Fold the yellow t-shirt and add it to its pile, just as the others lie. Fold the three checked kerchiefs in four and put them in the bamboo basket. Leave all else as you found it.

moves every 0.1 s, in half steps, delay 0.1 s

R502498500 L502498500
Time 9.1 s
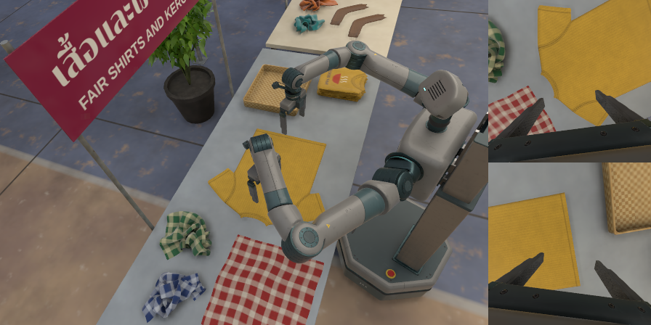C553 R523788519500600500567500574128e596732562 L488778427500600500567500575128e513729348

E492499
E471497
R504498500 E440495
E407492
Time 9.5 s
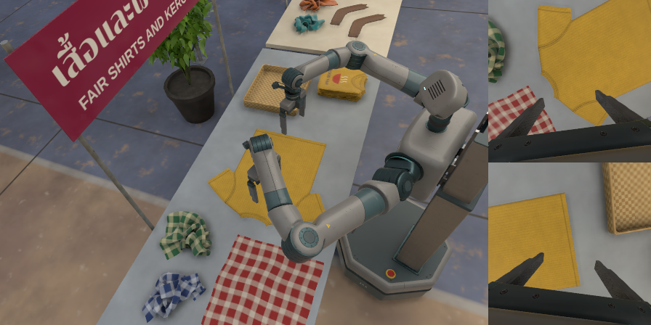C553 R523788519500600500567500574128e596732561 L487778427500600500567500574128e513729348

E380490
E361488
E353487
E356487
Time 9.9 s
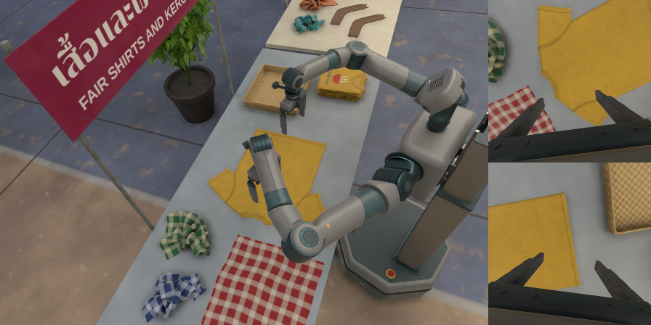C553 R523788519500600500567500575128e596732562 L487778427500600500567500575128e513729348

E369488
E393490
E425493
hold
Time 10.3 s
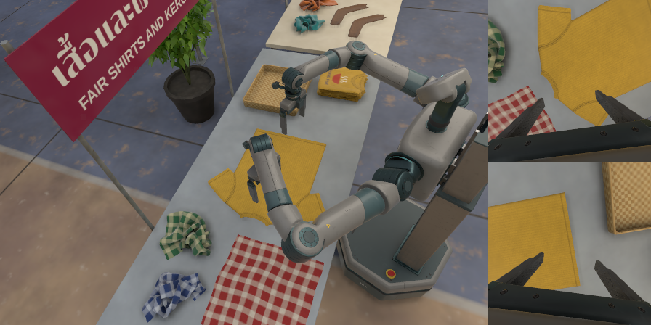C553 R523788519500600500567500575128e596732561 L487778427500600500567500575128e513729348

hold
hold
hold
hold
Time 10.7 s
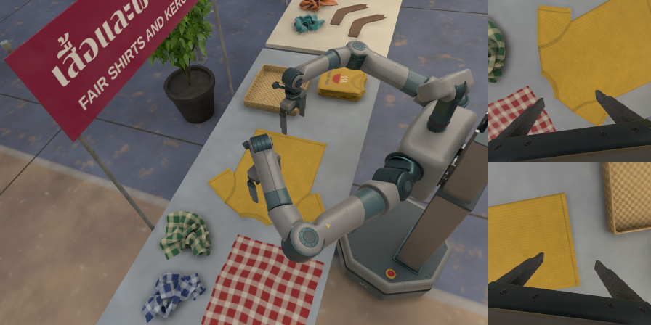C553 R523788519500600500567500574128e596732561 L487778427500600500567500575128e513729348

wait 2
E506502
E527508
E558518
E585526
E595529
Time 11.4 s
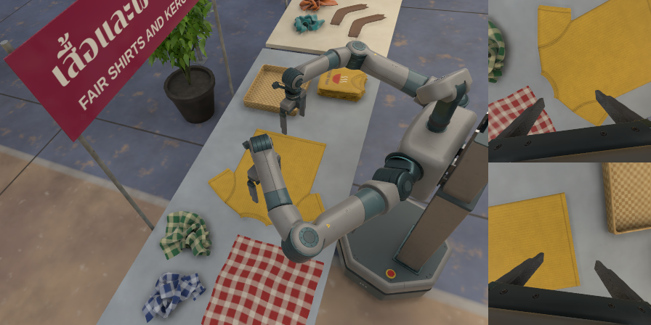C553 R523788519500600500567500575128e596732561 L487778427500600500567500575128e513729348

E583525
E554516
hold
hold
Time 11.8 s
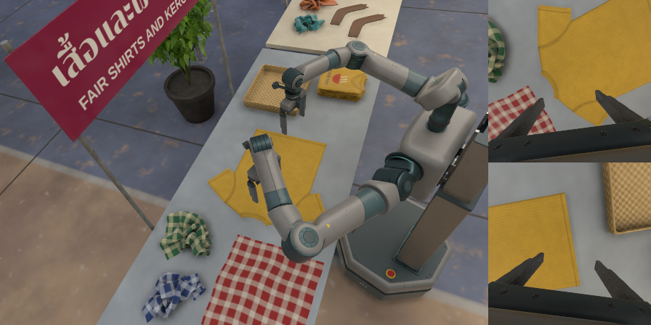C553 R523788519500600500567500575128e596732562 L487778427500600500567500575128e513729348

hold
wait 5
R503500500e496500498 Le499496501
Re497496500 Le497492500
Re496494501 Le499486499
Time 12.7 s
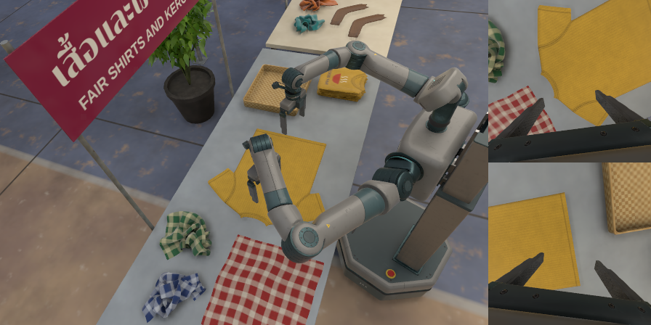C553 R523788519500600500567500575128e596732562 L487778427500600500567500575128e513729348

Re497492503 L503500500e497482497
Re497490503 Le497480497
Re497486503 Le497476497
Re496484504 Le497474497
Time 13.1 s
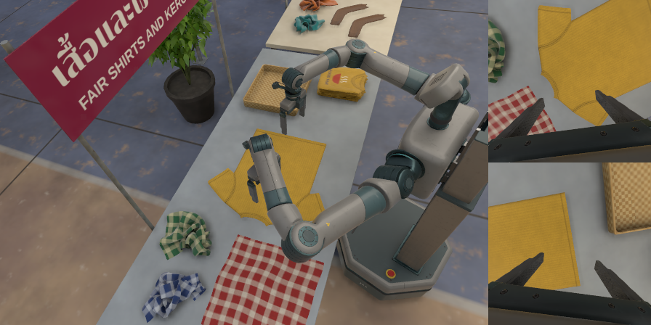C553 R523788519500600500567500575128e596731562 L487778427500600500567500575128e513726347

Re496482504 Le497470497
Re496480504 Le497466497
R503500500e496480504 Le497464497
Re497478503 Le497462497
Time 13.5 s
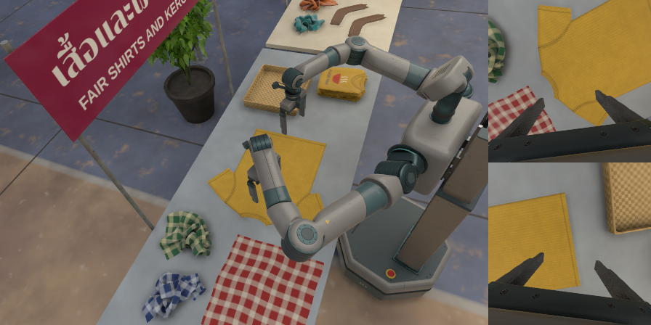C553 R523788519500600500567500574128e595727563 L487778427500600500567500575128e513721347

Re496478501 Le497462497
Re496480501 Le497462497
Re496478501 Le497460500
Re497480500 Le497460500
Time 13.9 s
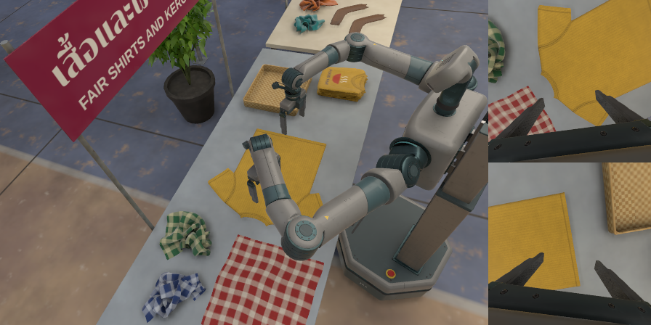C553 R523788519500600500567500574128e595723564 L487778427500600500567500575128e513715346

Re497482500 Le497462500
Re497482500 L504496499e496462501
Re496482498 Le496464504
R503496500e497484497 Le497466503
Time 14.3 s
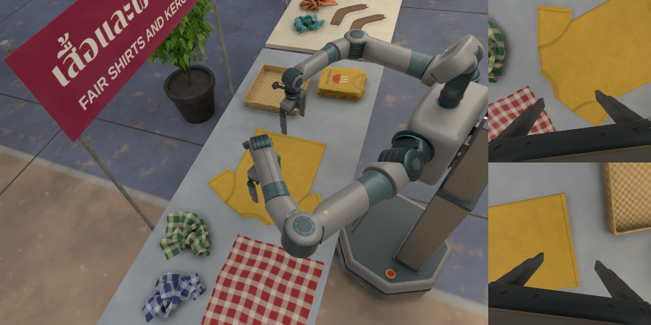C553 R523788519500600500567500575128e595720564 L487778427500600500567500575128e512709346

R503496500e497486497 Le497472503
Re497490497 Le497478503
L503496500
L503496500
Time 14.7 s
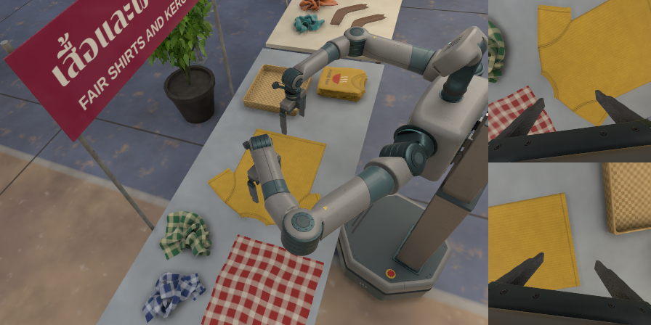C553 R523788519500600500567500575128e595717565 L488778427500600500567500574128e512705346

hold
hold
R504496502
R507496505 L504496504 B500501501
R509496510 L505496512 B500502503
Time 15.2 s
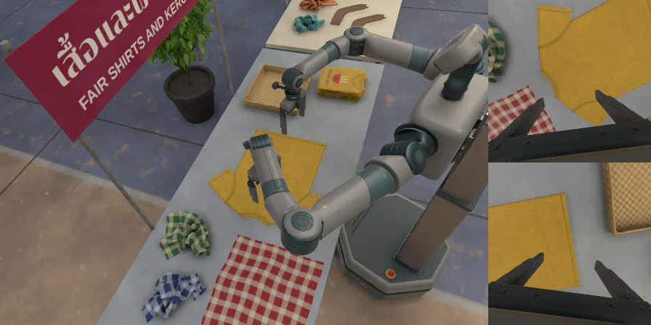C553 R523788519500600500567500575128e595717565 L488778427500600500567500575128e512704346

R515496516500502500500 L508496520500502500500 B500504505
R520498522500504500500 L511498527500504500500 B500506506
R525498531500506500500 L512498535 B500507508
R530498537500506500500 L514498543500506500500 B500508510
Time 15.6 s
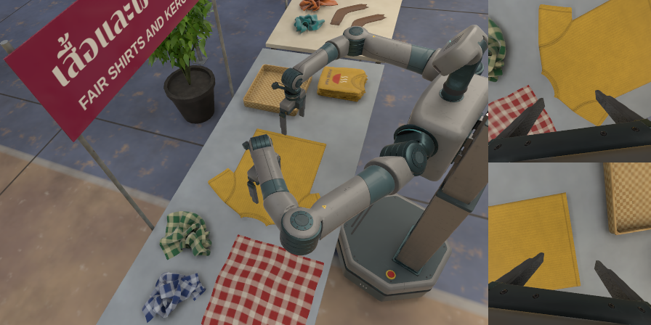C553 R522788518500600500566500575128e594717565 L487778426500600500566500575128e511702345

R537498545500506500500 L519496552500506500500e475462551 B500510512
R541498551500506500500 L520496560501508502500e474456556 B500511513
R546498555500508500500 L521498566501508502500e472456563 B500512514
R550498560500508500500 L523498572500508500500e467462574 B500513516
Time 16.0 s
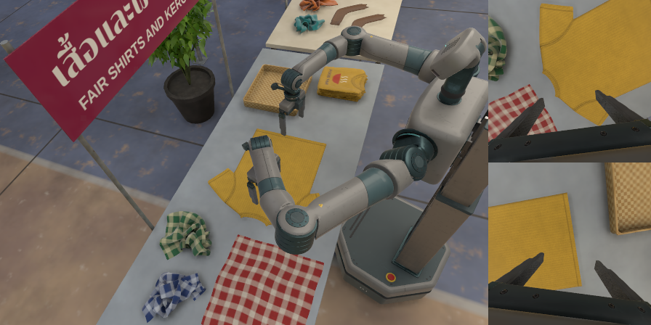C553 R522788518500600500566500575128e592717566 L487778425500600500566500575128e508697344

R553498565500508500500 L526496577500508500500e467464578 B500514517
R556498571500508500500 L526496581500510500500e466466583 B500514517
R559498574500510500500 L528496587502510499500e467468588 B500515518
R562496576500510500500 L530498590502510499500e468468591 B500516519
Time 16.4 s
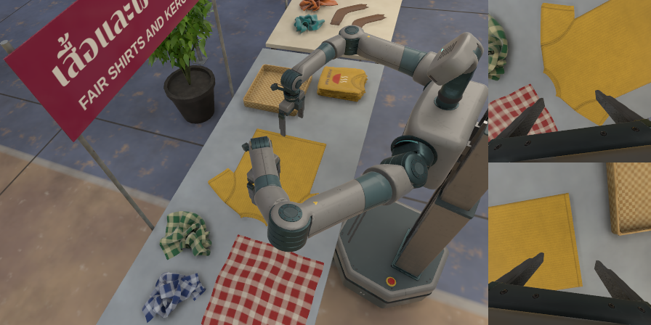C553 R521788517500600500566500575128e590717567 L487778424500600499566501575128e503690344

R563498578500512500500 L529498592503510500500e469470594 B500516519
R564496577502512499500 L530498591501510502500 B500516520
R564498580499510498500 L531498592500512500500 B500517520
R563498578499510498500 L530498593500512500500 B500516519
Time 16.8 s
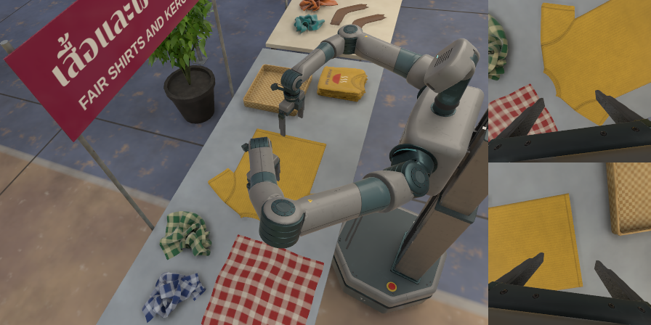C553 R521788517499600500566500575128e589717568 L487778424500600500566500575128e499685344

R564498578499510498500 L529498591502512499500 B500516519
R563498576500510500500e571496548 L529498593503510501500e479482595 B500515519
R560498574502510499500 L527496589503510501500 B500515518
R557498571500510500500 L527498584500510500500 B500514517
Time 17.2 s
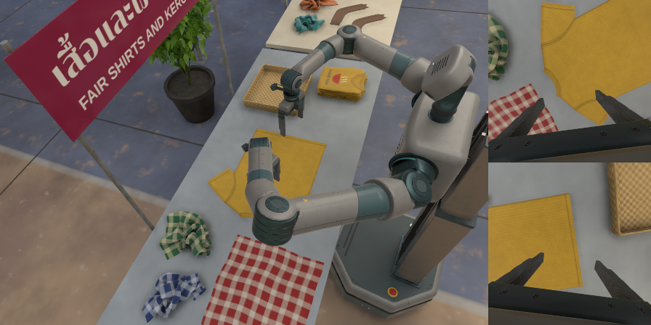C553 R521788517500600500566500575128e589717569 L487778424500600500566500575128e495682344

R553498567500510500500 L526498580500508500500 B500514516
R549498562500508500500 L524498574500508500500 B500512515
R546498557500508500500 L522498568500508500500 B500511513
R542498553 L520498562 B500510512
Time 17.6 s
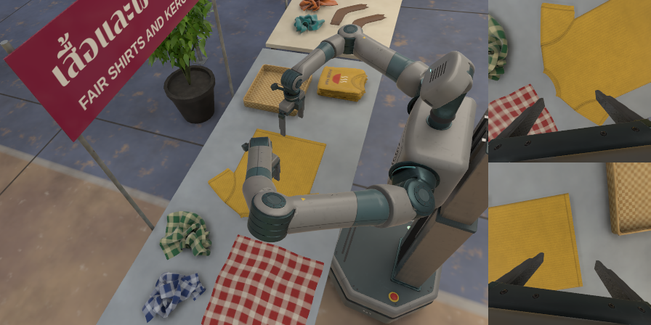C553 R521788517500600500566500575128e589716568 L487778424500600499566500575128e493680346

R538498546500506500500 L518498554502506499500e492496555 B500509510
R532498538501506497500 L515498544503506501500 B500507509
R526498532 L514498538 B500506507
R521498526500504500500 L512498530501504502500 B500505506
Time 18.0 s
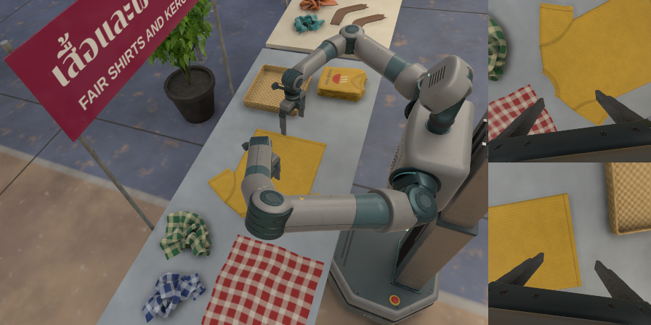C553 R522788518500600500566500575128e591717568 L487778425500600500566500575128e492679347

R515498517 L507498521
R509498511 B500501502
L503498507
hold
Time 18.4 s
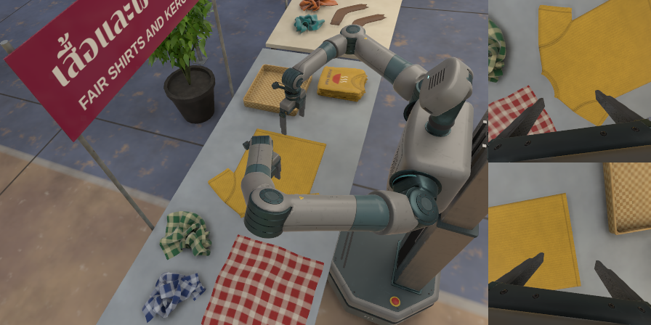C553 R522788519500600500566500575128e592717568 L487778426500600500567500575128e492678348

L502498499
hold
hold
R507500497500494500500 L510502498500502500500
R513502494500484500491 L519506498500504500491
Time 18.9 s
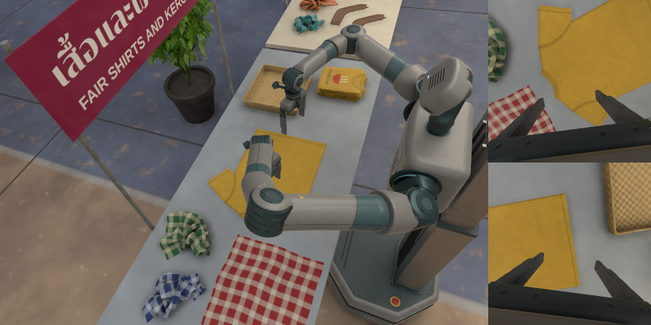C553 R523788519500600500566500575128e592717568 L488778427500600500567500575128e492678348

R520506491500474500500 L531512497500508500500
R525510487500466500494 L542514496500512500494
R530512484500460500500 L549518496500514500500
R534512483500454500493 L552520494500516500494
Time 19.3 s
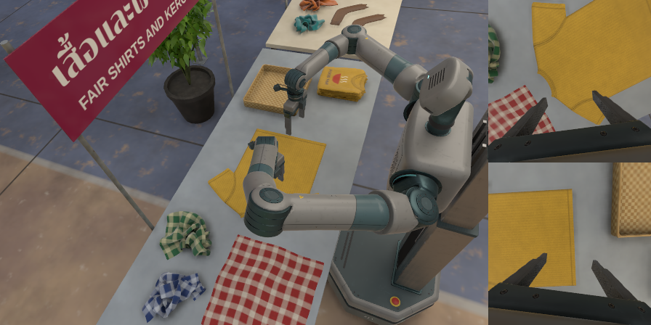C553 R526789518500600500555500584113e593718569 L492780427500600500570500571113e492679348

R535514484500452500500 L554522493500516500500
R535514484500450500494 L555522495500516500493
R534514483500450500500 L555522495500516500500e497504517
R532512483500450500493 L553520496500516500493e497504517
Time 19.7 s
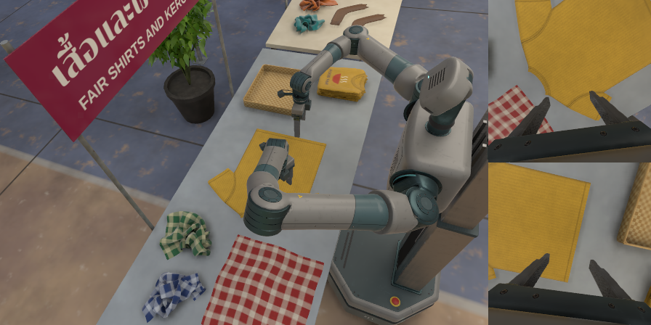C553 R531792515500600500531500595100e596719570 L501784426499600500576501565100e491680349

R532512483500450500500 L550520495500516500500e495508518
R530514484500450500493 L549520496501516497494e495510518
R530514484500450500500 L548520494501516497500
R528514485500450500494 L546522495500516500493
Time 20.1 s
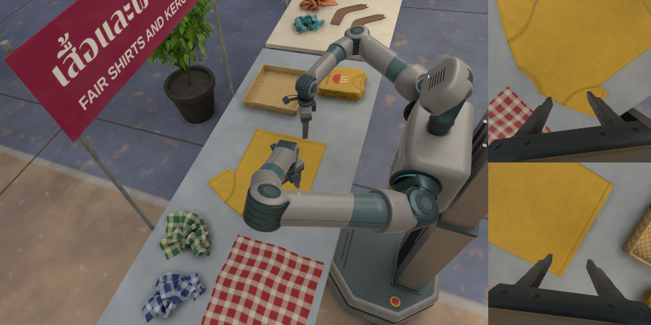C553 R536794513500600500503500600086e598720571 L509787425500600500582500558087e491680352

R528512485500450500500 L543522494500516500500
R527512488500450500493e504504500 L543520494500518500493
R526512488502452499500e503502501 L540520495500518500500
R523514487502452499494e503502503 L539520493500516500494
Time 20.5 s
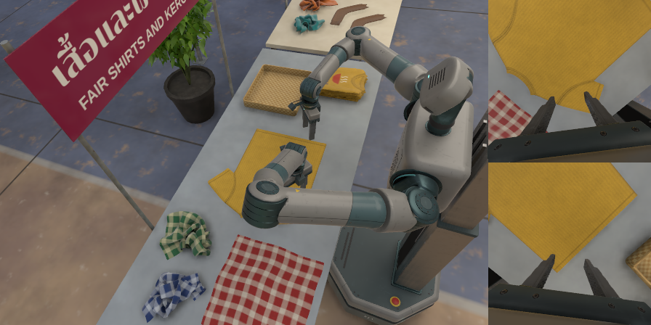C553 R540796511500600500475500597073e599722571 L515791425500600500587500550073e490682355

R521514488500450500500e503504501 L535520495500516500500
R519512489500450500493 L535520495500516500493
R517512490500450500500 L531518495500516500500
R517514490500450500494 L531520495500516500494
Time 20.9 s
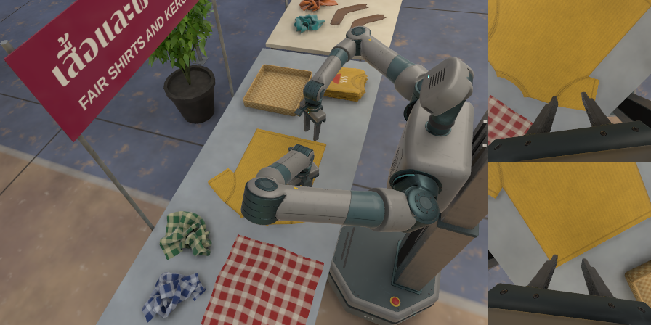C553 R543799509500600500449500586060e600722572 L521795424500600500591501542060e489684358

R525522487500450500500 L541532493500520500500
R530532484500450500493 L555546491499524498493
R534540483500450500500 L563556489501526497500
R534542483500452500493 L559556491502526499493
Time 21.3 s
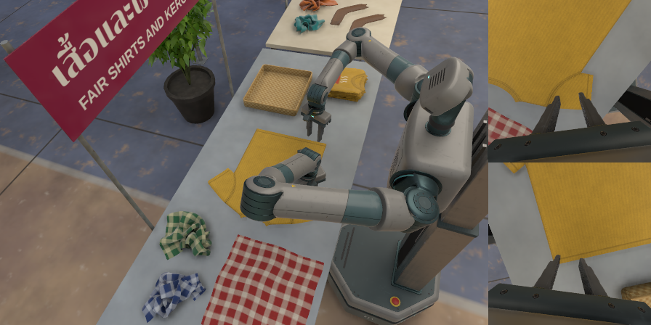C553 R547803507500600500427500569047e601724572 L528800423500600499595500531047e488687363

R528538483500454500500 L551552490502526499500e490546542
R520534486500460500500 L538546492500524500500
R512526492500468500500 L525536493500520500500
R506520495500476500500 L515526495500514500500
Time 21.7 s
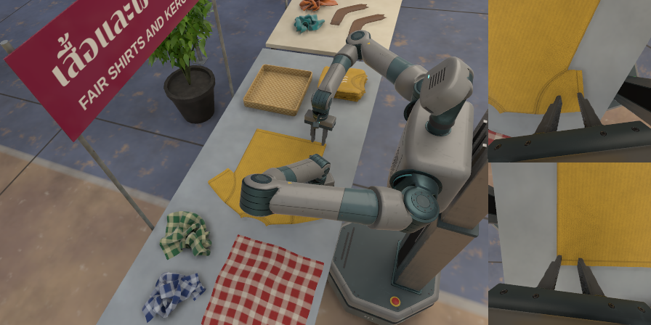C553 R551809505500600500413500549040e602727572 L535809422500600500598500517040e486695370

R503512497500484500500 L507516497
hold
hold
hold
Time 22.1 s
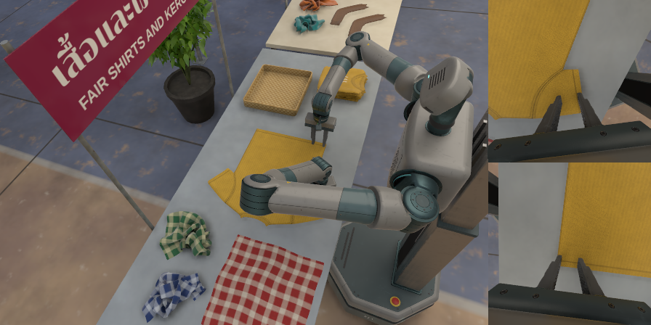C553 R551812505500600500409500541040e601729572 L536812422500600500599500513040e486698372

hold
hold
hold
R503496497 L501498497
hold
hold
L503498497
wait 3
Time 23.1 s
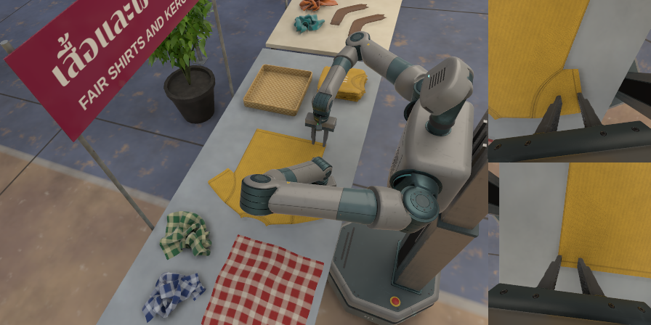C553 R552811505500600500409500540040e601729572 L536811422500600500599500513040e485698372

hold
R504502498 L504502498
R506504499 L506506499
R508508499 L510510498
R511510500 L511510500
R511510500 L511510500
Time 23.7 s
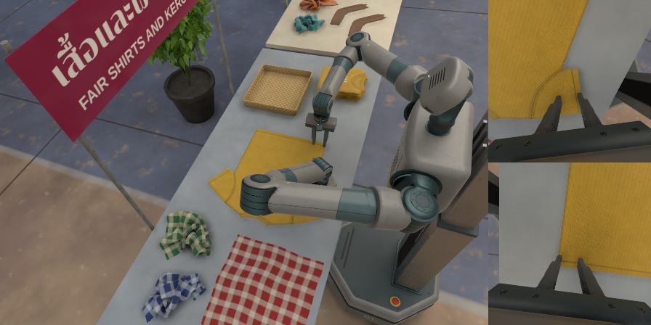C553 R552812505500600500409500540040e602729572 L537812422500600500599500513040e485699373

R508510499 L508510499
R504510498 L505512498
R502510499 L503512497
R502512499 L501512497
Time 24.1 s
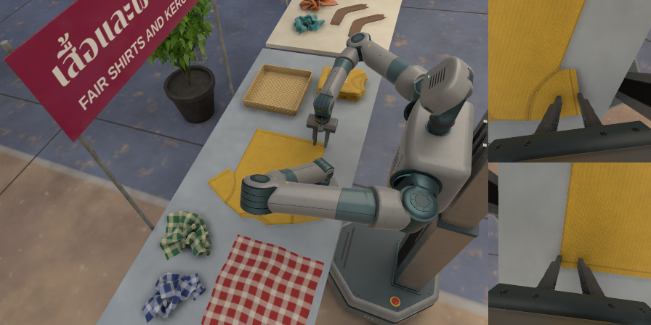C553 R553814505500600500409500540040e603730572 L538814422500600500599500513040e485702374

R502512499 L502510499
R501510497 L502510499
R501506497 L502508499
R502498499 L501498497
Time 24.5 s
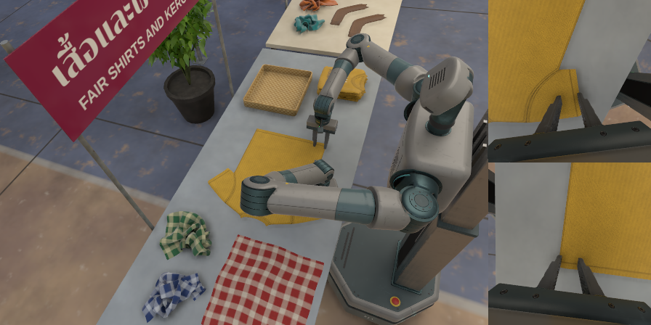C553 R553816505500600500409500540040e603731572 L538816422500600500599500513040e485703374

hold
hold
R501498497
hold
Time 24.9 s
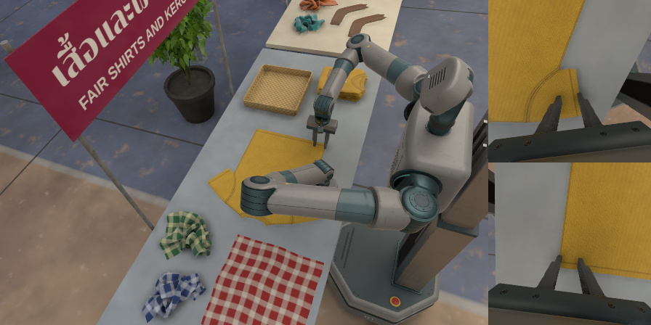C553 R553816505500600500409500540040e603731572 L538816422500600500599500513040e485703374

L502500499
hold
R501500497
R501502497 L501502497
hold
R502504499 L501504497
hold
R502502499500500500494 L500504500500500500495
R499504498 L499504498
R497504499500500500494 L497502497500500500493
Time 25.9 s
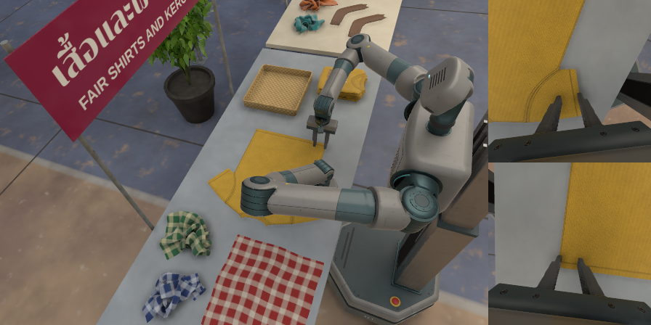C553 R553816505500600500409500540036e603732572 L538816422500600500599500513036e485704374

R496504500 L493504499
R495502502500500500495 L492504497500500500495
R493502503 L490504498
R493504503500500500495 L492502497500500500495
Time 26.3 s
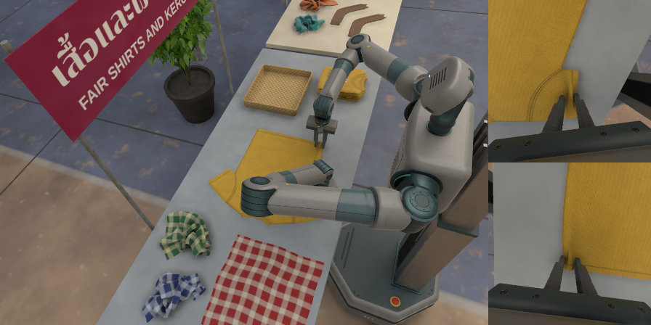C553 R553816505500600500409500540025e602732572 L538816422500600500599500513024e485703373

R493504503 L492502497
R493502503500500500495 L492504497501500502495
R493504503 L492504497
R495502502500500500495 L492504497501500502496
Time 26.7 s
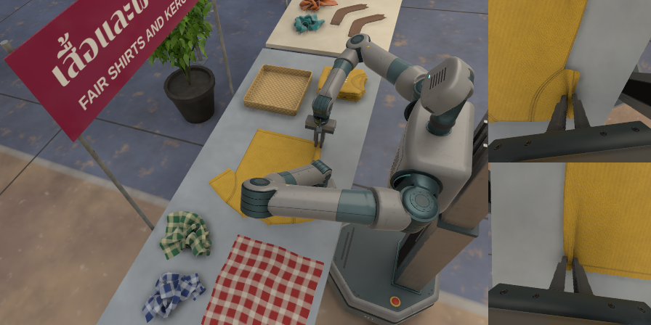C553 R552816506500600500408500540014e602732572 L537816422500600500599500513014e485703372

R494504501 L490504498
R492504501500500500497 L490504498500500500497
R492502501 L490504498
R493502503 L492504497
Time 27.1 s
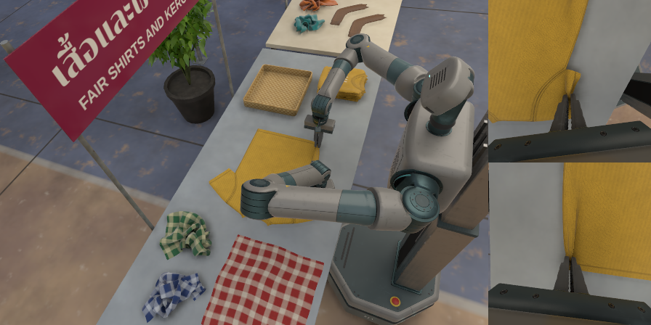C553 R551816506500600500408500540004e602731571 L535816421500600500599500513007e485703371

R495504502 L492504497
hold
R498502501
hold
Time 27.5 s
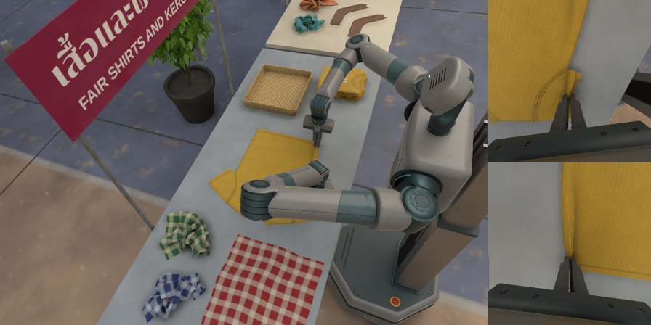C553 R550816507500600500408500540004e602731571 L534816421500600500599499513007e485702370

hold
R500504500
hold
hold
R500502500
hold
hold
R500504500
hold
hold
R500502500
hold
hold
R502504499
hold
L498502496
hold
R502502499 L498504496
L499504498
hold
R500504500
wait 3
R502502499
hold
hold
R502504499
hold
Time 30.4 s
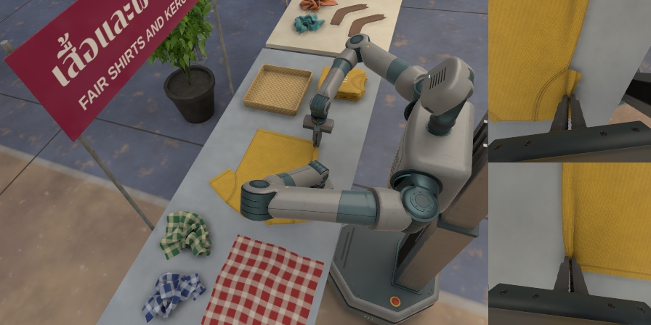C553 R549816507499600500408499540004e602731571 L534816421500600500599500513007e485702370

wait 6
R502502499
hold
L499502498
R500504500
L499504498
hold
hold
R502502499
hold
R502504499
hold
hold
L499502498
hold
R502502499 L499504498
hold
hold
R500498500498502496500 L497494499497504499500e498496496
R500494500497502493500 L494484501497508497500e500492489
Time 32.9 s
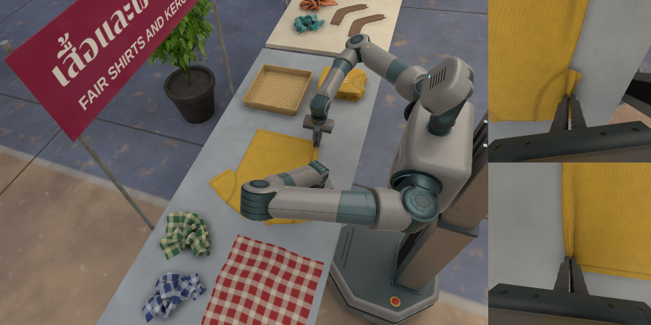C553 R549816507500600500408500540004e602731571 L534816421500600500599500513007e485702370

R498490501495500489500 L488468503492512493495e500486480
R496484500494500487500 L485456505490516492500e503476483
R494478501493500484500 L481446506488520488500e507460490
R494476501492500482500 L478442510487522486500
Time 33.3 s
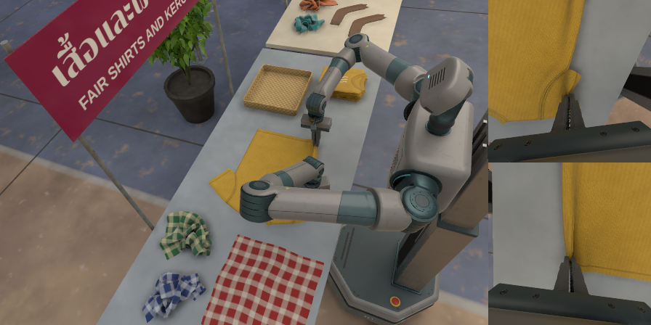C553 R549815507506600497409506540004e601731571 L532811422504600496600496506003e485700368

R491474504492500482500 L473442512487524486500
R490476502492500482500 L467444515486524484500
R489476505492500482500 L462446517488524483500
R488478503492500482500 L456448520488522483500
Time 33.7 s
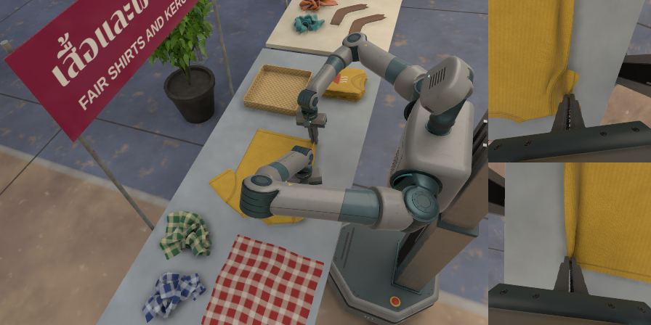C553 R547811508516598493410518540004e598728570 L527802424511599487599488494003e486693368

R486480504492500482500 L453454521490522483500
R485480505491500480500 L449460523490522483500
R485482505491500480500 L447466524490524483500
R485484505493500479500 L443470525490524483500
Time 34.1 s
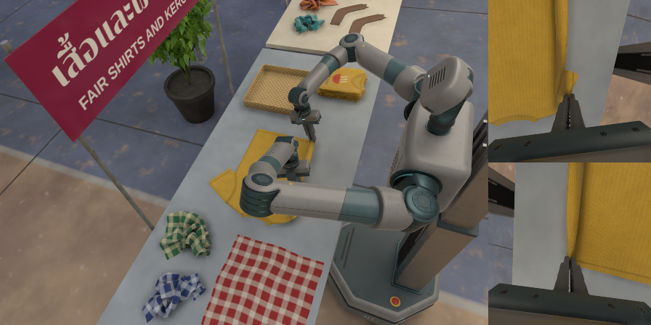C553 R545808509527596488413529539004e594727568 L519795428519596479596478483003e487692368

R484488507494500481500 L442476526489522481500e500518539
R484490507492500482500 L442482526489522481500
R484492507492500482500 L440488527491522480500
R483496506492500482500 L440496527492522482500
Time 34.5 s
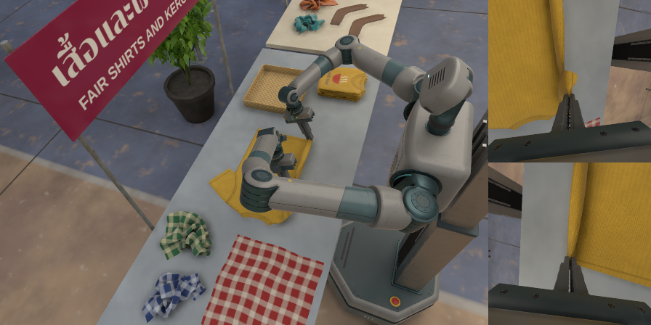C553 R542806510537591484416540537004e589728566 L509791432526592471590466473003e486694373

R483498506492500482500 L439504525494522481500
R483500506492500482500 L439510525493522479500
R483500506492500482500 L441514524493522479500e506552572
R485502505492500482500 L443518525493520479500e510552577
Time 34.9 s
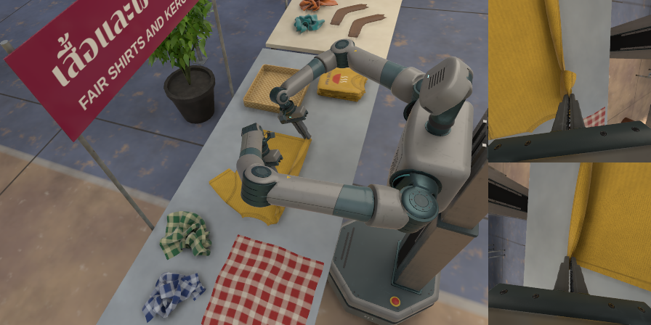C553 R539806511546586479421551535004e583730563 L499792437533587464581455464003e486701381

R485506507494500481500 L447524524493520479500e515552583
R487508506493500479500 L450532520493520479500e519562586
R487512506491500480500 L454538519495520478500e523568586
R488514503492500482500 L457544517495520480500
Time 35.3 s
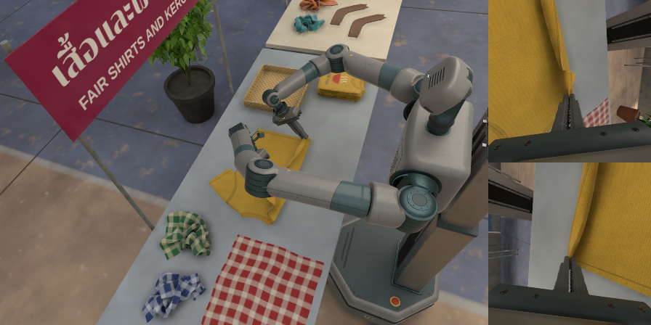C553 R536807513556579475428561532004e578732558 L490796441539581456570443458003e488709393

R490516502 L461552515501522482500
R490518502 L465556514504522485500
R492518501499498498500 L472558511508520488500
R495518502 L477554508508518490500
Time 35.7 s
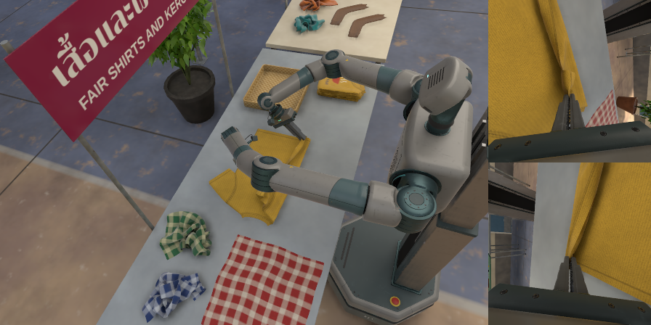C553 R534810514561575473432566530004e573736554 L484804444543577452559436450003e492720404

R497514499e485506487 L485546505507516492500
R499510498 L490534502506512495500
R499506498 L496520500
hold
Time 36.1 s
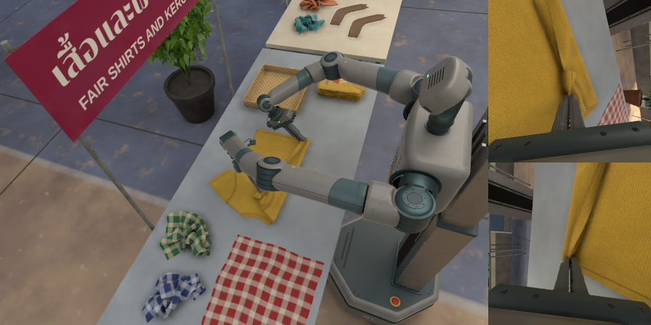C553 R534813514561574473432567530004e572737553 L481812445542576451551436443003e495729410

hold
hold
hold
R505494496500500500509 L506496493500500500510
R508490494500500500522 L508492490500500500523
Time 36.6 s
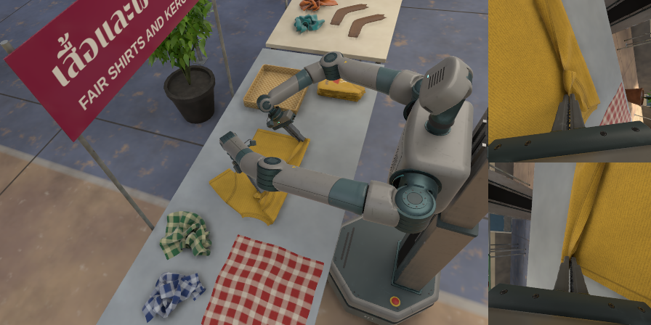C553 R534813514561575473432567530004e571737553 L481813445542577452551436442003e495730410

R512486492 L510488489
R513492494 L508490490
R504490498501500502500 L503490497503500501500
R495492502502500505500 L497492503506500504500
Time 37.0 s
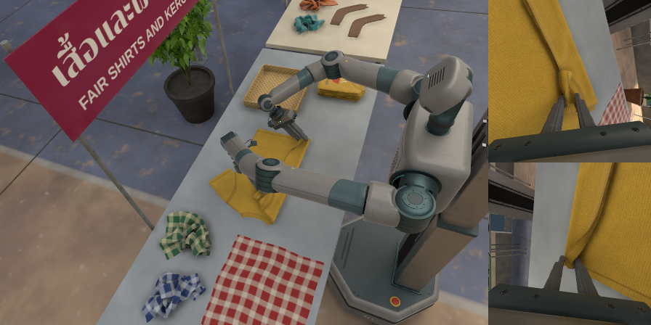C553 R535812513561575473432567530026e572736554 L482811444542577451551436442026e494728408

R485494505506500513500 L490494511510500508500
R475498509509502520500 L484498518517502512500e494478487
R468498512513502529500 L479500522523502518500e487464475
R465496514516500535500 L477498526528504523500e483458462
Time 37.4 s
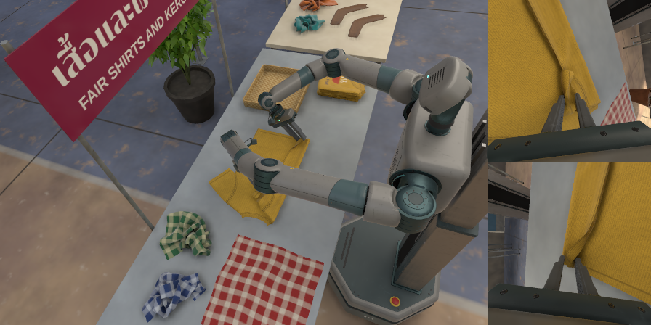C553 R532811515555580475427561532026e573735555 L480811446538582456553442438026e493726406

R463492515518500540500 L476492529532502527500
R463484515519500542500 L474484529535502528500
R465470514520500544500 L477470528536502527500
R470456511520500544500 L478456525536504527500
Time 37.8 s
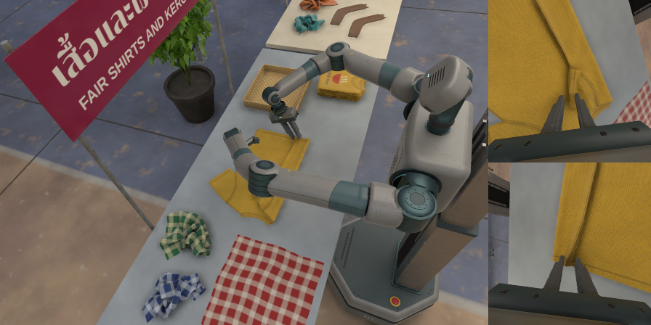C553 R526810517537592484416540537026e578730559 L475810451524592470559462429026e489718398

R475448509520500544500 L484448518536504527500
R483446506519500542500e544456529 L489446514536504527500e486436421
R490454502518500540500 L495454509533502525500
R496464500514500535500 L499464503530502522500
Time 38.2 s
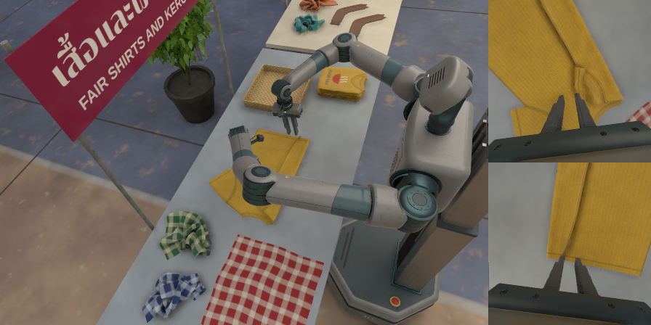C553 R522803519513599495409514540026e585723564 L472802454508599489562486423026e486707385

R499478498509500525500 L503478501520502515500
L502488499
L502494499505500502500
hold
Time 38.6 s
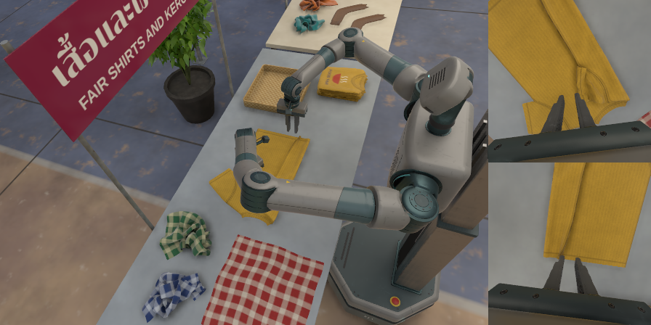C553 R522799519500600500409500540026e591720567 L472799455500600499562500421026e485701376

hold
hold
hold
hold
B503500500
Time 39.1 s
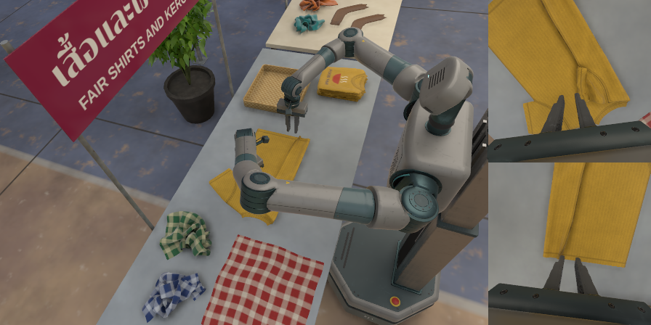C553 R522799519500600499409500540026e591720568 L472799455500600500562500422026e485701376

B513500500
B524500499
B530500499
B528500499
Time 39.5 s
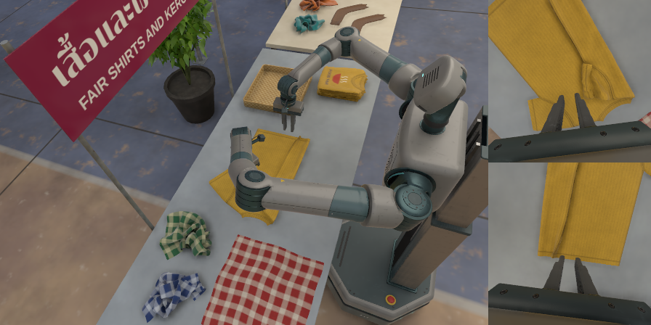C553 R516799522500600500409500541026e586720570 L466798458500600500562500421026e480701378

B518500500
hold
hold
R507492497
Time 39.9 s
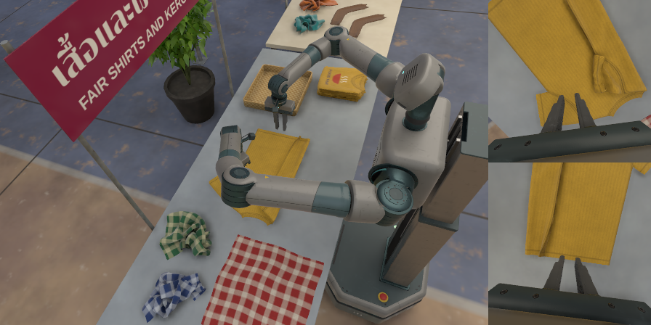C553 R509799525500600499409500540026e579720573 L460799461500600500562500421026e473701381

hold
hold
hold
hold
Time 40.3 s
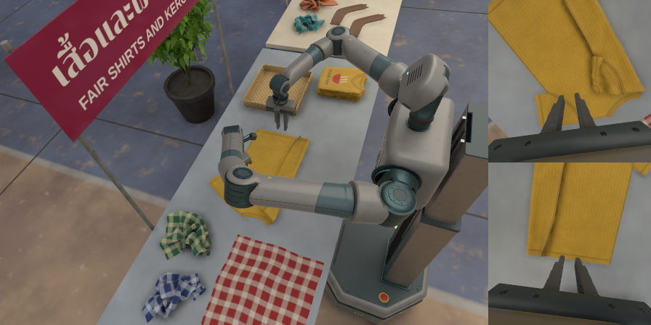C553 R510799525500600499409500541026e579720573 L460799460500600500562500421026e473701381

hold
hold
hold
hold
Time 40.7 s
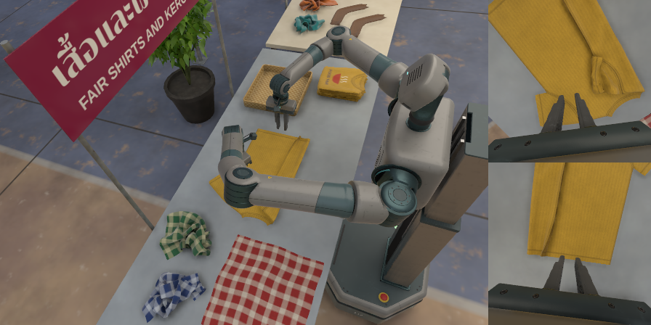C553 R510799525500600500409500541026e579720573 L460799460500600500562500421026e473701381

R488498503 L488498503
R474498510 L473498508500502500500
R453500521 L452500515
R436504529500500500508 L437504520500504500508
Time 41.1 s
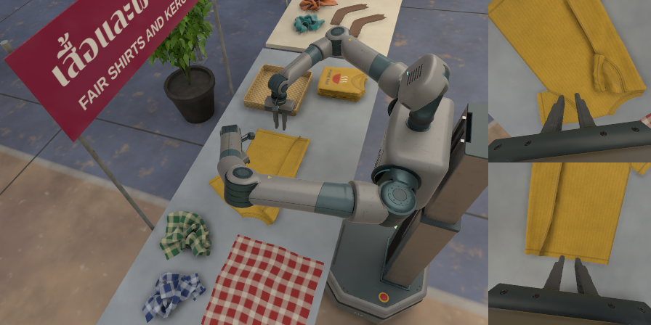C553 R507799526500600499409500541026e578720573 L458799461500600500561500421026e473702382

R423510533 L423510524500506500500
R415514536 L416514527e507540558
R414524537 L412524529501506502500e510548566
R418532537503500501500 L414532528e513554573
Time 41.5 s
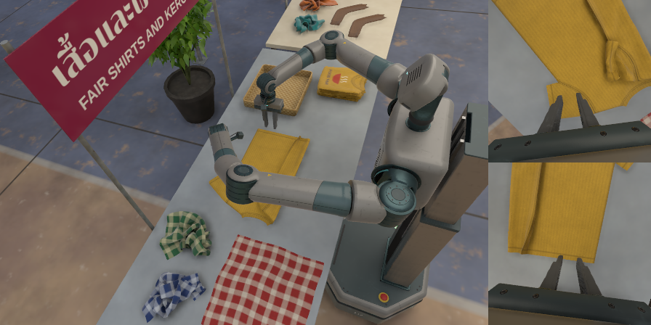C553 R495801531501600499409501541034e572721569 L445801465501600500559499420034e473707388

R431542531 L427544524501504502500
R445548525 L443550519
R465546514 L464550512
R481538506e478522481 L480542505
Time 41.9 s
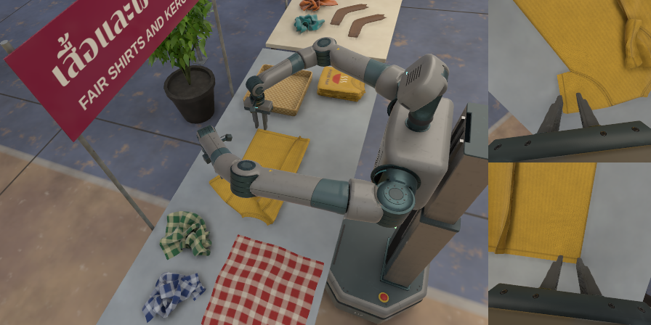C553 R484808536501600500409501540034e564725563 L433808470501600500558499418034e475715398

R492524501e489510490 L492526501
R498512501
hold
hold
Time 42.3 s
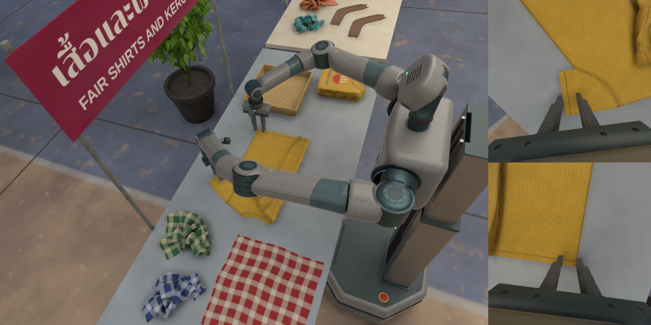C553 R482812537500600500409500540034e562727562 L432812470501600500558500418034e476720401

hold
R502506499 L503508497
R504516498 L503516497
R504520498 L503520497
R504516498 L503516497
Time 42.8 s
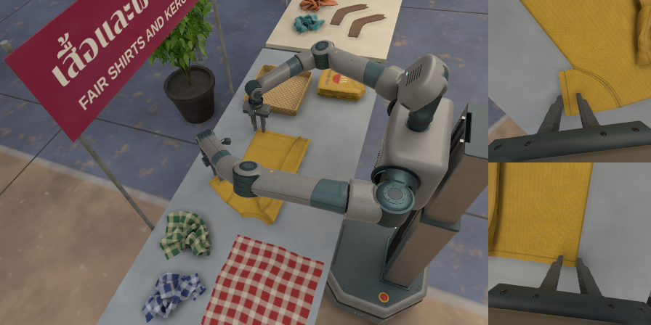C553 R482814537500600500409500540034e562728562 L432814470500600500558500418034e476721401

R502508499
hold
hold
hold
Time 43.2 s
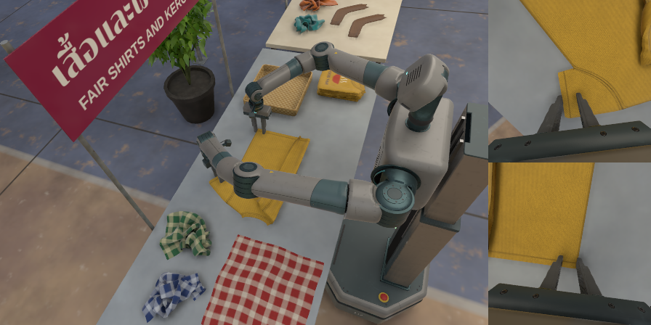C553 R482816537500600500409500540034e562729562 L432816470500600500558500418034e477723401

hold
R501500497 L501500497
R501502497 L501502497
R502504499
R502504499 L503504497
R504504498500500500493 L503504497500500500493
R505504498 L504504494
R507504497500500500495 L506504493500500500495
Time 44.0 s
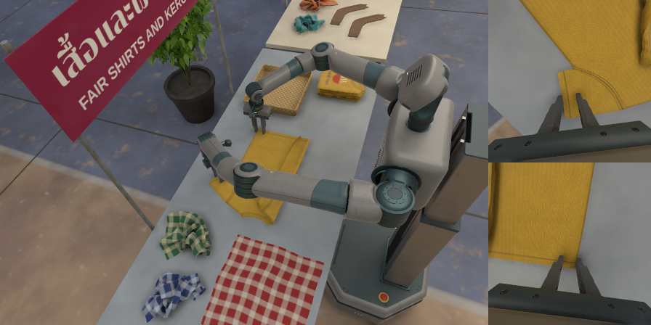C553 R482816537500600500409500540027e562730561 L432816470500600500558500418027e477723401

R509506496 L507506490
R509504496500500500494 L508506490500500500494
R511504495 L508504488
R511506495500500500495 L508504488500500500494
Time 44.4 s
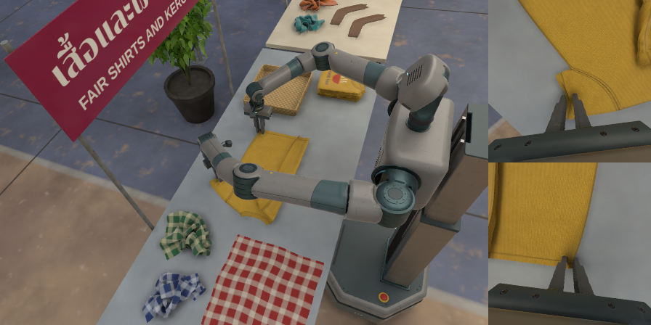C553 R483816537500600500409500540016e562730562 L432816469500600500558500418017e476722400

R511506495 L508506490
R511506495500500500496 L508506490500500500497
R513504494 L508506490
R511506495 L507504490497500499495
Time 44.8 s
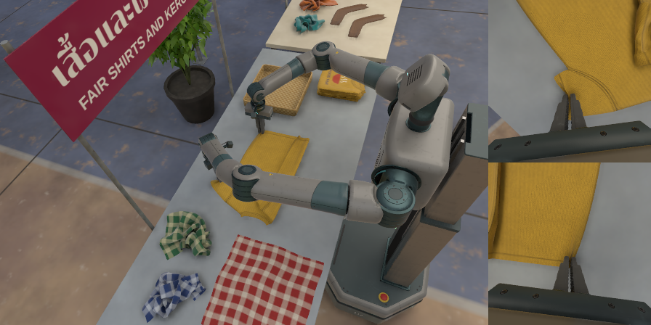C553 R484816536500600500408500540005e563730563 L433816468500600501558501418007e475722398

R509506496 L505506491
R507506497
hold
R505504498
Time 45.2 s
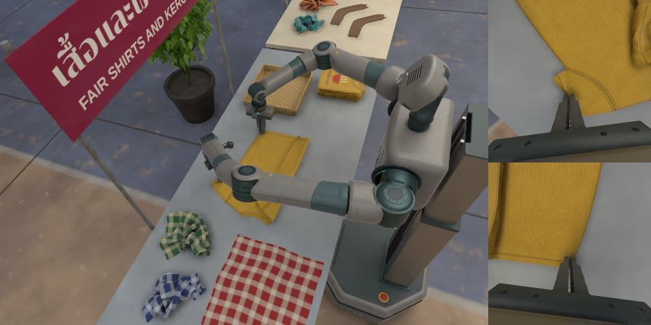C553 R485816536500600500408500540005e564730563 L434816467500600500557500418004e475721397

hold
hold
R504506498
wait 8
R504504498
hold
R504506498
hold
hold
hold
hold
hold
L502508495
hold
L502506495
hold
hold
hold
hold
hold
R504504498
hold
R504506498 L502508495
hold
L502506495
hold
hold
hold
hold
hold
L502508495
hold
L502506495
hold
hold
hold
hold
hold
R504504498 L502508495
hold
R504506498 L502506495
hold
hold
hold
R505502498501500502500 L505498496501496502500
R505498498502500505500 L508490494501492506500
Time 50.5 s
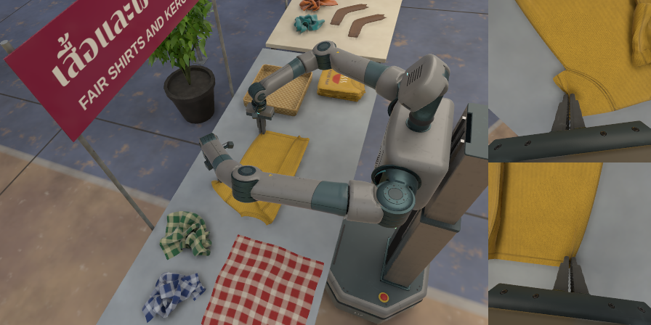C553 R485816536500600500408500540005e564730563 L434816467500600500557500418004e475722397

R507492497505500511500 L512476492500488511500
R509484496507500515500 L517464490500482515500
R511478495507500516500 L524452489501480517500
R513474494508500518500 L529450487502476519500
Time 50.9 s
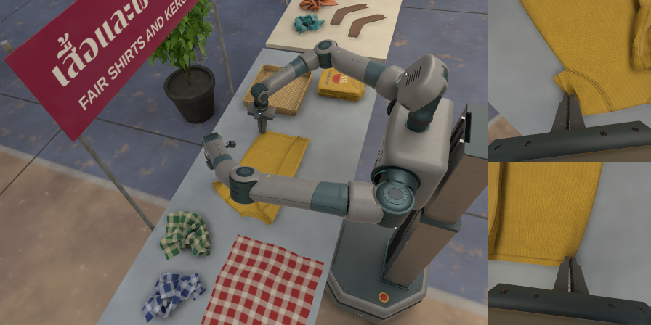C553 R486815536495600502409495540005e567729565 L435814466495600500562503422004e474717394

R512474492509500520500 L532450483502476519500e499436478
R514474492509500520500 L536452482502476519500e502436479
R516476491509500520500 L541454479502476519500
R518476492509500520495 L547456479505476520500
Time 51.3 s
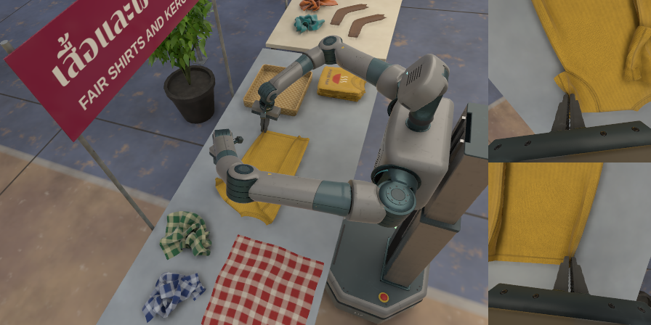C553 R488811535485599507410483540005e572727569 L439806464484599500571511430004e474707389

R520478491509500520500 L553458476505476520500
R520480491509500520500 L554462473505476520500
R521482488509500520500 L557466472505476520500
R521484488509500520500 L560470473506476519500
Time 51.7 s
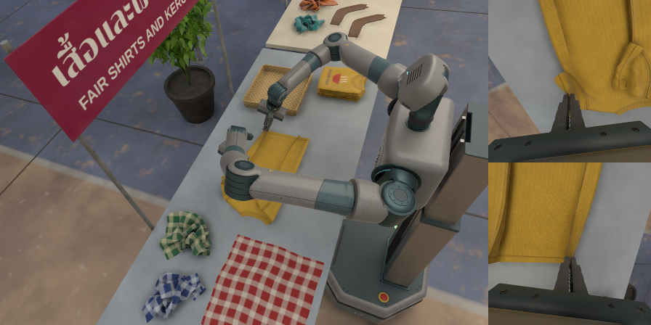C553 R490808534474596512412471539004e578726572 L447799461472596499577522440004e474697385

R523488487509500520500 L562474472507476521500e510462502
R523490487510500522500e527506512 L563480469507476521500e510466507
R523492487510500522500 L566488470509478520500e509478516
R523494487510500522500 L564492471509478520500e507484515
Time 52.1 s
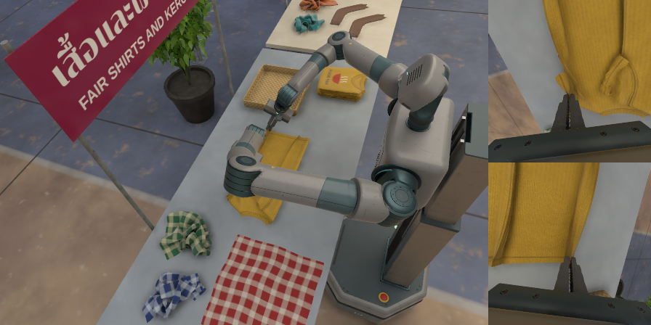C553 R494806532463591517416459537004e583727574 L457795457462592498581533452004e476690384

R524498489509500520500 L563500469509478520500
R523500487509500520500 L563502469511478519500
R524502489509500520500 L562504472512478521500
R524502489509500520500 L560508473512478521500
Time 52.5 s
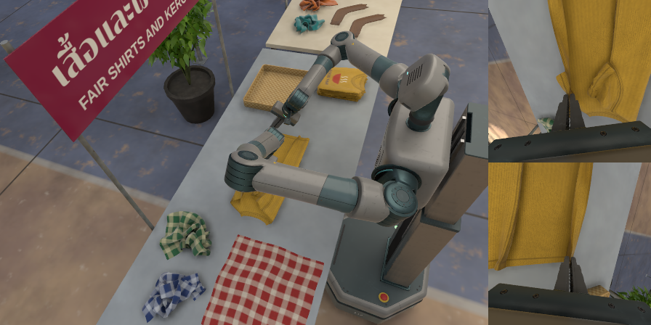C553 R497806531453586521422448534004e587729576 L467794452451587498582545464004e477688387

R521504488510500522500 L558514474512478521500
R519506489510500522500 L556520473512478521500
R517510490510500522500 L552526474514480520500e506542557
R517512490509500520500 L548532476514480520500
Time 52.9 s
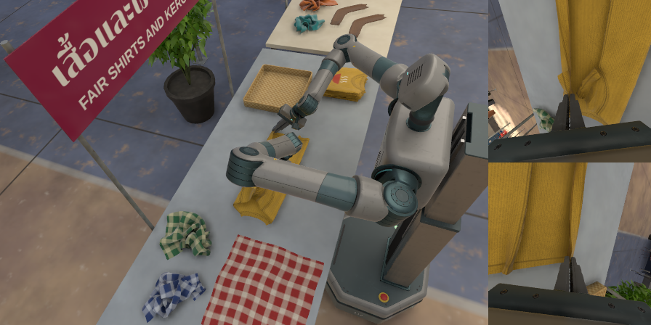C553 R501807529443578525428438532004e590734577 L476796448442581497580556477004e477692393

R517516490507500516500 L543536478516478517500
R516518491 L542542481518478511500
R514520492 L534544482519478507500
R510520493 L528544485517480503500
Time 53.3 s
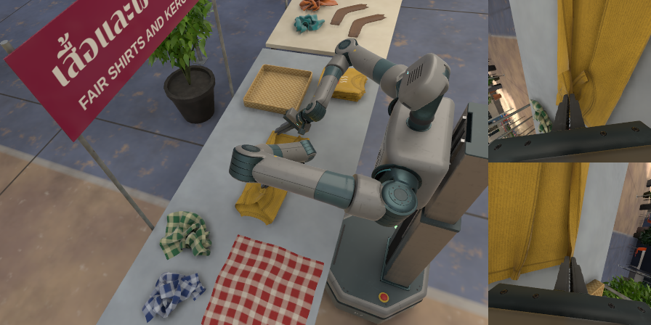C553 R503809528436572528434430529004e593740576 L484802445435576496576565491004e478701401

R508518494 L521540488514484502500
R505514496 L516532493512488501500
hold
L505508496
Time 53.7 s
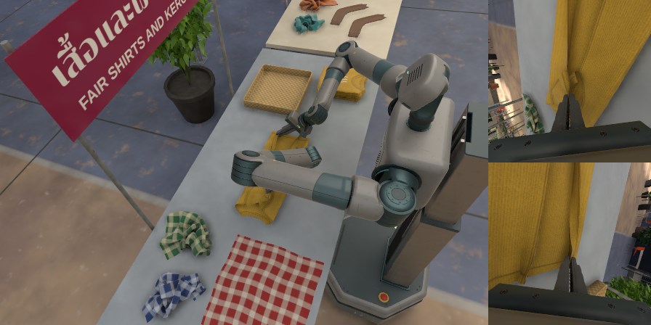C553 R505813527436571529435430529004e593742576 L487809443434575496575566504004e477710404

hold
hold
hold
hold
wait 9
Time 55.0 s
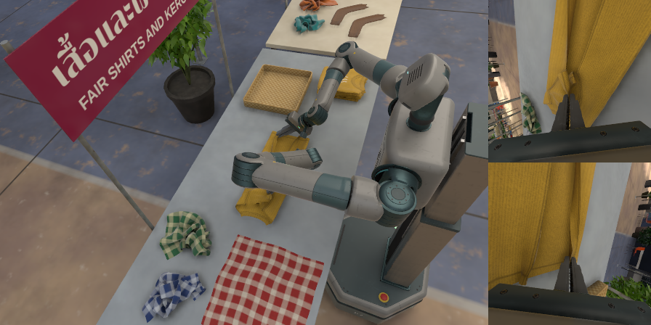C553 R505813527436571529435430529004e593743576 L488810443434575496575566506004e477712404

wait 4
L504500498
R503496497 L514500496
R505496496501500502510 L521502493500500500510
R501492497 L516498493
R497492499500500500513 L506494493500500500517
R492488501 L496490495
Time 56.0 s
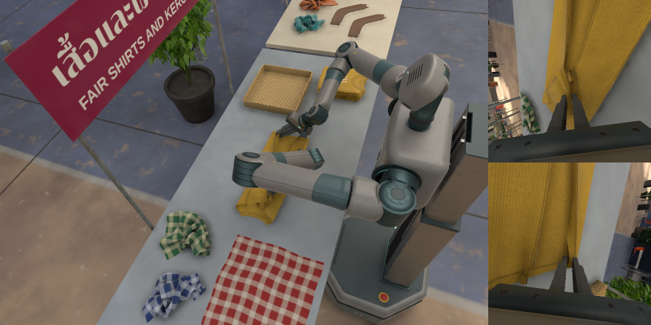C553 R505813527435571529435429528013e594743576 L490811443434575496575566506014e478713405

R494492501e492486501 L492488497e499482492
R499492498498500496500 L497490499501500497500
R506492495498502495500 L508492499499500494500
R519494489492504488500 L519496498501502487500
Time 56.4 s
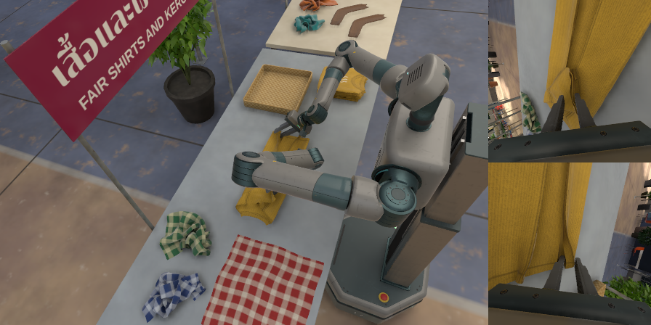C553 R504811528436571528435430529026e593741576 L489809442434575496575566506026e478711404

R528498485488504479500 L530498498499504478500
R533498485484506470500 L536500497499506470500
R536496482481508463500 L540498497500506461500
R537492481477510460500 L543492498500508456500
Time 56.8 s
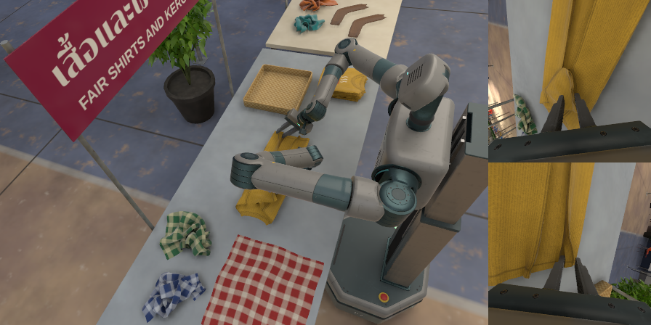C553 R508811526444578526429438534026e592738577 L493809443442581497581558504026e476709400

R539482480477510458500 L543482498499508454500
R537464481476512456500 L539464500501508453500
R534446482475512454500 L535448500501508453500e492448416
R526434486475512454500 L528438498501508453500
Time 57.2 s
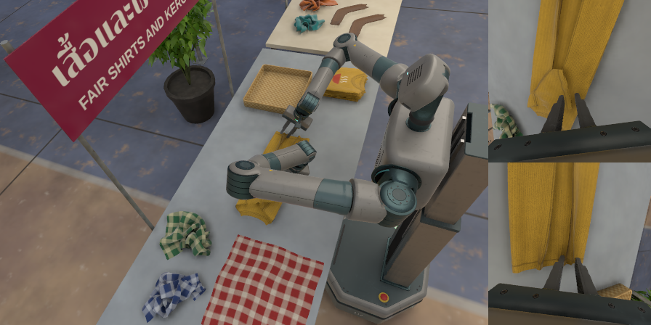C553 R514809524464592518420460544026e589731577 L500807442463593498593537500026e474704389

R518432487476510456500 L522434499501508453500
R511440491477510458500e466454489 L513442501500508456500
R507454492479508463500e468466488 L509456500502508460500
R504470494484506474500 L503472501500506471500
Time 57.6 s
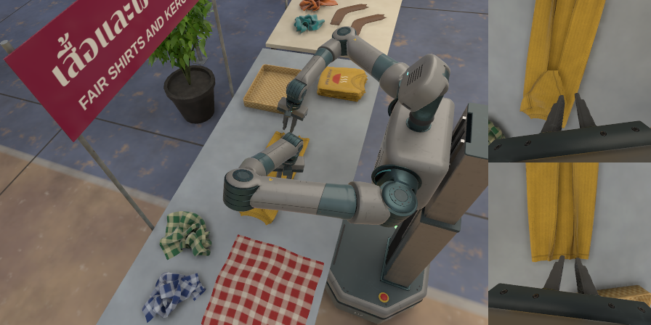C553 R517800522489599507416487553026e585722576 L503797442488599499599512496026e473697375

hold
hold
hold
R502498499
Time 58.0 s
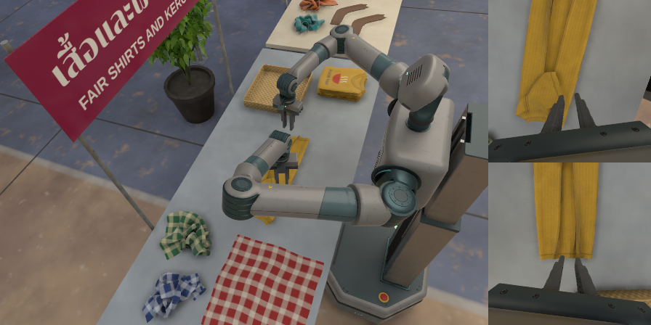C553 R517796522500600500417500556026e583720575 L504794443500600500600500493026e473696370

hold
L502500499
R498498501500492500500 L508500507500494500500
R493498503500484500500 L514498520500490500500
R487498506500474500500 L522498538500482500500
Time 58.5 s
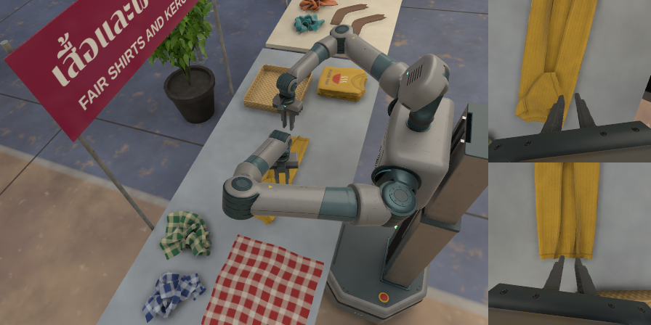C553 R517796522500600500416500554026e583720575 L504794443500600500600500495026e473697370

R484500507500466500500 L528498551501476502500
R480500509500460500500 L533500562501470502500
R478500510501454502500 L537500567500468500500e510502581
R478500510501452502500 L538502570502466499500e513502582
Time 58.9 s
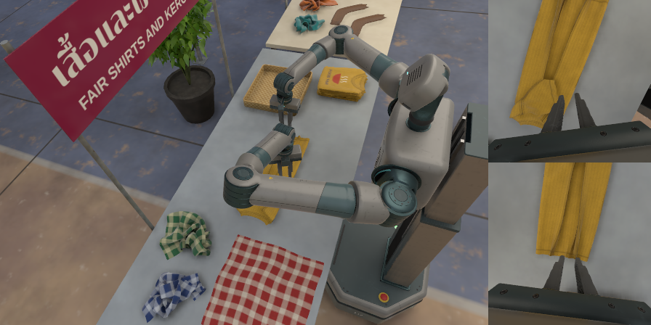C553 R514796523501600499407501537026e582720574 L508794452500600500600500508026e474697379

R478502510501450502508 L538502570502466499508
R480502509500450500500 L538502569502466499500
R479504507500450500500 L537502567500466500500
R481502506500450500500 L533502564500466500500
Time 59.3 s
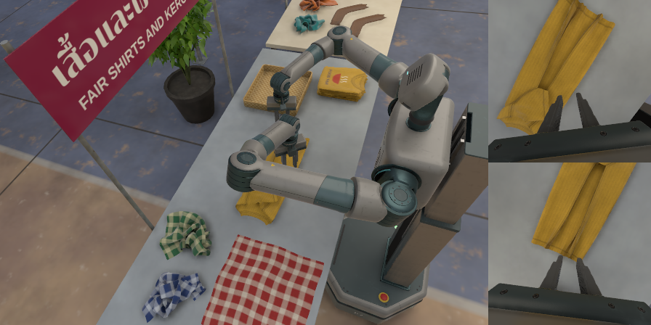C553 R510797525500600499401500510034e580720574 L514795463500600500596500527034e476697392

R483504506501450502500 L533504562501466502500
R485504507501450502500e489500494 L532504560503466501500
R486504504501450502500e489498494 L530504561503466501500
R488504503503450501500 L529504559502466499500
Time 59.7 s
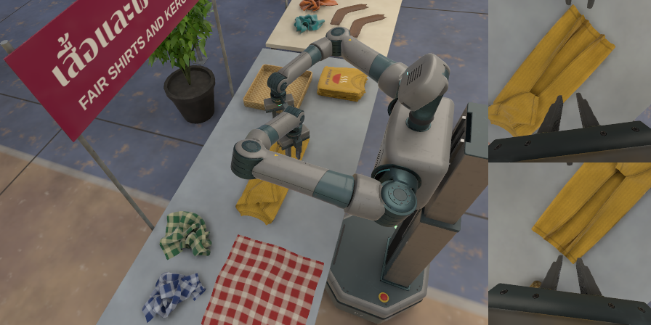C553 R507798527500600499402500482034e578721573 L519795474500600500589500545034e479698404

R490504502502450499500 L528504557500466500500
R492506501500450500500 L530504557500464500500
R494506501500450500500 L531506558502464499500e529508559
R496510500500450500500 L533512568502464499500
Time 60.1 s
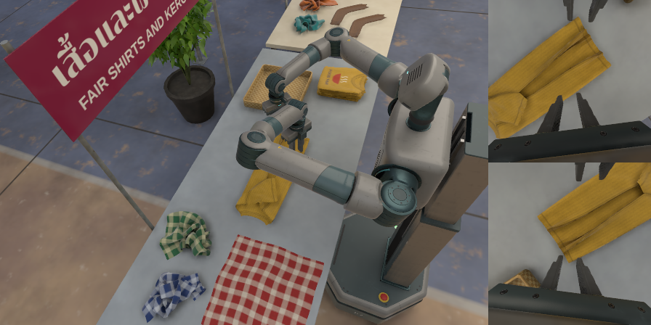C553 R506799527501600500411500455034e577720572 L523796484500600499579500561034e483700414

R496514500501450502500 L535518577503466501500
R496522500500452500500 L537526582501466502500
R496526500500452500500 L537532582501464502500
R497532499500450500500e494512496 L534538579500464500500
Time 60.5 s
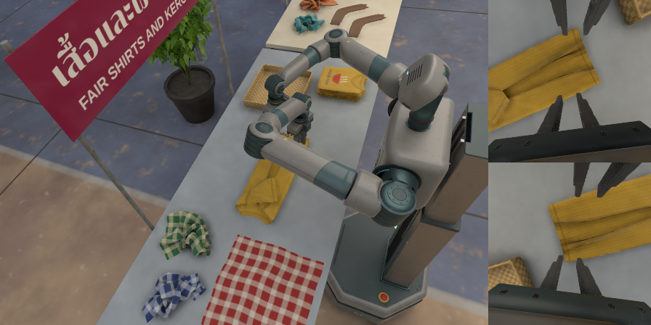C553 R505802528500600500426500432034e576722572 L529800496500600499565500576034e489702425

R497534497500450500500 L531542574502464499500
R498534496501454502500 L525542565503468501500
R498532496501458502500 L522540554503470501500
R501526497500468500500 L516534541503476501500e533526538
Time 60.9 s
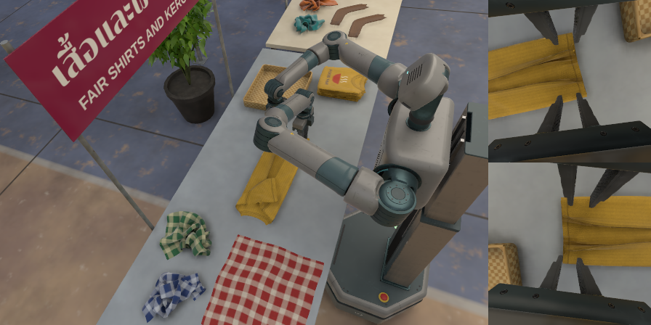C553 R504808528500600500447500415034e575724571 L533807508500600499550501587034e497709436

R501520497500476500500 L511526530503482501500e523522527
R500510496500486500500 Le514514516
L503506507
hold
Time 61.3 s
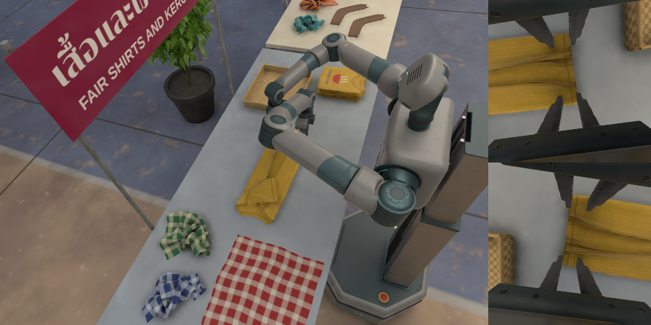C553 R504811528500600500459500409034e575726571 L535811513500600500541500591034e501712442

hold
hold
R502510499 L502508499500500500500
R502520499 L502520499
R502524499 L502524499
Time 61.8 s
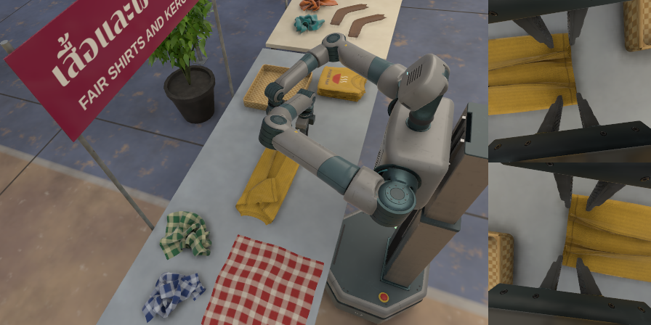C553 R504811527500600500459500409034e575726571 L535812514500600500541500591034e501713442

R502520499 L502520499
R502512499
L501504497
hold
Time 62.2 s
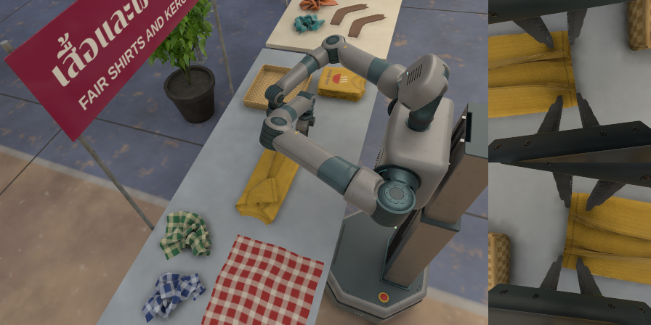C553 R504815528500600500459500409034e575728570 L535815514500600500541500591034e501715442

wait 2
R501502497 L501502497
R501504497 L501504497
hold
R501504497500498500493 L501502497500500500493
R500504496 L500502496
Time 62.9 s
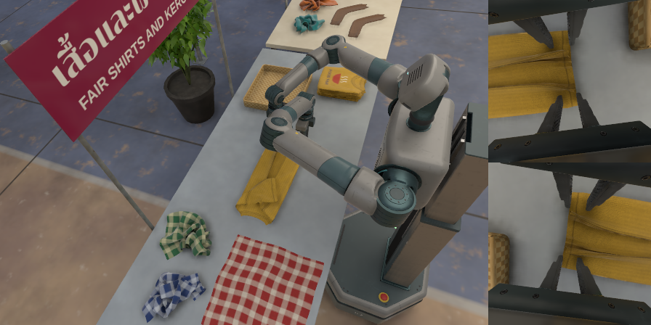C553 R504815528500600500459500409034e575729570 L535815514500600500540500591035e501716442

R499504494500500500495 L499504492500500500490
R498504490 L498504490
R498504490500500500494 L495504489500500500493
R497504488 L495504489
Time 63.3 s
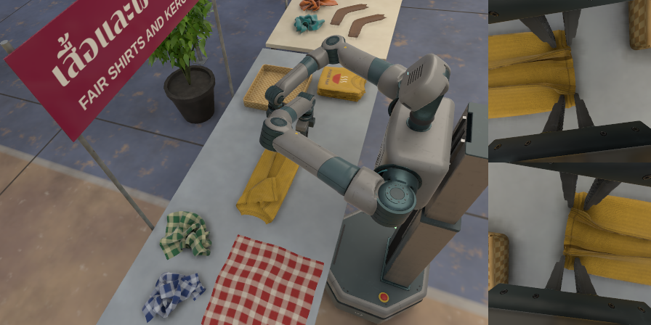C553 R504815527500600500459500409017e575729570 L535815513500600500541500591017e501716442

R498506490500500500494 L495504489500500500495
R497504488 L495504489
R498504490500500500495 L495504489500500500495
R497506488 L494504487
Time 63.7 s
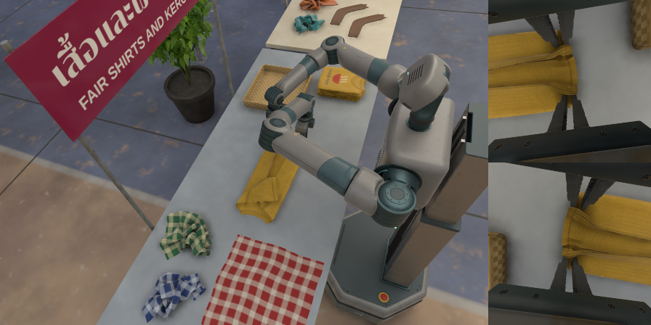C553 R503815526500600500459500409008e574729570 L534815512500600500541500591006e500716441

R498506490 L497504488
R500504489 L498504490
L499504492
hold
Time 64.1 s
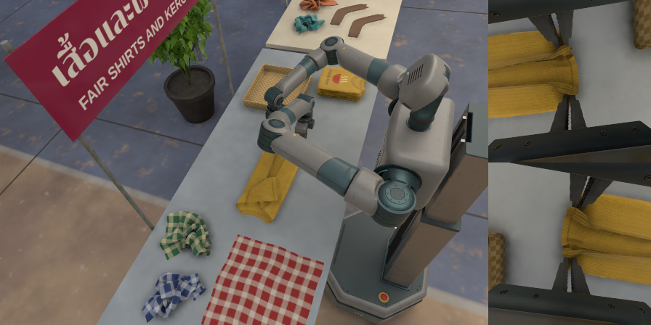C553 R503815525500600500459500409008e573729569 L534815511500600501541499591006e499715440

hold
R500506496
hold
R500504496
hold
L498506496
hold
L498504496
R500506496
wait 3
R500504496
L498506496
hold
L498504496
hold
hold
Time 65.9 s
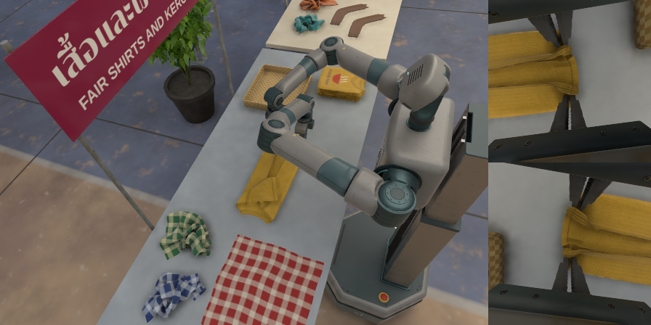C553 R503815525500600500459500409008e572729569 L534815511500600501541499591006e499715440

R502506495
hold
hold
R501504497 L498506496
hold
R501506497
L498504496
hold
hold
R500504496
hold
hold
R501506497
hold
hold
R501504497 L498506496
hold
hold
R500506496 L500504496
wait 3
R501504497
L498506496
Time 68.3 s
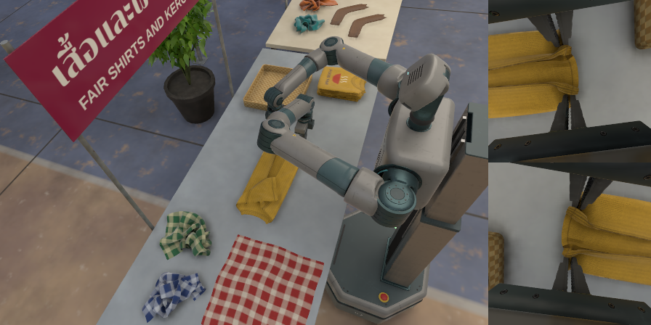C553 R503815525500600500460500409008e572729569 L534815511500600501541499591006e499715440

hold
hold
L498504496
R501506497
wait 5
L501506497
hold
hold
R501492493 L498492495
R498476490 L496478491
R495456485 L493456485
R493434479 L493436479
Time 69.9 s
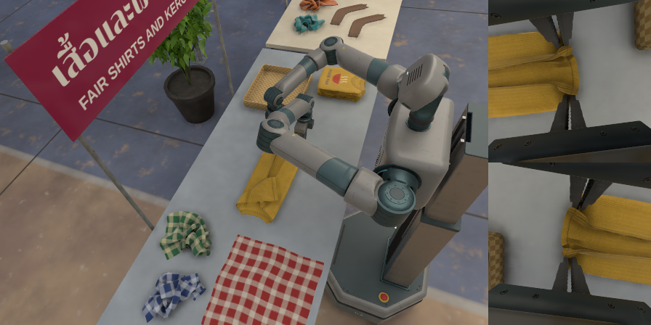C553 R502814524500600500459500409008e572729569 L533814510500600500541500591006e499715439

R491420471 L491422471
R488416468 L488416468e482440471
R485414463 L485414463e480440465
R482416460 L482414460
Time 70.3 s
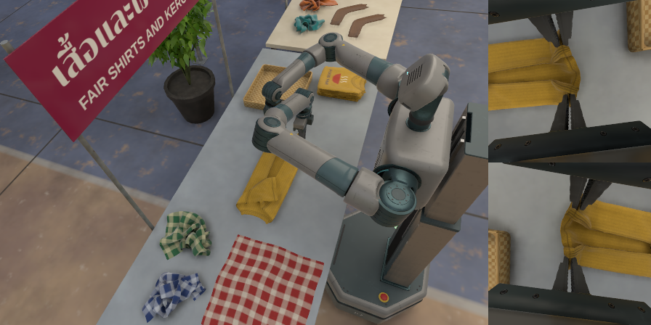C553 R501802520500600500459500409007e570723568 L532802506500600501541499591006e496707435

R480418452 L480418452
R478422446 L479422448
R476424443e454458466 L476426443
R475428439e452456462 L473430440
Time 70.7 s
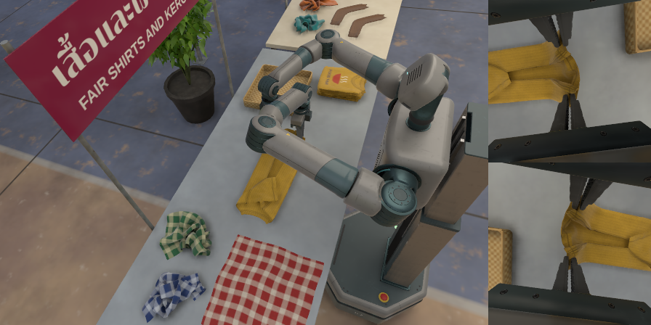C553 R497789513500600500460500409007e565717565 L528789499500600501541499591006e491697427

R473432435 L473434435
R471438432 L471438432
R468444429 L470442428e474462428
R466448425 L466448425e474464424
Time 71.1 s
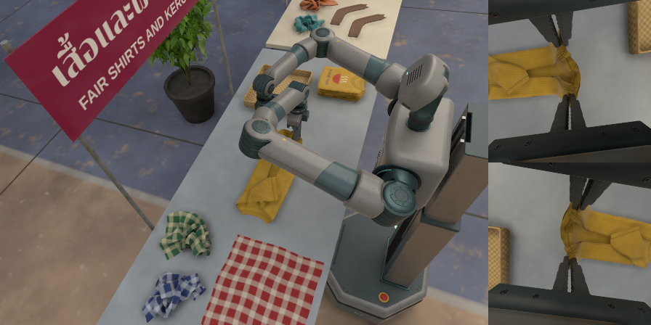C553 R493779503500600500459500409007e558710559 L524779489500600501541499591006e487690417

R466454421 L464456422e474468419
R465460419 L464462420
R464466415 L464468415
R464472415 L464472415
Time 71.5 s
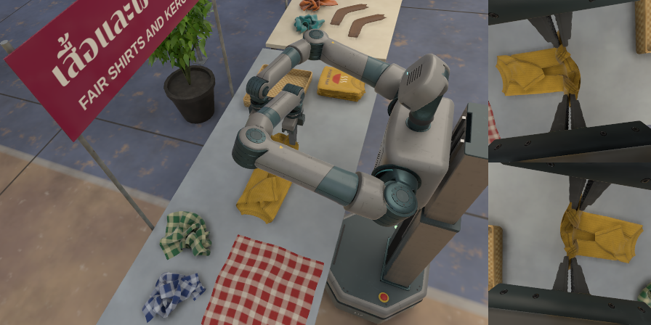C553 R487771491500600500459500409007e549705550 L518772477500600501541499591006e483684404

R463480414 L463480414
R463488414 L463488414
R462498412e449498426 L463496414
R462504412e449500422 L461504414
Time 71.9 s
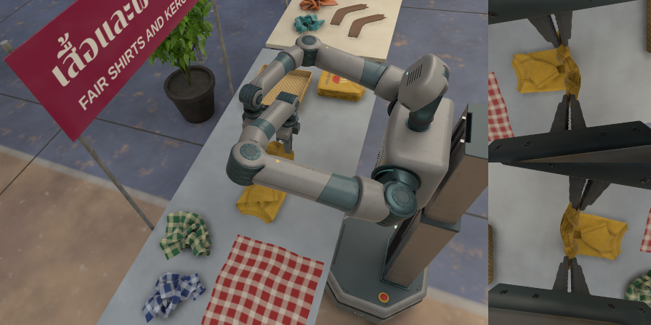C553 R481768477500600500459500409007e541704539 L512769463500600501541499591006e479682389

R461510414e450504419 L461510414
R462514416e456508421 L463514414
R465520417 L464520415
R465528417 L465528419
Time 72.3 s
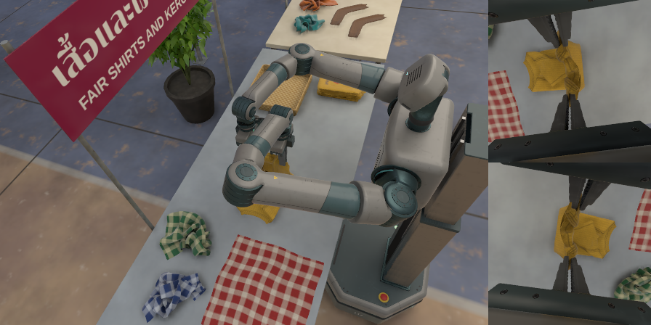C553 R474770463501600500459501409007e533704527 L505770449500600501541499591006e477684373

R466536421 L467536423e493530422
R468544424 L468546424e495532426
R469550431 L470552430
R470556434 L472556434
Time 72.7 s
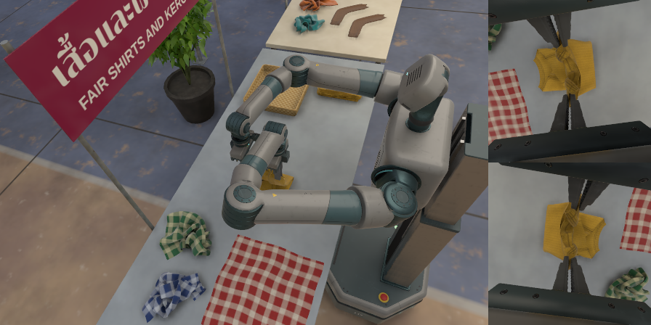C553 R469776450501600500459501409007e527707514 L499777437500600501541499591006e475688359

R474562437 L474560437
R475566441 L475566441
R478572446 L476572447
R481576454 L480576452
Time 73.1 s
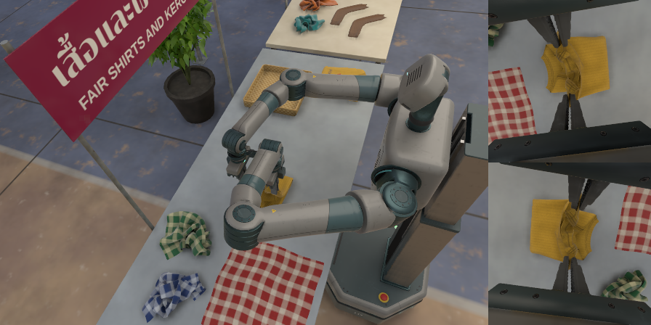C553 R464787440501600500459501409007e523714503 L495787426500600501541499591006e475695348

R484580459 L484580459e500550465
R485582463e494550448 L485582463
R489576470 L489578470
R491570475 L491570475
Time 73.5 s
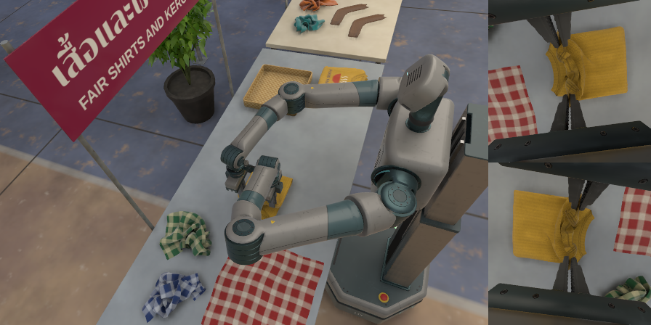C553 R461800433501600500459500409007e521722493 L491800420500600501541499591006e475703342

R494556483 L494558483
R498544490 L498542490
R500526496 L499524494
R502512499 L501512497
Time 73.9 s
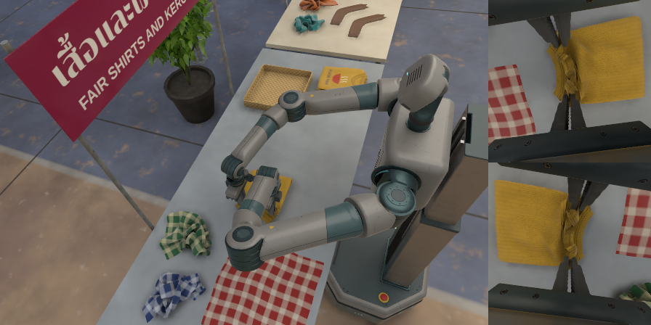C553 R459809430500600500460500409007e521728488 L490809417500600501541499591006e475710339

hold
L503500501
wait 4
R503498503 L504498505
hold
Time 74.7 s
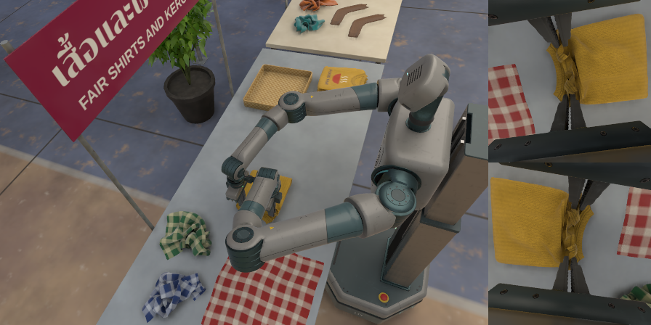C553 R459811430500600500460500409007e521729488 L490811416500600500541500591006e475711339

hold
R503498503
hold
hold
hold
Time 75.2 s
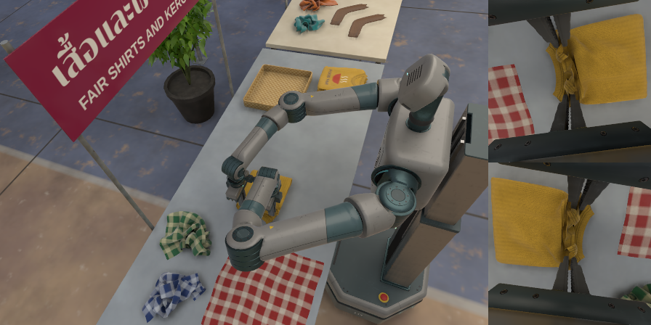C553 R459811430500600500460500409007e521729488 L490811417500600500541500591006e475711340

R504502498504500498500 L497502499502500499500
R504506494507500497513 L494506496505500498514
R503508492509500496500 L495508494509500496500
R503504492511500495520 L498506495511500495526
R502502495511500495500 L498502496511500495500
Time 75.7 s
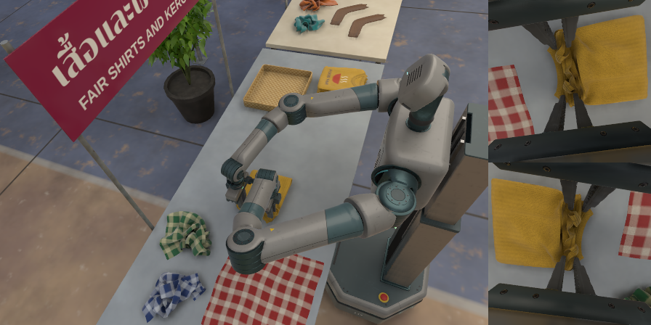C553 R460812430502600503460503409020e521730485 L490811416501600503541497591020e476712337

R501500497511500495500 L502500499511500495500
R503498501 L502498499
hold
hold
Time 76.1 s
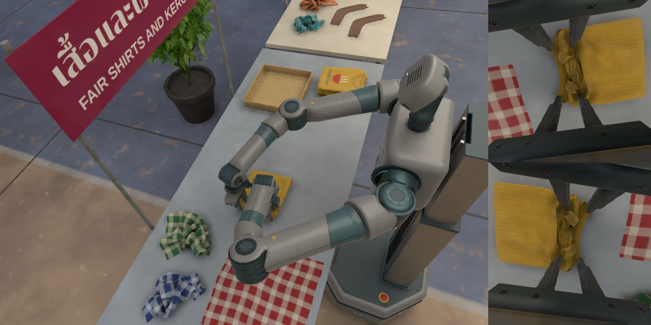C553 R459812429505600509460510409040e520730478 L489812416504600509540491591040e477714332

hold
R505502502495500502500 L502502504496500502500
R508506503489500505500 L501506506491500504500
R504506500487500506500 L498506501487500506500
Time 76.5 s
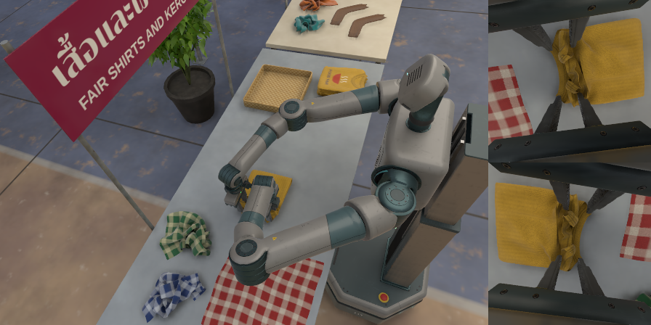C553 R459812429504600509460510409040e520730478 L489812416504600509540490591040e477714332

R500504491487500506500 L495504494487500506500
R496502482489500505500 L492502482489500505500
R493502475 L491502475491500504500
R491500471493500503500 L489502472493500503500
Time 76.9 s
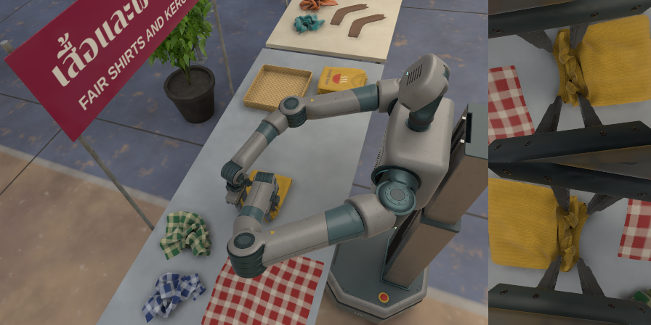C553 R459813428501600502459503409040e521731483 L488813415502600502541497591041e476713336

R489500472493500503500 L489500472493500503500
R490500474 L489500472493500503500e503494492
R490500474495500504500 L490500474e504492489
R489500472494500505500e497502473 L489502472494500505500
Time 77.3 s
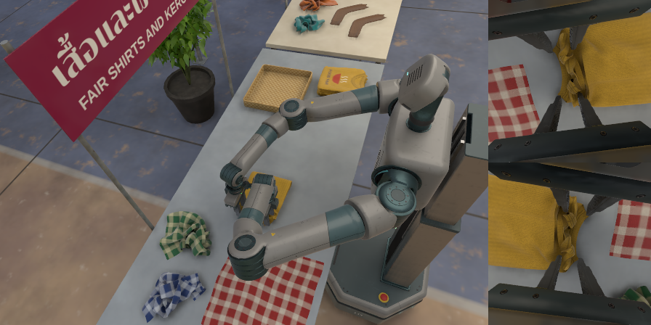C553 R458813423500600499459499409040e521732480 L486813411500600499541501591041e476713334

R489500472 L489502470
R490500474493500503500 L491502471493500503500
R491498475493500503500 L491500475493500503500
R494494481 L494494481
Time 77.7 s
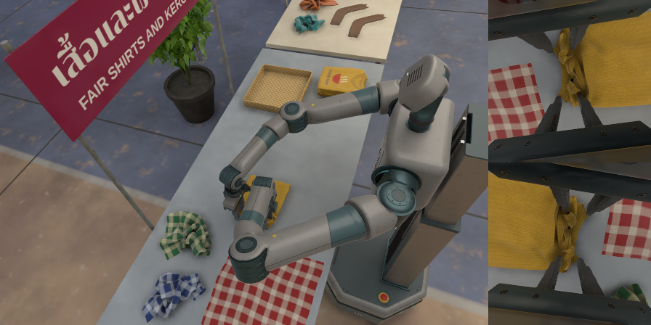C553 R456813419498600496459496409040e521732477 L484813406498600496541504591041e477711332

R496486486 L496488486
R501478497500500500500 L500480496500500500500
R506472508504500498500 L505474506502500499500
R513470523505500498500 L512472521505500498500
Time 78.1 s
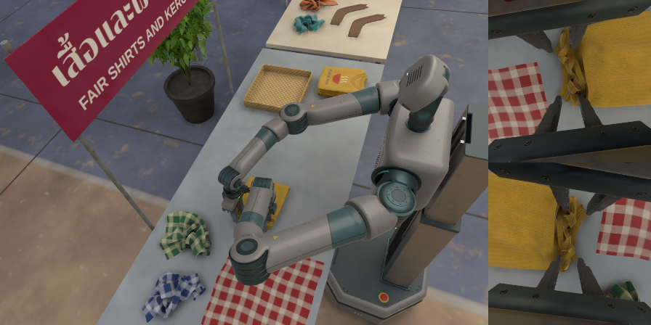C553 R454812416498600494460494409040e521732475 L483812404497600494541506591040e478710330

R518474534507500497500 L518474534507500497500
R520484539507500497500 L520484539507500497500
R520492539507500497500 L520494539507500497500
R515498528 L515498528
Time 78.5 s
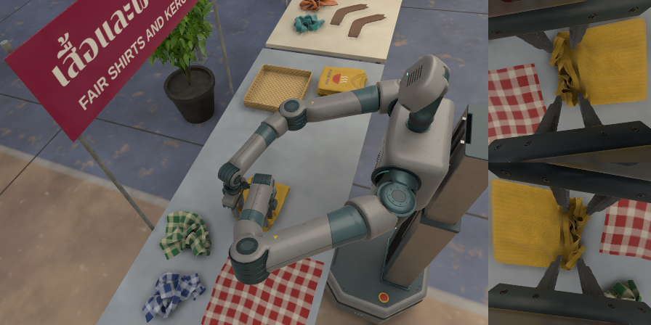C553 R456808420499600498460497409040e520729478 L485808408499600498541503591040e478709331

hold
hold
hold
R503498503
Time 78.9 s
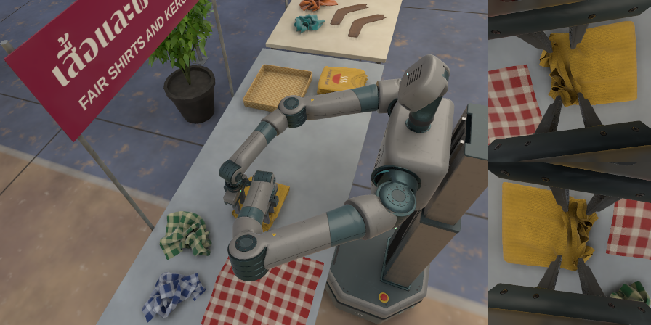C553 R458808424500600500460500409040e520729481 L487808411500600500541500591040e477710333

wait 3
R503492503 L503490501
R503486503 L503482503
R507478510 L506474508e500482509
R510474517500500500486e499484518 L508470514498500501490
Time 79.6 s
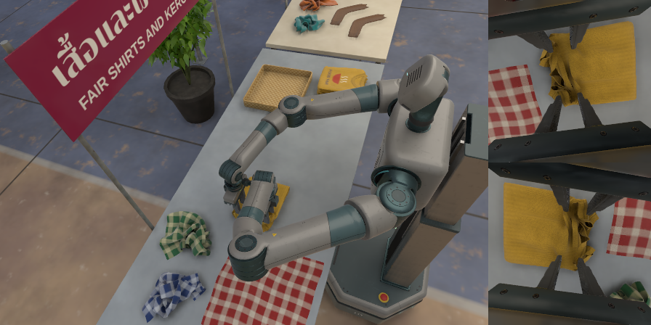C553 R458808424500600500460500409040e520728482 L487807411500600500541500591040e477709333

R515480528498500501500e500484535 L514478526498500501486
R518486536496500502477 L517486538496500502487
R522494543 L521494547
R522498545496500502492 L523500551496500502492
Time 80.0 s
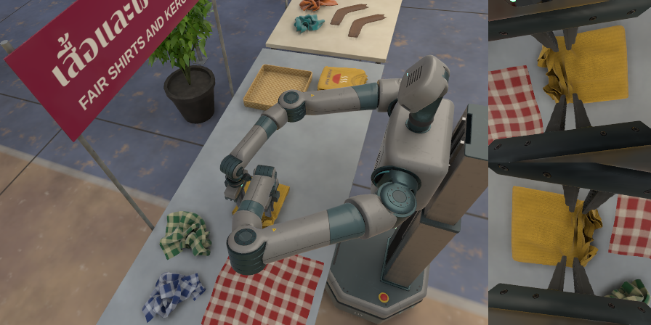C553 R459805428500600499459499409017e520725487 L488804415499600499541501591017e476706337

R522504543495500502500 L524508548495500502500
R520510539495500502500 L522514545495500502500
R516520530495500502500 L518524534495500502500
R510526522495500502500 L513530525495500502500
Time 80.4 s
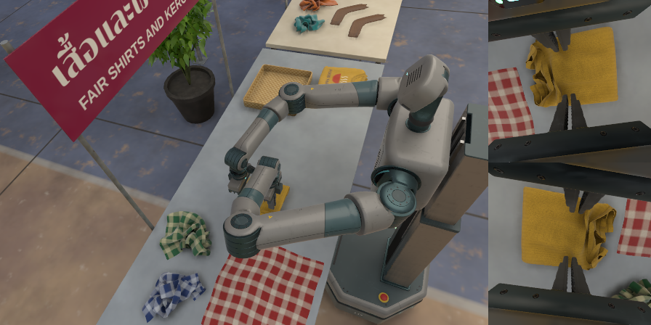C553 R462805435498600497460496409008e522726498 L491805422499600496541504591008e473707348

R506526513 L508530514
R503522507496500500500 L505522506
L503514503
hold
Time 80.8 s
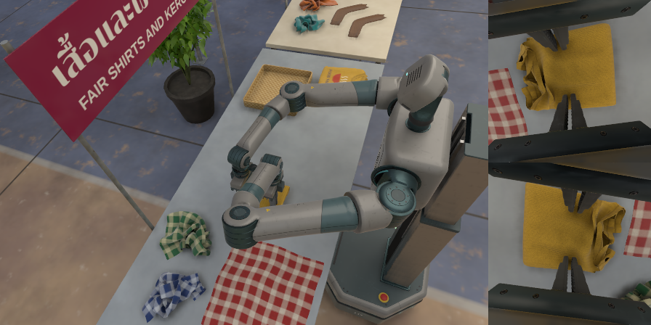C553 R463810437497600494460494409008e523729502 L493809425498600494541507591008e472709355

R503500501
hold
hold
R503504501 L503504501
R503510501 L503510501
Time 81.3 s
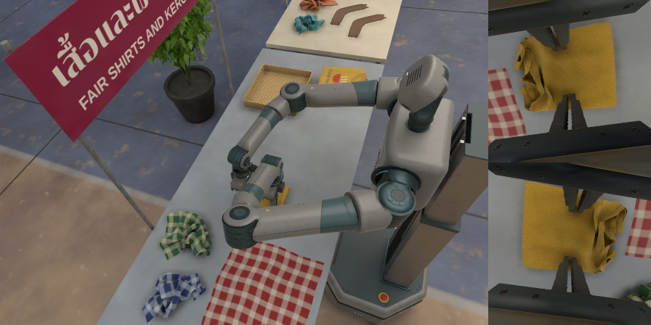C553 R463811438498600493460493409008e523730503 L493811426498600494541506591008e472710355

R503510501 L503510501
hold
hold
hold
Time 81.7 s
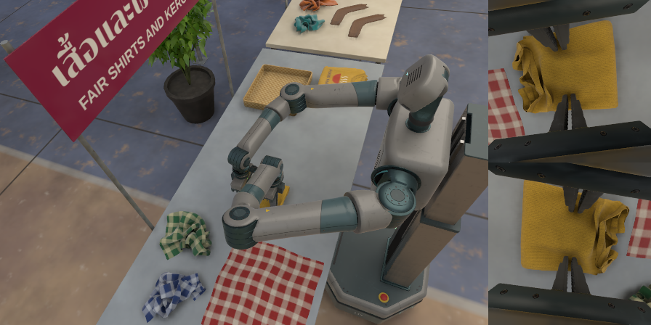C553 R463812438498600493460493409008e523731502 L493812426498600494541506591008e472711355

hold
R503500501 L502500499
R503504501 L502504499
R503506501 L502506499
R502508499 L503508501
R502508499 L503508501
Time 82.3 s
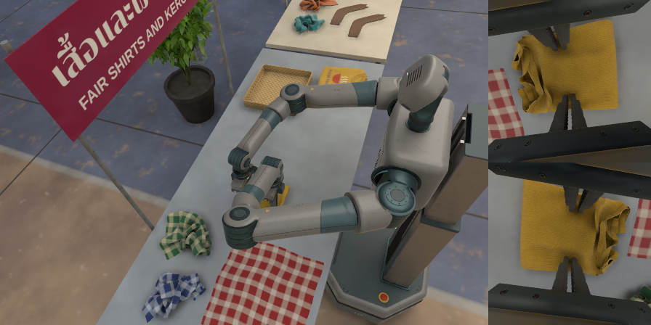C553 R463813438498600493460493409008e523731502 L493813425498600494541506591008e472712355

R502508499 L503508501
R503508501 L502506499
hold
hold
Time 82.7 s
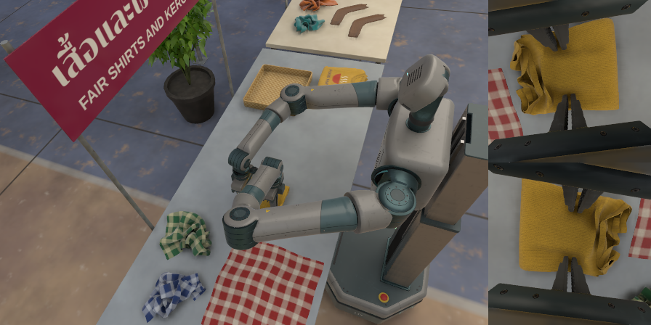C553 R463814437498600493460493409008e523732502 L493814426498600494541506591008e472713355

hold
R502504499501500502512 L502502499498500501512
R500502496 L499502494
R500502491503500501512 L498502490500500500516
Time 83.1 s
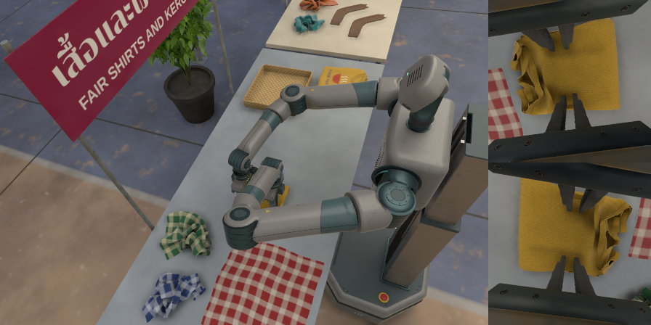C553 R463814437497600494460493409020e523732502 L493814425497600494540507591019e472713355

R499502487504500498500 L496502486502500499500
R498502486504500498512 L495502485502500499512
R496502482 L494502481502500499500
R494502483504500498512 L494502481502500499512
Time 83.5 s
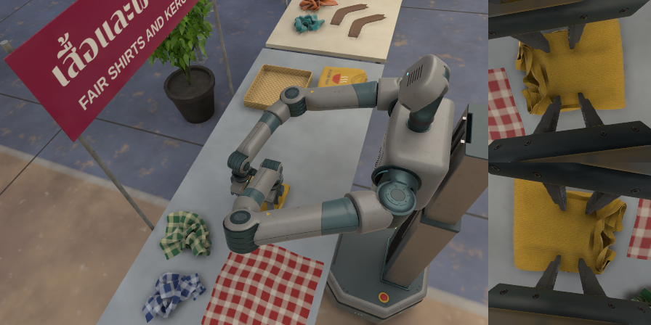C553 R462814435498600496460495409044e523732499 L492814424498600495540505591044e472713353

R494502483 L494504481502500499500
R494504483504500498511 L494504483504500498512
R494504483 L494504481
R494504483502500499512 L494504483504500498512
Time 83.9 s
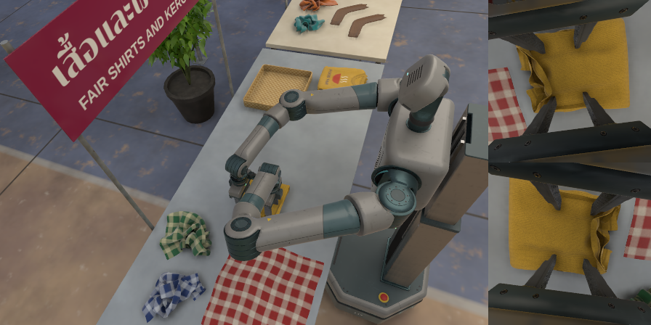C553 R461814433499600498460498409067e522732494 L490814421498600497541503591067e473713348

R494502483502500499500 L495504480
R494502483502500499512 L496504482502500499512
R496504482503500501500 L495502480502500499500
R496504482503500501512 L494504481502500499512
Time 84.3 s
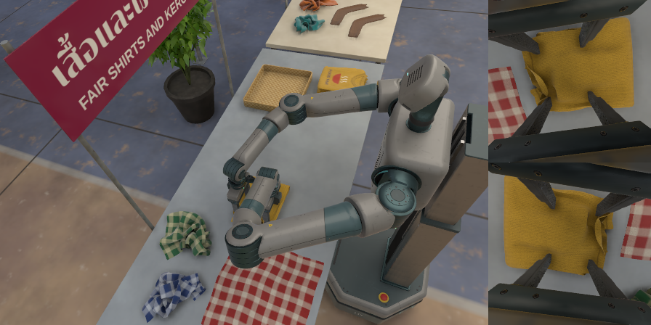C553 R460814430500600500460500409091e521732488 L489814418499600500541501591091e474714343

R494504483502500499500 L494504481502500499500
R494504483502500499511 L494504483501500497512
R494502483 L494504481
R494502483500500500512 L494502483500500500511
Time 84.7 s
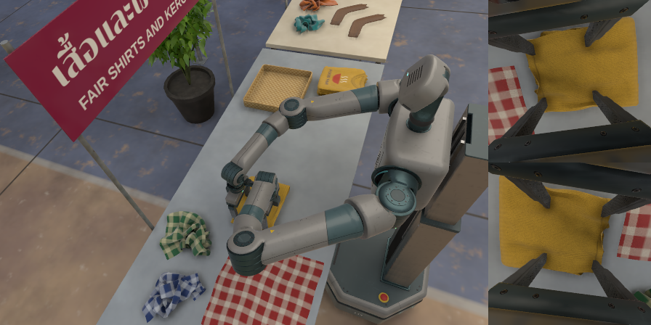C553 R459815427501600502460502409114e521733483 L488814415500600502541498591115e475714338

R494502483 L494502481
R495502485 L496502482498500501500e504498489
R496502486 L496502486e501492493
Le500498500
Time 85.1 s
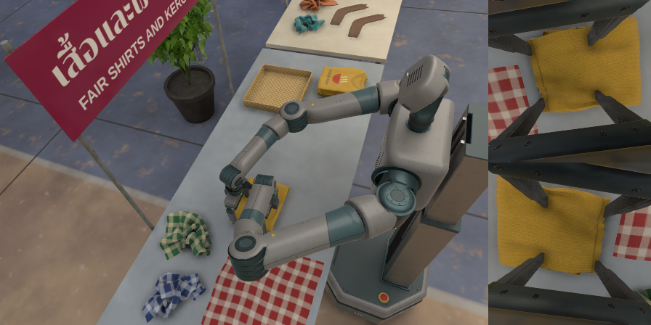C553 R458815425501600502460503409126e521733479 L487814413501600502541498591126e476714334

hold
hold
hold
R502494499 L501494497
R502486499497500503490 L501486497496500502490
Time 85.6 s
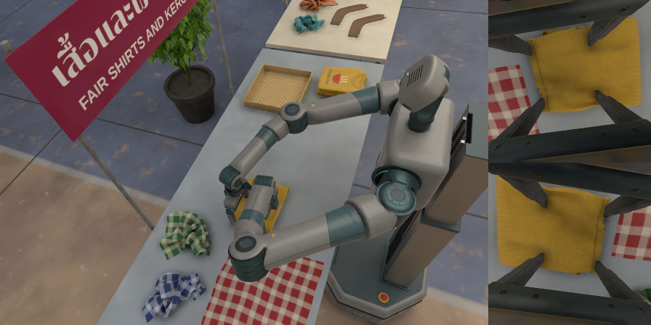C553 R457815424501600502460503409126e521733477 L487814412501600502541498591126e477714334

R501476497495500504500 L501478497
R503470497495500504490 L500472496495500502490
R500472489496500502490 L496476486496498502490
R497482479498500501460 L489482476498498501490
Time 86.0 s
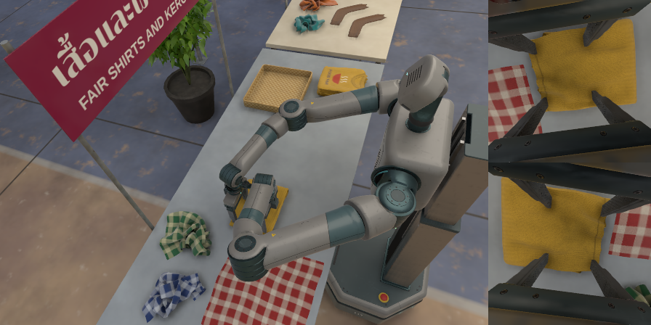C553 R457812424499600501460500409106e520731479 L486811411500600500540500591106e477712334

R494490472500500500460 L487490466500500500460
R492496473502500499460 L487496466502500499460
R496508482502500499468 L491510475502500499474
R500520489502500499500 L494520487502500499500e505512487
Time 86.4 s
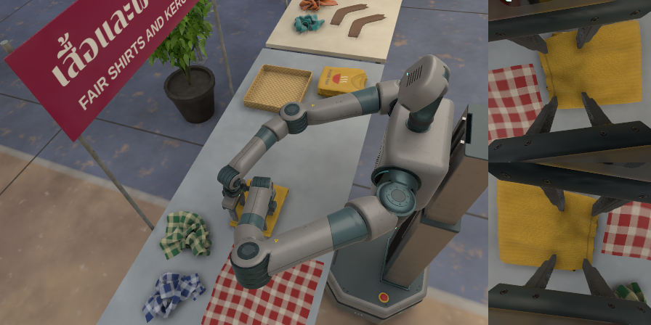C553 R456810419500600501460501409051e520731475 L484810406500600501540499592047e479711329

R501526497 L498526496e500514496
R502522499 L500522500e498510501
R503512501 L502514499500500500497
R504506500 L504508498500500500490
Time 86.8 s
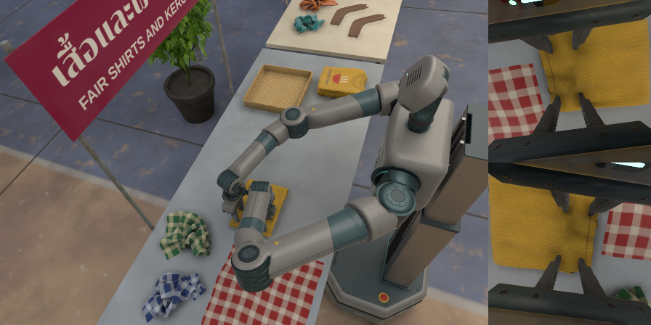C553 R455814419500600501460501409044e521733471 L483814406501600501540499592042e479713327

hold
L502502499500500500509
hold
hold
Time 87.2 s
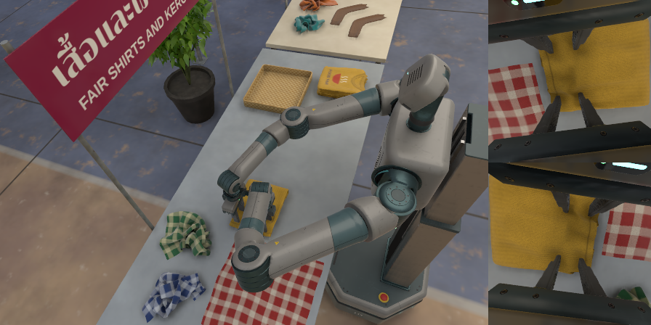C553 R455814419500600502460501409044e521733471 L483814405501600502540498592044e479713327

R503500501500500500500
hold
hold
hold
hold
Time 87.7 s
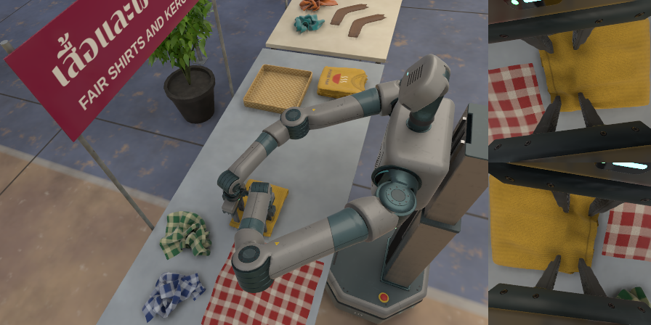C553 R455814419500600502460502409044e521733470 L483814405501600502540498592044e479713327

R504502500 L503502501
R504504500 L503504501
R504506500
L503506501
hold
R503506501500500500494 L503504501500500500494
R503506503 L503504503
R504506505500500500490 L504506505500500500493
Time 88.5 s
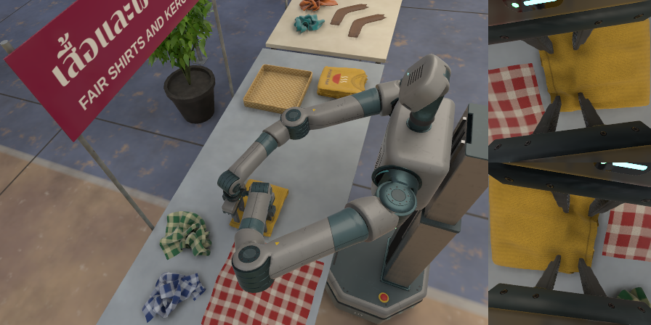C553 R455815419500600502460502409044e521733470 L483815405501600502540498592039e479713327

R507506506 L506506504
R506506508498500501490 L507506506498500501494
R505506506498500501492 L507506506
R506506508497500499490 L505506506498500501494
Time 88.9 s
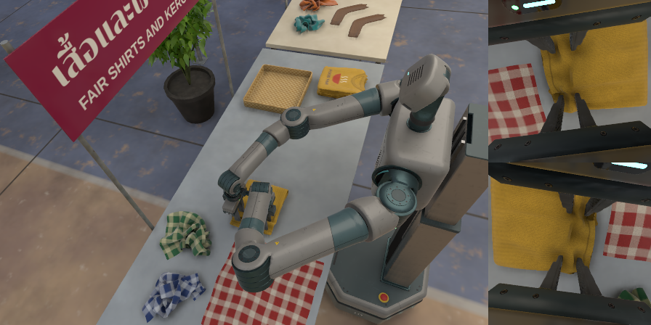C553 R456815419500600502460502409034e521733471 L484815406501600502540498592028e479713327

R506508508499500498495 L505506506
R506506508500500500490 L505506506499500498493
R506506508500500500500 L508506507
R506508508500500500495 L508508507499500498493
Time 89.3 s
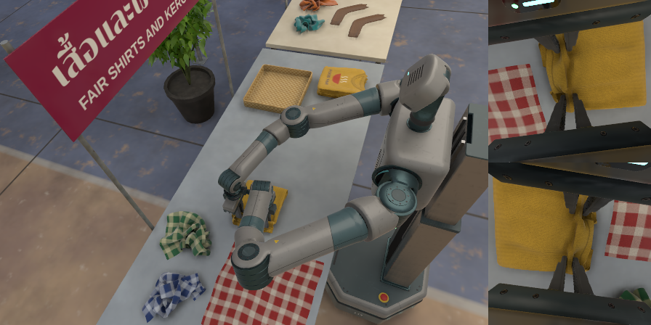C553 R456815420500600502460502409016e521734472 L484814407500600502540498592017e478713329

R506508508 L508506507
R506506508500500500495 L508506507500500500494
R507506510 L508508507
R507506510 L508506507500500500495
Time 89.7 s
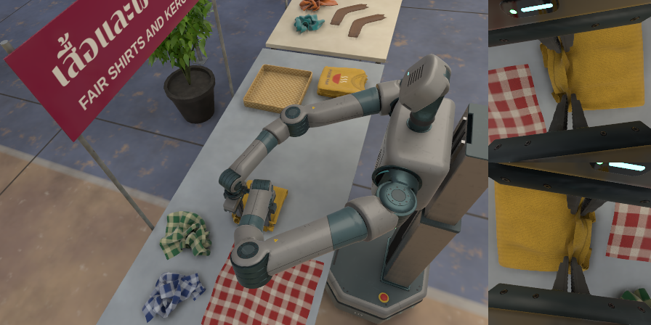C553 R456815421500600502460502408007e521733474 L484814408500600501540499592010e478713330

R507508510 L507506506500500500495
L507506506
R503506507
hold
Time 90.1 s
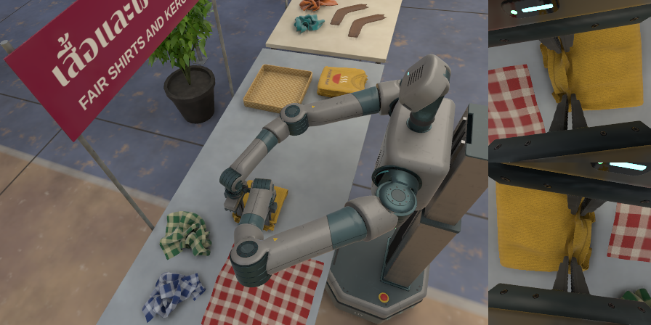C553 R457815421500600502460502408007e521733475 L485814409500600501540499592009e478713331

hold
R504508505
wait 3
R502506505
hold
R502508505
hold
hold
R504506505
hold
hold
R502508505
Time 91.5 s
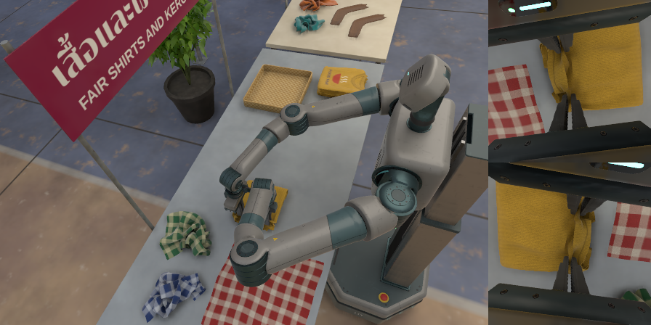C553 R457815422500600502460502408007e521734476 L485814409500600501540499592009e478714331

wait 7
R504506505
hold
R502508505
hold
hold
hold
hold
R504506505
hold
R502508505
hold
hold
hold
hold
hold
R504506505
hold
R502508505
hold
hold
hold
hold
R504506505
hold
R502508505
hold
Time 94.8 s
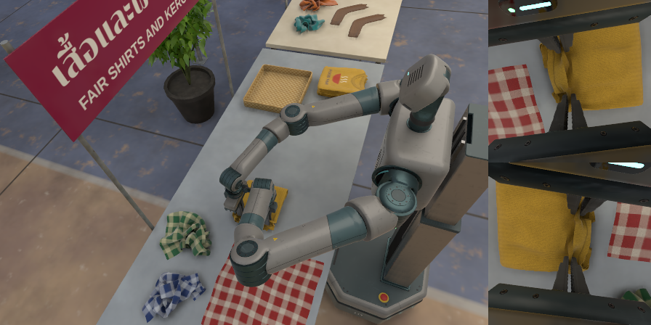C553 R457815422500600502460502408007e521734476 L485814409500600501540499592009e478714331

hold
hold
R504506505
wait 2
R502506505
R503500507 L503502503
R503494507 L504494505
R506484508 L507484506
R506472508498500501500 L507474506499500498500
R507462510 L508464507
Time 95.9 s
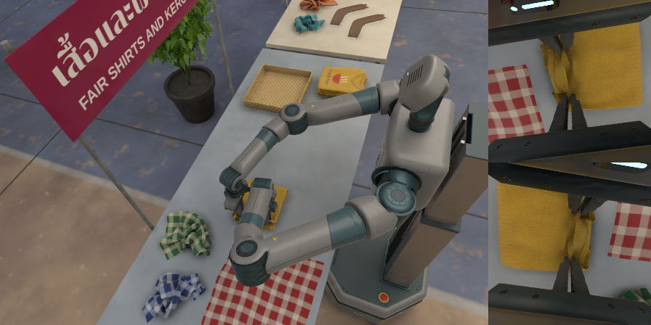C553 R457814422500600502460502408007e521733477 L485814409500600501540499592009e478713331

R507456510 L506458508
R506454508498500501500 L506456508
R508454507 L506456508498500501500
R508458507497500499500 L505458506
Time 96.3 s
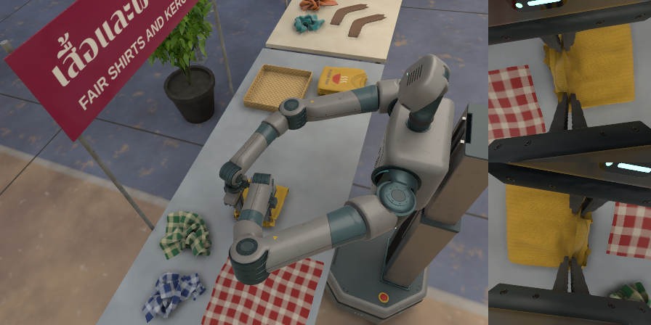C553 R458808424499600501460501408006e520730481 L486808410501600501540498592008e478710331

R506462508 L505462506
R505470506498500501500 L505470506
R506476504498500501500 L504478505
L503486503
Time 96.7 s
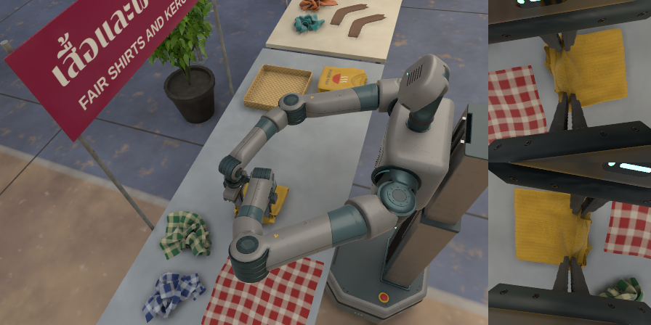C553 R458802425500600500460500408006e520727483 L486802411500600501540499591008e478707331

hold
hold
hold
R501504502 L503504501
R501510502 L502512499
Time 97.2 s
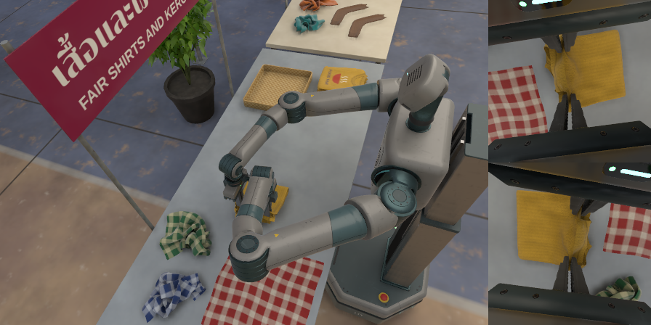C553 R458800425499600499460499408006e520726484 L486800412501600501540499591008e478706331

R500522500 L502524499
R499530498 L499532498e497516508
R499536498e502522486 L499538498
R497538499e500520480 L499542498
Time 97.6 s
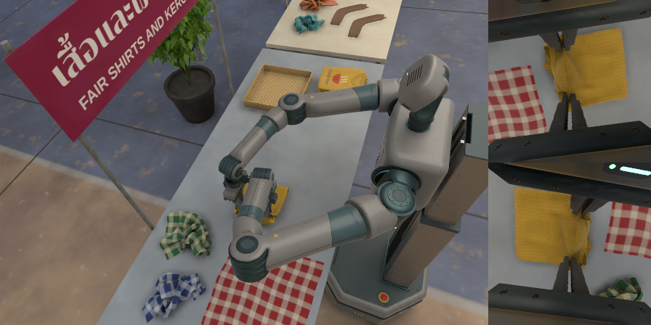C553 R458803425499600499460499408006e520728484 L486803411501600501540499591008e478708332

R497536499 L500540500
R499534498 L501538497
R499528498 L499530498
R500522500501500502516 L502522499
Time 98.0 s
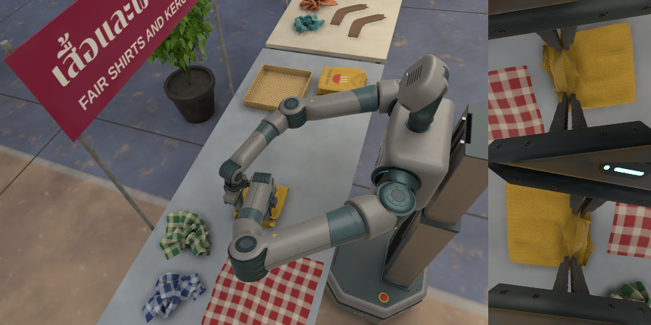C553 R457809424500600499460499408006e520731482 L486810411501600500540499591008e477711333

R499512498 L503514501
R498502495500500500540
R498496490500500500528
R497494488
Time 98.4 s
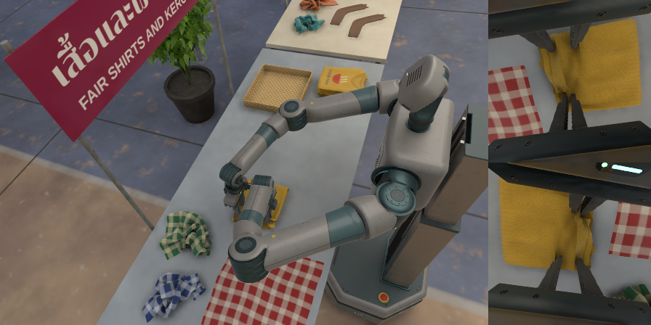C553 R457812424499600500460499408049e521733480 L485813411501600501540499592008e477713333

R500494489
hold
hold
hold
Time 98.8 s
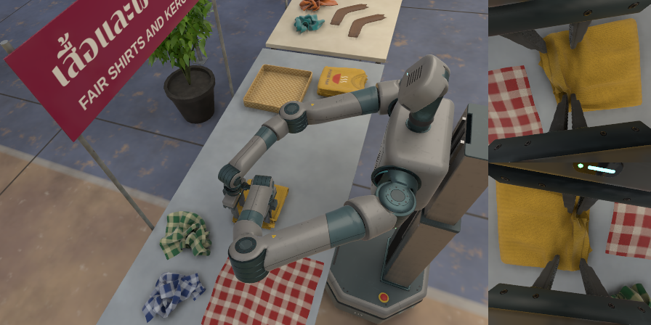C553 R456812422500600500460500408050e521732477 L485813411501600501540499592008e477713333

R503502501
R505508502
R507512501502500499500
R507512501
hold
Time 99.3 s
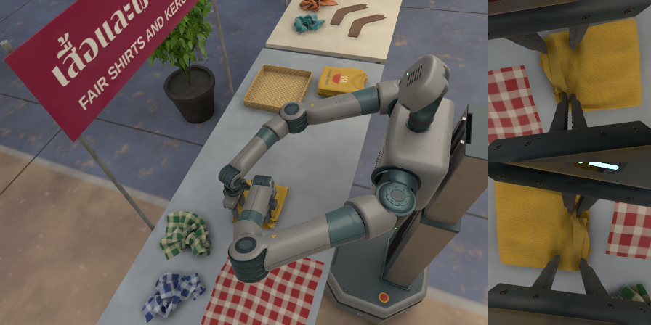C553 R456813422499600500460500408050e521733477 L485813411501600501540499592008e477713333

hold
hold
R504500500
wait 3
R503502501
R503504501
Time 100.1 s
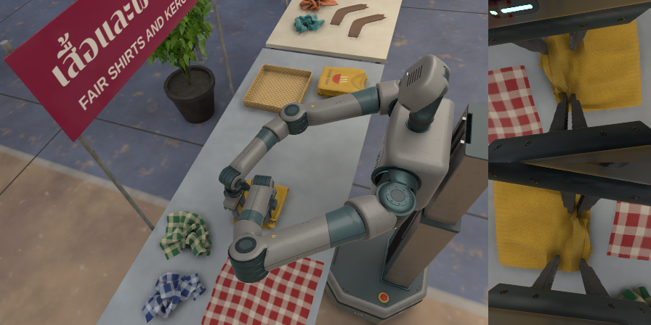C553 R456814422500600501460501408050e521734477 L485813411501600501540499592008e477713333

hold
R504504500
R504504500
R504506500500500500492
hold
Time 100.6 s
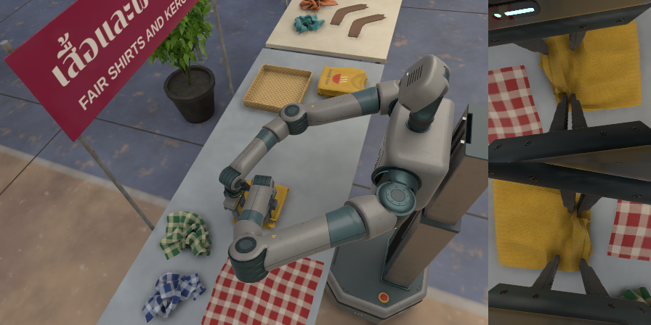C553 R456814422500600501460501408050e521734476 L485813411500600501540499592008e477713333

R503504503500500500494
R503504503
R504506505500500500493
hold
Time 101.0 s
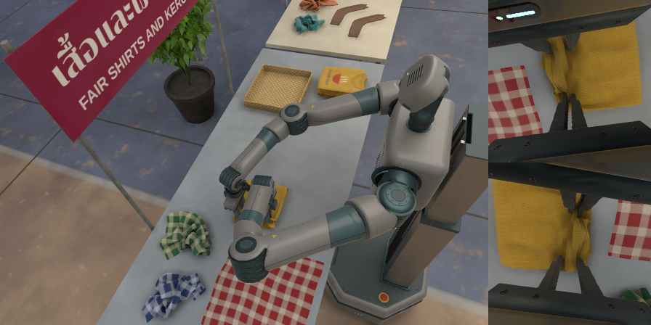C553 R457815422500600501460501408037e521734476 L485813411500600501540499592008e477713333

R504504505498502501493
R504506505
R504506505498500501493
R505506506
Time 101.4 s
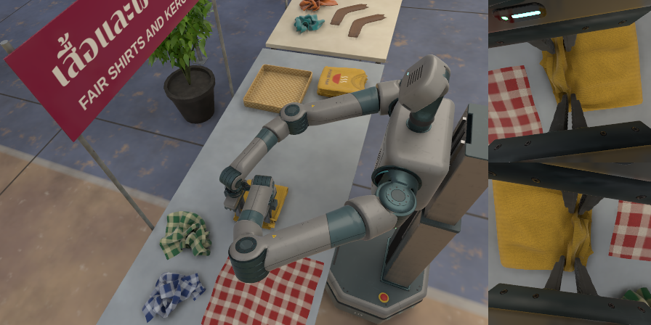C553 R457815423500600501460501408024e521734477 L485813411500600501540499592008e477713333

R505506506500500500493
hold
R505506506499500498494
hold
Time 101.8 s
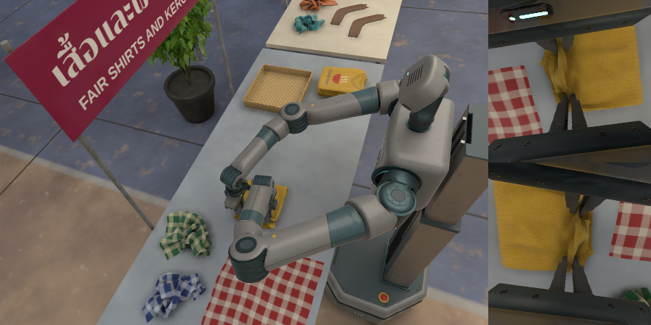C553 R457815423499600501460501408013e521734478 L485813411500600501540499592008e477713333

R504506505
R504506505
hold
hold
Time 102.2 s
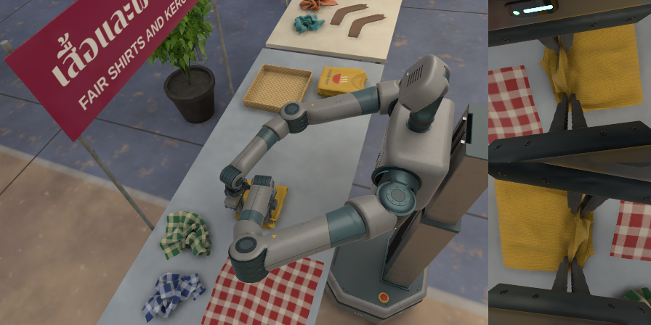C553 R457814424500600501460501408008e521734479 L485813411500600501540499592008e477713333

hold
hold
hold
hold
hold
hold
hold
hold
hold
hold
R503508503
hold
R503506503
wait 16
R503508503
hold
R503506503
hold
hold
hold
hold
hold
hold
hold
hold
hold
hold
hold
R503508503
hold
R503506503
hold
hold
hold
hold
hold
hold
R504498505502502499500
R507496506504502498516
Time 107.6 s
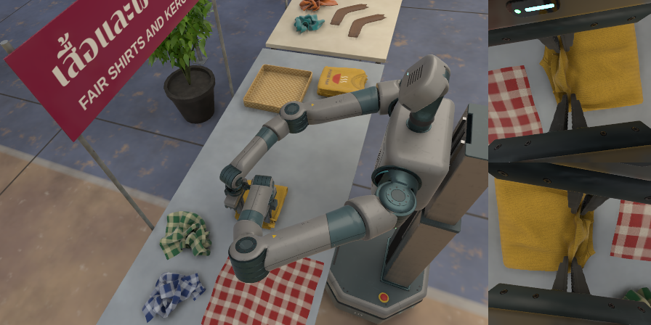C553 R457814424500600501460501408008e521734479 L485813411500600501540499592008e477713333

R505494502
R504494494505500498535
R501492487507500497500
R501494482507500497500
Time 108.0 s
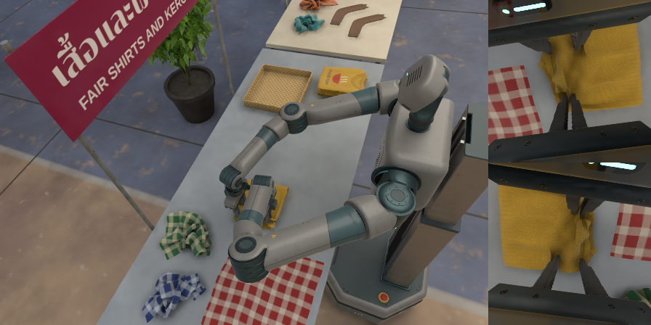C553 R457814424501600503459503409048e521734478 L485813411501600501540499592008e477713333

R502494486505500498500
R503496492504500498500
hold
hold
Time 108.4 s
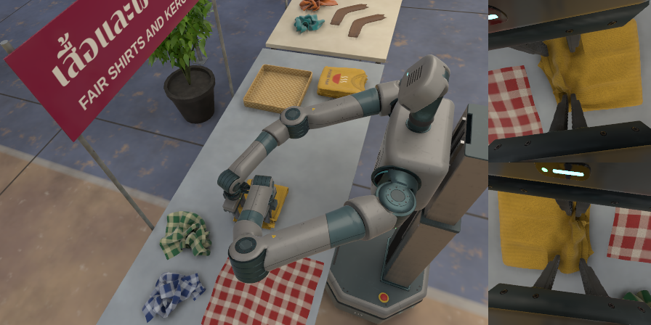C553 R457813421503600506460507409048e521733471 L485813411501600501540499592008e477713333

hold
hold
R503502501e502514490
R502506499e505528487
Re505528487
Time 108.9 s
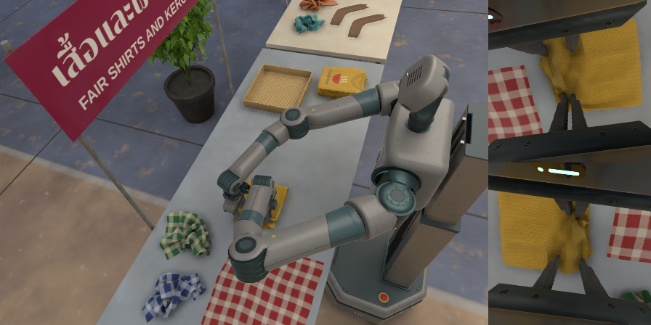C553 R457813421503600506460507409048e521733470 L485813411501600501540499592008e477713333

hold
R504500500
hold
hold
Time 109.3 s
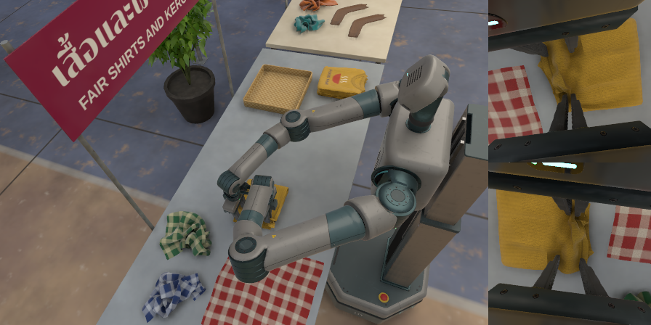C553 R457814421503600506460507409048e521736470 L485813411501600501540499592008e477713333

hold
R503500501
R503504501
R503506503
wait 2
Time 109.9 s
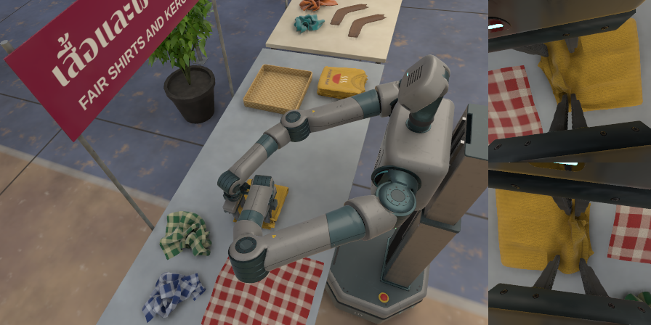C553 R457814421503600506460507409048e521737470 L485813411500600501540499592008e477713333

R503506501
hold
R504506500
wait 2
R505506502
R505506502502500499500
hold
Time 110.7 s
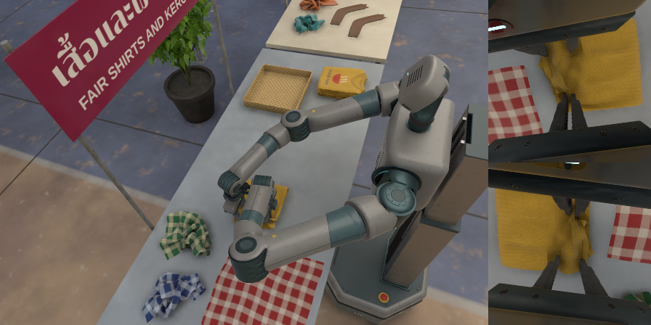C553 R457815421503600506460507409048e521737470 L486813411501600501540499591008e477713333

hold
hold
R506506504e502514490
R508506507e503518497 L505500506 B500502500
R510506513 L508500512 B500505500
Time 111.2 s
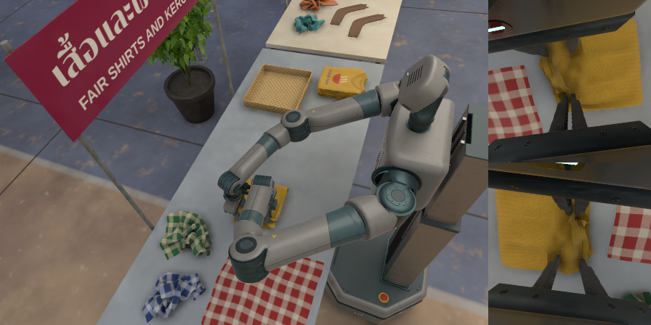C553 R457815421503600507460507409048e522737470 L486813411501600501540499592008e477713333

R513508518 L510500517 B501508500
R515506524 L513500523 B501511500
R517506527 L515500528 B500512501
R519506531 L517500532 B500513501
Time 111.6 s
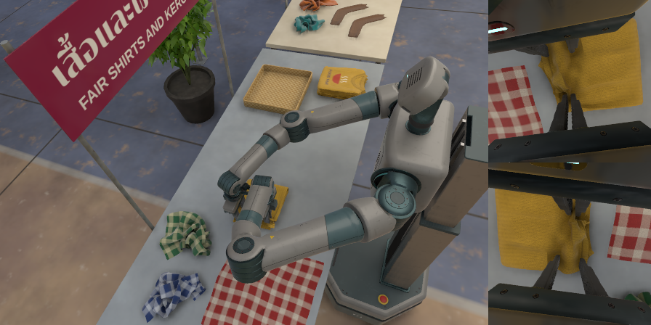C553 R457815421503600507460507409048e520739471 L485813411500600501540499591008e474713333

R522506534 L519500533 B501514501
R521508537 L520500535 B501515500
R521506537 L519500537 B501515500
R521506537 L518498536 B501514500
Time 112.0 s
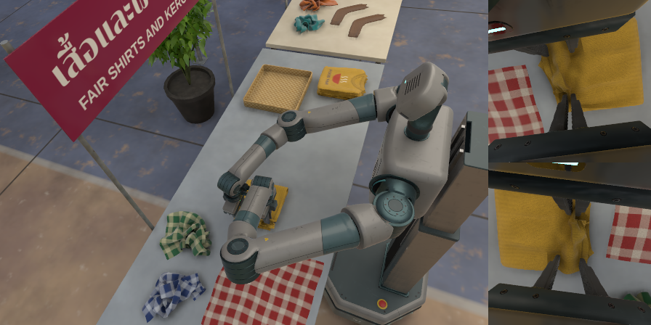C553 R457815420502600507460507409048e518740473 L485813410501600501540499592008e470714333

R520506535 L517500534 B501513501
R518506531 L516500530 B501511501
R517506528 L514500527e494496536 B501509500
R514506522 L512500521e496500530 B500507500
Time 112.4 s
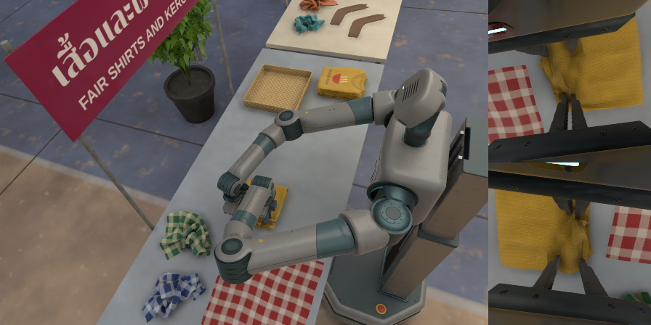C553 R457815420503600507460507409048e516741476 L485813410501600501540499592008e466715333

R512506517502502499500 L509500516e497496523 B500504500
R509506511 Le499500512
hold
hold
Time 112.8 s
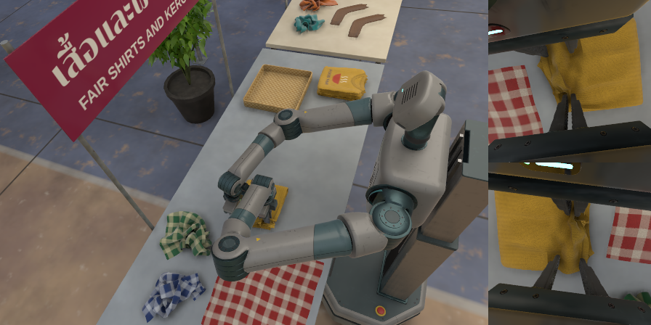C553 R457815421502600507460507409048e515741477 L485813411500600500540499592008e465714335

hold
hold
R503498501500500500500
R503502501 L503498501
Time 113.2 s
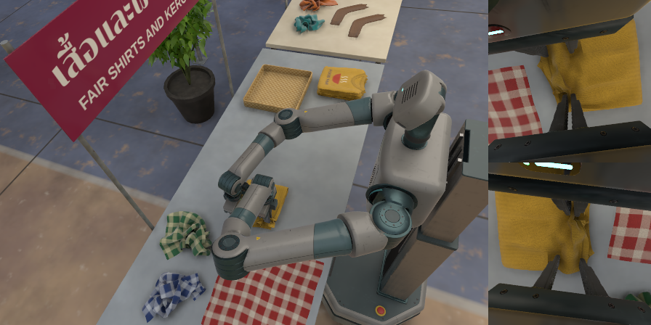C553 R457815421502600507459507409048e515741477 L486813411501600500540499592008e465714335

R503506503502500499492
R504508505504500498500
R506506508505500498493
R508506512505500496500
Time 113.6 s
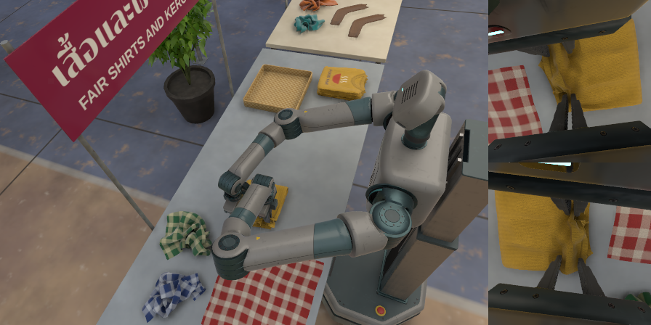C553 R457815421503600507460507409034e515741477 L486813411501600501540499592008e465714335

R508506514505500496493
R508506514505500498500 L501500502
R507506515507500497492
R507506515509500496500
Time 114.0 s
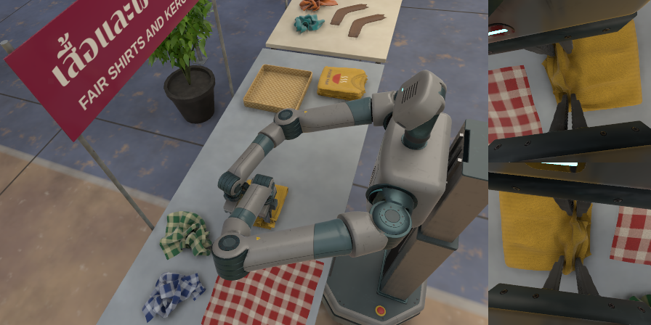C553 R458815422504600509460510409020e515741477 L486813411501600501540499592008e465714335

R508506514509500496492
R509506516509500496500
R509506516509500496495
R509504516
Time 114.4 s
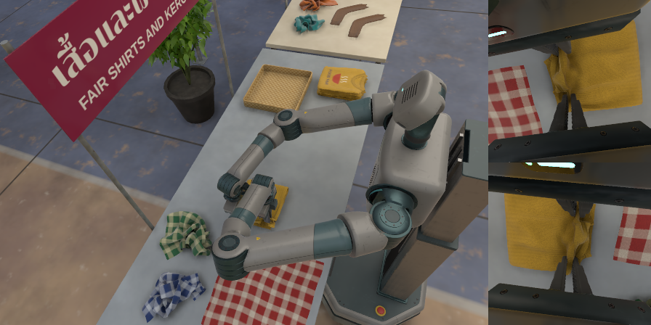C553 R459815424506599513460514409010e515740475 L486813411501600501540499592008e465714335

R508506514505500498495
R508506512504502498495
hold
hold
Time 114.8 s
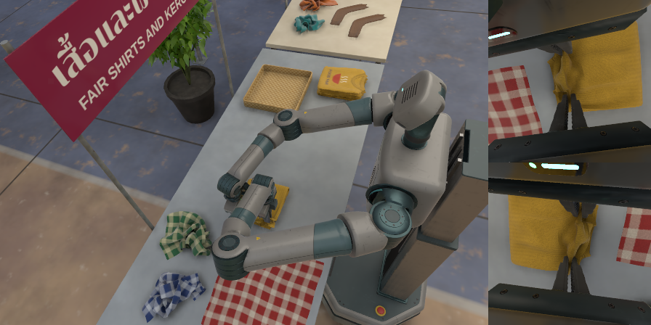C553 R459814425507599515460517410007e515740475 L486813411501600501540499592008e465714335

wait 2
R503500507500500500500 L503494501
R503492507496500502500 L503486503
R504480509495500502500 L503476503
R504468509493500503500 L504466505
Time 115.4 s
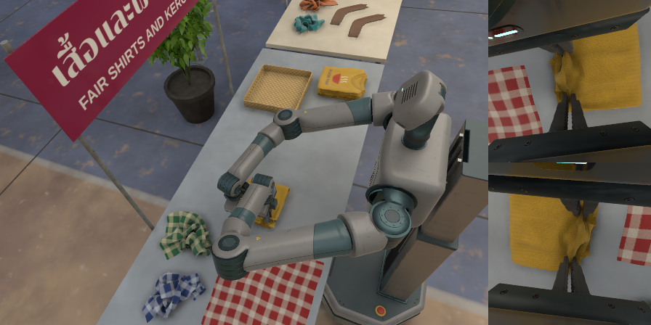C553 R459814426506599515460516410007e515740476 L486812411501600501540499592008e465713335

R503456507491500504500 L504458505498500501500
R503450507489500505500 L506454504
R503448507487500506500 L505452506
R501448508487500506500 L505452506
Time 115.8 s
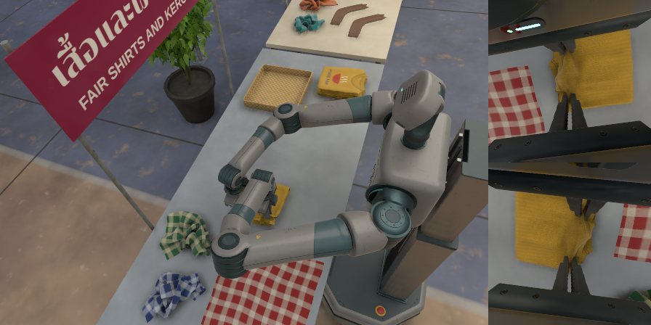C553 R460808427504599509460510409007e515738482 L486806412500600500540500592008e465710335

R501452508487500506500 L505456506
R503456507488500503500 L504460505498500501500
R504464505490500502500 L504468505
R503472503 L504476505
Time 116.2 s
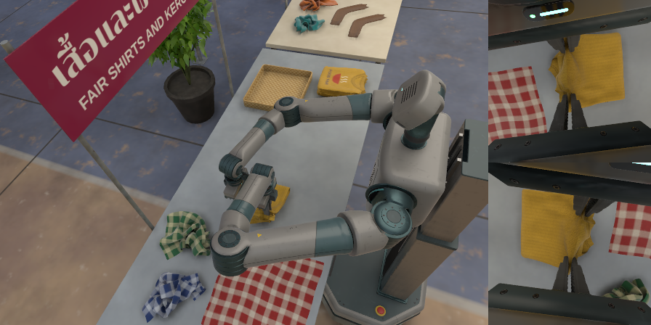C553 R460800428501600503460503408007e516735488 L486799413500600500540500592008e465705335

R502482504496500502500 L503484503
hold
R503496501
hold
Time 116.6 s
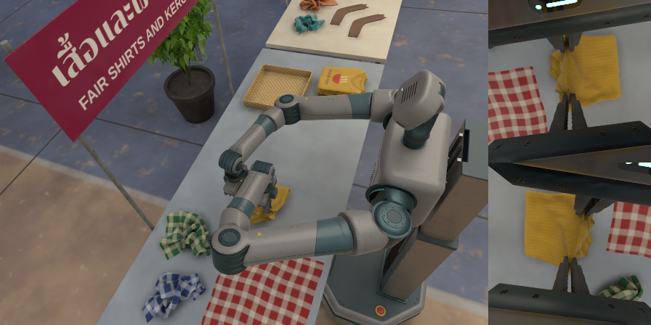C553 R459798428501600501460501408007e517734490 L486797413500600500540500592008e466704336

hold
L502500499
R505504498 L504506498e499498498
R507510497 L506514495
R510520493 L509522491
R511528491 L511530491
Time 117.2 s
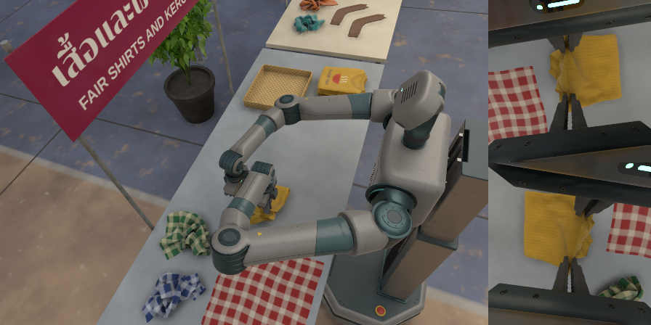C553 R460798428501600500460501408007e517735490 L487798413500600500540500592008e466703336

R512534488 L512538488
R514538487 L513542485
R516540486 L514544483
R516540486 L517544484
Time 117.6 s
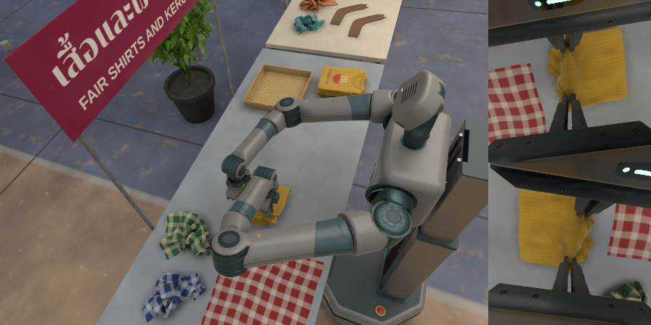C553 R461804426501600501460501408007e517738490 L488804411500600500540500592008e465707335

R517540488 L515542485
R515536489e504520494 L514538487
R512528492e502512495 L511530491
R508520494 L510522493
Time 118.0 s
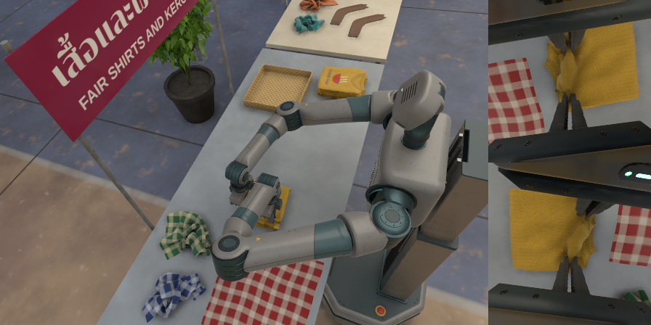C553 R463810424501600501460501408007e518742489 L490811408500600500540500592008e465712334

hold
R504506500 L505506498
hold
hold
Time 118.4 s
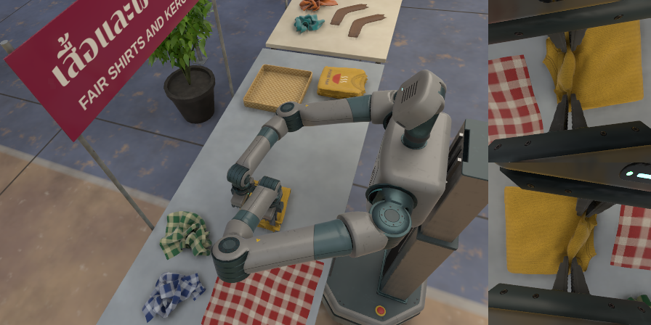C553 R464813423500600501460501408007e518743488 L491813407500600500540500592008e465714334

R503500501
hold
hold
R503500501
R503502501 L502502499
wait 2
L503502501
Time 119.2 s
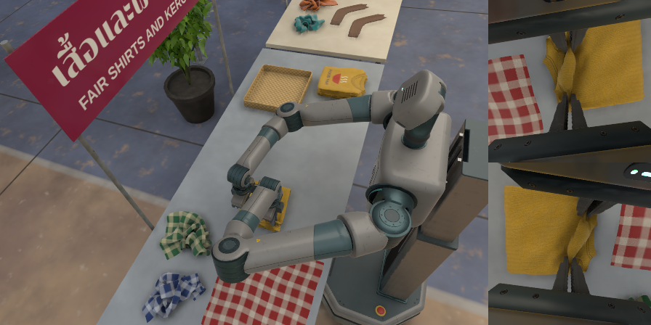C553 R464813423500600501460501408007e518743489 L491814407500600500540500592008e465714333

hold
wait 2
R500500496500500500510 L502502495500502500510
R499500492500500500520 L500502491502502499517
R497500488502500499500 L500502489
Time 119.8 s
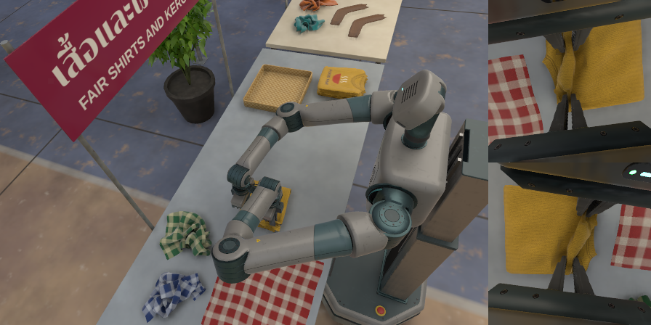C553 R464814423501600501460501408027e518743488 L491814407500600500540500591023e465714333

R496500486502500499510 L498500490502500499508
R496500486 L497500488
R496500486503500501509 L497500488500500500508
R496498486 L497500488500500500500
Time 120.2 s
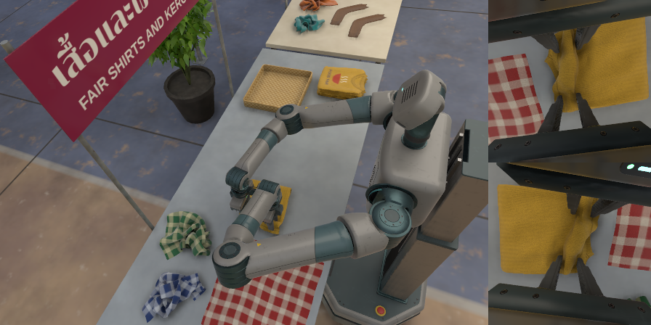C553 R463814421501600501460502408046e517743485 L490814405501600501541499591041e466715330

R496498486501500502510 L495500489500500500508
R496498486500500500500 L495500489
R496500486500500500510 L495500489500500500508
R496500486 L497500488
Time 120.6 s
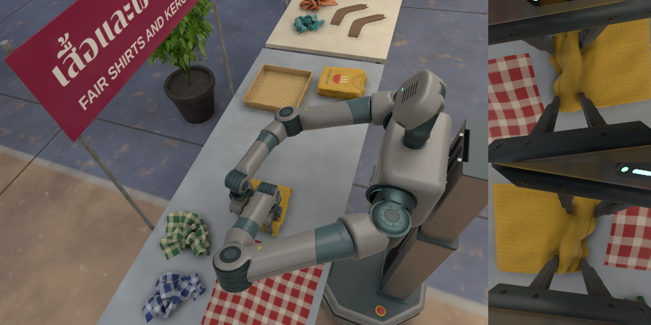C553 R462814418501600502460503409066e517743482 L489814403501600501541498591058e466715328

R497500488500500500510 L497500488500500500509
R496498486 L497500488
R496498486 L497500488
hold
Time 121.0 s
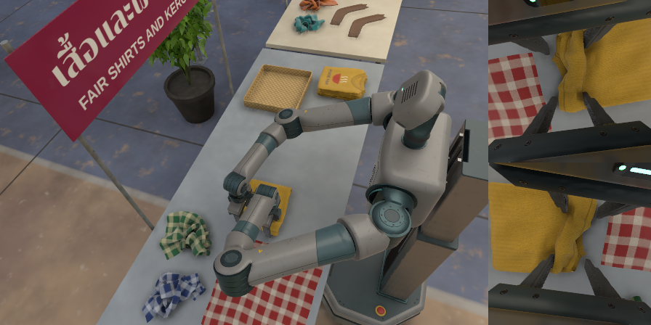C553 R461814416501600503460503408076e516743479 L488814402501600502541498591067e467715325

hold
hold
hold
R503490501
R503478501498500501500
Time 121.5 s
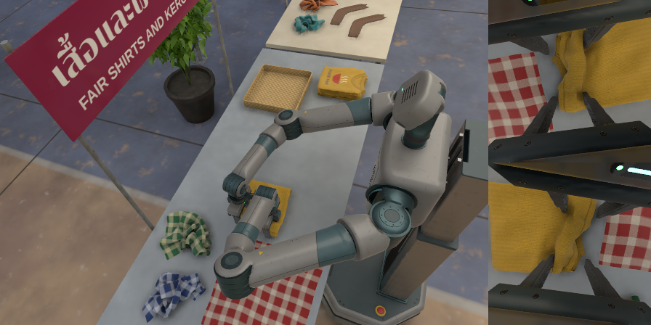C553 R461814415501600503460503408076e516743478 L488814401501600502541498591067e467715324

R504464505
R507456510496500502480
R512460521496500502500
R517470532496500502460
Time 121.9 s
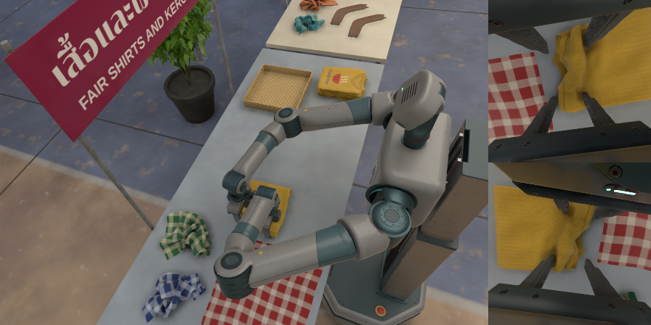C553 R461810416501600502460502409074e516741480 L488814401501600502541498591067e467715324

R524482544
R527492551498502501475
R531498554
R529504550
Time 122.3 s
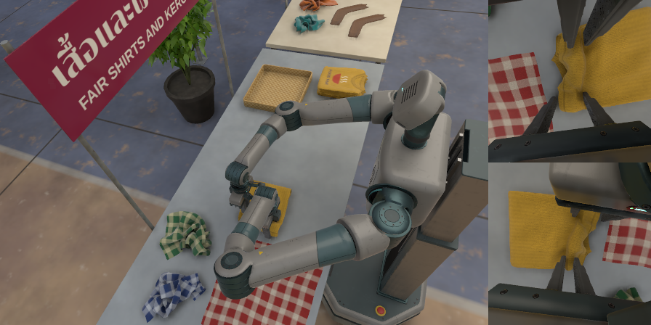C553 R464806422500600500459500409008e517740488 L488814401501600502541498591067e467715324

R522516538500500500500
R514528527
R508532514
R505528506
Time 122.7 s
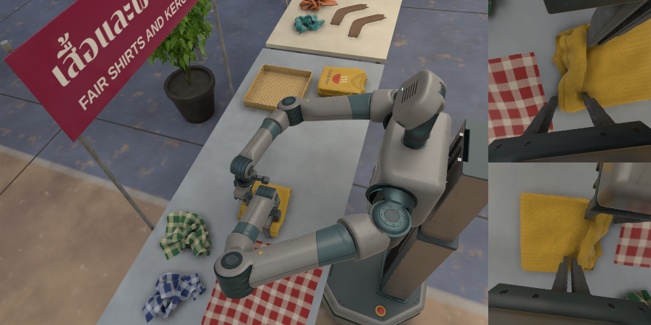C553 R467808429499600500459500409008e520742496 L488814401501600502541498591067e467715324

R503518503500500500497
hold
hold
R503500501500500500508
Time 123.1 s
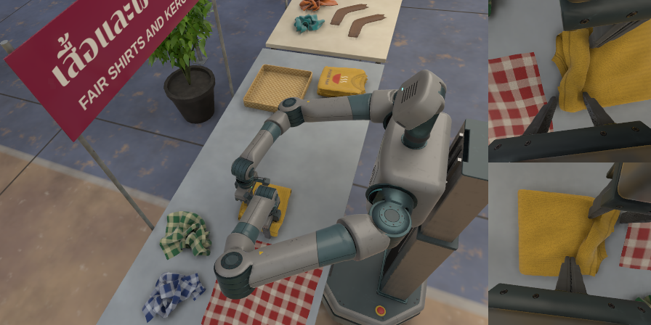C553 R468812429500600500459500409001e521744496 L488814401501600502541498591067e467715324

hold
hold
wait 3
R502502499
R500504500
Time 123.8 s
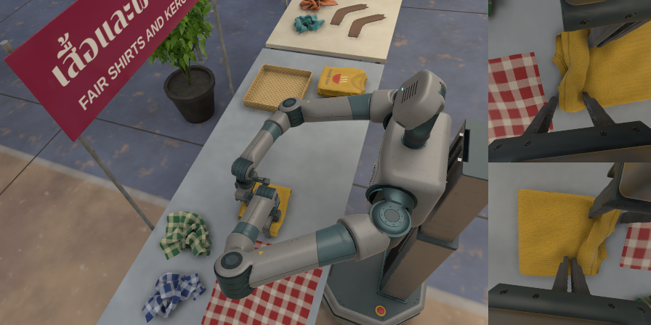C553 R468812429500600500459500409008e521745496 L488814401501600502541498591067e467715324

R501506502
R503506501
R503506501
R503506501
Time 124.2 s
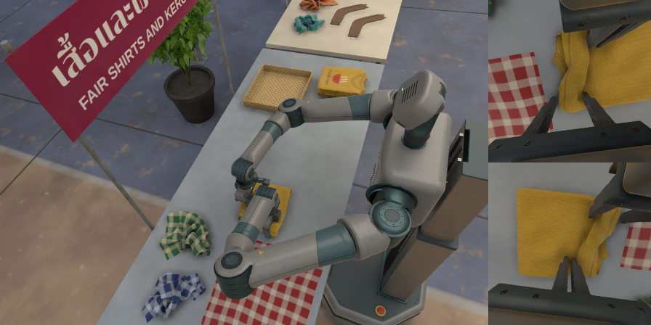C553 R468813429500600500459500409008e521745496 L488814401501600502541498591067e467715324

hold
hold
hold
R500504496502498499511
R498504490504498498522
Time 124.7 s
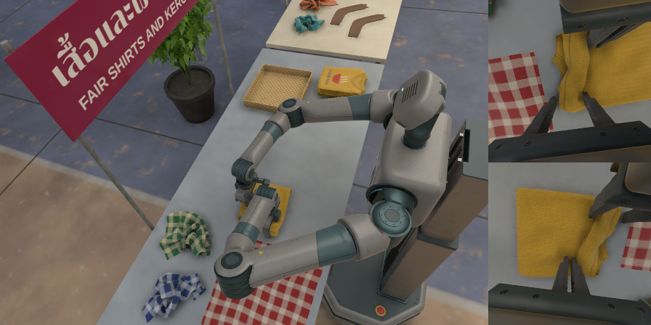C553 R468814429500600500459500409008e521745496 L488814401501600502541498591067e467715324

R496504486
R496504486504500498512
R496504486
R495504485503500501511
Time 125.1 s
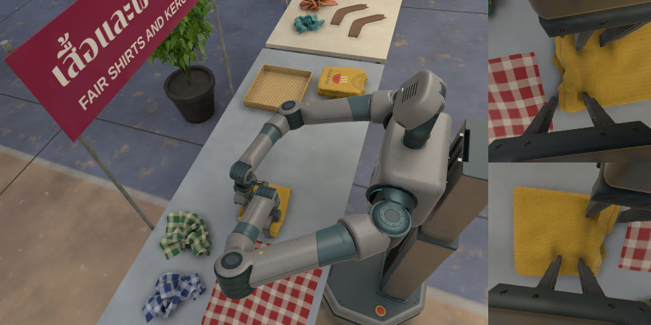C553 R467814427501600502460502408041e520745493 L488814401501600502541498591067e467715324

R495504485
R495504485503500501512
R494504483
R494504483500500500512
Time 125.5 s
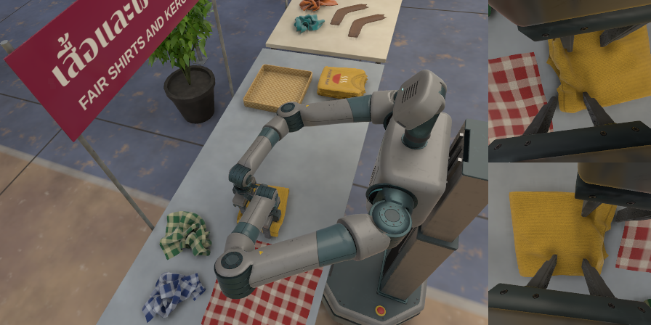C553 R466814425501600503460503408062e519744489 L488814401501600502541498591067e467715324

R494504483
R495504485500500500511
R494504483
R494506483500500500512
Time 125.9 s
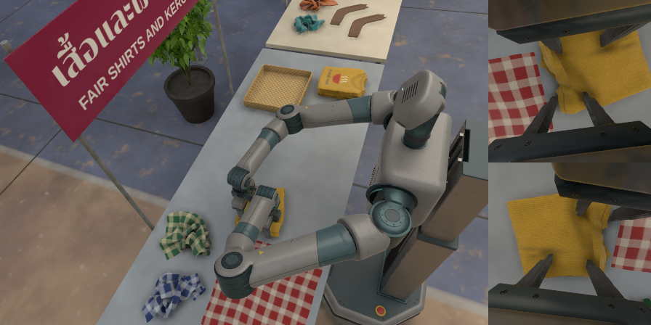C553 R465814422501600503460503408084e518744486 L488814401501600502541498591067e467715324

R494506483
R495506485
hold
hold
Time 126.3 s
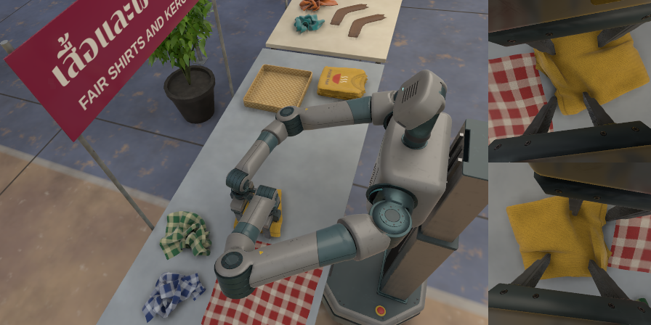C553 R464814420501600503460503408095e517744484 L488814401501600502541498591066e467715324

hold
R501506497
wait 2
R503504503500502500500
R506504508496504502500
R508504518
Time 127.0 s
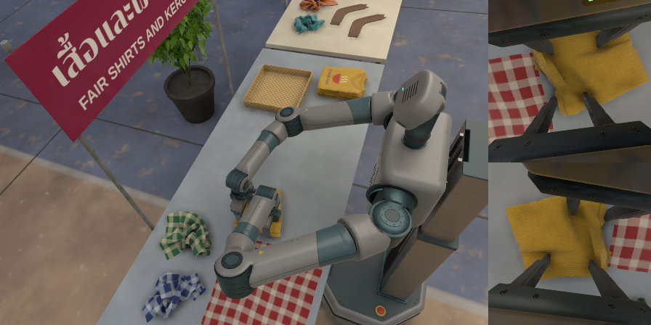C553 R463814420501600503460503408095e517744483 L488814401501600502541498591066e467715324

R510504528
R513504538500502500497
R514502542
R515502544
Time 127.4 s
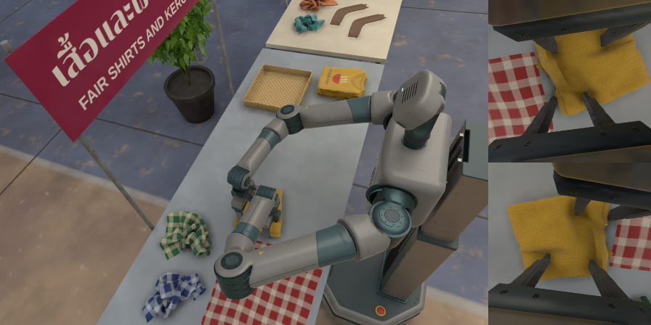C553 R464814422500600501459501409092e518745488 L488814400501600502541498591067e467715324

R516502545
R514502542
R515502539
R512502532500500500503
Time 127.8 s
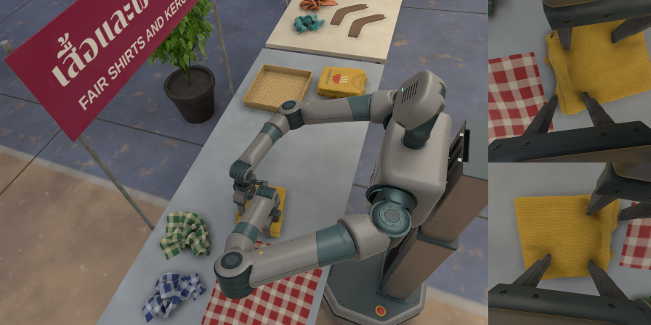C553 R466814429500600501459501409093e520745494 L488814401501600502541498591067e467715324

R511502526
R507502516
R505502511502500499497
hold
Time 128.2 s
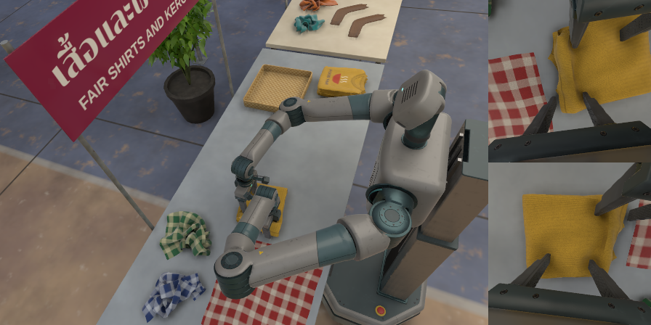C553 R467814433500600500459500409096e522746498 L488814401501600502541498591067e467715324

hold
R503502503
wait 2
R503502503500500500503
hold
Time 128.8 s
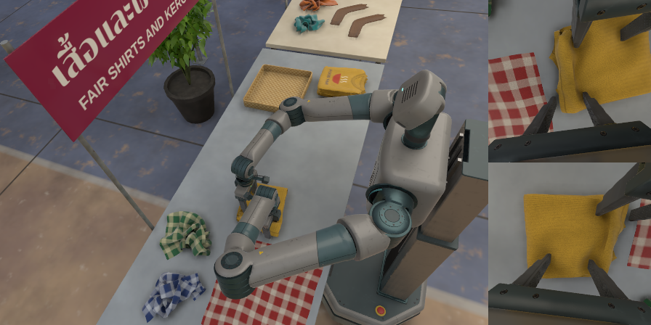C553 R467814433500600501459501409093e522746498 L488814401501600502541498591067e467715324

hold
R503502503502500499497
hold
hold
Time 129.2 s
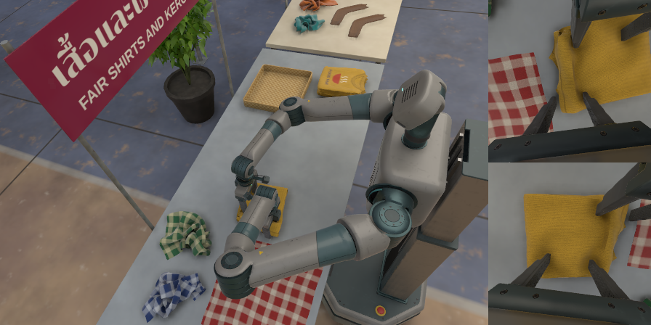C553 R468814433500600500459500409095e522746498 L488814401501600502541498591067e467715324

hold
hold
R503504503496500502500
R503504503493500503500
R502504504493500503500
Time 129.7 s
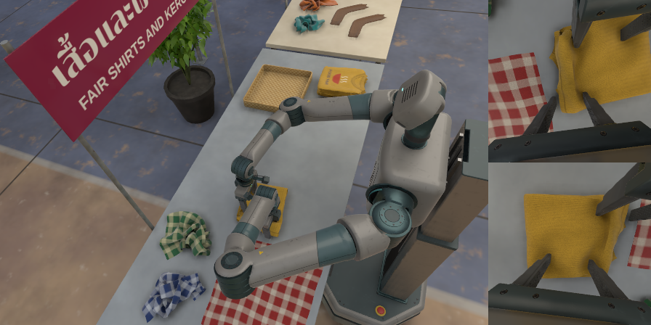C553 R468814433500600501459500409093e522746498 L488814401501600502541498591067e467715324

R503502501495500502507
R502504499498500501500
R500504496500500500508
R499504494
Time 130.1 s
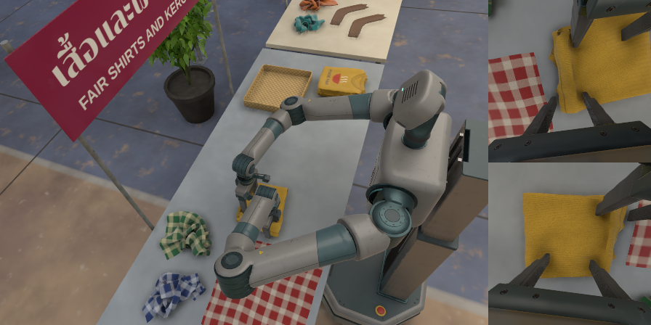C553 R467814433499600497459497409099e523747500 L488814401501600502541498591067e467715324

R499504492500500500508
R498504490500500500500
R498506490500500500507
R498506490
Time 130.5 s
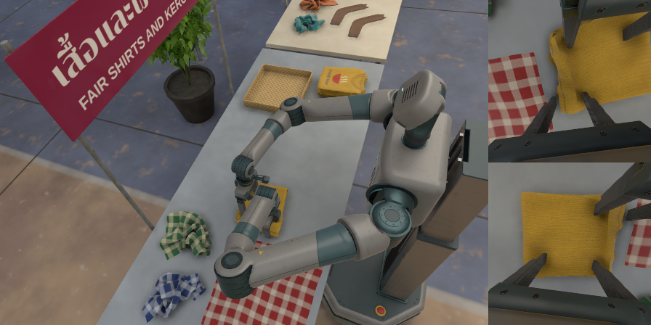C553 R467814432499600498459498409114e522746498 L488814401501600502541498591067e467715324

R498506490500500500508
R498506490502500499500
R498506490
hold
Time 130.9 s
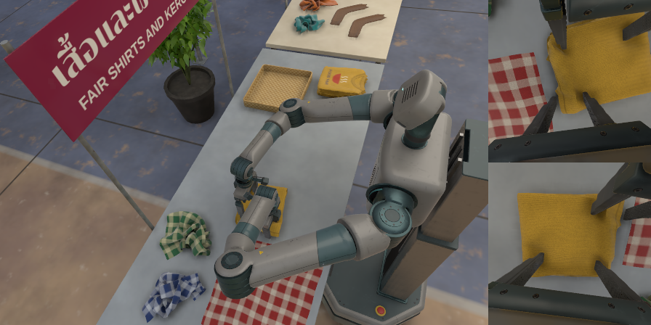C553 R466814431499600499459499409127e521746496 L488814401501600502541498591067e467715324

hold
hold
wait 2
R502504499 L501496502
R502490499 L501484502
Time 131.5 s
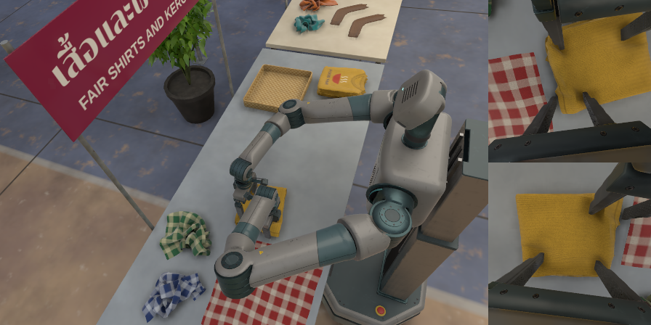C553 R466814430500600499459499409127e521746495 L488814401501600502541498591067e467715324

R502474499500500500490 L502470504498500501500
R503456503502498499500 L504452509496498502500
R505444511502494499490 L509442520496496502491
R507450525502492499490 L517450547496492502500e489466558
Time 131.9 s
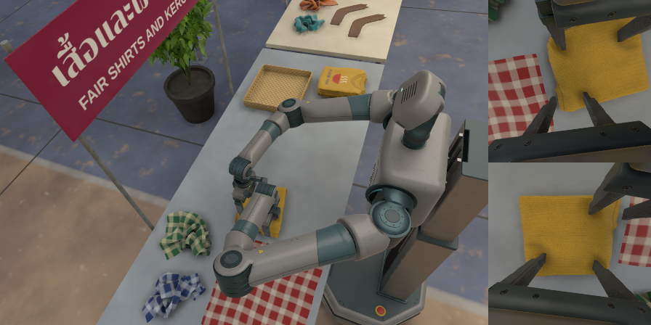C553 R466810430500600500460500408107e521745495 L488809401501600501540499592067e467713324

R510464542500490500476 L524464573498490501488e485476584
R510478551500490500500e512482541 L528480591498490501500e484486606
R508486558500490500487 L529486599498490501496
R510488557500490500500 L532490600500490500500
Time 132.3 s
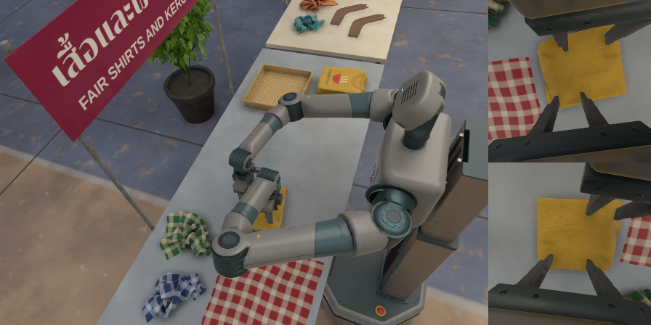C553 R467805436500600500465500406071e521741500 L491804412500600500535500594049e465708335

R510490557500490500484 L533492599500490500496
R512492556500490500500 L534492601502490499500
R510492557500490500486 L532494602500490500495
R513496558500490500500 L532496602501490502500e508502606
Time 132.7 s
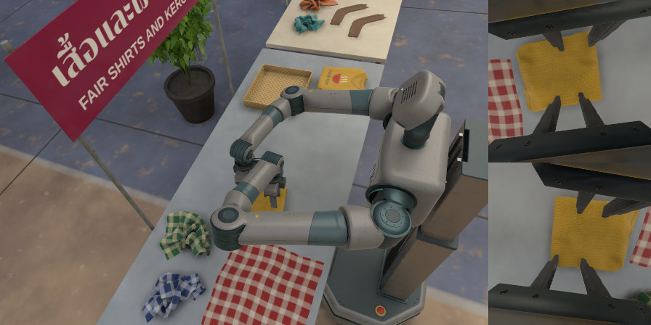C553 R468803445500600500470500405041e524739508 L496803428500600499530501595040e464708353

R512498556500490500500 L532498600501490502500e512504604
R515504553500490500500 L530504592503492501500e513510593
R513510544500492500500 L527510580502492499500e514514579
R511518534 L520518559e512520560
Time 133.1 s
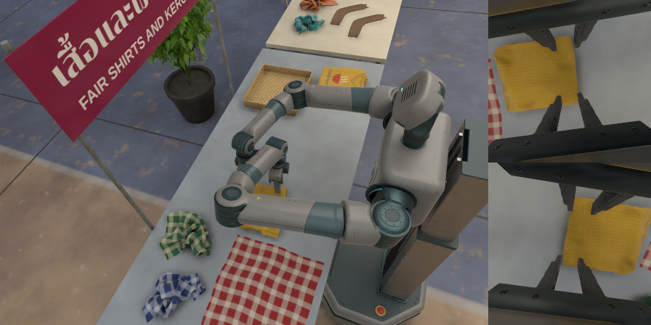C553 R469803454500600500475500403040e528739515 L500803444500600499525501597040e465709371

R508522523500496500500 L515522539500496500500
R506516513 L508516523
L506508508503498501500
L502502504
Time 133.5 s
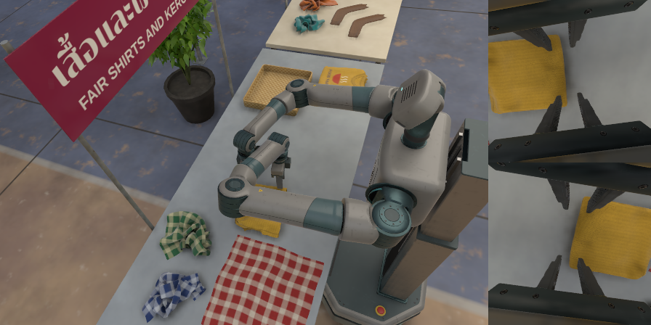C553 R470807458500600500478500403040e530740518 L502806451500600499523501597040e467711379

hold
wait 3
R501498497 L501498497
hold
hold
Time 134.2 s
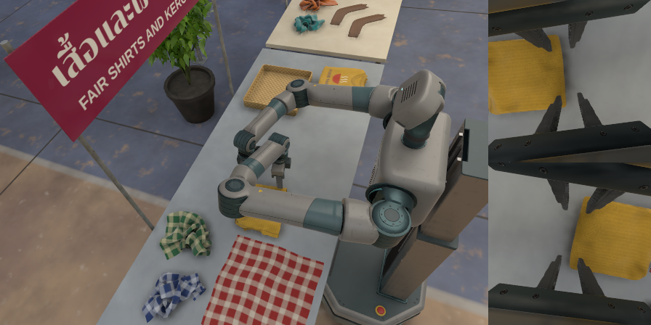C553 R471807458500600500478500403040e531740518 L502806451500600500522500597040e467712379

L501500497
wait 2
R499500498 L500502496498500501500
R498504496498500501500 L500506491
R499508494 L498512486496502502500
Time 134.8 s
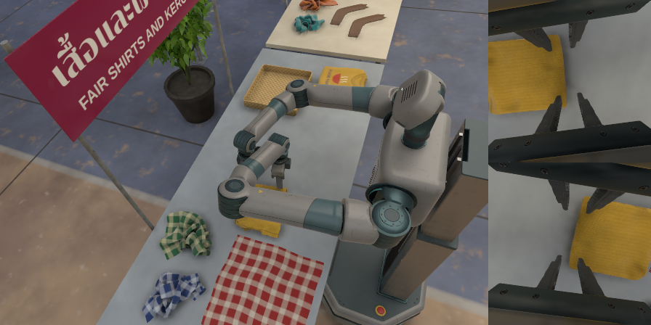C553 R470807458500600500478500403040e530740518 L502807451500600500522500597040e467712379

R499514492494502501500 L496516482494502501500
R499518492492502501500 L496522482492502501500
R499522494492502501500 L497526484490502502500
R500524496493502503500 L500528489490502502500
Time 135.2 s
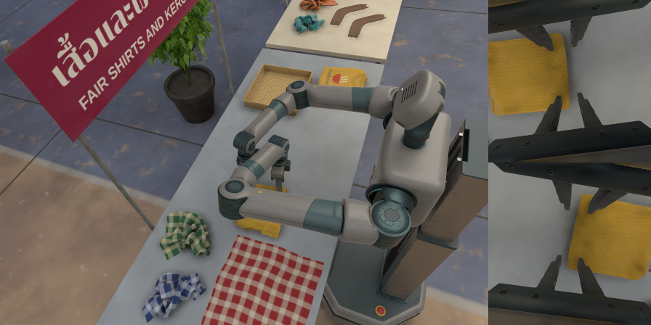C553 R470809457500600497477497403040e531742518 L501809448499600497523503597040e467713379

R501524497493502503500 L502526495
R502520499 L501522497495500502500
R500514500495500502500 L502516499
R502510499 L502510499496500502500
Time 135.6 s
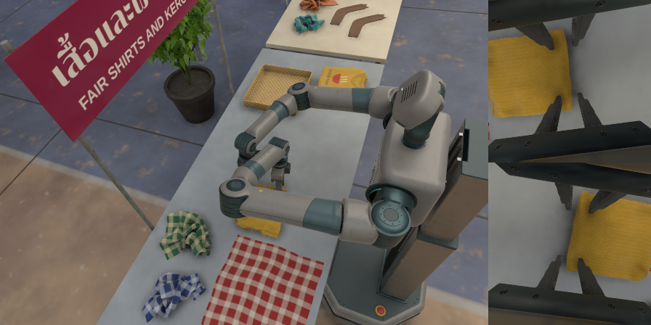C553 R470813456498600493476493403040e533746519 L501814447498600492524508597040e467715381

R502504499 L502504499
hold
hold
hold
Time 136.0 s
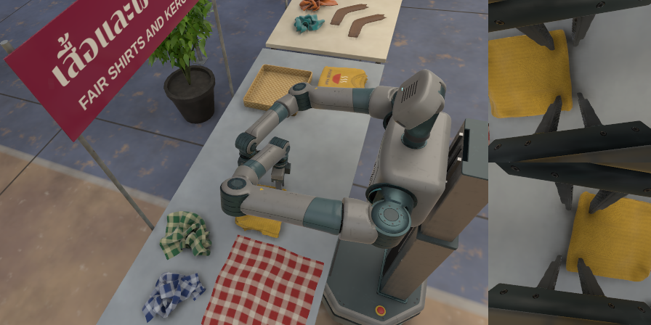C553 R470814456498600491476491403040e533747520 L501815447498600491524510597040e468716383

R502502499 L502502499
R502504499
L502504499
R502504499
hold
R502504499500500500494 L502504499502500499495
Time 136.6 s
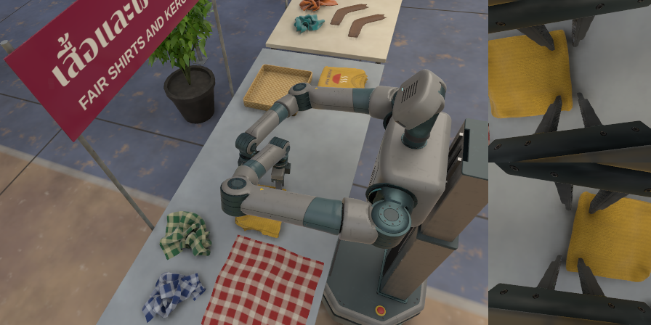C553 R470815456497600491476491403040e533747520 L501815447498600491524510597040e468716383

R501504497 L503504497
R500504496499500498494 L501504493500500500494
R499506494497500499500 L501504493498500501500
R500506491497500499495 L500504491496500502493
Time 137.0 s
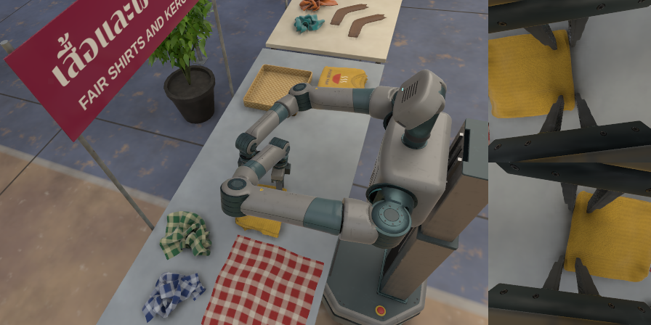C553 R469815456497600491477491403028e533747520 L501815447498600491524510597029e468716383

R500504491496500502500 L500504489496500502500
R500504491496500502493 L500506489494500501495
R500504489494500501500 L500504489494500501500
R500506489492500501492 L500504489492500501492
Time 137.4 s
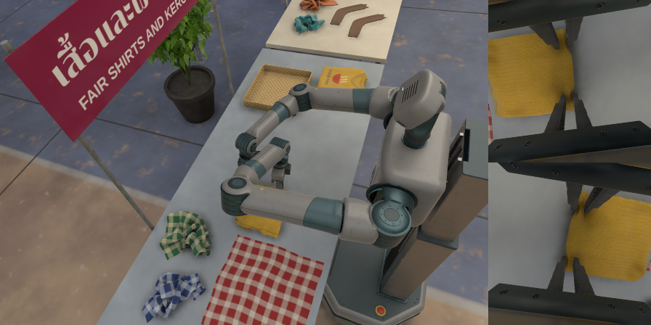C553 R469815455497599489477488403018e534748520 L501815446497599488524512596018e468716383

R500504489 L500504489
R500506489496500502495 L500504489496500502495
R500504489 L499502487
R498504490 L497502488498500501495
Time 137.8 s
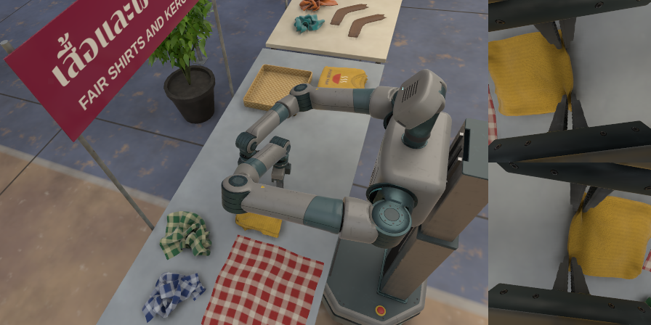C553 R469815453496599485477485404007e534749520 L501815445496599485524516596009e468716385

R499504492 L498502490500500500495
R499504494
hold
L501504497
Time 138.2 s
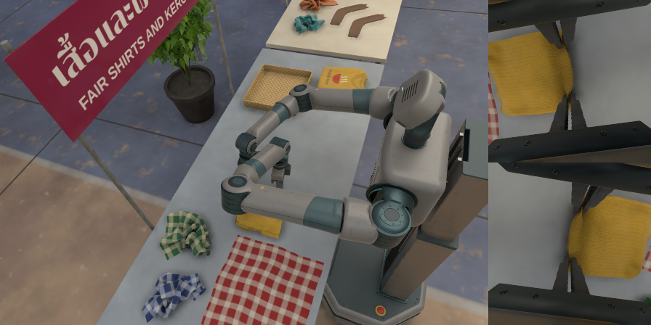C553 R469815452496599485477484404007e534749520 L500815443496599485524516596007e468715384

R501506497
hold
hold
hold
hold
hold
hold
L501506497
hold
R501506497 L501504497
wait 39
R502494499502502499500 L502492499504502498500
R503480501505504498500 L503478501505502498500
R503458503509504496500 L502458504509504496500
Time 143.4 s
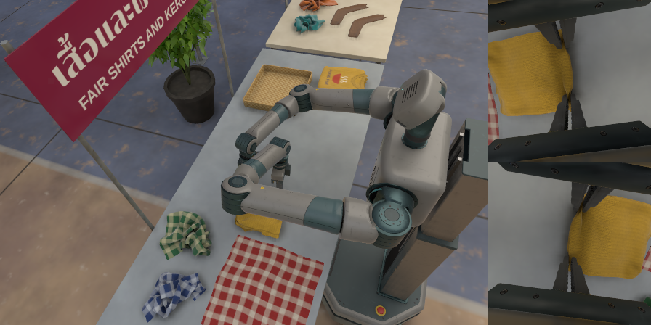C553 R469815452496599485476485404007e534749520 L500815443496599485524516596007e468715384

R503438503511506495500 L504438505512506497500
R504420505514504496500 L504424505514504496500
R505412502514504496495 L505414502514502496500
R503408501514502496500 L503410501514502496500
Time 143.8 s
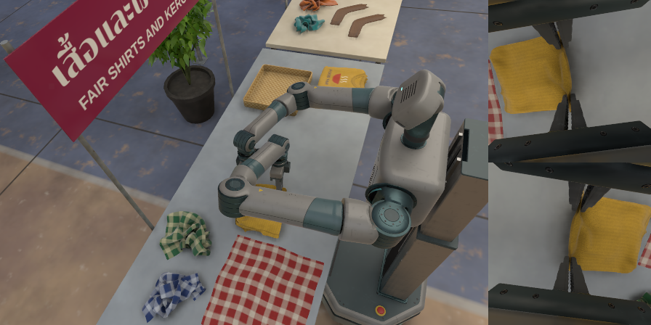C553 R469807453498600491474490404005e531743518 L500807444497600491527510596007e467711379

R502408499512500497500 L502408499514502496500e497446455
R502408499511500495500 L502408499
R502406499509502496500 L502406499507502497500
R503406501505504498500 L502406499505504498500
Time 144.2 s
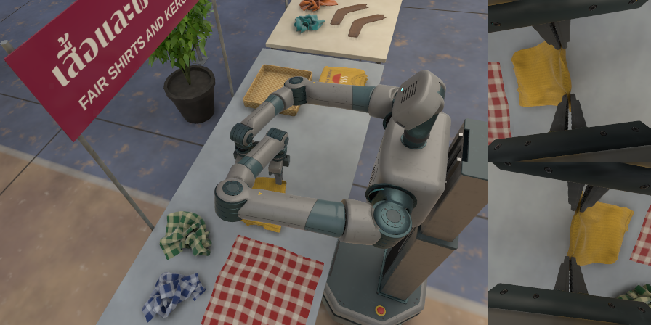C553 R469792453500600497473497404004e528734516 L500792444499600498528502596007e466702372

R504406500502506499500e491438495 L502406495504506498500
R504408500502506499500e496420500 L503408492502506499500e505466482
R507408501500508500500e498414501 L505410491500508500500e509450481
R510418502500516500500 L505420487500516500500
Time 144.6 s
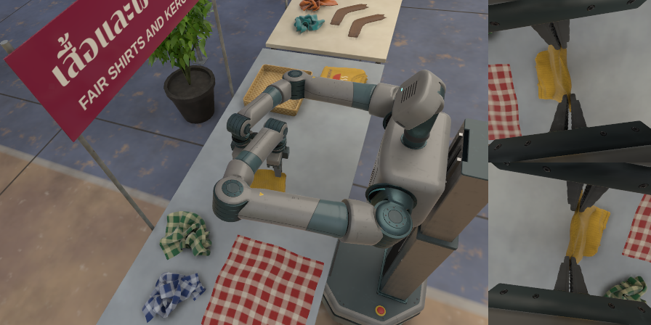C553 R469777453501600500470500405004e526723515 L500777444500600500530500595007e467694368

R514428502500524500500 L506428484500524500500
R520438506500530500500e509446511 L509438481500530500500
R526446508502534499500e512440512 L510444478500534500500
R534450511502536499500e518446520 L513450475500534500500
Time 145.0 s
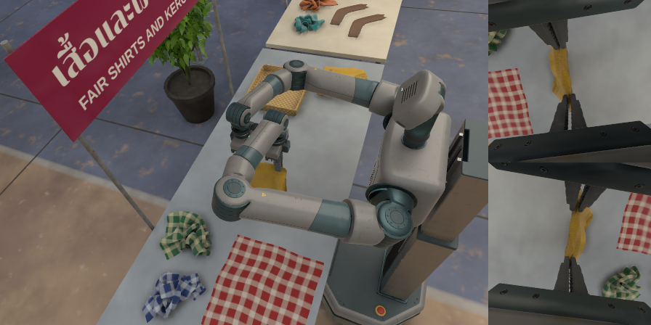C553 R471765454500600500460500408004e527713516 L501765441500600500540500591007e469687364

R538454511500536500500e519460522 L516456471500534500500
R541462512500536500500 L518464472500536500500
R542470510500536500500 L516470473499536498500
R542476510500536500500 L517476475497536499500
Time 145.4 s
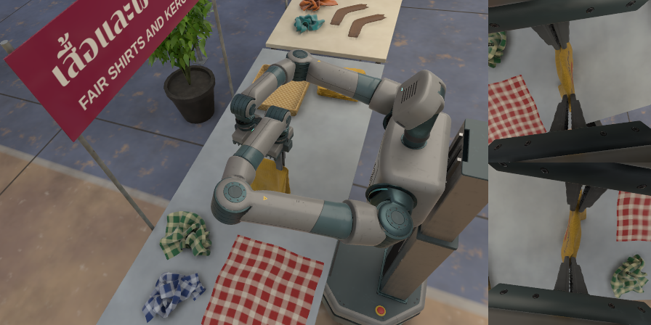C553 R476758456500600500443500418004e530705520 L503758437500600501557500582007e469683360

R544480506499534498500 L518480477498536501500
R548482505499534498500 L521484478500536500500
R551484506499536498500 L521486478500536500500
R554486504500536500500 L522488475500536500500
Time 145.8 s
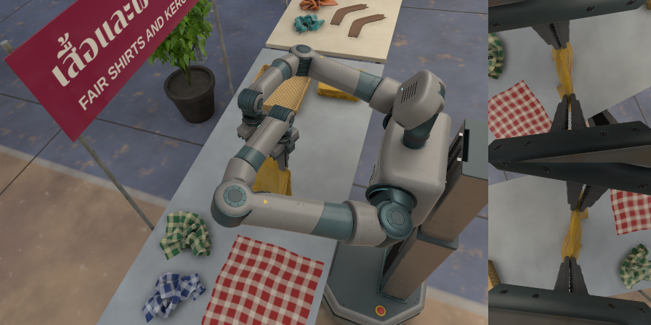C553 R483755457500600500428500431003e533702524 L506754433500600500572500569007e469683357

R556488503502536499500 L522488477500536500500
R557490501502536499500 L522490477500536500500
R556492499501536497500 L523494479499536498500
R558496498499536498500e521486521 L521496479497536499500
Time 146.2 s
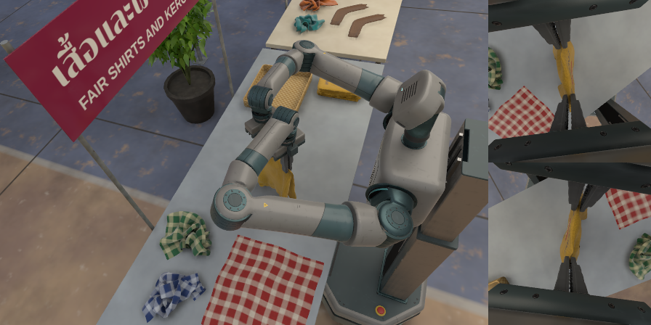C553 R491753458500600500415500447003e536701528 L509753430500600500585500553007e469683355

R558498498499534498500e521488521 L522498481498536501500
R560498497500534500500 L520498482500536500500
R562498496500536500500 L522498481500536500500
R561498494500536500500 L520498482500536500500
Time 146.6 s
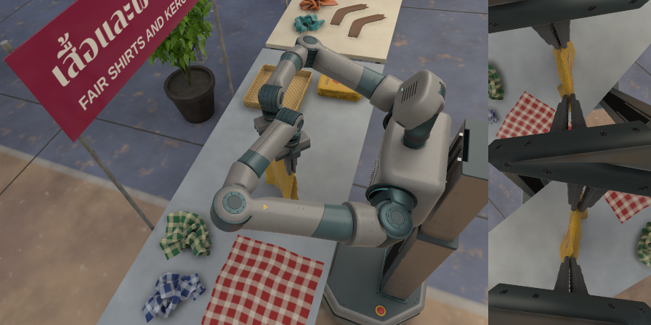C553 R500753457500600500407500464003e539698531 L512753427500600500593500536007e469684354

R560498493499536498500 L520498482500536500500
R560498493499536498500 L519498485500536500500
R560498493499536498500 L520498487500534500500e498502496
R559498491499534498500 L518498487500534500500
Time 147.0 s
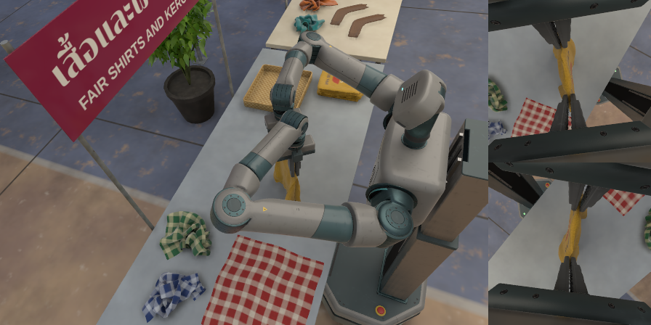C553 R510753456500600500401500484003e542696534 L515752424500600500599500516007e468685354

R559498489501534497500 L519498489500536500500
R558498487502536499500 L517498490500536500500
R556498488502536499500 L517498490500536500500
R556498488500536500500 L516498491500536500500
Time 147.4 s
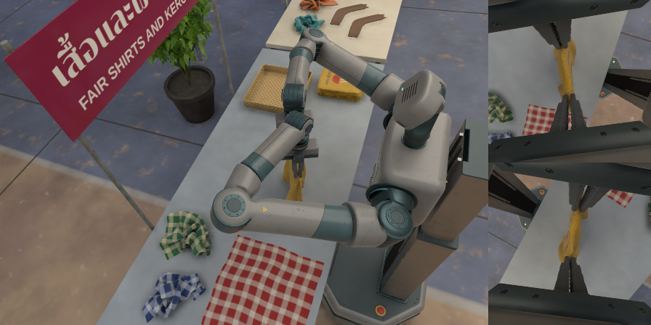C553 R519752455500600500400500503003e544694535 L518752422500600500600500497007e468685354

R555498486499534498500 L516498493500536500500
R549498487499532498500 L513498494500532500500
R543498487499530498500 L511500495500530500500
R534498489499524498500 L507500497500524500500
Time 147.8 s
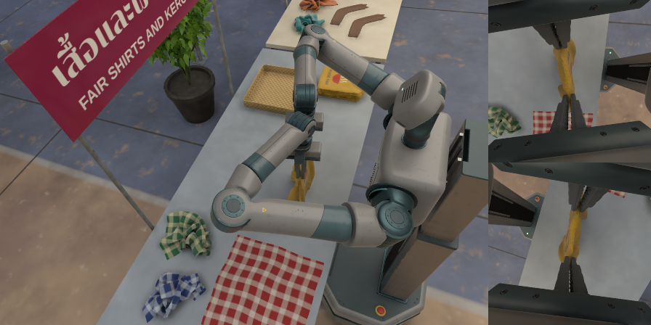C553 R527752453500600500402500522003e545691535 L520752421500600500597500478007e468687355

R526498490500518500500 L507498497500518500500
L505498498500512500500
R510500498500506500500
hold
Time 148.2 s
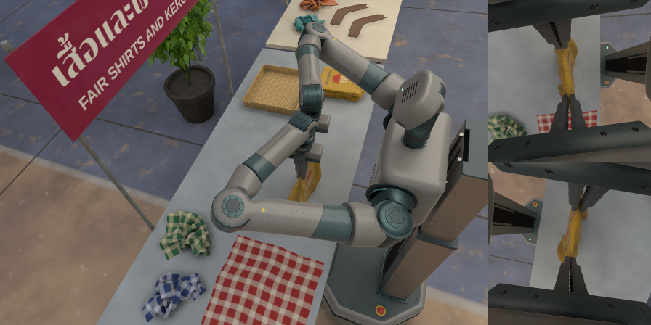C553 R532752452500600500406500533003e546688535 L521752421500600500594500467007e468688355

hold
R502498499
hold
hold
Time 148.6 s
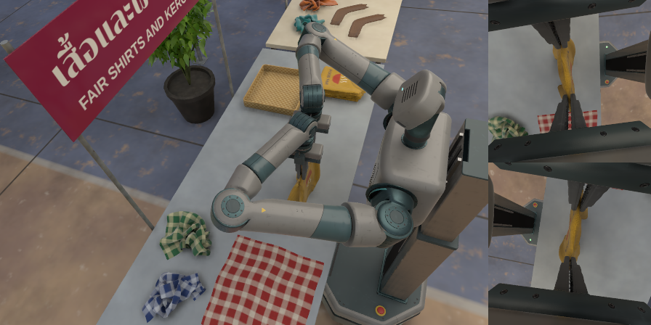C553 R532753452500600500406501534003e546689535 L521752421500600500594500466007e468688355

hold
hold
hold
hold
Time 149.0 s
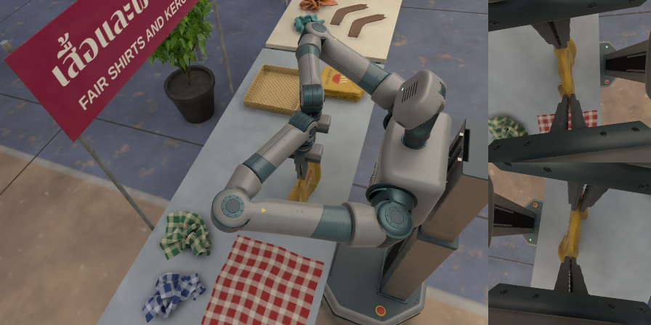C553 R532752452500600500406501534003e546688535 L521752421500600500594500466007e468688355

hold
hold
hold
hold
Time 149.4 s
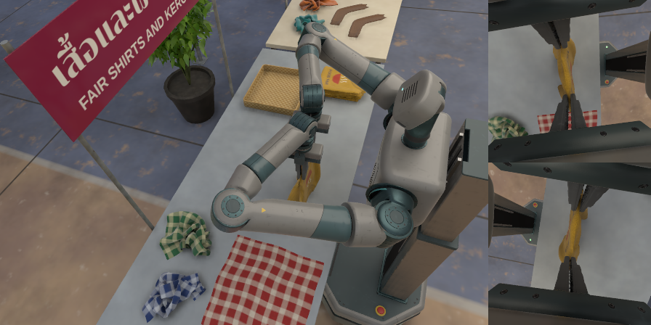C553 R532752452500600500406500534003e546688535 L521752421500600500594500466007e468688355

hold
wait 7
R507498497 L507498497
R515496493 L513496494
R522496490 L522496490
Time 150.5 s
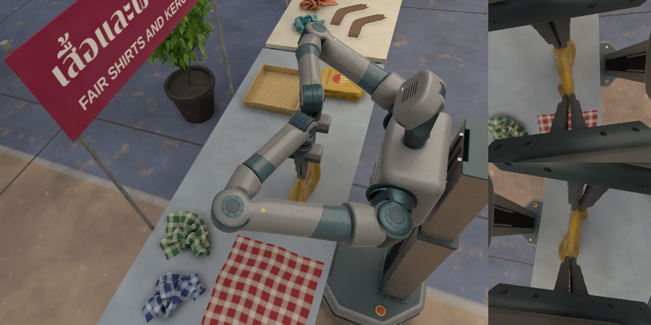C553 R532752452500600500406501534003e546688535 L521752421500600500594500466007e468688355

R529494487 L529494487
R531494486 L534494487
R531494486 L532494488
R526494489 L526494489
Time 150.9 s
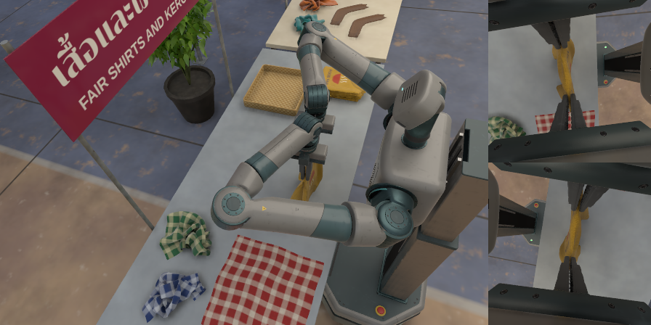C553 R536752450500600500406500534003e545687534 L525752419500600500594500466007e468686357

R520494491 L520494491
R515496493 L515496493
hold
hold
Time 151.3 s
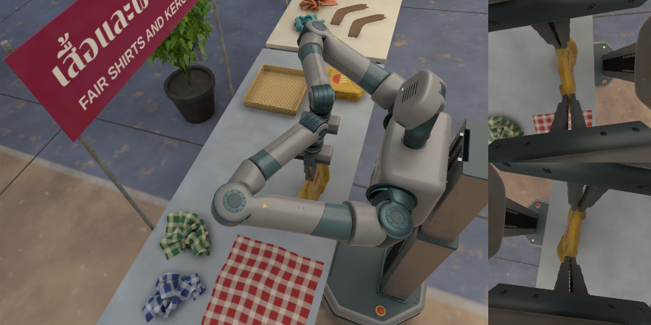C553 R539751448500600500406500534003e545685533 L528751418500600500594500466007e469684358

hold
hold
hold
B498495500
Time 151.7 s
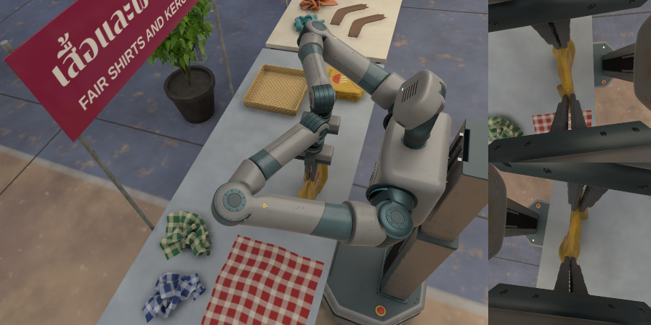C553 R539751448500600500406500534003e545685532 L528751417500600500594500466007e469684358

B494487500
B489477500
B486469499
B482461499
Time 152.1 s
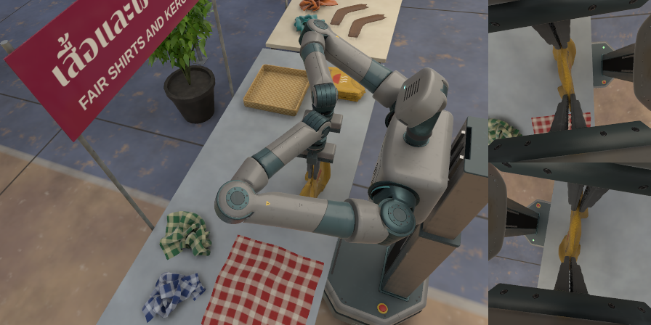C553 R543751451501600500406501534003e549685536 L532752421501600500594499466007e473684362

B479455500
B477450500
B475445499
B473441499
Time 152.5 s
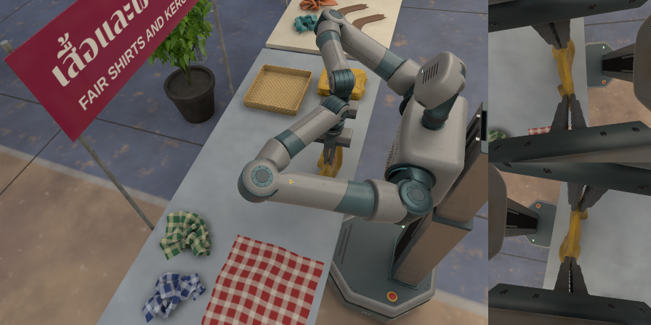C553 R560751466501600500406501534003e565685550 L549751436500600500594500466007e489684376

B472440499
B472439499
B472439499
B473441499
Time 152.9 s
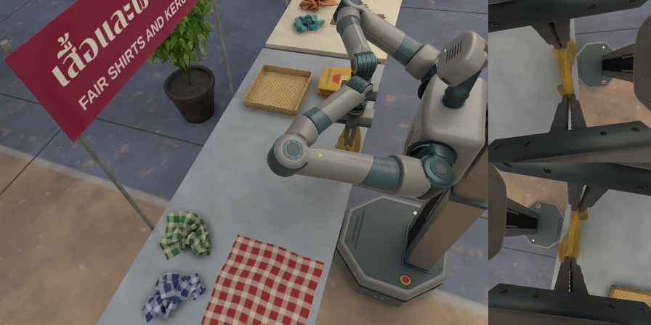C553 R582751486500600500406500534003e588685570 L571751455500600500594500465007e511684396

B475445499
B477450499
B479455500
B482461500
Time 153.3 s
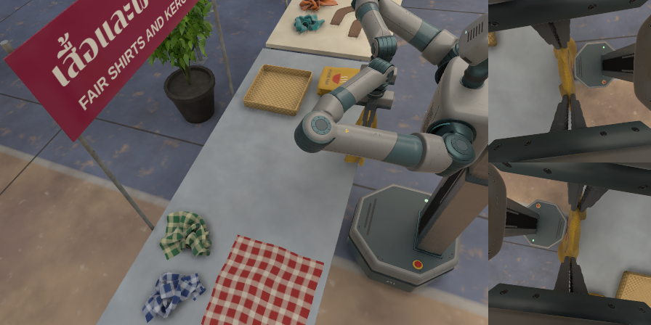C553 R603751505500600500406500535003e608685588 L591751474500600500594500465007e531684414

B486469499
B490477499
B493486500
B497494500
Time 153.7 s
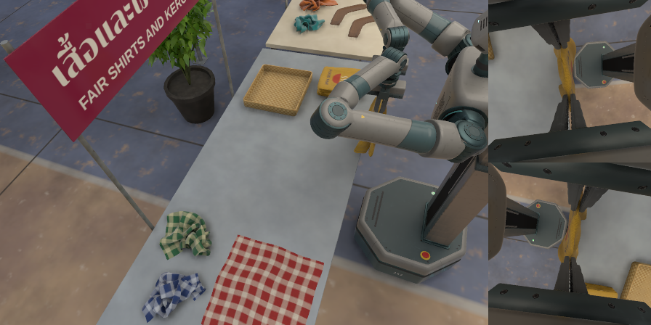C553 R615751515500600499406500535003e620685599 L603751484500600500594500465007e543684425

B500494500
B501486500
B500476500
B500466500
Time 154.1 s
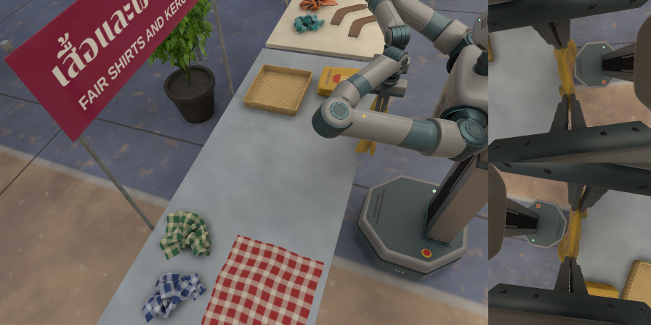C553 R616751517501600500406501535003e623685602 L604751486501600500594500465007e545684428

B500456500
B500449499
B500443499
B500439500
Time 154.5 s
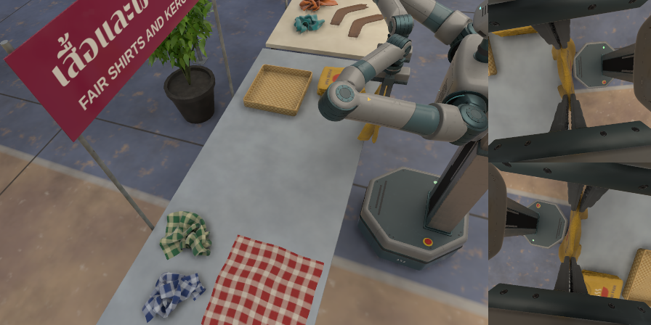C553 R624751535500600500406500535003e631685619 L613751504500600500594500465007e553684446

B500435500
B500434499
B500434499
B500435500
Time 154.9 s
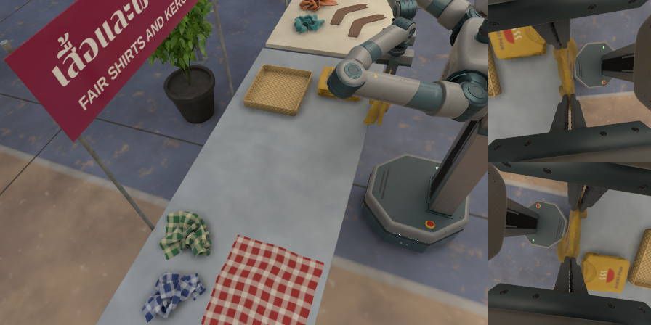C553 R636751561501600500406501535003e642685645 L624751530500600500594500465007e564684471

B500438500
B500443499
B500449499
R500498496 B500457500
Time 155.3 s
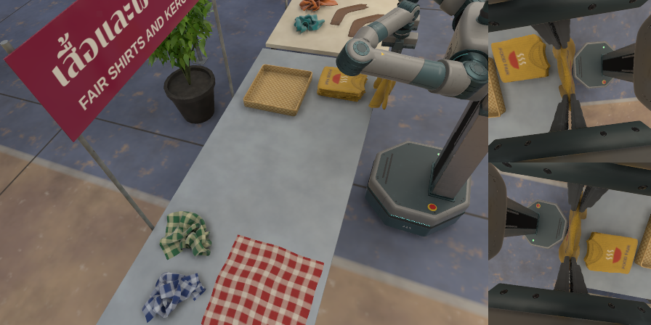C553 R648751586500600500406500535003e654685670 L636751556500600500594500465007e576684496

B500465500
B500474500
B500485500
B500495500
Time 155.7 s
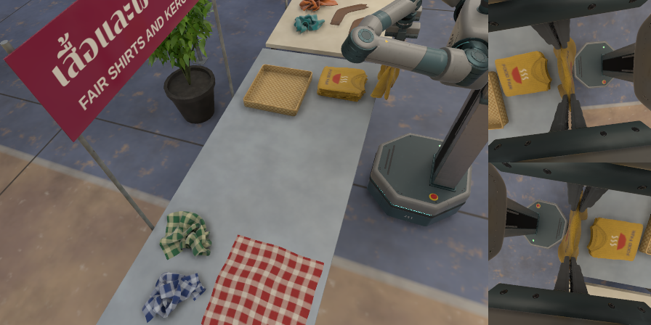C553 R654751601500600499406500535003e660685684 L643751570500600500594500465007e582684511

hold
hold
hold
hold
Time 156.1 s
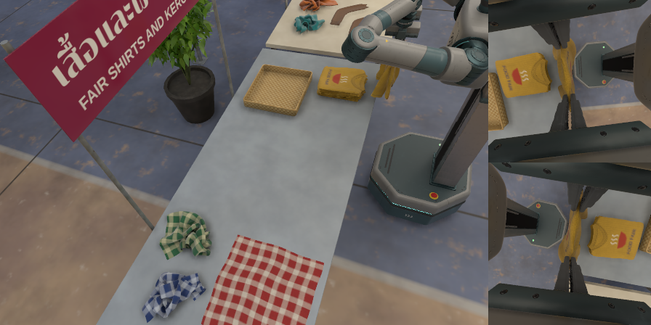C553 R654751601501600500406501535003e661685686 L643751571500600500594500465007e583684512

hold
hold
hold
hold
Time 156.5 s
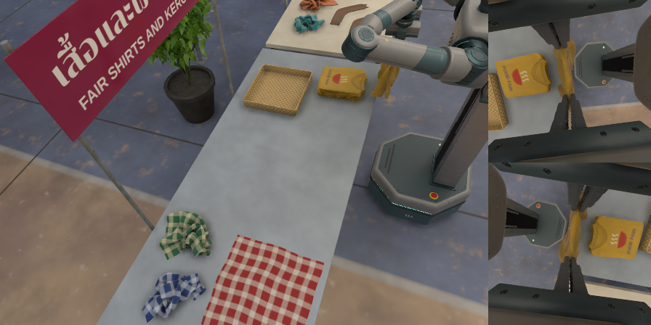C553 R655751602500600500406500535003e661685686 L643751571500600500594500465007e583684512

hold
hold
hold
B506500500
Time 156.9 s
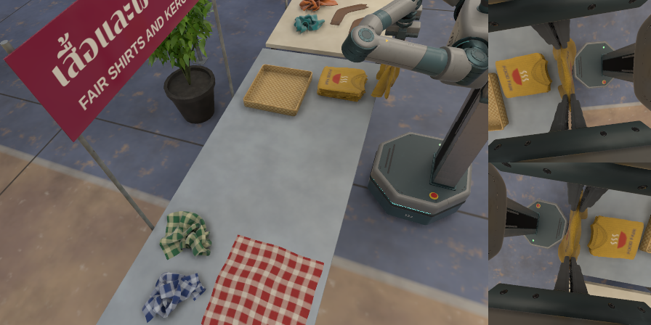C553 R655751602500600500406501535003e661685686 L643751571500600500594500465007e583684512

B518501500
B529502500
B535502500
B535502500
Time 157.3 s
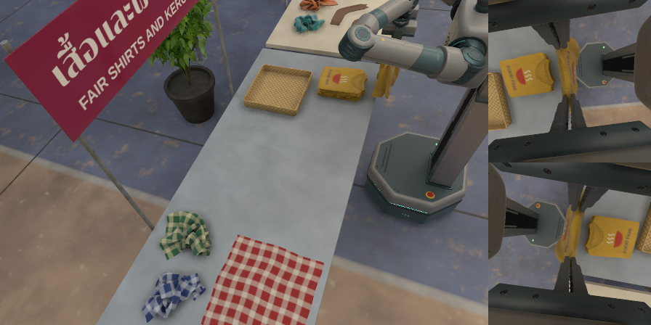C553 R649751604500600500406500535003e655685688 L637751573500600500593500465007e576685515

B527502500
B513501500
hold
hold
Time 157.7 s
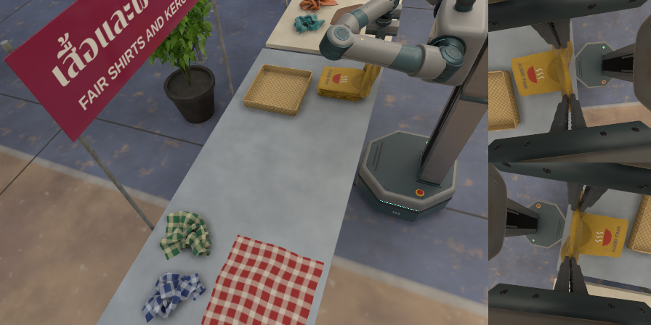C553 R636752609501600500406501535003e644685692 L624752578501600500594499465007e566684519

hold
hold
hold
hold
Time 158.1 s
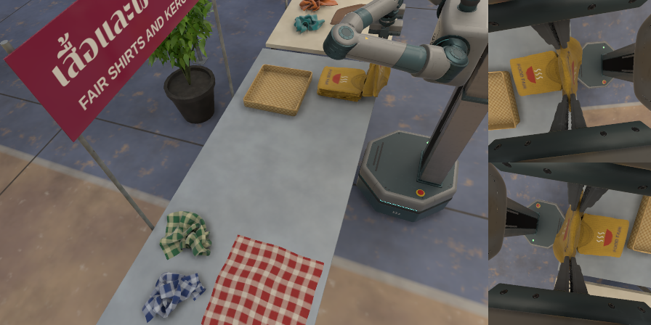C553 R638751608500600500406500535003e644685692 L627751577500600500593500465007e566684519

hold
hold
hold
hold
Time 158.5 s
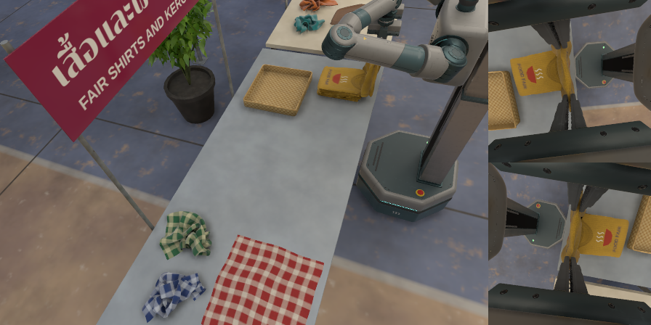C553 R638751608500600500406500535003e644685692 L626751577500600500594500465007e566684519

hold
hold
R495498503499500498500 L494498501499500498500
R485498505 L485498505498500496500
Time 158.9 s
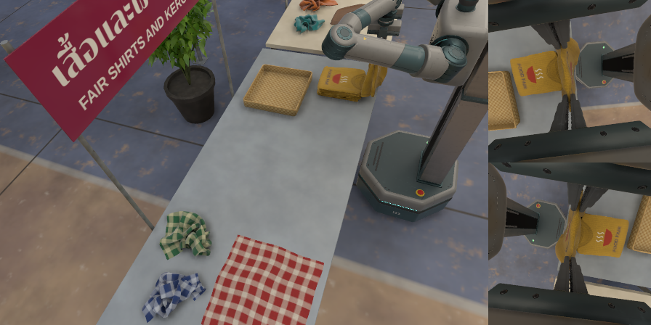C553 R638751608501600500406501535003e644685692 L626751578500600500594500465007e566684519

R471500509497500495500 L471500509497500495500
R460504514497500493500 L461504511497500493500
R450506516498500490500 L452506516498500490500
R447508518497500488500 L449508517497500488500
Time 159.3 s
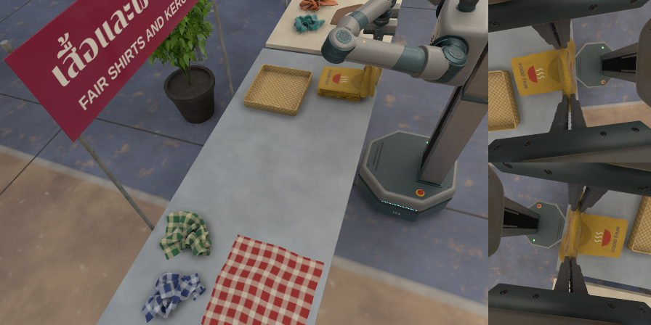C553 R634751610503600499406504535003e644688694 L622751579503600499594496465007e565687516

R445510519497498488500 L447510518497498488500
R445514519495498489500 L444512517495498489500
R446516521495498489500 L444516517495500489500
R446518521495500489500 L445518519494500487500
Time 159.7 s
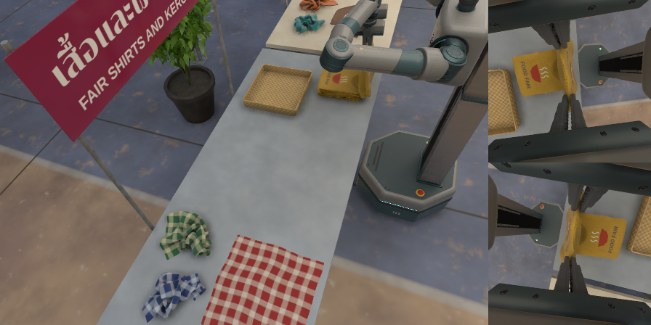C553 R625753612510599496407511534003e643694695 L613753582510599496593489466007e563694512

R448520520496500486500 L447522518496500486500
R449524519495500485500 L449524519495500485500
R451530518495500485500 L453530517495500485500
R453534517495500485500 L455534517495500485500
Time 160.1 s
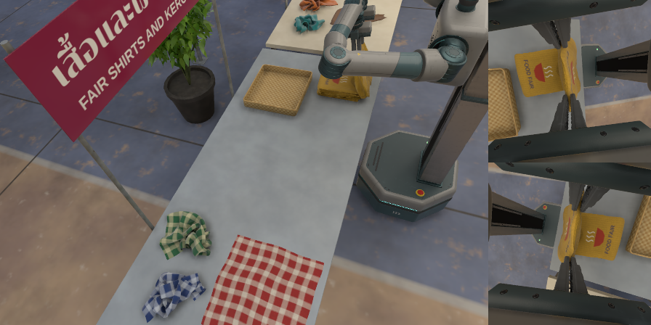C553 R616757616518598493408519533003e642700695 L604757585518598493592481466007e562700511

R455538517496500486500 L457538516494500487500
R457540516494500487500 L457540516494500487500
R458542515494500487500 L458540515496500486500
R459542517495502485500e482534484 L458542515495500485500
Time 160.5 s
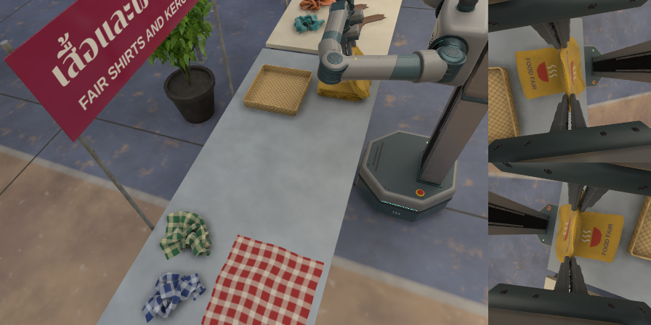C553 R608763619527596490410528532003e639706693 L597763588527596490590472467007e561707512

R459542517495502485500 L458542515495500485500
R458542515496500486500 L459542517495500485500e499532522
R460544514496500486500 L461542516496500486500
R461544516496500486500 L461544516494500487500
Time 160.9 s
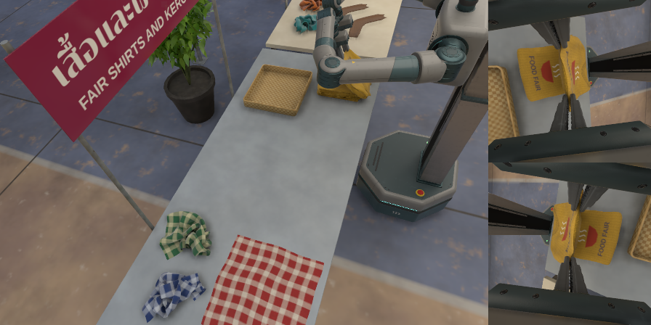C553 R601770621535593487413537531003e636712691 L590770590535593487587463468007e560714514

R463544515495500485500 L462544513494500487500
R465546514493500485500 L462546513493500485500
R465546514493500485500e473520466 L464546512495500485500
R467548513496500486500e471510461 L467548513495500485500
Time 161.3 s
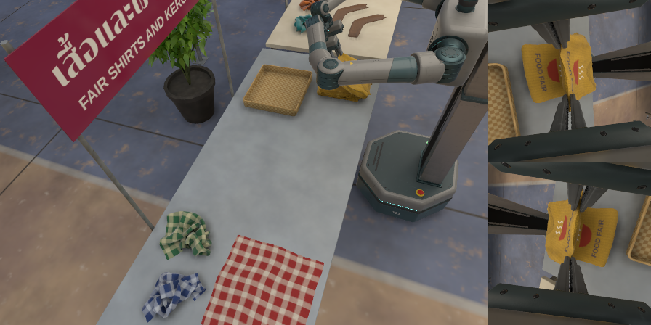C553 R594777624543589484416546530003e632718686 L583777593543589484584455470007e561719518

R467548513496500486500e472512458 L468548513495500485500
R467548511496500486500 L468550513496500486500
R468550513495500485500 L470552512493500485500
R470552512495500485500e466534441 L470552512493500485500e510532550
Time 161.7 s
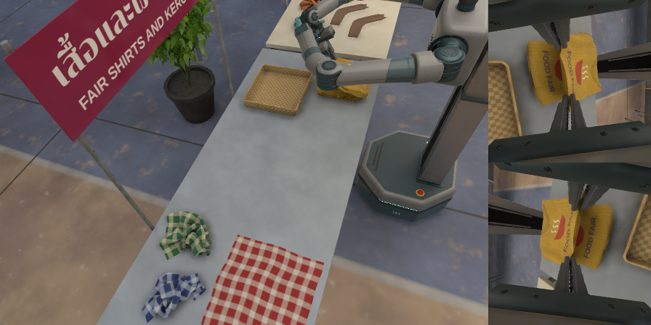C553 R588785626551584482421554528003e628721680 L577785595551584482579446471007e561725524

R472546511496500486500e465524439 L472546511493500485500e510520555
R474540510497500488500e469520442 L473538508497500488500e510514550
R479530507496500491500 L479528507498500490500
R485522505497500493500 L485520505497500493500
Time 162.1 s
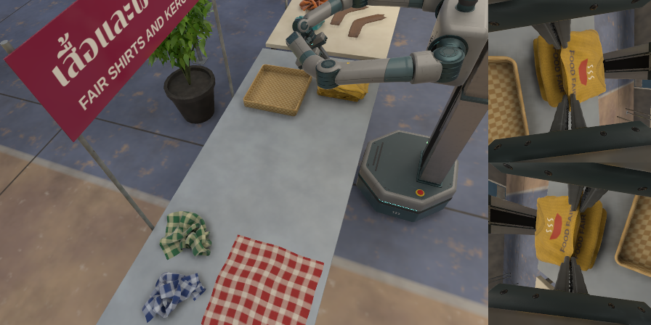C553 R583793628558579479426561527003e623725672 L572793597558579479574438473007e563729531

L493512503
hold
hold
hold
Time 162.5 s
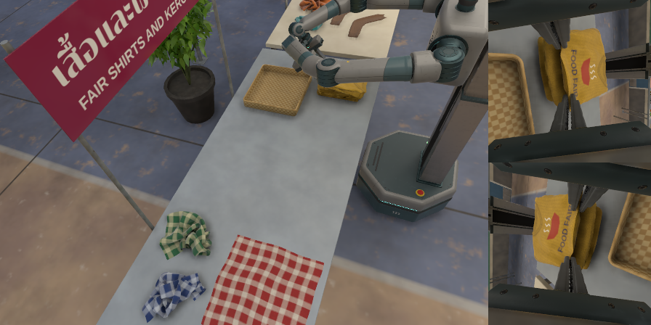C553 R581796628560577478428564526003e621728667 L570796597561576478572436474007e564731535

hold
hold
hold
hold
hold
L502498499
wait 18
R508488498502500504500 L508488498502500504500
R512476497504500509500 L512476497504500509500
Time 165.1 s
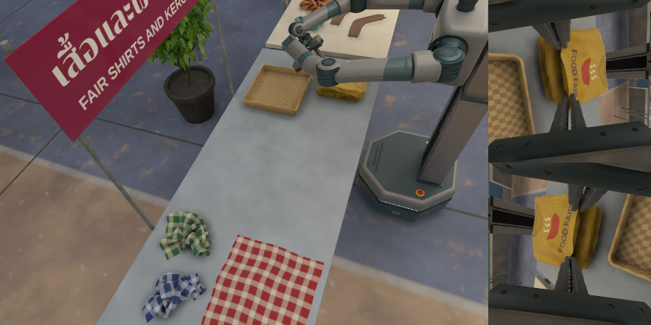C553 R581796628560577478428564526003e621728667 L570796597560577478572436474007e564731535

R520460495506500517500 L519460493508500516500
R527446492507500521500 L526446490507500521500
R534434488507500525500 L532434487509500524500
R536426488507500525500e537432560 L536428488509500524500e487442449
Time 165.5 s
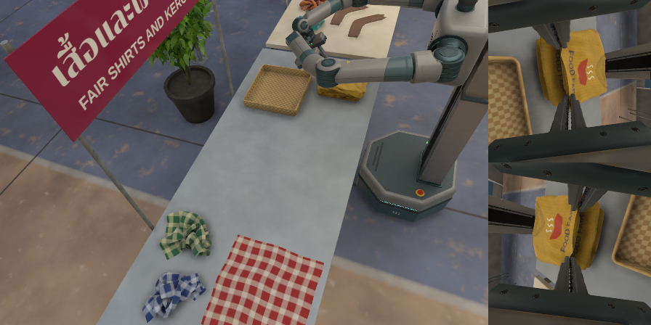C553 R583791628554582481423558528003e624722674 L572791597554582480577442472007e562726529

R538424487508502527500 L538424487510500526500
R540424486510502526500 L538424487510500526500
R542424485509502524500 L539424484510502526500
R543424484509502524500 L541424483511502524500
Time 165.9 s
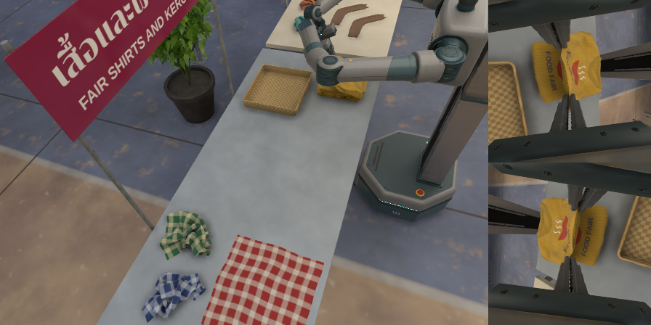C553 R588780626541590485415544531003e631711684 L577780595541590485584456469007e561716521

R543424484509502524500e537434531 L541424483511502524500e503436468
R545424483509502524500e537432527 L542424485508502523500
R547426483508502523500e534436522 L543424484508502523500
R549426482507502521500e535438519 L545426483507502521500
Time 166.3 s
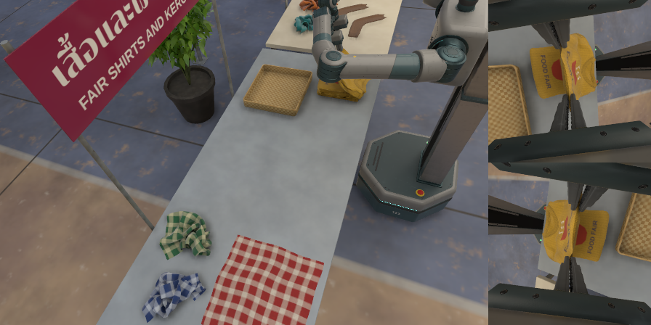C553 R595768623528596490411529534003e637700690 L584768592528595490589470466007e561706514

R550428484507504519500 L545428483509504520500
R551428483507504519500 L545428483509504520500
R551428483507504521500 L545428483509504520500
R549428482508504523500 L545430483507504521500
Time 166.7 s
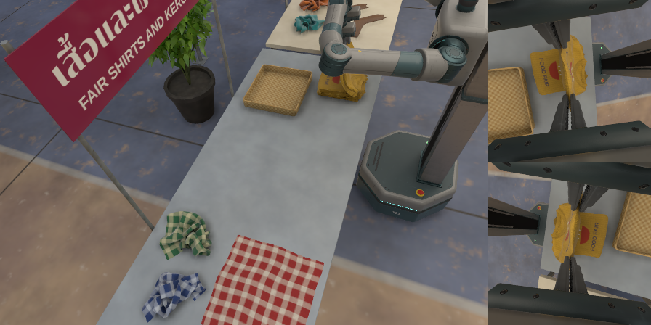C553 R603756621516599494408517536003e643689693 L591756590516599494592483464007e563696511

R543432484509504520500 L540432486507504519500
R536438488508504516500 L532438487506506517500
R526450490505504511500 L523448492506504513500
R519462493504504509500 L515462495504504509500
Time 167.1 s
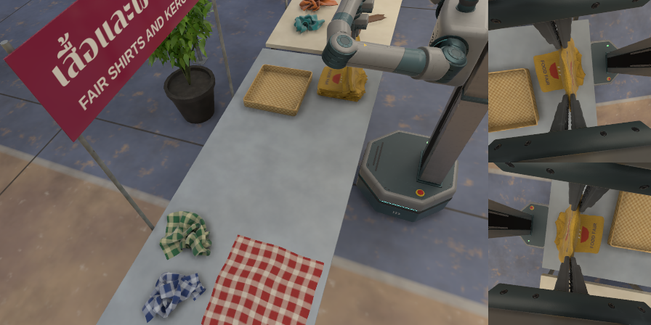C553 R610745618504600498408504539003e648679693 L597745588505600498592495461007e565687510

R511476495 L507476497
L504486498502502504500
hold
hold
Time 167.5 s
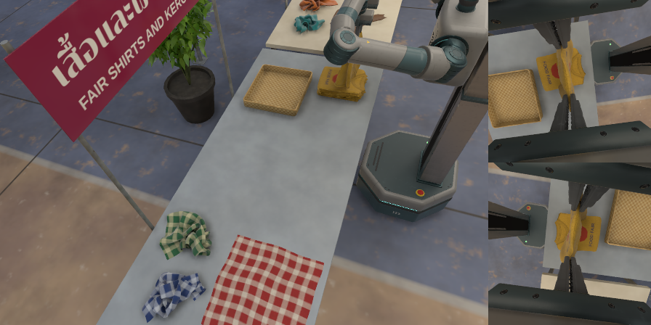C553 R612741617500600500409500540003e650676693 L598741587501600500592499460007e566683509

hold
hold
B500502500
B501508500
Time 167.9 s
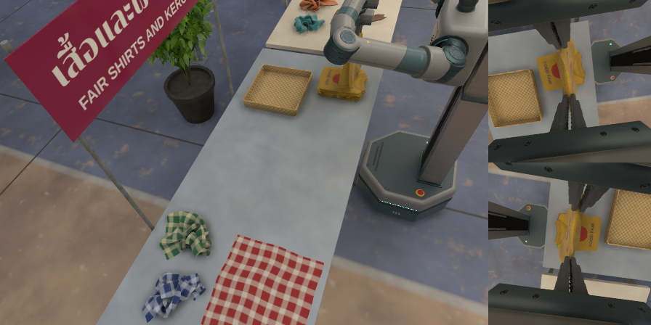C553 R612741617500600500409500540003e650675693 L598740587500600500591500460007e566683509

B502516500
L499500494 B503523500
B504531501
B505538501
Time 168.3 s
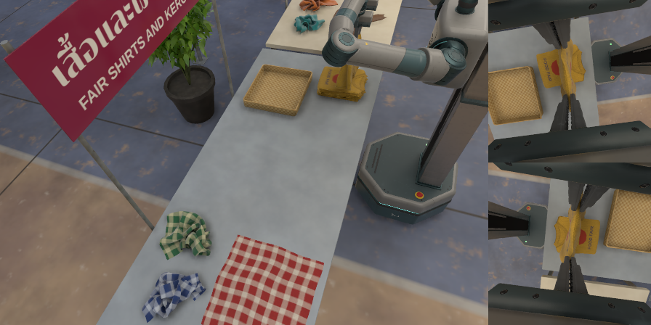C553 R609741612500600499409500540003e647676687 L595740582500600500591500460007e563683504

B505544501
B506550501
B507555501
B507559500
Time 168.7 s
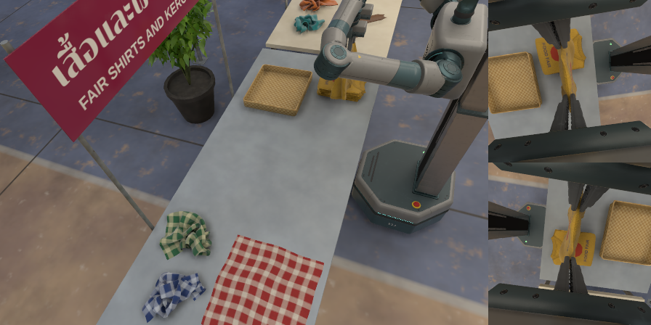C553 R598741595500600500408500540003e636675671 L585741565500600500592500460007e553683487

B507563501
B508566501
B508568501
B508569501
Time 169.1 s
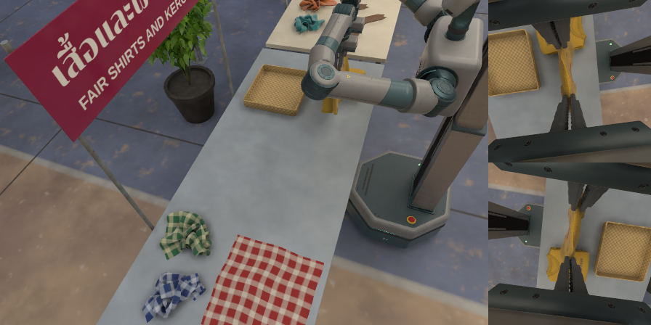C553 R584741571500600500408500540003e621675647 L571740541500600500592500460007e539683463

R502498499 B509570501
B509569501
B508567501
B507565502
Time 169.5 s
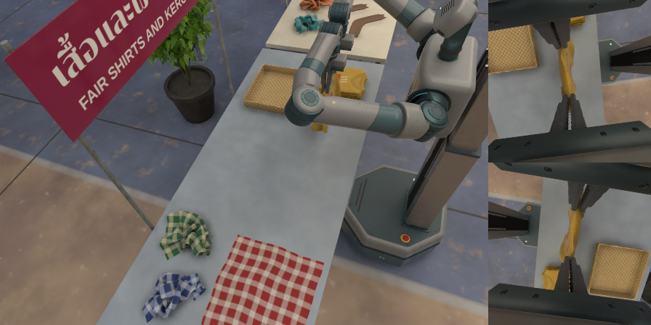C553 R567741544500600500408500540003e605675620 L554741514500600500592500460007e523683436

B507562501
B507558501
B507554501
B506548501
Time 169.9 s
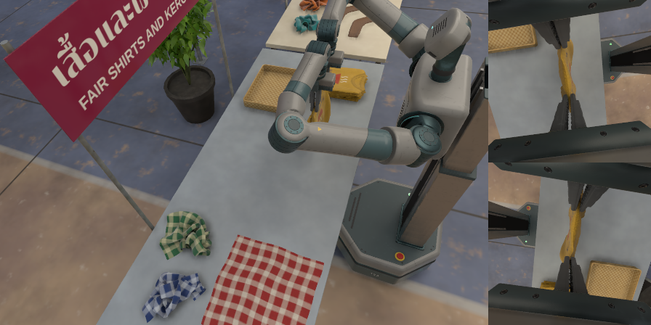C553 R553740519500600500408500539003e590675596 L540740489500600500592500461007e509683412

B505542501
B504535501
B504528500
B503520500
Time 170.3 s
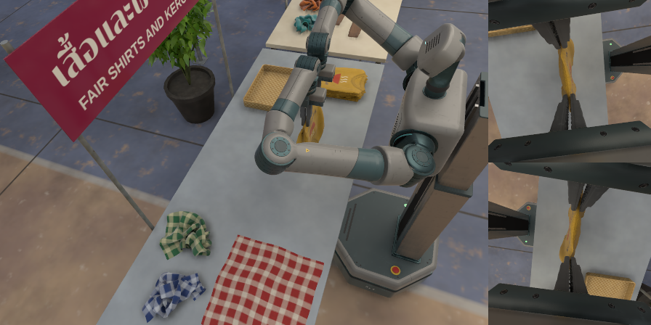C553 R543741503500600500408500539003e580675579 L530741472501600500592500461007e499683395

B501513500
hold
hold
hold
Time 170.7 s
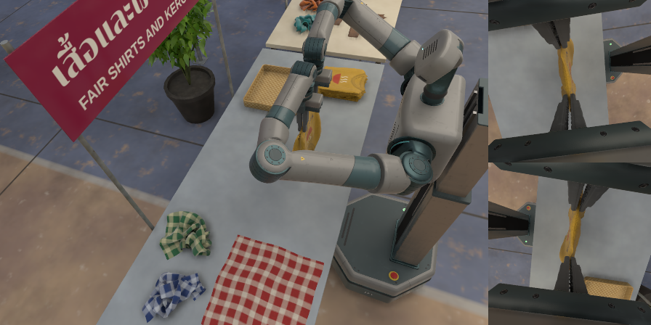C553 R540741497500600500408500539003e577675574 L527741467501600500592500461007e496683389

hold
hold
hold
hold
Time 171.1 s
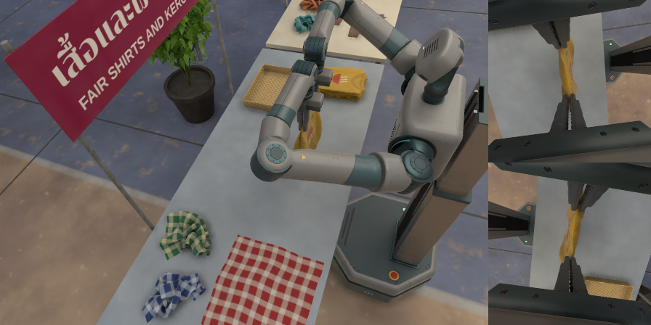C553 R540741498500600500408500539003e577675574 L527741468500600500592500461007e496683389

hold
hold
hold
hold
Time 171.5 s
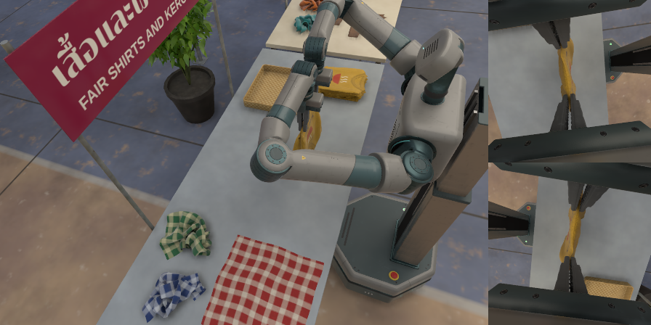C553 R540740498500600500408500539003e577675574 L527741467500600500592500461007e496683389

hold
hold
hold
hold
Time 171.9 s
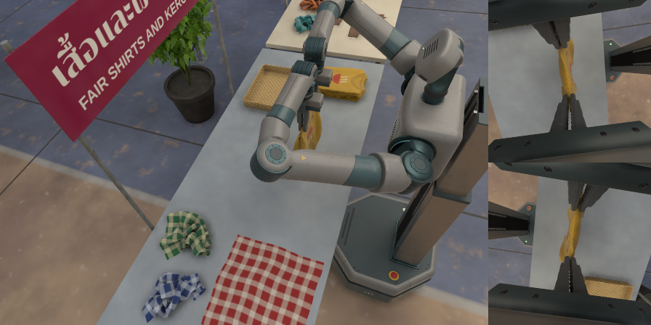C553 R540741498500600500408500539003e577675574 L527741467500600500592500461007e496683389

hold
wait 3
R489500505 L488498503501500502500
R474500510502500504500 L472500510502500504500
R451500518502500505500 L451502518502500505500
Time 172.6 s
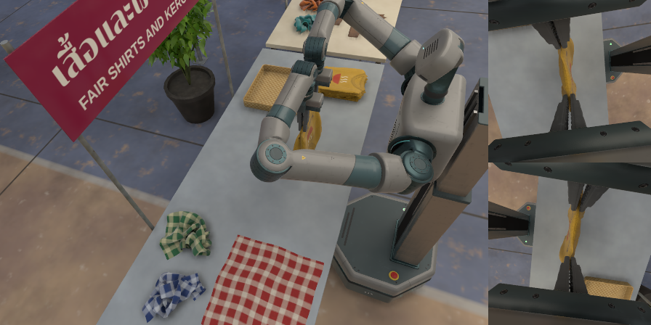C553 R540740498500600500408500539003e577676574 L527740468500600500592500461007e496683389

R434502523503500507500 L434502523503500507500
R420502527504502509500 L418502528504500509500
R413504530504502509500 L411502531504502509500
R408504534505502511500e482512488 L407504533505502511500
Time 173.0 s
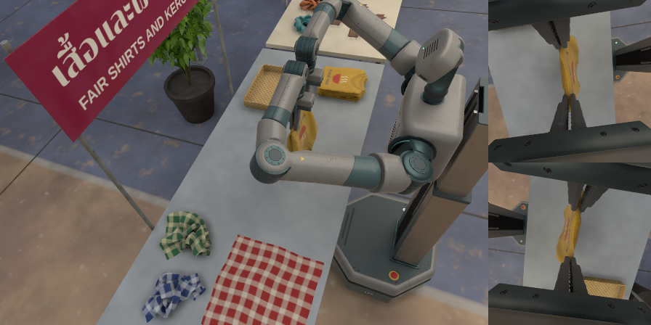C553 R530741501498600501408497539003e575678573 L517741471497600501592503461007e495685390

R406504535505500511500e481512487 L404506534505502511500
R404506536506500513500e480512485 L404506534505500511500
R404506536506500513500 L404506534504500514500e497510519
R405506538506502513500 L403506537504500514500e498506521
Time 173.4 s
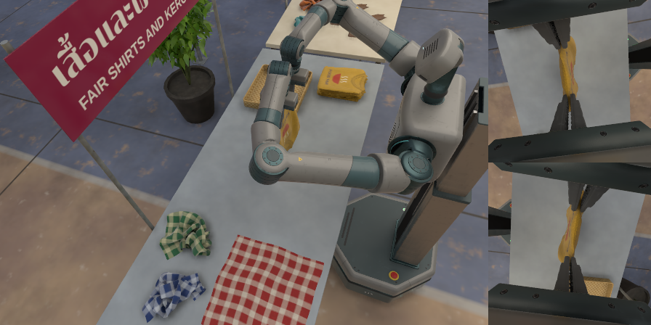C553 R515742507493600503409492540003e572680571 L502742476493600504591508460007e494688391

R406508540506502513500 L403506539506500513500
R406508540506500513500 L404506541506502513500
R407508542506500513500 L404508541506502513500
R407508542506500513500 L406508540506500513500
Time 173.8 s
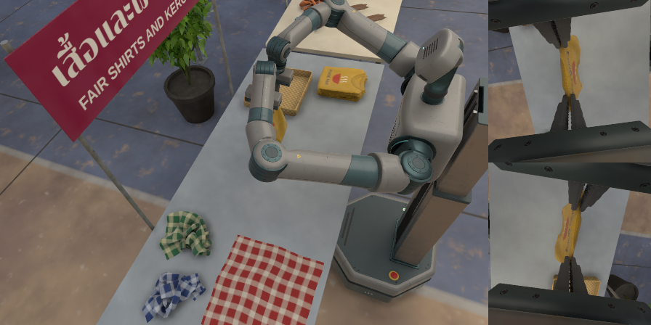C553 R499744513487599506409486540003e568682568 L486743482487599506591514460006e494689395

R407508542505500511500e473516475 L407508542506500513500
R407510542505500511500 L407508542506500513500
R408508543505500511500 L407510542506500513500
R407510542506500513500 L407512542505500511500e502514548
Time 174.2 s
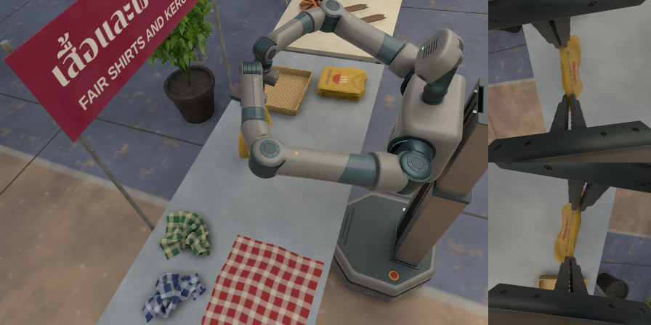C553 R484745519482598508410480540003e564685565 L470745489482598508590520460006e494692400

R408512543506500513500 L408512543505500511500
R407514542506500513500 L408512543506500513500
R410516543506500513500 L410514543507500515500
R423526534507500516500 L421524535507500516500
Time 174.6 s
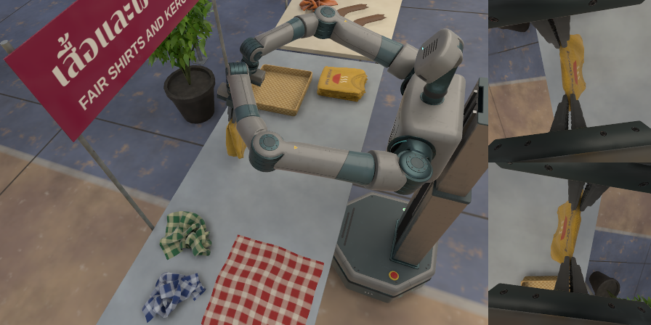C553 R468747526477597510411475539003e559689559 L455748496477597510589525461006e494694408

R443536525508500518500 L442536526508500518500
R485546507507500516500e502524514 L486548508507500516500
R526554490506500513500e517518534 L526554490507500515500
R555556476505500511500 L557558477505500511500e488524448
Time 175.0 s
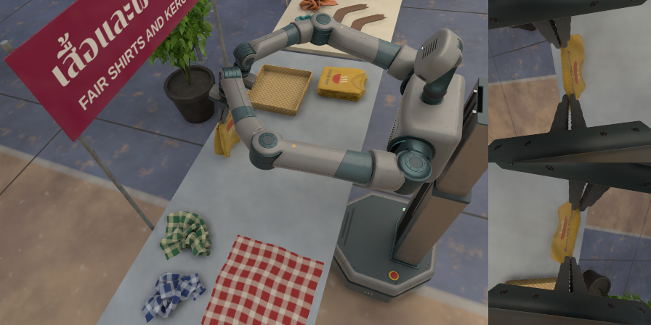C553 R458753531469594514414466538003e556693557 L444753500470594513586533462006e494698411

R569558469503500507500 L569556469504500509500
R575558467501500506500 L573558467503500507500
R575560467502500504500 L575560467502500505500
R575560467502500505500 L575562467502500505500
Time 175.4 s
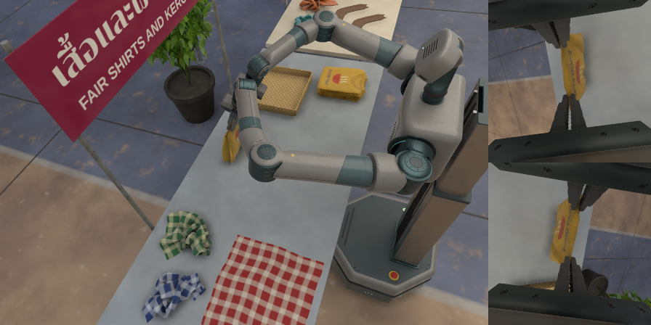C553 R467763527464592516416461537003e561695565 L454762496464592516584539463006e492702402

R573562467502500505500 L573562467502500505500
R573564467503500507500 L573560467503502507500
R571564468503500507500 L571562468503500507500
R569564469503500507500e507526515 L571564468503500507500
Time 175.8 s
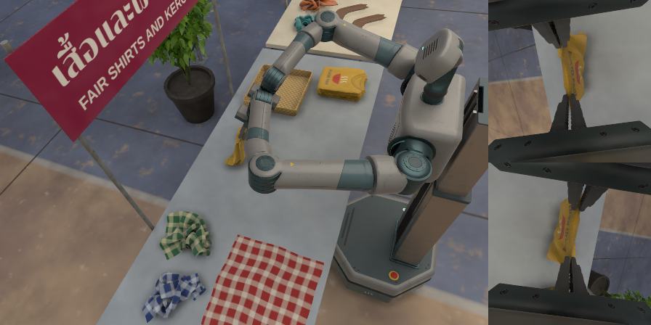C553 R479773522461590518417457537003e564699570 L465773491460590517583543464006e491707395

R569566469503500507500 L570566471505500506500
R568568470503500507500 L566568471503500507500e498538486
R564570471504500509500 L564570471504500509500
R562570472504500509500 L563572474504500509500
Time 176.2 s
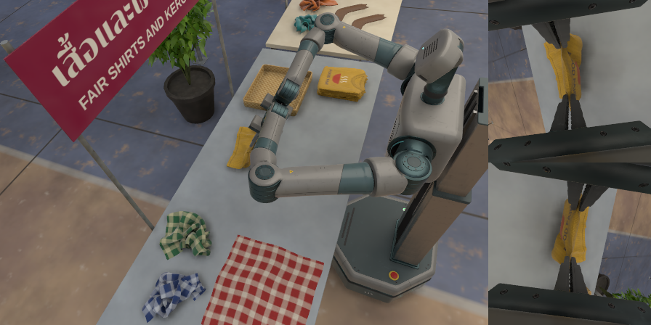C553 R490784517457588519420453536003e565703572 L476784486457588519581547465006e490713391

R563572474504500509500 L563572474504500509500
R560572473505500511500 L562572472505502511500
R562572472506500513500 L562570472506500513500
R562570472507500515500 L562570472507500515500
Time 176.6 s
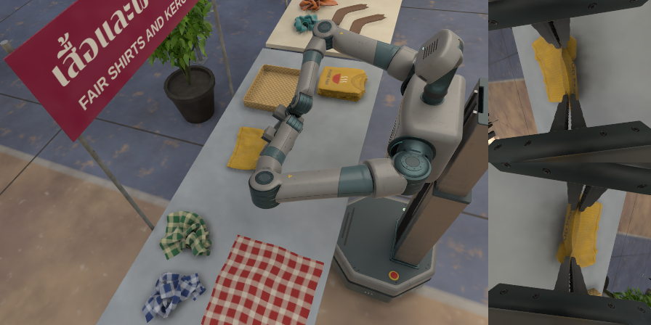C553 R499795513452585521422447535003e564711572 L486796482452585521578553466006e490721390

R564566471507500515500 L565566473507500515500
R562558472507500515500e484562479 L563558474507500515500
R558548474506500513500 L559546476506500513500
R551534477505500511500 L552534479505500511500
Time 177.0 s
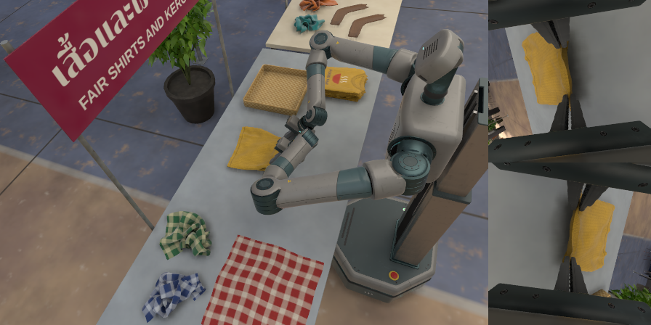C553 R509807508445580524427440533003e561722569 L496807478445580524573560468006e491732391

R540522482503500507500 L540522482
R526510489 L526510489502500505500
R515504493501500502500
hold
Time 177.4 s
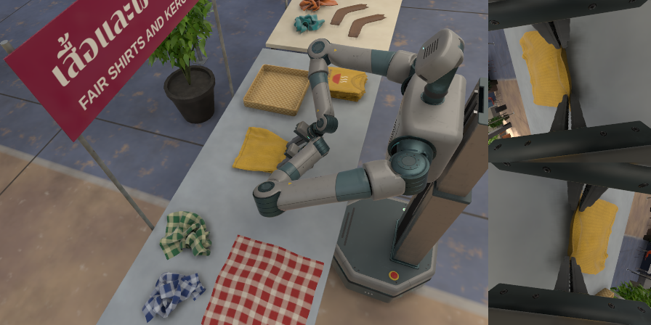C553 R516811505442577526430436531003e560729566 L502811475442577526571564469006e492739392

hold
hold
R498496501500500500510 L498496501500500500505
R495492502500500500519 L496494502500500500516
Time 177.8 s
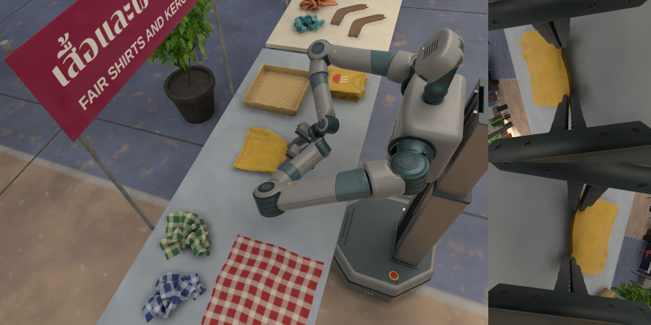C553 R516812505441577526430436531003e559729566 L503812475441577526570564469006e492740393

R494490505 L493490503
R494490505 L493490503
R499492503 L496490502499500498500
R504494498498500496500 L504494498498500496500
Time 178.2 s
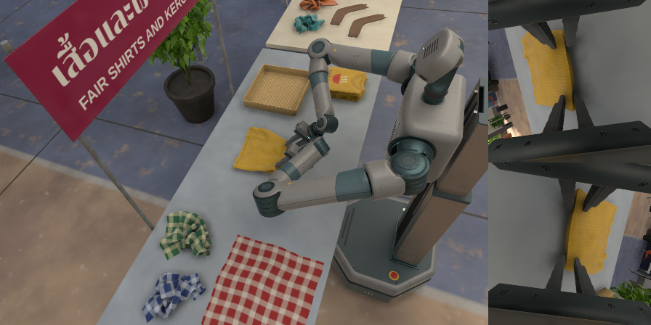C553 R515810505441577526430436531022e560728566 L502810475441577526570564469022e492739392

R509496496496500491500 L509496496496500491500
R515498493493500485500 L515498493493500485500e497480497
R518498492491500480500 L519498494491500480500
R520498491489500476500 L521498493489500476500
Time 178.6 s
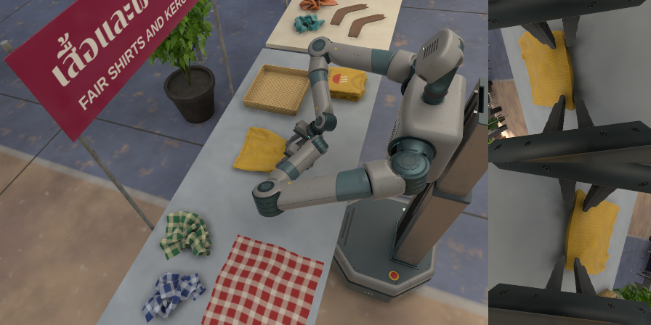C553 R516810505446580524426441532022e560727567 L503810474445580524574559468022e492737392

R520492491488500473500 L520492491488500473500
R520484491487500471500e510460517 L520484491487500471500
R518466492486500469500e512454517 L520466491486500469500
R518450492486500469500e515446519 L519452494486500469500e499464492
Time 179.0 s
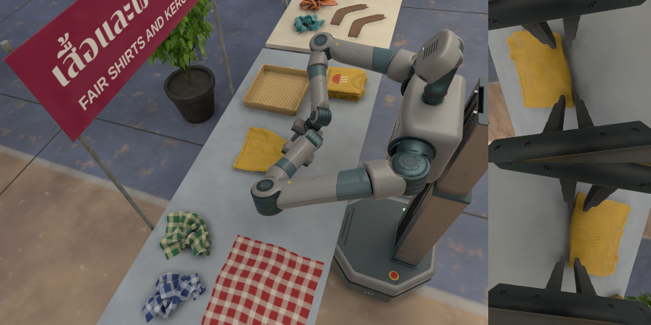C553 R519809504459589519418454536022e561723569 L506809473458589518581546464022e491733391

R515440493484500470500e517444519 L515440495486500469500e495440489
R513442494484500470500 L514440496486500469500e496440495
R509450496485500472500 L508448499489500470500
R502458499487500475500 L504458500490500472500
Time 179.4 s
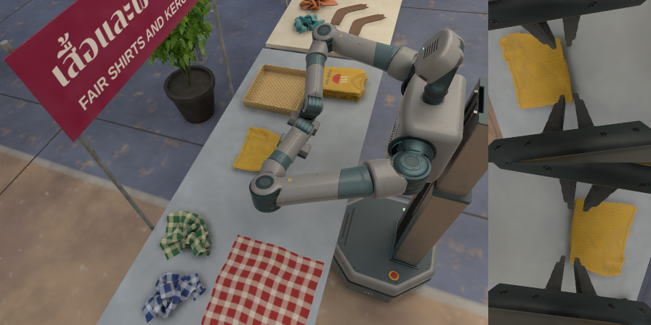C553 R521801503474596512412472539022e564714572 L508801472474596511588528461022e490724389

R490468507491500480500 L489468505491500480500
R473476519493500484500 L470476511493500485500
R454480534493500485500 L446480517493500485500
R436482548493500485508e505494506 L426482525493500485508
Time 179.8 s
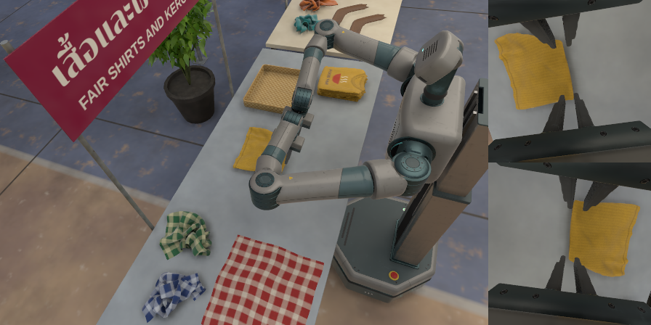C553 R519796504486599506410484540022e565711574 L505796473486599506590516460022e490719389

R421484557493500484500 L409484532493500484500
R410486564492500482500 L398486537492500482500
R404492565493500484500 L391492540493500484500
R400496565494500487500 L387496542494500487500
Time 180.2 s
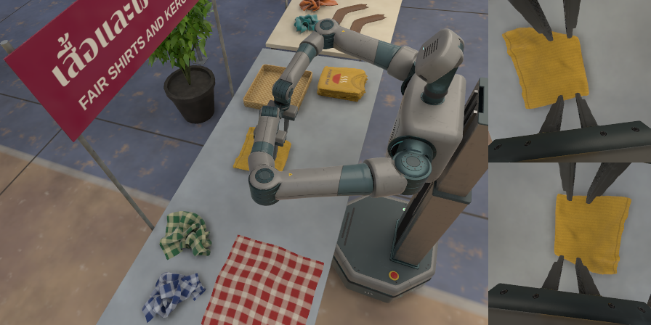C553 R506793513496600502409495540030e566710574 L491793478496600502591504460030e490718392

R395506564 L387506542
R397514564e465524456 L389514541e506516567
R404522556e464528455 L397522539e507516569
R413524550e464526453 L406524535e509518564
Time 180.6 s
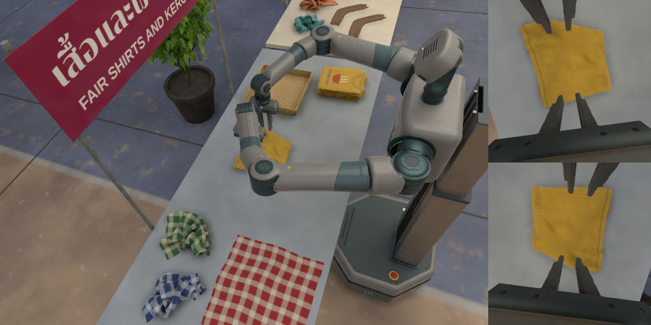C553 R489795524501600500408501540030e561714569 L472795485501600499591498460030e491719401

R432522539e471526456 L425524529e510518557
R449520529e477522462 L445520520
R470512516 L468512512
R485504507
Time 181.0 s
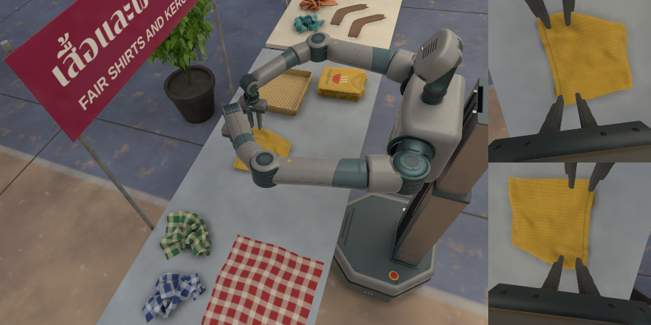C553 R478799530501600500409501540030e556717562 L460799490501600500592499460030e492721410

hold
hold
hold
R499506507500500500503 L499506498
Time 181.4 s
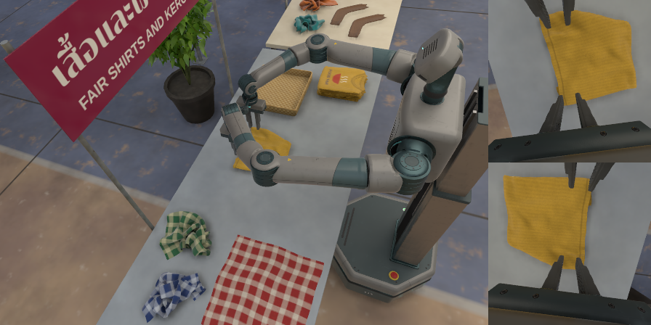C553 R477799530500600500408500540030e555718561 L459799490500600500592500460030e492722412

R493514514500498500500 L495514494
R489524525500496500500 L489524490
R484532533501494502500 L485534485
R482542539501490502500 L481542482
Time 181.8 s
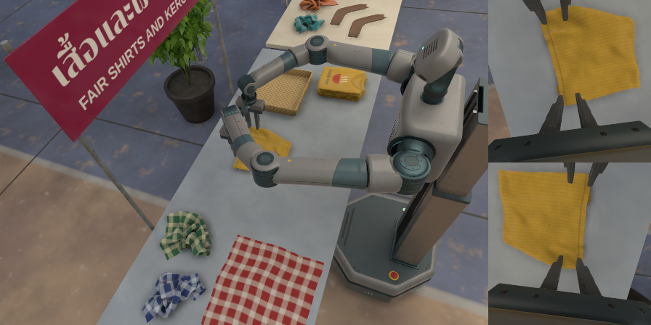C553 R475802533501600500408500539033e555719560 L458802489500600500591500460030e492723412

R480546539501490502500 L481548482
R485550531500490500500 L485550485
R491550519500492500500 L491548491
R497542508 L498540495
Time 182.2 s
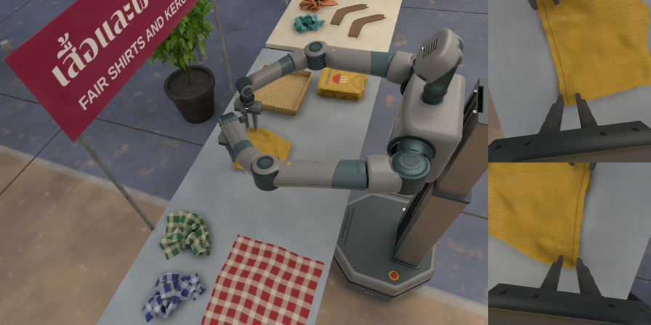C553 R472810539501600500406500534033e554725558 L454810487500600500592500460030e492728411

R502534504 L501530497
L502516499
R502508499
R502502499
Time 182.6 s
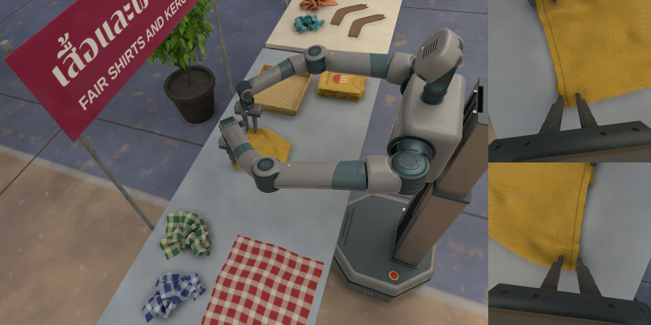C553 R472815540500600500405500533033e553729557 L454814486500600500592500460030e493731412

R502500499501500502497 L502502499500500500503
R502500499500500500509 L502502499500500500503
hold
L504502498500500500497
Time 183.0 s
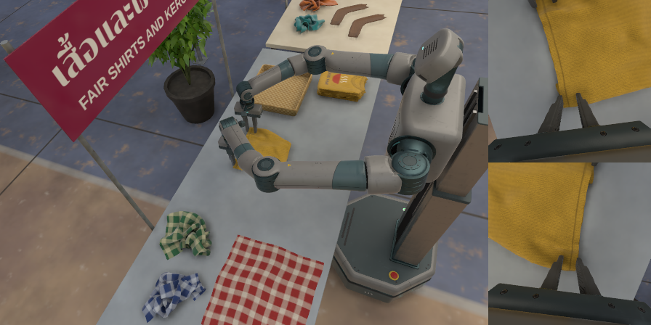C553 R471815540500600500405500533032e553729557 L454814486500600500591500460033e493731412

hold
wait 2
R502500499
R502502499 L502502499499500498500
R502504499 L502504499499500498503
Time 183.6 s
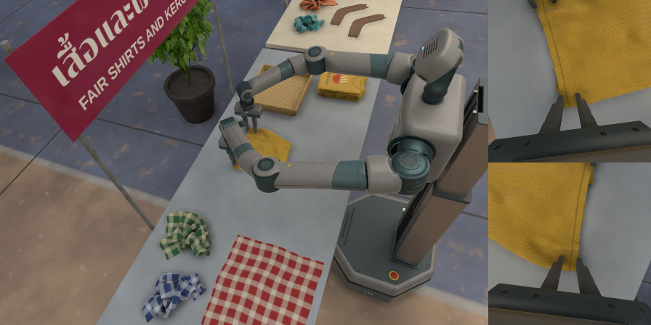C553 R471815540500600500405500533032e553729556 L454815486500600500591500460030e493731412

R504504500501500502493 L504504498499500498495
R506506499 L505502498
R508506499500500500490 L506502495500500500493
R512506497 L509502496
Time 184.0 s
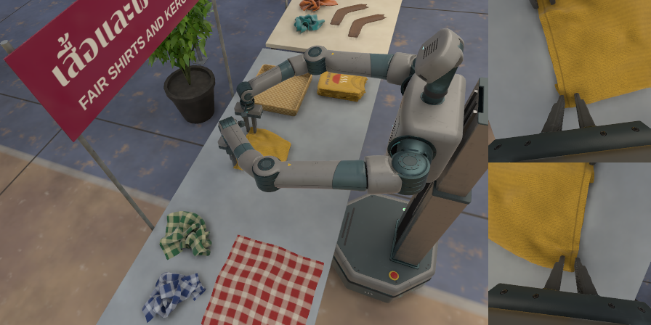C553 R472816540500600500405500533017e553730557 L454815486502600500591498459019e493732412

R514504496500500500495 L511504495500500500493
R514504496 L513504494
R514504496500500500495 L513504494497500499496
R514504496 L511504495
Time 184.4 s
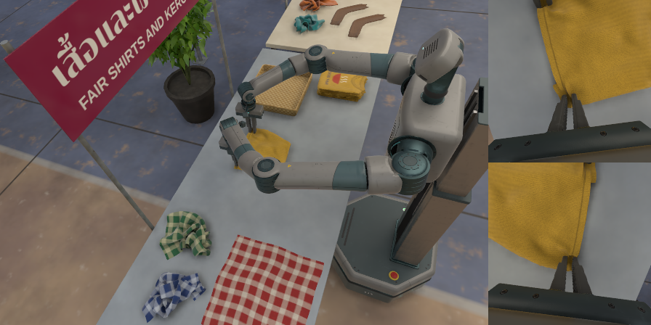C553 R473816539499600500405499533006e554730558 L456815486502600500591498459007e493732411

R512506497499500498495 L509504496499500498495
R510504498 L509504496
hold
hold
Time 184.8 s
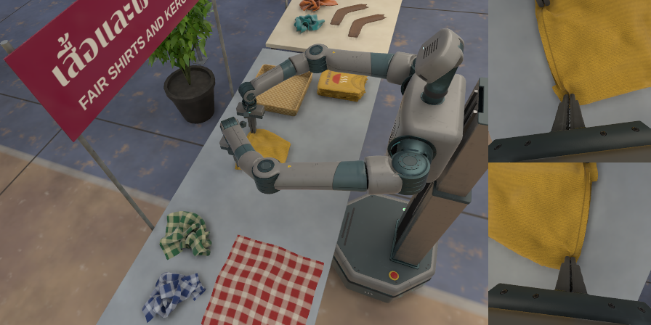C553 R474816539500600500405500533002e555730559 L456815485502600499591498459004e493732411

hold
hold
R508490499500500500500 L506490495
R514474496 L508474494499500503500
R519450494 L516452493
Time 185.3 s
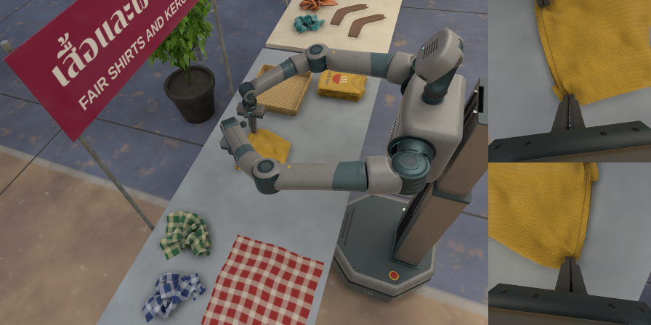C553 R474816539500600500405500533002e555729560 L457814485502600499591498459004e492732410

R524430489501500502500 L522432490502500504500
R533416485 L529420487502500505500
R540410482501502502500 L535414485502500505500
R548408481e524444535 L542414481e493450466
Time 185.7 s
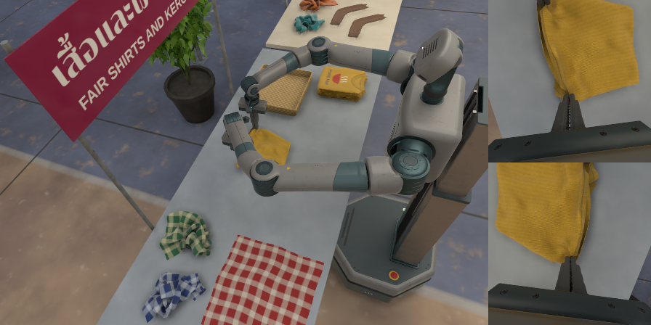C553 R478805537499600501405498533002e558724564 L460804484499600500591501460003e491727405

R553410476501502502500e529442535 L548416481502500504500
R558414474e527444532 L554420478
R564420471501502502500 L559424476501500502500
R569424469 L564428471501500502500
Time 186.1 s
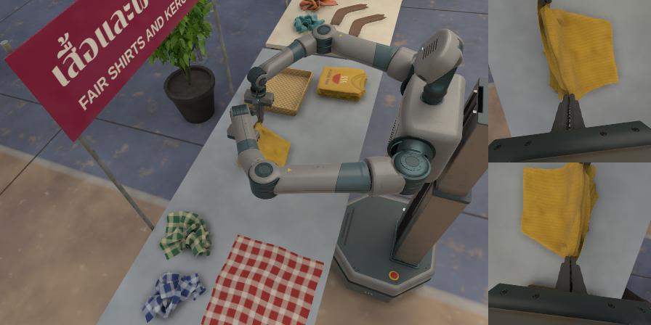C553 R486791533497600502406496534002e563714571 L468791481497600501591503460003e490718398

R576430468501502502500 L568436470
R579436465 L571440468501500502500
R582442463 L573444467
R584448462500502500500e530464524 L577450466501500502500
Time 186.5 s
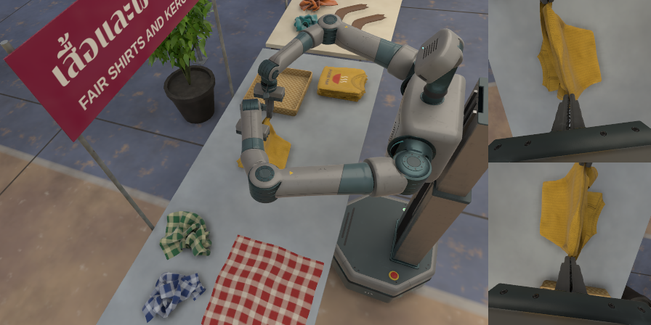C553 R498780528495600502406495534002e569707577 L478781476495600502591505460003e490713391

R588454461 L580458464
R591462459501502502500 L582466463501500502500
R593468458 L582472463
R588476461501502502500 L579478467501500502500
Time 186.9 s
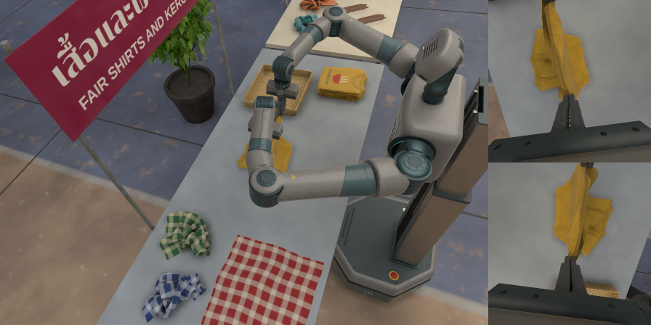C553 R512773522494600503407493535002e574701581 L491774471494600503591507460003e491709385

R579482465 L571484468e504484479
R564488471 L558488474
R549492478 L544492480
R531496486500500500500 L529496487
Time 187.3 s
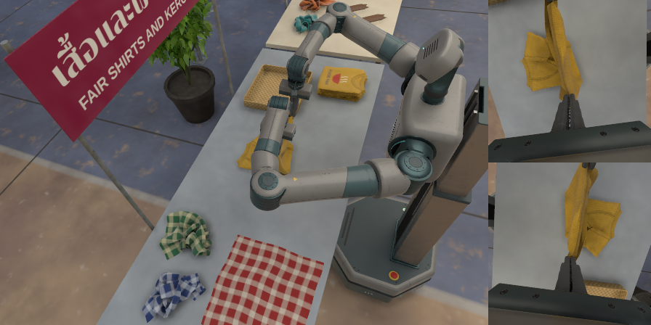C553 R523770517493600503407492536002e577699583 L501771466493600503591508460003e492706381

R516498493
hold
hold
hold
hold
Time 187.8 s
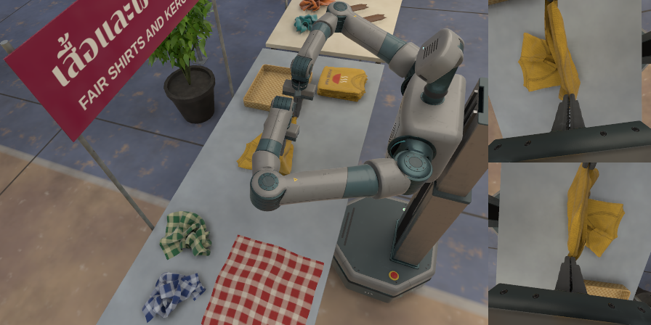C553 R526770516493600503407492536002e578698584 L504771465493600503591507460003e492705380

hold
L503498501
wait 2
B498500500
B489502500
L504498498501500502500 B475505499
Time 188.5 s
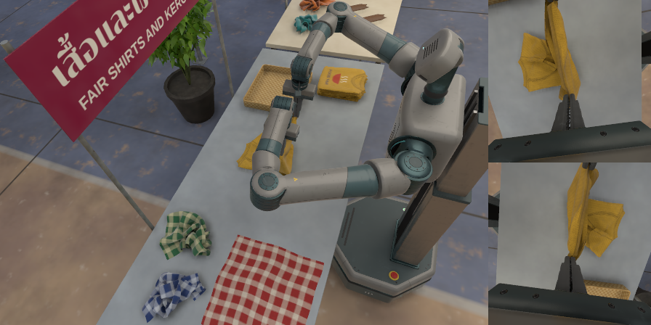C553 R526770516493600503407492536002e578698584 L504771465493600503591507460003e492705380

B462508499
B455509499
L506494495 B456508499
B466507499
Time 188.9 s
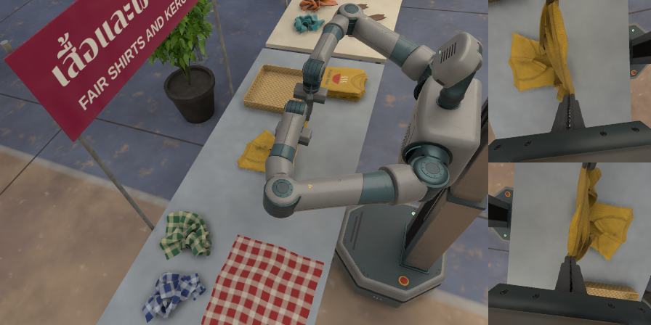C553 R539770507493600503407492536002e591698575 L517771456493600503591508460003e504705371

B482504499
hold
hold
hold
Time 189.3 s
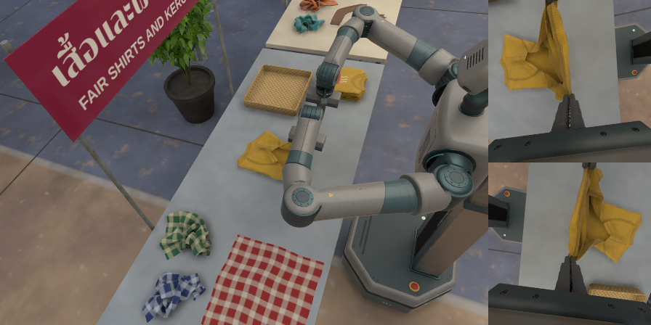C553 R547770501493600504407492536002e599698570 L525771451493600503591508459003e512706366

hold
hold
hold
hold
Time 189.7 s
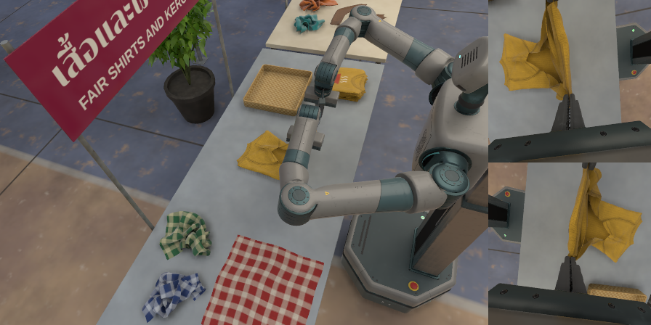C553 R547770502493600503407492536002e599698570 L525771451493600503591508459003e512705367

hold
hold
hold
hold
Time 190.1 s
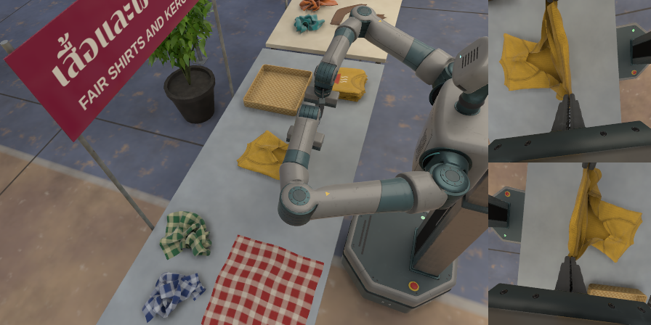C553 R547770502493600503407492536002e599698570 L524771451493600503591508459003e512705366

hold
R514506498 L510506498
R528516494501502502500 L523516496501500502500
R546530490502504504500 L537530494502500504500
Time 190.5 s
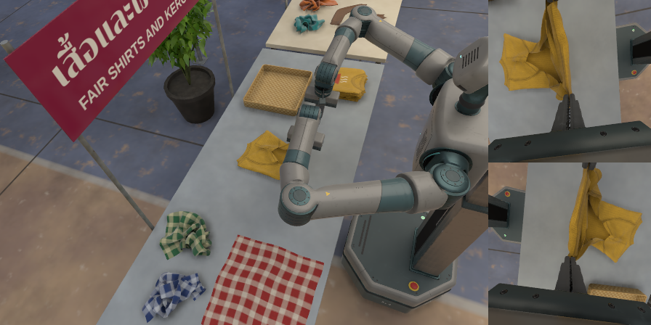C553 R547770502493600503407492536002e599698570 L525771451493600503591508459003e512705367

R560540488 L549540493
R570552486500504504500 L559552491502500505500
R573562482501504506500 L563560489502500505500
R572570480501504506500 L562568487503500507500
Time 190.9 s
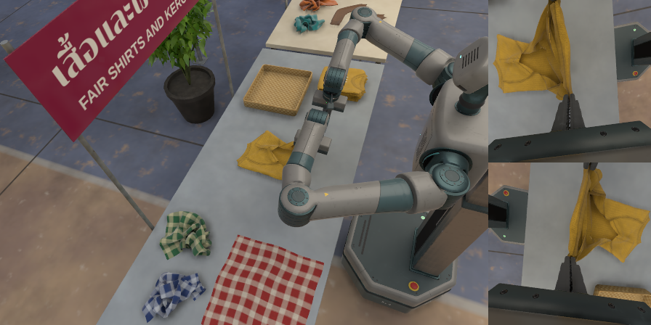C553 R555776500491599504408490538002e601701572 L531778450491600504591510460003e511709367

R567576478503504507500 L560574486505500506500
R561582479504502509500 L554578484506500508500
R554586478505502511500 L550582484506500508500
R550588480505500511500e480568489 L546584486505500511500
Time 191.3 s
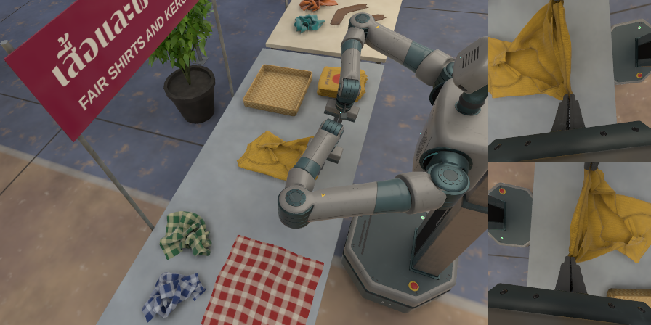C553 R566788497487599506409485540002e600709573 L541789448487599506590515460003e511716370

R546588479505500511500 L544586485505500511500
R540584482504500509500 L540582486504500509500
R535578484503500507500 L535574486503500507500e504560514
R526562488502500505500 L526558488503500507500
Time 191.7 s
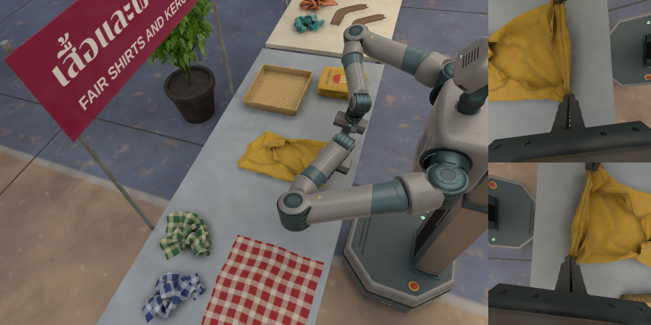C553 R573803494481598509411479539002e597721570 L548803446481598508589521460003e511728373

R518546492502500505500 L520544491
R513528494 L513526494
hold
R504504498
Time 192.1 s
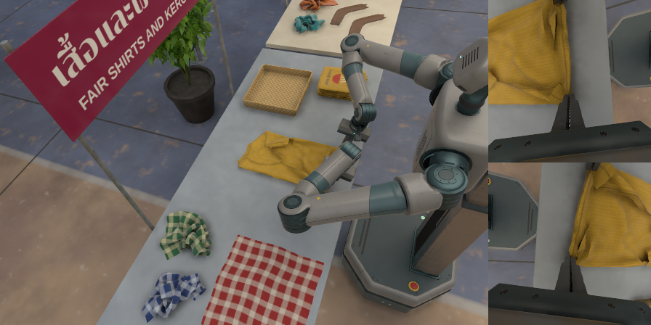C553 R577812493478597510411476539002e596729569 L551812445478597510589524461003e512734375

hold
L502500499
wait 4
L500500500
hold
hold
hold
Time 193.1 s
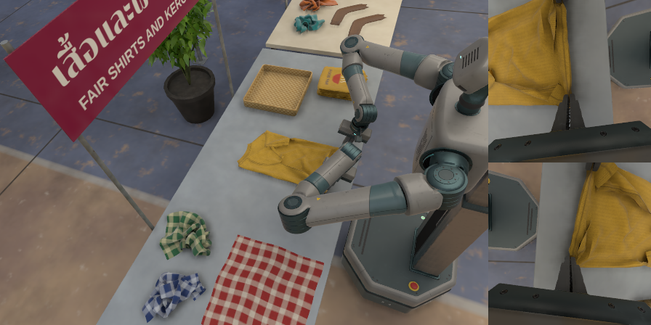C553 R577812493478597510411476539002e595730568 L551813445478597510589524461003e512735375

R496498502500500500512 L496500502501500502511
R491500504500500500524 L491498504500500500523
R487498506499500498500 L487498506
R489500505498500496500 L487498506498500496500
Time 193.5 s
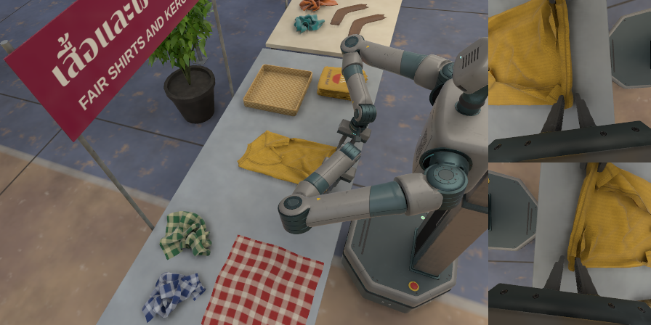C553 R576813493478597510411476539026e596730569 L550813445478597510589524461026e512735374

R498500501496500491500 L497502499496500491500
R509502496493500484500 L509502496493500484500
R522504490488500479500 L522504490490500478500
R531506486487500475500e513494509 L531506486488500474500
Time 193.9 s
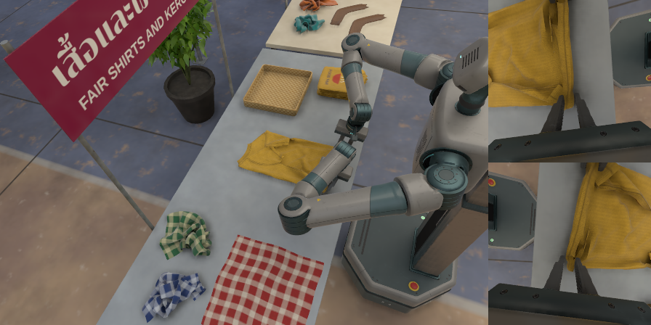C553 R576813493484598508410482540026e597729570 L550813445484598507590518460026e512734373

R536506483488500474500e508496507 L539506484490500474500
R540506482489500476500e504496505 L540506482489500476500
R542504481489500476500e505506502 L542504481489500476500
R540500482490500478500e507506506 L540500482490500478500
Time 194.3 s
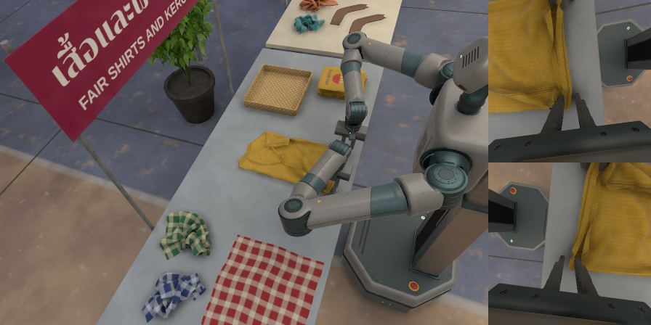C553 R581814491497600501409497540026e598728571 L555814443497600501591503460026e512734372

R536490483491500480500e505496506 L536490483491500480500
R528478485493500485500e502490504 L529480487493500485500
R515460493496500491500e502474504 L515460493496500491500
R498444501498500496504 L498444501498500495504
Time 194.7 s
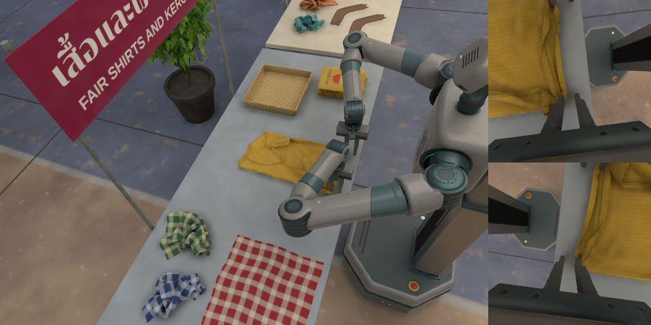C553 R586812489508600497409508540026e599728571 L560813440508600496591492460026e512734371

R477432517501500502500 L473432508500500500500
R459428530502500505500 L449426514502500505500
R441430540504500509500 L430430516504500509500
R433436546505500511500 L421436520505500511500
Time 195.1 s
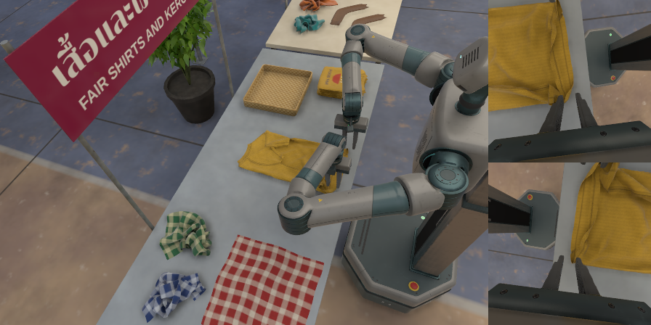C553 R582802491507600497409508540030e600720573 L556802442507600497591492460030e511727370

R438450541505500511500 L427452518506500513500
R449466534505500511500 L441466516505500511500
R468480521 L465480509504500509500
hold
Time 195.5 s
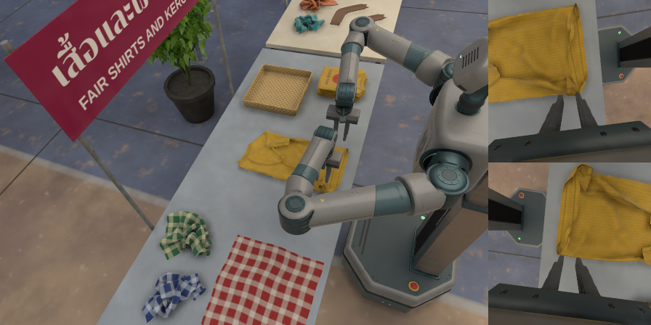C553 R573795498501600499409501540030e603713575 L544795444502600499591498459030e511720367

L494494501
hold
L500498500
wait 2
R494502501 L497502503
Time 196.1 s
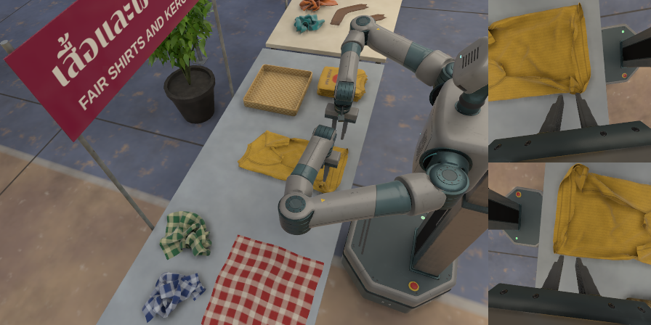C553 R571794499500600500408500540030e604713576 L543794445500600500591500460030e511719367

R484506503500500500493 L492506506499500498492
R472512506499500498500 L483512510
R462516508498500496493 L476516515498500496494
R456522509498500496500 L473522517498500496500
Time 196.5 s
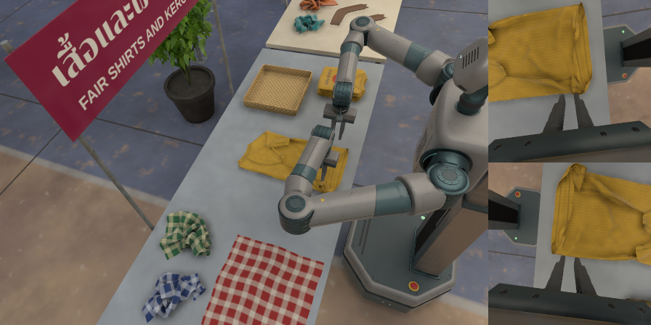C553 R569795499500600500408500540023e603713575 L541795446500600500591500460022e511720367

R451528509498500496493e483514488 L472528519498500496493e499514513
R457536506498500496500 L477536517498500495500e499520513
R464544503498500495500 L482544515498500495500e499524513
R478552499 L490552511498500495500
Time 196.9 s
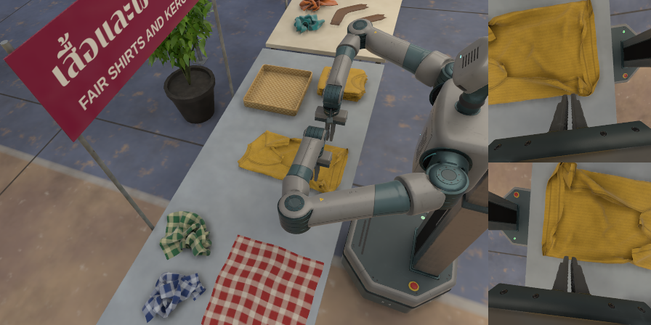C553 R561799501503600499409504540007e601716574 L537800449503600498591497460009e511722369

R489558496498500496500 L496556506
R496556495 L501554502499500498500
R500550496499500498500 L504548500499500498500
R502540495499500498500 L504540500
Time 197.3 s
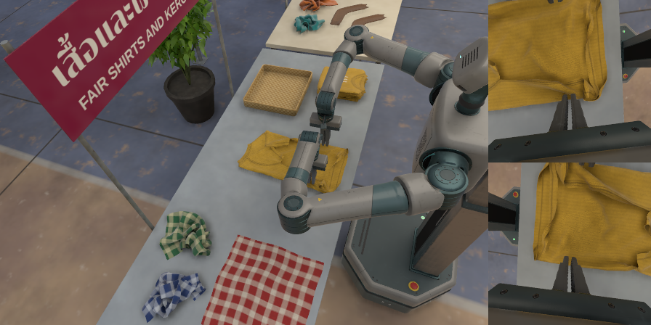C553 R558808500506600498409507540007e598721572 L535808450506600497591493460009e511728371

R503530497 L504530500
R504518498 L504518500500500500497
L504508498
L502502499500500500508
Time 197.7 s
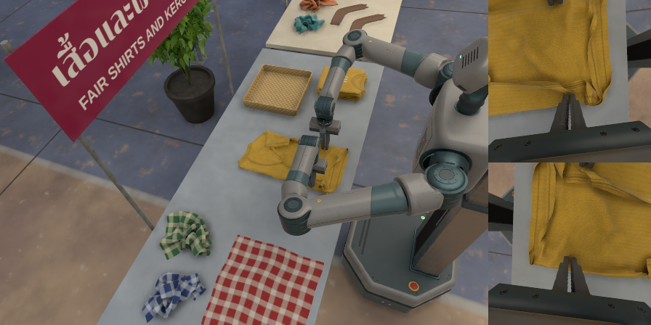C553 R558814500507600497409508540007e598725571 L536814450507600497591493460001e511731371

R502500499
hold
L502498499
hold
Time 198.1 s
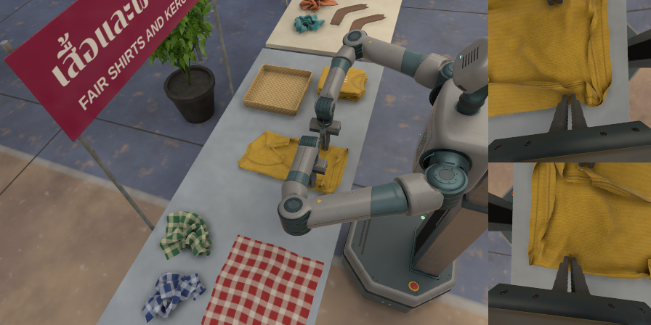C553 R558815500507600497409508540007e598726571 L536814450507600497591492460008e512732371

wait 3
R502502499 L502500499
R502504499 L502504499
R502506499 L502506499
R502508499 L502508499
R502508499 L502508499
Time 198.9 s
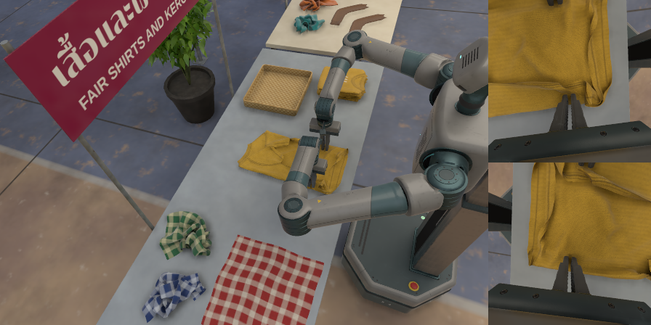C553 R558815500507600497409508540007e598726571 L536815450507600497591492460008e512732371

R502508499 L502508499
R502510499
R502508499
L502506499
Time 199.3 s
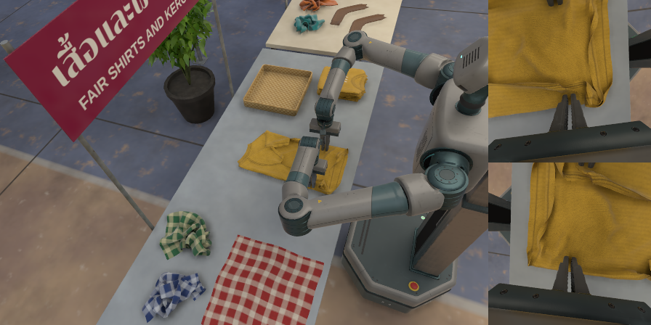C553 R558816500507600497409507540007e598727571 L536815450506600497591493460008e512732371

hold
hold
R509508496500500500513 L507506497503500501513
R515508493500500504526 L515506493503500503526
R519508494 L518506492502500505500
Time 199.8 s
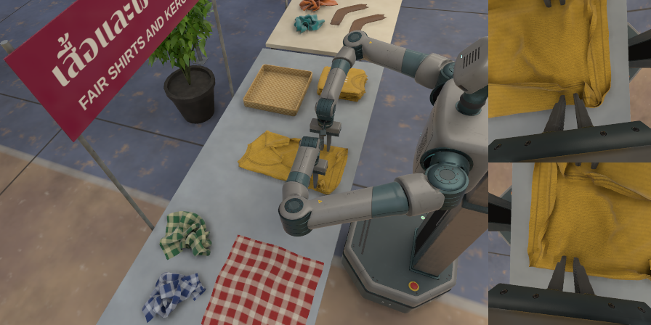C553 R559816499506600497409507540031e598727571 L536815450506600498591494459033e512732371

R521508493502502504514 L520506491502500504513
R525508491 L524506489501500502500
R525508491501500502513 L522506490501500502513
R526508490500500500500 L523506487
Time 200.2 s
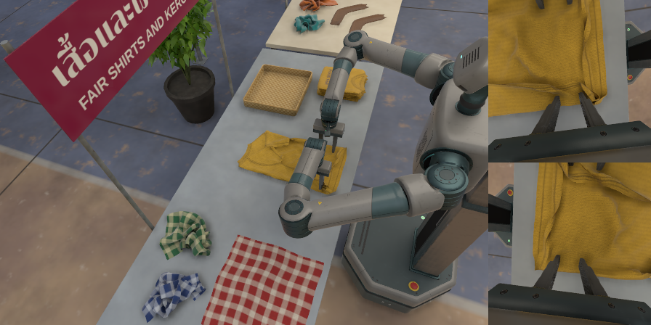C553 R561816498503600499409503541059e599727571 L539815449503600499591497459059e512733370

R525508491500500500513 L521506488500500500514
R525506491 L523506487
R524506489499500498513 L522506490500500500513
R524506489 L524506489
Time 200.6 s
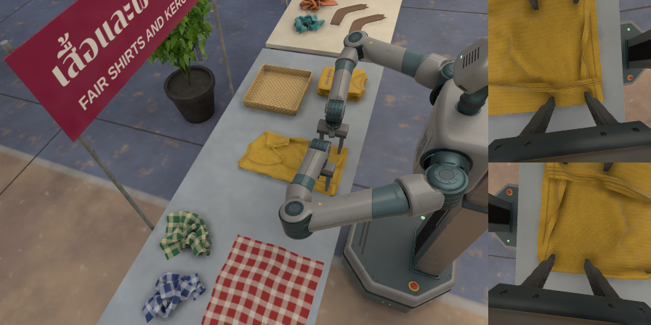C553 R565816497501600499409501540085e599728572 L542815447502600500591498459085e512733369

R525506491498500496513 L524506489497500499514
R526506490 L524506489
R525506491499500498513 L521506488497500499513
R525506491 L523504487
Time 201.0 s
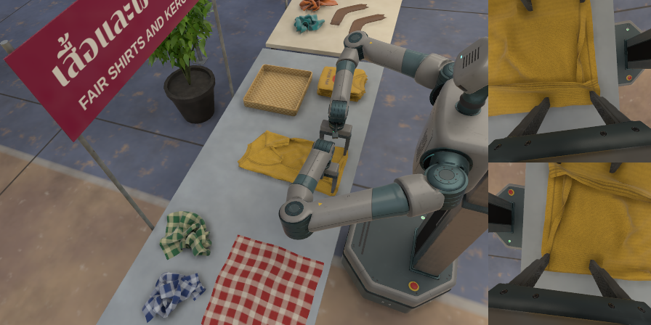C553 R568816496501600499408501540111e599728572 L545815446501600500591499459112e512734369

R524506489499500498514 L523506487499500498513
R524506489 L523504487
R522506490 L521504488
R519504494 L518504492
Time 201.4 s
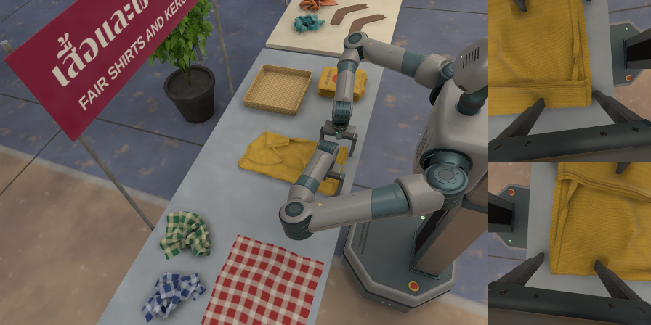C553 R570816494499600500409500540127e599729572 L548815445500600501591500459127e512734369

R515504495
L509504496
hold
hold
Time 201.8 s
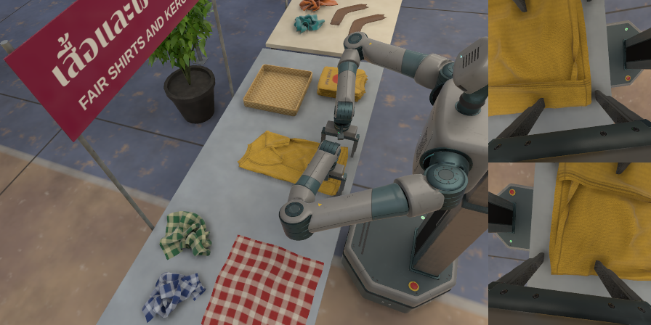C553 R572816494499600500408500540127e599729572 L549816444500600501591500459127e512735369

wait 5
R504486500499502494500 L505484496499498498500
R504466500499504494492 L505464498497496499492
R498440501500508496500e496456502 L504442500497492499500
R493424503501512497490e496444502 L504430505497486499490
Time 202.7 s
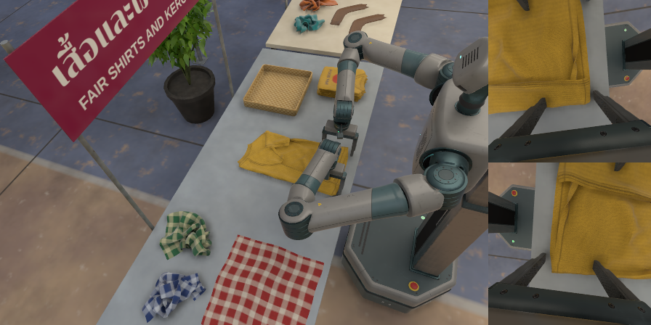C553 R572814494501600499409502541119e599728572 L549813444501600500592499461119e512734369

R485434507501520497500 L506442508497476499500e494460516
R476454511499528498490 L511462515498464501490
R463472515500532500500 L517478527500456500500
R448480521500536500490 L522486538500454500490
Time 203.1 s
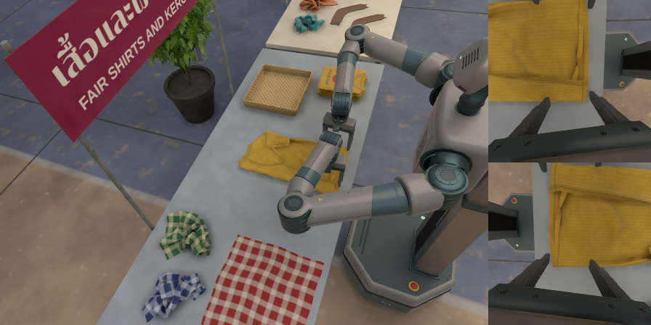C553 R569804495502600499414502552098e599720572 L550804446501600499597499474098e511728371

R434482528502536499500 L529488549500452500500
R422482531502538499490 L535488557498452501490
R413482535503538501500 L540490563500452500500
R405484538501536502490 L542490569500452500491
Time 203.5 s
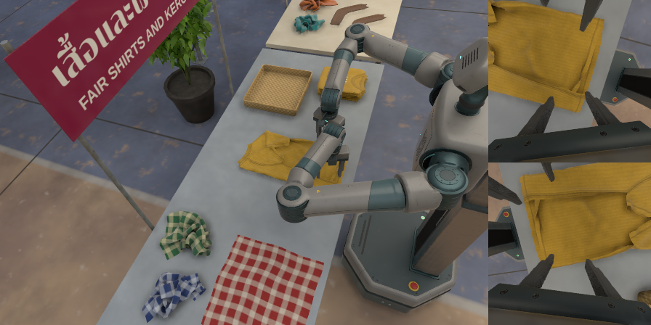C553 R558801499503600500427502568078e599719572 L555802454501600499600499501078e511728381

R400484541501536502500e482490484 L544490572500452500500
R397486540501536502490e475494478 L545490576500452500490
R397486540501538502500e474492477 L545492576500452500500
R399488539501538502490 L545492574500452500490
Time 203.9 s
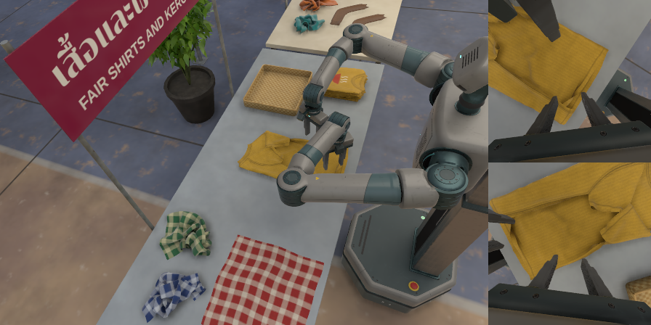C553 R542799506503600499442502582058e596717570 L561801466501600499596499528059e512729395

R406490536501536502500 L542494569500452500500
R412490533503536501491 L538494564501452502490
R423494528503536501500 L535496557501452502500
R427496524503536501500 L533498553501452502500
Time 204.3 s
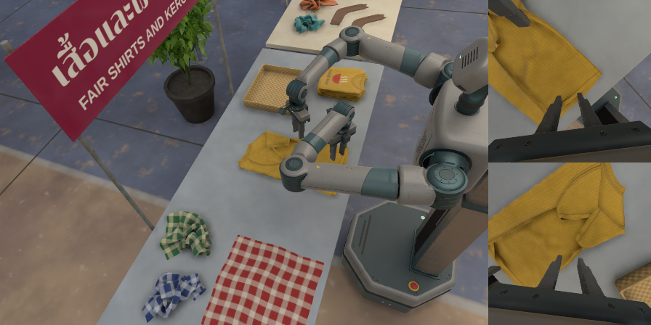C553 R526798512503600499460502592039e591717565 L567800477501600499585500552039e515730409

R422504522503536501500 L536504556500452500500
R411510523503536501493e455512448 L539512561500452500491
R408522520501536502500e452518443 L540524563500452500500
R413532515501534502496 L536536560501452502500
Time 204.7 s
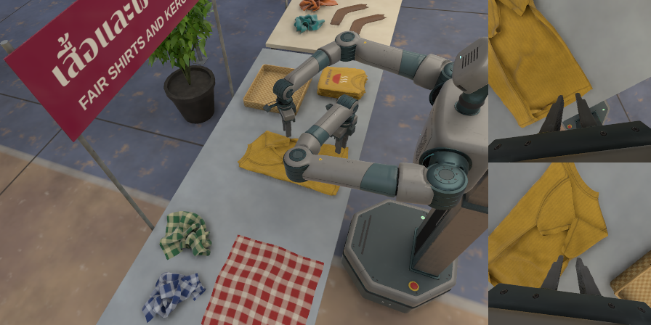C553 R513798516503600499480502598032e585718559 L573801487501600498568500573030e519732420

R428542506502532504500 L531542550503454501500
R445544499503528503500 L526544539503460501500
R463540495503524503500 L518540525502468499500
R477532493503518501500 L511532515500476500500
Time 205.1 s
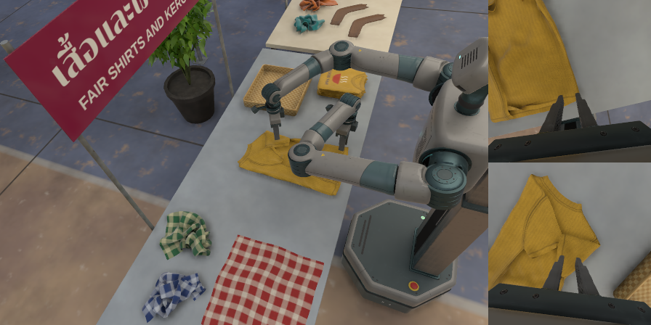C553 R502805517503600499497501600028e578722550 L578808495501600499548501588030e524738429

R489520494 L507520506
hold
hold
hold
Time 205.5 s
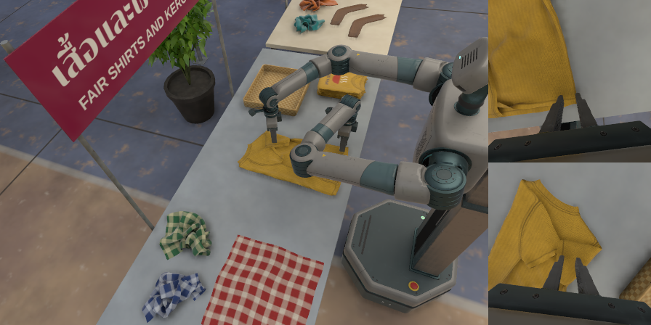C553 R499808516503600500503500600028e576725547 L578812496501600498541501591030e526741431

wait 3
L501498497
hold
hold
R503502497 L501502497
R502508495501498502500 L501504497503498501500
R503516492 L501510497
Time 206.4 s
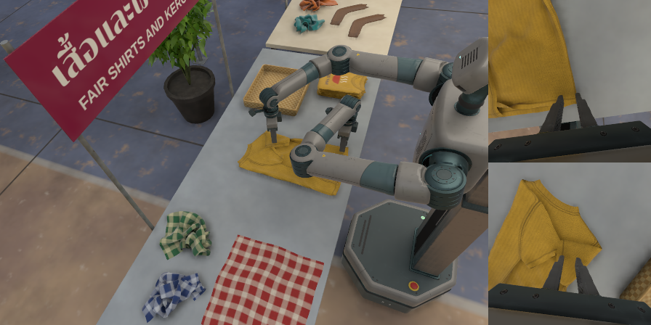C553 R499809516502600500503500600028e576725547 L579812496501600499541501591030e526742430

R502520490499496503500 L501512497
R503524488499496503500 L500514500501500502500
R503522488500496504500 L500514500
R502518490 L500512500501500502500
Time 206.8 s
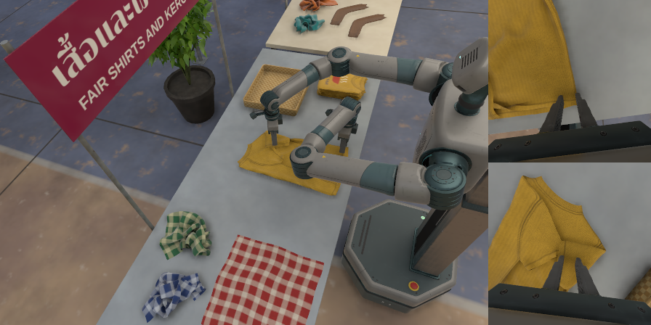C553 R500812515501600499501501600028e576727547 L578814496501600500540500592030e526743430

R501514493501498502500 L501510497
R502508495
L501502497
hold
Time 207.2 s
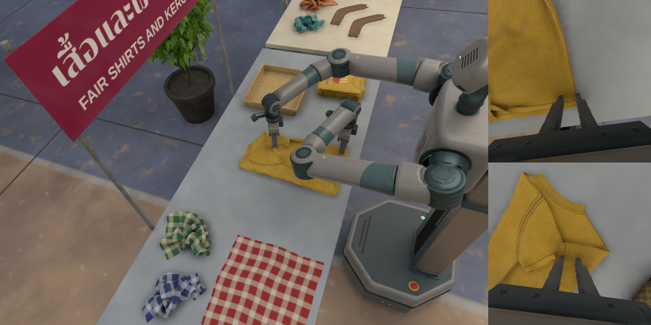C553 R500815514500600500500500600028e577729547 L578816496500600500540500592030e527744430

hold
hold
hold
R503500497
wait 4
L501500497
R502502499 L501502497
L501504497
R501504497 L502506499
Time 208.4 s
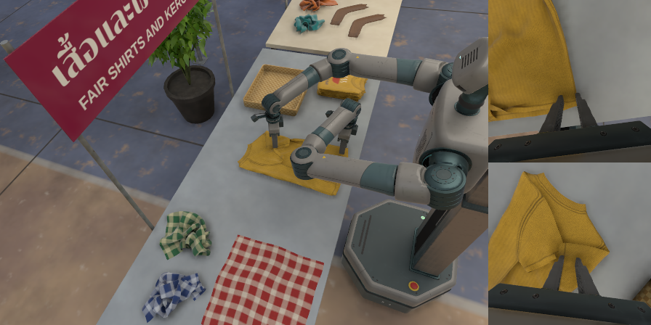C553 R500815514500600500500500600028e577729547 L578816496500600500540500592030e527744430

hold
R502502499500500500493 L501504497501500502493
R503502501 L500504496
R502504504500500500492 L499502494502500499494
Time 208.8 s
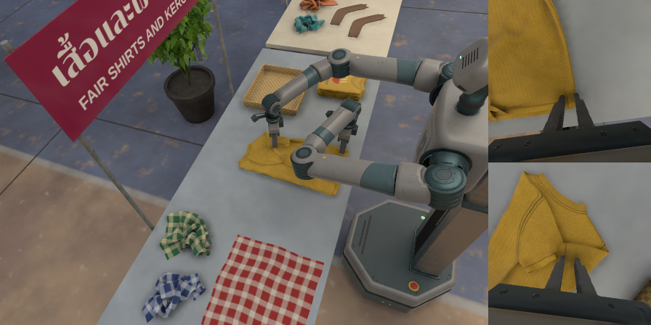C553 R500815514500600499500501600022e577729547 L578816496500600500540500592023e527744430

R503504507 L498502490
R501504508502500499495 L498504490502500499494
R502504510 L495504489500500500500
R502504510502500499497 L496504491500500500497
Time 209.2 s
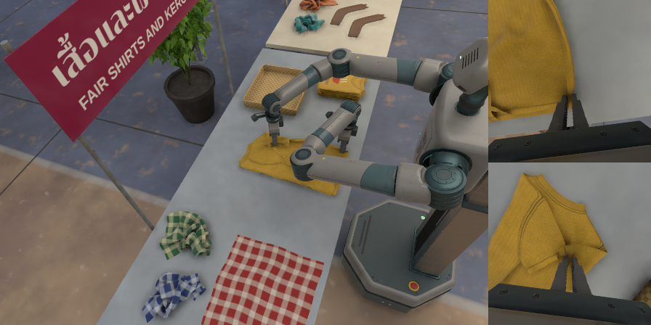C553 R500815515500600499500501600011e577730547 L578816495500600501540499592011e526745429

R502504510 L496502491
R501504508500500500495 L499504492500500500495
hold
hold
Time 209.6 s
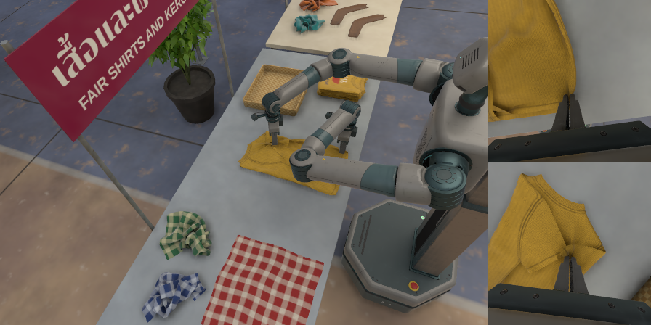C553 R500815516500600499500501600004e577730547 L578816494500600501540499592004e525745428

R503504503 L500504496
hold
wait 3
L500502496
R503500501 L500498496504500498500
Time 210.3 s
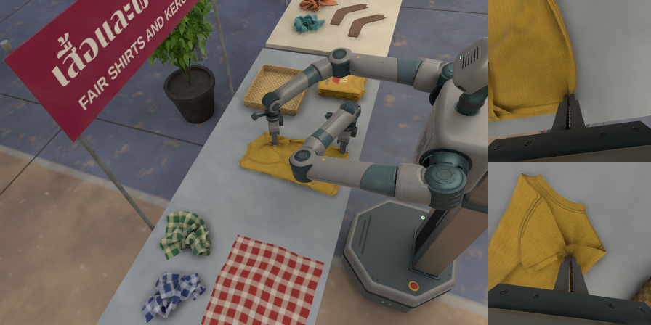C553 R500815516500600499500501600004e577730548 L577816494500600501540499592004e525745427

R502494499 L499492494507500497500
R501484497 L498484490515500493500
R499476494 L497476488518500492500
R499470487 L495470485524500489500
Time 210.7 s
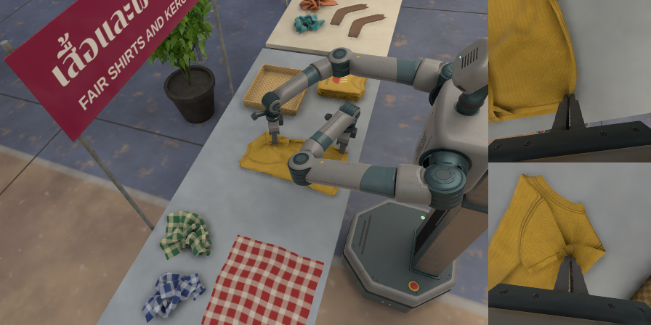C553 R500814516500600499500501600004e577729548 L577815493502600506540494591004e524745424

R499466483 L494466481526500488500
R496466477502498499500 L491468475527500488500
R495468474500496500500 L489470472527500488500
R493472466500496500500 L488472468527500488500
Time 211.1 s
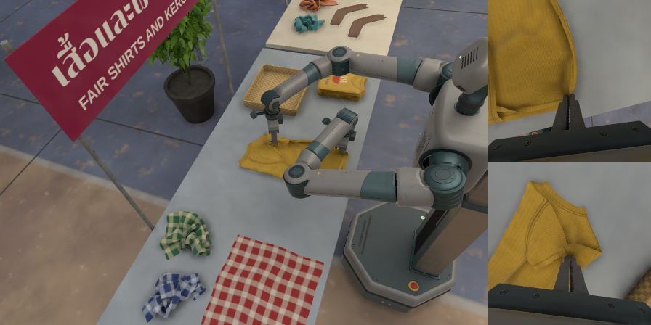C553 R499809513500600500499500600004e577727547 L576810490508598519539479590004e519746412

R493478461500496500500 L486476465529500487500
R494482457500496500500 L486480465529500487500
R493486455e481492467 L485486463529500487500e493524374
R491492451500496500500 L485492463528500489500e498522374
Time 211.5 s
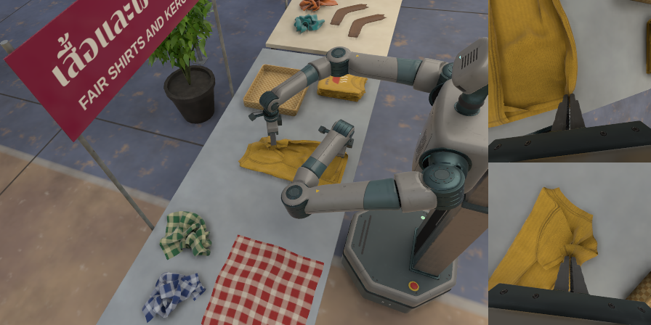C553 R498806507500600500497500600004e574725544 L573806485515593535537462585004e516749395

R491496451 L487496462528500489500e506526372
R491502451501496502500 L487502462527500488500
R494504452501496502500 L486504465529500487500
R493508455 L488510468529500487500
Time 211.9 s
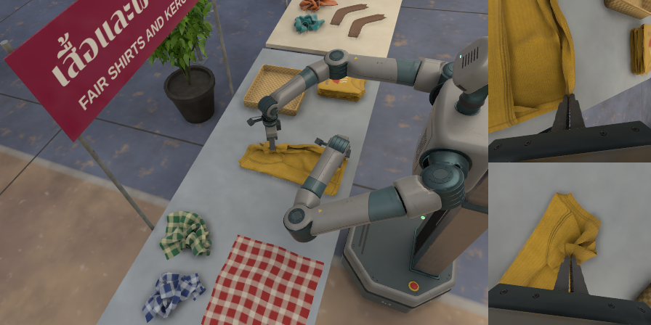C553 R496806500500600500495500600004e572724539 L571806479521585548534448578004e517753375

R494512457500496500500 L489514470527500488500
R494516459500496500500 L490522474522500490500
R494518463500496500500 L491526475515500493500
R497516469498496501500 L494528483509500496500
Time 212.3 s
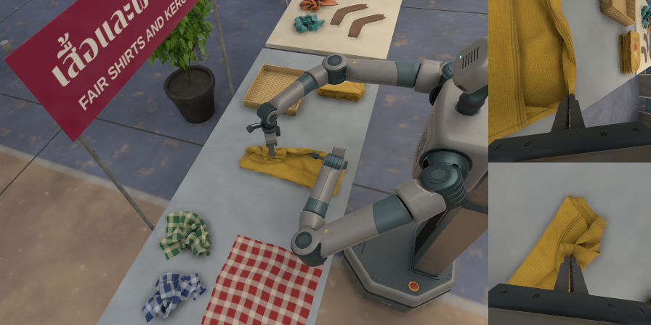C553 R495808493500600500493500600004e569726533 L569809474526576560530435570004e521759356

R497512479498496501500 L497526488
L499516494
R502502495 L501508497
hold
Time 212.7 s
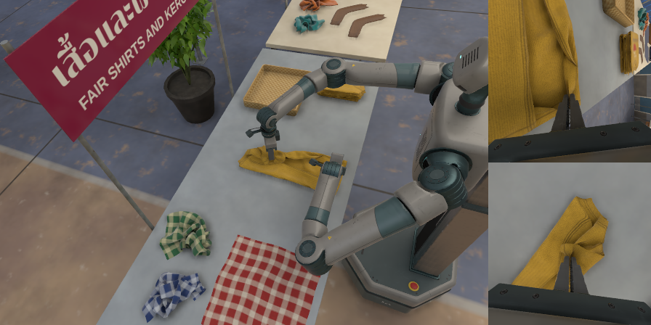C553 R494810489500600500491500600004e568728530 L568812472527574562529433568004e524761350

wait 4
L503498503
R503498503 L504498505
hold
hold
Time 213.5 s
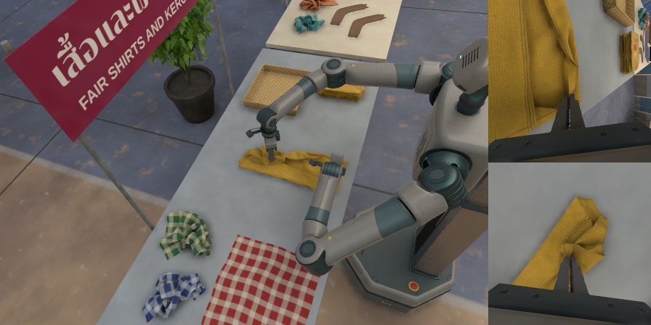C553 R494810489500600500491500600004e568728530 L568813472527574562529433568004e524761350

hold
hold
R505496511
R510496522500502500500
R513494538500504500500
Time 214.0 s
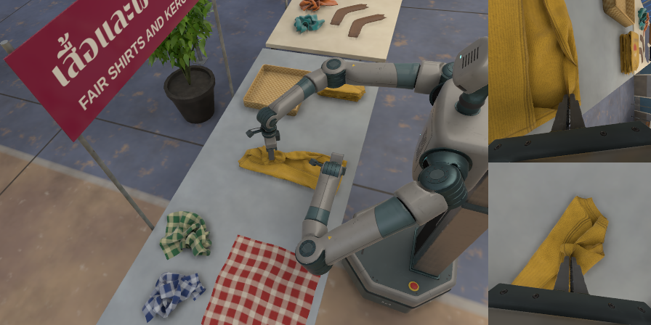C553 R494810489500600500491500600004e568728530 L568813472527574562529433568004e524761350

R516496550500506500500
R518498560500506500500e517496538
R520502563500506500500
R518506569
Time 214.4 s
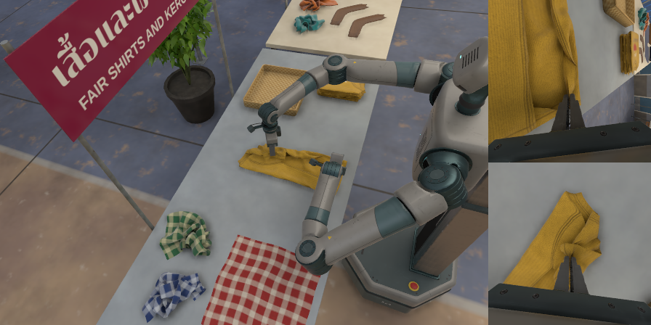C553 R496810496500600500494500600004e570727536 L568813472527574562529433568004e524761350

R518508569500504500500
R517512571500506500500
R517512571
R516512565500504500500
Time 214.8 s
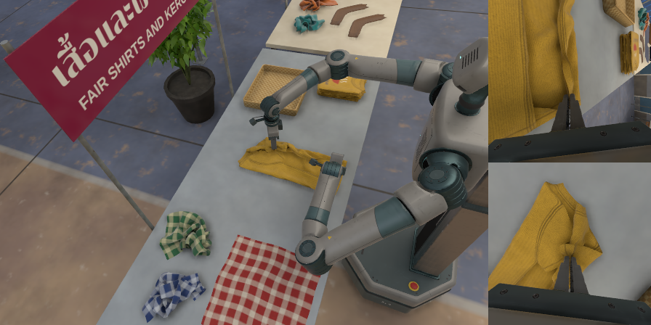C553 R498812507500600500497500600004e574728543 L568813472527574562529433568004e524762350

R513510558500504500500
R511510543
R508510532e506502508
R506508519
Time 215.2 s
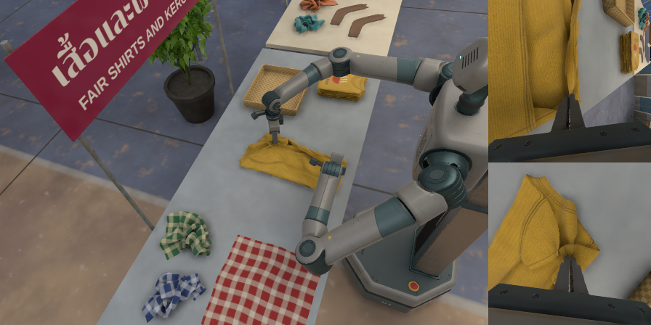C553 R500814517500600499499501600004e578729549 L568813472527574562529433568004e524762350

R505502511503502501500
R504500505
hold
R503500501500500500500
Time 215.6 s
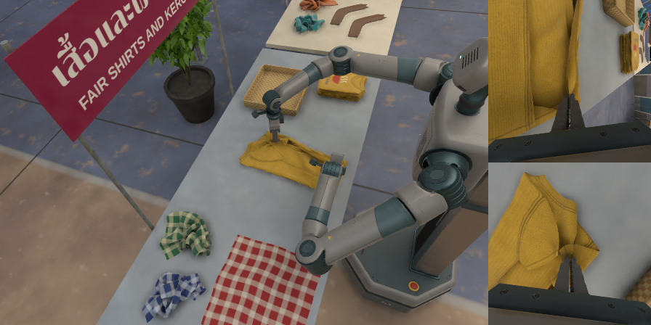C553 R501815519500600500500500600004e579728550 L568813472527574562529433568004e524761350

hold
hold
R503500497500500500510
R503500492500500500518
R503500488
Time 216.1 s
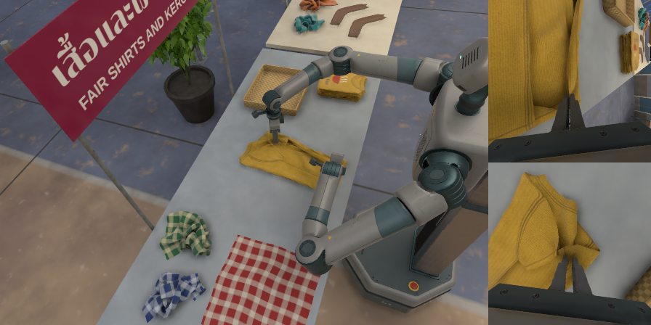C553 R501815519500600500500500600022e579729550 L568813472527574562529433568004e524762350

R502498486500500500509
R502498484
R502498484500500500509
R502498484
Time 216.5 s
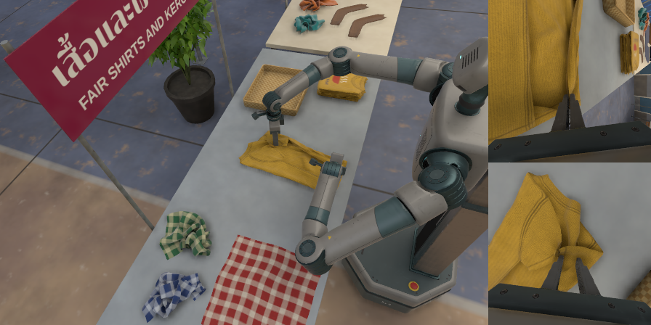C553 R501815517500600500500500600040e578729549 L568813472527574562529433568004e524761350

R502496486
R502490490
R502482495
R502474499
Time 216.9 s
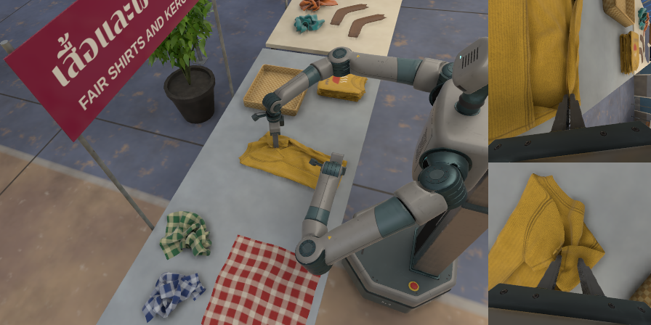C553 R501814515500600500500500600040e577729548 L568813472527574562529433568004e524761350

R503472501
R503478501
hold
R502492499
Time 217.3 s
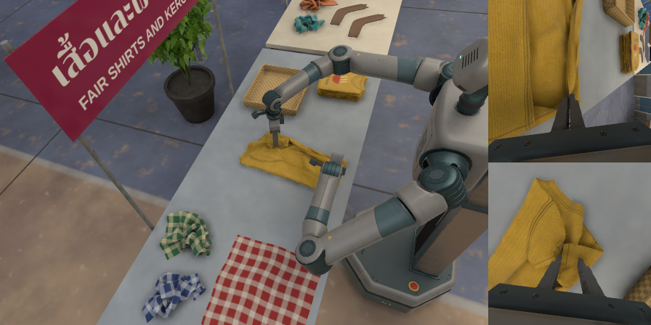C553 R501811515500600500500500600040e578727548 L568813472527574562529433568004e524761350

hold
hold
hold
R501500497498500501496
R500502496
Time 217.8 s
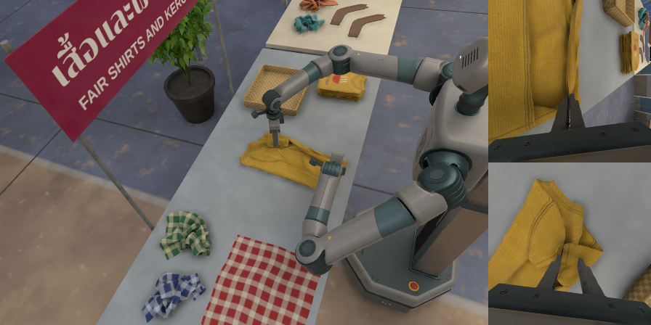C553 R501810515500600500500500600040e578726548 L568813472527574562529433568004e524761350

R499504492
R495506489498500501500
R495510489496500500500
R498514490
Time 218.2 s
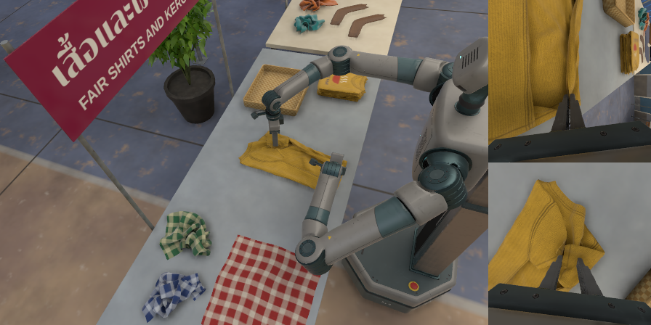C553 R500811514500600499500501600036e577727548 L568813472527574562529433568004e524761350

R499516494
R501516497498500501500
R502512499
R503510501
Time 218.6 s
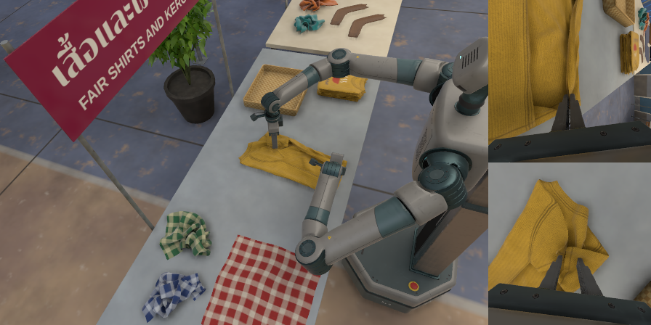C553 R499814512500600497500503600036e577729547 L568813472527574562529433568004e524761350

hold
hold
hold
hold
R503500503498500501493
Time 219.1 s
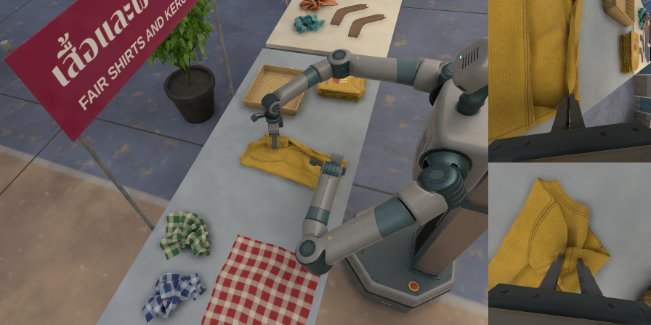C553 R499815513500600497500503600036e577730547 L568813472527574562529433568004e524761350

R502500505498500501490
R501500508498500501492
R502500510497500499490
R502500510
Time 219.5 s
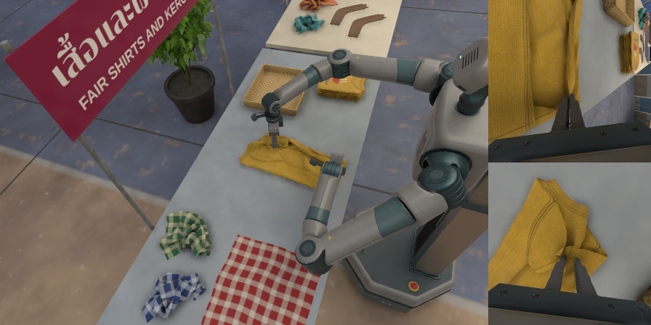C553 R499815513500600496500504600016e577730547 L568813472527574562529433568004e524762350

R502498510497500499495
R502498510496500502500
R502500510496500502496
R502500510496500500500
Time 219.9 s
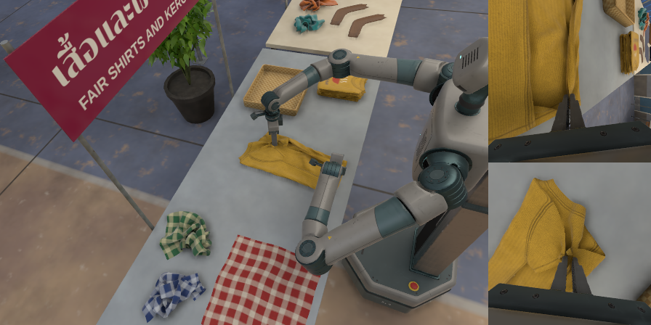C553 R499815515500600494500506600006e578731548 L568813472527574562529433568004e524761350

R503500507496500500500
hold
hold
hold
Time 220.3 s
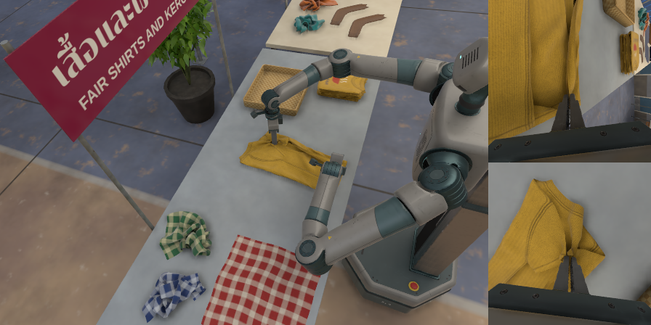C553 R499815516500600492500508600006e579731549 L568813472527574562529433568004e524761350

R503500501500500500495
hold
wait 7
R502490499503500501500
R502480499507500501500
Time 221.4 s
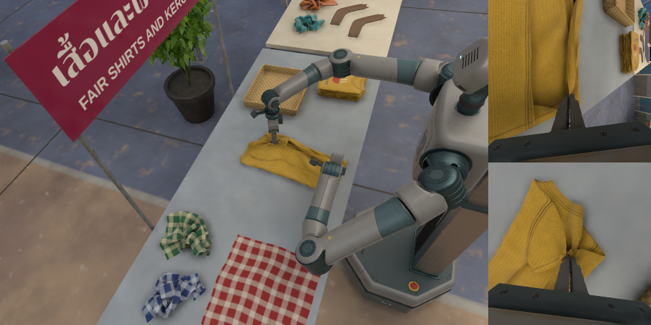C553 R499815516500600492500508600004e579731549 L568813472527574562529433568004e524761350

R504464498511500500500
R504452494513500501500e485462487
R504442489e489458490
R502440484506498499500e487460486
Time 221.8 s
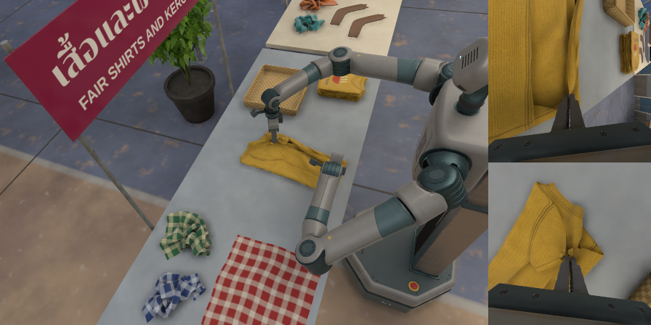C553 R499811516500600497500503600004e578728549 L568813472527574562529433568004e524762350

R501440482
R500448480
R501456482500498500500
R502468486
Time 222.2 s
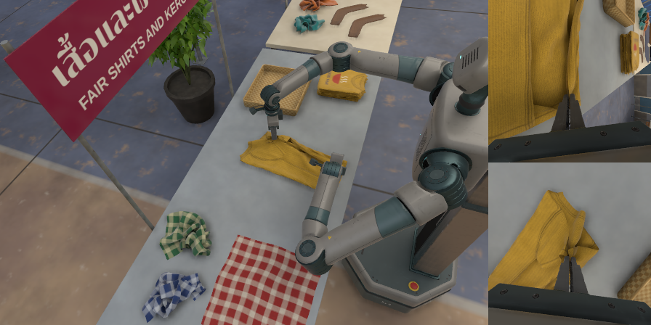C553 R499802513500600500499500600004e577721548 L568813472527574562529433568004e524762350

R503480492500498500500
R503488497
hold
hold
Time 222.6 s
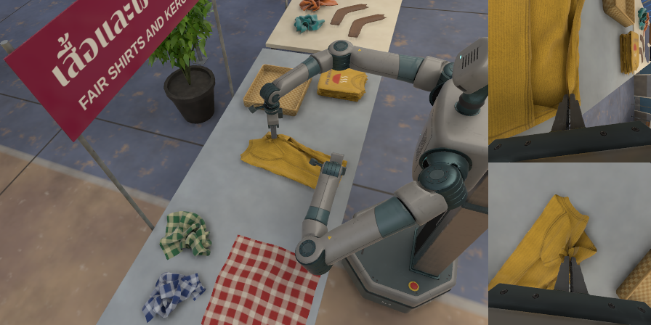C553 R499798511500600500498500600004e576720547 L568813472527574562529433568004e524761350

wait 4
R502492499
R500484496
R500472489500498500500
R501468482
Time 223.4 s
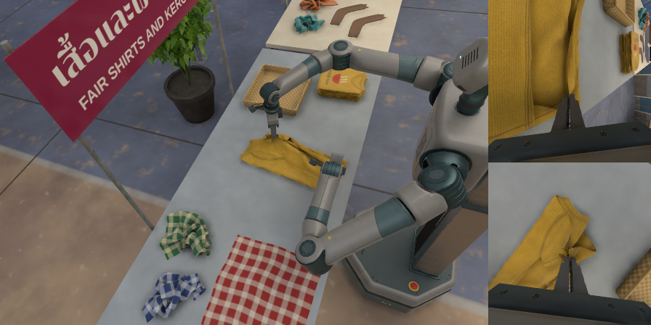C553 R499797511500600500498500600004e576719547 L568813472527574562529433568004e524762350

R498476472506496499500
R497490464513496499500
R494506459517496499500
R493516459520496500500
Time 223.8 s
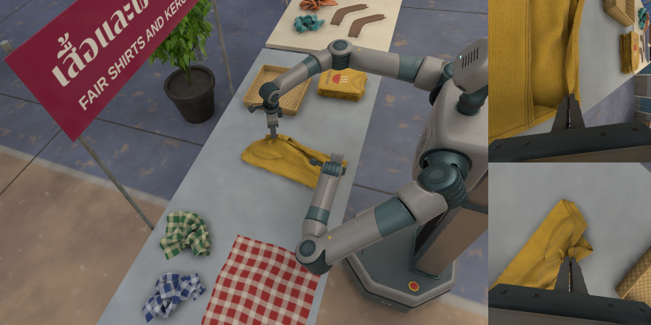C553 R499793507500600502497498600004e574717544 L568813472527574562529433568004e524762350

R493524461522496499500
R495528465522496501500
R499532468521498502500e472508443
R499536470521498502500
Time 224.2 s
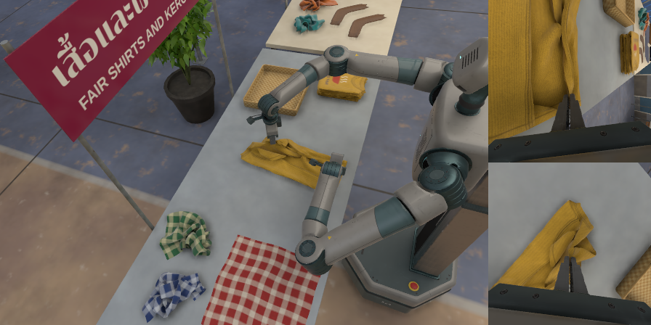C553 R497797501501599514494486599004e569717535 L568813472527574562529433568004e524762350

R498538472518498501500
R499540474518496501500
R500538480518496501500
R499534483516496502500
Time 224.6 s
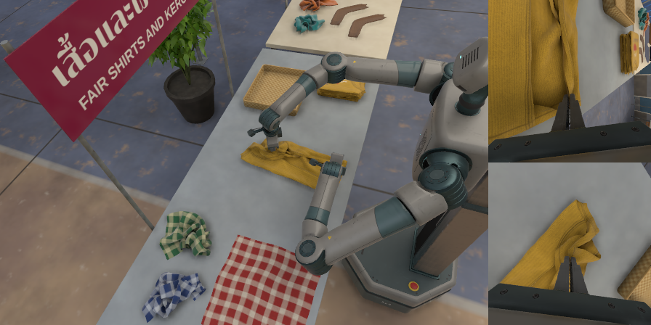C553 R496803496500597524493476597004e566719526 L568813472527574562529433568004e524761350

R501528487513496501500
R501520493511498500500
R502512495
R502506499504500500500
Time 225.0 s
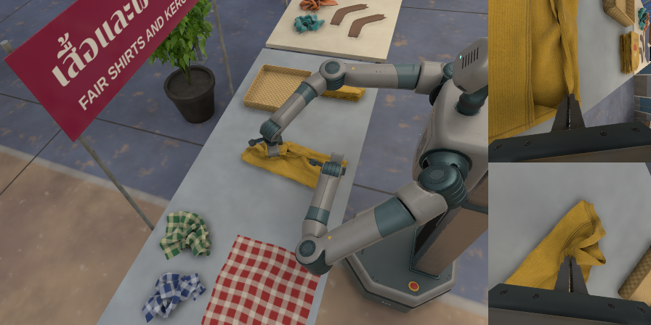C553 R496809494500595532491468594004e564722520 L568813472527574562529433568004e524761350

hold
hold
hold
R503496501 L503498501501500502510
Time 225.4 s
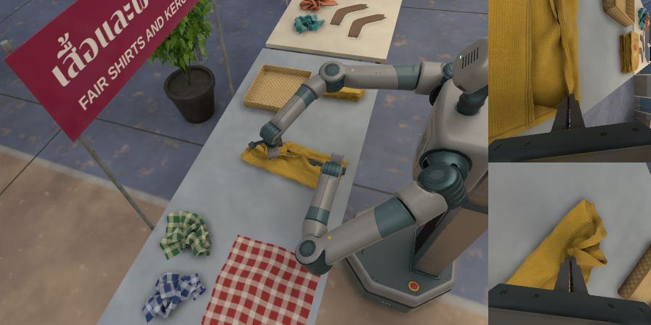C553 R496810493500594534492467594004e563723518 L568813472527574562529433568004e524761350

R504492505496502500500 L503496503
R504486509490504502500 L505492506500500500512
R507478515481506502500 L506490508
R507474521475508503500 L506492508
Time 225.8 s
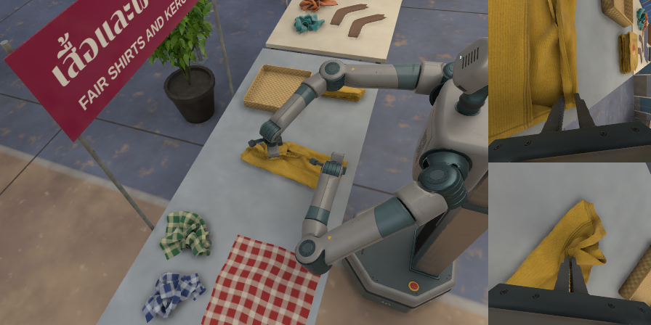C553 R496808494500595531493469595004e564723520 L568812473527574562530433568026e524761351

R508468527469510505500 L505492506498500501500
R510466531468512506500e534492581 L503492503497502503500
R511466534465512505500e537496582 L500494496495502504500
R512468536465512505500e541500580 L498496490492504506500
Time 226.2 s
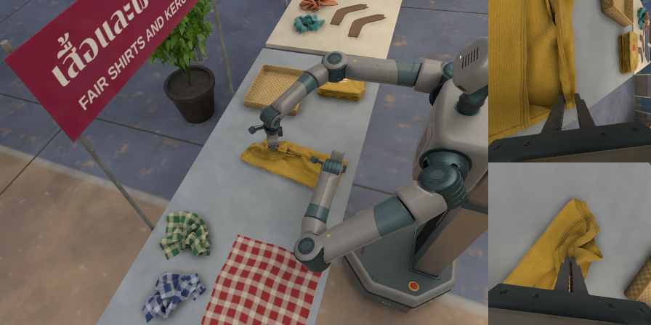C553 R497804498499599515499485599004e568721532 L568811473526575561530433568026e523761352

R513472538465512505500e542506578 L494498483486506508500
R515474537465512505500 L493498479481508511500
R516476541469514505500 L491500475476510515500
R517476543474514505500 L490498474473510517500
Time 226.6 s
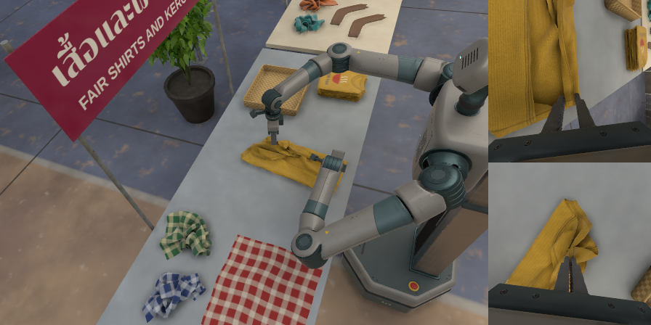C553 R499800504497600496505504600004e575721545 L567811471525580554535440572026e521758354

R518480545476516504500 L489494472469512518500e472446559
R518482545478516505500 L490488469467512519500e472440563
R519484546480516505500 L489478472465512520500
R519486546480514505500 L490468474465512520500
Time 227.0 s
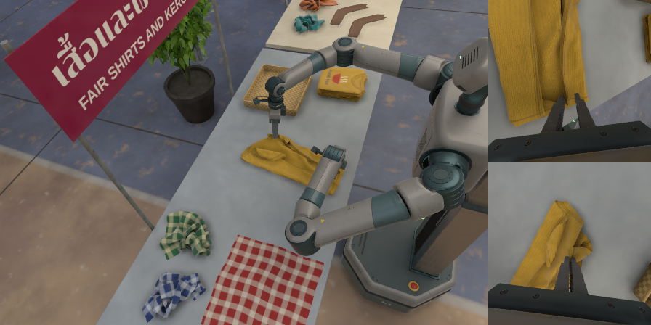C553 R501797511493598483514517598003e583722556 L565810466519590539545457578026e517750362

R521486546482514504500 L492458477466514522500
R519486546482514504500 L494452481466514522500
R519488542485512505500 L495452485468514521500
R517492538486510504500 L497454488467512519500
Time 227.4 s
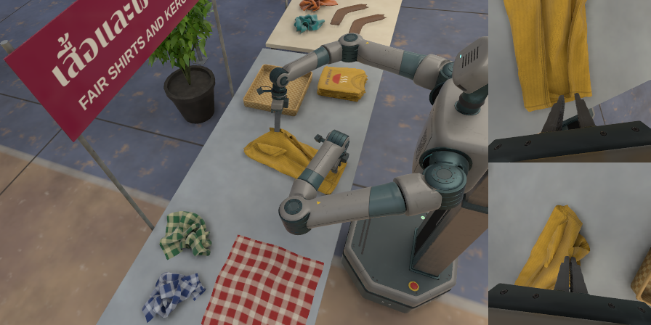C553 R504795519489596474521528594003e590724564 L564804463510597520555477580026e513739375

R514494531488508503500 L499462492469512519500
R510494522492508501500 L500470496473510517500
R506496513 L501480497481508511500
R504498505498502501500
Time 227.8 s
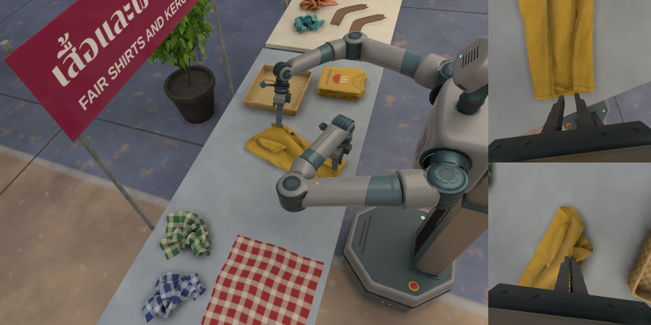C553 R506794524486594469525534591003e596726569 L563798462501600504561496579026e512729390

R503498501
hold
hold
hold
hold
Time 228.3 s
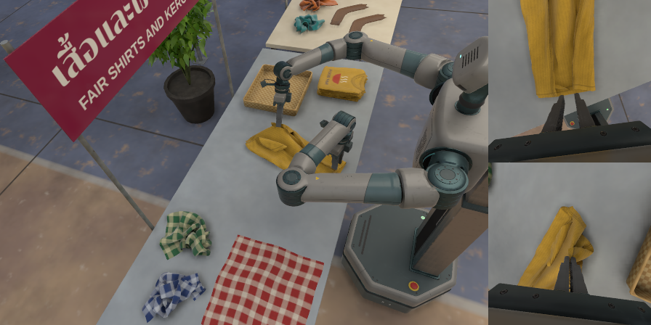C553 R506794524486594468525534591003e597726570 L563797462500600501562500578026e512727394

hold
R501498497 L500500496
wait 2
R501496497
hold
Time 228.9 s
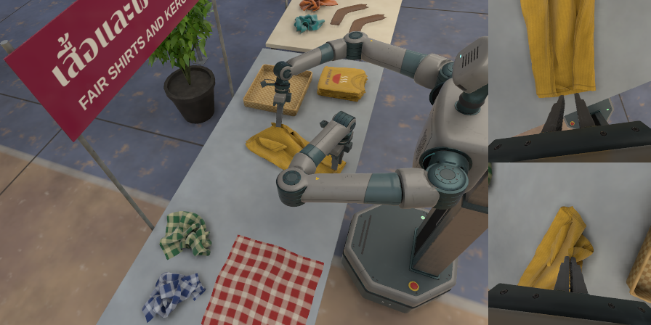C553 R506794524486594469525534591003e597726570 L563797461500600501562499578026e512727394

hold
L487496501500506500500
L468496506500514500506
L443494510500524500500
L423494513501532502508
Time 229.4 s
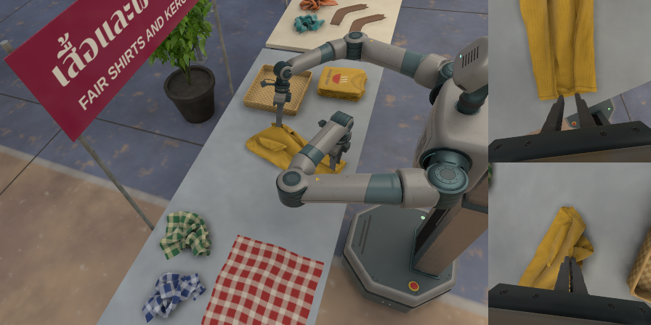C553 R506794524486594469525534591003e597726570 L560797462500600500566500575032e512727393

L407492518501540502500
L400492521501544502504e496480471
L395494526501546502500
L395494526501546502504
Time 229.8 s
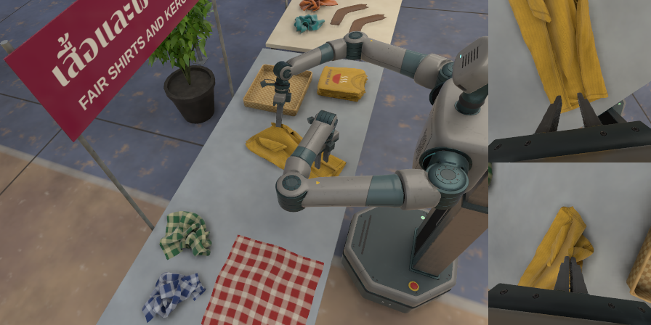C553 R506794524486594469525534591003e597726570 L545796465500600500581500559040e511724388

L398496527501548502500
L399496528501548502504
L402496531501548502500
L404496535501548502500
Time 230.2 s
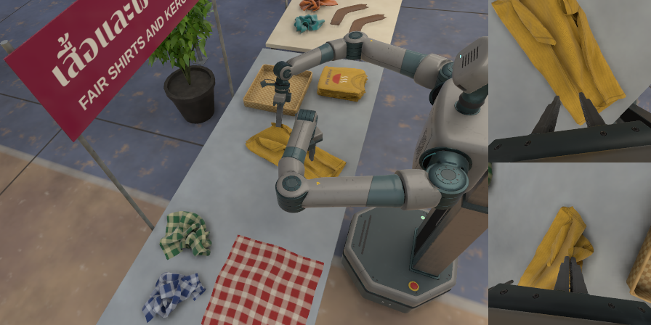C553 R506794524486594469525534591003e597726570 L529796470500600500593500536048e511723386

L405496537501548502500
L405498538503548501508
L408500539505548502500e503500531
L409504541508546503500e504504533
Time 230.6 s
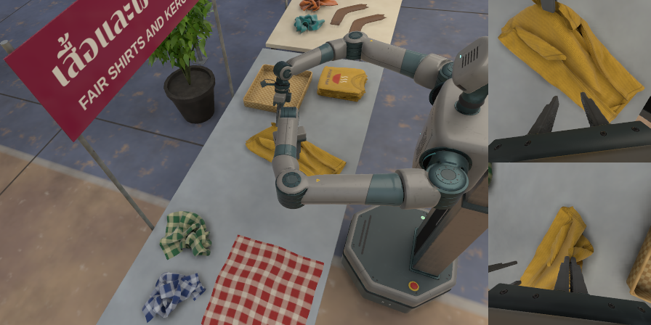C553 R506794524486594469525534591003e597726570 L513796476501600501599499510056e511722390

L411506545508546503500e506506537
L411510547508548503507e507512549
L414512548508548503500e510518555
L416514551508548503508e513518562
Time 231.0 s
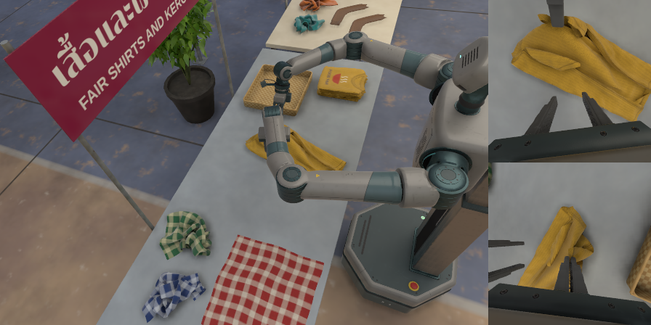C553 R506794524486594469525534591003e597726570 L498797483501600504599499484063e512723395

L420516552508546503500e516520570
L423520553507546501500e523522580
L429520552507544501500e527520584
L438518548508540503500
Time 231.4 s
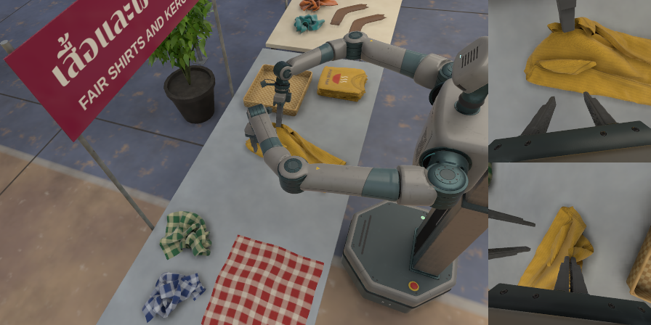C553 R506794524486594469525534591003e597726570 L485800491503600507591500459071e514726405

L454516539506532504500
L467512528505524502500
L481508515
hold
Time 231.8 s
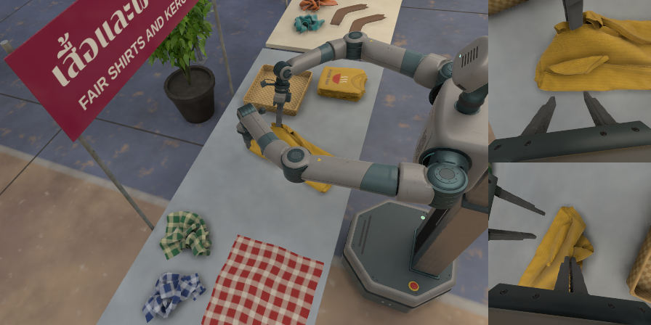C553 R506794524486594469525534591003e597726570 L477803497505599510582502443071e518728417

hold
hold
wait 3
L503496497
hold
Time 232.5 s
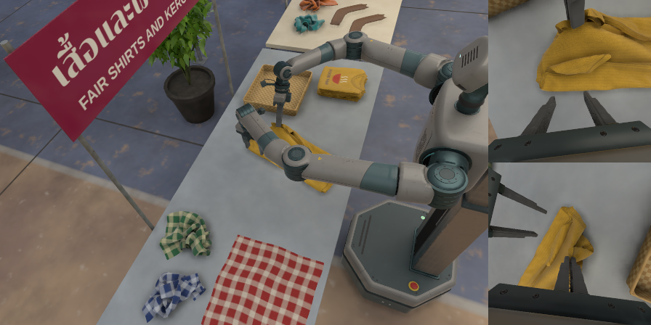C553 R506794524486594469525534591003e597726570 L476803498504599510581502442071e518728419

hold
hold
L505502502498502501500
L507508506497502503500
L512518512495504504500
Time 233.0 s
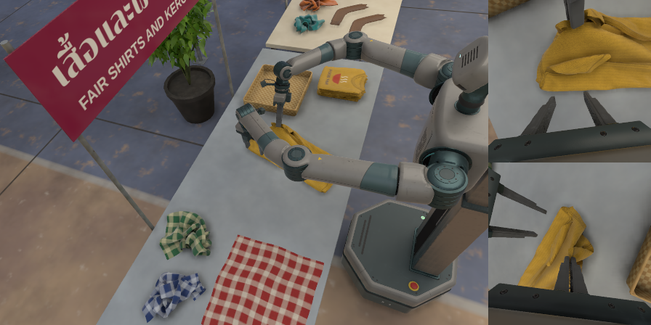C553 R506794524486594469525534591003e597726570 L476803498504599510581502442071e518728419

L516526515493506503500
L517532519491508504500
L517536519487508506500
L515538513490508507500
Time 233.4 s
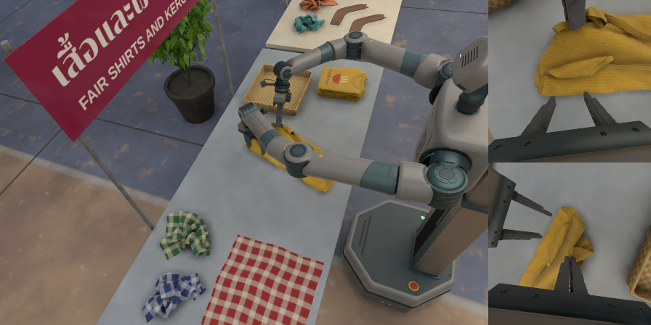C553 R506794524486594469525534591003e597726570 L478807501503600506580502439071e521730424

L510536507492506506500
L505530502
L504522498
L504514498
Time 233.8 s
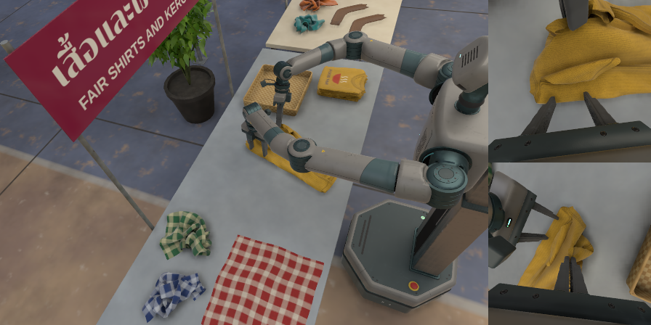C553 R506794524486594468525534591003e597726570 L479813503500600501577501437071e524733430

hold
hold
hold
hold
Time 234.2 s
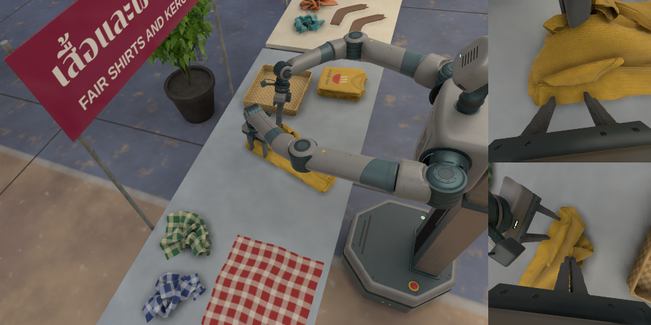C553 R506794524486594468525534591003e597726570 L479815503500600501577501436071e525734431

hold
L503500497
L503502497
L503504497
L503502497
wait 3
R500504496502500499500 L500500489500498500500
R499512492504498498500 L494500483500496500500
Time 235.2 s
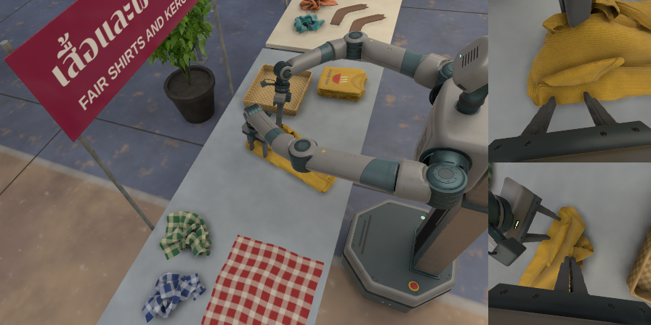C553 R506794524486594468525534591003e597726570 L479815503500600501577501437071e525734431

R496520486508496499500 L490502474500492500500
R494528481512494497500 L486502465500490500500
R492532477514494496500 L483502457500488500500
R490536474515494495500 L479500453500486500500
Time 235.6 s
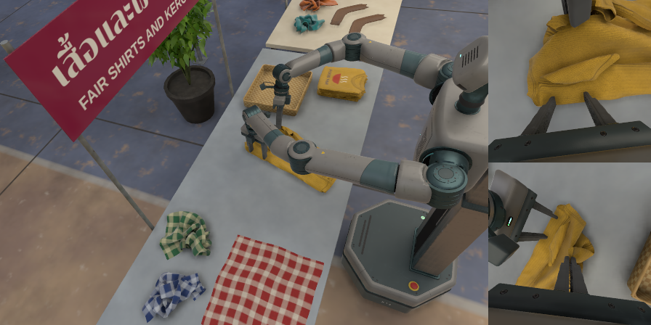C553 R505797523488595471523531592003e595727568 L478815500500600501579500439071e524734428

R490536474518492496500 L478500451500486500500
R489536472518490496500e459500457 L478502451500486500500
R489534472520490495500 L480502452498486501500
R488534473521488493500 L480500452498484501500
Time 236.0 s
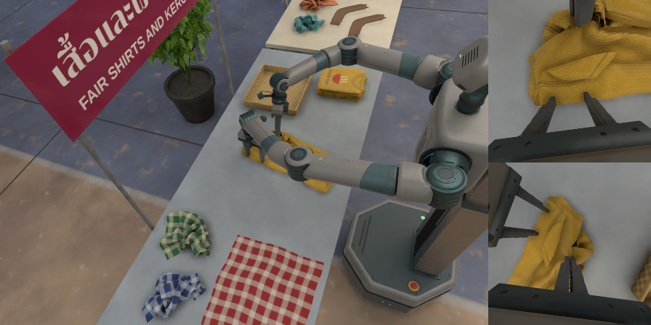C553 R504803519491597479520522596003e589728563 L475815494500600501584500445071e521735422

R488534473521486493500 L480500452498484501500
R486532474521486493500 L479502453500484500500
R487528475521486493500 L482502455500486500500
R487524477519488494500 L484502461500488500500
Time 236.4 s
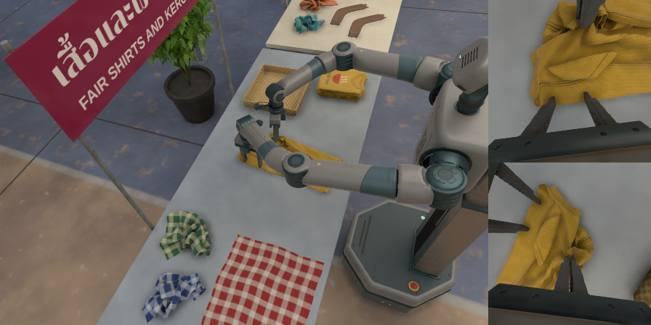C553 R501809515496599490514511599003e582728554 L471815487500600501588500452071e518735415

R492520482515490495500 L488502468500490500500
R493516485 L491502475e498498495
R496510491506496499500 L494502483498496501500
hold
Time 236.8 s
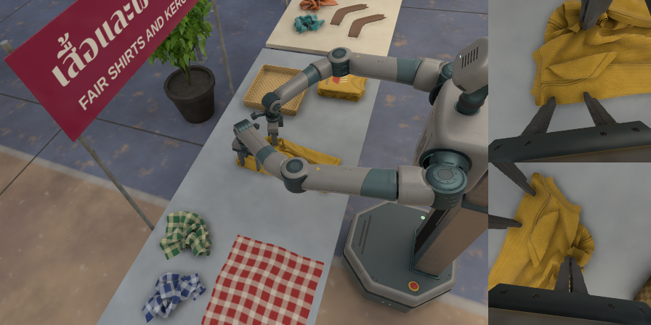C553 R499813512499600498508502600003e576728547 L469816482500600501591500458071e517735411

hold
hold
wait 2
R502498499500500500513 L500502496500500500500
R502498499500500500531 L500500496502500499500
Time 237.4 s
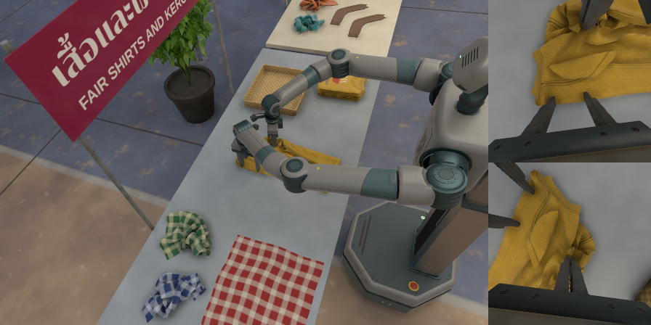C553 R499813511499600500507500600003e576728545 L469815481500600501591500458071e516734411

hold
R502494499500498500500 L502502495504498498500
R502482499500492500500
R502468499500484500504 L502500495504500500500
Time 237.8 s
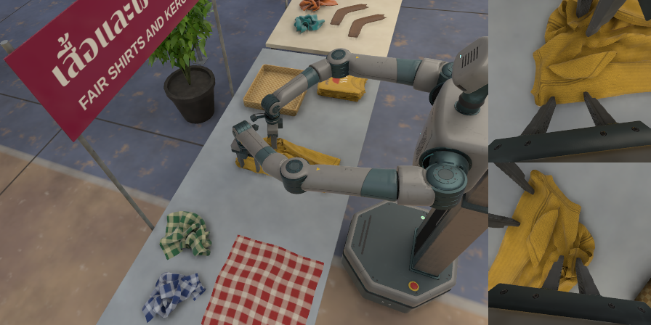C553 R499813511499600500507500600034e576728545 L468815481501600502591500458071e516734410

R504454498500476500500 L500500496504500500500
R503446497500466500500 L500500496505500498500
R500450496498460501500 L503502497505500498500
R499460494497456503505 L503502497507500497500
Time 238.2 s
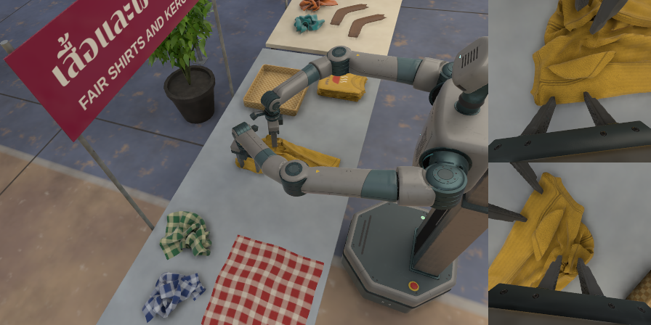C553 R499807511499600500495500600038e576725546 L468815481502600505591501459071e516735408

R494476492494454507500e499490503 L501500497507500497500
R490484487493454510500 L501500497507500497500
R483490481490454511500 L501500497507500497500
R478492475488454512506
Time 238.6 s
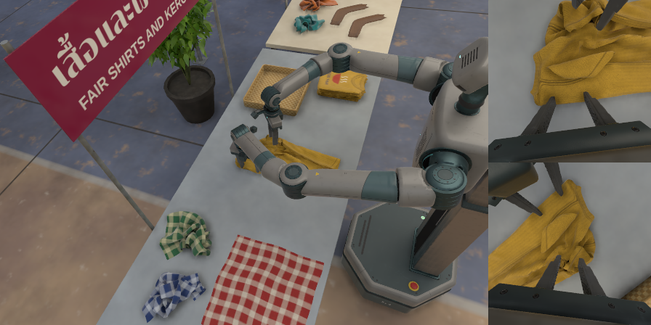C553 R498803510497600497471502596043e577723548 L468816481504600509591500458071e515736406

R473496470488454512500 L501500497505500498500
R470496468489454514500 L501500497505500498500
R466496465489454514500 L503500497508500499500
R465496466489454514507 L503500497508500499500
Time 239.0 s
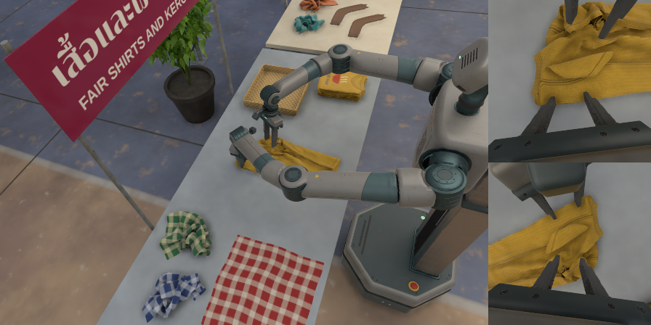C553 R494802506493599489447506584049e577725547 L468816481505599512591500458071e515737404

R466496465489454514500
R467496467489454514500 L501502497505500498500
R465500466489456514500 L501502497505500498500
R461506463488458517500
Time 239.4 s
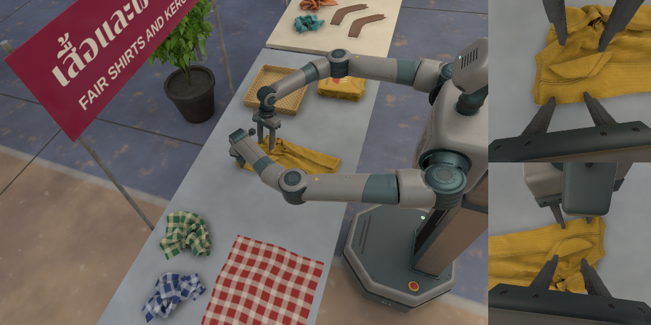C553 R488801500490597480426506567056e575728544 L468815481506599516591501458071e514737401

R457518458488460517500e480532450 L501502497504500498500
R455528459489466518500e479536448
R463534466490474516500e480534452 L501502497502500499500
R474534477492482512500 L501502497503500501500
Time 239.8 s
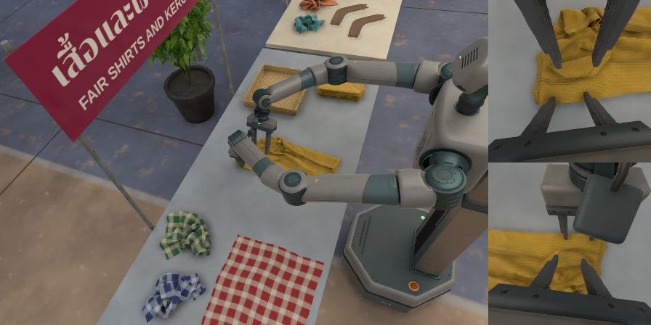C553 R481804494487595471413503548056e572732537 L468815480508598518591500459071e514738401

R484522485495488509500 L501502497503500501500
hold
R498502496499498503500
hold
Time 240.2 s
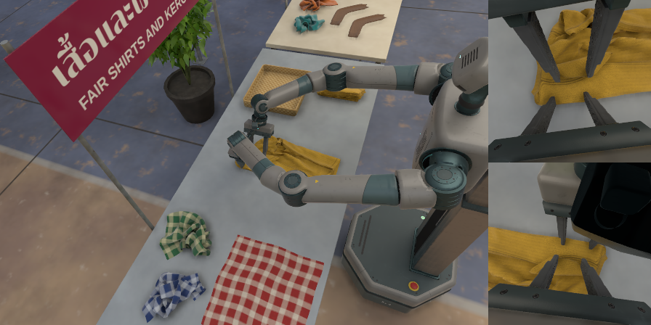C553 R477808491485593466409500541056e570736533 L468815480508598520591500459071e514738400

hold
hold
R502500495
R499502487
R495506478
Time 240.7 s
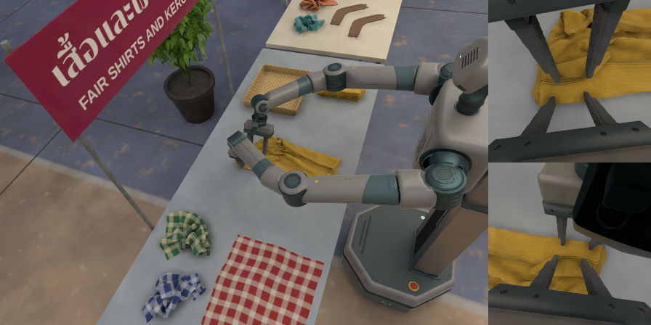C553 R477809490485593466409500541056e570736533 L468815480508598520591500459071e514738400

R495510474
R495516474 L501504497
R495520478
R497520484
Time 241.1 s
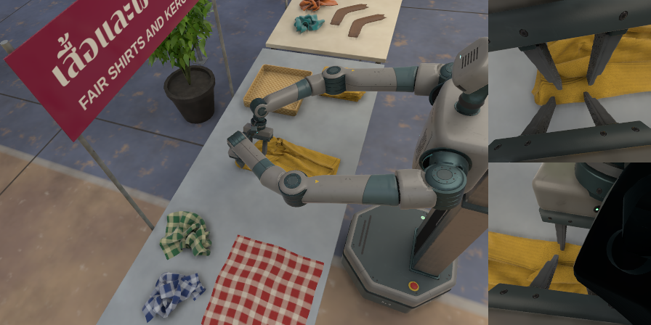C553 R476811486485593466409500541056e569737530 L468815480509598520591500459071e514738400

R499518494
R503510503
R508504514
R513500525502500499500
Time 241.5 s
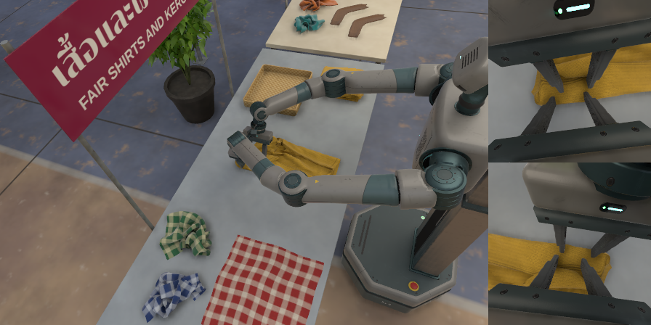C553 R475814485485593466409500541056e568739527 L468815480509598520591500459071e514738400

R518500536
R522500543505500498500
R526500548507500497500
R526498548507500497500e509492525
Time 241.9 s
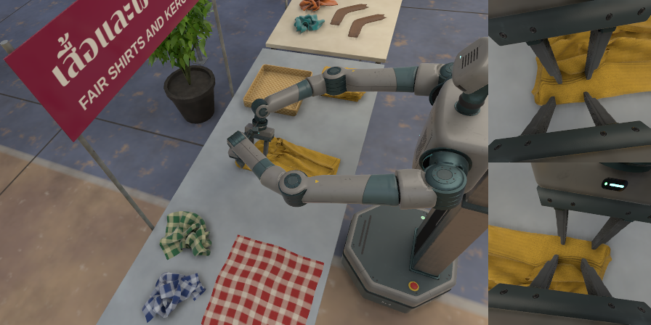C553 R478814491485593467409500541056e570739531 L468815480509598520591500459071e514738400

R527498549507500497500e510488526
R527498549507500497500
R528500551509500496500
R527502549509500496500
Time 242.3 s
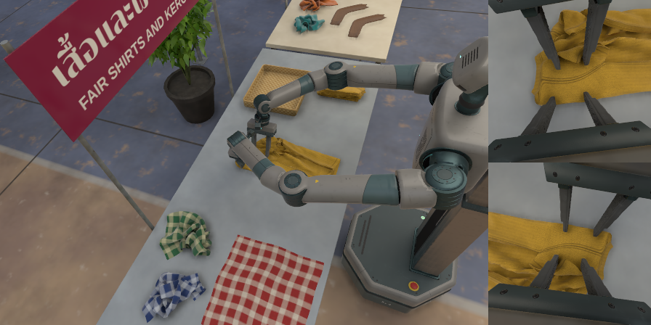C553 R482814499487595471409500541056e573738537 L468815480509598520591500459071e514738400

R525502550507500497500
R527500549507500497500
R528500551507500497500
R528500551507500497500
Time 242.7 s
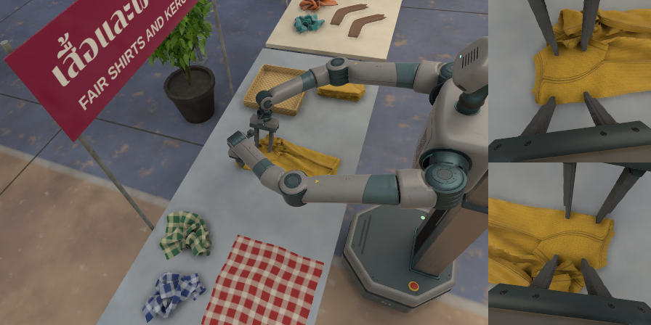C553 R485814507489596476409500541056e575737542 L468815480509598520591500459071e514738400

R527502549
R528502551505500496500
R527502549505500496500
R526502548e514494520
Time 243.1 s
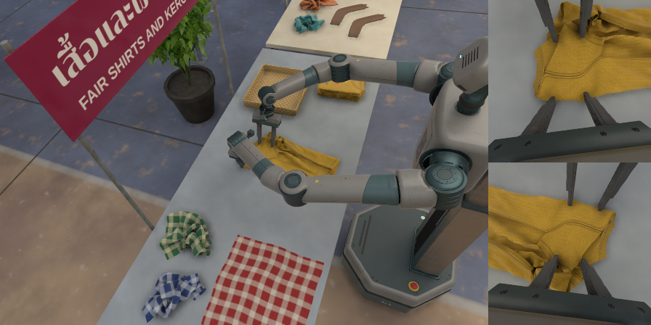C553 R489814515490597478409500541056e578736547 L468815480509598520591500459071e514738400

R523504542505500498500
R518502536
R513498525 L501504497501500502497
R510498513 L501504497501500502496
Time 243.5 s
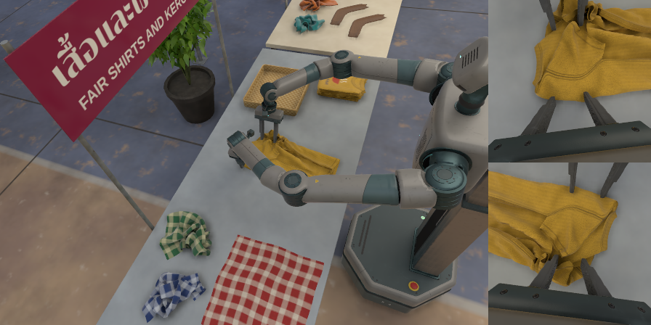C553 R492815521491598480409500541056e581735551 L468815480509598520591500459071e514738400

hold
L501504497501500502503
hold
hold
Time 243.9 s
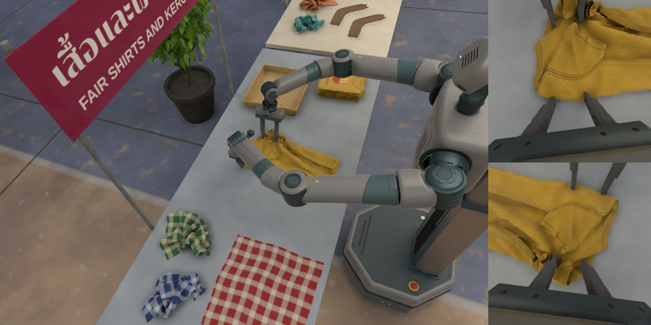C553 R493815523491598481409500541056e582735553 L468815480509598520591500459070e514738400

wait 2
R505500506 L503506497
R510500513502500499495
R517500523
R524500529504500498500
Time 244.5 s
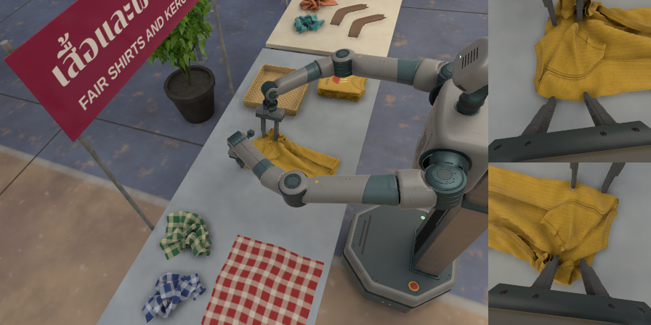C553 R494815524492598481409500541051e582735553 L468815480509598520591501459070e514738399

R528500533504500498500
R532500536505498498493
R534498537
R534498537505500498500
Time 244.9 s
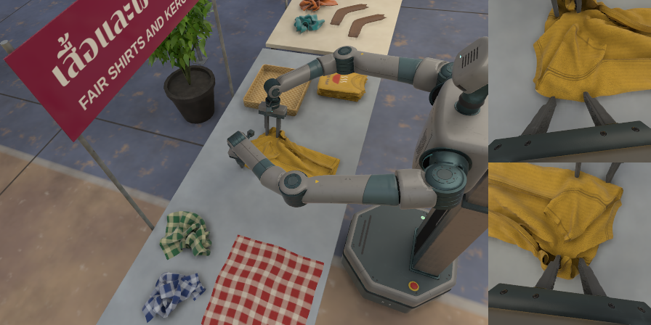C553 R498815529493598483409500541044e585735557 L468815480509598520591501459070e514738399

R537500538
R538500535504500498495
R541500536504500498500e526494528
R540498535504500498496e525492526
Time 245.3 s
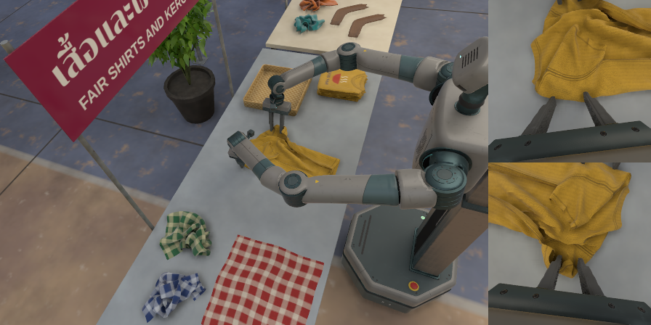C553 R504815535493599485409500541039e590734563 L468815480509598520591501459070e514738399

R538498535504500498500e524492524
R538498535504500498500
R537498534504500498500
R538498535505500498500
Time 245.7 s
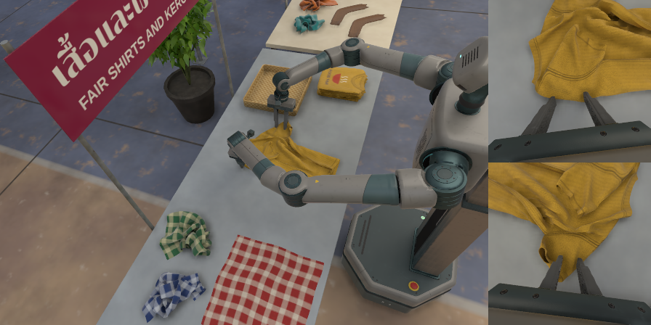C553 R510815542494599488409500541035e595732568 L468815480508598520591501459070e514738399

R536498532
R533500529
R525498522
R519498518501500497500
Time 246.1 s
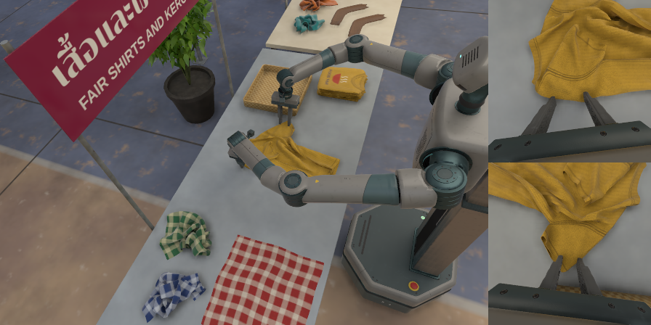C553 R515815547495599490409499541035e600732572 L468815480508598520591501459070e514738400

L501508497
R506498504
hold
hold
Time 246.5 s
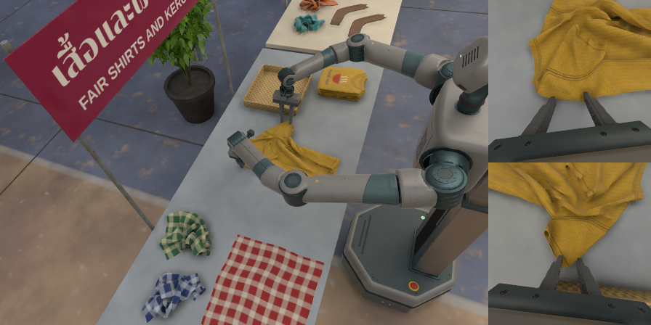C553 R517815549496599490409500541035e602732573 L468815481509598520591500459070e514738400

hold
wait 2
R501496493505500498500
R502496486512500497500
R501496482515500495500
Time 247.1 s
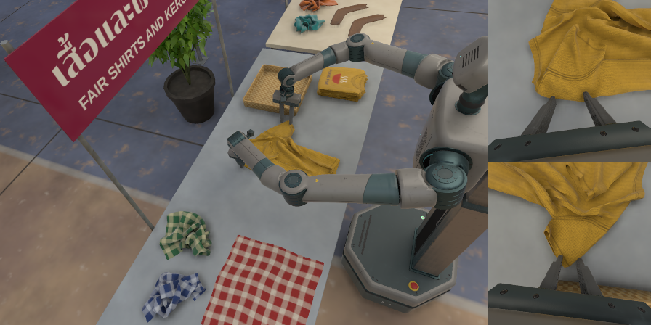C553 R517815548496600491409500541035e602732573 L468815481509598520591500459070e514738400

R499498483517500494500
R499502487513500494500
R501506493
hold
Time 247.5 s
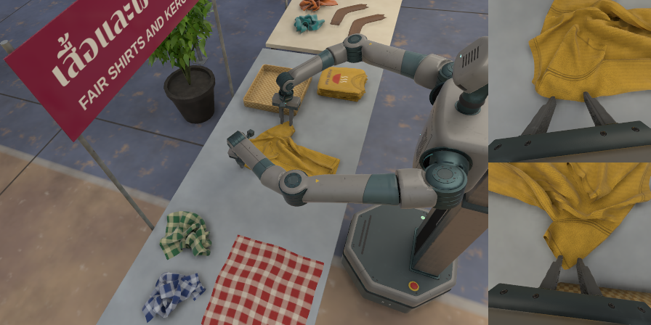C553 R517815546499600499409500541035e598730570 L468815481509598520591500459070e514738400

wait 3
R501502497
R501504497
R499506498500500500495
R502508499
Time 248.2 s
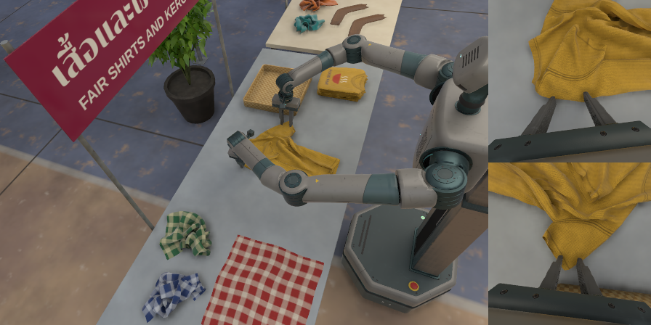C553 R517816546500600500409500541035e597730570 L468815481509598520591500459070e514738400

hold
R502506499
R502506499500500500495
hold
hold
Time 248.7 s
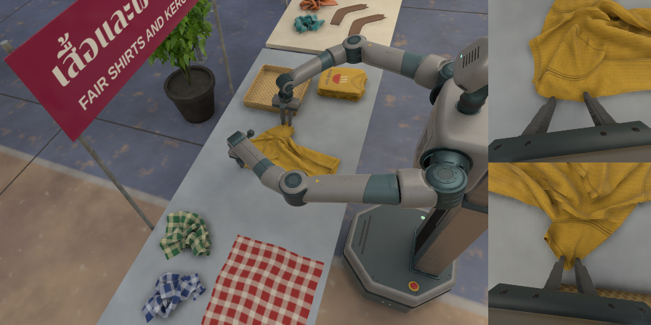C553 R517816546500600500409500541026e597731570 L468815480509598520591500459070e514738400

hold
R500504500500500500495
hold
R500506500
hold
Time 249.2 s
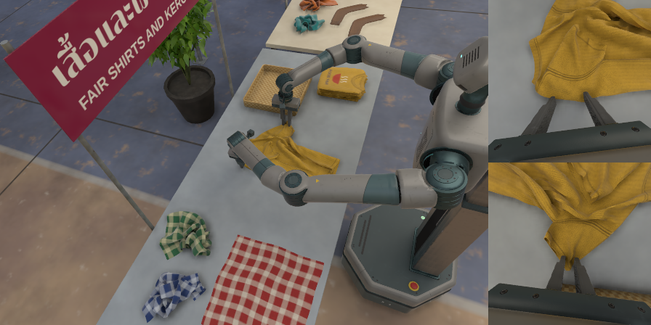C553 R517816546500600500409500540021e597731569 L468815480509598520591500459070e514738400

R502504499501500502495
hold
hold
R500506500500500500500
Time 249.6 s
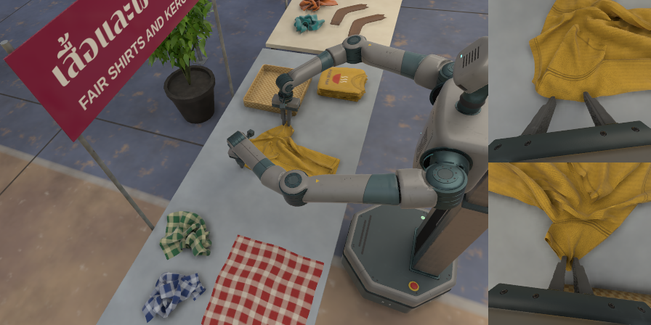C553 R517816546500600500409500540016e597731570 L468815480509598520591500459070e514738400

R500506500500500500494
hold
R502504499
hold
R502506499500500500497
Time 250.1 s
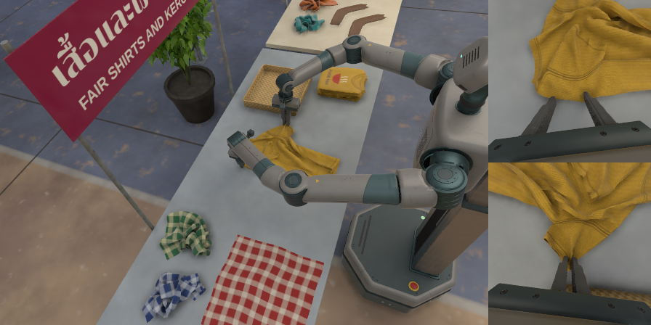C553 R517816546500600500408500540010e597731570 L468815480509598520591500459070e514738400

hold
R502504499500500500503
hold
R502506499500500500495
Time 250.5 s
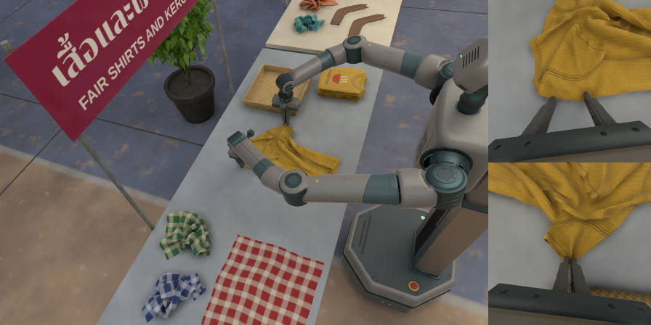C553 R517816546500600500408500540007e597731570 L468815480509598520591500459070e514738400

hold
hold
R502504499
hold
R502506499
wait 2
R504506500 L505506498
R508506499 L509506496 B502501500
R515506500 L515506495 B505502500
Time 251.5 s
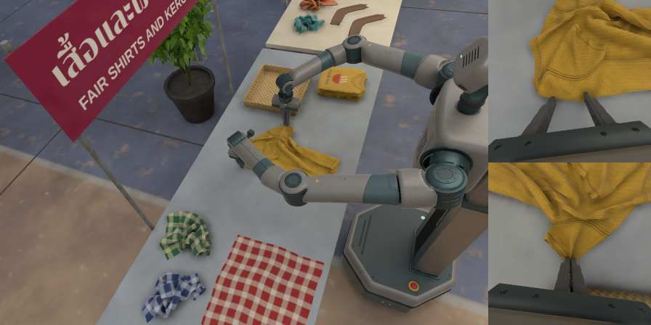C553 R517816546500600500408500540003e597731570 L468815480509598520591500459070e514738400

R521506497 L520508495 B508502500
R527506497 L526508495 B510503501
R532506499500502500500 L531508497 B512504501
R538506496 L535508495 B513504500
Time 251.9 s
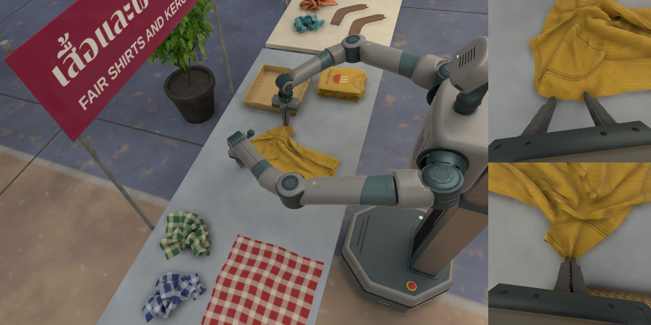C553 R516816546500600500408500540003e596731572 L468815480508598520591501459070e511739398

R540506495 L537508494 B514504501
R542506496 L540506495 B514505501
R542506496 L540506495 B513504500
R540506495 L539506494e496504482 B512504500
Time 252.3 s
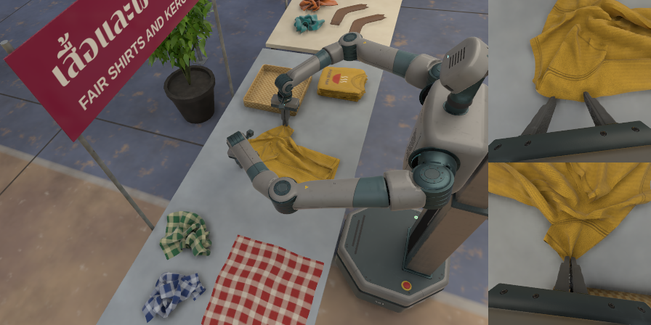C553 R516816546500600500409500541003e594731576 L467815480509598520591500459070e504739394

R539506498 L537506494e495498485 B511504501
R536506497 L533508496e497500488 B510503501
R529506496 L526508495500502500500e500504491 B507502500
R523506496 L520508495e501508497 B504501500
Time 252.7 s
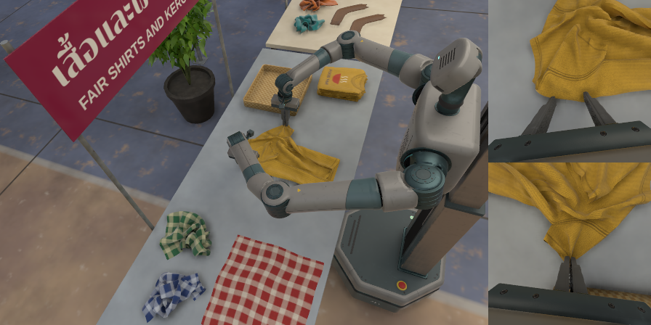C553 R516816546499600500409499540003e593731579 L468815480508598520591501459070e498738390

hold
hold
hold
R504506500
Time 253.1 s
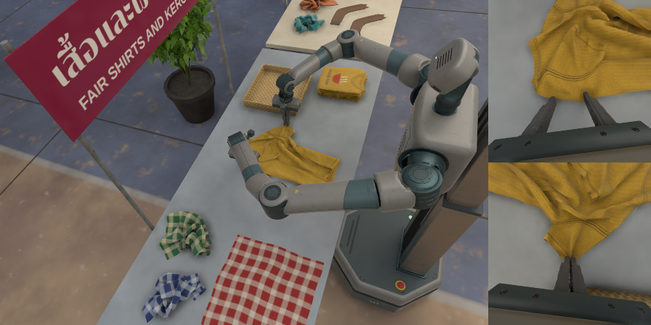C553 R517816546499600500409500540003e593731581 L469815480509598520591500458070e497738390

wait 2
R502498499500500500500 L500490500498500501500
L499482503495500502490
L493472510490500507500
L488466518486502508490
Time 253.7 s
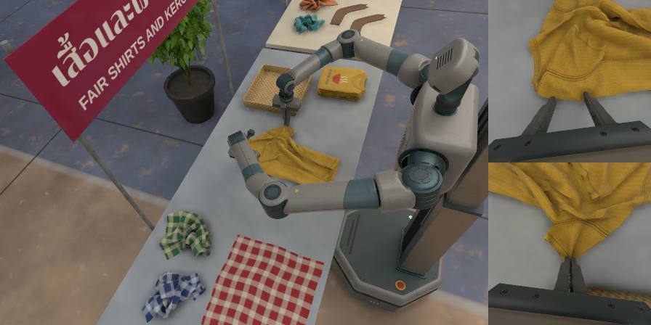C553 R517816546500600499409500540003e594731581 L469815480509598519591500458061e497738390

R502500499 L485472531484502509500
L484482542484500507491
L481492550484500507500
L477500552484500507500
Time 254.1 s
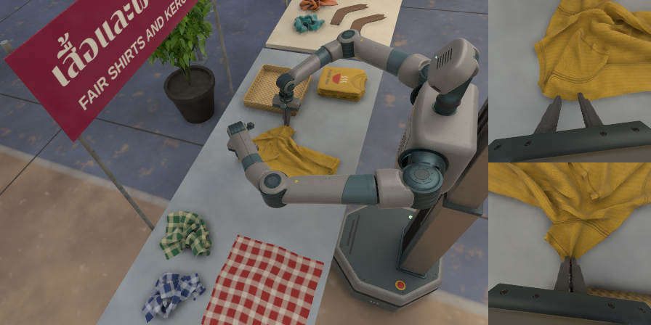C553 R517816546499600499409500540003e594731581 L466811485505599511591500458042e498734400

L479510542486500508500
L482518532488500508500
L488522518492500506500
L495522509
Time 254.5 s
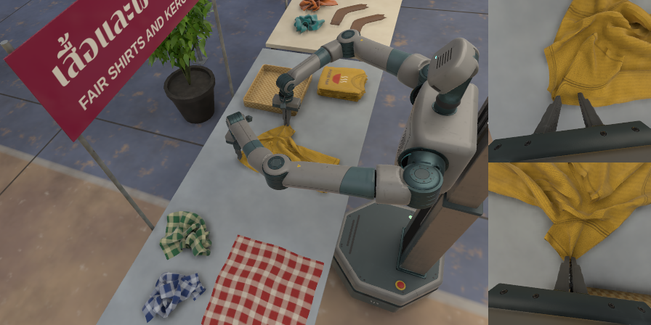C553 R517816546500600499409500540003e593731581 L463812492502600502591499458042e502733416

L499516503
hold
hold
hold
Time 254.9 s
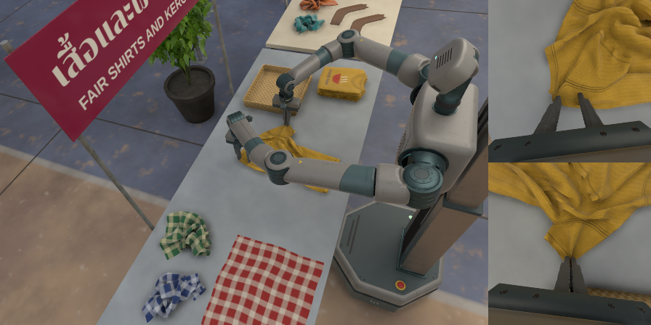C553 R517816546500600499409500540003e593731581 L462815494500600500591500458042e504734420

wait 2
L503502497
hold
L501502497
L500502496500498500500
L499502494500496500500
L497502488500492500500
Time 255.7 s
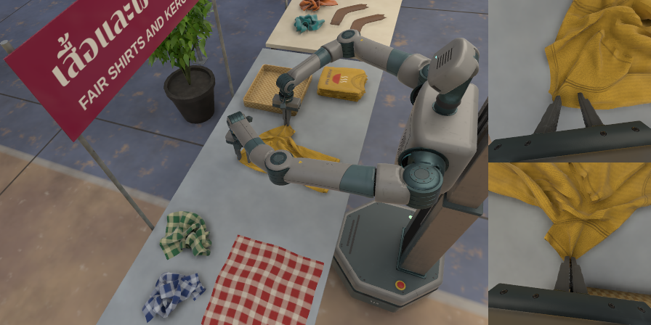C553 R517816546499600499409500540003e594731581 L462815494500600500591500458042e504735420

L494504483500490500500
L490502478500486500500
L489502476500484500500
L489504474498482501500
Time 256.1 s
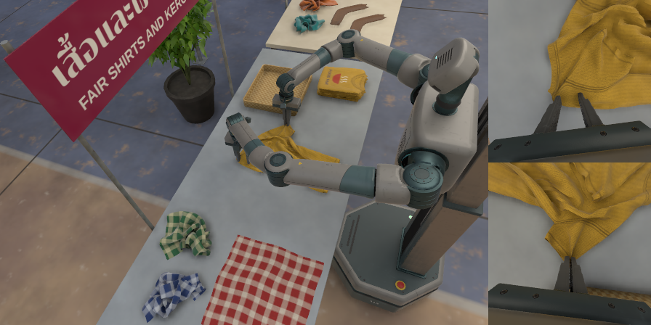C553 R517816546499600499409500540003e594731581 L461815492500600500593500464042e503735418

L490502474498482501500
L490502474498482501500
L489502474500484500500
L490502478500486500500
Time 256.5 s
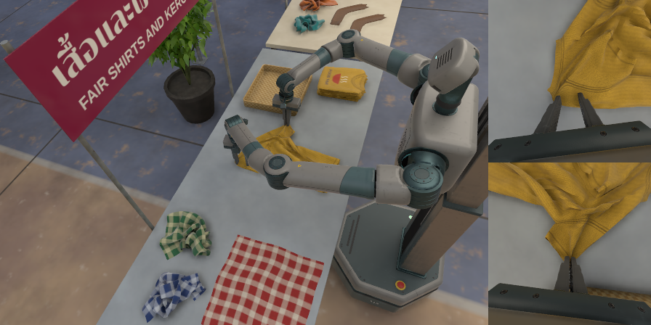C553 R517816546499600499409500540003e594731581 L459815488500600500596500473042e502735416

L492504482500488500500
hold
hold
L499502492
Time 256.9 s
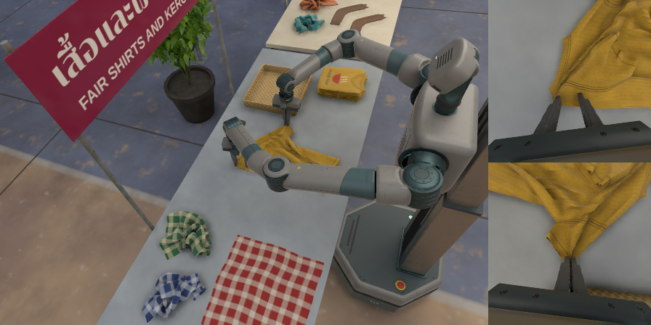C553 R517816546499600499409500540003e593731581 L458815487500600501598500479042e501735414

hold
hold
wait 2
R497488499502500499500
R492476501504500498500
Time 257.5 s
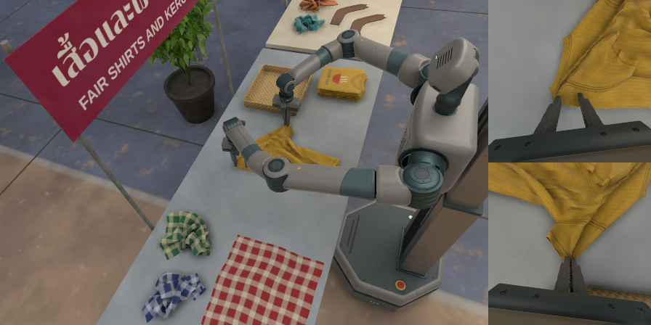C553 R517816546499600499409500540003e593731581 L458815486500600501598500479042e501735413

R485458500507500497500
R479444498507500497500
R474432492509500496500 L499500494
R470428487509500496500 L499496494
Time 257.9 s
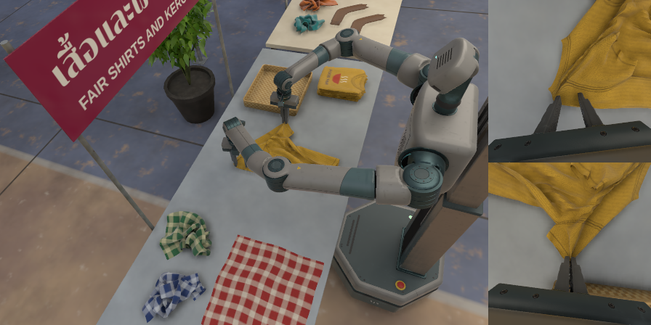C553 R515810546501600502408500540003e591728579 L458815486500600500598500479042e501735413

R467428480509500496500 L499490492
R464428472509500496500 L499484492
R461432467509500496500e446462458 L498476490502502499500
R461436461509500496500e442462454 L496472486505506498500
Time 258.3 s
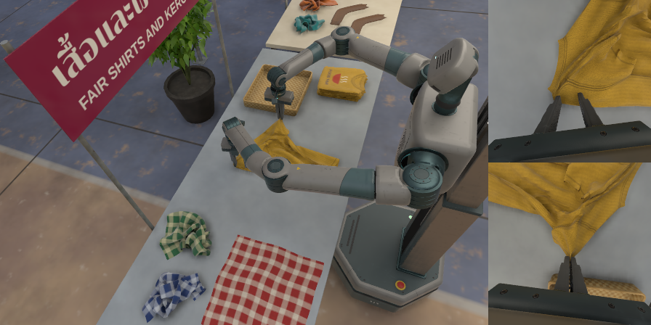C553 R509799543503600507408500540003e585722575 L457814485500600500598500479042e501735413

R462442454509500496500e441464447 L489470476507508497500
R461446447509500496500 L484468465509510496500
R460458441509500496500 L480468456512510497500
R461468437509502496500 L476468452514512496500
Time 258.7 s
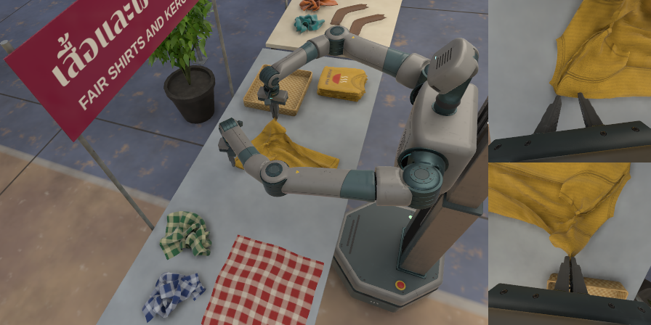C553 R503790536505599512408500540003e576716568 L455810482502600504597499475042e499733408

R463482431509500496500 L474470446514512496500
R462490429510500498500 L471474441511512495492
R463494427510500498500 L470476439511512495500
R465498426510500498500e442498419 L471480436512512497500e491496449
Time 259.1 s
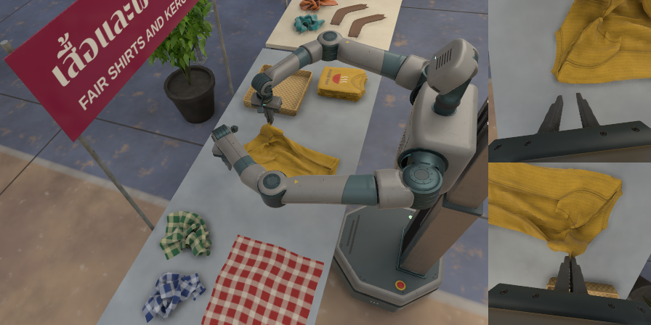C553 R496787525508598517409500540003e566714557 L451805473505599511595499468034e497732397

R467502427508500499500e443498416 L472482438512512497500
R467508427508500499500 L472484438512510497500
R471520430505500498500 L475488443510508498500
R472532433505500498500 L476490447509506496500
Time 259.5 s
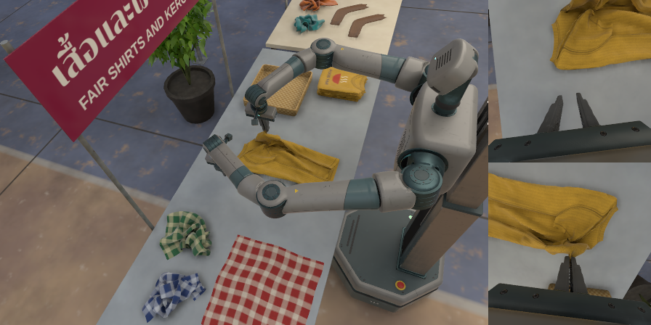C553 R490787513509597522409500540003e558713544 L446803463507598517593500462034e496731387

R476542436505500498500 L480492454509504496500
R478546440506500499500 L482494460507504497500
R478550442506500499500 L486496464508502499500
R479552444506500499500 L490496472
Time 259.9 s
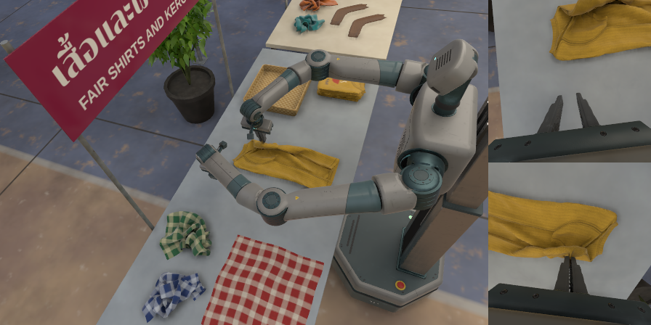C553 R486794503511596525409500541003e551717532 L442802456510597521592500460034e496732381

R483556446506500499500 L492496477505500498500
R485560447 L494496483
R487558456504500500500 L498498486504500498500
R490554463 L497498488
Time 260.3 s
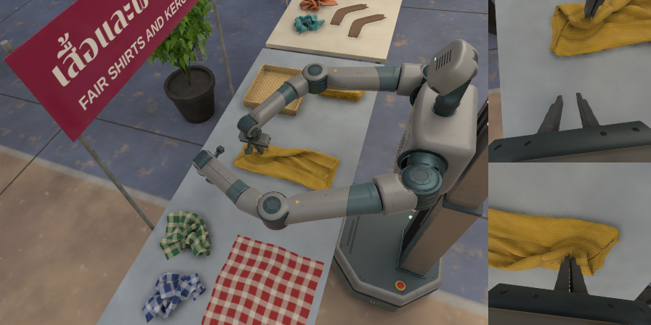C553 R483804494512595528409500541003e547724520 L440802452511596524591500460034e496733378

R494542472 L499498492
R497532479e494522461 L499496494
R500518489e494512472
R502510495
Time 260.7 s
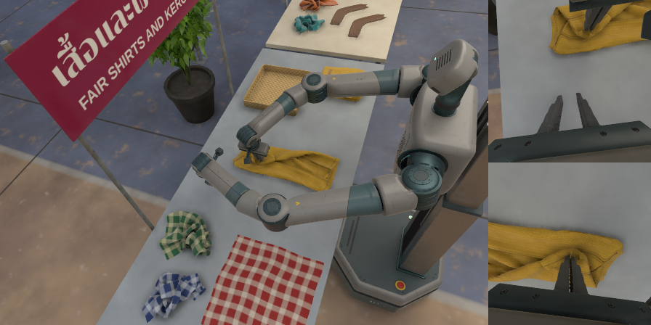C553 R481811489512595529409500541003e546729512 L440802450511596525591500460034e496733376

hold
hold
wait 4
R503498503 L503496503
L504496505
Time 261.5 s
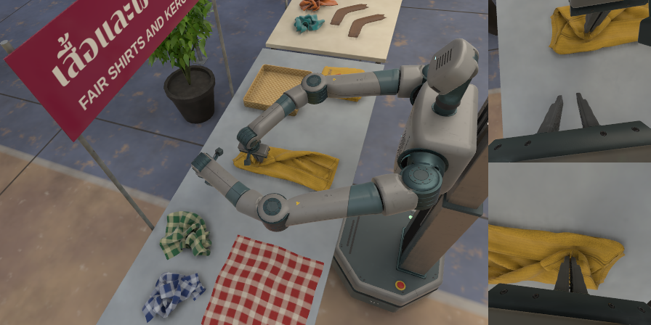C553 R481812489512595529409499540003e546729511 L440802450511596525591500460034e496733376

hold
hold
hold
hold
L521496493
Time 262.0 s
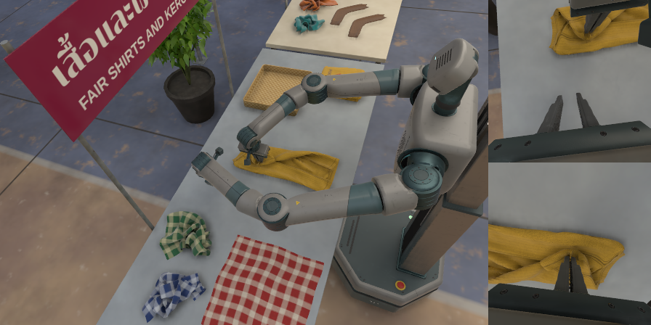C553 R481812489512595529409499540003e546729511 L440802451511596525591500460034e496733377

L537494485498500501500
L562492472496500502500e506496434
L581488466496500502500
R504496500500500500500 L598488460495500502500
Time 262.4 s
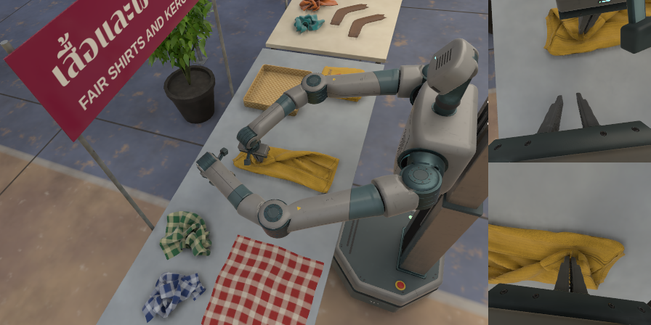C553 R481812489512595529409500541003e546729511 L445801448510597524592500460034e496733371

L610488457494500501495
L616488457494500501500
L618490456494500501500e520494421
L621494457494500501500e520494427
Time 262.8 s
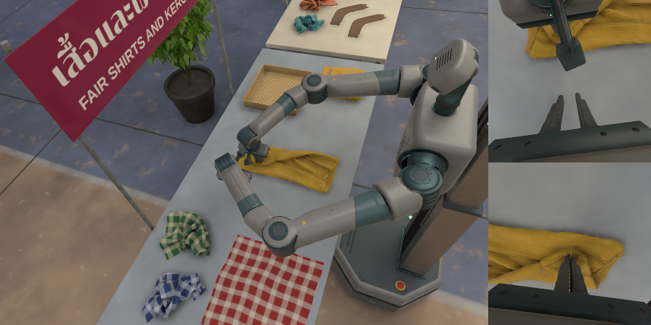C553 R481812489512595529409500540003e546729511 L462799441508597521592501460029e499732355

L623496460494498501500e520496436
L626498472493498499500e516496451
L627498485493496499494
L626498498493496499500
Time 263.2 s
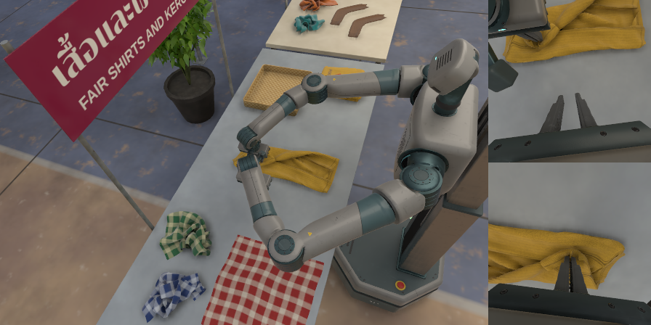C553 R481812489512595529409500540003e546729511 L481799436507598518592501461028e502731343

L626498507493496499500
L626498516494494501500
L624498523494494501500
L623498530494494501500
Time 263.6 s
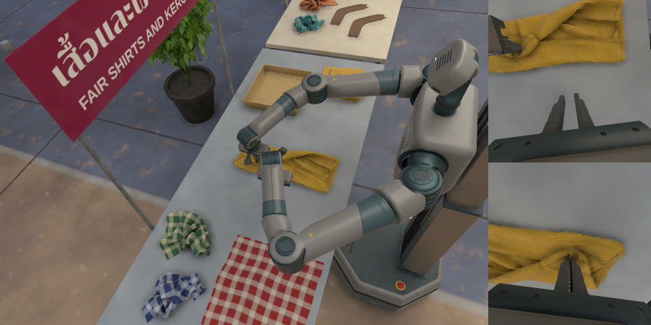C553 R481812489512595529409500540003e546729511 L501799437505599515593500464023e503731342

L622498533491496500494
L619498541492496501500
L617500546492496501500
L612502555492494501500
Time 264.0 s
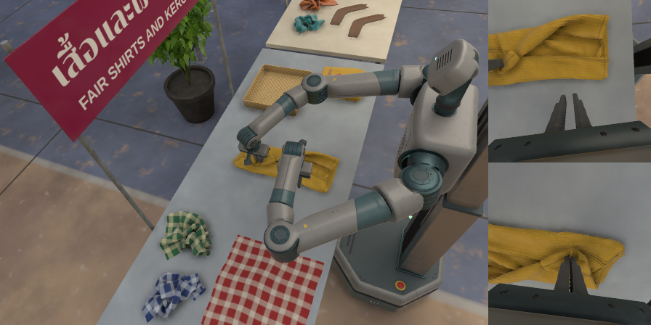C553 R481812489512595529409500540003e546729511 L520799443504599511594500467017e500732351

L608506561492496501495e481512625
L603508568494496501500
L600512571495496502500
L597516575495496502500
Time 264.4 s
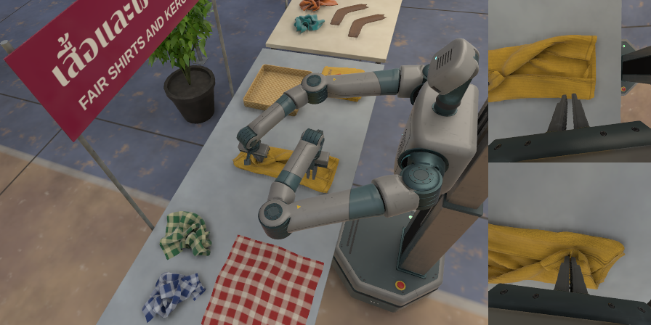C553 R481812489512595529409500540003e546729511 L537800453503600507595500469012e497734371

L596520578493496503500
L592526579493496503500
L587532577491496504500
L573544566
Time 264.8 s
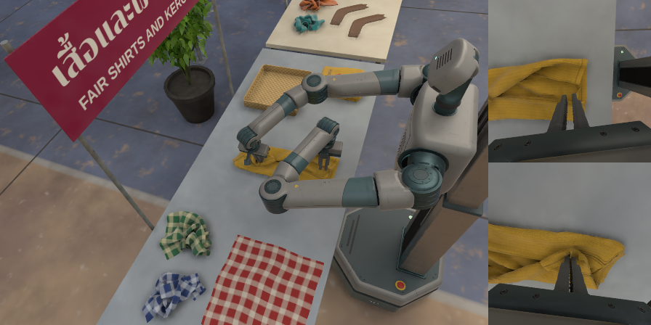C553 R481812489512595529409500540003e546729511 L552804465501600502596500472012e498739395

L557556553496498502500
L536556532
L518548516
L507532506
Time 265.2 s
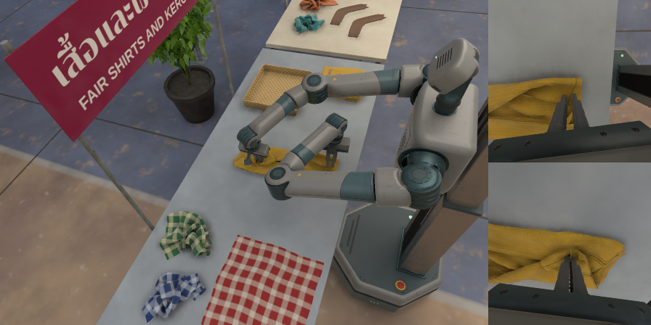C553 R481812489512595529409500540003e545729511 L560813473500600500596500473012e503745411

hold
hold
hold
R502490504498500501500
R500480509496500502500 L503504501
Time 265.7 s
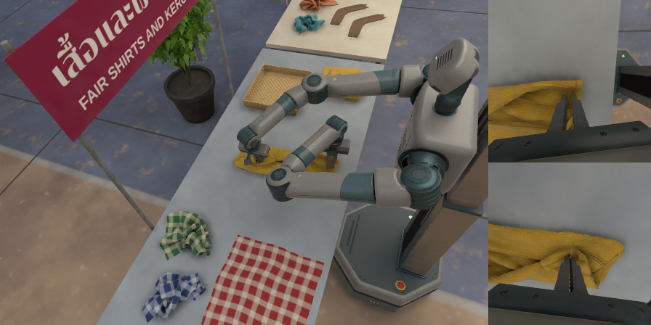C553 R481812489512595529409500540003e546729511 L560815474500600500596500473012e504748412

R499466518493500503500
R501458526491500504500
R504450533489500505500
R505448540489500505500
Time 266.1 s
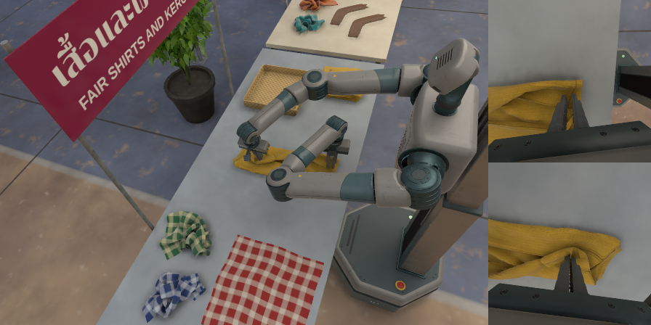C553 R481808491511596526408499540003e546727516 L560815474500600500596500473012e504748412

R509448544486500504500
R510452548486500504500
R512452552487500506500
R516456554487500506500e527474571
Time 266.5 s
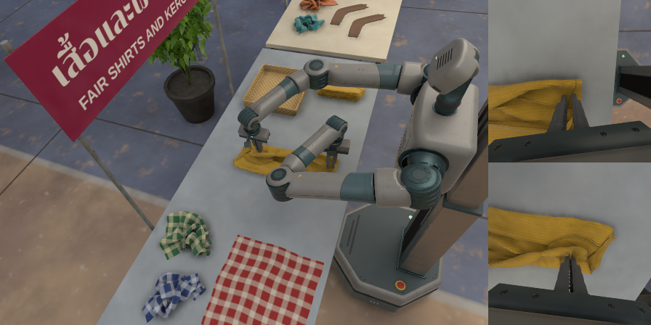C553 R481800498508598519408500540003e549722527 L560815474500600500596500473012e504748412

R518462555487500506500
R519466557487500506500
R522474560486500504500
R525484561486502504500
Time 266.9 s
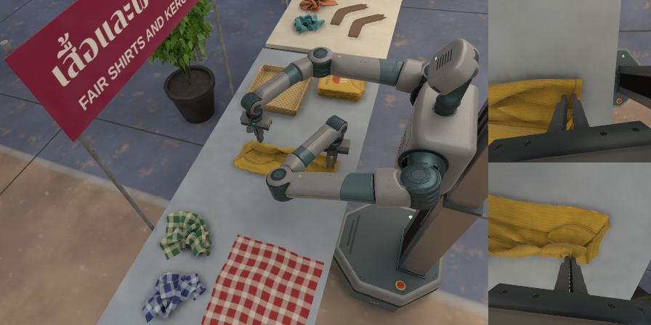C553 R484794507505599513408499540003e555718539 L560815474500600500596500473012e504748412

R530492561487502506500
R531496560487500506500
R533498560489500505500
R533500560489500505500
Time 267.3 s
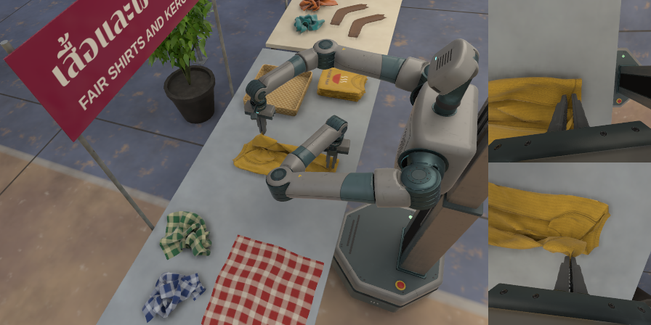C553 R488792517502600505409500540003e562719552 L560815474500600500596500473012e504748412

R531502554491500504500e543506553
R530502548491500504500
R526502539492500501500
R521502528
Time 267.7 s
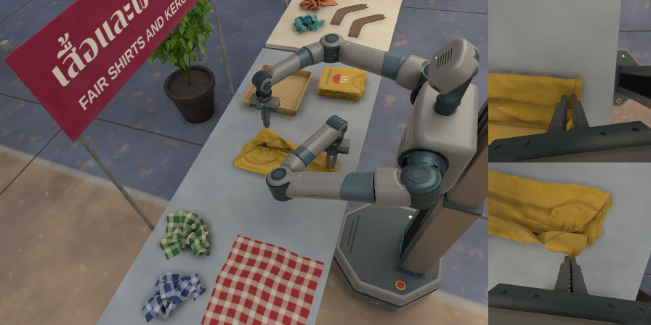C553 R492792526499600500408500540003e570720562 L560815474500600500596500473012e504748412

hold
R508500507498500501500
R503498501
hold
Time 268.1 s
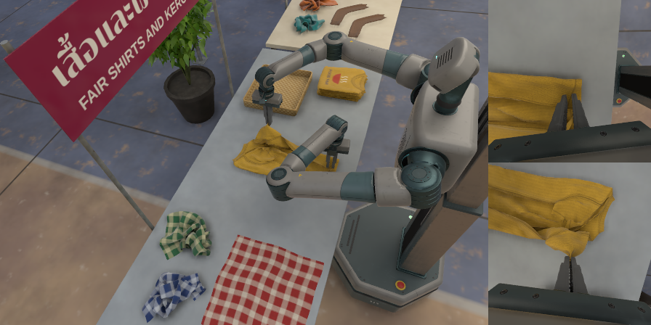C553 R495793530499600497408500540003e574720565 L560815474500600500596500473012e504748412

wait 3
R501498497
R500498496
hold
hold
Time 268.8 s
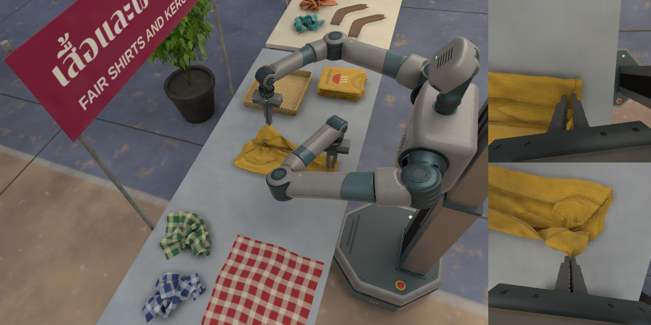C553 R495793529499600497408500540003e574720566 L560815474500600500596500473012e504748412

hold
hold
R496498495502500499500
R487498490504500498500
R477500484507500497500
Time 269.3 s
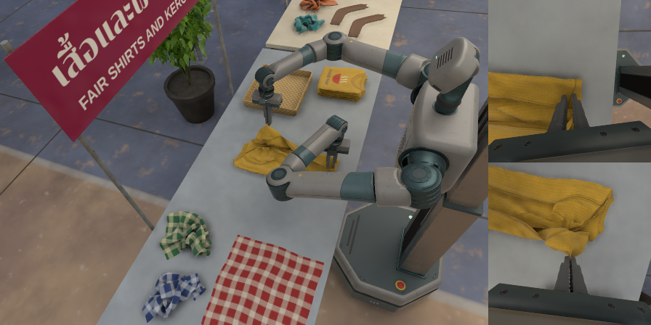C553 R494793529499600497408500540003e573720565 L560815474500600500596500473012e504748412

R469500479510500498500
R464502472512500497500
R462504469512500497500
R460506465512500497500
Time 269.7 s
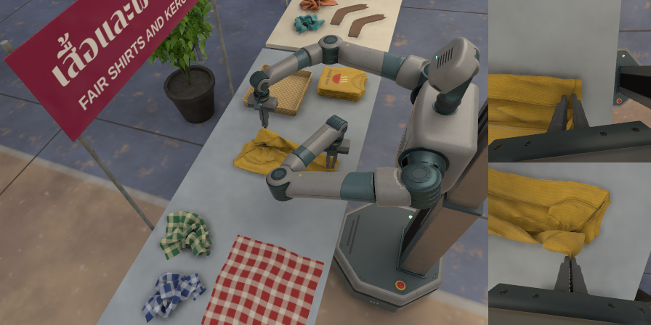C553 R489793526501600502408500540003e568720559 L560815474500600500596500473012e504748412

R461508463512500497500
R463508462511500495500
R465512461513500494500
R467514460513500494500
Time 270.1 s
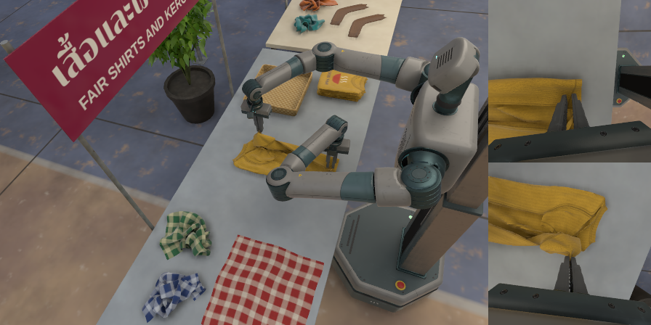C553 R483795520504600508408500540003e560720548 L560815474500600500596500473012e504748412

R470516458514500496500
R472518458514502496500
R477520458512502497500
R478524460512500497500
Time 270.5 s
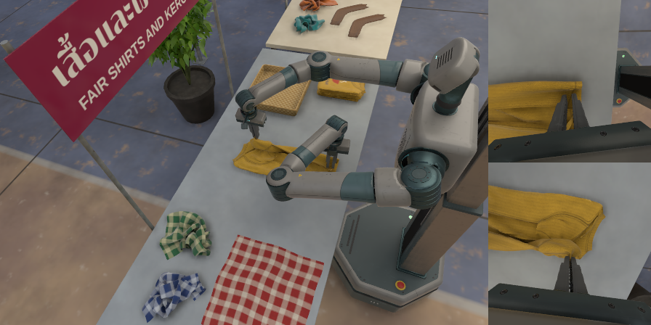C553 R478798513507599515409501541003e553722536 L560815474500600500596500473012e504748412

R480528461512500497500
R485532461514500496500
R492534462514500496500
R502536466514500496500e483522433
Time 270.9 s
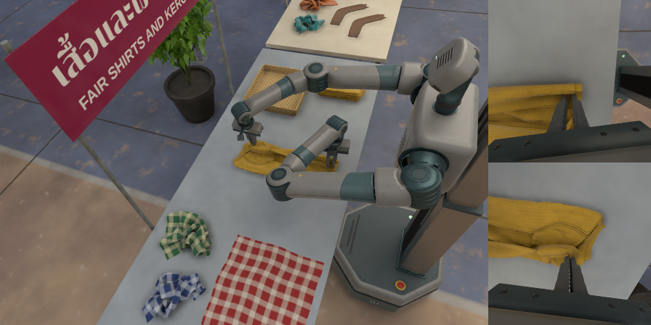C553 R474803507510597521409500541003e548725523 L560815474500600500596500473012e504748412

R515538469512500497500e488520453
R524534476
R529528481505500498500
R529520487
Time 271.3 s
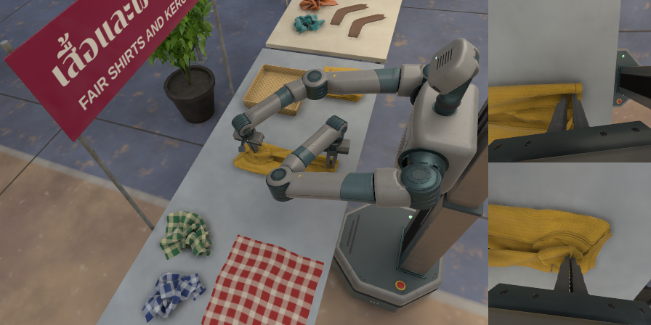C553 R476809502511595527409499540003e546728515 L560815474500600500596500473012e504748412

R524514489
R516508493
hold
R506500499
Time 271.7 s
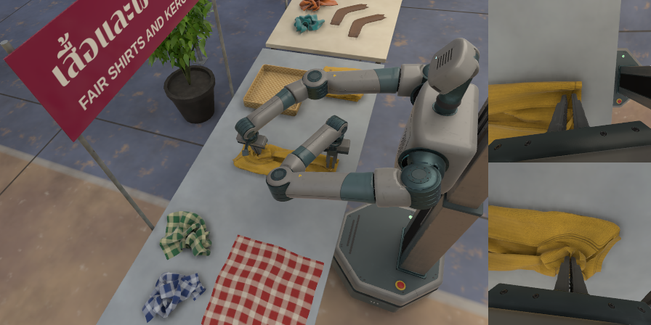C553 R479811501512595528409499540003e547729517 L560815474500600500596500473012e504748412

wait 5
R503498501
hold
hold
R505504502500500500510
R508510503500500500521
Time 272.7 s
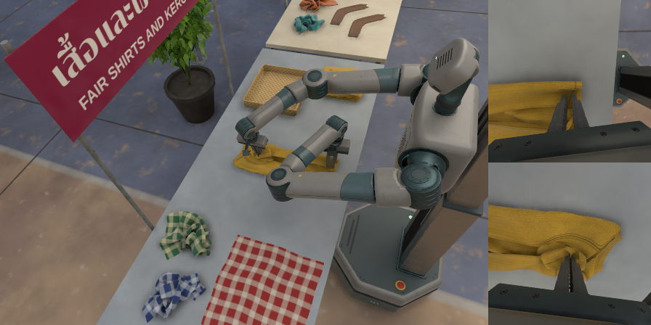C553 R480811501512595528409500540003e547729517 L560815474500600500596500473012e504748412

R509512505
R508508503500500500506
R502504495496500502500
R497502484493500503500
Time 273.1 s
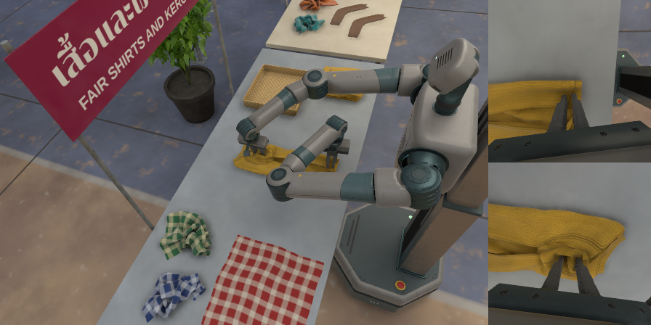C553 R481813501512595528409500540030e547730518 L560815474500600500596500473012e504748412

R492502468489500505500
R489502455485500507500
R484500444484500507500
R481500438484500507500
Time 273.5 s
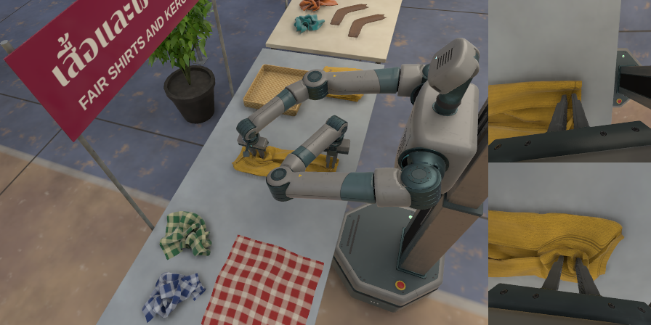C553 R479813496510597522409500540030e547731518 L560815474500600500596500473012e504748412

R480500436484500507500
R482496440482500508500
R484488446482500508500e499498492
R487476460482500508500
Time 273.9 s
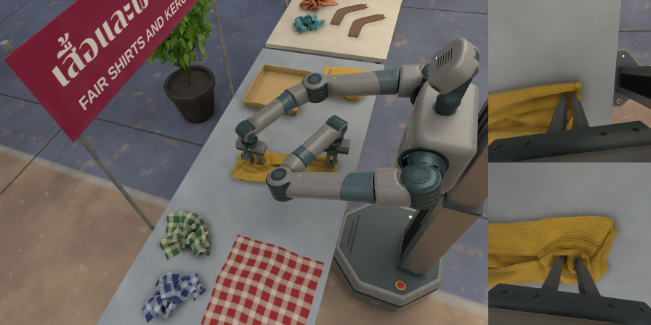C553 R476813486506599513409500540030e547732515 L560815474500600500596500473012e504748412

R487454486484500507500
R488438516485500507500
R490434557488500508500
R496442583489500505500
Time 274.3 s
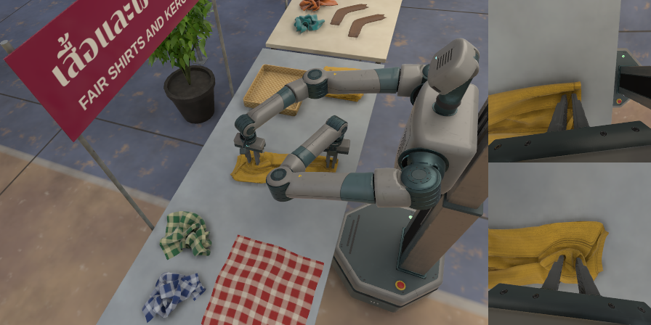C553 R473807485502600505409500540030e547729518 L560815474500600500596500473012e504748412

R499462571493500503500
R500478544
R501490517498500501500
hold
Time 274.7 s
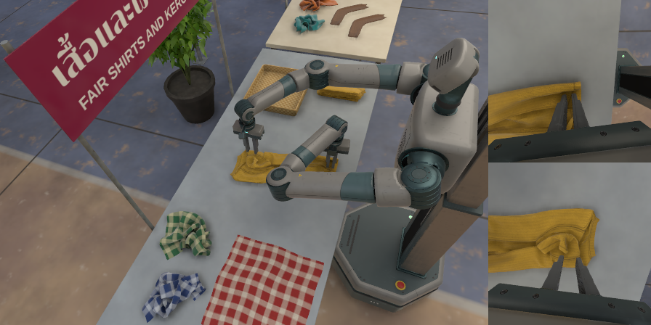C553 R472801495500600501408500540030e550726528 L560815474500600500596500473012e504748412

hold
hold
R499498503500498500504 L500486496
R495500509 L494468492500500500505
R492502512500496500500 L477450482502500499500
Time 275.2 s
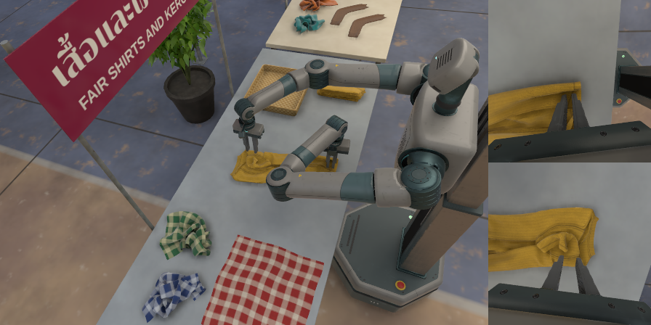C553 R472801495500600500408500540032e550726529 L560815474500600500596500473012e504748412

R492502512500494500500 L458438470
R492502512500494500500 L434440455504500498500
R494502511501494502500 L418448445504500498504
R496502511 L406458437504500498500
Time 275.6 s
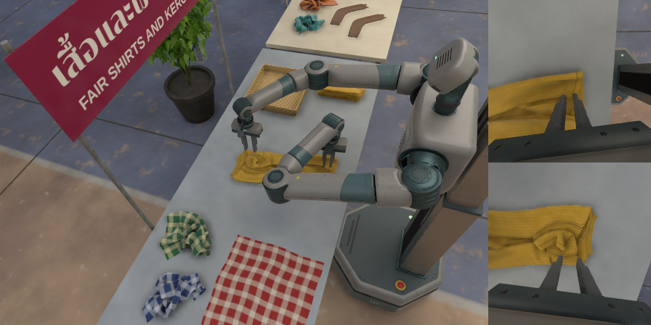C553 R471801497501600500407500538034e550726528 L555807470500600501596500473017e500742405

R498502510501496502500 L400464437504500498500
R498502510500496500500 L395472442504500498500
R498502510500496500500 L390478446504500498505
R497502508500496500500 L387486454
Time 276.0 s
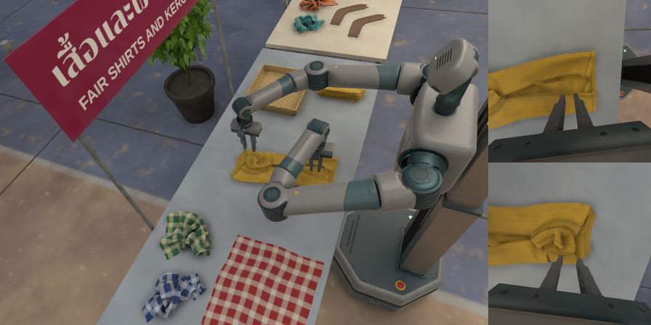C553 R470802499500600500407500536034e550727528 L539801460502600504596500473021e496736384

R497504508500496500500 L382490461
R497504508500494500500 L380496471e503480429
R497504508500494500500 L376498479500498500500
R498504510 L375500486
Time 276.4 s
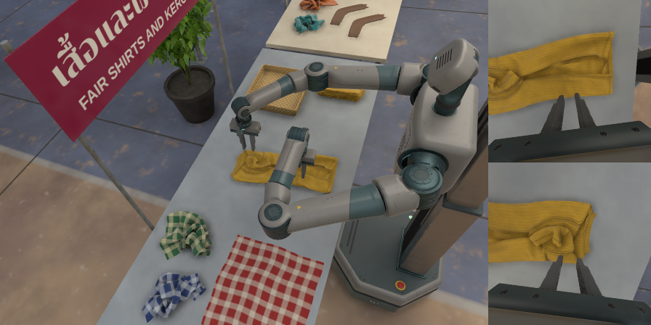C553 R469803500500600500406500533034e550727526 L520799453503600505596499473026e497732368

R497504508500496500500 L375500490503498501508
R497504508500496500500 L375500495
R499504507500494500500 L375502499
R499504507 L376502507501498502500
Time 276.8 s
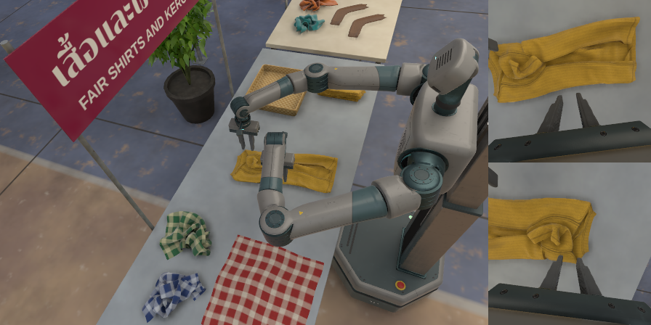C553 R467804502500600500405500531034e549728525 L499799451503600506596498473034e497731363

R497506508501494502500 L377504518
R496506511 L380506532501498502500e492496556
R496508511500496500500 L384510543
R497510508500496500500 L388514552499498503500
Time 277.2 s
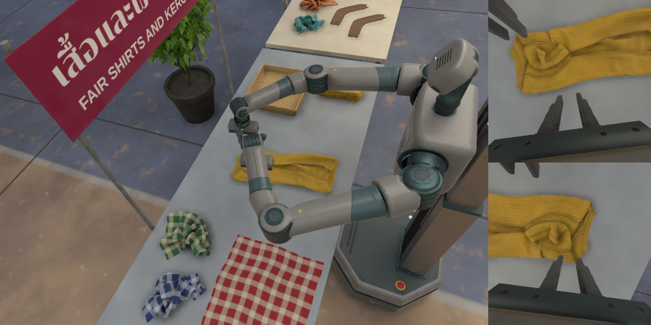C553 R466805503500600501404500528034e549728524 L479800453504600506597498474034e497731366

R497512508500496500500 L392518557
R496512506500496500500 L403522557
R496512506500496500500 L420524556498498505500
R499510503 L438522547
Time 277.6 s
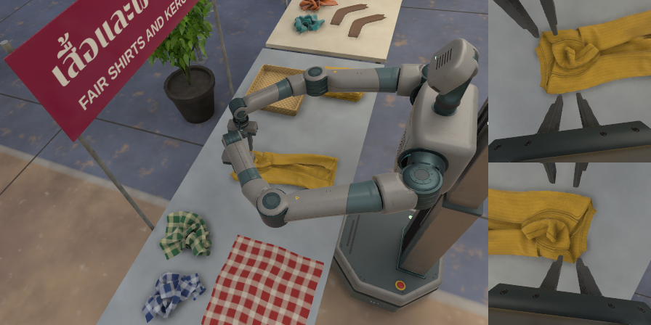C553 R465807504501600500403500526034e548730522 L461803461504600505597497475034e496731381

R502508504501498502500 L458518538
L477512526499498503500
hold
hold
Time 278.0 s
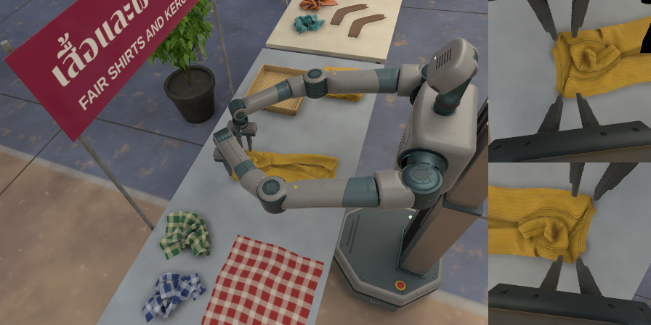C553 R464809504500600501403500524034e548731520 L452807467503600505597498476034e497733393

hold
hold
hold
hold
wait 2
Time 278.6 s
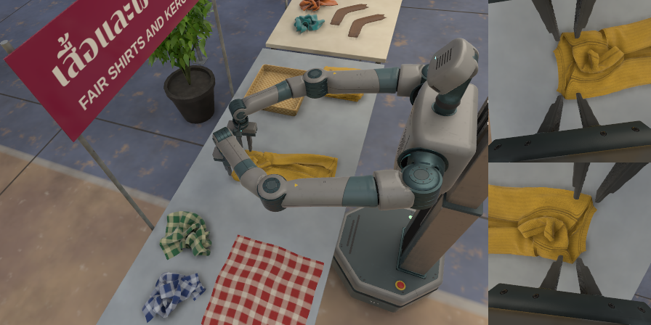C553 R464809505500600501403500524034e548731521 L451807468503600505597499476034e497733394

hold
R506500499499500498500 L503502503
R506502499 L504506505497502499500
R507506497498502496500 L506512508495504498500
R507510497498504495500 L506518508493506499500
R507516497498506495500 L507522510492508497500
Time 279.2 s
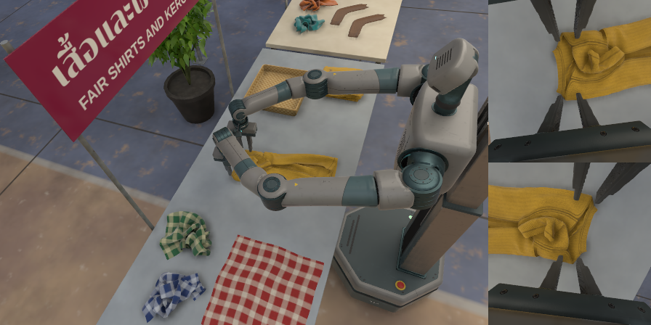C553 R465809504501600500403501524034e548731519 L451808469503600504597498475034e497733396

R505520498498506495500 L506526508492508497500
R505520498 L505526506
R505520498 L502524505
R506516499 L501518502498502501500
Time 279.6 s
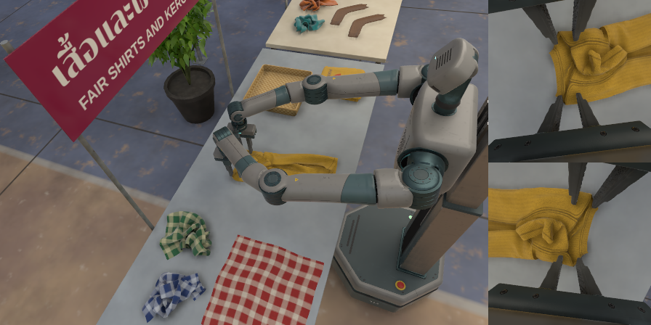C553 R465813504505600499404505527034e546733513 L452813470505600499596495472034e498735402

R507512497 L503514501
hold
hold
R507500501
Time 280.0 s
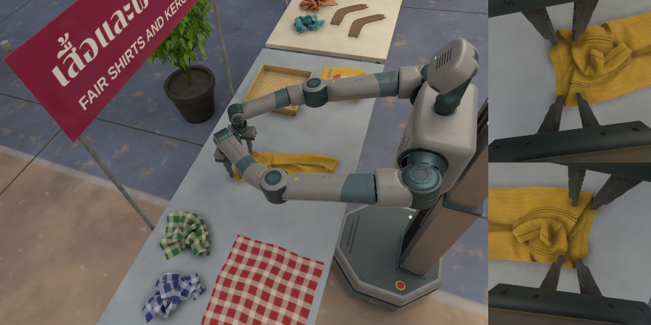C553 R465815504505600499404505527034e546734511 L452815471505600499595495471034e499737403

hold
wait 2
R506500499 L503500501
R506502499 L503502501
R508502499500500500494 L504504500500500500494
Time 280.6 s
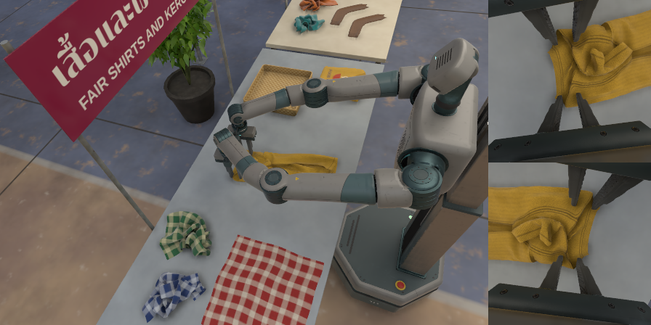C553 R465815504505600499404505528034e546735511 L452816471505600499596495471034e499737403

R511502500 L506504499
R513502499499500498490 L508502499499500498496
R513504499 L510504498
R513504499499500498497 L510504498499500498494
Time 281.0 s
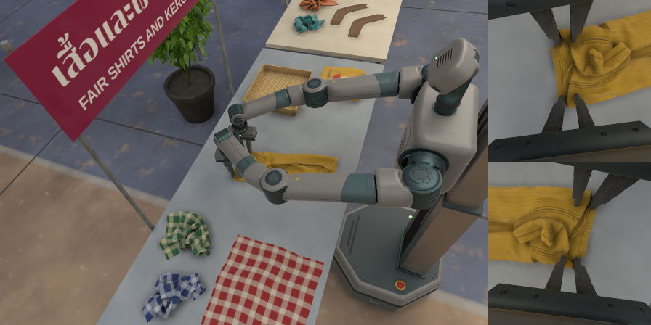C553 R465816503505600499404505527023e546735511 L452816471505600499595495471025e499737403

R514504498499500498500 L512504497498500496500
R514504498498500496494 L511504495498500496495
R514502498500500496500 L512504497498500496500
R514504498499500494495 L512504497498500495496
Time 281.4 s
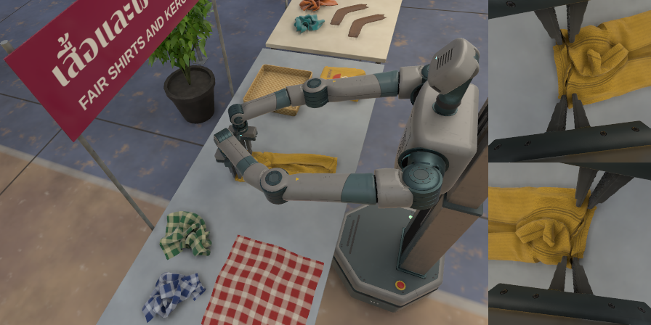C553 R466816503507600498404507527015e546735511 L453816470507600498595493471014e499737403

R514504498499500494500 L512504497498500495500
R514504498498500495497 L510504498498500495496
R516502497 L510504498498500495500
R516504497498500496500
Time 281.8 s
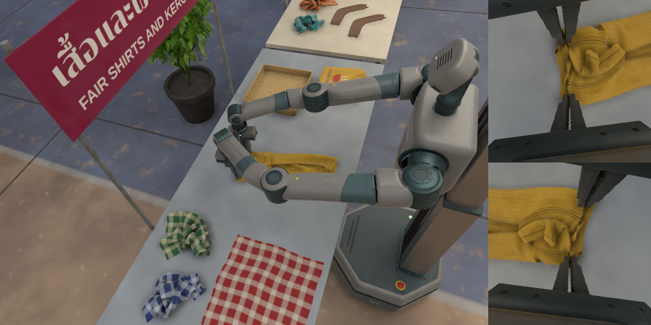C553 R467816503510599497404510527006e545735504 L454815470509600497595490471005e499737404

hold
L506506499
hold
hold
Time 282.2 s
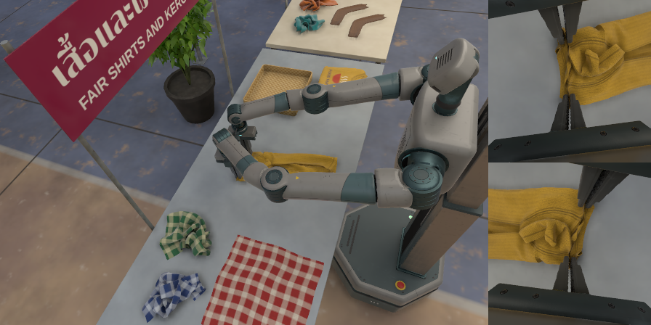C553 R468816503511599497404511527006e545735502 L455815470511599497595489471005e499737405

hold
hold
R507498506502500504500 L506502504499500503500
R506494513502502505500 L507498510501502506500
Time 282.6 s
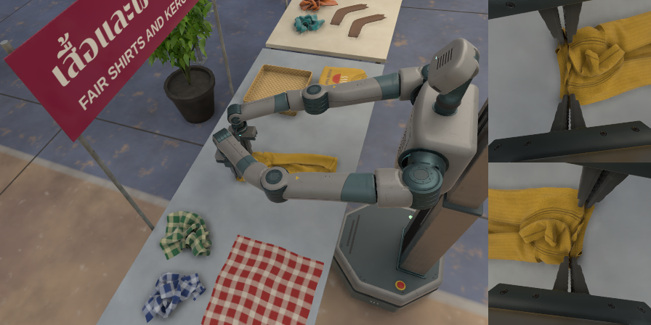C553 R468816503511599497404511527006e545735501 L455815470510599497595489471005e499737405

R509486520502504510500 L510492517501502508500
R512472527504506514500 L513478525503504512500
R518458531506508517495 L517462528505506515500
R524442529506508519500 L521444528508506518495
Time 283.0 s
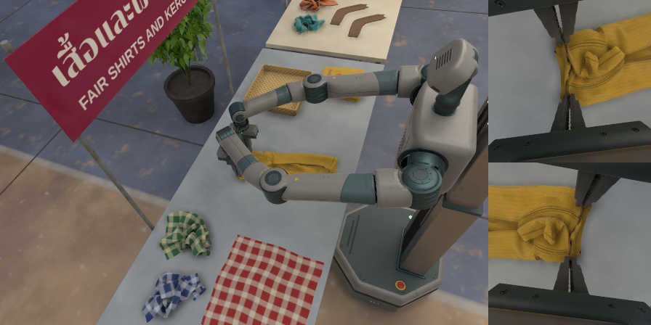C553 R468814506505600499405505530004e548734517 L456814473506600498595494470005e499737403

R530428524506508519500 L527430525508506518500
R535418515506506517500 L532420517508506518500
R540416506505504515500e536454580 L537416505507504516500
R545418497505502515500 L544420496507502515500
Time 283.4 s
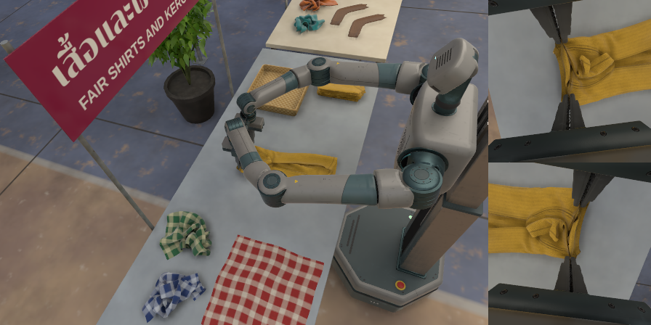C553 R472803509495600503406494533003e554729537 L460803476495600502594505467004e497732397

R549420491504500514500 L548420490508500512500e490460454
R555424486506500513500 L554426484506500513500
R560430482505500511500 L558430483505500511500
R565436478505500511500 L565438478505500511500
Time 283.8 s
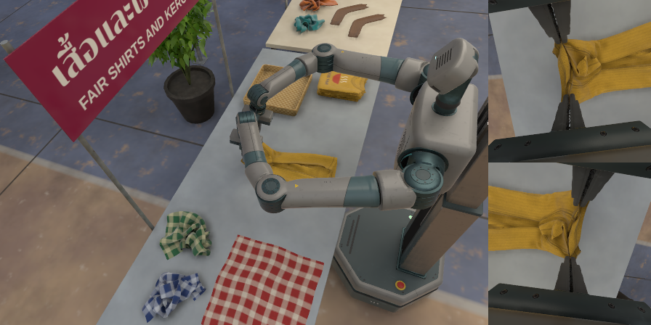C553 R479790508486599506407485533003e560722549 L467791475487599506593515467004e495726389

R568442476504500509500 L568442476505500511500
R568448476504500509500 L570450475504502509500
R566456477503500507500 L566458475503500507500
R558468478502500505500e519478522 L556468477502500505500
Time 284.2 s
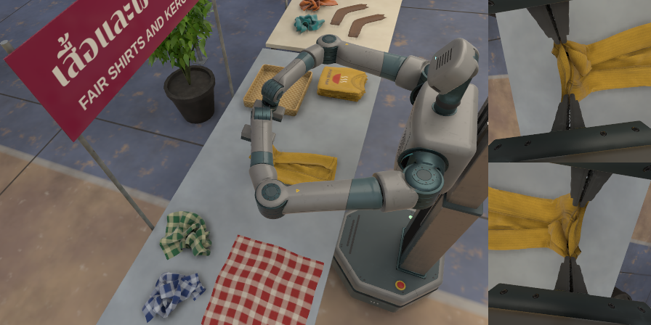C553 R490781504480598509408479533003e565717556 L478782471480598509592521467004e495721381

R545476484502500504500 L545476482502500504500
R532484488502500504500 L530486489
L516492493501500502500
L509496496
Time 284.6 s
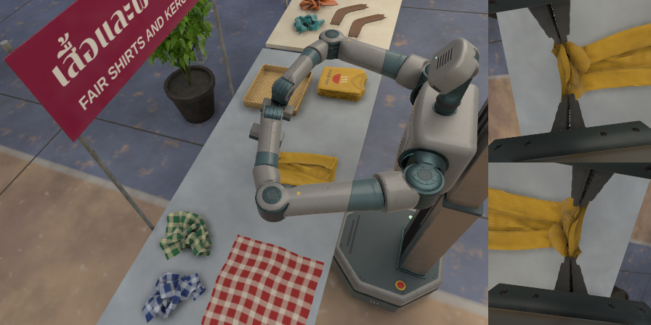C553 R497778502478597510409476533003e568713559 L484778469478597510591524467004e495719378

R504498500
hold
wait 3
R499498498
L500500500
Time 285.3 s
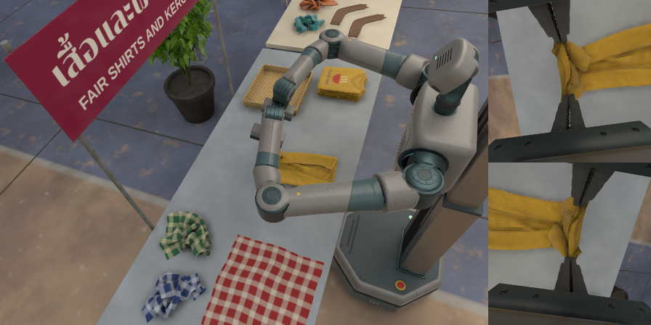C553 R497778502478597510409476533003e568713559 L485778468478597510591524467004e495719377

hold
hold
L502498499
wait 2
B499500500
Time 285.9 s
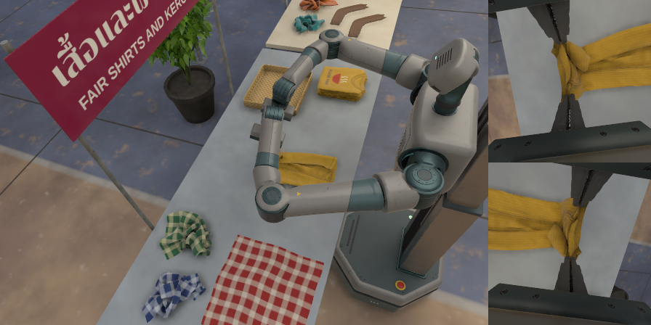C553 R497778502478597510409476533003e568713559 L484779468478597510591524467004e495720377

B490499500
B475498500
B460498500
B451497500
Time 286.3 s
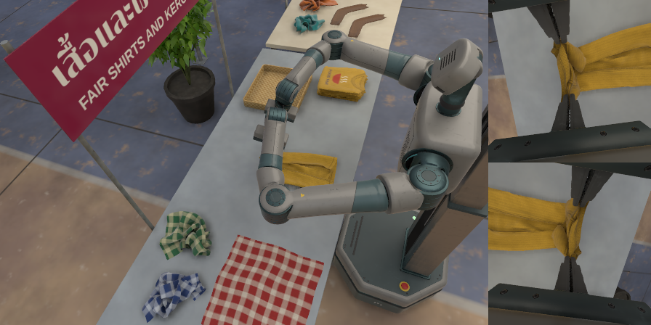C553 R503779500478597510408476533003e573713557 L490779466479597510592523467004e500719375

B449496501
B454497501
B465498500
B481499500
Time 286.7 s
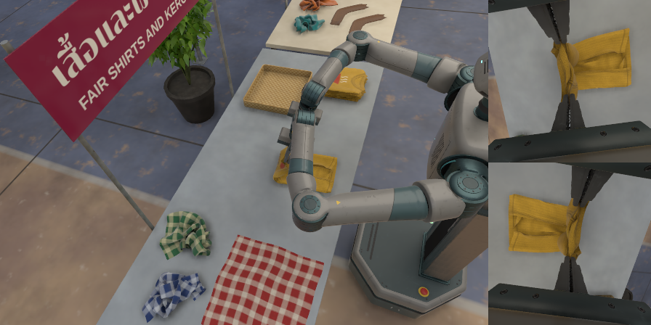C553 R524777491477597510409475532003e592713550 L512778458477597510591525468004e520719368

hold
hold
hold
hold
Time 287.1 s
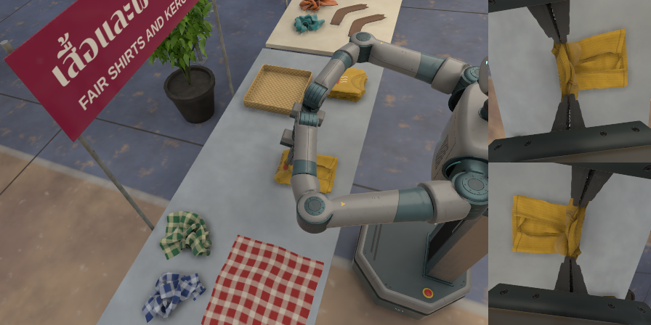C553 R525779491478597510409476532003e597713548 L513779458478597510592524468004e524720366

hold
hold
hold
hold
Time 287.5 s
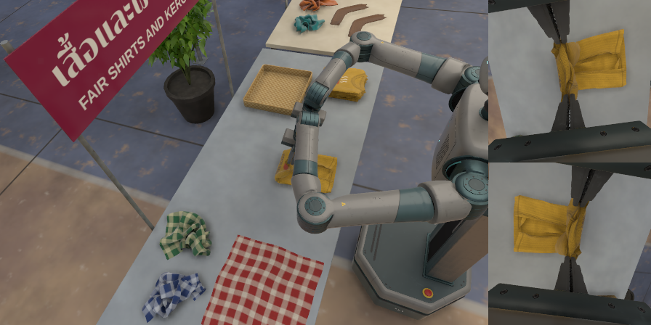C553 R526777491477597510409475532003e597713548 L514778457478597510591524468004e524719366

hold
hold
hold
R511500495501500502500 L511500495501500502500
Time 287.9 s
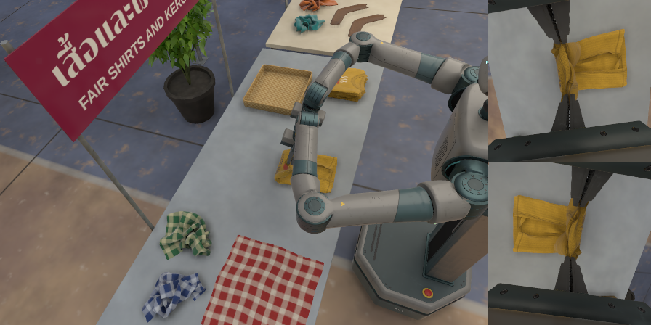C553 R526778491478597510409476532003e597713548 L514779457478597510591524468004e524720366

R520504491502500504500 L519504489502500504500
R533512485502500505500 L534508483502500505500
R544516480502500505500 L545512478503500507500
R551522477503500507500 L553518476503500507500
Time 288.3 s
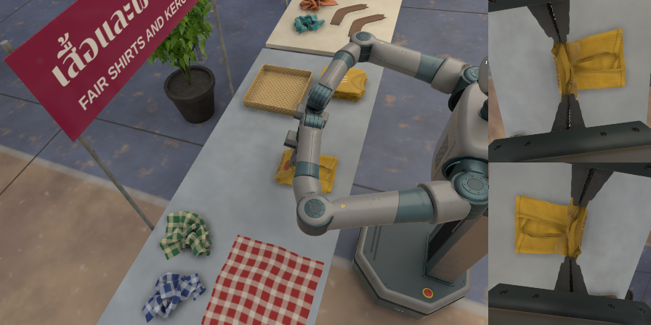C553 R529779489476596511409473532003e597714549 L517780456476596511591526468004e524720365

R555528476503500507500 L555524476503502507500
R557534475503500507500 L555530476503502507500
R555538476503500507500 L556536477503500507500
R554540478503500507500 L555540480503500507500
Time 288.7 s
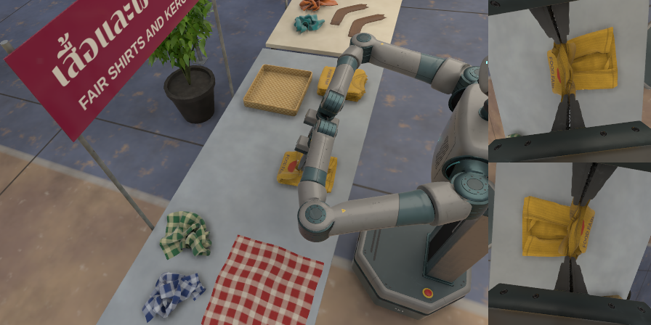C553 R537784485471595512410469532003e599716551 L525784452472595513590531468004e525723361

R552544484503500507500 L554544483503500507500
R551548486503500507500 L551548486501500508500
R547550488503500507500 L549550487503500507500
R546554490 L546554490502500505500
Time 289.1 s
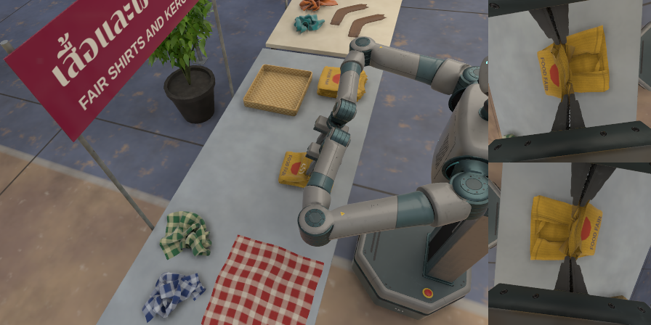C553 R545791483467593514412465531003e599721551 L533791449468594514588535469004e525728360

R543558494e504536500 L542558492502500504500
R540560496 L540560496e506542513
R537562499 L535562500e507542515
R528560503 L528560503e508542514
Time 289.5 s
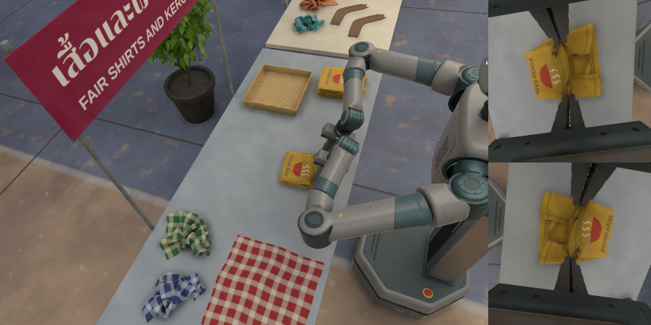C553 R552801482466593515412463531003e600727552 L540801448466593515587537469004e526736362

R521556504 L521556504e508536512
R515544504 L515544504e507530510
R510534502 L511532504
R505520502501500502500 L506520504
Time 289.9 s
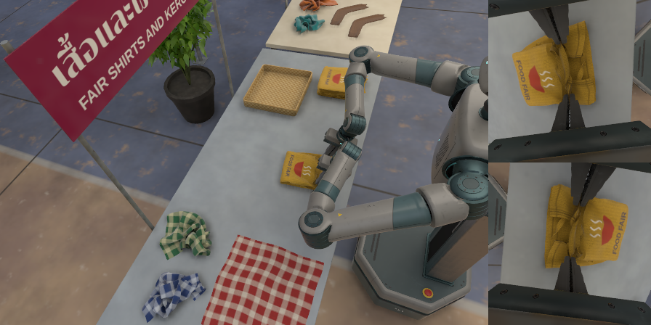C553 R555810482466593515412463531003e602733552 L543810449466593515587537469004e527741364

hold
hold
L502500499
hold
hold
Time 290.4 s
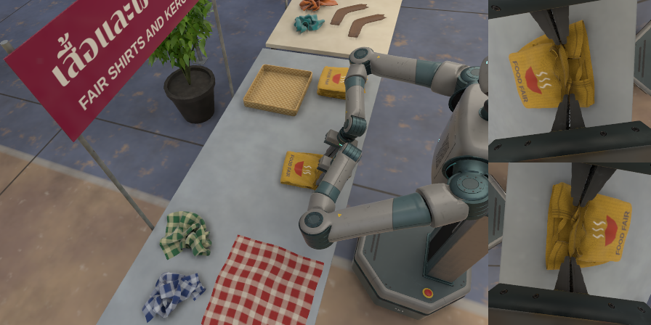C553 R555812483466593515412463531003e602735552 L543812449466593515587537469004e527743364

hold
R510500502 L501500497
R517500503 L502500495
R522500505 L502502495
R520500506500500500510 L502500495501500502510
R515500504500500500509 L503500497500500500509
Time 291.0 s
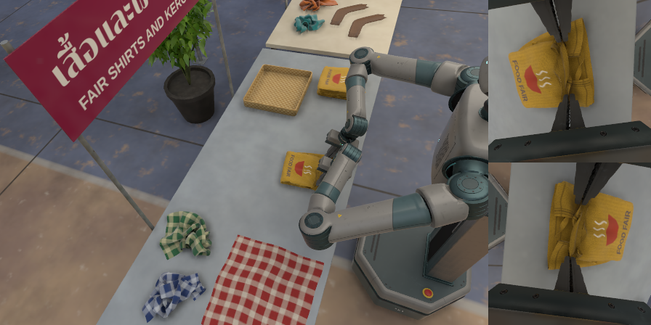C553 R557812483465593515413462531003e603736553 L543812449466593515587537469004e527743364

hold
L502500499500500500500
hold
hold
L502498499
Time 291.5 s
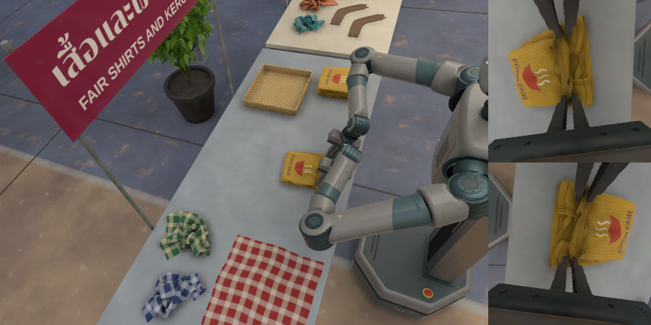C553 R559812484465593515412462531012e604736554 L543812448466593515587537469013e528744363

hold
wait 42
R502498499500502500514 L502498499500500500514
R504498498
R505496498499500498500 L504494498
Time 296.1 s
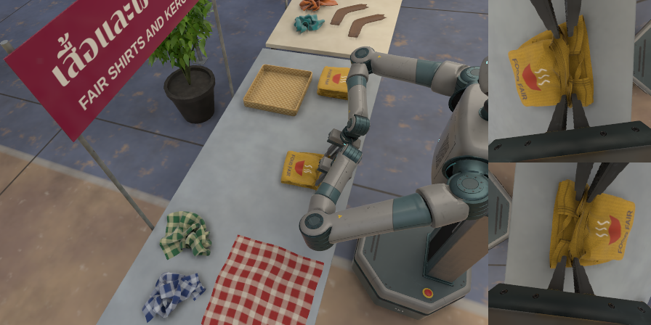C553 R559812484466593515413462531026e604736554 L543812448466593515587537469013e528744363

R509482496497500493500 L507482497497500493500
R510468498493500485497 L509468496493500485497
R499458503488500479500 L498458501490500478500
R482456508484498474491 L484454509489500470491
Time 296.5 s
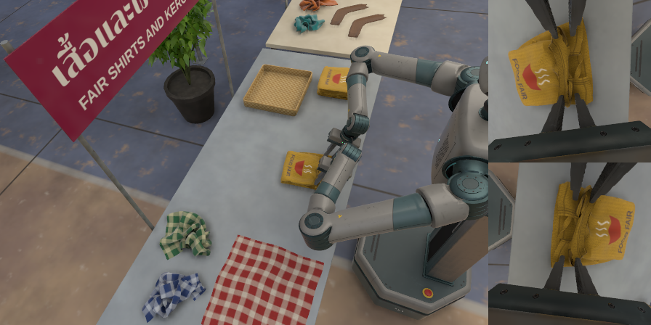C553 R560810483469594514411466532023e604734554 L544810448469594514589534468024e527742363

R452462510481498471500 L461462522491500465500
R428474510478498470495 L443474534493500464494
R417496506477500469500 L436498539493502464500
R419516501480500470500 L440518538491502465500
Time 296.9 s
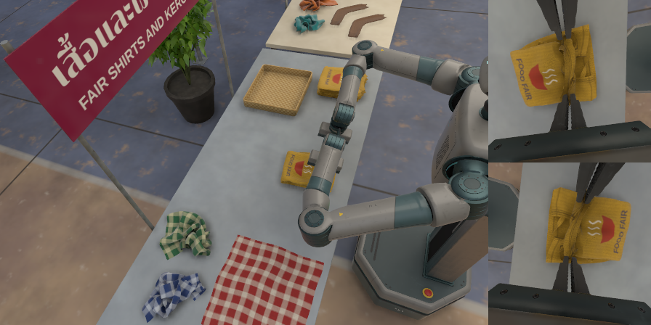C553 R554804485484599505407483533007e604729556 L539804451486599509593516467007e526736363

R445532498482500475500 L460532524491502471500
R472538497487500480500 L482538513494500476500
R495536498492500486500 L497534503495500485500
R502528499496500491500 L503528501496500491500
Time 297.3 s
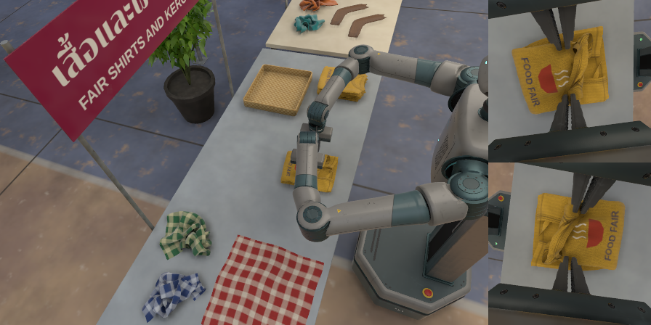C553 R543808485500600494406502534007e600732551 L531808455504600504594497466007e526738368

hold
R502510499
hold
L502502499
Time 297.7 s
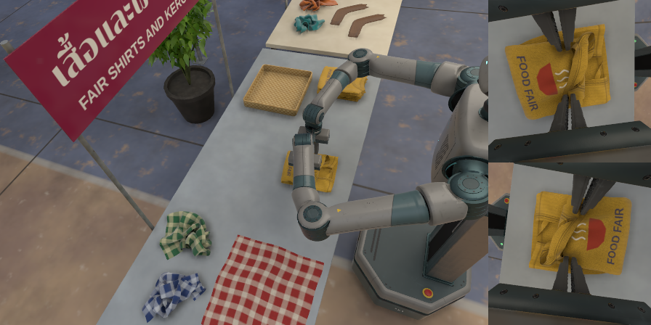C553 R543812485504600493406507534007e600734550 L531812455508600502594493466007e526740369

hold
hold
L502494499
L500488500
L498480501
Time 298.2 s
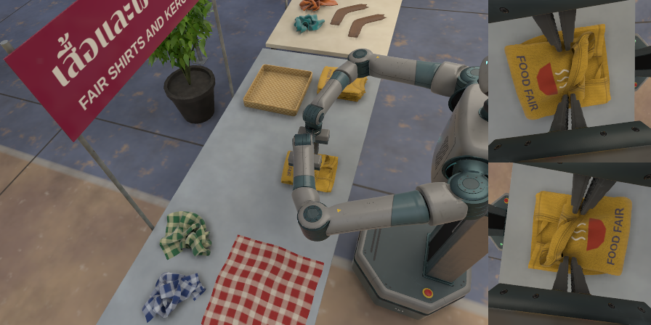C553 R543812485504600493406506534007e600735550 L531812455508600502594493466007e526740369

R501500497 L495474502
L485476507
R501502497 L478482510
L472490515
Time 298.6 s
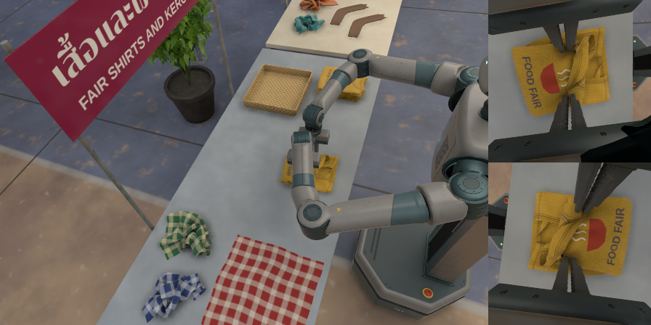C553 R543812484504600493406506534007e600735550 L530808456508600502594493466007e526738369

R501502497 L470494516
R502504499 L472504515
R504504498 L476516511
R504504498 L485524507
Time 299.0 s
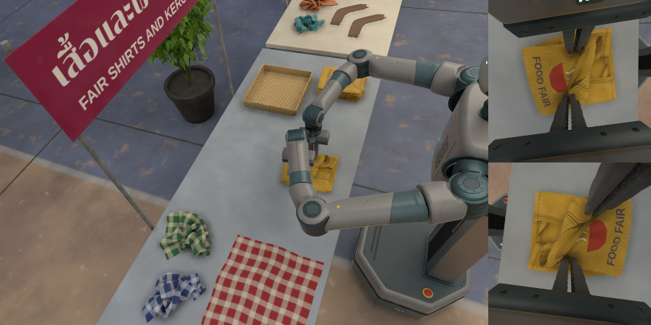C553 R543813484504600493406506534007e599735549 L525808458508600502594493466007e526737372

L495526502e502510505
R502504499 L498522501
L500518500
R502502499
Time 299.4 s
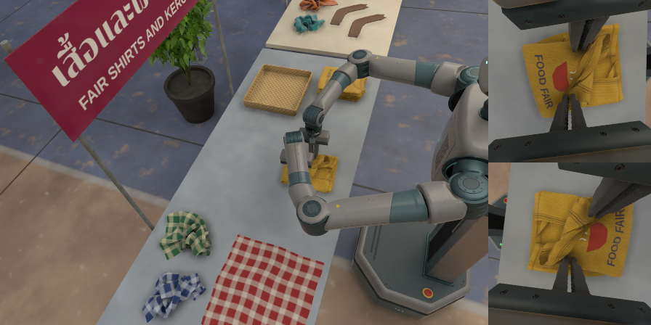C553 R543813484504600493406506534007e600735549 L523812459508600502594493466007e526739373

hold
L502504499
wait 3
R502502499
R502504499 L502504499
R502506499
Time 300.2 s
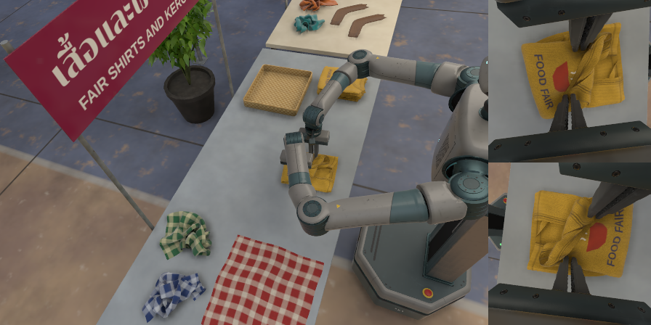C553 R543814484504600493406506534007e599736549 L523813459508600502594493466008e526739373

L502506499
hold
hold
R504506498
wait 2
R504504498500500500512 L504504498500500500513
R507504497501500502500 L509504496501500502500
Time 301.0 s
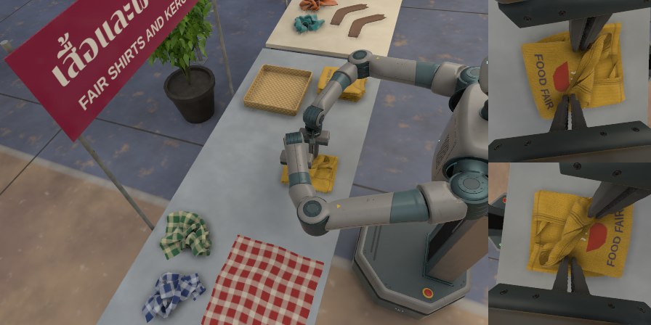C553 R543814484504600493406506534007e600736549 L523813459508600502594493466008e526740373

R513504494502500504514 L515504493503500503513
R517506495502500504500 L520504491502500505500
R519506494502500504513 L522502490502500505514
R523506492502500504500 L523502492502500505500
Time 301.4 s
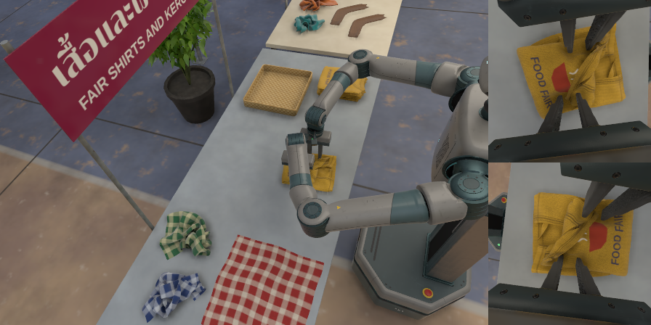C553 R544814484502600493406504534032e600736550 L524813459507600503594495466033e526740372

R522506495502500504513 L523502492502500504514
R524506494 L523504492
R522504495500500500513 L523504492501500502513
R523504492 L525504491
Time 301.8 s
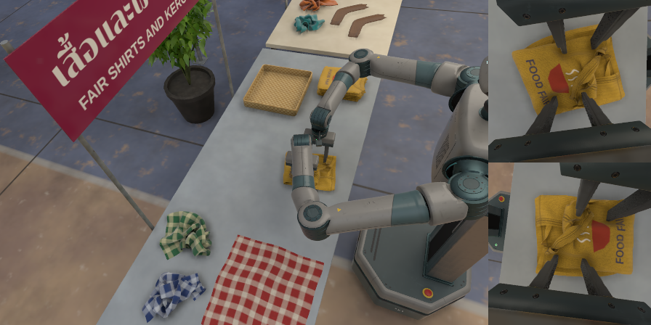C553 R547814482499600494406501534057e601736551 L528813457504600504594498466060e527740370

R521504493502500499513 L525504491501500502514
R523506492 L524504489
R522504495500500500512 L522502490498500501514
R524504494 L522504490
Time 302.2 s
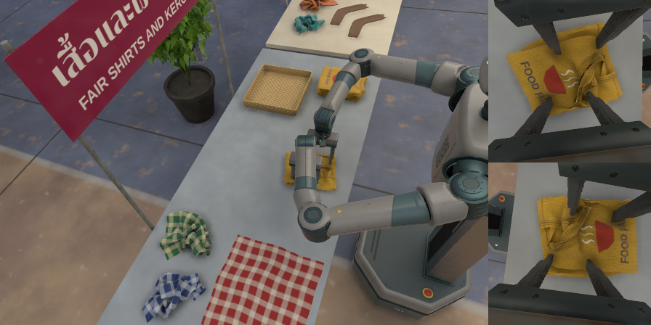C553 R550814481498600495406500534083e602736552 L531813456503600505594499466086e527741368

R522504495499500498513 L521502493500500500513
R523504492 L523502492
R521504493501500497512 L522500490501500502513
R523504492 L523500492
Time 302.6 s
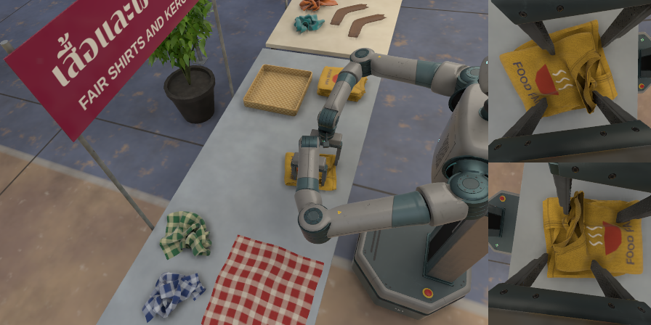C553 R553814480498600495406500534108e603737553 L534814455503600505594499466113e527741367

R521504493 L521500493
R517504495499500498500 L515500495
hold
hold
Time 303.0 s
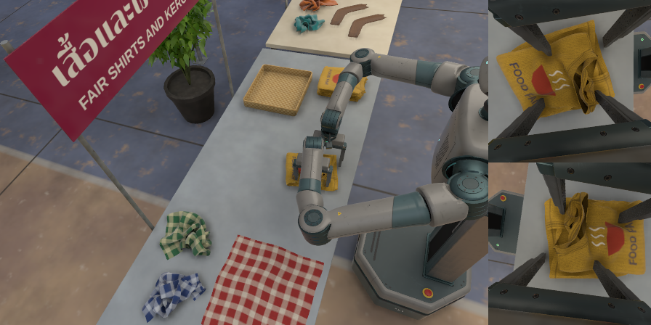C553 R555814479497600495406499534120e603737553 L537814454502600505594500466126e527742366

hold
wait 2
L504494498
L503486497501498497495
L503478497502498499500
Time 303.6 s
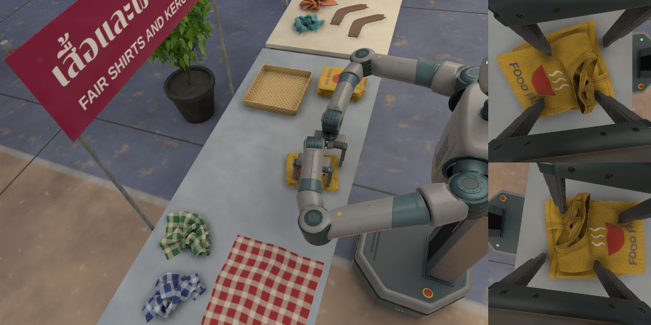C553 R556814479497600495406499534120e604737553 L537814454502600505594500466126e527742366

L503470497502496499490
L503464497504496498481
L502460499507494497490
L498458501511492495468
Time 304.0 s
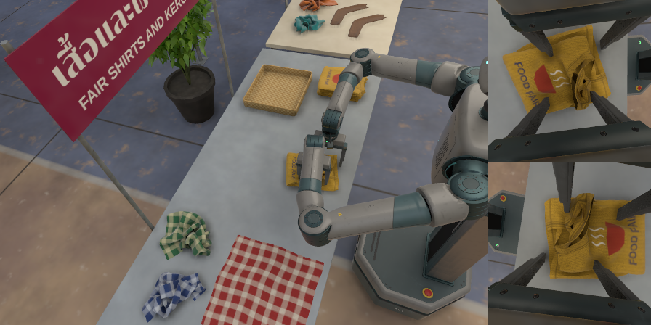C553 R556814479497600495406499534120e604737553 L538809453503600506595499468101e527740365

L496462502513490494460
L497474503511488491460
L499488507509486490460
L502504510507488490481
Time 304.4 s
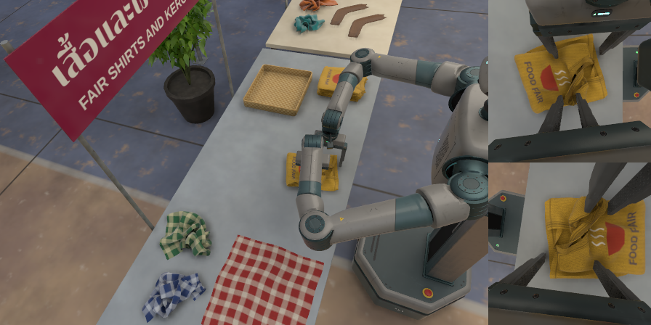C553 R556814479497600495406499534120e604737553 L537804454506599513596498473021e527738361

L504514509505490491490
L504518505503494492496
L503516503502496495500
hold
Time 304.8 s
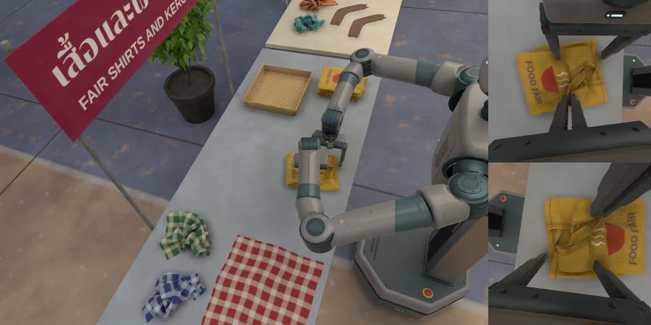C553 R556814479497600495406499534120e604737553 L537806455510598516597493478008e527741359

hold
hold
hold
L500494500e498490505
L498488501497502499500
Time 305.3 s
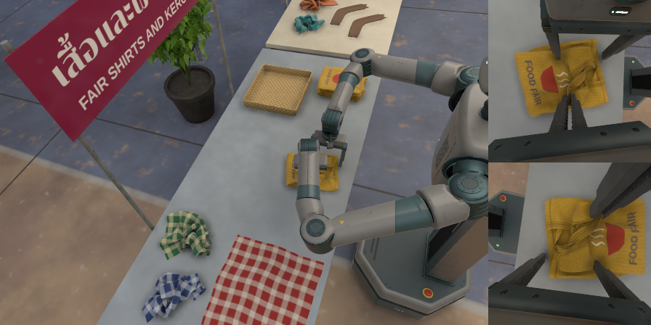C553 R556814479497600495406499534120e604737553 L537807455511598516597493479008e527742359

L490482502497502497500
L485482507494504496500
L478486510494504496500
L475492513493506494500
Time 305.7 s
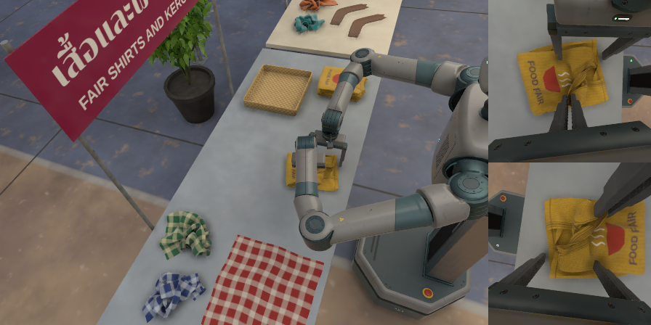C553 R556814479497600495406499534120e604737553 L535805456513598514597491478008e527739361

L469498514494506496500
L467502515494506496500
L470508516492506497500
L473514512492508497500
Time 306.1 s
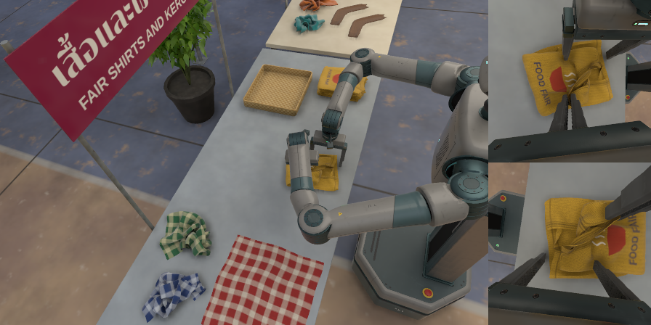C553 R556814479497600495406499534120e604737553 L530805458516598510596487475008e526738366

L479520512492508497500
L484526509492508497500
L492530506
L496530502
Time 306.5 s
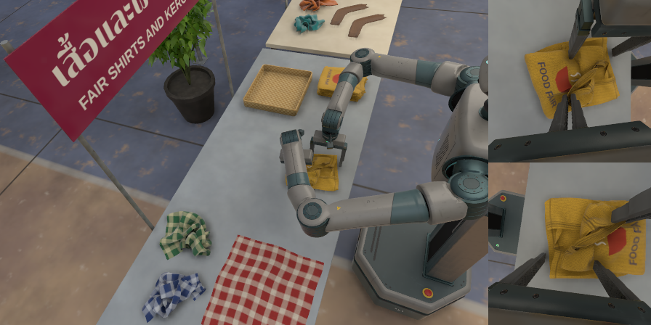C553 R556814479497600495406499534120e604737553 L527808460519598505594483471009e526739372

L498526501
L500518500
L502512499
hold
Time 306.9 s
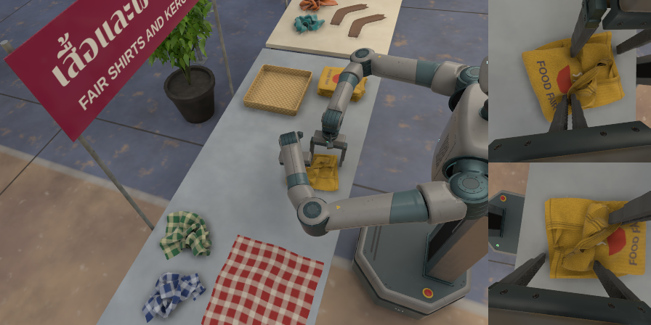C553 R556814479497600495406499534120e604737553 L526812460519598504594483471009e527741374

hold
hold
L502500499500500500495
hold
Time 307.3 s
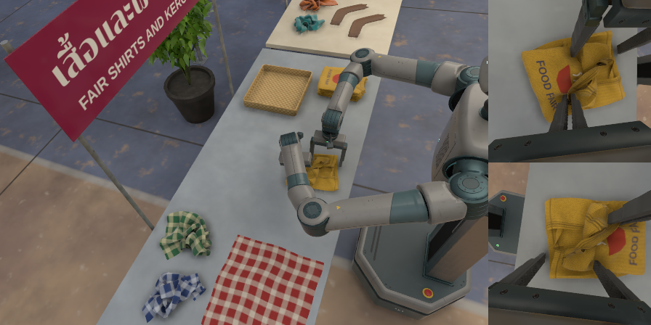C553 R556814479497600495406499534120e604737553 L526812460519598504594483471006e527741373

L500496500
L503492501502498504500
L504484500503498507500
L509474496506496513500
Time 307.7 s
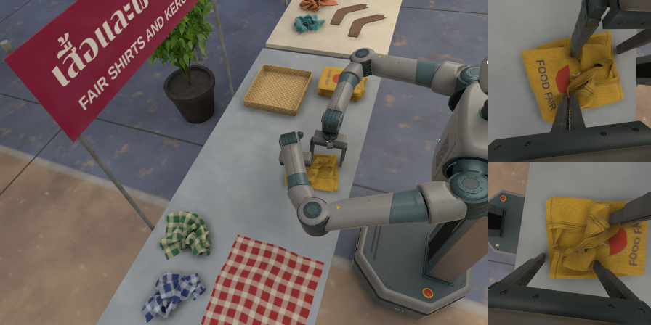C553 R556814479497600495406499534120e604737553 L526812460518598504594484471004e527741373

L516462493507496516500
L524456489508494518500
L532454488509494520500
L539460485508494518500
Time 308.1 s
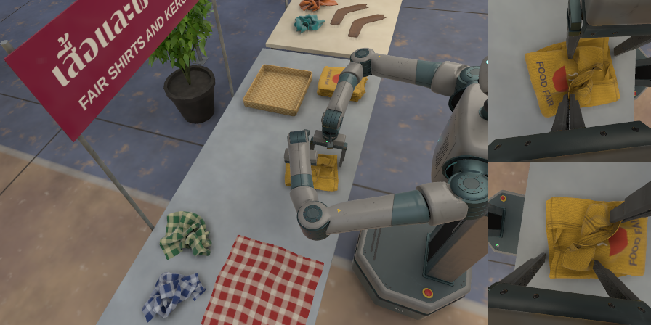C553 R556814479497600495406499534120e604737553 L529806459509599508596494473004e526739369

L546466481508494518500e497480469
L550478480509494520500
L552486479510494522500
L555494480510496522500
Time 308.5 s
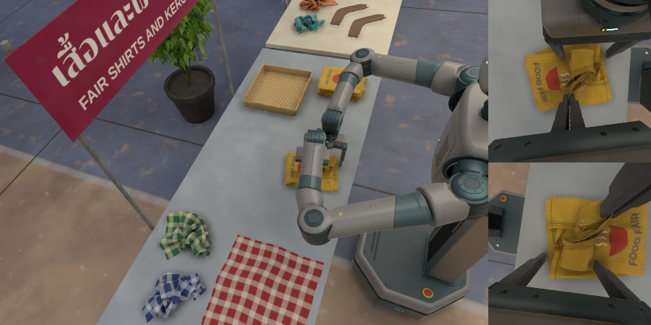C553 R556814479497600495406499534120e604737553 L536801456497599513597506476004e526735364

L555498480510496522500
L555500480509496520500
L555502480509496520500
L555510482509496520500
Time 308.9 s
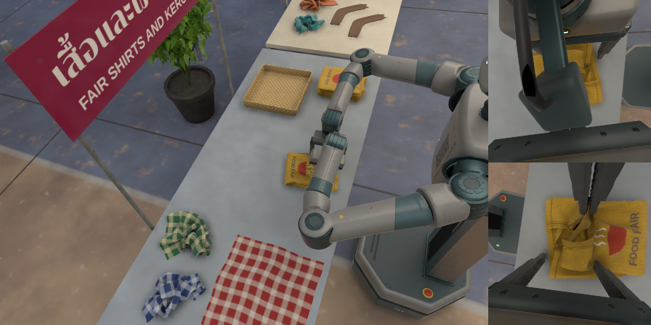C553 R556814479497600495406499534120e604737553 L544801453484597518596519480004e526736361

L552520484507498521500
L548528485507498521500
L544534487506496519500
L539536489507496516500
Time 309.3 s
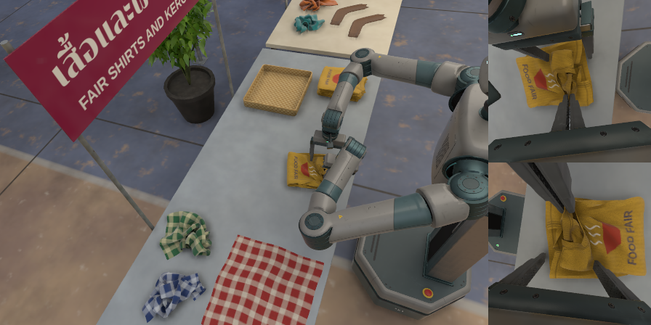C553 R556814479497600495406499534120e604737553 L552805450473594522593531482004e527741363

L534536492506498513500
L524530494504500509500
L515524495503500507500
L509516496
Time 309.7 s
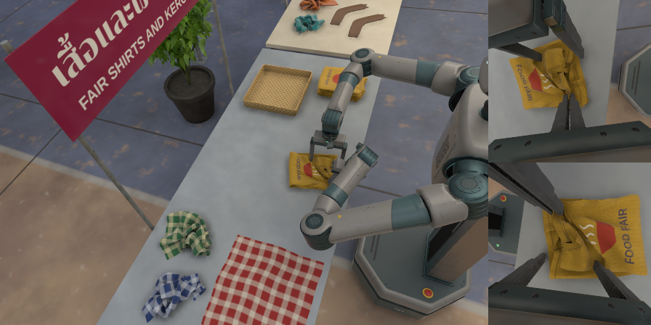C553 R556814479497600495406499534120e604737553 L557810449466591525591539484004e529748365

hold
hold
L504502500
hold
hold
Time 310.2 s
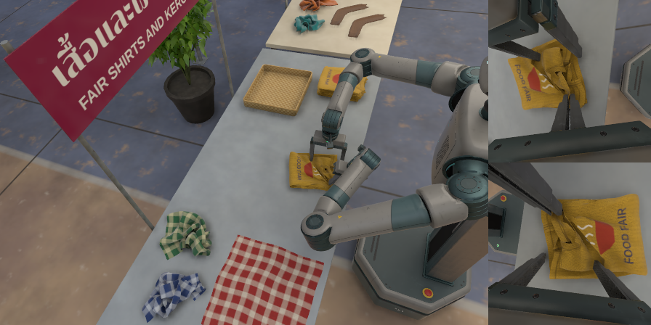C553 R556814479497600495406499534120e604737553 L557811449464590525590541485004e529750366

L500500500495500489500
L498496501491500480510
L502498499487502471500
L506500499485502465514
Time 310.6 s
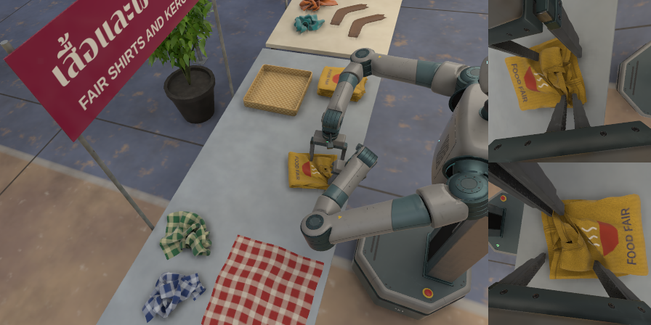C553 R556814479497600495406499534120e604737553 L557812449469592523592535484014e529749365

L513502499481502462500
L518504496478502461508e494478505
L520502496479500463500e495480513
L522502495478500466500
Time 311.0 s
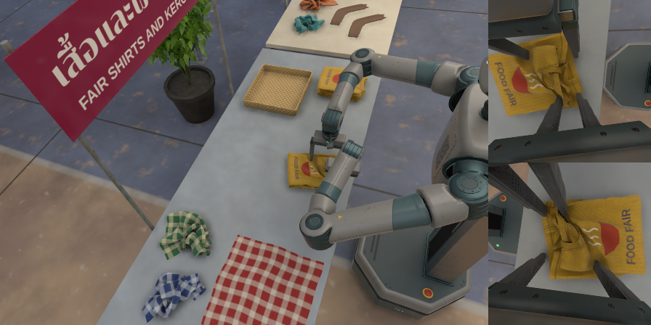C553 R556814479497600495406499534120e604737553 L559812449489599513597513480036e528746364

L526500495483500471500
L532498494486502473500
L541498493
L545500493
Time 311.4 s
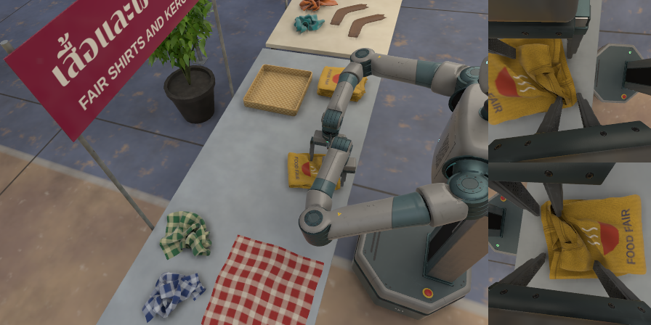C553 R556814479497600495406499534120e604737553 L563812448505600503598495479036e527744367

L549500491498500496500
L547496492499500498504
L539486494500498500500
L527472497502496504520
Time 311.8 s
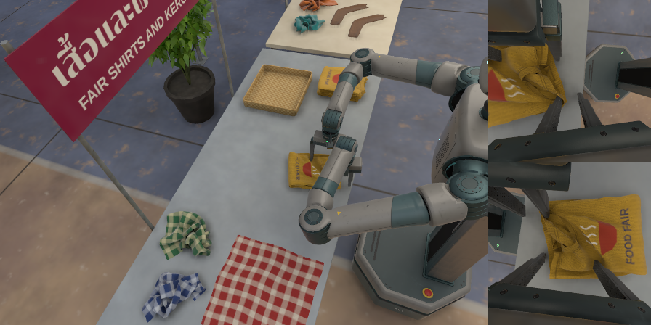C553 R556814479497600495406499534120e604737553 L570812447508600502598493479041e528745369

L506454499502494505500
L482444504503494507525
L458454508503494507500
L437472511
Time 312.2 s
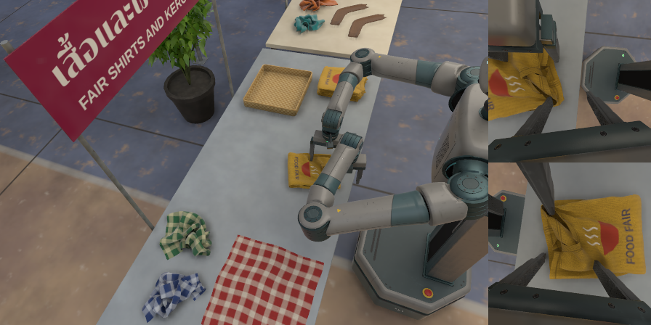C553 R556814479497600495406499534120e604737553 L570806447505600504598496482085e527743370

L424490512502496504500
L419498514502496504505
L410510514
L410522514
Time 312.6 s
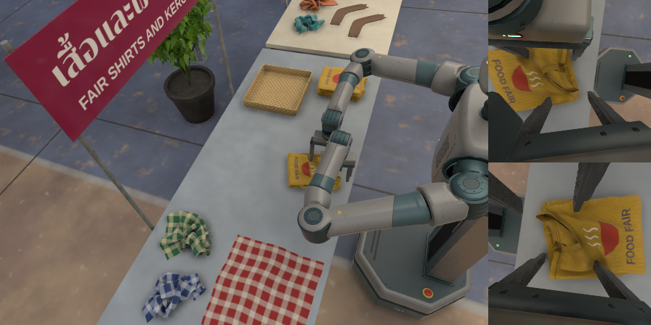C553 R556814479497600495406499534120e604737553 L558804449503600505599498484090e526739367

L430522509
hold
hold
hold
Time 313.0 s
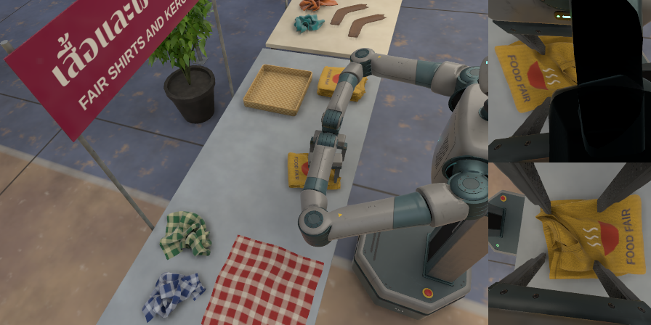C553 R556814479497600495406499534120e604737553 L548807450502600505599498484090e527739365

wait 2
R504498500
R504490500 L502498499500498500492
R504480500 L501498497502496499500
R503470501497500499500 L501500497502496499490
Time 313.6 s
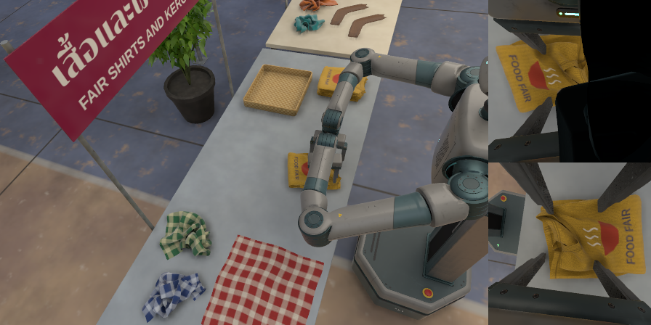C553 R556814479497600495406499534120e604737553 L547807450502600505599499485082e527740364

R503462501 L501500497504494498500
R499460503498500501466 L501500497505492498486
R493464503496502502500 L501500497506486499500
R483474505495502502460 L500502496507482501489
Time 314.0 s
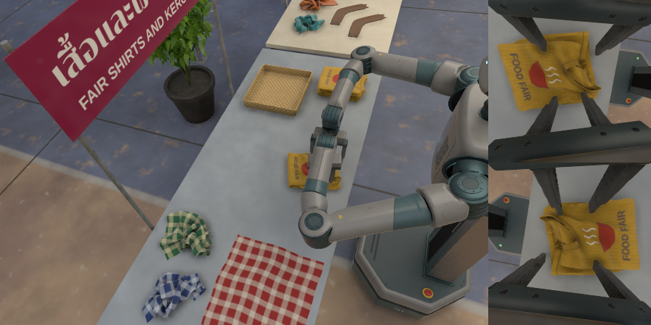C553 R556809480498600494406500534105e604734554 L547807450503600507599498488058e527740363

R477488508493502503468 L500506496508480503500
R475500509493502503477 L501508497508480503495
R483514505495502502500e507508506 L502514499
R488526503496502502500 L502518499e503508497
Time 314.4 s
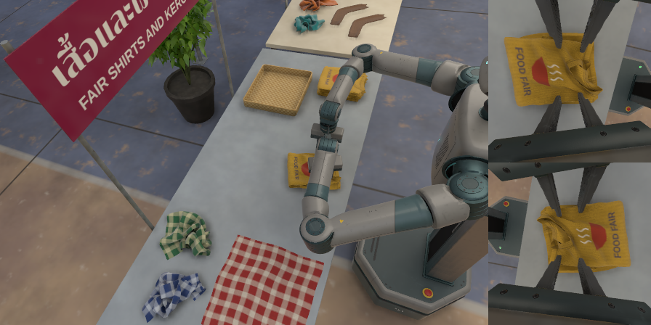C553 R553806481496600491406500535042e605733556 L547808449501599511600499498042e528742359

R494532501 L502522499
R498534501498500501500 L500520500
R500526500 L500516500
R503520501498500501540 L502512499500500500540
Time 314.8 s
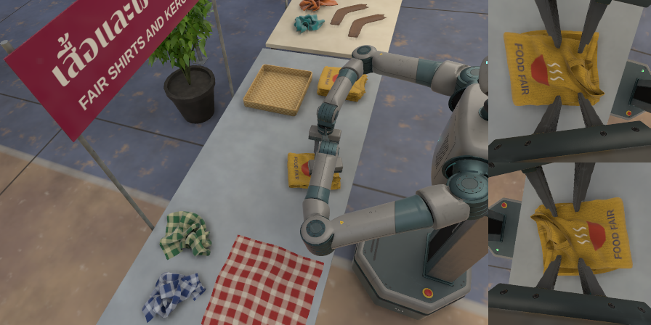C553 R551811481496599489407500536042e605736555 L547811449500599512600500501042e528743359

R503512503500498500540 L504506498500502500540
R505506506500494500533 L503504497498504501518
R502502510502490499500 L502500495498506501500
R504500514502486499490 L501500493498508501490
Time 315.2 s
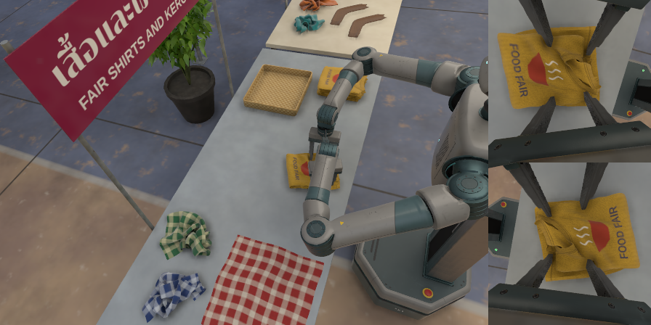C553 R551813481496599489406500534090e606737556 L547813449500599512600500500072e528744358

R505500517502482499490 L501500493498512501490
R506500519502480499490 L500500491498512501490
R506498519502480499490 L500498491498512501490
R505498517502482499490 L501498493498512501490
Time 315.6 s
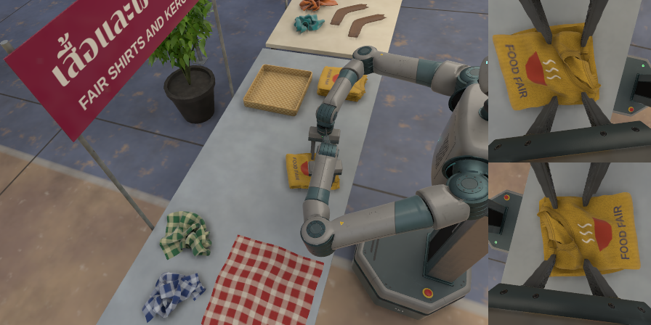C553 R552814484497599489403500526070e607737557 L547813448501599511600500495052e528744358

R506500513500486500490 L501498493500510500500
R505500511500490500490 L502500495500508500497
R505500506500494500490
R503498503500496500490
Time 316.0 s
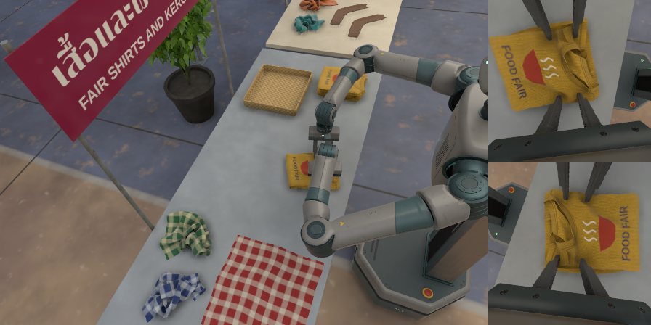C553 R552814486498599489401500517050e608736558 L547813447501599511599500489039e528743357

L502498499
hold
hold
R502492499 L502498499500500500503
R502482499 L502500499
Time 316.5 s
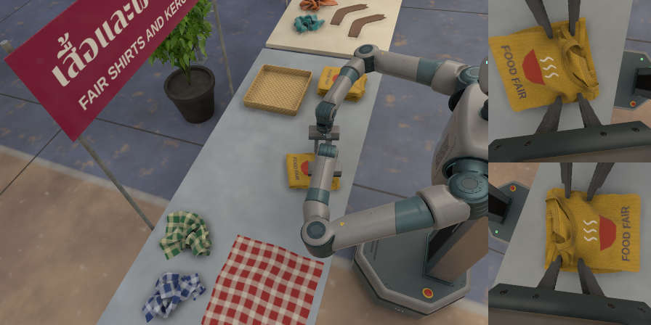C553 R552814487498599489401500515040e608736558 L547813447501599511599500488039e528743357

R502470499 L503502501
R498462501 L503502501500500500497
R489456500 L503502501
R481458502 L502502499
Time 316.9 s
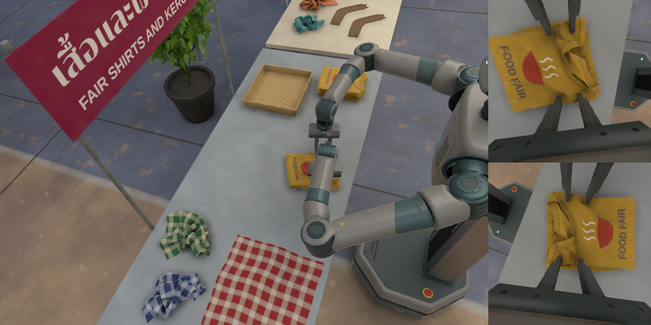C553 R552809487498599489401500515040e608734558 L547814447501599511599500488039e528743357

R470470500502496499500
R459484501504494500500 L502502499
R452494500504490500500
R452502500503490501500 L502502499500500500503
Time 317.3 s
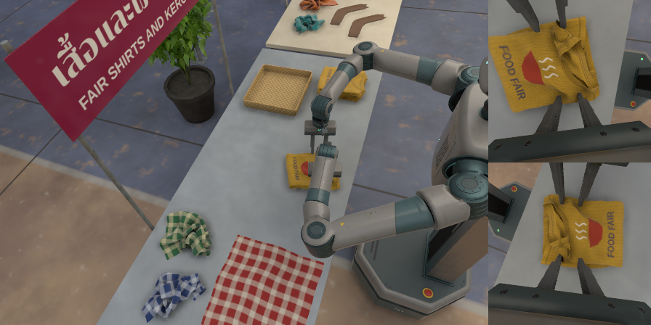C553 R547805487499600490401500513040e606731557 L547814447501599511599500488039e528744357

R457516502502492504500
R466528502502496505500e486514482
R477536503501498508500e493516490 L500500500500500500497
R488538503
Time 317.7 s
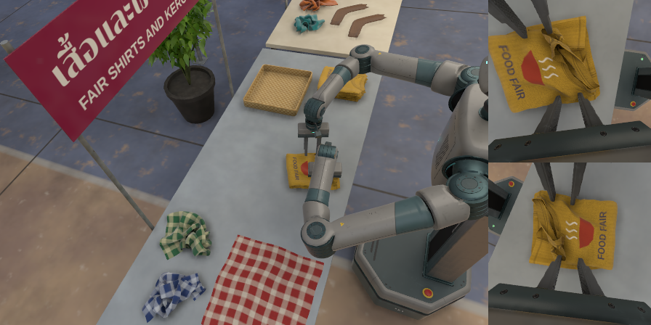C553 R540808487498600491400499509040e602732553 L547814447501599511599500488042e528744357

R496532502
R500526500
R500516500
hold
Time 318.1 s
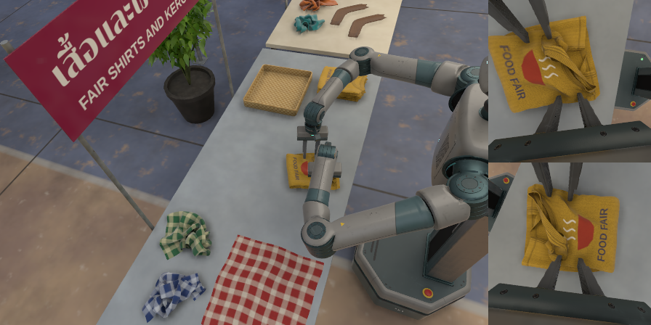C553 R539813487496600491400497509040e602734552 L547814447502599511599500488039e528744357

L502500499500500500503
hold
hold
L503498501498500501497
hold
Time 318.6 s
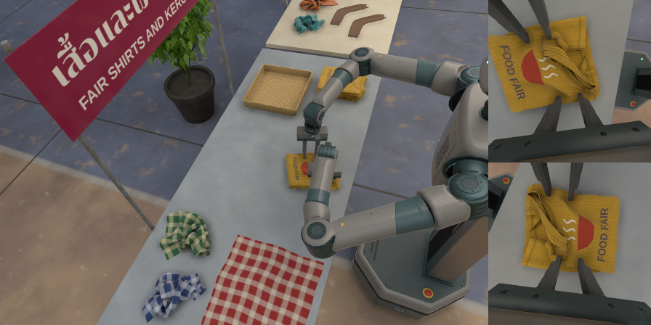C553 R539813487496600491400497509040e602735552 L547814447502599511599500488042e528744357

hold
L500500500500500500509
hold
hold
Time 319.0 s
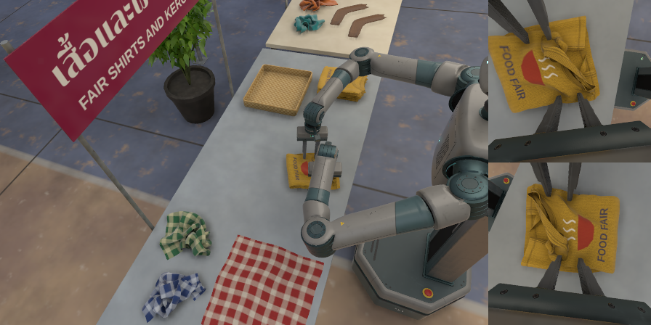C553 R539813487496600491400497509040e602735552 L547814447501599510599500488040e528744358

hold
hold
hold
hold
R501506502
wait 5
R501504502501500487500 L502500499
R501504502499500472500 L502502499
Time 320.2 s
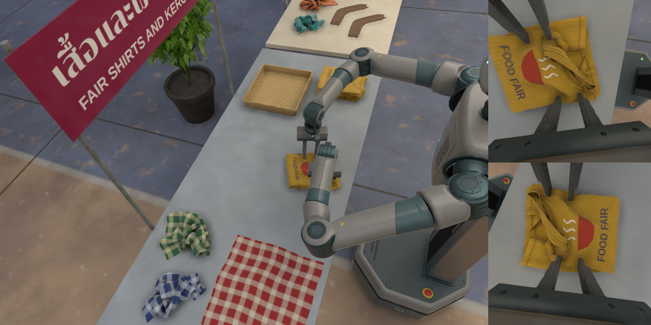C553 R539813487496600491400497509040e602735552 L547814447501599511599500488041e528744357

R502504499497500464500
R502504499497498469511
R508504499
R513506501500496496511
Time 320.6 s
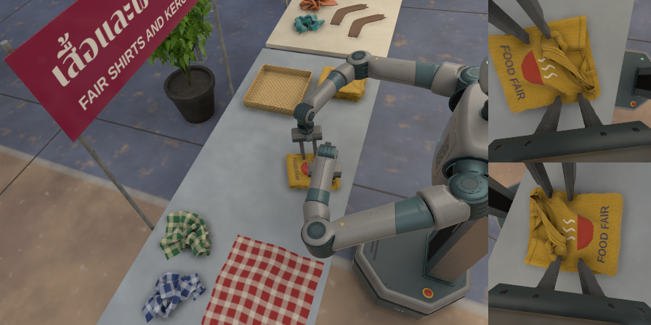C553 R539813487512599490401513509051e597735546 L547815447501599511599500488041e528744357

R518508501502496504500
R519510503502496510511
R522510501502496510500
R522510499502498510511
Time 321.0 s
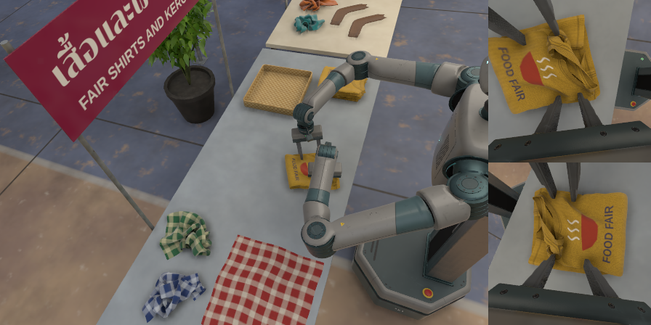C553 R540813487512599490401513507072e598735547 L547815447501599511599500488041e528744357

R524508500501498508500
R522510499501498506511
R522508501500498504500
R522508499502500504511
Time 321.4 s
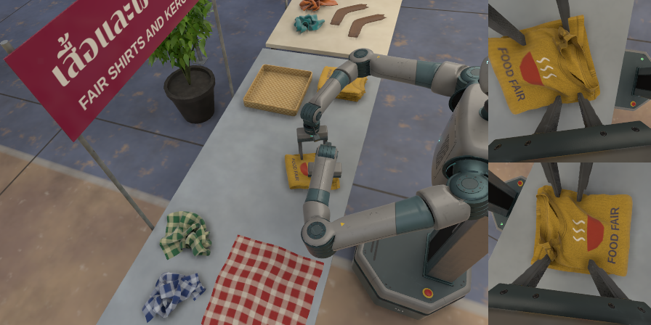C553 R543813487505599491400506505094e601735551 L547815447501599511599500488041e528744357

R523508498501502502500
R522508499500502500511
R523506498
R522506499501502497500
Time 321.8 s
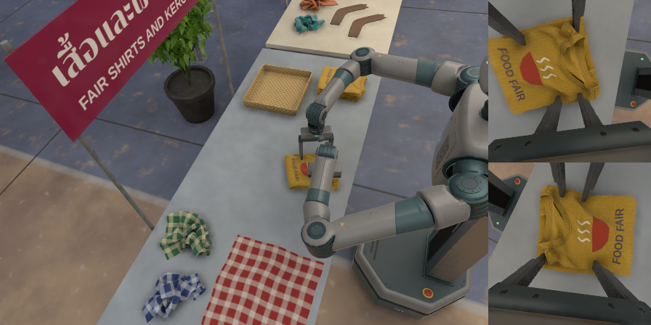C553 R546814487502600491400502505116e603736554 L547815447501599511599500488041e528744357

hold
hold
R511504500
hold
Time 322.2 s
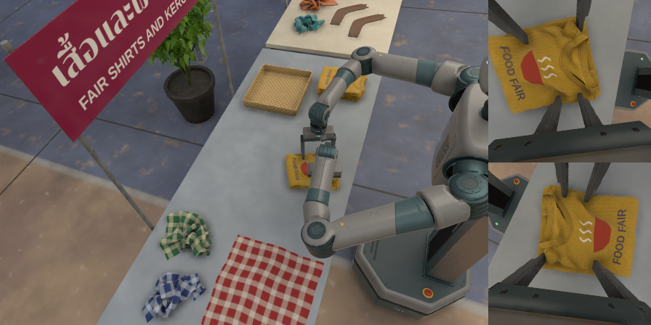C553 R547814487501600491400501506116e605736555 L547815447502599511599500488041e528744357

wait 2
L503502501
L503504501
R507506501
L502504499
R509506500
R514504498 L505504498500502500500
R523504497500504496500 L510502498500504500500
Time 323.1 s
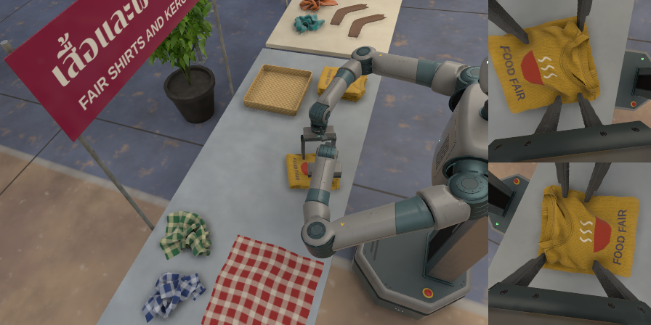C553 R548814487501600491400501506116e605736555 L547815447501599511599500488041e528744357

R531504495500508496500 L517504495500508500500
R541506493500510496500 L524504494500510500500
R549504491500512496500 L529504491500512500500
R556504488500514496500 L535504489498514501500
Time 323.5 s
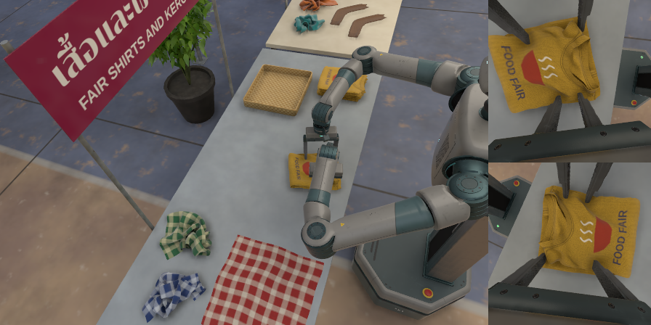C553 R551814486501600491400501510116e606736556 L548815447501599511599500485041e528744357

R562504486500516496500 L536504488497516499500
R566504486500518496500 L539504489497518499500
R566504486500518496500 L541504488499518498500
R568504485500518496500 L543504488500518500500
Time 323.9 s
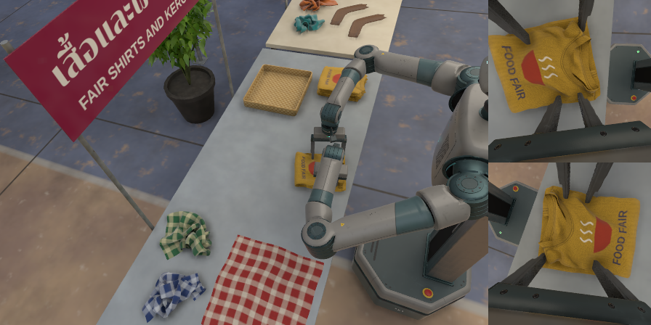C553 R559814484500600491402501518116e609737559 L553815445502599511597501477041e528745357

R568504485500518496500 L543504488500518500500
R568504485500516496500 L541504488499518498500
R565504484498516496500 L540504491497518499500
R561504484498516496500 L538504492497516499500
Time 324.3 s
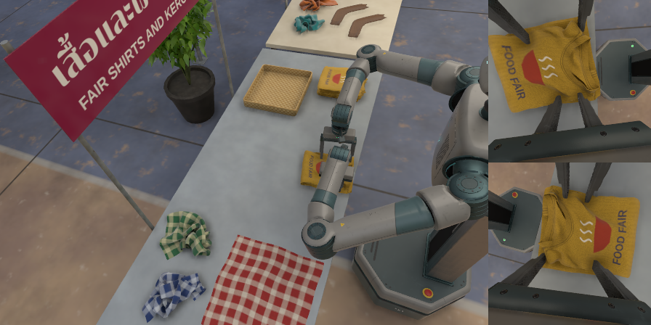C553 R569814482499600491404501528116e612739561 L559815444503599511595501468041e529745357

R555504486498514496500 L535504491500516500500
R550504489500512496500 L532504492500514500500
R542504490500510496500 L527504492499512498500
R532504492 L522504495
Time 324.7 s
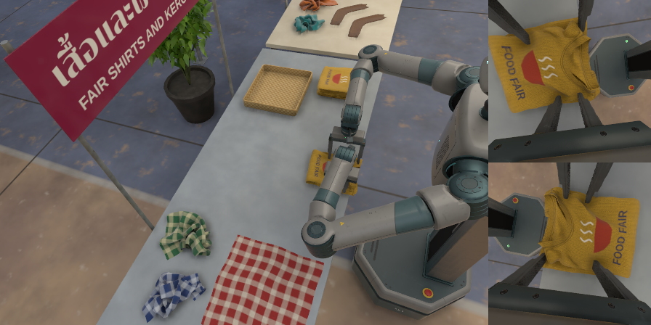C553 R577814480498600491406501535116e615741563 L564815443503599510591501460041e529746358

R522504495
hold
hold
hold
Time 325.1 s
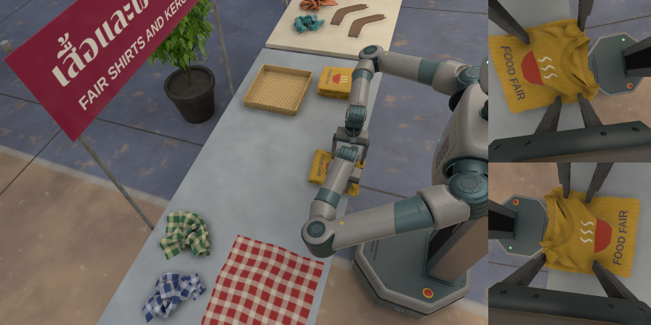C553 R580814479497600491407501538116e616741563 L566815442504599510590500457041e529746358

hold
R508494499 L505492498
R506482499 L505482496500500500505
R506466499499502498500 L503464497501500502500
R504450500502500504500 L499450498501500506504
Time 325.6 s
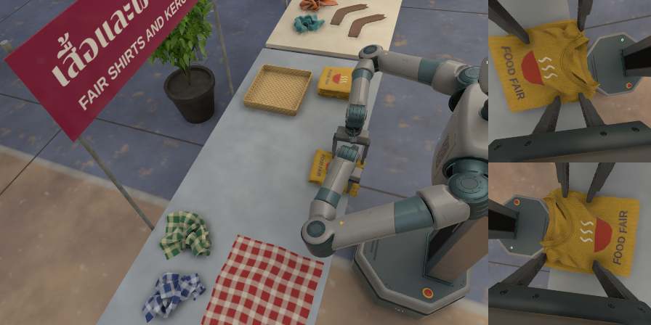C553 R581813479498600491407502538116e615741563 L567814442505599510590500457046e529746358

R501442497505500511500 L498444501503500512500
R498444496507500516500 L497446503503500516500
R497454493508500518500 L495454504505500515500
R498464495507500515500 L495464504503500512500
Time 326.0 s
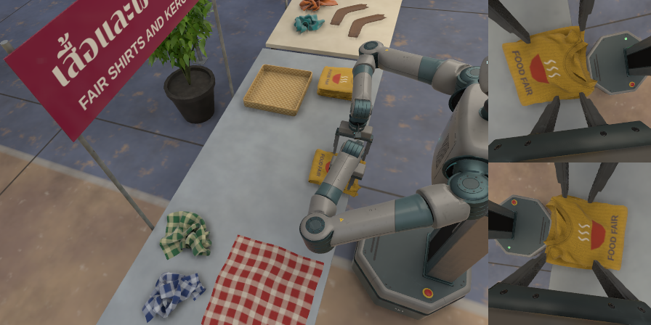C553 R581804479492599493408495538116e614736563 L566805442498599511590507457050e527741360

R498478496
R499488498502500505500 L498488501
hold
hold
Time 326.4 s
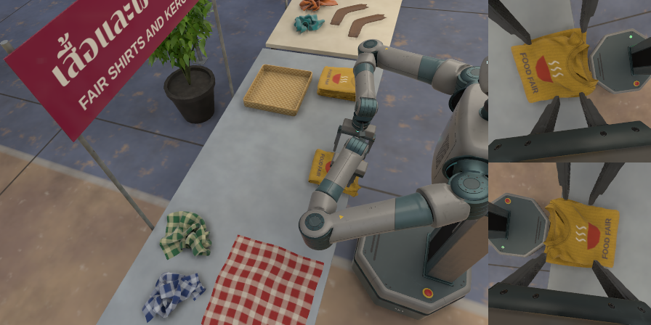C553 R580801479487599496408489538116e613734563 L565802442494599512590510457050e527738361

hold
B499500500
B494500500
B483500500
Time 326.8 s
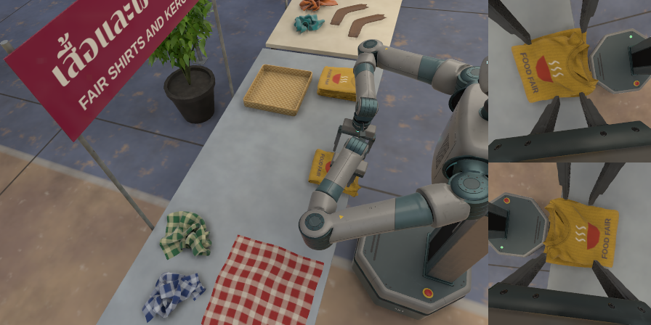C553 R580801479486599496408489538116e613733562 L565802442494599512590510457050e527738361

R505496498 L505498498501500502500 B471500500
B460501500
B450501499
B443501499
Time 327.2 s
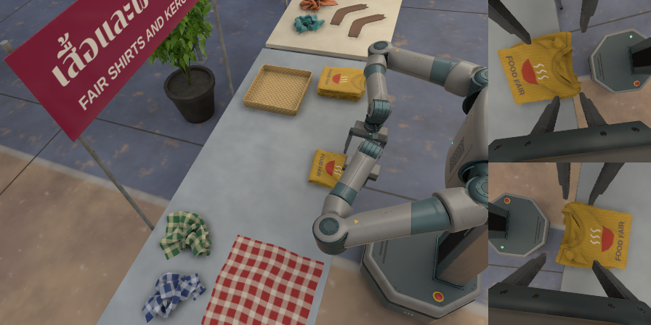C553 R593801473486599496408489538116e623733558 L578802436494599512590511457050e537738356

B439501500
B437501500
B437501499
B440501499
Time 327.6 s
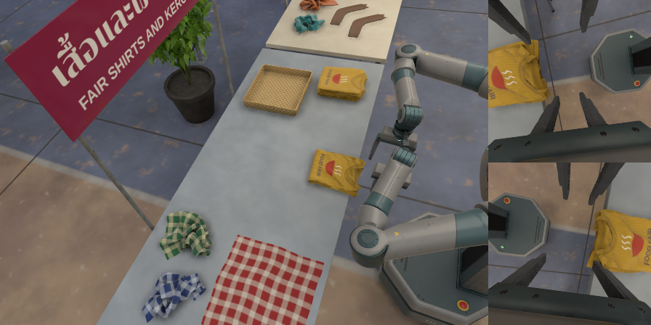C553 R618800461486599496408489538116e648733547 L603802425494599513590511457050e561738346

B444500499
B451500500
B460501500
B471501500
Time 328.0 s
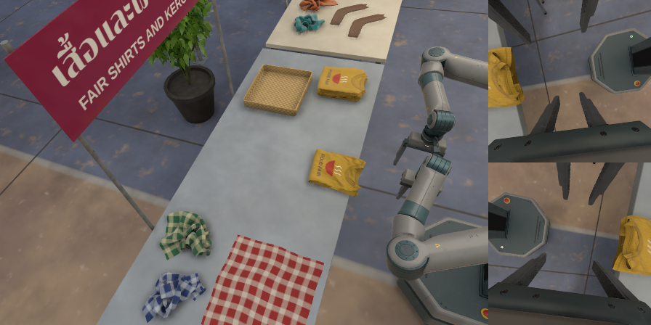C553 R640800452486599496408489538116e671733537 L625802416494599513589511457050e584738336

B483500500
hold
hold
hold
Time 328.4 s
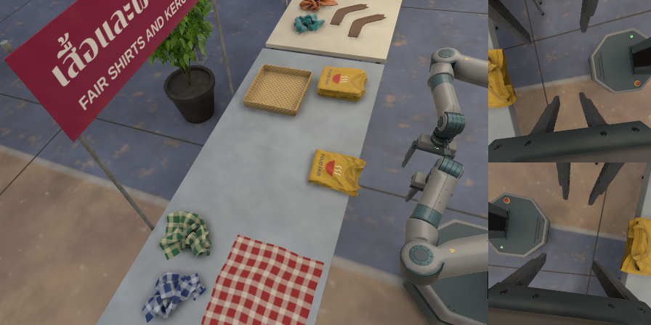C553 R645801449486599496408489538116e679734533 L630802413494599513589511457050e592738332

hold
hold
hold
hold
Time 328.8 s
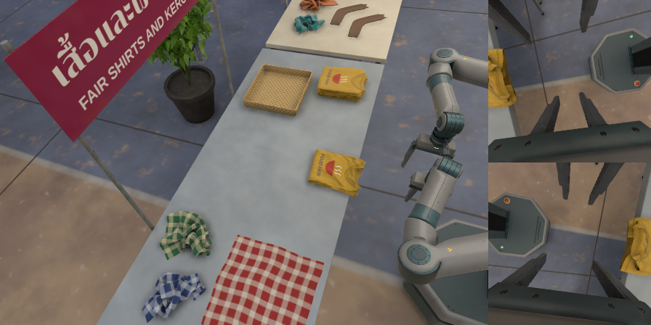C553 R645800449486599496408489538116e678733533 L630802413494599513589511457050e591738332

hold
R494500501502500505495 L495498504502500505500
R486498502508500512486 L487498510504500514506
R474500505512500521500 L477498517508500523500
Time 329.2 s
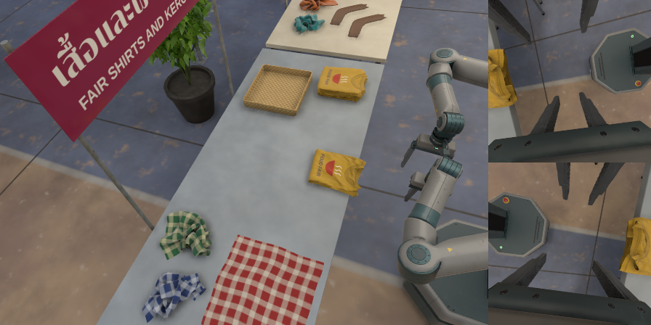C553 R645801450485599497408487538103e678733533 L630802414492599513589513457050e591738332

R464500507517498528490 L469500525509500531509
R456502509519498533500 L462500528512500536500
R451504509521498537489 L459500531514500540505
R450506511523500540500 L455502531515500544500
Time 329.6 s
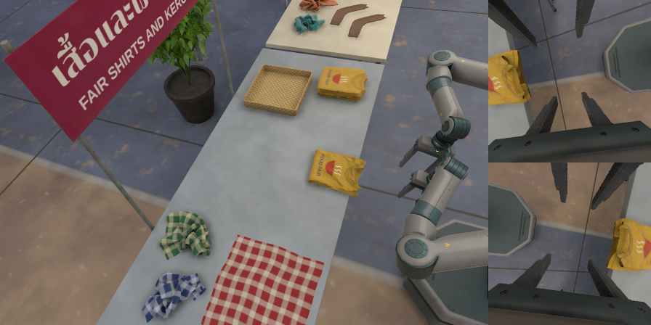C553 R639801451470595505411471535081e675734531 L625802418476595518586529458066e591738336

R450506511523500540491 L455502531515500544507
R452506515523500540500 L456502529515500544500
R454506514523498540500 L457502526515500544500
R455508518521498541500 L458504523518502545500
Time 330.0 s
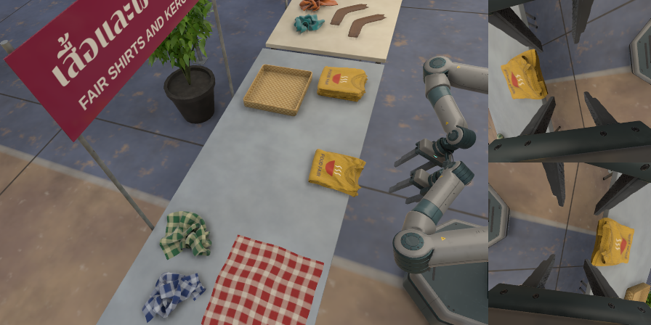C553 R630803453450585516420448530072e672738526 L617803422455585525576552461073e592742341

R457510517520496544500e496532486 L459506521522504543500
R459514516518496545500 L458510519523504540500
R459516516515496544500 L460514518523504540500
R462520517513494544500 L460520518523506540500e512538492
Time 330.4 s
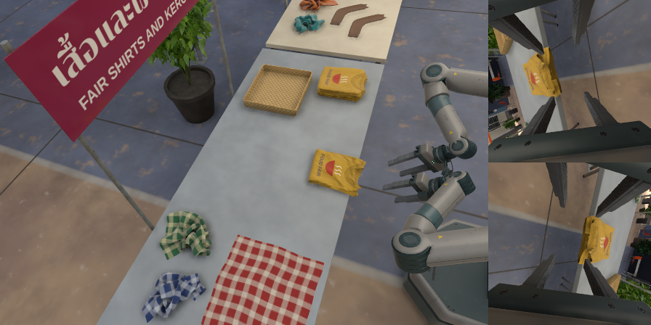C553 R623805456432569523435428522072e670743523 L610804426437569535561572467073e593747343

R463520519513494544500 L463522519523506540500e512540492
R464522518513494544500 L464522518524506539500e514540492
R464522516515494544500e523556496 L466522517524506539500
R463522515513494544500e534570498 L464522516524506539500e520554482
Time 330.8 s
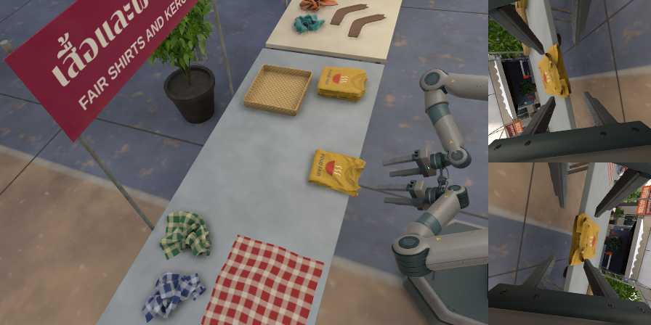C553 R616808459417549526454413515072e673750523 L603808429425549544542587476073e595753342

R462522517513494544500e546578499 L462524517524506539500e527566472
R459522521513494544500e551580501 L457524517524506539500e536574462
R455524522513494544500e554576498 L455524518524506539500e536572464
R459522521513494543500e550572495 L456522515524506538500e532560474
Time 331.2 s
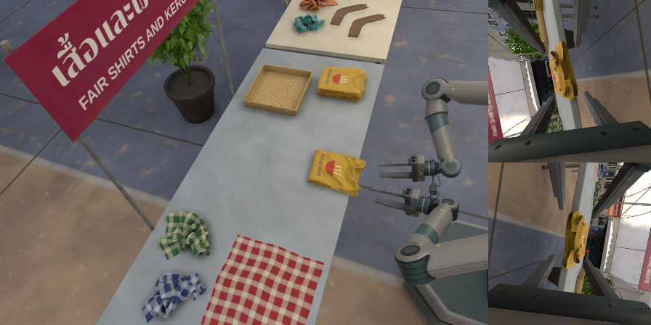C553 R610812462407525526476403507072e679762522 L596812432418525551522597487073e599763339

R464520518510494537500e538558492 L462520513521506532500
R474516516509496529500e522540490 L471516509516504526500
R483510510505496522500 L481510506511504519500
R492506506504498514500 L491506504508502512500
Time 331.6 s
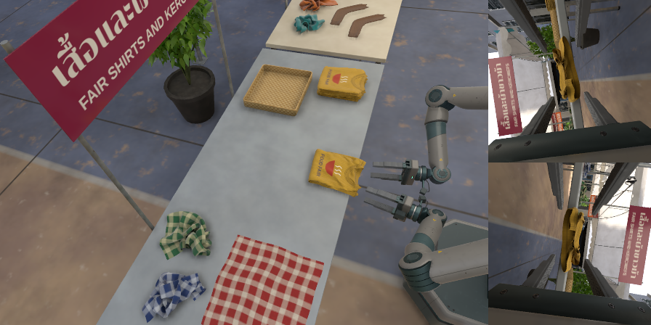C553 R604816465403505524495400501072e685772521 L590816434417505555504600498073e604771336

hold
hold
R500498500
hold
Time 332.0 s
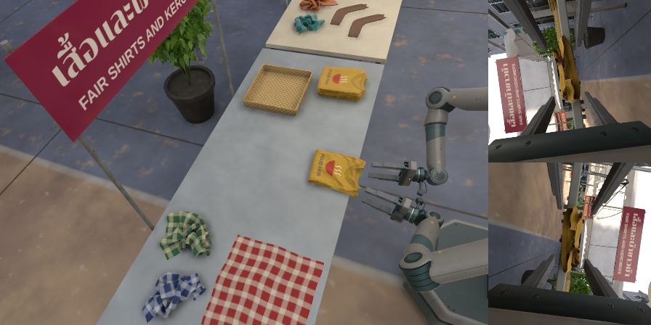C553 R603817465403500524500400500072e686774520 L589816435417500556500600500073e605773337

hold
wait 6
R499500507500500500512 L496500502500500500512
R493502514 L490502507
R478502519 L476500515
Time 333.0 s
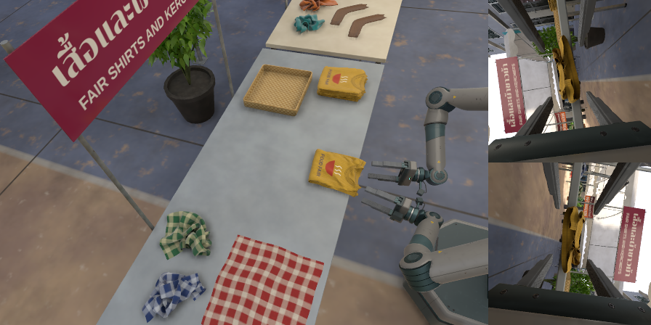C553 R603817466403500524500400500084e686774520 L589817435417500556500600500085e605773337

R462500517 L465500525
R452498515e482484495 L457498530
R448498512e479484492 L457498530
R457498511e480486494 L463498525
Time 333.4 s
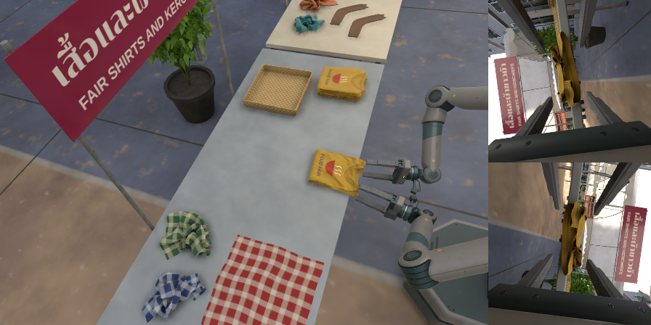C553 R596817469403500524500400500084e685772521 L583817439417500556500600500085e604772338

R466498507 L471498519
R476498506 L480498513
R484496503 L486498508
R492498501
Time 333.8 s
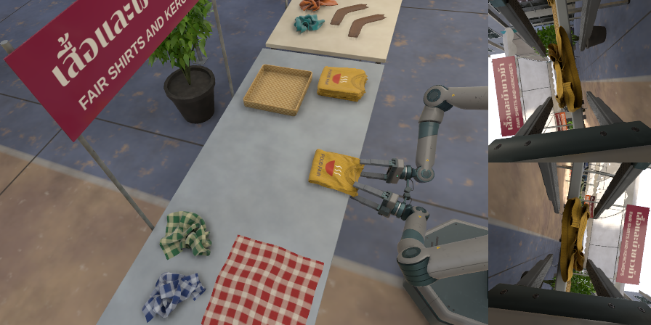C553 R591817470403500524500400500084e682770520 L578817442417500556500600500085e603771340

hold
hold
hold
R502498499500500500486 L502498499500500500486
R502496499 L502496499
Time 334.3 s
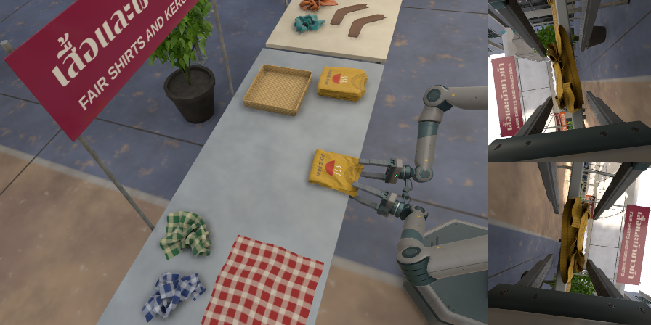C553 R590817470403500524500400500084e682770520 L577817442417500556500600500085e603771340

Le499494507
hold
hold
hold
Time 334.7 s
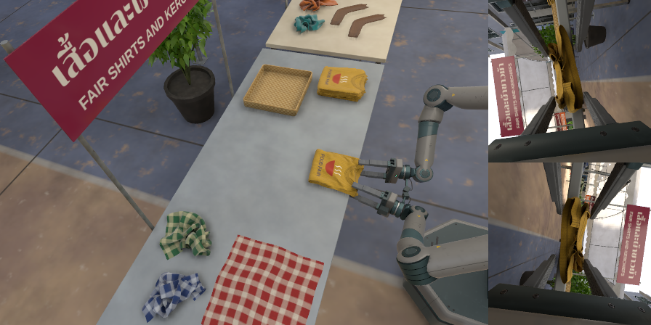C553 R590817470403500524500400500070e682770520 L578817442417500556500600500071e603770341

hold
R502496499500500500486 L502496499501500502486
hold
L502496499
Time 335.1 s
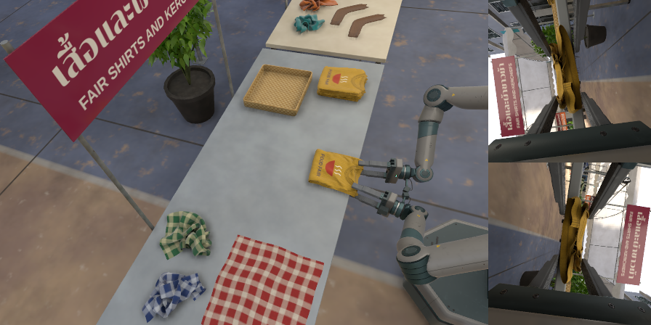C553 R590817470403501524499400500056e682770520 L577817442417500556500600500057e603770341

R502494499501500502500 L502494499500500500497
hold
hold
hold
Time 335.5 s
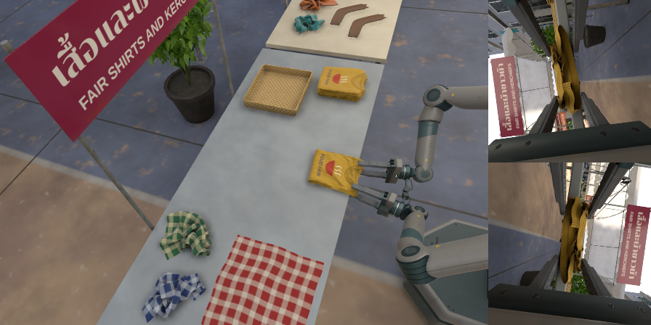C553 R590817470403501524499400500057e682770520 L577817442417501556501600500055e603770341

hold
R502492499501500502485 L502492499501500502490
L502490499501500502490
L502482499502500504494
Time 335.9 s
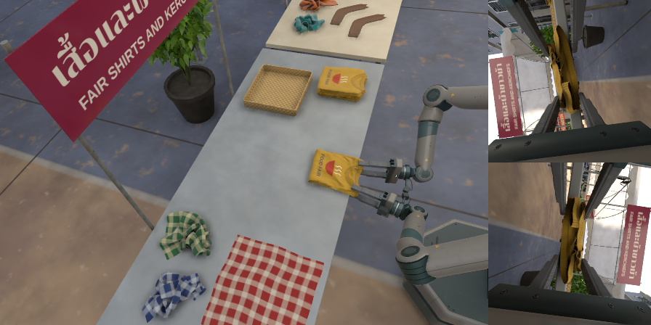C553 R590818470403502523498400501046e682770520 L577818442417502556502600499047e603770341

hold
hold
hold
R502480499502500505485 L504480498503500507490
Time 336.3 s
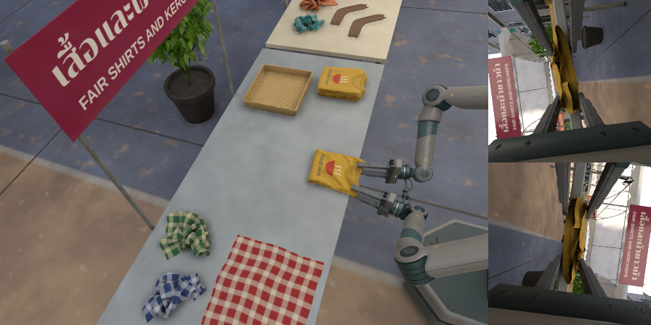C553 R590818470403503523497400501045e682770520 L577818442417503556503600499045e603770340

L504480498503500507490
L504474498503500507490
R504470498
hold
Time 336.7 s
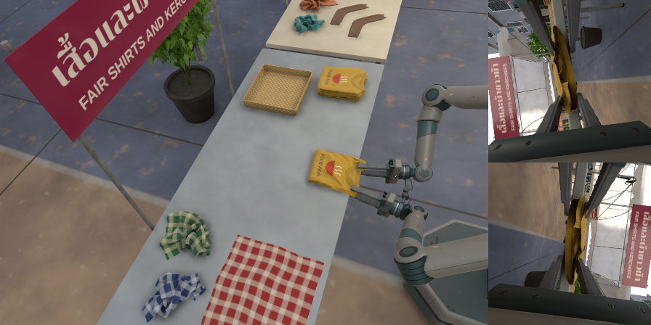C553 R590820470403505523495400502036e682770521 L577819442417505556504600498038e603770340

R504470498505502511504
hold
hold
hold
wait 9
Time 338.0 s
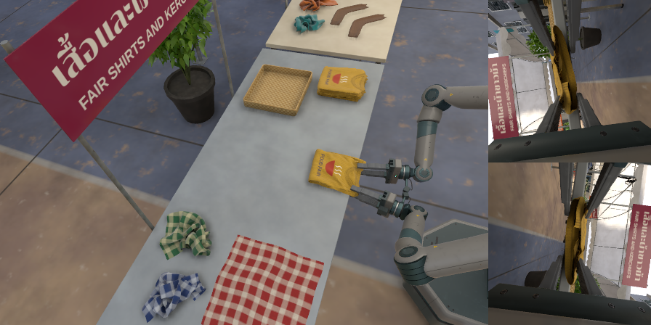C553 R590820470403505524495400502036e682770520 L577819442417505556505600498038e602769340

hold
hold
hold
hold
L504472498505498511500
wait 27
R504470498505500511490
hold
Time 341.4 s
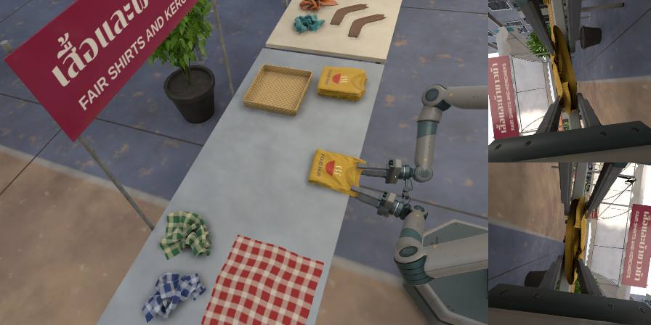C553 R590820470403505524496400502036e682770520 L577819442417505556505600498038e603770340

hold
hold
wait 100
R504470498505502511517 L504472498505500511514
R504476498 L504480498
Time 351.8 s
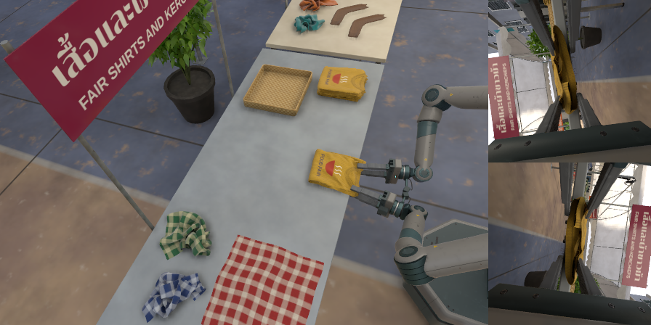C553 R590820470403505523496400502035e683770520 L577819442417505556504600498038e603770340

R504490498504502509516 L504490498504500509517
R504506498 L504506498
R504512500 L504514498
R506512499 L505514498
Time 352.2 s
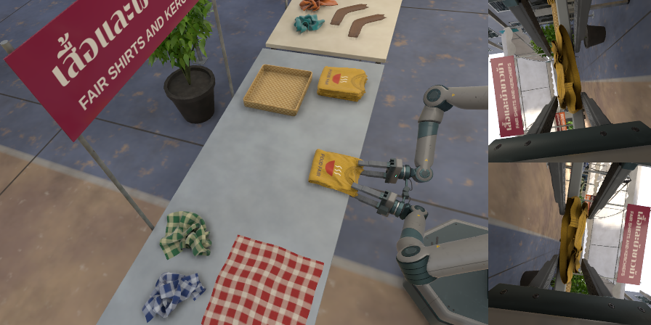C553 R590817470403500524500400500058e682770519 L577817442417500555501600500059e603770341

R506510499 L507512497
R508504499 L509504496
R510498498 L510500493
hold
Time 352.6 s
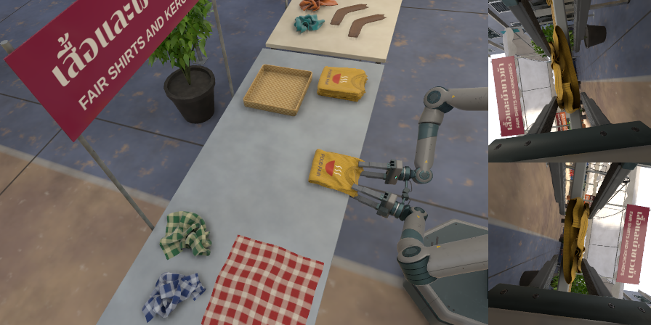C553 R590819470403500524501400500058e683772519 L578819442417500556500600500058e604772341

hold
hold
L502496499
hold
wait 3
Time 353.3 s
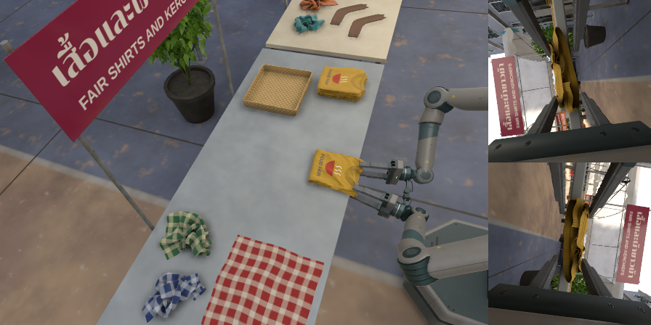C553 R591819470403500524500400500058e683772519 L579819442417500556500600500058e604772341

R502494499 L502494499
hold
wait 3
R502496499500500500492 L500496500500500500492
R502494499500500500484 L502494499500500500484
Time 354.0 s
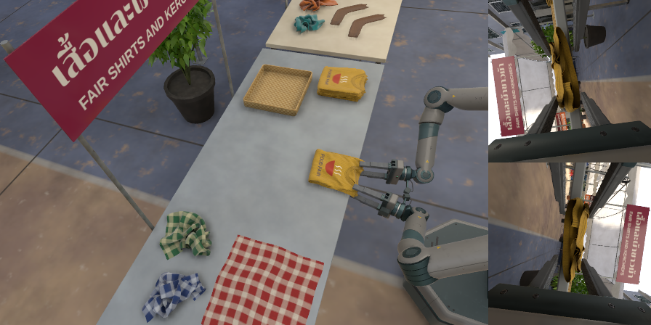C553 R591818470403500524500400500058e683772519 L579818442417500556500600500058e604772341

R502492499 L502492499
R502490499500500500492 L502492499500500500490
R502490499 L502490499500500500490
R502492499500500500490 L502492499500500500493
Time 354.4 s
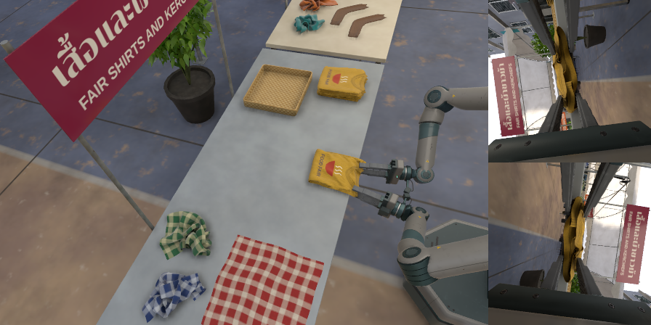C553 R591818470403500524500400500034e683771520 L579818442417500556500600500032e604771340

R502492499500500500490 L502490499
R500492500500500500490 L502492499500500500490
R500490500500500500490 L500492500
L499494498
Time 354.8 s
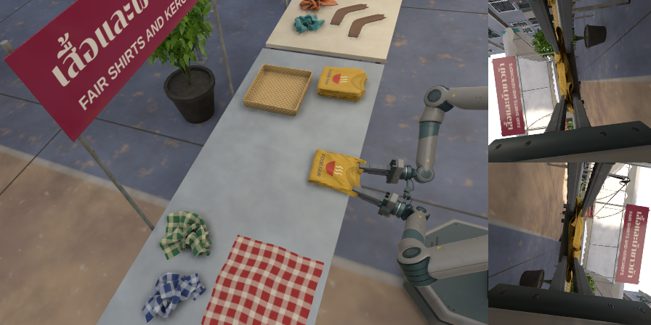C553 R591817470403500524500400500014e683771520 L579816442417500556500600500016e603771340

R502494499
hold
hold
R502496499500500500493 L502498499500500500492
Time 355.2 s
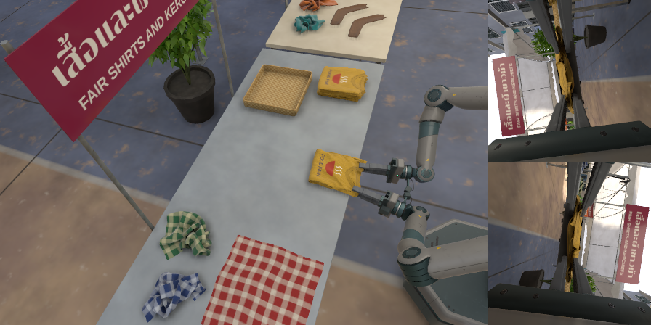C553 R591816470403500524500400500014e683771520 L578816442417500556500600500016e603770340

R502496499500498500493 L502496499500500500492e496494506
Re494492501 L502496499500500500495
hold
hold
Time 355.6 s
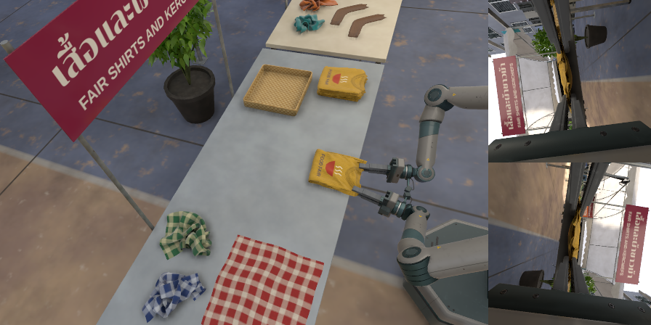C553 R591816470403500524500400500007e683770521 L578815442417500556500600500008e603770340

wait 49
R499500498
hold
hold
hold
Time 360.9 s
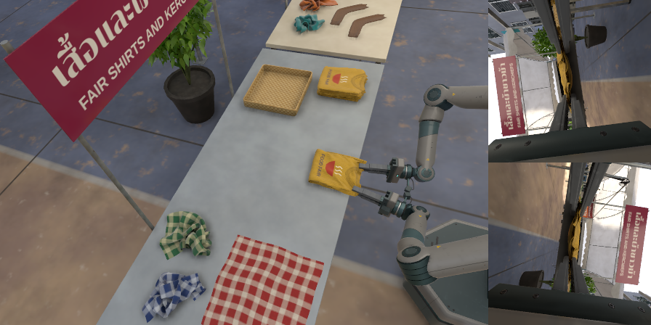C553 R591816470403500523500400500007e682770520 L578815442417500556500600500008e603770340

R502488499499500494500 L500490500496500495500
R500474500497500488500 L500478500491500491500
R495454502495500480500 L496458502488500483500
R489436505493502475500 L493440503486500478500
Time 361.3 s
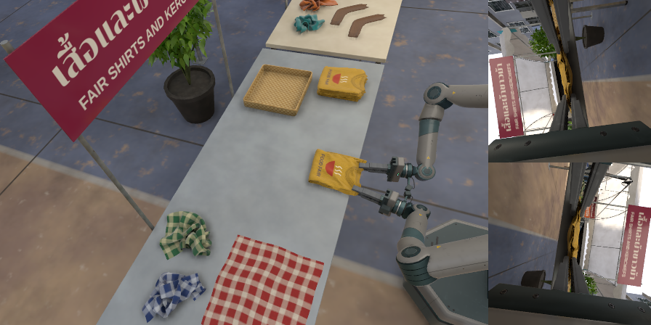C553 R591814470403504523496400501007e682768521 L578814442417504555503600498008e602768340

R482422508493500470500e483412536 L485424507484500474500e462414489
R477414508492500468500e479398536 L478416510481500473500e459400492
R473410512492500468500e478390534 L473410514481500473500e461390496
R469410514492500468500e480388529 L468410517481500473500e465388496
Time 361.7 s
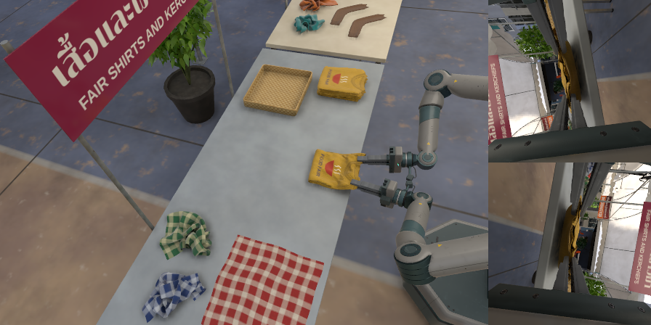C553 R588802471405520524480402505007e680756527 L575802443418521554517598489008e596756337

R464412516492500468500e482386523 L464410518481500473500e471388498
R459412516492500468500e484386518 L460412518482500475500e476388500
R456414520491500471500e486388513 L456414520484500474500e481388502
R453416521492500473500 L453416521485500476500
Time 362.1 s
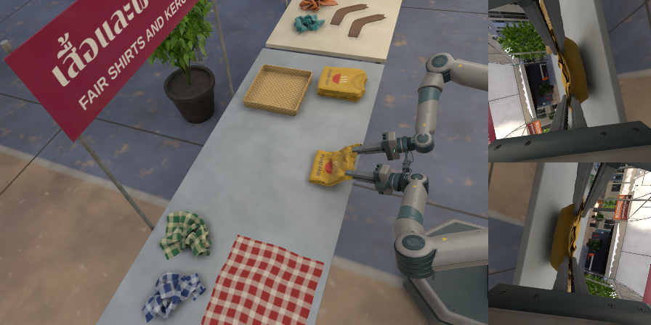C553 R581788474410538523463407509007e677738531 L569788446423537551531593479008e591738337

R451418522492500473500 L451418522485500476500
R448418521493500475500 L449418523486500478500
R446418522494500476500 L448418526487500480500
R444420523495500478500 L445420525487500482500
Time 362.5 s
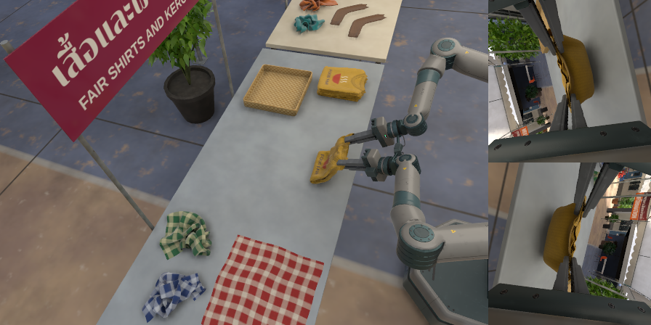C553 R573776478417551521450414512007e675721532 L560776449428551547542586472008e589721338

R443420525494500481500e488416483 L442420528490500483500e504416523
R442422526494498481500 L440422527490500483500
R440422527494500481500 L440422527490500483500
R440422527495500480500 L440422527488500483500
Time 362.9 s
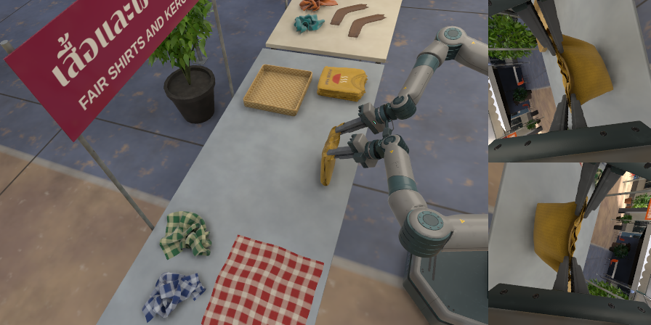C553 R563764482423561519441421515006e673707530 L550764454434561544551579466008e590708341

R439420525495500485500 L442422526491502484500
R441420524496500486500 L444422527492502488500
R447426524498500490500 L447424524494500492500
R453430521499500492500 L453430523495500494500
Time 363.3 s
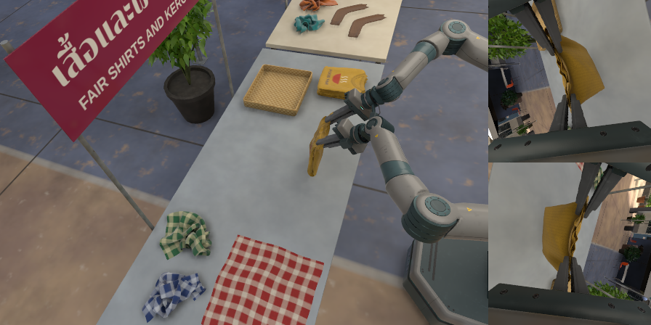C553 R553752487429569518433427517006e670697525 L541752458440569541557573462008e591698346

R464444516498500495500 L464444516495500494500
R474456511498500495500 L474458511
R485474507 L485472507498500496500
hold
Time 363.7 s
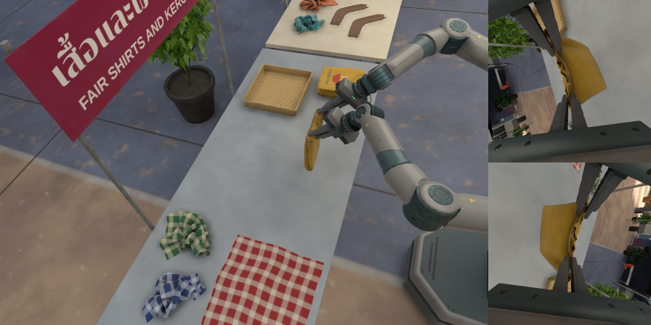C553 R547743490432572516430430517006e667693520 L534743461442572539559570460008e593693351

hold
hold
hold
hold
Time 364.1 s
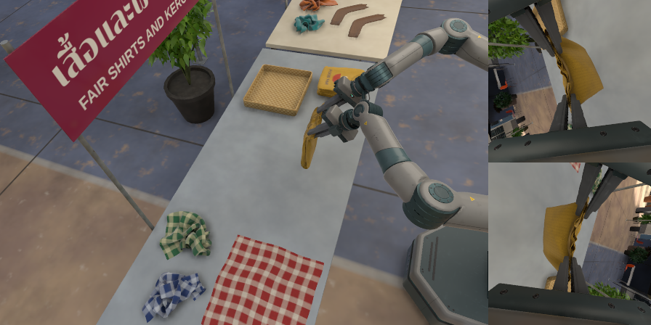C553 R546742490433572516430431518006e667692519 L534742462443572539560569460008e593692352

hold
L501500497
hold
hold
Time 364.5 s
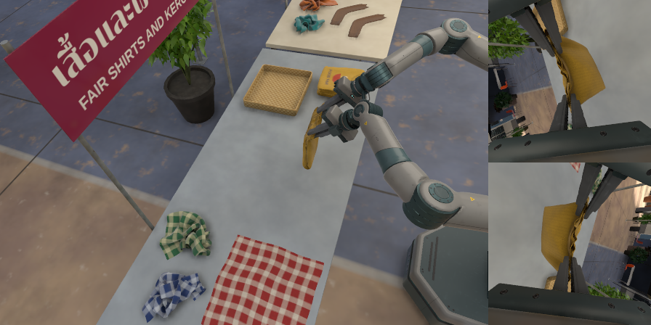C553 R546742490433572516430431517006e667692519 L534742462442572539560569460008e593692352

hold
hold
hold
hold
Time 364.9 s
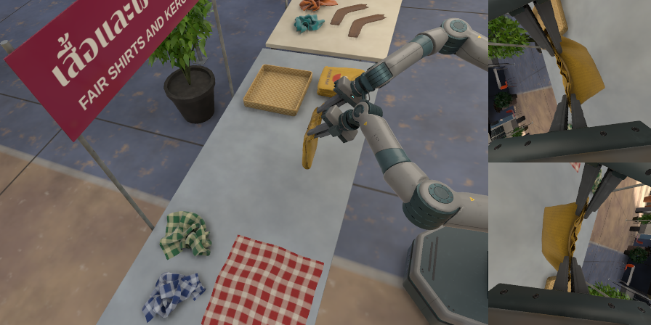C553 R546742490433572516430431517006e667692519 L534743461442572539560569460008e593693352

hold
E498500
E484500
L504498498 E457500
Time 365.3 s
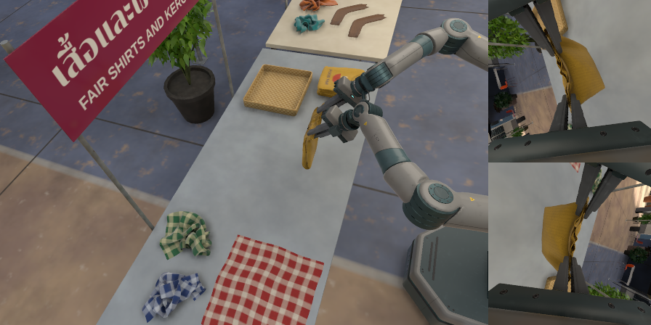C553 R546742490433572516430431517006e667692519 L534743461442572539560569460008e593693352

E424500
E392500
E370500
E359500
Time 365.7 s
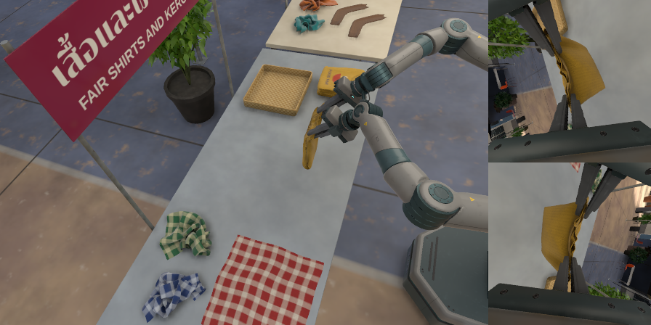C553 R546742490433572516430431518006e667692519 L534743461442572539560569460008e593693352

E361500
E376500
E402500
L502498499 E437500
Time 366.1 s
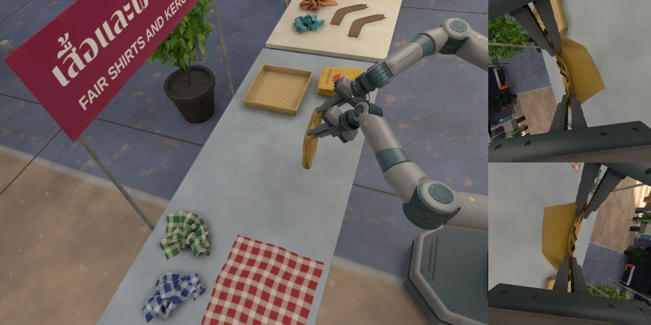C553 R546742490433572516430431518006e667692519 L534743461442572539560569460008e593693352

hold
hold
hold
hold
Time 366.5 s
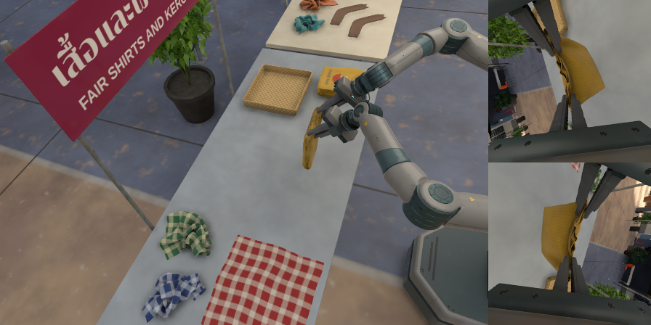C553 R546742490433572516430431518006e667692519 L534743461442572539560569460008e593693352

hold
hold
hold
hold
E512499
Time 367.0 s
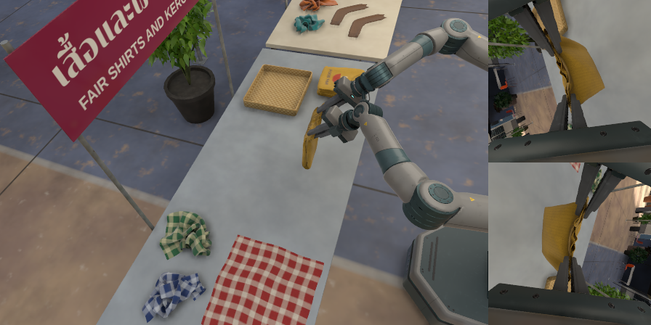C553 R546742490433572516430431517006e667692519 L534743461442572539560569460008e593693352

E537497
E570494
E602491
E627488
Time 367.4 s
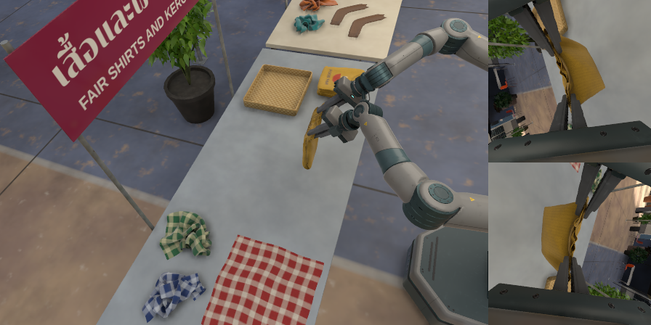C553 R546742490433572516430431517006e667692519 L534743461442572539560569460008e593693352

E640487
E641487
E628489
E604491
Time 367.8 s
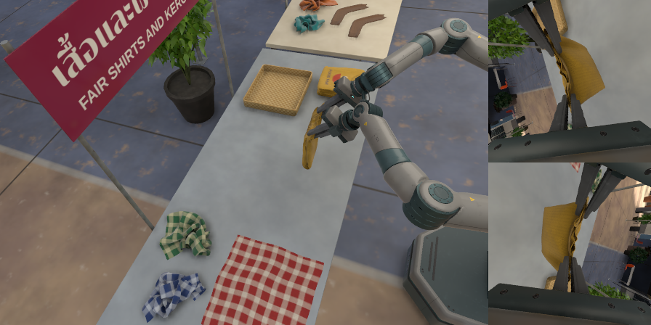C553 R546742490433572516430431517006e667692519 L534743461442572539560569460008e593693352

E570494
hold
hold
hold
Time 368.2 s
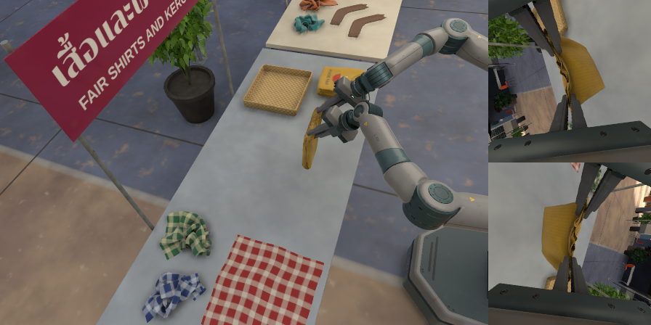C553 R546742490433572516430431517006e667692519 L534743461442572539560569460008e593693352

hold
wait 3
B500498500
B500494500
B501487501
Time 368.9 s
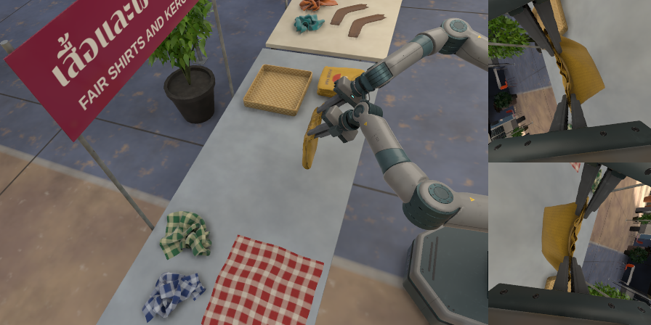C553 R546742490433572517430431517006e667692520 L534743462442572539560569460008e593693352

B502479502
B502472502
B503465502
B503459502
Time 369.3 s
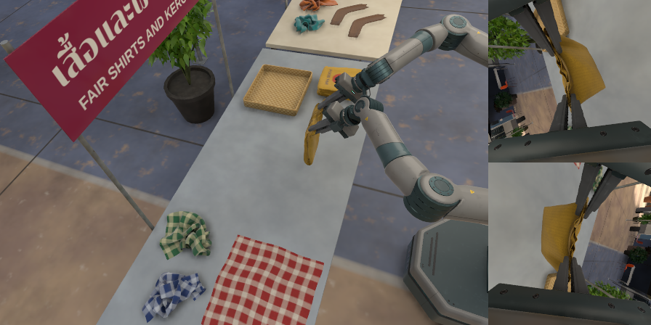C553 R548742497433572516430431517006e669692527 L536743468442572539560569460008e596693360

B504454503
B504449503
B504444504
B505440504
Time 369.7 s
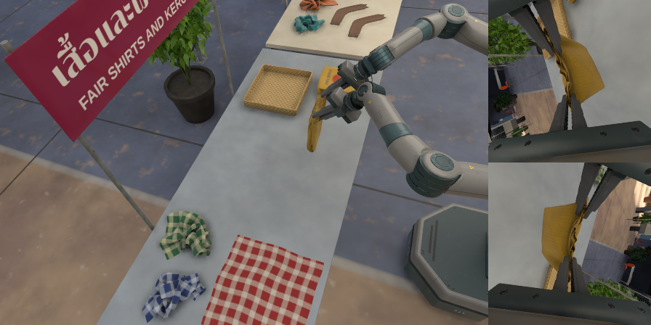C553 R554742514432572516430431517006e674692546 L542743486442572538560570461008e603693378

B505437504
B505434504
B505431504
B506430504
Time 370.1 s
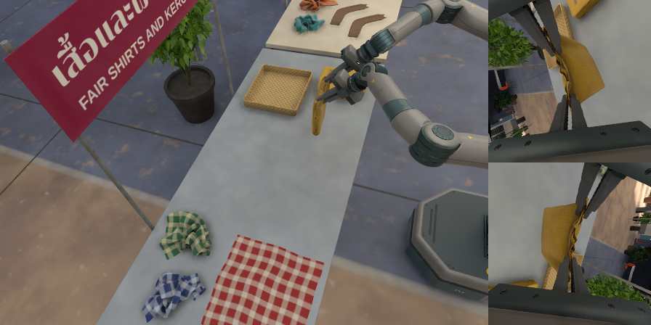C553 R562742538432572515430431516006e682692571 L550743510441572537561569462008e612693402

B506430505
B506429505
B505430504
B505432504
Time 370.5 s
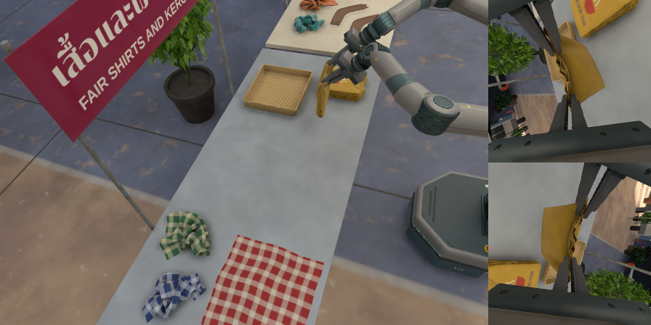C553 R570742566432572514430431515006e689692600 L559743537441572537561569462008e622693430

B505434504
B505437504
B505441504
B505445504
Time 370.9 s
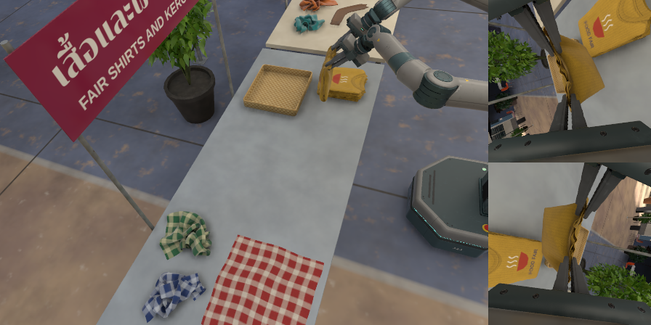C553 R577742592432572513429431514006e696692627 L567743563440572536562569463008e631693457

B504449503
B503454502
B503461502
B503467502
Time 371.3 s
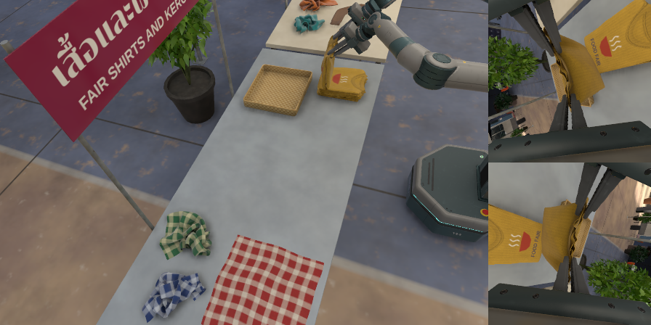C553 R583743612432572512429431513006e701692649 L572743583440572535562569464008e638693477

B502473502
B501480502
B501488501
B501494500
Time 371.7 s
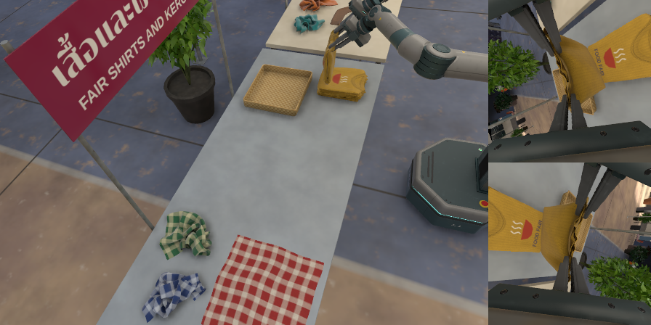C553 R586743623432572512429431513006e704692660 L575743594440572535562569464008e642693488

hold
hold
hold
hold
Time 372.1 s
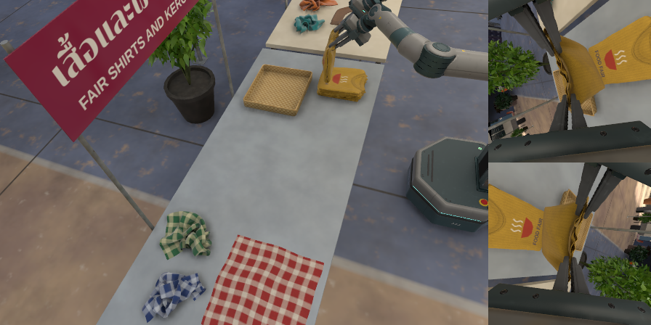C553 R586742624432572512429431513006e704692662 L575743595440572535562569464008e642693490

hold
hold
hold
R500502500500502500500 L496500501500502500500
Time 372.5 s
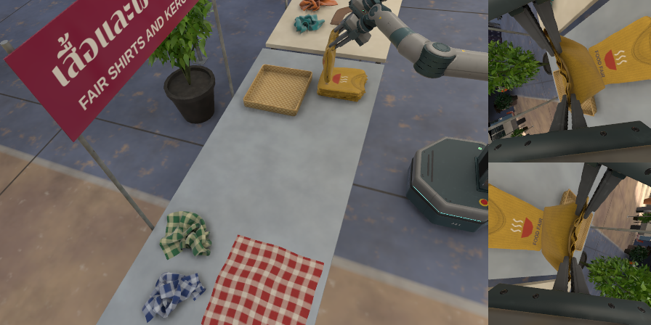C553 R586742624432572512429431513006e704692662 L576743595440572535562569464008e642693490

R497506503500506500500 L488504507500506500500
R492512507500510500500 L480512514500510500500
R489518510500516500500 L472518517500514500500
R488528513500518500500 L469526520500518500500
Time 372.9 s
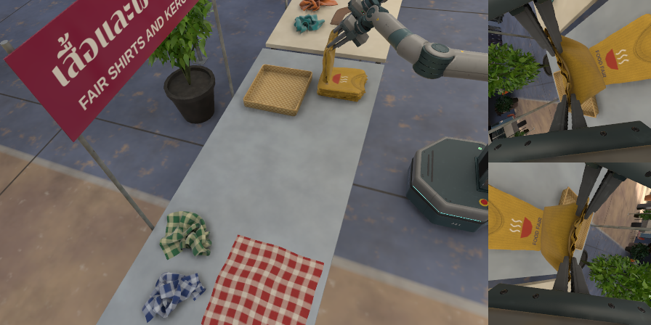C553 R585744625432572514430431515006e703693661 L573744596441572537561569462008e642694491

R490536512502520499500 L468532518500520500500
R493542509502518499500 L475540518500518500500
R496546506501514502500 L483544513501514502500
R507546502501508504500 L500548504
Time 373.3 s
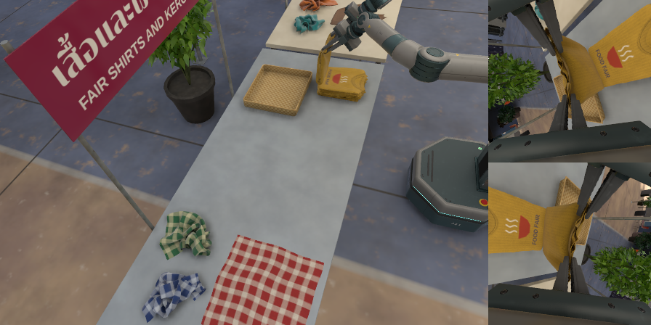C553 R583750626434572521431431522006e700695657 L568750599446572542557569456008e641699493

R518546496502502506500 L518544496504502505500
R528536490503498508500 L532538488505498509500
R535526485504494511500e516516526 L542528482508494510500e497516463
R541520483505494513500 L546520479509494512500e497514463
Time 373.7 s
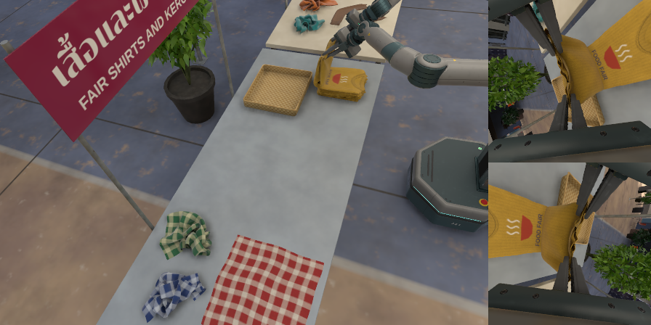C553 R585757626432570523434428522006e700699658 L570757599444570545554572456008e640704490

R542518482505494513500 L550518479508494510500e498516465
R543520484503494514500 L548520480509496512500e498522465
R541524485504494516500 L548524480509494514500
R541526485504494518500 L547526483511494513500
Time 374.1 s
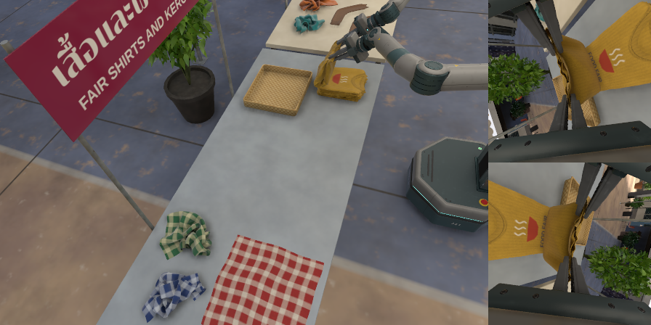C553 R591760623426564522439423518006e703701663 L577760596438564546551577462008e640706483

R539526485504494518500 L545526483511496513500
R539528484504494516500 L543526484511496513500
R539528484504494516500 L543528484509496514500
R537530484504496516500 L543530484509496514500
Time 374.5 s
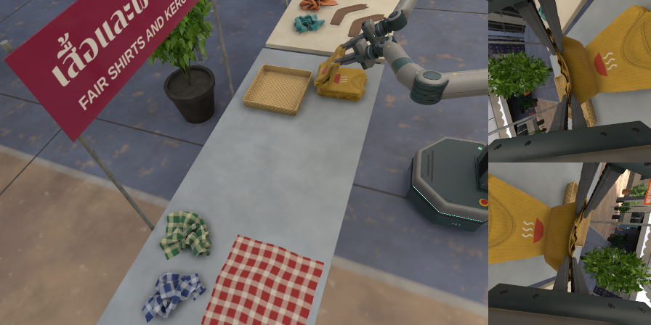C553 R597765621420556521446417515006e706706668 L584765593432556547546583468008e639713478

R538532486504496518500 L543530484510496515500
R536532487504496518500 L541532485510496515500
R536534487504496518500 L539534485510496515500
R536534487504496518500e507548508 L538534486510496515500e504544492
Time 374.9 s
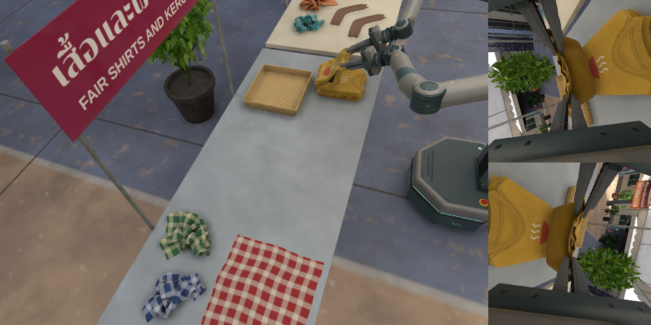C553 R603771619415548520454412511006e708714671 L591771590427548549540588473008e639721474

R536536487504496518500 L538536486510496515500e506560493
R536536487504496518500 L538534488510496515500
R534538489504496518500 L540538487510496515500
R532538488504496518500 L538536488510496515500
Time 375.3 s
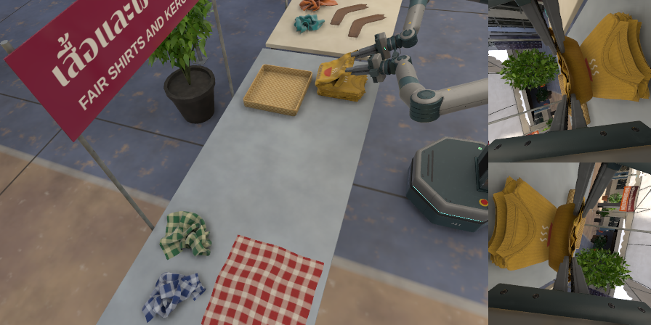C553 R609777617410539519462408508006e710722673 L597777588422539549533592479008e640730473

R532538488504498518500 L538538486510496515500
R533538486502496518500 L536538487510496515500
R532538488502496518500e510556498 L536538487510496515500
R532538488502496518500 L536538489510496515500
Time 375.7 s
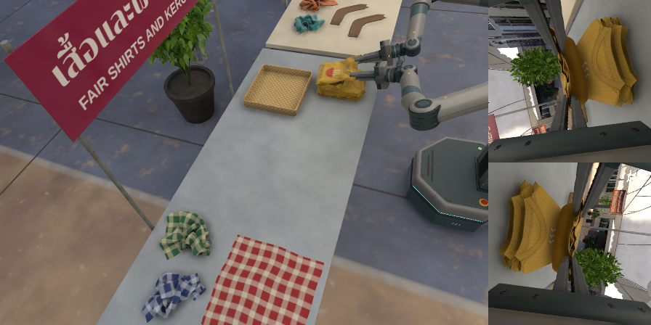C553 R613783615406530518471405506006e712731673 L602783586418530549526595484008e642741472

R530540489504496518500 L536538487510496515500
R532540488504496518500 L534540488510498515500
R530540489504498518500 L532542488510498515500e520558501
R528538490502500516500 L529540487508498516500e518552504
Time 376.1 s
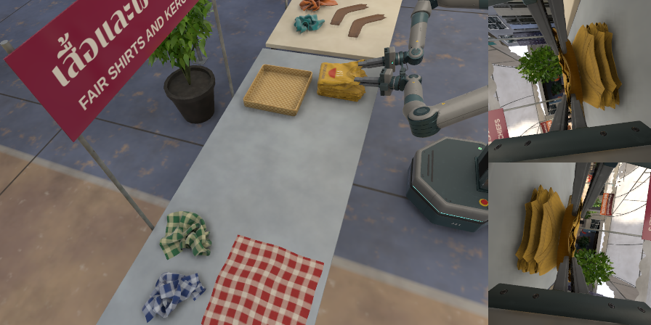C553 R618790613404520517480402504006e714740673 L608790585415521549518598490008e645751472

R526536488501500515500 L526534490507500514500
R521528492502500512500 L521528492507500512500
R516520492502500510500 L515520494505500509500
R511512496
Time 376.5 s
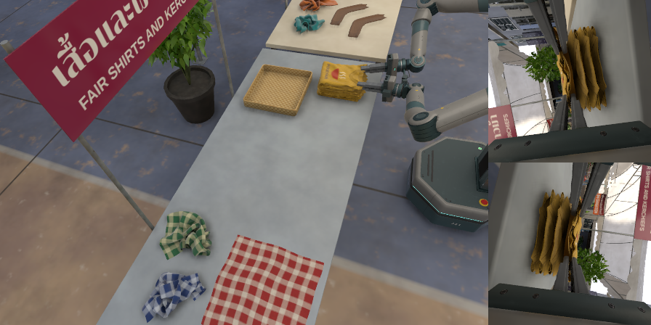C553 R622796612402513517487401502006e715749672 L611796583414513549511599494008e648759472

R506504498501500504500 L506504498501500504500
hold
hold
hold
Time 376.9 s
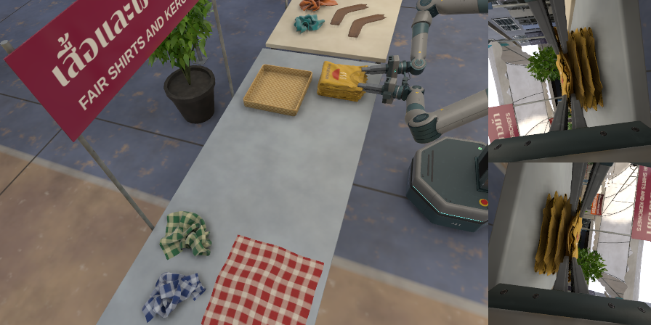C553 R623797612402511517489401502006e716751671 L612797583414511549509599494008e649761472

hold
R502498499500500500507 L502498499500500500506
hold
hold
hold
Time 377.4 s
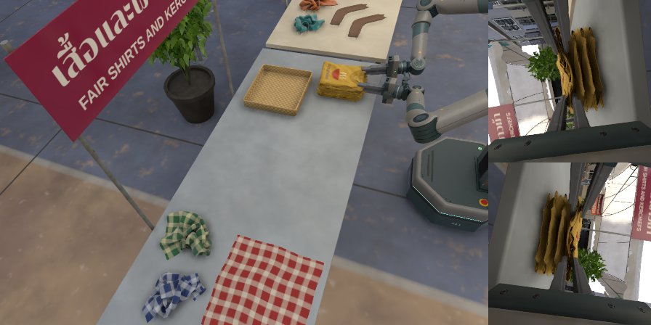C553 R623797612402511517489401502013e716751671 L612797583414511549509599494014e649761472

R502496499500500500512 L502496499500500500512
R502492499 L502492499
R502496499 L504498499
R508496499e498496501 L509496495
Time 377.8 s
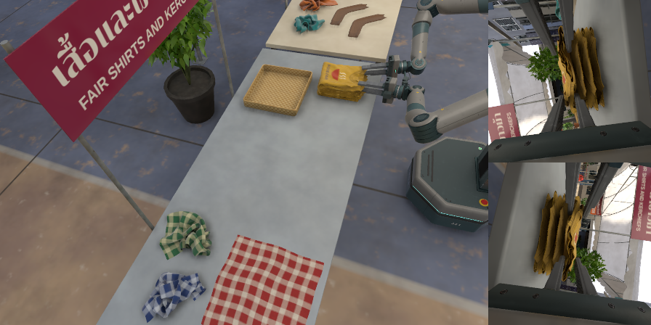C553 R623796612402511517490401502025e716751671 L612796583414510549509599495026e649761472

R518496496e501498502 L517496489
R528498494e503502503 L526498484
R538498492e508508504 L532500482500500500500
R542500493e508508504 L537500478
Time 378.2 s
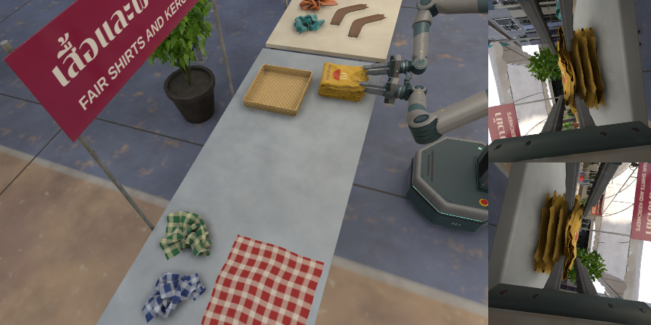C553 R625796611402511517489401502025e716751671 L614796581414510549509599495026e649761472

R548498491 L542500476
R552498491 L545498473
R554494491 L547494472e505508485
R554488491 L547490472e504504488
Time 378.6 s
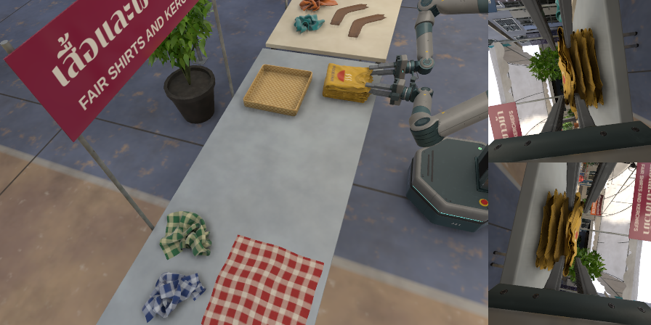C553 R633796610402511517489401502025e718752672 L621796578414510549509599495026e650763469

R544486492 L538488477
L525490487
hold
hold
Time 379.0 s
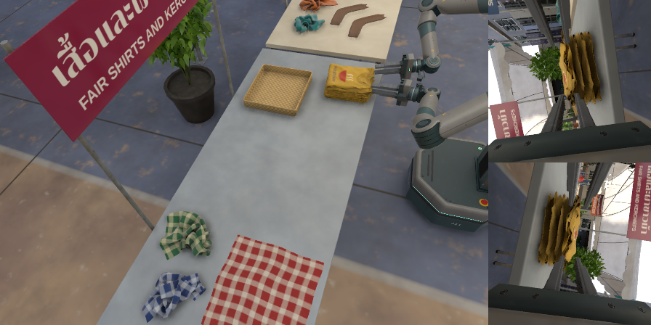C553 R639794609402511517489401502025e720753674 L626795575414511549509599495026e651764467

L502496499
hold
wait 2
R514492497500500500506 L512494493500500500505
R524486495 L519486489
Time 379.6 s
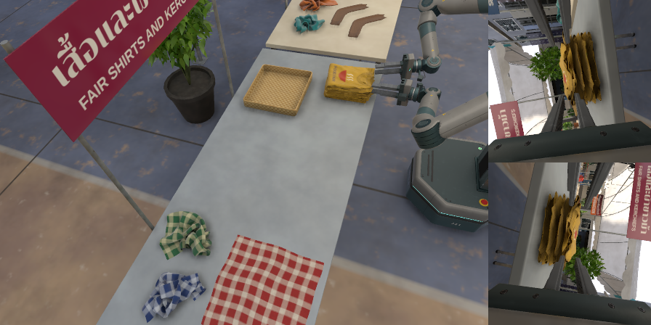C553 R639794609402511517489401502025e720753674 L627794574414510549509599495026e651764467

R524468495498500494500e500476513 L521470488498500494500
R518452498497500486500e495454515 L515452490493500488500
R508436499496500478500e490430519 L509436495489500481500
R500430500496500472492e491420521 L502430499485500476493
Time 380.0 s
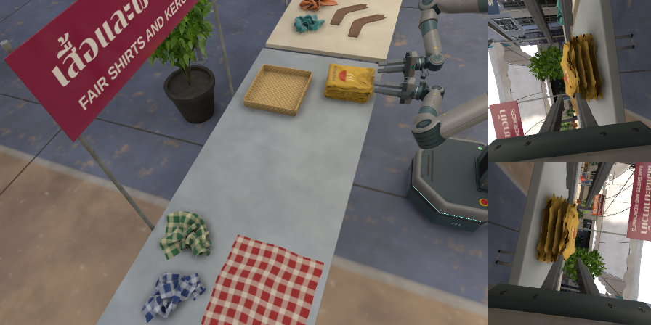C553 R642791608402514517486401503031e720751675 L629791573414513549512599493031e650762466

R482436504495500468500e488406519 L484434508483500472500
R463444509494500466500 L468444518483500470500
R445454514495500468500 L451456524483500472500
R434464518493500470493 L440464529486500473493
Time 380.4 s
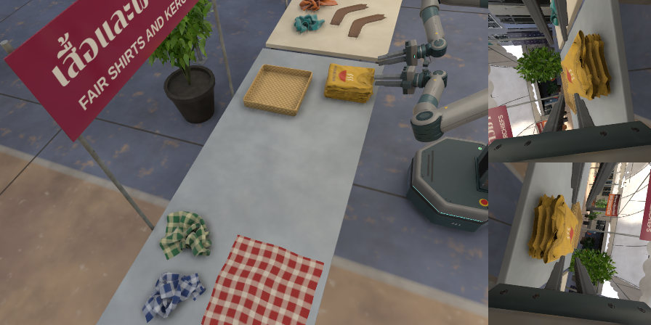C553 R640781609406530516470405505023e718737678 L627781574417530547526595485024e646750467

R428472518494500472500 L435472532487500475500e480426514
R424478520495500474500 L431478534487500475500e483432517
R422486520495500474500 L430486535487500477500e485442518
R421494523495498476495 L427494533488500479495e489452521
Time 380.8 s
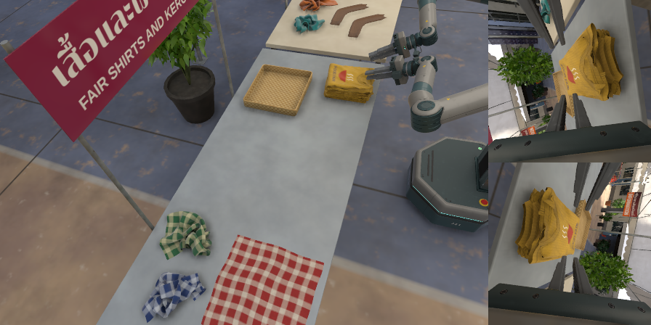C553 R628776612412545516455411508016e716725678 L617776579422545544539589477017e642738469

R419498524494498479500 L427498533490500480500e491458527
R419500524495500481500 L427502533491500482500
R419504524495500481500 L427504533491500482500
R419506524495500481497e469470469 L427506533489500483497
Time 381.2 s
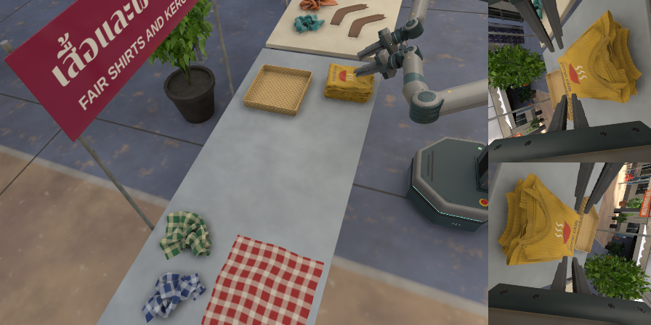C553 R615776616419557514444418510011e713717676 L604776584428557541549582472012e640731473

R419508524497500480500 L426508531489500483500
R421512523497500480493 L429512533489500483492
R423518522497500480500 L430520530491500482500
R429528520496500482500 L436530528492500484500
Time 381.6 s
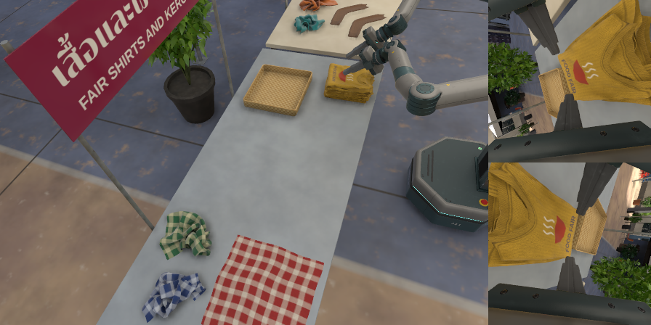C553 R601778620426566513435425511000e708713671 L592778590434566537557575467000e639727480

R439538518497500486500 L445540525493500488500
R454546513498500490500 L458544520495502491500
R471544509 L474544512e503518531
R484536504499500496500 L487536505499500496500e502512523
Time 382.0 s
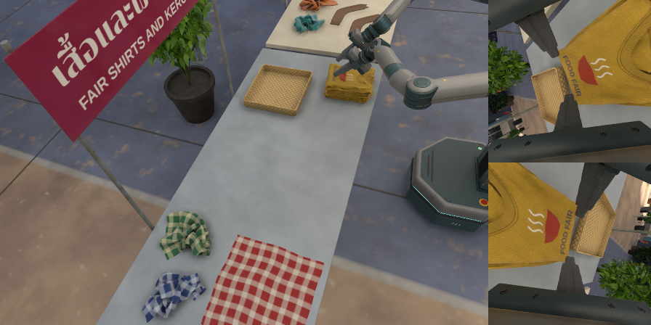C553 R590784623433573512428432512000e703714664 L582784594440573534563568464000e639728488

R494522500 L496522501e502510512
R500510500 L500510500
hold
hold
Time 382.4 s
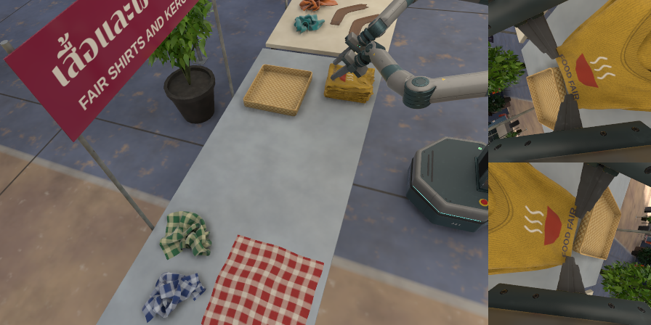C553 R588789623434574511427433513000e701717662 L580789595442574533564567463000e640729490

hold
R502498499
R502502499 L502502499
R502508499 L502508499
R502512499 L502512499
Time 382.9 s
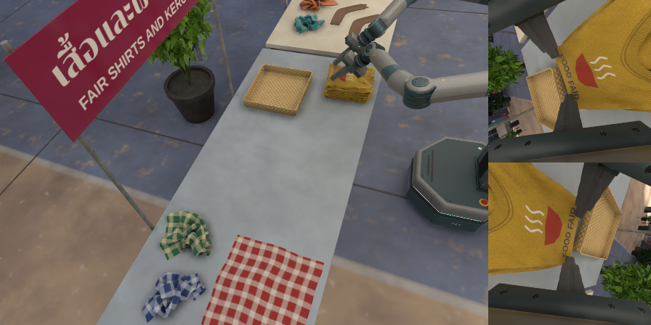C553 R588789624434574511427433513000e701717662 L580789595442574533564567463000e640729490

R502512499 L502512499
R502512499 L502512499
R504512499 L504512499
R504514499 L504514499
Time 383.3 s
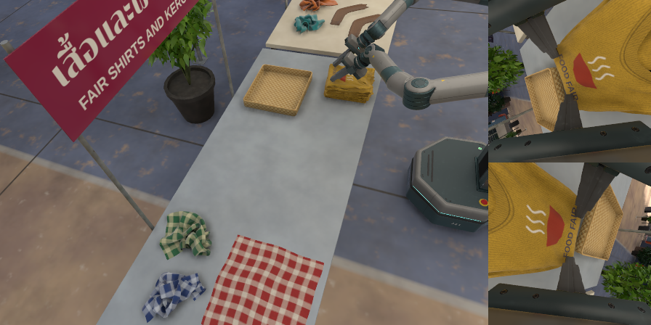C553 R588792624434574511427433513000e701718662 L580792595442574533564567463000e640731490

R502514499 L502514499
R502514499 L502514499
R502514499 L502512499
R502514499 L502512499
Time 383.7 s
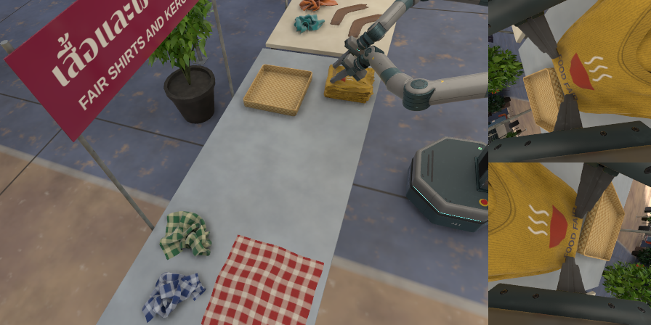C553 R588794624434574511427433513000e701720662 L580794595442574533564567463000e640732490

R502514499 L502514499
R502512499 L502514499
R502512499 L502514499
R502512499 L502512499
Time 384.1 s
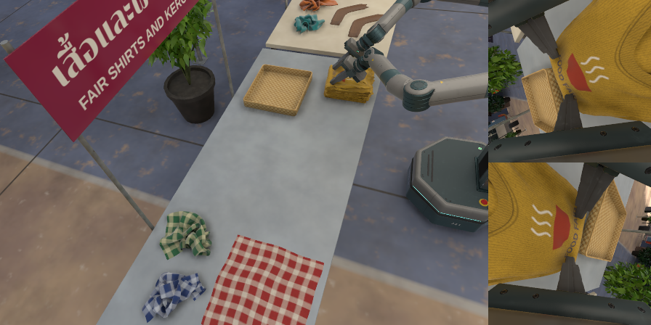C553 R588797624434574511427433513000e701722662 L580797595442574533564567463000e640734491

R504512499 L502512499
R502512499 L502512499
R502498499 L502498499
hold
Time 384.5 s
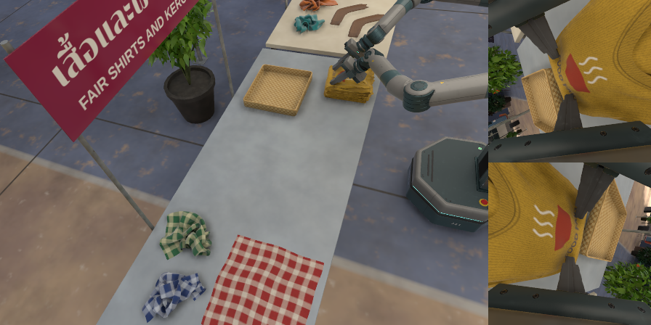C553 R588797624433574511427432513000e701723662 L580797595441574534564568464000e640735491

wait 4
R502502499 L501502497
R502504499 L501504497
R501504502 L500504500
R497504503 L496504501
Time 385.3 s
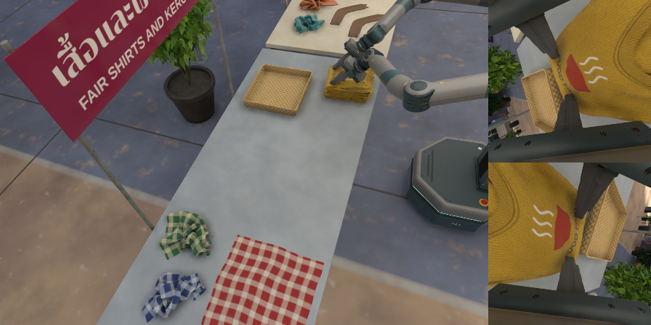C553 R588797624434574511427433513000e701723662 L580797595441574534564567463000e640734491

R494504507 L491504505
R488502509 L488504507
R485502510 L483502511
R481502513 L481502511
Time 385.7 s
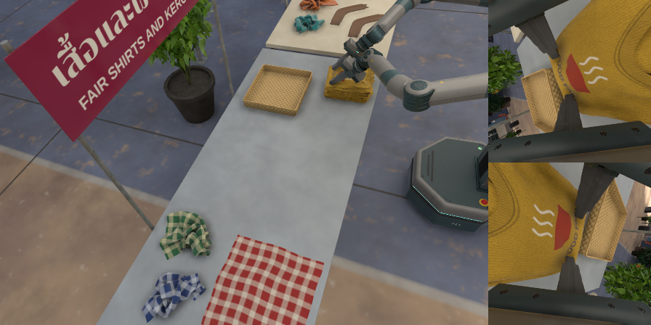C553 R587797624434574511427433513000e700723661 L579797596442574534564567463000e640735492

R481502513 L479502512
R480502514 L479502512
R481502511 L481502511
R481502511 L481502511
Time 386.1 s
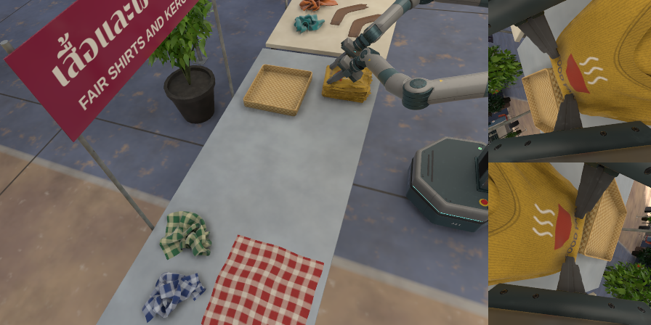C553 R584797626434574511427433513000e699723660 L576797598442574533564567463000e641735495

R483502511 L483502511
R485502510 L485502510
R488502509
L493502505
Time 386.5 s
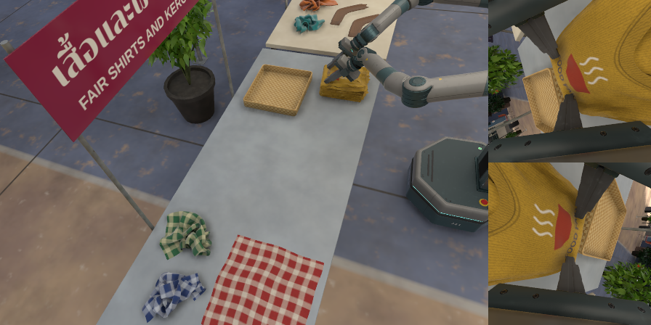C553 R581797628434574511427433513000e698724658 L573797599442574533564567463000e641735497

R497502503
L496502501
hold
hold
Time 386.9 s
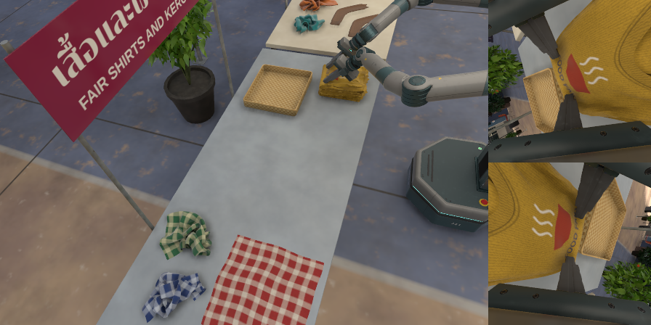C553 R580797628434574511427433513000e698724658 L572797600442574533564567463000e641735498

hold
R500488500 L500488500
R500472500 L500474500499500498500
R503452501500500496500 L501452497496500495500
R506436500498502490500 L504436494495498491500
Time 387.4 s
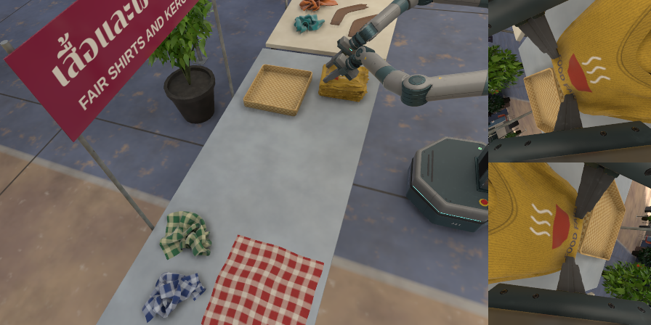C553 R580796628434574511427433513000e698723658 L572795600442574533565567463000e641734498

R523424500497504480500e491440488 L515424482489496483500e499470513
R540418498496504472500 L524418472487496475500e497434514
R554420497494506466500 L533422462483494470500e499426513
R563426496492506462500 L538424458482494468500e498422518
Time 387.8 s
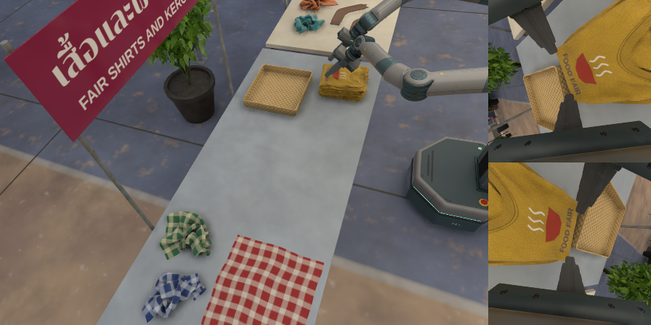C553 R583784629443581511420442515000e698714658 L574784597449581528571558461000e640727499

R569432496490508461500 L544432456480492465500
R571438495490508461500 L546438457482492464500
R571448495491508463500 L547446461483492466500
R567456497492508467500 L546456464484492469500
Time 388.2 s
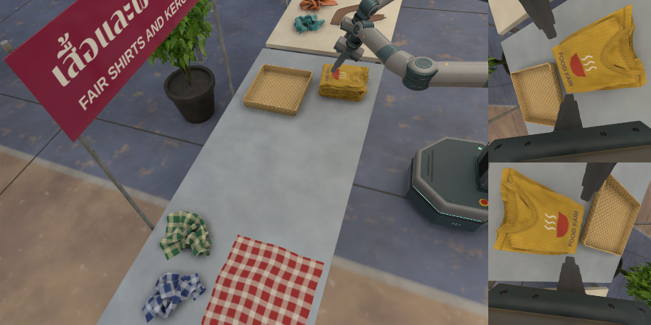C553 R594773629461592509411460521000e698705657 L580774590464592518582540459000e640715501

R557466498494506472500 L540464470487492475500
R547474500494504479500 L531474476491494482500
R530484500497504486500 L520484486494496489500
L512492491
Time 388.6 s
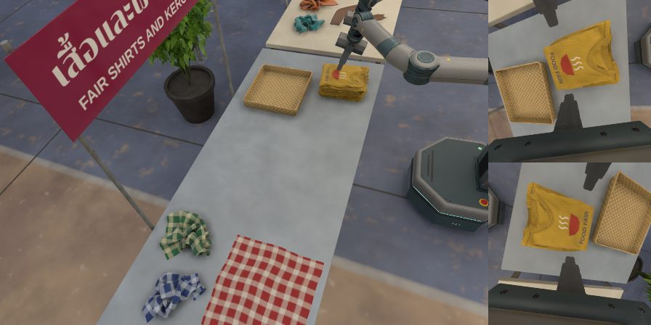C553 R602768629475597507407474526000e698701656 L586768586477597510588526461000e640711503

hold
L503498497499500498500
R504498499
hold
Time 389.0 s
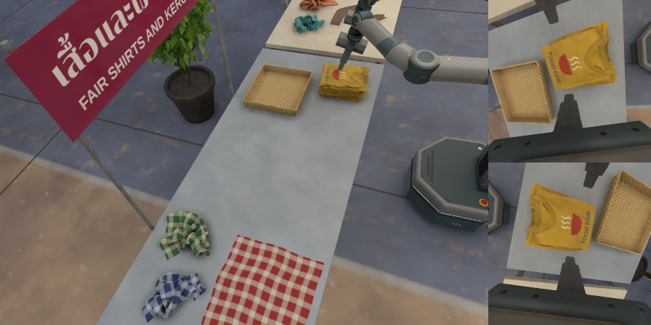C553 R603768629477597507407476526000e698700656 L587768585478597509589524461000e641710503

hold
B501502500
B502506500
B503510500
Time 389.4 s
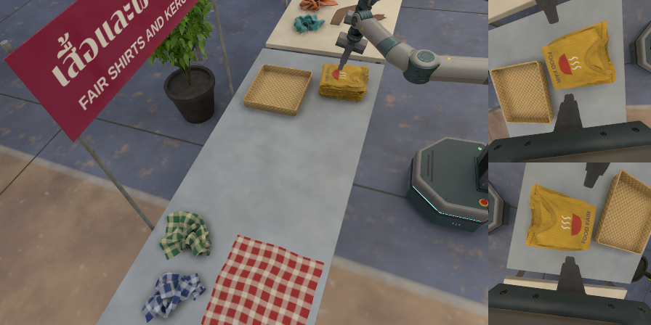C553 R603768628477597507407476527000e698700656 L586768585478597509589524461000e640710503

B504514499
B505518499
B507522499
B508526499
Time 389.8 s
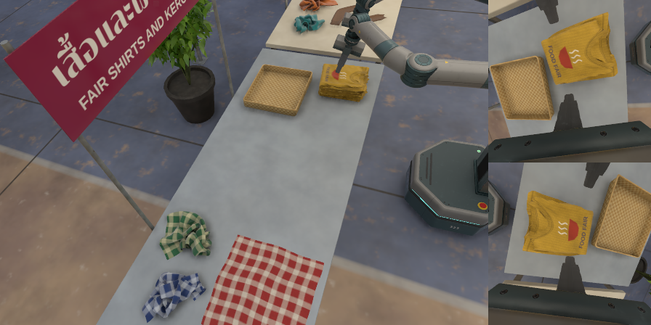C553 R599768623477597507407476527000e695700651 L582768580478597509589523461000e637710499

L501498497 B509530499
B510534499
B511537499
B512540499
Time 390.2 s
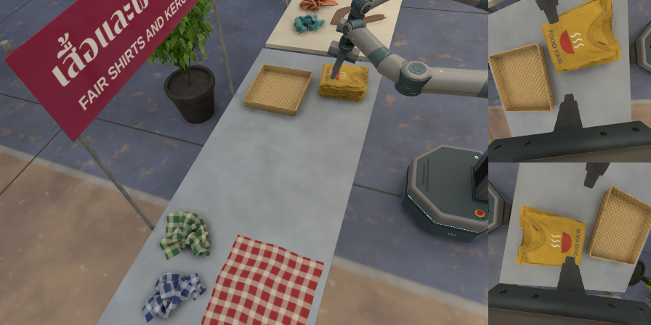C553 R591768612477597507407476527000e687700640 L574768569478597509589523460000e628710488

B513544499
B514547498
B515550498
B516553499
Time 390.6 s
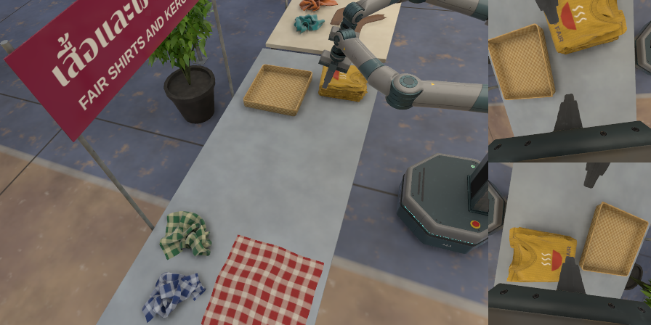C553 R579768596477597507407476528000e675700625 L562768553478597509589524460000e616710473

B517556498
B518558498
B518560498
B518562498
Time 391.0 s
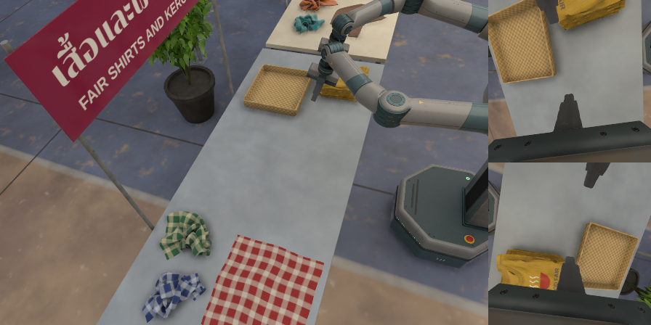C553 R563768576477597507407476528000e660700605 L546768533479597510588523459000e601710453

B519565498
B520566498
B521567498
B521569498
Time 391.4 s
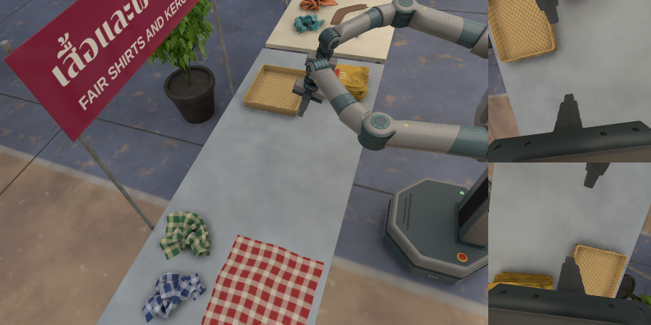C553 R546768553477597507407476529000e643700582 L528768511479597510588524459000e582710430

R502498499 B521570497
B521570497
B521571498
B522571498
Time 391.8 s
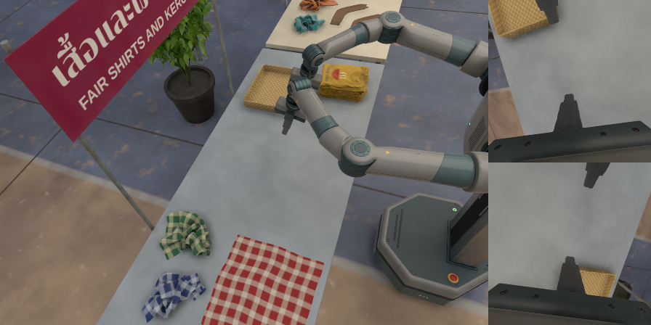C553 R526768529477597508407476529000e624700557 L508768487479597510588523458000e562710406

B522571498
B521571498
B521571497
B521570497
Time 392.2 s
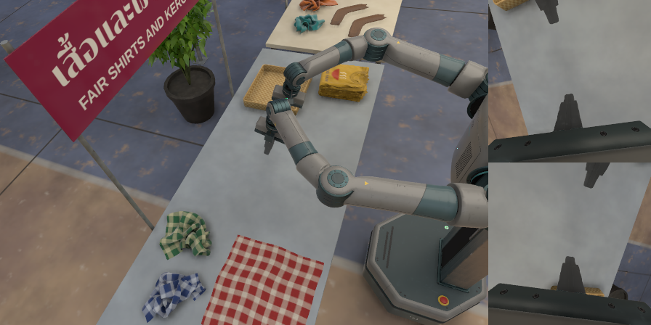C553 R506768505478597508408476530000e605700532 L488768462479597510587523458000e542710381

B521569498
B520568498
B520566498
B520564498
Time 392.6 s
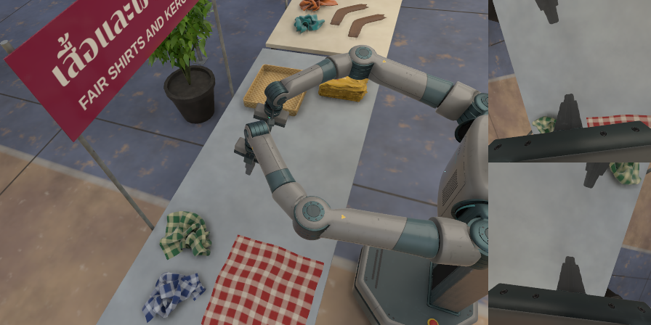C553 R487768481478597508408476531000e585700507 L468768439479597510587523457000e521710357

B519563498
B518561498
B518559498
B517556498
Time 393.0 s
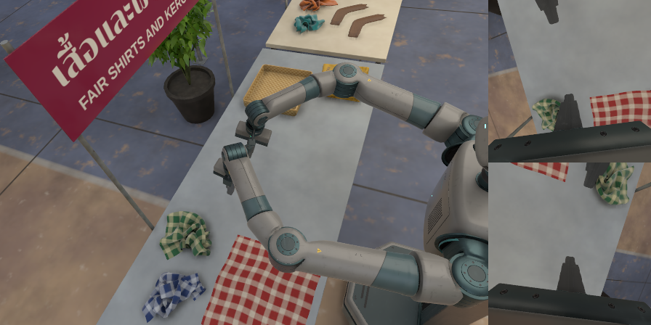C553 R469768460478597508408476531000e568700485 L451768417479597510587523456000e503710335

B516554498
B515551499
B514548498
B514544498
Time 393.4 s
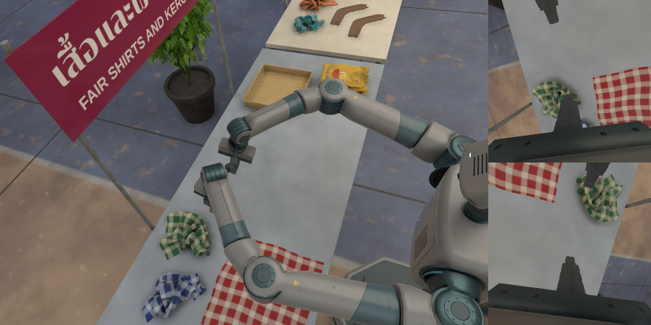C553 R454768442478597508408476532000e552700466 L435768399479597511587523456000e486710317

B513541499
B511538499
B510535499
B509531499
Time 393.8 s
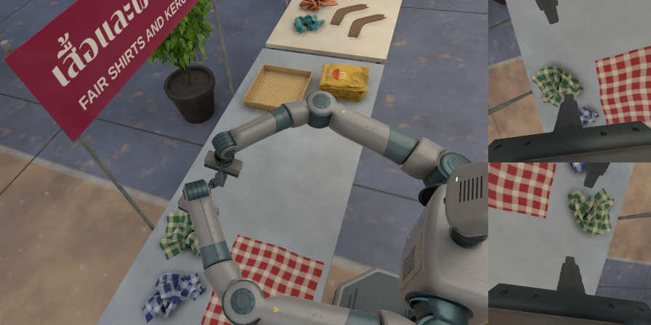C553 R443768428478597508408476532000e540700451 L423768386479597511586523455000e474710303

B508527499
B507523499
B506519499
B505515500
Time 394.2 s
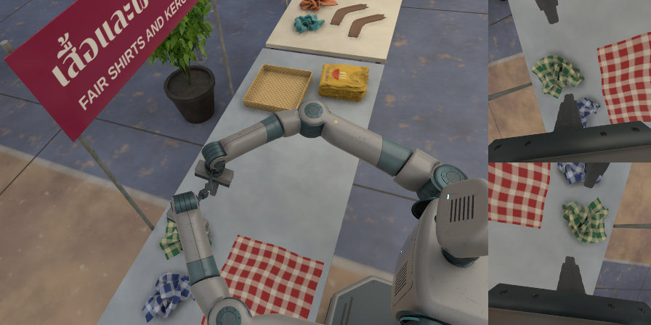C553 R435768419478597508408476532000e533700442 L416768377479597511586523455000e466710293

B503511500
B502507500
hold
hold
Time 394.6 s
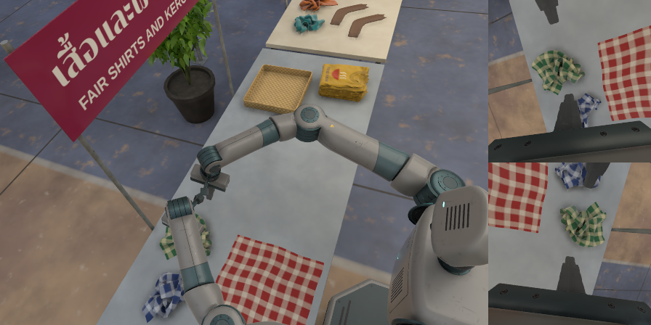C553 R432768416478597508408476532000e529700438 L413768374479597511586523455000e462710289

hold
R516500493 L512500484
R529502483499502498510 L521502462499498498510
R546506471498502496507 L533508437498498496507
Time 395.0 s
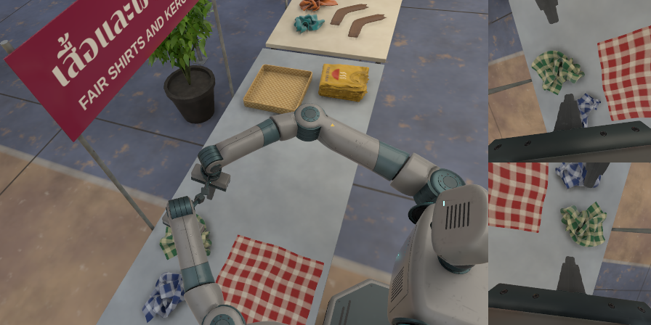C553 R434768416478597508408476532000e529700438 L414768373479597510586523455000e462710288

R562510462497502493500 L543510420497496493500
R575516456497504493500 L554516404496496491500
R583522450496504491508e515500520 L559520397496496491508
R587524449496504491500 L564524393496496491500
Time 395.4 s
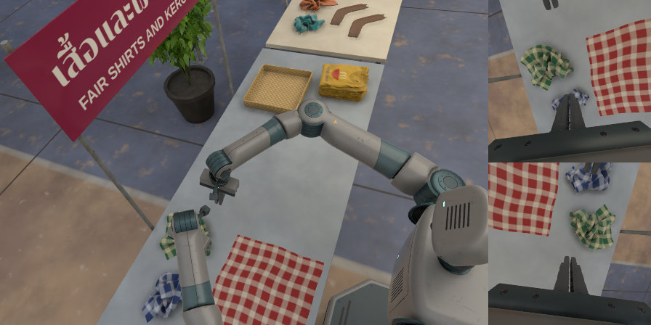C553 R443770410481598507408479534005e532700442 L421770361482598509588520457005e460712276

R588526446495504489500 L567526389496496491500e498516396
R589530445495504489500 L569530389493496490500e502516401
R589532445495504489507 L570532390493496490507e506518401
R589536443496502491500 L569534393495498489500e510520404
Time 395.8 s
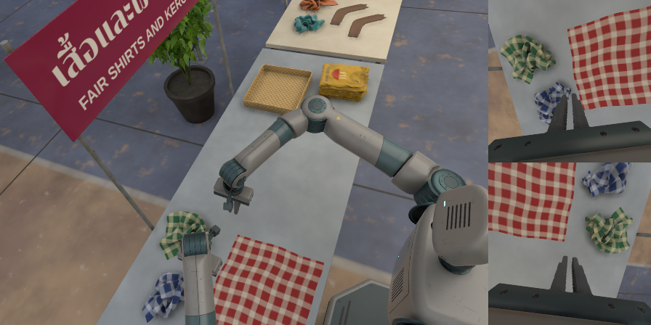C553 R457775402486599506408485537019e536699446 L431775343486599506590516458019e459714258

R589536443496502491500 L569536395496498491500e512522405
R587538444496502491500 L569538395496498491500e518522407
R587542444496502491507 L572542396496498491507e521524405
R584546443496502491500 L571546399495498489500
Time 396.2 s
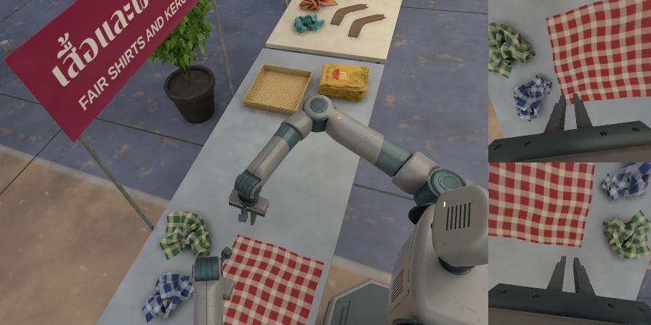C553 R471781393490599504408489538026e538701448 L442781327490599504591511459026e461717242

R584550443496504491504 L570550401495500489504
R581558446495504489500 L571558409495500489500
R578566450495502489500e489540496 L570566416496500491500
R570570456e489540494 L565570430496500491500
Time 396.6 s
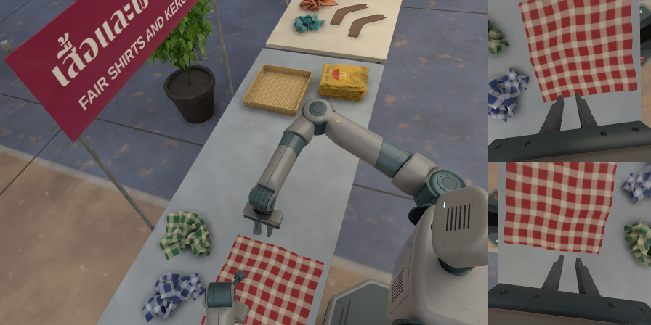C553 R484790384495600502409495540030e538706449 L453789311495600502591505459030e466722227

R560570462495500493500e492544497 L556570443
R543562474e495540498 L541562460498500495500
R528550483496500495500 L526548475498500495500
R515532494 L514530487
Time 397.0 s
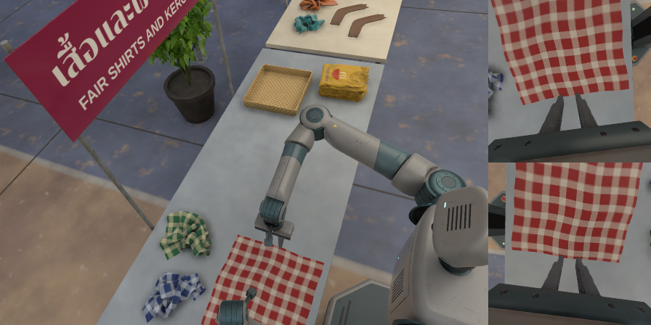C553 R492801378499600500408499540030e536712448 L461801302499600501591502459030e470727218

R507516497499500498500
hold
hold
L503500501
R503498501
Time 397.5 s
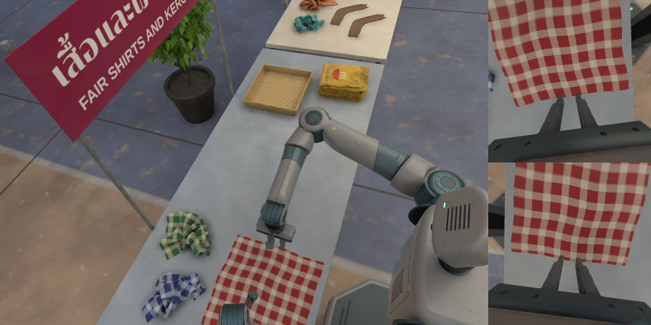C553 R493804377500600500408500540030e536715448 L462803301500600500591500459030e471729217

hold
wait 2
L503496503
hold
hold
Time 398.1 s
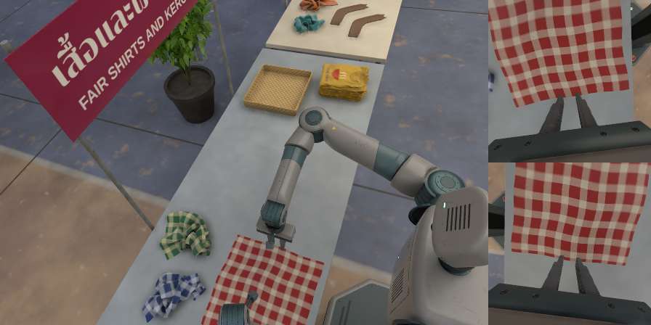C553 R493804377500600500408500540030e536715448 L462804301500600500591500459030e470729217

hold
hold
R503504501 L503504501500498500500
R503512503 L503512503
R504522505500498500500 L505522502500496500500
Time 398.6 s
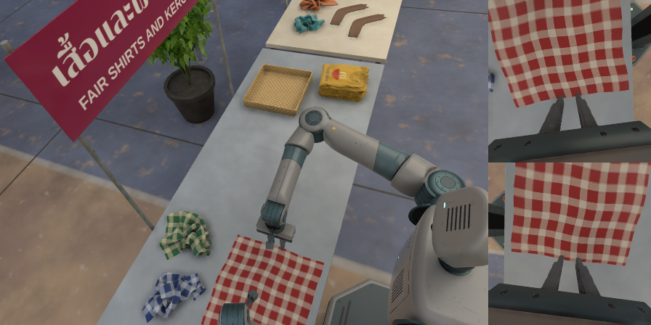C553 R494804377500600500408500540030e536715448 L462804302500600500592500460030e470729217

R502530505500496500500 L508530503
R502538505500494500500 L510536502498496501500
R502542505 L510540502499496503500
R504540505 L507538501501496502500
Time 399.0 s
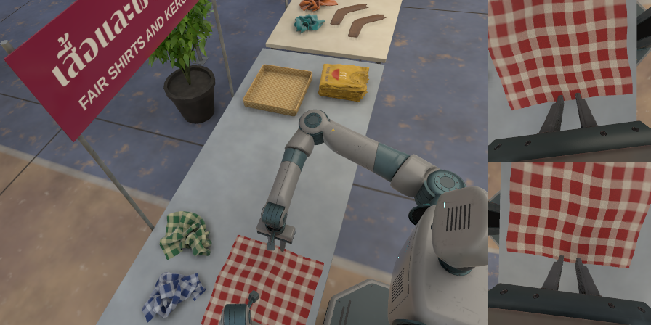C553 R494809378500600500408500538030e536718448 L463809302500600500592500461030e470731218

R503536503 L505534502
R503528501 L504528500
R503522501 L504522500
hold
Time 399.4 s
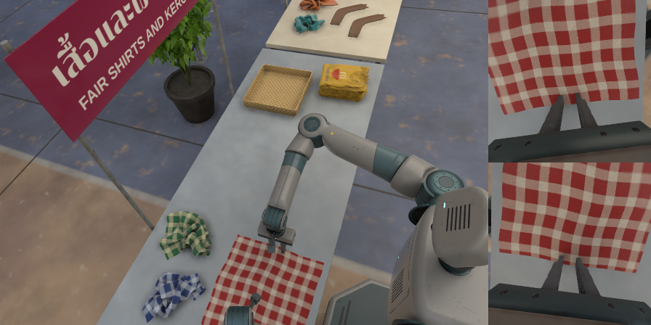C553 R494815379500600500407500538030e536722448 L464815302500600500593500463030e471735218

hold
hold
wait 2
R501502502 L503500501
R501504502500500500494 L503504501500500500495
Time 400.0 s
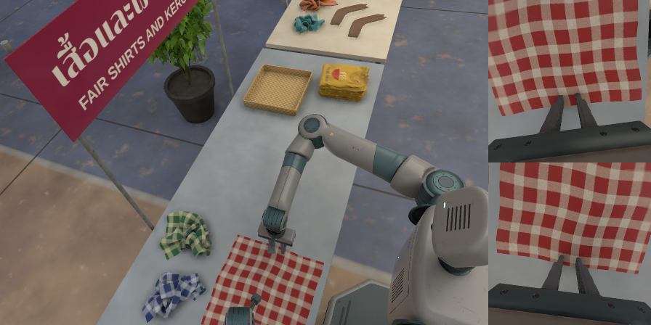C553 R494816379500600500407500538030e536723448 L464816302500600500593500463030e471736218

R503506501 L503506501
R503508501
hold
R502506499500500500495 L503506501500500500494
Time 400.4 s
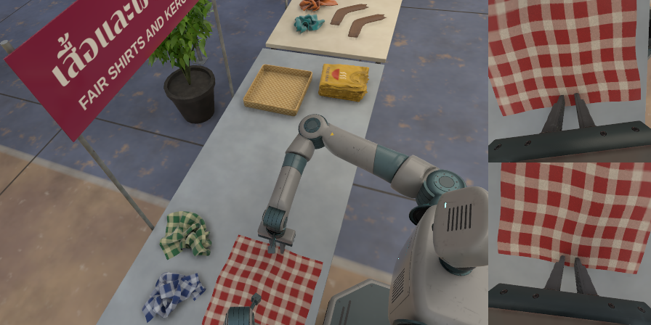C553 R494816379500600500407500538024e536723448 L464816302500600500593501463025e471736218

L503504501
R503506501500500500495 L500504500500500500495
R503504501
R503504501500500500494 L500504500500500500494
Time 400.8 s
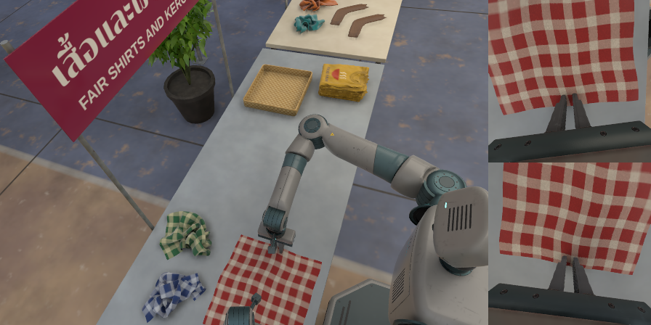C553 R494816379500600500407500537016e536723448 L464816302500600500593500463015e471736218

hold
R503506501500500500496 L502502499500500500497
hold
L502504499500500500495
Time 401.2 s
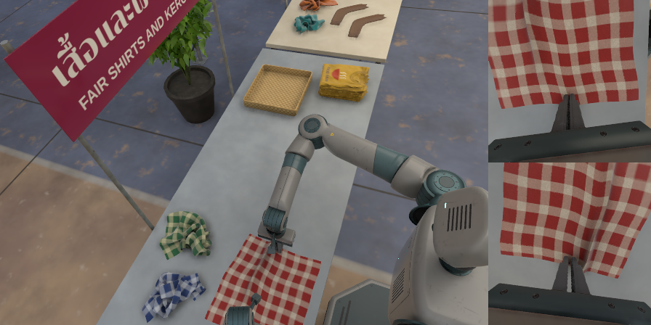C553 R493816379500600500407499537008e536723448 L464816302500600500593500463003e471736218

R503504501
hold
hold
hold
R503506501 L503502501
hold
L502504499
hold
R503504501
hold
hold
R503506501
hold
hold
hold
R503504501
hold
hold
R503506501
hold
hold
hold
R503504501
hold
R503506501
hold
hold
hold
R503504501
hold
hold
R503506501
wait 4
R503504501
hold
R503506501
hold
hold
hold
R503504501
hold
R503506501
hold
hold
hold
R503504501
hold
R503506501
hold
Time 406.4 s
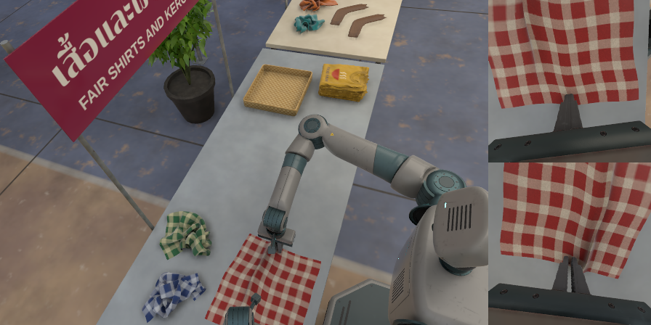C553 R493816379500600500407499537008e536723448 L464816302500600500593500463000e471736218

hold
R497504503501500502513 L502498499
R492504506502500505526 L504494498500500500510
R488504508 L504490498
R486504508501500502512 L502488499500500500522
R484504509 L503488501
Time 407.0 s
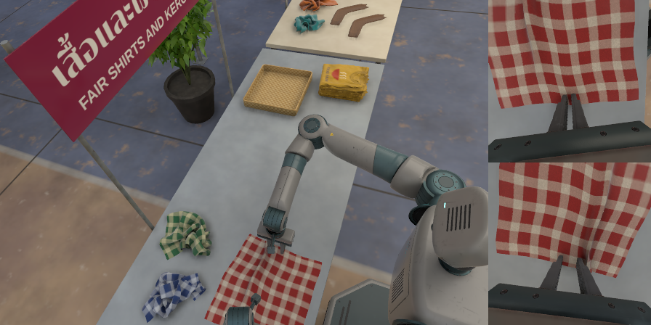C553 R492816379498600501407498537034e536723448 L464816302500600500593500463010e471736218

R483504510500500500512 L501490502498500501512
R483504510
R483504510500500500513 L503494501500500500512
R484504507
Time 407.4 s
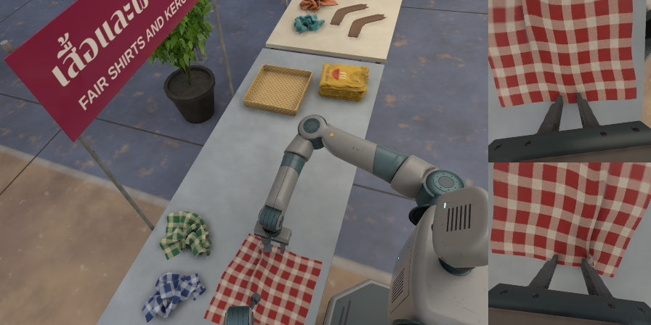C553 R489816380499600501407499537058e535723447 L464814302500600500593500463034e471735218

R484504507500500500513 L502498499500500500510
R484504507
R484504507500500500513 L500498500500500500508
R484504509 L501498502
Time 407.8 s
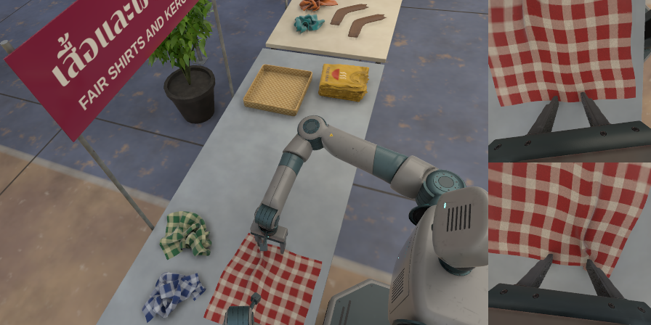C553 R486816381499600501407499537084e535723447 L464814302500600500593500463056e471735218

R484504509501500502513
R483504510
R484504509501500502497
R487504506
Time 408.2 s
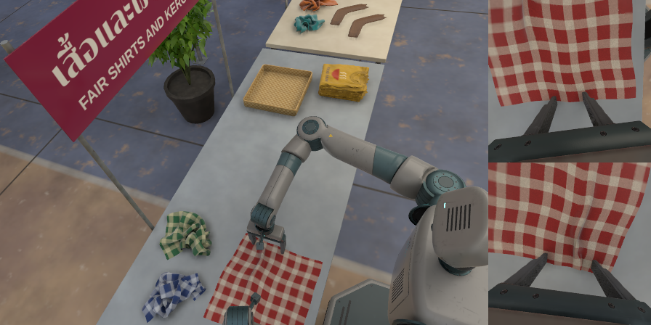C553 R484816383500600500407500537111e534724446 L464814302500600500593500463064e471735218

hold
hold
hold
R501504502
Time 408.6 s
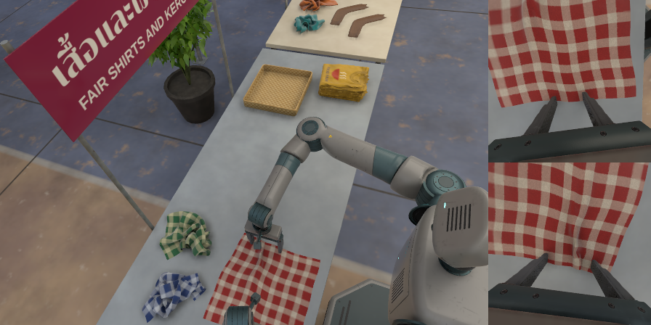C553 R482816383500600500407500537108e534724446 L464814302500600500593500463064e471735218

hold
R501504502499500503503
hold
R503504501501500502497
hold
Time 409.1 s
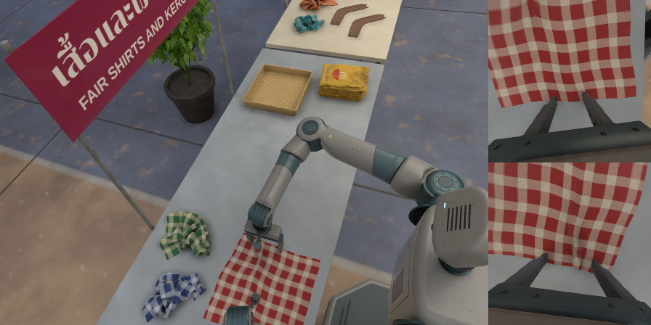C553 R482816383500600500407500537109e534724446 L464814302500600500593500463064e471735218

hold
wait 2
R503504501500500500507
R499506503 L502498504500502500500
R495506504500500500513 L502498505
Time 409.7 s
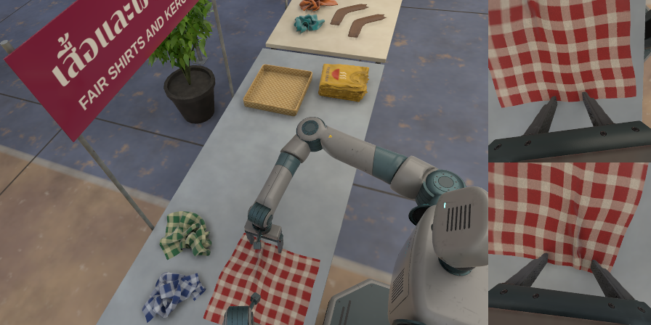C553 R482816383500600500407500537108e534724446 L464814302500600500593500463064e471735218

R493506505 L502498505500504500500
R492506506498500501520e495502493 L502500505498504501500
R493506505 L501500506498506501500
R495504504 L501500508
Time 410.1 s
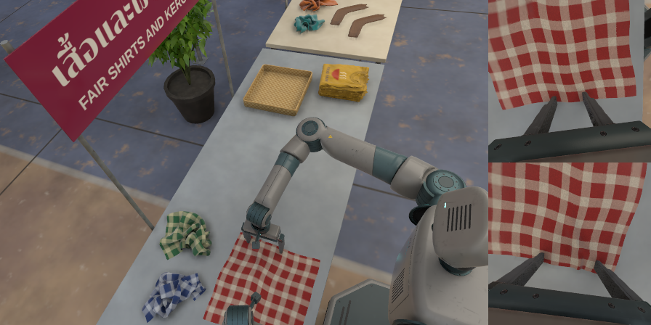C553 R481816384500600500407500537128e534724445 L464814303500600500592500461064e470735219

R500490504500502500500 L502500505500506500500
R507474501500504500490 L502502505
R514458496500504500490 L502502504500506500500
R525450491500502500466 L504502505
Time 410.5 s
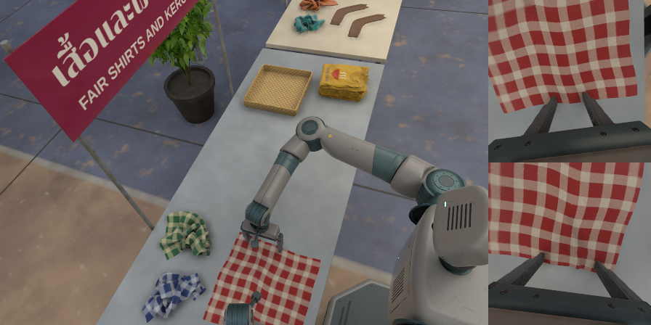C553 R480815384500600500407500538118e534723445 L464815303500600500591500459064e470735220

R537460486 L503502503
R547476482500500500460 L503502503
R549498478500500500479 L501504502
R546514480
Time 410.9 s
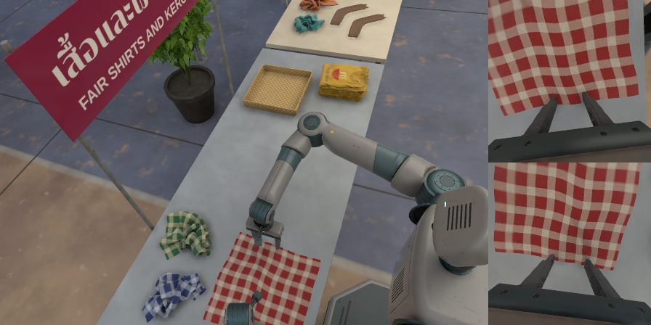C553 R485809382500600500408500539076e535719447 L464815304500600500590500457064e470735221

R533528485e500514500 L503504501
R521534493 L503502501
R510534498
R506530499
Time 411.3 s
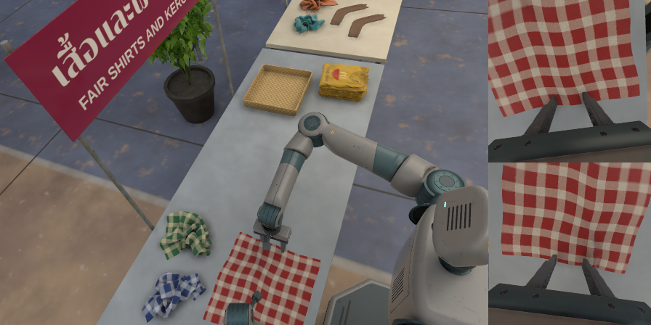C553 R490813380500600500408500539064e536721448 L464816304500600500590500457064e470736221

L503500501
R502510499
hold
hold
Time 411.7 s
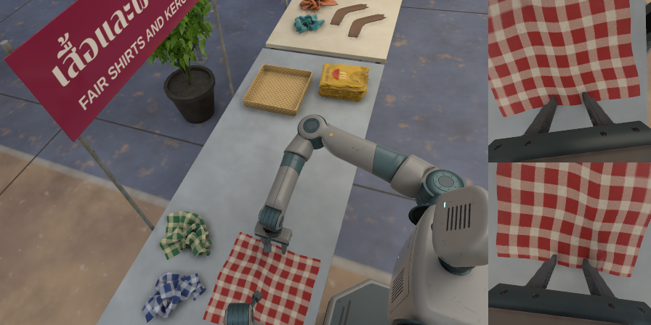C553 R491816380500600500408500539064e535723447 L464816304500600500590500457064e470736221

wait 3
R503502501 L502502499
hold
R503504501 L502504499
R503504501500500500490 L503504501500500500490
R503506501500500500490 L503504501500500500490
L502504499500500500490
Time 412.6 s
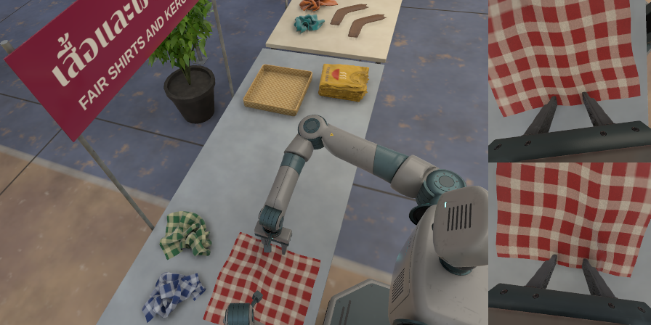C553 R491816380500600500408500539059e535723447 L464816304500600500590500457064e470736221

R503504501
R502504499500500500493 L502506499500500500493
hold
R502506499500500500492 L502504499500500500492
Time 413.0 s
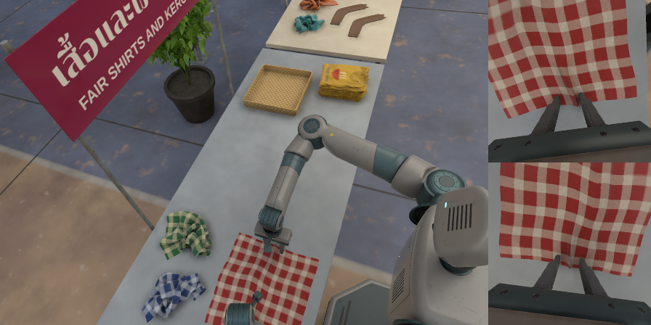C553 R491816380500600500408500539047e535723447 L464816304500600500590500457047e470736221

hold
R503504501500500500492 L502504499500500500491
hold
R503504501500500500492 L502504499500500500492
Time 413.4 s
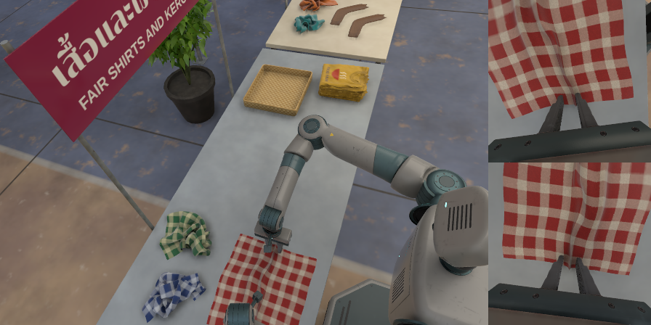C553 R491816380500600500408500539031e535723447 L464816304500600500590500457031e470736221

hold
R503504501500500500491 L502504499500500500492
hold
hold
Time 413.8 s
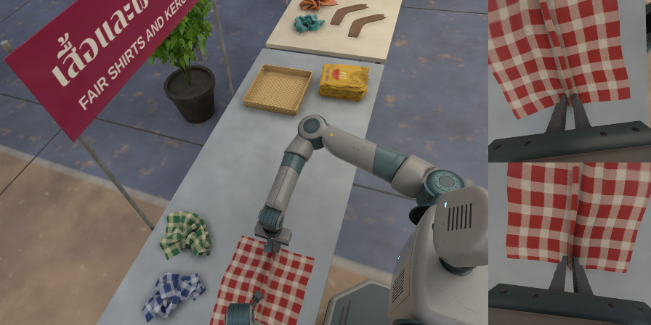C553 R491816380500600500408500539015e535723447 L464816304500600500590500457016e470736221

hold
R503506501500500500494 L502504499500500500493
hold
R503504501500500500495 L502506499500500500495
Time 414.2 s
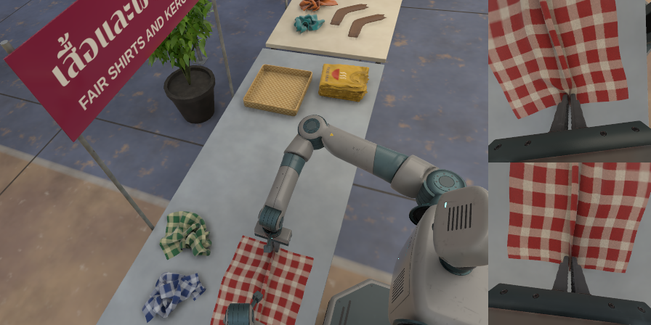C553 R491816380500600500408500539007e535723447 L464816304500600500590500457007e470736220

hold
L502504499
hold
hold
R506490499500498500500 L500492500500496500500
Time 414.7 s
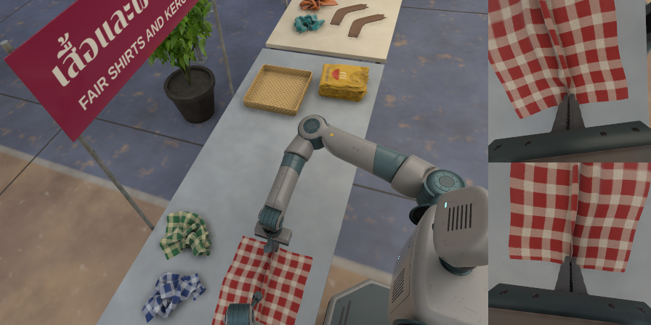C553 R491816380500600500408500539002e535723447 L464816304500600500590500457003e470736220

R508474499500496500500 L500476500500492500500
R508448499500494500500 L498450501500488500500
R508424499500494500500 L499428503500486500500
R507408501 L498410505
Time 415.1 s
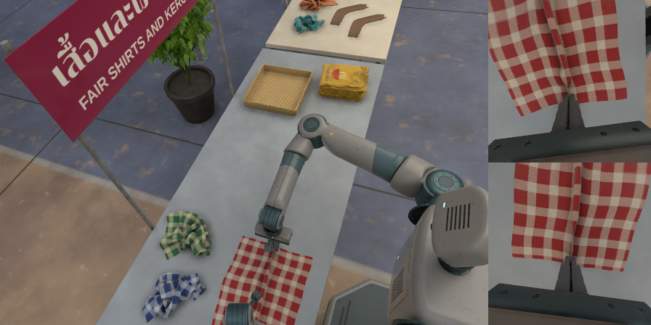C553 R491813379500600500407500537002e536721448 L463814304500600500592500460003e470735220

R507402506500500500500 L497402508
R504398509e513436510 L496398511
R505396511e516436511 L495396513498502501500
R501396517500502500500e517438510 L492396521
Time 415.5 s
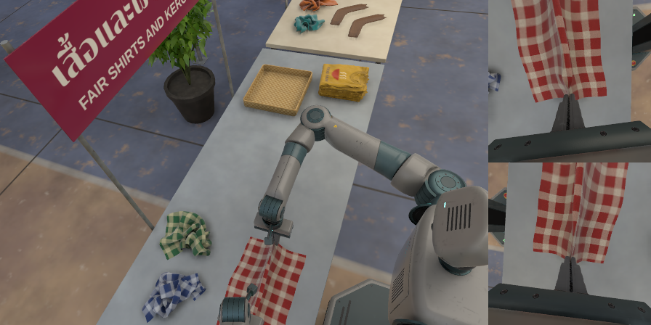C553 R492798380500600500407500537002e537712449 L463799305500600500593500464003e469728220

R497400528e520444511 L486398528500504500500
R487408541500504500500e527448516 L477408543
R480420553 L470418555500504500500
R468438567501504502500 L460438568499502503500
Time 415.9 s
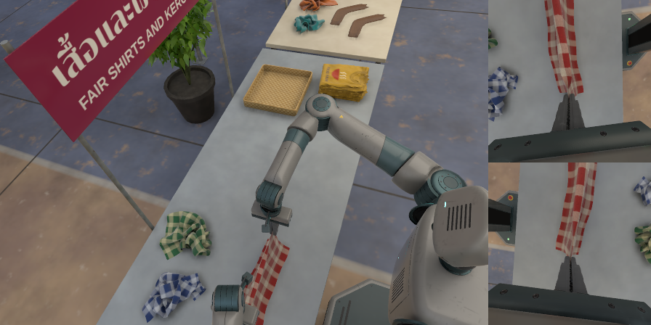C553 R491782384499600500407499538002e541702452 L460783309500600500593500462003e467720224

R459456575502504505500 L452454578501504506500
R452470580503504507500 L443470584504502509500e478478580
R447480583505502511500 L439478584505502511500
R441486585506502513500 L434486584506502513500
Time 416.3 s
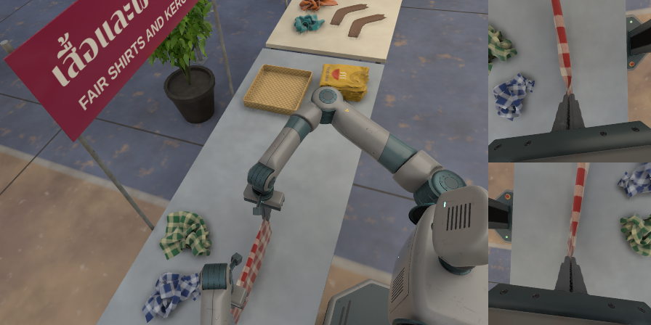C553 R485774395498600501408498540002e545699455 L453774321498600500592502461003e463716236

R438492582506502515500e511502510 L433492582506502515500
R440500577506502515500 L436500577507502516500
R442506567507500516500 L442506567507500516500
R454508553508500514500 L453510552506500515500
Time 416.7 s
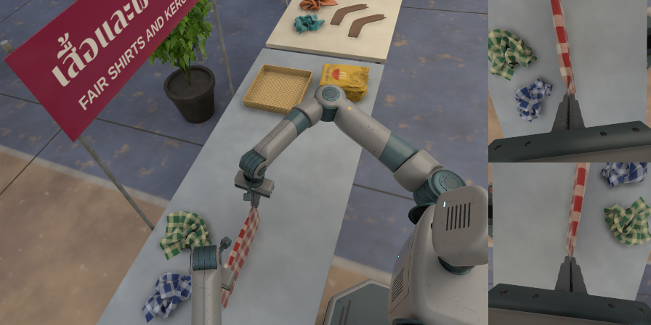C553 R475773408491600503409491540002e548699457 L442773334492600503591509460003e460714248

R464508538507500512500 L464510538506500513500
R479504522 L478506520
hold
hold
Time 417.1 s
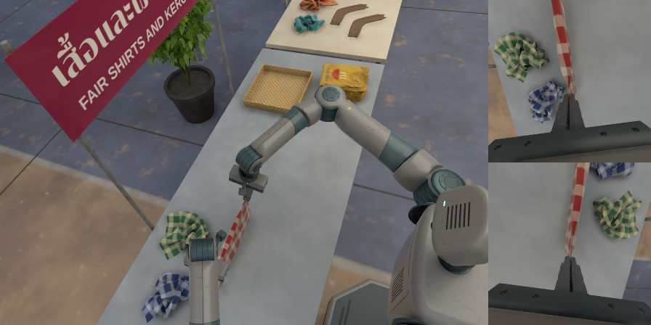C553 R468774415485599507410483540002e549700458 L435775341485599506590516460003e459715253

hold
hold
hold
hold
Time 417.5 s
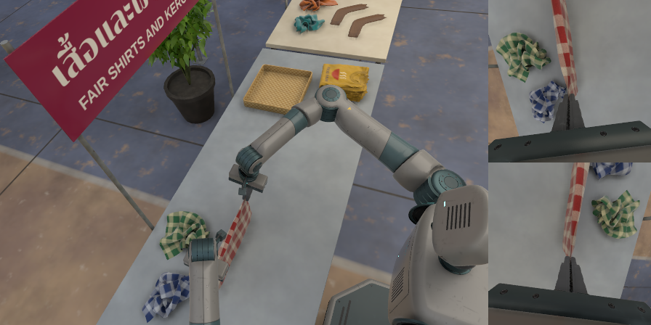C553 R467774416484598507410483540002e549701458 L434775342484599507590517460003e459715254

L501498497
hold
hold
hold
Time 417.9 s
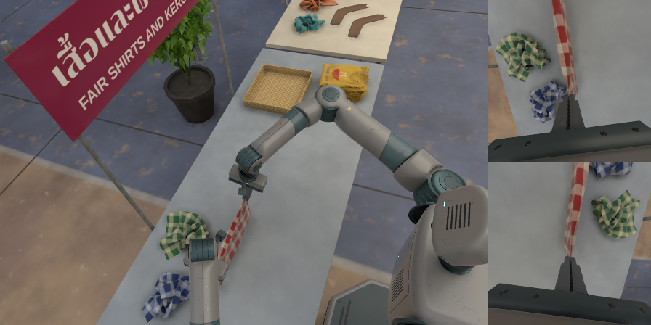C553 R467774416484598507410483540002e549701458 L434775342484599507590517460003e459715253

hold
hold
hold
hold
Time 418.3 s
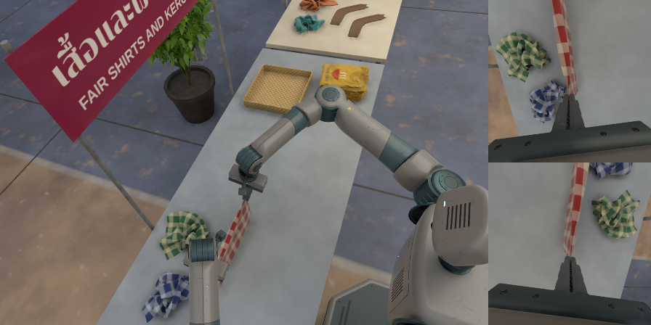C553 R467774416484598507410483540002e549701458 L434775341484599507590517460003e459715253

hold
hold
hold
hold
R502510499502500505500 L504508498502500505500
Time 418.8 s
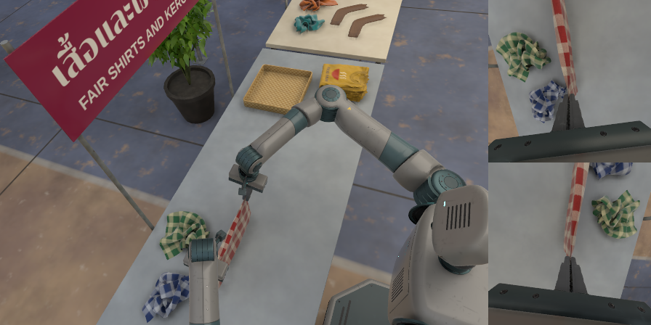C553 R467774416484598507410483540002e549701458 L434775341484599507590517460003e459715253

R506520499505500511500 L508518499506500513500
R514532498508500518500 L516530497508500518500
R524538494510500522500 L529534496510500522500
R538538487510500522500 L542536490512500521500
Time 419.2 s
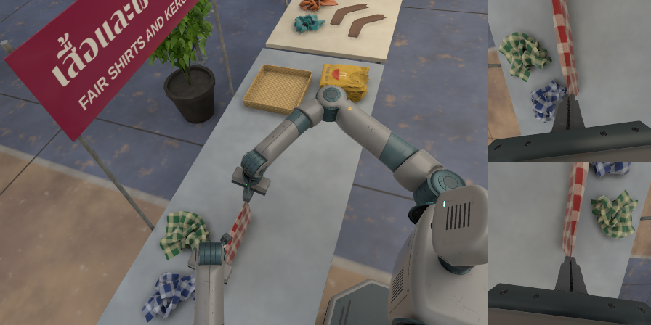C553 R468778416478597510411476539002e550702459 L435778341478597509589524461003e460717251

R551536482508500523500e529518522 L552534484512500521500
R556536479507500521500 L556536479511500519500
R557538477509498520500 L558538479509500520500
R556542478508500518500 L556540479508500518500
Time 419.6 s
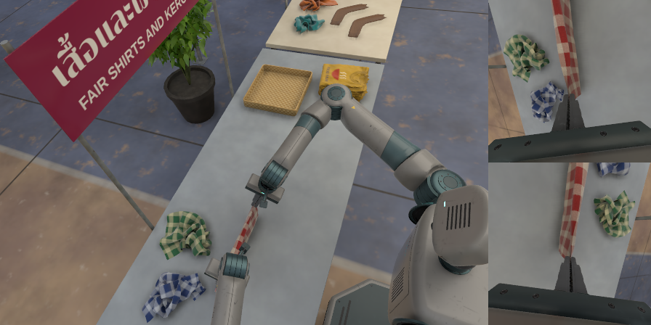C553 R476784413466593515415463538002e555705463 L443784339466593515585537463003e461722245

R554544478508500518500 L555544480508500518500
R552546479508500518500 L552546479507500516500
R552546479508500518500 L553548481507500516500
R552548479507500516500 L552548479507500516500
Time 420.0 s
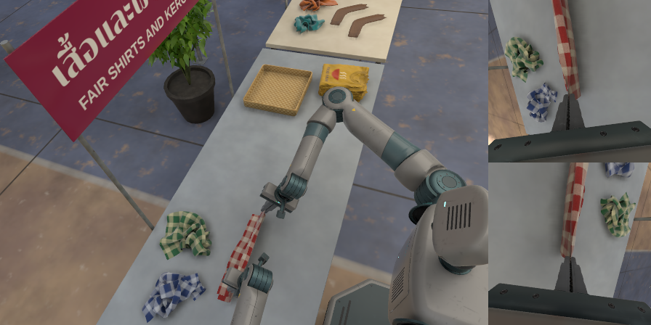C553 R484792410457588519420453536002e558711466 L451792336457588519581547464003e462728241

R550550480507500516500 L552550479507500516500
R550552480507500516500 L550550480507500516500e510552493
R548552481507500516500 L548552481507500516500e511554495
R546552480506500515500 L547554482507500516500e512556497
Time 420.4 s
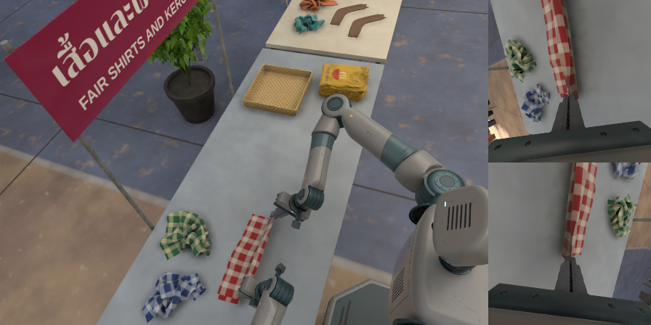C553 R492800407449583523424444533002e559720466 L459800333449583522576556467003e464736239

R544554481506500515500 L545554482506500515500
R540552482506500515500 L541552484506500515500
R537546484506500513500e497562488 L537546484506500513500
R527538488505500511500e495546489 L529538487505500511500
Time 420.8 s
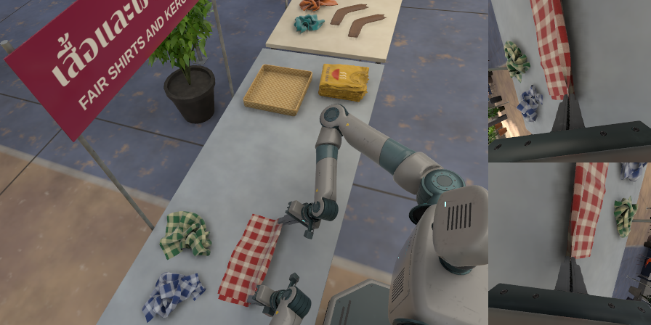C553 R499809404442577526429437531002e559731465 L466809330442578525571563469003e466745239

R519528489503500507510e496534491 L520528491503500507510
R509514496502500505500 L509512496
R500500500502500504518 L500500500501502502518
R495492502 L495492502
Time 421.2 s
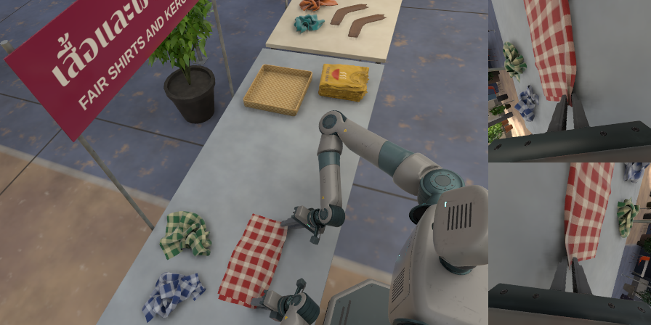C553 R501813403439574527432433530024e558737464 L469813329439574526568567470024e468752239

R496494502499500498500 L496494502
R504494498498500495500 L504494498498500495500
R518494492495500489500 L518494492495500489500
R535496485491500480500 L535498485491500480500
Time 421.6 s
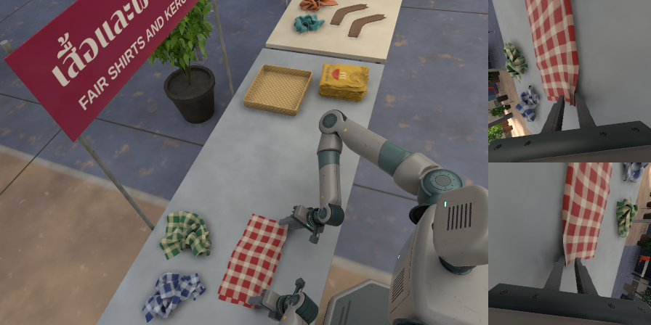C553 R501812403440575527431434530026e558736464 L468812329440576526569566469026e468751238

R544498481488500473500 L546498480489500474500
R551498477485500467500 L551498477485500467500
R553494477484500463500e501456508 L553494477484500463500
R549480478483500462500e502442510 L549480478483498462500
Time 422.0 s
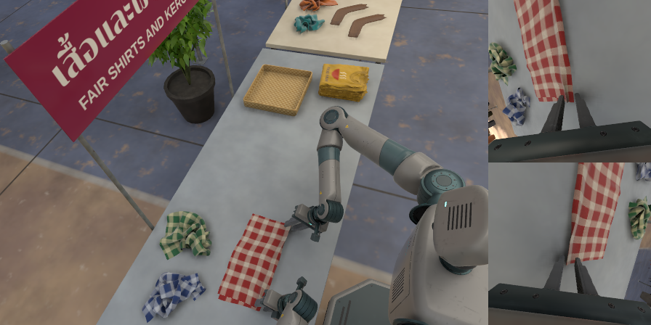C553 R508812400452585522422447534026e559733465 L475812326452585521578553465026e467748238

R542464481482500460500 L542464481482500460500
R526440489482500460500 L524440489482500460500
R510426493483500462500 L509426496483500462500
R501436497485500472500 L503438501487500471500
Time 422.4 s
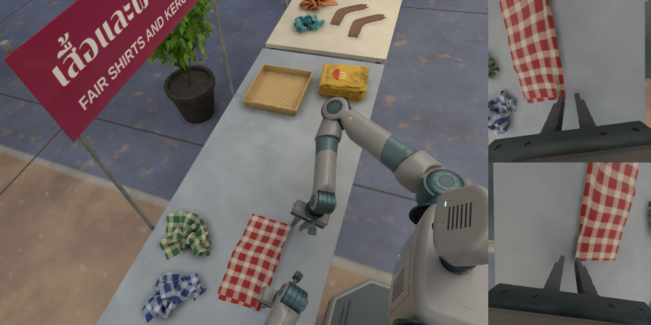C553 R514806398471595513413468538026e559723466 L481806323471595513587531462026e465740238

hold
L503482501
hold
L502496499
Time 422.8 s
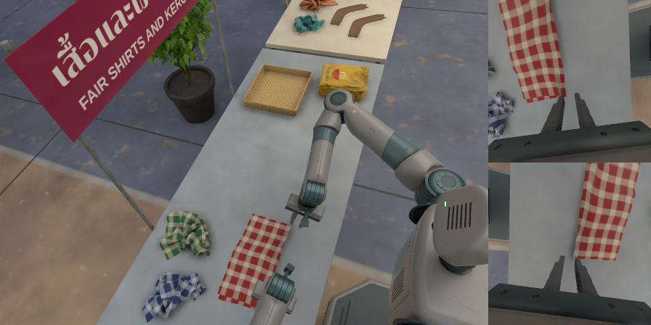C553 R513800398481598508411479539026e560715467 L481800323481598508589521460026e463733239

hold
R499498498 L502498499500498500500
R494494501502494499500 L503496501500492500500
R487488501501486497505 L502492504501486497505
R477484503502476495500 L504488509502476495500
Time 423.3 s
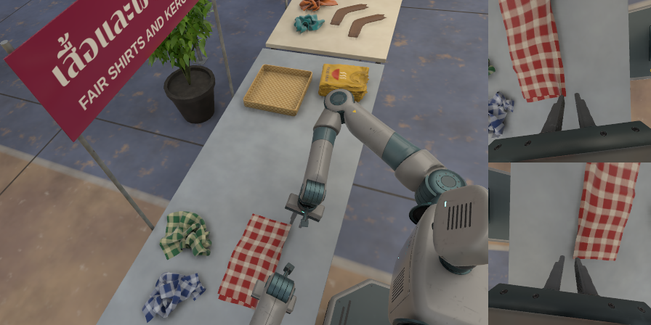C553 R513800398481598508410479539026e560715467 L481800323481598508590521461026e463733239

R467480504502466490500 L504484514503468492500
R455478502502460490500 L504484520502460490500
R446478498501456488508 L505486526501456488508e491496535
R438482494501454488500e462476473 L507488532503454488500
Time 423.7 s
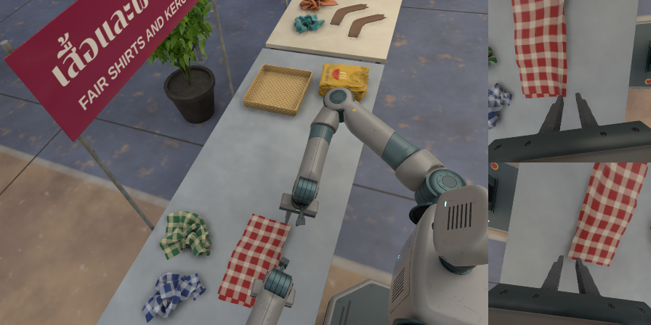C553 R508797398484599507404483523031e559711466 L481798325484598506596517477031e462733242

R436486493501452488500 L507490536503452488500
R433490492502452490500 L508492538502452490500
R434494490503452492508 L510496537502452490508
R433498486501452493500 L510500542501452493500
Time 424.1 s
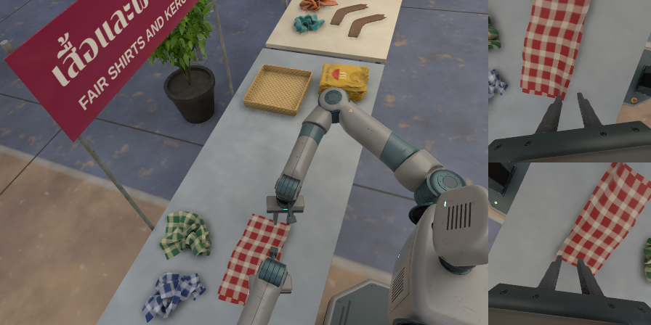C553 R498795398490599504401490498039e553708462 L482796331489599504599511503039e461733248

R430500485499450494500 L511502543501452493500
R426502480499450494500 L511504550502452495500
R422504478499450494508 L511504554502450495508
R423506475499452494500 L512506556502450495500
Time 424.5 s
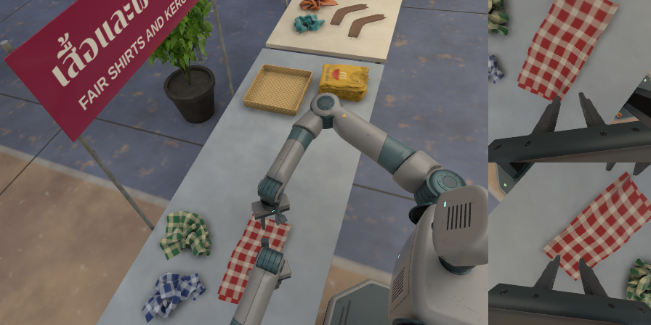C553 R486795395494600502405495470047e545708456 L483797338492600502595507529047e461735257

R424506472499452494500 L512506556502450495500
R429508473500452496500e445514446 L513508553502452495500
R434508470500450496509e446512443 L511508550502452495509
R438510468500450496500 L513512549503452497500
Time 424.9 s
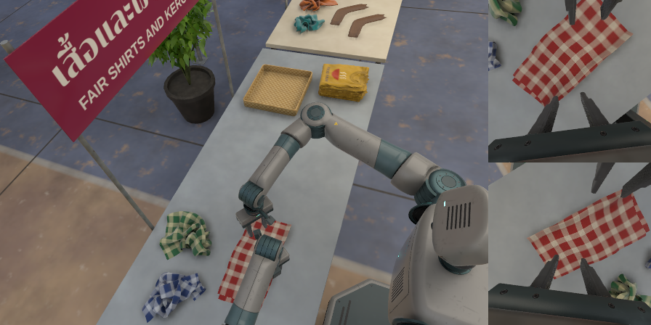C553 R474797391498600500416498446055e536711448 L484798347495600501584504555055e461738267

R441514465498450496500 L511514550501452497500
R439522461499452498500 L512520552501450497500
R443528460499452498500 L512524552501452497500
R450532461500454500500 L511526545501454497500
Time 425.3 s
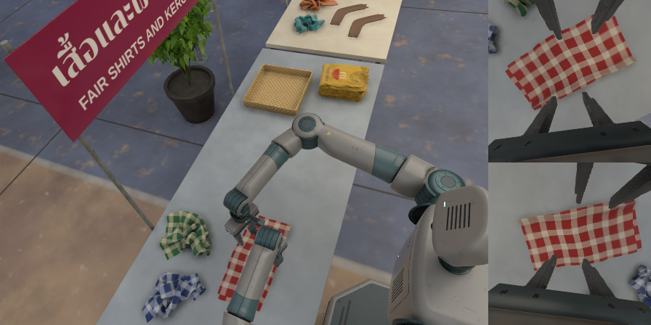C553 R464799386501600500434500425064e528713438 L486800355497600501566502575064e462741275

R460532465498458501500 L509526535502460499500
R474528470498468501500 L507520525502468499500
R484520479498476501500 L505516517502476499500
R492512486 L505510511500484500500
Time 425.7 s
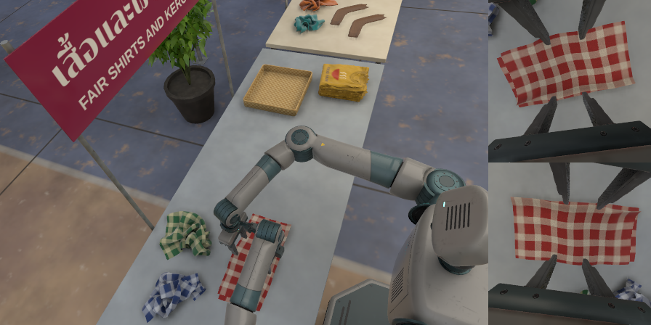C553 R456804380502600499454500411064e522718430 L487805362498600500546501589064e464746281

R498506495501492502500 L502504505500492500500
hold
hold
hold
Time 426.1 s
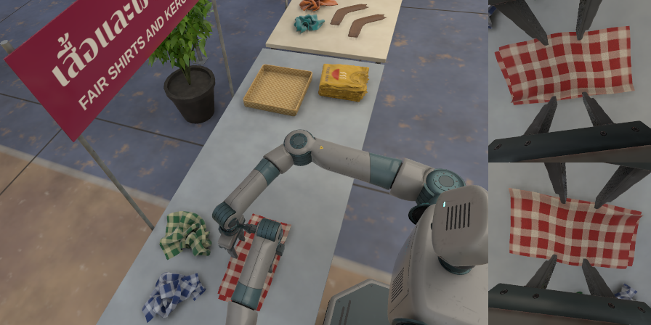C553 R455806379502600499460500408064e521720428 L488806363498600500540500592064e465747282

R501504497 L503506501
R500512496501498502500e493506490 L502514504500498500500
R501524493501496502500e496510491 L502524505499496498500
R501532493502494504500 L502532505499494498500
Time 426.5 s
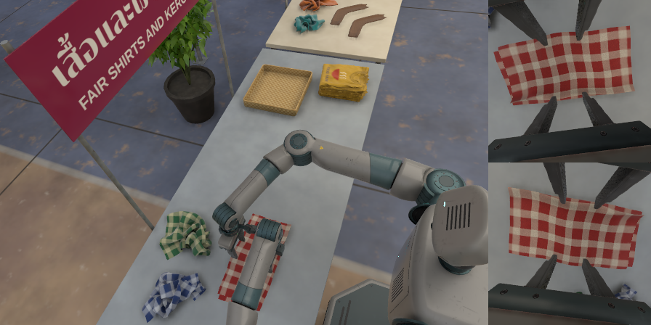C553 R455807378501600499460500408064e521720428 L488807363498600500540500592064e465748282

R502536495 L502538505499494498500
R502536495501496502500 L502538505
R503532497 L502530504
R504524498 L502522504
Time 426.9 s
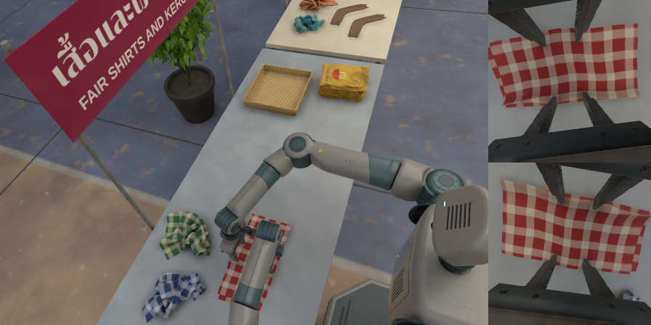C553 R455813377500600500463500407064e521723427 L488813364500600500537500593064e466751283

R502514499 L501512502
hold
hold
L502500499
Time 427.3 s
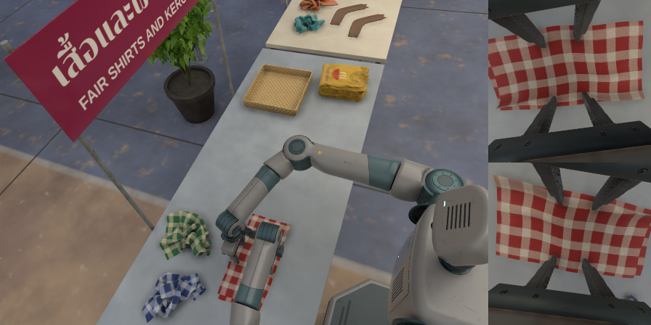C553 R455816377500600500463500407064e520725427 L487816365500600500537500593064e467753283

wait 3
R503502501 L502502499
R503504501 L502504499
R503506501 L502506499
R502508499500500500490 L502506499500500500490
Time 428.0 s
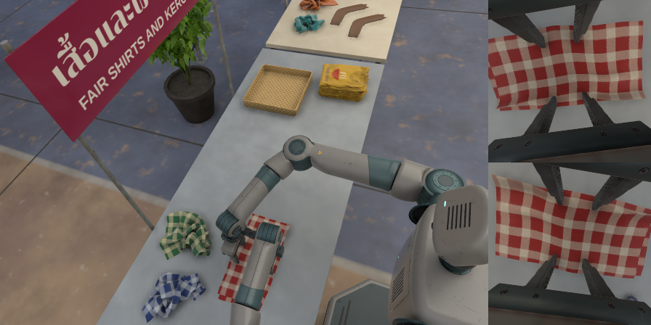C553 R455816377500600500463500407064e520725427 L487816365500600500537500593064e467753283

R502508499500500500490 L502506499500500500490
R502506499500500500490
hold
R503506501500500500493 L502506499499500498493
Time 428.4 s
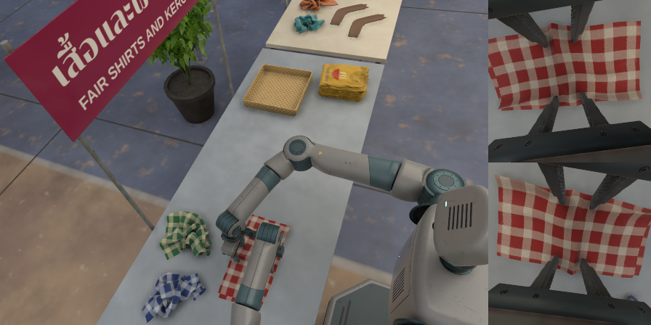C553 R455816377500600500463500407054e520725426 L488816365499600500537500593054e467753283

L502504499
hold
hold
R503504501500500500492 L502504499500500500491
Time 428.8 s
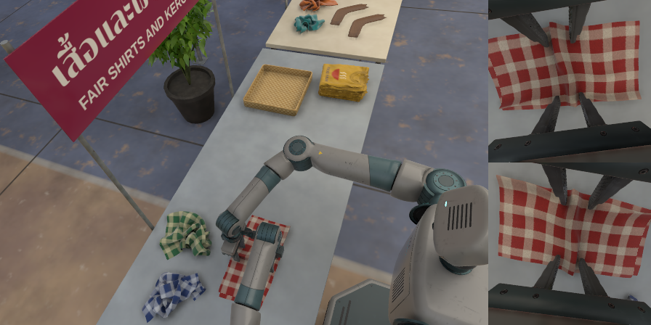C553 R455816377500600500463500407047e520725426 L488816365500600500537500593048e467753283

hold
hold
R502506499
R502506499500500500492 L502504499500500500492
hold
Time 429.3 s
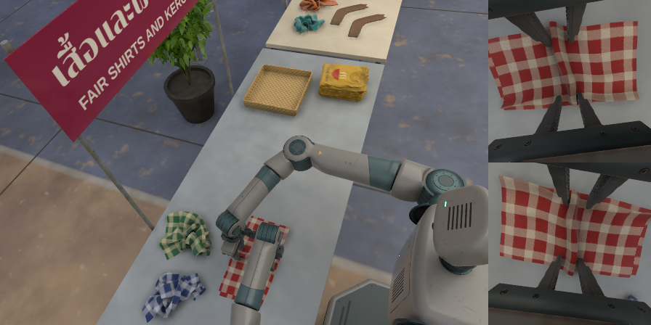C553 R455816377500600500463500407031e520725427 L488816365500600500537500593031e467753283

R504506500500500500492 L502506499500500500492
hold
R504504500500500500490 L502504499500500500492
R504506500500500500490
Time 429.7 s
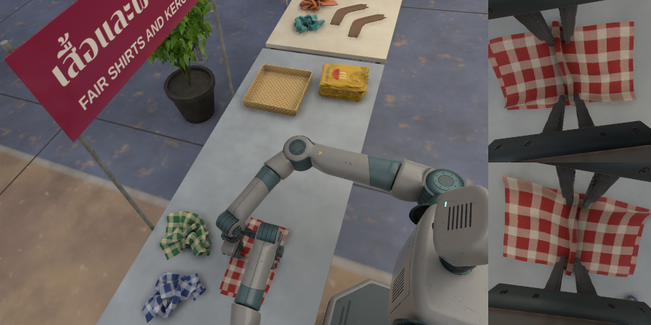C553 R455816377500600500463500407014e521725427 L488816365500600500537500593016e467753283

R502506499500500500494 L501504497500500500492
hold
R503506501499500498494 L501506497498500501494
R503506501500500500494 L501506497498500501494
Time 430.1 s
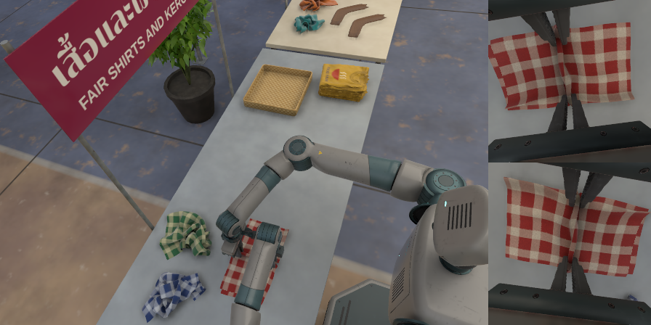C553 R455816377499600500463500407010e521725427 L487816365500600501537500593010e467753283

R503506501500500500495 L503506497497500499495
R503506501500500500495 L503506497499500498495
R503506501500500500495
hold
hold
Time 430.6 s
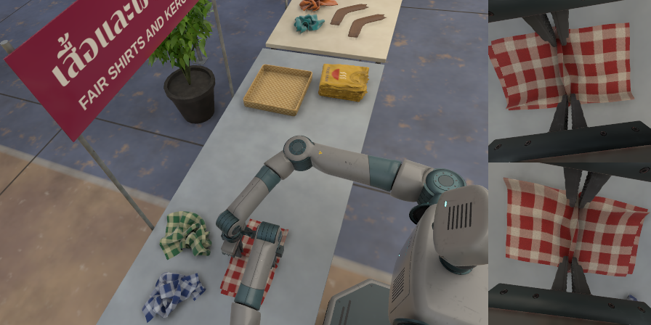C553 R455816377500600500463499407009e521725427 L487816365499600500537500593008e467753283

hold
hold
R503490501 L504492498
R503474501502498499500 L503478497500498500500
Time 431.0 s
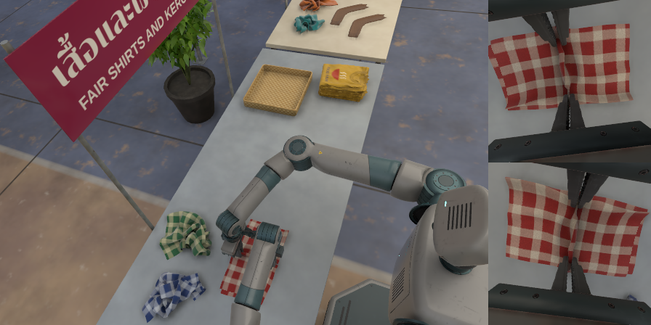C553 R455816377500600500463499407009e521725427 L487816365500600500537500593004e467753283

R503448501 L503454497
R504428500 L501430497500498500500
R503408501500500500500 L501414497
R503400503500504500500e502444505 L501404497497504499500e492472506
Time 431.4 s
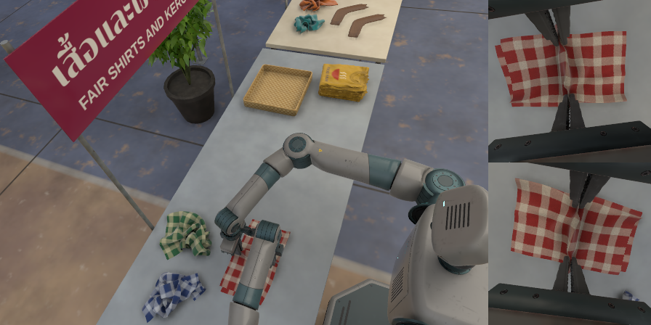C553 R455810377500600500464500407007e521722428 L487810365500600500536500593004e466750283

R501396506500508500500e504440505 L499398498498508501500e480414509
R501396506500514500500e504440505 L496396495500514500500e477400502
R501396513500522500500e506444504 L490394491500522500500e479396496
R500396520500530500500e510446507 L486396489499530498500e485414491
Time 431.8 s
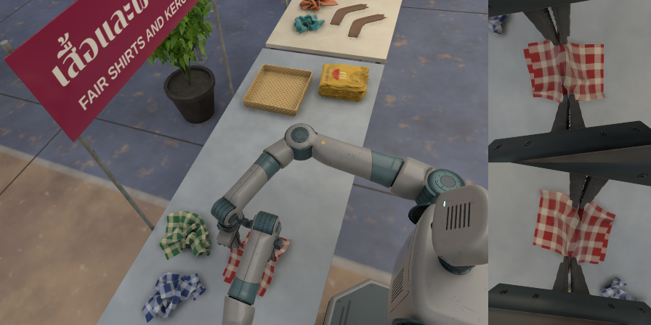C553 R455794378500600500460500408007e522712429 L487795365499600500540500592004e463739284

R499402527500536500500e510450509 L479404487497538499500e485406487
R498412529500540500500e512456508 L475412487498540501500e491410484
R500430529498544501500e514466511 L473430488498542501500e495428485
R501446528498546501500e514472511 L471444489498544501500
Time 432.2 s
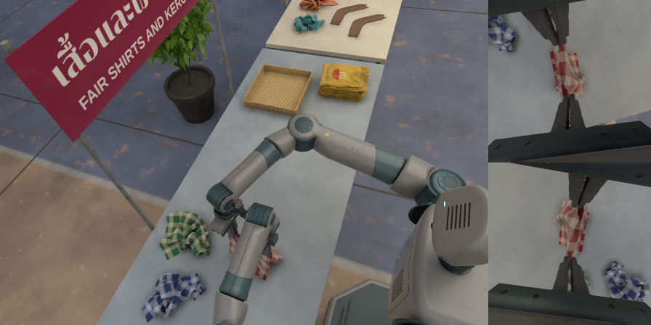C553 R454778382499600500444500417007e524703431 L483779363500600500556500583004e461724282

R500456530497546503500 L465456489496546502500
R500460530497546503500 L460460489497548503500
R500462530497546503500 L454464490497546503500e499462487
R502464530499546503500 L452464491497546503500e500448485
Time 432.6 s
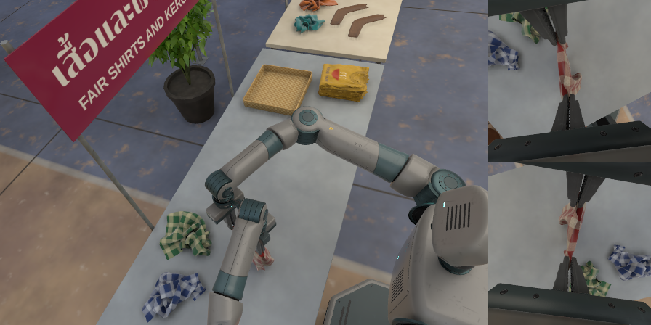C553 R454771387498600499425498434006e527698434 L478771361499600499575502566004e460716280

R502466530499546503500 L448466492497546503500e501452487
R501470528499546503500 L448468497498546505500
R502472525497548503500 L449472499498546505500
R502476523498548505500 L451476502498548505500
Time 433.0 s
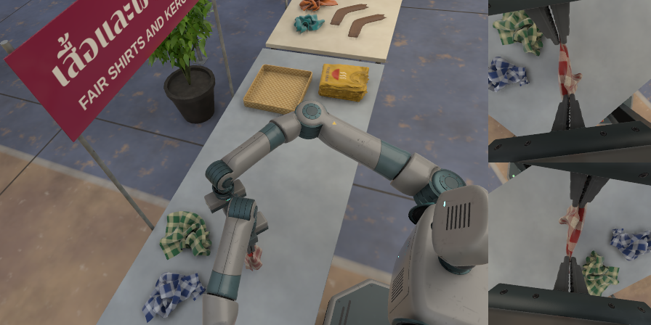C553 R454765391496600499411496456003e530695437 L470766360496600498590504544004e460709278

R502478519499546507500 L451478504499548507500
R503480516501546506500e512482508 L452480506500546509500
R504482514501546508500 L453482508501546508500
R504482514501546508500 L451484508501546508500
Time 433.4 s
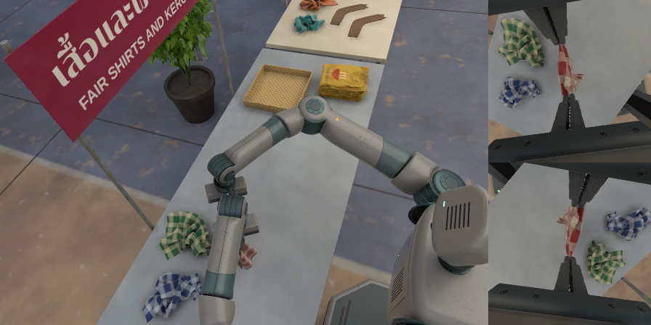C553 R454762395493600499402492481003e532693439 L461762361493600499598507519003e460707278

R503484512501546508500 L448484512501546508500
R501484513501546508500 L447484513500546509500
R502486510501546506500 L446486515500546509500
R504488509499546507500 L444488516500546509500
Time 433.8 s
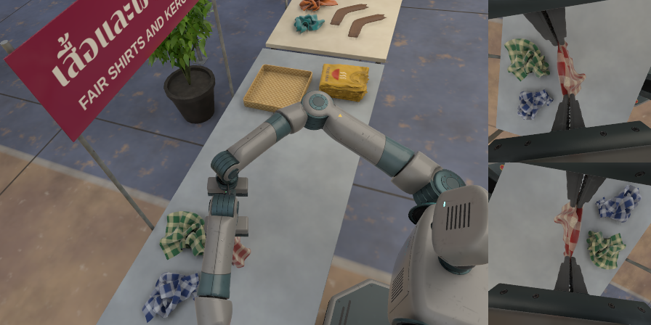C553 R454759397488599502401488506003e534690441 L453760362489599502599511494003e460706277

R503488507499542507500e504486500 L446490517501542508500
R503490507501538506500 L453490517501538508500
R502492505501530506500 L462492513501530506500
R503494503500524504500 L472494510501524506500
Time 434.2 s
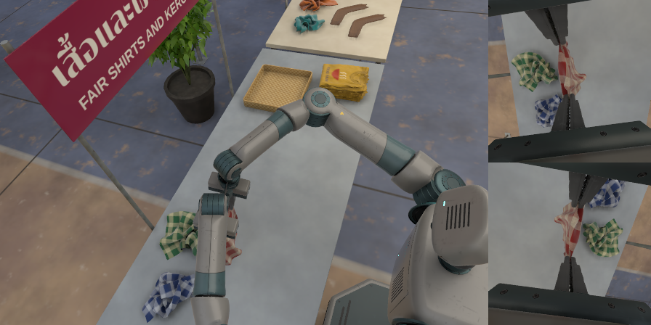C553 R454758399485599505406484530003e536687441 L444759365486599505594515470003e460706278

L483496505
hold
hold
R502498499
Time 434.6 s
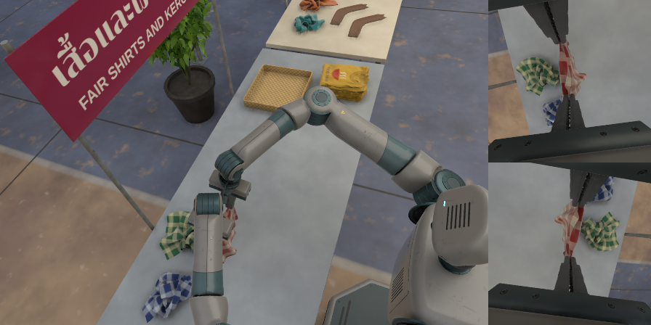C553 R454757399484598506410483539003e536686442 L440758367484599506590517461003e460705279

hold
hold
hold
B500499500
B501495500
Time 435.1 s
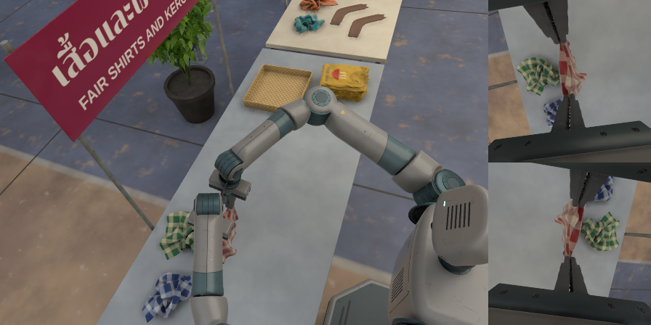C553 R454757399484598507410483539003e536686441 L440758367484598507590517460003e460705279

B501489500
B501484500
B502479500
B503474500
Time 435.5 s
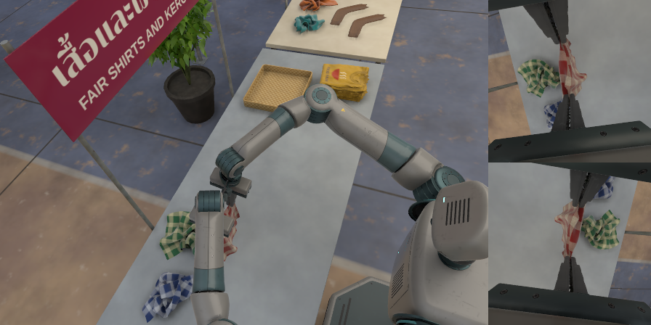C553 R455757403484599507410483539003e538686445 L441758370484598507590517461003e462705283

B503470500
B503465500
B503461500
B504456500
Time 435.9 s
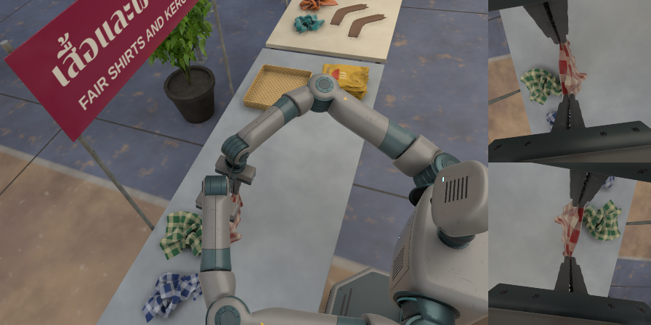C553 R459757415484599507410483539003e542686458 L445758383484598507590517461003e466705295

B504452500
B504449500
B505446500
B505442500
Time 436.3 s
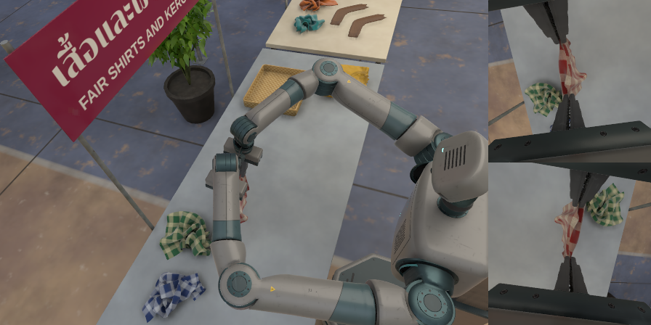C553 R466757435484599507410483539003e548686478 L452758403484598507590517461003e473705315

B505439500
B506436500
B506434500
B506432500
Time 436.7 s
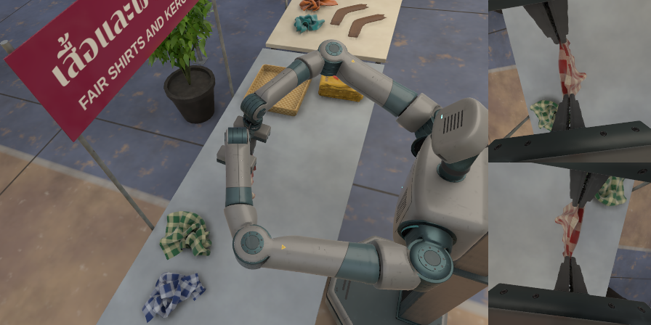C553 R475757461484598507410483539003e557686503 L461758428484598507590518461003e481705341

B506430500
B506429500
B506428500
B507427500
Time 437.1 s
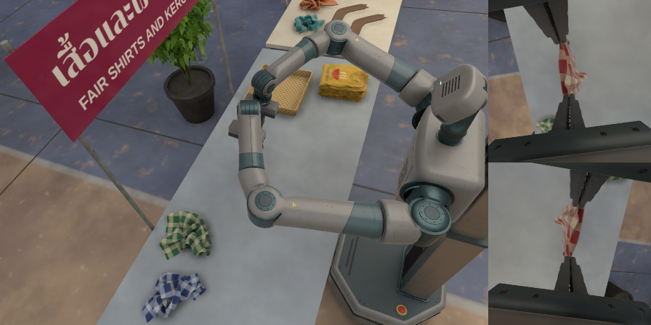C553 R484757490484599507410483539003e567686533 L470758458484598507590517461003e491705370

B507426500
B506427500
B506427500
B507428500
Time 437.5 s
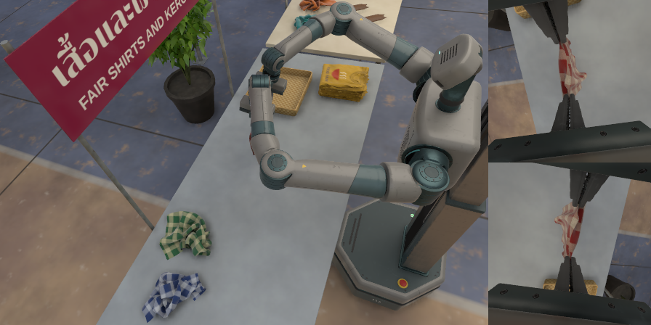C553 R495758522484599506410483539003e577686564 L481758489484598506590517461003e501705401

B507429500
B506431500
B505433500
B505435500
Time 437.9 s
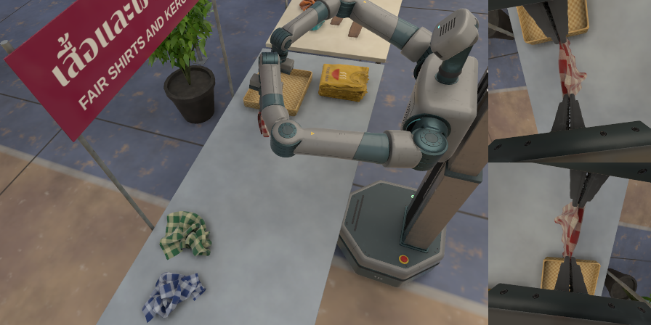C553 R505758552484599506410483539003e587686594 L490758519484598506590517461003e511705431

B506437500
B506439500
B505442500
B505446500
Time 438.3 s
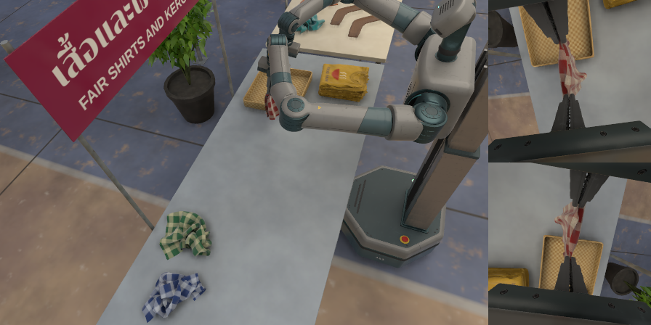C553 R514757578484598506410483539003e596686621 L500758546484598506590518461003e520705458

B504450500
B504454500
B504457500
B503462500
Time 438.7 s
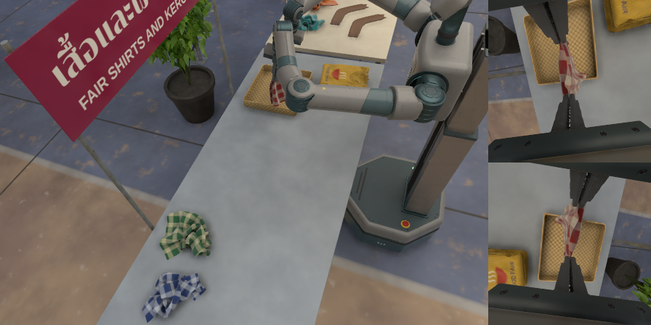C553 R521757600484598506410483539003e603686642 L507758568484598506590517461003e527705479

B503466500
B503471500
B502476500
B501480500
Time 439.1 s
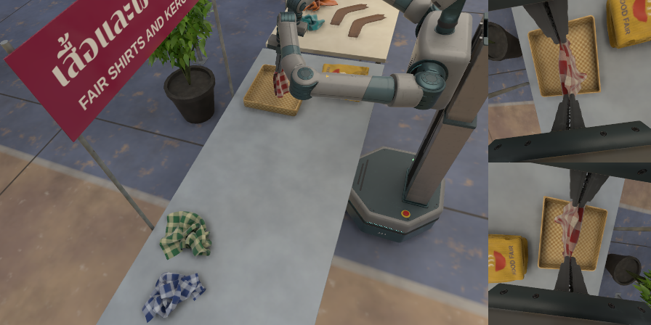C553 R526757615484598506410483539003e608686657 L512758582484598506590517461003e532705494

B501485500
B501491500
B501496500
R500498496502502499500
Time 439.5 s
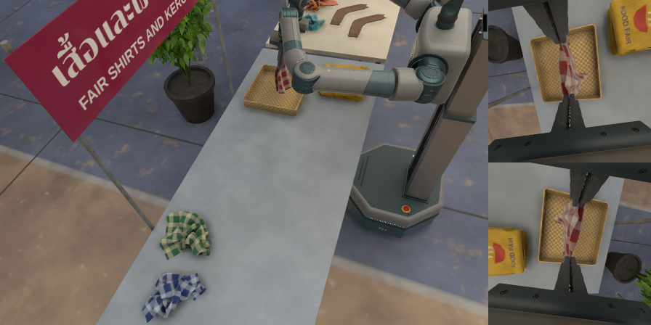C553 R528757621484598506410483539003e610686663 L514758589484598506590518461003e534705501

hold
hold
hold
hold
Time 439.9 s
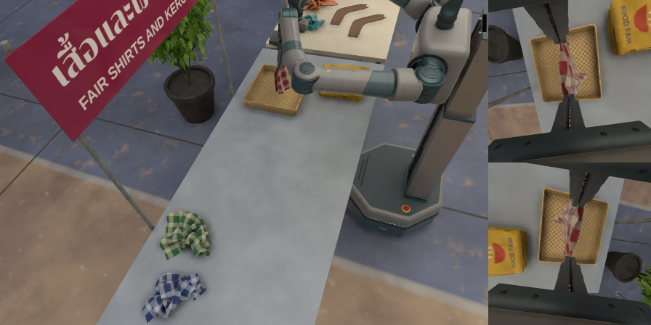C553 R528757621484599507410483540003e610686663 L514758589484598507590517461003e534705501

hold
hold
hold
hold
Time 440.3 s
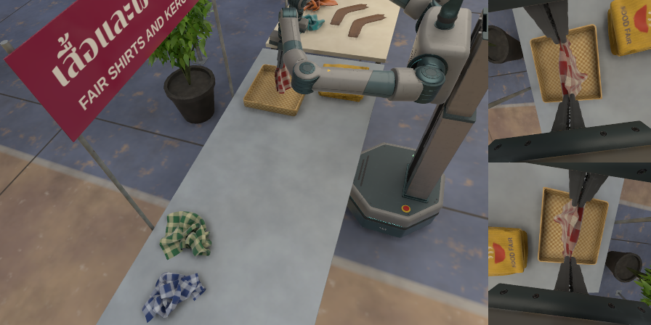C553 R528757621484599507410483540003e610686663 L514758589484598507590517461003e534705501

hold
R493498503 L493498503
R481500511501500502500 L479498507501500502500
R466502517 L464500514
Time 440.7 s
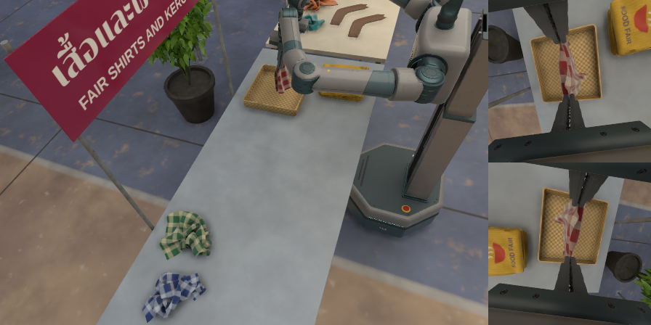C553 R528757621484599507410483540003e610686663 L514758589484598507590518461003e534705501

R453506523502500504500 L452504519502500504500
R444508527 L441506524
R437510530502500505500 L434510525502500504500
R434512534 L431512526502500505500
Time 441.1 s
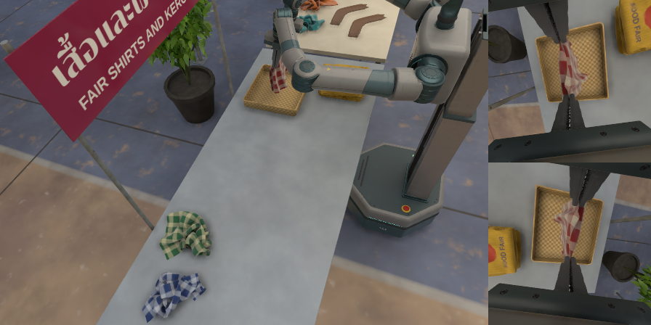C553 R521758624483598507410482540003e607688661 L506759592483598507590518461003e535706504

R434516534502500505500e464526463 L431514526
R436520533504500505500 L432516528502502505500
R436522533504500505500 L433520525502500505500
R438528532505500507500 L434526525503500507500
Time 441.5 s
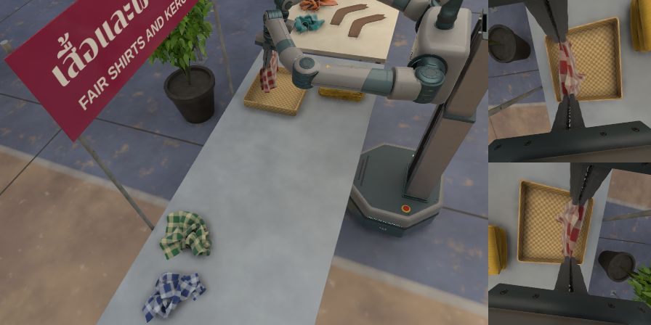C553 R510761630481598508410480540003e602692656 L495761596482598508590520461003e536708511

R439532531 L435532522
R449536529503500507500 L445538520501500508500
R460540524 L454538514501500508500
R473536518502500505500 L469534509
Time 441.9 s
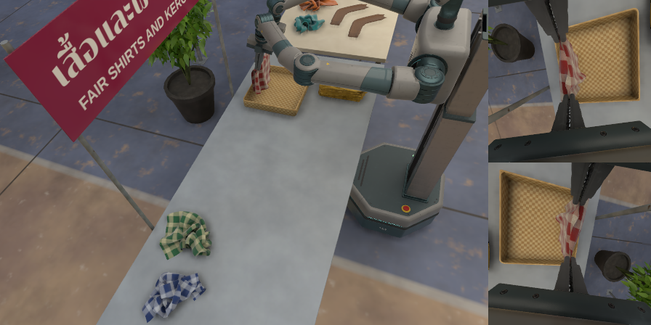C553 R499766634479597509411477539003e597698650 L485766601480597510589523461003e538711519

R483528512504500505500 L480526504
R492516508 L489518500
Le503502507
hold
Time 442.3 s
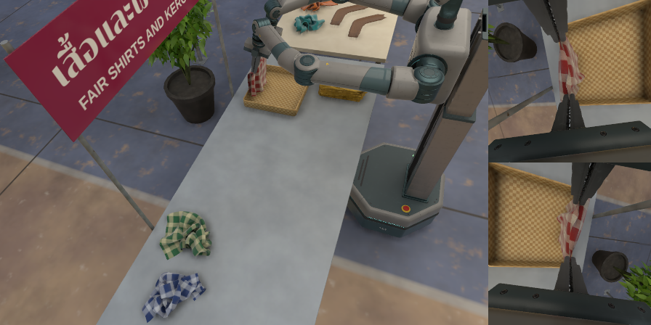C553 R495772636477597510411475539003e595702648 L481772603478597510588525460003e539714522

hold
hold
hold
hold
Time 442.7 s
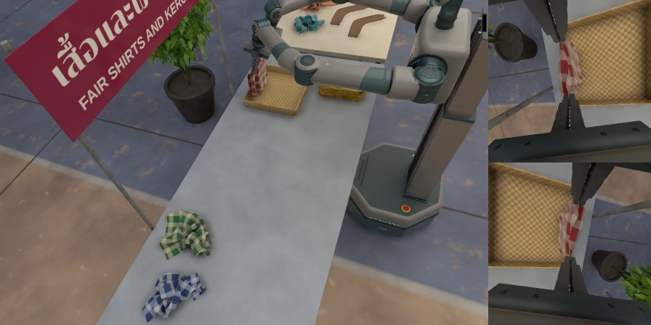C553 R495772636476597510411474539003e595702648 L480772603477597511588525461003e539713522

hold
hold
hold
hold
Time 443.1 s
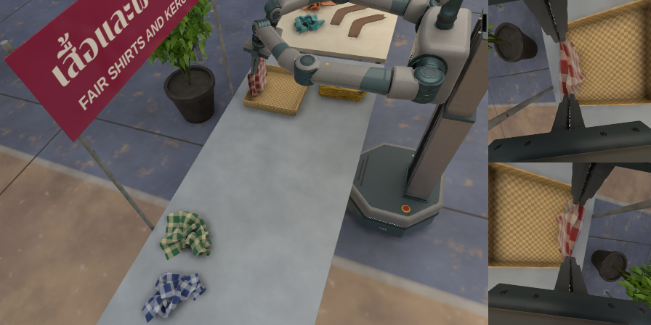C553 R495772636476597510411474539003e595702648 L480772603477597511588525461003e539713522

hold
hold
hold
hold
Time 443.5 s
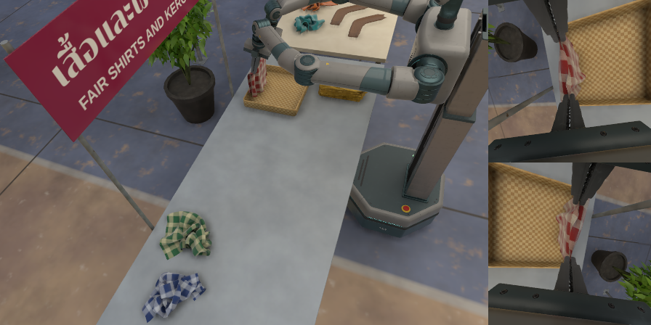C553 R495772636476597510411474539003e595702648 L480772603477597511588525461003e539713522

hold
hold
hold
R512504501 L506502493500498504500
R517510499502502504500 L512508493501498506500
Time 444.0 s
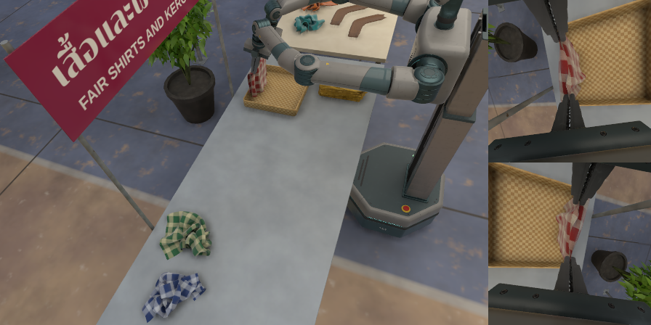C553 R495772636476597510411474539003e595702648 L480772603477597511588525461003e539713522

R526518495502502505500e516498526 L521516488503500507500
R532524493506500508500 L528522485504500509500
R538526487507500510500 L533526481505500511500
R541528484507500512500 L539528479506500513500
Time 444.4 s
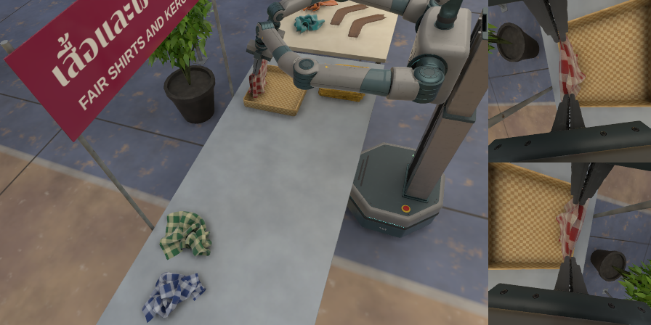C553 R497775635473596511412471539003e597702652 L483775602474596512587529461003e537715516

R545528482506500513500 L542528477506498513500e488518442
R547528482506500513500 L544528476506498515500
R547528482506500515500 L544528476506500513500
R547530482506500515500 L542530477506500513500
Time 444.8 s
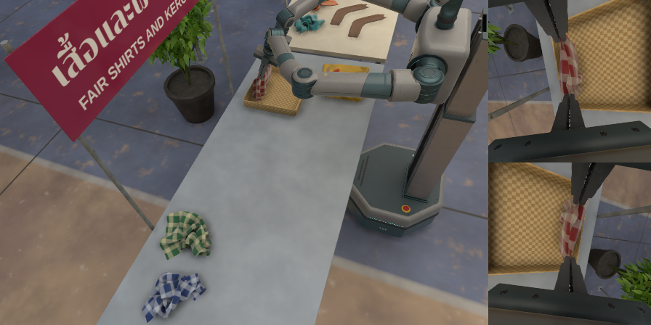C553 R503780633467593515415463537003e602701659 L489779599466593515585537462003e535718507

R545532482506500513500 L540532476506500513500
R545536482506500513500e513508519 L540534476506498513500
R543536483505502511500 L540536478504498514500
R543538483507502512500 L539536479504500514500
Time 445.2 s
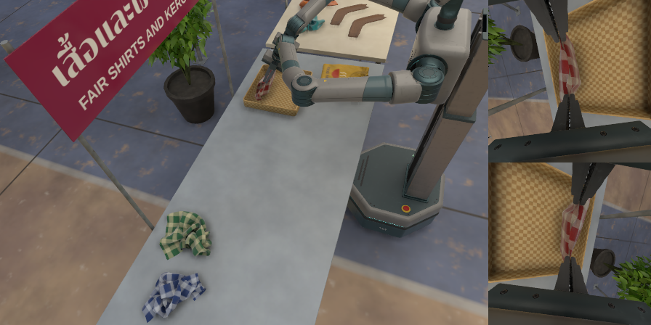C553 R510785630459590518418456536003e606702664 L495785596460590518582544464003e534722499

R541538484505500511500 L539538479506500513500
R541540484505500511500 L537540479505500511500
R539540485505500511500 L537540479505498511500
R539540485507500510500 L535540480505498511500
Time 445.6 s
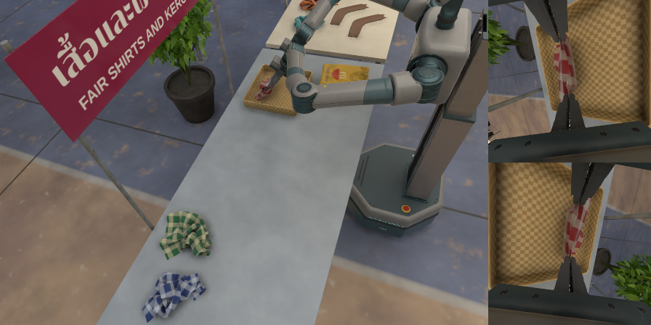C553 R516791627453586520421449535003e607704666 L501791593454586521579551465003e533726494

R539542485507500510500 L535540480505498511500
R537542486505502511500 L534540478505500511500
R537542486505502511500 L534542478505500511500
R537544486504502509500e499536503 L533542481503500512500
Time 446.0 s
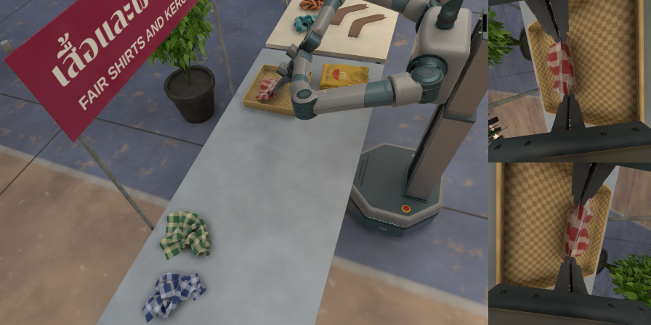C553 R521798624448582523424443533003e608709668 L506798591449583523575557467003e534732491

R536544488506500508500e498534501 L534544483502498510500
R536544488505500507500e497536499 L534542483504498509500
R535542489505500507500e497538499 L529542483503498507500e506532493
R529538492503502507500e497536499 L526536484e504518494
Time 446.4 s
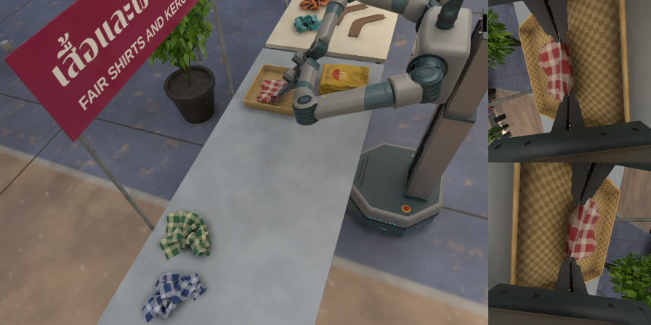C553 R526805622444579524427439532003e608714668 L512805589444579525572561468003e535738489

R525530491e499530498 L520528487502500505500e505520498
R520522496502502504500 L517522488e505522498
R514514498 L509514491
hold
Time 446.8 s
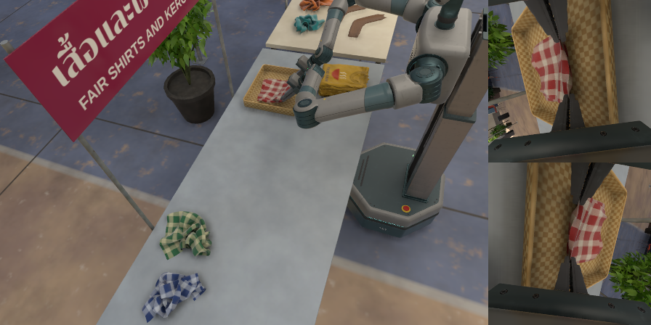C553 R530810620441577525430436531003e608719668 L515810587442577526570564469003e536741488

hold
hold
hold
hold
R503498501500500500507 L501496497500498500507
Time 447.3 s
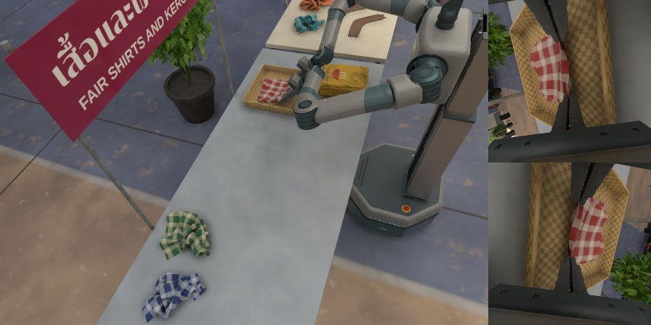C553 R531811620441577526430436531003e608720668 L516811587442577527570564469003e536742488

R499496503500500500519 L497494499498498501519
R496492500 L496490502
R494488501 L497488503
R503490497497500493500 L504492498498500495500
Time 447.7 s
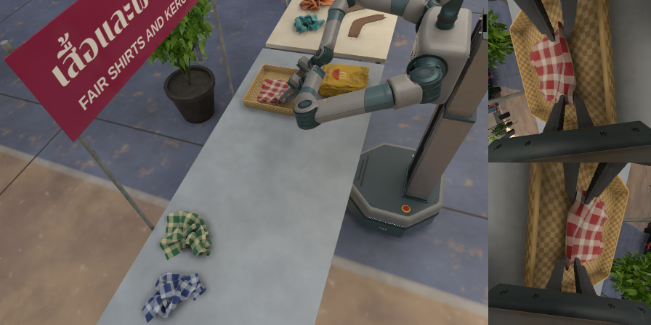C553 R530811621441577526430436531022e608720668 L515811587441577526570564469022e536742488

R516494493494500485500 L516496493494500485500
R527498488489500476500 L527498488489500476500
R537500484485500467500 L535498485485500467500
R540500482483500462500 L540498482483500462500
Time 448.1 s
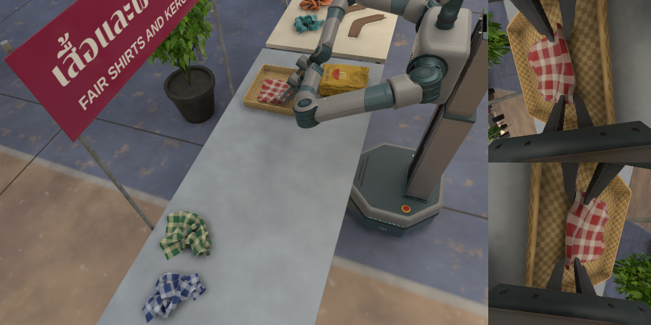C553 R532810620446581524426441533022e608717668 L517810586446581524574559467022e535740489

R540494482481500458500 L542496481481500458500
R537482484481500456500e498460495 L537482484481500458500
R529466487481500458500 L529466487481500458500
R515444494482500460500 L515444494482500460500
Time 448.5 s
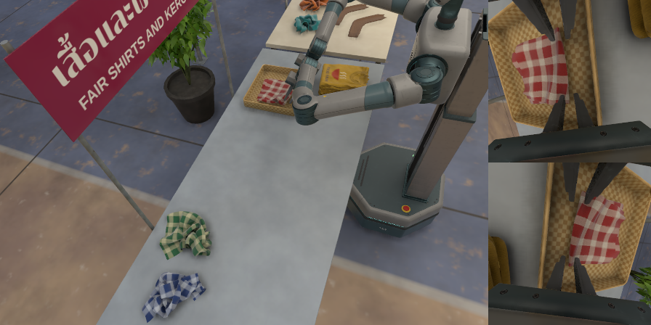C553 R538810618466593516415462537022e608712668 L522810583465593515585538462022e534736490

R500424500482500464504 L498424501484500463504
R477406512484500470500 L475406507486500469500e496438537
R460400524488500477506 L455400513489500476504
R450410531493500484500 L444410516493500484500
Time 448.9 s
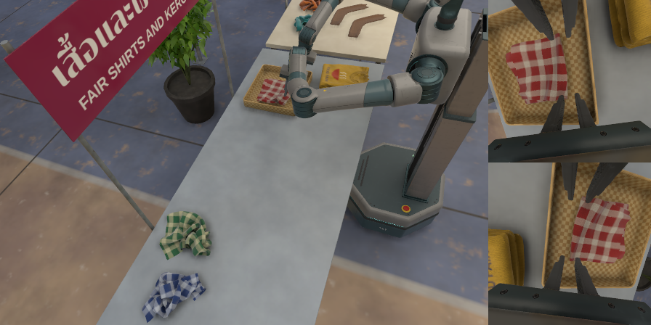C553 R538800618486599507410484540026e608705667 L522800583485599506590516460026e534729494

R451430528495500489500 L445430518495500489500
R465458520 L459456511
hold
R495490504
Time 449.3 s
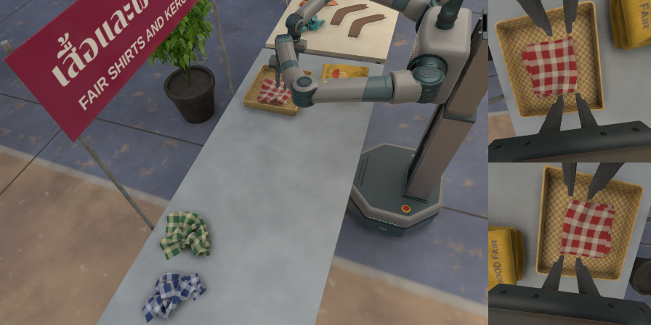C553 R530788622494600503409493540030e606702664 L514788586494600503591507459031e534721500

L500494500
hold
hold
hold
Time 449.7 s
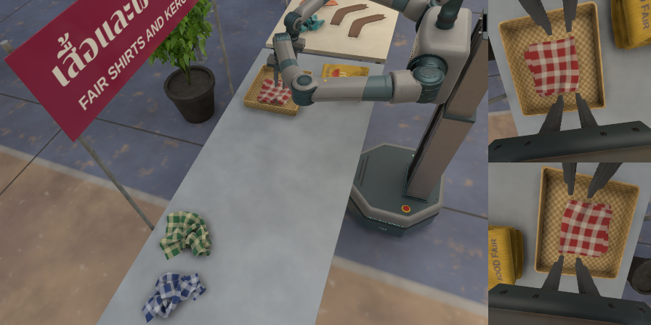C553 R529787623494600503409493540030e605701664 L513787586494600503591507459031e534720500

hold
R503496501 L498498501503492501500
R504494500 L494500501503486501500
R507490501 L488502503504476500500
R509488500 L484502503504466500494
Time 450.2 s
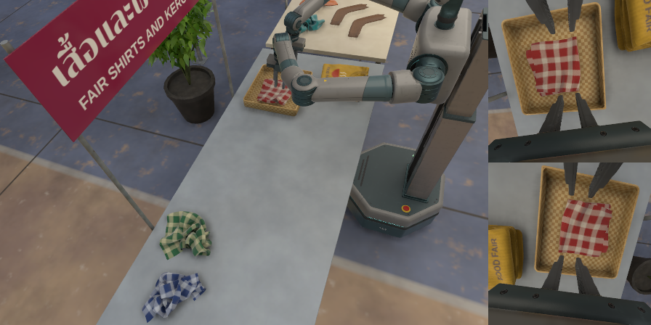C553 R529786623494600503409493540030e606701664 L512787586493600503593507464031e534721500

R512486501 L482504504504460500500
R512484503 L480506504506456499500
R515484504 L479508507506454499500
R517484503 L477510508507452501496
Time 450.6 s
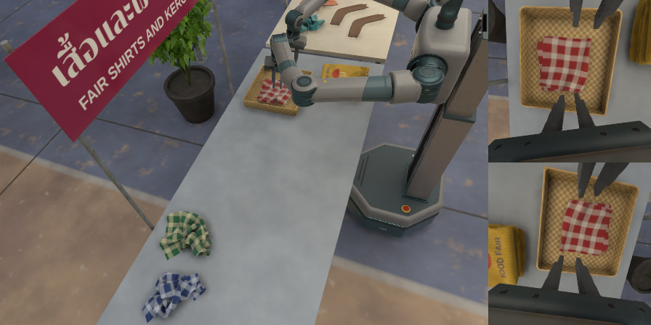C553 R531784624494600503409493540030e607700665 L509788587493600505599508485025e534722501

R519484503 L476512511507452501500e502508519
R521484502e510488507 L475512509507452501500
R521484502 L476512511507452501500
R522482501 L475512509507452501496
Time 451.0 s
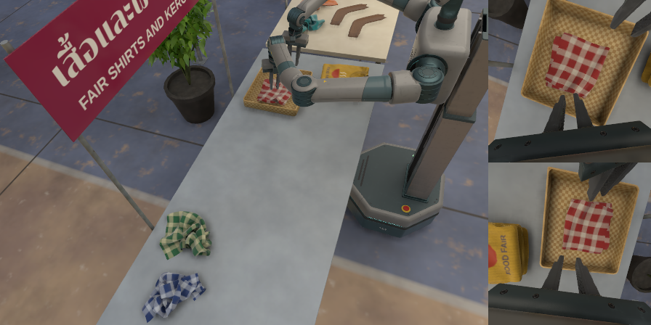C553 R534782624494600503409493540030e609698667 L504790589491599506599508512021e534723502

R522484501 L474514511506452499500
R525484502 L473516512506452499500
R529482500 L472520515506452499500
R533482501 L470522516508452499500
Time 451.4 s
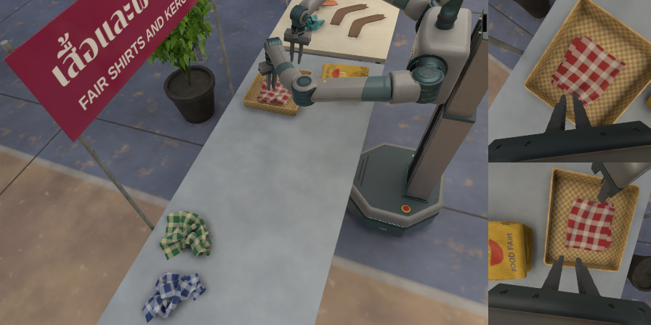C553 R537780625493600503409493540030e611696668 L500793590490599507592507539017e535725505

R536482502 L468524516508452499500
R538482501 L468526516508452499493
R538482501 L469526518508452499500
R539482500 L471526517508452499500
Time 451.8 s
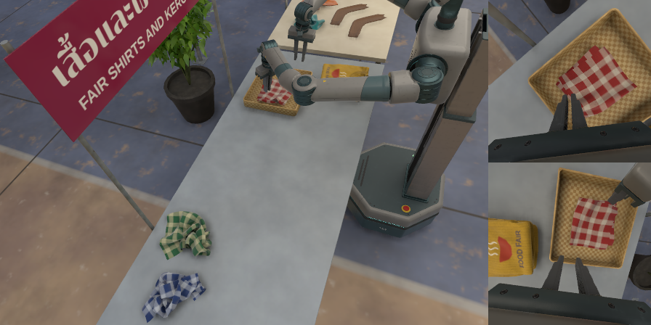C553 R542777625493600503409493540030e614694671 L495797593489599508578503562009e536728509

R538484501 L475526513508452499500
R537484499 L480526513508454499500e509514531
R540484497 L483528510508456499500
R547482497 L486534508508460499500
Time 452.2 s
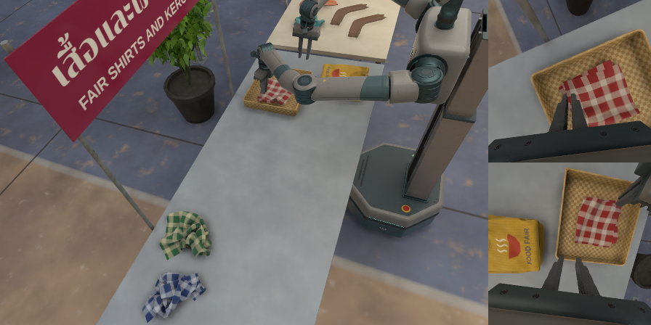C553 R548775625493600503409493540030e618692674 L490802596488599509559499581009e537731513

R551484497e528486518 L492542506508466499500
R551484497e524488515 L495548504505472498500
R540486496e518490512 L498544501504482498500
R527490497e510498507 L500536500
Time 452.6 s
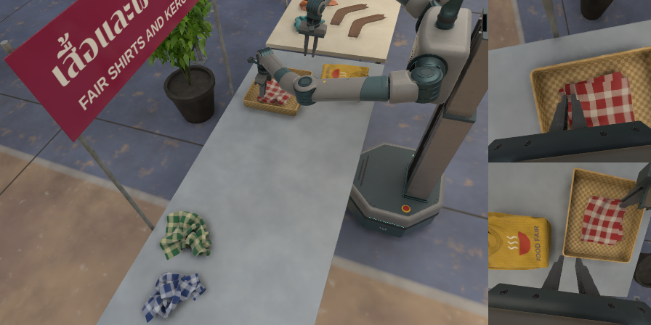C553 R556772625493600503409492540030e623690678 L488809597488599510543496590009e538735515

Re503498501 L501524497
hold
L502502499501500502497
hold
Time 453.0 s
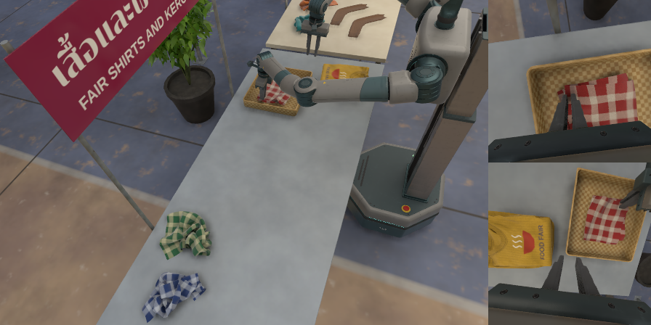C553 R558772625494600503409493540030e625689679 L488813597488599511541495591006e539737516

R501498497 L501498497500500500507
hold
hold
hold
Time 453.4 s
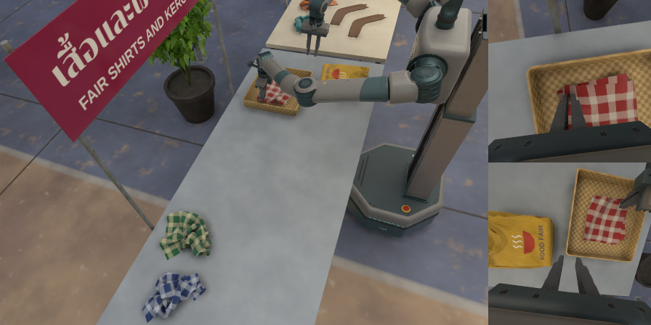C553 R558772625494600503409493540030e625689678 L488813597488599511541495591007e539738516

hold
L502500499
L502502499
L502506499
L502506499
L502508499
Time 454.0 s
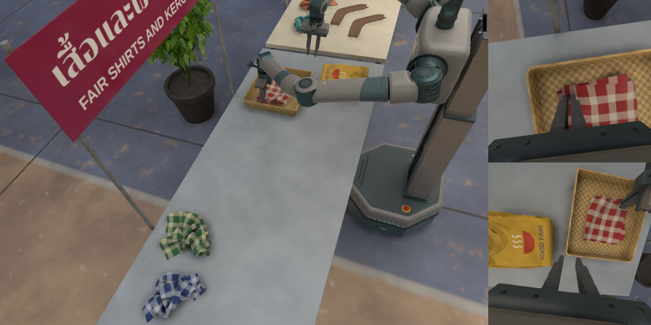C553 R558772625494600503409493540030e625689678 L488813597488599511541495591007e539738516

L502508499
L501508497
hold
hold
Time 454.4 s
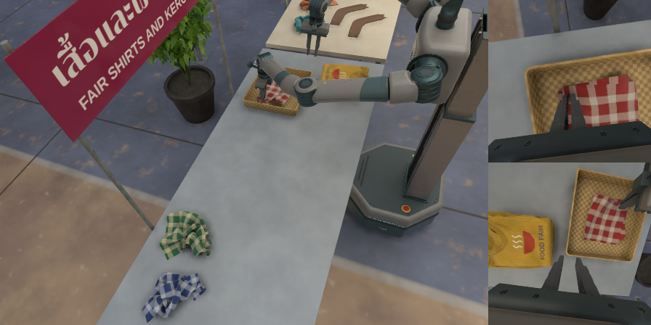C553 R558772625494600503409493540030e625689678 L488814598488599511541495591007e539738517

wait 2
L502504499500500500512
L503506503
L507506506496500502512
L509506511
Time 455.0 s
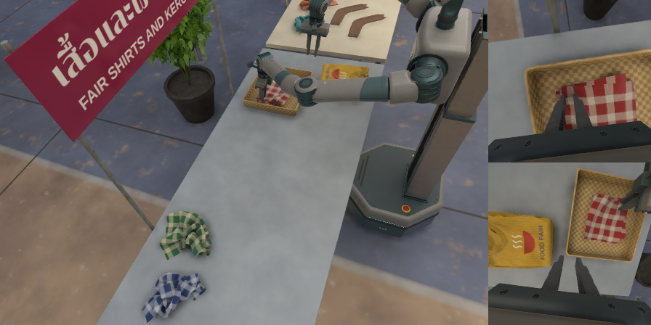C553 R558772625494600503409493540030e625689678 L488814598488599511541495591019e539738517

L510508513496500502512
L512506517
L511506515498500501512
L513506519
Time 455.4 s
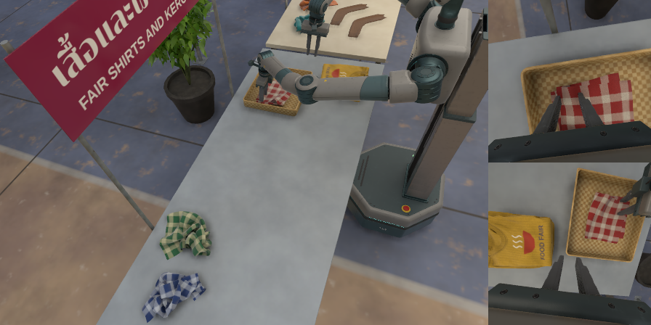C553 R558772625494600503409493540030e625689678 L489814600487599508541498591043e540738521

L511506515500500500512
L512506517
L512506517500500500512
L513506519
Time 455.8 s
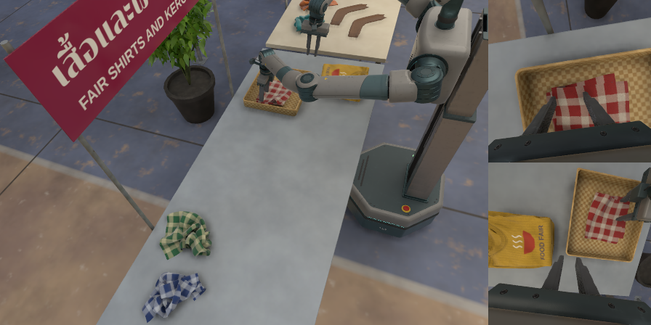C553 R558772625494600503409493540030e625689678 L490814602486599507541499591068e542738524

L510506517502500499511
L510506517
L511506515502500499512
L512506517
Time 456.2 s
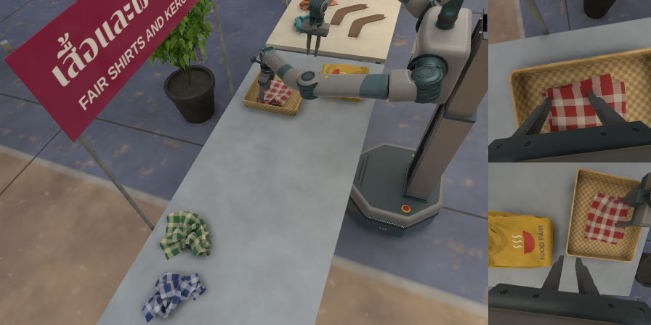C553 R558772625494600503409493540030e625689678 L491814605486599507541499591091e543738527

L511506515501500502512
L512506517
L511506515502500499512
L512506517
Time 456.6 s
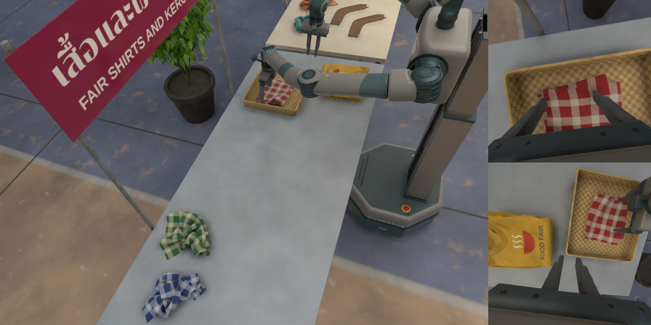C553 R558772625494600503409493540030e625689678 L493814608486599507541500591115e544738529

L511506515
L510506513
hold
hold
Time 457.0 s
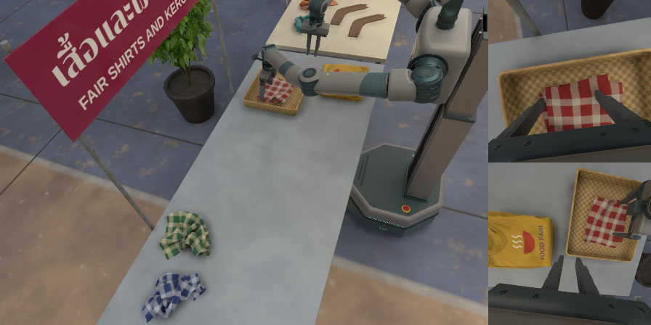C553 R558772625494600503409493540030e625689678 L494814611486599507541499591127e545738532

hold
hold
L504490498
L505474498500500500495
L508450494500502500500
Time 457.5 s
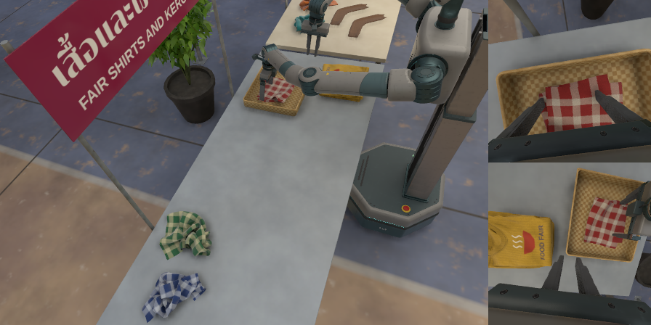C553 R558772625494600503409493540030e625689678 L494814611486599507541499591127e545738532

L513426490498508501492e485460487
L521412482498514501500e479452472
L530408474496518500493
L537408470495522498500
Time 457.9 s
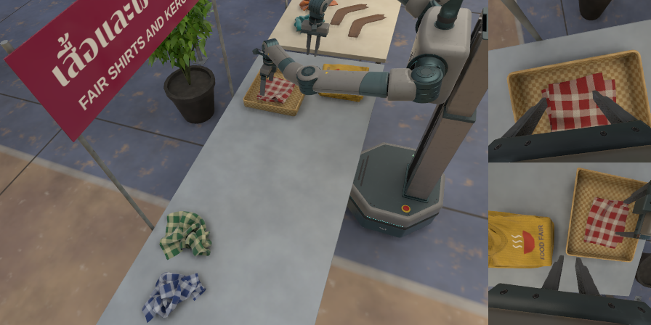C553 R558772625494600503409493540030e625689679 L495805610486599507544500590115e543733529

L539412465495526498491
L544420461492532497500
L545426458492538497492
L546436456492538497500
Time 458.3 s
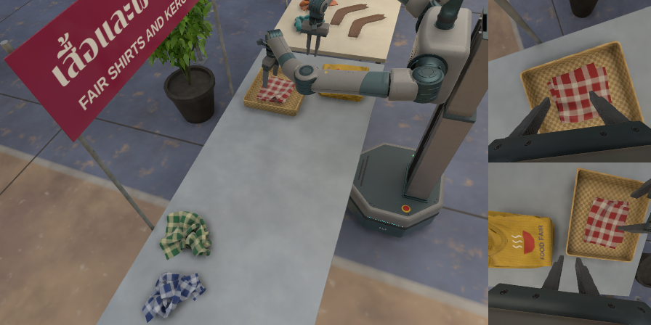C553 R558772625494600503409493540030e625689678 L501791606487599506556502583099e539725521

L543444459494534496500
L537458464495528498500
L529470472497522497500
L521482482
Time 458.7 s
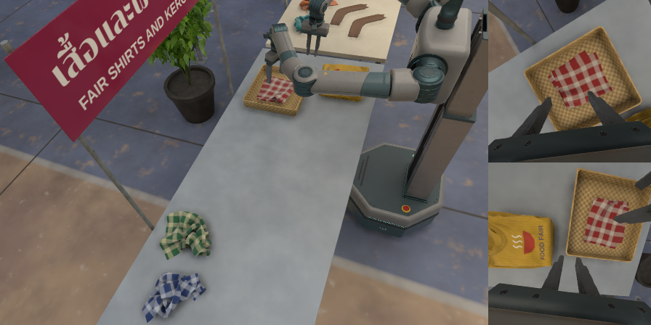C553 R558772625494600503409493540030e625689678 L508782599489599505571505570091e536721513

Le498488496
hold
L503496497
hold
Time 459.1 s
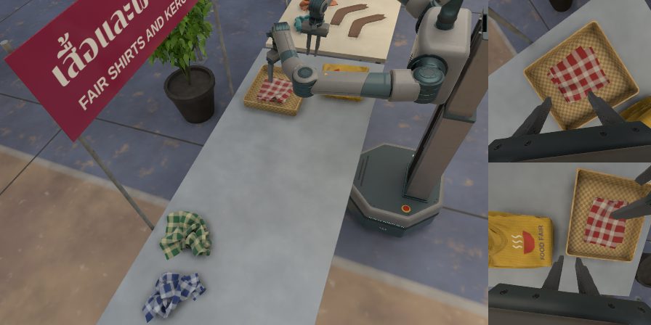C553 R558772625494600503409493540030e625689678 L510780597490599504575505566091e536719511

hold
hold
B500503500
B500508500
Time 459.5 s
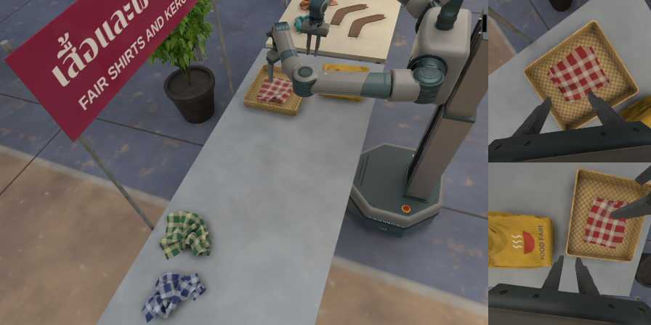C553 R558772625494600503409493540030e625689678 L510780597490599504575504566091e536719511

B500513500
B501518500
B501524500
B501530500
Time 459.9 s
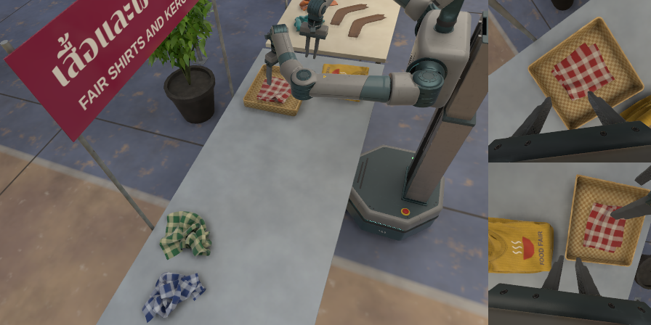C553 R555772619494600503409493540030e622689674 L508779591490599504575505566091e533719506

B500534500
B501539499
B501543499
B501547500
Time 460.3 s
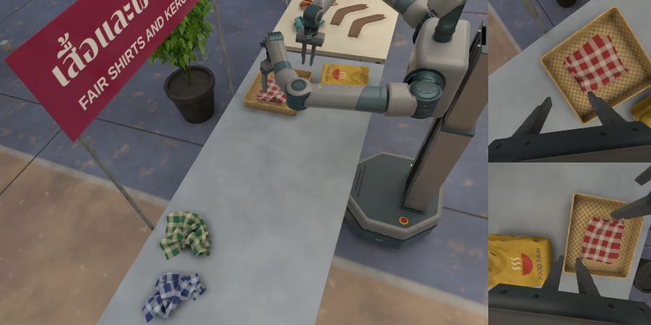C553 R549772605494600503409493541030e616689660 L501779577490599504575505566091e527719493

B501551500
B501556500
B501559500
B501562500
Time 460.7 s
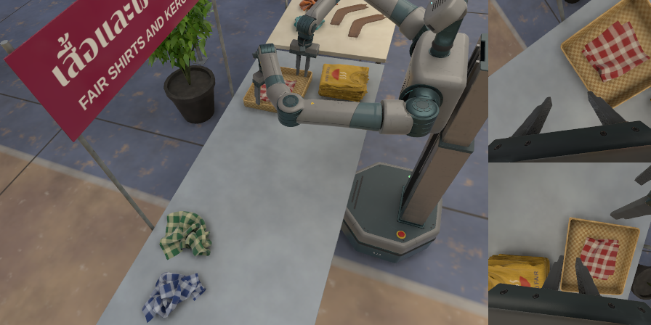C553 R539772583494600503409493541030e607689640 L491780556490599504575505566091e518719472

B502565500
B502567500
B502569499
B501571499
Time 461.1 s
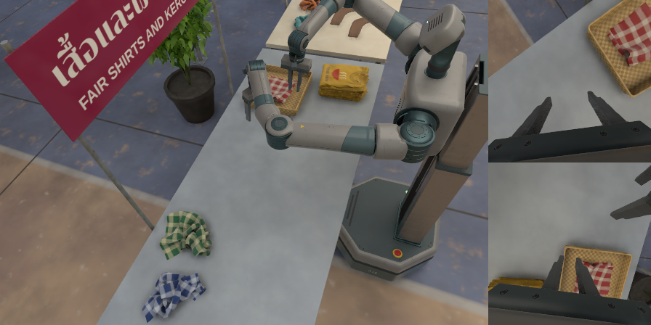C553 R526772557494600503409493541030e595689614 L479780529490599504575504566091e506719447

B501572500
B501572500
B502573500
B502573500
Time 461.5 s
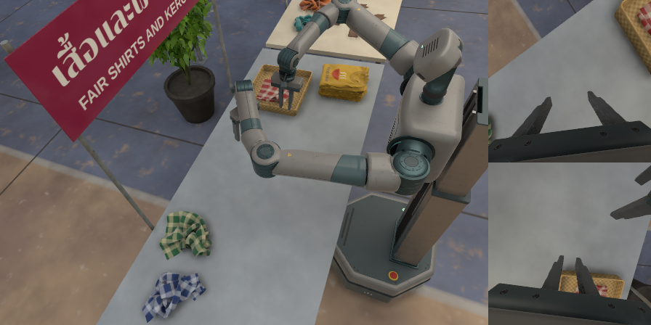C553 R513772528494600503409493541030e582689585 L466779500490599504575504566091e492719418

B502572500
B501572500
B501571500
B502569499
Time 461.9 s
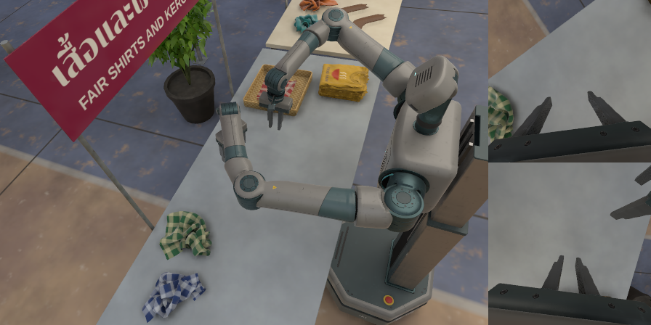C553 R500772499494600503409493541030e569689556 L452780471490599504575504566091e479719389

B502566499
B501564500
B501561500
B502558500
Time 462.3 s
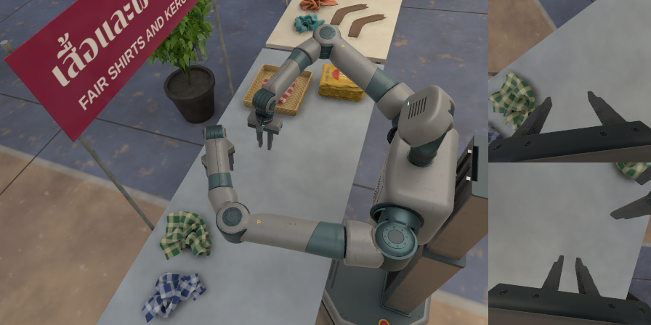C553 R487772472494600503409493541030e556689529 L440780445490599504575504566091e466719362

B501555500
B501551500
B501547499
B501543500
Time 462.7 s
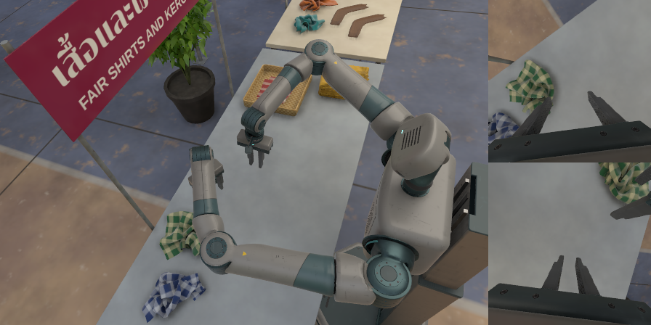C553 R477772451494600503409493541030e546689507 L430780423490599505575504566091e456719340

B501538500
B501533500
B501528500
B500523500
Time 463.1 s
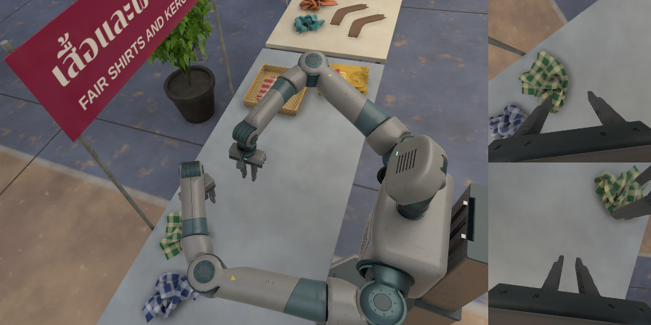C553 R470772436494600503409493541030e539689491 L423780409490599505575504566091e448719324

B500518500
B500513500
B500507500
hold
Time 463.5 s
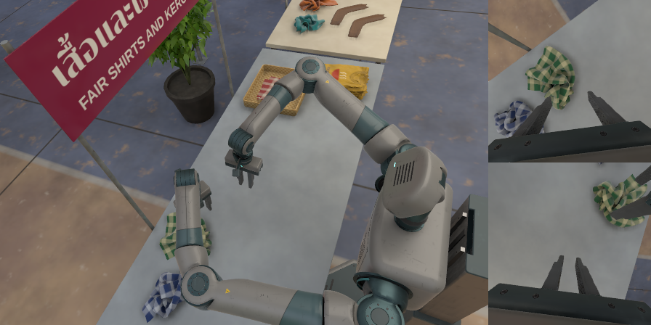C553 R468772429494600503409493541030e535689483 L420780402490599505575504566091e445719317

hold
L493498490500496500500
L482498475503492501489
L465500456503484501500
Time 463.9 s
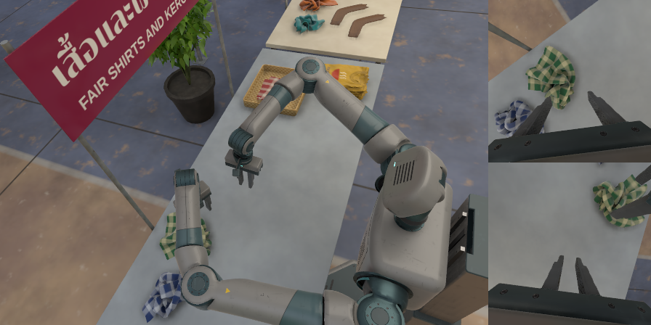C553 R468772430494600503409493541030e535689483 L419780402490599504575504566091e445719316

L454504446503478503481
L442508438503472503500
L436514436505470502491
L428520438505468502500
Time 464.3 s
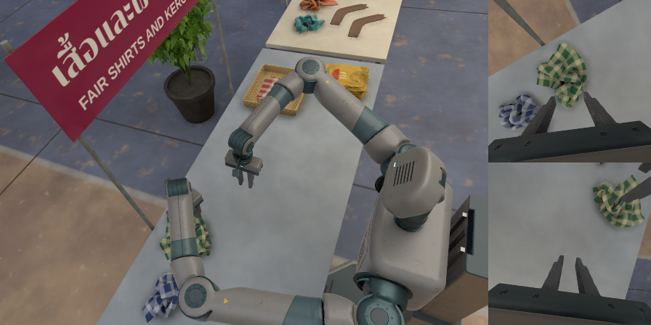C553 R468772430494600503409493541030e535689483 L412781394489599505566504575061e443720309

L424526442504470500495
L422534454503474501500
L422544463503478501494e502520504
L425554470503480501500e503520512
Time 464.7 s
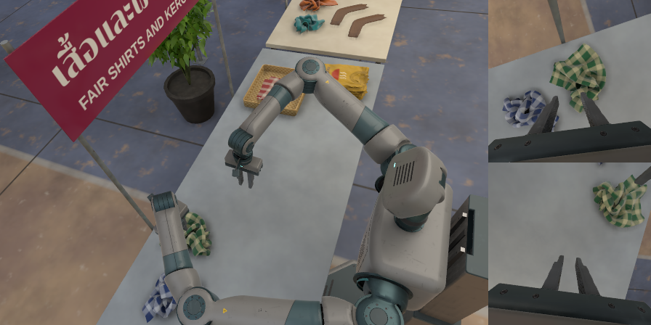C553 R468772430494600503409493541030e535689483 L399785385488599506553502585050e443723304

L429558475503482501494e505524520
L441560481503484501500
L453560488503486501500
L469554494501490502500
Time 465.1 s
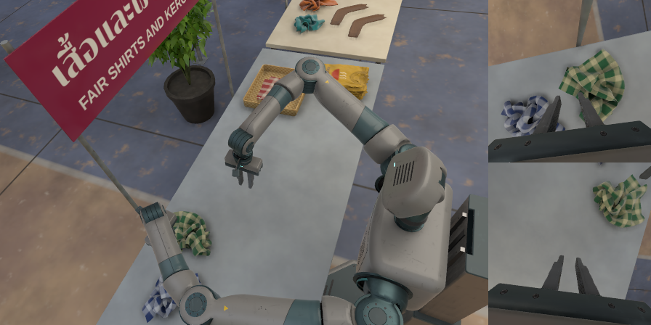C553 R468772430494600503409493541030e535689483 L388795381488599506544500590044e443726305

L481542497501492502500
L490524498
hold
hold
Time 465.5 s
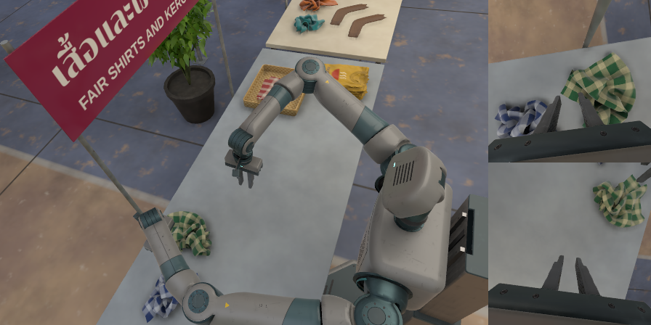C553 R468772430494600503409493541030e535689483 L385802381487599505540500591044e444730308

hold
hold
L501504502499498498500
L500512504498496496500
L499524507499494494500
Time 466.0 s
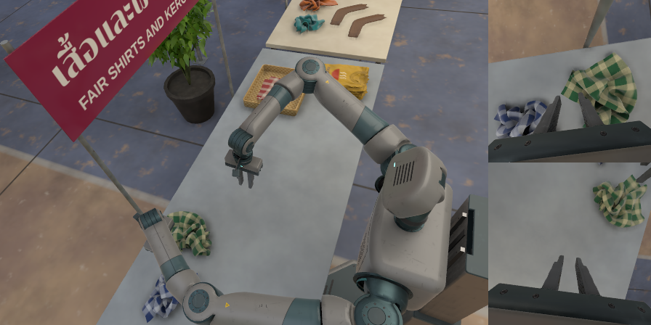C553 R468772430494600503409493541030e535689483 L384802381487599505540500592044e444731308

L497532508499492492500
L496540506496490491500
L496544506496490491500
L498544505
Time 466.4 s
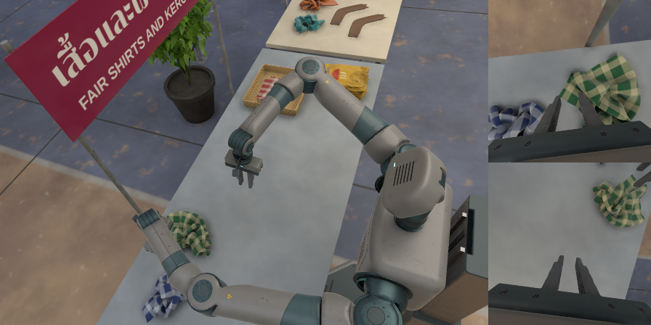C553 R468772430494600503409493541030e535689483 L383808382492600503536500593044e446733315

L499540503498494496500
L500530500
L502522499
L503514497
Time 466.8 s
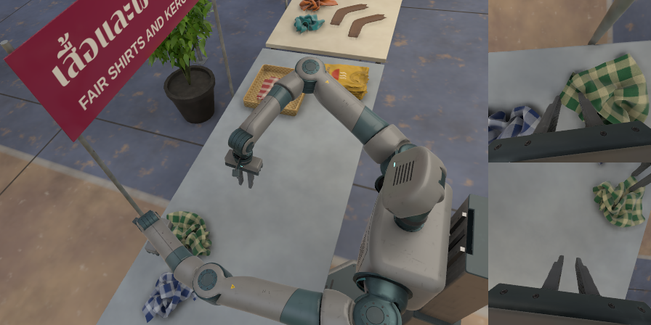C553 R468772430494600503409493541030e535689483 L383814383495600502533500594044e448736323

L504506498500500500500
hold
L504498498
hold
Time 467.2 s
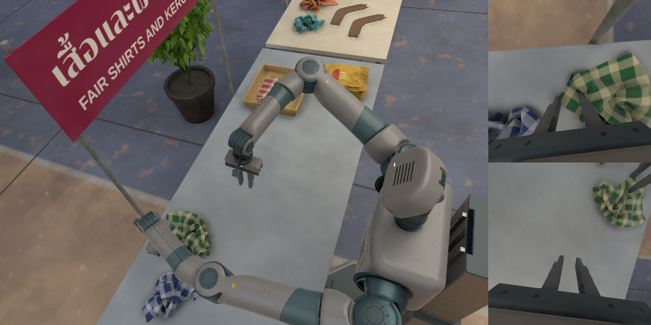C553 R468772430494600503409493541030e535689483 L383816383495600502533500595044e449737325

hold
hold
hold
L505498496
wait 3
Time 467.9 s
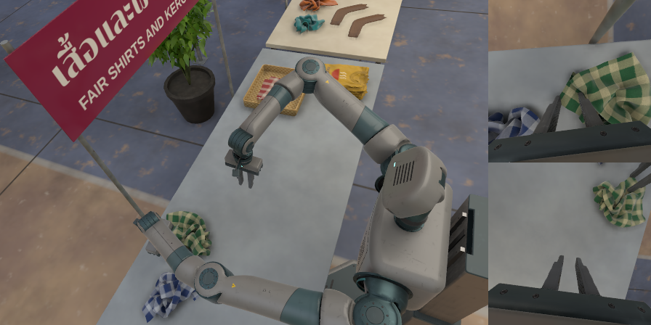C553 R468772430494600503409493541030e535689483 L383816383495600502533500595044e449737325

hold
L505500498
L505502498
L505504498
L503504497500500500494
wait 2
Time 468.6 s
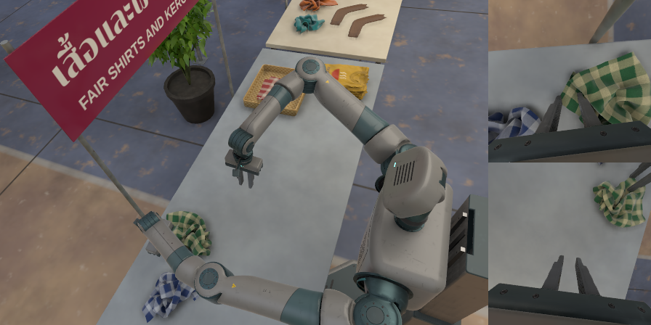C553 R468772430494600503409493541030e535689483 L383816383495600502533500595038e449737324

L504506498
L504504498500500500492
hold
L505504498502500499493
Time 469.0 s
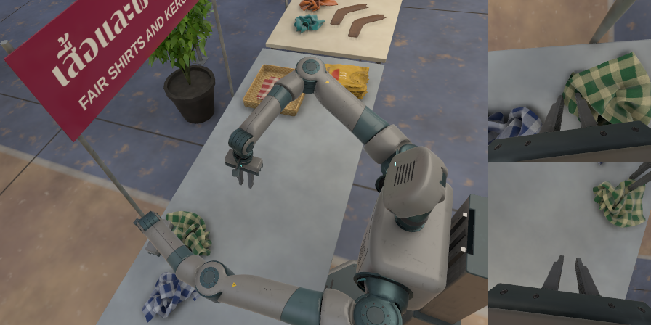C553 R468772430494600503409493541030e535689483 L383816383495600502533500595030e449737325

hold
L505504498500500500493
L504504498500500500500
hold
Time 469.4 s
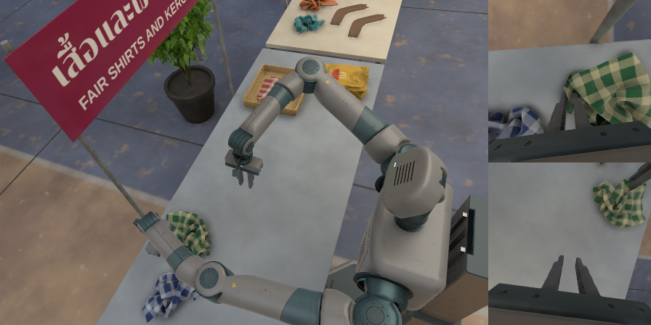C553 R468772430494600503409493541030e535689483 L383816383495600502533500595016e449737325

hold
L504504498500500500494
hold
L505504498501500502495
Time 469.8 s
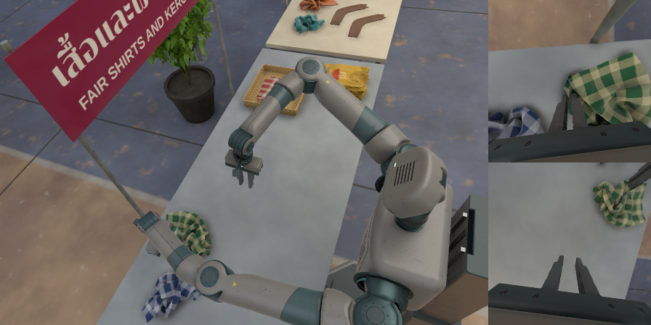C553 R468772430494600503409493541030e535689483 L383816383495600501533500595011e449737326

L505504498503500501495
hold
hold
hold
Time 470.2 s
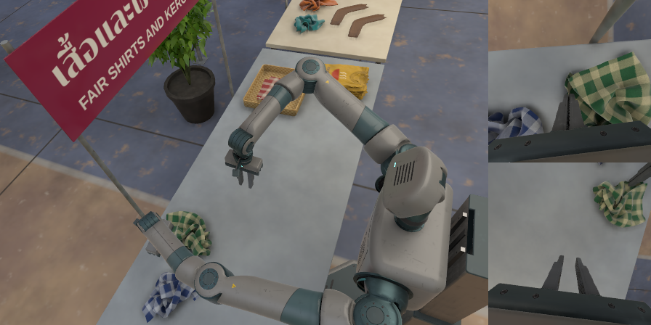C553 R468772430494600503409493541030e535689483 L383816383495600502533500595003e449737324

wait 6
L504506498
hold
hold
L505504498
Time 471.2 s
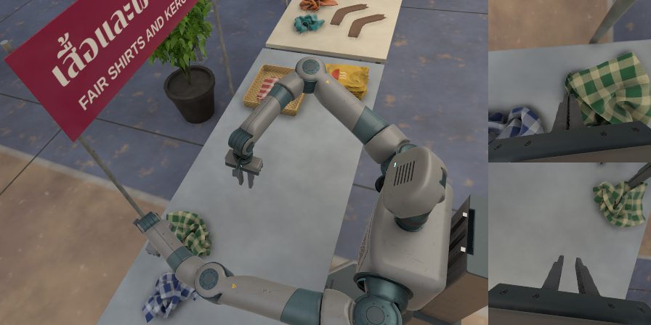C553 R468772430494600503409493541030e535689483 L383816383495600502533499594003e449737325

hold
hold
hold
hold
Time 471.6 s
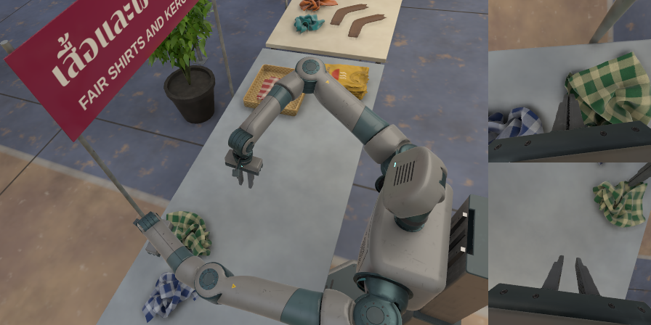C553 R468772430494600503409493541030e535689483 L383816383495600502533499595003e449737324

L504506498
hold
hold
L505504498
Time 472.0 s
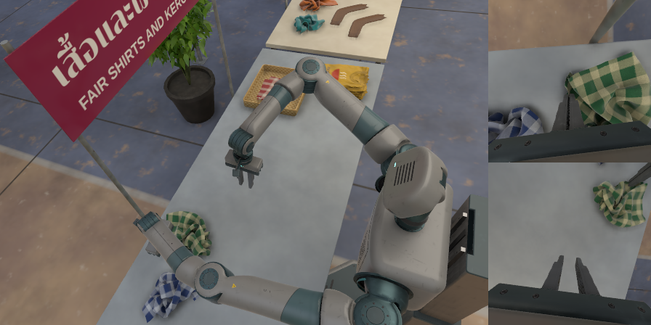C553 R468772430494600503409493541030e535689483 L383816383495600502533499594003e449737325

hold
hold
hold
L504506498
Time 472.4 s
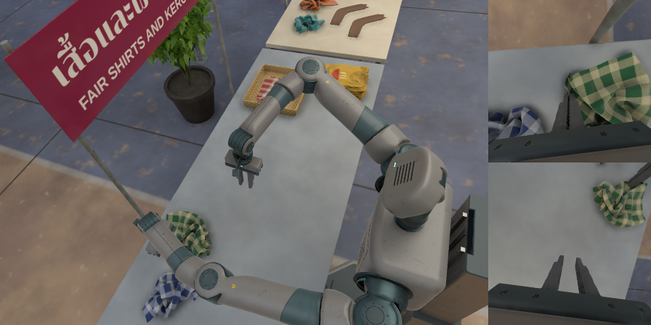C553 R468772430494600503409493541030e535689483 L383816383495600502533499595003e449737324

hold
L504504498
hold
hold
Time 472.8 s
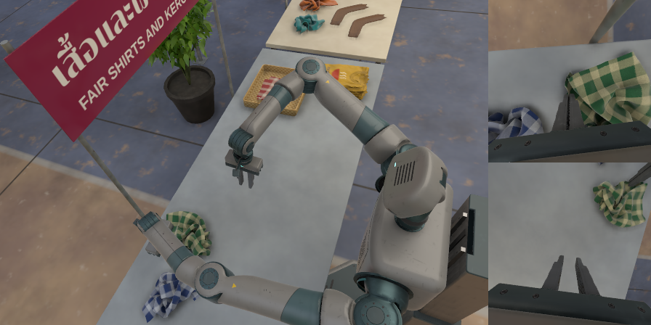C553 R468772430494600503409493541030e535689483 L383816383495600502533499595003e449737325

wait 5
L505506498
hold
L505504498
hold
hold
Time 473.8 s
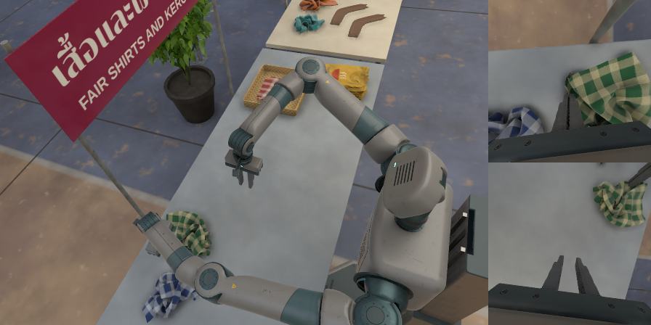C553 R468772430494600503409493541030e535689483 L383816383495600502533499595003e449737324

L504506498
hold
L504504498
hold
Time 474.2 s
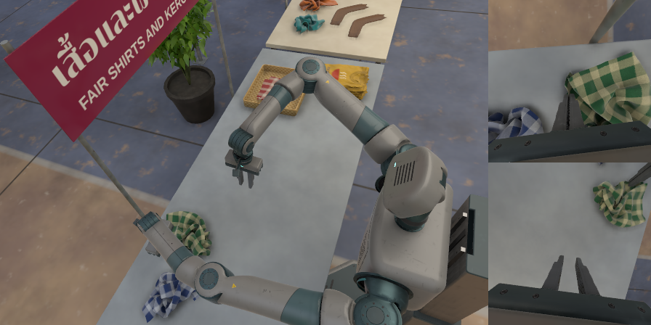C553 R468772430494600503409493541030e535689483 L383816383495600502533499594003e449737325

hold
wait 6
L505484498502502504500
L505464498503504507500
L510434498503506512500
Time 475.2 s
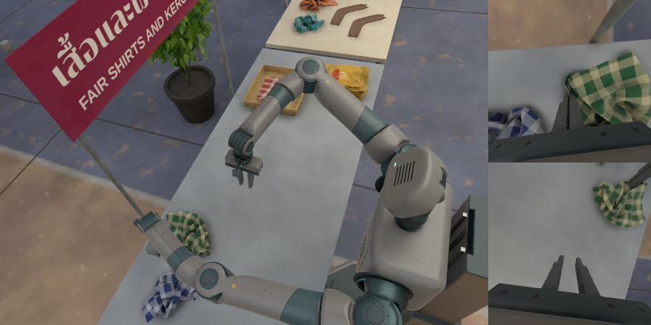C553 R468772430494600503409493541030e535689483 L383816383495600502533499594003e449737324

L513408499506508513500
L518396501504516514500
L521392502501524513500
L526390504499532513500e486444460
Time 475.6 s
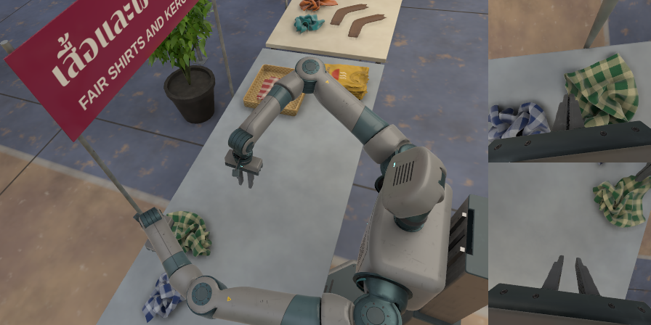C553 R468772430494600503409493541030e535689483 L384804383488599505537500593003e445733313

L530386504498538514500
L536380501498542514500
L542378501498544514500
L547376501498544514500
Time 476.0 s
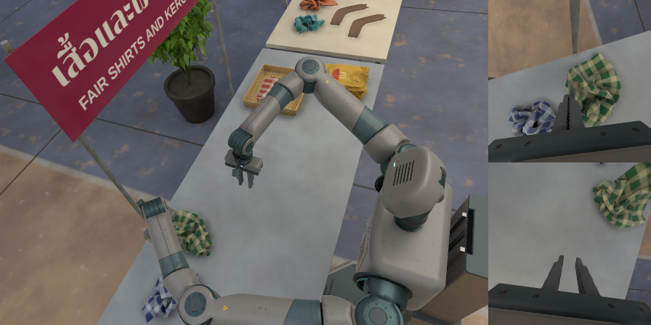C553 R468772430494600503409493541030e535689483 L388786384481598507555505584002e443723305

L548378500496542515500
L550382499494542516500e500438471
L552388499493542519500e501438478
L555394495491542519500e504436474
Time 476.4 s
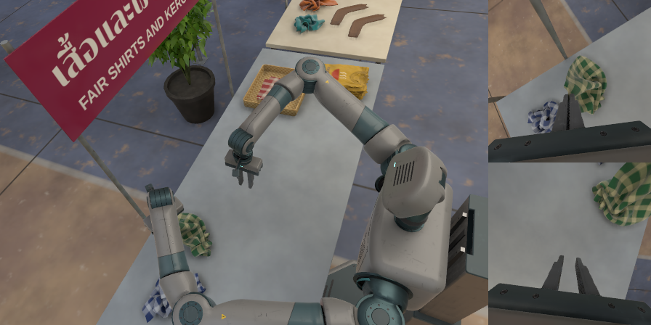C553 R468772430494600503409493541030e535689483 L395766385474596511572512568002e442714298

L558396492492542521500e504444474
L564394491490542522500e506442475
L568394489490540522500
L569396489490540522500
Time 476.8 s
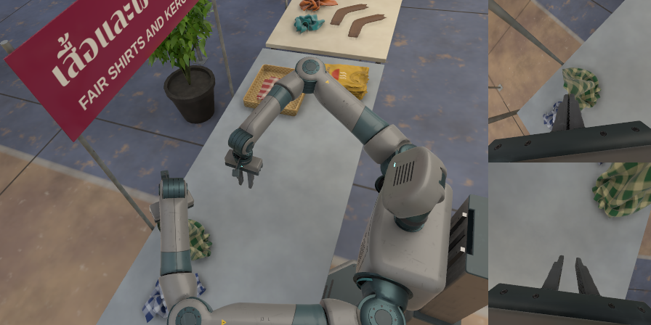C553 R468772430494600503409493541030e535689483 L404750384466593513584524549002e443704293

L571398488490542522500
L570402486490542522500
L570406486490542522500
L573406487488540523500
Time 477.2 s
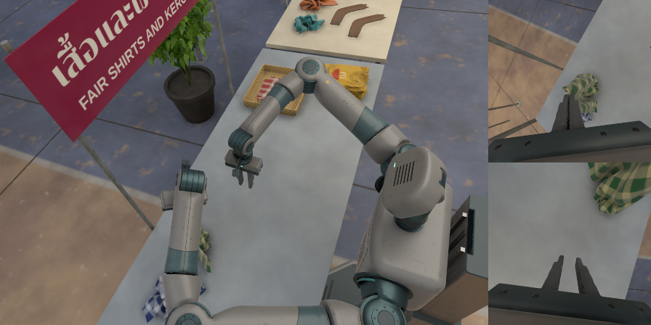C553 R468772430494600503409493541030e535689483 L415733382457589517589538527002e444695288

L573408487485538524500e518436492
L574410484483536525500
L576410483483536525500
L577414481483536525500
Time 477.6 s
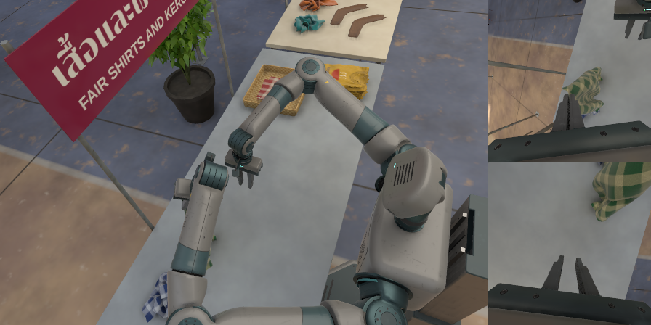C553 R468772430494600503409493541030e535689483 L426718380450584521586551504002e447685285

L575418482483536525500
L571426481485532524500e534426483
L563436485486530522500e537426479
L553450485488524516500
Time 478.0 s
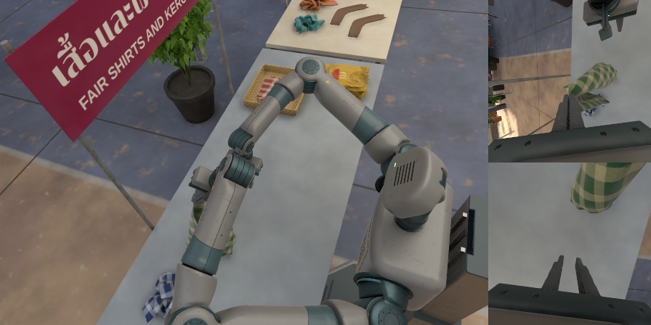C553 R468772430494600503409493541030e535689483 L438705378442578524577562483002e451674284

L541464488491518513500
hold
L512490497
hold
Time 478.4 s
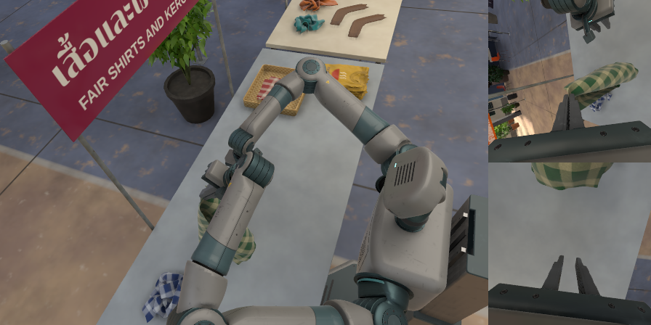C553 R468772430494600503409493541030e535689483 L445699376439574527568567471002e456666281

L504496498
hold
hold
hold
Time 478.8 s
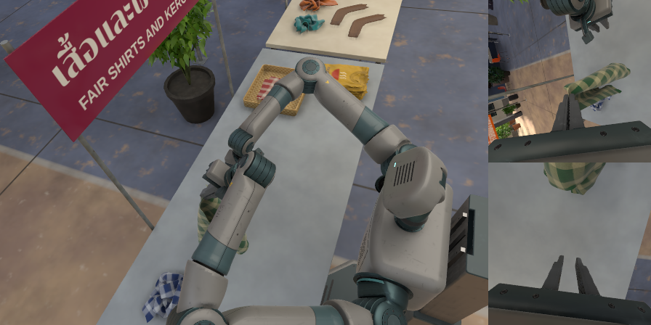C553 R468772430494600503409493541030e535689483 L446698376439574527568567470002e456666281

hold
L502498499
hold
hold
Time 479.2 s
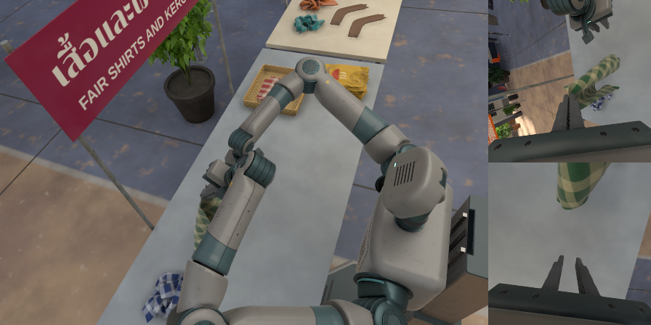C553 R468772430494600503409493541030e535689483 L446698376439574527568567470002e456666281

L502498499
hold
hold
hold
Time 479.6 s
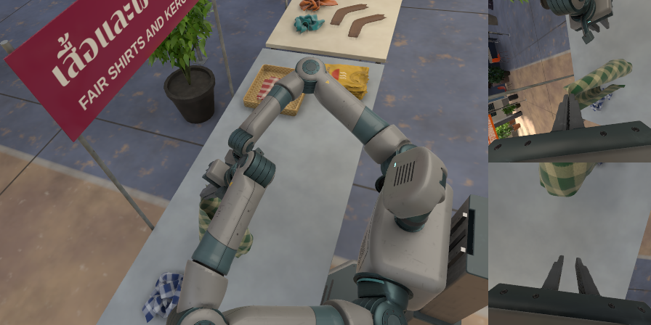C553 R468772430494600503409493541030e535689483 L446698376439574527568567470002e456666281

hold
hold
hold
hold
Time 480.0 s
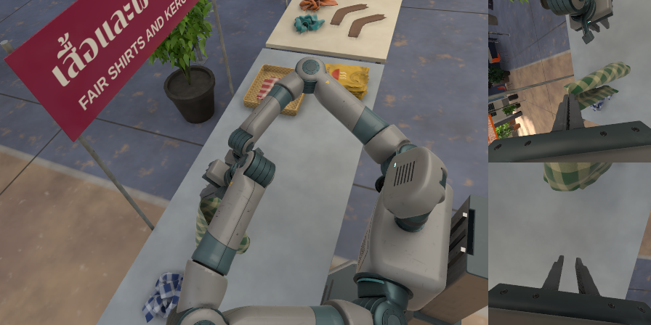C553 R468772430494600503409493541030e535689483 L445698376439574527568567470002e456666281

hold
hold
hold
hold
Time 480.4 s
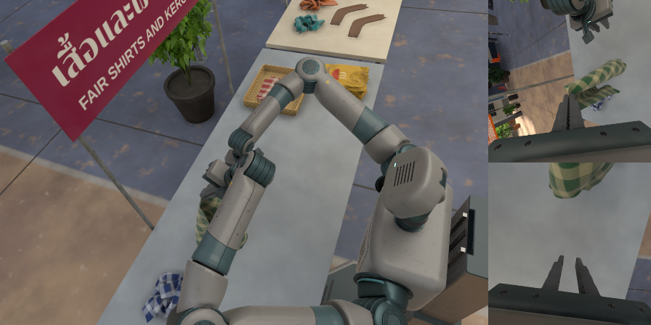C553 R468772430494600503409493541030e535689483 L445698376439574527568567470002e456666281

hold
hold
hold
hold
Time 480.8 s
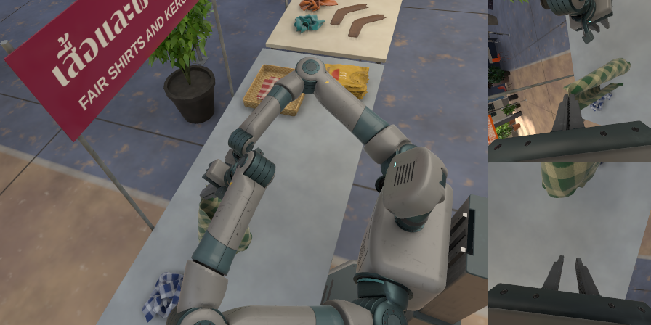C553 R468772430494600503409493541030e535689483 L445698376439574527568567470002e456666281

hold
hold
hold
hold
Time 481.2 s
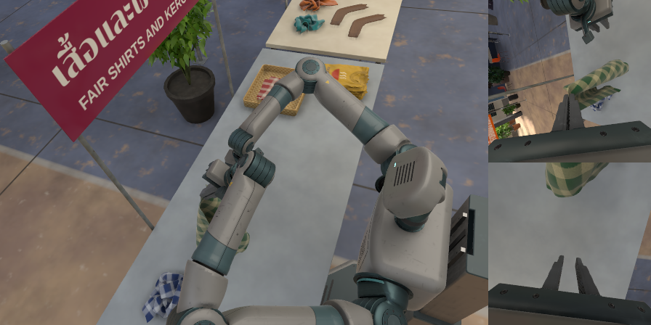C553 R468772430494600503409493541030e535689483 L445698376439574527568567470002e456666281

hold
hold
hold
hold
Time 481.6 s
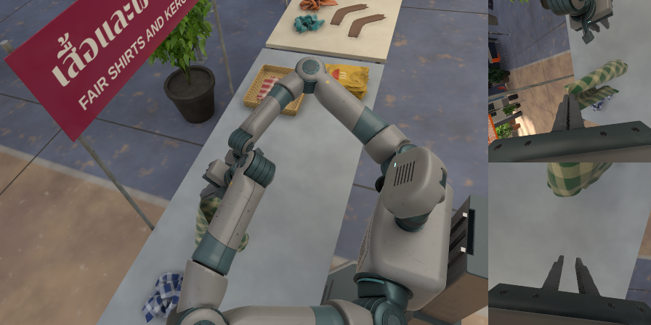C553 R468772430494600503409493541030e535689483 L445698376439574527568567470002e456666281

hold
hold
hold
hold
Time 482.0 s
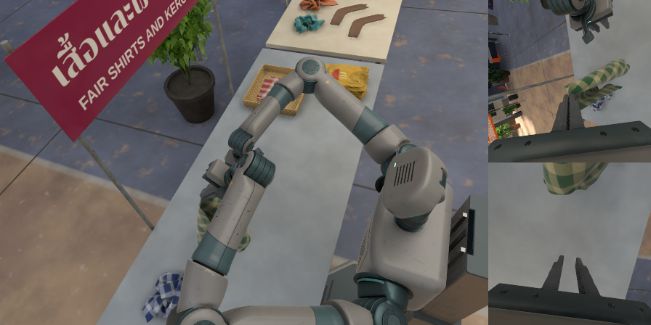C553 R468772430494600503409493541030e535689483 L445698376439574527568567470002e456666281

hold
hold
hold
hold
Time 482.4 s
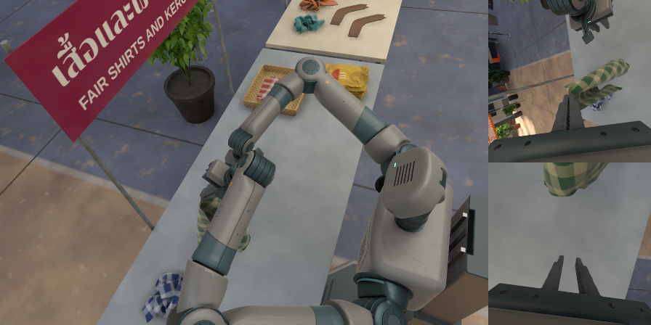C553 R468772430494600503409493541030e535689483 L445698376439574527568567470002e456666281

hold
hold
hold
hold
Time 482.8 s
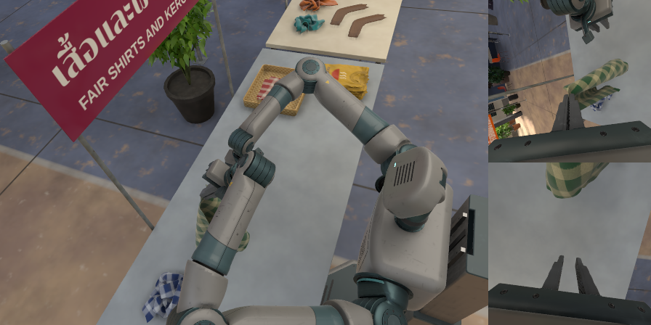C553 R468772430494600503409493541030e535689483 L445698376439574527568567470002e456666281

hold
hold
hold
hold
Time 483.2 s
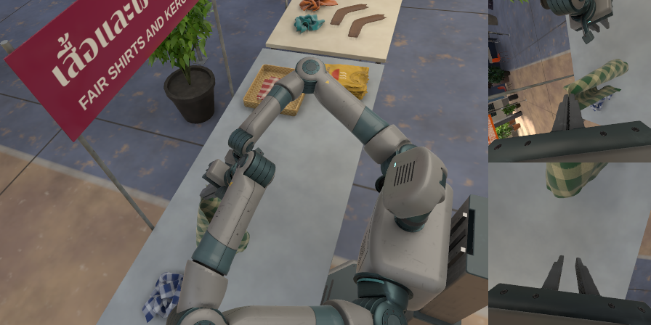C553 R468772430494600503409493541030e535689483 L445698376439574527568567470002e456666281

hold
hold
hold
hold
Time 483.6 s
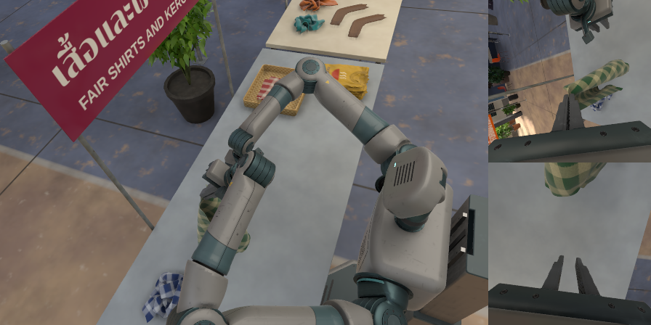C553 R468772430494600503409493541030e535689483 L445698376439574527568567470002e456666281

hold
hold
hold
hold
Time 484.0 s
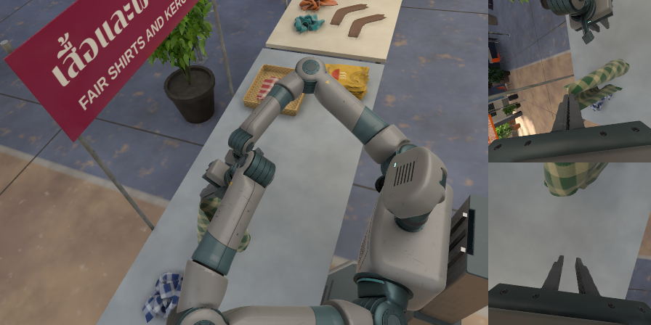C553 R468772430494600503409493541030e535689483 L445698376439574527568567470002e456666281

hold
hold
hold
hold
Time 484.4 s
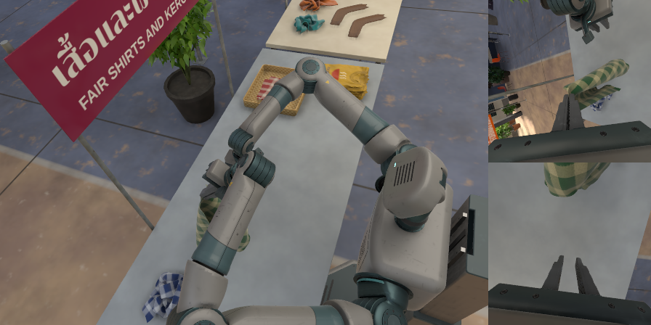C553 R468772430494600503409493541030e535689483 L445698376439574527568567470002e456666281

hold
L502498499
R501496493497502503500 L500498500500496500500
R501494487492502506500 L498498501500492500500
R499494478485504511500 L496496500500484500500e512478517
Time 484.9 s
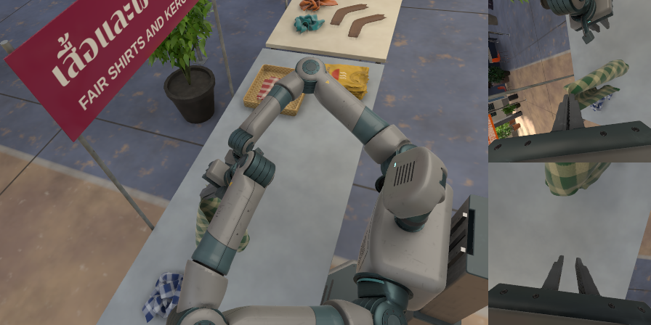C553 R468772429493600503409493541030e535689483 L445698376439574527568567470002e456666281

R498492470480506513500 L494496501500478500500e520462520
R497492464475508518500 L491496500500472500500
R495490460473510519505 L489496500500470500500e525458531
R495490459472510521500 L488498499500468500500e532452532
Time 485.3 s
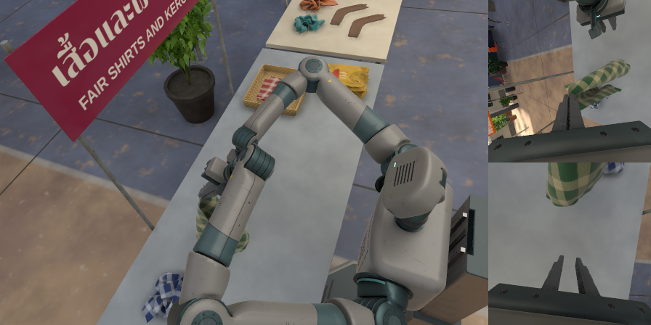C553 R467771425487599494411491545030e539691486 L444698376436575520571567478002e458661284

R495490459470510522500 L487496499501468502500e537448534
R496488458470510522500 L488496499501468502500e532456536
R496488456470510520500 L489494500501468502500e531460541
R494488457470508520500 L488496499500468500500e534460542
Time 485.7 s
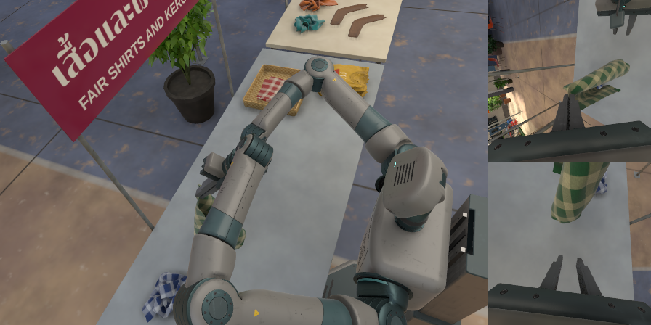C553 R466769419474594479415488551035e544696491 L442698376434574508574567491002e464653289

R494488457470508520505 L487496499500468500500e530466543
R494488457470510522500 L487496499500468500500e531466545
R494490457470510522500 L488494499500468500500e534466546
R496490456470510522500 L488496499501468502500e530474548
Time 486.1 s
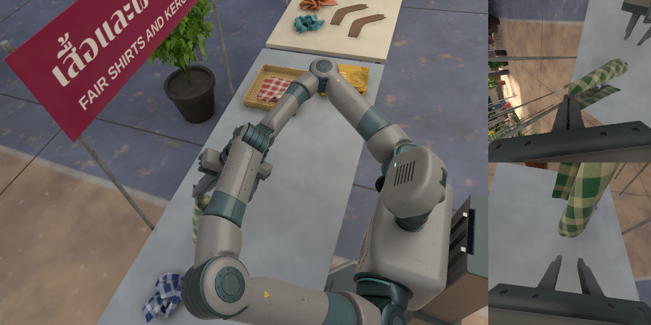C553 R465768412463586466419488558040e549701495 L439698377433575496574567504002e469647296

R496490456470508522500 L488494499501468502500e522484549
R496490456470508522500 L487496499500468500500e525484550
R493488455470508522504 L487496499500468500500e529480550
R494488457470510522500 L486496498500468500500e527482551
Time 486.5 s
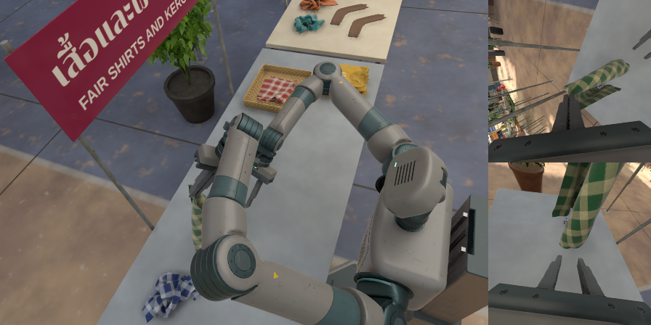C553 R464767406451575455424488564040e554708498 L437697377435574484572567517002e474643303

R496488456470510520500 L488496497501468502500e530484552
R497490453470510520500 L488496497501468502500e531486554
R495490454470510522506 L488496499501468502500e526492554
R495490454470508522500 L487496499501468502500
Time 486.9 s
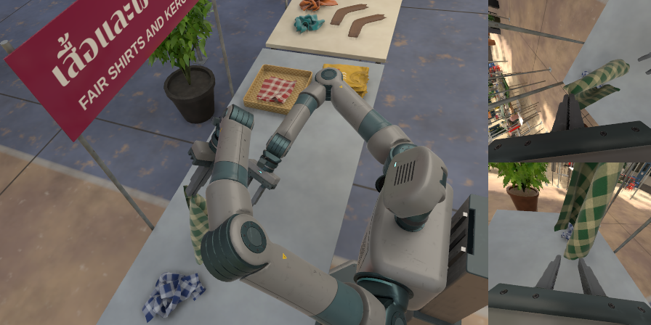C553 R462765399441561447429491570044e556717500 L435697377439574472568567530002e479639311

R496488456470508522500 L487496499501468502500
R496488456470508522500 L486498498500468500500
R494488457470510522500 L488498497500468500500
R495490459474510520500 L489498496500470500500
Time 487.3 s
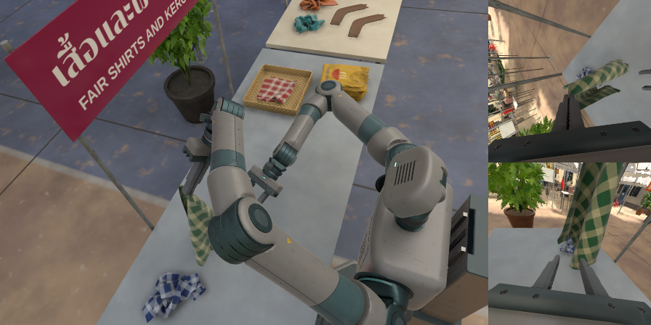C553 R461764392432544442433495574050e558733499 L432697378445574462561567542002e481640319

R494490463475508518500 L490496498501474502500
R498492470481508515500 L492496497499478503500
R498492477485506511500 L495498498500484500500
R501494487491504509500 L497498497500490500500
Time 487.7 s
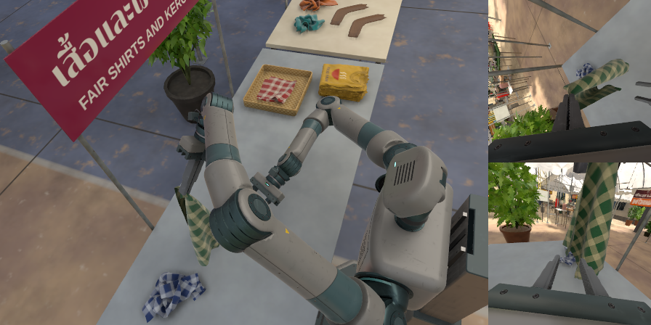C553 R460763386426529440437499578050e559750496 L430697378451574454554567551002e481643325

hold
R500498496
hold
R501498497500500500500
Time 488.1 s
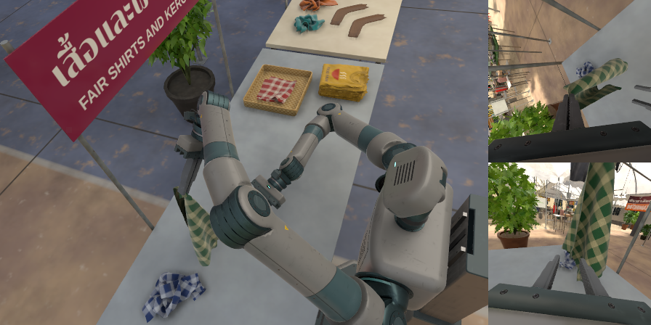C553 R460762385424524440438500579050e560756494 L430697378454574452552567553002e481644327

R501498497
hold
L503498497
hold
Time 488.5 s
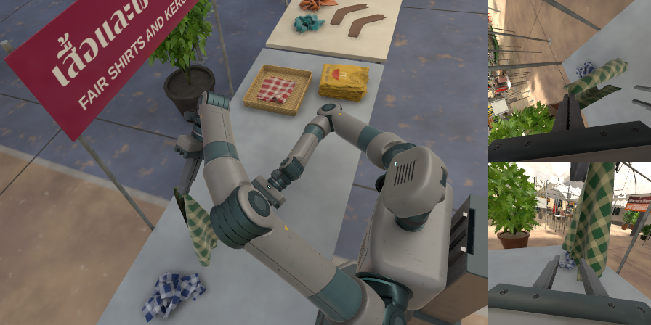C553 R460762385424524440438500579050e560756494 L430696378453574452552567553002e481644327

R500498496
R499498494 L502498495
hold
hold
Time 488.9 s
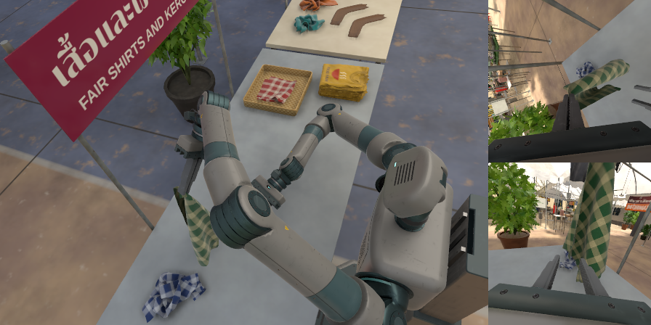C553 R460762385424524440438500579050e560756494 L430696378453574452552567553002e481644327

hold
hold
hold
hold
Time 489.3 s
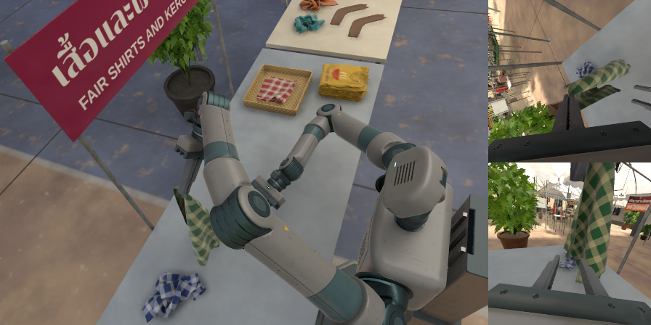C553 R460762385424524440438500579050e560756494 L430696378453574452552567553002e481644327

hold
R493502490
R486504482500502500500
R472508473500504500500
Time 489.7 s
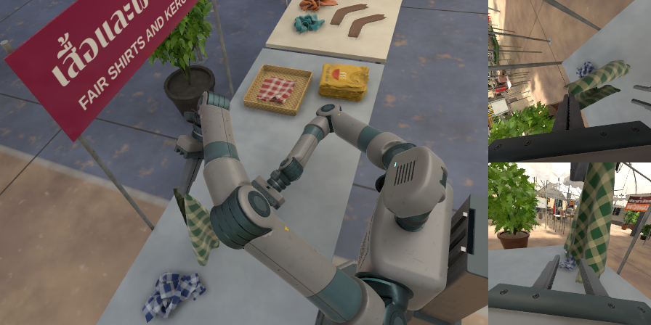C553 R460762384424524440438500579050e560756493 L430696378453574452552567553002e481644327

R463510466498506501500
R453512460499508503500
R448514458499510503500e445542450
R451512459501510502500e447538449
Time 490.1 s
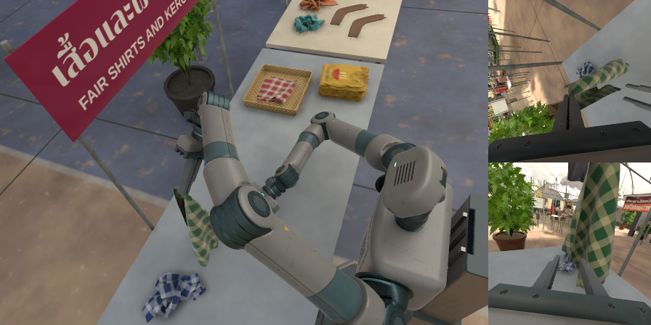C553 R453764379422523442441500581050e553762488 L430696378453574452552567553002e481644327

R454512461500508500500e454534455
R464510468500506500500e462528460
R472506477500506500500e473522470
R485502485e483512481
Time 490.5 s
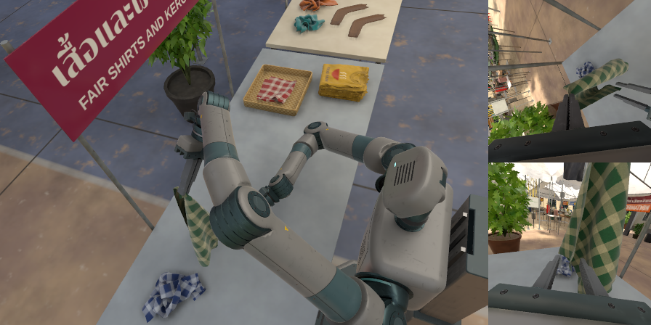C553 R446766373419523446444500583050e546767481 L430697378453574452552567553002e481644327

Re491506491
hold
R501498497500500500480
hold
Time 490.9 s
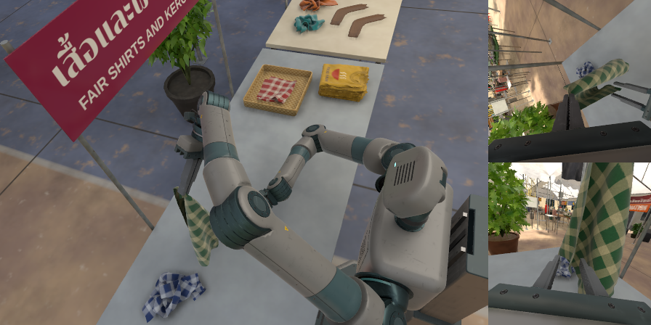C553 R445767372418523447445500584050e543769478 L430696378453574452552567553002e481644327

hold
hold
R501500497500500500470
hold
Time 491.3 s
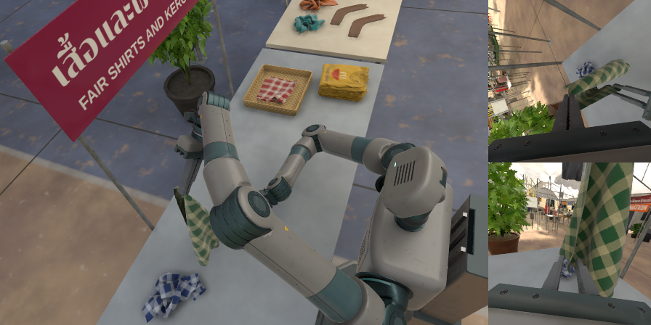C553 R444767372419523447445500584015e543769478 L430696378453574452552567553002e481644327

hold
hold
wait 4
R507496506502498499500 L505498496504496500500
R515494513505498498500 L506498495511492500500
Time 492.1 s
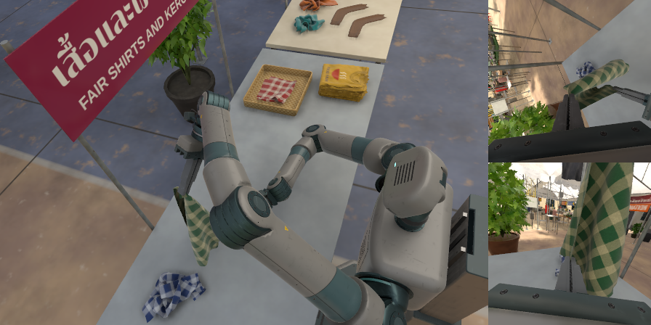C553 R444767372419523447445500584002e543769478 L430696378453574452552567553002e481644327

R522492525508496494500 L508498494520486500500
R528492533509494491500 L510498493527482501500e494494472
R534490542510492489500 L512500492531480501500e493492464
R538488545512490488500 L515500493536478501500e492490458
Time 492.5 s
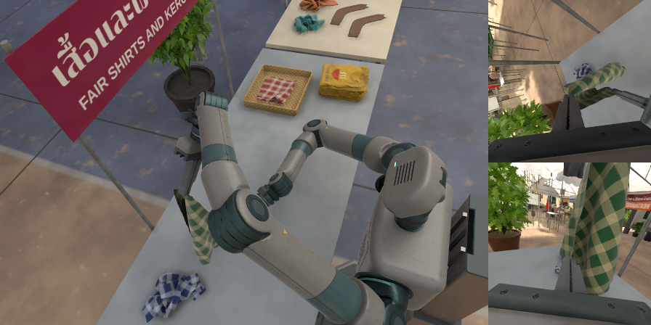C553 R447766376420527446444499583002e545764483 L431697377456578455548562562002e480643324

R539484548514490487500 L516500493538476501500
R540484550516488486500 L516500493538474501500
R539482553515488485500 L518502492539474498500
R539482553515488485500e537382549 L518502492539474500500
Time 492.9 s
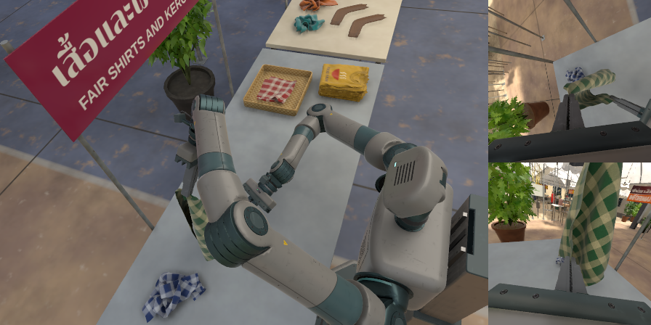C553 R453764384425535444439497579002e550749492 L433697377460585466538549579002e479641316

R539480553513490485500e538384540 L521502493539476500500
R539480553514490487500e542390536 L519502494538474501500
R539478553516490486500e542398529 L519502494535474495500
R536478550518490487500e537402523 L519504494532472492500
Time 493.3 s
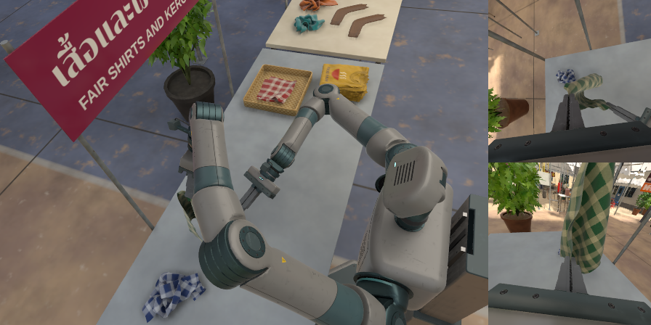C553 R459762393432545443434496575002e556731499 L436697376464591480526531592003e478639306

R535480548518490487500 L519506494529470487500
R532480547521492488500 L519506494528468483500
R532478547521492488500 L519508494527468481500e484508465
R533478549524492489500 L521510493527468481500
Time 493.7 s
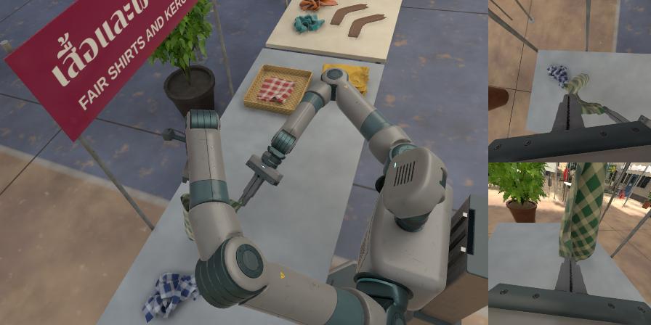C553 R464759401438555445430493571002e562717502 L438698375471595490511513598003e476640298

R533476549521490488500 L524512494525468482500
R533476549521490488500 L524512494525468482500
R533474549521490488500 L523514496527468481500
R532472547522492490500 L523516496527468481500
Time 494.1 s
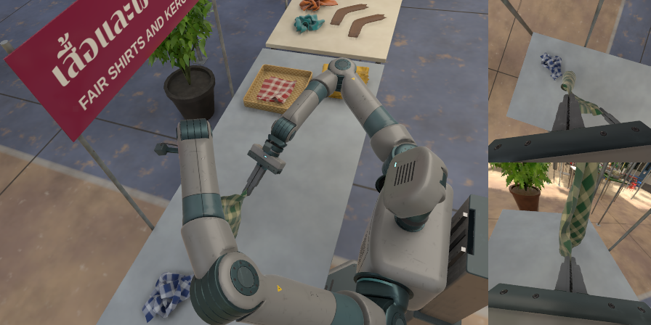C553 R469755410444565449427489567002e568708503 L442701375482598500494499600003e474641292

R531472545522492490500 L524516496527468481500
R532470543523492488500 L524516494527466481500
R530470542523490488500 L524518494527468481500
R530468542523490488500e506460495 L524518494526468480500e490518448
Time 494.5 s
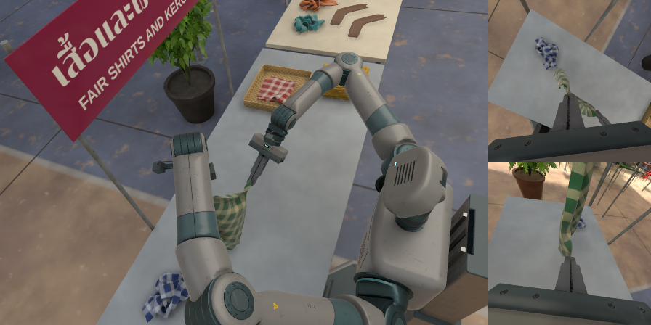C553 R474751418450574455423486562002e572703504 L445703375490599512475486596003e472644283

R529466540525492487500 L526520495523468479500e491518451
R530460542526492484500 L526522495521468479500
R532452543530492480500 L531526495520466476500
R534444542531490477500 L531532495517466475500
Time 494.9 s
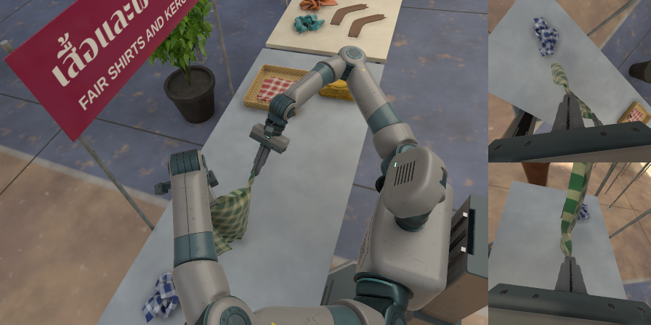C553 R479746425457583463419484556002e573696503 L449707374498597525456477587003e471647275

R534438542533492476500 L532536494516466473500
R533434540534492474500 L532538494516468473500
R532430538536492473500 L534540493516468473500
R532428536534492474500e462424460 L532542494516468473500
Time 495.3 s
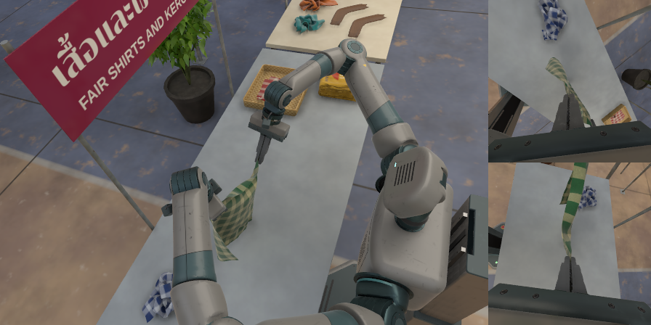C553 R484737432470592476414485550002e570686499 L454713374506594534438477575003e469651268

R527430532533492476500e464426459 L531542495515470476500
R524434524530492478500e467434460 L528538494514474478500
R519446518525494482500 L524532496512478482500
R515458513518496487500 L518524496509484487500
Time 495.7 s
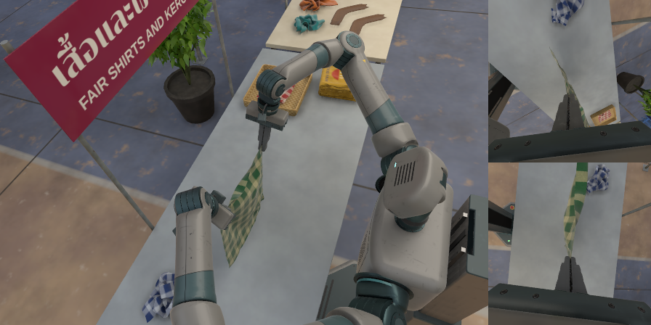C553 R488726437483598493411488543002e565675493 L458719373512589543423480561003e468655260

R510474507512498492500
L506506499503496497500
hold
hold
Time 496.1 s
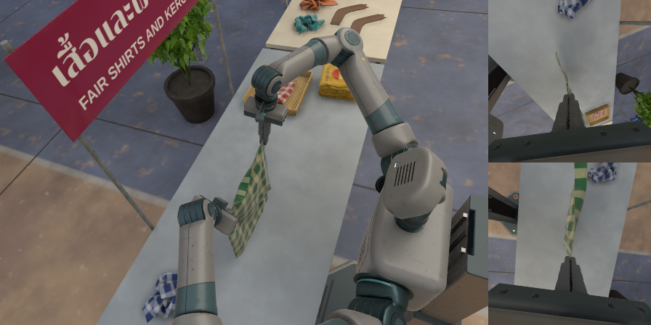C553 R490721439489599501409490541002e563670490 L460723373514587548418483555003e467657257

hold
R502498499
hold
hold
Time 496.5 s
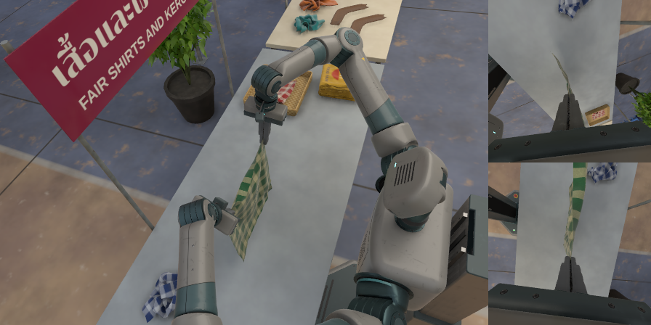C553 R490721439489599501409490541002e563670490 L460723373514587548418483554003e467658257

R503498501
R503498503 L503498501
hold
hold
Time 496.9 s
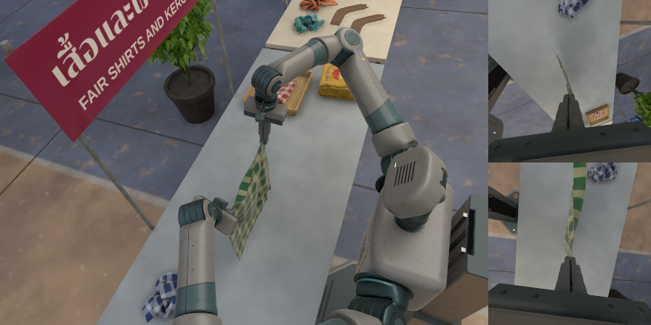C553 R490721439489599501409490541002e563670490 L460723373514587548418483554003e467658257

hold
hold
hold
hold
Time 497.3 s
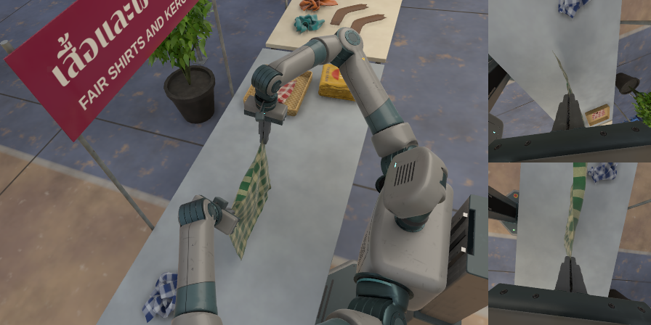C553 R490721440489599501409490541002e563670490 L460723373514587548418483554003e467658257

R502500499 L502500499
R507510497501500497500 L506510495
R512524497499500494500 L510522493501500502500
R514544496500500489500 L511540491502502504500e497508493
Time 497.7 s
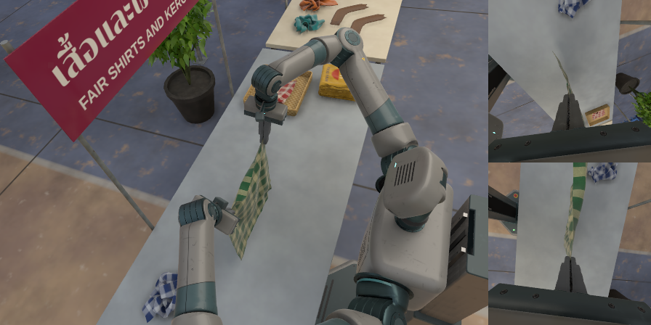C553 R490721440490599501409490541002e563670490 L461723373514587548418483554003e467658257

R510560498501500487500 L507554492504502505500
R494568505501500487500 L492562501501502502500
R473570512500500489500e462532499 L474566510500500500500
R454564520e459532497 L454562520498498496500
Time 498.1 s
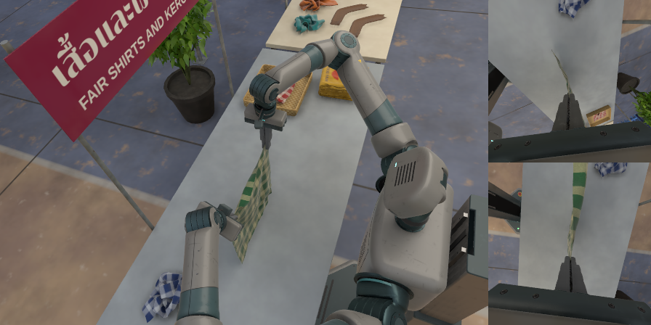C553 R491729440496600501409496541002e560673491 L461731372513586549419481555003e466660256

R443560525498498495500e456532496 L443560525
R441558529e456534496 L440558527
R440558527e456536494 L440558527
R438558528e457536493 L438558528498498501500
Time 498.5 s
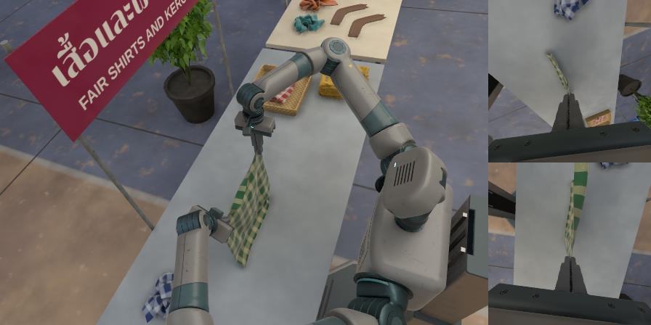C553 R483740443500600500408500540002e553678490 L453741376514586548418483555003e460665262

R438558528e457536491 L437558526
R436558529e456536489 L435558527
R438560528e455536487 L438560528
R436558529 L438560528
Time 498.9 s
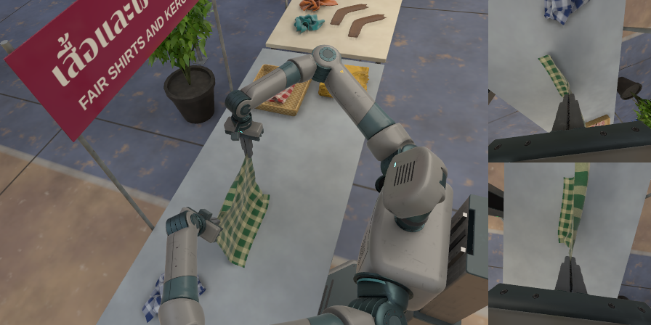C553 R472750448501600500408501540002e547684489 L442751381514587547418484554003e455671269

R438558528 L438560528
R438558528 L438558528
R438558528 L438558528
R438560528 L438558528e475556551
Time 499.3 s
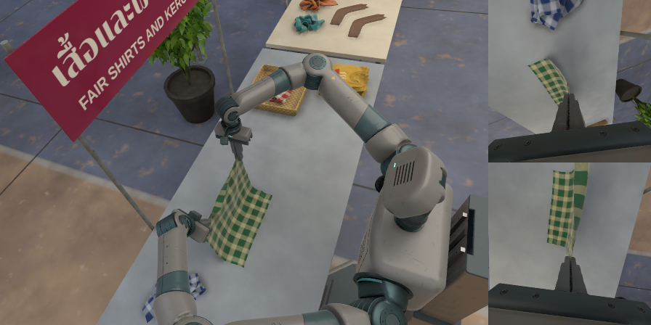C553 R462759453501600500408501540002e540690487 L432761385514587547418484554003e450679275

R438560528 L438558528e478554549
R438560528 L438560528e478560554
R440558527 L440558527e480562553
R443554525 L443556525e484560551
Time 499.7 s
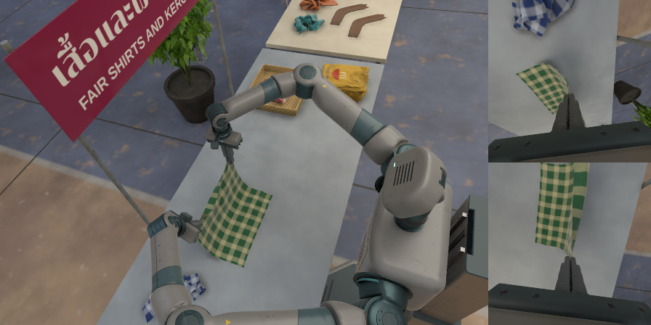C553 R451769457501600500408501540002e532696483 L422771390514587547418484554003e446688283

R451548522 L450550520e485558549
R460538518 L460538518e489548540
R471528513 L471528513e492538532
R484516509 L484516507e495524524
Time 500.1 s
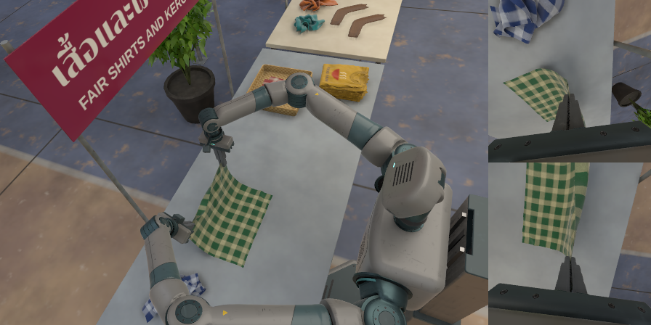C553 R442778461501600500408501540002e526702479 L413779394514587547418484554003e444696290

Le497516517
L498500501
hold
hold
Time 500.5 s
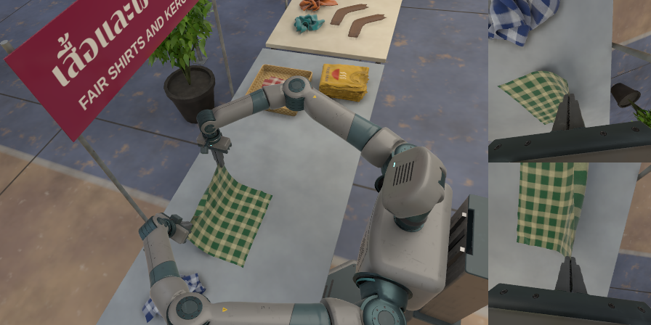C553 R440780462500600500408500540002e524704478 L410781395514587548418483554003e444699292

hold
R509500496502500505500 L511500495504502505500
R520500491506500513500 L519500489507506510500
R535502484509500520500 L534502483510510517500
R545502478511500526500e563480546 L545500478512514523500
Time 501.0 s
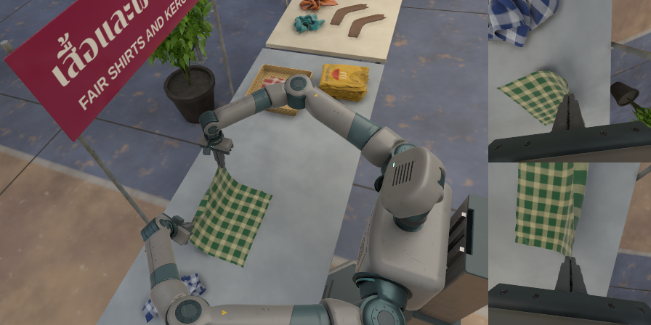C553 R441781462496600502408496540002e526703479 L412782394512586549419479555003e444698290

R554504474512500532500e570482549 L554504474514516527500e508476444
R559506469513500534500 L558506472514518531500e510472445
R562508468514500535500 L559508471513518534500e511476447
R564510467514500535500 L559508471511518534500e511480451
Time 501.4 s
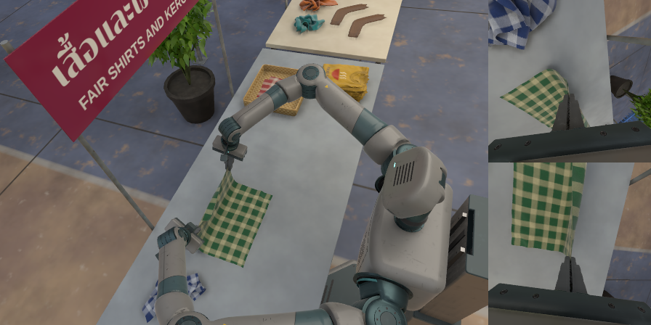C553 R450781458479597510411477539002e537700488 L420783390503584555429463560003e445694280

R564512467513500534500 L561512470510518533500e511482460
R565516469512498532500 L561514470509516531500e509486467
R563522469513498529500 L562522472506514528500e504508465
R559530471511500526500 L560528473503514527500e497542460
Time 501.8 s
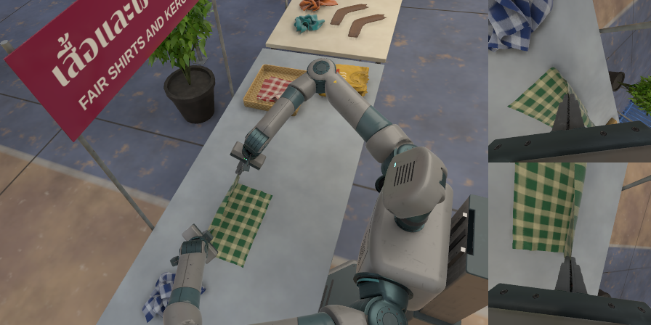C553 R460784453461590517417457536002e548700494 L429785385492580559443448563003e447689273

R558536472511500524500 L559534476503512527500e493574450
R554542474510500522500 L553538476503510525500e492596449
R552546474509500520500 L549542478504508523500e495610450
R550550475506500517500 L546546480503506521500e497610455
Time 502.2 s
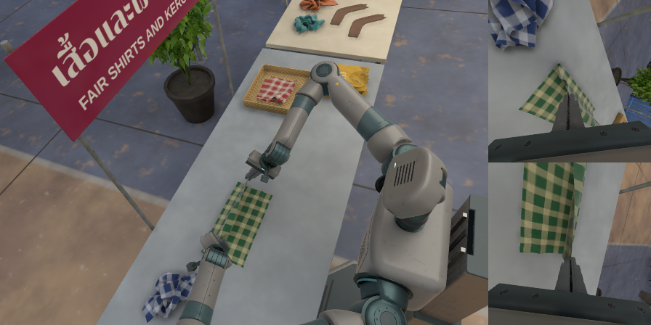C553 R469790449449583523424444533002e552706497 L438791381485578561455440566003e447699265

R547554477505500515500 L543550479501506517500e501614464
R546556480506500513500 L541554479500506515500
R540556482505500511500 L536552482501504513500
R535552484505500511500 L531548486501502513500
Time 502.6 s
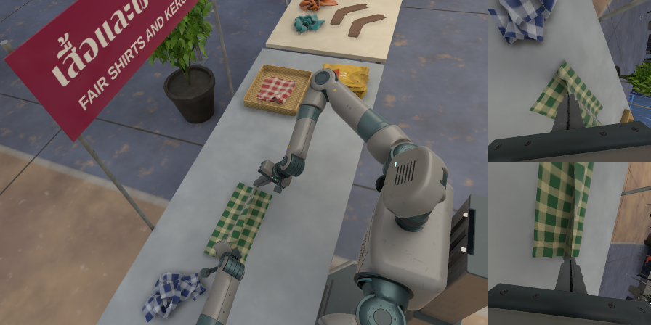C553 R476799446443578525429437531002e553716498 L445800378480576562463436567003e447716258

R526542489504500509500 L526538489500502511500
R520532491 L518528492
L511516495500502504500
R506508495501500502500
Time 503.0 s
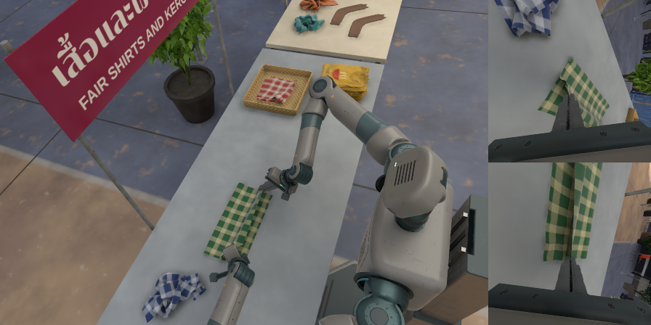C553 R480806444439575527432434530002e553724498 L448806376477575562467434567003e448726256

L504502498501500502500
R502500499
hold
hold
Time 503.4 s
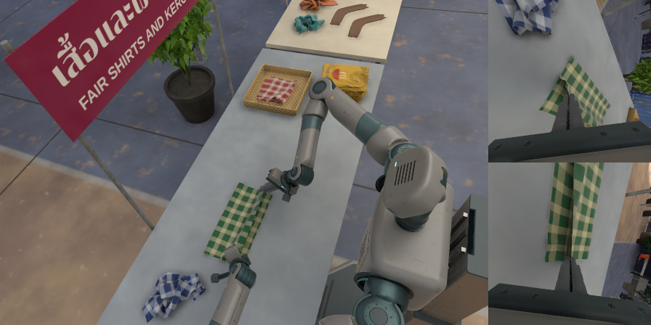C553 R480807444439575527432433530002e553726498 L449807376476574562468433567003e448728256

R505504498 L505504498
R509510496 L509510496499502503500e503522497
R515516493 L513516494e506534493
R516522491 L516522493499502503500e507540492
R517524490 L518522492499502503500e507536492
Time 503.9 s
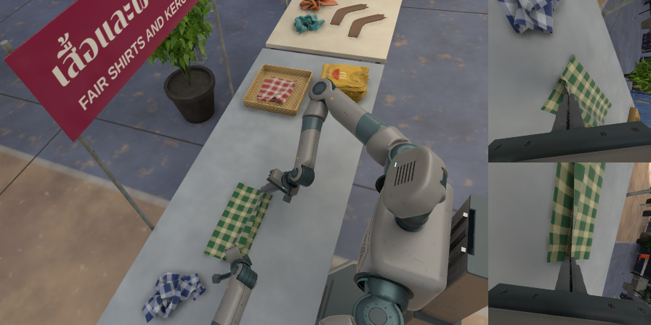C553 R481808443439574527432433530002e553727498 L450808376476574562469433568003e449730256

R517524490 L518524492499504503500e506528493
R516520493 L516520493e505524498
R515516493 L513516494e503514497
hold
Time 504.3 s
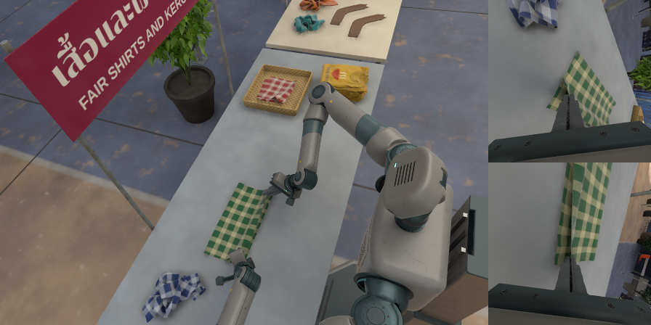C553 R484812442439575527432433530002e553731497 L452812375476575562471433569003e450735254

hold
hold
R502500499
hold
hold
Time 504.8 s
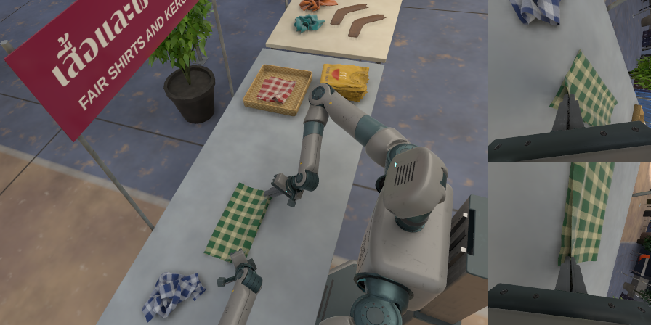C553 R485814442439575527432433530002e553732497 L453814374476575562471433569003e450736254

R498494501500500500510 L502494504501500502510
R495490502500500500524 L499490507501500502524
R491488504 L500492509
R495496502 L499496507497500499500
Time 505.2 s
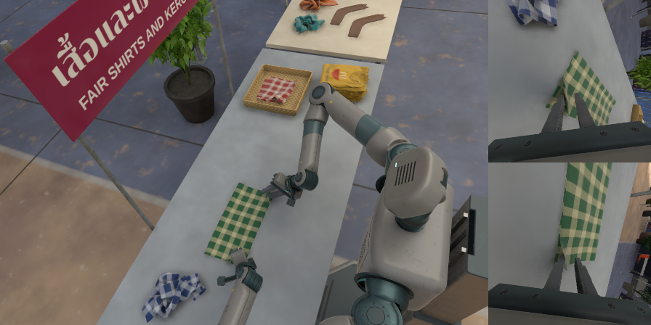C553 R484812442439574527432433530025e553731497 L453812375475574563472433568026e450736254

R504494498498500495500 L503496497493502499500
R518494492495500489500 L508496483488504497500
R535496484492500482500 L514498467479506496500
R546498480489500474500 L520498456472508495500
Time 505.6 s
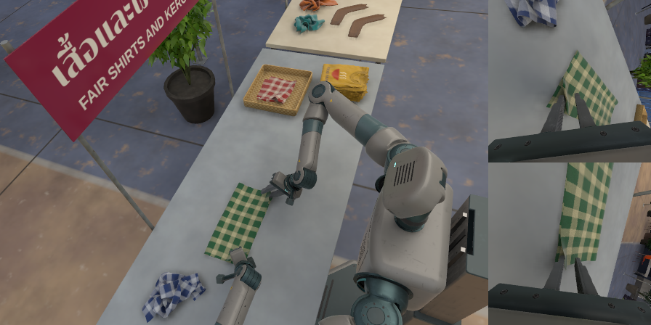C553 R485812441442577526430436531026e553730497 L453812374477577560472436572027e449734256

R551498477485500467500e500458504 L521498449464510494500e483424532
R553494476484500464500e496448502 L522494446459512492500
R549480478482500460500 L519480450457512491500
R542464481482500460500 L518462457456512489500
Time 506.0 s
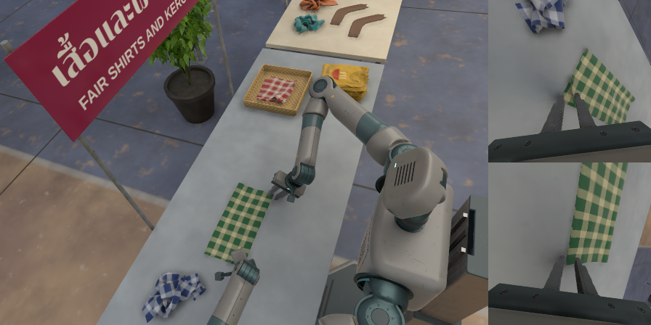C553 R493812438456588520420452535026e553724498 L456812366483588545474452584027e447724259

R526440489482500460500 L510440474456514489500
R511426495483500462500 L506426489458514488500
R501436497486500473500 L503438501468510492500
R499460498491500484500 L503460503
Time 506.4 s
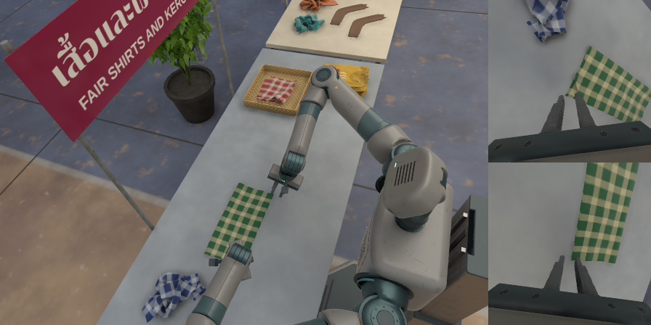C553 R496803437476596511412474539026e553712498 L457803362490596525479474594027e445707268

L503482501492502497500
R501494497
hold
hold
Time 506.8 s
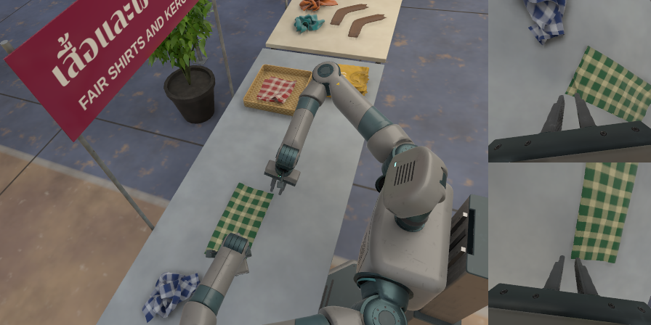C553 R496800437481598508411479539026e554708498 L457800363492598519480480596027e445701273

R491496504501494497500 L503496503498502501500
R478492510501486497505 L505492506498506501505
R461486515500478496500 L508490512496510500500
R449482518501470493500 L509488516496512500500
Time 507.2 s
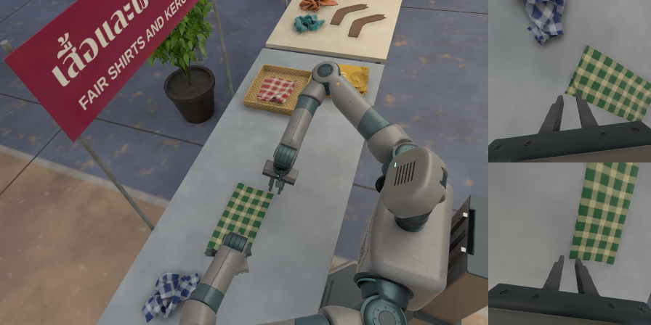C553 R494799437482598508409480535031e554707498 L458799363493598519481480596032e445701274

R438480519501464493500 L512486521493514499500
R434482519503460492508e468478482 L512486523493516499507e499480542
R430484516503456492500 L514488527491518500500
R430484514502456490500 L515490528492518501500
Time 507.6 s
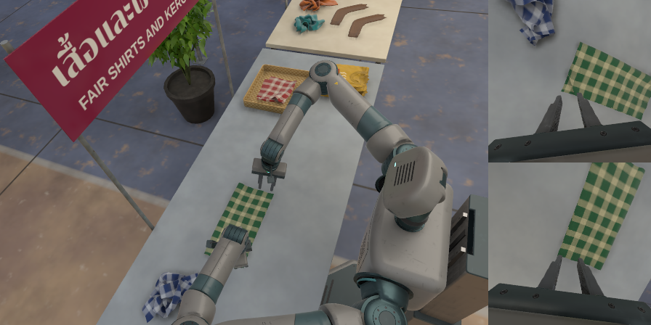C553 R484797441485599505403484516039e551704496 L459797367495599516489484598039e444699279

R432486511502456490500 L516492530492518501500
R435490507502456490508 L516494530493518499508
R440492503502456490500 L517494532493518499500
R443494499501456493500 L517496532493518499500
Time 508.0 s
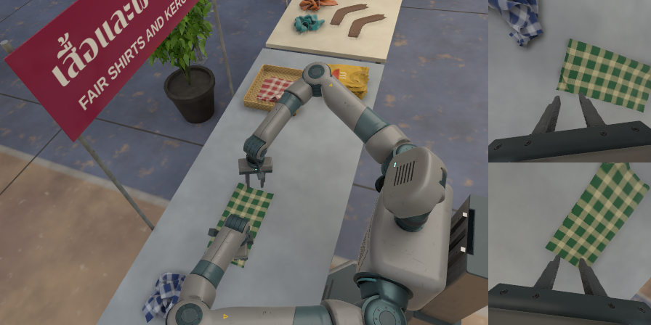C553 R473795442490599503401491492047e544702492 L461796372496599511499489599047e444696288

R447494495501456493500 L516496535492518501500
R450496492501456493506e450500466 L517498534491518500506
R453498488501454493500e452502467 L516500536494518501500
R456502485502454495500 L516502536496518500500
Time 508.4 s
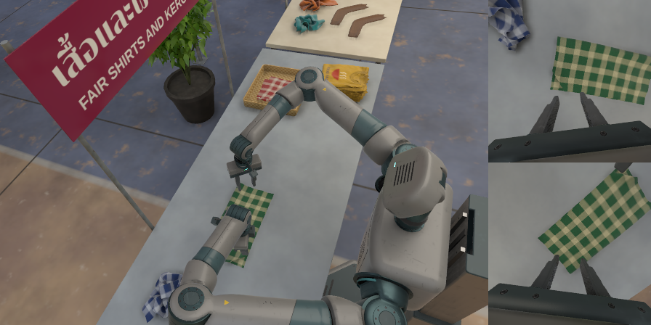C553 R465795442495600502406495467053e537703488 L464796378497600507509493599053e444696296

R454506477501454497500 L517504538496518500500
R454508470501456497504 L516506541497518499505
R451512465501456497500 L516510545497518499500
R451514459499454498500 L517514547497518499500
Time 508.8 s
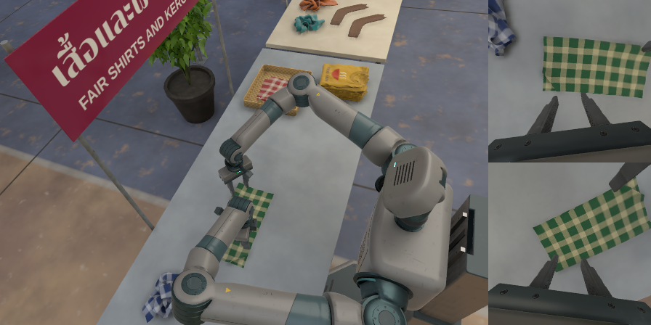C553 R457796438497600501417498445057e529704482 L466797384498600505519496598058e445697305

R450520452499454498500 L518518549496518500500e510518566
R450524448500454500507 L518522549496518500507e511516563
R451526441502456499500 L517524552496518500500
R454528437502456499500 L517524552497518499500
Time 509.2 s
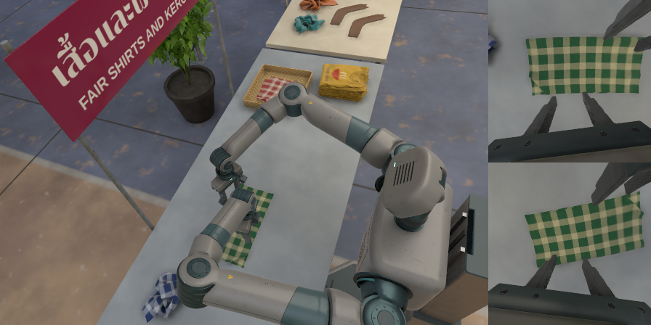C553 R449799431498600500434499425064e521708475 L468800392499600502529498596065e446699315

R459528437501458497500e446530439 L514524551497516499500
R465526441499462498500e452524443 L513522544497514499500
R472522451500470500500 L512518536498512501500
R480516461500478500500 L510514528
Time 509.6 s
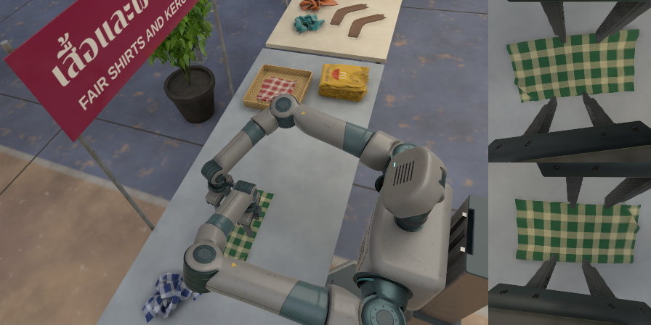C553 R442804421500600500452500412064e512712466 L470804400500600500538500593065e448703324

R489510474 L507508516500506500500
L504504509
hold
R501498497
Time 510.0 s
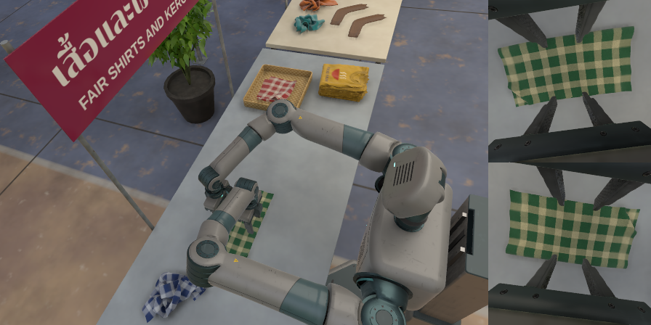C553 R440806418500600500459500409064e509714461 L471806403500600500541500591065e449705328

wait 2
R500504500 L501504497
R500512500500498500500 L501512497
R498524501 L499524498
R496532502 L500532500
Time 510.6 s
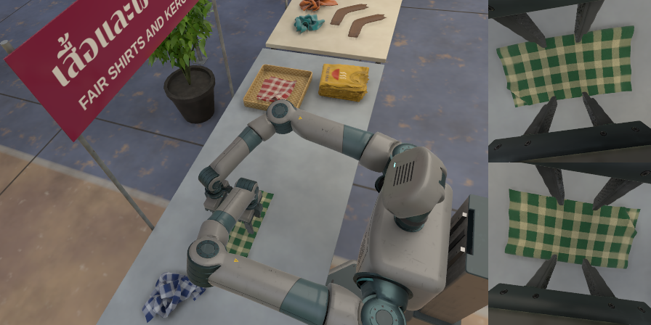C553 R440807418500600500459500409064e509715461 L471807403500600500541500591065e449706329

R494536501 L500536500
R496536500 L500536500
R496530500 L500530500
R498522501 L500522500
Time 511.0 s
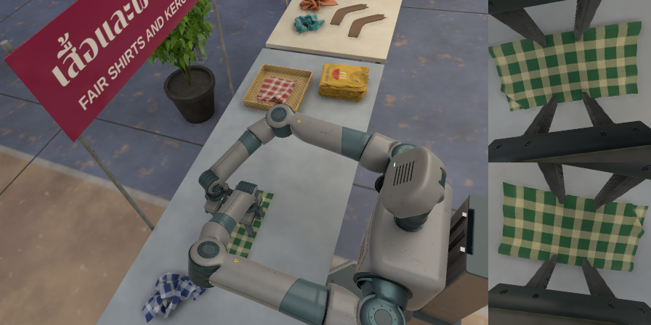C553 R439813418500600500460500408064e508719460 L471813403500600500541500591065e449710329

R500512500
L502506499
hold
hold
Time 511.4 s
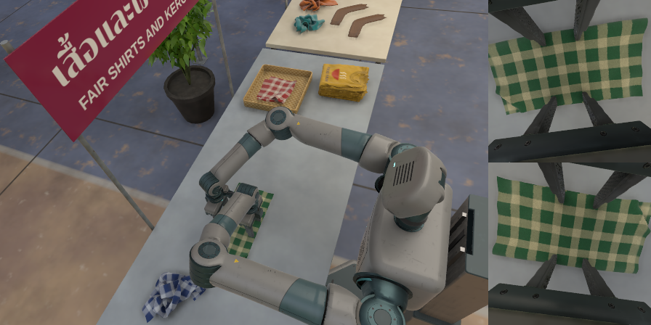C553 R438816418500600500460500408064e508721459 L471816404500600500541500591065e449712330

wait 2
R502500499 L501500497
R502504499 L501504497
R502506499 L501506497
R502508499500500500490 L502506499500500500490
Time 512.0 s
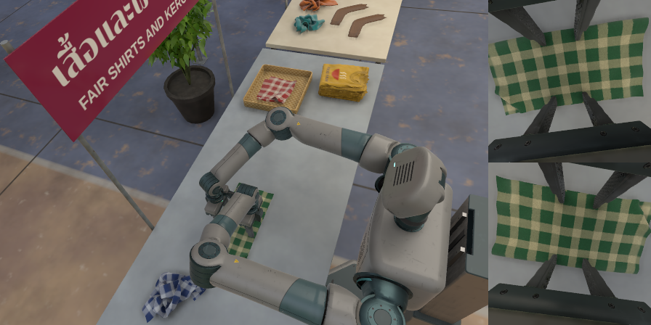C553 R438816418500600500460500408064e508721459 L471816404500600500541500591065e449712330

R500508500500500500490 L502508499500500500490
L501506497500500500490
hold
L501506497500500500510
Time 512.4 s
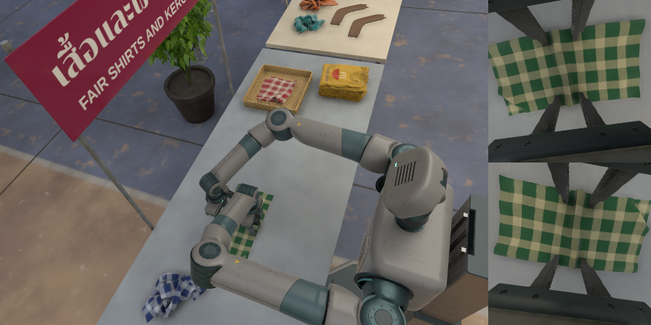C553 R438816418500600500460500408054e508722459 L471816404500600500541500591046e449712330

R502506499
hold
R502504499501500502503
R502504499501500502493 L501504497500500500490
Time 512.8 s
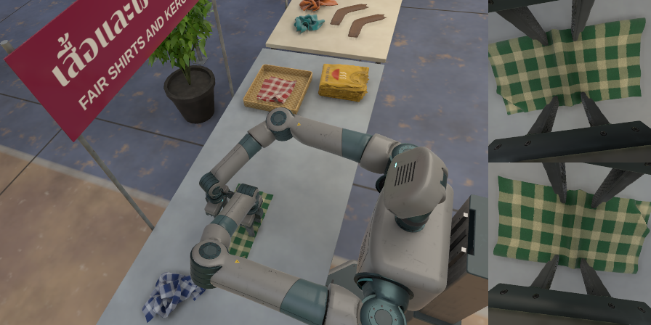C553 R438816418500600500460500408054e508722459 L471816404500600500541500591056e449712330

L501504497500500500490
hold
hold
R502506499500500500492 L501506497500500500493
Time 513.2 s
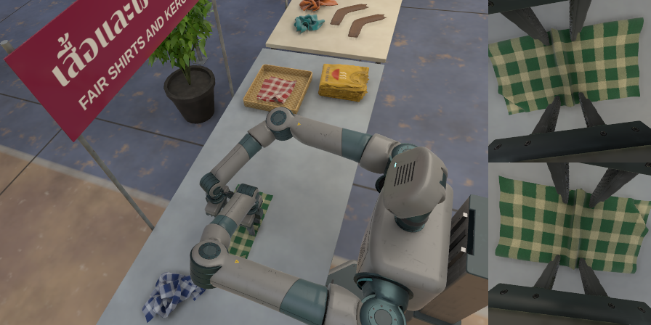C553 R438816418500600500460500408047e508722459 L471816404500600500541500591046e449712330

hold
R502504499
hold
R502506499500500500492 L502504499500500500491
hold
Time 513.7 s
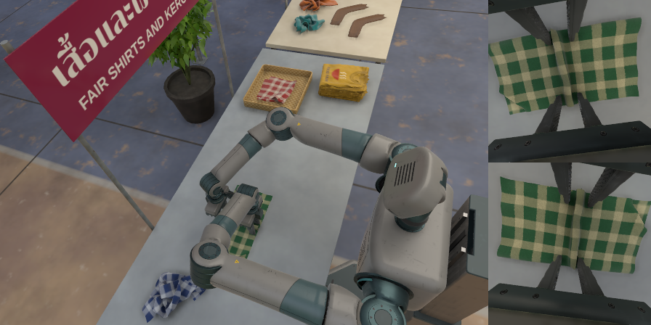C553 R438816418500600500460500408039e508722459 L471816404500600500541500591040e449712330

R502504499500500500492 L502506499500500500492
hold
R502506499500500500490 L501504497500500500492
R502506499500500500490
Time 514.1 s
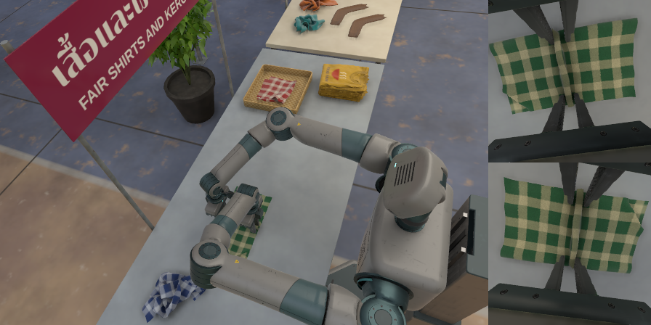C553 R438816418500600500460500408024e508722459 L471816404500600500541500591023e449713330

R503506501500500500494 L499506498498500501492
hold
R503504501500500500495 L501506497500500500494
R503506501500502500495 L501504497500500500494
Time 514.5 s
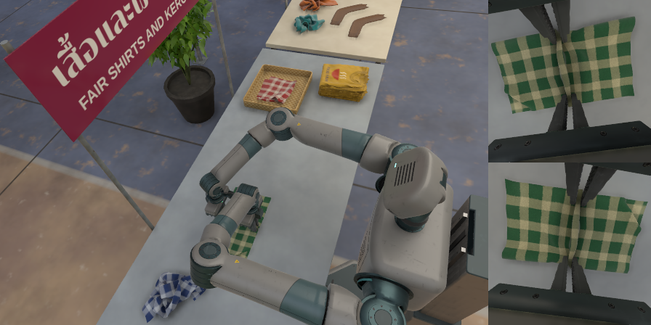C553 R438816418500600500460500408011e508722459 L471816404500600500541500591011e449713330

L501506497500500500495
L501506497500500500495
L501506497500500500495
hold
hold
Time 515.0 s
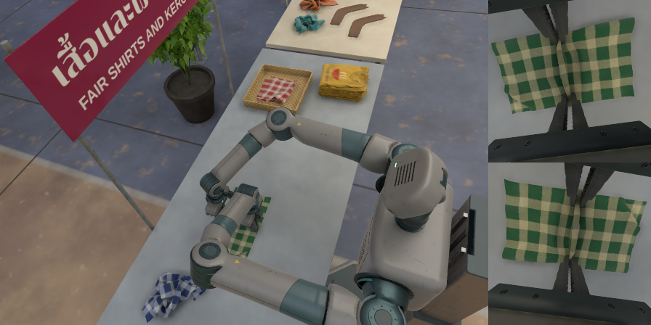C553 R438816418499600500459500409006e508722459 L471816404500600500541500591010e449713330

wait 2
R501492502 L501492497
R502476504 L501476497
R502452504 L499452498
R503428501 L501428497
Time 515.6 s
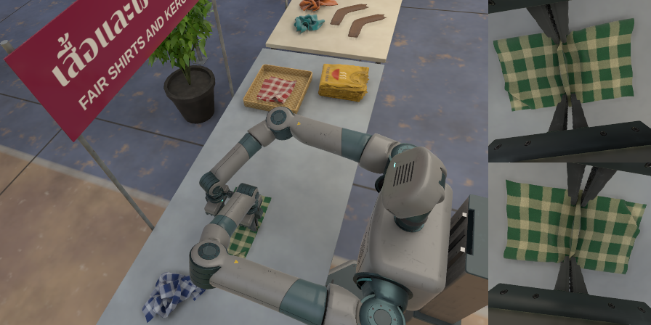C553 R438815418500600500459500409003e508721460 L471815404500600500541500591010e449712330

R504412498e504452505 L503414497
R503404497e503446501 L503406497e503440488
R501402497e502448499 L504402498
R502400499e501448497 L502400499
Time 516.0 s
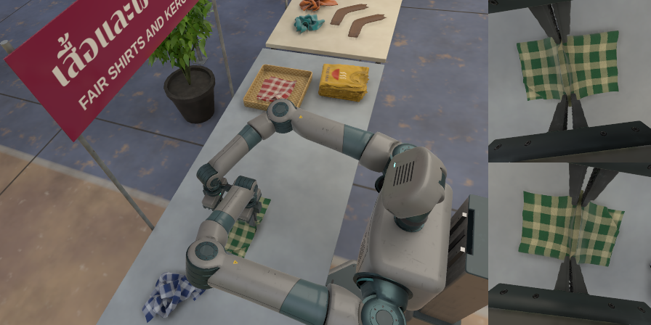C553 R438801418499600500459500409003e509714461 L471801403500600500541500591010e449704327

R503400501500504500500e504448498 L502400499498504501500
R503398503500508500500e506448499 L499400498498508501500
R502398505500514500500e508448499 L497398493500514500500
R502400510500518500500e507448497 L493400490500520500500
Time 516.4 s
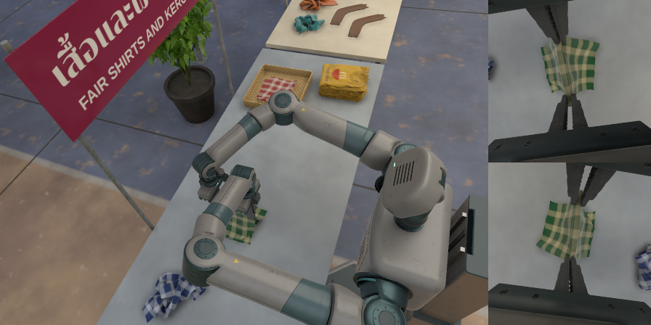C553 R438785419499600500457500410003e511704462 L471785403500600500543500590010e450694325

R503412512499524498500 L490412487499524498500
R504424514499528498500 L487424486499530498500
R504440514500534500500 L484442483500534500500
R504454514500538500500 L482454484500538500500
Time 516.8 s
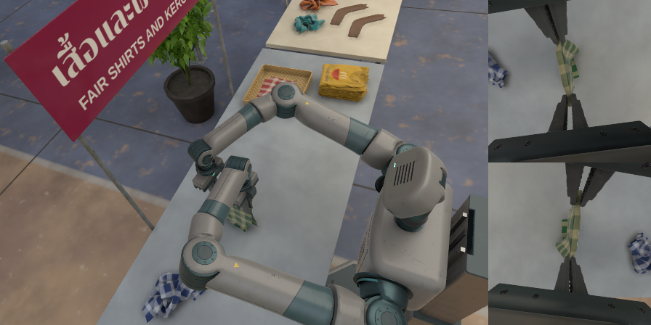C553 R438771421500600500445500416003e513696463 L469771402500600500555500583010e451686321

R506464513502540499500 L477464482500538500500
R507468515502540499500 L471468480500540500500
R507470515502540499500 L468470477498540501500
R507472515500540500500e507482501 L465472476498540501500
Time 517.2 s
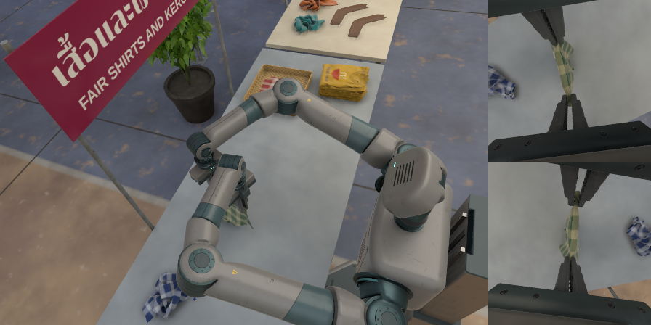C553 R439766423500600500428500430003e514693463 L465765399500600500572500570010e450685316

R507472515500540500500e507482501 L461472476500540500500
R507474515500540500500e507484501 L459474477500540500500
R505478511500540500500e504488498 L459478477500540500500
R505480506500540500500e500488496 L458482479501540502500
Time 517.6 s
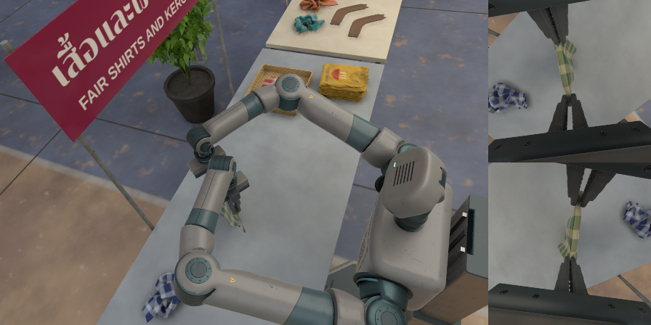C553 R440762426500600500414500448003e516689464 L458761395500600500586500552010e449685312

R503484503500540500500 L460484483501540502500
R503486501500540500500 L463488486500540500500
R503488501500540500500 L464490488500540500500
R504490498500540500500 L463490490498540501500
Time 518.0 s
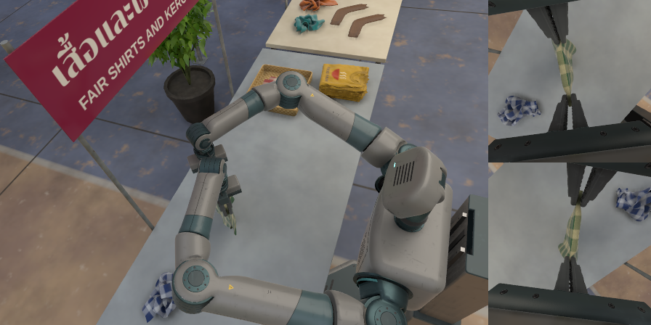C553 R440759426500600500405500469003e517687464 L451759393500600500595500531010e448687308

R504490498500540500500 L462490493498540501500
R505490498500540500500 L462490493500540500500e497508499
R507490497500540500500 L460492494500540500500
R506490495500540500500e499488492 L458492495501540502500
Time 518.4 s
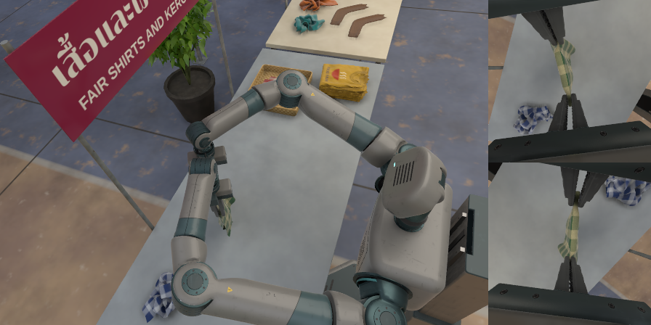C553 R440758426500600500400500491003e517686464 L445758392501600499600499509010e447688307

R506492495500540500500 L457492497501540502500
R506494495500540500500 L453492499501540502500
R506494495500542500500 L452494500501540502500
R507494492500540500500 L452496500500540500500
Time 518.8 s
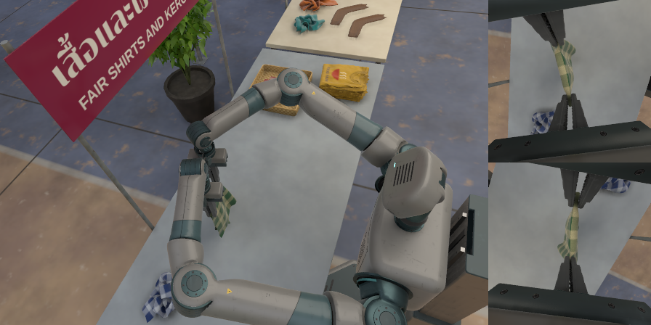C553 R441757426500600500401500513003e518683463 L438757391500600500599500486010e447690307

R507494492500538500500 L454496501500538500500
R507496492500534500500 L461496500501534502500
R506496495500526500500 L468496501501526502500
R505498496500520500500e497496493 L476498500501520502500
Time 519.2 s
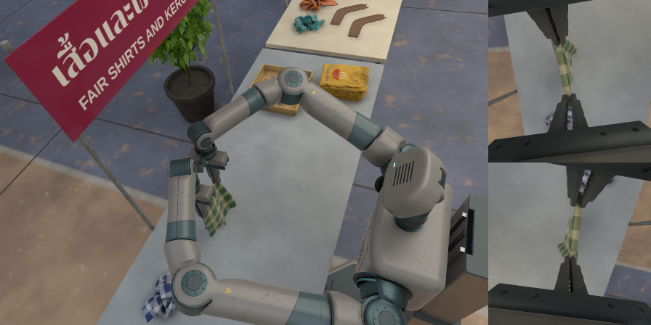C553 R442756425500600500406500534003e518682463 L430756391500600500594500466010e446692308

hold
hold
hold
hold
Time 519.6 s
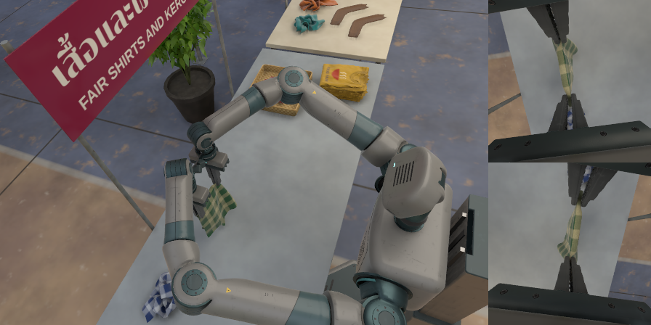C553 R442757424500600500408500540003e518681463 L427756392500600500592500460010e446693308

hold
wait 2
R504484498 L503484497
R504466494 L504466494e504484505
R506442489 L504442489e508468503
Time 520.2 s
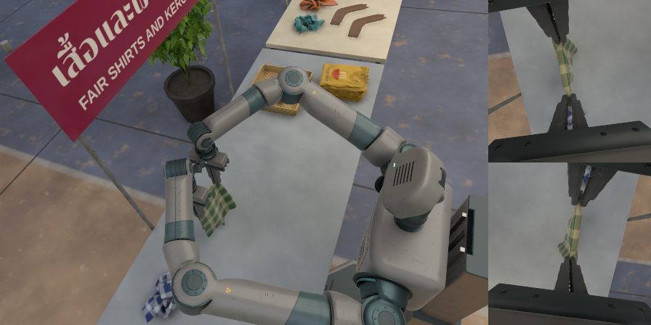C553 R442756424500600500408500540003e518681463 L428756392500600500592500460010e446693308

R507424486 L506424484e511460500
R508410483 L507410481e513456499
R507402481500502500505 L507402481e514454498
R509398481 L506398480e515452500
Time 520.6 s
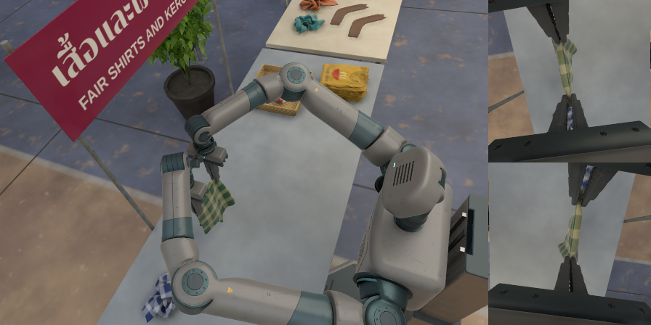C553 R442746423500600500408500540003e519676461 L428746390500600500592500460010e448687307

R509396481500500500518 L508396479e517452499
R508396479 L508400479498498501500e519454503
R506394480500500500525 L508402479e520456504
R508396479 L509402481500496500500e520456506
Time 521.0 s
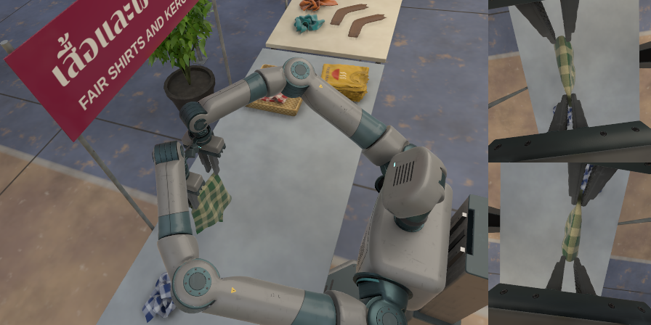C553 R443729420500600500408500540021e521668456 L429729387500600500592500460010e451678306

R511404480500500500506 L511404480500494500500e521454504
R513430485497502503500 L509422481500486500500e523452503
R514458492492504506500 L508444483500478500500e522454501
R517482499487506510500 L506464489500470500500e520464500
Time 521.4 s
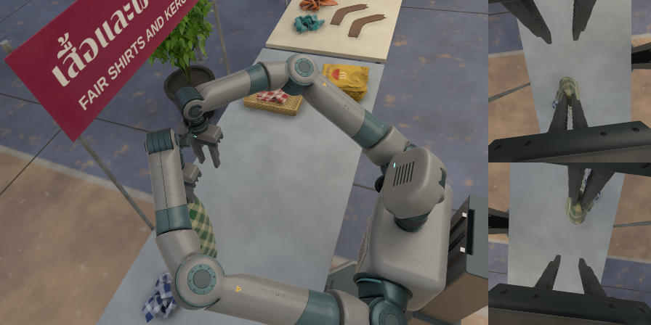C553 R444714416499600499409500541046e522661451 L430715384500600500593500463010e454670305

R518494505485508511500 L506474493500466500500e514474502
R522500510483508512500 L504482494500462500500e508484503
R525502513482510513500 L504484494500462500500e506488504
R528504514482510513500 L503484492500462500500
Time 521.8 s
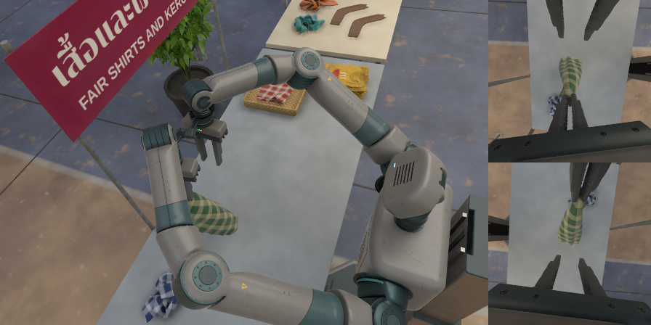C553 R447712417493599492410498544046e527661458 L430710382500600500598500481010e457665304

R530506517482508513500 L503484492500462500500
R532506518482508513500 L503486492500462500500
R533506520482508513505 L503486492500462500500
R533506520482508513500 L503488492500462500500
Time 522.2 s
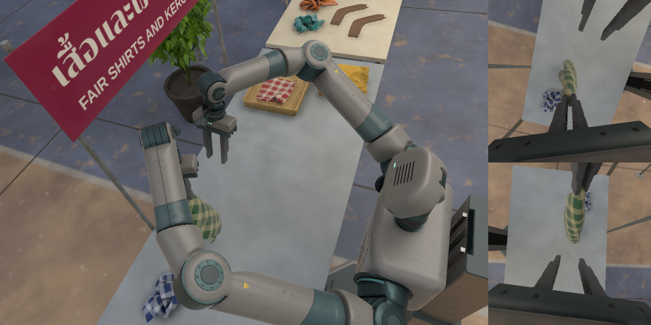C553 R451713420486597483413496549046e535663469 L430708381500600500600500502010e458663303

R536508521483510512500 L503488492500462500500
R536510521483510512500 L503488492500462500500
R535510519483508512500e560528554 L503488492500462500500e508488503
R534510518482508513500 L504488494500462500500
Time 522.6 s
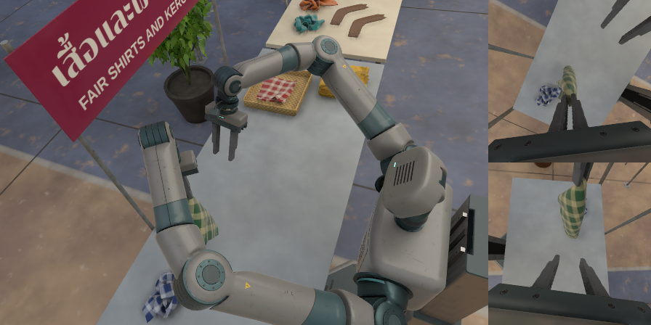C553 R456715423478594475416495554051e545668480 L430706380500600500597500523010e459661303

R533510516482508513500 L504490494500460500500
R531510515482508513500 L504492494500460500500
R529512511483508512500 L503492492500462500500
R525512506483508512500 L503494492500462500500
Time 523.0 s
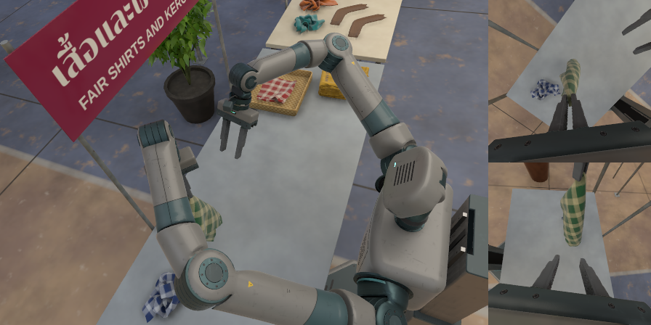C553 R461717426470589467419494558051e555672488 L431705379500600500590500544010e460659302

R523510503483508512505 L501494493500462500500
R519510498483508512500 L502494495500462500500
R516510497484508514500 L502494495500462500500e508490503
R513510494484508514500 L502496495501462502500
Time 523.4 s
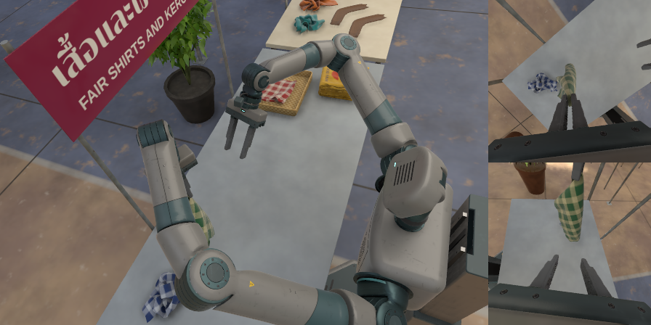C553 R465719428462584460422495563056e564678494 L431704379500600500578500562010e461658302

R509510491484506514500 L504498494501462502500
R508510488486506513500 L504498494500462500500
R507510486486504513504 L502496495500462500500
R506510484486504513500 L502496495500462500500
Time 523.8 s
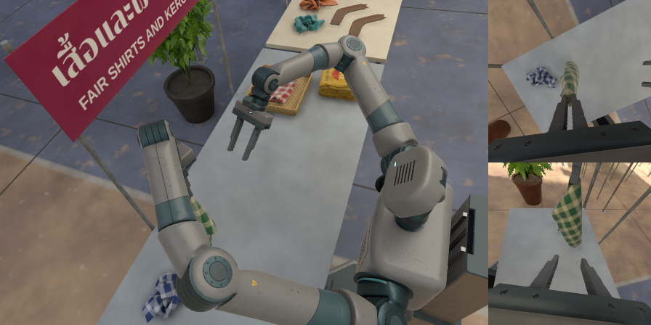C553 R466721427454577455425494566056e570683498 L431704378500600500563500577010e462656301

R506510484486506513500 L502498495500462500500
R505512482486506513500 L504498494500462500500
R504514480486506513500 L502498495500462500500e506494504
R504514479486506513500e520524511 L502498495500462500500
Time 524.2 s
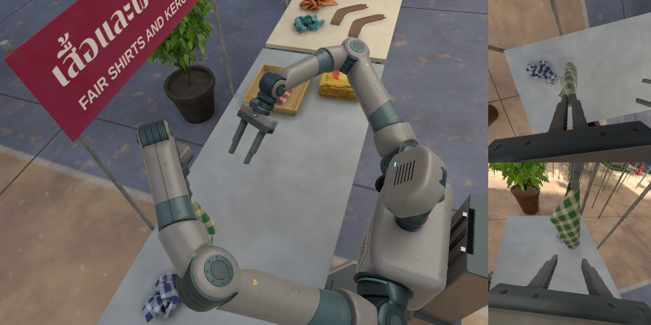C553 R467723425448570451428494569060e574688501 L431703378500600499545500589010e463655301

R504514479486506513500e520524511 L502498495500462500500
R503516477487504515500e518524510 L502496495501462502500
R500516476487504515500 L502496495501462502500
R498516472486504513500 L502496495501462502500
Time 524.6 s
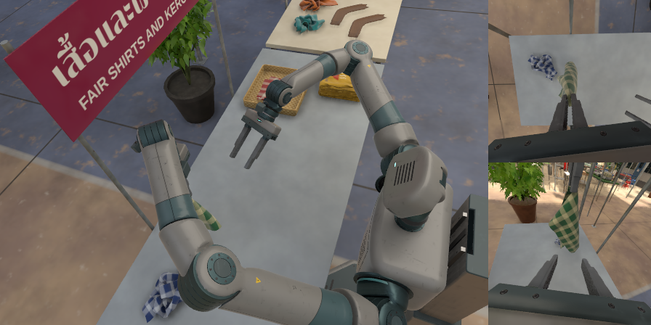C553 R467726422441562448430495572060e578692503 L431703378500600499525501597010e464653301

R499516470484506514500 L502498495502462499500
R498516470484506514500 L502498495502460499500
R499516468486506513500 L502498495500460500500
R498516466486506513500 L502496495500462500500e510490507
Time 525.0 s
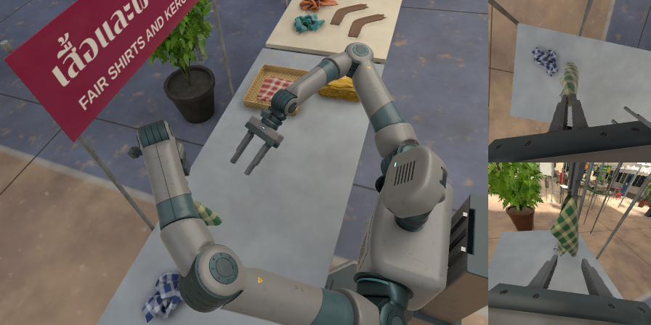C553 R466729418435553445433495574060e580696504 L431703377500600500504500600010e465652300

R498518466486504513500 L503496497500462500500
R497520464487504515500 L502498495500462500500
R496520462487504515500 L503498497500462500500
R495520460486504513500 L502498495500462500500
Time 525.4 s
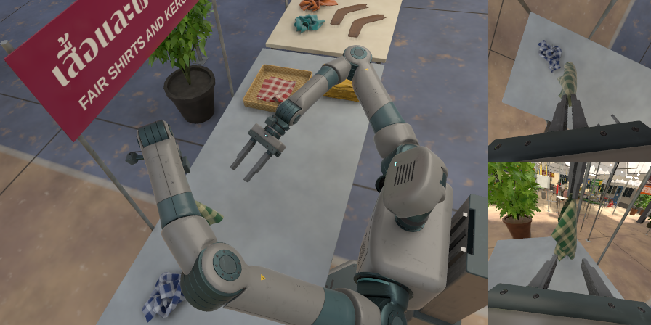C553 R466732413430544443436496576060e579699505 L431703377500600500482500598010e467650301

R495520459486504513500 L502498495501462502500
R492520458486506513500 L503498497501462502500
R492520458484506514500 L503498497500462500500
R492518462486506513500 L503498497500464500500
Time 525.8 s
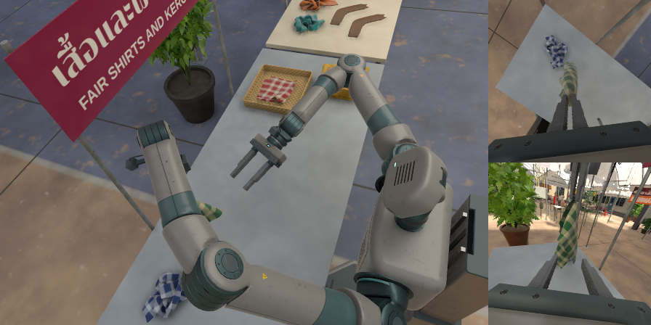C553 R465736407426534442438498578060e575709505 L431703377500600500462500592010e468649301

R492516467488504512500 L503498497500468500500e508492507
R494510472490504511500 L503498497500476500500
R496508477493504508500 L503498497500482500500
R498504486
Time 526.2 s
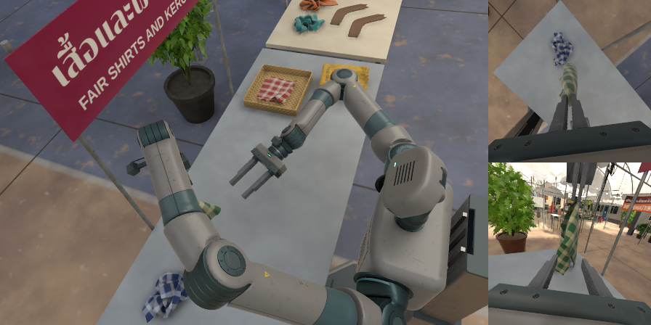C553 R463739402423526442440500580060e571724504 L432703377500600499445501584010e469647301

R498500490497502503500
hold
R501498497
hold
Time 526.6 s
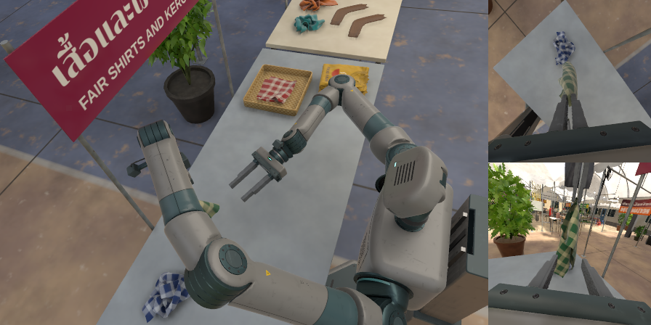C553 R463739400421523443441500581060e570729504 L432703377500600499442501581010e469647301

hold
hold
hold
R502500495 L502498495
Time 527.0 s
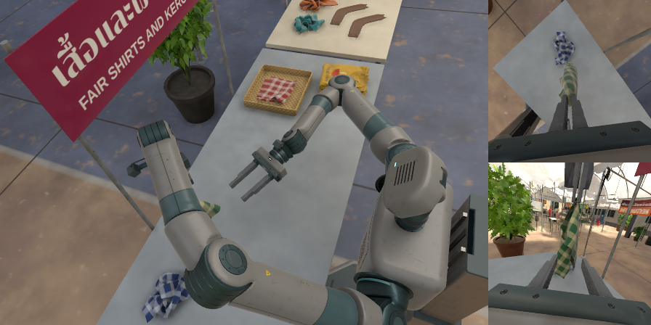C553 R463739400421522443441500581060e570729504 L432703377500600499441501581010e469647301

R501500493
hold
hold
R501498497
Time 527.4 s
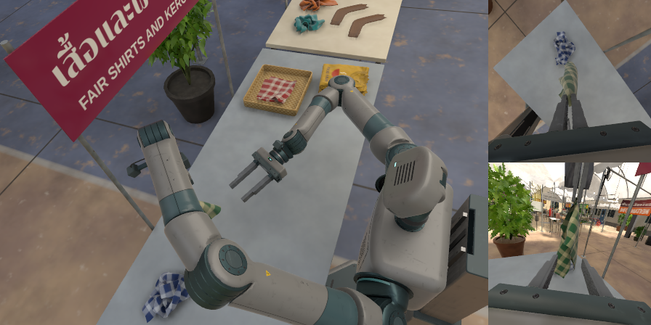C553 R463740400421522443441500581060e570729504 L432703377500600499442501581010e469647301

hold
hold
hold
hold
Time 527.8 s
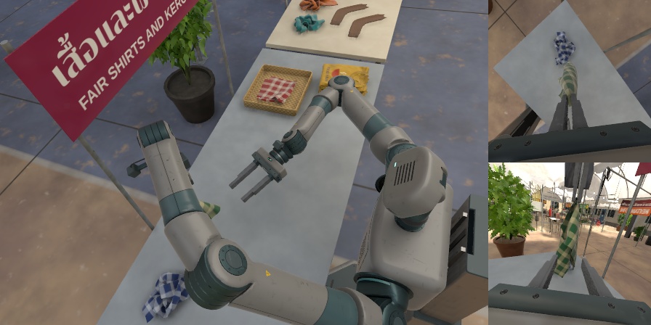C553 R463739400421522443441500581060e570729504 L432703377500600499442501581010e469647301

hold
hold
hold
hold
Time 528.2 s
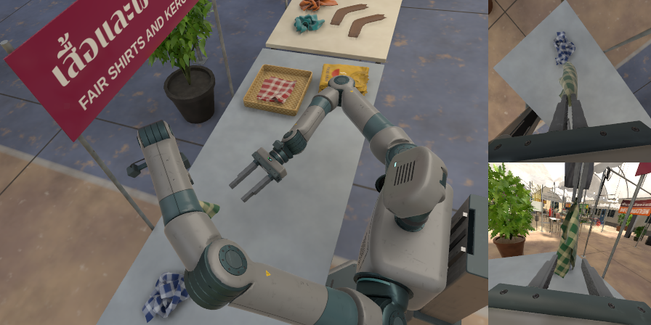C553 R463739400421522443441500581060e570729504 L432703377500600499442501581010e469647301

hold
hold
hold
hold
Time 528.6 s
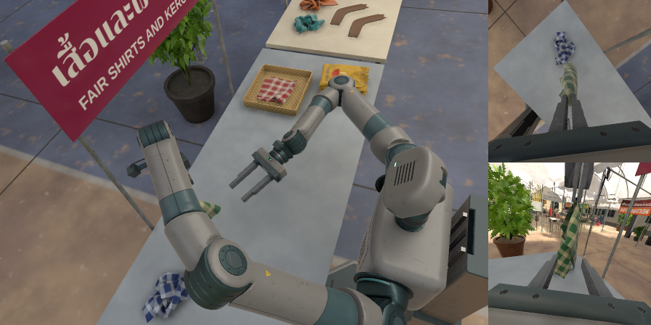C553 R463739400421522443441500581060e570729504 L432703377500600499442501581010e469647301

hold
hold
hold
hold
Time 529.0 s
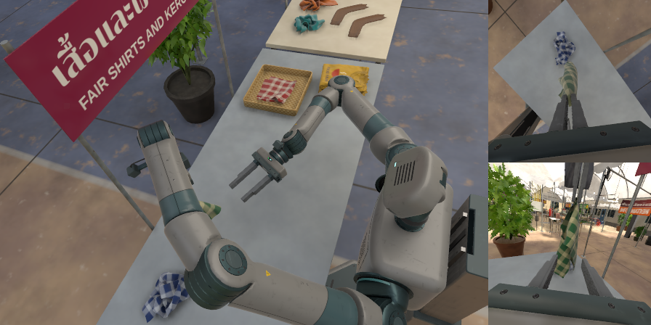C553 R463739400421522443441500581060e570729504 L432703377500600499442501581010e469647301

hold
hold
hold
hold
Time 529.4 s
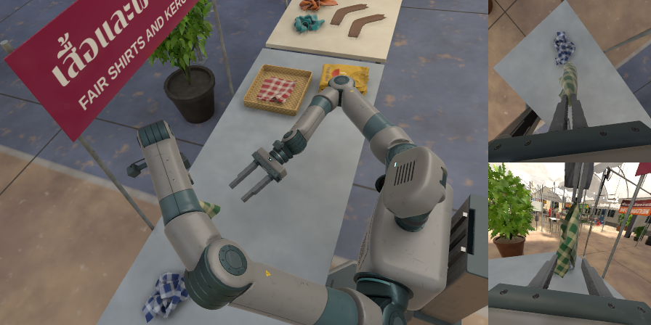C553 R463739400421522443441500581060e570729504 L432703377500600499442501581010e469647301

hold
hold
hold
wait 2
R498506495500498500500 L501496497500504500500
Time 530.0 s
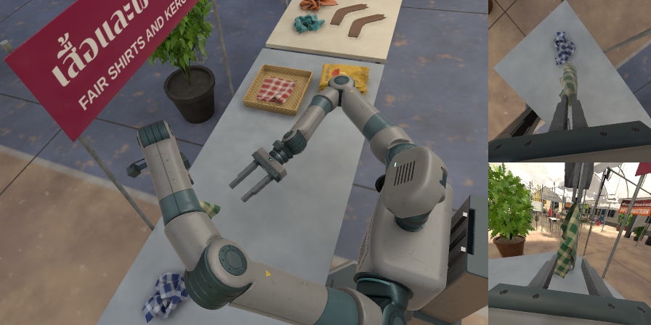C553 R463739400421522443441500581060e570729504 L432703377500600499442501581010e469647301

R492512493500494500500 L501494497500508500500
R486524489500492500500 L501490497500516500500
R480530485500490500495 L501486497502522499500
R477538482500488500500 L501484497503528501500
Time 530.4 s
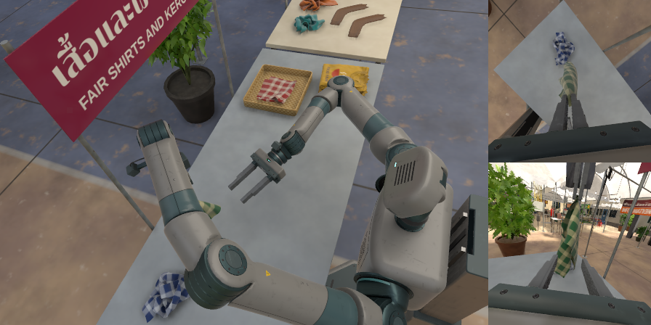C553 R461741399423522441439500579060e569730503 L432702377500600499445501583010e469647301

R473542479500486500500 L500484496500530500500
R471544480500486500500 L502482495500532500500
R471546480502486499500 L503482497500534500500
R471546480503486501500 L503482497500534500500
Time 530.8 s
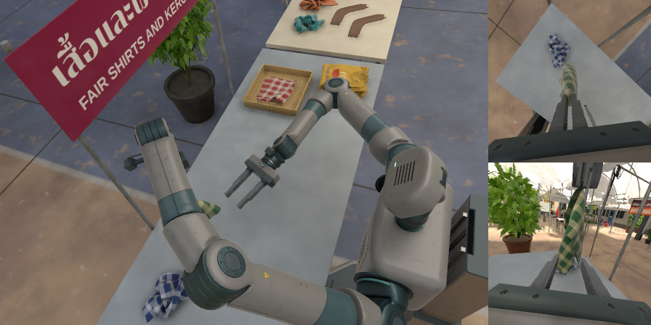C553 R457748397427522435434500575055e564730502 L432700377500600500459500591010e468648301

R471546480501486502500 L503482497500534500500e499502512
R473546479500486500500 L501482497500532500500
R473546479500486500500 L501482497500532500500
R473546479502484499500 L502482499500532500500
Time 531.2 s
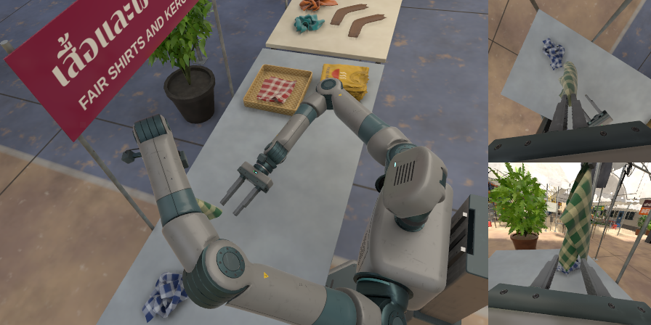C553 R452756394432522430428500569055e558728500 L432697376500600500477500597010e468648301

R471546480502484499500 L503482497500534500500
R471546480502484499500 L503482497500534500500
R472546482500486500500 L503482497500534500500
R475542483500488500500 L503482497500530500500
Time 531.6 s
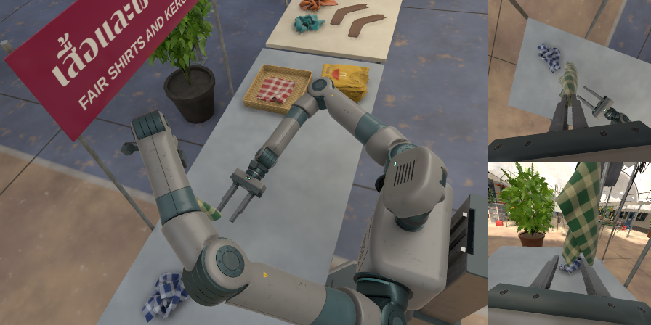C553 R447764390439522424422500563055e549723496 L432695377500600500495500600010e468649302

R477538484500488500500 L501484497500526500500
R483530486 L501488497500522500500
R486522489502494499500 L503490497500518500500
R492512493502496499500
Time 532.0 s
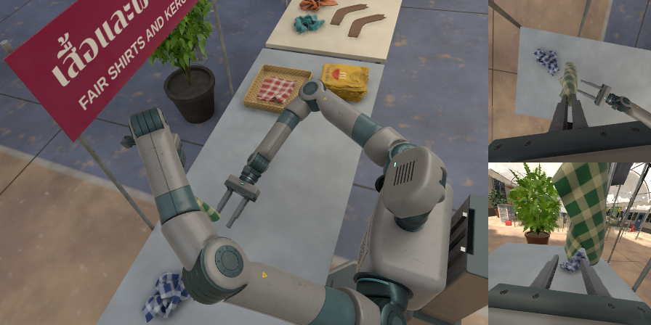C553 R443770388444522420418500557055e541721492 L432692377500600500511500599010e468649303

hold
hold
L502498499
hold
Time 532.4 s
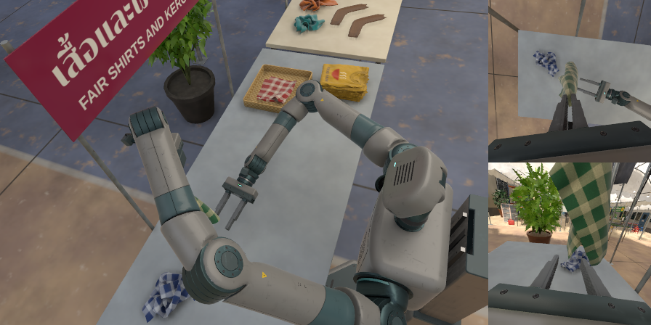C553 R442772387446523419417500555055e539721490 L432692376500600499515500599010e468649303

hold
hold
hold
hold
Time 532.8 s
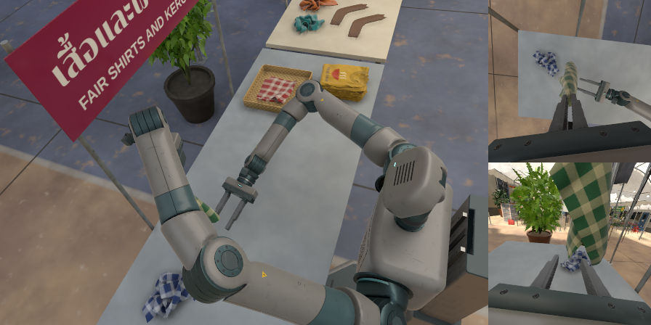C553 R442772387446523419417500555055e539721490 L432692377500600499515500599010e468649303

hold
hold
R495502489497498503500
R488504479494498505495
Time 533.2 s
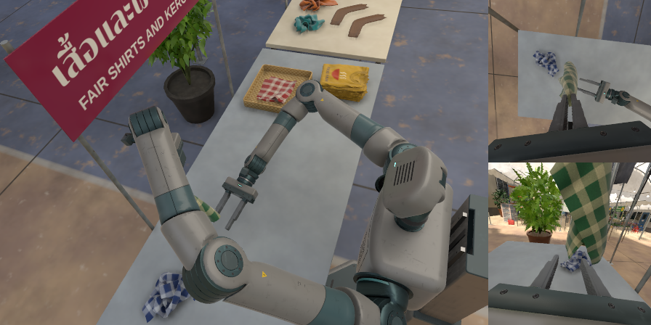C553 R442772387446523419417500555055e539721490 L432692377500600499515500599010e468649303

R480506465490496507500
R473506455486494508500
R467510447483492510500
R463510442481492511500
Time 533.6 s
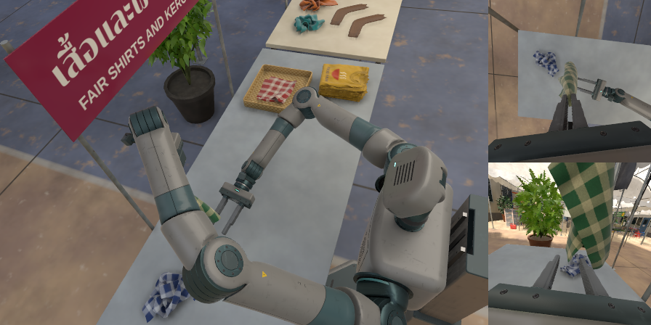C553 R439773382448516416415500553050e535726488 L432692377500600499515500599010e468649303

R464510444482492513500
R468508449483494512500
R475508459486496508500
R482504469490496507500
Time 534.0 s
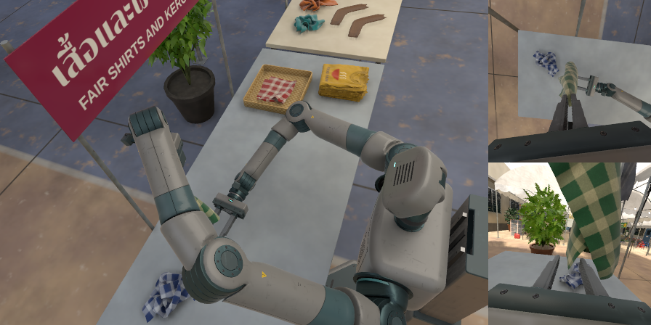C553 R433775373451504413413500549050e528737481 L431692377500600499515500599010e468649303

R489502481
hold
hold
R501498497498502501480
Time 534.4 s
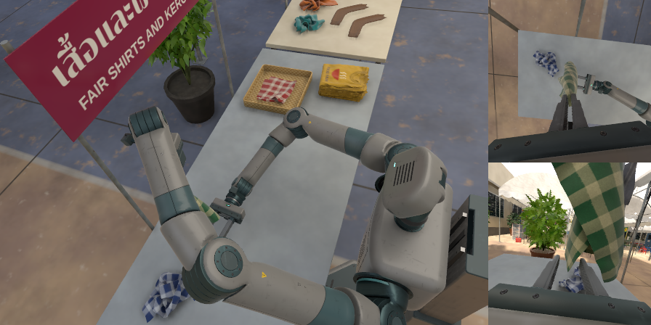C553 R431776370452500412412500548050e525741477 L432692376500600500515500599010e468649303

hold
R502500499500500500500
hold
R502498499500500500470
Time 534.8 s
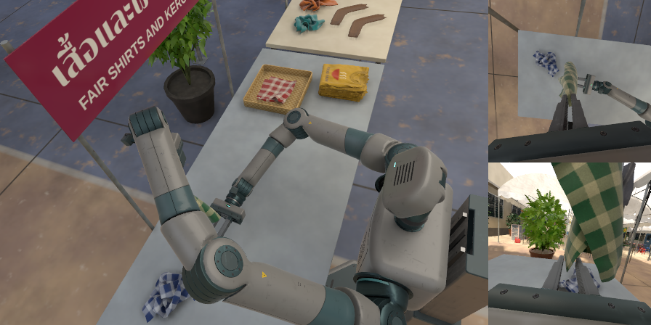C553 R431776370452500412412500548030e526742477 L432692376500600500515500599010e468649303

R502498499500500500500
hold
hold
hold
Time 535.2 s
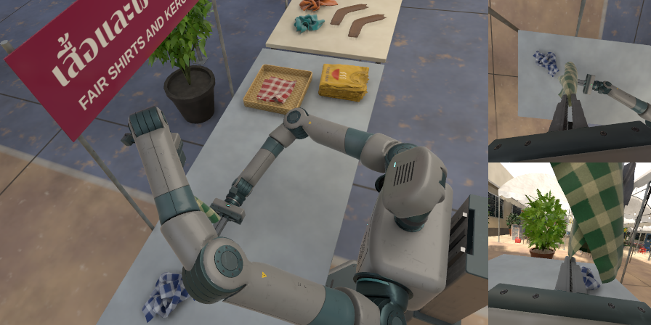C553 R431776370452500412412500548002e525742477 L432692376500600500515500599010e468649303

hold
hold
hold
hold
hold
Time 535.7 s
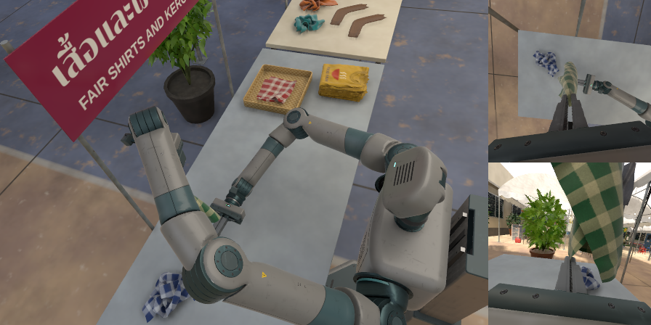C553 R431776370452500412412500548002e525742477 L432692376500600500515500599010e468649303

R502496499
hold
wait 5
R507498501502506499500 L502498495501502502500
R514498502503512497500 L501498493503504501500
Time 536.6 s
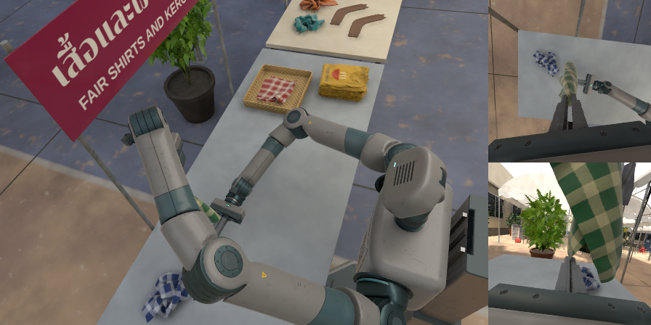C553 R431776370452500412412500548002e525741477 L432692376500600500515500599010e468649303

R521496504506522495500 L500500489504508500500e494504492
R527490506508528494500 L499500487504512498500e495506489
R534486507512534492500 L497504484504514498500
R538482511511536491500 L494506483504514498500
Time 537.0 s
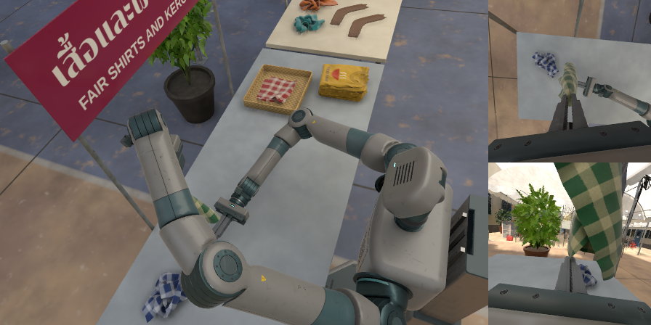C553 R433775371443504418418500557002e532747480 L431692375500600501519499598010e467649301

R538478516513538490500e592656481 L494508481504514498500
R535476524513540490500e578646463 L494510481506516499500
R531472530514544492500e558622454 L495512480506516499500
R528468533514544492500e537596451 L495514480506516499500
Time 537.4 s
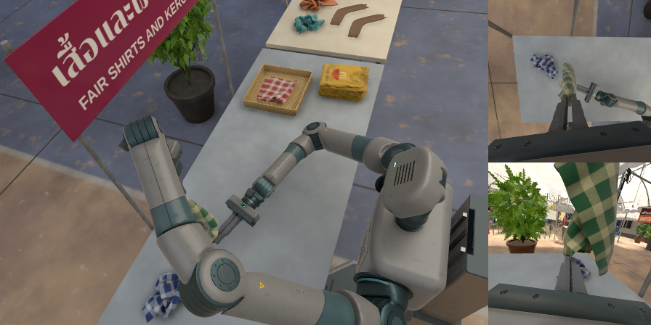C553 R439772372429513431430500572002e546770479 L430693373501600503527497596010e466651297

R526462534512546492500e515570451 L494516483505516498500
R523460538511544491500e496546456 L494518483505516498500
R521460537514538492500 L494518483506516499500
R519458537519530489500 L494518483507518501500
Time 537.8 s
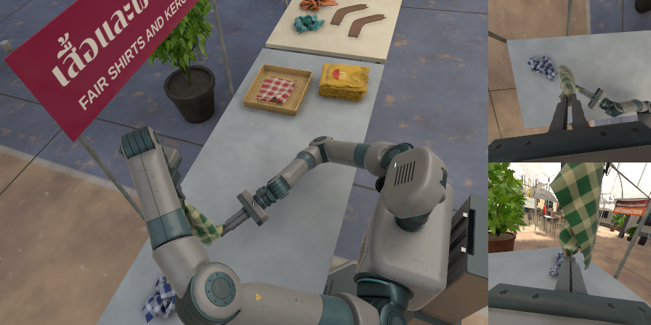C553 R443767378416521451449497586002e550783472 L429696370503600506535493593010e464653292

R519456537527516486500 L496522482511522504500
R520450539532504483500 L497528484513526505500
R520444544536494482500 L499536483514528507500
R520438546539490480500 L499542483516530506500
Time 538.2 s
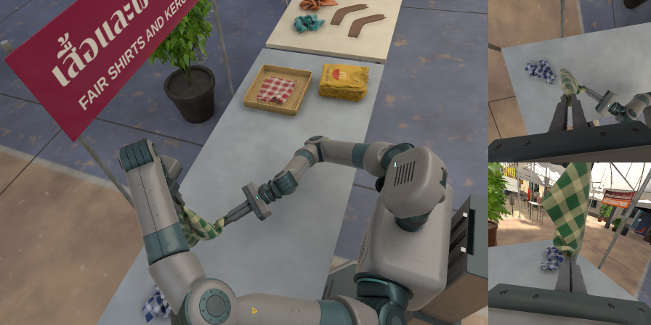C553 R446760384412532465459489591002e544777473 L428700367502599511546489588010e461656286

R520432550539488480500 L499548483516530506500
R521426552539488480500 L499554483516530506500e482544440
R519422553539488480500 L500558480517530508500e484546439
R519420553539488480500 L501558482517530508500e485548441
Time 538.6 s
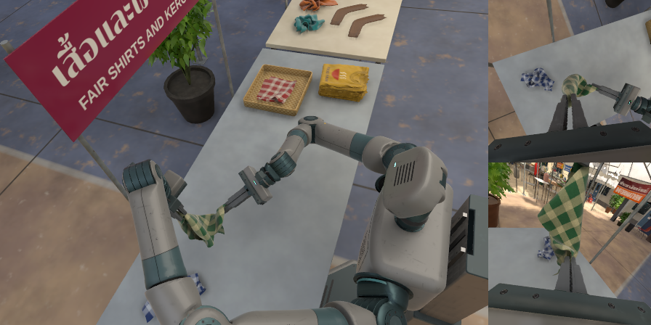C553 R448750392418548468452475584002e537754482 L427708365501598519560484578010e458663276

R519418553539488478500 L503560483517530508500
R518418551538488478500 L502558484517530508500
R515420548537488481500 L502558486516530506500
R513424544537488481500 L503556488516528506500
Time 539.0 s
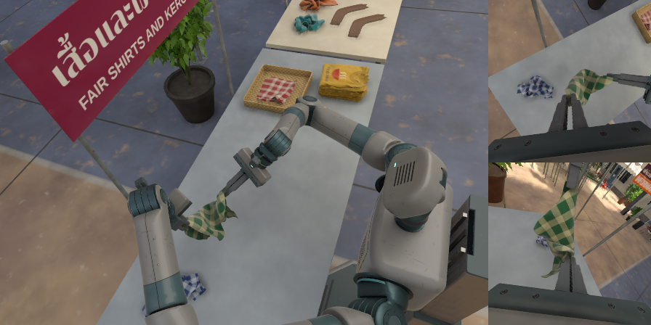C553 R451738401426563475444463574002e534732486 L427718362501596528573481565010e456671265

R510430537537488481500e484380490 L507554490517528508500
R510434533538488483500e484388483 L508548494518526510508
R508436527540484486500e485402481 L509542496518520512500
R507438525539480489500e486418478 L510540498521516513510
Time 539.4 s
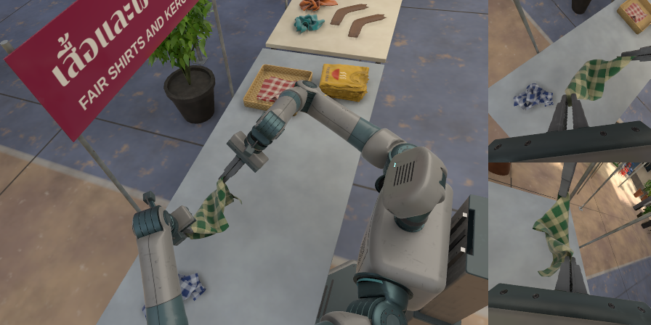C553 R452726407435575485435455561002e532712485 L427727361502593536584479551012e455679257

R504442524538480492500e488426477 L512536501522512514500
R504442523538478492500 L514536502524512514500
R501444522538478492500 L515534504524512514500
R501444522538478492500 L518534505524512514505
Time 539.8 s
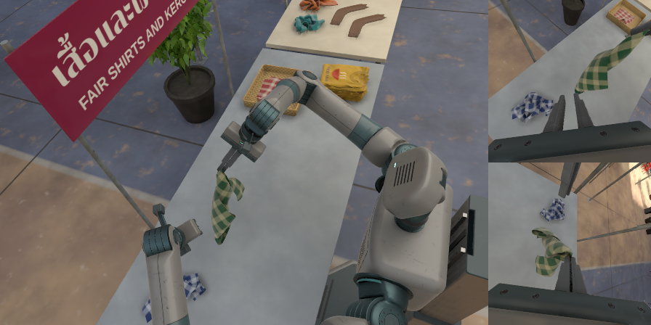C553 R453717411441580495426448543002e530699482 L428733360498588547589480541022e456687249

R501446522538478492500 L517532508524510514500
R502446519537478494500e499432474 L519530509524510514506
R502450519537478494500e502432475 L519528509524510514500e512540459
R501452517537478494500e508426474 L522530510524512514506e513540461
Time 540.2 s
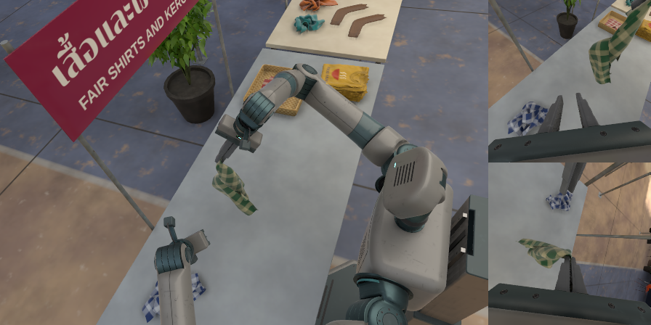C553 R452709415444583505419445522002e528689478 L430739361495581558593482533033e457694241

R500456515538478492500e512424473 L522530510524512515500
R499460513538478492500e516422471 L523530512524510514506
R500466511538478492500e509436472 L523530512524510514500
R500470511538478492500e505448472 L523530512524510514500
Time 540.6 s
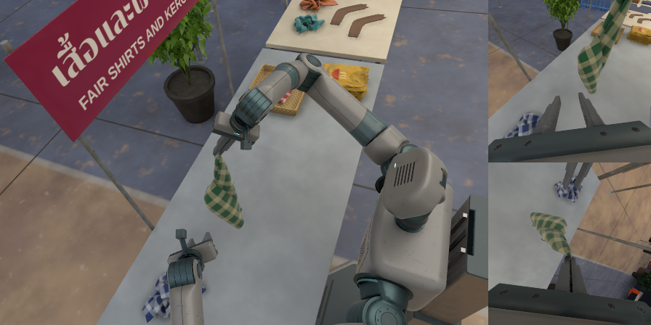C553 R452702417447583515416446500002e530676473 L433744363493572569596486525045e460700235

R502474510537478490500e503448468 L524532514526506515500
R501476508536480488500e506438460 L526534515528502514500
R502478505537482485500e508432455 L532534517530500513500
R502478505537484485500e508432450 L537534519529500511505
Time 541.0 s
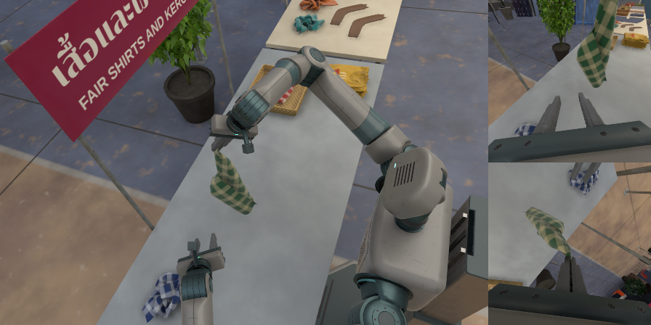C553 R451698418449582526414453479002e532667468 L436750365490562578597490520045e462707229

R502480505537484485500e502442451 L539534520529500511500
R501480506537484485500e504446450 L541534523529500511505
R502484505539484485500e505446447 L543534527529500511500
R502484505539484485500e508446444 L545532528530500513500
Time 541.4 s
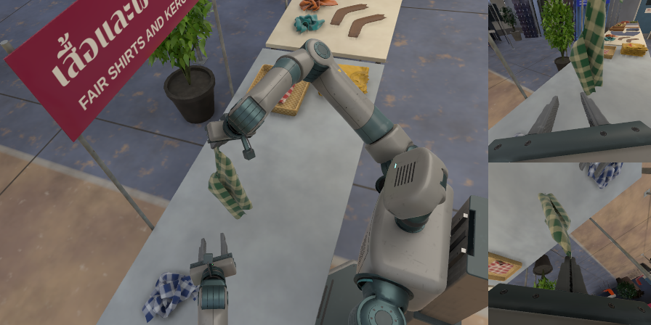C553 R451695419453579539414467462002e533656460 L442756368486548587598494519055e464715226

R503486503537484485500e505454447 L547530527530500513500e510604498
R503488503537484485500e504458450 L547528527529498511500e513610501
R503490503533484485500e506458451 L545526526527498512500
R502492505531486486500e504466454 L542524525526498510500
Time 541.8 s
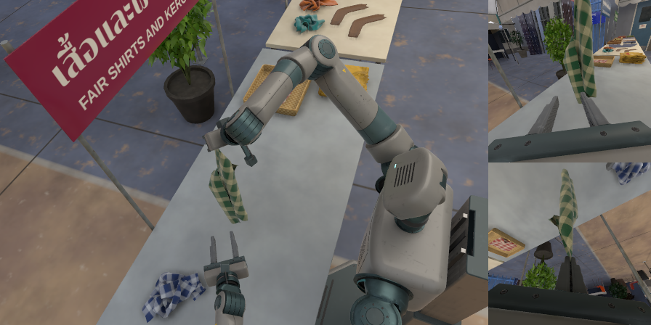C553 R451693419455573551415483449002e534648452 L448761372483532593598497519055e465731225

R503494503526490489500 L533520520521500508500
R503496501518492492500 L526514515516500506500
R503498501513494494500 L518506510511500504500
R503498503
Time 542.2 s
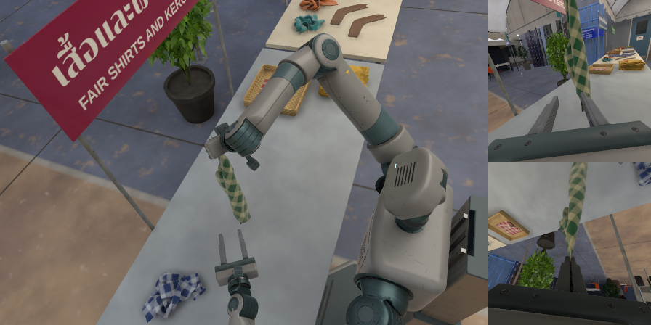C553 R451692420456568559418497442002e535643446 L454765376482520596598499519055e468747226

hold
hold
hold
hold
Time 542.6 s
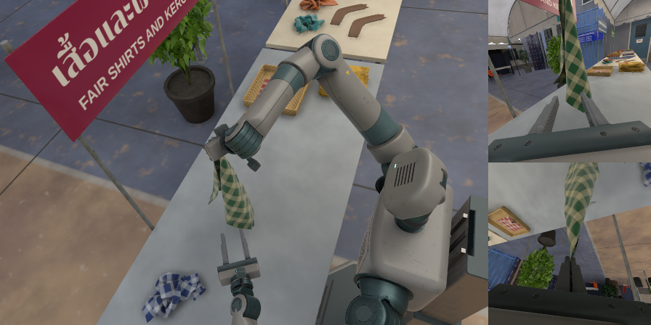C553 R451692420456567560419500441002e535643445 L455765376481517597598500519055e470751227

hold
L503500503
R505498502 L504500505
L502498505
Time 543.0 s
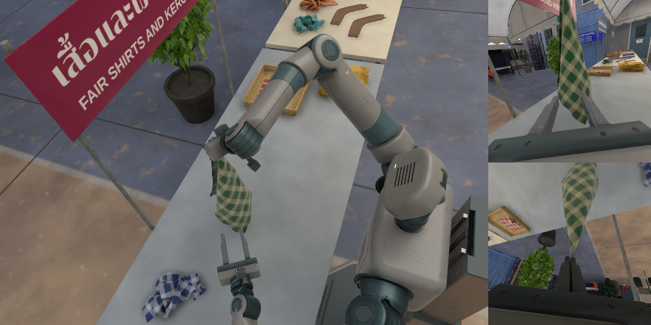C553 R451692420456567560419500441002e535643445 L455765376481517597598500519055e470751227

hold
R503498503 L503498503
hold
hold
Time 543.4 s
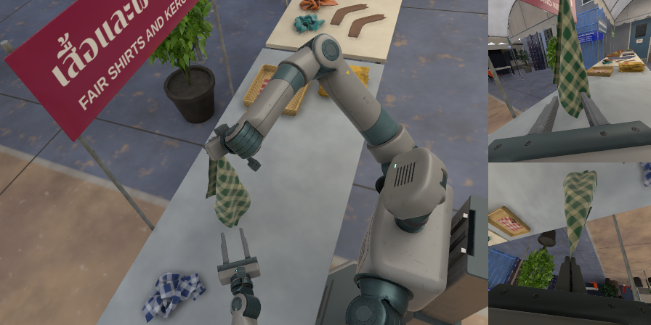C553 R451692420456567560419500441002e535643445 L455765377481517597598500519055e469751227

hold
hold
hold
hold
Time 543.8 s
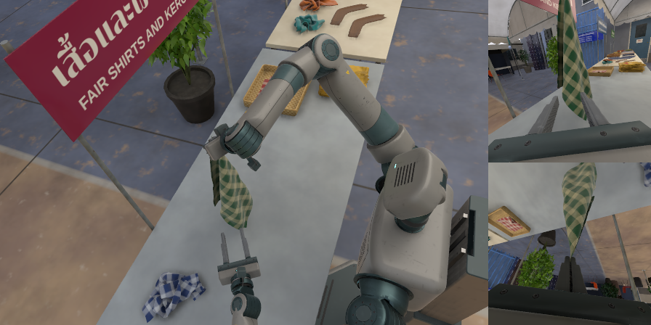C553 R451692420456567560419500441002e535643445 L455765377481517597598500519055e469751227

hold
hold
hold
hold
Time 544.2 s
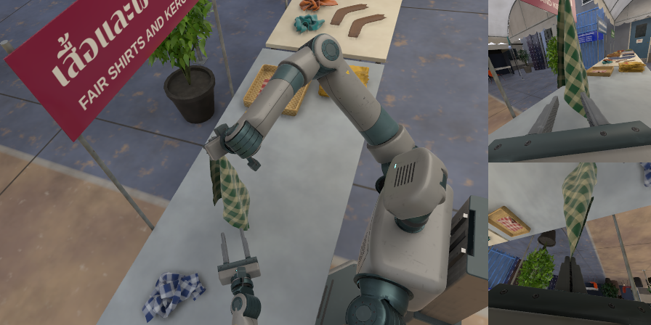C553 R451692420456567560419500441002e535643445 L455765377481517597598500519055e469751227

hold
hold
hold
hold
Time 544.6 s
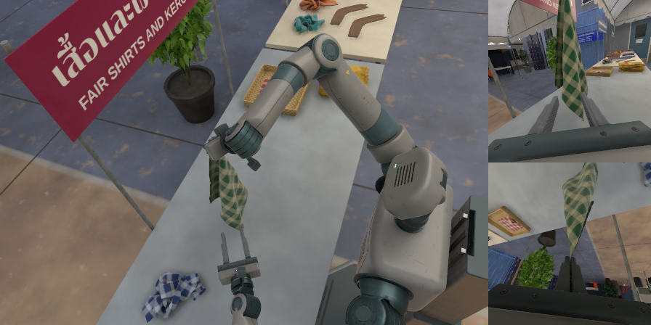C553 R451692420456567560419500441002e535643445 L455765377481517597598500519055e469751227

hold
hold
hold
hold
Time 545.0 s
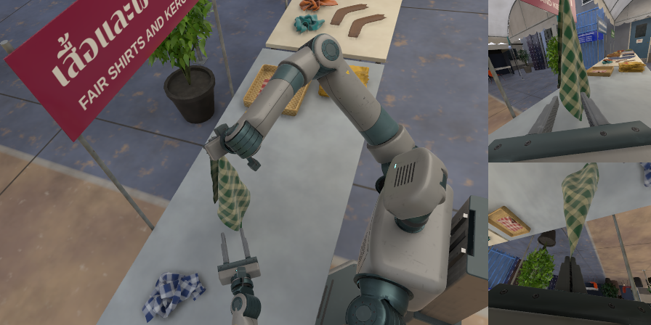C553 R451692420456567560419500441002e535643445 L455765377481517597598500519055e469751227

hold
hold
hold
hold
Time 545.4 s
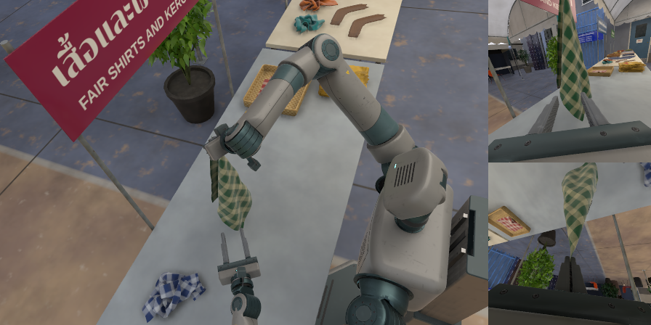C553 R451692420456567560419500441002e535643445 L455765377481517597598500519055e469751227

hold
hold
hold
hold
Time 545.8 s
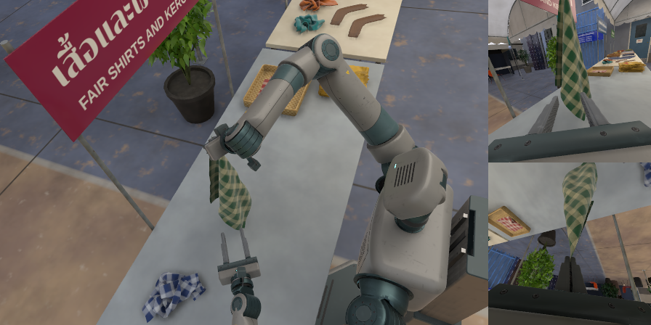C553 R451692420456567560419500441002e535643445 L455765377481517597598500519055e469751227

hold
hold
hold
hold
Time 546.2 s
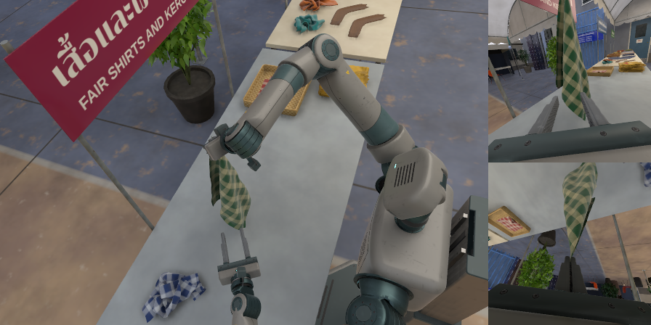C553 R451692420456567560419500441002e535643445 L455765377481517597598500519055e469751227

hold
hold
hold
R504498500500496500500 L503498503500498500500
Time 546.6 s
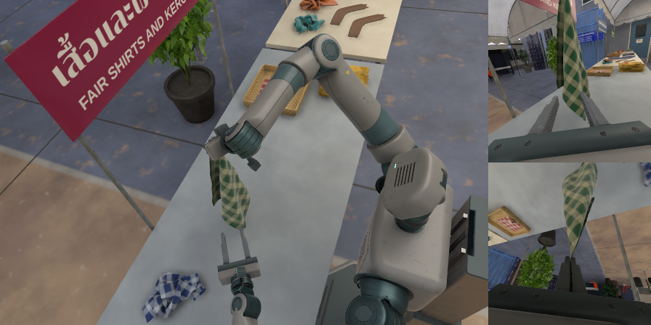C553 R451692420456567560419500441002e535643445 L455765377481517597598500519055e469751227

R504498500500492500500
R504498500500484500500 L502498505501496502500
R503498503500480500500 L503496507501496502495
R503498503498474501500 L504496509501494502500
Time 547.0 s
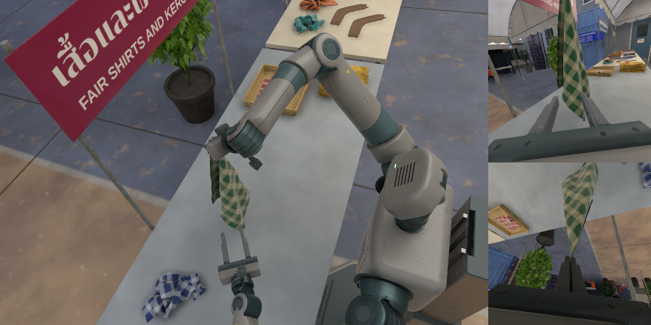C553 R451692420454567558422500438002e536643447 L455766377480517596598500520055e469752228

R503500503498472501500 L504496509
R503500503498470501500 L504498509500494500500
R504500500500470500500 L504498509502494499500
R504498500500470500500 L504496509503494501500
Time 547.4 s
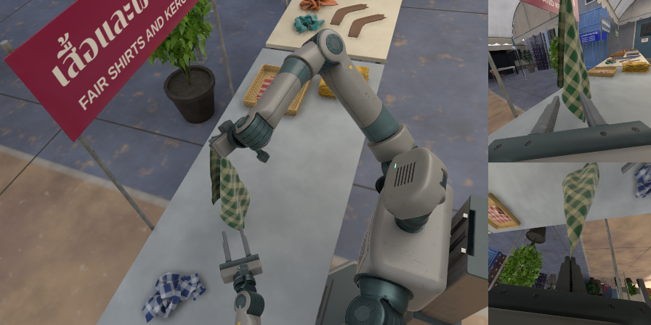C553 R451692420446567551432500427002e539645454 L455765379477517596597500523050e469755229

R503498501500470500500 L504496509503494501500
R503498501500470500500e526516543 L504496509501494502500
R503496503500470500500 L505498511500494500500
R503496501500470500500 L505496511500494500500
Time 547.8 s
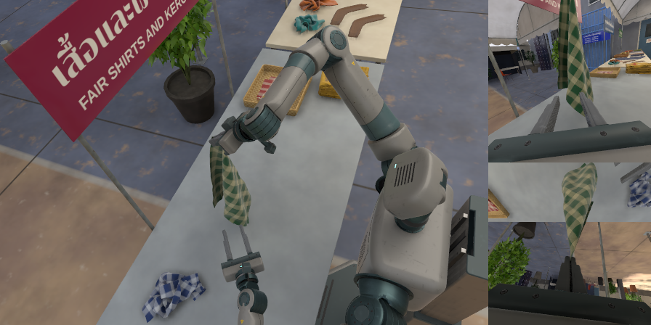C553 R451692420438567541445500417002e543648461 L455765380474516595597500526050e470758231

R504498500498470501500 L504498509503494501500
R503498501498470501500 L502498510503494501500
R503498501499470503500 L502498510503494501500
R503498501501470502500 L505496511501494502500
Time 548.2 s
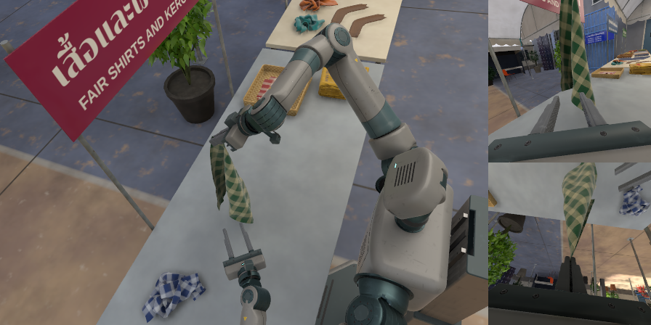C553 R451692420432567530459500409002e548651468 L456765381471515595596500529050e470762233

R504498500500470500500 L504496509500494500500
R504498500500472500500 L504496509500494500500
R504498500500474500500 L503498507500494500500
R503500501500480500500
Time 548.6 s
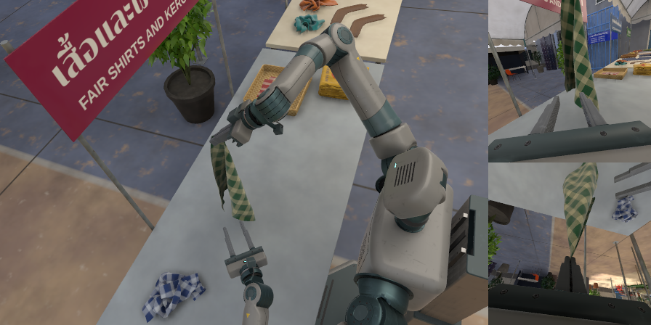C553 R451692420428567519474500403002e551655474 L456765383468515594595500532050e469764236

R502498499500484500500 L503498503501496502500
hold
L503498501
hold
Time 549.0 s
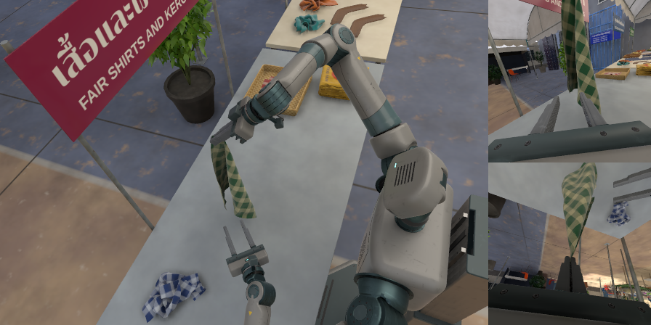C553 R451692420427567512484500401002e553658478 L456765384466514593594500534050e470767238

hold
hold
hold
hold
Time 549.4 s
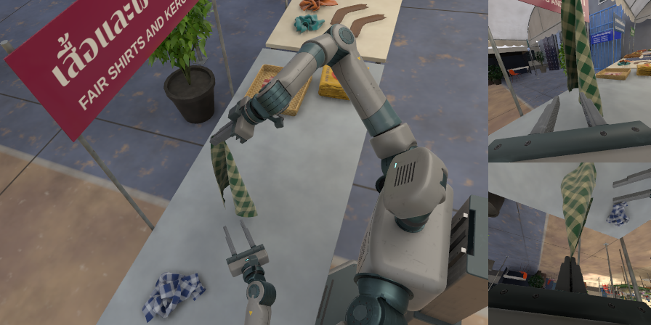C553 R451692420427567512485500401002e553658478 L456765384466514593594500535050e470767238

L498500510
L495502522499502498500
L490504537497502499500
L486506548497502497492
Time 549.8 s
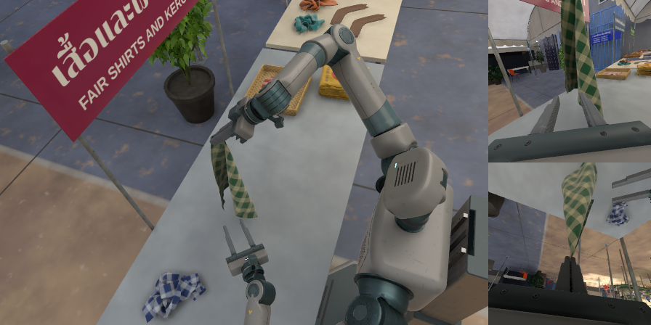C553 R451692420427567512484500401002e553658478 L456765385466514593594500534050e469767239

L482506558495502498500e465496559
L480508564495502498500e462492567
L478508567495502498500
L478510567495502498500
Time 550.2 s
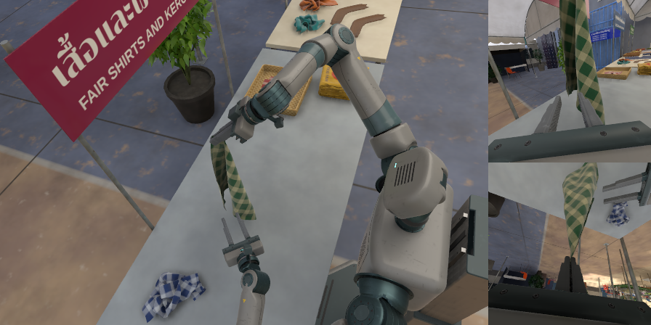C553 R451692420427567512484500401002e553658478 L453766394467517593594500533042e464767248

L480510564495504498500
L482508558
L486504546496502500500
L491502533
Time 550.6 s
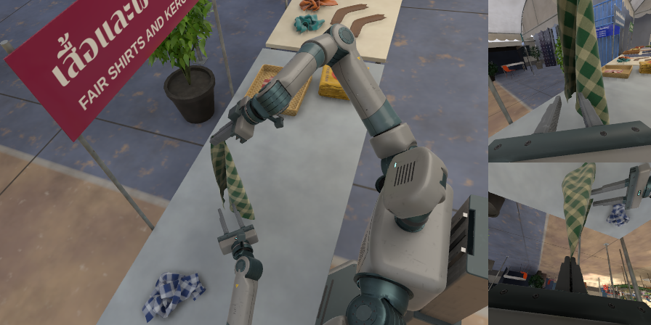C553 R451692420427567512484500401002e553658478 L449768404469520593595499532042e459766258

L496500520
hold
hold
L501498502500500500482
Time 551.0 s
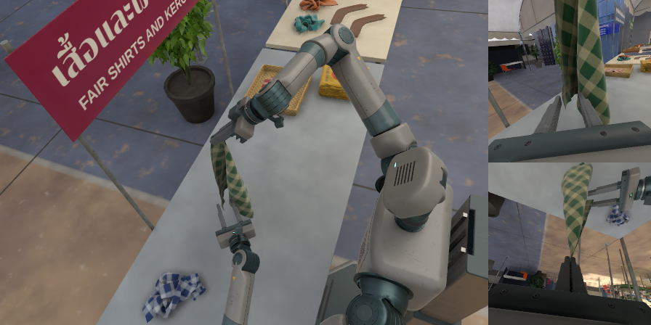C553 R451692420427567512484500401002e553658478 L447769409469521593595500531042e457766262

hold
hold
L502498499
L502498499500500500476
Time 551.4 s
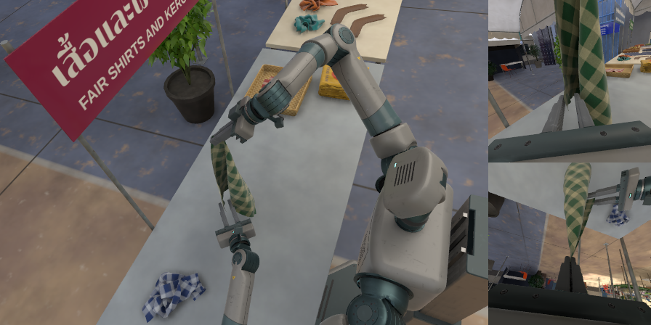C553 R451692420427567512484500401002e553658478 L447769409469521593595500531024e457766263

hold
hold
hold
hold
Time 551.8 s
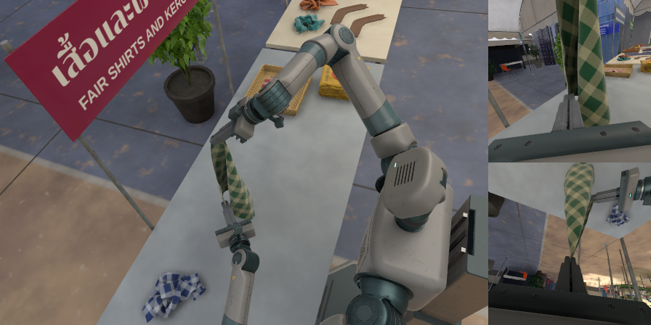C553 R451692420427567512484500401002e553658478 L447769409469521593595500531002e457766263

hold
hold
hold
hold
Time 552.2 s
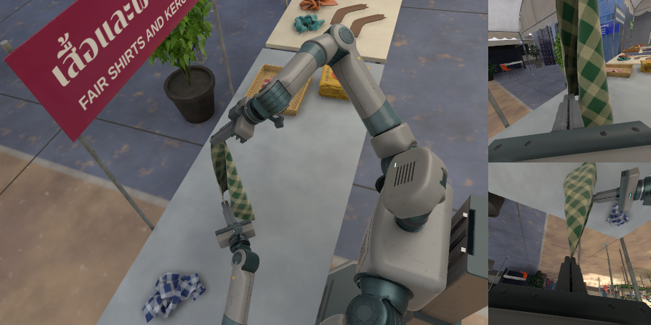C553 R451692420427567512484500401002e553658478 L447769409469521593595500531002e457766263

hold
L501498497
hold
hold
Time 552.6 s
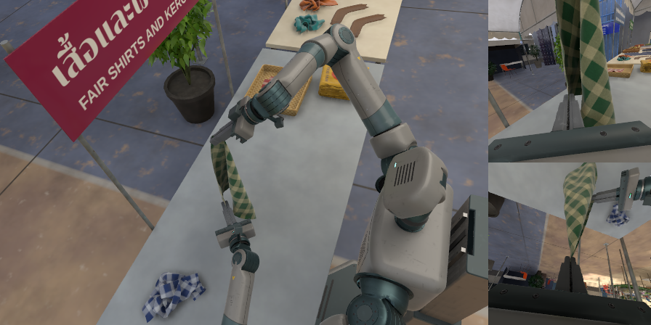C553 R451692420427567512484500401002e553658478 L447769409469521593595500531002e457766263

hold
hold
hold
hold
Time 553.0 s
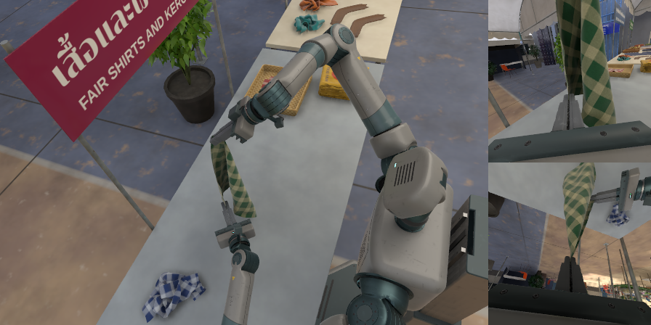C553 R451692420427567512484500401002e553658478 L447769409469521593595500531002e457766262

hold
R497498503501498506500 L502498495496502500500
R492500506501496513500 L499498487493504499500
R484502509502494523500 L495496480487508499500
R479502512502492530500 L492496473482512499500
R477504512501490537500e515546539 L490492467479514498500
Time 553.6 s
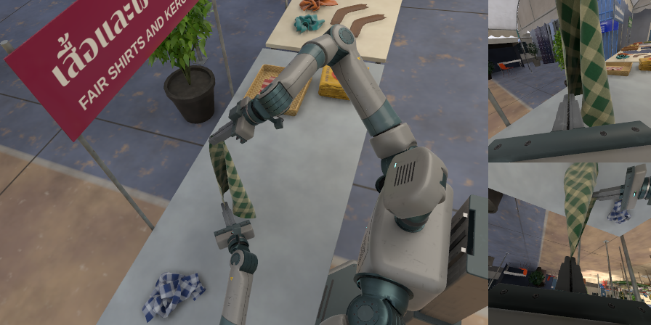C553 R450692421423563511486500401002e554660480 L447769407471524593596500530002e456762261

R477504512503488540500 L490490463477514497500
R481508511502486543500 L491488460476516495500
R486510508503486545500 L490486458474516496500
R491510509503486545500 L489484457474516496500
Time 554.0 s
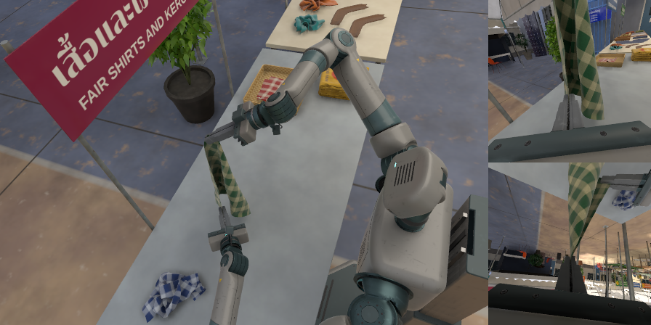C553 R445693423411545507492499400002e556668486 L445768402479535591598502522002e452745256

R494512507504486542500 L490482454474516496500e488358479
R498512505503486540500 L489480452473516499500
R504514505501482537500 L489480450471516500500
R511516506500474529500 L488476444468518501500
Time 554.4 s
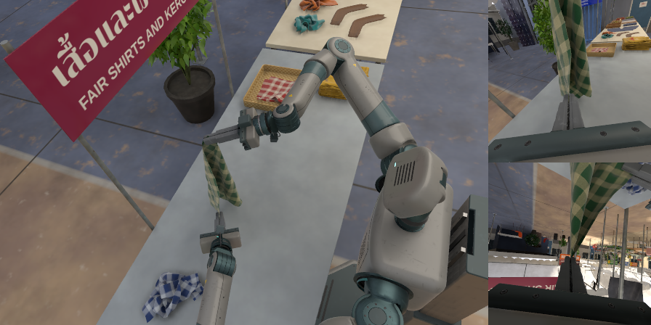C553 R443695425403523500499499400002e558681494 L443766395487548587599503513002e449724252

R519520509499468518500 L487472438464520503500
R531526510500462509500 L488466433463520506500e516388493
R541530512501460506500 L490462430461522506500e516414493
R548534514500458504500 L492458429461522506500
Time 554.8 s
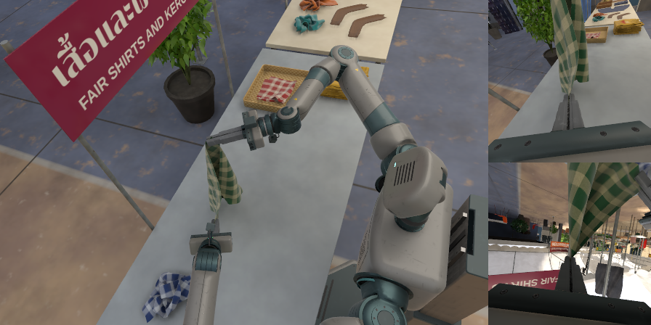C553 R446699426402511485515500401002e567694501 L440762385494563578600506502002e451703249

R553536516498458505500 L496456432459524505500
R556536517497458503500 L502454440459524505500
R558536516499458503500 L508452448459524507500
R560534511501456502500 L516450462459522507500
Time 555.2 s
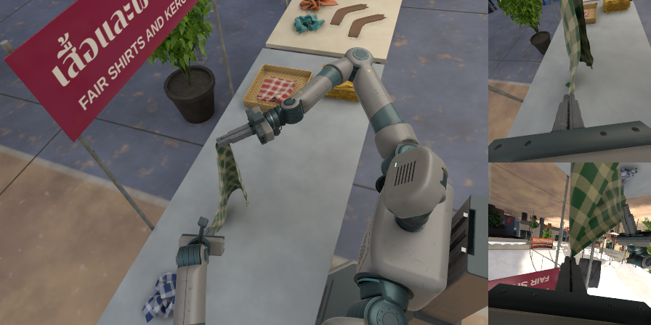C553 R453705429407509463537500407002e583702506 L439755374500578563599509489002e454693249

R559532509504456498500 L521448473460518509500
R559530509505456496500 L524446480461516511500e503426565
R561528510507458492500 L526444484461514511500e508420567
R566530510509458491500e519438485 L528442485463514510500
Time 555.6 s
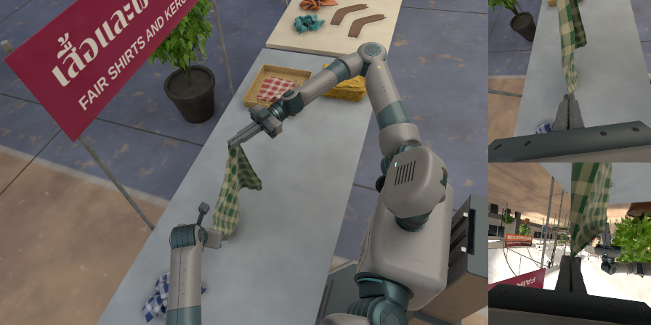C553 R462711430419509442558501419002e593696506 L441747369502589545597509476002e454683255

R569532506511456491500e511464491 L532438483464514512500
R570536506511456491500e505486496 L534434483464514512500
R572538505512456488500e500498500 L534432483464514512500
R570534504510460489500e496508502 L534434483466514511500
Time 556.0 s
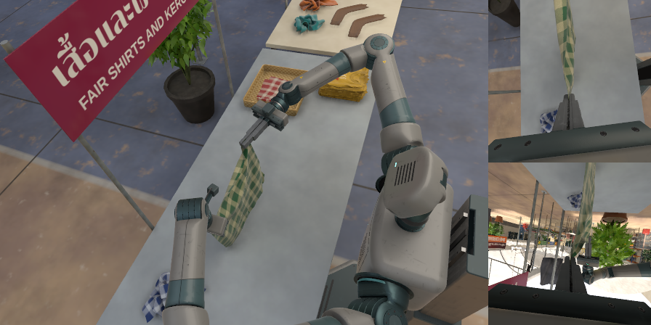C553 R472716432435515426575502434002e597689504 L446738367499597526594509467002e457670265

R564532502511464491500e495516504 L533440485469512509500
R553524500507470492500e494518505 L527450486475510507500
R541518499506478495500e495514504 L519462489481508506500
R525510497505486496500e490508502 L511476491486504504500
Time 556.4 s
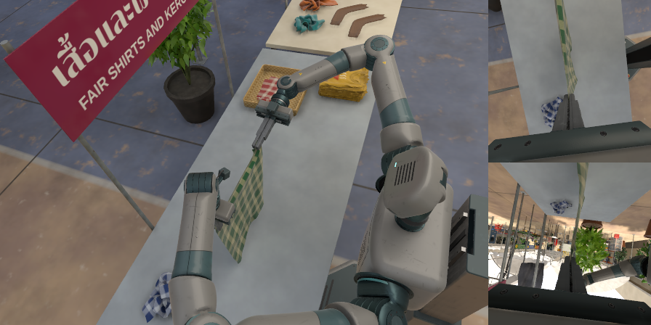C553 R483721433452522415587501451002e598691504 L451728365495600508591508459002e460660274

hold
R505500498
hold
hold
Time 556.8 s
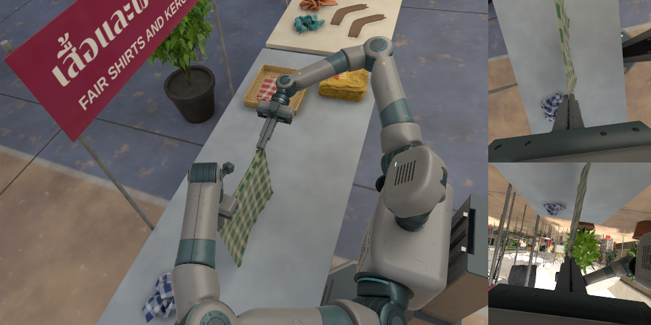C553 R486722433458524413590500456002e597692505 L452725364494600503590507457002e462657277

hold
hold
hold
R503506492496500502500 L506510495499500498500
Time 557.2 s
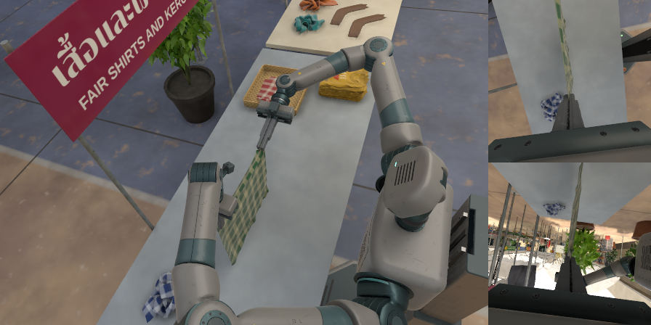C553 R486723433458524413590500457002e598692505 L452725365494600503590507457002e462657278

R505516487491500504500e500538509 L511524495498500496500
R500534489490500507500e492558512 L504544500498500495500
R488548497490500507500e482564513 L492560506497500493500
R469558509 L472566515497500493500
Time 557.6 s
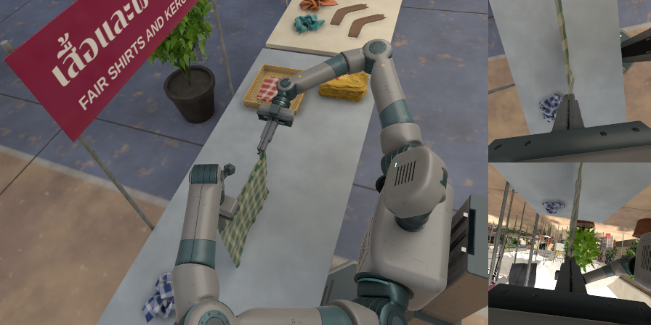C553 R486725432458520412590500457002e598696506 L453728364495600502590505457002e461658278

R452560519 L454568520497500493500
R441562524 L443566525
R437562526 L440566527
R438562528 L438564528e475546542
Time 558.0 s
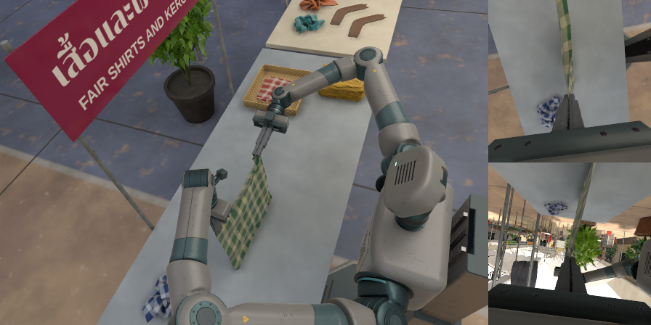C553 R480735435458517411590500457002e590703507 L447739368500600499590500457002e456665283

R438562528 L436562529e478544543
R436560529 L434562529e478546545
R434560530 L432562530e479548547
R432562530 L432562530e479550547
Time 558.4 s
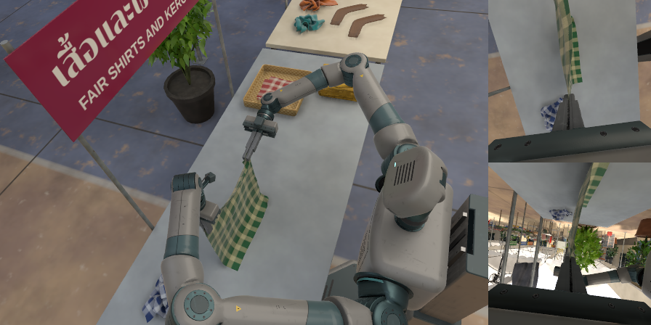C553 R469745440458517411590500457002e579708506 L437750373500600499590499457002e452672290

R432562530 L434562530e480552548
R434562530 L436562529e483552549
R436562529 L436562529e484556551
R436562529 L436562529e485556555
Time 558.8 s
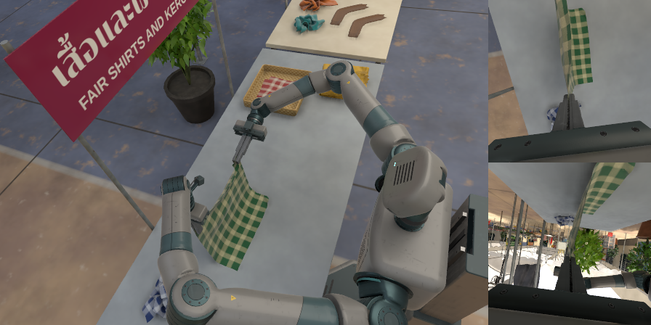C553 R458755445458517411590500457002e567713503 L426760378500600499590499457002e449680297

R436562529 L434564529e489558558
R434562528 L434564529e490560561
R435562527 L436564529e493562562
R441558524 L442558526
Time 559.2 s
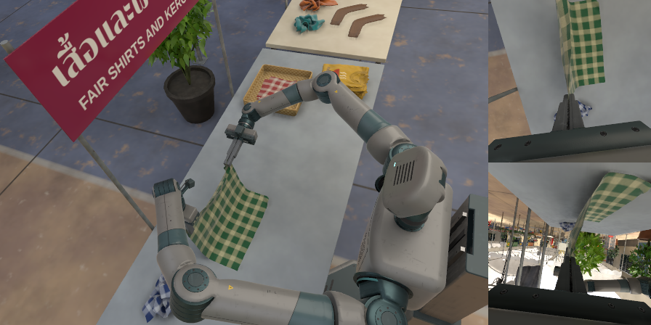C553 R448766450458517411590500457002e554721499 L415770383500600499590499457002e447688305

R449552523 L449552523
R458540519 L460540518
R468530512 L471530513
L481516506
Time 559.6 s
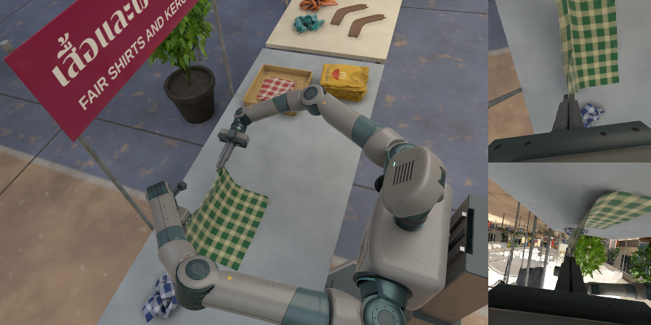C553 R438775455458517411590500457002e543729492 L406780388500600499590499457002e446697313

L492508501
R499500498
hold
hold
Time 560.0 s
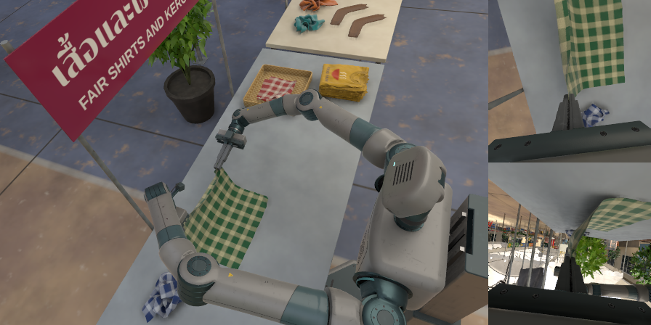C553 R436777456457517411590500457002e539731490 L403782389500600500590500457002e446699316

R501498497
hold
hold
R502496495
R501496493 L500498496
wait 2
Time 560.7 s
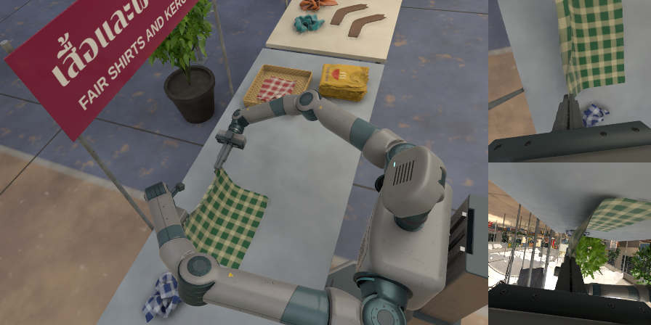C553 R436777456457517411590500457002e539732490 L403782389500600500590500457002e446699316

hold
hold
L503498497
R509498491 L507498492502500505500
R518498487502500504500 L516500486505500511500
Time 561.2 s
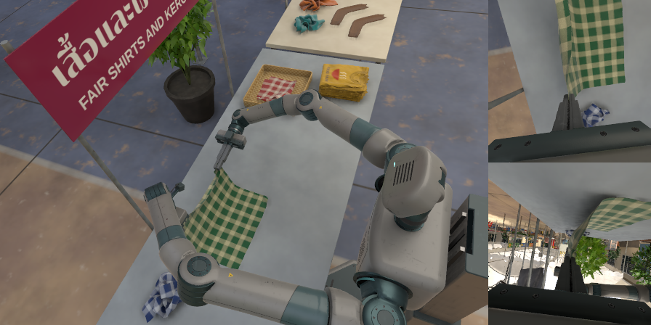C553 R436777455457517411590500457002e539731490 L403782388499600500590500457002e446699316

R530500480503498507500e524490514 L526502480511500519500
R541502475506496508500 L539502474513500525500e496460423
R552504470507496510500 L548504470516500530500
R558506467507496510500 L556506468517500534500
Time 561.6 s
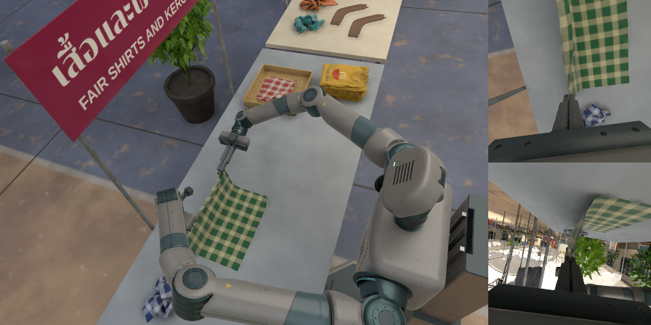C553 R440778453457517411590504457002e544730493 L407783386488599505590513457002e446695307

R562510468507496510500 L560508468517500534500
R564510467507496510500 L565510469519500533500
R567512468509496509500 L565514469518500531500
R567516468509496509500e551496521 L565518469516502530500
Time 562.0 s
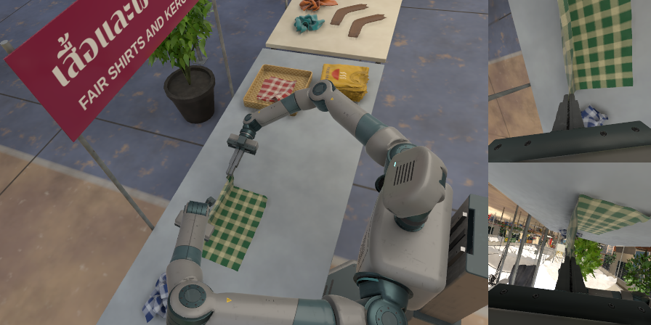C553 R450780448458518411591511459002e553728498 L416784381469594514585534460002e446687295

R565524469509498509500e548498518 L562524472515502528500
R564534467508498507500 L558530474513500525500
R560542468508496507500 L554536474512500523500
R559546469508496507500 L552540474512500521500
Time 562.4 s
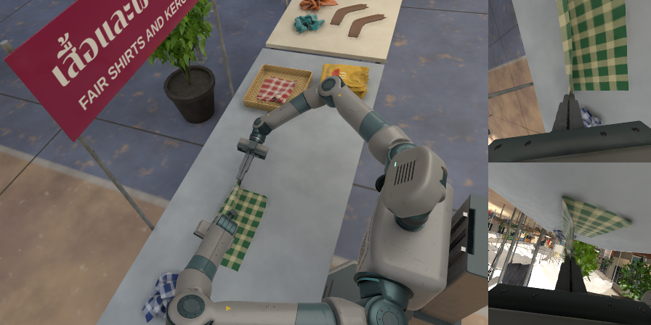C553 R460784443458520412590517461002e562728501 L426789376454587521578550463002e446687289

R556550473508496507500 L548544476511500519500e488550503
R556552473509498505500 L545546478509500516500e489558509
R552558474510498502500 L541550479507500515500e486574502
R548558476510498502500 L540550482506500513500e485592496
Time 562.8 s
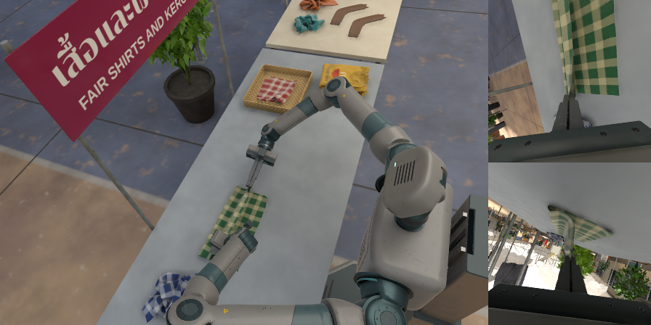C553 R469793439458522412590522463002e568731503 L433796373446580525572560466002e444695289

R540558478509498500500 L534548483506500513500
R536554482507498501500 L528544485507500510500
R527542486507498501500 L523536488
R519534489e497510497 L517528490502500505500
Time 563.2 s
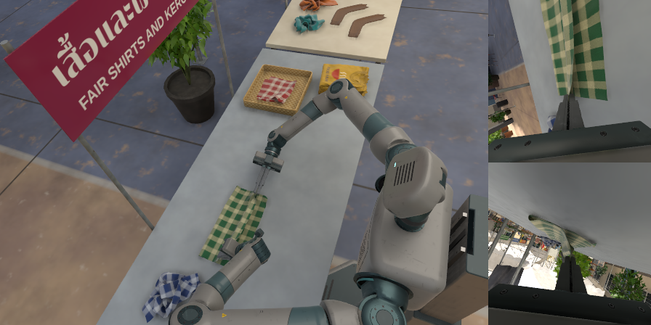C553 R475802436459526413590524465002e572734504 L438804371441576528569565467002e442708288

R512520492504500500500 L510518493502500504500
hold
hold
hold
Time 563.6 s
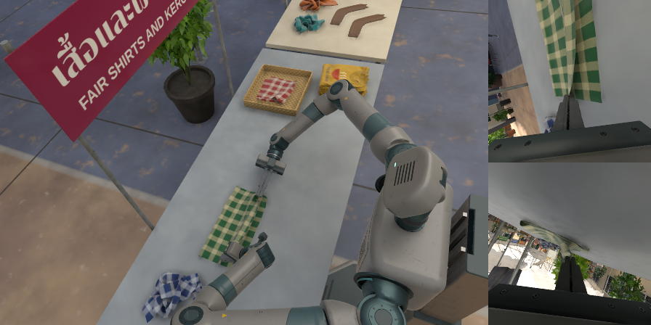C553 R477806435459527413590525465002e572735503 L440807370440575528567567468002e442713289

hold
hold
hold
R500498500
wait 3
R496498500 L505502496
R490500502502500499500 L506508495
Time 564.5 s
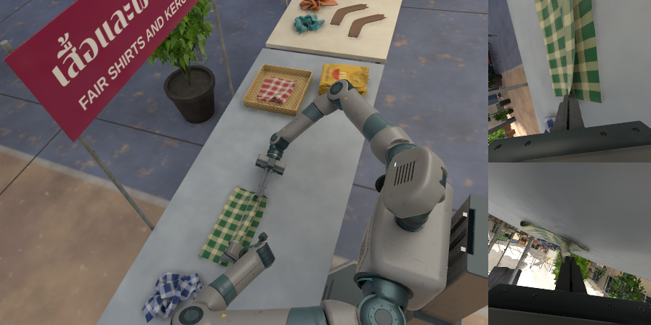C553 R477806435459528413590525465002e572735503 L440807370440575528567567468002e442713289

R486502504504500498500 L513516494
R486504504 L516522493
R490506502505500498500 L520524491
R496508500505500498500 L521524488e500540496
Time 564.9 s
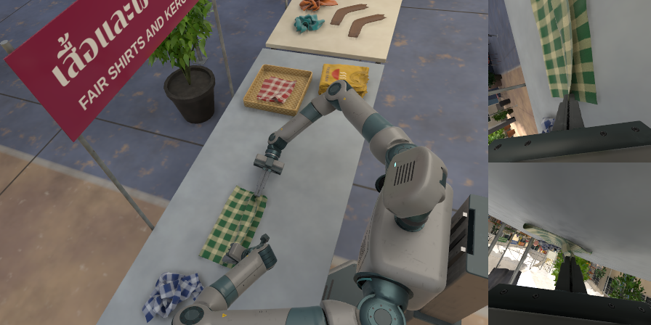C553 R475806436459529413591525466002e571735503 L442810369440575528567567468002e442716289

R499506498505500498500 L519520489e502548490
R501504497505500498500 L514516492e502546484
R501502497
hold
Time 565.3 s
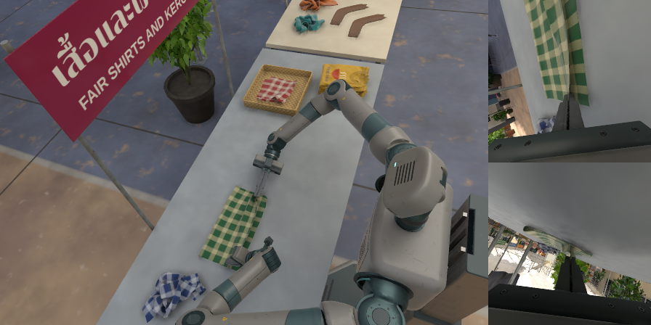C553 R475808436460532414591524466002e569734503 L445813368440575528567567468002e442722288

hold
hold
R501498497501500502512 L498494501501500502510
R501498497501500502528 L494490501501500502524
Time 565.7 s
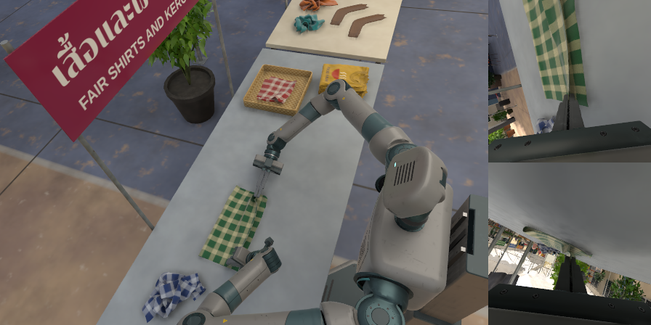C553 R475808436460533415591524466005e569734503 L445814368440575528567567468005e442724287

R504496498 L492490501500500500500
R507496501500500500504 L494496501499500498500
R512492508 L503496497498500495500
R518490516 L519496489495500489500
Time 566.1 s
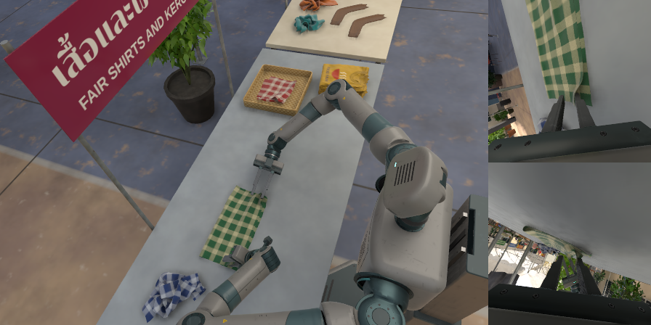C553 R475808436459532415591525466034e570734503 L444812368440574528567567468026e442723287

R526486528 L534498483491500480500
R529482535 L545498478488500473500
R530478542e523484507 L550498475483500468500
R528474547e523480507 L552494474482500464500
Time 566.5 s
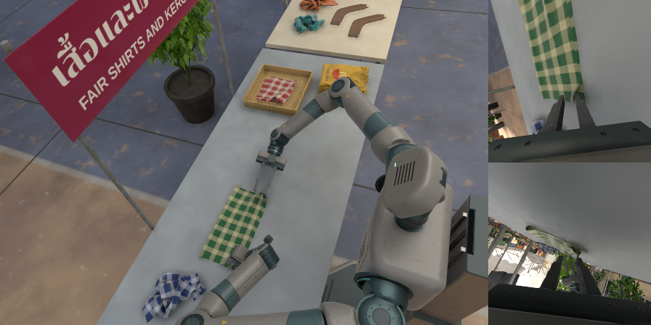C553 R479806441459532415591525466034e574733504 L449812366448582524574557465026e442720286

R523466547 L548480474480500461500
R518460540 L540462478482500460500e506426489
R512450532 L525440487482500460500
R508446523 L511426495483500462500
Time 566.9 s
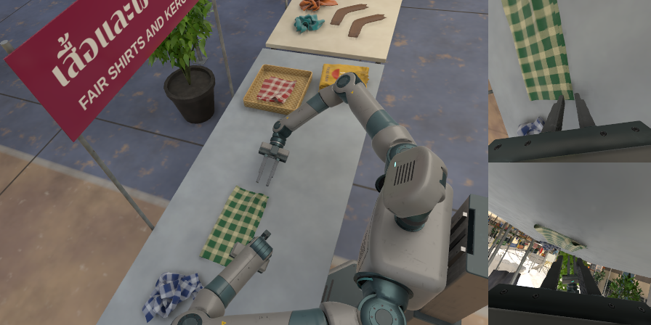C553 R482801449459532415591525466034e579729506 L456809362466593515584537460026e442711285

R504458514 L503438501487500471500
R502474505 L501460502
hold
hold
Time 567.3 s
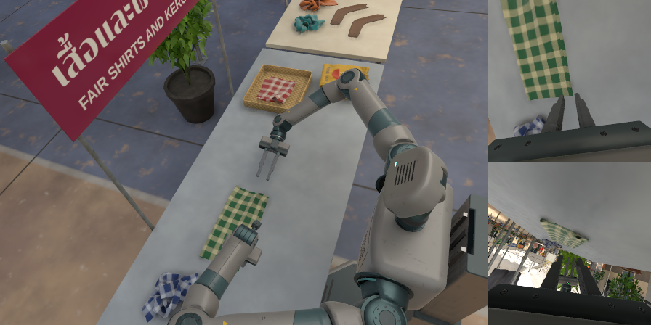C553 R483795451459533415591525466034e582726506 L456800363481598509588521458026e444700283

hold
hold
R499496498499506498500 L501496497502496499500
R496496500497514497500 L502496499502492499500
R490492502495522498500 L503494501501488497500
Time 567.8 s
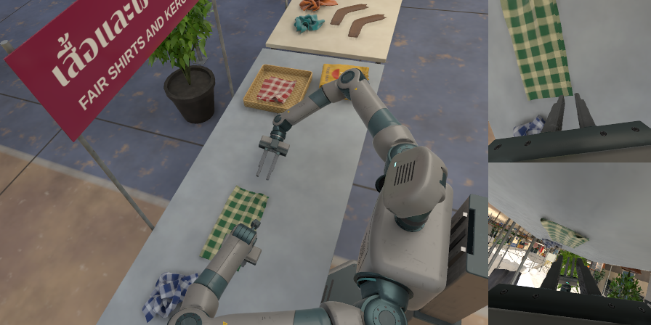C553 R483794451459532415591524466034e582726507 L456800363481598508589520458026e444699283

R486490504494530496500 L503492503501484497500
R483490506493538494500e541502503 L502490505500480496500
R482488504491542495500e546502504 L504488505502478495506
R482488504491544495500 L505488506502476495500
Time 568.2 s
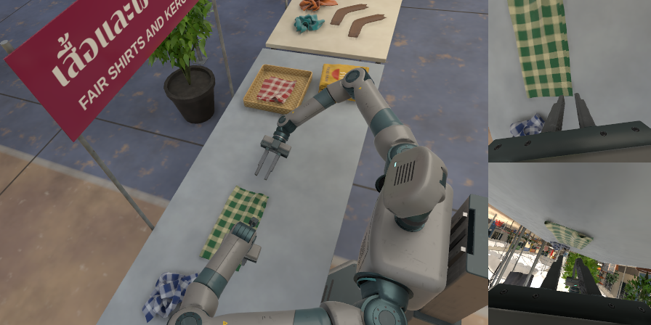C553 R480793452447531421585521452034e588726507 L456799363482598508592519466026e444699284

R480490505490544493500 L505488506502476495500
R480490505490544493500 L504488509502476495500
R480492505490544493500 L504490509502476495500
R482492504491544495500 L504492509502476495500
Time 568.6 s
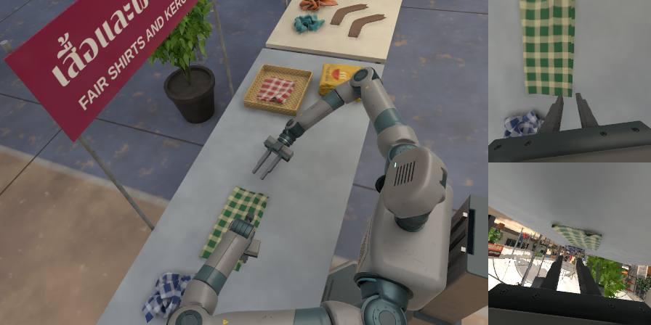C553 R477792453431529434571515432034e595727508 L457797365484599506596517478032e444699285

R482492504490544493505 L504492509502478495505
R486494502491538495500 L506492508500480496500
R489496500494530496500 L505494506500484496500
R490496498494524496500 L502496505501488497500
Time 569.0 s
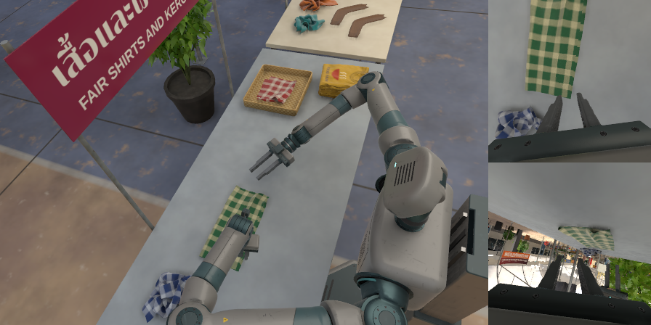C553 R473791454418528451553509416039e602733507 L458796366487599505599514491037e444699287

R493496499497522497500 L504498505501488497500
R492496497497520497500 L504498505501488497500
R493496499497522497500 L504496505501488497500e500496509
R491496500495522498500 L502496505501488497500
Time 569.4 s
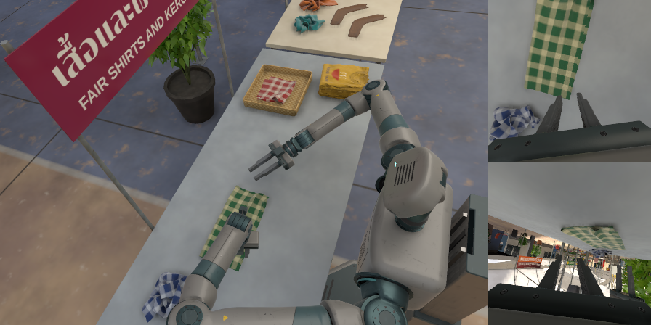C553 R472791454413529461542506410039e607743505 L458795368488599504599512498037e444699288

R490496502495524498500 L502496505501488497500
R487496501494528496500 L503498507501486497500
R484496503494534492504e500596461 L506498508502480495506
R479496503493534484500 L506498513502476495500
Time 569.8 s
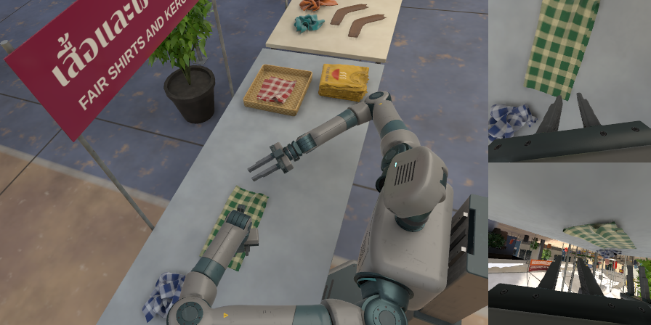C553 R470791454409530471531503405039e610755500 L458795369489599504599511505037e444699289

R476496504495532474500 L507498515500472496500
R473498499494528468500 L506500519501470497500
R472498495494524463505 L507500521501470497505
R470500492495522460500 L508500523501470497500
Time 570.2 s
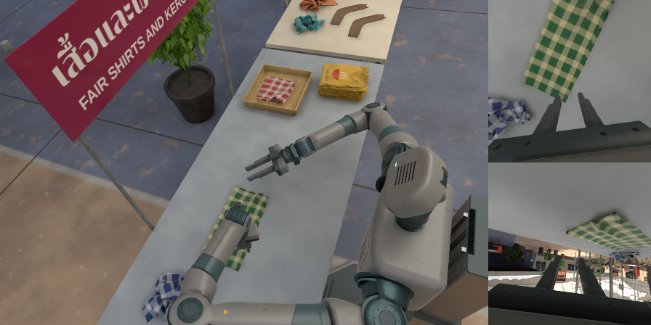C553 R466791454410540486513497401043e605764497 L459795372491600503598508520043e443699292

R471500489495522459500 L508498523500470496500
R469500485495522459500 L508500523500468496500
R469500485495522459504 L509500525502468495504
R469502481495522459500 L509500525503468497500
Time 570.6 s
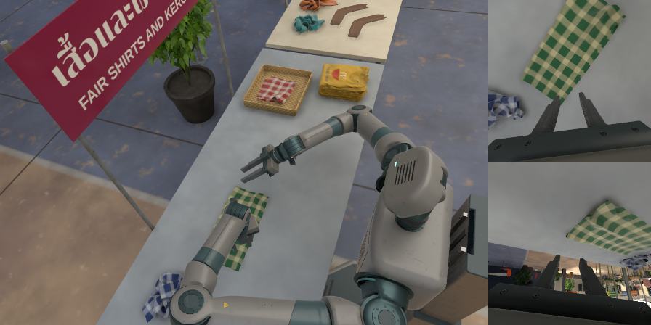C553 R461791453419559496499492400048e589765497 L460795376493600502593506536048e443700297

R469502481495522459500 L510500526503470497500e502502530
R472502477495522460500e368496465 L510500526501470497500
R472502477495522460505 L508500527500470496505
R474502472495522459500 L508502527500468496500
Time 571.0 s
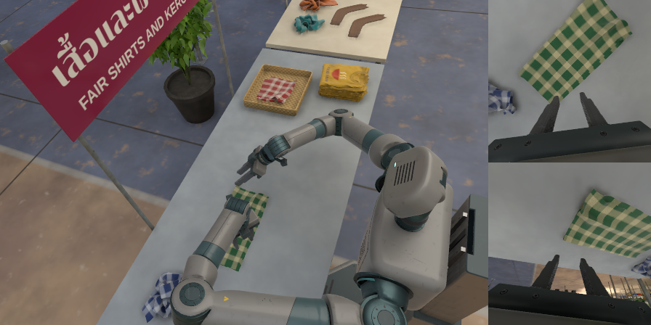C553 R456792451435576502485490402052e569765493 L461796380495600502585504552052e444701301

R474504468495520459500 L509502529500468496500
R469508455495518459500 L510506533501466497500
R463514442494516457507 L514510540501466497507
R458522427492514458500 L512518545501464497500
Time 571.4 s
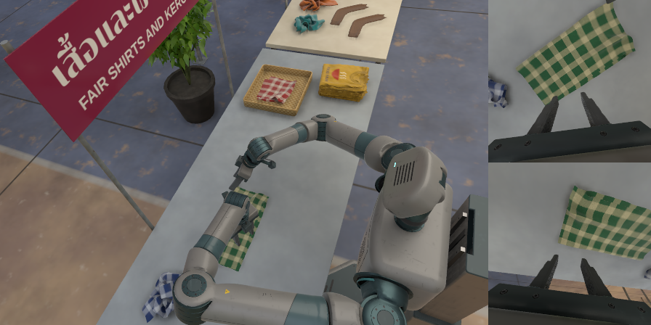C553 R451793446454588506472492404057e549762486 L463796385497600501575502566057e444702307

R453530414492512458500 L512524547501464497500
R451536406493510459500e377470406 L510528546501464497500
R451538401492510462500e383466401 L511530543499466498500
R456536406493510466500 L509528540499470498500
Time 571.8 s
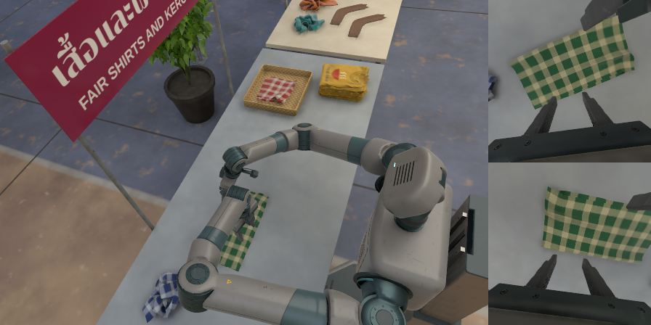C553 R444798434477597504463495407064e529759472 L464800393499600500560501580064e445705314

R461534414493508470500 L509526535499474498500
R470528428494506476500 L508522527502480499500
R477522444496504482500 L507518521502484499500e506512524
R486512465 Le504504514
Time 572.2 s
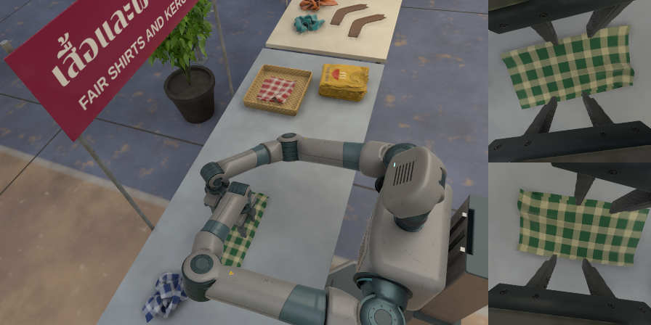C553 R437804420495600501459499409064e514755457 L465805399500600499547501588064e447709321

L503504507
R499500494500502500500
hold
hold
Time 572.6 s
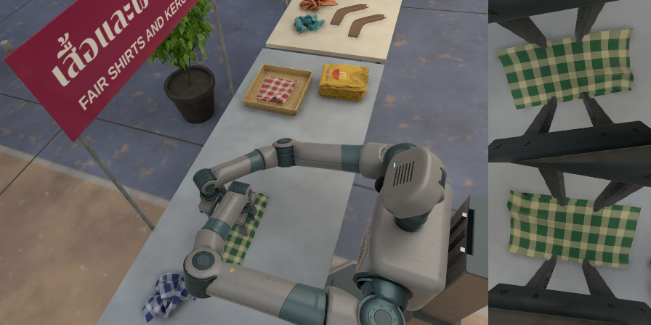C553 R435806415500600500457500410064e510754452 L466806400500600500543500590064e447709323

L502498499
hold
hold
hold
L503498501
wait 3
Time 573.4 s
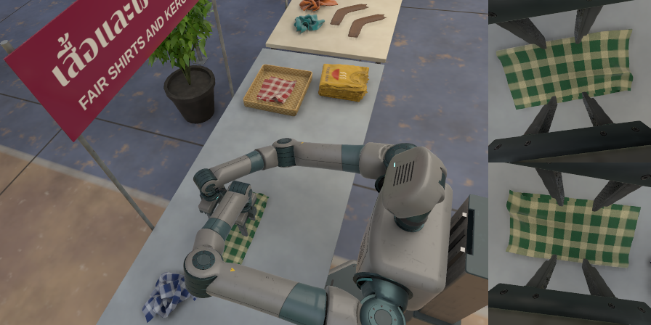C553 R435806415500600500457500410064e510755452 L466806401500600500543500590064e447709323

R503504501 L502506499
R503512501500498500500 L503514501500498500500
R502524504 L503524503
R502532504 L504532505
R502536504500498500500 L504536505500498500500
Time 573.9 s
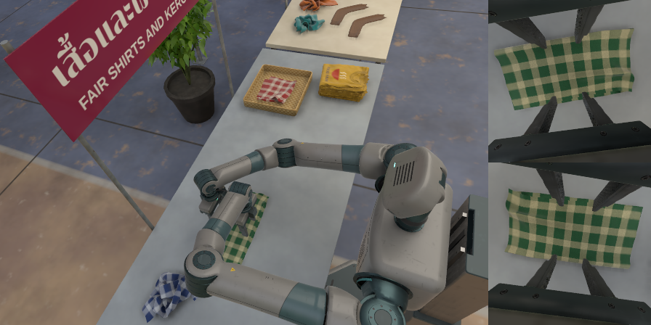C553 R435808416500600500457500409064e511755452 L466808401500600500542500591064e447710324

R501536502 L504536505
R503530501500498500500 L504530505
R503522501 L504522505
L502512504
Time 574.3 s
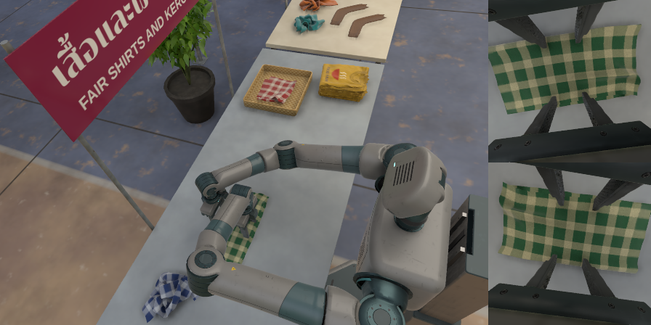C553 R435814416500600500458500409064e512758451 L466814402500600500542500591064e448715325

hold
hold
hold
hold
R502500499 L502500499
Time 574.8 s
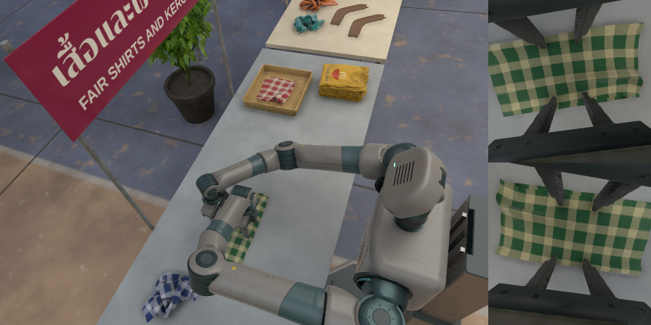C553 R435816417500600500459500409064e512759451 L466816403500600500542500591064e448716326

R502504499 L502504499
R502506499 L501506497
R502508499500500500492 L501506497500498500492
R502508499 L501508497
hold
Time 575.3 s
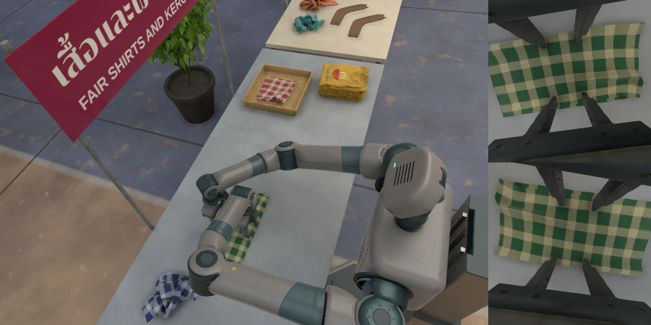C553 R435816417500600500459500409062e512759451 L466816403500600500542500591056e448716326

L502506499
R502508499500500500492 L502506499500500500492
hold
R502506499500500500490 L501504497500500500490
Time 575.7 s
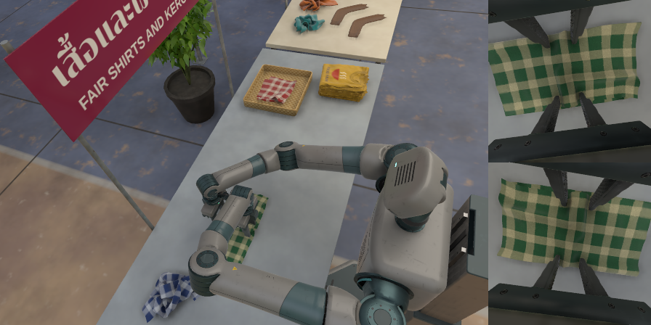C553 R435816416500600500459500409048e512759451 L466816403500600500541500591048e448716326

R502506499500500500490 L501504497500500500490
R502506499500500500494 L501504497500500500494
R502504499
R502504499500500500497 L501506497500500500497
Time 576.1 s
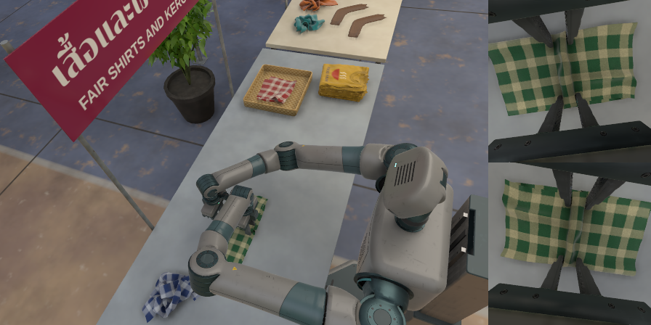C553 R435816416500600500459500409033e512759451 L466816403500600500541500591033e448716326

hold
R503506501500500500494 L502504499500500500494
hold
R503506501500500500492 L502504499500500500492
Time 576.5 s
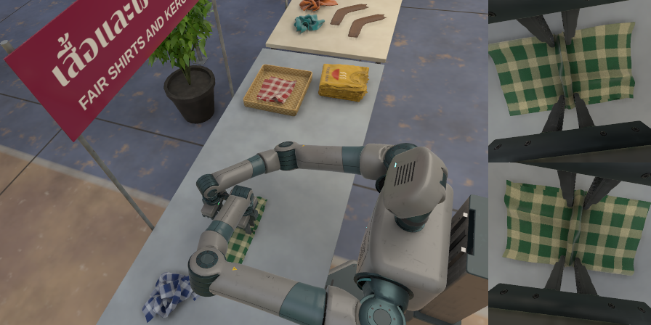C553 R435816416500600500459500409024e512759451 L466816403500600500541500591024e448716326

hold
R502504499
L503506497
R502506499
hold
L501504497
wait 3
R503504501
L504506498
R503506501
hold
hold
L501504497
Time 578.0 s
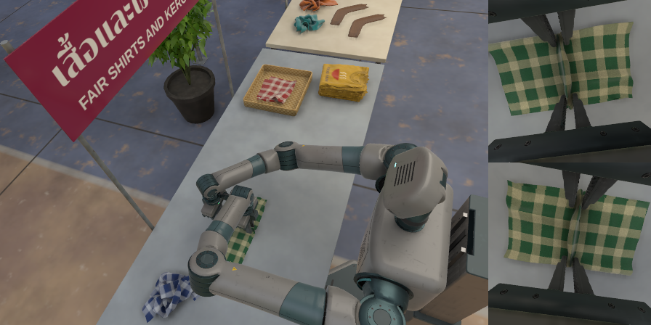C553 R435816416500600500459500409016e512759451 L466816403500600500541500591017e448717326

hold
hold
hold
L503506497
R502504499
hold
R502506499
hold
L502504499
hold
hold
L503506497
hold
hold
hold
hold
hold
hold
R503504501 L502504499
hold
R503506501
L503506497
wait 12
R502506499500502500492 L502504499498500501492
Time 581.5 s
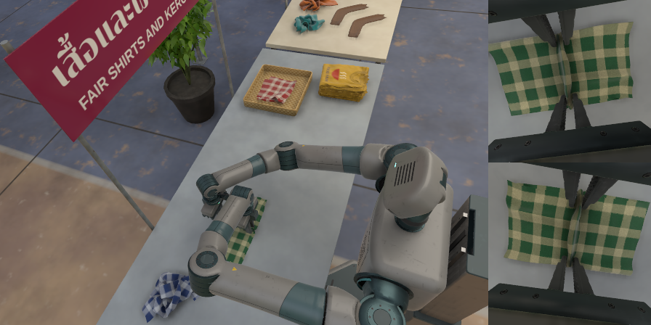C553 R435816416500600500459500409016e512759451 L466816403500600500541500591017e448717326

hold
L501506497
hold
R502504499500500500493 L503506497500500500493
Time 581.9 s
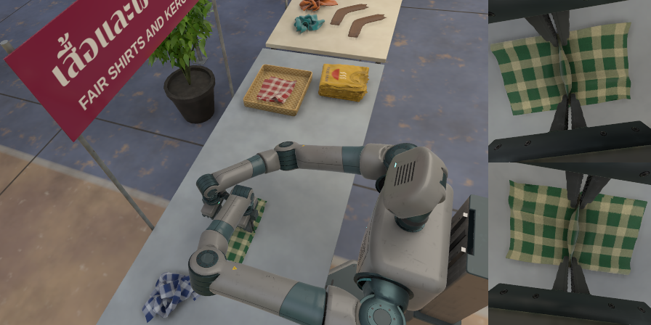C553 R435816416500600500459500409007e512759451 L466816403500600500541500591007e448716326

hold
R503506501
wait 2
R503498501 L503498497
R503488501 L503488497
R503474501 L504474498
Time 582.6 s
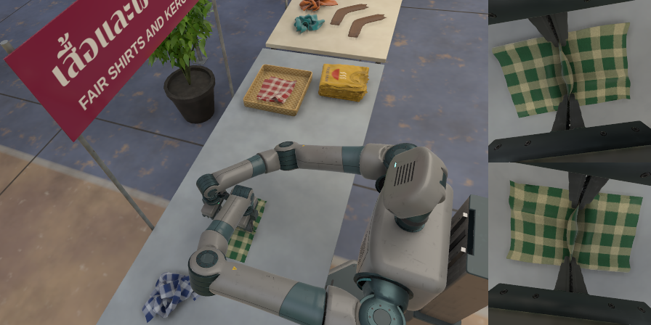C553 R435816416500600500459500409003e512759451 L466816403499600500541500591003e448716326

R500460500 L505460498
R502448499 L504450498
R502444499 L503446497
R502446499 L502448499
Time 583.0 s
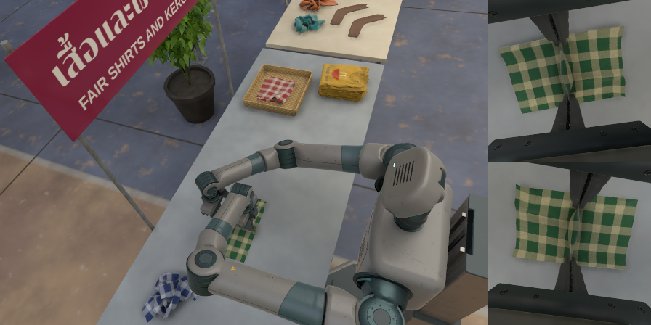C553 R435812417500600500459500409003e512757452 L466811402500600500541500591003e448713325

R502452499e489466505 L502454499
R502460499e491464509 L502462499
R503470501e493466510 L501472497
R502480499e493478503 L504482498
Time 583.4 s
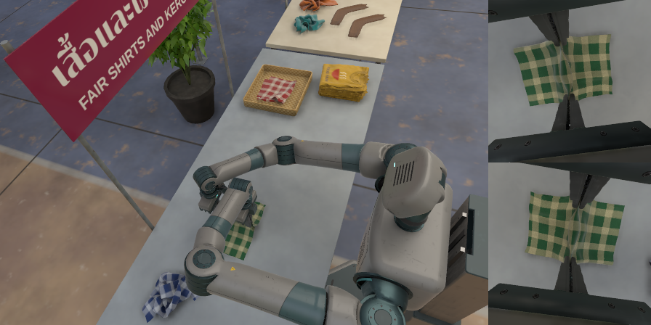C553 R435804417500600500459500409003e510752453 L466804402500600500541500591003e448709324

Re496488500 L502488499
R502496499
hold
hold
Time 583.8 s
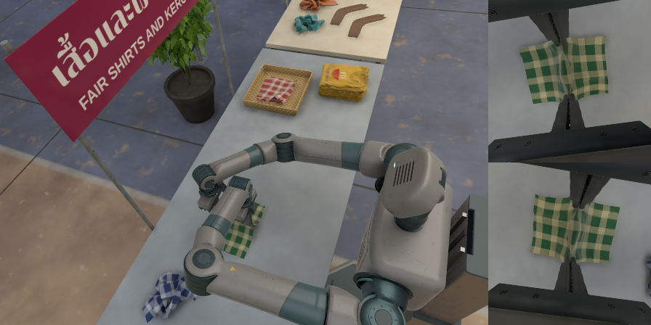C553 R435802417500600500459500409003e510749454 L466801402500600500541500591003e448708324

R502484499 L502486499
R502468499e494470505 L502470499
R502444499e489448509 L502448499
R504428498e489428514 L503432497e505456491
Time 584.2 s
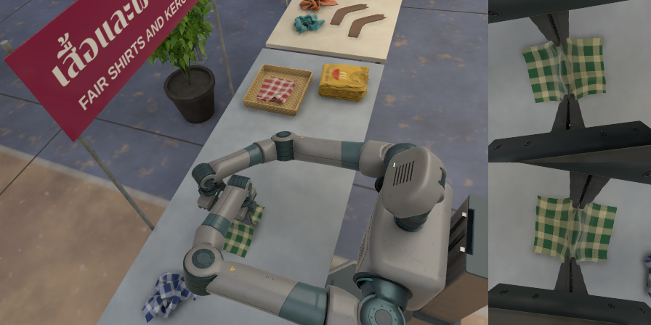C553 R435799417500600500459500409003e510748455 L466799403500600500541500591003e448707324

R504414498500502500500e489420514 L503416497500502500500
R504404498500504500500e488410512 L501406497500506500500
R503398503500510500500e492408512 L498402496500512500500
R503400507500516500500e493408510 L497402493499516498500
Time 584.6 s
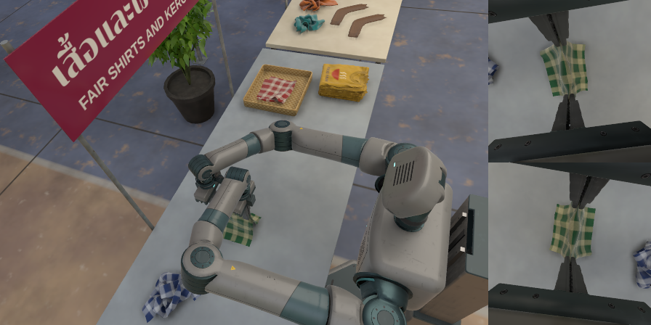C553 R435786417499600500457500410003e508736458 L466786402500600500543500590003e448698322

R503406512500524500500e497414508 L491406491499522498500
R504416514499528498500e501424506 L487416486500528500500
R505434515499534498500e502436504 L485434485500532500500e500482485
R502450514500536500500e502446504 L480452485500536500500e498492481
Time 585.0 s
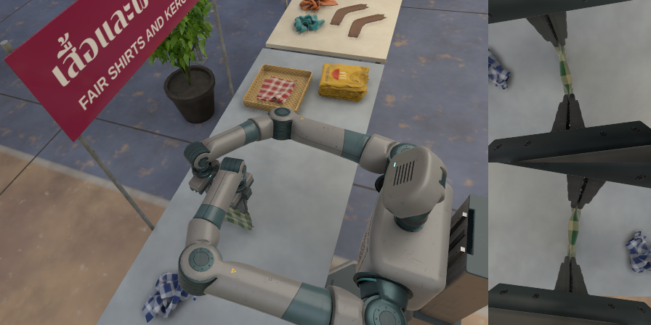C553 R435771419500600500446500416003e508722460 L464771401500600500554500584003e449690319

R501462517500540500500e501460502 L475464487500540500500
R499466518500540500500e500470500 L467468486500542500500
R500470520500542500500 L462470484500542500500
R499470522500542500500 L457472482500540500500
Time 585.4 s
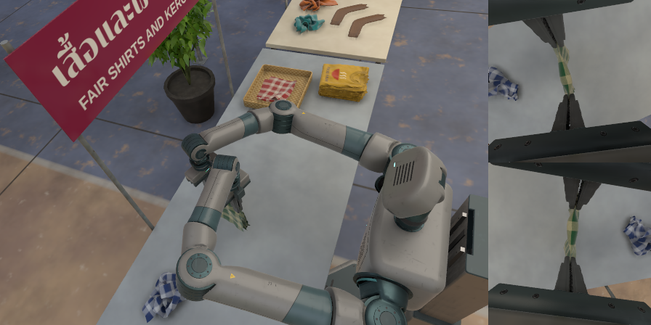C553 R435765422500600500429500429003e509714461 L460765399500600500571500570003e449689315

R497474523500542500500 L453474484500540500500
R495474522500540500500 L449476484498542501500
R493478519500540500500 L448478486499542503500
R491480515500540500500 L449480488501542502500
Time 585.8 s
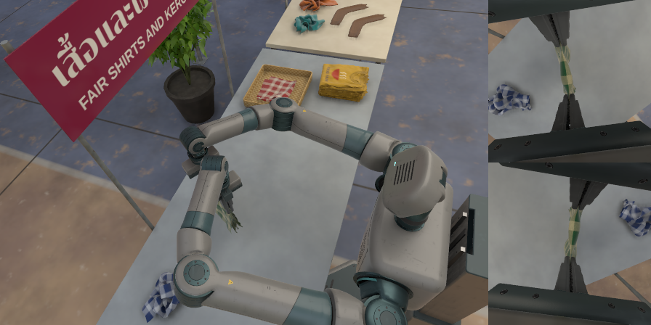C553 R434761425500600500415500448003e509711462 L452761396501600500585500552003e448689312

R492482510501542502500 L450482492501540502500
R491484509502542504500 L451486493499540503500
R490486507500542504500 L450488496500540504500
R489488505501540506500 L449488499501540506500
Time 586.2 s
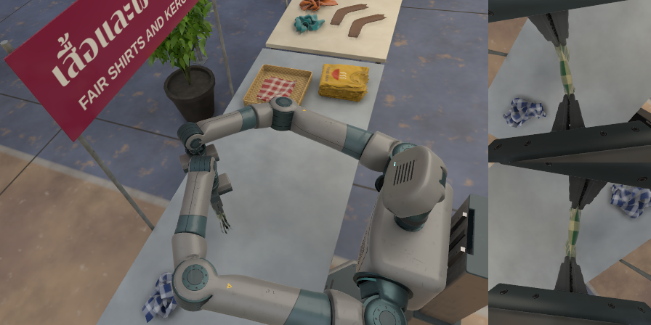C553 R432758427499600500405499469003e509710461 L444759395500600500595500532003e447690310

R487490506501540506500 L448488501501542506500
R487490506501540506500e494492492 L444490503501542506500
R487490506501540506500e497492493 L443492504501540506500e502506514
R485490507501540506500e493492490 L440492507501540506500
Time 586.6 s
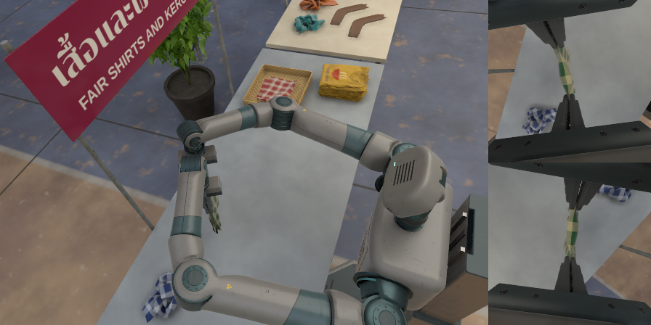C553 R430757428496600501401496491003e509709461 L435757395497600501600503509003e447691310

R485492507500542504500e495496489 L436490509501540508500
R485492507498542505500 L435492512501542508500
R484494507501542506500 L432494511500542509500
R484494507501540506500 L431494513499540507500
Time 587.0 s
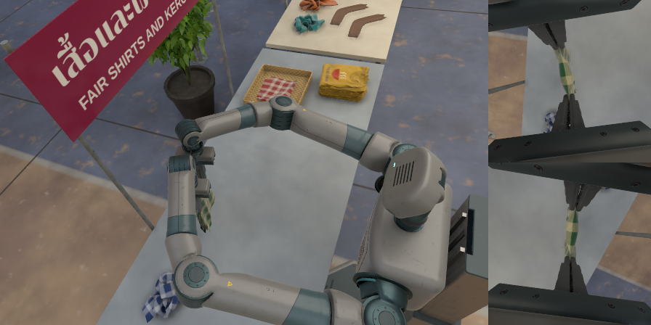C553 R427756430494600502401493514003e509708460 L424756397494600502599506486003e447692312

R484494507501538506500 L433494512501538506500
R485496507500534504500 L440496512501534506500
R489496505500526504500 L451496509501528506500
R493496503500520504500 L464498507500520504500
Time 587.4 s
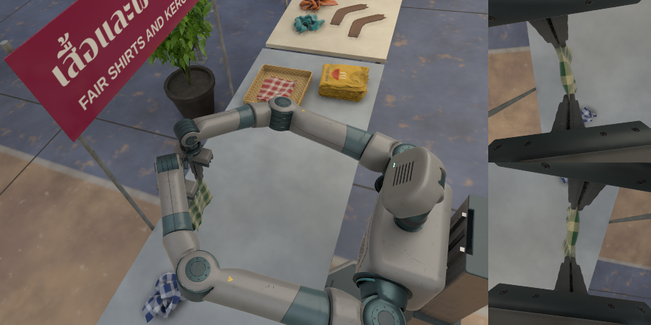C553 R424756431491600503406491534003e508708459 L413756399492600503594509466003e448694316

L477498504
L492498501501506502500
hold
hold
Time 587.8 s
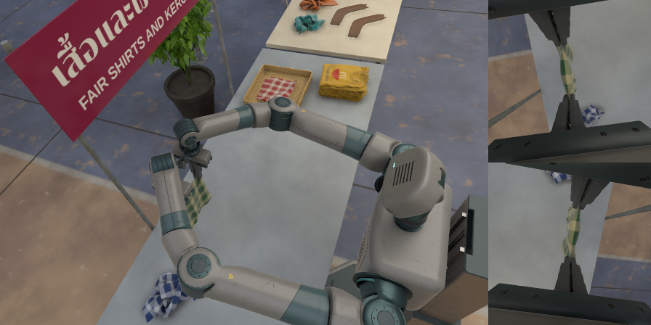C553 R423755431490599504409489540003e508708459 L409756400491599504591510460003e448695318

hold
hold
L502498499
hold
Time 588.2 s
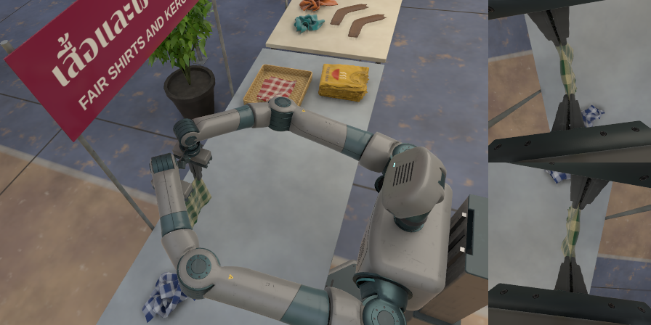C553 R423755431490599504409489540003e508708459 L409756400490599504591510460003e448695318

B500497500
B500492500
B500487500
R504498505500502500500 B499481500
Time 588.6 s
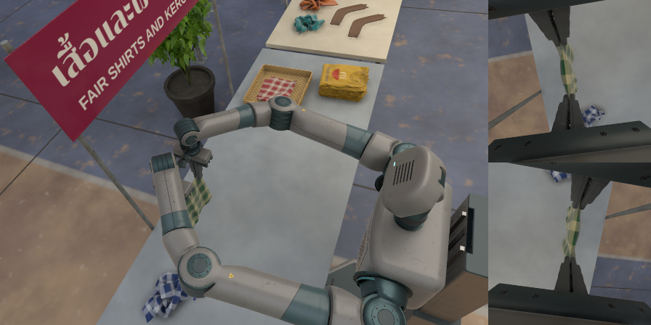C553 R424755433490599504409489540003e508708460 L410756401491599504591510460003e448695319

B499476500
B499471500
B500466500
B499461500
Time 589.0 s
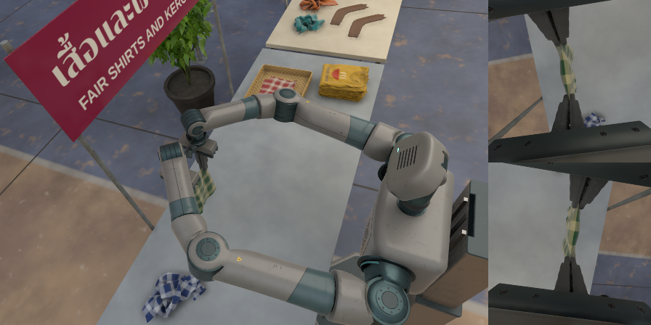C553 R429755443490599504409489541003e513708469 L415756412490599504591510460003e453695328

B499456500
B499452500
B499448500
B499445499
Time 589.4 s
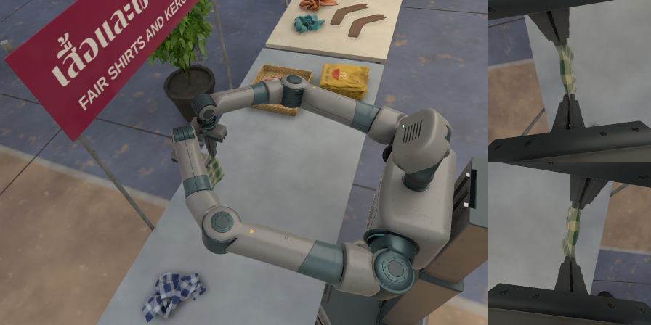C553 R437755462490599504409489540003e521708486 L424756430490599504591510460003e461695346

B499441499
B498438500
B498435500
B498433499
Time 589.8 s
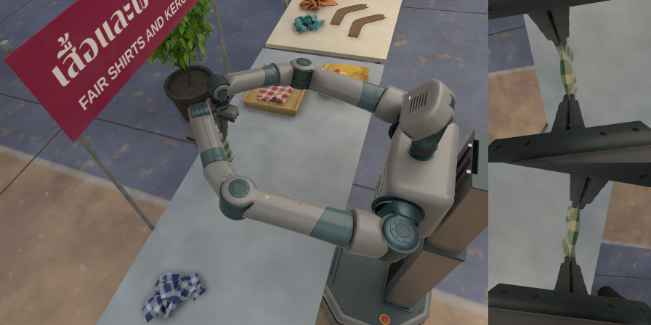C553 R449755486490599504409489541003e532708510 L435756454491599504591510460003e472695369

R504498500 B499431500
B499429500
B498428500
B498428500
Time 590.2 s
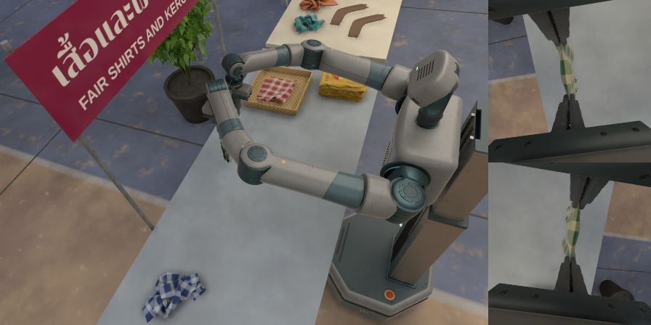C553 R462755514490599504409489541003e545708538 L448756483490599504591510460003e485695397

B498427499
B498427499
B498428500
B499429500
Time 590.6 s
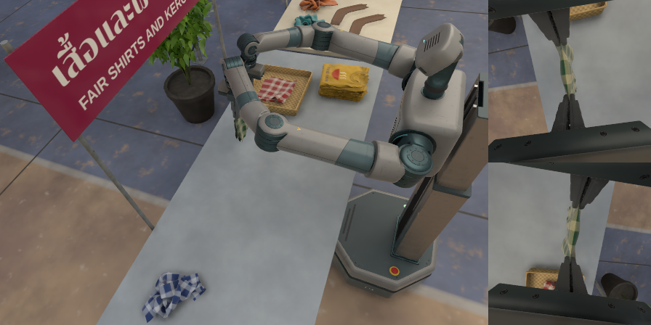C553 R476755544490599504409489541003e559708567 L462756512490599504591510460003e499695427

B499430500
B499432500
B498434500
B498436499
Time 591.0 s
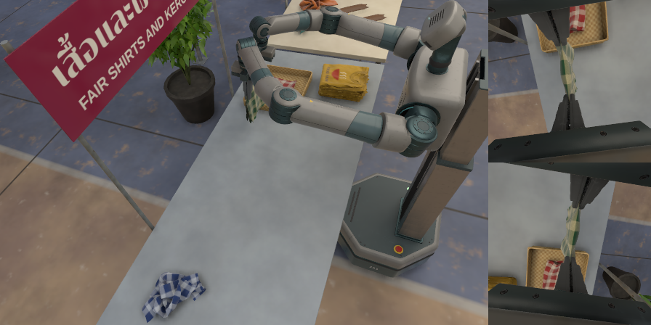C553 R489756572490599504409489541003e572708595 L475756540490599504591510459003e512695455

B498439499
B499442500
B499446500
B499450500
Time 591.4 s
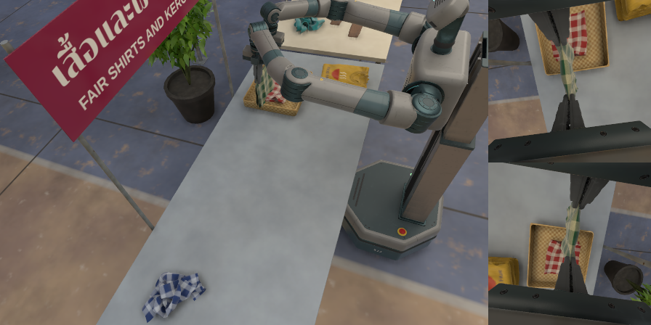C553 R501755596490599504409489541003e584708620 L487755565490599504591511459003e524695480

B499454500
B499459500
B499464500
B499468500
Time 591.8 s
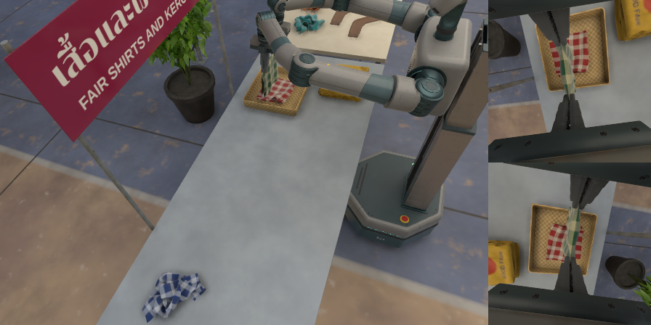C553 R509755614490599504409489541003e593708639 L495756583490599504591510459003e532695498

B499473500
B500478500
B500484499
B500489500
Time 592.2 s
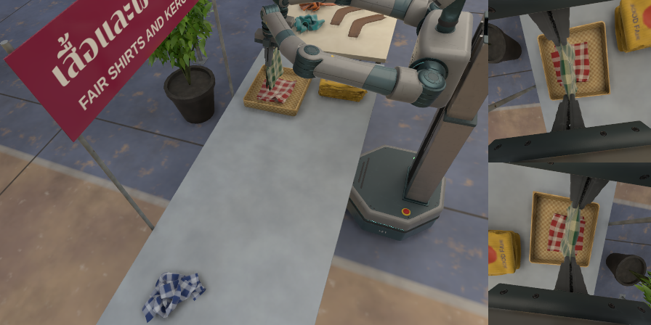C553 R514755624490599504409489541003e598708650 L500756593490599504591511459003e538695509

B500494500
hold
hold
hold
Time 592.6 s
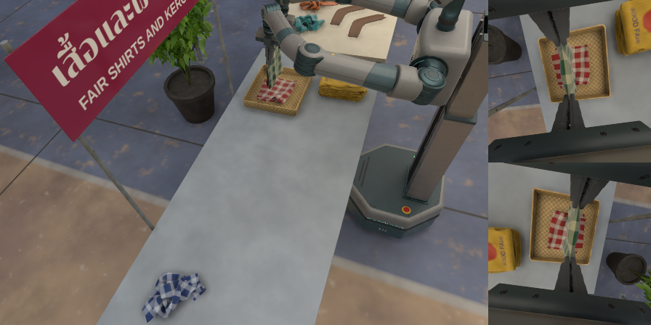C553 R515755626490599504409489541003e600708653 L501756595490599504591510459003e539695512

hold
hold
hold
hold
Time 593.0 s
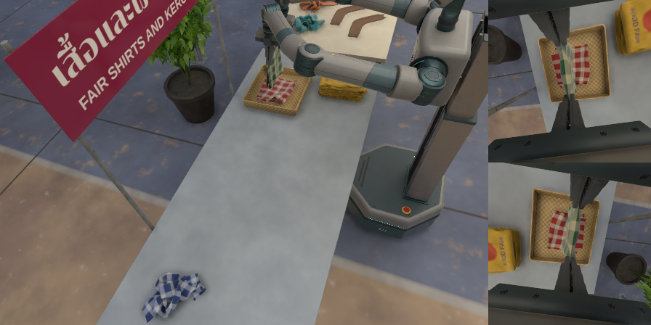C553 R515755626490599504409489541003e599708653 L501756595490599504591510459003e539695512

hold
R495502504501500502500 L495502504501500502500
R487506510 L487504510
R473512519502500504500 L475510518502500504500
R463516526502500505500 L465514525502500505500
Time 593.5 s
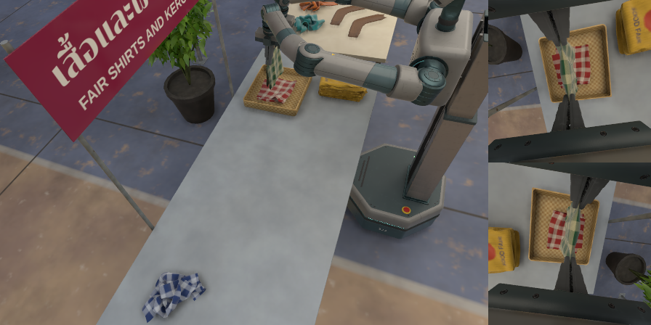C553 R514756626490599504409489541003e599708652 L500756595490599504591511459003e539695513

R457520531503500507500 L456520529504500509500
R452524535504500509500 L453522532505500511500
R452528535505500511500 L451528533505500511500
R453534532508500512500 L452534531506500513500
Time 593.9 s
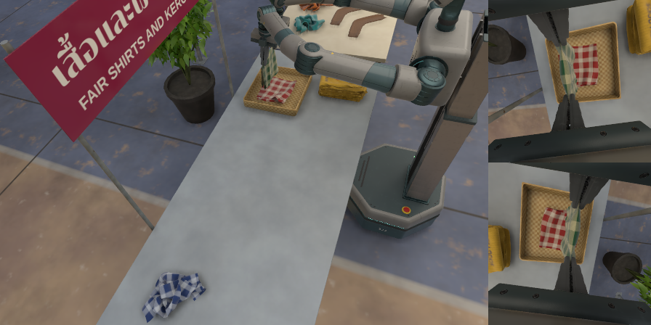C553 R507759631487599505410486541003e597709649 L493759600487599506590514460003e540698519

R457542526508500512500 L457542526506500513500
R463550521505500511500 L464550518503500512500
R475556512505500511500 L475556513504500509500e504534518
R487560506505500511500 L487558506504500509500
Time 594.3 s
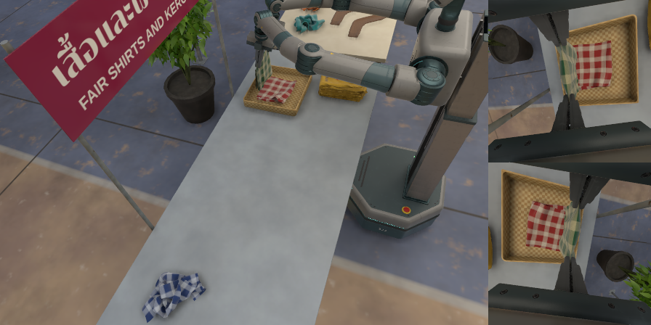C553 R500766636481598508411480540003e595713647 L486766604481598509589520460003e541703524

R507556497505500511500 L505556498505500511500
R526548490505500511500e526534543 L525550487505500511500
R540544482505500511500 L539544480505500511500
R547540478505500511500 L549540478505500511500
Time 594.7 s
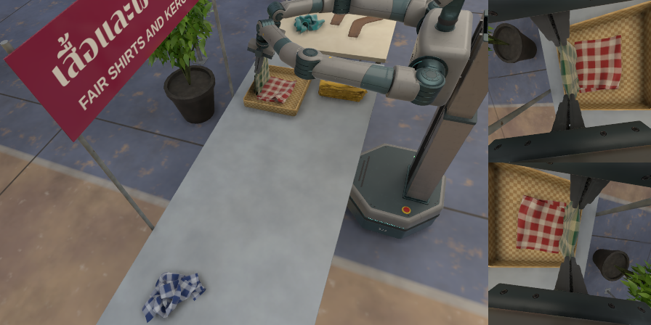C553 R499775636476596511412473539003e598719651 L485775605476596510588526461003e540707521

R551542477503500512500 L551540477505500511500
R549540478504500514500 L549540478506500513500
R549540478504500514500 L547540478506500513500
R549542478506500513500 L547542478507500515500
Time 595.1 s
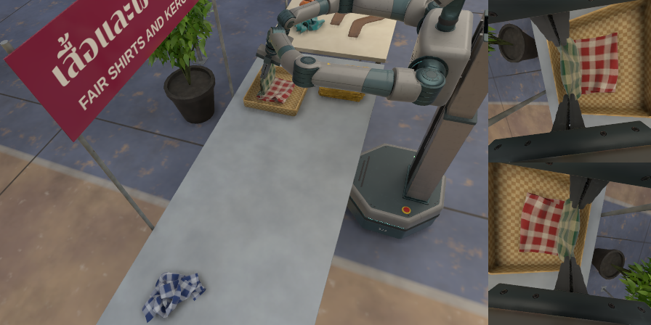C553 R506782633469594514414466538003e604724660 L492782602469594513586534462003e536708511

R547542478506500513500 L549542478508500514500
R547542478506500513500 L549542478508500514500e492516468
R545542479507498515500 L547542478508500512500
R545542479507500515500 L545542479507500515500
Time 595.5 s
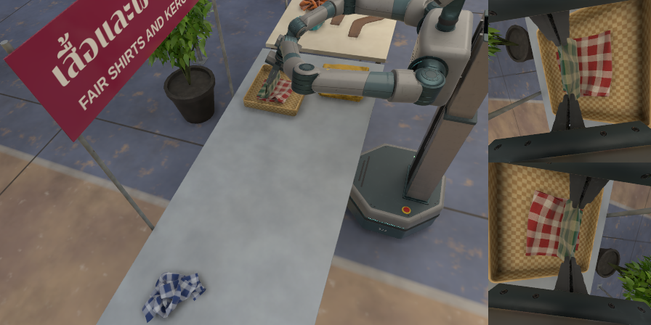C553 R514789630462591517417458537003e610730666 L500789598461591517583542464003e535711504

R544544480507500515500 L544544480507500515500
R542544481507500515500 L544546480507500515500
R544546480507500515500 L544546480507500515500
R542546481507500515500 L542544481507502515500
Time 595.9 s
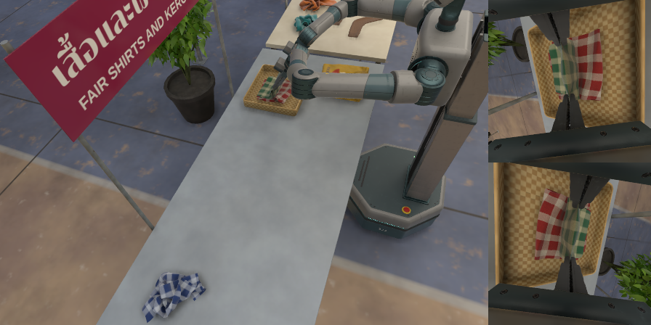C553 R521796627454587521421450535003e615736670 L507796595454587520579550465003e534714500

R540542482506500513500 L538540483506502513500
R535538484505500511500 L535538484505500511500
R527530488504500509500 L529530487504500509500
R520522491503500507500 L522522490503500507500
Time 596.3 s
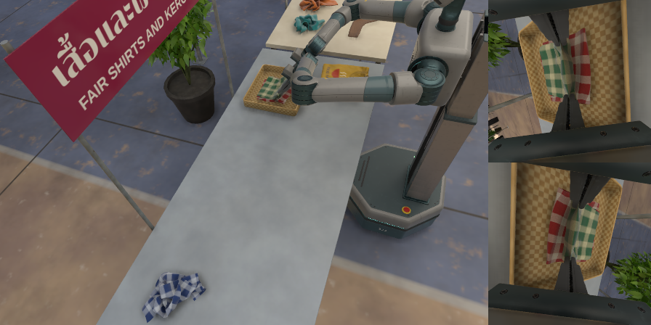C553 R527804624448582523425443533003e618742671 L513804593448582523575557467003e534720498

R515512493e505510502 L515514493502500505500
R507504497502500504500e503502501 L507506497e501504506
hold
hold
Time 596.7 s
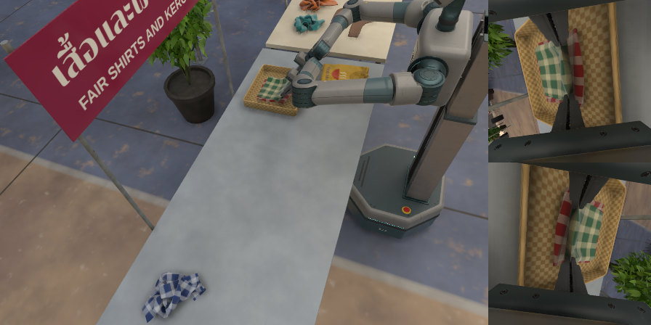C553 R529807623445580524427440532003e620745672 L515807591445580525573560468003e534723498

hold
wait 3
R504498498
R507500497 L506500495
R513502494 L512502492
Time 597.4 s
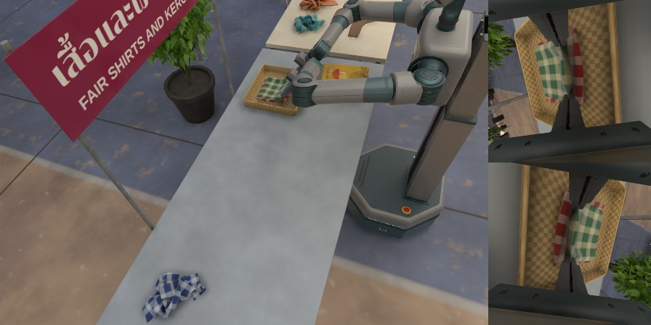C553 R529807623445580524427440532003e620744672 L515807592445580525573560468003e534722498

R515502493 L516502491
R515500493500500500510 L516500493498500501510
L509496496498500501509
R504496498500500500516 L504494498500500500509
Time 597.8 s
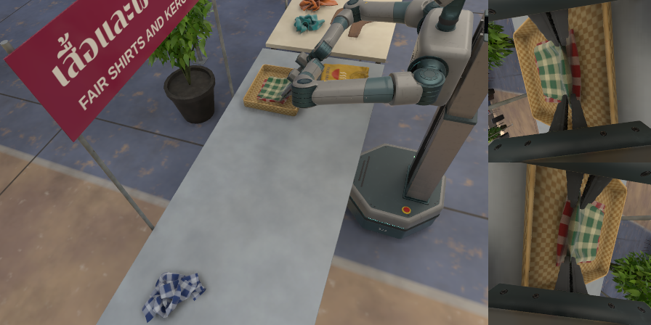C553 R531807622445580524427440532006e620745672 L517807591445580525573560468013e534722497

R500492500 L498492501
R498490501 L498490501
R506490495498500495500 L507492497498500495500
R518494492495500489500 L518494492495500489500
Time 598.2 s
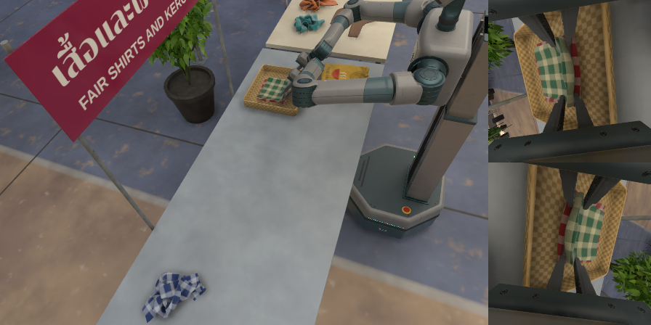C553 R531807622445580524427440532022e620745672 L517807591445580525573560468022e534722498

R529496487491500480500 L529496487492500482500
R536496483488500473500 L536496483488500475500
R536492483485500467500 L538494483485500467500
R535486484483500464500 L535488484483500462500
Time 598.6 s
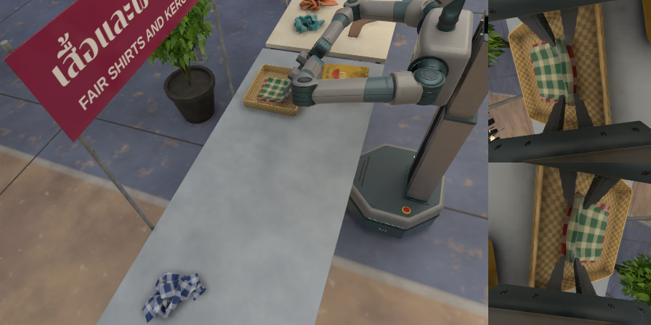C553 R535806621452585521422448535022e620743672 L521806589452585521578552465022e533720497

R529472487483500462500 L529472487482500460500
R525456487482500460500 L524454491482500460500
R516432491482500460500 L517432494482500460500
R510414493482500460500 L512412497483500462500e505452522
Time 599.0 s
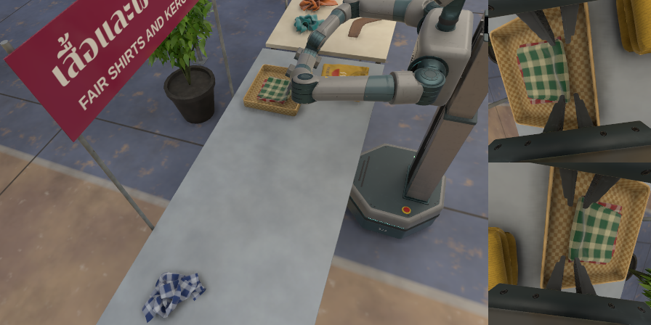C553 R539803619471595513413468539022e617738672 L525803587471595512587531462022e533715497

R501390497484500465500 L503390501486500465500e507444521
R496378500487500471500e464426475 L496378502489500470500
R492380501489498476500e465430472 L493382503491500476500
R492396501491498480500e471438474 L494398505491500480500e508468518
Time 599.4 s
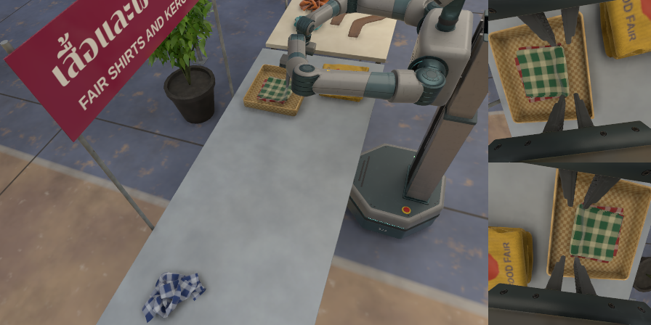C553 R540788618491600504409490541022e612728668 L526787587491599504591510460022e534707500

R494430501 L497432503e508476527
hold
hold
R502494499
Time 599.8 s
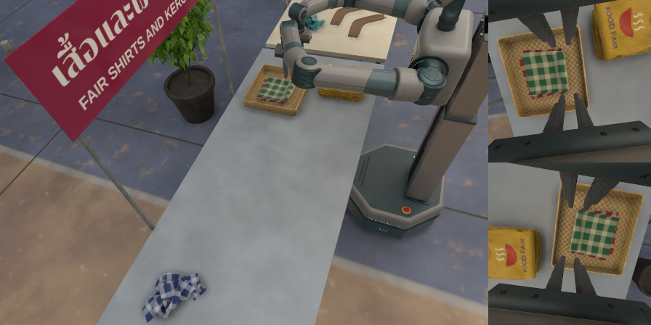C553 R538775619500600500408500540022e609720665 L525775587500600500592501460022e536701503

L501496497500500500500
hold
hold
B500503500
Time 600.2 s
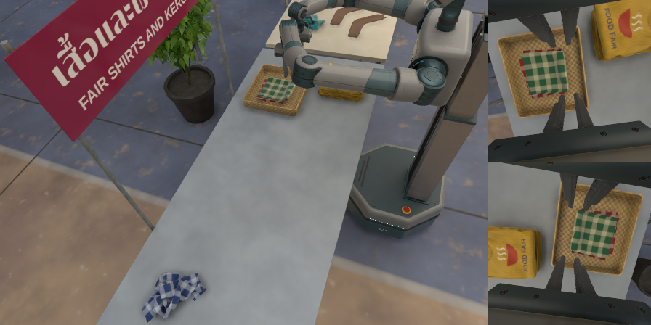C553 R538774619500600500408500540022e609720665 L525774587500600500591500460022e536701503

B500507500
B500512500
L500498496 B500517500
B501522500
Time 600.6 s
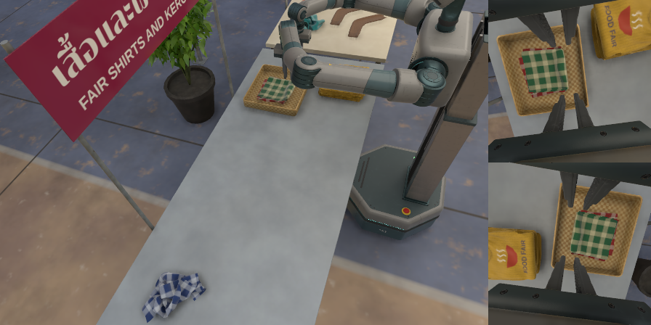C553 R537774617500600500408500540022e607720663 L524774585500600500592500460022e535701500

B501527500
B501532501
B501536501
B501541500
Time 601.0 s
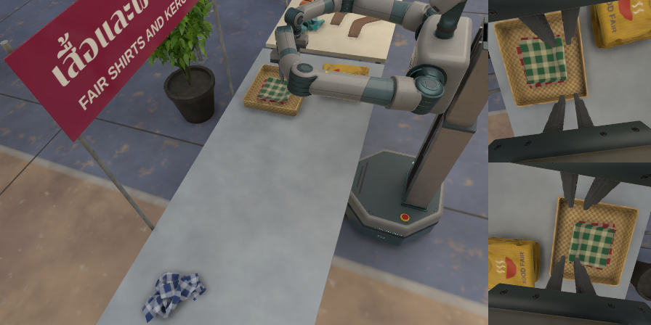C553 R532774606500600500408500540022e602720652 L518774575500600500592500460022e530701490

B500545500
B500548501
B501552501
B502556500
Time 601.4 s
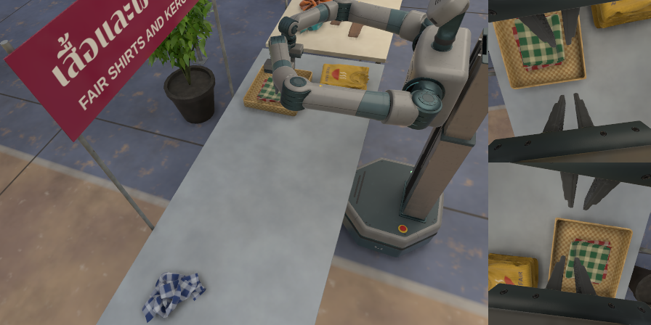C553 R524774588500600500408500540022e594720634 L510774556500600500592500460022e521701472

B502559500
B501562501
B501564501
B501566501
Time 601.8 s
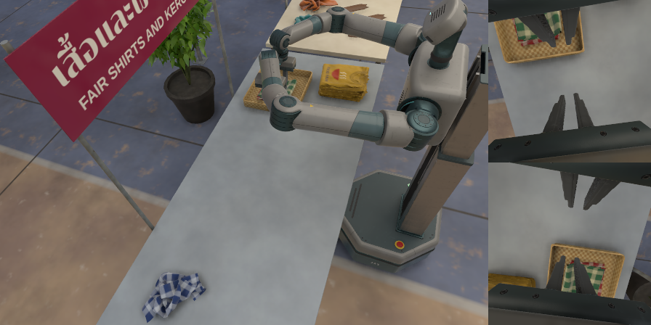C553 R512774564500600500408500540022e583720611 L499774533500600500592500460022e510701448

B501569501
B501571501
B502571500
B502572501
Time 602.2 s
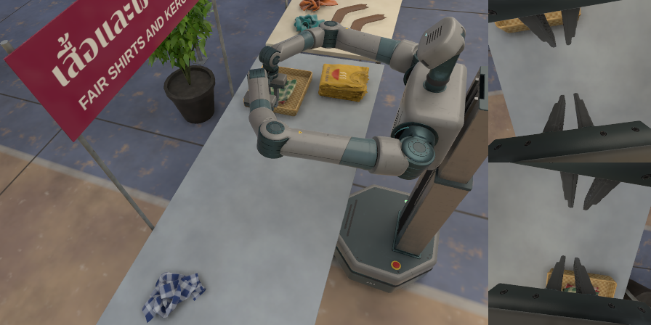C553 R500774536500600500408500539022e570720583 L486774505500600500592500460022e498701420

B501573501
B501574501
B502573501
B502573501
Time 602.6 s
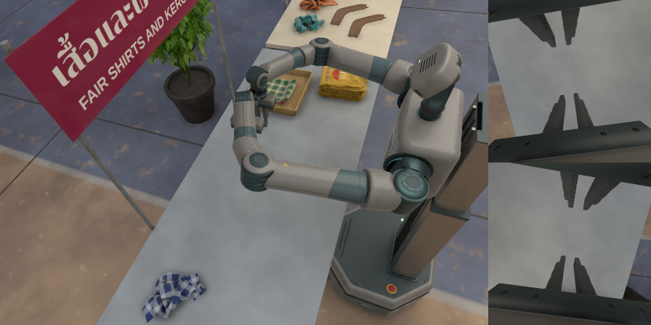C553 R486774506500600500408500539022e556720553 L472774475500600500592500460022e484701390

B501572500
B501571500
B501569501
B501567501
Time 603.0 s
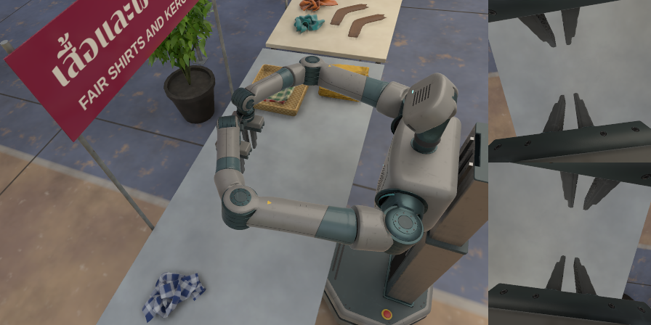C553 R472774477500600500408500539022e542720524 L459774445500600500592500461022e471701361

B502565501
B502563501
B501561500
B501557500
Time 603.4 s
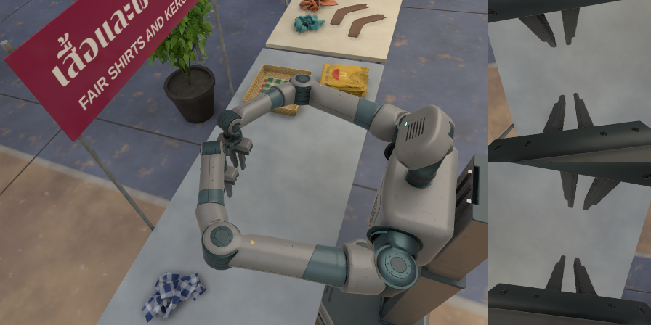C553 R460774450500600500408500539022e529720498 L446774418500600500592500461022e459701334

B501554501
B501550501
B501546500
B501542500
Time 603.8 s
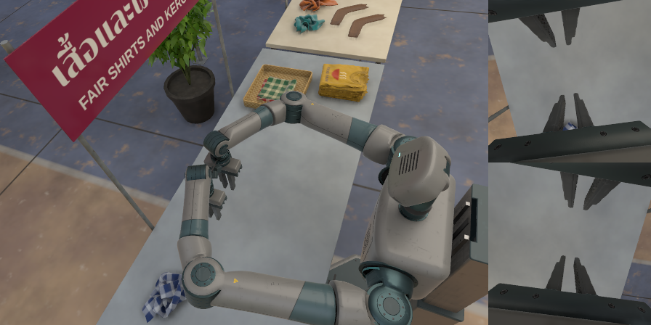C553 R450774428500600500408500539022e519720475 L436774396500600500592500461022e449701312

B501538501
B501534501
B500529500
B500525500
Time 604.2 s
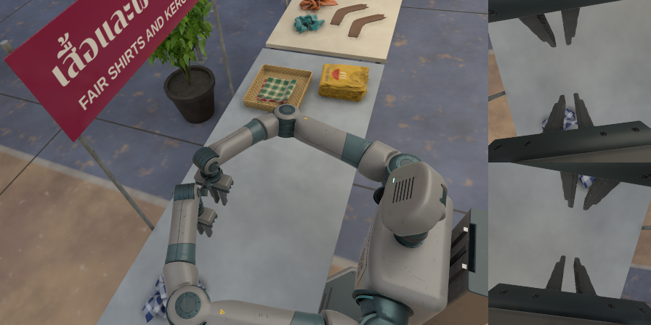C553 R442774412500600500408500539022e512720460 L429774380500600500592500461022e442701296

B500520500
B500514500
B500509500
B501505500
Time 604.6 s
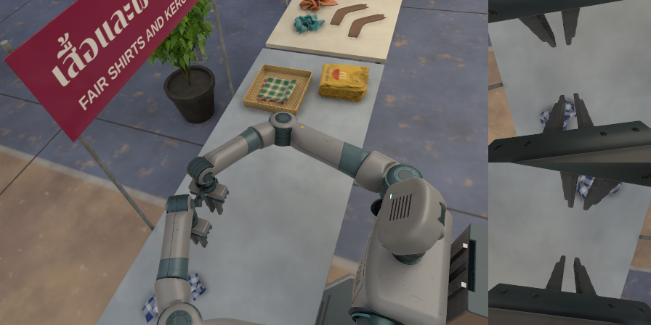C553 R439774403500600500408500539022e508720451 L425774372500600500592500461022e438701288

hold
hold
hold
hold
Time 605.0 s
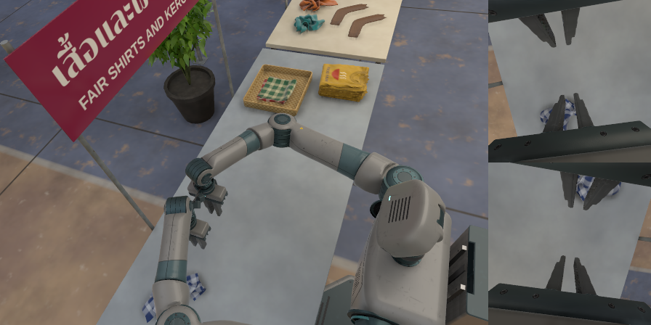C553 R438774403500600500408500539022e508720450 L425774371500600500592500461022e437701287

hold
hold
hold
L499500492500494500504
L494502485500486500512
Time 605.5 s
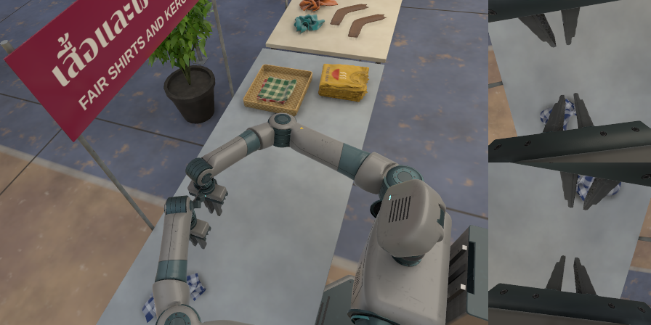C553 R438774403500600500408500539022e508720450 L425774371500600500592500461022e437701287

L487504475501476502500
L479506468503468501510
L477508462503462501500
L475510458503458501509
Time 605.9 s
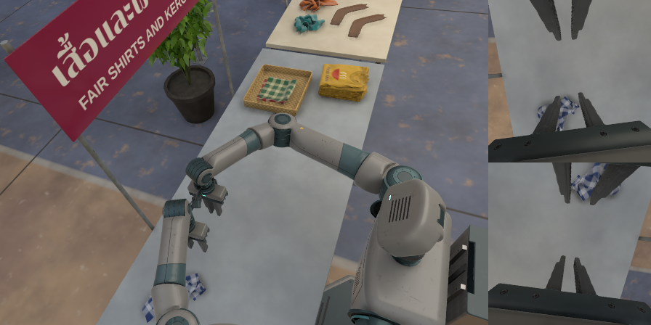C553 R438774403500600500408500539022e508720450 L423775368499600500596501471044e437701284

L475510457503456501500
L472510456503456501509
L471508454503454501500e498502460
L472508456503454501510
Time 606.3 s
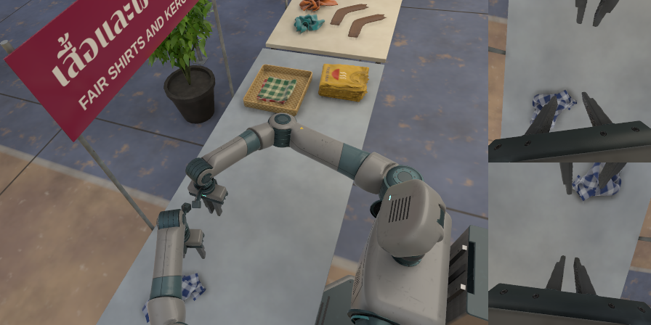C553 R438774403500600500408500539022e508720450 L418777361499600502600501495062e436702277

L472508456502454504500
L472510456502454504509
L471510454501454502500
L472510456503456501509
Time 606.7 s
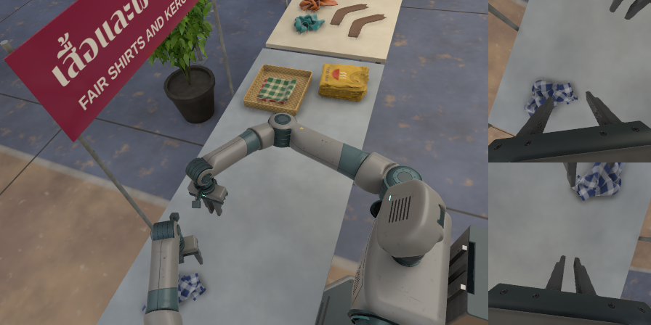C553 R438774403500600500408500539022e508720450 L414779354497600502598503521081e436702270

L472508456503456501500
L472508456503456501510
L472508456503454501500e502502469
L473510457503454501510
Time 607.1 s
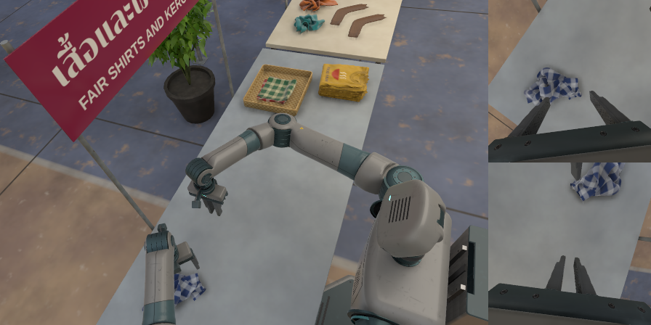C553 R438774403500600500408500539022e508720450 L409780347496600503590502544100e436703264

L475508458501458502500
L478508464501462502500
L483506470501470502500
L488504477501478502500
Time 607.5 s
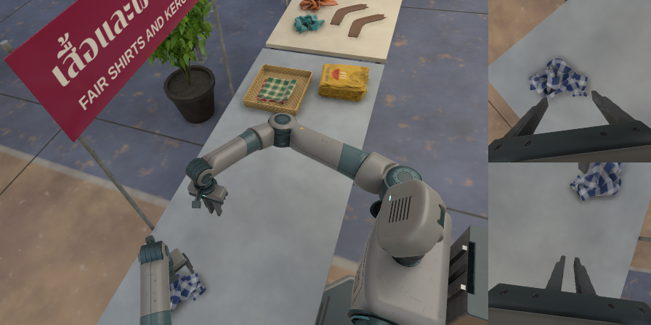C553 R438774402500600500408500539022e508720450 L404782340495600503576502565110e436703259

L494502485501486502500
hold
hold
hold
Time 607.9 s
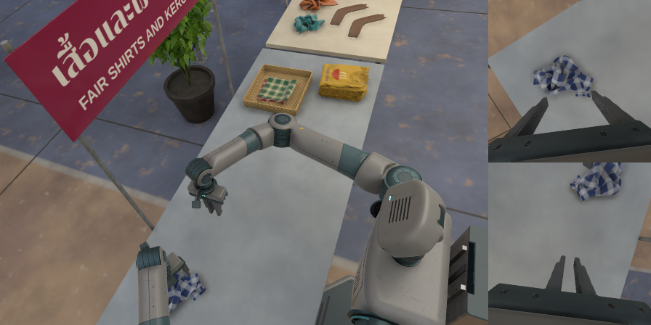C553 R438774402500600500408500539022e508720450 L402783337494600503569503572110e437704256

hold
R499502492499494503500 L504500500502498499496
R492506482500488504500 L506502499505494498487
R484512468500480509500 L510504498508488494500
R477516458498472512500 L513508494510484493491
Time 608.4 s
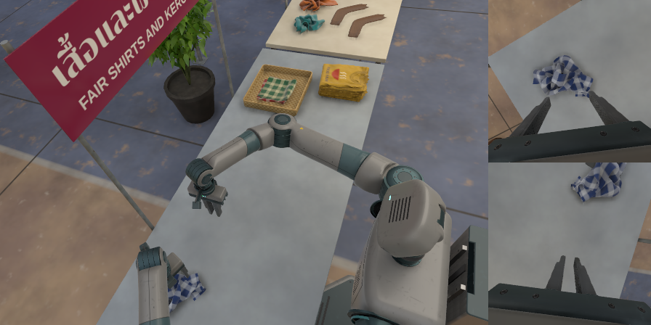C553 R438775402499600500407499536022e507720450 L403783337494600504568502573097e437704256

R474520450497466514500 L516510493514480492500
R471522447496462515496 L516512493514478492490
R470524446496460517500 L517512495516476491500
R470524446496460517500 L517512495516476491491
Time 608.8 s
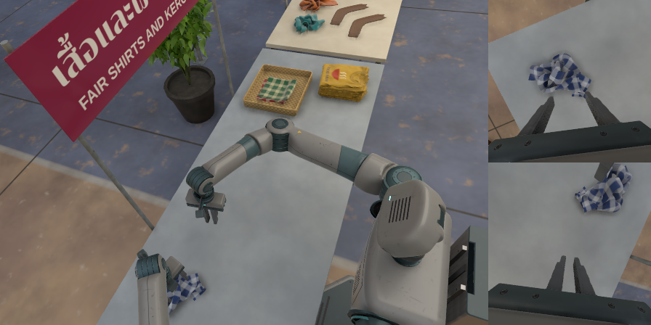C553 R433778394493600498402493520018e505723447 L404785337497599510560494579078e437707251

R471524447496460517500 L517512495516476491500
R471524449496460517500 L517512495516476491490
R471524449496460517500 L516510497516476491500e507518466
R472522451496460517496 L516512497516476491490e508514468
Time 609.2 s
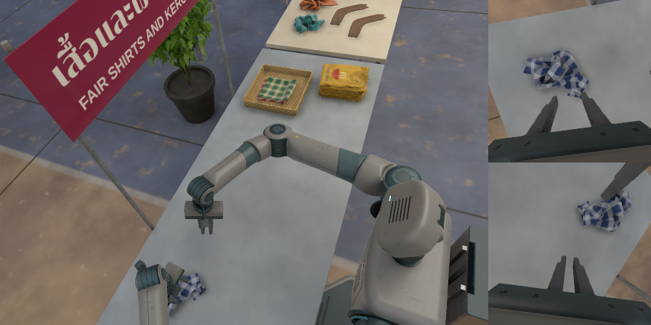C553 R428782386485599494401485498018e503727444 L407787336500598518549484586059e438710245

R474520455496460517500e494524487 L516512497516476491500e508518468
R476522456495460518500e496522491 L514512496516476491491e508522464
R477520458495460518500 L513510499516476491500e508524468
R480522459496460517500 L513512499516476491490e509524470
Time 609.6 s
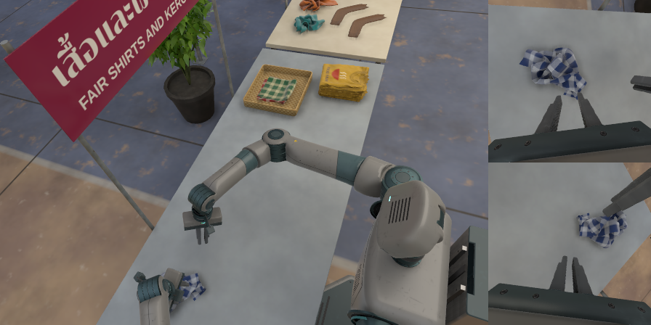C553 R423786378478597487406476476014e502730442 L409789335502596527536474590040e440712239

R480520463496460517500 L513512499516476491500e509524470
R482520464496460517496 L510514498516476491490e511526469
R484518468496460517500 L509512500516476491500e510524472
R485518470495458519500 L509512500516476491491e510520472
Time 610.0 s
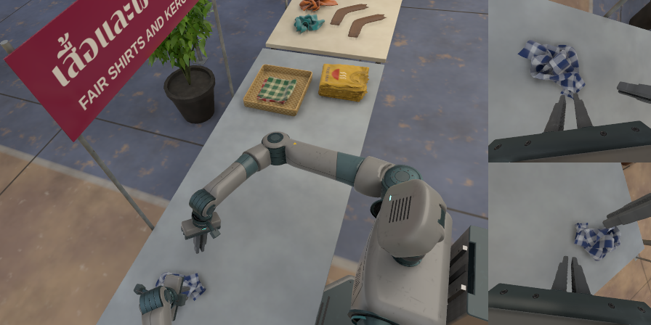C553 R420790371474594480416467456009e502733441 L410792335503593536522465591020e441716233

R486514473495458519500 L507510501516476491500
R487518475496460517500 L508512503516478491500
R485528465495460513500 L505522507515484494500
R479538452493460509491 L505534511511490495489
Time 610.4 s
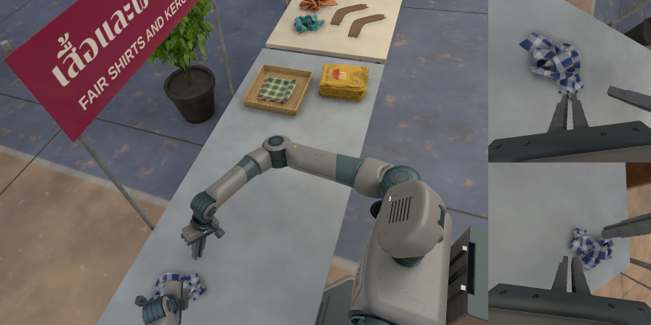C553 R417793367470591471432459439009e502738441 L411794335502590544508456590011e443719228

R475546448491458508500 L502544514508496499500
R476548449491458508500 L502546519506498499500
R481546460491458508500 L502546519507500501500
R489546470491460508500 L505546515507500501500
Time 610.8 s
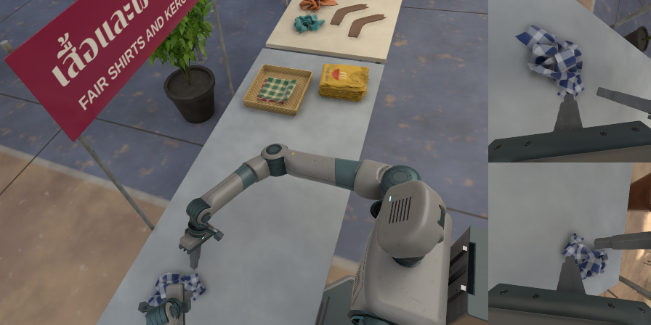C553 R413800359474588461450453427000e500744435 L411801337502587549503451587000e444723228

R495550483493472505500 L504550509
R499558492 L504554505
R501554497499494503500 L501550502
R503544501 L503540501e497516512
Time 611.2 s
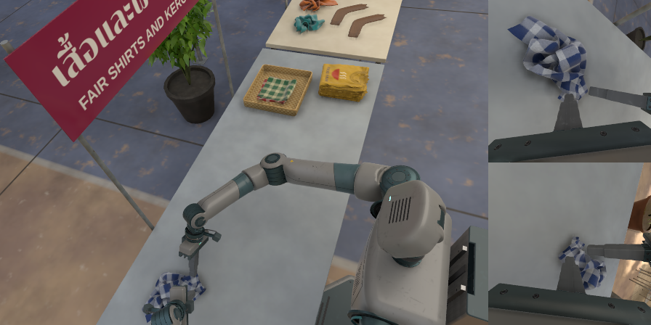C553 R411808355479586453464449422000e499750430 L411809339502586551503449586000e444729229

R503526501 L503524501e498512510
Le497502508
hold
hold
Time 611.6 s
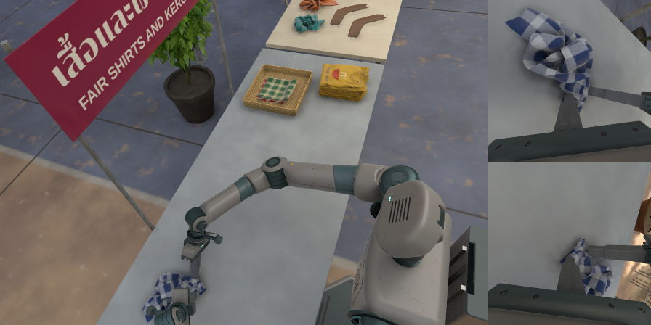C553 R411814355479586453466448422000e500754429 L411814339502586552503448586000e444731229

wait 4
L501496502
hold
hold
hold
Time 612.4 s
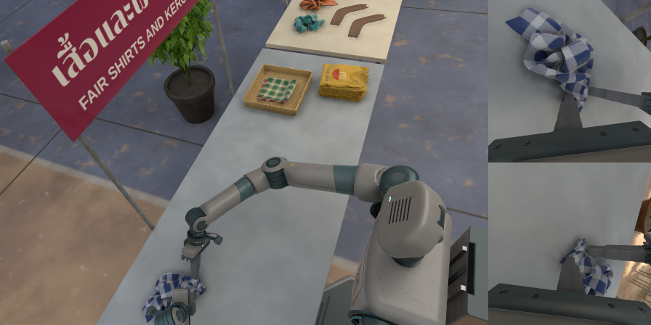C553 R411814355479586453465449422000e500754429 L411814339502586551503449586000e443730230

L503498503
R499500503 L503500507
R496504502 L504502509
R496506500 L502506510
R499508498 L503506507
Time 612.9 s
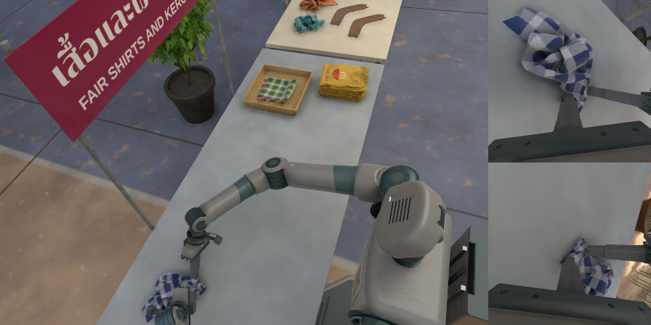C553 R411815355479586453465449422000e500754428 L411815340501586551503449586000e443731230

R501508497 L502506505
R501510497
hold
R502508499 L503504501
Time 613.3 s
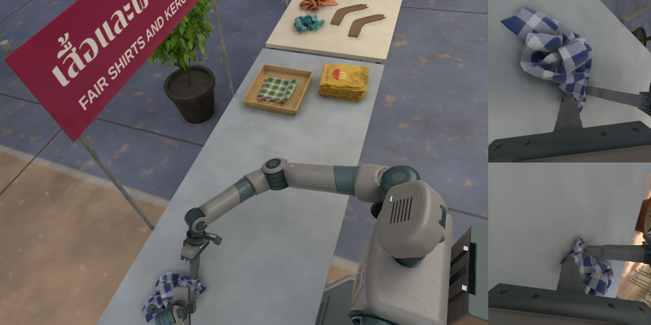C553 R410815355479586453466448422000e499754427 L411815340501586552503448586000e443731231

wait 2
R503506503 L504504498
R508506508502504499500 L505506491497498499500
R513508514502510499500 L506506484497494499500
R518510521504514498500 L507508477496492500500
R524514525503518497500 L510510472496490500500
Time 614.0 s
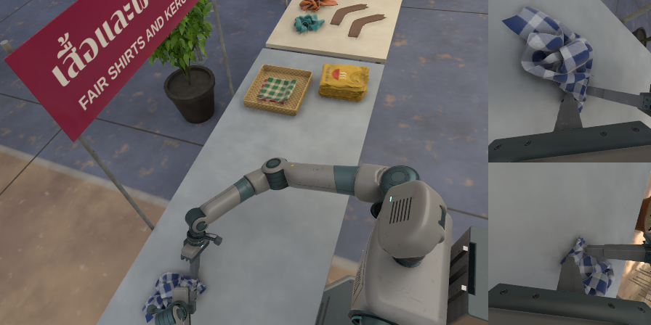C553 R411815355478586453464448422000e500754428 L411815340501586552502448586000e443731230

R528516525505520496500 L511514469496490500500
R531518526505522496500 L511516469493490499500
R533522525505522496500 L512518468493490499500
R535524524507524495510 L512520468491488500510
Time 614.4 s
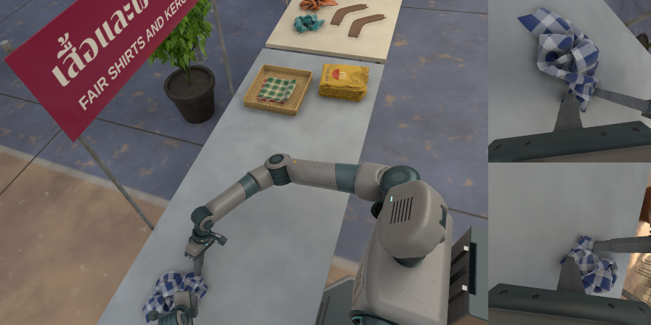C553 R414815358474586457456450426000e503755433 L412815336498586551497449586000e444730227

R538524523506526493509 L514520468491486500509
R542526521508528492512 L514520468490486498512
R544530520507528491500 L517524469490486498500
R546532519507526491508 L517526469489488496507
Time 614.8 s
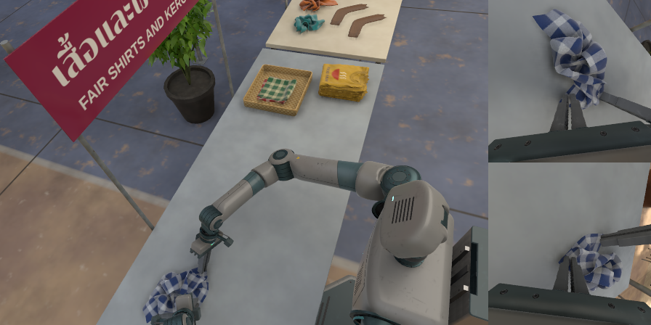C553 R418814361469587462446451432009e506755438 L414814332494587548491451587010e446729224

R546532519507526491500 L517524469489488496500
R546534521507526491508 L516526467488488497507
R548534525508526488500 L516524467488486497500
R549536527508526488510 L513526466488486497510
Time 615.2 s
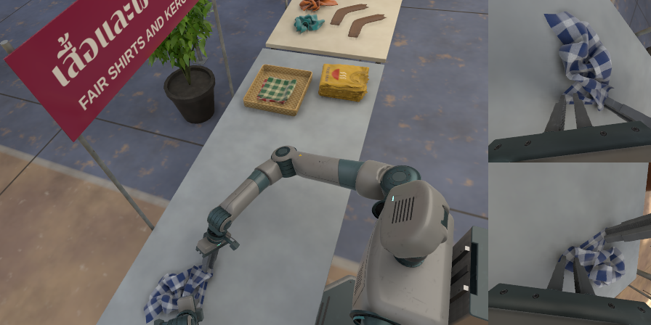C553 R424814363465588469435453440019e509755442 L415814329492588546485453587019e447728222

R548534525508526488500 L514524468487486495500
R549536527508526488509 L512526468487486495509
R550536529508526488500 L512524468487486495500
R548536529508526488510 L511526469488488497509
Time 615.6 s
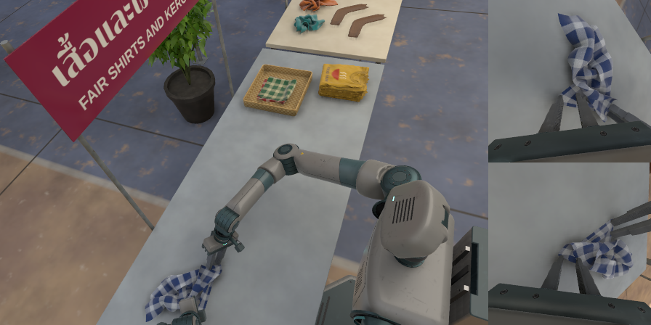C553 R430814366464590475426457449031e511755444 L417813326489590542478457587032e447727221

R549534531508524488500 L510522472488488497500
R550534530508524488511 L510524474488488497509
R556534533507522486500 L513520479489488496500
R555538531506520484500 L514520481490490498500
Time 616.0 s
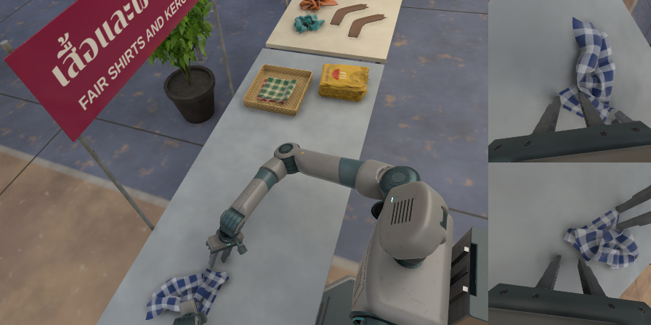C553 R433813368463591481419458458042e513756446 L417813322488592537471461588045e447726220

R551536528506516484500 L513516485492492497500
R543536523 L510514489
hold
hold
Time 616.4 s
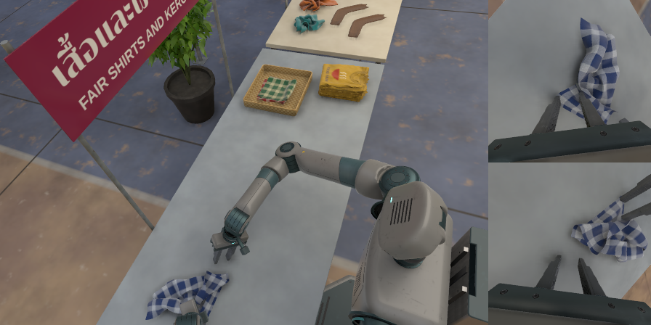C553 R437814371464592486415461466043e514756448 L418813321487594533467465588046e447725220

hold
hold
R527532512504502489503 L507514497497502499490
R525528513 L507514497495504498490
R522520510 L508512499492508497505
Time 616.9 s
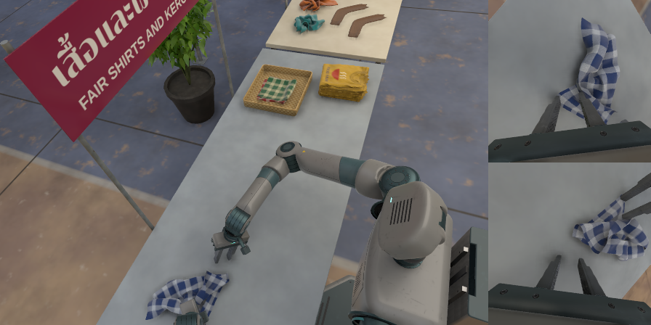C553 R438814371464592486414461466041e515756448 L419813320488594532467466588041e447725220

R519512509504500489500 L507510501488510497500
R514500507 L510514498485512496500
R511488506 L509514496484514494500
R506478504500502496500 L509512496484514494500
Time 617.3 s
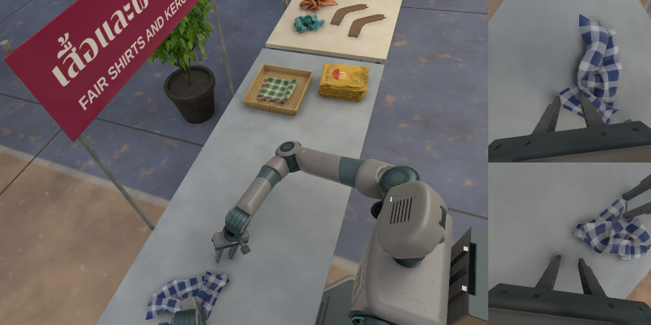C553 R439814372466593487413464466044e514756448 L419814320490596527471471591046e446724224

R501468502498506496500 L509512496484512494500
R500468500495512498500 L507510497485510496500
R502472499493516499500 L507510497486510497500
R503472501490520498500 L505510498488508497500
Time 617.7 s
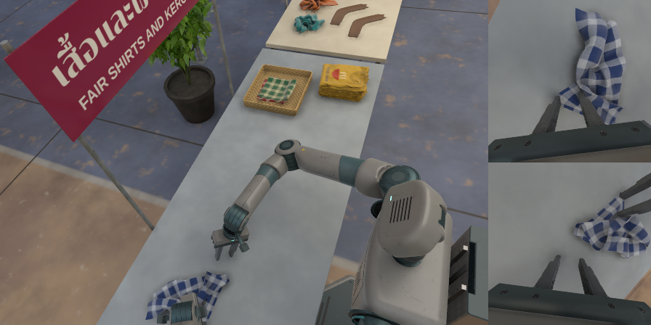C553 R440810373468594487411465469046e513754448 L420815320495598519477480595046e443723228

R503472503490520498500 L504510498488508499500
R504470505490520498500 L504510498488508499500
R506470504491520500500 L506510499488508499500
R506470504491520500500 L506510499486508497500
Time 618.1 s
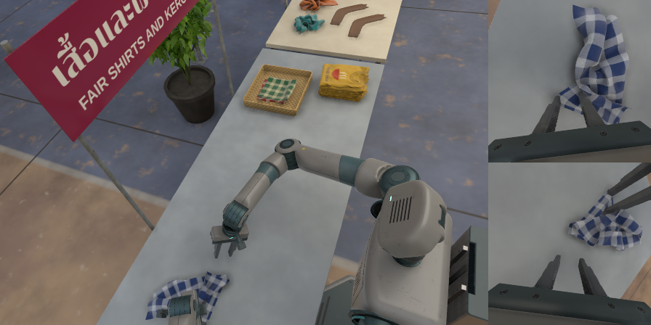C553 R440805373467593486408465481046e514753449 L420815320497599513481487597046e442722233

R506468504490522498500 L504510500488508497500
R506470504490520498500 L504510500488508498500
R506472504493518499500 L504510500491508500500
R506476504495514498500 L504508498493506499500
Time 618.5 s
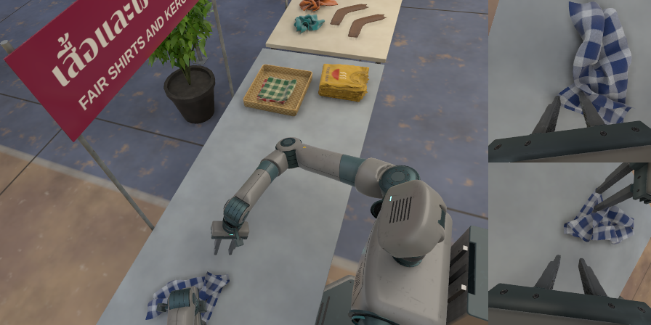C553 R440800373467593485406465494046e514752450 L420816320499600506485494599046e440722238

R504482505496510500500 L504508498495504498500
R503488503
L502508499498502501500
hold
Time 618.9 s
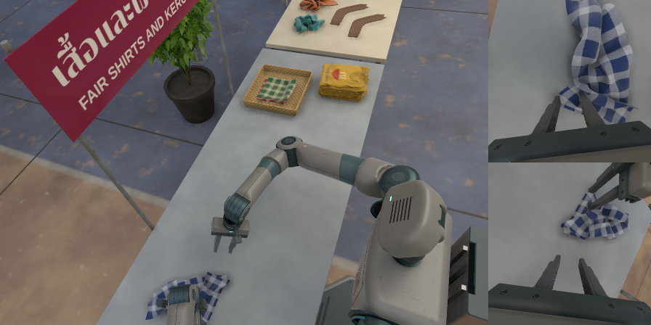C553 R441797374466593485406466501046e515751450 L421816320500600502487498599046e439722240

L502506499
hold
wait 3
R501500497
R499502498
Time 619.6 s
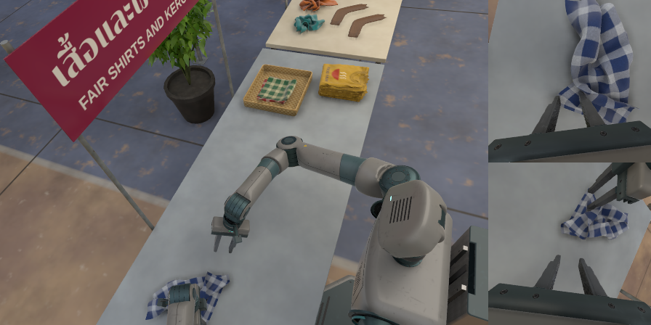C553 R441797374466593484406465501046e515751450 L421816320500600501488499599046e439722241

hold
hold
hold
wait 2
L502506499502500499492
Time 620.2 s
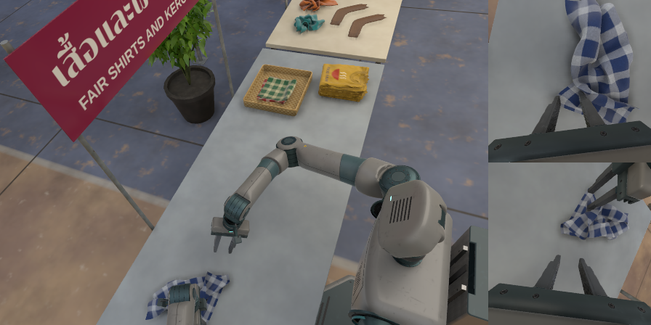C553 R441797374466593484406465501046e515752450 L421816320500600501488499599046e439722241

hold
hold
hold
L504506498501500502493
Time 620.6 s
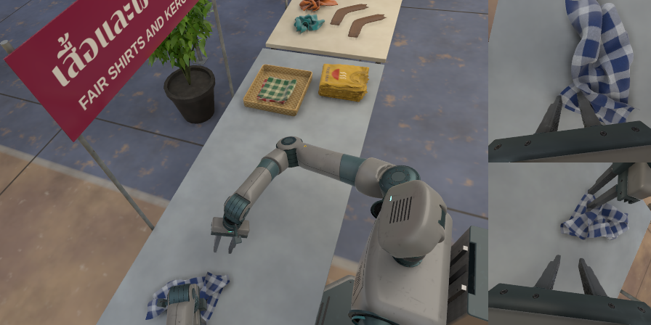C553 R441797374466593484406465501046e515752450 L421816320500600501488499599039e439722241

hold
L504506500501500502493
hold
L503506501502500499492
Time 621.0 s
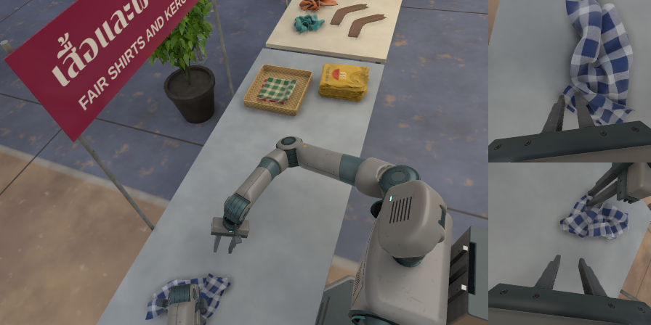C553 R441797374466593484406466501046e515752450 L421816320499600501487499599025e439722241

hold
R503498501 L503504501502500499493
hold
L504506500500500500495
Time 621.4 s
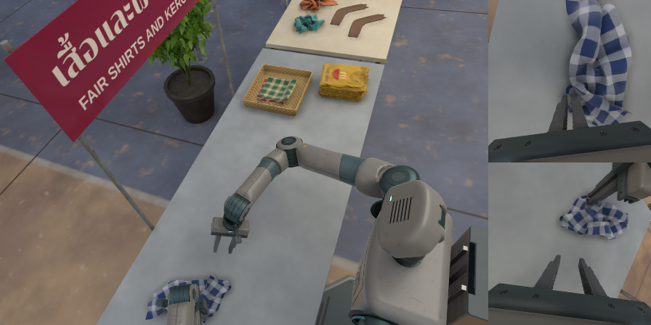C553 R441797374466593484406466501046e515752450 L420816320500600502487498599010e439722240

L504506500500500500495
hold
L504504500
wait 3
L504506500
hold
hold
L504504498
hold
hold
L504506500
R502498499
hold
L504504500
hold
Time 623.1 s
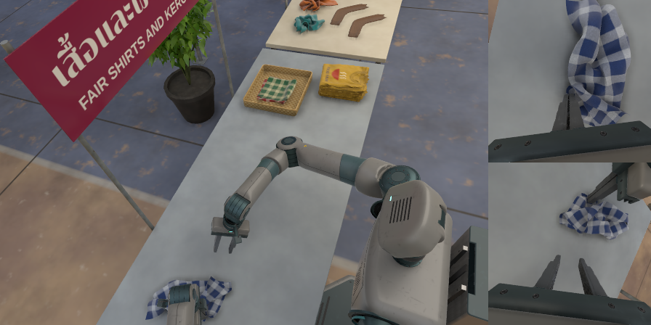C553 R441797374466593484406466501046e515752450 L420816320500600502487498599002e439722240

hold
L504506500
hold
L504504500
hold
hold
L504506500
hold
L504504500
hold
hold
L504506500
hold
L504504500
hold
hold
hold
L504506500
hold
hold
L504504500
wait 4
L504506500
hold
hold
L504504500
hold
hold
hold
L504506500
hold
hold
R504496505496504502500 L503500501
R506494508492510506500 L503494501
R510488513485514511500 L500478504
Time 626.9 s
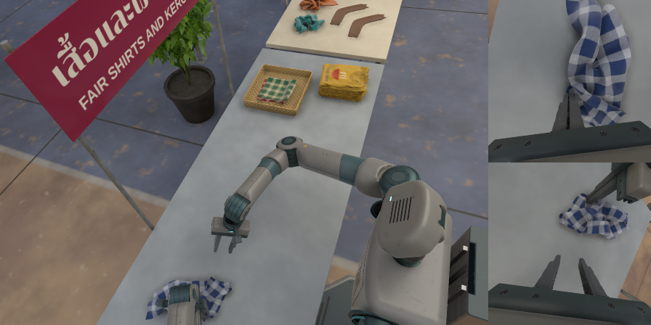C553 R441797374465592484406465502046e515752450 L420816320500600501487499599002e439722240

R514482518480518513500 L499458507
R520476520477522517500 L496432511498498501500
R520470520475526518506 L493414514
R521468517473526518500 L492406517497498499500e495454519
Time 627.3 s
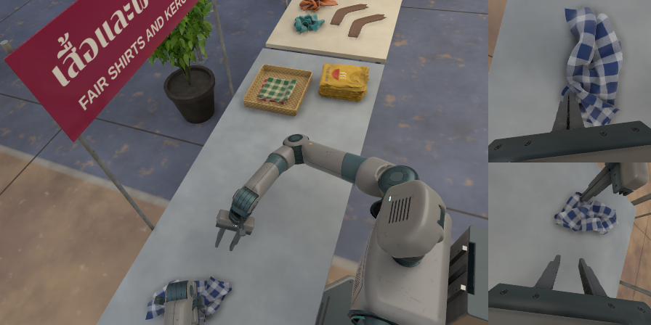C553 R443794377456587478410459516046e522755455 L420809321500600501487499599002e439719240

R518466516472524516500 L491402519497496499500e496448521
R519468514469522514500 L490402522497494499500e497446523
R518466512468520512500 L491402524498492501500
R517466510467518510500 L489400524500492500500
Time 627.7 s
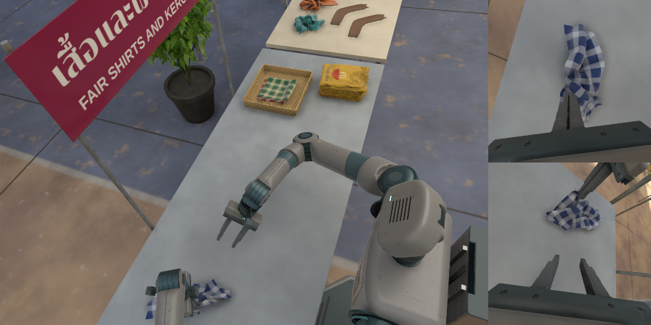C553 R446789379446579472417456535052e532760461 L418794324500600500484500599002e438711243

R517466510469518509500 L490398526500492500500
R517468508469516509500 L490398528500492500500
R516468506472514510500 L490398528500492500500
R516470506474514509500 L491398530500492500500e501450537
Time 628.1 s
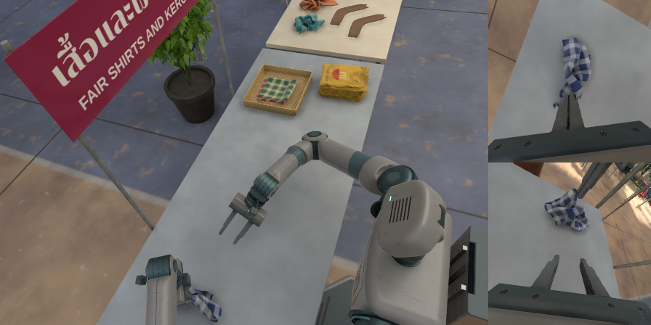C553 R448784381439571464424459550052e541764465 L416778329500600500480500598002e438704246

R515468504473514508500 L492398532500492500500e502450539
R514468503473514508500 L494398531e504446540
R513470501473514508500 L496398530500494500500
R513470501474514509500 L498396529500492500500
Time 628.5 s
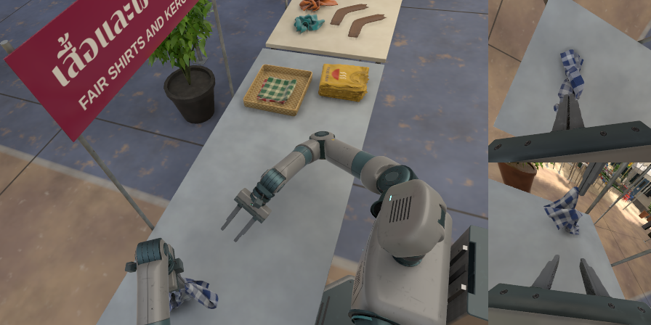C553 R450779381433562459430465562052e548767467 L414762334500600500476500597002e439695251

R513470499474514509500 L501396528500492500500
R512472497473512508500 L503396527501492502500
R511472495473510508500 L506398528503492503500
R511472495473508508500 L506398530503492503500
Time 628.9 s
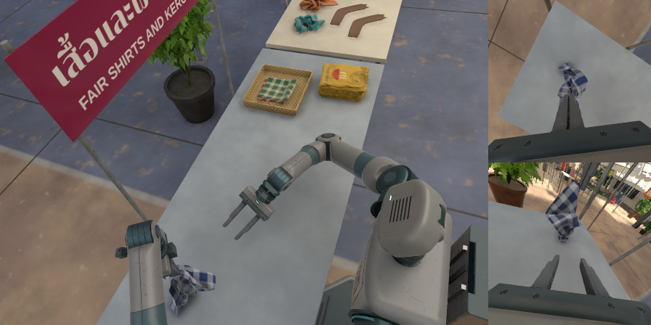C553 R452775381427553456436472572052e555771467 L414745339500600500472499596002e440687257

R511472495473506508500 L508398529503492503500e516448532
R511472495473506508500 L509396531506492504500e517446534
R513474494473506508500 L508396529506492504500e519446533
R512476493475506507500 L511398530506492504500
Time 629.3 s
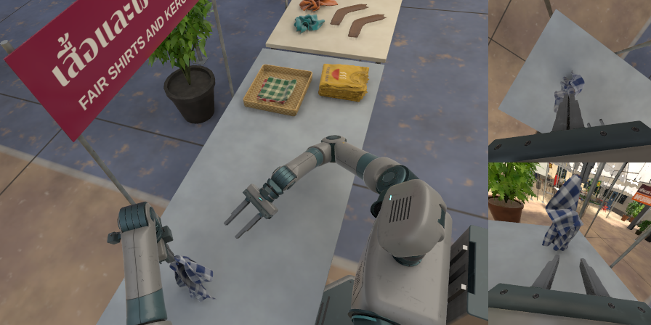C553 R453771381424543451440481578052e561775467 L415729343498600503467497594002e443679261

R510476493475506507500 L511398530505492502500
R510476493475506507500 L512400532505492502500
R511478495475506507500 L512400532505492502500
R511478495475504507500 L513406529504492505500
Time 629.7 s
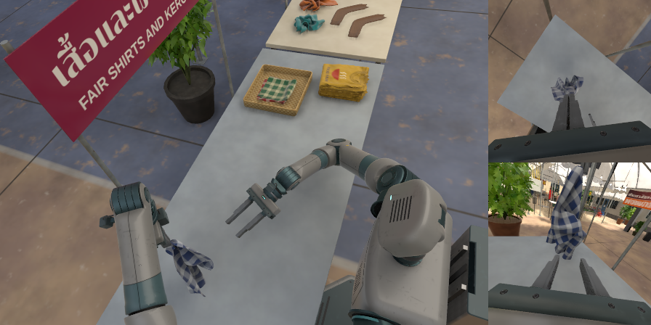C553 R455767380421533449443491582052e566779466 L416713349497600506463493593002e446671267

R509480496479504507500 L513416525504494505500
R507484495483504505500 L513432520503496503500e523464532
R507488495486504504500 L511450515503496501500
L506470508
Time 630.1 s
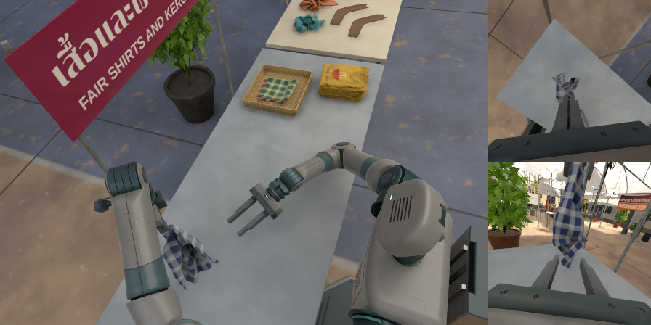C553 R456765380419525447445498584052e570783464 L418700353495600508460491591002e449664273

L503484503
hold
L502496499501500502500
hold
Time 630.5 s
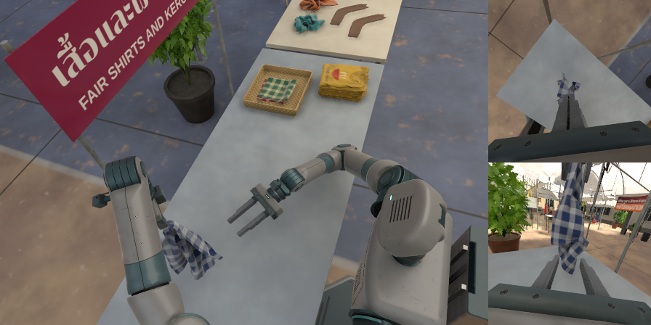C553 R456764380418523447446500584052e572785463 L418698354495600508459490591002e451662275

L503498497
hold
hold
hold
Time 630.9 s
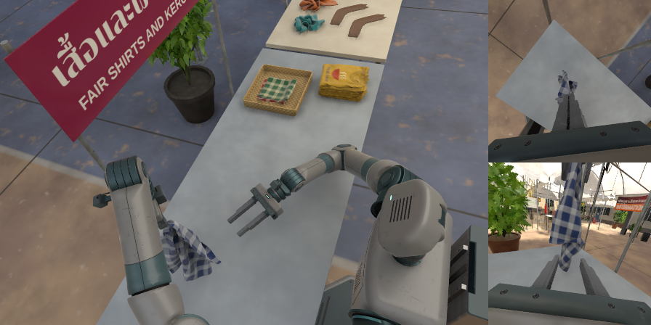C553 R456764380418523447446500584052e572785463 L418697354494599508460490591002e451662274

hold
hold
L500500496
hold
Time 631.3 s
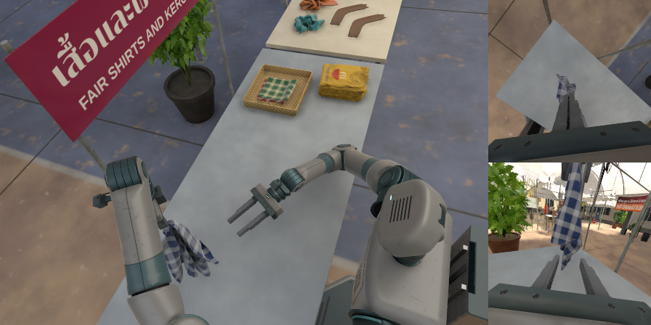C553 R456764380418523447446500584052e572785463 L418697354494599508460490591002e451662274

hold
hold
L503498497
hold
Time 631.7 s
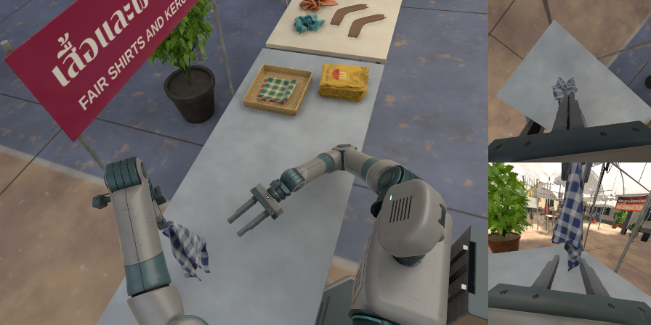C553 R456764380418523447446500584052e572785463 L418698354494599508460490591002e451662274

hold
hold
hold
hold
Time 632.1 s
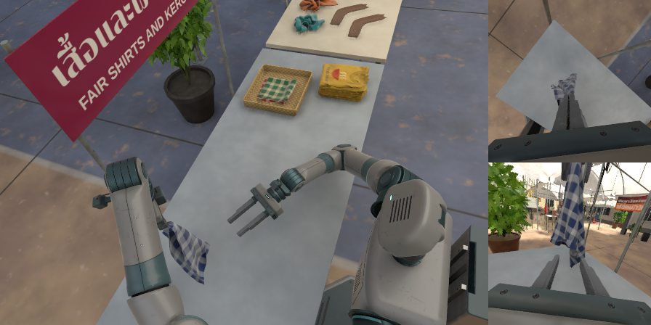C553 R456764380418523447446500584052e572785463 L418698354494599508460490591002e451662274

R501498497500500500504 L503498497500506500500
L503498497500516500500
R501498497501498502500 L505498496500526500500
L505498496500534500500
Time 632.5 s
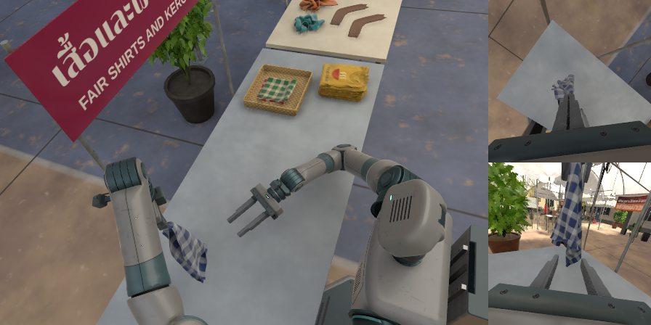C553 R456764379418523447446500584056e571785463 L418698353494599508464490593002e451662274

L507498495500542500500
R501500497500498500500 L506498493500546500500
L506498493500550500500e496506502
L506498493500550500500e504494498
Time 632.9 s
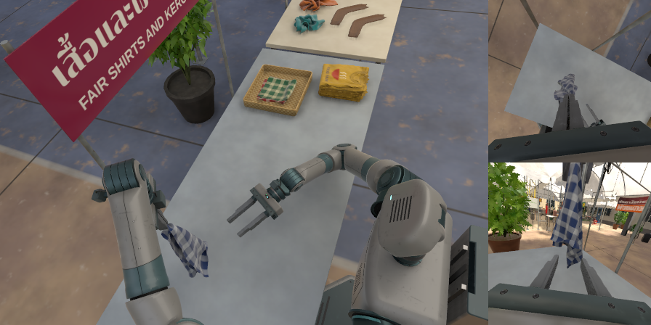C553 R456764379419522446445500583056e572785463 L419698353496599510486490599002e450664273

R500498496 L508496492500550500500e504492500
R500498496498498501500 L508496492500550500500e501500502
L508498494500550500500e495508504
L506498493500550500500e494508507
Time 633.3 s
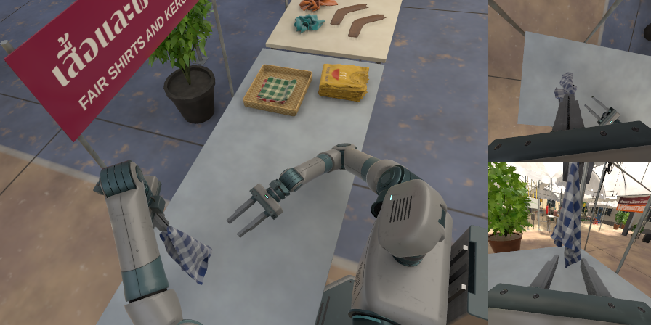C553 R456764379419522446444500583056e571784463 L420697352499599510514490598002e450663273

R501500497501498502500 L507498495500550500500e502498505
R501500497 L508498492500552500500e504494505
L508496494500552500500e502498505
R501498497500498500500 L508498492500550500500e497504508
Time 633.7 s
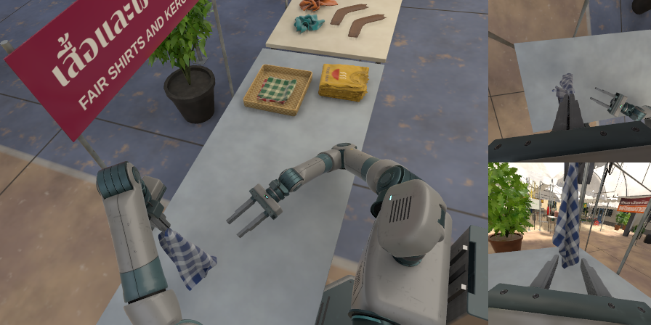C553 R456765379419522445444500583056e572784463 L420697352502599510542490590002e450663272

L506498493500550500500e498504510
R498500496500498500500 L506498493500550500500e504494509
L507498495500550500500e504494509
R500500496498496501500 L508496494500550500500e502496510
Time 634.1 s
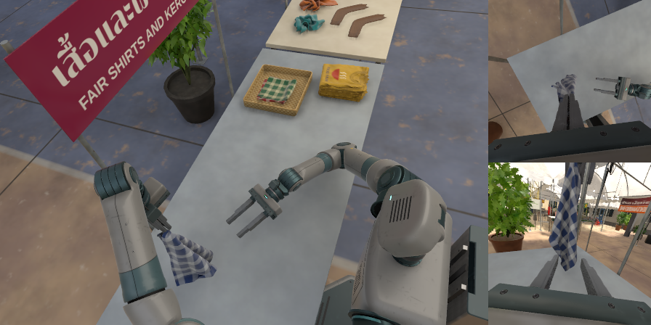C553 R456765379420522444443500582056e571784464 L421697351505599509565490575002e450663273

L508496494500550500500e505492511
R500500496 L506498493500550500500e505492511
R500500496501496502500 L506498493500552500500e503496512
L506498493500552500500e499502513
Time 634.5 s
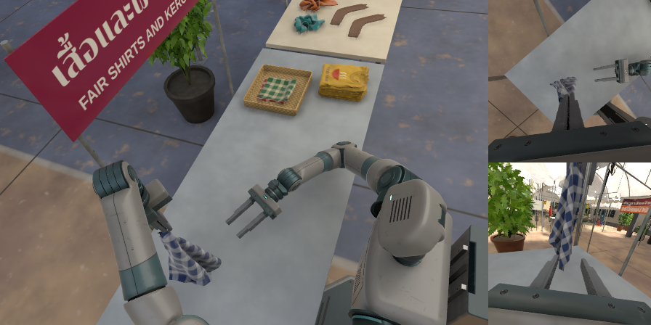C553 R455765378421521443441501581056e572783464 L422697350507599507584490554002e451661274

R500500496 L508498494500550500500e505494511
R500500496500498500500 L508498494500550500500e506492513
R500500496498496501500 L508496494500550500500e504496514
L506496493500550500500e506494513
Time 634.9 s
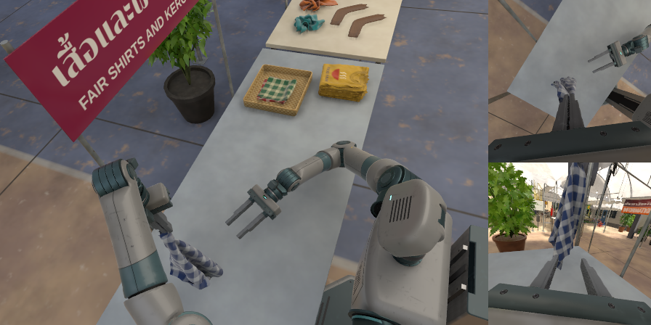C553 R455765378422521441440500580056e571782465 L423697350509599505595490528002e452660274

R498500496 L506498493500550500500e507490512
R498500496501496502500 L506498493500550500500e505494511
L506498493501550502500e505494511
R500500496500496500500 L506498493500550500500e507490512
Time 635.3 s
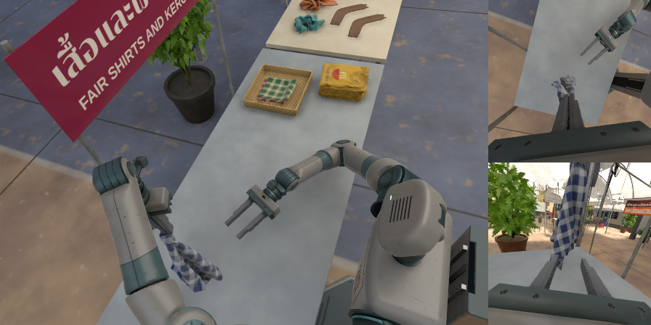C553 R455765378423520440439500579056e571782465 L423697349510599502599490500002e453658276

R499500494498496501500 L508498492500552500500e507492512
L508496494500552500500
R498500495499496503500 L508496494500550500500e502500510
R498500495499496503500 L506496493500550500500e507492510
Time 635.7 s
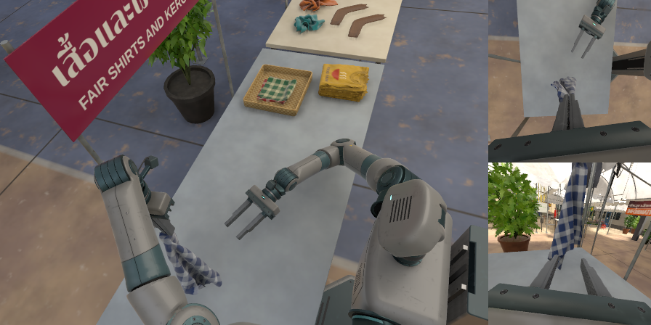C553 R455766377424519438437500578056e571780466 L424697348510599499595490472002e454657277

L506498493500550500500e506492508
R499500494500494500500 L508498492500550500500e504498509
R500500496500494500500 L508498492500550500500e501498508
R498500495 L506498493500550500500e508492508
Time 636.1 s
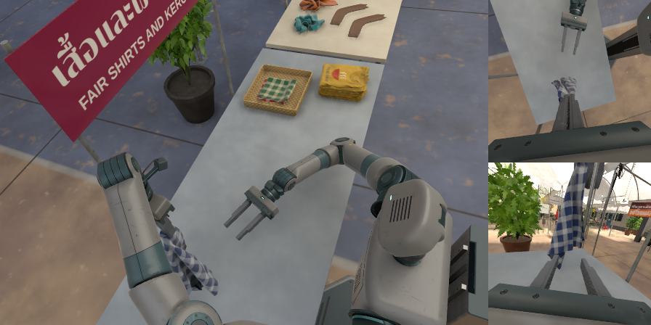C553 R454766377425518436435500576056e570779467 L425697348510599496584490447002e455656277

R498500495498496501500 L506498493500550500500e507492506
R499500494499496503500 L506498493501552502500e502496505
R500500496499494503500 L508496492501552502500e502498505
R499500494 L508496492500552500500e509490505
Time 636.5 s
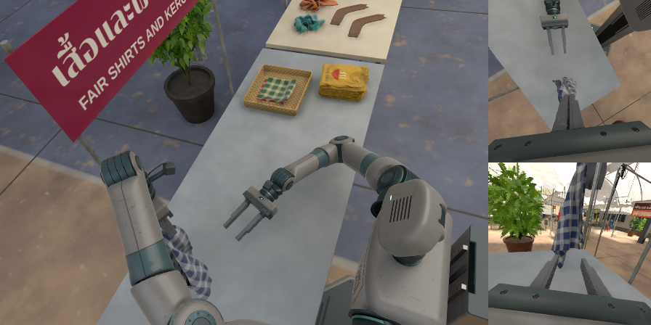C553 R454766376427517434433500574056e570778468 L426697347508599494565490425002e456654278

R498500495500496500500 L508498492500550500500e509490505
R498502495500496500500 L506498493500550500500e503496503
R498500495498494501500 L506498493500550500500e501498502
R498500495 L506498493500550500500e507490501
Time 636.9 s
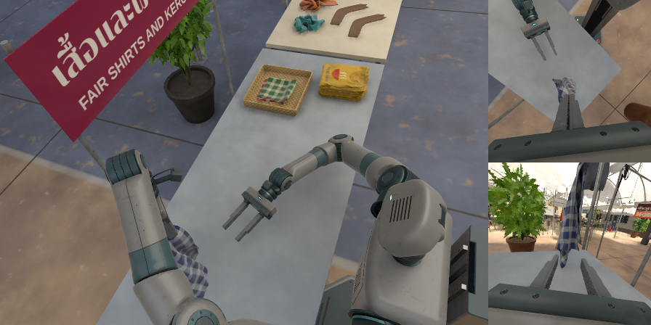C553 R453767375429517432431500572056e569776468 L426696346506599492542490410002e457653277

R499500494499494503500 L506498493500550500500e507490501
R499502494499494503500 L508498492500550500500e504496498
R499500494498494501500 L508496494500550500500e497504499
R497502493498494501500 L506498493500550500500e497506497
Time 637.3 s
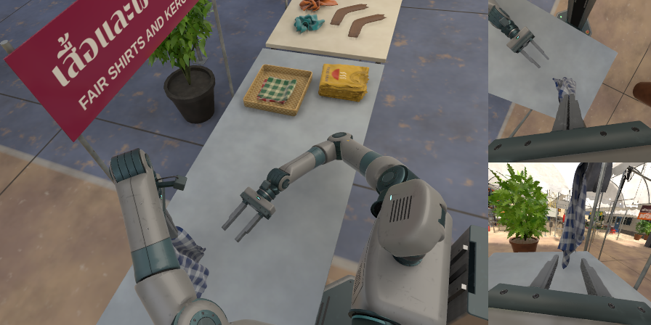C553 R453767375431515430429500570056e568774469 L427696345503599490515490402002e458651277

R497500493498494501500 L506498493500550500500e505496496
R497500493498494501500 L506498493500550500500e509490496
R499500492498494501500 L508496492500550500500e504494494
R500500491499494503500 L508496494500552500500e498502495
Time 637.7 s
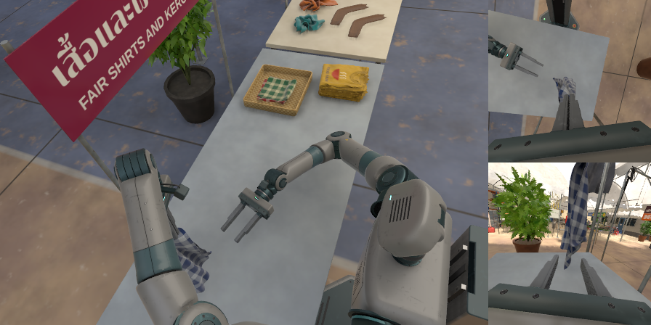C553 R452768374433514427426501568056e567773470 L428696345500599490487490401002e459650275

R499500492499494503500e489496500 L508496492500552500500e494506492
R497502493499494503500 L506498493500552500500e492510492
R497502493500494500500 L506498493500550500500e492510491
R499502492498494501500 L506498493500550500500e492510491
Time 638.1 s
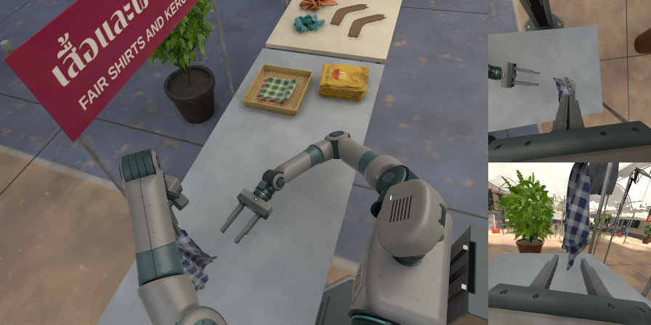C553 R451768373435513425424500565056e565773470 L429696344497599490459490409002e459650273

R499500492498494501500 L508498492500546500500e492510491
R499502494498494501500 L506498493500542500500e492510492
L507498495502532499500e492510497
R498498496 L505498496500524500500e495508498
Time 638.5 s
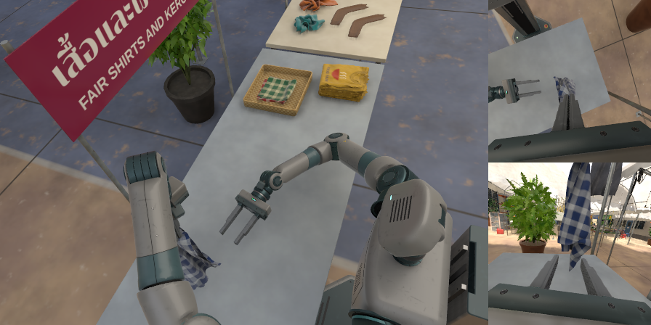C553 R451769372438512422422501563056e564774469 L429696343495599491437490423002e458651271

R500498496501498502500 L503498497500516500500
L503498497500508500500
hold
hold
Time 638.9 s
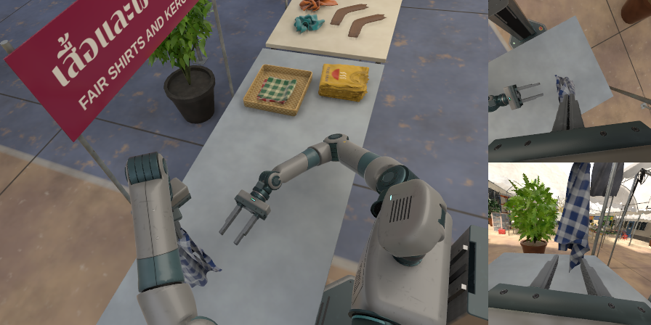C553 R451769372439512422421500562056e564775468 L430696343494599491431490428002e457652270

hold
hold
hold
hold
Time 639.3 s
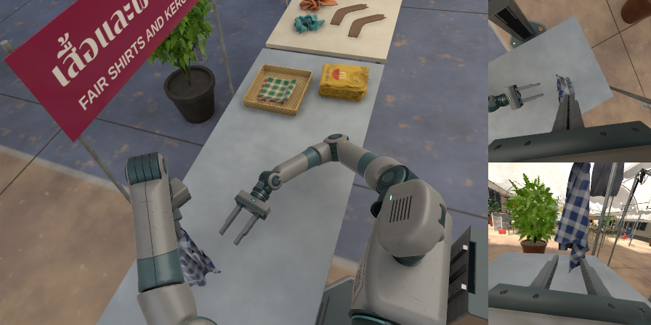C553 R451769372439512422421500562056e564775468 L430696343494599491431490428002e457652270

R501498497
hold
hold
hold
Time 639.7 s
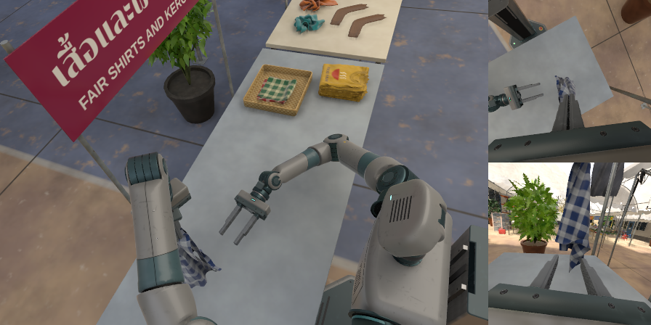C553 R451769372439512422421500562056e564775468 L430696343494599491431490428002e457652270

hold
hold
hold
hold
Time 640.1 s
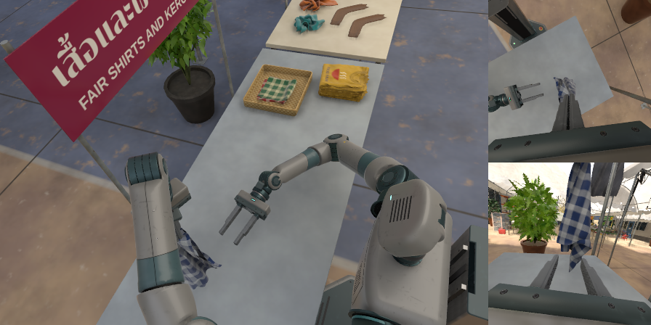C553 R451769372439512422421500562056e564775468 L430696343494599491431490428002e457652270

hold
hold
hold
hold
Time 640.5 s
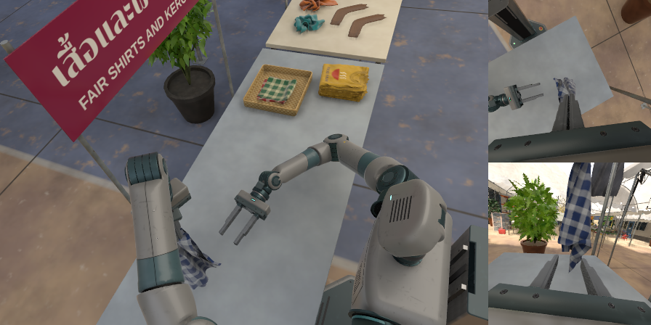C553 R451769372439512422421500562056e564775468 L430696343494599491431490428002e457652270

hold
hold
hold
hold
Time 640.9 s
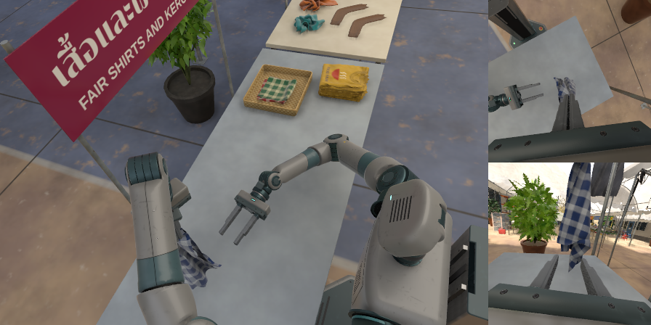C553 R451769372439512422421500562056e564775468 L430696343494599491431490428002e457652270

hold
hold
hold
hold
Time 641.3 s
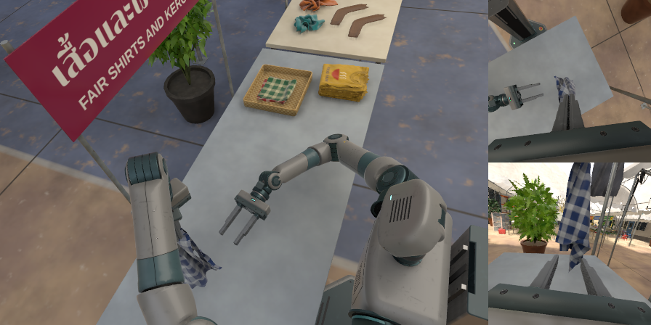C553 R451769372439512422421500562056e564775468 L430696343494599491431490428002e457652270

hold
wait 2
R501498497 L502498499500496500500
R500498496500502500500 L500498500500492500500
R499496494500504500500 L500498500500486500500
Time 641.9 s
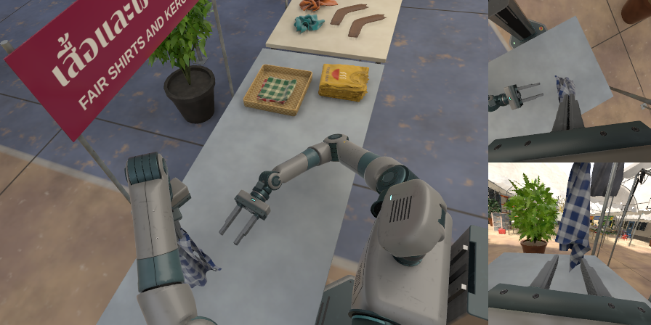C553 R451769372439512422421500562056e564775468 L430696343495599491432490428002e457652270

R499496494 L498498501500480500500
R498496495502506499500 L498498501500476500500
R498496495 L499498503500472500500
R497496493502506499500 L499498503500472500500e506494515
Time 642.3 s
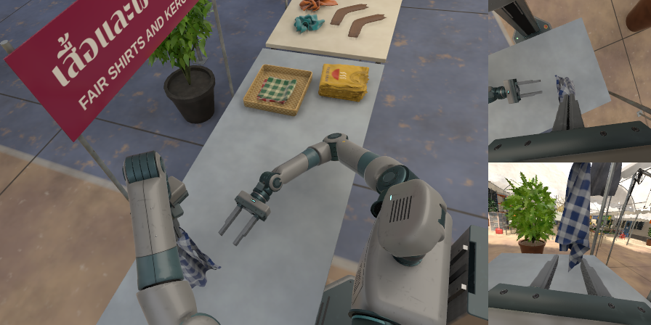C553 R450769372437512423423500564056e563774468 L429696344496599491440490421002e458652272

R497496493500506500500 L499498503501470502500
R497496493500506500500 L498498501501470502500
R497496493500506500500 L498498501501470502500
R497496493501506497500 L498500501500472500500
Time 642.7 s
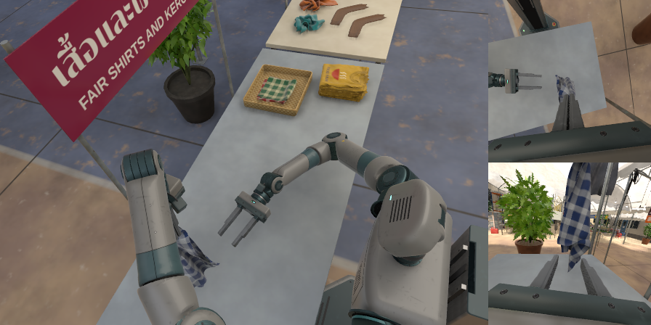C553 R449768371434513426425500566056e563773469 L428696344497599490454490412002e459651273

R495496493501506497500 L498500501500472500500
R497496493502506499500 L499498503500470500500
R498496495500506500494 L499498503500470500500
R498498495500506500500 L499498503500470500500
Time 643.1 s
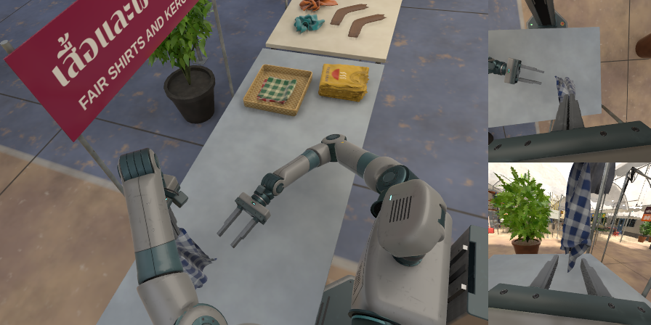C553 R448768370432514428427500568055e562774468 L428696345499599490469490405002e459651275

R498498495502506499500 L498498501500470500500e504496514
R497496493502506499500 L496498502500470500500
R497496493502508499500 L496498502500472500500
R497498493 L498498501501472502500
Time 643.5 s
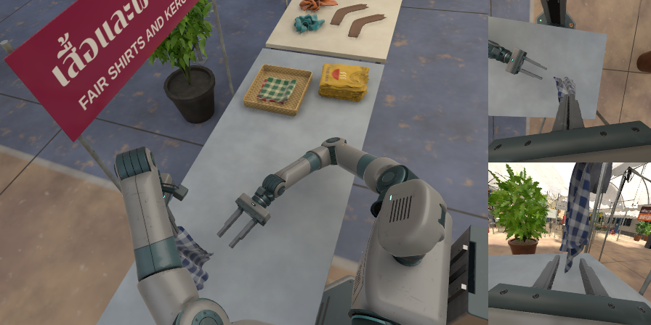C553 R448768369430514430429500571050e562777466 L427696346501599490485490402002e459650276

R495498493500508500500 L498498501501470502500
R495496493500506500500 L499498503501470502500
R497496493500506500500 L499498503500470500500
R496496495500506500500 L499498503500470500500e503498516
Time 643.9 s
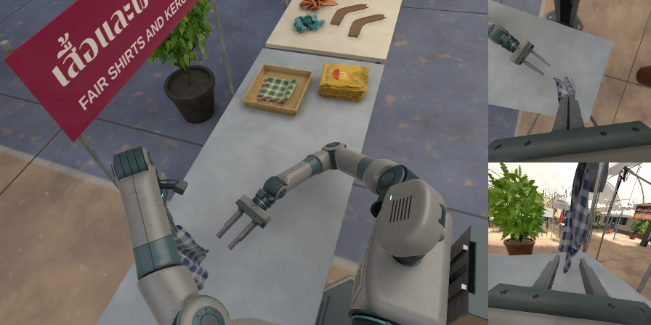C553 R447768369427515433432501573050e561781463 L426696346502599490502490401002e460649277

R496498495502506499500 L499498503500470500500
R498496495502506499500 L499498503500472500500
R497496493500508500500 L498498501500472500500
R497496493500508500500 L498498501500472500500
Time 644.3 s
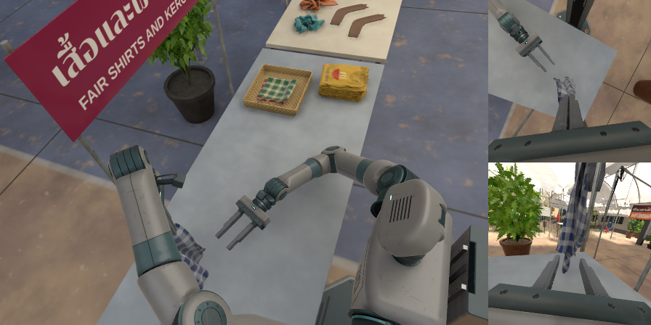C553 R446767368425515435435500576050e561784460 L426696347504599490518490402002e460649279

R495498493 L496498502500470500500
R496496495502506499500 L497498503501470502500
R498496495502506499500 L499500503501470502500e503498512
R497496493502506499500 L499498503500470500500
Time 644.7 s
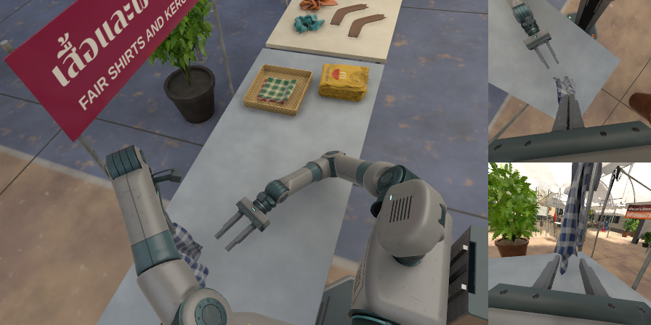C553 R445767367423516438437500578050e560788457 L425696348505599491534490407002e460649280

R497496493500506500500 L499498503500470500500
R496496495500506500500 L498498501500470500500
R496498495500506500500 L496498502500472500500
R498498495502506499500 L498498501500472500500
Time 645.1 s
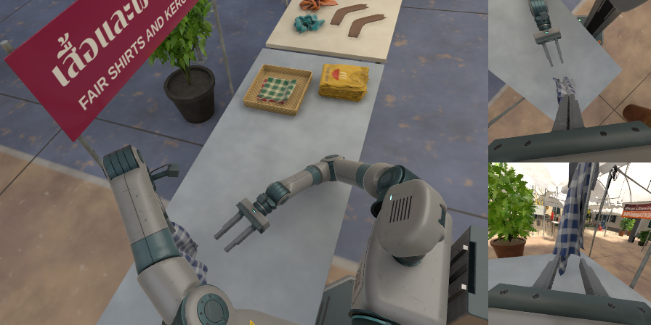C553 R444767367421516441440500580050e559791454 L425696348506599492549490413002e461648281

R497498493502506499500 L499498503500470500500e503500512
R498496495502508499500 L499498503501470502500
R498496495 L499498503501470502500
R497496493500506500500 L499498503500470500500
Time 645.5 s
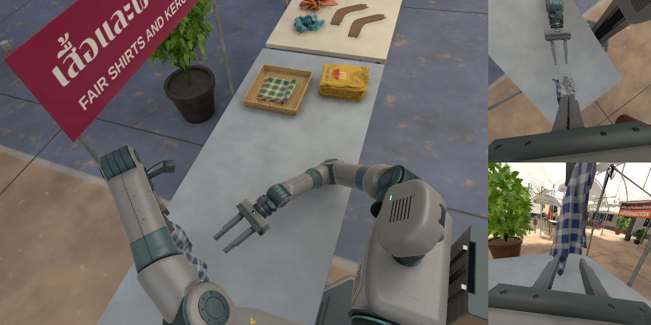C553 R444767366419517444443500582050e558793451 L424696349508599493563490423002e462648282

R495496493500506500500 L499498503500472500500
R498498495499506498500 L498500501500474500500
R498498495500506500500 L498500501500476500500
L500498500500480500500e501500508
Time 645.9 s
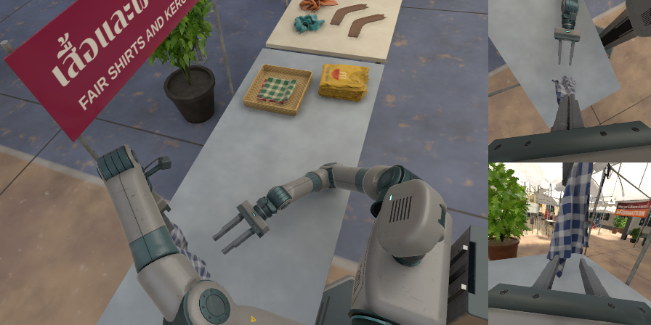C553 R443767365417517446445500584050e557796448 L423696350509599494574490433002e462648283

R498496496500504500500 L500498500500484500500
hold
hold
hold
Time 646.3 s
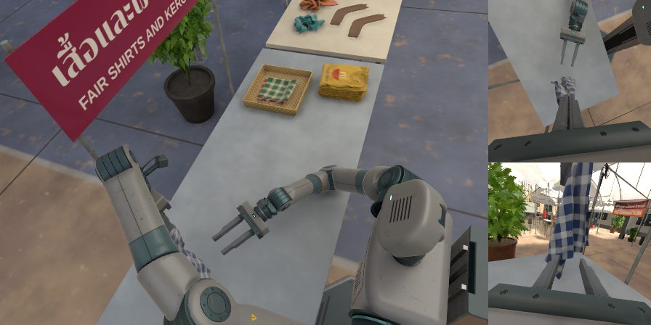C553 R442766365416517448447500585050e556797446 L423696350509599495579490440002e462647283

hold
hold
hold
hold
hold
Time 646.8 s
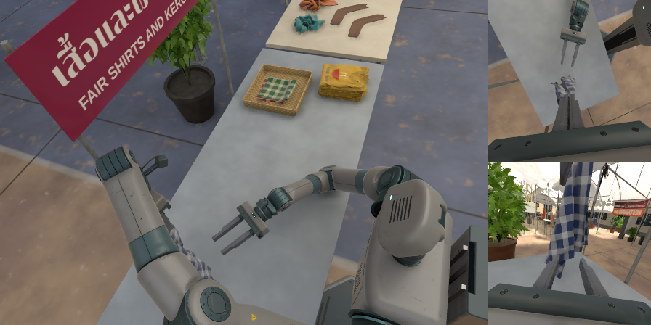C553 R442766365416517448447500585050e556797445 L423696350509599495579490440002e462647283

hold
R503500501500498500500
hold
R503500503500496500500 L504498498500502500500
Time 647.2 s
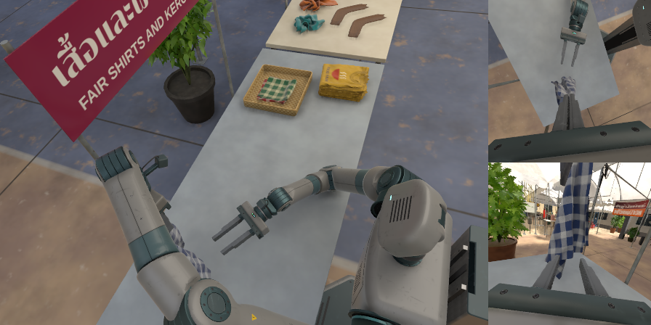C553 R442766365417517448447500585050e556797445 L423696350509599495579490440002e462647283

R505500502500496500500 L504498498500504500500
R503500503500496500500
R504500505501494502500 L502498499501506502500
R504500505501494502500 L502498499503508501500
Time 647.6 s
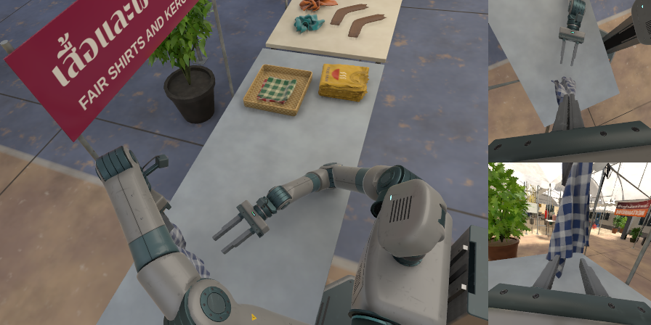C553 R443767366418517446445501584050e557795448 L423696350509599495578490439002e462647283

R506500504500494500500 L502498499502510499500
R506500504500492500500 L503498497500512500500
R506500504500492500500 L503498497500514500500
R505500507499492503500 L502498499500518500500
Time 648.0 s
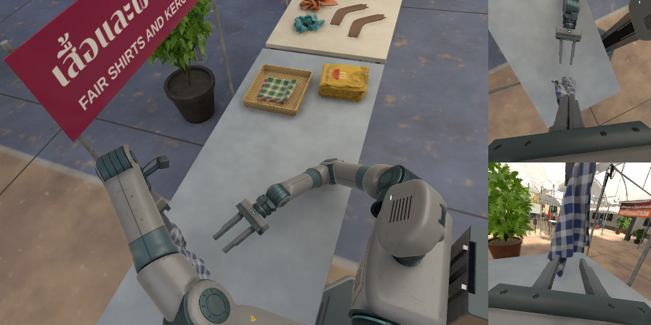C553 R443767366420517443442500581050e558793451 L423696350509599495575490434002e462648283

R507502506498492501500 L502498499500520500500
R505502507498492501500 L502498499500522500500e498504512
R505502507500492500500 L503500497500524500500
R505500507501492502500 L503498497500526500500
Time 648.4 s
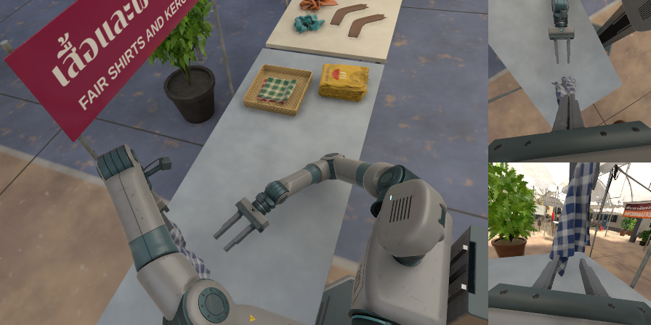C553 R444768368422516439438501579050e559789455 L423696350508599494567490426002e461648283

R507500506501492502500 L503498497500530500500
R507502506498492501500 L503498497500532500500
R505500507498492501500 L501498497500534500500
R506500504498492501500 L502498499500538500500e500506509
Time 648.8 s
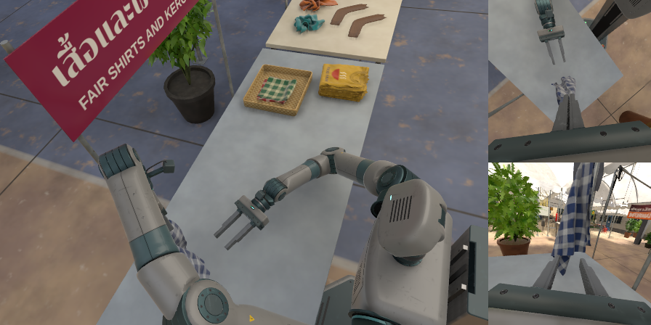C553 R445768369425515436435500576050e560785459 L423696350507599493554490416002e461649284

R504500505501492502500 L502498499500540500500
R504500505501492502500 L504498498501542502500
R504500505500492500500 L503498497500542500500
R506500504500494500500e498464525 L503498497500544500500
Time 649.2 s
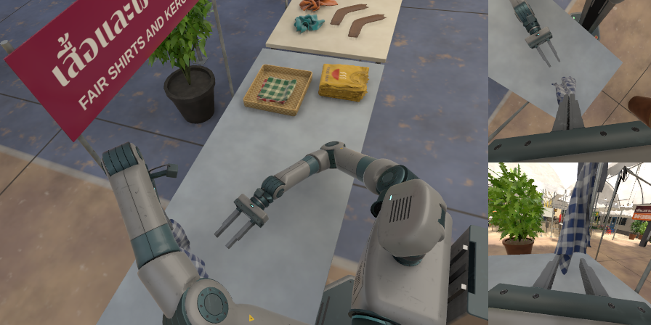C553 R445768370428514432432500573050e560780463 L423696350505599491534490406002e461649284

R505500502500494500500e496466521 L501500497500544500500
R503500503 L501498497500546500500
R503498503498496501500 L503498497500548500500
R503500501498496501500 L503498497500548500500
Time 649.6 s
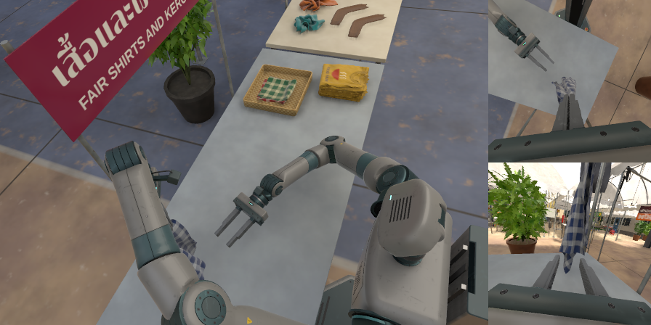C553 R446769371430514430430500571050e560775467 L423696350503599490509490401002e460650284

L503498497500548500500e496506502
R502498499 L501498497500546500500
L501498497500546500500
R504498498 L502498499500546500500
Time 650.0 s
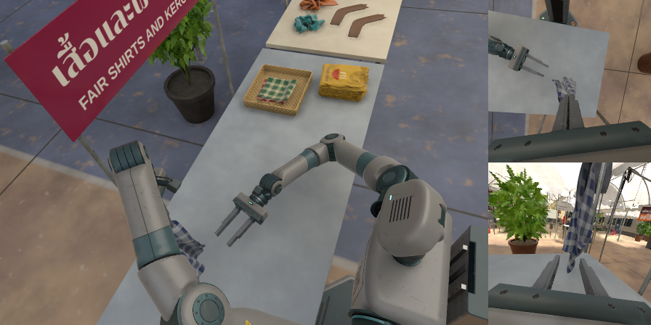C553 R446769371431514429428501570050e560773468 L423696350500599490483490402002e459651283

L501500497500544500500
L501498497500544500500e495506498
L503498497500542500500
L503498497500540500500
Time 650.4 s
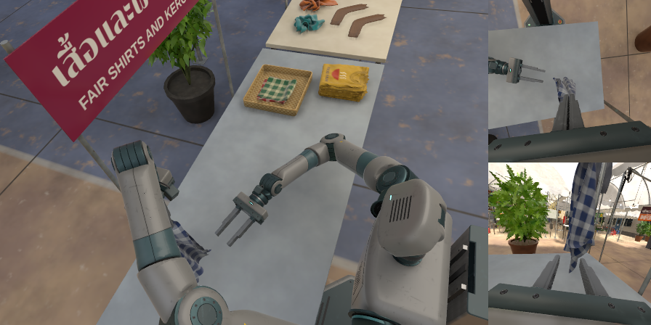C553 R446769371431514429428500570050e561773468 L423696350498599490459490409002e458652282

L504498498500538500500
L502500499502536499500
L501500497500534500500
L501500497500530500500e499504498
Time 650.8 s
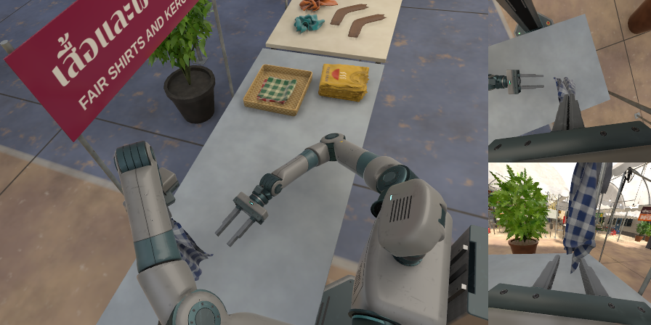C553 R446769371431514429428501570050e561773468 L423696350496599491441490420002e458653281

L503498497500528500500
L503496497500526500500
L503496497500524500500
L501498497500520500500
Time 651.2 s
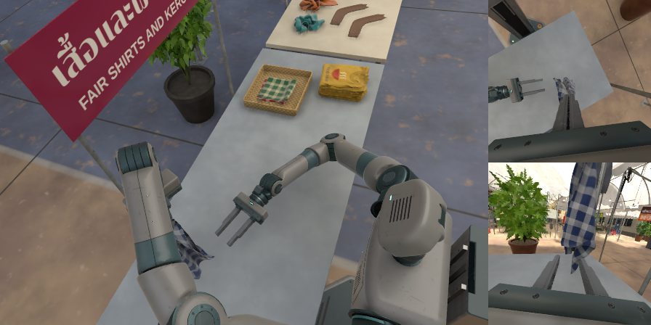C553 R446769371431514429428500570050e561773468 L423696350494599491429490431002e457653280

L501500497500518500500
L501498497500514500500
L503498497502514499500
L503498497503510501500
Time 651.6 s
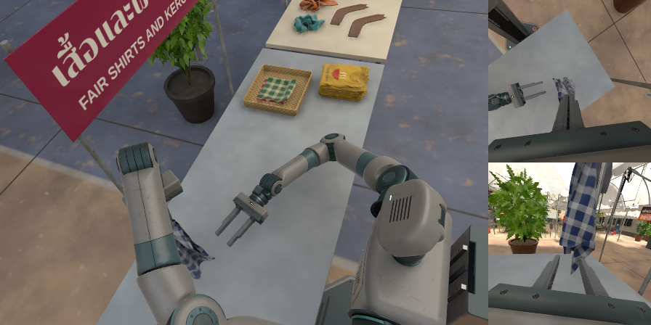C553 R446769371431514429428501570050e561773468 L423696350493599492422490438002e457654279

L503498497501508502500
L504498498500506500500
L502498499500506500500
hold
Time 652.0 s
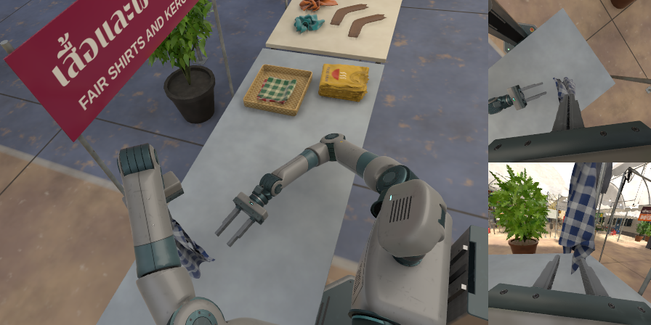C553 R446769371431514429428500570050e561773468 L423696350493599493419490442002e456654279

hold
hold
L503498497
hold
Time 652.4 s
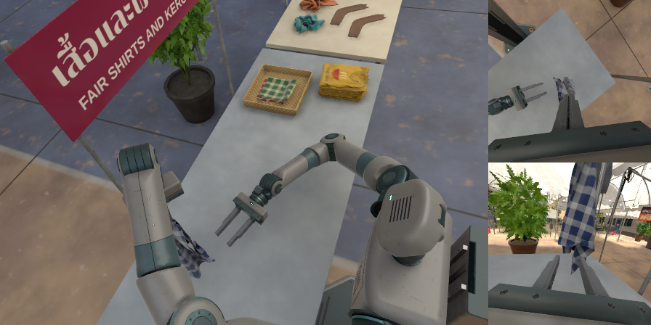C553 R446769371431514429428500570050e561773468 L423696350493599493419490443002e456654279

hold
L503498497500496500500
L501498497500490500500
L501498497500484500500
L501498497500478500500
L503498497500474500500e505496511
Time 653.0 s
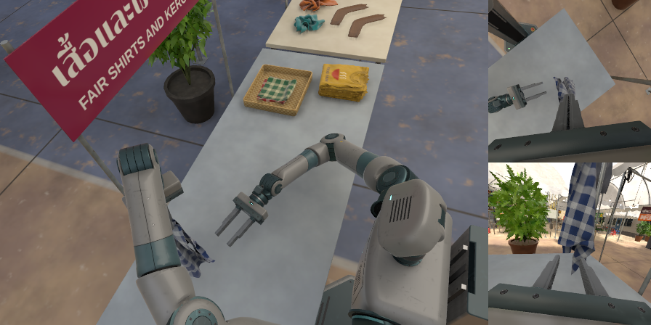C553 R446769371431514429428500570050e561773468 L423696350493599492421490439002e456654279

L504498498500470500500
L504498498500468500500
L501498497501466502500
L501498497500466500500
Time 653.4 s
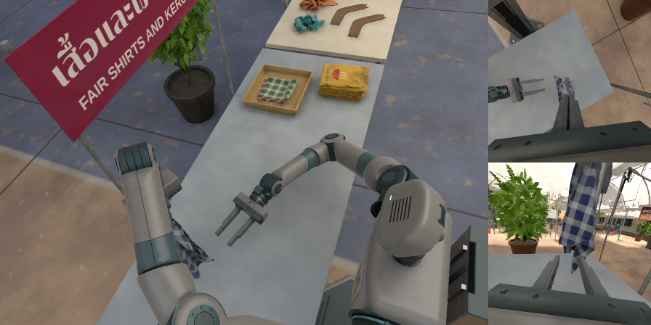C553 R446769371431514429428501570050e561773468 L423696350495599491432490428002e457653280

L501498497500468500500
L503498497500468500500e505496511
L503500497500468500500
L503498497501466502500
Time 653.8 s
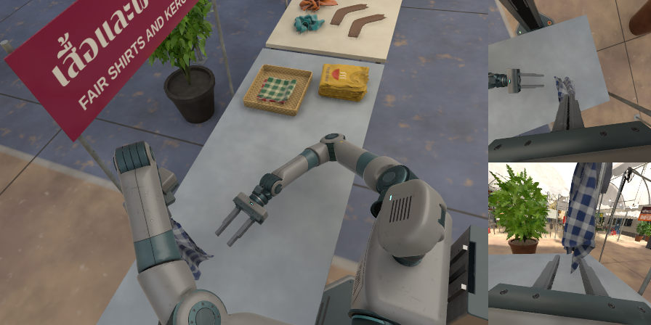C553 R446769371431514429428500570050e561773468 L423696350496599490446490416002e458653281

L501498497501466502500
L501498497500466500500
L501498497500468500500
L501500497500468500500
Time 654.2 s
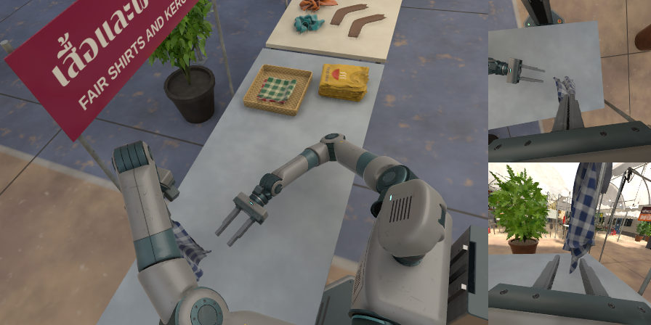C553 R446769371431514429428500570050e561773468 L423696350498599490463490408002e458652282

L503498497500468500500e504496509
L503498497500470500500
L504498498500472500500
L501498497501478502500
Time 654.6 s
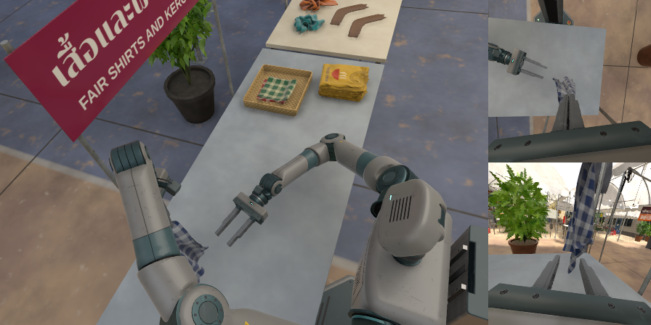C553 R446769371431514429428500570050e561773468 L423696350500599490480490403002e459651283

L501498497500484500500
L501498497500490500500
L503498497
hold
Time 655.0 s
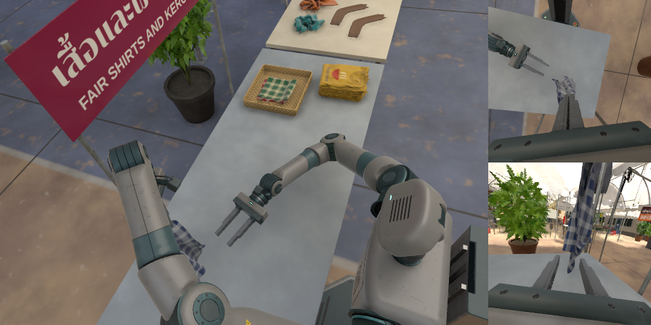C553 R446769371431514429428501570050e561773468 L423696350501599490490490401002e459651283

hold
hold
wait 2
R493498499502498499500
R480498500502496499500
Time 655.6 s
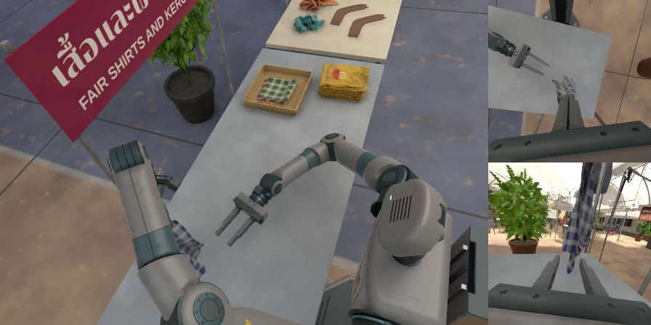C553 R446769371431514429428500570050e561773468 L423696350501599489491490401002e459651283

R465500500500492500500
R454500500500490500500
R446502495500488500500
R441500489500488500496
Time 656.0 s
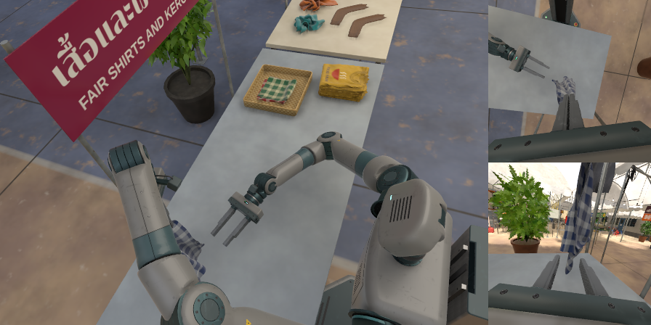C553 R441769372433514427426501567050e556770468 L423696350501599489491490401002e459651283

R442502477500490500500
R444502466501492502500
R448506455
R452506451e440506463
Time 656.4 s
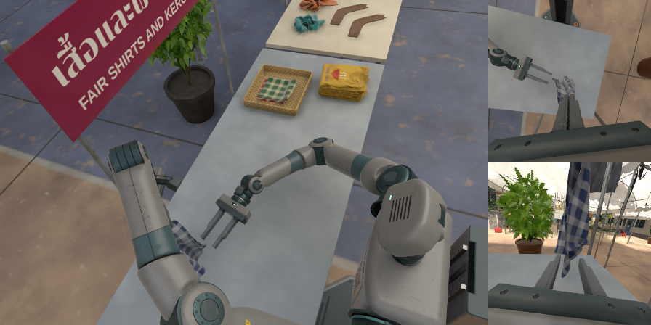C553 R432770369438514423422500562046e547773462 L423696350501599489491489401002e459651283

R461506450e447500469
R468506453
R478504459
R485504470
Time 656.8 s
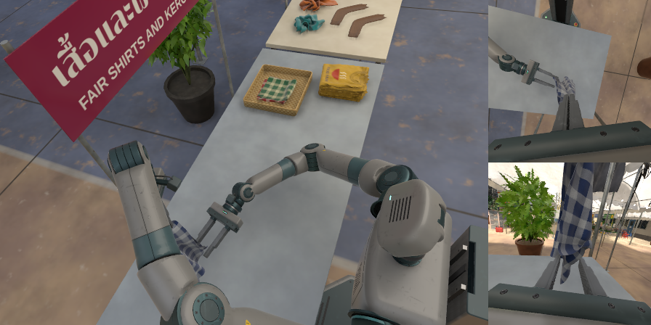C553 R424771361439514422421500562046e538774457 L423696350501599489491490401002e459651283

R492502482
hold
hold
R503498497500500500480
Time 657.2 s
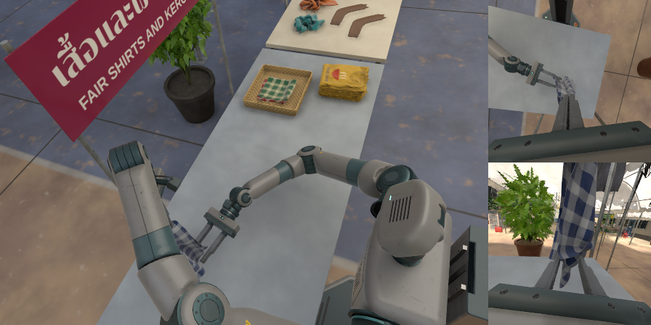C553 R422772358439514422421500562046e535774455 L423696350501599489491490401002e459651283

hold
hold
hold
R501498497500500500474
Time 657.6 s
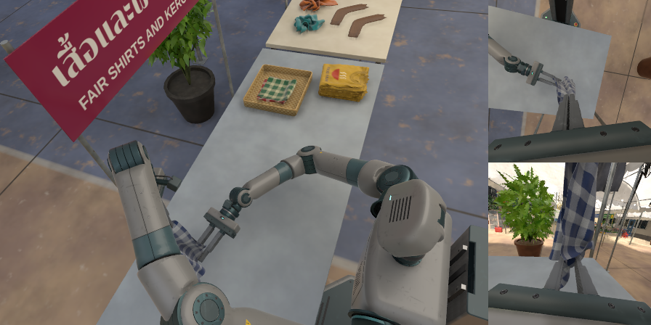C553 R422772358439514422421500562026e535774455 L423696350501599489491490401002e459651283

hold
hold
hold
hold
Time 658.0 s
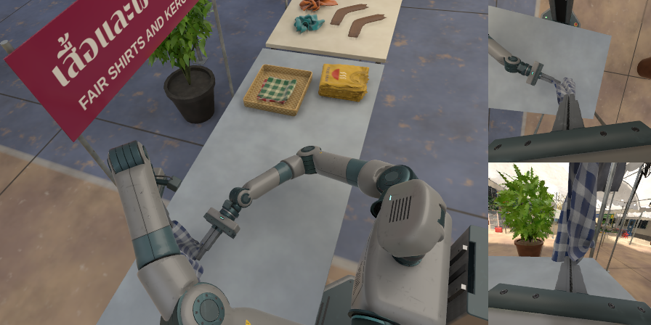C553 R422772357439514422421500562002e535774455 L423696350501599489491490401002e459651283

hold
hold
hold
hold
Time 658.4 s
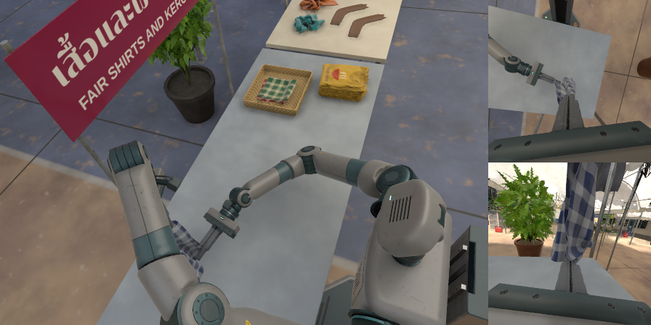C553 R422772357439514422421500562002e535774455 L423696350501599489491490401002e459651283

hold
R517496504504502498500 L504498498503494501500
R530494509508504494500 L504498498503486503500
R551490517516506491500 L503498497503478503500
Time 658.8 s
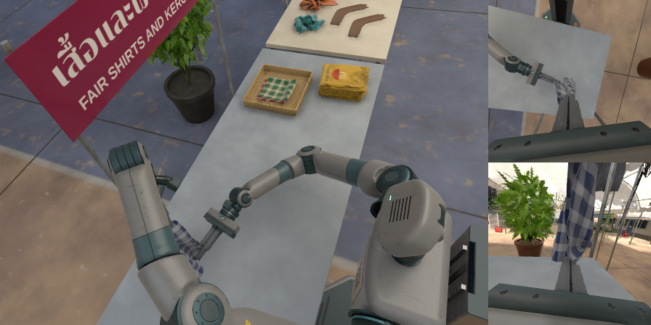C553 R423772358439514422422500562002e535773455 L423696350501599490492490401002e459651283

R566486521520506487500 L505500496504470505500e503494492
R577482532526508484500 L507502495506464504500
R582478538527508482500 L508504494507460506500
R582474547530510483500 L509506492507458506500
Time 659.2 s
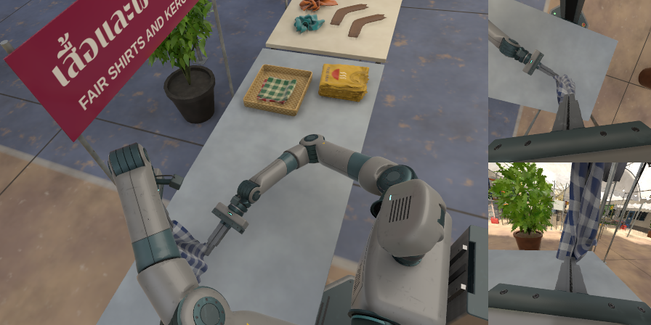C553 R432771361437526427424498565002e540765464 L423696350500600492507492401002e460650281

R578472553530510483500 L511506491509456505500
R571470558531508482500 L513508490510458502500e505492472
R567470563533504481500 L515510489511458500500
R563466570537498480500 L517516488514460496500
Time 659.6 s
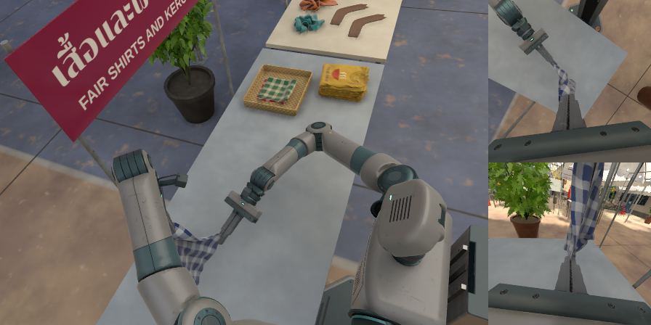C553 R444766370436543436427495568002e546755471 L425697349499600496530497405002e461648275

R562464578539494479500 L521522484515462494500
R562458582539492479500 L524530481516462493500
R560456583539490479500 L528536479516462491500
R559452579539490479500 L532540479518462490500e496510432
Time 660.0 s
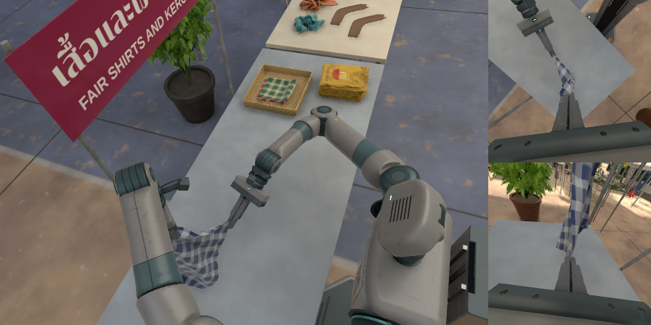C553 R453761382442561446426489566002e550740478 L428701347501600504550503414002e461648267

R554448574538490477500 L532542479518462490500
R550444563540490476500 L532544479516466491500
R544442551539490474500 L531544480516468491500
R539438540536490473500 L529546481513474490500
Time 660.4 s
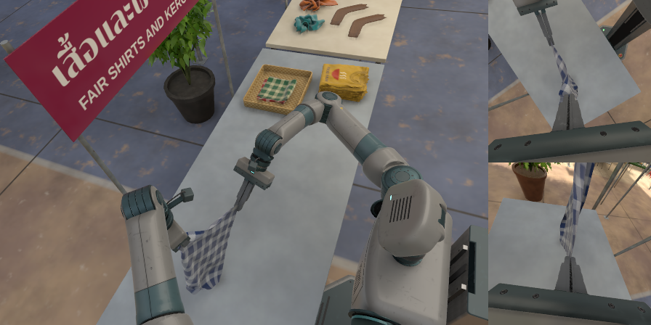C553 R462753395453577458421484559002e551725481 L432708344504599514568508427002e461650256

R536434532536488473500 L529546481513476490500
R534428527536490471500 L529548481510480489500e494522452
R533424525536490471500 L531550482510480489500e495522454
R533420521536490471500 L531552482510482489500e496524456
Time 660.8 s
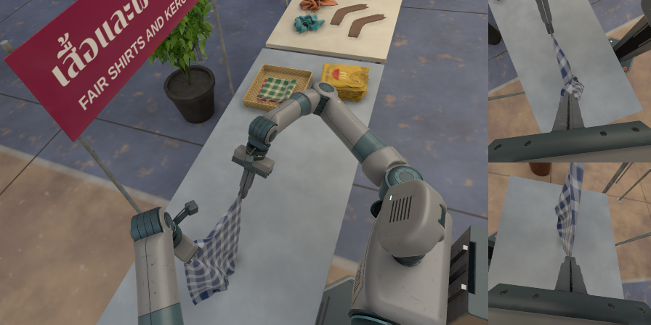C553 R467744401467590473416485552002e544712478 L437716341506597522578509438002e460653246

R530416518534490472500e447398453 L531554482510482489500
R526418510533490475500e454394450 L530554483511482491500
R523424507529492476500e465392450 L526550484509484492500
R517436504524494481500e476406456 L523540488508486492500
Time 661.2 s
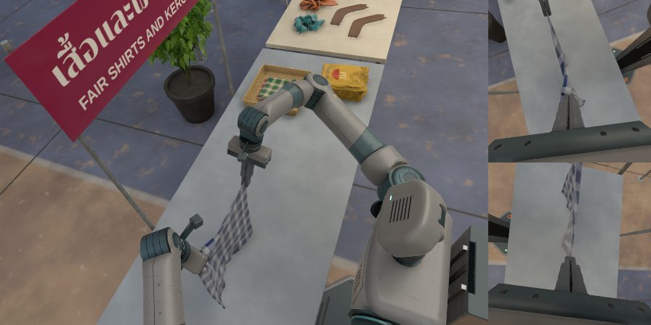C553 R472731405482598489411489545002e536696471 L441725339509596528584507446002e460657238

R513450501518496486500e484426463 L518530492506490493500
R509470500
R507484501505498498500
L504502500
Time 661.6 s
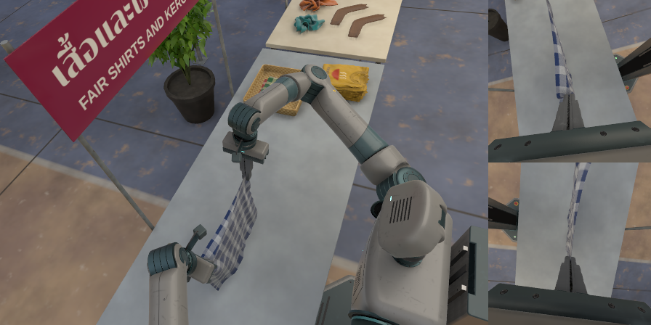C553 R474722405491600500409492541002e534683465 L444731337511594532588506452002e460660234

R503496501
hold
hold
hold
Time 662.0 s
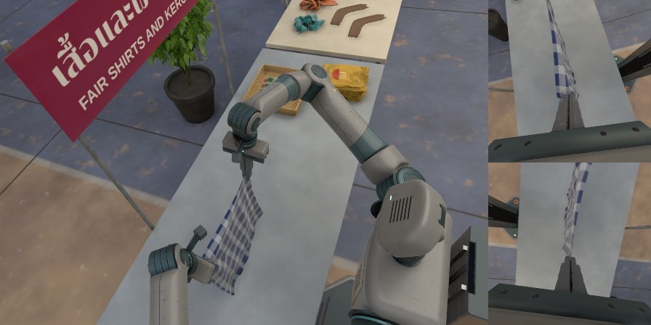C553 R474722405491600501409492541002e533682465 L444731337511594532588506453002e460660234

hold
hold
R513502499501500497500e502496499 L508488494499500503500
R519510498500500496500e506490499 L516480491
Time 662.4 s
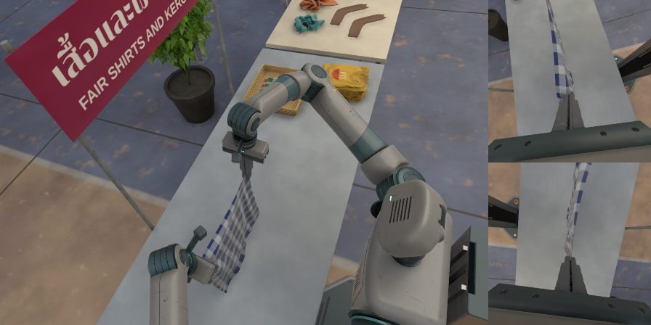C553 R474722405491600501409492541002e533682465 L444731337511594532588506453002e460660234

R521528498500500491500e510490502 L517486488501502502500
R513546501500500489500e501504502 L510502493500502500500
R494564507500498489500 L492530501499500498500
R476572515499500492500 L473552512498500495500
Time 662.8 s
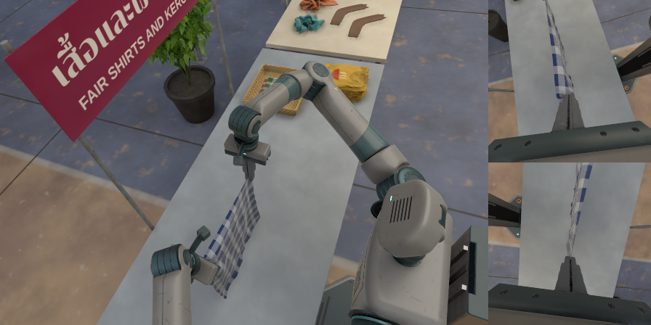C553 R476725405495600501409495541002e535680465 L446729336511594533587507452002e461659232

R457570521499500494500 L454562520
R446564526498500496500 L443562525498500496500e460534544
R440560528 L440560526e462532547
R439558531499500498500 L440558526e463532551
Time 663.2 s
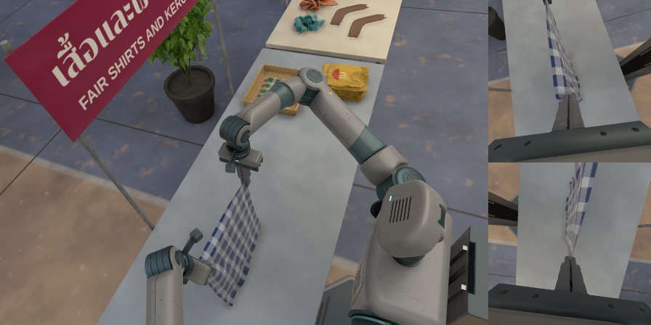C553 R470737408500600500409500541002e531686465 L440738339513594532588504452002e456664236

R437558532 L438558529e463538549
R437560530 L437560530500500500500e463540551
R437560530 L436562528e465542550
R437560530 L436562528
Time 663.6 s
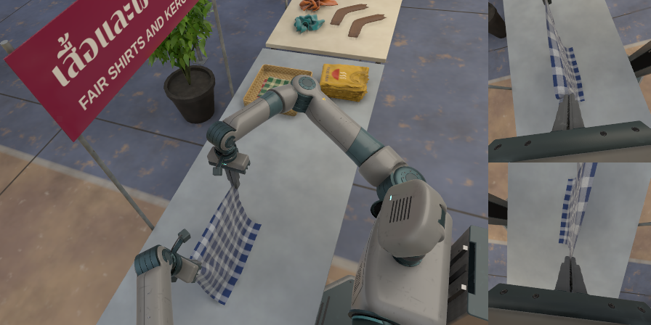C553 R460746412501600499409501541002e526693464 L430748343514594531587503452002e450669244

R437560530 L438560527
R437560530 L438558527
R437560530 L436560528
R437560530 L436560528e473548558
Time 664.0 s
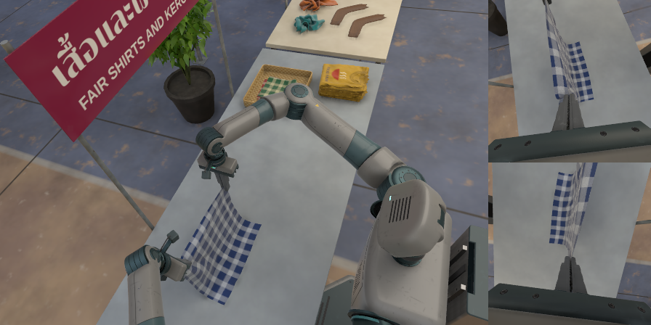C553 R449757417501600499409501541002e521699461 L419758348515594531587502451002e445677251

R437560530 L437560530
R439560531e464532472 L437560530
R439560531 L438560529
R438558529 L438560527
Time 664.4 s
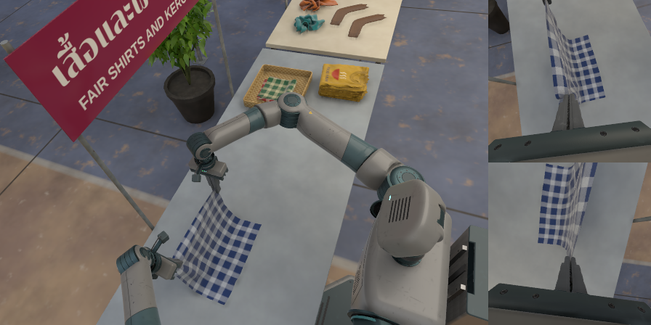C553 R439767422501600499409501541002e516705458 L408768353515594531587502452002e441684260

R442556527 L443556525
R448550525 L449550522
R459540520 L460540518e491540550
R471528515 L471528513e494530542
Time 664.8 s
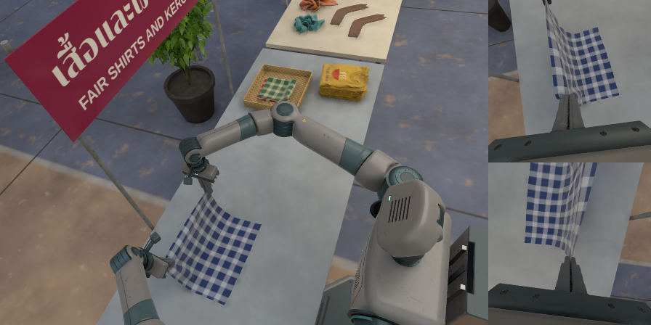C553 R429776426501600499409501541002e510710453 L398778357515594531587502452002e437694268

R484514509 L482516508
R493506505
hold
hold
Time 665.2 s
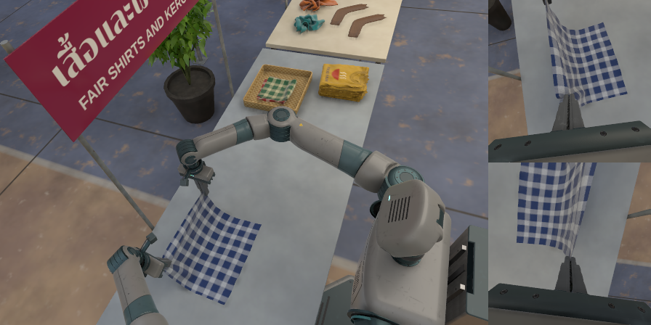C553 R425780428501600500409501541002e508712450 L394782359514594531587503452002e437697273

hold
R504498498501500502500 L504498498
R511498495502500505500 L509498496501500506500
R522500490505500511500 L518498490503500512500
R535500485508500518500 L529500485506502519500
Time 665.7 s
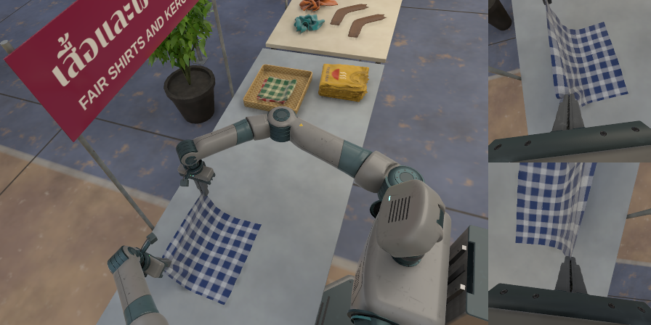C553 R425780428499600500409499541002e508712451 L394782359514594531588504452002e437697272

R548502479510500524500 L540502481509502525500
R557504475512500527500 L549504477509504531500
R562506473514498531500 L554504474511504535500e514470426
R564508472514498533500 L558506473512504536500e515478424
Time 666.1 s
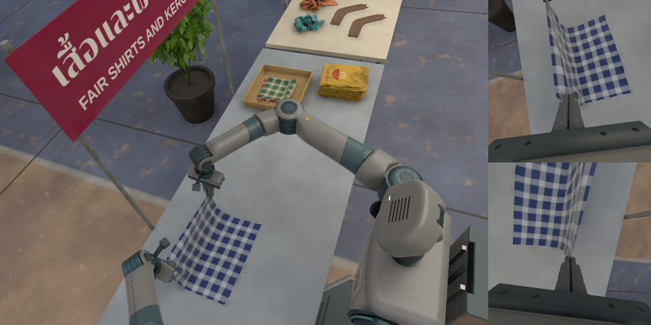C553 R431781425487599506410486541002e516712459 L399783356502594535586516451002e438691262

R568508470515500535500 L560506472512504536500e513490429
R568512470515500535500 L562508473512506536500e511498436
R566516471514500533500 L563512475511506535500e508516438
R564524472514500531500 L561520475510504533500e501544438
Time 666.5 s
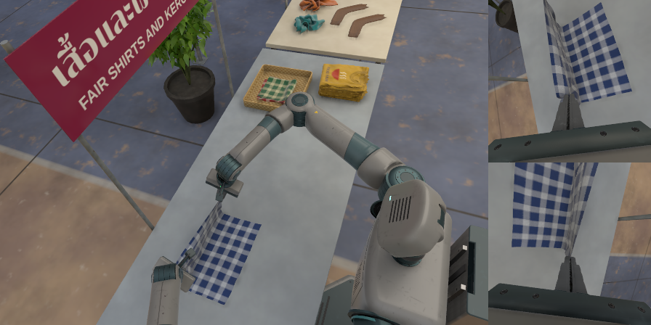C553 R441782421469594514414465538002e526713467 L408784352484590540579536451002e441687250

R560530474512500527500 L558528477508504529500e497566443
R558536473511500526500 L553534477508502527500
R554542474510500524500 L549538478508502527500
R553548477509500520500 L548542479508502523500
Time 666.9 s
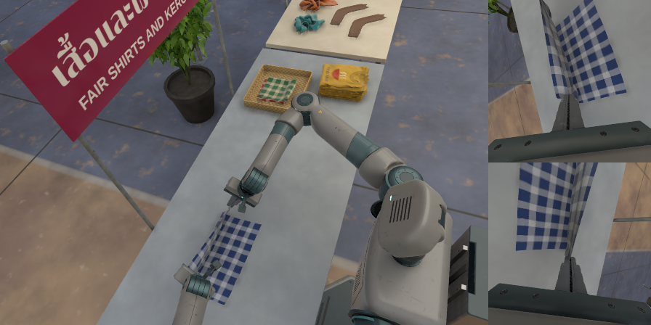C553 R451787417454586521421449535002e531717471 L417789348470584545571551451002e441696241

R551552478507500516500 L546546480506502519500
R549556478506500515500 L544550481505500515500
R546558480506500513500 L542552482504500514500
R540556482506500513500 L537550484504500514500
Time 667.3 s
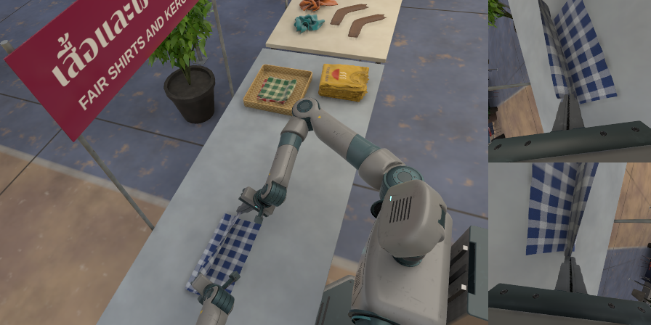C553 R459795413445580524427440532002e533726471 L425796345461579548564561452002e441708236

R535552485505500511500 L531546486503500512500
R527542488504500509500 L526540489502500510500
R520532491 L520530491
R513518494 L511518495
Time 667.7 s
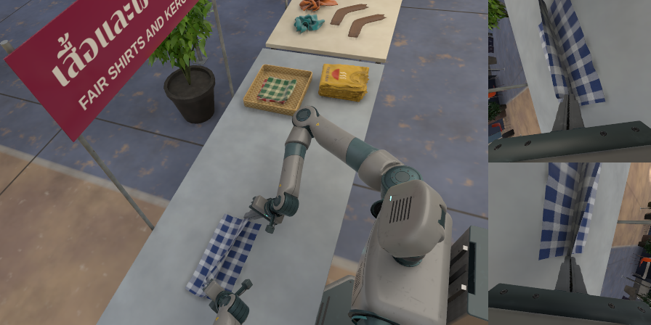C553 R464804410440576526431435531002e533736471 L430804343456575549559566453002e441718235

hold
hold
R503500501
hold
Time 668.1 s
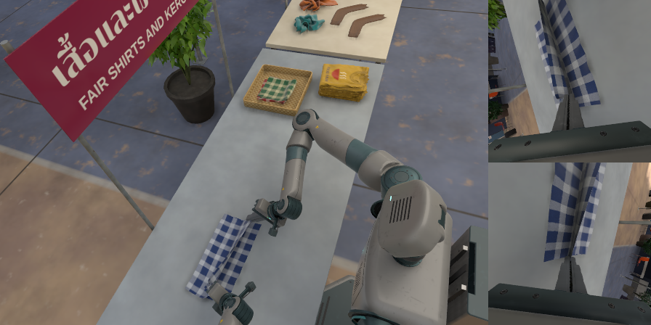C553 R466807410439575527432434531002e534738470 L431807342455574550558567454002e441721234

hold
hold
hold
R501498502
R502498504
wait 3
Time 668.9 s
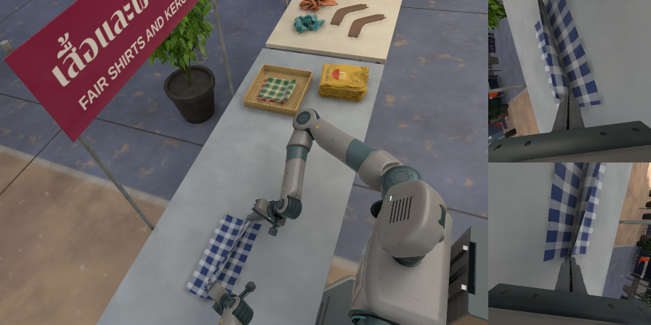C553 R466807410439575526432434531002e534738470 L431807342455574550558567454002e441721235

R505504498 L505504498
R507510497 L507510495
R513518494 L510518493
R515522494 L512522493e500516504
R517524495 L513524494e500520504
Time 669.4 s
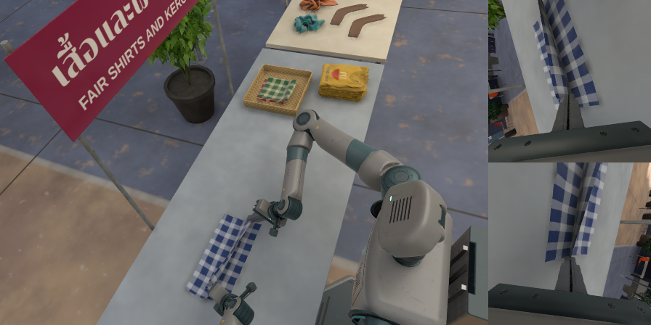C553 R466808410439575527432434531002e534739470 L432808342455574550558567454002e441722234

R517524495 L513524494e500520504
R514520496 L511520495e501520502
R511516495 L509516496e500514504
Le499506503
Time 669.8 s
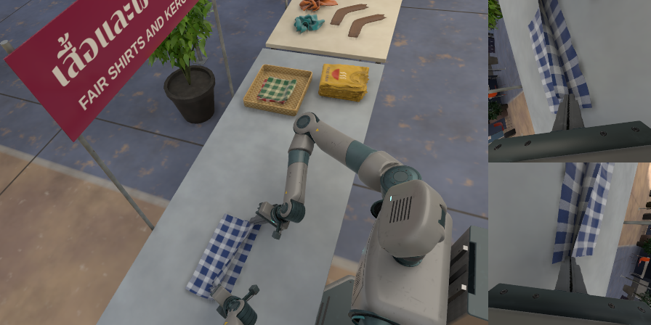C553 R469812409439575526432434530002e535743470 L434812341455574550559566454002e441726235

hold
hold
hold
R499494503503500501510 L500496500495498502510
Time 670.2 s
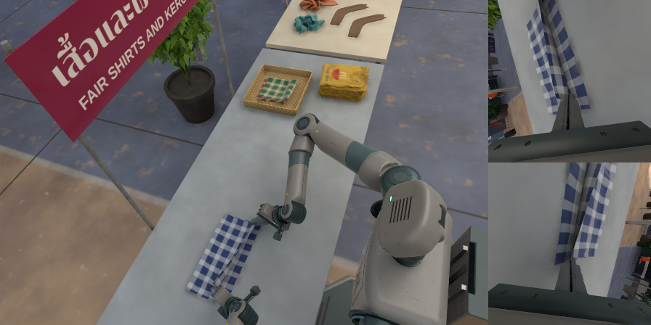C553 R469814409439575527432434531002e535744469 L434813341455574550558567454002e441726235

R495490504503500501524 L498494501490498502524
R493490503 L497492503484498498500
R493496503499500498500 L501502502479498487500
R504496498498500495500 L505502496473498479500
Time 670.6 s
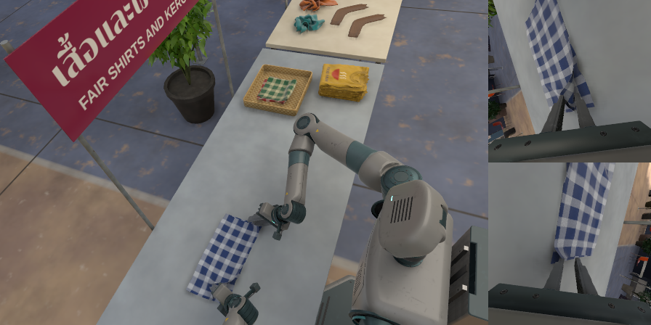C553 R469812409439574527432433530026e534743469 L434812341454577545559564451026e440724238

R518496492495500489500 L514502487469500470500
R535496485491500480500 L527504477468500466500
R545496478486500473500 L537504469465500465500e493438544
R551496476484500468500 L545504463468500466500e496458530
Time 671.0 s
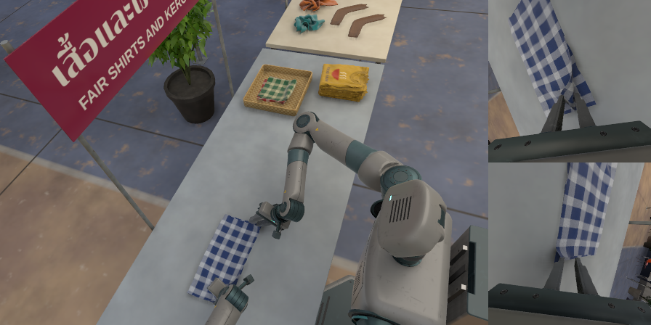C553 R471812408444579525427439532026e534742470 L436813339467589531567545442026e438714245

R553494477484500463500 L550502459469500468500e497470523
R549480478483500462500 L553498455472500471500
R541464480482500460500 L551492456476500475500
R525440487482502460500 L544472461480500480500
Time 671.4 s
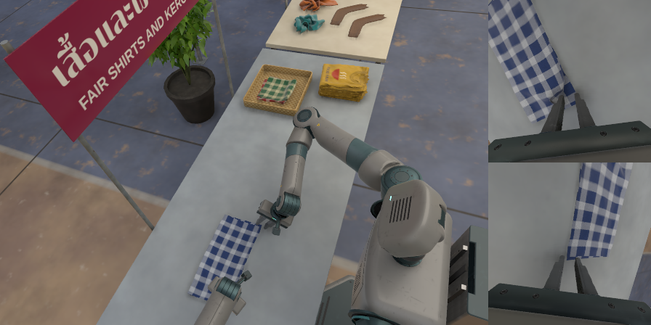C553 R479811405461591517417458536026e534736471 L443814332483597516573523436026e437708249

R508424494483500462500e491420504 L535450470484500483500
R497428499485500471500 L521426482487500486500
R494444501 L510414493489500490500
R496466502 L504430500e508450508
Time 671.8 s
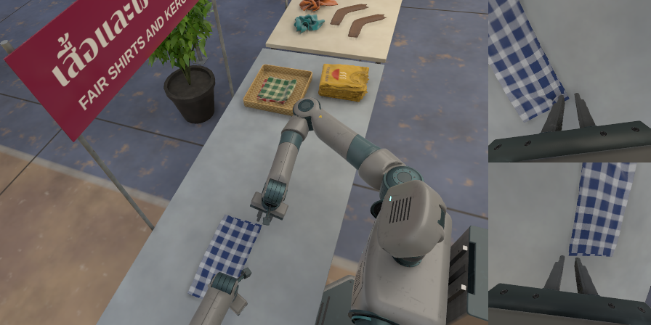C553 R480800404480597509411477540026e533725472 L448806328493599507575510435026e438702249

R498482501 L503458501
hold
hold
hold
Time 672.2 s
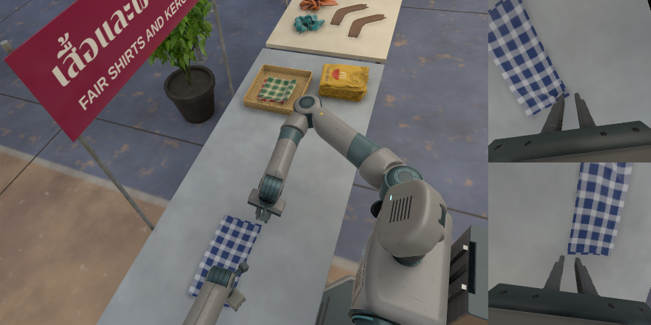C553 R480797404481598508411480540026e533722472 L448799328494600505575507434026e439695249

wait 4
L503498501
hold
hold
hold
R493496503502496499500 L501496502500494500500
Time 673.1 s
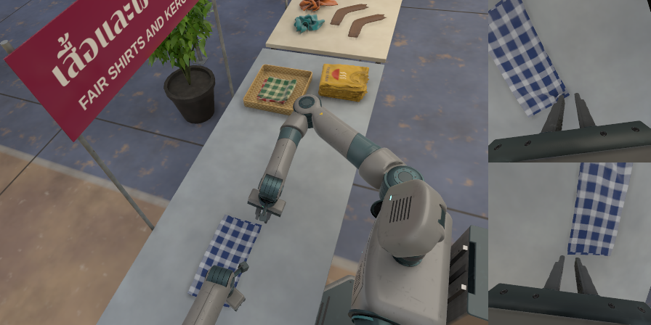C553 R480797404481598508411480540026e533722472 L448799328494600505575507434026e439695249

R484494507501490497504 L501494502501486497504
R470490511500482496500 L502490504501476497500
R461488515500474496500 L502488505501468497500
R453486516502470495500 L504486509502462499500
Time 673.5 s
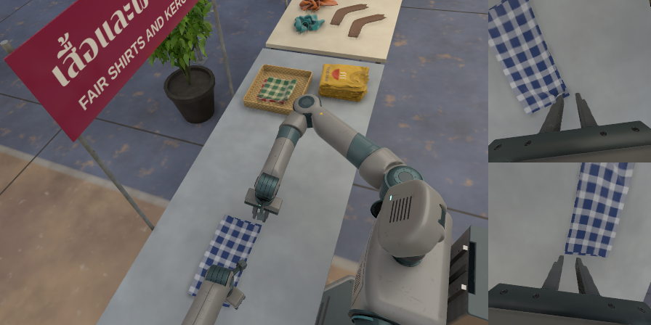C553 R477797405483598507408481534030e533721472 L448798329495600505581507441030e439695249

R448486516501466493507 L506486513502458499506
R445488513501464493500 L506488515503454497500
R446490511501464493500 L505490515503454497500e498496516
R447492508501464493500 L505492517503454497500e498496520
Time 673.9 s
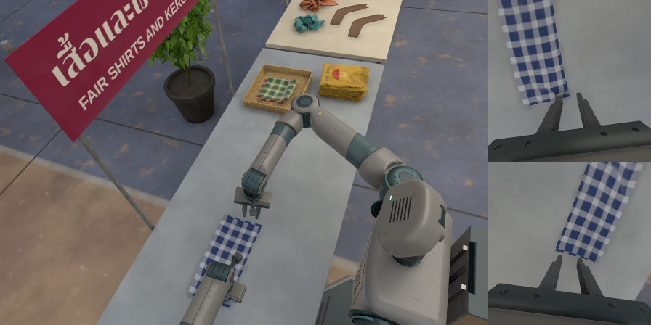C553 R468795408486599505402485516037e531719471 L449796331495600505592506462036e439695251

R448492505501464493506 L506492519503454497507e498498525
R449492503501464493500 L507494521501454497500e496498526
R451494502501464493500 L507494521503454497500e497500523
R452496499502464495500 L507496521503454497500
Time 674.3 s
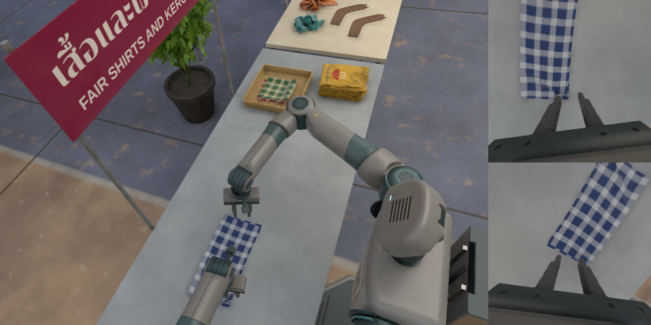C553 R460794409489599503401490496043e526718468 L449795334496600505599505487043e439694254

R455496498501464493506 L508496523503454497506
R458496494501464493500 L509498525501454497500
R459496492501464493500 L507498525501454497500
R462498488502464495500 L508498527501454497500
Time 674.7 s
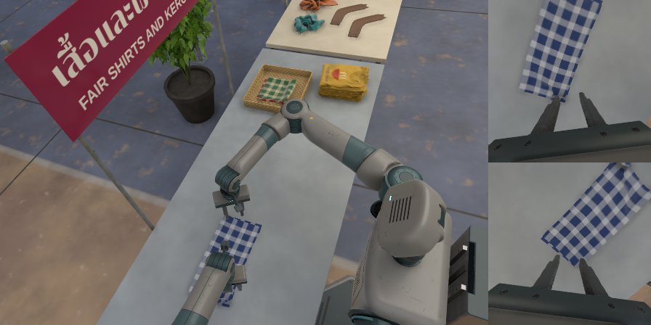C553 R452794408494600502403494476049e521717463 L450795338496600505599503513049e438694258

R463500486502462495505 L508498529501454497504
R462502482501460497500 L509502531501454497500
R460506478501460497500e462502464 L511504535499454498500e497502547
R459510472499460498500 L510508539499454498500e497504554
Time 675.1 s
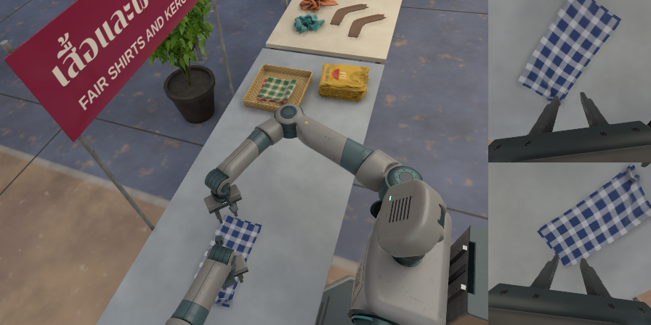C553 R446794406496600501411497455054e515718458 L451795343497600504593501538053e438694263

R459512466499460498504 L511510541499454498505e498506555
R457516462500458500500 L513514545499456498500e498510555
R457518456502458499500 L514516546498456496500e499516562
R457522451502458499500 L514520548498454496500e499520564
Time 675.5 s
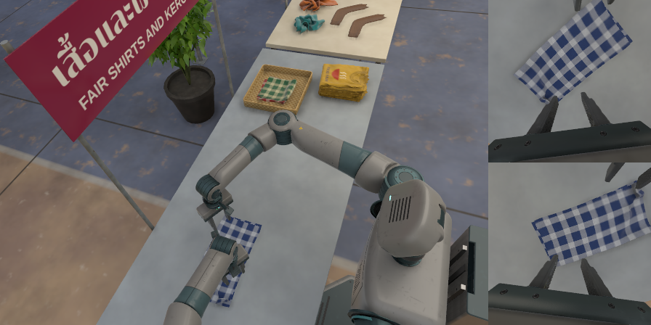C553 R439796400498600500423498436058e509718452 L453797349497600502580501560058e437694271

R457524447499458498506 L513522551499454498506e500518561
R458528444499460498500 L514524553499454498500
R459528441499460498500 L515526555499454498500
R462528442500462500500 L514524553499458498500
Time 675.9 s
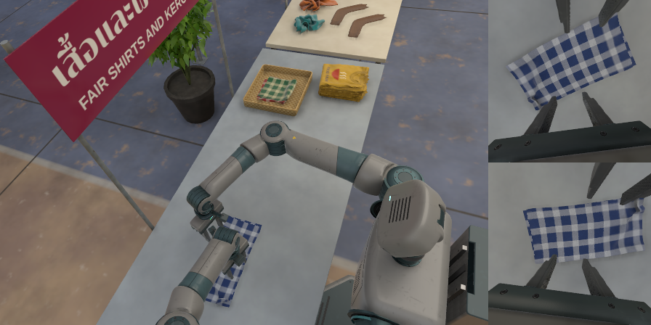C553 R431801392499600500440500420064e502721443 L455801358498600501562500579064e437697281

R467526445500466500500 L513524549499462498500
R476522454500472500500 L510520539499470498500
R482516464500480500500 L508514529499478498500
R490510478500488500500 L506508519500486500500
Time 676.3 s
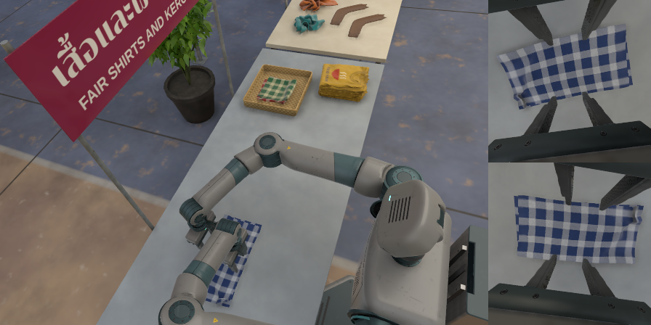C553 R426805384500600500456500410064e496725433 L456805365500600500545501589064e438701291

R497504488
hold
hold
hold
hold
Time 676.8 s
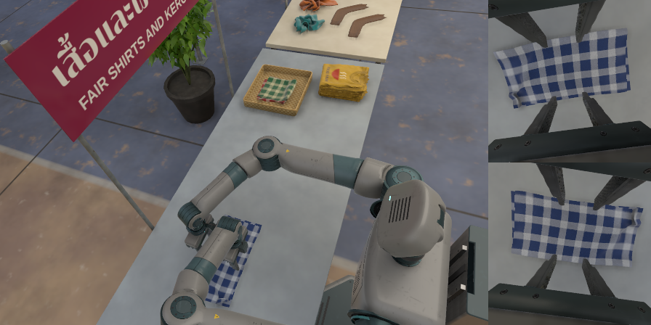C553 R425806382500600500459500409064e494726430 L457806367500600500540500591064e438702293

hold
R502504499 L501504497
R501512497 L501512497
R501524497 L498524496
R498532496 L497532497
R498536496e493520484 L496536495
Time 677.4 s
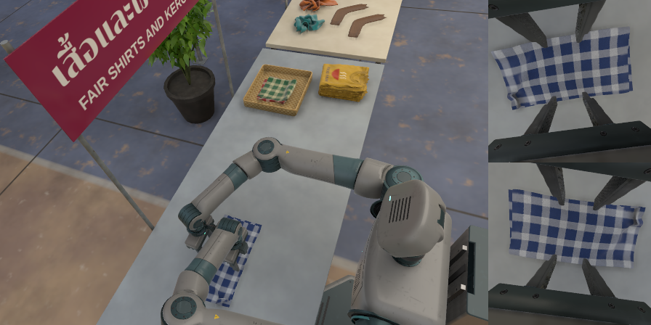C553 R425809381500600500459500409064e494727430 L456809367500600500540500591064e438703293

R498534496 L497536497
R500530496 L498530496
R501522497 L501522497
R501512497 L501512497
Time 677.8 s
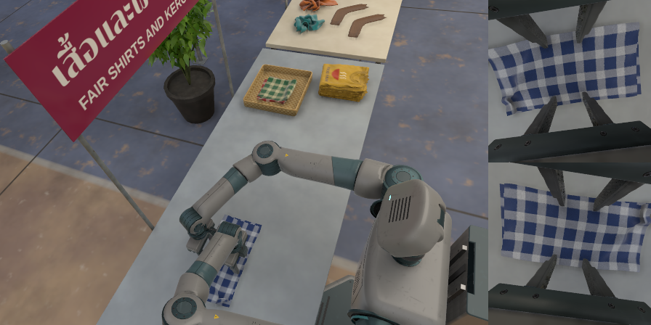C553 R424815381501600500459500409064e494730428 L456814366500600500540501591064e438707294

L502506499
hold
hold
hold
hold
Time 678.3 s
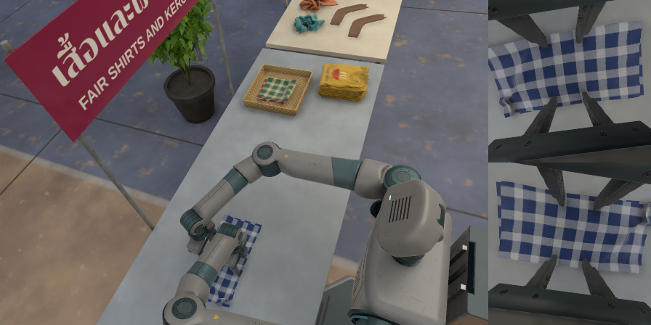C553 R424816381500600500459500409064e494731428 L456816366500600500540500591064e438708294

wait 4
R502498499 L502500499
R502502499 L502502499
R502504499 L502506499
R504508498 L502506499
R502508499500500500490 L502508499500500500490
R502510499500500500490 L502508499500500500490
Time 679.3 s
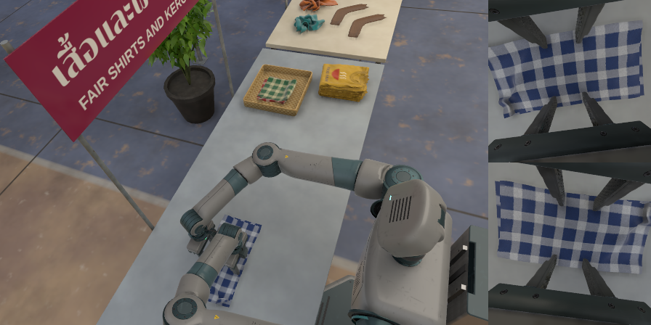C553 R424816381500600500459500409064e493731427 L456816366500600500540500591064e438709294

L501506497
R502508499
R502508499500500500493 L501506497500500500493
hold
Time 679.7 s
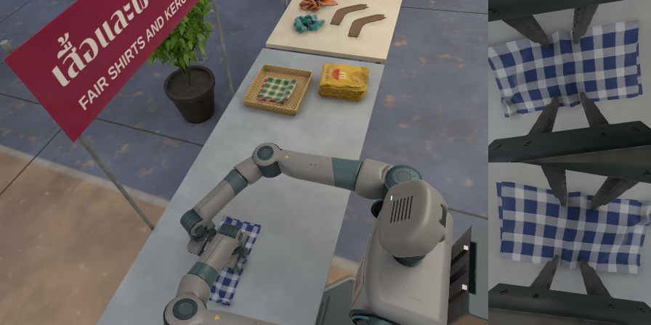C553 R424816380500600500459500409052e493732427 L456816366500600500540500591054e438709293

R503506501
hold
R503506501500500500492 L501504497500500500492
hold
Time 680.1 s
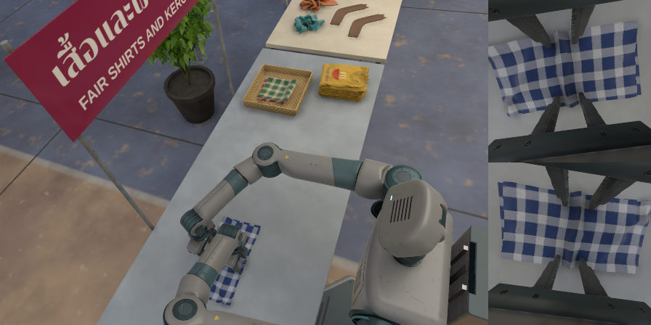C553 R424816381500600500459500409039e493732427 L456816366500600500540500591040e438709293

hold
hold
R504506498500500500492 L502504499498500501492
hold
L502506499
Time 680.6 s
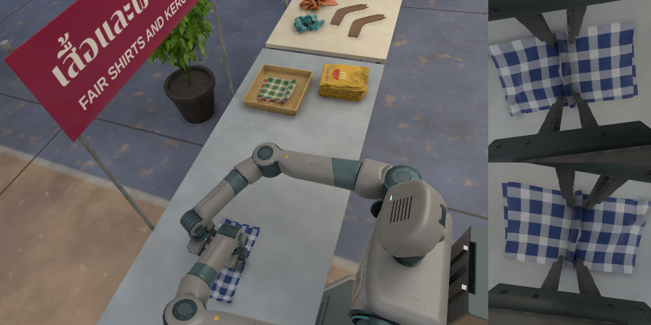C553 R424816380500600500459500409032e493732427 L456816366500600500540500591032e438709293

L502506499500500500500
R504504498500500500491 L502504499500500500492
R504506498
R503506501
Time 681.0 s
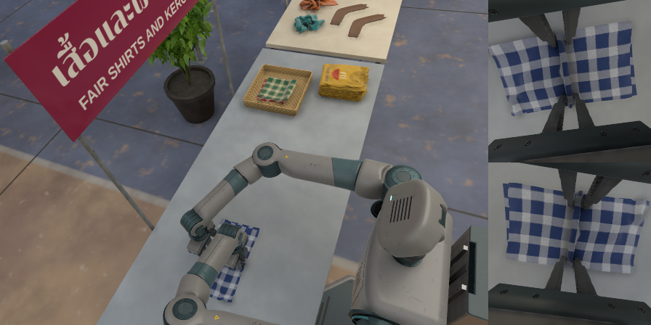C553 R424816380500600500459500409023e493732427 L456816366500600500540500591024e438709293

L501506497
R503506501500500500492 L501506497500500500490
L501504497500500500490
hold
hold
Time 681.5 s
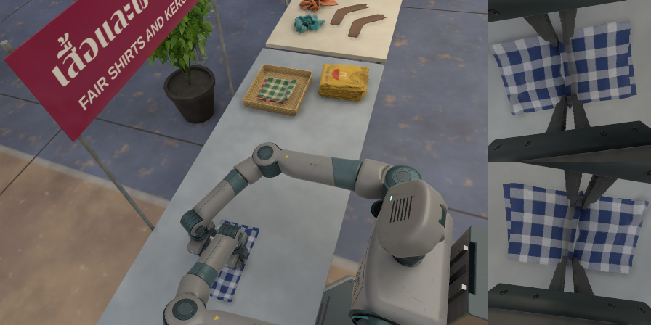C553 R424816380500600500459500409015e493732427 L456816366500600500540500591014e438709293

R504506500500500500493 L500506500500500500495
hold
L502506499
L502504499
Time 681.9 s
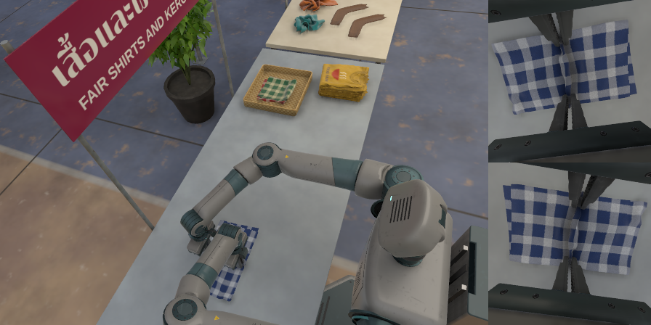C553 R424816380500600500459500409007e493732427 L455816366500600500540500592009e437709293

R503508501499500498495 L502504499500500500495
hold
R503506501 L502506499
hold
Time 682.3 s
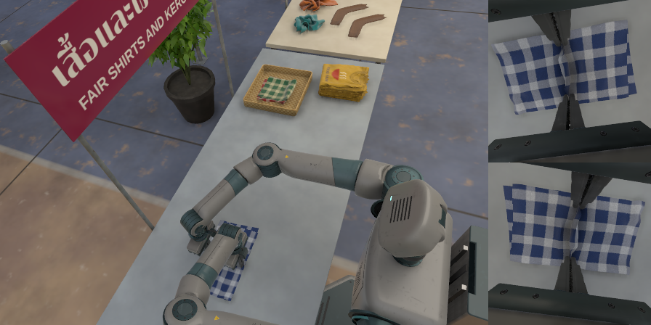C553 R424816380500600500459500409003e493732427 L455816366500600500540500592003e438709293

hold
L502504499500500500490
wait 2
R503498501 L502498499
R502490499 L502488499
R502474499 L502474499
R504460498 L503460501
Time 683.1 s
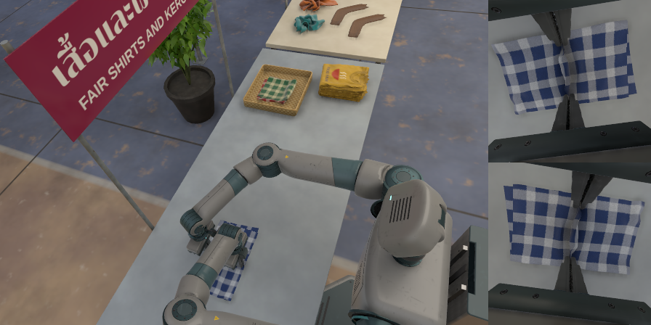C553 R424816381500600500459500409003e493732427 L455816366500600500540500592003e437709293

R504448498 L504450500
R504444498 L503446501
R502446499 L500448500
R502452499 L500452500
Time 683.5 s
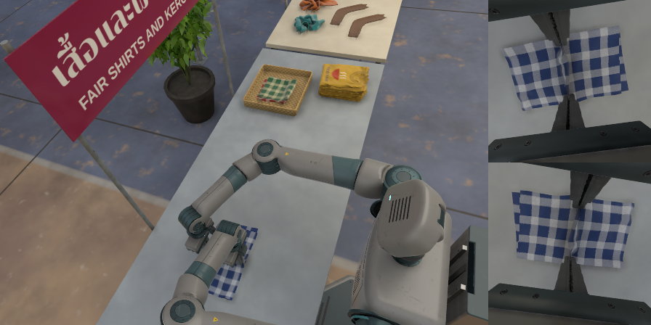C553 R424809380500600500459500409003e494728428 L456809366500600500540500591003e438705292

R502460499 L503462501
R503470501 L503470501
L504482498
R502490499
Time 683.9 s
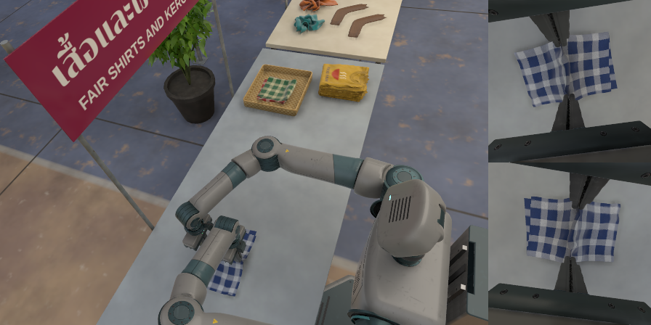C553 R424803380500600500459500409003e494724429 L455802366500600500540500592003e438701290

L502496499
hold
hold
hold
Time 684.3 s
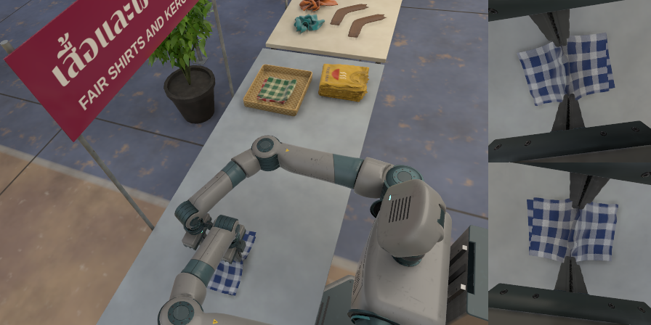C553 R424802380500600500459500409003e493724429 L455801366500600500540500592003e438700290

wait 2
R503484501 L502484499e503488501
R503468501 L502468499
R503444501e497466499 L503446501
R504428498 L504430500
R504412498500502500500 L502416499500504500500
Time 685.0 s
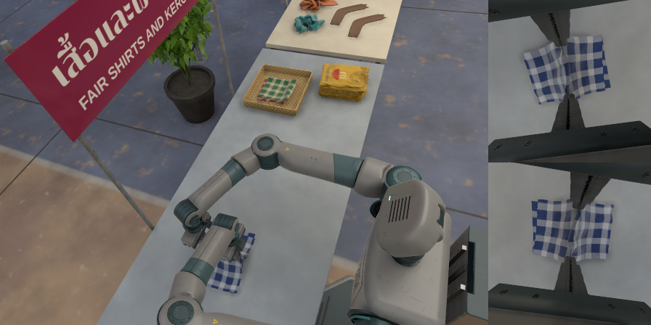C553 R424798380500600500459500409003e494721429 L455798366500600500540500592003e439697290

R503404501500506500500 L501406497498506501500
R504400505500512500500 L498402496498512501500e511448484
R504400509500518500500 L495400493498518501500e511446480
R504402514500522500500 L492404491500522500500
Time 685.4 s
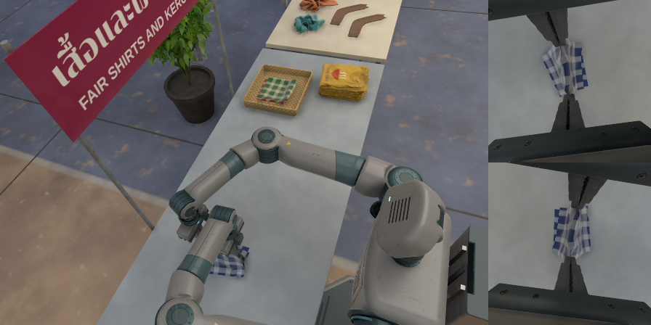C553 R424783381500600500457500410003e494713430 L455784366500600500543500590003e440689287

R505412517500526500500 L491412489499526498500
R504430518500532500500 L487430490499532498500
R504446520502536499500 L483446492500536500500
R502458525500540500500 L478460494500540500500
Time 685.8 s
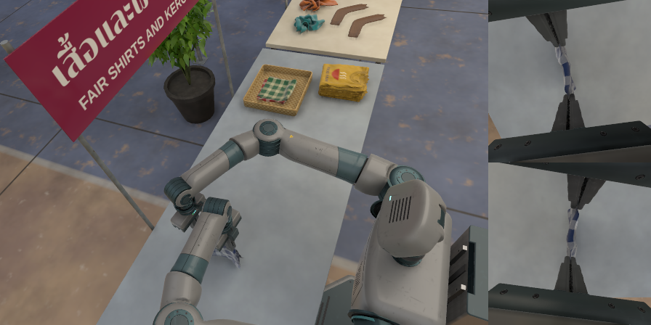C553 R425769383500600500445500417003e495705431 L454769365500600500555500583003e442682283

R504464529500540500500e508478508 L472466495500540500500
R504468533500542500500 L466468497500542500500
R503468536500542500500 L462468499498542501500
R503470536500542500500 L458470499498542501500e499502498
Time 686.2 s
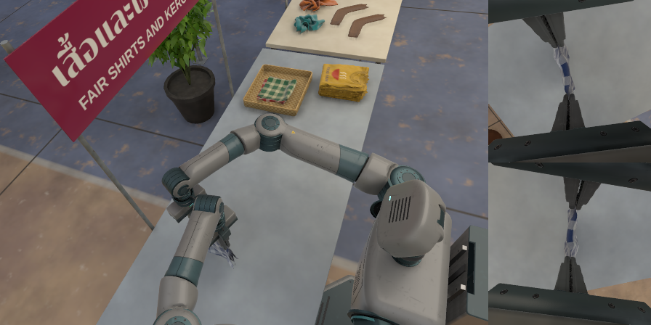C553 R425763387500600500427500431003e497701433 L449763364500600500572500569003e441682280

R501472537500540500500 L454472500499542503500
R499474538500540500500 L451474504501542502500
R498476536500542500500 L451476508501540502500
R497480532500542500500 L452482510501540502500
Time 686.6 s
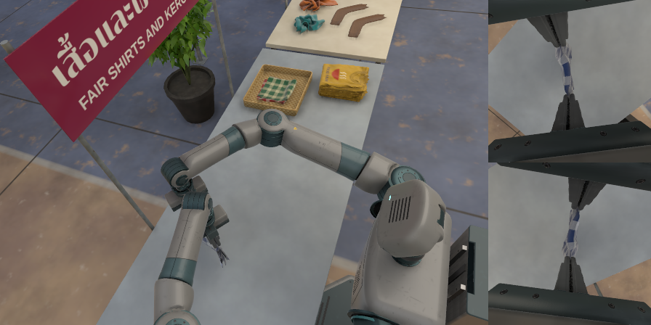C553 R424759393500600500414500450003e499699435 L442759364500600500587500550003e441682280

R495484528501542502500 L455484513499540503500
R494486527502540504500e506490504 L455486513500542504500
R493488525502540505500 L454488516501542506500
R493488525501542506500 L453488516501542506500
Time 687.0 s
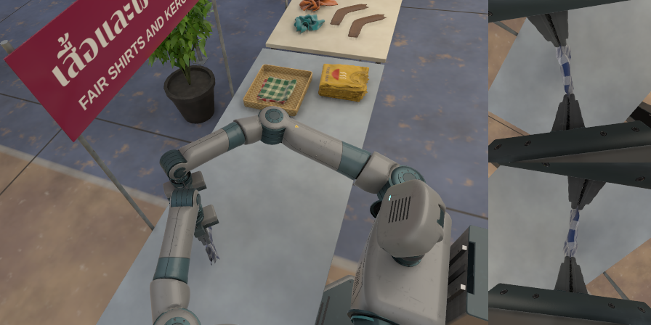C553 R423756398499600500404499471003e500697436 L434756366499600500596501529003e441684281

R491488524501542506500 L450490520501540506500
R491490524501542506500 L444490522501540506500e500512530
R488490523501540506500 L441490524501540506500e501512532
R488490523501540506500 L437490525501542508500e502510534
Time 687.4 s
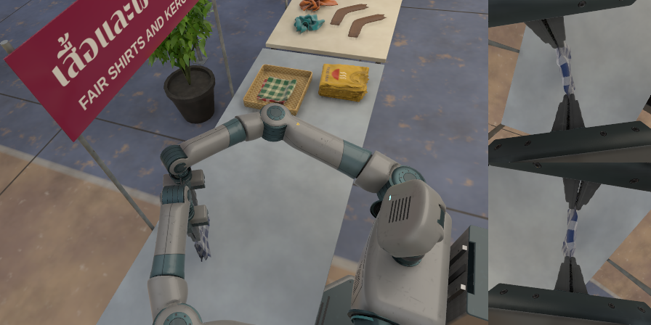C553 R421755402496600501400496494003e501696438 L425755369497600500600503507003e441686284

R486490523501540506500 L435490526501542508500
R486492523501542506500 L433492527501542508500
R484494524501542506500 L431494528501540506500
R485496522500538504500 L434494529501538506500
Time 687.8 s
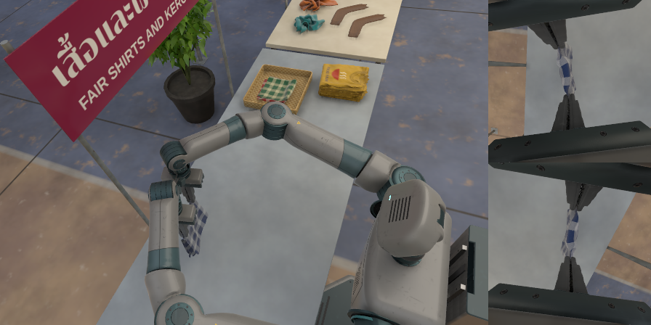C553 R419753406493600502402493516003e502695438 L415754373494600502598507484003e441687289

R486496517500534504500 L440496526501534506500
R489496514500526504500 L452498521501528506500
R493496509500520504500 L465498515501520506500
L480496509
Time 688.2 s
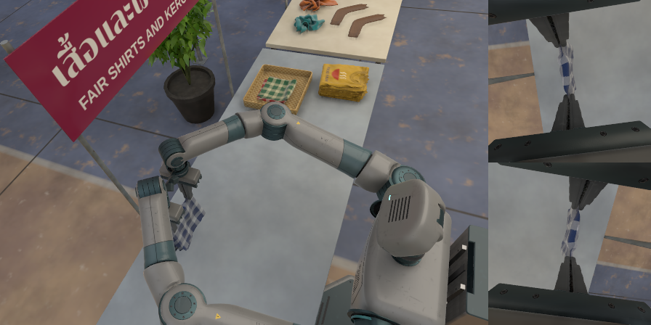C553 R416753410491600504407491535003e502695438 L404753378492600503593509465003e441690296

L491496504501506502500
hold
R502498499500502500500
hold
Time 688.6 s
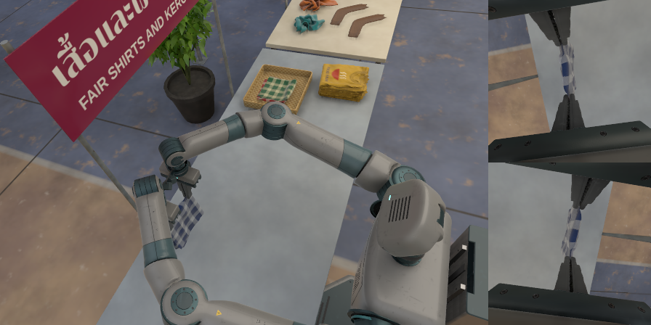C553 R416753410490599504409489540003e502695438 L401753379490599504591510460003e442691298

hold
L504498498
hold
hold
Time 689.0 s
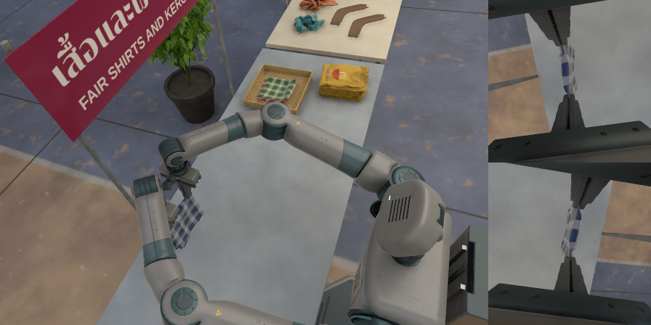C553 R416753410490599504409490541003e502695438 L401753379491599504591510460003e442691298

B500499500
B500496500
B500491500
B500485500
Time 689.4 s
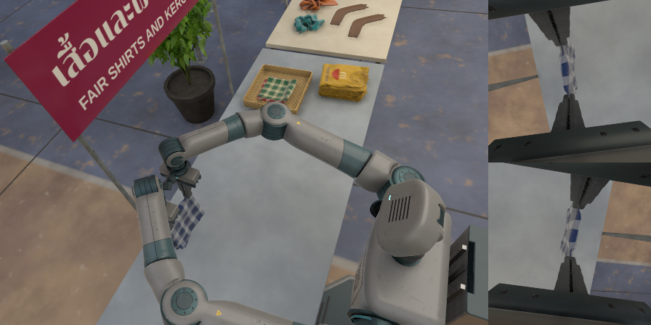C553 R416753411490599504409490541003e502695439 L402753379491599504591510460003e442691298

B500480500
B499475500
B499471499
B500467499
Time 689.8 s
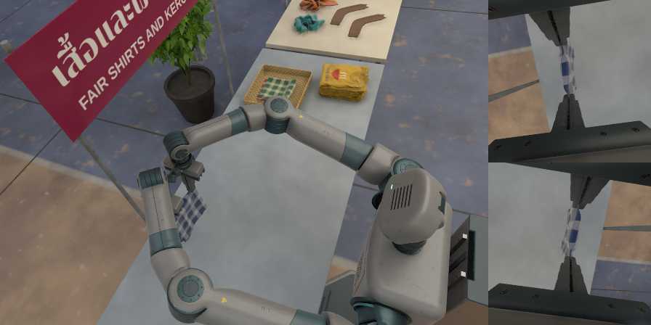C553 R419753419490599504409490541003e505695446 L405753387491599504591510460003e445691306

B500462500
B499458500
B499454499
B499450499
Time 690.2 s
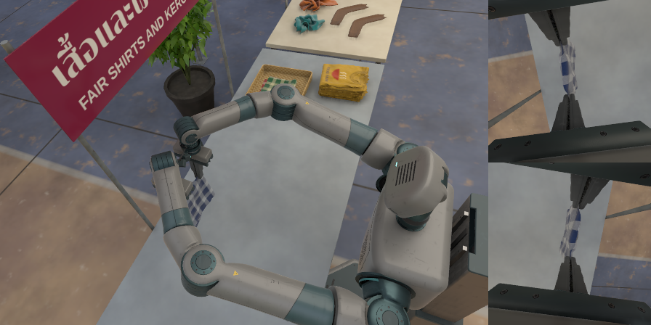C553 R426753434491599504409490541003e512695461 L412753402491599504591510460003e452691321

B499446500
B499443499
B499441499
B499438499
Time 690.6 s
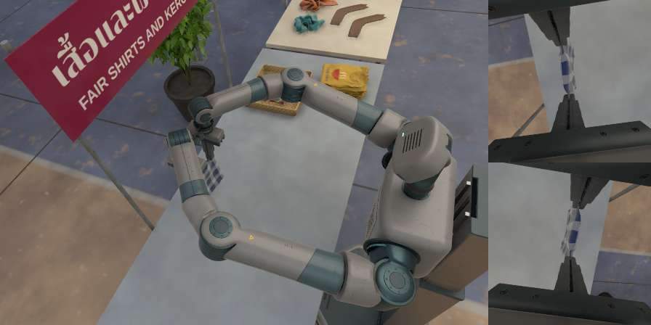C553 R436753456490599504409490541003e522695483 L422753424491599504591510459003e462691343

B499435499
B499433499
B499431499
B499429499
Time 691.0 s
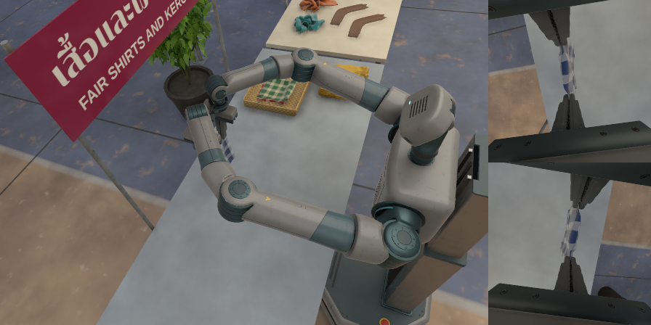C553 R448753482490599504409490541003e534695509 L434753451491599504591510459003e473691369

B499428499
B499427499
B499427499
B499427500
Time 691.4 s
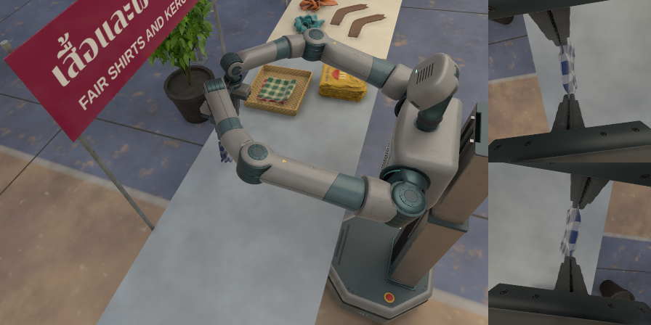C553 R461753512490599504410490541003e548695539 L447753481491599504591510459003e487691399

B499427499
B499427499
B499428499
B499429499
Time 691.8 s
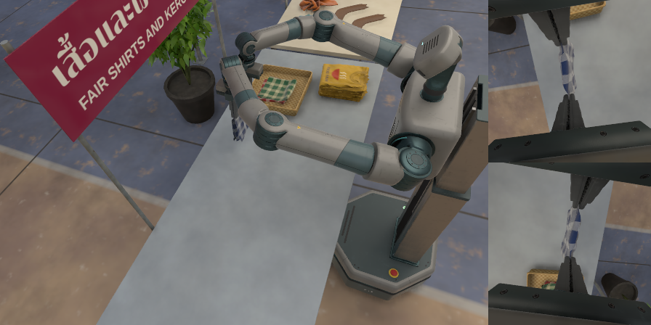C553 R475753542490599504410490542003e562695568 L461753511491599504591510459003e500691429

B499430499
B499432499
B499435499
B499438500
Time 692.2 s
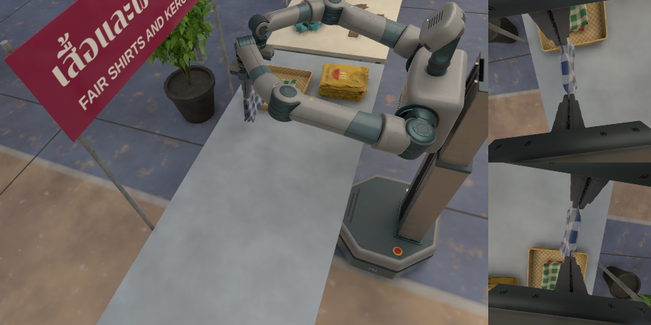C553 R489753571490599504410490542003e575695597 L474753540491599504590510458003e513691457

B499440500
B499443499
B499446499
B499449499
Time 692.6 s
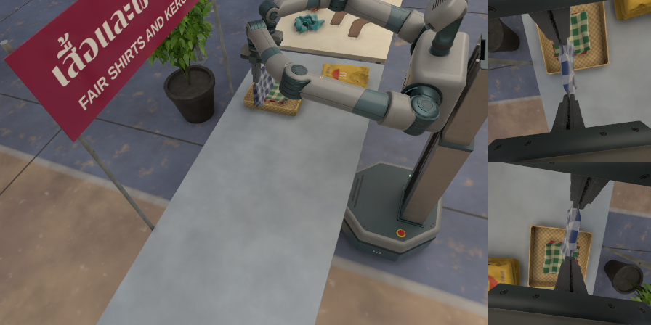C553 R500753595490599504410490542003e586695621 L485753564491599504590510458003e524691482

B499453499
B499457500
B500462500
B500466500
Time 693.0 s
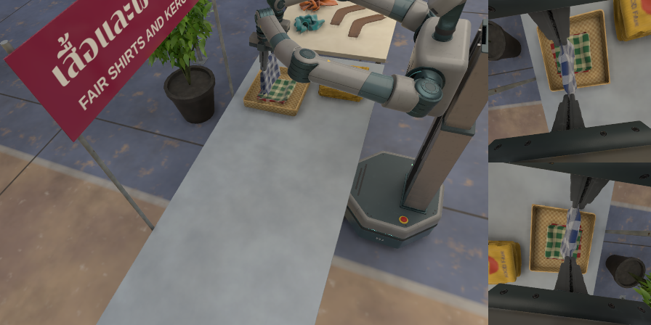C553 R509753615490599504410490542003e596695641 L495753584491599504590510458003e533691501

B499471499
B499475500
B500480500
B500484500
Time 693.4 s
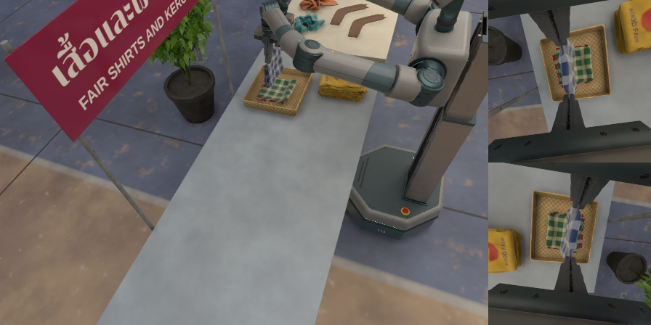C553 R515753627490599504410490542003e601695653 L500753596491599504590510458003e539691513

B500489499
hold
hold
hold
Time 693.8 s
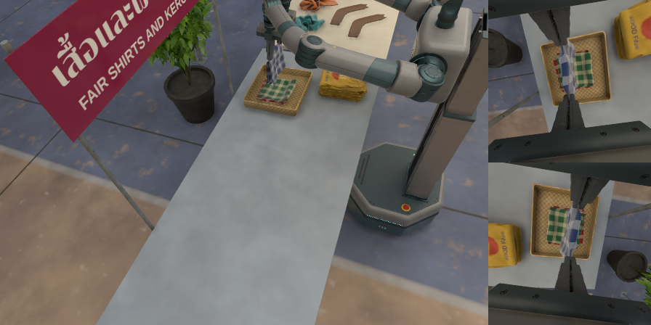C553 R517753632490599504410490542003e604695657 L503753601491599504590510458003e541691518

hold
hold
hold
hold
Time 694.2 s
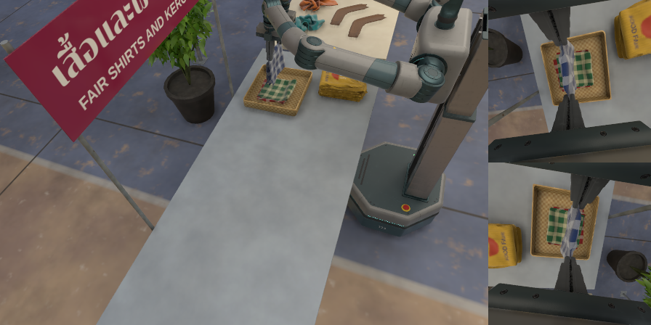C553 R517753631490599504410490542003e604695657 L502753600491599504590510458003e541691518

hold
hold
hold
hold
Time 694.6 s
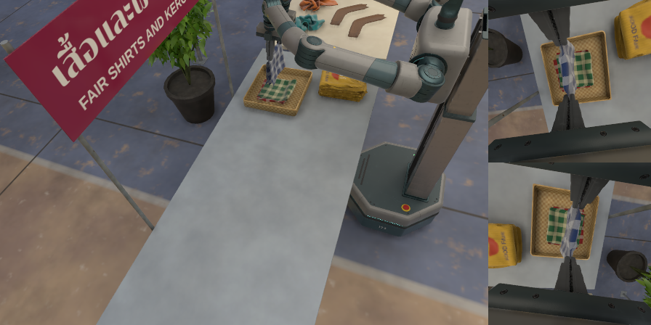C553 R517753631490599504410490542003e604695657 L502753600491599504590510458003e541691518

R494500501501500502500 L494500501501500502500
R482502504 L484502503
R466508507503500505500 L469506505503500505500
R454512510503498507500 L458510509503498507500
R447516514504498509500 L448514511504498509500
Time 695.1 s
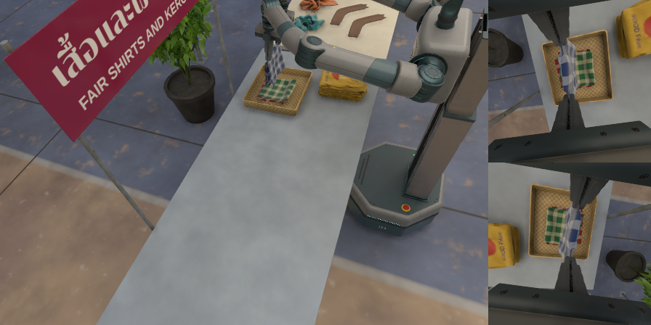C553 R514753632490599504410489542003e602695655 L500754601490599505590511458003e541692519

R440518514507498510500 L444518513505498511500
R440522517508498512500 L443524515506498513500
R444530517508498512500 L446530516507498515500
R451540518506498513500 L452540515506498513500
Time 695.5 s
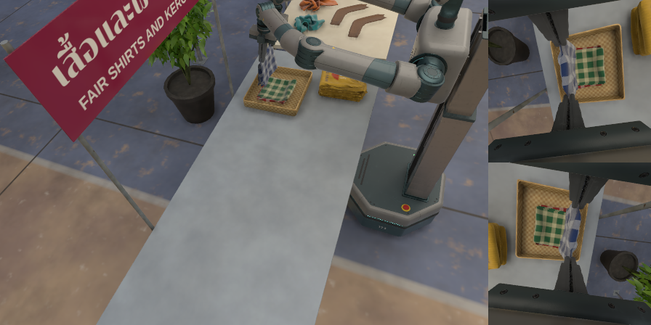C553 R505757634485599507410484541003e598698650 L491757603485599507590517460003e541695522

R461548516505498511500 L460548514505500511500
R480554509505500511500e496532502 L480554509505500511500e495528509
R498558501505500511500e507530521 L498558501505500511500e489526485
R517558494505500511500e518526538 L516556492505500511500
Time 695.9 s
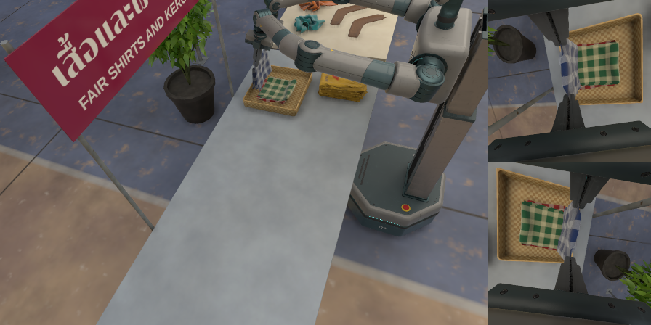C553 R498764637479597509411477539003e596703647 L484764605479597510589523461003e541700525

R530554488502500510500 L529554487504500509500
R538552482502500510500 L538550482504500509500
R544548480502500510500 L544548480504500509500
R547546478504500509500 L547546478504500509500
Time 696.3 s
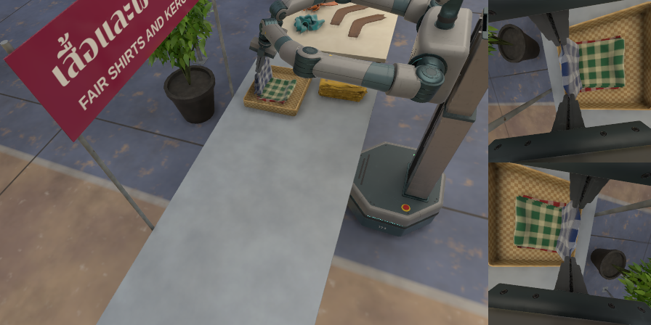C553 R501773636473596512413471539003e600706655 L487773604473596512587529462003e538702517

R549544477505500511500 L547544478505500511500
R549542477505500511500 L548542480505500511500
R549542477504500514500 L549542477506500513500
R548542480504500514500 L549542477506502513500e492512468
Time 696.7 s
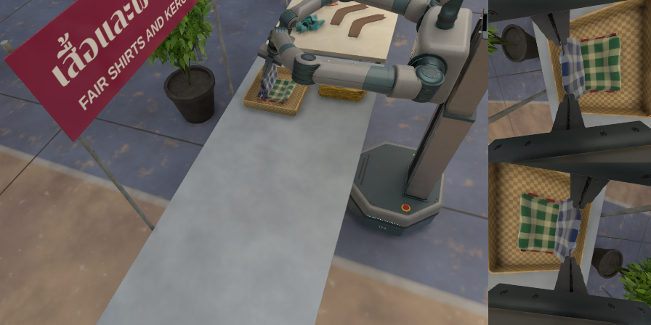C553 R508781632467593515415464538003e605709663 L494781601467593514586536463003e536704509

R547542478506500513500 L547542478506502513500e494510472
R547542478506500513500 L547542478506500513500
R547542478506500513500 L547542478507500515500
R548542480507500515500e515520517 L547542478507500515500
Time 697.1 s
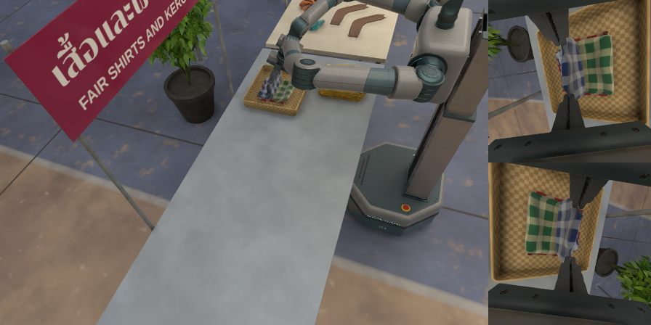C553 R515788629461590518418457537003e609712668 L501788598460590517582543464003e535705504

R545542479507500515500 L546542481507500515500
R547542478507500515500 L545542479507500515500
R545540479507500515500 L546540481507500515500
R544536480507500515500 L544536482507500515500
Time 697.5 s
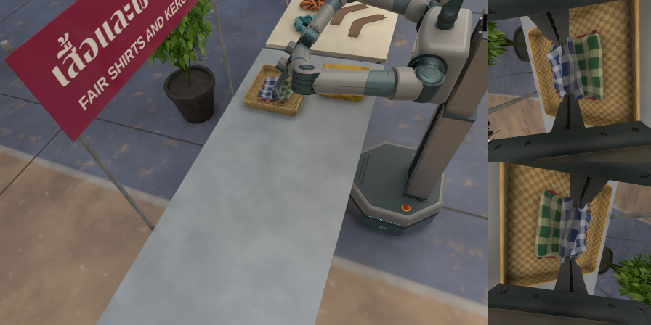C553 R522795626453586521421449535003e611716671 L508795594453586520579551465003e534709501

R540532482506500513500 L541532483506500513500
R533526485505500511500 L533526485505500511500
R524518489 L524518489504500509500
R515510493503500505500 L515510493
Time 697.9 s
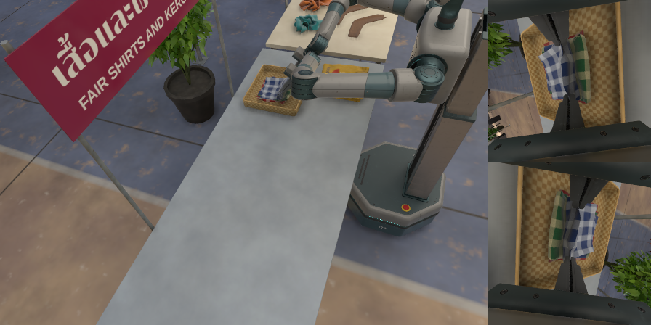C553 R529801623447581524426442533003e613720672 L515801592447581523574558467003e534714499

hold
hold
hold
L504498498
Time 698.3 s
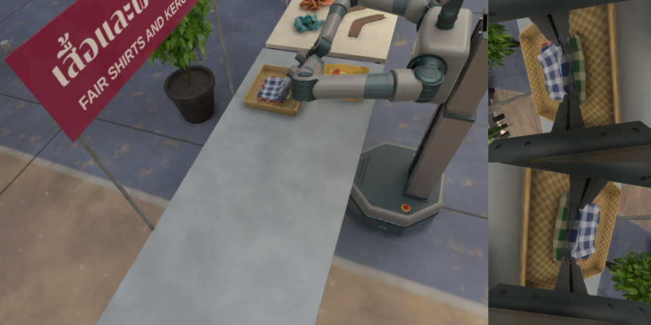C553 R530803622445580525427440532003e613722672 L516803591445580524573560468003e534716499

hold
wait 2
R507500497 L507500497
R513500494 L511500495e499498498
R516500492 L515500493e499498498
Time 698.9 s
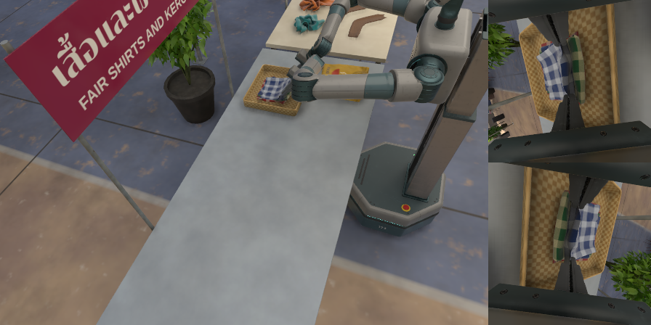C553 R531803622445580525427440532003e613722673 L517803591445580524573560468003e534716499

R516498492500500500510 L515498493500500500510e499496498
R512496497 L511496495
R504494500500500500511 L504494498500500500514
R498494501 L498492501
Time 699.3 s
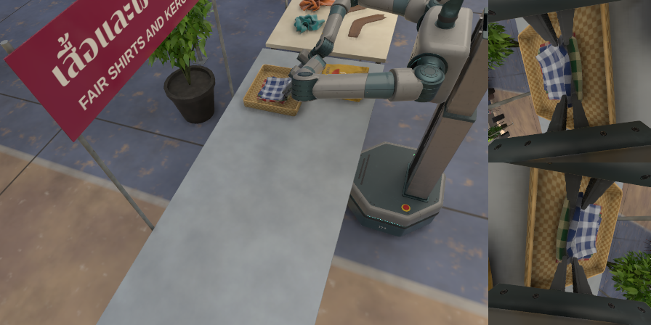C553 R533803621445580525427440532022e613722673 L519803590445580524573560468023e534715499

R498492501 L498490501
R507492497497500495500 L507492497497500495500
R518494492495500489500 L518494492495500489500
R529496487491500480500 L529496487491500480500
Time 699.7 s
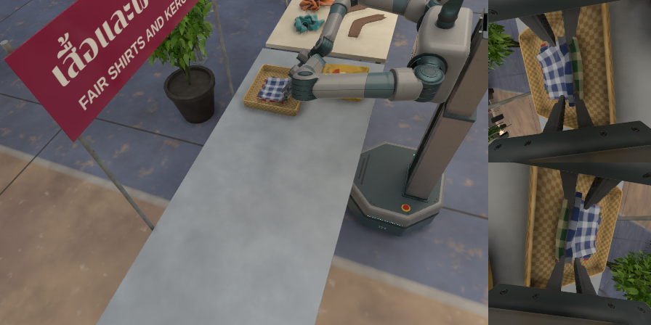C553 R533802621446581524426441533022e613721673 L519802590446581524574559467022e534714499

R536496483488500475500 L536498483487500473500
R536494483485500467500 L538496482485500467500
R535488484483500464500 L536488483483500464500
R529476487482500462500 L532476488484500461500
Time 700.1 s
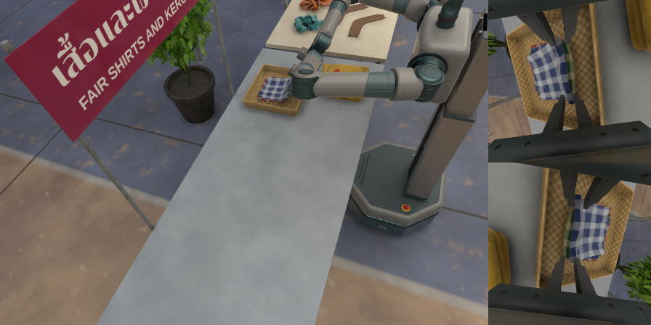C553 R538801619459589519418455536022e613719673 L524802587459589518582545464022e534712498

R524460489482500460500 L524460491483500459500
R516440492482500460500 L517440494483500459500e505462511
R508420494482500460500 L510420498482500462500
R500400496484500465500e482446475 L501400502484500465500
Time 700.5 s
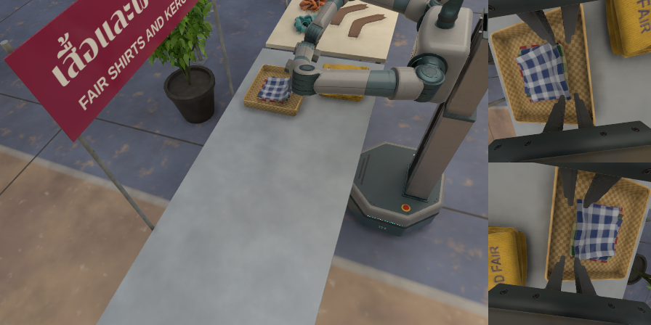C553 R541795618480597510411477539022e613714672 L527795586479597509589523461022e534707498

R495388498487500471500 L495388504488500470500
R489388501489500476500 L492390506491500476500
R490402502491500480500 L493402503493500479500
R494432501 L496434502
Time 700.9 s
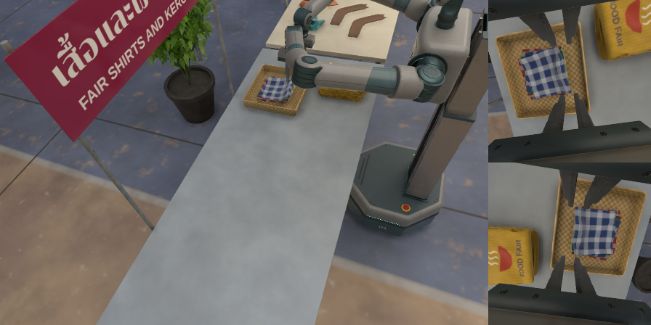C553 R540778618496600502409495541022e611705669 L526778587495600502592505460022e535699501

L498462501
hold
hold
R503498501500500500500
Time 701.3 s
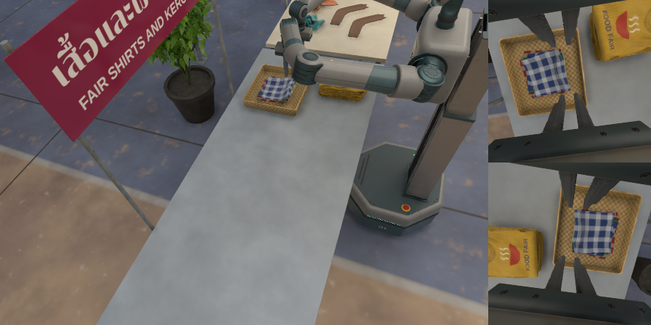C553 R539772618500600500409500541022e609702667 L525772587500600501592500460022e536697502

hold
R504498500500500500505 L501498497500500500505
R514494507 L503494488e500494496
R525488515501500502512 L504488472501500502511
R541480527502500504500 L509480452502500504500
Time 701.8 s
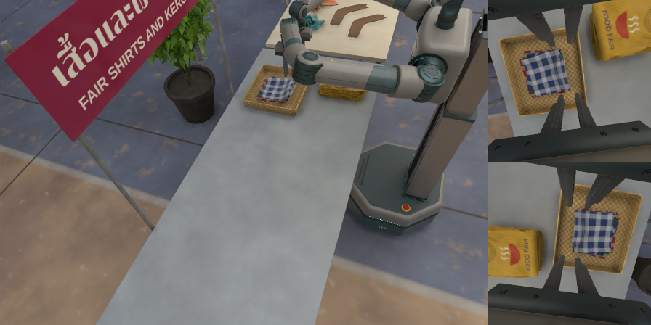C553 R540772619500600500409500540027e610702667 L525772587500600500592500460027e536696502

R554472537503500505512 L511474438503500505512
R567468546503500505500 L511468424503500505500
R574464552503500507512e571478558 L513466415503500505512
R578464554503500507500e578478559 L514464410501500506500
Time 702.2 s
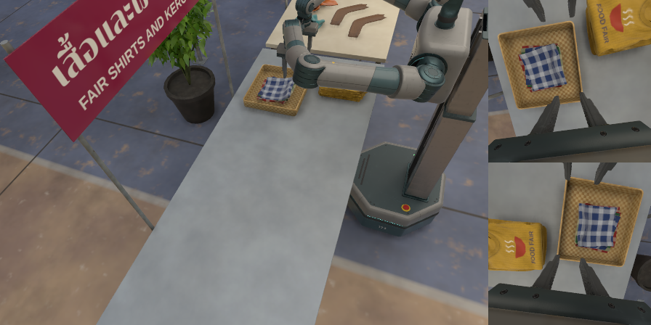C553 R547768624497600501409497540050e617700674 L527769578497600502592503460051e536693492

R578464554503500505512e579480556 L513464408502500508512
R580464554503500505500e582484554 L515464407503500507500
R578464554503500505512 L513464408503500507512
R578464554503500505500 L513464408503500505500e521484407
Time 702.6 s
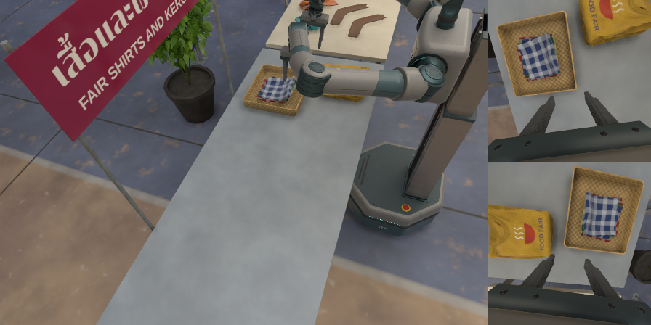C553 R559763633493600503409492540074e630696684 L528763563493600503591508460075e538690476

R578464554503500505509 L513464408501500506509
R574466550503500505500 L513466415501500506500
R567470544503500505505 L513470423502500504505
R553476535 L509476439502500504500
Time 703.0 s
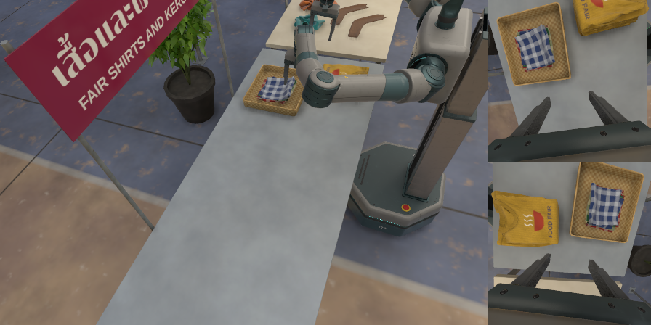C553 R571757642489599504409488540095e645694692 L530757549489599505591512460096e542687460

R541482527503500501500 L508482455
R525488517 L504488472
hold
hold
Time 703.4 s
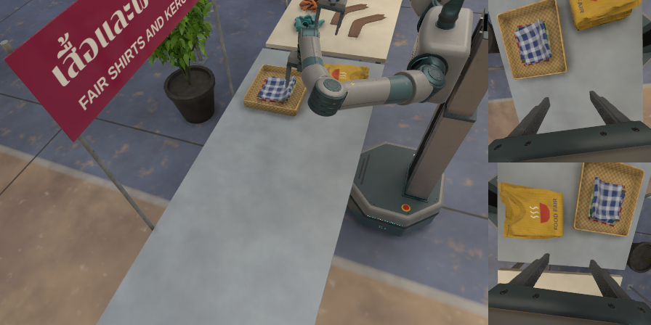C553 R578754647487599506409486540100e653694696 L531754541487599506591514460101e545687452

hold
hold
hold
hold
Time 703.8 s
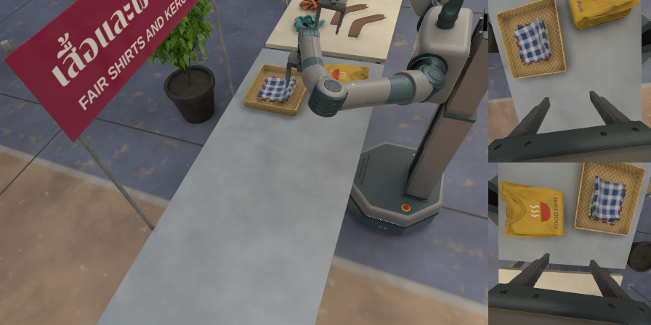C553 R579754648488599506409486540100e654694696 L531754540487599506591514460101e545687451

hold
hold
hold
hold
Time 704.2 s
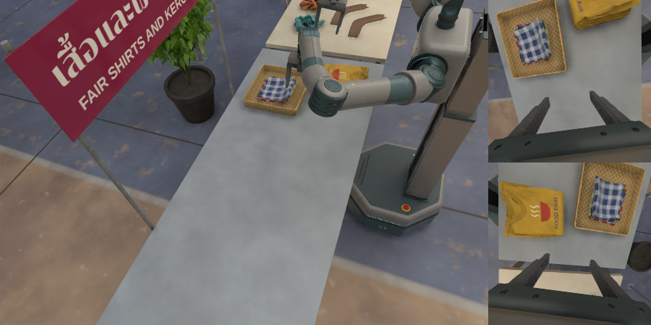C553 R579754648488599506409486540100e654694696 L531754540487599506591514460101e545687451

done
